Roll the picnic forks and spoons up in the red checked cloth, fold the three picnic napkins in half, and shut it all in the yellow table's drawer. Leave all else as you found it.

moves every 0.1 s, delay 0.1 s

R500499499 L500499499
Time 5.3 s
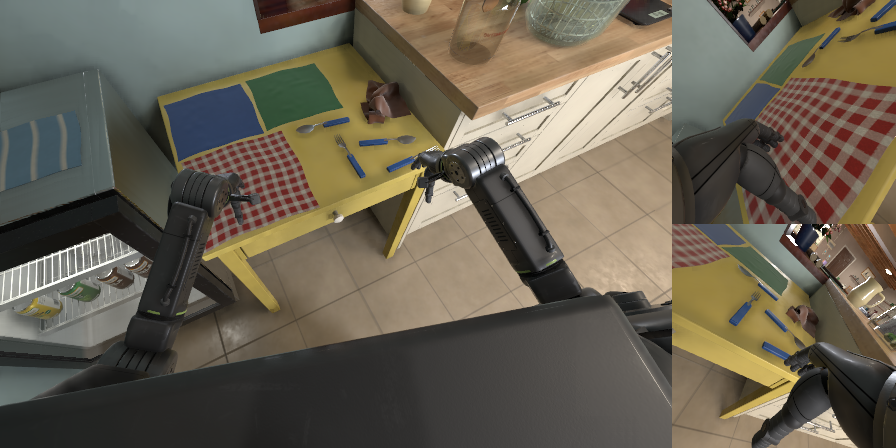C562 R551641354500600500483500599080t513490603i518589604m503590605r489590602l476588586e590614267 L443643342500600500517500401081t513510603i518411604m503410605r489410602l476412586e424623251 E490561

B503497504
B512491513
L500500500 B525483526
B537475538
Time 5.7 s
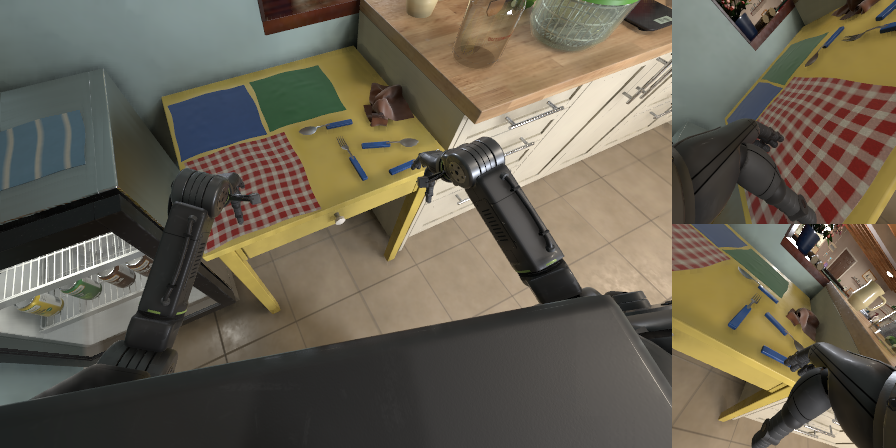C561 R551640355500600500483500599080t513490603i518589604m503590605r489590602l476588586e590615267 L443643343500600500517500401081t513510603i518411604m503410605r489410602l476412586e425623252 E490561

B545469546
B549466551
B550466552
B547468549
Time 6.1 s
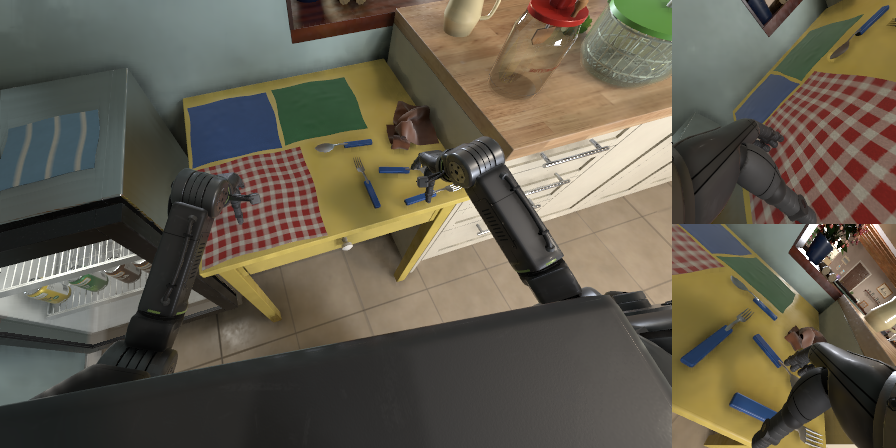C562 R550641354500600500483500599080t513490603i518589604m503590605r489590602l476588586e589614267 L443643342500600500517500401081t513510603i518411604m503410605r489410602l476412586e424623251 E490561

B540473542
B530479532
B519487520
hold
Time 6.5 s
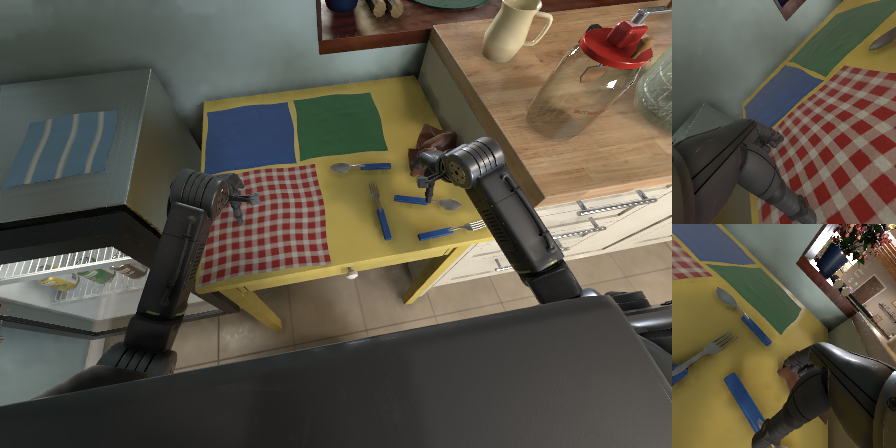C562 R550641353500600499483501599080t513490603i518589604m503590605r489590602l476588586e589614264 L442644341500600500517500401081t513510603i518411604m503410605r489410602l476412586e423622248 E490561

hold
hold
hold
hold
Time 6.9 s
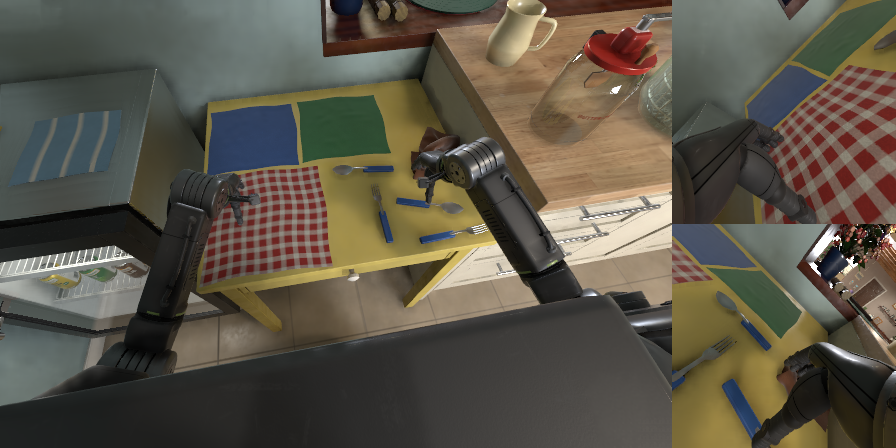C561 R551640354500600500483500599080t513490603i518589604m503590605r489590602l476588586e590614268 L443643342500600500517500401081t513510603i518411604m503410605r489410602l476412586e425623251 E490561

hold
hold
hold
hold
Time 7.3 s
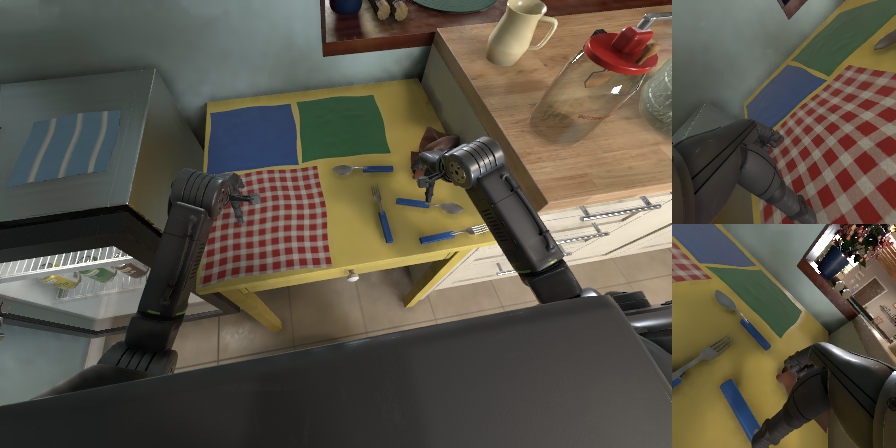C562 R551641354500600500483500599080t513490603i518589604m503590605r489590602l476588586e590614267 L443643342500600500517500401081t513510603i518411604m503410605r489410602l476412586e424623251 E490561

hold
hold
E513495
E539485
E573472
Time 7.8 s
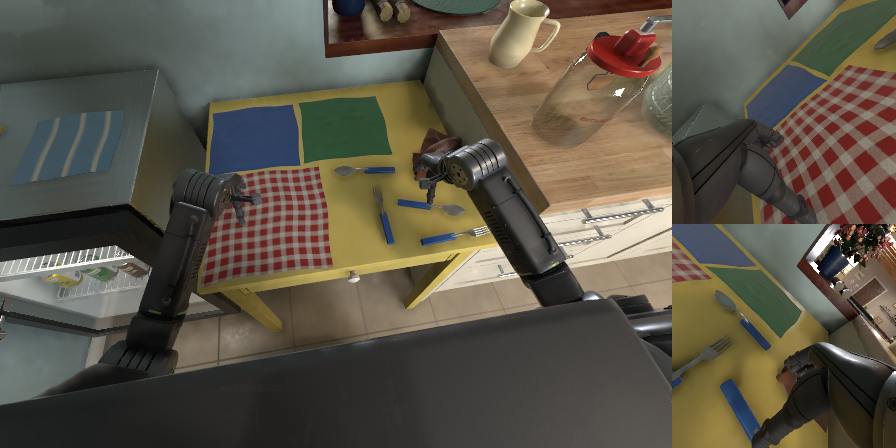C561 R553641353500600500485500599080t513490603i518589604m503590605r489590602l476588586e590615265 L445644343500600500514500401081t513510603i518411604m503410605r489410602l476412586e425623252 E491561

E606459
E629450
E639446
E633449
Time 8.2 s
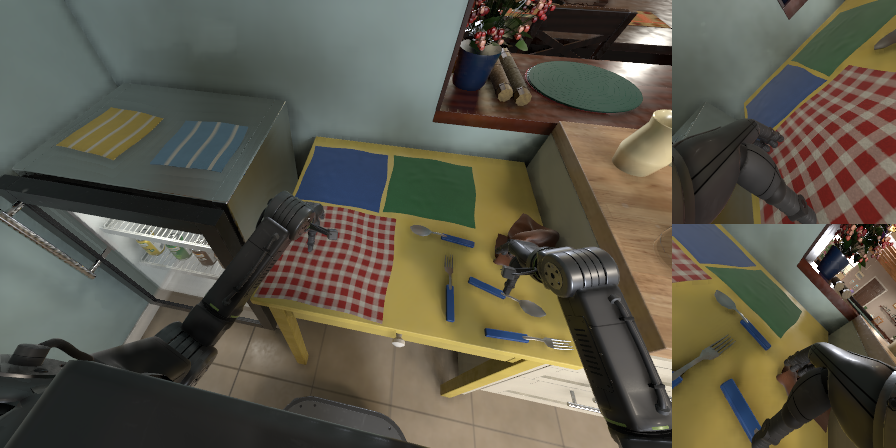C552 R598643317500600500528500596080t513490603i518589604m503590605r489590602l476588586e595617222 L496646354500600500472500404081t513510603i518411604m503410605r489410602l476412586e439625280 E516551

E614456
E581469
hold
hold
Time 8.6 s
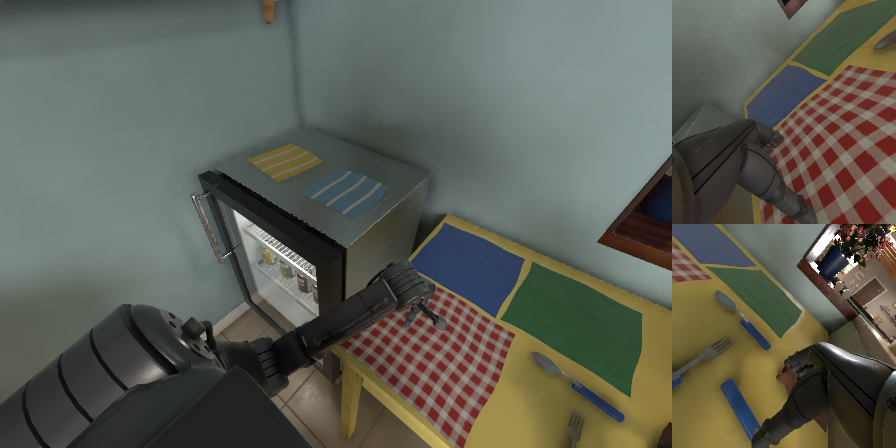C541 R626647260500600500569500572080t513490603i518589604m503590605r489590602l476588586e579621177 L552650340500600500431500428081t513510603i518411604m503410605r489410602l476412586e468629300 E544541

hold
hold
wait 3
E494502
E472511
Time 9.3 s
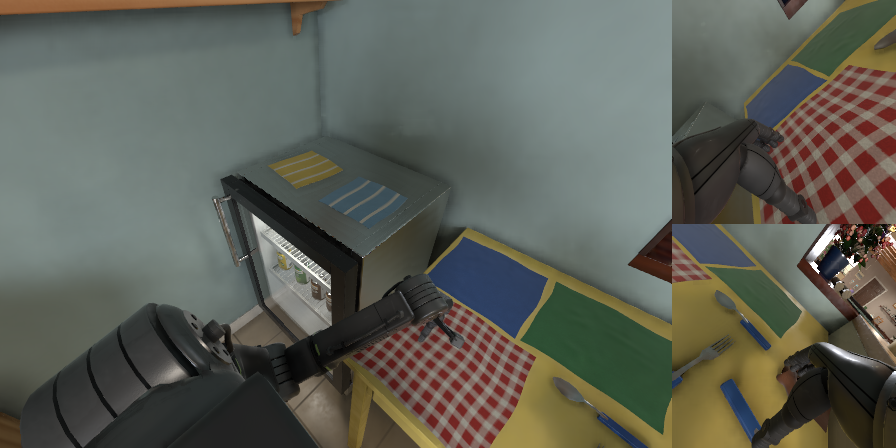C540 R627647257500600500571500570080t513490603i518589604m503590605r489590602l476588586e578621175 L555650338500600500429500430081t513510603i518411604m503410605r489410602l476412586e469629301 E545540

E439524
E404538
E380548
E372552
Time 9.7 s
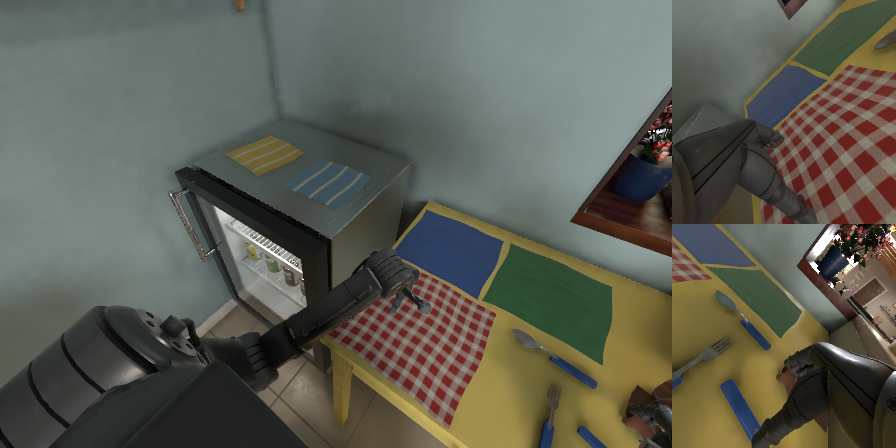C545 R619646282500600500556500583080t513490603i518589604m503590605r489590602l476588586e587619192 L533648348500600500444500417081t513510603i518411604m503410605r489410602l476412586e456628294 E534544

E382547
E409536
hold
hold
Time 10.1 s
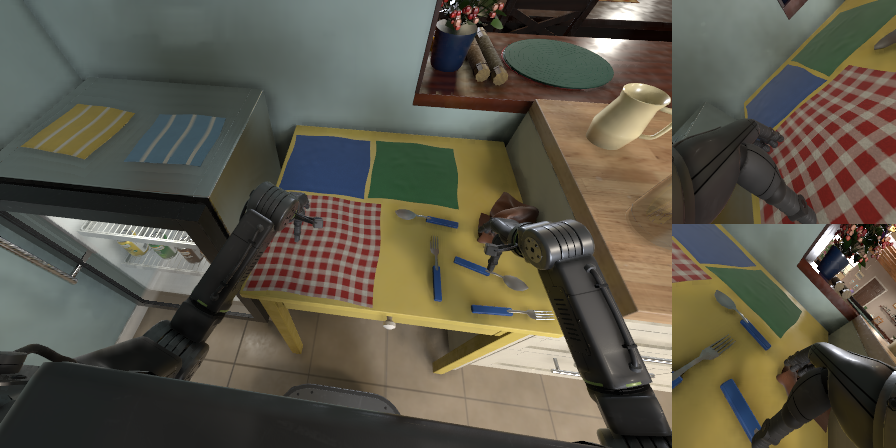C556 R580642336500600500509500600080t513490603i518589604m503590605r489590602l476588586e595616241 L472645352500600500491500400081t513510603i518411604m503410605r489410602l476412586e431624268 E505556

hold
hold
hold
hold
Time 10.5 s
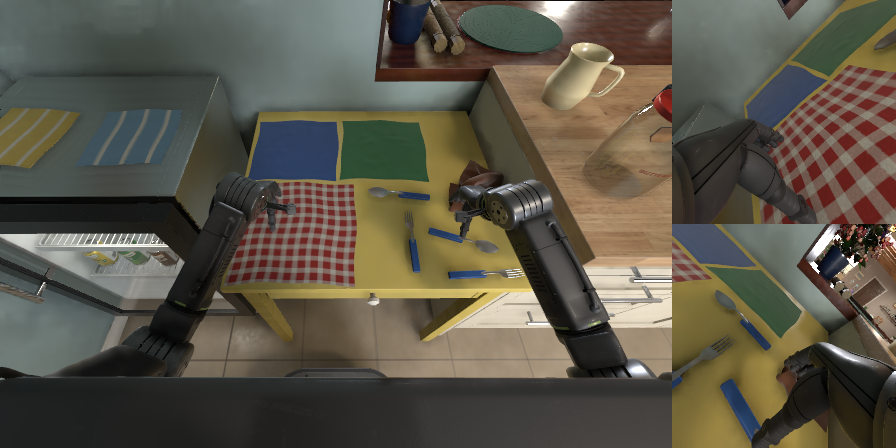C558 R571641343500600500500500600080t513490603i518589604m503590605r489590602l476588586e594615250 L462644349500600500499500400081t513510603i518411604m503410605r489410602l476412586e428623262 E500558

hold
R499500495500503500500t500504501i500496501m500496500r500496500l500497502e501500498 L495490491e454479512
R499501492500506500500t500509501i500491501m500491500r500491500l500493504e502500495 L490484482e425462517
R498502490500509500500t500511501i500487501m500488500r500488500l500491504e503499494 L482480472500501500500e413452515
R496503490500510500500t500513500i500488500m500488500r500488500l501490504e502500494 L478482465e426454504
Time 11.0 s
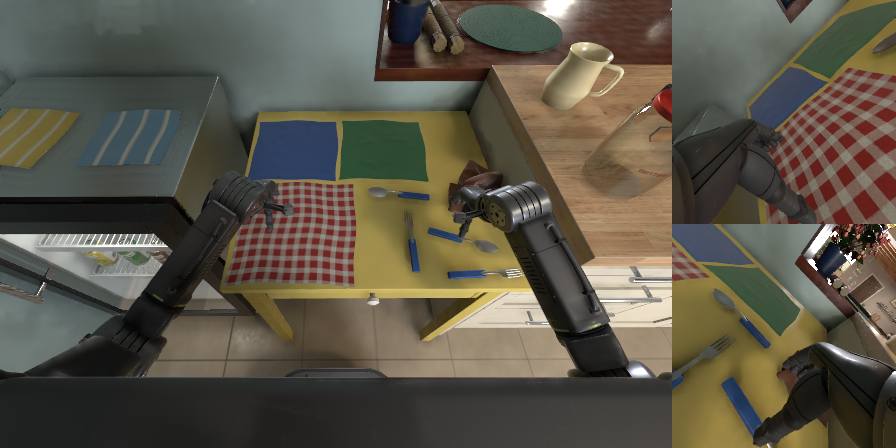C558 R570642342500600500504500600074t513496605i518582606m503583605r490583602l476583588e594615249 L461641347499600501499501400081t513510603i518411604m503410605r489410602l476412586e418619265 E500558

R497504490500510500500t500511500i500489500m500488500r500488500l501491503 L476482462e438457494
R498505492500510500500i500495500m500492500r500493500l500492502 L476483461e445457489
R498506493500509500500t500511500i500494500m500496500r500493500l500493500 L473484459e448453484
R498507494500509499500t500502500i500499500m500498500r500498500l500499500 L471486457e451452478
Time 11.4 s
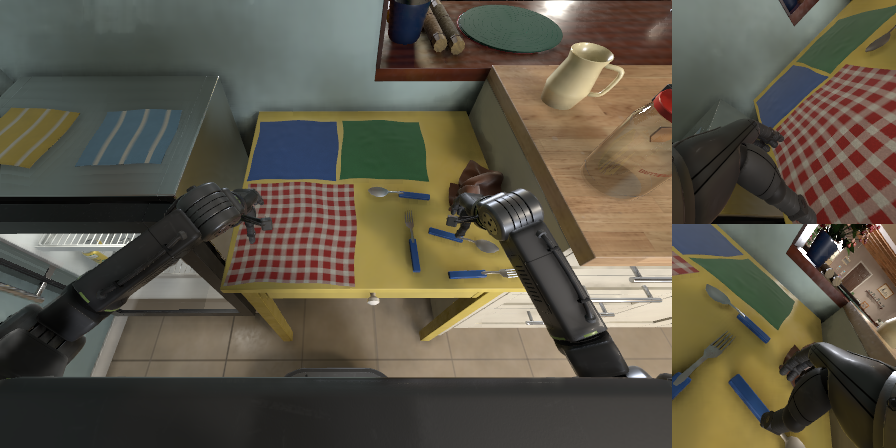C558 R570643339500600500517500599048t513510605i518570606m503570605r490570602l477570592e594616247 L452635334500600501498501400081t513510603i518411604m503410605r489410602l476412586e392601264 E500558

R497508494500509499500t500505500i500497500m500498500r500497500l500499500 L468487454e454451470
R497508494500509500500t501519497i500490499m500493499l500499500 L465488451
R497508496500508500500t500501500i500499500m500499500 L463490449
R497509497500508500500t500496500i500501500m500499500 L466492453
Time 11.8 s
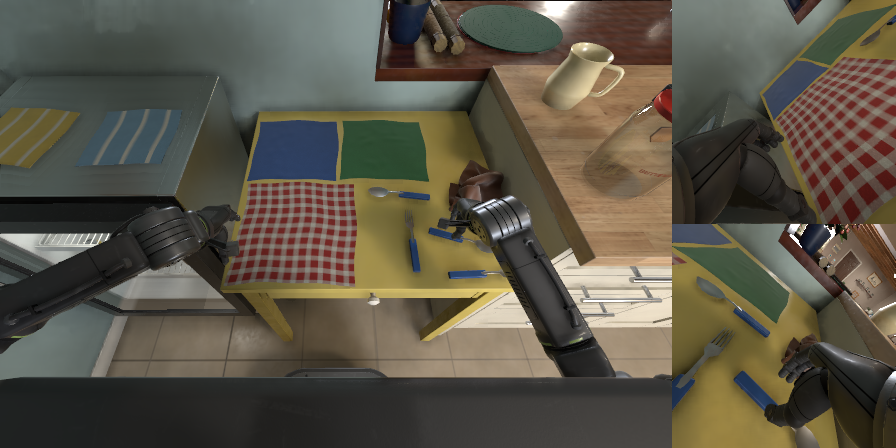C558 R569646337500600500525500597031t513521604i518563605m503566605r490567602l477569592e591618246 L443631321500600501499501400081t513510603i518411604m503410605r489410602l476412586e381589256 E500558

L477495467
hold
Rt500498500
L499499498
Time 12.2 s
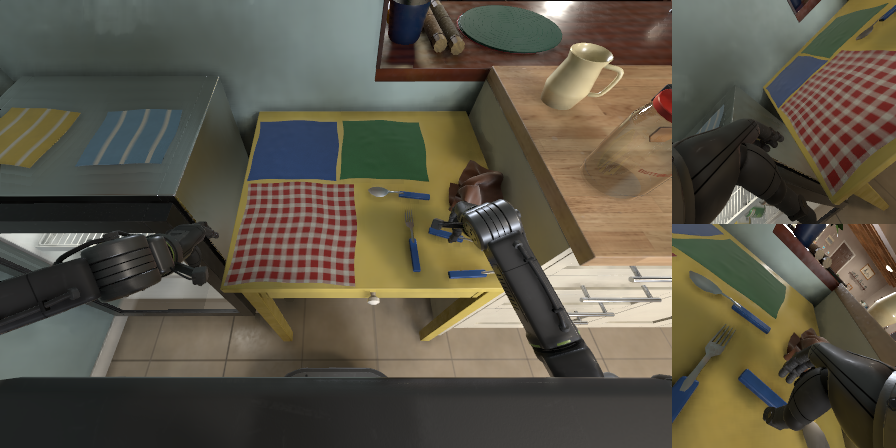C558 R568648337500600500531500595041t513513604i518566605m503567605r490567602l477568592e589620246 L436630311500600500498500400081t513510603i518411604m503410605r489410602l476412586e372571247 E500558

hold
hold
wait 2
R501500499
hold
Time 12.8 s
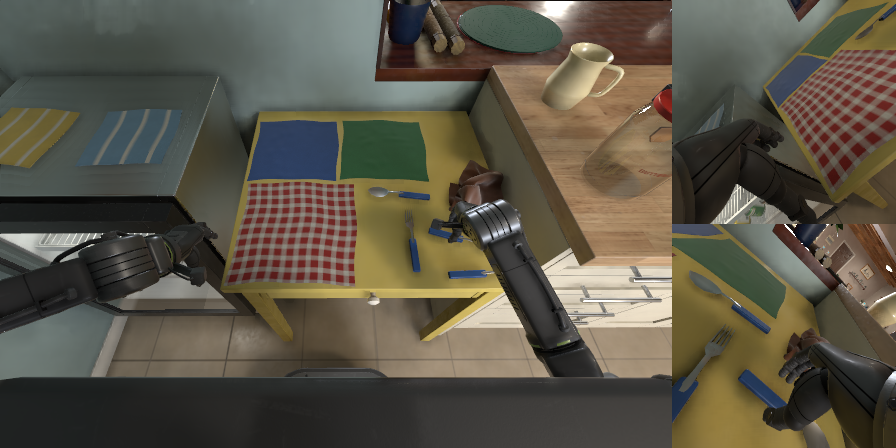C558 R568648337500600500531500595041t513512604i518566605m503567605r490567602l477568592e589620246 L435630311500600500498500400081t513510603i518411604m503410605r489410602l476412586e372571247 E500558

hold
R501504499
R501509499
R501512500
R501512500
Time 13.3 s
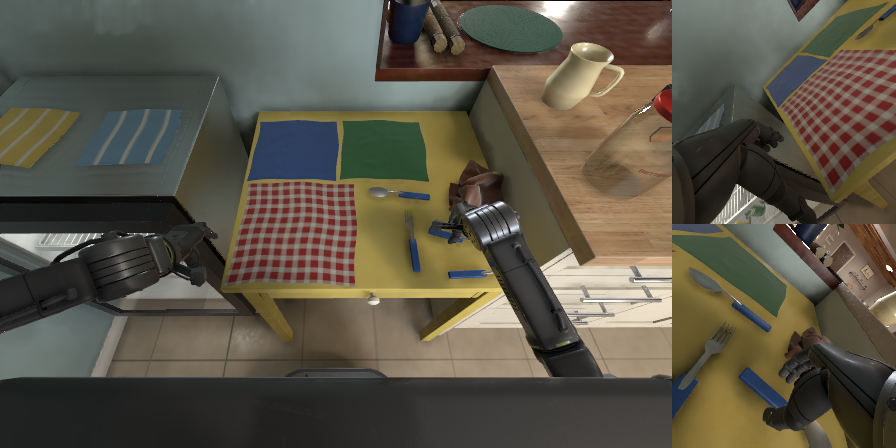C558 R569650337500600500531500595041t513512604i518566605m503567605r490567602l477568592e589620245 L435630311500600500498500400081t513510603i518411604m503410605r489410602l476412586e372571247 E500558

R501511500
R501509499
R501506499
hold
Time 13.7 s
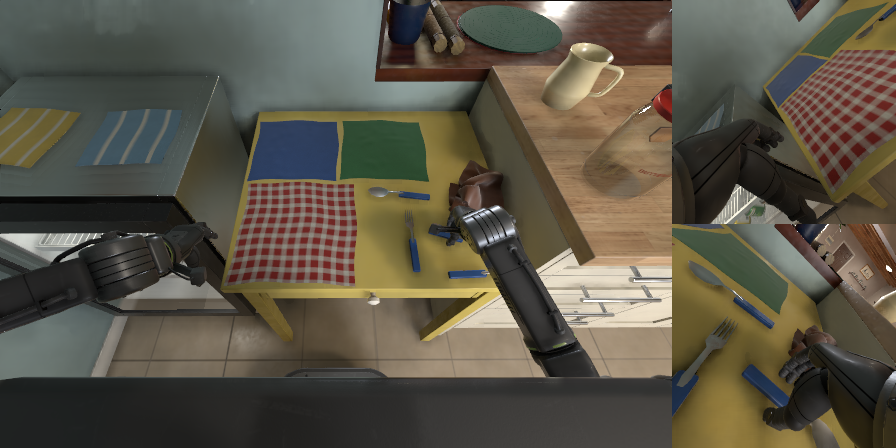C558 R569652338500600500531500595041t513512604i518566605m503566605r490567602l477568592e588620245 L435630311500600500498500400081t513510603i518411604m503410605r489410602l476412586e372571247 E500558

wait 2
R501501499
R500498499i500501500
R501497499
hold
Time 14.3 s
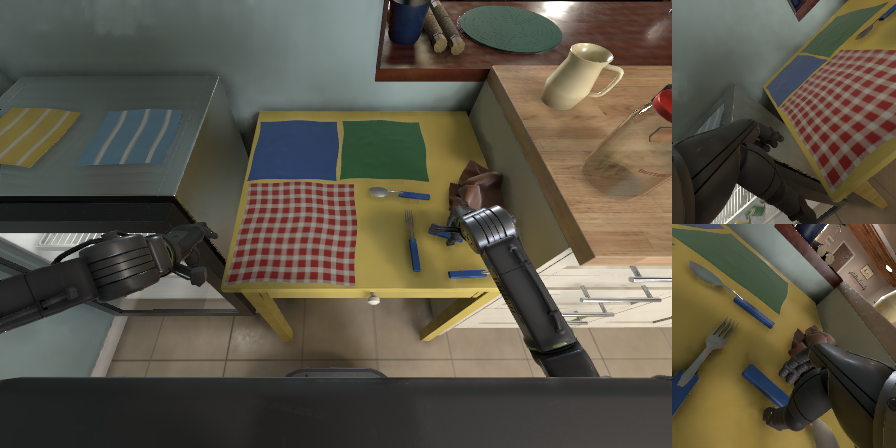C558 R569652338500600500531500595041t513512604i518566605m503567605r490567602l477568592e588620245 L435630311500600500498500400081t513510603i518411604m503410605r489410602l476412586e372571247 E500558

hold
hold
R500499499
hold
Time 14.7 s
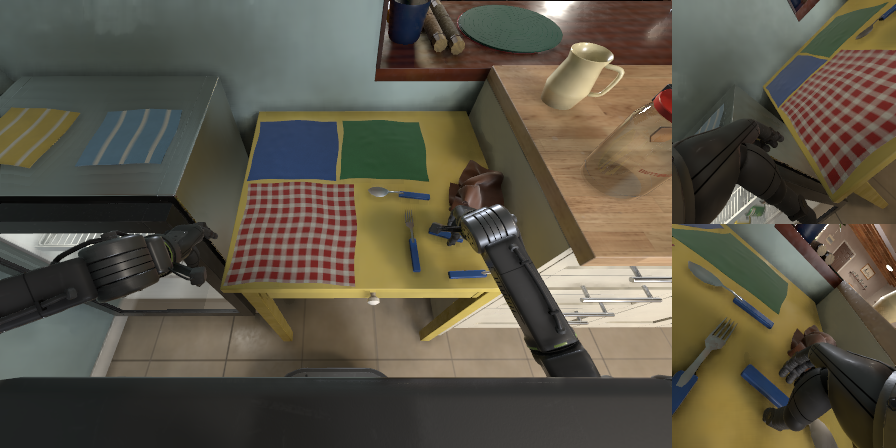C558 R569652337500600500531500595042t513512604i518567605m503567605r490567602l477568592e588620245 L435630311500600500498500400081t513510603i518411604m503410605r489410602l476412586e372571247 E500558

Rt500505500i500495500m500495500r500495500l500496500
hold
Rt500505500i500495500m500495500r500495500l500496500
Rt500504500i500495500m500495500r500495500l500496500
Rt500504500i500495500m500495500r500495500l500495500
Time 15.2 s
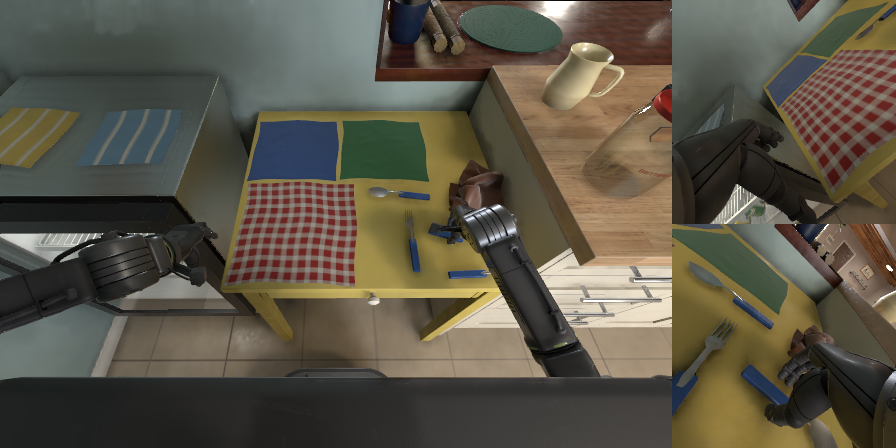C558 R569652337500600500531500595031t513517604i518561605m503561605r490561602l477564592e588620245 L435630311500600500498500400081t513510603i518411604m503410605r489410602l476412586e372571247 E500558

Rt500504500i500495500m500495500r500495500
Rt500504500i500495500m500495500r500495500l500495500
Rt500504500i500495500m500495500r500495500l500495500
Rt500504500i500495500m500495500r500495500l500495500
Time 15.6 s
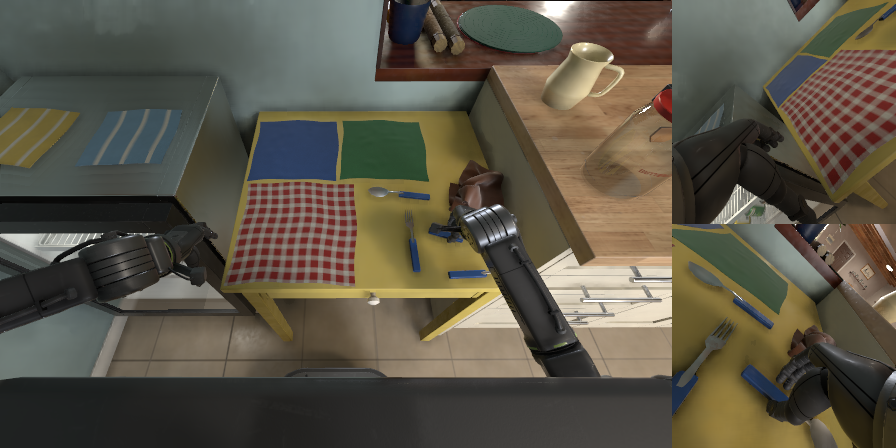C558 R569652337500600500531500595020t513522605i518555605m503554605r490555602l477557592e588620245 L435630311500600500498500400081t513510603i518411604m503410605r489410602l476412586e372571247 E500558

Rt500504500i500495500m500495500r500495500l500495500
Rt500504500i500495500m500495500r500494500l500495500
Rt500505500i500495500m500495500r500494500l500495500
Rt500505500i500495500m500495500r500494500l500494500
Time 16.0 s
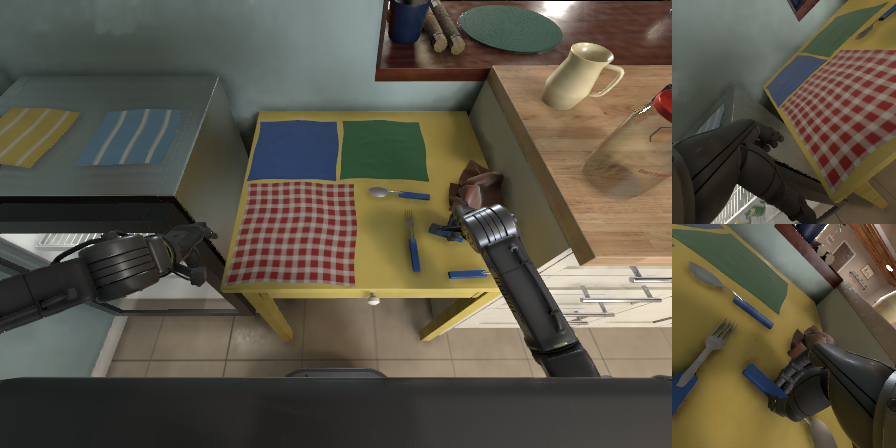C558 R569652337500600500531500595011t513526605i518550606m503549605r490549602l477552592e588620245 L435630311500600500498500400081t513510603i518411604m503410605r489410602l476412586e372571247 E500558

Rt499500500i500499500m500495500r500494500l500494500
Rt500505498i500497498m500499499l500494500
Rt501513495i500494497m500498498r500498499
Rt502521493i499491497m500498498r500497499
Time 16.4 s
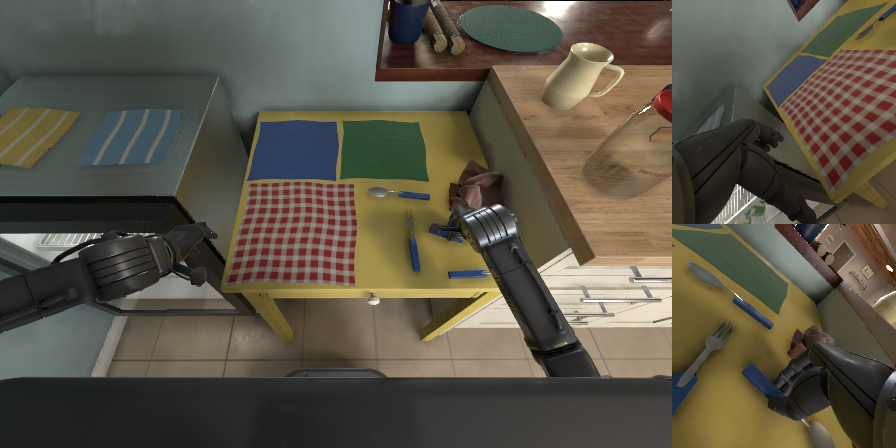C558 R569652337500600500531500595008t513526605i518548605m503546605r489543603l476545592e588620245 L435630311500600500498500400081t513510603i518411604m503410605r489410602l476412586e372571247 E500558

Ri499490497m500497498
Rt501518494i499489496m500496498
Rr501496498
Ri500488495r501497498
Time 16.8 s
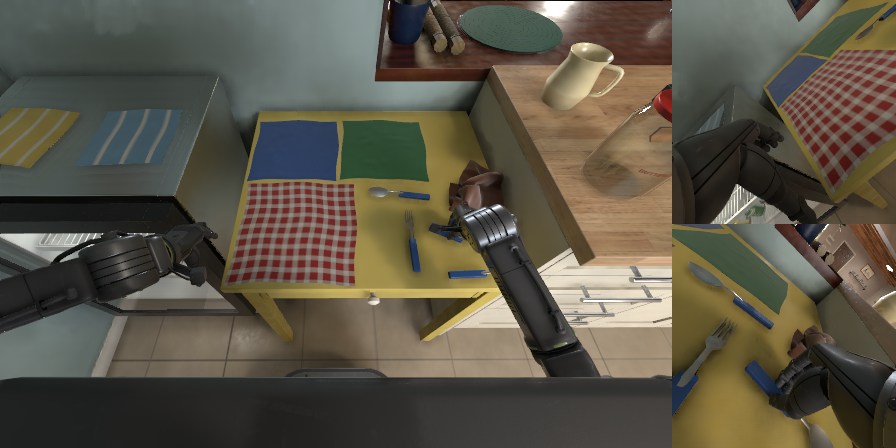C558 R569652337500600500531500595006t514529604i517549606m503547605r489543603l476544592e588620245 L435630311500600500498500400081t513510603i518411604m503410605r489410602l476412586e372571247 E500558

Rm501496498
hold
hold
R499493499
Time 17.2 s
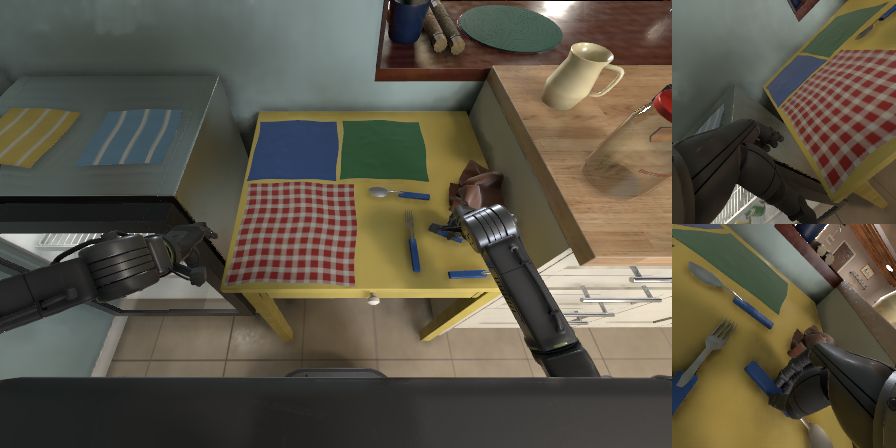C558 R569652337500600500531500595006t514528604i518548606m504546605r489543602l476544592e588620245 L435630311500600500498500400081t513510603i518411604m503410605r489410602l476412586e372571247 E500558

R498486499
R497481499500499500500
R497479499500498500500e509494508
R496478500e530479514
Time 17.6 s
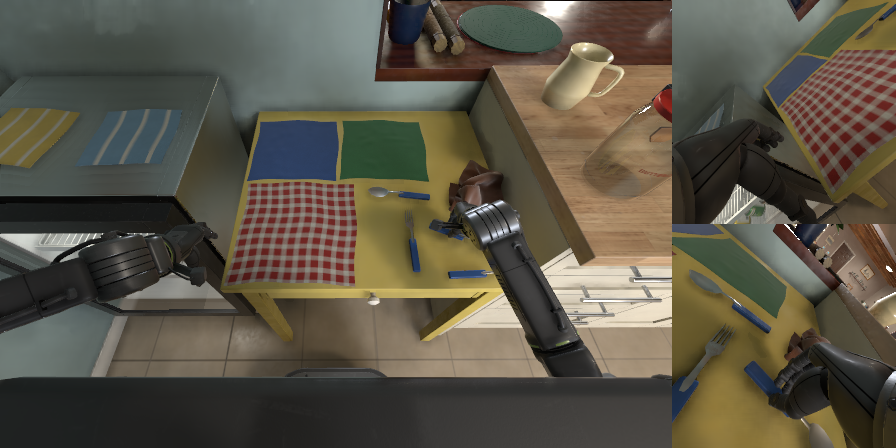C558 R568647337500600500530500595006t514528604i518548605m504546605r489543602l476544592e589619246 L435630311500600500498500400081t513510603i518411604m503410605r489410602l476412586e372571247 E500558

R497479500e543467519
R499486499500499500500t499517494e538470516
R500493498e522481509
R500497498
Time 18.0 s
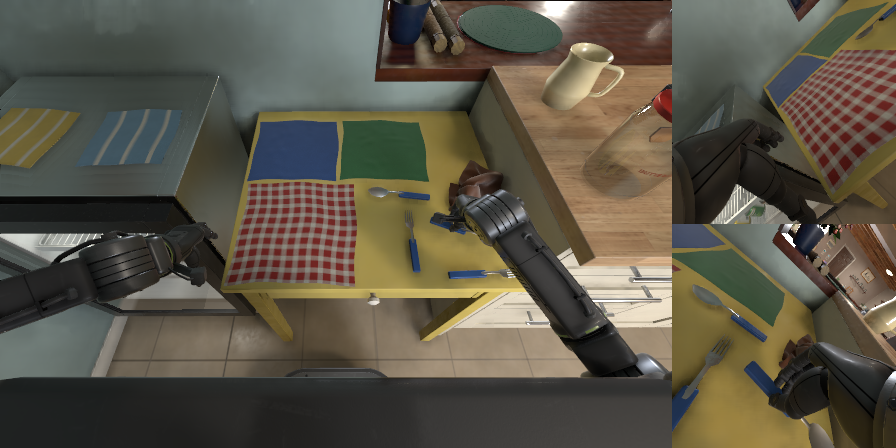C558 R567642337501600500529500596006t514528605i518548605m504546605r489543602l476544592e598612250 L435630311500600500498500400081t513510603i518411604m503410605r489410602l476412586e372571247 E500558

hold
L500500499
hold
R489497500500498500500e509490511
R470494499500496500500e521469532
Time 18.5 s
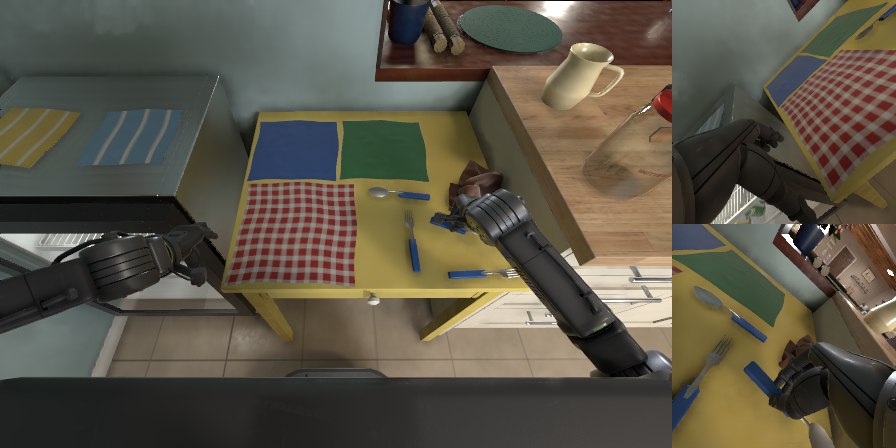C558 R567642337500600500529500596006t513528605i518548605m504546605r489543602l476544592e601610251 L435630311500600500498500400081t513510603i518411604m503410605r489410602l476412586e372571247 E500558

R452492498500494500500e527450554
R444492496500493501500e522439567
R443493495499493501500e509438572
R444493495499493501500e494441572
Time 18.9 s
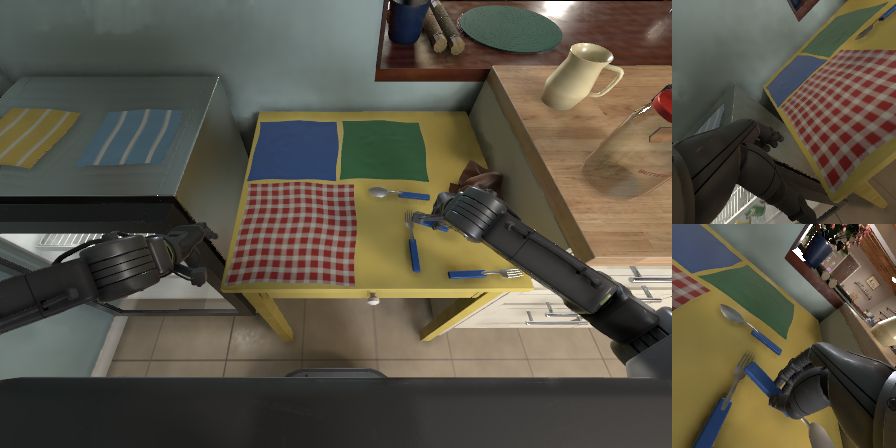C558 R554640337500600501523499597006t513528605i518548605m504546605r489543602l476544592e607599265 L435630311500600500498500400081t513510603i518411604m503410605r489410602l476412586e372571247 E500558

R444494496499493500500e479447570
R444495497499493500500e468453565
R443496498499493500500e459461559
R442496498499493500500e454469551
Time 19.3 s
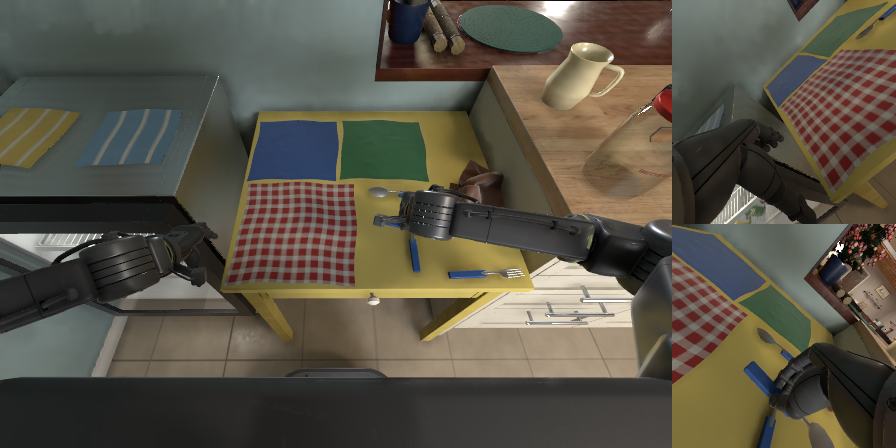C558 R533638336500600500514500599006t513528605i518548605m504546605r489543602l476544592e599579292 L435630311500600500498500400081t513510603i518411604m503410605r489410602l476412586e372571247 E500558

R439497498500493500500e448476545
R436498498500493500500e442479540
R432500498500492500500e435478537
R429502498500492500500e428475533
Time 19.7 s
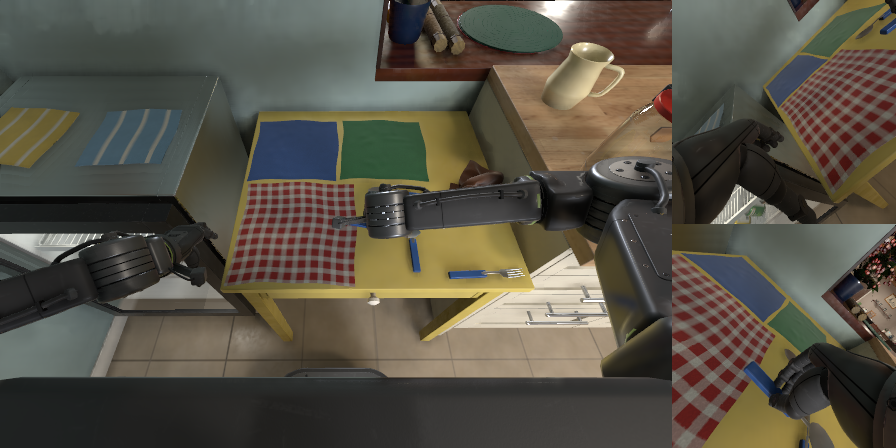C558 R515637336500600500508500600006t513528605i518548605m504546605r489543602l476544592e587573303 L435630311500600500498500400081t513510603i518411604m503410605r489410602l476412586e372571247 E500558

R428504498500492500500e425479526
R428504498500492500500e428491516
R431505498500493500500e434500508
R436506498500493501500e442509501
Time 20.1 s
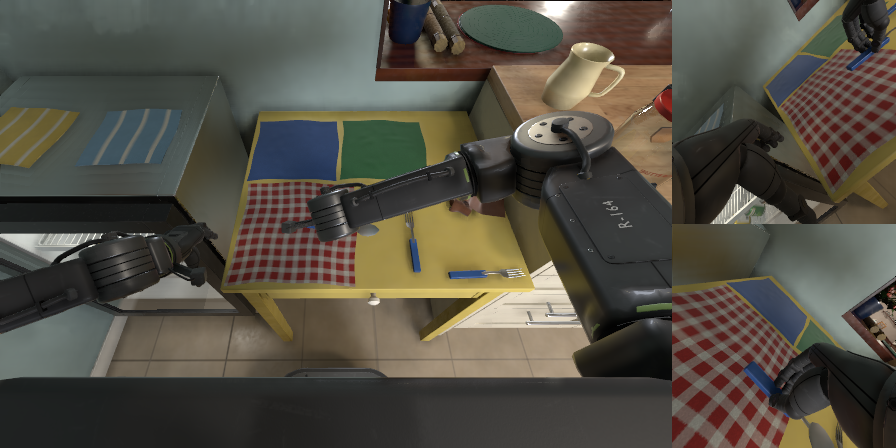C558 R490639336501600500498500600006t513528605i518548605m504546605r489543602l476544592e558567313 L436630311500600500498500400081t513510603i518411604m503410605r489410602l476412586e372571247 E500558

R446508498500495501500e451510498
R457508499501495501500t499518493m500497499e463515495
R469509499e474517494
R480510499e484520493
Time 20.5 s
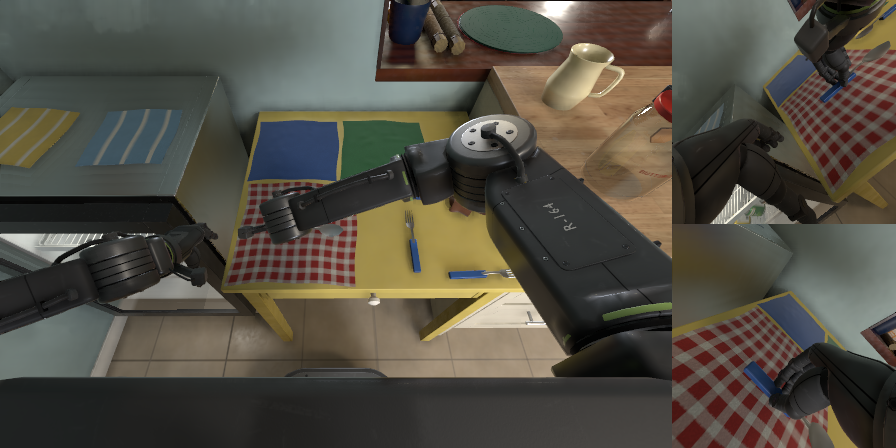C558 R473641336501600499492501600006t513528605i518548605m504546605r489543602l476544592e546569313 L436630311500600500498500400081t513510603i518411604m503410605r489410602l476412586e373571247 E500558

R488512499500499501500e491521493
R492515499500499501500e494521493
R495517499e496523492
R496518499e498526490
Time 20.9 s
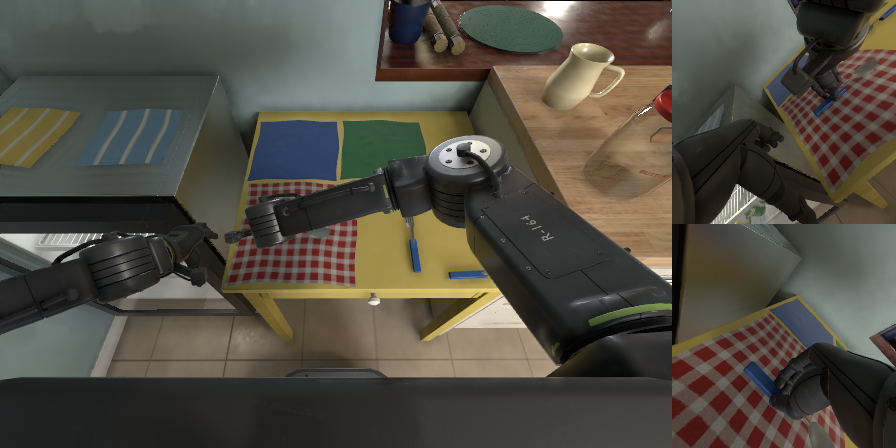C558 R467645336500600500490500600006t513528604i518548605m504546605r489544602l476544592e542575311 L436630311500600500498500400081t513510603i518411604m503410605r489410602l476412586e373571247 E500558

R498515499e499523491
hold
R501504499
R501501499
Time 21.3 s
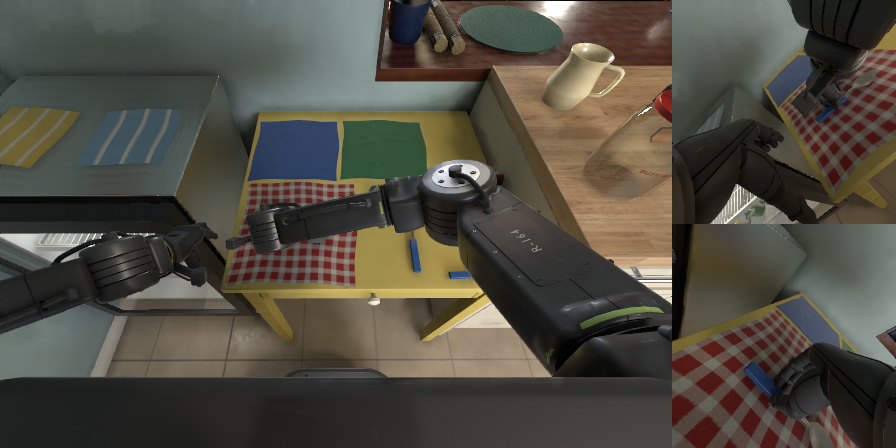C558 R466650336500600500490500600006t513528604i518548605m504546605r489544602l476544592e541582308 L436630311500600500498500400081t513510603i518411604m503410605r489410602l476412586e373571247 E500558

hold
hold
Rt500513495i499492497m500498499
Rt500505499i500497499m500499500r500499500
Rt500499500i500501500m500501500r500501500l500501500
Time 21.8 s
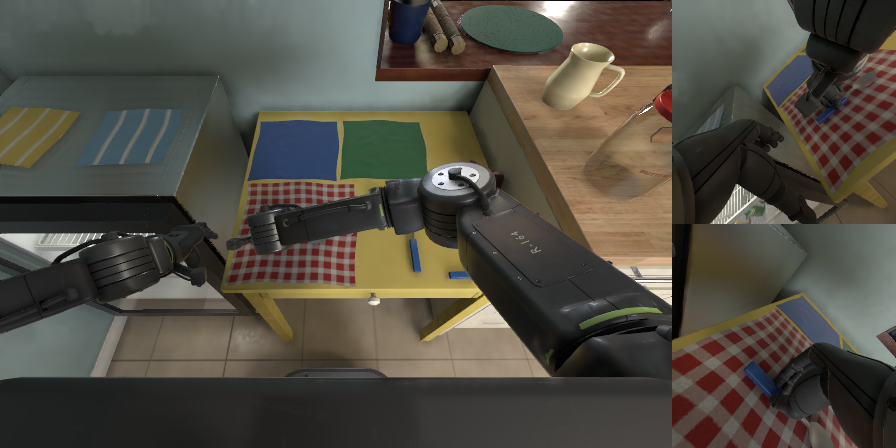C558 R466651336500600500490500600007t513528604i518548605m503547605r489544602l476544592e541583308 L436630311500600500498500400081t513510603i518411604m503410605r489410602l476412586e373571247 E500558

Rt500499500i500501500m500502500r500502500l500502500
Rt500499500i500502500m500502500r500502500l500503500
Rt500498500i500502500m500503500r500503500l500503500
Rt500495500i500506500m500507500r500507500l500507500
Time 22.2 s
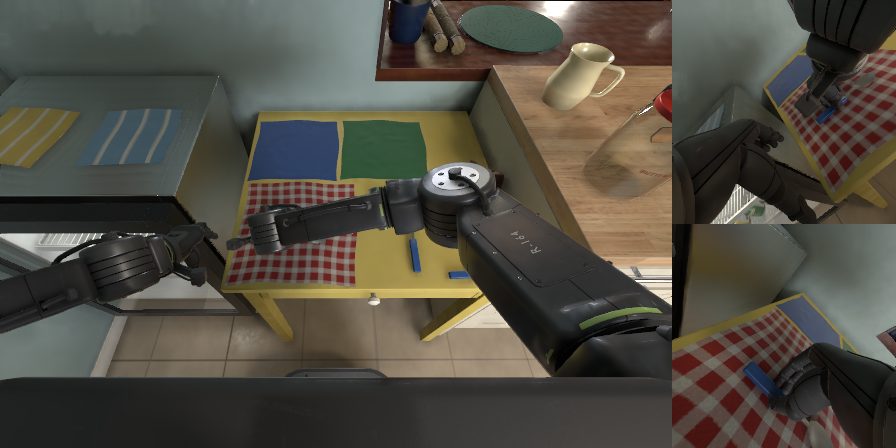C558 R466651336500600500490500600012t513525605i518551606m503549605r489546603l476546592e541583308 L436630311500600500498500400081t513510603i518411604m503410605r489410602l476412586e373571247 E500558

Rt500491500i500510500m500512500r500512500l501512500
Rt500494500r501509499l500512500
Rr500509500
Ri499502500l500506500
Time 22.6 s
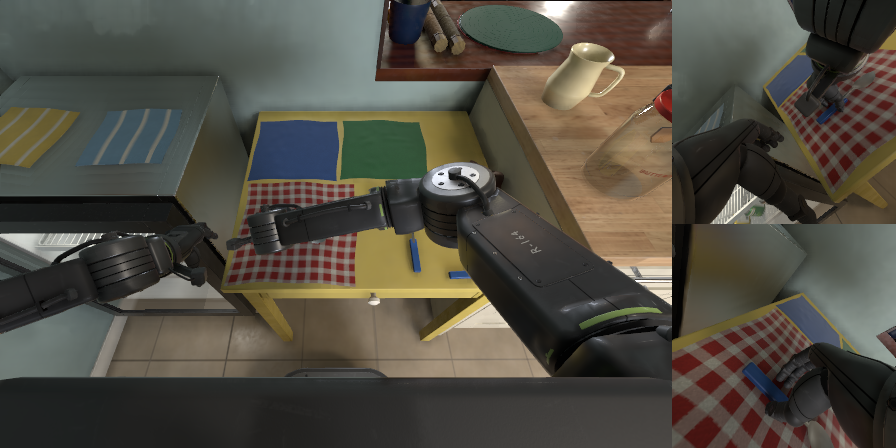C558 R466651336500600500490500600029t513518605i518560606m503560605r490557602l476559592e541583308 L436630311500600500498500400081t513510603i518411604m503410605r489410602l476412586e373571247 E500558

hold
hold
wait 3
R502489499t499497500i500503500m500503500r500503500l500503500e503500500
R503480498
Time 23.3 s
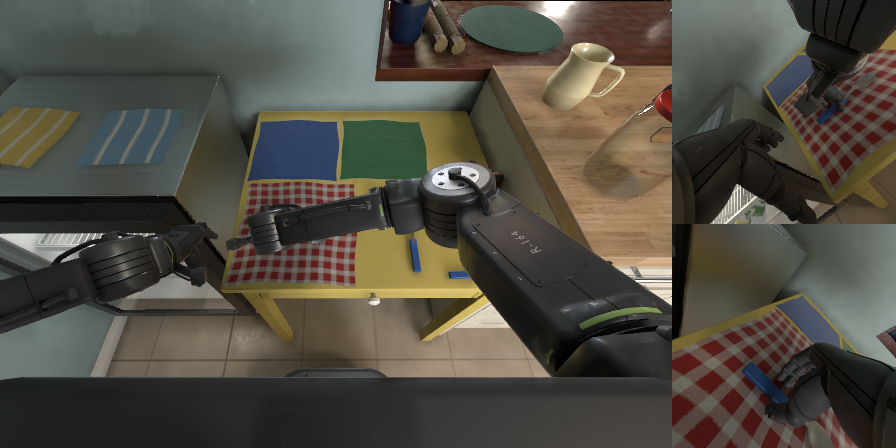C558 R466651336500600500490500600030t513518605i517561606m503561605r489561603l477562592e541583308 L436630311500600500498500400081t513510603i518411604m503410605r489410602l476412586e373571247 E500558

R504474498
R505475497500501500500t500499500e506485507
R510480496e507479509
R517484495e511473511
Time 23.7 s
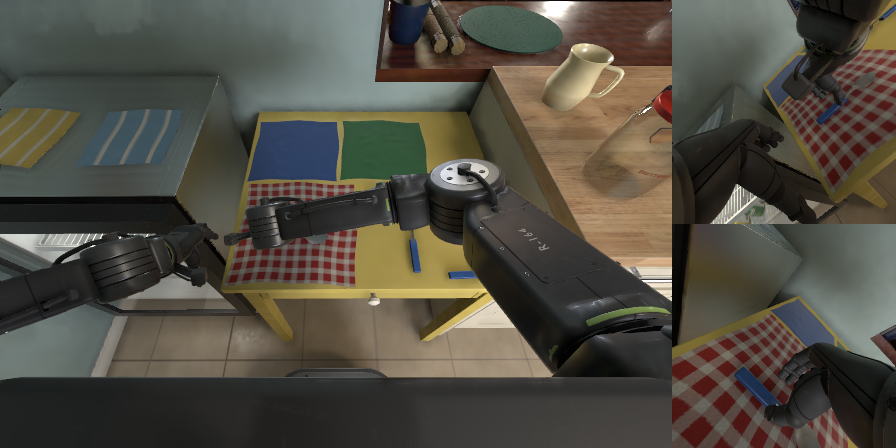C558 R467644335500600500490500600036t512515605i517563606m503564605r489564603l477565592e543581309 L436630311500600500498500400081t513510603i518411604m503410605r489410602l476412586e373571247 E500558

R529487492500501500500e520469511
R539489490e526463511
R551490488e536462509
R560491486499501499500e544467505
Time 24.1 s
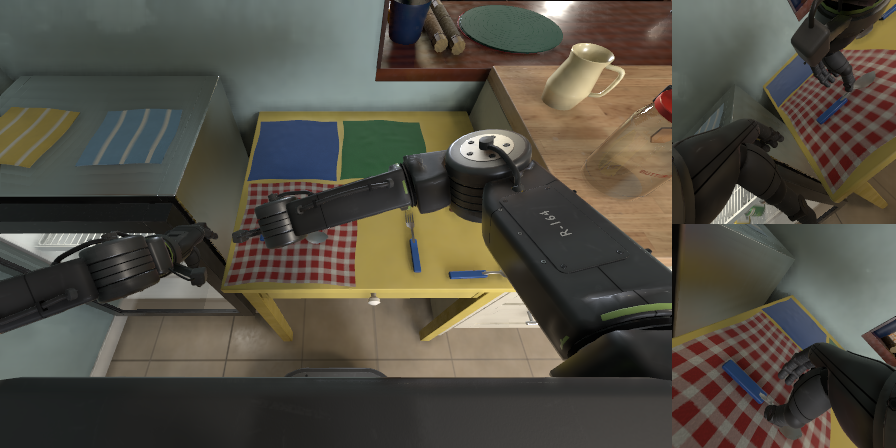C558 R476639333499600501491499600036t512515605i517563606m503564605r489564603l477565592e552568313 L436630311500600500498500400081t513510603i518411604m503410605r489410602l476412586e373571247 E500558

R566492484499502499500e548464502
R571493483e548461498
R573495482e552464493
R573496482e556472488
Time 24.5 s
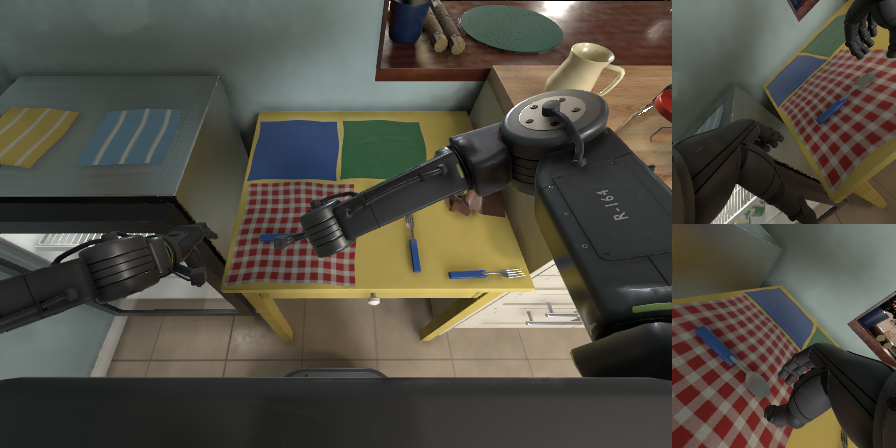C558 R497637328500600501493499600036t512515605i517563606m503564605r489564603l477565592e568556313 L436630311500600500498500400081t513510603i518411604m503410605r489410602l476412586e372571247 E500558

R571497482499501500500e562485480
R568498483e563493475
R565499484
R563500485500501499500
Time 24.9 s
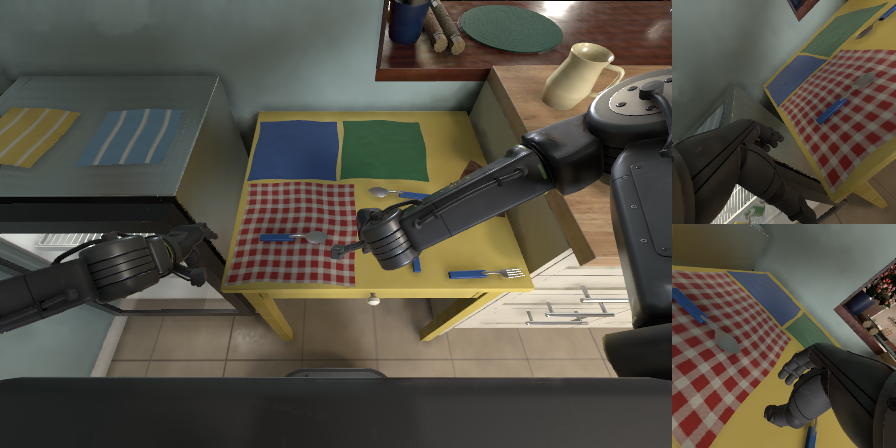C558 R519636323499600500494500600036t512515605i517563606m503564605r489564603l477565592e588552306 L435630311500600500498500400081t513510603i518411604m503410605r489410602l476412586e372571247 E500558

R564502485500502499500e564506454
R565504484e569515440
R567506484e571520425
R567507484500501500500e563520416
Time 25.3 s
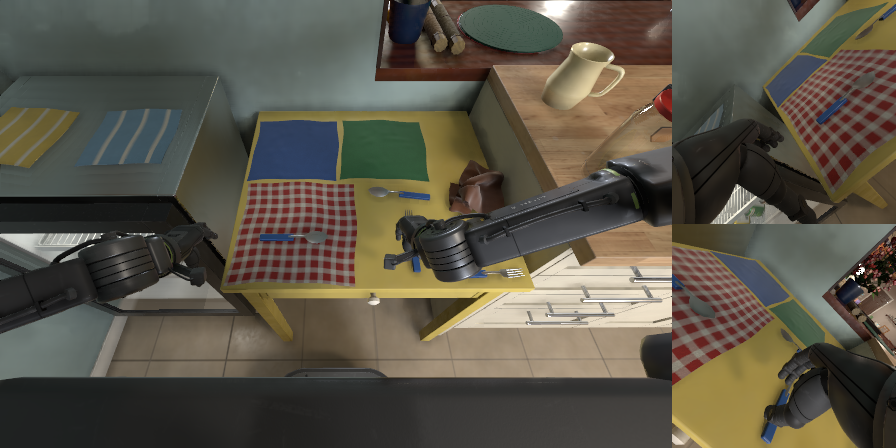C558 R537636319500600500495500600036t512515605i517563606m503564605r489564603l477565592e604554294 L435630311500600500498500400081t513510603i518411604m503410605r489410602l476412586e372571247 E500558

R566508485e551517413
R563509486e539510417
R557509487500501499500e527505428
R550509489
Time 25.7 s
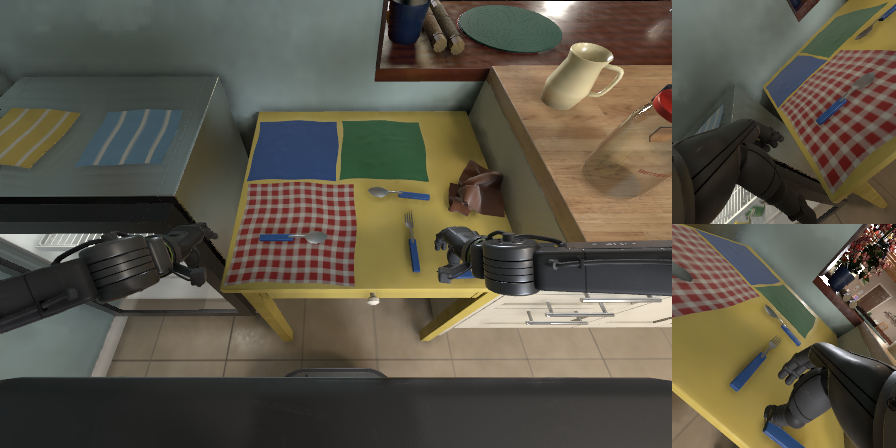C558 R560639314500600500495500600036t512515605i517563606m503564605r489564603l477565592e624560261 L435630311500600500498500400081t513510603i518411604m503410605r489410602l476412586e372571247 E500558

R539510492
R529511494
R518512496
R511513497
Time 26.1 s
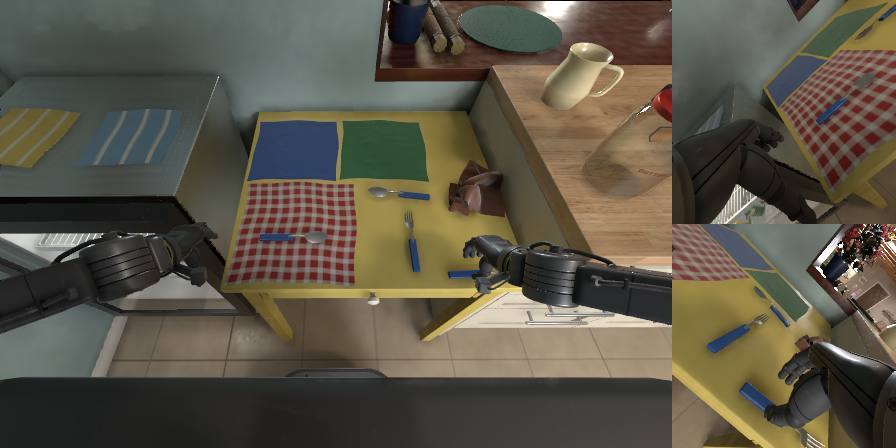C558 R572642312500600500496500600036t512515605i517563606m503564605r489564603l477565592e627560252 L435630311500600500498500400081t513510603i518411604m503410605r489410602l476412586e372571247 E500558

R506514499
R504516499
R502518499
R501517499
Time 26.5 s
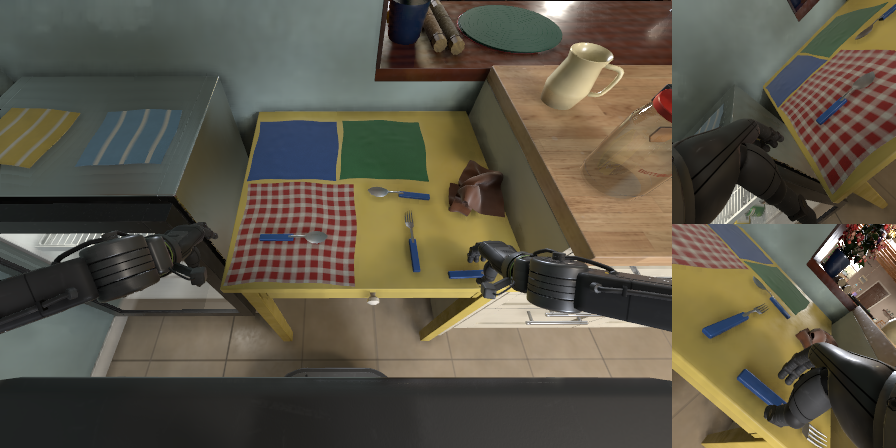C558 R575647311500600500496500600036t512515605i517563606m503564605r489564603l477565592e627560251 L435630311500600500498500400081t513510603i518411604m503410605r489410602l476412586e372571247 E500558

R501513499
hold
hold
hold
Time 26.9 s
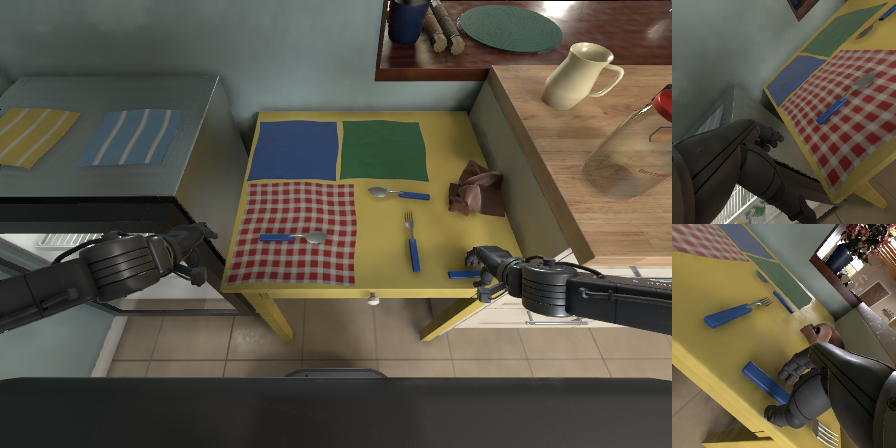C558 R576652311500600500496500600036t512515605i517563606m503564605r489564603l477565592e626562254 L435630311500600500498500400081t513510603i518411604m503410605r489410602l476412586e372571247 E500558

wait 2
Rt500504500i500496500m500497500r500496500l500498500
Rt500506500i500494500m500495500r500494500l500496500
Ri500494500m500495500r500494500
Rt500505500i500494500m500495500r500494500l500496500
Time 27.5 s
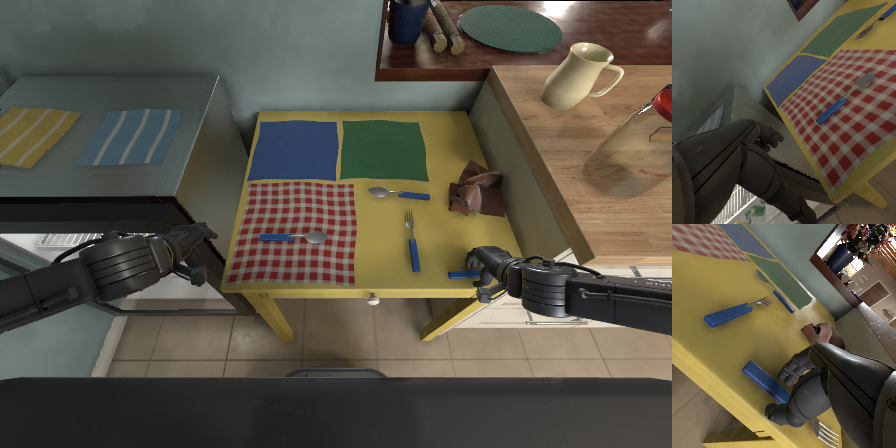C558 R576652311500600500496500600030t513518605i517560606m503561605r489561603l477563592e626562254 L435630311500600500498500400081t513510603i518411604m503410605r489410602l476412586e372571247 E500558

Rt500505500i500494500m500495500r500494500l500496500
Rt500505500i500494500m500495500r500494500l500495500
Rt500505500i500494500m500495500r500494500l500495500
Rt500505500i500494500m500494500r500494499l500494500
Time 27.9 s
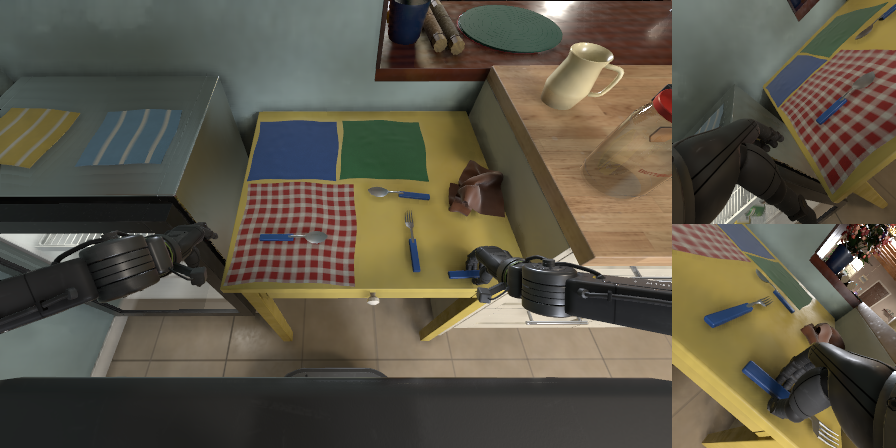C558 R576652311500600500496500600016t513525605i517552606m503554605r489552603l476557592e626562254 L435630311500600500498500400081t513510603i518411604m503410605r489410602l476412586e372571247 E500558

Rt500505500i500493500m500494500r500494499l500494500
Rt500502500i500497500m500494500r500494500l501494500
Rt500501500i500499499m500494500r501500500l501494500
Rt500501499m500494500l500494500
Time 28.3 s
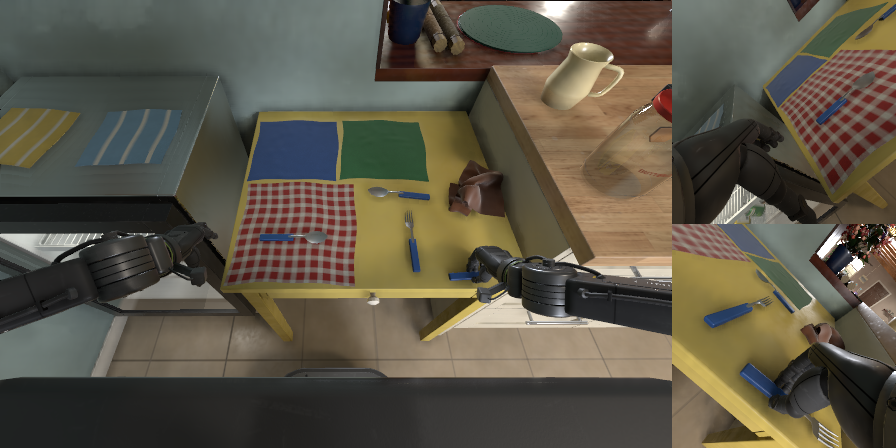C558 R576652311500600500496500600009t513527605i517548607m503548606r489547602l476551592e626562254 L435630311500600500498500400081t513510603i518411604m503410605r489410602l476412586e372571247 E500558

Rt501511497i500493498m500499499r500498499l500493500
Rt501518494i500489497m500498497r500498499
Rt502523492i499487496m500496497
Rm500495497r500498499
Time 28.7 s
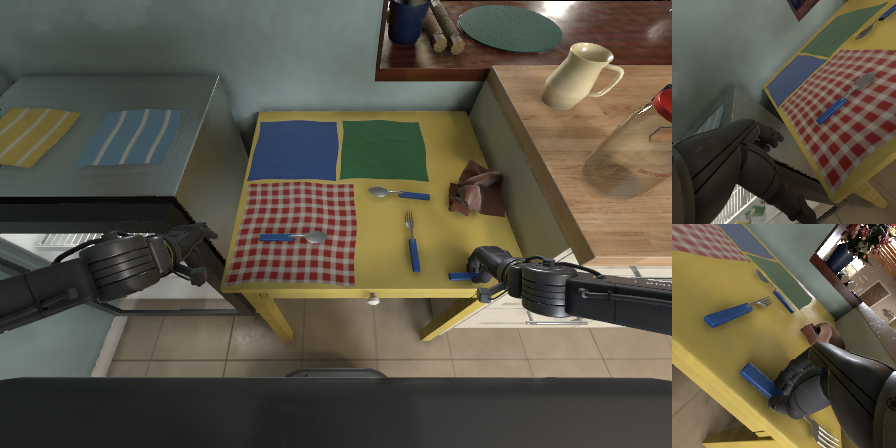C558 R576652311500600500496500600008t513527605i518547606m503547606r489546602l477543592e626562254 L435630311500600500498500400081t513510603i518411604m503410605r489410602l476412586e372571247 E500558

hold
hold
R497493500i500487495
R494486501
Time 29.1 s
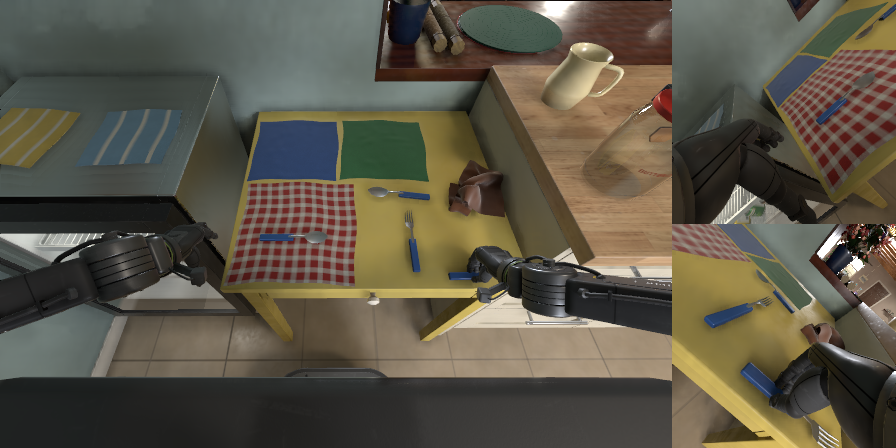C558 R576652311500600500496500600007t513528605i517547606m503547605r489546602l477542592e626562254 L435630311500600500498500400081t513510603i518411604m503410605r489410602l476412586e372571247 E500558

R491479502
R491477502
R490476502
R491478502
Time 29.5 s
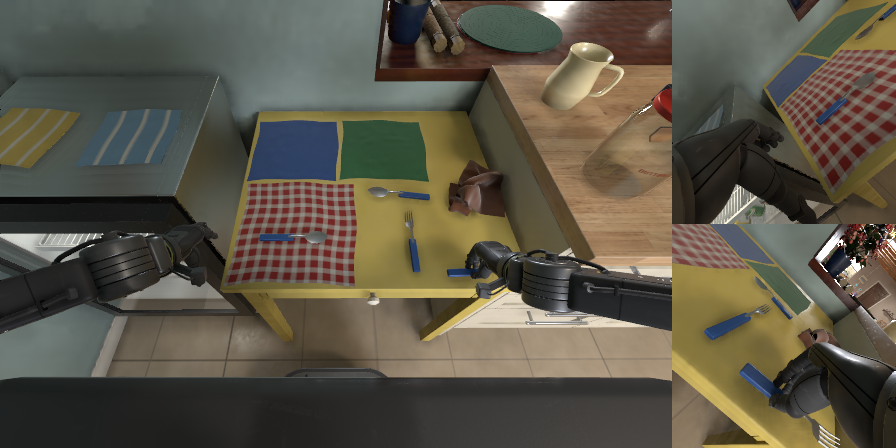C558 R573646312500600500496500600007t513528605i519547606m503547605r489546602l477542592e627560252 L435630311500600500498500400081t513510603i518411604m503410605r489410602l476412586e372571247 E500558

R494484502
R496491501
Ri498486494m501496498
hold
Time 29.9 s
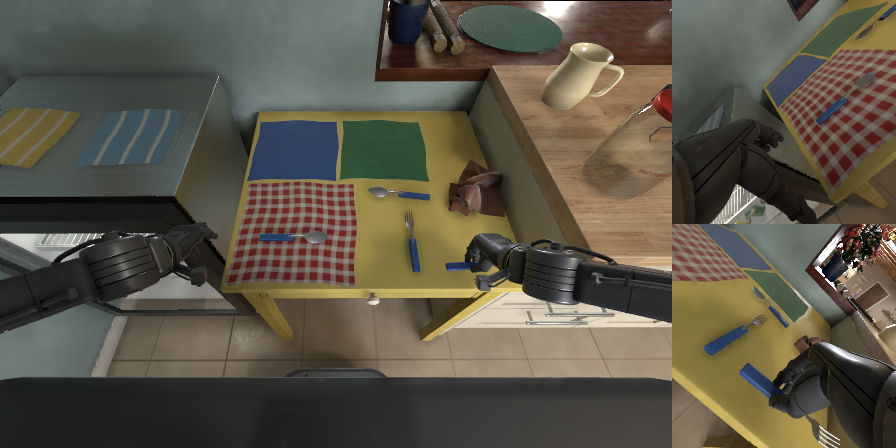C558 R571641313500600500496500600007t513528605i519547606m503547605r489546602l477542592e627560252 L435630311500600500498500400081t513510603i518411604m503410605r489410602l476412586e372571247 E500558

hold
R484497502
R467494505e491504535
R453492507
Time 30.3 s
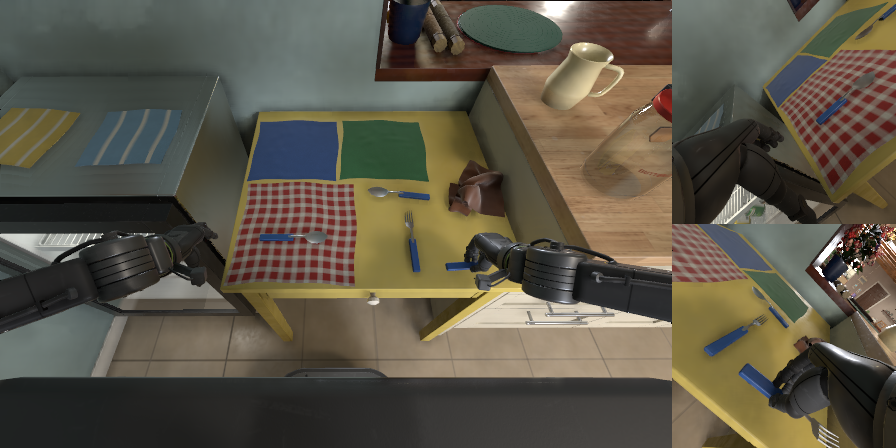C558 R570641313500600500496500600007t513528605i519547606m504547605r489546602l477542592e627560253 L435630311500600500498500400081t513510603i518411604m503410605r489410602l476412586e372571247 E500558

R448492508
R448493508
R447494507
R447495507e466511555
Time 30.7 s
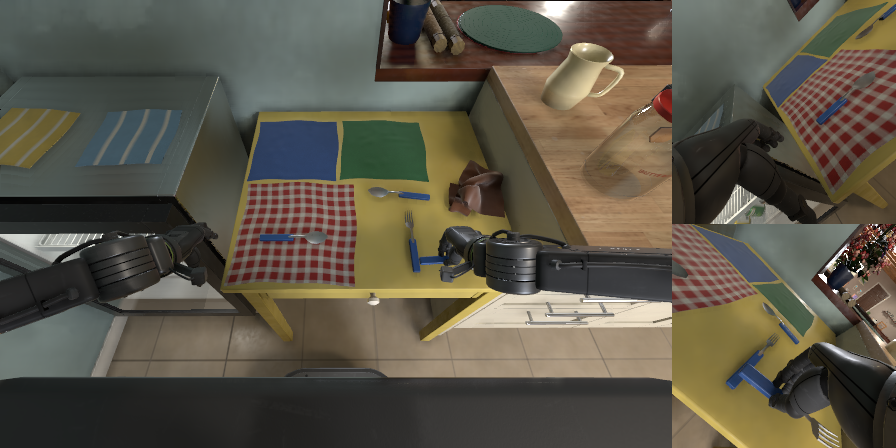C558 R555639315500600500496500600007t513528605i519547606m504547605r489546602l477542592e621563269 L435630311500600500498500400081t513510603i518411604m503410605r489410602l476412586e372571247 E500558

R447495507
R447496508500501500500
R447496507e455512546
R447498506e451507545
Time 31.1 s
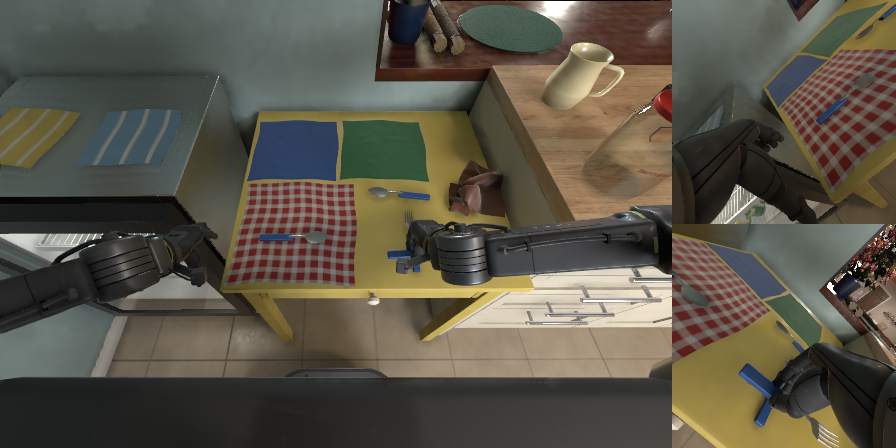C558 R536637319501600500497500600007t513527605i519547606m504547605r489546602l477542592e606568290 L435630311500600500498500400081t513510603i518411604m503410605r489410602l476412586e372571247 E500558

R447498506i497485494m500497499r501497499e445495546
R446499506e437485546
R444500507501501501500e429477544
R440501507e423474539
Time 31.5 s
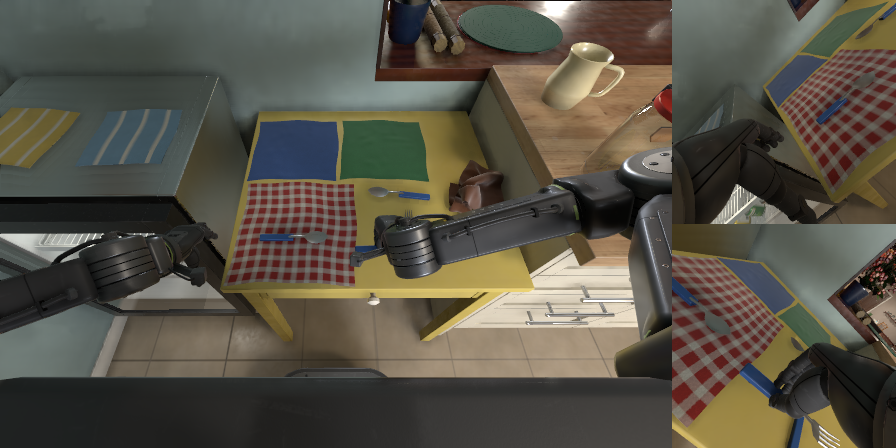C558 R520637321500600500497500600007t513528605i517547606m503547605r489546602l477542592e592567301 L435630311500600500498500400081t513510603i518411604m503410605r489410602l476412586e372571247 E500558

R437502507e418473532
R435503507500501500500e418481522
R435504508e423491513
R437505507500501500500e432498506
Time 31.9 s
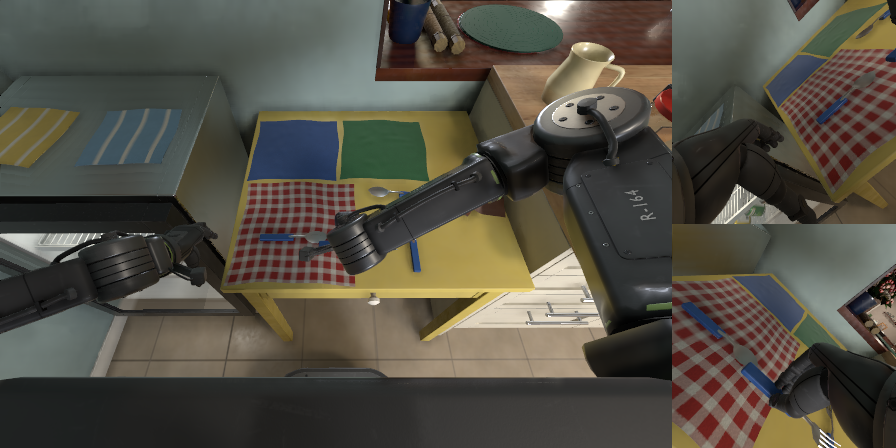C558 R498638324500600500499500600007t513528605i516547606m503547605r490545602l477542592e561559314 L436630311500600500498500400081t513510603i518411604m503410605r489410602l476412586e372571247 E500558

R440506506
R445506505500501501500e453521496
R451507504e465531493
R462508503501501501500e475532492
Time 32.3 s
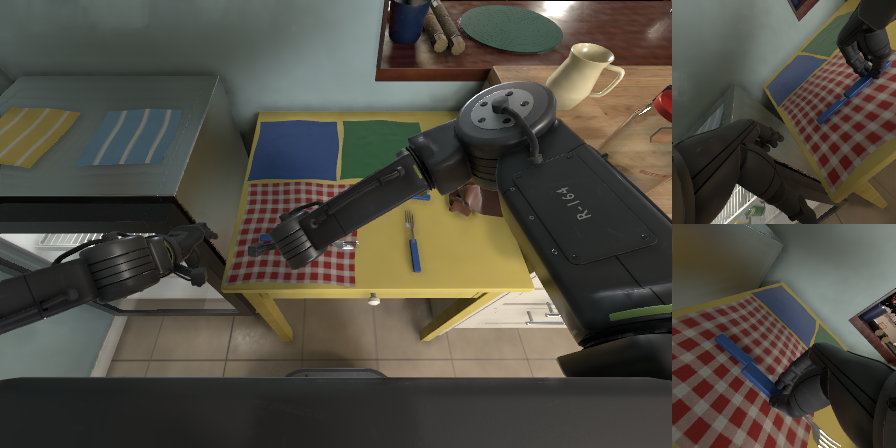C558 R478640326501600500500500600007t513528605i516547606m503547605r490545602l477542592e544563314 L436630311500600500498500400081t513510603i518411604m503410605r489410602l476412586e373571247 E500558

R472509503501501501500t501520493r500499500e480528492
R481510501e485522493
R488512500e490518494
R492513500e493518494
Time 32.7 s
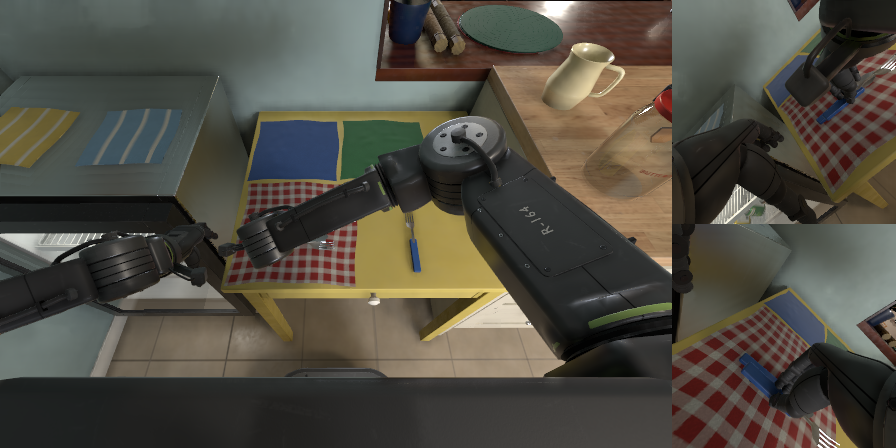C558 R469643327500600500501500600007t513528605i516547606m503547606r490546602l477542592e539569312 L436630311500600500498500400081t513510603i518411604m503410605r489410602l476412586e373571247 E500558

R495515500500501500500e495519493
R497516499e496520493
R499517499e497519493
R500512499e499514495
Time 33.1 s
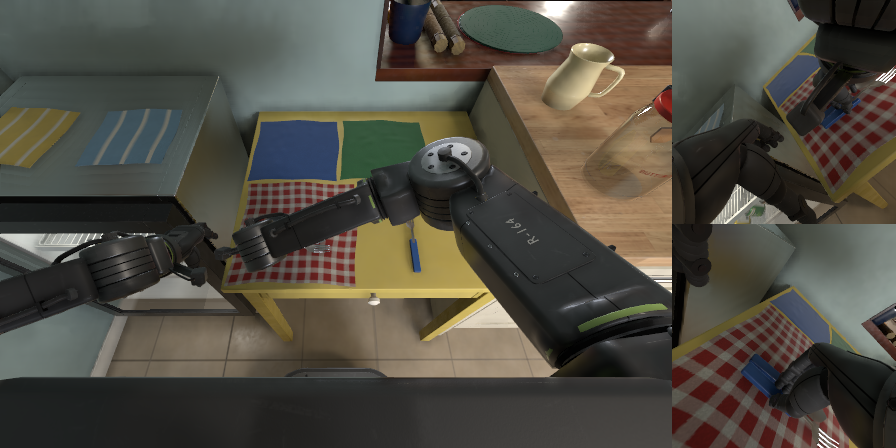C558 R466648327500600500502500600007t512528605i516547606m503547606r489546602l477542592e537576310 L436630311500600500498500400081t513510603i518411604m503410605r489410602l476412586e373571247 E500558

hold
hold
hold
hold
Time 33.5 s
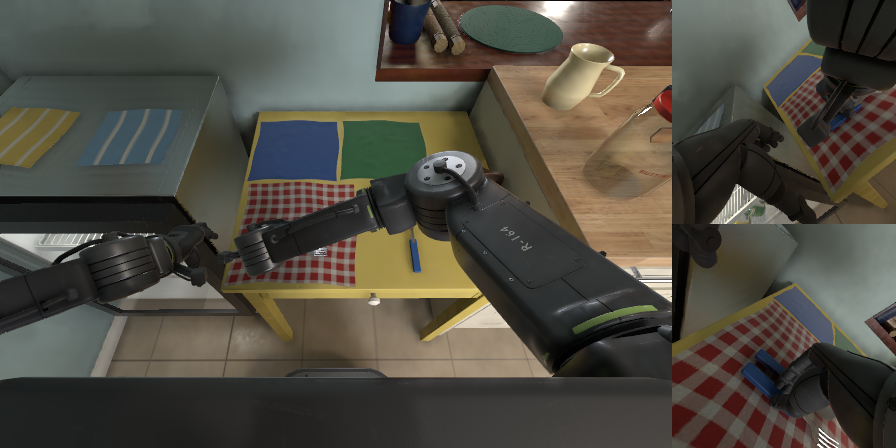C558 R466651327500600500502500600007t512528605i516547606m503547606r489546602l477542592e537579308 L436630311500600500498500400081t513510603i518411604m503410605r489410602l476412586e373571247 E500558

Rt500510497i500492497m500498499
Rt500499500i500499500m500499500r500499500
Ri500501500m500501500r500501500l500501500
Rt500499500i500502500m500502500r500502500l500502500
Rt500499500i500502500m500503500r500504500l500503500
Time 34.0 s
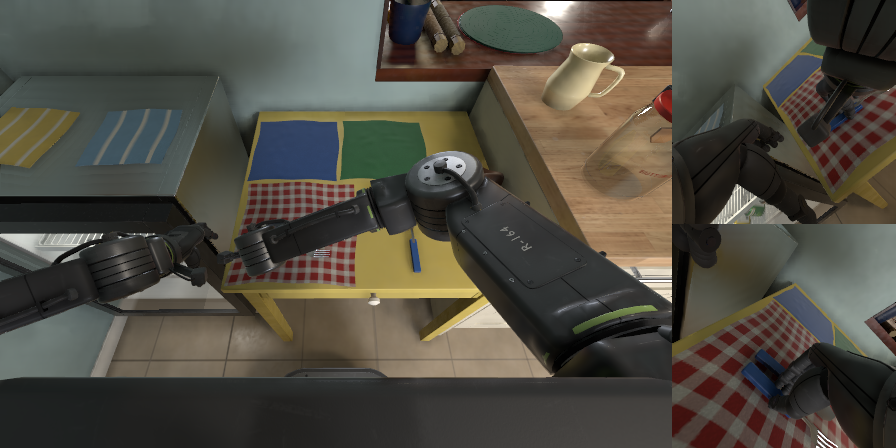C558 R466651327500600500502500600010t512525605i516549607m503548606r489546602l477543592e537579308 L436630311500600500498500400081t513510603i518411604m503410605r489410602l476412586e373571247 E500558

Rt500498500i500503500m500503500r500504500l500504500
Rt500494499i500508499m500507500r500508500l500511500
Rt500497499i501507499r500507500l500513500
Rt500499499i501504499l500510500
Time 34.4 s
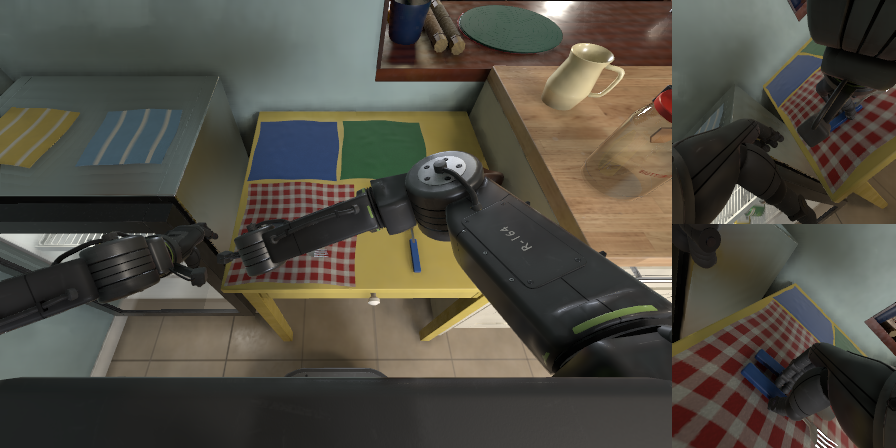C558 R466651327500600500502500600019t512522605i516554606m503553606r489553602l477550592e537579308 L436630311500600500498500400081t513510603i518411604m503410605r489410602l476412586e373571247 E500558

hold
Rt500501500
hold
hold
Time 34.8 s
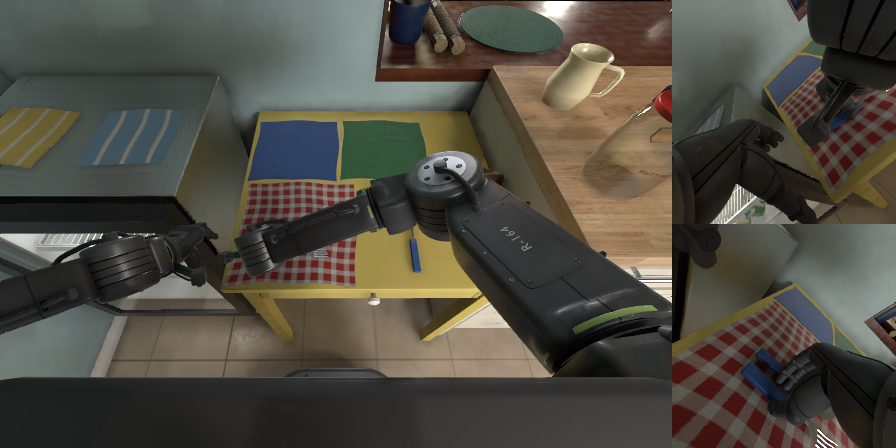C558 R466651327500600500502500600021t512522604i517556605m503556606r489556602l477558592e537579308 L436630311500600500498500400081t513510603i518411604m503410605r489410602l476412586e373571247 E500558

R501489499500499500500t500495500i500505500m500506500r500506500l500506500e501492503
R502478498500498500500t500493500i500508500m500508500r500508500l500508500e503481507
R504472498500496500500e506476509
R505474498500494500500
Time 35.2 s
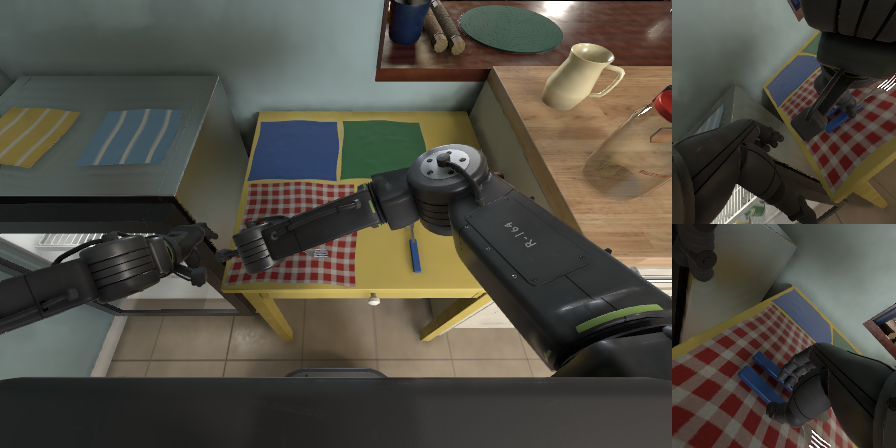C558 R466646327500600500500500600033t512517604i517563605m503563606r489563602l477565592e538575310 L436630311500600500498500400081t513510603i518411604m503410605r489410602l476412586e373571247 E500558

R507480498500492500500
R508486498501490500500
R510491498502488500500
R512493499502486500500
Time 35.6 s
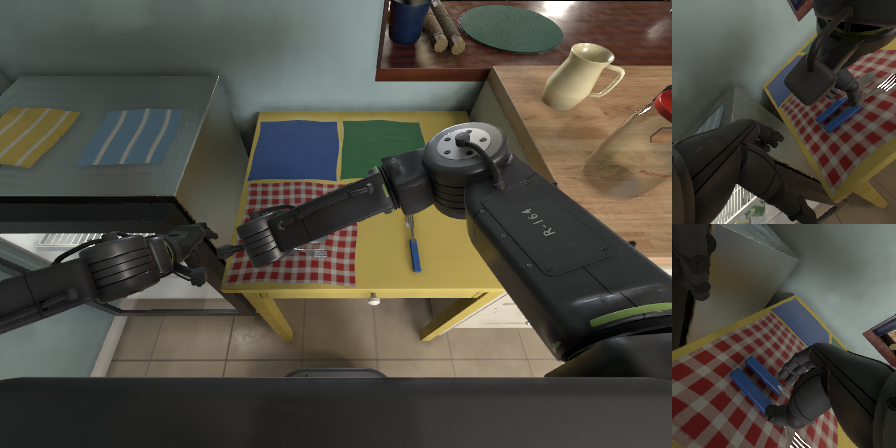C558 R469641327500600501490499599035t512516604i517564605m503564606r489564602l477565592e542570312 L436630311500600500498500400081t513510603i518411604m503410605r489410602l476412586e373571247 E500558

R515494499503483501500e523486505
R517494499503481501500
R519494499504479501500
R521495498504477502500
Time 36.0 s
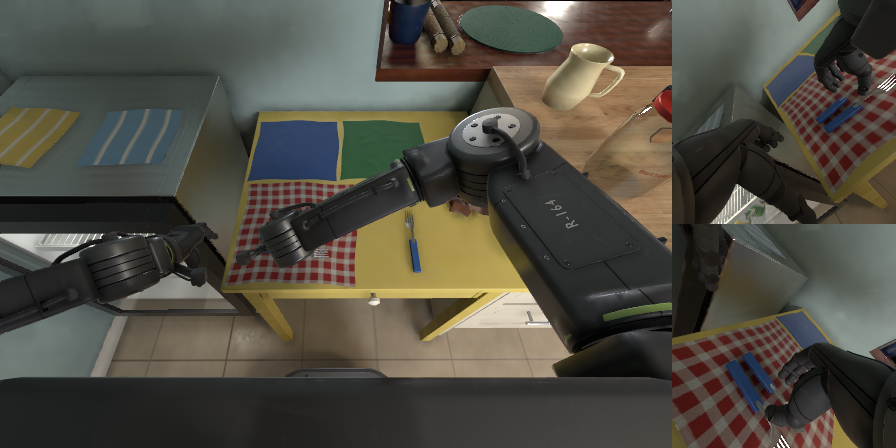C558 R473639327499600504473496596035t512516604i517564605m503564606r489564602l477565592e548567313 L436630311500600500498500400081t513510603i518411604m503410605r489410602l476412586e373571247 E500558

R523496498504476502500e543496499
R525496498504475502500e547499496
R526496498504475503500e547497494
R528497498504474503500
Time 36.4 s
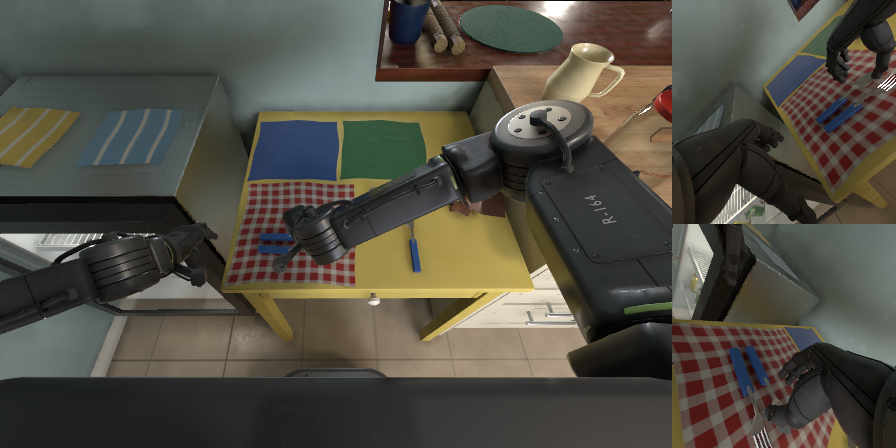C558 R479638327496600508448491585035t512516604i517564605m503564606r489564602l477565592e560564313 L436630311500600500498500400081t513510603i518411604m503410605r489410602l476412586e372571247 E500558

R529497498503474503500
R530498498503475503500
R531498499502476503500
R532498499502477503500
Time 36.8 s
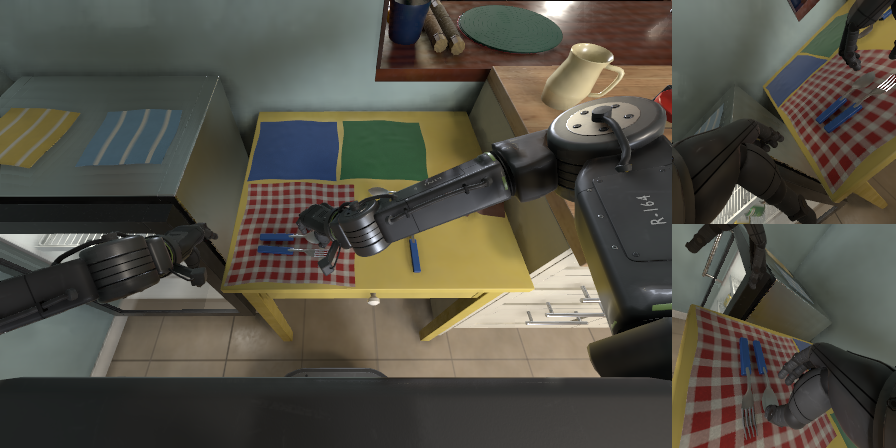C558 R488637326490599510426486566035t512516604i517564605m503564606r489564602l477565592e575561311 L436630311500600500498500400081t513510603i518411604m503410605r489410602l476412586e372571247 E500558

R533499500501478502500
R534499499500479502500
R539500499500480501500
R545501499499481500500
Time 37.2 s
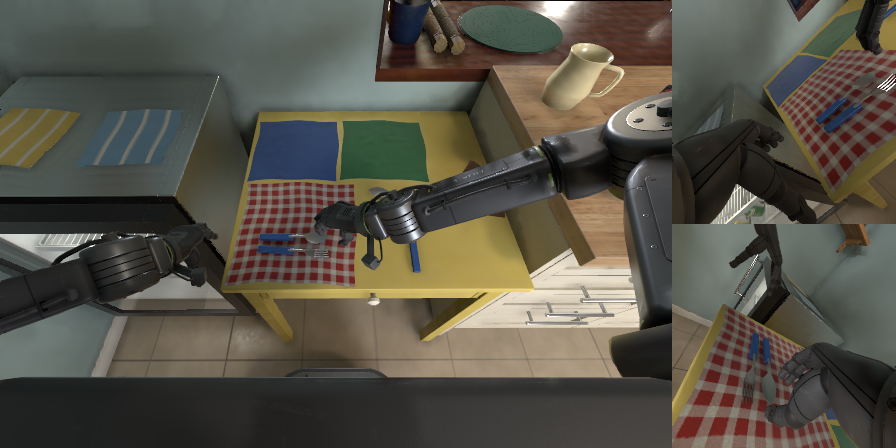C558 R500637326485598508411483543035t512516604i517564605m503564606r489564602l477565592e589555305 L435630311500600500498500400081t513510603i518411604m503410605r489410602l476412586e372571247 E500558

R553503500499481498500
R561505500498481497500
R566507500498482495500e519473485
R569508500498483495500e521484483
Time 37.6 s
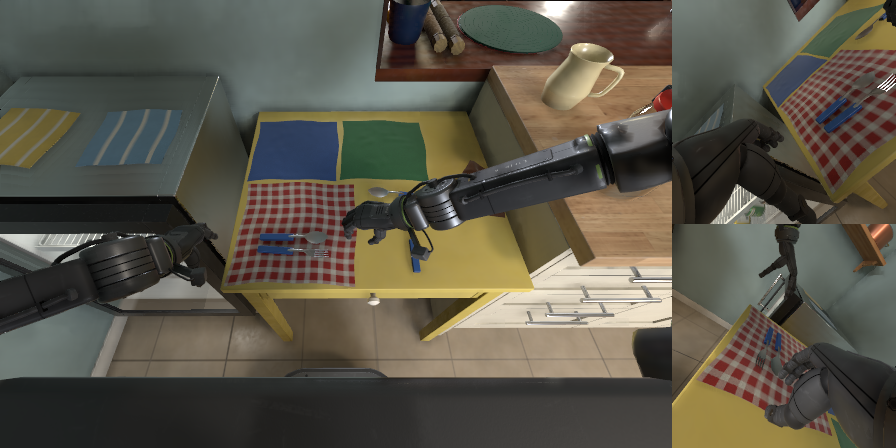C558 R518638326485599504404484523035t512516604i517564605m503564606r489564602l477565592e596546300 L435630311500600500498500400081t513510603i518411604m503410605r489410602l476412586e372571247 E500558

R567510499499484493500e523494481
R562511499499486493500e523502481
R551513499499489493500e518505485
R538513499499492494500e511507491
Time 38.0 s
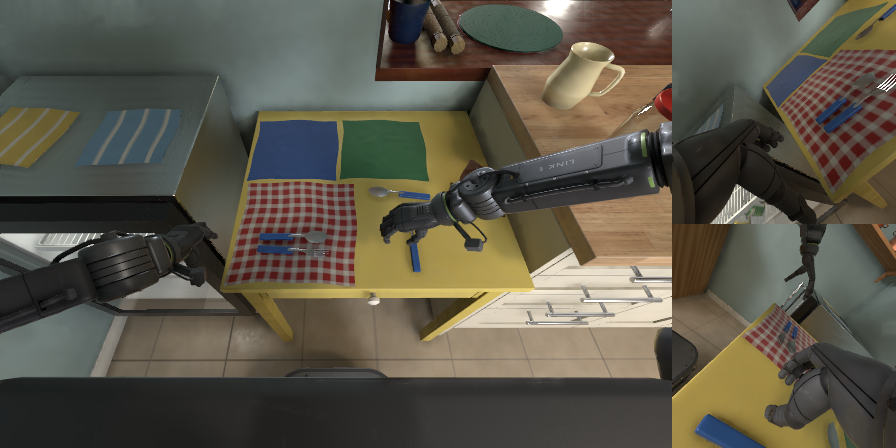C558 R538641326491600501401491507035t512516604i517564605m503564606r489564602l477565592e604545294 L435630311500600500498500400081t513510603i518411604m503410605r489410602l476412586e372571247 E500558

R524513499499495494500e503506498
R513513500499497495500
R506514500500499496500
R503515500500499496500
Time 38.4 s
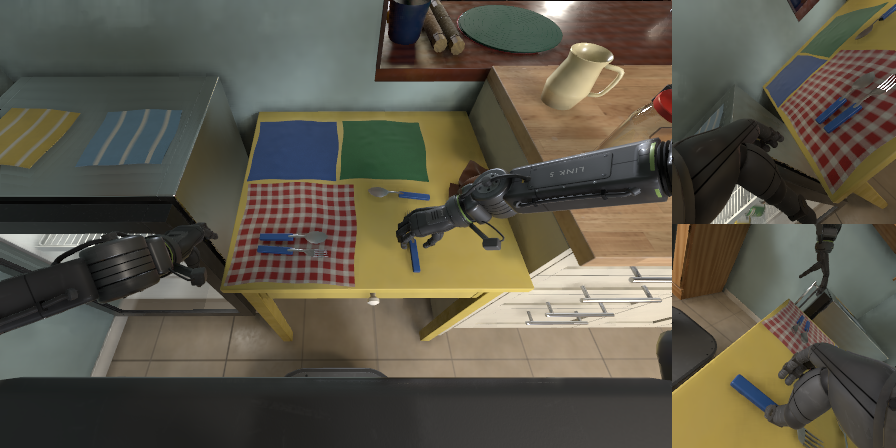C558 R544645326496600500400496503035t512516604i517564605m503564606r489564602l477565592e605547293 L435630311500600500498500400081t513510603i518411604m503410605r489410602l476412586e372571247 E500558

R502516499e494511506
R502516499500500497500e496512504 Le501502501
R501512499
hold
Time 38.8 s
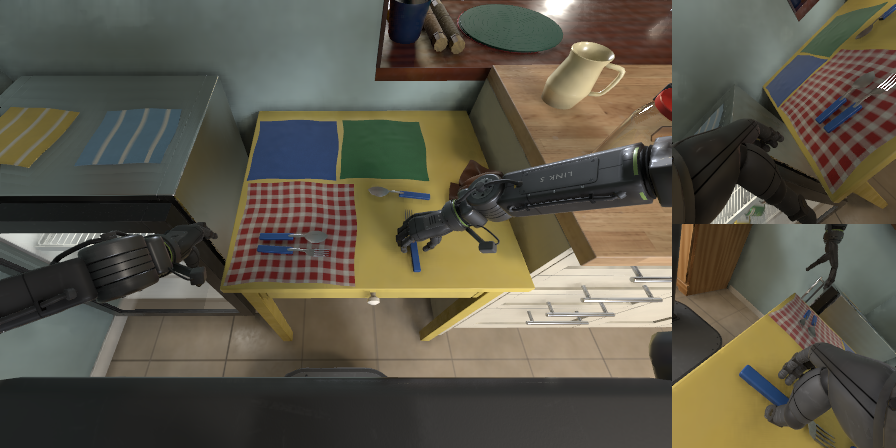C558 R545650326499600500400499502035t512516604i517564605m503564606r489564602l477565592e603550295 L435630311500600500498500400081t513510603i518411604m503410605r489410602l476412586e372571247 E500558

hold
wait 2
Rt500506500i500495500m500494500r500495500l500497500
hold
Ri500495500m500494500r500495500l500497500
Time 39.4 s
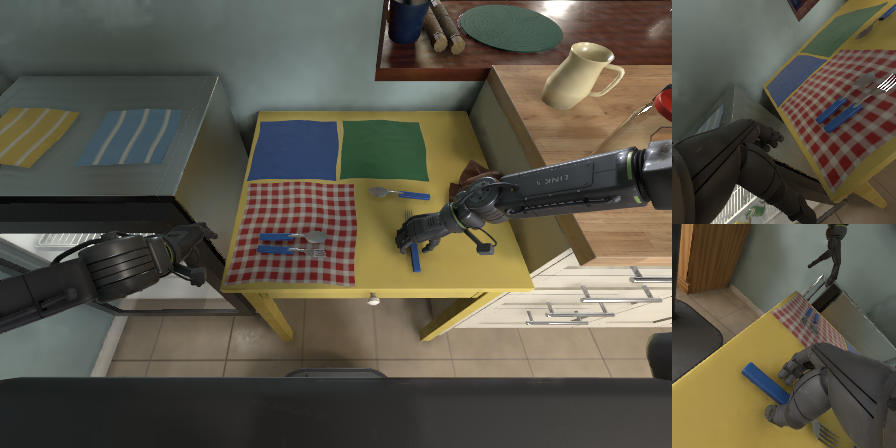C558 R545652326500600500400500502033t512517604i517563605m503562606r489563602l477565592e603551295 L435630311500600500498500400081t513510603i518411604m503410605r489410602l476412586e372571247 E500558

Rt500504500i500495500m500494500r500495500l500497500
Rt500504500i500495500m500494500r500495500l500497500
Rt500504500i500494500m500494500r500495500l500496500
Rt500504500i500494500m500494500r500495500l500495500
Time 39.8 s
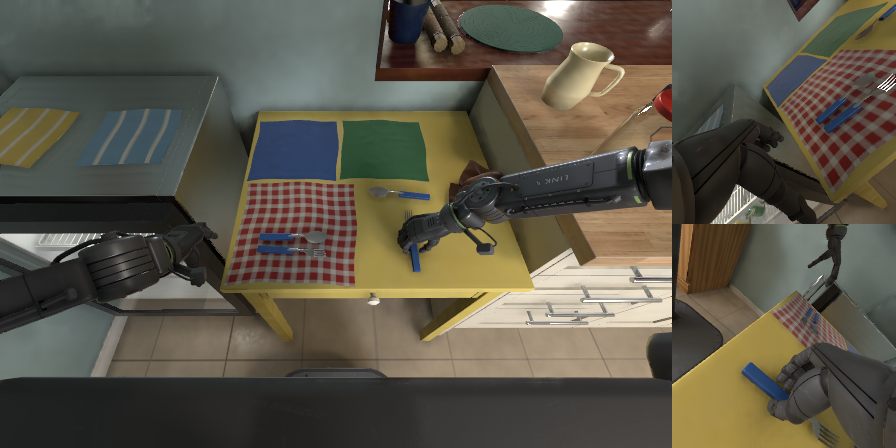C558 R545652326500600500400500502020t512523604i517556605m503554606r489556602l477561592e603551295 L435630311500600500498500400081t513510603i518411604m503410605r489410602l476412586e372571247 E500558

Rt500504500i500494500m500494500r500495500l500494500
Rt500504500i500494500m500494499r500495500l500494500
Rt500502500i500494500m500498499r500495500l500494499
Rt500499500r500494500l500493499
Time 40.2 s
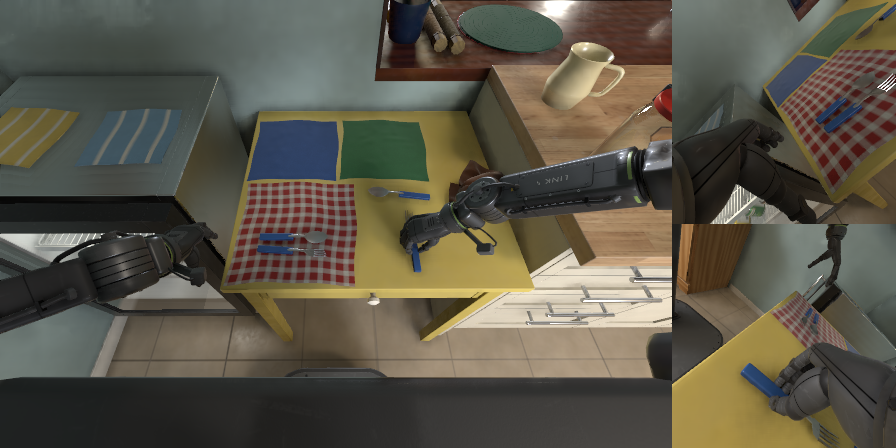C558 R545652326500600500400500502009t512526605i517549606m503548606r489549602l476553592e603551295 L435630311500600500498500400081t513510603i518411604m503410605r489410602l476412586e372571247 E500558

Rt501508498i500496499m500497499r500493500l500491500
Rt502516495i500494497m500495499
Rt502522492i500492496m500494498r501497499
Rt502520493r501496498
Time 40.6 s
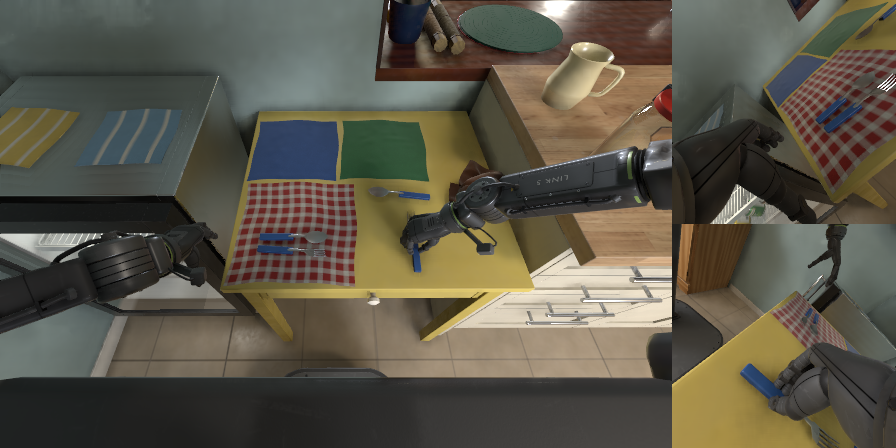C558 R545652326500600500400500502008t513526605i517548606m503546605r489544603l476545592e603551295 L435630311500600500498500400081t513510603i518411604m503410605r489410602l476412586e372571247 E500558

Rt501519493i499489496m501494497l501498500
Rt500519493r500497499
Rr500498499
hold
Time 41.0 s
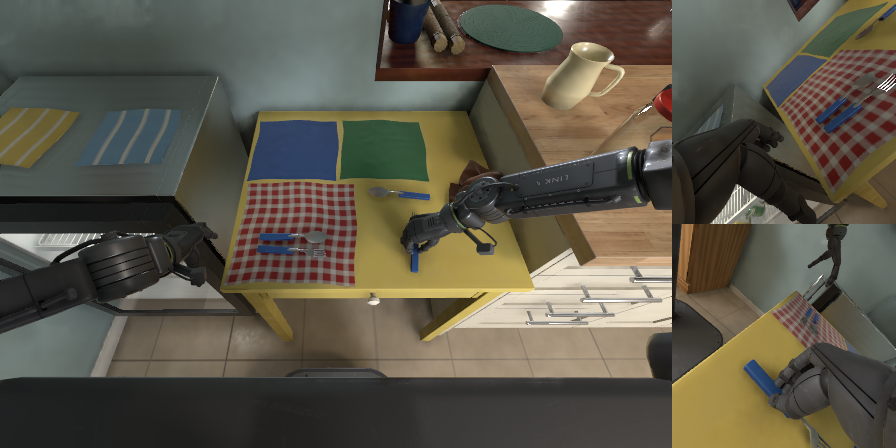C558 R545652326500600500400500502006t514528604i517548606m503546605r489543602l477542592e603551295 L435630311500600500498500400081t513510603i518411604m503410605r489410602l476412586e372571247 E500558

hold
R498493499500502500500
R495485500500505501500e504493496
R493479500501507502500e507490493
R492477500501507502500e509491491
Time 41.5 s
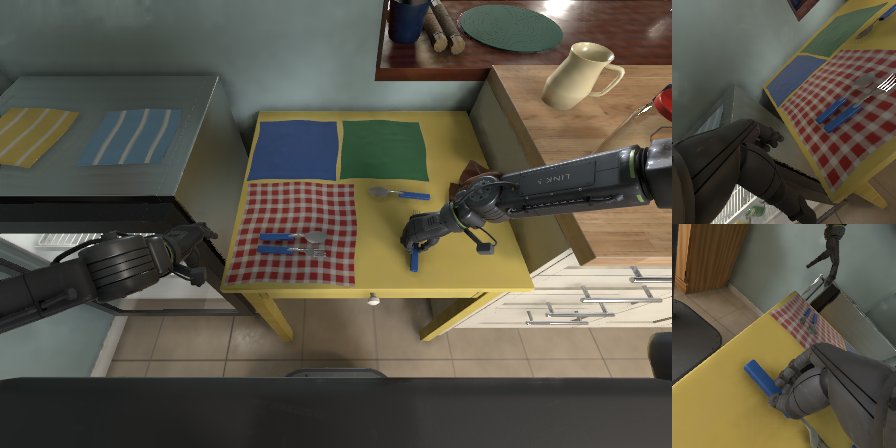C558 R544649326499600500400499505006t514528604i517548606m504546605r489543602l477542592e604549294 L435630311500600500498500400081t513510603i518411604m503410605r489410602l476412586e372571247 E500558

R493477499500507502500e509490491
R493478500500507502500e506490493
R495484500t498519493i500488495e504493495
R497491499500503501500
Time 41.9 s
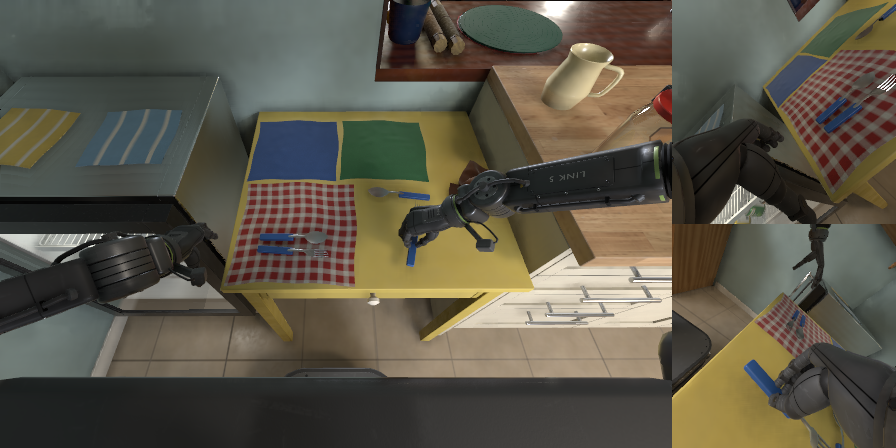C558 R542642326497600500401497513006t514528604i517548606m504546605r489543602l477542592e606546291 L435630311500600500498500400081t513510603i518411604m503410605r489410602l476412586e372571247 E500558

hold
hold
hold
hold
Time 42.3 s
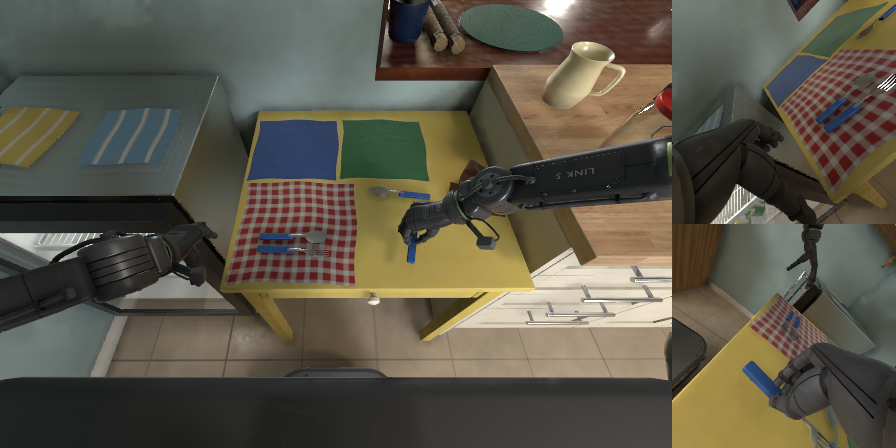C558 R541640326497600500401497515006t513528605i518548606m504546605r489544603l477542592e607545291 L435629311500600500498500400081t513510603i518411604m503410605r489410602l476412586e372571247 E500558

Re505508496
Re509515492
Re514521487
R500500499e514527484 Le500501500
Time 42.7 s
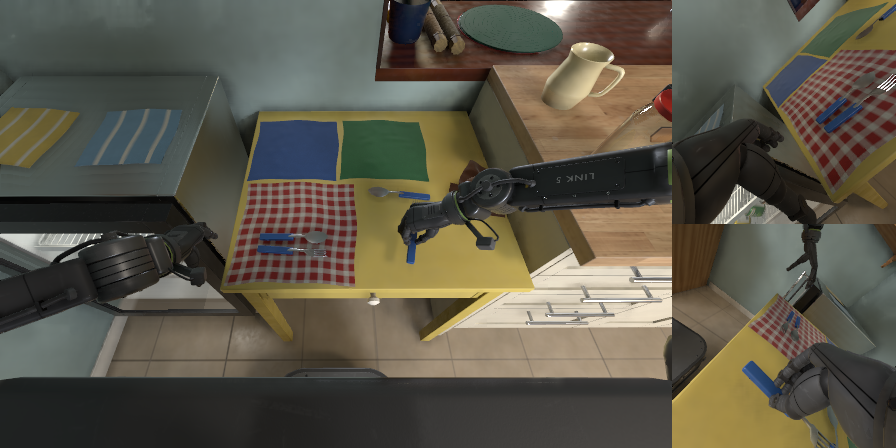C558 R541641326497600500401497515006t513528605i518548606m504546605r489544603l477542592e608547290 L435630311500600500498500400081t513510603i518411604m503410605r489410602l476412586e372571247 E500558

Re514529483
Re513531482
Re512532481
Re510534480
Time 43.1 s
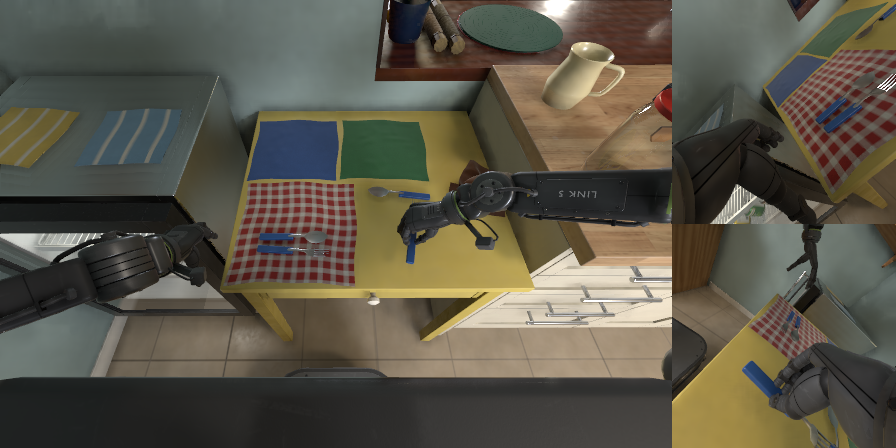C558 R541641326497600500401497515006t513528605i518548605m504546605r489544603l477542592e612556285 L435630311500600500498500400081t513510603i518411604m503410605r489410602l476412586e372571247 E500558

Re508535480
Re505533482
Re503533482
R501499500e501534482
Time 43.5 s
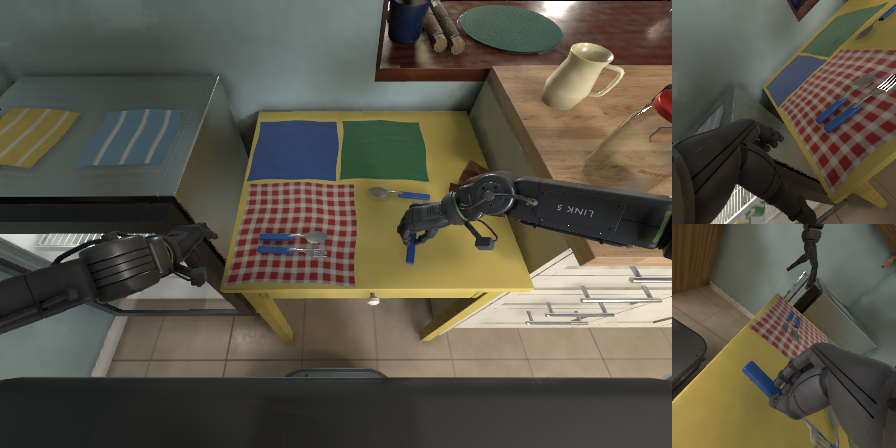C558 R541641326497600500401497515006t513528605i518548605m504546605r489544603l477542592e615570278 L435630311500600500498500400081t513510603i518411604m503410605r489410602l476412586e372571247 E500558

Rt499519493i498490496r501496498e499535482
Re497535483
Re495535483
R491498500501505501500e493529488
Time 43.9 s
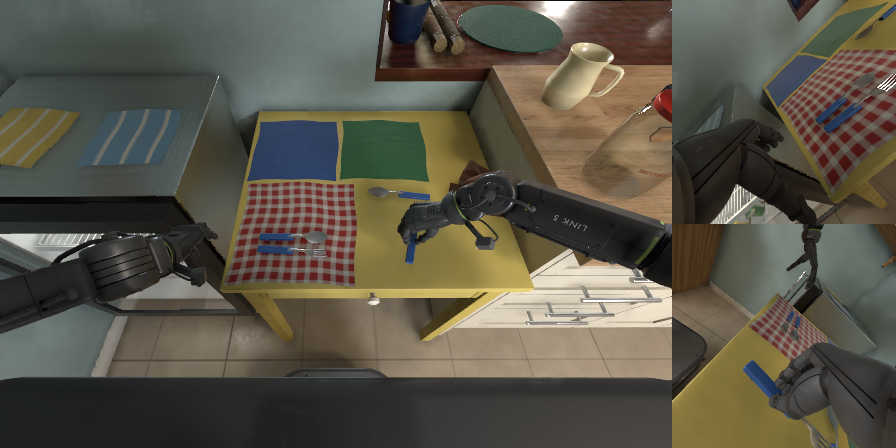C558 R541641326497600500401497515006t513528605i517548605m504546605r490543602l477542592e614581272 L435630311500600500498500400081t513510603i518411604m503410605r489410602l476412586e372571247 E500558

R479496501501512502500m500494497r500498499e491522495
R467494503501517503500
R461493503501520503500
R459493503502520503500
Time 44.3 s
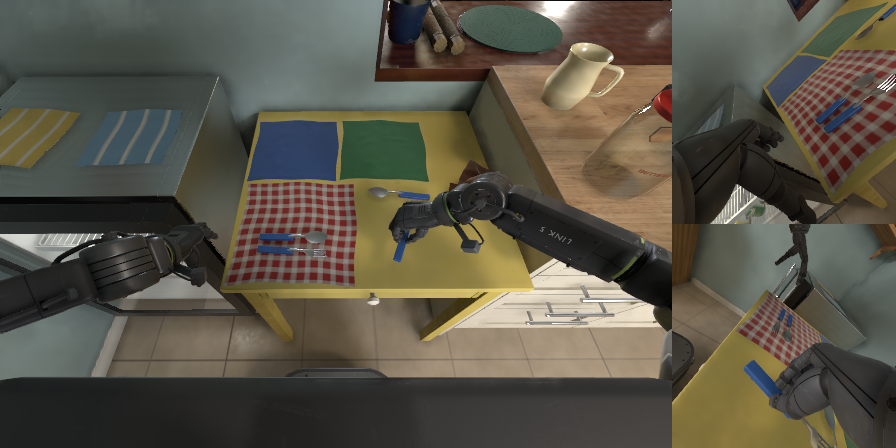C558 R534640327495600501404495527006t513528605i516548605m503546605r489543602l477542592e612586271 L435630311500600500498500400081t513510603i518411604m503410605r489410602l476412586e372571247 E500558

R458494502502519503500e478531502
R459494502502519503500e458561486
R461495502502519503500e436583471
R464496502501520502500e419587462
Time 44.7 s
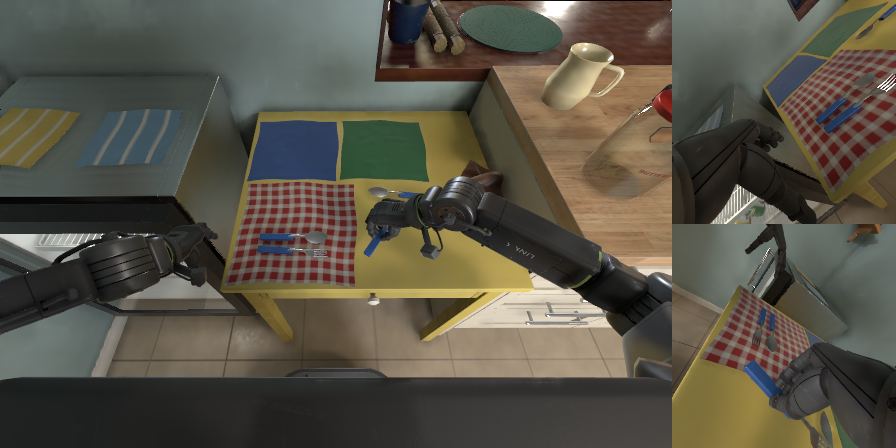C558 R519638328492600505413491548006t513528605i516548605m503546605r489543602l477542592e600603269 L435630311500600500498500400081t513510603i518411604m503410605r489410602l476412586e372571247 E500558

R466498502501521501500e410574462
R467499501500521500500e409556466
R466500501500520500500e411540470
R467500501500519500500e417527474
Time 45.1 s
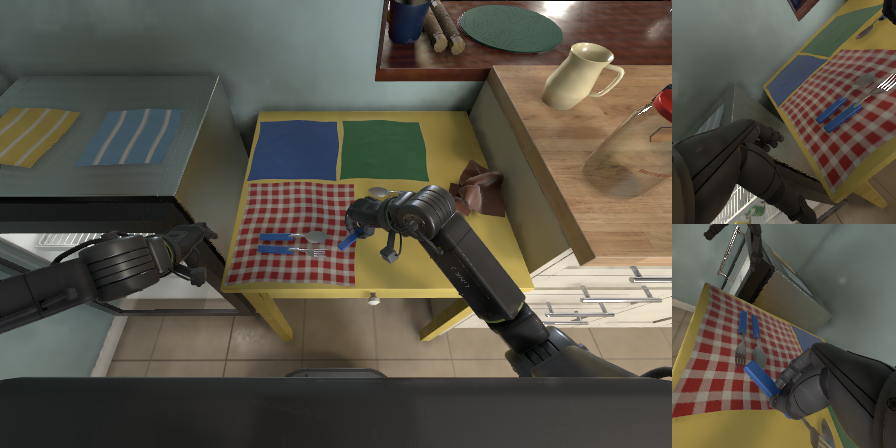C558 R509637329491599507424489565006t513528605i516548605m503546605r489543602l477542592e579621261 L435630311500600500498500400081t513510603i518411604m503410605r489410602l476412586e372571247 E500558

R474499501500514500500e437515481
R484499500
hold
hold
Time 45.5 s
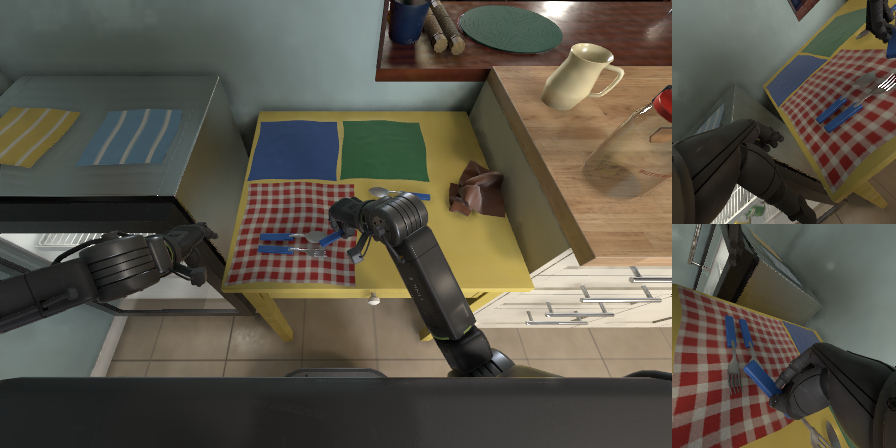C558 R501637330492599507435489575006t513528605i516548605m503546605r489543602l477542592e558628254 L436630311500600500498500400081t513510603i518411604m503410605r489410602l476412586e373571247 E500558

hold
hold
Rt498518493
Rt499509498i500495499m500497499r500499500
Rt501500500i500501500m500501500r500501500
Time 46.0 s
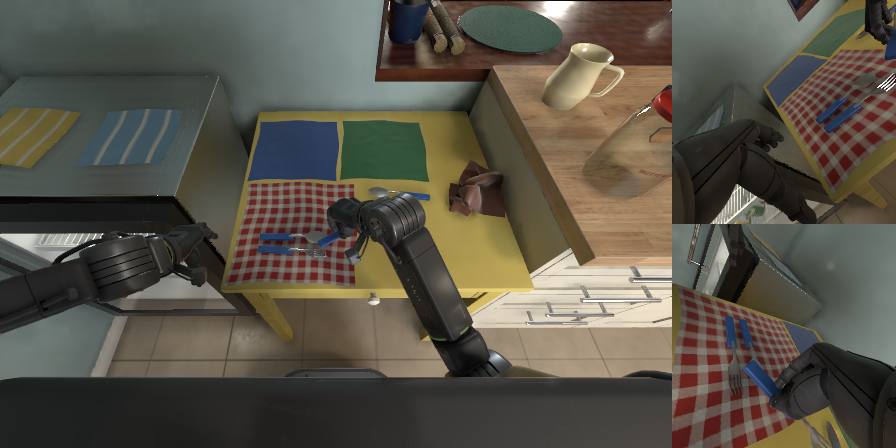C558 R501637330493599507435489575007t513527605i516548606m503546605r489543602l477542592e556628254 L436630311500600500498500400081t513510603i518411604m503410605r489410602l476412586e372571247 E500558

Rt500499500l500501500
Rt500499500i500502500m500502500r500502500l500502500
Rt500498500i500502500m500502500r500503500l500503500
Rt500497500i500503500m500503500r500504500l500504500
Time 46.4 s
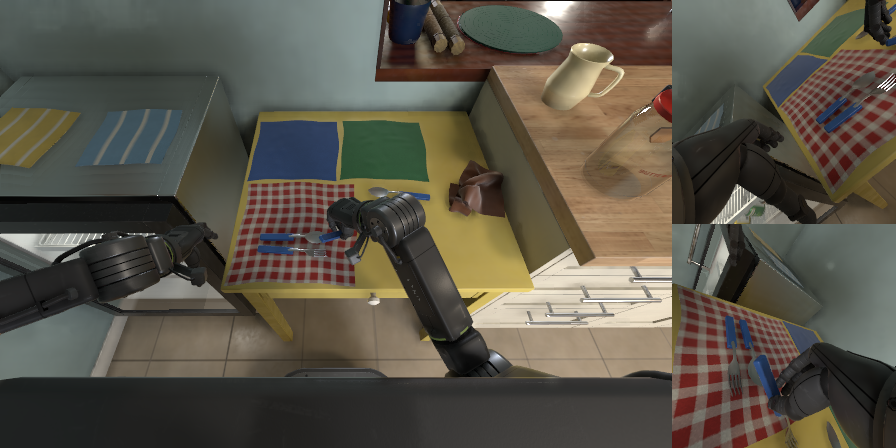C558 R501637330493599507435489575011t513526605i516550606m503547605r489545602l477543592e556628254 L436630311500600500498500400081t513510603i518411604m503410605r489410602l476412586e372571247 E500558

Rt500493500i500508500m500510500r500509500l500513500
Rt500496500i501507500l499514500
Rr500508500l500511500
Rr500506500l500506500
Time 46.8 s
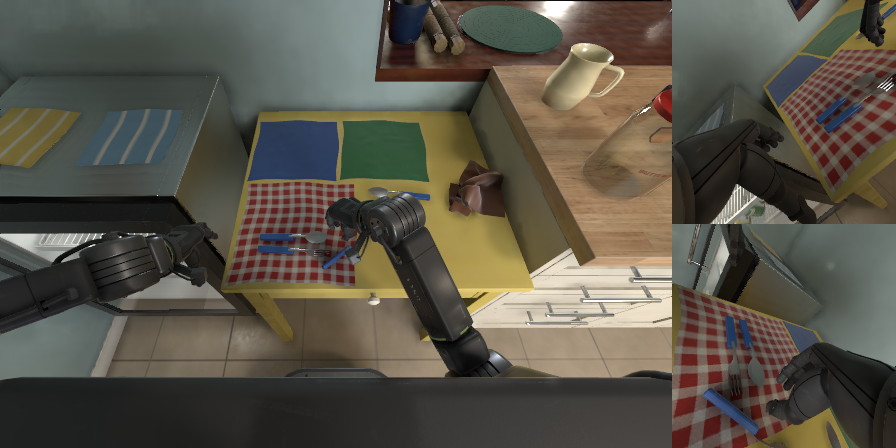C558 R501637330493599507435489575024t513520605i517557606m503557605r489553602l477556592e556628254 L436630311500600500498500400081t513510603i518411604m503410605r489410602l476412586e372571247 E500558

hold
hold
hold
R506490503502499501500
R510481508503497502500e513496513
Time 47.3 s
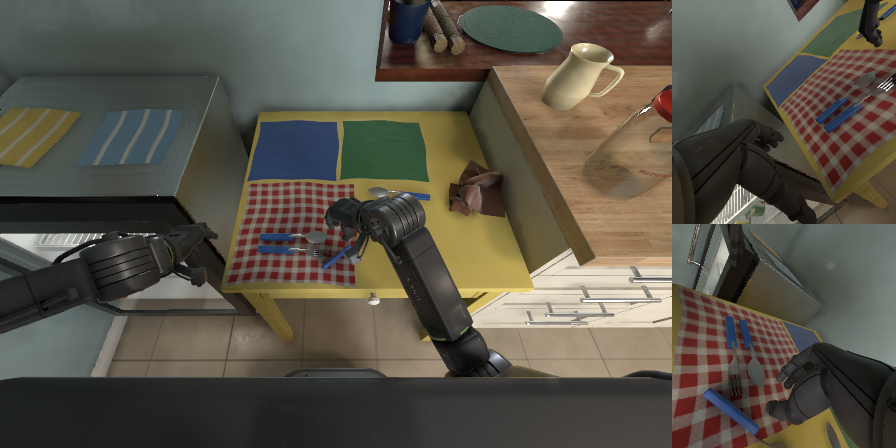C558 R501637330492599508435489575025t513520605i517558606m503558606r489558602l477560592e557628254 L436630311500600500498500400081t513510603i518411604m503410605r489410602l476412586e372571247 E500558

R514474512505496503500e522493520
R515473513505495504500i500499500e525491522
R511480509e519493516
hold
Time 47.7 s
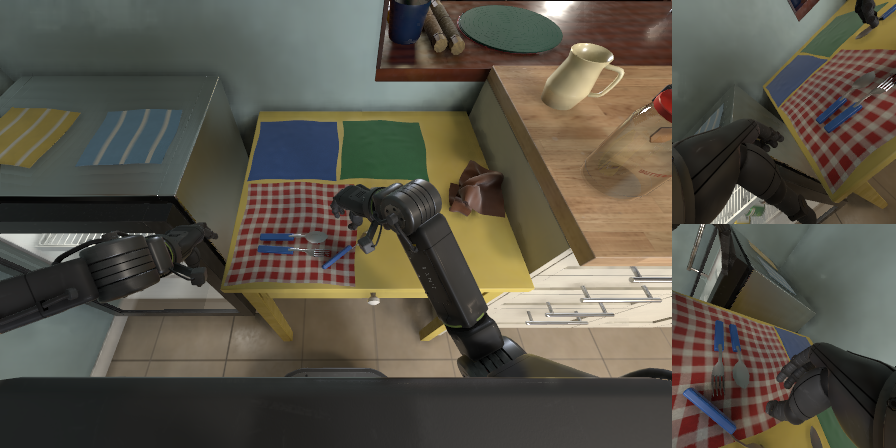C558 R505629334489599512432484572025t513520605i517558606m503558606r489558602l477560592e562626258 L436630311500600500498500400081t513510603i518411604m503410605r489410602l476412586e372571247 E500558

hold
hold
hold
hold
R501499500
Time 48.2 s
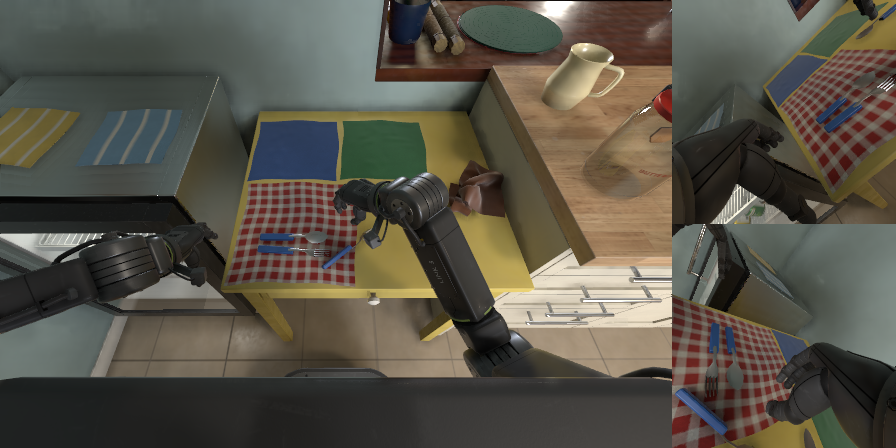C558 R505628335488598513432483571025t513520605i517557606m503558606r489558602l477560592e564625261 L435630311500600500498500400081t513510603i518411604m503410605r489410602l476412586e372571247 E500558

R500498501502498501500
R497495503505494504500
R493491505509489507500
R491485509515486511500
R490478513520484515500
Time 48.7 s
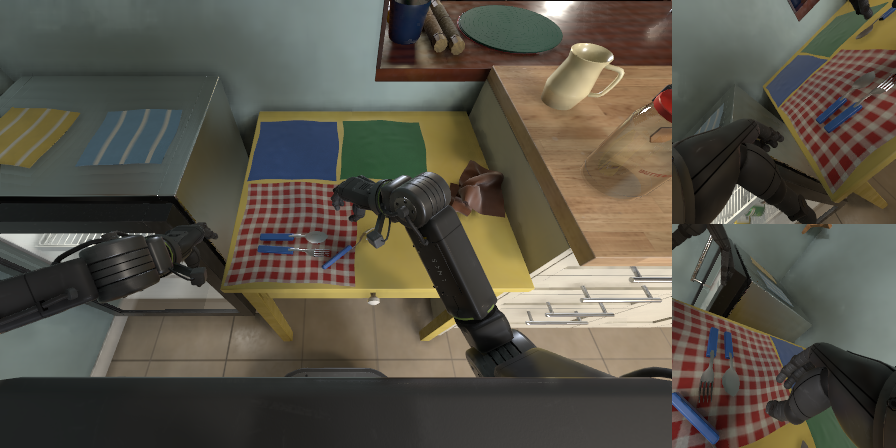C558 R503625337481596519426473562025t513520605i517557606m503558606r489558602l477560592e566625261 L435630311500600500498500400081t513510603i518411604m503410605r489410602l476412586e372571247 E500558

R491470517526484519500
R496460521532487523500
R504450526536493528500
R515440532537502532500e514497497
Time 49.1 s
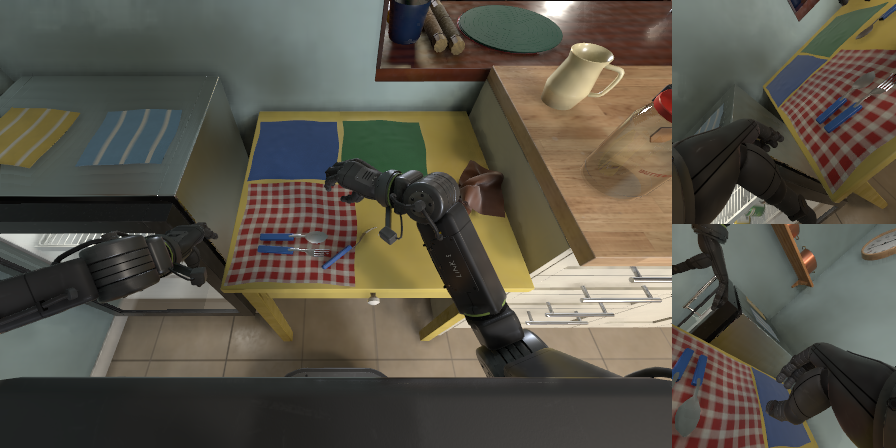C558 R500616343459583539426445539024t513520605i517557606m503558606r489558602l477560592e569624261 L435630311500600500498500400081t513510603i518411604m503410605r489410602l476412586e372571247 E500558

R528436537535511534500e514496500
R540437541529520536500e514495502
R550445544520527538500e511495504
R557459546508532538500e508495506
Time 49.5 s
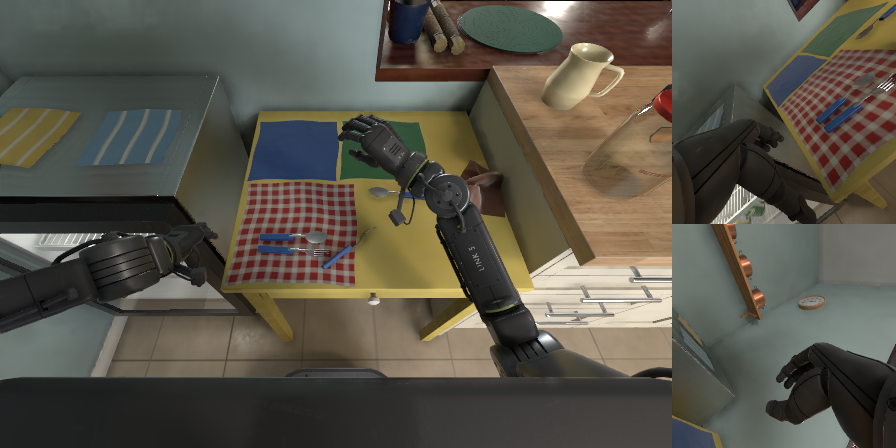C558 R507594356441543569457412518024t513520605i517557606m503558606r489558602l477560592e574623261 L435630311500600500498500400081t513510603i518411604m503410605r489410602l476412586e372571247 E500558

R560479547495534537500e505496508
R559502547484534534500e502496510
R554527544473532529500e500496511
R548548539464530523500e499496512
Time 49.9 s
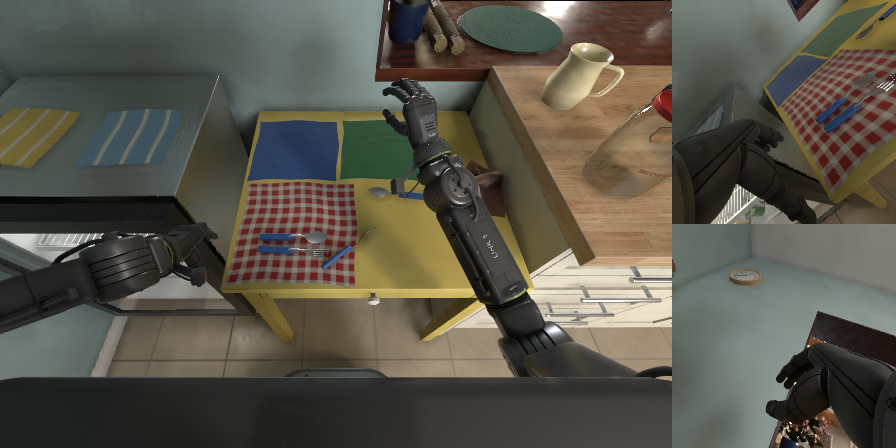C558 R526587371456525586504405530024t513520605i517557606m503558606r489558602l477560592e577621263 L435630311500600500498500400081t513510603i518411604m503410605r489410602l476412586e372571247 E500558

R541563530457528515500e500494514
R534573519450523506500e502493516
R527573505447517496500e503490518
R520565492448509489500e504489519
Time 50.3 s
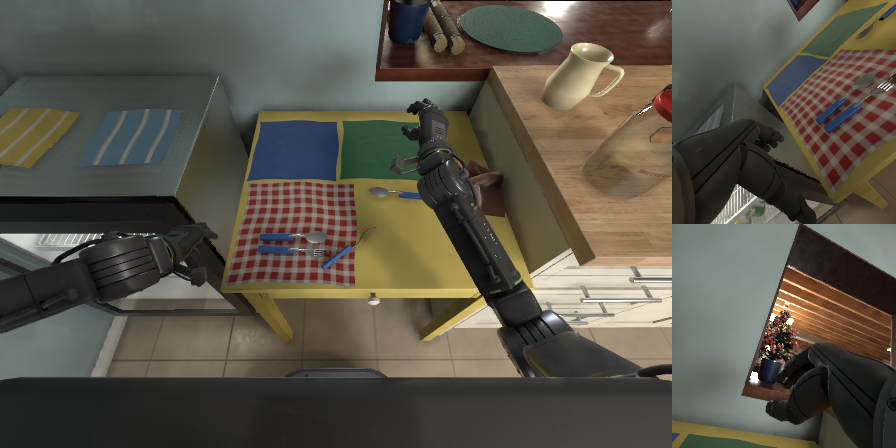C558 R542611381477564573533435568024t513520605i517557606m503558606r489558602l477560592e577619268 L435630311500600500498500400081t513510603i518411604m503410605r489410602l476412586e372571247 E500558

R515552482452502484500e504488520
R511537476457496482500e504488519
R509525474462492483500e504488518
R507515475469490485500e503489516
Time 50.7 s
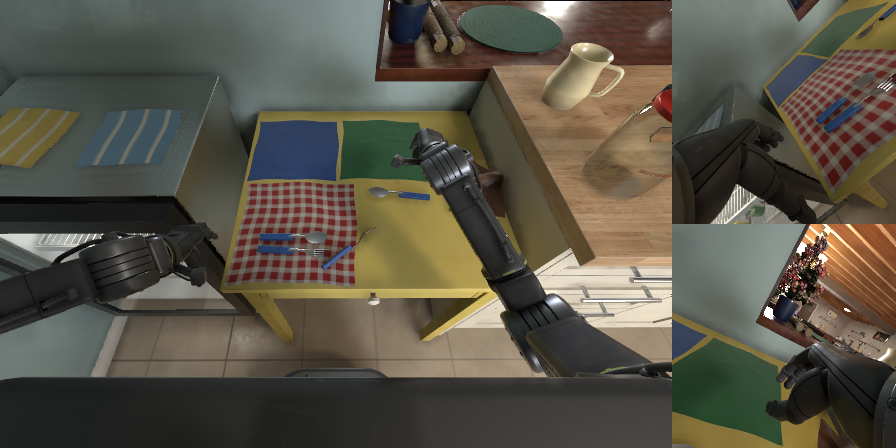C558 R546627374491594533524470592024t513520605i517557606m503558606r489558602l477560592e578615274 L435630311500600500498500400081t513510603i518411604m503410605r489410602l476412586e372571247 E500558

R506509478475490488500e502491513
R504505482482492492500e501494510
R503502488488495495500
hold
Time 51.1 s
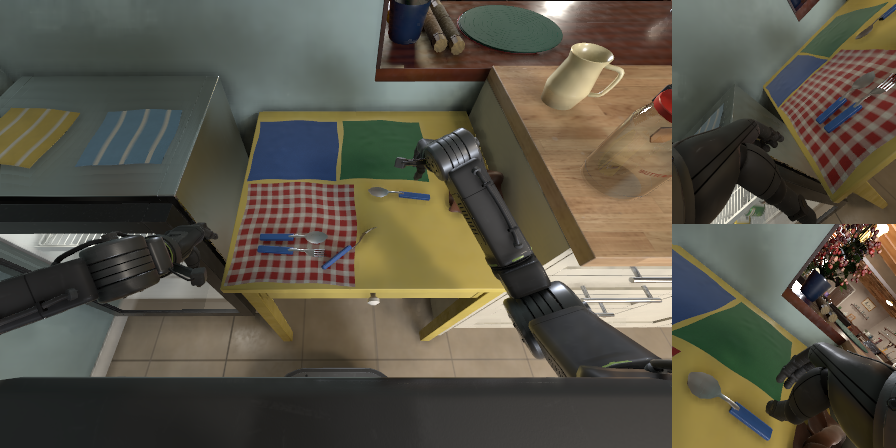C558 R548630367500599510513490599024t513520605i517557606m503558606r489558602l477560592e579613276 L435630311500600500498500400081t513510603i518411604m503410605r489410602l476412586e372571247 E500558

hold
hold
hold
R500500500t500499500i500503500m500502500r500502500l500502500 L516500504501496500500t500497501i500503501m500503500r500503500l500502501
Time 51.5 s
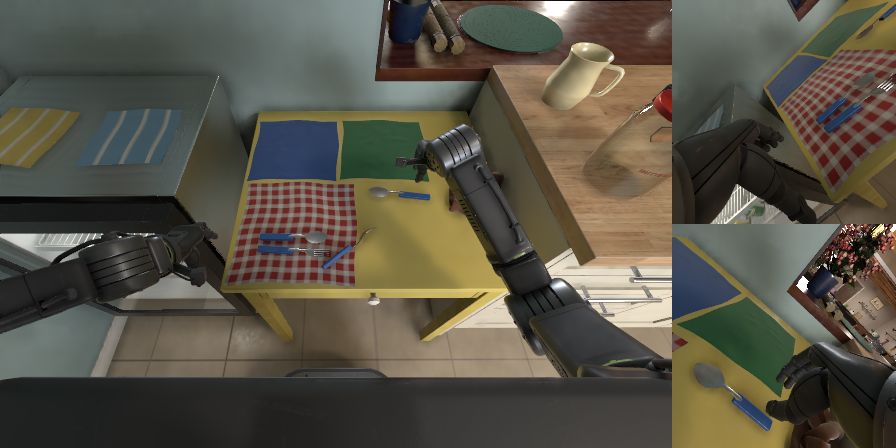C558 R548630366501600507512493599024t513520605i517557606m503558606r489558602l477560592e579613277 L435630311500600500498500400081t513510603i518411604m503410605r489410602l476412586e372571247 E500558

R499502500t500495500i500506500m500506500r500506500l500506500 L532500508501492500500t500492501i500509501m500509500r500509500l500506503e522552523
R499503500 L543499509502492499500t500488501i500512501m500512500r500512500l500508504e524542543
R500503500 L537498507502494500500t500488500i500512500m500512500r500512500e516505556
L527499504501495500500t500489500i500511500m500512500r500512500l501506503e508473561
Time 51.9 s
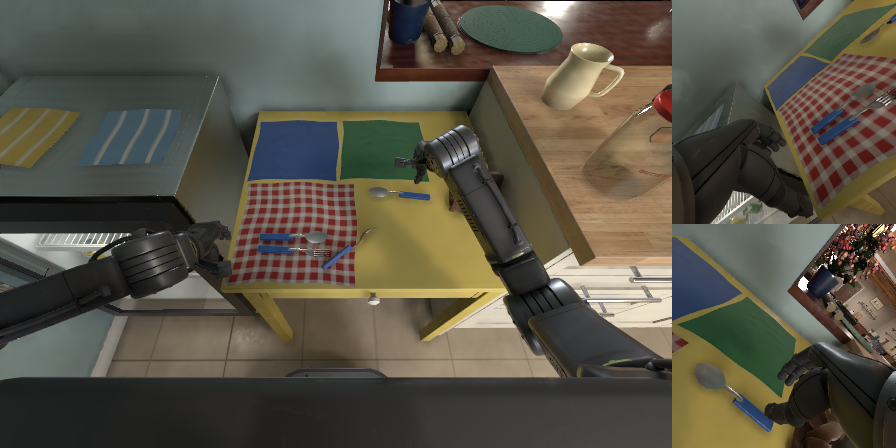C558 R548631367501600507512493599034t513516605i517563606m503563606r489564602l477565592e579613278 L445630313501600501506501400067t513501605i518422606m503420605r490420602l476419589e377582252 E500558

R500501499 L517499503501496500500t500489500i500511500m500512500r500512500l501509502e507455559
R500501499499500500500 L513500502500496500500t500487500i500511500m500512500r500512500l500513502e511449558
L511499502500496500500t500488500i500511500m500511500r500511500l500514501e517447556
R500501499 L510500503500496501500t500496500i500502500m500501500r500506500l500508500e521449553
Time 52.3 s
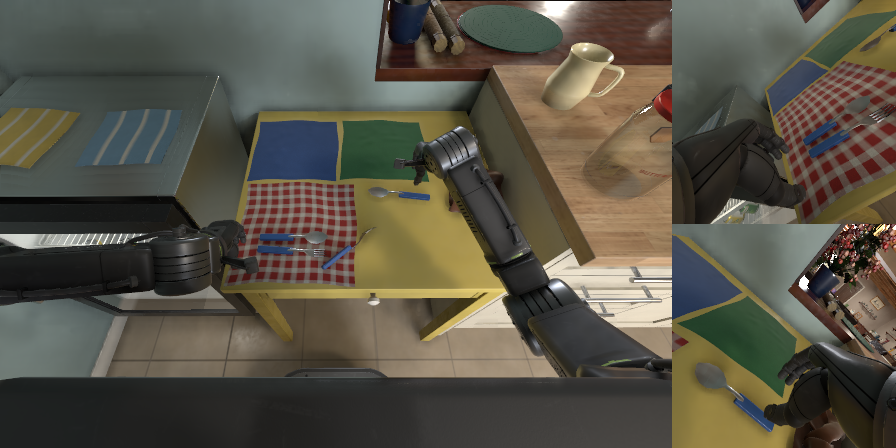C558 R548631367501600506512494599035t513516605i517563606m503564606r489564602l477566592e579613277 L452630314501600503510503401039t513487605i518435606m503435605r490435602l477431592e380573272 E500558

R500501499 L510499504500496501500t501484497i500509498m500504499r500504500l500505500e527454548
R499502499e499500500 L519500505500495501500t500498500i500502500m500503500l500501500e545449559
R499503500e498500500 L531501508500492501500t500493498i500506499m500504499l500502500e573442571
R499505500499500501500 L540501511501489502500t501484495i500510498m500507499e595443572
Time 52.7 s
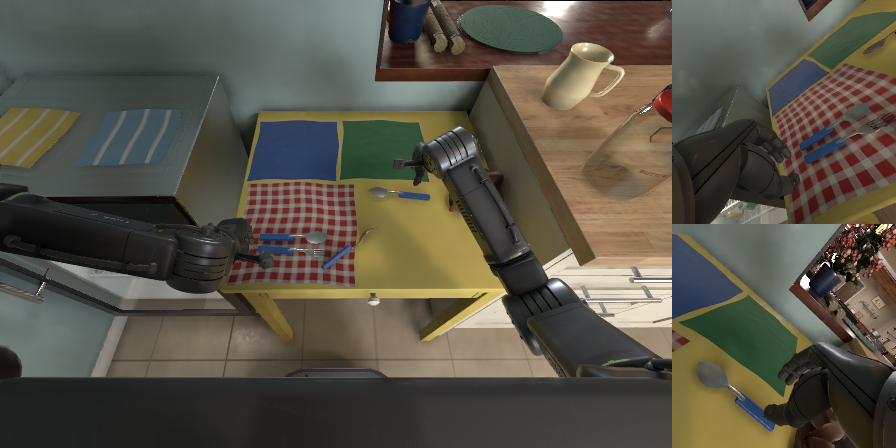C558 R547632367501600506512494599035t513516605i517563606m503564606r489564602l477566592e579613277 L457631316502600503515503401023t513477604i518442605m503440605r490440602l477438592e388557289 E500558

R500506501 L545502513501487502500t500503500i500499500m500500501e601454559
R500507500 L547502512501487502500t499508502i500495501m500499501e594471541
R499506499 L547503510501488501500t499512503e582485527
R498506499499500500500 L544504509501489501500e569492518
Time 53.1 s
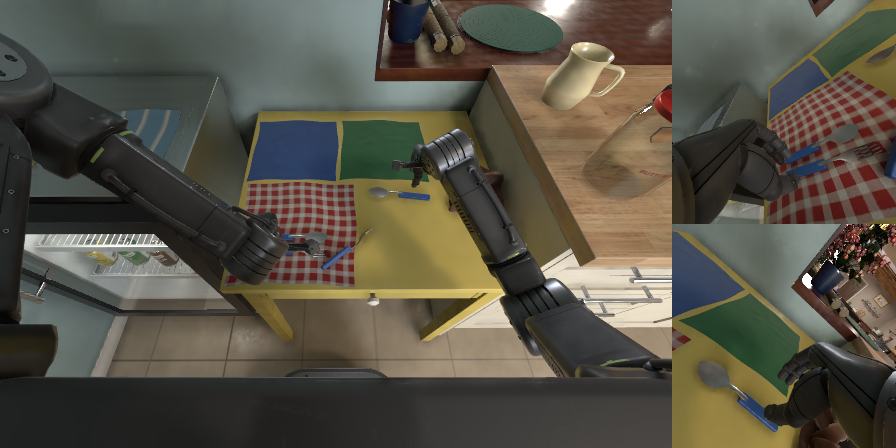C558 R547634367500600505512495599035t513516605i517563606m503564606r489564602l477566592e577613277 L470632320499600504528504404023t513477604i518442605m503442605r490441602l477439592e418542309 E500558

R497506500 L542505508501489500500e560496512
R497507500 L539505508501489500500e555502507
R498508500499500500500 L537506507500490500500e548504504
R498508500 L534506506500490500500e541506502
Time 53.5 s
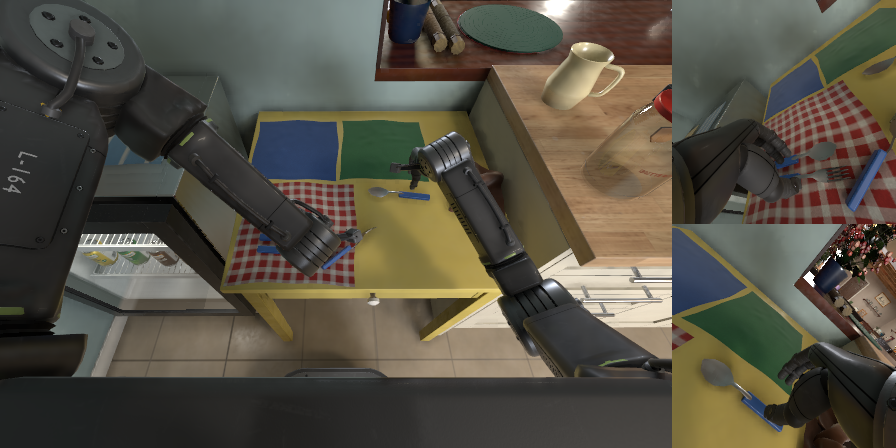C558 R546637367500600504512496599035t513516605i517563606m503564606r489564602l477566592e577613277 L484634323498600505540505409027t512480604i518441605m503441605r490441602l477439592e439540314 E500558

R498507500 L532507505500490500500e539506500
R498507500499500500500 L529507505500490499500e534508499
R498508500 L526507504500491499500e531508498
R498508500499500500500 L523508503500491499500e526508498
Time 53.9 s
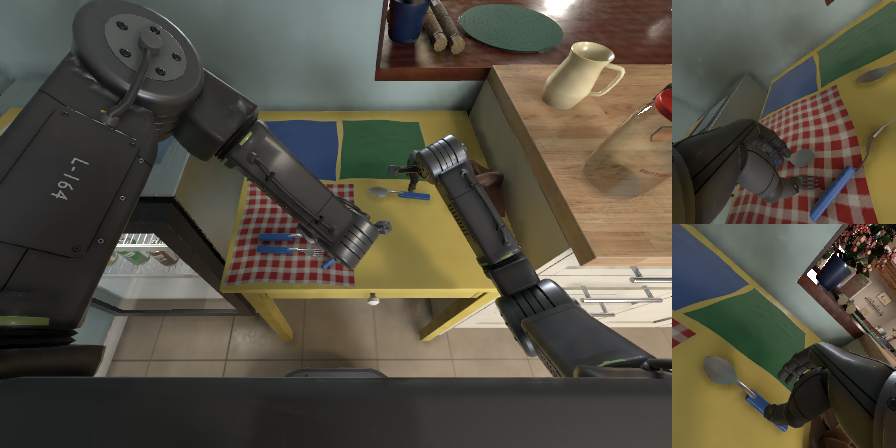C558 R546639367500600502512498599035t513516605i517563606m503564606r489564602l477566592e576614277 L495636325497600504552505414027t512480604i518441605m503441605r490441602l477439592e455542314 E500558

R498508500 L521509502500492499500e523512498
R498508500499500500500 L520512502499492499500e520515498
R498509500 L518513502498492498500
R498510500499500500500 L515515502497492497500
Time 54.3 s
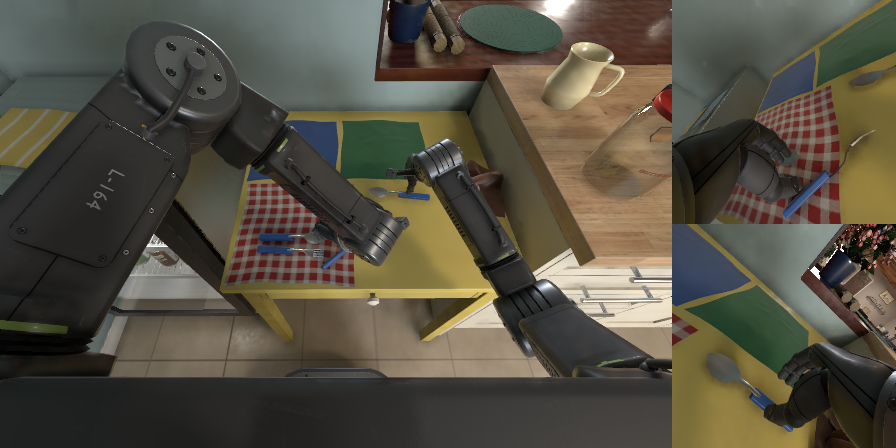C558 R545642368500600501512499599035t513516605i517563606m503564606r489564602l477566592e575614277 L501639326497600503559504419027t512480604i518441605m503441605r490441602l477439592e461545313 E500558

R498510499 L511515501498493497500
R499510499 L507515500
R499510499 L504514499499498499500
R499510499 L502513500
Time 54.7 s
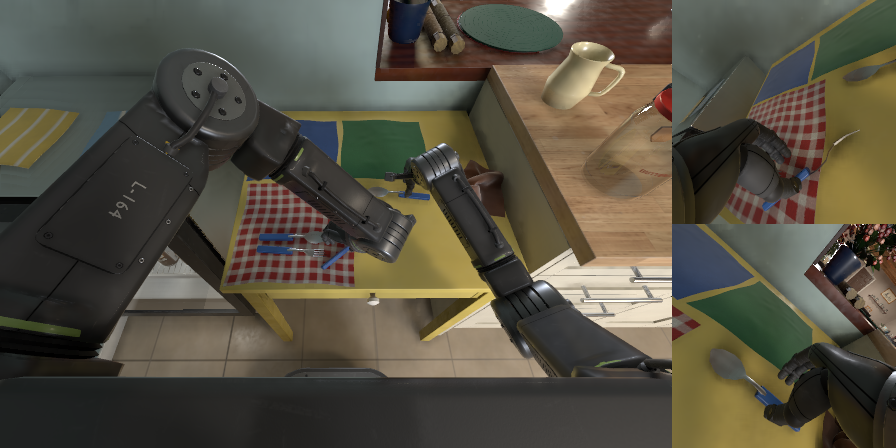C558 R545646368500600500512500599035t513516605i517563606m503564606r489564602l477566592e574615277 L505644327500600500564500423027t512480604i518441605m503441605r490441602l477439592e464551313 E500558

R499511499 L500513500500499500500e499516500
R499511499 L499513500
R499512499 L499512499
R499509499 L499509499
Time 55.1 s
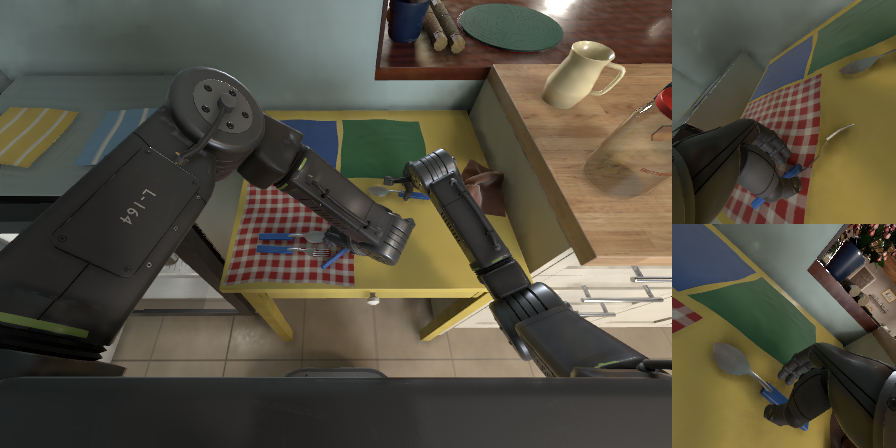C558 R545649368500600500512500599035t513516605i517563606m503564606r489564602l477566592e574615276 L505649327500600500565500424027t512480604i518441605m503441605r490441602l477439592e464556313 E500558

hold
R500502499500500500500 L499502499
L499501499
hold
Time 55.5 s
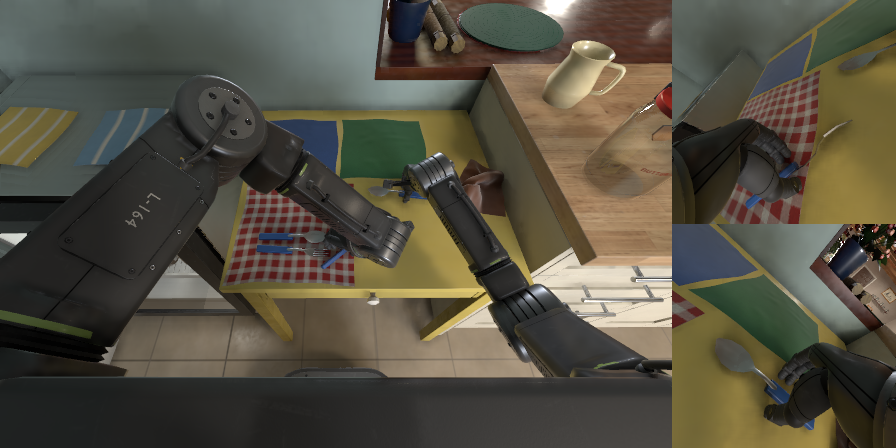C558 R545651368500600500512500599035t513516605i517563606m503564606r489564602l477566592e574616276 L505650327500600500565500424027t512480604i518441605m503441605r490441602l477439592e465557313 E500558

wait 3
R498498499
L498499499
hold
hold
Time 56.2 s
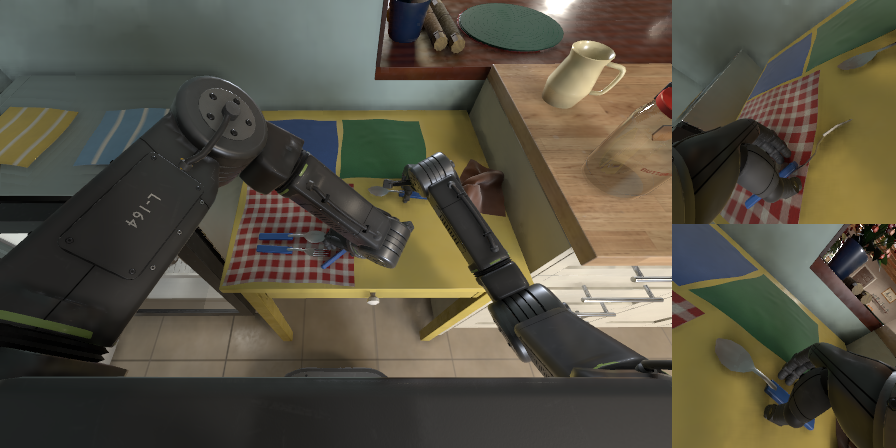C558 R545651368500600500512500599035t513516605i517563606m503564606r489564602l477566592e573616276 L505650327500600500565500424027t512480604i518441605m503441605r490441602l477439592e464557313 E500558

hold
R499499499
hold
Rt500506500i500495500m500497500r501497500l500499500 Lt500497500i500503500m500503500r500503500l500502500
Rt500508500i500493500m500494500r501495500l500497500 Lt500495500i500505500m500505500r500505500l500505500
Rt500508500i500493500r500495500 Lt500495500i500505500m500505500r500505500
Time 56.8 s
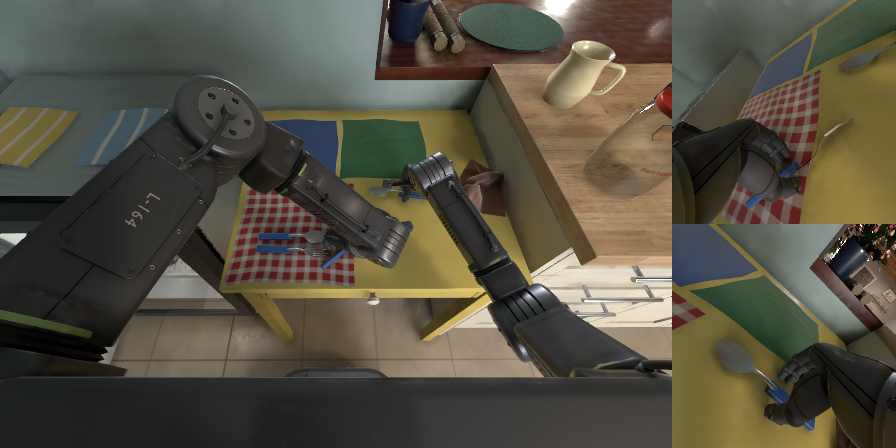C558 R545651368500600500512500599031t513518605i517561606m503562606r490563602l477565592e573616276 L505650327500600500565500424024t512479604i518442605m503443605r490442602l477440592e464557313 E500558

Rt500506500i500493500m500494500r500495500l500497500 Lt500496500i500505500m500506500r500505500l500505500
Rt500505500i500493500m500494500r500495500l500497500 Lt500496500i500505500m500506500r500505500l500506500
Rt500506500i500493500m500494500r500495500l500497500 Lt500496500i500505500m500506500r500505500l500506500
Rt500506499i500493499m500494499r500495500l500496500 Lt500496500i500505500m500506500r500505500l500506500
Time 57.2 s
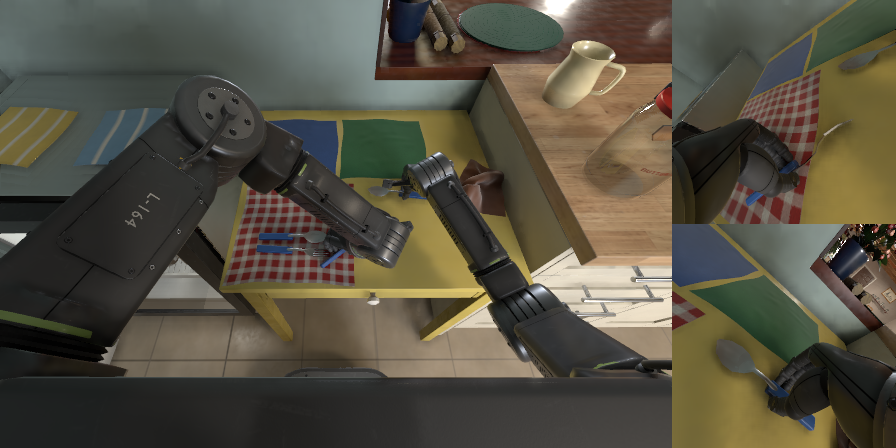C558 R545651368500600500512500599015t513526605i517552606m503555606r490556602l477561592e573616276 L505650327500600500565500424012t513474604i518449605m503450606r490449602l477447592e464557313 E500558

Rt500506499i500493499m500494499r500495500l500495500 Lt500496500i500505500m500506500r500505500l500506500
Ri500494500m500494500r500495500l500495500 Lt500501500i500506500m500501499r500505500l500506500
Rt500500499i500499499r500494500l500494499 Li500506500r500506500
Rt500507498i500496498m501500500r500492500l500490499 Lt500494499i500502499m500503499r500506500l500505500
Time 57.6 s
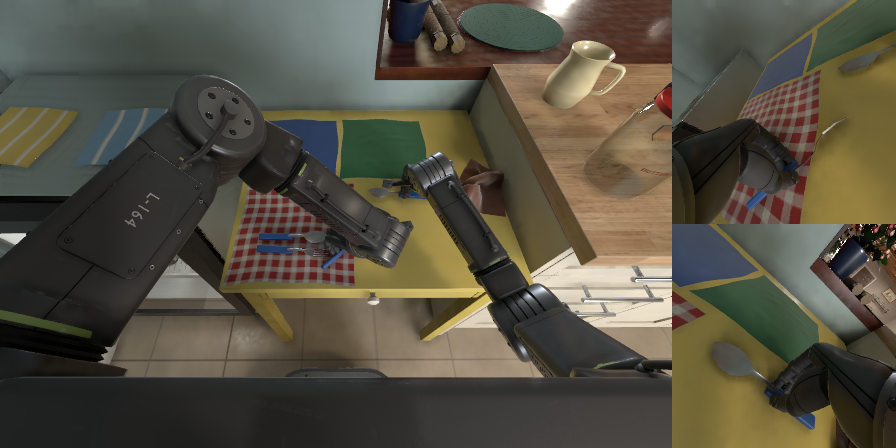C558 R545651368500600500512500599006t513529605i518547607m503549606r490550602l477556592e573616276 L505650327500600500565500424006t513473605i518454606m503453606r489455602l476454592e464557313 E500558

Rt501515494i500493496m501500498l500490500 Lt501489497i500502498m500504499
Rt502521492i499490496m500499498r500496499 Lr500502499
Rt502519493m500497498r500496498 Lt500490497i500503498m500504499r500502499l501503499
Rt501517494i499489496 Lt500494498i499504498r500502499
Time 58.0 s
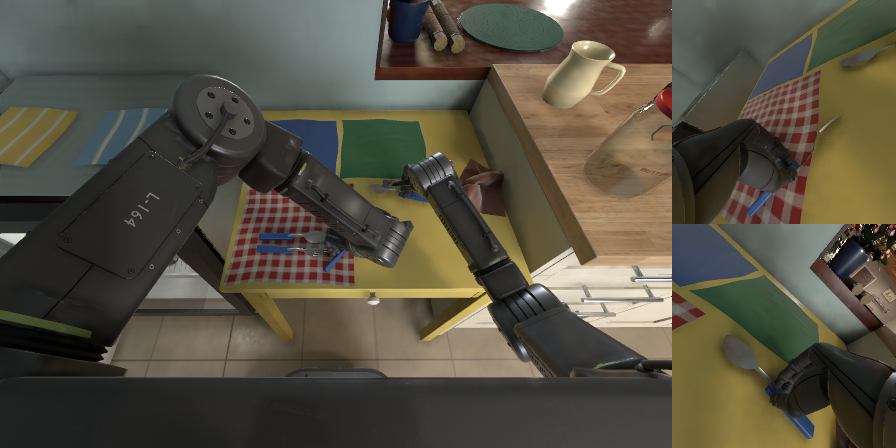C558 R545651368500600500512500599005t514531604i518548606m503548604r489546603l476545592e573616276 L505650327500600500565500424000t513468604i518456605m503456605r489459602l476458592e464557313 E500558

Ri500488495
hold
Rr501497499 Li500503499
hold
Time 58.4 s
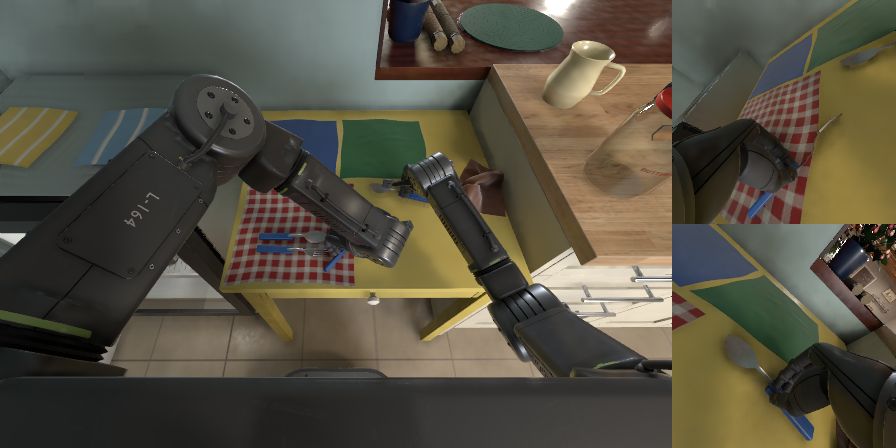C558 R545651368500600500512500599004t514531604i518548606m503548604r489545603l477545592e573616276 L505650327500600500565500424000t513469604i517457604m503457605r489460602l477460591e464557313 E500558

R499495499 L499498499500501500500
R499488498 L497491499500502500500
R500482498 L495485499500504500500
R500478497500499500500t499517493m500498499r501496498 L493481500500505500500t499493498
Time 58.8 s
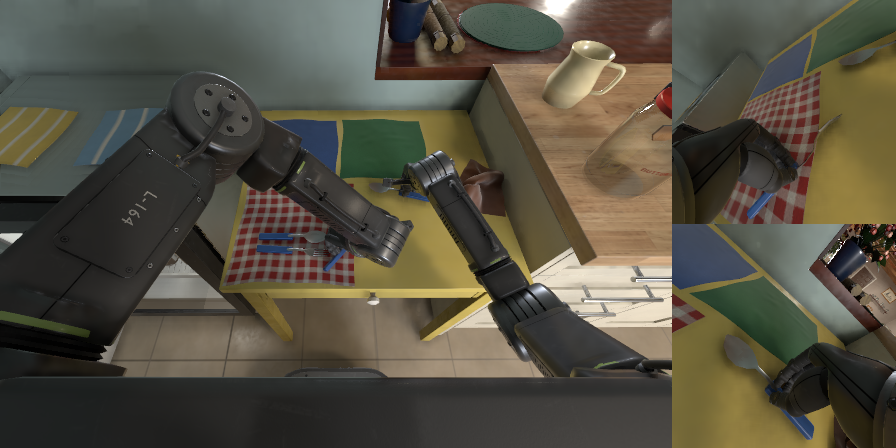C558 R545648367500600500512500599004t514531604i519548606m503548604r489546603l477545592e574615276 L504648327500600500564500423000t513469604i517457605m503457605r489460602l477460591e463555313 E500558

R499477497 L493479500500506500500t499491497m501503498
R499476497 L493479500500506500500t501492498i500503499m500501500r501499500l500496500
R499480497 L495482500t501492497i500504498m500501499
L496489500500503500500t501491497i500505498m500502499
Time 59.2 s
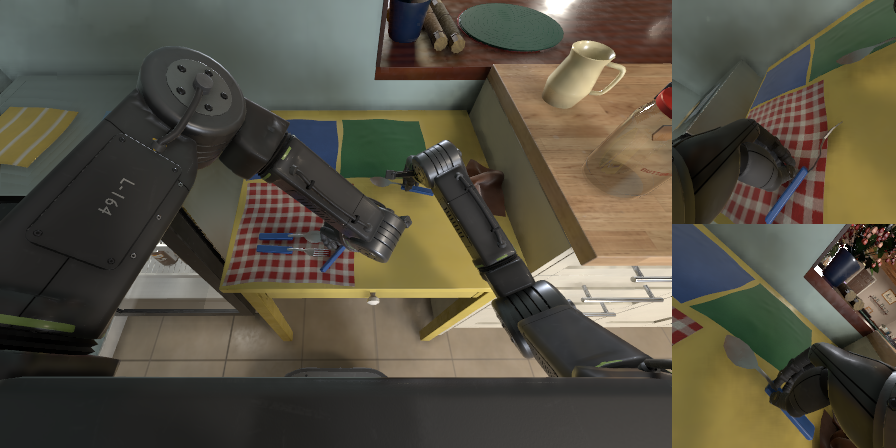C558 R545641367500600501511499599004t514531604i519548606m503547604r490545602l477545592e575614277 L503641327500600500558500419000t513464603i518457605m503459604r490460602l477458591e459549314 E500558

Lt501490496i499506498
Lt502490496
Lt502489495i499507497m500503499r500501499
L500499499t501497499i500504499m500501500r499500500
Lt500501500i500502499m500500501r499499500
Li500501499
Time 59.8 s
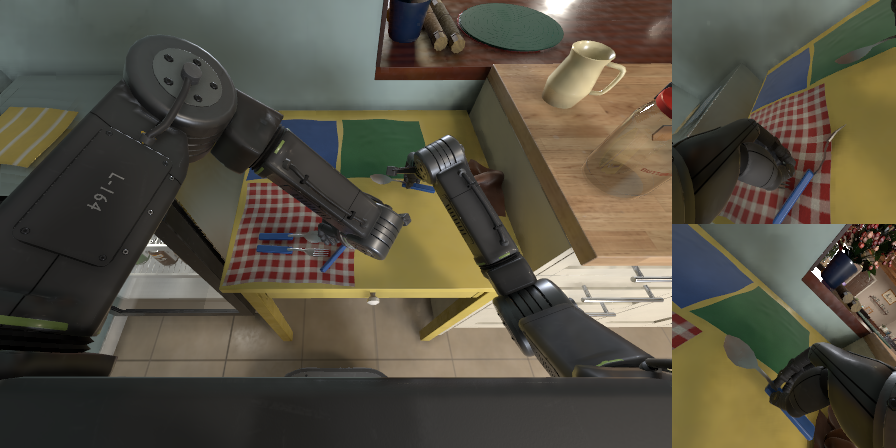C558 R545640367500600500511500599004t514531604i519548606m503547604r490545602l477545592e575614277 L502640327500600500557500418000t513464603i518456605m503459605r489459602l477456591e459548314 E500558

hold
Li500502500
Lt501498500i500502500
hold
Rt498517493i498488495
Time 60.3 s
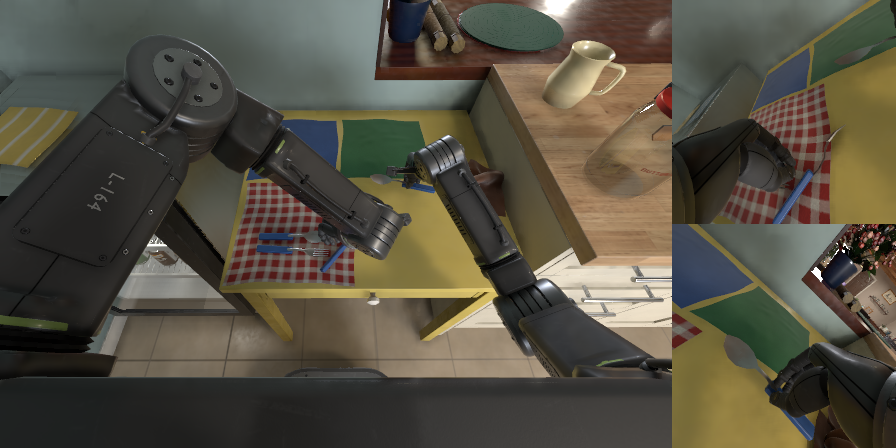C558 R545640367500600500511500599004t514531604i519548606m503547604r490545602l477545592e575614277 L502640327500600500557500418000t513465604i518457605m503459605r489459602l477456591e459548314 E500558

Lm500501499
Li500502499
hold
hold
L499500497498497502500e505498499
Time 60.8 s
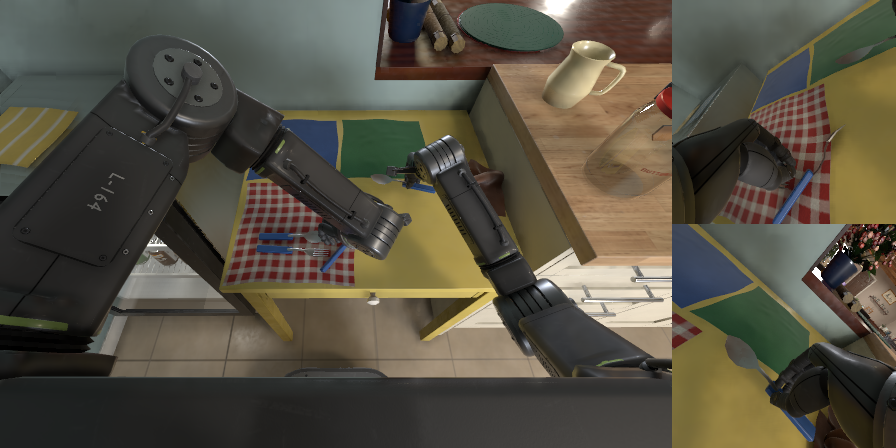C558 R545640367500600500511500599004t513531604i517548606m503547604r490545602l477545592e575614277 L502640327500600500557500418000t513465604i518457605m503459605r489459602l477456591e459548314 E500558

L498501495497495504500t500502500i500498500m500496501r500496501l499496501e511498498
L498502493496493506500t500509501i500490501m500492501r500489501l499489501e515497497
L498502493495492506500t500514501i500489500m500483501r500486501l500488500e517496496
L498504493495492505500i500487500m500486500r501490500l500491500e517499496
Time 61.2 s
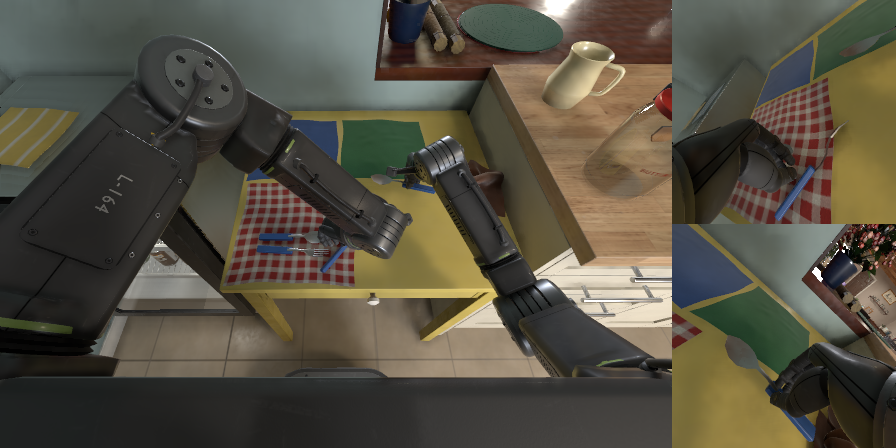C558 R545640367500600500511500599004t513531604i517548606m503547604r490545602l477545592e575614277 L502641326495600497562500421005t513470604i518451605m503454605r489452603l476450592e461548313 E500558

L498504494495493505500m500490500r500492500l501493500e515500496
L498505496496494504500t500503500l501494500e512502497
L499506496496494504500e511504497
L499507498497494503500e509507498
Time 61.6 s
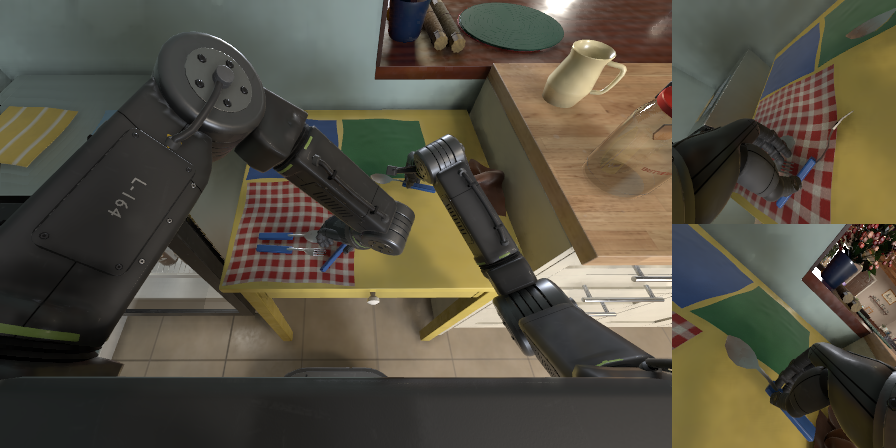C558 R545639367500600500511500599004t513531604i517548606m503547604r490545602l477545592e575614277 L501642324490599491568500426025t513479605i518441605m503441605r489442603l477440592e466547312 E500558

L499509498497495503500e509509498
L499511499498496503500e508510498
Rt498516494 L500513499498496502500e508513498
L500514499498496502500e508514498
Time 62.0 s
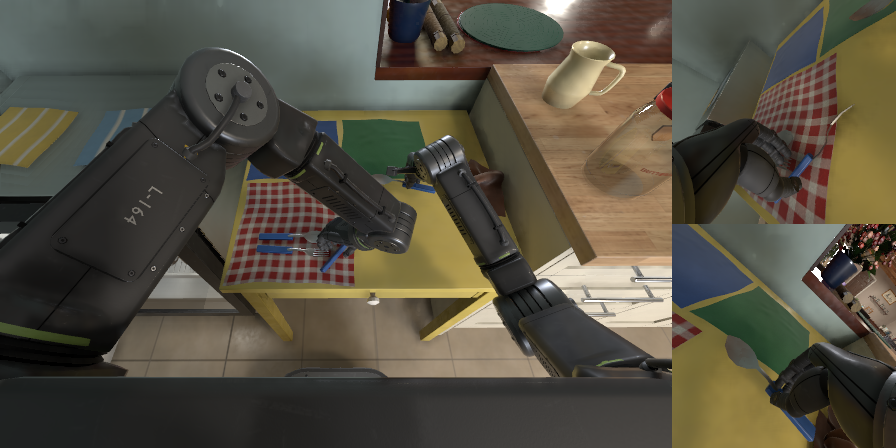C558 R545640367500600500511500599004t513531604i517548606m503547604r490545602l477545592e575614277 L501646324487598487572500431026t513480605i518441605m503441605r489441603l477439592e470551311 E500558

L500515499498496502500
L499511499
hold
hold
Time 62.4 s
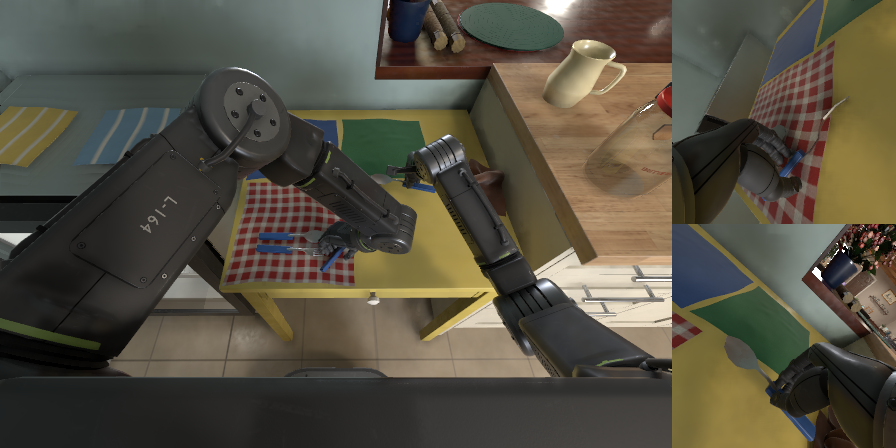C558 R545639367500600500511500599004t513530604i517547605m503547604r490545602l477545592e575614277 L501650323486598484575500433026t513480605i518441605m503441605r489441603l477439592e472554310 E500558

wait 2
Lt500494500i500504500m500506500r500506499l500504500
hold
Lt500494500i500505500m500506500r500506500l500504500
Lt500495500i500505500m500506500r500505500l500505500
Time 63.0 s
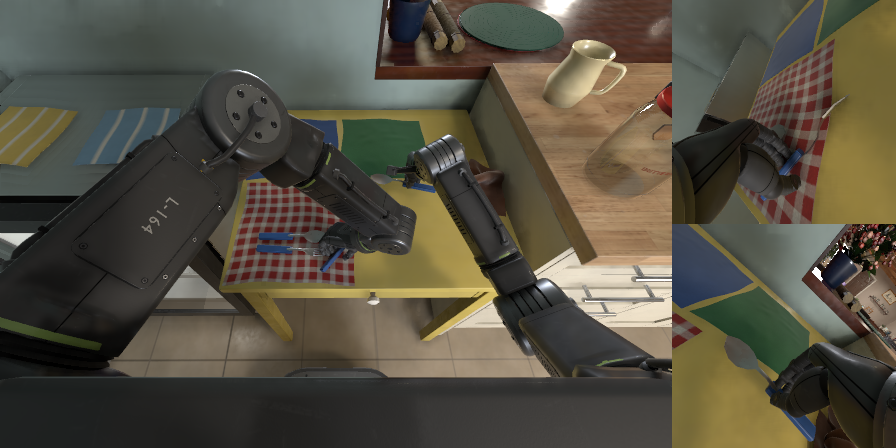C558 R545639367500600500511500599004t513530604i517547605m503547604r490545602l477545592e575614277 L501650323486598484575500433017t513475605i518444605m503446606r489446602l477442592e472554310 E500558

Lt500495500i500505500m500506500r500505500l500505500
Lt500495500i500505500m500506500r500505500l500505500
Lt500498500i500505500m500502500r500505500l500506500
Lt500500499r500505500l500506500
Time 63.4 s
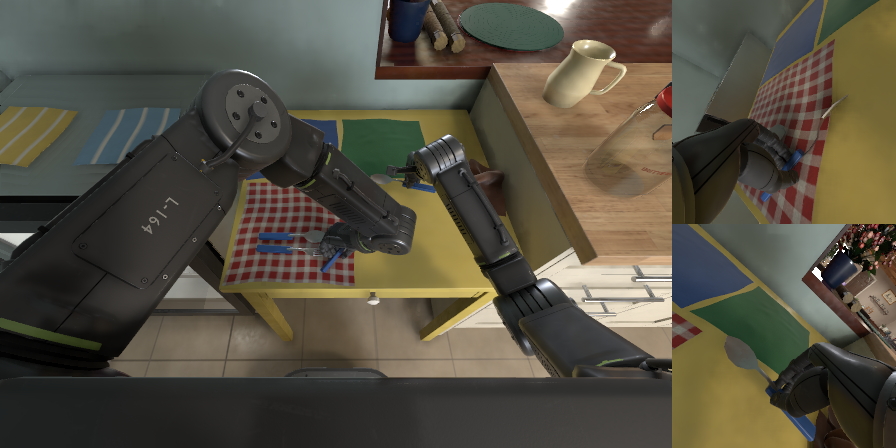C558 R545639367500600500511500599004t513530604i517547605m503547604r490545602l477545592e575614277 L501650323486598484575500433009t513472605i518449605m503451606r489452602l477447592e472554310 E500558

Lt500493498i499502499m500503498l500506500
Lt501489496i499502498m500504498
Lt501489497m500503499
Li500502499r501502499
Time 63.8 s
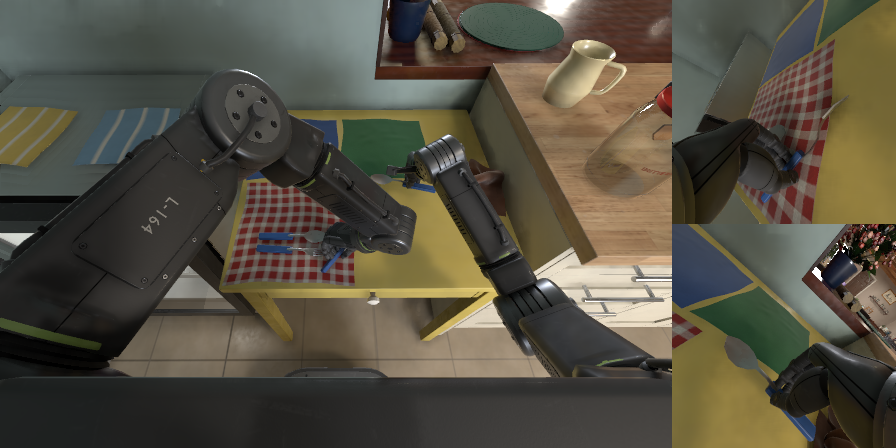C558 R545639367500600500511500599004t513530604i517547605m503547604r490545602l477545592e575614277 L501650324486598484575500433006t513470604i517451605m503452606r489456602l477455592e472554310 E500558

Lt500492498
Rm500499500 Lt500494498i500503499m501504498
Lm501505498
hold
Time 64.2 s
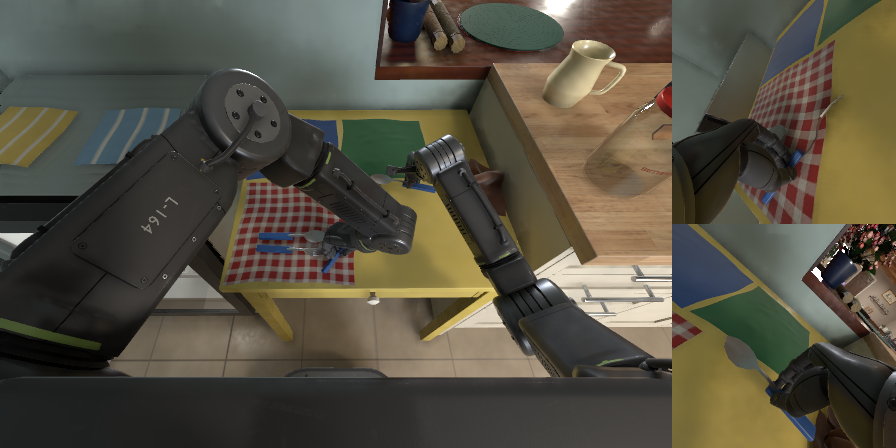C558 R545639367500600500511500599004t513530604i517547605m503548604r490545602l477545592e575614278 L501650324486598484575500433004t513468604i517451605m503452606r490457602l477455592e472554311 E500558

L499500499
L498495500500502499500
L497489500500504499500
L496484500500505500500
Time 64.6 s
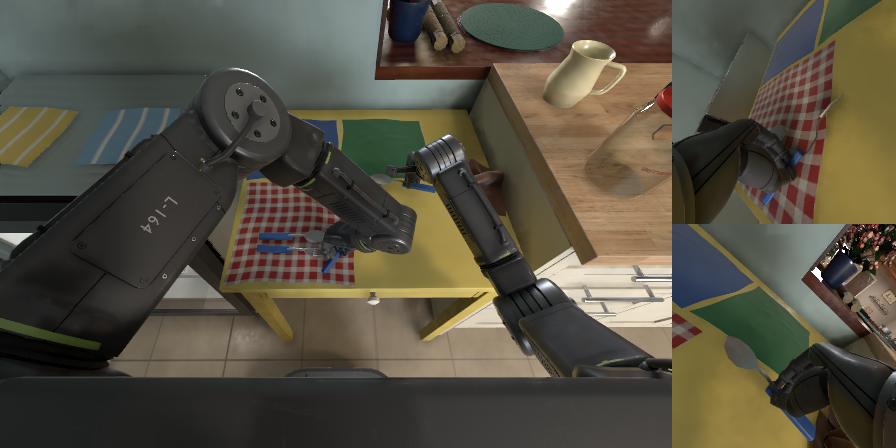C558 R545639367500600500511500599005t513530604i517547605m503548604r490545602l477545592e575614277 L501649324486598485574500433000t513466603i517452604m504454605r490458601l477455592e471552311 E500558

L495481500500506500500t500497500m500500499r500499500
L495479500500506500500t500498500m500499500
L495481500500506500500t500501502i500500502m500502501r499500501l500501500
L496486500t500500501
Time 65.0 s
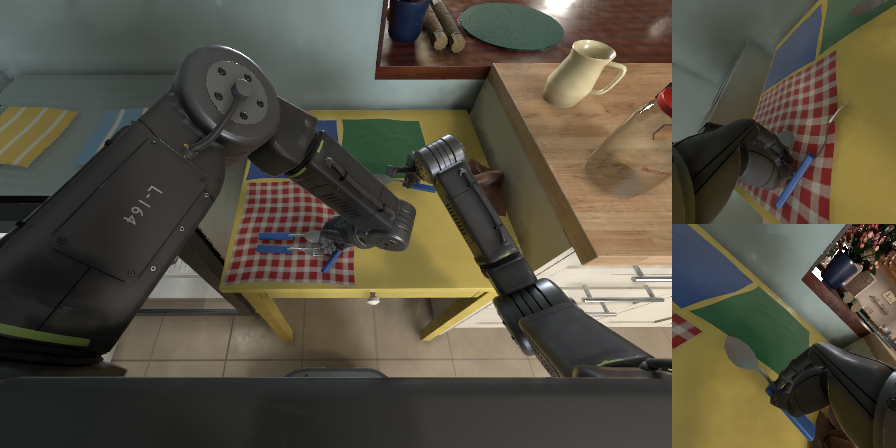C558 R545639367500600500511500599005t513530604i517547605m503548604r490545602l477545592e575614277 L500643324485598486569500428000t513463603i517453604m504455604r490457601l477455592e468547311 E500558

Lt500500501i500503501
L499497499500501500500i500506500r500501500
Lt500497499i500503499
Lt501492497i500505498m500503499
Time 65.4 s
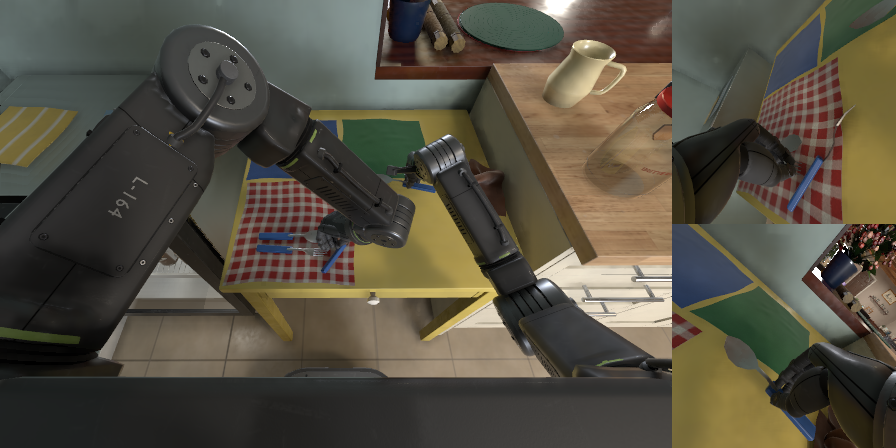C558 R545639367500600500511500599005t513530604i517547605m503548604r490545602l477545592e575614277 L499641324485598486568500426000t513465604i517454606m504457605r489457602l477456592e468545311 E500558

hold
L500500499501497499500t500499499i500499499m500498500r500496500l499496500
L502501498503495497500t500510501i500491501m500491501r500488501l499491500
L503503498504493496500t500517501i500489500m500481502r500485500l500486500
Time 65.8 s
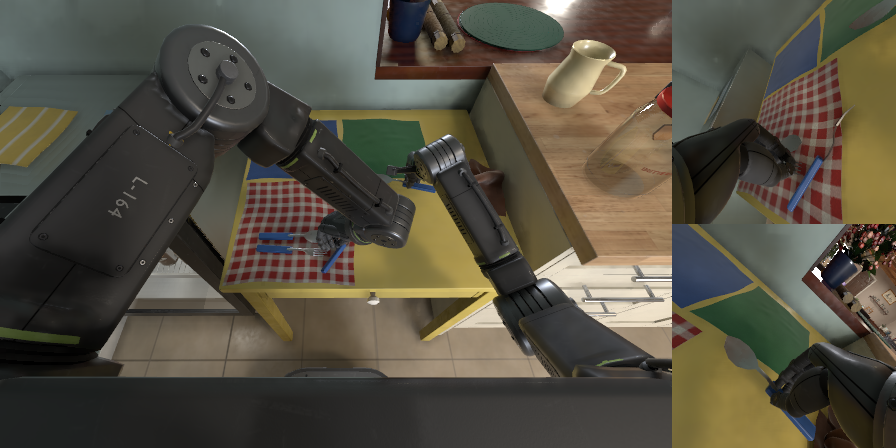C558 R545639367500600500511500599005t513530604i517548605m503548604r490545602l477545592e575614277 L499641324485598486568500427000t513464604i518454605m504457605r489456602l476454592e468545311 E500558

L503505497504493496500t500516501i500487500m500486500r501489500l500488500
L502506498503493497500m500491499r500492499
L501508498502493498500l501495500
L500511499501493499500i500499500r500497500
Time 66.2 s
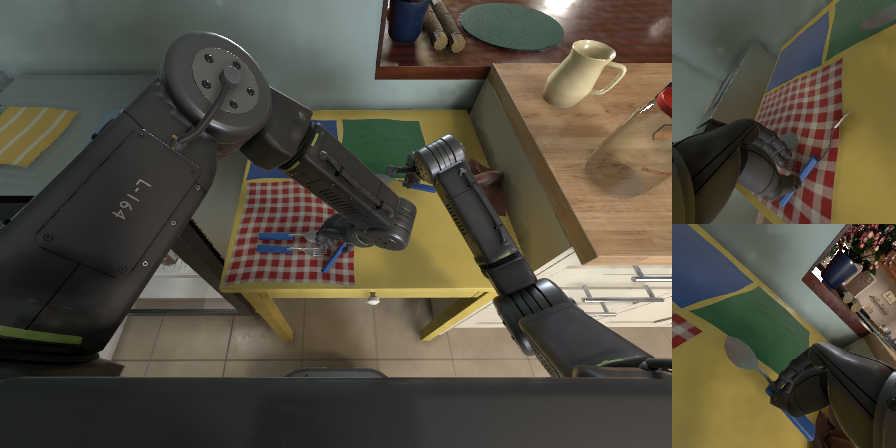C558 R545639367500600500511500599005t513530604i517547605m503548604r490545602l477545592e575614277 L501642324490599489573500432025t513479605i518442605m504442606r490443602l476441592e468547311 E500558

L499515499501493500500
L499517499500494500500
L499517499500495500500
L499515499
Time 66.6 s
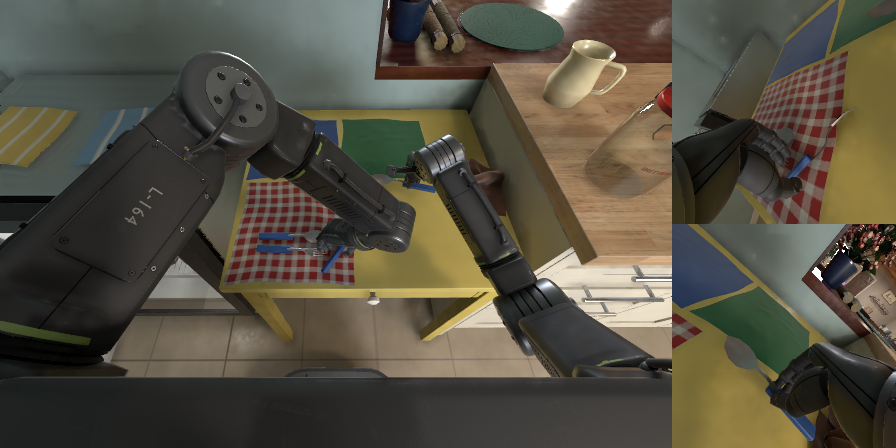C558 R545639367500600500511500599005t513530604i517547605m503548604r490545602l477545592e575614277 L501646324491599489578500438027t513481605i518441605m503440605r490440602l477438592e469551311 E500558

L499512499
L499507499501499500500
hold
L499501499
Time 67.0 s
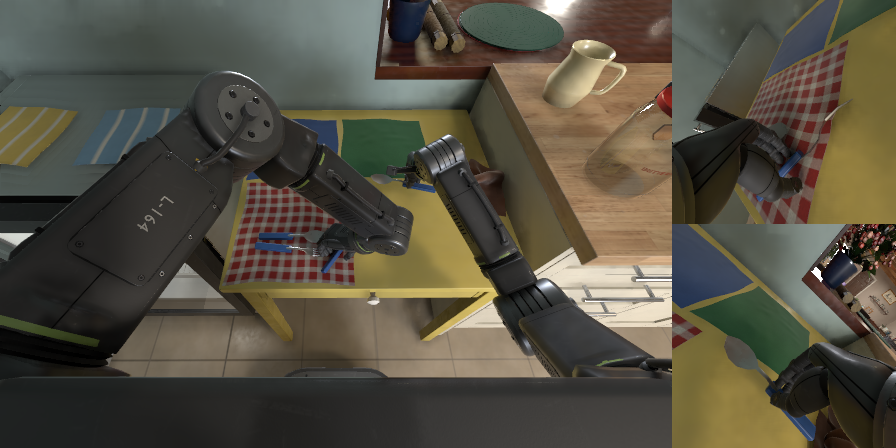C558 R545639367500600500511500599005t513530604i517547605m503548604r490545602l477545592e575614277 L501651324491599489580500440027t513481605i518441605m503441605r490440602l477438592e470555311 E500558

hold
hold
L499500499m500499500
L499499499
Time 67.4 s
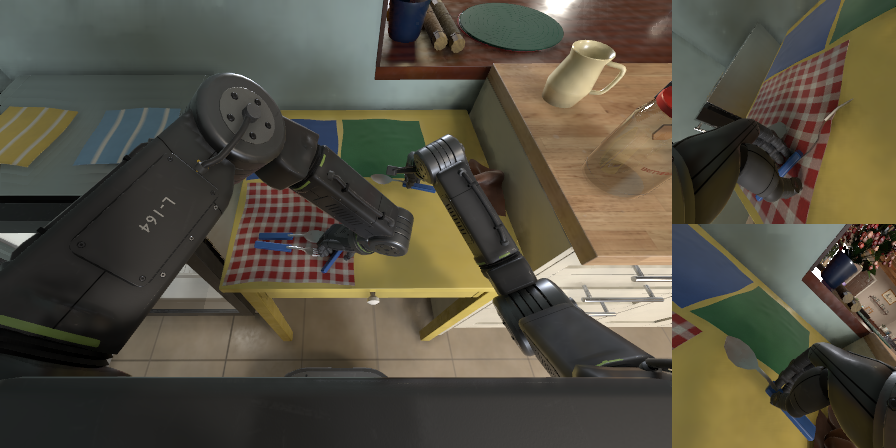C558 R545639367500600500511500599005t513530604i517547605m503548604r490545602l477545592e575614277 L501651324491599489580501440027t513481605i518441605m503441605r490440602l477438592e470555311 E500558

Lt500501499i500499500
hold
hold
Lm500499501
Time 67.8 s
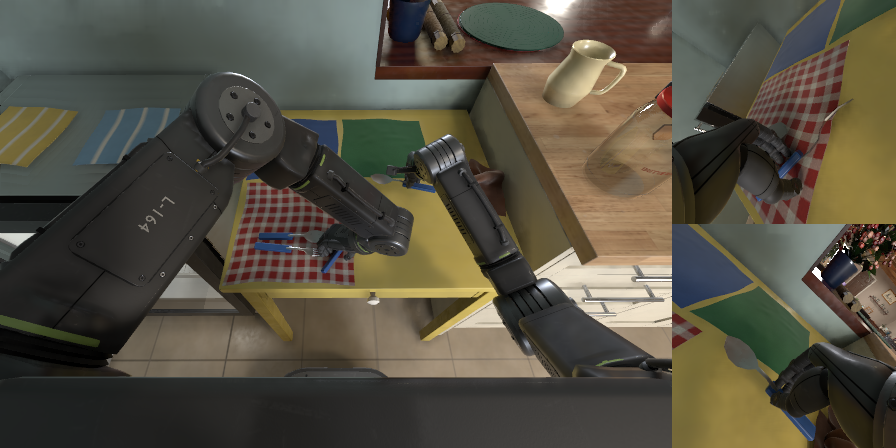C558 R545639367500600500511500599005t513530604i517547605m503548604r490545602l477545592e575614277 L501651324491599489580501440028t513481604i518440605m503441605r490440602l477438592e470555311 E500558

Lt500500501
Li500501500
Lm500499500
Lt500499500
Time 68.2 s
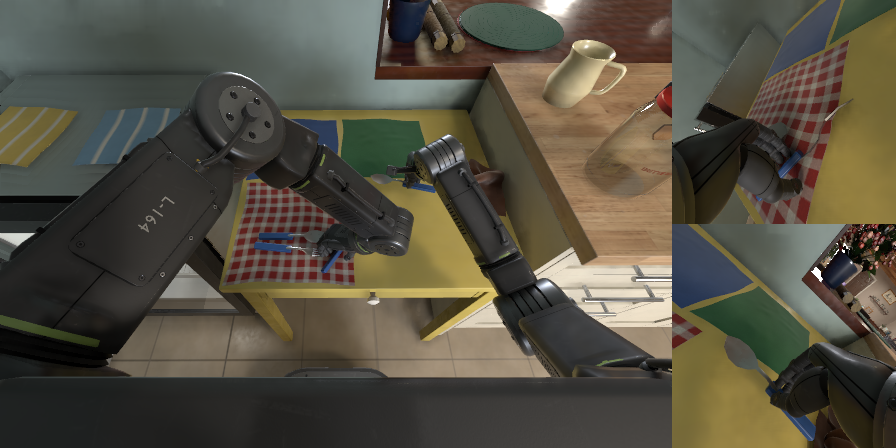C558 R545639367500600500511500599005t513530604i517547605m503548604r490545602l477545592e575614277 L501651324491599489580501440029t513482605i518440605m503441605r490440602l477438592e470555311 E500558

L498500499
hold
hold
hold
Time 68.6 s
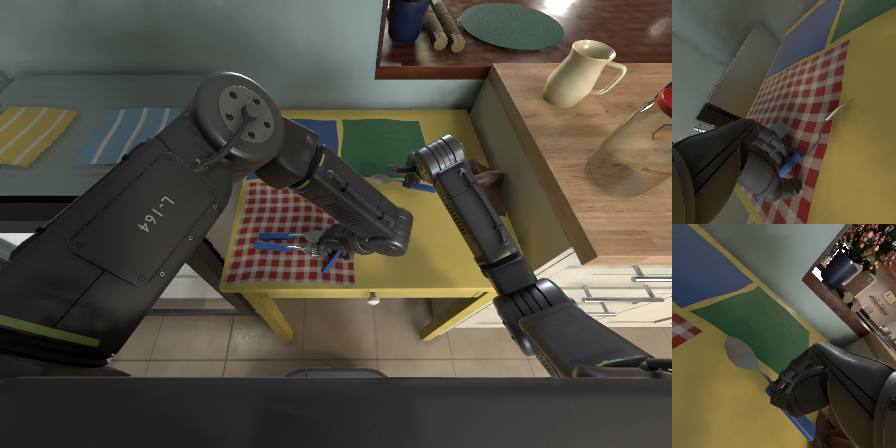C558 R545639367500600500511500599005t513530604i517547605m503548604r490545602l477545592e575614277 L501651324491599489580501440028t513481605i518441605m503440605r490440602l477438592e470555311 E500558

Lm499499501
Lt500497500i500503500m500502500r500503500l500501500
Lt500495500i500505500m500505500r500505500l500504500
Lt500495500i500505500m500505500r500505500
Lt500495500i500505500m500505500r500505500l500504500
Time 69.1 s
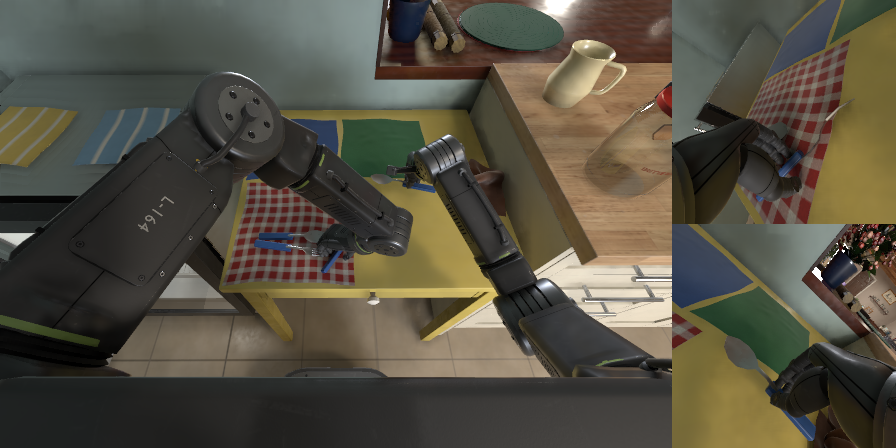C558 R545639367500600500511500599005t513530604i517547605m503548604r490545602l477545592e575614277 L501651324491599489580501440023t513479605i518443605m503442605r490442602l477439592e470555311 E500558

Lt500496500i500505500m500505500r500505500l500505500
Lt500495500i500505500m500505500r500505500l500506500
Lt500495500i500506500m500505500r500505500l500506500
Lt500495500i500506500m500505500r500505500l500506500
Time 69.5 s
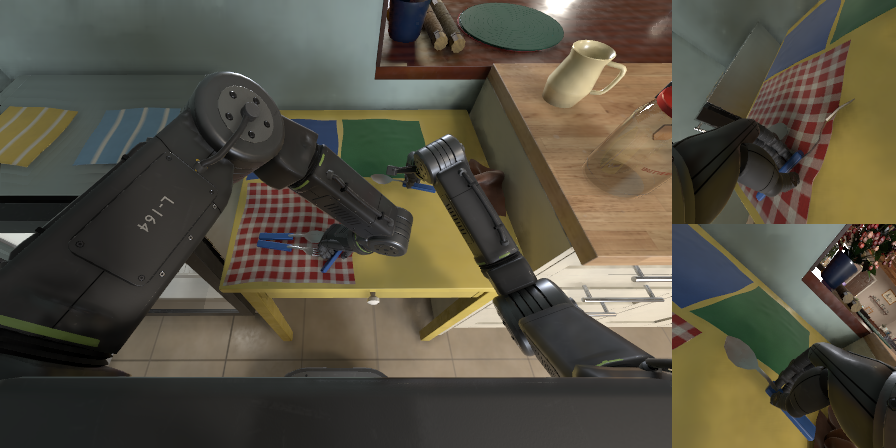C558 R545639367500600500511500599005t513530604i517547605m503548604r490545602l477545592e575614277 L501651324491599489580501440012t513473605i518448606m503449605r490448602l477446592e470555311 E500558

Lt500499499i500504499m500501499r500506500l500507499
Lt500491498i500506498m500503499r500507500l500507499
Lt501485495i499509497m500505498l500505500
Rm501498499r500497499 Lt502481493i499510496m501506498r500503498
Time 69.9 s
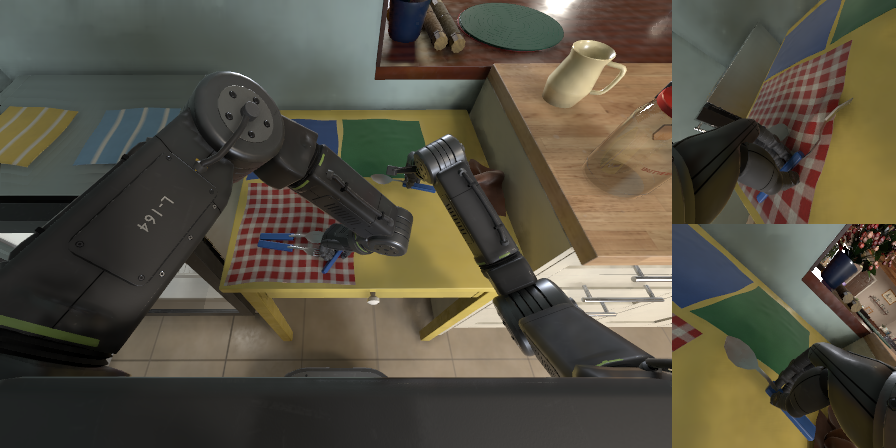C558 R545639367500600500511500599005t513530604i517547605m503548604r490545602l477545592e575614277 L501651324491599489580501440010t513473605i518451606m503451605r489454603l477454592e470555311 E500558

Lr501504498
Lt501484494
Lr501503499
hold
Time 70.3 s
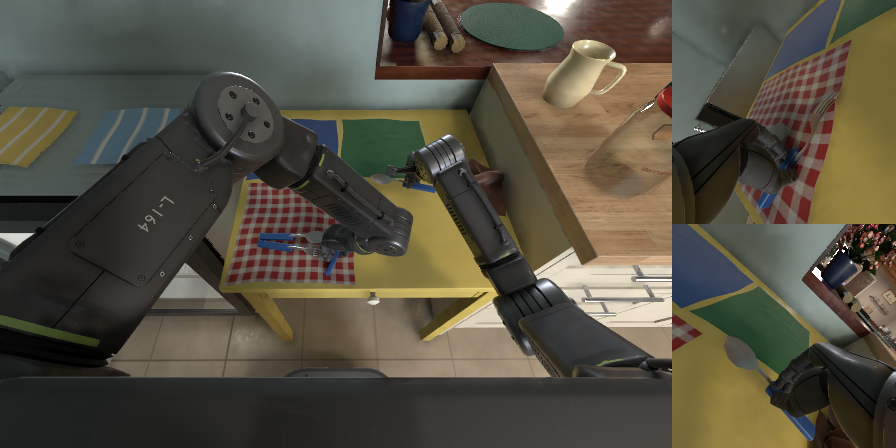C558 R545639367500600500511500599004t512530604i517547605m504548604r489546603l477545592e575614277 L501651324491599489580501440005t514470604i517452605m504453605r490456603l477456592e470555311 E500558

hold
L498492499500501500500
Re498500501 L497484499e497485501
L496479500500502500500e496479501
L495479500500503500500e495480501
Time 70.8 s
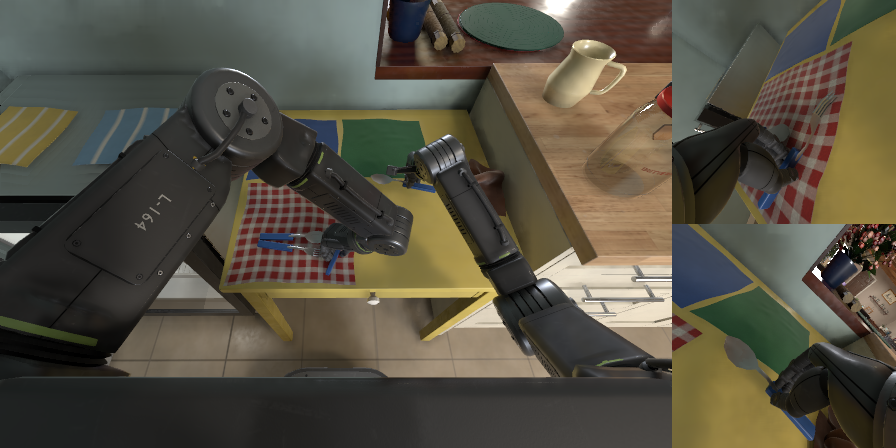C558 R545639367500600500511500599004t512530604i517547605m504548604r489546603l477545592e575614277 L500648324491599489580501440005t514470604i517452605m504453605r490456603l477456592e469551311 E500558

L494483500500504500500e491486502
L493488500500505500500
L492490501500506500500
L491492501500507500500
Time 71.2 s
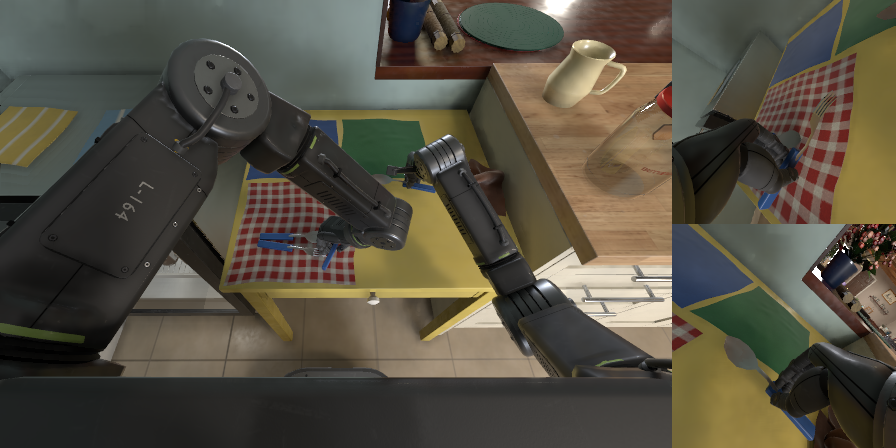C558 R545639367500600500511500599004t512530604i517547605m504548604r489546603l477545592e575614277 L499643324491599490577500437005t514470604i517452605m504453605r490456603l477456592e467548312 E500558

L490493501500508500500e486494503
L489493501500510500500e485495503
L488494501500511500500e481498504
L487495501500512500500e482495503
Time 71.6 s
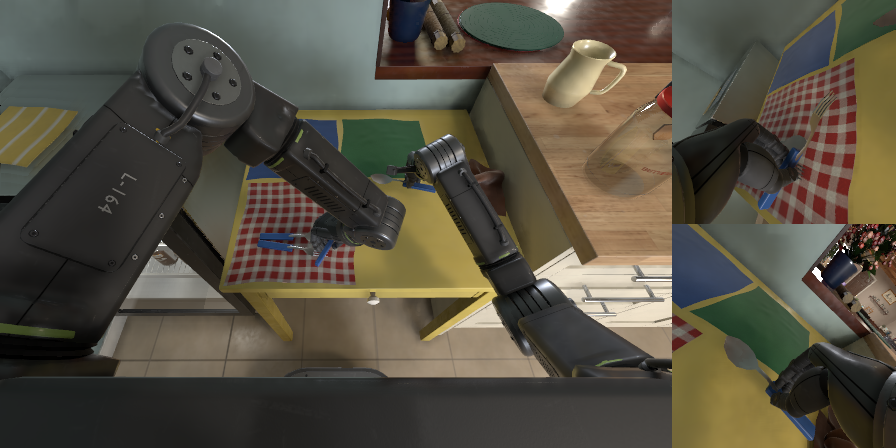C558 R545639367500600500511500599004t512530604i517547605m504548604r489546603l477545592e575614277 L496641325490599491571500430005t514470604i517452605m504453605r490456602l477456592e463545313 E500558

L485495501500512500500e477498504
L484495501500513500500e477497503
L483495501500514500500e474497503
L482496502500516500500e478492501
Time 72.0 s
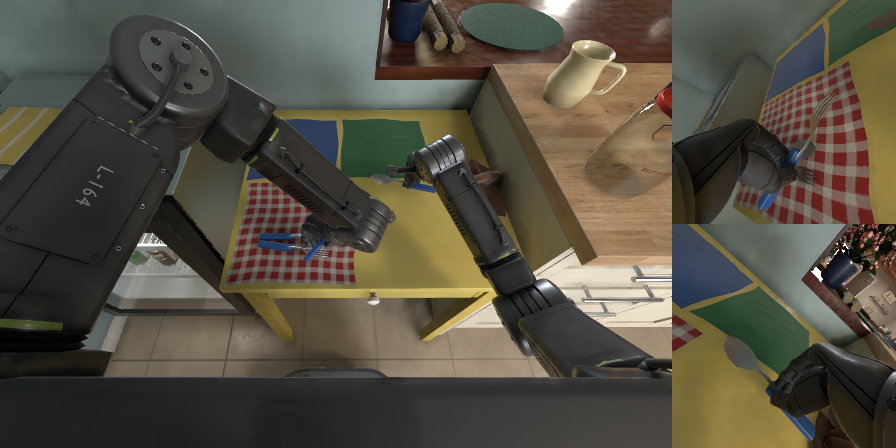C558 R545640367500600500511500599004t512530604i517547605m504548604r489546603l477545592e575614277 L491639325489599492560500420005t514470604i517452605m504453605r490456602l477456592e455544314 E500558

L481496502500517500500
Rt499516494i500489496m499498499r501496498 L480497502500518500500
L479497502500519500500
L478497503500520500500
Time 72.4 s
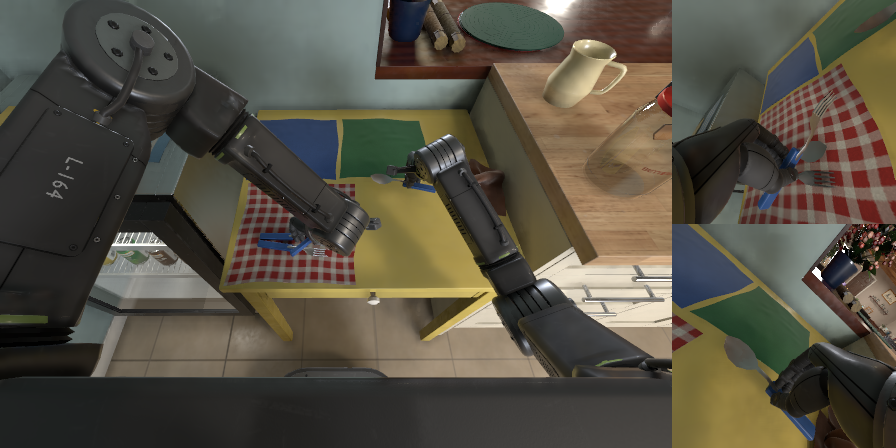C558 R545639367500600500511500599005t512530604i517547605m504548604r489546603l477545592e575614277 L486638326488599494545500411005t514470604i517452605m504453605r490456602l477457592e450541314 E500558

L477497503500521500500e468492498
L476498503500522500500e461496497
L474499502500523500500e459497495
L475499502500522500500e458498493
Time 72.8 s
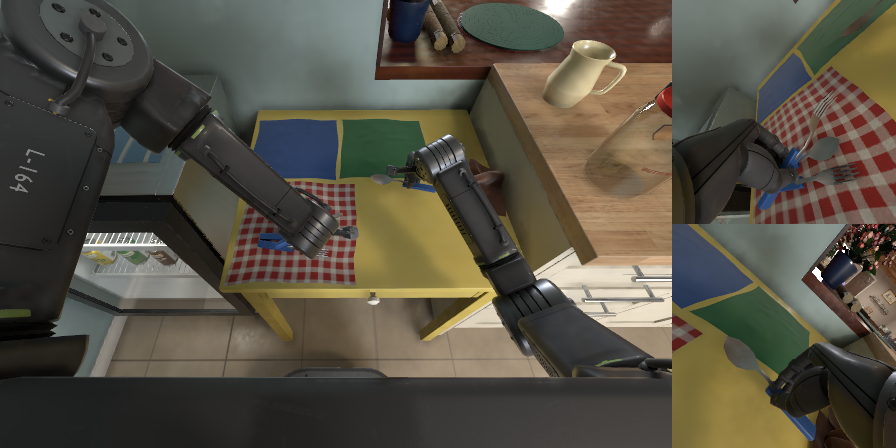C558 R545640367500600500511500599004t512530604i517547606m503547604r490545602l477545592e575614277 L479638328487599497523500403005t514470604i517452605m504453605r490456602l477457592e440538313 E500558

L481499501500516500500
L489499500500509500500
hold
hold
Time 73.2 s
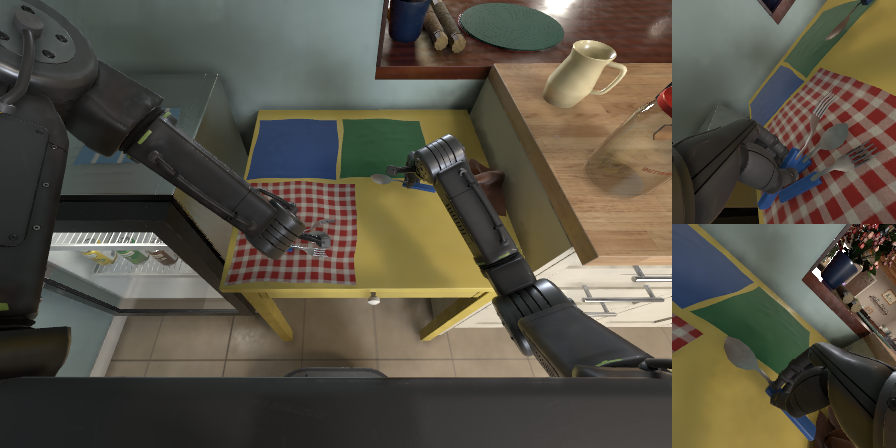C558 R545639367500600500511500599004t512530604i517547606m503547604r490545602l477545592e575614277 L472637329486599499503500400005t514470604i517452605m504453605r490456602l477457592e429537311 E500558

hold
hold
L496503501500508500500e488505498
L492507502500515500500e475512495
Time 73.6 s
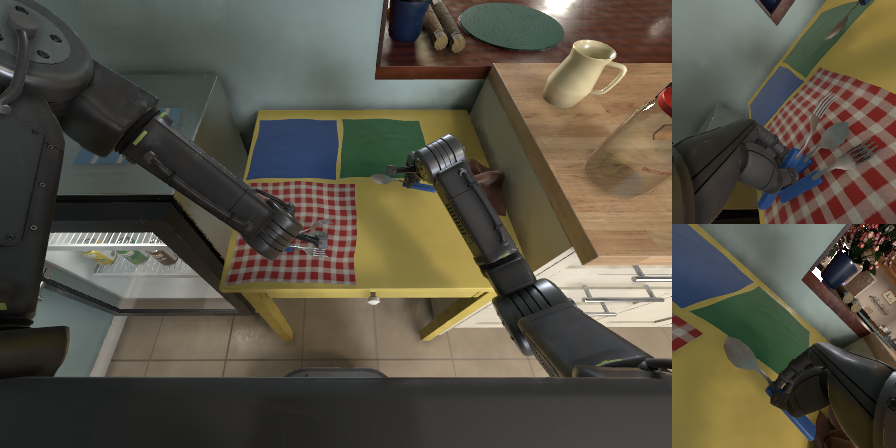C558 R545639367500600500511500599004t512530604i517547606m503547604r490545602l477545592e575614277 L472637329486599500502500400005t514470604i517452605m504453605r490456602l477457592e429537311 E500558

L489511503500520500500e465518492
L488512503501519500500e465519491
L490512502501516500500e472517492
L493512501500513499500e478515493
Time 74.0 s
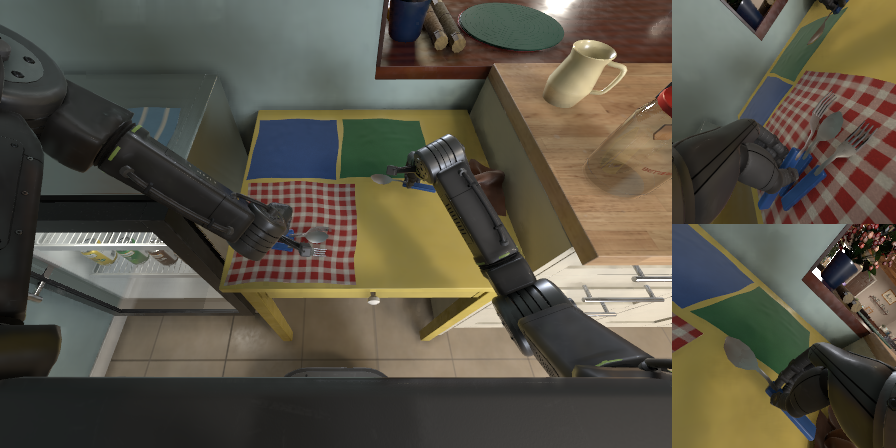C558 R545639367500600500511500599004t512530604i517547606m503547604r490545602l477545592e575614277 L469641330486599503480500402005t514470604i517452605m504453605r490456602l477457592e418543309 E500558

L496513500500510499500e485516495
L497513500500507500500e487516496
L498513499e491519497
L499511499500503500500e493518497
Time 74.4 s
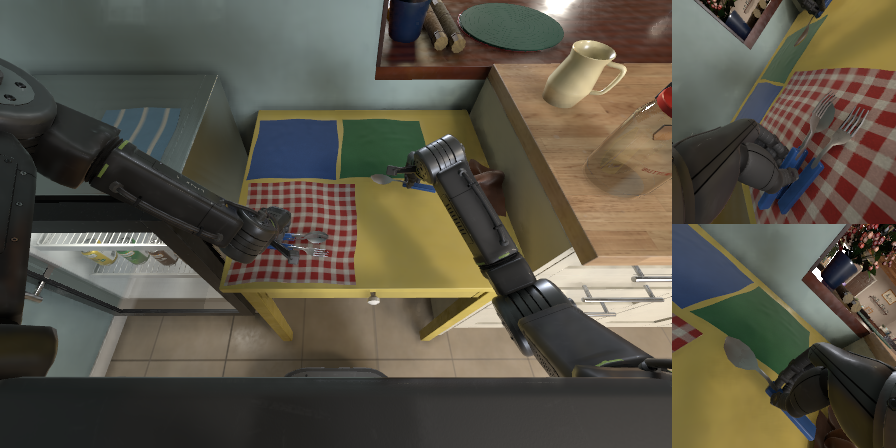C558 R545639367500600500511500599004t512530604i517547606m503547604r490545602l477545592e575614277 L468645330487599504471500404005t514470604i517452605m504453605r490456602l477457592e414547308 E500558

L500508499
hold
hold
hold
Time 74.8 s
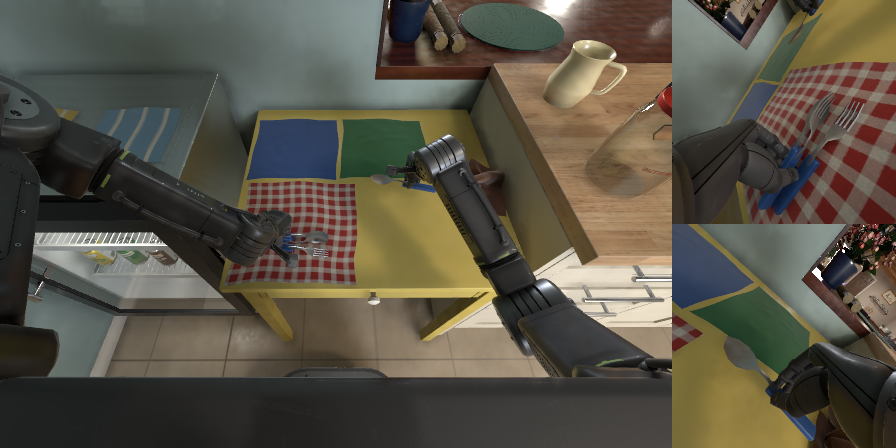C558 R545639367500600500511500599004t512530604i517547606m503547604r490545602l477545592e575614277 L467648330487599504469500405005t514470604i517451605m504453605r490456602l477457592e412551307 E500558

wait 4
L501500500
hold
hold
L500500499
hold
Lt500488496i500508498m500503499r500502499
Lt500496499i500503499m500501500r500501500
Lt500501500i500499500m500499500r500499500l500499500
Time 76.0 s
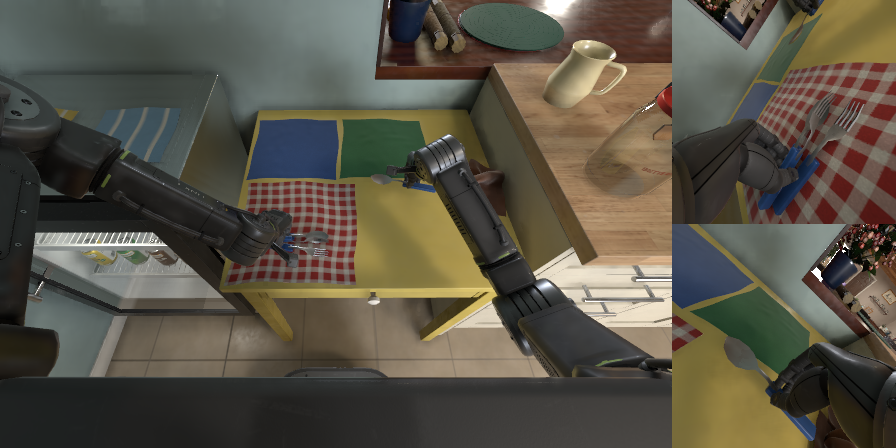C558 R545639367500600500511500599004t512530604i517547606m503547604r490545602l477545592e575614277 L468648331487599504469500405005t514470604i517451606m504453605r490456602l477457592e412551307 E500558

Rt500516494i500488495r500497498 Lt500502500m500499500r500498500l500498500
Lt500502500i500498500m500498500r500498500l500497500
Lt500503500i500498500m500497500r500497500l500497500
Ri498490496 Lt500506500i500495500m500494500r500493500l500493500
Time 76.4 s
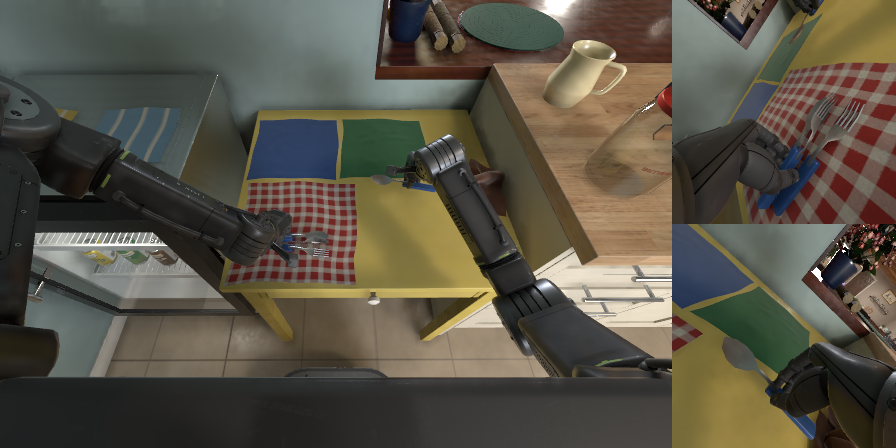C558 R545639367500600500511500599004t513530604i519547606m503547604r489546602l477545592e575614277 L468648331487599504469500405008t514471604i517449606m504452605r490454603l477455592e412551307 E500558

Lt499510500i500492500m500491500r500488500l500489500
Lt499511500i500494499
Lt499510500l500493500
Ri500488495r501498499 Lt500502500i500499500r500497499l500495500
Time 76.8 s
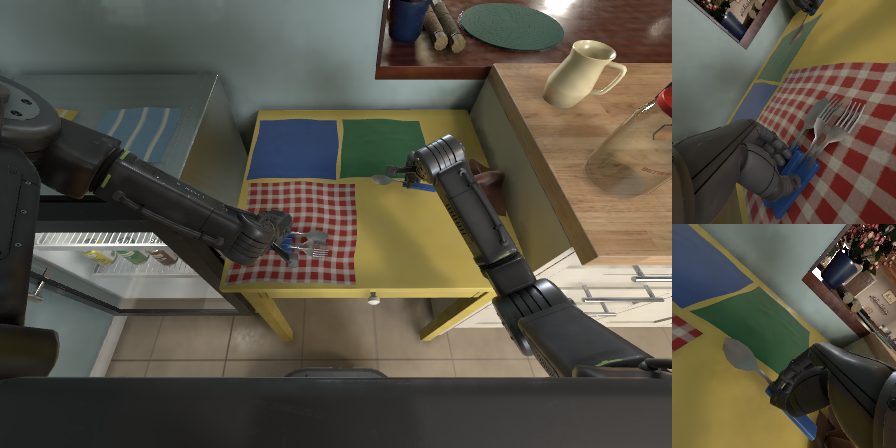C558 R545639367500600500511500599004t513530604i517547606m503547604r489546602l477545592e575614277 L468648331487599504469500405024t513480604i517443606m504443605r490444603l477445592e412551307 E500558

Lt500498500
Lt500496500
hold
Ri499489496
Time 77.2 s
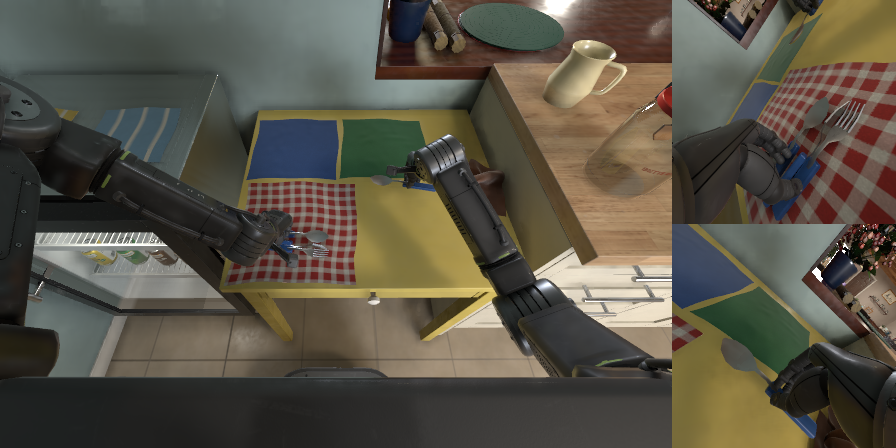C558 R545639367500600500511500599004t513530604i518547605m503547604r490546602l477545592e575614277 L468648331487599504469500405026t513481604i517442606m504442605r490441602l477440592e412551307 E500558

hold
hold
R497497498500499500500 L499491499500498499500e493500496
R493494496500498500500 L498483499500497498500e483499491
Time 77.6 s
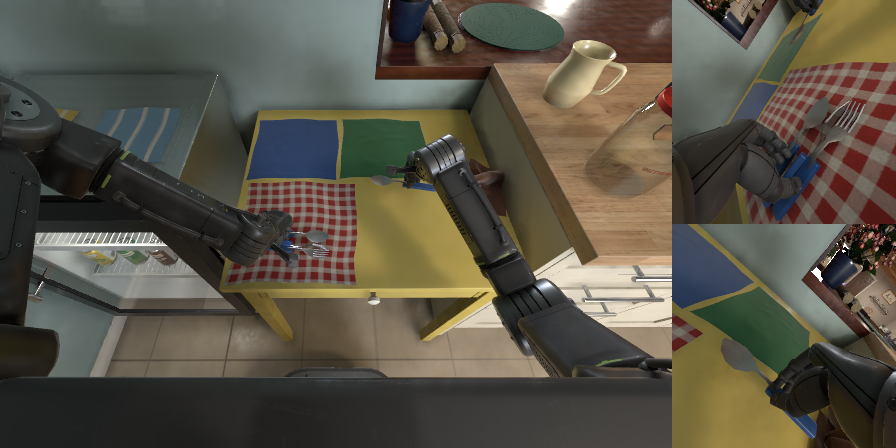C558 R545639367500600500511500599004t513530604i518547606m503548604r490546602l477545592e575614277 L468648331487599504469500405026t513480604i517442606m504442605r490441602l477440592e412551307 E500558

R488492494 L497478498500496497500e478498488
R484492492500497500500 L495479497500496497500e480498488
R479494490500497500500e504496505 L491484495500495497500e479500487
R475495487500496500500e514489509 L487489494500495497500e477503484
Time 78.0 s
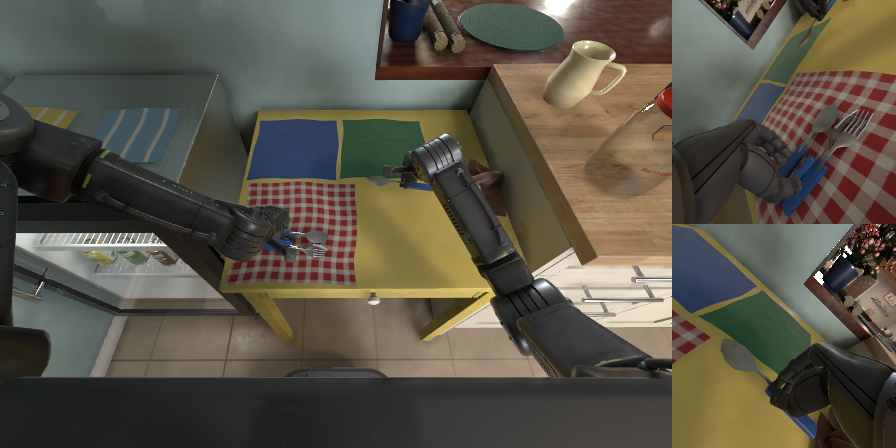C558 R541638365500600500509500600004t513530604i518547606m503548604r490546602l477545592e574614278 L467642330490599503474500404026t513480604i517442606m504442605r490441602l477440592e405551303 E500558

R469496483501496500500e523480515 L481493492500495496500e470508478
R463496479501496500500e525473519 L475494490501495496500e463512471
R456497475502496500500e522467526 L469495487501495495500e457517461
R452498472502496500500e516461532 L464495485502495496500e455519452
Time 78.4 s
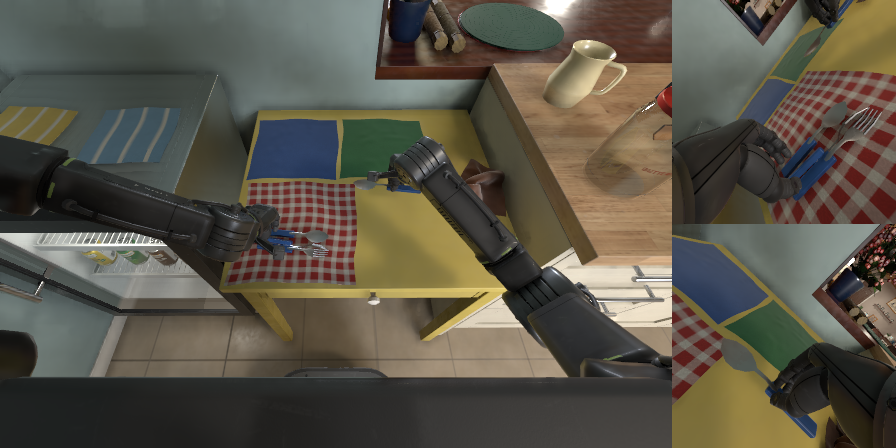C558 R532636361500600501505499600004t513530604i518547606m503548604r490546602l477545592e580609281 L462639328493600503478501402026t513480604i517442606m504442605r490441602l477440592e397552297 E500558

R449498470502496501500e508456538 L462497484503495496500e456520446
R448498468501495501500e498451542 L461497484503495496500e460518443
R448499469501495501500e487449544 L463498484503495496500e466514444
R449499470e476450543 L466498485503496497500e473509448
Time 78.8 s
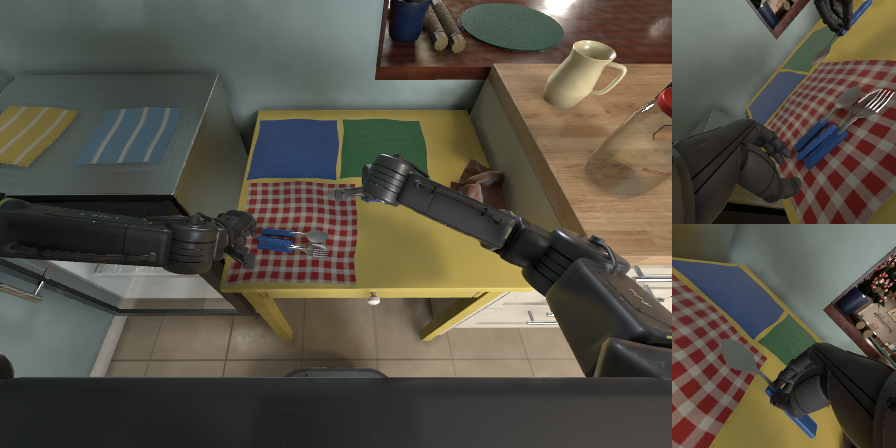C558 R513635351500600505500495600004t513530604i518547606m503548604r490546602l477545592e583592296 L449638323498600505485505401026t513480604i517442606m504442605r490441602l477440592e380560277 E500558

R451499472500496500500e468453539 L471498487503496498500
R454499474500496500500e463461532 L477498490503496499500
R456501477499496500500e460470525 L484499492502497499500
R457504478498496500500e458481518 L490499494501497499500
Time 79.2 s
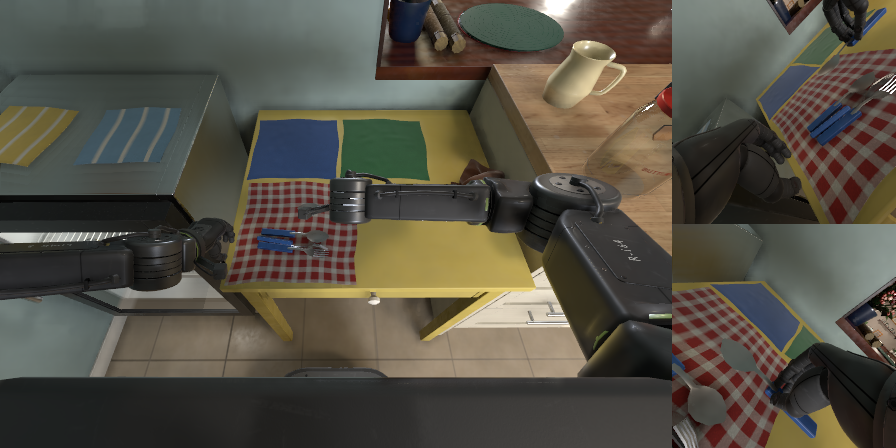C558 R499636343500600506496494600004t513530604i518547606m503548604r490546602l477545592e575582305 L440638320501600508489508401026t513480604i517442606m504442605r490441602l477440592e375561266 E500558

R458508480497496500500e457485514 L493499495501497500500
R459511481496496500500e456484512 L494499496501497500500
R466514484496497500500e460485509
R473514488497498500500e466487506 L497500498501499500500
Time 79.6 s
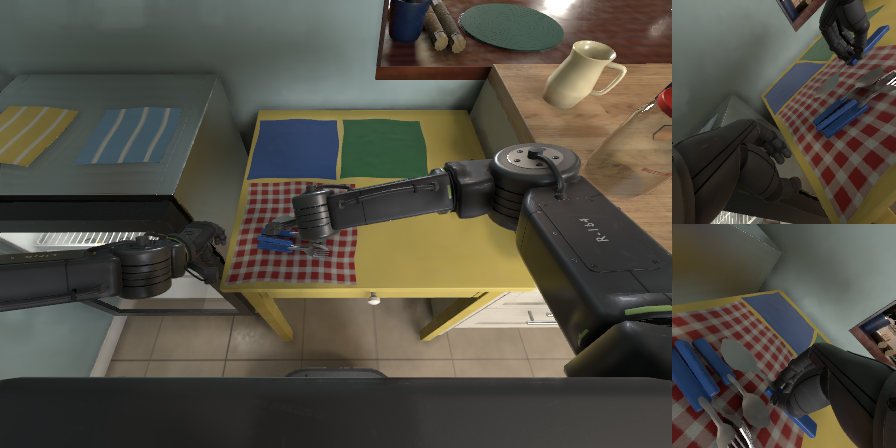C558 R485638337500600503491497600004t513530604i518547606m503548604r490546602l477545592e561576310 L437637318501600510492510401026t513480604i517442606m504442605r490441602l477440592e374560262 E500558

R483514492e476491503 L499499498
R491514495e483496501
R496513497e490500500
R499513498
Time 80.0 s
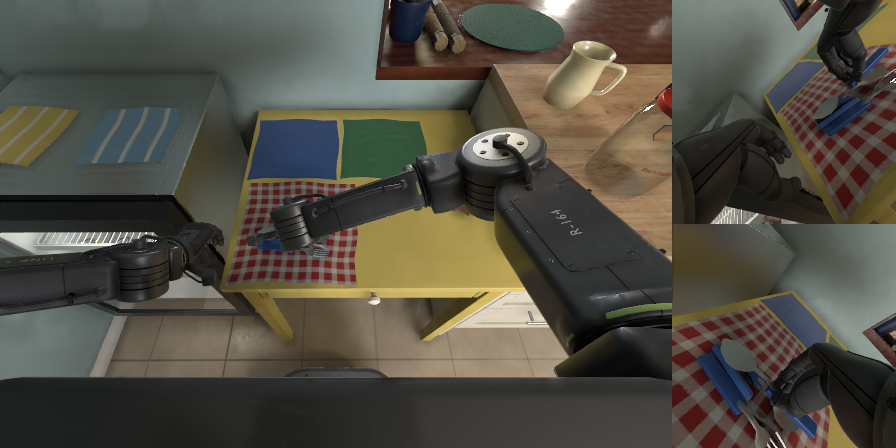C558 R478644333500600500490500599004t513530604i518547606m503548604r490546602l477545592e551573312 L436638318501599510493510401026t513480604i517442606m504442605r490441602l477440592e374560261 E500558

R500509499500499500500
Rt501516494i499488495m501498499r500498499
hold
hold
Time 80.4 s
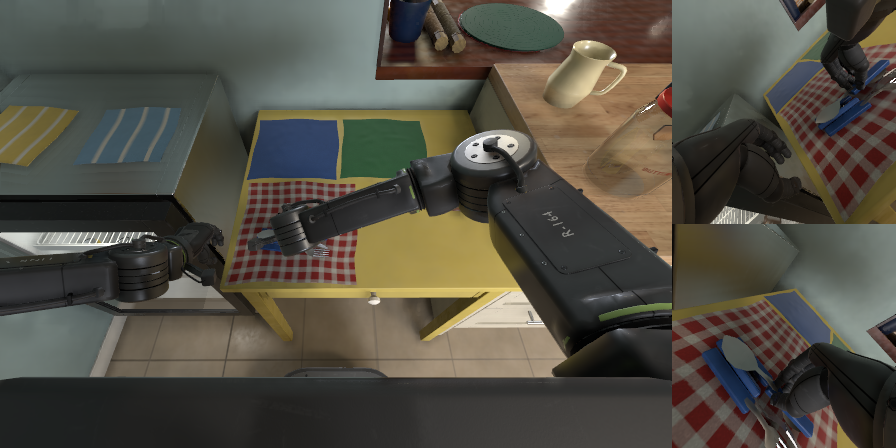C558 R477646333500600500489500599004t512530604i518547606m503548604r490546602l477545592e550573312 L436637318501599510493510401026t513480604i517442606m504442605r490441602l477440592e374560261 E500558

hold
hold
hold
R502500499
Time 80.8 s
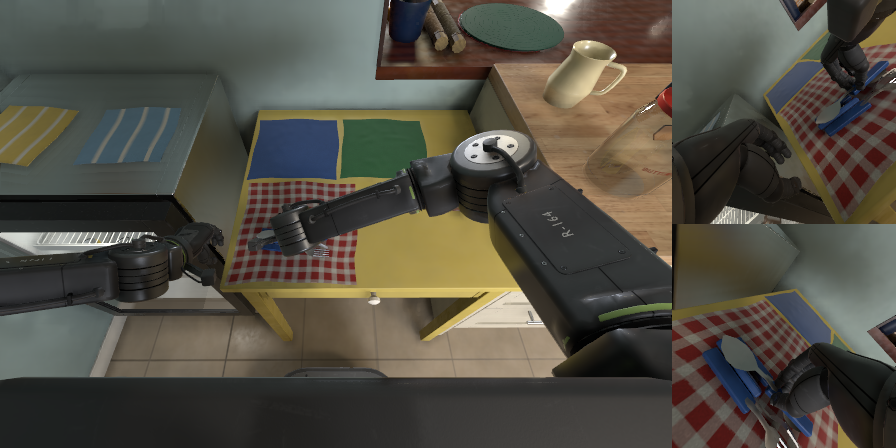C558 R477646333500600500489500599004t513530604i518547606m504548604r489546602l477545592e550573312 L436637318501599510493510401026t513480604i517442606m504442605r490441602l477440592e374560261 E500558

L502499499
hold
hold
hold
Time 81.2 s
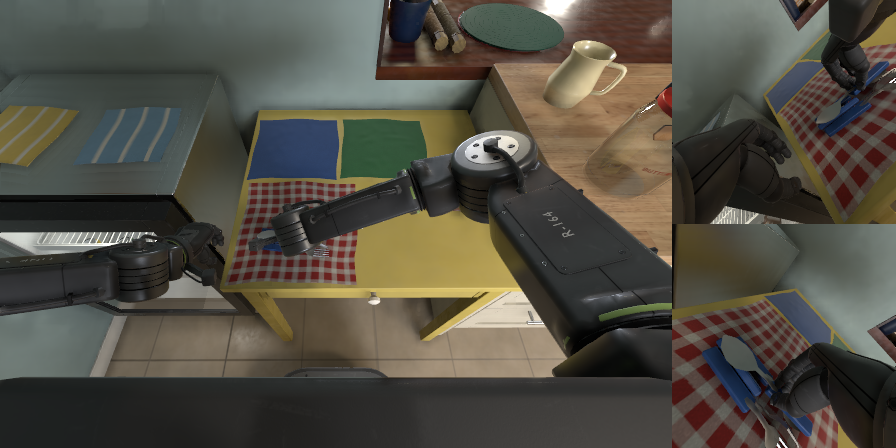C558 R477647333500600500489500599004t513530604i518547606m504548604r489546602l477545592e551573312 L436637318501599510493510401026t513480604i517442606m504442605r490441602l477440592e374560261 E500558

Rt501512496i499491497m500499500r500499500
Rt500504499i500497499r500499500
Rt500499500i500501500m500501500r500501500l500501500
Rt500499500i500501500r500501500l500502500
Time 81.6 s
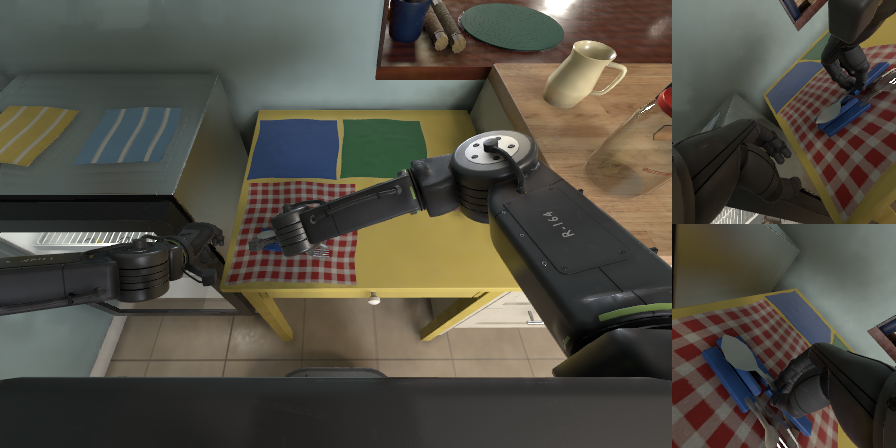C558 R477647333500600500489500599006t512529605i518548606m504548605r489547602l477545592e551573312 L436637318501599510493510401026t513480604i517442606m504442605r490441602l477440592e374560261 E500558

Rt500498500i500502500m500502500r500503500l500503500
Rt500498500i500502500m500503500r500503500l500503500
Rt500495500i500507500m500506500r500507500l500506500
Rt500490499i500512499m500511500r500509500l500512500
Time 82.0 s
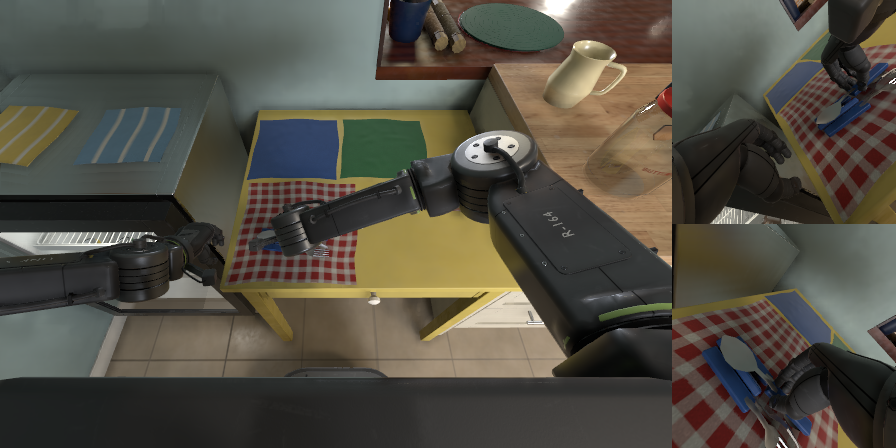C558 R477647333500600500489500599013t512526605i518551606m504552605r489551602l477549592e551573312 L436637318501599510493510401026t513480604i517442606m504442605r490441602l477440592e374560261 E500558

Rt500492500m500509501r500509500l500510500
Ri500506500r500507500l500508500
Rm499501500l500506500
hold
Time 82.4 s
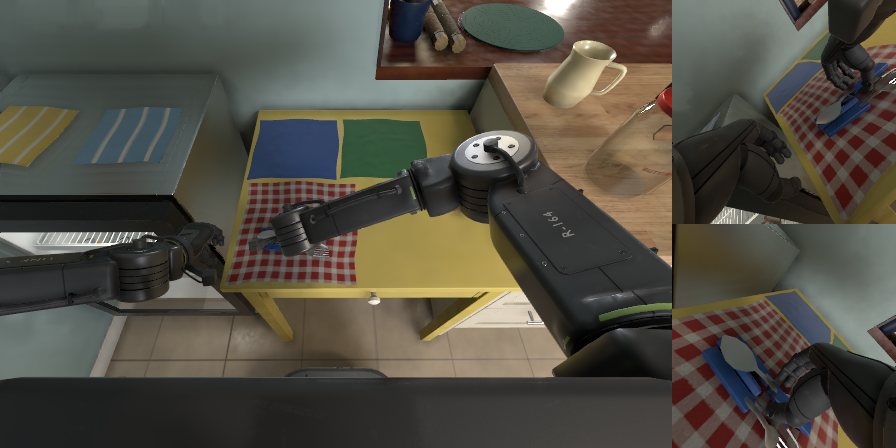C558 R477647333500600500489500599030t512518605i518561605m504561605r489560602l477559592e551573312 L436637318501599510493510401026t513480604i517442606m504442605r490441602l477440592e374560261 E500558

hold
hold
R502491499
R502483498500501500500
R503479498e502484504
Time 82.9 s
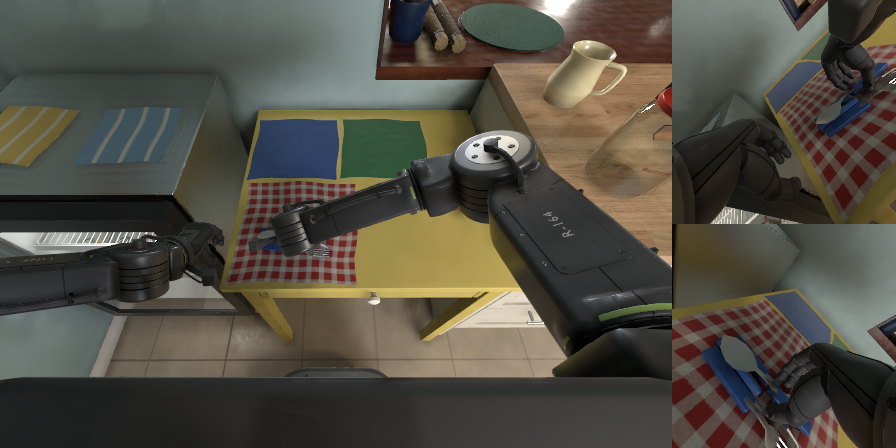C558 R477646333500600500489500599030t512518605i518561606m503560605r489561602l477563592e551573312 L436637318501599510493510401026t513480604i517442606m504442605r490441602l477440592e374560261 E500558

R505480497500502500500e502482504
R509485495501502500500e503482504
R513489492501503500500e505484503
R521492488502503500500e507477504
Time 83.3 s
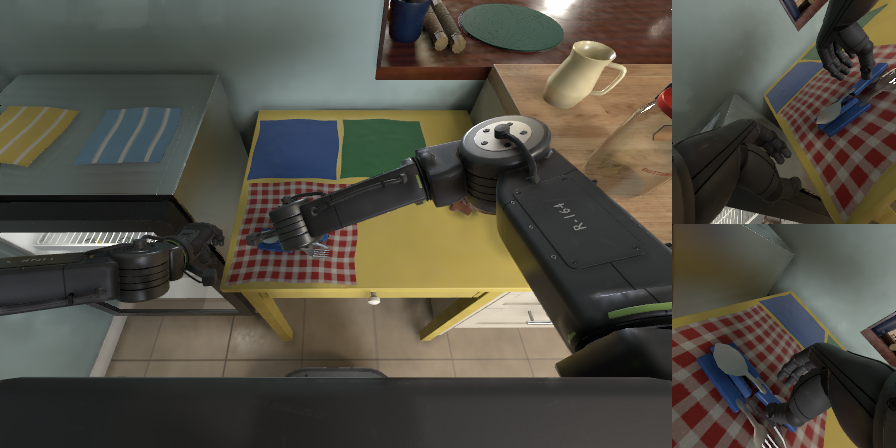C558 R479640332500600501491499600030t512518605i518561606m503560605r489561602l477563592e552567313 L436637318501599510493510401026t513480604i517442606m504442605r490441602l477440592e374561262 E500558

R528494484503504500500e512479503
R537495479504505500500e519482502
R544496475505505500500e517479501
R550497470506505500500e509465502
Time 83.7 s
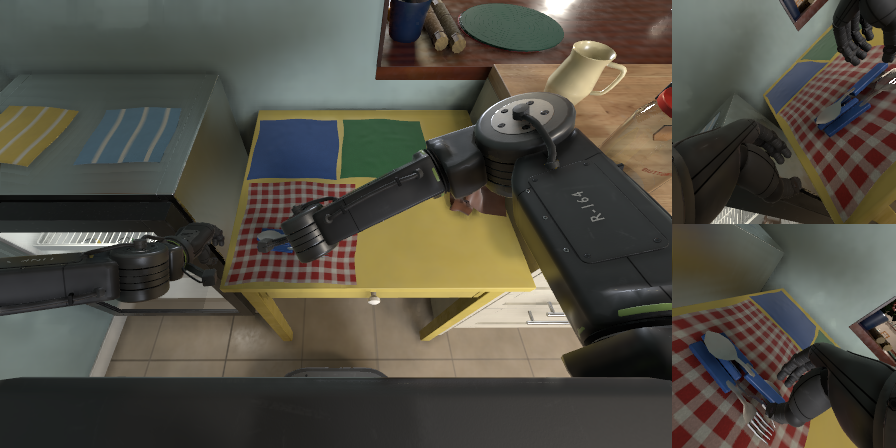C558 R486638328500600504495496600030t512518605i518561606m503560605r489561602l477563592e556562314 L436637318501599510493510401026t513480604i517442606m504442605r490441602l477440592e374560261 E500558

R552498469506505500500e497452502
R541498476504505500500e492460501
hold
hold
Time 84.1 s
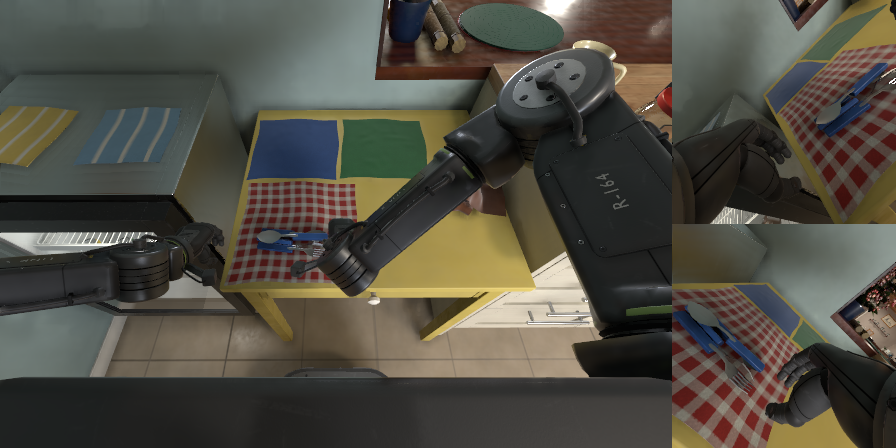C558 R501637320499599510500490599030t512518605i518561606m503560605r489561602l477563592e557550315 L436637318501599510493510401026t513480604i517442606m504442605r490441602l477440592e374560261 E500558

hold
hold
R501500499
hold
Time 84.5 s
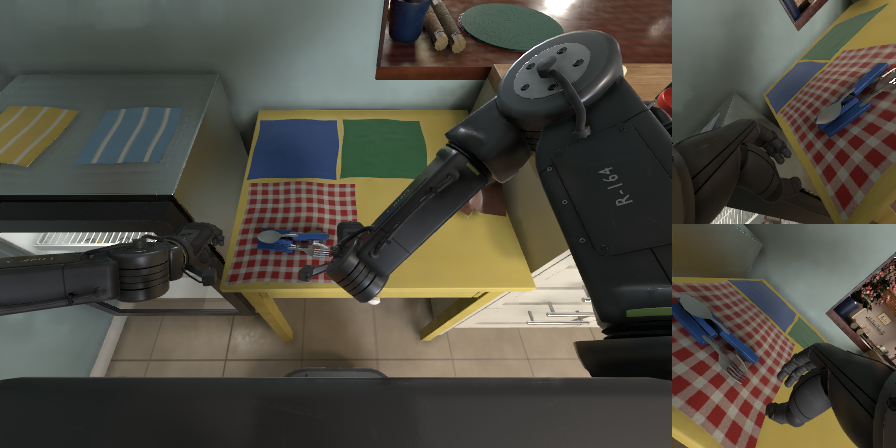C558 R504637318500599510501490599030t512518605i518561606m503560605r489561602l477563592e556548314 L436637318501599510493510401026t513480604i517442606m504442605r490441602l477440592e374560261 E500558

hold
R502500499 L502499499 B500501500
R504500499 L504499499 B500503500
R507499499 L506499499 B500505500
R509499499 L508500499 B500507500
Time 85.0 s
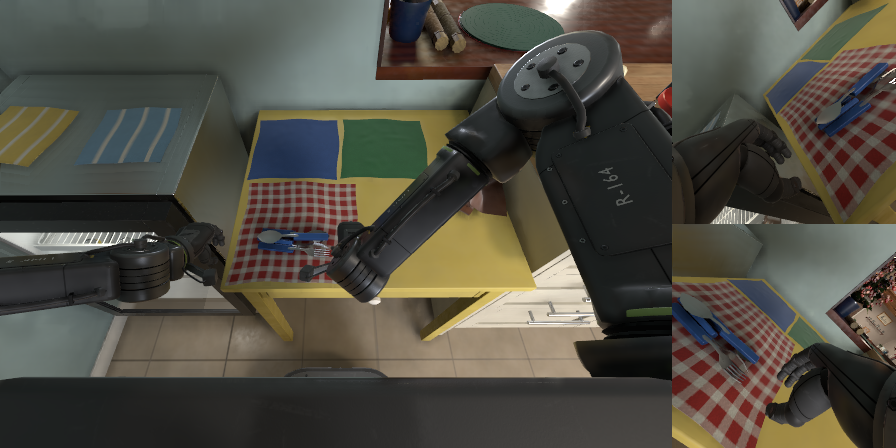C558 R505637318500599510501490599030t512518605i518561606m503560605r489561602l477563592e557548314 L437637318501599510493510401026t513480604i517442606m504442605r490441602l477440592e374561262 E500558

R511499499 L511500499 B500509499
R513500499 L514500499 B500511499
R515500500 L516499499500499500500 B500513499
R517500499e511496498 L518499499 B500514500
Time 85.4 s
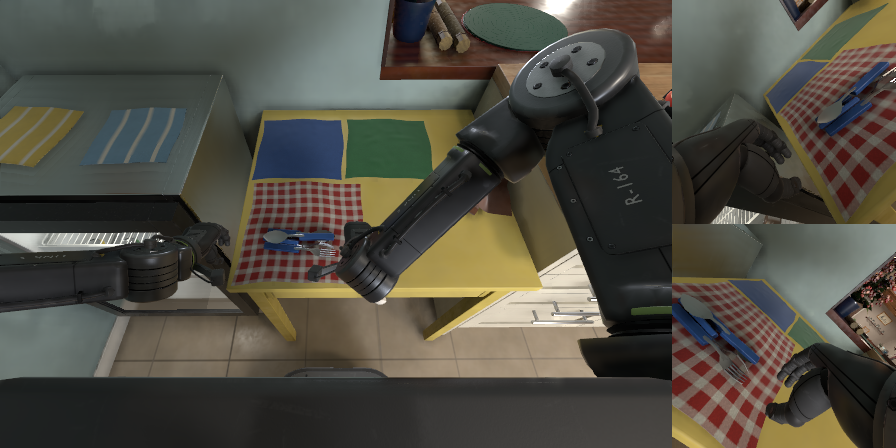C558 R508637318500599510501490599030t512518605i518561606m503560605r489561602l477563592e560547314 L440637318501599510493510401026t513480604i517442606m504442605r490441602l477440592e375561265 E500558

R519499499 L518499498 B500515500
R520499499 L520499499 B500516499
R521499499500499500500 L521499499 B500517499
R521500499 L521500499 B500517499
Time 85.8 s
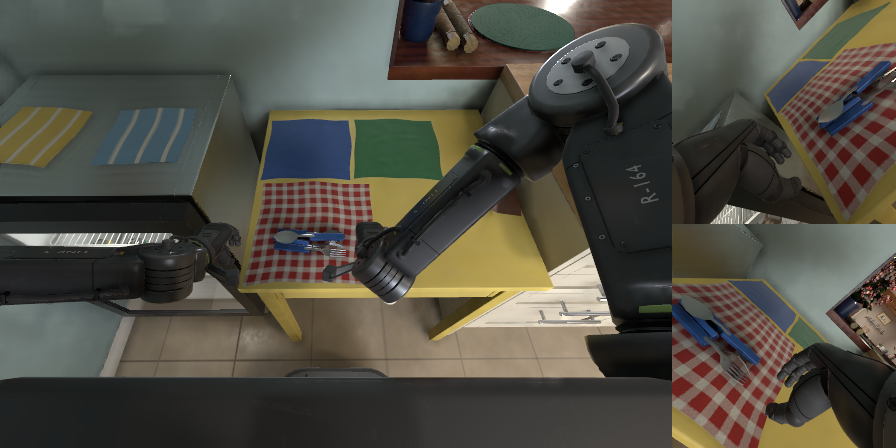C558 R514637318500599511501489599030t512518605i518561606m503560605r489561602l477563592e564546314 L446637318501599510494510401026t513480604i517442606m504442605r490441602l477440592e378563271 E500558

R521500499e516494496 L521500498 B500516499
R521500499 L521499498 B500516499
R521499500 L521499499 B500516500
R520499500 L520499499 B500515500
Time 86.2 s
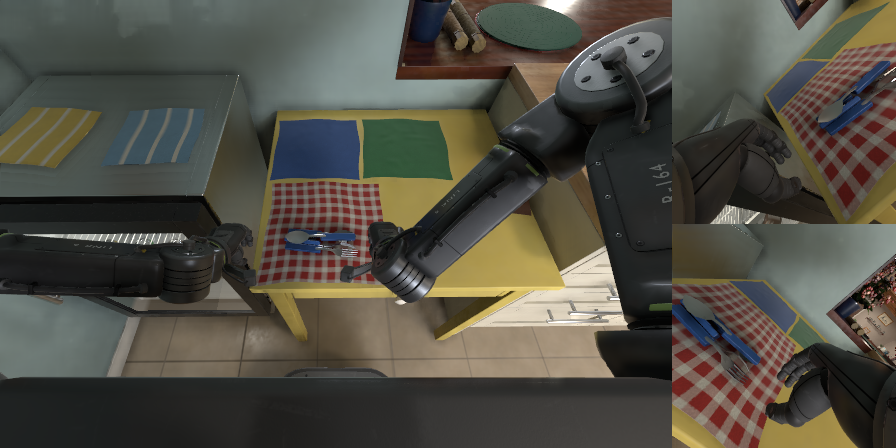C558 R521637318500599510501490599030t512518605i518561606m503560605r489561602l477563592e571544312 L453637318501599510494510401026t513480604i517442606m504442605r490441602l477440592e382566279 E500558

R517499499 L518500499 B500513499
R516500499 L516499499e513504516 B500512499
R515500499 L515499499e512502515 B500510499
R512500499 L512499499 B500509500
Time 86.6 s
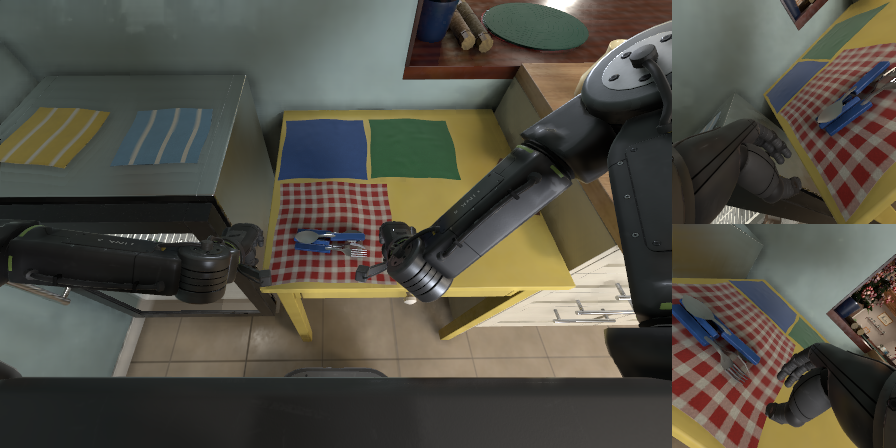C558 R526637318500599510500490599030t512518605i518561606m503560605r489561602l477563592e576543310 L459637318501599510494510401026t513480604i517442606m504442605r490441602l477440592e386568284 E500558

R510500499e512501496 L509499499 B500507500
R507499499e510503496 L507499499 B500505500
Re508503497
hold
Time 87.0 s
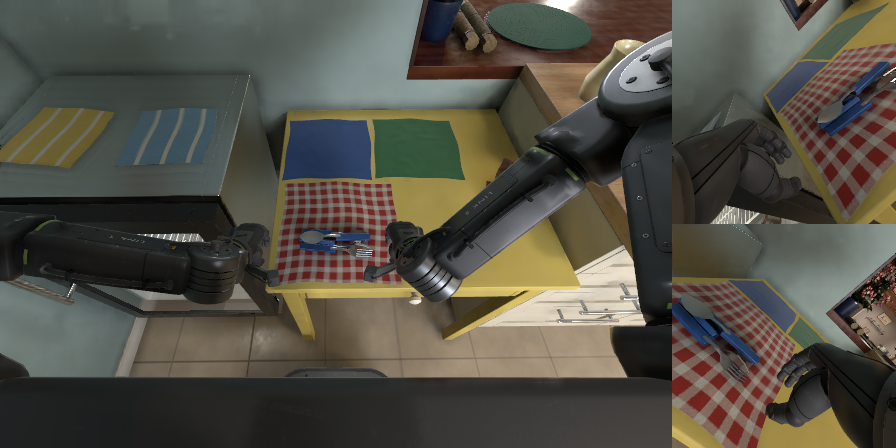C558 R529637318500599510501490599030t512518605i518561606m503560605r489561602l477563592e579543309 L461637317501599510494510401026t513480604i517442606m504442605r490441602l477440592e389568286 E500558

R502500499
hold
hold
hold
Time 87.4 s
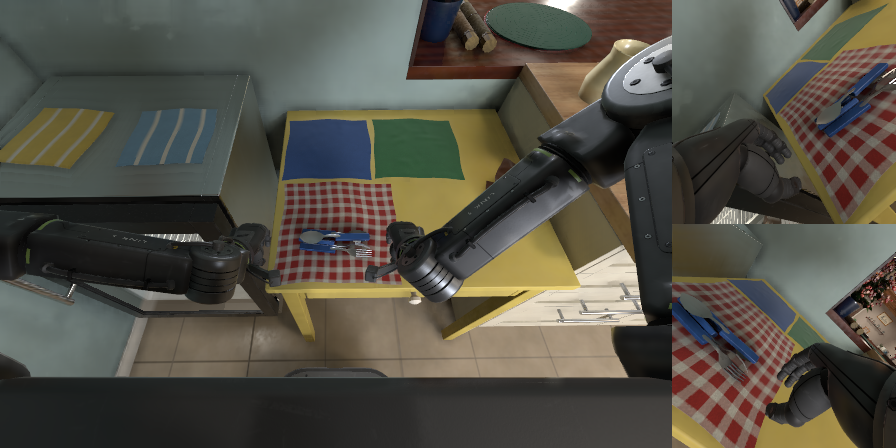C558 R529637318500599510501490599030t512518605i518561606m503560605r489561602l477563592e579544309 L461637317501599510494510401026t513480604i517442606m504442605r490441602l477440592e388569286 E500558

hold
R500500499 L500500499
Re500501501 Le502497501
Re500501501 Le503494501
Re500501502 L501500499e505491502
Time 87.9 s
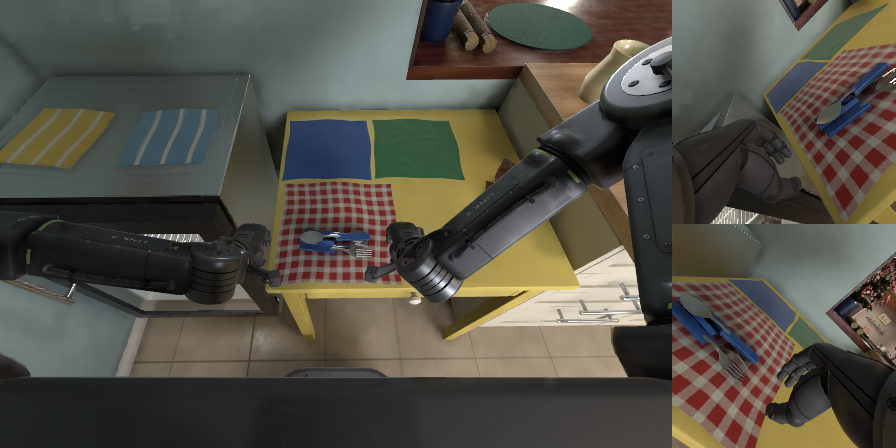C558 R529639318500599510501490599030t512518605i518561606m503560605r489561602l477563592e580545309 L461639318501599510494510401026t513480604i517442606m504442605r490441602l477440592e389569286 E500558

R501501499e499501502 Le505490502
Re499500501 Le506489502
Re499499501 Le506488502
Re499498500 Le506487501
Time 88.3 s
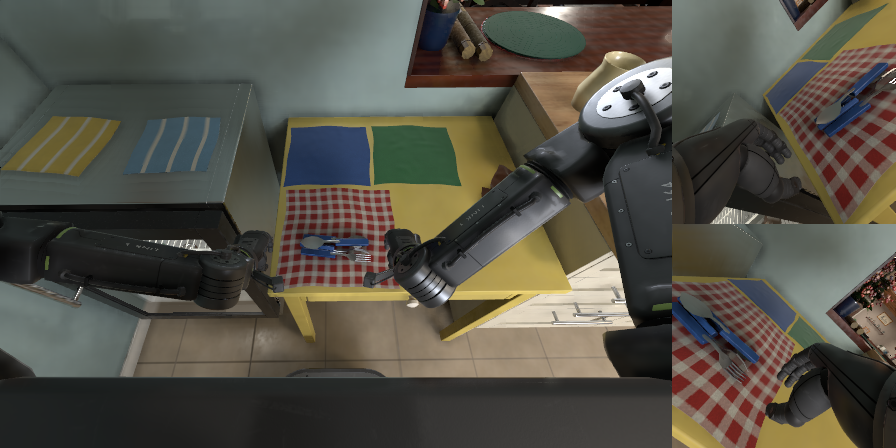C558 R529645318500599510501490599030t512518605i518561606m503560605r489561602l477563592e579552309 L461645317501599510494510401026t513480604i517442606m504442605r490441602l477440592e390573287 E500558

R500499499e498498500 L500499499e506488501
Re498498499 Le505489501
Re499498499 Le504492501
R500498499
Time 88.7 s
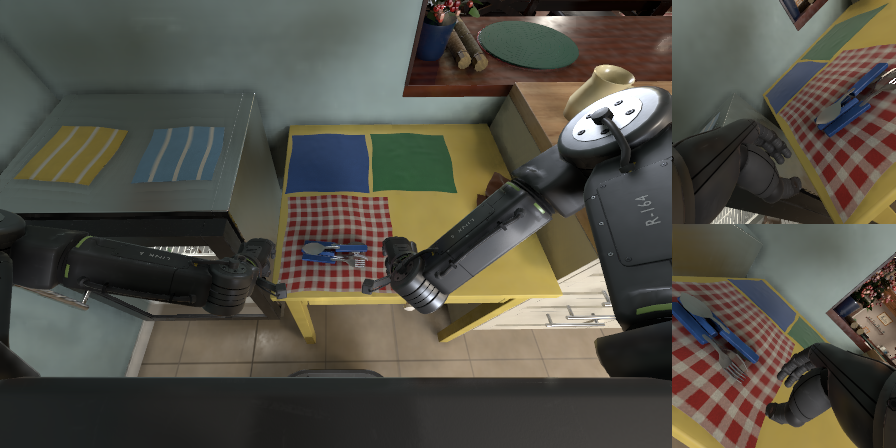C558 R529653318500599510501490599030t512518605i518561606m503560605r489561602l477563592e579559309 L461653317501599510494510401026t513480604i517442606m504442605r490441602l477440592e392577287 E500558

hold
L500499499
R501499499
hold
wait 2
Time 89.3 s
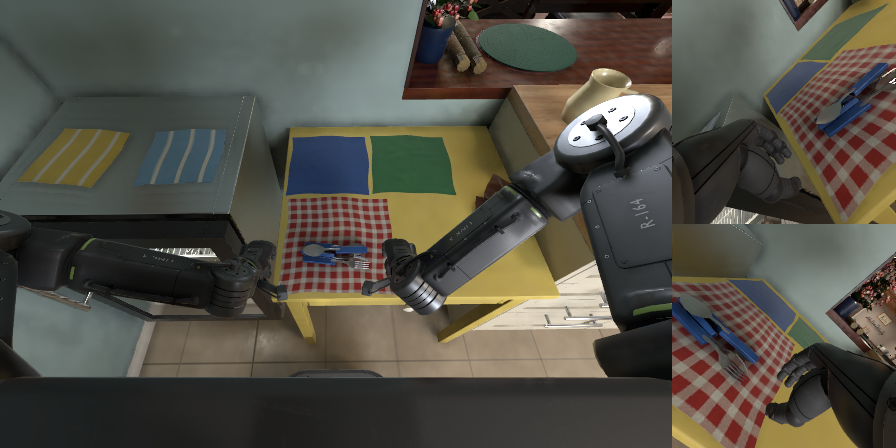C558 R529654318500599510501490599030t512518605i518561606m503560605r489561602l477563592e579560309 L461654317501599510494510401026t513480604i517442606m504442605r490441602l477440592e392577287 E500558

R500500499e504503498
Re520516489
R499500499e536531478
Re545542468
R502499499e545547461
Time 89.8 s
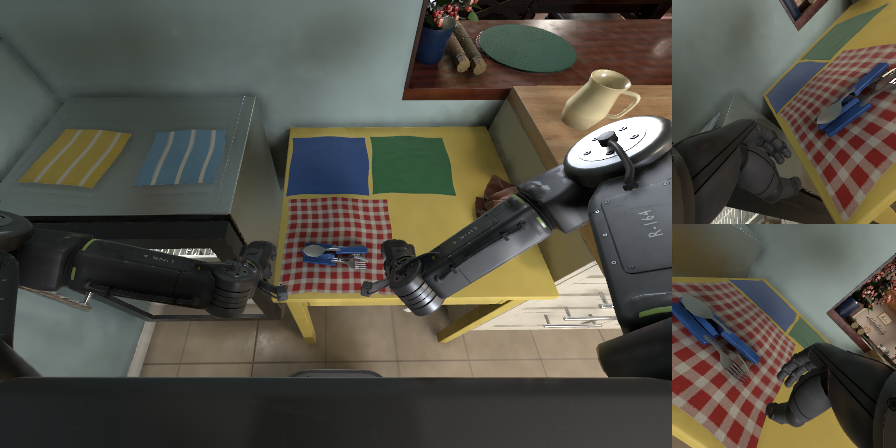C558 R528655318500600510501490600030t512518605i518561606m503560605r489561602l477563592e584565306 L461655317501599510494510401026t513480604i517442606m504442605r490441602l477440592e393578287 E500558

Re540547457
Re533547454
Re526546453
Re520545453
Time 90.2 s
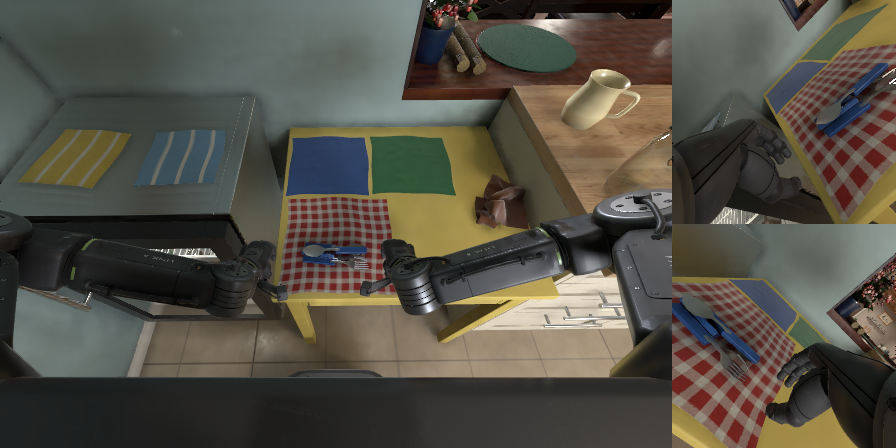C558 R528655318500600510501490600030t512518605i518561606m503560605r489561602l477563592e598584290 L461655317501599510494510401026t513480604i517442606m504442605r490441602l477440592e392578287 E500558

Re514543453
Re508542453
Re503540452
Re498539451
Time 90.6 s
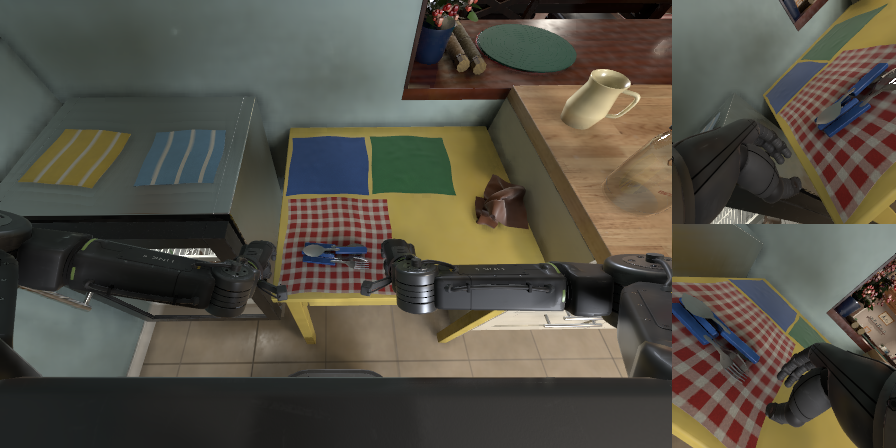C558 R528655318500600510500490600030t512518605i518561606m503560605r489561602l477563592e601594279 L461655318501599510494510401026t513480604i517442606m504442605r490441602l477440592e392578287 E500558

Re493539450
Re488538449
Re482538448
Re475537447
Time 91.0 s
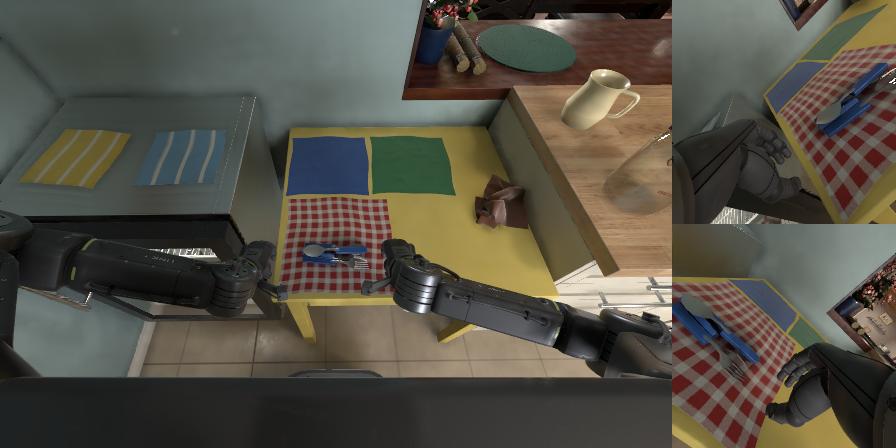C558 R529655318500600510500490600030t512518605i518561606m503560605r489561602l477563592e599609260 L461655318501599510494510401026t513480604i517442606m504442605r490441602l477440592e392578287 E500558

R500500499e468536446
Rt500501500i500499500l500499500e460535445 Lt500501501i500499500m499499500l500499500
R499501494504500500500t500495500i500505500m500506501r500505500l500505500e464527447 L504500494503499500500t500506501i500494500m499493500r500494500l500493500
R497502485508500499500t500489500i500510500m500511501r500511500l500511500 L510501487508499500500t500512500i500488500m500488500r500488500l500488500
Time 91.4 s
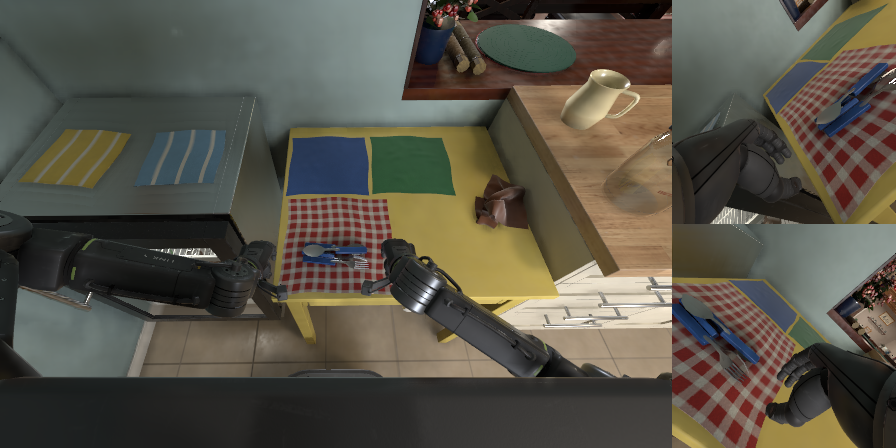C558 R529655319499600510500490600029t512518605i518561606m503560605r489561602l477563592e591618247 L461655318501599510494510401027t512481605i517441606m503441605r490440602l477439592e392578287 E500558

R494502478512500499500t500484500i500515500m500516500r500514500l501513499 L518502479512499499500t500516500i500484500m500484500r500484500l500485499e505541478
R492503475514500500500t500482500i500517500m500517500r500516500l501512497 L522503476514498499500t500518500i500482500m500483500r500483500l500485497e501565448
R491504476515500500500t500485499i500514499m500514499r500512500l500511496 L518504477514497499500t500516500i500487500m500485500r500485500l500488496e500572429
R491506477514500500500r500509500 L513506479513497500500i500491499r500491500e505563429
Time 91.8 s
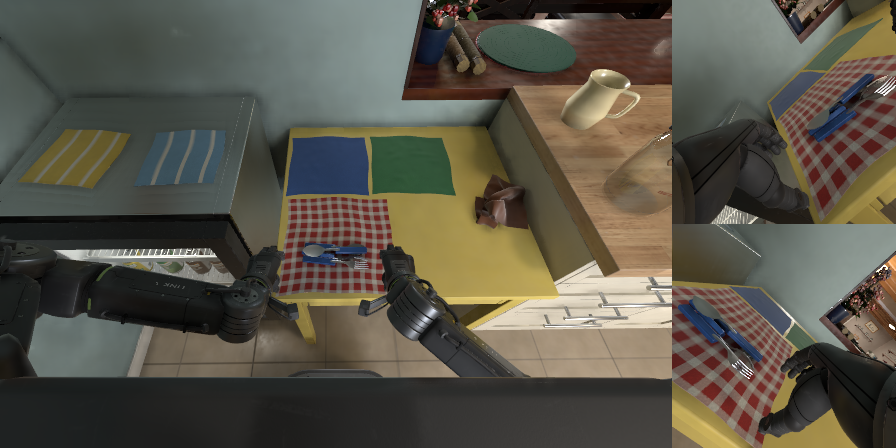C558 R527656312500597524500476597070t512498605i518581606m503581606r489580602l477579590e585621230 L468656311502597524496524403070t512502605i518419606m503420606r490419602l476419590e394595276 E500558

R492508480513500500500r500505500 L510508482513497501500e509547441
R493509482511500500500 L511510484512497501500e513536454
R494510485510500500500 L511511486511498501500i500499500e514527466
R495511487509500500500 L511511488510498500500e514522474
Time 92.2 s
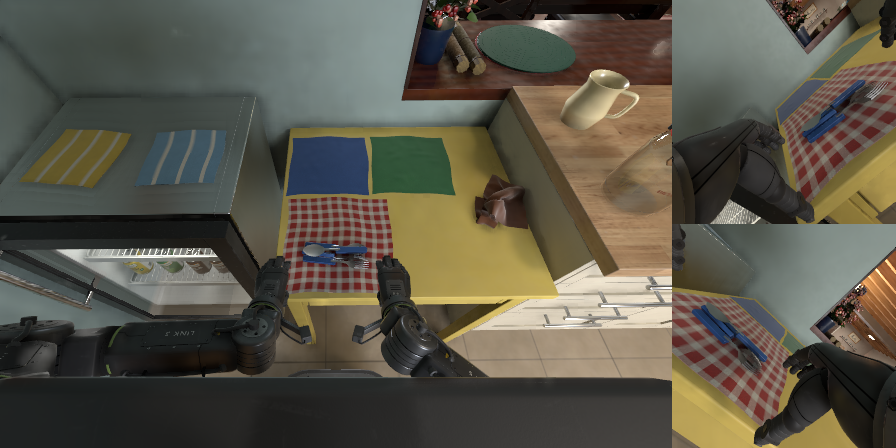C558 R524658307501593537500463593077t512494604i518584605m503584605r489585602l477583588e584621222 L471658307500593536499536407078t512506605i518415605m503416605r490415602l476416588e397608260 E500558

R495511489508500500500 L510511490509499500500e513517481
R495512492507500500500 L508511493508499500500e511514484
R496513495506500500500 L507513496507500500500e511512484
R497516498505500500500e490502492 L506515498506500500500e511512483
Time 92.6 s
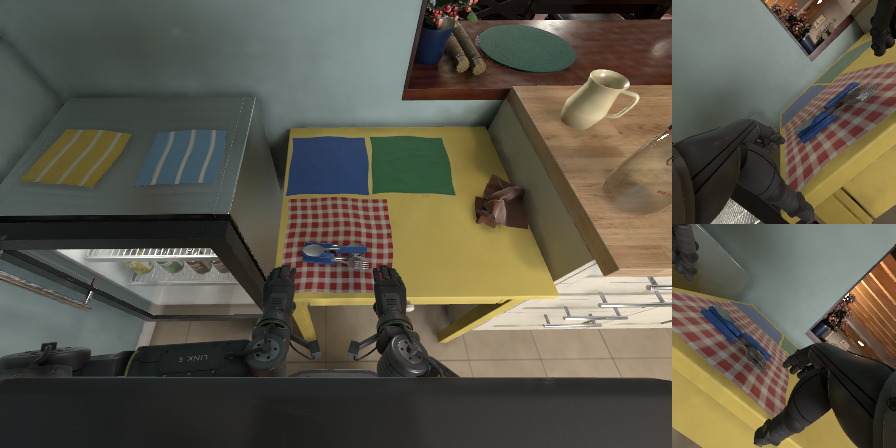C558 R523662304501590544500456590078t512494604i518584605m503584605r489585602l477583588e582620218 L474662305500590544500544410078t512506605i518415605m503416605r490415602l476416588e401613254 E500558

R497519501505500501500e488503492 L505519500505500500500e511512481
R498522502504500501500 L504522502504500500500e512512481
R498523502503500500500 L503523502503500500500e513511481
R498522502502500500500 L502522502e512510481
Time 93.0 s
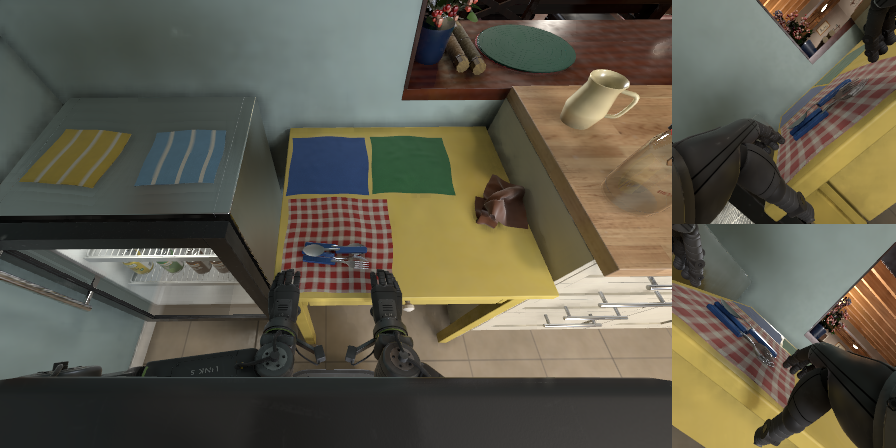C558 R522668305500587548500452587078t512494604i518584605m503584605r489585602l477583588e579621217 L476668305500587549500549413078t512506605i518415605m503416605r490415602l476416588e404616250 E500558

R499519502 L502519501e511508483
R500515501501500500500 L501515500501500500500e508507486
R500510500 L501510500e506504490
hold
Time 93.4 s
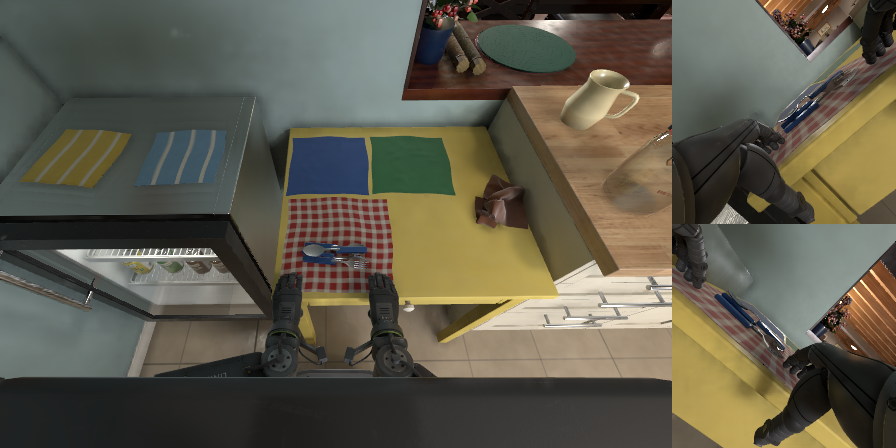C558 R522674306500587550500450587078t512494604i518584605m503584605r489585602l477583588e576622218 L476674306500587550500550413078t512506605i518415605m503416605r490415602l476416588e408619244 E500558

hold
Ri500500501
hold
Rm501499501
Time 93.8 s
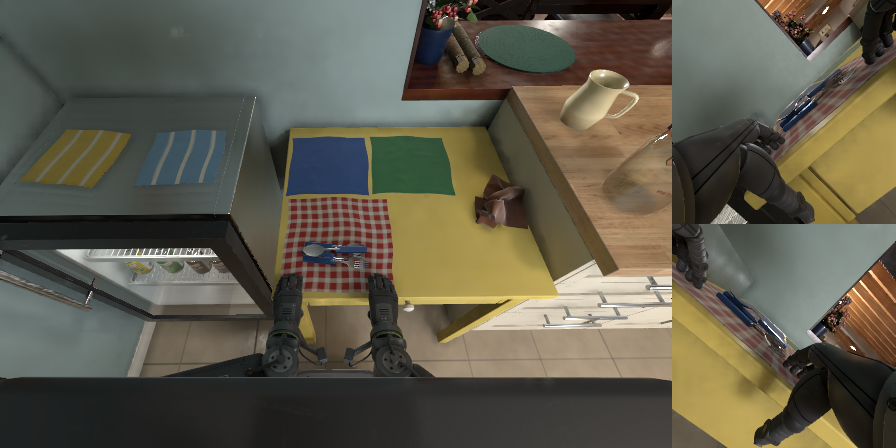C558 R522675306500586550500450586079t512494604i518586605m503585605r489585602l477583588e576623218 L476675306500586550500550414079t512506605i518415605m503415605r490415602l476416588e409620243 E500558

Li500501500m500501500
Ri499498501
R500501499 L500501499
R500502499i499497500 Li500501501
R500502497i500497500 L500501497
R500502496m500498500 L500501496i500502501m500502500
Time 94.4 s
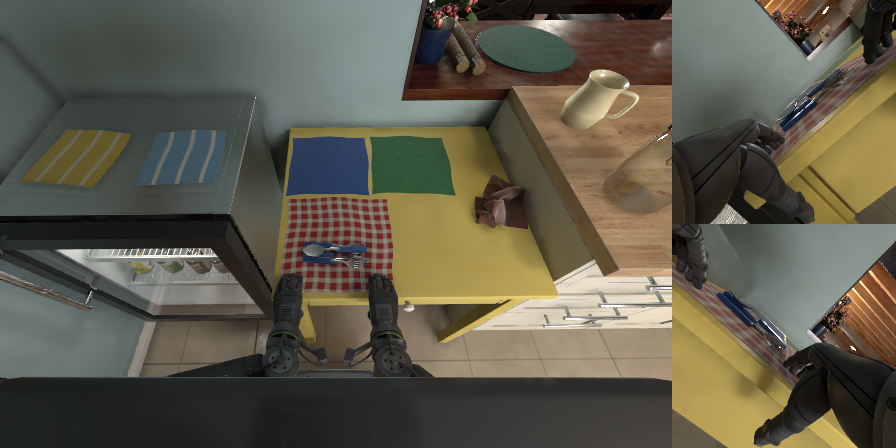C558 R522675306500586550500450586079t512494604i517586605m504586605r489585602l477583588e576623218 L476675306500586550500550414079t512506605i518414605m503414605r490415602l476416588e409620243 E500558

R500502494 L500501494
R500501492i500496501 L500501492i500503501e500501490
R500501490m500496500 L500500490m500503500e500501486
R500501488 L500500488i500504500e500501484
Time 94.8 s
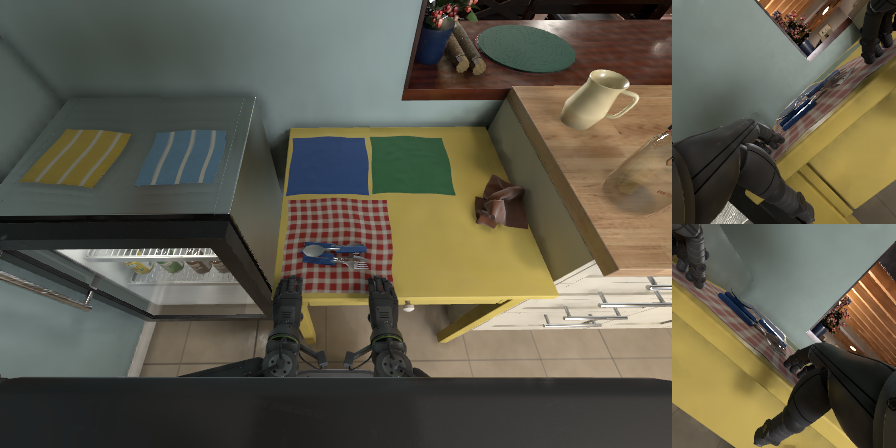C558 R521675303500586551500449586079t512494604i517586605m504586605r489585602l477583588e576622216 L476675304500586550500550414080t512506605i518414605m503414605r490415602l476416588e409620240 E500558

R500501486 L500500486
R501501484i500495502 L500501485i500504500m500503501
R501501483m500496501 L500501483
R501501483 L500501483e500499485
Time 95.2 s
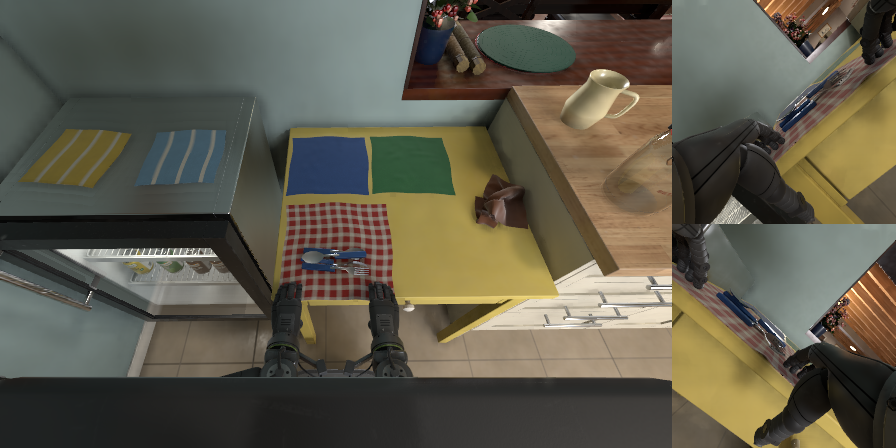C558 R521675300500586551500449586079t512494604i517586605m504585605r489585602l477583588e577621215 L476675300500586550500550414078t512506605i518415605m503415605r490415602l476416588e409620237 E500558

R500501487i501494501 L500501487
hold
Li500503501
Ri500495501
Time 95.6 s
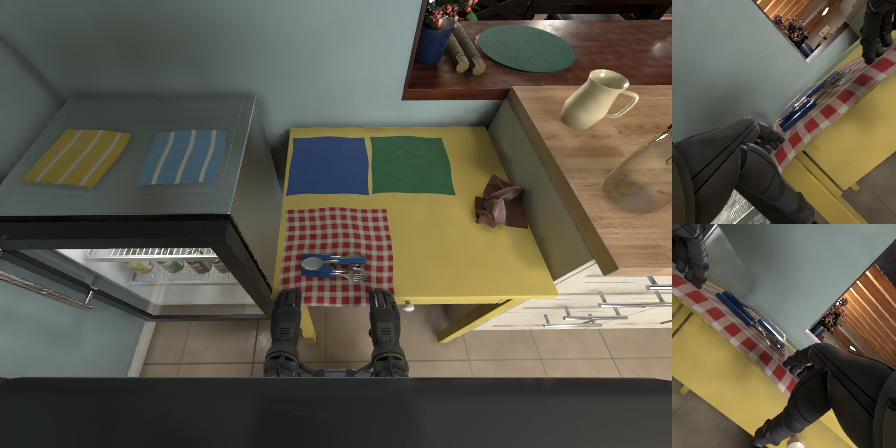C558 R521675296500586551500449586078t512494604i518585605m504584605r489585602l477583588e578620212 L476675296500586551500551414078t512506605i518415605m503415605r490415602l476416588e409620233 E500558

Rm499497500
hold
Ri499495501 Li500503501
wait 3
L500501500i501503501m500503500
Rm501498501
hold
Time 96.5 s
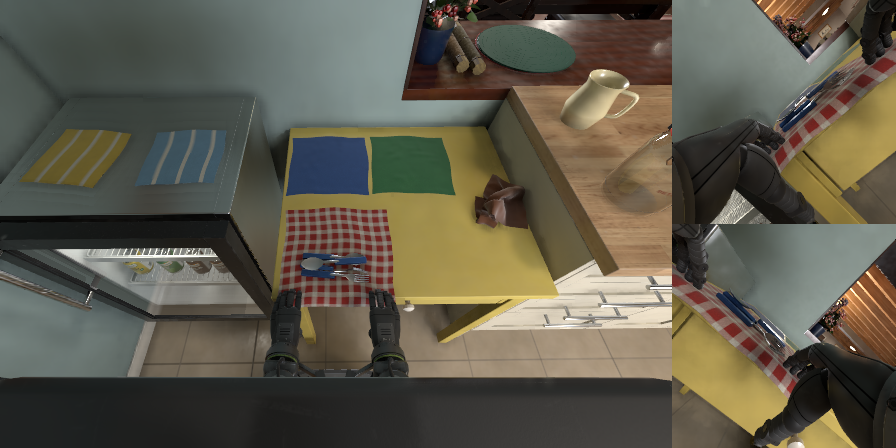C558 R521675296500586551500449586078t512494604i518584605m503584605r489585602l477583588e578620212 L476674296500586551500551414078t512506605i518416605m503416605r490415602l476416588e409620233 E500558

Ri500495502 Li500503501
hold
hold
hold
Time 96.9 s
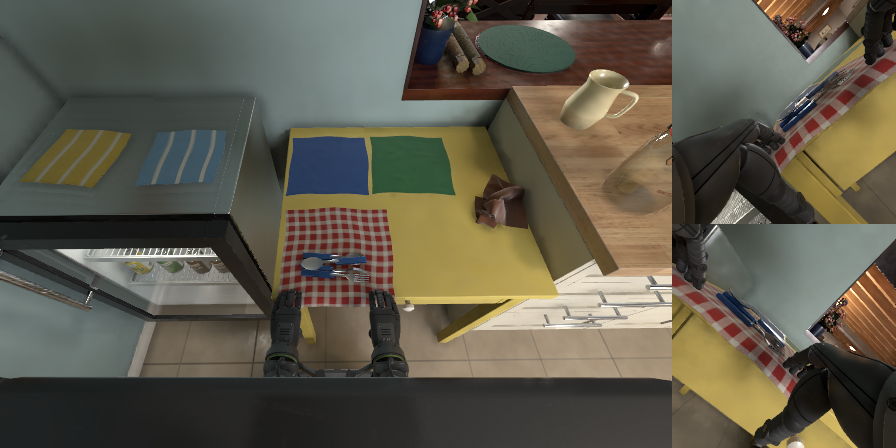C558 R521674296500586551500449586078t512494604i518584606m503584606r489585602l477583588e578620212 L476674296500586551500551414078t512506605i518415606m503416605r490415602l476416588e409620233 E500558

R501502503505500500500t500502501i500498501m500499500r500499500l500499501 L500501503506500500500t500499500m500503501r500501500
R501502505512500500500t500509501i500496500m500494500r500494500l500494503 L500500505512500500500t500494500i500507500m500508500r500507500l501504502e507503495
R501501507517500500500t500513500i500491499m500489499r500488500l500490503 L500500506517500500500t500488500i500511500m500512500r500512500l501508504e512505490
R500500508518500500500i500493499m500489500r500488500l500491503 L500499506518500500500t500489500m500511500r500512500l501509503e514505487
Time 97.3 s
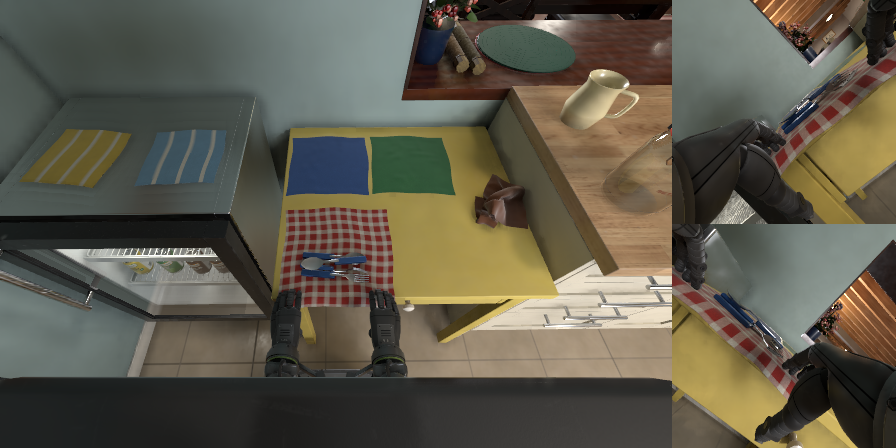C558 R522675297500582557500443582069t512499605i518581607m504581606r489581602l477580590e578620212 L476674297500582557500557418069t513502605i518420606m504421605r490420602l477418589e410620233 E500558

R500499507518500500500t500509500m500489500r500488500l500490501 L501499505518501500500t500490500i500509500m500512500r500512500l500510502e515506487
R499499506517500500500t500511500i500493499m500488500r500488500l500489500 L500499505517501500500t500490500i500510500m500512500r500512500l500511501e516506488
R499498506516500500500t500511500i500489500m500489500r500490500l500495500 L500499505516500500500t500490500i500510500m500505500r500505500l500511500e516506490
R499499505514499500500t500503500i500488500m500494500r500495500l500496500 L500499504514500500500t500491500i500506500m500506500r500505500l500505500e516505491
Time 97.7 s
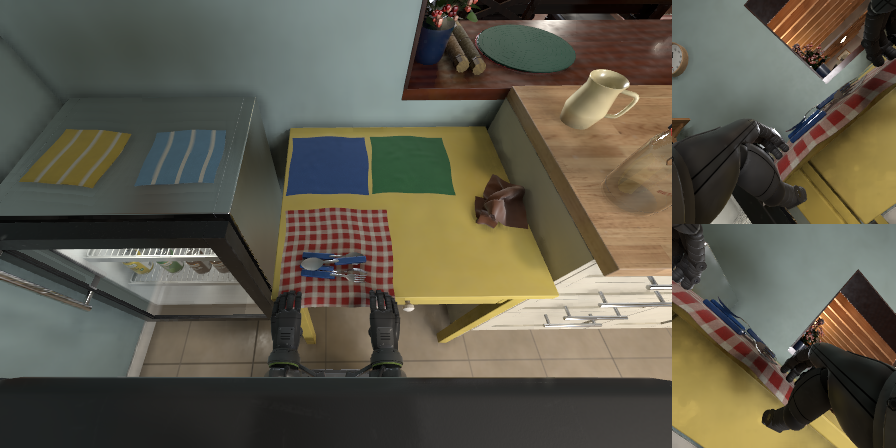C558 R522674300501567574500426567041t512514605i518570605m504566606r489564602l477565592e576623217 L476674300500568574499574432040t512487605i518434606m504435606r490436602l477434592e415622228 E500558

R500499505512499500500t500503500i500495500m500495500r500497500l500498500 L500500504513500500500t500497500i500505500r500503500l500504500e515505494
R500500504510500500500t500502500i500495500 L500500504511500500500i500502500m500501500r500504500e513504496
R501500504509500500500t501504499i500498499m500498499r500495500l500495500 L500500503509500500500t500495499i500506499m500502499r500507500l500507500e511504497
R500500503507500500500t500502500i500498500r501500500l500499500 L500499503507500500500t500498500i500501500m500501500r500501500l500501500
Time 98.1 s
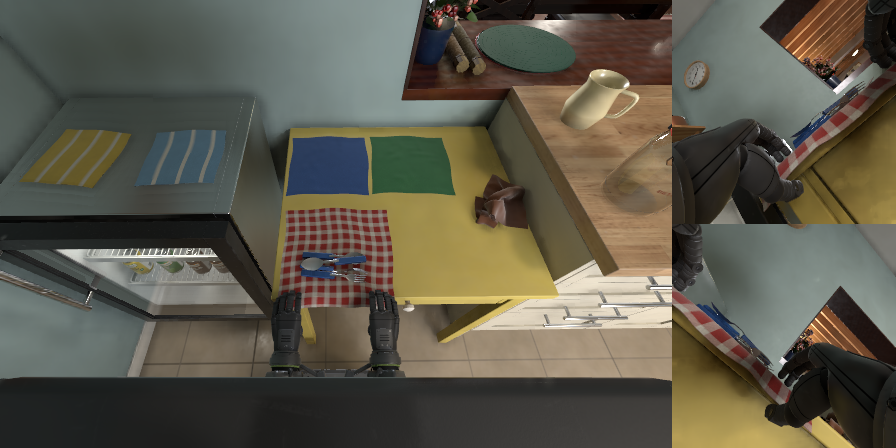C558 R521673301501557582500418557031t512518605i518562605m504561606r489560602l477562592e574624221 L476673301500557582500582443032t513483605i518439606m504438605r490440602l477438592e420624226 E500558

R500500502505500500500i500499500r500501500 L500500502505500500500t500499500r500499500l500499500e508502497
R500500501504500500500i500501500r500501500l501500500 L500500501504500500500e507502496
Ri500499500r500501500l500501500 Li500499500e506501495
R500500500
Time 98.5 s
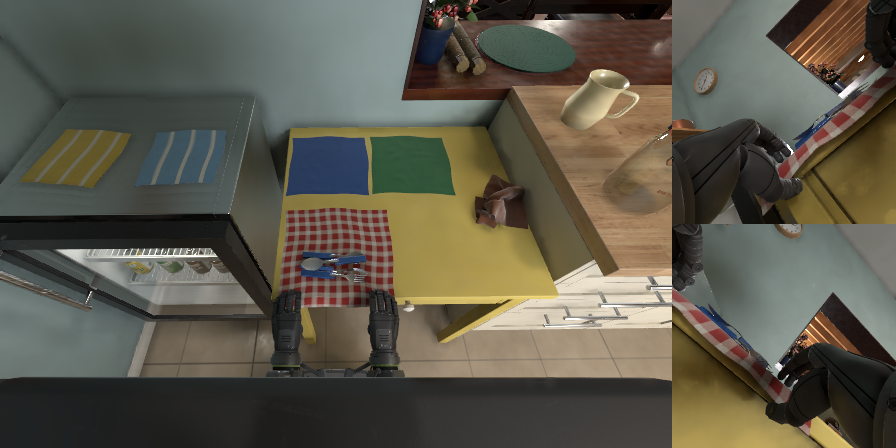C558 R522673302501553585500415553030t512518605i518562605m504560605r489561602l477562592e573625222 L476673302500553585500585447030t512482605i518439606m504439606r490439602l477438592e422624225 E500558

R500500500 L500500500
L500501500
hold
hold
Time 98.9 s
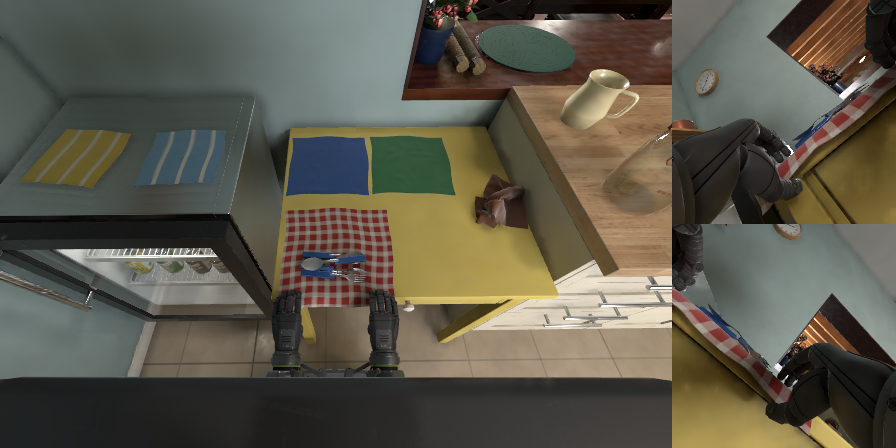C558 R522673302500553585500415553030t512518605i518561605m504560605r490561602l477562592e573625222 L476673302500553585500585447030t512482605i518439606m504439606r490439602l477438592e423625225 E500558

R500500500
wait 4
R499501500 L499500500
hold
hold
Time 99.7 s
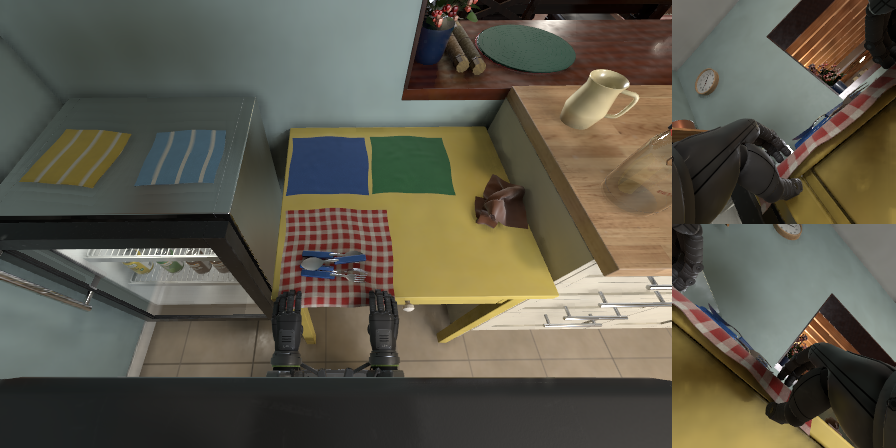C558 R521674302500553585500415553030t512518605i518561605m504560605r490561602l477562592e573625223 L476673302500553585500585447030t512482605i518439606m504439606r490439602l477438592e423625225 E500558

R500500500
hold
L500500500
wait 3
R500498500t500502500r500498500l500499500 L500498499t500498500i500503500m500502500r500501500l500501500
R500496499t500506500i500496500m500496501r500494500l500495500 L500497499t500494500i500507500m500506500r500505500l500505500
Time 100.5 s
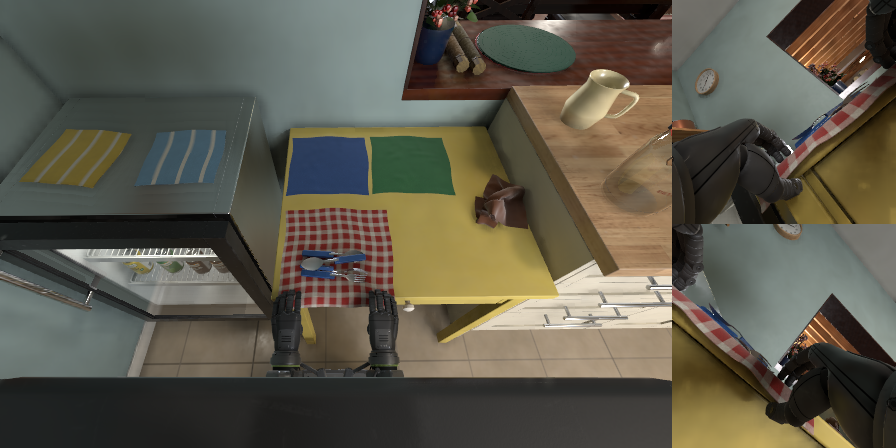C558 R521674302501553585500415553029t512519605i518561605m504560605r490561602l477562592e573625223 L476673302500553585500585447029t512482605i518440606m504440606r490439602l477438592e422625225 E500558

R500495499 L500495499
R500495498t500505500i500495500m500495500r500494500l500495500 L500495499t500494500i500507500m500506500r500505500l500505500
R500495499t500505500i500495500m500494500r500494500l500495500 L500495498t500495500i500507500m500506500r500505500l500505500
R500496499t500505500m500494500r500494500l500494500 L500496498t500495500i500507500m500506500r500505500l500505500
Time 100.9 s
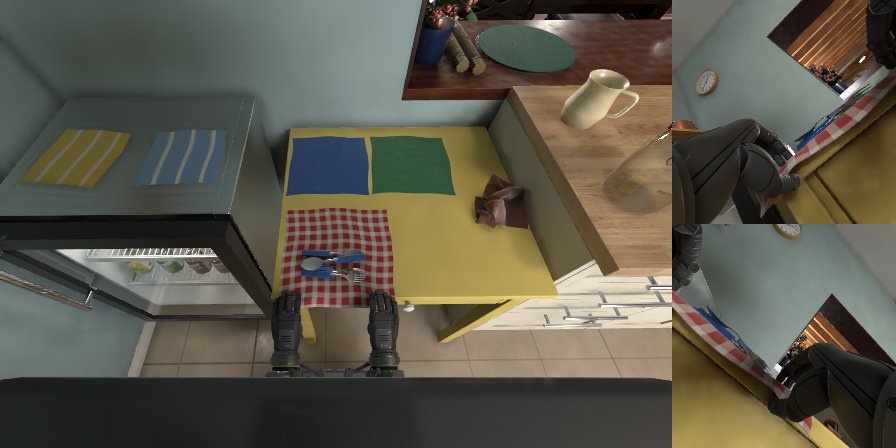C558 R521672302501553585500415553017t513525605i518555605m504555605r490553602l477556592e574624222 L476672302500553585500585447015t513475605i518448606m504447606r490446602l477444592e422624224 E500558

R500496499t500505500i500495500m500495500r500494500l500494500 Lt500495500i500508500m500506500r500506500l500505500
Rt500505500i500495500m500494500r500494500l500494500 L500498499t500494499i500508499m500506499r500506500l500506500
R500498499t500505500i500495500m500494500r500494500l500494500 L500498499t500494499i500509498m500506499r500506500l500505500
R500499499t500505500i500495500m500494500r500494500l500494500 Lt500495500i500510497m500506499r500506500l500506500
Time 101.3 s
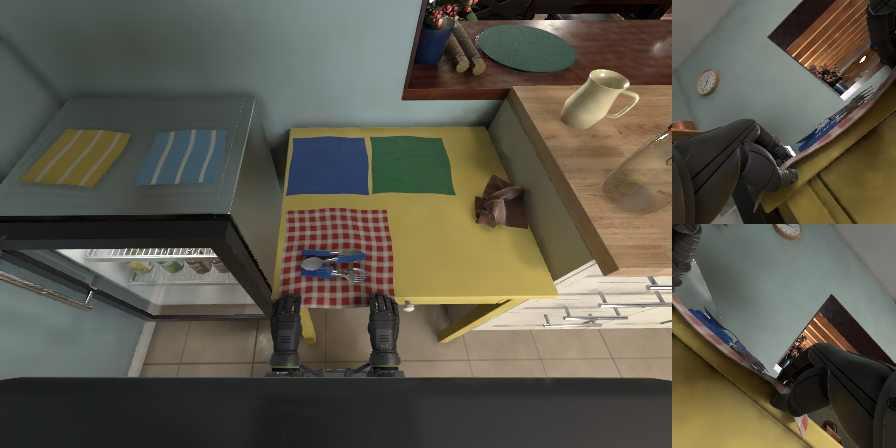C558 R521671302501553585500415553006t513530605i518550605m504549606r490547603l476549592e574624222 L476671301500553585500585447004t513469604i518452607m504453606r490452602l477450592e421624224 E500558

Rt500506500i500495500m500494500r500494499l501494500 Li499504499m500506500r500506500l500506500
Rt500506500i500495500m500493499r500493499l501494500 Lt500494500m500506500r500506500l500506500
R500500499t500508499i500494499m500492498l501495500 Lt500492499i499503499m500502499r500506499l501506500
Rt500507499i500493499m500497498 L500501500t500492499
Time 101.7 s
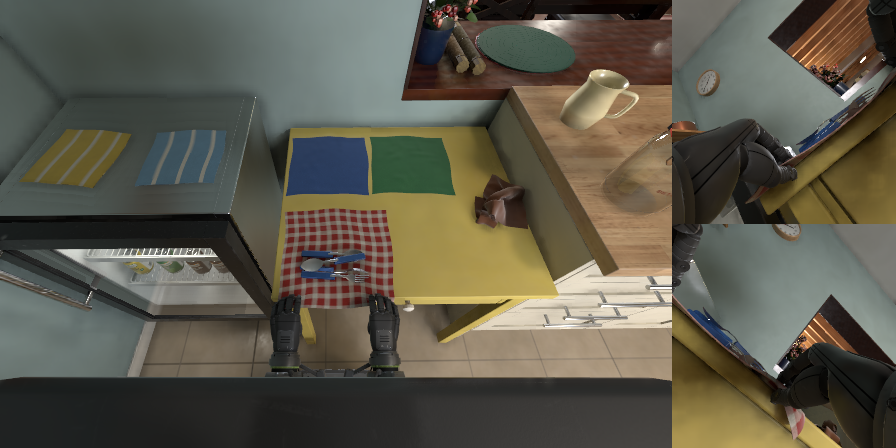C558 R521671302501553585500415553001t512532606i518547606m503545607r489541603l477541592e574624222 L476670301500552585500585448000t512467606i518453607m503455607r489458603l476458592e421624224 E500558

Rt500507498i500495499m500495498 Lt501493498i500507498m500505498
Rt501513496i499491497m501493497 Lt501490496i499509497m500507497
Rt501517495i498489496m501491497 Lt502486494i499512496m500508497
Rt502518494i498489496 Lt502484494
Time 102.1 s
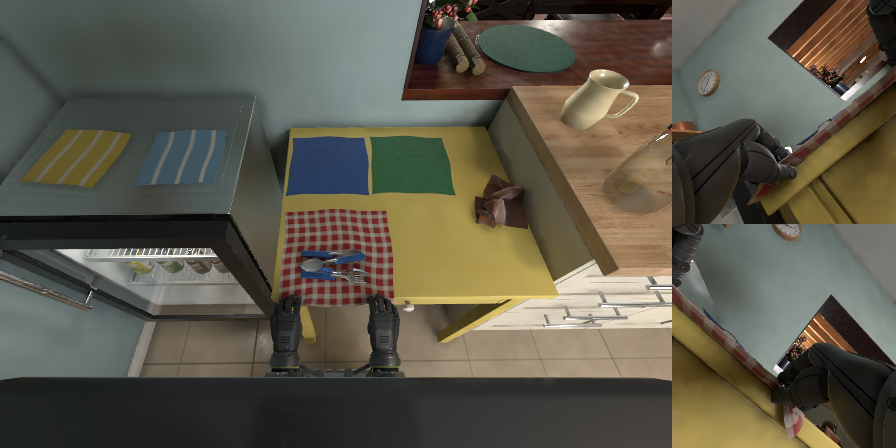C558 R521671301501553585500415553000t512533606i518547607m503545607r489539602l477540592e574624221 L476670301500552585500585448000t512466605i518454607m503456607r489460603l477460592e421624224 E500558

Rt501515496i499491497m500492497 Lm501507497r501503499
hold
hold
hold
R500497503494500500500i499489497 L499498502494500500500r501503499
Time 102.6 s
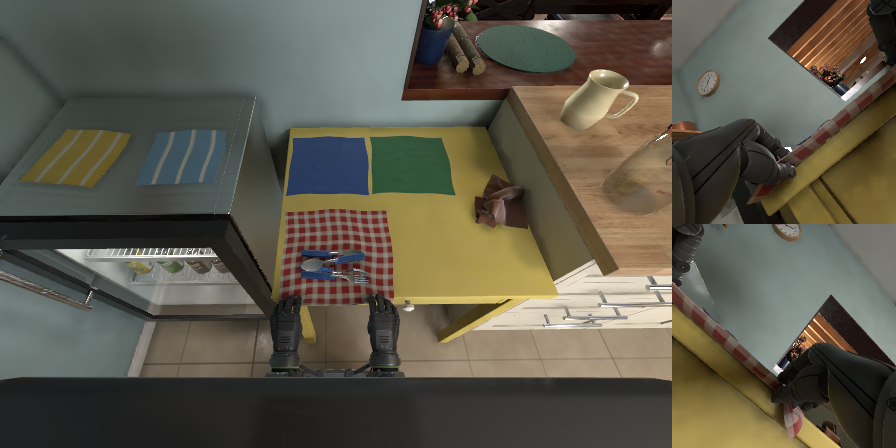C558 R521670301501553585500415553000t512533606i518548607m502545608r489538602l477540592e574624221 L476670301500552585500585448000t512465605i519454607m503456607r489461603l477460592e421624224 E500558

R500492505489500500500 L499494505488500500500
R500488506485500501500m501492496 L500490506484500500500
R500486506483500501500 L500487507483500500500
R500485507483500500500t502516495 L500486507483500500500m501506497
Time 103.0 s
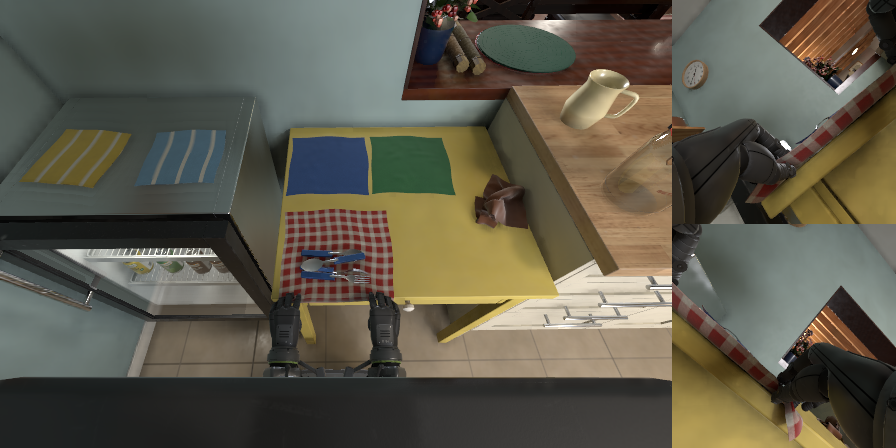C558 R521668303500564577500423564000t512534606i518548607m502543607r489538602l477540592e577622218 L476668302500564577500577436000t512465605i519455606m503457606r490463602l477460592e418622221 E500558

R500485507483500500500t502517495i499488496m501493497 L500485508483500500500t501490497i498508497m501505498
R500485506483500500500t501517495 L500485508483500500500t501489496
R500486505485500500500t501517494i498488496m501493497 L501486507484500500500t501488496i498509497
R499490503489500500500t501518494m501493497 L501489504t502486495i498510496m500506497
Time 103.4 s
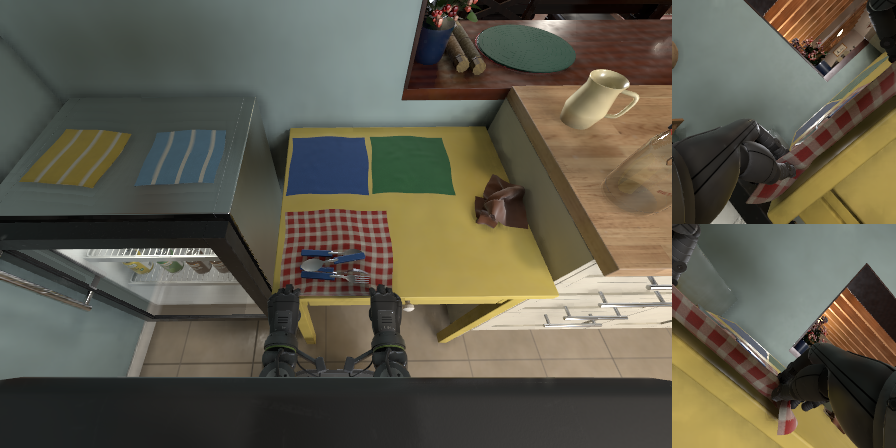C558 R521664304501578563500437578000t513536606i519546607m502542607r489538602l477540592e577621214 L476664305500578563500563422000t512464605i518455606m503457607r490463602l477460592e416621218 E500558

L501494502494500500500i499511496
R500498501 Li499511496
Ri499487496
hold
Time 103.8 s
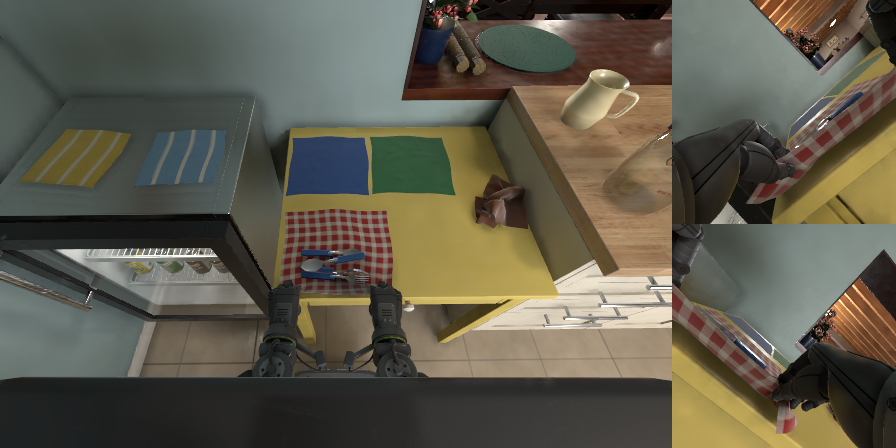C558 R521663305501581559500441581000t513536605i518546607m502541607r489538602l477540592e577621213 L476662305500581559500559419000t512464605i519455606m502458607r490463602l477460592e417620217 E500558

hold
R500499501499500500500 L499499501
R500492506496500500500 L499493506496500500500
R500485512492500500500 L499485512492500500500
R500480516489500500500 L500480516488500499500
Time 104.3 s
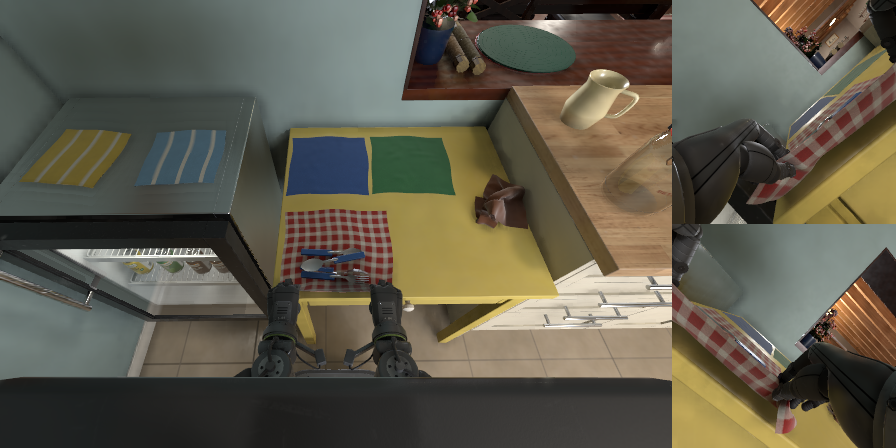C558 R521662306501582557500443582000t513536605i518547607m502541607r489538602l477540592e577621213 L476661306500582557500557418000t512464605i519455606m502458607r490463602l477460592e416620218 E500558

R500479518487500500500 L501479518487500500500
R500480519488499500500 L501480519488500500500
R500482519488499501500 L501482518489501500500
R500485518490499501500 L501485518490501500500
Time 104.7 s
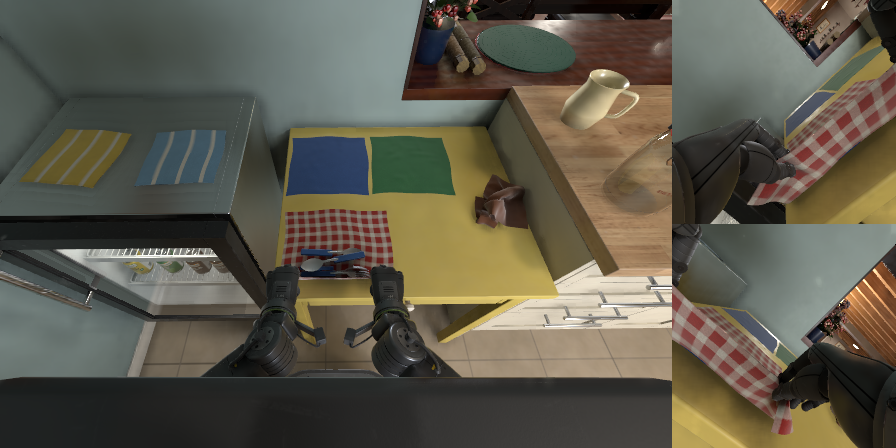C558 R521655311501589545500455589000t513536605i518547607m502541607r489538602l477540592e576622217 L476655311500589545500545411000t512464605i519455606m502458607r490463602l477460592e417622222 E500558

R500487518490500500500 L500487518491501500500
R499489518491500500500 L500489519491500500500
R499489519492500500500 L500489519492500500500e502504527
R499490519493500500500 L500490519492500500500
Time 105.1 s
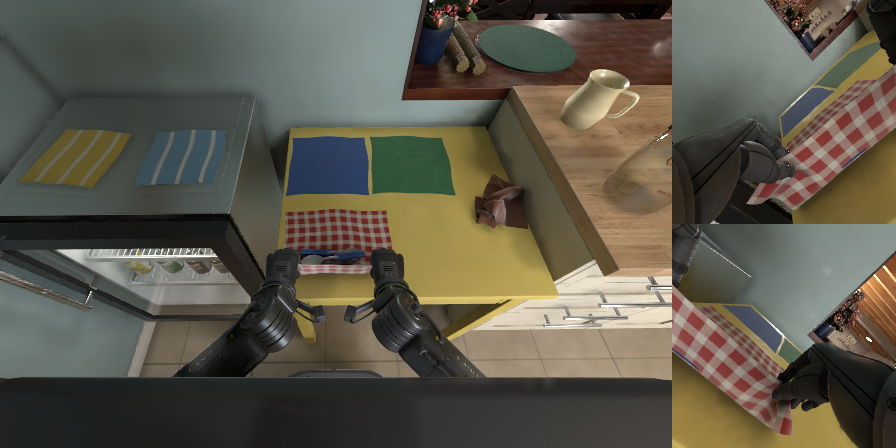C558 R521651317500594535500465594000t513536605i518547607m502541607r489538602l477540592e576625225 L476651317500593536500536407000t512464605i519455606m502458607r490463602l477460592e418624229 E500558

R500492519493500500500 L500492519493500500500
R500494519493500500500 L500494519493500500500
R501495519493500500500 L500495519493500500500
R501497518493500500500 L500497518493500500500
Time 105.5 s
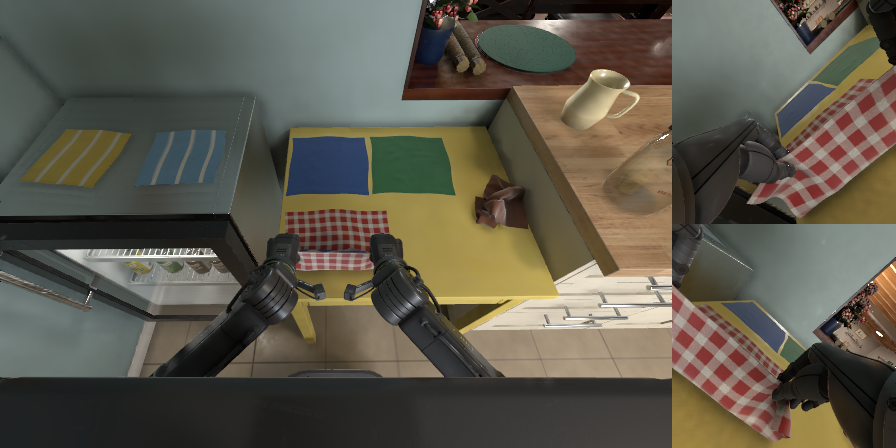C558 R521649324500596527500473596000t513536605i518547607m502541607r489538602l477540592e573626235 L476649324500596527500527404000t512464605i519455606m502458607r490463602l477460592e420625240 E500558

R500500518492500500500 L500499518492500500500
R500502517492500500500 L500502517493500500500
R500503518493500500500 L500503517493500500500
R500504517493500500500 L500505517493500500500
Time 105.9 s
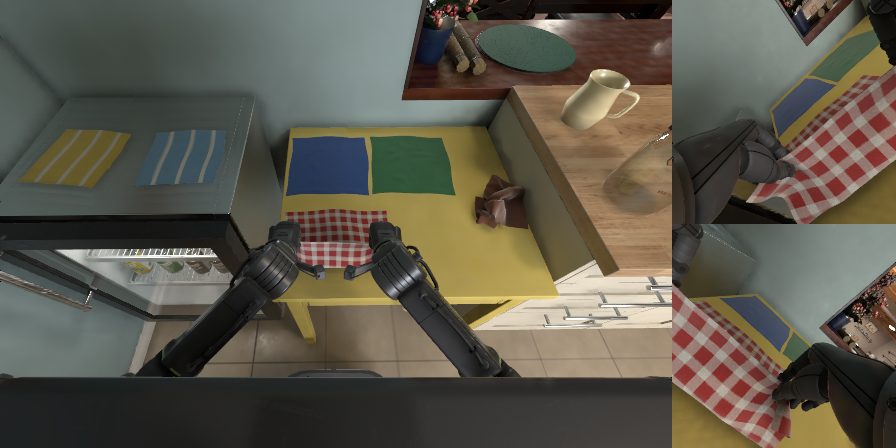C558 R521650329500598518500482598000t513537605i518547607m502541607r489538602l477540592e571627243 L476650329500598519499519402000t512464605i519455606m502458607r490463602l477460592e422625247 E500558

R500505517493500500500 L500505517492500500500
R501507515492500500500 L500506516492500500500
R501508514492500500500 L500507514492500500500
R500508513492500500500e496497522 L500509513492500500500
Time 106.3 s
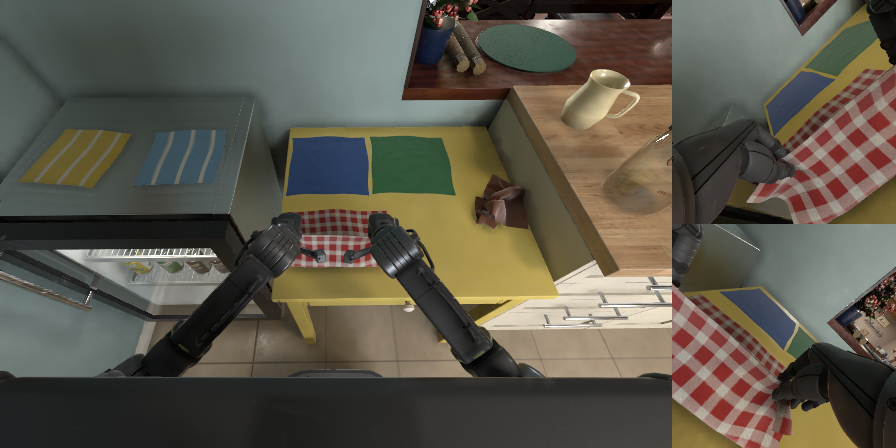C558 R521652334500600510500490600000t513537605i518547607m502541607r489538602l477540592e569627250 L476652335499600509500509400000t512464605i519455606m502458607r490463602l477460592e425625253 E500558

R500509512491500500500 L500509512491500499500
R500511512491500500500 L500511511490500499500
R500512511490500500500 L500512511490500500500
R500514510490500500500 L500514510490500500500
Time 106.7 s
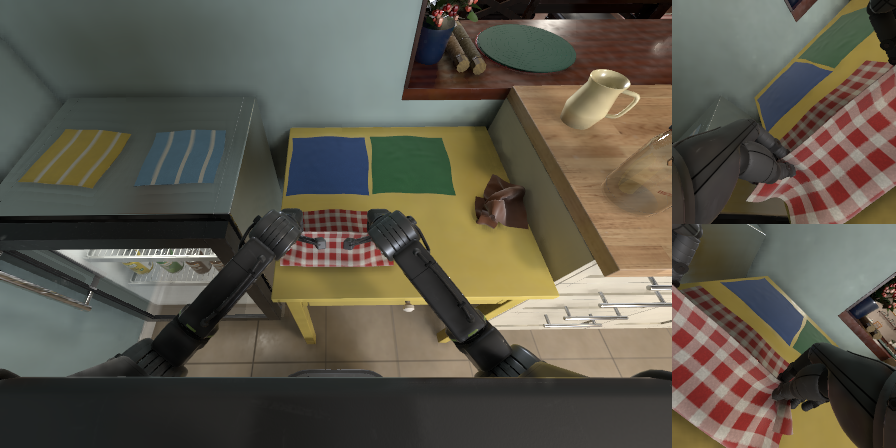C558 R521655338500600501501499600000t513537605i518547607m502541607r489538602l477540592e568626255 L476655338500600500500500400000t512464605i519455606m502458607r490463602l477460592e426625257 E500558

R500516510489500500500 L500516510490500500500
R500517509489500501500 L500517509489500500500
R500517508489500500500e496494520 L500517508489500500500
R500512505492500500500e500495516 L500512505492500500500
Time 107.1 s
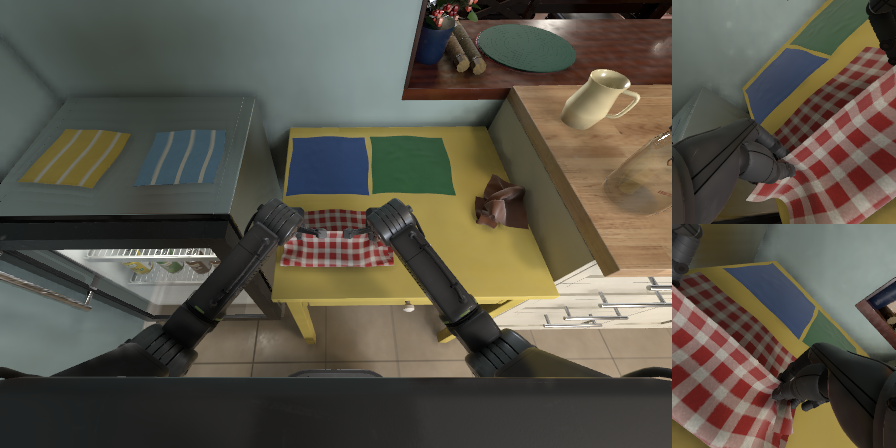C558 R521661341500599488500512599000t513537605i518547607m502541607r489538602l477540592e565625260 L476661341500599488500488401000t512464605i519455606m502458607r490463602l477460592e429624262 E500558

hold
hold
hold
hold
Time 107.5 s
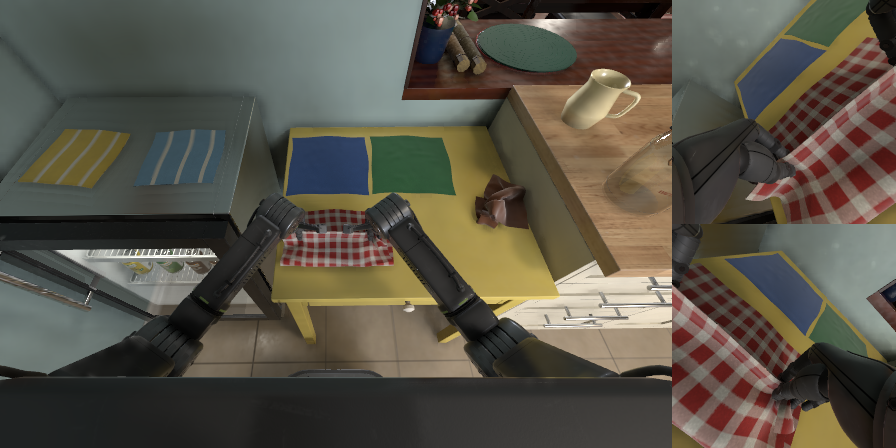C558 R521663341500598483500517598000t513537605i518547607m502541607r489538602l477540592e565624264 L476663342500599483500483401000t512464605i519455606m502458607r490463602l477460592e431623265 E500558

L500500499
hold
hold
R500500499
hold
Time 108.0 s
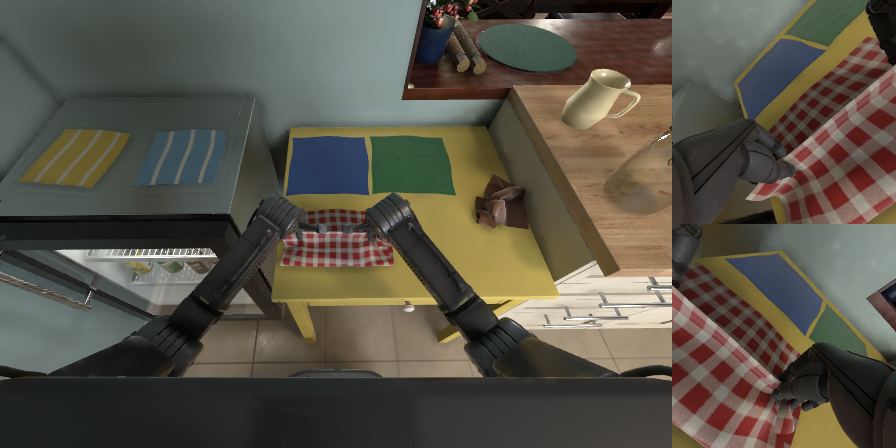C558 R521663342500598483500517598000t513537605i518547607m502541607r489538602l477540592e565624264 L476663342500599483500483401000t512464605i519455606m502458607r490463602l477460592e431623265 E500558

R500501500 L500500500
R500502501 L500502501
R500503502 L500503502
R500504502 L500504502
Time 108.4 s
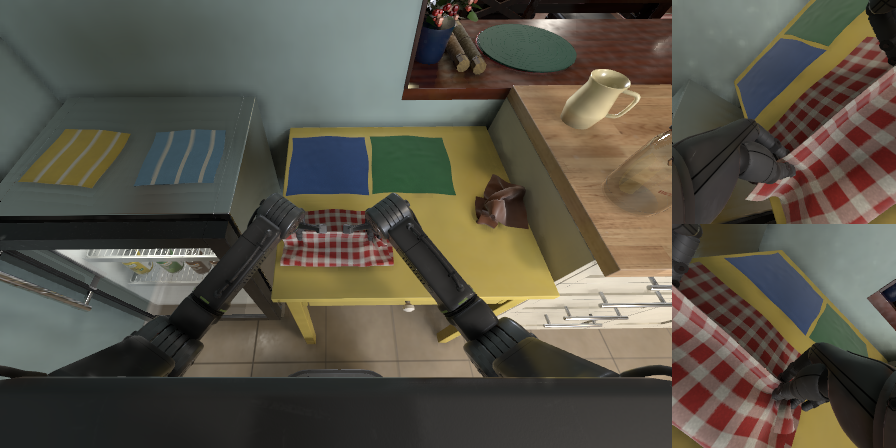C558 R521664342500598483500517598000t513537605i518547607m502541607r489538602l477540592e565624264 L476663342500599483500483401000t512464605i519455606m502458607r490463602l477460592e431623265 E500558

hold
hold
L500500500
hold
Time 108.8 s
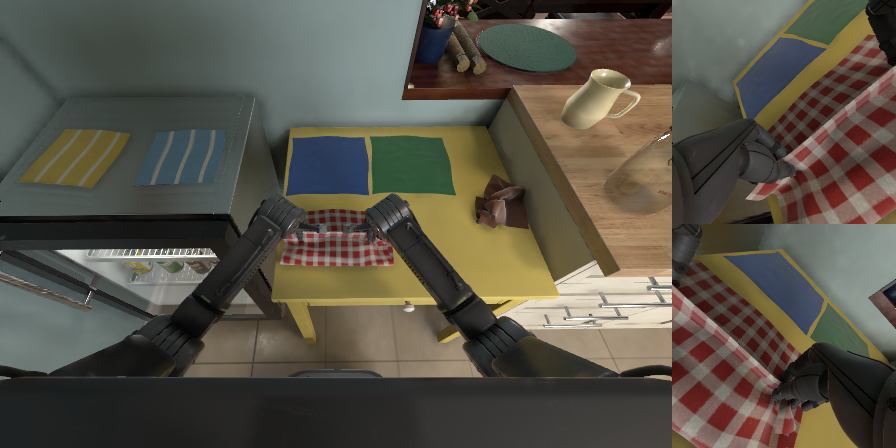C558 R521665342500599483500517599000t513537605i518547607m502541607r489538602l477540592e564623265 L476664343500599483500483401000t512464605i519455606m502458607r490463602l477460592e432623266 E500558

hold
hold
hold
hold
hold
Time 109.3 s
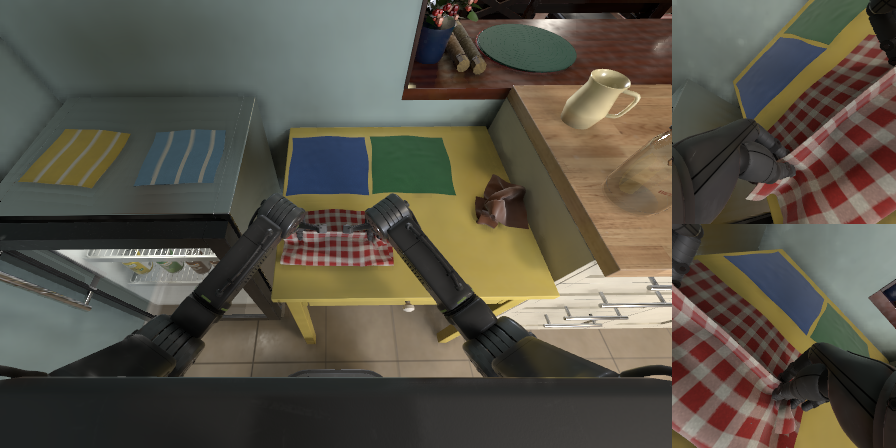C558 R521665342500599483500517599000t513537605i518547607m502541607r489538602l477540592e564623265 L476664343500599483500483401000t512464605i519455606m502458607r490463602l477460592e432623266 E500558

L500499498
hold
hold
hold
hold
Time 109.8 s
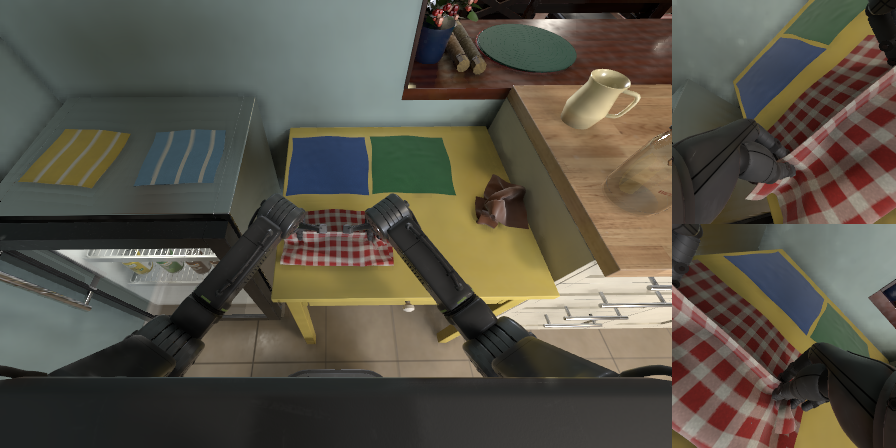C558 R521665342500599483500517599000t513537605i518547607m502541607r489538602l477540592e564623265 L476664343500599483500483401000t512464605i519455606m502458607r490463602l477460592e432623266 E500558

Rm502494497r500501500
Rt501510496i499492497m501499498r500505501l498504500 Lt501492497i499506498m501502498r499495501l499496500
Rt500496499i500503499m501509499r499515502l498512501 Lt501505499i499496499m501492499r499489501l498488501
Rt500487499i499510499m500515499r499521502l499520501 Lt500515500i499489500m501485499r499482501l499479501
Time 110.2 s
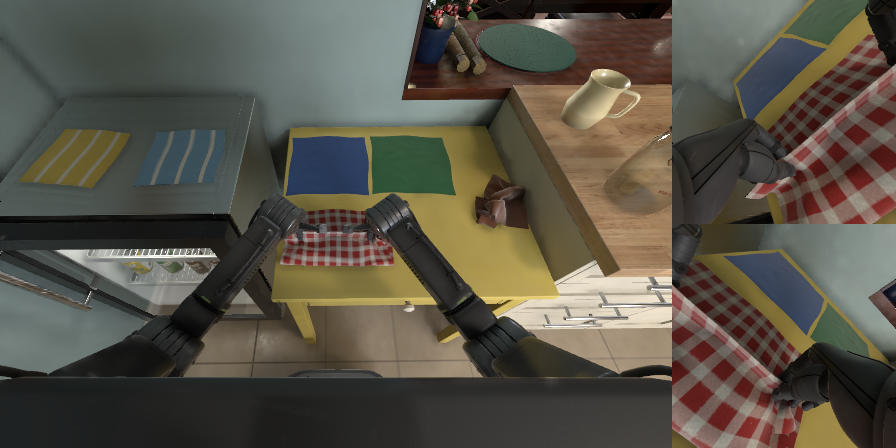C558 R521665342500599483500517599000t513537605i518547607m502542607r489541602l477542592e564623265 L476664343500599483500483401000t512464605i519454607m503457607r490461602l477459592e432623266 E500558

Rt500483499i499512498m501513499r500513499l500517500 Lt500517500i499487499m501486499r500483500l500485500
R500499499t500485499m501511499r501507499l501510499 Lt500513500
Rt500492500i500504500m501505500r501503499 Lm500496500r500494499l501497499
Rt500498500l501501499 Lt500501500
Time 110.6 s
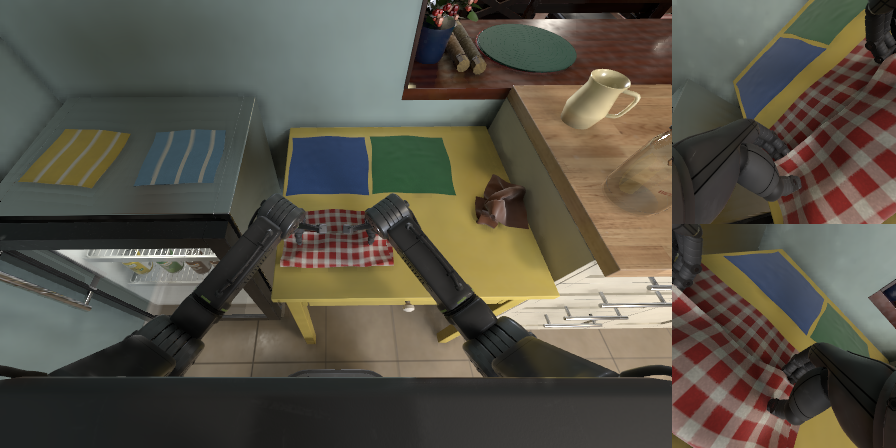C558 R521665342500599483500517599024t513521604i517558605m503558605r489557603l476560592e564623265 L476664343500599483500483401025t512480604i518442606m504442605r489443602l476442592e432623266 E500558

hold
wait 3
R500494500501500500500t500497500i500503500m500502500r500503500l500503500 L500494500501500500500t500502500i500498500m500498500r500498500l500497500
R500489500502500500500t500492500i500508500m500508500r500508500l500508500 L500489501502500500500t500508500i500493500m500492500r500492500l500492500e496497503
R501485500504500500500t500486500i500513500m500513500r500513500l500513500 L500485501504500500500t500513500i500487500m500487500r500488500l500487500
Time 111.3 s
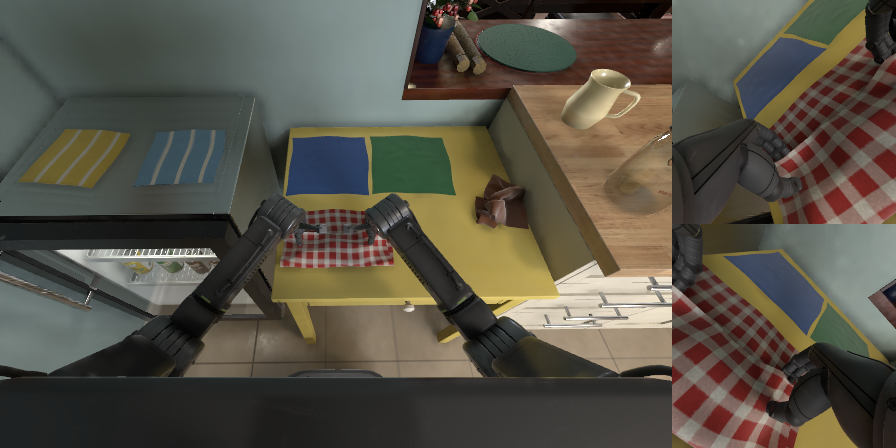C558 R521664342500599483500517599028t513519604i518560606m503560606r490561603l477562592e564623265 L476664343500599483500483401028t512481605i518440606m503440605r489440602l477438592e431623266 E500558

R500484500504500500500t500483500i500516500m500516500r500516500l500513499 L500484500504500500500t500517500i500484500m500484500r501485501l501487499
R500486500504500500500t500482500i500517500m500517500r500516500l500513497 L500486500504500500500t500518500i500483500m500483500r501484500l501487497
R500489500504500500500t500482499i500517499m500518500r500516499l500512495 L500489499504500500500t500518499i500484499m500482500r500481500l500487494
R500492499504500500500i500512498l500509496 L500492499504500500500t500513498i500489498
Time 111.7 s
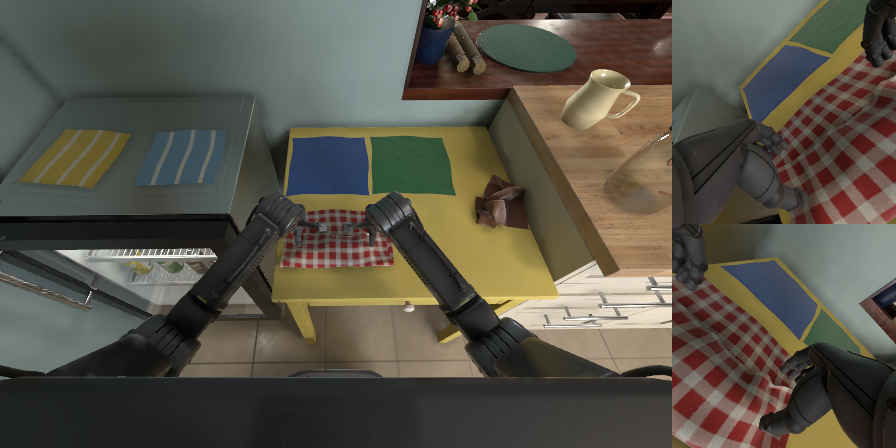C558 R521660343500599487500513599062t513502605i518577606m503577606r489577603l477577591e565623264 L476660343500599487500487401062t512497605i518423606m503423606r490424603l477423591e430623266 E500558

R500494498505500501500m500507499r500508499l500506497 L500494498505500499500i500493498
R499495497505500501500r500504500 L501495497505500499500i500497499l499495497
R498496496505500502500l500502499 L502496496505500498500r500499500
R497496494504500502500 L502496495504500498500
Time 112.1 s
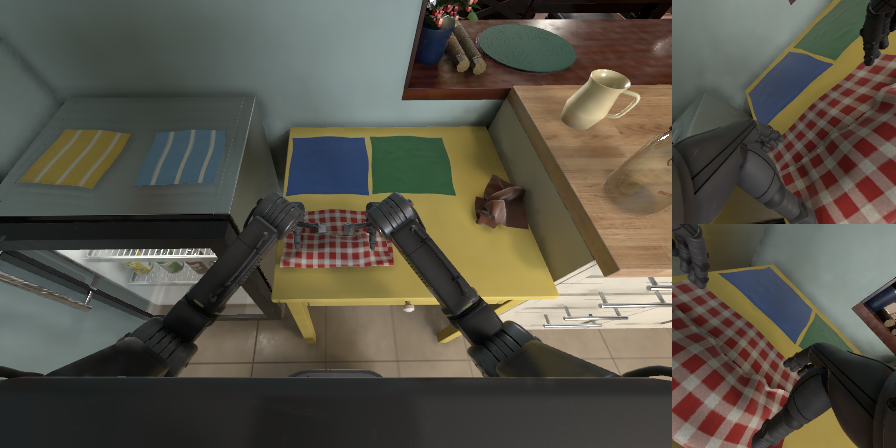C558 R521658343500600492500508600080t513490603i517586605m503589605r489590602l477587586e566624263 L476658343500600492500492400081t512510603i518411604m503411606r489411602l477416588e429623264 E500558

R497497493504500503500 L503497494504500497500
R496497493505500504500 L503497492504500497500
R495497492505500504500 L504497491505500496500
R495498490505500505500 L504497490505500495500
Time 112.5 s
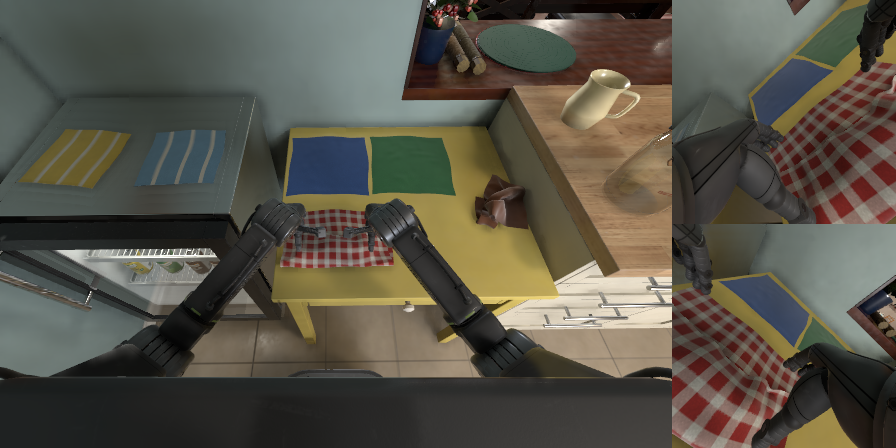C558 R520657341497600497500503600080t513490603i517586605m503590605r489590602l477588586e567625260 L477657342503600497499497400081t512510603i518411604m503411606r489410602l477415587e428624261 E500558

R495497490505500505500 L505498490505500495500
R494498488504500506500 L505498489505500494500
R494498488504500506500 L506499488505500494500
R493499487505500506500 L506499487505500494500
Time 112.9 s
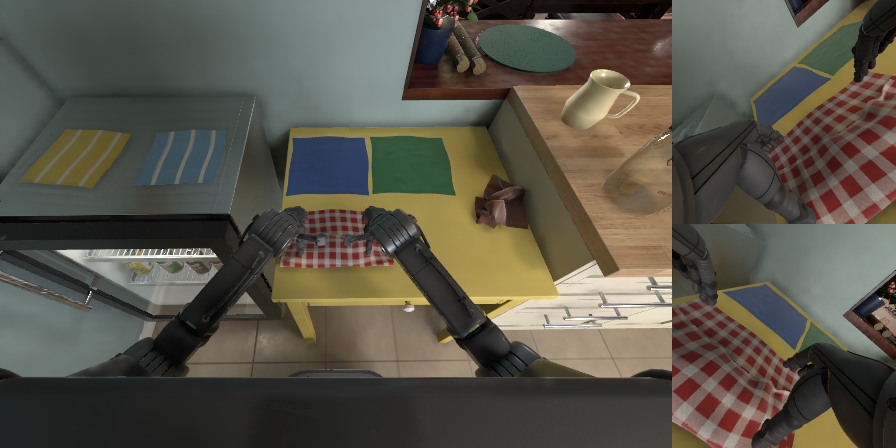C558 R518656338490599503500497600080t513490603i517586605m503590605r489590602l477588586e568626254 L479656339510600503499503400081t512510603i518411604m503411606r489410602l477415587e426625255 E500558

R493499486505500507500 L506499486505500493500
R492500485505499507500 L507499485505500493500
R492500485505499507500 L507499486504500493500
R494500489 L505500489503500495500
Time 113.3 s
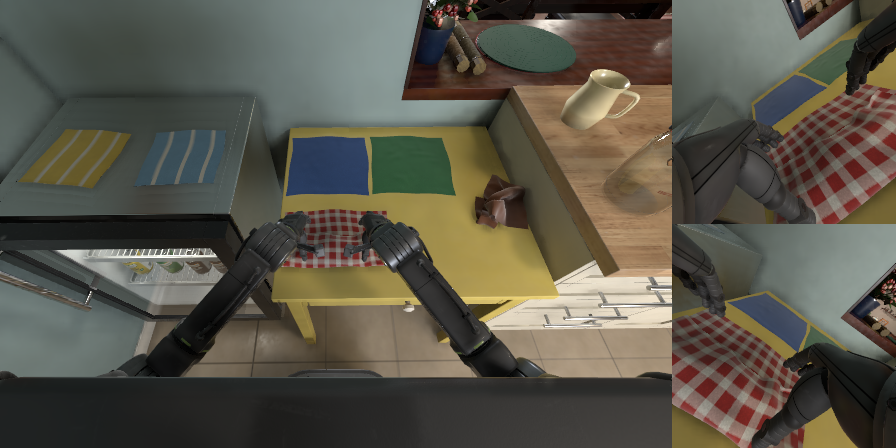C558 R516656335484598507500492600080t513490603i517586605m503590605r489590602l477588586e569627249 L481656335516598508500508400081t512510603i518411604m503411606r489410602l477414587e425626251 E500558

R497499494502500503500
hold
hold
hold
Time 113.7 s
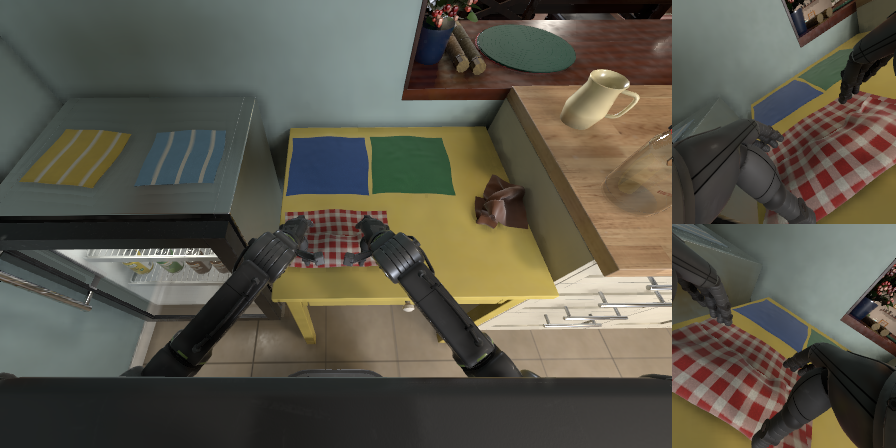C558 R514656333480597510500489599080t513490603i517586605m503590605r489590602l477588586e570627246 L482656333520597510500511401081t512510603i518411604m503411606r489410602l477414587e425626247 E500558

hold
hold
L500499499
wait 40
R499508499499500500500 L501508499
R498517500 L501517500499500500500
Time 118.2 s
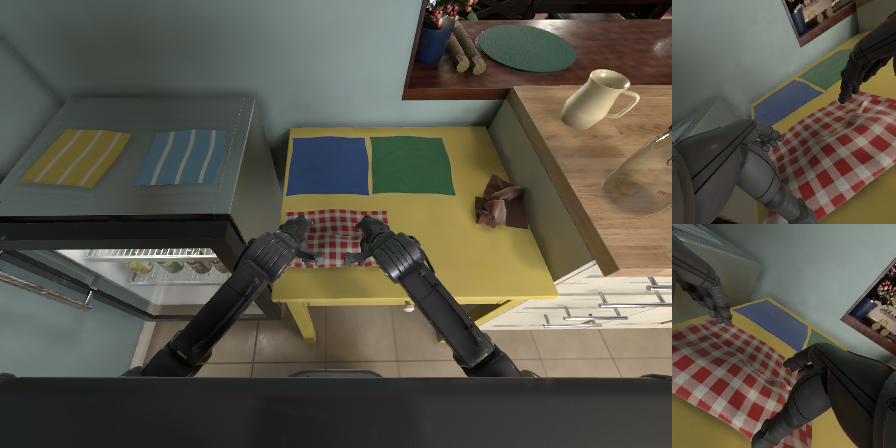C558 R514656333479597510500489599080t513490603i517586605m503590605r489590602l477588586e570627246 L482656333520597510500510401081t512510603i518411604m503411606r489410602l476413586e425626247 E500558

R498523500 L501522500
R498522500499500500500 L501522500
R499519499 L501519499499500500500
R500517499 L501517499
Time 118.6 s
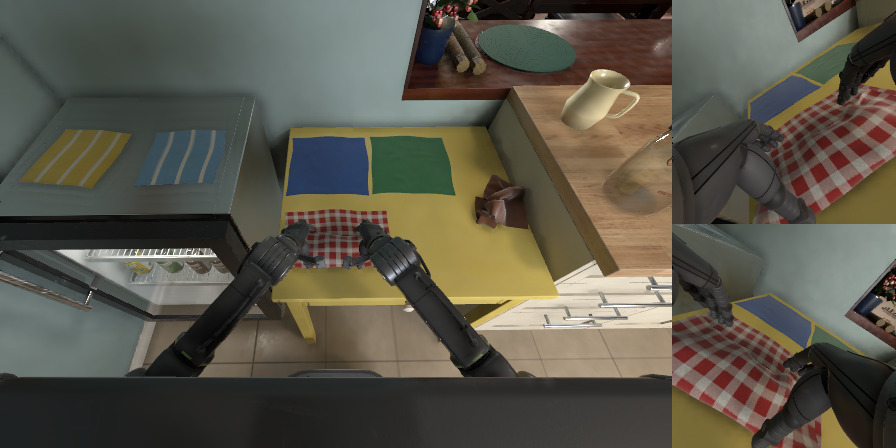C558 R514662333480597509500491600080t513490603i517586605m503590605r489590602l477588586e568627245 L483661333520597509500509400081t512510603i518411604m503411606r489410602l476413586e426626247 E500558

R500514499 L500514499
R500511499 L500512499
R500507499
hold
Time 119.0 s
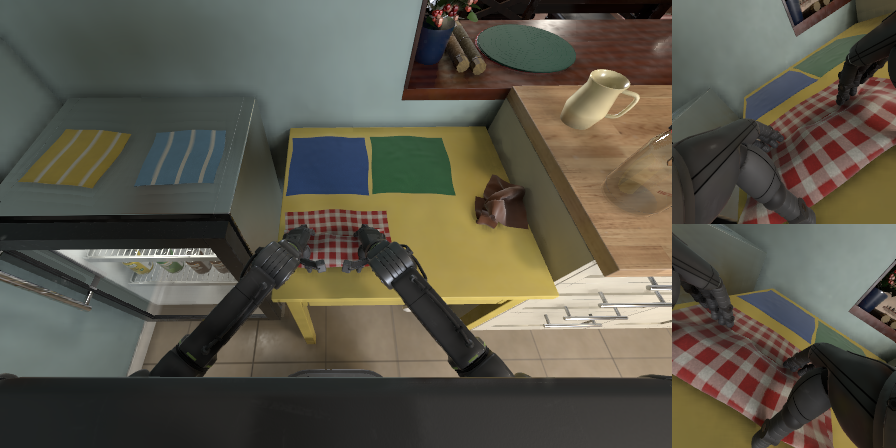C558 R513667333479597509500491600080t513490603i517586605m503590605r489590602l477588586e568628245 L483667333520598508500509400081t512510603i518411604m503411606r489410602l476413586e427627246 E500558

hold
hold
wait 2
Rt500503501i500499500m500496500r500497500l500498501 L500500500t500491502i500508502m500504500r500503500l500503502
Rt500504501i500497500m500495500r500495500l500497502 Lt500490502i500509502m500505500r500505500l500504502
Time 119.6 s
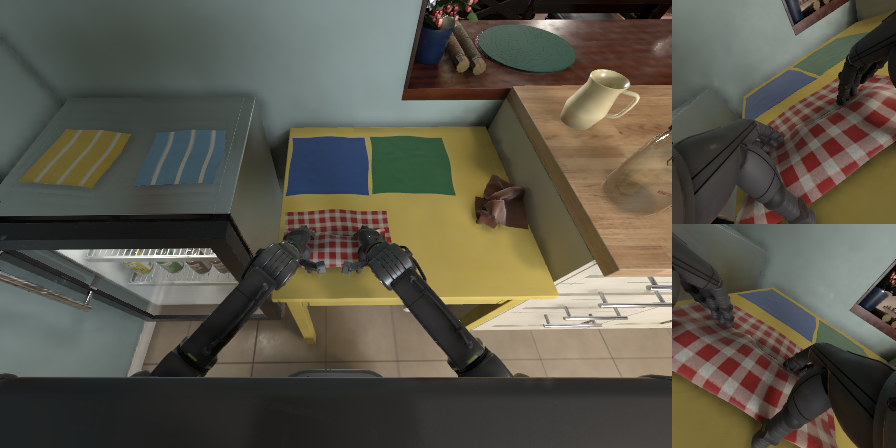C558 R513668333479597509500491600080t513490603i517586605m503590605r489590602l477588586e568628245 L483668333520598509500509400081t512510603i518411604m503410605r489410602l476413586e427627246 E500558

Rt500504501i500498500m500494500r500495500 Lt500491501i500508501l500504502
Rt500506500i500501499m500494500r500495500 Lt500495500i500505500m500505500r500504500l500504502
Rt500506500m500494500r500495500l500497502 Lt500496500i500504500m500505500r500504500l500505502
Rm500494500r500495500l500496502 Lt500495500i500505500m500505500r500505500l500505502
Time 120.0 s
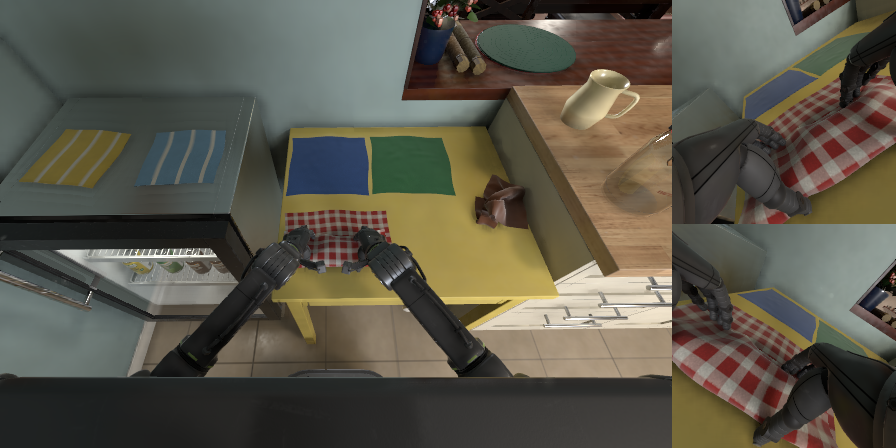C558 R513668333479597509500491600072t513496605i517579607m503582605r490583602l477585588e568628245 L483668333520598509500509400070t512500604i518420605m504415605r489416602l477420590e427627246 E500558

Rt500505500i500508498m500495500r500495500 Lt500495500i500505500m500505500r500505500
Rt500506500m500495500r500495500l500497501 Lt500494500i500505500m500506500r500505500l500505501
Rm500495500r500495500l500497501 Lt500494500i500506500r500505500l500506500
Rt500506500m500495500r500495500 Li500506500m500506500r500505500
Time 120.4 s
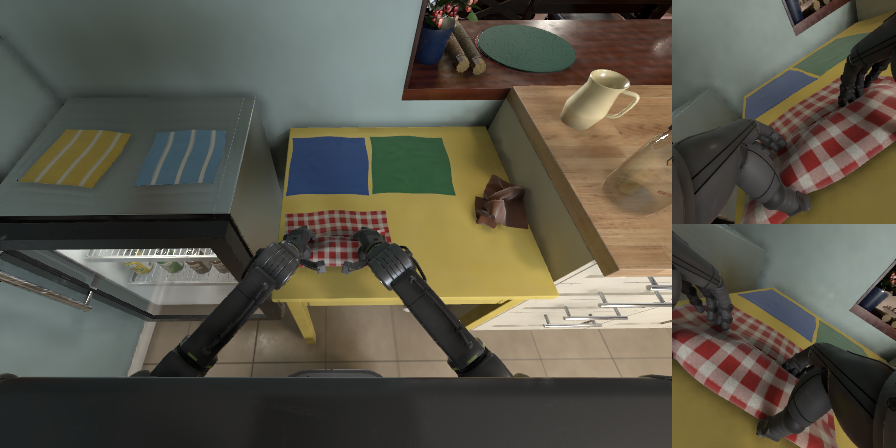C558 R513668333480597509500491600067t513501604i517585606m504576605r490578602l477581590e568628245 L483668333520598509500509400065t513498604i518422605m504419605r489421602l477425592e427627246 E500558

R500500500t500506500m500495500r500495500l500495502 Lt499499500i500506500r500505500l500504500
Rm500495500r500495500l500490502 Li500507500m500506500r500505500l500505500
Rt500506500m500495500r500495500 Li500507500m500501500r500505500l500506500
Rr500495500 Li500506500r500505500l500505500
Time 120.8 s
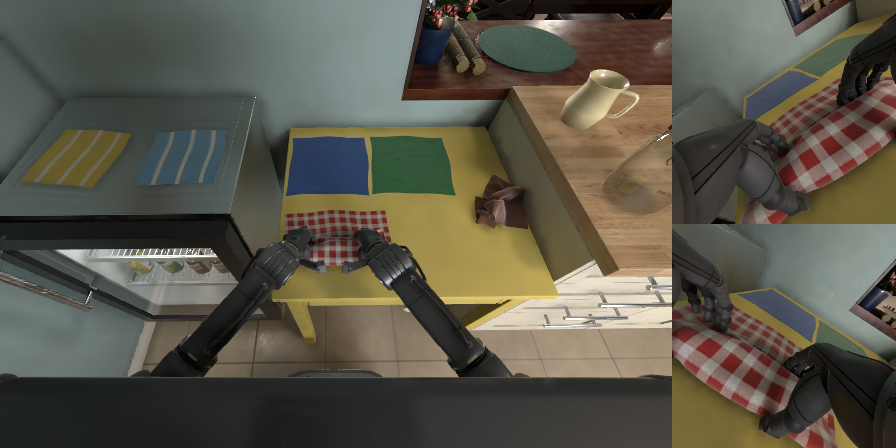C558 R513668333480597509500491600062t513505604i517587605m504572605r490571602l477572592e568628245 L483667333520597509500509400060t513498604i518428605m504422605r489427602l477433592e427627247 E500558

Rt500499500m500495500r500495500l500496500 Li500506500r500505500l500505500
Rt500499500r500495500l500496500 Li499505501r500505500l500505500
Rm500495500r500495500l500496500 Li499505501r500505500l500505500
Rm500495500r500495500l500496500 Li499505500r500505500l500505500
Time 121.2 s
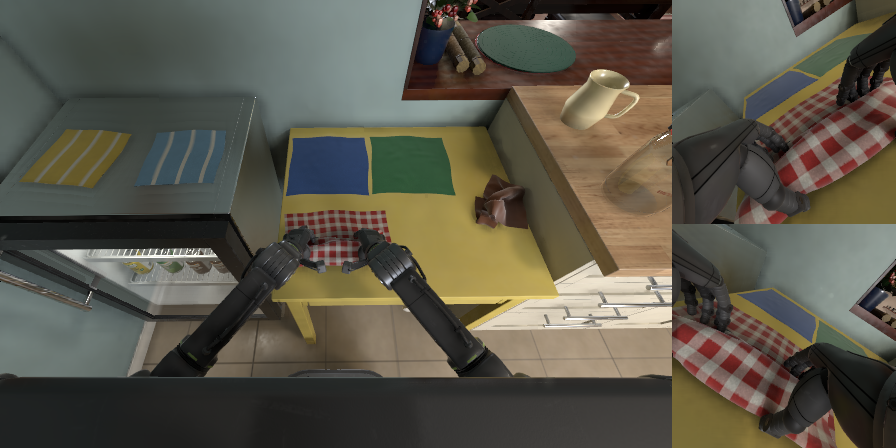C558 R513668333480597509500491600061t513504604i517587605m504569605r490566602l477567592e567628245 L483667333520597509500509400059t512498604i518431605m504422605r490432602l477439592e427627247 E500558

Rm500495500r500495500l500496500 Li500505500m500500501r500505500l500505500
Rm500495500r500495500l500496500 Lt500499500i500505500r500505500l500505500
Rm500495500r500495500l500496500 Li500505500r500505500l500505500
Rm500495500r500495500l500496500 Li500505500r500505500l500505500
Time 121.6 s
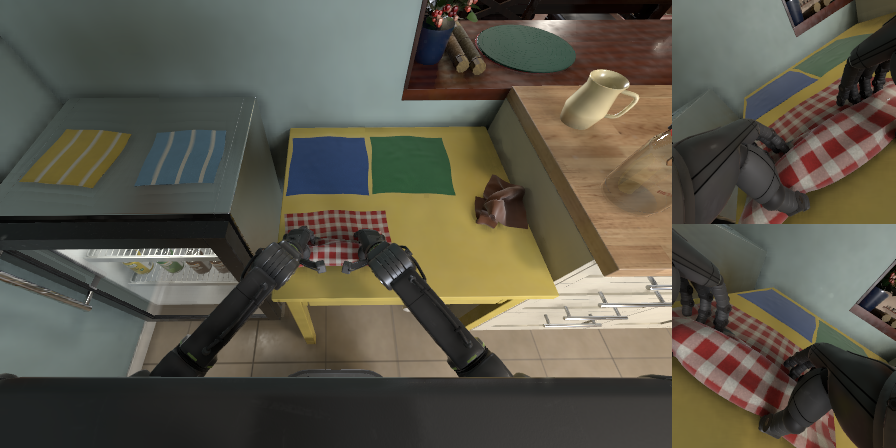C558 R513668333480597509500491600059t513504604i517587605m504564605r490560602l477562592e567628245 L483667333521597509500510400056t512497604i518436605m504423605r490438602l477445592e427627247 E500558

Rm500495500r500495500l500495500 Li500506500r500505500l500505500
Rm500495500r500494500l500495500 Lr500505500l500505500
Rm500494500r500494500l500494500 Li499506500r500506500l500505500
Rr500494500l500494500 Li499506500r500506500l501505500
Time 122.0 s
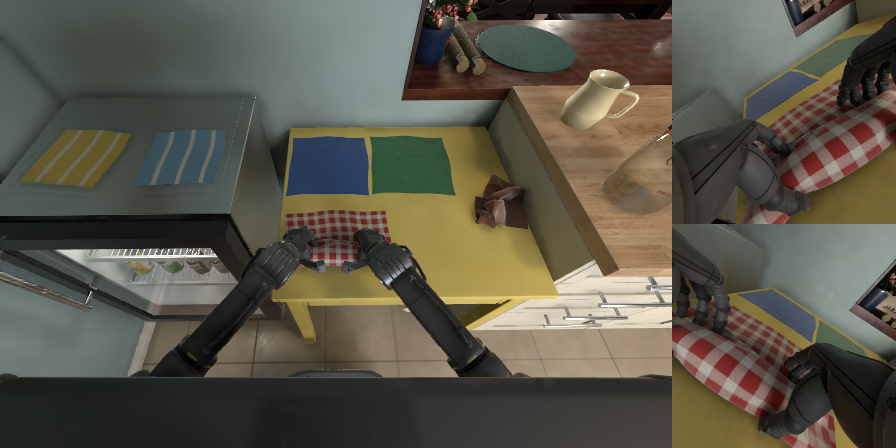C558 R513668333480597509500491600058t513503604i517587605m503561606r490554603l477556592e567628245 L483667333521597509500510400055t512498604i518438606m504423605r489443602l476451592e427627247 E500558

Rm500494499r500493499l500494500 Li499507500r500506499l501505500
Rm500498499r500496500 Li500507500r500507499l500505500
Rt500508501i500497501m500498499r500517499l501518500 Li500507500r500502499l500505500
Rt500513500i500495501m500497498 Li500507500l500503500
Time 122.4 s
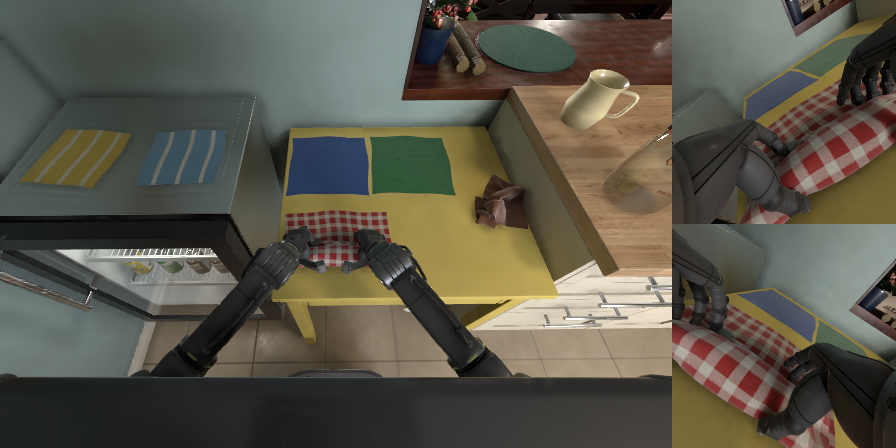C558 R513668333480597509500491600058t513502604i517587605m503558606r489548603l476549592e568628245 L483667333520597509500509400053t513499604i518445606m504422605r489447603l477457592e427627247 E500558

Rt500511500i500496501m500496499r500515499l501516499 Li500508499
Lt500494501i500505499r501494500l499493501
Rt500509500i500499500m500494499r501500500l500500499 Lt500489500i499507497m499503499r500495500l500480500
Rr500499500 Lt500485500i499509497m500504500
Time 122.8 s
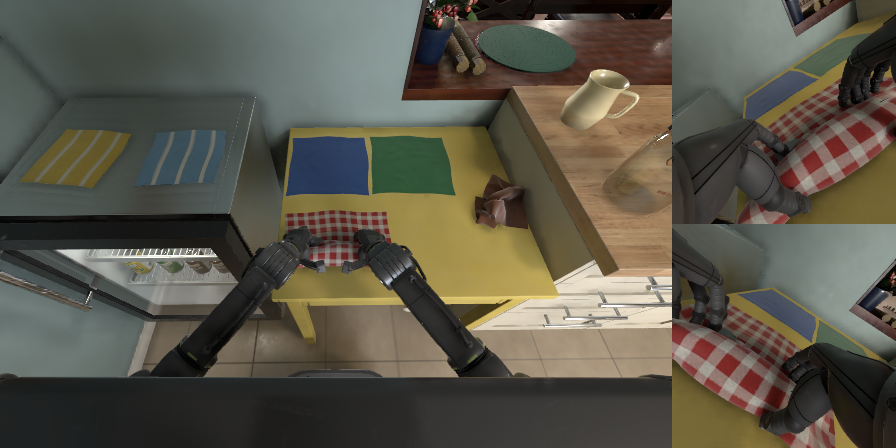C558 R513668333480597509500491600052t513506604i517583606m503560606r489566602l477568592e568628245 L483667333520597509500509400053t513500604i518447607m504422605r489444602l476457593e427627247 E500558

Lt501485500
Rm501493499 Lt501489500r500502500l501497499
Rr500499500l500499500 Lt500490500i500510498m500502500l500501500
Lm500502500l500502500
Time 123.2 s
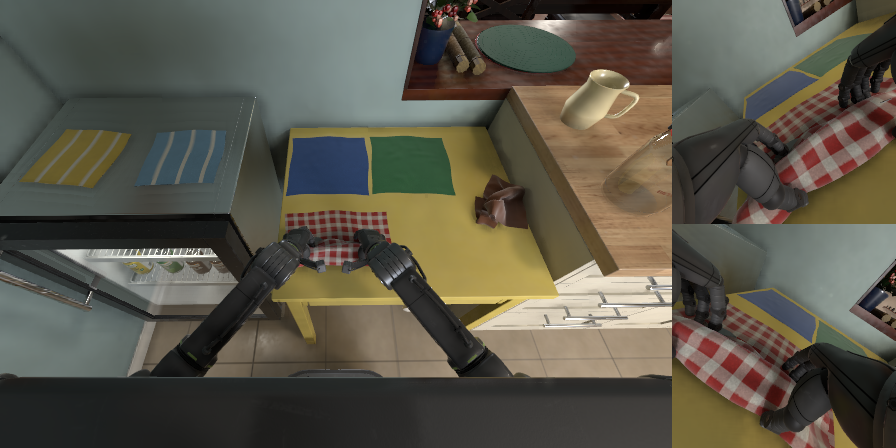C558 R513668333480597509500491600050t513508605i517581606m503559606r489565602l477567591e568628245 L483667334521597509500509400045t513494604i518448606m504425605r489442602l477441592e427627247 E500558

Rt500508499i500499500 Lt500490500i499509498m500502500l500502500
Lt500488499i499510497m500502500r500503499
Ri500499500m500494498r500499500l500499500 Lt501487499m500502500l500501500
Rt499508499i500499500m500493498r500498500
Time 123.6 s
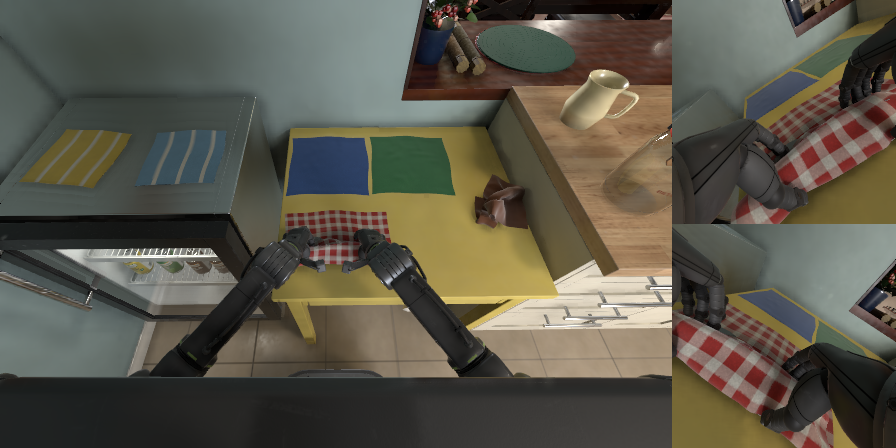C558 R514667333480597509500491600047t514510604i517580606m504558606r489565602l477566591e568628245 L483667334521597509500510400042t513493605i518450606m504428605r489444602l477443592e427627247 E500558

Rt499508500l500498500 L500505500t501486499i499512497m500503500l500502500
hold
R500502501
Lt500485498i499512496m500502499l500502500
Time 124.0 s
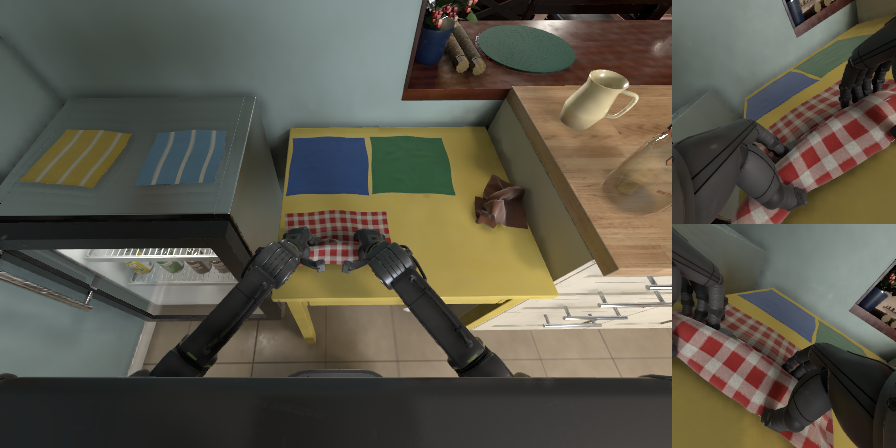C558 R514667333480597509500491600046t514510605i517579606m503558606r489563602l477564591e568628246 L483667334521597509500510400040t513493605i518451607m504431605r489444602l477445592e427627247 E500558

hold
hold
L500504500t501484499i499513496
R499502501
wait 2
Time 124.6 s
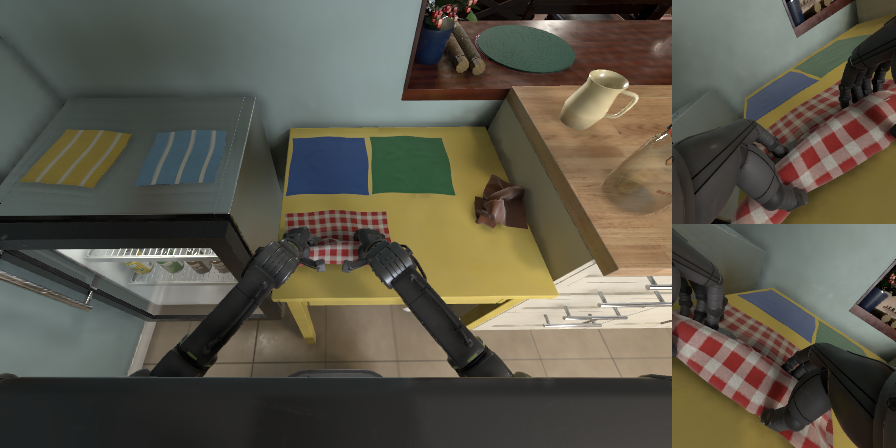C558 R513667334480597509500491600046t513510605i517579606m503557606r489563602l477564591e568628246 L483667334521597509500510400039t513493604i517451607m504432604r489445602l476447592e427627247 E500558

hold
hold
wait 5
L500504500
hold
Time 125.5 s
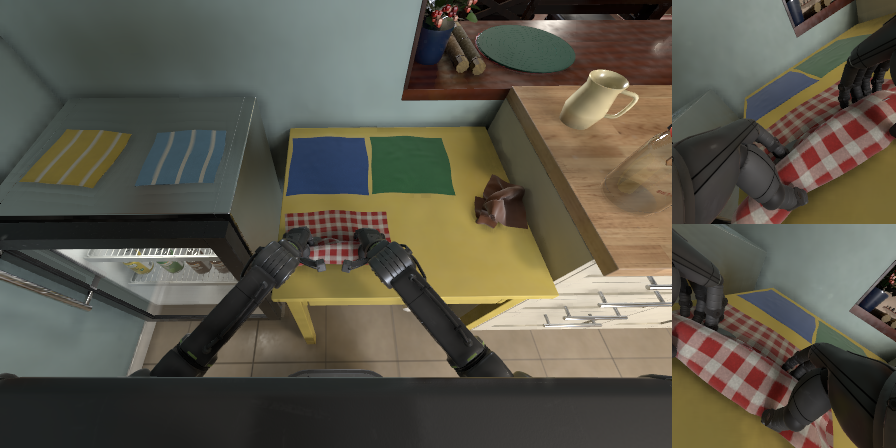C558 R513667334480598509500491600046t513510605i517579606m503557606r489563602l477564591e567628246 L483667334521597509500509400039t513493604i517451607m504432604r489445602l476447592e427627247 E500558

hold
hold
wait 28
R500500502494500500500 L500502501494500500500
R500498503489500500500 L500501503488500500500
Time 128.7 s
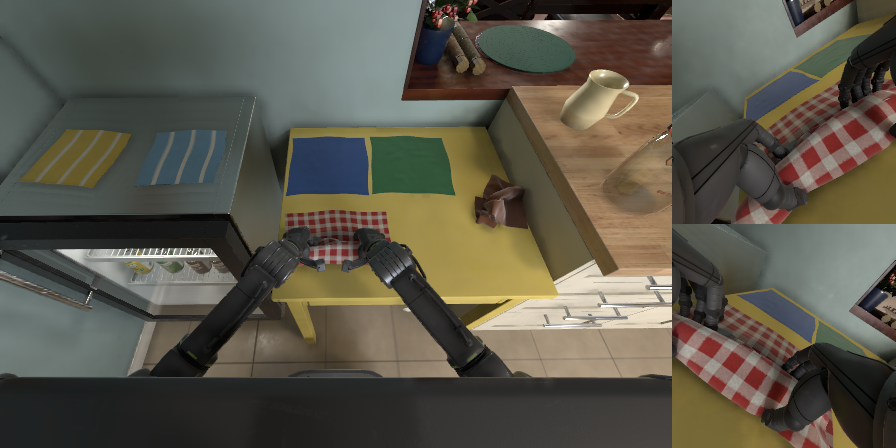C558 R513667334480598509500491600045t513510605i517579606m503558606r489563602l477564591e567628246 L483667334521597509500509400039t513493604i517451607m504432604r489445602l476447592e427627248 E500558

R500497504484500500500 L500499504483500500500e499496526
R499496504483500500500 L500498504482501500500
R499494504482500500500t500507499i500499500m500494499r500499500e497495528 L500497503481501500500t500484499i500513496m500501501l500501500
R499493503482500500500i500498500m500494499l500499500 L500496502481500500500
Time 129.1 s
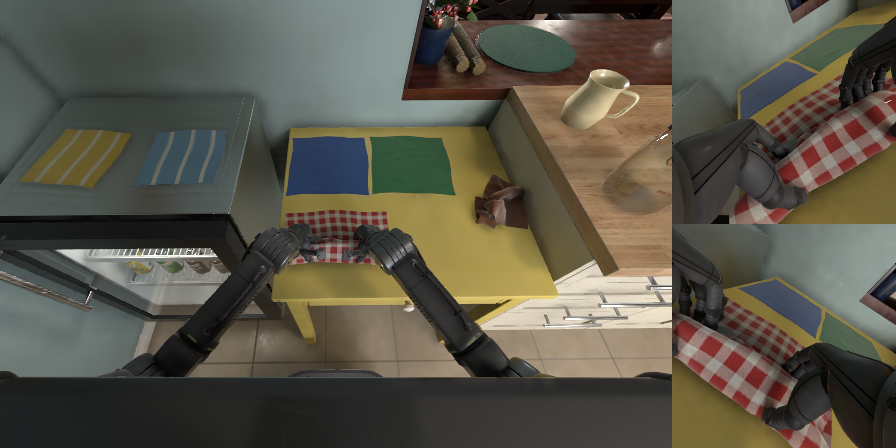C558 R514666334480598495501505600043t513512605i517580606m503556605r489563602l477564591e567627251 L483666335520598495500495400038t513492605i517451607m504432604r489444602l476447592e427626253 E500558

R500493503482500500500t500507499i500497500m500494499r500498500l500498500 L500495502481500500500
R500493503483500501500t500507499i500496500m500495499r500497500l500497500e497492528 L500495502483500500500t501489499i499510497m500503500l500503500e504492527
R500495502488500500500t500506499i500496500m500496499r500497500l500497500e500493522 L500495502488500500500m500504499l500505500e501493521
Rt500506499i500496500m500496500r500497500l500497500 Lt500497500m500504500
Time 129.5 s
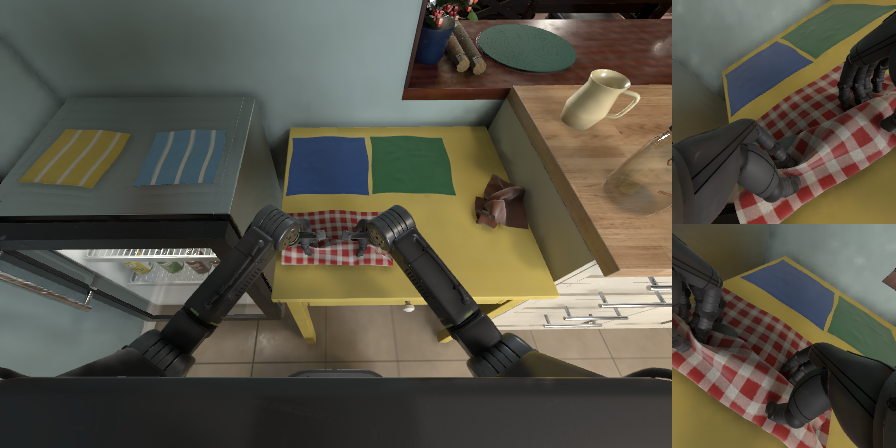C558 R513665334479595475501525597030t513520604i517576606m503549604r489561602l477562591e565625260 L483665335520595475500475403016t513477604i517463603m504433605r489446602l476448592e429624261 E500558

Ri500496500m500496500r500497500l500497500 L500498500497500500500t500496499m500504499l501505500
Rt500504500r500497500l500497500 L500498499t500495499m500504500
Rt500504499i500497499m500496499r500497500l500497500 Lt500494499l500503500
Rt500504499i500497499r500497500l500497500 Li500502499l500502500
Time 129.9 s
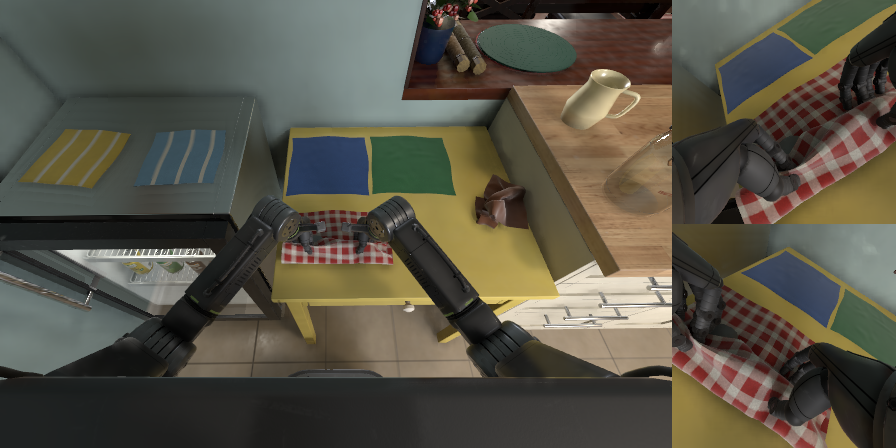C558 R513664334479593470501531595022t513524603i517571606m503546605r489557602l477559591e566624263 L483664335520593470500469405012t513477604i517465603m504439605r489446602l477454592e429623265 E500558

Rt500505499i500497499m501495499r500497500l500497500 Lt500493498m500502500l500502500
Rr500497500l500497500 L500500499
R499499501496500501500t500502500i501500500r500497500l500497500e510492515 L500500500496500500500e497495510
R499498502491500501500m500495499l500497500e521481533 L501499502491500500500t501493498e487485527
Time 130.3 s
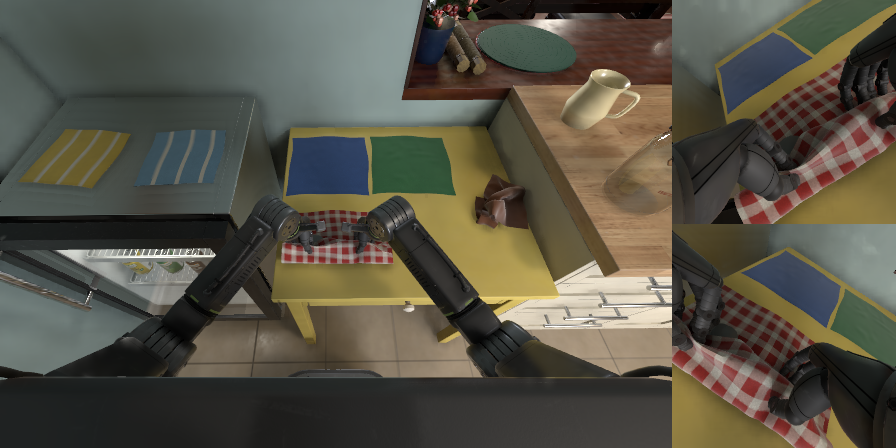C558 R513664334479593470501531595019t513525603i517568605m504544605r489553602l477555591e566624263 L483664335520593470500469405010t513476604i518465603m504441605r489446602l477457592e429623265 E500558

R500498504486500500500t500503499r500498500e526471546 L501498504486500500500e480474541
R502499506483500500500t500505499i500499500e523467549 L499498506484500500500t501492498e480468547
R503498506482500500500t500507499i500498500m500496499e515466546 L498498506482500500500e485467545
R502498505482500500500t500508499i500497500r500499500l500499500e508468541 L498497505482500500500m500501500e492468541
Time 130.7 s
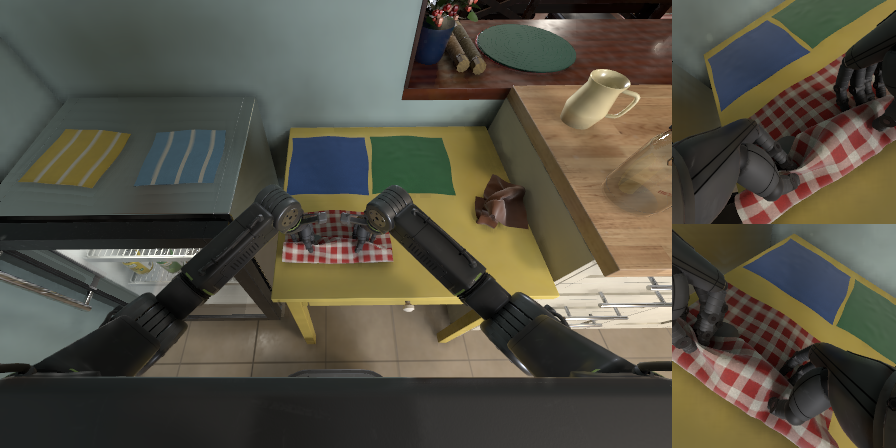C558 R513664335479588456500545590018t514524603i518568605m504542605r490551602l477552591e573614278 L483663335520588456500456410010t513476604i518465603m504442605r489446602l477457592e423614278 E500558

R502497504482500500500t500509498i500497500m500495498r500499500e502469538 L499497504482500500500e498469538
R501497505482501500500t500509498i500497500m500494498r500498500l500498500e497471535 L499497505482500500500e502470535
R501497506483501500500i500497500m501493498r500498500l500498500e493472533 L499497505482500500500l500501500e507471533
R501497506483500500500t500508498r500498500e488473531 L499497505483499500500e511472531
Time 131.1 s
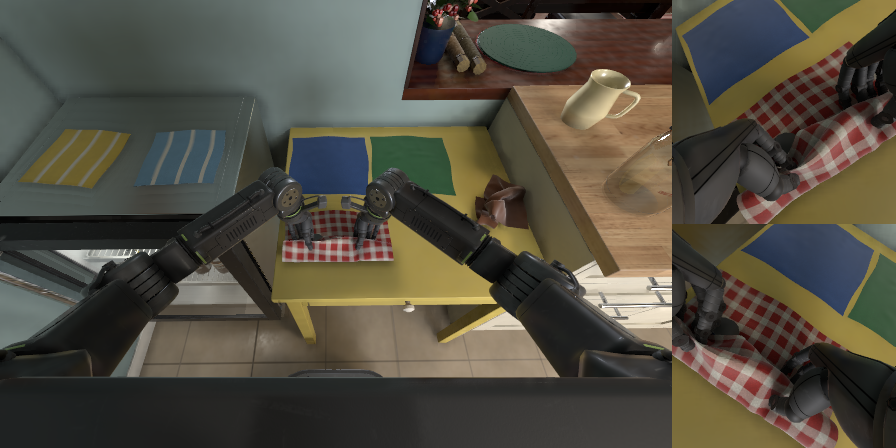C558 R513663336479577440500562579013t514527604i518564605m502542607r490549602l477551591e574605290 L483663336520577440499438421009t513476604i518465603m504442605r489446602l477457592e423604290 E500558

R501497505483500500500t500508498i500497500r500498500l500498500e485473529 L499497505483499500500e514473529
R501498504483500500500t500508498r500498500e481473527 L499498505483500500500e518473528
R501498504487500500500l500498500e483479521 L499498504487500500500e517479522
Rt500508498r500498500 L499498503
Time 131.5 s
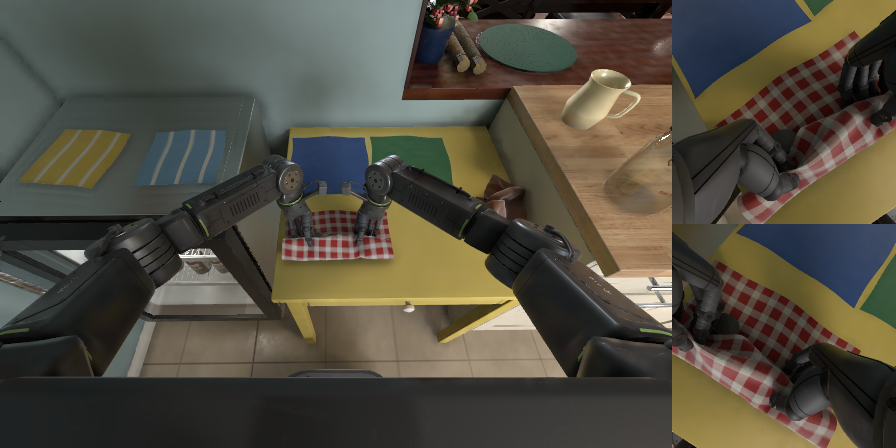C558 R513662337479565427500574567009t514529603i518561605m504541607r490547602l477549591e570598296 L483662337520565427500426433009t513475604i518465603m504442605r489446602l477458592e426598297 E500558

R500498501497500500500l500498500
Rt499504499i500501500m500494497
Rt499503499i500502500m500495497 L500499498500500500500t501492498
hold
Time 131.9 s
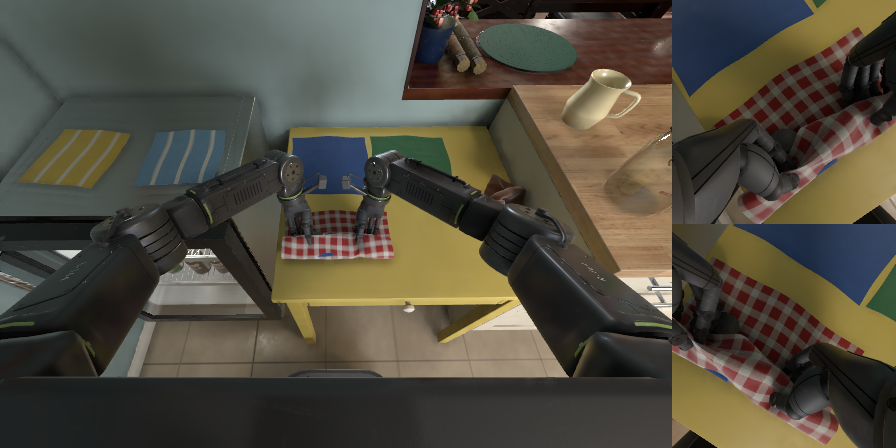C558 R513662338479560423500579562009t514530604i518561605m504541607r490545602l477547591e568595299 L483661338520561423500421438009t513475604i518464603m504442605r489446602l477458592e428595300 E500558

hold
hold
L500499499
Ri500499500
hold
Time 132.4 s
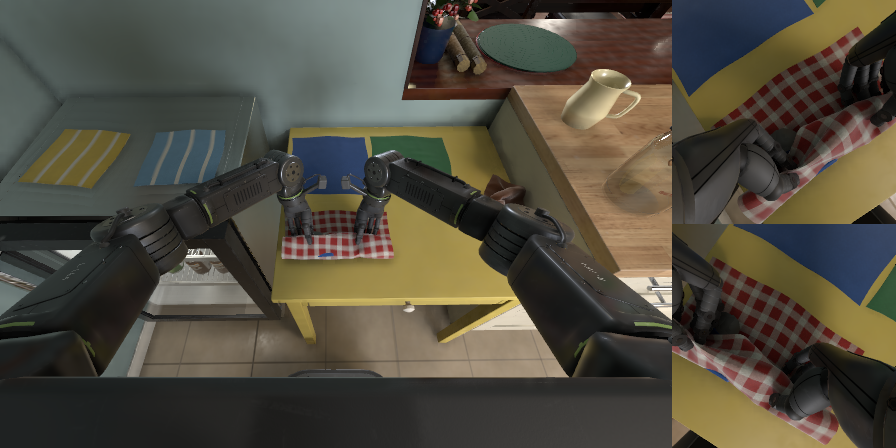C558 R513662338479560423500579562010t514529604i518563605m504541606r490545602l477546591e568595299 L483661338520560423500421438009t513475604i518464603m504442605r489446602l477458592e428595300 E500558

Rt499505499
R501498499501500500500 L500499499501500500500
R501496500504500500500t499504499 L500496500504500500500t501494499i499502499
R501494501507500500500i500501500e510494501 L500494501507500500500t500495499e490494501
R500492502509500500500t499503499e513491502 L500492503509500500500e487491501
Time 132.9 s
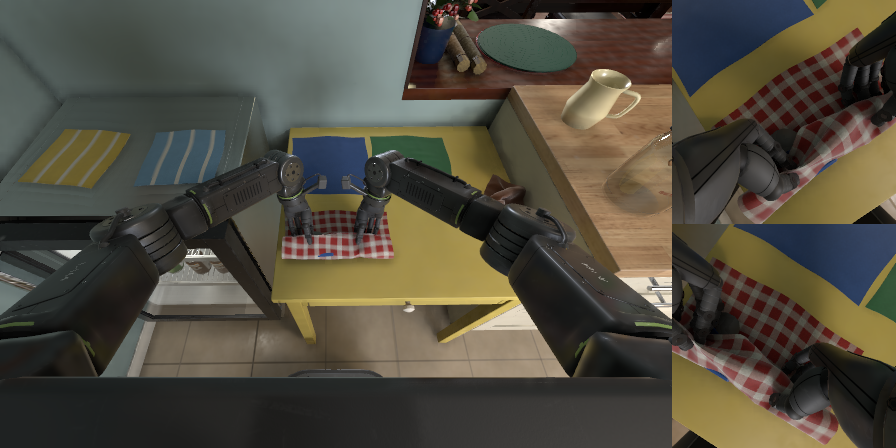C558 R513661338479561424500578563010t514529604i518562605m504541606r490545602l477546591e569595299 L483661338520561424500422437009t513475604i518464603m504442605r489446602l477458592e428595299 E500558

R500492503510501500500e513490502 L500492503510500500500i500502499e487490502
R500494504510501500500e512491502 L500494504510500500500t501496499e489491502
R500495505510500500500e510492502 L500495504510500500500e490492501
R500497506510500500500 L500497506509500499500e493494501
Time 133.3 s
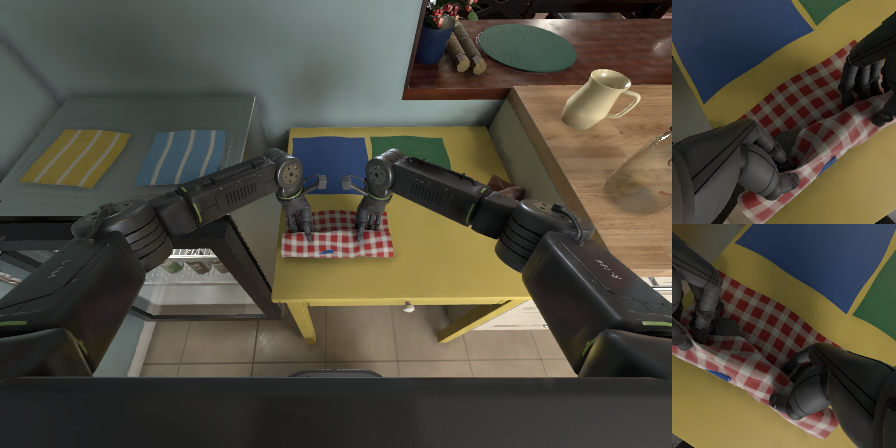C558 R514660339479569431501571571010t514529604i518563605m504541606r490545602l477546591e573593299 L483659340520569431500429429009t513475604i518464603m504442605r489446602l477458592e423592300 E500558

R500498508510500500500 L500498508509500499500i499501500
R500499510509500500500 L500499510509500500500
R500500511509500500500 L500500511510500500500
R500501511509500501500 L500501512510500500500
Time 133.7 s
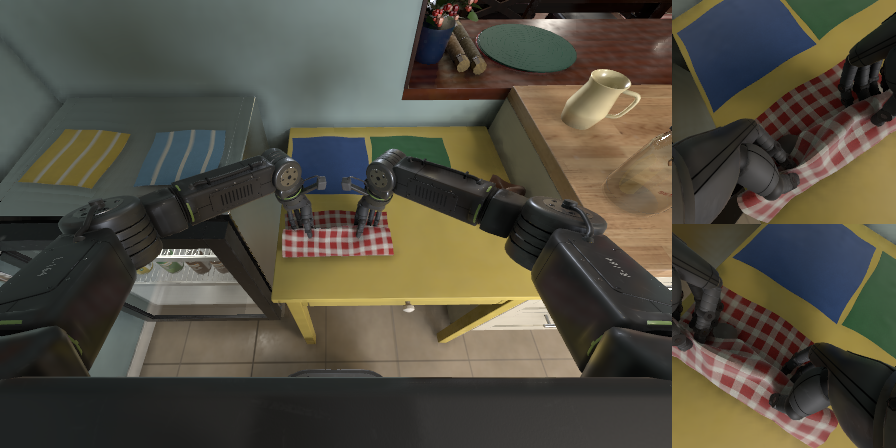C558 R513659343479577440500562579010t514529604i518563605m504540606r490545602l477546591e576591300 L483659343520577439500438422009t513475604i517463604m504442605r489446602l477458592e421590300 E500558

R500502511510500500500 L500502511510500500500
R500502509510500500500 L500503509509500500500
R500503507509500500500t500504499 L500503506509500500500
R500504504509500500500 L500504504509500500500
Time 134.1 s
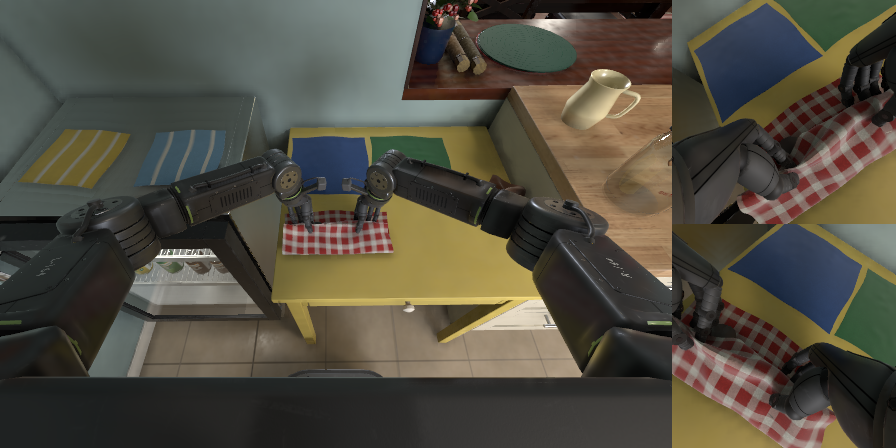C558 R513660346479582447500554584010t513529604i518563605m504540606r490545602l477546591e576591299 L483660347520582446500445416009t513475604i517463604m504442605r489446602l477458592e420590300 E500558

R500505501509500500500i500499500 L500505501509499500500
R500506500509500500500 L500506500509499500500
R500507499509500500500 L500507499509500500500
R500509499508500500500 L500509499508500500500
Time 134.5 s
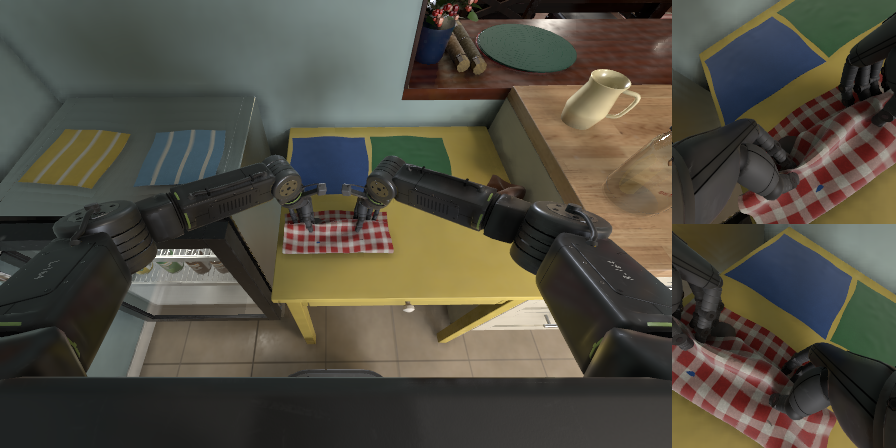C558 R513662348479587455500546589010t514529604i518562605m504540606r490545602l477546591e578592298 L483662348520587455500454411009t513475604i517463604m504442605r489446602l477458592e419591298 E500558

R500509498508500500500t499503499i500501500 L500509498508500500500
hold
L500503499
R500501499
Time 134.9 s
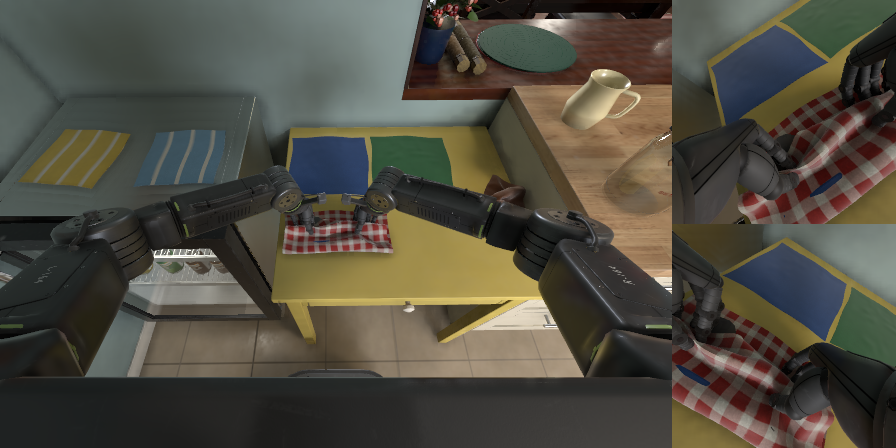C558 R513665348479591463500538592010t514529604i518563605m504540606r490545602l477546591e579594296 L483665349520591463500462408009t513475604i517463604m504443605r489446602l477458592e418593297 E500558

hold
hold
hold
hold
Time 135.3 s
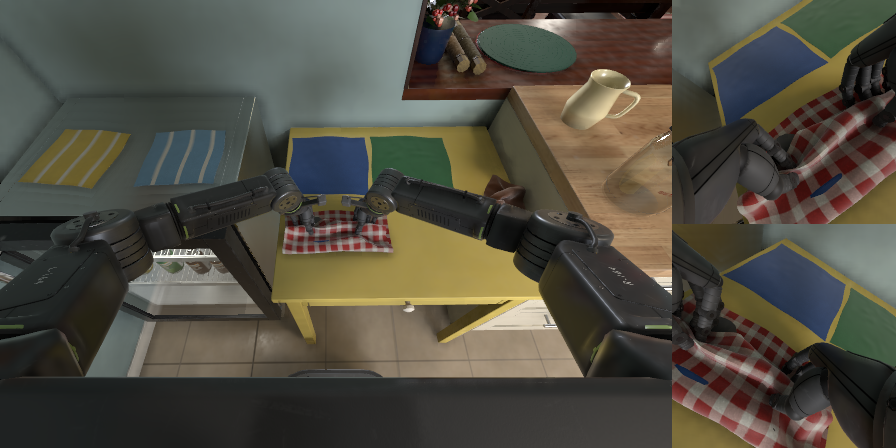C558 R513665348479591463500537593010t513528604i518563605m504540606r490545602l477546591e579594296 L483665349520591463500463407009t513475604i517463604m504443605r489446602l477458592e418593297 E500558

hold
hold
hold
hold
R500495496501500500500 L500495496501500500500
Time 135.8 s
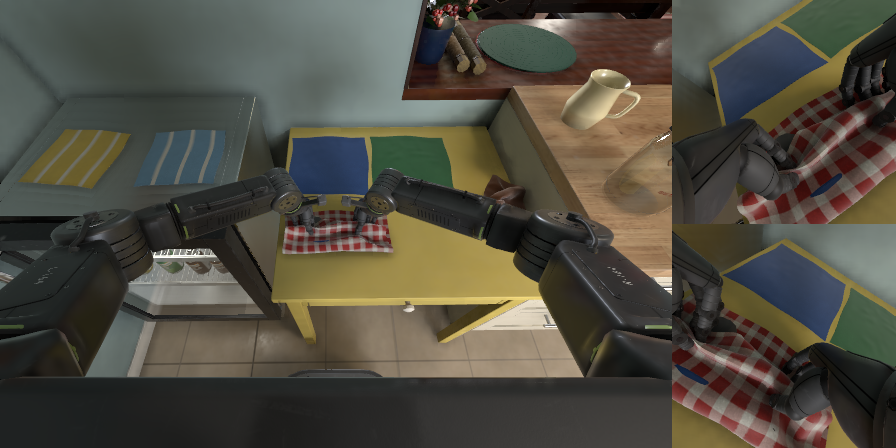C558 R513665348479591463500537593010t513528604i518563605m504540606r490545602l477546591e579594296 L483665349520591463500463407009t513475604i517463604m504443605r489446602l477458592e418593297 E500558

R500490493 L500491493
R500487491503500500500 L500487491503500500500
R500486490503500500500 L500486490503500500500
R500487489505500500500 L500486489504500499500
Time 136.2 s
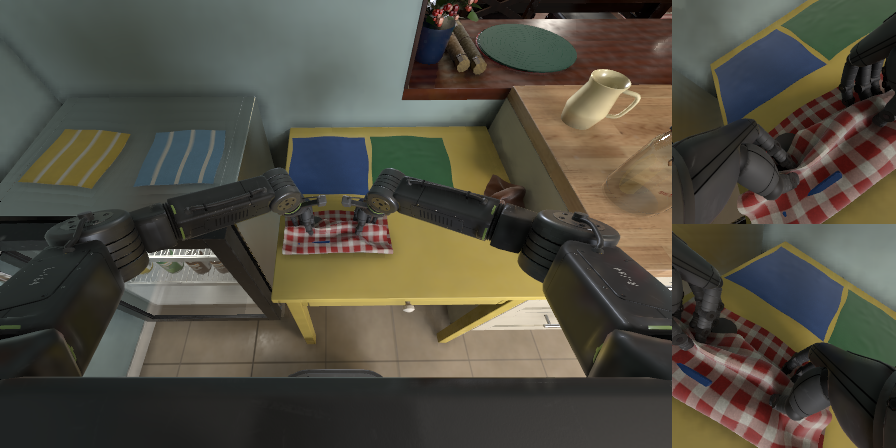C558 R513663347479591465500536593010t513529604i518563605m504539605r490545602l477546591e582593295 L483663347520592465500464407009t513475604i517463604m504443605r489446602l477458592e415593296 E500558

R500488488505500500500e511495497 L500488488505500499500
R500490488506500500500 L500490488506500500500
R500491488506500500500 L500491487506500500500
R500492486507500500500 L500492487507500500500
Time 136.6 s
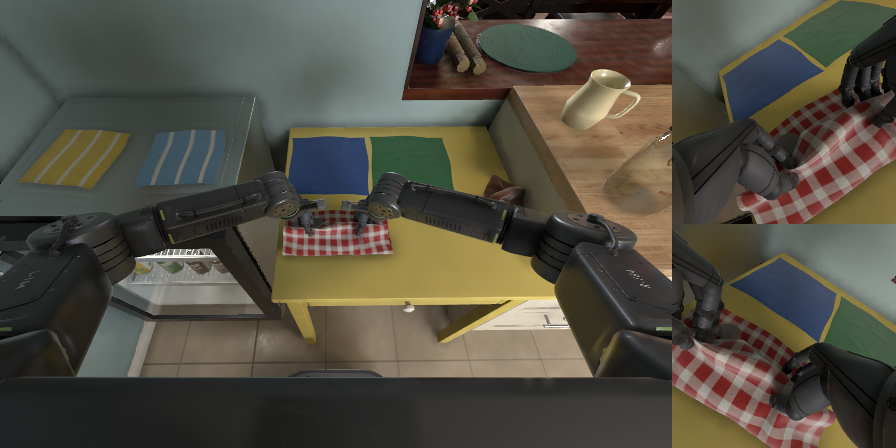C558 R513659343479593471500530595010t513529604i518563605m504539605r490545602l477546591e585592294 L483659344521593471500470405009t513475604i517463604m504443605r489446602l477458592e411592294 E500558

R500493485508500500500 L500493486508500500500
R500494484510500500500 L500494484510500500500e489501492
R500494483512500500500 L500494482512500500500
R500495482513500500500 L500495482513500500500
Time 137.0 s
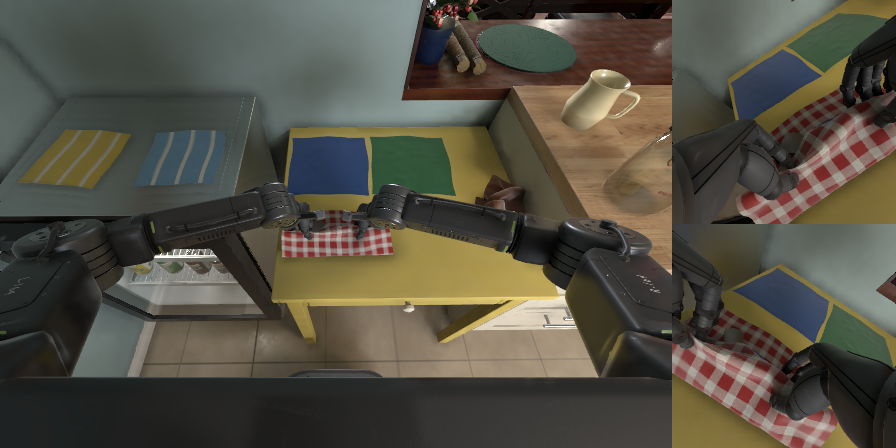C558 R513657340479595479501522598010t513529604i518563605m504539605r490545602l477546591e588593292 L483657340521595478500478403009t513475604i517463604m504443605r489446602l477458592e408593291 E500558

R500495482513500500500 L500495482514501500500
R500496484513500501500 L500496484513500500500
R500497485513500501500 L500498484513500500500
R500499486512500500500 L500500486512500500500
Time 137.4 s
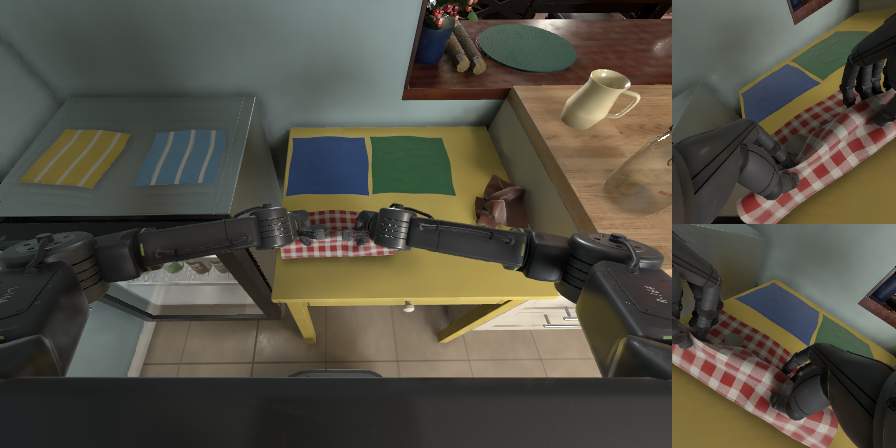C558 R513656335479598493501508600009t513529604i518563605m504539605r490545602l477546591e592595287 L483656335521598493500493400009t513475604i517463604m504443605r489446602l477458592e404594287 E500558

R500501488511500500500 L500501488511500500500
R500503489510500500500 L500503489510500500500
R500505489510500500500 L501504490510500500500
R500506490510500500500e501508491 L500507490510500500500
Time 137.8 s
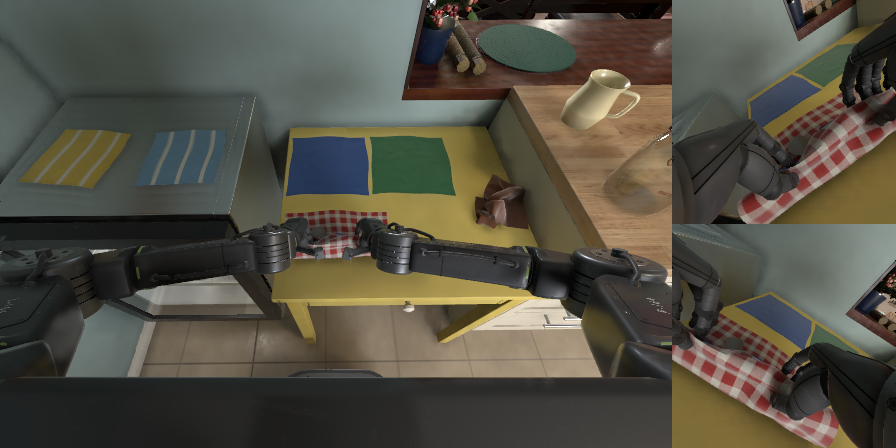C558 R513656332479598505500495600009t513529604i518563605m504539605r490545602l477546591e593598283 L483656332521598505500505400009t513475604i517463604m504443605r489446602l477458592e403597283 E500558

R500508491510500500500 L500508490509500500500
R500509492509500500500 L500509492509500500500
R500510493508500500500 L500510493508500500500
R500507495t500503499 L500508495506500500500
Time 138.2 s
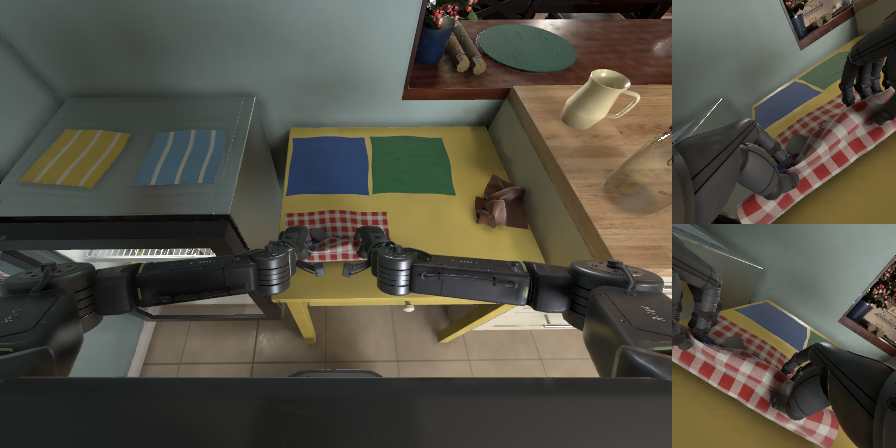C558 R513658329479597516501484599009t513529604i518563605m504539605r490545602l477546591e594601280 L483658330521597515500516401009t513475604i517463604m504443605r489446602l477458592e402601279 E500558

R500504497
Rt500504499 L500501498
Ri500499500
hold
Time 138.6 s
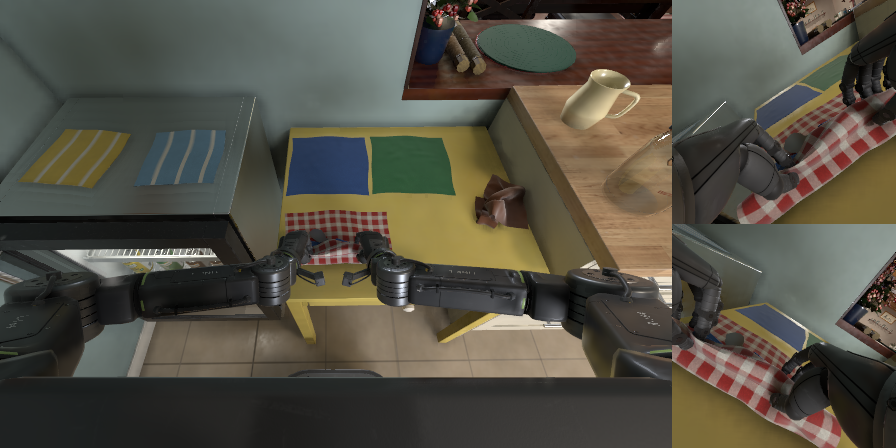C558 R513660329479596520500480598009t514530604i518563605m504539605r490545602l477546591e593603278 L483660329521596520500521402009t513475604i517463604m504443605r489446602l477458592e403603277 E500558

hold
hold
hold
hold
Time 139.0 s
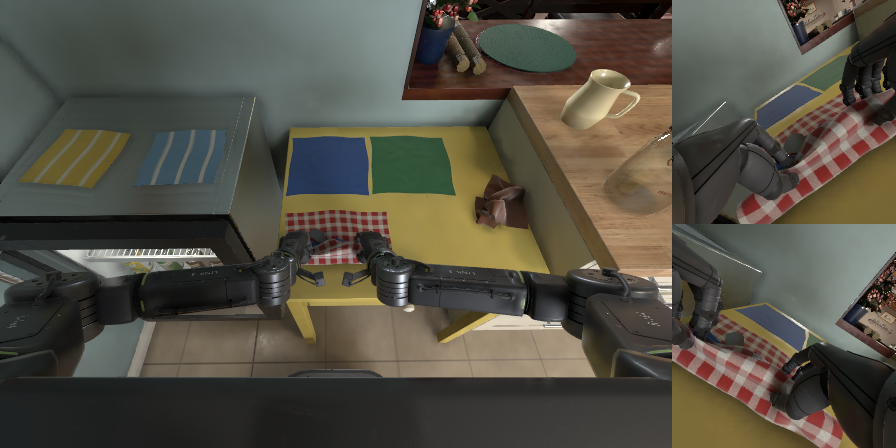C558 R513660328479596520500480598008t514530604i518562605m504539605r490545602l477546591e593603278 L483660329521596520500521402009t513475604i517463604m504443605r489446602l477458592e403603277 E500558

hold
hold
hold
hold
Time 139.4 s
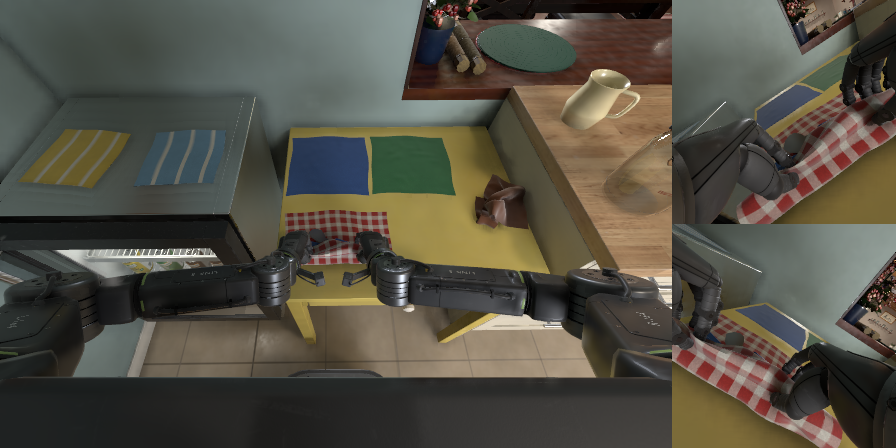C558 R513660329479596520501480598008t514530604i518562605m504539605r490545602l477546591e593603278 L483660329521596520500521402009t513475604i517463604m504443605r489446602l477458592e403603277 E500558

hold
hold
hold
hold
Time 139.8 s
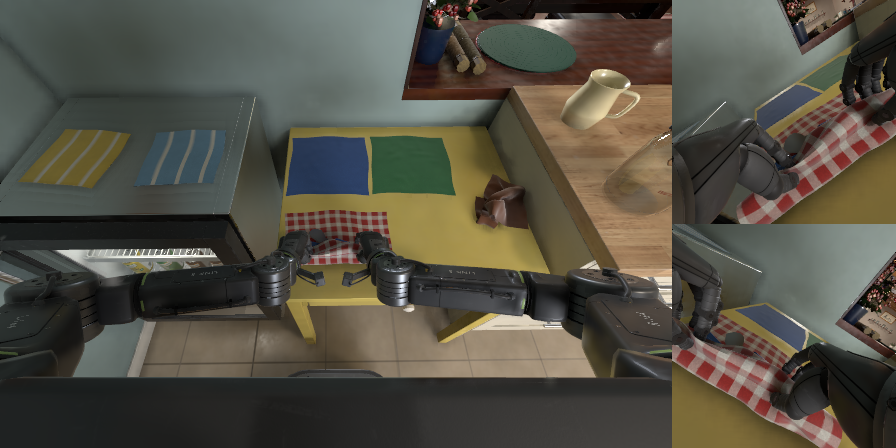C558 R513660329479596520501480598008t514530604i518562605m504539605r490545602l477546591e593603278 L483660329521596520500521402009t513475604i517463604m504443605r489446602l477458592e403603277 E500558

hold
hold
hold
hold
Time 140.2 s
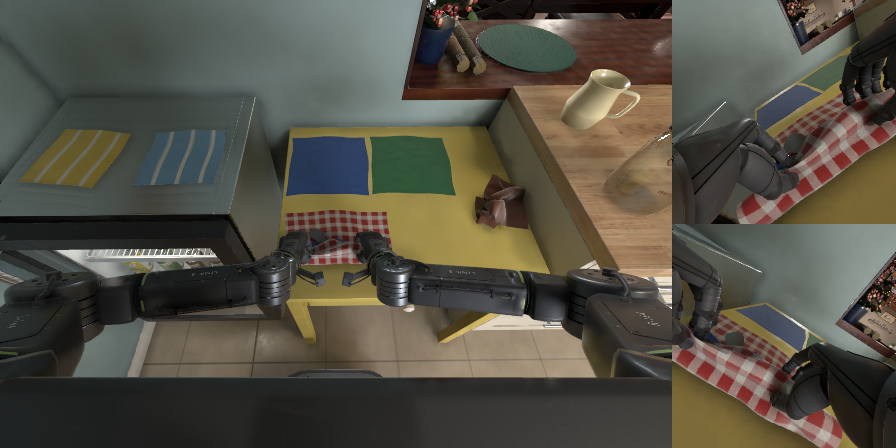C558 R513660329479596520501480598008t514530604i518562605m504539605r490545602l477546591e593603278 L483660329521596520500521402009t513475604i517463604m504443605r489446602l477458592e403603277 E500558

hold
hold
hold
hold
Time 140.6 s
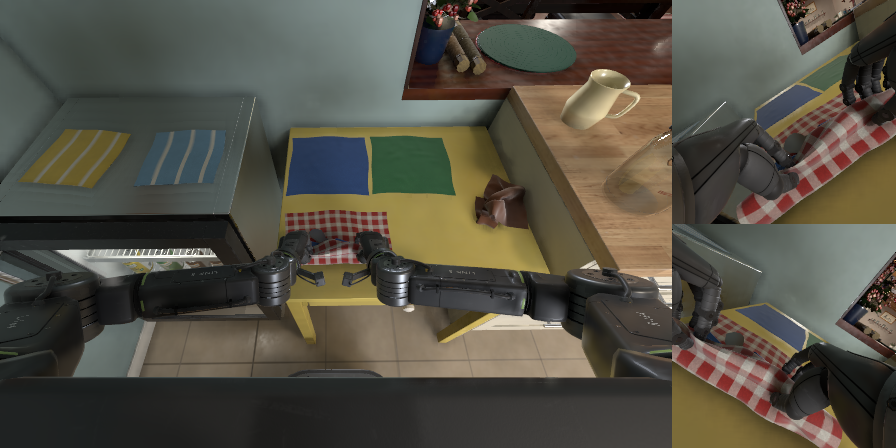C558 R513660329479596520501480598008t514530604i518562605m504539605r490545602l477546591e593603278 L483660329521596520500521402009t513475604i517463604m504443605r489446602l477458592e403603277 E500558

hold
hold
hold
hold
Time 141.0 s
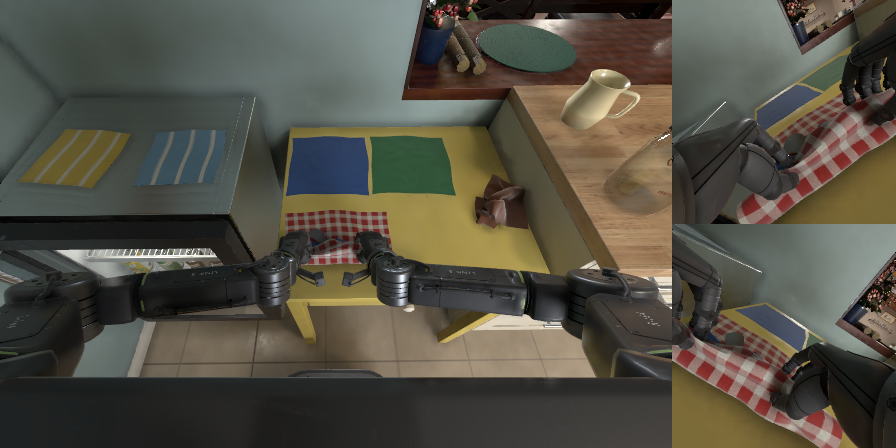C558 R513660329479596520501480598008t514530604i518562605m504539605r490545602l477546591e593603278 L483660329521596520500521402009t513475604i517463604m504443605r489446602l477458592e403603277 E500558

hold
hold
hold
hold
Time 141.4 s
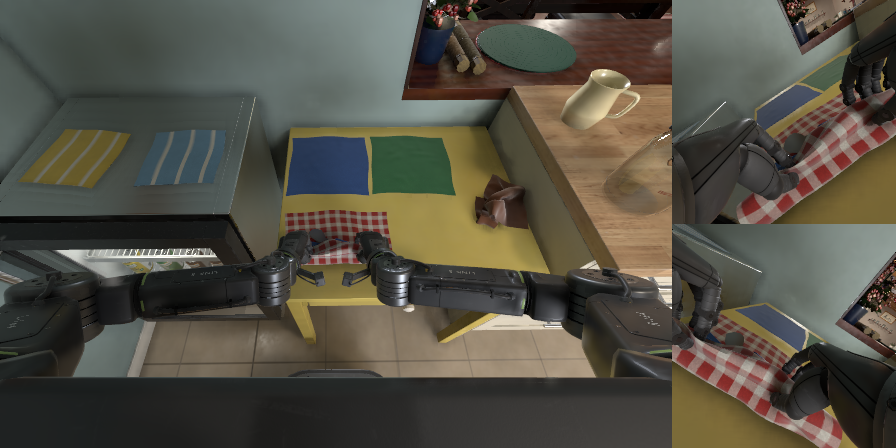C558 R513660329479596520501480598008t514530604i518562605m504539605r490545602l477546591e593603278 L483660329521596520500521402009t513475604i517463604m504443605r489446602l477458592e403603277 E500558

hold
hold
hold
hold
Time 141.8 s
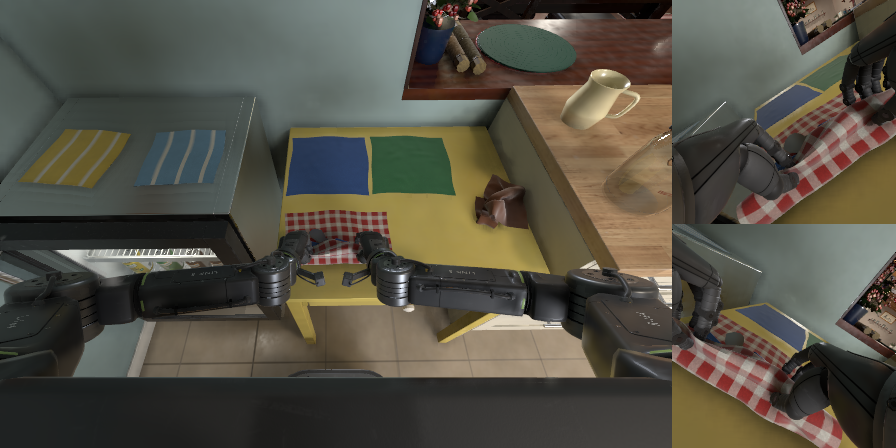C558 R513660329479596520501480598008t514530604i518562605m504539605r490545602l477546591e593603278 L483660329521596520500521402009t513475604i517463604m504443605r489446602l477458592e403603277 E500558

hold
hold
hold
hold
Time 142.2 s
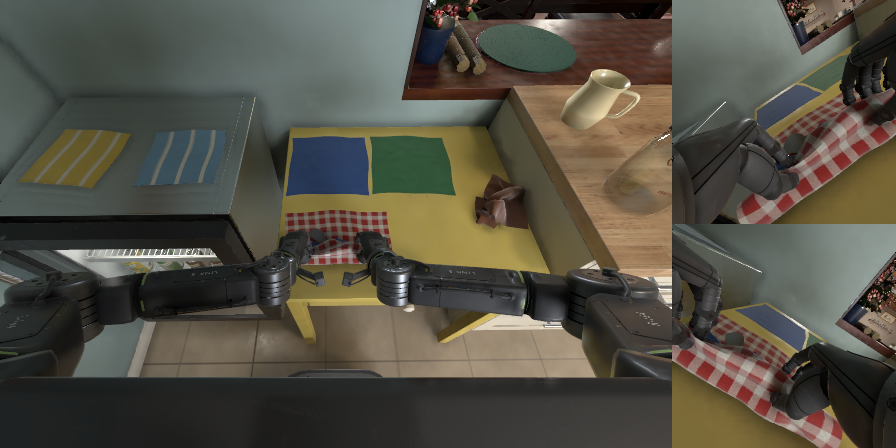C558 R513660329479596520501480598008t514530604i518562605m504539605r490545602l477546591e593603278 L483660329521596520500521402009t513475604i517463604m504443605r489446602l477458592e403603277 E500558

hold
R499500500499494499500 L500500499
R499500501498488498500 L500500499499500500500
R499501502497483497500 L500501500
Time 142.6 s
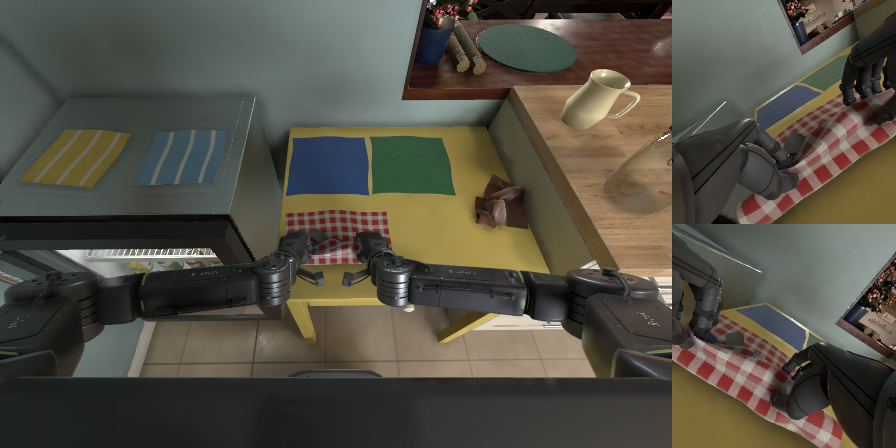C558 R513660329479596520499480598008t514530604i518562605m504539605r490545602l477546591e594603278 L483660329521596520500521402009t513475604i517463604m504443605r489446602l477458592e403603277 E500558

R500501502496482497500 L500501500498500500500
R499501502496481497500
R499500502496481496500e505480515
R499501501496481496500 L500500499499500500500
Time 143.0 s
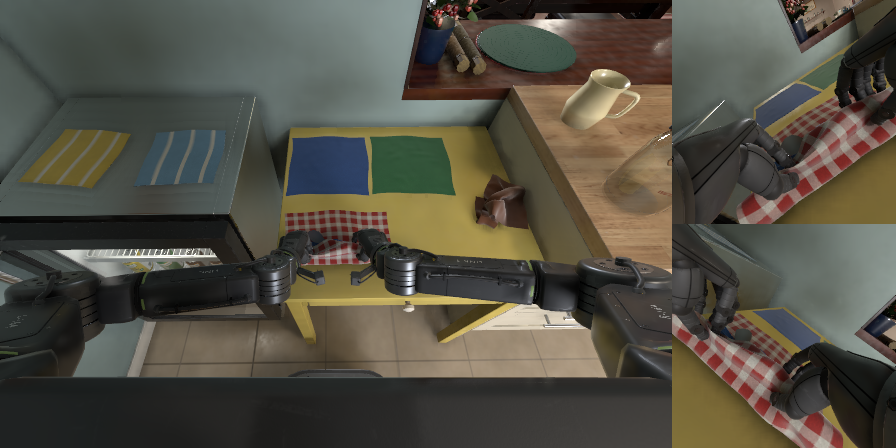C558 R513661329480597512480484597007t514530604i518562605m504539605r490545602l477546591e596598281 L483661329521596519500519402009t513475604i517463604m504443605r489446602l477458592e403602278 E500558

R499500502497482496500 L500500499498500500500
R499500501498487497500
hold
Rt499501500i500501500 L500500499
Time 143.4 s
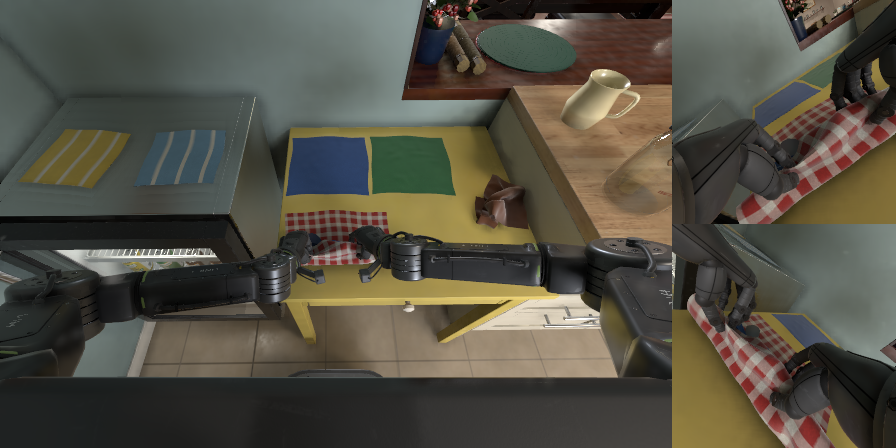C558 R513661330482598505460488591007t514530604i518562605m504539605r490545602l477546591e597593285 L483661329520596517500517402009t513475604i517463604m504443605r489446602l477458592e403602278 E500558

hold
hold
Ri500502500
Ri499503500
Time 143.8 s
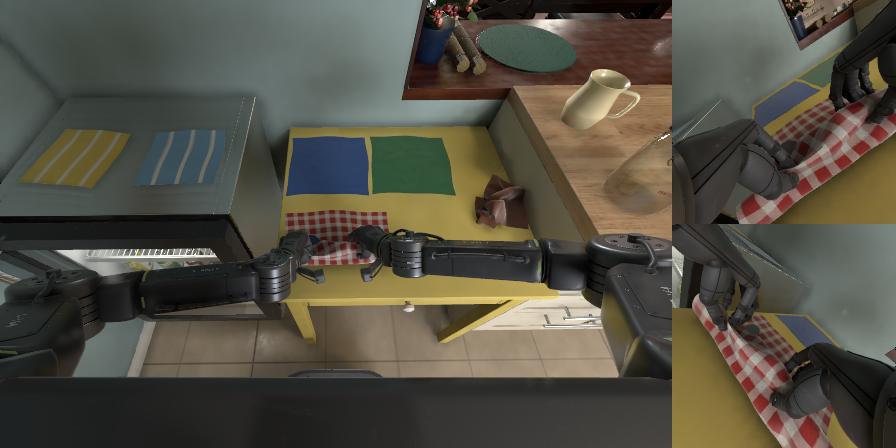C558 R513661330483598504458489590008t514530604i518563605m504539605r490545602l477546591e597592286 L483661329521596517500517401009t513475604i517463604m504443605r489446602l477458592e403602278 E500558

Ri499503500
Ri500503500
Ri500503500
Ri500503500
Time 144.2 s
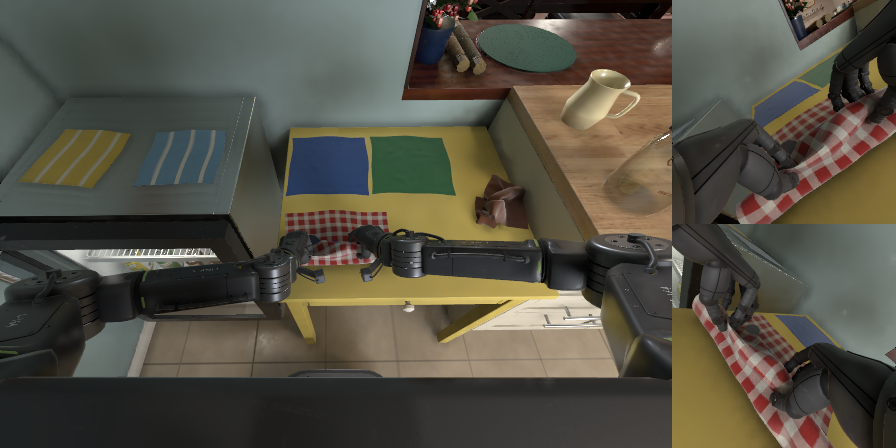C558 R513661330483598504458489590010t514530604i517567605m504539605r490545602l477546591e597592286 L483661329521596517500517401009t513475604i517463604m504443605r489446602l477458592e403602278 E500558

hold
Ri500502500
hold
hold
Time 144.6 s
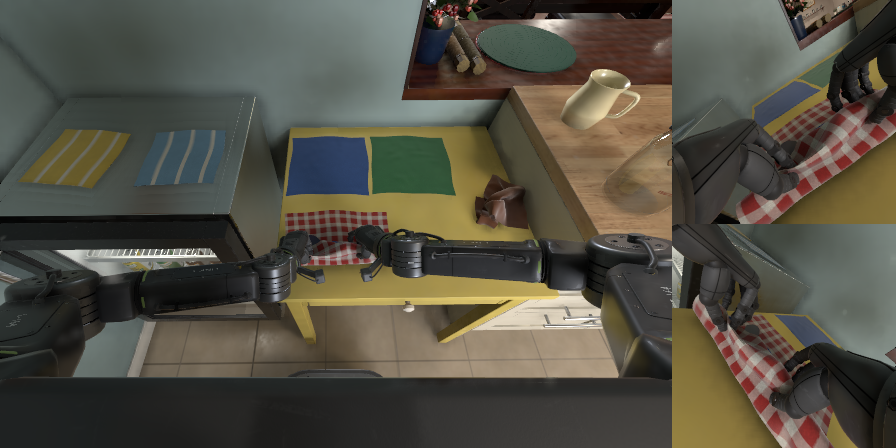C558 R513661330483598504458489590011t514530604i517569605m504539605r490545602l477546591e597592286 L483661329521596517500517401009t513475604i517463604m504443605r489446602l477458592e403602278 E500558

hold
hold
R501496493504506502500 L500496495504500500500e499499499
R501493488508512505500 L500493491507500500500e497501496
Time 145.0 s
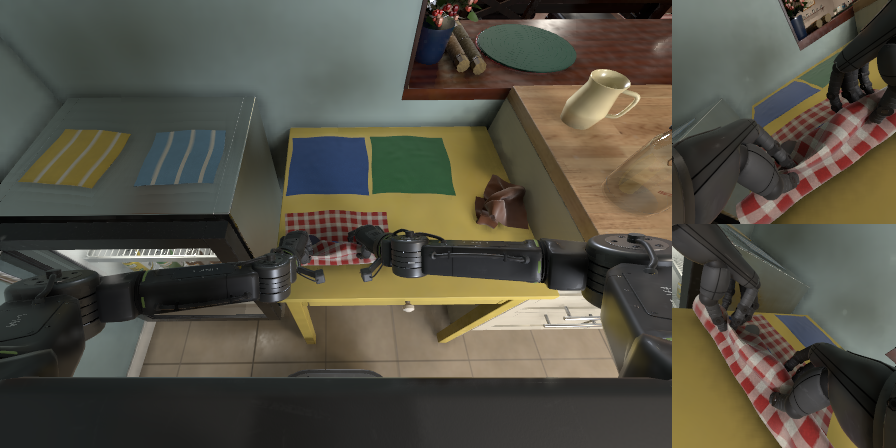C558 R513661330483598504458489590012t514530604i517570605m504539605r490545602l477546591e597592286 L483661329521596517500517401009t513475604i517463604m504443605r489446602l477458592e403602278 E500558

R502491484512516507500 L500492486510500500500
R502491482513517507500 L500492484511500500500
R502492482514517506500 L500494484511500500500
R501494482514515505500 L500495484511500500500
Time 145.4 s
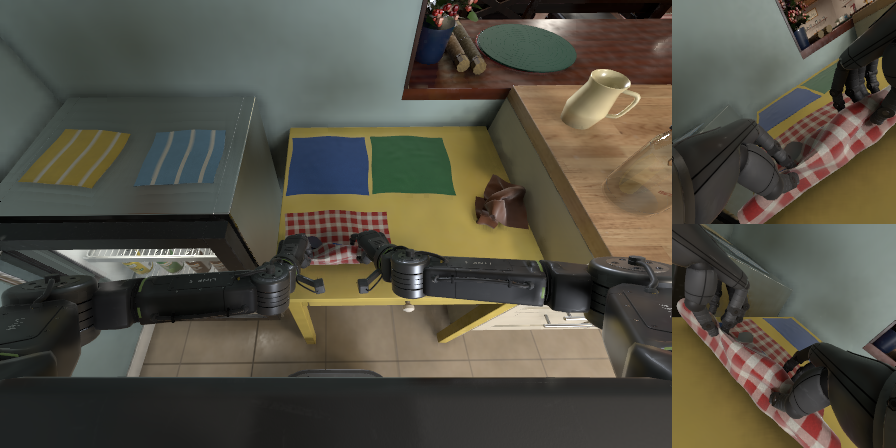C558 R513659326478596519475476594012t514530604i517570605m504539605r490545602l477546591e598600276 L482658325520594527500527404009t513475604i517463604m504443605r489446602l477458592e402604275 E500558

R501496481513513505500e496520478 L500497484511500500500
R501497481513511504500e495517480 L500498483511500500500
R500499480512509503500e494516482 L501499483511500500500
R500500481512508503500 L501501482511500500500e501510482
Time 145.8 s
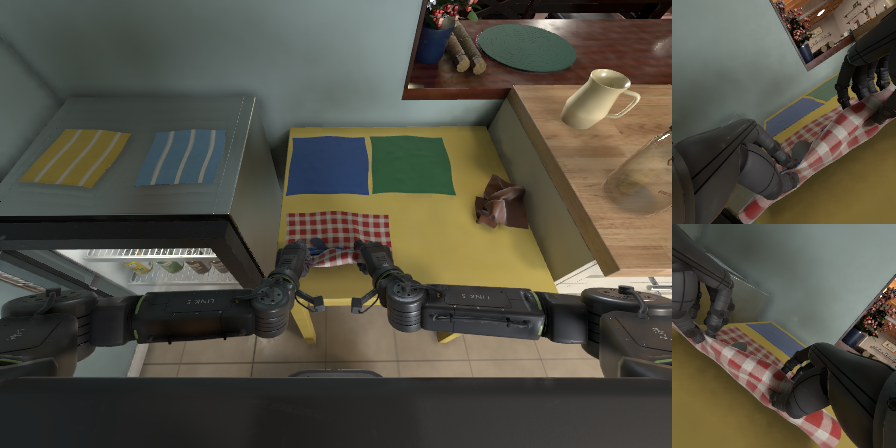C558 R513657320478591535490462592012t514530604i517570605m504539605r490545602l477546591e597606269 L482657321520590538500539408009t513475604i517463604m504443605r489446602l477458592e401606270 E500558

R499503481512507502500 L501503481511500500500e501512479
R499504480511506502500e492517477 L500504480511500500500e501513476
R499506479511505501500e493518473 L500506479510500500500e502513474
R500507480509503501500e494517470 L500507480510500500500e502513473
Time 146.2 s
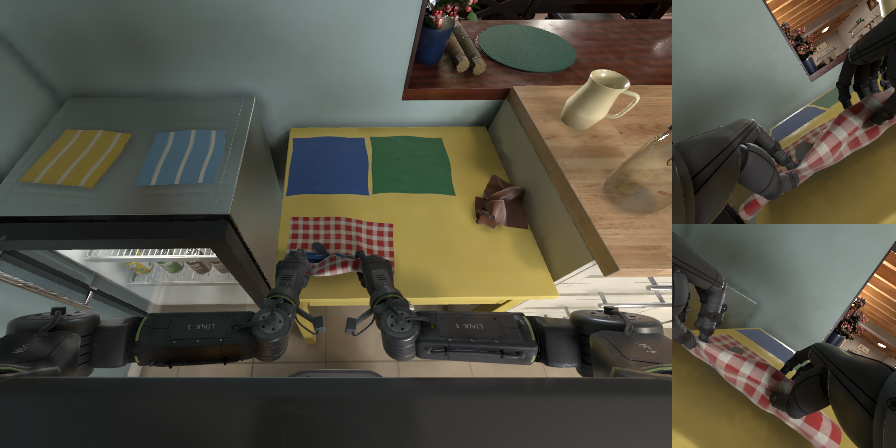C558 R513658316478586547497451587012t514530604i517570605m504539605r490545602l477546591e595610265 L483658316521586547500548412009t513474604i517463604m504443605r489446602l477458592e402609265 E500558

R500505485507502501500 L500505485e502509479
L500503491
hold
hold
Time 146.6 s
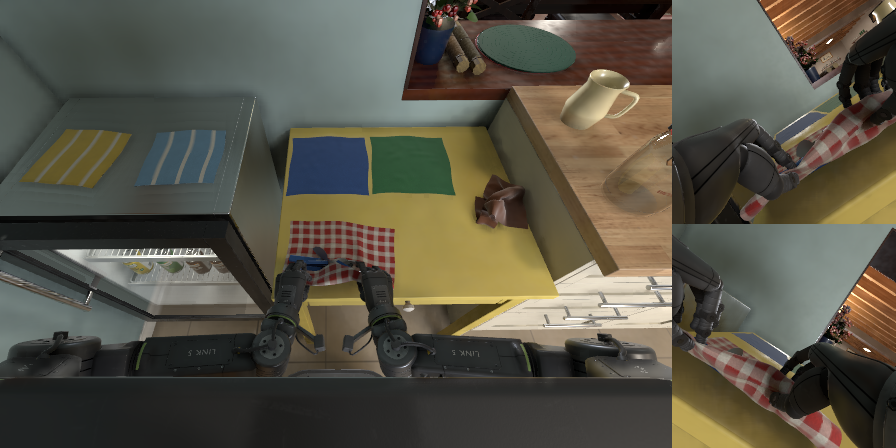C558 R513660311479581555500444583012t514530604i517570605m504539605r490545602l477546591e594614258 L483660311521581554500556417009t513474604i517463604m504443605r489446602l477458592e402613259 E500558

hold
hold
R500500499
R500502500497500500500 L500502500498500500500
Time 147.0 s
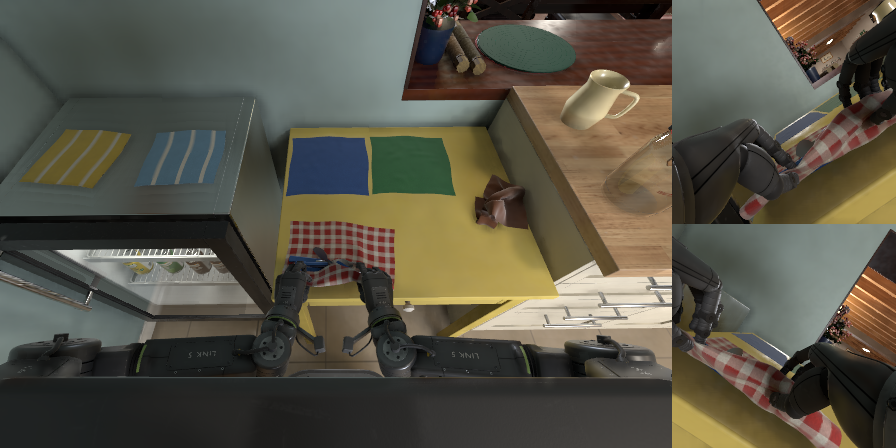C558 R513660311479581555500444583012t514530604i517570605m504539605r490545602l477546591e594614257 L483660311521581554500556417009t513474604i517463604m504443605r489446602l477458592e402613258 E500558

R500505502494500500500e500502497 L500504502495500500500e499501498
R500507503492500500500e500502496 L500507503492500500500e499501496
R500508503491500500500e500502495 L500507503491501500500e499502496
R500507502491500500500 L500507503491500500500
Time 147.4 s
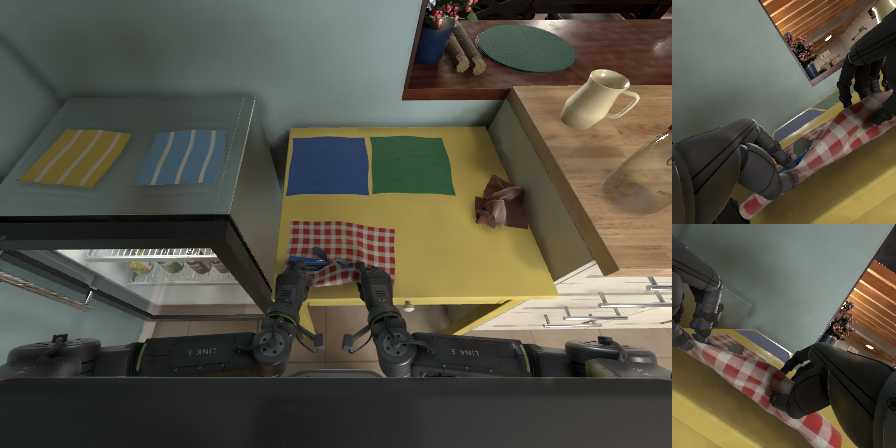C558 R513661311479584551500448585012t514530604i517570605m504539605r490545602l477546591e594614256 L483661312521584551500552415009t513474604i517463604m504443605r489446602l477458592e402613258 E500558

R500507502491500500500 L500508502491500500500
R500507503491500500500 L500508503490500500500
R500507503491500500500 L500507503491500500500
R500505502 L500505502
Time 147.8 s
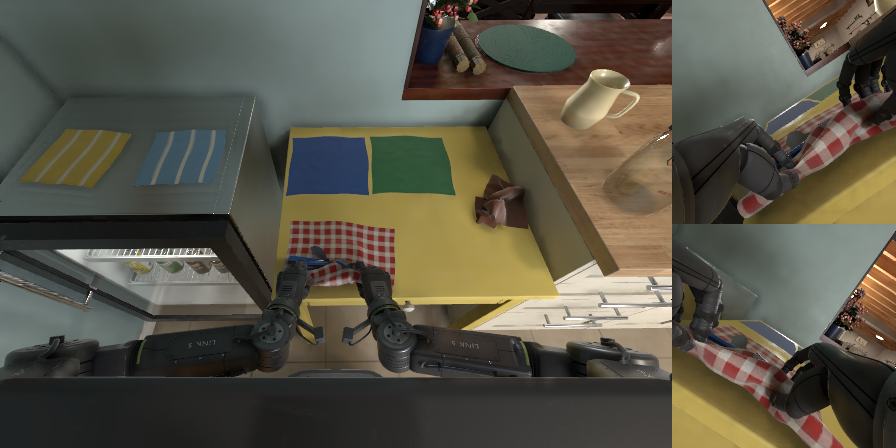C558 R513664312479589541500458591012t514530604i517570605m504539605r490545602l477546591e593614257 L483664313521589541500541409009t513474604i517463604m504443605r489446602l477458592e402613258 E500558

R500502500496500500500 L500502500497500500500
hold
hold
R500500500
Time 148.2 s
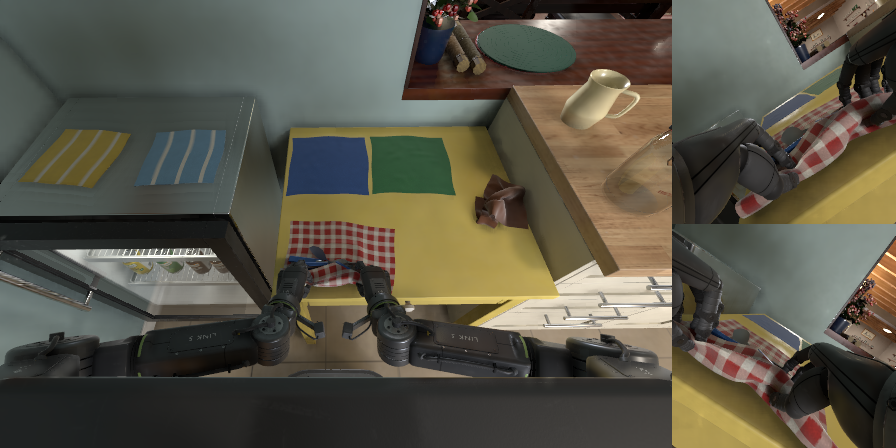C558 R513665313479591537500463593012t514530604i517570605m504539605r490545602l477546591e593614258 L483665313521591537500538407009t513474604i517463604m504443605r489446602l477458592e403613259 E500558

hold
Rt498489500i501488500m499522499r500512500l499512500 Lt500498500i501500500m499499500r500499500l500498500
Rt498481500i501494500m499528498r500518500l500516501 Lt500503500i501490502m499497500r500495501l499492501
Rt498478500i501500500m500532498r500521500l500519500 Lt500509501i501478503m500495501r500492501l499482501
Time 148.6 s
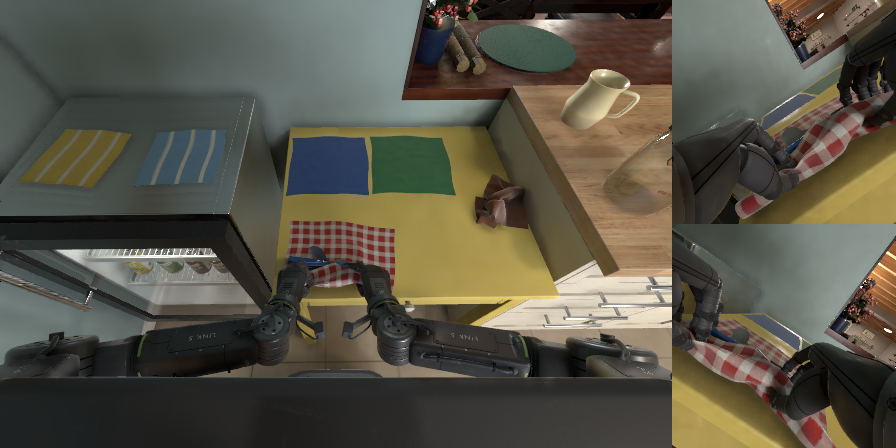C558 R513665313479591537500463593024t513522604i518563605m503555605r489555602l476556592e593614258 L483665313521591537500538407011t513474604i518461604m503442605r489444602l476455592e403613259 E500558

Rt500488500i500505500m500515500l501513500 Lt500511501i500474502m500495501r500492500l500483500
Rt500496500m500504501l501508499 Li499483500
Rt501501500 Lt500504500i499492499m500498500l501493499
Rm500498501 Ll501494499
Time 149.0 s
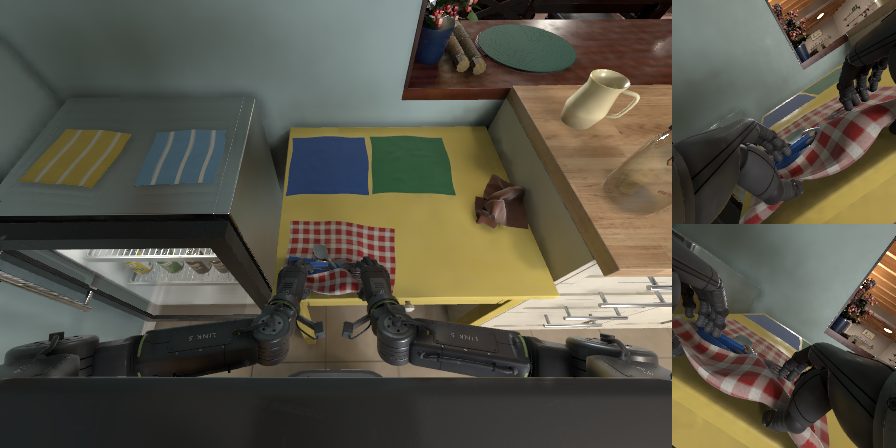C558 R513665313479591537500463593046t512510604i518567605m503569605r489568602l477569592e593614258 L483665313521591537500538407035t513484605i518438606m503437606r489437602l476439592e403613259 E500558

Rl500501500
Ll500498500
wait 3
R500494498500500499500 L500494499499500500500t500504500i500496500m500496500r500495500l500496500
R500488497499500499500 L500489498
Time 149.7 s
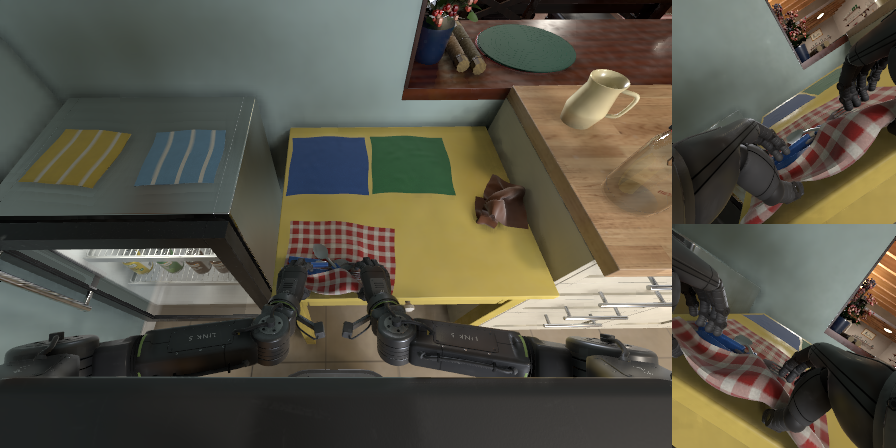C558 R513665313479591537500463593044t513511604i518567605m503568605r489568602l477570591e593614258 L483665313521591537500538407036t513485604i517436606m503436605r489436602l477434592e402613259 E500558

R500484496499500498500 L500484497498499501500
R501483496498501498500 L500483496498499502500
R500483496498501498500 L500483496498499503500
R500483497498501498500 L500483496498499503500
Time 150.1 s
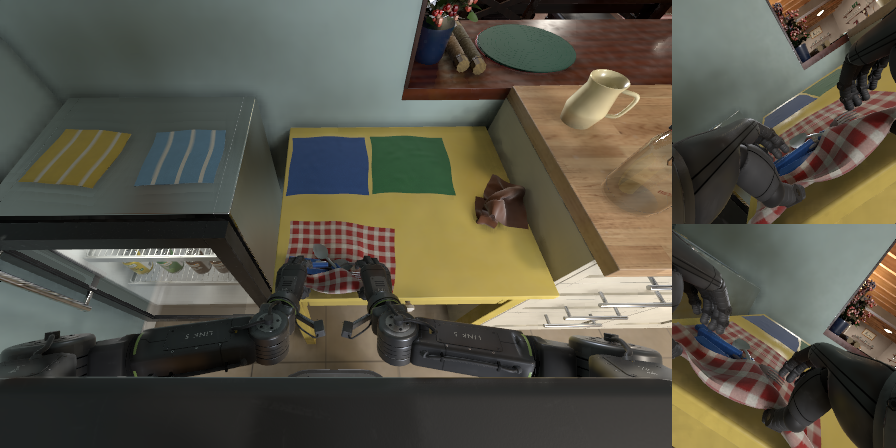C558 R513661312481591535500464593044t513511604i518567605m503568605r489568602l477570591e594613258 L483661312520591535500536407044t512489604i517432606m503432605r489432602l477430592e402612259 E500558

R501484497498501497500e501501496 L499484497497499502500
R504484497497501497500e502501493 L497484497497499503500
R509485497496501497500e504500489 L493485497497499503500e496499495
R514485497496501496500e507499487 L490485497496499504500e495500489
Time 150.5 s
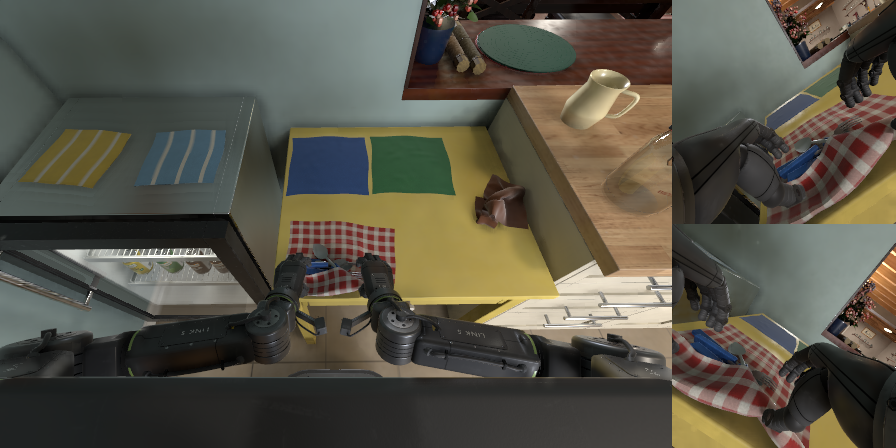C558 R514656311484593533500466594044t513511604i518567605m503568605r489568602l477570591e595613257 L482656311517593533500533406044t512489604i517432606m503432605r489432602l477430592e401611260 E500558

R520486497496501496500e510497485 L486486497496499504500e494500485
R524486497496502495500e512495484 L483486497495499505500e492498485
R528487498495502495500e514493484 L480487498495498505500e491497485
R528487498495502495500e514492485 L479487498495498505500e492496486
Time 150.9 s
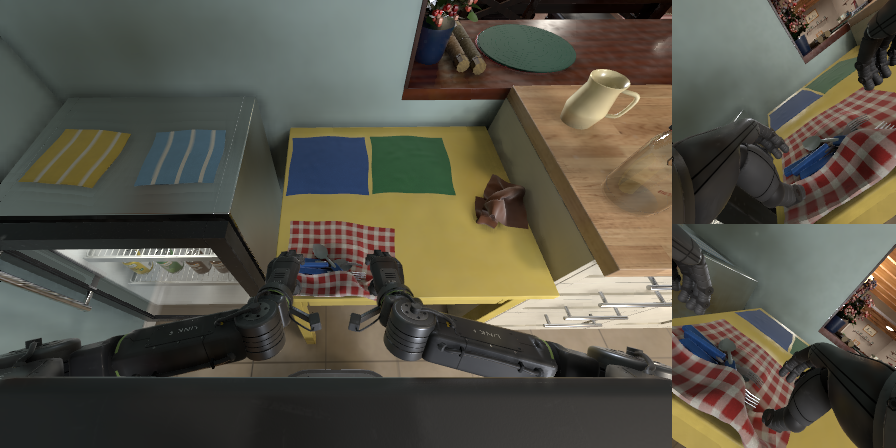C558 R519652310488595529500471596044t513511604i518567605m503568605r489568602l477570591e598612253 L478652310512595529499529404044t512489604i517432606m503432605r489432602l477430592e399611256 E500558

R521491498496501496500e510494489 L484491499e494497490
hold
L497498499
L499499499500500501500
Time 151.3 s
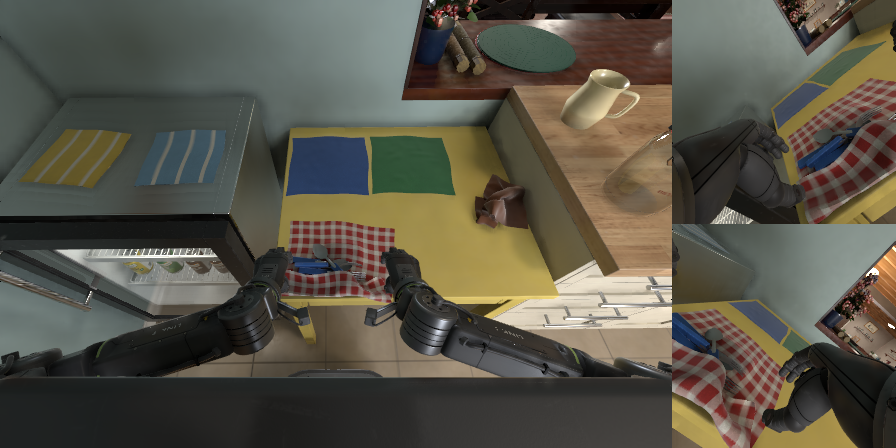C558 R527648310493597524500476597044t513511604i518567605m503568605r489568602l477570591e601610249 L472648310508597524500524403044t512489604i517432606m503432605r489432602l477430592e396610252 E500558

hold
hold
hold
R497506495504500499500t500495500i500506500m500505500r500506500l500505500e494506489 L506506496503500501500t500505500i500495500m500495500r500496500l500495500e508509490
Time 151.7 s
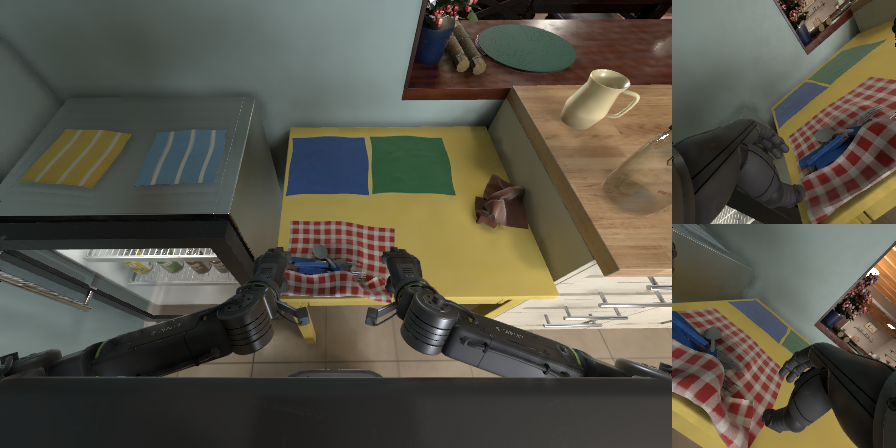C558 R527648310493597524500476597044t513511604i518567605m503568605r489568602l477570591e601610249 L472648310507597524500524403044t512489604i517432606m503432605r489432602l477430592e397610252 E500558

R495513492507501498500t500489500i500511500m500511500r500511500l500508499e489512478 L512513493506499502500t500511500i500490500m500490500r500490500l500491498e517517480
R493518488509501497500t500488500i500512500m500512500r500512500l500508498e484516469 L516518490509499502500t500512500i500488500m500488500r500488500l500490497e523522472
R493519487509501497500e482515467 L516519489510499503500e525521469
R492519487509501497500t500496500l500503499e484513472 L515519489509499503500e524519468
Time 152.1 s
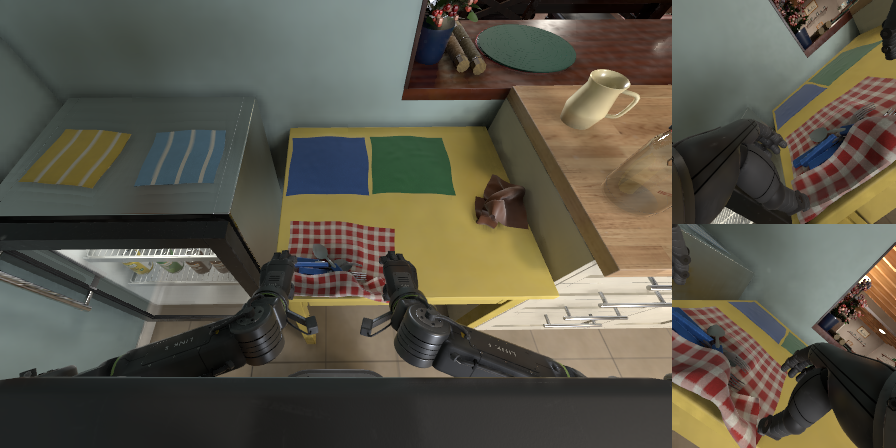C558 R526652308495595531501469595066t513500604i518579605m503579605r489579602l477578590e599613243 L476652308505595530500530405065t512499605i518421606m503422606r489421602l477423591e401614248 E500558

R492519488509501498500l500501500 L514519490508499503500e524516470
R493518489508501498500 L513519491508499502500e521513476
R494518490507500498500l500501500 L512518492508500502500
R495518492506500498500 L510518493507500501500
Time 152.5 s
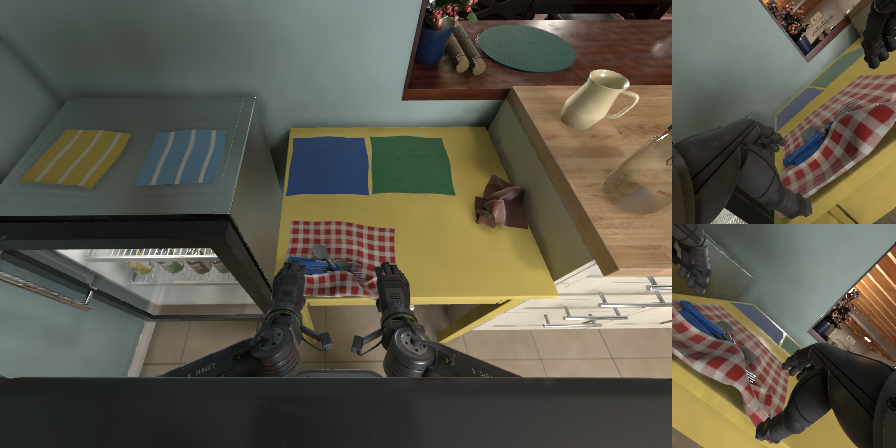C558 R523658305498592539501461592070t513498604i518580605m503581605r489581602l477580590e594617236 L480659306502592539500539408070t512502604i518420606m503420605r489419602l477421590e408620238 E500558

R496518494506500499500 L508517494506500501500
R497517495505501499500 L506517495505499501500
R498517496504500499500 L504517496504500501500
R499517497504500500500 L502516498504500500500
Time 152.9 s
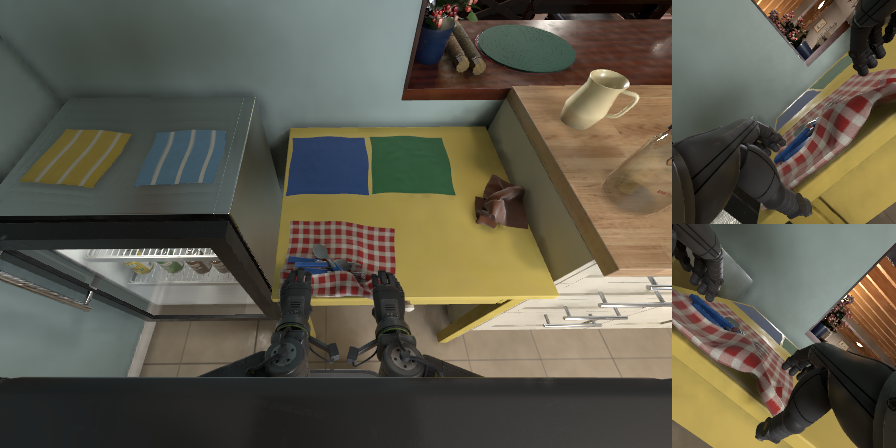C558 R522665303500589546500454589070t513498604i518580605m503581605r489581602l477580590e590619233 L482665304500589546500546411070t512502604i518420606m503420605r489419602l477421590e413622235 E500558

R500516498503500500500 L501516499
R500515499503500500500 L500516499503500500500
R500515499 L500515499
R500515500502500500500 L500514499502500500500
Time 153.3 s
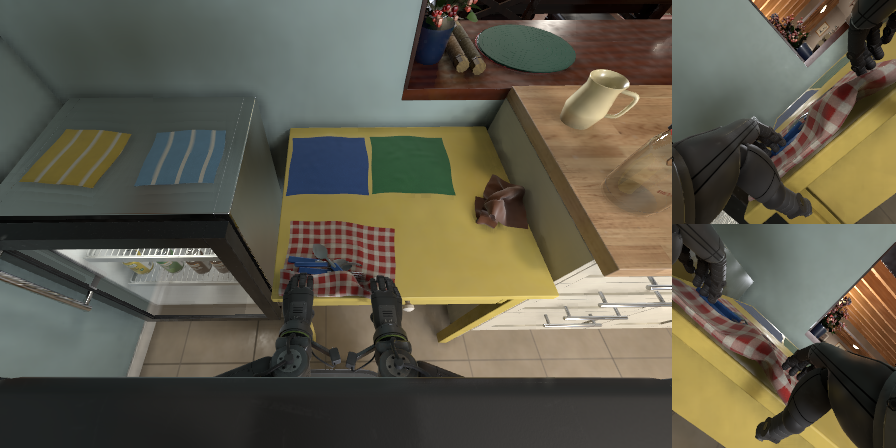C558 R522670303500587548500452587070t513498604i518580605m503581605r489581602l477580590e589620232 L483670304500587549500549413070t512502604i518420606m503420605r489419602l477421590e414623235 E500558

R500514500 L500513500
R500510500 L500509500
hold
hold
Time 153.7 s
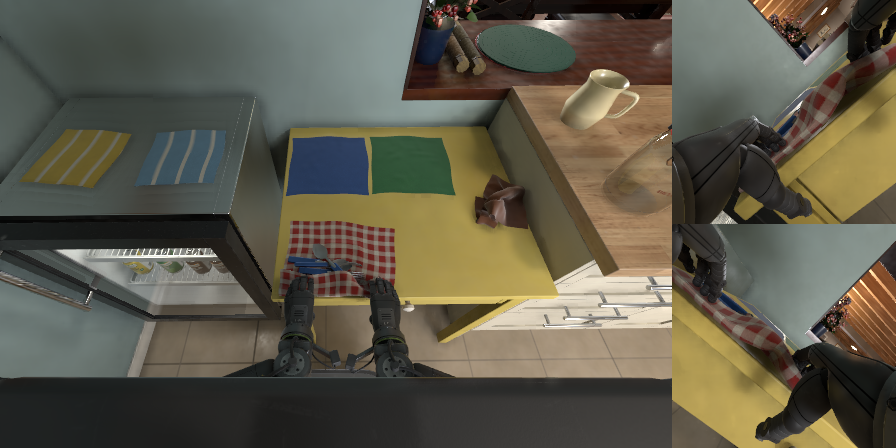C558 R522674303500587550500450587070t513498604i518581605m503581605r489581602l477580590e587620232 L483673304500587550499550413070t512502604i518419606m503420605r489419602l477421590e416623234 E500558

hold
R500500500m500499500
Ri499499500
Li500500499
L499501500
hold
Ri500499500
Rm500499500 Li500500501
hold
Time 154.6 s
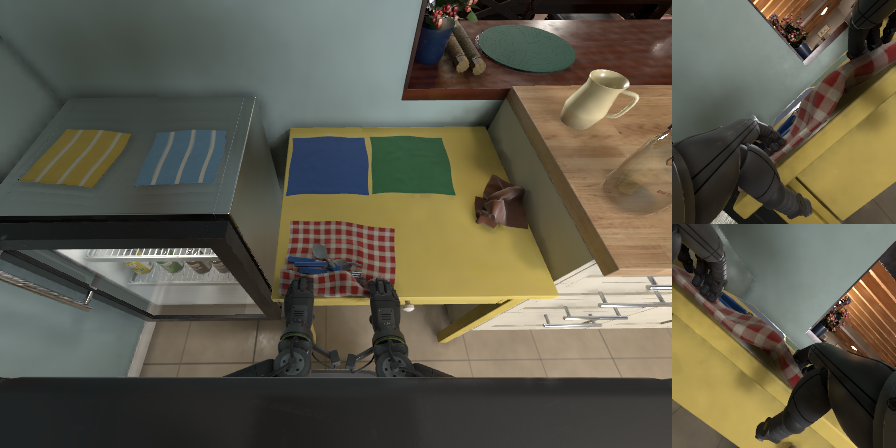C558 R522674303500587550500450587070t513498604i517581605m503581605r489581602l477580590e587621232 L483674305500587550499550413071t512502604i518418605m503419605r489419602l477421590e416623235 E500558

hold
Rm500498500 Li500501500
hold
R500500498 L500500499i500502500
R500500495i500498501 L500500495m500501500
R500500491 L500500491
R500500489m501499501 L500500489
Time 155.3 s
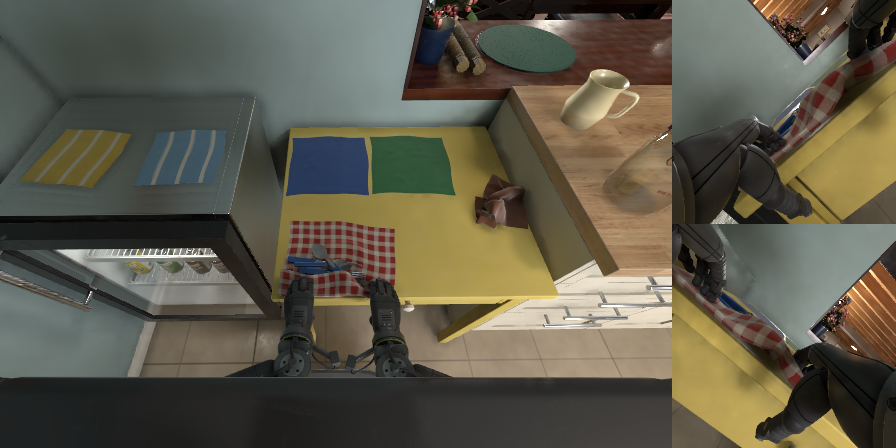C558 R522674302500587550500450587070t513498604i517581606m503581605r489581602l477580590e587620231 L483674303500587550499550413070t512502604i518419605m503419605r489419602l477420590e416623234 E500558

R500500488 L500500488
R500501489 L500500488
R500501489 L500500488
R500501489m500498500 L500500488i500502500
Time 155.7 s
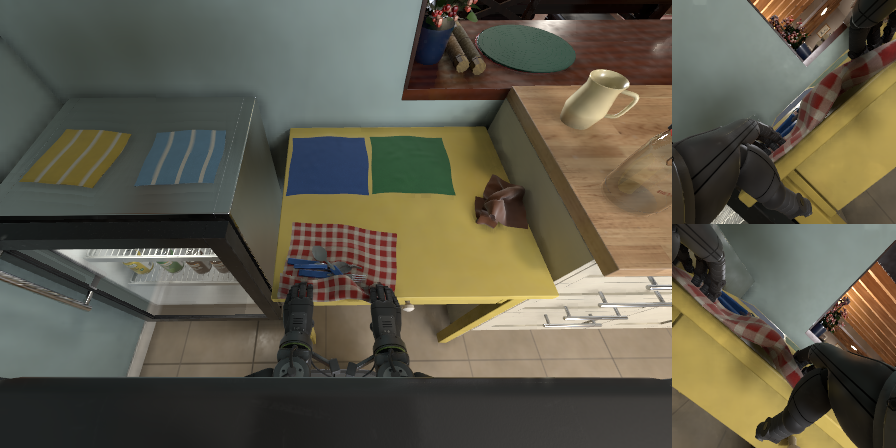C558 R522674298500587550500450587070t513498604i517581606m504581606r489581602l477580590e588620229 L483674300500587550500550413070t512502604i518419605m503419605r489419602l477420590e415623232 E500558

R500500491m499498500 L500500490
R500500494 Lm500502499
hold
Lm500501500
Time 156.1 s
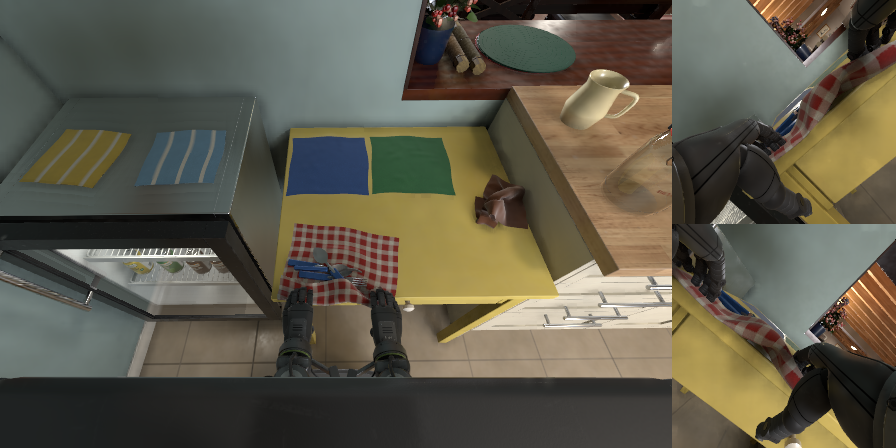C558 R522674296500587550500450587070t513498604i517581606m503581606r489581602l477580590e588620228 L483674297500587550500550413069t512502604i518420605m503420605r489419602l477420590e415622230 E500558

Ri501498499
Rm500498499
L500500499
Ri500499500
hold
R500499499t500504500i499493500m500495500r500497500l500497501 L500499500t500496500i500505500m500504500r500504500l500504501
R500492499t500510500i499488500m500490500r500491500l500492502 L500492500t500491500i500510500m500509500r500510500l500509502e497499503
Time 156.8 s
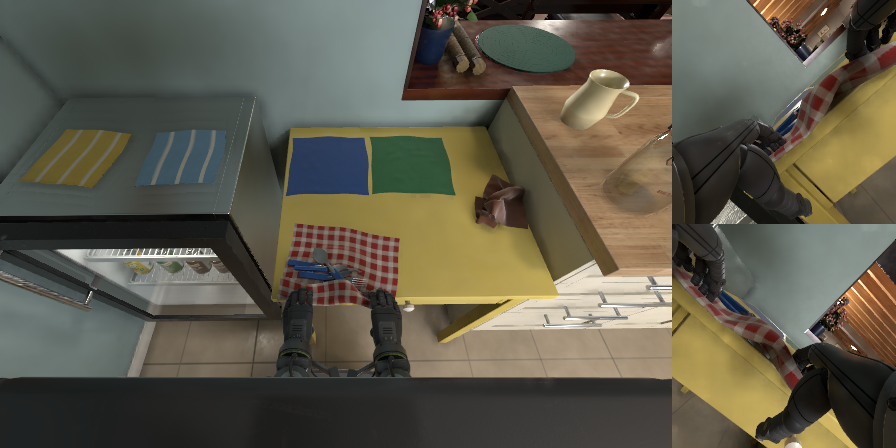C558 R522674296500587550500450587069t513498604i518580605m503580605r489581602l477580590e588620228 L483674297500587550500550413069t512502604i518420605m503420605r489419602l477420590e415622230 E500558

R500485499t500513500i500485500m500487500r500488500l500488502 L500485500t500488500i500513500m500512500r500513500l500513501
R500479499499500500500t500513500i500493501m500488501r500488500l500490500e507496501 L500480500499500500500t500488500i500513500m500512500r500513500l500510500
R500478500498500500500t500505500i500495500m500495500r500495500e507496502 L500478500498500500500t500489500i500512500m500512500r500512500
R500479500498500500500t500504500i500497500m500496500r500495500l499499499e507496502 L500479500498500500500t500489500i500511500m500512500r500511500l500507499
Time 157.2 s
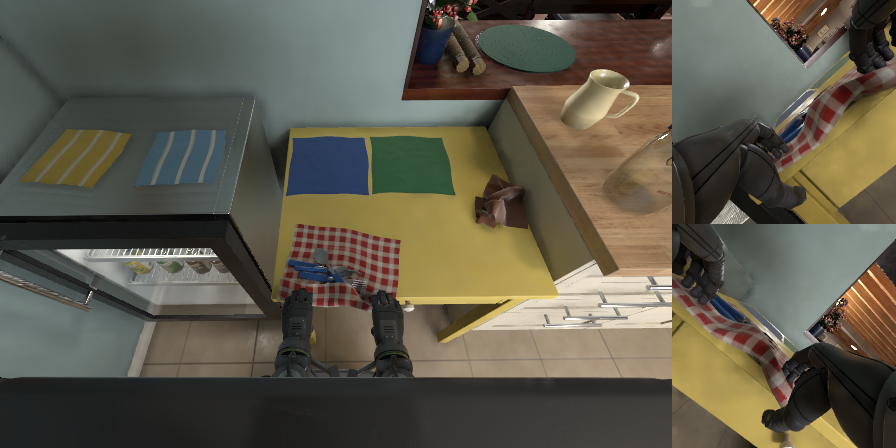C558 R522668296500587549500451587041t513512604i518567605m503566605r489567602l477565592e590618228 L483668297500587549499549413039t512487605i518436605m503435605r489435602l477436592e413622231 E500558

R500481501497500500500t500499500i500499500m500499500r500495500l499499500 L500481500497500500500t500491500i500505500m500505500r500505500l500503500e498498493
R500483503497500500500t500505500i500498500m500498500r500497500l500501500 L499483501497500500500t500497500i500504500m500504500r500504500l500504500e500499491
R500484507496501500500t500502500i500499500 L498484502496500500500t500497500m500502500e500499491
R501485513495501500500t500503500i500498500l500501500 L496485505496500500500t500497499i500502500e498499496
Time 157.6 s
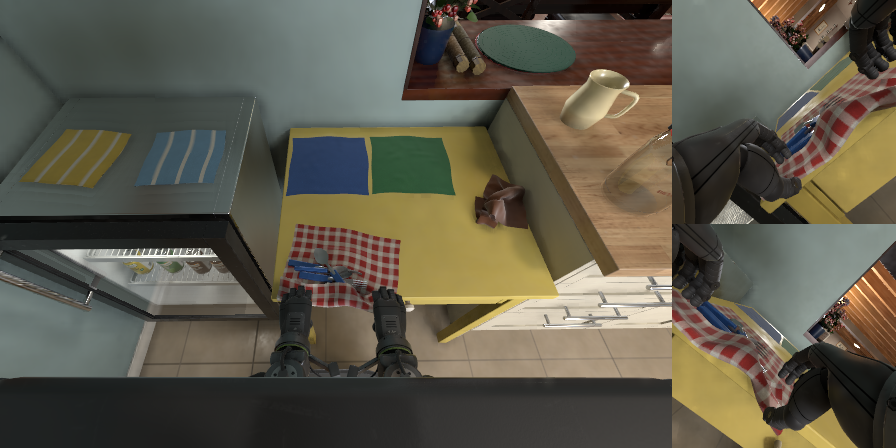C558 R522662296500589546500454589036t513515604i518564605m503564605r489564602l477566592e592618229 L482662297500589546499546411025t512480605i518443605m503442605r489442602l477440592e412621229 E500558

R501485519494501500500t500505499i500497500m500498500e497503506 L494485507495500500500t500498500
R502486526494501500500t499500500i500500501m500500501e493505506 L493486509494500500500t500497500i500502500m500501500
R502486531493502500500t500499500i500501500m500501500 L491487511493500500500t500500501i500499500e497498501
R503486535492502500500m500501500 L491487512493500500500i500499500e500499499
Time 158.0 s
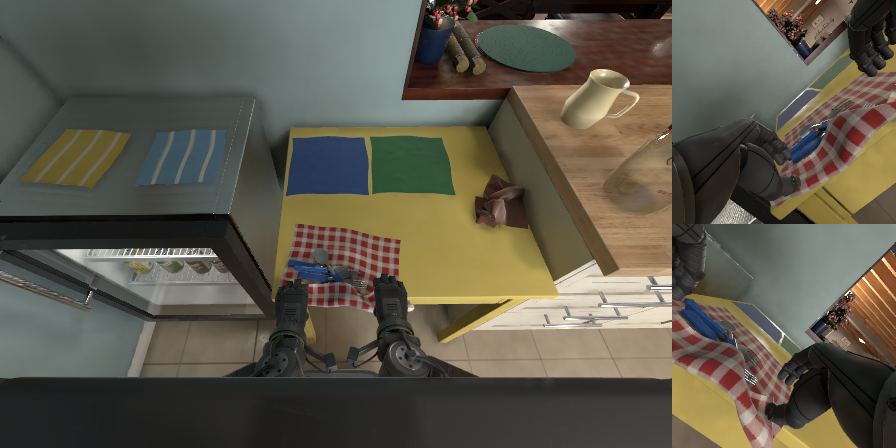C558 R523658302501592540501460592033t513517604i518563606m503563606r489564602l477566592e591618230 L481658299500591541500541409021t513477604i517445605m504443605r489443602l477441592e411621229 E500558

R503487537491503500500e487508520 L490488512493500500500t500501500e500499500
R503488539491503501500e483510520 L490488513493500500500e500500503
R503489539491503501500e481510521 L490490513493500500500e500501505
R502490538491503501500e480509522 L491491512493500500500e502502504
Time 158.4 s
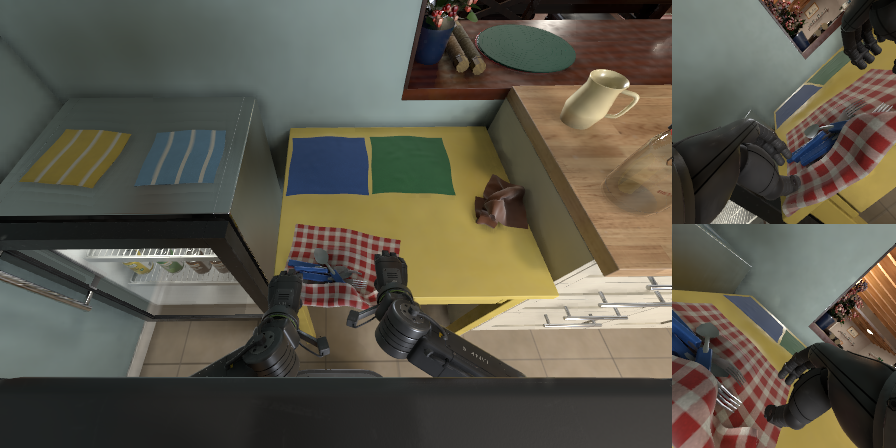C558 R524655314501595531505469595036t513515604i518564605m503564605r489564602l477566592e587621236 L477655303500594533499533406022t512478605i518443605m504444605r489443602l477441592e411620229 E500558

R502492536491503500500e478509522 L492492511494500500500e503502504
R502494532491503500500e480507522 L494494510495500500500e505503502
R501496528492502501500 L496496508496500500500e507503501
R500499524492503501500 L499497507496500500500e509504500
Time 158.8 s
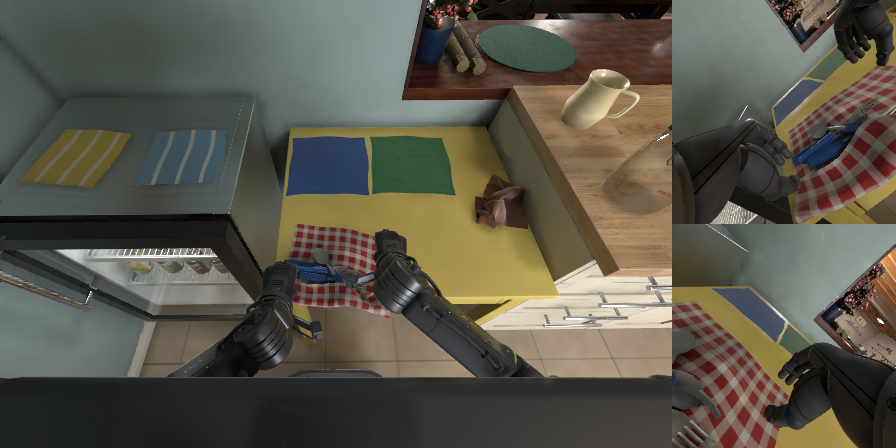C558 R525653327502598519508481598036t513515604i518564605m503564605r489564602l477566592e579624246 L475653307500597526499526403022t512478605i518443605m504444605r489443602l477441592e412621230 E500558

R499502521492503501500 L501498505e510505499
R499507520492504501500 L503499505498500500500e510505501
R498511518493504501500 L504500504498500500500
R498515517493504501500 L505499504
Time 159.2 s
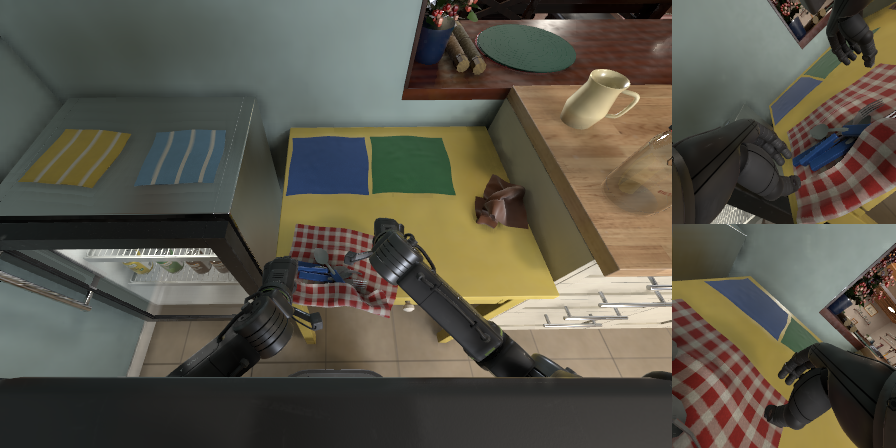C558 R524654333501599511512489599036t513515604i518564605m503564605r489564602l477566592e576624251 L475652309500597523499523403022t512478605i518443605m504444605r489443602l477441592e414622230 E500558

R498517514493503501500 L505499503e512504499
R498518511494503501500 L505500502499500500500e514505495
R498518507495502501500 L503500501e513504493
R499518504497501500500 L502500500
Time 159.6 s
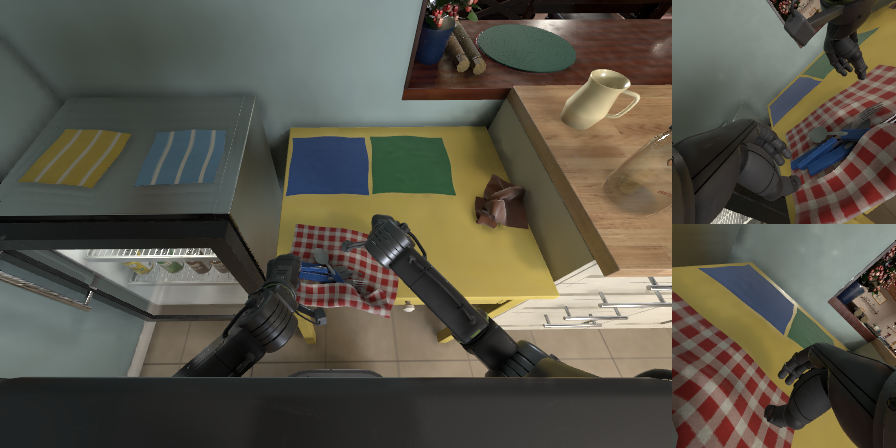C558 R524661337500600503516497599036t513515604i518564605m503564605r489564602l477566592e571625257 L477652310500598521499521402022t512478605i518443605m504444605r489443602l477441592e419624229 E500558

R500518502498500500500
R500519500498500500500
R500518499
R500513499
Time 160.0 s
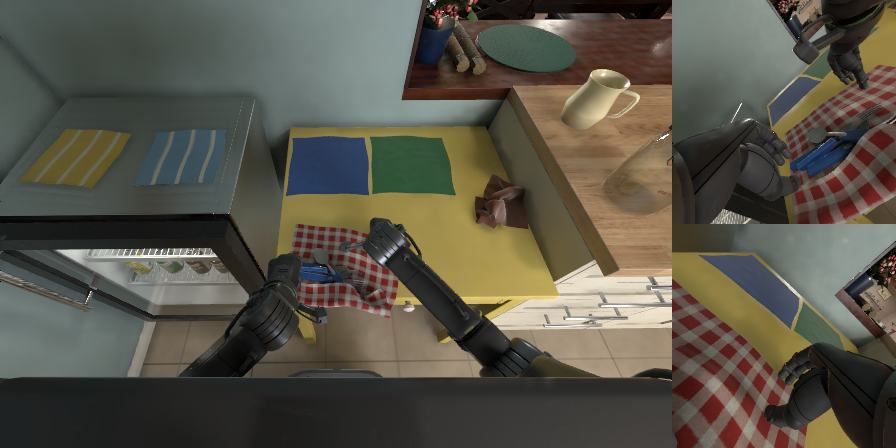C558 R523666338500600500516500599036t513515604i518564605m503564605r489564602l477566592e570625257 L477652310500598521499521402022t512478605i518443605m504444605r489443602l477441592e420624229 E500558

hold
hold
hold
L509500496498500500500t500503500i500497500m500496500r500497500l500497500e515504495
L517500492495500500500t500509500i500491500m500491500r500491500l500491500e528507490
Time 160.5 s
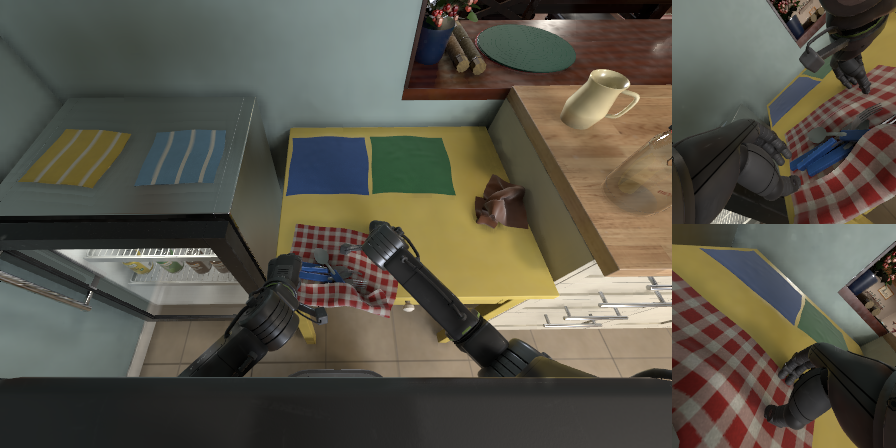C558 R523668338500600500516500599035t513515604i518563605m503564605r489564602l477566592e569625257 L477652310500598521499521402022t512478605i518443605m504444605r489443602l477441592e420624229 E500558

L524501489494500500500t500514500i500486500m500486500r501488500l500487500e539509486
R501500499 L525501488493500500500t500517500i500483500m500483500r501486501l500487499e541507485
L524502488494500500500t500518500i500483500m500482500r500483500l500487497
L522503489494500500500t500514500i500487500m500486500r500485500l500490497
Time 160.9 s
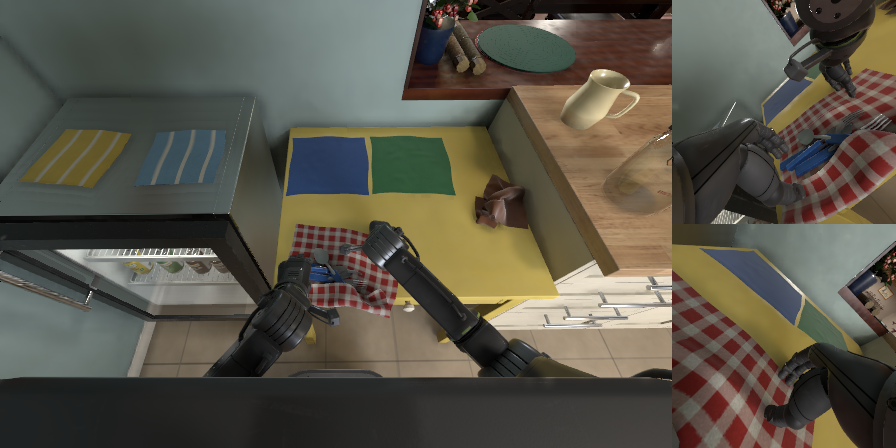C558 R523668338500600500516500599035t513515604i518563605m503564605r489564602l477566592e569625257 L483653307500599515499515401049t512491605i518430605m503430605r490431602l477428592e430627225 E500558

L520505490495500500500
Ri500501501 L518505491495500500500l500497499
L515506493496500500500l500498499
L512506494497500500500l500498499
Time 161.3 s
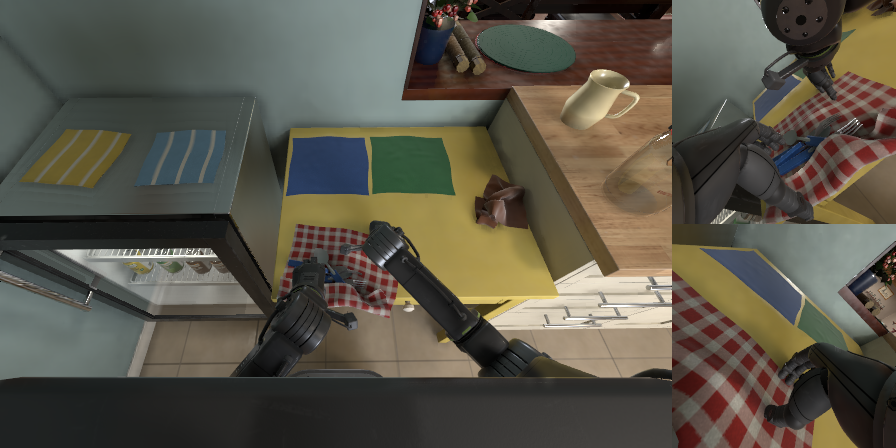C558 R523668338500600500516500599035t513515604i518563605m503564605r489564602l477566592e569625257 L491655304500600508500508400076t512505605i518416605m503416605r490416602l477418589e439628224 E500558

L509507495498500500500
L506508496498500500500
L503509498
Ri500501500 L502510499
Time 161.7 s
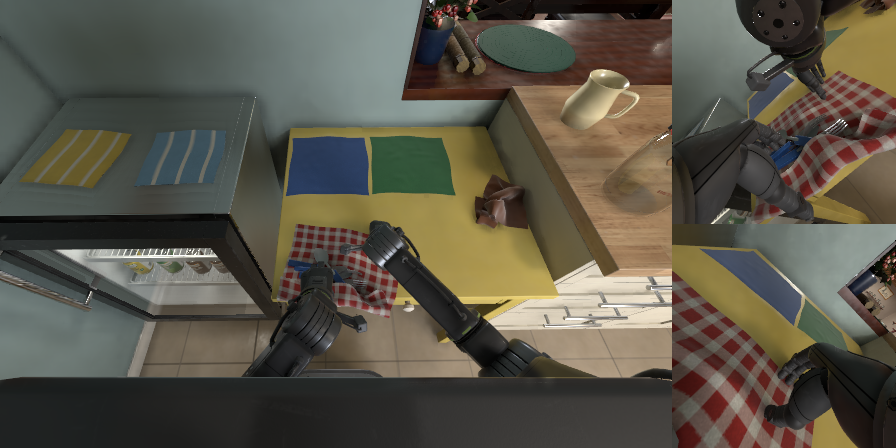C558 R523668338500600500516500599035t513515604i518563606m503564605r489564602l477566592e569625257 L493657303500600506500506400076t512505605i518416605m503416605r490416602l477417588e441628224 E500558

L501513499
L500515499
L500518499
L499518499e492501505
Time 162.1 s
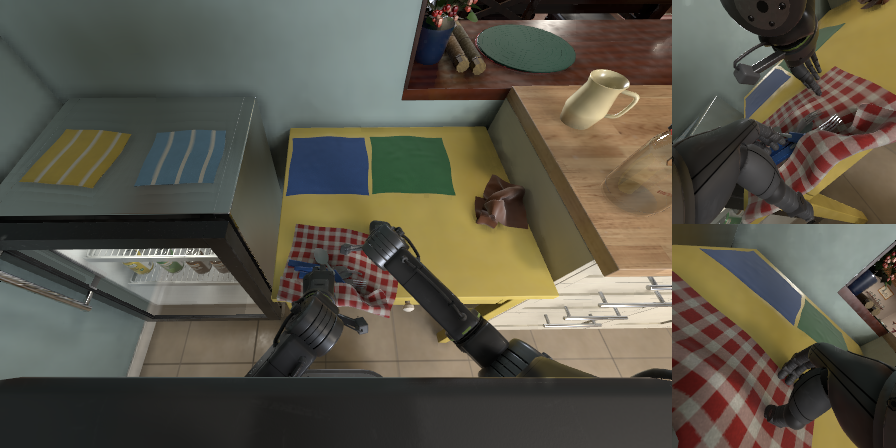C558 R523668338500600500516500599035t513515604i518563606m503564605r489564602l477566592e569625257 L494661302500600505500505400076t512505605i518416605m503416605r490416602l477417588e440628223 E500558

L500513499e492501506
L499507500
Ri500501499 L500502500
hold
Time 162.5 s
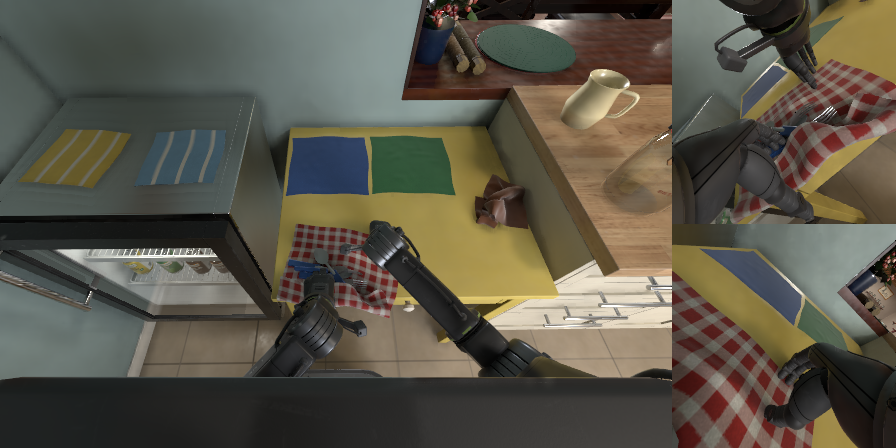C558 R523668338500600500516500599035t513515604i518563606m503564605r489564602l477566592e569625257 L494665302500600505500505400076t512505605i518416605m503416605r490416602l477417588e439628225 E500558

hold
Ri500501500
hold
Ri500500501
hold
L500499498
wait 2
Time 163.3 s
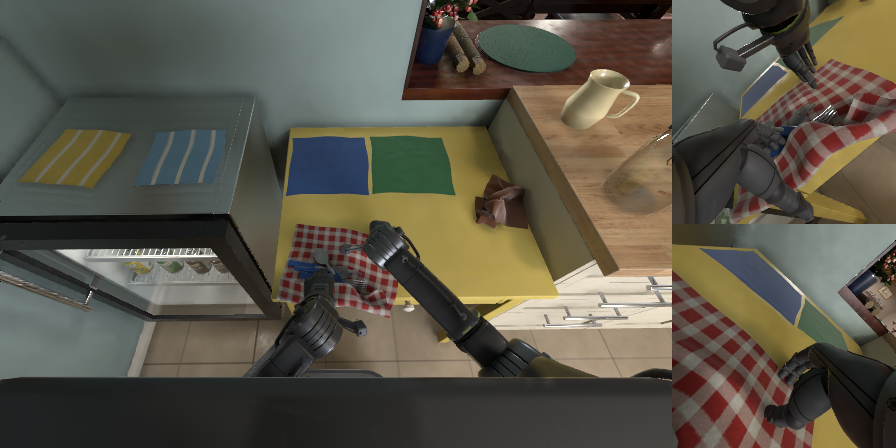C558 R523668338500600500516500599036t513515604i518564605m503564605r489564602l477566592e569625257 L494666302500600505499505400076t512505605i518416605m503416605r490416602l477417588e438628225 E500558

hold
Ri500499499 L500500496501500500500
L500500492502500500500
Ri500499500 L500499488503500500500
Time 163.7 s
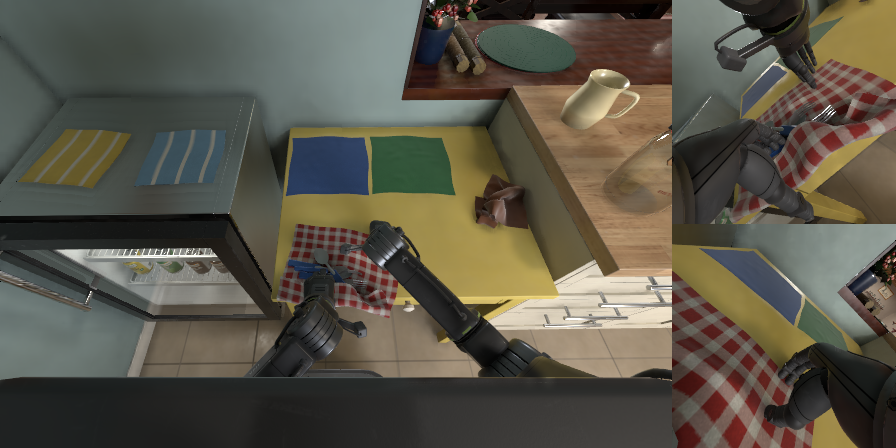C558 R523668338500600500516500599035t513515604i518563605m503563605r489564602l477566592e569625257 L494665302500600506499506400076t512505605i518416605m503416605r490416602l477417588e438628224 E500558

L500499486504500500500
Ri500500501m500501501 L500499484504500500500
L500500484504500500500
L500500484504500500500
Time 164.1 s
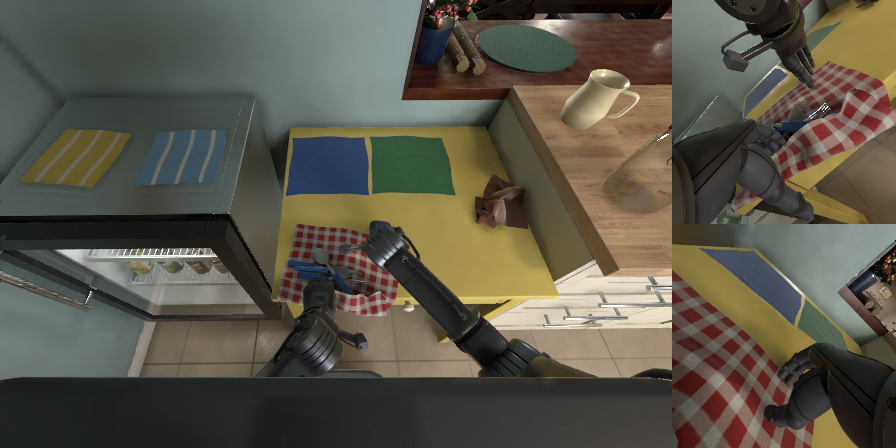C558 R523668338500600500516500599035t513515604i518563606m503564605r489564602l477566592e569625257 L494665298500600510499510400076t512505605i518416605m503416605r490416602l477417588e437627220 E500558

L500501484504500500500
L500502484505500500500
Ri500501499 L499504483505500500500
L500507482506500500500
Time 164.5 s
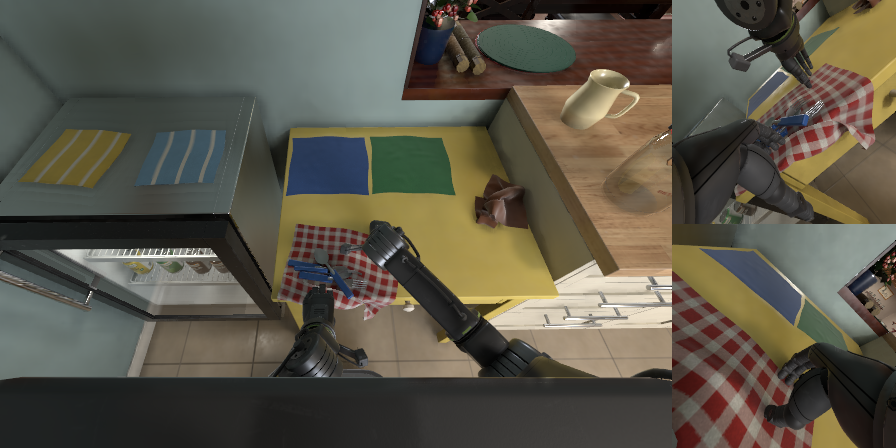C558 R523668338500600500516500599035t513515604i518563606m503564606r489564602l477566592e569625257 L494666292500599515499515401076t512505605i518416605m503416605r490416602l477417588e435625214 E500558

L500510481506500500500
L500513480506500500500
L500513481506500500500
Ri500499501m499501500 L500510486505500500500
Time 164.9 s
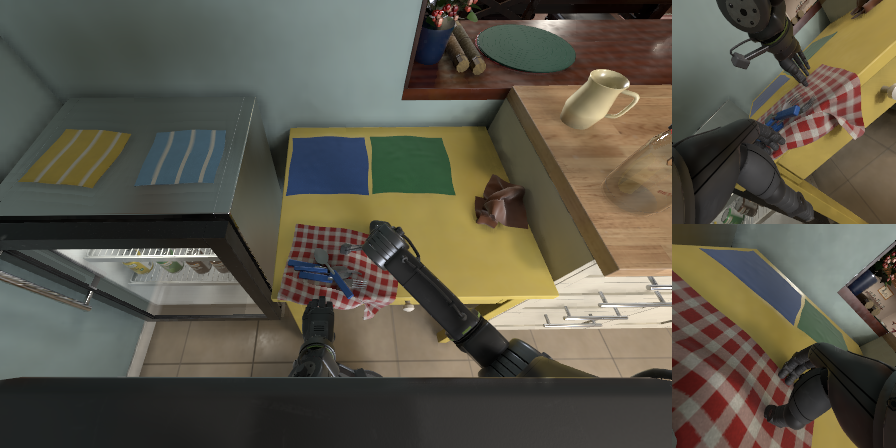C558 R523668338500600500516500599036t513515604i518564605m504564606r489564602l477566592e569625257 L494669286500598522500522402076t512505605i518416605m503416605r490416602l477417588e433622209 E500558

hold
hold
hold
L500500499
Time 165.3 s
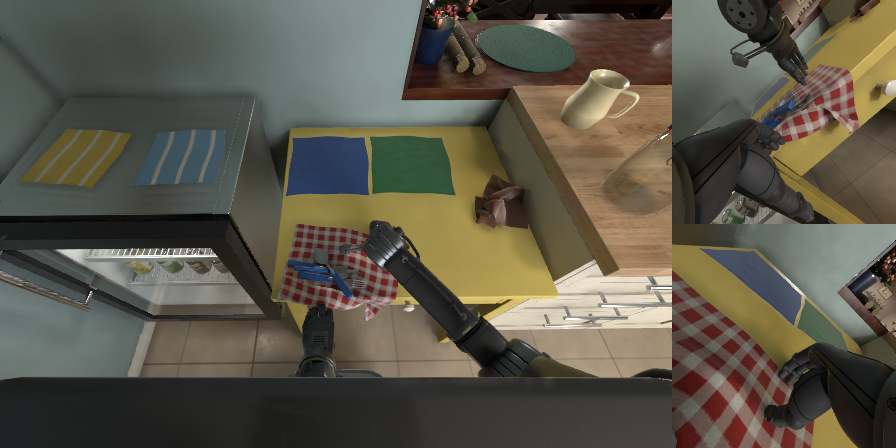C558 R523668338500600500516500599036t513515604i518564606m503564605r489564602l477566592e569625257 L494671285500597525500525403076t512505605i518416605m503416605r490416602l477417588e432622208 E500558

hold
Ri500500499m500501500
hold
Rm501500500
hold
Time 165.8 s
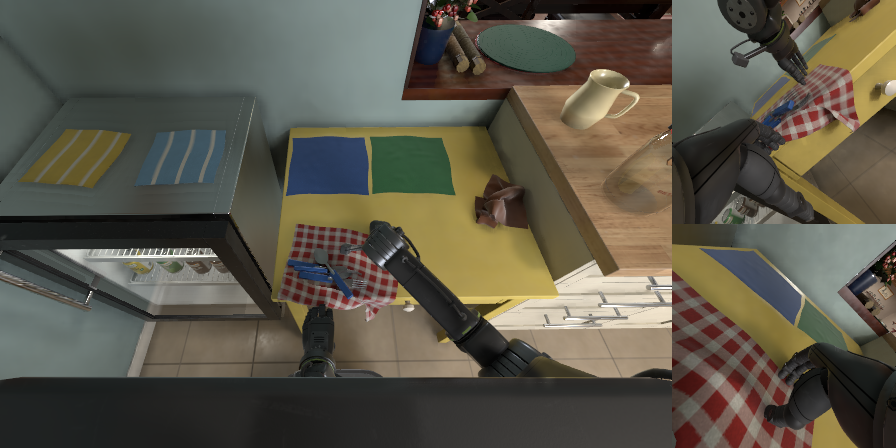C558 R523668338500600500516500599036t513515604i518564605m503564605r489564602l477566592e569625257 L494671284500597525500525403076t512505605i518416605m503416605r490416602l477417588e432622208 E500558

hold
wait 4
L499491501501501500500i500501500m500501500r500501500l500502501e495500502
L499483501503502500500t500496500i500505500m500505500r500504500l500504502e492499502
L499477503504503500500l500504502
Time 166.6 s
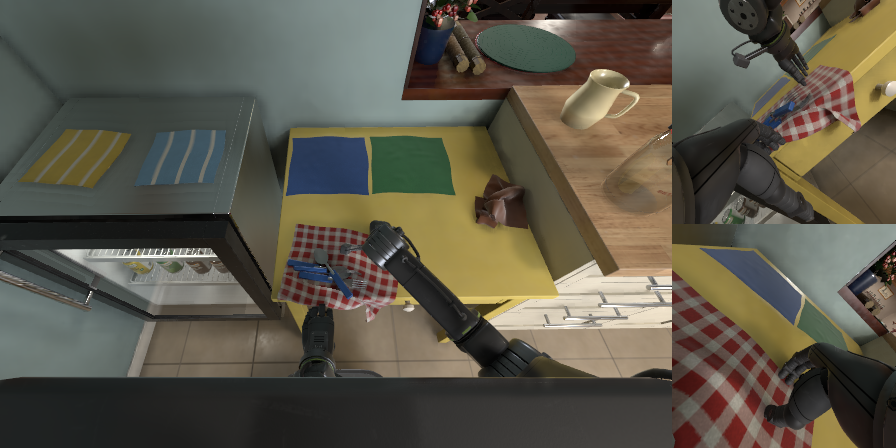C558 R523668338500600500516500599036t513515604i518564605m504564605r489564602l477566592e569625257 L494670285500597525499525403075t512505605i518417605m503417605r490417602l477418589e432622208 E500558

L498477504505504500500i500504500m500505500r500504500l500504502
L498481506504504500500t500497500i500504500m500504500r500504500
L498485507504505500500t500497500i500503500r500504500
Ri500500501 L498489510503505499500t500497500m500502500
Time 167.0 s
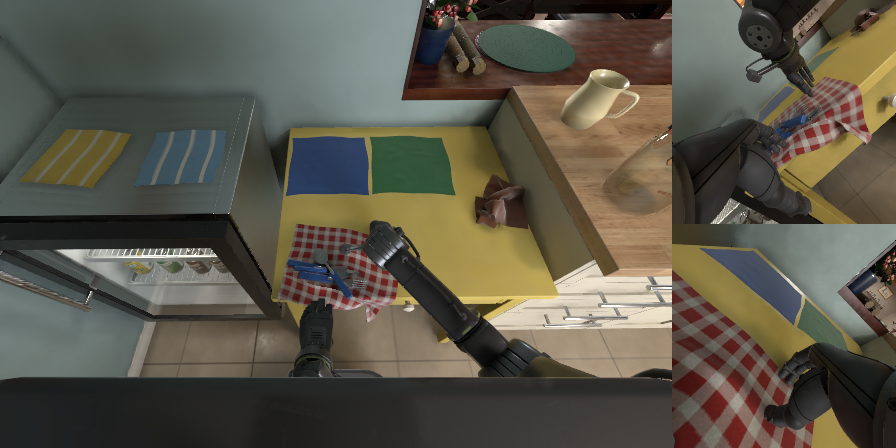C558 R524668338500600500516500599036t513515604i518564605m504564605r489564602l477566592e569625257 L493663286501596529495529405064t512500605i518423605m503423605r490422602l477423591e429621208 E500558

L497493513503505499500t500499500
Rm499500501 L497495518503505499500t500496500i500503500m500502500
L496497522503506500500t500501500i501500500m500501500
L496497526502507500500t500496500i500502500m500502500
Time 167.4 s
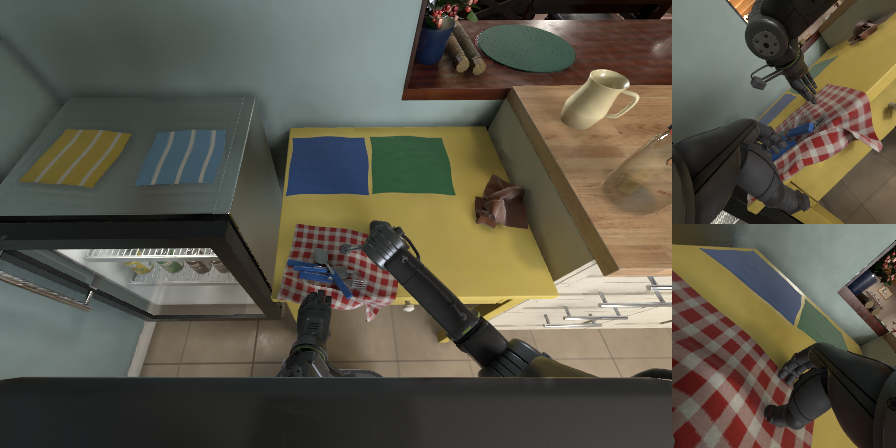C558 R524668338500600500516500599036t513515604i518563606m503564605r489564602l477566592e569625257 L493660291504595532490533406059t512497605i518426605m504425605r490424602l477423591e426622211 E500558

L496498527501506500500t500501500i500498500m500499500
L498498520501505500500m500499500
L499499511
Ri500500499m500501500
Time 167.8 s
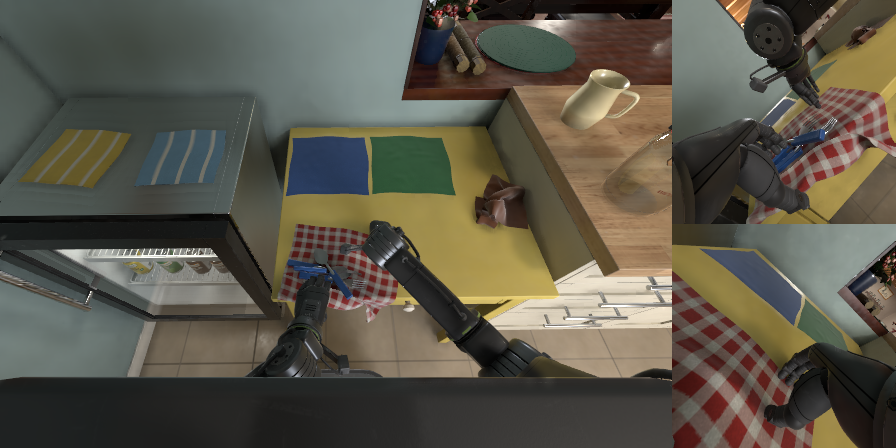C558 R524668338500600500516500599035t513515604i518563606m503563606r489564602l477566592e569625257 L492660299506594534484534407060t512497605i518424605m504424605r490424602l477423591e424623218 E500558

hold
Rm501501500
hold
L500501501499500500500
L501504503497500500500
L501507505495500501500
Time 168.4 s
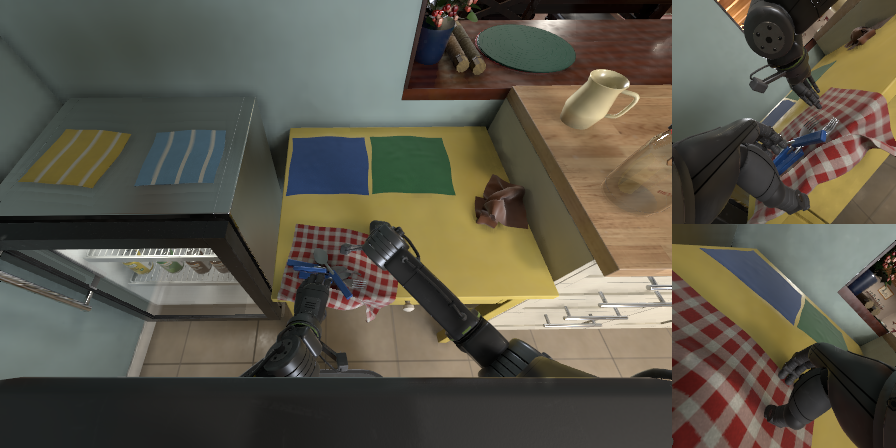C558 R524668338500600500516500599035t513515604i518563605m504564605r489564602l477566592e569625257 L492660300506594533483534407060t512497605i518424605m504424605r490424602l477423591e423623219 E500558

L501508506494500501500
L501509505494500501500
L501511504494500501500
L500512502495500501500
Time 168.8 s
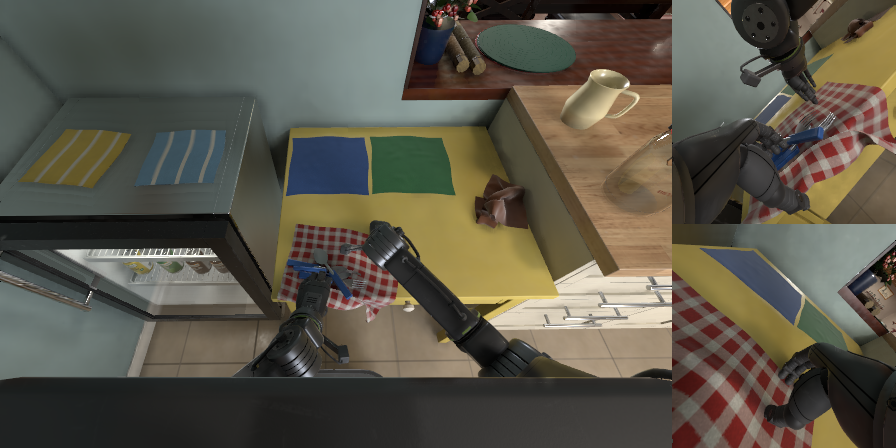C558 R524668338500600500516500599035t513515604i518563605m504564605r489564602l477566592e569625257 L492663301505596527483528405060t512497605i518424605m504424605r490424602l477423591e424625222 E500558

L500513501495500501500
Rm500501500 L500514500
L500514500497500500500
L500512499498500500500
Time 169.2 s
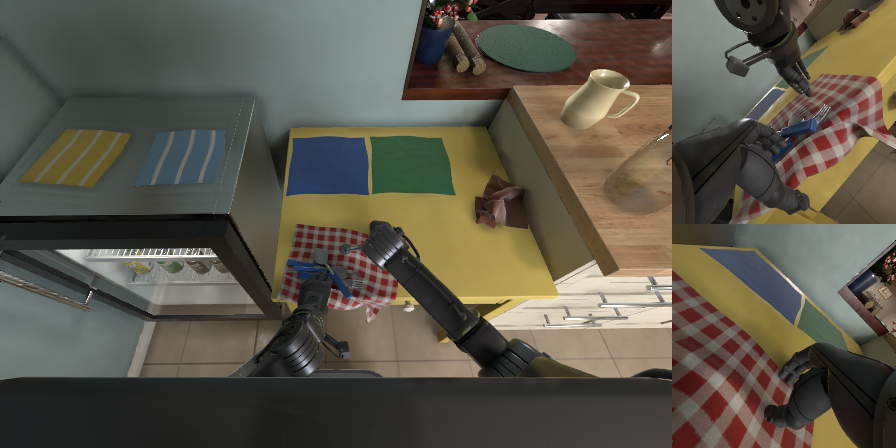C558 R524668338500600500516500599035t513515604i518563605m504564605r489564602l477566592e569625257 L492667302504597522482523404060t512497605i518424605m504424605r490424602l477423591e426625224 E500558

Ri500500501
Rm499501501 L500503499
Le498500503
Ri500501500
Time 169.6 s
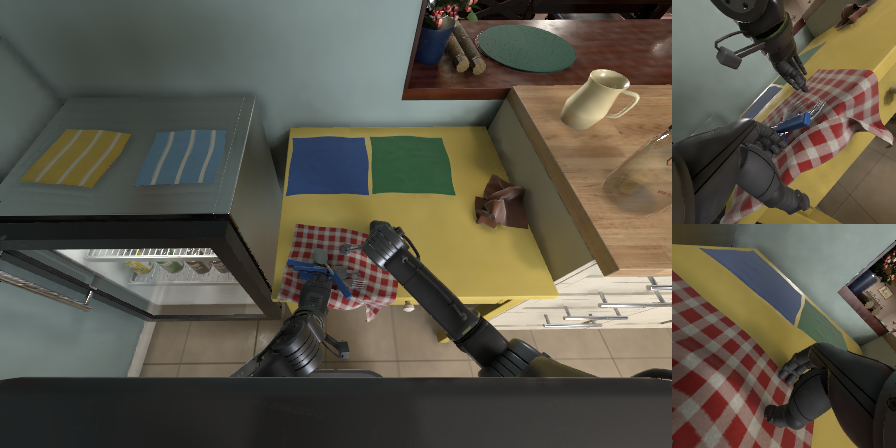C558 R523668338500600500516500599035t513515604i518563605m503564605r489564602l477566592e569625257 L492670302504598521483521404060t512497605i518424605m504424605r490424602l477423591e426626224 E500558

hold
hold
L500499499499500500500i500502500m500503500r500502500l500502501
L500499500498500501500t500498500i500504500m500505500r500504500l500504501
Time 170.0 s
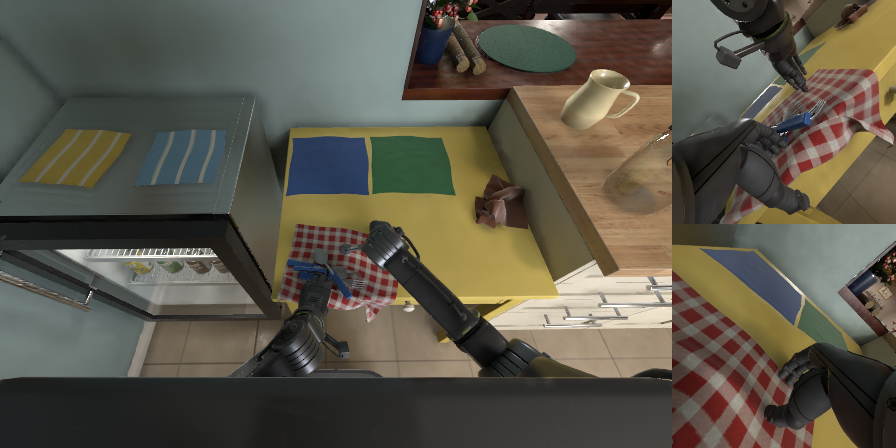C558 R523668338500600500516500599036t513515604i517564605m503564605r489564602l477566592e569625257 L492670302504598521482521404060t512497605i518424605m504424605r490424602l477423591e426626225 E500558

L500498500497500501500i500504500m500505500r500504500l500505501
Rm501500500 L500498500497500501500i500505500m500505500r500504500l500505500
L501498500497500500500t500498500i500505500m500505500r500505500l500504500
L501498500497500500500t500498500i500505500m500505500r500505500l500504500
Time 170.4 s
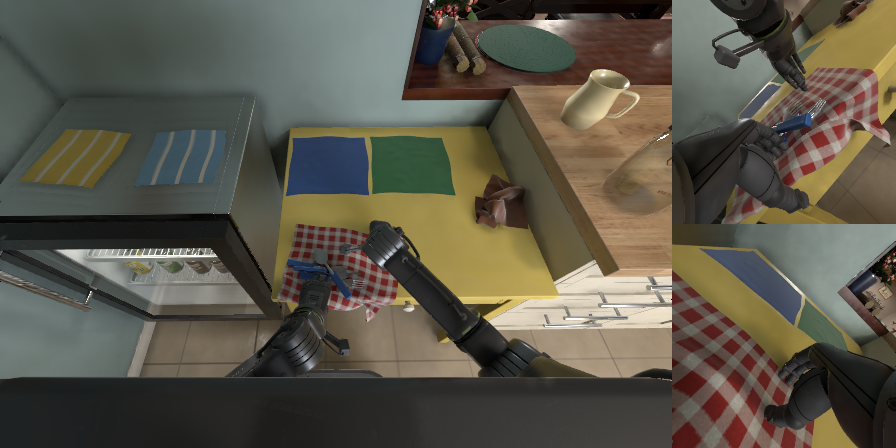C558 R523668338500600500516500599036t513515604i517564605m503564605r489564602l477566592e569625257 L492670302503598518482518403053t512496605i518429605m504430605r490429602l477429592e426626226 E500558

Lt500498500i500505500m500505500r500505500l500504500
L500498500498500501500t500498500i500505500m500505500r500505500l500504500
L500498500498500501500t500497500i500505500m500505500r500505500l500504500
Li500505500m500505500r500505500l500504500
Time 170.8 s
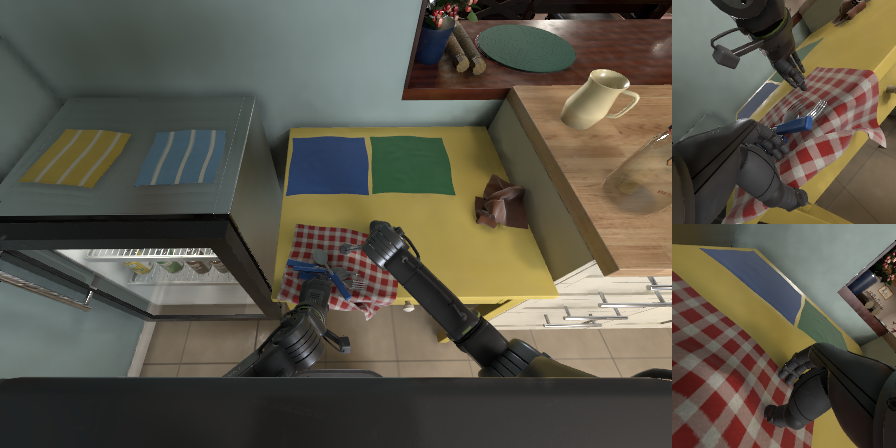C558 R524668338500600500516500599036t513515604i518564605m504564605r489564602l477566592e569625257 L492669302503599515482515403045t512493605i518436605m504435606r490435602l477434592e426626227 E500558

L500499500498500500500t500497500i500506500m500506500r500505500l500504500
L500499500498500500500t500497500i500506500m500505500r500505500l500504500
L500498500498500500500t500496500i500506500m500506500r500505500l500504500
Rm499501500 L500499499498500500500t500495500i500506500m500506500r500506500l500504500
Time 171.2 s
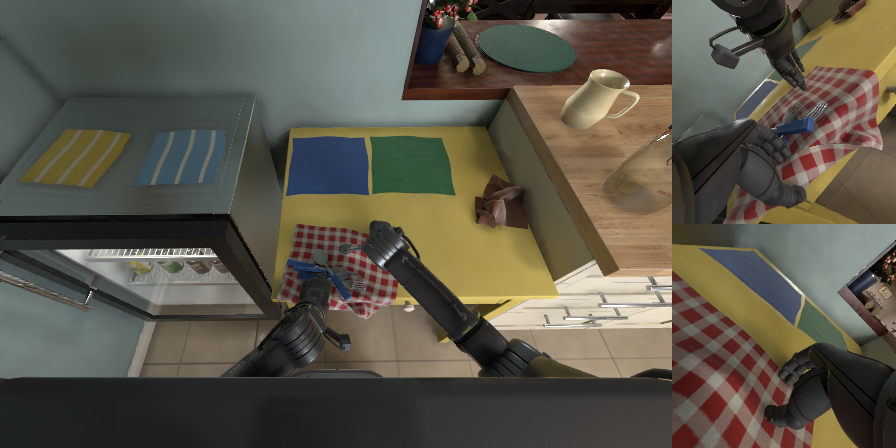C558 R524668338500600500516500599036t513515604i518564605m504564605r489564602l477566592e569625257 L492669302502599513482513402034t512489605i518443606m504442606r490442602l477440592e426626228 E500558

L500499499498500500500t500494500i500506500m500506500r500506500l500505500
L500499500498500501500t500493500i500506500m500506500r500506500l500505500
L500499500498500501500t500493500i500506500m500506500r500506500l500506500
Rm500500501 L500499500t500493499i500506499m500506499r500506500l500506500
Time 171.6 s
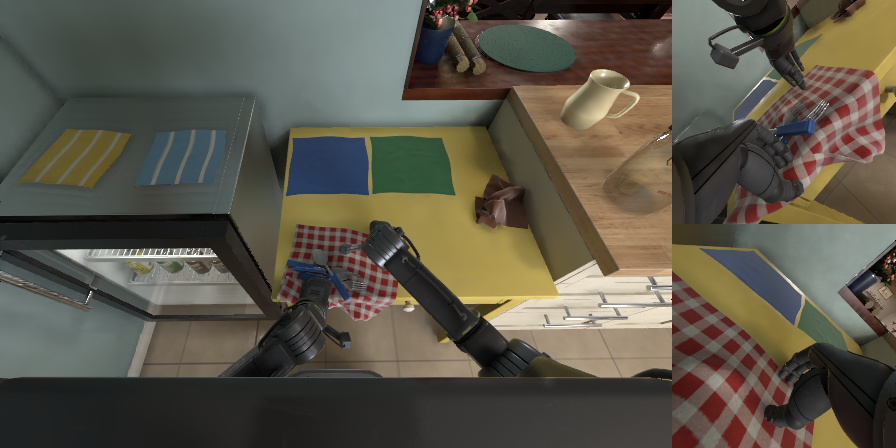C558 R524668338500600500516500599036t513515604i518564605m503564605r489564602l477566592e569625257 L492668302502599511482511402022t512483605i518450606m504447606r490448603l477445592e427626228 E500558

Ri501501500 L500499499498500500500t500493499i500506499m500507499r500506500l500506500
Lt500493500i500506500m500506500r500506500l500506500
L500499500498500500500t500495500m500505500r500506500l500506500
Ri499500500 L500499500t500495500i500505499m500505500r500506499l500506500
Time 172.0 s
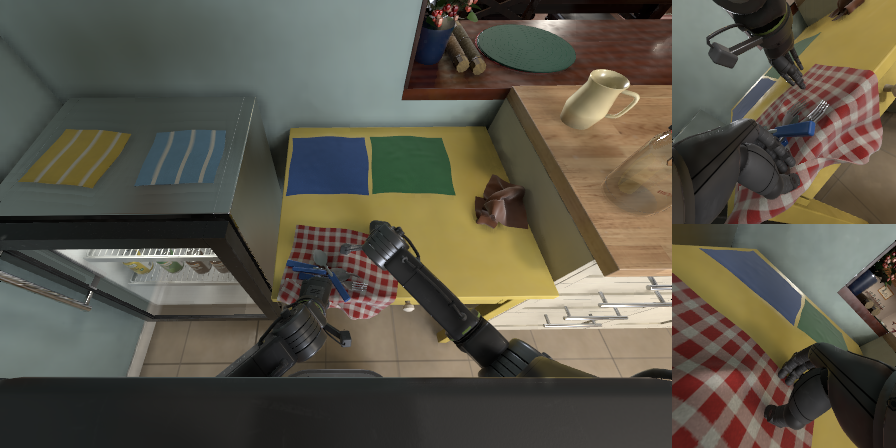C558 R524668338500600500516500599036t513515604i518564605m503564605r489564602l477566592e569625257 L492668302502600509482509402007t513475605i518456606m504455606r490456603l476453592e427627229 E500558

L500499500t500494500i500505498m500506499r500505499l501506500
L500499499499500500500m500506500l501505499
Rm501501500 Lt500495500
Lt500494500m500502500
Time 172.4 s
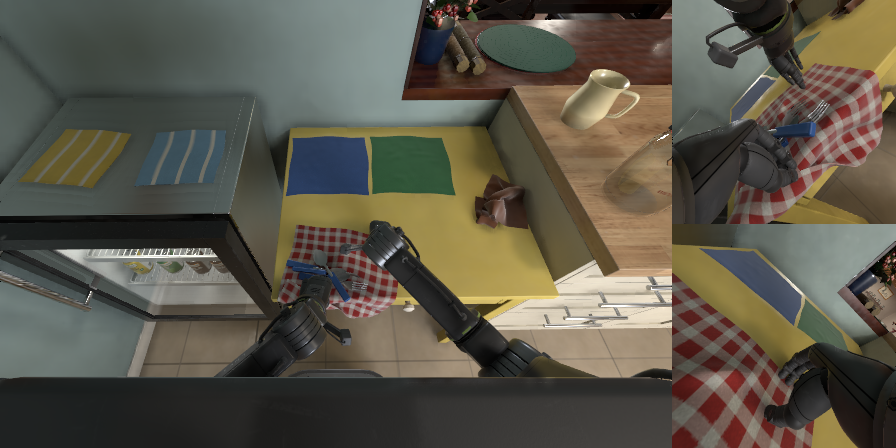C558 R524668338500600500516500599036t513515604i517564605m503564605r489564602l477566592e569625257 L492668302502600507482507402000t512470605i518460604m504461606r490462602l477460591e427627230 E500558

L500499500t500493500
Lt500493499
Ri501499500 Lt500491498
Lt500496499i499499501m500497499r500496500l500498501
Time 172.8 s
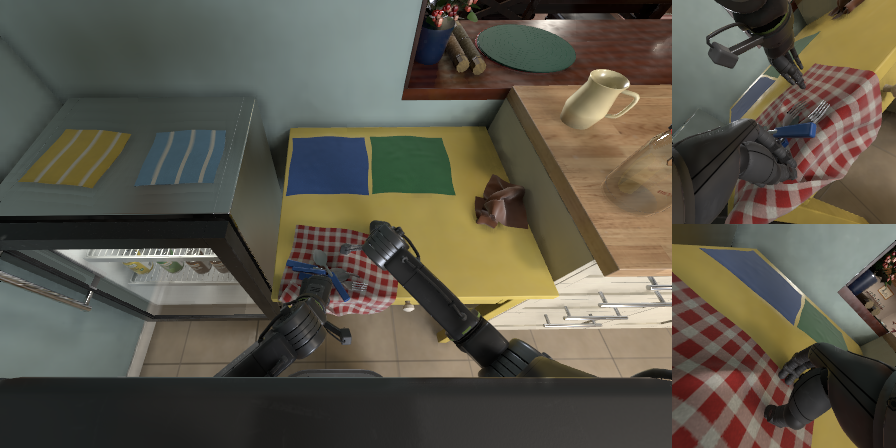C558 R524668338500600500516500599036t513515604i517564605m504564605r489564602l477566592e569625257 L492668302502600507482507402000t512467606i518459605m503461606r490462602l477460591e427627230 E500558

Lt501488496i499504499m500504498r500500501l500500501
Rm499501500 Lt501488495r500501500
Lt501489496
Lt501489496i499506498m501504498
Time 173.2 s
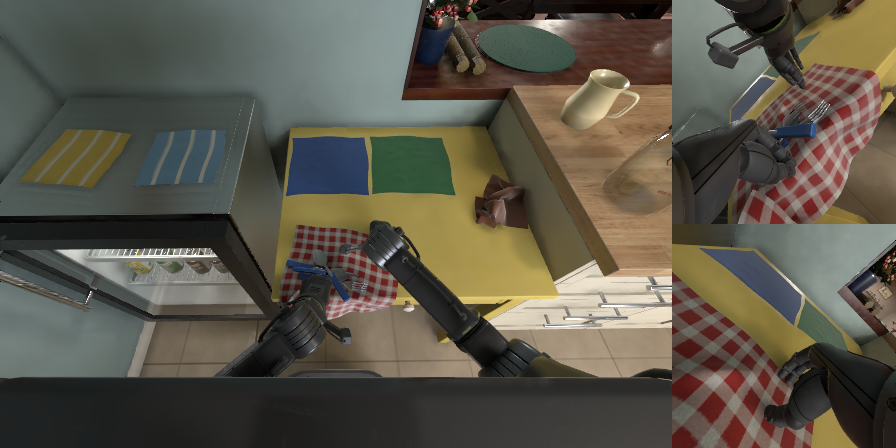C558 R524668338500600500516500599036t513515604i518564605m503564605r489564602l477566592e569625257 L492668303502600507482507402000t512464605i518457606m503461606r490462602l477460592e427627230 E500558

Ri499499500 Lt501499500i500501500m501499499r500499500l500499499
Rm500500501 Lm501497499r500496500l500496499
hold
hold
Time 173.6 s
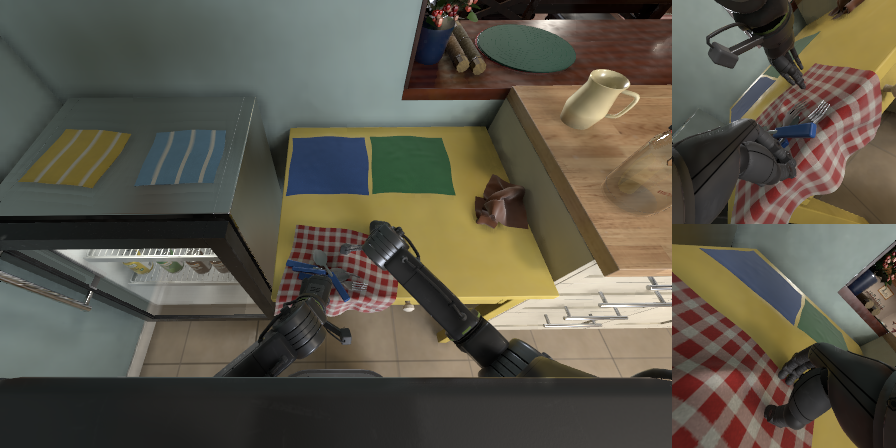C558 R523668338500600500516500599035t513515604i517563605m503564605r489564602l477566592e569625257 L492668302502600507482507402000t512465605i518457606m504459605r490460602l477458591e427627230 E500558

Lt500496499i500502500
Ri500501500 Lm500501500
Li499502499
Lt501496498i499503499
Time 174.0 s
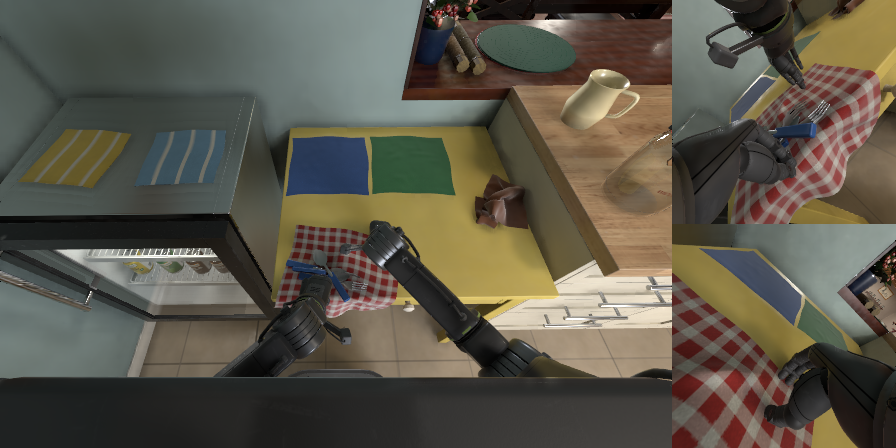C558 R524668338500600500516500599035t513515604i517563605m503564605r489564602l477566592e569625257 L492668302502600507482507402000t512465605i518457606m504458605r490458602l477456591e427627230 E500558

hold
Lt501496499
Lt501495499m500501499
hold
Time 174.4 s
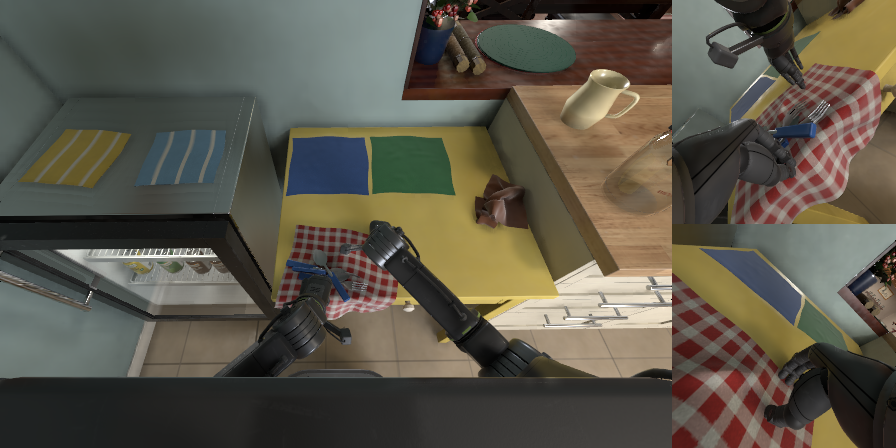C558 R524668338500600500516500599036t513515604i517564605m503564605r489564602l477566592e569625257 L492668302502600507482507402000t512465605i518457606m504458605r490458602l477456591e427627230 E500558

Lt501496499
hold
Rm501501500
hold
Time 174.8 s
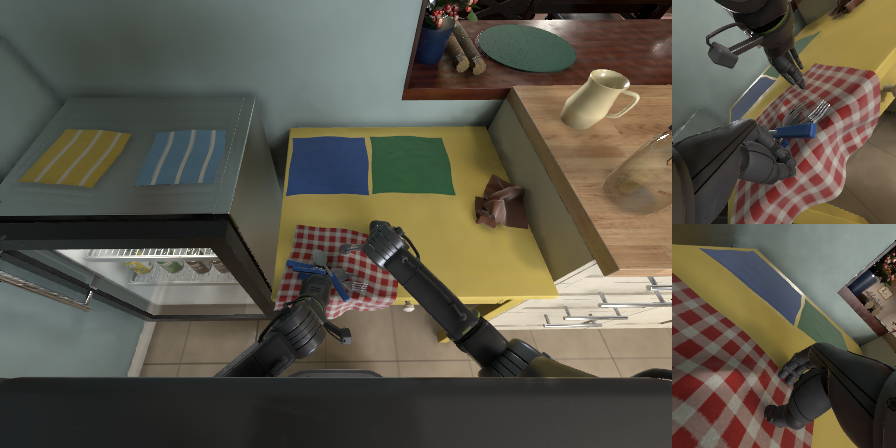C558 R524668338500600500516500599036t513515604i517564605m503564605r489564602l477566592e569625257 L492668302502600507482507402000t512464605i518457606m504458605r490458602l477456591e427627230 E500558

Lt500496499i500502499
hold
hold
Ri501500500 Lt501496498i500503499
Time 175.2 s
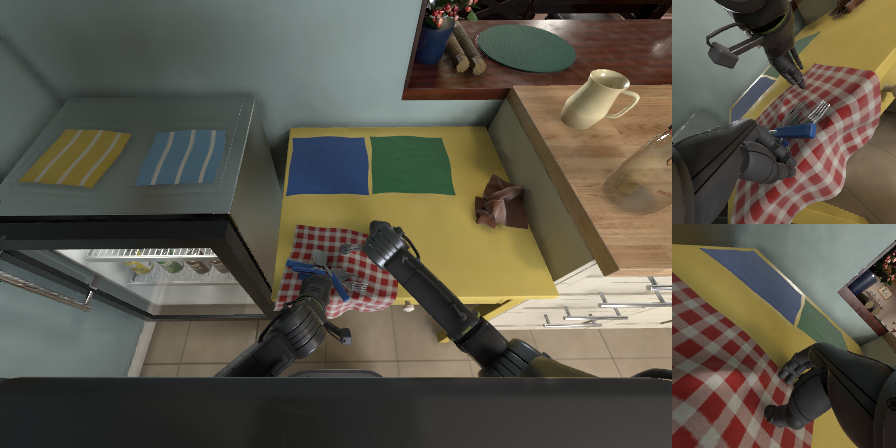C558 R524668338500600500516500599036t513515604i517564605m504564605r489564602l477566592e569625257 L492668302502600507482507402000t512464605i518456606m504458605r490458602l477456591e427627230 E500558

Rm499501500
hold
Lt500495499i499504499
Lt501494499i499504499
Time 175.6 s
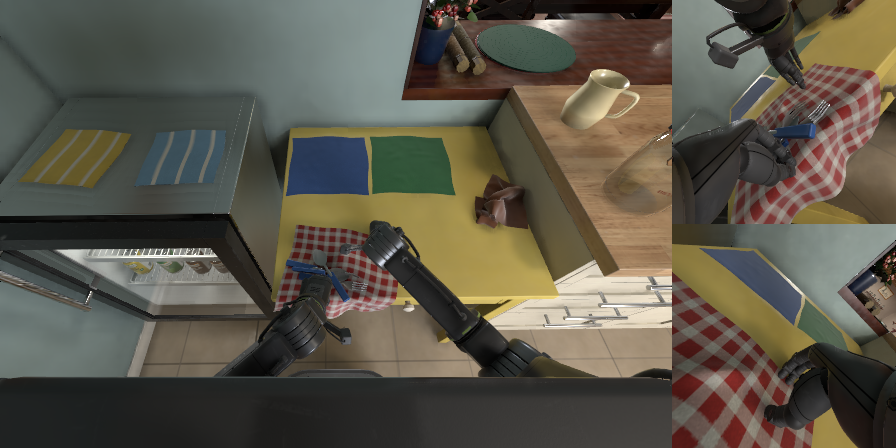C558 R524668338500600500516500599036t513515604i518564605m503564605r489564602l477566592e569625257 L492668302502600507482507402000t512464604i518457606m504458605r490458602l477456591e427627230 E500558

hold
Rm500500501 Lt500497499i500502499m500501500
Lt500498499
Lt500499499m500501500
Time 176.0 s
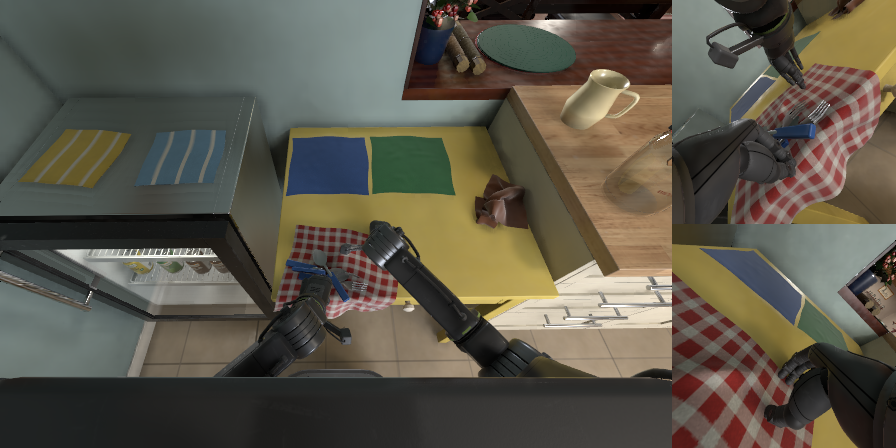C558 R523668338500600500516500599036t513515604i518564605m503564605r489564602l477566592e569625257 L492668302502600507482507402000t512464605i518457606m504458605r490458602l477456591e427627230 E500558

Ri499500500
hold
Lt501496499
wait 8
Lt500497499
Li500499501
Rm500501500
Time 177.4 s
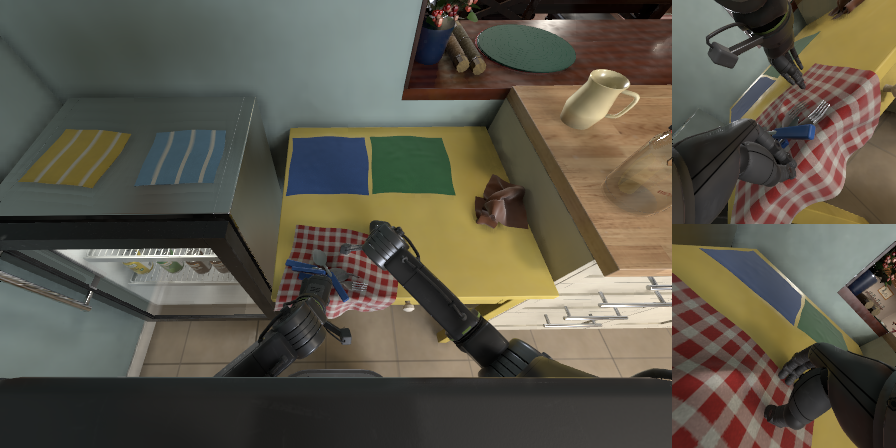C558 R524668338500600500516500599036t513515604i517564605m503564605r489564602l477566592e569625257 L492668302502600507482507402000t512466605i518459605m504459605r490458602l477456591e427627230 E500558

Lt501496499
Lt501495498i500502499m500501499
hold
Ri501500500 Lt500495498
Li499503499
Rm501500500 L499493499t500499499i500499500m500498500r499497501l499497501
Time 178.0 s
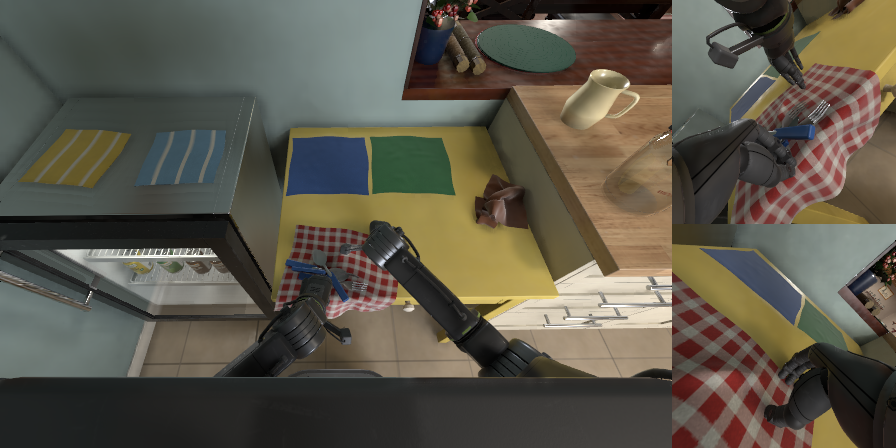C558 R524668338500600500516500599036t513515604i518564605m503564605r489564602l477566592e569625257 L492668302502600507482507402000t512464604i519457606m503458605r490458602l477456591e427627230 E500558

L499483499499499499500t500510501i500490502m500492501r500492501l498490502
L498476500498499498500t500519501i501482501m500482501r500482501l499484501
L497474500497499497500t500520500i499482499m500480500r500480500l500485500
Rm499500500 L495476501497499497500i499488498r500486499
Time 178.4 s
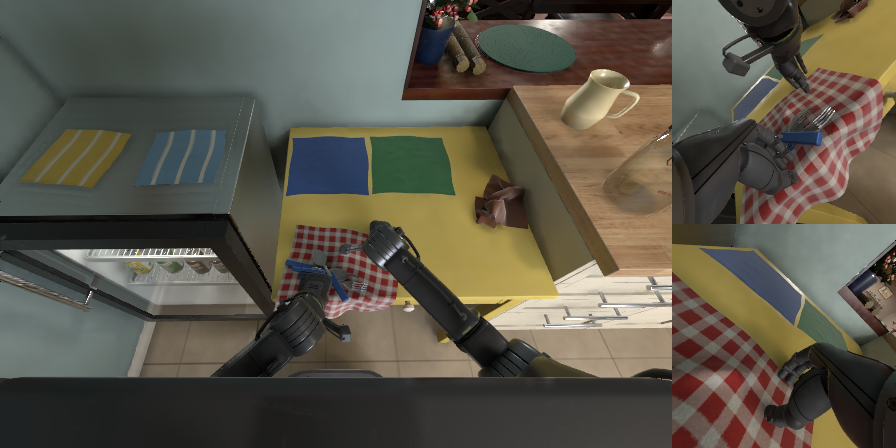C558 R524668338500600500516500599036t513515604i518564605m504564605r489564602l477566592e569625257 L492663303503600506483506402018t512476605i519445607m503446606r489446603l475444593e427627230 E500558

L494480501r500494499l501492499
L493484506498499498500t501502500m500498500
L491487513498499498500
Ri499500501m500500501 L488490525497498497500e494500522
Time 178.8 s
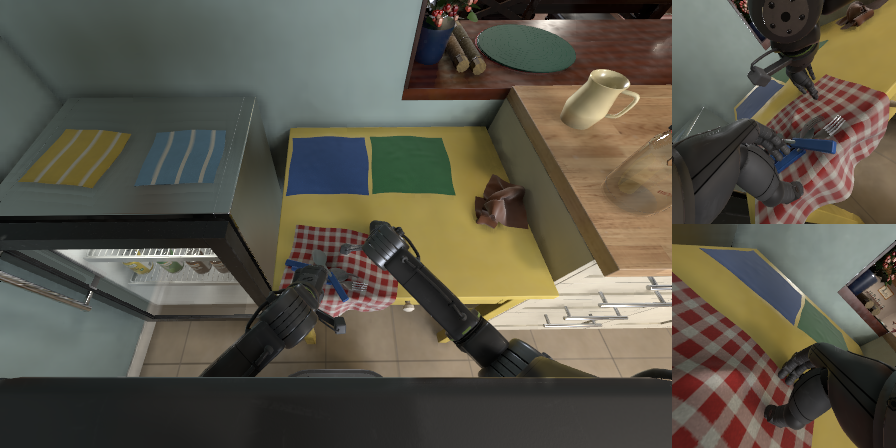C558 R524668338500600500516500599036t513515604i518564605m503564605r489564602l477566592e569625257 L490656304506600503484503401036t513485604i518436605m503436605r489436602l476434592e426627232 E500558

L485491536497498497500
L483493545498497497500
L483494551498497498500
L486494552499497498500
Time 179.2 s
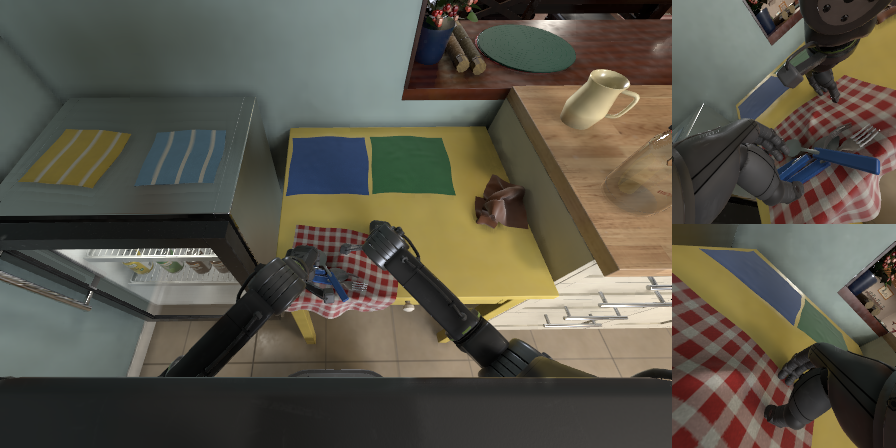C558 R524668338500600500516500599035t513515604i517563606m503563606r489564602l477566592e569625257 L485654315509600500486501401036t513485604i518436605m503436605r489436602l477434592e425627239 E500558

L489495550
Ri500500499 L493499546500498499500
Rm500501500 L496505542
L498512538500498500500
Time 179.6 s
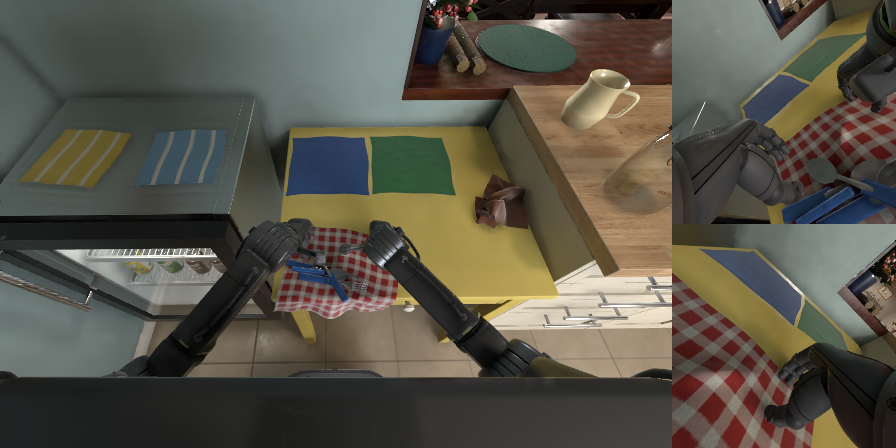C558 R524668338500600500516500599035t513515604i517563605m503563606r489564602l477566592e569625257 L482654331510599499489500401036t513485604i518436605m503436605r489436602l477434592e426626251 E500558

L499518536
Rm500501500 L500522530
L500522523501499500500
L500521514
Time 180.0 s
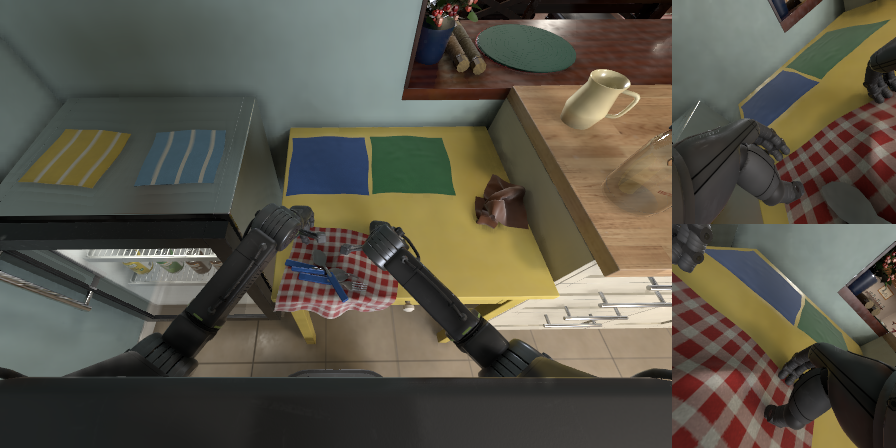C558 R523668338500600500516500599035t513515604i517563605m503564605r489564602l477566592e569625256 L482659343510599498490499400036t513485604i518436605m503436605r489436602l477434592e430625259 E500558

L500517507
L501515502
L500513500
L500512500
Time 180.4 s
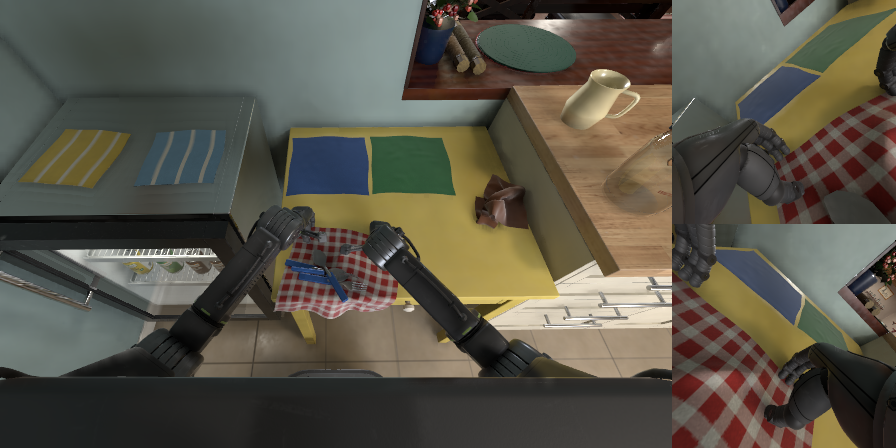C558 R524668338500600500516500599036t513515604i517564605m503564605r489564602l477566592e569625256 L482666346510599499491500400036t513485604i518436605m503436605r489436602l477434592e432625261 E500558

L500510500
Ri501500500 L500507499
Ri501500500
Ri501500501
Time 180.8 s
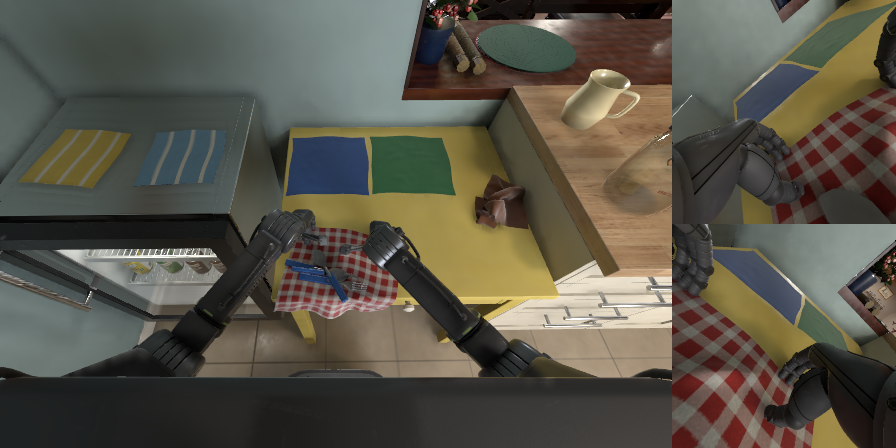C558 R524668338500600500516500599036t513515604i518564605m503564605r489564602l477566592e569625256 L482668346510599499491500400036t513485604i518436605m503436605r489436602l477434592e432625261 E500558

Ri500500501 L500501499
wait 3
R500500499502500501500 L500501499502500500500
R500500499504500501500 L500501498503500501500
R500500499504500502500i500501500m500499500 L500501499503500501500
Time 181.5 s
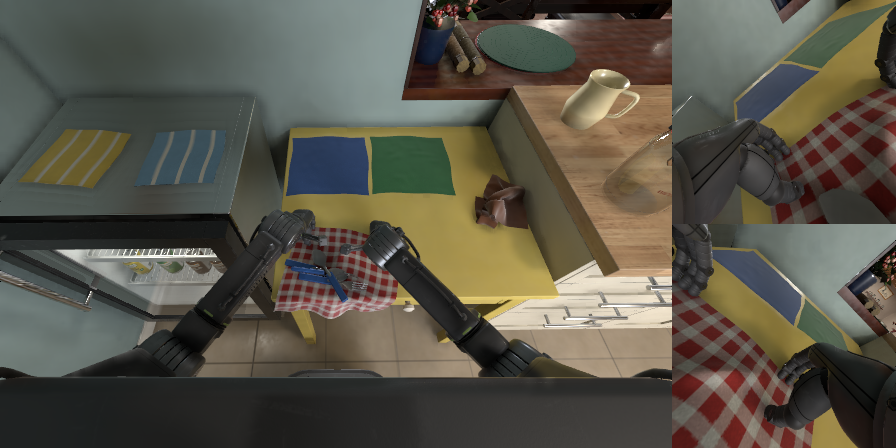C558 R524668338500600500516500599036t513515604i518563606m503564605r489564602l477566592e569625256 L482668346510599500491501400036t513485604i518436605m503436605r489436602l477434592e432625261 E500558

R500500500 L500500499502500501500
R500500502501499501500 L500501501
R499501504500499501500 L499501502
R499501506500499501500 L498501503500499500500
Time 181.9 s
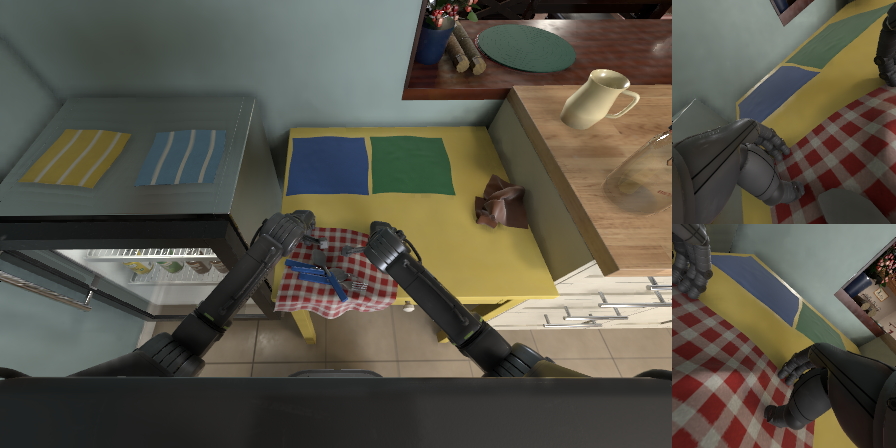C558 R523668338498600504516496599036t513515604i518564606m503563605r489564602l477566592e570625256 L482668346509600503491504400037t513486604i518436605m503437605r489436602l477434592e433625260 E500558

R499500507500498501500 L498501505
R499500509 L498501506t499499500
R499500511501498501500 L497501507500499500500m500499501
R498500512501498501500 L497501508t499498500
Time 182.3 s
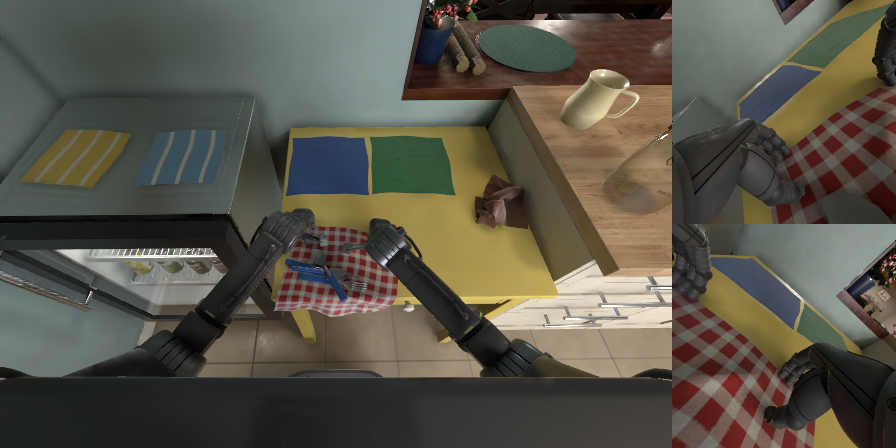C558 R523668341497600504514497599037t513514604i518564606m503563605r489564602l477566592e570625257 L481668348509600502492503400037t513486604i518436605m503437605r489436602l477434592e433625261 E500558

R498500513501497501500m500501500 L496501509501498500500
R498500515500496501500 L496501510e500497509
R498500517500496501500t500502500 L496501512t499497500m500498500
R497500519500496501500 L496501513500498500500m500498500
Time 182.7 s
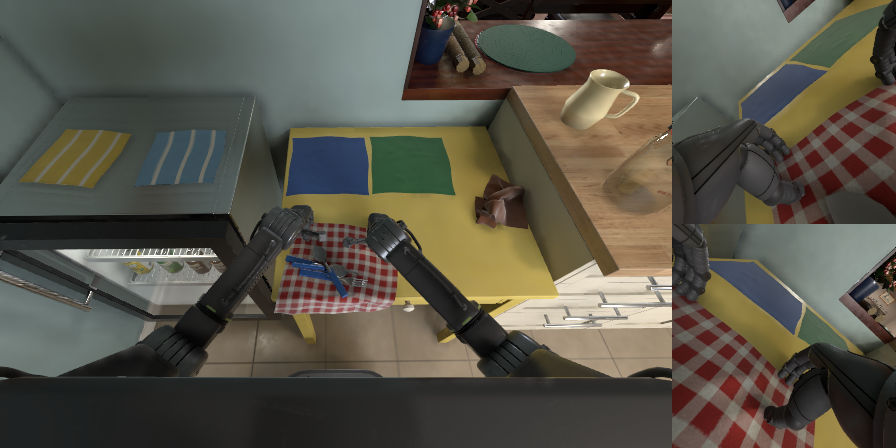C558 R522668346496600504510497599037t513514604i518564606m503564605r489564602l477566592e569624262 L480668351509600503493504400037t513486604i518436605m503437606r489436602l477434592e433624264 E500558

R497500520501496500500 L495501513m500498500
R497500522501496500500 L495501514500498500500
R497500523501495500500 L495501515500498500500
R496500525500495500500t500502500 L495501517500497500500t499498500
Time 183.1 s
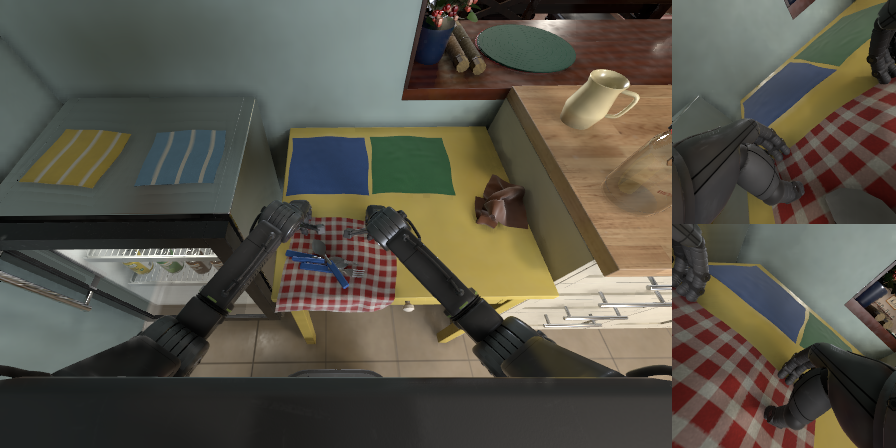C558 R522668352495600504506497600037t513515604i518564606m503564605r489564602l477566592e567622267 L479668355509600503495503400036t513485605i518436605m504436605r489436602l477434592e434623267 E500558

R496500526500494500500 L494501518e499493516
R496500528500494500500t500503501 L493501519501497500500e496490519
R496500527501495501500 L492501518501497500500e496490518
R497500520501496501500 L494501513e498493513
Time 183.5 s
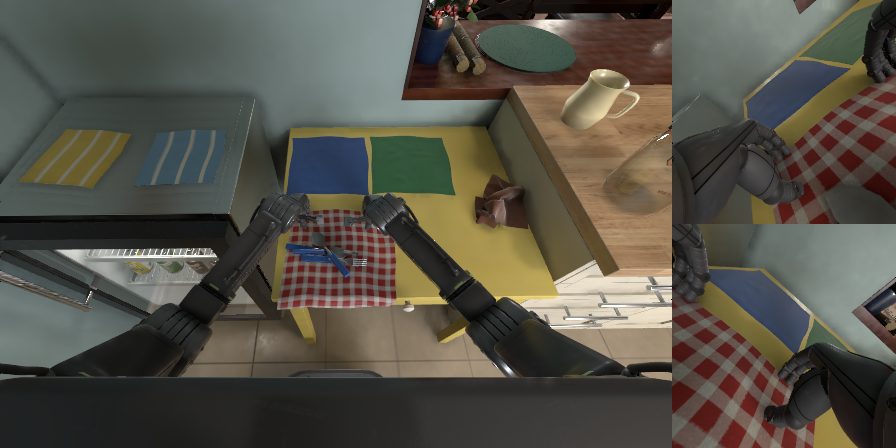C558 R520668360495600503500497600037t513515605i518564606m503564605r489564602l477566592e565620273 L477668361509600503498503400036t513485605i518436605m504436605r489436602l477434592e434621271 E500558

hold
hold
Rt500502499
Lm499499500
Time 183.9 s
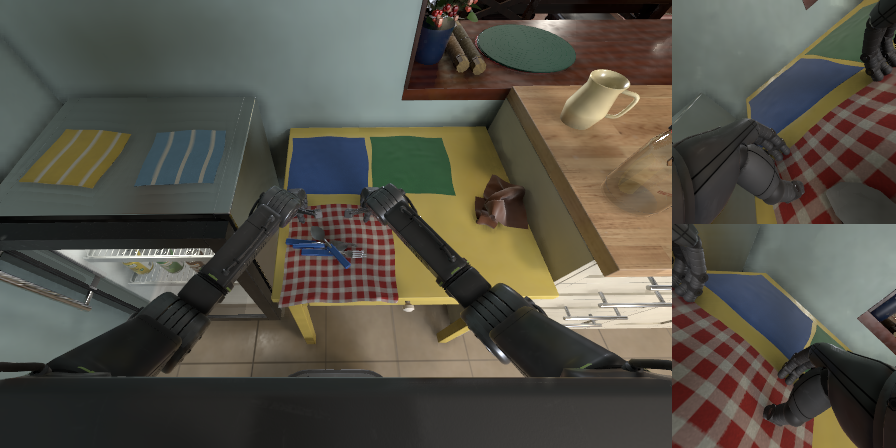C558 R520668365494600503497497600036t513515605i518564606m503564605r489564602l477566592e564618277 L476668364509600503500503400036t513485605i518436605m503436605r489436602l477434592e433620274 E500558

Rt499502499
L500501500
hold
R501497499 L500495499500501501500t498499499
R502491499500501500500t498501499 L500487498500502501500
R502488499500501501500 L500480497500504500500t499500500m501500500
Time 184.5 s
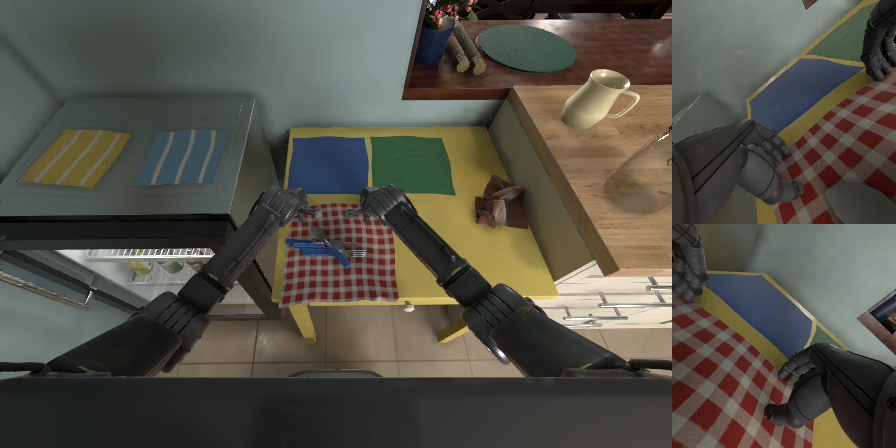C558 R520668364494600503497497600035t513517604i518564606m503564605r489564602l477566592e564618276 L476668364509600503499503400035t512484604i518436605m503435605r489436602l477434592e433619274 E500558

R502487499500502501500t500499500 L501477494500506500500m501501500
R503491499t501498500 L502478490501509500500t501501500
R504495499500501501500t501498501 L504479485500512500500t501501500
R506499499500501502500 L507480478500515500500
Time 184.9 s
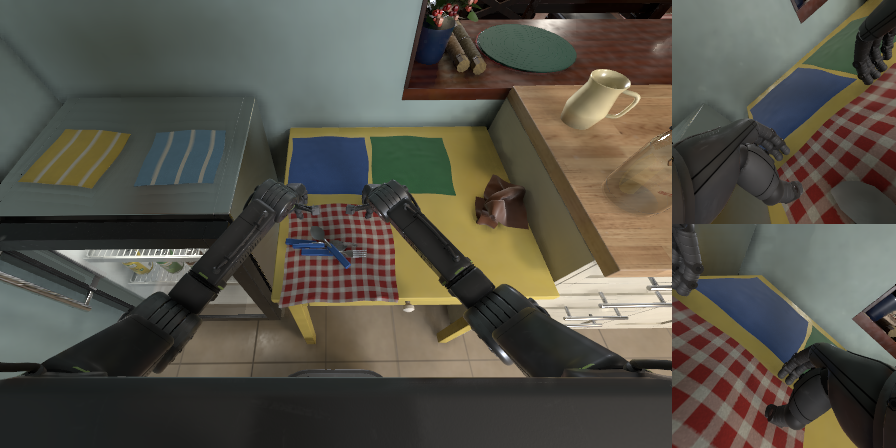C558 R521665364493600503499497600036t513516604i518564606m503564605r489564602l477566592e566618276 L477660361509600503490504401036t512485604i518436605m504436605r489436602l477434592e429619273 E500558

R507500499 L511480471500517501500
R508501499499501501500 L514481465500520501500
R508501499499501501500 L517483461500522502500
R507501499 L519487460500523502500
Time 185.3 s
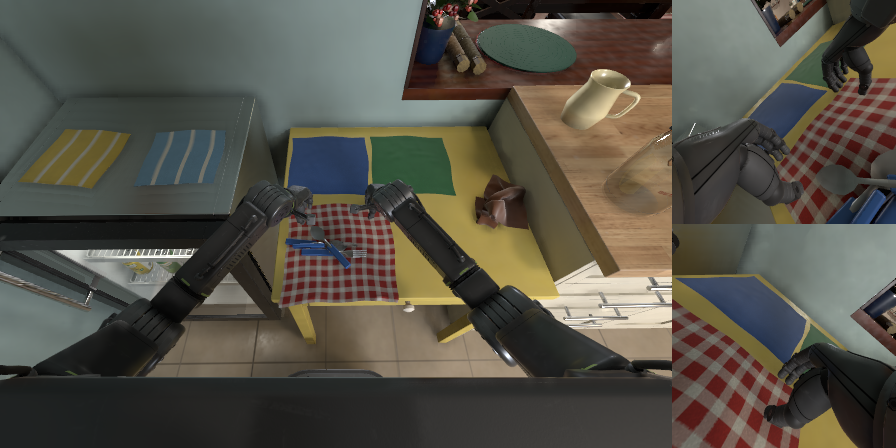C558 R523665364492600503500497600036t513515605i518564606m503564605r489564602l477566592e567618275 L480655353508600502473504404036t512485604i518436605m504436605r489436602l477434592e424619271 E500558

R506501500 L519490463500523502500
R504502500 L519494467500522501500
R502502499 L519497471500521501500
R501503499 L519500475500520502500
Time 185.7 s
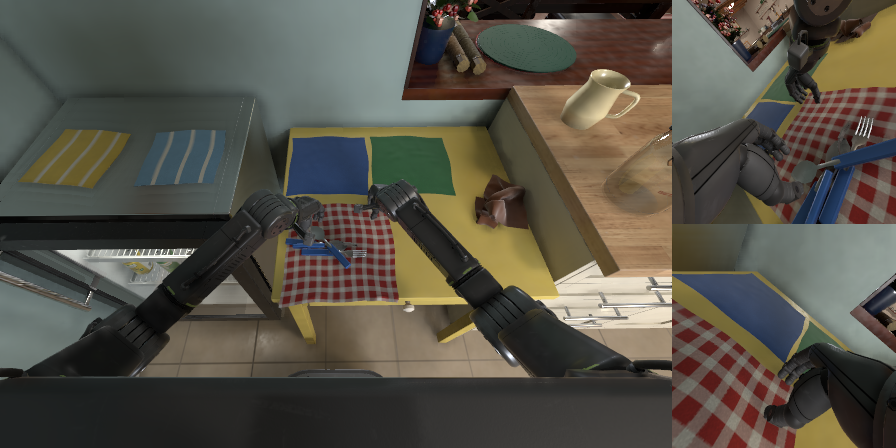C558 R525665364491600502500498600036t513515605i518564606m503564605r489564602l477566592e568618275 L486652341506600501450504414036t512485604i518436605m504436605r489436602l477434592e419618268 E500558

R501503499 L520502477500519502500
R501504499 L521505479500519502500
R501504499 L522507480500518502500
R500505499 L523509482500518503500
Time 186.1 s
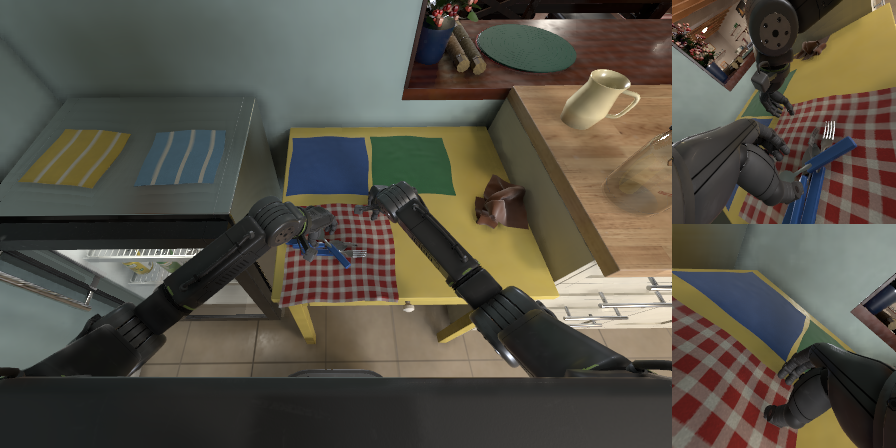C558 R525667364491600502500498600036t513515605i518564606m503564605r489564602l477566592e568618275 L493653333503600500430502428036t512485604i518436605m504436605r489436602l477434592e418617269 E500558

R500505499e501498503 L523511483500518503500
R500504499e501498503 L518510487500514502500
L511506492500509501500
hold
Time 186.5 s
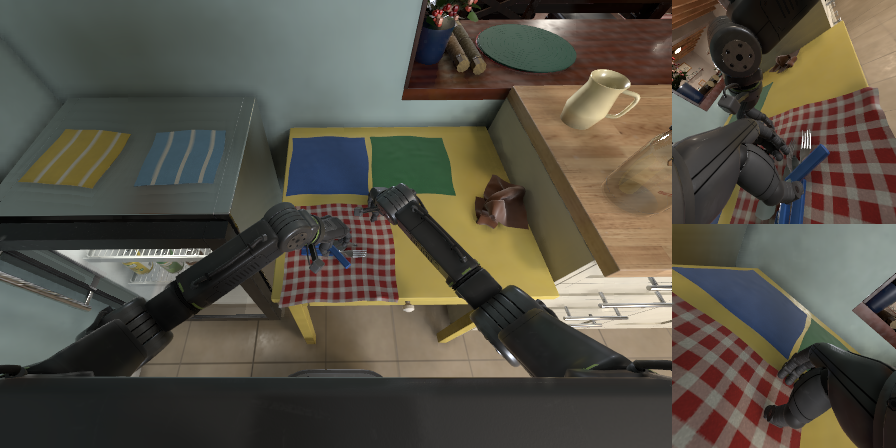C558 R525668364491600502500498600036t513515605i518564606m503564605r489564602l477566592e568618275 L499656329500600500419500441036t512485604i518436605m504436605r489436602l477434592e420617271 E500558

hold
hold
L500503500499500499500t500499500m500501500r500501500l500501500
Rm500499500 L500507500498500498500r500503500l500503500
L500510500497500497500t501494500i500503500m500502500
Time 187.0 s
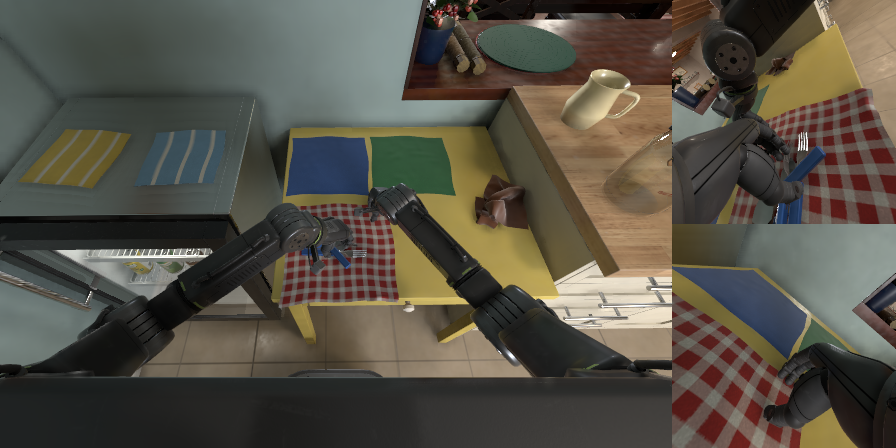C558 R525668364491600502500498600036t513515605i518564606m503564605r489564602l477566592e568618276 L500657329500600500419500442036t512485604i518436605m504437605r489436602l477434592e421617272 E500558

Rt499500499 L501511499496500497500t501500500i500501500m499500500
L501511499495501497500t500496500i500502500m500501500
L501510499495501497500t500501500i500501500m500502500
L500510499496501497500t500497500m500501500
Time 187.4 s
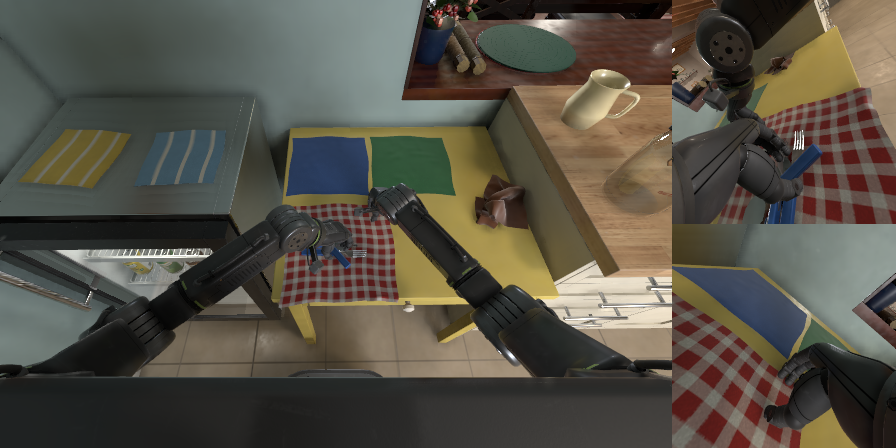C558 R525668364491600502500498600036t513515604i518564606m503563605r489564602l477566592e568618276 L500660329504600495419500442032t513482604i518438605m503438605r489439602l476437592e421617271 E500558

Rt500500501m500500501 L500510499496500497500t500492499i500504500m500502500
L500507499t500501500i500501500m500501500
hold
Lr500498501
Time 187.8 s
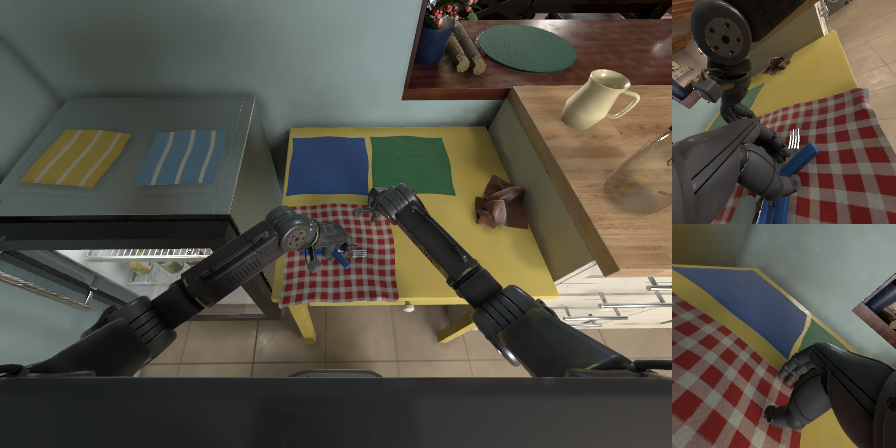C558 R525668365491600502500498600036t512515605i518564606m503564606r489564602l477566592e568618276 L500663329507599491418500443026t513479604i518441605m503440605r490441601l476437592e421617272 E500558

Lm500499500
hold
Rm500501500
Lt500495500i500504500m500505500r500505500l500505500
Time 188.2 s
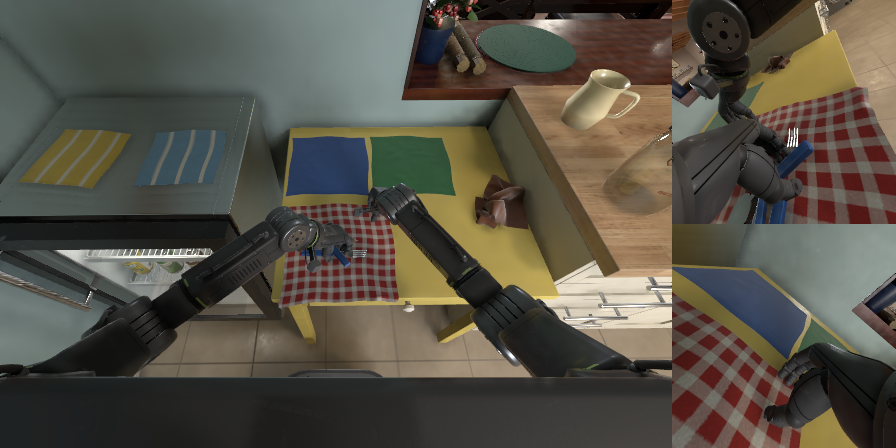C558 R525668364491600502500498600036t512515605i518564606m503563606r489564602l477566592e568618276 L500664328507599490418500443030t513482604i518440605m503439605r490439602l476437592e422617272 E500558

Lm500505500
Rt501500499 Li500504500m500505500r500505500l500505500
Lt500496500i500504500m500505500r500505500l501505500
Lt500497500i500504500m500505500r500505500l501505500
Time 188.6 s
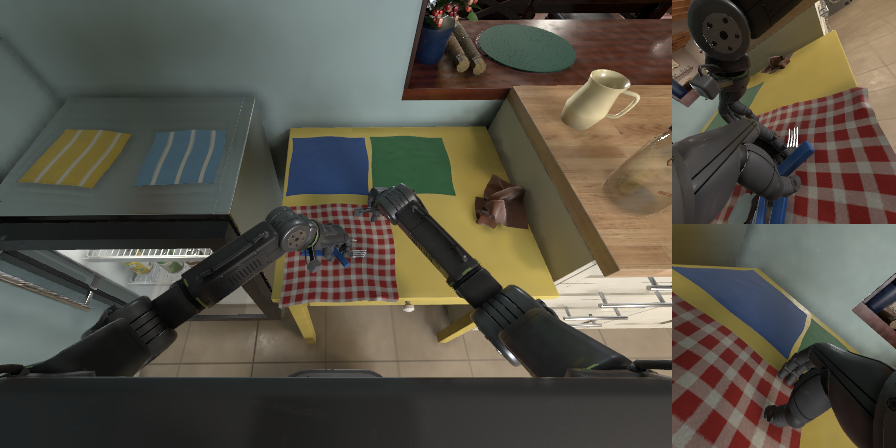C558 R525668364491600502500498600036t512515605i518564606m503564605r489564602l477566592e568618276 L500664328507599490418500443021t513478604i518444605m503444605r490444602l476442592e422617272 E500558

Lt500497500i500504500m500505500r500505500l500505500
L500500499t500497500i500504500m500505500r500505500l500505500
Lt500496500i500504500m500505500r500505500l500505500
Lt500496500i500504500m500505500r500505500l500505500
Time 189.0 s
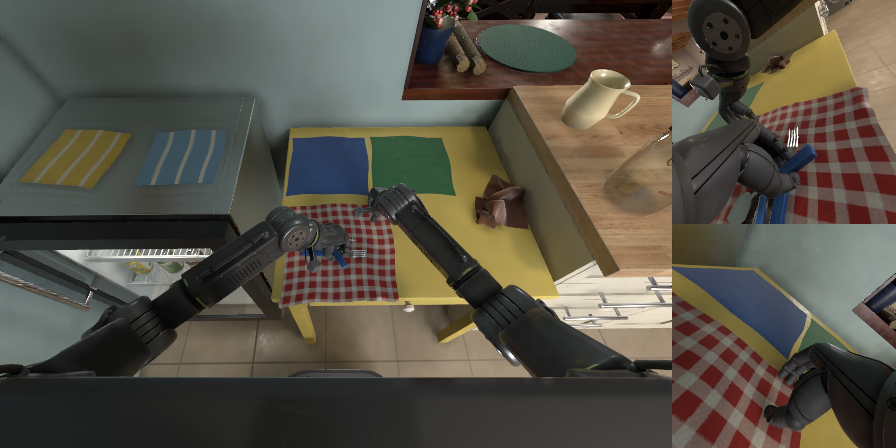C558 R525668364491600502500498600036t513515604i518564606m503564605r489564602l477566592e568618276 L500664328507599490418500442012t513474604i518449605m503450606r490450602l477449592e422617272 E500558

Lt500501500i500505500m500500499r500505500l500505500
Lt500495499i500501500m500502499l500504500
Lt501488496i500504498m500503498r500502499
Lt501480493i499506497m500505498r500503499
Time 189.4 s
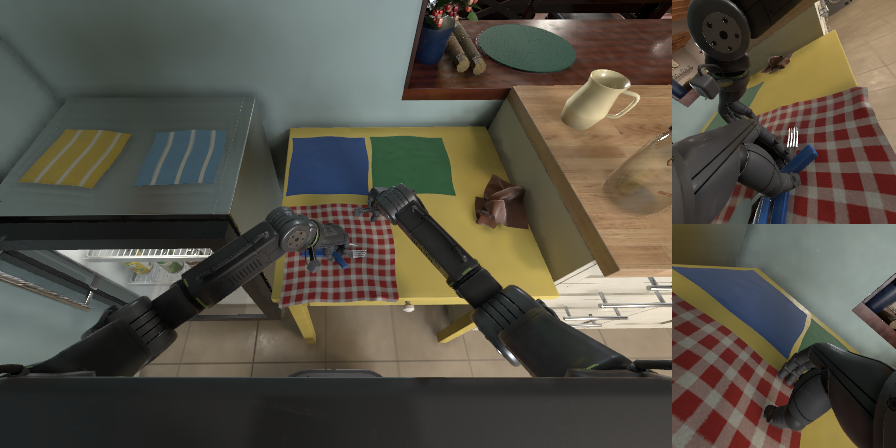C558 R525668364491600502500498600036t513515604i518564606m503564605r489564602l477566592e568618275 L500664328507599490418500443011t513475605i518452606m503452605r489454603l477454592e422617272 E500558

Lt501480493i499508496
Lt501482494i499510497m501505498
Li500510496m501506498r501503499
Lt500483494i500511496
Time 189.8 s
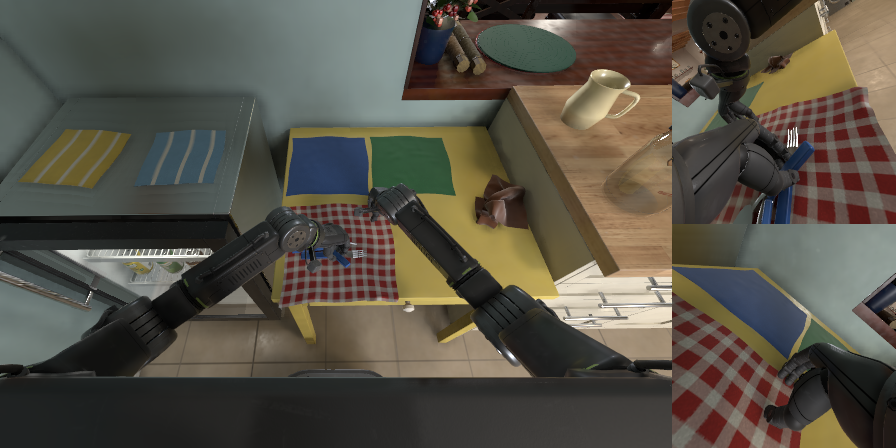C558 R525668364491600502500498600036t513515604i518564606m503564605r489564602l477566592e568618276 L500664328507599490418500443008t514472604i517450605m503452605r489455603l477455592e422617272 E500558

hold
hold
L500499499501500500500
L501496499504500502500
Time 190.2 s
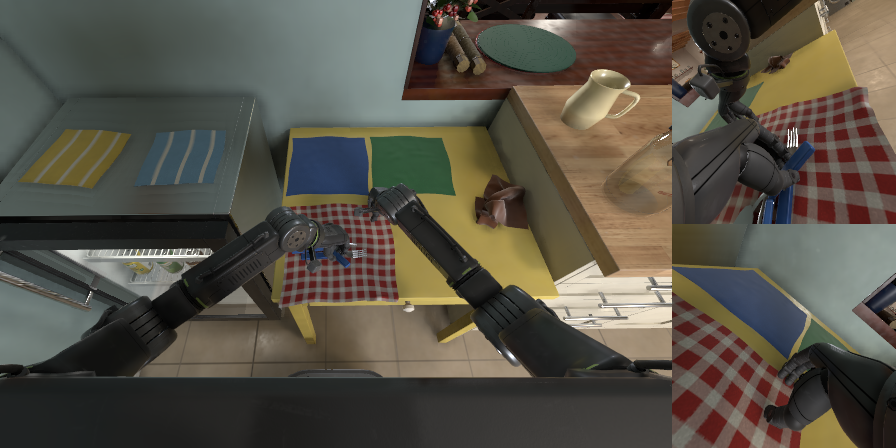C558 R525668364491600502500498600036t513515604i518564606m503564605r489564602l477566592e568618276 L500664328507599490418500443008t514472604i517450605m503453605r490455603l477455592e422617272 E500558

L501493498508500504500
L501491498511500506500
Rm499501500 L501490498512500507500
L501491498511499506500
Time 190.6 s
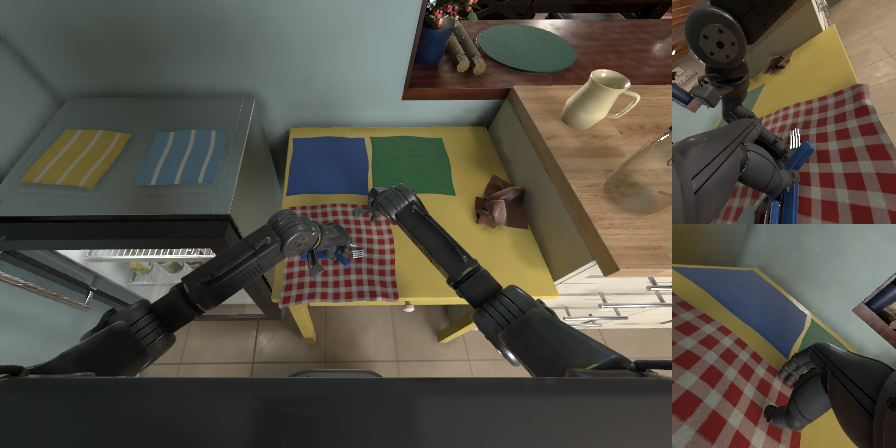C558 R525668364491600502500498600036t513515604i518564606m503564605r489564602l477566592e568618276 L500662328501600500418501443008t514472604i517450605m503453605r490455603l477455592e421618270 E500558

Rt500500501 L502492498510499506500
Rm500501501 L502493498508499504500
L502495498506499503500
L501497499504498501500
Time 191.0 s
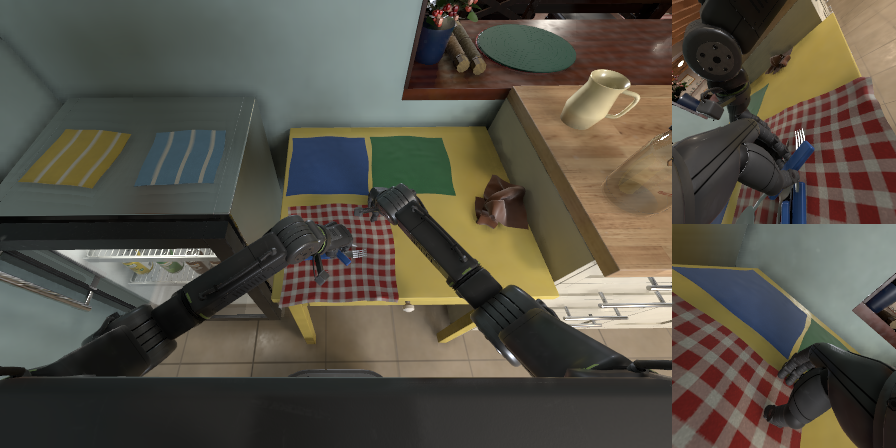C558 R525668364491600502500498600036t513515605i518564606m503564605r489564602l477566592e568618276 L501660328497599510419503442008t514472604i517450605m503453605r490455603l477455592e422619269 E500558

Rt499500500 L501498499503497500500
L501499500502496499500t498483493i500510496
L502499500502494498500
Rm501501500 L502500500501493498500
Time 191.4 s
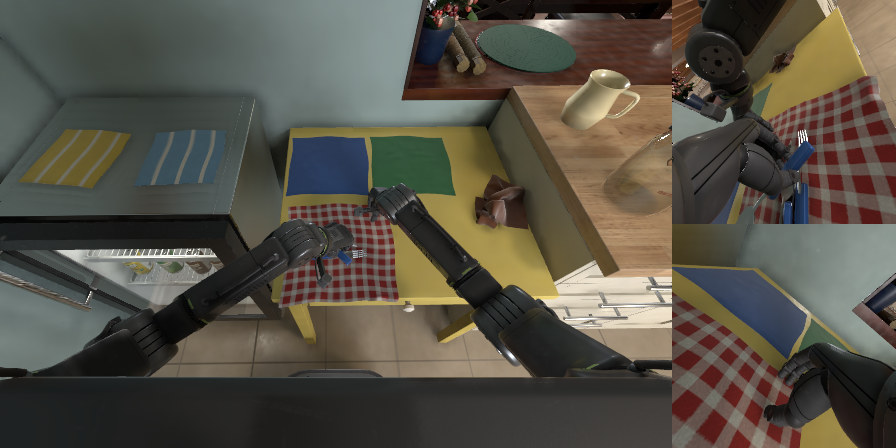C558 R525668364491600502500498600036t513515605i518564606m503564605r489564602l477566592e568618276 L501659329496599513421505439008t514472604i518451605m503453605r490455603l477455592e423620267 E500558

L503500500501491499500
L503500501501489499500
L503500501502487499500
Rt500499499 L503499501502486499500
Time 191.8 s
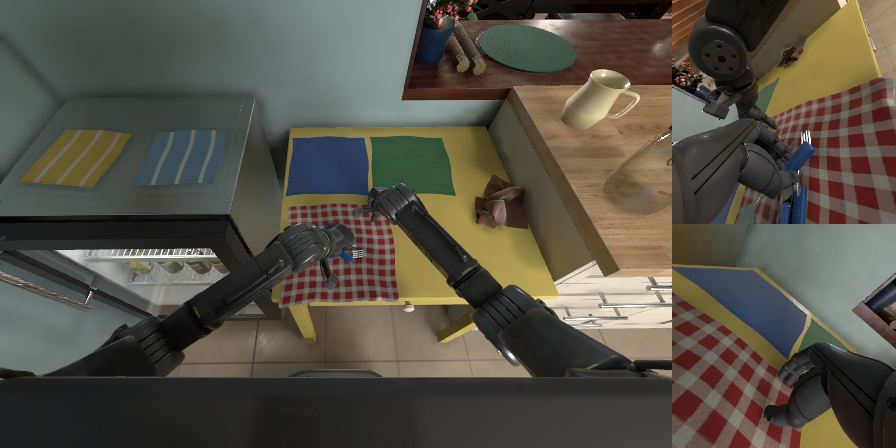C558 R525668364491600502500498600036t513515605i518564606m504564605r489564602l477566592e568618276 L502659329497599513427507431008t513472604i518451605m503453605r490455603l477455592e425621265 E500558

L504499501502485499500
L504500501502483499500
L504500501502482499500
Rt500500501m499501501 L504500501502481499500t499483494i499509497r500503498
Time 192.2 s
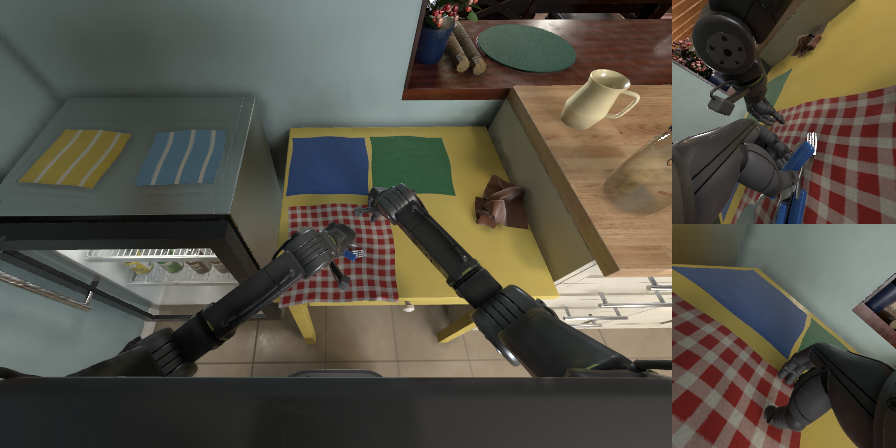C558 R525668364491600502500498600037t513514604i518564606m504564605r489564602l477566592e568618276 L503659330496599514441509420008t513472604i518451605m503453605r490455603l477455592e430624261 E500558

L505500501503480499500e524507489
L505500502503478499500
L505500502503477499500
Rt500501500 L505500502502476500500
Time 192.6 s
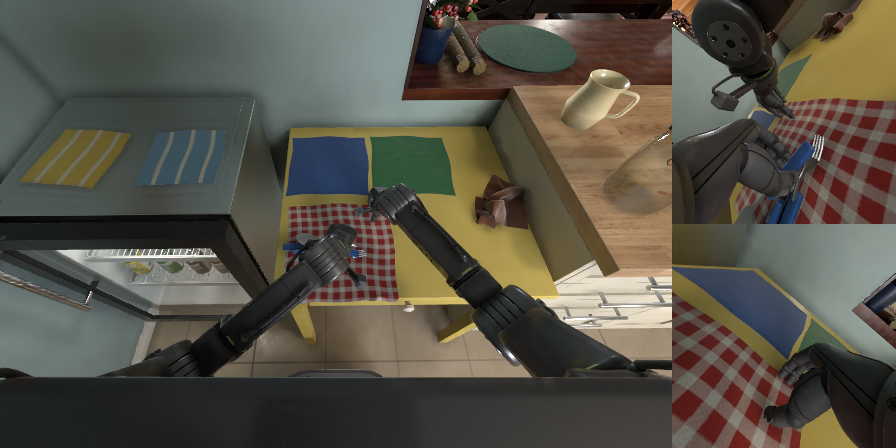C558 R525668365491600502500498600037t512515605i518564606m503564605r489564602l477566592e568618276 L504659331494599515461512409008t513472604i518451605m503453605r489455602l477455592e437627257 E500558

L505500502502477500500
L505500501502483500500
hold
hold
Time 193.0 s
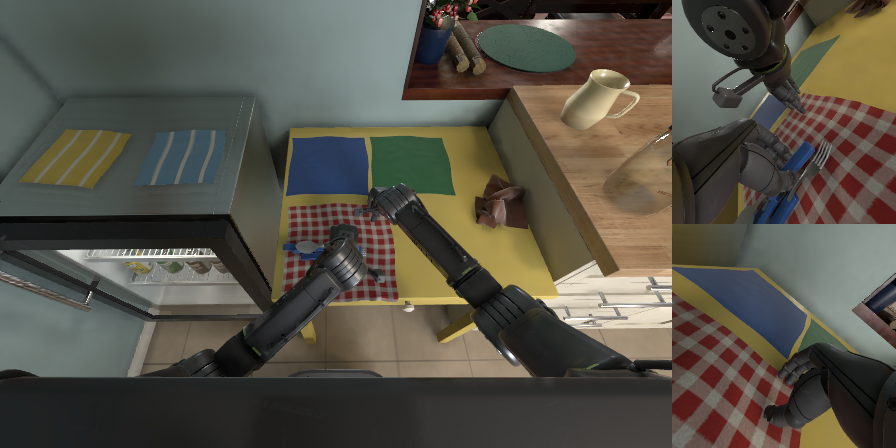C558 R525668365491600502500498600036t513515605i518564606m503564605r489564602l477566592e568618276 L506660331491598516484514402008t513472604i518451605m503453605r489455602l477455592e448628253 E500558

Rm500500501
Rm500500501
Rt500500499m500501500
Rm500501500 L501500499
L505501500501498500500
L508501500501497500500
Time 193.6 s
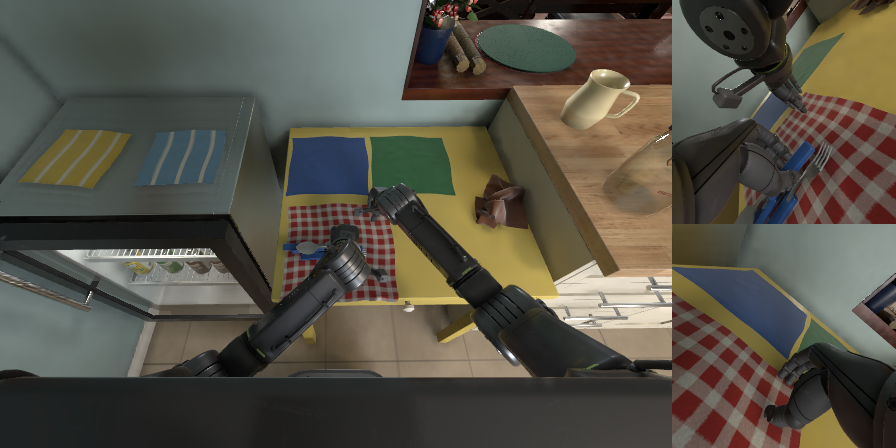C558 R525668365491600502500498600036t513515604i518564606m503564605r489564602l477566592e568618276 L506660331490598516484514402008t513472604i518451605m503453605r489455602l477455592e449628253 E500558

Rt500500501 L510502500501497500500
L509502499501497500500
L506503499
L504503499501498500500
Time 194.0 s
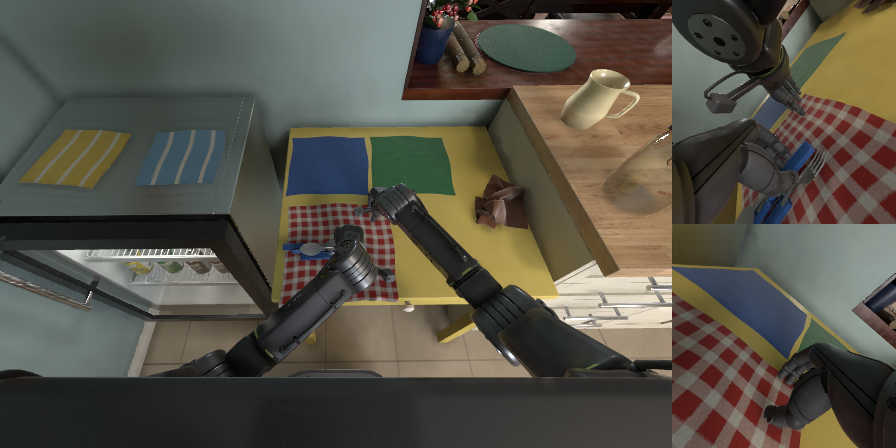C558 R525668365491600502500498600036t513515605i518564606m503564605r489564602l477566592e568618276 L509660332490598516487515402008t513472604i518451605m503453605r489455602l477455592e451628253 E500558

L502503500501498500500
L501504500
Rm500500499 L500504500
Rm500500499 L500505499501499500500
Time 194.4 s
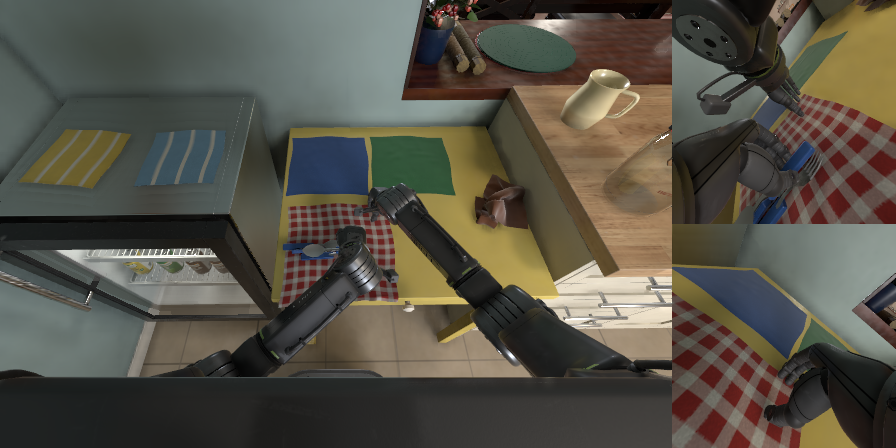C558 R525668365491600502500498600036t513515605i518564606m503564605r489564602l477566592e568618276 L510662332489598517490516402008t513472604i518451605m503453605r489455602l477455592e453628253 E500558

Rm501500500 L500505499
Rt500499499m500500501 L500505499501499500500t498483494m500506497r501502499
L500505500
L500504500
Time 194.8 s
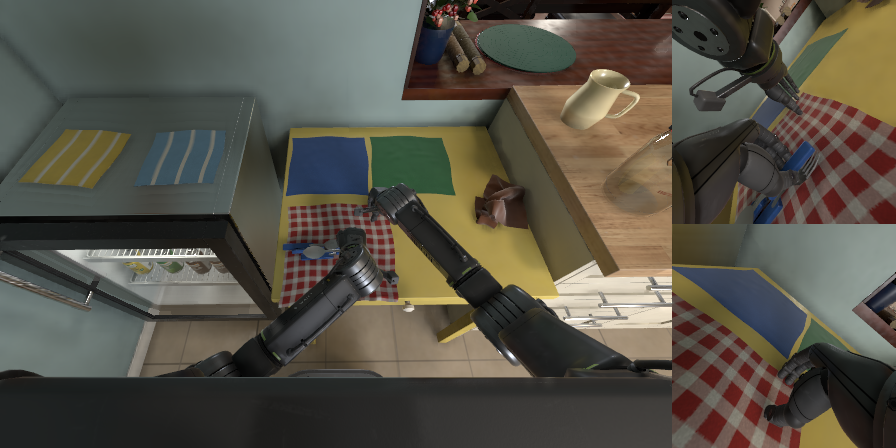C558 R525668365491600502500498600036t513515604i518564606m504564605r489564602l477566592e568617276 L510664332489598518491517402008t513473604i518451605m503453605r490455602l477455592e454628253 E500558

hold
hold
hold
L499500499t498487496i500507498m501504498r500501500
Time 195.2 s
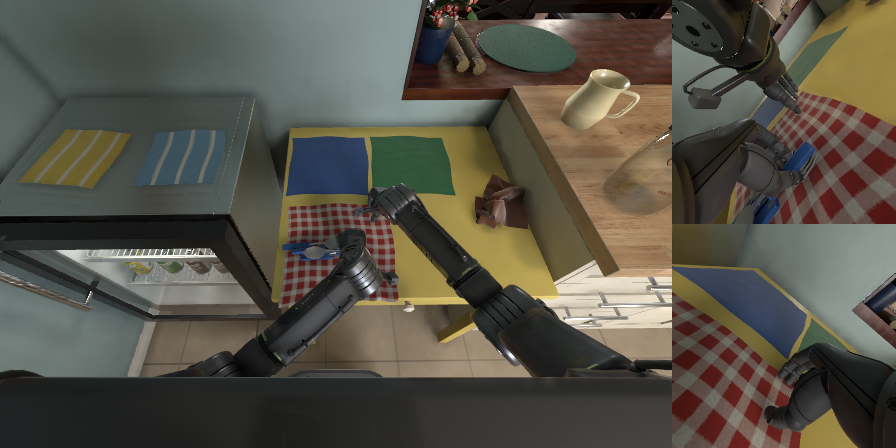C558 R525668365491600502500498600037t513514604i518564606m503564605r489564602l477566592e568618276 L510664332489598518491517402008t513473604i518451605m503453605r490455602l477455592e454628253 E500558

Lt499496499i500502499m500501499
Lt500501500i500499500m500499500r500499500l500499500
Lt500501500i500498500l500498500
Lt500501500i500498500m500498500r500498500l500497500
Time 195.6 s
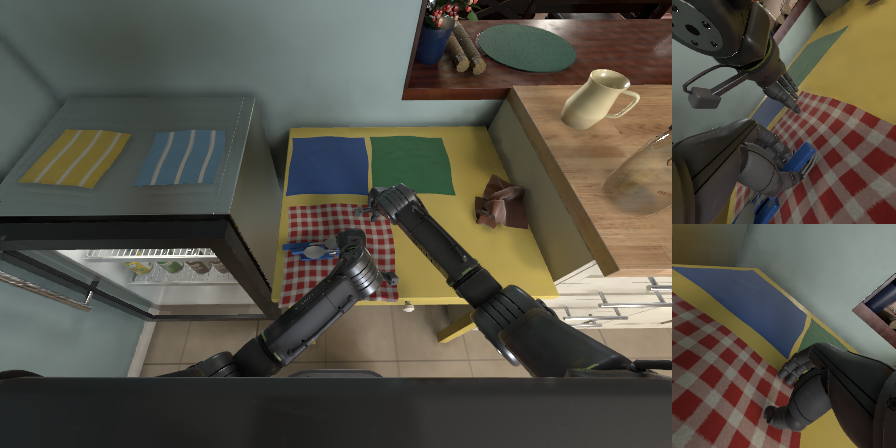C558 R525668365491600502500498600037t513514604i518564606m503564605r489564602l477566592e568618276 L510665332489598518491517402011t513475605i518450605m503452605r490454602l477454592e454628253 E500558

Lt500502500i500497500m500497500r500497500l500497500
Lt500505500i500495500m500493500r500493500l500494500
Lt500503500m500493500r500492500l500490500
Lt500501500r500492500
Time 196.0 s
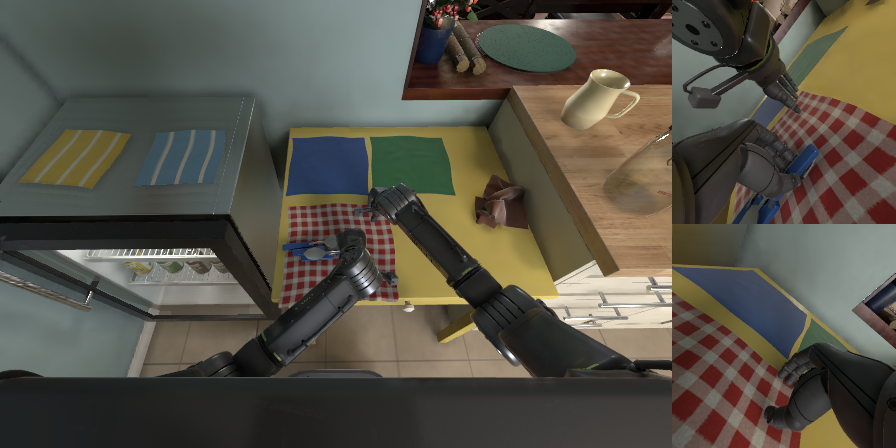C558 R525668365491600502500498600037t513514604i518564606m503564605r489564602l477566592e568618276 L510665332489598518491517402019t513478605i518446605m503447605r490450602l477449592e454628253 E500558

Ll500494500
hold
hold
hold
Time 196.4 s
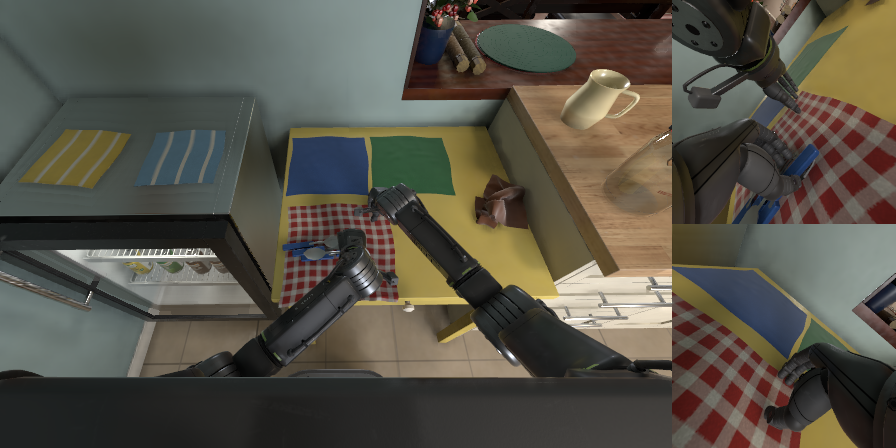C558 R525668365491600502500498600037t513514604i518564606m503564605r489564602l477566592e568618276 L510665332489598518491517402021t513478605i518444605m503444605r490443602l477442592e454628253 E500558

hold
L500493499
L500487498500500499500
L499483498
Rm499500500 L499482498
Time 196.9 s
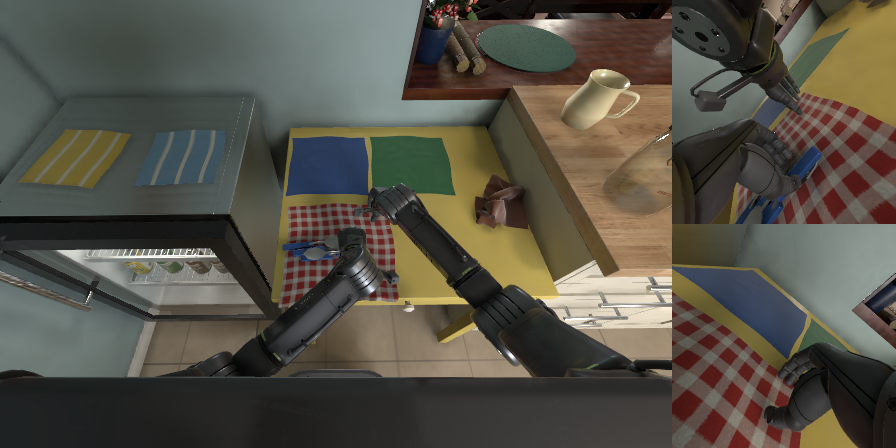C558 R525668365491600502500498600037t513514604i518564606m503564605r489564602l477566592e568618276 L510662332490598518491517402021t513478605i518444605m503444605r490443602l477442592e454628252 E500558

L498484499499500499500
L497486499
Rt500501501 L493488500498500498500
L487490500498500498500e489501503
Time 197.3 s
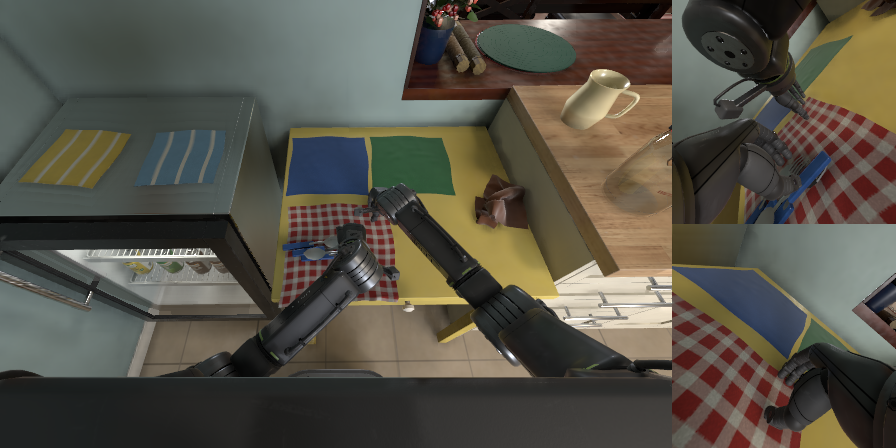C558 R525668365491600502500498600037t513514604i518564606m503563605r489564602l477566592e568618276 L509657331491598517491516402021t513478605i518444605m503444605r490443602l477442592e453628253 E500558

Rm500501501 L476491501497500498500
L466492502497500498500
Rm501501501 L456492503496500497500
L450493504496499497500
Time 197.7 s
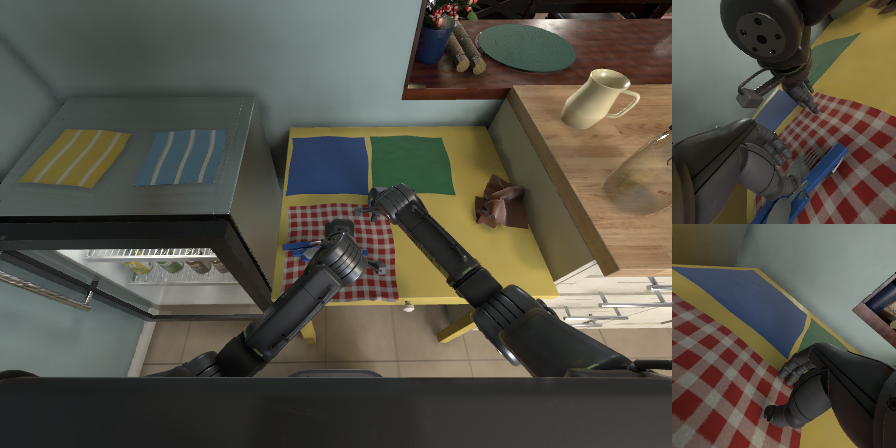C558 R525668365491600502500498600036t513515605i518564606m503563605r489564602l477566592e568618276 L502654332493599514491513401021t513478605i518444605m503444605r490443602l477442592e448628253 E500558

L446494504495499497500
Rm500501500 L446495503495498498500
L448496503496498499500e464495498
Rt500500499 L452497503496498499500
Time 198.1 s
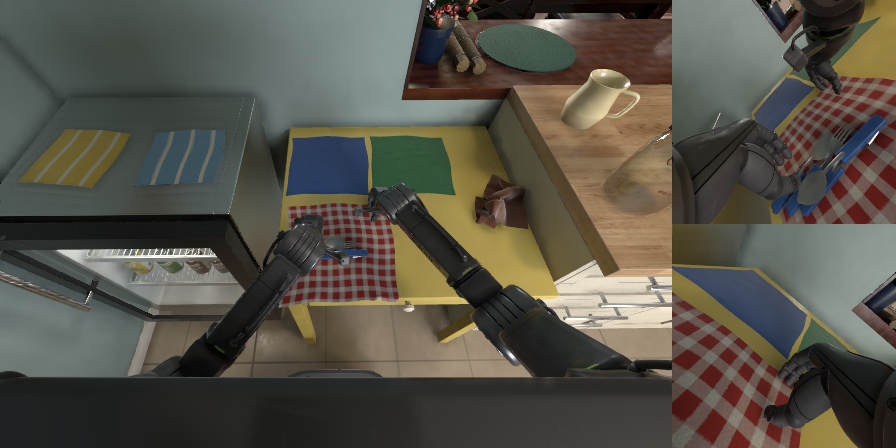C558 R525668365491600502500498600036t513515605i518564606m503563605r489564602l477566592e568618276 L485653333496600508493508401021t513478605i518444605m503444605r490443602l477442592e437628251 E500558

L457500502496498500500
L462503502496498500500
L466508501497497500500
L468513501497497500500
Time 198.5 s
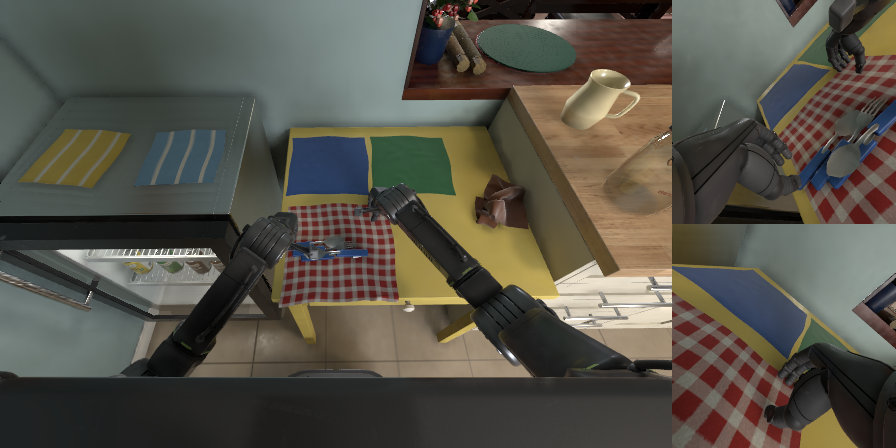C558 R525668365491600502500498600036t513515604i518564606m503563605r489564602l477566592e568618276 L471653334497600504495504400021t513478605i518444605m503444605r490443602l477442592e427626250 E500558

Rt500500501 L470517500497497500500
L473518500497497501500
L481514500
hold
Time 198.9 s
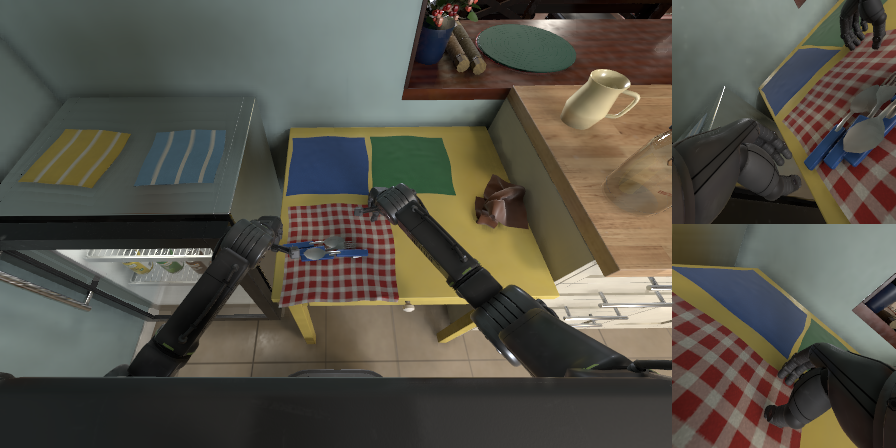C558 R525668365491600502500498600036t512515605i518564606m503564605r489564602l477566592e568618276 L462658334497600501498500400021t513478605i518444605m503444605r490443602l477442592e422625248 E500558

L496503499500499500500
L500500499
hold
hold
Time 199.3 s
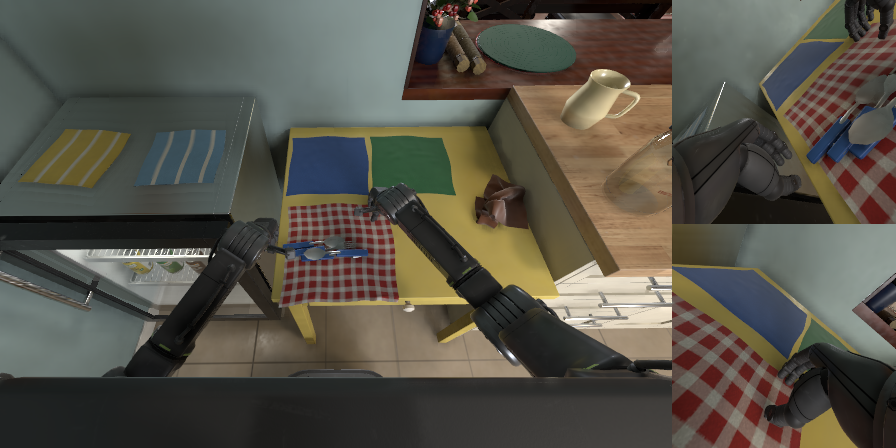C558 R525668365491600502500498600036t512515605i518564606m503564605r489564602l477566592e568617276 L460660334496600500500500400021t513478605i518444605m503444605r490443602l477442592e421625248 E500558

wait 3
Rt501499500
Rt501499499
hold
hold
L500505499t500497500i500502500m500502500r500502500l500503500
Rt499500501 L500510498500500499500t500494500i500505500m500505500r500505500l500505500
L500515498500500498500l500505500
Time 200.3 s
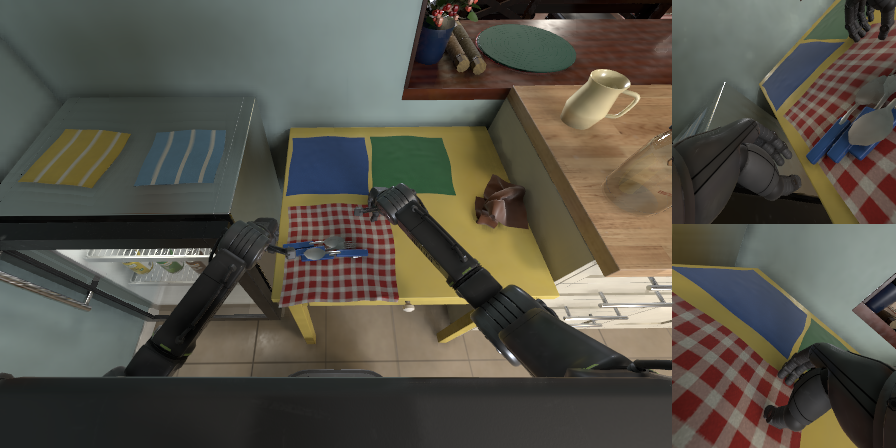C558 R525668365491600502500498600037t513514604i518564606m503564605r489564602l477566592e568618276 L460660334496600500500500400021t513477605i518444605m503444605r490443602l477442592e421625247 E500558

L500515498t500498500i500501500m501500500r500504500l500504500
Rm501501501 L500514499500500498500t500494498i500503499m500501499
L501513498500500498500t499499500i500502500m500502500
Rt500501500 L501510498t500497499i500502500m500501500
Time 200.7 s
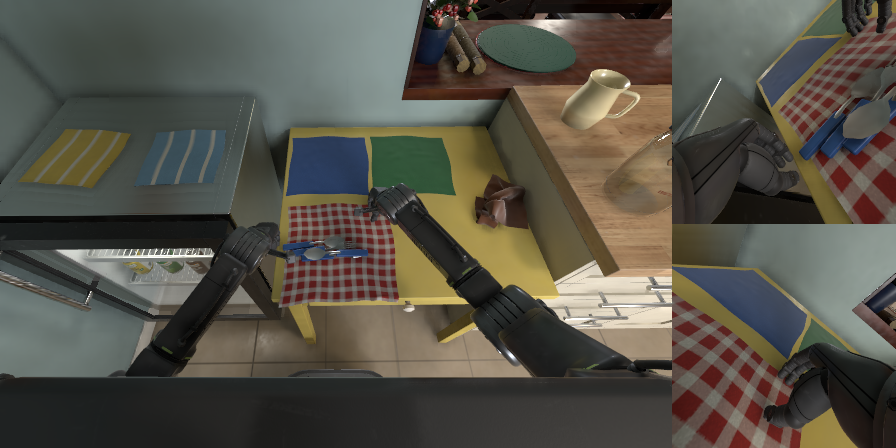C558 R525668365491600502500498600037t513515605i518564606m503564605r489564602l477566592e568618276 L460665334498600500500500400012t513472604i518448605m503447605r490449602l476448592e421625246 E500558

L501507498t500494498i500503499m500501500
L502503499t500501500i499500500m500501500
Rt500500499m499501500 L503501499i500499500
L504500499
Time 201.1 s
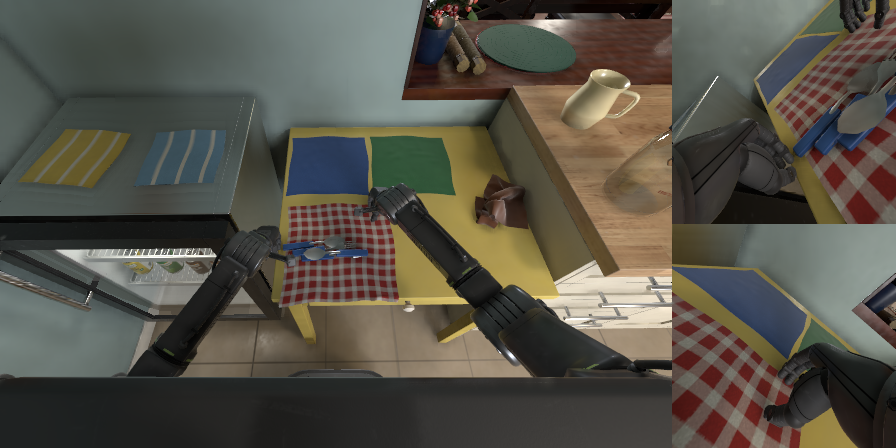C558 R525668365491600502500498600036t513515605i518564606m504564606r489564602l477566592e568618276 L461668334500600500500500400006t513468603i517451605m503449605r490449602l476448592e422625245 E500558

L505500499t500502501
L506499499
Rt500500501 L508499499
L509499499
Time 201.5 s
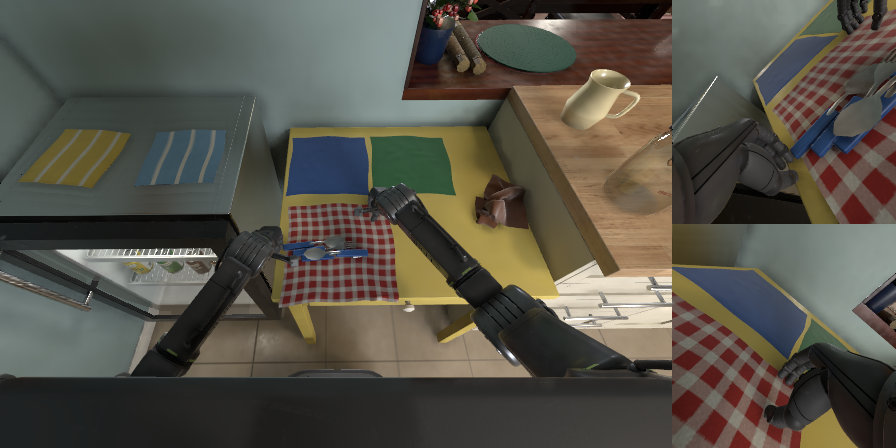C558 R525668365491600502500498600036t513515604i518564606m503564605r489564602l477566592e568618276 L462668334500600500500500400009t513471604i518450605m503450605r490449602l476448592e423626246 E500558

L511500500
L512500500
L512500500
L513499499
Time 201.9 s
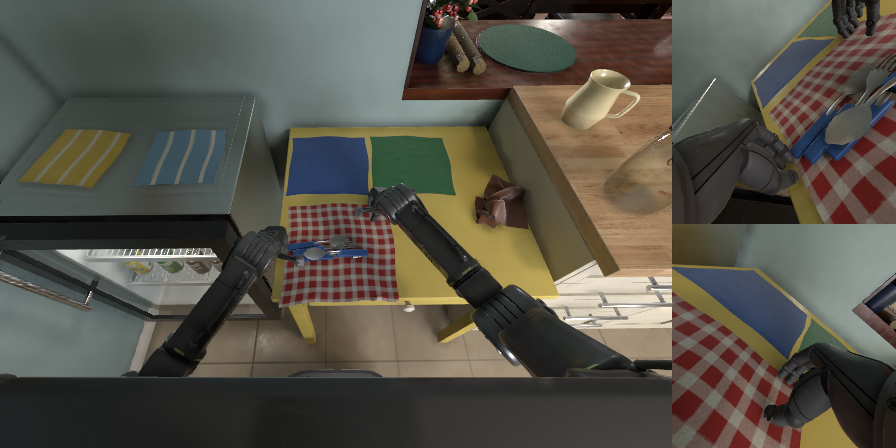C558 R525668365491600502500498600036t513515605i518564606m503564605r489564602l477566592e568618276 L465668334500600500500500400009t513471604i518450605m503450605r490449602l476448592e425626246 E500558

L514499499
L515499499
Rt499499499 L515499499
L511499499
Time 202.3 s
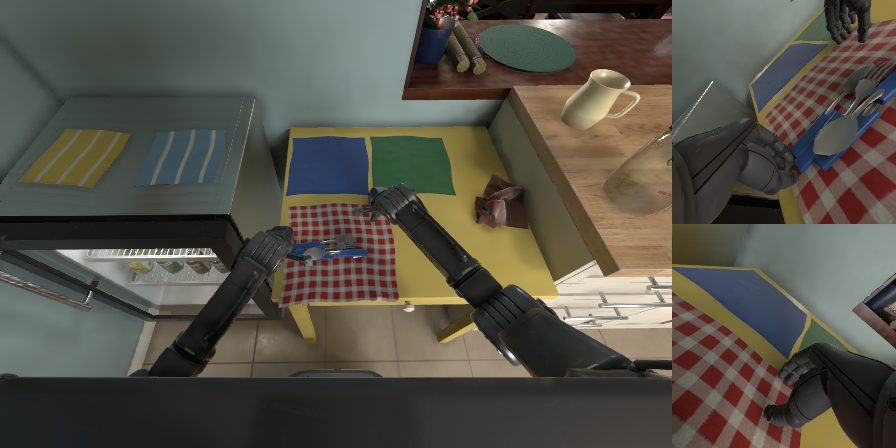C558 R525668365491600502500498600036t513515605i518564606m503564605r489564602l477566592e568617276 L469668334500600500500500400009t513471604i518450605m503450605r490449602l476448592e428627247 E500558

hold
Rm500500501
hold
Rt500501501
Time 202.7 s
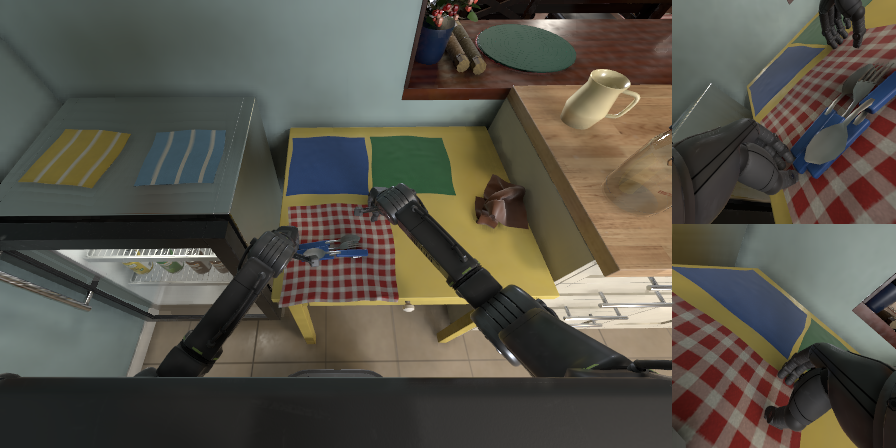C558 R525668365491600502500498600037t512514604i518564606m503564605r489564602l477566592e568618276 L472668334500600500500500400009t513471604i518450605m503450605r490449602l476448592e430627247 E500558

hold
hold
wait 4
Rt501500500m500501500
R499498499t501500499 L502500499
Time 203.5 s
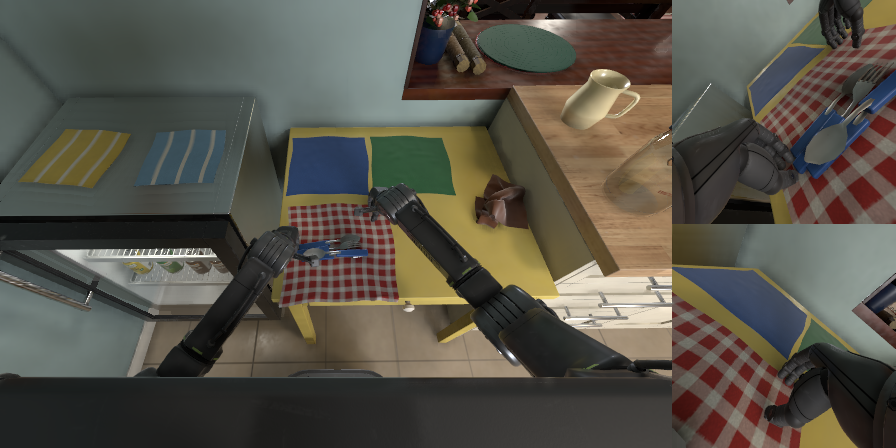C558 R525668365491600502500498600036t512515605i518564606m503564606r489564602l477566592e568618276 L472668334500600500500500400009t513471604i518450605m503450605r490449602l476448592e430627247 E500558

R498495498 L504500499
R497492498 L506500498
R496491497 L507499498
R494493496m500499500 L507499498
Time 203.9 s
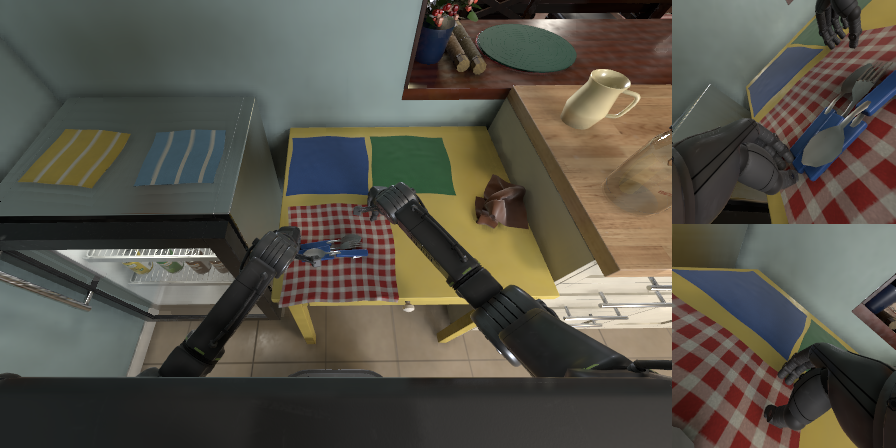C558 R524666364491600502500498600036t513515604i518564606m503564606r489564602l477566592e568618275 L474668333500600500500500400009t513471604i518450605m503450605r490449602l476448592e431628247 E500558

R492496494 L506499498
R488498491 L506499498
R486499488501500500500 L506500498
R484500486 L506500498
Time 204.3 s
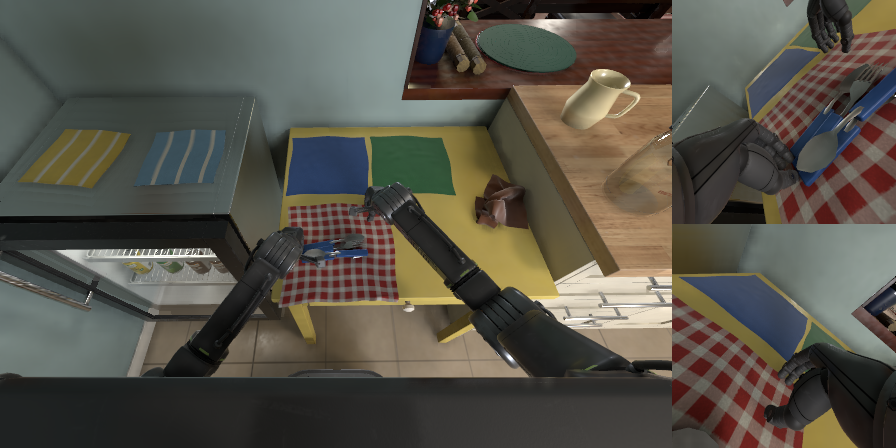C558 R521666362491600502500498600036t513515604i518564606m503563606r489564602l477566592e567618275 L475668333500600500500500400009t513471604i518450605m503450605r490449602l476448592e432628247 E500558

R484500485502500500500 L506500499
R485501485 L506499499
R487501487502500500500 L506499499
R490501490502500500500 L505499499
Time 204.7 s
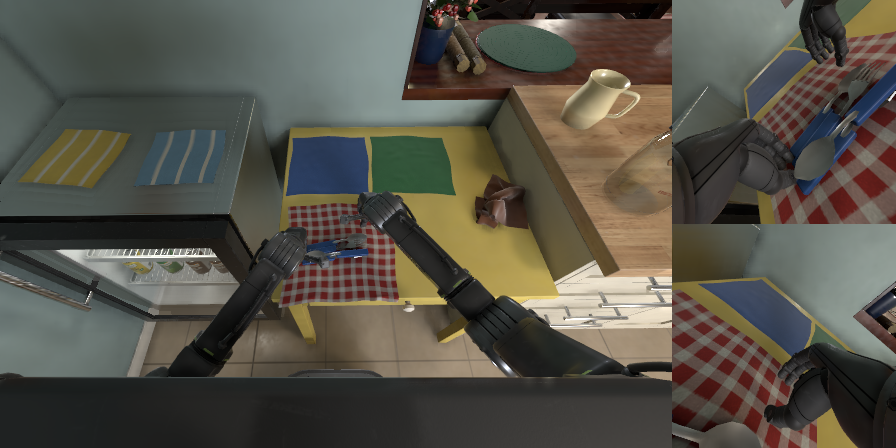C558 R516666358491600504500496600036t513515604i518564606m503563606r489564602l477566592e565620272 L477668333500600500500500400009t513471605i518450605m503450605r490449602l476448592e434628247 E500558

R493501492502500500500 L504500499e500499503
R496502494502500500500 L503500499
R498503495 L503500499
R499504497
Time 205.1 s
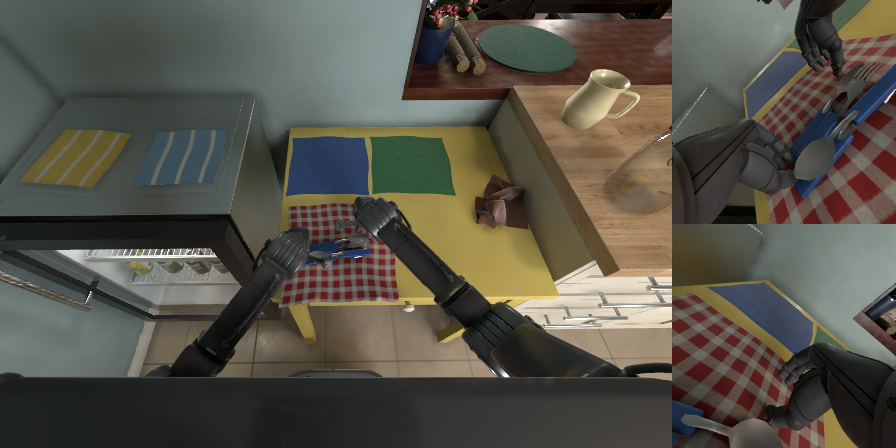C558 R514667356491599506500494600036t513515604i518564606m503563606r489564602l477566592e564622269 L479668333500600500500500400009t513471604i518450605m503450605r490449602l476448592e434628248 E500558

R500503498501500500500 L502499499
R500501498
hold
hold
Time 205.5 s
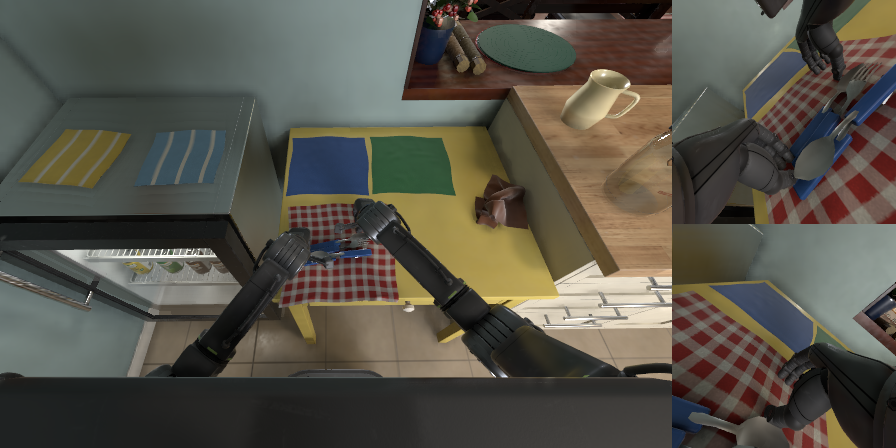C558 R514668355491599507500493600036t513515604i518564606m503563606r489564602l477566592e564622269 L479668333500600500500500400009t513471604i518450605m503450605r490449602l476448592e435628248 E500558

hold
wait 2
R500500497
R500499495
R500499493
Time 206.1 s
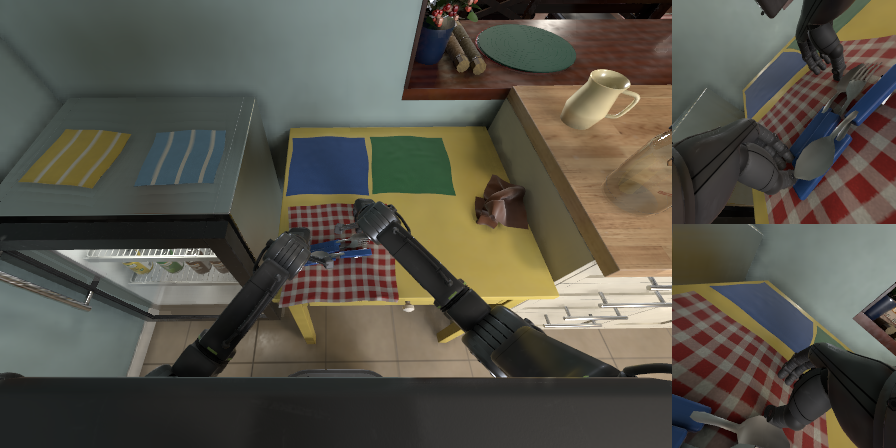C558 R514668355491599507500493600036t513515604i518564606m503563606r489564602l477566592e564622269 L479668333500600500500500400009t513471604i518450605m503450605r490449602l476448592e435628248 E500558

R500499492t500500501
R500499492
R500500492
R500500492
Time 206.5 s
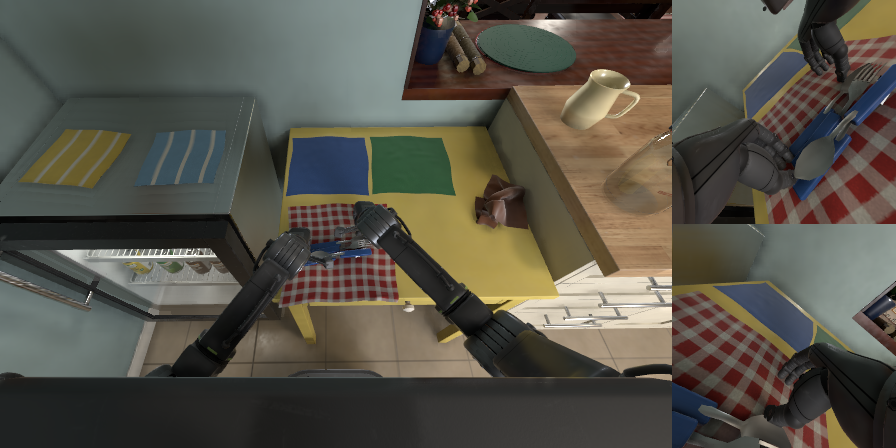C558 R514667353491599507500493600036t513515605i518564606m503563606r489564602l477566592e565623267 L479668333500600500500500400009t513471604i518450605m503450605r490449602l476448592e435628248 E500558

R500500492
R500499492
R500499492
hold
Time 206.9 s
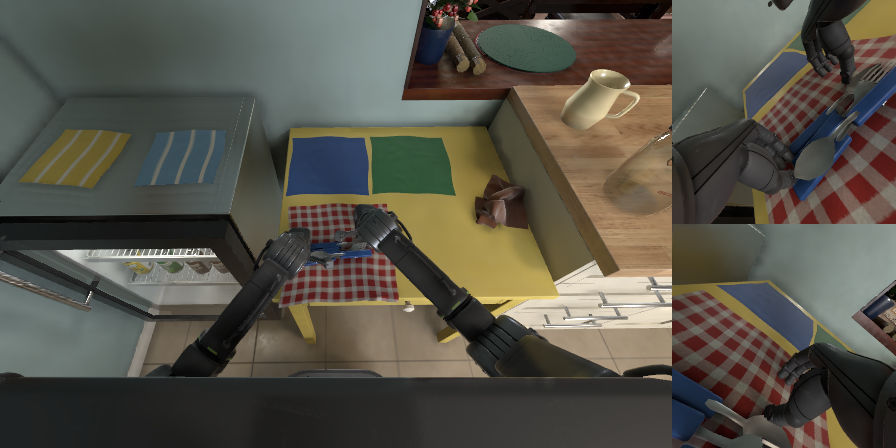C558 R514668350491599507500493600035t513516605i518564606m503563606r489564602l477566592e566623265 L479668333500600500500500400009t513471604i518450605m503450605r490449602l476448592e435628248 E500558

hold
hold
hold
hold
hold
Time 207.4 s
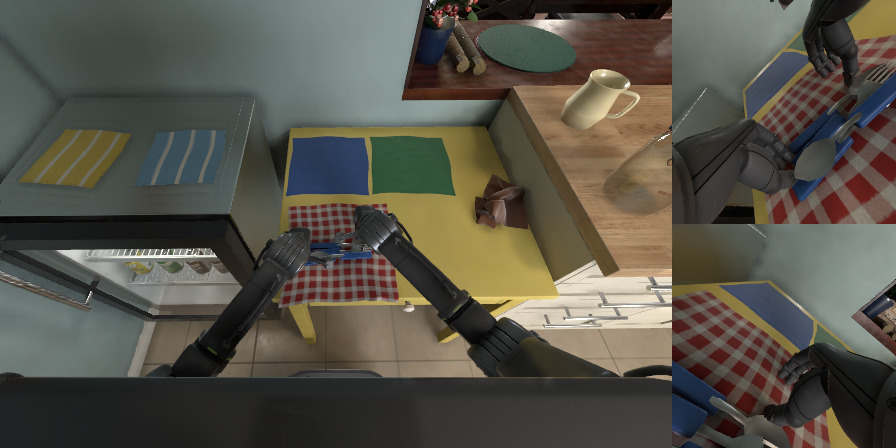C558 R514668349491599507500493600036t513516605i518564606m503563606r489564602l477566592e566623264 L479668333500600500500500400009t513471604i518450605m503450605r490449602l476448592e435628248 E500558

hold
R500498501 L496498500t500504500i500496500m500496500r500497500l500496500
R501496503499500500500t499499499 L493496500500500499500t500509500i500491500m500491500r500491500l500492500
R501494505 L491494499t500513500i500487500m500487500r500489500l500489500
R502492507498500500500 L492491499500500498500r500491500l500490500
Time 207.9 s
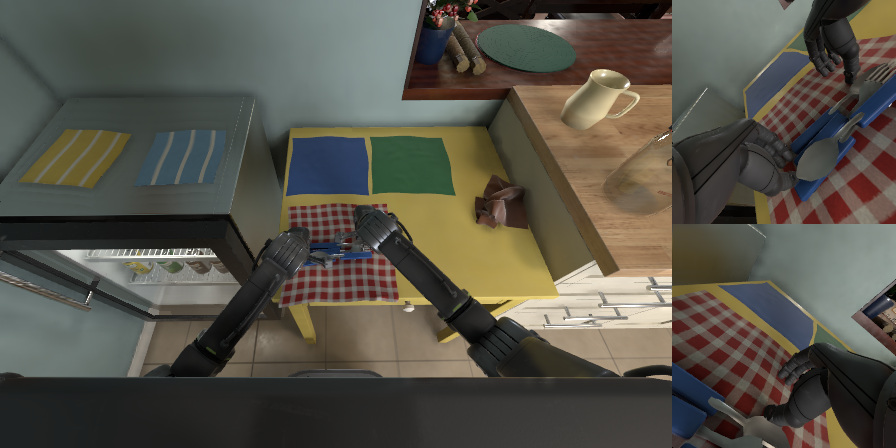C558 R514667350491599506500494600036t513515604i518564606m503563606r489564602l477566592e566623265 L478667333500600500499500400020t513477605i518444605m503444605r490444602l476443592e433628248 E500558

R504491510 L495485502500500497500r500494500
R507490513498500500500t500500501 L497480505
R510491515 L498478511500500497500
R512492517 L499479515501500497500
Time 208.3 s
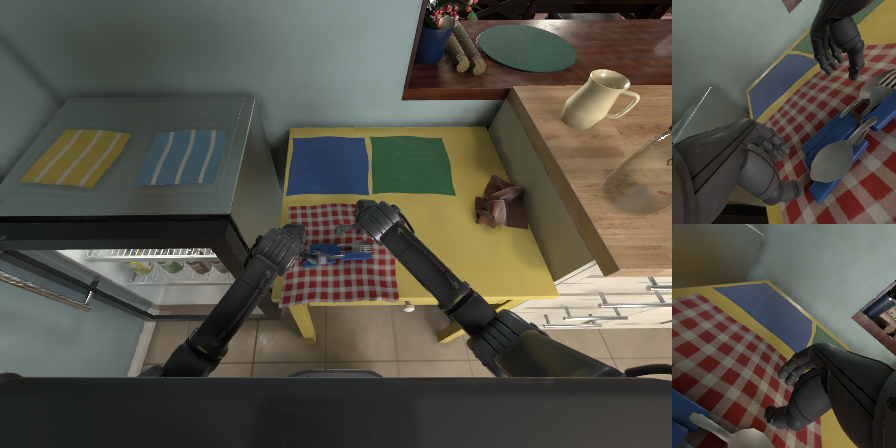C558 R516664354491600504500496600037t512514604i518564606m503563606r489564602l477566592e566622269 L477663334503600500500500400036t512485604i518436605m503436605r490436602l476435592e432627249 E500558

R513495516499500500500 L500485522
R512497515499500500500 L501493529501500498500
R512499514499500499500 L502499537e505493534
R512500513499500499500 L504502544501500499500e502489542
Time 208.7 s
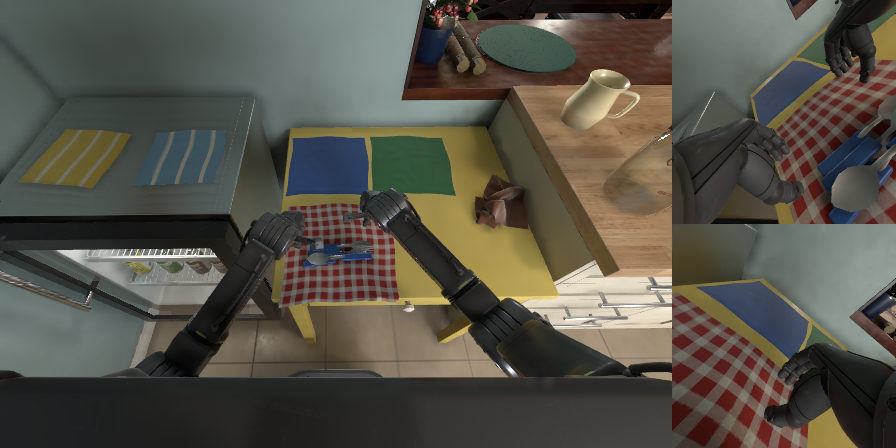C558 R519663358491600503500497600036t512515605i518564606m503563606r489564602l477566592e567620272 L476659340505600500500500400036t512485604i518436605m503436605r490436602l476435592e433627254 E500558

R511501512 L504504547501500499500e503486544
R510501510499500499500 L504505546e503484544
R508501508 L504506539e502484538
R506501506 L503507530502500499500e502486529
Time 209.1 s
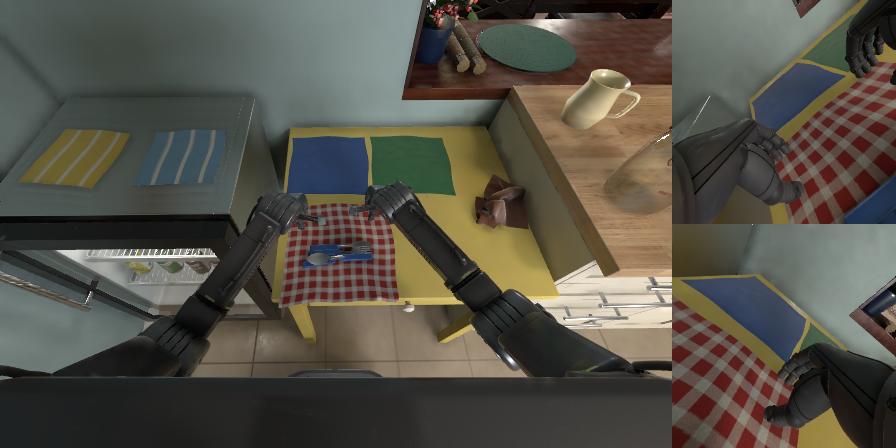C558 R523663362492600502500498600036t512515605i518564606m503563606r489564602l477566592e568618274 L478660354506600501499501400036t512485604i518436605m503436605r490436602l476435592e434623267 E500558

R504503503 L501508519e500490519
R502503502 L501509510e499493512
R501506500 L500510504e498495508
R501507500 L500512502e498496507
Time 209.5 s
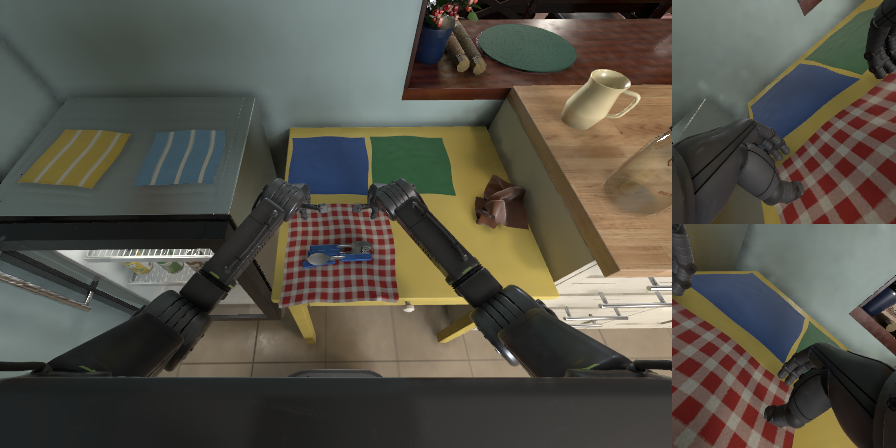C558 R524665364493600502500499600036t512515605i518564606m503563606r489564602l477566592e568618275 L479663363507600502499502400036t512485604i518436605m503436605r490436602l476435592e434619275 E500558

R501510499 L500514501e500498505
R500510499 L500515500
R500508499 L500511499
L500505499500500500500
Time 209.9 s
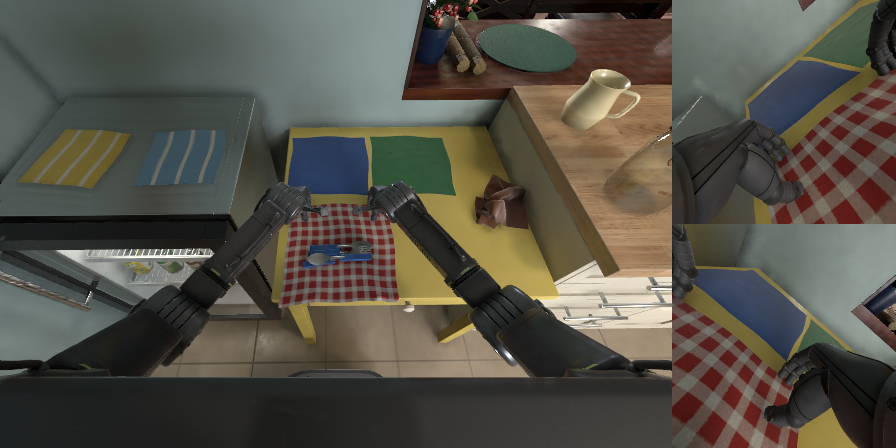C558 R525668364493600502500498600036t512515605i518564606m503563606r489564602l477566592e567618275 L479668364507600502499502400036t512485604i518436605m503436605r490436602l476435592e434618276 E500558

hold
hold
L500501499
Rt501500499
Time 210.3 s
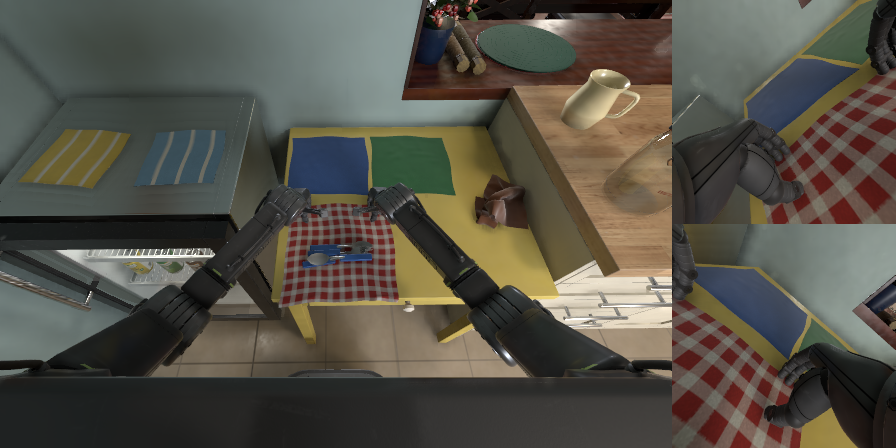C558 R525668365493600502500498600036t512515605i518564606m503563605r489564602l477566592e567618276 L479668364507600502499502400036t513485604i518436605m503436605r490436602l476435592e434618276 E500558

hold
Lm500500501
Rm500501500
Lt500501500
hold
R500500499
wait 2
R500500498t500503500i500494499m500497500r500496500l500496500 L500501498t500496500i500503500m500504500r500504500l501503500
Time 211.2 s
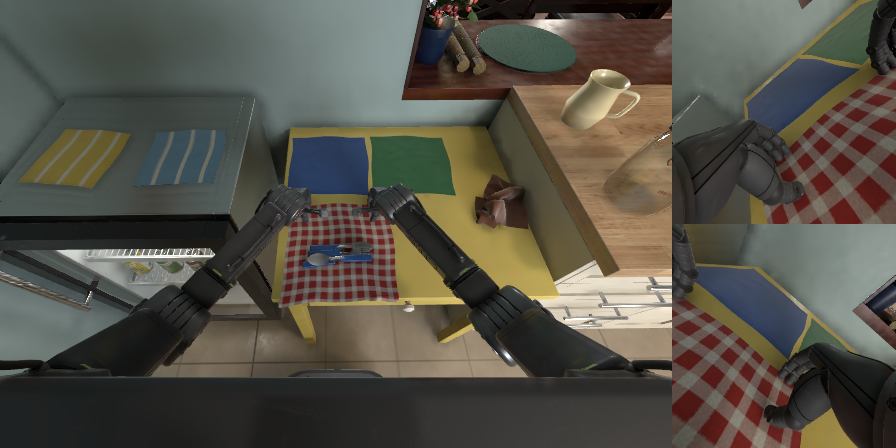C558 R525668364493600502500498600036t513515604i518564606m503564605r489564602l477566592e567618276 L479668364507600502499502400036t512485604i518436605m503436605r490436602l476435592e434618276 E500558

R500500497t500504500i500493499m500495500r500495500l500495500 L500501497t500495500i500504500m500505500r500505500l501504500
Rr500495500l500495500 L500501496i500504500m500505500r500505500
R500500496t500503500i500496500m500496500r500495500l500495500 L500501495t500496500i500504500m500505500r500505500l500504500
R500500496t500503500i500496500m500496500r500494500l500495500 L500501495t500496500i500504500m500505500r500505500l500504500
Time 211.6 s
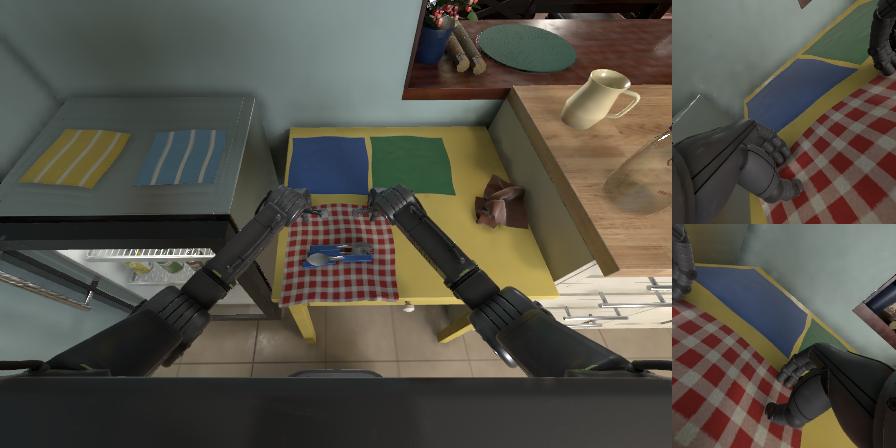C558 R525668364493600502500498600028t513518604i518558605m503559605r489559602l477561592e567618275 L479668363507600502499502400028t512482604i518440605m503441605r490441602l477438592e434619276 E500558

R500500496t499503500m500496500r500494500l500495500 Lt500496500i500504500m500505500r500505500l500504500
R500500496t499503500i500496500m500496500r500494500l500495500 L500501496t500496500i500504500m500504500r500505500l500505500
R500500496t500503500i500496500m500496500r500494500l500495500 L500501496499500500500t500496500i500504500m500504500r500505500l500505500
R500500496t500504500i500496500m500496500r500494500l500495500 L500501496t500496500i500504500m500504500r500505500l500505500
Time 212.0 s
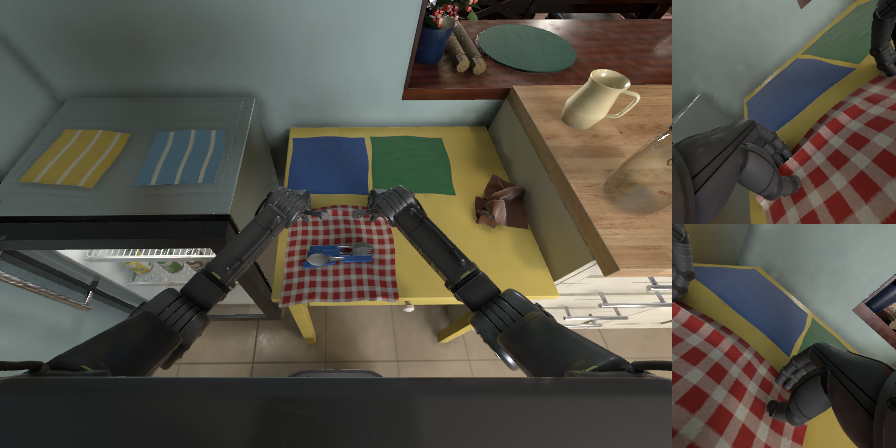C558 R524668363493600502500498600019t513522604i518552605m504555605r489551602l476554592e567619274 L479668362507600502499502400018t512477604i518446605m503447605r490448602l477445592e433619275 E500558

R500500496t500504500i500496500m500496500r500494500l500495500 L500501496t500496500i500504500m500504500r500506500l500506500
R500500496499500500500t500504500i500496500m500496500r500494500l500495500 L499501496t500495500i500504500m500504500r500506500l500506500
R500500496t500504500i500496500m500496500r500494500l501494500 L499501495t501495500i500504500m500504500r500506500l500506500
R500500496t500504500i500495500r500494499l501494500 Lt501495500i500504500m500504501r500506500l500506500
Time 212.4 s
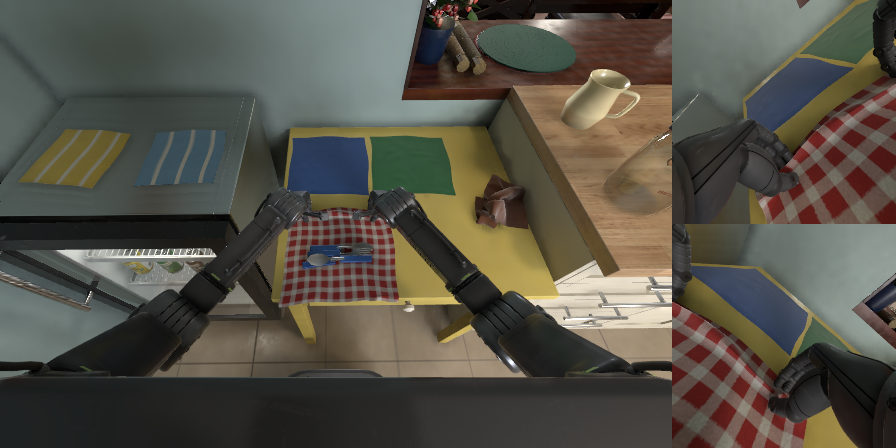C558 R524668362493600501500499600010t513526604i518548605m504550605r489543603l476548592e568619274 L479668361507600501499501400008t512472605i518450605m503452605r490455603l477452592e433619275 E500558

Rt500504500i500495500m500496500r500495499l500494500 L500501496t500495500i500504500m500504501r500506500l500506500
R500500497t500504500i500495500m500496501l500495500 L500501496t500494500i500505500m500504500r500505499l500506500
Rt500504500i500495499l500496500 L500501497499500500500t500494500i500505500m500505500l500505499
R500500498499500500500t500505500i500495498m500496500 L499501497t500493500i500505500m500505500
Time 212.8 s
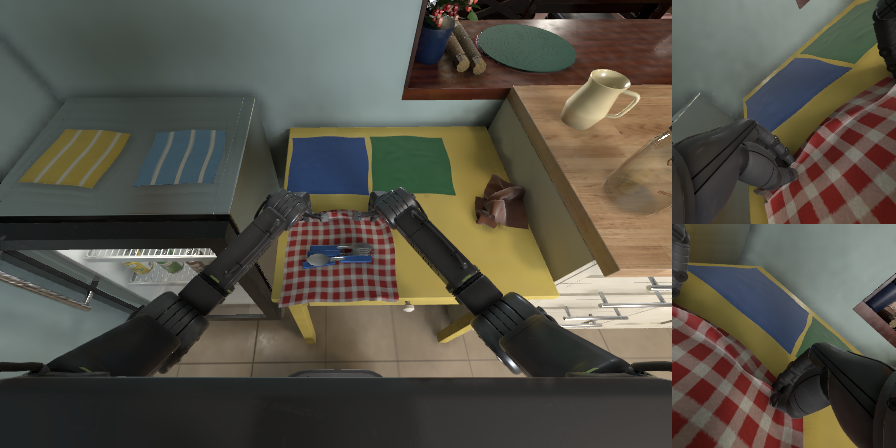C558 R525668361493600501500499600002t513530604i518543606m504546605r489539602l477542592e568619273 L479668360507600501499501400001t513468605i518454606m503456605r490461602l476458592e433619274 E500558

Rt500505500i500496499m500495500 Lt500492499i500507499m500505500r500501500
Rt500506500m500495500 Lt500494499i500508498m500501500
R500500499t500507500i499496499m500495500 Lt500490497i499506498m500502499
Rt500506498i499498499m500499499 Lt501484495i498508497m501504498
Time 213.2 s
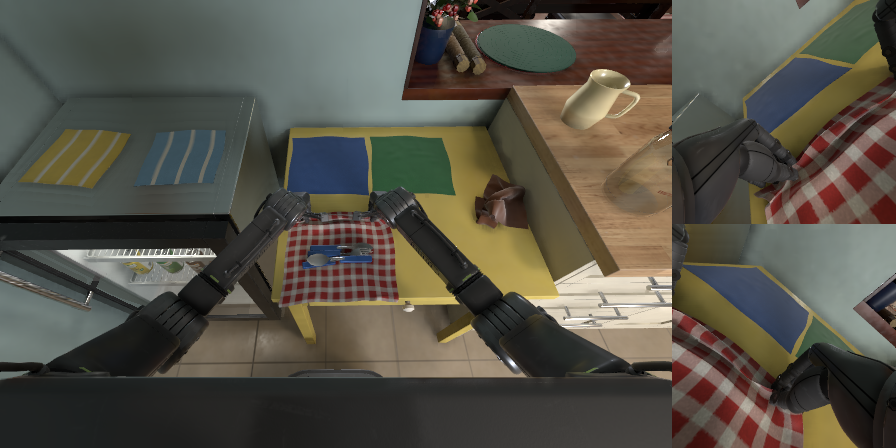C558 R525668361493600500500500600000t513530606i519542606m503542606r489539602l477540592e568619273 L479668360507600501499501400000t513469606i519456606m503458606r490462602l477460591e433619274 E500558

Rt501513496i499494497m500496498 Lt501480493i498509496m501505497
Rt501517494i498491497m500495498
Rt502519494i499492497m500494498
Lm500505498
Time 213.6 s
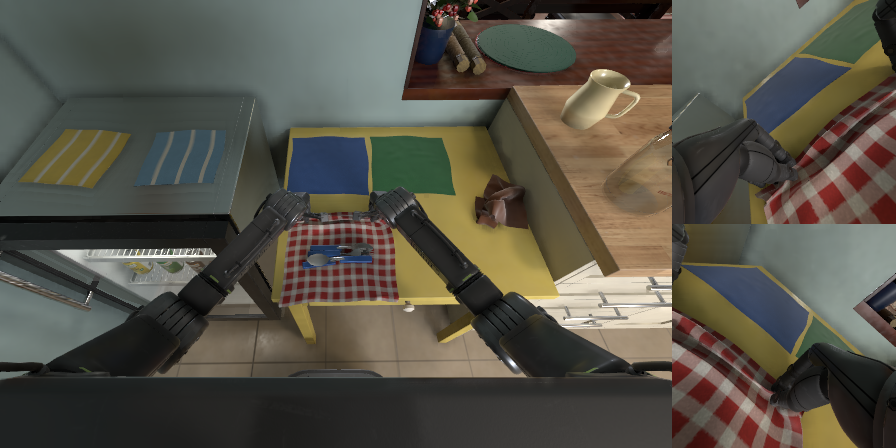C558 R525668361493600500500500600000t512531606i518541605m503541606r489539602l477540592e568619273 L479668360507600501499501400000t512468606i518457606m504458606r490462602l477460591e433619274 E500558

hold
Rt502518494
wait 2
Rt502518494
R501499498 L499500498
R501496497502500500500 L499497496501500500500
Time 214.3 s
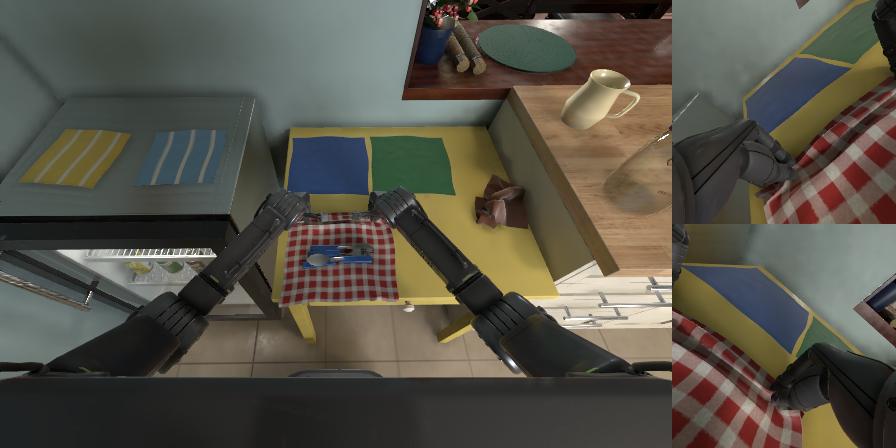C558 R524668361493600500500500600000t512532606i519541605m502541606r489539602l477540592e568619273 L479668360507600501499501400000t512468606i518457606m503458606r490462602l477460591e433619274 E500558

R501494495503500500500 L499494495502500500500
R500491495504500500500i497491496 L499491494504500500500
R500490494504500500500e506500496 L500489494504500500500
R500489495504500500500e506500496 L500489494504500500500
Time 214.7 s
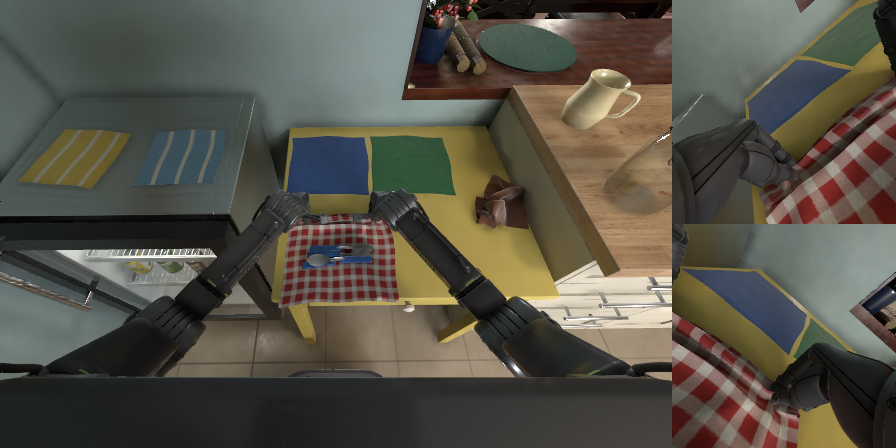C558 R525666359493600503500497600000t511533606i518542605m502542606r489539602l477540592e569619271 L479666359507600503499503400000t512468606i518457606m503458606r490462602l477460591e432620272 E500558

R500490494504500500500e506500496 L500490494504500500500
R500490495 L500490494504500500500
R500490494504500500500 L500490495504500500500
R500489495504500500500 L500490495504500500500
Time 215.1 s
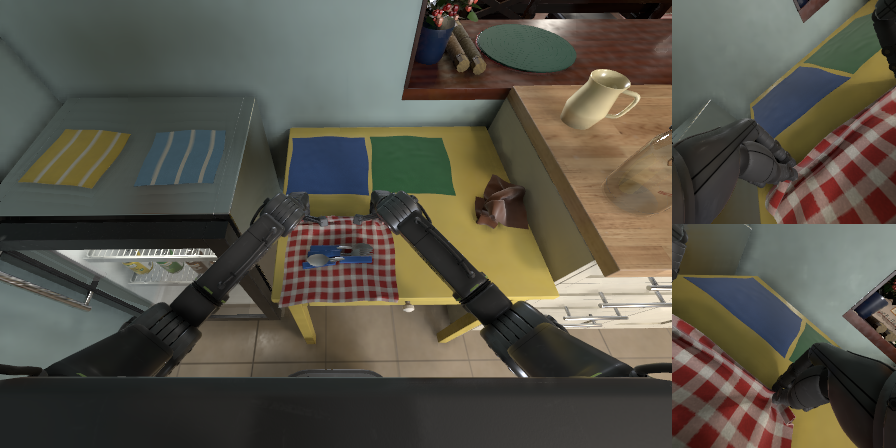C558 R525663358493600507500493600000t511533605i517542605m502542606r489539602l477540592e571620270 L479663357507599508499508400000t512468606i518457606m503458606r490462602l477460591e430621270 E500558

R500491495 L500492495
L500494496
hold
hold
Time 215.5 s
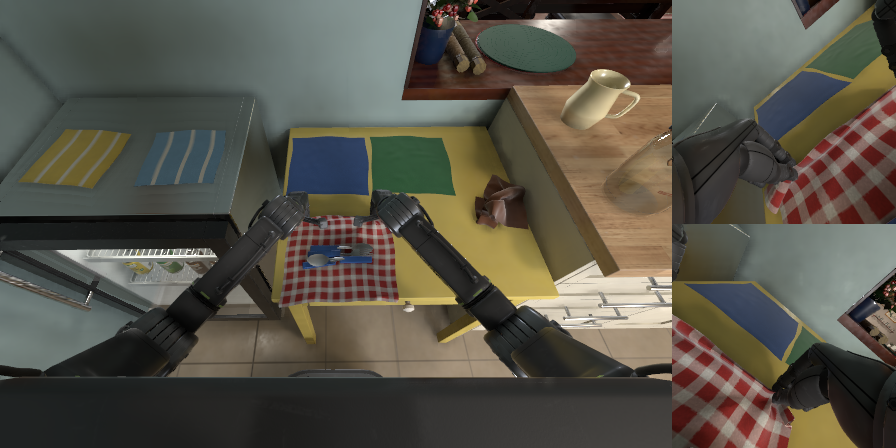C558 R525661357493599510500490599000t511533605i517542605m502542606r489539602l477540592e572620268 L479661356507599510499510401000t512468606i518457606m503458606r490462602l477460591e429621268 E500558

hold
hold
hold
R500499499
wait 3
R500502501499500500500 L500503501499500500500
R500505502498500500500 L500506503498500500500
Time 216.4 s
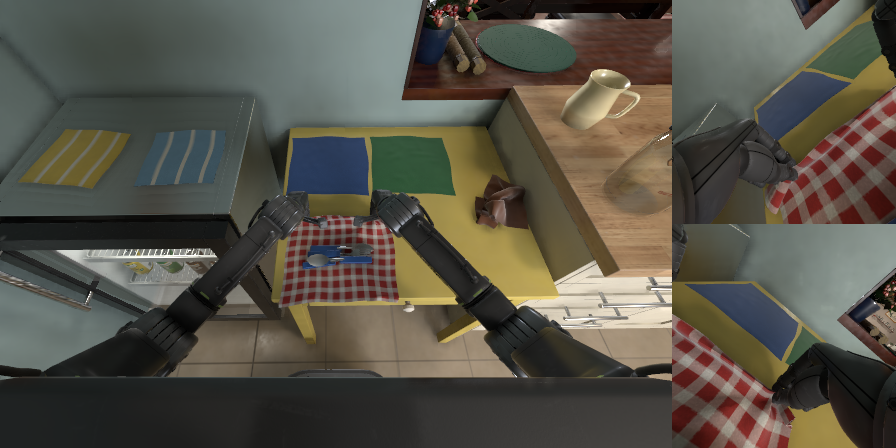C558 R525661357493599510500490599000t511533605i517542605m502542606r489539602l477540592e572620268 L479661356507599510499510401000t512468606i518457606m503458606r490462602l477460591e429621268 E500558

R500508504497500500500 L500508504497500500500
R500509504497500500500 L500509504497500500500
R500509504497500500500 L500509504496500500500
R500509504497500500500 L499509504496500501500
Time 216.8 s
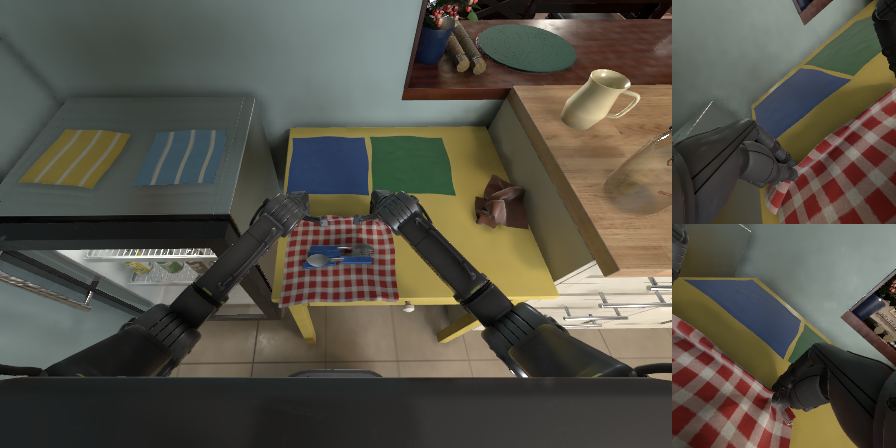C558 R525663358493599507500493600000t511533605i517542605m502542606r489539602l477540592e571620269 L479663357507599508499508400000t512468606i518457606m503458606r490462602l477460591e430621270 E500558

R500508504496500500500 L499508504496500501500
R500509504496500500500 L500508504497500500500
R500509504496500500500 L500509504497500500500
R500508504497500500500 L500509504497499500500
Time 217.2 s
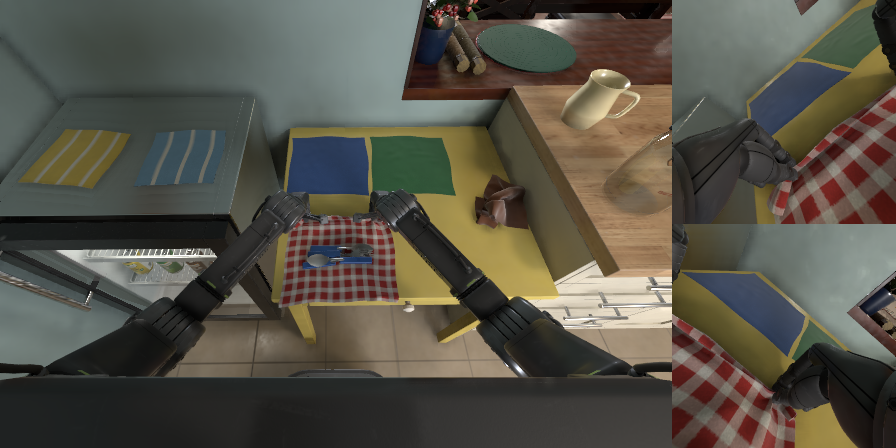C558 R524666360493600502500498600000t511533605i517542605m502542606r489539602l477540592e569619272 L479666359507600503499503400000t512468606i518457606m503458606r490462602l477460591e432620272 E500558

hold
R500503501
L500502500499500500500
hold
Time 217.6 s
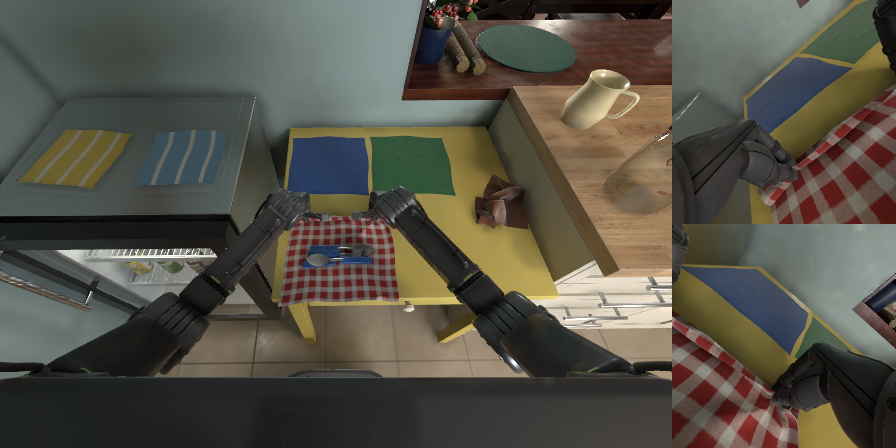C558 R524668361493600500500500600000t511533605i517542605m502542606r489539602l477540592e568619274 L479668360507600501500501400000t512468606i518457606m503458606r490462602l477460591e433620274 E500558

hold
hold
hold
hold
R500502500t503515495i500492497m501496498r500501501l500501500 L499502500t501482494i500507497m500503498r499498500l500498501
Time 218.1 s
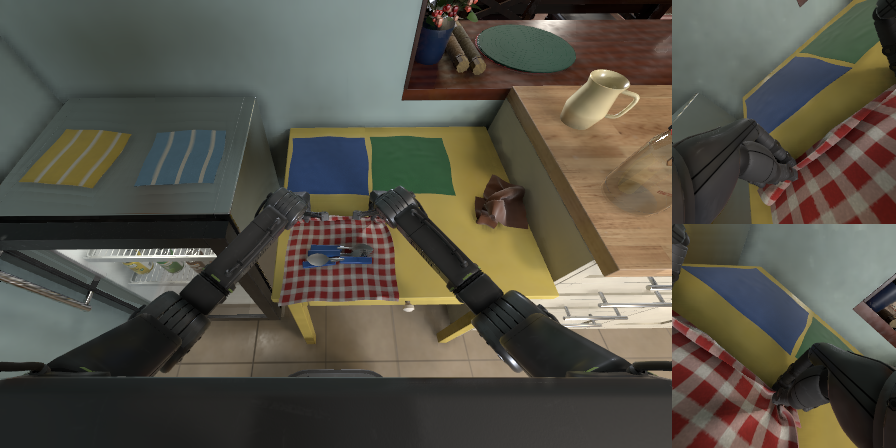C558 R524668361493600500500500600000t511533605i517542605m502542606r489539602l477540592e568619274 L479668360507600500500500400000t512468606i518457606m503459606r490462602l477460591e433619275 E500558

R500502501t503504498i501502500m501505499r499509501l498510501 L499502501t501494498i500498500m500494500r499490501l498492502
R500502502t502490499i501514500m500515499r499516501l498519501 L499502503t500509499i500486500m500484500r499482501l499480501
R500501503t502484499i500518500m500518499r500521500l500522500 L500502503t500514498i500481500m500481500r500483500l500479500
R500500504t501482499i499517499m501515499r500515500l501514499 L500501504501500500500t500517498i500482499m500483500r501485500
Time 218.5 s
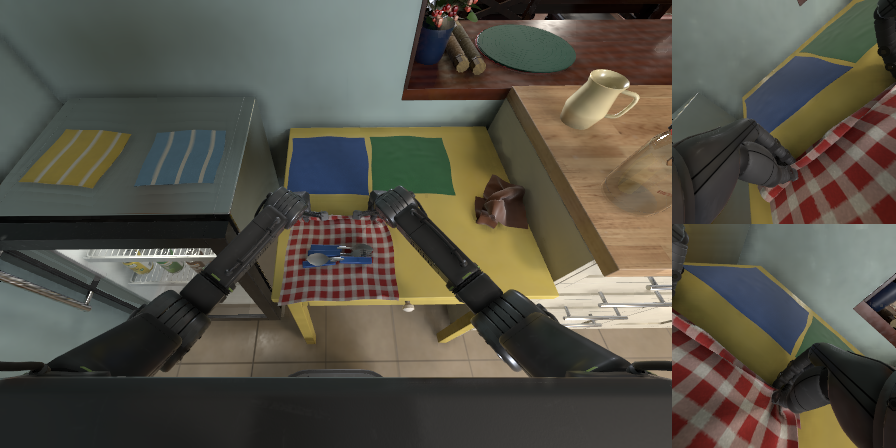C558 R524668362493600500500500600006t512531604i518549606m502551605r488550603l475553593e568618274 L479668361507600500500500400007t513471605i518452606m503450605r489449603l475448593e433619275 E500558

R500500503t501484499m501508500r501509499l502506499 L500501503t500514498i500485498m501487500l502494499
R500500503t500488499i500503500l501502499 L500500503t500507499i499490498m501490500l501497499
R500500502 L500500503t500501500
R500500503 L500500503t500496501i500498500r500501499l500501500
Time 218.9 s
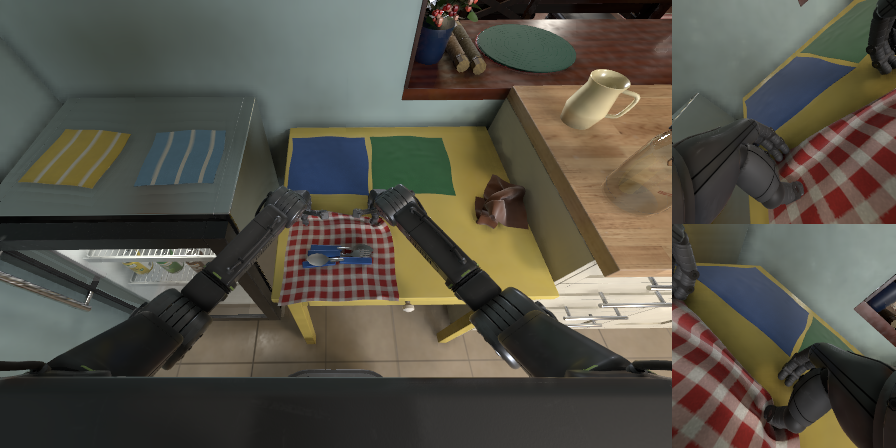C558 R524668363493600500500500600036t513513603i518562605m503562605r489562602l477563592e568618275 L479669362507600501500501400038t513486603i517434604m504436604r490438603l477437592e434619275 E500558

R500500503t500498501l500501500 L500500503t500491500i500504501m499501501r500502499l500503500
R500500503t500500501 L500500503t501488499i500507501m499504501
R500500503t499502501 L499500503t501487497i500508500m499505500
Rt499504501 Lt501491498i500506500r500501500
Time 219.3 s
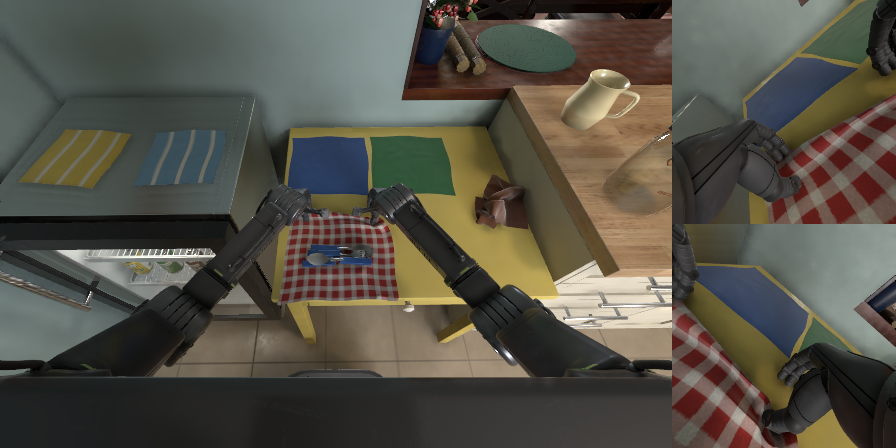C558 R524668364493600500500500600039t513510604i518561605m503562605r489562602l477564592e567618276 L479668364507600501500501400023t513474603i517438605m503438605r490440602l477439592e435618276 E500558

Rt499505501 Lt499509502i500500501m500500501r500498500l500497500
Rt499506500 Lt499512502
Rt499507500
Rt499507500 Li501498500
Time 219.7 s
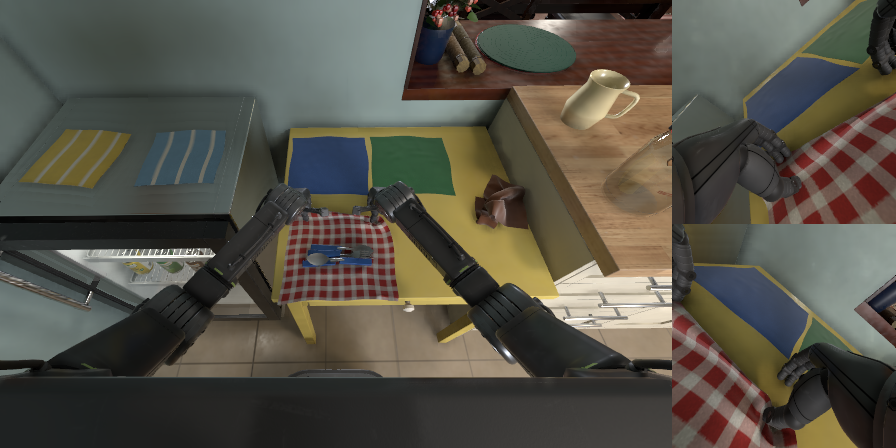C558 R524668364493600500500500600036t513513605i518561605m503562605r489562602l477564592e567617276 L479668364507600501500501400029t513481604i517439606m503439605r490438602l477437592e435618277 E500558

Rt499506500 Lm500498501
hold
Rt500505499i500499500m500499500r500499500l500499500 Li500501500m500499501l500501500
R500496499502500499500 L500496499502500500500t500497500i500502500m500500501r500505500l500505500
R500489498504500499500 L500490498504500500500t501492499i499505499m500501500r500506500l500506500
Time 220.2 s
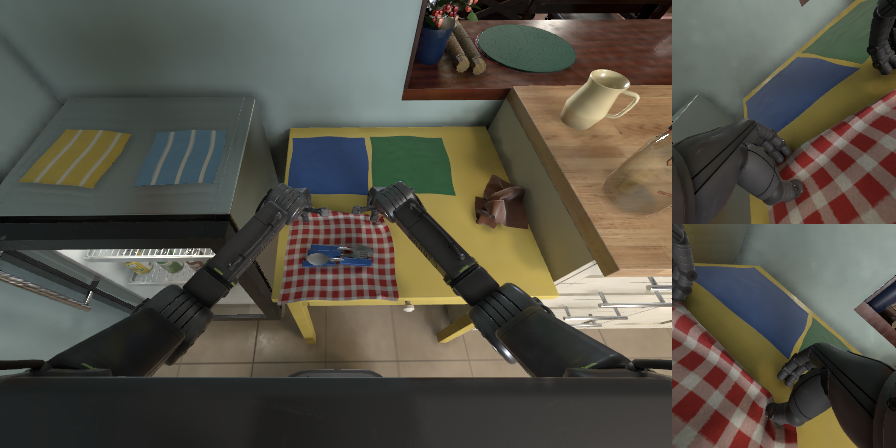C558 R524668365493600500500500600029t512519605i518561605m503561605r489562602l477563592e567617276 L479668364507600501500501400032t513483604i518438605m504440605r490438602l477437592e435618277 E500558

R500483497506500499500 L500483497506500501500t500498500i500502500r500503500l500503500
R500479495507500499500t500498500 L501479495507500501500t500502501i500499500m500499500r500497500l500497500
R500480493508500499500t500497500 L501479493507500501500m500499500
R499481492509500499500 L500482492508500501500i500499500e491502492
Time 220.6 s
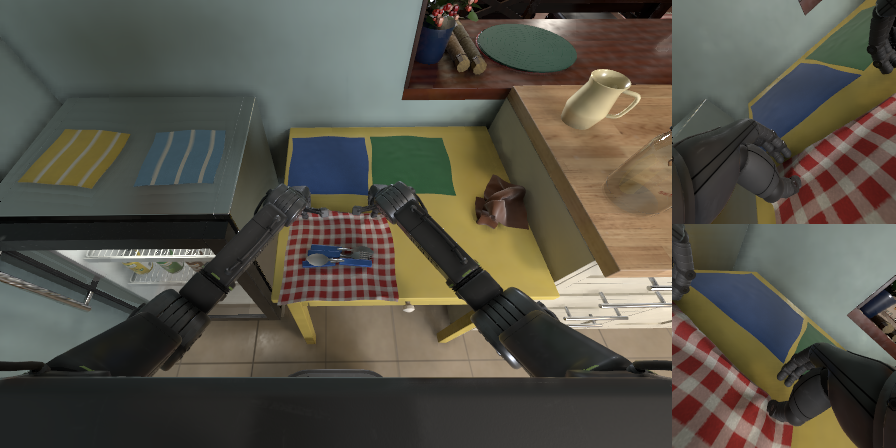C558 R525664364494600505500495600027t513521604i518561605m503561605r489561602l477563592e568618274 L479664363506600506500506400027t513480604i518441605m504440605r490442602l476441592e433619274 E500558

R499483490509500499500 L500484490509500501500
R500485487510500499500 L500485488510500501500
R500486482511500499500 L501486482511500501500
R500487476512500499500 L500487476511500501500
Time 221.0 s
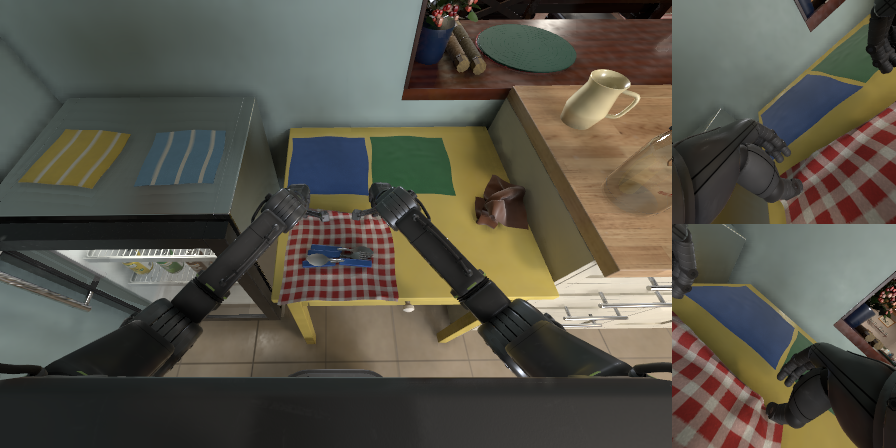C558 R525658361495598517500483599029t512518604i518561605m503561605r489561602l477563592e572620268 L479658360505598517500517401030t513482605i518439605m504439605r490439602l476438592e429621269 E500558

R500487469512500499500e513509469 L500487469512500501500
R500488464513501499500e513509464 L500488464513500501500
R499489460514501499500 L500489460514500501500
R499490457514501499500 L500490457514500501500
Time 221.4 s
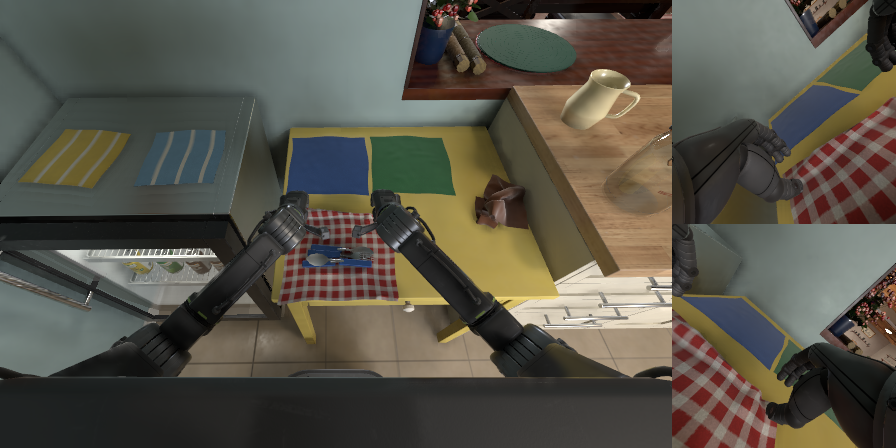C558 R525654353496596528500472596030t512518604i518561605m503561605r489561602l477563592e575623260 L479654353504596529500529404030t513482605i518439605m504439605r490439602l476438592e426623261 E500558

R499492455514500499500 L500491456514499501500
R499493455514500499500 L500493455515499501500e492503453
R499495456515500499500 L500495456515499501500
R499497458515500499500 L500497458515500501500
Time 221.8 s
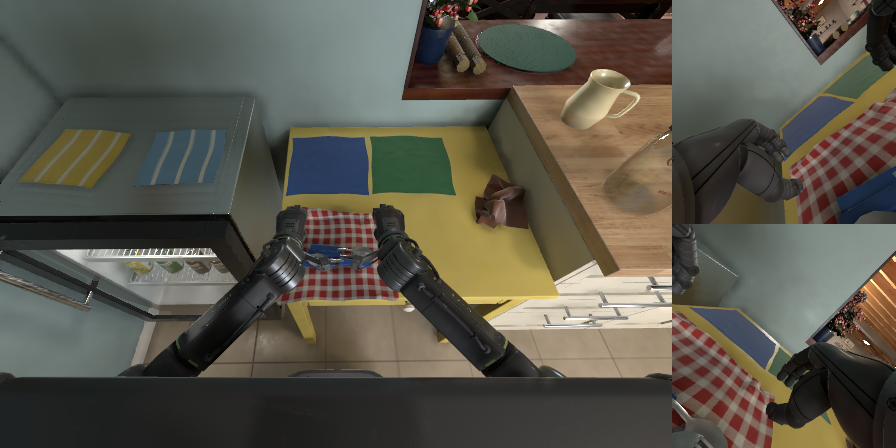C558 R524651340498590543500457590030t512518604i518561605m503561605r489561602l477563592e578625245 L479651340503590543500543410030t513482605i518439605m504439605r490439602l476438592e424626246 E500558

R500500460514501499500e501498453 L501500460514500501500
R500502462514501499500e500496456 L501503463514499501500
R500506464514501500500 L501507464514499501500
R499510465514500500500 L500510465514499501500
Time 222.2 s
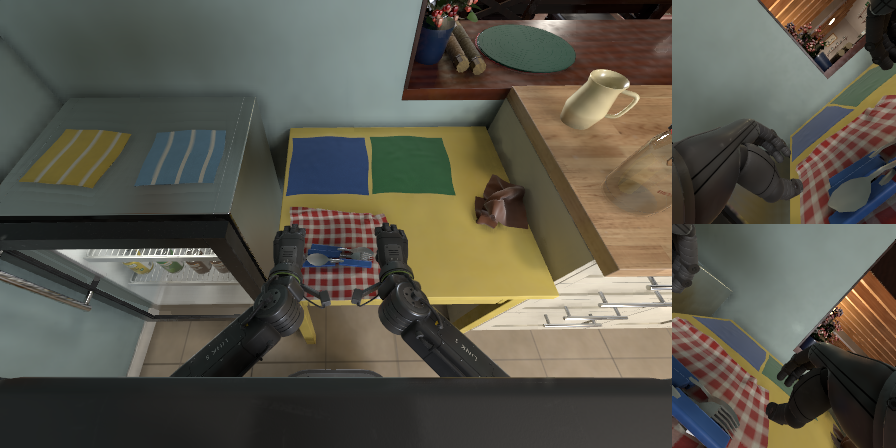C558 R525650328499582557500443582030t512518604i518561605m503561605r489561602l477563592e578624230 L479650328502582557500557418030t513482605i518439605m504439605r490439602l476438592e422625232 E500558

R499515465514500499500 L500514465513500501500
R499519465513500499500 L500518466513500500500
R499522466513500499500 L501522466513500500500
R499525466513500500500 L501525467514500500500
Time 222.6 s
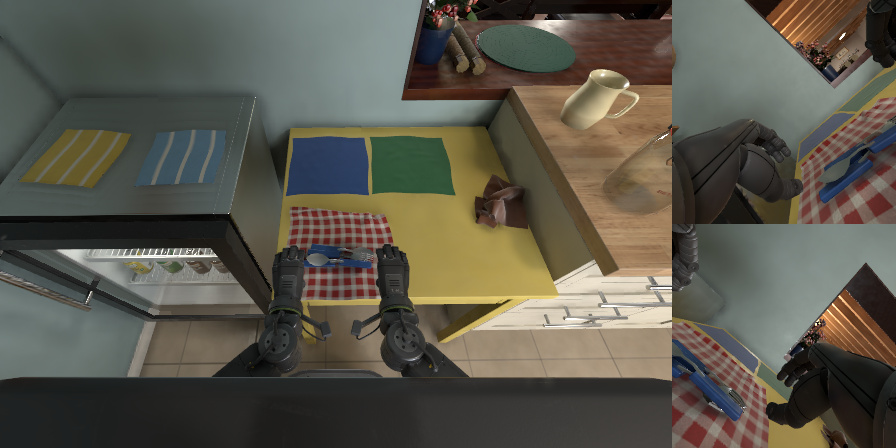C558 R525653318500572569500431572030t512518604i518561605m503561605r489561602l477563592e577622218 L479654317501572569500569428030t513482605i518439605m504439605r490439602l476438592e422624222 E500558

R499527467514500500500 L501527467514500501500
R499529468514500500500 L501529468514500501500
R499523474512500500500 L500524474511500500500
R499515484 L500515484
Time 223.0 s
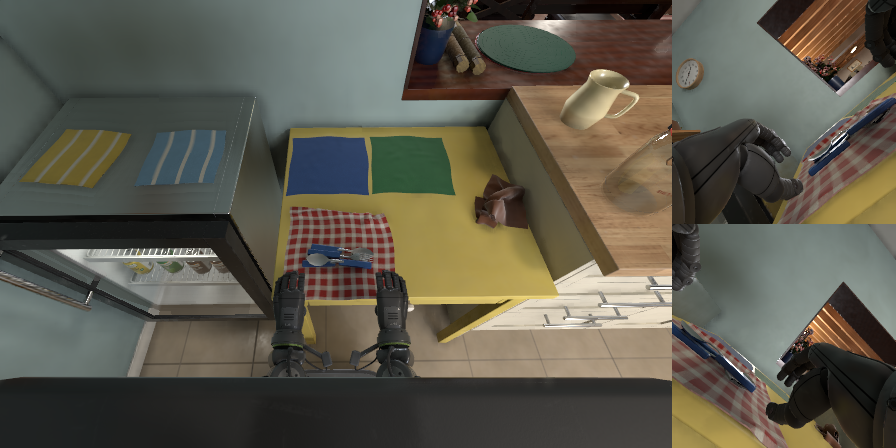C558 R524662307501561579501421561030t512518604i518561605m503561605r489561602l477563592e578621216 L479662307500561579500579439030t513482605i518439605m504439605r490439602l476438592e421623219 E500558

L500506493
hold
hold
L500500500
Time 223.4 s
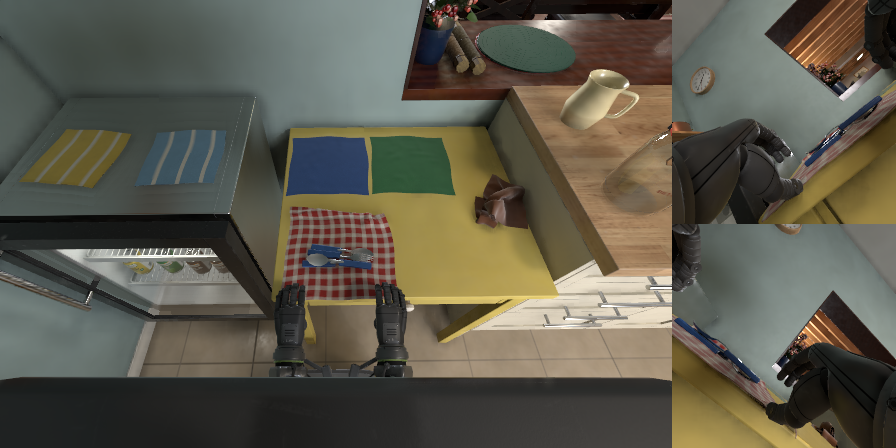C558 R524665303500556583501417556030t512518604i518561605m503561605r489561602l477563592e577622217 L479665303500556583500583444030t513482605i518439605m504439605r490439602l476438592e422623219 E500558

hold
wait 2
L500500501
R500500501
hold
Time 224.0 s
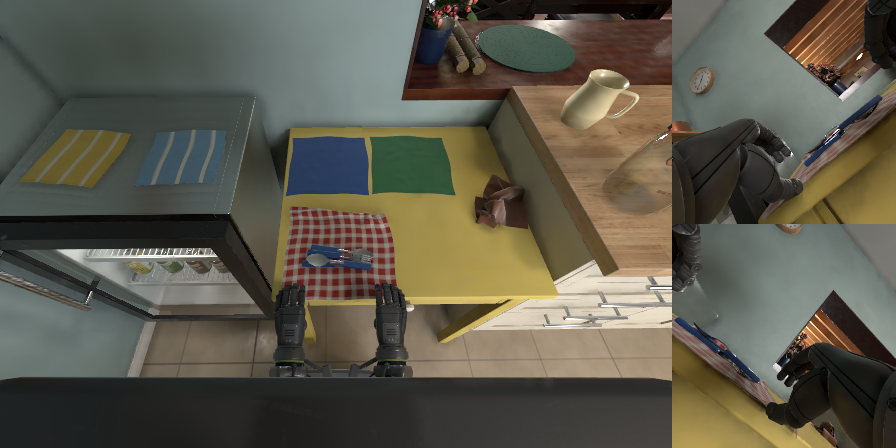C558 R524665303501556583501417556030t512518604i518561605m503561605r489561602l477563592e577622217 L479665303500556583500583444030t513482605i518439605m504439605r490439602l476438592e422623220 E500558

hold
hold
hold
hold
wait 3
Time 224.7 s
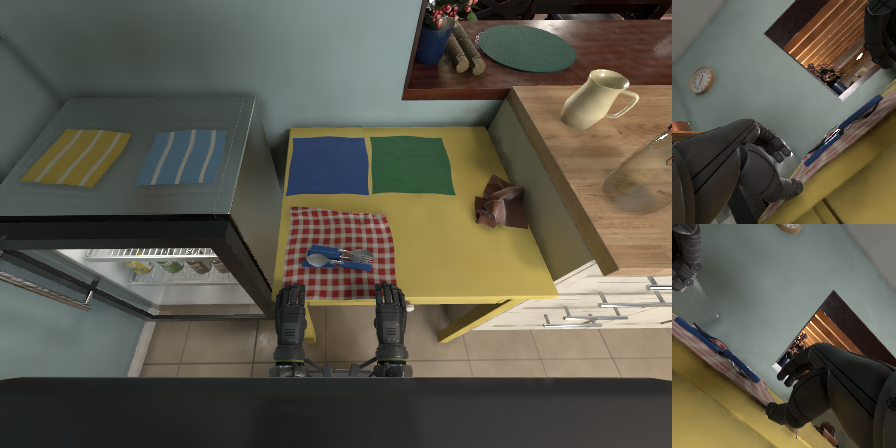C558 R524665303501556583500417556030t512518604i518561605m503561605r489561602l477563592e577622217 L479665303500556583500583444030t513482605i518439605m504439605r490439602l476438592e422623220 E500558

hold
R500500499495500500500 L500500500496500500500
R500501499490500500500 L500501500491500500500
R500501499487500500500 L500501499487500500500
R500502500487499500500 L500502499486500500500
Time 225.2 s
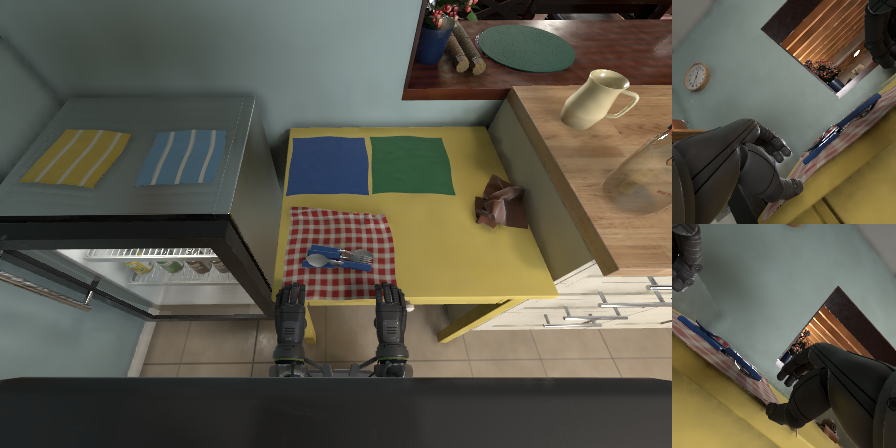C558 R524666303501561579500421561030t512518604i518561605m503561605r489561602l477563592e577622216 L479666303500561580500580439030t513482605i518439605m504439605r490439602l476438592e422623219 E500558

R500503500488499500500 L500503499488500500500
R500504500490500500500 L500504500490500500500
R500506500492500500500 L500506500493500500500
R499508500494500500500 L500508501494500500500
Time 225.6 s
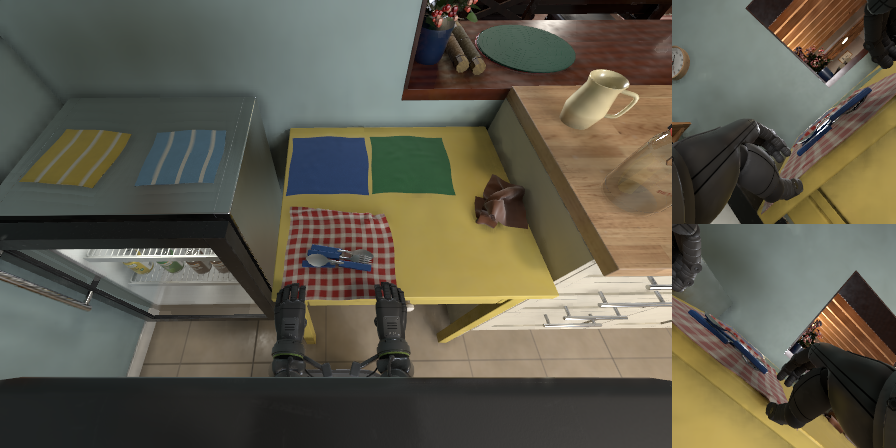C558 R524667303500571571500429571030t512518604i518561605m503561605r489561602l477563592e578620213 L479667303500571571500571429030t513482605i518439605m504439605r490439602l476438592e422622216 E500558

R500510501495500500500 L500510500495500500500
R500511501496500500500 L500511501496500500500
R500510501 L500510500497500500500
R500509500 L500509501
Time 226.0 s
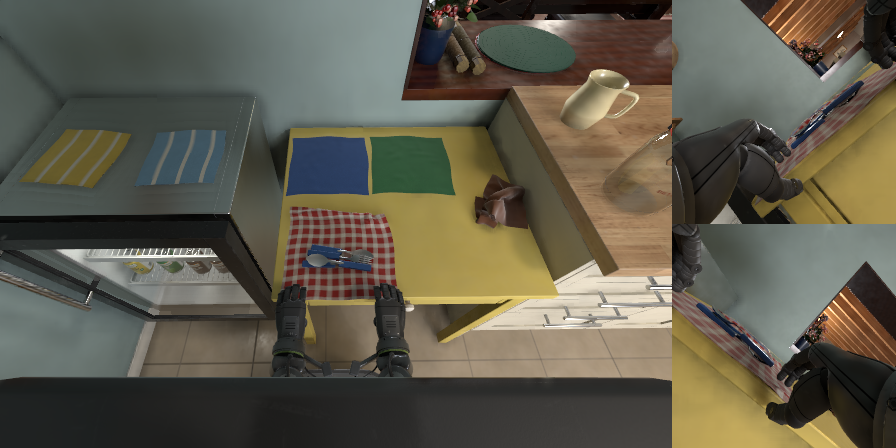C558 R524671303500575566500434575030t512518604i518561605m503561605r489561602l477563592e576621213 L479671303500575567500567425030t513482605i518439605m504439605r490439602l476438592e423622216 E500558

R500506500 L500506500500500500500
R500504499502500500500 L500505499502500500500
R500503499505500500500 L500504498505500500500
R500504498508500500500 L500504497508500500500
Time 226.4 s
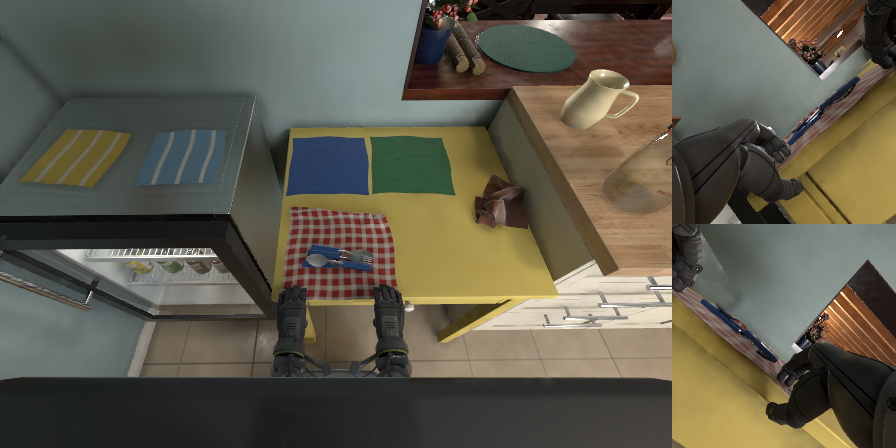C558 R524672303500574567500433574030t512518604i518561605m503561605r489561602l477563592e576621214 L479673303500574567500567426031t513482605i518439605m504439605r490439602l476438592e423623217 E500558

R500504497511500500500 L500504497511500500500
R500504496513500500500 L499504497513500500500
R500503496516500500500 L500504496516500500500m500502500
R500502496517500500500 L500503496517500500500i500503500m500503500
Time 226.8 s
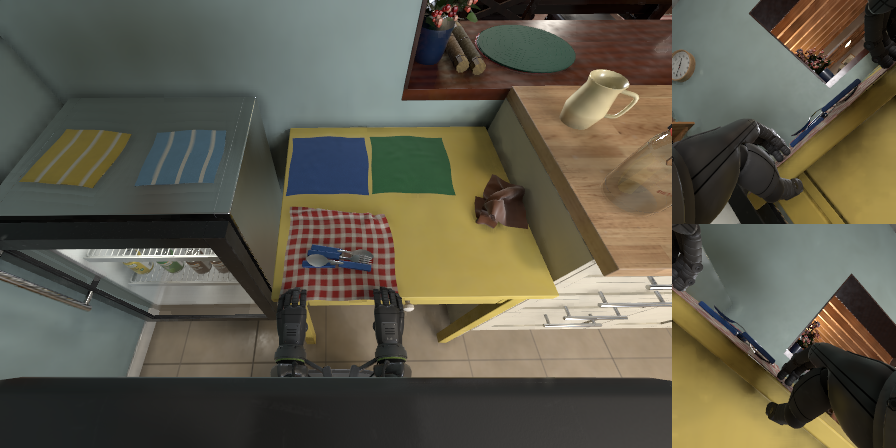C558 R524673302500564577500423564031t512518604i518562606m503562605r489561602l477563592e575623217 L479673302500564577500577436032t513482605i518438605m504438605r490439602l476438592e424624220 E500558

R500501497513500500500m500498500 L500502497513501500500
Rm500499500 L500501498
Li500503499m499503499
R499500500
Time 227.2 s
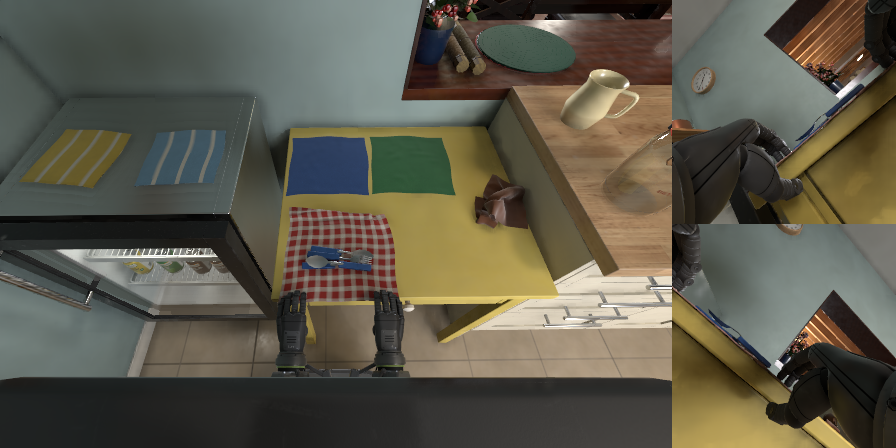C558 R524673302500555584500416555030t512518604i518561606m503561605r489561602l477563592e574624219 L479674301501554584500584446031t513482605i518439606m503439606r490439602l476438592e426625222 E500558

hold
Li499502500
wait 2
Li500502500
Lm501502500
hold
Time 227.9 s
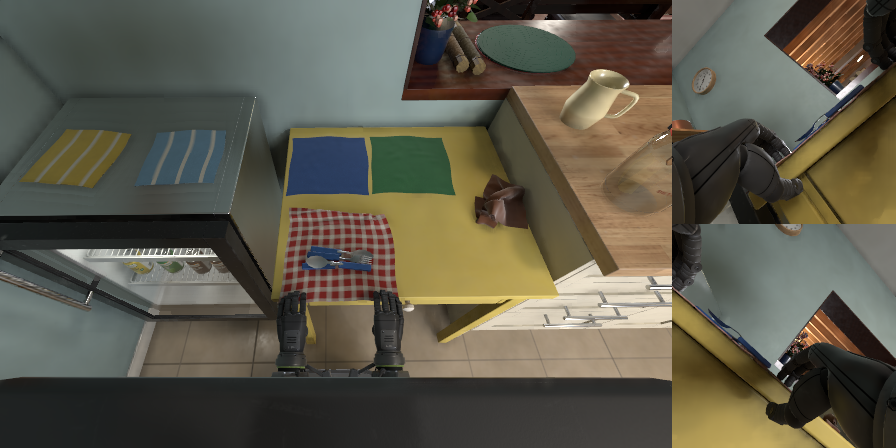C558 R524674302500555584500416555030t512518604i518561605m503561605r489561602l477563592e574624220 L479674301501554584500584446030t513482605i517440606m503440605r490439602l476438592e426625222 E500558

hold
Lm501501499
hold
Lm500501499
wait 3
Li501502499
Lm500501500
hold
hold
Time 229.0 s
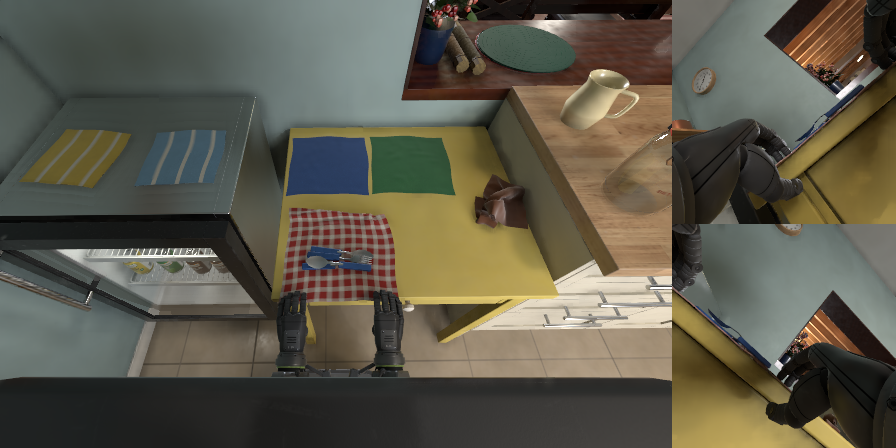C558 R524674302500555584500416555030t512518604i518561605m503561605r489561602l477563592e574624220 L479674301501554584500584446030t513482605i518439605m504440605r490439602l476438592e426625222 E500558

hold
Li499502500
L500500500
hold
hold
Lm499500501
Li500501500
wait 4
Lm501501499
hold
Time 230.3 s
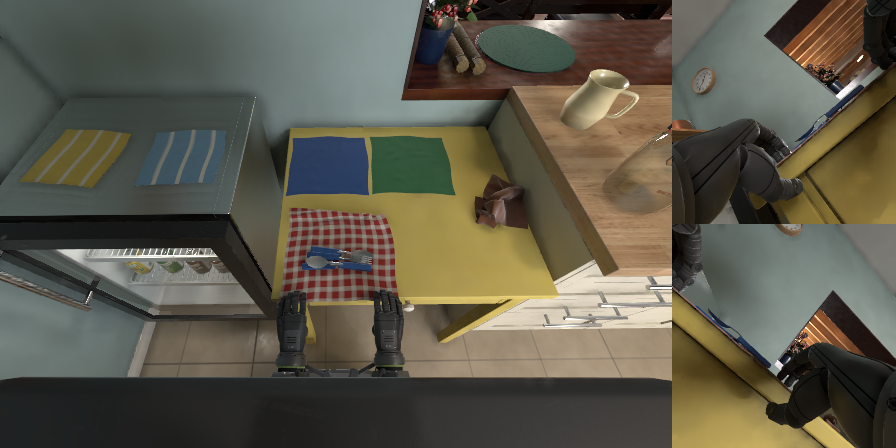C558 R524674302500555584500416555030t512518604i518561605m503561605r489561602l477563592e574624220 L479674301501554584500584446031t513482605i518439605m503439606r490439602l476438592e426625222 E500558

hold
hold
hold
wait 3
Ri500498500m500499500l500499500 Lt500497499i500502500m500501500l501501500
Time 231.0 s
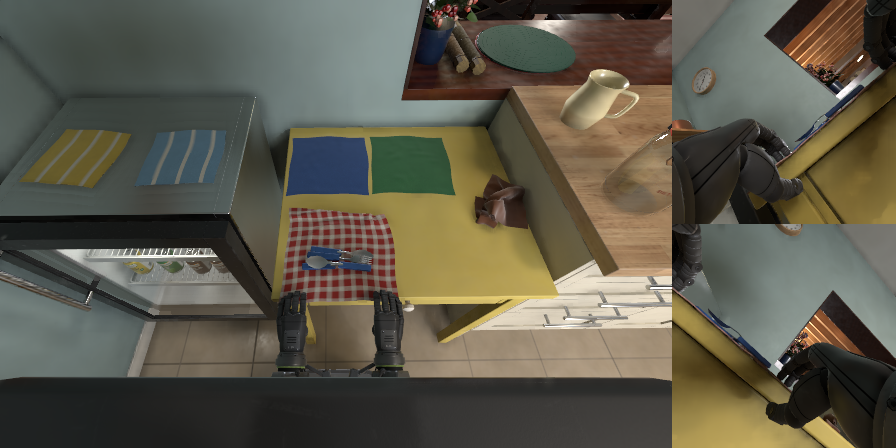C558 R524674302500555584500416555030t512518604i518561605m503561605r489561602l477563592e574624220 L479674301501554584500584446030t513482605i518439605m504439605r490439602l476438592e426625222 E500558

Rt500504501i500494500m500495500r500496500l500495500 Lt500493499i500505500m500505500r500504500l501505500
Lt500494500
R500501500i500493500m500494500r500496500l500495500 L500501500i500506500m500505500r500504500l500505500
Rt500505499i500492499m500494499r500496500l500495500 Lt500497500i500506499m500506499r500504500l500505500
Rt500506499i500496499m500493499r500496500l500495500 Lt500496500i500503499m500507499r500504500l500505500
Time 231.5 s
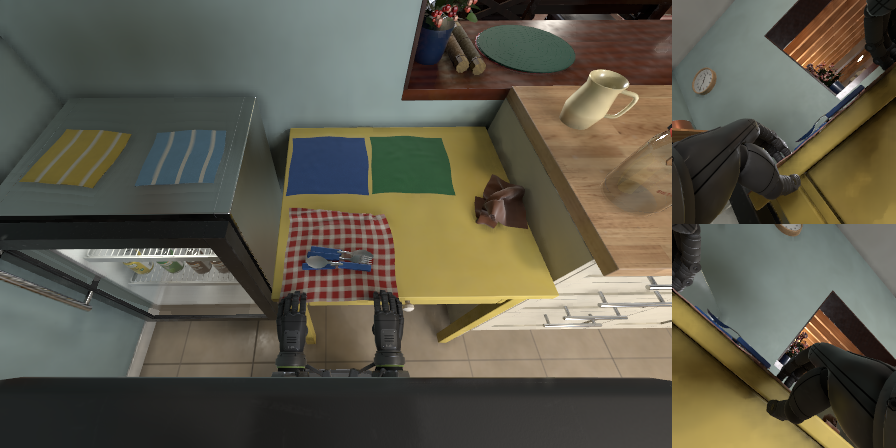C558 R524673302500554584500416554024t513522605i518558606m503558606r489557602l477558592e574624220 L479673301501554584500584446023t513476605i518441606m504441606r490443602l477442592e426625222 E500558

R500502500t500505500m500497499r500496500l500495500 Lt500495500i500502499m500502499r500504500l500505500
Rr500495500l500495500 Lr500505500l500505500
Rt500503500r500495500l500495500 Lt500496500i500501500r500505500l500505500
Rt500505500r500496500l500495500 Lt500495500i500501500r500501500l500505500
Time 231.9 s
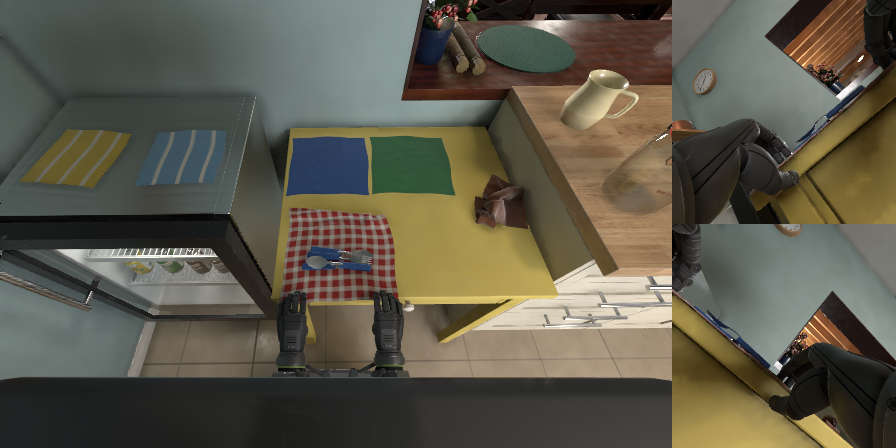C558 R524673302501554584500416554018t513527605i518558606m503558606r489555602l476552592e574624220 L479673302500554584499584446018t513472605i518441605m503441606r489444603l477449592e426625222 E500558

Rt500505500r500499499l500495500 Lm500501500l500505500
Rt500504500m500498499l500495500 Lt500495500l500505500
Rt500505500l501494500 Lt500495500l500505500
Rt500505500i500497499l501494500 Lt500495500l500506500
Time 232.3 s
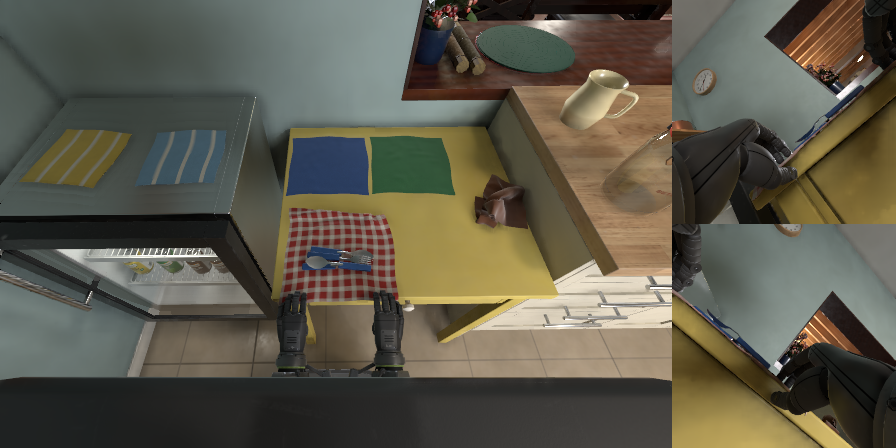C558 R524673302501554584500416554013t513532605i518558606m503558606r489555602l476546592e574624220 L479673301500554584499584446014t513467605i518441606m503441606r489443603l477454592e426625222 E500558

Rt500505500i500498499m500498499r501499500 Lt500495500
Rt500506500 Lt500496499i500503499m500502499l499497500
Rt500504499i499497499l499505500 Lt500493497i500506499m500504499r500503499l501487499
Rt501507497i499494499m500496499l500513500 Lt500491497i500508499m500506499l500489500
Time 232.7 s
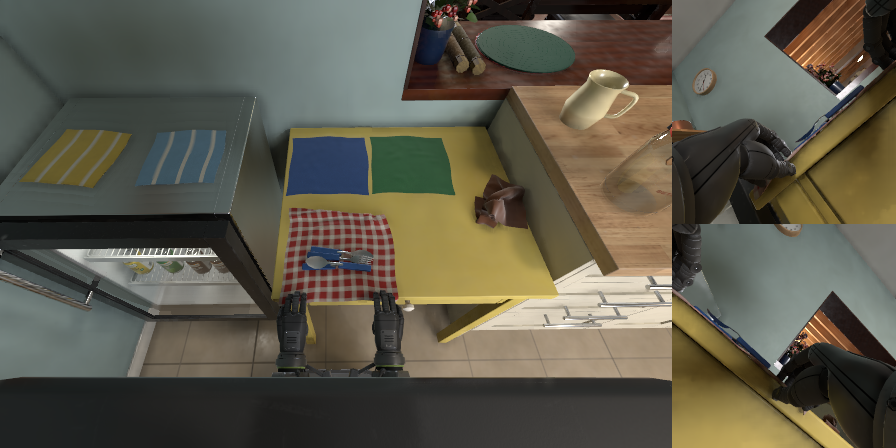C558 R524673302501554584500416554009t513537605i518558605m503558606r490556602l477540592e574624220 L479673301500554584499584446009t513462605i518441606m503441606r489443603l476459592e426625222 E500558

Rt501508497i499492499m500494499l500510500
Ll500498500
Ri500493499
Lm500506498l500501500
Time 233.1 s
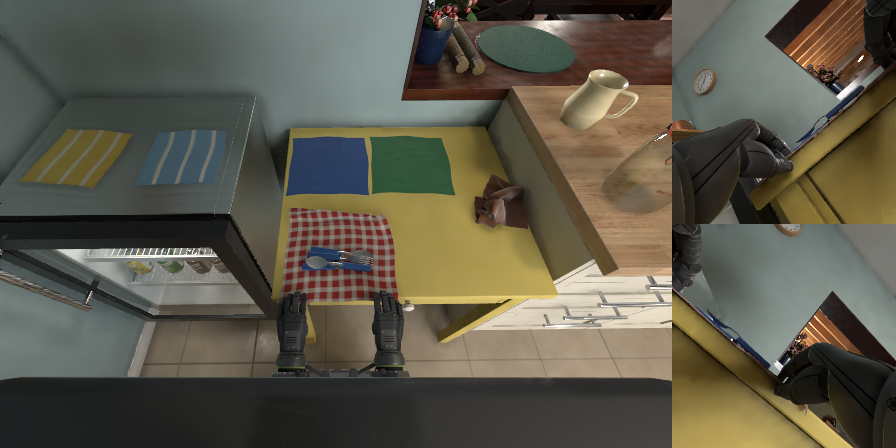C558 R524673302500554584500416554003t513542603i517557606m503557606r490556602l477551592e574624220 L479673301500554584499584446003t513457604i518442606m503442606r489444602l477448592e426625223 E500558

Li499508498
R500502501
R500501501 L500501501
R500500501500500500500 L499500501
R500499501 L499499501500500500500t501495498
R500499500r500498499 L499499501
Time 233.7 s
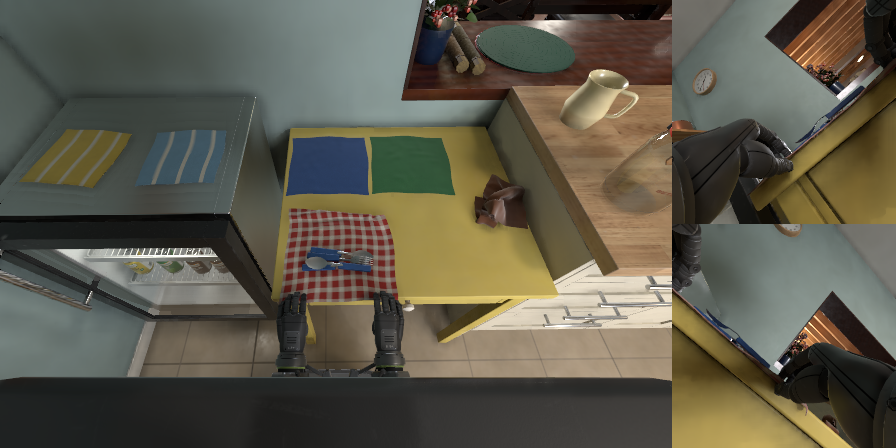C558 R524673302500554584500416554001t513542603i518556606m503557606r490555602l477551592e574624220 L479673301501554584499584446002t513458604i517443606m503443605r489445602l477449592e425625222 E500558

R500498500 L500498500
R500498500 L500498500
R500497500501500500500 L500497500
Rr500501500 L500498500501500500500
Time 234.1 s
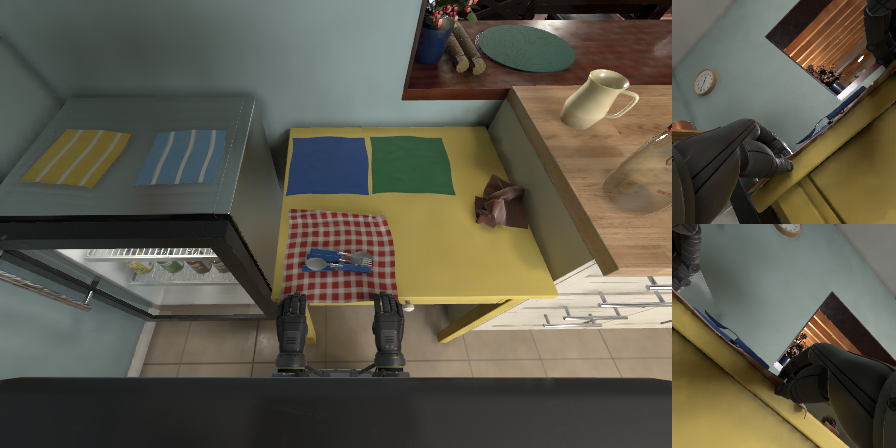C558 R524672301500554584500416554000t513542604i518554605m503555606r490553601l477551592e574624219 L479672301501554584499584446000t513457604i517444605m503445605r489446602l477449592e425625222 E500558

R500497500 L500497500
R500497500 L500497500
R500497500 L500497500
Rt500505498i500496499 Lt501494498i500505499
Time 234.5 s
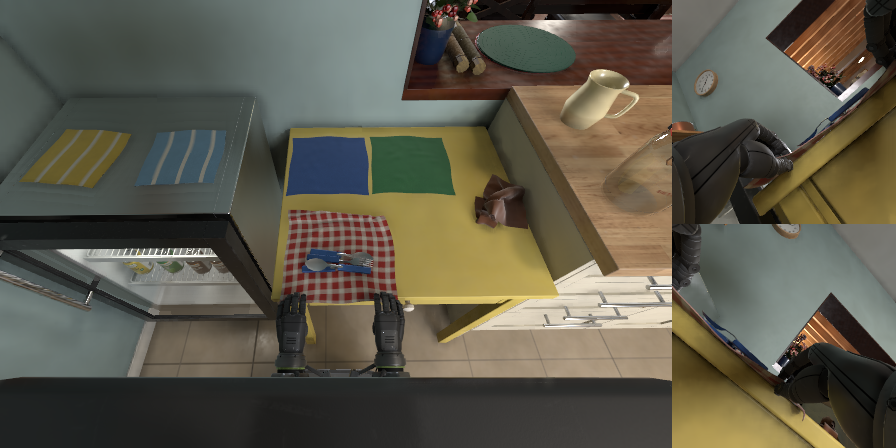C558 R524671301500553585500415553000t513542603i518554605m503553605r490554602l477551592e575623219 L479671301501553585499585447000t513457603i517445605m503445605r489446602l477449592e425625221 E500558

Rt500506497i500495498 Lt501493498i500506499r500501500
Rt500507497i500494498m500498499 Lt501492497m500503500
Rt500508497 Lt501491496i500507498m500504499
Lt501490496i500508498r500501500l500501500
hold
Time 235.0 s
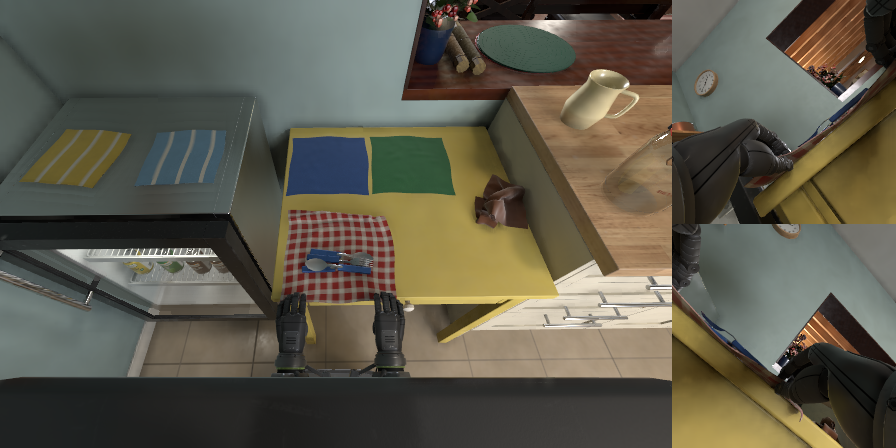C558 R524671301500553585500415553000t513543603i518554605m503553604r490554602l477551592e575623219 L479671301501553585499585447000t513457604i518445606m503446605r489447602l477449592e425624221 E500558

hold
Lr500501500
hold
hold
Lr500501500
hold
hold
Lr500501500
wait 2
Lr500501500
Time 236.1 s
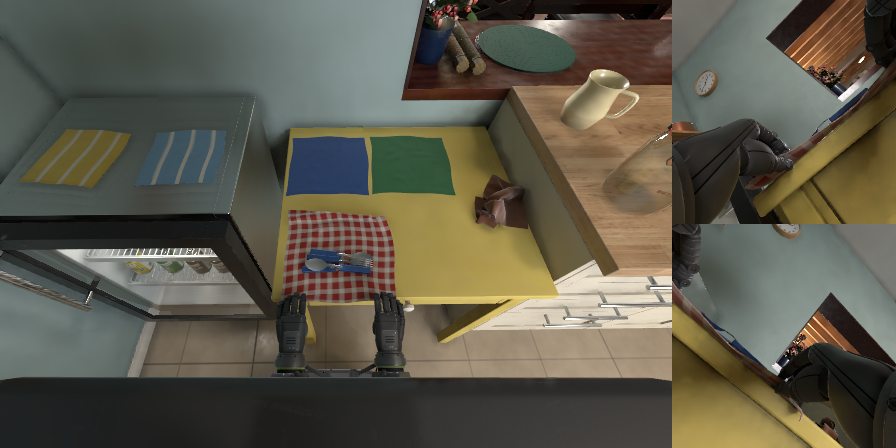C558 R524671301500553585500415553000t513544603i518554605m503553604r490554602l477551592e575623219 L479671301501553585499585447000t513456603i518445606m503446605r489450602l477450592e425624221 E500558

hold
hold
Lr500501500
hold
hold
Lr500501500
hold
hold
Lr500501500
hold
hold
Lr500501500
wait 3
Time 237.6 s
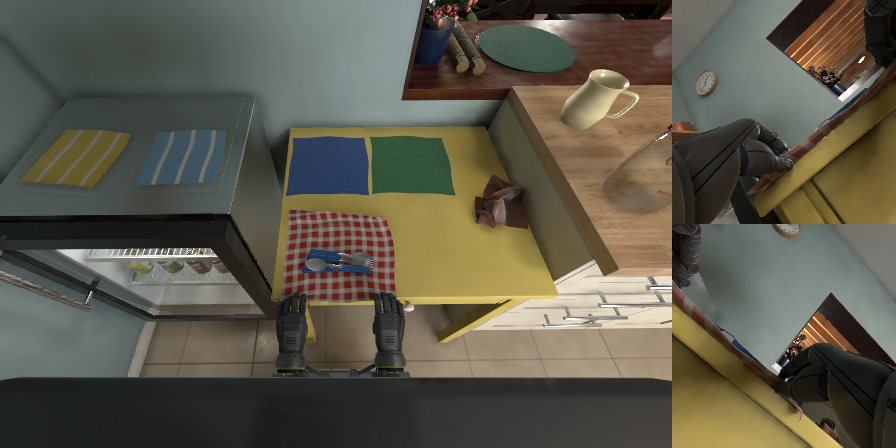C558 R524671301500553585500415553000t513544603i518554605m503553604r490554602l477551592e575623219 L479671301501553585499585447000t513456603i518445606m503446605r489453602l477450592e425624221 E500558

hold
hold
hold
hold
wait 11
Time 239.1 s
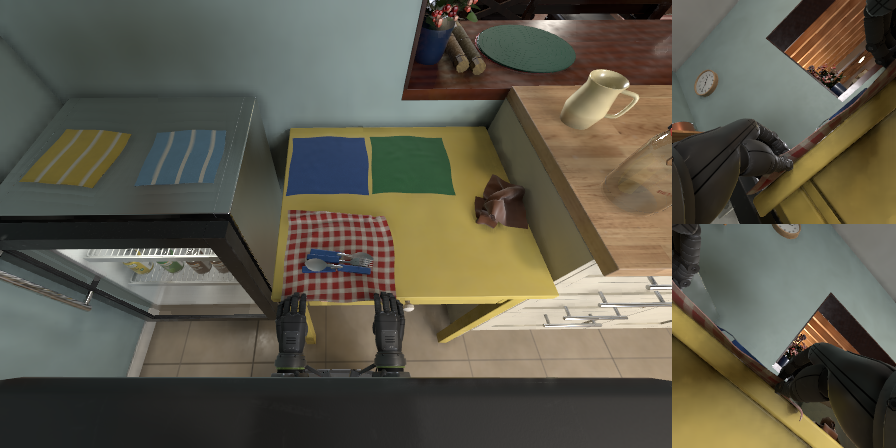C558 R524671301500553585500415553000t513544603i518554605m503553604r490554602l477551592e575623219 L479671301501553585499585447000t513456603i518445606m503446605r489453602l477450592e425624221 E500558

hold
hold
hold
hold
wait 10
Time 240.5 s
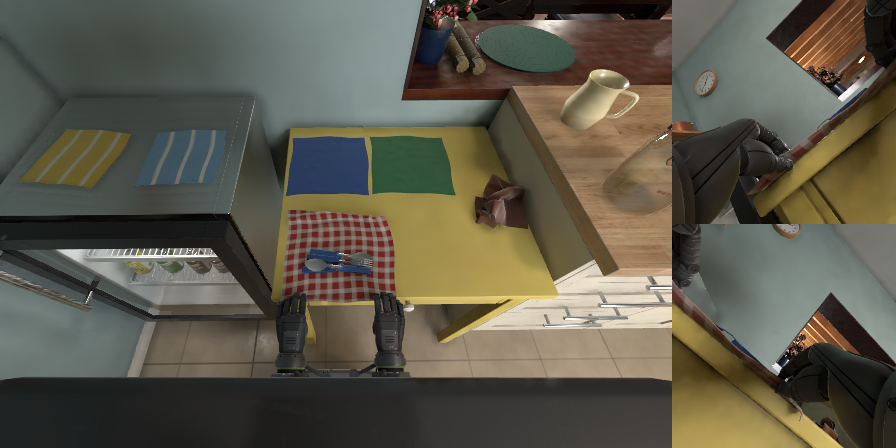C558 R524671301500553585500415553000t513544603i518554605m503553604r490554602l477551592e575623219 L479671301501553585499585447000t513456603i518445606m503446605r489453602l477450592e425624221 E500558

hold
hold
hold
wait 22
R500496500497500500500 L500496500497499500500
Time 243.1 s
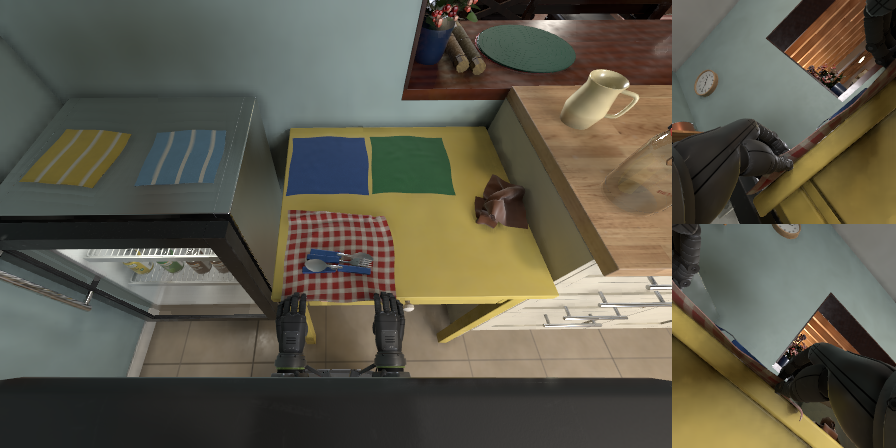C558 R524671301500553585500415553000t513544603i518554605m503553604r490554602l477551592e575623219 L479671301501553585499585447000t513456603i518445606m503446605r489453602l477450592e425624221 E500558

R500492501495500500500 L500492501495499500500
R500488501492500500500t500505498i499495499 L500488502492500500500
R499487502491500500500t500503499i499496499m501500500 L500487503491500500500
R499487503489500500500t500504498i500495499 L500487504490500500500
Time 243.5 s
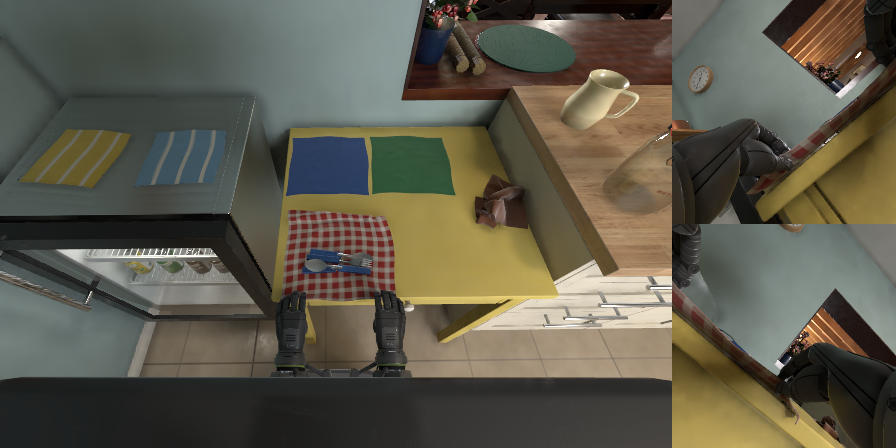C558 R524668302501559580500420559000t513543603i517554605m503552604r490554602l477551592e577622216 L479668301500559581500581441000t513456604i518445606m503446605r489453602l477450592e423623219 E500558

R499488504489500500500t501507497i500493498m500498500l500499500 L500487505489500500500
R500488505488500500500t501508497 L500487506488500499500
R500488505488499500500i499493498 L500486507487501499500
R500487507487499501500 L500486507487501499500
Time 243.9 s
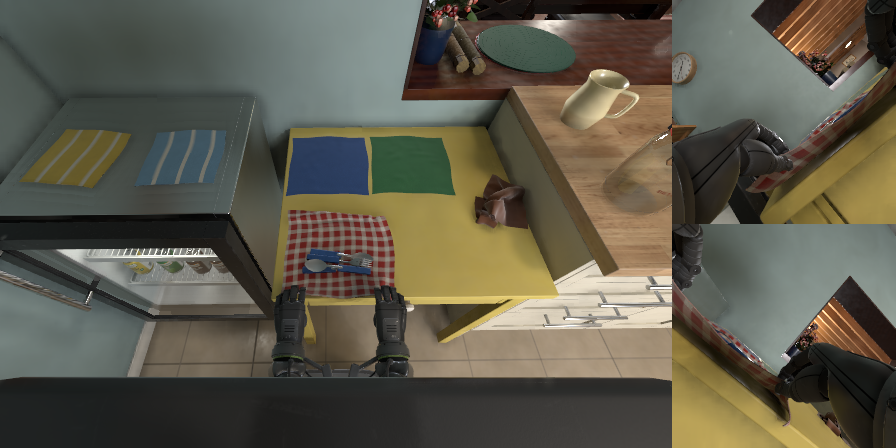C558 R524665303501568573500427568000t513544603i518554605m503552605r490554602l477550592e578620213 L479665303500568573500573432000t513456604i518445606m503446605r489453602l477450592e421622216 E500558

R500488508486499501500t501509496m500498499l500499500 L500486509486501499500
R500488509485499502500i500492498 L500487510485501499500
R500488510485499502500 L500487512485501498500
R500489511484498502500 L500488512484502498500
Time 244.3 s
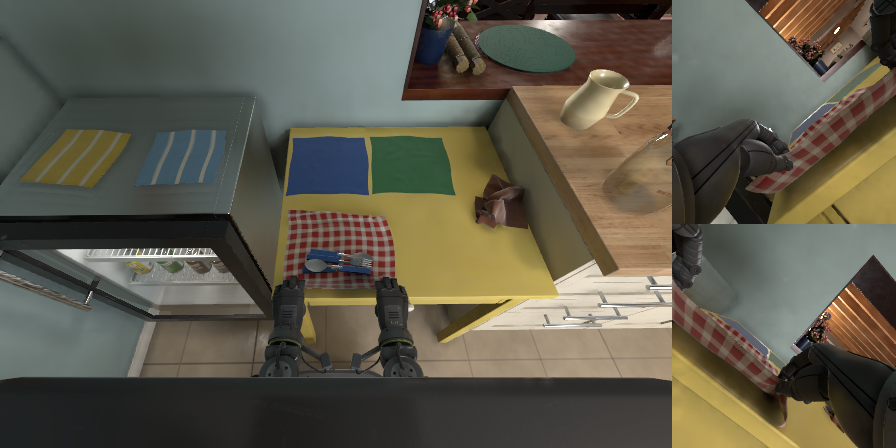C558 R524661305499581559501441581000t513544603i518554605m503552604r490554602l477549592e577619210 L479661306502580559500559420000t513456604i518445606m503446605r489453602l477450592e422621214 E500558

R500489512484498502500 L500489513484502498500
R500491512483498502500 L500490513483501498500
R500491513483499502500 L500490514483501498500
R500492513482499502500 L500491514482501497500
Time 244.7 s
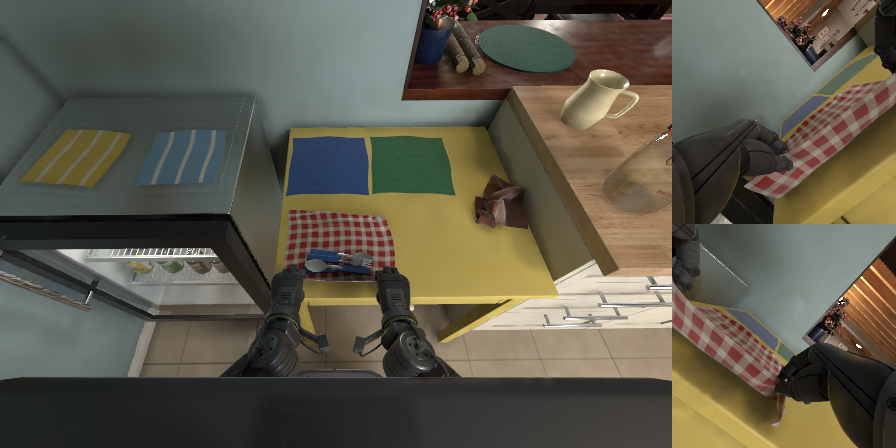C558 R524659308496589546500454589000t513544603i518554605m503552604r490554602l477549592e578620213 L479658309504589546500546411000t513456604i518445606m503446605r489453602l477450592e421622216 E500558

R500492514481499502500 L500492515481501497500
R499493515480499503500 L500493516481501497500
R499494516480499503500 L500493516481501497500
R499495516481499503500 L500494516481501498500
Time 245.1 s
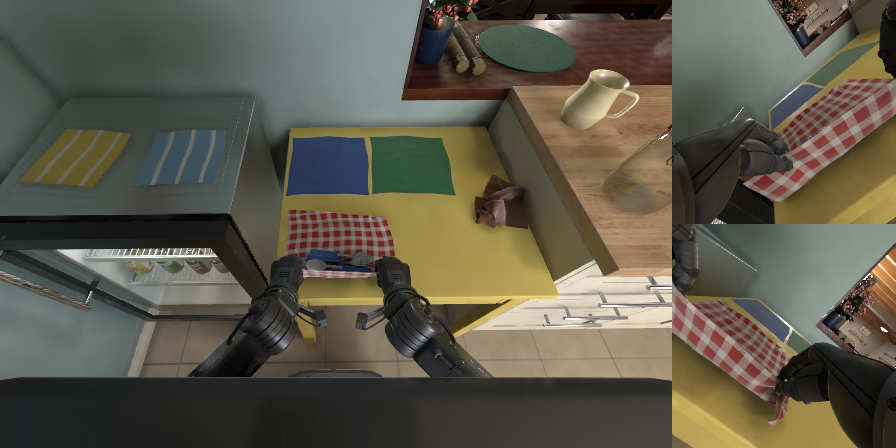C558 R524657313493597523501477597000t513544603i518554605m503551604r490554602l477549592e580623226 L479656314508597524501524403000t513456604i518445606m503446605r489453602l477450592e421625228 E500558

R500496515482499503500 L500495516481501498500
R500497515482499502500 L500497516482501498500
R500499515482499502500 L500499516482501497500e505502537
R500500516483500502500 L500501517483501497500e503499540
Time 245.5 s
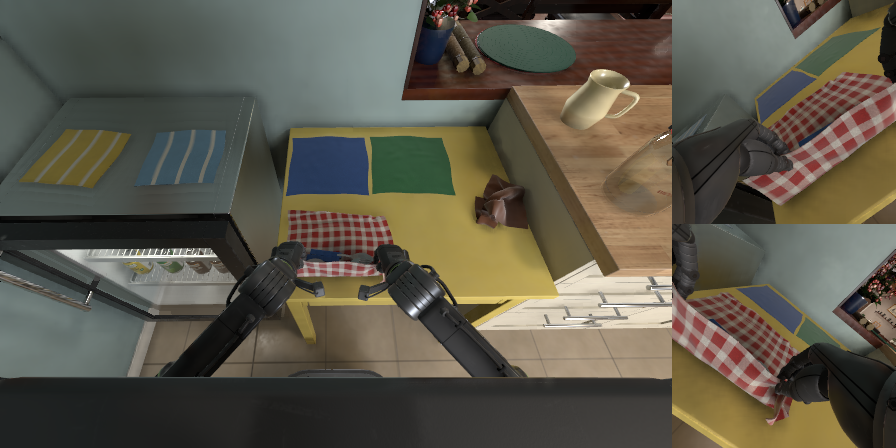C558 R524656317490599503500497600000t513544603i518554605m503551604r490554602l477549592e579624237 L479655319510599503500503400000t513457604i518445606m503446605r489453602l477450592e423626239 E500558

R500501516483500503500e496500537 L502501518483501497500e483488557
R499501516484500503500e513489549 L502502517484500497500e461469577
R499502515484500502500e527477560 L498503516484499498500e459463575
R501504514485500501500e530472559 L494505515485498499500e473468558
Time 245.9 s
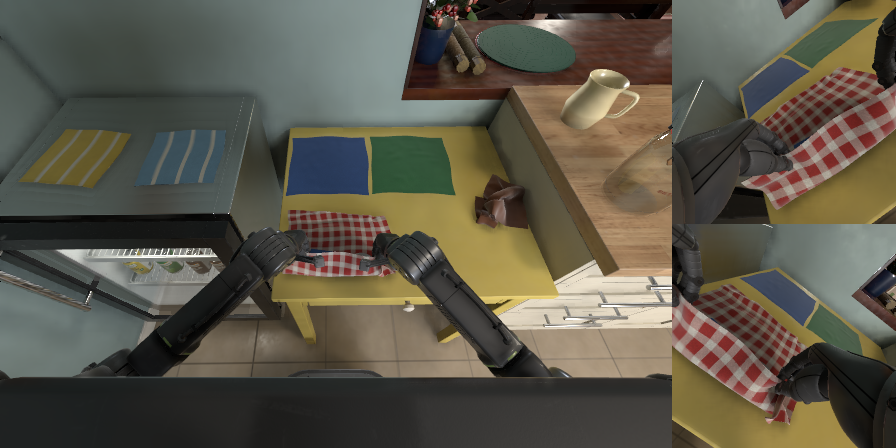C558 R523657322487598485500515599000t513544603i518554605m503551604r490554602l477549592e582622252 L480656324513598485499485401000t513456604i518445606m503446605r489453602l477450592e415619260 E500558

R503504513486501501500e523473551 L495506514485499499500e489477541
R503504511487501501500e514477541 L498505512487500499500e497483532
R502504509489501501500e508481534 L499505510488500500500e501486527
R502505509490500500500e503485528 L499505509490500500500e503489523
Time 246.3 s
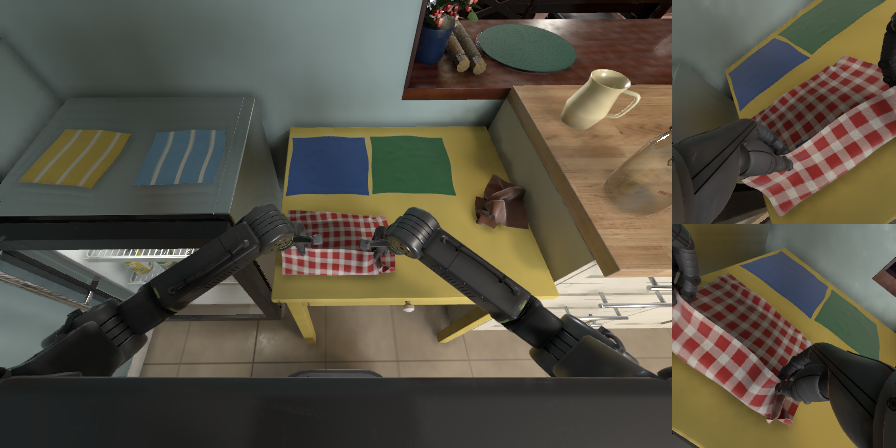C558 R524658325486595472500529596000t513544603i518554605m503551604r490554602l477549592e587616263 L479658327514595472499472404000t513457604i518445606m503446605r489453602l477450592e412614269 E500558

R501506509490500500500e499488523 L499506509491500500500e505491520
R501506508491500500500e496492520 L500506508491500500500e505492517
R500507507492500500500e494494517 L500507508492500499500e506492516
R500507506493500500500e495494514 L500507506493500500500e505493514
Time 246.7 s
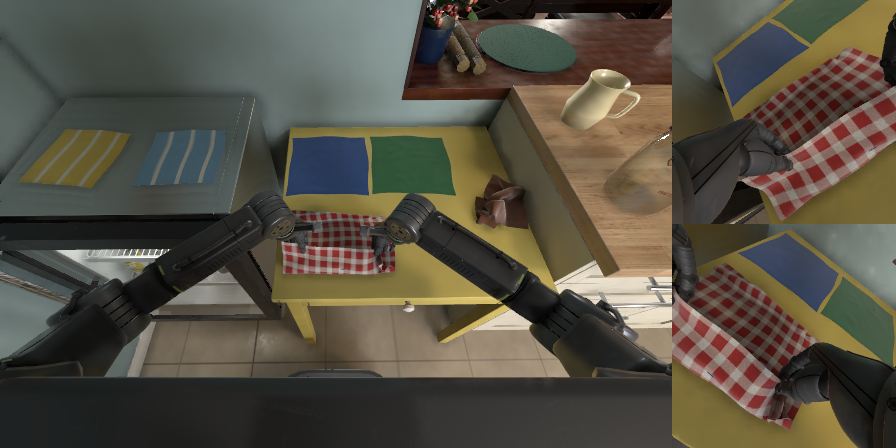C558 R524660327486591461500539592000t513544603i518554605m503551604r490554602l477549592e587612271 L479660329514591461500461408000t513457604i518445606m503446605r489453602l477450592e413611276 E500558

R500507505494500500500e495495513 L500507505494500500500e504493513
R500505504e497496509 L500505503
R500503501498500500500
hold
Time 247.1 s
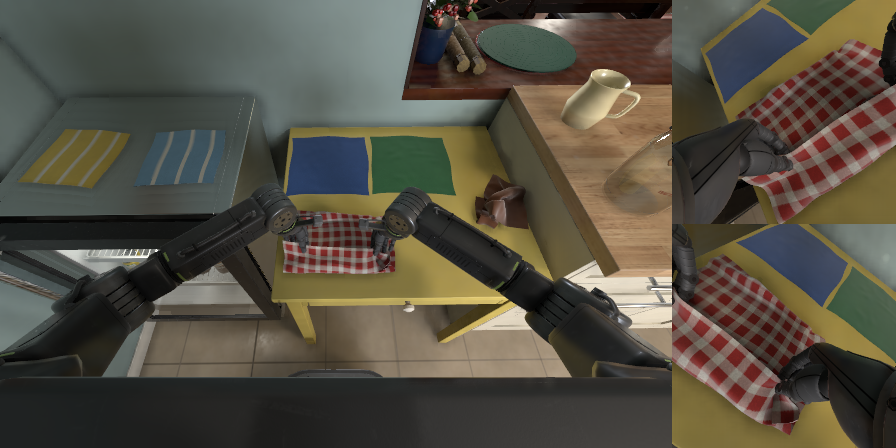C558 R524663329486588455500545589000t513544603i518554605m503551604r490554602l477549592e586610275 L479662331513588455499455411000t513457604i518445606m503446605r489453602l477450592e414609280 E500558

hold
hold
hold
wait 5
R500500501498500500500 L500500501498500500500
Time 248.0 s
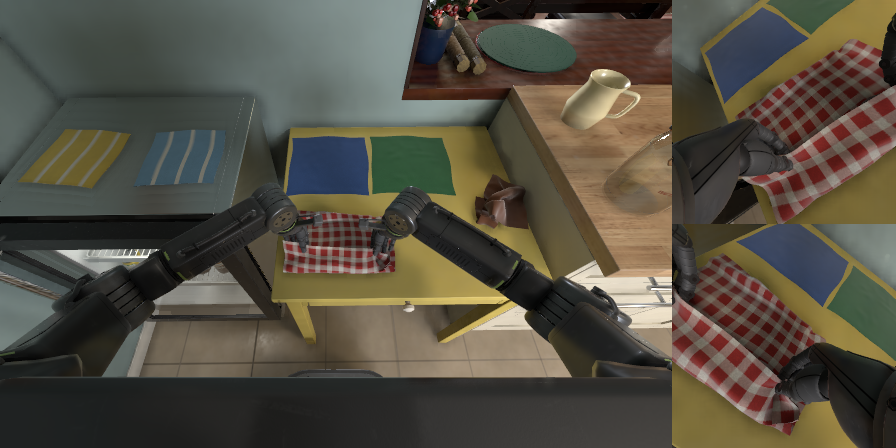C558 R524663329486588455500545589000t513544603i518554605m503551604r490554602l477549592e586610276 L479662331514588455499455411000t513457604i518445606m503446605r489453602l477450592e414608280 E500558

R500501502497500500500e498495508 L500501502497500500500e502495508
R500502504496500500500e498493512 L500502503496500500500e502493511
R500502504496500500500e499491513 L499503503495500500500e501491512
R501502504496500500500e498492512 L499502504495500500500e502492511
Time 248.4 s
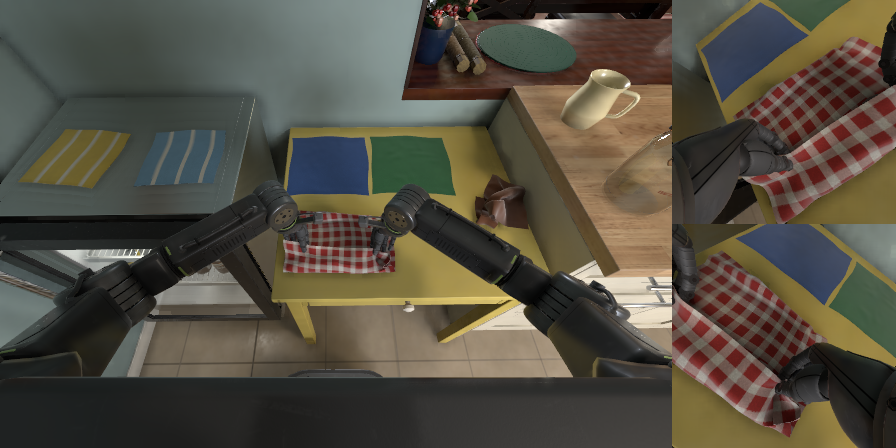C558 R524663330486587452500548588000t513544603i518554605m503551604r490554602l477549592e586609278 L479663332513587453499452412000t513457604i518445606m503446605r489453602l477450592e415607282 E500558

R501501504495500500500e498492512 L499502503495500500500e503492511
R501502504495500500500e497492512 L500502504496500500500e504492511
R500502504496500500500e497493511 L500502503496500500500e503493510
R500501502497500500500 Le503495507
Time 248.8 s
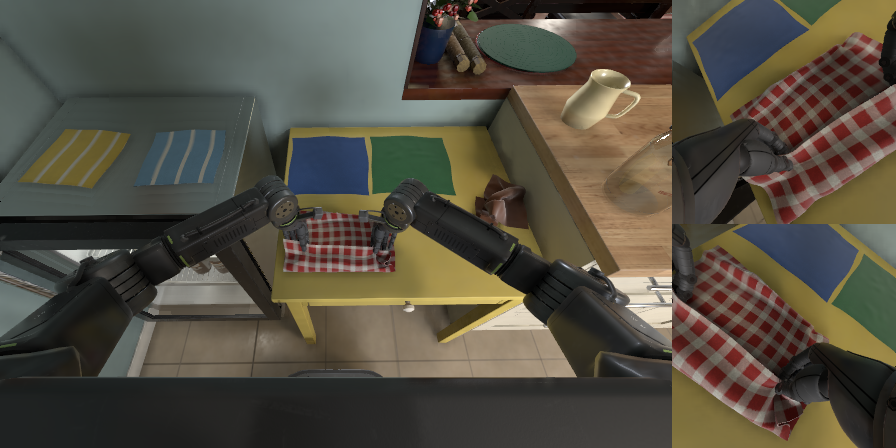C558 R524664331486584448500553585000t513544603i518554605m503551604r490554602l477549592e585606281 L479664333513584448499447415000t513457604i518445606m503446605r489453602l477450592e416605286 E500558

R500500501
hold
hold
hold
hold
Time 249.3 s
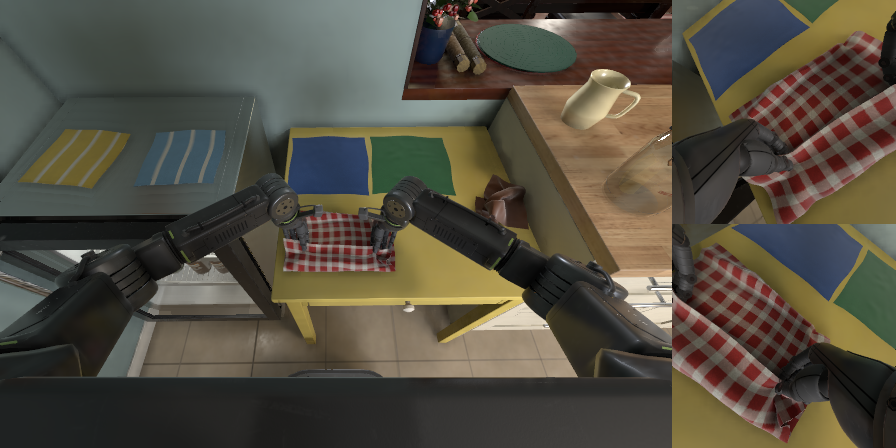C558 R524664332486583446500555584000t513544603i518554605m503551604r490554602l477549592e585605283 L479664333513583446499446416000t513457604i518445606m503446605r489453602l477450592e416604287 E500558

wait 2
Rt501508497 L500500499
Rt500501499i499495498m501500500r500501500l500503500 Lt501498498i499505498m501502499r500497500l500498500
Rt500487502i500500499m500504501r500502500l500507500 Lt500512501i499501499m500498500r500493500l500493500
Rt499478501i500504500m500506501r500503501l500509500 Lt500517501i500497500m500496500r500492500l501493500
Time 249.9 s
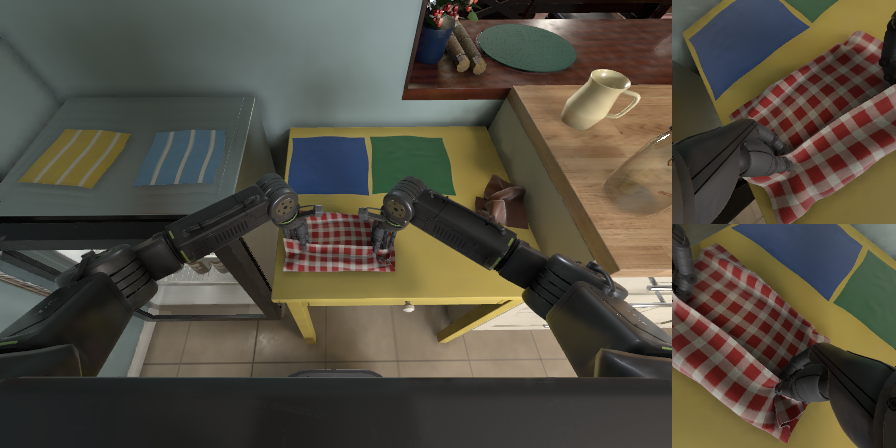C558 R524664332486583446500555584000t513541604i518553605m503552604r490555602l477552592e585605283 L479664333513583446499446416000t513459604i518446605m503446605r489450602l477448592e416604287 E500558

Rt500478501m500506501r500503501 Lt500522501r500492500l500493500
Rt500486500l500505500 Lt500515500
Rt500494500m500501500 Lt500508500i500499500l500497500
Rt500499500 Lt500502500
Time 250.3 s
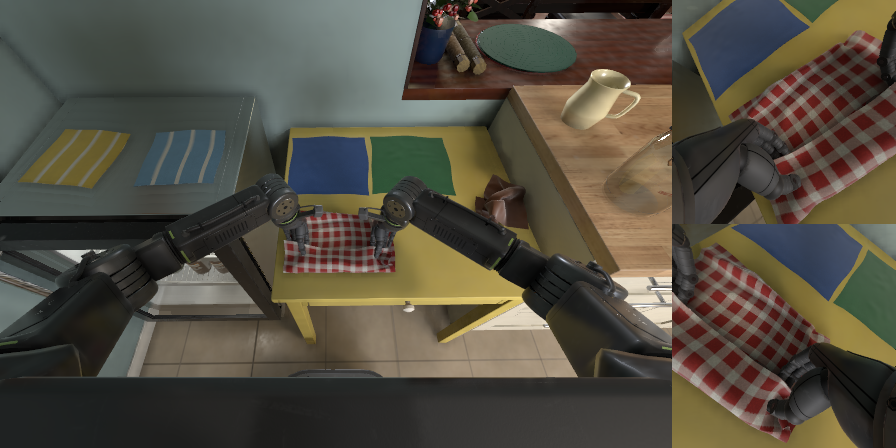C558 R524664332486583446500555584024t513521605i518557605m503558605r490558602l477559592e585605283 L479664333513583446499446416023t513478604i518443605m503443605r489443602l477441592e416604287 E500558

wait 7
R500499502502500500500 L500499502501500500500
R500499505503500500500e501495505 L500498505503500500500e499495505
R500498508505500500500e502493507 L500498508505500500500e498492507
R500498510506500500500e503491507 L499498510506500500500e497491507
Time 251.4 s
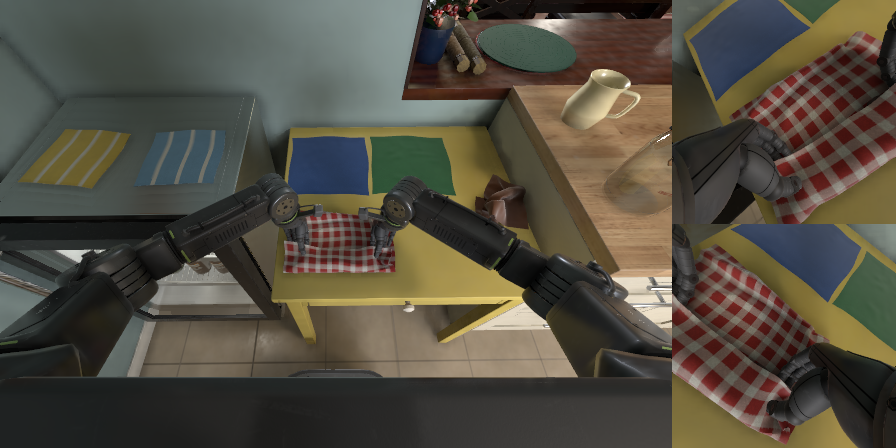C558 R524664333486584447500553585024t513521605i518557605m503558605r490558602l477560592e585604284 L479664335514584448499447415024t513479605i518443605m503442605r489442602l477440592e416602288 E500558

R500498511507500500500e502492507 L499498511506500500500
R500498512507500500500e502493506 L500498512507500500500
R500497513508500500500e501495505 L500498513508500500500
R500497513509500500500 L500497513509500500500
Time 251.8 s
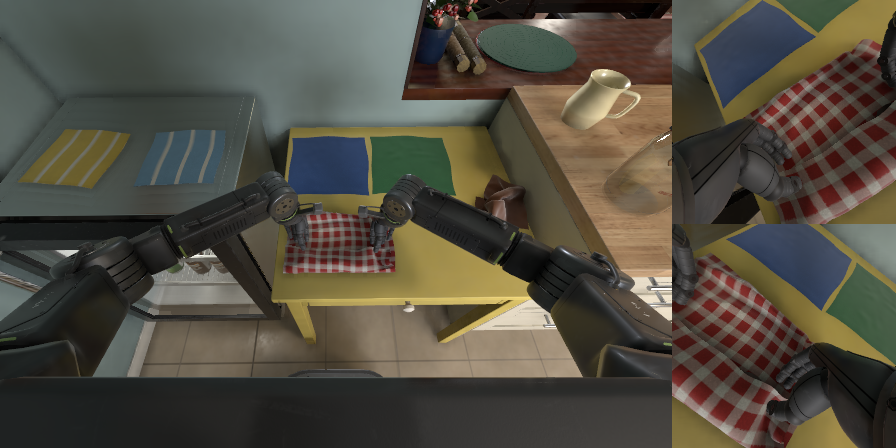C558 R524664337486588454500547588024t513521605i518557605m503558605r490558602l477560592e586601286 L479664339513588454499453412024t513479605i518443605m503442605r489442602l477440592e415601289 E500558

R500496514510500500500 L500497514510500500500
R500497515511500499500 L500496515511500501500
R499497516512500499500 L501496515512500501500
R499496516513499498500 L501496516513500502500
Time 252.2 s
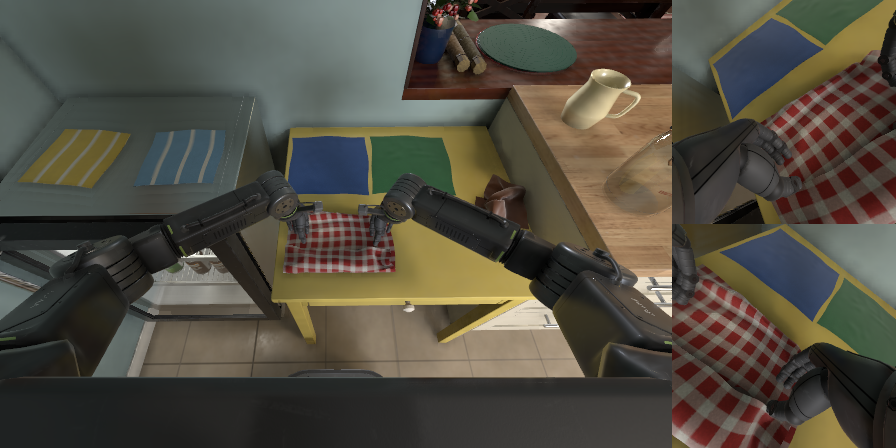C558 R524663342487592462500538592024t513521605i518557605m503558605r490558603l477560592e586601286 L479663343513592462499462408024t513479605i518443605m503442605r489442602l477440592e415601289 E500558

R498495517514499498500 L501496517514500502500
R498495518514499498500 L501496518515501502500
R498495519515500498500 L501495518515501502500
R498495520516500497500 L501495519516501503500
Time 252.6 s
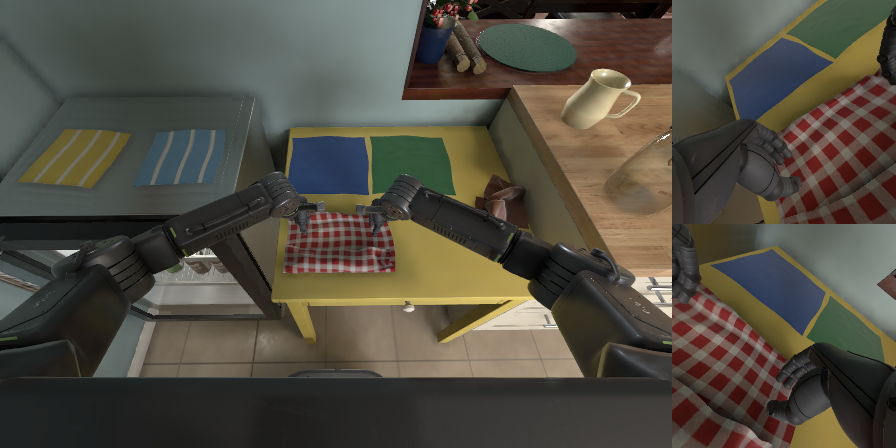C558 R524662348489596476500524597024t513521605i518557605m503558605r490558603l477560592e586601286 L479662350511596476500476403024t513479605i518443605m503442605r489442602l477440592e416601289 E500558

R498494520517500497500 L501495520517500503500
R498494520517500497500 L501495520517500503500
R498496514513500498500 L501496514513500502500
hold
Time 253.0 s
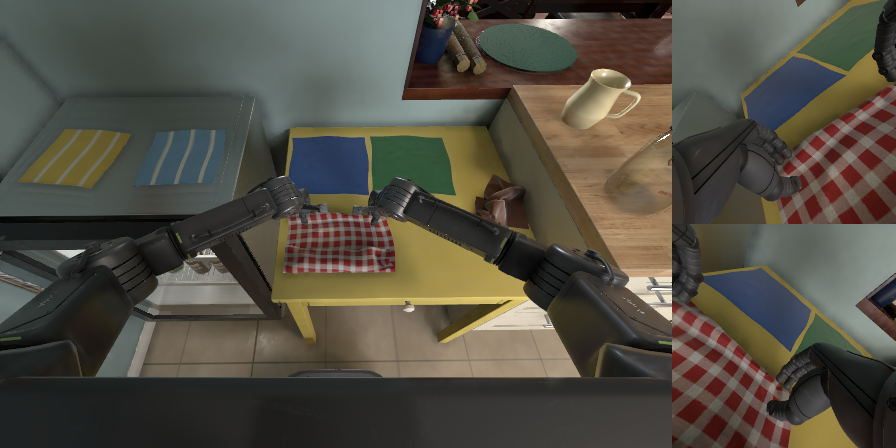C558 R523660356492600495500505600024t513521605i518557605m503558605r490558603l477560592e584603286 L479660358508600496500496400024t513479605i518443605m503442605r489442602l477440592e417602289 E500558

R500499502
hold
hold
hold
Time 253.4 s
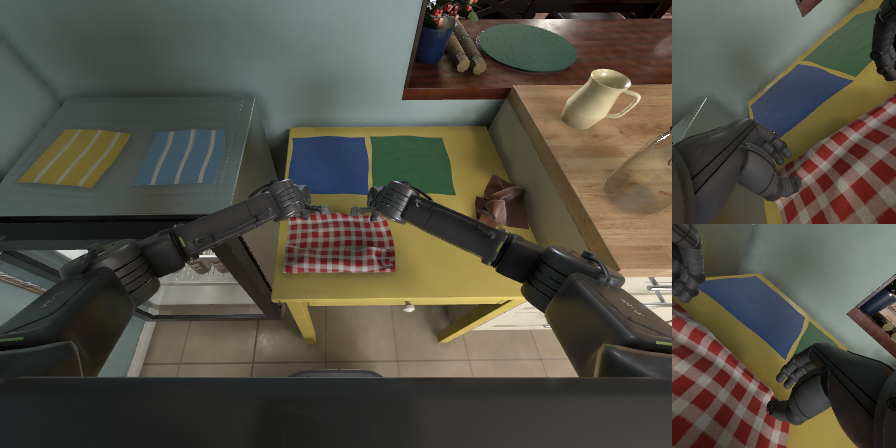C558 R523660358493600500500500600024t513521605i518557605m503558605r490558603l477560592e584603286 L479660359507600500500500400024t513479605i518443605m503442605r489442602l477440592e417602289 E500558

R498502501501500501500 L501502502501500499500
R497505503501500503500 L503505505501500497500
R496507504501500504500 L504507507501500496500
R496508505501500504500 L504508507501500496500
R497508504501500503500 L503508506
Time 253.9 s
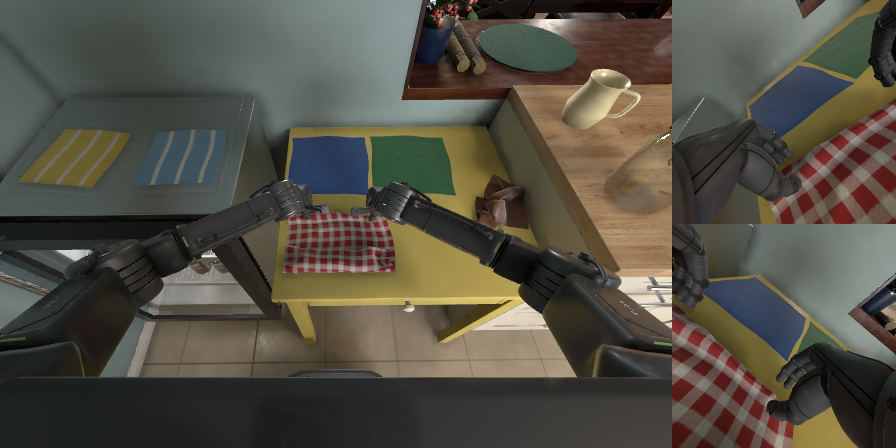C558 R522662359490600500500500600024t513521605i518557605m503558605r490558603l477560592e583603286 L481662361510600501499501400024t513479605i518443605m503442605r489442602l477440592e418603289 E500558

R497508503 L502508504501500498500
R498507501501500501500 L502508503
R498507500 L502507501
R499507500 L501507500
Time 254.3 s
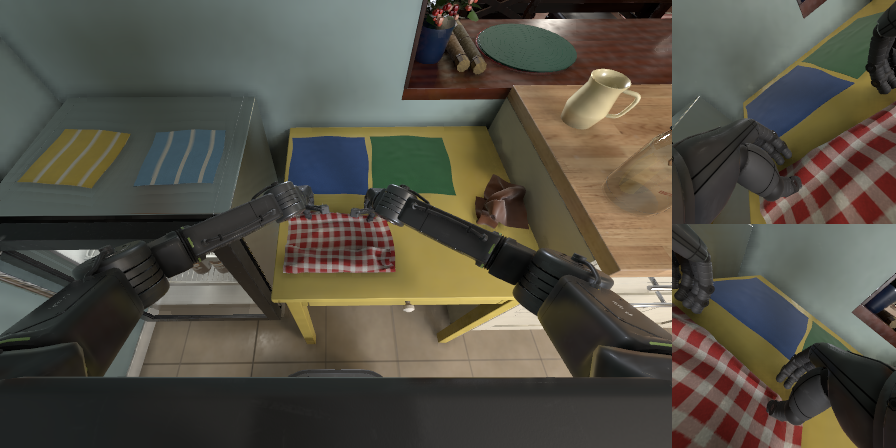C558 R521665360488599501500499600024t513521605i518557605m503558605r490558603l477560592e581605285 L481665363512599501499501400024t513479605i518443605m503442605r489442602l477440592e421604289 E500558

R499507500 L500507500
R499507500 L500507500
R500507499 L500507499
R500505499
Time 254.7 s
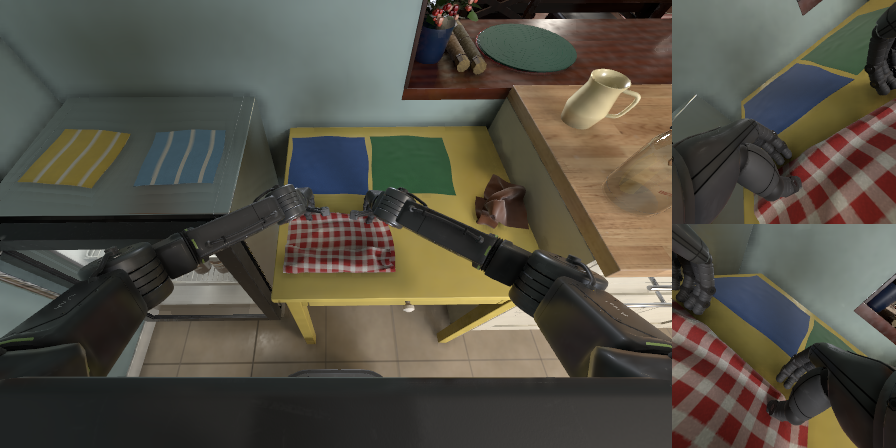C558 R521668360488599501500499600024t513521605i518557605m503558605r490558603l477560592e580606285 L482668363512599501499501400024t513479605i518443605m503442605r489442602l477440592e422605289 E500558

hold
L500500499
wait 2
R500500499t500501500i500499500m500499500r500498500l500499500 L500500499t500498500i500501500m500501500r500501500l500501500
R500500498t500505500i500495500m500495500r500494500l500495500 L500500498t500494500i500505500m500504500r500505500l500504500
hold
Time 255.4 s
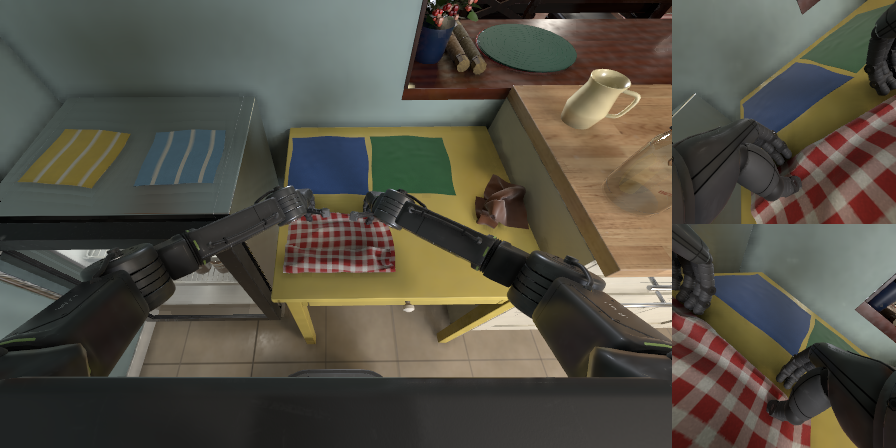C558 R521668360488599501500499600023t513521605i518557605m503557605r490557603l477559592e580606285 L482668363512599502499502400023t513478605i518443605m503443605r489443602l477441592e422605289 E500558

R500500497t500505500i500494500m500495500r500494500l500495500 L500500497t500495500i500505500m500505500r500505500l500505500
Rt500505500i500494500m500495500r500494500l500494500 L500500497t500495500i500505500m500505500r500505500l500505500
R500500497t500505500i500494500m500495500r500494500l500494500 Lt500495500i500505500m500505500r500505500l500505500
Rt500505500i500494500m500495500r500494499l500494500e501497502 L500500497t500495500i500505500m500505500r500505500l500506500
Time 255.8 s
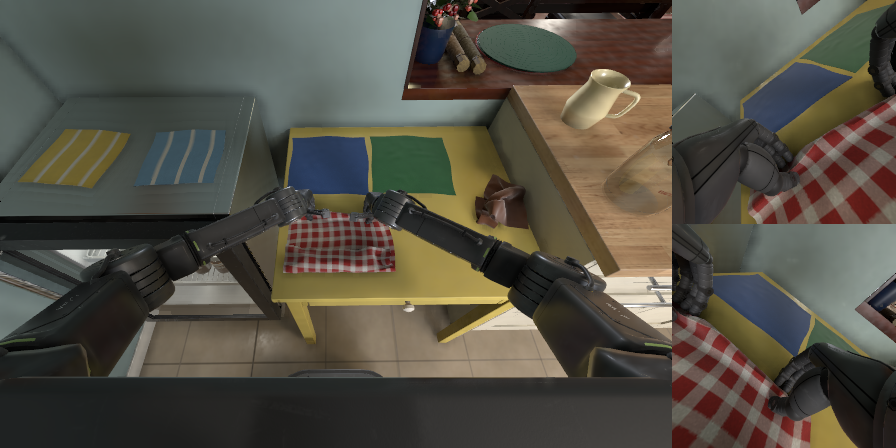C558 R521668360488599501500499600012t513526605i518551606m503551605r490550603l477553592e580606285 L482668362512599501500502400012t513473605i518449605m503448605r489448602l477446592e422605289 E500558

R500500497t500506500i500494500m500494500r500494499l500494500 Lt500494500i500506500m500505500r500505500l500506500
R499500498499500500500t499506499i500493499m500494499r500494500l500494500 L500500497t500494500i500506500m500505500r500505500l500506500
R499500498t499507499i500493498m500494499l500494500 L499500498499500500500t500494499i500506499m500505500r500505500l500506500
R500500498t500506500i500494498m500495500r500495500l501494500 L499500498t499492499i500507498m500506500r500505500l500506500
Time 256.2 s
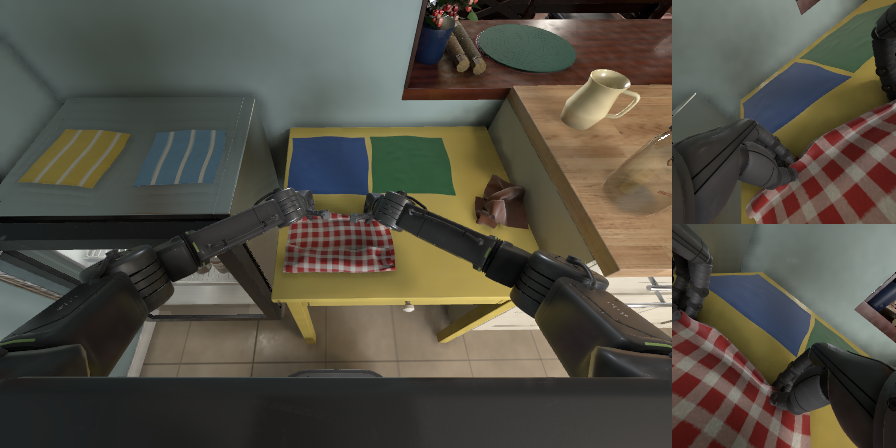C558 R521668359488599501500499600000t513531605i518543606m503544605r490542602l476545592e580605286 L482668362512599502499502400002t513469606i518455606m503453606r489455602l477454592e421606288 E500558

R500500498t500504500m500495500 Lt499494499m500507499r500505500l500505499
Rt500504499i499498500m500499500 L499501498t499496499i499506498m501508499r500504500
R500500498499500500500t501511496i498494498m501496498 L500501498t499491497i499503499m501503498
Rt502518493i498491496m501495497 L500501498499500500500t500484495i498506498m501503498
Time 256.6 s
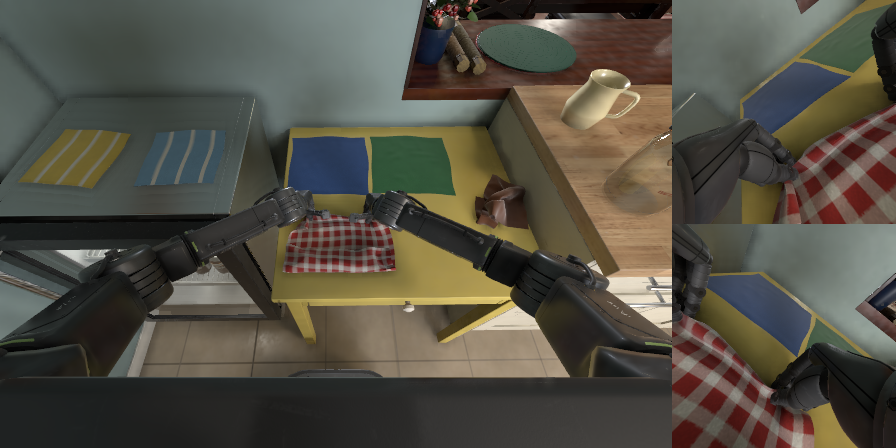C558 R521668359488599501500499600000t512532606i519543606m503542606r490538602l477540592e581605285 L482668361512599501499501400000t513469606i519457606m503458606r489461602l477460591e421605288 E500558

Rt502521492i498489496m501494497 Lt501478493i499509497m500504497
Lt501478492i499510496
hold
hold
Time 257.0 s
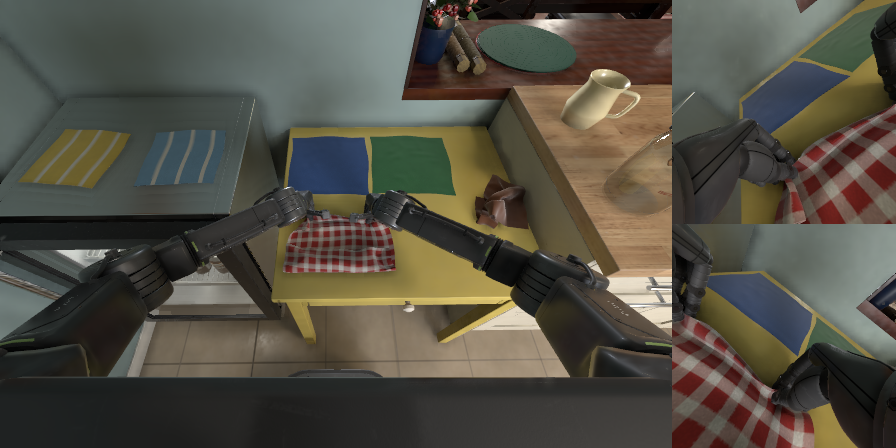C558 R521668359488599500500500600000t512533605i517543606m504542606r490538602l477540592e581605285 L482668361512599500499500400000t514466606i519456606m503458605r489462602l477460591e421605288 E500558

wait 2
R500496499501500500500 L499495498501500500500m501504498
R500492498502500500500 L499491497502500500500
R500488496503500500500t503517494i500490496 L499487496503500500500
R500487495503500500500t502513496i501492497m500496498 L500486495503500500500t500485495i498510497m501503499
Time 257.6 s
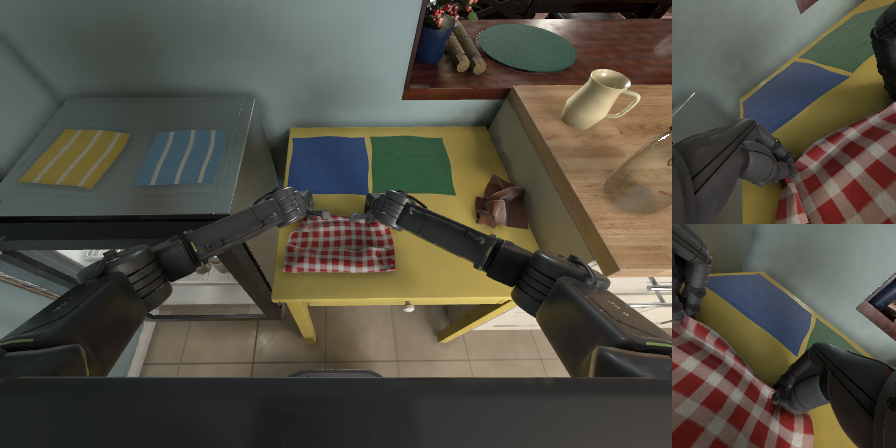C558 R521667359488599500500500600000t511533605i516543606m504542606r490538602l477540592e581605285 L481667361512599500499501400000t514465606i519455606m503458605r489462602l477460591e421605288 E500558

R500487494503500500500t502511497i501493498 L500485494503500500500t500489496i498508497m501502499
R500487493503500500500 L500486494503500500500t500489497
R500487493503500500500 L499486493503500500500
R500487492504500500500 L500486492504500500500
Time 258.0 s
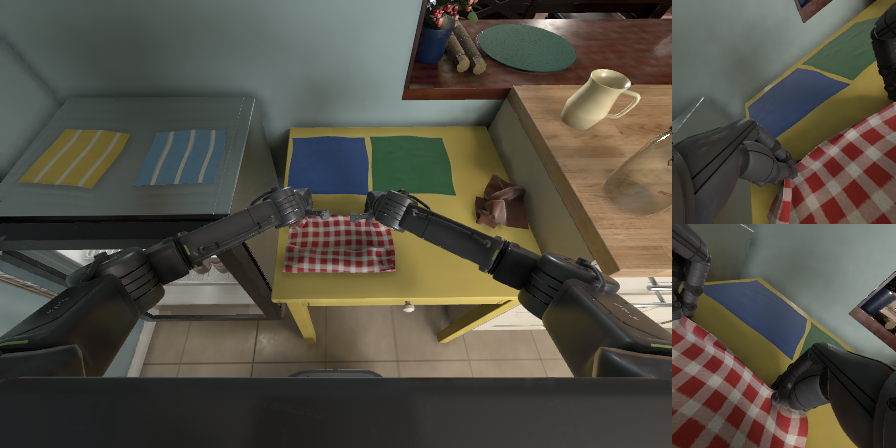C558 R521663357488599504501496600000t512532606i518542606m504542606r490538602l477540592e583605284 L481663359512599504499504400000t513467606i518456606m503459605r489462602l477460591e418605287 E500558

R500486492504500500500 L500486491504500500500t500487496i499508497m500503499
R500486491504500500500 L500486490504500500500
R500486490504500500500 L499485489504500500500
R500486488504500500500 L499485487504500500500
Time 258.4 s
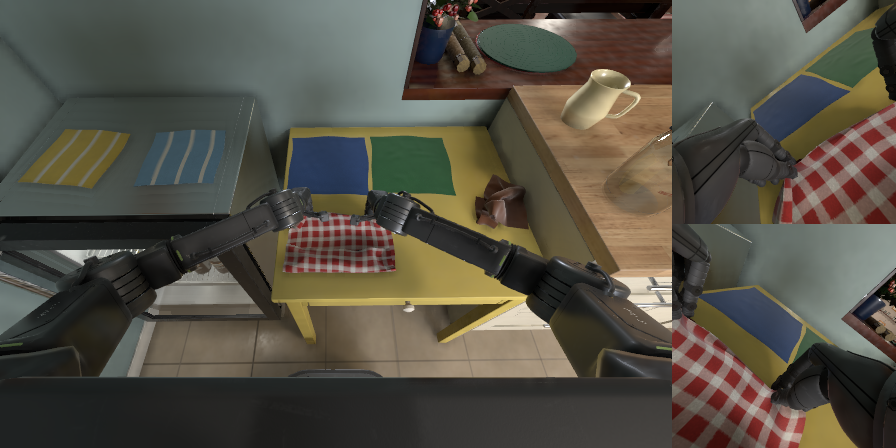C558 R521659355488599508501492600000t512532606i518542606m503542606r490538602l477540592e586605282 L481658357512599508499508400000t513466606i518456606m503459605r489462602l477460591e415605285 E500558

R500487487504500500500 L499485486504500500500
R499487486505500500500 L499487485505500500500
R500488486505500500500 L500488484505500500500
R500489485505500500500 L500489484505500500500
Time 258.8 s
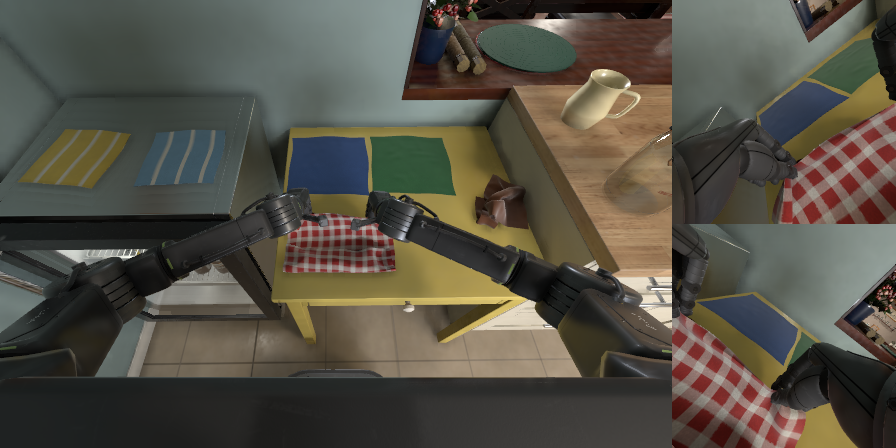C558 R521655351488598513501487599000t512532606i518542606m503542606r490538602l477540592e589605280 L481654353512598513499513401000t513466606i518456606m503459605r489462602l477460591e412605283 E500558

R500490485505500500500 L500489484505500500500
R500491485506500500500 L500491484505500500500e492500493
R500493485506499500500 L500492484506500500500
R500494484506499500500e507500492 L500493483506500500500
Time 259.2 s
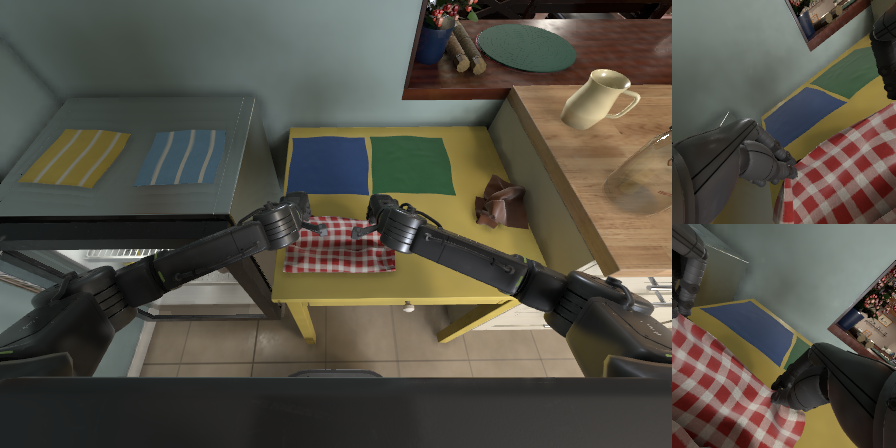C558 R521651347488598519501481598000t512532606i518542606m503542606r490538602l477540592e591606276 L481650348512598519500519402000t513466606i518456606m503459605r489462602l477460591e409606279 E500558

R500494484506500500500 L500493482506500500500
R500494483506500500500 L500494482506500500500
R500495482506500500500 L500495482506500500500
R500496483506500500500 L500496482506500500500
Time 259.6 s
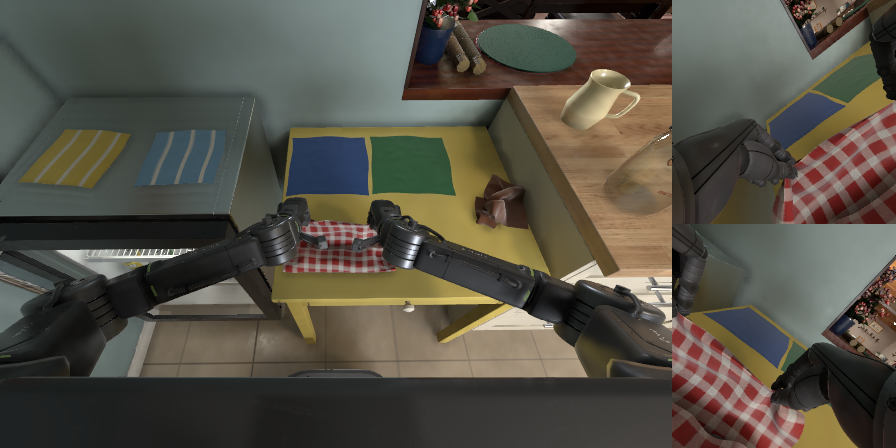C558 R521649342488596526500474596000t512532606i518542606m503542606r490538602l477540592e594606272 L481648343512596526500526404000t513466606i518456606m503459605r489462602l477460591e406607275 E500558

R500498487 L500497487
L500498492503500500500
R500499497501500500500
hold
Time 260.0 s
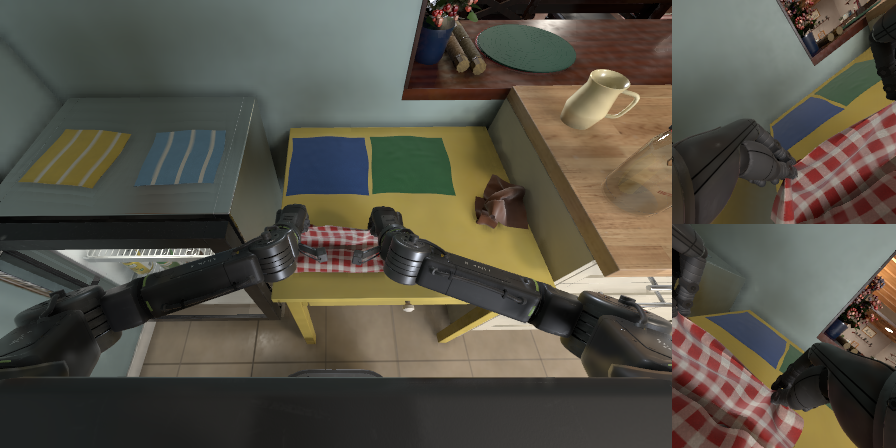C558 R521648339488595530500470595000t512532606i518542606m503542606r490538602l477540592e595607270 L481647339512595530500531405000t513466606i518456606m503459605r489462602l477460591e406608273 E500558

hold
hold
hold
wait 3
R500500494502500500500 L500500493502500500500
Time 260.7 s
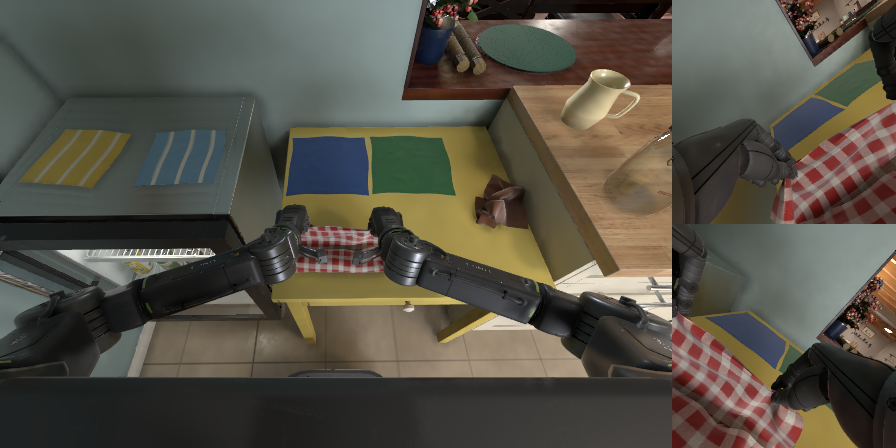C558 R521648338488595530500469595000t512532606i518542606m503542606r490538602l477540592e595607270 L481647339512594531500531405000t513466606i518456606m503459605r489462602l477460591e406608273 E500558

R499500488504500500500 L500500487504500500500
R500501483506500499500 L500501482505500501500
R500501482506500499500 L500502481506499501500
R500502482506500499500 L500502481506499501500
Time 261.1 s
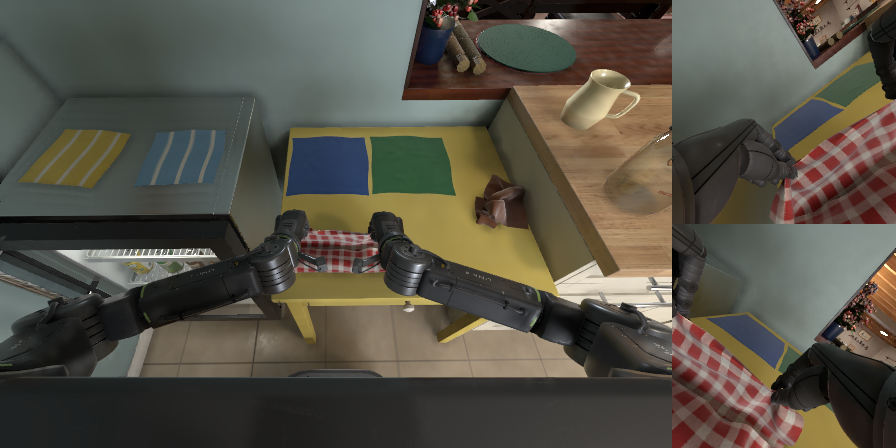C558 R521649335489593534500465594000t512532606i518542605m503542606r490538602l477540592e595608268 L481647336512593534499535406000t513466606i518456606m503459605r489462602l477460591e405609271 E500558

R500503483506500499500 L500503482506499500500e498504489
R500503483506501500500 L500503482506500500500
R499504483507501500500 L500503483506500501500t500486496
R500505484507501500500e501504490 L500504483507500501500
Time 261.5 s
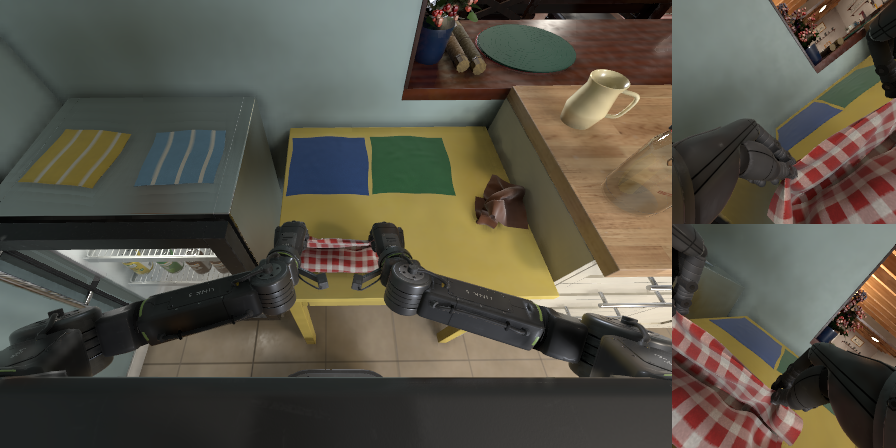C558 R521649330489591541500459591000t512532606i518542605m503542606r490538602l477540592e596610263 L481648330511591541500541409000t513466606i518456606m503459605r489462602l477460591e404611267 E500558

R500506484507500499500e501504490 L500506483507500501500
R500507484506500499500 L500508483507500500500m500503499
R500509485506500499500 L500509483506500501500i499509497e502508482
R500510485506500499500 L500511483506499501500e503509479
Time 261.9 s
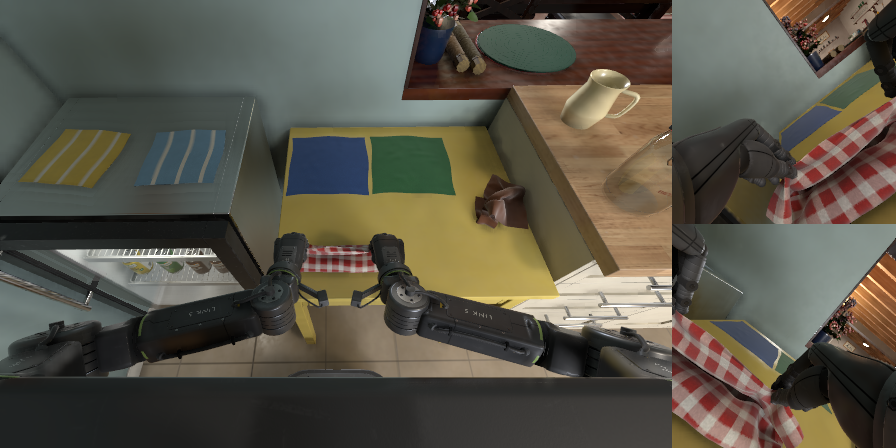C558 R521651326490588547500452588000t512532606i518542605m503542606r490538602l477540592e596611260 L481650325510587548500548412000t513466606i518455606m503459606r489462602l477460591e404612263 E500558

R500511485506500499500 L500512484506499501500m501504499e504510478
R500511486506501499500 L500512485506499500500
R501512487506501499500 L500512486506500500500m501504498
R500511488506501500500 L500512487506500500500
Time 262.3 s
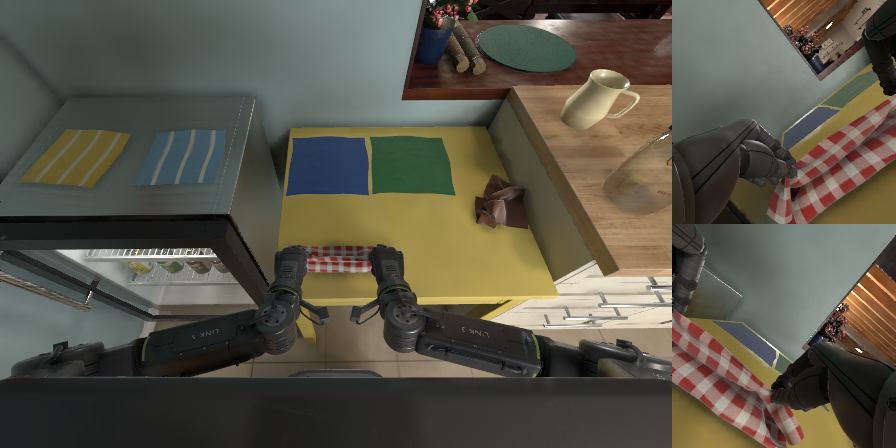C558 R521655322492584553500447585000t512532606i518542605m503542606r490538602l477540592e596613256 L481654321509584553500553415000t513466606i518455606m503459606r489462602l477460591e405615256 E500558

R500511488506500500500 L499512487506500501500e505507484
R500511489505500499500 L500512488505499501500e506507482
R500511489505500499500e495506487 L500512488505499501500e507507481
R500510490505501499500e494507485 L500511489505499501500
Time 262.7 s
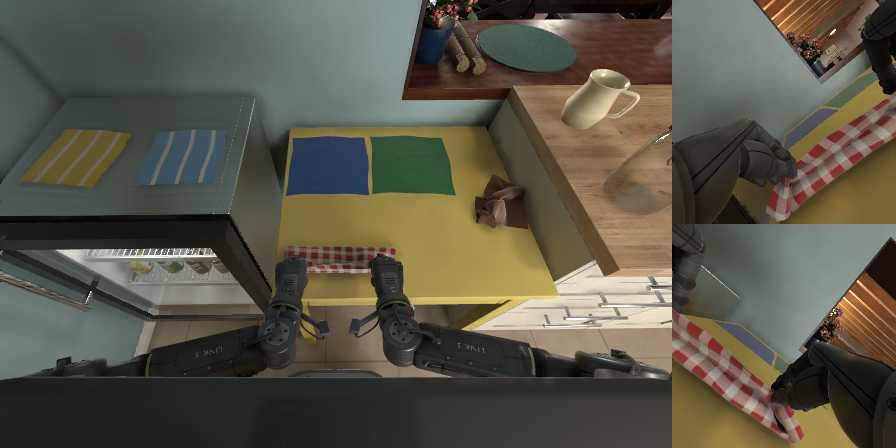C558 R521658318492581558500441581000t512532606i518542605m503542606r490538602l477540592e595615253 L481658317508581558500559419000t513466606i518455606m503459606r489462602l477460591e406617251 E500558

R500510490505501499500e493508484 L500511490505500501500
R500509491504501500500 L500511490504500501500
R499509492504500500500 L500510491504500500500
R500508493504500500500 L500509492504500500500
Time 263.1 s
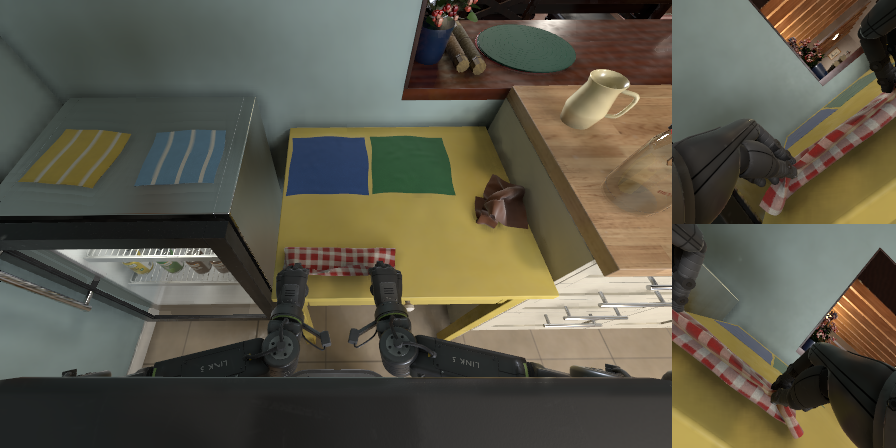C558 R521662316493578562500437578000t512532606i518542605m503542606r490538602l477540592e592617248 L481661314507578563500563422000t513466606i518455606m503459606r489462602l477460591e408619247 E500558

R500508493504500500500 L500508493505500500500e505504490
R500507494504500500500 L500507494505500500500e506504487
R500506494505500500500e495504491 L500507494504500500500e506504486
R500505495505500500500e495504488 L500506494504500500500
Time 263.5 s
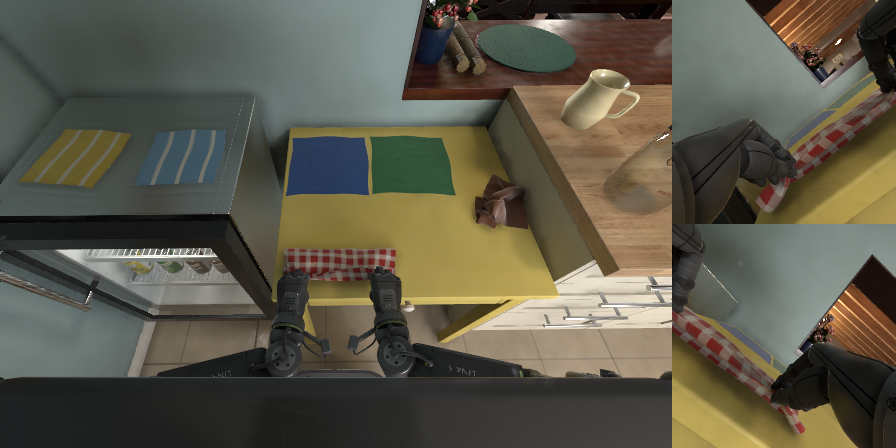C558 R521664314493575566500434575000t512532606i518542605m503542606r490538602l477540592e591618247 L481664312508574566500567425000t513466606i518455606m503459606r489462602l477460591e409620245 E500558

R500505495504500500500e495505487 L500505495504500500500
L500503497
hold
hold
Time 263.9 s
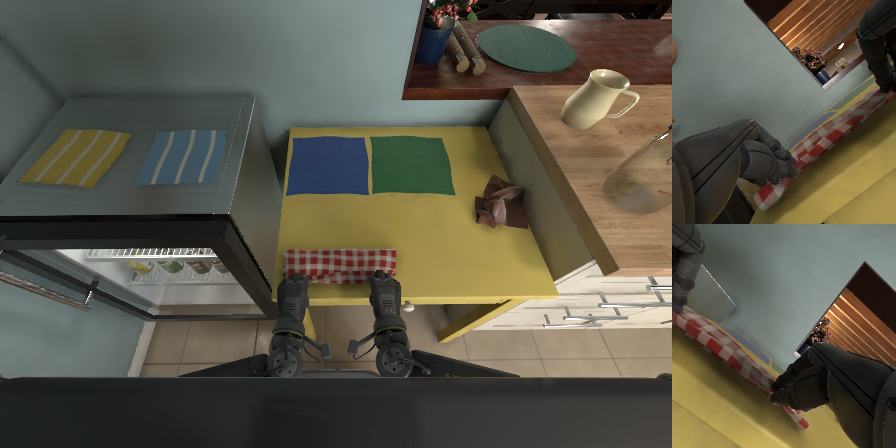C558 R521665313493572569500431572000t512532606i518542605m503542606r490538602l477540592e590619243 L481665311508572569500570428000t513466606i518455606m503459606r489462602l477460591e411621242 E500558

hold
hold
hold
hold
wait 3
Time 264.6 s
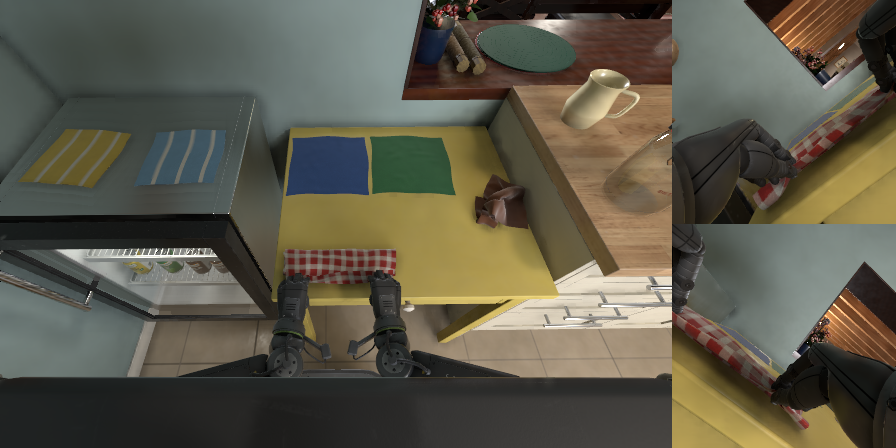C558 R521666313493572569500431572000t512532606i518542605m503542606r490538602l477540592e589619243 L481665311508572569500570428000t513466606i518455606m503459606r489462602l477460591e411621242 E500558

R500500499497500500500 L499500500497500500500
R500499499494500500500t501508497i499497499m500499499r499503500l499503500 L499499500493500500500t500491497i499506498m500501499r500497500l499497501
R500499500491500500500t501499499i499506501m500507500r499509501l497510501 L500499500490500500500t500501499i500497500m500493500r499491500l498491501
R500499500490500500500t501491499i499509500m500510499r499516500l499515500 L500499500489500500500t500510499i499494499m500490499r499484500l499483501
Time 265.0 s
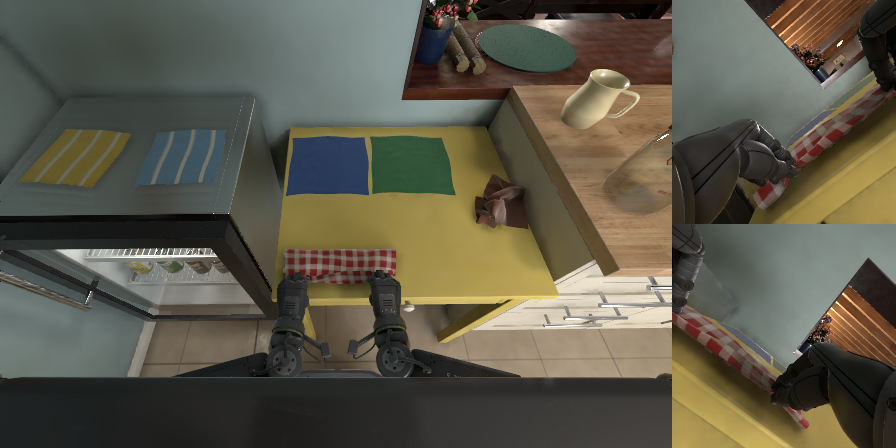C558 R521666313493575566500434575000t512532606i518542606m503543606r489539602l477541592e590619243 L481666311508575566500566425000t513466606i518455606m503458606r489460602l477458592e410621242 E500558

R500499500489500500500t501490499i500515500m500512499r499515500l500517500 L500499500489500500500t500512498i500487500m500486499r500488500l500485500
R500499499489500500500i500512499m500510500r501510500l501511499 L500499500490500500500i500490499r501492500
R500499500489500500500i500508499m500506500r501505500l501505499 L500498500490500500500i500492499r501495500l501496499
R500499500490500500500i500502500 L500499500490500500500t500502500
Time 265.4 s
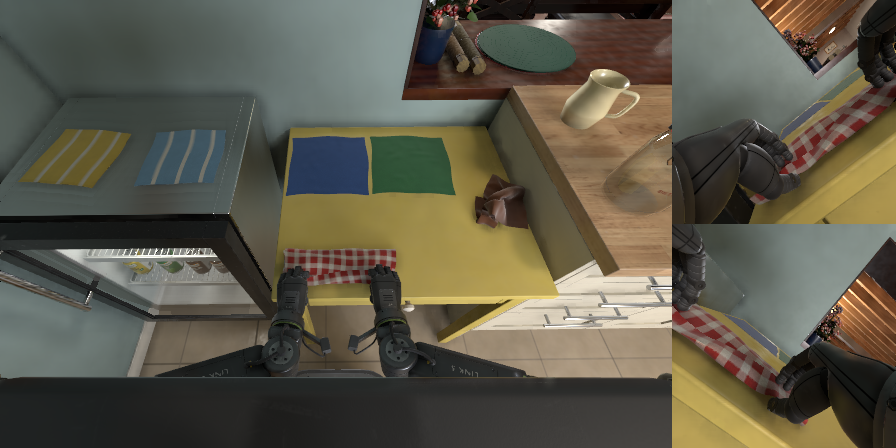C558 R521666312493583555501445583021t513523604i518557605m503556605r489556602l476558592e591618243 L481666311507583556500556417021t513478604i518445605m503444605r489446602l476442592e409620243 E500558

R500499500493500500500 Li500499500
L500499499496500500500r500499500
R500499499
hold
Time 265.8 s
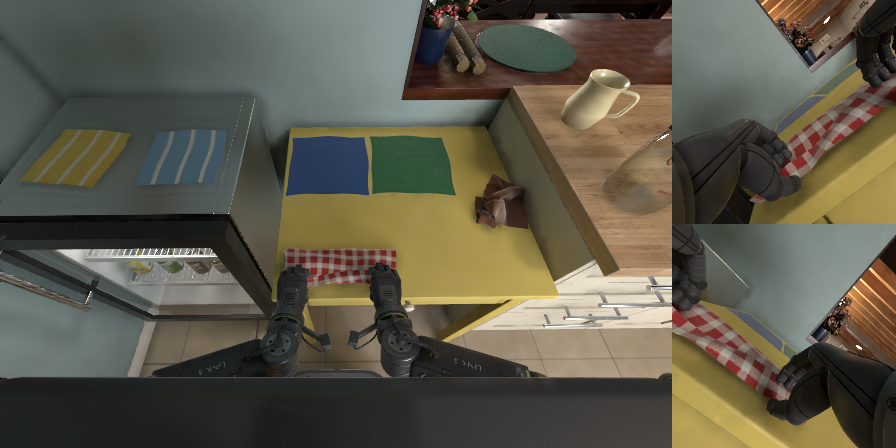C558 R521666312493586550501450586022t513522604i518557606m503557605r489557602l477558592e592618244 L481666311508586550500550414022t513478604i518443605m503443605r489443602l477441591e409620243 E500558

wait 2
R500500496499500500500 L500500496
R500501493 L500501493499500500500
R500501490498500500500 L500501491498500500500
R500501490497500500500 L500501490497500500500
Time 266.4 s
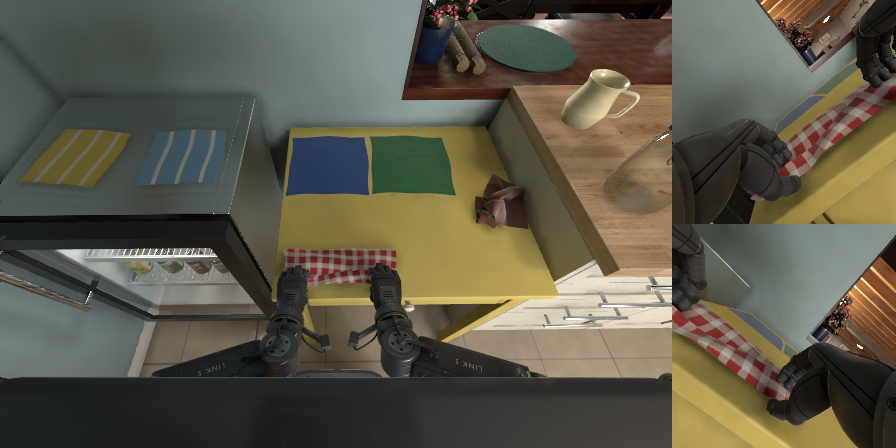C558 R521666311493587549501451587022t513522604i518557606m503557605r489557602l477558592e592618243 L481666310507586550500550413022t513478604i518444605m503443605r489443602l477441591e408620242 E500558

R500501490496500500500 L500501490496500500500
R501501491495500500500 L500501491495500500500
R501500492494500500500 L499500492494500500500
R501499493494499500500 L499500494494500500500
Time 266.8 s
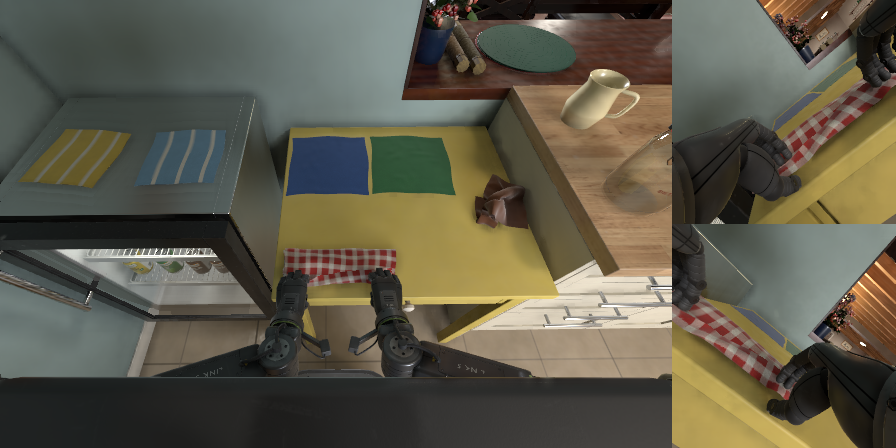C558 R521666309493589546501454589022t513522604i518557606m503557605r489557602l477558592e593617242 L481666307508588546500546411022t513478604i518444605m503443605r489443602l477441591e408619241 E500558

R500499494493500500500 L499499494493500500500
R501499494493500499500 L499499495493500500500
R501497496492500500500 L499497496492500500500
R502494496492500500500 L499494498491500500500
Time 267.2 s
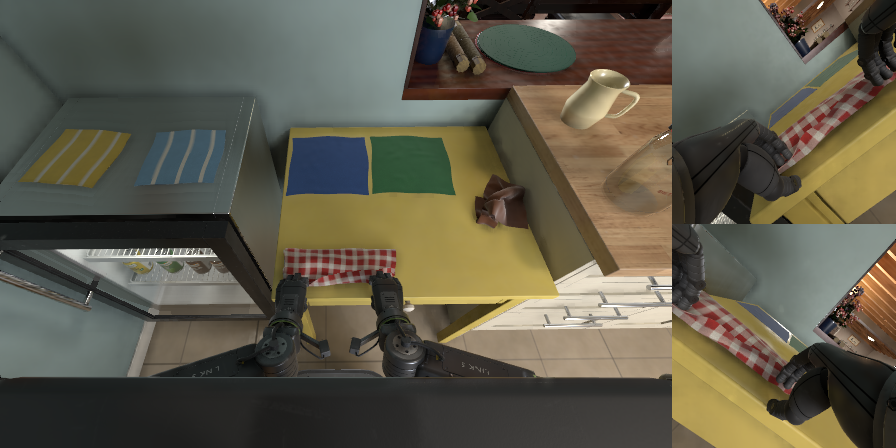C558 R521666306493592538500462592022t513522604i518557606m503557605r489557602l477558592e594617242 L480666305507592539500539408022t513478604i518444605m503443605r489443602l477441591e407619241 E500558

R502490497490500500500 L498490498490500500500
R502486497489500500500 L498485499489500500500
R502482498487500500500 L498482499487500500500
R501480499487500500500e506493515 L498481500487500500500e500499504
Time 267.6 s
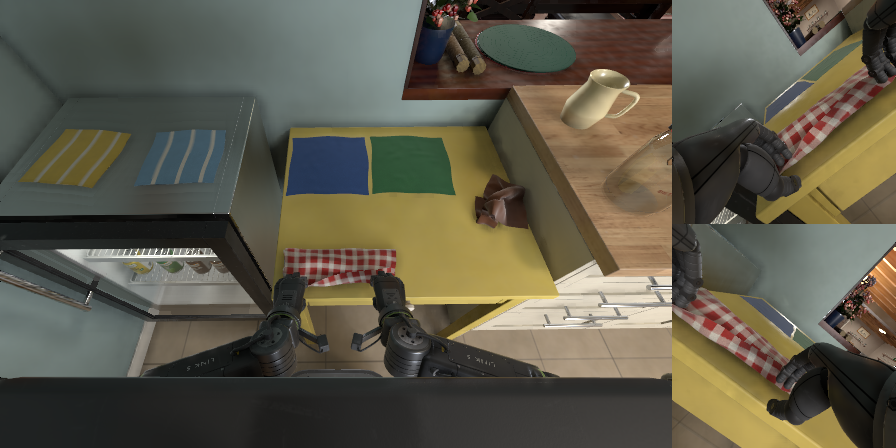C558 R522663305493596528501472596022t513522604i518557606m503557605r489557602l477558592e596615244 L480663304507596528500528404022t513478604i518444605m503443605r489443602l477441591e405618243 E500558

R501485500490500500500e504495513 L498485500490500501500e501500500
R501491499 L499491499
hold
hold
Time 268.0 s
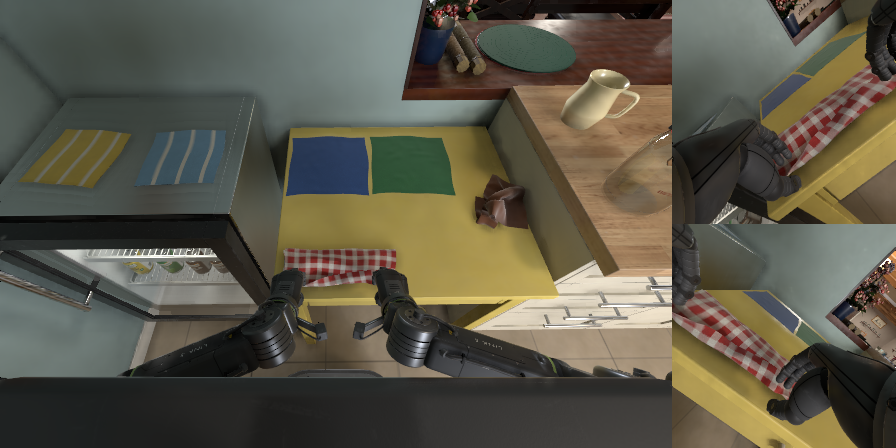C558 R523659304493598517501483598022t513522604i518557606m503557605r489557602l477558592e597614247 L479659304507598517500517402022t513478604i518444605m503443605r489443602l477441591e406618243 E500558

hold
hold
R504497510498500500500t500495500i500505500m500505500r500506500l500506500 L496496510498500499500t500505500i500494500m500494500r500494500l500494500
R508493519496500500500t500492500i500508500m500508500r500508500l500508500 L492493520496501499500t500508500i500492500m500492500r500492500l500492500
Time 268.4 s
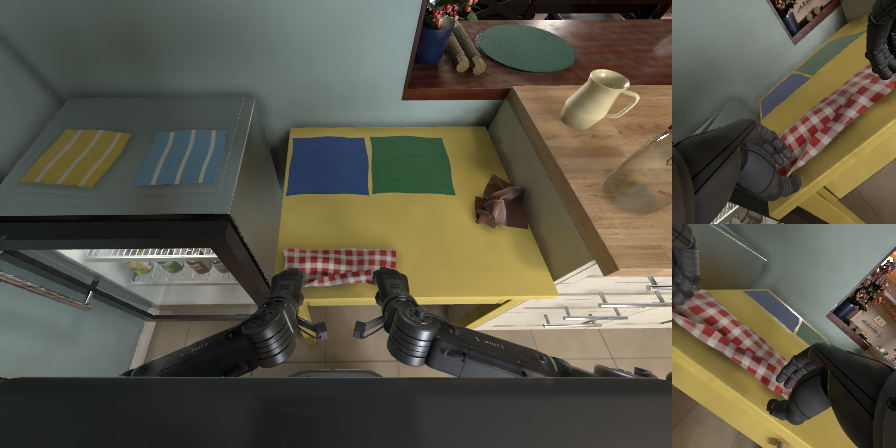C558 R523659304493598517500483598022t513522604i518557606m503557605r489557602l477559592e597614247 L479659304507598517500517402022t513478604i518443605m503443605r489443602l477441591e406618243 E500558

R511491527494500501500l500507500 L489491528495501499500
R512491529494500501500 L488492530494500499500
R512493529494500501500m500501500 L489493529494500499500
R511494527494500501500 L490494528494500499500
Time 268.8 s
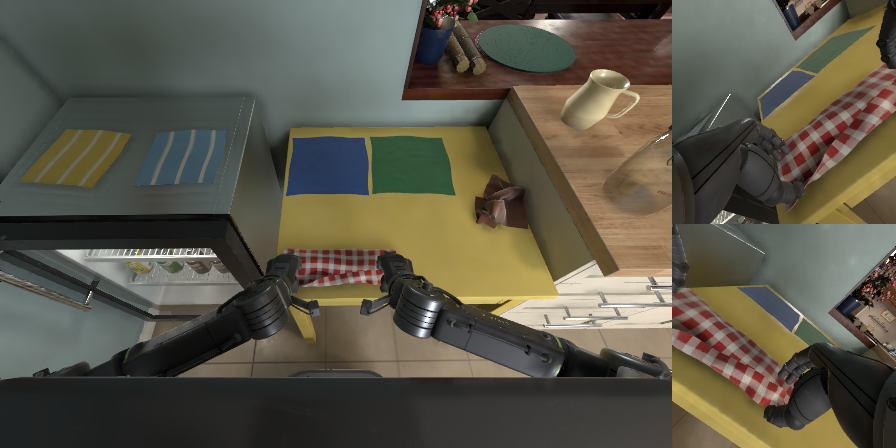C558 R526657312492599511501489599037t513515604i518564606m503565605r489565602l477566592e599612252 L476657313508599511500512401038t513486604i518436605m503436605r489435602l477433591e404617248 E500558

R509495525494500501500 L491495525494500499500
R507497523494500501500 L492497524494500499500
R506499523494500500500 L493499523494500500500e500494521
R505501522494500500500 L494501523494500500500
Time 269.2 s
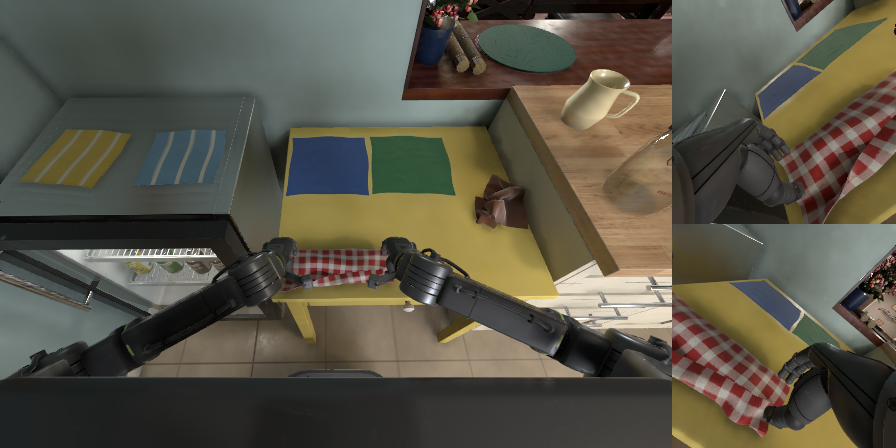C558 R529656321491600504501496600038t513514604i518565606m503565605r489565602l477566592e599610258 L473656321509600504500504400038t513486604i518436605m503435605r489435602l477433591e404615255 E500558

R504503521493500500500e497495519 L495503522493500500500
R504505520493500500500 L496505521493500500500
R503507516494500500500 L497507517494500500500
R503508513495500500500 L497508513495500500500
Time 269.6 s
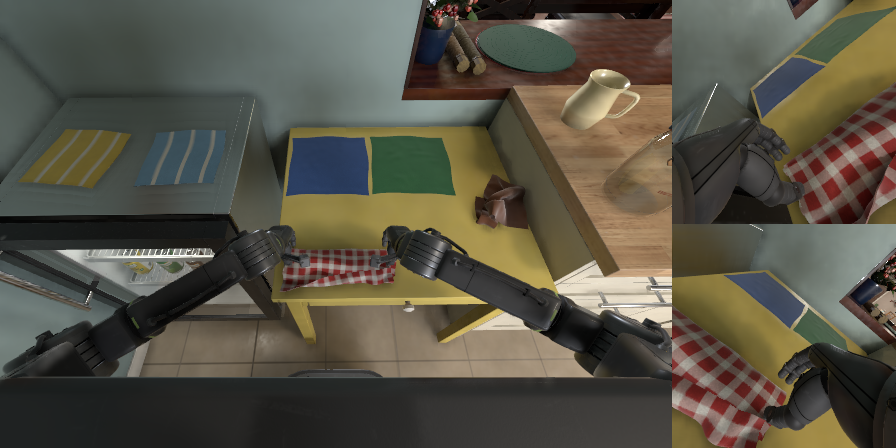C558 R531657328491600495500505600038t513514604i518565606m503565605r489565602l477566592e598608264 L471657328509600496499496400038t513486604i518436605m503435605r489435602l477433591e405613262 E500558

R501509507 L498509508
R501509504498500500500 L499509504498500500500
R500511501 L500511501
R500512500 L500511500499500500500
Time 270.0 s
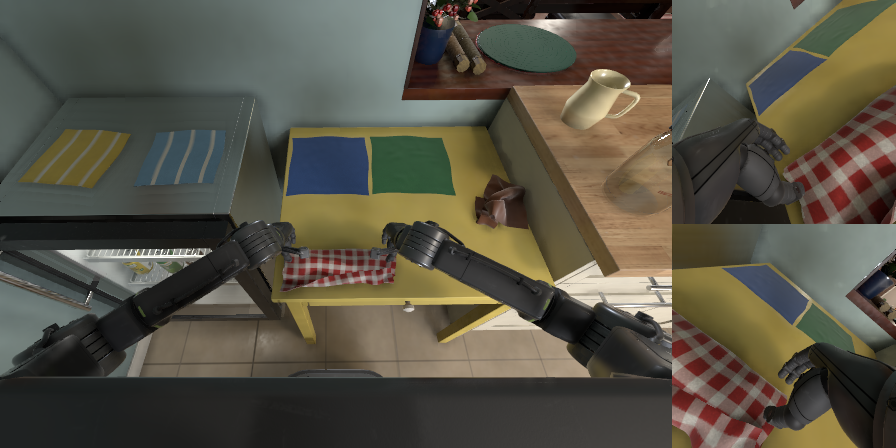C558 R531660330491599492500508600038t513514604i518565606m503565605r489565602l477566592e597608266 L471660331509599493499493400038t513486604i518436605m503435605r489435602l477433591e406613264 E500558

R500513500 L500513500
R500514500499500500500 L500514500
R499515500 L500515500
R499514500 L501515499
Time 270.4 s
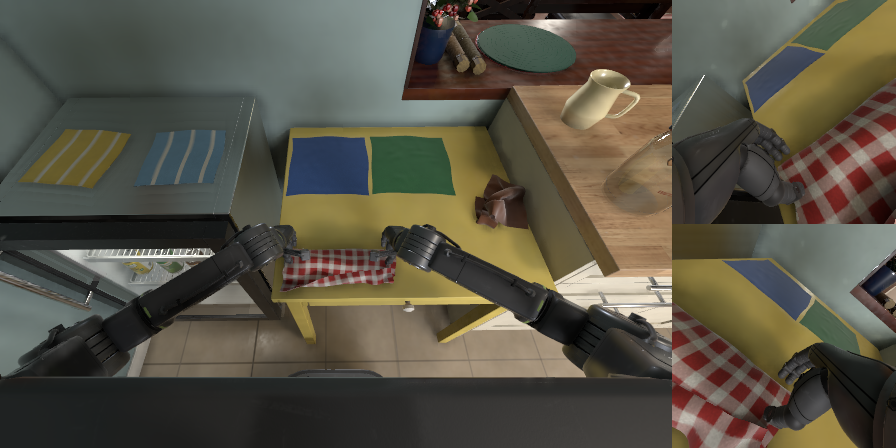C558 R531665330491599491500509600038t513514604i518565606m503565605r489565602l477566592e595610265 L471665331508599492499492400038t513486604i518436605m503435605r489435602l477433591e408614263 E500558

R499510499 L501511499
hold
hold
hold
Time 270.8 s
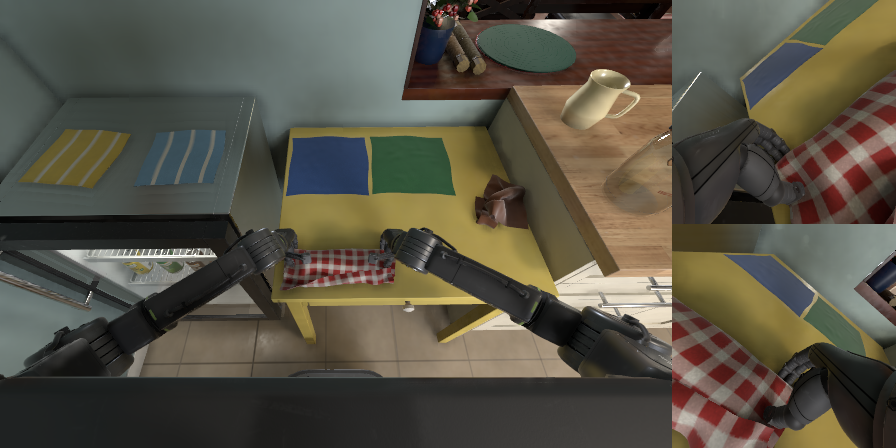C558 R531668330491599491500509600038t513514604i518565606m503565605r489565602l477566592e594610265 L471668331508599492499492400038t513486604i518436605m503435605r489435602l477433591e409615263 E500558

hold
R500501499502500500500 L499500499501500500500m501500501
R500501499504500500500 L500500499503500500500
R500501499505500500500m500500501 L500500499504500500500
R500500498505500500500m500500501 L500501498505500500500
Lm500499500
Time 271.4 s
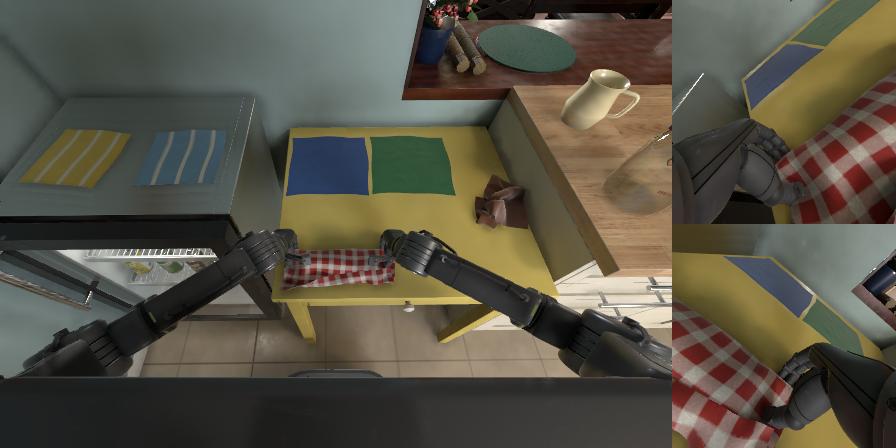C558 R531668331491599494500506600038t513514604i518565606m503564605r489565602l477566592e594611264 L471668331508599494499494400038t513486604i518436605m504436605r489435602l477433591e409615262 E500558

R500500499
L500500499t499500500
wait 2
Rt500505500i500494500m500495500r500495500l500495500 Lt500495500i500505500m499505500r500505500l500506500
hold
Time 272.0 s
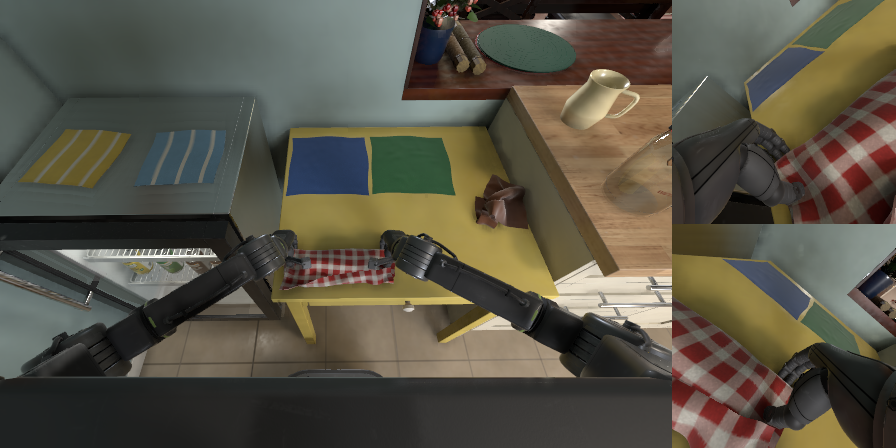C558 R531668331491600497500503600038t513514604i518565606m503564605r489565602l477566592e595611263 L471668331508600497499497400038t513486604i518436605m504436605r489435602l477433591e408616261 E500558

R499500499i500494500m500494500r500495500l500495500 L500500499i500505500m500505500r500505500l500506500
Rt499504500i500493500m500494500r500495500l500495500 Lt499496500i500506500m500505500r500505500l500505500
R499500498t499504500i500493500m500495500r500495500l500495500 L501500499501500500500t499496500i500506500m500505500r500505500l500505500
R499500498501500500500t500504500i500493500m500494500r500495500l500495500 L501500499t499496500i500506500m500505500r500505500l500505500
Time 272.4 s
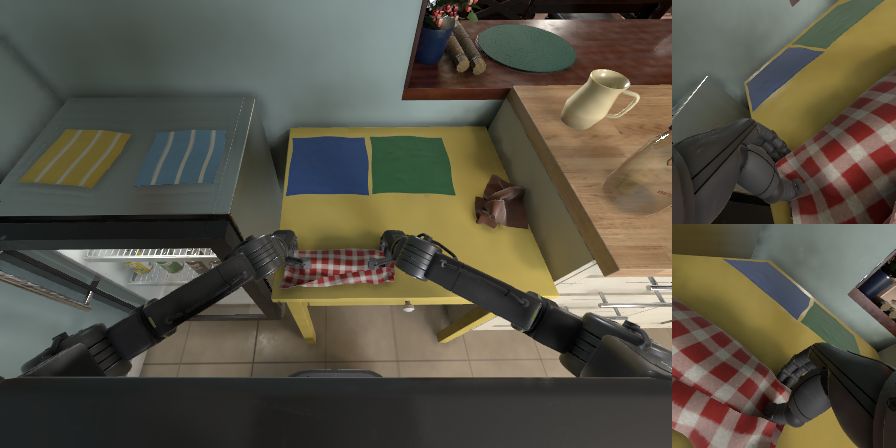C558 R530668330491600497500503600025t513519605i518556606m503557606r489558602l477559592e594611263 L471668331508600497499497400027t513482605i518443606m503442605r489442602l477441592e408616261 E500558

Rt500505500i500493500m500494500r500495500l500495500 Lt500495500i500506500m500505500r500505500l500505500
Rt500505500i500493500m500494500r500495500l500495500 Lt500494500i500506500m500505500r500505500l500505500
Rt500505500i500492500m500494500r500495500l500495500 L500500499t500494500i500506500m500505500r500506500l500505500
Rt500506500i500492499m500494500r500494500l500495500 L501500498t500494500i500507500m500505500r500506500l500505500
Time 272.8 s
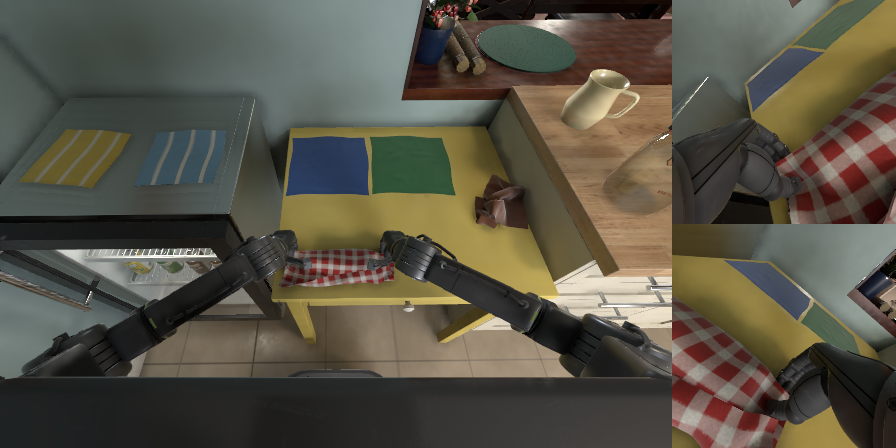C558 R530668330491600498500502600014t513523605i518548606m503550606r489552602l477553592e594611263 L472668331508600498500498400016t513478605i518450606m503448605r489448602l477448592e408616261 E500558

R499501499t500506500i500491498m500494500r500494500l500495500 Lt500493500i500507500m500505500r500506500l500505500
Rt500507500m500494500r500494500l500495500 Lt500493500i500508499m500505500r500506500l500505500
Rt500508499m500493499r500494500l500495500 Lt500492499i500508498m500506500r500506500l500505500
R499501498t500505499i499497499m500495499r500494500l501494500 L500501499t500491499m500506500r500506500l500505500
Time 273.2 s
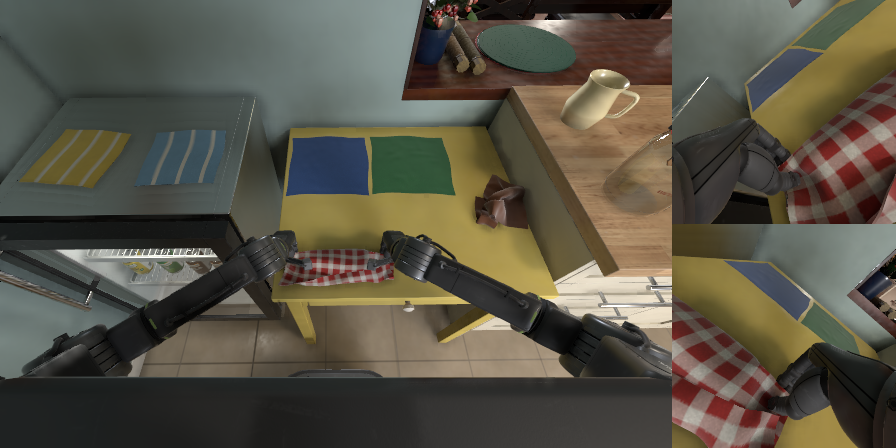C558 R530668330491600498500502600005t513525606i518542606m503544607r489544603l476547592e594611263 L472668331508600498500498400007t513474606i518456606m503454606r489456603l477454592e409616261 E500558

Rt501513496i499492497m500495497r500495500l501494500 Lt500495499m500506499r500505499l500505500
Rt502521493i498488495m501493496 L500501499501500500500t500493498i499504499m500502499l500504500
R500501498501500500500t503526490i498485493m501492495l500497500 Lt501484495i498508497m501504498
L500501498t502476492i498512495m501506497
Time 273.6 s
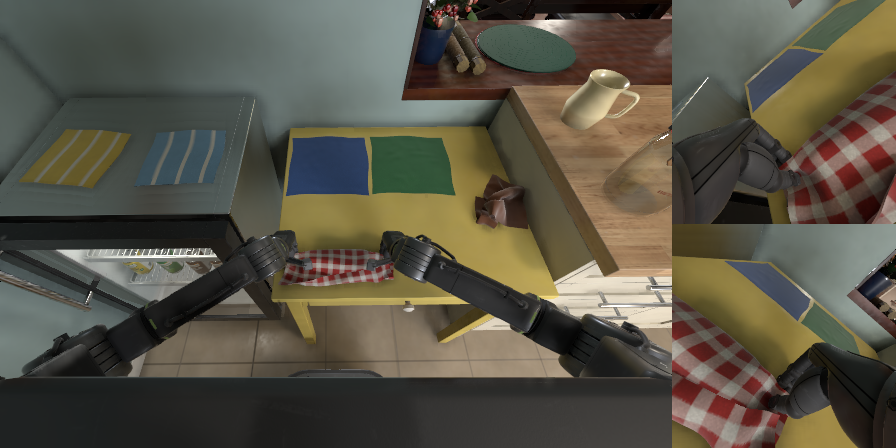C558 R530668330491600498500502600003t512527605i518542606m503543607r489539603l477541592e594611263 L472668330508600498499498400005t513475606i518457606m503457606r489461602l477459592e409616261 E500558

R500501499502500500500 L500501498502500500500t502472489i498514493m501507496
hold
Li498514494
Li497514494
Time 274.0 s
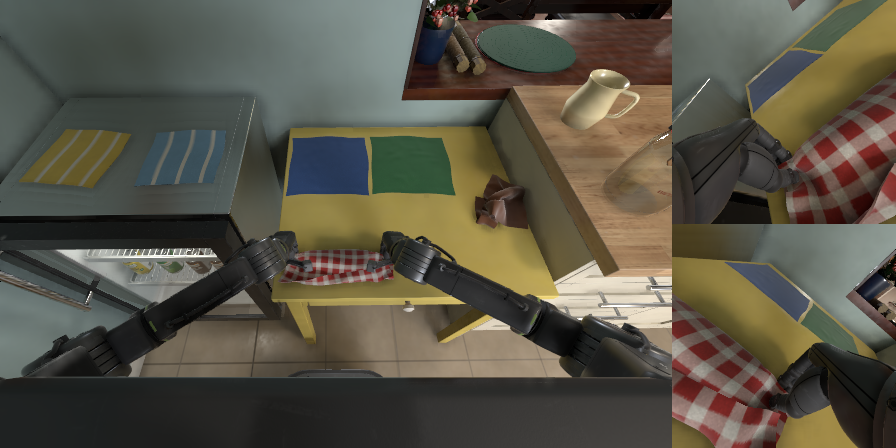C558 R530668330491600499500501600003t512527605i517542606m503543606r489539603l477540592e594612262 L472668330509600500499500400001t513471605i519458605m503457606r489461602l477460592e408616260 E500558

hold
hold
hold
R500499500 L500499500
R500497500 L500497500
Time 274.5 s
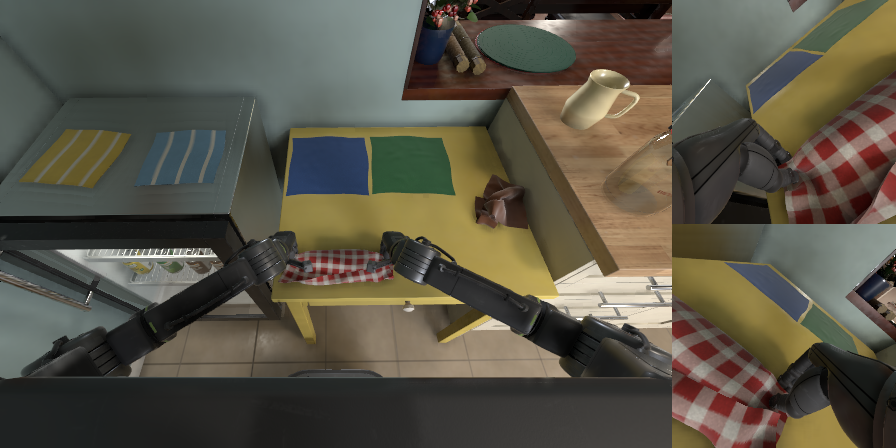C558 R530668330491600500500500600003t512528605i517542606m503543606r489539603l477540592e594612262 L472668330509600500499500400001t513472605i518458605m504457606r489461602l477460592e408616260 E500558

R500495501 L500495501
R500494501 L500494501
R500493501 L500494501
R500493501 L500493501
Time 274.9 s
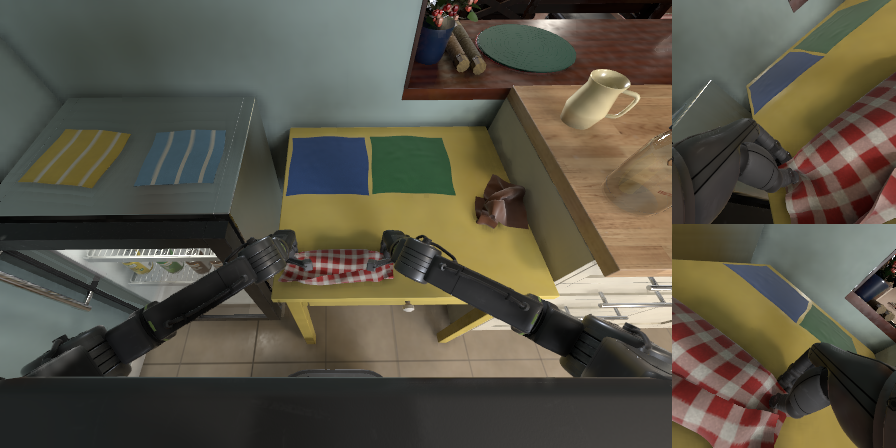C558 R530667330491600500500500600002t512528605i517542605m503543606r489539603l477540592e595611262 L472667330509600500499500400001t513472605i518458605m504457606r489461602l477460592e408616260 E500558

R500493501 L500493501
R500493501 L500493501
R500493501 L500493501
R500493501 L500493501
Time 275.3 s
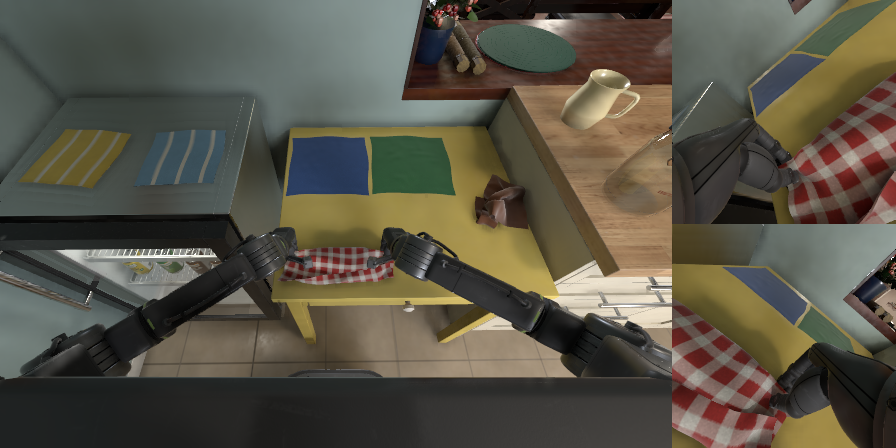C558 R530665331491600500500500600002t512528605i517542605m503543606r489539603l477540592e595611263 L472665331508600500500500400001t512472605i518458605m504457606r489461602l477460592e408616261 E500558

R500493501 L500493501
R499493501 L500494501
R499493501 L500494501
R500494501e502496505 L500493501e498497505
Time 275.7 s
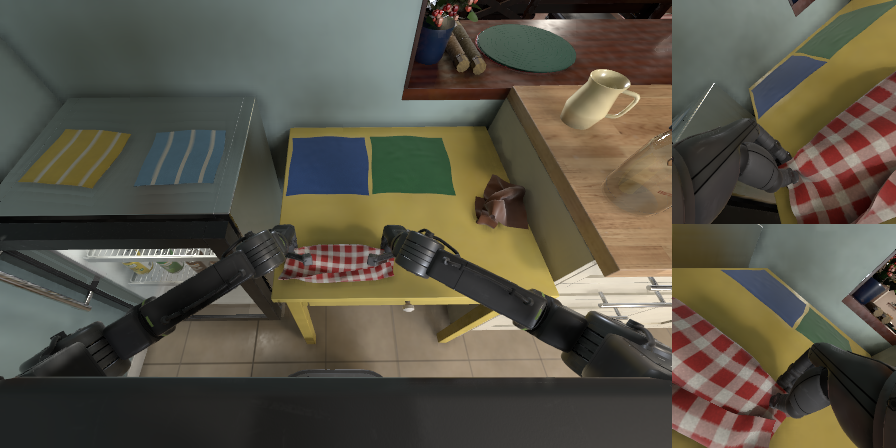C558 R530662331491600500500500600002t512528605i517542605m503543606r489539603l477540592e595610264 L472662332508600500499500400001t512472605i518458605m504457606r489461602l477460592e408615262 E500558

R500494501 L500493501
R500494501 L500493501
hold
hold
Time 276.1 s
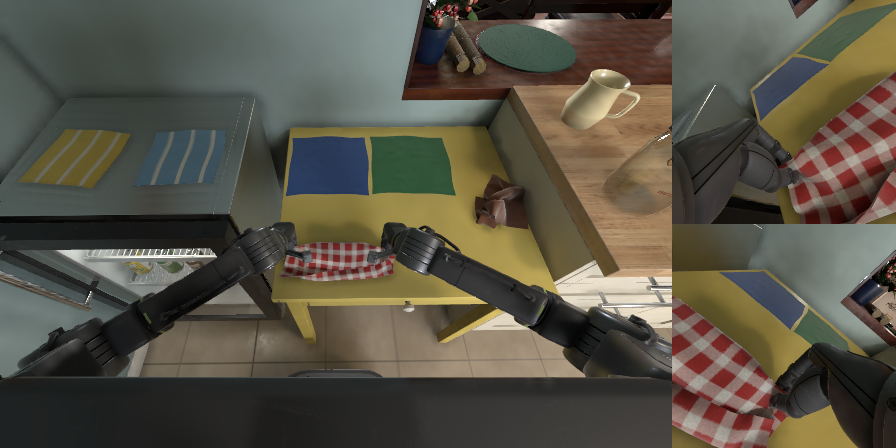C558 R530661332491600500500500600002t512528605i517542605m503543606r489539603l477540592e596609265 L472660332508600500499500400001t512472605i518458605m504457606r489461602l477460592e407614263 E500558

hold
hold
hold
hold
R500496500 L500497500
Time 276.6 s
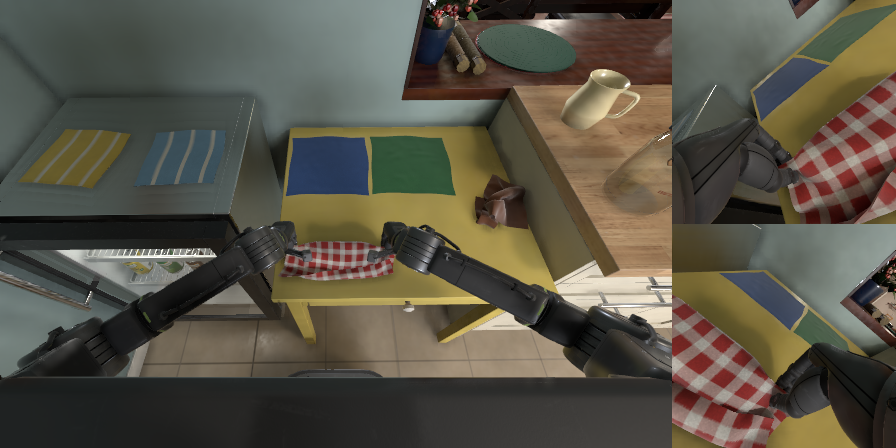C558 R530660332491600500500500600002t512528605i517542605m503543606r489539603l477540592e596609265 L472660332508600500499500400001t512472605i518458605m504457606r489461602l477460592e407614263 E500558

R500493501 L500494500
R500491501 L500491501
R500490502 L500490501
R500490501 L500490501
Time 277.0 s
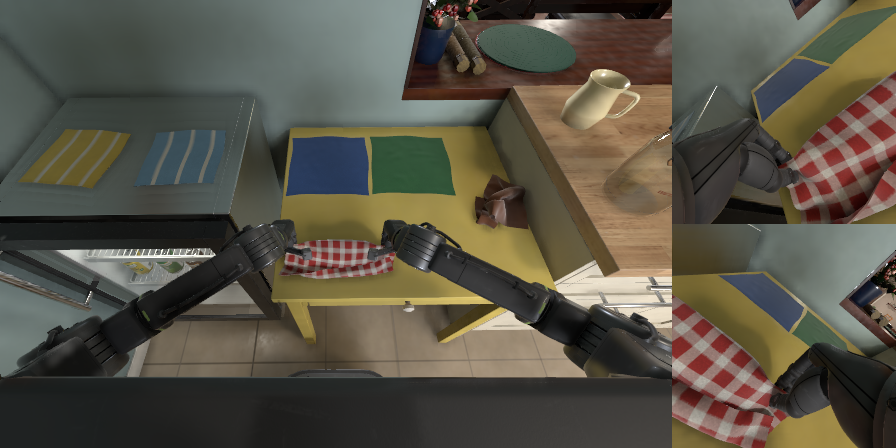C558 R530658332491600500500500600002t512528605i517542605m503543606r489539603l477540592e596609266 L472658333508600500500500400001t513472605i518458605m504457606r489461602l477460592e407614264 E500558

R500490502 L500490501
R500491501 L500491502
R500491501 L500491502
R500491501 L500490502
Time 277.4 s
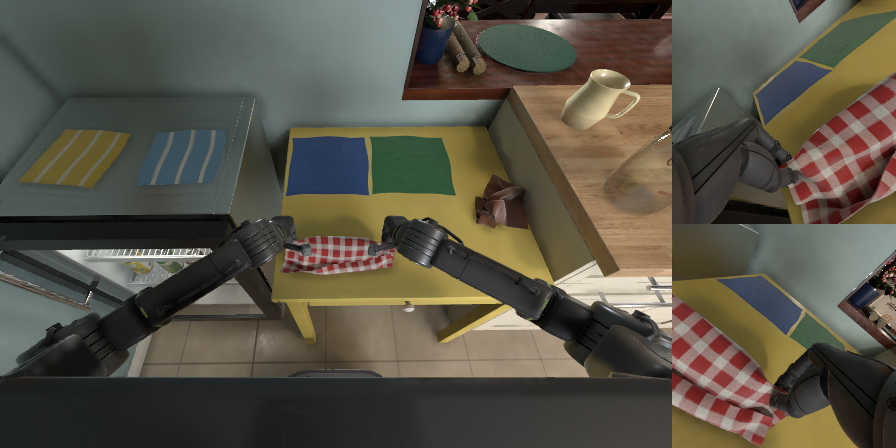C558 R530656333491600500500500600002t512528605i517542605m503543606r489539603l477540592e596608266 L472656333508600500500500400001t513472605i518458605m504457606r489461602l477460592e407614264 E500558

R500490501 L500490501
R500490502 L500490501
R500490502 L500490501
R500490502 L500490502
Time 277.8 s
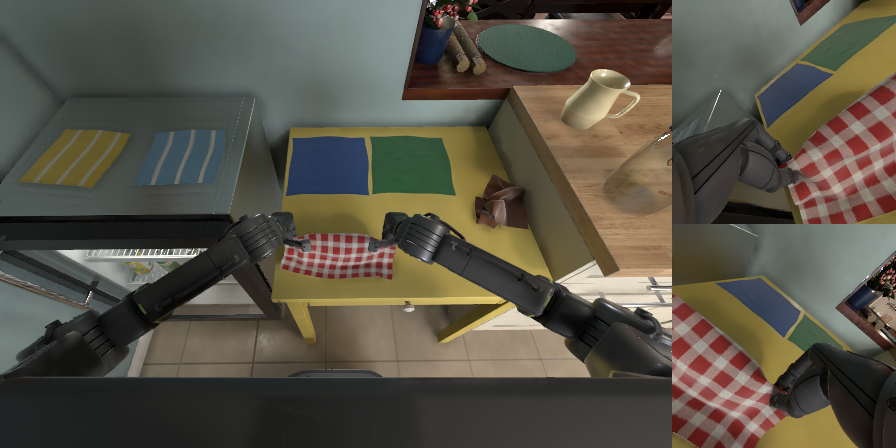C558 R529653334491600500500500600002t512528605i517542605m503543606r489539603l477540592e596608267 L472653334509600500500500400001t513472605i518458605m504457606r489461602l477460592e407613265 E500558

R500490501 L500490502
R500490501 L500491502
R500491501 L500491501
R500491501 L500490501
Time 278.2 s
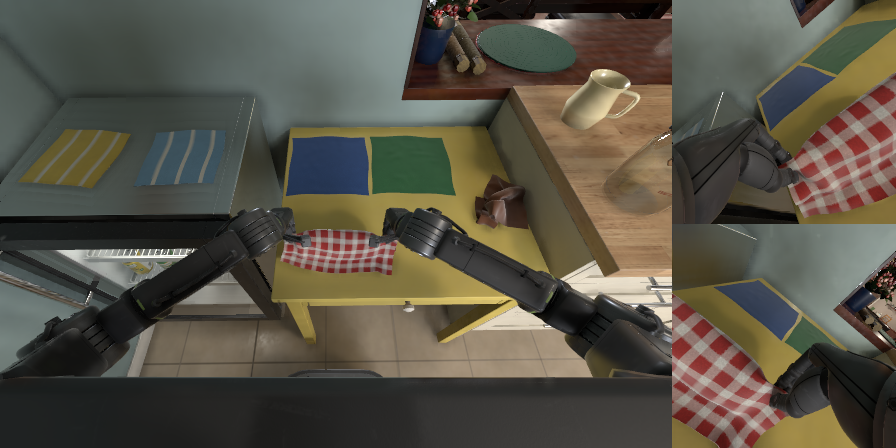C558 R529650334491600500500500600002t512528605i517542605m503543606r489539603l477540592e596607268 L472650335508600500500500400001t513472605i518458605m504457606r489461602l477460592e407613266 E500558

R500491501 L500490501
R500490502 L500490501
R499490502 L500491501
R499490501 L500491502
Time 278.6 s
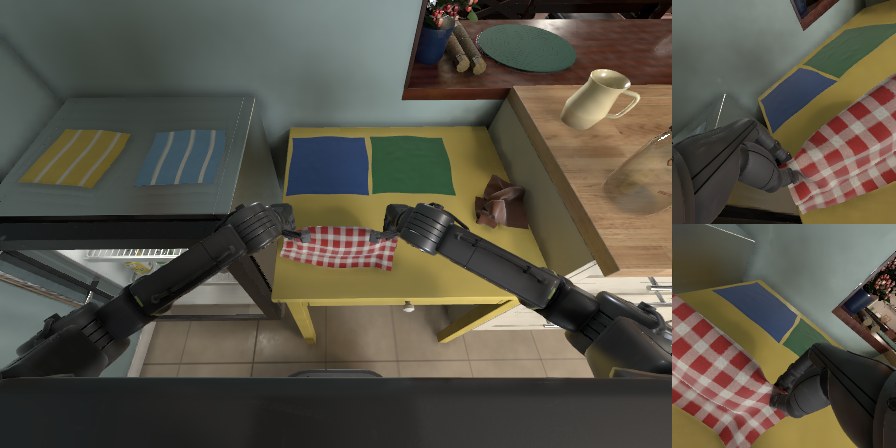C558 R530647335491600500500500600002t512528605i517542605m503543606r489539603l477540592e597606269 L472647336508600500499500400001t513472605i518458605m504457606r489461602l477460592e407612267 E500558

R499490501 L500490502
R500490501 L500490502
R500491501 L500490501
R500493501
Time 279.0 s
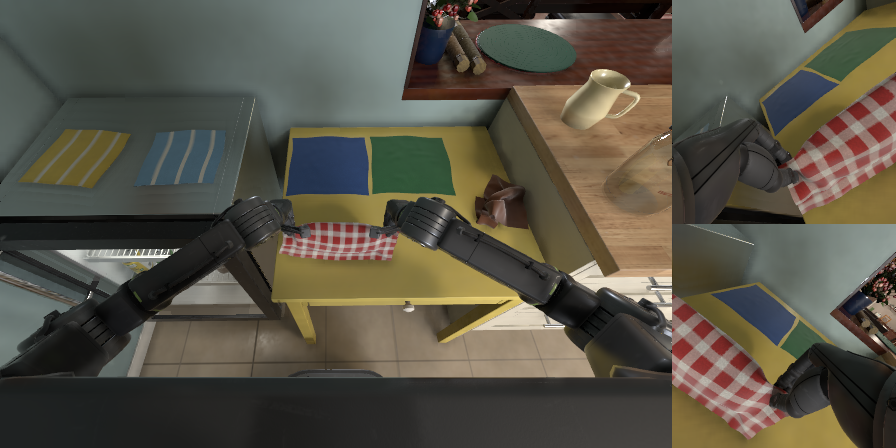C558 R529644336491600500500500600002t512528605i517542605m503543606r489539603l477540592e597606270 L473644336508600500500500400001t513472605i518458605m504457606r489461602l477460592e407611269 E500558

hold
L500498499
hold
hold
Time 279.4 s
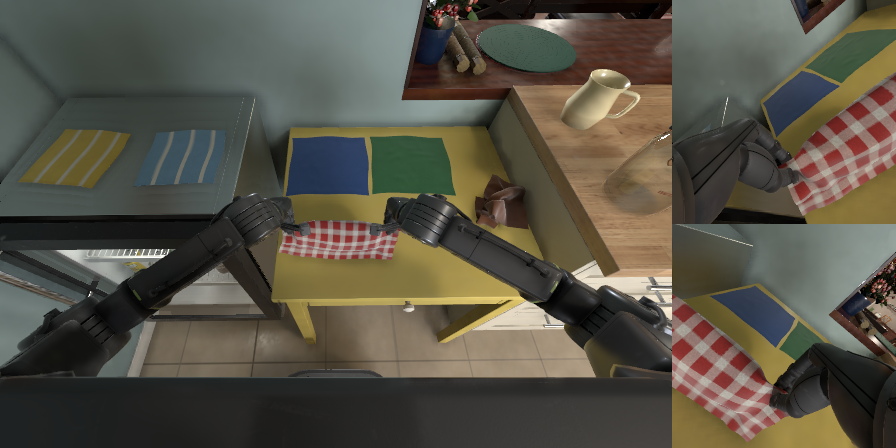C558 R529643336491600500500500600002t512528605i517542605m503543606r489539603l477540592e597605271 L473643337508600500500500400001t513472605i518458605m504457606r489461602l477460592e407611269 E500558

hold
hold
hold
R500496503 L500496503
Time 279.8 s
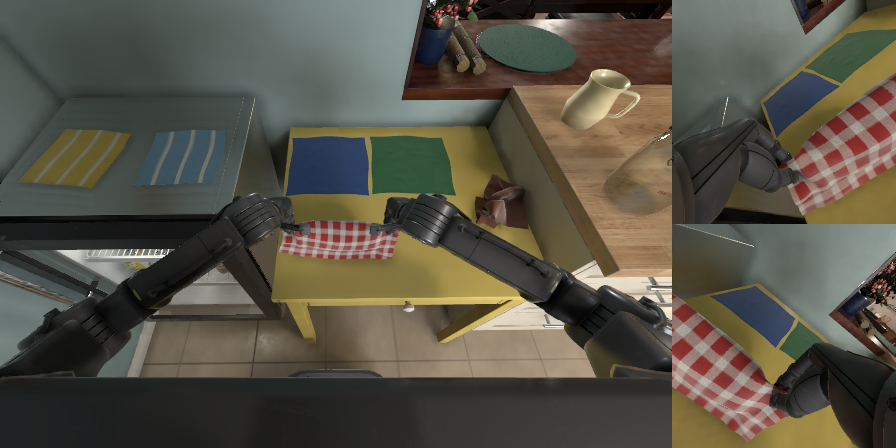C558 R529643336491600500500500600002t512528605i517542605m503543606r489539603l477540592e596605271 L473643337508600500500500400001t513472605i518458605m504457606r489461602l477460592e407611269 E500558

R500492507 L500492507
R500490509 L500490509
R500491508 L500490509
R500493506 L500492506
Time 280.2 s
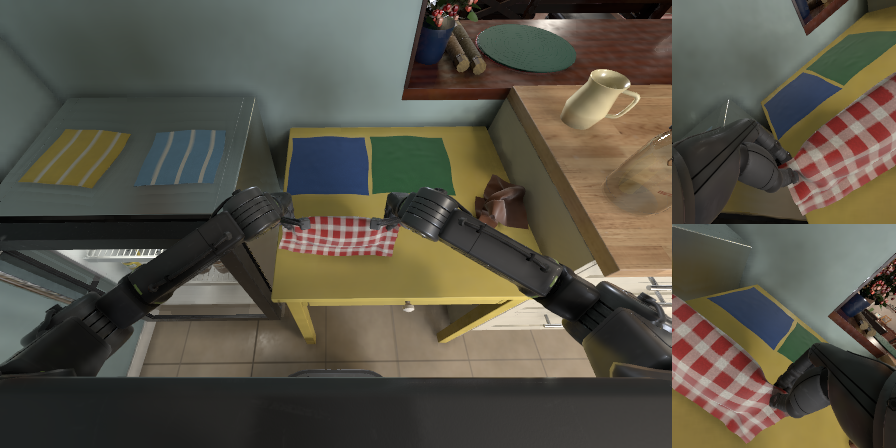C558 R529641339491600500500500600002t512528605i517542605m503543606r489539603l477540592e596605272 L473641339508600500499500400001t513472605i518458605m504457606r489461602l477460592e408611271 E500558

R500495503 L500495503
R500497500 L500498500
R500500497 L500501497
R500503494 L500503494e497499498
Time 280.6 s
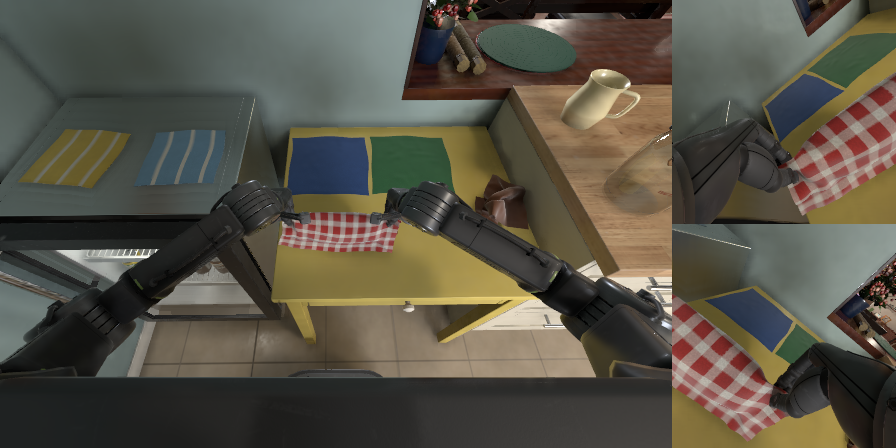C558 R529640340491600500500500600002t512528605i517542605m503543606r489539603l477540592e596604273 L473640340508600500500500400001t512472605i518458605m504457606r489461602l477460592e408610272 E500558

R500506492 L500506492e496500497
R500507490 L500507490
R500508490e504500495 L500508490
R500508490 L500508490
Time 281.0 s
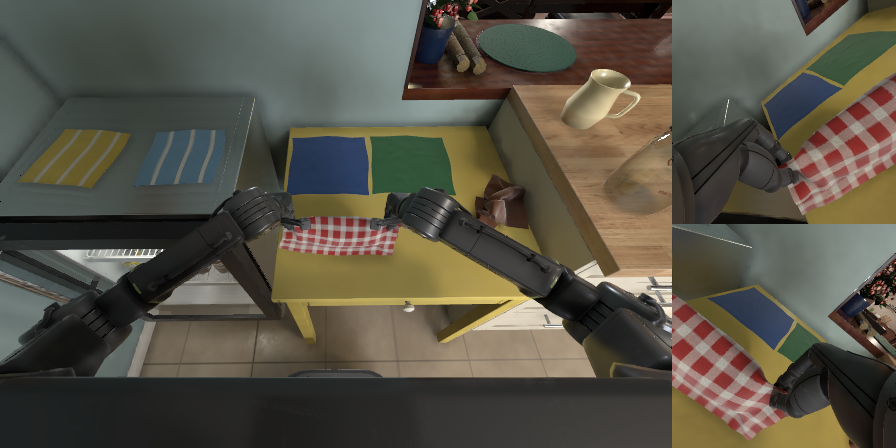C558 R529642337491600500500500600002t512528605i517542605m503543606r489539603l477540592e596605271 L473642338508600500499500400001t512472605i518458605m504457606r489461602l477460592e407610271 E500558

R500509490 L499509490
R500509490 L499509490
R500509490 L500509490
R500509490 L500509490
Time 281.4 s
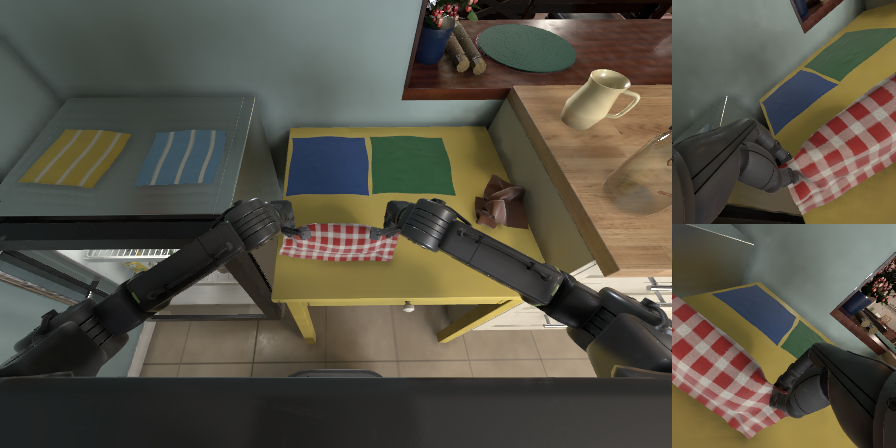C558 R529645335491600500500500600002t512528605i517542605m503543606r489539603l477540592e597605270 L473645335509600500499500400001t513472605i518458605m504457606r489461602l477460592e407611269 E500558

R500510490 L500510491
R500510490 L500510491
R500509491 L500510491
R500509491 L500509491
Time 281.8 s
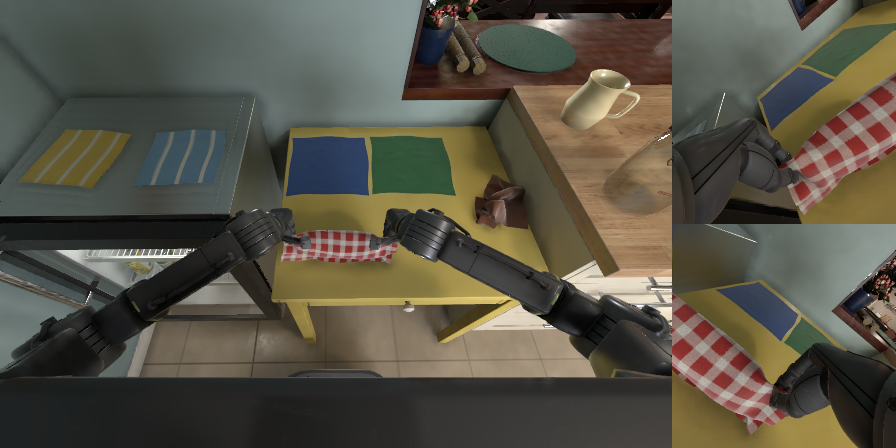C558 R529648332491600500500500600002t512528605i517542605m503543606r489539603l477540592e598606268 L473648332508600500499500400001t513472605i518458605m504457606r489461602l477460592e406612266 E500558

R500509491 L500508490
R500508491 L499508490
R500508490 L499507490
R500508490 L500507491
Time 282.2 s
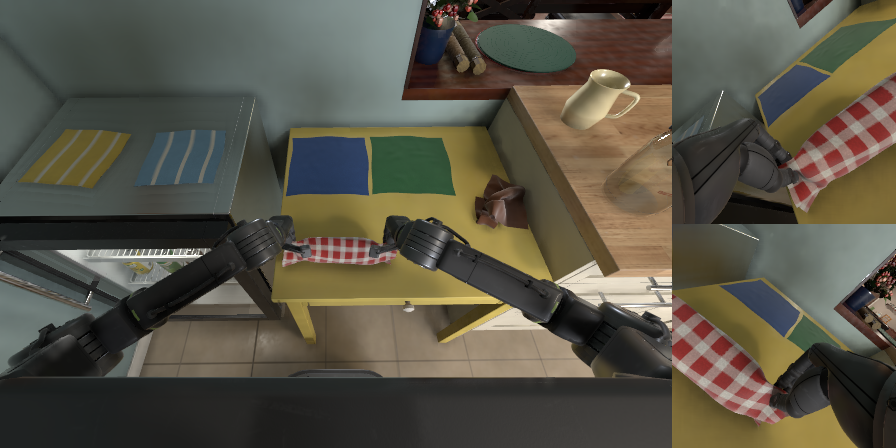C558 R529651329491600500500500600002t512528605i517542605m503543606r489539603l477540592e598607265 L473651329508600500500500400001t513472605i518458605m504457606r489461602l477460592e405613263 E500558

R500507491 L500508491
R500507493 L500508493
R500508495 L500508495
R500508497 L500508497
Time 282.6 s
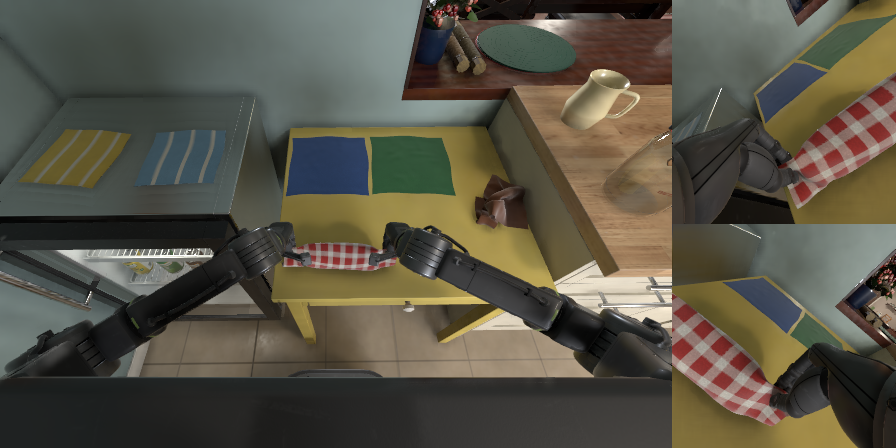C558 R529654327491600500500500600002t512528605i517542605m503543606r489539603l477540592e598608264 L473654327508600500499500400001t513472605i518458605m504457606r489461602l477460592e405613262 E500558

R500508499 L500508499
R500508501 L500508501
R500508502 L500508502
R500509503 L500508503
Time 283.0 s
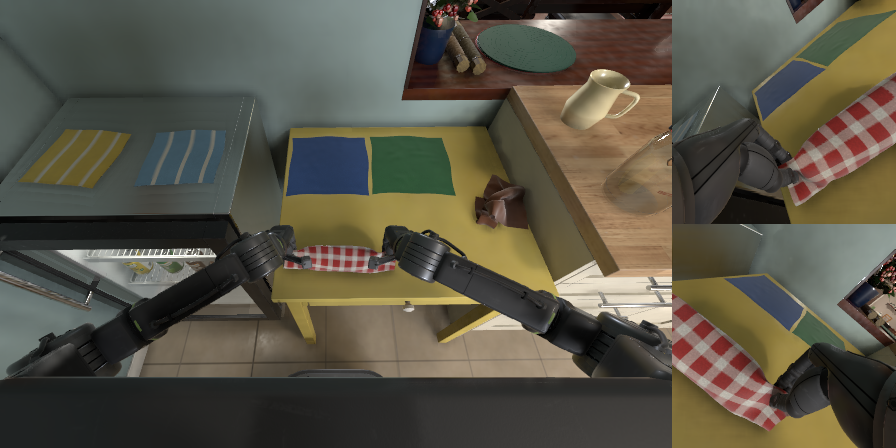C558 R529657327491600500500500600002t512528605i517542605m503543606r489539603l477540592e598609263 L473657327508600500499500400001t513472605i518458605m504457606r489461602l477460592e406614261 E500558

R500508503 L500508503
R500509504 L500509504
R500509504 L499509504
R500509505 L499509506
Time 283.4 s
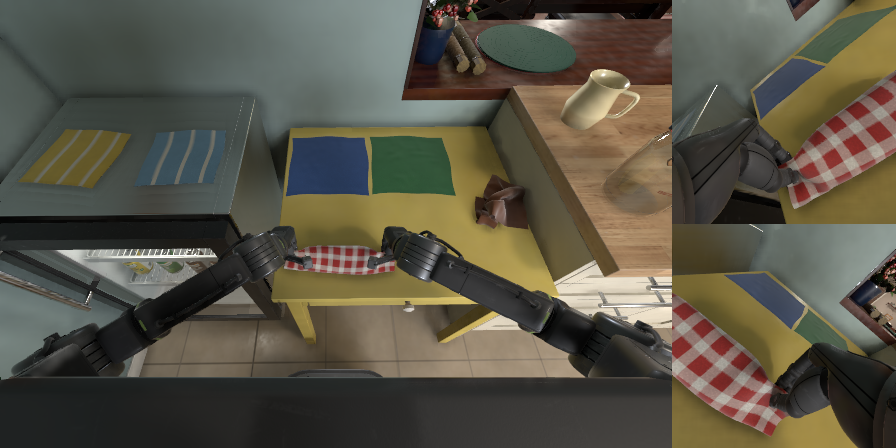C558 R529660328491600500500501600002t512528605i517542605m503543606r489539603l477540592e597610263 L473660329508600500499500400001t512472605i518458605m504457606r489461602l477460592e407615261 E500558

R500509506 L500509506
R500509506 L500509506
R500509506 L500509506
R500508505 L500508505
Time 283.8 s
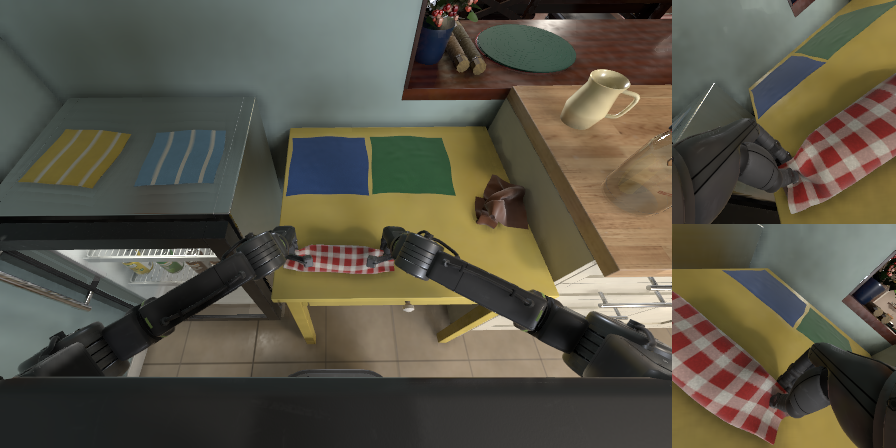C558 R529663330491600499500501600002t512528605i517542605m503543606r489539603l477540592e595610263 L473663331508600500499500400001t512472605i518458605m504457606r489461602l477460592e408615261 E500558

R500508505 L500508504
R500507504 L500507503
R500506503 L500507503
R500504501
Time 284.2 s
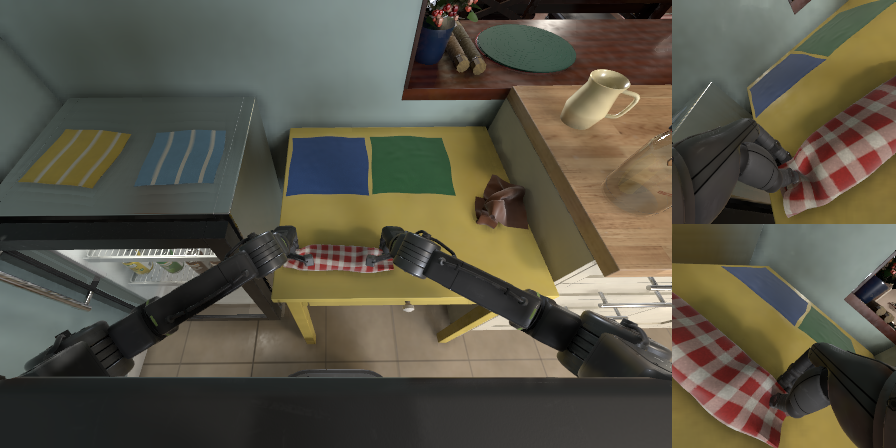C558 R529666332491600500500501600002t512528605i517542605m503543606r489539603l477540592e594611264 L473666332509600500499500400001t513472605i518458605m504457606r489461602l477460592e409616262 E500558

hold
hold
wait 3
Rt503523491i499487494m501493497l500501500 Lt502476491i498512495m500506497
Rt502512496i500498499m501502499r499507501l498506501 Lt501487495i499502499m500498499r499492502l497492502
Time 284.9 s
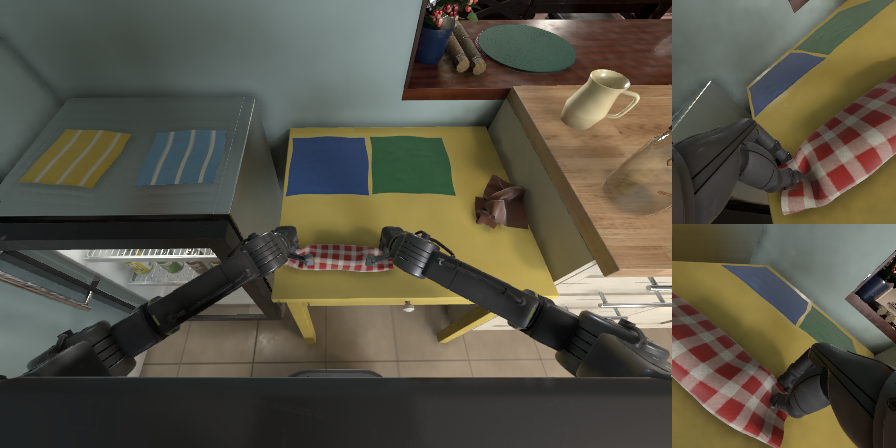C558 R529667332491600500500500600002t512528605i517542605m503543606r489539603l477540592e594611264 L473667333509600500499500400001t513472605i518458605m504457606r489461602l477460592e409616262 E500558

R500499499t501495499i501514501m501511499r499521501l498520501 L499499499t500505499i500484502m500489500r499480502l498482502
Rt500485499i500522500m501520499r499523500l500525500 Lt500515499i499479501m500479500r500479500l500477500
Rt500482500i499521499m500517499r500518499 Lt500517499i499477499m500481499r500482499l501482499
Rt500488500i499514499m500513500r502509498l501509499 Lt500513500i499485498m500488499r502490499l501491499
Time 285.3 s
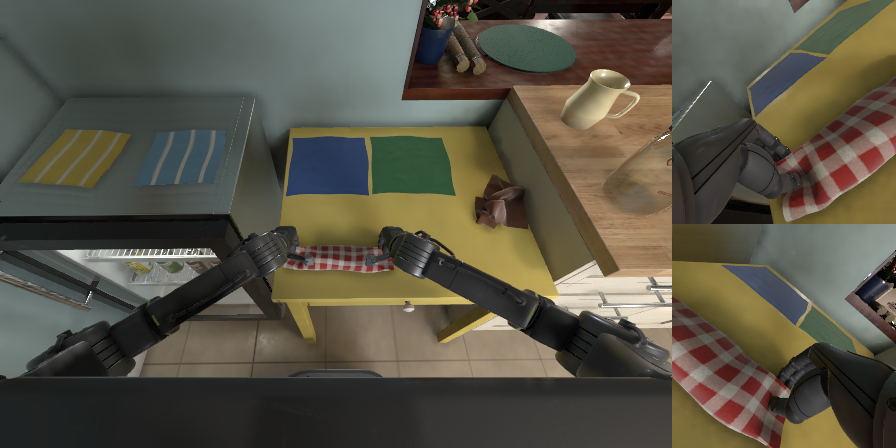C558 R529667332491600500500500600024t513521604i518557606m504557605r488559603l475561593e594611264 L473666333508600500499500400023t513479605i519445608m503442606r488442603l475441593e409616262 E500558

Ri500505499r501505499l501505499 Lt500505500i499493498r501494499l501494499
Ri500501500 Lm500499500
hold
hold
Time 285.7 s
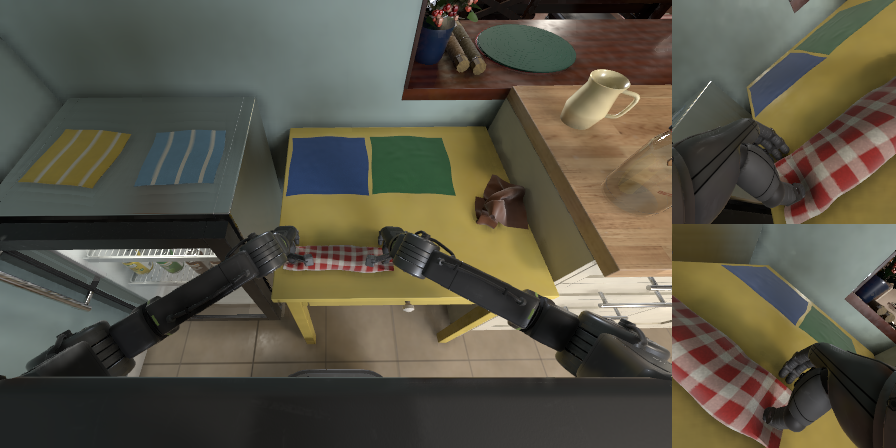C558 R529667332491600500500500600041t513513604i517566605m504566605r489566602l477568592e594611264 L472666333508600500499500400041t513488604i518434605m503434605r489434602l476432592e409616262 E500558

hold
L500499499
R500498499
L500498499
R501498499
R501498499 L499498498
hold
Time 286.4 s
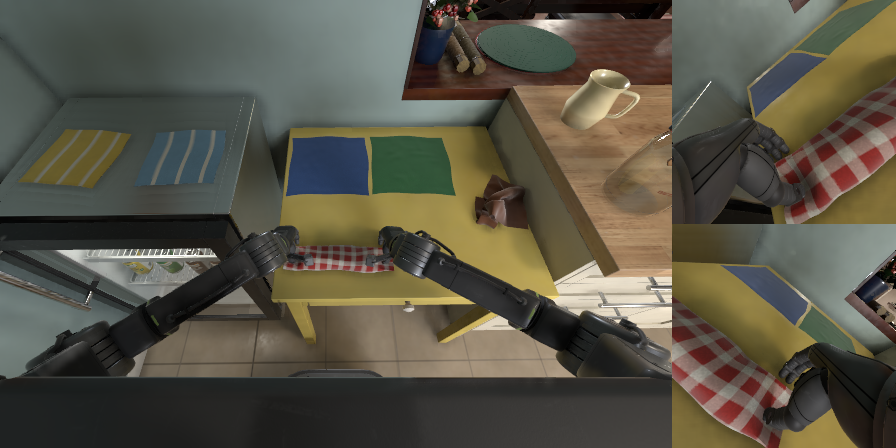C558 R529666332491600500500500600041t513512604i517566605m504566605r489566602l477568592e594611264 L473666333509600500499500400041t513488604i518434605m503434605r489434602l476432592e409616262 E500558

hold
L500499499
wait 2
R500495499 L499495499
R501490499e505495504 L499491499
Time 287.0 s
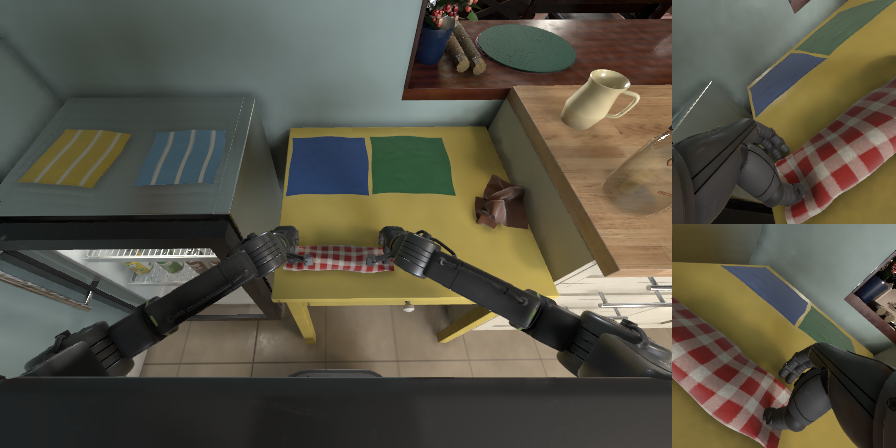C558 R530666332491600500500500600041t513512604i517566605m504566605r489566602l477568592e594611264 L472666333509600500499500400041t513488604i518434605m503434605r489434602l476432592e409616262 E500558

R501486499 L498486499e495495505
R502484499 L499484499
R501483499 L499482500
R500482499 L498481500
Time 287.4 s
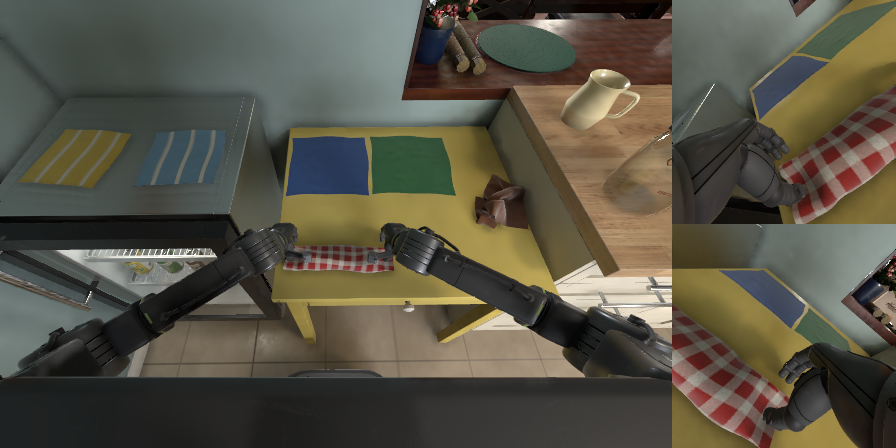C558 R530662332491600500500500600041t513512604i517566605m504566605r489566602l477568592e595610265 L472662333508600500500500400041t513488604i518434605m503434605r489434602l476432592e408615263 E500558

R499480501 L498480501
R499479503 L497479502
R498477506 L498478506
R496476509 L498477509
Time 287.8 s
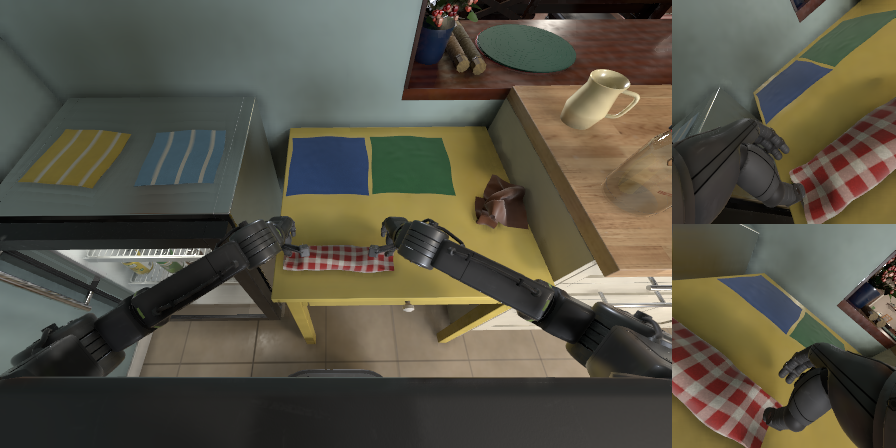C558 R530655333491600500500500600041t513512604i517566605m504566605r489566602l477568592e597608266 L471655333508600500500500400041t513488604i518434605m503434605r489434602l476432592e406613264 E500558

R494475513 L498475514
R493474517 L497474517
R491472521 L497472521
R490471524500500499500 L497471523
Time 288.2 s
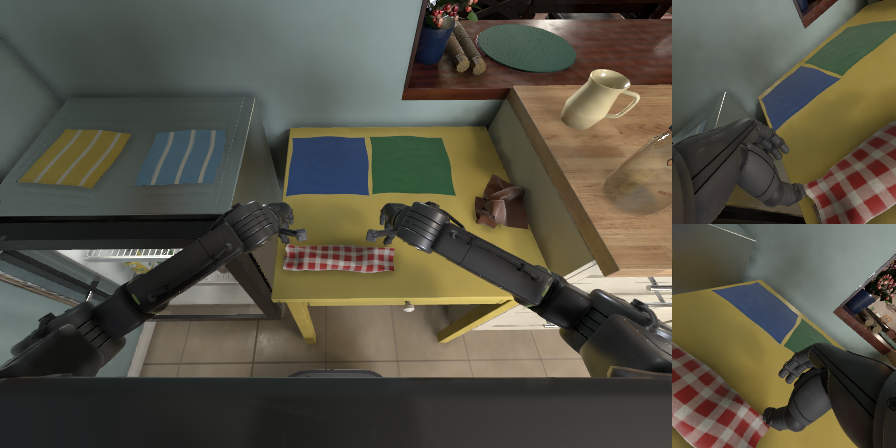C558 R528647337491600500500500600041t513512604i517566605m504566605r489566602l477568592e595607270 L470647338508600500500500400041t513488604i518434605m503434605r489434602l476432592e406611268 E500558

R489470527 L497469527500500501500
R488468529e487485533 L496468529e501482530
R487467532e489475539 L496467532e497473535
R486465535e490466543 L496466534e494465538
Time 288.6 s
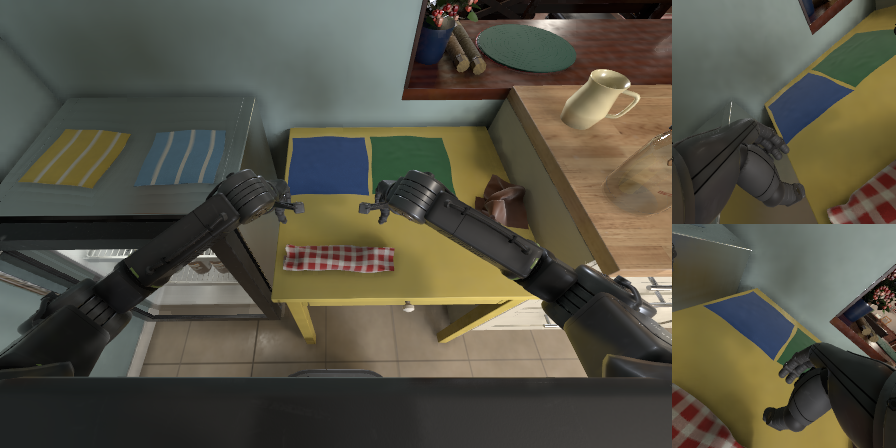C558 R524637348492600499500501600041t513512604i517566605m504566605r489566602l477568592e590602282 L469636348508600500499500400041t513488604i518434605m503434605r489434602l476432592e407605278 E500558

R485464537e489459545 L496464537e495460539
R485464537501500499500e488456542 L496464536e497460536
R490473527e491466530 L497473526e499470525
Re494480517 L498484514
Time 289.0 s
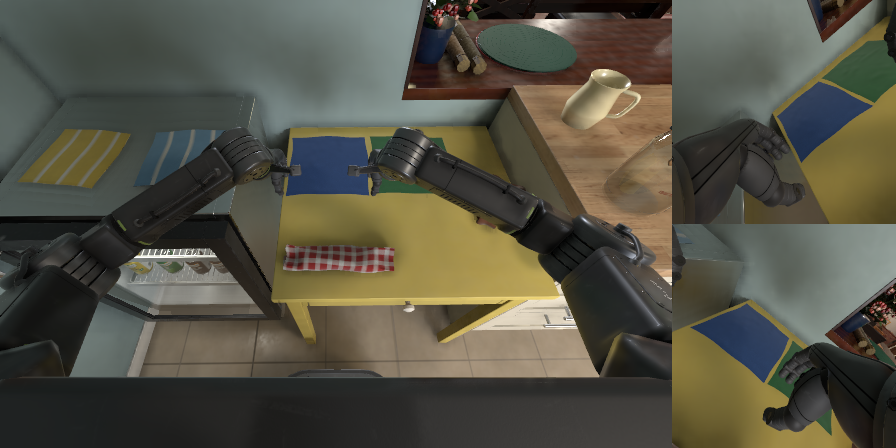C558 R520627358493600500500500600041t513512604i517566605m504566605r489566602l477568592e588593292 L468627358507600500499500400041t513488604i518434605m503434605r489434602l476432592e406596287 E500558

hold
hold
hold
hold
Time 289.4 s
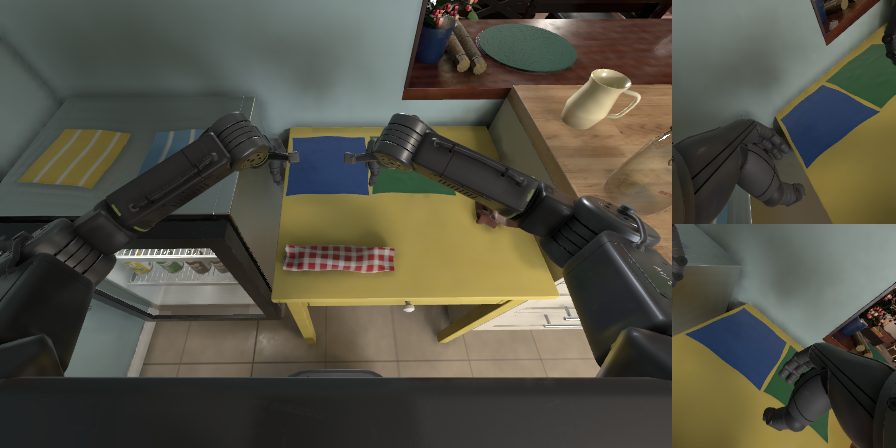C558 R519624361493600500500500600041t513512604i517566605m504566605r489566602l477568592e586588296 L468624361508600500500500400041t513488604i518434605m503434605r489434602l476432592e405592290 E500558

R500501499 L500501499
R500507499e499507500 L500507499e501507501
R500515499e499516500 L500515499e501515501
R500524499e499524500 L500524499500500501500e502524501
R500531499e498529499 L500532499e502529500
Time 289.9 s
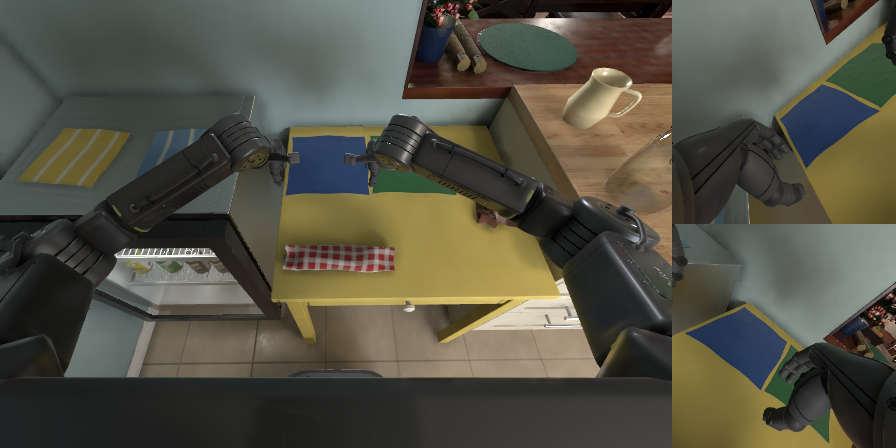C558 R519625361493600500500500600041t513512604i517566605m504566605r489566602l477568592e586588296 L468625361508600500499500400041t513488604i518434605m503434605r489434602l476432592e406592290 E500558

R500531499e499529499 L500531499e502529500
R500529499e499528500 L500529499e501528500
R500528499e499528500 L500527499e501528500
R500526499e499527501 L500526499e501527501
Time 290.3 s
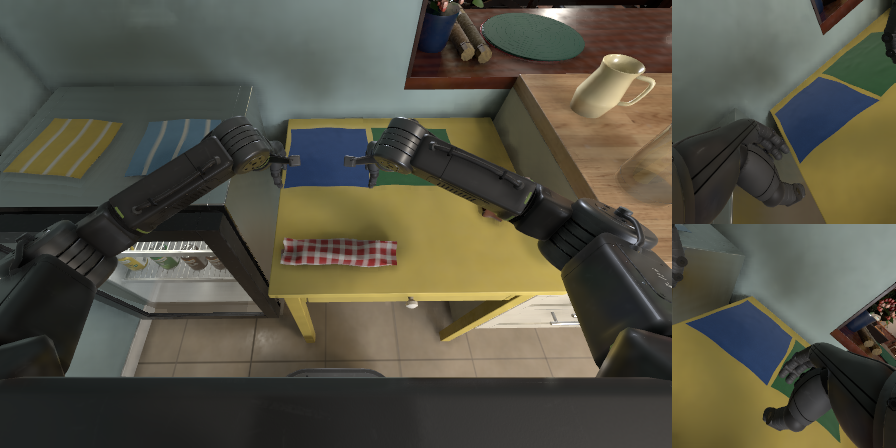C558 R519626361493600500500500600041t513512604i517566605m504566605r489566602l477568592e586588296 L468626361507600500499500400041t513488604i518434605m503434605r489434602l476432592e406592290 E500558

R500526499e499527501 L500526499e501527501
R500526499e499527501 L500526499e501527501
R500525499e500527501 L500525499e500527501
R500521499e500526502 L500521499e500526502
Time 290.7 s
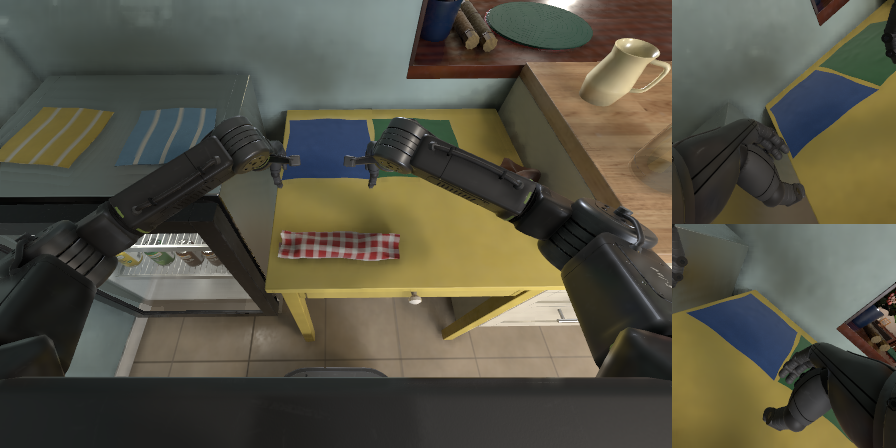C558 R519626361493600500500500600041t513512604i517566605m504566605r489566602l477568592e586588296 L468626361507600500499500400041t513488604i518434605m503434605r489434602l476432592e406592290 E500558

R500513499 L500513499
hold
hold
hold
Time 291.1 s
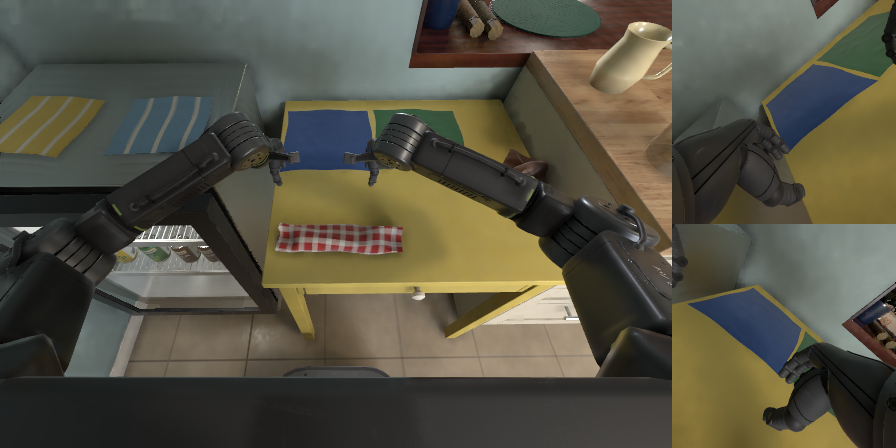C558 R519624361493600500500500600041t513512604i517566605m504566605r489566602l477568592e586588296 L468624361507600500500500400041t513488604i518434605m503434605r489434602l476432592e406592290 E500558

hold
B506500500
B518500500
B530500500
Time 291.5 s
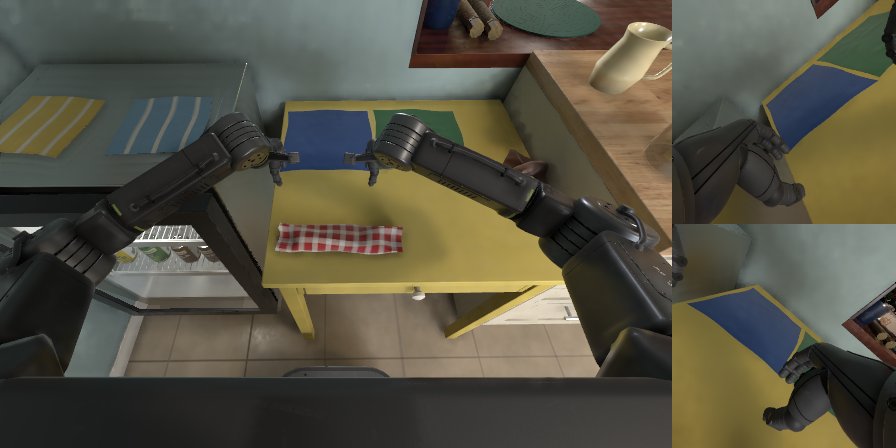C558 R519624361493600500500500600041t513512604i517566605m504566605r489566602l477568592e586588297 L468624361507600500499500400041t513488604i518434605m503434605r489434602l476432592e406592291 E500558

B537500500
B536500500
B527500500
B513500500
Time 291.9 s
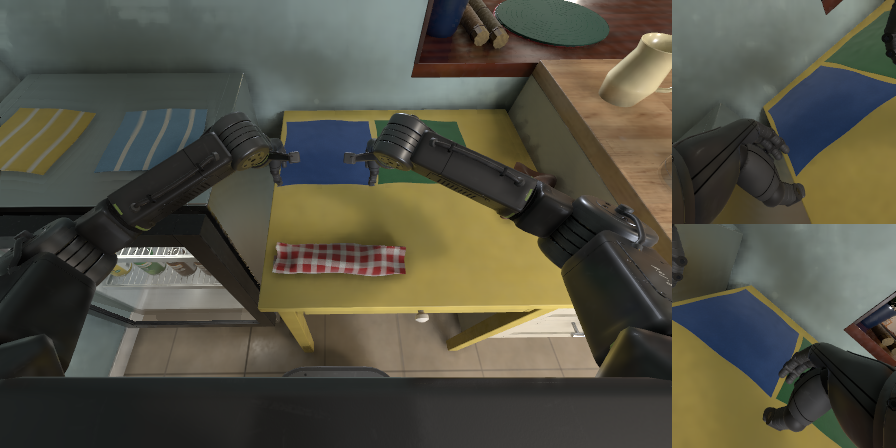C559 R519625361493600500500500600041t513512604i517566605m504566605r489566602l477568592e586588296 L468625361507600499499499400041t513488604i518434605m503434605r489434602l476432592e406592289 E500558

hold
hold
hold
hold
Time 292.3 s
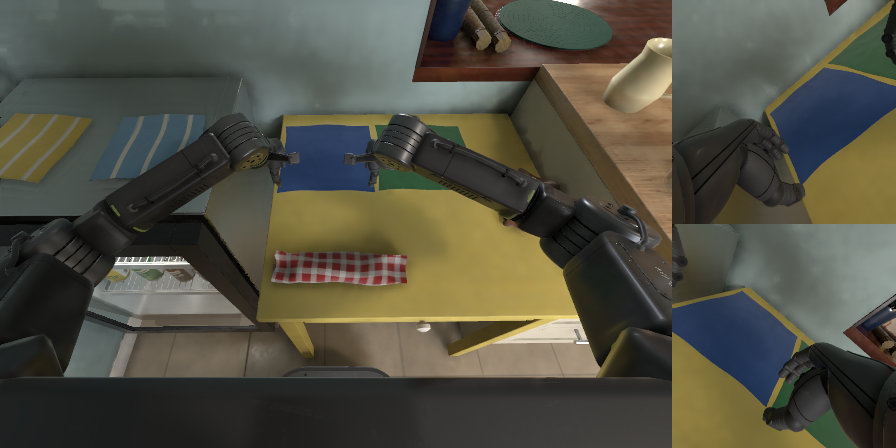C558 R519624360493600501500499600041t513512604i517566605m504566605r489566602l477568592e587588297 L468624361507600500499500400041t513488604i518434605m503434605r489434602l476432592e405592291 E500558

hold
hold
hold
hold
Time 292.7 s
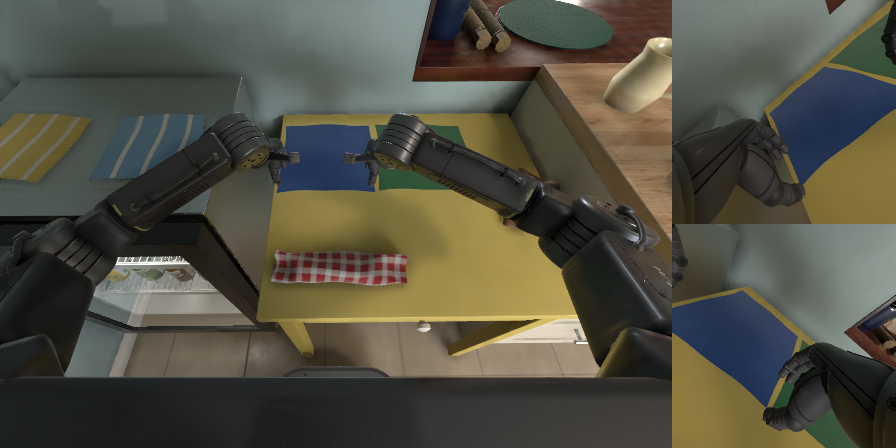C558 R519625361493600500500500600041t513512604i517566605m504566605r489566602l477568592e586588296 L468625361507600500499500400041t513488604i518434605m503434605r489434602l476432592e406592290 E500558

hold
hold
R500503516e494491508 L501503516e506492510
R501506532500500499500e487487514 L501506532500500501500e514488518
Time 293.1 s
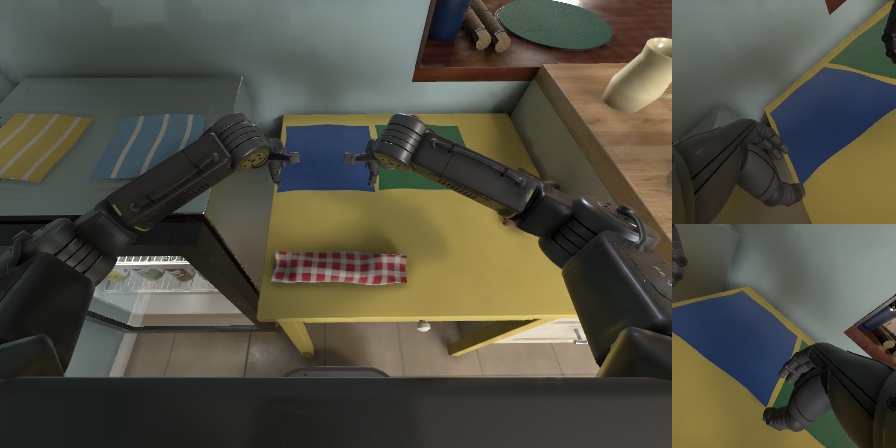C558 R519625361493600500500500600041t513512604i517566605m504566605r489566602l477568592e586588296 L468625361507600500499500400041t513488604i518434605m503434605r489434602l476432592e406592290 E500558

R502509545e479487518 L501509545e522488523
R502510548500500499500e474491517 L501511548500500502500
R502510546 L501510545
R502510542501500499500 L501509542
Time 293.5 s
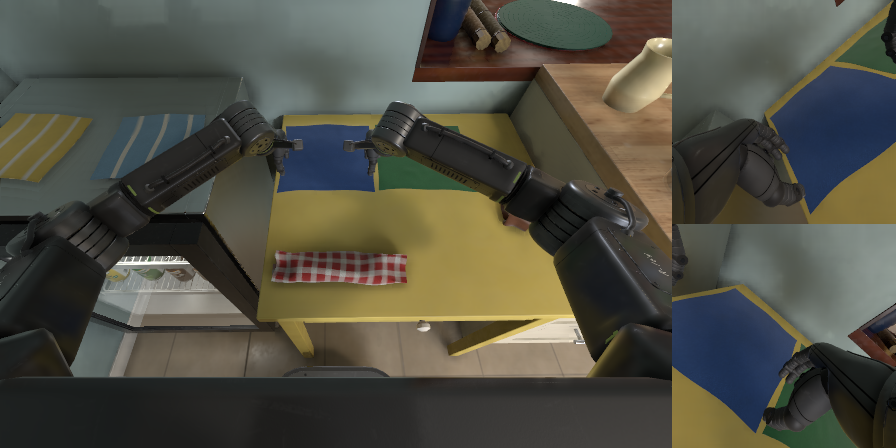C558 R519627373494600499500501600041t513512604i517566605m504566605r489566602l477568592e581584301 L468628373506600499499499400041t513488604i518434605m503434605r489434602l476432592e411588296 E500558

R502510538 L501510538502500501500
R501510535501501499500 L501510534
R501510530501501499500 L501511529501500501500
R501510525 L500510525
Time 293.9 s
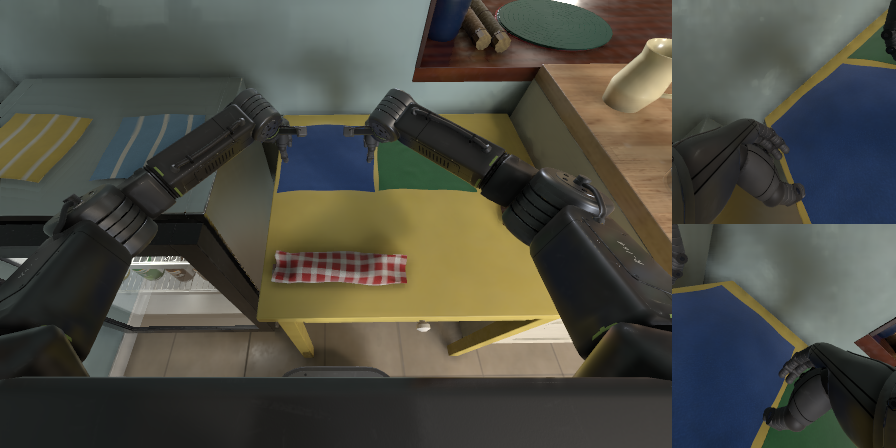C558 R520632387495600499500501600041t513512604i517566605m504566605r489566602l477568592e569582306 L468632387504600499499499400041t513488604i518434605m503434605r489434602l476432592e423586303 E500558

R501510519501500499500 L500510518501500501500
R501510513 L500510513
R500510507 L501510508
R500510504 L500510504
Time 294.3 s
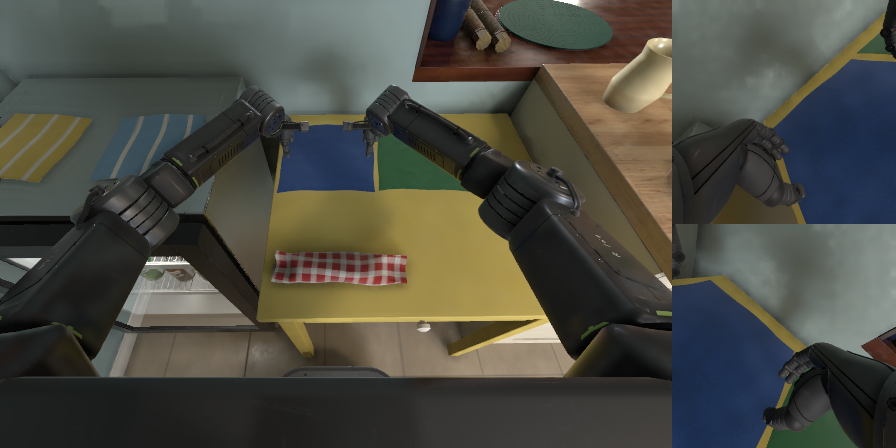C558 R520635394496600499501501600041t513512604i517566605m504566605r489566602l477568592e563582307 L468635394504600499499499400041t513488604i518434605m503434605r489434602l476432592e429586305 E500558

R500510502501500500500 L501509502
R500510501 L500509500
R500510500 L500509500
R500509499501500500500 L500510500
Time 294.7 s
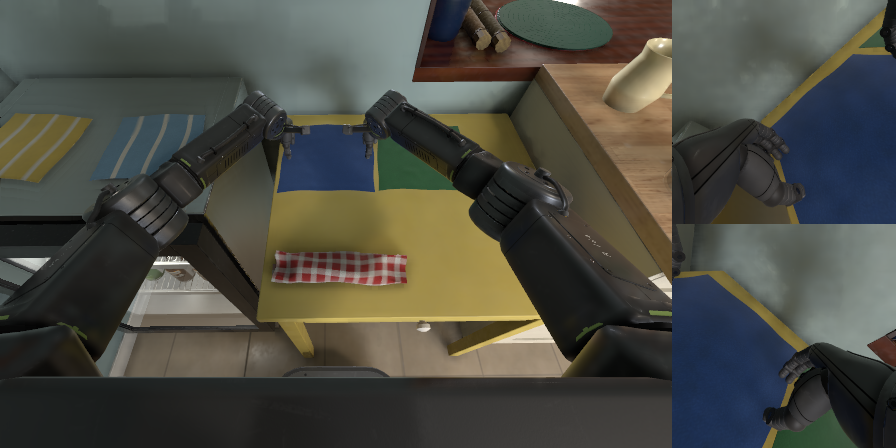C558 R520639395496600500500500600041t513512604i517566605m504566605r489566602l477568592e561583307 L468639395503600500499500400041t513488604i518434605m503434605r489434602l476432592e431587305 E500558

R500509499 L500510500501500500500
R500508499 L500509499
R500506499
L500503498
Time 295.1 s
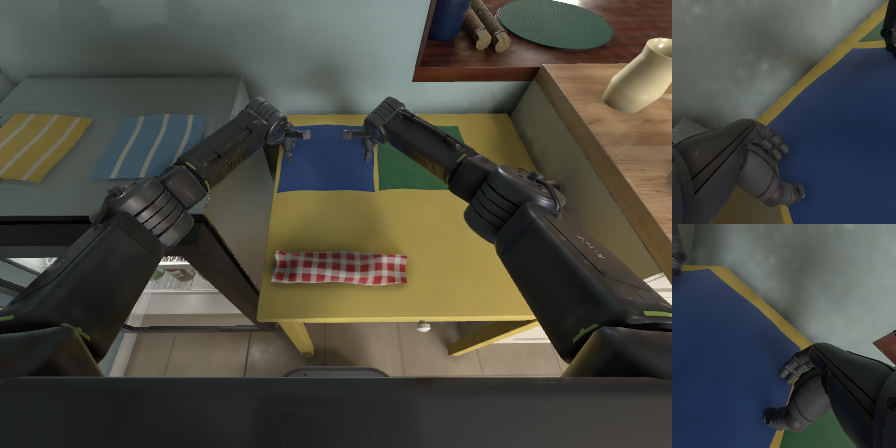C558 R520642395496600500501500600041t513512604i517566605m504566605r489566602l477568592e559584307 L468642395503600500499501400041t513488604i518434605m503434605r489434602l476432592e432588305 E500558

hold
hold
R500501498501500500500 L500500499501500500500
R500501498502500500500m500499500 L500501499502500500500
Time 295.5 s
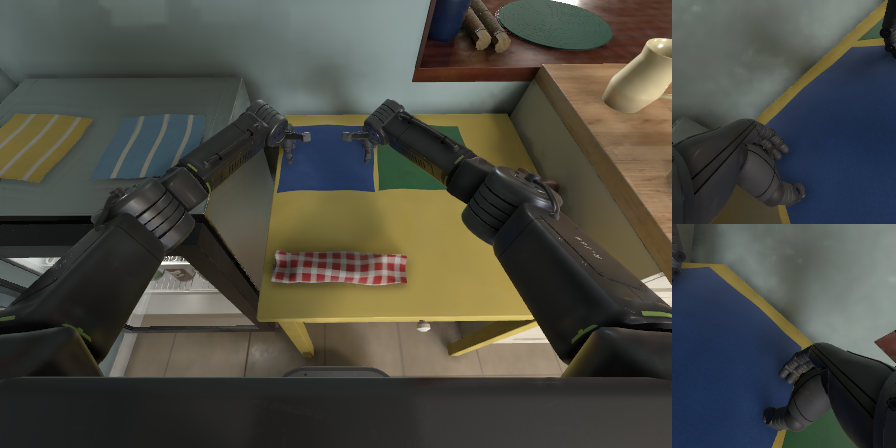C558 R520642395496600501501499600041t513512604i517566605m504566605r489566602l477568592e559584307 L469642395503600501499501400041t513487604i518434605m503434605r489434602l476432592e432588305 E500558

Lt500499500m500500501
hold
hold
Rt500500501
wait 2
Rt500505500i500495500m500495500r500495500l500495500 Lt500495500i500505500m500506499r500505500l500504500
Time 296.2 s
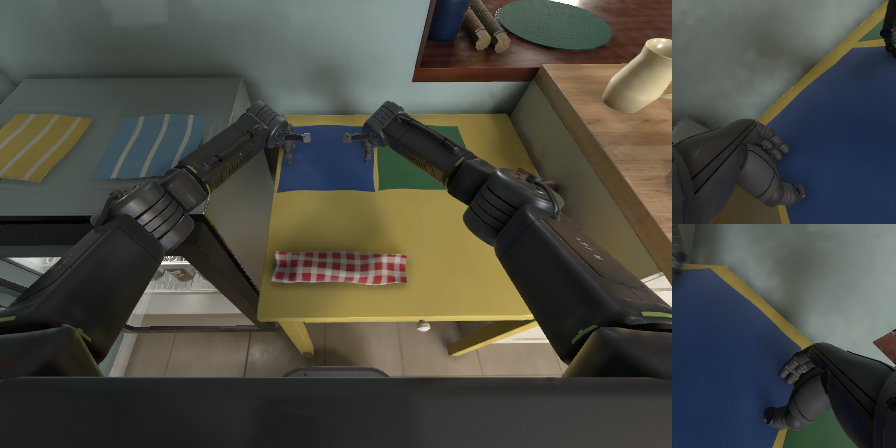C558 R520642395496600502500498600039t512513605i517566605m504565605r489566602l477568592e560585307 L468642396503600502499502400040t513487604i518434605m503434606r489434602l476432592e432588305 E500558

hold
Rt500505500i500495500r500495500l500495500 Lm500505500r500505500l500504500
Rt500505500i500495500m500495500r500495500l500495500 Lt500495500i500504500m500504500r500505500l500505500
Rt500505500i500495500r500495500l500495500 Li500504500m500504500r500505500l500505500
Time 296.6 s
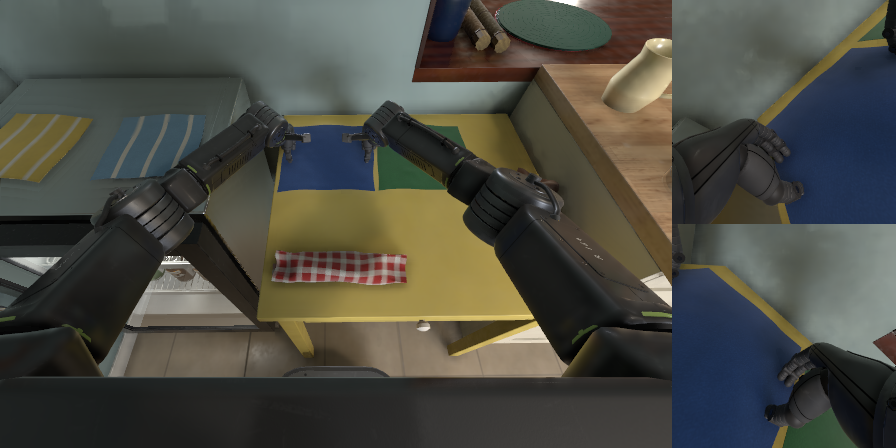C558 R520642396496600502500498600031t512516605i517560605m504560605r489561602l477563592e560585307 L469642396503600502499502400033t513485604i518439605m503440605r489439602l477436592e432588305 E500558

R501501500500500500500t500506500i500495500m500496500r500495500l500495500 L500501499500500500500t500495500i500504500m500505500r500505500l500505500
Rt500506500i500495500m500495500r500495500l500495500 Lt500495500i500504500m500504500r500505500l500505500
Rt500506499i500495500r500495500l500495500 Lt500495500i500504500m500504500r500505500l500505500
Rt500506499i500495500m500495500r500495500l500495500 L500501500499499500500t500495500i500504500m500505500r500505500l500506500
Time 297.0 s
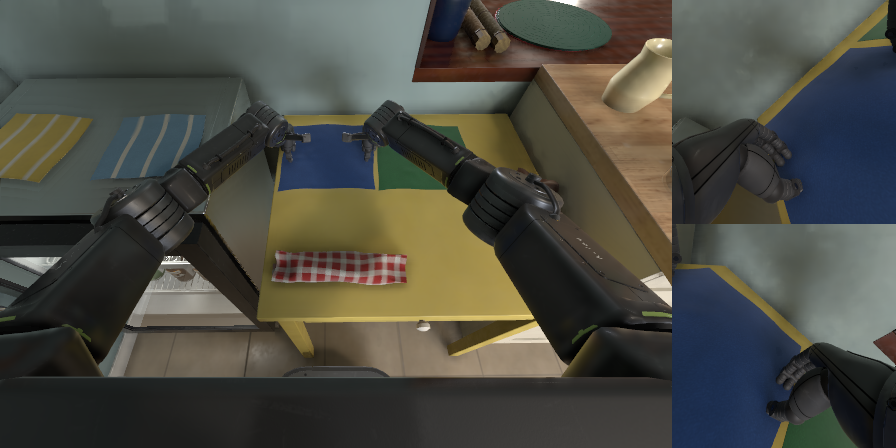C558 R520642396496600502500498600021t512521605i517554605m504555605r489555602l477556592e560585307 L469642395503600502499502400024t513481605i518444605m503445605r489445602l477443592e432588305 E500558

R500501500500500500500t500506500i500495500m500495500r500495500l500495500 Lt500494500i500504500m500505500r500505500l500506500
Ri500495500m500495500r500495500l500495500 Lt500494500i500504500m500505500r500505500l500506500
R500501499499500500500t500504500i500495500m500495500r500494500l500495500 L500501499500500500500t500494500i500504500m500505500r500505500l500506500
Rt500506500i500495500m500495500r500494500l500495500 Lt500494500i500504500m500505500r500505500l500506500
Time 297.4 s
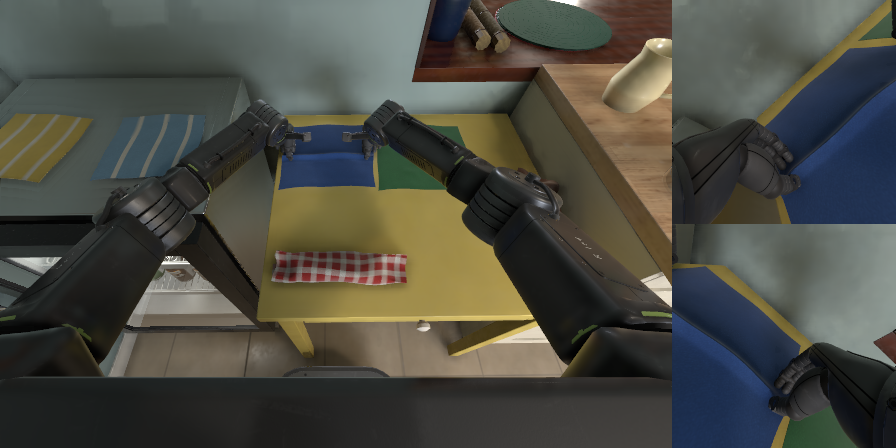C558 R520642396496600501501499600009t512526605i517547606m504548605r489547602l476549592e559585307 L469642396504600501500501400012t513476605i518450605m503452605r489452602l476451592e432588305 E500558

Rt500506500i500494500m500495500r500494500l501495500 Lt500494500i500504500m500505500r500505500l500506500
Rt500506500i500494499m500495500r500494500l501494500 Lt500494500i500504500m500505500r500505500l501506500
Rt500507500i500494499m500495500r501494500l500494500 Lt500494500i500505500m500505500r500505500l501506500
Rt500509499i500494498m500495500l500495500 L499501499499500500500t500494500i500505500m500505500r500505500
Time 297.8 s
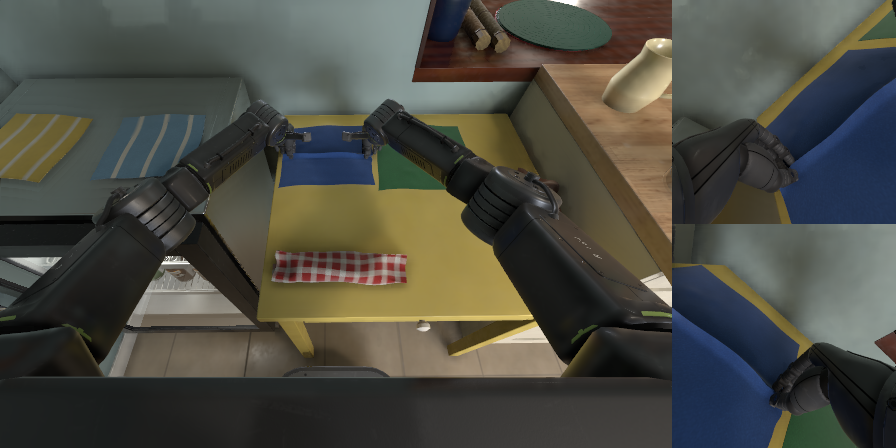C558 R520642396496600501500499600001t512530606i518543606m503543606r489540603l477543592e559584307 L469642396504600501500501400001t513470605i518454606m503458605r489458602l477458592e432588305 E500558

R501502499499500500500t500506498i500497499m500499499 Lt500493500i500506500m500505500
Rt501514496i499494498m500495498 Li500507498
Rt502520493i499491496m500494497 Lt500493498i500504499m500502499
Rt502523492i499490496m501493497 Lt500486496i499507498m501505498
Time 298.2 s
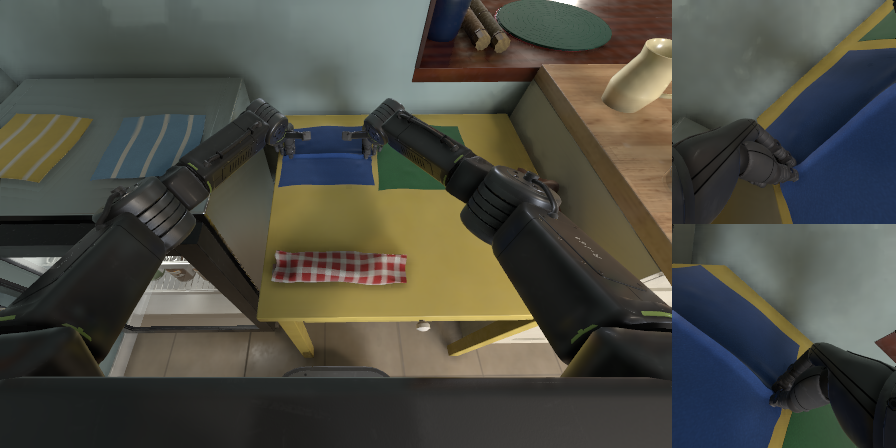C558 R520642396496600500500500600000t512530606i517542605m503543606r490538603l477540592e559584308 L469642396504600500500500400000t513469607i518457606m503460606r489462602l477461592e432588306 E500558

R501502499 Lt501480493i499509496m501506497
Rm501494497 Lt501477492i498511496m501507497
hold
hold
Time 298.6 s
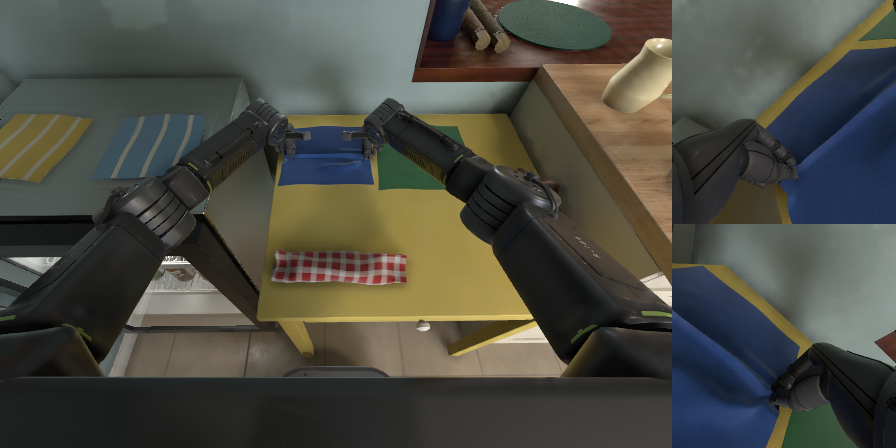C558 R520642396496600500500500600000t513531606i518542605m504542606r490538603l477540592e559584308 L469642396504600500500500400000t513467606i518456606m503461606r489462602l477461592e432588306 E500558

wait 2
R501498499 L499498499
R501494499 L499494499
R501490499 L499490499
R501487498 L499487498
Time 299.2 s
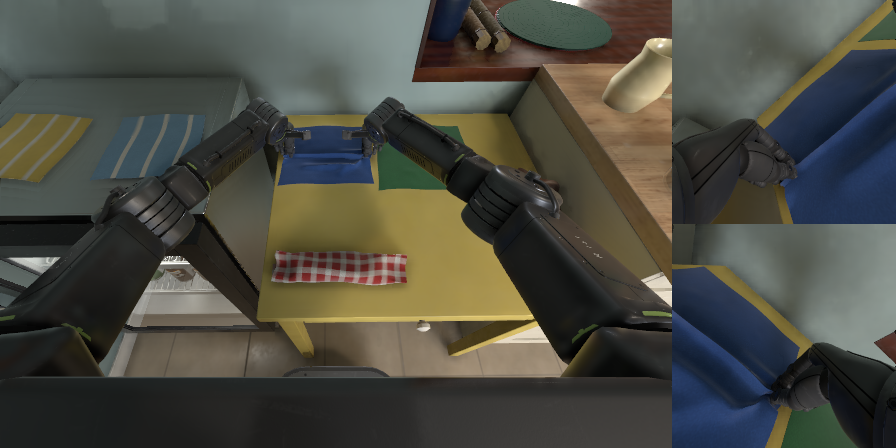C558 R520641395496600500500500600000t512533605i519543606m504539604r490538603l477540592e559584307 L469641395504600500500500400000t513466606i516456606m503461606r489462602l477461592e432587305 E500558

R501484497 L500485497
R500484497i498491496 L501484497
R501484497 L501484498
R500485497 L500485498
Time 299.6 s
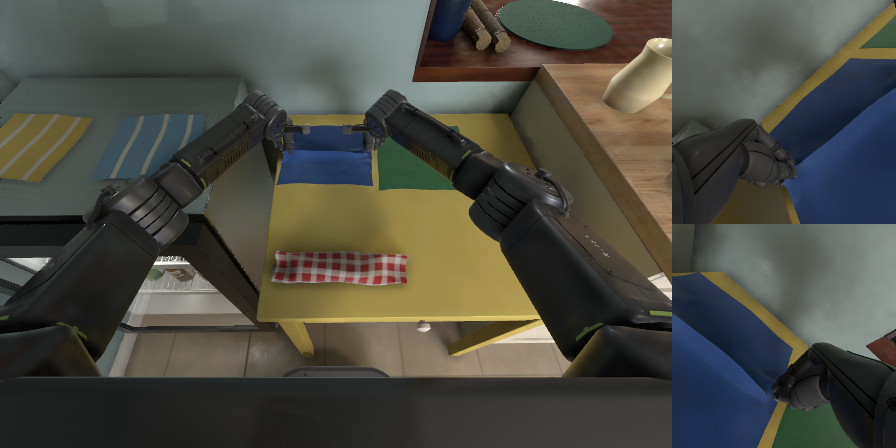C558 R520637395496600500500500600000t511537604i517541605m504540605r490538603l477540592e561583307 L469637395504600500500500400000t513466606i516456606m503461606r489462602l477461592e430586305 E500558

R500485497t502505498i501498499m500500499r500504500l500504500e505492503 L500485497
R500484496t502506498 L500484496
R501484495t502508497i501496498 L500484495
R501483494t502507498i500496499m500499500 L500483494
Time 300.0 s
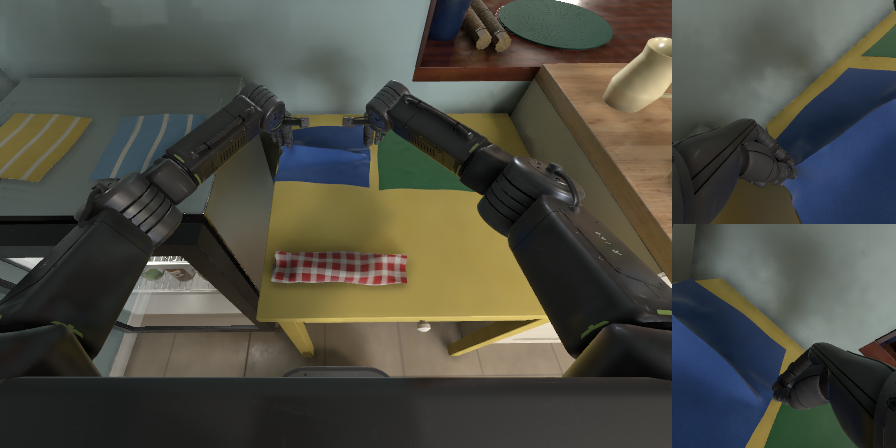C558 R520632394496600500501500600000t511536604i517543605m504541605r490541602l477543592e564581308 L469632394504600500500500400000t513466606i516456606m503461606r489462602l477461592e428585305 E500558

R500483492501500500500t501504498i500497499m500499500 L501483492
R501483491i500497499m500499500 L501483491501500500500
R500483490t501502499i500498499m499500500 L501483490
R501483489501500500500t501504499m499500500 L501483489501500500500
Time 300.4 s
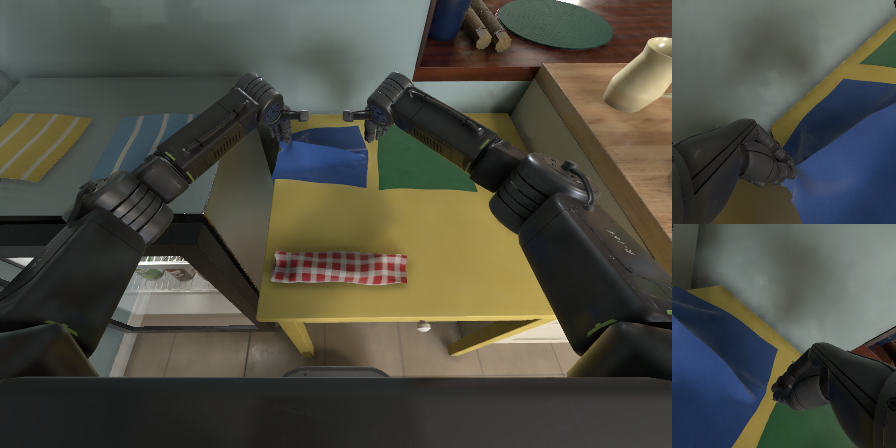C558 R520626392496600501501499600000t511535604i518541605m503541605r490542603l477544592e569579307 L469626392504600501500501400000t513466606i516456606m503461606r489462602l477461592e425584304 E500558

R501482488501500500500m500499500 L500482488501500500500
R501482487t501504499m501500500 L501482487
R501482486501500500500t501503499i500501500 L501482486502500500500
R501481485502500500500 L501482485
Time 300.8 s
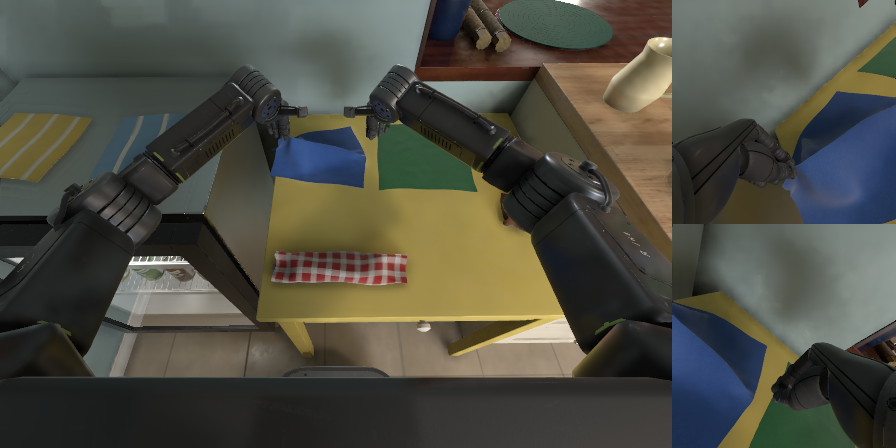C558 R520620388496600502501498600000t511535605i518541605m503542605r490542603l477544592e573578307 L469620388503600502500502400000t513466606i516456606m503461606r489462602l477461592e421584303 E500558

R501481484 L501481484502500500500
R501481483502500500500i501501500 L501481483
R501481482t501504498 L502480482502500500500
R502480481502500500500e514493497 L502480482e487490498
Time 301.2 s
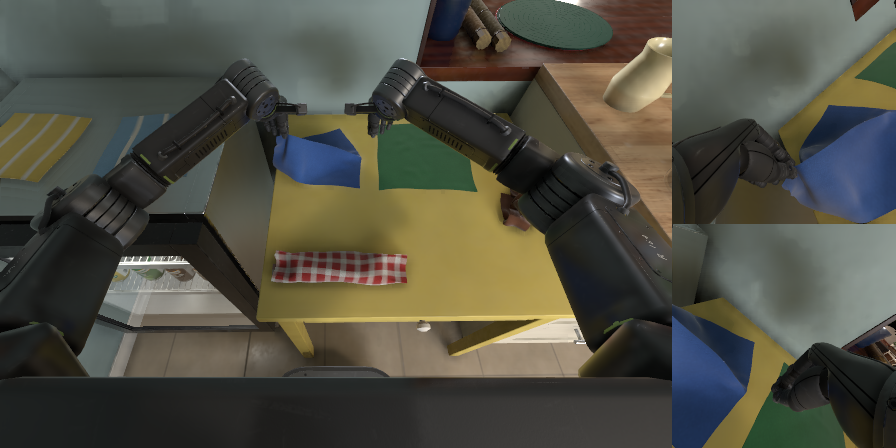C558 R521614383497600505501495600000t511535604i518541605m504542605r490542603l477544592e578577305 L469614383503600505500505400000t513466606i516456606m503461606r489462602l477461592e417583302 E500558

R502480481502500500500t501503499m500499500e515488498 L502480481502500500500e484485499
R501481481t501504499e515484499 L501481482e484481500
R501487486e510487500 L501486486501500500500e489486500
R501492492
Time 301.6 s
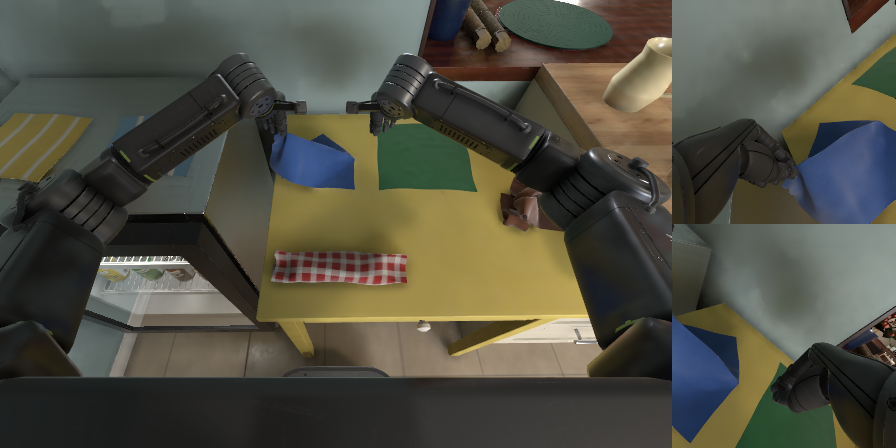C558 R521608378497600507501493600000t511535604i519540605m504541605r490542603l477544592e583573305 L470608378503600507500507400000t513466606i516456606m503461606r489462602l477461592e412579302 E500558

R500497497500500500500t500503499
hold
R500499499
hold
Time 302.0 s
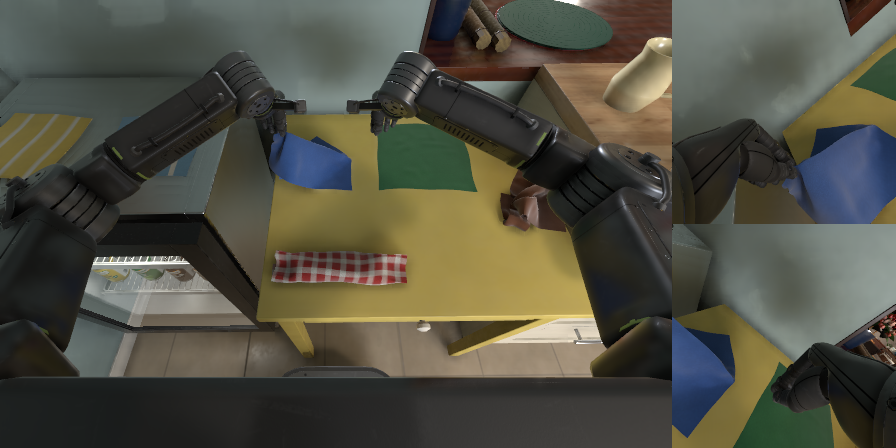C558 R521608377497600507501493600000t511535604i519540605m504541605r490542603l477544592e583572304 L470608377503600507500507400000t513466606i516456606m503461606r489462602l477461592e411578301 E500558

Ri500502500
hold
hold
hold
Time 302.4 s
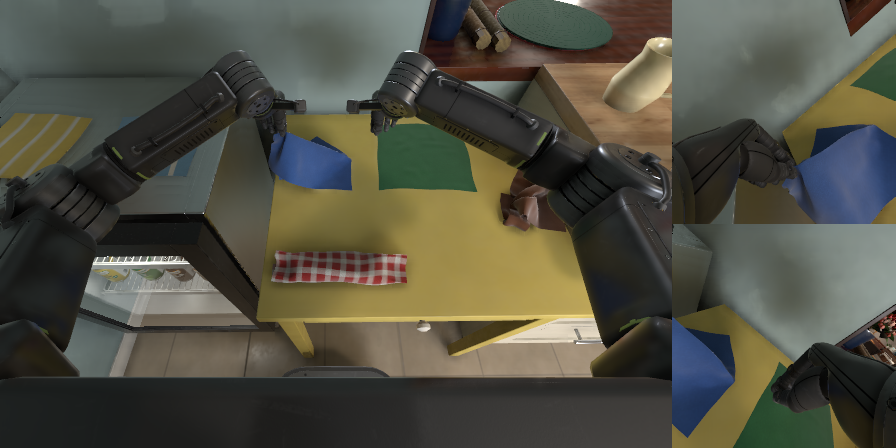C558 R521608377497600507501493600000t511535604i518541605m504541605r490542603l477544592e583572304 L470608377503600507500507400000t513466606i516456606m503461606r489462602l477461592e411578301 E500558

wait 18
Ri501502500
hold
hold
hold
hold
hold
hold
R497507504500496500500t500502499i501503501m500501500r499501500l500501500
R493514509499492500500t500495500i502509502m500507501r499508500l499506501
R489520512499489500500t500484500i502521503m500515501r499514500l499516501
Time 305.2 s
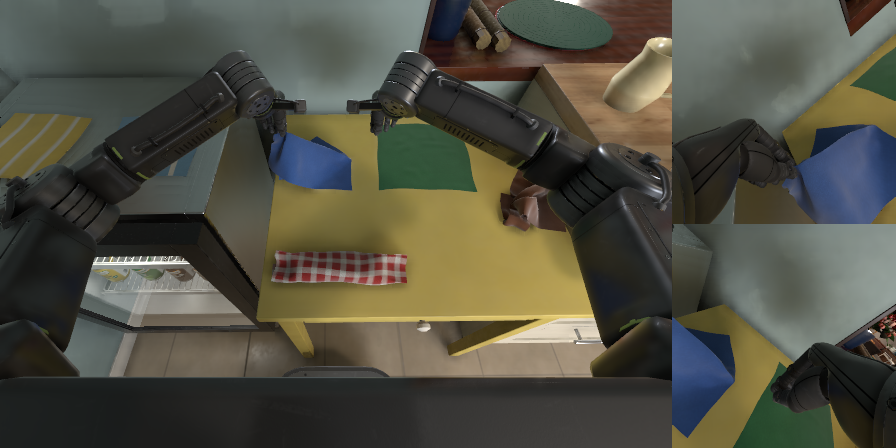C558 R521609378497600507499493600000t511535604i519541605m504542605r489542602l477544592e582573305 L470608377503600507500507400000t513466606i516456606m503461606r489462602l477461592e411578302 E500558

R488521514499489500500t500479500i500522501m500518501r500522501l500518500
R488521513499489500500i500518499m500511499r501515500l501515499 L500499499
R487521512499489500500i499511498m500510499r501509499
R487521511499490500500t501497500i499504498l501504499
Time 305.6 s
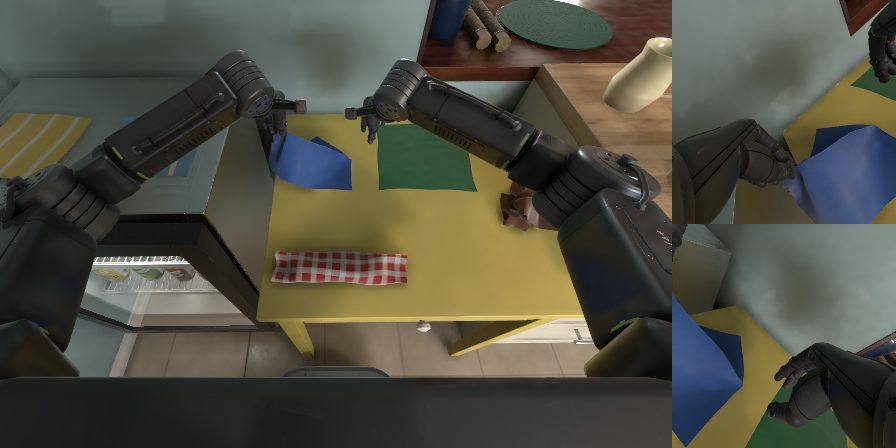C558 R517615382496600505488495599030t511517604i520561607m504558606r489562603l476562592e579575306 L470608377503600507500507400000t513466606i516456606m503461606r489462602l477461592e411578301 E500558

R487521510499490500500i498501499m500504500
R487521510499491500500t501500500l500501500
R487520509499491500500t500501500i499499500
R486519509499491500500t501501500
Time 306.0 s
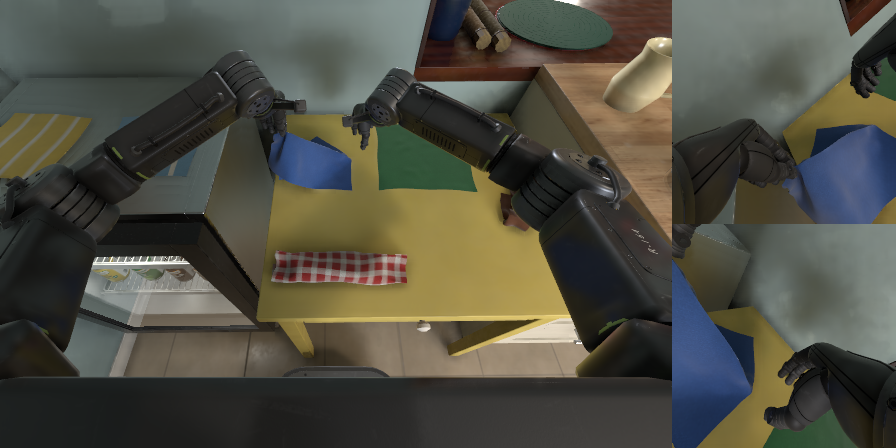C558 R513622386496600502477497597038t512514604i518565605m503564605r490564602l477566592e573577307 L470608377503600507500507400000t513466606i516456606m503461606r489462602l477461592e411578301 E500558

R486519508499492500500
R486519507499492499500
R485518507499493499500
R485518506500493499500
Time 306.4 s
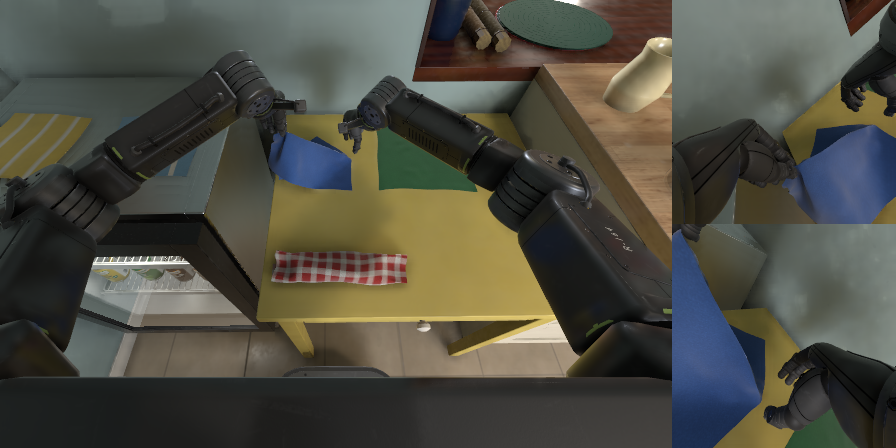C558 R509629389496600500467499595037t513514604i518564606m503564605r490564602l477566592e566578308 L470608377503600507500507400000t513466606i516456606m503461606r489462602l477461592e411578301 E500558

R486516505500494500500
R490511503500495500500
R495505501
hold
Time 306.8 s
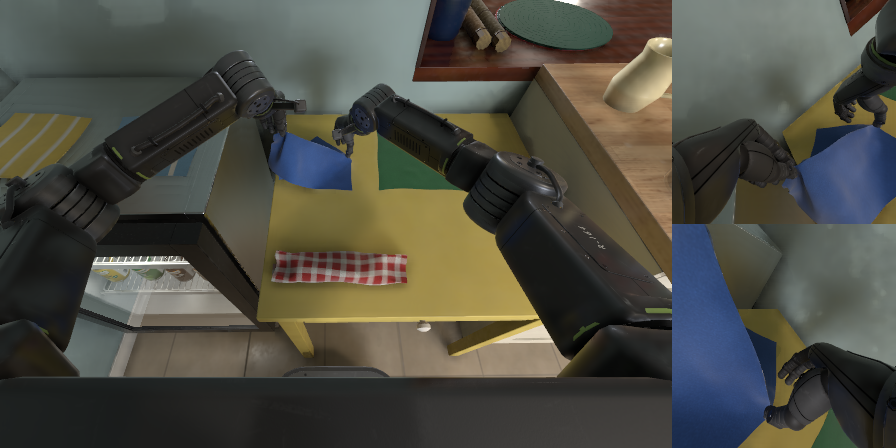C558 R504634391497600499461500592037t513514604i518564606m503564605r490564602l477566592e558580309 L470608377503600507500507400000t513466606i516456606m503461606r489462602l477461592e411578301 E500558

hold
hold
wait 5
R500502498
R499506498
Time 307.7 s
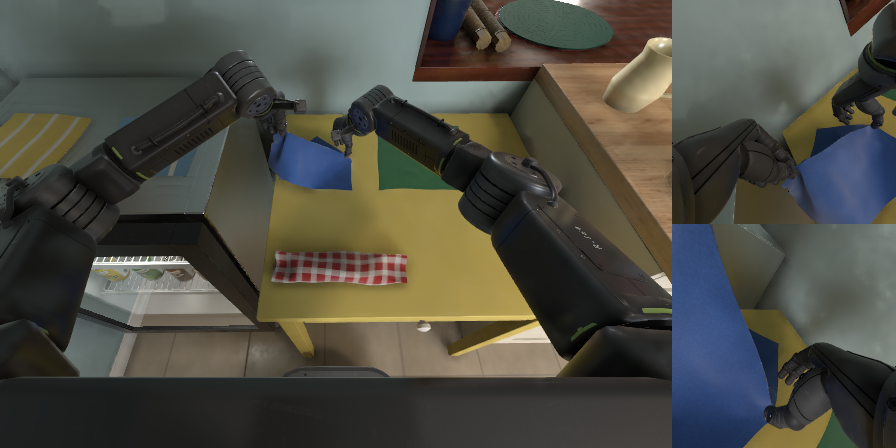C558 R504635391497600499460500591037t513514604i518564606m503564605r490564602l477566592e557580309 L470608377504600507500507400000t513466606i516456606m503461606r489462602l477461592e411578301 E500558

R497510498
R497511498
R497511498
R497511497
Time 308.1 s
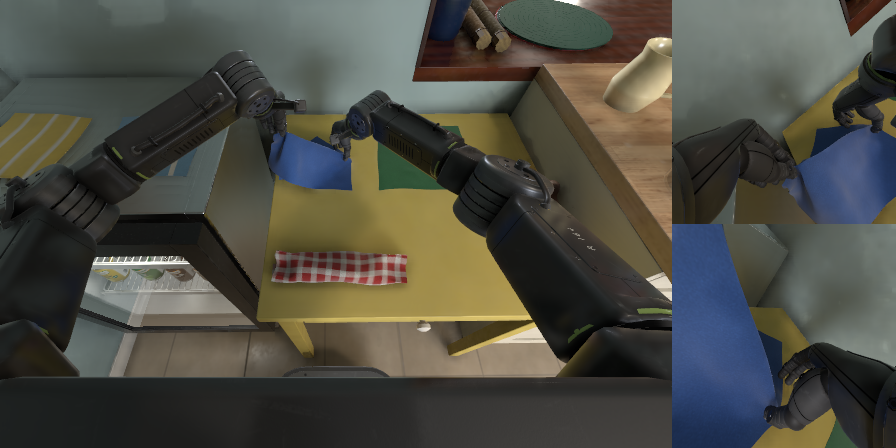C558 R503638391497600499459500591037t513514604i518564606m503564605r490564602l477566592e555581309 L470608377504600507500507400000t513466606i516456606m503461606r489462602l477461592e411578301 E500558

R497511497
R497510498
R499507498
hold
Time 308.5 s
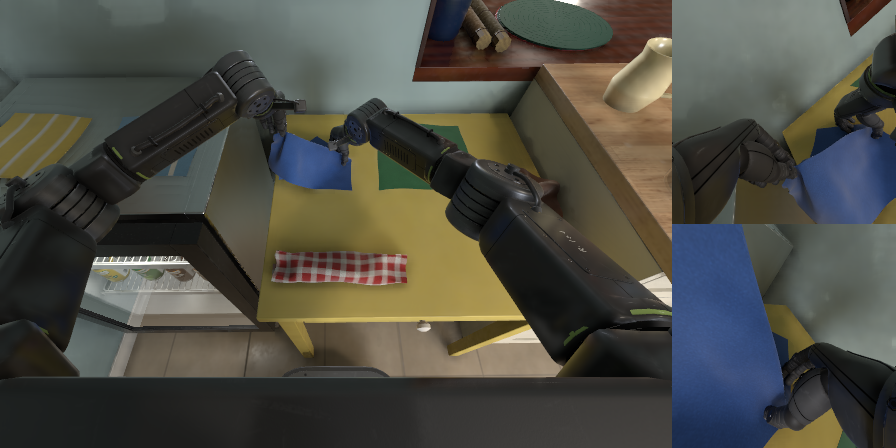C558 R502642391497600499460500591037t513514604i518564606m503564605r490564602l477566592e553582308 L470608377504600507500507400000t513466606i516456606m503461606r489462602l477461592e411578301 E500558

hold
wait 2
Rt500504500i500495499m500496500r500496500l500496500
Rr500495500
Rt500504500i500495500m500496500l500496500
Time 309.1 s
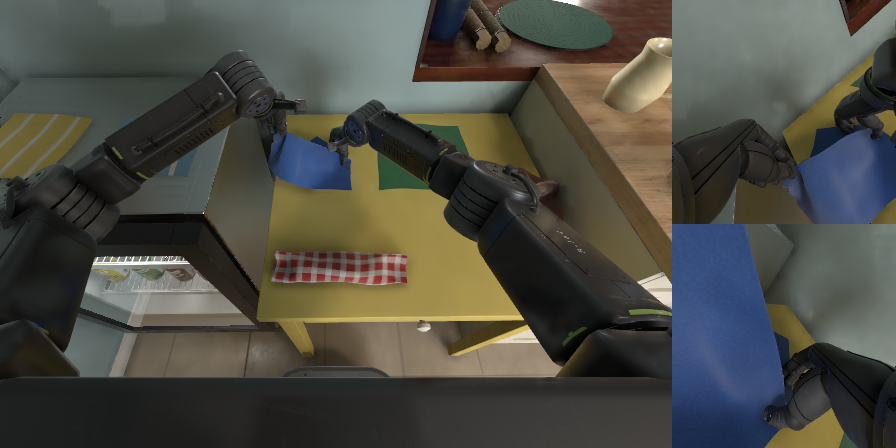C558 R501642391497600499460500591035t513515604i518563605m503563605r490564602l477565592e552583308 L470608377504600507500507400000t513466606i516456606m503461606r489462602l477461592e411578302 E500558

Rt500504500i500496500m500496500r500496500l500495500
Rm500496500r500496500
Rt500504500i500496500m500496500r500496500l500495500
Ri500496500m500496500r500496500l500495500
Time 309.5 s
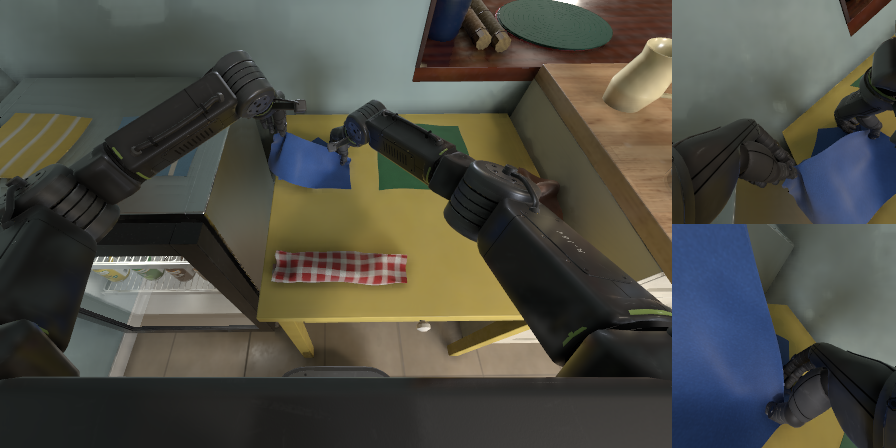C558 R501642391497600499460500591024t513520604i518557605m504557605r490557602l477559592e552583308 L470608377504600507500507400000t513466606i516456606m503461606r489462602l477461592e411578302 E500558

Rt499504500i500496500r500496500l500495500
Rt499504500i500496500m500496500r500496500l500494500
Rt500504500i500496500m500496501r500496500l500494500
Rt500504500i500496500r500496500l500494500
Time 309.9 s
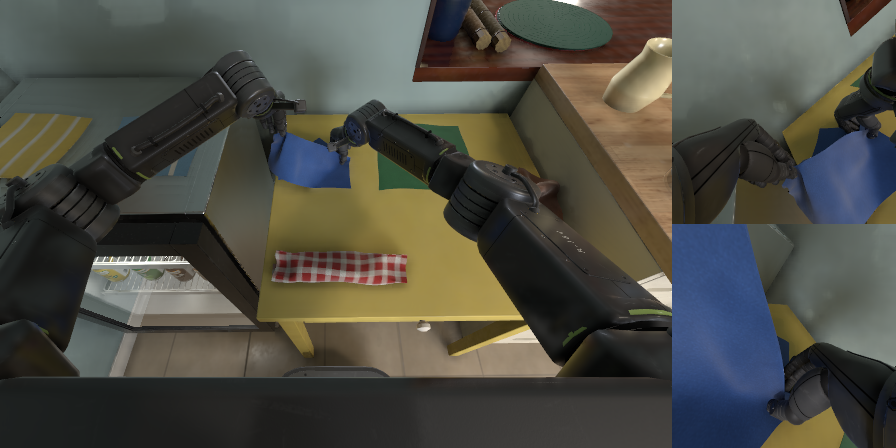C558 R501642391497600499460500591017t513523604i518552605m504553605r490553602l477553592e552583308 L470608377504600507500507400000t513466606i516456606m503461606r489462602l477461592e411578302 E500558

Rt500504500i500496500m500496500r500496500l500494500
Rt500504500i500496500m500496500r500495500l500494500
Rt500505500i500495500m500496500r500495500l500494500
Rt500505500i500495500m500496500r500495500l501494500
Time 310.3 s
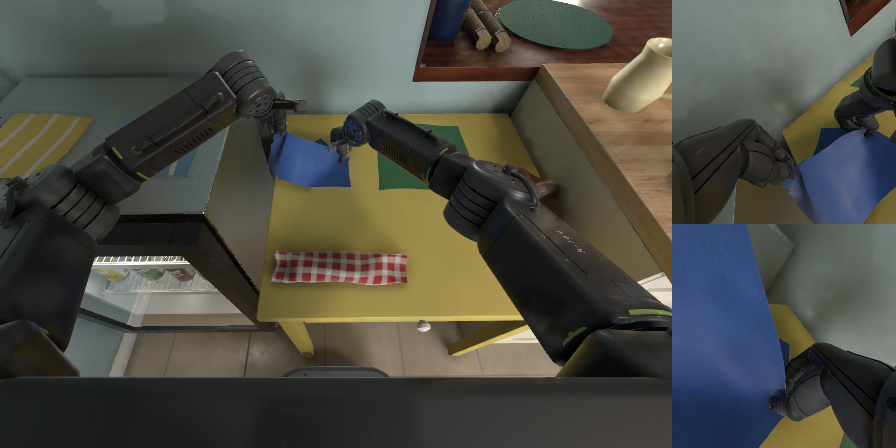C558 R501642391497600499460500591008t513527604i518548605m504548605r490548602l476545592e552583308 L470608377504600507500507400000t513466606i516456606m503461606r489462602l477461592e411578302 E500558

Rt500505500i500495500m500496500r500495500
Rt500505500i500495499m500496500r500495500
Rt500506499i500494498m500496500r500495500
Rt500507499m500495500
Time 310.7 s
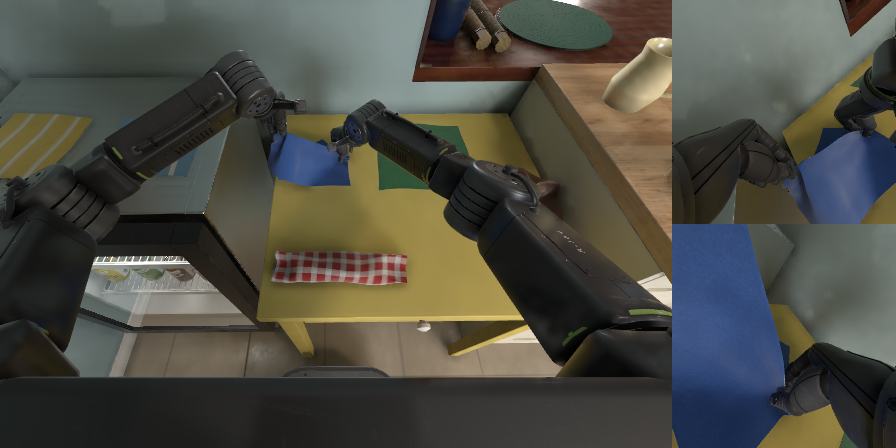C558 R501642391497600499460500591000t513531605i518543606m504544605r490542602l477540592e552583308 L470608377504600507500507400000t513466606i516456606m503461606r489462602l477461592e411578302 E500558

Rt500502500m500495500
Rt500508498i499497499m500499499
Rt501514495i498494498m500498498
Rt501520492i498491496m500496497
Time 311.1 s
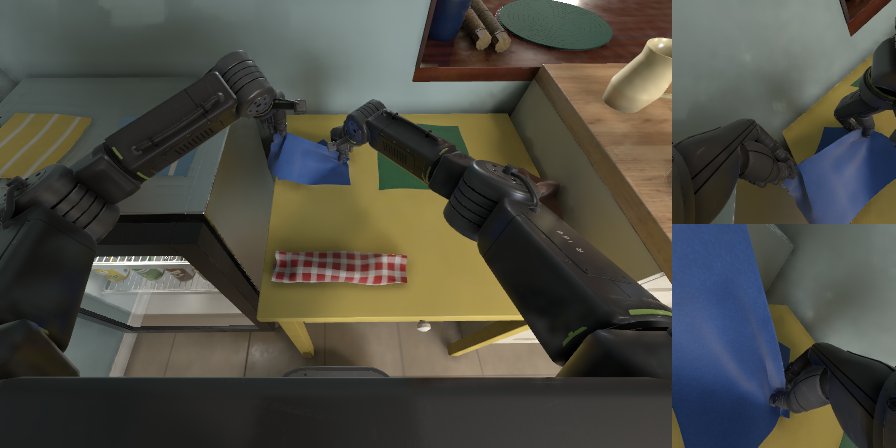C558 R501642391497600499460500591000t513530606i519542605m503541606r490538602l477539592e552582308 L470608377504600507500507400000t513466606i516456606m503461606r489462602l477461592e411578302 E500558

hold
Ri499490496
hold
hold
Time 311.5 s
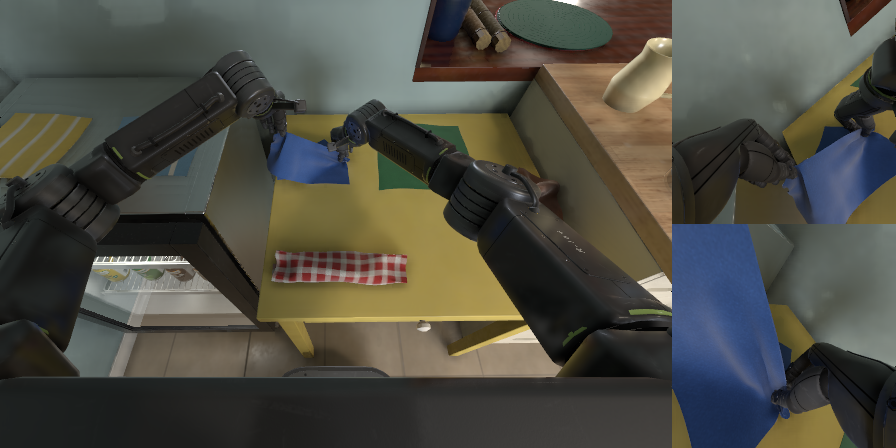C558 R501642391497600499460500591000t512533605i517543606m502542605r490538602l477539592e552583308 L470608377504600507500507400000t513466606i516456606m503461606r489462602l477461592e411578302 E500558

hold
hold
hold
hold
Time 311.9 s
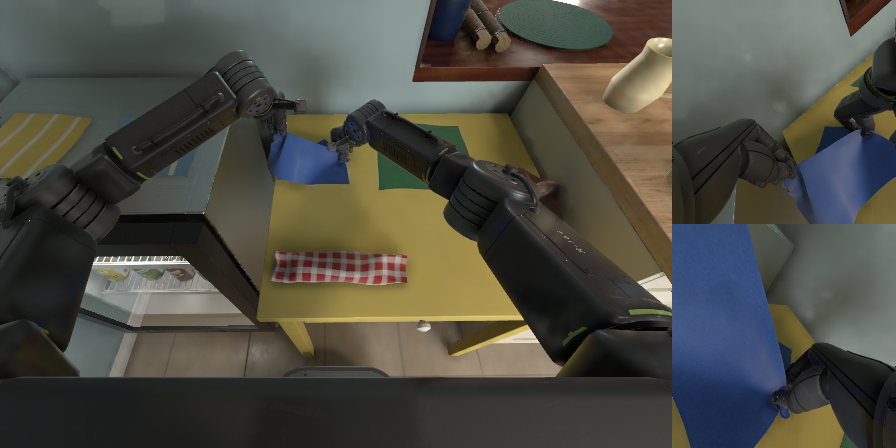C558 R501642391497600499460500591000t512533605i517543606m502541605r490538602l477539592e552583308 L470608377504600507500507400000t513466606i516456606m503461606r489462602l477461592e411578302 E500558

hold
hold
hold
hold
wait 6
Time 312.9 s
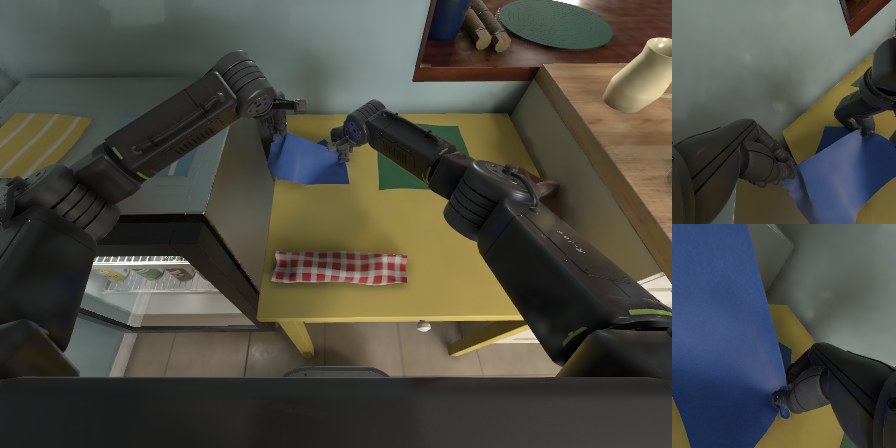C558 R501642391497600499460500591000t512533605i517543606m502541605r490538602l477539592e552583308 L470608377504600507500507400000t513466606i516456606m503461606r489462602l477461592e411578302 E500558

R501500499
R502497498500502500500
R503493497500503500500
R504490497501504500500e510495502
R504487496501505500500
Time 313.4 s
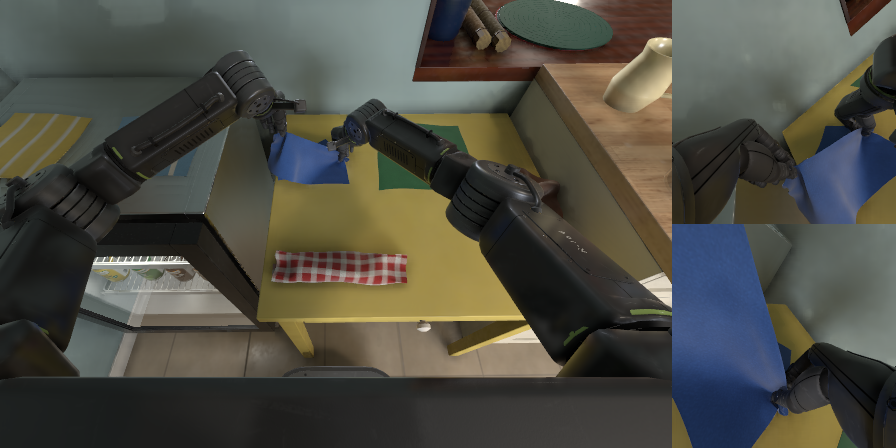C558 R502641391497600499461500592000t512533605i517543606m502541605r490538602l477539592e553582308 L470608377504600507500507400000t513466606i516456606m503461606r489462602l477461592e411578301 E500558

R504486496501505501500t502517494
R504487496501505501500
R504487496501504501500
R504488497500504500500
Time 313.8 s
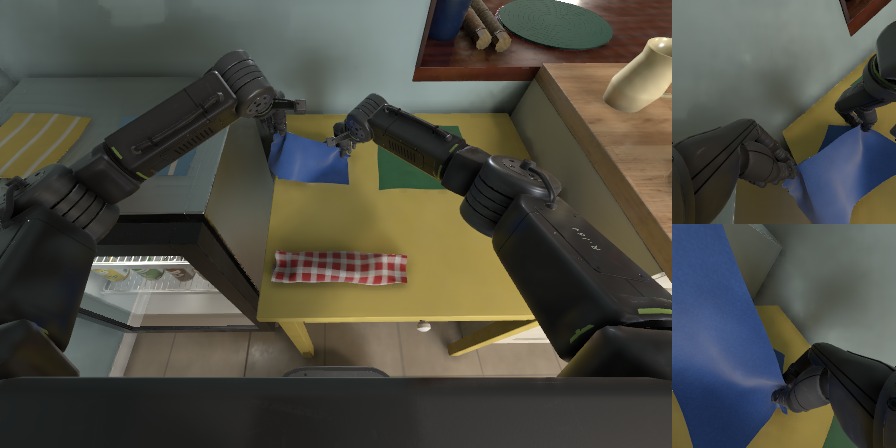C558 R503637390496600500467498594000t513534605i517544606m502542605r490538602l477539592e557581309 L470608377504600507500507400000t513466606i516456606m503461606r489462602l477461592e411578302 E500558

R503491497500503500500
hold
hold
hold
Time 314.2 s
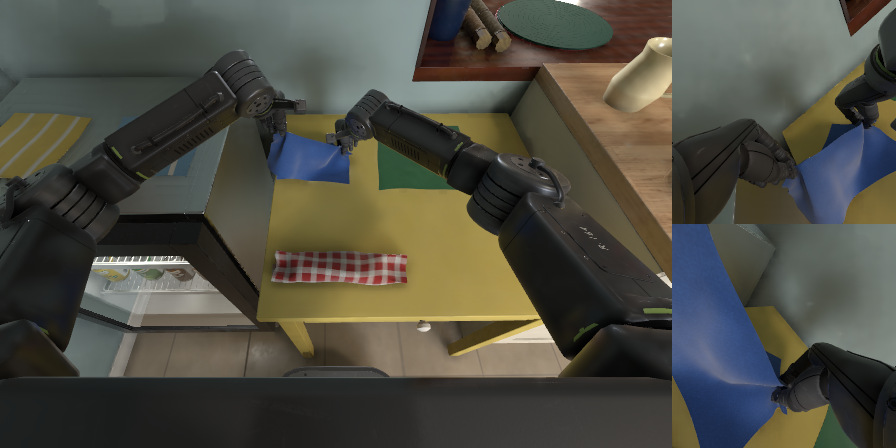C558 R504635389496600500470498595000t513534605i517544606m502542605r490538602l477539592e560580309 L470608377504600507500507400000t513466606i516456606m503461606r489462602l477461592e411578301 E500558

R501499499
hold
R504496497500502500500
R509490494501504501500
R513484491501506501500
R516481490501507501500
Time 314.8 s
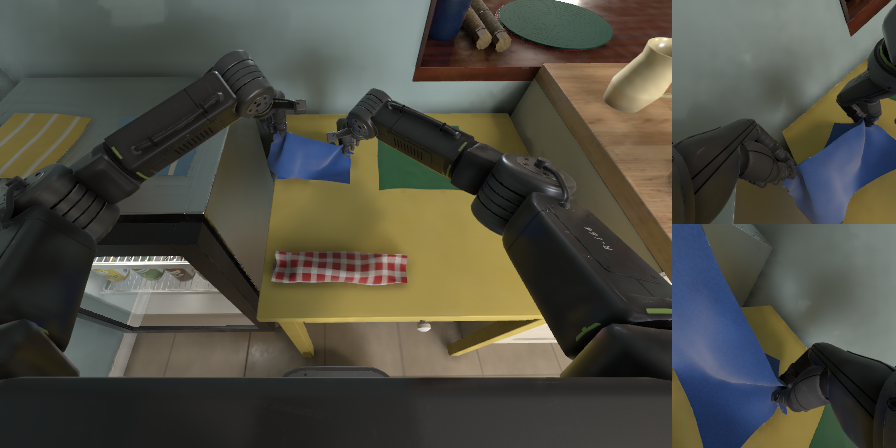C558 R505633389496600501472498596000t513534605i517544606m502542605r490538602l477539592e561580308 L470608377504600507500507400000t513466606i516456606m503461606r489462602l477461592e411578301 E500558

R516480489501508501500
R515480489501508501500
R513480489501508501500
R512480489501507501500
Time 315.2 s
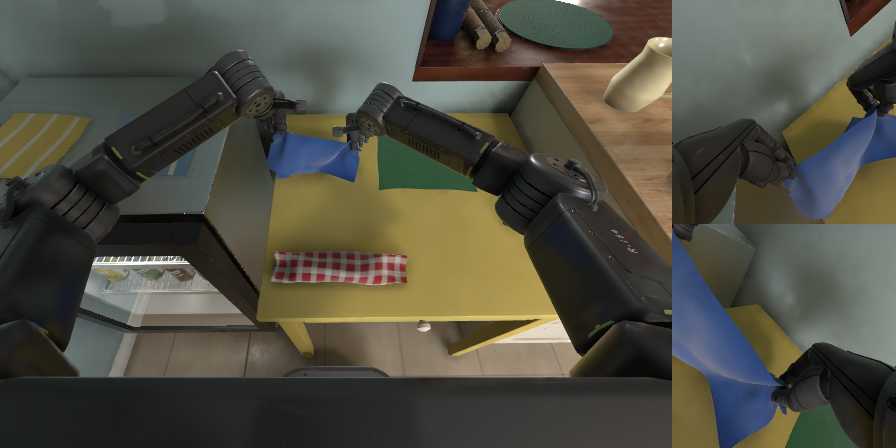C558 R510626385495600503482496598000t513534605i517544606m502542605r490538602l477539592e571579307 L470608377504600507500507400000t513466606i516456606m503461606r489462602l477461592e411578301 E500558

R510480489501507501500
R509481489502507501500
R508481488501506501500
R508480488501506501500
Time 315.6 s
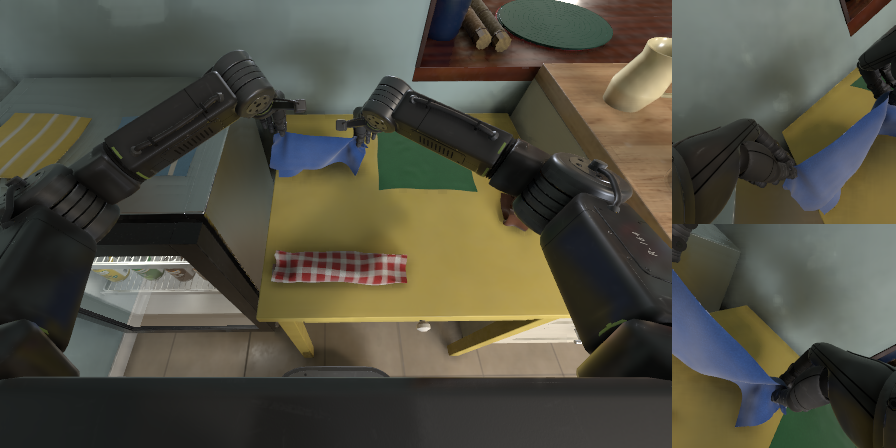C558 R513621383494600505489494599000t513534605i517544606m502541605r490538602l477539592e575578306 L470608377504600507500507400000t513466606i516456606m503461606r489462602l477461592e411578301 E500558

R507480488501506501500
R506480488501506501500e509492499
R505480488502506501500e508491500
R504480488502506501500
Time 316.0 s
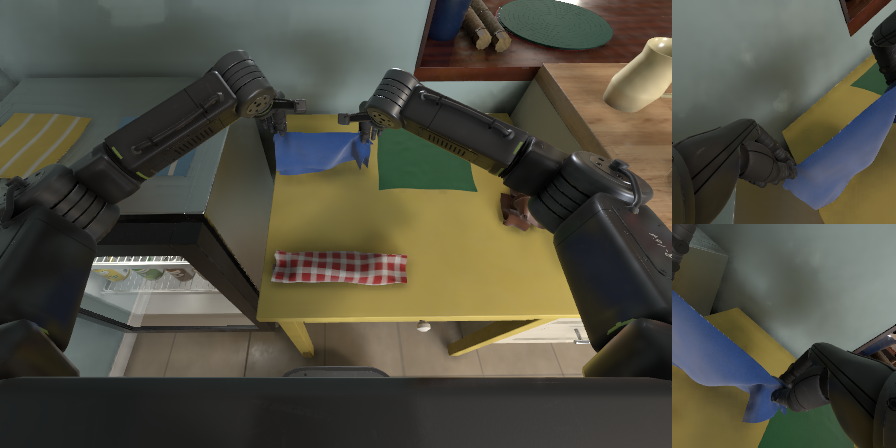C558 R515614379493600507495493600000t513534605i517544606m502541605r490538602l477539592e579576305 L470608377504600507500507400000t513466606i516456606m503461606r489462602l477461592e411578302 E500558

R503483490
R501489494500503500500
R501495497
hold
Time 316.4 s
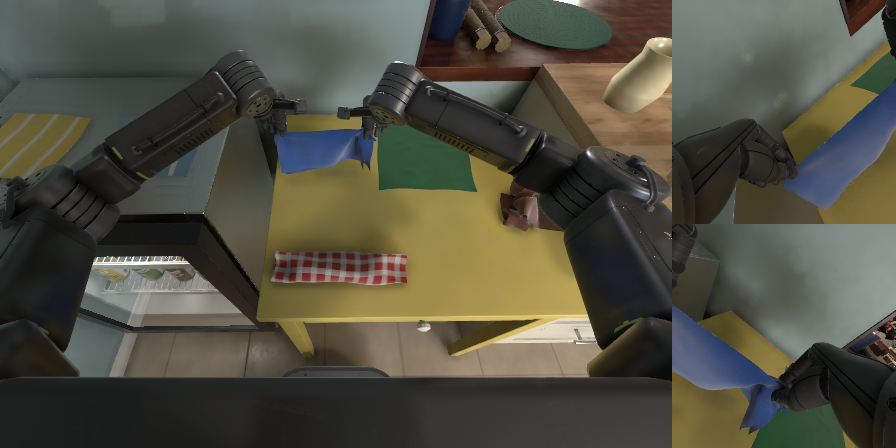C558 R516610377493599509500491600000t513534605i517544606m502541605r490538602l477539592e581574305 L470608377504600507500507400000t513466606i516456606m503461606r489462602l477461592e411578302 E500558

hold
hold
hold
hold
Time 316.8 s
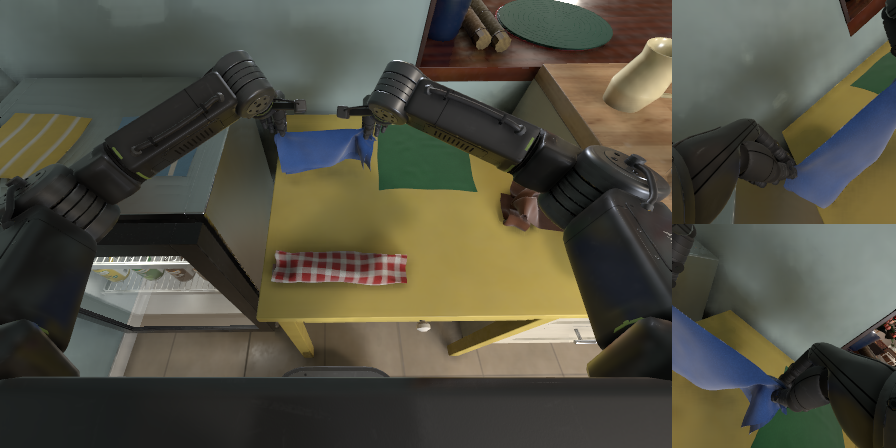C558 R516610376493599509501492600000t513534605i517544606m502541605r490538602l477539592e581574305 L470608377504600507500507400000t513466606i516456606m503461606r489462602l477461592e411578302 E500558

hold
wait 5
R500500498 L500500498
R501504493501500498500 L501503493501500500500e496498498
R502509487501500496500e503499499 L502506487502500500500e491495496
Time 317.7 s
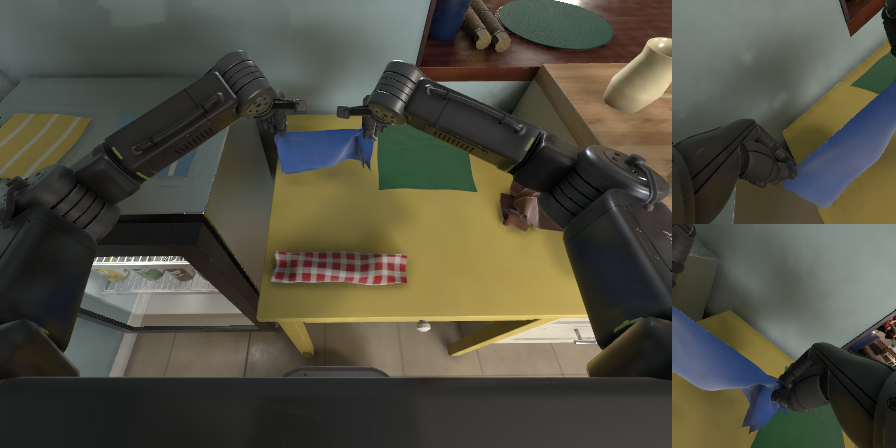C558 R516610376493599509501491600000t513534605i517544606m502541605r490538602l477539592e581574305 L470608377504600507500507400000t513466606i516456606m503461606r489462602l477461592e411578301 E500558

R502513483502500495500e505495499 L502509483503500500500e487493495
R502514482502501494500e506491500 L502510481503500500500e487493495
R502513482502500495500e506489501 L502510480503500500500e489497494
R503512482502500495500e505488501 L502510480503501500500e491501494
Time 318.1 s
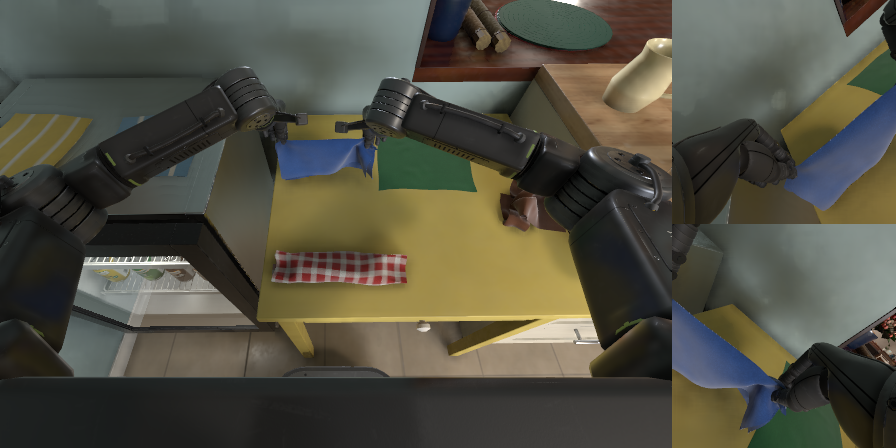C558 R517613372498599510500490599000t513534605i517544606m502541605r490538602l477539592e583573305 L471611373503599510500510400000t513466606i516456606m503461606r489462602l477461592e408576300 E500558

R503511482502500496500e506489500 L502510481503501500500
R502510481502500497500e505494499 L502510481503500500500
R502510481503499497500e505499498 L502511481503500500500
R502511481503499498500 L502511481503500500500
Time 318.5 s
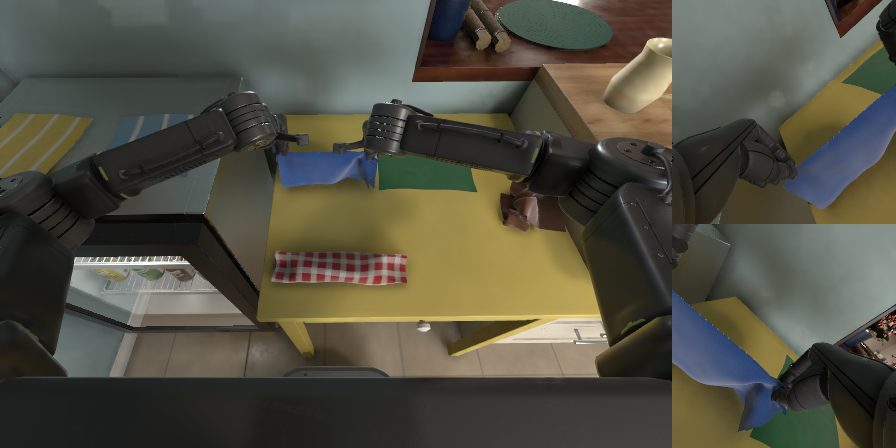C558 R518617367503599513500487599000t513534605i517544606m502541605r490538602l477539592e585570304 L471614367504599513499513401000t513466606i516456606m503461606r489462602l477461592e404577298 E500558

R503512481503499498500 L502512481503500500500
R503512481503499498500 L502512481503500500500
R502513480503499499500 L502514480504500500500
R502514480503499499500 L502515480504500500500
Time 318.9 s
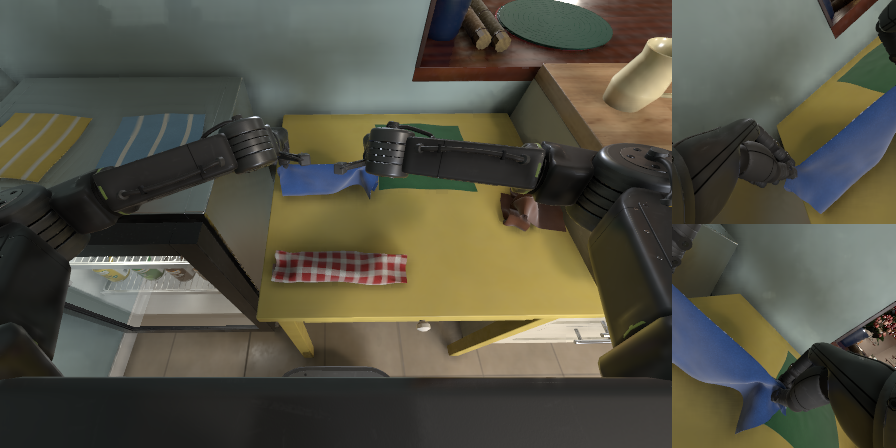C558 R518621361505598517499483599000t513534605i517544606m502541605r490538602l477539592e587571303 L472618362504599517500517401000t513466606i516456606m503461606r489462602l477461592e402580295 E500558

R502514480503500499500 L501515480504500500500
R502514481503499499500 L501515481504500500500
R502515481503499500500 L501516481504500500500
R502515481503499500500 L502517481504500500500
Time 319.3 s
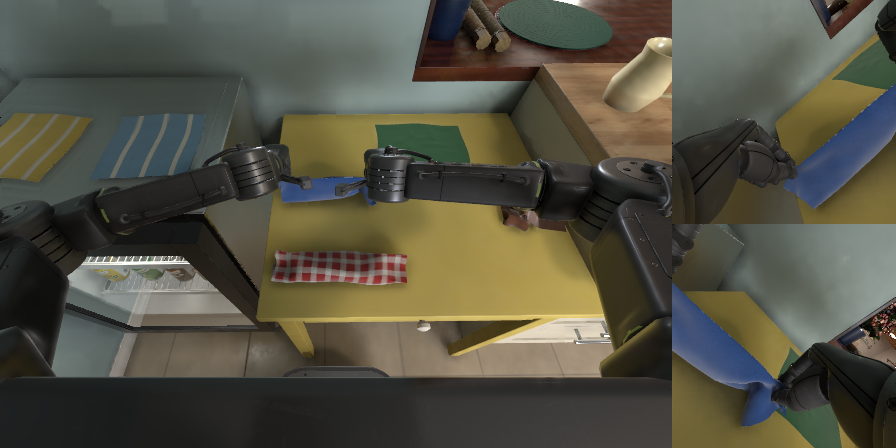C558 R519626354506598521497480598000t513534605i517544606m502541605r490538602l477539592e589575300 L472623355504598522500522402000t513466606i516456606m503461606r489462602l477461592e400585291 E500558

R502515481503499501500 L502517481504500501500
R502514482503499501500e506508493 L501517481504500500500
R501514482503499501500e505507494 L501516482504500500500
R501513483503498501500 L501515483504500500500
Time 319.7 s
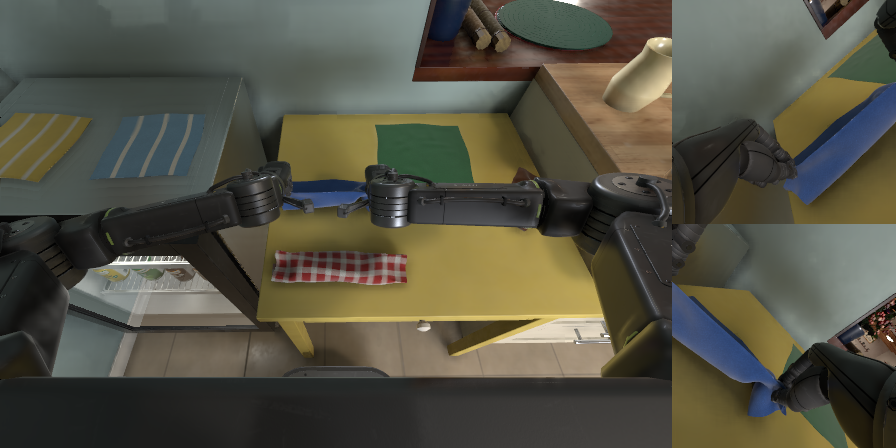C558 R520631349505597524496476597000t513534605i517544606m502541605r490538602l477539592e591579298 L473629349504596526500526403000t513466606i516456606m503461606r489462602l477461592e399589287 E500558

R501512484503498502500 L501514484504500500500
R501511486 L500513485504500500500
R501510486503499502500 L500513486504500500500
R501509487503499502500e505512490 L500511486
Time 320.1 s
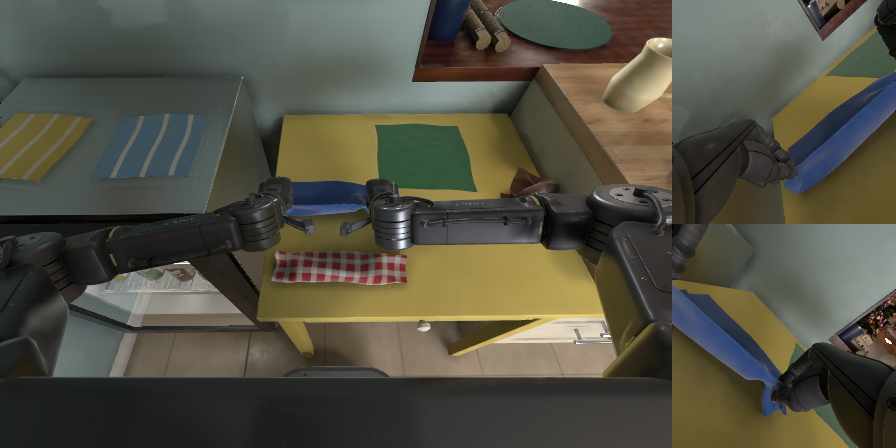C558 R520635344503596527495473596000t513534605i517544606m502541605r490538602l477539592e593581296 L473633345504595531500531405000t513466606i516456606m503461606r489462602l477461592e399592284 E500558

R501508488503498502500 L500510486503500500500
R501507488503498503500 L500509487503500500500
R501506488502498503500 L500508487
R501505488502498503500 L500507487502500500500
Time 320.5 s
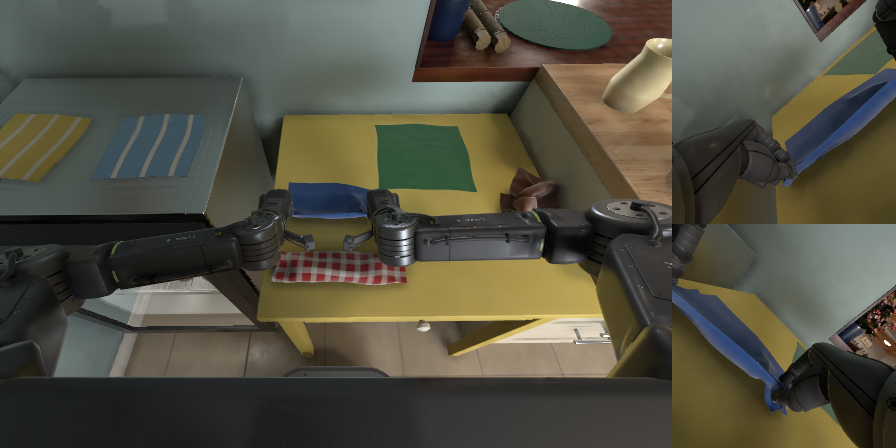C558 R520638341500595530494470595000t513534605i517544606m502541605r490538602l477539592e594585293 L473637341504594534500534406000t513466606i516456606m503462606r489462602l477461592e398594282 E500558

R501504489502498503500 L500506487502500500500
R501503489502497503500 L499504487
R501502492501498502500 L499503491
R501501495
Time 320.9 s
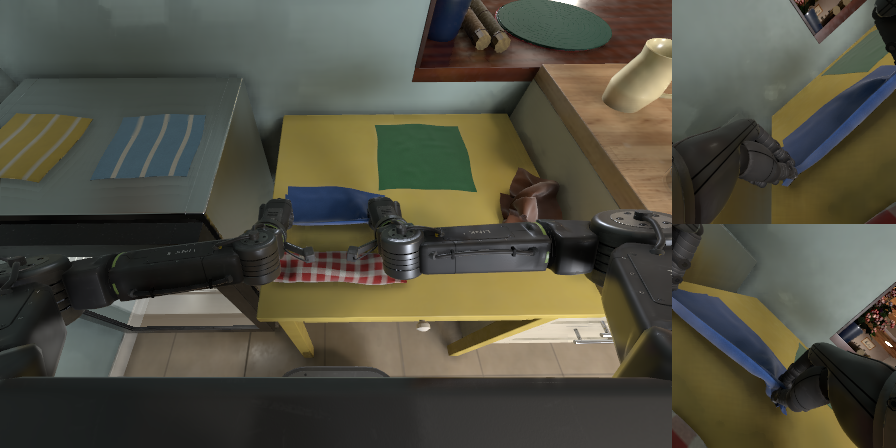C558 R520640337496595532493468594000t513534605i517544606m502541605r490538602l477539592e596586290 L473639337504593535500536407000t513467606i516456606m503462606r489462602l477461592e398596279 E500558

L500500498
hold
hold
R500499498i500489496m501497499l499501500 L500500498m501504497l499499500
Rt501508497i501497499m501503500r499507501l499504500 Lt501489496i501504498m500497499r499493501l498494501
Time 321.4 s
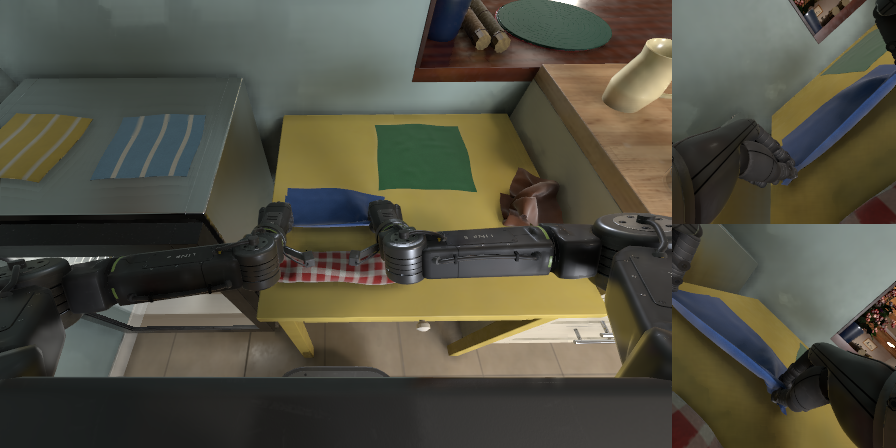C558 R520640337496595532492468594000t513534605i517544606m502541605r490538602l477539592e597586290 L473639336504593536500536407000t513467606i516456606m503462606r489462602l477461592e398596279 E500558

R501499497500500501500t500492499i501512501m500511500r499516501l497519501 L500500497t500507499i502490501m500485501r499484501l497483502
R501499497t499481500i500519500m500520501r499523500l499525500 Lt499520499i501482499m500474501r499478501l500475500
R501498497t499478500i500521500m500517500r500522500l501521500 L500499497t499523499i500481499m501479500r500481500l500479499
R500498496t500485500i500515498m501514500r501513499l502511499 Lt499516499i500486499r502490499l502488498
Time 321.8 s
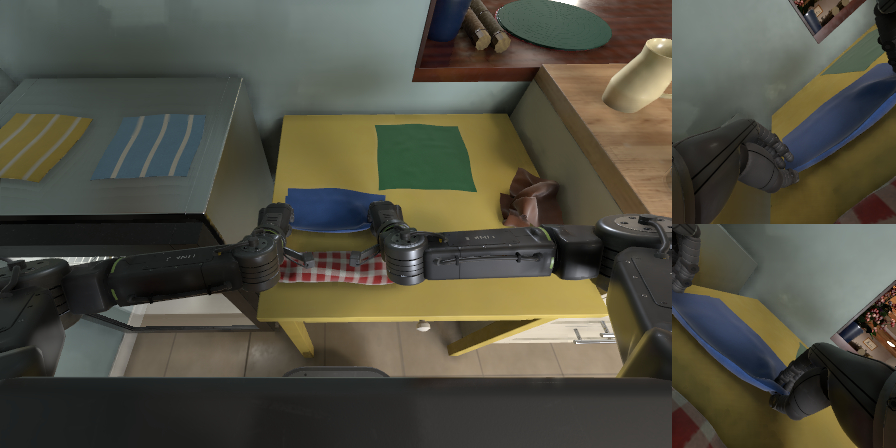C558 R520640336495595532493468594020t513523605i517556608m503555606r489556603l475560593e597586290 L473639335504593536500536407020t513476605i518444606m503443607r488444603l475441594e398596279 E500558

R500498496500499501500i500507498r501506499l501505499 L500499497m501495499r501493499l501495499
Rt500499500 L500499497m500498499
R500499497r500501500 L500499497
R500499497 L500499497
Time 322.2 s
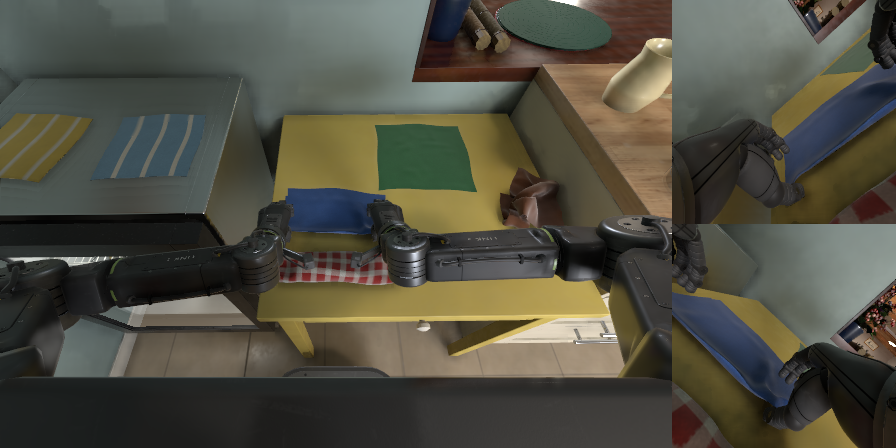C558 R520639335494595532492468594040t513513604i517566605m504565605r490566602l476567592e598586289 L473639335504593536500536407040t512487604i518434605m504435605r489435602l477433592e398596279 E500558

hold
hold
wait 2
Le500493508
Le500485516
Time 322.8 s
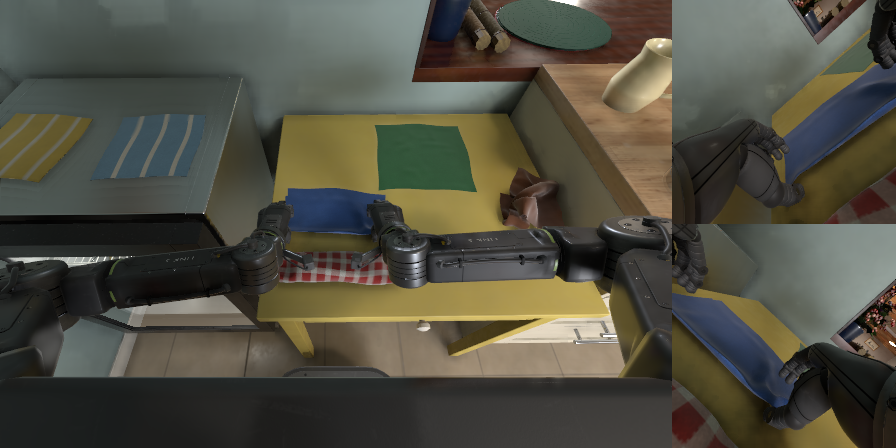C558 R520639335494595532492468594040t513513605i517566605m504565605r489566602l476567592e598586289 L473639334504593536500536407040t512487604i518434605m503435605r489434602l477433592e397596279 E500558

Le501478522
R501499499 L500498500e501476522
R501495498499500500500 L500495499499500500500e501480517
R501491496498500500500 L500491498497500500500
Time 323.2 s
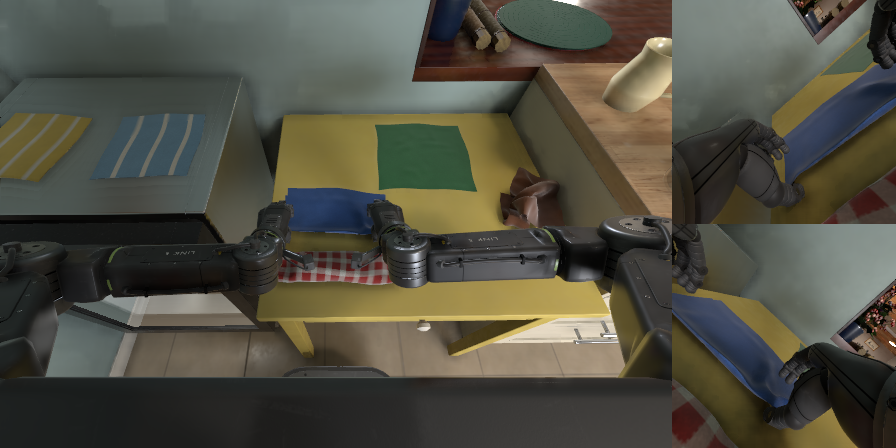C558 R520639335494595532492468594040t513513605i517566605m504565605r489566602l476567592e598586289 L473639334504593536500536407040t512487604i518434605m503435605r489434602l477433592e397590284 E500558

R500487496497501500500 L500487498496500500500
R500485497496501500500 L501485498495500500500e499485509
R500483499496501500500 L504483499494501500500e503468522
R500482499495501500500 L501482500494500500500e506450531
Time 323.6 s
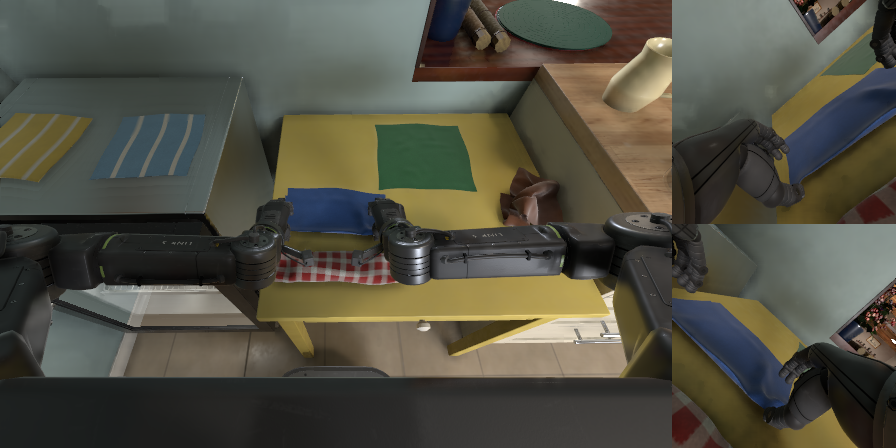C558 R520636334494595529493470595040t513513605i517566605m504565605r489566602l476567592e599585290 L473636334504594533500533405040t512487604i518434605m503435605r489434602l477433592e397586287 E500558

R501480501495502500500 L499480502494500501500e505449528
R502479503495502499500e500484509 L497479503493499501500e503455520
R502477505494502499500e500478511 L498477505493500501500e500466511
R502475507494503499500e499473513 L499475507492500500500e499473507
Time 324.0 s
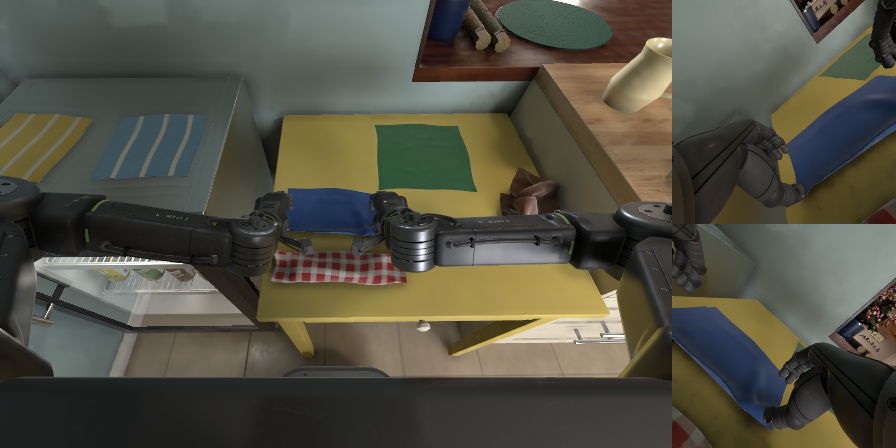C558 R520630334495597524494476597040t513513605i517566605m504565605r489566602l476567592e599581291 L473630334504596526499526404040t512488604i518434605m503435605r489434602l477433592e398572295 E500558

R503474510493503500500e499471512 L499474510492500500500e499476504
R504472512493503500500e499471511 L500472513492500500500e499476504
R505471515493503500500e499467511 L500470515492500500500e501471504
R505471515493504500500e498467510 L500471515492500500500e503467506
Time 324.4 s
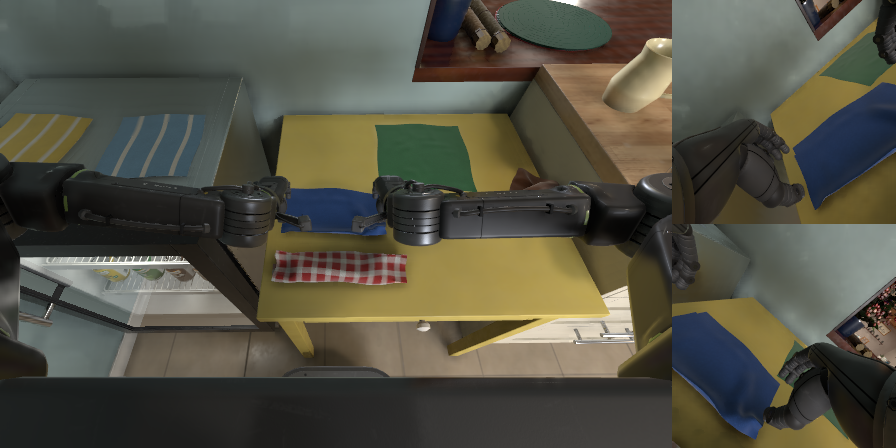C558 R522622337496598517497483598040t513513605i517566605m504565605r489566602l476567592e599572295 L473622337504598518500518402040t512487604i518434605m503435605r489434602l477433592e398563297 E500558

R503479511e497474508 L500478511
Re499487504
hold
hold
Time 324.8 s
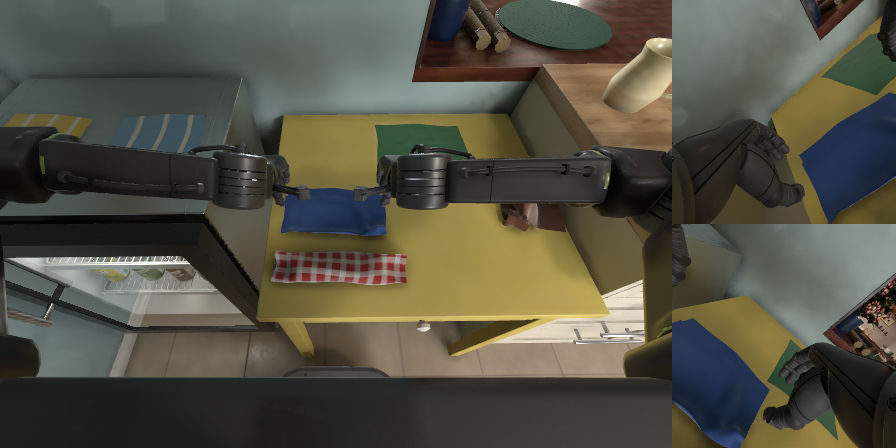C558 R523615341496599511501489599040t513513605i517566605m504565605r489566602l476567592e598563297 L473615341504599511500511401040t512488604i518434605m503435605r489434602l477433592e398555298 E500558

hold
hold
B500496500
R500499499 B500485500
B500471501
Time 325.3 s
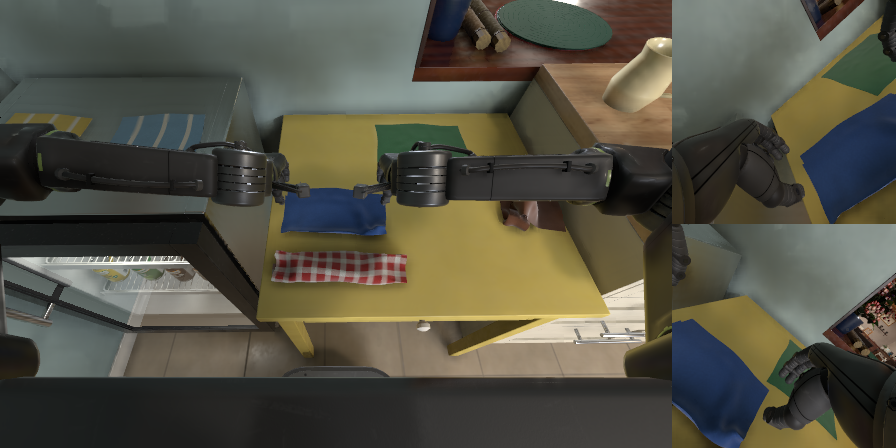C558 R523615341497599511501489599040t513513605i517566605m504565605r489566602l476567592e601563297 L473615341504599511500511401040t512488604i518434605m503435605r489434602l477433592e401554298 E500558

L505499499 B500457501
B500447500
B500440500
B500438501
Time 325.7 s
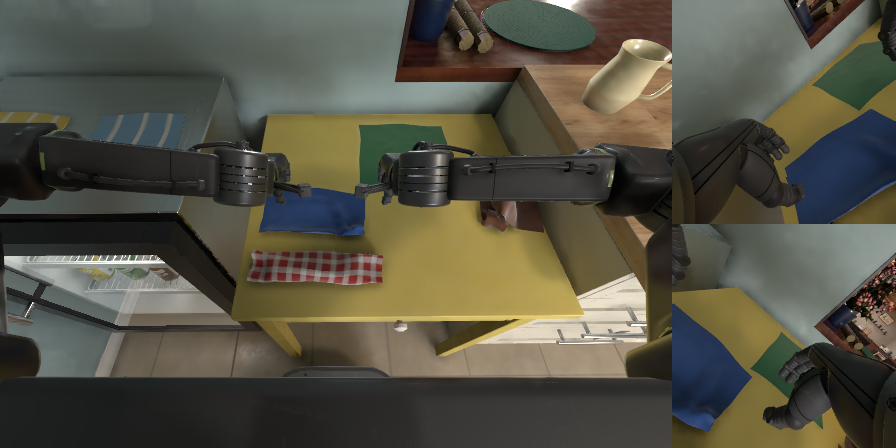C558 R523614341496599511501489599040t513513605i517566605m504565605r489566602l476567592e602563297 L473615341504599511500511401040t512487604i518434605m503435605r489434602l477433592e402554299 E500558

B500440501
B500447501
B500457501
B500469501
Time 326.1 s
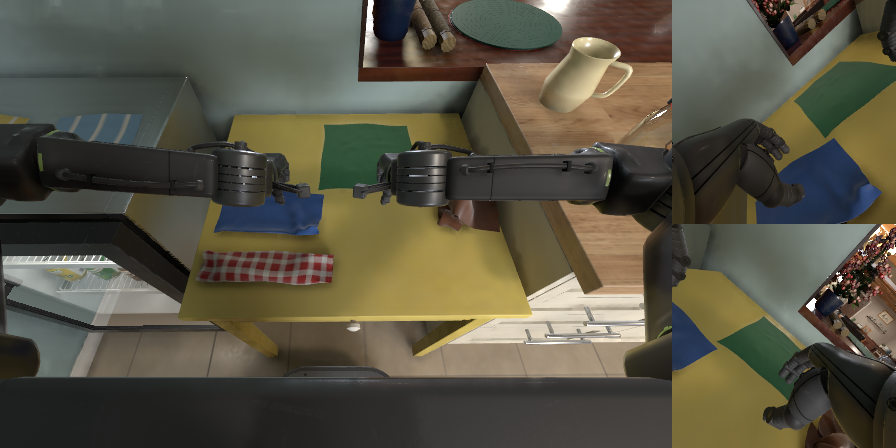C558 R522615341496599511501489599040t513513605i517566605m504565605r489566602l476567592e599563298 L472615341503599511500511401040t512488604i518434605m503435605r489434602l477433592e399554298 E500558

B500484500
hold
R497499499
hold
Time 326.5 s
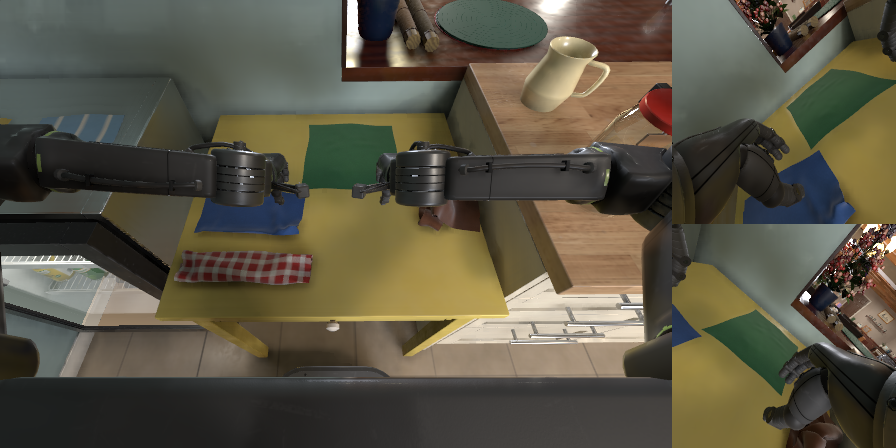C558 R522614341496599511501489599040t513513605i517566605m504565605r489566602l476567592e597563298 L472615341504599511500511401040t512488604i518434605m503435605r489434602l477433592e397554298 E500558

hold
hold
hold
hold
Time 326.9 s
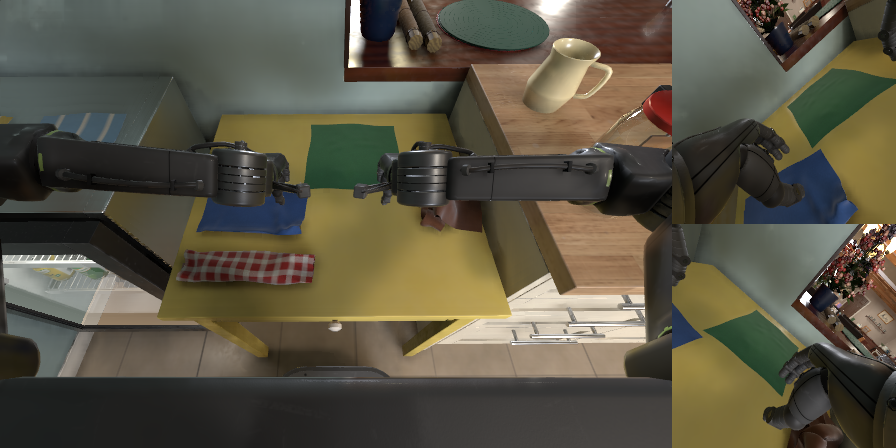C558 R523614341496599511501489599040t513513605i517566605m504565605r489566602l476567592e598563297 L473615341504599511500511401040t512487604i518434605m503435605r489434602l477433592e398554298 E500558

hold
hold
hold
R504502513t500499500m500501500r500501500l501501500e500491502 L505502514t500501500i500499500m500499500r500499500l500498500
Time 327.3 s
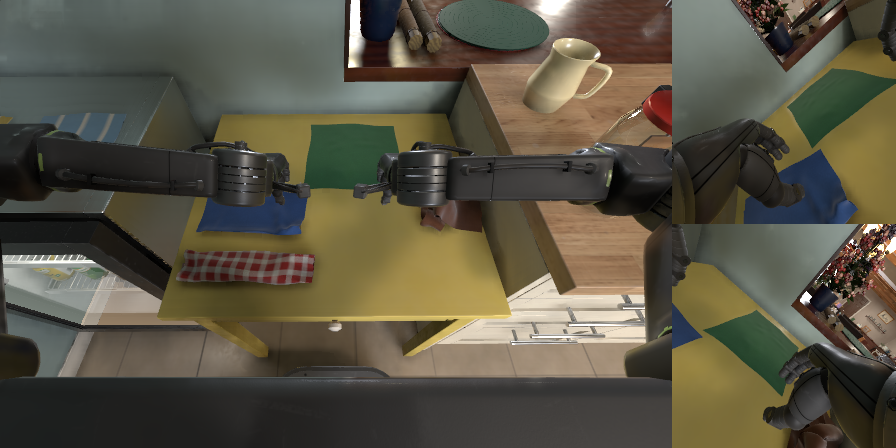C558 R523614341496599511501489599040t513513605i517566605m504565605r489566602l476567592e599563297 L473615341504599511500511401040t512488604i518434605m503435605r489434602l477433592e399554298 E500558

R507504527499500500500t500496500i500504500m500504500r500504500l501504500e497488504 L509504528499500500500t500503500i500496500m500496500r500496500l500495500
R510507538498500500500e495489505 L513507540
R512508542i500503500l500503500 L514508544498500500500
R512508541498500500500 L513508544
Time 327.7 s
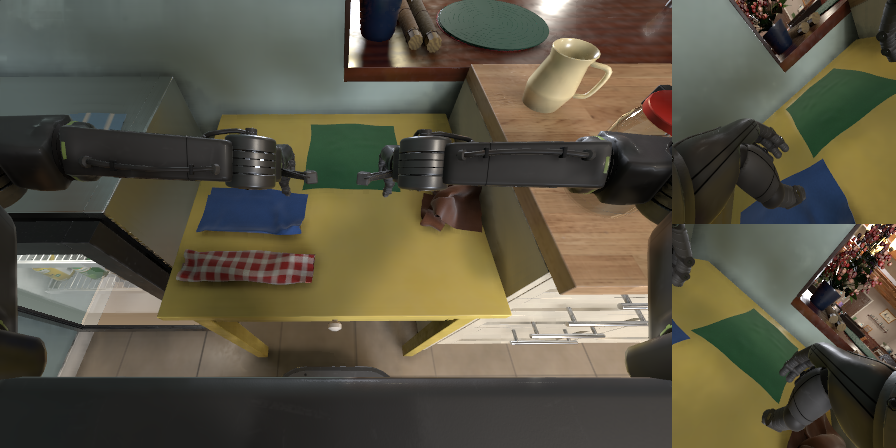C558 R525616349497600509501491600046t513510605i517569605m504569605r489570602l477571592e598560298 L475616350503600509500509400046t512490604i518431605m503431605r489431602l477428592e402555301 E500558

R511509540 L513508542499501500500
R510509538499500500500 L511509540499501500500
R509510538499501500500 L511510539e526506513
R509511536499501500500 L510511538499500499500e526505512
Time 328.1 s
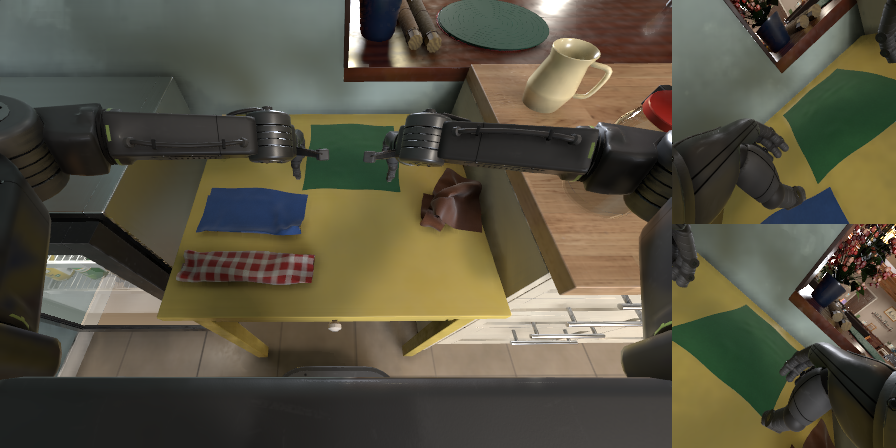C558 R528620362497600507500493600047t512509605i517570605m504569605r489570602l477572592e596561300 L479620364503600507499507400047t512490604i518430605m503431605r489430602l477428592e410556306 E500558

R509512535499500500500 L509511536499500499500
R508513533499500500500 L508512534499500500500
R508514532499500500500 L507513533499500500500
R507515531498500500500 L507514532499500500500
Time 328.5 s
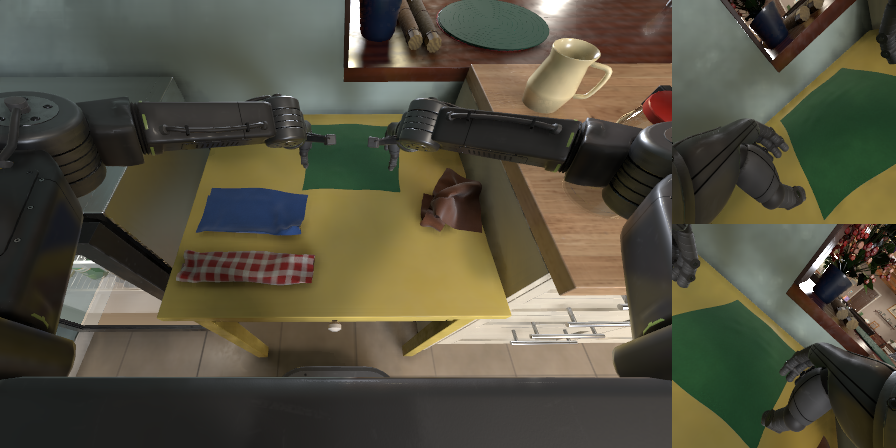C558 R531624374497600505501495600047t512509605i517570605m504569605r489570602l477572592e592562302 L482624375503600504499504400047t512490604i518430605m503431605r489430602l477428592e418558309 E500558

R507516530 L506515531499500500500
R506516530498500500500 L506516530499500500500
R506517528 L505518529499500500500
R505518527499500500500 L505518528499500500500
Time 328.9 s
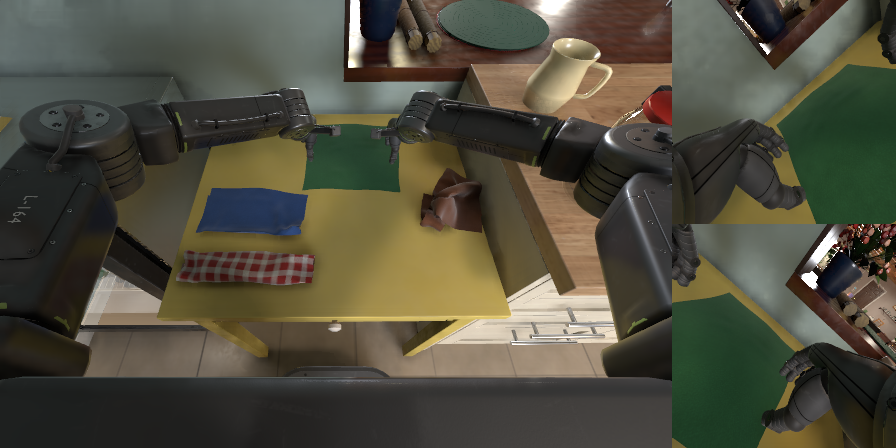C558 R534630385497600502501498600047t512509605i517570605m504569605r489570602l477572592e584566306 L485630387503600502499502400047t512490604i518430605m503431605r489430602l477428592e430564312 E500558

R505519526499501500500 L504520527499500500500
R505521525499501500500 L504520525499500500500
R504520523499500500500 L502520522499500500500
R503515516499500500500 L501514515
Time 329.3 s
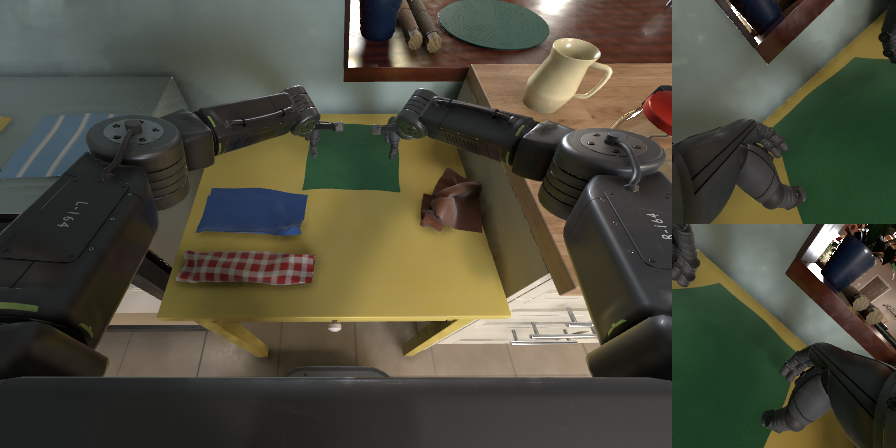C558 R535637393496600499501501600047t512509605i517570605m504569605r489570602l477572592e575570308 L486637396503600499499499400047t512490604i518430605m503431605r489430602l477428592e443570313 E500558

hold
hold
hold
hold
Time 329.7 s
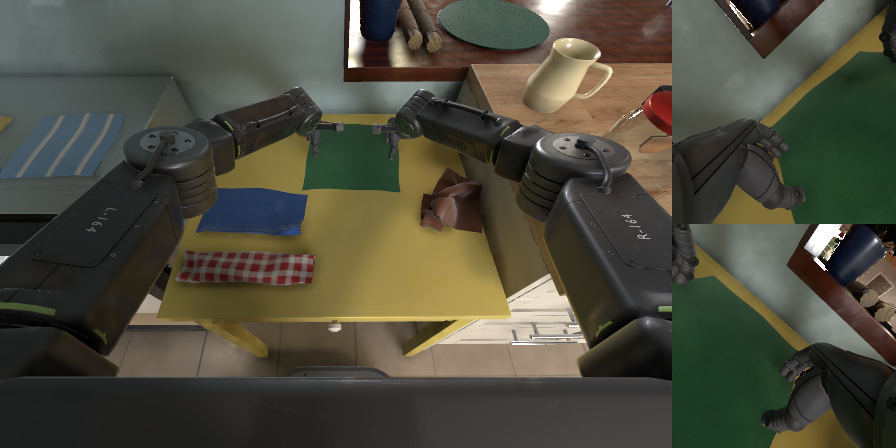C558 R536639396496600499501501600047t512509605i517570605m504569605r489570602l477572592e572572309 L486639398503600499499499400047t512490604i518430605m503431605r489430602l477428592e447572312 E500558

hold
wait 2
L499499497
hold
hold
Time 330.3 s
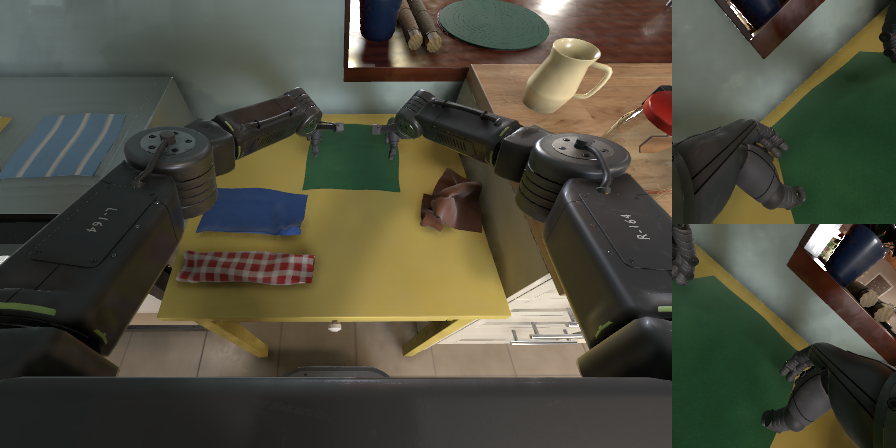C558 R536639396496600499501501600047t512509605i517570605m504569605r489570602l477572592e572572309 L486639398503600499499499400047t512490604i518430605m503431605r489430602l477428592e447572312 E500558

hold
R499501498 L500500497
R499503498 L500502497
R499504497 L500504497
R499504497 L500505497501500500500
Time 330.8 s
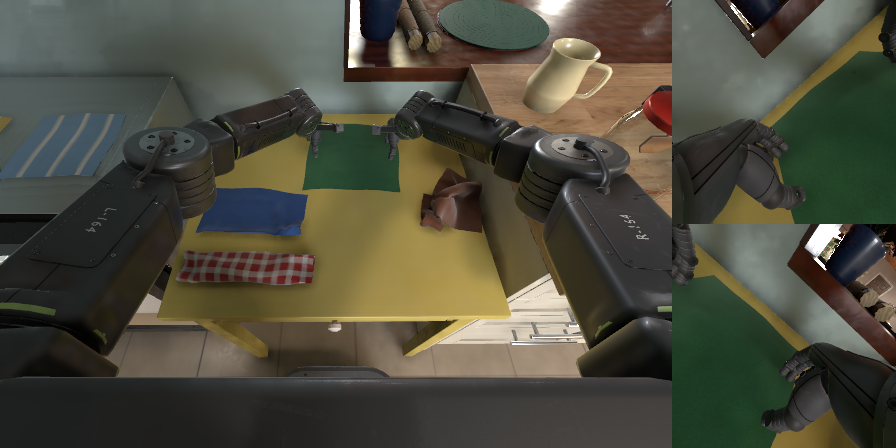C558 R536640396496600499501501600047t512509605i517570605m504569605r489570602l477572592e571572309 L486639398503600499499499400047t512490604i518430605m503431605r489430602l477428592e447572312 E500558

R499504497 L500505497
R499505498 L500505497
R499505498 L500505497501500500500
R499505498 L501505497
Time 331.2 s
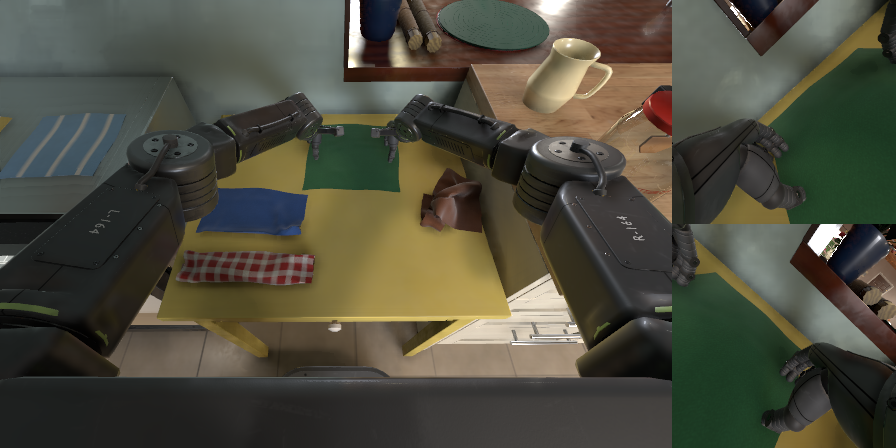C558 R535641395496600499501501600047t512509605i517570605m504569605r489570602l477572592e571573309 L486641397503600500499500400047t512490604i518430605m503431605r489430602l477428592e448573312 E500558

hold
hold
hold
hold
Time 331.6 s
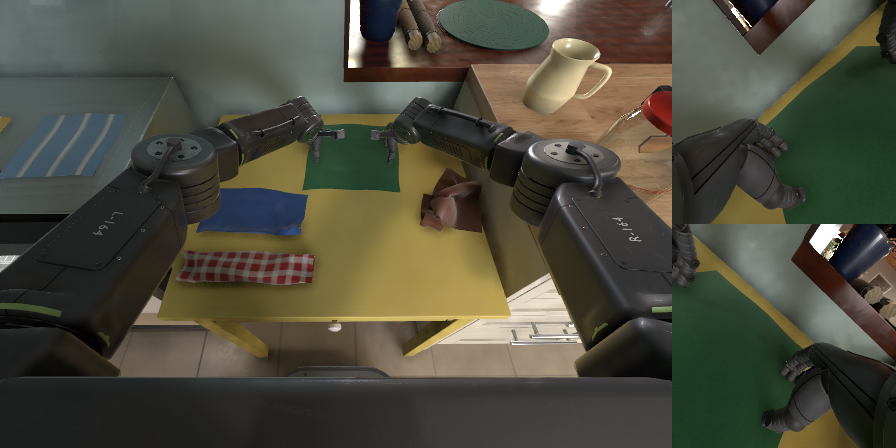C558 R535642396496600499501501600047t512509605i517570605m504569605r489570602l477572592e570574309 L487642398503600501499501400047t512490604i518430605m503431605r489430602l477428592e448574312 E500558

Rt500506500i500495500m500495500r500495500l500495500 Lt501494500i500505500m500505500r500505500l500504500
hold
Ri500495500r500495500l500495500 Li500505500r500505500l500504500
Rt500504499i500495500m500496500r500495500l500495500 Lt500496500i500505500m500504500r500505500l500503500
Rt500504499i500495500m500496500r500495500l500495500 Lt500496500i500505500m500504500r500505500l500504500
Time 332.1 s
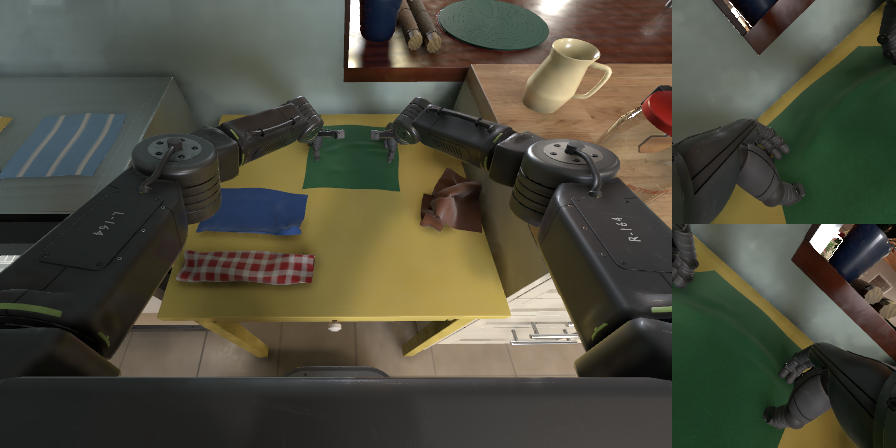C558 R535642396497600499501501600038t513514605i517564605m504565605r489565602l477567592e570574309 L487642398503600501499501400038t513486604i518436605m503435605r489436602l477432592e448574312 E500558

Rt500504500i500495500m500496500r500495500l500495500 Li500505500m500504501r500506500
Rt500503500i500495500m500496500r500495500l500495500 Lt500496500i500505500m500504501r500506500l500503500
Rt500503500i500495500m500496500r500495500l500495500 Lt500496500i500505500m500504500r500506500l500503500
Rt500504500i500495500m500496501r500495500l500495500 Lt500496500i500505500m500505500r500506500l500504500
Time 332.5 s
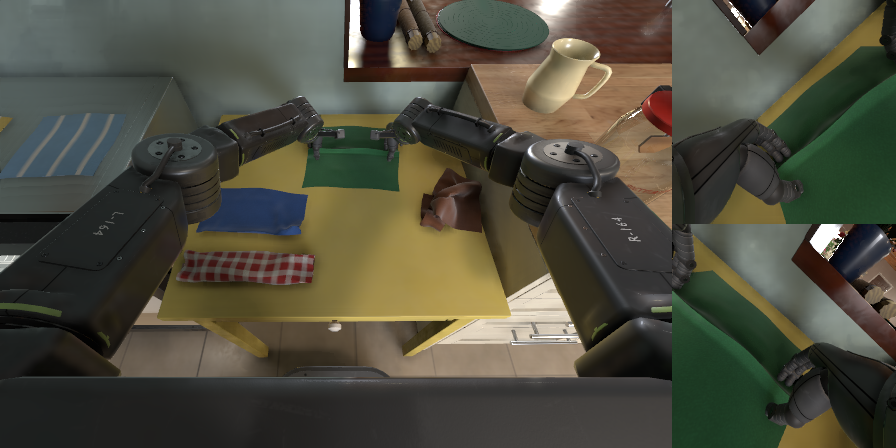C558 R535642396496600499501501600029t513518604i517559605m504561605r489559602l477561592e570574309 L487642398503600501499501400030t513483604i518441605m503439605r489442602l477436592e448574312 E500558

Ri500495500m500496501r500495500l500495500 Lt500496500i500505500m500505500r500506500l500504500
Rt500503500i500495500m500496500r500495500l500495500 Lt500496500i500505500m500504500r500506500l500504500
Rt500504500i500495500m500496500r500495500l500495500 Lt500496500i500506500m500504500r500506500l500505500
Rt500504500i500495500m500496500r500495500l500495500 Lt500496500i500506500m500504500r500506500l500505500
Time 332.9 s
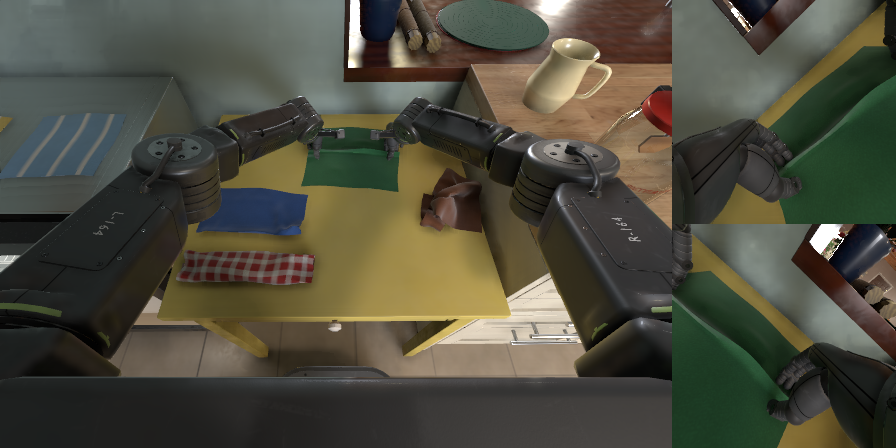C558 R535642396496600499501501600020t513522604i517554605m504556605r489553602l477554592e570574309 L487642398503600501499501400021t513479604i518447605m503445605r489449602l477441592e448574312 E500558

Rt500504500i500495500m500496500r500495500l500495500 Lt500495500i500506500m500504500r500506500l500506500
Rt500504500i500495500m500496500r500495500l500495500 L499501498t500495500i500506499m500504500r500506500l500506500
Rt500504500i500495500m500496500r500495500l500495500 Lt500495500i500507499m500504500r500506499l500506500
Rt500504500i500494500m500496500r500494500l500495500 Lt500495500i500506499m500504500r500506499l500506500
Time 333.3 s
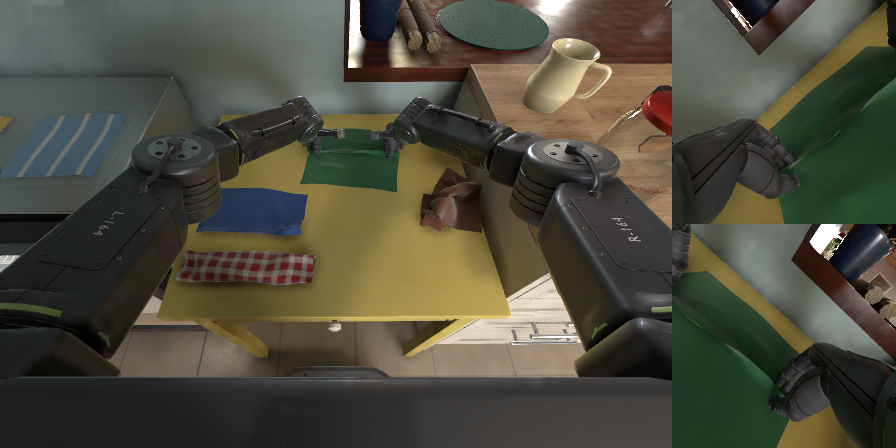C558 R535642396496600499501501600010t513527604i517548605m504551605r489547602l477548592e570574309 L487642398503600501499501400011t513475605i518453606m503450605r489456603l477448592e448574312 E500558

Rt500504500i500494499m500496500r500494500l500494500 L499501498501500500500t500495500m500504501l500506500
Rt500504500i500494498m500496500r500494500l500494500 Lt500494500i500504499m500504500l501506500
Rt500504500i500495498m500496500 Lt500493500m500505500l501506499
Rt500505500m500496501 Lm500506500l501505499
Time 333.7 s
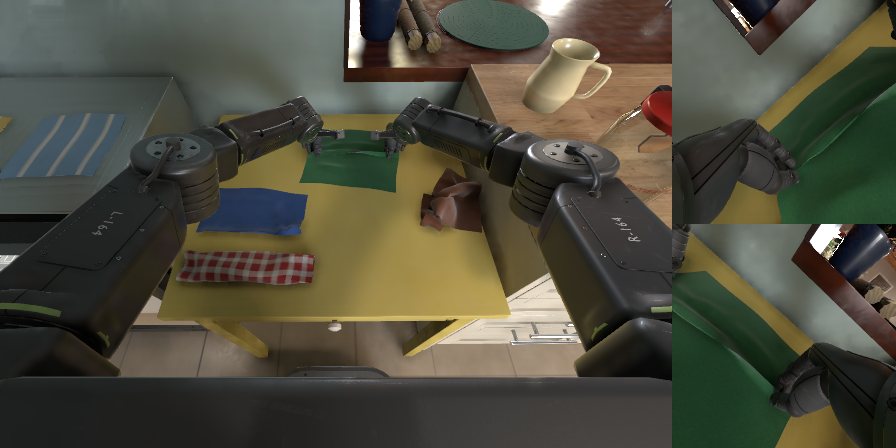C558 R535642396496600499501501600001t513530605i518542605m504546605r489540603l476542592e570574309 L487642398503600501499501400004t513472605i518458605m503454606r489462602l476455592e448574312 E500558

Rt500506500i500496499m500496500 Lt500497499i499503499m500505500
Rt500502499m500495500 Lt500496498i499502499
Rt500504499i500497499 Lt500488496i499503499m500502498
Rt500511497i499496499m500497499 Lt501481495i499505498m500503498
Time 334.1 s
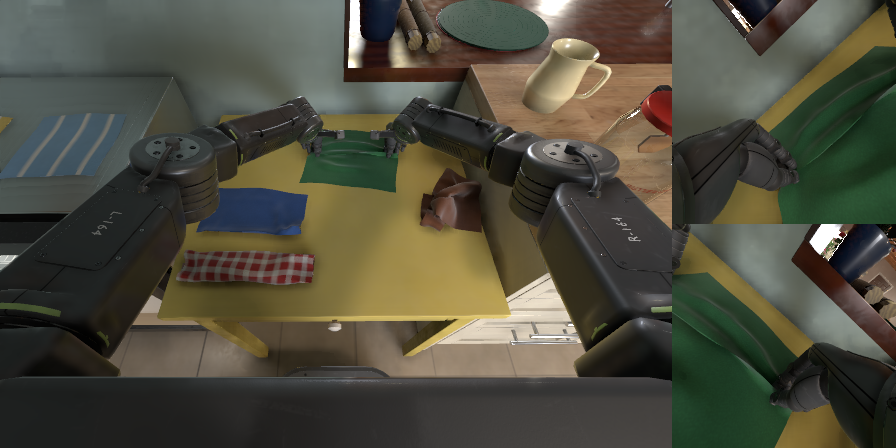C558 R535642396496600499501501600000t513530606i518542605m504542606r489538603l477539592e570574309 L487642398503600502499502400000t513472605i518459605m503459606r489462602l477460591e448574312 E500558

Rt501517495i499494498m500497498 Lt502478493i499507497m500503498
Rt501521492i498491496m500496497
Rt501521492m500495497 Lm501504498
hold
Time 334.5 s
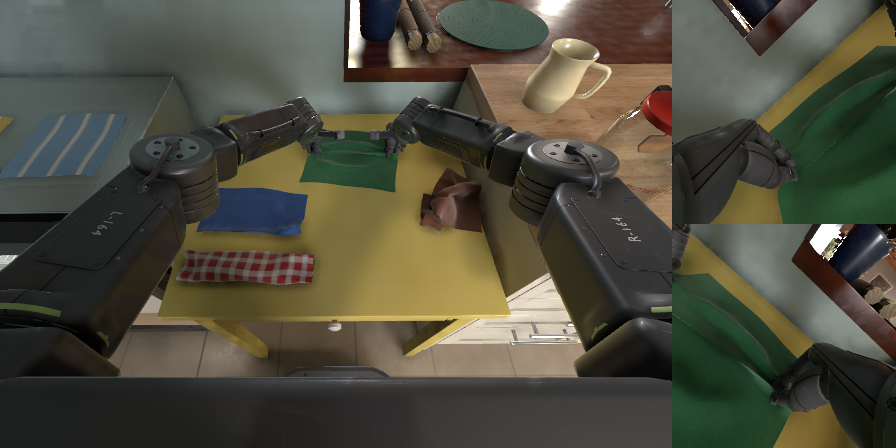C558 R535642396496600499501501600000t513532606i518542606m503542606r489538602l477539592e570574309 L487642398503600502499502400000t512469606i517458605m503458606r489462602l477460591e448574312 E500558

hold
Ri500490496
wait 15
R500498499 L499498499
R500495498501500500500 L499495498
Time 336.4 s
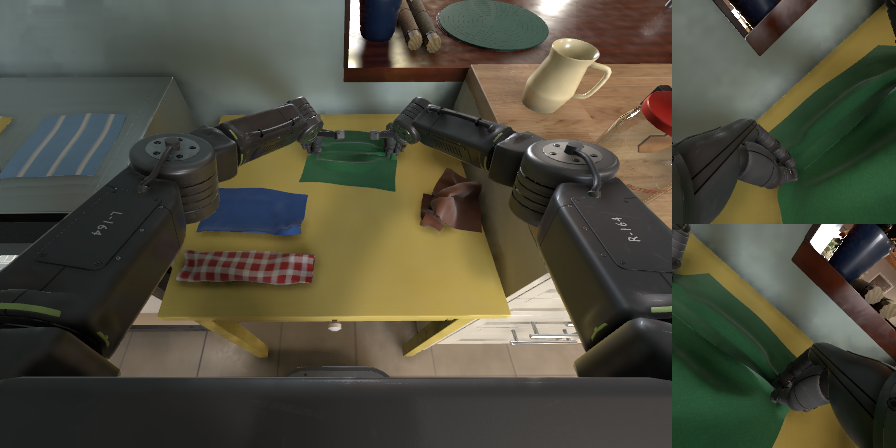C558 R535642396496600499501501600000t514534605i519543606m503542605r489538602l477539592e570574309 L487642398503600501499502400000t512469606i517458605m503458606r489462602l477460591e448574312 E500558

R500492498 L499492498
R500489497 L499490497t502481493e495492502
R500488497501500500500 L500489496
R500488497 L500488496
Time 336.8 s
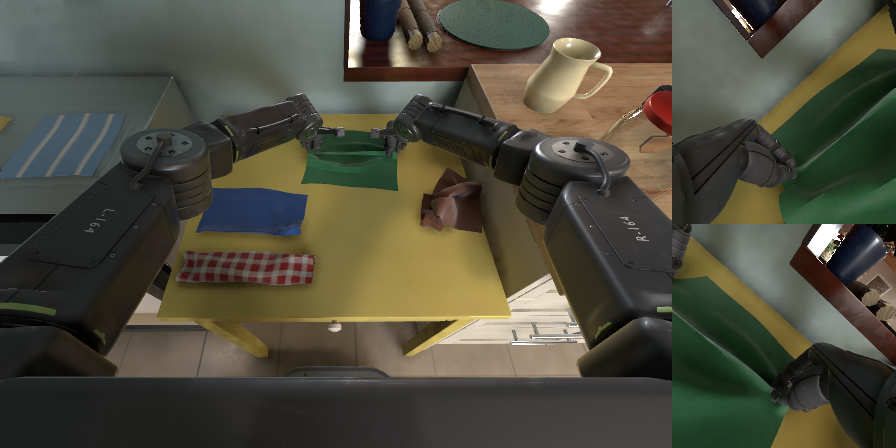C558 R535639395496600500501500600000t514534605i519543606m503541605r489538602l477539592e573572308 L487639397503600502499502400000t512465605i517457605m503458606r489462602l477460591e445571312 E500558

R500488497501500500500 L500488496
R500489498e502492501 L499488497
R500489498501500500500 L499488497
R500489498 L500489497
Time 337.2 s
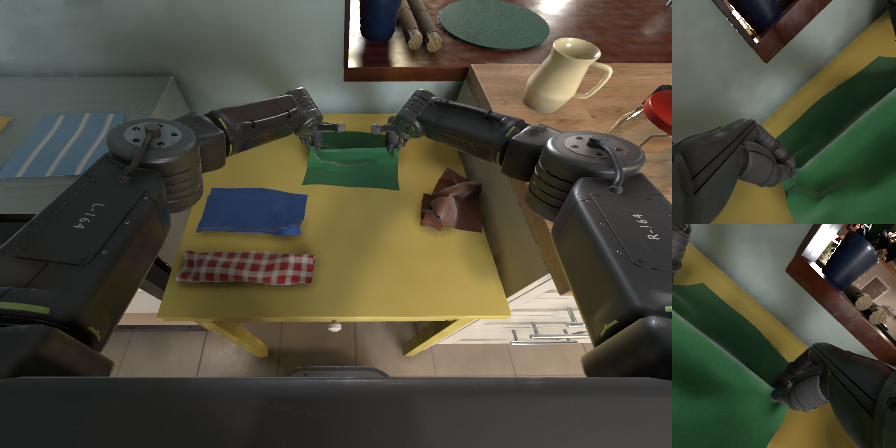C558 R535636395496600501501499600000t514534605i519543606m503541605r489538602l477539592e574571308 L487636396503600502499502400000t512465605i517457605m503458606r489462602l477460591e444569313 E500558

L500492497
hold
hold
hold
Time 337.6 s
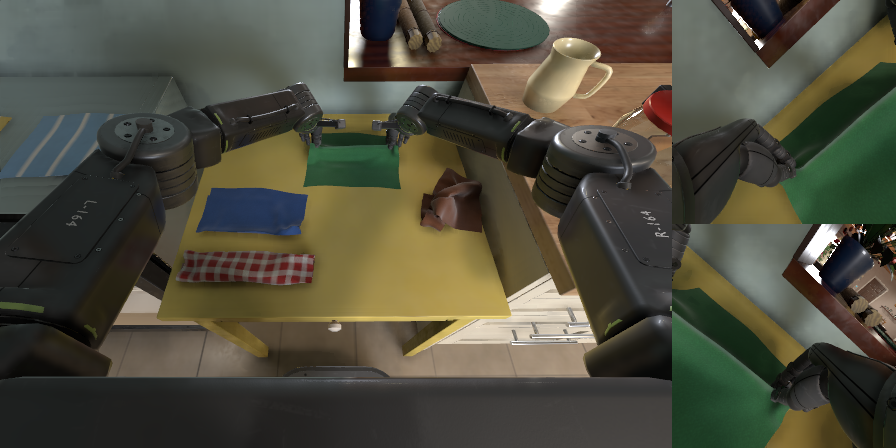C558 R535634395496600501501499600000t514534605i519543606m503541605r489538602l477539592e575569308 L487634396503600501499502400000t512465605i517457605m503458606r489462602l477460591e442568313 E500558

R500492497 L499492498
R500484496 L499484497
R500478495 L500478495
R500476494 L500476493
R500477492 L500477491
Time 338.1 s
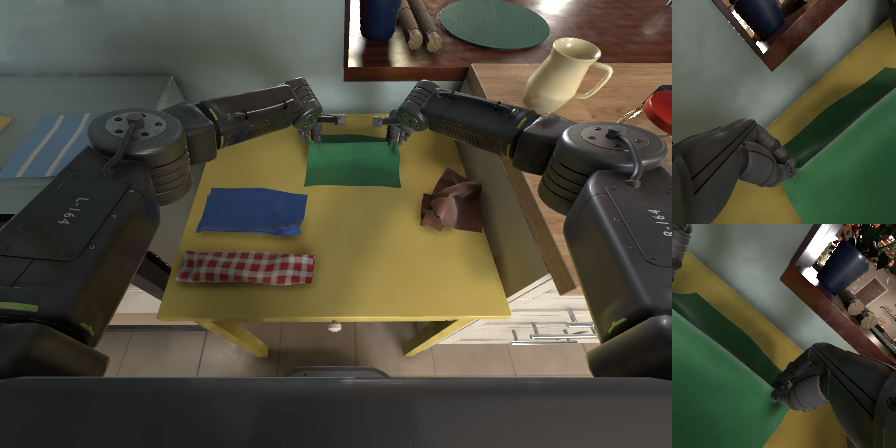C558 R535631394496600502501498600000t514534605i519543606m503541605r489538602l477539592e577567308 L487630396503600502499502400000t512465605i517457605m503458606r489462602l477460591e440566313 E500558

R500477491 L500477490
R501477490 L501477489e489485500
R501477489 L501477488e490483500
R502476487 L501477486
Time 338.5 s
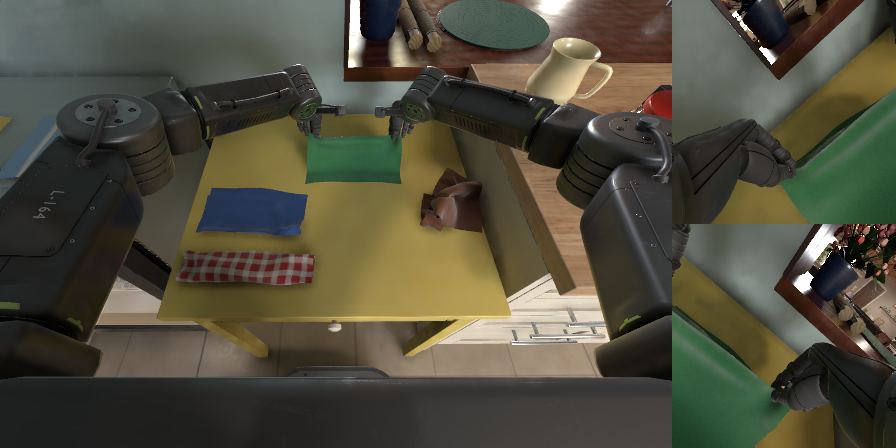C558 R535623392496600502501498600000t514534605i519543606m503541605r489538602l477539592e581563307 L487623393503600502499502400000t512465605i517457605m503458606r489462602l477460591e436561313 E500558

R502476485 L501476484
R502475482 L502475481499500499500
R502474480e516485493 L502473479
R503475478499500501500 L503474477
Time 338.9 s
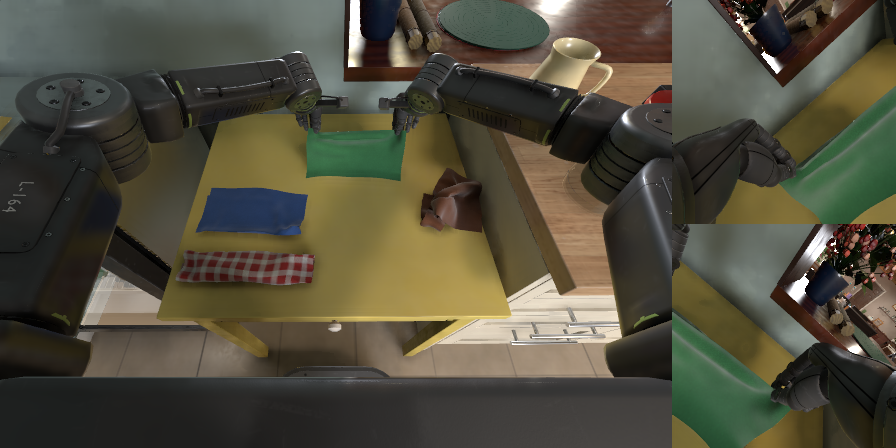C558 R536616387496600502501498600000t514534605i519543606m503541605r489538602l477539592e586559305 L488616389503600502499502400000t512465605i517457605m503458606r489462602l477460591e431555313 E500558

R504476476 L503476475499500499500
R504480474498500501500 L504480474
R505484473498500501500 L504484473498500499500e490487497
R505489473 L504489473498500499500
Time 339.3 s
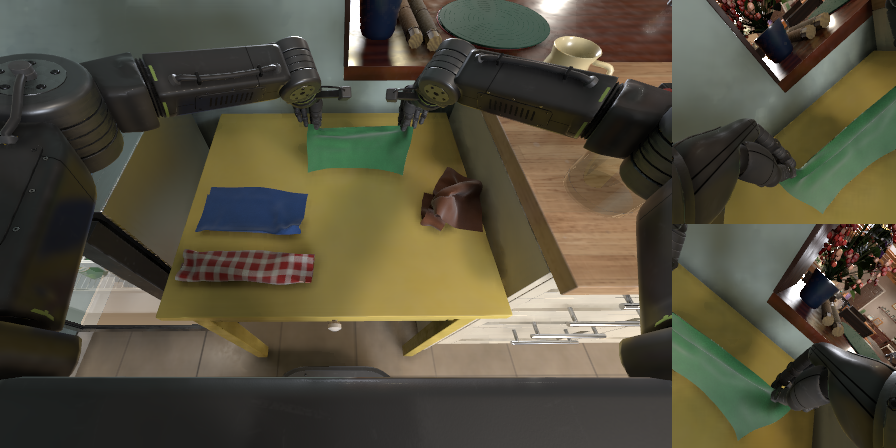C558 R537607380496600501501499600000t514534605i519543606m503541605r489538602l477539592e592554302 L489607381504600501499501400000t512465605i517457605m503458606r489462602l477460591e426550312 E500558

R505492473 L504493472
R504495473498500501500 L504496471498500499500
R504496472 L504496471
R505497471498500501500 L505496471
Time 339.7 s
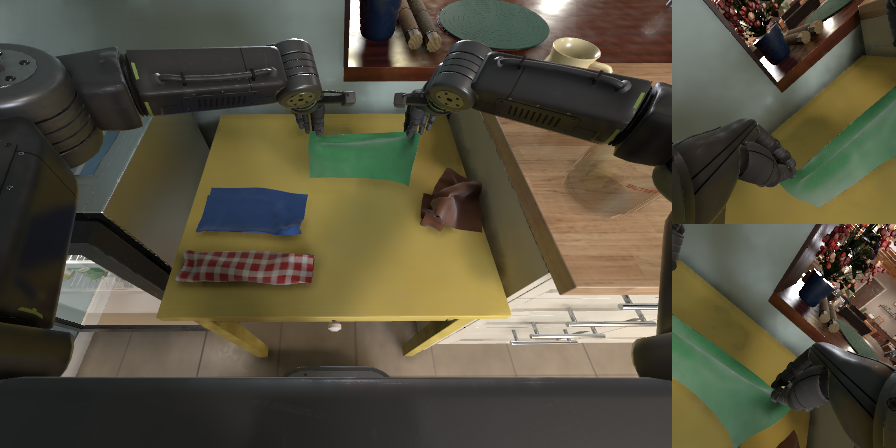C558 R539605372495600500501500600000t514534605i519543606m503541605r489538602l477539592e598553298 L490605373505600500499500400000t512465605i517457605m503458606r489462602l477460591e422548311 E500558

R505497470 L505496470498500500500
R505497469498500500500 L505497469
R505497469498500500500 L505497468498500500500e496494498
R506497468 L506497467498500499500e497489498
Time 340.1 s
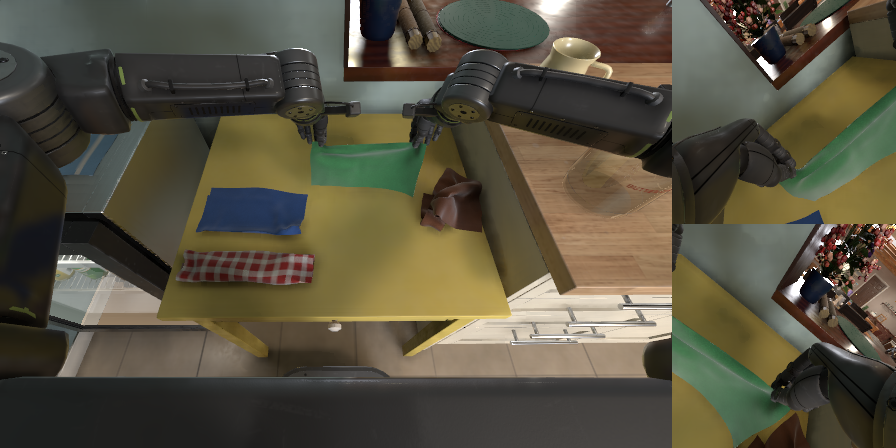C558 R540604363494600499501501600000t514534605i519543606m503541605r489538602l477539592e604553294 L492604363506600498499498400000t512465605i517457605m503458606r489462602l477460591e420547310 E500558

R506498467498500501500 L506498466e499484498
R506498465 L506498465498500500500e502479498
R506499464497500500500 L506498465498501500500e505477498
R506498464497500500500 L506498464497501500500e507476498
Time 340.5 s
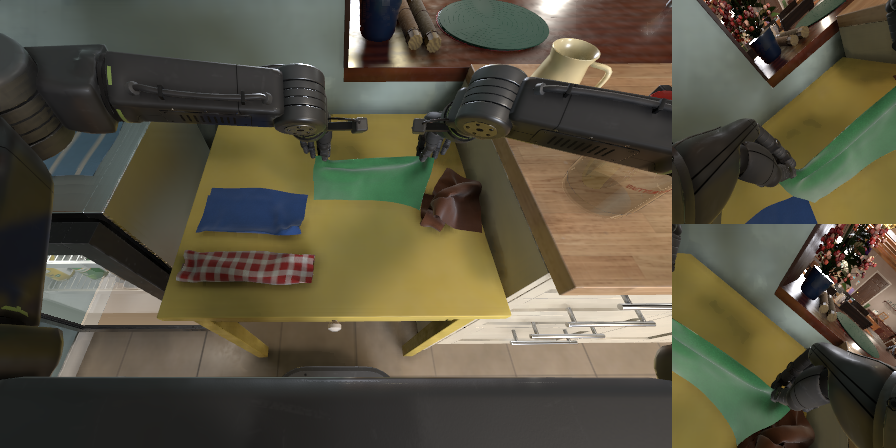C558 R543604351493600497501503600000t514534605i519543606m503541605r489538602l477539592e610553287 L494603351507600497499497400000t512465605i517457605m503458606r489462602l477460591e419541309 E500558

R506498464497500500500 L506498463e508477498
R507499463 L506499462497500500500e509477498
R506499463498499500500 L506499463e510475497
R505500473 L504499473e510481498
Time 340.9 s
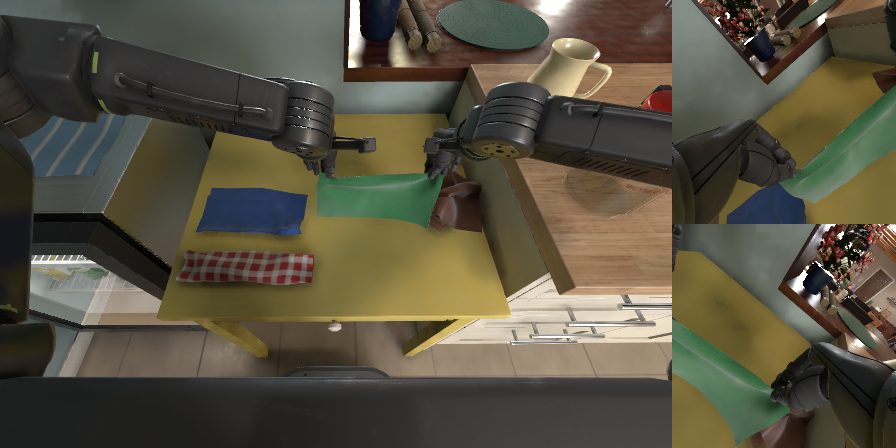C558 R545603341493600495501505600000t514534605i519543606m503541605r489538602l477539592e614553282 L496603341507600495498495400000t512465605i517457605m503458606r489462602l477460591e421535309 E500558

R502499484498500500500
L500500494499500500500
R499500498499500500500 L499500499
hold
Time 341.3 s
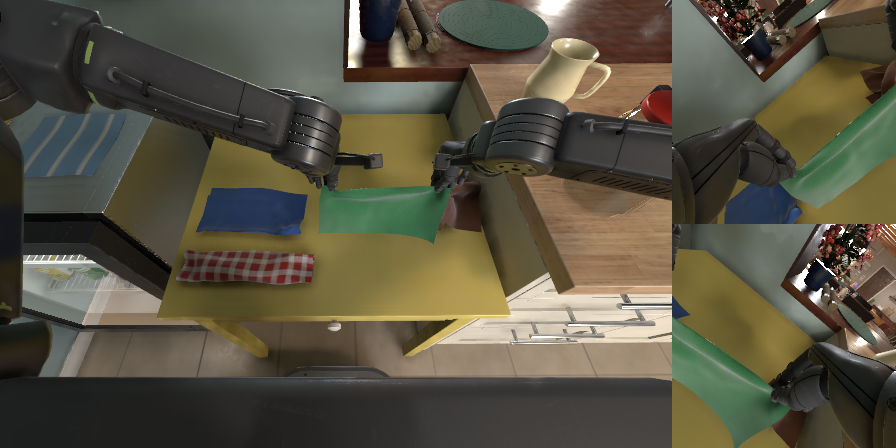C558 R546604334493600493501507600000t514534605i519543606m503541605r489538602l477539592e616553279 L497603335507600493499493400000t512465605i517457605m503458606r489462602l477460591e423530308 E500558

R499499499
hold
hold
R498499500
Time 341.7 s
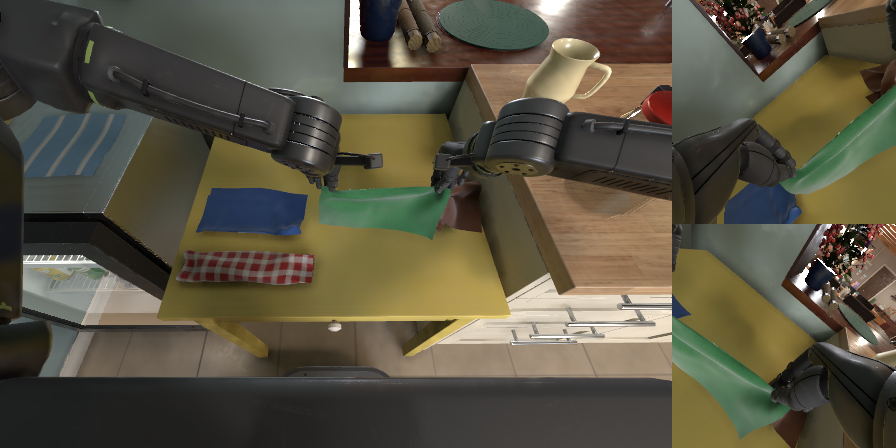C558 R546603334493600493501507600000t514534605i519543606m503541605r489538602l477539592e616553278 L497603335507600493499493400000t512465605i517457605m503458606r489462602l477460591e423530308 E500558

hold
hold
hold
hold
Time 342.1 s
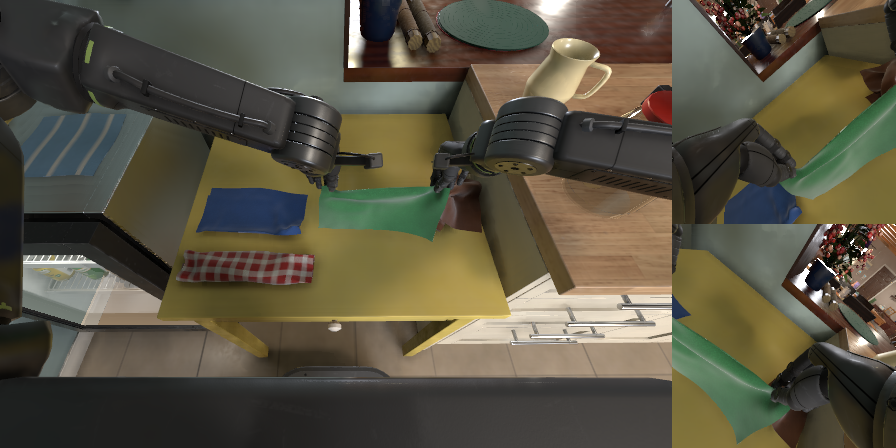C558 R546603334493600493501507600000t514534605i519543606m503541605r489538602l477539592e616553279 L497603335507600493499493400000t512465605i517457605m503458606r489462602l477460591e423530308 E500558

hold
hold
hold
hold
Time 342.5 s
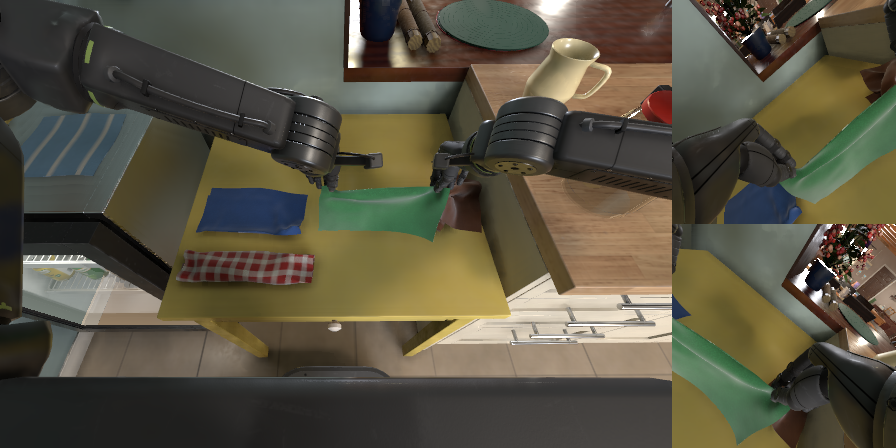C558 R546603334493600493501507600000t514534605i519543606m503541605r489538602l477539592e616553279 L497603335507600493499493400000t512465605i517457605m503458606r489462602l477460591e423530308 E500558

hold
hold
hold
hold
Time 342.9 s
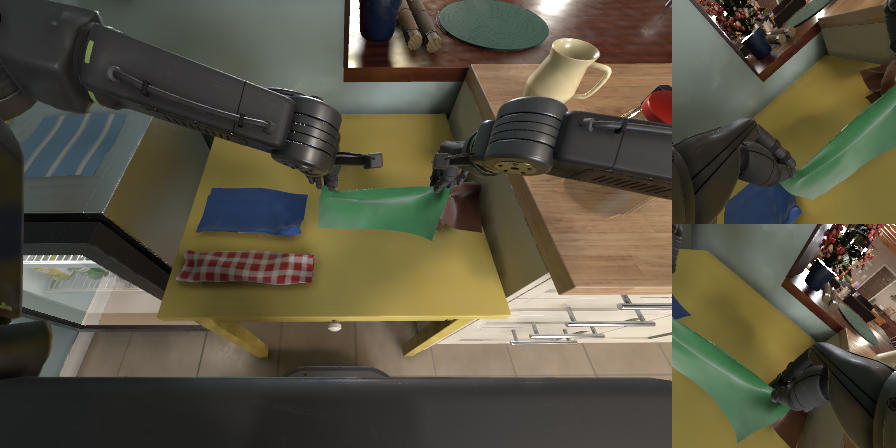C558 R546603334493600493501507600000t514534605i519543606m503541605r489538602l477539592e616553279 L497603335507600493499493400000t512465605i517457605m503458606r489462602l477460591e423530308 E500558

hold
hold
B493500500
B479500500
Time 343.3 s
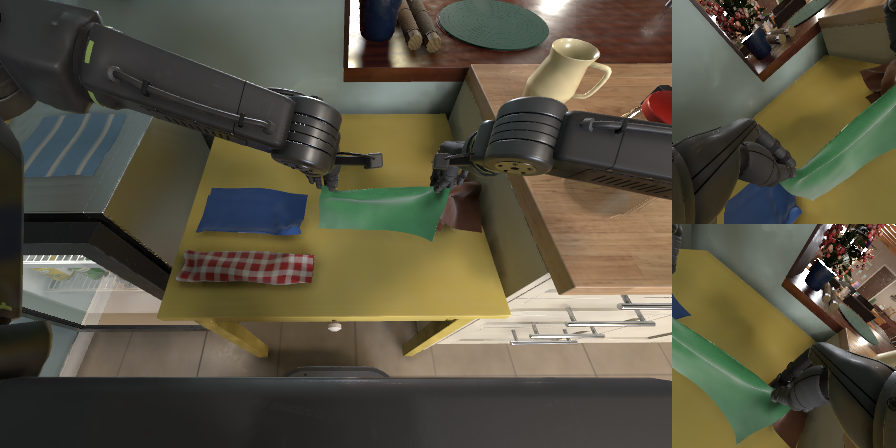C558 R546603334493599493501507600000t514534605i519543606m503541605r489538602l477539592e616553278 L497603334507600493499493400000t512465605i517457605m503458606r489462602l477460591e423530307 E500558

L500498497 B463500500
B451500500
B443500500
B441500500
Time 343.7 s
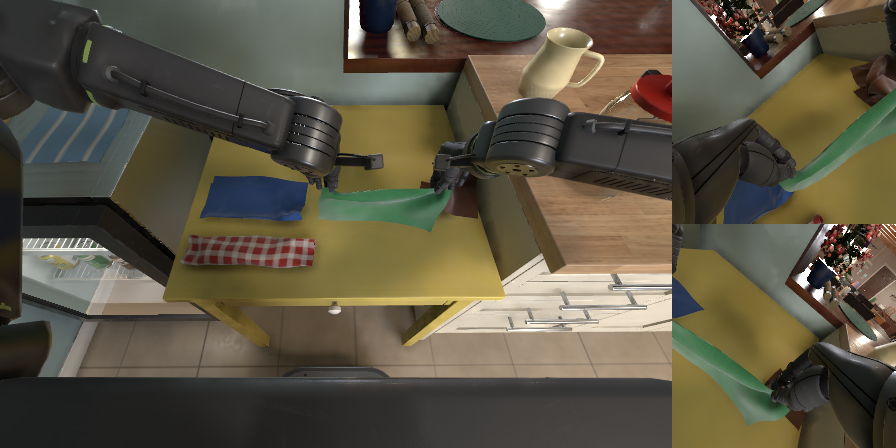C559 R546603333493599493501507600000t514534605i519543606m503541605r489538602l477539592e616552277 L497603333507600493499493400000t512465605i517457605m503458606r489462602l477460591e423530307 E500558

B445500500
B454500500
B467500500
L499501502 B482500500
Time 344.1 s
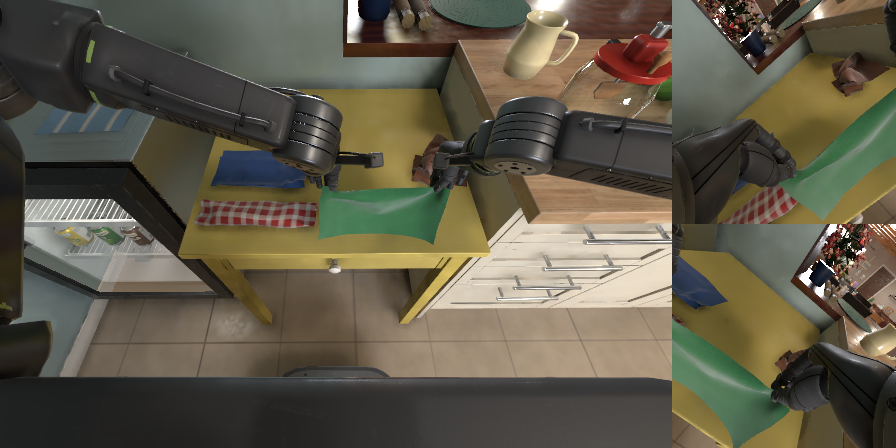C558 R546603335493600493501507600000t514534605i519543606m503541605r489538602l477539592e616553280 L497603335507600493499493400000t512465605i517457605m503458606r489462602l477460591e423530310 E500558

hold
hold
hold
hold
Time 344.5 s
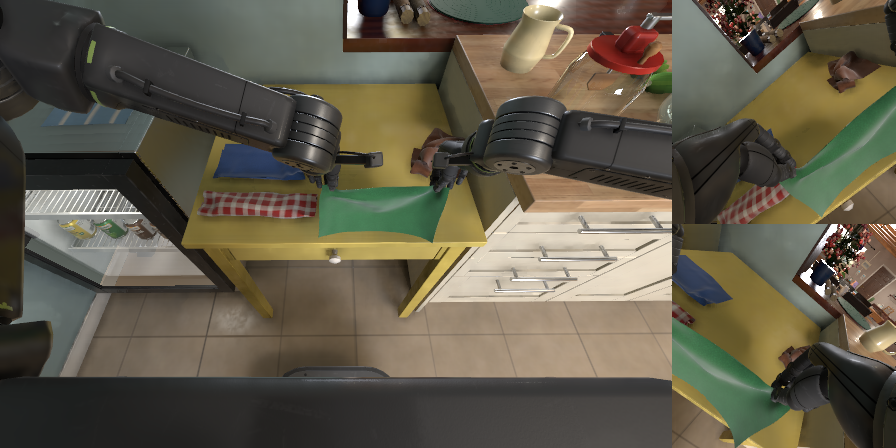C558 R546604335493599493501507600000t514534605i519543606m503541605r489538602l477539592e616553279 L497604335507600493499493400000t512465605i517457605m503458606r489462602l477460591e423530308 E500558

hold
hold
hold
hold
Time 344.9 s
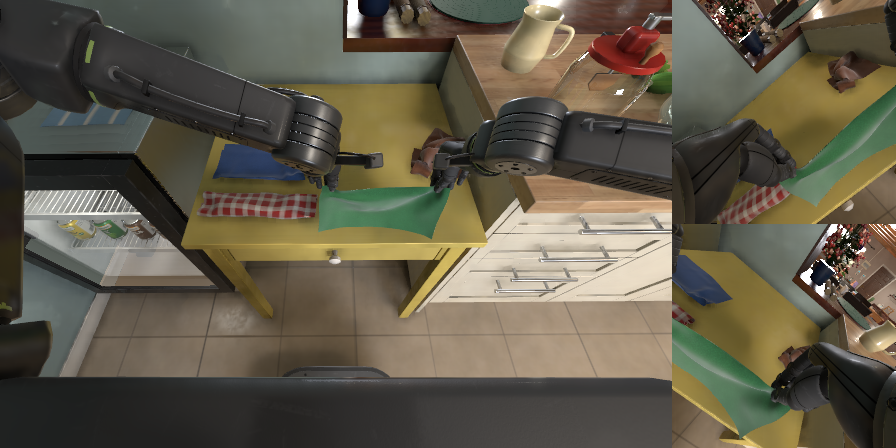C558 R546603334493600493501507600000t514534605i519543606m503541605r489538602l477539592e616553279 L497603335507600493499493400000t512465605i517457605m503458606r489462602l477460591e423530308 E500558

hold
hold
hold
hold
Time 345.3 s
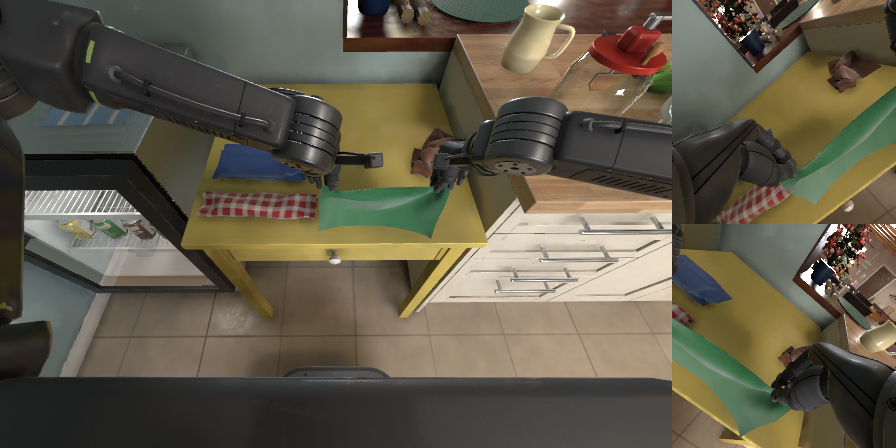C558 R546603334493600493501507600000t514534605i519543606m503541605r489538602l477539592e616553279 L497603335507600493499493400000t512465605i517457605m503458606r489462602l477460591e423530308 E500558

hold
hold
hold
hold
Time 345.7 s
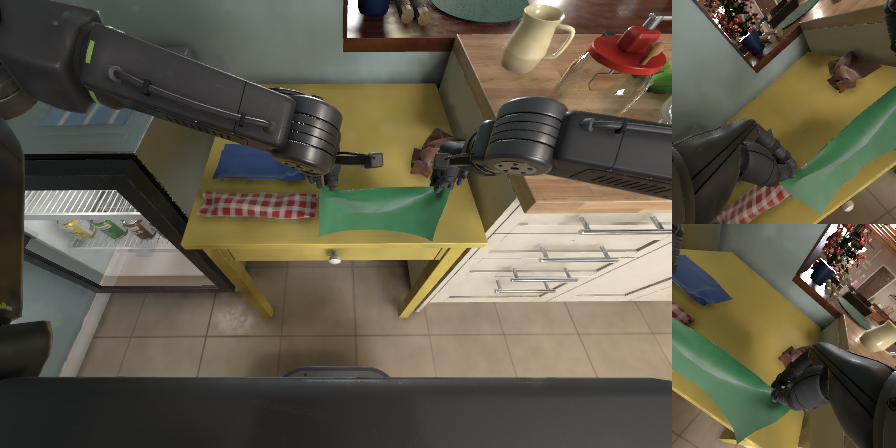C558 R546603334493600493501507600000t514534605i519543606m503541605r489538602l477539592e616553279 L497603335507600493499493400000t512465605i517457605m503458606r489462602l477460591e423530308 E500558

hold
hold
hold
hold
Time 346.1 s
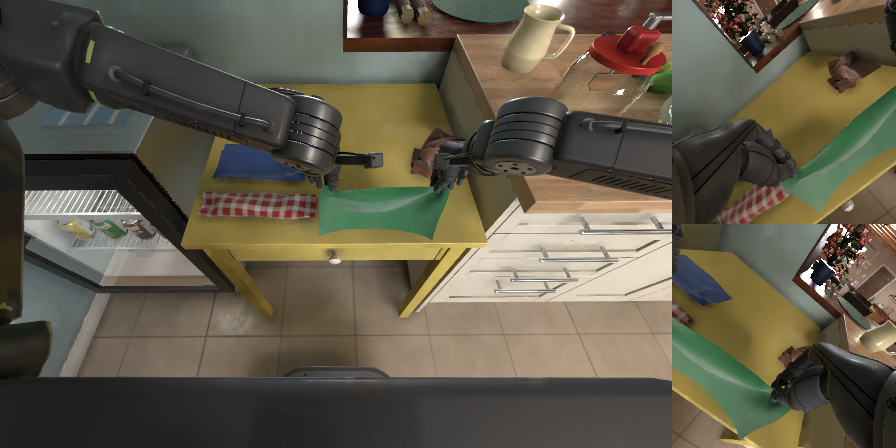C558 R546603334493600493501507600000t514534605i519543606m503541605r489538602l477539592e616553279 L497603335507600493499493400000t512465605i517457605m503458606r489462602l477460591e423530308 E500558

hold
hold
hold
hold
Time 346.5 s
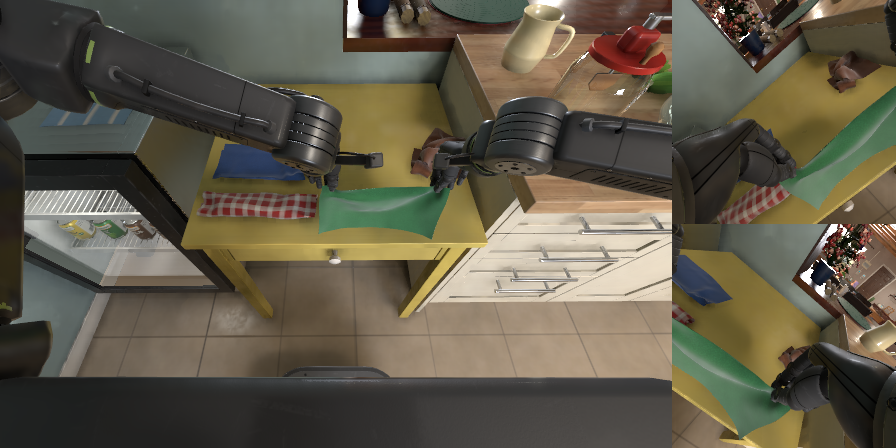C558 R546603334493600493501507600000t514534605i519543606m503541605r489538602l477539592e616553279 L497603335507600493499493400000t512465605i517457605m503458606r489462602l477460591e423530308 E500558

hold
hold
hold
hold
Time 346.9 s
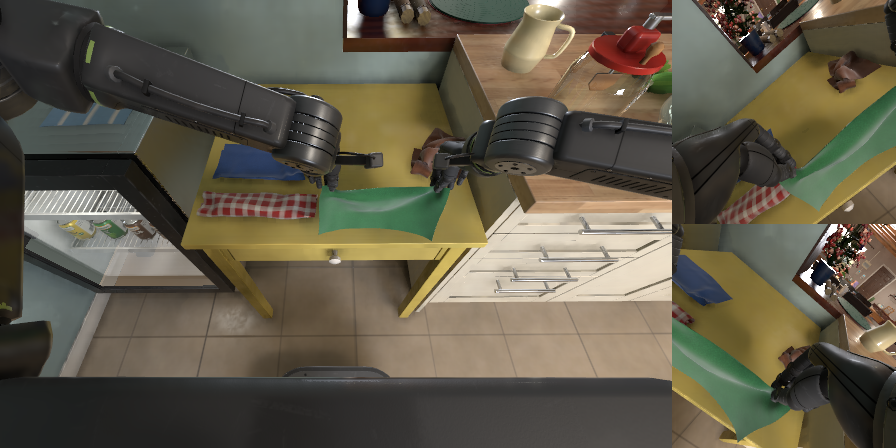C558 R546603334493600493501507600000t514534605i519543606m503541605r489538602l477539592e616553279 L497603335507600493499493400000t512465605i517457605m503458606r489462602l477460591e423530308 E500558

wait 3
R500506499 L500507499
R501513499 L501514500
R502519500 L501519500
R502520501 L501520501
R502520504 L501520504
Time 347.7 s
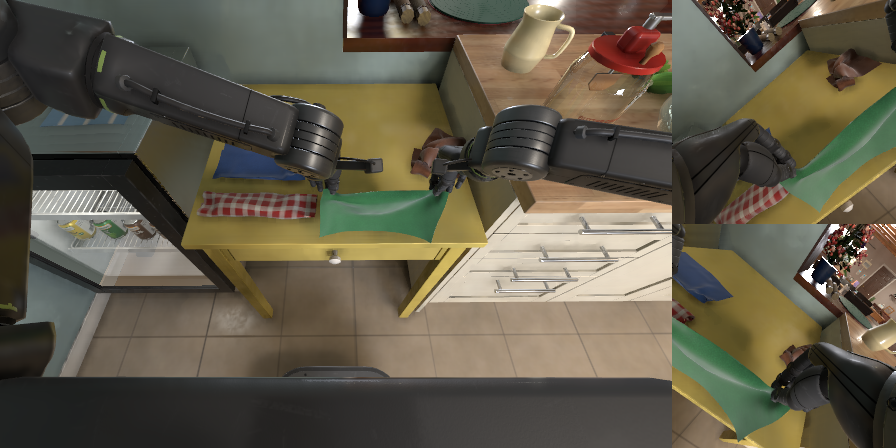C558 R546608334493599493501507600000t514534605i519543606m503541605r489538602l477539592e616555279 L498608335507600493499493400000t512465605i517457605m503458606r489462602l477460591e424534309 E500558

R501519507 L501519507
R501518511 L501519512
R501517514 L500518515
R500516515 L500517516e507511504
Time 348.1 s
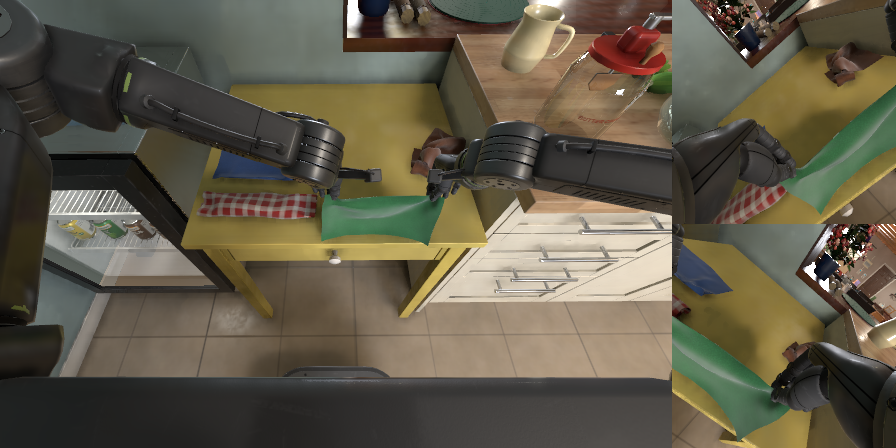C558 R547614337493599493501507600000t514534605i519543606m503541605r489538602l477539592e615557280 L498614338507600493499493400000t512465605i517457605m503458606r489462602l477460591e426538311 E500558

R500516515 L499516515e506509503
R500515515500500500500 L500515514499500500500
R500515515499500500500 L499514514
R499514515 L499514515
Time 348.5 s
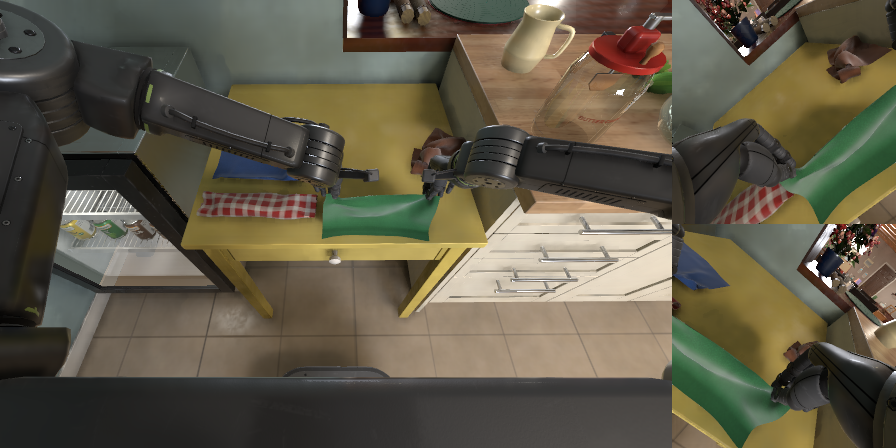C558 R547619342493599493501507600000t514534605i519543606m503541605r489538602l477539592e614559282 L499619342506599492499492400000t512465605i517457605m503458606r489462602l477460591e427540312 E500558

R499514514 L499514515
R499514515500500499500e491503511 L499515515
R499515515 L500515515500500500500
R500515516 L500516515
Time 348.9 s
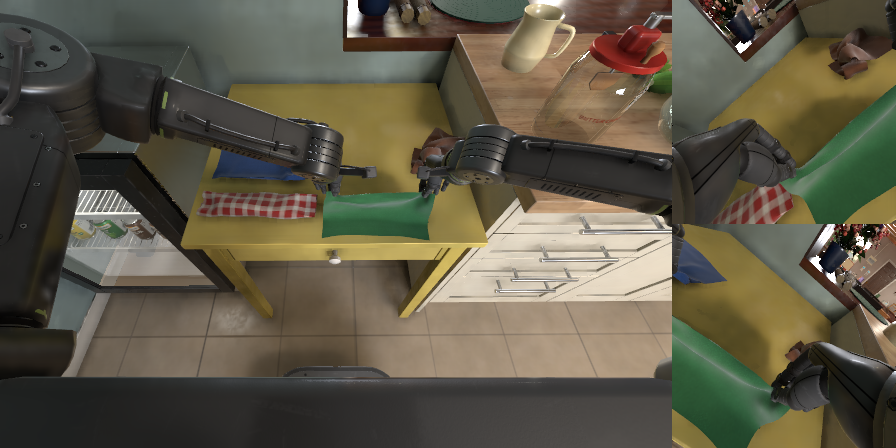C558 R547624347493599491501509600000t514534605i519543606m503541605r489538602l477539592e611561285 L499624348506599491499491400000t512465605i517457606m503458606r489462602l477460591e429544312 E500558

R499515516500501499500 L500515515
R500515515 L499515515500500501500
R499515514500500499500 L499514515
R500514514 L499514514
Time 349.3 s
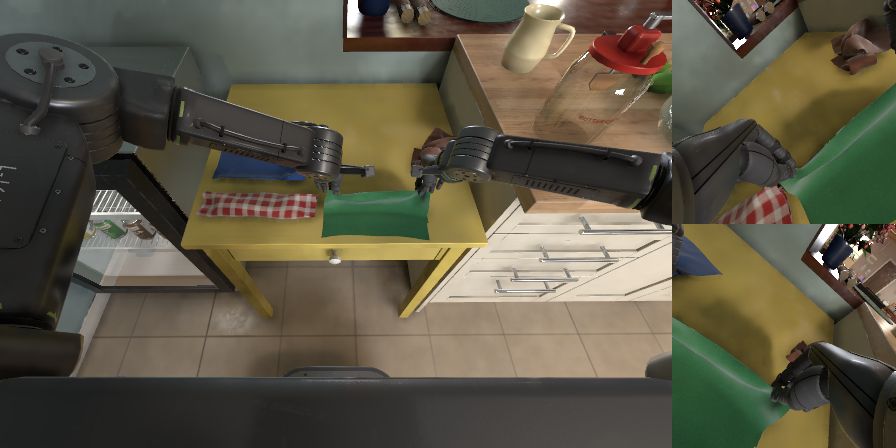C558 R547629352494599491501509600000t514534605i519543606m503541605r489538602l477539592e608562288 L499629353506599491499491400000t512465605i517457605m503458606r489462602l477460591e431548313 E500558

R499513513 L499513513
R500512513500500499500 L499512513500500500500e509509502
R499511512 L499511512
R500510512 L500511512
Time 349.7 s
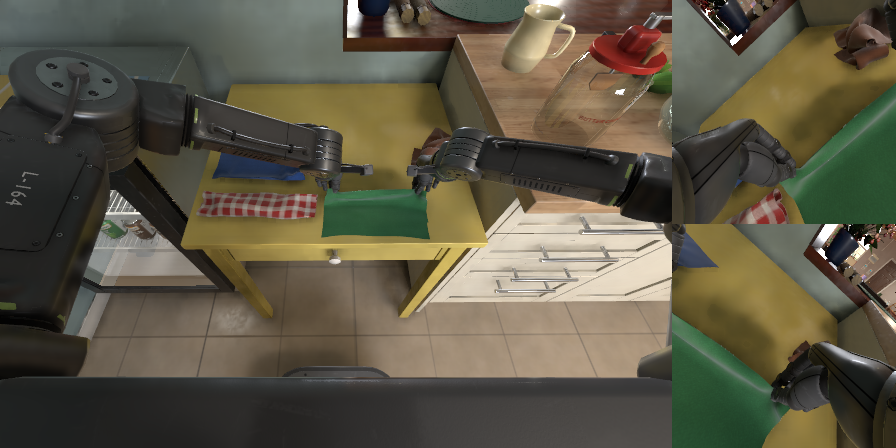C558 R547634357495599490501510600000t514534605i519543606m503541605r489538602l477539592e604565292 L499634358505599490499490400000t512465605i517457606m503458606r489462602l477460591e434552314 E500558

R500510512499500500500 L500510513499500500500e507515501
R500509513 L500509514e505516500
R500508514 L499508514e504519500
R499507516 L499507515e506515500
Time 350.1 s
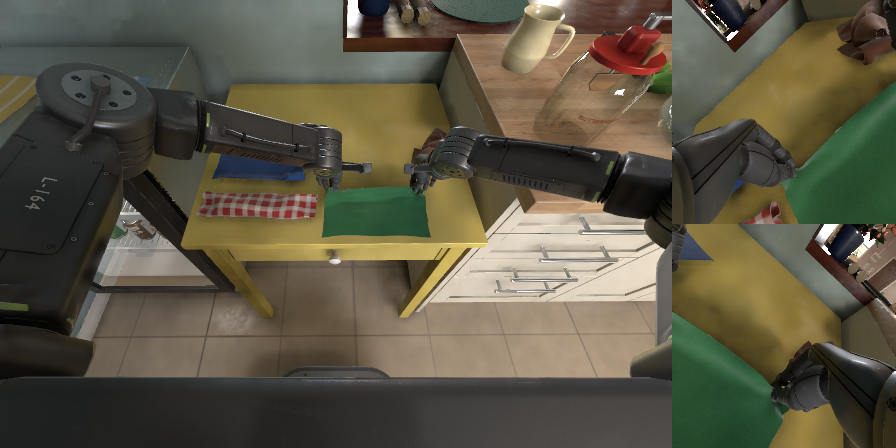C558 R547637361495599489501511599000t514534605i519543606m503541605r489538602l477539592e602566293 L499637362505599489499489401000t512465605i517457606m503458606r489462602l477460591e436555314 E500558

R499506515 L499507514
R499504511 L499504511
L499502506
hold
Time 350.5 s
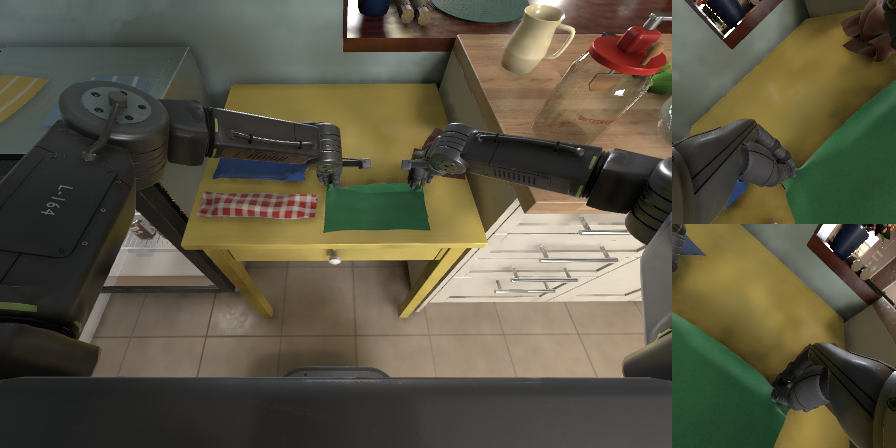C558 R547640366495599489501511599000t514534605i519543606m503541605r489538602l477539592e599568296 L499640367505599489499489401000t512465605i517457606m503458606r489462602l477460591e437559314 E500558

hold
hold
R499499500t500514494i498492497m501498499r500502500l500502500 Lt502487495i500507497m500503498r500498501l499499501
Rt500502498i499502499m500507500r500506500l498510501 L500499500t501499498i500497500m500494500r499490501l498492501
R500498500t499489500i499514501m500517501r498519500l498518501 Lt500512500i500486500m500486500r499480502l498484501
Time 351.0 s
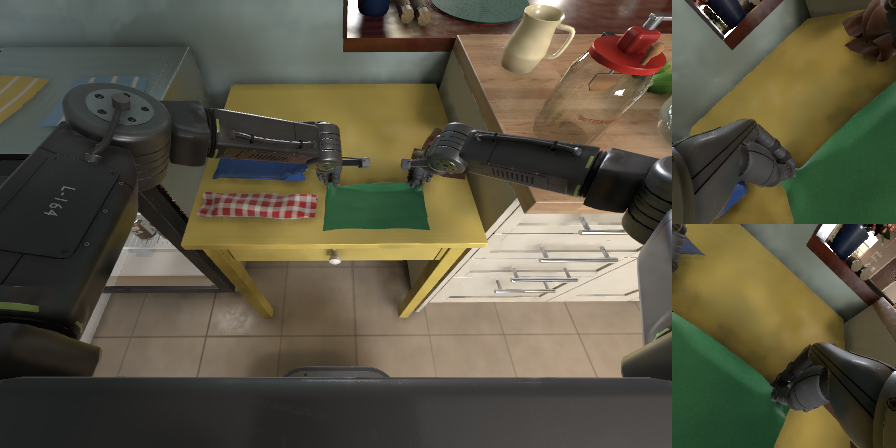C558 R547640367495599489501511599000t514534605i519544606m503541605r489538602l477540592e599568296 L499640368505599489499489401000t513465605i518457606m503458606r489462602l477460592e438560314 E500558

R500498500t499483500i499516500m500514500r500518500l500519500 L500498500t499519500i500485500m500483500r500479501l500478500
Rt500483500i499515499m500514500r500512500l501512499 L499498500t500517501i500485500r501487500l502485499
R499498500t500491500i499507499m500507500r501508500l501506499 L499498501t500509500i500492500r501494498l502493499
R499498500m500504500l501504499 Lr501498499l501498499
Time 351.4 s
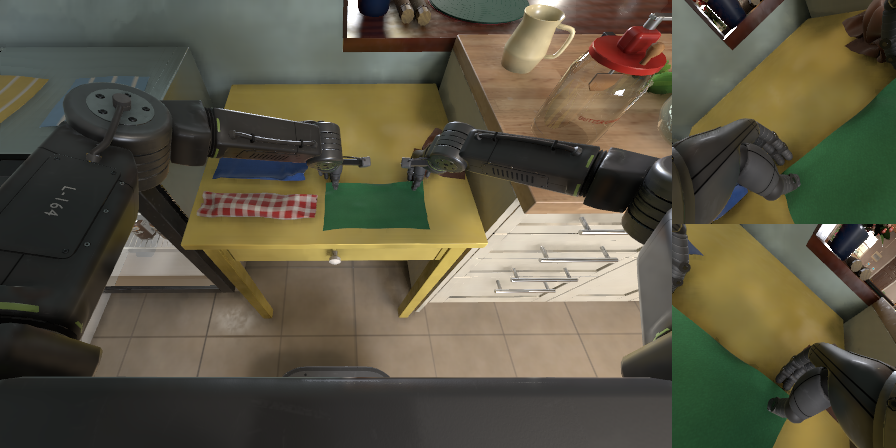C558 R547640367495599489501511599024t513521605i518558606m503557605r489556602l476559592e599568296 L499640368505599489499489401024t512479604i518444605m503441606r489441603l476439592e438560314 E500558

R499498500 Ll500499500
L500499500
hold
hold
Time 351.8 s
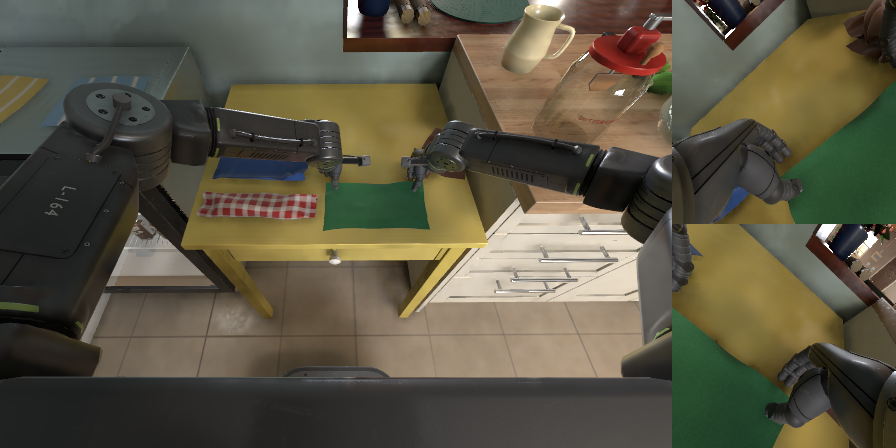C558 R547640367495599489501511599031t513518605i517561605m503561605r489561603l477563591e598568296 L499640368505599489499489401030t513482604i518439605m503439606r490439602l477437592e438560314 E500558

L499499499
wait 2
R499495500 L499495499501500500500
R499490500501500500500 L499491499
R499486501502500500500 L499486499502500500500
R499484500 L499484500
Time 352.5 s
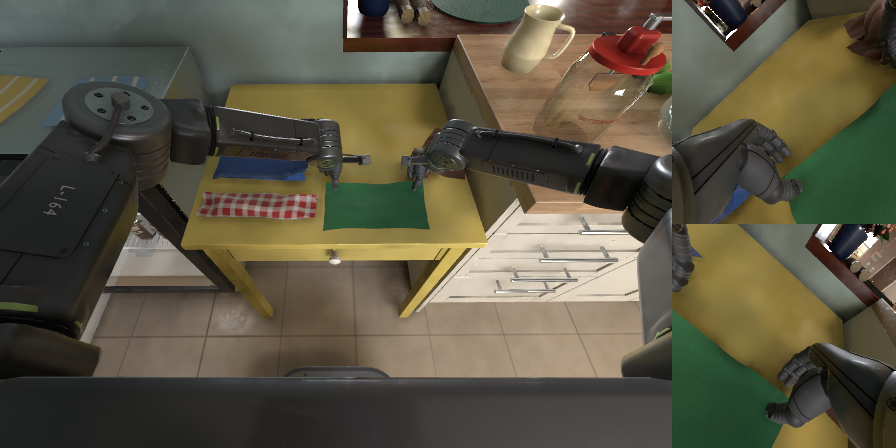C558 R547639368495599490501510599031t513518605i517561605m503561605r489561603l477563591e598567296 L499639369505599490499490401030t513482604i518439605m503439606r490439602l477437592e438559314 E500558

R500483500502500500500 L499483500502500500500
R500482499503500500500 L499482500502500500500
R501481498503500500500 L500481499503501499500
R502479498504500500500e506490497 L500479500504502499500
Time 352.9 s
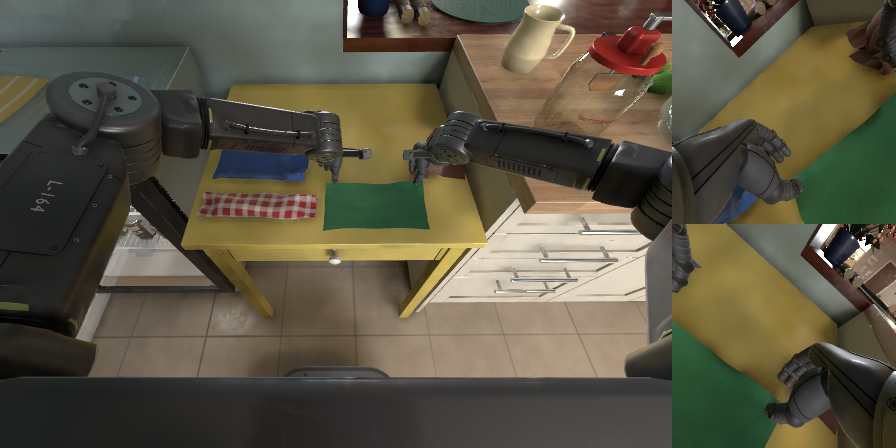C558 R547633368495600493501507600031t513518605i517561605m503561605r489561603l477563591e601565295 L499633369505600492499492400030t513482604i518439605m503439606r490439602l477437592e436555314 E500558

R503478497504500500500e507489496 L500478499504504500500e495486499
R506477497505500499500 L499477499505506500500e493486499
R508476496506500500500 L500476499505508500500e492483498
R509475495507500500500 L500475499506510499500
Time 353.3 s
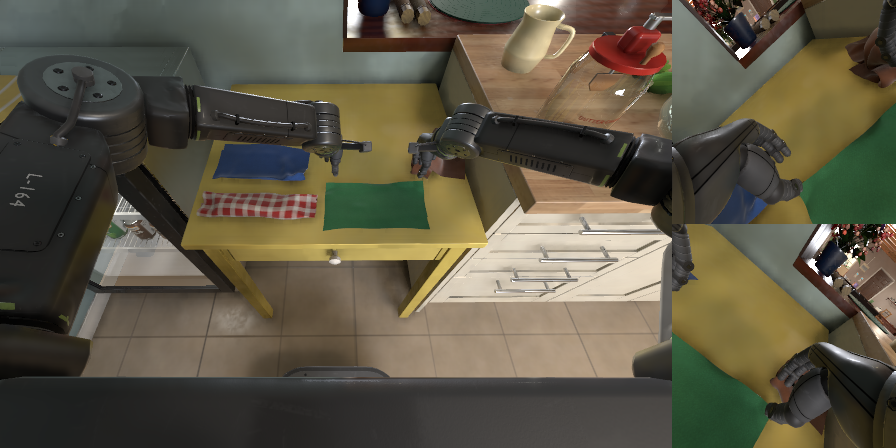C558 R549626368495600498501502600031t513518605i517561605m503561605r489561603l477563591e604561293 L499626369505600497494497400030t513482604i518439605m503439606r490439602l477437592e433550314 E500558

R511473494507500500500 L501473499506512499500
R512474494507500500500 L500474499506513499500
R508481495505500500500 L500481498504510499500
R504489497 L499489499
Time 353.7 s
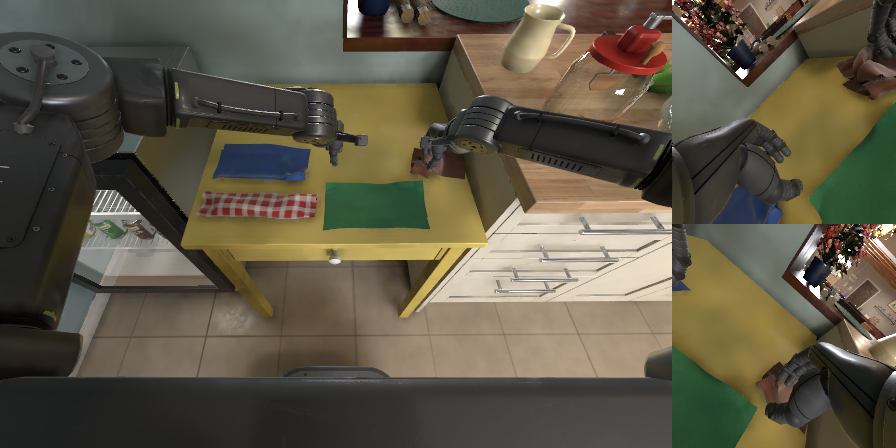C558 R552619367495600505501496600031t513518605i517561605m503561605r489561603l477563591e608559289 L500619369506600502483503402030t513482604i518439605m503439606r490439602l477437592e430546313 E500558

hold
hold
hold
hold
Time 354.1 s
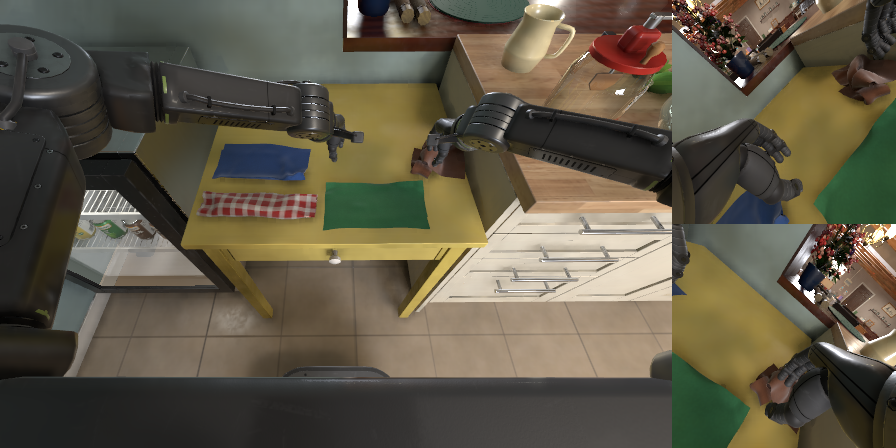C558 R553616366495600507501493600031t513518605i517561605m503561605r489561603l477563591e609558288 L500616369506600504478505403030t513482604i518439605m503439606r490439602l477437592e428545312 E500558

R502499500500505500500t500504500i500498500m500499500r500499500l500498500 L503499505500502500500t500498500i500501500m500501500r500502500l500502500
R505500502500509500500t500509498i500496499m500498499 L507498512500505500500t500493499i500504499m500503499
R507501504499513500500t500501500i501498500m500499500 L511498518500507500500t500498500i500501500m500501500r500501500
R508501505499514500500m500499500 L513499521500508500500m500501500
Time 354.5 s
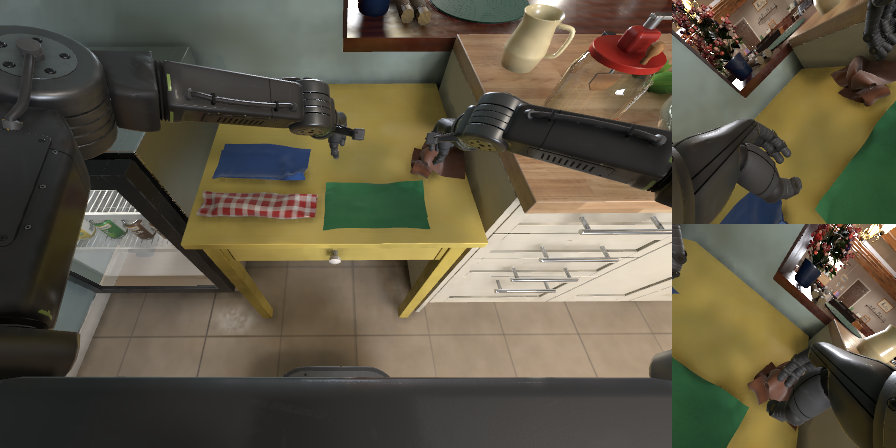C558 R555616367495600507509493599023t513523604i517558605m503559605r489560602l477561591e609559288 L501616373506600503474505404024t513478604i518442605m503441605r490441602l477439592e431546313 E500558

R509501504499515500500 L513499521500508500500
R509501504499515500500 L512498521500508500500
R508501504499514500500e493500507 L512498520500508500500t500501500
R508501504499514500500e492500508 L512498520500508500500
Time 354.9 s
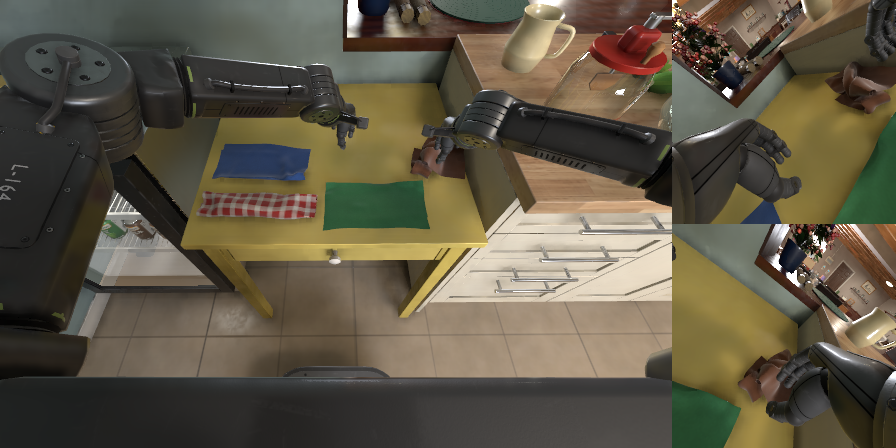C558 R557617368496600506523495597027t513520605i518559605m503559605r489560602l477561591e607559289 L505616379506600502466504406026t513480604i518441605m503441605r490440602l477439592e435548314 E500558

R508501504499514499500e492500508 L512498520500508499500
R508501504499515499500e492500508 L512498521500509499500
R508501504499515500500 L512498521500508500500
R507500504500514500500 L511498520501508500500
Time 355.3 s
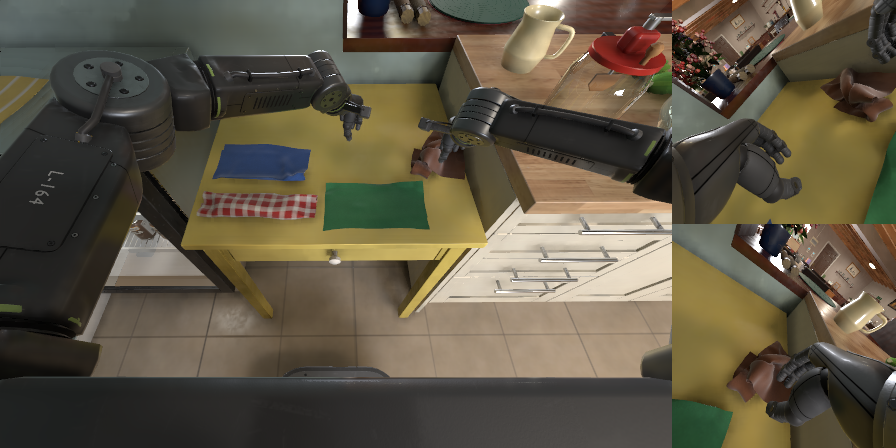C558 R560618370497600506538496592027t513520605i518559605m503559605r489560602l477561591e605560291 L510616386506600500457503410027t513480604i518441605m503441605r490440602l477439592e442552315 E500558

R505500502500510500500 L508499513
hold
hold
L499499499
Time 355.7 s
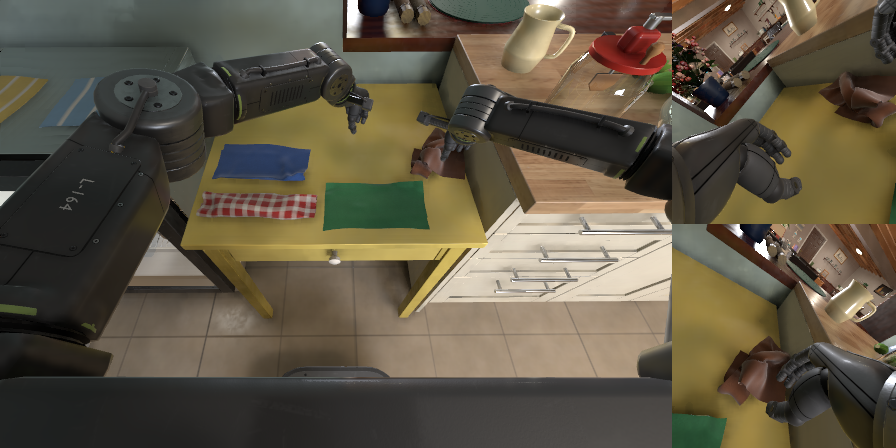C558 R562618371497600506548496588027t513520605i518559605m503559605r489560602l477561591e604560293 L512615390506600500452503412027t513480604i518441605m503441605r490440602l477439592e449556314 E500558

L499499499500500500500
hold
hold
hold
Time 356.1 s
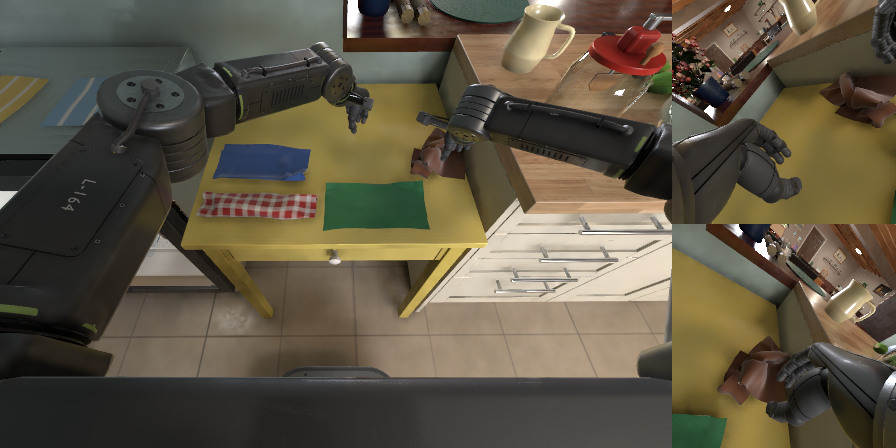C558 R562618371497600506548496588027t513520605i518559605m503559605r489560602l477561591e604560293 L512615391506600500452503412027t513480604i518441605m503441605r490440602l477439592e450556315 E500558

hold
hold
hold
L498499497
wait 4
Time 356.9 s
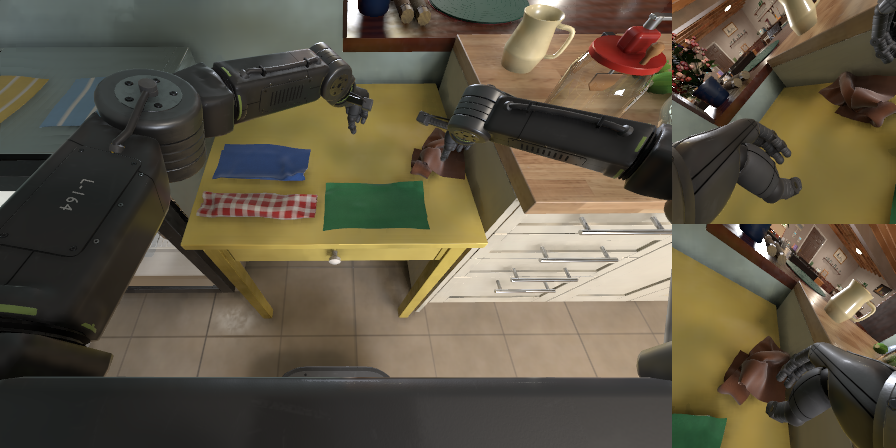C558 R562618371497600506548496588027t513520605i518559605m503559605r489560602l477561591e604560293 L512615390506600500452503412027t513480604i518441605m503441605r490440602l477439592e449556315 E500558

L498499498
R497499499 L496499498 B501500498
R495499499500499500500 L494499497 B502500496
R492499499 L491499496500499500500 B502499495
R489499499500498500500 L488499495500498500500 B503499493
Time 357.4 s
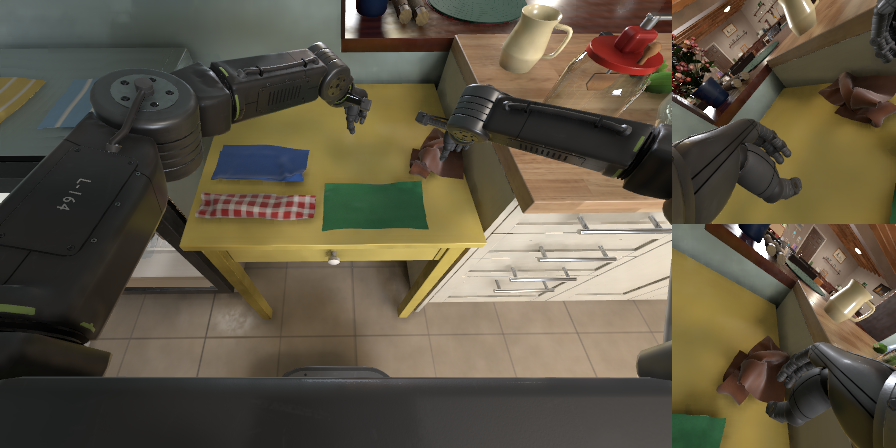C558 R561618371497600506548496588027t513520605i518559605m503559605r489560602l477561591e603560293 L511615390506600500452503412027t513480604i518441605m503441605r490440602l477439592e448556315 E500558

R487499499500498500500 L485499494500497500500 B504499491
R484499499500497500500 L482499494500497500500e483492499 B505499489
R481499499500497500500 L479500493500497500500 B506499488
R479499498500496500500 L477499491500497500500 B507499486
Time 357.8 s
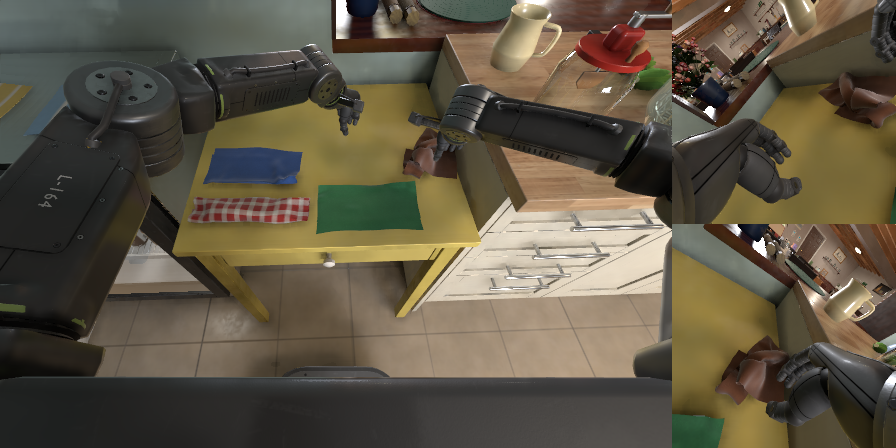C558 R557618371497600505546496589027t513520605i518559605m503559605r489560602l477561591e602560295 L507615389506600501455503411027t513480604i518441605m503441605r490440602l477439592e443554314 E500558

R477499497500496500500 L474499490500496500500 B507498484
R475499496500495500500 L472499488500496500500 B508498482
R473499496500495500500e487500510 L471499487500495500500 B509498481
R471500496500495500500e487499510 L469499486500495500500 B509498480
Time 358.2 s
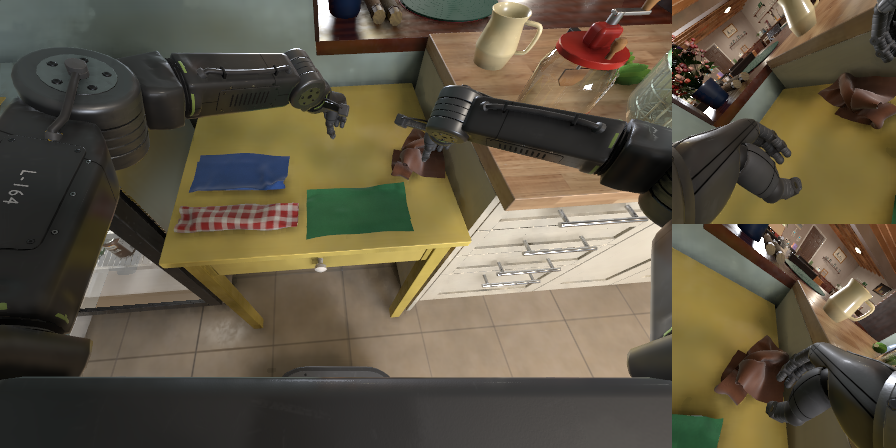C558 R549618370497600505541496591027t513520605i518559605m503559605r489560602l477561591e598561298 L497615386506600502459504409027t513480604i518441605m503441605r490440602l477439592e433550314 E500558

R469500496500495500500 L467500486499495500500e471489492 B509498480
R468499494500495500500 L465499484499495500500 B510498478
R467498494500494500500 L464498483499494500500 B511498477
R466499494500494500500 L463499482500494500500 B511497476
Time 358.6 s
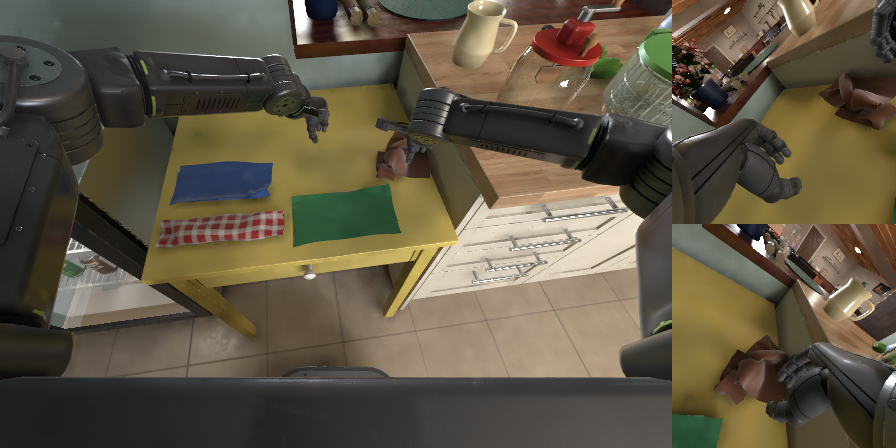C558 R539618369497600505535497594027t513520605i518559605m503559605r489560602l477561591e594561301 L486615381506600502465504406027t513480604i518441605m503441605r490440602l477439592e423546311 E500558

R465500493500494500500 L463500481500494500500 B511497476
R464499491500494500500 L462500479500494500500 B511497475
R464499490500493500500 L462500478499494500500 B511498475
R463499490500493500500e480501510 L462499477499494500500e469494482 B512498475
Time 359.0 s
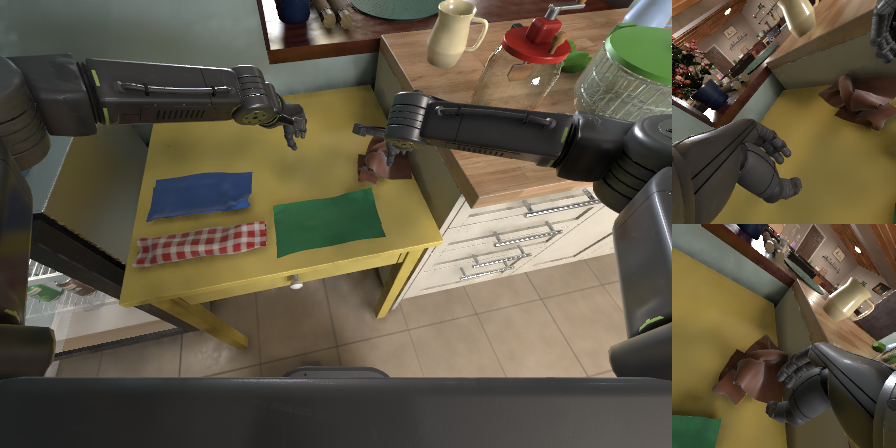C558 R527618367497600505529497596027t513520605i518559605m503559605r489560602l477561591e588562304 L474615375506600503472504404027t513480604i518441605m503441605r490440602l477439592e411545306 E500558

R463499489500493500500e479501510 L462500477499493500500 B512497475
R464500489500493501500e478501510 L463500477499493500500 B512497474
R466500488500494501500e479501509 L464500476499493500500 B511497475
R466499488501494501500 L465499475500494500500 B511498475
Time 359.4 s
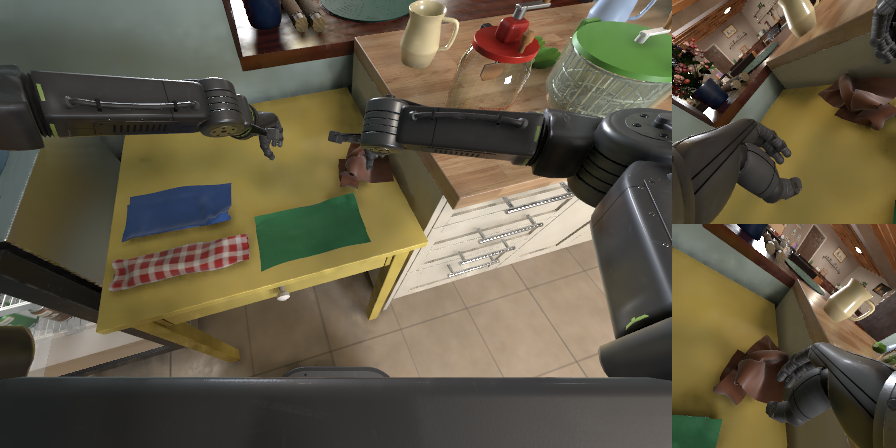C558 R517618364496600504522497597027t513520605i518559605m503559605r489560602l477561591e582562307 L464615369506600503478504402027t513480604i518441605m503441605r490440602l477439592e402544299 E500558

R466499487501494500500 L466499475500494500500 B511498476
R467499487500494500500 L467499476500494501500 B511498476
R468500487500494500500 L468500476499494501500 B511497477
R471499487500494500500 L471500476499494501500 B510497478
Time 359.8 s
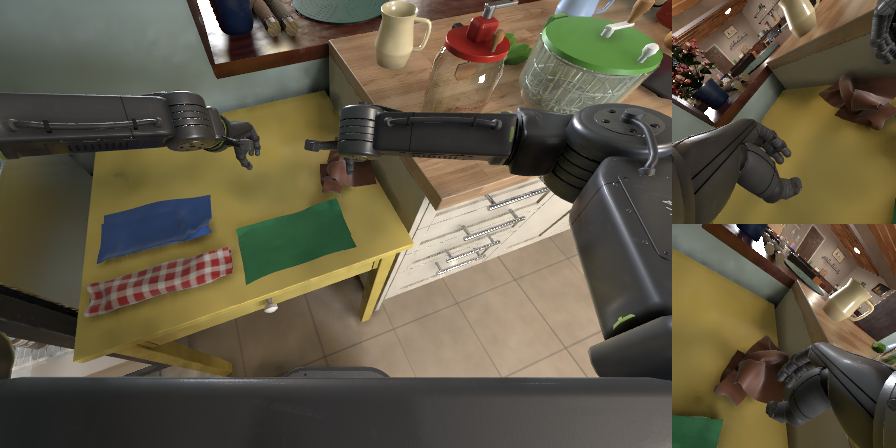C558 R506618360496600504516496599027t513520605i518559605m503559605r489560602l477561591e576562310 L453615362506600503485504401027t513480604i518441605m503441605r490440602l477439592e392544291 E500558

R472499487500494500500 L473500476499495500500 B510498479
R474499487500494500500e481499505 L474499477500495500500 B509498480
R475499487500495500500 L475499478500495500500 B508498481
R477499488500495501500 L477499480500495500500 B508498483
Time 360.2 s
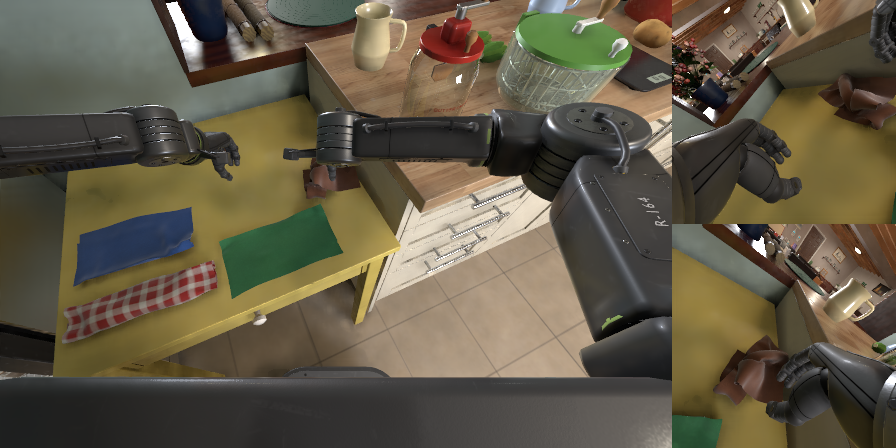C558 R497618357496600504509496600027t513520605i518559605m503559605r489560602l477561591e570563311 L443615354506600503491504400027t513480604i518441605m503441605r490440602l477439592e385545283 E500558

R480499488500496501500 L481499481500496500500 B507499485
R482500490500496501500 L483500483500497500500 B507499486
R483500490500497500500 L485500484499497500500 B506499487
R486499491500497500500 L486499485499497500500 B505499489
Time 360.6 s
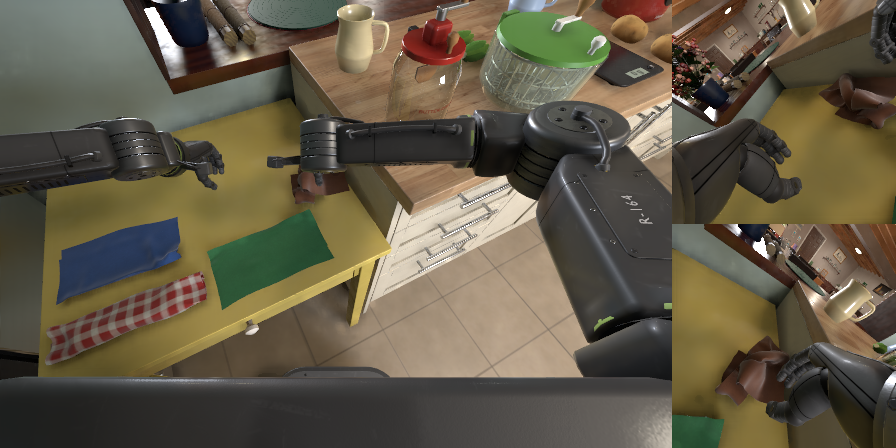C558 R490618353495600504504496600027t513520605i518559605m503559605r489560602l477561591e565563312 L436615349506600504496504400027t513480604i518441605m503441605r490440602l477439592e380547275 E500558

R488499492 L489499487 B504499491
R491499493500498500500 L491499489500498500500 B503499493
R493499495 L494499492 B502499495
R496499497500499500500 L496500494 B502500496
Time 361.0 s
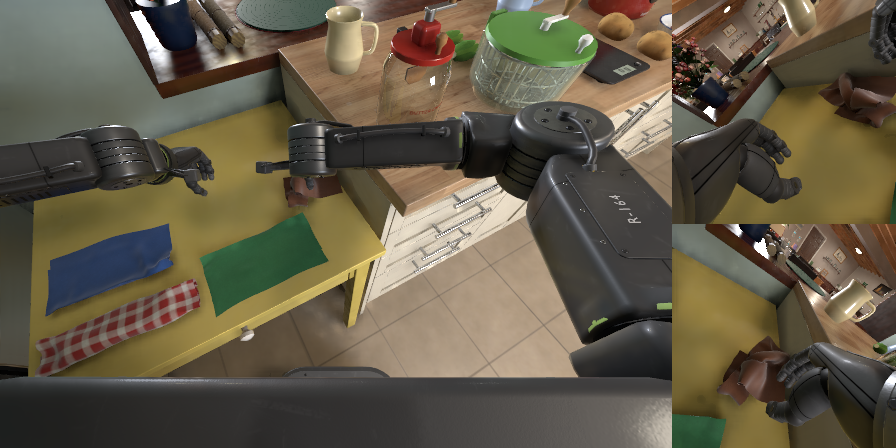C558 R486618351495600504502497600027t513520605i518559605m503559605r489560602l477561591e562564313 L433615345506600503498503400027t513480604i518441605m503441605r490440602l477439592e377548271 E500558

R498499497 L498499496500499501500
hold
hold
hold
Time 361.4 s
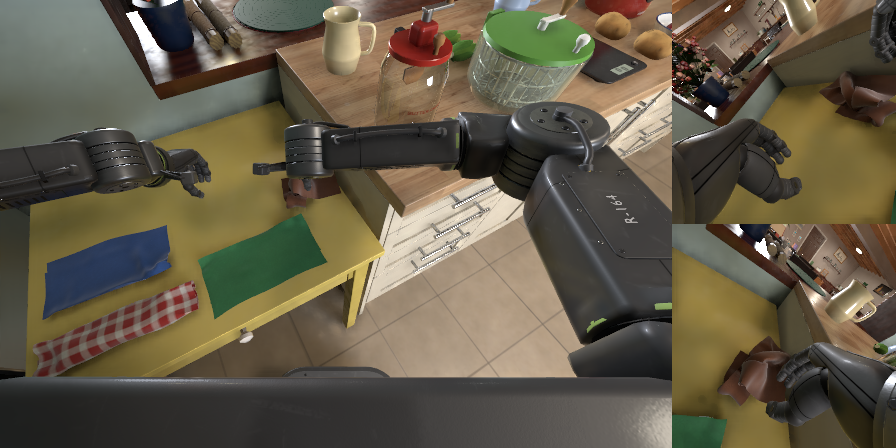C558 R485618350495600503501497600027t513520605i518559605m503559605r489560602l477561591e562564313 L432615344505600503499503400027t513480604i518441605m503441605r490440602l477439592e377548269 E500558

L501499499
hold
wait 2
R502501501500502500500 L510499513500505500500t500499500i500502500m500501500r500502500l500501500
R503503503500504500500e496497501 L520500528500509500500t500497500
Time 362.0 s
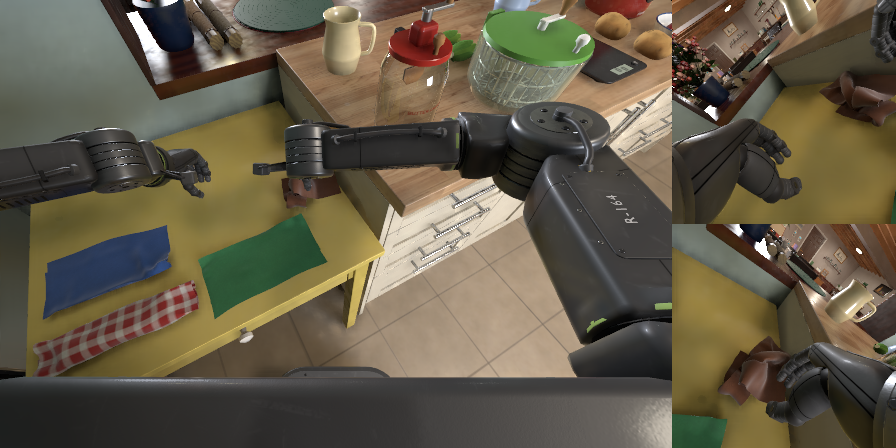C558 R485618351495600503501497600027t513520605i518559605m503559605r489560602l477561591e562564313 L432615344505600503499503400027t513480604i518441605m503441605r490440602l477439592e377548270 E500558

R504505505499506500500e492493502 L527500540500512500500t501492499i500504499m500503499r500501500
R504505506499507500500e492492502 L530501543500513500500t500499500i500501500m500501500
R504505506499507500500e491493502 L530501542500514500500i500499500
R504506506500507500500e493495501 L529502540500514500500
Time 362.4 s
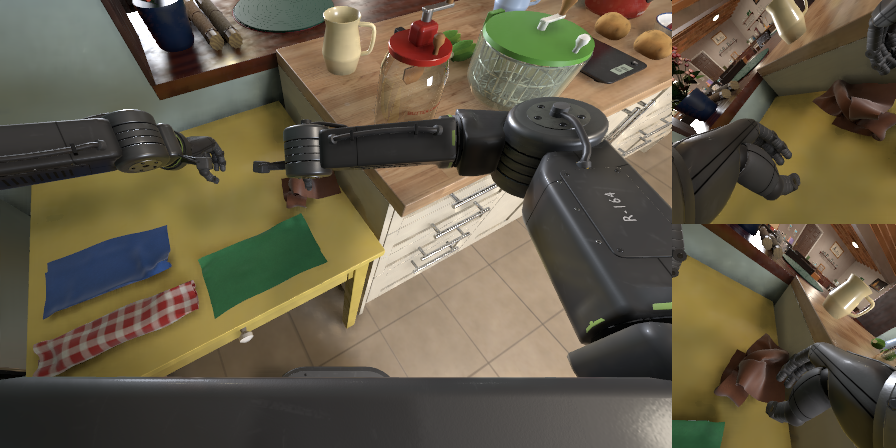C558 R486620352496600503508498600027t513520605i518559605m503559605r489560602l477561591e560562313 L439616356505600502486502401020t513476604i518444605m503443605r490442602l476440592e385546283 E500558

R504506506500507500500e490494502 L529502538501514500500i500499500
R504506507500507499500e492495501 L528503537501513500500
R504507507500507499500e491496501 L528504534501513500500t500501500
R505507507499508499500e490496501 L527504533500512500500
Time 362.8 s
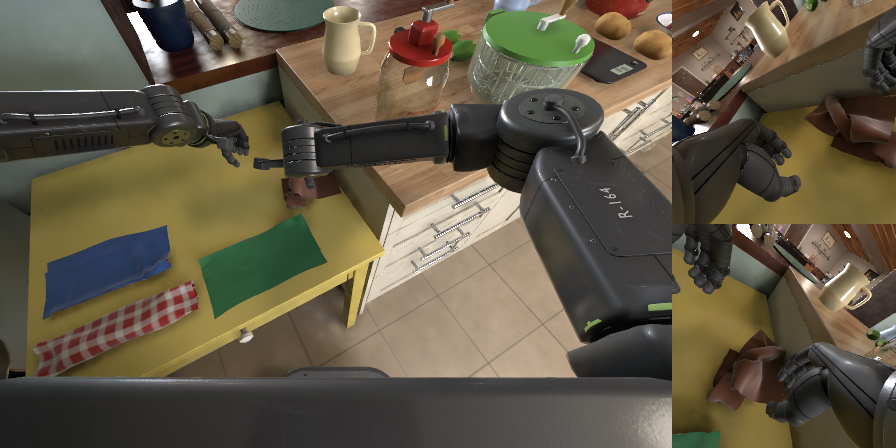C558 R486621354496600503514498599027t513520605i518559605m503559605r489560602l477561591e558560314 L447617367505600500473502404023t513478604i518442605m503443605r490442602l476440592e392545292 E500558

R504508507499508500500e489495501 L528505530500513500500
R505508508499508500500e489496501 L528506529500513500500
R505509508500508500500e488498501 L529507529501513500500
R505510509500508499500e489500500 L529510528501513500500
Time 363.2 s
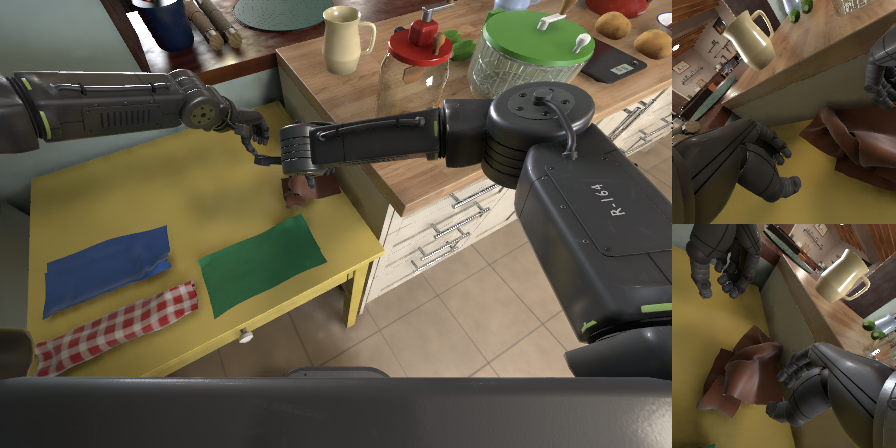C558 R488624357497600502523499597027t513520605i518559605m503559605r489560602l477561591e555559314 L456619377505600498459501409024t513479604i518442605m503443605r490442602l476440592e403547301 E500558

R505510510499508499500e487501500 L529512527500513500500
R505510510499508499500e486501500 L527513526500513500500
R504511509499508500500e486502500 L525514523500512500500
R505511509500507500500e487501500 L523514520501511500500
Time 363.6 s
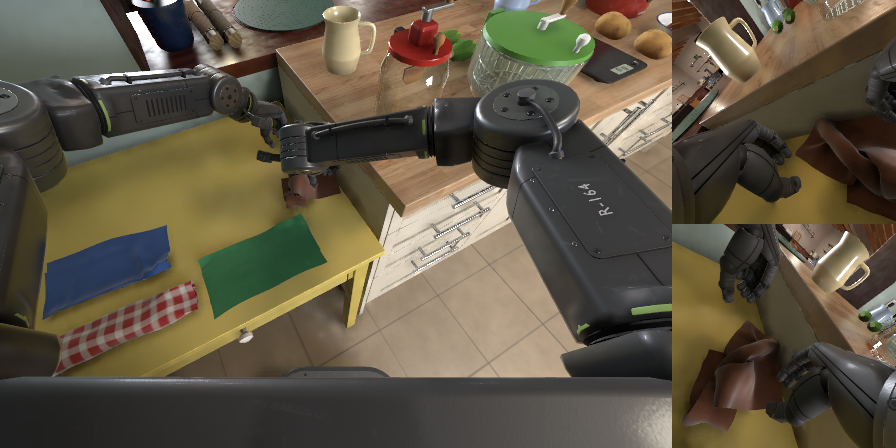C558 R489628361498600501533500594027t513520605i518559605m503559605r489560602l477561591e550559314 L466623388505600497445500417024t513479604i518442605m503443605r490442602l476440592e417557309 E500558

R504511508500507500500e488501499 L520514516501509500500
R505510507500506500500e490501499 L517514512501507500500
R504510506500505500500 L513515508501506500500
R504510505500504500500 L510515505
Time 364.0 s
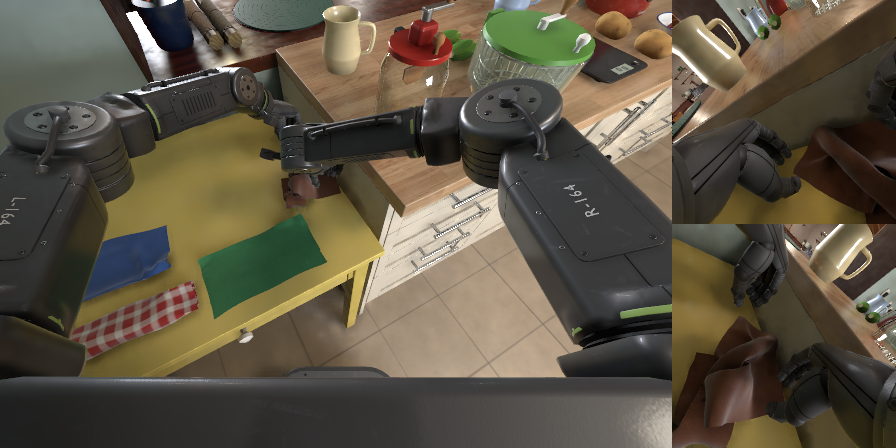C558 R490632363498600501539500592027t513520605i518559605m503559605r489560602l477561591e547559314 L471628393504600497437500422024t513479604i518442605m503443605r490442602l476440592e426563311 E500558

R504511505500504500500 L508515504500503500500
R504511504500504500500 L506514503500502500500
R503511503 L505515501500502500500
R503509502501502500500 L503514500
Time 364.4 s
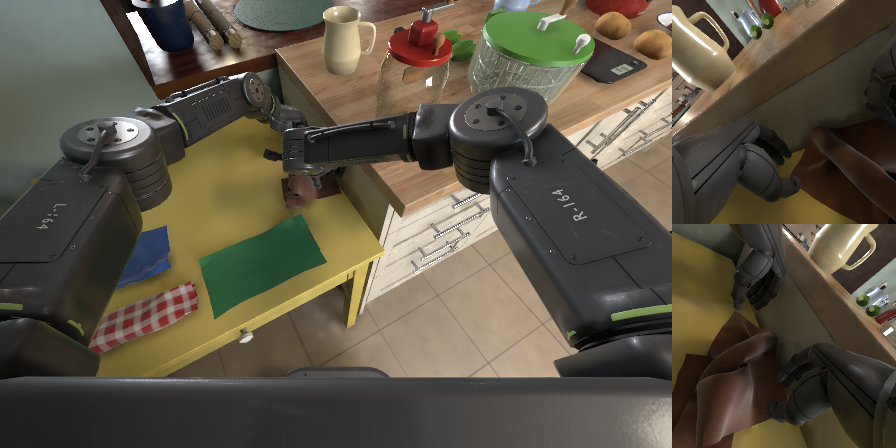C558 R491636365498600500544500590027t513520605i518559605m503559605r489560602l477561591e545561313 L474633395505600496434500425024t513479604i518442605m503443605r490442602l476440592e434569312 E500558

R502506501 L502510499
hold
hold
R501500499
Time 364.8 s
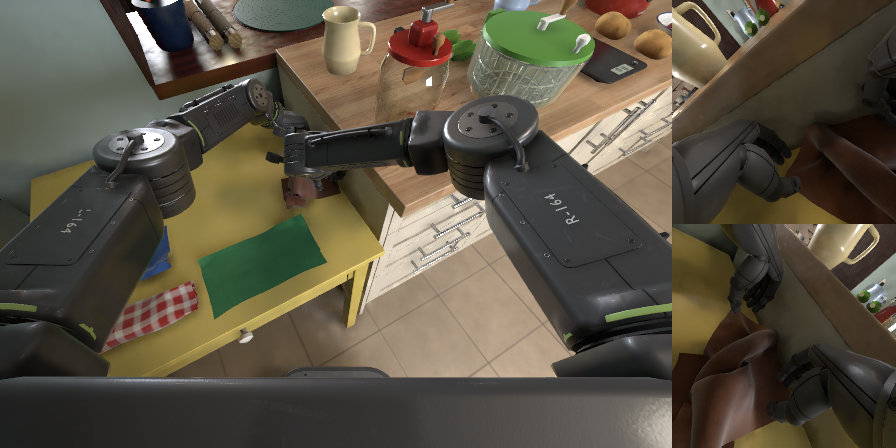C558 R492638366498600501545500589027t513520605i518559605m503559605r489560602l477561591e545563313 L475637396505600496433500426024t513479604i518442605m503443605r490442602l476440592e440572312 E500558

hold
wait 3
R502499499 L502498496
hold
hold
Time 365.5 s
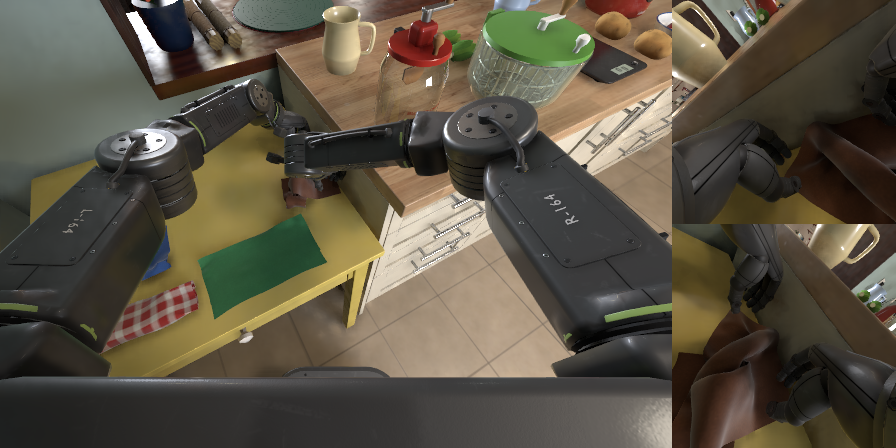C558 R492638366498600501545500589027t513520605i518559605m503559605r489560602l477561591e545563313 L475637396504600496433500426024t513479604i518442605m503443605r490442602l476440592e439572312 E500558

hold
hold
R500502499 L501501497
R500504499 L501504497
R500506499 L501507497501500500500
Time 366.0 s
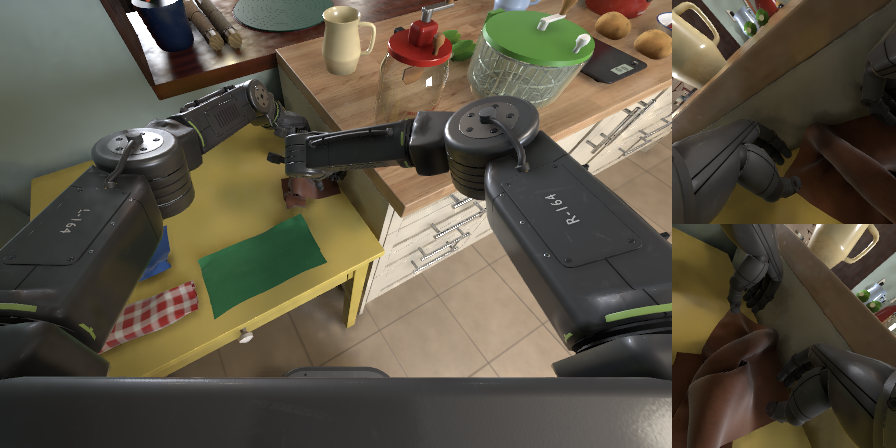C558 R492639366498600501545500589027t513520605i518559605m503559605r489560602l477561591e545564313 L475637395504600496433500426024t513479604i518442605m503443605r490442602l476440592e440572312 E500558

R501506499 L500508497
R501506499 L500508497
R501506499 L500508498
R500506499 L501507498
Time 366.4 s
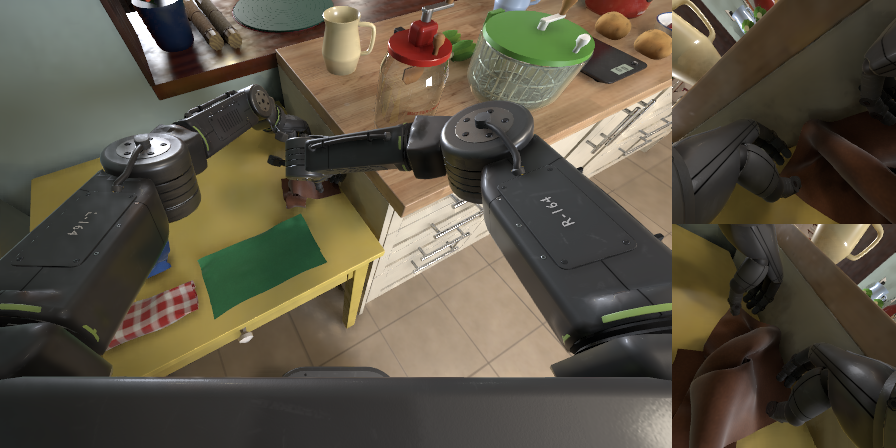C558 R492641366498600501545500589027t513520605i518559605m503559605r489560602l477561591e544565313 L475640395504600497433501426024t513479604i518442605m503443605r490442602l476440592e442574311 E500558

R501506499 L501507497
L501504497501500500500
L500502497
Lm500499500
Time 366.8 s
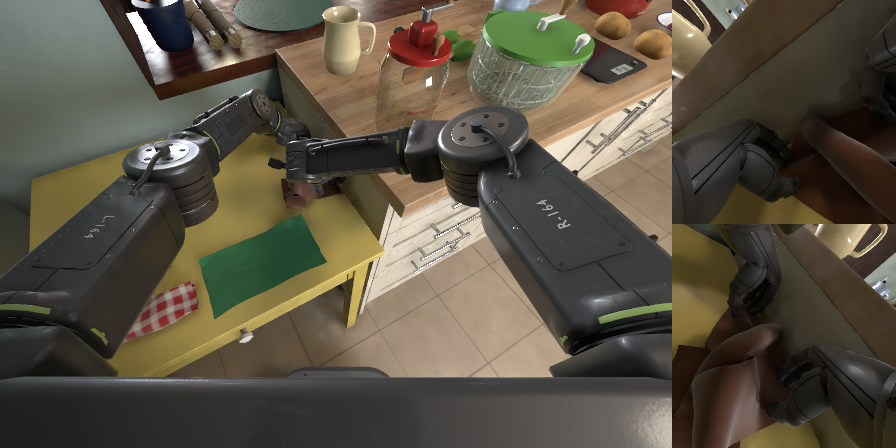C558 R492642366498600501545500589027t513520605i518559605m503559605r489560602l477561591e544566313 L475642396505600497433501426024t513479604i518442605m503443605r490442602l476440592e446576311 E500558

L500500497500500500500
hold
hold
Rt499505500i500495500m500496500r500494500l500495500 Lt500496500i500504500m500504500r500506500l500505500
hold
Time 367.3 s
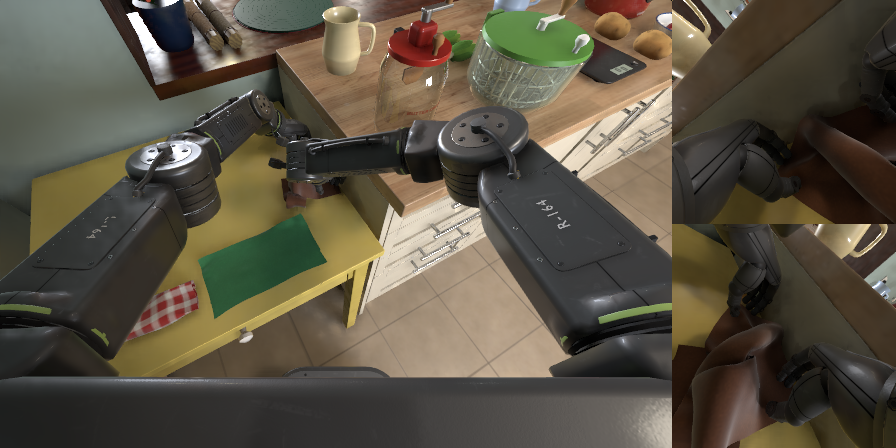C558 R492642367498600501545500589026t513520605i518559605m503559605r489560603l477561591e544566313 L475642396505600498433502426024t513479604i518442605m503443605r490442602l476440592e447576311 E500558

Ri500495500m500496500r500494500l500495500 Li500505500m500504500r500506500l500505500
Rt500505500i500494500m500496500r500494500l500495500 Lt500497500i500505500m500504500r500506500l501506500
Rt500505500i500495500m500496500r500494500l500495500 Lt500497500i500505500m500504500r500506500l501506500
Rt500505500i500494500m500496500r500494500l500495500 Li500505500m500504500r500506500l500506500
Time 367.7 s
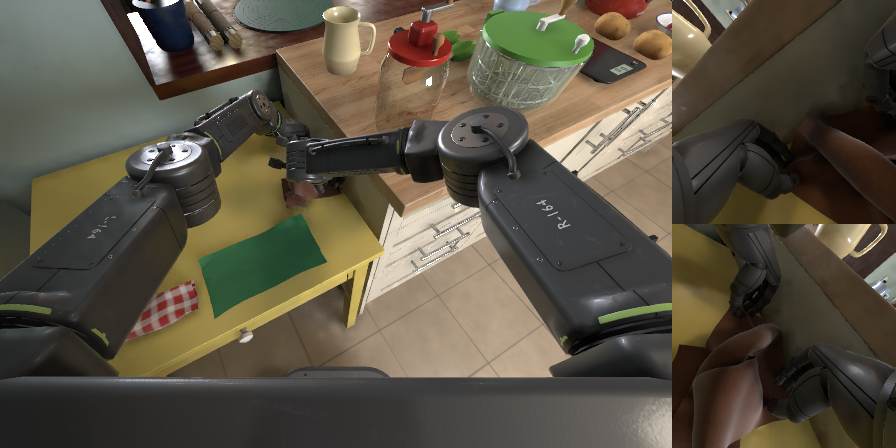C558 R492642367498600501545500589016t512524605i518552606m503554605r489552603l476554591e544566313 L475642396505600498433502426014t513475604i518448605m503448605r490450603l477447592e447576311 E500558

Rt500506500i499494500m500496501r500494499l500495500 Lt500497500i500505500m500504500r500506500l500505500
Rt500506500i499494500m500496501r500494499l500495500 Lt500496500i500505500m500504500r500506500l500505500
Rt500507499i500493499m500495500r500494500l501495500 Li500505500m500504500r500506499l500506500
Rt500507500i500493499m500494500r500495500l501495500 Lt500496500i500506499m500504500r500505499l500506500
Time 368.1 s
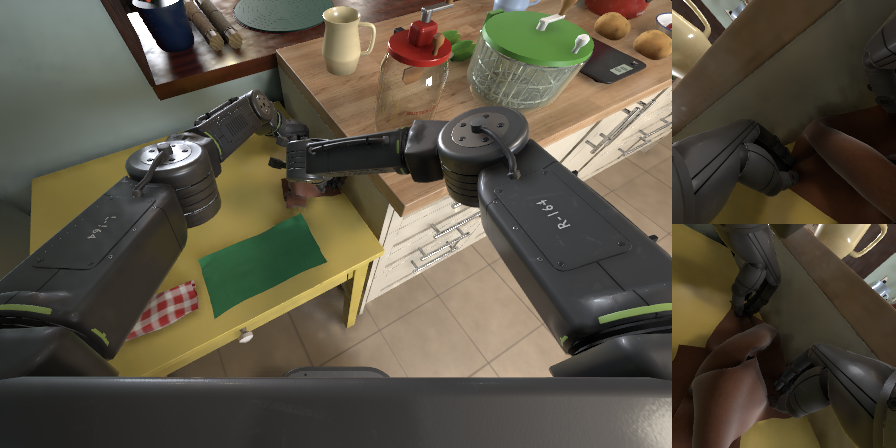C558 R492642367498600501545500589005t512529605i517545606m503548606r489544602l476548592e544566313 L475642396505600498433502426005t513472604i518454606m503453605r490457603l477454592e447576311 E500558

Rt500507500i500494499m500494500r500495500l500495500 Lt500496500i500506499m500504500l500505500
R500502499t501506500m500495500l500495500 Lt500496500i500505499m500504500r500502500
Rt501508499m500494500l500496500 Lt500495500i500504499m500504500
Rt501508498i500497499m500498499 Lt500494500m500505500
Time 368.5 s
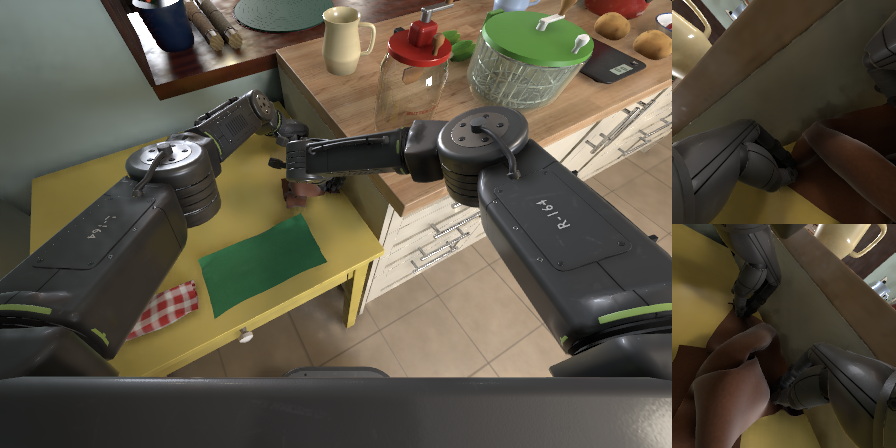C558 R492642367498600501545500589000t512533606i518540605m503541606r489538602l477541592e544566313 L475642396505600498433502426000t513470605i518458605m503457605r489462602l476460592e447576312 E500558

Rt502514495i499494497m500498498 Lt500496499i499503499m500501500
Rt503520493i499491496m501497498 Lt500489497i499507498m501503499
Rt503520493m501496498 Lt501483494i498510496m501505498
Lt501480492i498511495m501506497
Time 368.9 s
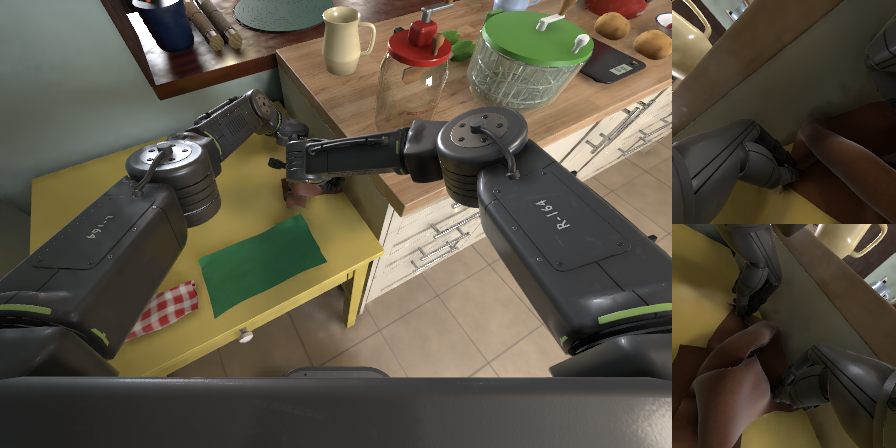C558 R492642367498600501545500589000t511538605i519541605m504540605r489538602l477540592e544566313 L475642396505600498433502426000t513469606i518459605m503458606r489462602l476460592e447576312 E500558

hold
hold
Ri496491496m500496498 Lt502481493
hold
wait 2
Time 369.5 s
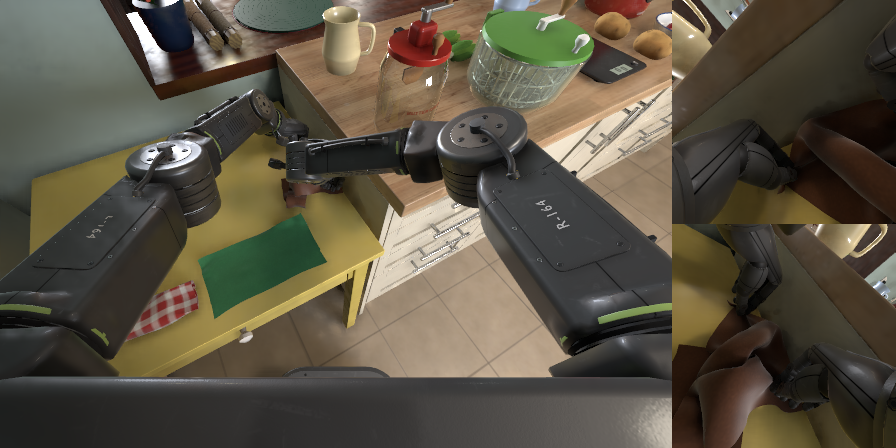C558 R492642367498600501545500589000t512541604i520540605m504540605r489538602l477540592e544566313 L475642396505600498433502426000t512469605i514458605m504459606r489462602l476460592e447576311 E500558

hold
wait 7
R500498498 L499498497
R500495498 L498495496500499500500
R500492498501499500500 L498492496
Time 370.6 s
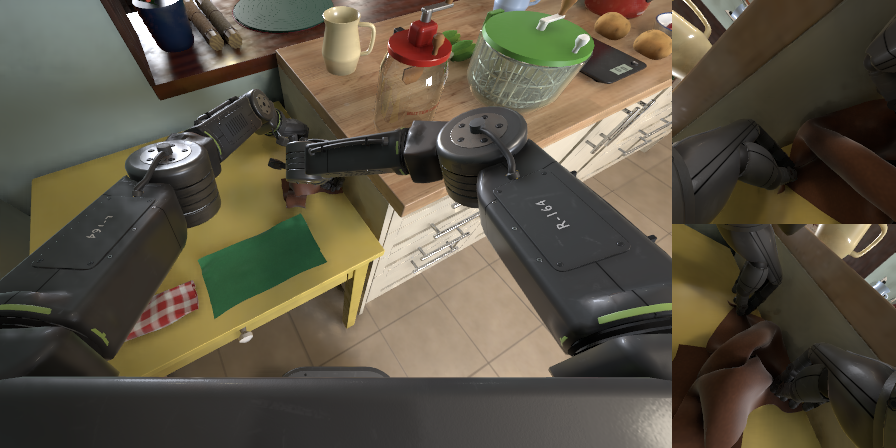C558 R492642366498600501545500589000t512541604i520540605m504540605r489538602l477540592e544566313 L475642396505600498433502426000t512469605i514458605m504459606r489462602l476460592e446576311 E500558

R499489498 L497489496
R499489497 L497487496500499500500
R499489496500499500500e498492502 L498487496
R499490497 L498489496500499500500
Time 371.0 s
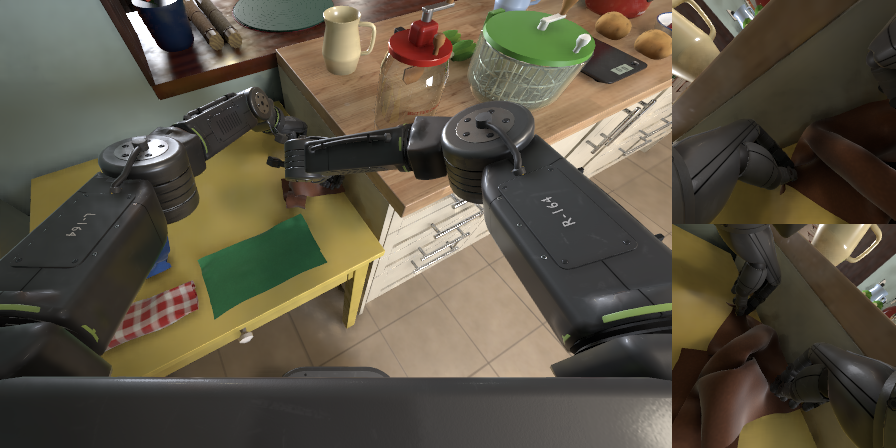C558 R492640366498600502545499590000t512541604i520540605m504540605r489538602l477540592e545564313 L475640396505600498434502425000t512469605i514458605m504459605r489462602l476460592e439574311 E500558

R499490497500498499500t500496501i498501501m500502501r500504500l500503500 L498489496500498499500
R499490497l500504500 L498489496
R500490497 L498489497
R500492498501499500500t500498500 L499492497
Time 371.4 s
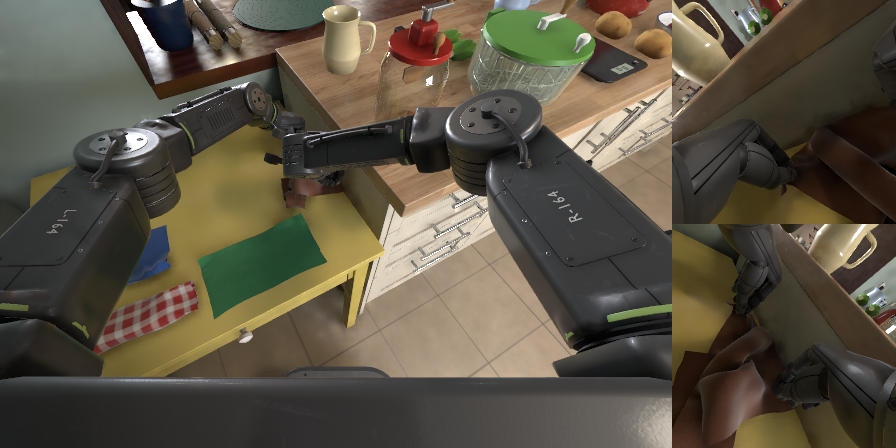C558 R491636365499600502543499590000t512540604i519543606m504540605r489541602l477542592e545561313 L474636395505600498435502424000t512469605i514458605m504459605r489462602l476460592e434571311 E500558

Rt500498499m499501500
Rt501498499
Rt501499499
Rt501501499i500498499
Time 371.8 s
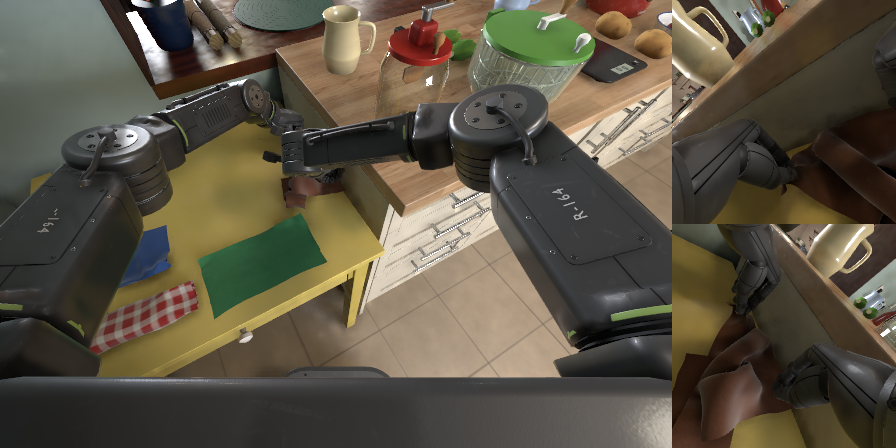C558 R491635365499600503542498591000t511539603i518543606m503541605r489542602l477544592e545560314 L473634395506600498435502424000t512469605i514458605m504459605r489462602l476460592e432570311 E500558

Ri500498500
Rm499501501
Ri500499500
hold
Rt500500499 L501499499
Rt500499500i501500500m500502501
hold
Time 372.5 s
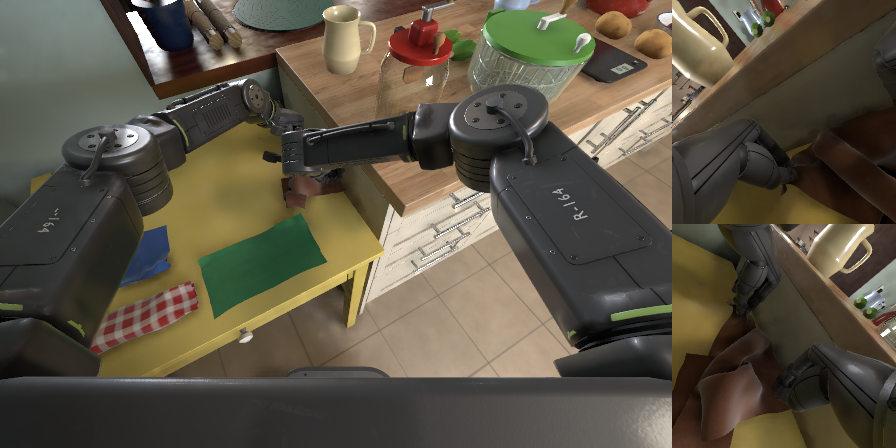C558 R491635365499600503542498591000t511539602i519542606m502541605r489542602l477544592e546560314 L474635395506600498435502424000t512469605i514458605m504459605r489462602l476460592e433570311 E500558

hold
Rm500501500
Ri499499500
hold
Rt500500499
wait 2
R501496497t500499500i501501500m500502500r500501500l500501500 L498494497500499501500
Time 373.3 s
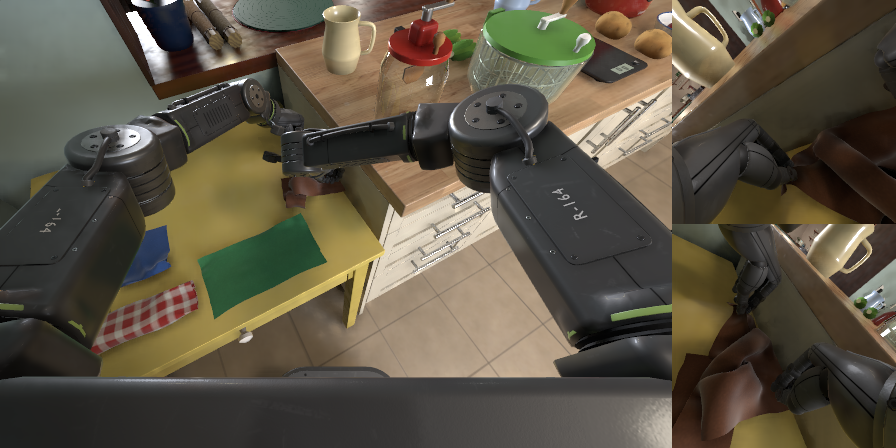C558 R491635365499600503542498591000t511538602i519542605m502542605r489542602l477544592e545560314 L474635395506600498435502424000t512469605i514458605m504459605r489462602l476460592e433570311 E500558

R501493496500499500500t500490502i501510502m499509501r500509501l499507501 L495490497500497501500
R501490495501498500500t500479502i502519502m499517502r500515501l499514501 L493486496e488488500
R501490494t500477501i501521501m499521501r500517500l500516500 L492485495500496500500e485486498
R502490495501498500500t500484500i500518499m501515499r501511499 L491484495e486487499
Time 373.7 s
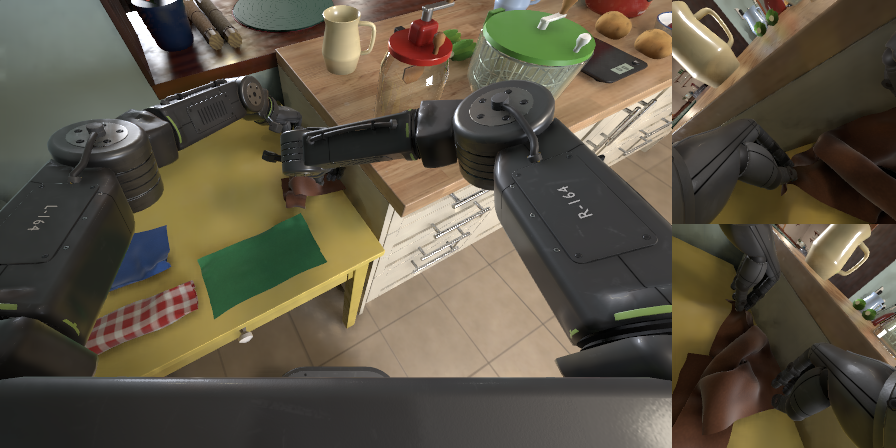C558 R491633364499600503541498591015t511525604i520551608m501554607r489553603l476554593e546559314 L472632395505600498437501422000t512469605i514458605m504459605r489462602l476460592e430568311 E500558

R502490495t501492500i499510498m502507499r500508499l501508499 L491485495500496500500e486487498
R501491495500498500500i498505498r500505500l501506500 L491485495500496500500
R501491495500498500500t501500501e499489501 L490485495500496500500
R501492495l500502500e500485500 L490485495500496500500
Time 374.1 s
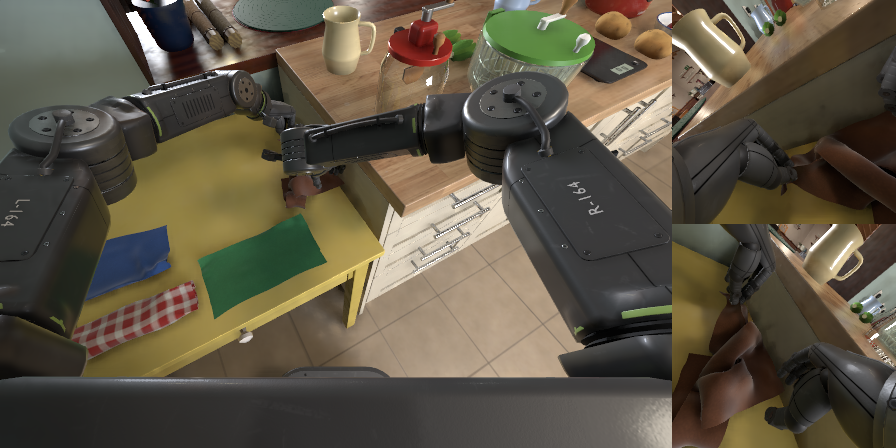C558 R492630363499600504540497592038t512513604i519564606m503564606r489563602l477565592e548557314 L469627394505600498441502419000t512469605i514458605m504459605r489462602l476460592e425563311 E500558

R501492495501498500500e499485501 L489485495500496500500
R501492495 L489485495500496500500
R501493495500498499500t501501500i499499500 L489486494500496500500
R502493496 L489485494500497500500
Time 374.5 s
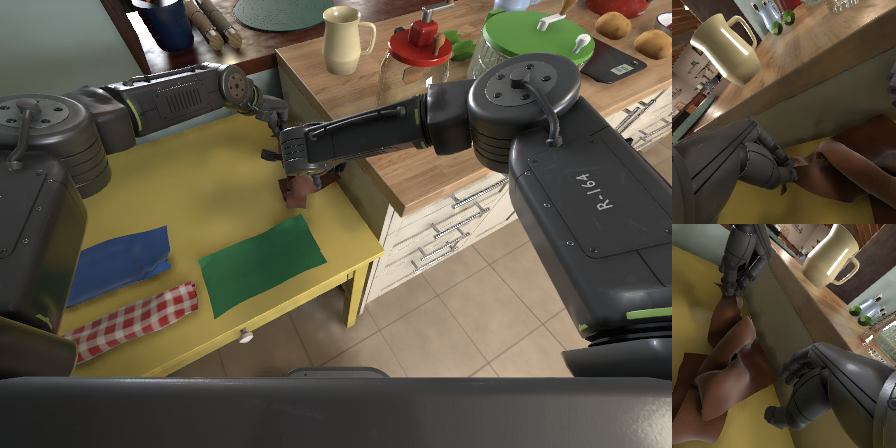C558 R492628361499600504537496593037t512514604i518565605m503564606r489564602l477566592e548552314 L465622393505600499445502416000t512469605i514458605m504459605r489462602l476460592e419558309 E500558

R502493496 L488486493500496500500
R501493496500499500500 L487485493500496500500
R501494496 L486486493500496500500
R501494496500498500500 L486485493501496499500
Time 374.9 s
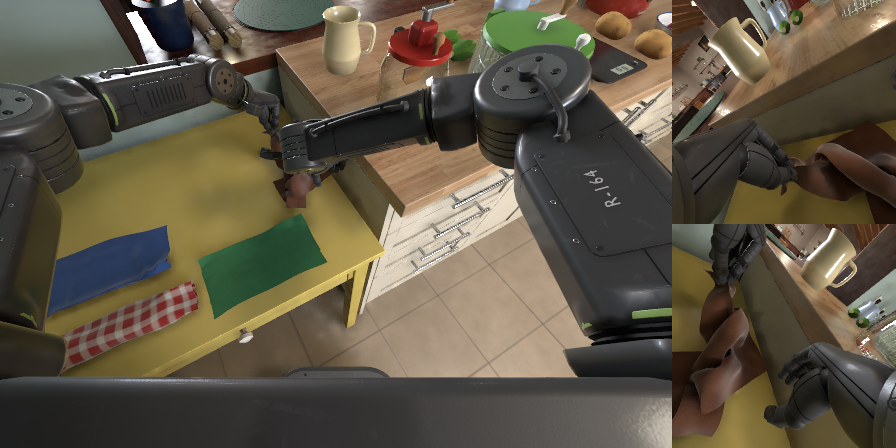C558 R492626360500600504536496593036t513515604i517564605m503564606r489564602l477566592e549550314 L460618391505600499449502414000t512469605i514458605m504459605r489462602l476460592e413554307 E500558

R502495496 L486486492501496499500
R502495496 L485486492501495499500
R501495496500499500500 L486487492500496500500
L490490494500497500500
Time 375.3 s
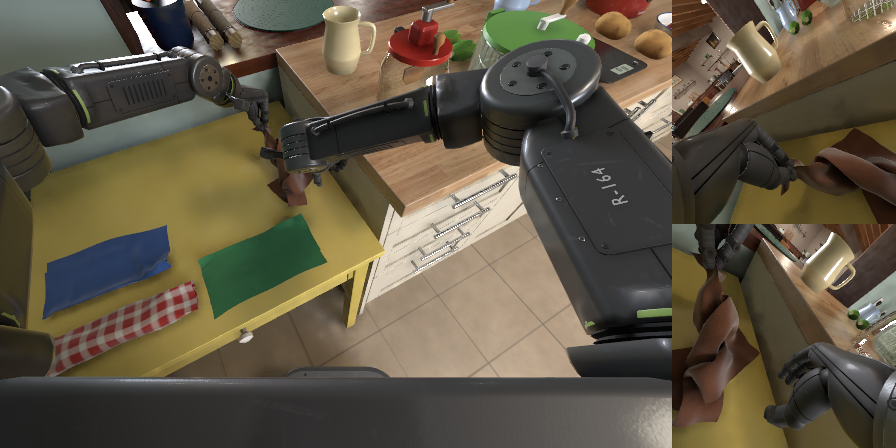C558 R492624359500600504535496594036t513515604i517564605m503564606r489564602l477566592e550550314 L456614389506600501453504412000t512469605i514458605m504459605r489462602l476460592e409552305 E500558

hold
hold
hold
L501499498
hold
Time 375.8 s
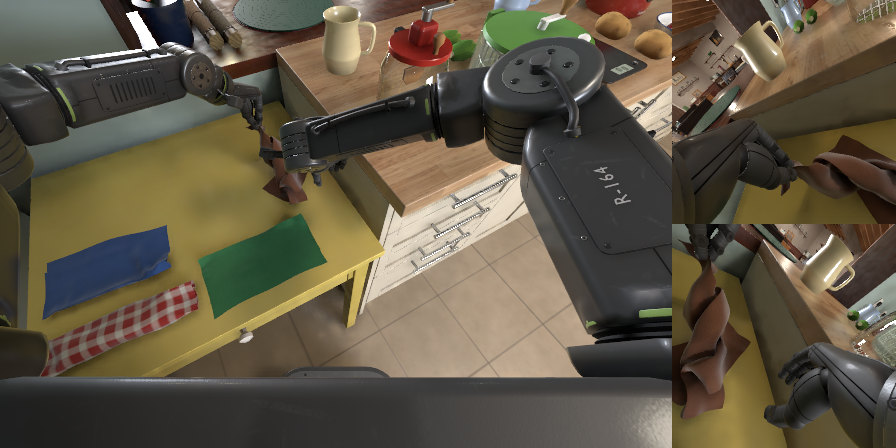C558 R492624359500600504534496594036t513515604i517564605m503564606r489564602l477566592e551549314 L454613388506600501454503411000t512469605i514458605m504459605r489462602l476460592e407550303 E500558

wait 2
R503499499 L502499499
R505499499 L505499500 B500501503
R509499499500501501500 L510499501500501500500e509500505 B500501506
R512499499500502500500 L515499501500502500500e512500507 B501502509
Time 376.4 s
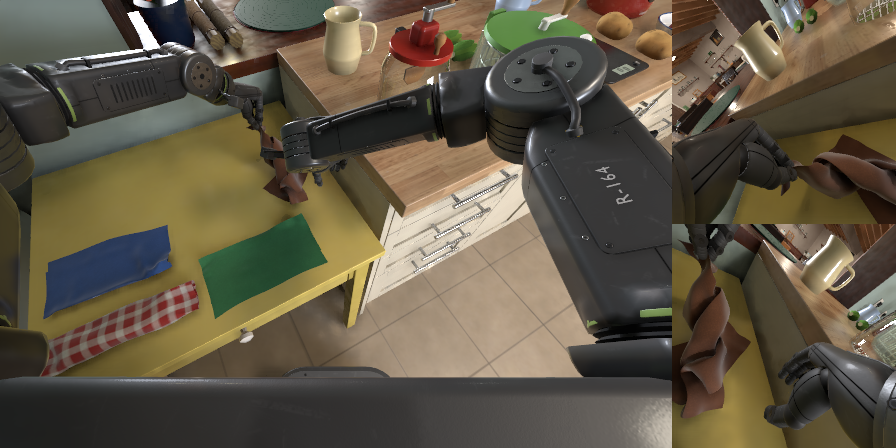C558 R493624359500600504534497594036t513515604i517564605m503564606r489564602l477566592e551549314 L454613388506600501454503411000t512469605i514458605m504459605r489462602l476460592e407550304 E500558

R516499499500503500500 L519499502501503500500e514501508 B501502511
R520499498500504500500 L524498503501503500500e517502510 B501503513
R524500498500504500500 L528499503500504500500e520503510 B500504516
R528499497500505500500 L532498503500504500500 B501504518
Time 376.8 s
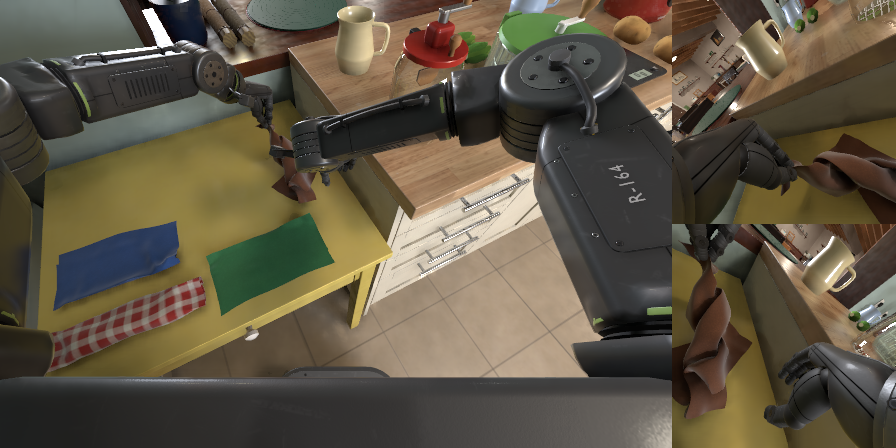C558 R498623359500600504538497593036t513515604i517564605m503564606r489564602l477566592e555548314 L460613390506600501451504413000t512469605i514458605m504459605r489462602l476460592e411549306 E500558

R530500497500505500500 L535499502500505500500 B501504520
R532499497500505500500e523495497 L539499503501505500500 B501505521
R535500497500506500500e525495496 L541500503500506500500 B501505522
R535499495500506500500e523495496 L542499502501506500500 B501505523
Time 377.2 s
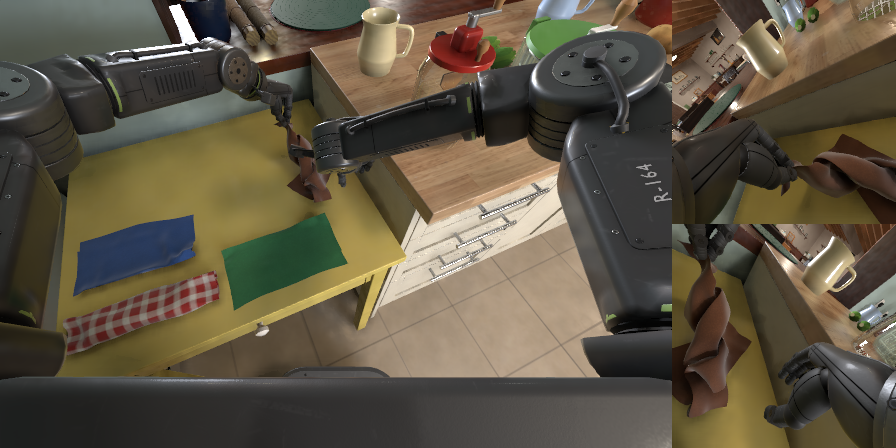C558 R507624358499600504543497590036t513515604i517564605m503564606r489564602l477566592e562547313 L472613391506600500447504415000t512469605i514458605m504459605r489462602l476460592e418551309 E500558

R536499494500506500500 L544499501500506500500 B501505524
R537499494500506500500 L545499500501506500500 B501506525
R537499493500506500500 L545499500500506500500 B501506524
R536500493500507499500 L544499499501506500500 B501505524
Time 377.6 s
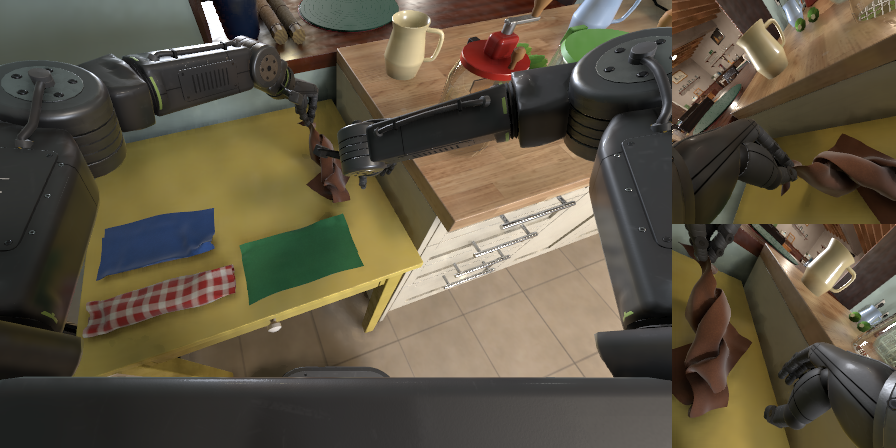C558 R519624357499600504549496587036t513515604i517564605m503564606r489564602l477566592e571546311 L486613392506600500441503419000t512469605i514458605m504459605r489462602l476460592e428553313 E500558

R534500492500506499500 L542499498500506500500 B501505523
R533500492500506500500e521497492 L541499497501506500500 B501505522
R531499492500505500500 L537499497500506500500 B501505520
R528499492499505500500 L534499497501505500500 B501504518
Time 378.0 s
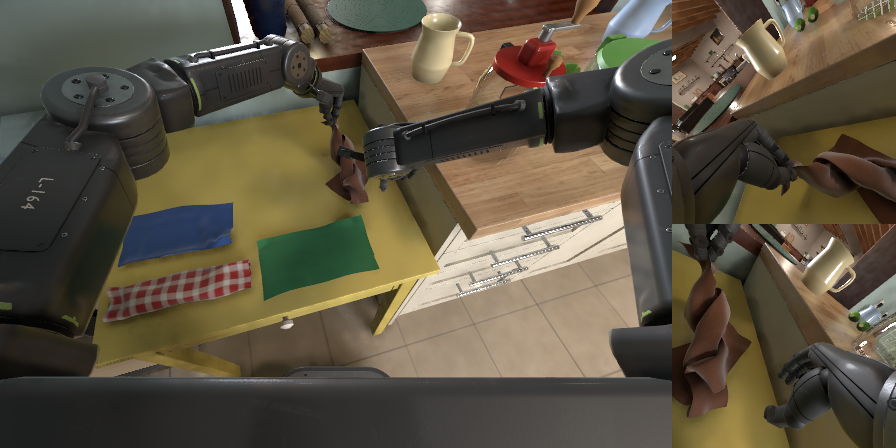C558 R530624355500600505554496584036t513515604i517564605m503564606r489564602l477566592e580545308 L499613392506600499436503424000t512469605i514458605m504459605r489462602l476460592e439555315 E500558

R525499492499505500500 L531499496500504500500 B501503516
R522499493 L527500496500503500500 B500503514
R518499494500503500500 L523499496500503500500 B500503512
R514499495500503499500 L517499496 B500502509
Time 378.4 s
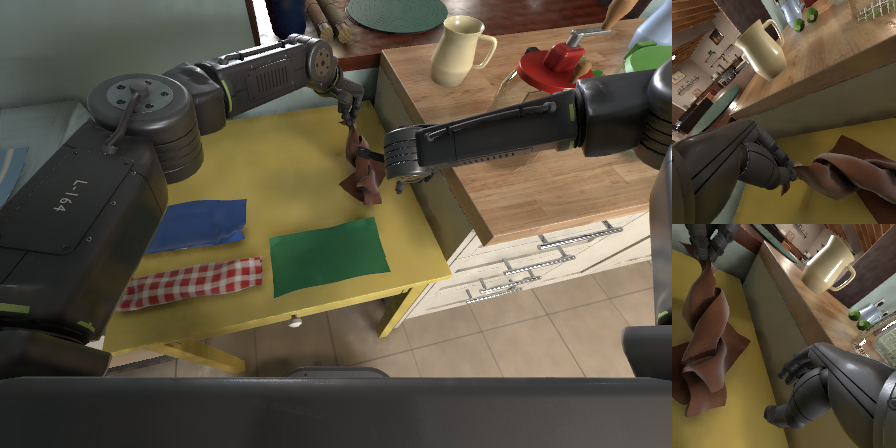C558 R539624352500600504559497581036t513515604i517564605m503564606r489564602l477566592e586544305 L510613391506600499432503427000t512469605i514458605m504459605r489462602l476460592e449557314 E500558

R510499496 L512499497501502499500 B501501506
L507500498
hold
hold
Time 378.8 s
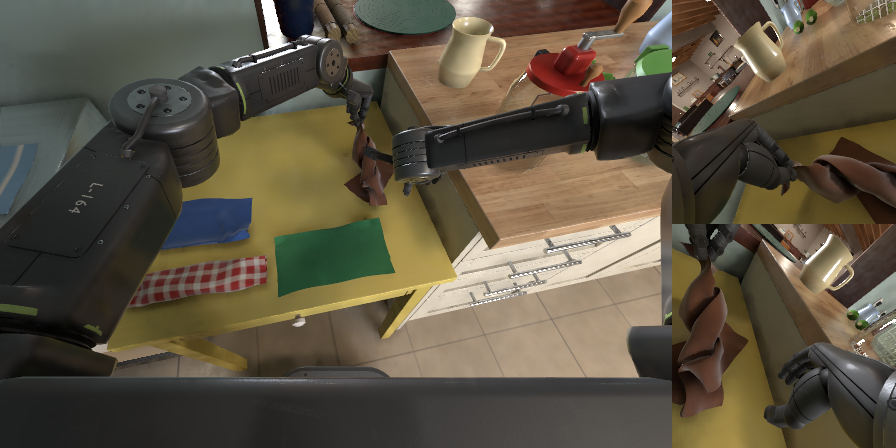C558 R541624351501600504560497580036t513515604i517564605m503564606r489564602l477566592e588544304 L514613391506600499430504428000t512469605i514458605m504459605r489462602l476460592e452558314 E500558

hold
hold
hold
R498504505500497500500t500503500i500497500m500496500r500497500l500498500e494499503
R497509511500494500500t500504500i500498500m500498500l500497500e493502504
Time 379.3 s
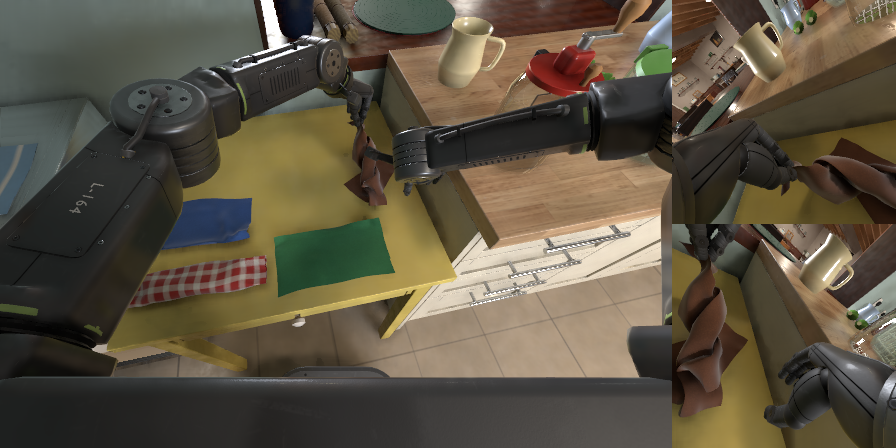C558 R541624351501600504560496580036t513515604i517564605m503564606r489564602l477566592e588544304 L514613391507600499430504428000t512469605i514458605m504459605r489462602l476460592e452558314 E500558

R497513516500491500500t501509499i500496500m500497499e493503504
R496514518500491501500t500501500i500499500
R496513519500491501500m500499500
R496512519500491501500
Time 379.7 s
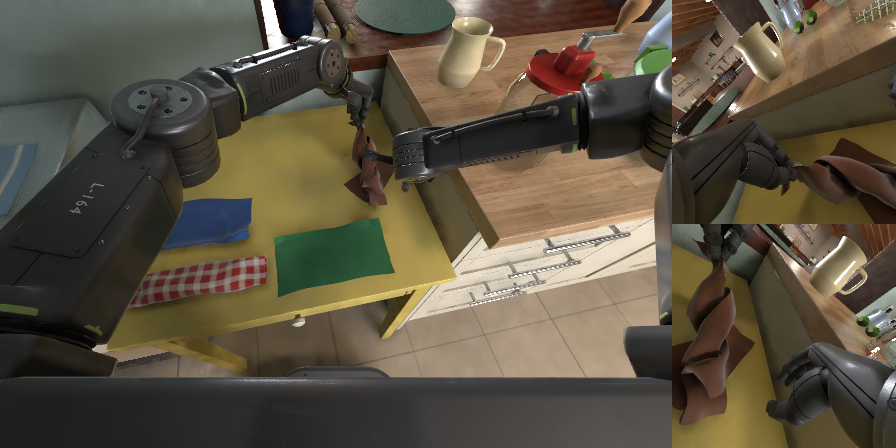C558 R541628357500600503553497585027t513520604i517560605m503561605r489561602l477563592e586545306 L514613391507600499430504428000t512469605i514458605m504459605r489462602l476460592e452558314 E500558

R496512520500491500500
R495512520500491500500
R495511521500491500500
R495510522500491501500
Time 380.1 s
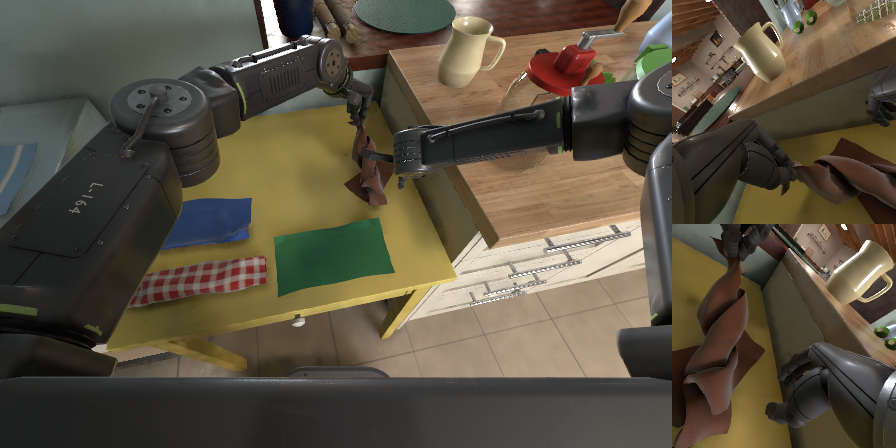C558 R539632364500600503544498590030t513518604i517561605m503561605r489561602l477563592e583549307 L514613391507600499430504428000t512469605i514458605m504459605r489462602l476460592e452558314 E500558

R495510523500492501500
R494509523500492501500
R494509524500492500500
R493508525500492500500
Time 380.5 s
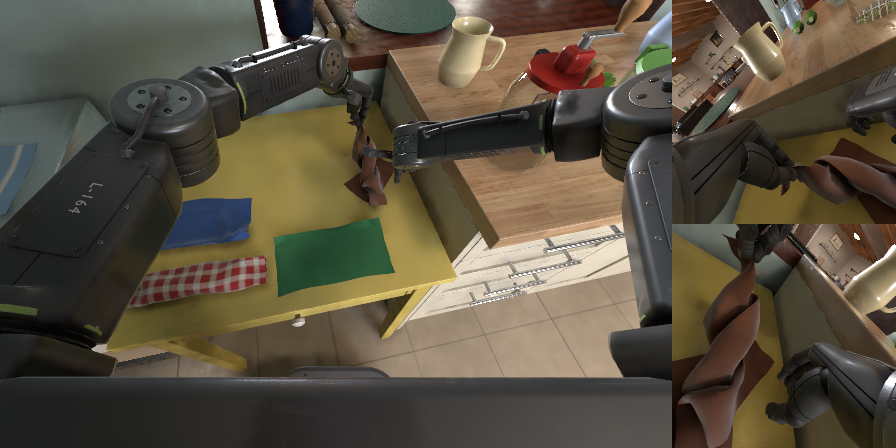C558 R538636371499600502536499593030t513518604i517561605m503561605r489561602l477563592e580552308 L514613391506600499430504428000t512469605i514458605m504459605r489462602l476460592e452558314 E500558

R493508525500493500500
R493507524500493500500
R494504517
hold
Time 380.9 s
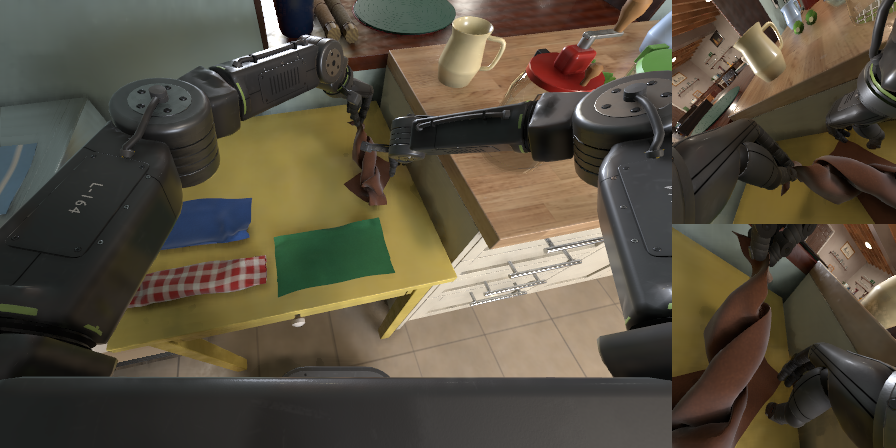C558 R536639379499600500528500596030t513518604i517561605m503561605r489561602l477563592e575556310 L514613391507600499430504428000t512469605i514458605m504459605r489462602l476460592e452558314 E500558

R499499503
hold
hold
hold
hold
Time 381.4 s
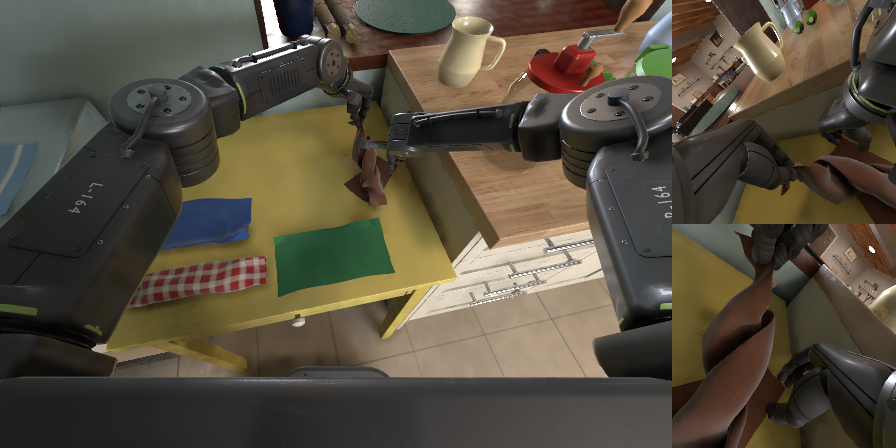C558 R535639381499600501526499596030t513518604i517561605m503561605r489561602l477563592e575556310 L514613391507600499430504428000t512469605i514458605m504459605r489462602l476460592e452558314 E500558

hold
R499500498
R498500498
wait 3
R500499499
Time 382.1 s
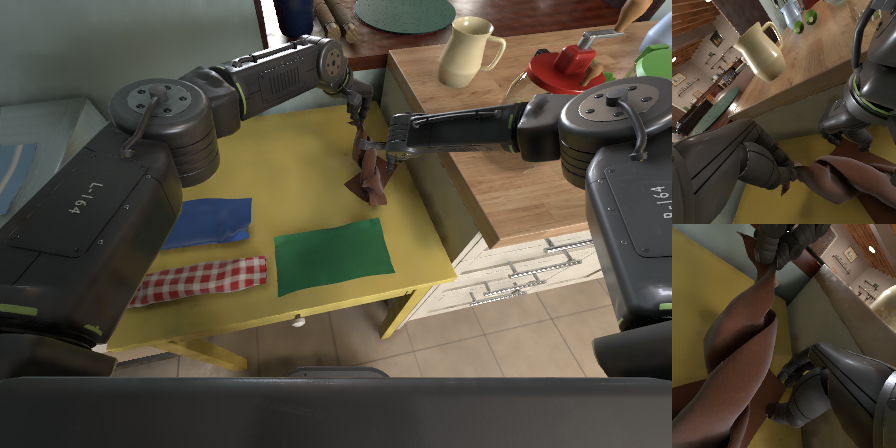C558 R535639381499600501526499596030t513518604i517561605m503561605r489561602l477563592e575556310 L514613391507600499430504428000t512469605i514458605m504459605r489462602l476460592e452558314 E500558

hold
R499500500
R498502500
R497504501500499499500
R497504501500499498500
R497504501
R497504501500499498500
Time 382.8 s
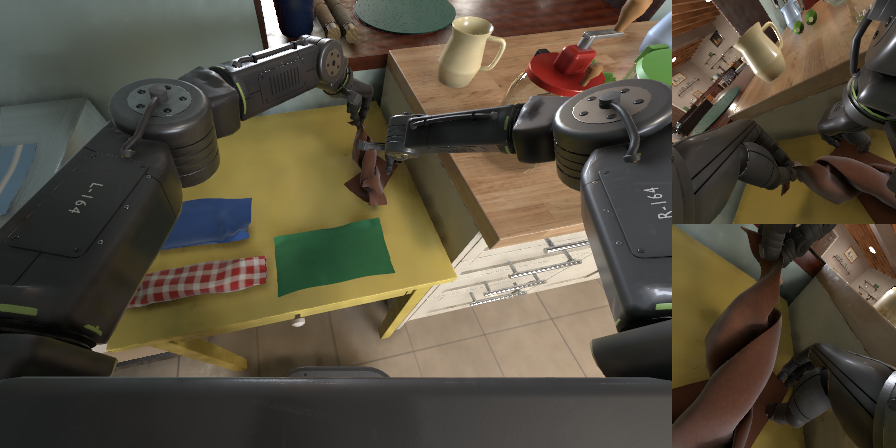C558 R534640382499600501526499597030t513518604i517561605m503561605r489561602l477563592e573557311 L514613391507600499430504428000t512469605i514458605m504459605r489462602l476460592e452558314 E500558

R498505502501499498500e494511501
R497505502501499497500e494512500
R498505501e495512500
R498502500
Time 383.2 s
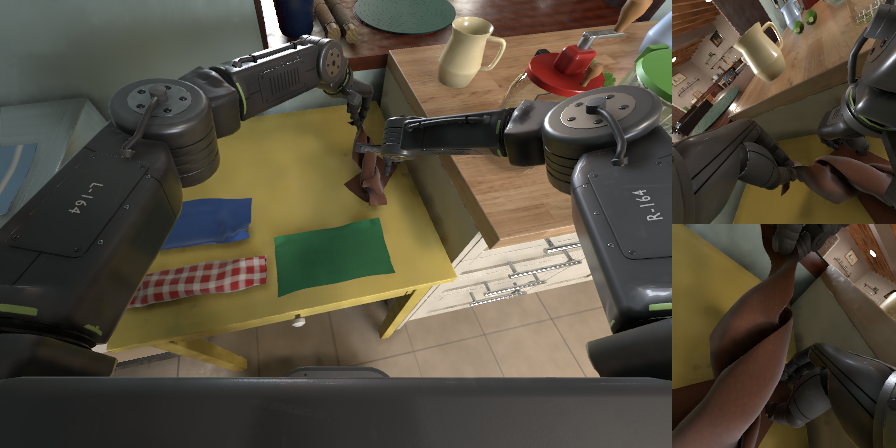C558 R533642383502600501525498597030t512518604i517561605m503561605r489561602l477563592e572560311 L514613391507600499430504428000t512469605i514458605m504459605r489462602l476460592e452558314 E500558

hold
hold
hold
Rt502501500 L496499499500499500500
L492499500500497500500
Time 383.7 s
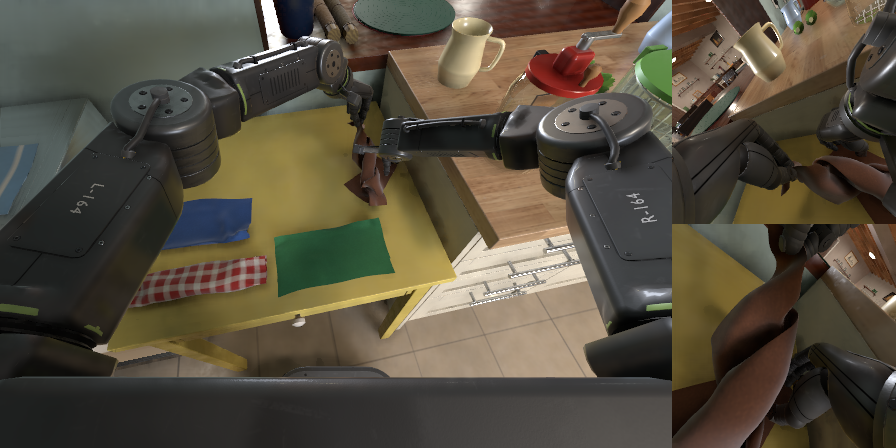C558 R533643383503600501524498597030t511518604i517561605m503561605r489561602l477563592e571561311 L514613391507600499430504428000t512469605i514458605m504459605r489462602l476460592e452559314 E500558

L489498501500496500500
L488498501500495500500
L488498501500495500500
R500502499t503501501 L487498501500495500500
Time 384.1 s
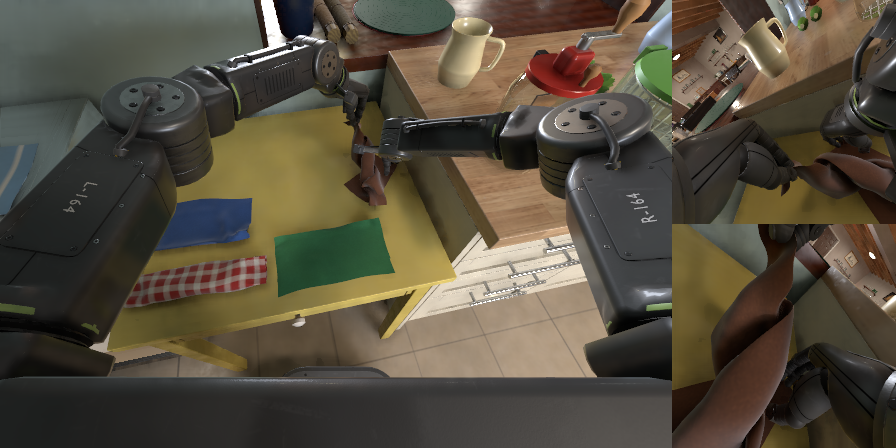C558 R533643383503600501524498597030t512518604i517561605m503561605r489561602l477563592e571561311 L511613392507600499433504426000t512469605i514458605m504459605r489462602l476460592e450558315 E500558

L487498501500496500500
L488497501500496500500
L488498501500496500500
Rt503501500 L488498502500495500500
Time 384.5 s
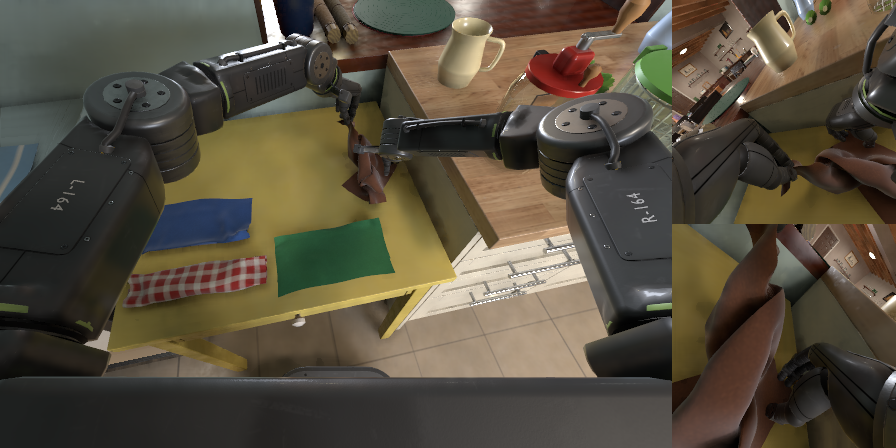C558 R533642383503600501524498597030t512518605i517561605m503561605r489561602l477563592e572561311 L507612392507600500437504422000t512469605i514458605m504459605r489462602l476460592e446557315 E500558

L488498501500495500500
L488498502499495500500
hold
L495499500
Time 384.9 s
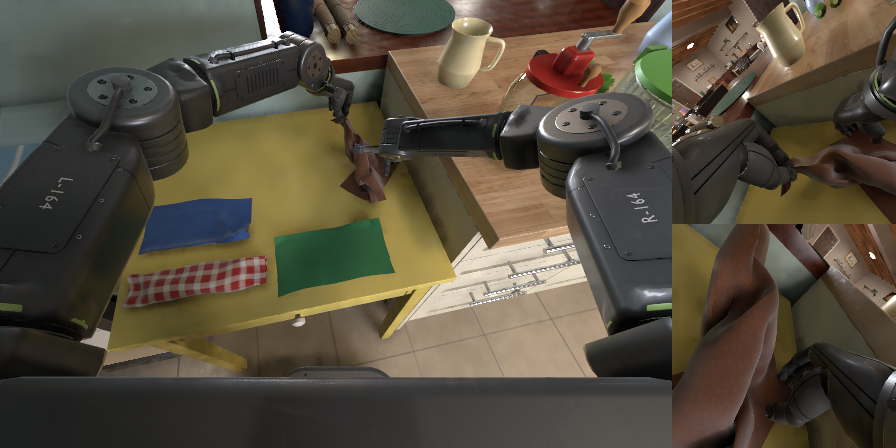C558 R533642383503600501524498597030t512518605i517561605m503561605r489561602l477563592e572561311 L503612393507600500441504419000t512469605i514458605m504459605r489462602l476460592e444555315 E500558

hold
Rt504502499
hold
hold
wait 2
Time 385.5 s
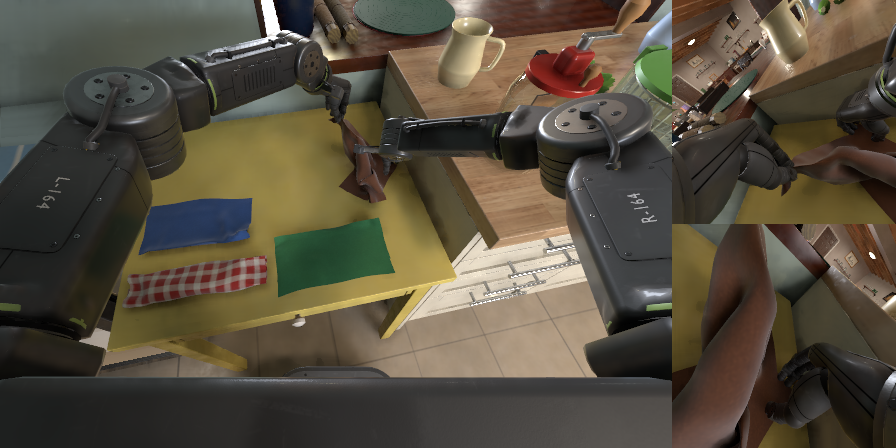C558 R533643383503600501524498597029t514519604i517561605m503560605r489561602l477563592e571561311 L502612394507600499442503418000t512469605i514458605m504459605r489462602l476460592e443555315 E500558

Rt501500501 L499500499
hold
Rt500499501
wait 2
Rt500498500
Rt499504500i500495500m500495500r500495500l500496500
hold
Ri500495500m500494500r500494500l500496500 L499499499
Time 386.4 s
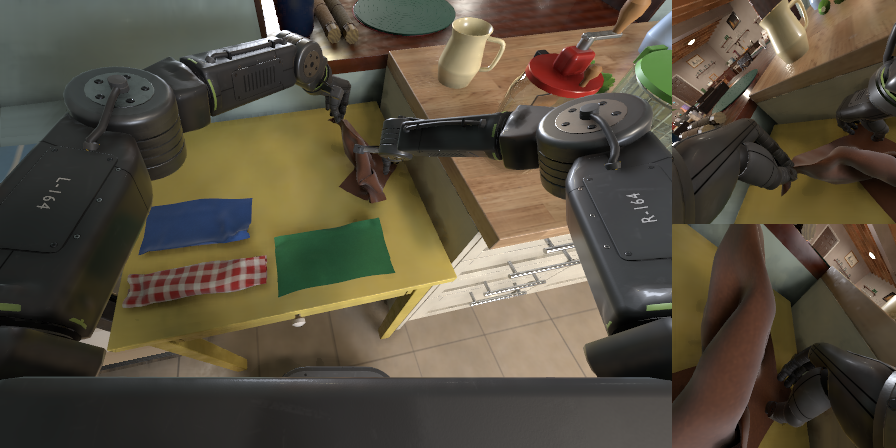C558 R533642383503600501524498597024t513520604i517557605m503557606r489558602l477560592e572561311 L502612394507600499442503418000t512469605i514458605m504459605r489462602l476460592e443555315 E500558

R500502499500500500500t499504500i500495500m500494500r500494500l500495500
Rt500504500i500495500m500494500r500494500l500495500 L499499499
Rt500504500i500495500m500494500r500494500l500494500
Rt500505500i500495500m500494500r500494500l500494500 L499499499501499500500
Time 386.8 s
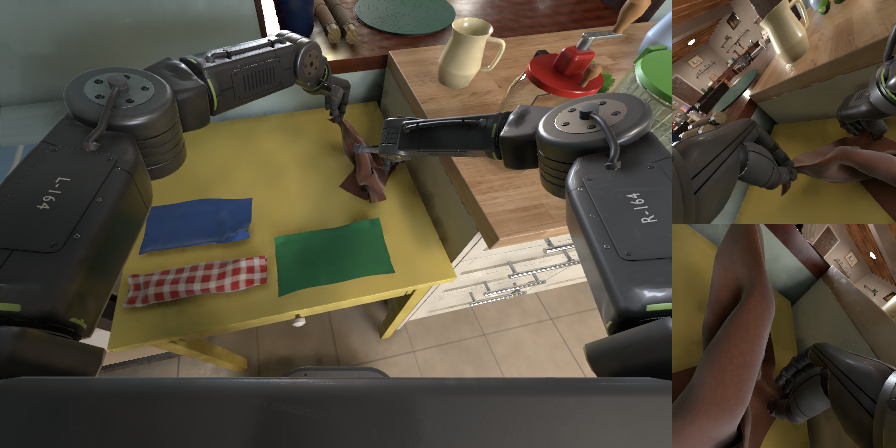C558 R533642383503600501524498597016t513523605i517552605m503551606r489552602l477555592e572561311 L502612394507600499442503418000t512469605i514458605m504459605r489462602l476460592e443556315 E500558

Rt500505500i500494500m500494500r500494500l500494500
Rt500506500i500494500m500494500r500494500l500494500
Rt500506500i500493500m500494500r500494500l500494500 L499499498
Rt500507499i500493499m500494499r500494500l500494500
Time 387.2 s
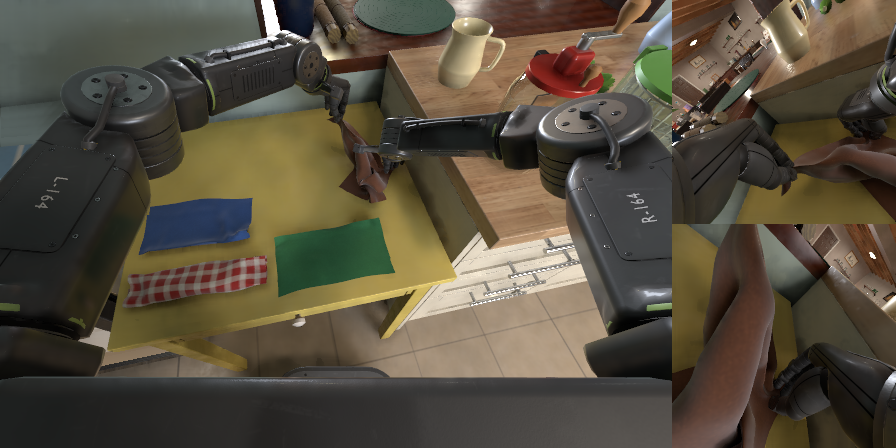C558 R533642383503600501524498597005t512527605i517546606m503543606r489543603l476547592e571561311 L502612394507600500443504418000t512469605i514458605m504459605r489462602l476460592e443555315 E500558

Rt500508499i500492498m500495499r500495499l500494500
R499503499t500506499i500496499m500497499l501495500 L499499499
Rt501511497i500494498m501496498
Rt501516494i499493497m501494497 L499499499500499500500
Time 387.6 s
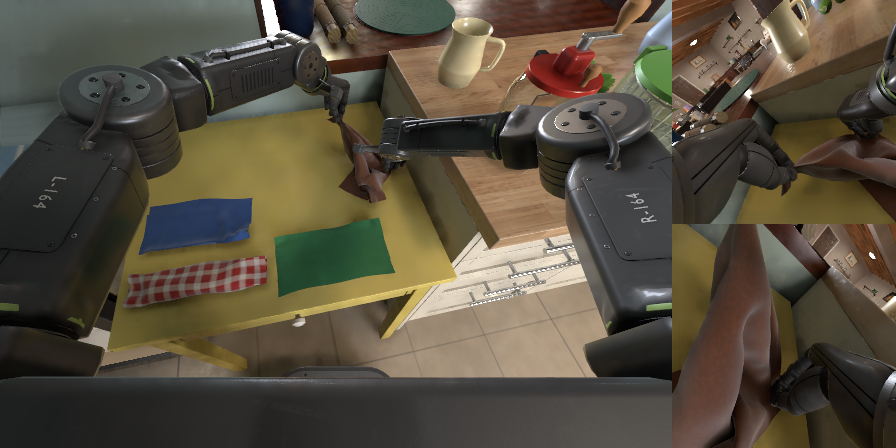C558 R533642383503600501524498597000t513531605i518540605m503541606r489539602l477541592e571561311 L501612394507600500443504418000t512468605i514458605m504459605r489462602l476460592e442555315 E500558

Rt501517494i499492497 L499499499
hold
R500502498499500500500
hold
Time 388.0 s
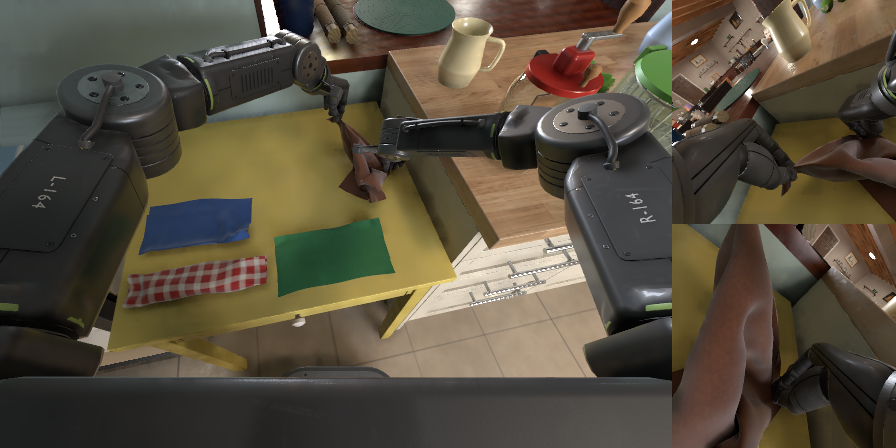C558 R533643383503600501524498597000t512533604i518539605m503540605r489539602l477540592e571561311 L501612394507600500444504417000t512468605i514458605m504459605r489462602l476460592e442555315 E500558

Rm501494498
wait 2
Ri499493497
hold
R500500498
R501497498500500501500m501494497
R501494497501500501500
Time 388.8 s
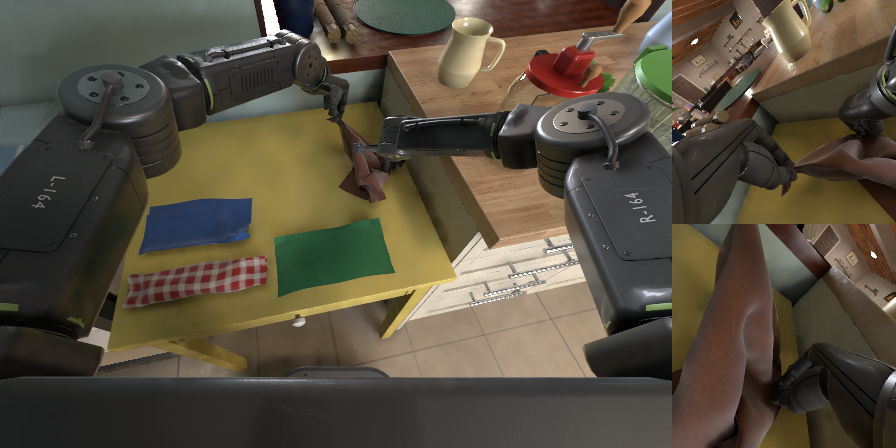C558 R533642383503600500524499597000t512533604i518539605m503540606r489539602l477540592e571561311 L501612394507600500444504417000t512468605i514458605m504459605r489462602l476460592e442555315 E500558

R502491497
R501489497501500501500t502515494
R501488498
R501488498
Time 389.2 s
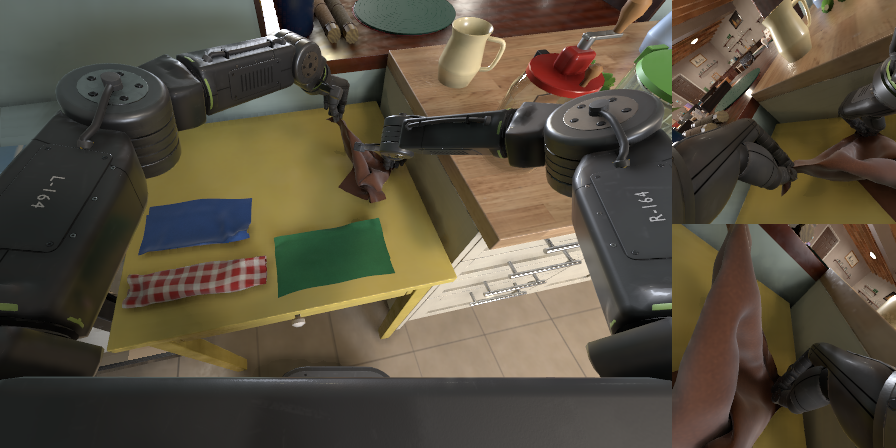C558 R533640382502600501524498597000t512533604i518539605m503540606r489539602l477540592e573559311 L501612394506600500444504417000t512468605i514458605m504459605r489462602l476460592e442555314 E500558

R501488498500500501500
R501489497
R501489497
R501491498501500501500
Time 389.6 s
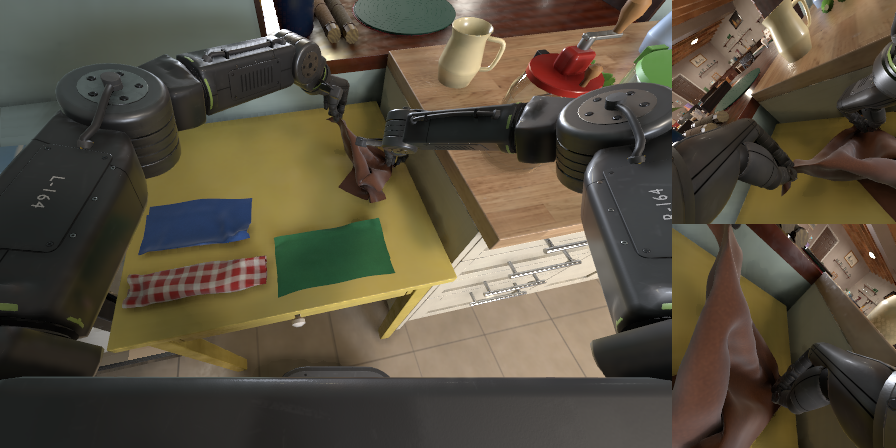C558 R534637382501600501524498597000t512533604i518539605m503540606r489539602l477540592e575557310 L501612394507600500444504417000t512468605i514458605m504459605r489462602l476460592e442555314 E500558

hold
hold
R500499499500500500500
hold
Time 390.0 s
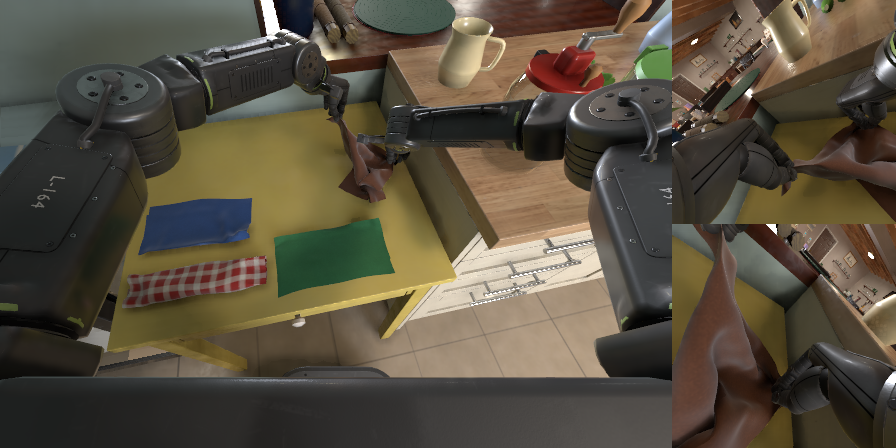C558 R534635382500600502524498597000t512533604i518539605m503540606r489539602l477540592e576556310 L501612394507600500444504417000t512468605i514458605m504459605r489462602l476460592e442555315 E500558

hold
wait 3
R499495498 L496499497500499500500
R499491498501500501500 L493498497500498500500
R500487498501499501500 L491498496500497500500
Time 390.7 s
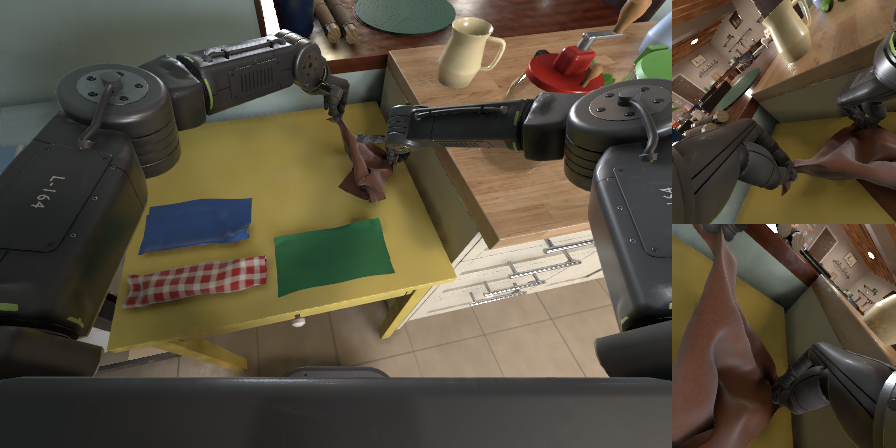C558 R534634382500600502524498597000t512533604i518539605m503540606r489539602l477540592e577556310 L501612393507600500444504417000t512468605i514458605m504459605r489462602l476460592e441554314 E500558

R500486497501499501500 L490497495500497500500
R500485497501498501500 L489497495500496500500
R500484498501498501500e504490499 L488496495500496500500
R499484498501498501500 L488495495500496500500
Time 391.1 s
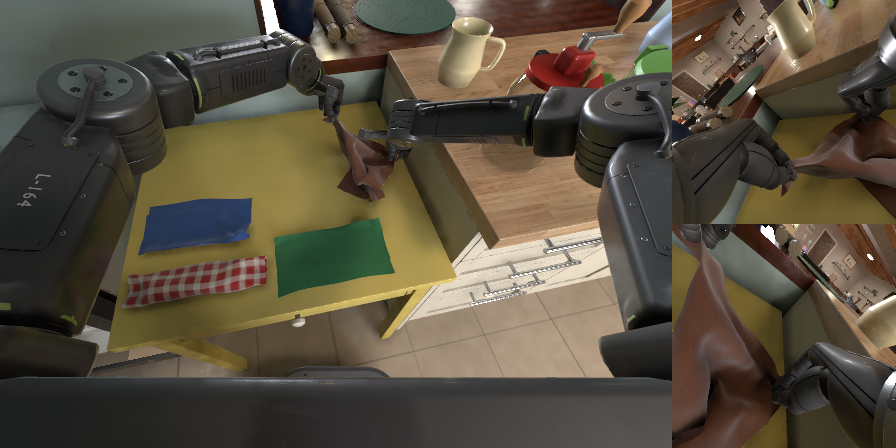C558 R534631382499600503523497597000t512533604i518539605m503540606r489539602l477540592e578554309 L498611393506600500447504415000t512468605i514458605m504459605r489462602l476460592e438553314 E500558

R499484498501498501500 L488495494500495500500
R499484498501498501500 L487495494500495500500
R498483498501497501500 L487495494500495500500e490488497
R498482498500497501500 L487494493499495500500e491490498
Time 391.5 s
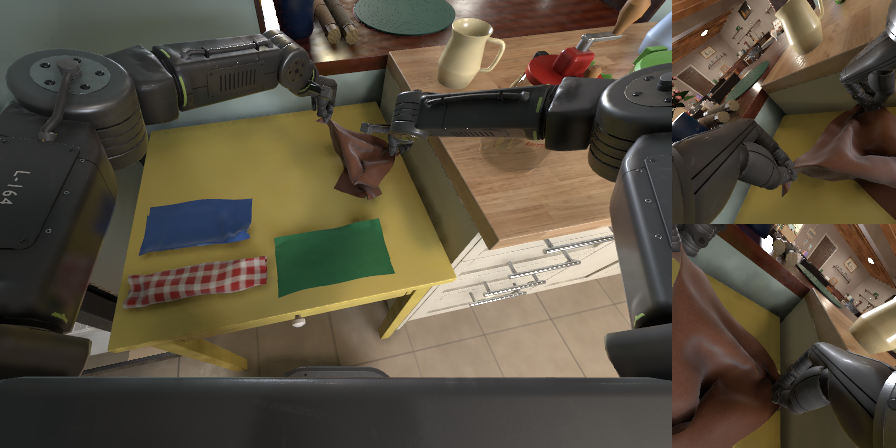C558 R534626381498600504521496598000t512533604i518539605m503540606r489539602l477540592e580551308 L494610392507600501451504413000t512468605i514458605m504459605r489462602l476460592e434550314 E500558

R496482498500497501500 L486494493499494500500e490490497
R495481498500497501500 L486492492500493500500e489489497
R493481498500497501500 L485492492500493500500
R491480498500496501500 L485491491500493500500
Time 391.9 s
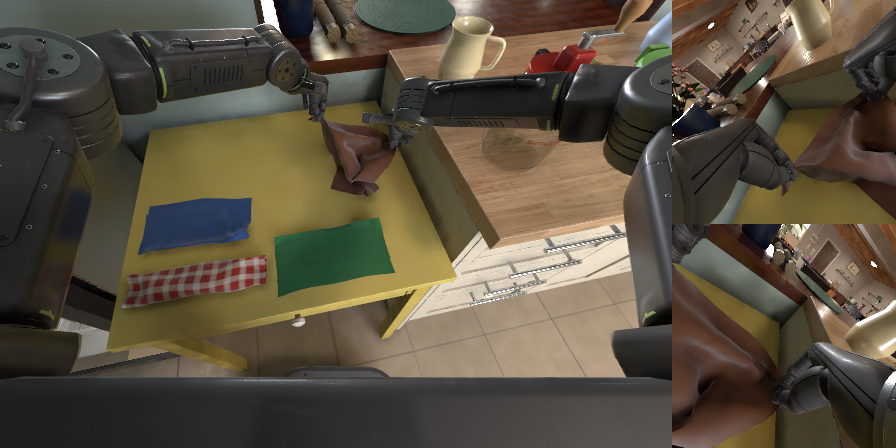C558 R532620381497600504518496598000t512533604i518539605m503540606r489539602l477540592e582548308 L490608390507600501457503410000t512468605i514458605m504459605r489462602l476460592e430545313 E500558

R489480497500496500500e495487501 L484490491500492500500
R487479497500495500500e495488501 L484489490500492500500
R486478497500495500500e494487501 L483489489500491500500
R485478497500495501500 L483489489500491500500
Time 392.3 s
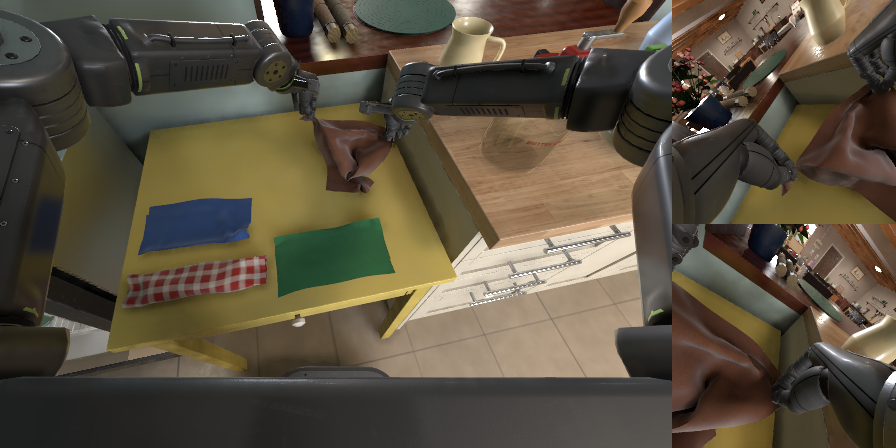C558 R529614381496600504513496599000t512533604i518539605m503540606r489539602l477540592e581544307 L485605388507600502465504406000t512468605i514458605m504459605r489462602l476460592e425541311 E500558

R485478497500495501500 L484488489500491500500
R489484497 L488491492
hold
L497498497499499501500
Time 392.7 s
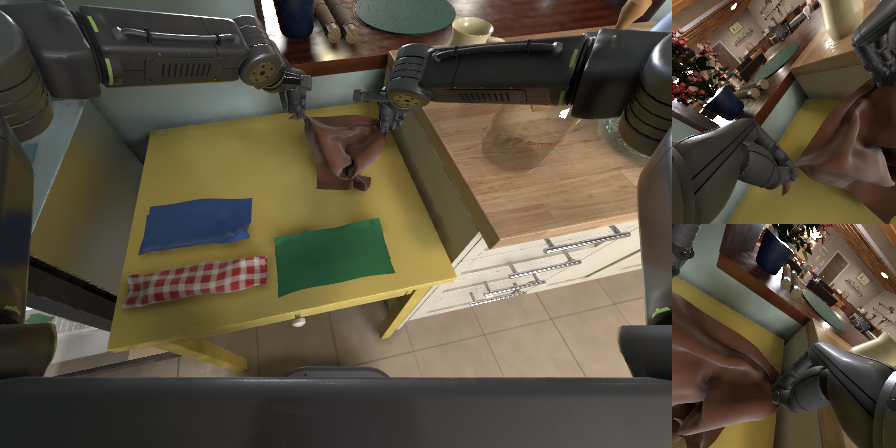C558 R525607380495600504508497600000t512534604i518539605m503540606r489539602l477540592e581541307 L480602385507600503474504403000t512468605i514458605m504459605r489462602l476460592e421537309 E500558

hold
hold
L501499499500500500500
hold
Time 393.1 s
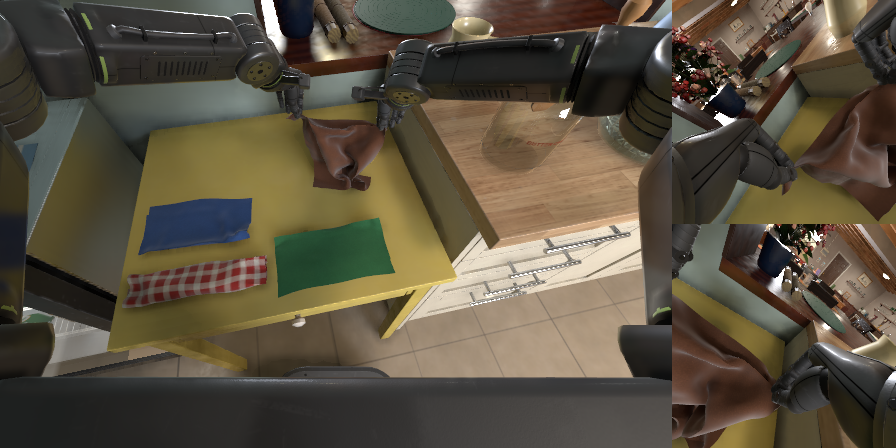C558 R524606380495600504508497600000t512534604i518539605m503540606r489539602l477540592e580540307 L479602384506600502475503403000t512468605i514458605m504459605r489462602l476460592e420536308 E500558

hold
R499498499 L499498498
R496493501500498500500 L495494497500497500500
R492487502500496500500 L490490495500494500500
R489483502501495500500 L486487494500492500500
R488481502501495500500 L485485494500491500500
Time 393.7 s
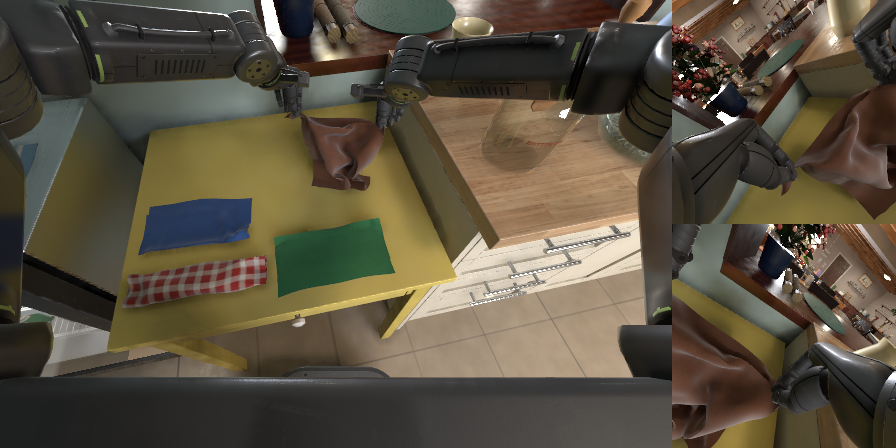C558 R523605380495600504506497600000t512534604i518539605m503540606r489539602l477540592e580540307 L478600384506600502478503403000t512468605i514458605m504459605r489462602l476460592e419535308 E500558

R487481503500495500500 L485485494500492500500
R487481503500495500500 L485485494500492500500
R487482503500495500500 L486486494500492500500
R488483503500495500500 L485486494500492500500e494490494
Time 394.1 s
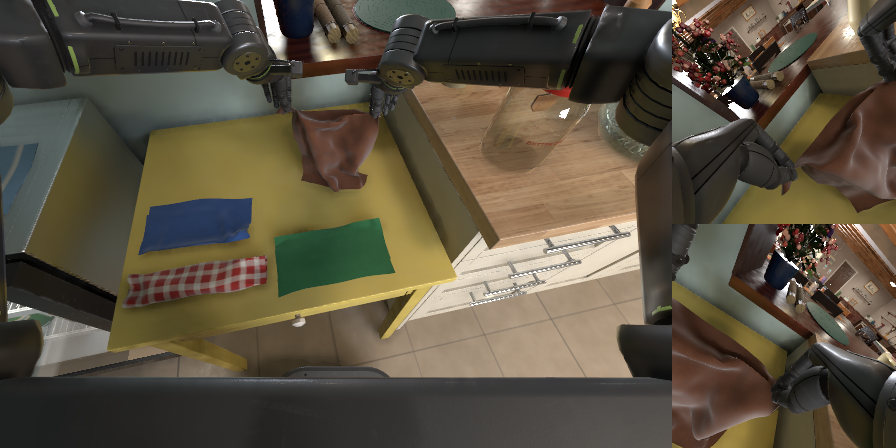C558 R519598382495600503499496600000t512534604i518539605m503540606r489539602l477540592e577537308 L473595382506600503488504401000t512468605i514458605m504459605r489462602l476460592e415531305 E500558

R488483502500495500500 L486486494500493500500e495489494
R488483502501495500500 L486486494500493501500
R487484502501496500500 L487487494500493501500
R487484502501496500500 L487487494500493500500
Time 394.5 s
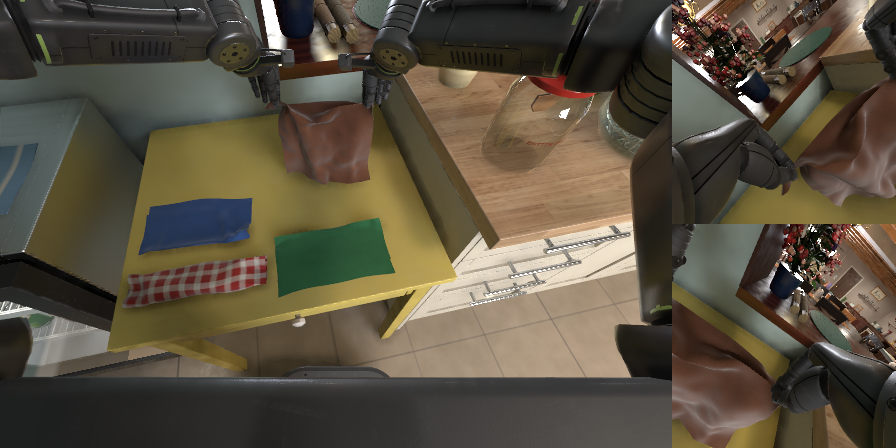C558 R515593383495600503494496600000t512534604i518539605m503540606r489539602l477540592e575536309 L468591381506600503496504400000t512468605i514458605m504459605r489462602l476460592e413528302 E500558

R487485502500496500500 L487488494500494500500
R488485502500495500500 L487488494500494500500
R488485502500495500500 L487488494500494500500
R488485502500496501500e488495502 L488488494500494500500
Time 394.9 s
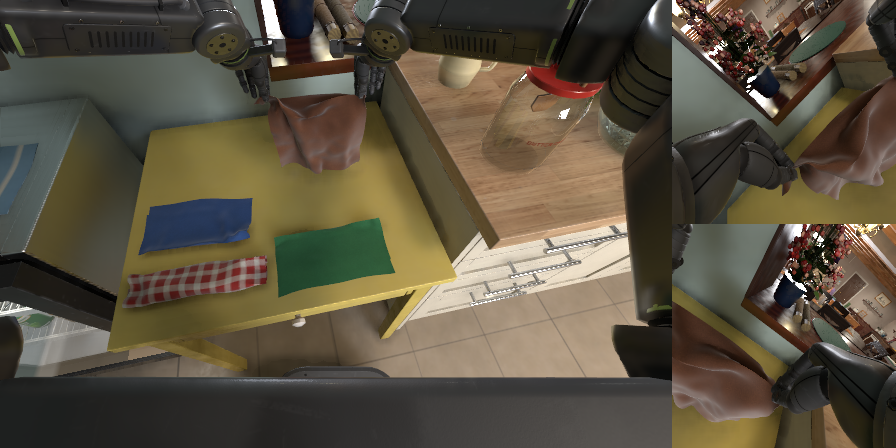C558 R511589384495600503490496599000t512534604i518539605m503540606r489539602l477540592e573535309 L464588379505600504503504400000t512468605i514458605m504459605r489462602l476460592e411526301 E500558

R487486502500496501500 L488488494500494500500
R487487502500496500500 L488489495500495500500
R487487502500496500500 L488490495500495500500
R488488501501496500500 L489490495500496501500
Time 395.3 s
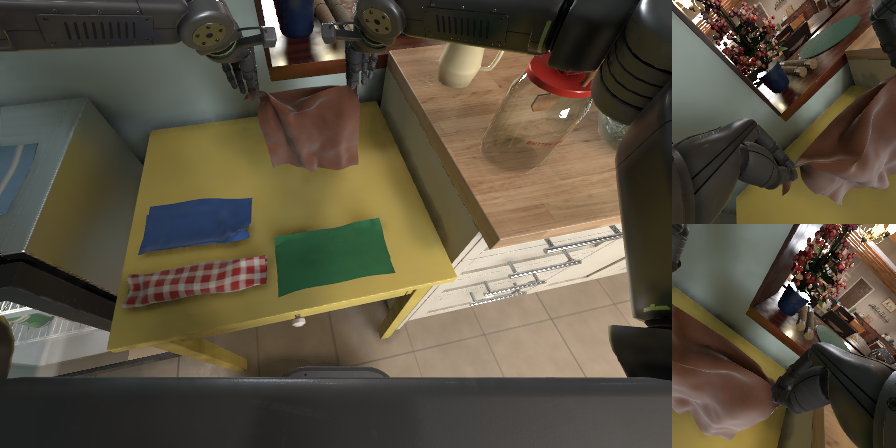C558 R507584385494600503485496599000t512534604i518539605m503540606r489539602l477540592e569533310 L460584378505600504509504401000t512468605i514458605m504459605r489462602l476460592e408524298 E500558

R492491500 L492493496
hold
L499498498499499500500
hold
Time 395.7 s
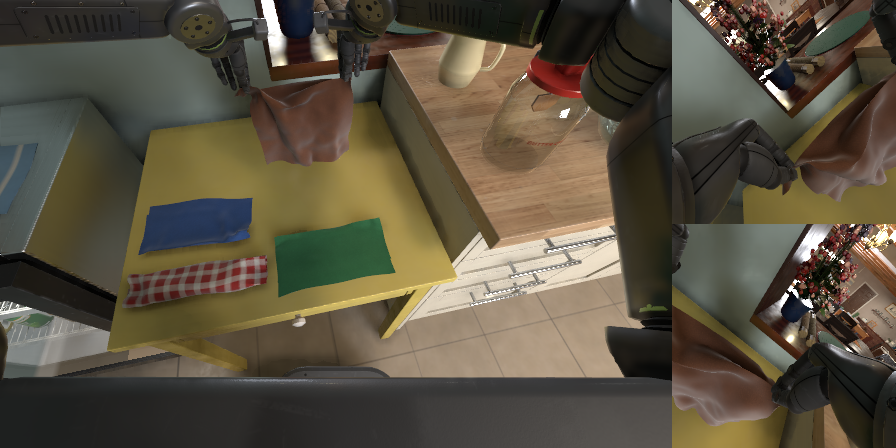C558 R504581386494600503482496598000t512534604i518539605m503540606r489539602l477540592e567532310 L457582377505600505513504401000t512468605i514458605m504459605r489462602l476460592e407523297 E500558

hold
hold
hold
hold
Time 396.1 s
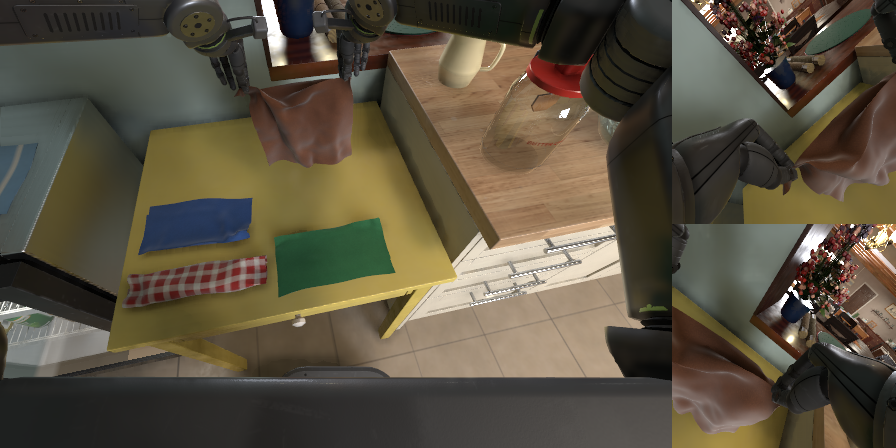C558 R503581386494600503481496598000t512534604i518539605m503540606r489539602l477540592e567532310 L457582377505600504513503401000t512468605i514458605m504459605r489462602l476460592e407523297 E500558

R501499499 L501499499
R502499499
hold
L501499499501500500500
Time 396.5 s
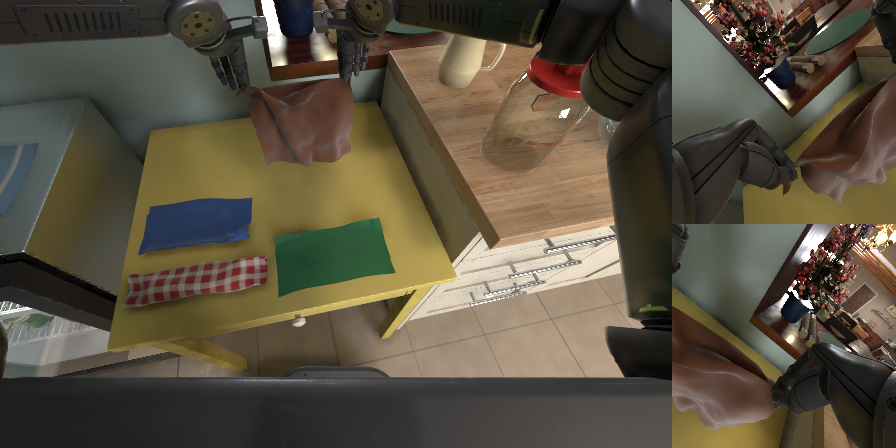C558 R504581386494600503482496598000t512534604i518539605m503540606r489539602l477540592e567532310 L457581377505600504513503401000t512468605i514458605m504459605r489462602l476460592e407523297 E500558

hold
hold
hold
hold
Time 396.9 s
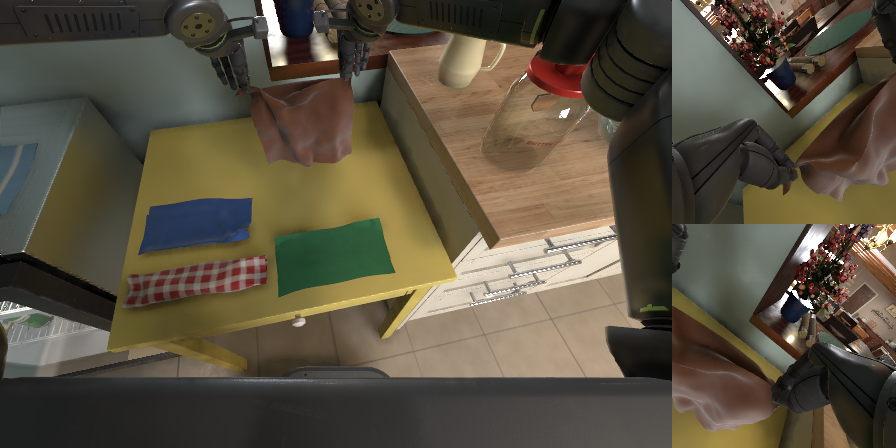C558 R504581386494600503481496598000t512534604i518539605m503540606r489539602l477540592e567532310 L457581377505600504513504401000t512468605i514458605m504459605r489462602l476460592e407523297 E500558

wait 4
R499502510 L498501510
R497505522500500501500 L496504521500499499500
R496509529 L494508528501499499500e515510514
R497512528500500501500 L494510528
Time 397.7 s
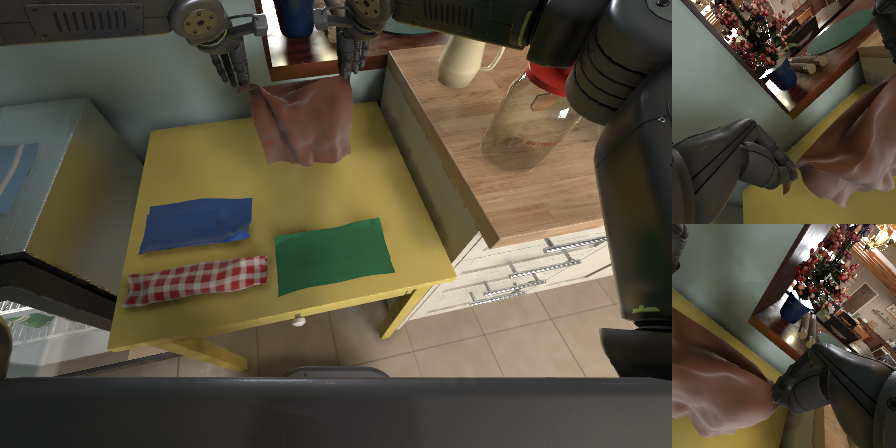C558 R503582391493600503481496598000t512534604i518539605m503540606r489539602l477540592e562536312 L456583382506600504514503401000t512468605i514458605m504459605r489462602l476460592e409525299 E500558

R498513521501500501500 L496511521502499499500
R500512513502500501500 L497511513
R500514506503500501500 L499513505503499500500
R501516500503500501500 L500516500
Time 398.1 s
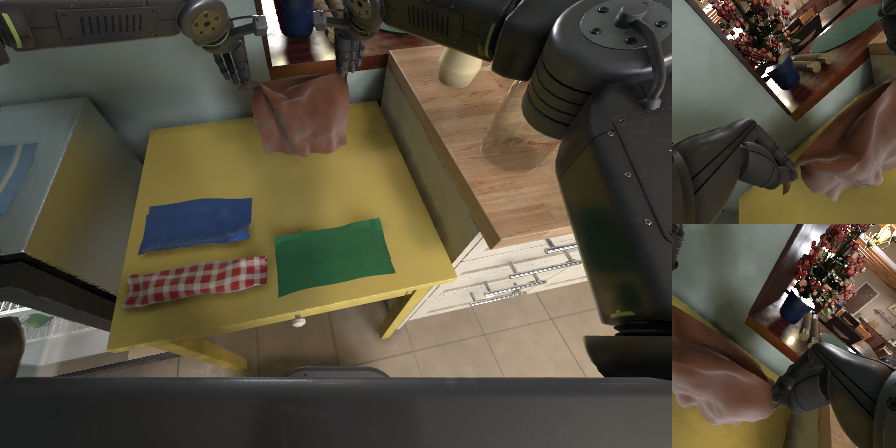C558 R502586397492600503481495598000t512534604i518539605m503540606r489539602l477540592e558539313 L455586388506600505515504401000t512468605i514458605m504459605r489462602l476460592e411527301 E500558

R501519496503500501500 L501518496504500501500
R502519493504500501500 L502520494
R503519491504500501500e510503500 L502519491504500500500
R503518488504500501500 L503517488504500500500e492513500
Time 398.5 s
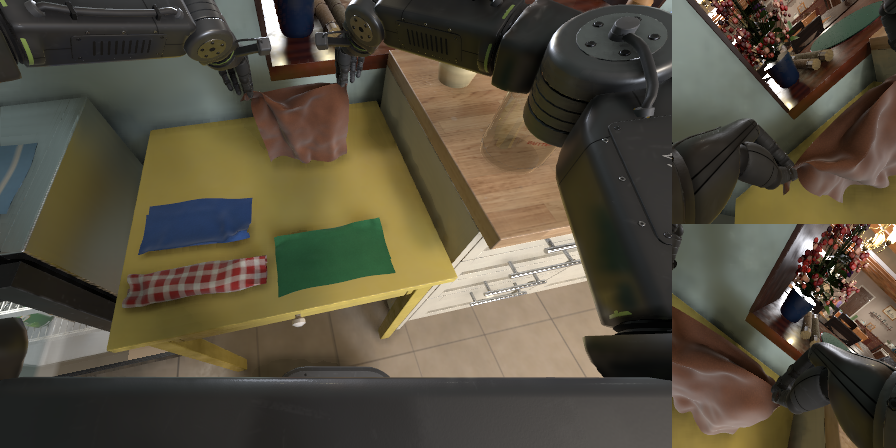C558 R502592396492599507481492598000t512534604i518539605m503540606r489539602l477540592e560542313 L455592387506599509515508401000t512468605i514458605m504459605r489462602l476460592e411530302 E500558

R504517485503500501500 L503516485e490514499
R504516481503500501500 L503516482503500501500
R504515479 L504515480503500501500
R504515478503500500500 L504516478503500501500
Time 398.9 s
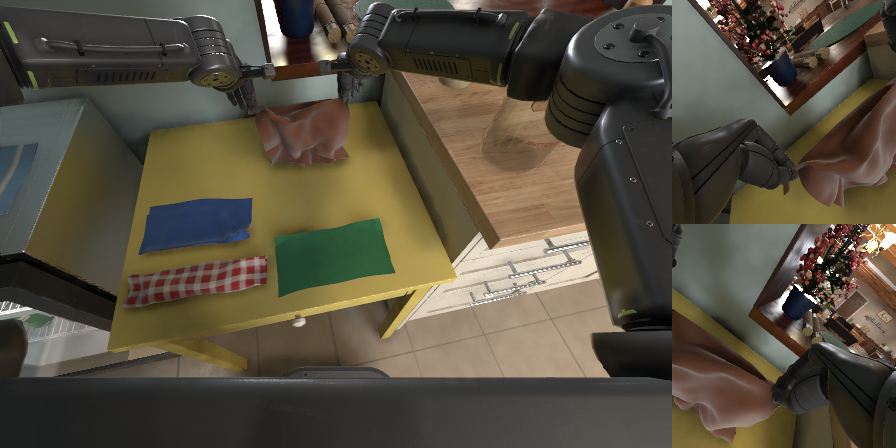C558 R503599391490599511482487597000t512534604i518539605m503540606r489539602l477540592e566542312 L456599382505599513515512402000t512468605i514458605m504459605r489462602l476460592e407534301 E500558

R505515477 L505516477503500500500
R505516476502500501500 L505516477
R505517475502500501500 L505517475502500500500
R505518474 L506517474502500500500
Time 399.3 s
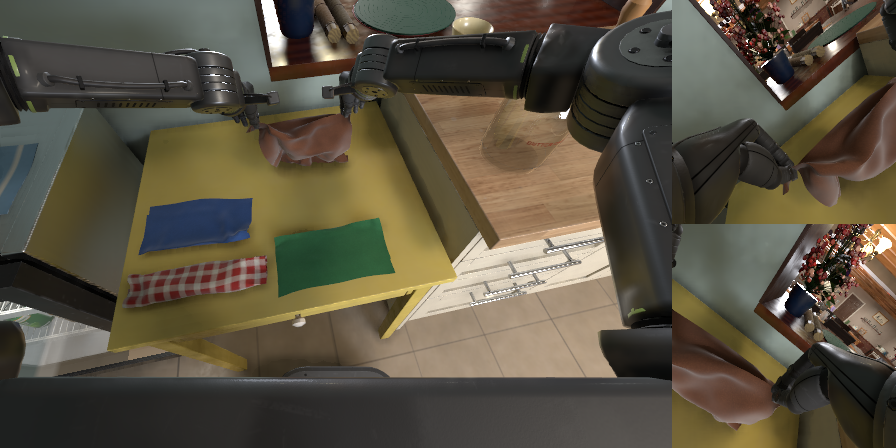C558 R505603385490599514482485597000t512534604i518539605m503540606r489539602l477540592e570542311 L457603376505599516515515402000t512468605i514458605m504459605r489462602l476460592e404536300 E500558

R505517473502500500500 L506517473e495507498
R506517472e515506496 L506516472502500500500e496506498
R506516471502499500500e516506495 L506516471
R507516470e516508495 L506516470501500501500
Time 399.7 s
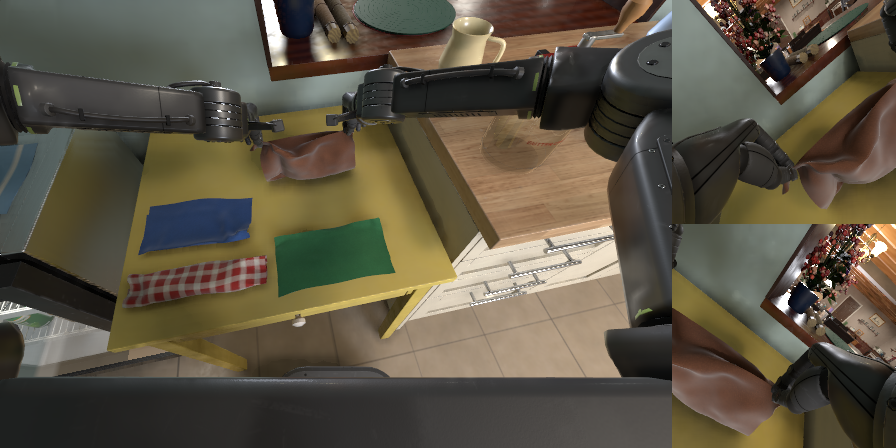C558 R506609377490598516482482597000t512534604i518539605m503540606r489539602l477540592e576545310 L459609368505598518515517403000t512468605i514458605m504459605r489462602l476460592e402538299 E500558

R506515469501500501500e515507495 L506516469501500501500
R506515468e514508495 L506515468
R506513468 L506513468501500500500
R506512468500500500500 L506511469
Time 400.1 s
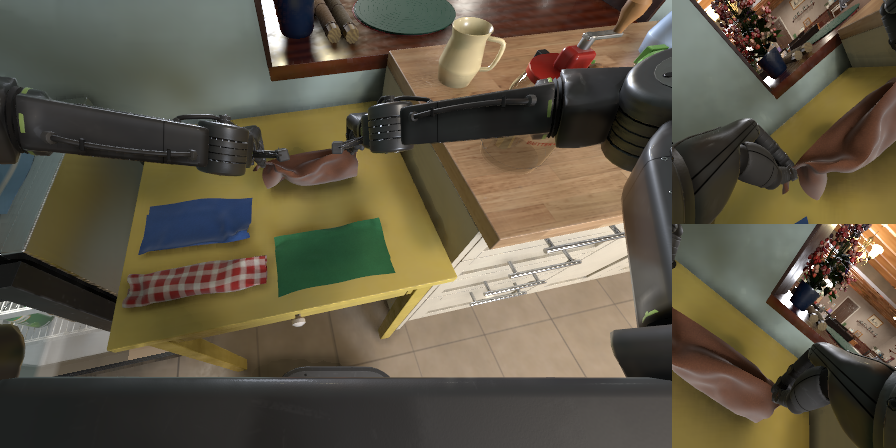C558 R508614367489598518482481596000t512534604i518539605m503540606r489539602l477540592e581547308 L460614358504598520515519403000t512468605i514458605m504459605r489462602l476460592e400540298 E500558

R506509470 L506509471
R506508472 L506507472
R506506474 L505506473
R505506474 L505506474e500503501
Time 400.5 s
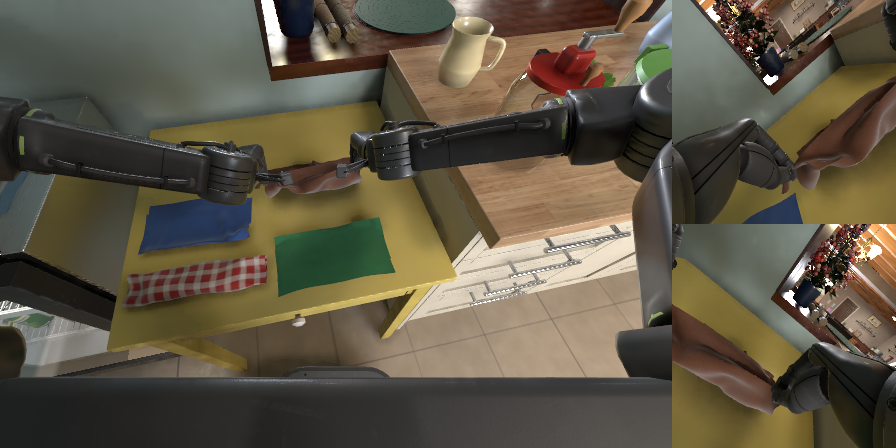C558 R510617357489598518482481596000t512534604i518539605m503540606r489539602l477540592e586550306 L462617348504598520515519403000t512468605i514458605m504459605r489462602l476460592e399544298 E500558

R505504475 L505505475499500500500
R504504476 L505504476
R504503477499500500500 L505503477
R504502479498500500500e505499497 L504502479499500500500
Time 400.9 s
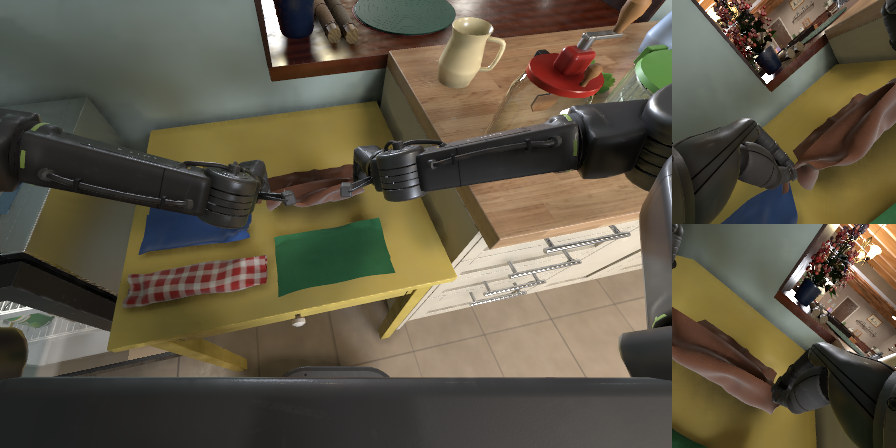C558 R511619349489598518482481596000t512534604i518539605m503540606r489539602l477540592e589552304 L464619340504598519515519403000t512468605i514458605m504459605r489462602l476460592e399545298 E500558

R503501485 L503501485
L501500492499500500500
hold
hold
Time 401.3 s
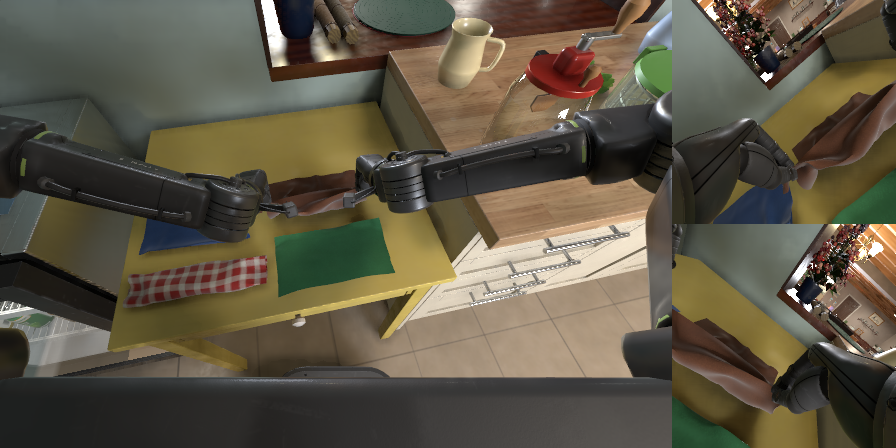C558 R512620346489598516482482597000t512534604i518539605m503540606r489539602l477540592e590551304 L464620337504598518515517403000t512468605i514458605m504459605r489462602l476460592e399546298 E500558

R500499499
hold
R500499501500500499500 L501499501
R500499506499500499500 L501499505499500501500
R499500511498500498500 L500500509498500501500
R499500514498500498500 L499500512497500501500
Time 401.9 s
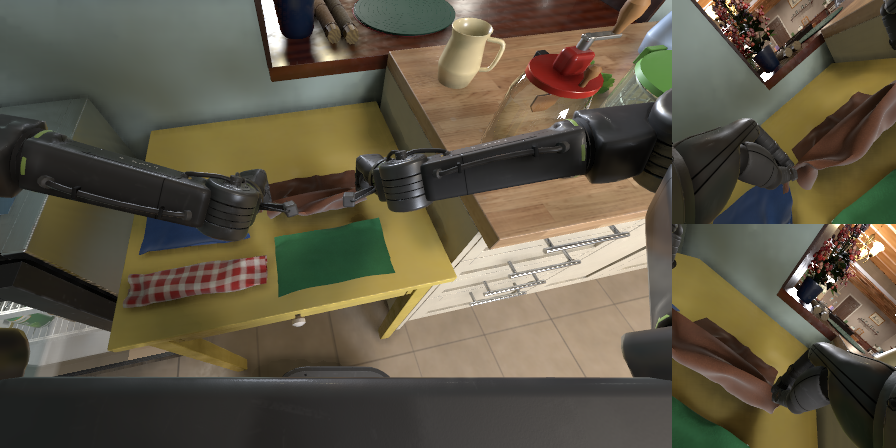C558 R512620346490598516482483597000t512534604i518539605m503540606r489539602l477540592e590551304 L465620337504598518515517403000t512468605i514458605m504459605r489462602l476460592e399546299 E500558

R498501515497500498500 L498501514497500500500
R498502516 L498501514497500500500
R498502517497500499500 L498502515497500500500e503496502
R497504518497500499500 L498504517496500500500e504496503
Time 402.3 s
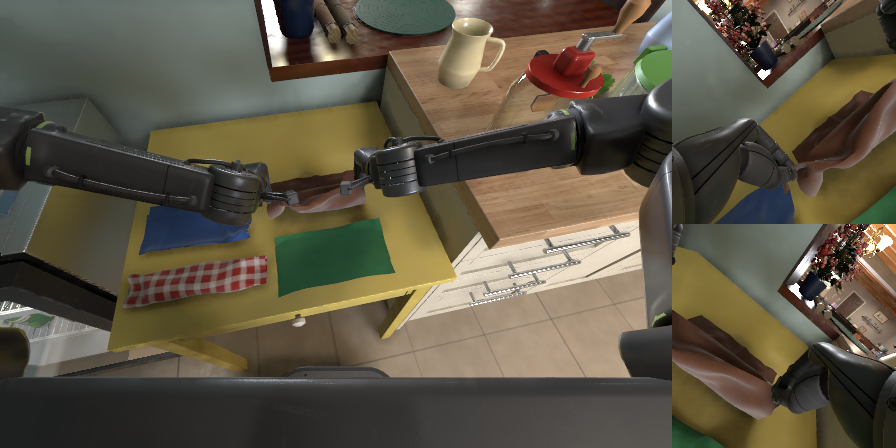C558 R512621352492599512481487597000t512534604i518539605m503540606r489539602l477540592e587550306 L464620342504599514515513402000t512468605i514458605m504459605r489462602l476460592e400545299 E500558

R496505519497500499500 L497506518496500500500e506498504
R496507520497500499500 L496508520496500499500
R496509520496500500500e484500507 L496509520496500499500
R497511520496500500500 L496510520496500499500
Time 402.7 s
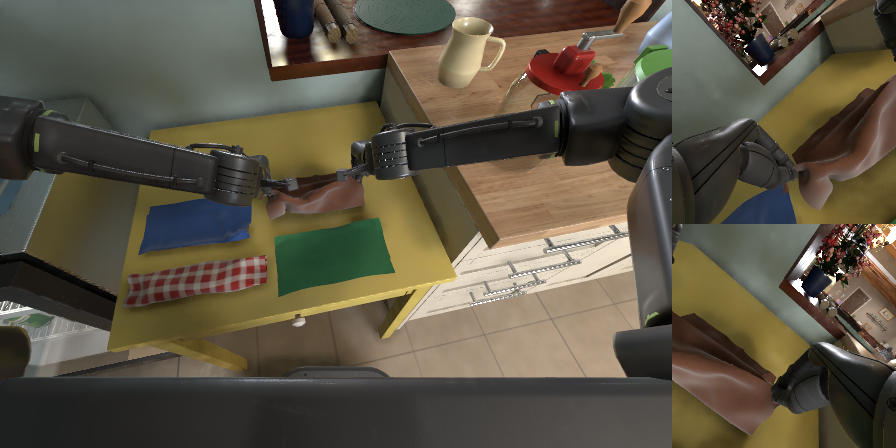C558 R510622358493599508481491598000t512534604i518539605m503540606r489539602l477540592e583550308 L463622348504599509515509401000t512468605i514458605m504459605r489462602l476460592e401544300 E500558

R496511519496500500500 L496512519496500499500
R497512519496500499500 L496513518497500499500
R497514518496500499500 L497514518497500499500
R497515517496500499500 L497515517496500500500e507513506
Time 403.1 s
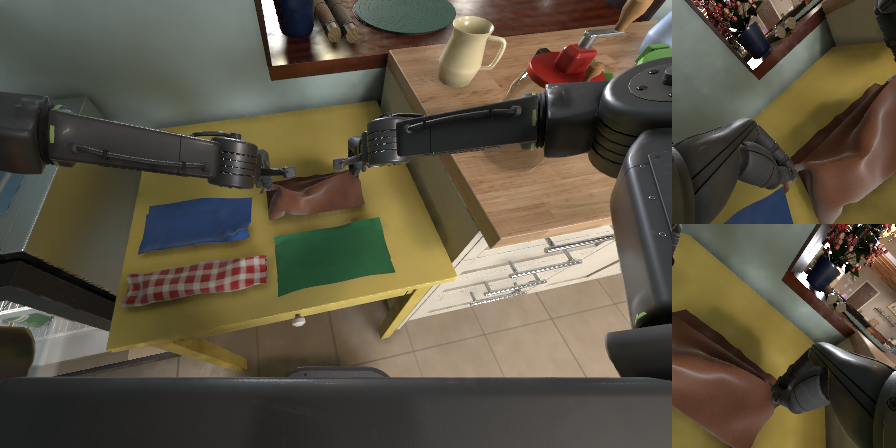C558 R509626365494600503481496598000t512534604i518539605m503540606r489539602l477540592e577551310 L462626355505600505515504401000t512468605i514458605m504459605r489462602l476460592e403546301 E500558

R497516516497500499500 L497515516496500500500e506514505
R497516514497500499500 L497516515496500500500e506515505
R498515513 L497516513497500499500e507512505
R498514511498500500500 L498514511
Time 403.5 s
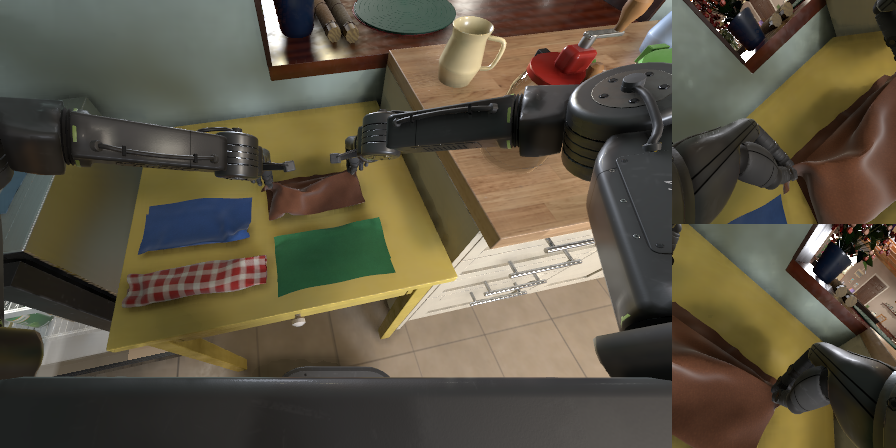C558 R508632370495600498481501598000t512534604i518539605m503540606r489539602l477540592e572554311 L461631360505600500515499401000t512468605i514458605m504459605r489462602l476460592e405550303 E500558

R498514510498500500500 L498514510498500499500
R498513509498500500500 L498512509
R499513507498500499500 L499512507498500500500
R499512506 L499512506
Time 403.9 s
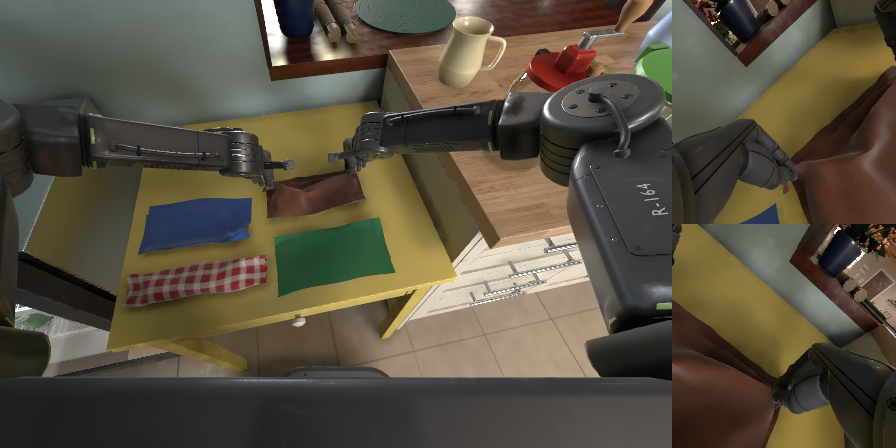C558 R508636373495600496481503598000t512534604i518539605m503540606r489539602l477540592e569557312 L460636363506600497515496401000t512468605i514458605m504459605r489462602l476460592e407552304 E500558

R500510504 L500509504499500500500
R500506502499500500500 L500506502
hold
hold
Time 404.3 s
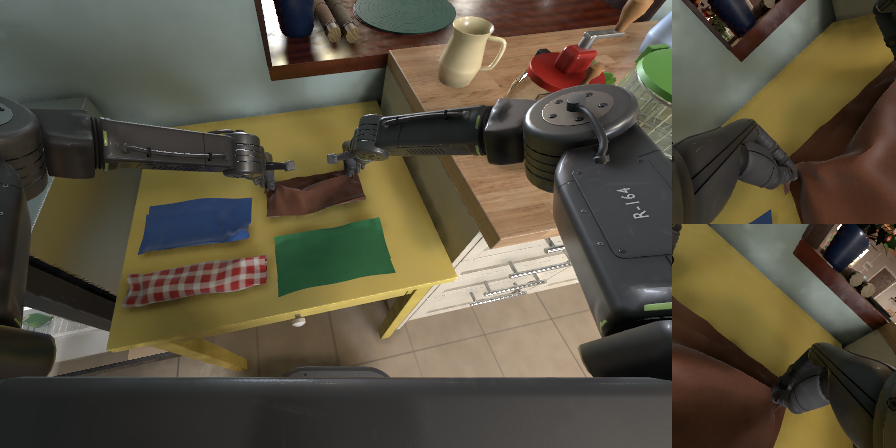C558 R507640375496600494481505598000t512534604i518539605m503540606r489539602l477540592e566560312 L460639365506600496515495401000t512468605i514458605m504459605r489462602l476460592e408555305 E500558

hold
hold
Rt502512496i499495498m500496498r500502501l499502500 L500499500t502484494i502510496m500502498r500498501l500498500
R501499500t501500499i500507501m500507500r499511502l498508501 Lt501497498i503499500m499492500r500493501l498491501
Rt501486500i500517502m500518500r499521502l498521501 L499499501t500512500i503484501m499484501r499480501l498481501
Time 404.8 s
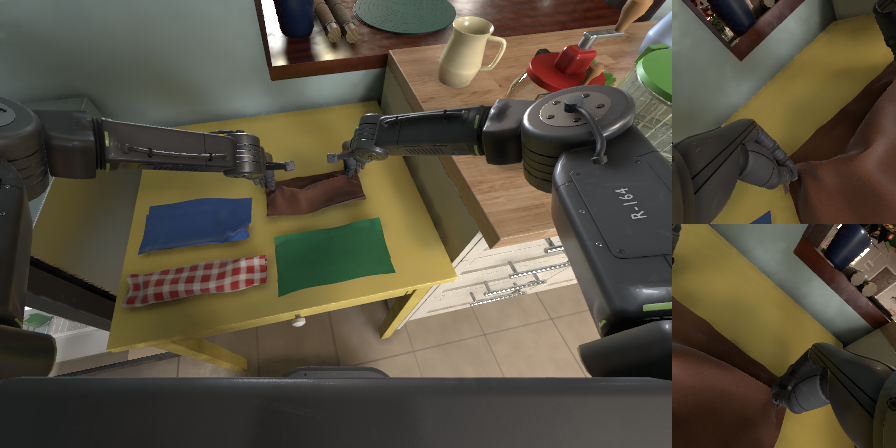C558 R507640375496600494481505598000t512534604i517540605m503540606r489540602l477541592e566560312 L460639365506600496515495401000t513468605i515458605m504459605r489461602l476459592e408555305 E500558

R501498500t501481500i501522500m500520500r500524501l500523500 Lt500517499i502480500m500482500r499475501l501477500
R501498500i500518499m500514499r501515499l501514499 L499499501t499517500i501481500r500481500
Ri500511499m500509499r501507498l502505499 Lm500491499r501492499l502493499
R501498500l501503499 L500498501t500503500i500497499m500495500r501498499l501497499
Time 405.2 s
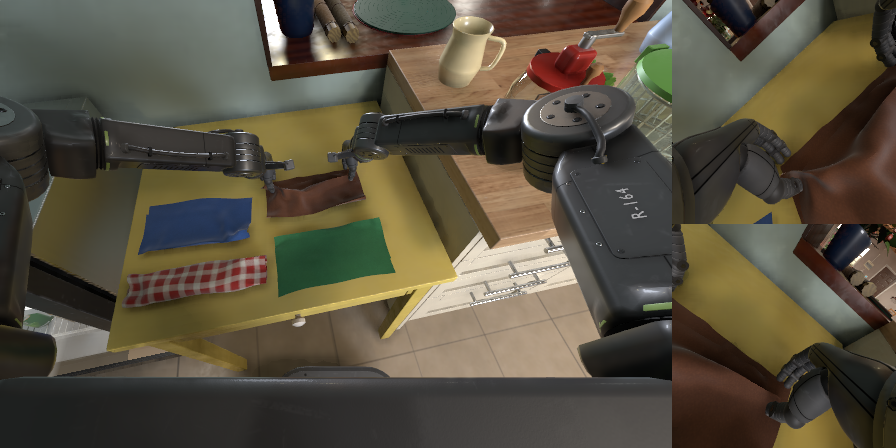C558 R508639376496600494481505598032t513516604i518562605m503561605r489563603l476563592e566560312 L459639366506600496515495401034t512484604i518437606m504439605r489436603l477435592e408555305 E500558

L500498501
hold
hold
hold
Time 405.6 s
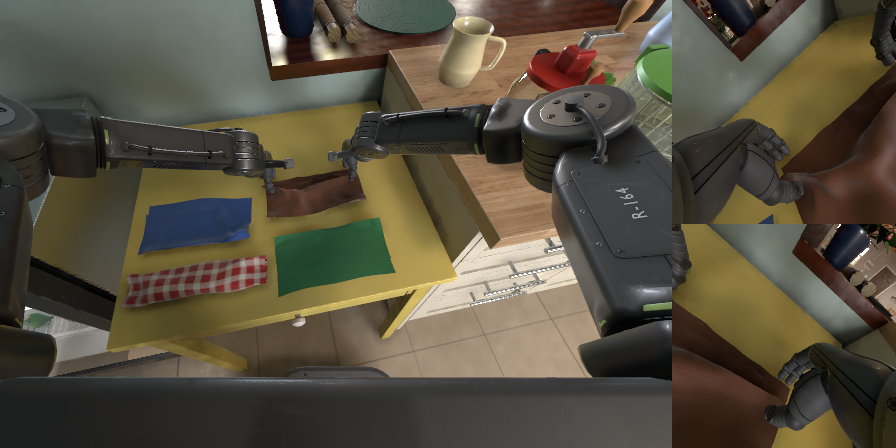C558 R508639376496600494481505598036t513515604i518563605m503564605r489564602l477565592e566559312 L459639366506600496515495401036t513485604i518437605m504437605r490436603l477434592e408555305 E500558

R501495499501500500500 L500495499
R501490499 L500491498501500500500
R501485499502500500500 L499486498
R501483499502500501500e503488500 L499484498502500501500
R501482498502500501500 L499483498502500501500
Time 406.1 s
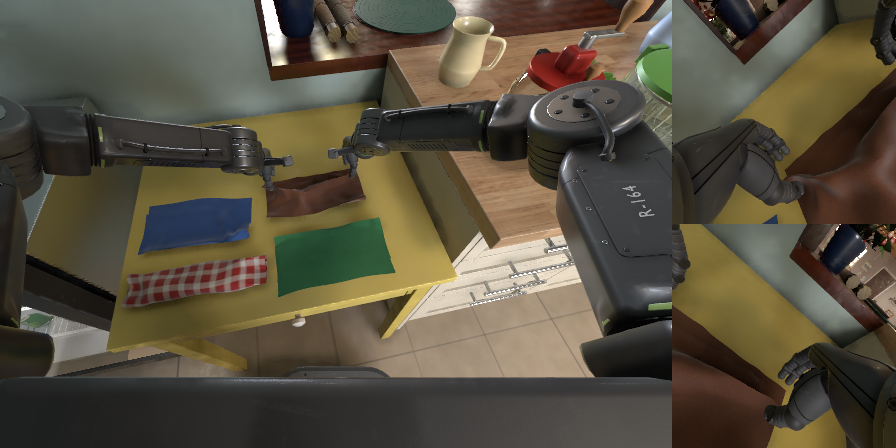C558 R508636376496600495481504598036t513515604i518563605m503564605r489564602l477565592e567558312 L459636366506600497515496401036t513485604i518437605m504437605r490436603l477434592e408554304 E500558

R501481498502500501500 L499481498503500501500
R501480497503500500500 L499480497503500500500
R501479495503500500500 L499479494503500500500
R502477490503500500500 L499478490503499500500e493489495
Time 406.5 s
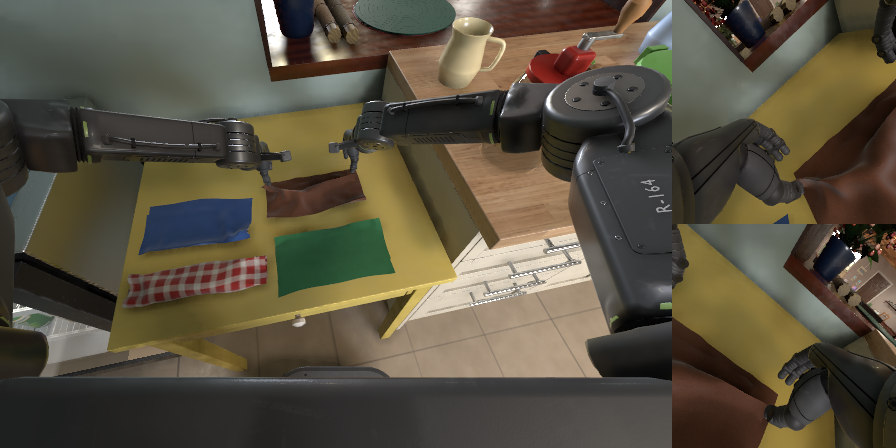C558 R508631376495600498481501598036t513515604i518563605m503564605r489564602l477565592e569554312 L459631366505600500515499401036t513485604i517437605m504437605r490436603l477434592e406551303 E500558

R503476486503500501500 L500476487503500501500e491486493
R504475482504500501500 L500475482503500501500e490486492
R504474478504500501500 L501474479504500501500e488486490
R505473475504500501500 L501473476504500501500
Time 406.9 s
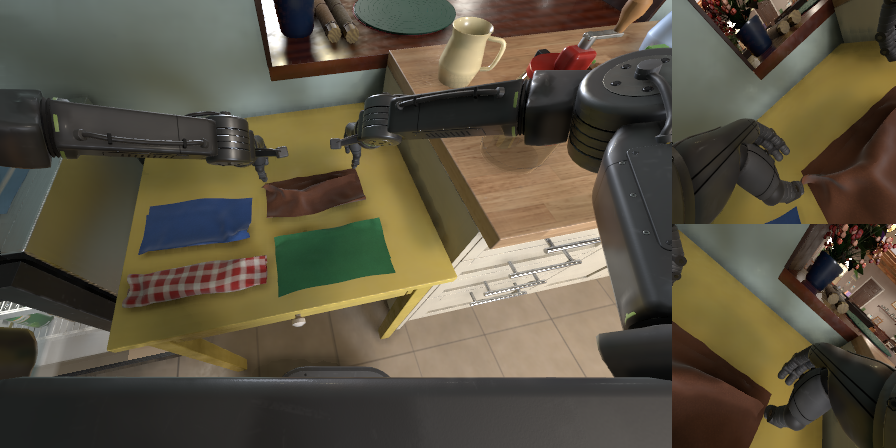C558 R509622371494600503481496598036t513515604i518563605m503564605r489564602l477565592e576548310 L458622361505600504515503401036t513485604i517437605m504437605r490436603l477434592e401546300 E500558

R505474475504500501500 L500474475504500501500
R504480481 L500480481
hold
hold
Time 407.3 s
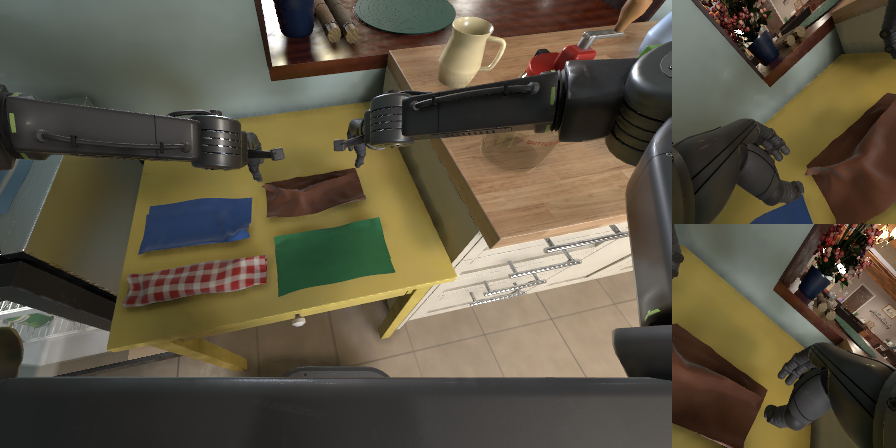C558 R510615365493600507481492598036t513515604i518563605m503564605r489564602l477565592e581545309 L458615355504600508515507401036t513485604i517437605m504437605r490436603l477434592e398543297 E500558

hold
hold
hold
B498502501
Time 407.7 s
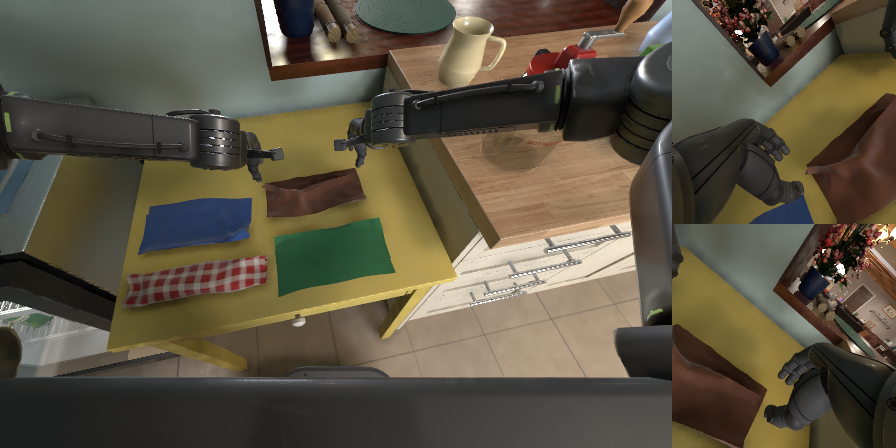C558 R510615365493600506481493598036t513515604i518563605m503564605r489564602l477565592e581544308 L458615355504600508515507401036t513485604i517437605m504437605r490436603l477434592e398542296 E500558

B492508505
R500499498 B482516510
B472524515
B464531519
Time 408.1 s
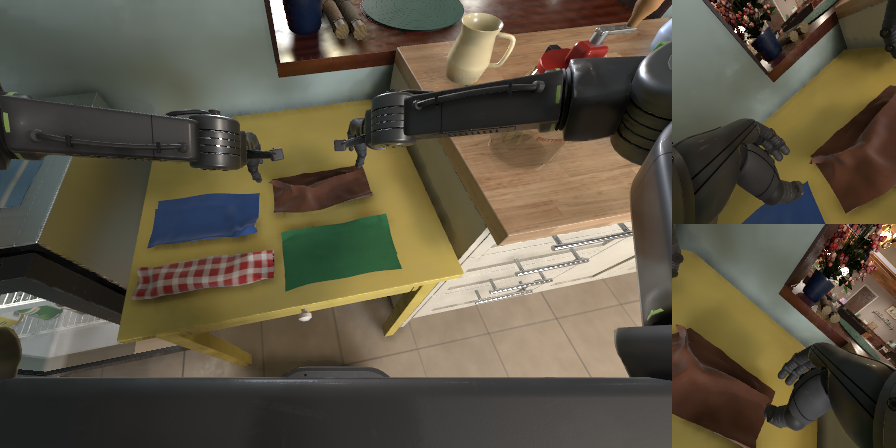C559 R510615364493600506481493598036t513515604i518563605m503564605r489564602l477565592e580544306 L458615354504600507515507401036t513485604i517437605m504437605r490436603l477434592e396542295 E500558

B458537523
B453541526
B450543527
B449544527
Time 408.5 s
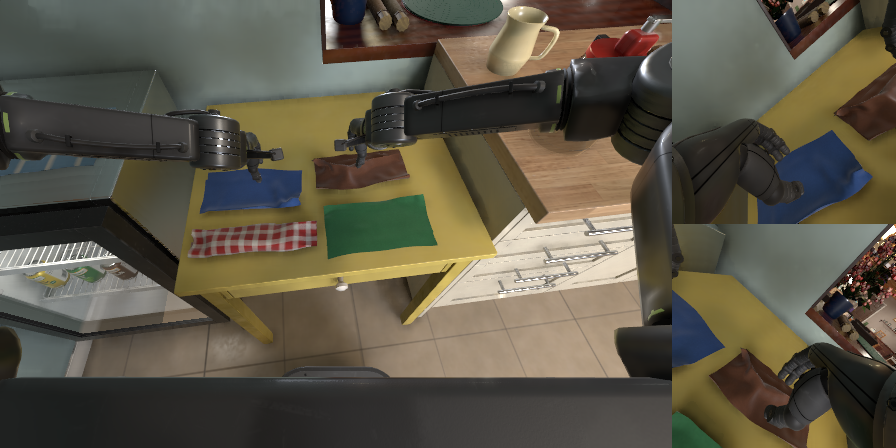C558 R510615364493600506481493598036t513515604i518563605m503564605r489564602l477565592e585544309 L458615355504600507515507401036t513485604i517437605m504437605r490436603l477434592e400542300 E500558

B450543527
B453540525
B459535522
B467529518
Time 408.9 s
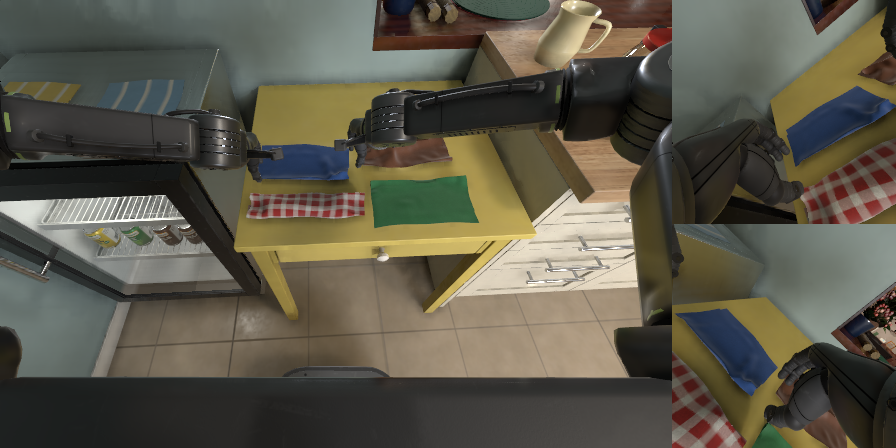C558 R510614365494600506481493598036t513515604i518563605m503564605r489564602l477565592e585544310 L459615355504600508515507401036t513485604i517437605m504437605r490436603l477434592e401542300 E500558

B475522514
B484514509
hold
hold
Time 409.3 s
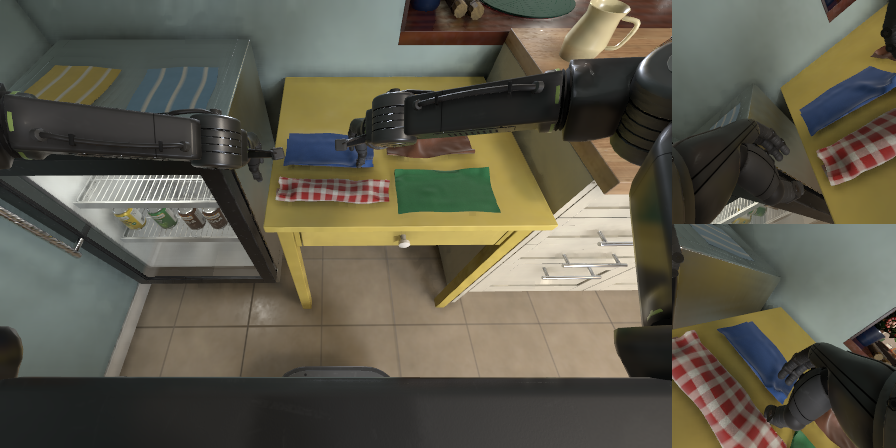C558 R511614365494600506481493598036t513515604i518563605m503564605r489564602l477565592e583544309 L459615356504600508515507401036t513485604i517437605m504437605r490436603l477434592e399543298 E500558

hold
hold
hold
hold
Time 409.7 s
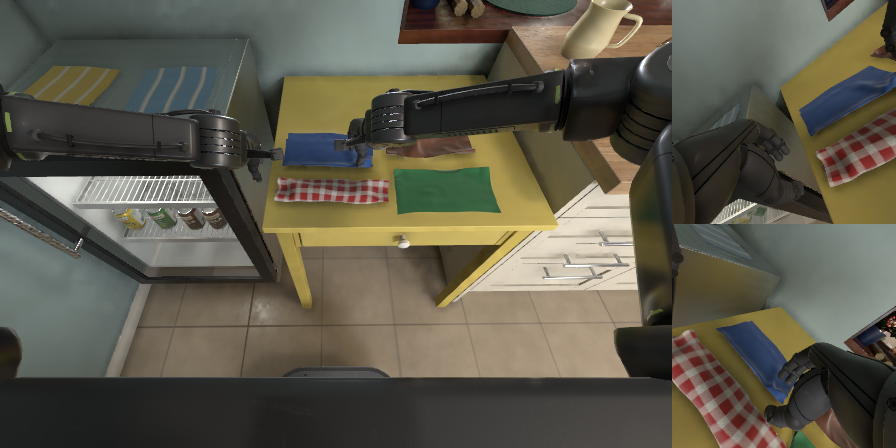C558 R510615365493600506481493598036t513515604i518563605m503564605r489564602l477565592e581544308 L458615355504600507515507401036t513485604i517437605m504437605r490436603l477434592e397542296 E500558

hold
hold
hold
hold
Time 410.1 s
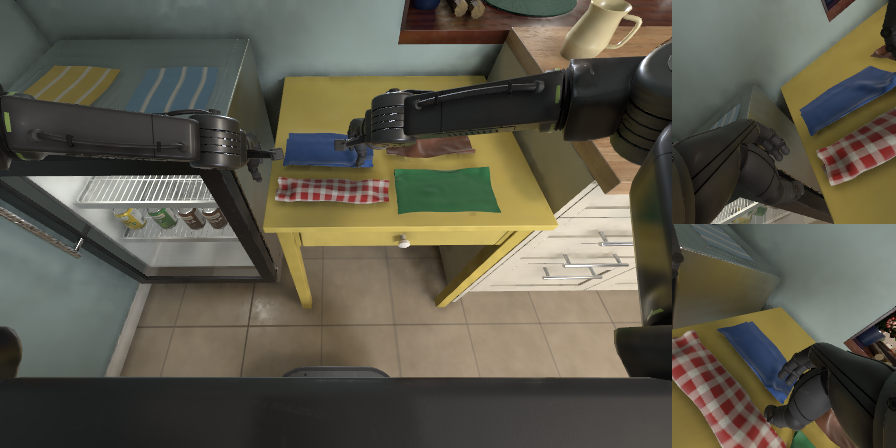C558 R510615365493600506481493598036t513515604i518563605m503564605r489564602l477565592e581544308 L458615355504600507515507401036t513485604i517437605m504437605r490436603l477434592e397542296 E500558

R501499497i500501500l500501500
R508500490502501500500t500495500i500505500m500505500r500505500l500505500
R516500482504502500500i500505500
R522501475506503501500l500504500
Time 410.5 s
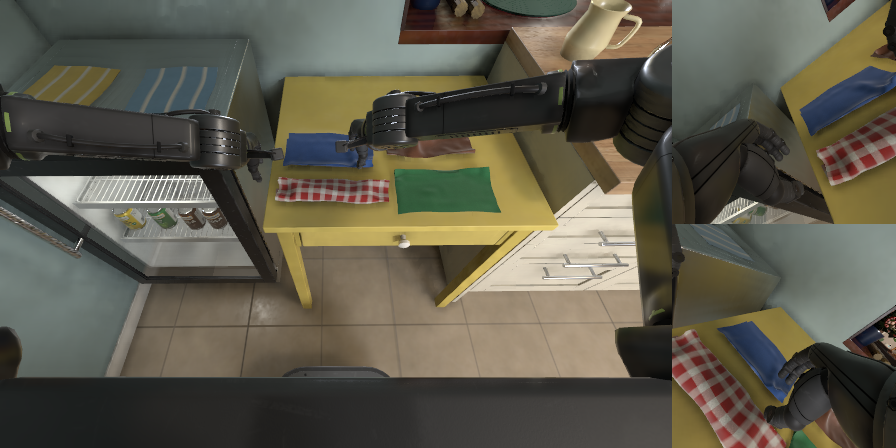C558 R511615363494600507482492598040t513513604i518566606m503566605r489567602l477568592e582544308 L458615355504600507515507401036t513485604i517437605m504437605r490436603l477434592e398542296 E500558

R524502472507503501500
R525503470508504501500
R524503469508504500500e526507485
R524504469509504500500
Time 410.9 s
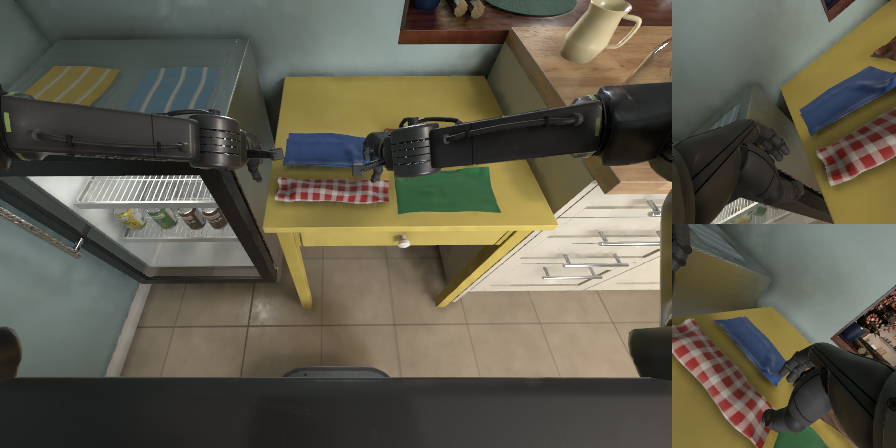C558 R520615354493598517486482597045t513510604i518568605m503569605r489569602l477571592e593547302 L458615355504600507515507401036t513485604i517437605m504437605r490436603l477434592e397542297 E500558

R524505468509504500500
R525507466511504500500
R526508464512505500500
R526511461513506500500e521521482
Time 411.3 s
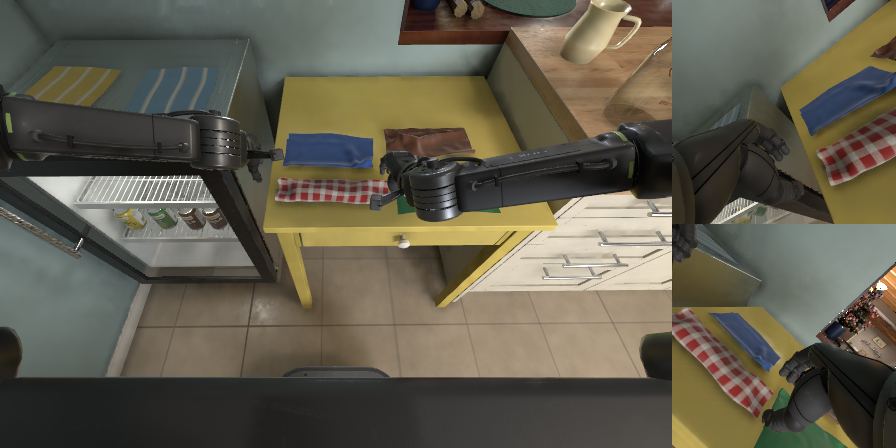C558 R528618344494596529491471595045t513510604i518568605m503569605r489569602l477571592e602552296 L458615355504600507515507401036t513485604i517437605m504437605r490436603l477434592e397543297 E500558

R525513460514506500500e520529480
R520513466512505500500e520541475
R513512472510503500500e521559464
R512510479508503500500e522571449
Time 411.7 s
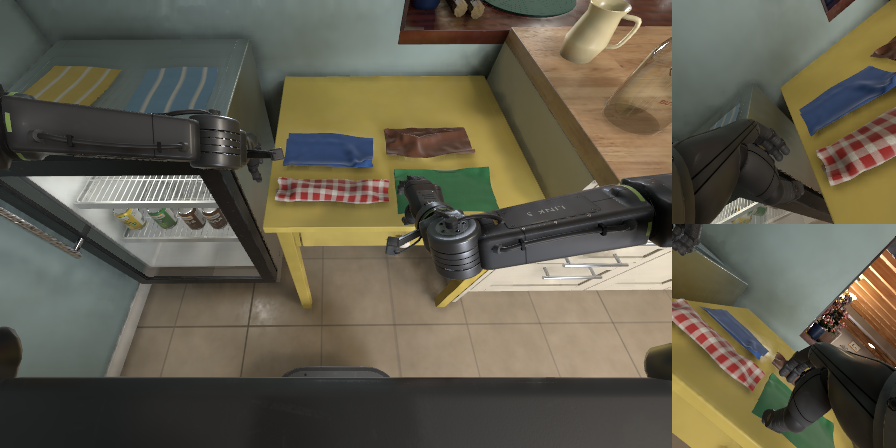C558 R534621333496591542496458591045t513510604i518568605m503569605r489569602l477571592e608564288 L458615355504600507515507401036t513485604i517437605m504437605r490436603l477434592e397542297 E500558

R513510482508503499500e518564448
R516512482509504498500e513551451
R516515478512504498500e509539456
R514520476515503499500e506533459
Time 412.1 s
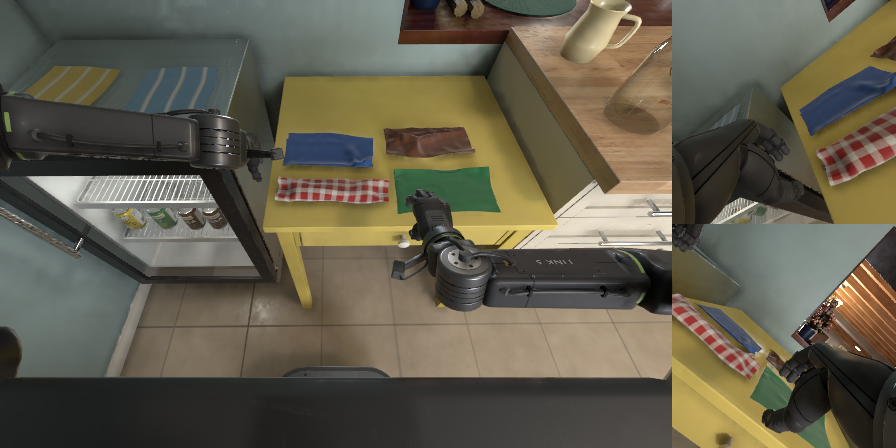C558 R539624327498586551499449586045t513510604i518568605m503569605r489569602l477571592e613582273 L458615355504600508515507401036t513485604i517437605m504437605r490436603l477434592e397542297 E500558

R512524475517502500500e503529462
R509528477517501500500e499527466
R507531478517500500500e496527469
R505534480517500500500e492527472
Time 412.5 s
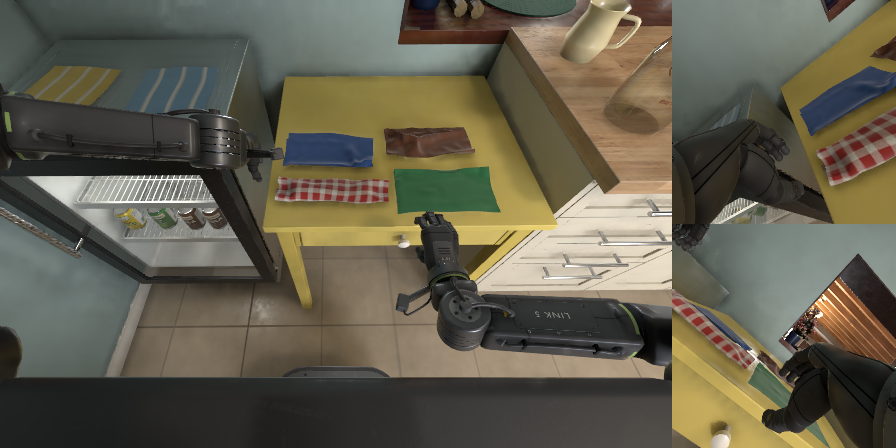C558 R542631321500577564501436577046t513510604i518568605m503569605r489569602l477571592e614589263 L458615355504600508515507401036t513485604i517437605m504437605r490436603l477434592e397542297 E500558

R504536481517499500500e489528475
R503535484517500500500e486528477
R502534488516500500500e484527479
R501531491515500500500e483526480
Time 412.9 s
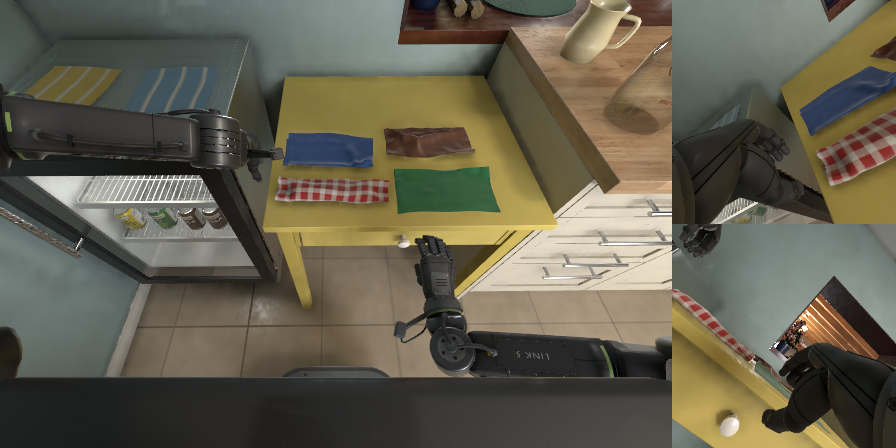C558 R543642316499563577500423563046t513510604i518568605m503569605r489569602l477571592e611598255 L458615355504600507515507401036t513485604i517437605m504437605r490436603l477434592e397542297 E500558

R500529495513500500500e482525482
R500527498512500500500e481524484
R500526501512500500500e479523487
R500525503511500500500e478522488
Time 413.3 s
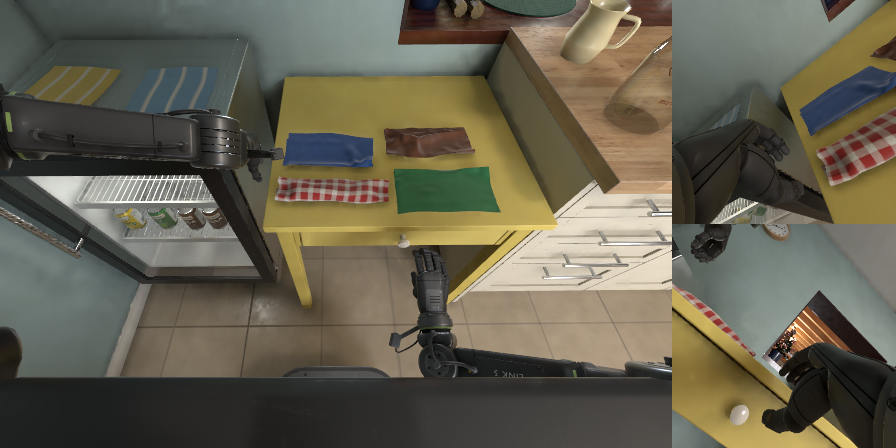C558 R544651316499551586500414551046t513510604i518568605m503569605r489569602l477571592e605606249 L458615355504600507515507401036t513485604i517437605m504437605r490436603l477434592e397542297 E500558

R500524505510500500500e477521490
R499523508510500500500e475520492
R499522510509500500500e474520495
R499520513509500500500e473519497
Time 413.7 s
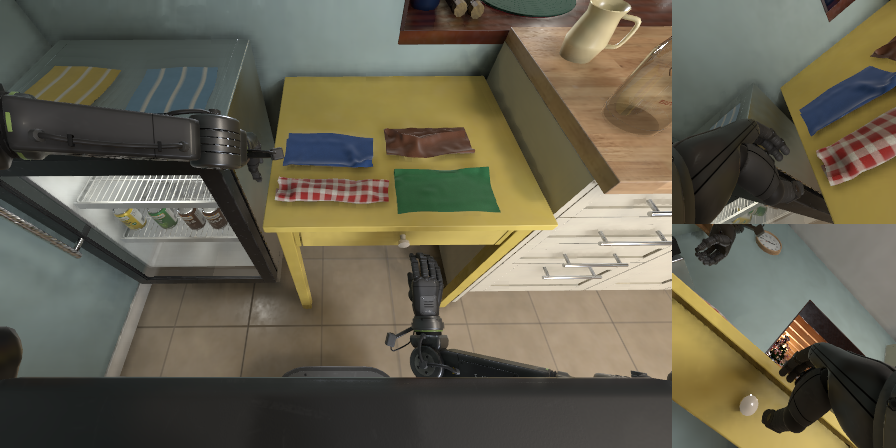C558 R544658318499540592500408540046t513510604i518568605m503569605r489569602l477571592e598614245 L458615355504600507515507401036t513485604i517437605m504437605r490436603l477434592e397542297 E500558

R499519516508500500500e472518500
R499515515506500500500e475514501
R500510510
hold
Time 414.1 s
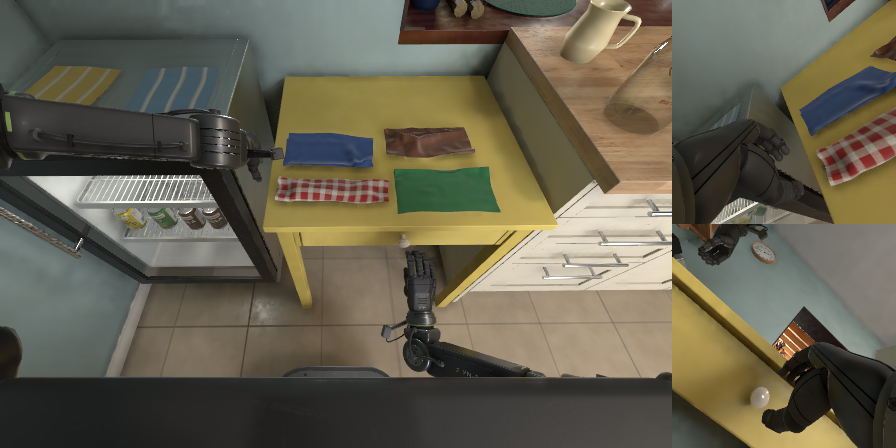C558 R543665323499531595500405531046t513510604i518568605m503569605r489569602l477571592e588620245 L458615355504600507515507401036t513485604i517437605m504437605r490436603l477434592e398542297 E500558

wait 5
R500500500
hold
hold
hold
R499500506e496502499
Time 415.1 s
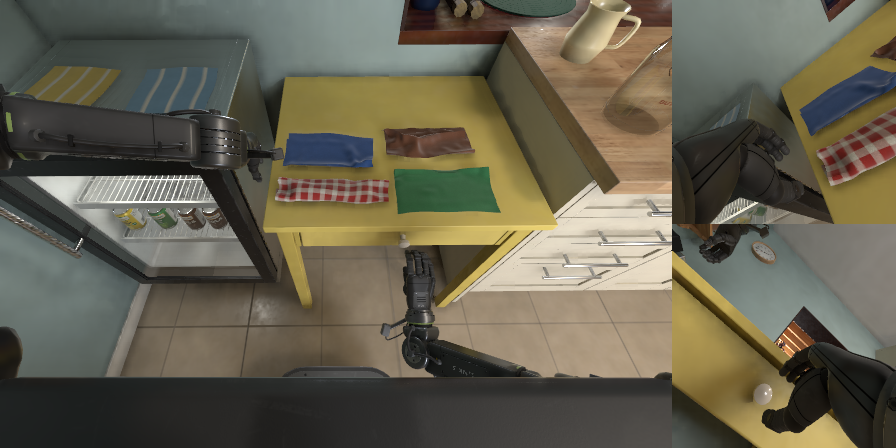C558 R543665324499531595500405531046t513510604i518568605m503569605r489569602l477571592e587620245 L458615355504600507515507401036t513485604i517437605m504437605r490436603l477434592e398542297 E500558

R498501512499500500500e493504499
R498502517498500500500e492505500
R499502517497500500500e493504501
R499501517e493503502
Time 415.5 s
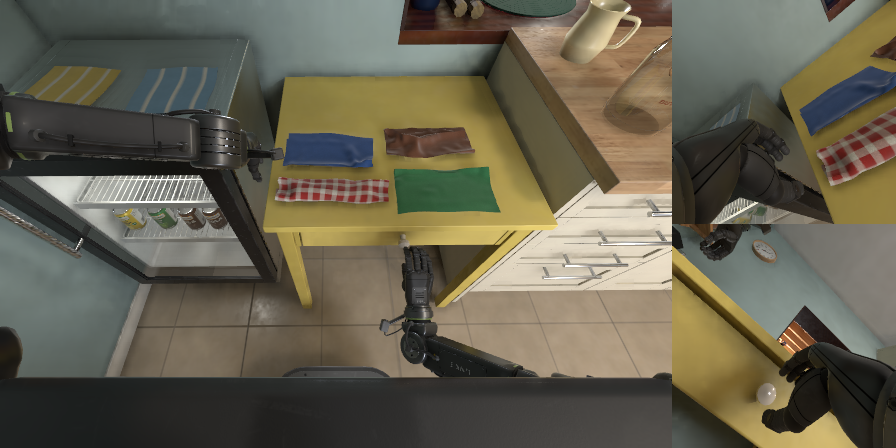C558 R543665327499532595500405532046t513510604i518568605m503569605r489569602l477571592e585621245 L458615355504600507515507401036t513485604i517437605m504437605r490436603l477434592e398542297 E500558

R500500515e493503503
R500500514e493502505
R500500513
R500500512
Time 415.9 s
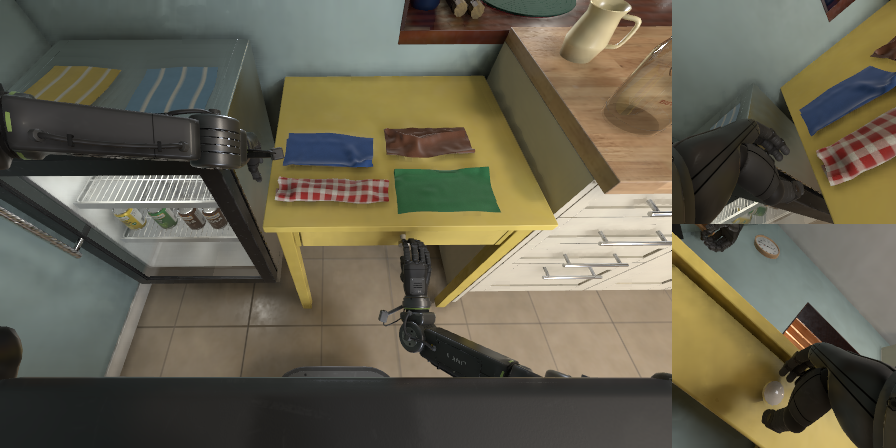C558 R543666333499534594500406534046t513510604i518568605m503569605r489569602l477571592e583622246 L458615355504600508515507401036t513485604i517437605m504437605r490436603l477434592e398542297 E500558

R500500511
R500499510
R500499509
R500500506
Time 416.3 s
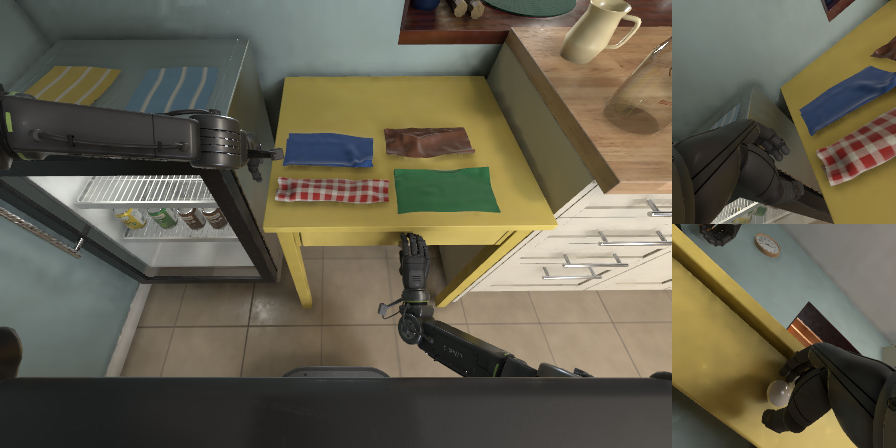C558 R543666336499534594500406534046t513510604i518568605m503569605r489569602l477571592e582623248 L458615355504600507515507401036t513485604i517437605m504437605r490436603l477434592e398542297 E500558

hold
hold
hold
Rt500504500i500497500m500497500r500497500l500498500
R500499500t500506500i500495500m500495500r500495500l500495500
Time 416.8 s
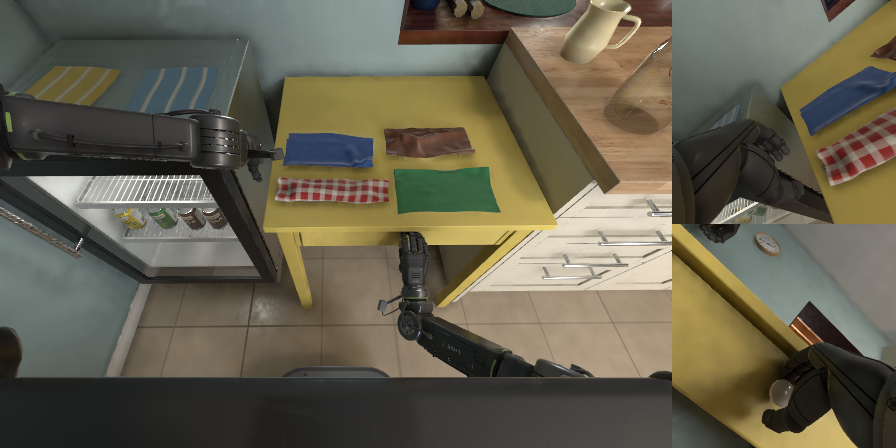C558 R543666338499534594500406534045t513511604i518568605m503568605r489569602l477571592e581623249 L458615355504600508515507401036t513485604i517437605m504437605r490436603l477434592e398542297 E500558

Ri500495500m500495500r500495500
Rt500504500i500495500m500495500r500495500l500496500
Rt500503500i500495500m500495500r500495500l500495500
Rt500503500i500494500m500495500r500495500
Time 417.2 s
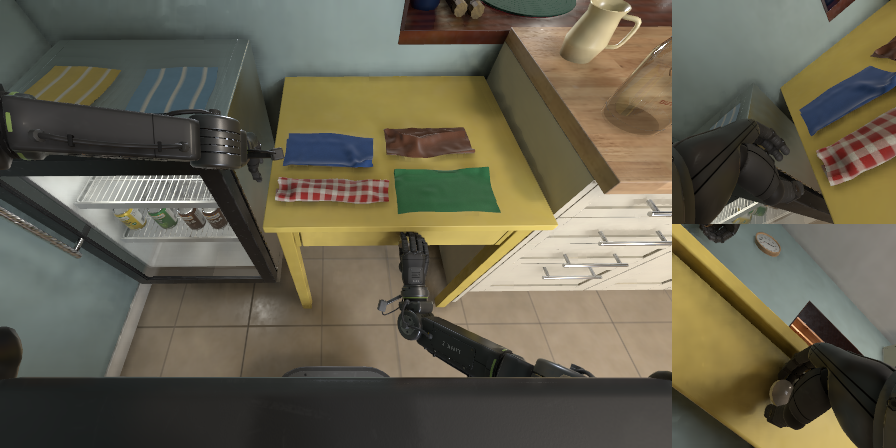C558 R543666338499534594500406534032t513517604i518561606m503562605r489562602l477565592e581623249 L458615355504600507515507401036t513485604i517437605m504437605r490436603l477434592e398542297 E500558

Rt500503500i500494500m500495500r500495500l500495500
Rt500503500i500494500m500495500r500495500l500495500
Rt500498500i500494500m500495500r500495500l500495500
Ri500494500m500495500r500495500l500495500
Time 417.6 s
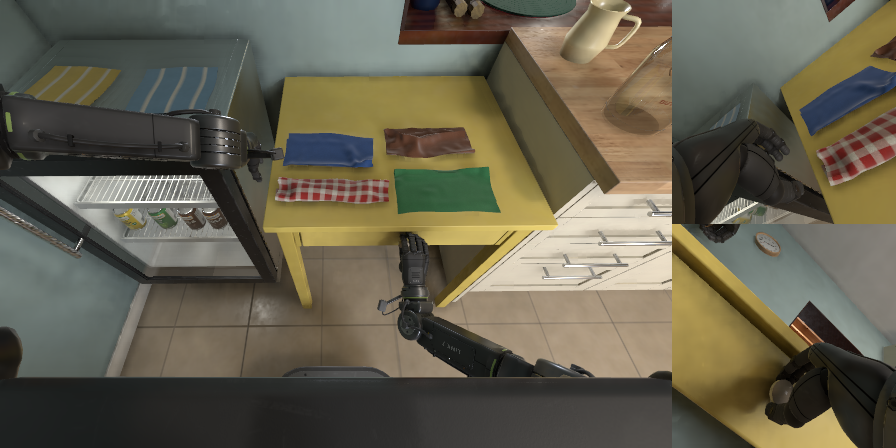C558 R543666338499534594500406534024t513518604i518554606m503555605r489556602l477558592e581623249 L458615355504600507515507401036t513485604i517437605m504437605r490436603l477434592e398542297 E500558

Ri500494500m500495500r500495500l500495500
Ri500494500m500495500r500495500l500495500
Ri500499499m500495500r500495500l500494500
Rt500502500i500496499m500499500r500494500l500494500
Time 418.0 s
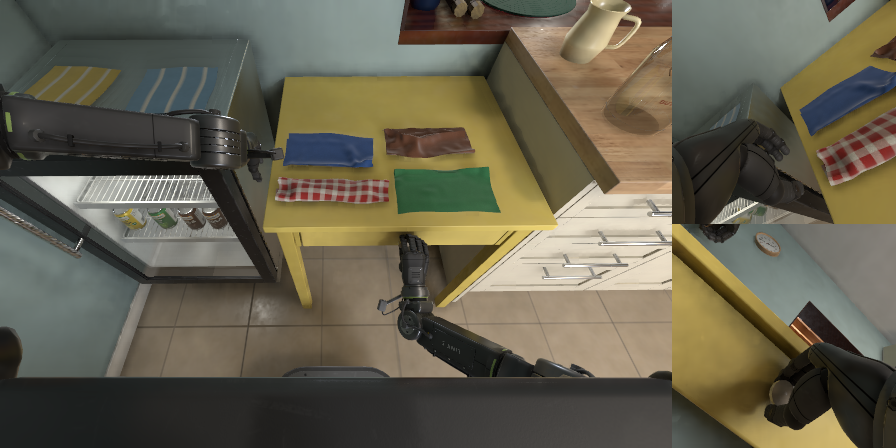C558 R543666338499534594500406534022t513516604i518550606m503551606r489550602l477553592e581623249 L458615355504600508515507401036t513485604i517437605m504437605r490436603l477434592e398542297 E500558

Rt501513498i499491497m500497498r500494500l500493500
Rt502524494i499486495m501495497
Rt502529490i499482492m501492496
hold
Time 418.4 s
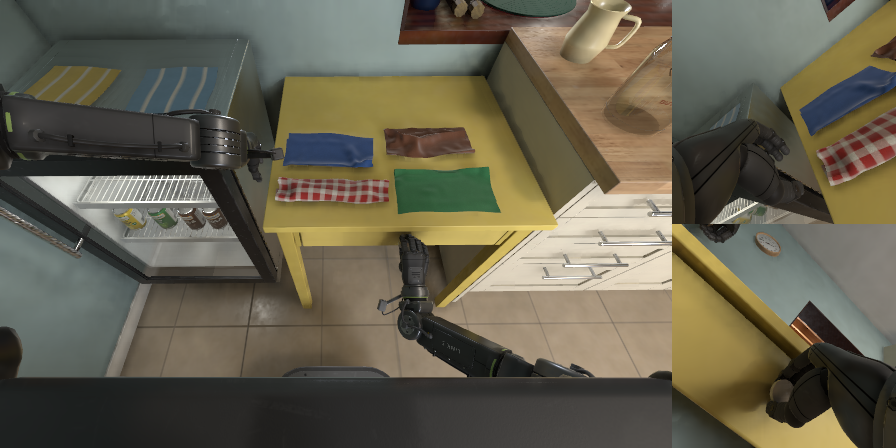C558 R543666338499534594500406534016t513520604i518548605m503550605r489544602l476545592e581623249 L458615355504600507515507401036t513485604i517437605m504437605r490436603l477434592e398542297 E500558

Rt501524492i499484494m500491496r500498500l500498500
Rt501521494i498487496
Rt502524492i496486494m501490496
Rt502527490i494485493
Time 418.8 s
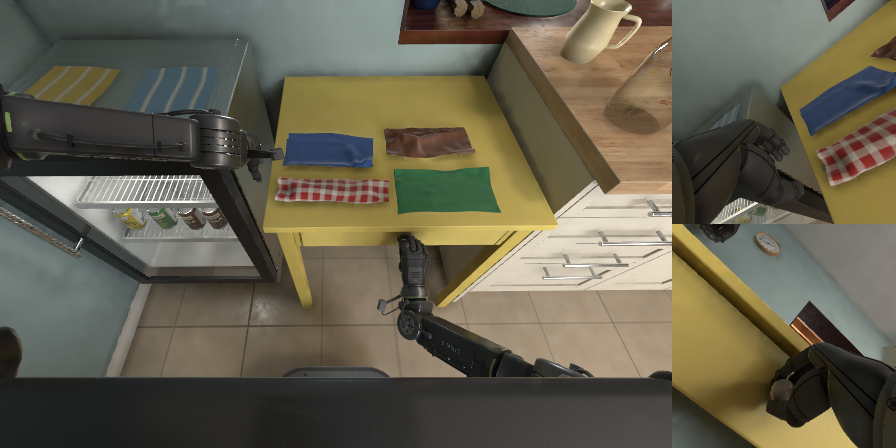C558 R543666338499534594500406534014t513521604i520545605m502550605r489542602l476543592e581623249 L458615355504600507515507401036t513485604i517437605m504437605r490436603l477434592e398542297 E500558

Rt503528490i496485493m502489496
R501499499i498482492m501490496
R500499500
hold
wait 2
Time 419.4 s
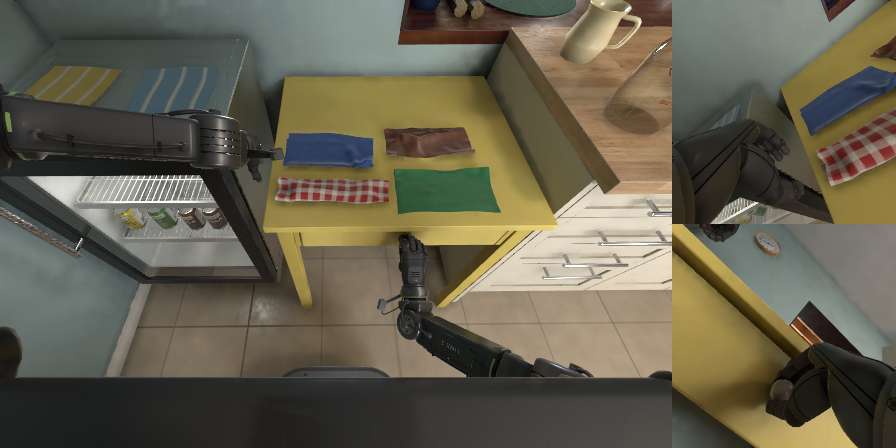C558 R543666339500534594500406534015t514520604i519546606m502549605r489542602l476543592e581623250 L458615355504600507515507401036t513485604i517437605m504437605r490436603l477434592e398542297 E500558

hold
R501499500
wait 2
R501499498
R501499496
R501499493
R501499491
R501499489
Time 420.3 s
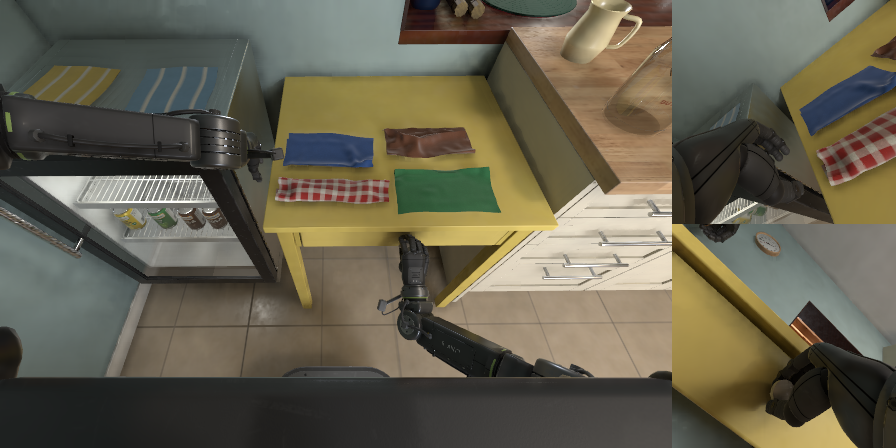C558 R543666338500534594500406534015t514520604i519547606m502549605r489542602l476543592e581623249 L458615355504600507515507401036t513485604i517437605m504437605r490436603l477434592e398542297 E500558

R501499489
R501499488
R501499487
R501499486
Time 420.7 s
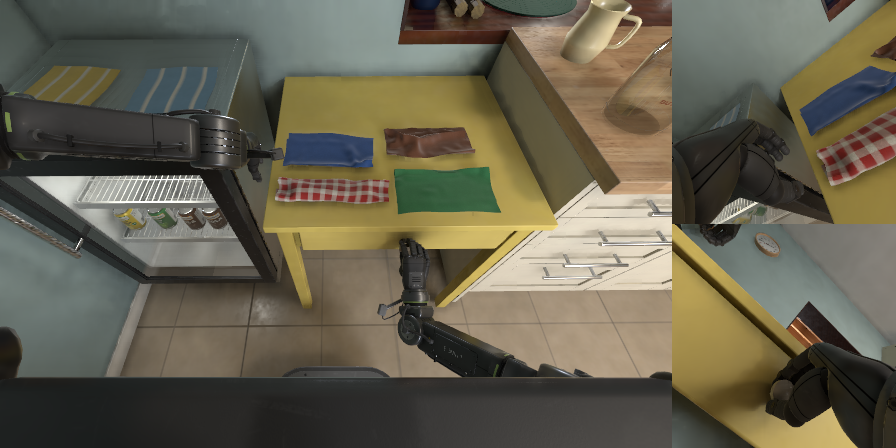C558 R543666335500534594500406534015t514520604i519546606m502549605r489542602l476543592e582623247 L458615355504600507515507401036t513485604i517437605m504437605r490436603l477434592e398542297 E500558

R501499486e503500488
R501499485e502501485
R501499484e502501484
R501499483e503500486
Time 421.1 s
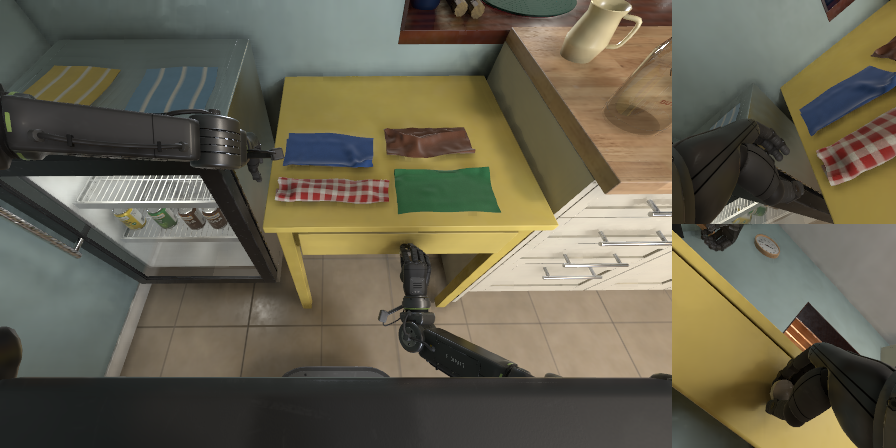C558 R543666331500534594500406534015t514520604i519546606m502549605r489542602l476543592e583623243 L458615355504600507515507401036t513485604i517437605m504437605r490436603l477434592e398542297 E500558

R501499482499500500500t501529489e504499487
R501499481e504498486
R501499480e503498485
R501499480e502499483
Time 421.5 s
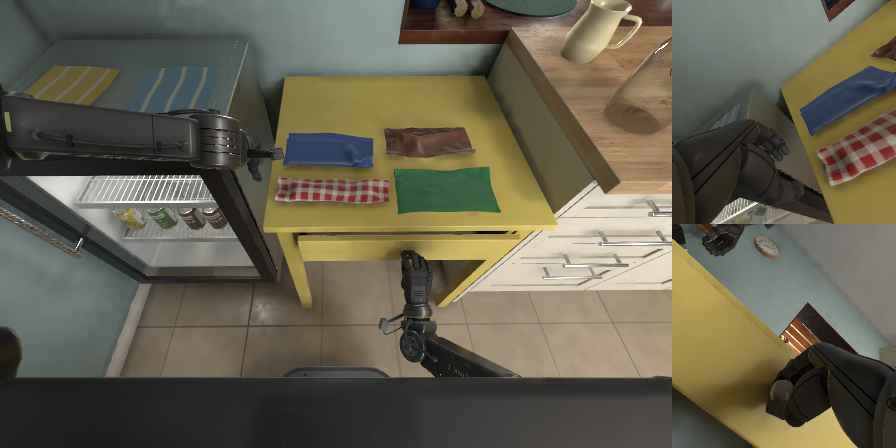C558 R543666326500535594500406535015t514520604i519546606m502549605r489542602l476543592e583623240 L458615355504600507515507401036t513485604i517437605m504437605r490436603l477434592e398542297 E500558

R501499479e502499482
R501499478e503498482
R501499477e502498481
R501499476e501498479
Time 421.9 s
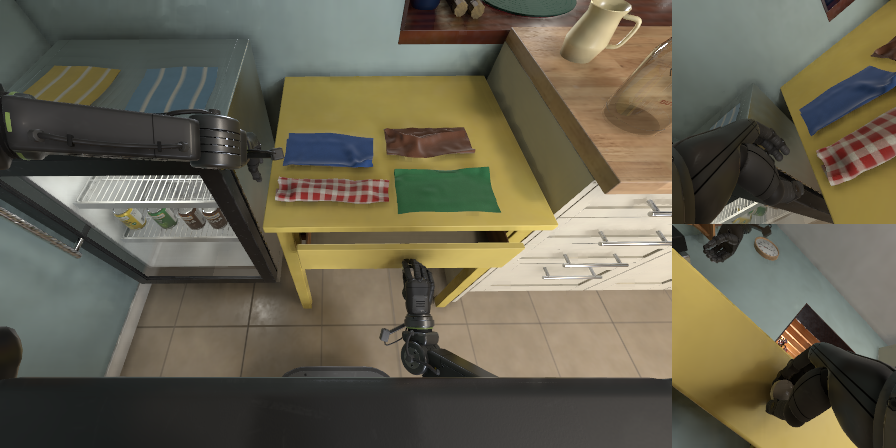C558 R543666320500535594500406535015t514520604i519546606m502549605r489542602l476543592e584622235 L458615355504600507515507401036t513485604i517437605m504437605r490436603l477434592e398542297 E500558

R501499475499499500500e502497479
R501499475e503496480
R501499474e502496479
R501499473e500496477
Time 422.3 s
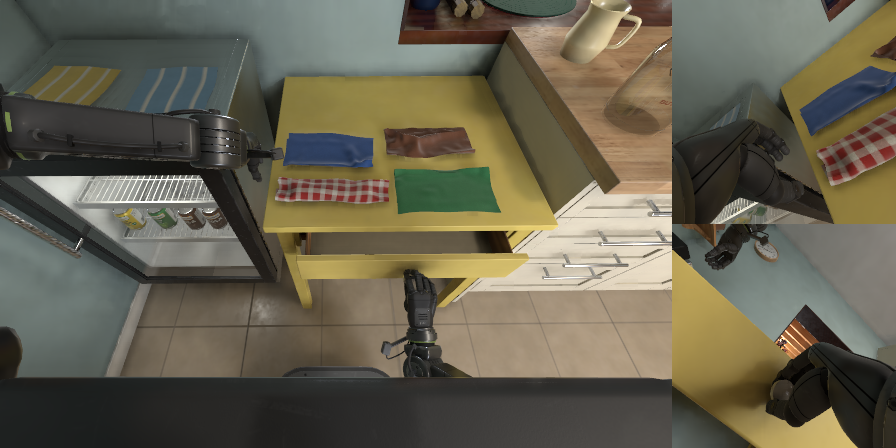C558 R543666313500535594500406535015t514520604i519546606m502549605r489542602l476543592e584622228 L458615355504600507515507401036t513485604i517437605m504437605r490436603l477434592e398542297 E500558

R501499472499500500500
R501499471
R501499470e501494478
R501499470e499493476
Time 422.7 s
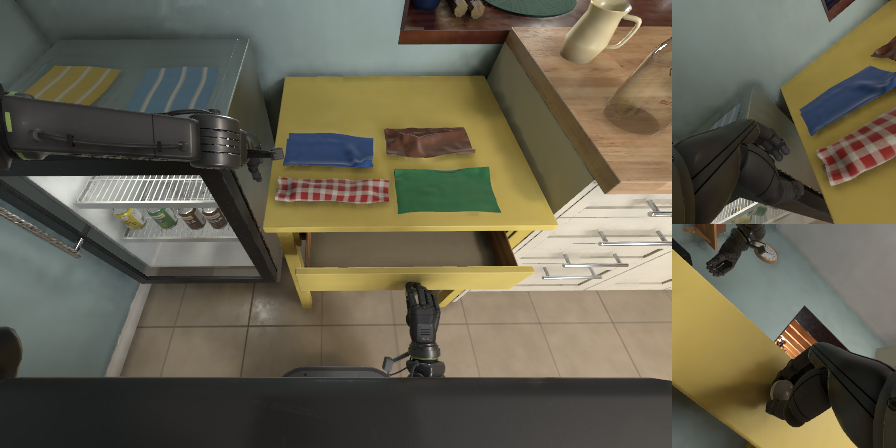C558 R543666305500536593500407536015t514520604i519546606m502549605r489542602l476543592e584621222 L458615355504600507515507401036t513485604i517437605m504437605r490436603l477434592e398542297 E500558

R501499469499499500500e500493476
R501499468e502492478
R501499468498500500500e501492478
R501499476e500493483
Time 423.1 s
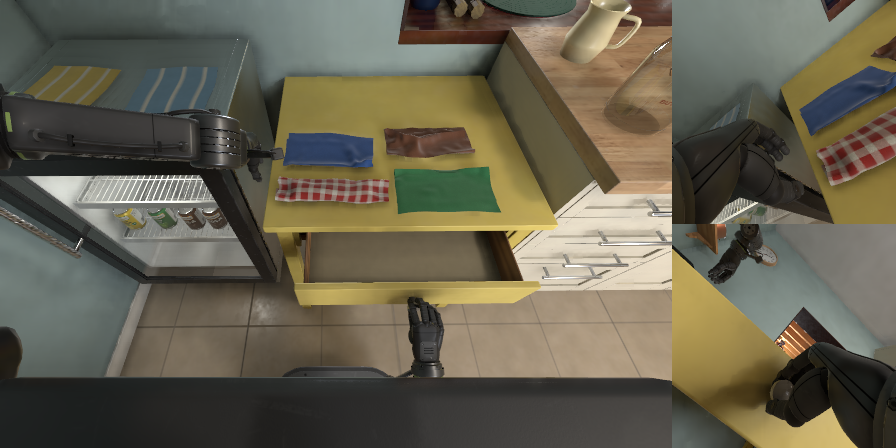C558 R543666296500536593500407536015t514520604i519546606m502549605r489542602l476543592e583619215 L458615355504600507515507401036t513485604i517437605m504437605r490436603l477434592e398542297 E500558

R501499486499500500500
hold
hold
Ri497482491m502491496
hold
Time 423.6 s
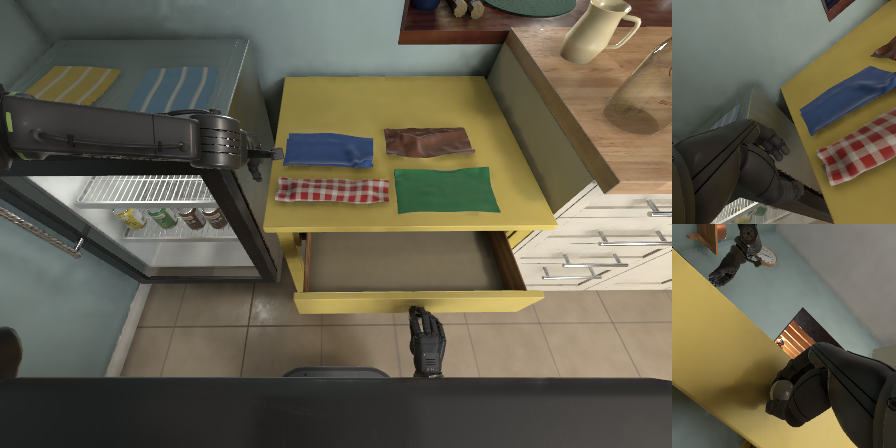C558 R543666292500537593500407537015t514520604i519546606m503549605r489542602l476543592e583617211 L458615355504600507515507401036t513485604i517437605m504437605r490436603l477434592e398542297 E500558

R500499494
R500499488
R500499483
R500499479498499500500e499493483
R500499478e497493481
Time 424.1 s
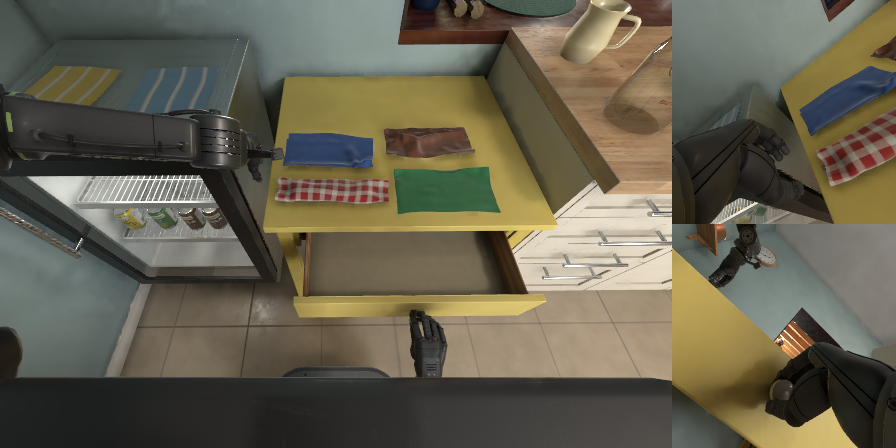C558 R543666288500537593500407537015t514520604i519546606m503550605r489542602l476543592e583617209 L458615355504600507515507401036t513485604i517437605m504437605r490436603l477434592e398542297 E500558

R500499478e498492481
R500499478
R500499478498500500500
R500499481
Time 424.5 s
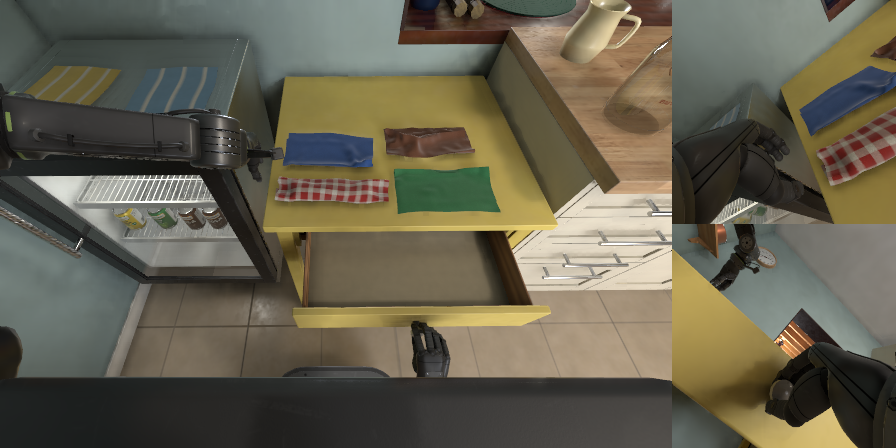C558 R543666283500537593500407537015t514520604i519546606m503550605r489542602l476543592e582615205 L458615355504600507515507401036t513485604i517437605m504437605r490436603l477434592e398542297 E500558

hold
hold
hold
hold
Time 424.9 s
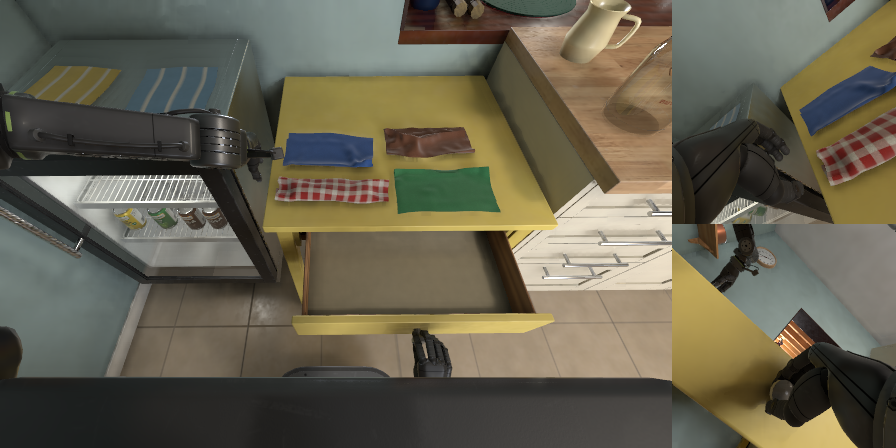C558 R543666279500538592500408538015t514520604i519546606m503550605r489542602l476543592e582614203 L458615355504600507515507401036t513485604i517437605m504437605r490436603l477434592e398542297 E500558

R500499492
R500499487
R500499483
R500499482e498493489
R500499482e496493487
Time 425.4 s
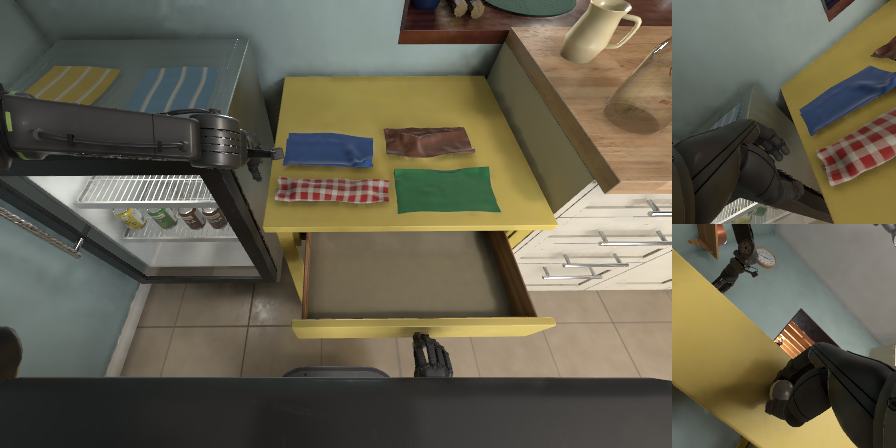C558 R543666276500538592500408538015t514520604i519546606m503550605r489542602l476543592e582613201 L458615355504600507515507401036t513485604i517437605m504437605r490436603l477434592e398542297 E500558

R500499483e495493486
R500499487e497495489
hold
Rt500530489i497481491m501491497
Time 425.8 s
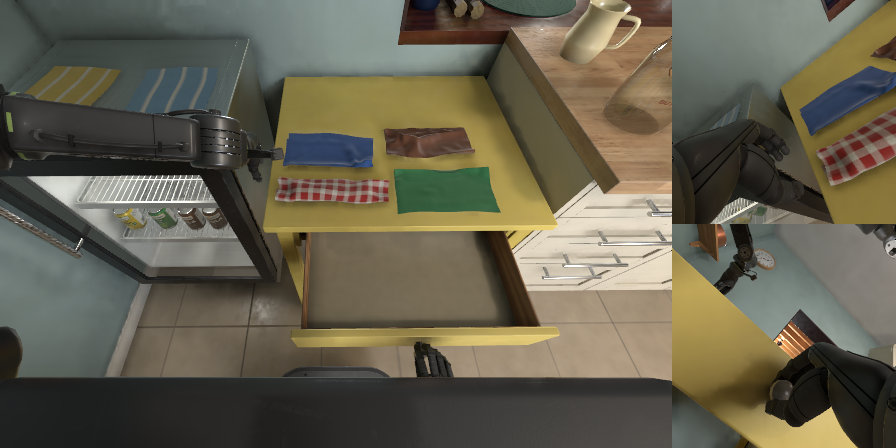C558 R543666272500538592500408538015t514520604i519546606m503550605r489542602l476543592e581612198 L458615355504600507515507401036t513485604i517437605m504437605r490436603l477434592e398543297 E500558

hold
hold
R500499494
R500499490
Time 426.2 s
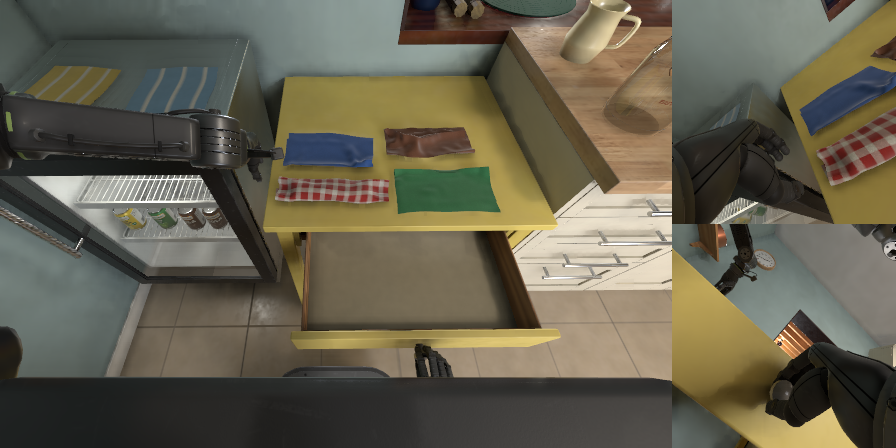C558 R543666272500538592500408538016t513520604i518547606m502550606r489542602l476543592e580612198 L458615355504600507515507401036t513485604i517437605m504437605r490436603l477434592e398542297 E500558

R500499486
R500499484
R500499484e499494491
R500499485e496493489
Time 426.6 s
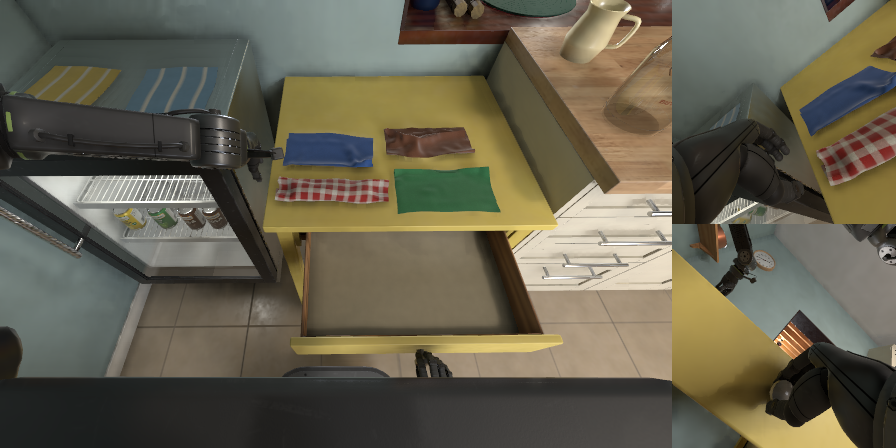C558 R543666268500538592500408538016t513520604i518547606m502550606r489542602l476543592e580611197 L458615355504600507515507401036t513485604i517437605m504437605r490436603l477434592e398542297 E500558

R500499487t500529488i498481491m502490495e496494490
Rt502529489i498482492m501490495e499494492
hold
hold
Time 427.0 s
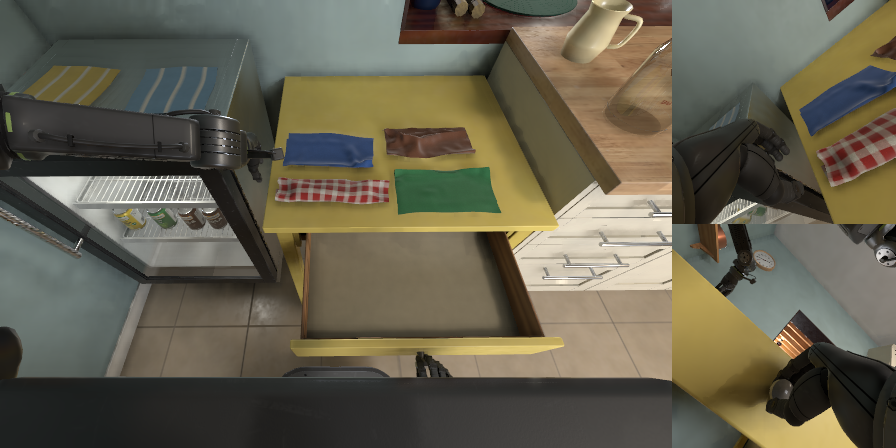C558 R543667267500538592500408538015t514522604i521547606m502551607r489542602l476543592e579610194 L458615355504600507515507401036t513485604i517437605m504437605r490436603l477434592e397542296 E500558

hold
R500498493499499500500
R500498497
R500497501498499500500
R500498503
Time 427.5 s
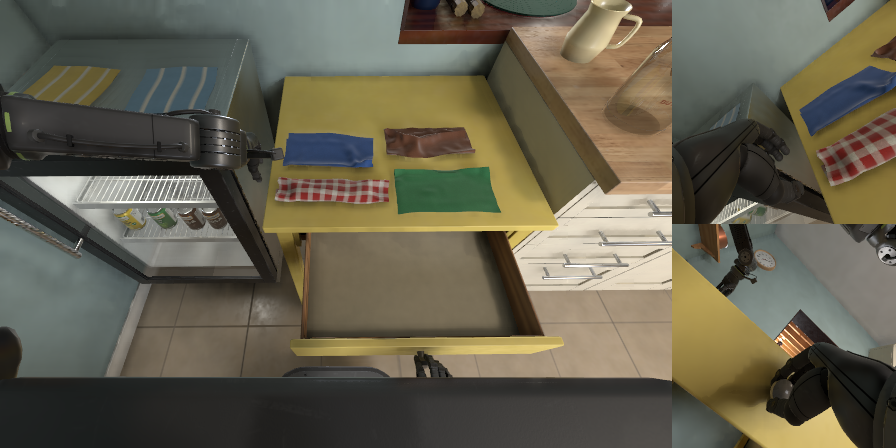C558 R543667267500539592500408539014t514522604i522546606m502551606r489542602l476543592e579610194 L458615355504600507515507401036t513485604i517437605m504437605r490436603l477434592e397542297 E500558

R500498503
Ri495485493m502491496
hold
hold
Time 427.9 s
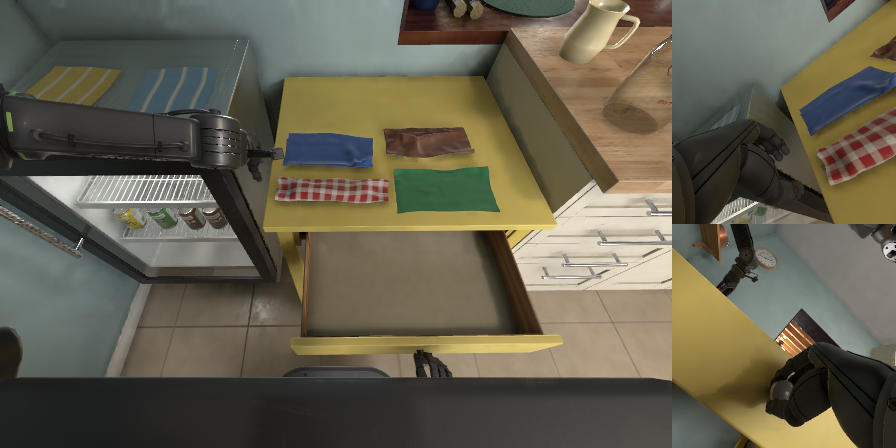C558 R543666269500540592500408540015t514520604i522546606m502550605r489542602l476543592e580610195 L458615356504600508515507401036t513485604i517437605m504437605r490436603l477434592e398543298 E500558

R500499501499500500500t501515496i496492497m501496499
R500499500t499500500i500499500m499500500
Rt500499500i500500499m500501500r500501500l500501500
R500499499498499500500t500499500i501501500m500502500r500502500l500502500
R500499498t500499500i500502500m500503500r500503500l500503500
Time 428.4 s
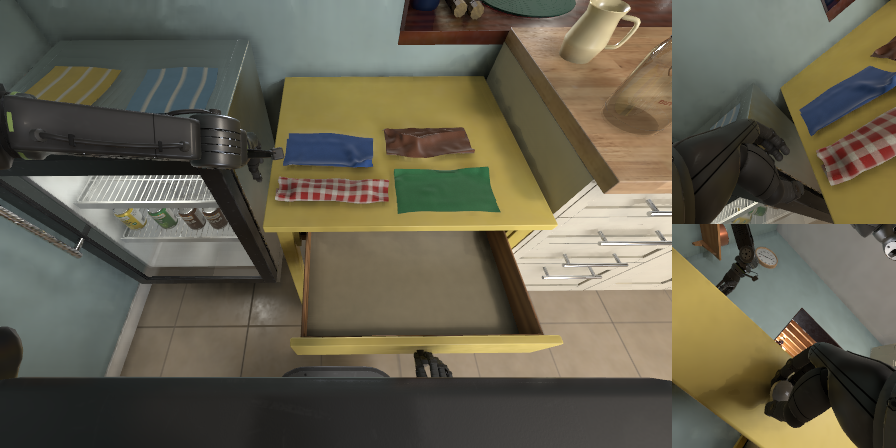C558 R543666269500541591500409541018t514518605i522546605m502551605r489542602l476544592e580610195 L458615356504600507515507401036t513485604i517437605m504437605r490436603l477434592e398543297 E500558

R500499497t500499499i501503500m500503500r500504500l500504500
R501499497499500500500t499495500i500512500m500509500r500512500l500510500
Rt499490500i500517500m501513500r500521500l500519500
R500500498499500500500t499492500i497516500m501512500l500517500
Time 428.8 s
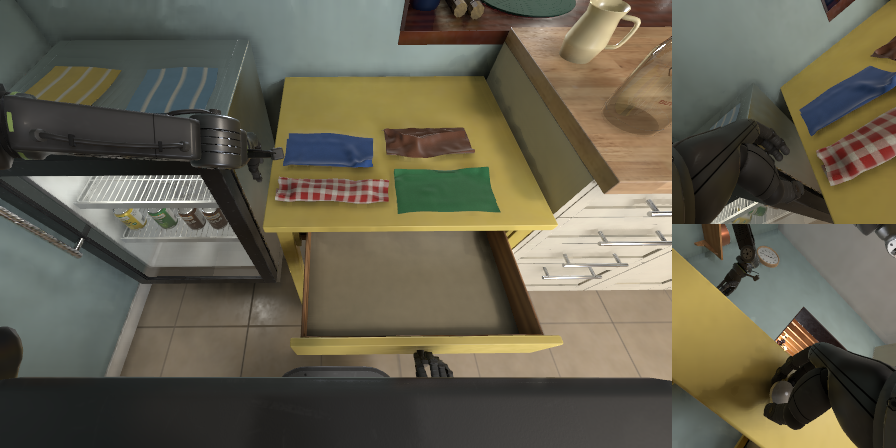C558 R543666268499542591500409542025t514516604i523551606m502555605r489548602l476549592e580609194 L458615356504600507515507401036t513485604i517437605m504437605r490436603l477434592e398543297 E500558

R500500498499500500500t499497500r500512500
Rt500502500i497504500l501507499
Rt500503500i498502500
Ri498501500
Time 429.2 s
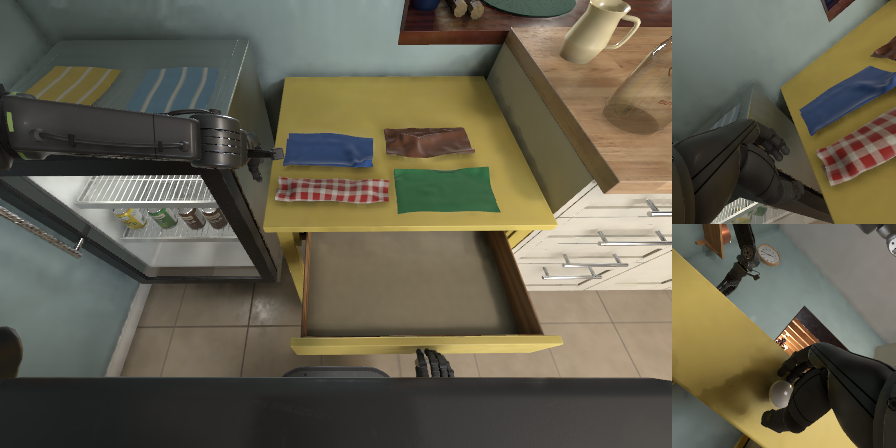C558 R543666268499544590500410544044t513509604i519566606m503567605r489566602l477566592e581609194 L458615356504600507515507401036t513485604i517437605m504437605r490436603l477434592e398543298 E500558

Ri498501500l500501500
Rt500501500i498501499
hold
R500499494t500503500i500498500m500499500r500498500l500498500 Lt500501500i500499500m500499500r500499500l500499500
R501498484499500500500t500510499i501494500m501497499
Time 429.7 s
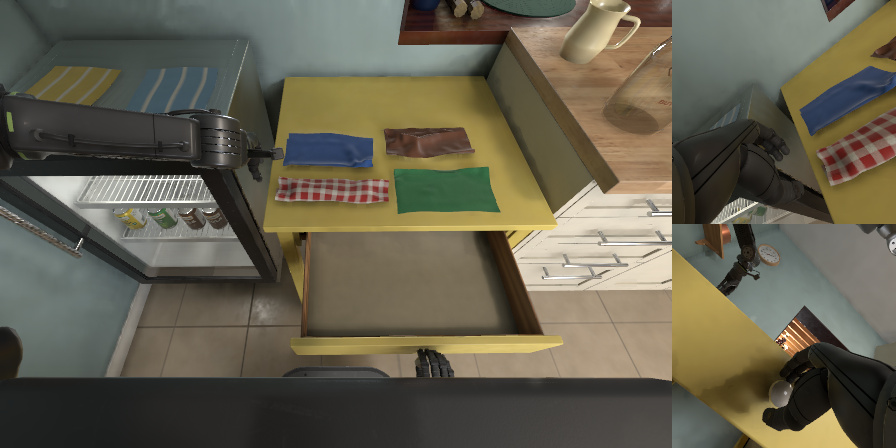C558 R543666268499544590500410544042t513512604i516567605m503567605r489567602l477569591e581609194 L458615356504600507515507401036t513485604i517437605m504437605r490436603l477434592e398543297 E500558

R501497477t500502500i501498501m500498500
R502495477498500500500t500506500i501497500m500497500 L500499499500501500500
R502488483t500496500i500501500m500500501e505486488
R503478490t500497500e510482487
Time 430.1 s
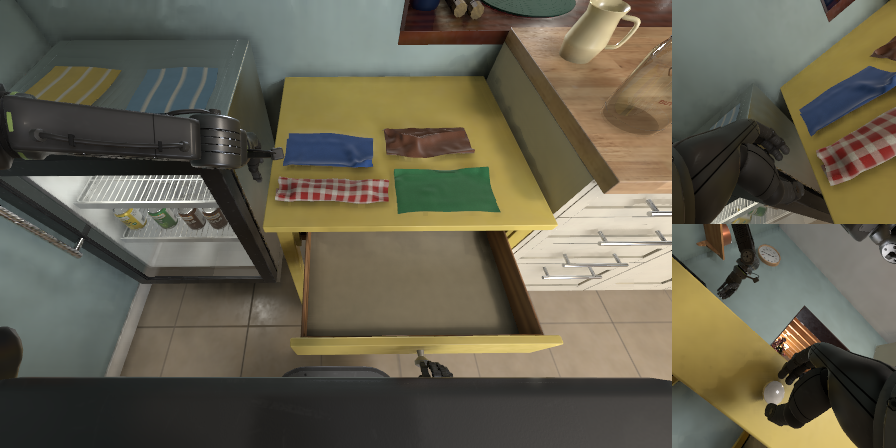C558 R543665262499545589500411545033t513518604i518563605m503564605r489565602l477567591e582606192 L458615356504600507515507401037t513486604i518436605m504436605r490435603l477433592e398543298 E500558

R504467496499500500500m500501500e515476486
R504458499i500501500e520471486 L501500500
R503454505499500500500 L502501500
R502454514498500500500 L503501501
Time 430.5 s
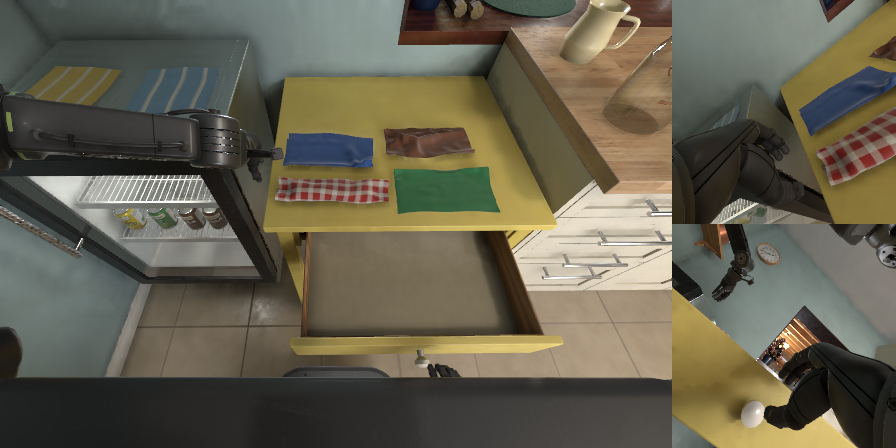C558 R545655260499547588500412547037t513514604i517564605m503565605r489565602l477567591e586599187 L458615356504600507514507401037t513486604i518436605m504436605r490435603l477433592e398543297 E500558

R500458527 L503502501499501500500
R500463540498500500500e519494510 L503502502
R499469547498500500500e515503514 L503503502499502500500
R499476548498500500500 L503503502499502499500
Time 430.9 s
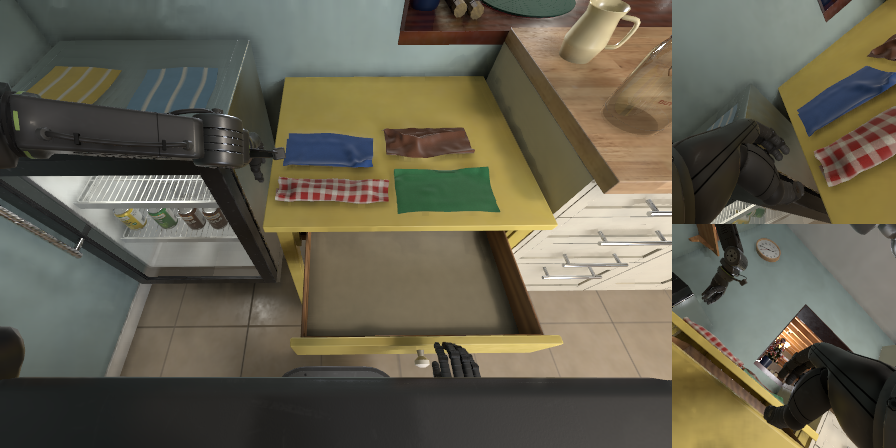C558 R545642269500550587500413550038t513514604i517565605m503565605r489565602l477567591e592593186 L459616356504600506513506401037t513486604i518436605m504436605r490435603l477433592e398543298 E500558

R498481547498500500500 L503502502
R497485546498500500500 L502502502499501499500
R496487546497500501500 L502502501499501499500
R495489546497500501500 L502502501499501499500
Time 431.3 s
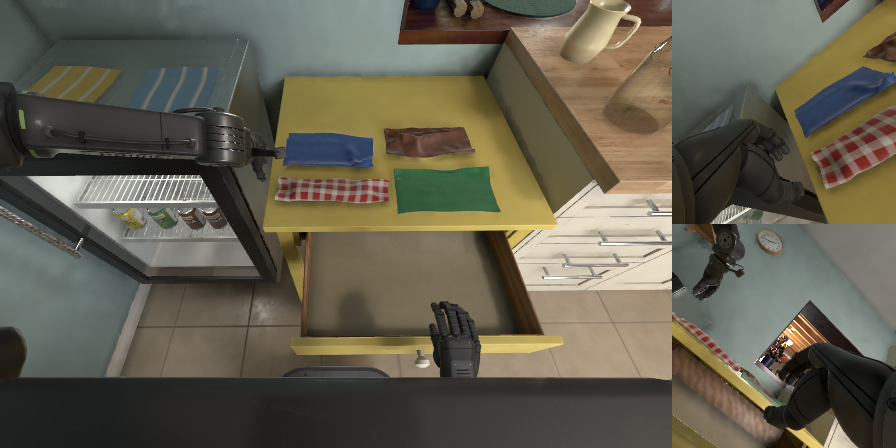C558 R544636285500552585500415552038t513514604i517565605m503565605r489565602l477567591e594596191 L460617357505600505512504401037t513486604i518436605m504436605r490435603l477433592e399543299 E500558

R494490546497500500500 L502502501499501499500
R494491546497500500500e476527511 L502502502499501499500
R494492546496500500500 L502502502499501499500
R493492546495500500500 L502502502499502499500
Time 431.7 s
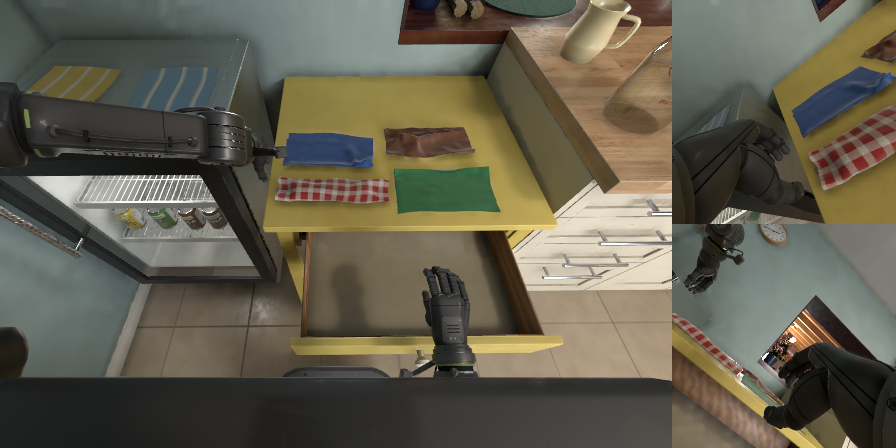C558 R542633300500555583500417555038t513514604i517565605m503565605r489565602l477567591e589604194 L461618358506600504511503401037t513486604i518436605m504436605r490435603l477433592e399544299 E500558

R493492545495499500500 L502503502
R492491546494499500500 L503503502499501500500
R492490546493499501500e479529534 L504504503499501500500
R491489547492499501500e496527549 L504504503499501500500
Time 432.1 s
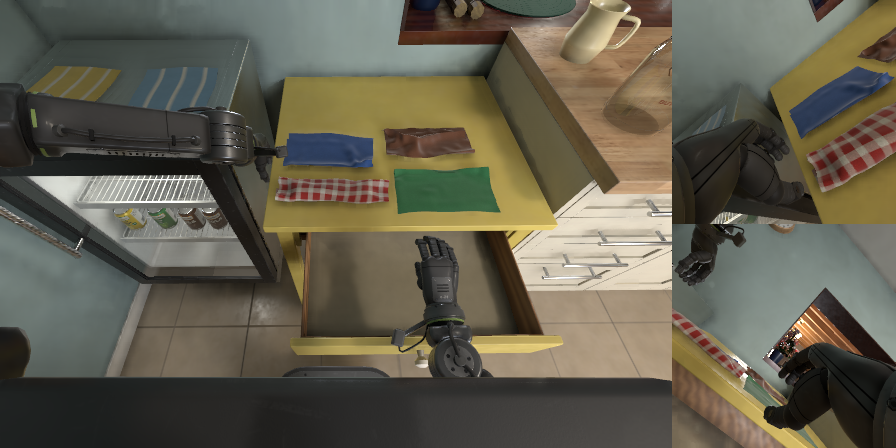C558 R540631317500561579500421561038t513514604i517565605m503565605r489565602l477567591e576616202 L462619359507600502509502400037t513486604i518436605m504436605r490435603l477433592e401544300 E500558

R490489547490499501500e513522562 L504504503499501500500
R489490547488499501500e519517571 L504504503499501500500
R489491546486498501500 L504504504499502500500
R489492544485498501500 L504505504
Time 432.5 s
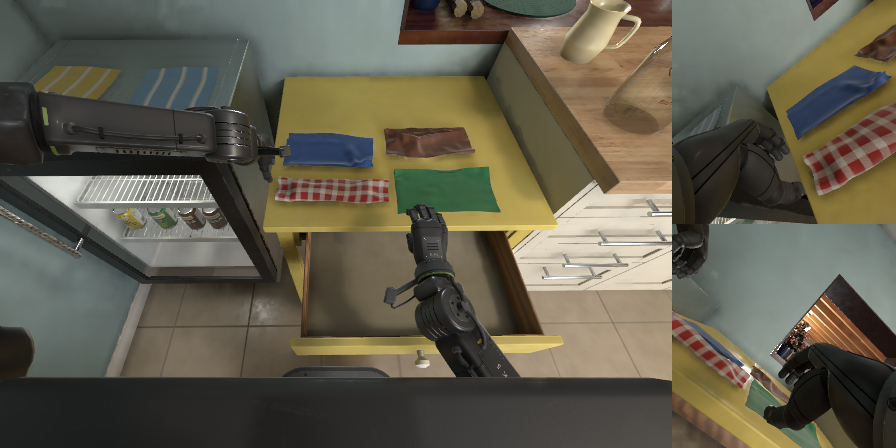C558 R537628332498570571501429570038t513514604i517565605m503565605r489565602l477567591e580622222 L463621360507600501508500400037t513486604i518436605m504436605r490435603l477433592e402545301 E500558

R490493542485498500500 L504505504499501500500
R490495539485499501500 L504506504499501500500
R491495536484499501500 L504506504498501500500
R492496533484499501500 L504506504498502499500
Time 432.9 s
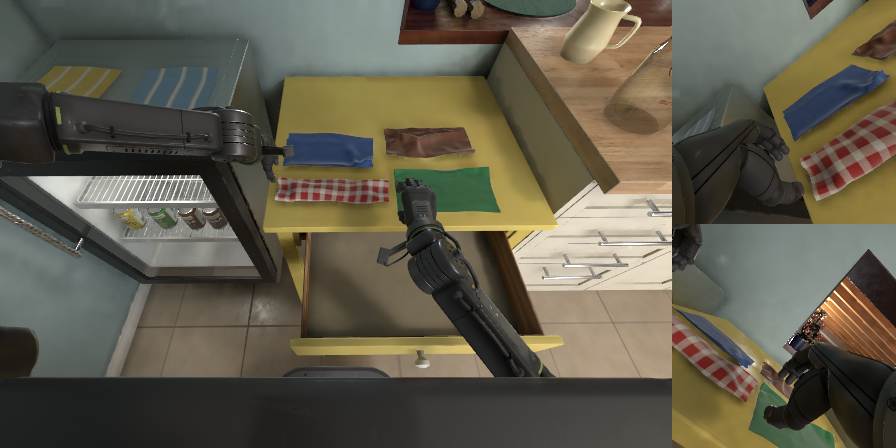C558 R534627343497580560500440580038t513514604i517565605m503565605r489565602l477567591e582623238 L464623361507600499506499400037t513486604i518436605m504436605r490435603l477433592e404546302 E500558

R493497530483498501500 L504506505498502499500
R493498528482499501500 L505506506498502499500
R493499527481499502500 L505506506498501499500
R493499525481499502500 L505507506498501499500
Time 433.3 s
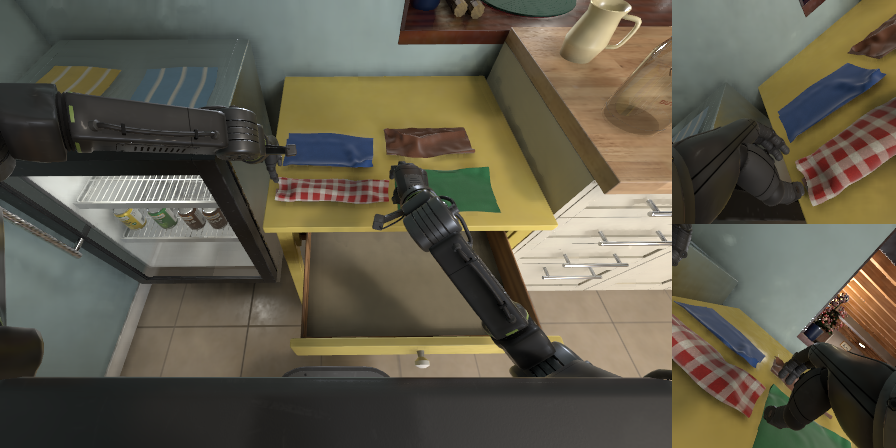C558 R531627354495591541500459591038t513514604i517565605m503565605r489565602l477567591e579621259 L466625363508600496504496400037t513486604i518436605m504436605r490435603l477433592e406547304 E500558

R494499523481499502500 L505507505498501499500
R495500520481499501500 L504508505498502499500
R496501518482500501500 L503507505
R496503516483500501500 L503507504
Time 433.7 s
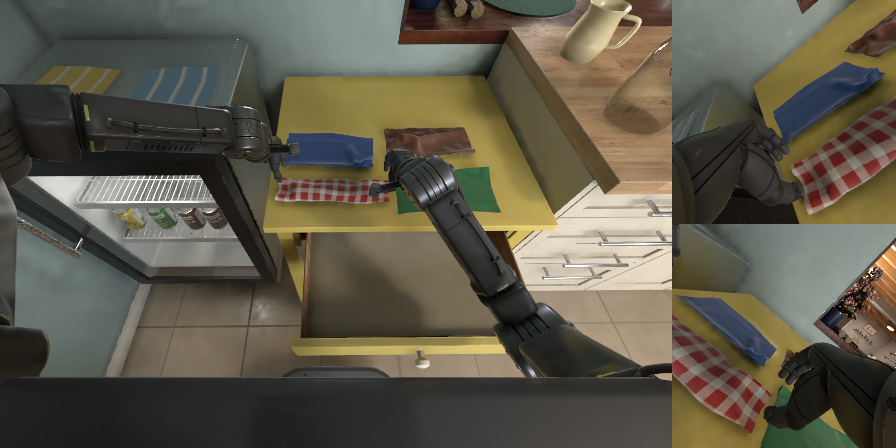C558 R530627360493597523500477597038t513514604i517565605m503565605r489565602l477567591e576619269 L467628365509599494503494400037t513486604i518436605m504436605r490435603l477433592e408548305 E500558

R496505514484500501500e492484531 L503508504499501500500e509502505
R496507512484499501500e502478532 L503508503
R497509510485500501500e511472533 L502509503499501500500
R498511509485500501500e512471530 L502508503499501500500
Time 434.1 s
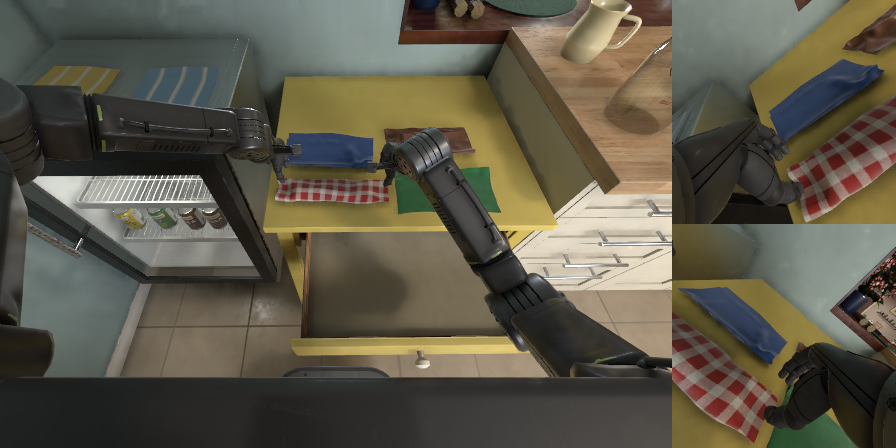C558 R528630364492600504499495600038t513514604i517565605m503565605r489565602l477567591e573614279 L468630367509599493501492400037t513486604i518436605m504436605r490435603l477433592e410549306 E500558

R499510506488500501500e509476524 L502507502
R500506503492500501500 L501504501
hold
R501500499499500500500
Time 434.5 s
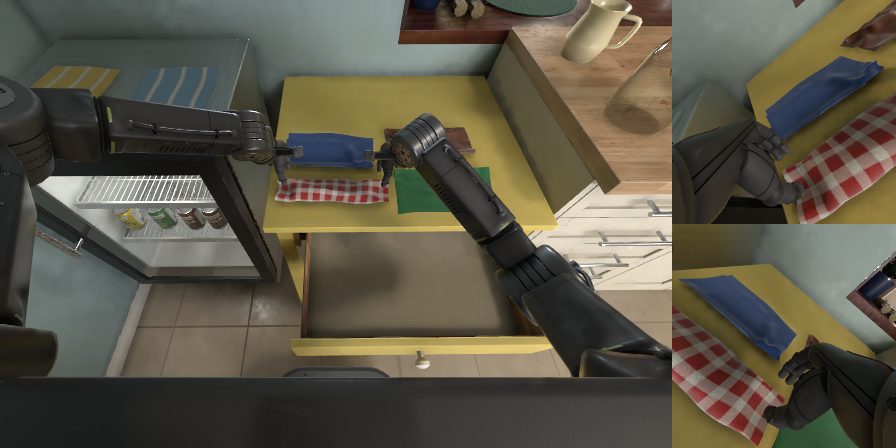C558 R527633366491599492499508600038t513514604i517565605m503565605r489565602l477567591e576606287 L468633367509599491501491400037t513486604i518436605m504436605r490435603l477433592e412551306 E500558

hold
hold
R500503500 L500504500
R500508501e502497502 L500508501
R500511501e504496502 L500510501
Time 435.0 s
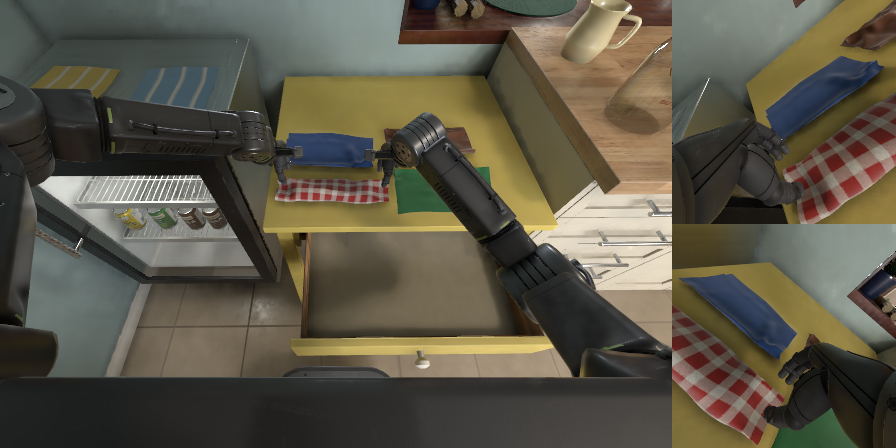C558 R528633366491599491499509600038t513514604i517565605m503565605r489565602l477567591e576605287 L468633368509599492501492400037t513486604i518436605m504436605r490435603l477433592e412552307 E500558

R500511501e505495503 L500511500
R500510500e505496502 L500510499
R500509499e504496502 L500509499
R500508499e504496502 L500509499
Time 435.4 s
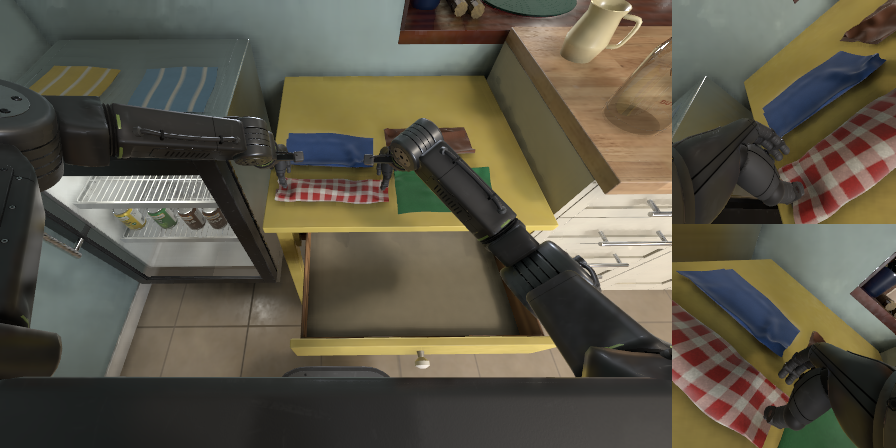C558 R527637366491599491499509600038t513514604i517565605m503565605r489565602l477567591e578604288 L468636368509599491501491400037t513486604i518436605m504436605r490435603l477433592e413553307 E500558

R501508499e504496502 L500508499
R501507499e502498501 L500508499
R500507499e500499500 L500507499
R500506499 L500506499
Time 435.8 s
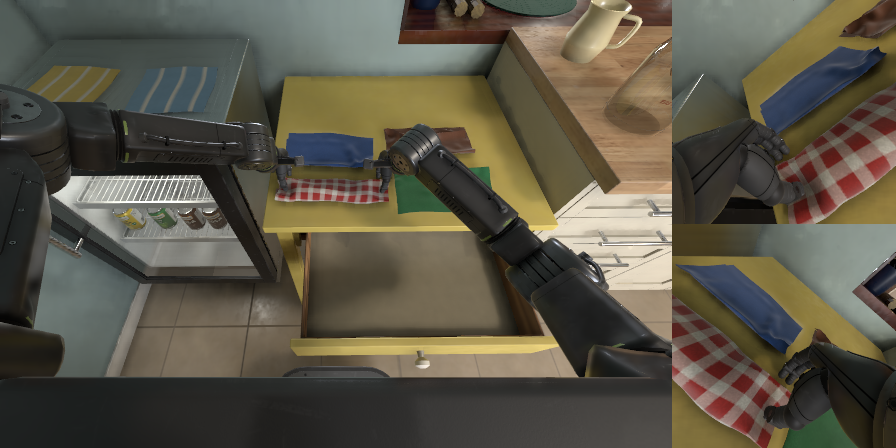C558 R528640366491599491499509600038t513514604i517565605m503565605r489565602l477567591e579603288 L468639368509599492501491400037t513486604i518436605m504436605r490435603l477433592e413555307 E500558

R500505499 L500505499
R500503499
hold
L500500499
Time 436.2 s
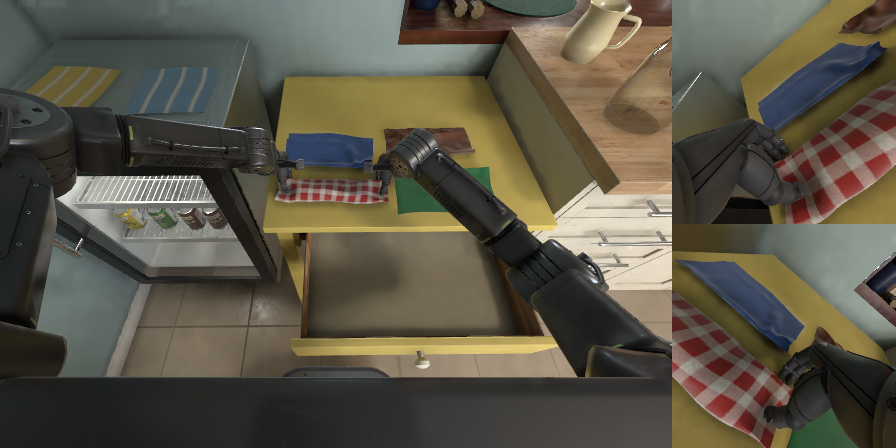C558 R528642366491599491499509600038t513514604i517565605m503565605r489565602l477567591e579603288 L468642368509599492501491400037t513486604i518436605m504436605r490435603l477433592e414557308 E500558

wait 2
Rt500505500i500495500m500495500r500495500l500494500 Lt500495500i500504500m500505500r500506500l500505500
R500501498501500500500 L500500498501500500500
Ri500495500m500495500r500495500l500494500 Lt500495500m500505500r500506499l500505500
Rt500504500i500495500m500495500r500495500l500494500 Lt500496500i500503500m500505500r500506499l500505500
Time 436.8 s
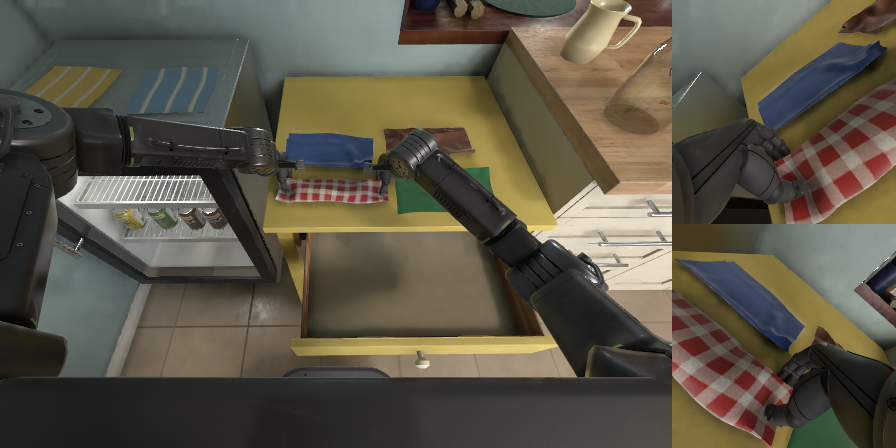C558 R528642366491599492499508600030t513518604i517560605m503561605r489561602l477562591e580604288 L468642368509599492501492400030t513482604i518439605m504440605r490440603l477438592e414557308 E500558

R500500498501500500500i500495500r500495500l500495500 L500499498501500500500t500496500i500503500m500505500r500506500l500505500
R500500498502500500500t500504500i500495500m500496500r500495500l500495500 L500500498502500500500t499496500i500503501m500505500l500505500
Rt499504500i500495500m500495500r500495500l500495500 Lt499495500i500503501m500505500r500505500l500505500
R500500498t499505500i500495500r500495500l500495500 L500500498t499495500i500504500m500505500r500505500l500505500
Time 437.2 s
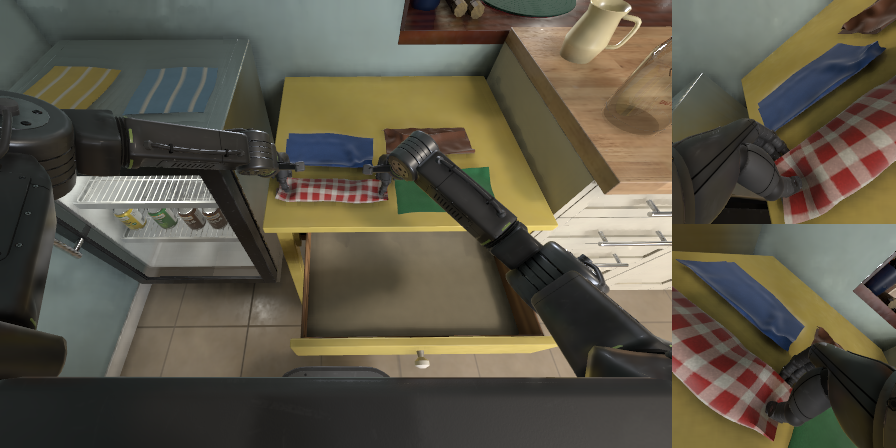C558 R528642366491599493499507600023t513520605i517555605m503556605r489555602l477556591e580604287 L468642368509599493501493400023t513479605i517442605m504445605r490446602l477443592e413557307 E500558

R500500498501500500500t500505500i500495500m500495500r500494500l500496500 L500500498501500500500t500495500i500506500m500505500r500505500l500505500
R500501499502500500500t500506500i500495500m500495500r500494500l500496500 L500500498502500500500t500494500i500506500m500505500r500505500l500505500
R500501499t500506500i500494500m500495500r500494500l500496500 Lt499494500i500505500m500505500r500505500l500505500
Rt500507500i500494500m500495500r500494500l500496500 Lt499493500i500506500m500505500r500505500l500505500
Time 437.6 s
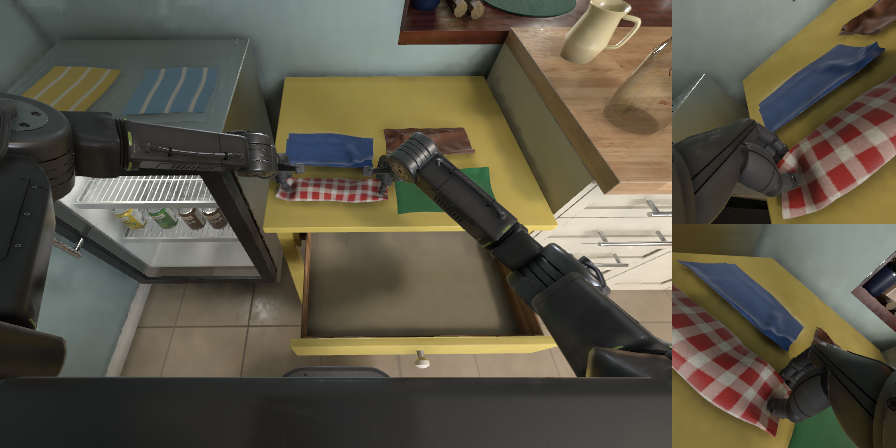C558 R527642366491599495499505600014t513523605i517549606m503550605r489548602l477550591e580604287 L468642368509599495501495400012t513474605i517448606m504451605r490453602l477450592e413557307 E500558

R500501498501500500500t500503499i500493499m500495500r500494500l500495500 L500500499501500500500t499492499i500506499m500506499r500506500l500505500
R501501498502500500500i500492499m500494500r501494500l500495500 L500501499501500500500t499491499i500507499m500506499r500506500l500505500
Ri500492498m500494499r501495500l500495500 L500501498502500500500i500507499m500506499r500506500l500506500
Ri500493498m500493499l500495500 Lt500496498m500507499l501505500
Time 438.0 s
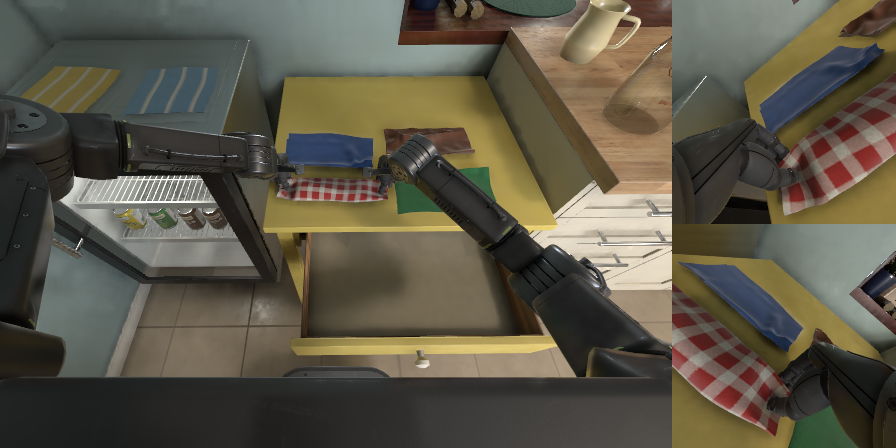C558 R527642366491600496499504600010t513524605i518546606m503546606r489542603l477545592e580605287 L468642368509600496501496400005t513471606i518453606m503455606r489458603l476455592e412558307 E500558

Ri500493498m500493499 Li500507499m500507499r500502499
R500502499t500511498i499494498m501498499 Lt500496498i500507498
Rt501520494i498490496m501497497 Lt500491498i499503499m500503498
Rt502527491i497486494m501494496 Lt500482495i499506497m501504497
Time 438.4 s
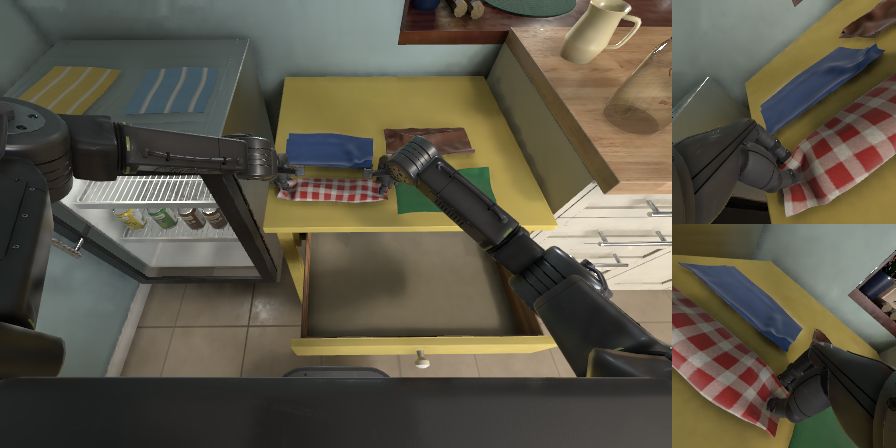C558 R527642366491600497499503600006t513523605i519543606m503541606r490538603l476540592e581605286 L468642367509600497501497400003t513473606i518457606m503458607r489462602l477460592e412558307 E500558

Lt501475491i498510496m501506496
Rr500499499 Lt502473489i499513494m501508495
Rt502526491
Rm501492497
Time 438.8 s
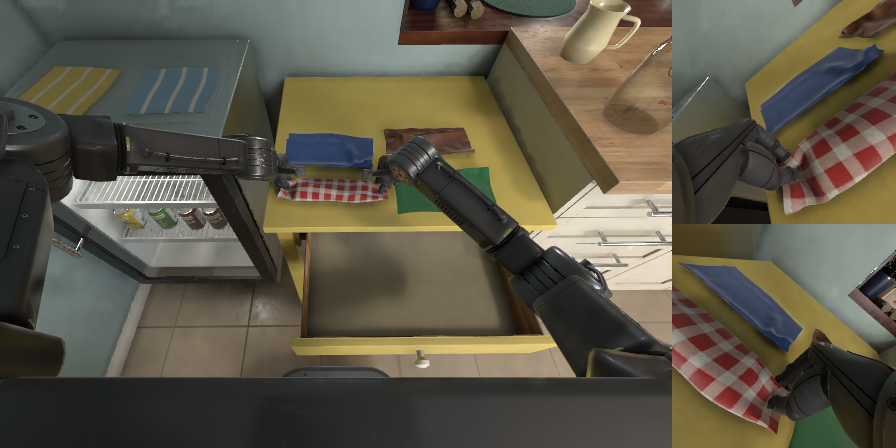C558 R527642366491600497499503600004t513525605i521540605m503542606r490540603l476540592e581605286 L468642367509600497501497400000t513470605i518456606m503457606r489462602l477460592e412558307 E500558

R501502499 Li496512495
Rt502527490m501492496 Li494511495
Li494511495
Li496512495
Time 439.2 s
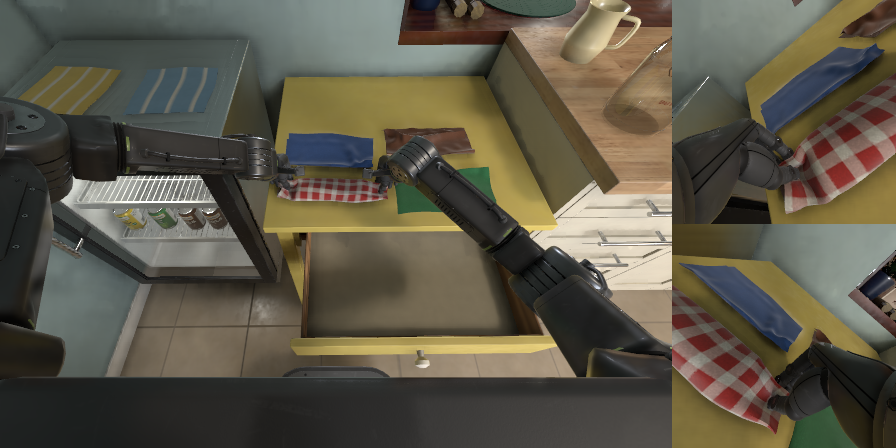C558 R527642366491600497499503600003t513525605i522540605m504541606r489540603l476540592e581605286 L468642367509600497501497400000t514469605i518455606m502458606r489462602l477460592e412558307 E500558

hold
R500501499 L499500499
R500500499 L500499499
R501498499 L500498499
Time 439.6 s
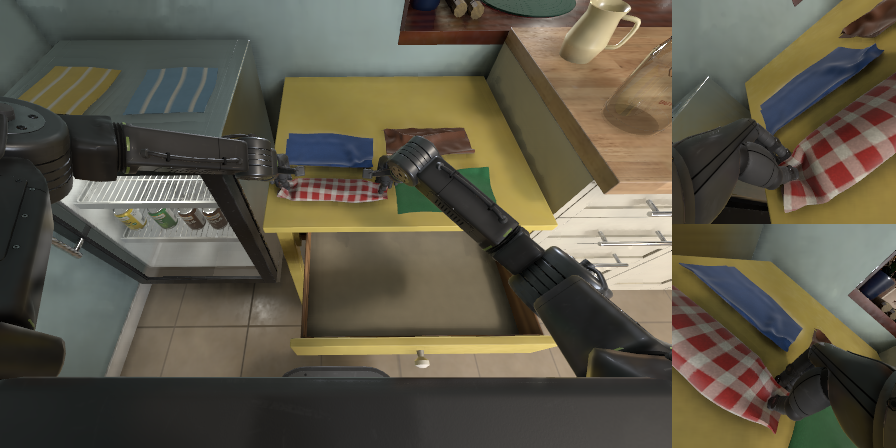C558 R527642366491600497499503600003t513525605i522540605m504542606r489540603l476540592e581605286 L468642367509600497501497400000t515469605i519455606m502458606r489462602l477460592e412558307 E500558

R501497499 L500496498
R501496498m500492496 L500495498
R500495498 L500494497
R500494498 L500494498
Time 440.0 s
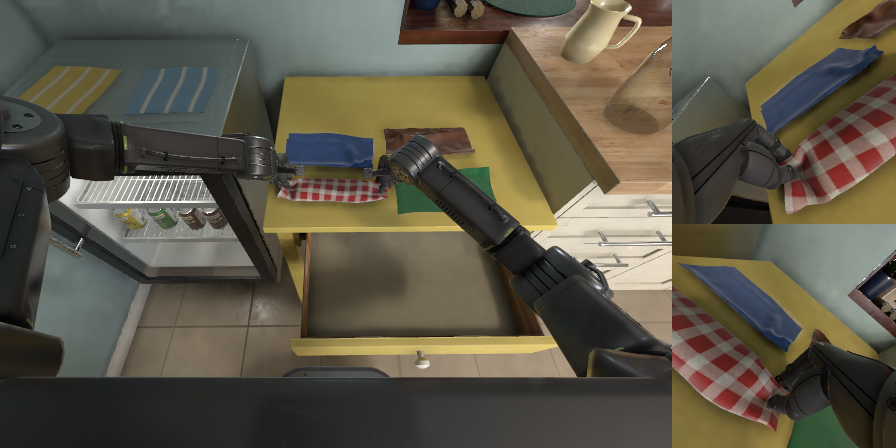C558 R527641365491600497499503600003t513525605i522540605m504542606r489540603l476540592e581605286 L468641367509600497501497400000t515469605i519455606m502458605r489462602l477460592e411557306 E500558

R500493498500500500500 L500493497
R500493498 L500493497499500500500
R500492498 L500492497
R500492498 L500492497
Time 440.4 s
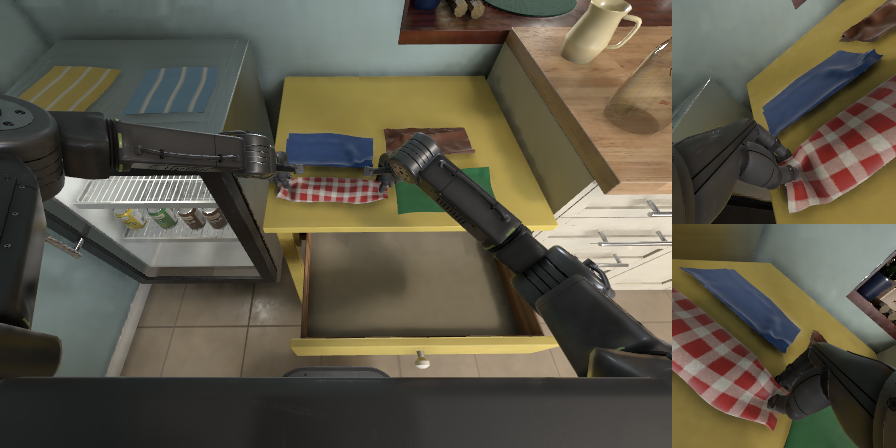C558 R527639365491600497500503600003t513525605i522540605m504542606r489540603l476540592e581604286 L468639366509600497501497400000t515469605i519455606m502459605r489462602l477460592e411556306 E500558

R500491498 L500491497
R500491497499500500500 L500491497
R500490497e503495504 L500490497
R501489497e505492506 L500489496
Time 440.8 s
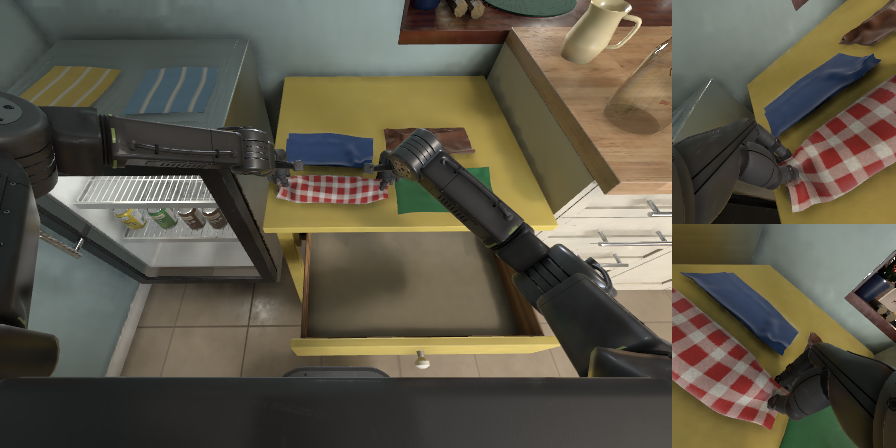C558 R527637364491600497500503600003t513525605i522540605m504542606r489540603l476540592e582604286 L468636365509600496501496400000t515469605i519455606m502459605r489462602l477460592e410555306 E500558

R500488497e507490506 L500488496499500500500
R501486497e507489507 L500487496
R500486496e507488506 L500486496
R500485496499500500500e507488507 L500485496
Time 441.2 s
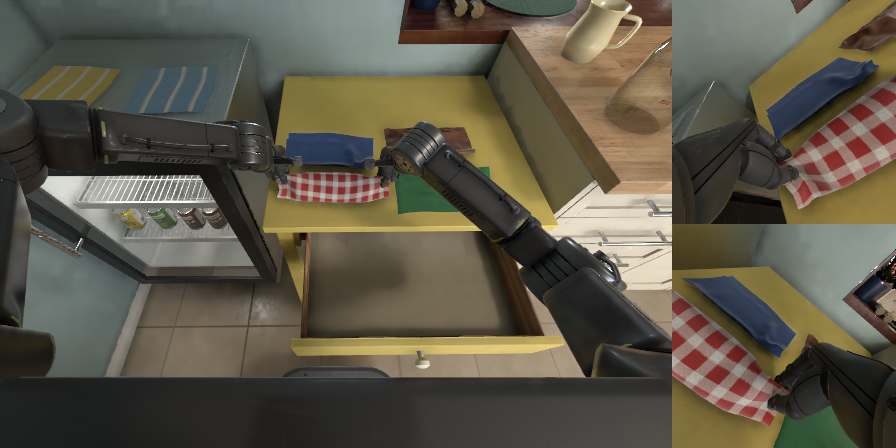C558 R527633364491600496500504600003t513525605i522540605m504542606r489540603l476540592e584601288 L468633364509600496501496400000t515469605i519455606m502459605r489462602l477460592e409552305 E500558

R500485496e506487507 L500485495
R500485496e506488507 L500485495499500500500
R501488497e504490505 L500488496
hold
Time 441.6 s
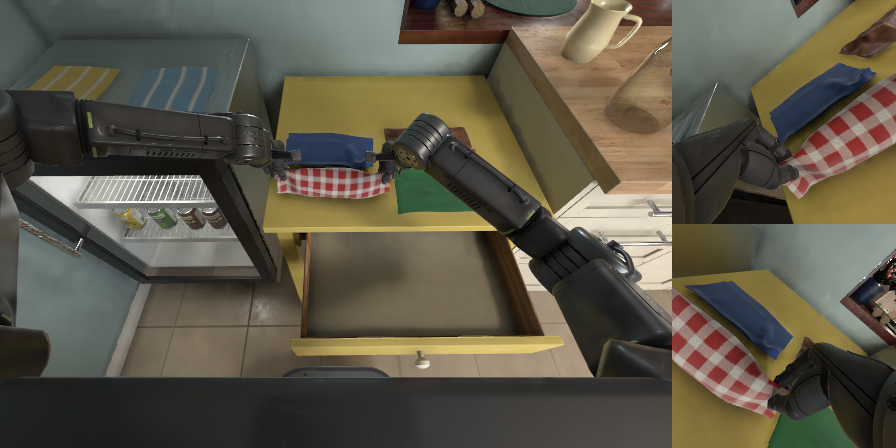C558 R527628363492600495500505600003t513525605i522540605m504542606r489540603l476540592e586597290 L468628363509600495501495400000t515469605i519455606m502459605r489462602l477460592e407549304 E500558

hold
hold
R500499499
hold
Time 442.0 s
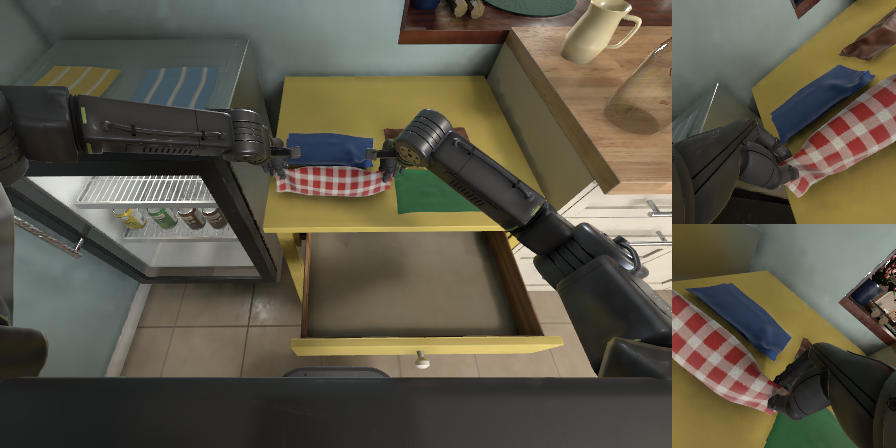C558 R528627362492600495500505600003t513525605i522540605m504542606r489540603l476540592e587596290 L468627363509599495501495400000t515469605i519455606m502459605r489462602l477460592e407548304 E500558

hold
hold
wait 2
R500493494e505493503 L501494494
R501488490499500500500e510487504 L501489489
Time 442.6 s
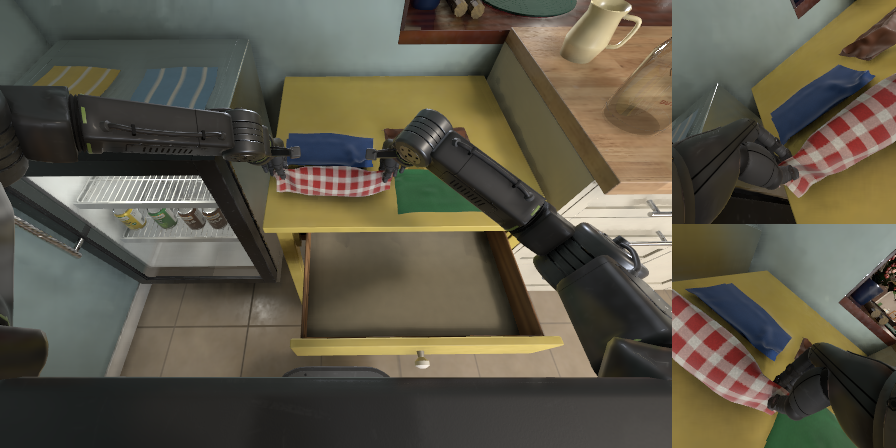C558 R527627362491600495500505600003t513525605i522540605m504542606r489540603l476540592e587596290 L468627363509599495501495400000t515469605i519455606m502459605r489462602l477460592e407548304 E500558

R502485486e515482504 L502485485
R503485484e516480503 L503485483499500500500
R503487482e517480501 L504487482
R505490481498500500500e517480500 L504490481498500500500
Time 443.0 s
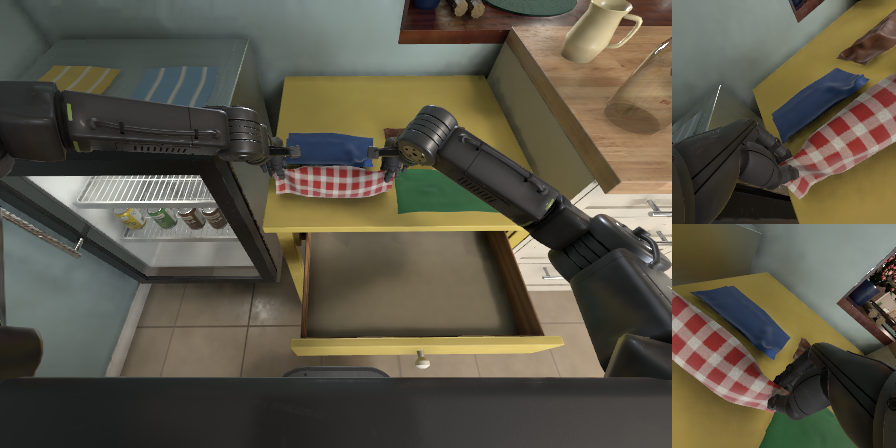C558 R528623359492599495500505600003t513525605i522540605m504542606r489540603l476540592e591591291 L469623359509599495501495400000t515469605i519455606m502459605r489462602l477460592e405546303 E500558

R505493480e517481498 L505493480
R507495479e518481497 L506495478498500500500
R508496477498500500500e519481495 L508496477e501495500
R510497475497500500500e521480493 L510497475498500500500
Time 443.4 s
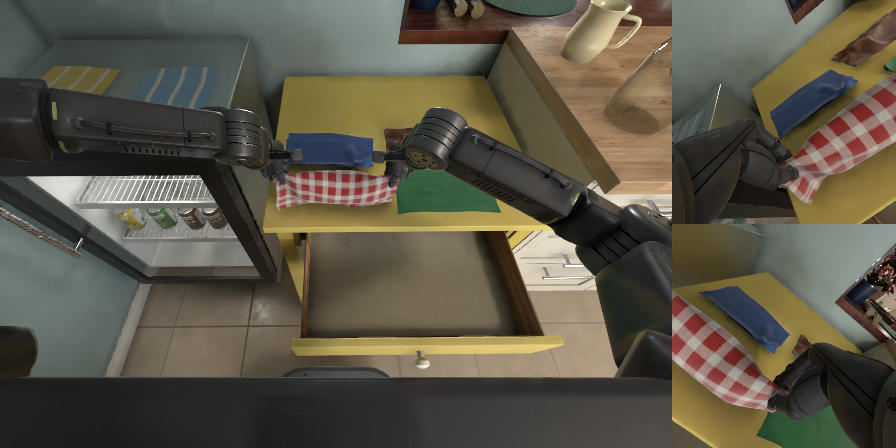C558 R529620353492599493500507600003t513525605i522540605m504542606r489540603l476540592e597585291 L470620353509599493501493400000t515469605i519455606m502459605r489462602l477460592e404544302 E500558

R512497474e520480492 L512498474498500500500
R513498473497499500500e521479490 L513499472497500500500
R514498472e521479488 L514499472
R515498471497500500500e520480487 L515498472497500500500
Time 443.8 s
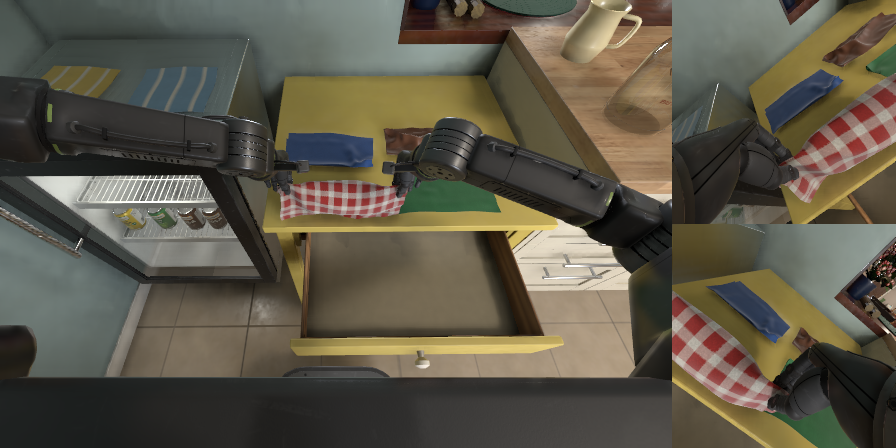C558 R533620345492599491500509600003t513525605i522540605m504542606r489540603l476540592e603578288 L474620345509599491501491400000t515469605i519455606m502459605r489462602l477460592e404543302 E500558

R515499471e520479486 L515498472
R516499472497500500500e519481485 L516499471498501500500
R517500472e519484482 L517500471498501500500
R518502472 L518502471
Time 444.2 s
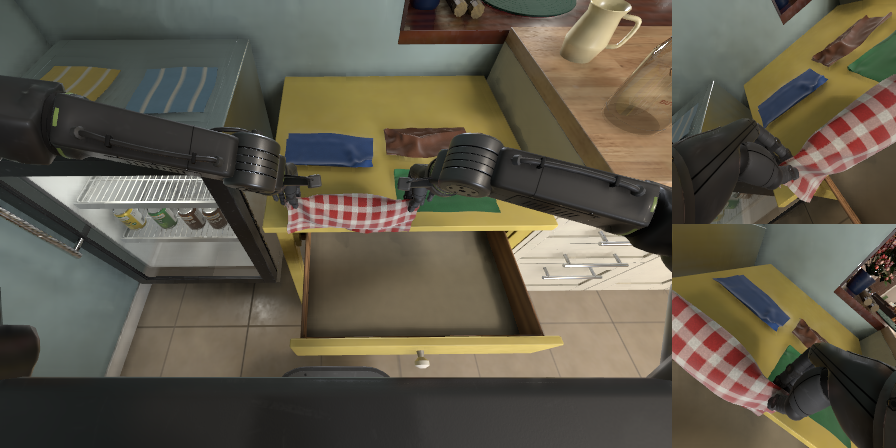C558 R538620336492599489500511599003t513525605i522540605m504542606r489540603l476540592e610572283 L479620336509599489501489401000t515469605i519455606m502459605r489462602l477460592e406543303 E500558

R521505471498500500500 L520505471498500500500
R523507470498500500500 L522508470
R524510470498500500500 L524510470498500500500
R524511470498500500500 L525511470e530504514
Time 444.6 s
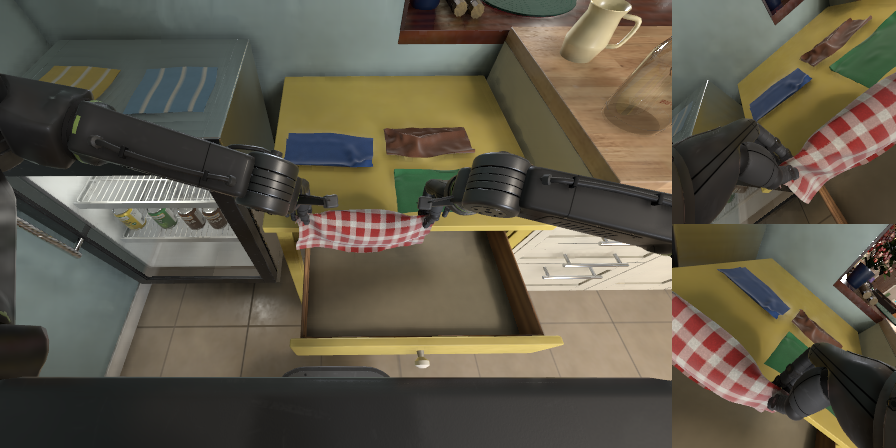C558 R544621327491599487500513599003t513525605i521540605m504542606r489540603l476540592e617568275 L485621327509599487500487401000t515469605i519455606m502459605r489462602l477460592e411544306 E500558

R522513470498500500500 L523513471e534498514
R521514471498500500500 L521514471499500500500e533498513
R518515473 L517515473e533501510
R514514475 L514514475499500500500e531501508
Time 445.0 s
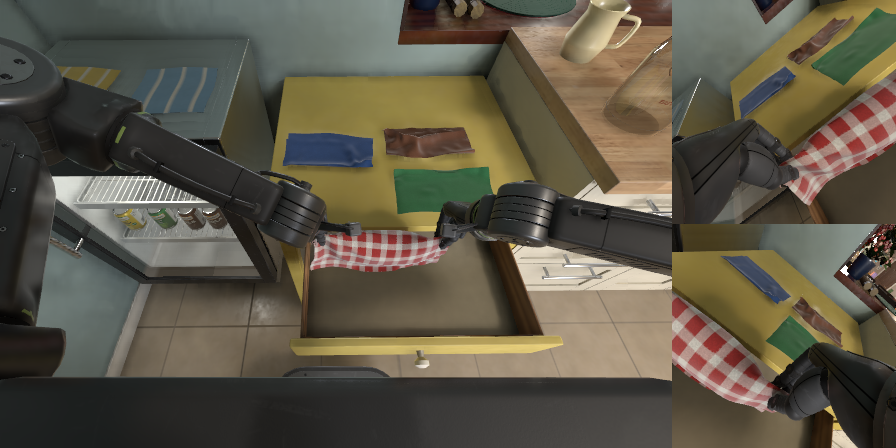C558 R552626316491599485500515599003t513525605i521540605m504542606r489540603l476540592e623566262 L493626317509599486500486401000t515469605i519455606m502459605r489462602l477460592e424546312 E500558

R510514476499500500500 L510514476e525501507
R507514477 L507514478499500500500e522501506
R505514479499500500500 L505515478e519507505
R504515479 L504515479499500500500e516511504
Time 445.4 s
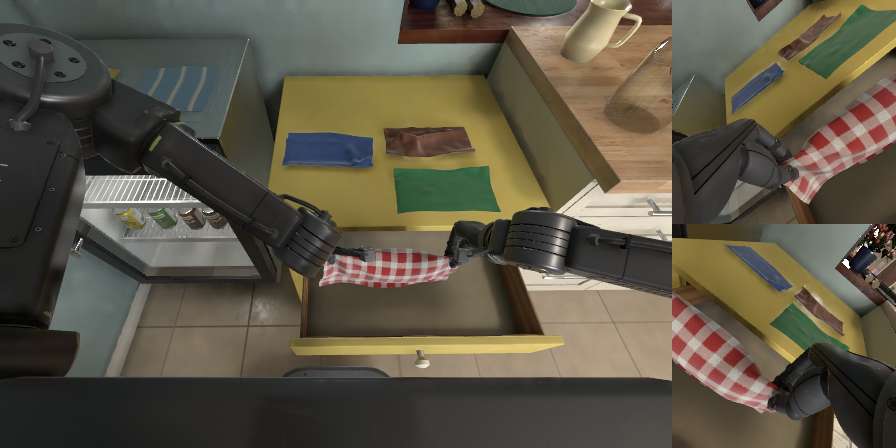C558 R556630310491598485500515599003t513525605i521540605m504542606r489540603l476540592e624565257 L497630310508598485500485401000t515469605i519455606m502459605r489462602l477460592e430546313 E500558

R504515481499500500500 L503516480e515514503
R503516481 L503516481499500500500
R503517482 L503517482
R503517482499500500500 L503517483
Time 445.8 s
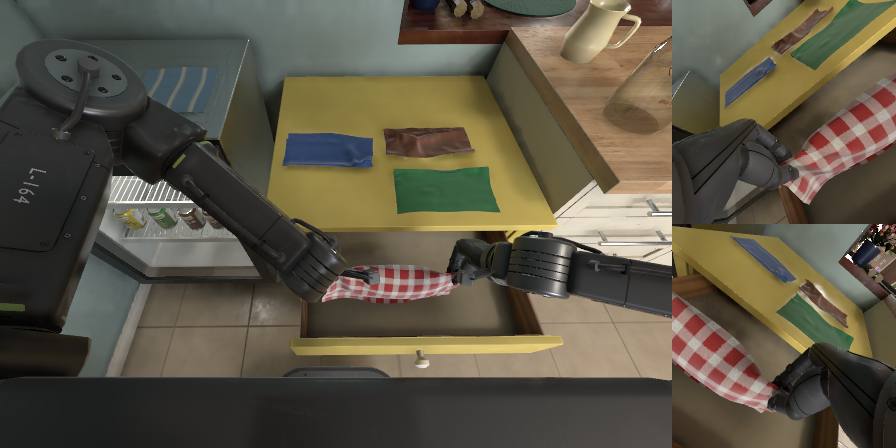C558 R557636303491598484500516599003t513525605i521540605m504542606r489540603l476540592e625565253 L498636303508598484500484401000t515469605i519455606m502459605r489462602l477460592e437551315 E500558

R502518483 L502518484499500499500
R502518484 L501519484
R501519486 L500520485
R500519487 L500519487
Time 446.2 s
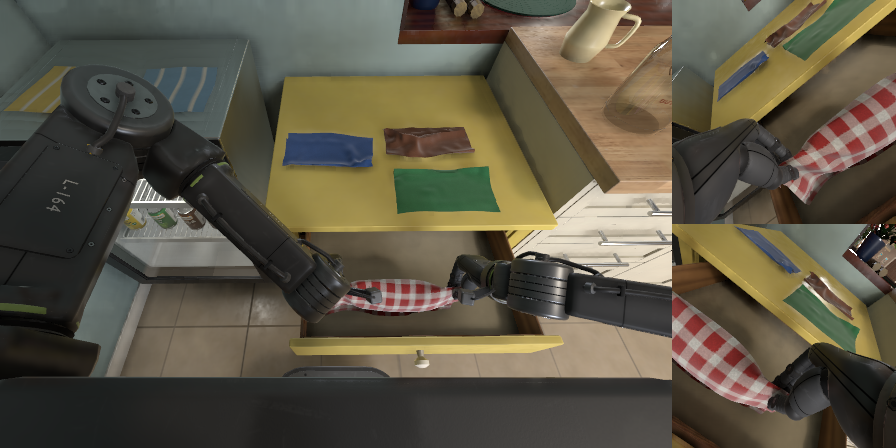C558 R558641298491598483500517599003t513525605i521540605m504542606r489540603l476540592e626565252 L499641299509598483500483401000t515469605i519455606m502459605r489462602l477460592e439556315 E500558

R499513491 L500513491
R499507494
hold
hold
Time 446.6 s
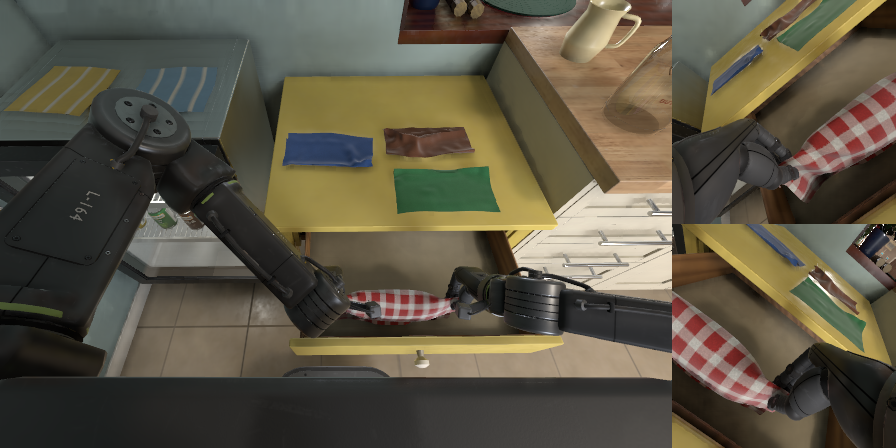C558 R558646295491598483500517599003t513525605i521540605m504542606r489540603l476540592e625567251 L499646295509598483500483402000t515469605i519455606m502459605r489462602l477460592e440562315 E500558

L499500499
hold
hold
hold
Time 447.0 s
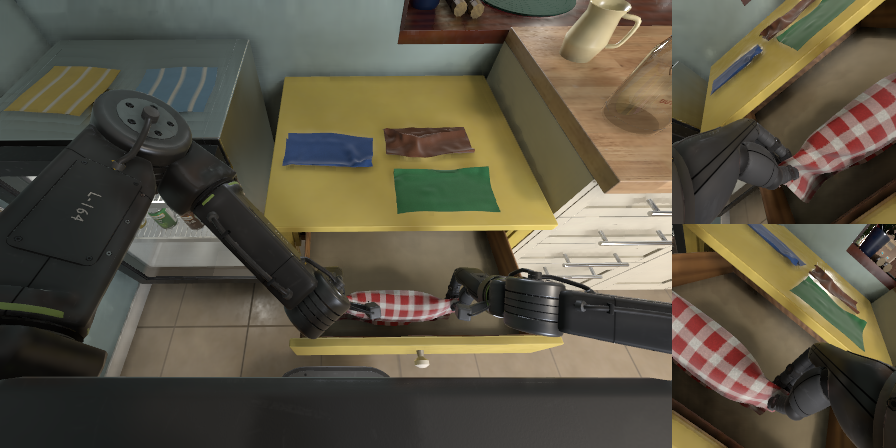C558 R558646295491598483500517599003t513525605i521540605m504542606r489540603l476540592e625567251 L499646295509598483500483402000t515469605i519455606m502459605r489462602l477460592e441562315 E500558

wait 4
R499500506 L499500506e500493501
R499501512 L499501512e500493500
R499503516 L499502515e497494500
R499504515 L499504514
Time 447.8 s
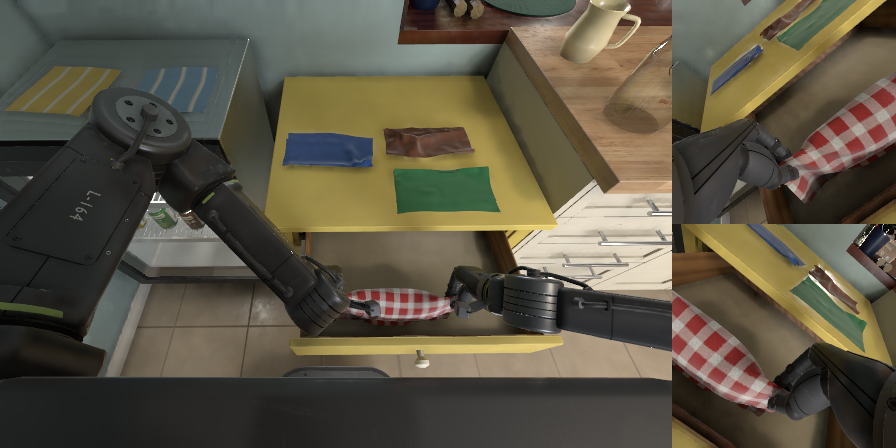C558 R558647296491598483500517599003t513525605i521540605m504542606r489540603l476540592e625568252 L499647297509598483500483401000t515469605i519455606m502459605r489462602l477460592e441561315 E500558

R499505511 L499505511
R500505507 L499506507
R500506502 L499507502
R499508498 L499508498
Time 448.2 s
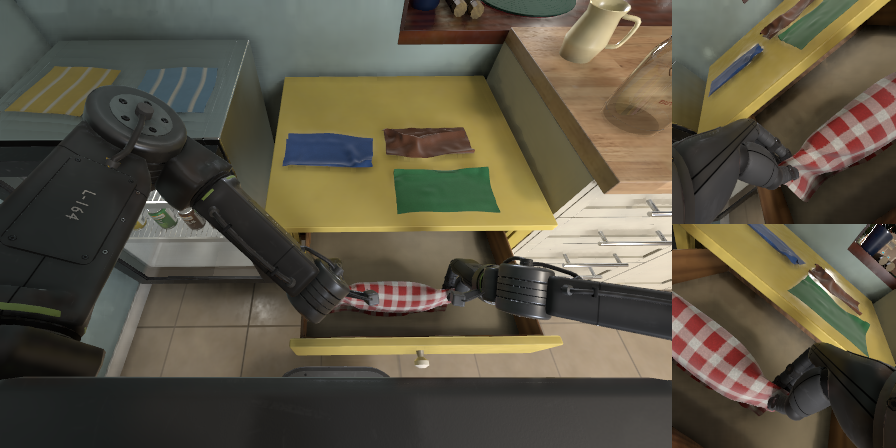C558 R558649301491598483500517598003t513525605i521540605m504542606r489540603l476540592e624569254 L499649301509598483500483402000t515469605i519455606m502459605r489462602l477460592e439561314 E500558

R499510495 L499510495
R499511492 L499511492
R499512489 L500512490
R499512487 L500512488
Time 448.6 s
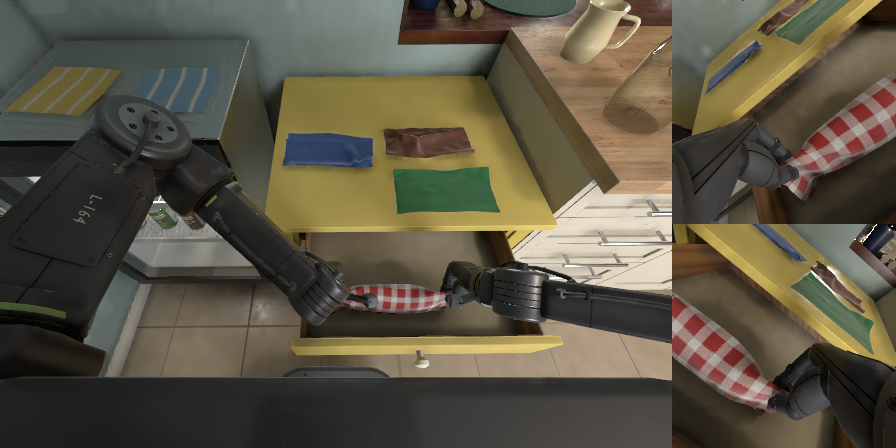C558 R558652300491598483500517599003t513525605i521540605m504542606r489540603l476540592e624571255 L499652300509598483500483402000t515469605i519455606m502459605r489462602l477460592e440564314 E500558

R500512486 L499512486
R500512486 L499512485
R500512485 L499512485e497522495
R499512485 L499513485e498525493
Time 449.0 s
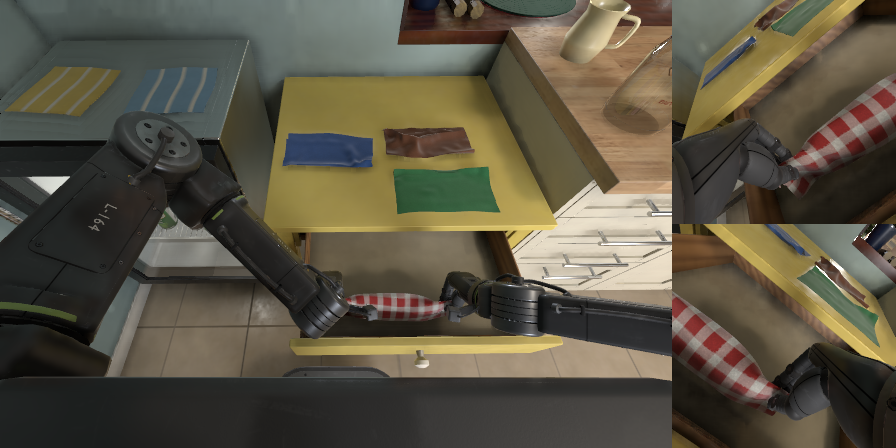C558 R558656296491598483500517599003t513525605i521540605m504542606r489540603l476540592e624572254 L499656296509598483500483402000t515469605i519455606m502459605r489462602l477460592e441569313 E500558

R499512486 L499513487
R499512489 L499513489
R499512494 L499512493
R499512498 L499512497e497513495
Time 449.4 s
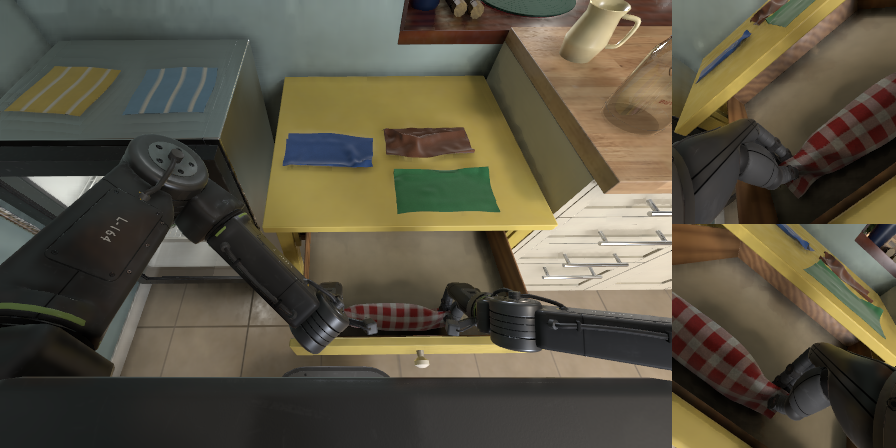C558 R558660292491598483500517599003t513525605i521540605m504542606r489540603l476540592e623574253 L499660292509598483500483402000t515469605i519455606m502459605r489462602l477460592e441576312 E500558

R500512501 L499511501e494514494
R500511503 L499511504e491514494
R499511505 L499512506e491514494
R499511507 L499512507e491513494
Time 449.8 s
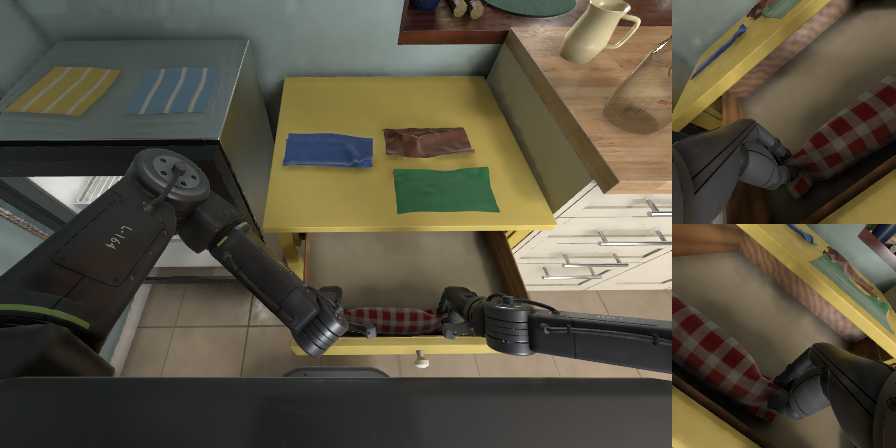C558 R558664292491598483500517598003t513525605i521540605m504542606r489540603l476540592e622576254 L499664292509598483500483402000t515469605i519455606m502459605r489462602l477460592e439580310 E500558

R499511508 L499511508e491512494
R499510508 L499510508e492511494
R499509507 L499509507500500500500e494509495
R500508506500500499500 L499508506e497505497
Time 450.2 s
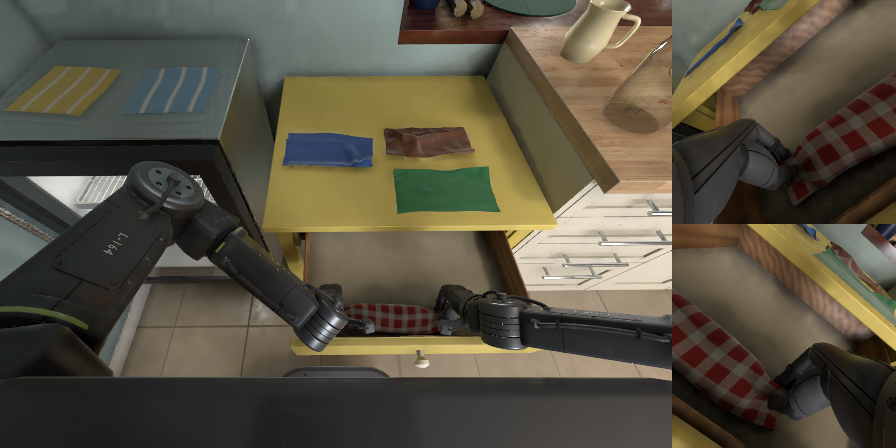C558 R558668294491598483500517598003t513525605i521540605m504542606r489540603l476540592e621579256 L499668295509598483500482402000t515469605i519455606m502459605r489462602l477460592e437584308 E500558

R499506504 L499507504
R499505503 L499506503
hold
hold
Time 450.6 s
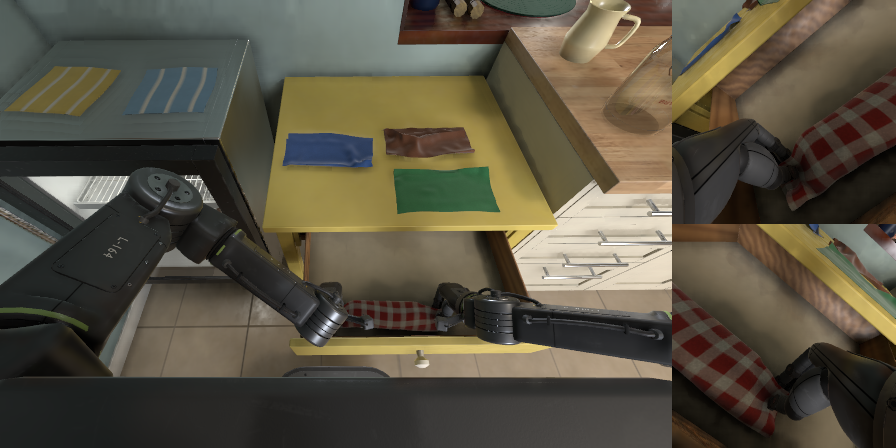C558 R558671296491598483500517598003t513525605i521540605m504542606r489540603l476540592e620581257 L499671297509598482500482402000t515469605i519455606m502458606r489462602l477460592e436586307 E500558

Li498513494
hold
hold
hold
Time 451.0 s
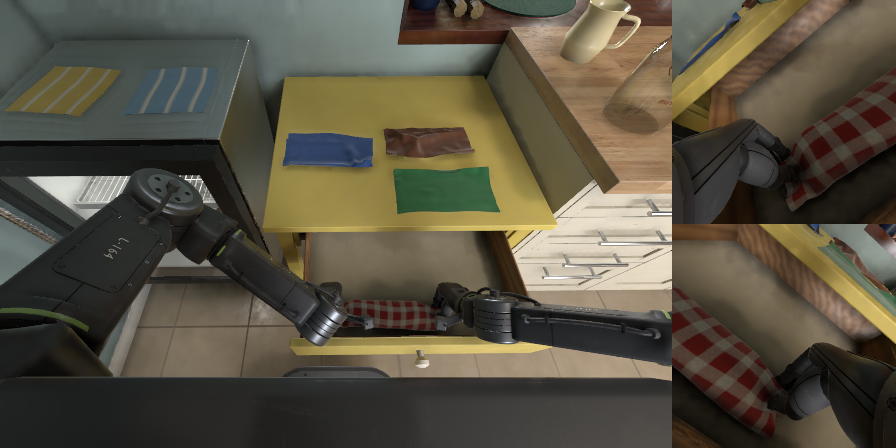C558 R558671296491598483500517598003t513525605i521540605m504542606r489540603l476540592e620581257 L499671297509598482500482402000t515469605i520455606m502458606r489462602l477460592e436586307 E500558

hold
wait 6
Rt501521493i495493497m499497497r499503500l499503501 Lt500483493i497508497m501503498r500496501l498496501
Rt500507498i497507501m499509500r499512501l498514502 Lt498499498i498496500m501491500r499485502l497489501
Rt500494499i498519501m499519499r500520500l499520501 Lt498513500i500485500m500480501r499477502l498478501
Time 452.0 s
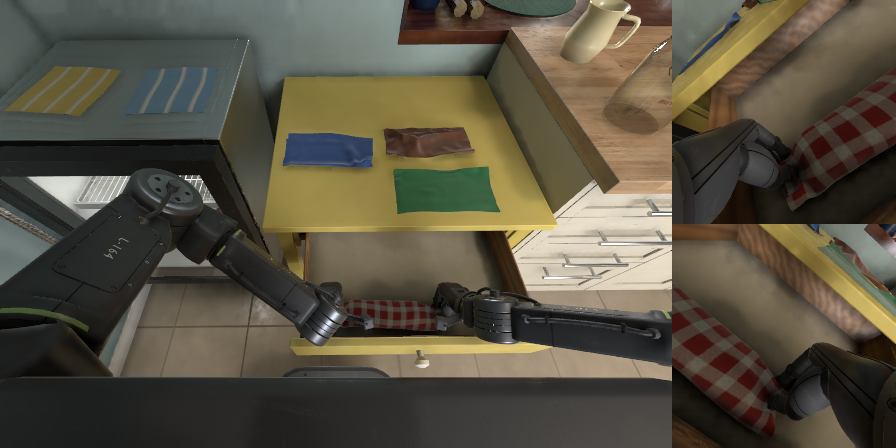C558 R558671296491598483500517598004t512525605i519541605m504543606r489541603l476542592e620581257 L499671297509598483500482402000t515468605i519455606m503457606r489460602l476458592e436586307 E500558

Rt501490500i500521500r501519500l500519500 Lt498516500i499482500m501484500r500481499l501482500
Rt500487500i499519498m500514499r501512499l502512499 Lt498517500i499485499m501487499r501489499l502489499
Rt500494500i499509499m500506500r501506499l502506499 Lt499508500i499494499m501495499r501495499l502495499
Ri499502500 Lt500502499l501496499
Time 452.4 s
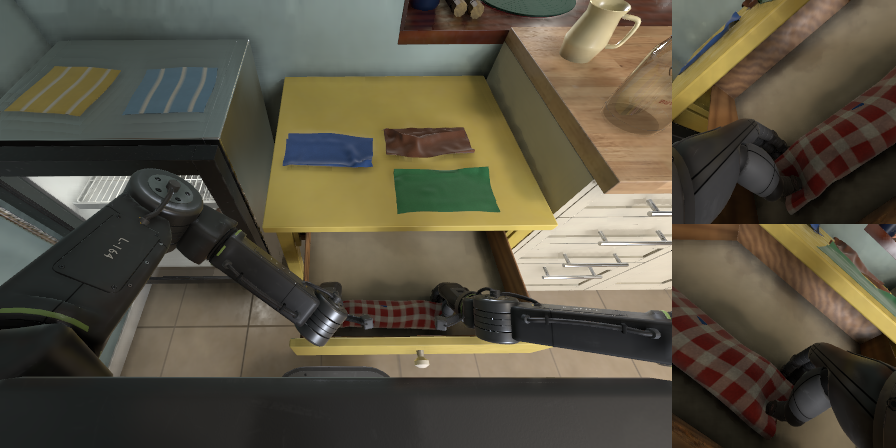C558 R558671296491598483500517598034t513516605i518563605m503562605r489561602l476563593e620581257 L499671297509598483500482402033t513484605i518437606m504438606r489438603l476439593e436586307 E500558

Rr500501500 Lt500499500
Ri500499500 Lt500499500
hold
hold
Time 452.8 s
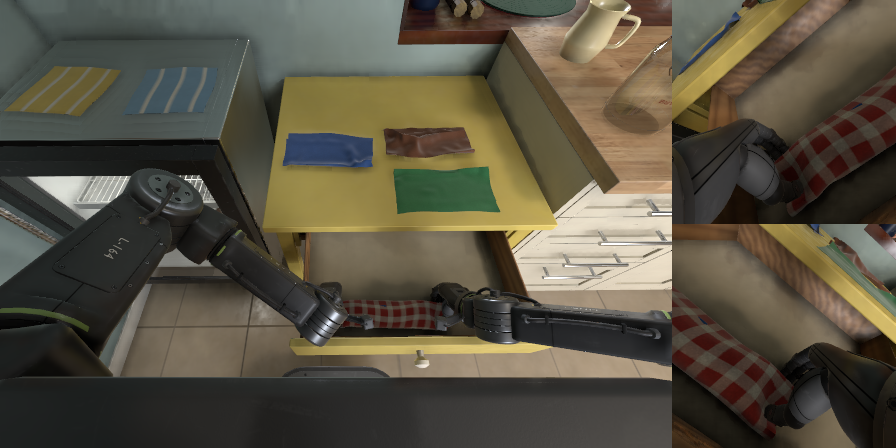C558 R558671296491598483500517598035t513516604i517563606m503563605r490563602l477564592e620581257 L499671297509598483500482402034t513484604i518437605m504437605r489437603l477435592e436586307 E500558

R500498499 L499498499
hold
hold
R499498500 L500498500
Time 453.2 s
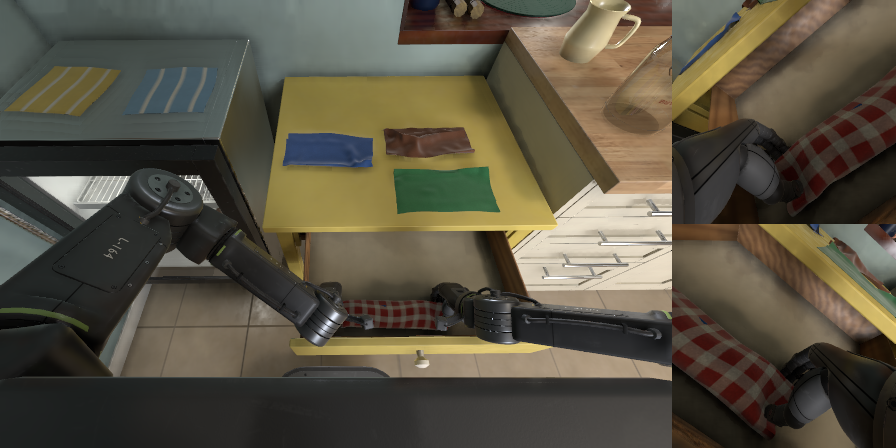C558 R558671296491598483500517598034t513516604i517563605m503563605r490563602l477564592e620581257 L499671297509598483500482402034t513484604i518437605m504437605r489437603l477435592e436586307 E500558

R499498500
hold
R499498499 L499498499
hold
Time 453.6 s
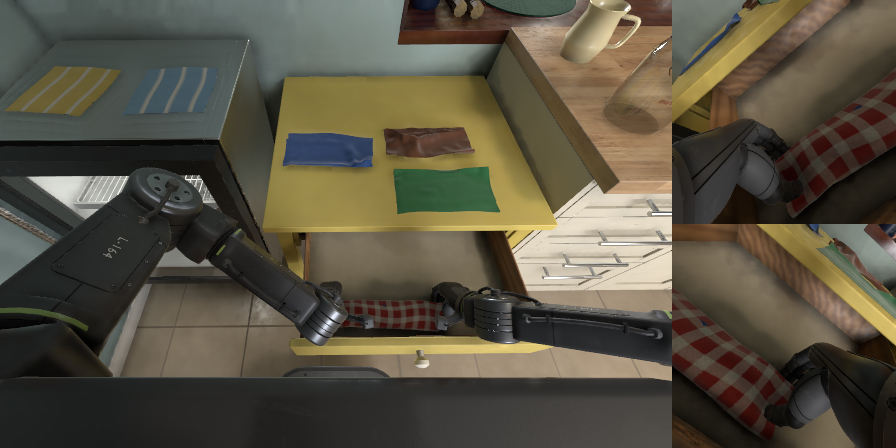C558 R558670296491598483500518598034t513516604i517563605m503563605r490563602l477564592e620580257 L499670297509598483500482402034t513484605i518437605m504437605r489437603l477435592e436585307 E500558

L499499499
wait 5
L498500500
hold
hold
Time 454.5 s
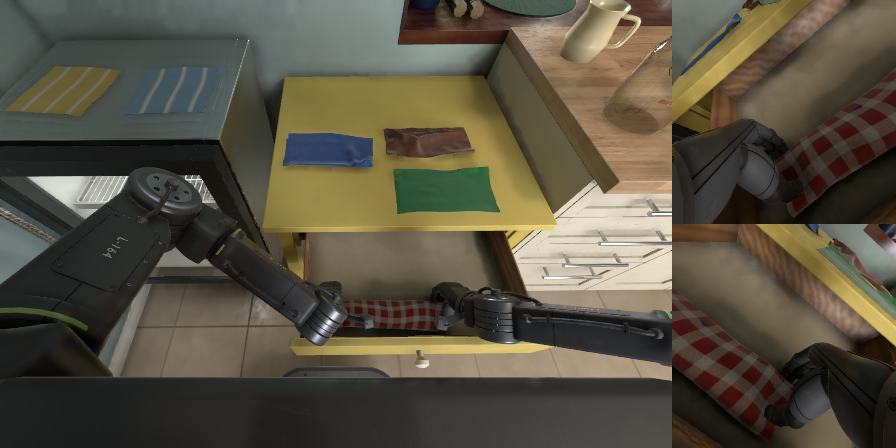C558 R558670296491598483500517598034t513516604i517563605m503563605r490563602l477564592e620580257 L499670297509598483500482402034t513484605i518437605m504437605r489437603l477435592e436585307 E500558

hold
hold
R500494500 L499494499
R500488499 L499488499
R500482499 L499482499
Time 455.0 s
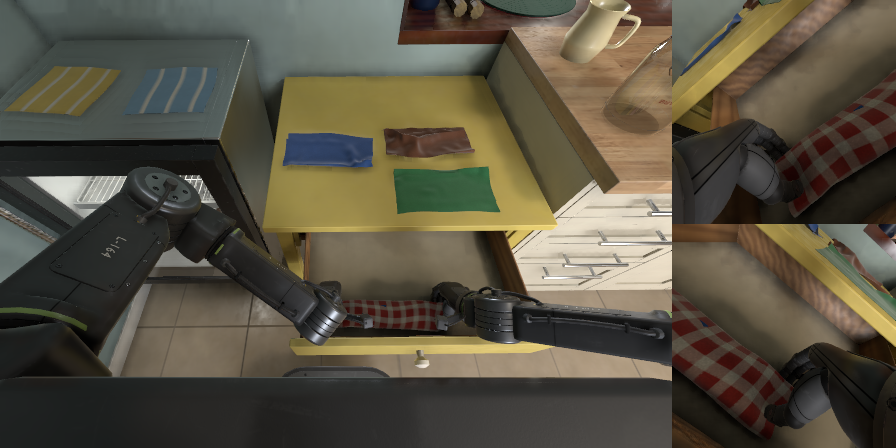C558 R559669296491598483500518598034t513516604i517563605m503563605r490563602l477564592e621580257 L499669297509598483500483402034t513484605i518437605m504437605r489437603l477435592e435584307 E500558

R500479499 L499480499
R500477500 L499478499e498485506
R500476500 L499476500
R499474501 L499474500
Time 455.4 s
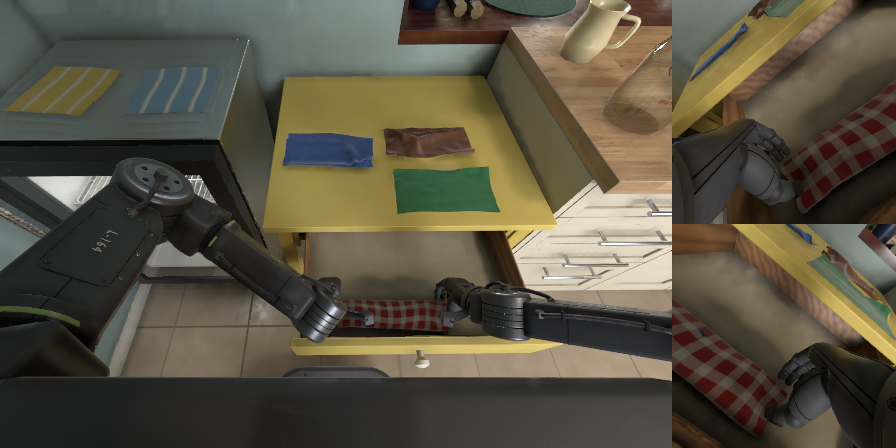C558 R559662296491598483500517598034t513516604i517563605m503563605r490563602l477564592e622576255 L499662297509598483500483402034t513484605i518437605m504437605r489437603l477435592e434580309 E500558

R498472502 L498472502e500476508
R497470505 L497470505501500500500e503467511
R496468507501499500500 L497468508e507459512
R495465510 L496466510501500500500e506454511
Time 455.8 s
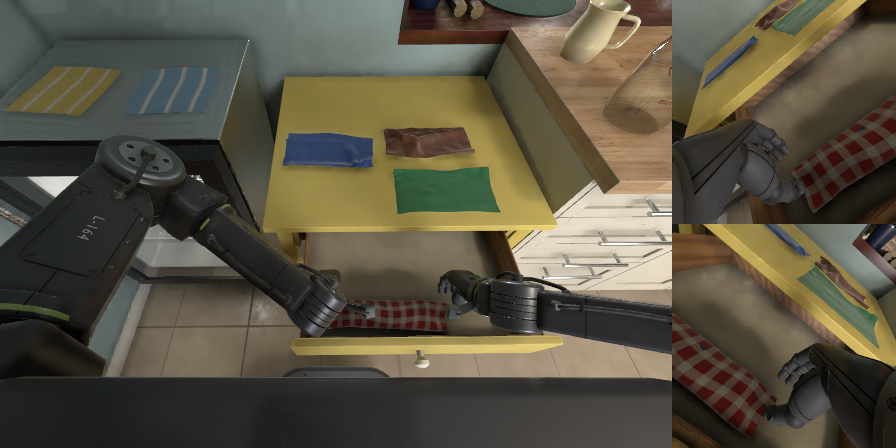C558 R558654298491598483500517599034t513516604i517563605m503563605r490563602l477564592e624572254 L499654298509598483500483401034t513484605i518437605m504437605r489437603l477435592e434574311 E500558

R495465511502500500500 L496466511501500500500e500457508
R495474509 L496474508
hold
R498495502500500500500
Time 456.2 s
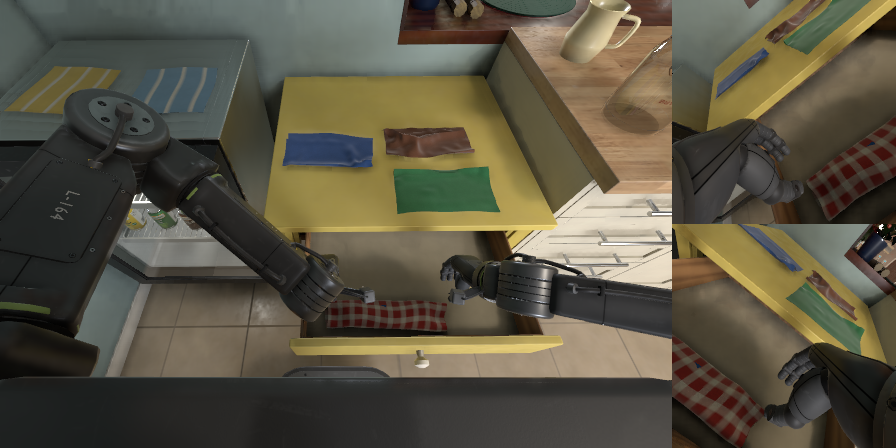C558 R557644301491598484500516599034t513516604i517563605m503563605r490563602l477564592e625569254 L497644301509598484501484401034t513484605i518437605m504437605r489437603l477435592e434560314 E500558

hold
R500499499
hold
R496494504501500500500t500503500i500498500m500499500r500499500l500499500 L498494504501500500500t500497500m500501500r500502499l500502500e501490501
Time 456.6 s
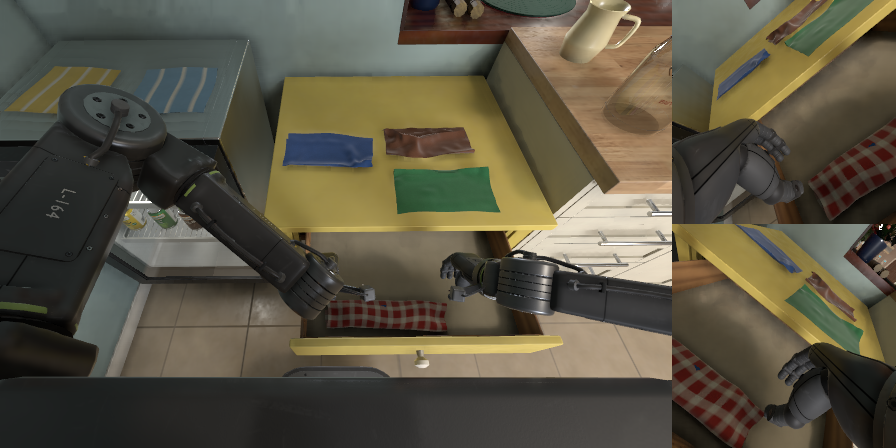C558 R557643301491598484500516599034t513516604i517563605m503563605r490563602l477564592e624568254 L497644302509598484501484401034t513484605i518437605m504437605r489437603l477435592e434560314 E500558

R490485513t500509499i500495499m500497499 L494485513502500501500t501492499i500503500m500503500e500473502
R485477523502500499500t500503500i500498500m500499500r500499500 L490477522503500501500t500497500i500501500m500501500r500501500e495462500
R481472529503500499500t500499500m500499500 L488473528503500501500t500501500i500501500
R480473532504500499500i500502500 L487473531503500501500
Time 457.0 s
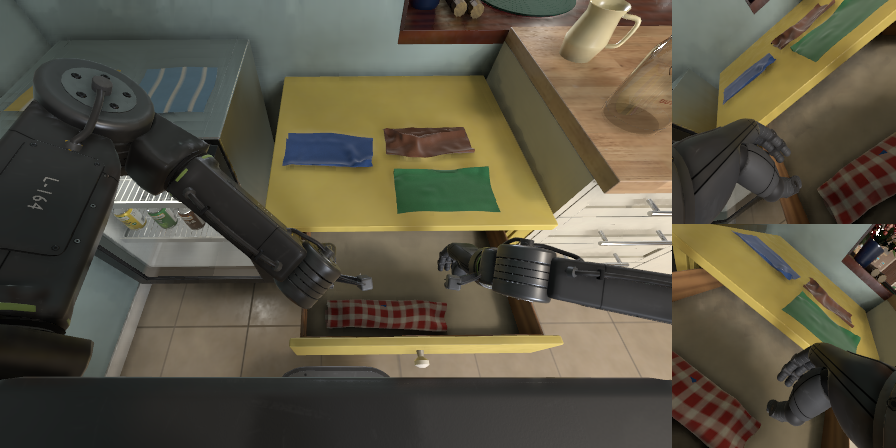C558 R554639306492599485500515599027t513521604i517560605m503561605r490562602l477564592e624569257 L496639306508599486501486401028t513479604i518439605m504439605r489438602l477437592e434553314 E500558

R479475533e487505531 L487475533503500501500
R479479535503500499500e485505533 L486479535503500501500e475482493
R478483537503500499500e483506534 L486483536503500501500t500501500e476487492
R477488539504500499500e480508535 L485488538503500500500e478490492
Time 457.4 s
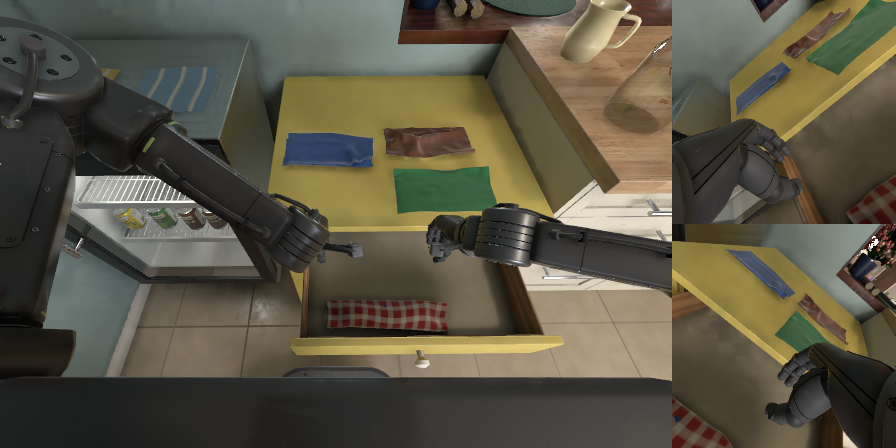C558 R547631319493599489500511599031t513518604i517561605m503561605r490562602l477564592e619572269 L491631319507599490501490401031t513482604i518439605m504438605r489438602l477437592e426544312 E500558

R476492541504500499500 L483492540504500500500e482491493
R475494543504500499500 L482494543504500500500e482497493
R474495546504500500500 L482496546504500501500e482503494
R473496548504500500500 L481496549504500501500e478511493
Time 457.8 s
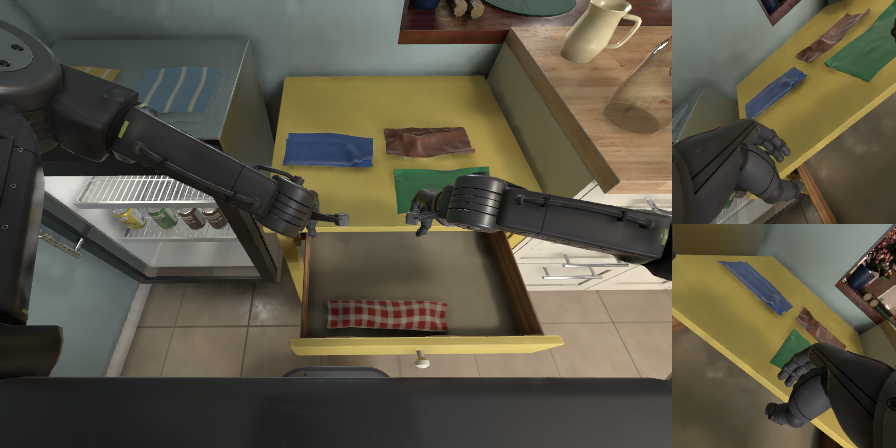C558 R539628333494600493500507600031t513518604i517561605m503561605r490562602l477564592e611574281 L486628333507600493500493400031t513483604i518439605m504438605r489438602l477437592e420542310 E500558

R473497551504500500500 L480497551504500501500
R473497551504500499500 L480497551504500500500
R474497551504500499500 L481498551504500500500
R476497549504500500500 L483498549
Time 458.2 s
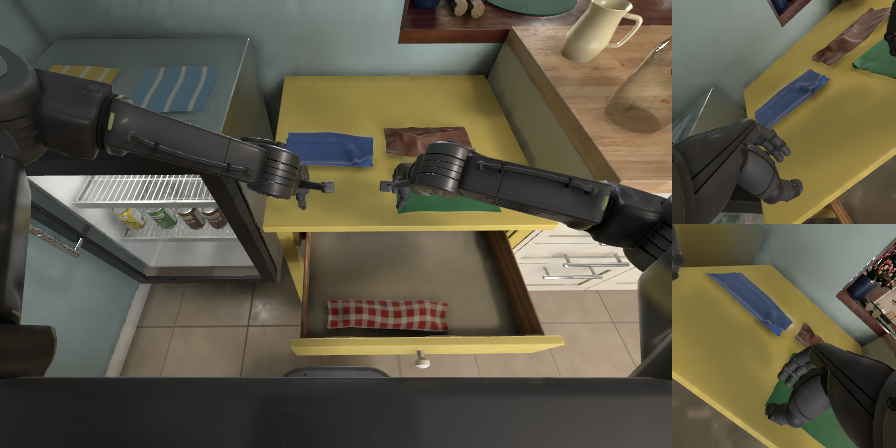C558 R531627350494600496500504600031t513518604i517561605m503561605r490562602l477564592e601577291 L480627349506600497500497400031t513483604i518439605m504438605r489438602l477437592e415544308 E500558

R478498546504500500500e467501525 L485498547504500501500e503502503
R480499543504500500500e468500522 L487499544e505506503
R483501540504500499500e469499520 L489500540504500501500e504513503
R485504537504500499500 L490504537
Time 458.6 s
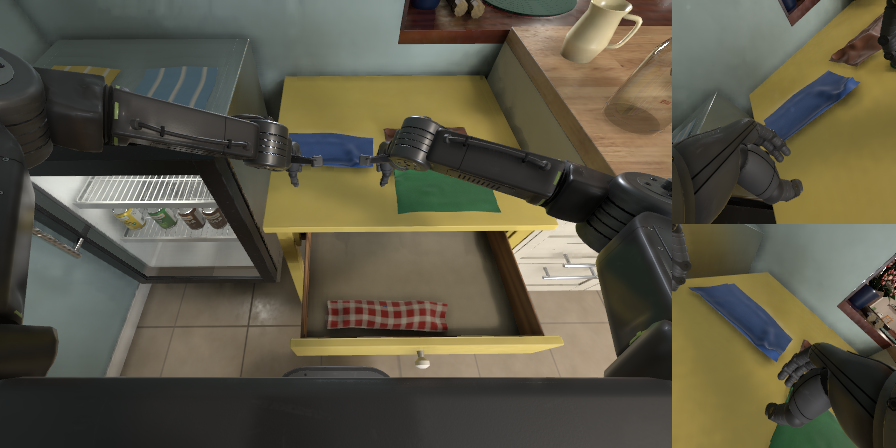C558 R525627363494600499500501600031t513518604i517561605m503561605r490562602l477564592e593577297 L476628363505600499500499400031t513483604i518439605m504438605r489438602l477437592e416545308 E500558

R486506535 L490506536503500501500
R487508533503500499500 L491509534503500501500
R488510531503500499500 L493511533
R489512529503500499500 L494514531503500501500
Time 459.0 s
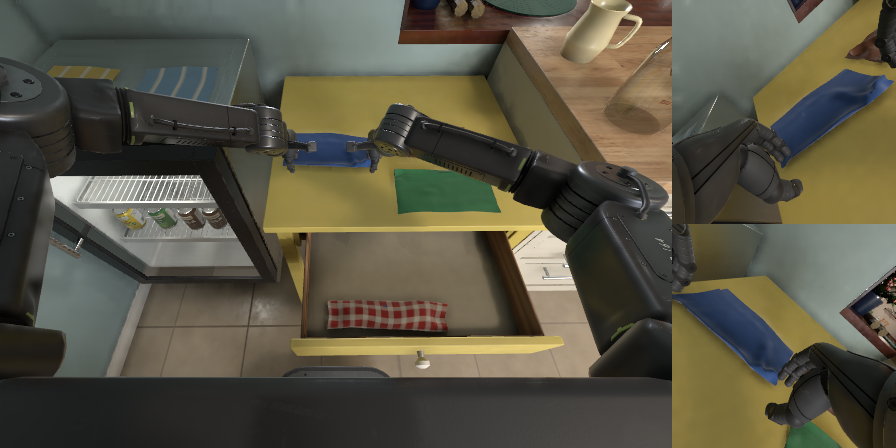C558 R520630375496600501500499600031t513518604i517561605m503561605r490562602l477564592e583578303 L473630375504600502500502400031t513483604i518439605m504438605r489438602l477437592e418550309 E500558

R491514527503500499500 L495516529
R493513522503500500500 L497514523
L499509513502500500500
hold
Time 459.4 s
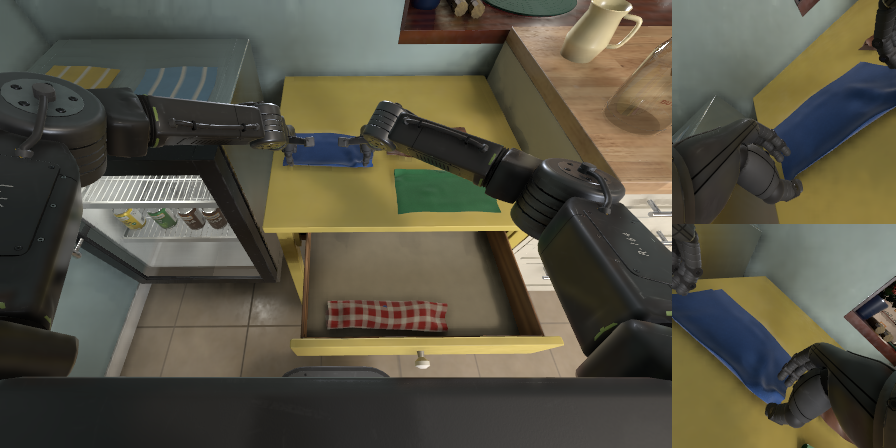C558 R517634383496600503499497600031t513518604i517561605m503561605r490562602l477564592e574579306 L471635384503600503500503400031t513483604i518439605m504438605r489438602l477437592e423555311 E500558

hold
hold
hold
hold
hold
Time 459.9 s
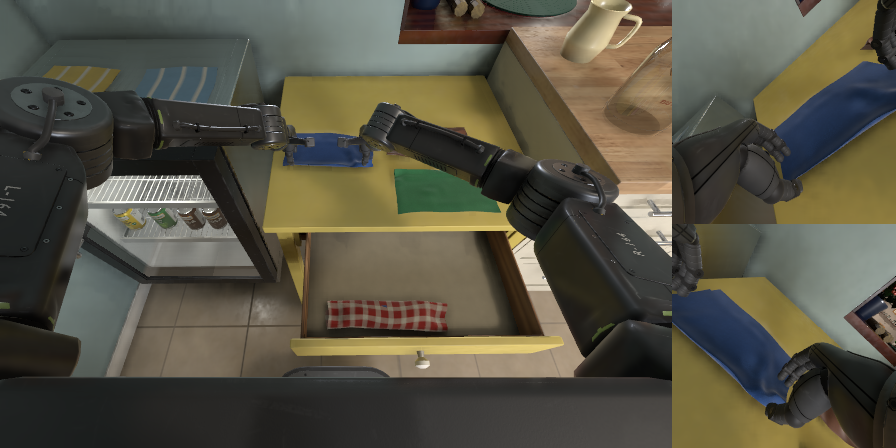C558 R517634384496600504500496600031t513518604i517561605m503561605r490562602l477564592e573580306 L471635385504600504500504400031t513483604i518439605m504438605r489438602l477437592e423556311 E500558

hold
L501499499
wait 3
R500503500 L500502501
R499507501 L500505503501500500500e509503503
R499509501 L500507504e509504502
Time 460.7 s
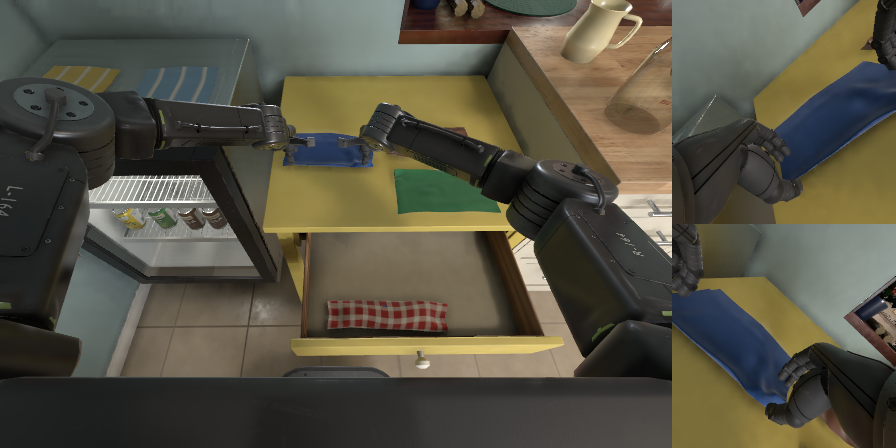C558 R517635384496600504500496600031t513518604i517561605m503561605r490562602l477564592e573580306 L471636386504600505500505400031t513483604i518439605m504438605r489438602l477437592e424556311 E500558

R500510501 L500508504e509506502
R500509500 L499507503501499500500
R500509500 L500507502
R499508499 L500507501
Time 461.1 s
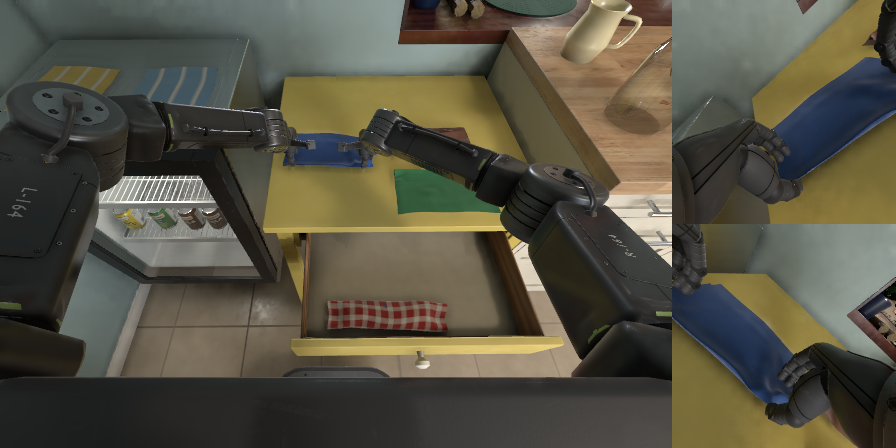C558 R517639385496600504500496600031t513518604i517561605m503561605r490562602l477564592e571581306 L471639387504600505500505400031t513483604i518439605m504438605r489438602l477437592e426558312 E500558

R500507499 L500507501
R500507499 L500507500
R500506499 L500505500
R500504499 L500504499
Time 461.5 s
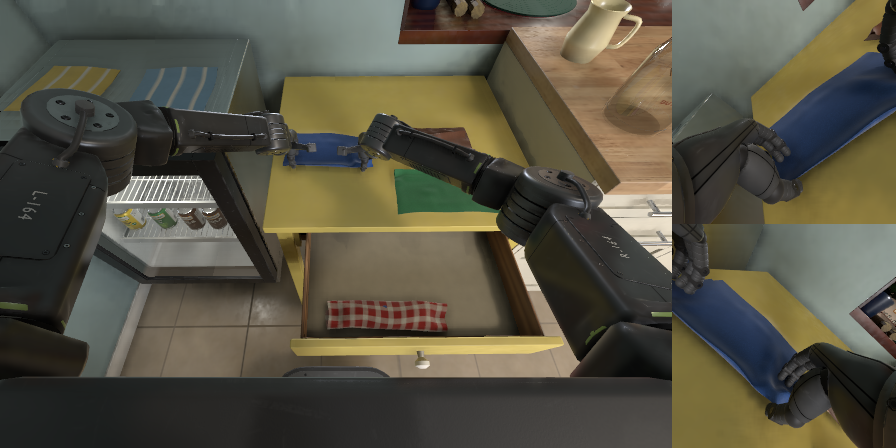C558 R517641385496600504500496600031t513518604i517561605m503561605r490562602l477564592e570583305 L471641388503600506501506400031t513483604i518439605m504438605r489438602l477437592e427560312 E500558

hold
hold
hold
Rt500503500i500498500m500497500r500497500l500499500 Lt500498500i500502500m500503500r500503500l500502500
Rt500505500i500496500m500495500r500495500l500497500 Lt500495500i500504500m500505500r500506500l500505500
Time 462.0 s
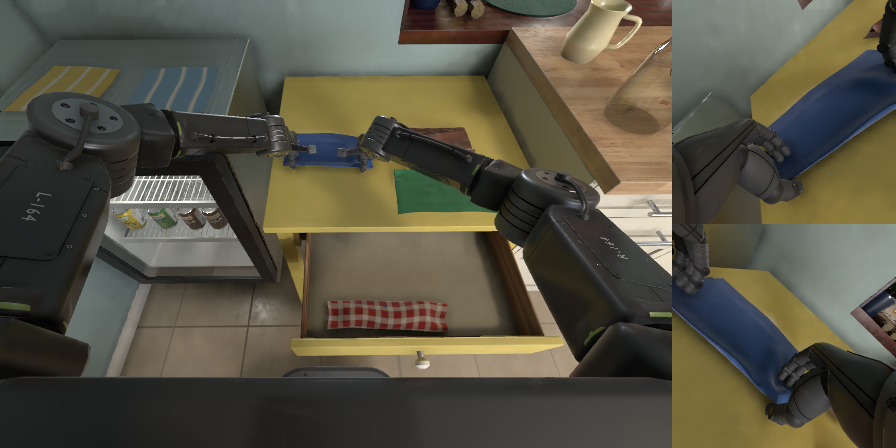C558 R517642385496600504499496600031t513518604i517561605m503561605r490562602l477564592e570583305 L471642388504600506501506400031t513483604i518439605m504438605r489438602l477437592e428561312 E500558

Rr500495500 Li500504500m500505500
Rt500504500i500496500m500495500r500495500l500497500 Lt500496500i500504500m500506500r500506500l500505500
Rt500504500i500496500m500495500r500495500l500496500 Lt500496500i500504500m500506500r500506500l500505500
Ri500496500m500495500r500495500l500495500 Lt500496500i500504500m500506500r500506500l500505500
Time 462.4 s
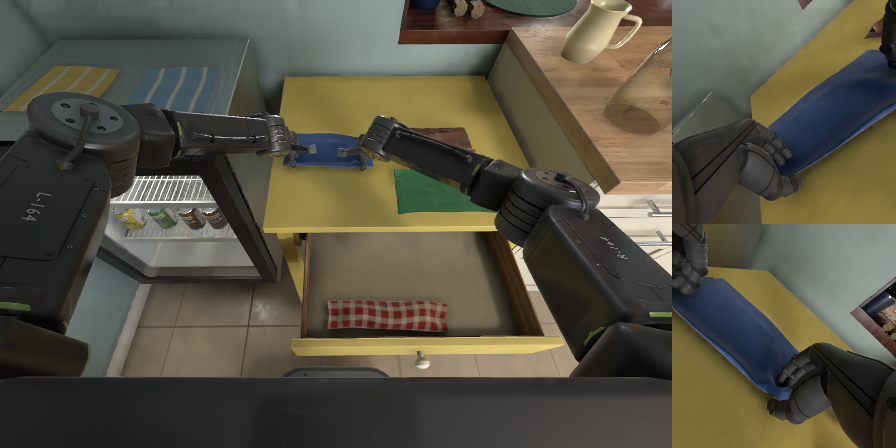C558 R517642385496600504500496600019t513524604i517556605m503554605r490555602l477560592e570583305 L471642388504600506501506400019t513477604i518444605m504446606r489446602l477444592e428561312 E500558

Rt500504500i500496500m500495500r500495500l500495500 Lt500496500i500504500m500506500r500506500l500505500
Rt500504500i500496500m500495500r500495500l500494499 Lt500496500i500504500m500506500r500506500l500506500
Rt500504500i500496500m500495500r500495500l500494499 Lt500496500i500504500m500506499r500506500l500506500
Rt500504500i500496500m500495500r500495500l500494500 Lt500496500i500505500m500506499r500506500l500506500
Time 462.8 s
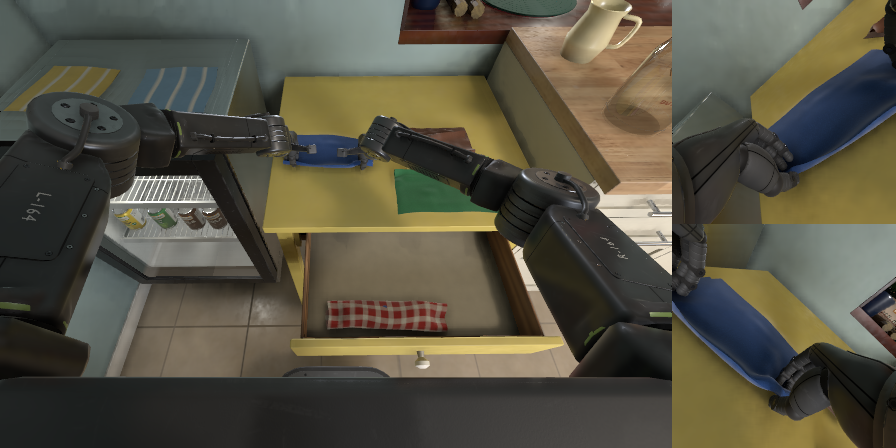C558 R517642385496600504500496600010t513527604i517552605m503549605r490549602l477553592e570583305 L471642388504600506501506400010t513473604i518448605m504452606r489453603l476450592e428561312 E500558

Rt500504500i500496500m500495500r500494500l500495500 Lt500495500i500505500m500505500r500506499l500506500
Rt500505500i500495500m500495500r500494500l500495500 Lt500495500i500505500m499504500r500506499l501506500
Rt499506500i500495500m500494500r500494500l500495500 Lt500495500i500505500m500505500l501506500
Rt499506500i500495500m500494500r500495500l500495500 Lt500494500i500506500m500505500r500503500
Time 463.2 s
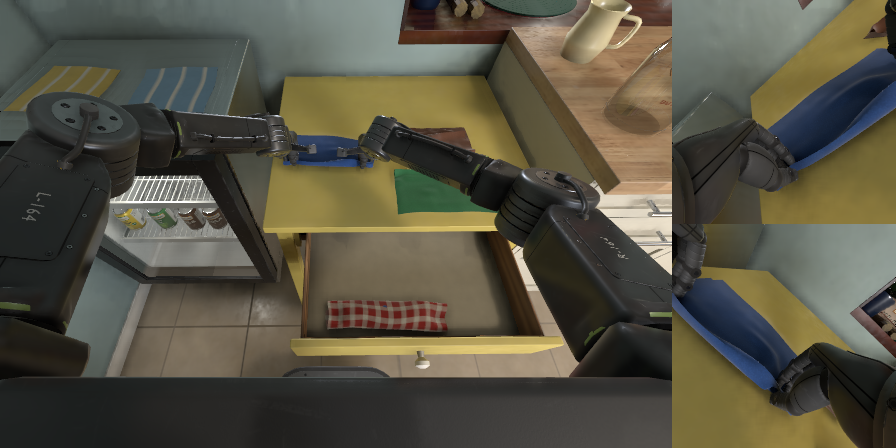C558 R517642385496600504499496600002t513531605i517547605m503544606r490542603l477547592e570583305 L471642388504600506501506400001t513469605i518454606m503458606r489460602l477457592e428561312 E500558

Rt500507499i500494499l500495500 Lt500492499i500506499
Rt500507499i500494499l501495500 Lt500495499i500507498
Rt500505498i500493498m501498498 Lt500490497i499504499m500504498
Rt500507498i500496499m501496498 Lt501484495i499507498m500506497
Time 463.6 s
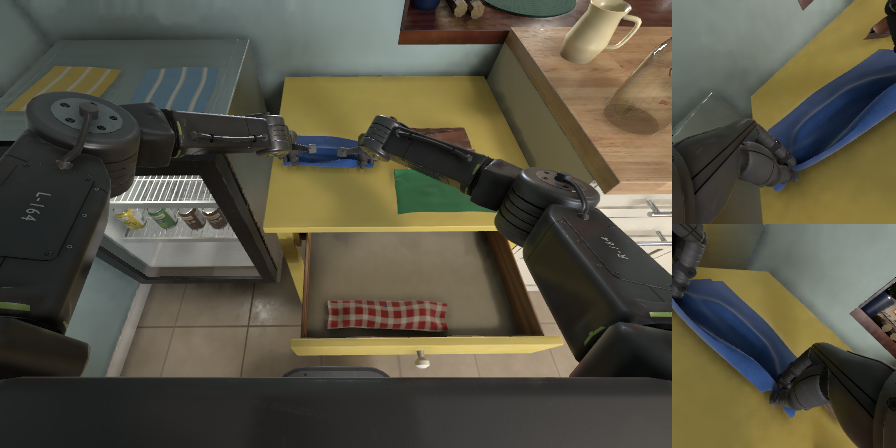C558 R517642386496600505499495600000t513530606i518545606m502542607r489539603l477541592e570583306 L471642388504600506501506400000t513470606i518457606m503459607r489462602l477460592e428561312 E500558

Rt500514496i499495498m501494498 Lt502478492i498509496m501507496
Rt501520494i499492497m501493497 Lt502478492i499510496
Rt501523492i499490496m501493496
hold
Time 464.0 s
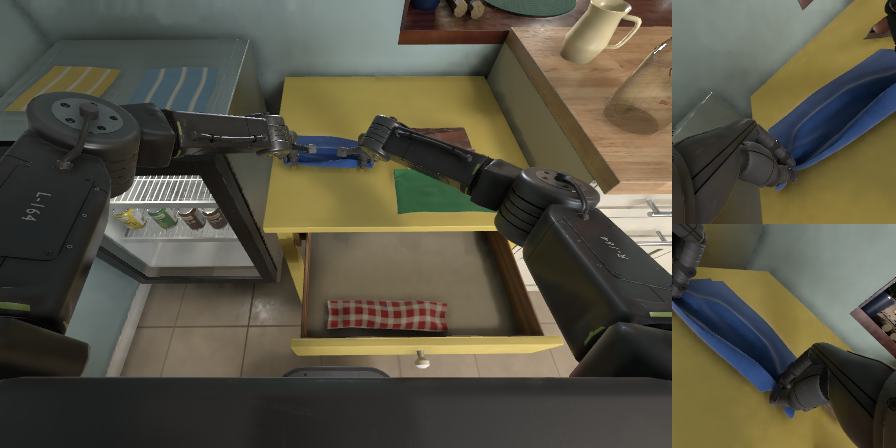C558 R517642386496600504499496600000t513531606i518544606m503542607r490538603l477540592e570583306 L471642388504600506501506400000t513469606i518457606m504459607r489462602l477460592e428561312 E500558

hold
hold
Rt501522492
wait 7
R500497499 L500496499
R500493500 L500492499
R501488500 L500488500
R500486500 L500486499
R500485499 L500485499
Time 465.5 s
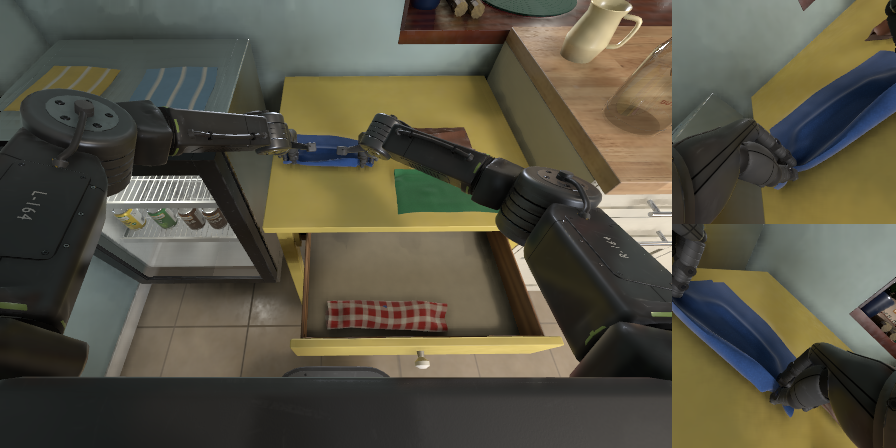C558 R517640385496600504500496600000t513532606i519544606m503542607r490538603l477539592e570583305 L471640388504600506501506400000t513469606i518456606m504459607r489462602l477460592e427560312 E500558

R500485500e500491504 L500486499
R500485500 L501487500
R500487500 L501487500
R500490500
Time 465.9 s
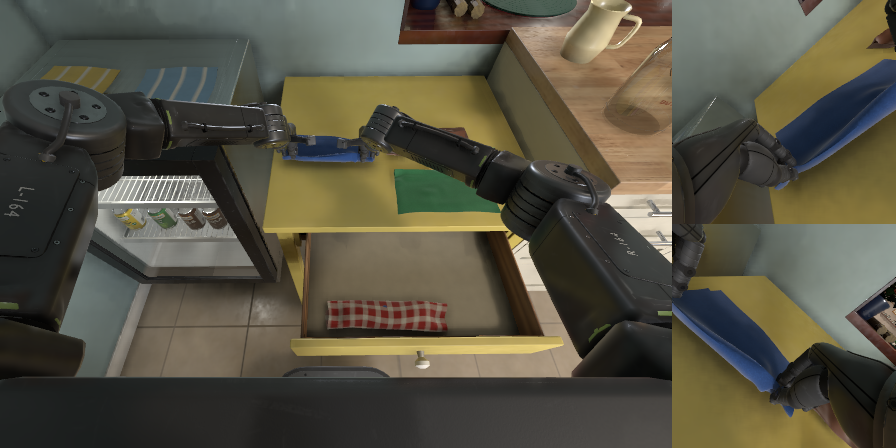C558 R517635386496600504499496600000t513532606i519544606m503542607r490538603l477539592e572579306 L471635388504600506501506400000t513468606i518457606m504459607r489462602l477460592e426557312 E500558

L500494499
hold
hold
hold
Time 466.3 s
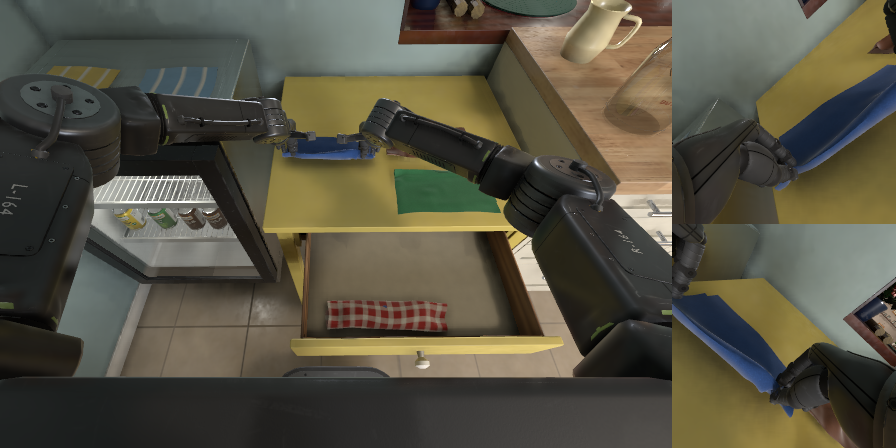C558 R517633386496600504500496600000t513532606i519544606m503542607r490538603l477539592e572579307 L472634389504600506501506400000t513468606i518457606m504459607r489462602l477460592e426556312 E500558

hold
R500498498 L500498498501500500500
R500492498504500500500 L500492498504500500500
R500485497508500500500 L499484497508500500500
R500479496512500500500 L499479496511500500500e489489497
R500477496513500500500 L500477495512500500500e488490497
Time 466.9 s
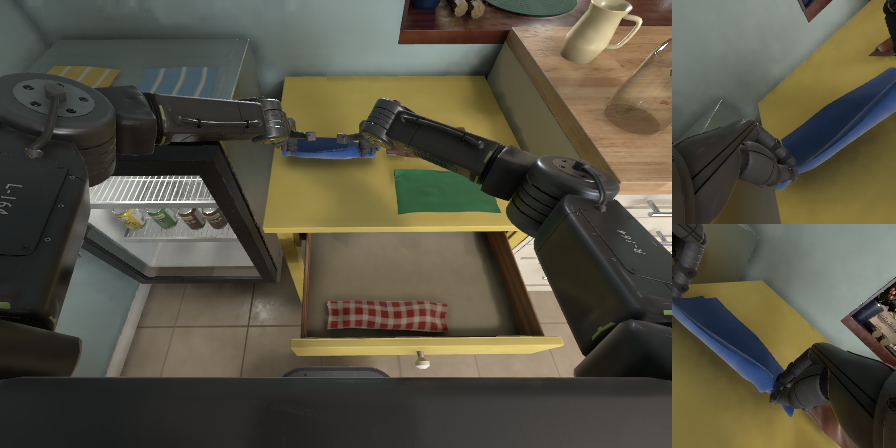C558 R517631386496600509500491600000t513532606i519544606m503542607r490538603l477539592e574579306 L471631388503599511501511401000t513468606i518457606m504459607r489462602l477460592e423554311 E500558

R500478496514500500500 L500478495513500500500
R500479496514500500500 L500479494513500500500
R500481495514500500500 L500480494513500500500
R500481494514500500500 L500481493513501500500
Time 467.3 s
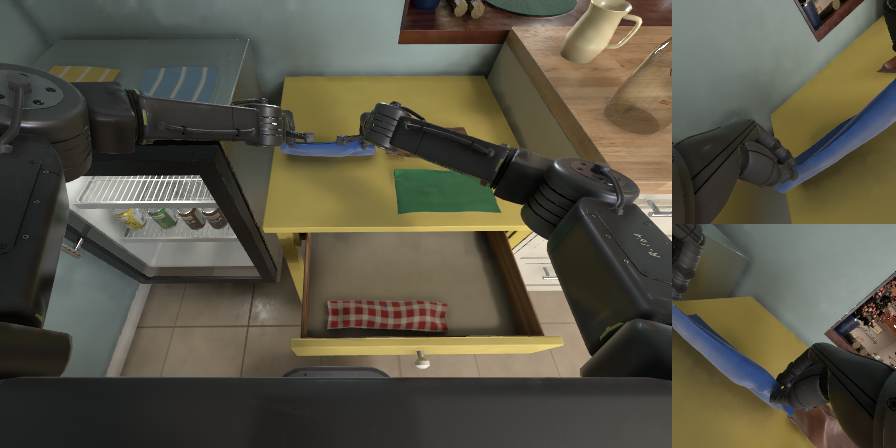C558 R517624386497597523500477597000t513532606i519544606m503542607r490538603l477539592e578578305 L471625388503597523501523403000t513468606i518457606m504459607r489462602l477460592e419552310 E500558

R500481492514500500500 L500482491514500500500
R501481490514500500500 L501482489514500500500
R501482487515500501500e513503493 L501482485515500500500
R502483483515500501500 L502482482515500500500
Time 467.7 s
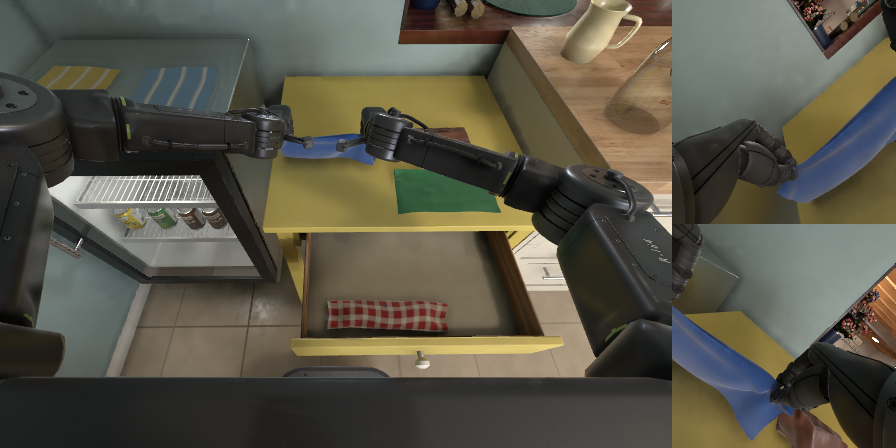C558 R517617384497592539500461592000t513532606i519544606m503542607r490538603l477539592e583580302 L471618385503592539501539408000t513468606i518457606m504460607r489462602l477460592e413553307 E500558

R502484480515500501500 L502484478515500500500e490504495
R502485477515500500500 L503485475515500500500
R503489475514500500500 L503488473514500500500
R503492473512500500500 L503492472512500500500
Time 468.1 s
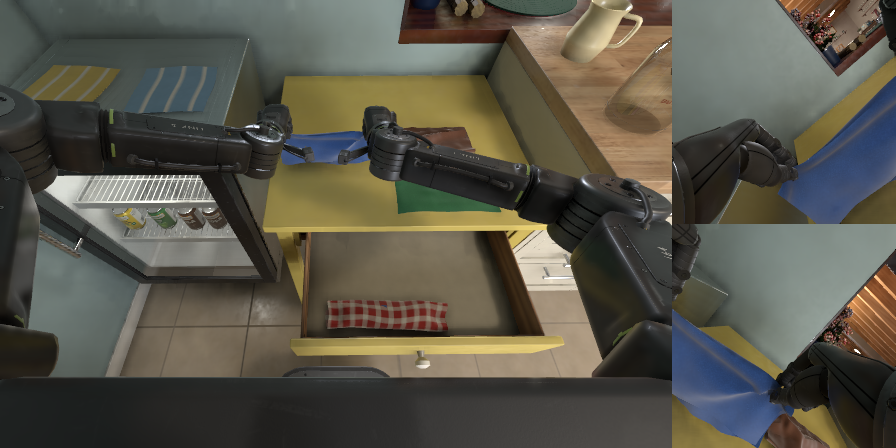C558 R517612379496585553500447585000t513532606i519544606m503542607r490538603l477539592e587581300 L472612380503585553501553415000t513468606i518457606m504460606r489462602l477460592e410553306 E500558

R504496471510500500500 L504496470510500500500
R505498469509500500500e513506487 L505499467509500501500
R508500466508500500500 L507501463508500501500
R509501462507500500500 L512502459507501500500e489542487
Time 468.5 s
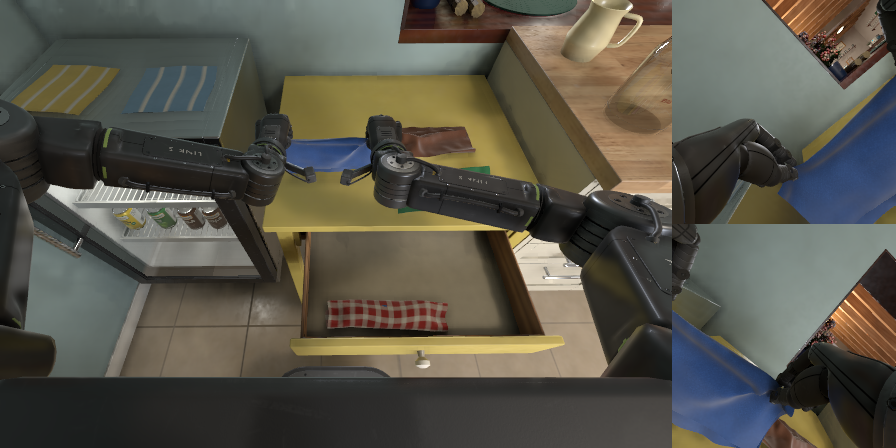C558 R519610369496577564500436577000t513532606i519544606m503542607r490538603l477539592e592584294 L473610370503577564500564423000t513468606i518457606m504460606r489462602l477460592e407557304 E500558

R511502460506500500500e516514478 L514502458506501500500e482580469
R511502460505500500500e516521473 L512502458505500500500e483602454
R512501461504500500500e515525468 L507501461505499500500e492600447
R513501462503500500500e514526465 L507501462505499500500e502586447
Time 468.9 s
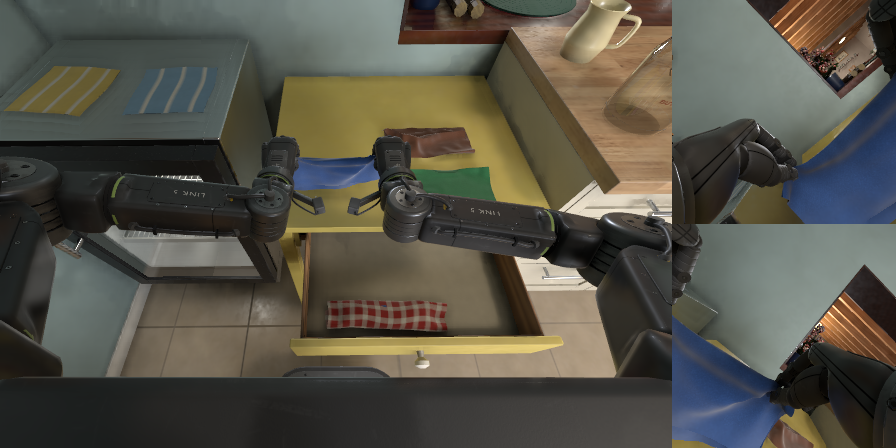C558 R522611358496573568500432573000t513532606i519544606m503542607r490538603l477539592e596588289 L478611358504574568500568426000t513468606i518457606m504460606r489462602l477460592e403576298 E500558

R515502463e514524462 L510503463e511572451
R517504464e514521460 L514505464502499501500e519562454
R519507464499500499500e516518458 L517507464500499501500e525555457
R521509464498500499500e516514456 L520509464498499500500e529549458
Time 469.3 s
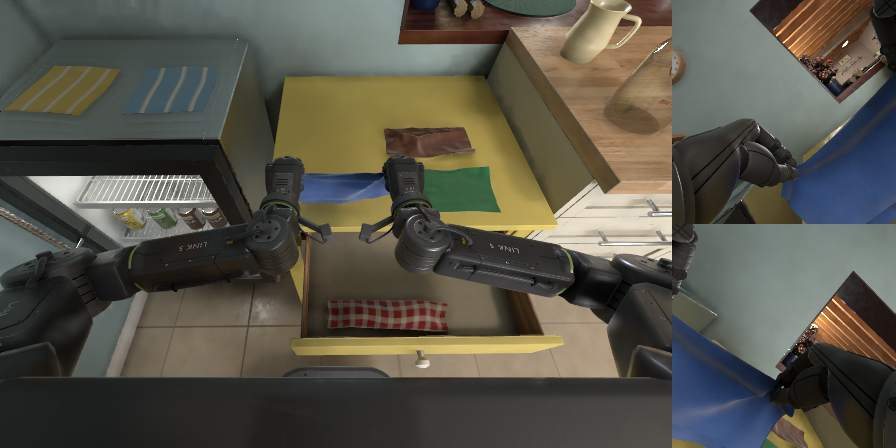C558 R526611347495571570500430571000t513532606i519544606m503542607r490538603l477539592e601596277 L481611346504571570500570429000t513468606i518457606m504459606r489462602l477460592e405601282 E500558

R522512466497500500500e516511456 L521512466497500500500e530543461
R522513469496501500500e515508456 L522514469496500500500e530536464
R520515475495501500500e513505462 L520515475495500500500e528529468
R518516482495500499500e511500471 L518516481495500500500e527523471
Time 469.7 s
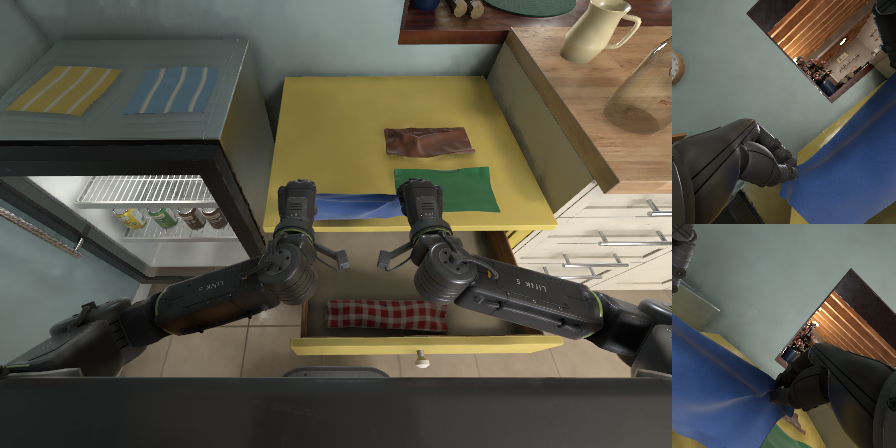C558 R534615335496574567500433574000t513532606i519544606m503542607r490538603l477539592e608600260 L488615335503574567500567426000t513468606i518457606m504459607r489462602l477460592e416618267 E500558

R514517489495500499500 L514517489495500500500e524519474
R512518495495500500500 L512518494495500500500e522516477
R510519498494500500500 L510519498494500500500e521513478
R509521500493500500500 L509522500493500500500e520512479
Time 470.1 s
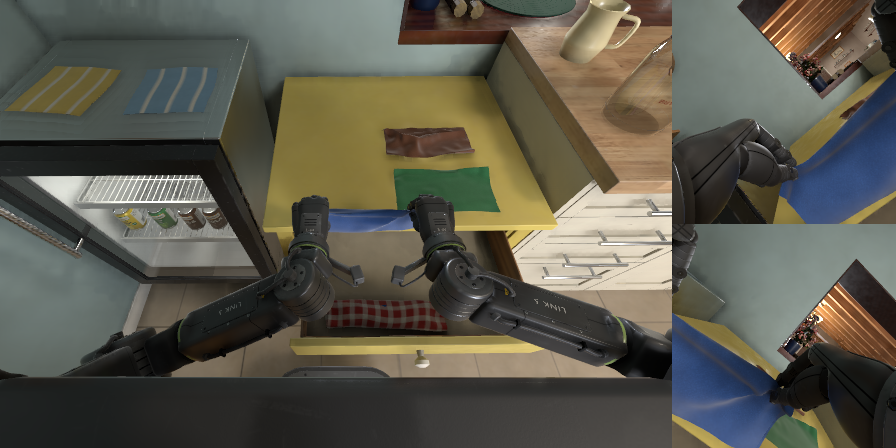C558 R538620331496577563499437577000t513532606i519544606m503542607r490538603l477539592e610599255 L493620331503577563500563423000t513468606i518457606m504459607r489462602l477460592e422622261 E500558

R508523501492500500500 L508523501493500500500e520510479
R507525501492501500500 L506525501492500500500e519510479
R505526502492500500500 L505527502492500500500e519508480
R504528503492500500500 L504528502492500500500e518507481
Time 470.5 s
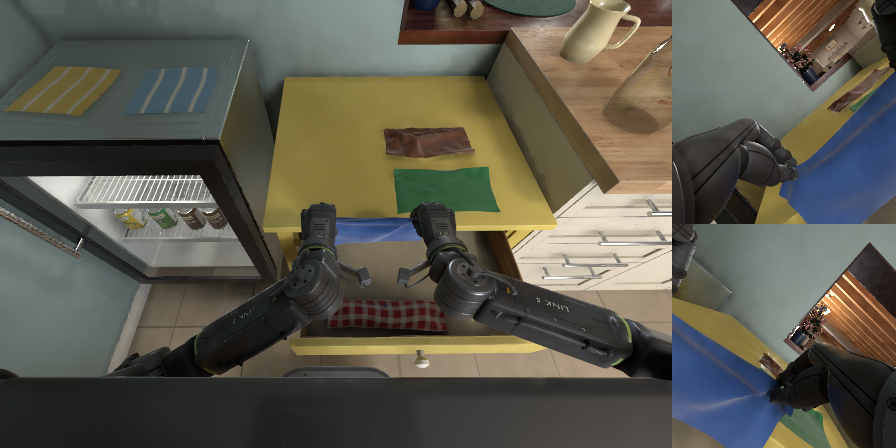C558 R541629331496583556500444583000t513532606i519544606m503542607r490538603l477539592e611598254 L496629331503583556500556417000t513468606i518457606m504459607r489462602l477460592e430627252 E500558

R502521502493500500500 L502522502494500500500e514505486
R501512501 L500513501496500500500
hold
hold
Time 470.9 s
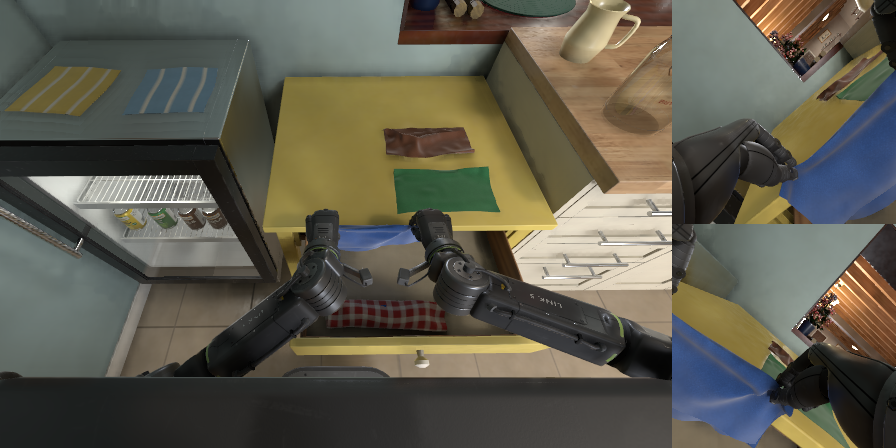C558 R542636332496586550500450586000t513532606i519544606m503542607r490538603l477539592e611598255 L497636332503586551500551414000t513468606i518457606m504459607r489462602l477460592e433628249 E500558

hold
hold
hold
hold
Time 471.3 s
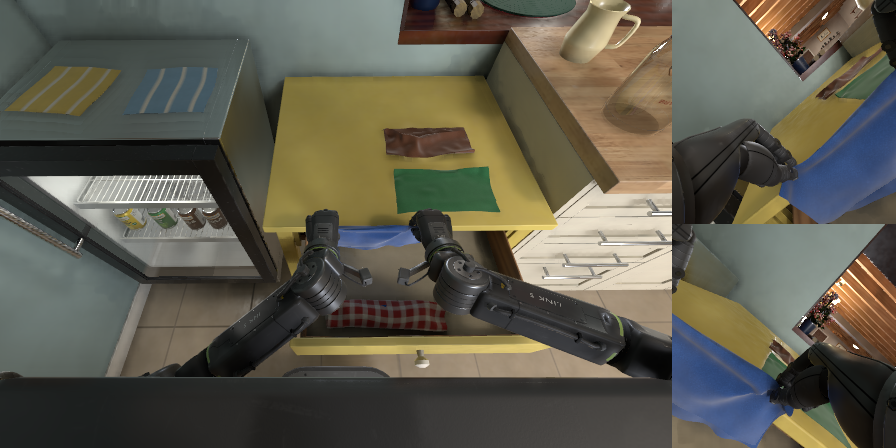C558 R542636332496587550500450587000t513532606i519544606m503542607r490538603l477539592e611598255 L497636332503587550500550413000t513468606i518457606m504459607r489462602l477460592e434628249 E500558

L499499499
hold
hold
hold
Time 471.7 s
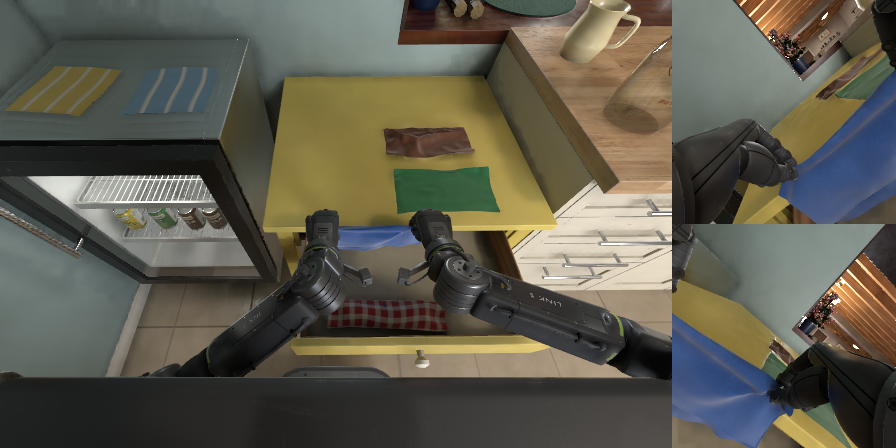C558 R542636332496587550500450587000t513532606i519544606m503542607r490538603l477539592e611598255 L497636332503587550500550413000t513468606i518457606m504459607r489462602l477460592e434628249 E500558

hold
hold
hold
hold
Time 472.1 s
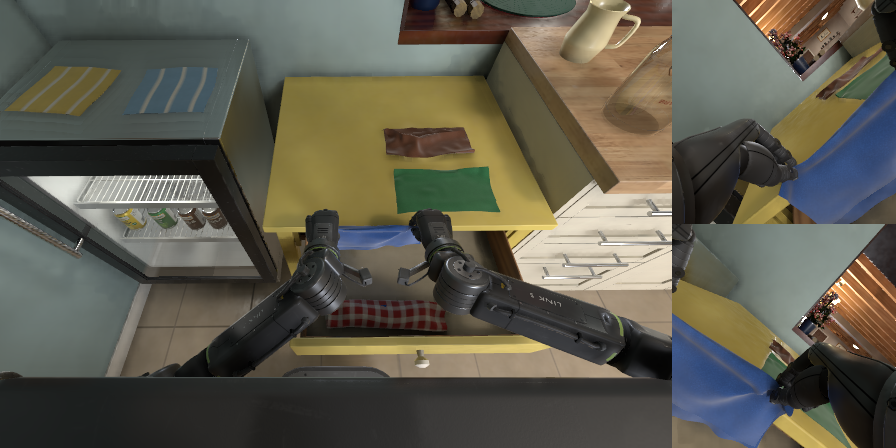C558 R542636332496587550500450587000t513532606i519544606m503542607r490538603l477539592e611598255 L497636332503587550500550413000t513468606i518457606m504459607r489462602l477460592e433628249 E500558

hold
hold
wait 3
R499504500 L499504500
R499508501 L499508501
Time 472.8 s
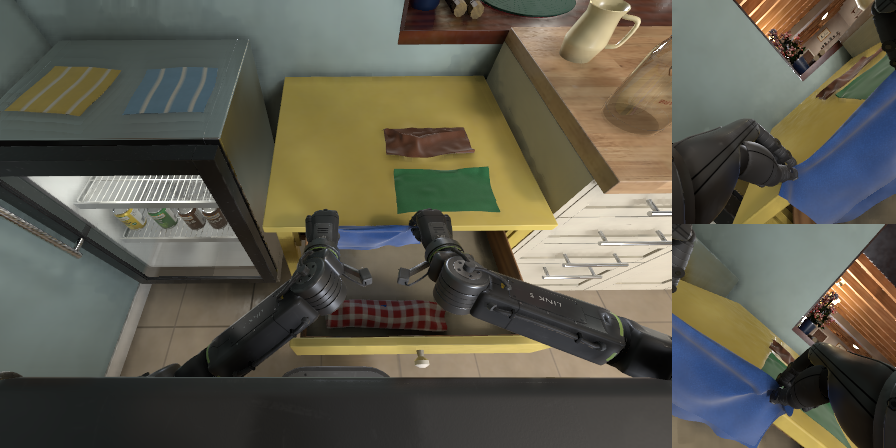C558 R542636332496587550500450587000t513532606i519544606m503542607r490538603l477539592e611598255 L497636332503587550500550413000t513468606i518457606m504459607r489462602l477460592e433628249 E500558

R499512501 L499512502
R499512501 L499512501
R499512500 L499512500
R500511500 L499511499
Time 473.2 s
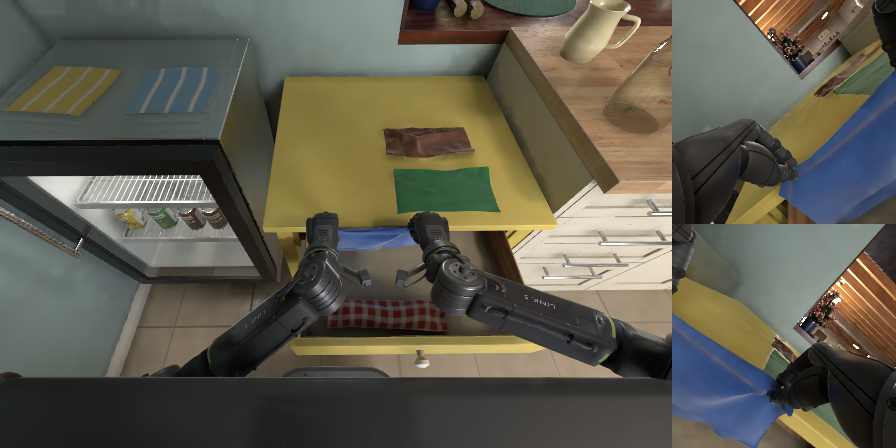C558 R542640333496587550500450587000t513532606i519544606m503542607r490538603l477539592e609600254 L496640333503587550500550413000t513468606i518457606m504459607r489462602l477460592e433628248 E500558

R499510499 L500511499
R499510498 L499510498
R499509497 L500509497
R500509496 L499508496
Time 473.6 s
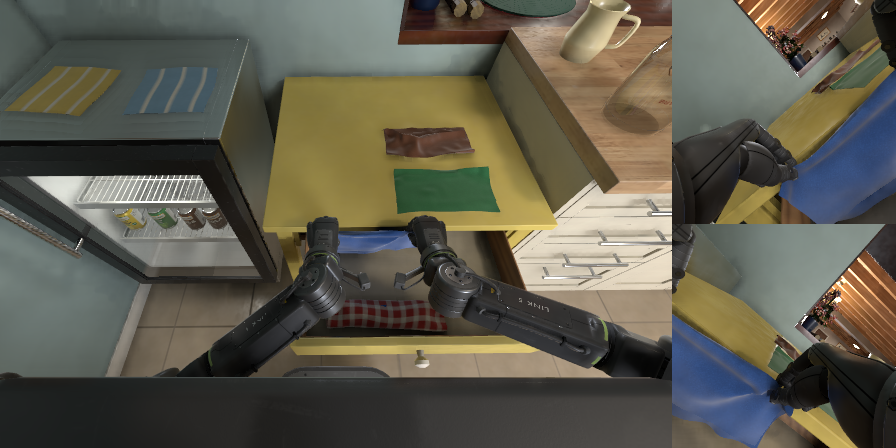C558 R542643333496587550500450587000t513532606i519544606m503542607r490538603l477539592e609601254 L497643332503587550500550413000t513468606i518457606m504459607r489462602l477460592e433628247 E500558

R500508494 L499508495
R500509493 L499509494
R500509492499500500500 L500509492499500500500
R499510491498500500500 L500510491498500499500
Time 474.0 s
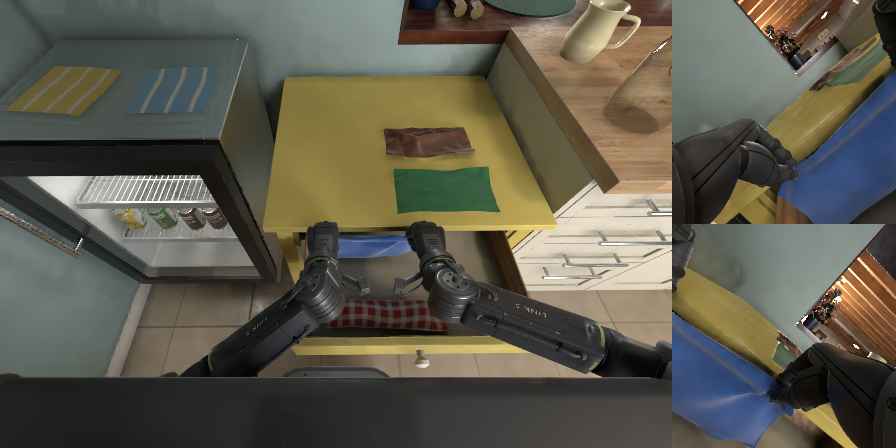C558 R542646331496587550500450587000t513532606i519544606m503542607r490538603l477539592e608602252 L496646331503587550500550413000t513468606i518457606m504459607r489462602l477460592e433628246 E500558

R499510490496500499500 L500510489496500499500
R499510488495500499500 L499511488495500500500
R500511487494500500500 L499511487494500500500
R500512486493500500500 L499512486493500500500
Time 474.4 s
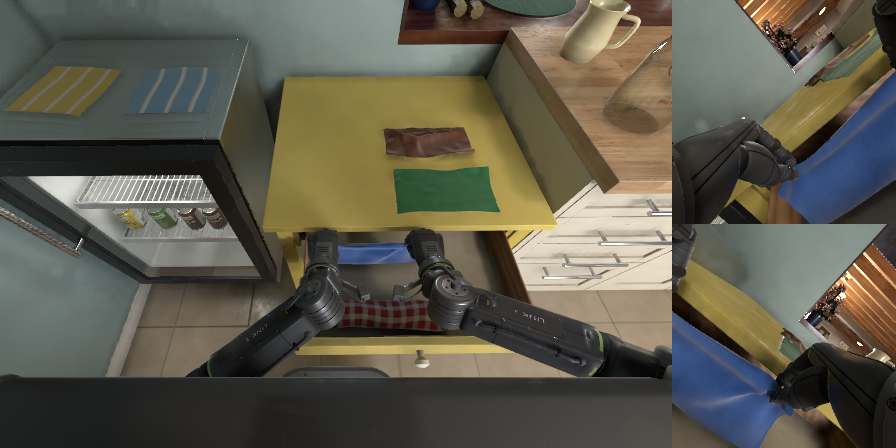C558 R542650327496589545500455589000t513532606i519544606m503542607r490538603l477539592e608603251 L497650327503589546500546411000t513468606i518457606m504459607r489462602l477460592e433628243 E500558

R500513485492500500500 L500513485492500500500e498500496
R500514484491500500500 L500514484491500500500
R500514483490500500500e502497501 L500515483490500500500
R500514483490500500500 L500515483490500500500
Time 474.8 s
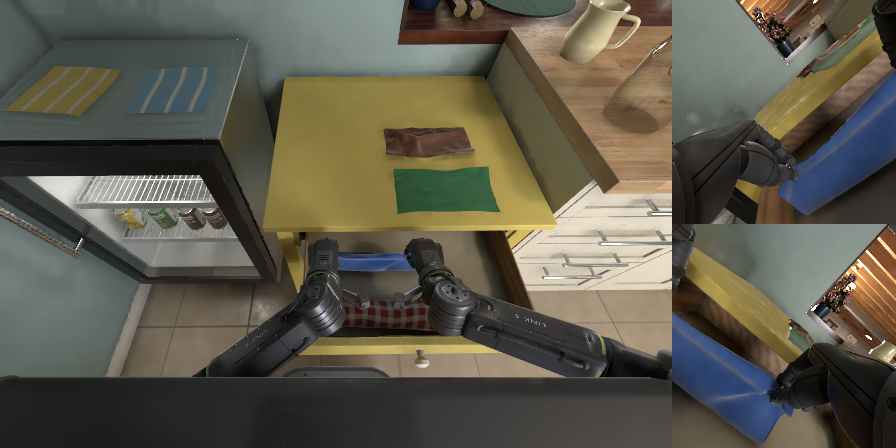C558 R542655322496593537500463593000t513532606i519544606m503542607r490538603l477539592e609602250 L497655322503593537500537407000t513468606i518457606m504459607r489462602l477460592e432628241 E500558

R499514484490500499500 L499514484490500500500
R499514485490500499500 L499513485490500500500
R499513486491500500500 L499513486491500500500
R500512486492500500500 L500513486492500500500
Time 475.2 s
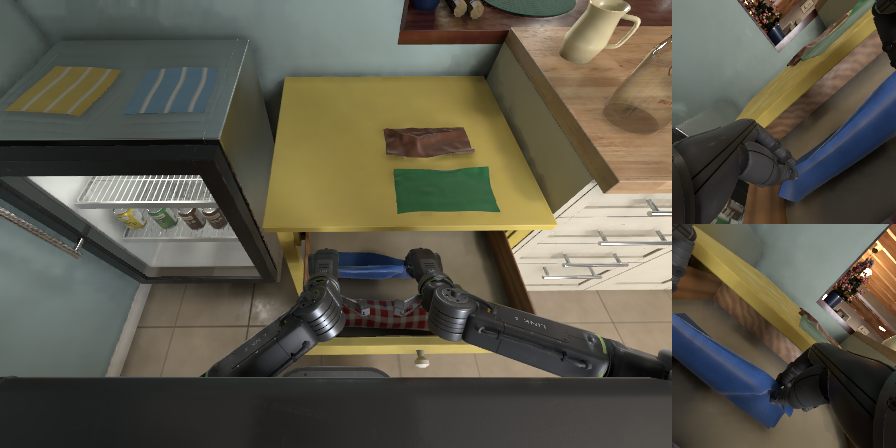C558 R542659318497596527500473596000t513532606i519544606m503542607r490538603l477539592e609602250 L497659318503596528500528404000t513468606i518457606m504459607r489462602l477460592e432628240 E500558

R500512487493500500500 L500512487493500500500
R500512487493500500500 L500512487493500500500
R499511488493500500500 L499511488493500500500
R499511489493500500500 L499511488493500500500
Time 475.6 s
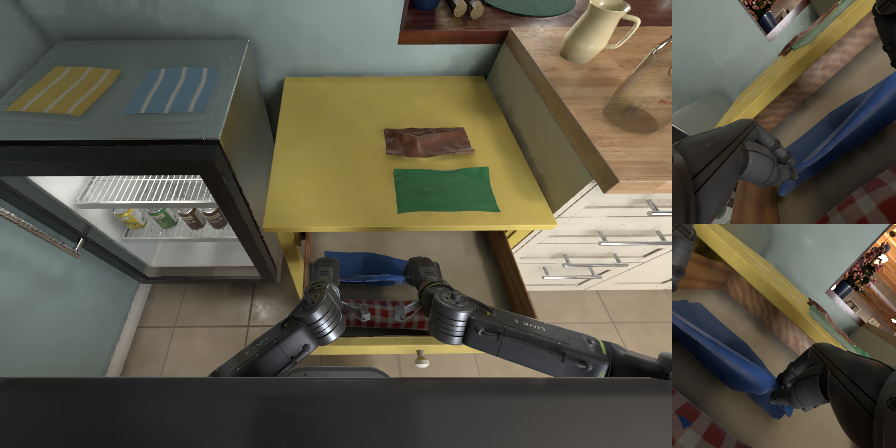C558 R542664313496598519500481598000t513532606i519544606m503542607r490538603l477539592e609602250 L497664313503598520500520402000t513468606i518457606m504459607r489462602l477460592e433628238 E500558

R499510489494500500500 L499511489494500500500
R500510489494500500500 L500511489494500500500
R500510489494500500500 L500511490494500499500
R500510490495500500500 L500509490495500499500
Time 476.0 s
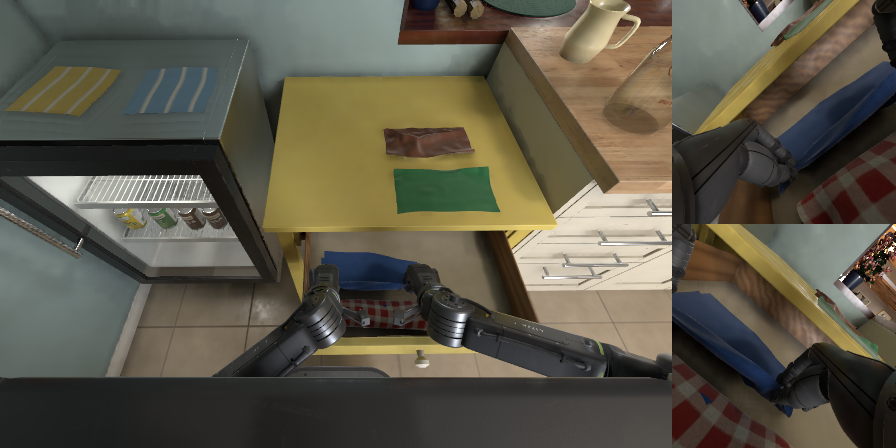C558 R542668309496599512500488599000t513532606i519544606m503542607r490538603l477539592e609602249 L497668309503599512500512401000t513468606i518457606m504459607r489462602l477460592e433628237 E500558

L499506493
L499503496498500500500
hold
hold
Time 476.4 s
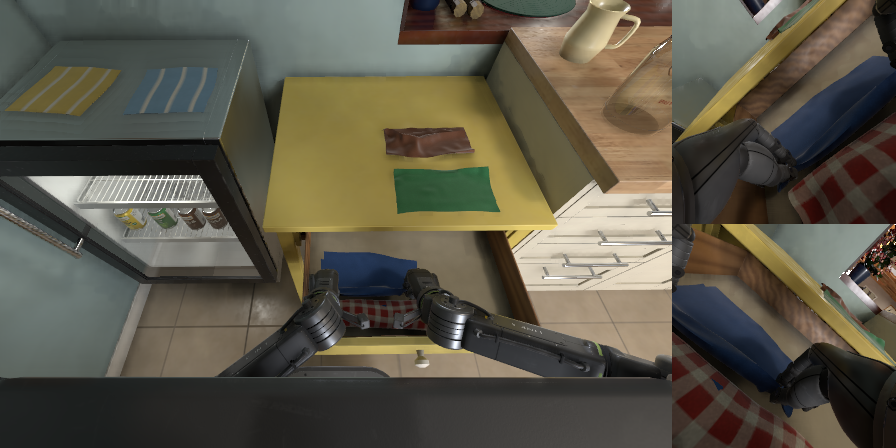C558 R542670308496600509500491600000t513532606i519544606m503542607r490538603l477539592e609603249 L497670308504600509500509400000t513468606i518457606m504459607r489462602l477460592e433628236 E500558

hold
Rt501518493i498492497m500493497r500501500l499502500 Lt501482493i498508496m499506496r500498500l499499500
Rt500507496i499500498m500502498r500507500l498508501 Lt500493497i499500499m499497498r500493501l498493501
Rt499494498i499509499m500510498r499514500l498515501 Lt500506499i500491500m500491498r500486501l499485500
Rt499490499i500513500m501509498r499516500l499516501 Lt500511499i500486500m501487499r500485501l500482500
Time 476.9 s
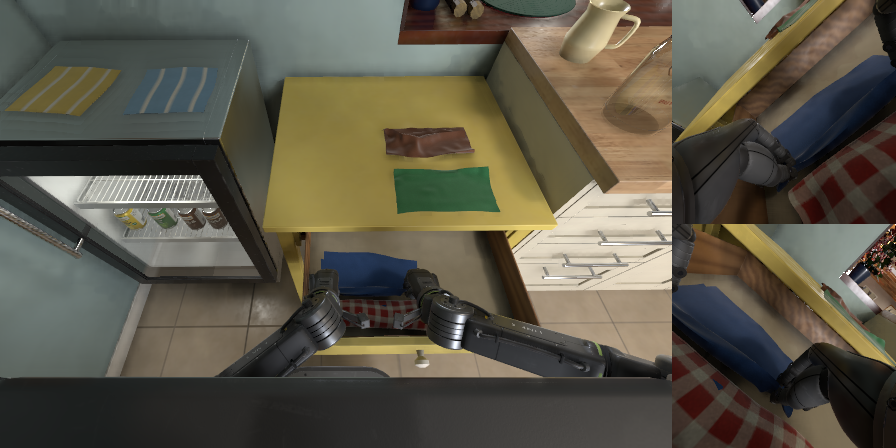C558 R542670308496600509500491600000t513533605i518545606m503544606r489542602l476544592e609603249 L497670308503600508500508400000t513467605i517454606m503456606r489458602l476456593e433628236 E500558

Rt499487500i500512500m501513500r500511500l501510500 Lt500513499i500488499m501487499r501490499l501488499
R499500500t500493500i500506500m500508500r501507500l501505499 Lt500507500i500494500m500492500r500493499
Ri500501500m500504501l501503499 Li500499500m500497500
hold
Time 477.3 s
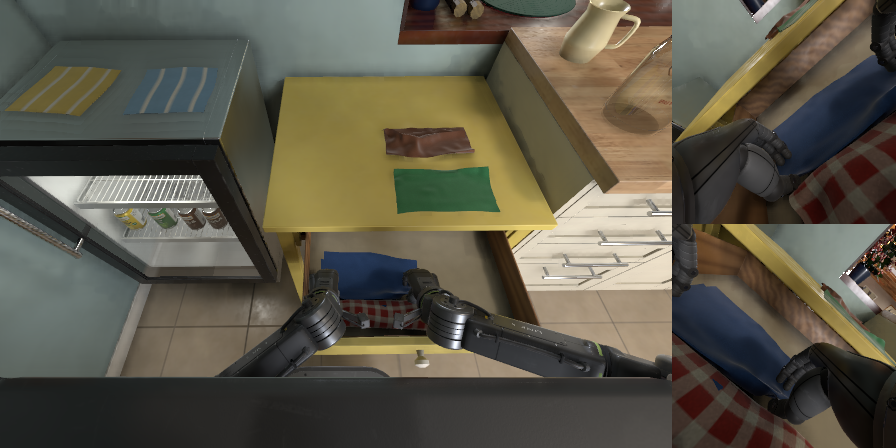C558 R542670308496600509500491600022t512522604i518557605m504556605r489556602l476557593e609603249 L497670308503600508500508400022t513478604i518443605m504443605r490446602l476442592e433628236 E500558

L500500500
hold
hold
R500500500 L499500500
L499500500
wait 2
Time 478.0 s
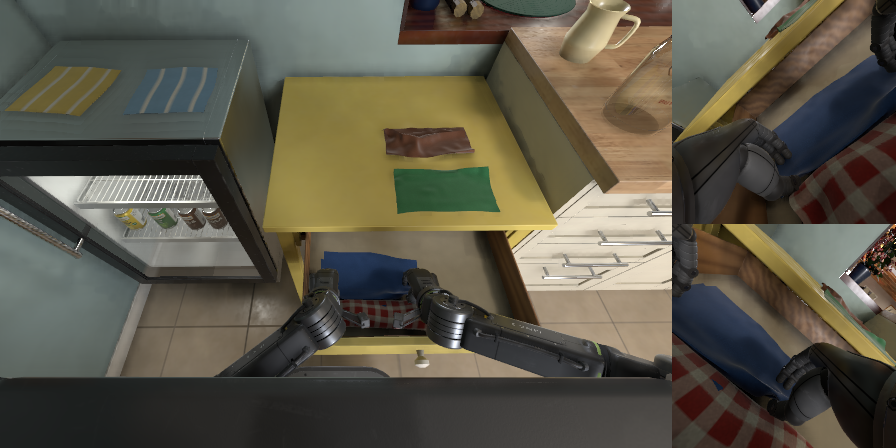C558 R542670308496600509500491600022t513522604i518557606m503557606r490557602l477559592e608603249 L497670308503600508500508400023t513478605i518443606m504443605r489443602l476442592e433629236 E500558

hold
R500495500 L500496500
R499491500 L500491500e503500497
R499486499 L500486499501500500500e505500493
R499483499 L499483499e506500491
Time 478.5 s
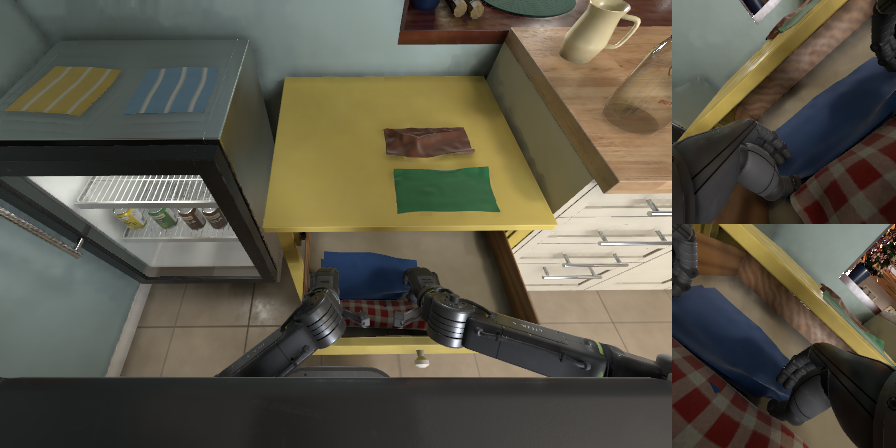C558 R542668308496600509500491600022t513522604i518557606m503557606r490557602l477559592e609602249 L497668308503600509500509400023t513478605i518443606m504443605r489443602l476442592e434629235 E500558

R500480499501500500500 L499480499502500500500
R500477499502500500500 L500478499
R500474500503500500500 L500475499503500500500
R499472500504500499500e508490503 L499472500504500500500
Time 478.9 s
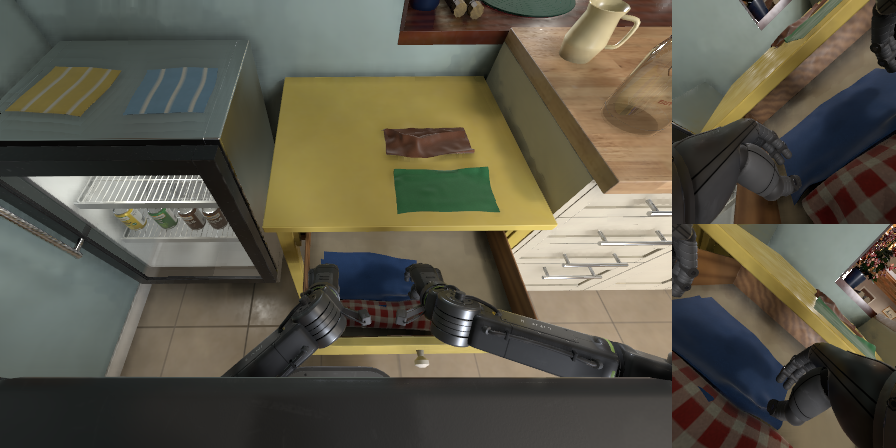C558 R542662308496599510500490599022t513522604i518557606m503557606r490557602l477559592e610601249 L497662308503599510500510401023t513478605i518443606m504443605r489443602l476442592e435629234 E500558

R499468500506500500500 L499467500506500500500
R499464500507500500500 L499464501507500500500e506501494
R500460501509500500500 L500460501509500500500e515501485
R499459501510500500500 L500460501510500500500e522501479
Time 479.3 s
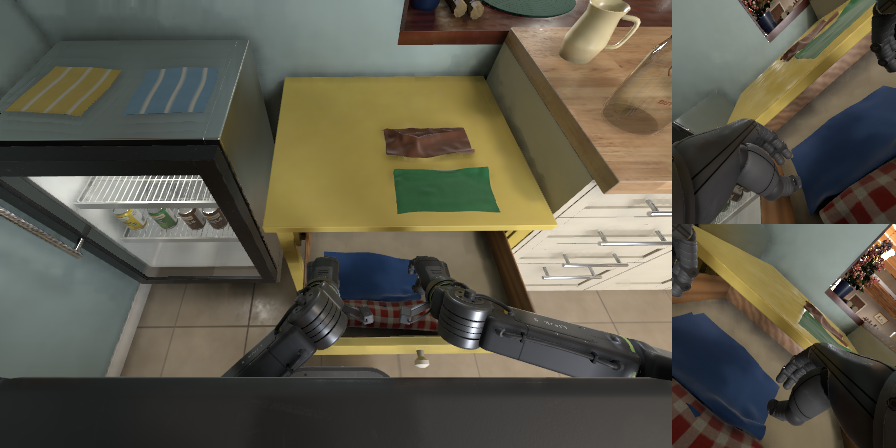C558 R542650309496598518500482598022t513522604i518557606m503557606r490557602l477559592e614596250 L497650309504598518500518402023t513478605i518443606m504443605r489443602l476442592e437629232 E500558

R500469501 L500469500e519500481
hold
hold
hold
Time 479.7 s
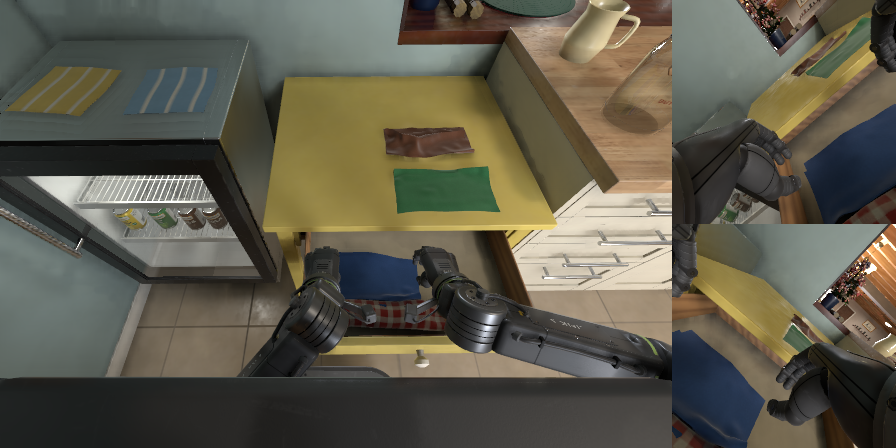C558 R542642309496597524500476597022t513522604i518557606m503557606r490557602l477559592e615594250 L497642309503597524500524403023t513478605i518443606m504443605r489443602l476442592e441629228 E500558

hold
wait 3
R498500499
hold
hold
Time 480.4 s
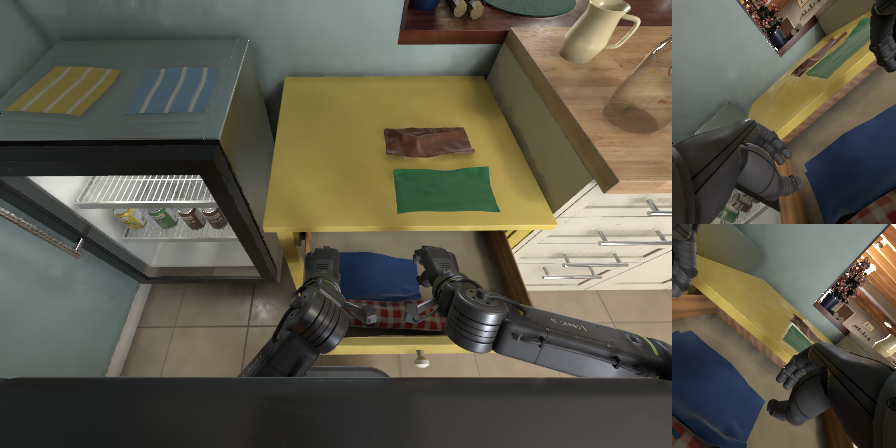C558 R542642309496597524500476597022t513522604i518557606m503557606r490557602l477559592e615594250 L497642309503597524500524403023t513478605i518443606m504443605r489443602l476442592e442629227 E500558

hold
hold
B500493500
B501482501
B501468501
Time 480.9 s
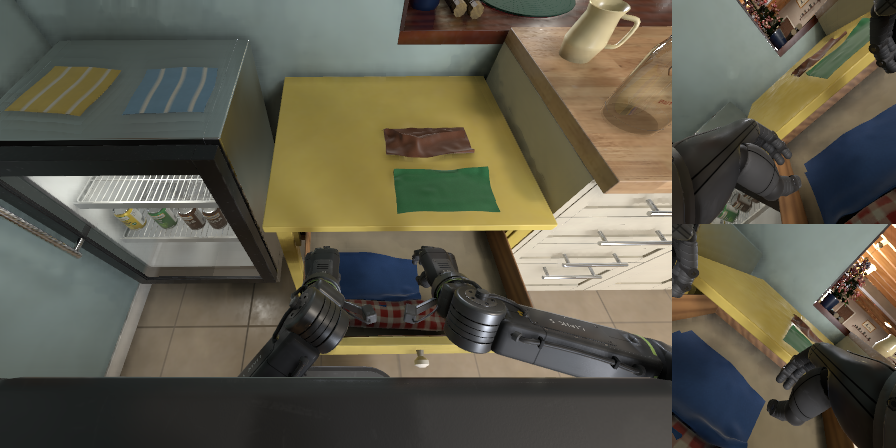C558 R543642309497597524500476597022t513522604i518557606m503557606r490557602l477559592e617595250 L498642309504597524500524403023t513478605i518443606m504443605r489443602l476442592e444629228 E500558

B502457501
B502447502
B502442502
B502439502
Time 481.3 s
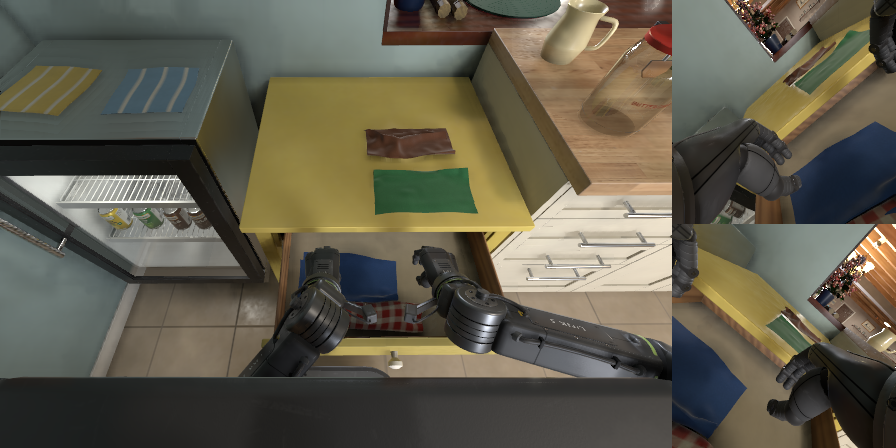C558 R542642309496597524500476597022t513522604i518557606m503557606r490557602l477559592e618594250 L497642309504597524500524403023t513478605i518443606m504443605r489443602l476442592e445629227 E500558

B503440502
B503443502
B502450502
B501459502
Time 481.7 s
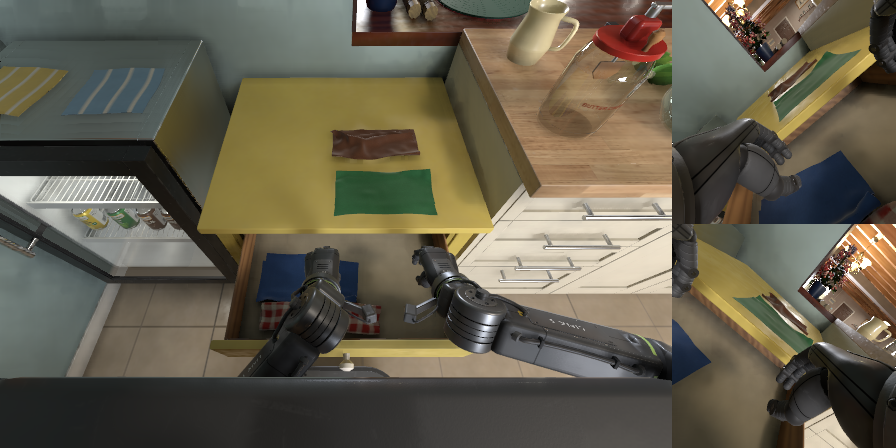C558 R542642309496597524500476597022t513522604i518557606m503557606r490557602l477559592e616595250 L497642309503597524500524403023t513478605i518443606m504443605r489443602l476442592e443629227 E500558

L497499499 B501471501
R497499499501500499500 B501485500
R497499500
hold
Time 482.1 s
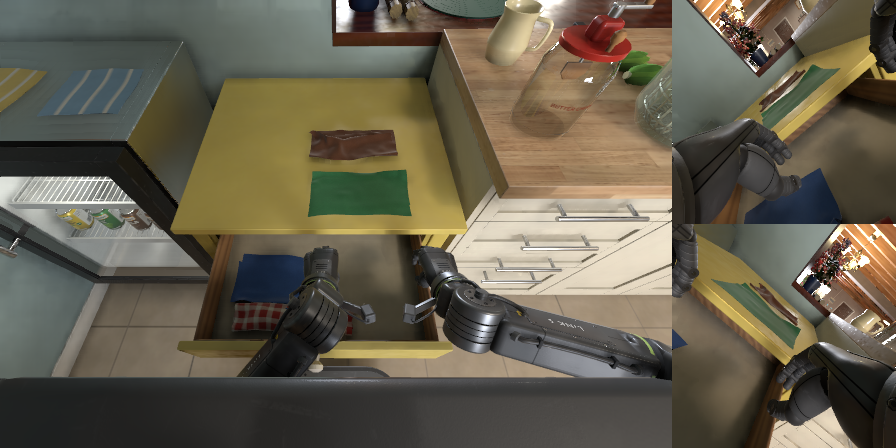C558 R541642309496597524500476597022t513522604i518557606m503557606r490557602l477559592e613595250 L496642309503597524500524403023t513478605i518443606m504443605r489443602l476442592e440629227 E500558

hold
hold
hold
hold
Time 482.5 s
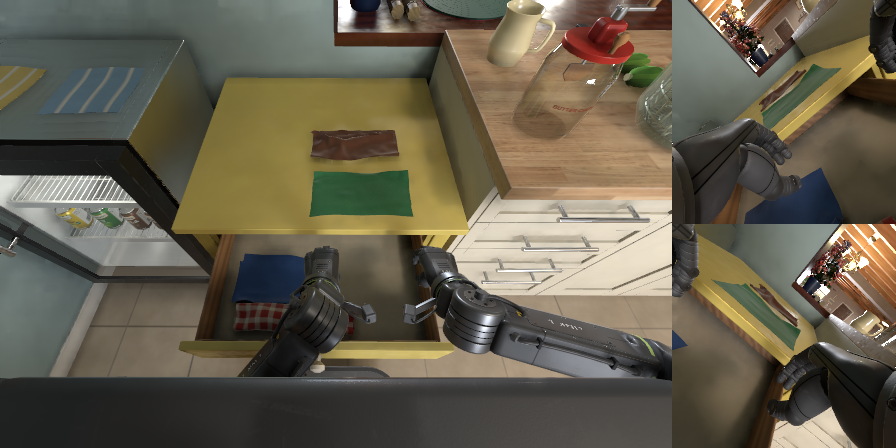C558 R542642309496597524500476597022t513522604i518557606m503557606r490557602l477559592e615595250 L497642309503597524500524403023t513478605i518443606m504443605r489443602l476442592e442629228 E500558

hold
R499498500 L499499500l500499500
R499493505503500500500t500494501i500506500m500506500r500506500l500506500 L498493505503500500500t500506500i500494500m500494500r500494500l500494500
R498487512506501500500 L498487512506501500500
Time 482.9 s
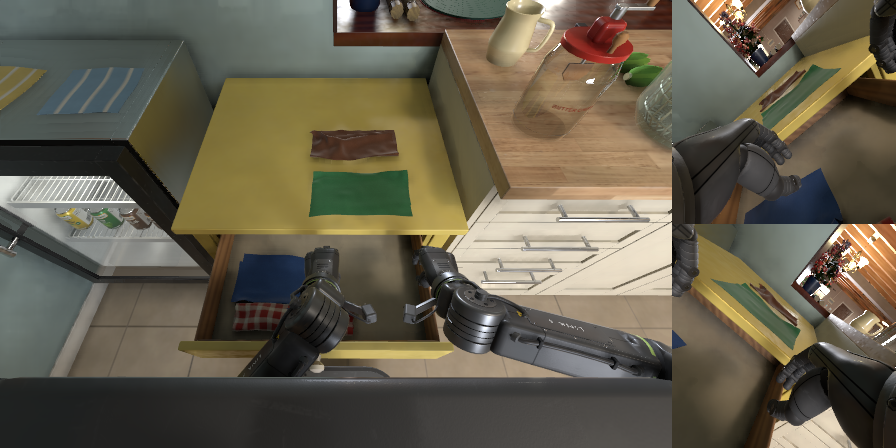C558 R542642309496597524500476597022t513522604i518557606m503557606r490557602l477559592e615595250 L497642309503597524500524403023t513478605i518443606m504443605r489443602l476442592e442629228 E500558

R497483519508501500500t500495500 L496483519508501500500
R496482523507501500500 L496483524508501500500
R496484526505500500500 L495485527506500499500
R496486529504500500500 L496487530504500499500
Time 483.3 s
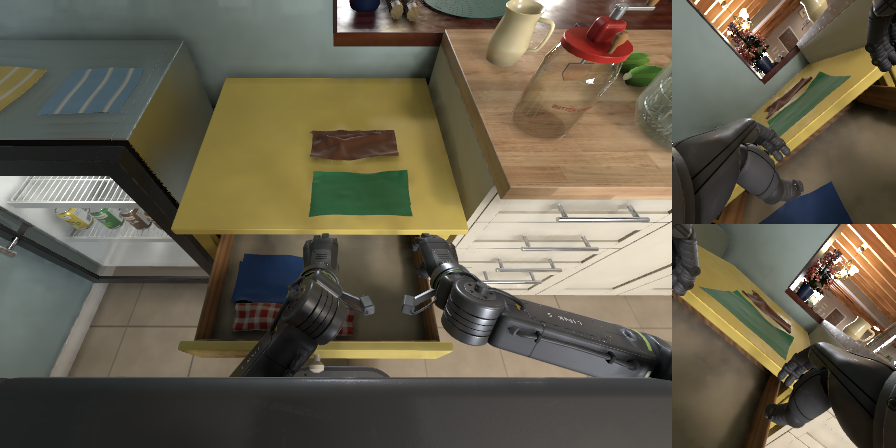C558 R542638315497595531501469595034t513516605i518563606m503562606r490563603l477565592e614595252 L496638315503595530499530405034t513484605i518437606m504437605r489437602l476436592e441629231 E500558

R497488534 L495489534
R496489539500500500500 L495490539
R496491545498500500500e488503529 L494491545499500500500e505498542
R495492549497500500500e485502533 L494492549497500500500
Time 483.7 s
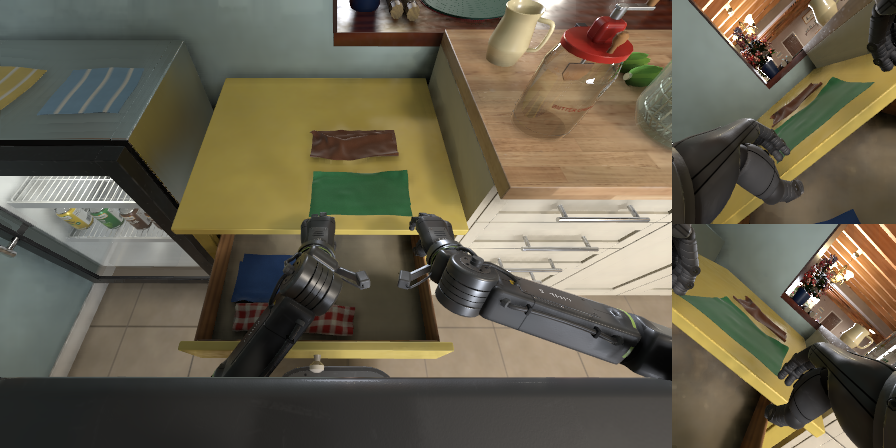C558 R541634326497594533501467594034t512516604i518563606m503563606r490563603l477565592e611597257 L495634326504594533499533406034t513484605i518437606m504437605r489437602l476436592e443630239 E500558

R495492552496500500500e483501535 L493492553496500500500
R495493553495500500500e481500536 L493493553495500500500
R495493552495500500500 L493494552494500500500
R495495550495500500500 L494495549494500500500
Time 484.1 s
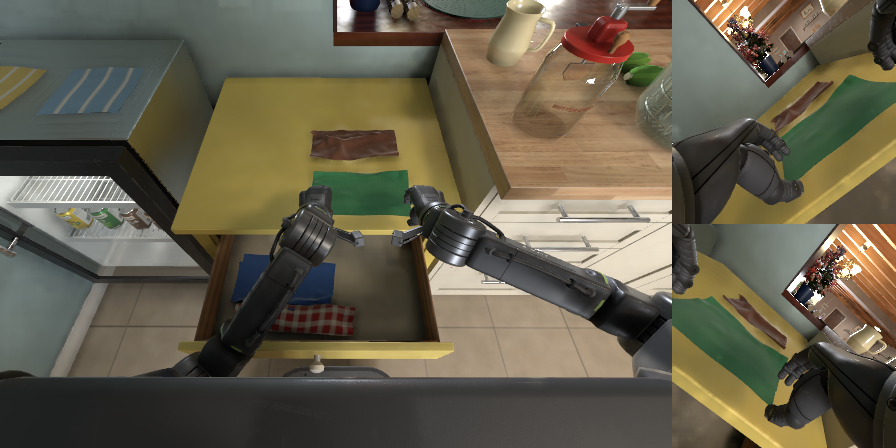C558 R540632342497596529501471596034t512516604i518563606m503563606r490563603l477565592e606597267 L493632342504596529499529404034t513484605i518437606m504437605r489437602l476436592e446628255 E500558

R496497546494500500500 L495497546494500500500
R496499542494500500500 L496499542494500499500
R496501539493500500500 L496501539493500499500
R497503537492500500500 L496503537492500499500
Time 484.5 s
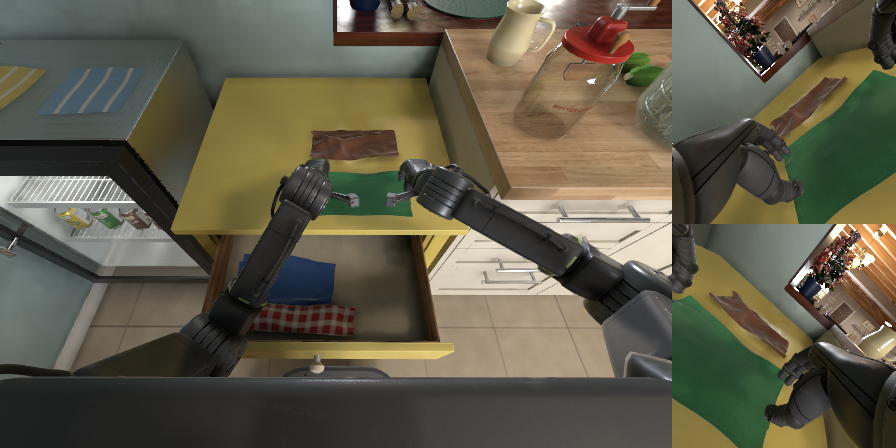C558 R538631359497598521501479598034t512516604i518563606m503563606r490563603l477565592e598597280 L492631359504598521499521402034t513484605i518437606m504437605r489437602l476436592e450622271 E500558

R497505536491500500500 L497505535492500500500
R497506534491500500500 L497507533491500500500e502478536
R497508532491500500500 L497508531490500500500e497475537
R498508529491500500500 L497508528490500500500e494473536
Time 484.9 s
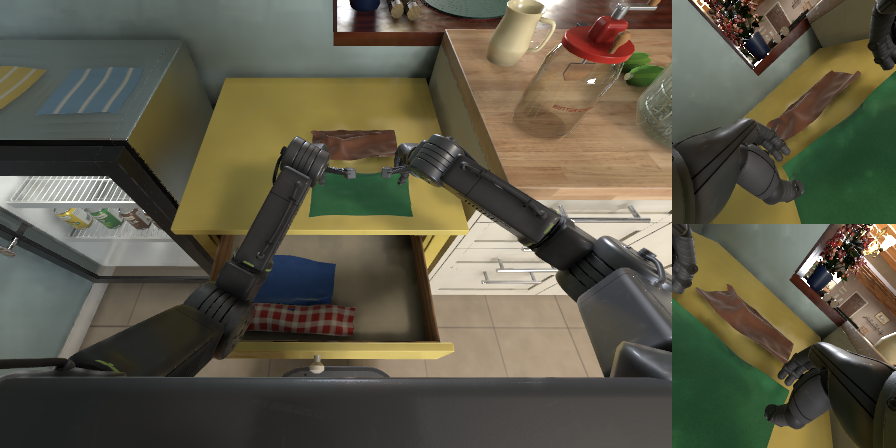C558 R537633369497599512500488599034t512516604i518563606m503563606r490563603l477565592e592596286 L491633369504599513499513401034t513484605i518437606m504437605r489437602l476436592e451617279 E500558

R498506520493501500500 L497506520e495479526
R499503510
L498501502499500500500
hold
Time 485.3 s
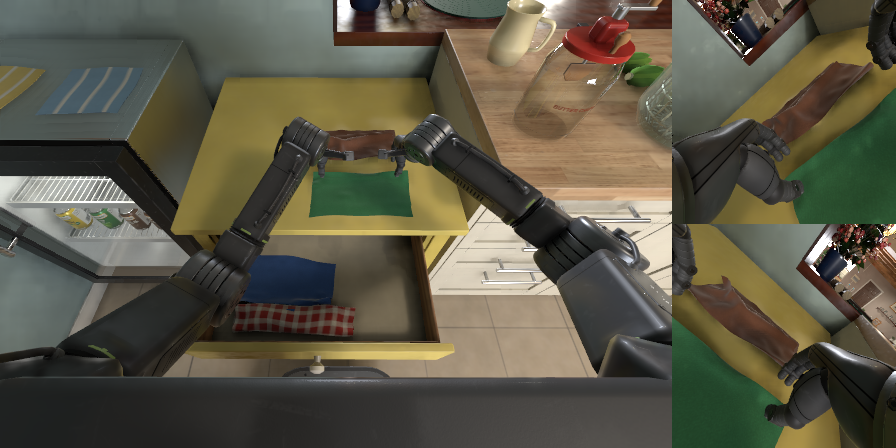C558 R537636377496600503501497600034t512516604i518563606m503563606r490563603l477565592e586594292 L491636376504600504499504400034t513484605i518437606m504437605r489437602l476436592e450610288 E500558

hold
hold
R500502499 L500502500499500500500
R500505498 L500504499498500500500e497497505
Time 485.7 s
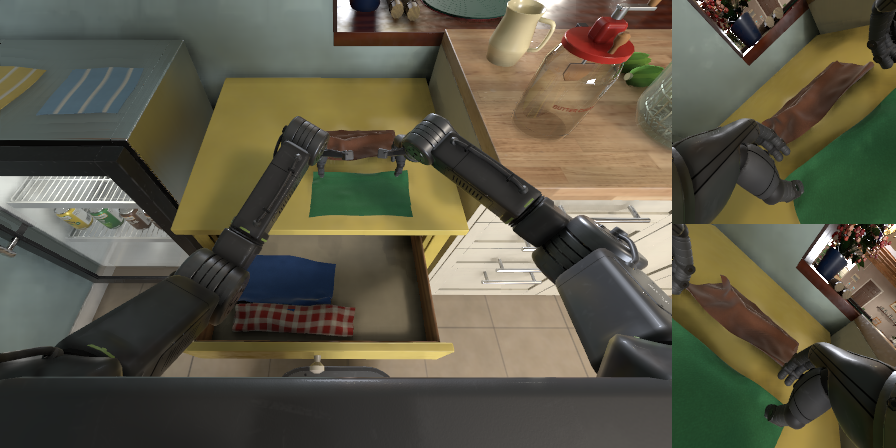C558 R537636377497600503501497600034t512516604i518563606m503563606r490563603l477565592e586594292 L490636376504600503499503400034t513484605i518437606m504437605r489437602l476436592e450610289 E500558

R500507498499500500500 L500506499e495496506
R500507498 L500507499498500500500e493495506
R500507498 L499507499e494495505
R500507497499500500500 L499507499e494496504
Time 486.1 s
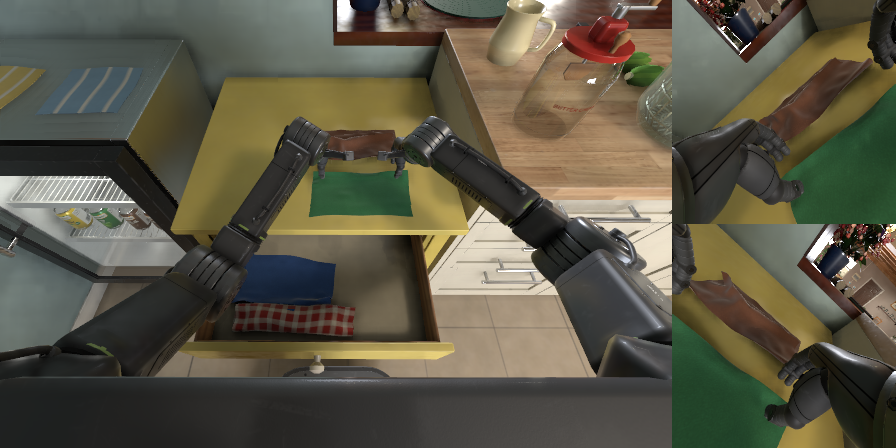C558 R537637377497600503501498600034t512516604i518563606m503563606r490563603l477565592e586594292 L491637376504600501499501400034t513484605i518437606m504437605r489437602l476436592e448609290 E500558

R500507496 L500507498499500500500e494497504
R499507496 L500507498e494497503
R499507496 L499507497e493498503
R499506496 L499506497e493498502
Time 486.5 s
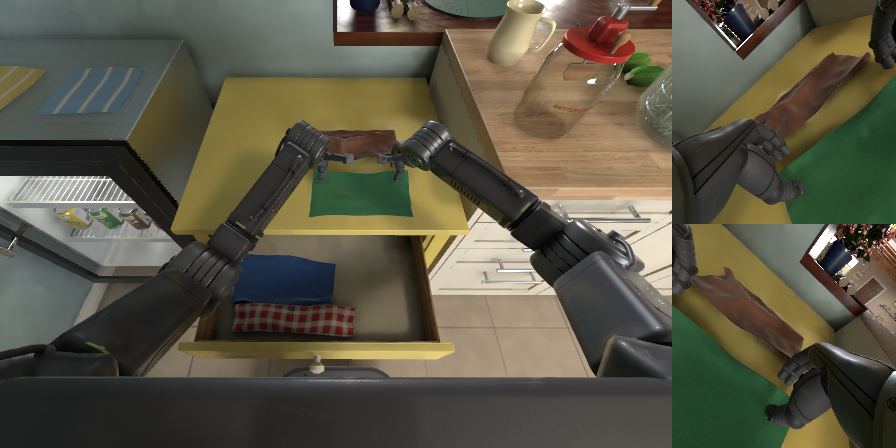C558 R537640376496600502501498600034t512516604i518563606m503563606r490563603l477565592e585595291 L491640376503600500499500400034t513484605i518437606m504437605r489437602l476436592e446608291 E500558

L499504497
R500501498
R500500499
hold
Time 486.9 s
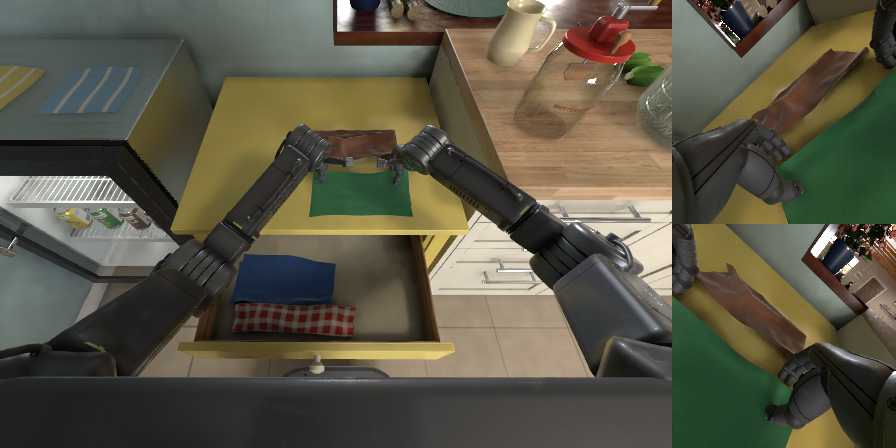C558 R537642375496600502501499600034t512516604i518563606m503563606r490563603l477565592e586596291 L491642376503600500499500400034t513484605i518437606m504437605r489437602l476436592e444608291 E500558

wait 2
Rt500505500i500494499m500494499r500494500l500496500 Lt500494500i500506500m500505500r500505500l501505500
hold
Rt500505500i500494500m500494500r500494500l500496500 Li500506500m500505500r500505500l500505500
Rt500504500i500496500m500495500r500494500l500495500 Lt500495500i500506500m500505500r500505500l500505500
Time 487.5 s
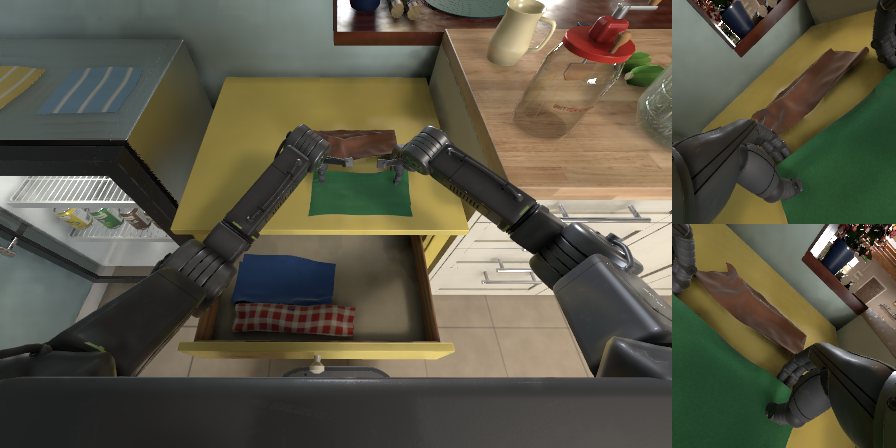C558 R537642375496600502501499600025t513520604i518558605m503557605r490558603l476561592e586596291 L491642375503600500499500400025t513479605i518442606m504441605r489441602l477440592e444608291 E500558

Rt500504500i500496500m500495500r500494500l500495500 Li500506500m500505500r500505500l500505500
Rt500504500i500495500m500495500r500494500l500494500 Lt500496500i500506500m500505500r500505500l500505500
Rt500504500m500495500r500494500l501494500 Lt500496500i500506500m500505500r500505500l500505500
Rt500504500i500496500m500495500r500494500l501494500 Lt500495500i500506500m500505500r500505500l500505500
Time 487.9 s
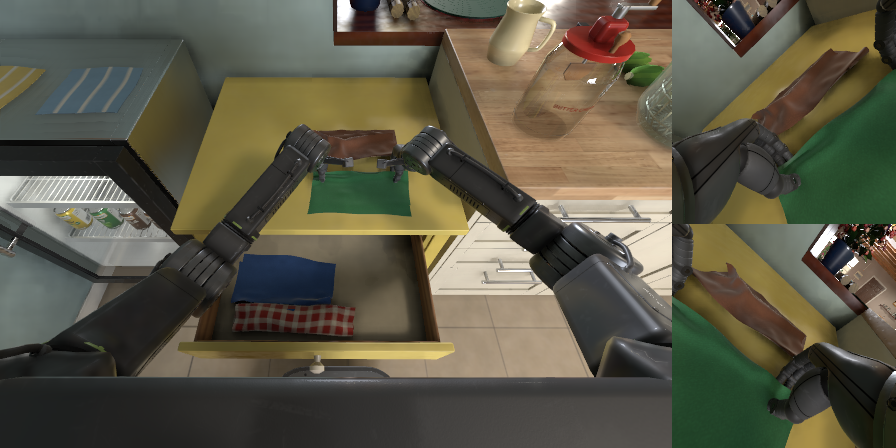C558 R537642375496600502501498600016t513524604i518553605m503552605r490552603l476556592e586596291 L491642375503600500499500400016t513476605i518448606m504446605r489446602l477445592e444608291 E500558

Rt500504500i500495500m500495500r500494499l500494500 Lt499495500i500507500m500505500r500505500l500505500
Rt500505500i500495500m500495500r500494499l500494500 Lt499495500i500507499m500505500r500505500l500505500
Rt500505500i500495500m500495500r500494500l500494500 Lt500494500i500508499m500505500r500505500l500505500
Rt500505500i500495500m500494500l500494500 Lt500493500i500507498m500505500r500505500l500505500
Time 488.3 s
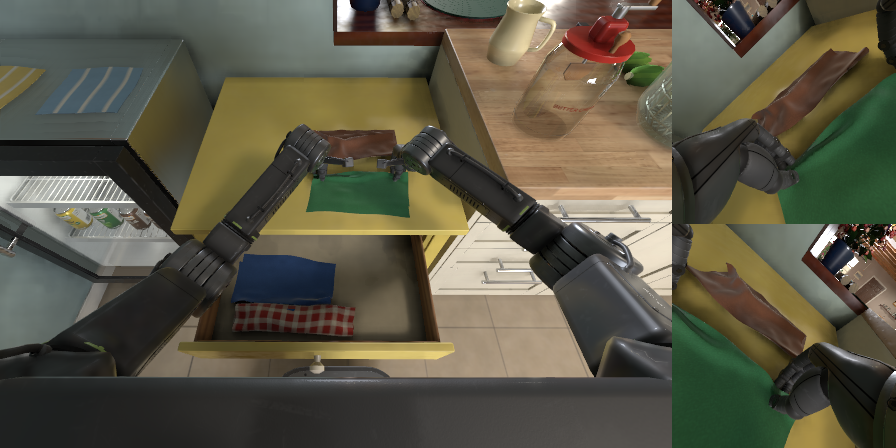C558 R537642375496600502501498600004t513529605i518547605m503546606r490544602l477548592e586596291 L491642376503600500499500400005t512471605i518455606m504452606r489453602l477452592e444608291 E500558

Rt500505500i500495500m500494500r500495500l500494500 Lt500492499m500506499r500505500l500505500
Rt500505500i500495499m500494499l500495500 Lt500496499i500503499m500507499r500505500l500506500
Rt500507500i500494498 Lm500507499r500505500
Ri500496498m500497498 Lt501493498i499503499m500504499
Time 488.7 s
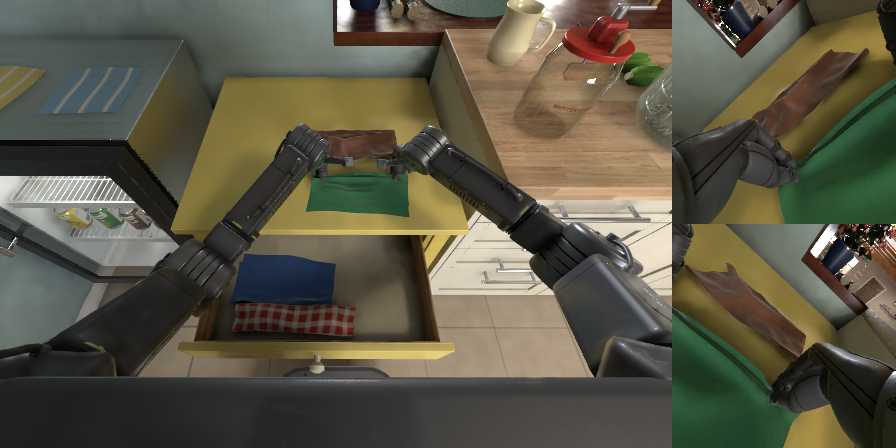C558 R537642375496600502501498600000t513531606i518543606m503541607r490539602l476541592e585596291 L491641376503600500499500400001t512471606i518459605m503456607r489459602l476459592e444608291 E500558

Rt500510497i499495499m501495498 Lt501486496i499505498m500502498
Rt501517494i499490497m501493497 Lt502480494i499507497m500503497l501500500
Rt501521491i498488495m501492496 Lt502478492i499510496m500504497
hold
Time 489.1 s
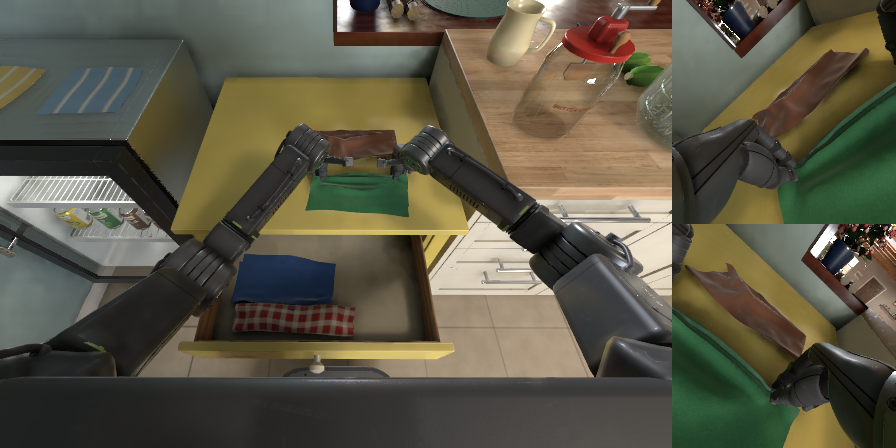C558 R537641375496600502501498600000t513532606i518543606m503541607r490538602l477540592e586596291 L491641376503600500499500400000t512469606i518458605m503458605r489462602l476460592e444608291 E500558

Lm501504498
hold
hold
hold
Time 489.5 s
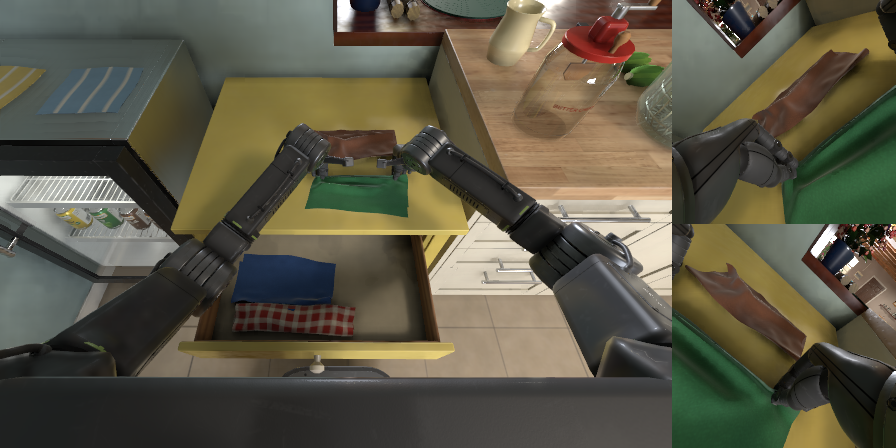C558 R537642375496600502501499600000t511532606i514543605m503540606r490538602l477540592e585596291 L491641376503600500499500400000t512466605i520460605m504458605r489462602l477460592e444608291 E500558

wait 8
R500495498 L499497498
R500491497 L499493497501500500500e494497502
R500488497501499500500 L499489497e491495504
R500486497 L499487497502500500500t503488495i497506497e490494505
R499486497 L500486497e490494505
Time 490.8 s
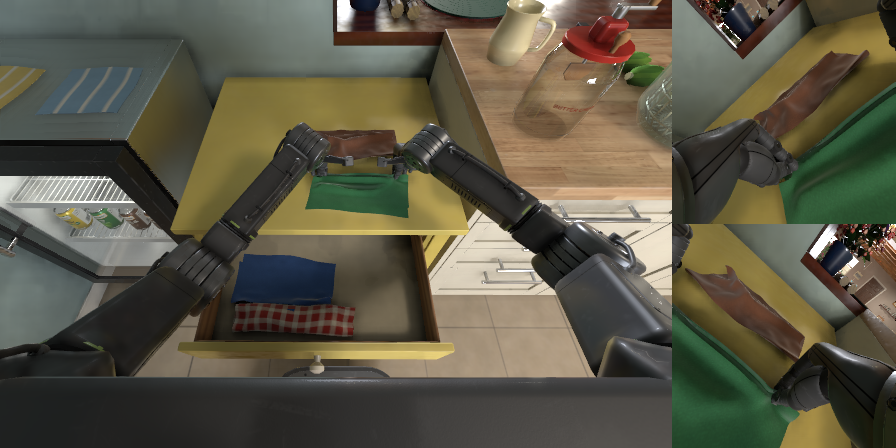C558 R537640375496600502501498600000t511532606i514543605m503540606r490538602l477540592e586595291 L491640375503600501499501400000t512460603i519462604m504459605r489462602l477460592e443608292 E500558

R499486497501500500500e504493502 L500486497502500500500e491493505
R499486496 L500485497e491493505
R500487496 L499487496501500500500e491493505
R500490497 L499490497t503491496i500504498m500503498r500496500l500497500
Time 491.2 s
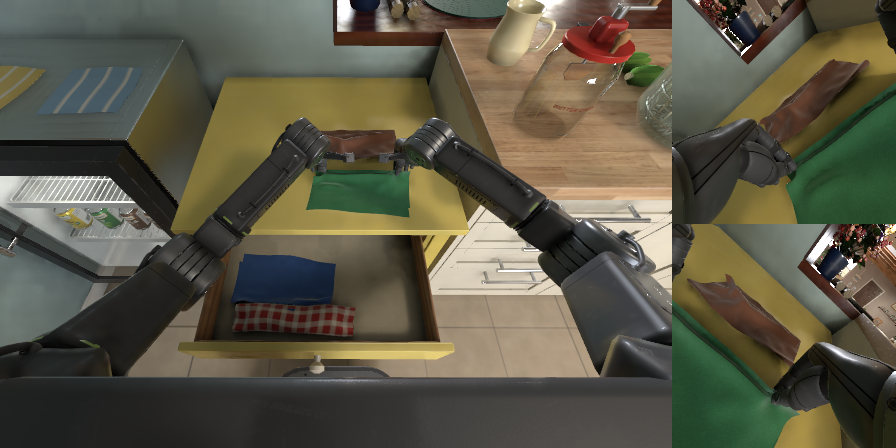C558 R537635374496600503501497600000t511532606i514543605m503540606r490538602l477540592e588593291 L491635374503600503499503400000t510459603i517461604m504458605r489462602l477460592e439605293 E500558

Ll500496500
Lt503490496i499505498m500504498
Lt502498499i500501500m500502500
Lt501501500i501500500m500501500
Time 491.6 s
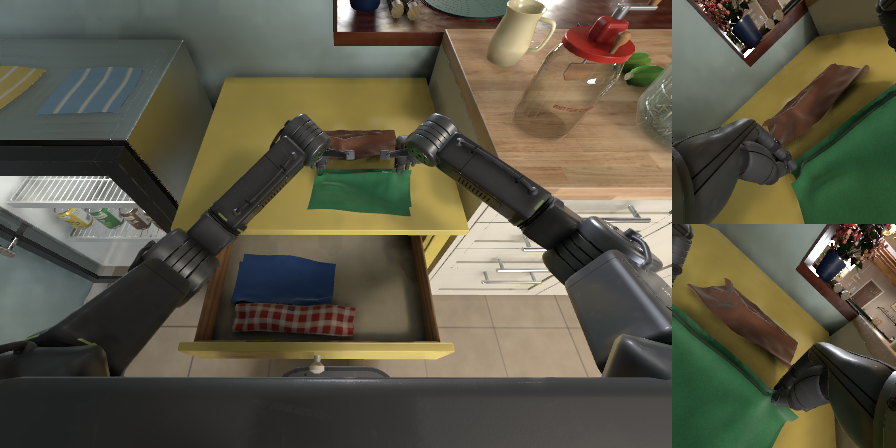C558 R537633373496600503501497600000t511532606i514543605m503540606r490538602l477540592e589593291 L491633374503600503499503400000t511458602i518460605m503458605r489458602l477457592e438605294 E500558

Lt501503500i501499500
Lt501503500i501498500m500499500
Lt500502500
Lt500500499i501498500m499500500
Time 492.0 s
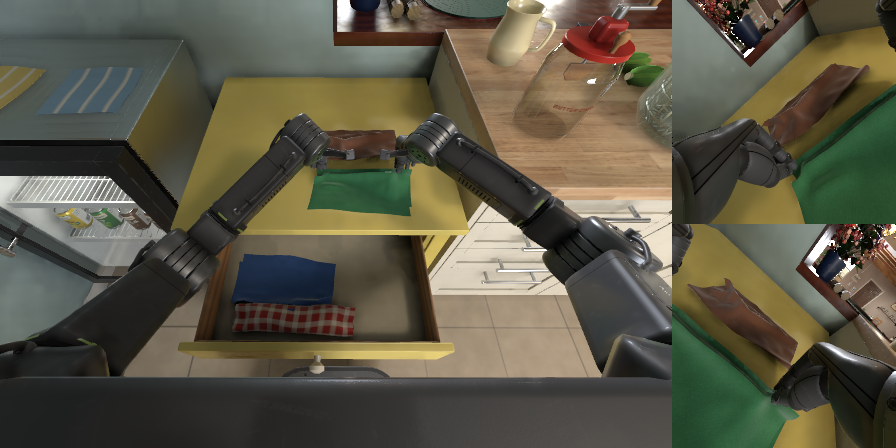C558 R537633373496600503501497600000t511532606i514543605m503540606r490538602l477540592e589593291 L491633374503600503499503400000t510461602i518461604m503458605r489458602l477456592e438605294 E500558

hold
Li501497501
hold
hold
Li501497501
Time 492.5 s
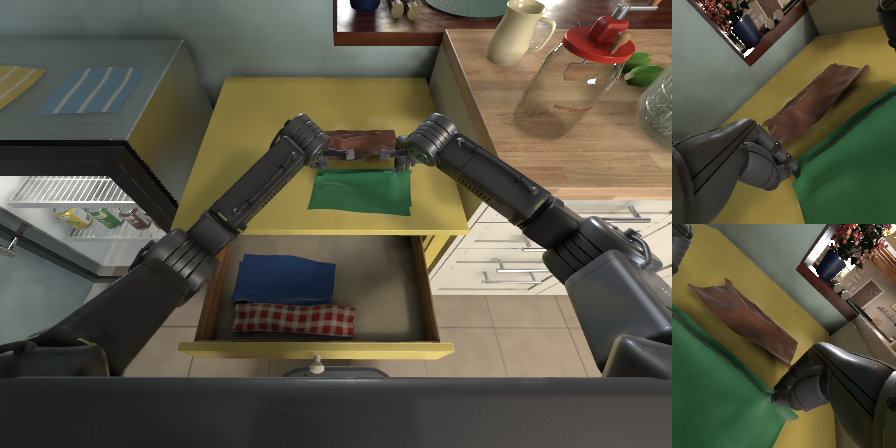C558 R537633373496600503501497600000t511532606i514543605m503540606r490538602l477540592e589593291 L491633374503600503499503400000t510461602i519461604m502458605r489458602l477456592e438605294 E500558

hold
hold
Li501497501
hold
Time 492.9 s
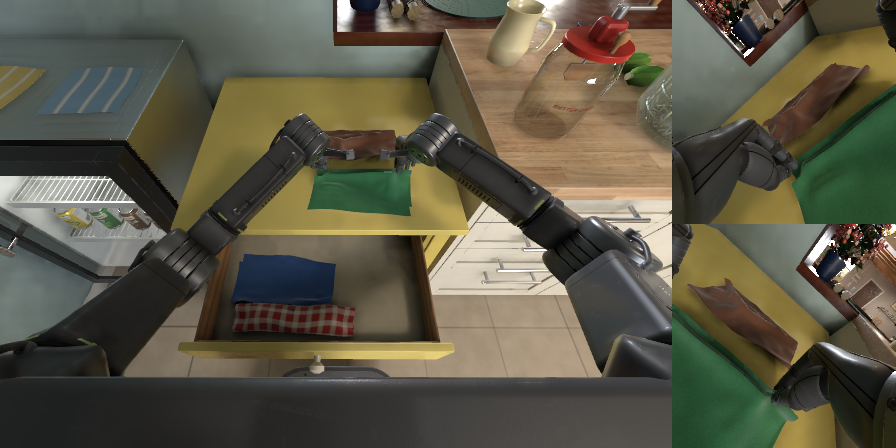C558 R537633373496600503501497600000t511532606i514543605m503540606r490538602l477540592e589593291 L491633374503600503499503400000t510461601i519461605m502458605r489458602l477456592e438605294 E500558

hold
Li501498501m501500500
Lt499501500
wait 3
Lt499500500
hold
hold
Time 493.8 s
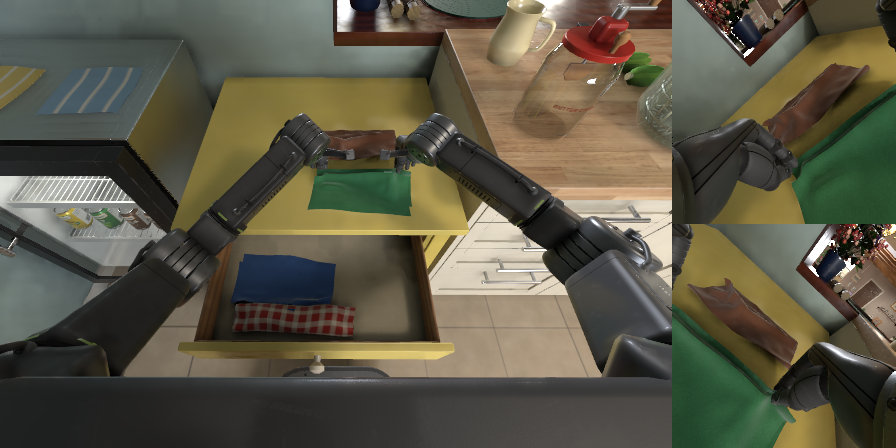C558 R537633373496600503501497600000t511532606i514543605m503540606r490538602l477540592e589593291 L491633374503600503499503400000t511461601i520459605m503457605r489458602l477456592e438605294 E500558

hold
hold
hold
hold
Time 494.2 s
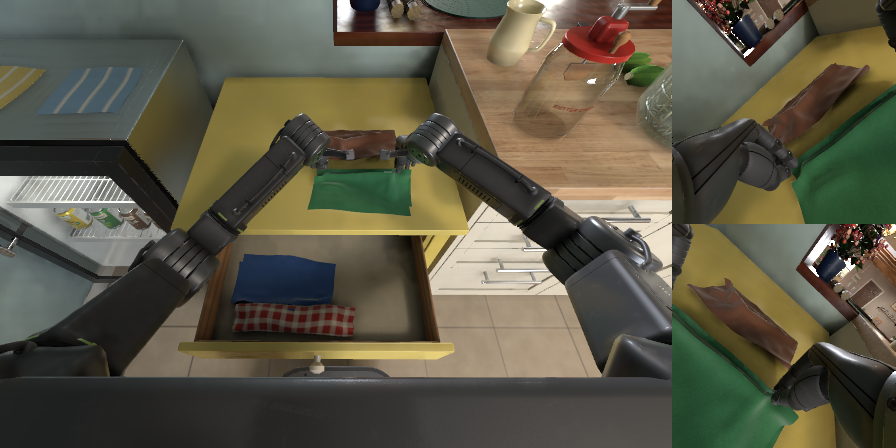C558 R537633373496600503501497600000t511532606i514543605m503540606r490538602l477540592e589593291 L491633374503600503499503400000t511461601i520459605m503457605r489458602l477456592e438605294 E500558

hold
Li499500500
hold
Li499501500
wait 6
Li501500500
L500499500t499503501i501498501m500498501r500498500l499498500
L500500502t499513501i501489502m499490501r500489501l498492501e499494505
L501501503t499522501i501481502m498480502r500486500l500484500e498492507
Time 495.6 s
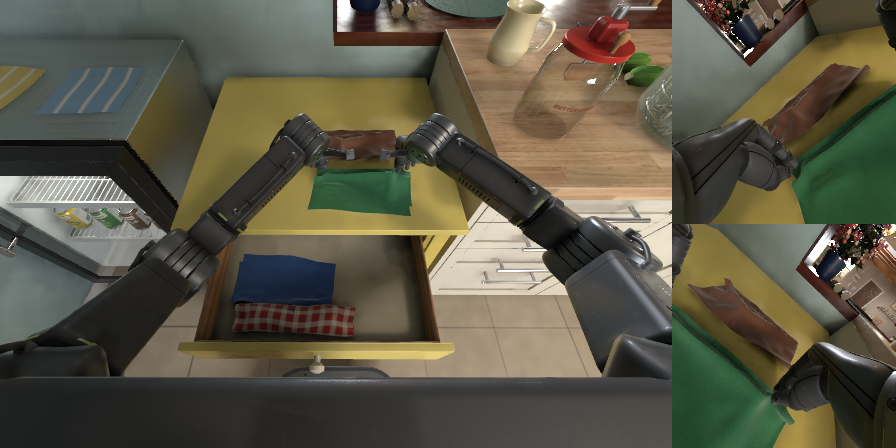C558 R537633373496600503501497600000t511532606i514543605m503540606r490538602l477540592e589593291 L491633374503600503499503400000t510464602i520457606m502455606r489455602l476454592e438604294 E500558

L501501503t500522501i501479501m500483500r500483500l500485500e497491507
L501502502i499486499m501488499r501490499e498492507
L501502502500500500500t501506501r500493500l501493499e498492506
L500503502t501501501i498499499m501498499e499493506
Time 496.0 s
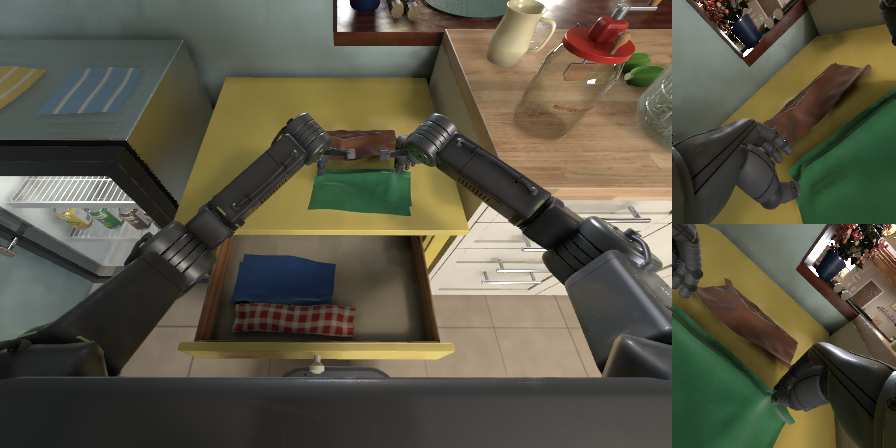C558 R537633373496600503501497600000t511532606i514543605m503540606r490538602l477540592e589593291 L491634375503600503499503400035t510485603i520438606m502437606r489440602l476439592e437602296 E500558

L500503502r500498500e499493506
L500505502t501499500i499500500e499493506
L501506502t501499500m500501500e499494505
L501507502500500500500i499500500e500494505
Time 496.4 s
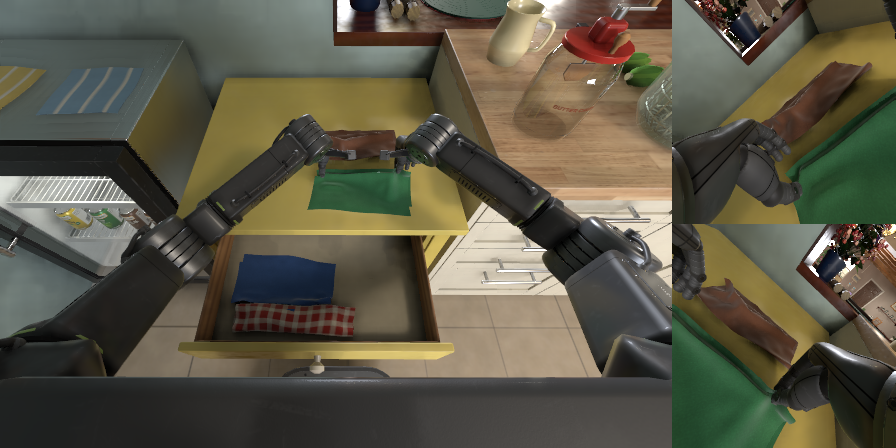C558 R537633373496600503501497600000t511532606i514543605m503540606r490538602l477540592e589593291 L492636376503600503499503400035t511485604i519437606m503436605r489437602l477436591e436600297 E500558

L501508501t502499501e500495504
L500509501
L500509500
L500508500
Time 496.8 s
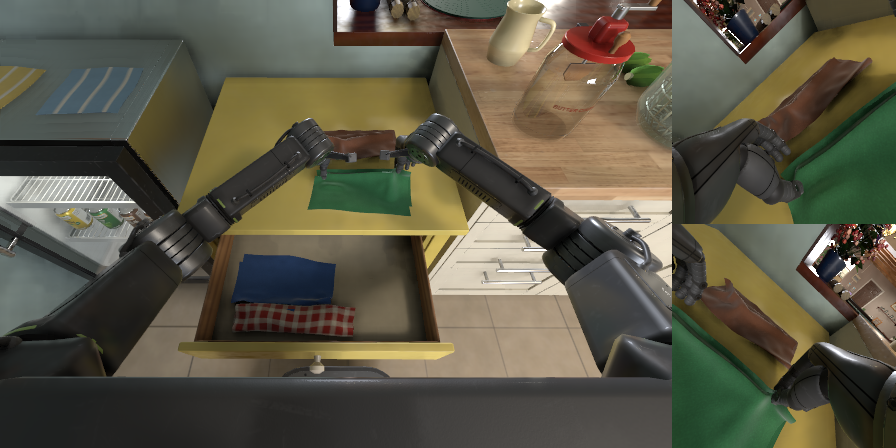C558 R537633373496600503501497600000t511532606i514543605m503540606r490538602l477540592e589593291 L492639377503600503499503400034t513484605i518437606m503437605r490437602l477436591e436599299 E500558

L500508499
L499507499
L499507498
hold
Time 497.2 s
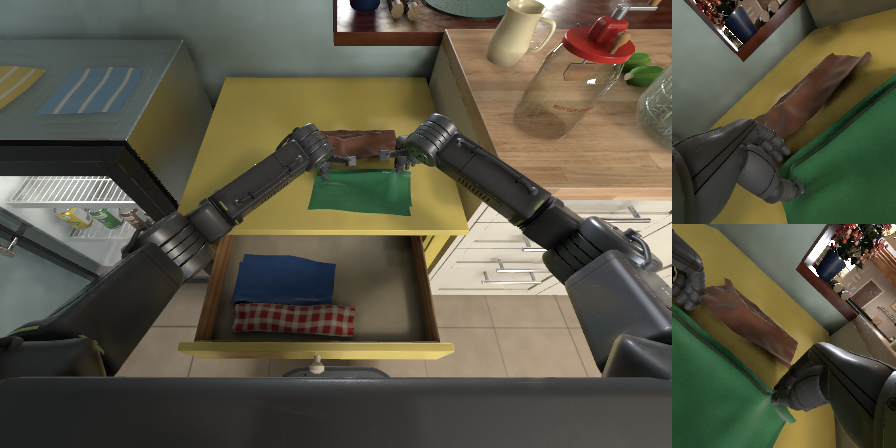C558 R537633373496600503501497600000t511532606i514543605m503540606r490538602l477540592e589593291 L492642377503600503499503400034t513484605i518437606m503437605r490437602l477436591e437600298 E500558

hold
Lt500501500
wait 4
Lt500502500
hold
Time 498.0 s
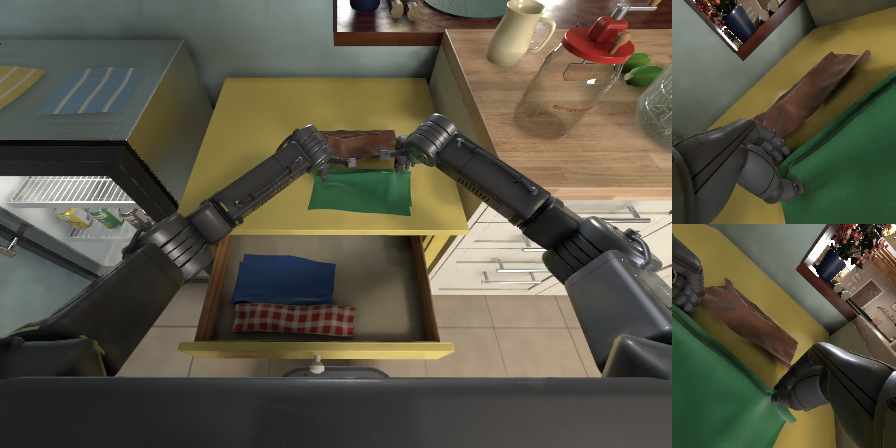C558 R537633374496600503501497600000t511532606i514543605m503540606r490538602l477540592e589593291 L492642377503600503499503400033t513483605i518437606m503437605r490437602l477436591e437600298 E500558

hold
hold
hold
hold
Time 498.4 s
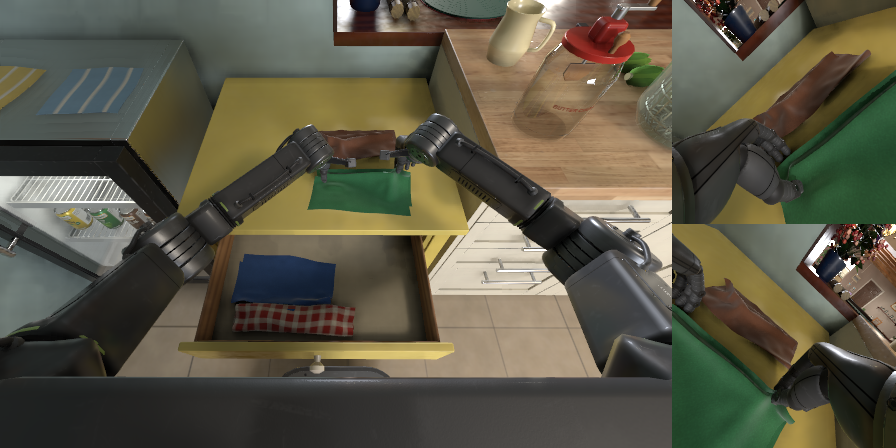C558 R537633374496600503501497600000t511532606i514543605m503540606r490538602l477540592e589593291 L492642377503600503499503400034t513484604i518437606m503437605r490437602l477436591e437600298 E500558

Lt500502500
hold
hold
hold
Lt500502500
hold
hold
Lt500503501
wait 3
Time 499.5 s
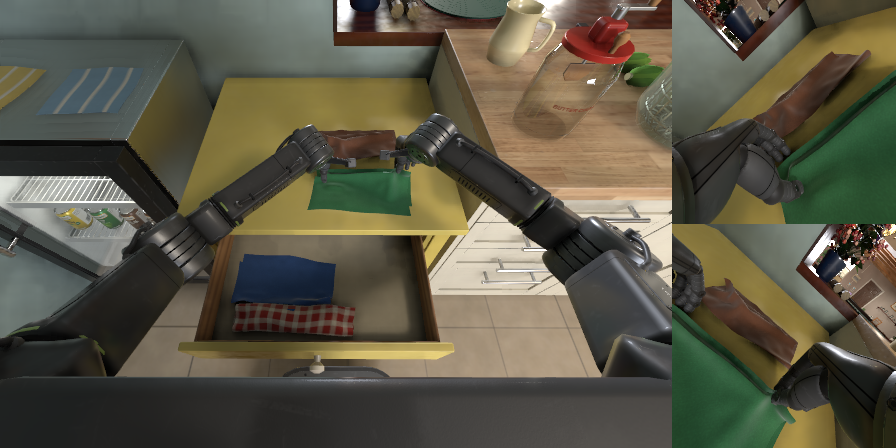C558 R537633374496600503501497600000t511532606i514543605m503540606r490538602l477540592e589593291 L492642377503600503499503400034t513484604i518437606m503437605r490437602l477436591e437600298 E500558

hold
hold
hold
hold
hold
Lt500502500
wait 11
Lt500501501i500503500m500501500r500501500l500502500
Lt500496500i500507499m500505500r500505500l500506500
L499501499499500500500t500495500
Lt500494500i500506500m500505500r500505500l500505500
Li500504500m500505500r500505500l500505500
Lt500495500i500504500m500505500r500505500l500505500
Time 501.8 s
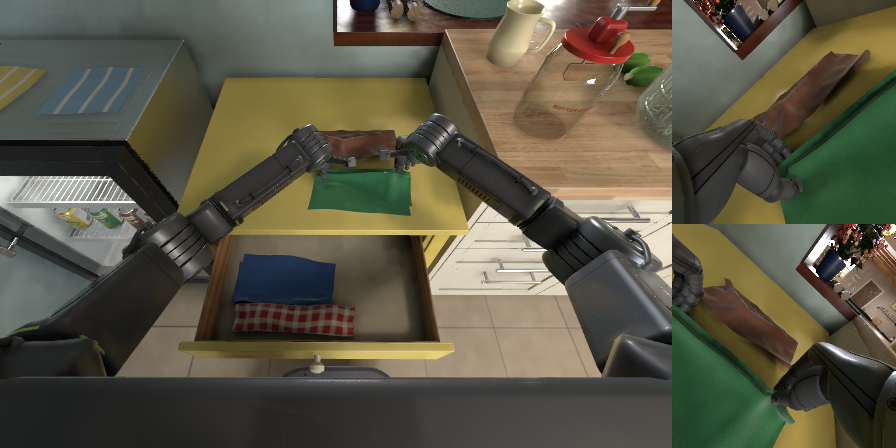C558 R537633374496600503501497600000t511532606i514543605m503540606r490538602l477540592e589593291 L492642377503600502499502400024t513480605i518444605m503443605r490443602l477442591e437599298 E500558

Lt500494500i500505500m500505500r500505500l500505500
L500501499499500500500t500494500i500505500m500505500r500505500l500505500
Lt500494500i500505500m500505500r500505500l500505500
Lt500493500i500505500m500506500r500505500l500505500
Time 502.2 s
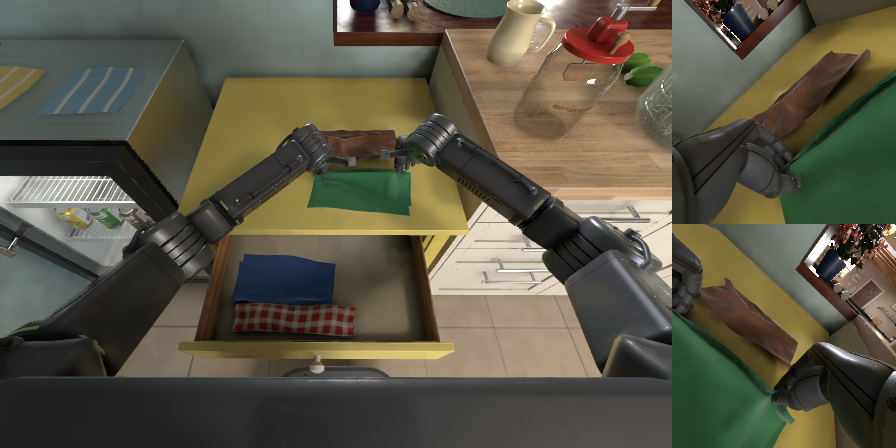C558 R537633374496600503501497600000t511532606i514543605m503540606r490538602l477540592e589593291 L492642377503600501499501400015t513476605i518449605m503448605r490448602l477448592e437599299 E500558

Lt500493500i500505500m500506500r500505500l500505500
Lt500492499i500506500m500506499r500505500l500505500
Lt500491499i500506499m500507499r500505500l500505500
Lt500491499i500507498m501507499r500506500l500505500
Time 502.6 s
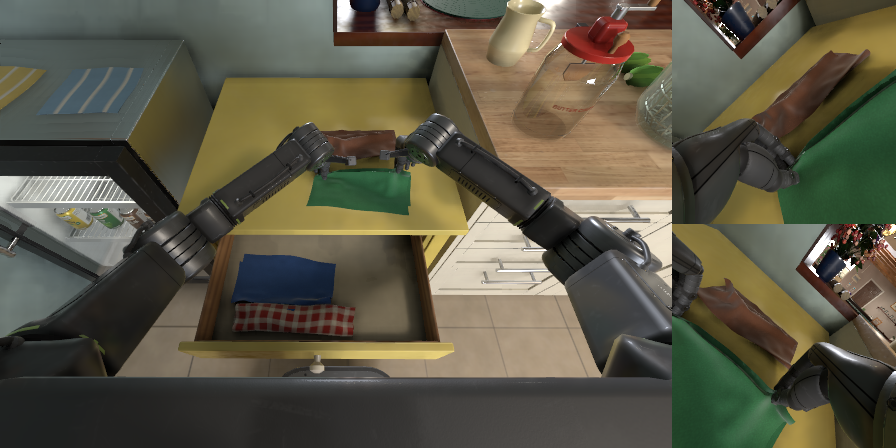C558 R537633374496600503501497600000t511532606i514543605m503540606r490538602l477540592e589593291 L492642377503600501499501400004t513471606i518455606m503455606r489455602l476455592e437599299 E500558

Lt500496499i500506498m501507499r500506500l501505500
Lt500490497i499504499m501503499
Lt501484495i499507498m500504498
Lt501478492i498510496m500505497
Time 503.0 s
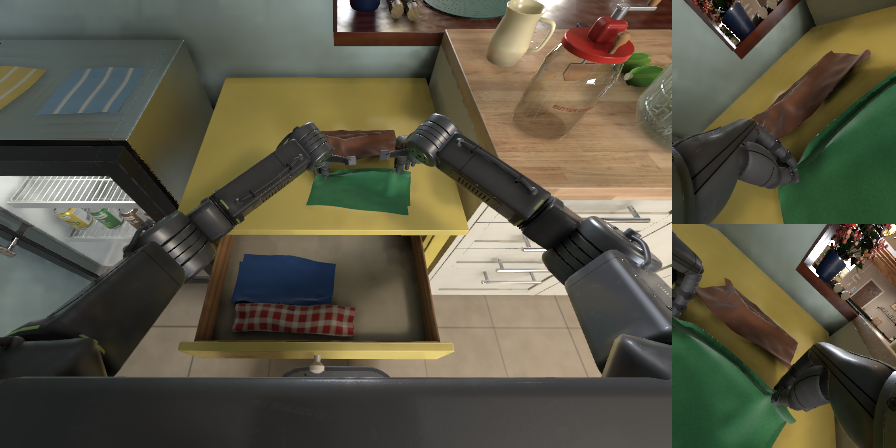C558 R537633374496600503501497600000t511532606i514543605m503540606r490538602l477540592e589593291 L492642377503600501499501400001t513471606i518457606m503458606r489461603l477460592e437599299 E500558

Lt501478492
hold
L499499498
L499495497
L498491496501500500500
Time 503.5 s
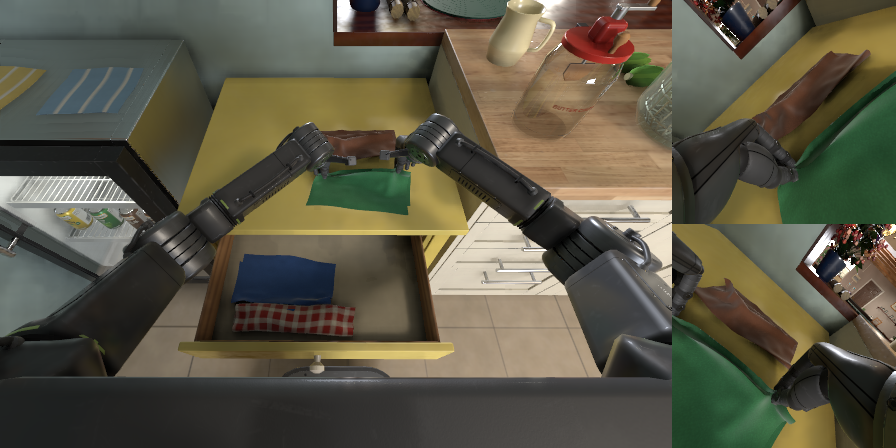C558 R537633374496600503501497600000t511532606i514543605m503540606r490538602l477540592e589593291 L492642377503600501499501400000t513469606i517458606m502458606r489462602l477460592e437599299 E500558

L499487496
L498485496
L499484496502500499500
L499485496
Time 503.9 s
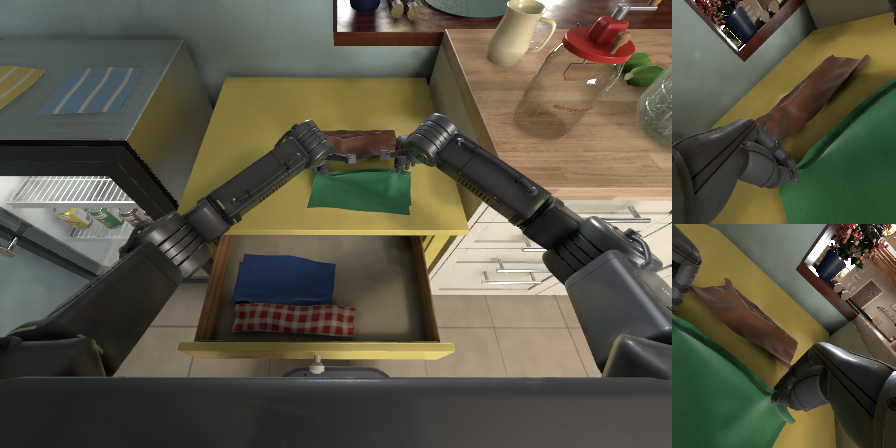C558 R537633373496600503501497600000t511532606i514543605m503540606r490538602l477540592e589593291 L492639376503600502499502400000t513469606i517457606m502458606r489462602l477460592e436599298 E500558

L499485496
L499488496501500500500
hold
hold
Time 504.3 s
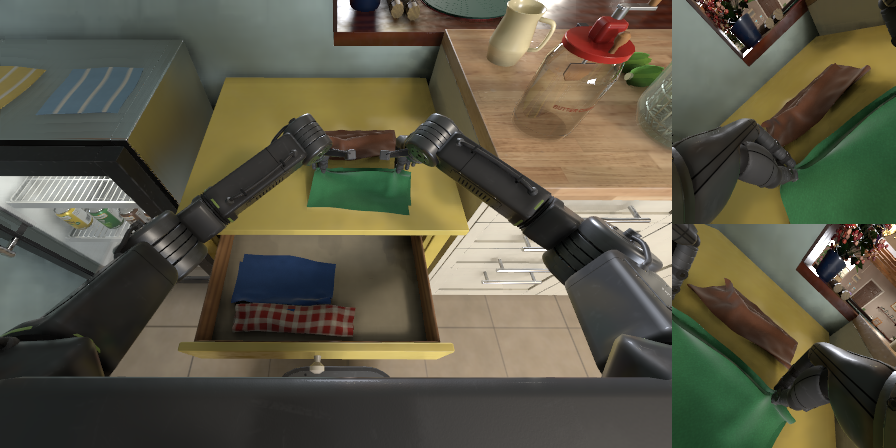C558 R537633373496600503501497600000t511532606i514543605m503540606r490538602l477540592e589593291 L491634375504600503499503400000t513469606i517457606m502458606r489462602l477460592e434599298 E500558

hold
hold
hold
hold
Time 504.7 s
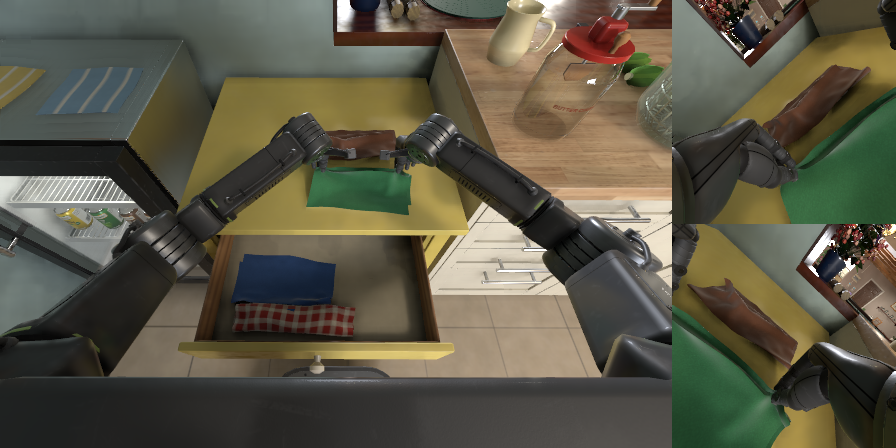C558 R537633373496600503501497600000t511532606i514543605m503540606r490538602l477540592e589593291 L491633375503600503499503400000t513469606i517457606m502458606r489462602l477460592e434599298 E500558

hold
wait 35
R499494497505500500500 L499494497504500500500
R499488495508500500500 L499488494508500500500
R499484493511500499500 L499484491511500500500
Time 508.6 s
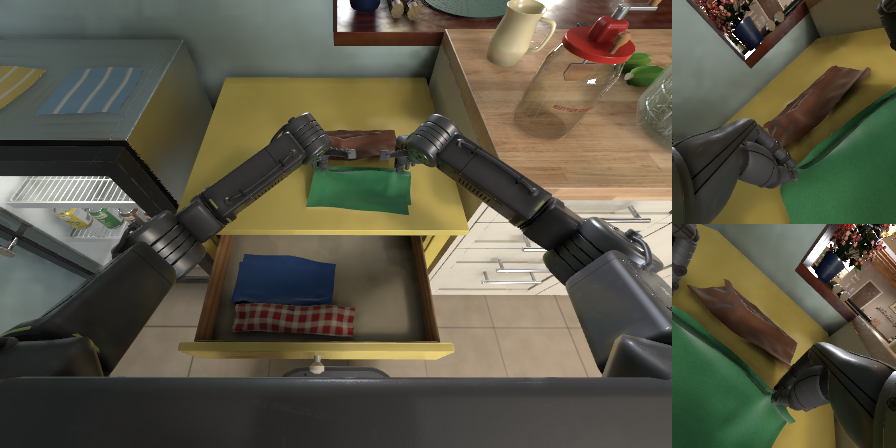C558 R537633373496600505501495600000t511532606i514543605m503540606r490538602l477540592e589593291 L491633375503600505499505400000t513469606i517457606m502458606r489462602l477460592e434599298 E500558

R499482491512500500500 L500482489512500500500
R500483490513500500500 L499483488512500500500
R499483489513500500500 L500483488513500499500
R500483489513500500500 L499484487513500500500e487504493
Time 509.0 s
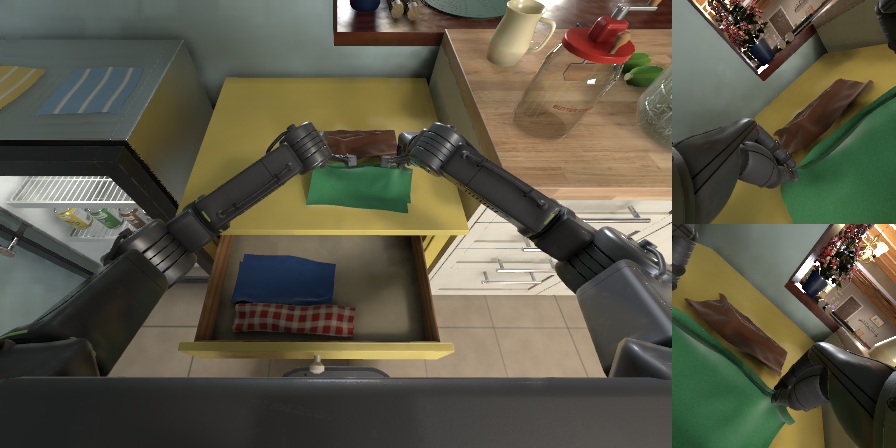C558 R537626371497598520501480598000t511532606i514542605m503540606r490538602l477540592e594594286 L491626372504598520499520402000t513469606i517457606m502458606r489462602l477460592e429601295 E500558

R499483488512500500500t503521492 L499484486513500500500
R499484487512500500500 L499484485512500500500
R499485485512500500500 L499484485512500500500
R499485484512500500500 L500485484512500500500
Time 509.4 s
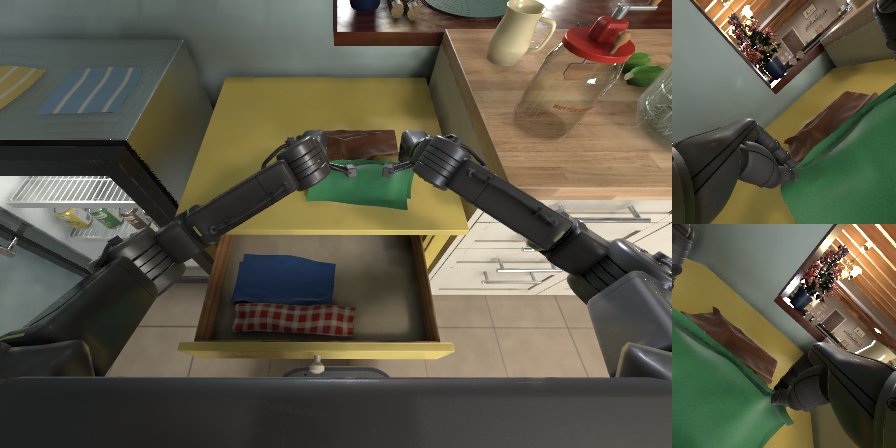C558 R537621368497595532501468595000t511532606i514542605m503540606r490538602l477540592e596595283 L491622368504595532499533405000t513469606i517457606m502458606r489462602l477460592e425602293 E500558

R499485483512500500500 L500485483512500500500
R499485482513500500500 L500486481512500500500
R499486481513500500500 L499486481512500500500
R499486479513500500500e510502485 L499486480513500500500
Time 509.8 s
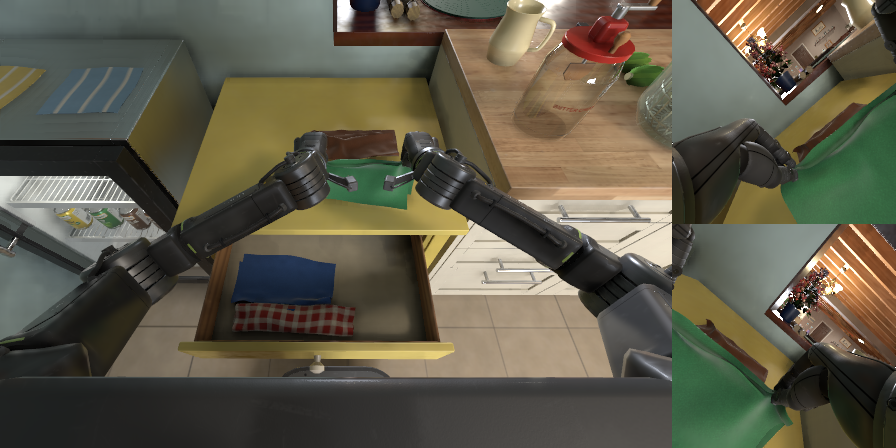C558 R537617363497589545501455589000t512532606i514542605m503540606r490538602l477540592e599596279 L491617363504589545499545411000t513469606i517457606m503458606r489462602l477460592e423604290 E500558

R499486478512500500500 L499487478513500499500e494511485
R499487477512500500500 L500487477513500500500e497516480
R499488477512500500500i502489496 L499488478512500500500e500519478
R499491483 L499491484e502514483
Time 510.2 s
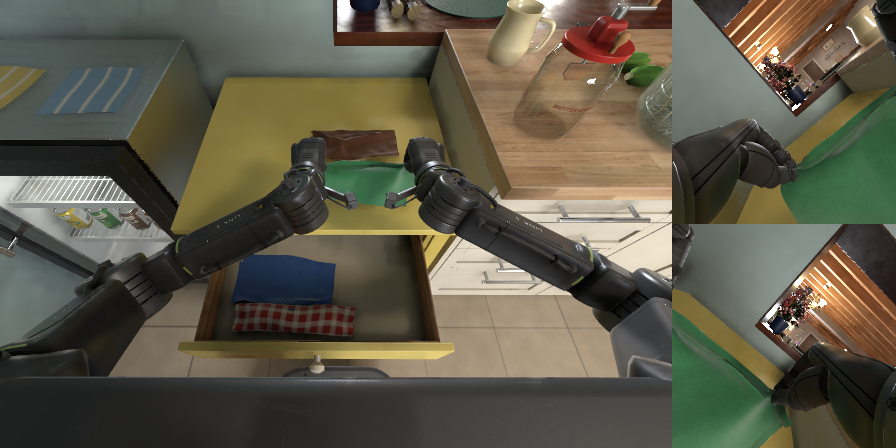C558 R537612357497582557501443582000t512532606i514542605m503539606r490538602l477540592e602597274 L491612357504582557499557418000t513469606i517457606m503458606r489462602l477460592e420607286 E500558

Rm501494497
hold
hold
hold
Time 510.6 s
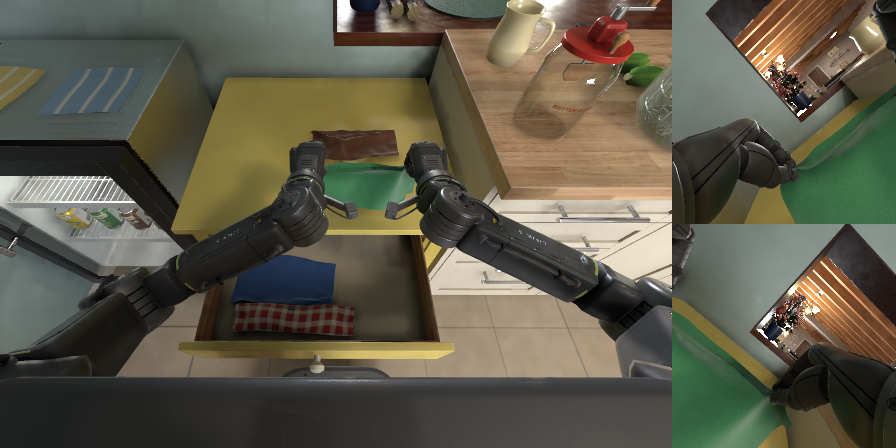C558 R537610354497579561501439579000t512532606i517542605m503539606r490538602l477540592e604598271 L491611355504579561499561421000t513469606i517457606m503458606r489462602l477460592e421611281 E500558

hold
hold
hold
hold
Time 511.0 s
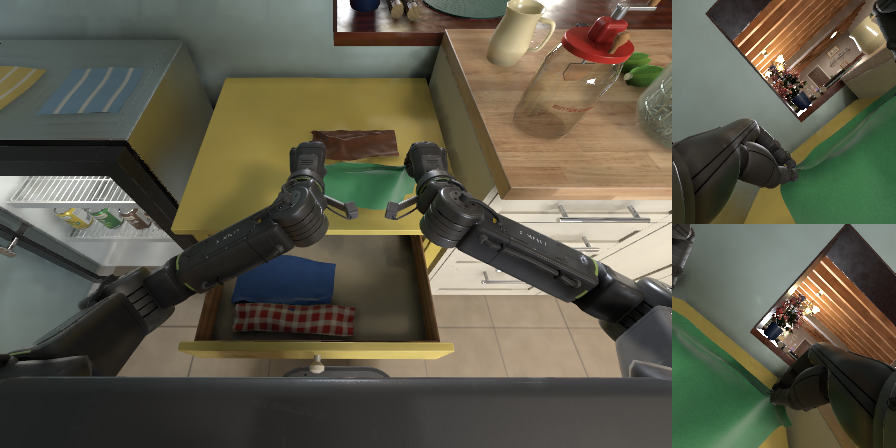C558 R537611354497579561501439579000t513532606i517542605m503539606r490538602l477540592e604598271 L491611354504579561499561421000t513469606i517457606m503458606r489462602l477460592e421611281 E500558

hold
hold
hold
hold
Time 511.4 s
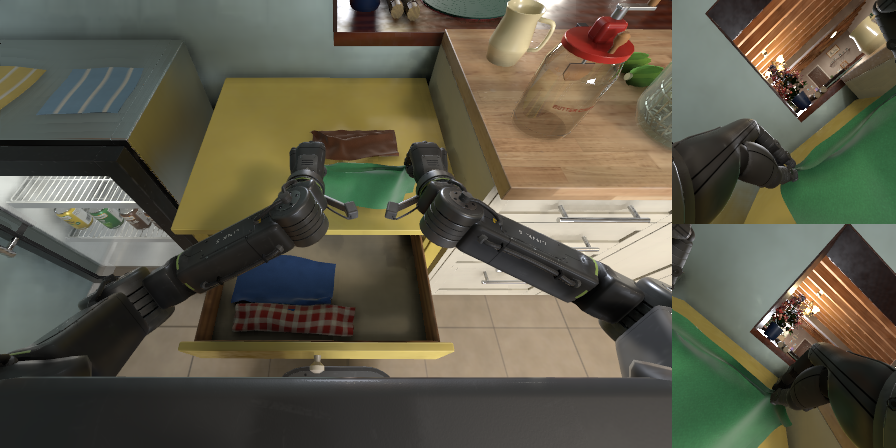C558 R537611354497579561501439579000t513532606i517542605m503539606r490538602l477540592e604598271 L491611354504579561499561421000t513469606i517457606m503458606r489462602l477460592e421611281 E500558

hold
hold
hold
hold
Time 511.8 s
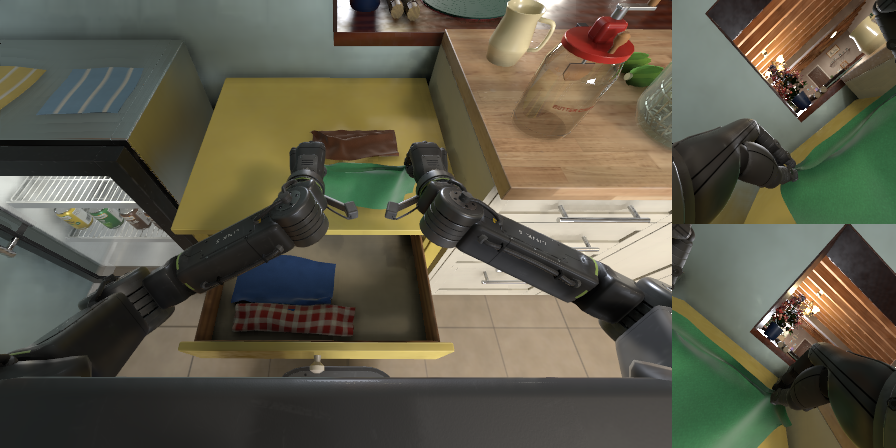C558 R537611354497579561501439579000t513532606i517542605m503539606r490538602l477540592e604598271 L491611354504579561499561421000t513469606i517457606m503458606r489462602l477460592e421611281 E500558

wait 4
R500498488504500500500 L500498488504500500500e501509488
R499498477507500500500 L499498477507500500500e501516477
R499498469508500499500 L499498468508500500500e503522467
R499498467507500499500 L499498467507500500500e504522464
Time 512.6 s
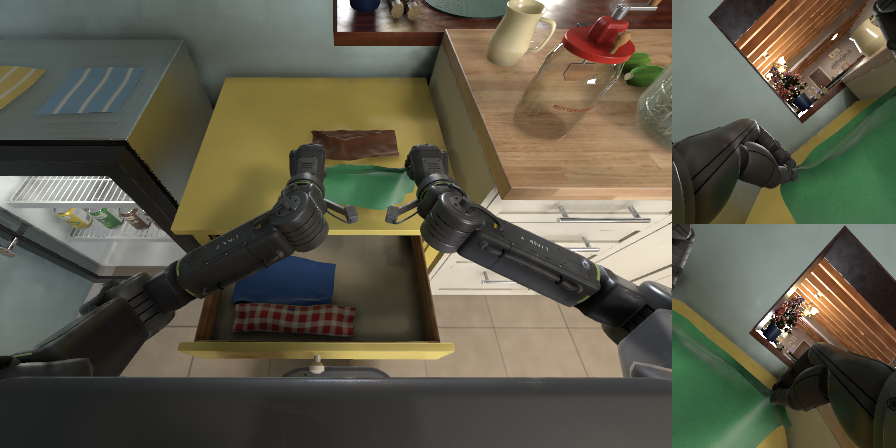C558 R537610351497577564501436577000t512532606i517542605m503539606r490538602l477540592e605598269 L491610352504577564499564423000t513469606i517457606m503458606r489462602l477460592e421613278 E500558

R499499469506500500500 L499499469506500500500e506520464
R499500470 L499500471e507519464
R498503471 L499503471e508517463
R498506471500500500500e503506481 L499506471500500500500e509516462
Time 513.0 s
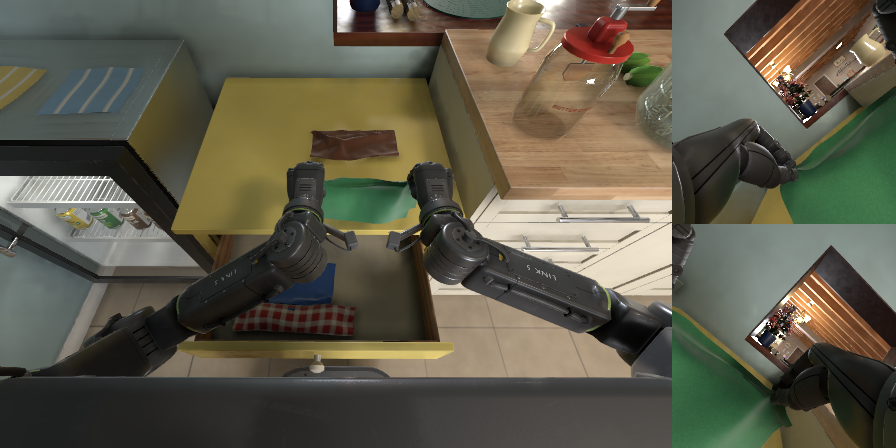C558 R536610340497572569501431572000t512532606i517542605m503539606r490538602l477540592e607600262 L491610341504572569499569428000t513469606i517457606m503458606r489462602l477460592e423621264 E500558

R499511471498500500500e500510477 L499512471498500500500e509515460
R499516473496500500500e498513473 L499516472497500500500e509513459
R499519477495500500500e496514474 L499519477496500500500e510511461
R499521483495500499500e496511480 L499521483495499500500e510508465
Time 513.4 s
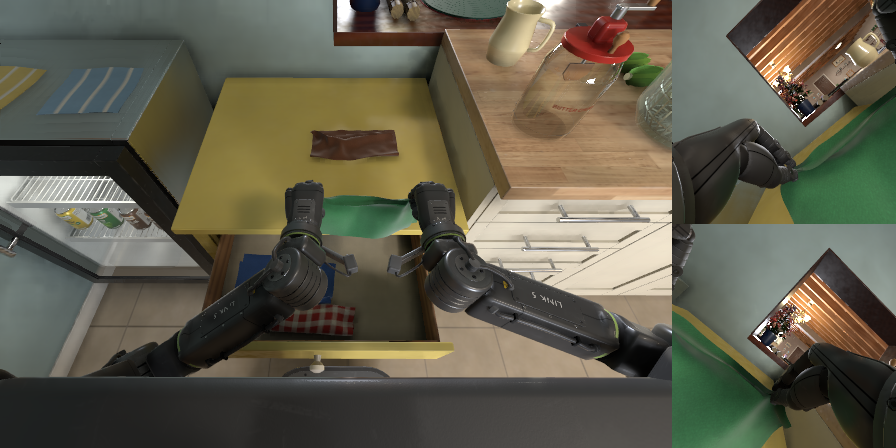C558 R536613333497573568501432573000t512532606i517542605m503539606r490538602l477540592e607602256 L490613333505573568499568427000t513469606i517457606m503458606r489462602l477460592e425625254 E500558

R499522490494500499500 L499522490494499500500e508505475
R499521496494500500500 L499522495494500500500
R499522499493500500500 L499522499494500500500
R499522500493500500500 L499522500493500500500
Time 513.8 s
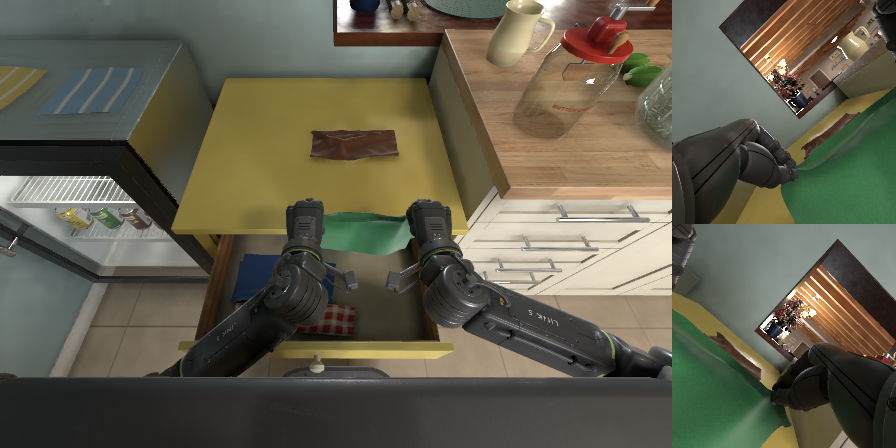C558 R536621329497578562501438578000t512532606i517542605m503539606r490538602l477540592e606605251 L490621329504578563499563422000t513469606i517457606m503458606r489462602l477460592e427627245 E500558

R500523501493500500500 L499523501492500500500
R500524501492500500500 L500524502492500500500
R500525503492500500500 L500525503492500500500
R500524504491500500500 L500524504492500500500
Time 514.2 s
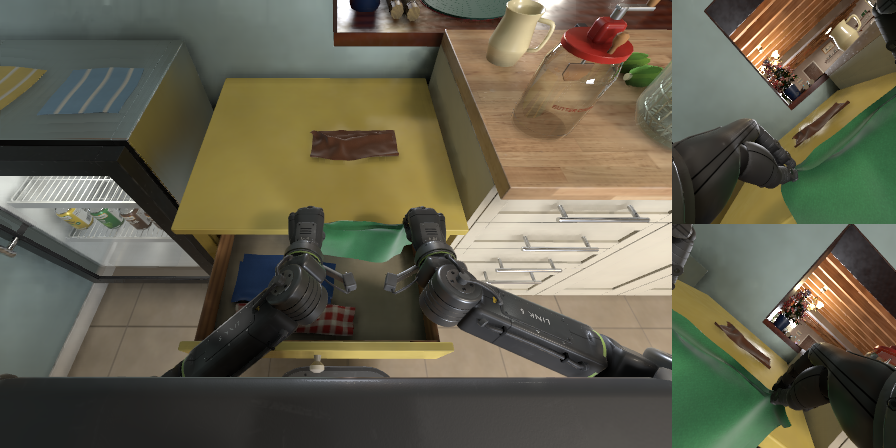C558 R536628329497582557501443582000t512532606i517542605m503539606r490538602l477540592e605606251 L490628329504582557499557418000t513469606i517457606m503458606r489462602l477460592e427627244 E500558

R500517503 L499518503494500500500
hold
hold
R499500499
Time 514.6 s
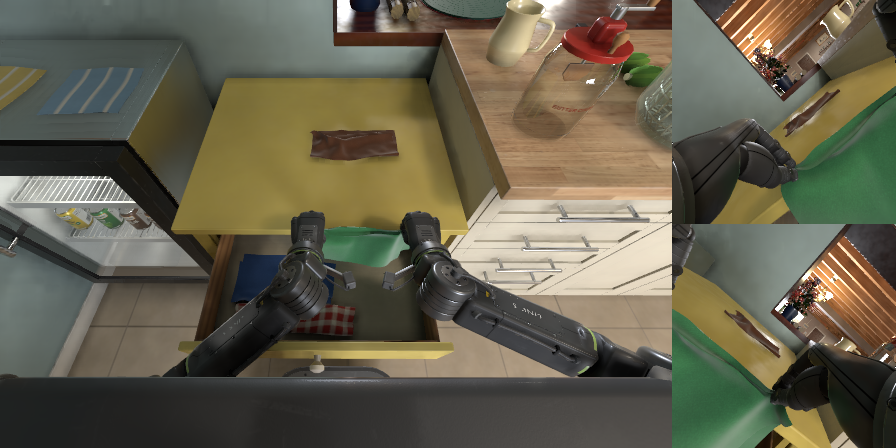C558 R536635330497586550501450586000t512532606i517542605m503540606r490538602l477540592e604607251 L490635330504586551499551414000t513469606i517457606m503458606r489462602l477460592e428627244 E500558

hold
hold
hold
hold
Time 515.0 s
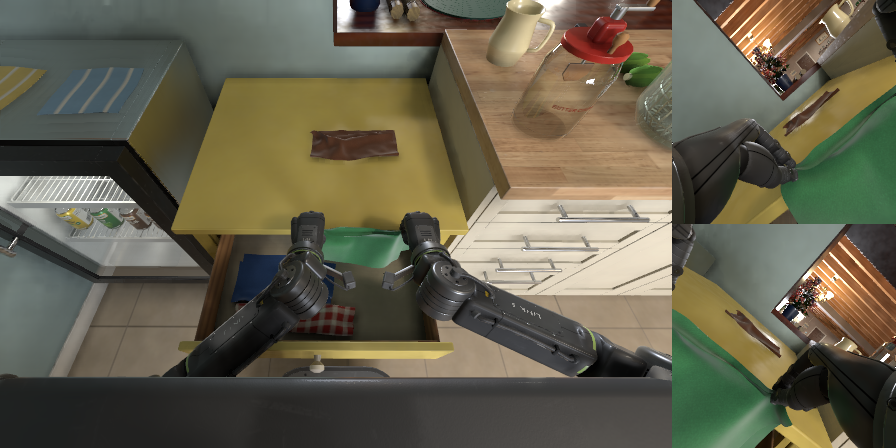C558 R536635330497587550501450587000t512532606i517542605m503540606r490538602l477540592e604607251 L490635330504586550499550414000t513469606i517457606m503458606r489462602l477460592e428627245 E500558

hold
hold
hold
hold
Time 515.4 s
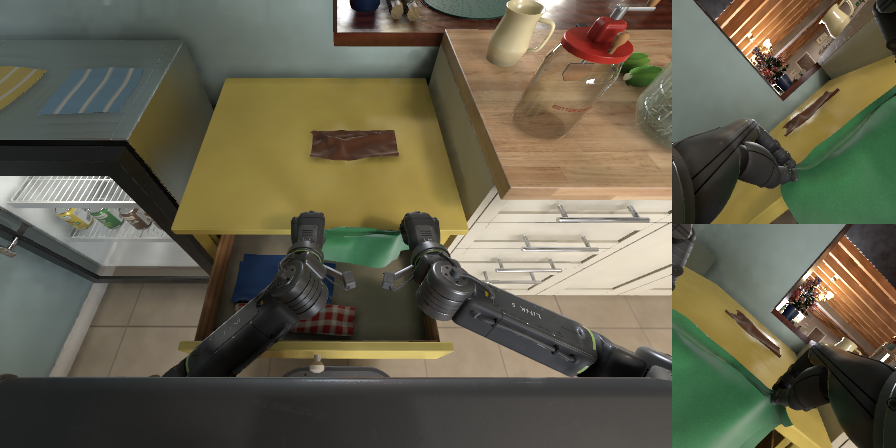C558 R536635330497586550501450587000t512532606i517542605m503539606r490538602l477540592e604607251 L490635330504586550499550414000t513469606i517457606m503458606r489462602l477460592e428627245 E500558

hold
hold
R500498486501500500500 L500498486501500500500
R500496473503500500500e507497486 L500496473502500500500e493500482
R499495463504500500500e508496480 L500495463503500500500e491499474
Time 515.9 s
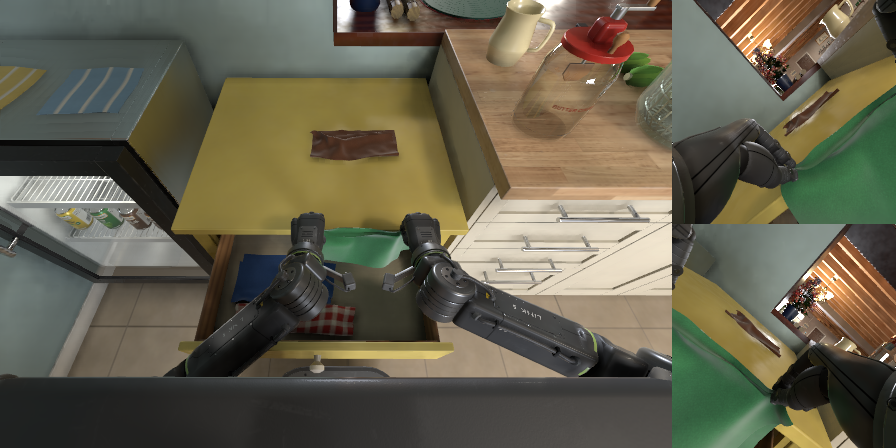C558 R536634326497586551501449586000t512532606i517542605m503539606r490538602l477540592e605606249 L490635327504586551499551414000t513469606i517457606m503458606r489462602l477460592e427627242 E500558

R499495461504500500500 L499495461504500500500e490498472
R499497463504500500500e504499473 L499498463504500500500e491497471
R499499466504500500500e502501469 L499499465504500500500e491496472
R499500467504500500500e500501468 L500500467505500500500
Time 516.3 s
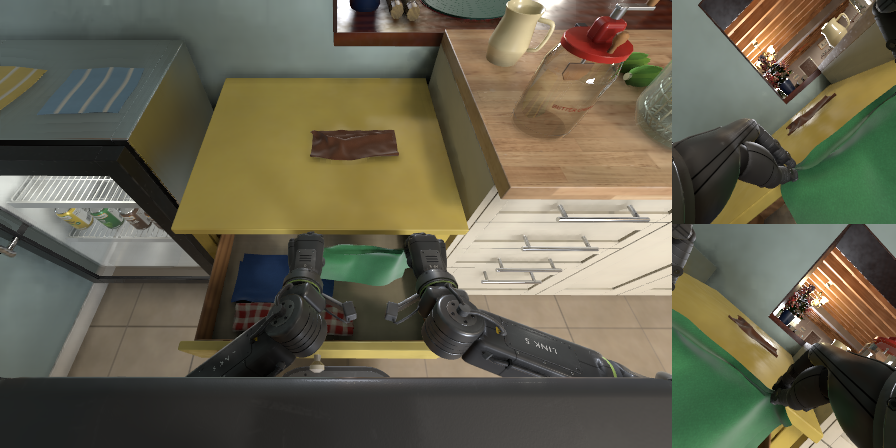C558 R536633315497584555501445584000t512532606i517542605m503539606r490538602l477540592e607606241 L490633315504584555499555416000t513469606i517457606m503458606r489462602l477460592e424626233 E500558

R499501468504500500500e499500467 L500501467505500500500
R499503468505500500500e499499466 L500503468505500500500
R499504469505500500500e499497469 L500505469505500500500
R499506471505500500500 L499506472505500500500
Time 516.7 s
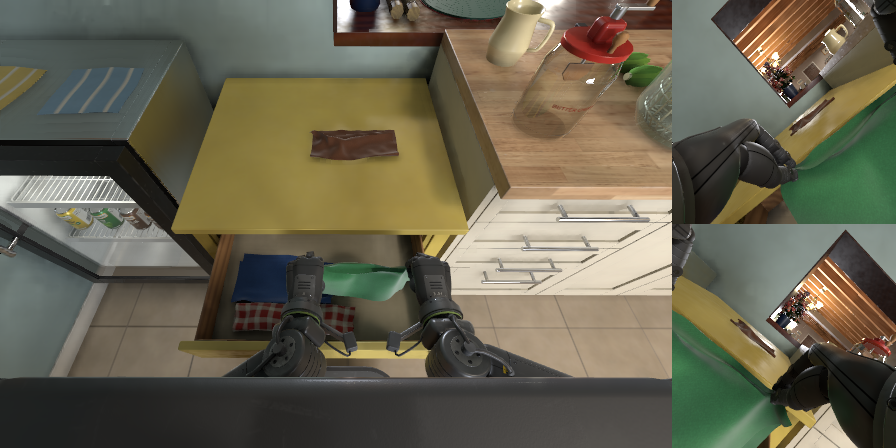C558 R536634305497581559501441581000t512532606i517542605m503539606r490538602l477540592e607605231 L490634305504580559499559420000t513469606i517457606m503458606r489462602l477460592e421624225 E500558

R500506474504500500500 L499506475504500500500
R500508480503500500500 L499507480503500500500
R500508486503500500500 L500508485502500500500
R500509493 L500510492
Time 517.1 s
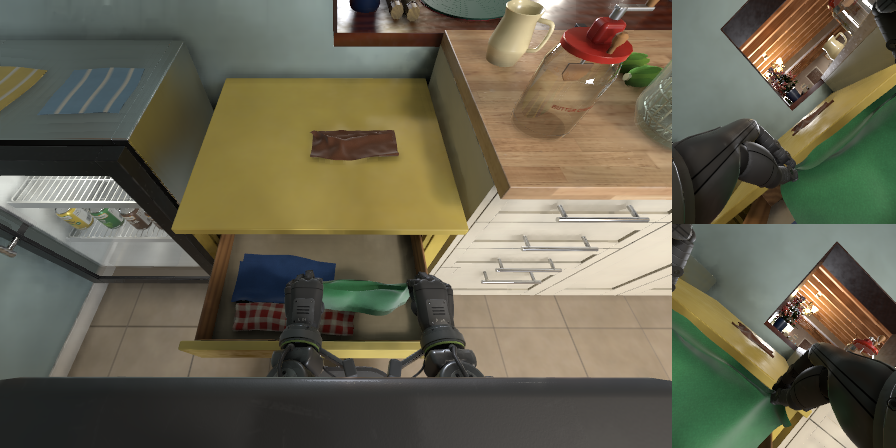C558 R536636298497578562501438578000t512532606i517542605m503539606r490538602l477540592e607604226 L490636299504578562499562422000t513469606i517457606m503458606r489462602l477460592e419623221 E500558

R499510497 L500511498
R499512501 L499512501
R499513503 L499513504
R500513506499500499500 L499513505
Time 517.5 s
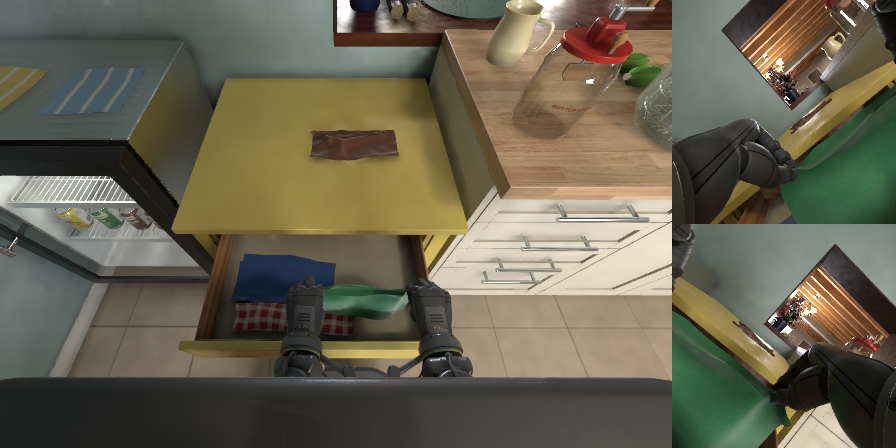C558 R536640298497577563501437577000t512532606i517542605m503539606r490538602l477540592e606605225 L490640298504578563499563422000t513469606i517457606m503458606r489462602l477460592e419622220 E500558

R500513508 L499513508499500500500
R500512510498500500500 L500512510498500500500
R500512512497500500500 L500512513497500500500
R500512514496500500500 L500512515497500500500
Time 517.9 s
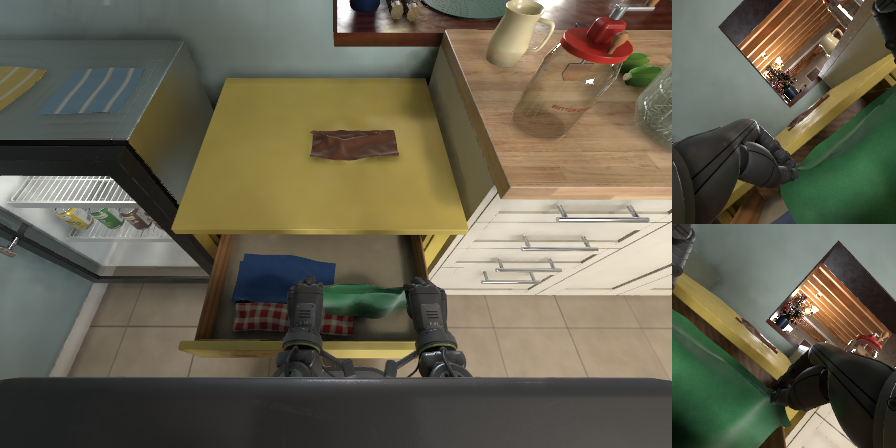C558 R536643300497578562500438578000t512532606i517542605m503539606r490538602l477540592e605606225 L490644301504578562499562422000t513469606i517457606m503458606r489462602l477460592e419623221 E500558

R500512516496500500500 L500512516496500500500
R500513516495500500500 L499513516495500500500
R499514516494500500500 L499514516494500500500
R499514517493500500500 L500514516493500500500
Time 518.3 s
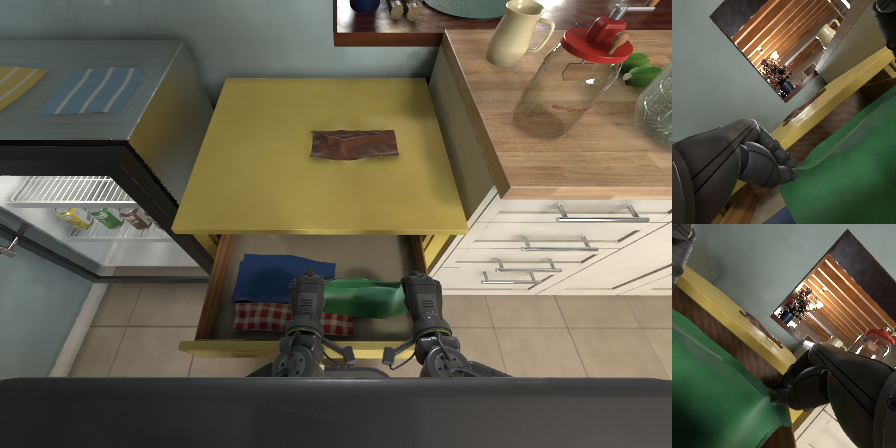C558 R536648305497581558500442581000t512532606i517542605m503539606r490538602l477540592e604608228 L490648306504581558499558419000t513469606i517457606m503458606r489462602l477460592e421624224 E500558

R500515517492500500500 L500515517493500500500e504504516
R500515518492500500500 L500515518492500500500
R500516518491500500500 L499516518491500500500
R500515518492500500500e496505518 L499516518491500500500
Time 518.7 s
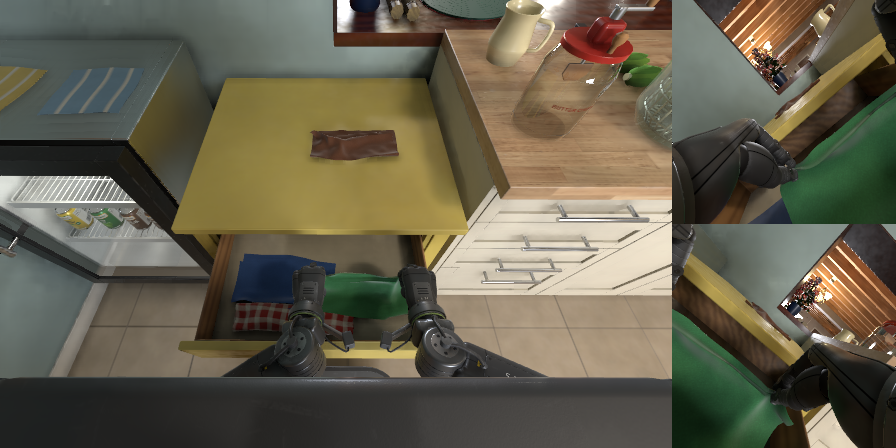C558 R536654311497587550501450587000t512532606i517542605m503539606r490538602l477540592e602610233 L490654312504586550499550414000t513469606i517457606m503458606r489462602l477460592e423625230 E500558

R500515517492500500500 L499515517492500500500
R499514517493500500500 L500514517493500500500
R499514516493500500500 L500514516494500500500
R500513516494500500500 L500514516494500500500
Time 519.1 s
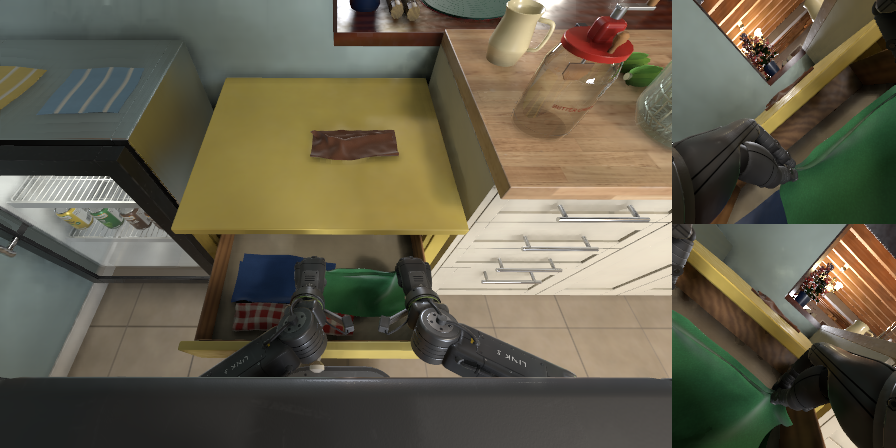C558 R536659317497590542501458591000t512532606i517542605m503539606r490538602l477540592e600612238 L490659317504590543499543410000t513469606i517457606m502458606r489462602l477460592e425626235 E500558

R500513515494500500500 L499513515494500500500
R500513515495500500500 L500512515495500499500
R500513515495500500500 L500513515495500500500
R500512515495500500500 L500512515495500500500
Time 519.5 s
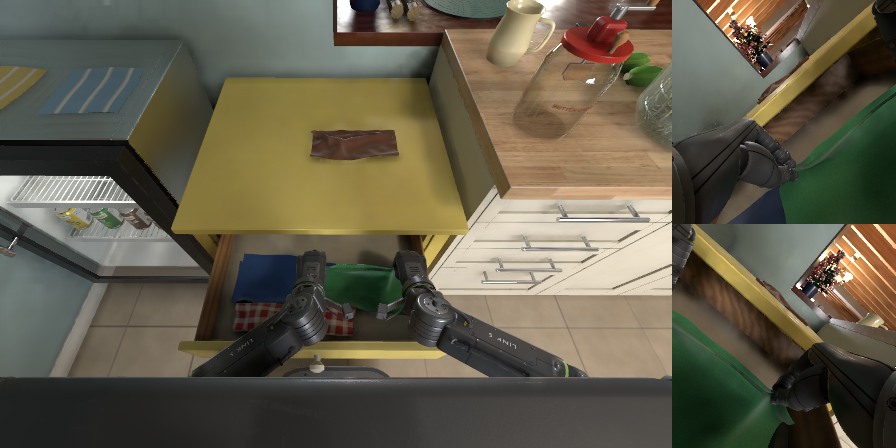C558 R536663321497593537501463593000t512532606i517542605m503540606r490538602l477540592e599613241 L490663321504592538499538407000t513469606i517457606m502458606r489462602l477460592e426627238 E500558

R500512515495500500500 L499513515495500500500
R499512514496500500500 L499512514496500500500
R500511513497500500500 L499511513496500500500
R500507509498500500500 L500507509
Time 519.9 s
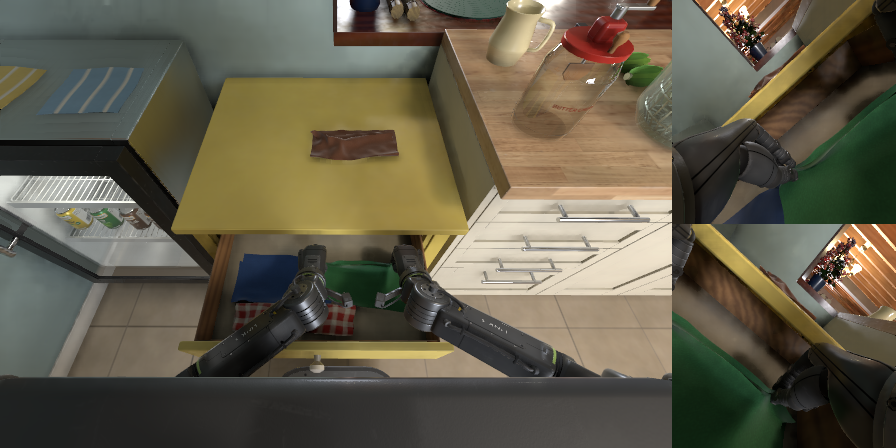C558 R536668326497595532501468595000t512532606i517542605m503540606r490538602l477540592e597614245 L490668326504594533499533406000t513469606i517457606m502458606r489462602l477460592e428627243 E500558

hold
hold
hold
hold
R500500500t501514495i501495498m500500498r499505501l499504500 Lt501486495i500505498m501500498r500495500l498495501
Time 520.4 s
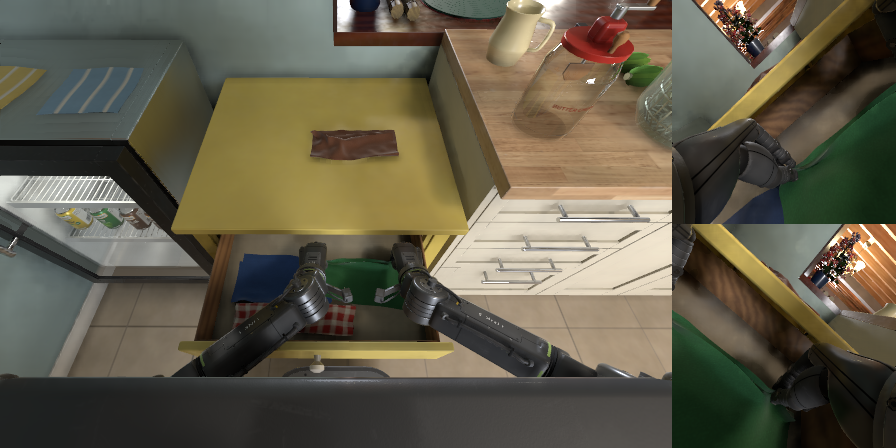C558 R536669328497595531501469595000t512532606i517542605m503540606r490538602l477540592e596615247 L490669328504595531499531405000t513469606i517457606m502458606r489462602l477460592e429627245 E500558

Rt500500498i501506500m500510499r500509500l498514501 L499500500t500499498i501494500m501492499r499485502l498490501
Rt500491499i501514500m500514500r500515501l498518501 Lt500508499i501488500m501487499r500485501l500483500
R499500499t500489499i500515500m501512500r500514500l501513500 Lt500511499i500485500m500487500r500487499l501486500
Ri500512499m501510500 Li500489499r501493499
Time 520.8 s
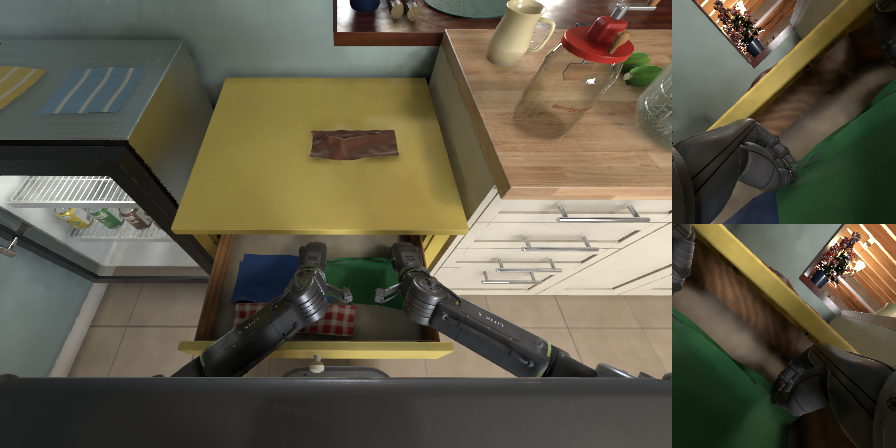C558 R536669328497595531501469595008t513529605i518550605m503550605r489549603l475555593e595615247 L490669328504595531499531405010t513472604i518450606m503448605r489448604l476448592e429627245 E500558

Ri500504500m500505500r500505499l502503499 L500500499t500504500i500496499m500497500r500496499l501496499
hold
Li500501500
hold
R500500500
hold
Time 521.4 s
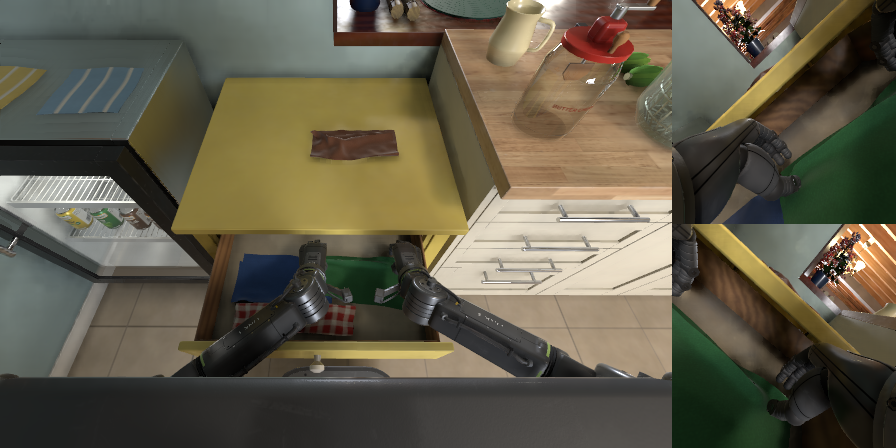C558 R536669328497595531501469595022t513522604i518557605m503557605r489557602l477559592e595615247 L490669328504595531499531405022t513478604i518443605m503443605r489443602l477441591e429627245 E500558

L500500500
R500500500
hold
L499500500
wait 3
R499496498 L500496498e497499502
R499492497 L500492497
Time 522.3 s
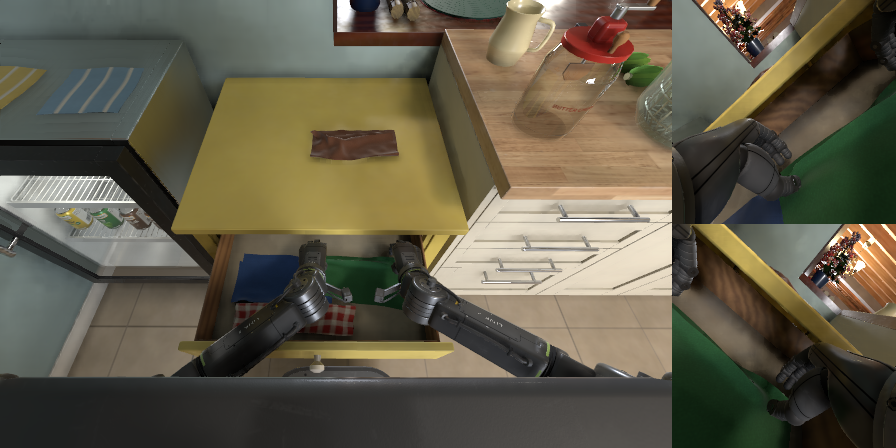C558 R536669328497595531501469595022t513522604i518557605m503557605r489557602l477559592e595615247 L490670328504595531499531405022t513478604i518443605m503443605r489443602l477441591e429627245 E500558

R500488497 L500488497
R500485496e507494503 L500485496
R500482496 L500482496
R500480495 L499480495
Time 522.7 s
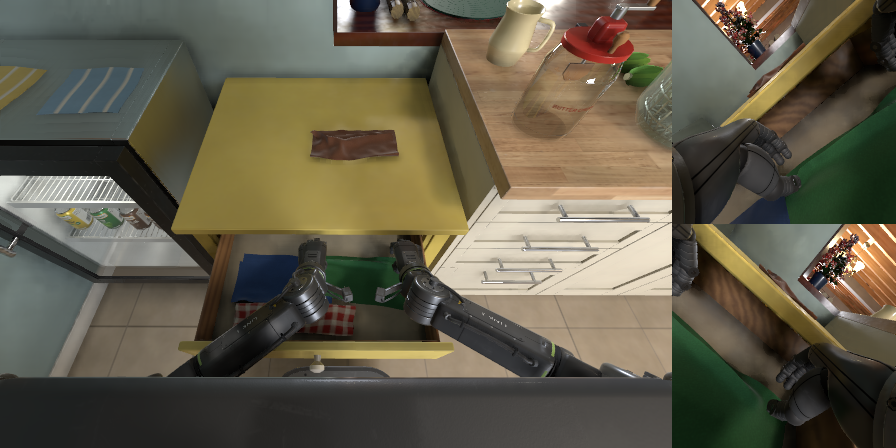C558 R536665327497595531501469595022t513522604i518557605m503557605r489557602l477559592e597614247 L490665327504595531499531405022t513478604i518443605m503443605r489443602l477441591e428627245 E500558

R499477494 L499477494
R499475494 L500475494
R499471493 L500471493
R499468492 L500468492
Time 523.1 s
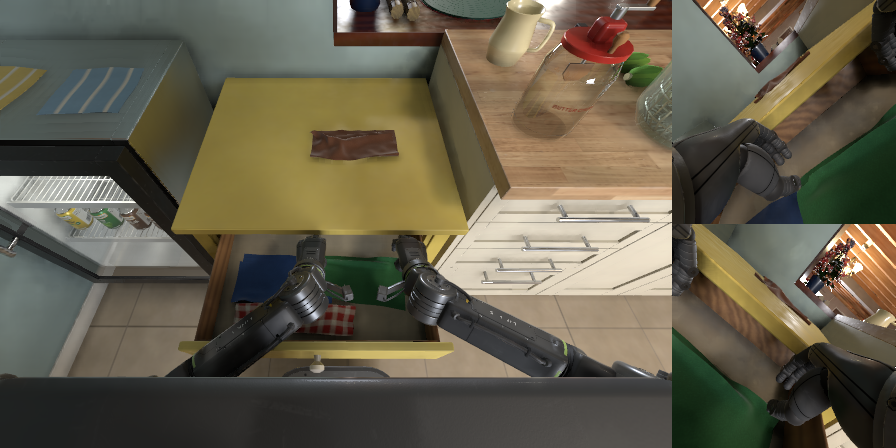C558 R536659325497595531501469595022t513522604i518557605m503557605r489557602l477559592e599612247 L490659326504595531499531405022t513478604i518443605m503443605r489443602l477441591e427627244 E500558

R500464491 L500464491
R500461491 L499461490e507502492
R499457490 L499457490e517505484
R499457490 L499457490e525506480
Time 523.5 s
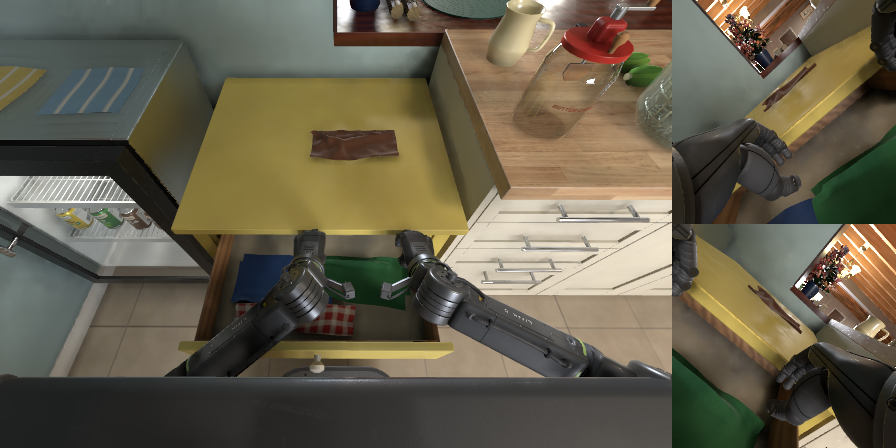C558 R536645322497595531501469595022t513522604i518557605m503557605r489557602l477559592e603609248 L490645323504595531499531405022t513478604i518443605m503443605r489443602l477441591e429627242 E500558

R499468492 L499468492e521505484
Le513503491
hold
hold
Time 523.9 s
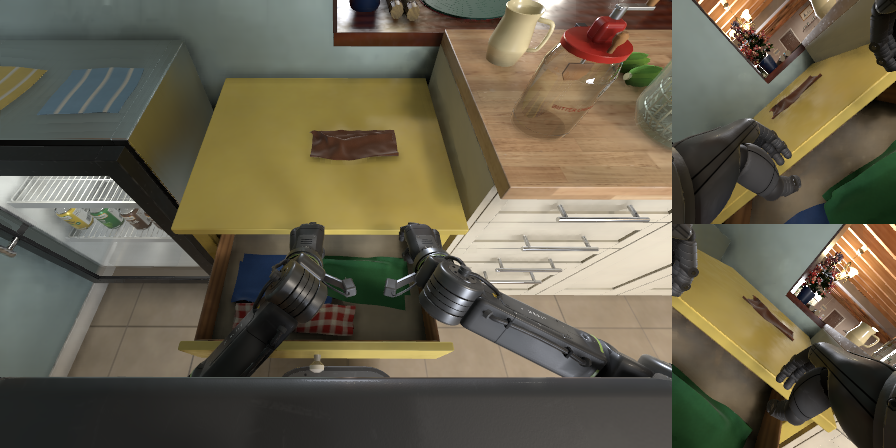C558 R536637321497595531501469595022t513522604i518557605m503557605r489557602l477559592e604608249 L490637321504595531499531405022t513478604i518443605m503443605r489443602l477441591e434629238 E500558

hold
hold
R498518499t500505500i500495500m500495500r500496500l500495500
R497536500e494507494
R495550500t500501500i500499500m500499500r500496500e490510492
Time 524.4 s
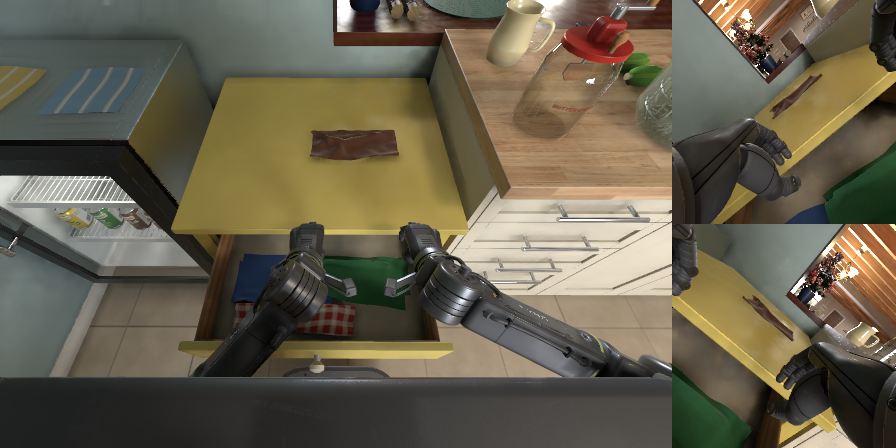C558 R536638321497595531501469595021t513522604i518556606m503556605r489556602l477558592e604608249 L490637321504595531499531405022t513478604i518443605m503443605r489443602l477441591e434629238 E500558

R495551500t500506499i500497499m500499499e488511493
R495548499t500501500i500499500m500499500
R496543499t500503499i500497499
R497537499t501507498i499495499m500497499
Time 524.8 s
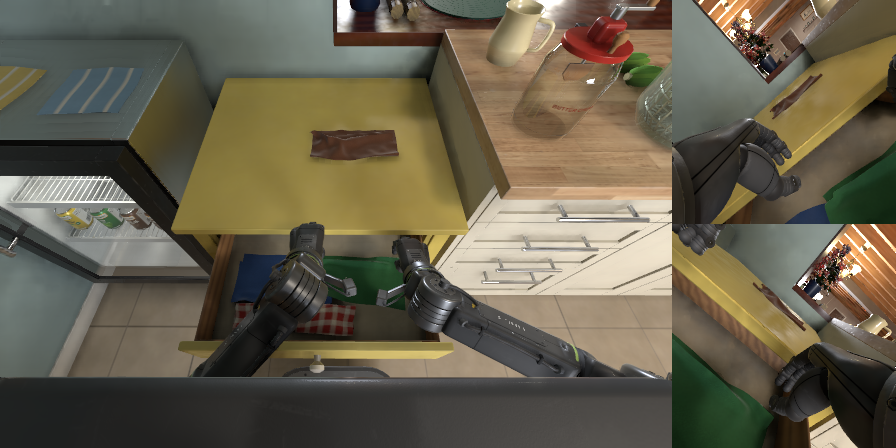C558 R534656321497595531501469595012t513528604i518552605m503552605r489552602l477554592e599612246 L490637321504595531499531405022t513478604i518443605m503443605r489443602l477441591e434629238 E500558

R497530500t500499501i499500500m500499500
R498524501t500501500i500499500m500499500
R498519501t499496502i500503501m500501501
R498516501
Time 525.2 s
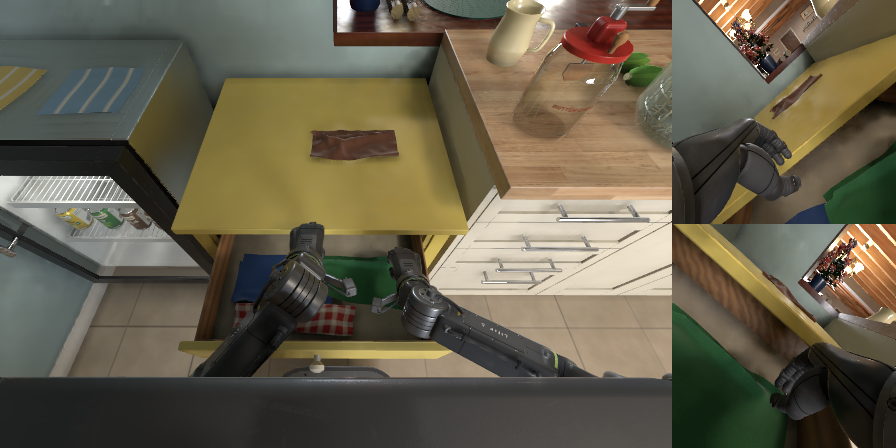C558 R533666322497595531501469595008t513529604i517550605m503551605r489552602l477554592e596615244 L490637321504595531499531405022t513478604i518443605m503443605r489443602l477441591e434629238 E500558

R498513501t500498500
R499510501t500499500
R499507501
hold
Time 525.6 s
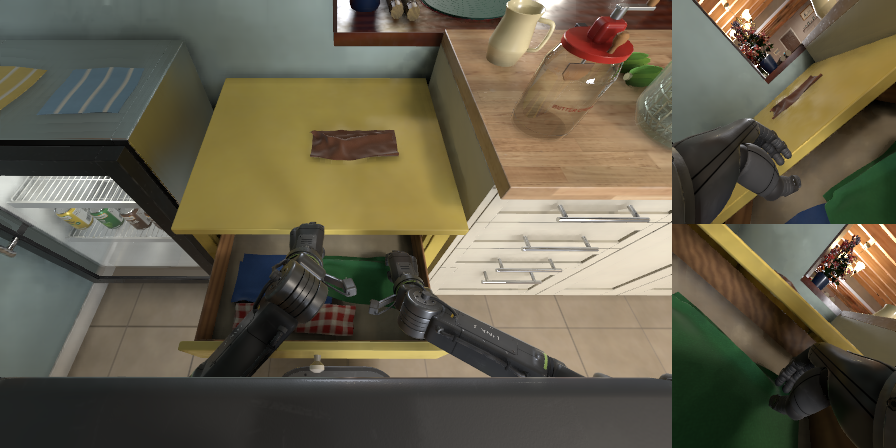C558 R533670322497595531501469595012t513527604i517552605m503552606r489552602l477554592e594616244 L490637321504595531499531405022t513478604i518443605m503443605r489443602l477441591e434629238 E500558

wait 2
R500501500
R500502500
R500503500
R500504500
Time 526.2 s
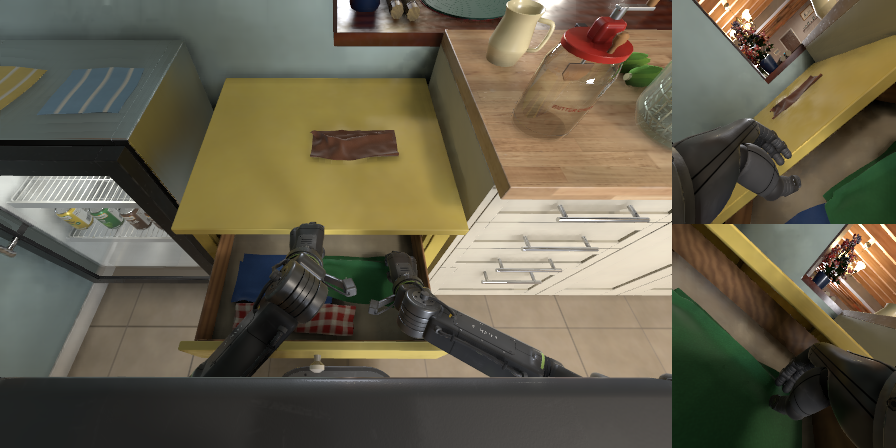C558 R533672323497595531501469595011t513528604i517552605m503552606r489552602l477554592e594617244 L490637321504595531499531405022t513478604i518443605m503443605r489443602l477441591e434629238 E500558

Rt500499500
hold
Rt500497501
Rt499496501
Rt499495501
Rt499494502
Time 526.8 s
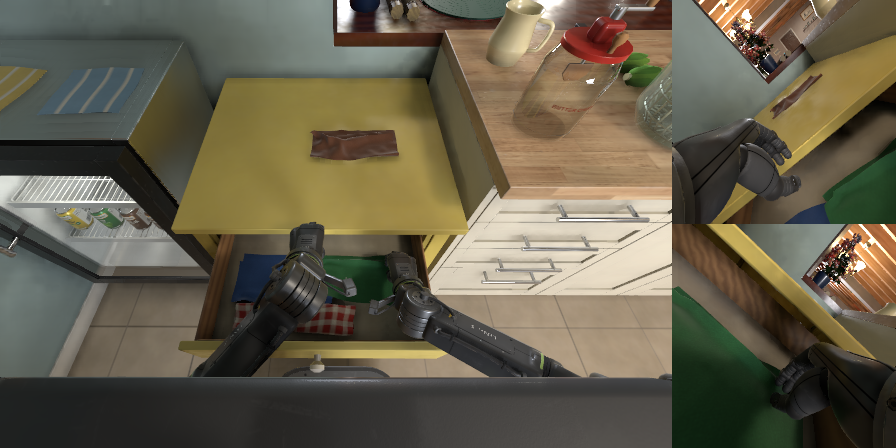C558 R533672323497595531501469595009t513530604i517552605m503552606r489552602l477554592e594617245 L490637321504595531499531405022t513478604i518443605m503443605r489443602l477441591e434629238 E500558

hold
R500501501t499493502
R500501501
R500500502t499492501
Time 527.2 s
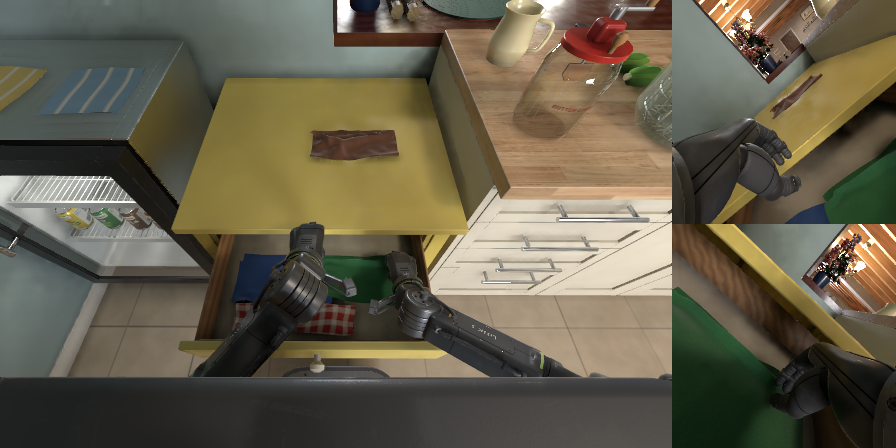C558 R533672323497595531501469595010t513529604i517552605m503552606r489552602l477554592e594617245 L490637321504595531499531405022t513478604i518443605m503443605r489443602l477441591e434629238 E500558

R500500502
R500500504t499493501e500499506
R500501505
R501501506
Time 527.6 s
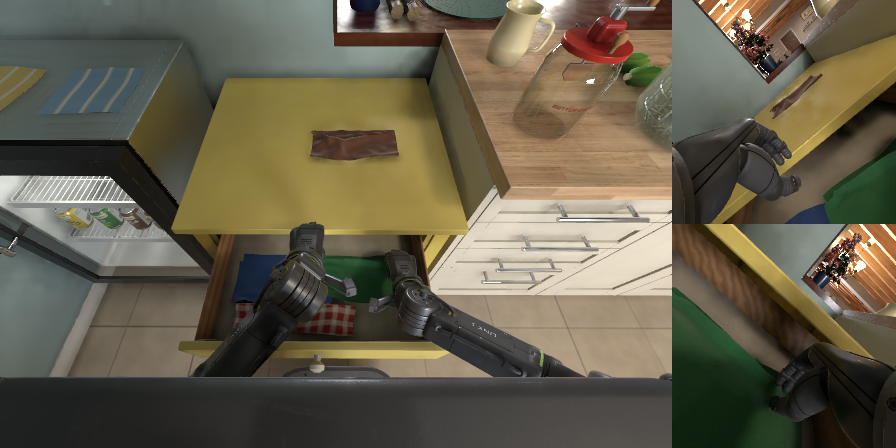C558 R533672324497595531501469595014t512525605i517552605m503552606r489552602l477554592e594616246 L490637321504595531499531405022t513478604i518443605m503443605r489443602l477441591e434629238 E500558

R501501506
R501501506
R501502506501500500500t500497501
R500502507t500498501
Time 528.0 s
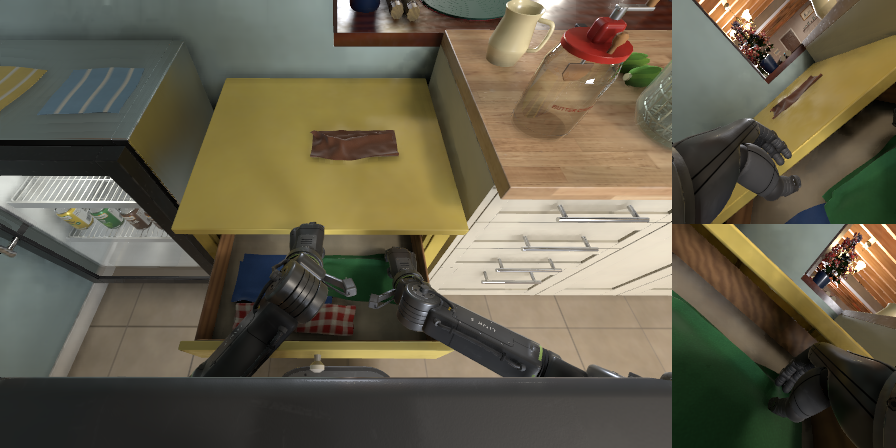C558 R533671326497595531501469595015t512524605i517552605m503552606r489552602l477554592e594616247 L490637321504595531499531405022t513478604i518443605m503443605r489443602l477441591e434629238 E500558

R500502507t500499501
R500502507t500499500
R501502507501500500500t500499500
R501501507t500499500
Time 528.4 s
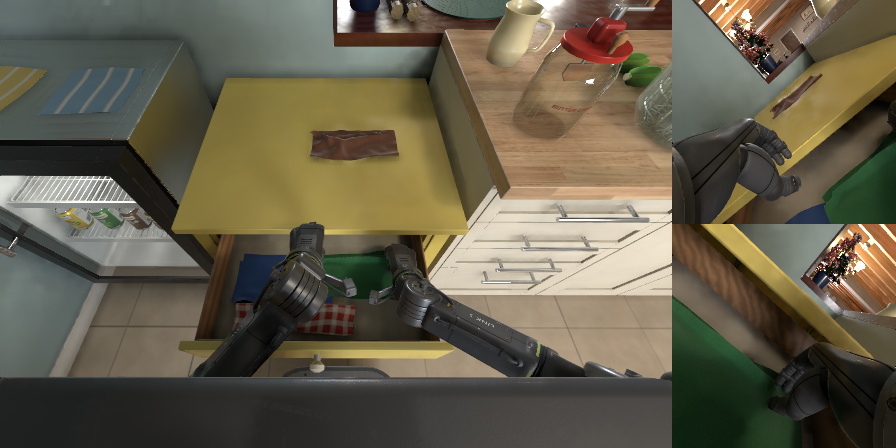C558 R533672328497595532501468595013t513526605i517552605m503552606r489552602l477554592e593617248 L490637321504595531499531405022t513478604i518443605m503443605r489443602l477441591e434629238 E500558

R501501505
R500501503
hold
Rt500499500
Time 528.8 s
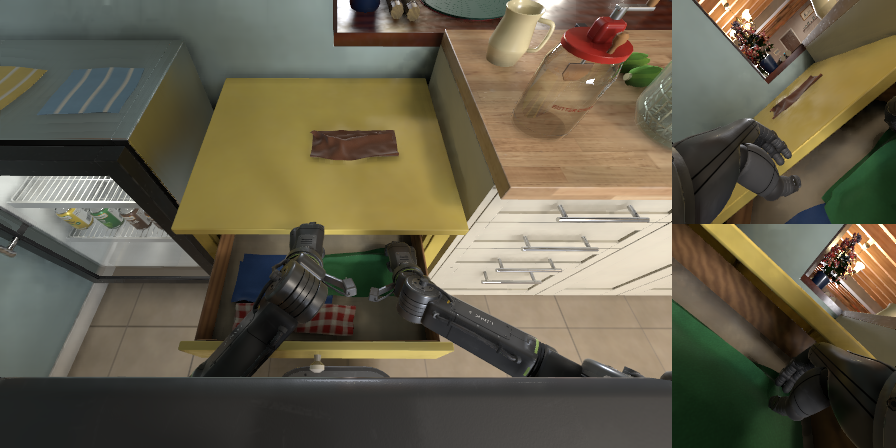C558 R533672330496595532501468595012t513527604i517552605m503552606r489552602l477554592e593617249 L490637321504595531499531405022t513478604i518443605m503443605r489443602l477441591e434629238 E500558

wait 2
R500492499t500493500i500505500m500506500r500505500l500505500
R500484498499500499500t500491500i500506500r500506500
R501479496498500499500t500493500
R501481494497500500500t500499500
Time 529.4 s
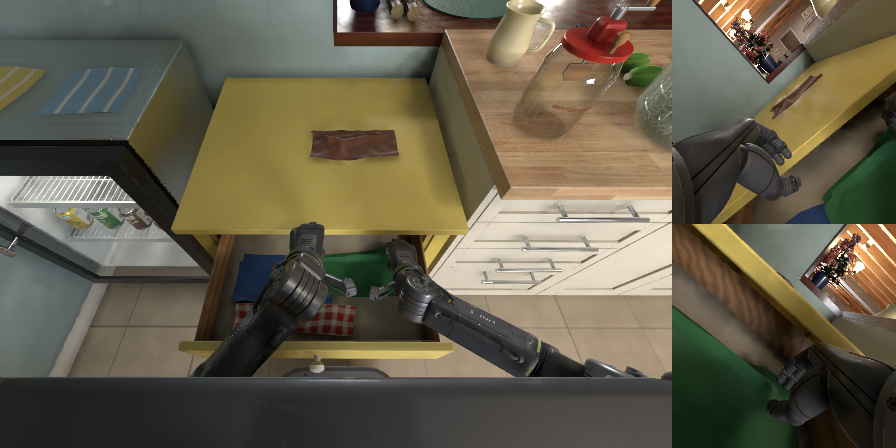C558 R533669329497595532501468595024t513520604i517556605m503557606r489557602l477558592e593616249 L490637321504595531499531405022t513478604i518443605m503443605r489443602l477441591e434629238 E500558

R501487491496500500500
R501494489495500500500t500502500
R502497486493500500500
R502499483491500500500
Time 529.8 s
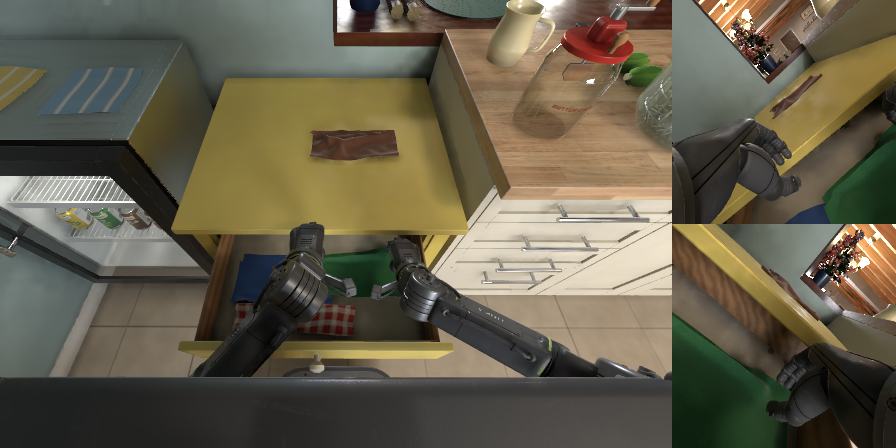C558 R534665326497596527501473596024t513521604i517558605m503557606r489558602l477559592e596614249 L490637321504595531499531405022t513478604i518443605m503443605r489443602l477441591e434629238 E500558

R503499479490500500500e510492501
R503500476488500500500
R504499473487500500500
R505499473487500500500
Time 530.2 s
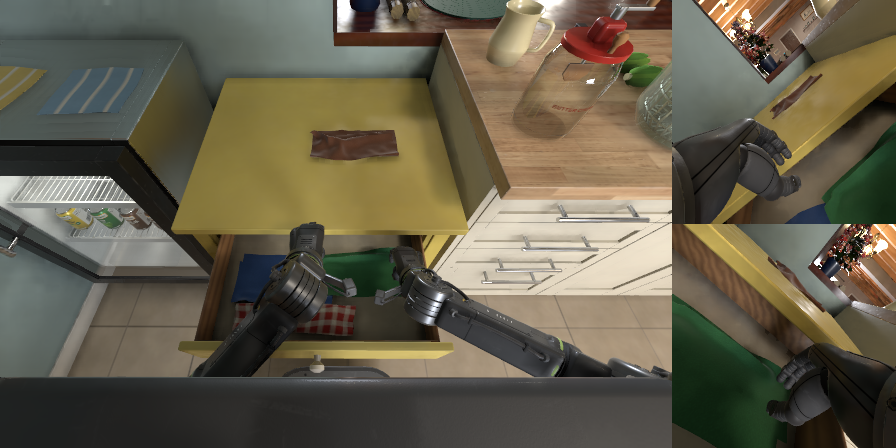C558 R535665320497599516501484599024t513521604i517558605m503557606r489558602l477559592e599612248 L490637321504595531499531405022t513478604i518443605m503443605r489443602l477441591e434629238 E500558

R503499479490500500500
hold
hold
hold
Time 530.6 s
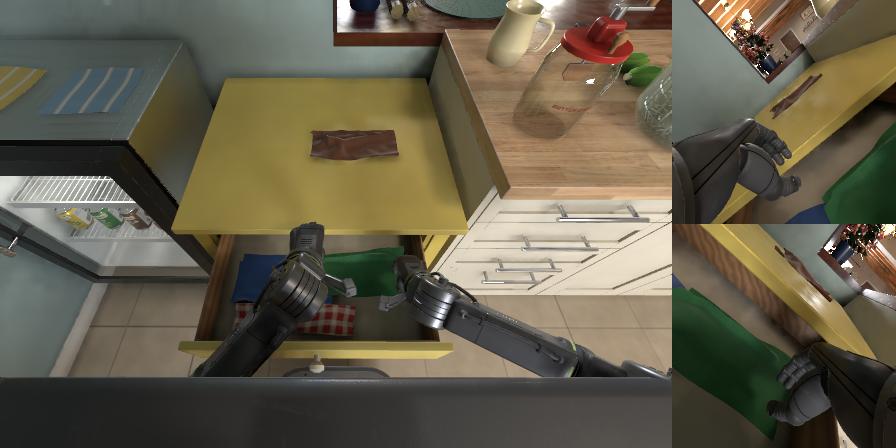C558 R536665313497600505501495600024t513521604i517558605m503557606r489558602l477559592e601610248 L490637321504595531499531405022t513478604i518443605m503443605r489443602l477441591e434629238 E500558

hold
R499504498
R499508497
R499512496
R499512496
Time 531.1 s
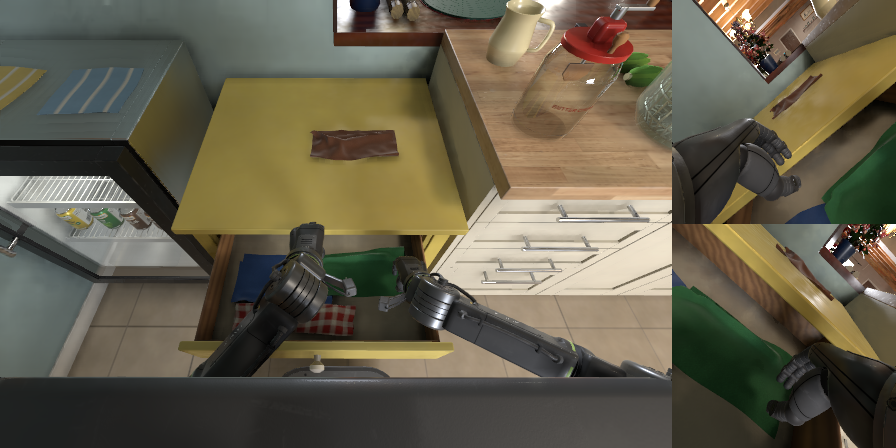C558 R536667313497600505501495600024t513521604i517558605m503557606r489558602l477559592e601611247 L490637321504595531499531405022t513478604i518443605m503443605r489443602l477441591e434629238 E500558

R499511497
R500509498
R500508498
R500508498
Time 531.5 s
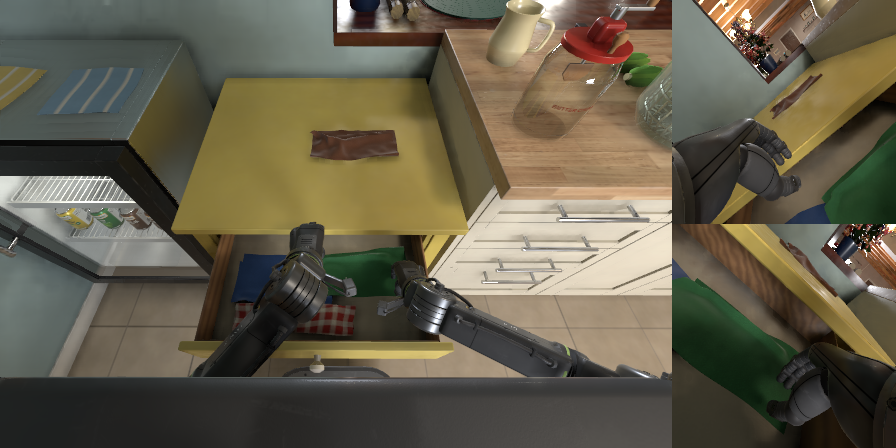C558 R536670312497600505501495600024t513521604i517558605m503557606r489558602l477559592e600612246 L490637321504595531499531405022t513478604i518443605m503443605r489443602l477441591e434629238 E500558

R499507498
R499505499
R499503499
hold
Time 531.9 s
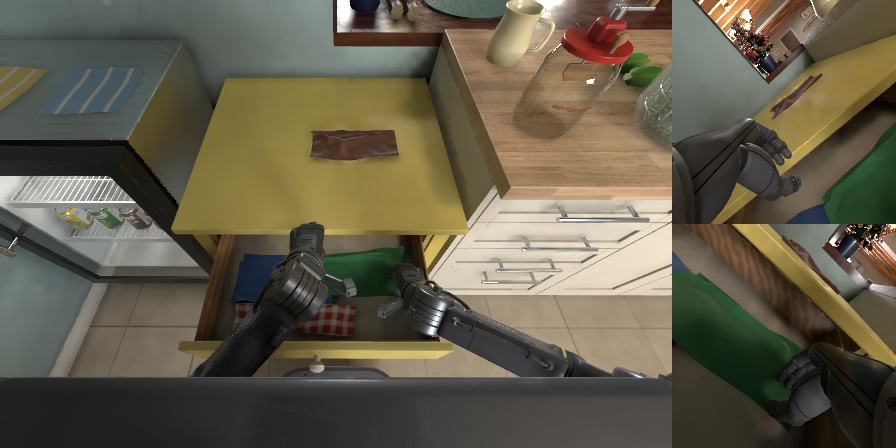C558 R536673312497600505501495600024t512521604i517558605m503557606r489558602l477559592e599612246 L490637321504595531499531405022t513478604i518443605m503443605r489443602l477441591e434629238 E500558

hold
Rt500502500i500497500m500496500r500498500l500497500
Rt500504500i500494500m500494500r500495500l500495500
Rl500495500
Rt500504500i500494500m500494500r500495500l500494500
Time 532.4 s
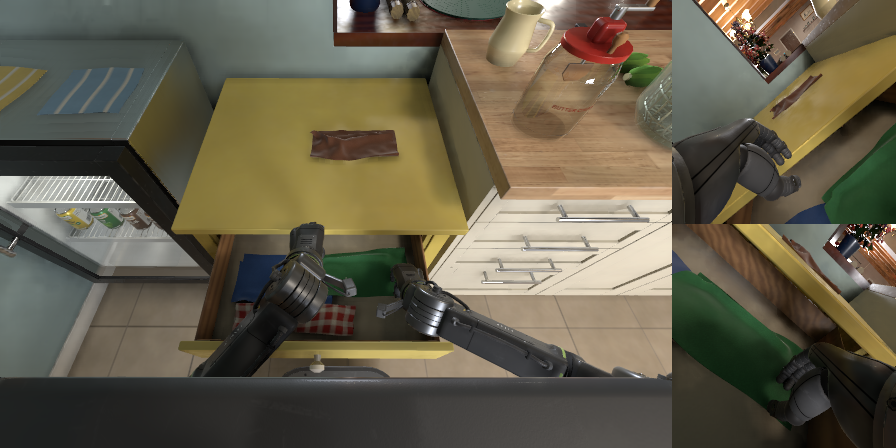C558 R536673312497600505501495600020t512522604i517555606m503555606r489556602l477557592e599612246 L490637321504595531499531405022t513478604i518443605m503443605r489443602l477441591e434629238 E500558

Rt500504500i500494500m500494500r500495500l500494500
Rt500504500i500494500m500494500r500495500l500494500
Rt500504500i500494499m500494499r500495500l500494499
Rt500504500i500494500m500494500r500495500l500494499
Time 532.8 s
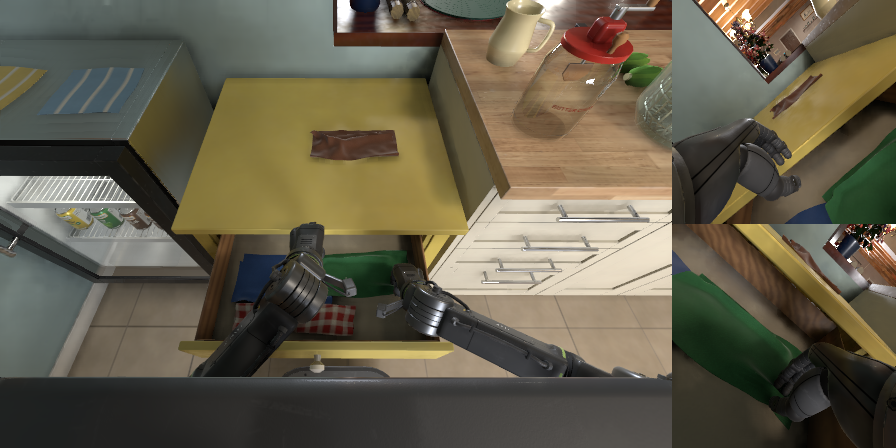C558 R536673312497600505501495600008t512527604i517548606m503547605r489550602l477549592e599612246 L490637321504595531499531405022t513478604i518443605m503443605r489443602l477441591e434629238 E500558

Rt500504500i500494499m500495500r500495500l500494500
Rt500504500i500495499m500495500r500495500l500495500
Rt500505500i500495499m500496500r500495500l501496500
Rt500506500r500495500
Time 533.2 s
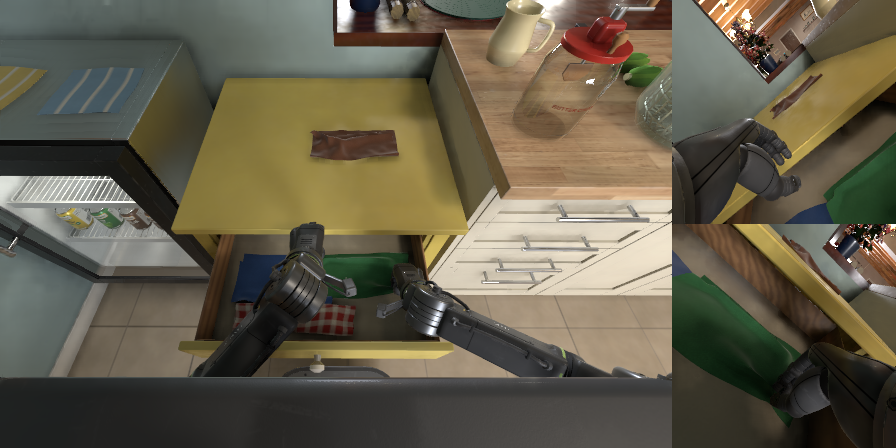C558 R536672312497600505501495600000t512529605i517542605m503541606r489543602l476542592e599612246 L490637321504595531499531405022t513478604i518443605m503443605r489443602l477441591e434629238 E500558

Rt501505498i500499499m501498499r500496500
Rt501512496i500495498m501495498
Rt502518494i499492497m501493497
Rt502521493i499491496
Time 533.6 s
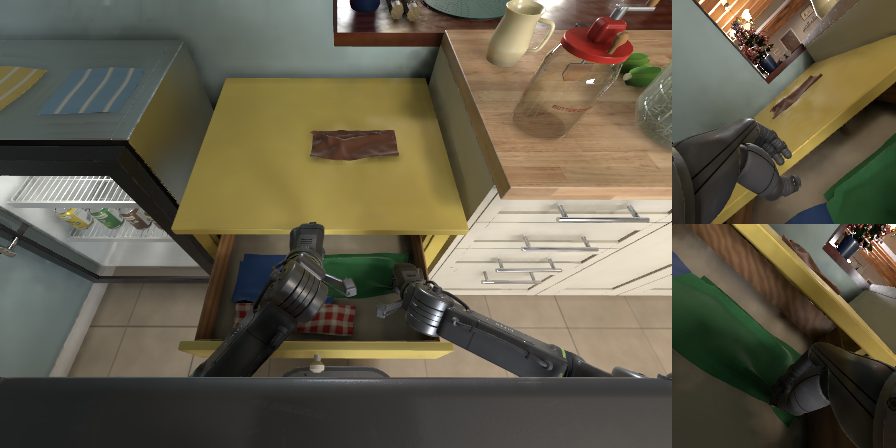C558 R536672312497600506501495600000t512529605i518540605m503540606r489539602l477540592e599612246 L490637321504595531499531405022t513478604i518443605m503443605r489443602l477441591e434629238 E500558

hold
hold
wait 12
R501498501
R501493502501500500500
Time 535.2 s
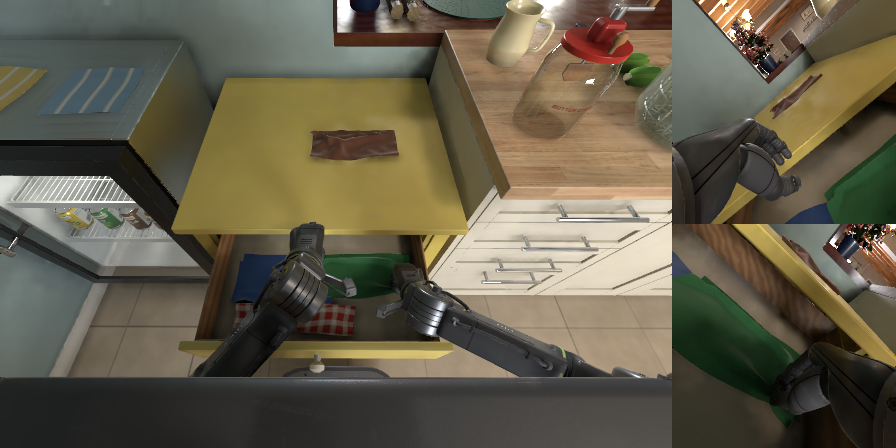C558 R536672312497600505501495600000t513530605i519541605m503540606r489538602l477540592e599612246 L490637321504595531499531405022t513478604i518443605m503443605r489443602l477441591e434629238 E500558

R501489503i498491496
R500486503502500500500
R500486503
R500486504502500500500
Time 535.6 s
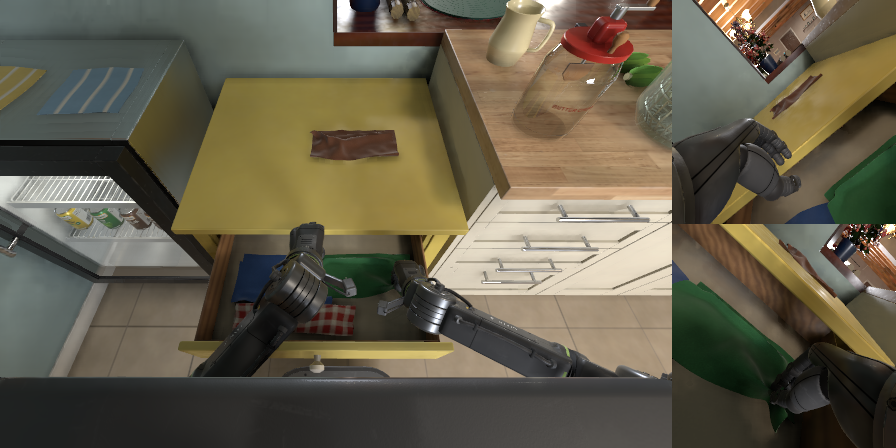C558 R536669313497600507501493600000t513532605i520541605m503539606r489538602l477540592e600611246 L490637321504595531499531405022t513478604i518443605m503443605r489443602l477441591e434629238 E500558

R500486504
R500486504502500500500
hold
hold
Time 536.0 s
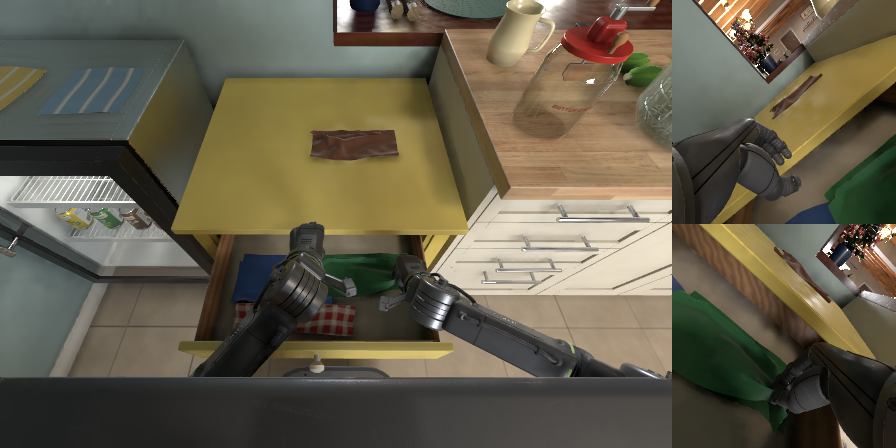C558 R536665314497600508501492600000t513532605i520542605m503539606r489538602l477540592e601611247 L490637321504595531499531405022t513478604i518443605m503443605r489443602l477441591e434629238 E500558

hold
hold
R500499502
R500500505
R501501507
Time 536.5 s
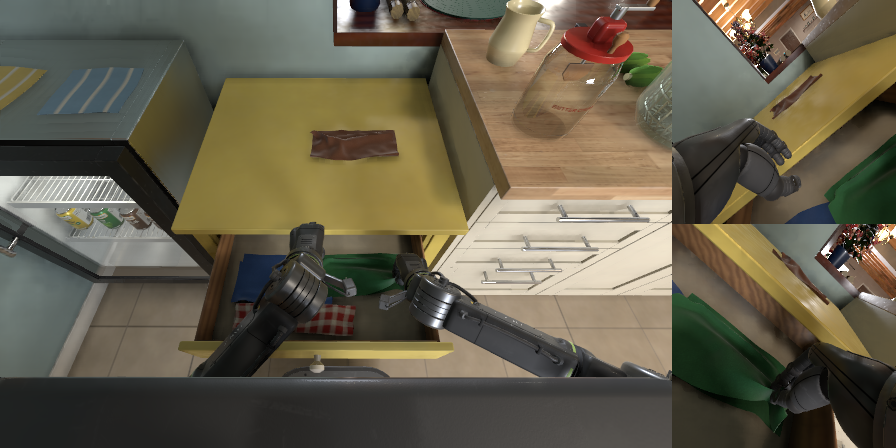C558 R536664315497600509501491600000t513532605i520542605m503539606r489538602l477540592e601611247 L490637321504595531499531405022t513478604i518443605m503443605r489443602l477441591e434629238 E500558

R501502506
R501503505
R500503503e500499505
R500504501
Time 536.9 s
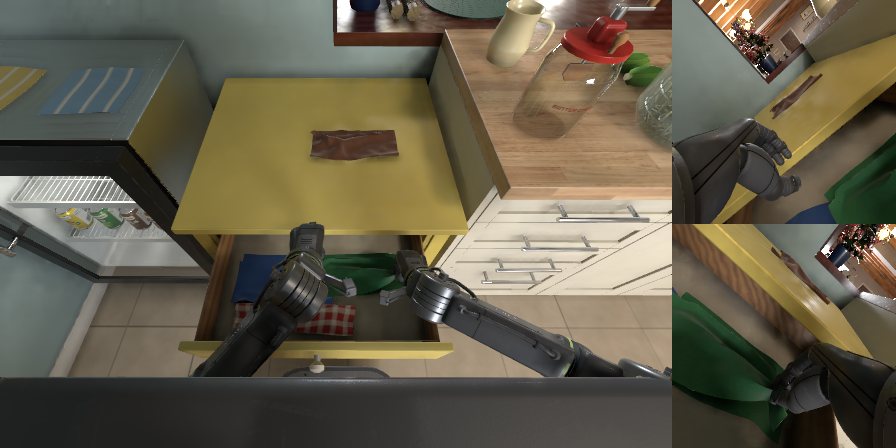C558 R537665317497600509501491600000t513532605i520542605m503539606r489538602l477540592e600611248 L490637321504595531499531405022t513478604i518443605m503443605r489443602l477441591e434629238 E500558

R500504500
R500505500499500500500
R500506499
R500508498498500500500
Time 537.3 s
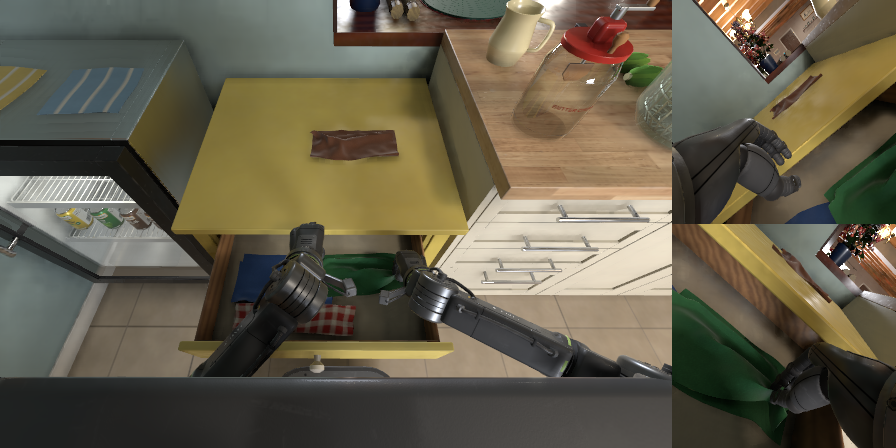C558 R537667317497600508501492600000t513532605i520542605m503539606r489538602l477540592e600611249 L490637321504595531499531405022t513478604i518443605m503443605r489443602l477441591e434629238 E500558

R500509497
R500509497498500500500
R500509496498500500500
hold
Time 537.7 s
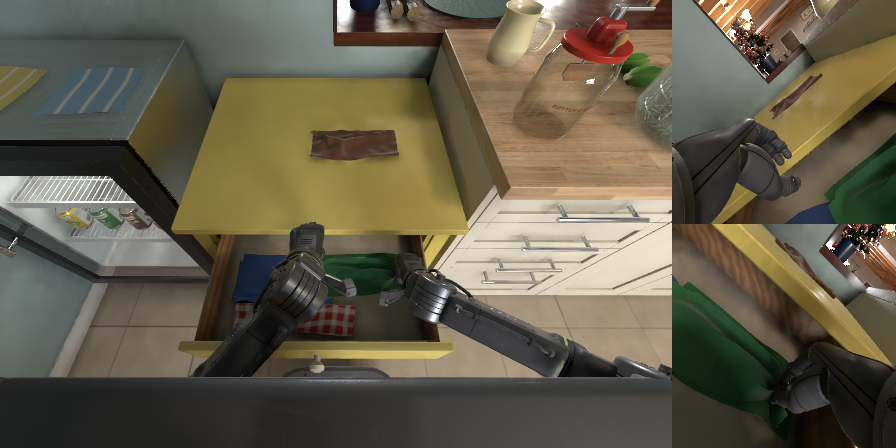C558 R537670317497600506501494600000t513532605i520542605m503539606r489538602l477540592e600611249 L490637321504595531499531405022t513478604i518443605m503443605r489443602l477441591e434629238 E500558

hold
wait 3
Rt500511495i498496498m500500498r500505501l498504501
Rt500499498i498507500m500510499r499513501l498510501
Rt499490500i499514501m500516500r499516501l500518500
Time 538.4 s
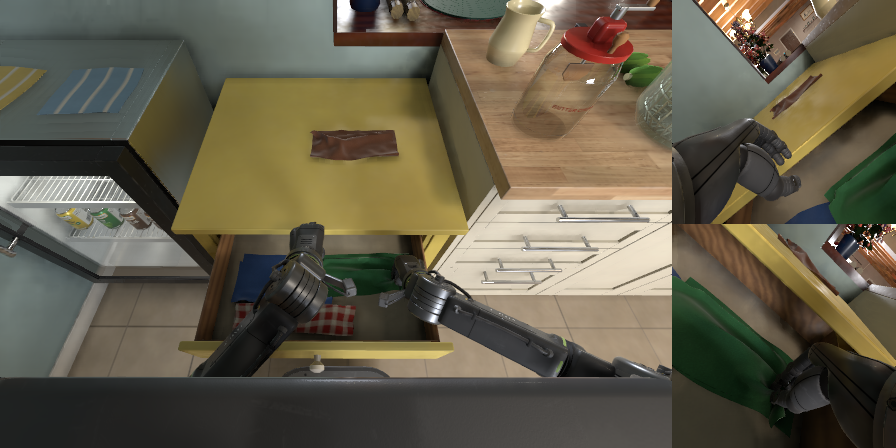C558 R537671316497600505501495600000t513532605i519542605m503540606r489539602l477541592e600612249 L490637321504595531499531405022t513478604i518443605m503443605r489443602l477441591e434629238 E500558

Rt500488500i499515500m501514500r500514499
Rm501511500r501509499
Rt500496500m500505500l501504499
Ri500501500m500502500l500502500
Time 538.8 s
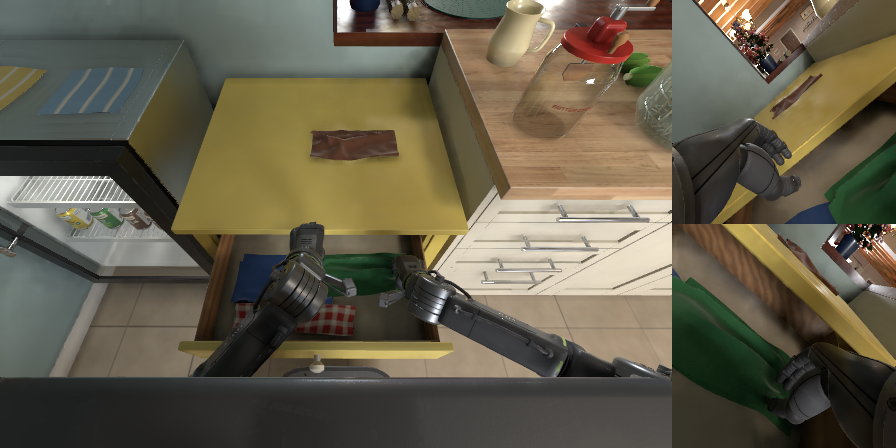C558 R537671316497600505501495600021t513522604i518557605m503556605r489556602l477558592e600612249 L490637321504595531499531405022t513478604i518443605m503443605r489443602l477441591e434629238 E500558

hold
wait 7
R499497499
R499494499
R499488499501500500500
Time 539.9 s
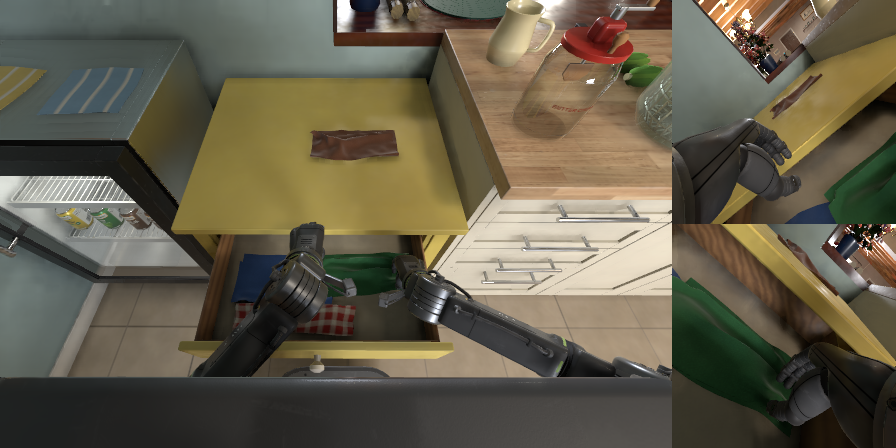C558 R537671316497600505501495600024t513521605i518558605m503558605r489558602l477560592e600611249 L490637321504595531499531405022t513478604i518443605m503443605r489443602l477441591e434629238 E500558

R500484499502500500500
R500479499503500500500
R499476499503500500500
R498471500504500500500
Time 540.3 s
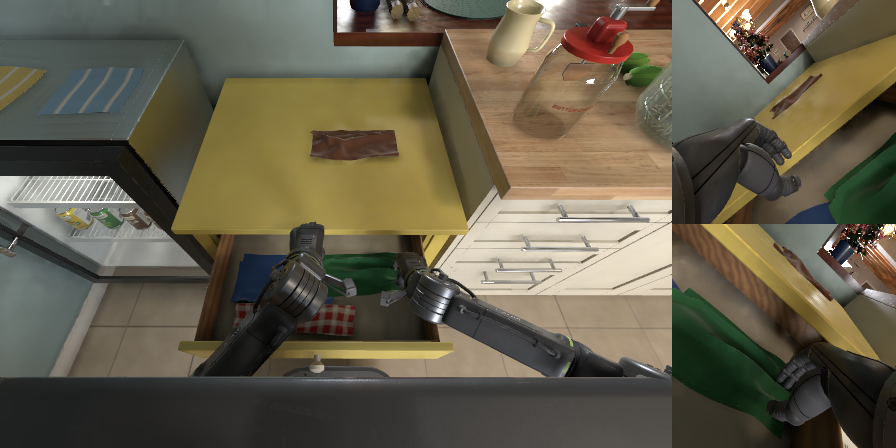C558 R537665316496600507501493600024t513521605i518558605m503558605r489558602l477560592e601611248 L490637321504595531499531405022t513478604i518443605m503443605r489443602l477441591e434629238 E500558

R497466500506500500500
R497459501508500499500e507493503
R497453501510500499500
R496446503512500500500
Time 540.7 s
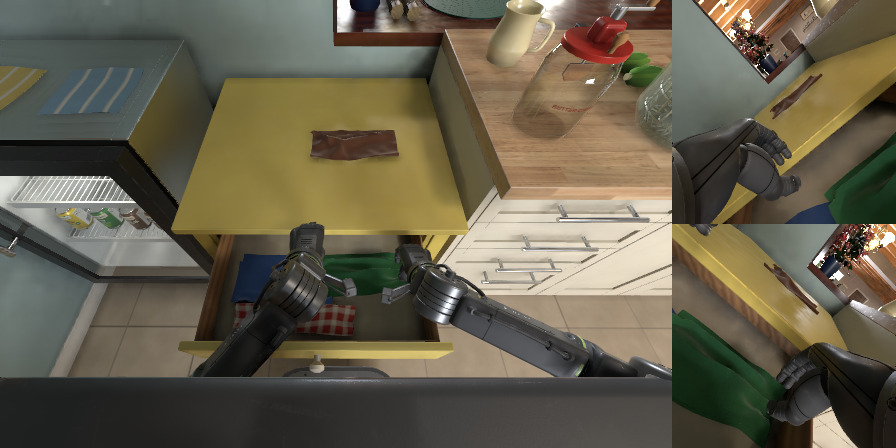C558 R536654317497599514501486599024t513521605i518558605m503558605r489558602l477560592e603609248 L490637321504595531499531405022t513478604i518443605m503443605r489443602l477441591e434629238 E500558

R495445503513500500500
R496458502510500500500
hold
R499491500
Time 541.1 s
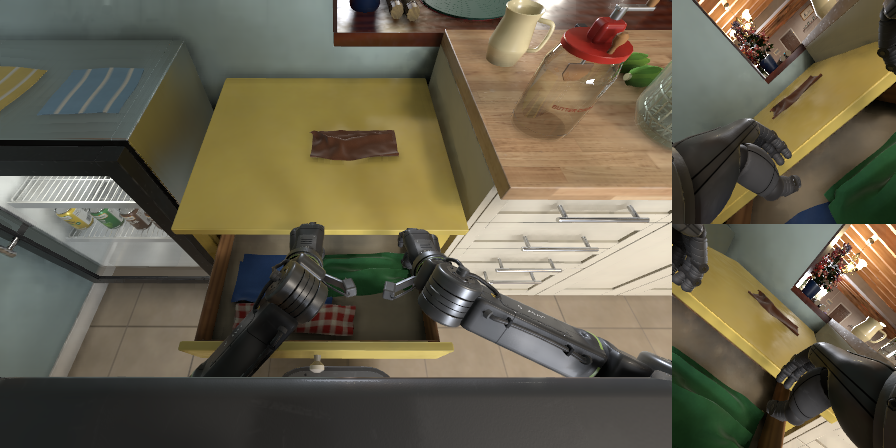C558 R535638318497596526501474597024t513521605i518558605m503558605r489558602l477560592e604607250 L490637321504595531499531405022t513478604i518443605m503443605r489443602l477441591e434629238 E500558

hold
hold
hold
R499494510501500500500t500495500i500505500m500505500r500505500l500505500 L499494510t500506500i500494500m500494500r500494500l500494500
R500490521 L499489520
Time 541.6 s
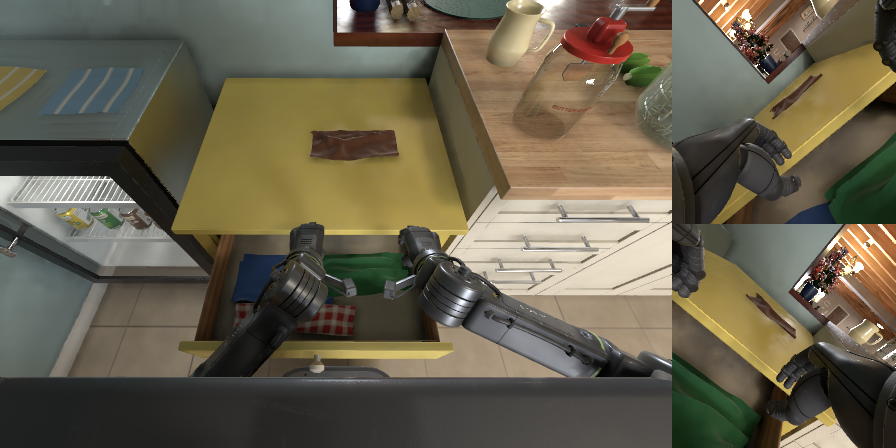C558 R535637319497596527501473596026t513520605i518558605m503559605r489559602l477561592e604607250 L490637322504595531499531405024t513479604i518442605m503442605r489442602l477440591e434629239 E500558

R500486531502500500500 L498486530
R500486535e494498525 L498486533
R499486537 L498487535
R499487537 L498488536
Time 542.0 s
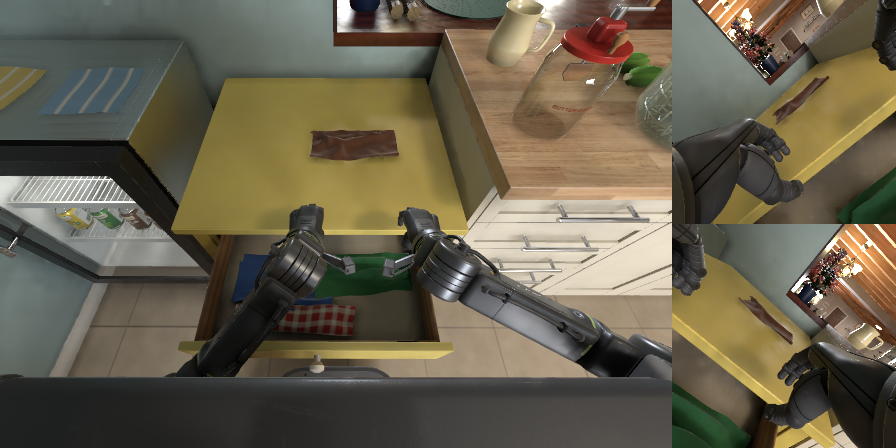C558 R535633328497596528501472596033t513516604i518562605m503563605r489563602l477565592e603607255 L489634330503595531499531405034t513484604i518437605m503437605r489437602l477436591e436629245 E500558

R499490539 L498490537
R499493540 L498493538
R499496542500500500500 L498495540499500499500
R499497544499500500500 L497497542498500499500e505490536
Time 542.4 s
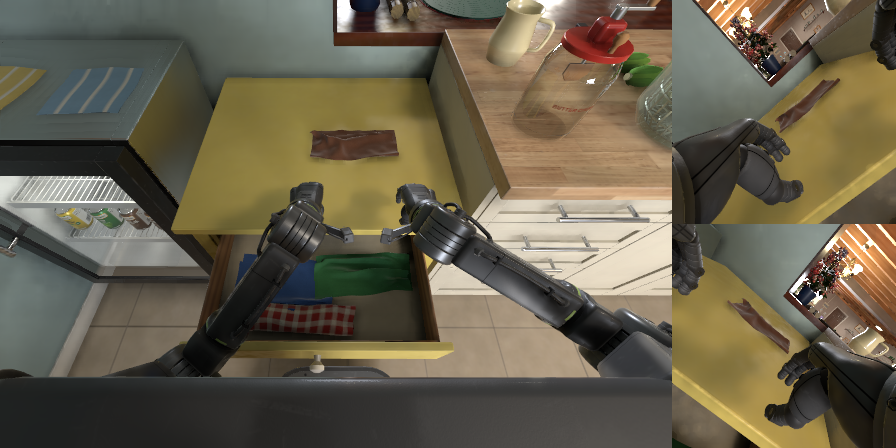C558 R535630341497596528501472596034t513516604i518563605m503563605r489563602l477565592e599607263 L489631343503595531499531405034t513484604i518437605m503437605r489437602l477436591e439627255 E500558

R499498547497500500500 L497498545496500499500
R499498549495500500500e482492535 L498498547495500500500
R498498550494500500500 L498498549493500500500
R498498550493500500500 L498498548492500500500
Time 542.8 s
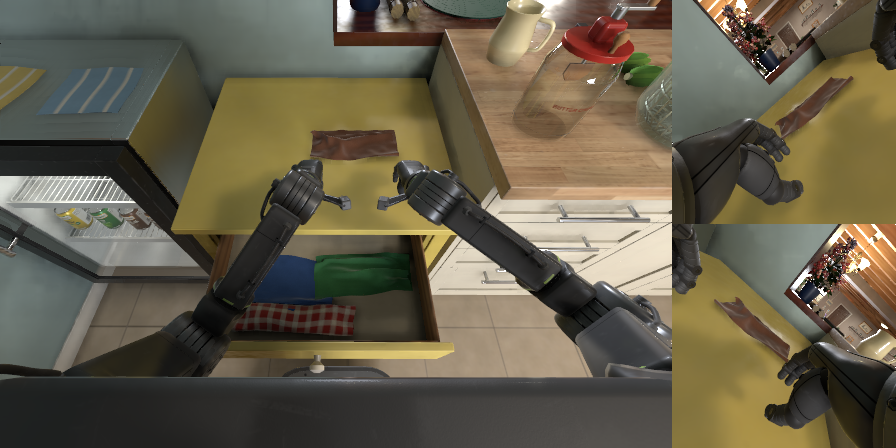C558 R535630356497597525501476597034t513516604i518563605m503563605r489563602l477565592e594606273 L489630357504597526499526403034t513484604i518437605m503437605r489437602l477436591e442624267 E500558

R499498548493500500500 L498498546492500500500e504474546
R499498546494500500500 L499498543493500500500e496469547
R499499542494500500500 L498499541494500500500e492467545
R499500539495500500500 L498500538494500500500e494467540
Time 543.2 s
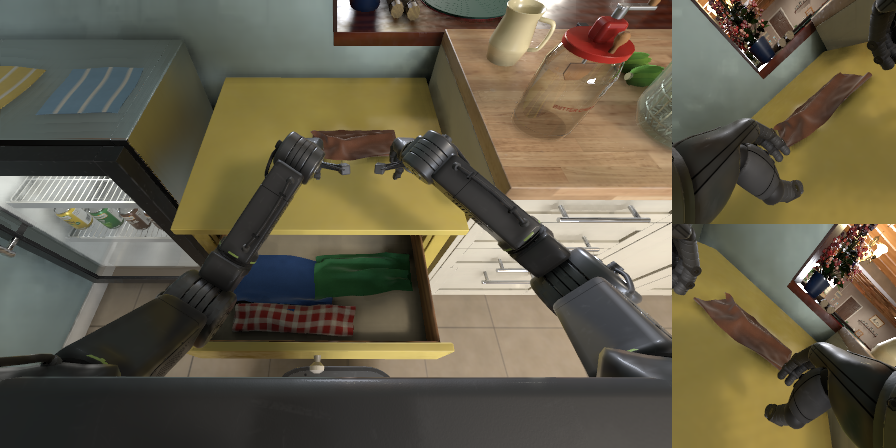C558 R535630373497599515501485599034t513516604i518563605m503563605r489563602l477565592e585601286 L489630374503599516499516401034t513484604i518437605m503437605r489437602l477436591e443613285 E500558

R499502536496500500500 L498502535495500499500e498468535
R499504534496500500500 L498503533495500499500e501468531
R500505532496500500500 L498505532496500499500e504468528
R500507530496500500500 L498507530496500500500e510470525
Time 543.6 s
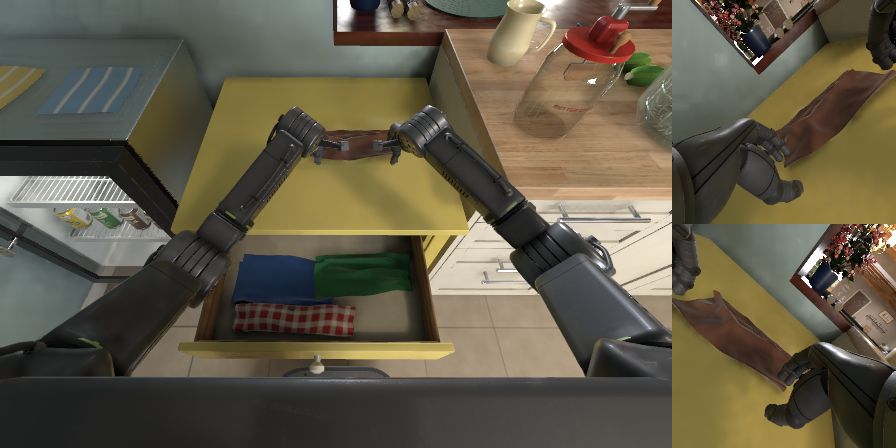C558 R534631384497599510501490599034t513516604i518563605m503563605r489563602l477565592e580598292 L488631384504599510499510401034t513484604i518437605m503437605r489437602l477436591e443605294 E500558

R500508528496500500500 L498508528497499500500e515473522
R499509525497500500500 L499508525497499500500
R499506517 L499506517
L500503508499500500500
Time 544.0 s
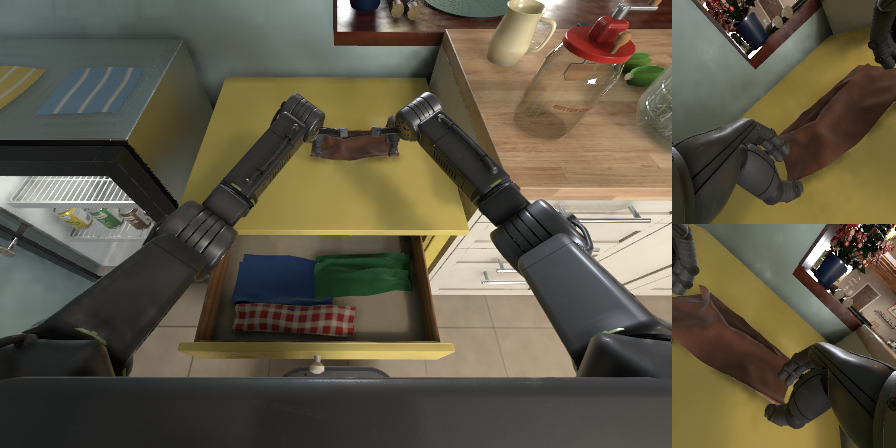C558 R534634393496600505500495600034t513516604i518563605m503563605r489563602l477565592e570593300 L488634394504600506499506400034t513484604i518437605m503437605r489437602l477436591e448595302 E500558

hold
L500499499
hold
hold
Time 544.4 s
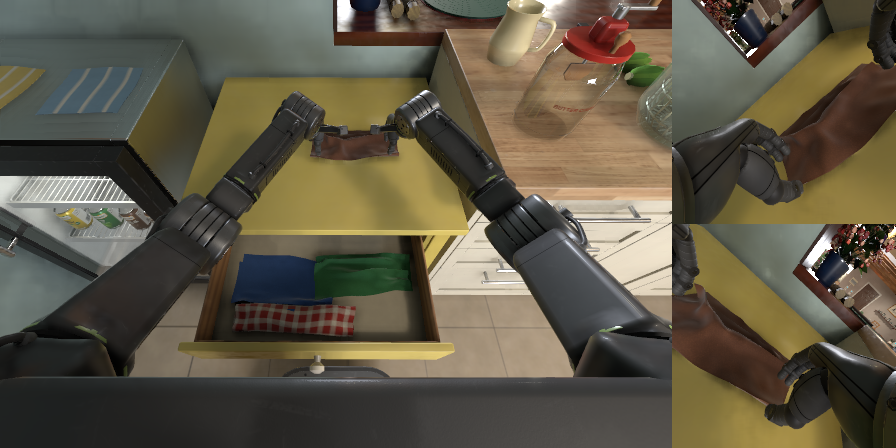C558 R534634394496600506501494600034t513516604i518563605m503563605r489563602l477565592e570593300 L488635394504600505499505400034t513484604i518437605m503437605r489437602l477436591e449594303 E500558

R501503499 L500503499
R502507499499500500500 L501506499
R502509500 L501509498
R502510500 L501509498499500500500
R501509500 L501509498
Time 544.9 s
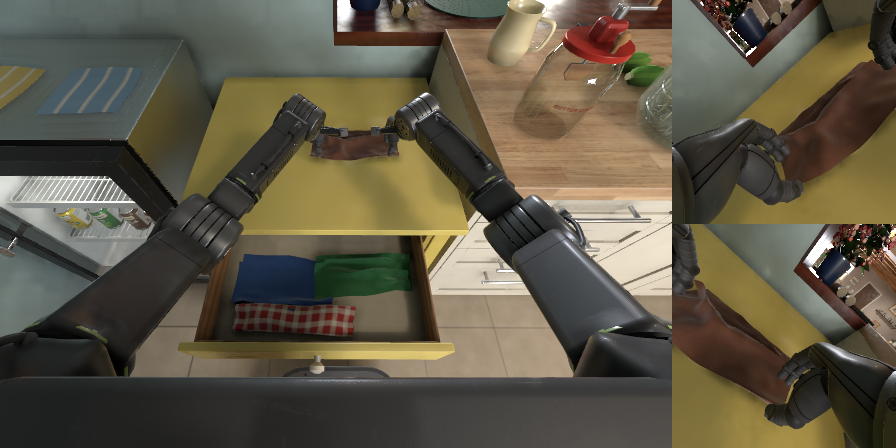C558 R535636394496600505500495600034t513516604i518563605m503563605r489563602l477565592e569593300 L489636395504600505499505400034t513484604i518437605m503437605r489437602l477436591e449594302 E500558

R501509500 L501509499
R500508500 L501508499
R500508500 L500508499
R499507499 L500507499
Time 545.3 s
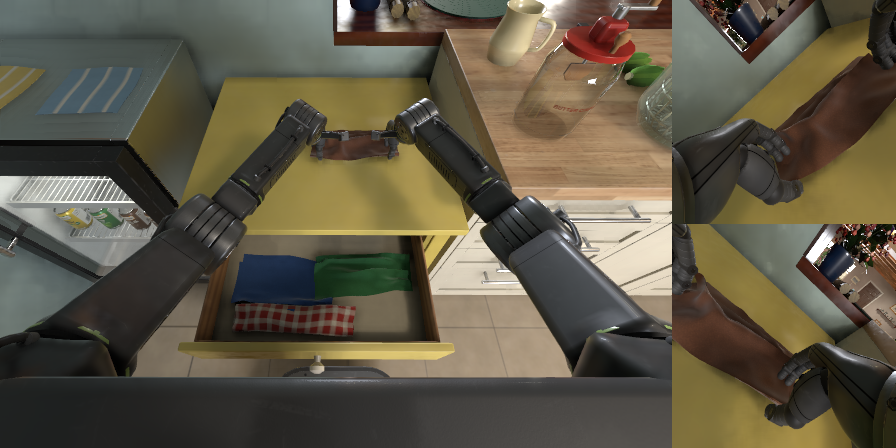C558 R535640395496600505501496600034t513516604i518563605m503563605r489563602l477565592e568593300 L489640394504600504499504400034t513484604i518437605m503437605r489437602l477436591e451594302 E500558

R500507499 L500507499
hold
R500502499
hold
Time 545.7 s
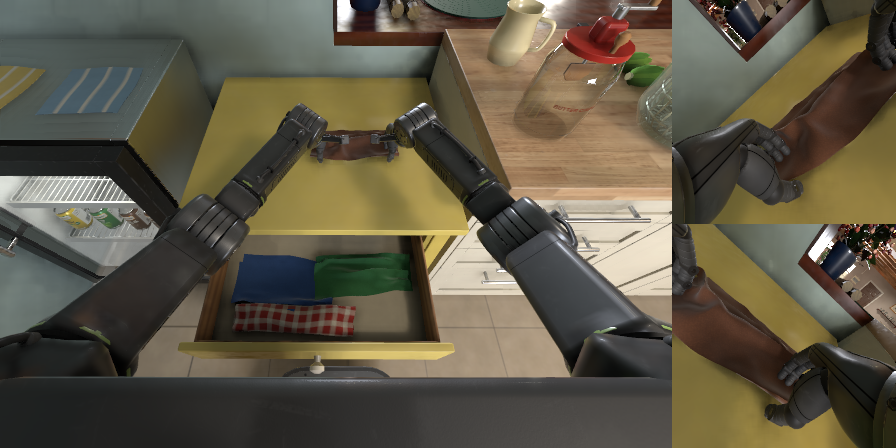C558 R535642395496600505501495600034t513516604i518563605m503563605r489563602l477565592e567594300 L489642395504600504499504400034t512484604i518437605m503437605r489437602l477436591e452594302 E500558

hold
Rt500506500i500495500m500495500r500495500l500496500 Lt500495500i500504500m500504500r500505500l500506500
hold
Ri500494500m500495500r500495500l500496500 Lm500504500r500505500l500506500
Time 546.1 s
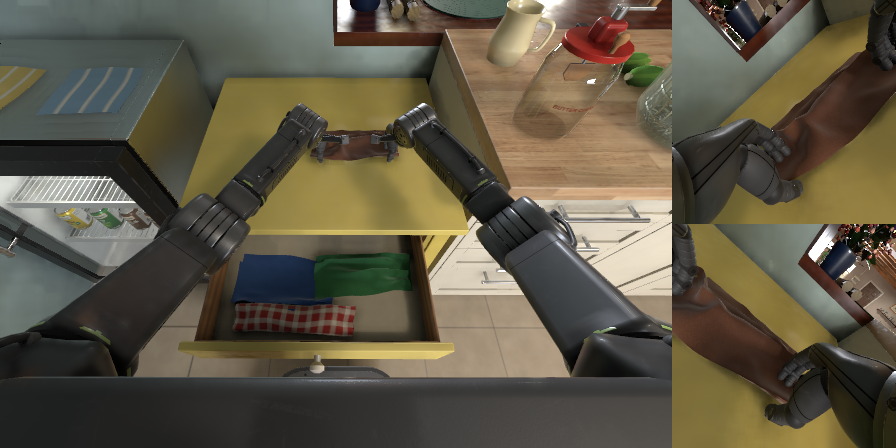C558 R535642395496600505500495600028t513519605i518559606m503559605r489560602l477562592e567594301 L489642395504600504499504400029t512482604i518440605m503440605r489441602l477440591e452594303 E500558

Rt500505500i500494500m500495500r500495500l500495500 Lt500495500i500504500m500504500r500505500l500505500
Rt500505500i500494500m500495500r500495500l500495500 Lm500504500r500505500l500505500
Rt500505500i500494500m500495500r500495500l500495500 Lt500495500i500504500m500504500r500505500l500505500
Rt500506500i500494500m500495500r500495500l500494500 Lt500494500i500504500m500504500r500505500l500504500
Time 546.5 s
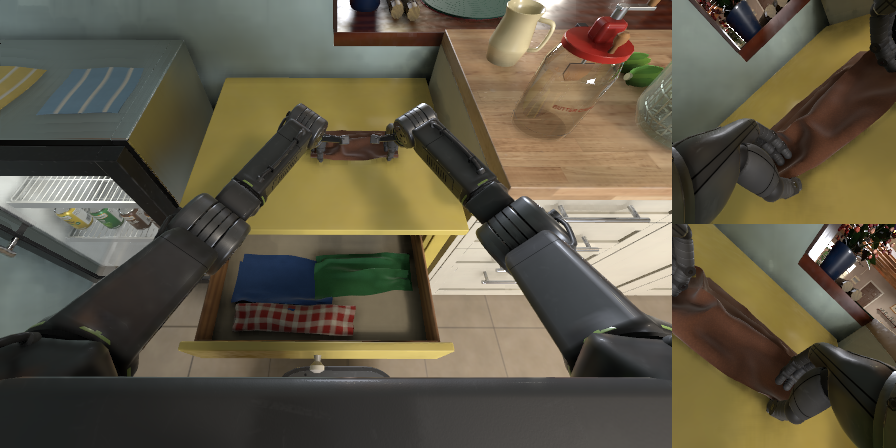C558 R535642395496600505500496600018t513522605i518552606m503554605r489554602l477556592e567594301 L489642395504600504499504400023t512480605i518444605m503445605r489446602l477446591e452594303 E500558

Rt500506500i500494500m500495500r500495500l500494500 Lm500504500r500505500l500504500
Rt500507500i500494500m500494500r500495500l500494500 Lt500493499i500504500m500505500r500505500l500504500
Rt500507500i500494500m500494500r500495500l500494500 Lt500493499i500504500m500505500r500505500l500504500
Rt500508499i500493499m500494500r500495500l500494500 Lt500493499i500504500m500505500r500505500l500504500
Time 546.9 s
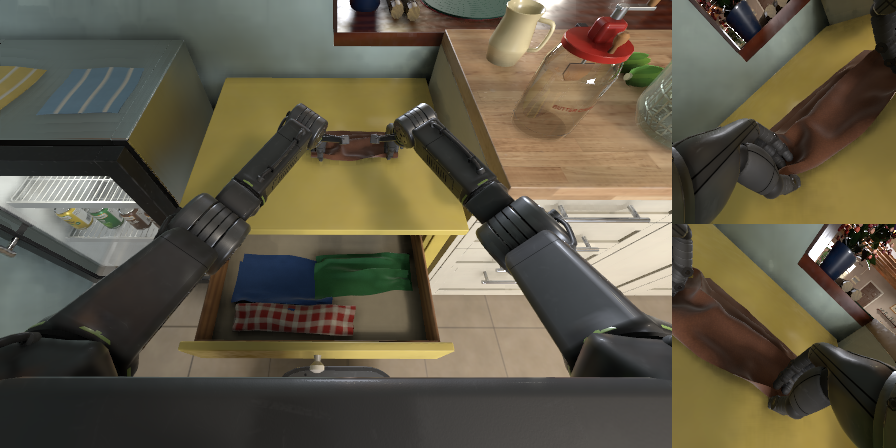C558 R535642396496600505500495600008t513526605i518546606m503548606r489548602l476550592e567594301 L489642395504600504499504400015t512476605i518448605m503449605r489452602l477450591e452594303 E500558

Rt500509499i500493498m500494499r500494500l500494500 Lt500495500i500504500m500505500r500506500l500504500
Rt500509499m500494499r500494500l501494500 Lt500496500i500504500m500505500r500506500l500505500
Rt500504499m500494500r500494500l501495500 Lt500495500i500504500m500504500r500506500l500505500
Rt500507498i499498499m500499500 Lt500494500i500504500m500505500l500505500
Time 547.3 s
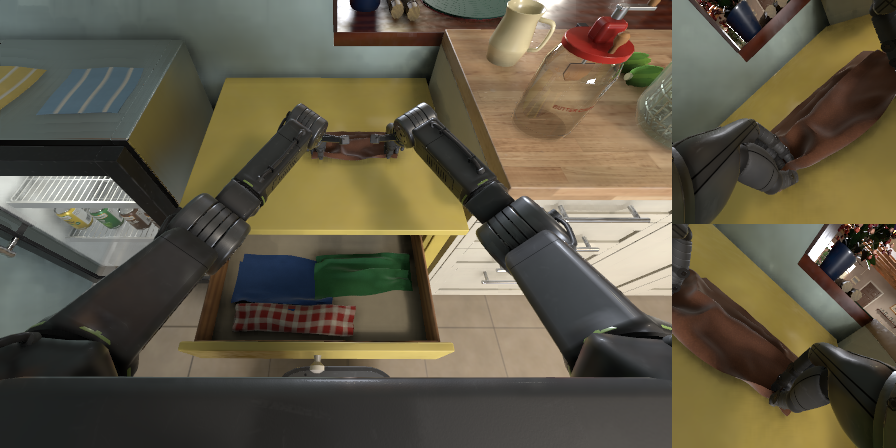C558 R535642396496600505500495600000t513530606i519542606m503541606r489541603l477542592e567594301 L489642395504600504499504400004t512471605i518453605m503456605r489459603l476456592e452594303 E500558

Rt500513496i499494498m500498499 Lt500493500i500505500m500505500
Rt501519494i499492497m500498498 Lt500492499i500506499m500505500
Rt501521493i499490496m500496498 Lt501490499i500507499m500505500
Rt501519493 Lt501494498i500507498
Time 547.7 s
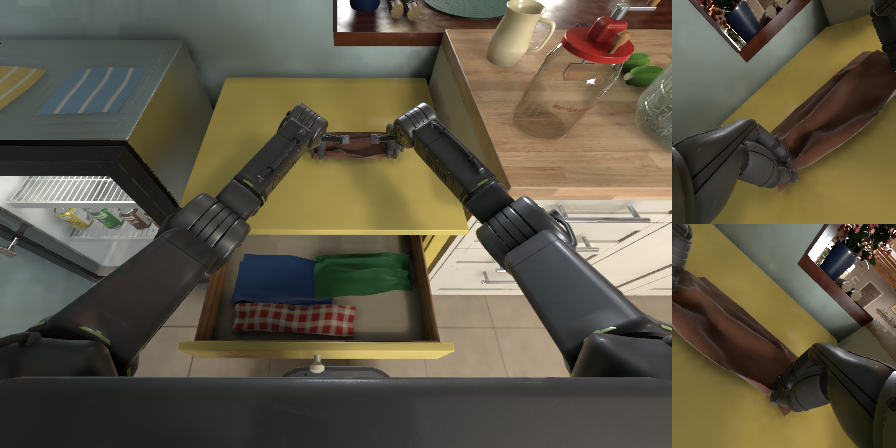C558 R535642396496600505500495600000t513533605i519542606m503542606r489539603l477540592e567594301 L489642395504600505499505400000t512470606i518456606m503459606r489462602l476460592e452594303 E500558

Rt501519493i498489496 Lt501491498i499503499m500502499
Rm501495498 Lt501485496i498506498m501504498
Lt502479493i498508497m501505497
Rt501519493i496491496m501494497 Lt502476492i499510496m501506497
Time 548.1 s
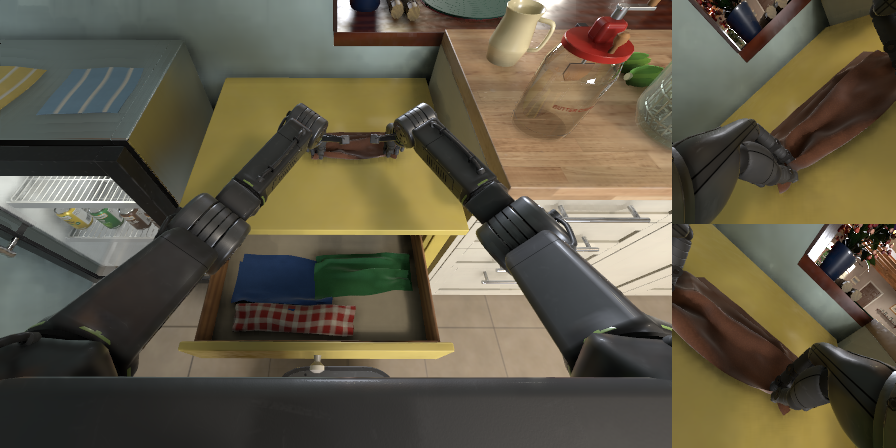C558 R535642396496600505500495600000t513534605i521540605m503541606r489539602l477540592e567594301 L489642395504600505499505400000t512469606i518456606m503460606r489462602l476460592e452594303 E500558

Li499510496
hold
Rt502519493i498490496
hold
hold
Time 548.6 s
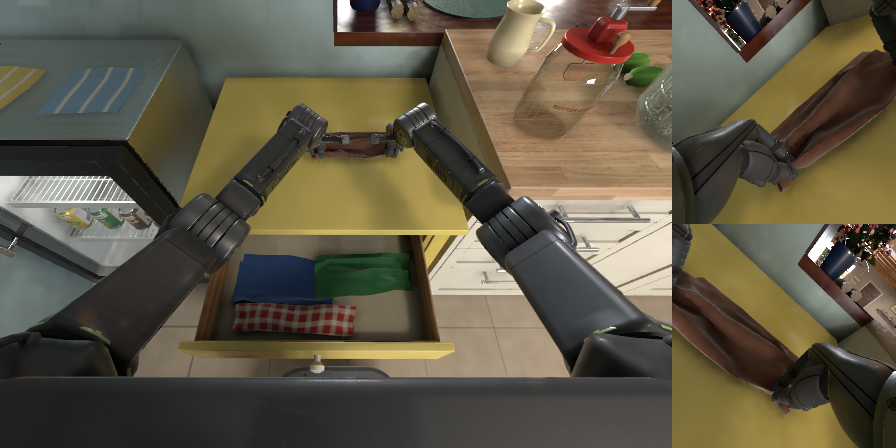C558 R535642396496600505500495600000t512534605i517541605m503541605r489539602l477540592e567594301 L489642395504600505499505400000t513467606i518456606m503460606r489462602l476460592e452594303 E500558

hold
Lt501479492
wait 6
R501497499 L499498499
R501493499 L499493499501500500500
R500489499 L499489500
R499486499501500500500 L499486499
R499484498502500500500 L499485498501500500500
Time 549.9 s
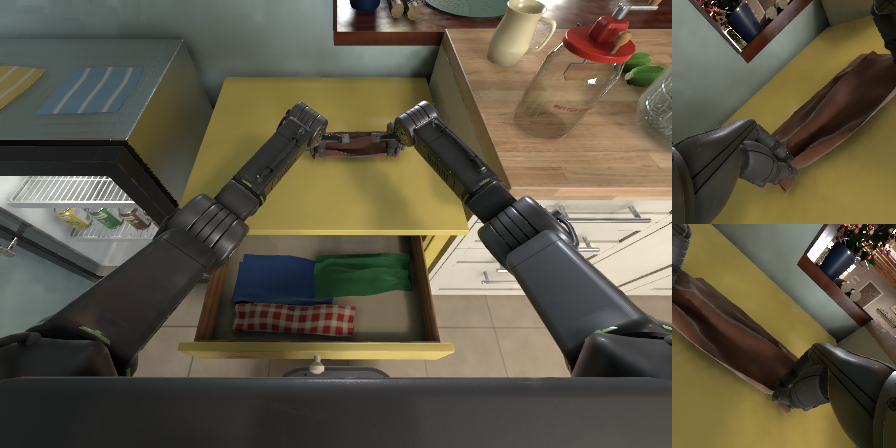C558 R535640395496600505501495600000t511535605i516542605m502541606r489539602l477540592e567593300 L489640395503600505499505400000t513466606i518456606m503460606r489462602l476460592e451594302 E500558

R500484498 L499485498502500500500
R500485498 L499486499
R500486499501500500500 L500486499
R500490499 L500490499
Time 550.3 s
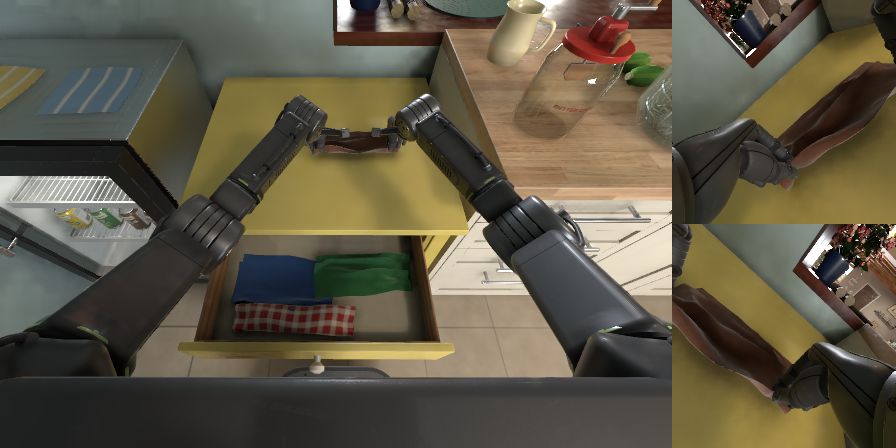C558 R535635395496600506501494600000t511535605i516542605m502541606r489539602l477540592e569593300 L489635395503600507499507400000t513466606i518456606m503460606r489462602l476460592e449594302 E500558

hold
hold
hold
L499499499
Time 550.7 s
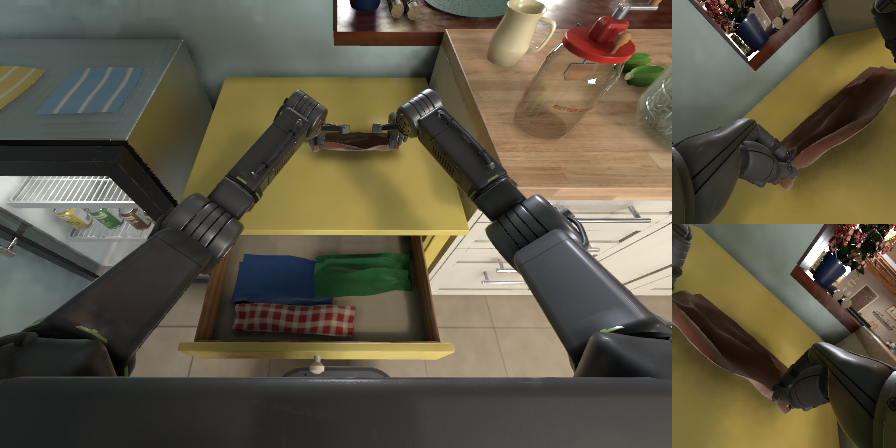C558 R535633395496600507501493600000t511535605i516542605m502541606r489539602l477540592e570593300 L489633395503600507499507400000t513466606i518456606m503460606r489462602l476460592e449594303 E500558

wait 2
R499493498502500499500 L499493498503500500500
R500488498505500499500 L500488498505500500500
R500483497507500500500 L500484497507500500500
R500482496508500500500 L500483496508500500500
R500482495508500500500 L499483495508500500500
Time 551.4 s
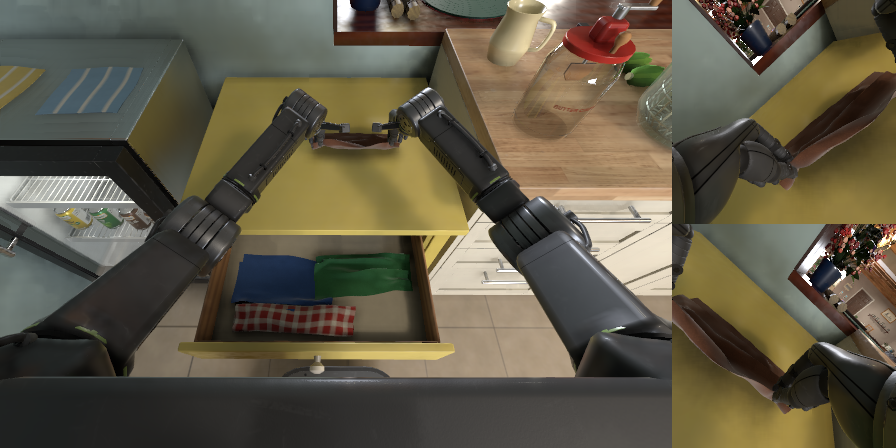C558 R535631395497599511500489599000t511535605i516542605m502541606r489539602l477540592e572593299 L489631395503599511499511401000t513466606i518456606m503460606r489462602l476460592e448595302 E500558

R499483494509500500500e512502494 L499483495509500500500
R500484494509500500500 L500483495509500500500
R500484493509500500500 L500484495509500499500
R500485493509500500500 L500484495509500500500
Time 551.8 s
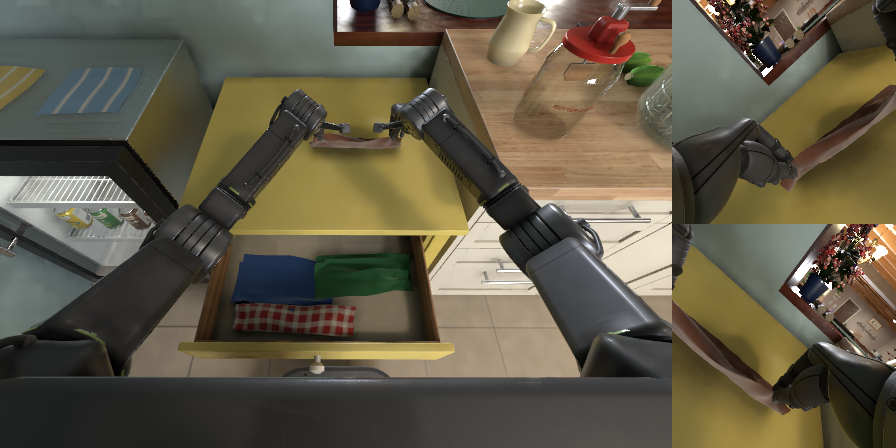C558 R535625394497598520501480598000t511534605i516542605m502541606r489539602l477540592e576594297 L489625394503598521499521402000t513466606i518456606m503460606r489462602l476460592e445598300 E500558

R500485492509500500500 L500486494509500500500
R500486491510500500500 L500486492510500500500
R500486490510500500500 L499486490510500500500
R499487487511500500500 L499487487511500499500
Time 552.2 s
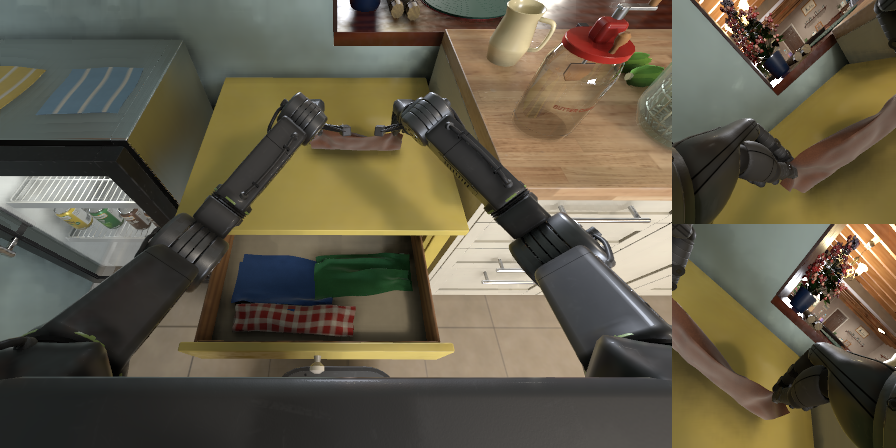C558 R535620392497595530501470595000t511534605i516541605m502541606r489539602l477540592e579596294 L489620393503595531499531405000t513466606i518456606m503460606r489462602l476460592e442601298 E500558

R499486484511500500500 L499487484511500500500e487511489
R499487481511500500500 L499488481511500500500
R499487478512500500500 L500488479512500500500
R500488476512500500500 L500489476512500500500
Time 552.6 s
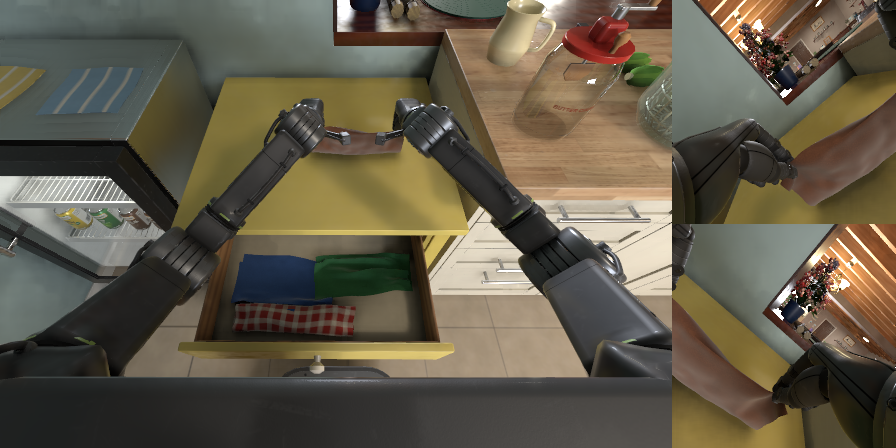C558 R535616388497591542501458591000t511534605i516541605m502541606r489539602l477540592e583599290 L489616389504591542499542409000t513466606i518456606m503460606r489462602l476460592e438605294 E500558

R499489474512500500500 L500489474512500500500
R500490473513500500500 L499489472512500500500
R499491473512500500500 L499490473512500500500
R499494480509500500500e509507485 L500493480509500499500
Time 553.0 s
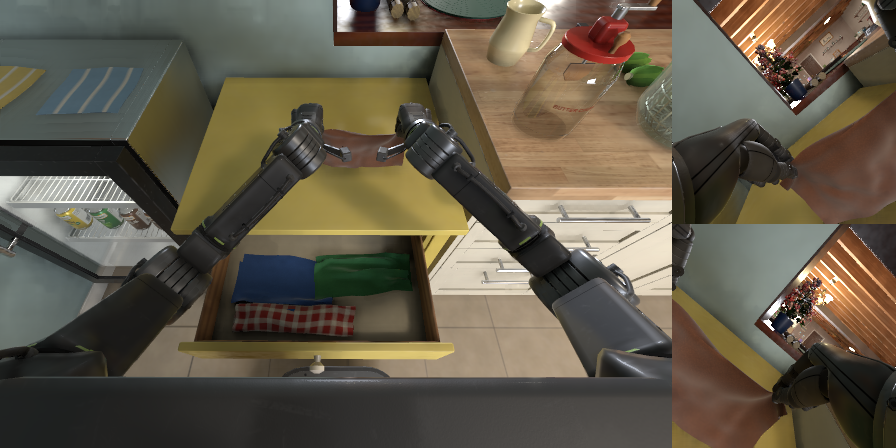C558 R535612381497584554501446584000t511534605i516541605m503541605r489539602l477540592e587603283 L489612381504584554499554416000t513466606i518456606m503460606r489462602l476460592e434610288 E500558

hold
L500499495
R500499499
R500499499
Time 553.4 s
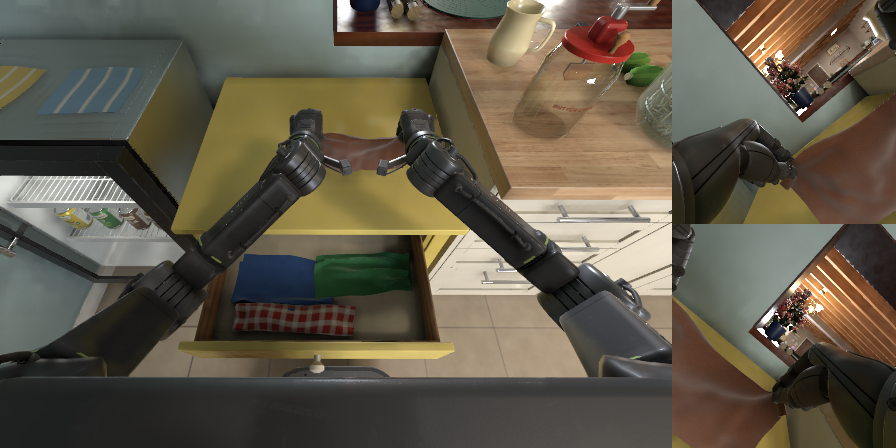C558 R535610376497580560501440580000t511534605i516541605m503541605r489539602l477540592e589605279 L489610377504580560500560420000t513466606i518456606m503460606r489462602l476460592e432613284 E500558

hold
hold
hold
hold
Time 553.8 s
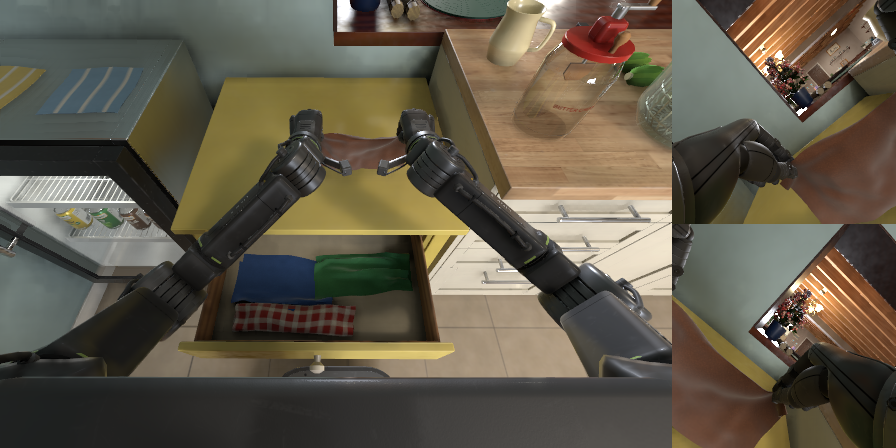C558 R535610376497580560501440580000t511534605i516541605m503541605r489539602l477540592e590605279 L489610377504580560500560420000t513466606i518456606m503460606r489462602l476460592e432613284 E500558

hold
hold
hold
hold
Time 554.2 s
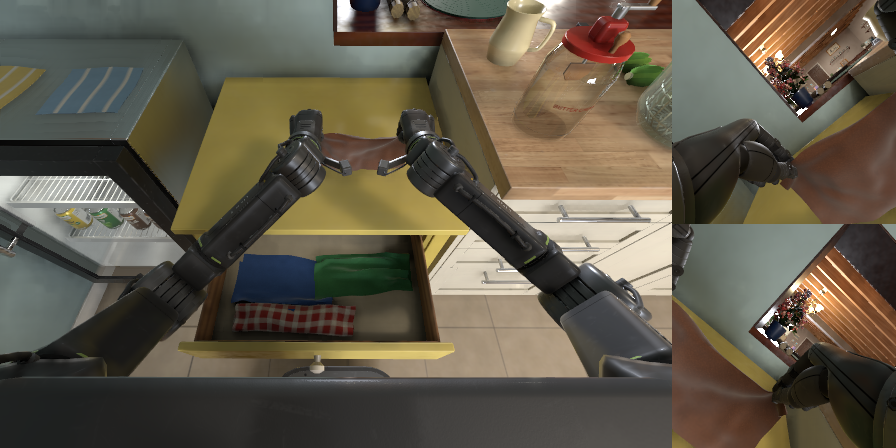C558 R535610376497580560501440580000t511534605i516541605m503541605r489539602l477540592e590605279 L489610377504580560500560420000t513466606i518456606m503460606r489462602l476460592e432613284 E500558

hold
hold
hold
R500500484503500500500 L499499485503500500500
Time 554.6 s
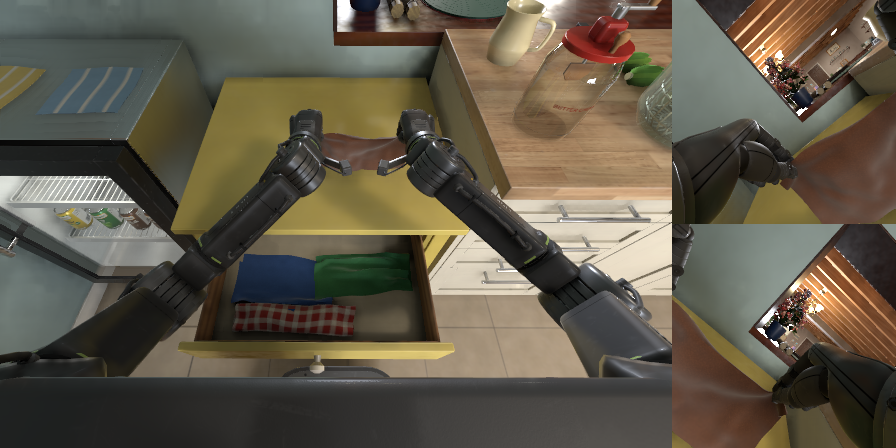C558 R535610376497580560501440580000t511534605i516541605m503541605r489539602l477540592e590605279 L489610377504580560500560420000t513466606i518456606m503460606r489462602l476460592e432613284 E500558

R500500470506500500500 L499500470506500500500
R500500458508500500500 L500500458508500500500e487514473
R499499454508500500500 L500500454508500500500
R499499455506500500500 L500500455506500500500
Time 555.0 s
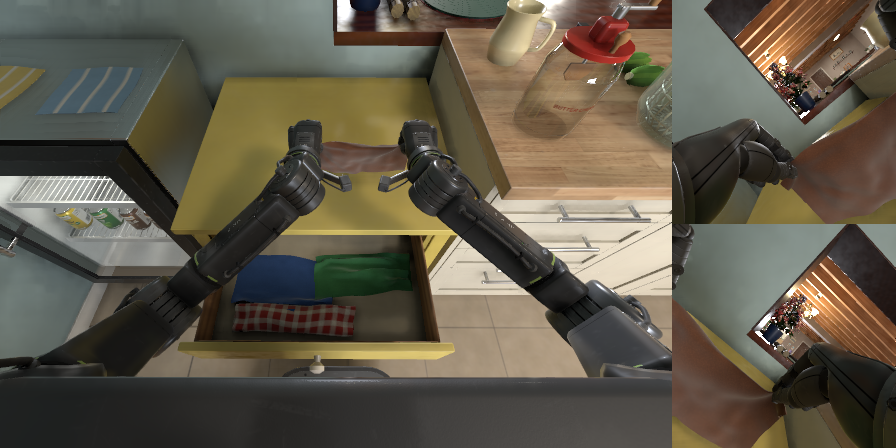C558 R535610366497576565501435576000t511534606i516541605m503541605r489539602l477540592e593608271 L489610366504575566500566425000t513466606i518456606m503460606r489462602l476460592e429617277 E500558

R499500457505500500500 L500501457505500500500
R500500459504500500500e512504473 L500501459504500500500
R500500460e512502474 L500500460
R500501459e512501475 L500501460
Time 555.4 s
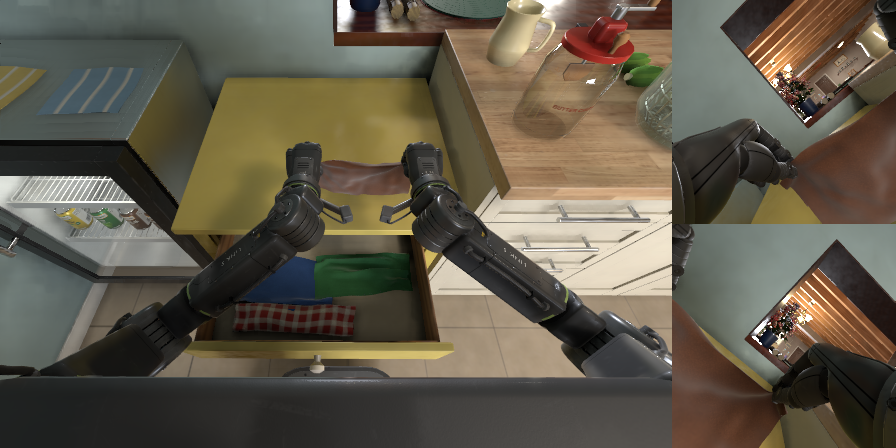C558 R535610353497572569501431572000t511534606i516541605m503541605r489539602l477540592e597610261 L489611353505572569500569428000t513466606i518456606m503460606r489462602l476460592e426621268 E500558

R500503459e511501475 L500503459
R500506458499500500500e510500474 L500506458499500500500e500511467
R500508459498500500500e510499474 L500509458498500500500e504512461
R500510460497500500500 L500511460497500500500e508512457
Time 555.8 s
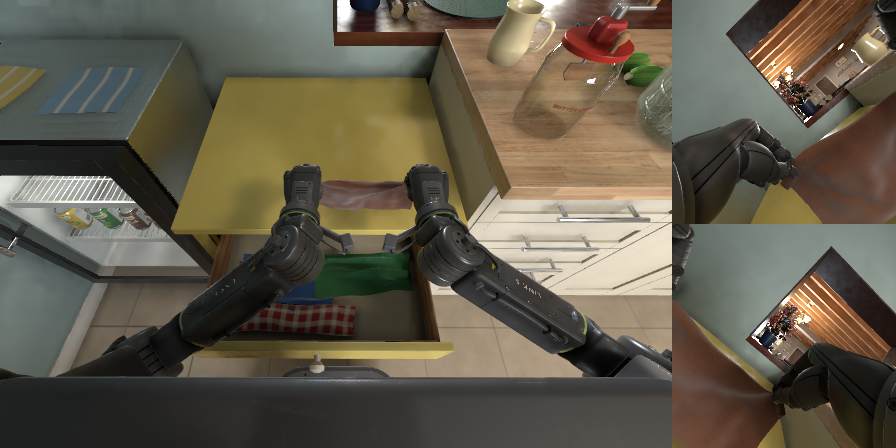C558 R535611341497572569501431572000t511534606i516541605m503541605r489539602l477540592e599610255 L489612342505572569500569428000t513466606i518456606m503460606r489462602l476460592e425623261 E500558

R500512464496500500500 L501512464496500501500e509510458
R500514471496500500500 L501514472496500500500e507507466
R500515480495500500500 L500515480496500500500
R500516488495500500500 L499516488495500500500
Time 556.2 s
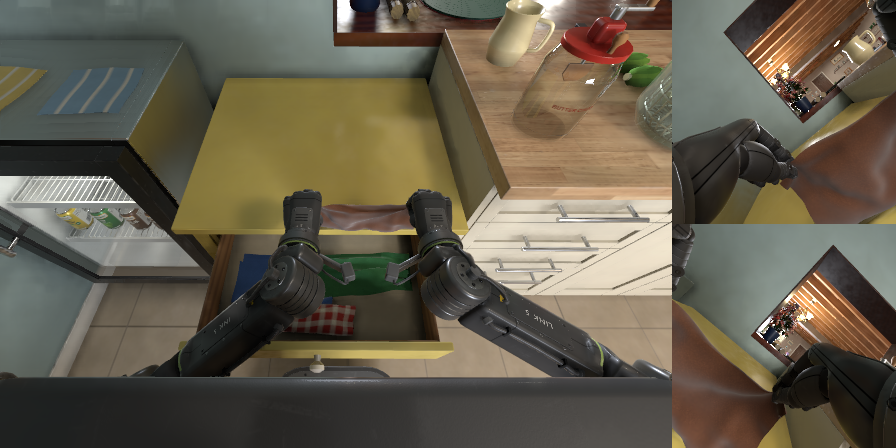C558 R535616330497575566501434575000t511534606i516541605m503541605r489539602l477540592e602610247 L489616331505575566499566425000t513466606i518456606m503460606r489462602l476460592e427627248 E500558

R500517495495500500500 L499517494494500500500
R500518498494500500500 L499518498494500500500
R500520500493500500500 L500520500493500500500
R499522501492500500500 L500522501493500500500
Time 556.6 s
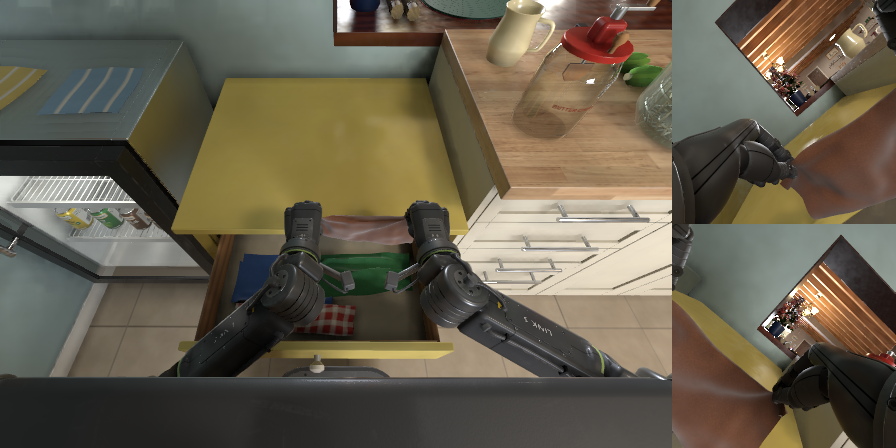C558 R536622328497579561501439579000t511534605i516541605m503541605r489539602l477540592e602610245 L489622329505579561499561421000t513466606i518456606m503460606r489462602l476460592e427627244 E500558

R499524502492500500500 L500523502492500500500
R499525503491500500500 L499525504491500500500
R500524504491500500500 L499525504491500500500
R500517503 L499518503
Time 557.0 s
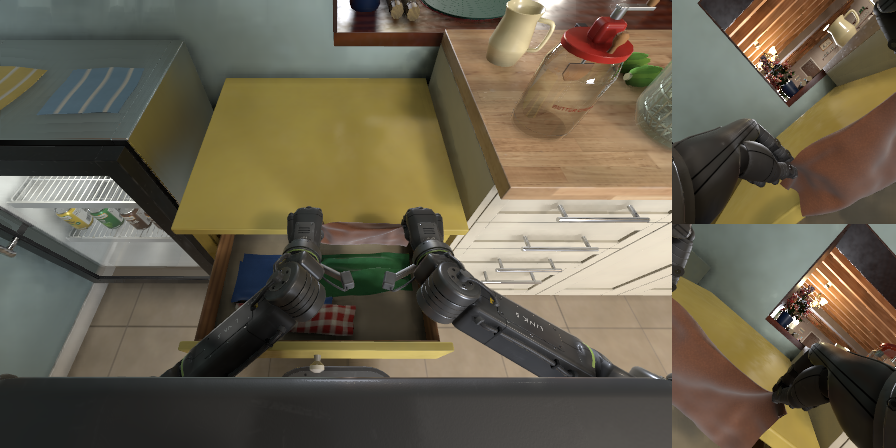C558 R535631329497585553501447585000t511534605i516541605m503541605r489539602l477540592e601611246 L489631330504585553499553415000t513466606i518456606m503460606r489462602l476460592e427627244 E500558

R500509501
hold
L500500499
hold
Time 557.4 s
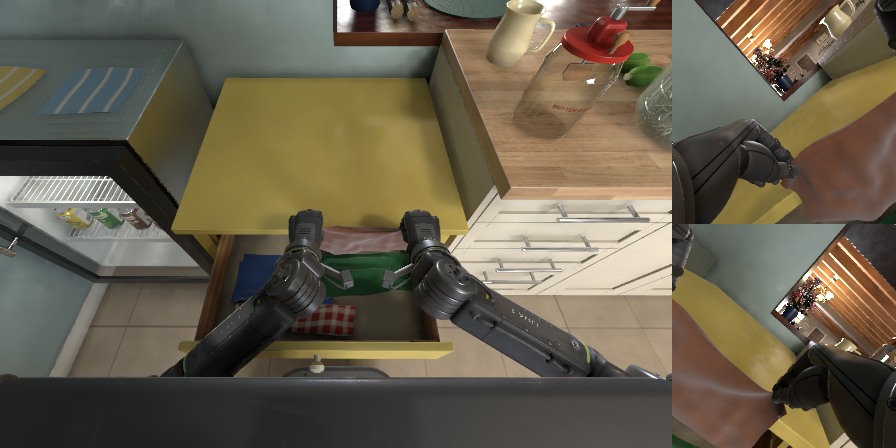C558 R536633330497586550501450586000t511534605i516541605m503541605r489539602l477540592e601611246 L489634330504586550499551414000t513466606i518456606m503460606r489462602l476460592e427627244 E500558

hold
hold
hold
hold
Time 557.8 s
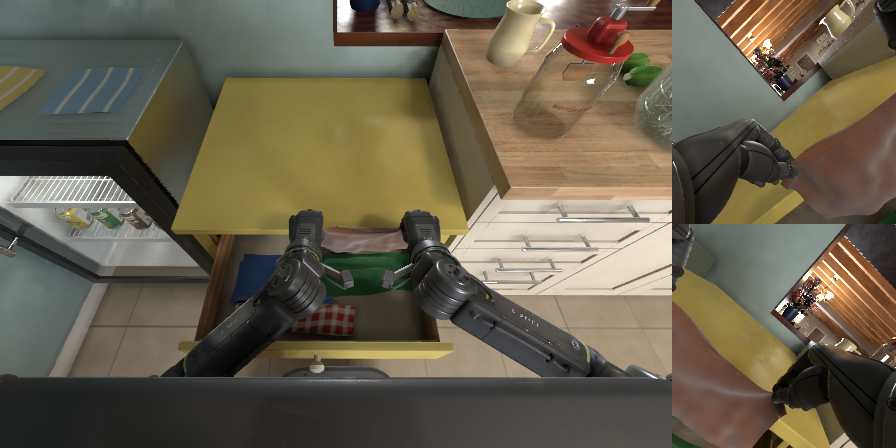C558 R536633330497586550501450587000t511534605i516541605m503541605r489539602l477540592e601611246 L489634330504586550499550414000t513466606i518456606m503460606r489462602l476460592e428627244 E500558

hold
hold
hold
hold
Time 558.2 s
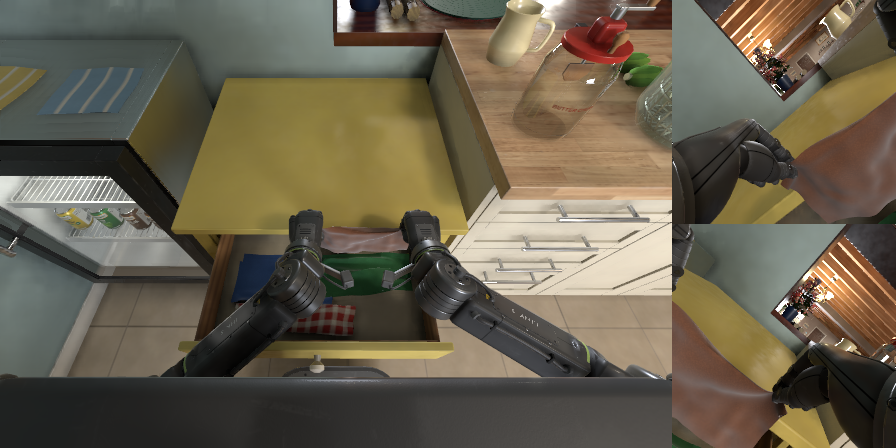C558 R536633330497586550501450587000t511534605i516541605m503541605r489539602l477540592e601611246 L489634330504586550499551414000t513466606i518456606m503460606r489462602l476460592e428627244 E500558

hold
hold
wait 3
R499504501 L499504500e498499503
R499509502 L499508501
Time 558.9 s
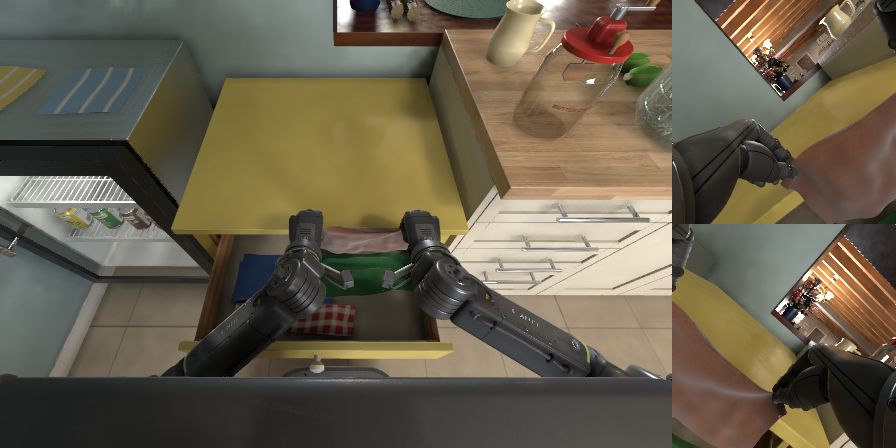C558 R536633330497586550501450587000t511534605i516541605m503541605r489539602l477540592e601611246 L489634330504586550499551414000t513466606i518456606m503460606r489462602l476460592e427627245 E500558

R499512502e498501501 L499512502
R499512501 L500512501
R500510499 L500511500
R500509498 L500509498
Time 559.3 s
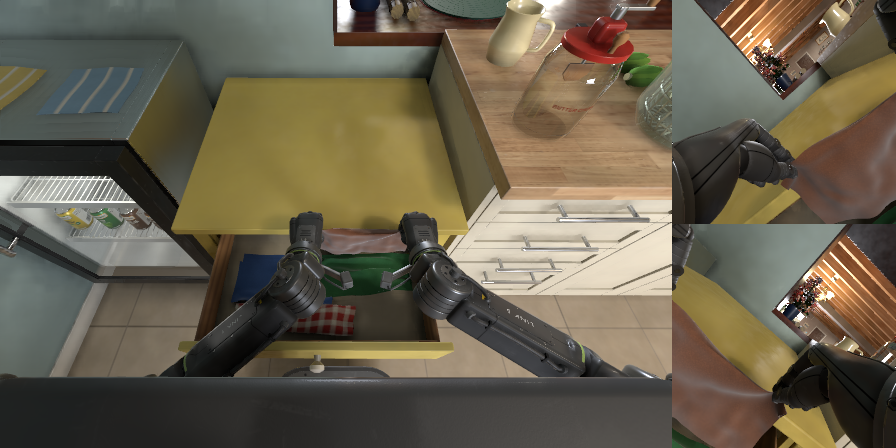C558 R535637330497586550501450587000t511534605i516541605m503541605r489539602l477540592e600612246 L489637331504586550499551414000t513466606i518456606m503460606r489462602l476460592e427627245 E500558

R500507497 L500507497
R499506496 L500507495
R499506495 L500507494
R500507493 L499507494
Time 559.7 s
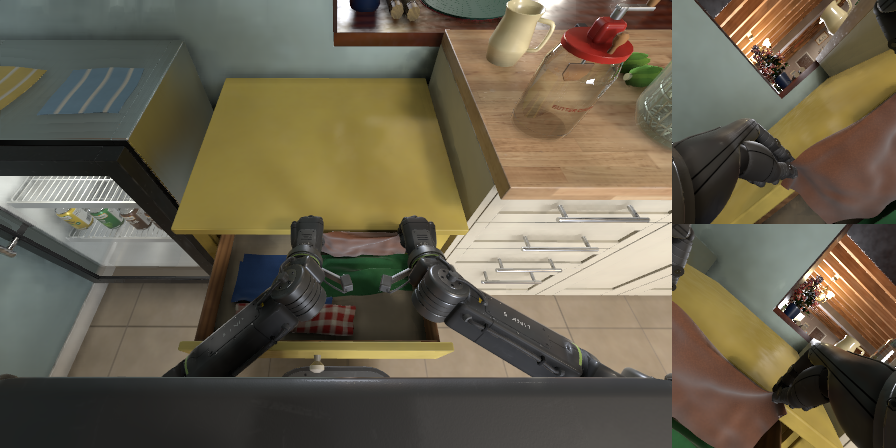C558 R535640330497586550501450586000t511534605i516541605m503541605r489539602l477540592e600612245 L489640330504586550499551414000t513466606i518456606m503460606r489462602l476460592e427627243 E500558

R500508492499500500500 L499508493499500500500
R500509491498500500500 L499508492498500500500
R500510490496500500500 L500510490496500500500
R500510489495500500500 L500510488495500500500
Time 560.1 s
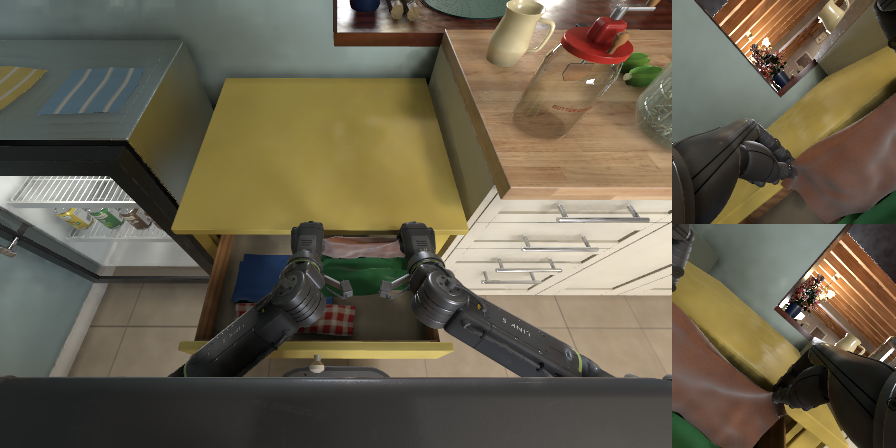C558 R535643328497587549501451587000t511534605i516541605m503541605r489539602l477540592e600612243 L489643328504587549499549413000t513466606i518456606m503460606r489462602l476460592e426627241 E500558

R500512487493500499500 L499511487493500500500
R499513486493500499500 L499512486493500500500
R499515485492500500500 L499513485492500500500
R499516484491500500500 L500515484491500500500
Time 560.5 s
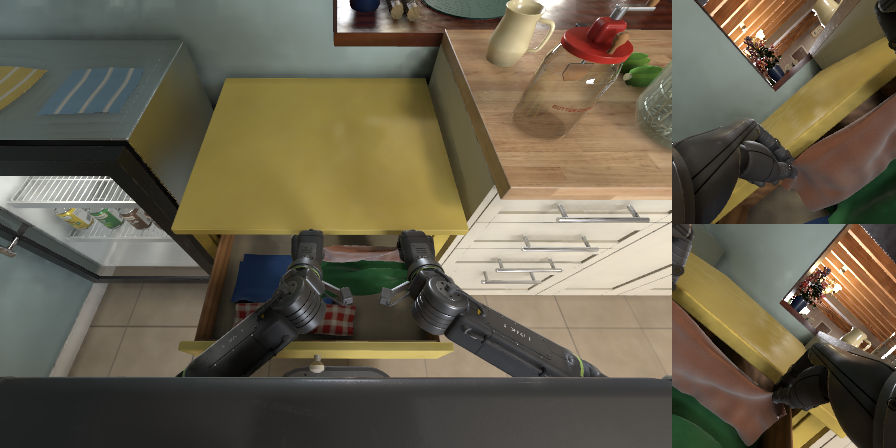C558 R536646324497590544501456590000t511534605i516541605m503541606r489539602l477540592e600612242 L489646325504590544499544410000t513466606i518456606m503460606r489462602l476460592e426627239 E500558

R500517483490500500500 L500515484490500500500
R500517482489500500500e502498499 L500515484490500500500e499500497
R500517483490500500500e502499499 L499515484490500500500e499500498
R500517483490500500500e502499499 L499515484490500501500e499500497
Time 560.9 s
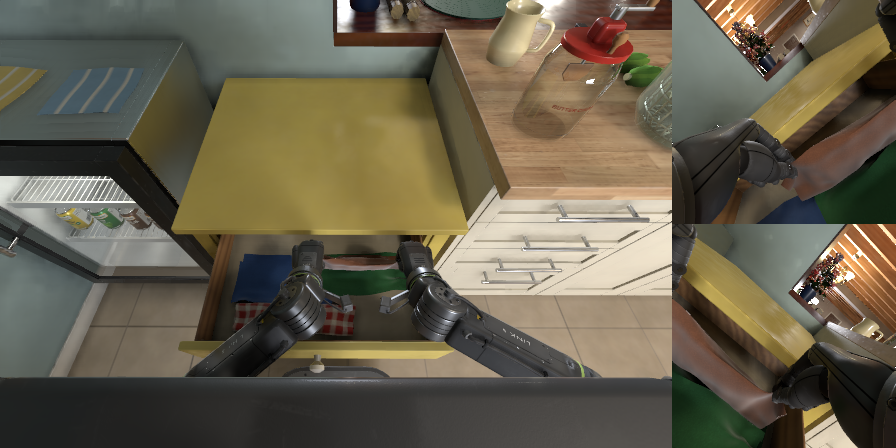C558 R535652319497594534501466594000t511534605i516541605m502541606r489539602l477540592e600612240 L489651320504594534499534406000t513466606i518456606m503460606r489462602l476460592e426627237 E500558

R499516484491500500500e501500498 L499515485491500500500e500500496
R499516484492500500500e500500498 L500514485492500500500e500500495
R499515485493500500500 L500513486493500500500e500500495
R500515486493500500500 L500513487493500500500e500499496
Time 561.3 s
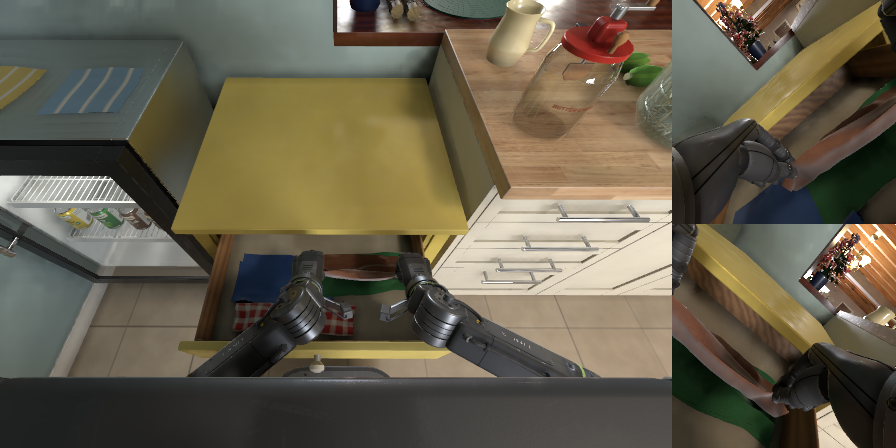C558 R535658313497597523501477597000t511534605i516541605m502541606r489539602l477540592e601611240 L489657314504597524499524403000t513466606i518456606m503460606r489462602l476460592e426627236 E500558

R500514486493500500500 L499513487493500500500
R500514486493500500500 L499513487493500500500
R499514486493500499500 L499512487493500500500
R499514486494500499500 L500512488494500500500
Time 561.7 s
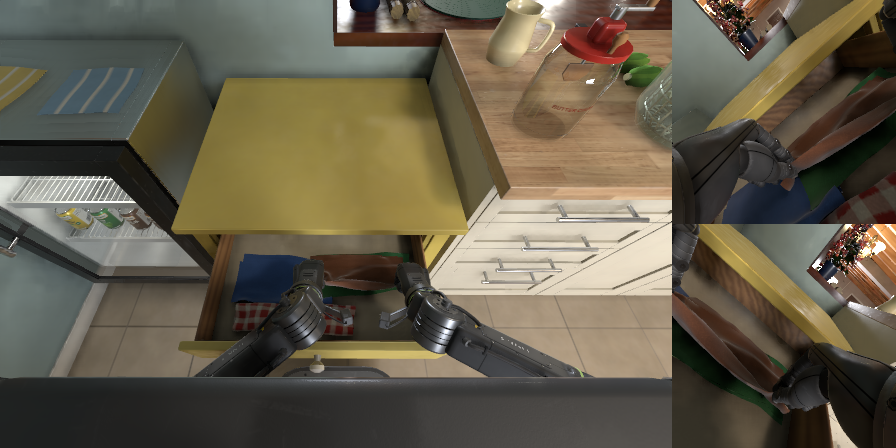C558 R535663308496599516501484599000t511534605i516541605m502541606r489539602l477540592e601612238 L489661309504599516499516401000t514466606i518456606m503460606r489462602l476460592e426627234 E500558

R499513487495500500500 L500512489495500500500
R500512488495500500500 L500511490495500500500
R500508491 L500508492
hold
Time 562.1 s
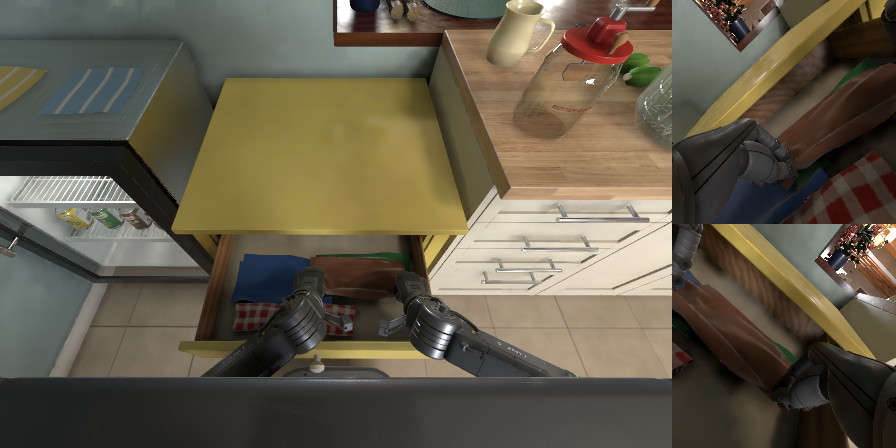C558 R535667304497599510501490599000t511534605i516541605m502541606r489539602l477540592e600612237 L489665306504599511499511401000t514466606i518456606m503460606r489462602l476460592e426627233 E500558

hold
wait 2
R500500499t503516494i501491497m501497498r500501500l499501500 Lt501483494i499509497m500504498r500499500l500499500
R500501499t502505497i501501499m501504499r500507500l498507500 Lt500495497i499500499m500495499r500493500l499493501
R500501498t501492499i501512501m501511499r500515500l499514500 Lt499507499i500491500m500486501r499485500l499486501
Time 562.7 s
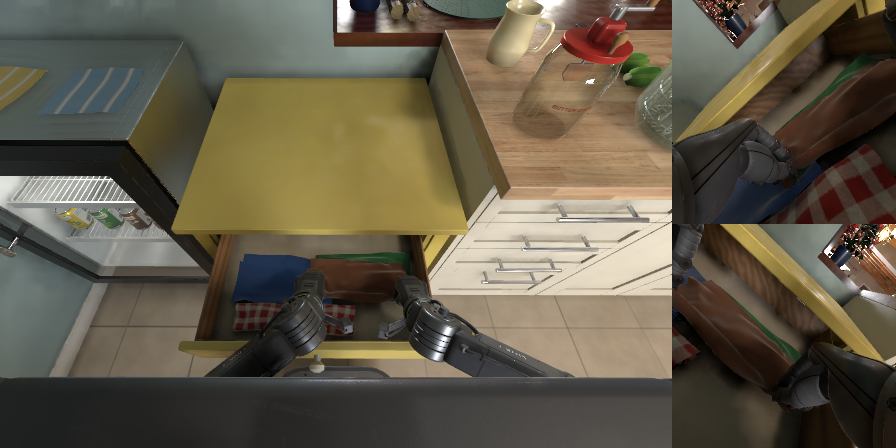C558 R535668303497600509501491600000t512534605i518541605m503542606r489539602l477541592e600612237 L489666305504600509499509400000t514466606i518456606m503460606r489461602l476459592e426627233 E500558

R499501498t500488499i499515501m501511500r499516500l500518500 Lt499512499i500487500m500484500r499484500l500482500
R499501498t501487500i500516500m500512501r500511500l501512500 L499500499t500514499i500487498m500487500r501489500l501489500
R499501498t500492500i500508499r500506500 Lt500508500i500493499m500494499r501494500l501494499
R500501498t500497500i500502499
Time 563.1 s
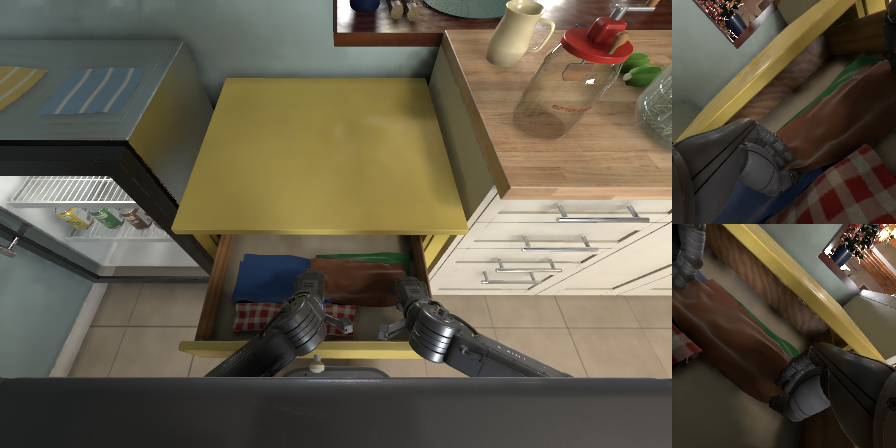C558 R535669303497600509501491600017t512524604i517555606m504553605r489554602l476557592e600612237 L489666305504600509499509400018t513475605i518445606m503445606r489446602l476443592e426627233 E500558

R500501498m500501500 Li500501500
L500500499i500501500
hold
hold
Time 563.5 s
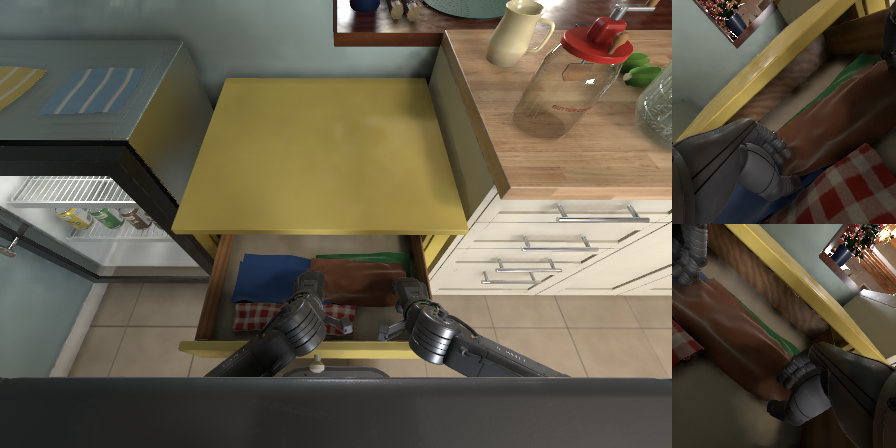C558 R535669302497600509501491600023t512521604i517557605m503557606r489557602l477558592e600612236 L489666305504600509499509400023t513478605i518443605m503443605r489443602l476441591e426627233 E500558

R499495499 L500495499
R499490499 L500489499e504501495
R500485499501500500500 L499484499501500500500e507501492
R500483499 L499483499e509502490
R500481499 L499481500e511502488
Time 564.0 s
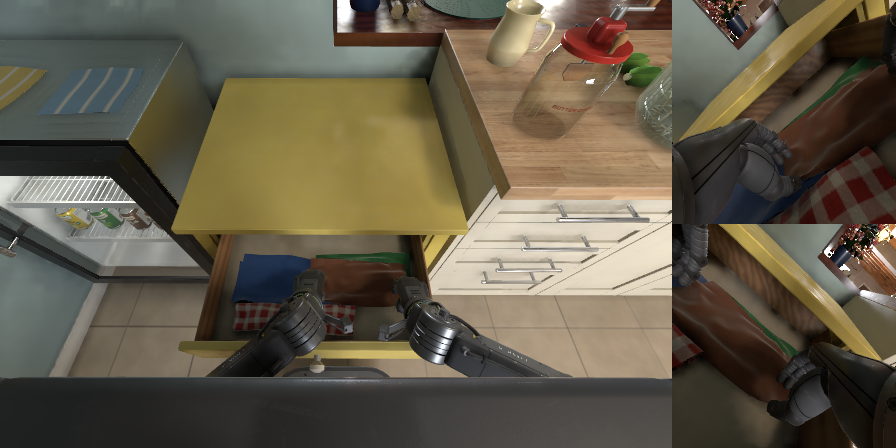C558 R535666302497600509501491600023t512521604i517557605m503557606r489557602l477558592e601611236 L489663305504600509499509400023t513478605i518443605m503443605r489443602l476441591e427627230 E500558

R499479500502500500500 L499480500502500500500e515501485
R500477501503500500500 L499478499503500500500e516500481
R500475501506500500500 L497477499506500500500e515499479
R501472502509500500500 L495475498509500500500
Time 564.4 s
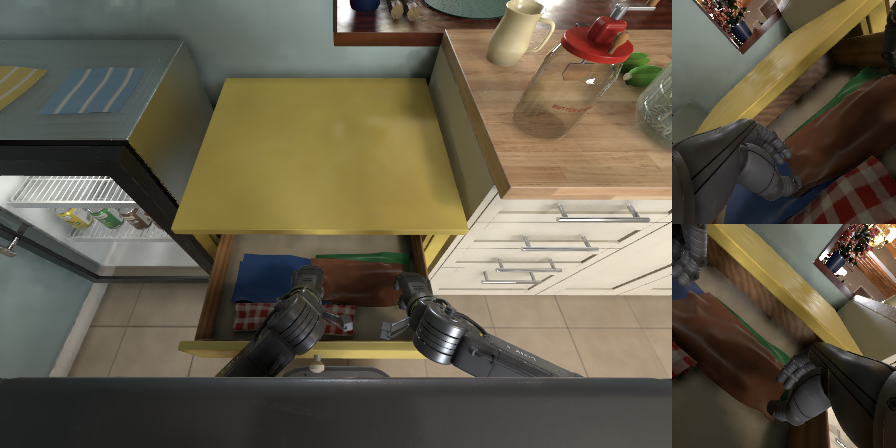C558 R535660302497599511501489599023t512521604i517557605m503557606r489557602l477558592e602610237 L489657305504599511499511401023t513478605i518443605m503443605r489443602l476441591e431627227 E500558

R502470504512500500500 L493474498512500500500
R503468506516500500500 L491473498516500500500
R503466508519500500500e507492494 L490472498519499500500
R504464509522500500500e507492493 L489470497522500500500
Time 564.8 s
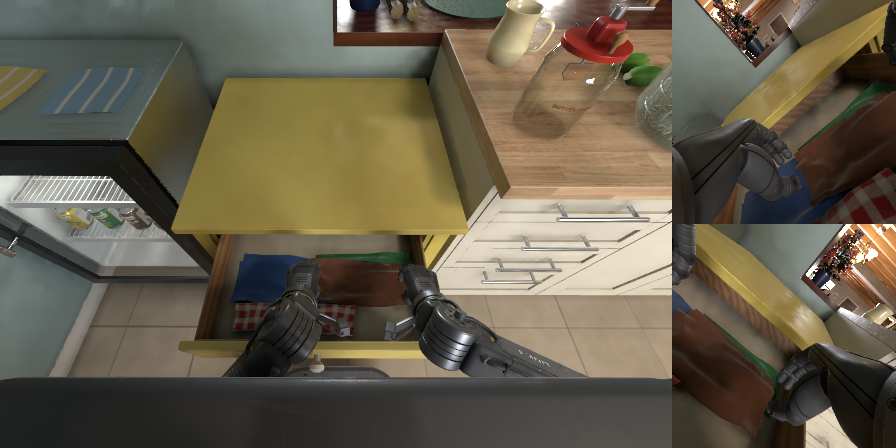C558 R536650304497597525501475597023t512521604i517557605m503557606r489557602l477558592e605608235 L487648305504597525499525403023t513478605i518443605m503443605r489443602l476441591e430625219 E500558

R503464509522500500500e506493494 L489471497522500500500
R502473507517500500500 L492478497517500500500
L495488498510500500500
hold
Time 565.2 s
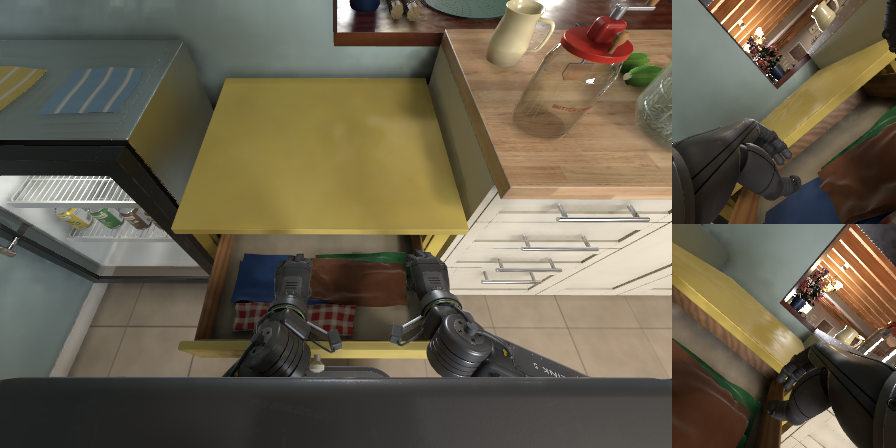C558 R537640308497590544501456590023t512521604i517557605m503557606r489557602l477558592e607606234 L484639305504590544499544410023t513478605i518444605m503443605r489443602l476441591e426623215 E500558

hold
R500500500
hold
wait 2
R500500500
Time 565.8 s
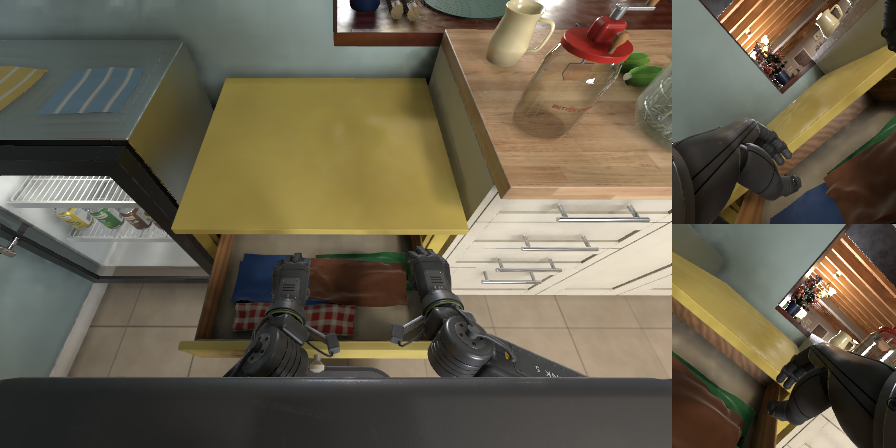C558 R537638308497588547501453588023t512521604i517557605m503557606r489557602l477558592e607606233 L483638305504588547499547412023t513478605i518443605m503443605r489443602l476441591e425622214 E500558

L499500501
hold
R500500500
hold
L500500499
hold
L495499494503500500500
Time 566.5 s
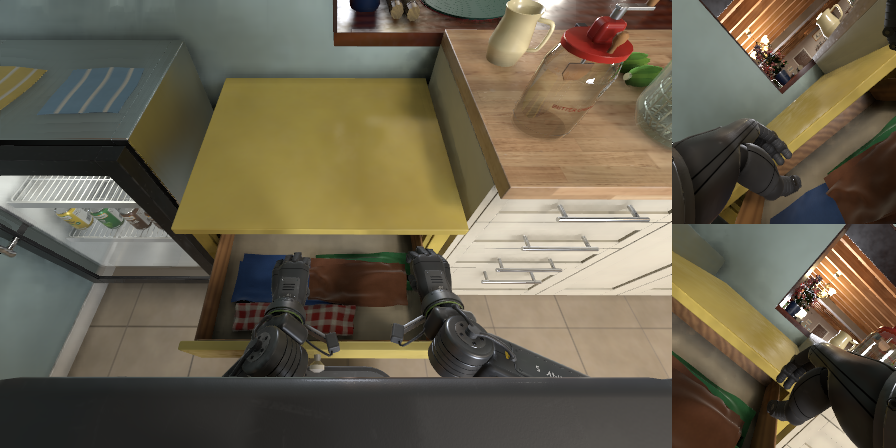C558 R538638308497588547501453588023t512521604i517557605m503557606r489557602l477558592e607606233 L483638305504588547499547412023t513478605i518443605m503443605r489443602l476441591e425622214 E500558

L486498486509500500500
L478496478513499500500
L474496472516499500500
L474497470516500500500e468469470
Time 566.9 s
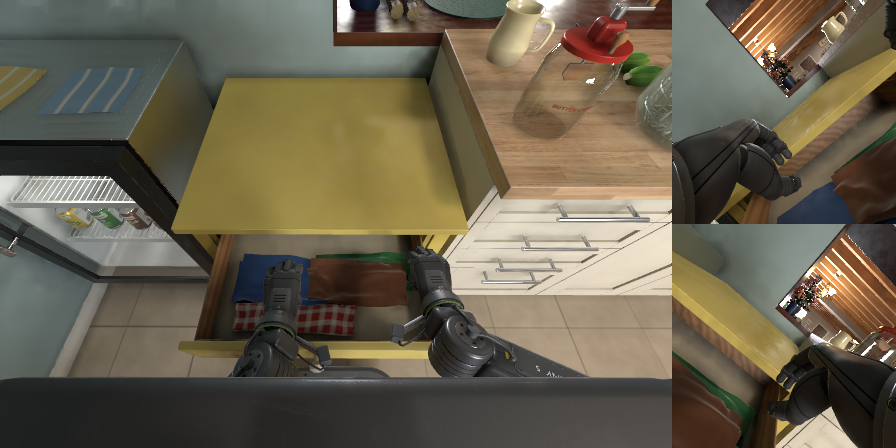C558 R538638308497588547501453588023t512521604i517557605m503557606r489557602l477558592e607606233 L478637300503582557500557418023t513478605i518444605m503443605r489443602l476441591e419617206 E500558

L476498469516500501500e468469476
L479499469515500501500
L481500468515500501500
L483501467514500501500
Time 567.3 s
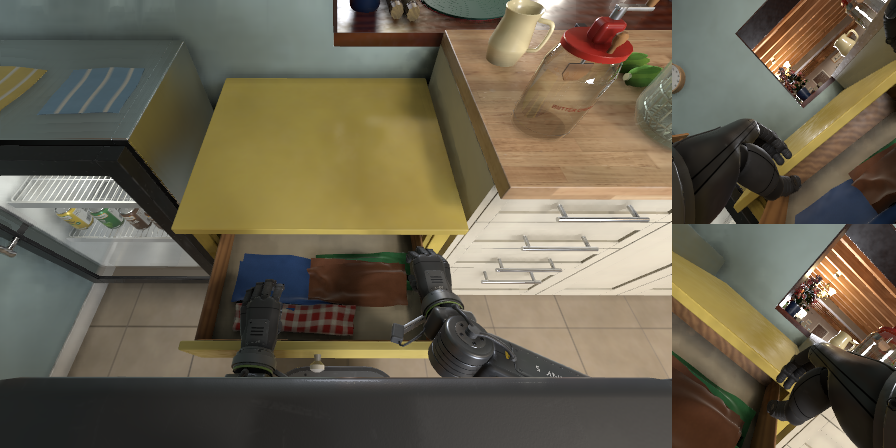C558 R538638308497588547501453588023t512521604i517557605m503557606r489557602l477558592e607606233 L471637292503573568500568427023t513478605i518444605m503443605r489443602l476441591e411609201 E500558

L485501466513500500500
L486502464512499500500
L487504461511499500500
L488505461511499500500
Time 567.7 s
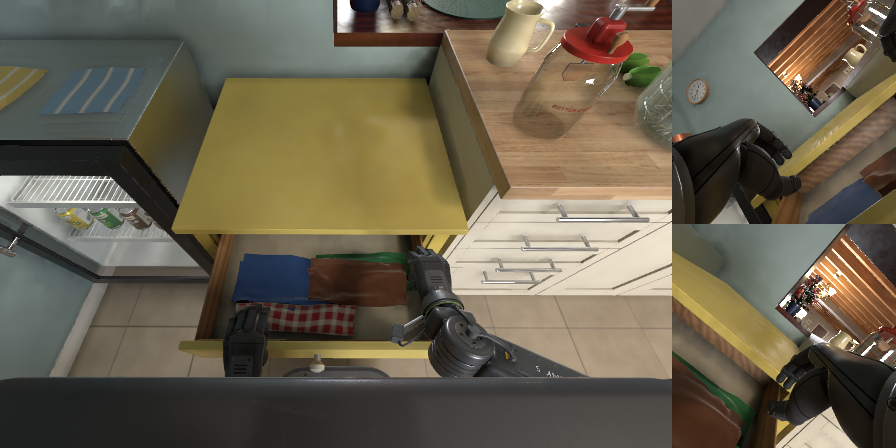C558 R538638308497588547501453588023t512521604i517557605m503557606r489557602l477558592e607606233 L466637281502562578499578438023t513478605i518444605m503443605r489443602l476441591e403602198 E500558

L490507461510499500500
L491508465509499500500
L493510469508499501500e503496493
L496515475507500500500e510500489
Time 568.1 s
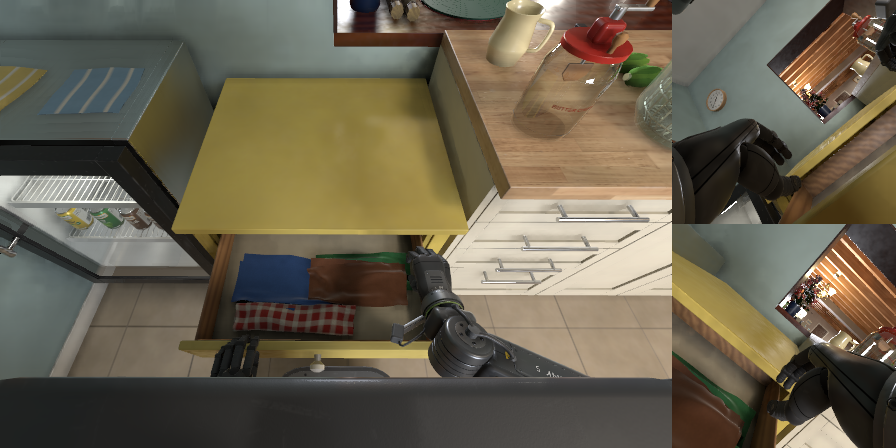C558 R538638308497588547501453588023t512521604i517557605m503557606r489557602l477558592e607606233 L462639268501553585500585447023t513478605i518444605m503443605r489443602l476441591e400598196 E500558

L498523481506500500500e518505487
L499532486505500500500e525510487
L499539490505500500500e529515491
L500541493504500500500e531517494
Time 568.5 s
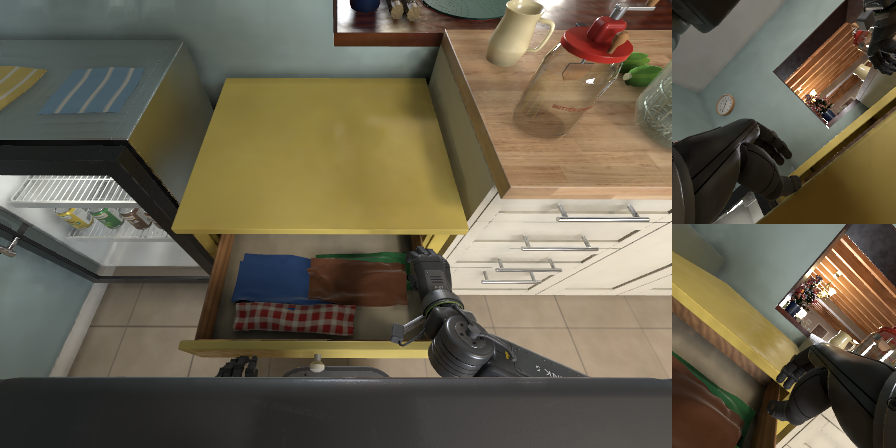C558 R538638308497588547501453588023t512521604i517557605m503557606r489557602l477558592e607606233 L462646263501547588500588453023t513478605i518444605m503443605r489443602l476441591e405599193 E500558

L500539497504500500500e529519498
L500534499503500500500
L500530502503500500500
L500527503502499500500e521515505
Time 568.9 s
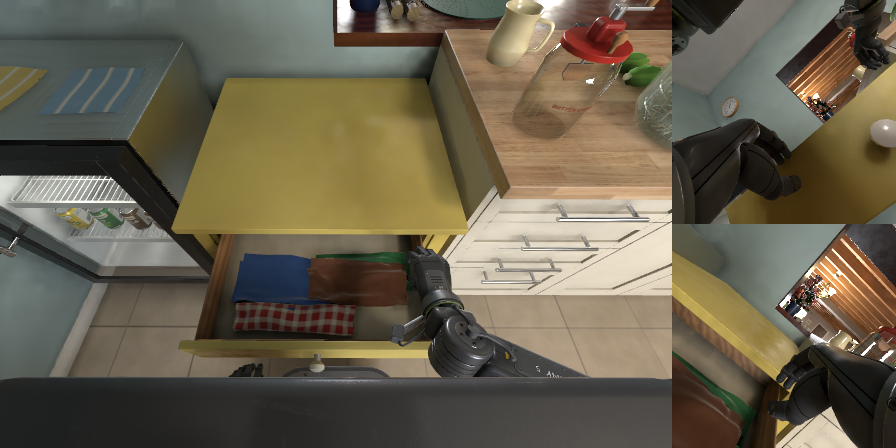C558 R538638308497588547501453588023t512521604i517557605m503557606r489557602l477558592e607606233 L462658262501542591500591458023t513478605i518444605m503443605r489443602l476441591e414605192 E500558

L500524504e523512502
L500520505501500500500e521509500
L500516505e516508502
L499513507500500500500
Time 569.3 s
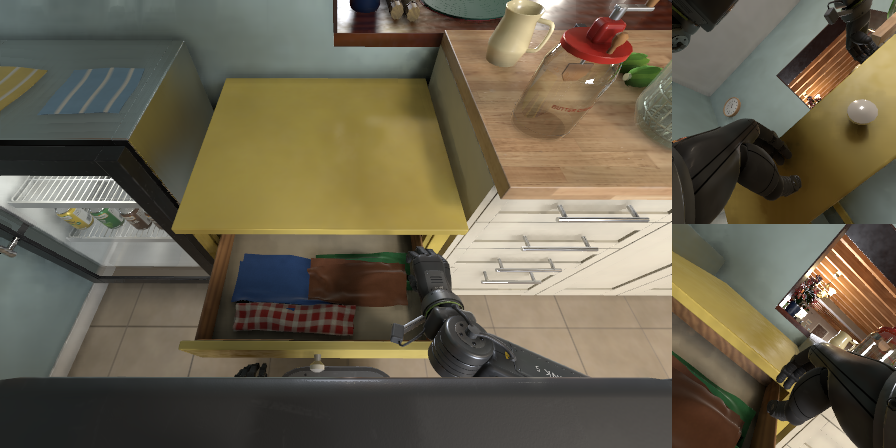C558 R538638308497588547501453588023t512521604i517557605m503557606r489557602l477558592e607606233 L462666263501540592500592460023t513478605i518444605m503443605r489443602l476441591e421610194 E500558

L499511508
L500507508
L500504505
hold
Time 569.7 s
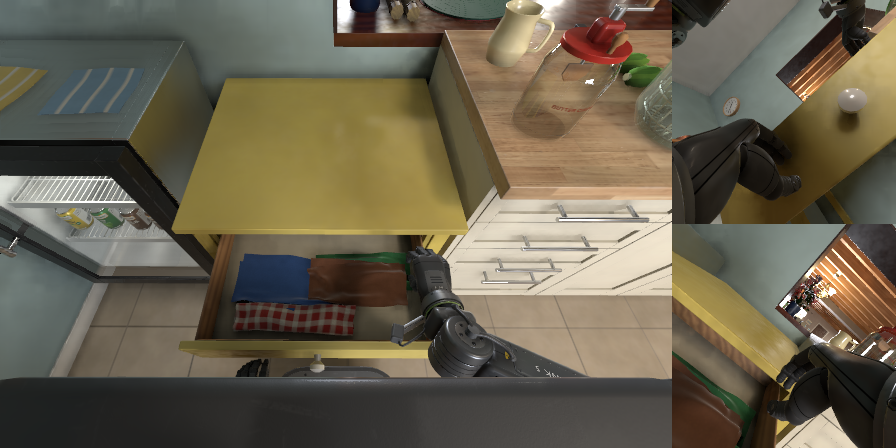C558 R538639308497588547501453588023t512521604i517557605m503557606r489557602l477558592e607606233 L462670266501540592500592460023t513478605i518444605m503443605r489443602l476441591e424613196 E500558

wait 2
L500500501
L500500502
L500500503
L500500505
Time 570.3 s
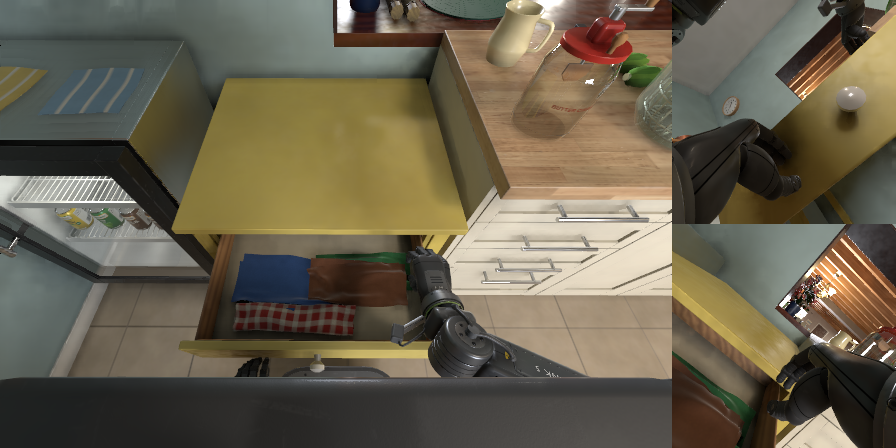C558 R538639308497588547501453588023t512521604i517557605m503557606r489557602l477558592e607606233 L462670266501540592500592460023t513478605i518444605m503443605r489443602l476441591e424613196 E500558

L500500506
L499500507
L499500507
L499500509
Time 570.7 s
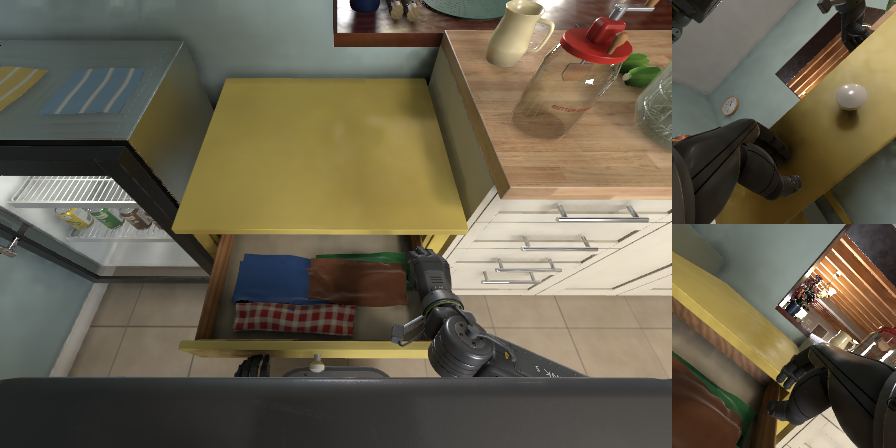C558 R538638308497588547501453588023t512521604i517557605m503557606r489557602l477558592e607606233 L462670268501540592500592460022t513478605i518445605m503443605r489443602l476441591e424613197 E500558

L500500512
L500501514i500498501
L500501515
L500501517i500497501
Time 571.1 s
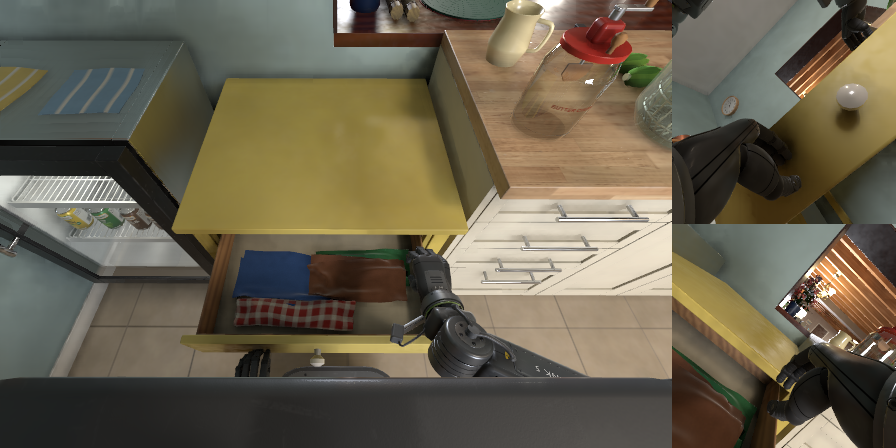C558 R538638308497588547501453588023t512521604i517557605m503557606r489557602l477558592e607606233 L462670272501540592500592460022t513478605i518445605m503443605r489443602l476441591e424614198 E500558

L500500518
L499500519
L499500520i500496501
L499500522e502505507
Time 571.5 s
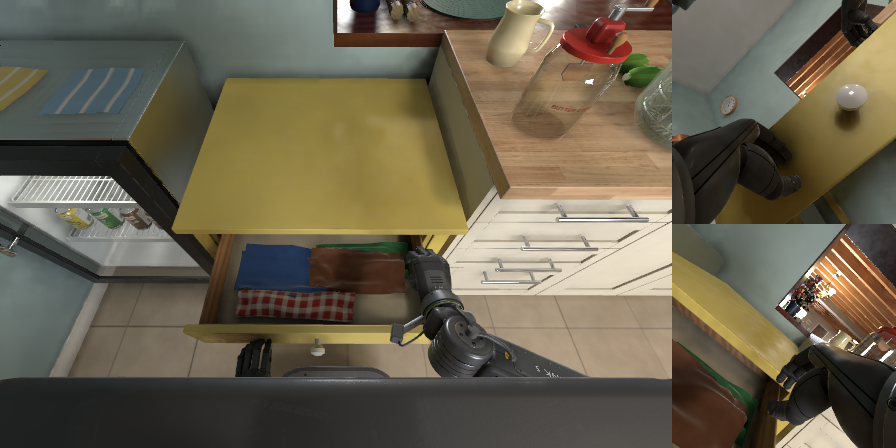C558 R538638308497588547501453588023t512521604i517557605m503557606r489557602l477558592e607606233 L462670276501540592500592460022t513478605i518445605m503443605r489443602l476441591e424615200 E500558

L500500524e503506507
L500500525
L500500526i500495501
L499500527
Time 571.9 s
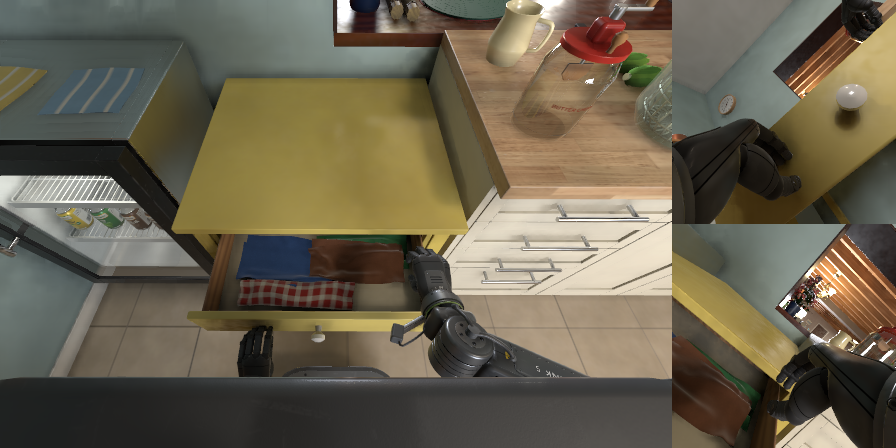C558 R538638308497588547501453588023t512521604i517557605m503557606r489557602l477558592e607606234 L462669283501540592500592460022t513478605i517445605m503443605r489443602l476441591e424617202 E500558

L499500528
L499500529i500494501
L500500530
L500500530
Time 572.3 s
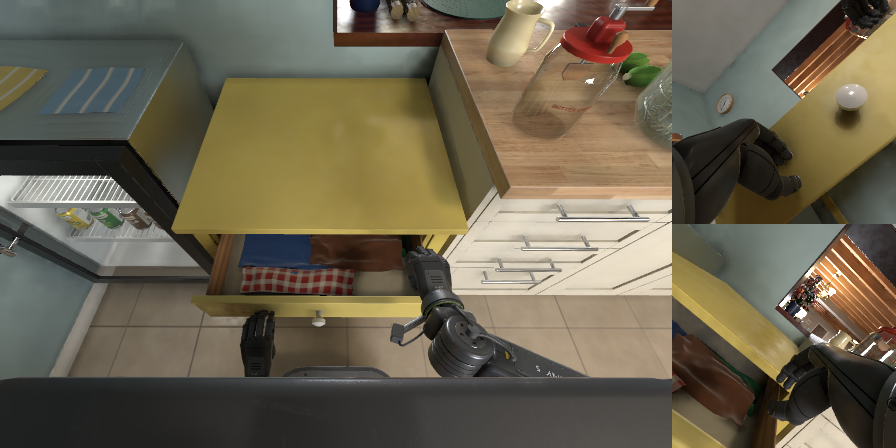C558 R538638308497588547501453588023t512521604i517557605m503557606r489557602l477558592e607606233 L462669292501540592500592460022t513478605i517445605m503443605r489443602l476441591e424619206 E500558

L499500530i500493501
L499500530i501493501e506508515
L499500530501500500500
L500500530
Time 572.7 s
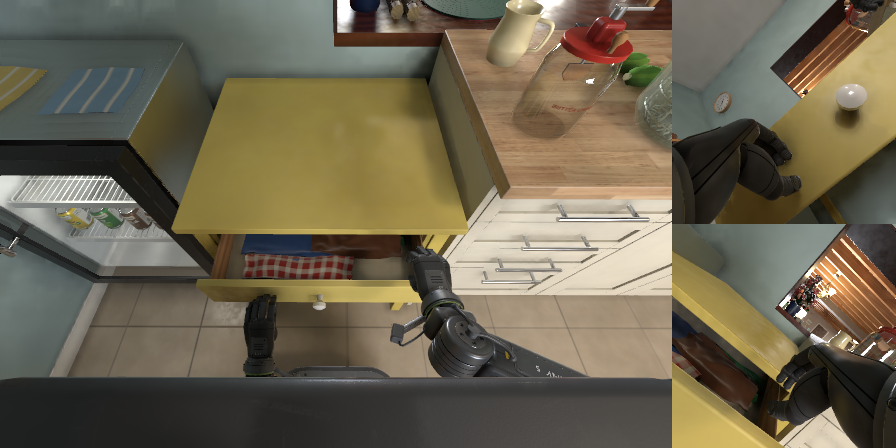C558 R538638308497588547501453588023t512521604i517557605m503557606r489557602l477558592e607606233 L462670301501540592500592460022t513478605i518444605m503443605r489443602l476441591e425621211 E500558

L500500530
L500500529i500493501e498507523
L500500528e497506523
L500500528i500493501
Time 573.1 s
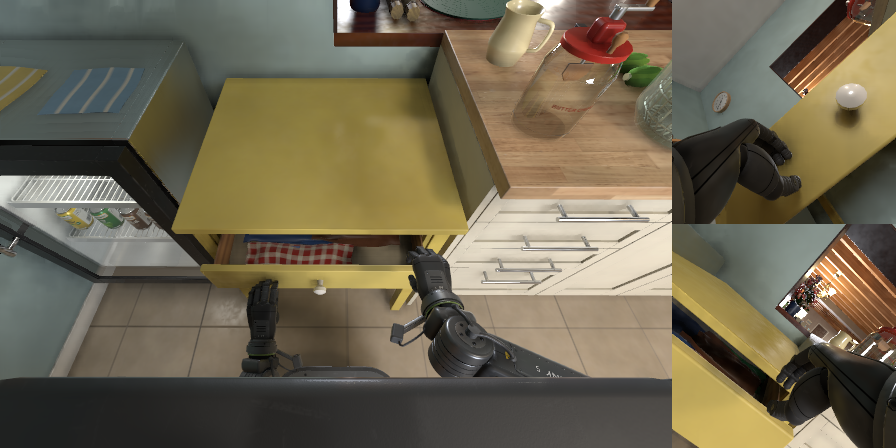C558 R538638308497588547501453588023t512521604i517557605m503557606r489557602l477558592e607606233 L462670311501539592500592461022t513478605i518444605m503443605r489443602l476441591e426624219 E500558

L500500527i501492501
L500499525
L500499524
L500499523
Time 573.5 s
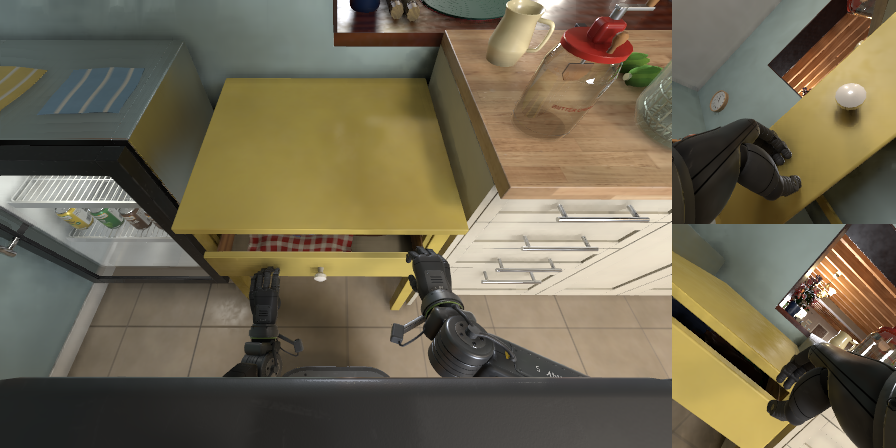C558 R538638308497588547501453588023t512521604i517557605m503557606r489557602l477558592e607606233 L462670319501539592500592461022t513478605i518444605m503443605r489443602l476441591e427626225 E500558

L500500521501500500500
L500499520
L500500518i500493502
L500499518
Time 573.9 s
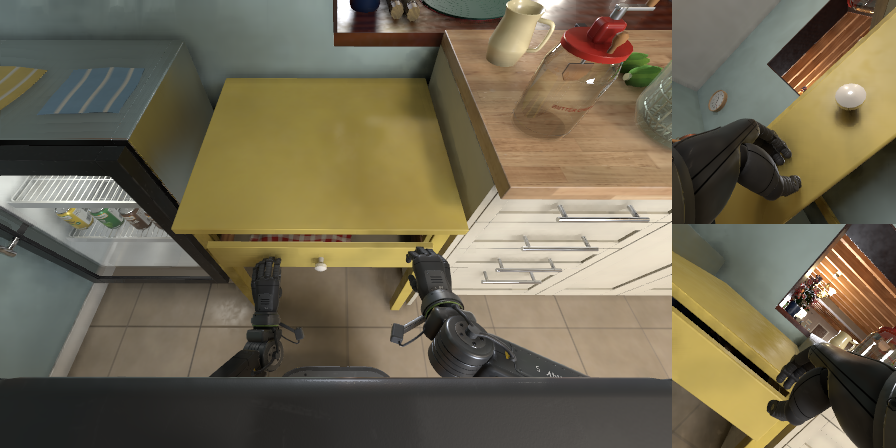C558 R538638308497588547501453588023t512521604i517557605m503557606r489557602l477558592e607606233 L462670324501538592500592462023t513478605i518443605m503443605r489443602l476441591e427627229 E500558

L499500517
L499499517501500500500
L499500516
L499499515i500494501
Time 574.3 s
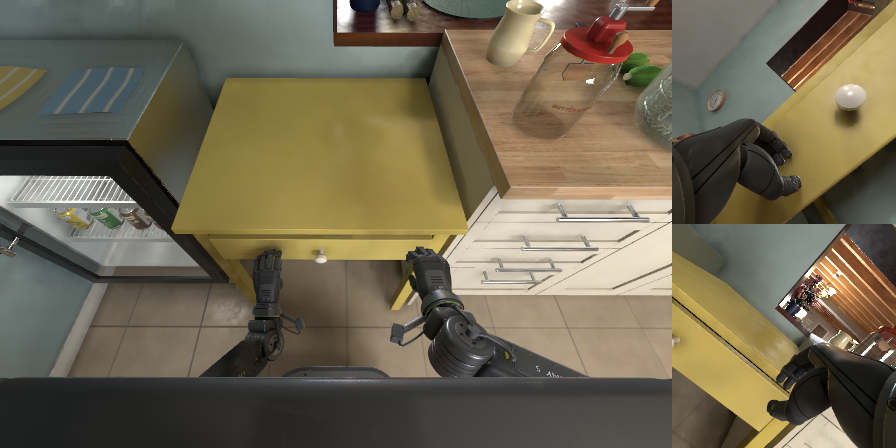C558 R538638308497588547501453588023t512521604i517557605m503557606r489557602l477558592e607606233 L462670330501538593500593462023t513478605i518443606m503443605r489443602l476441591e428627234 E500558

hold
L500499506
L500500503
hold
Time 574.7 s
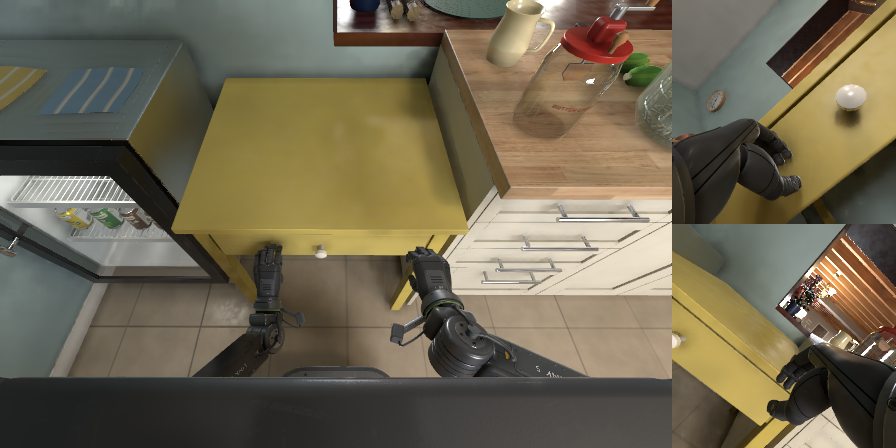C558 R538638308497588547501453588023t512521604i517557605m503557606r489557602l477558592e607606233 L462670332501537593500593463023t513478605i518443606m503443605r489443602l476441591e429628236 E500558

Li500495500
hold
L499499502
L499499504
L499500506i500496501
L499500508
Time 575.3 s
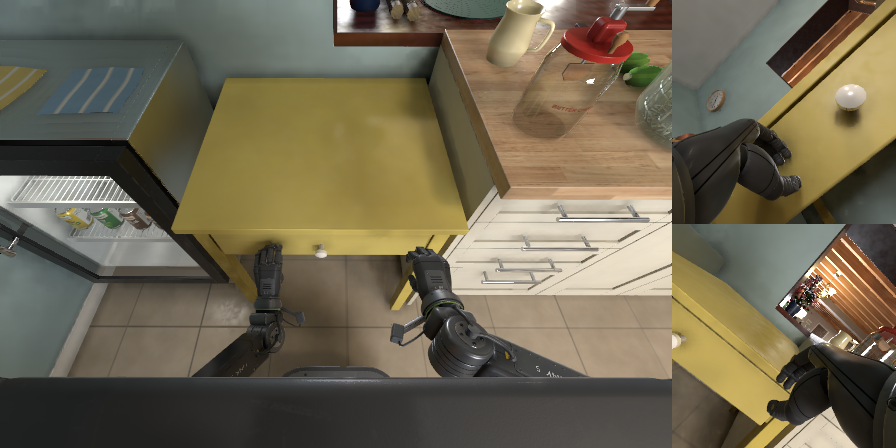C558 R538638308497588547501453588023t512521604i517557605m503557606r489557602l477558592e607606233 L462670333501538593500593462023t513478605i518443605m503443605r489443602l476441591e429628236 E500558

L499500508
L499499508
L500500508i500497501
L500500507
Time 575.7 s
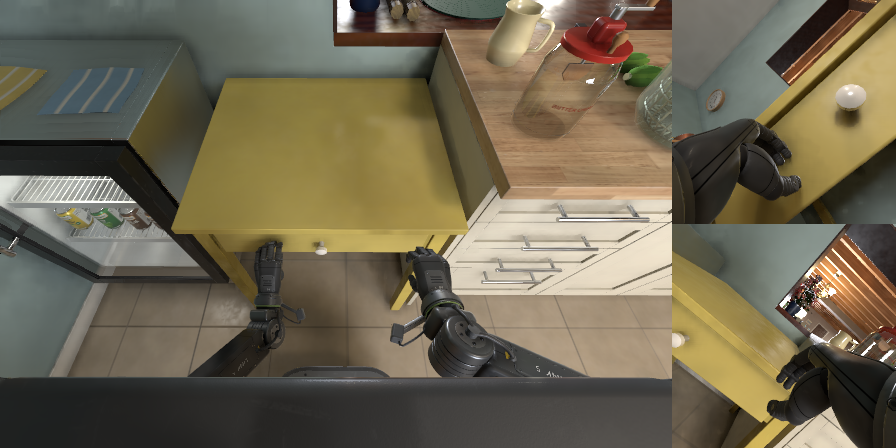C558 R538638308497588547501453588023t512521604i517557605m503557606r489557602l477558592e607606233 L462670335502537593500593463023t513478605i518443605m503443605r489443602l476441591e429628238 E500558

L499500506
L499500506
L499500506
L499500506
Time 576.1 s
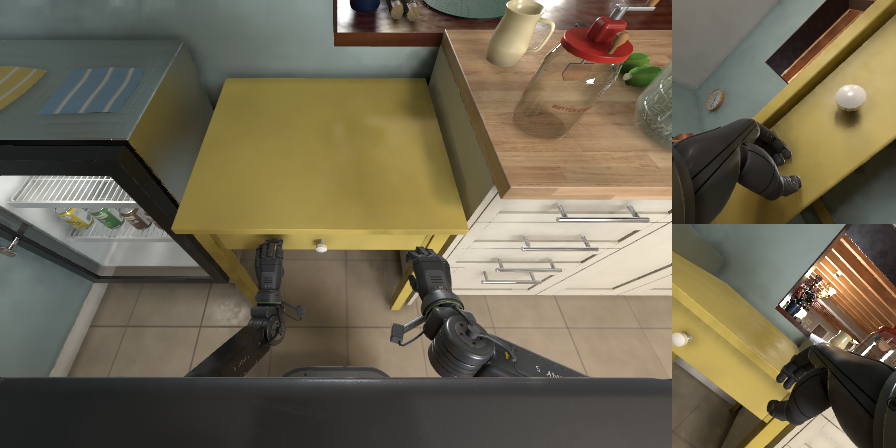C558 R538638308497588547501453588023t512521604i517557605m503557606r489557602l477558592e607606233 L462670337502537593500593463023t513478605i518443606m503443605r489443602l476441591e430628239 E500558

L499500506
L499500505i500497501
L499500505i500497501
Le505501501
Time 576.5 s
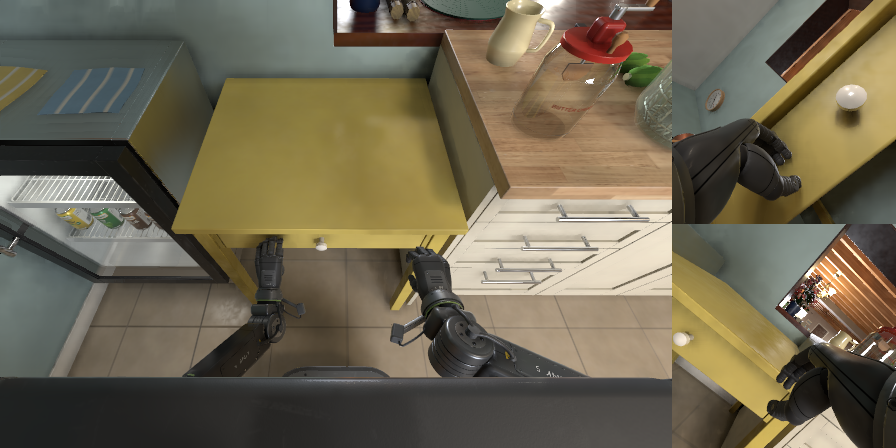C558 R538638308497588547501453588023t512521604i517557605m503557606r489557602l477558592e607606233 L462669338502537593500593463022t513478605i517444605m503443605r489443602l476441591e430628241 E500558

hold
hold
hold
Li501494501
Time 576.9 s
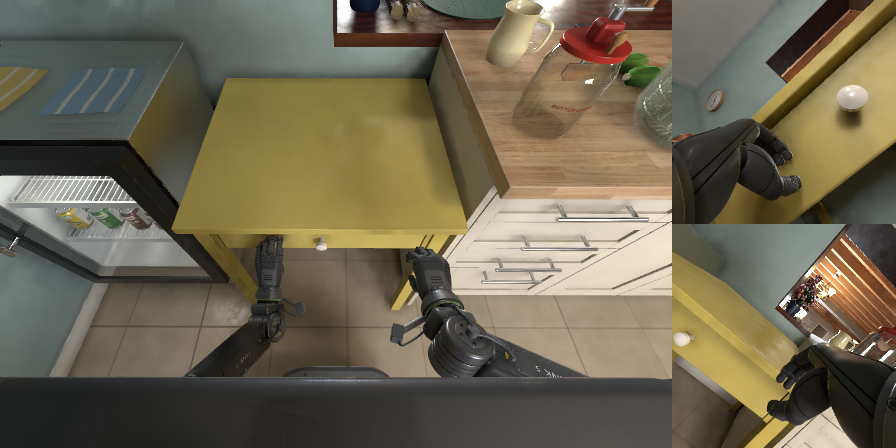C558 R538638309497588547501453588023t512521604i517557605m503557606r489557602l477558592e607606234 L462669338502537593500593463022t513478605i517445605m503443605r489443602l476441591e431628240 E500558

L499502502
L499501495
L498500486
L498499477498499500500
L498498472i500501500
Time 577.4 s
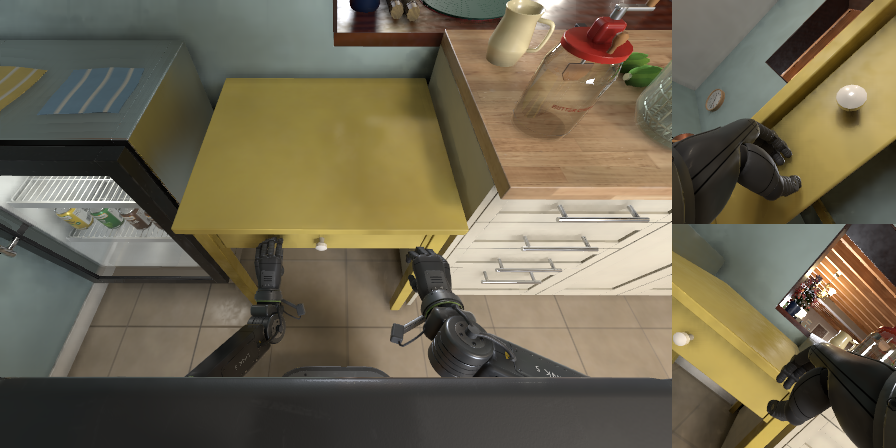C558 R538639308497588547501453588023t512521604i517557605m503557606r489557602l477558592e607606233 L462669335501538593500593462024t513478605i518440606m503443605r489443602l476441591e430628236 E500558

L497498470i499503499
L497498471499500500500i499504499
L498498471
L498498472499500500500
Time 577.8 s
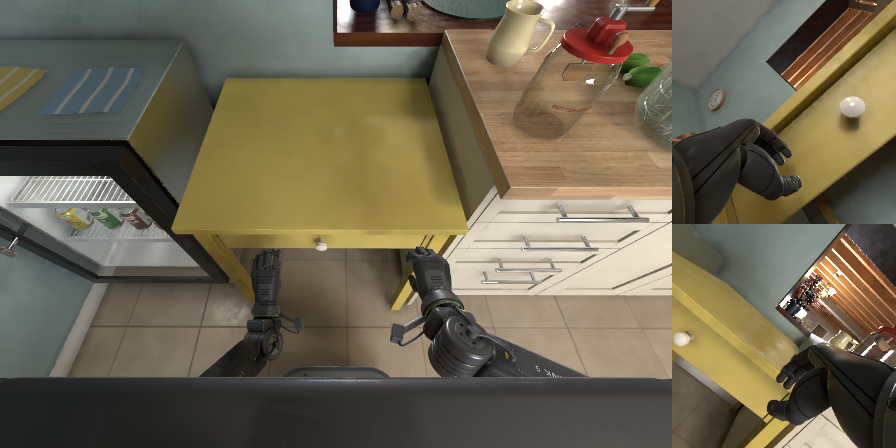C558 R538638308497588547501453588023t512521604i517557605m503557606r489557602l477558592e607606233 L461669328501539592500592461023t513478605i518442605m503443605r489443602l476441591e428627231 E500558

L499498479499500500500
hold
hold
L499500499
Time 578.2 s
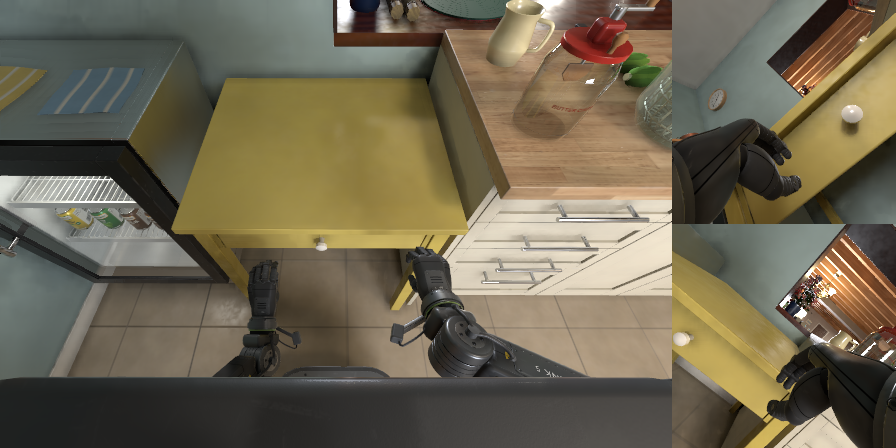C558 R538638308497588547501453588023t512521604i517557605m503557606r489557602l477558592e607606233 L461669320501541591500591459023t513478605i517443605m503443605r489443602l476441591e425625225 E500558

hold
hold
R502501496503500499500t500495500i500506500m500506500r500506500l500506500 L497496493498500500500t500505500i500494500m500494500r500494500l501494500
R504502493505501499500t500489500i500511500m500511500r501510500l500512500 L494490486495500500500t500511500i500489500m500489500r500490500l501490500e491492478
R505503491507501499500t500484500i500516500m500515500r501514500l500516499 L492486480493500500500t500516500i500484500m500484500r500486500l500484500e487488470
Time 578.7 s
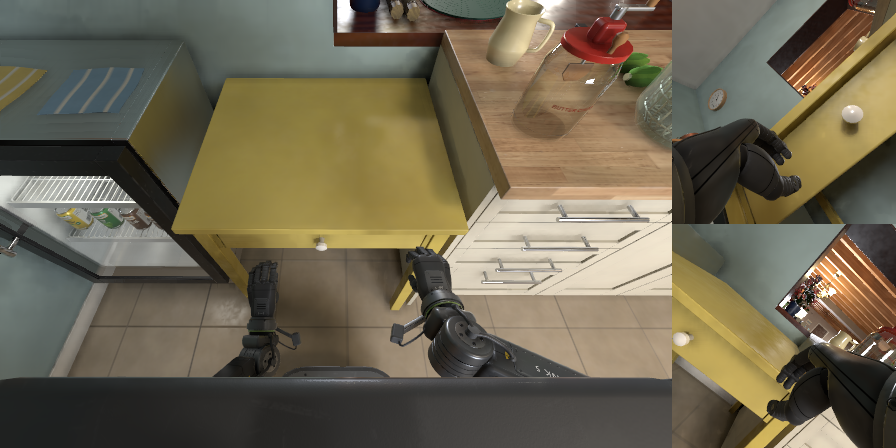C558 R538638308497588547501453588025t512521604i517558605m503558606r489558602l477560592e607605233 L461668320501541591500591459025t513479605i517442605m503442605r489442602l476440592e425625224 E500558

R505502490507501500500t500482500i500517500m500517500r500514500l500516497 L492484479493501500500t500518500i500483500m500483500r500486500l500484498e486486468
R505503491507500499500t500482500i500518500m500518500r500518500l500514496 L492484479493501500500t500518500i500482500m500482500r500484500l500485496e487486471
R505503491507500499500t500487499i500510500m500513499r500515499l500510496 L492484481493500500500t500514499i500490500m500487500r500487499l500491496e488485473
R505503492507500499500t500493499i500507499 L492483483493500500500i500493500r500490499e490485474
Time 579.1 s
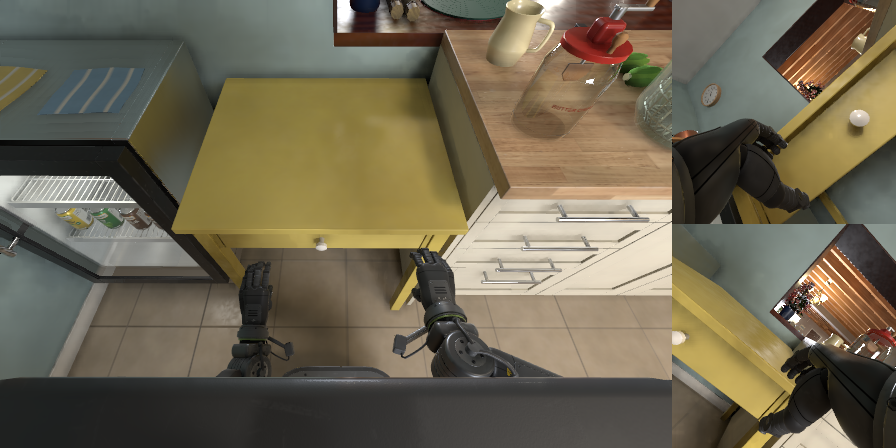C558 R540639305498584555501445584071t512498605i518582606m503581606r490580603l476582589e608604229 L458663313501549587500587451072t513502605i518418606m503419605r489421603l477419589e420620212 E500558

R505503492507500499500i500502500 L493483485493500500500e491485476
R505503493506501499500m500501500r500501500 L494483486493500500500t500501500
R505503493506501499500 L494483487493500500500l500498499
R505503493505501500500 L494483488493500500500
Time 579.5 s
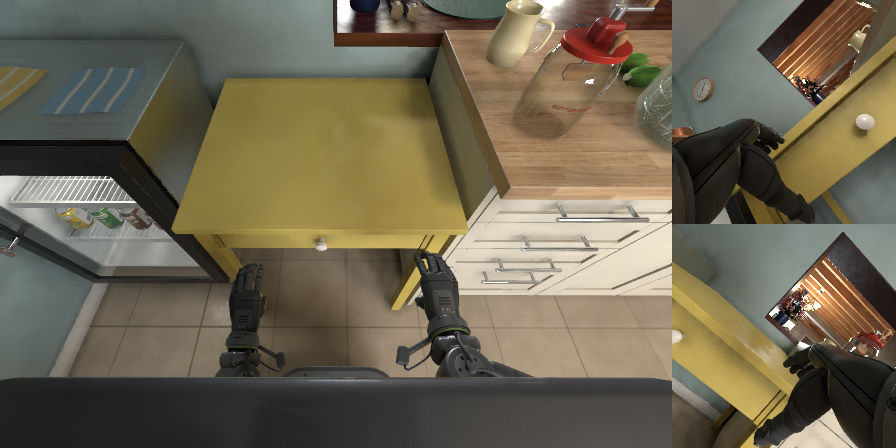C558 R542640303499579561501439579079t512494604i518586605m503585605r490586602l477584588e609602226 L456658307501557582500582443081t513507604i518414605m503414605r489414602l477416588e417615204 E500558

R504503493505500500500 L494483489494500500500
R504503494505500500500 L495483489494500500500
R504503495505500499500 L495483490494500500500
R504502495505500499500 L495482491494500500500
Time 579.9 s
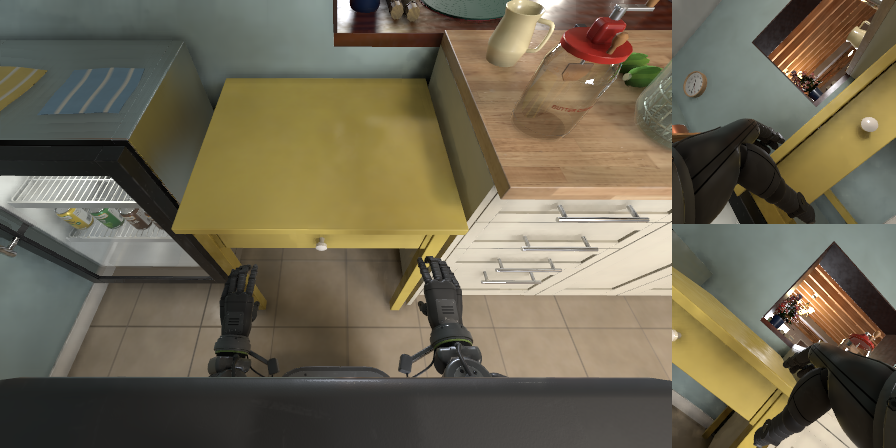C558 R543641301500576565501435576079t512493604i518585605m503586605r490586602l477584588e609601224 L454653304501563578499578437080t513507604i518414605m503414605r489414602l477415587e416610198 E500558

R504503495505501499500 L496482492494500500500
R504503495504501500500 L496482494494499500500
R504503496504501500500 L496483495494499500500e519491479
L497487497e517494484
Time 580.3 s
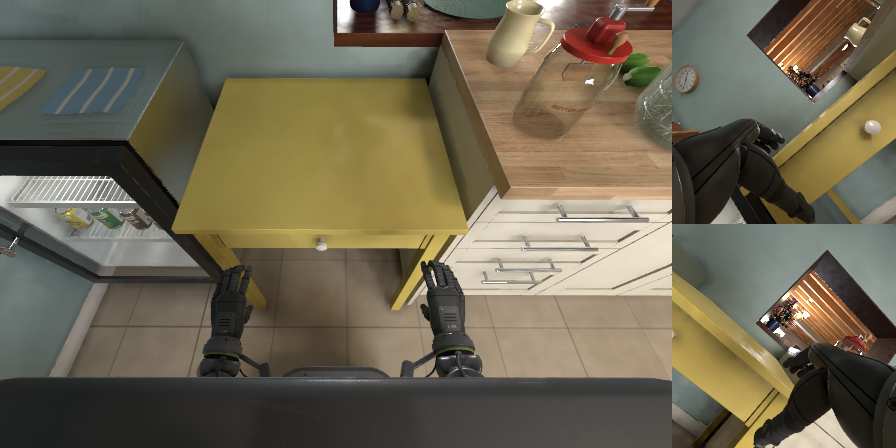C558 R544642300501572569501431572079t512493604i518585605m503586605r490586602l477584588e609601223 L452648301501569573500573431080t513507604i518414605m503414605r489414602l477415587e419607191 E500558

hold
hold
L500499500500500500500
hold
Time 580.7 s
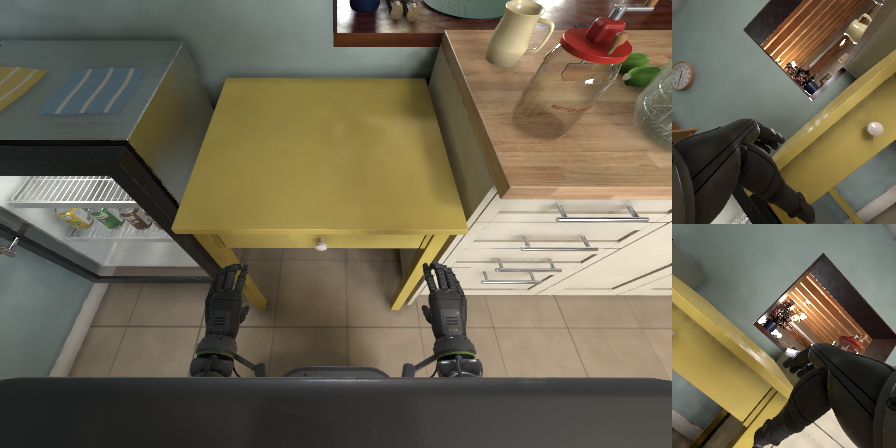C558 R545642299501571571501429571079t512493604i518585605m503586605r490586602l477584588e609601223 L452645300501570571500571430080t513507604i518414605m503414605r489414602l477415587e422606189 E500558

L500500500
hold
hold
hold
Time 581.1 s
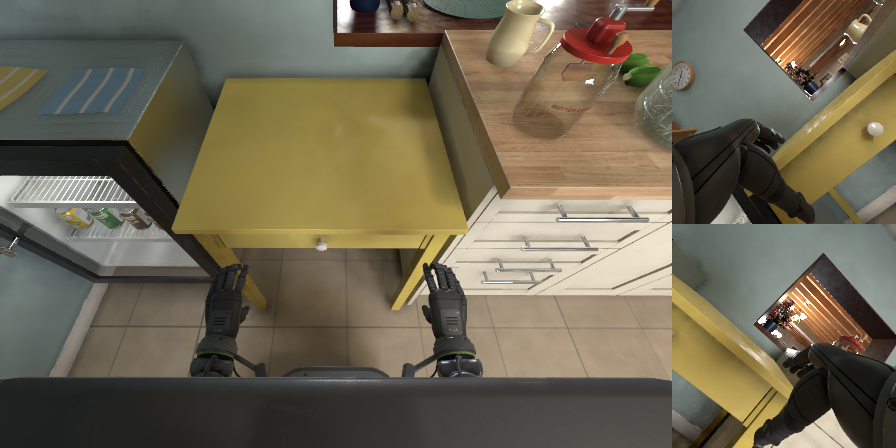C558 R545642299501571571501429571079t512493604i518585605m503586605r490586602l477584588e609601223 L452645300501570571500571430080t513507604i518414605m503414605r489414602l477415587e422606189 E500558

hold
hold
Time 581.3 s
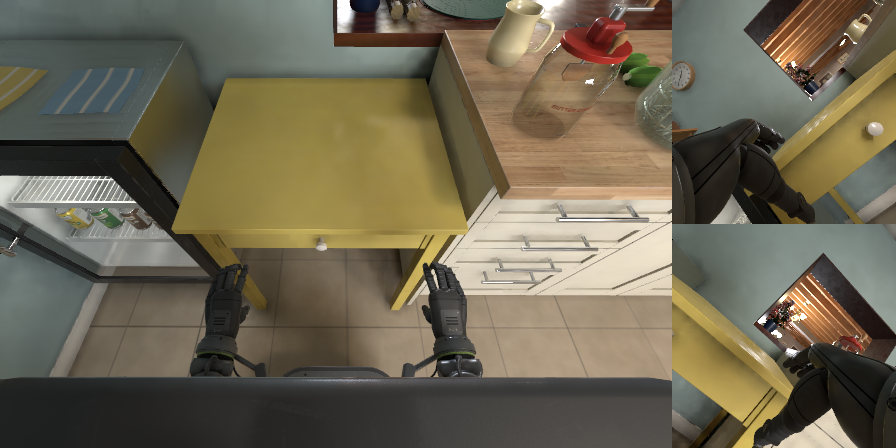C558 R545642299501571571501429571079t512493604i518585605m503586605r490586602l477584588e609601223 L452645300501570571500571430080t513507604i518414605m503414605r489414602l477415587e422606189 E500558

hold
hold
hold
hold
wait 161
done
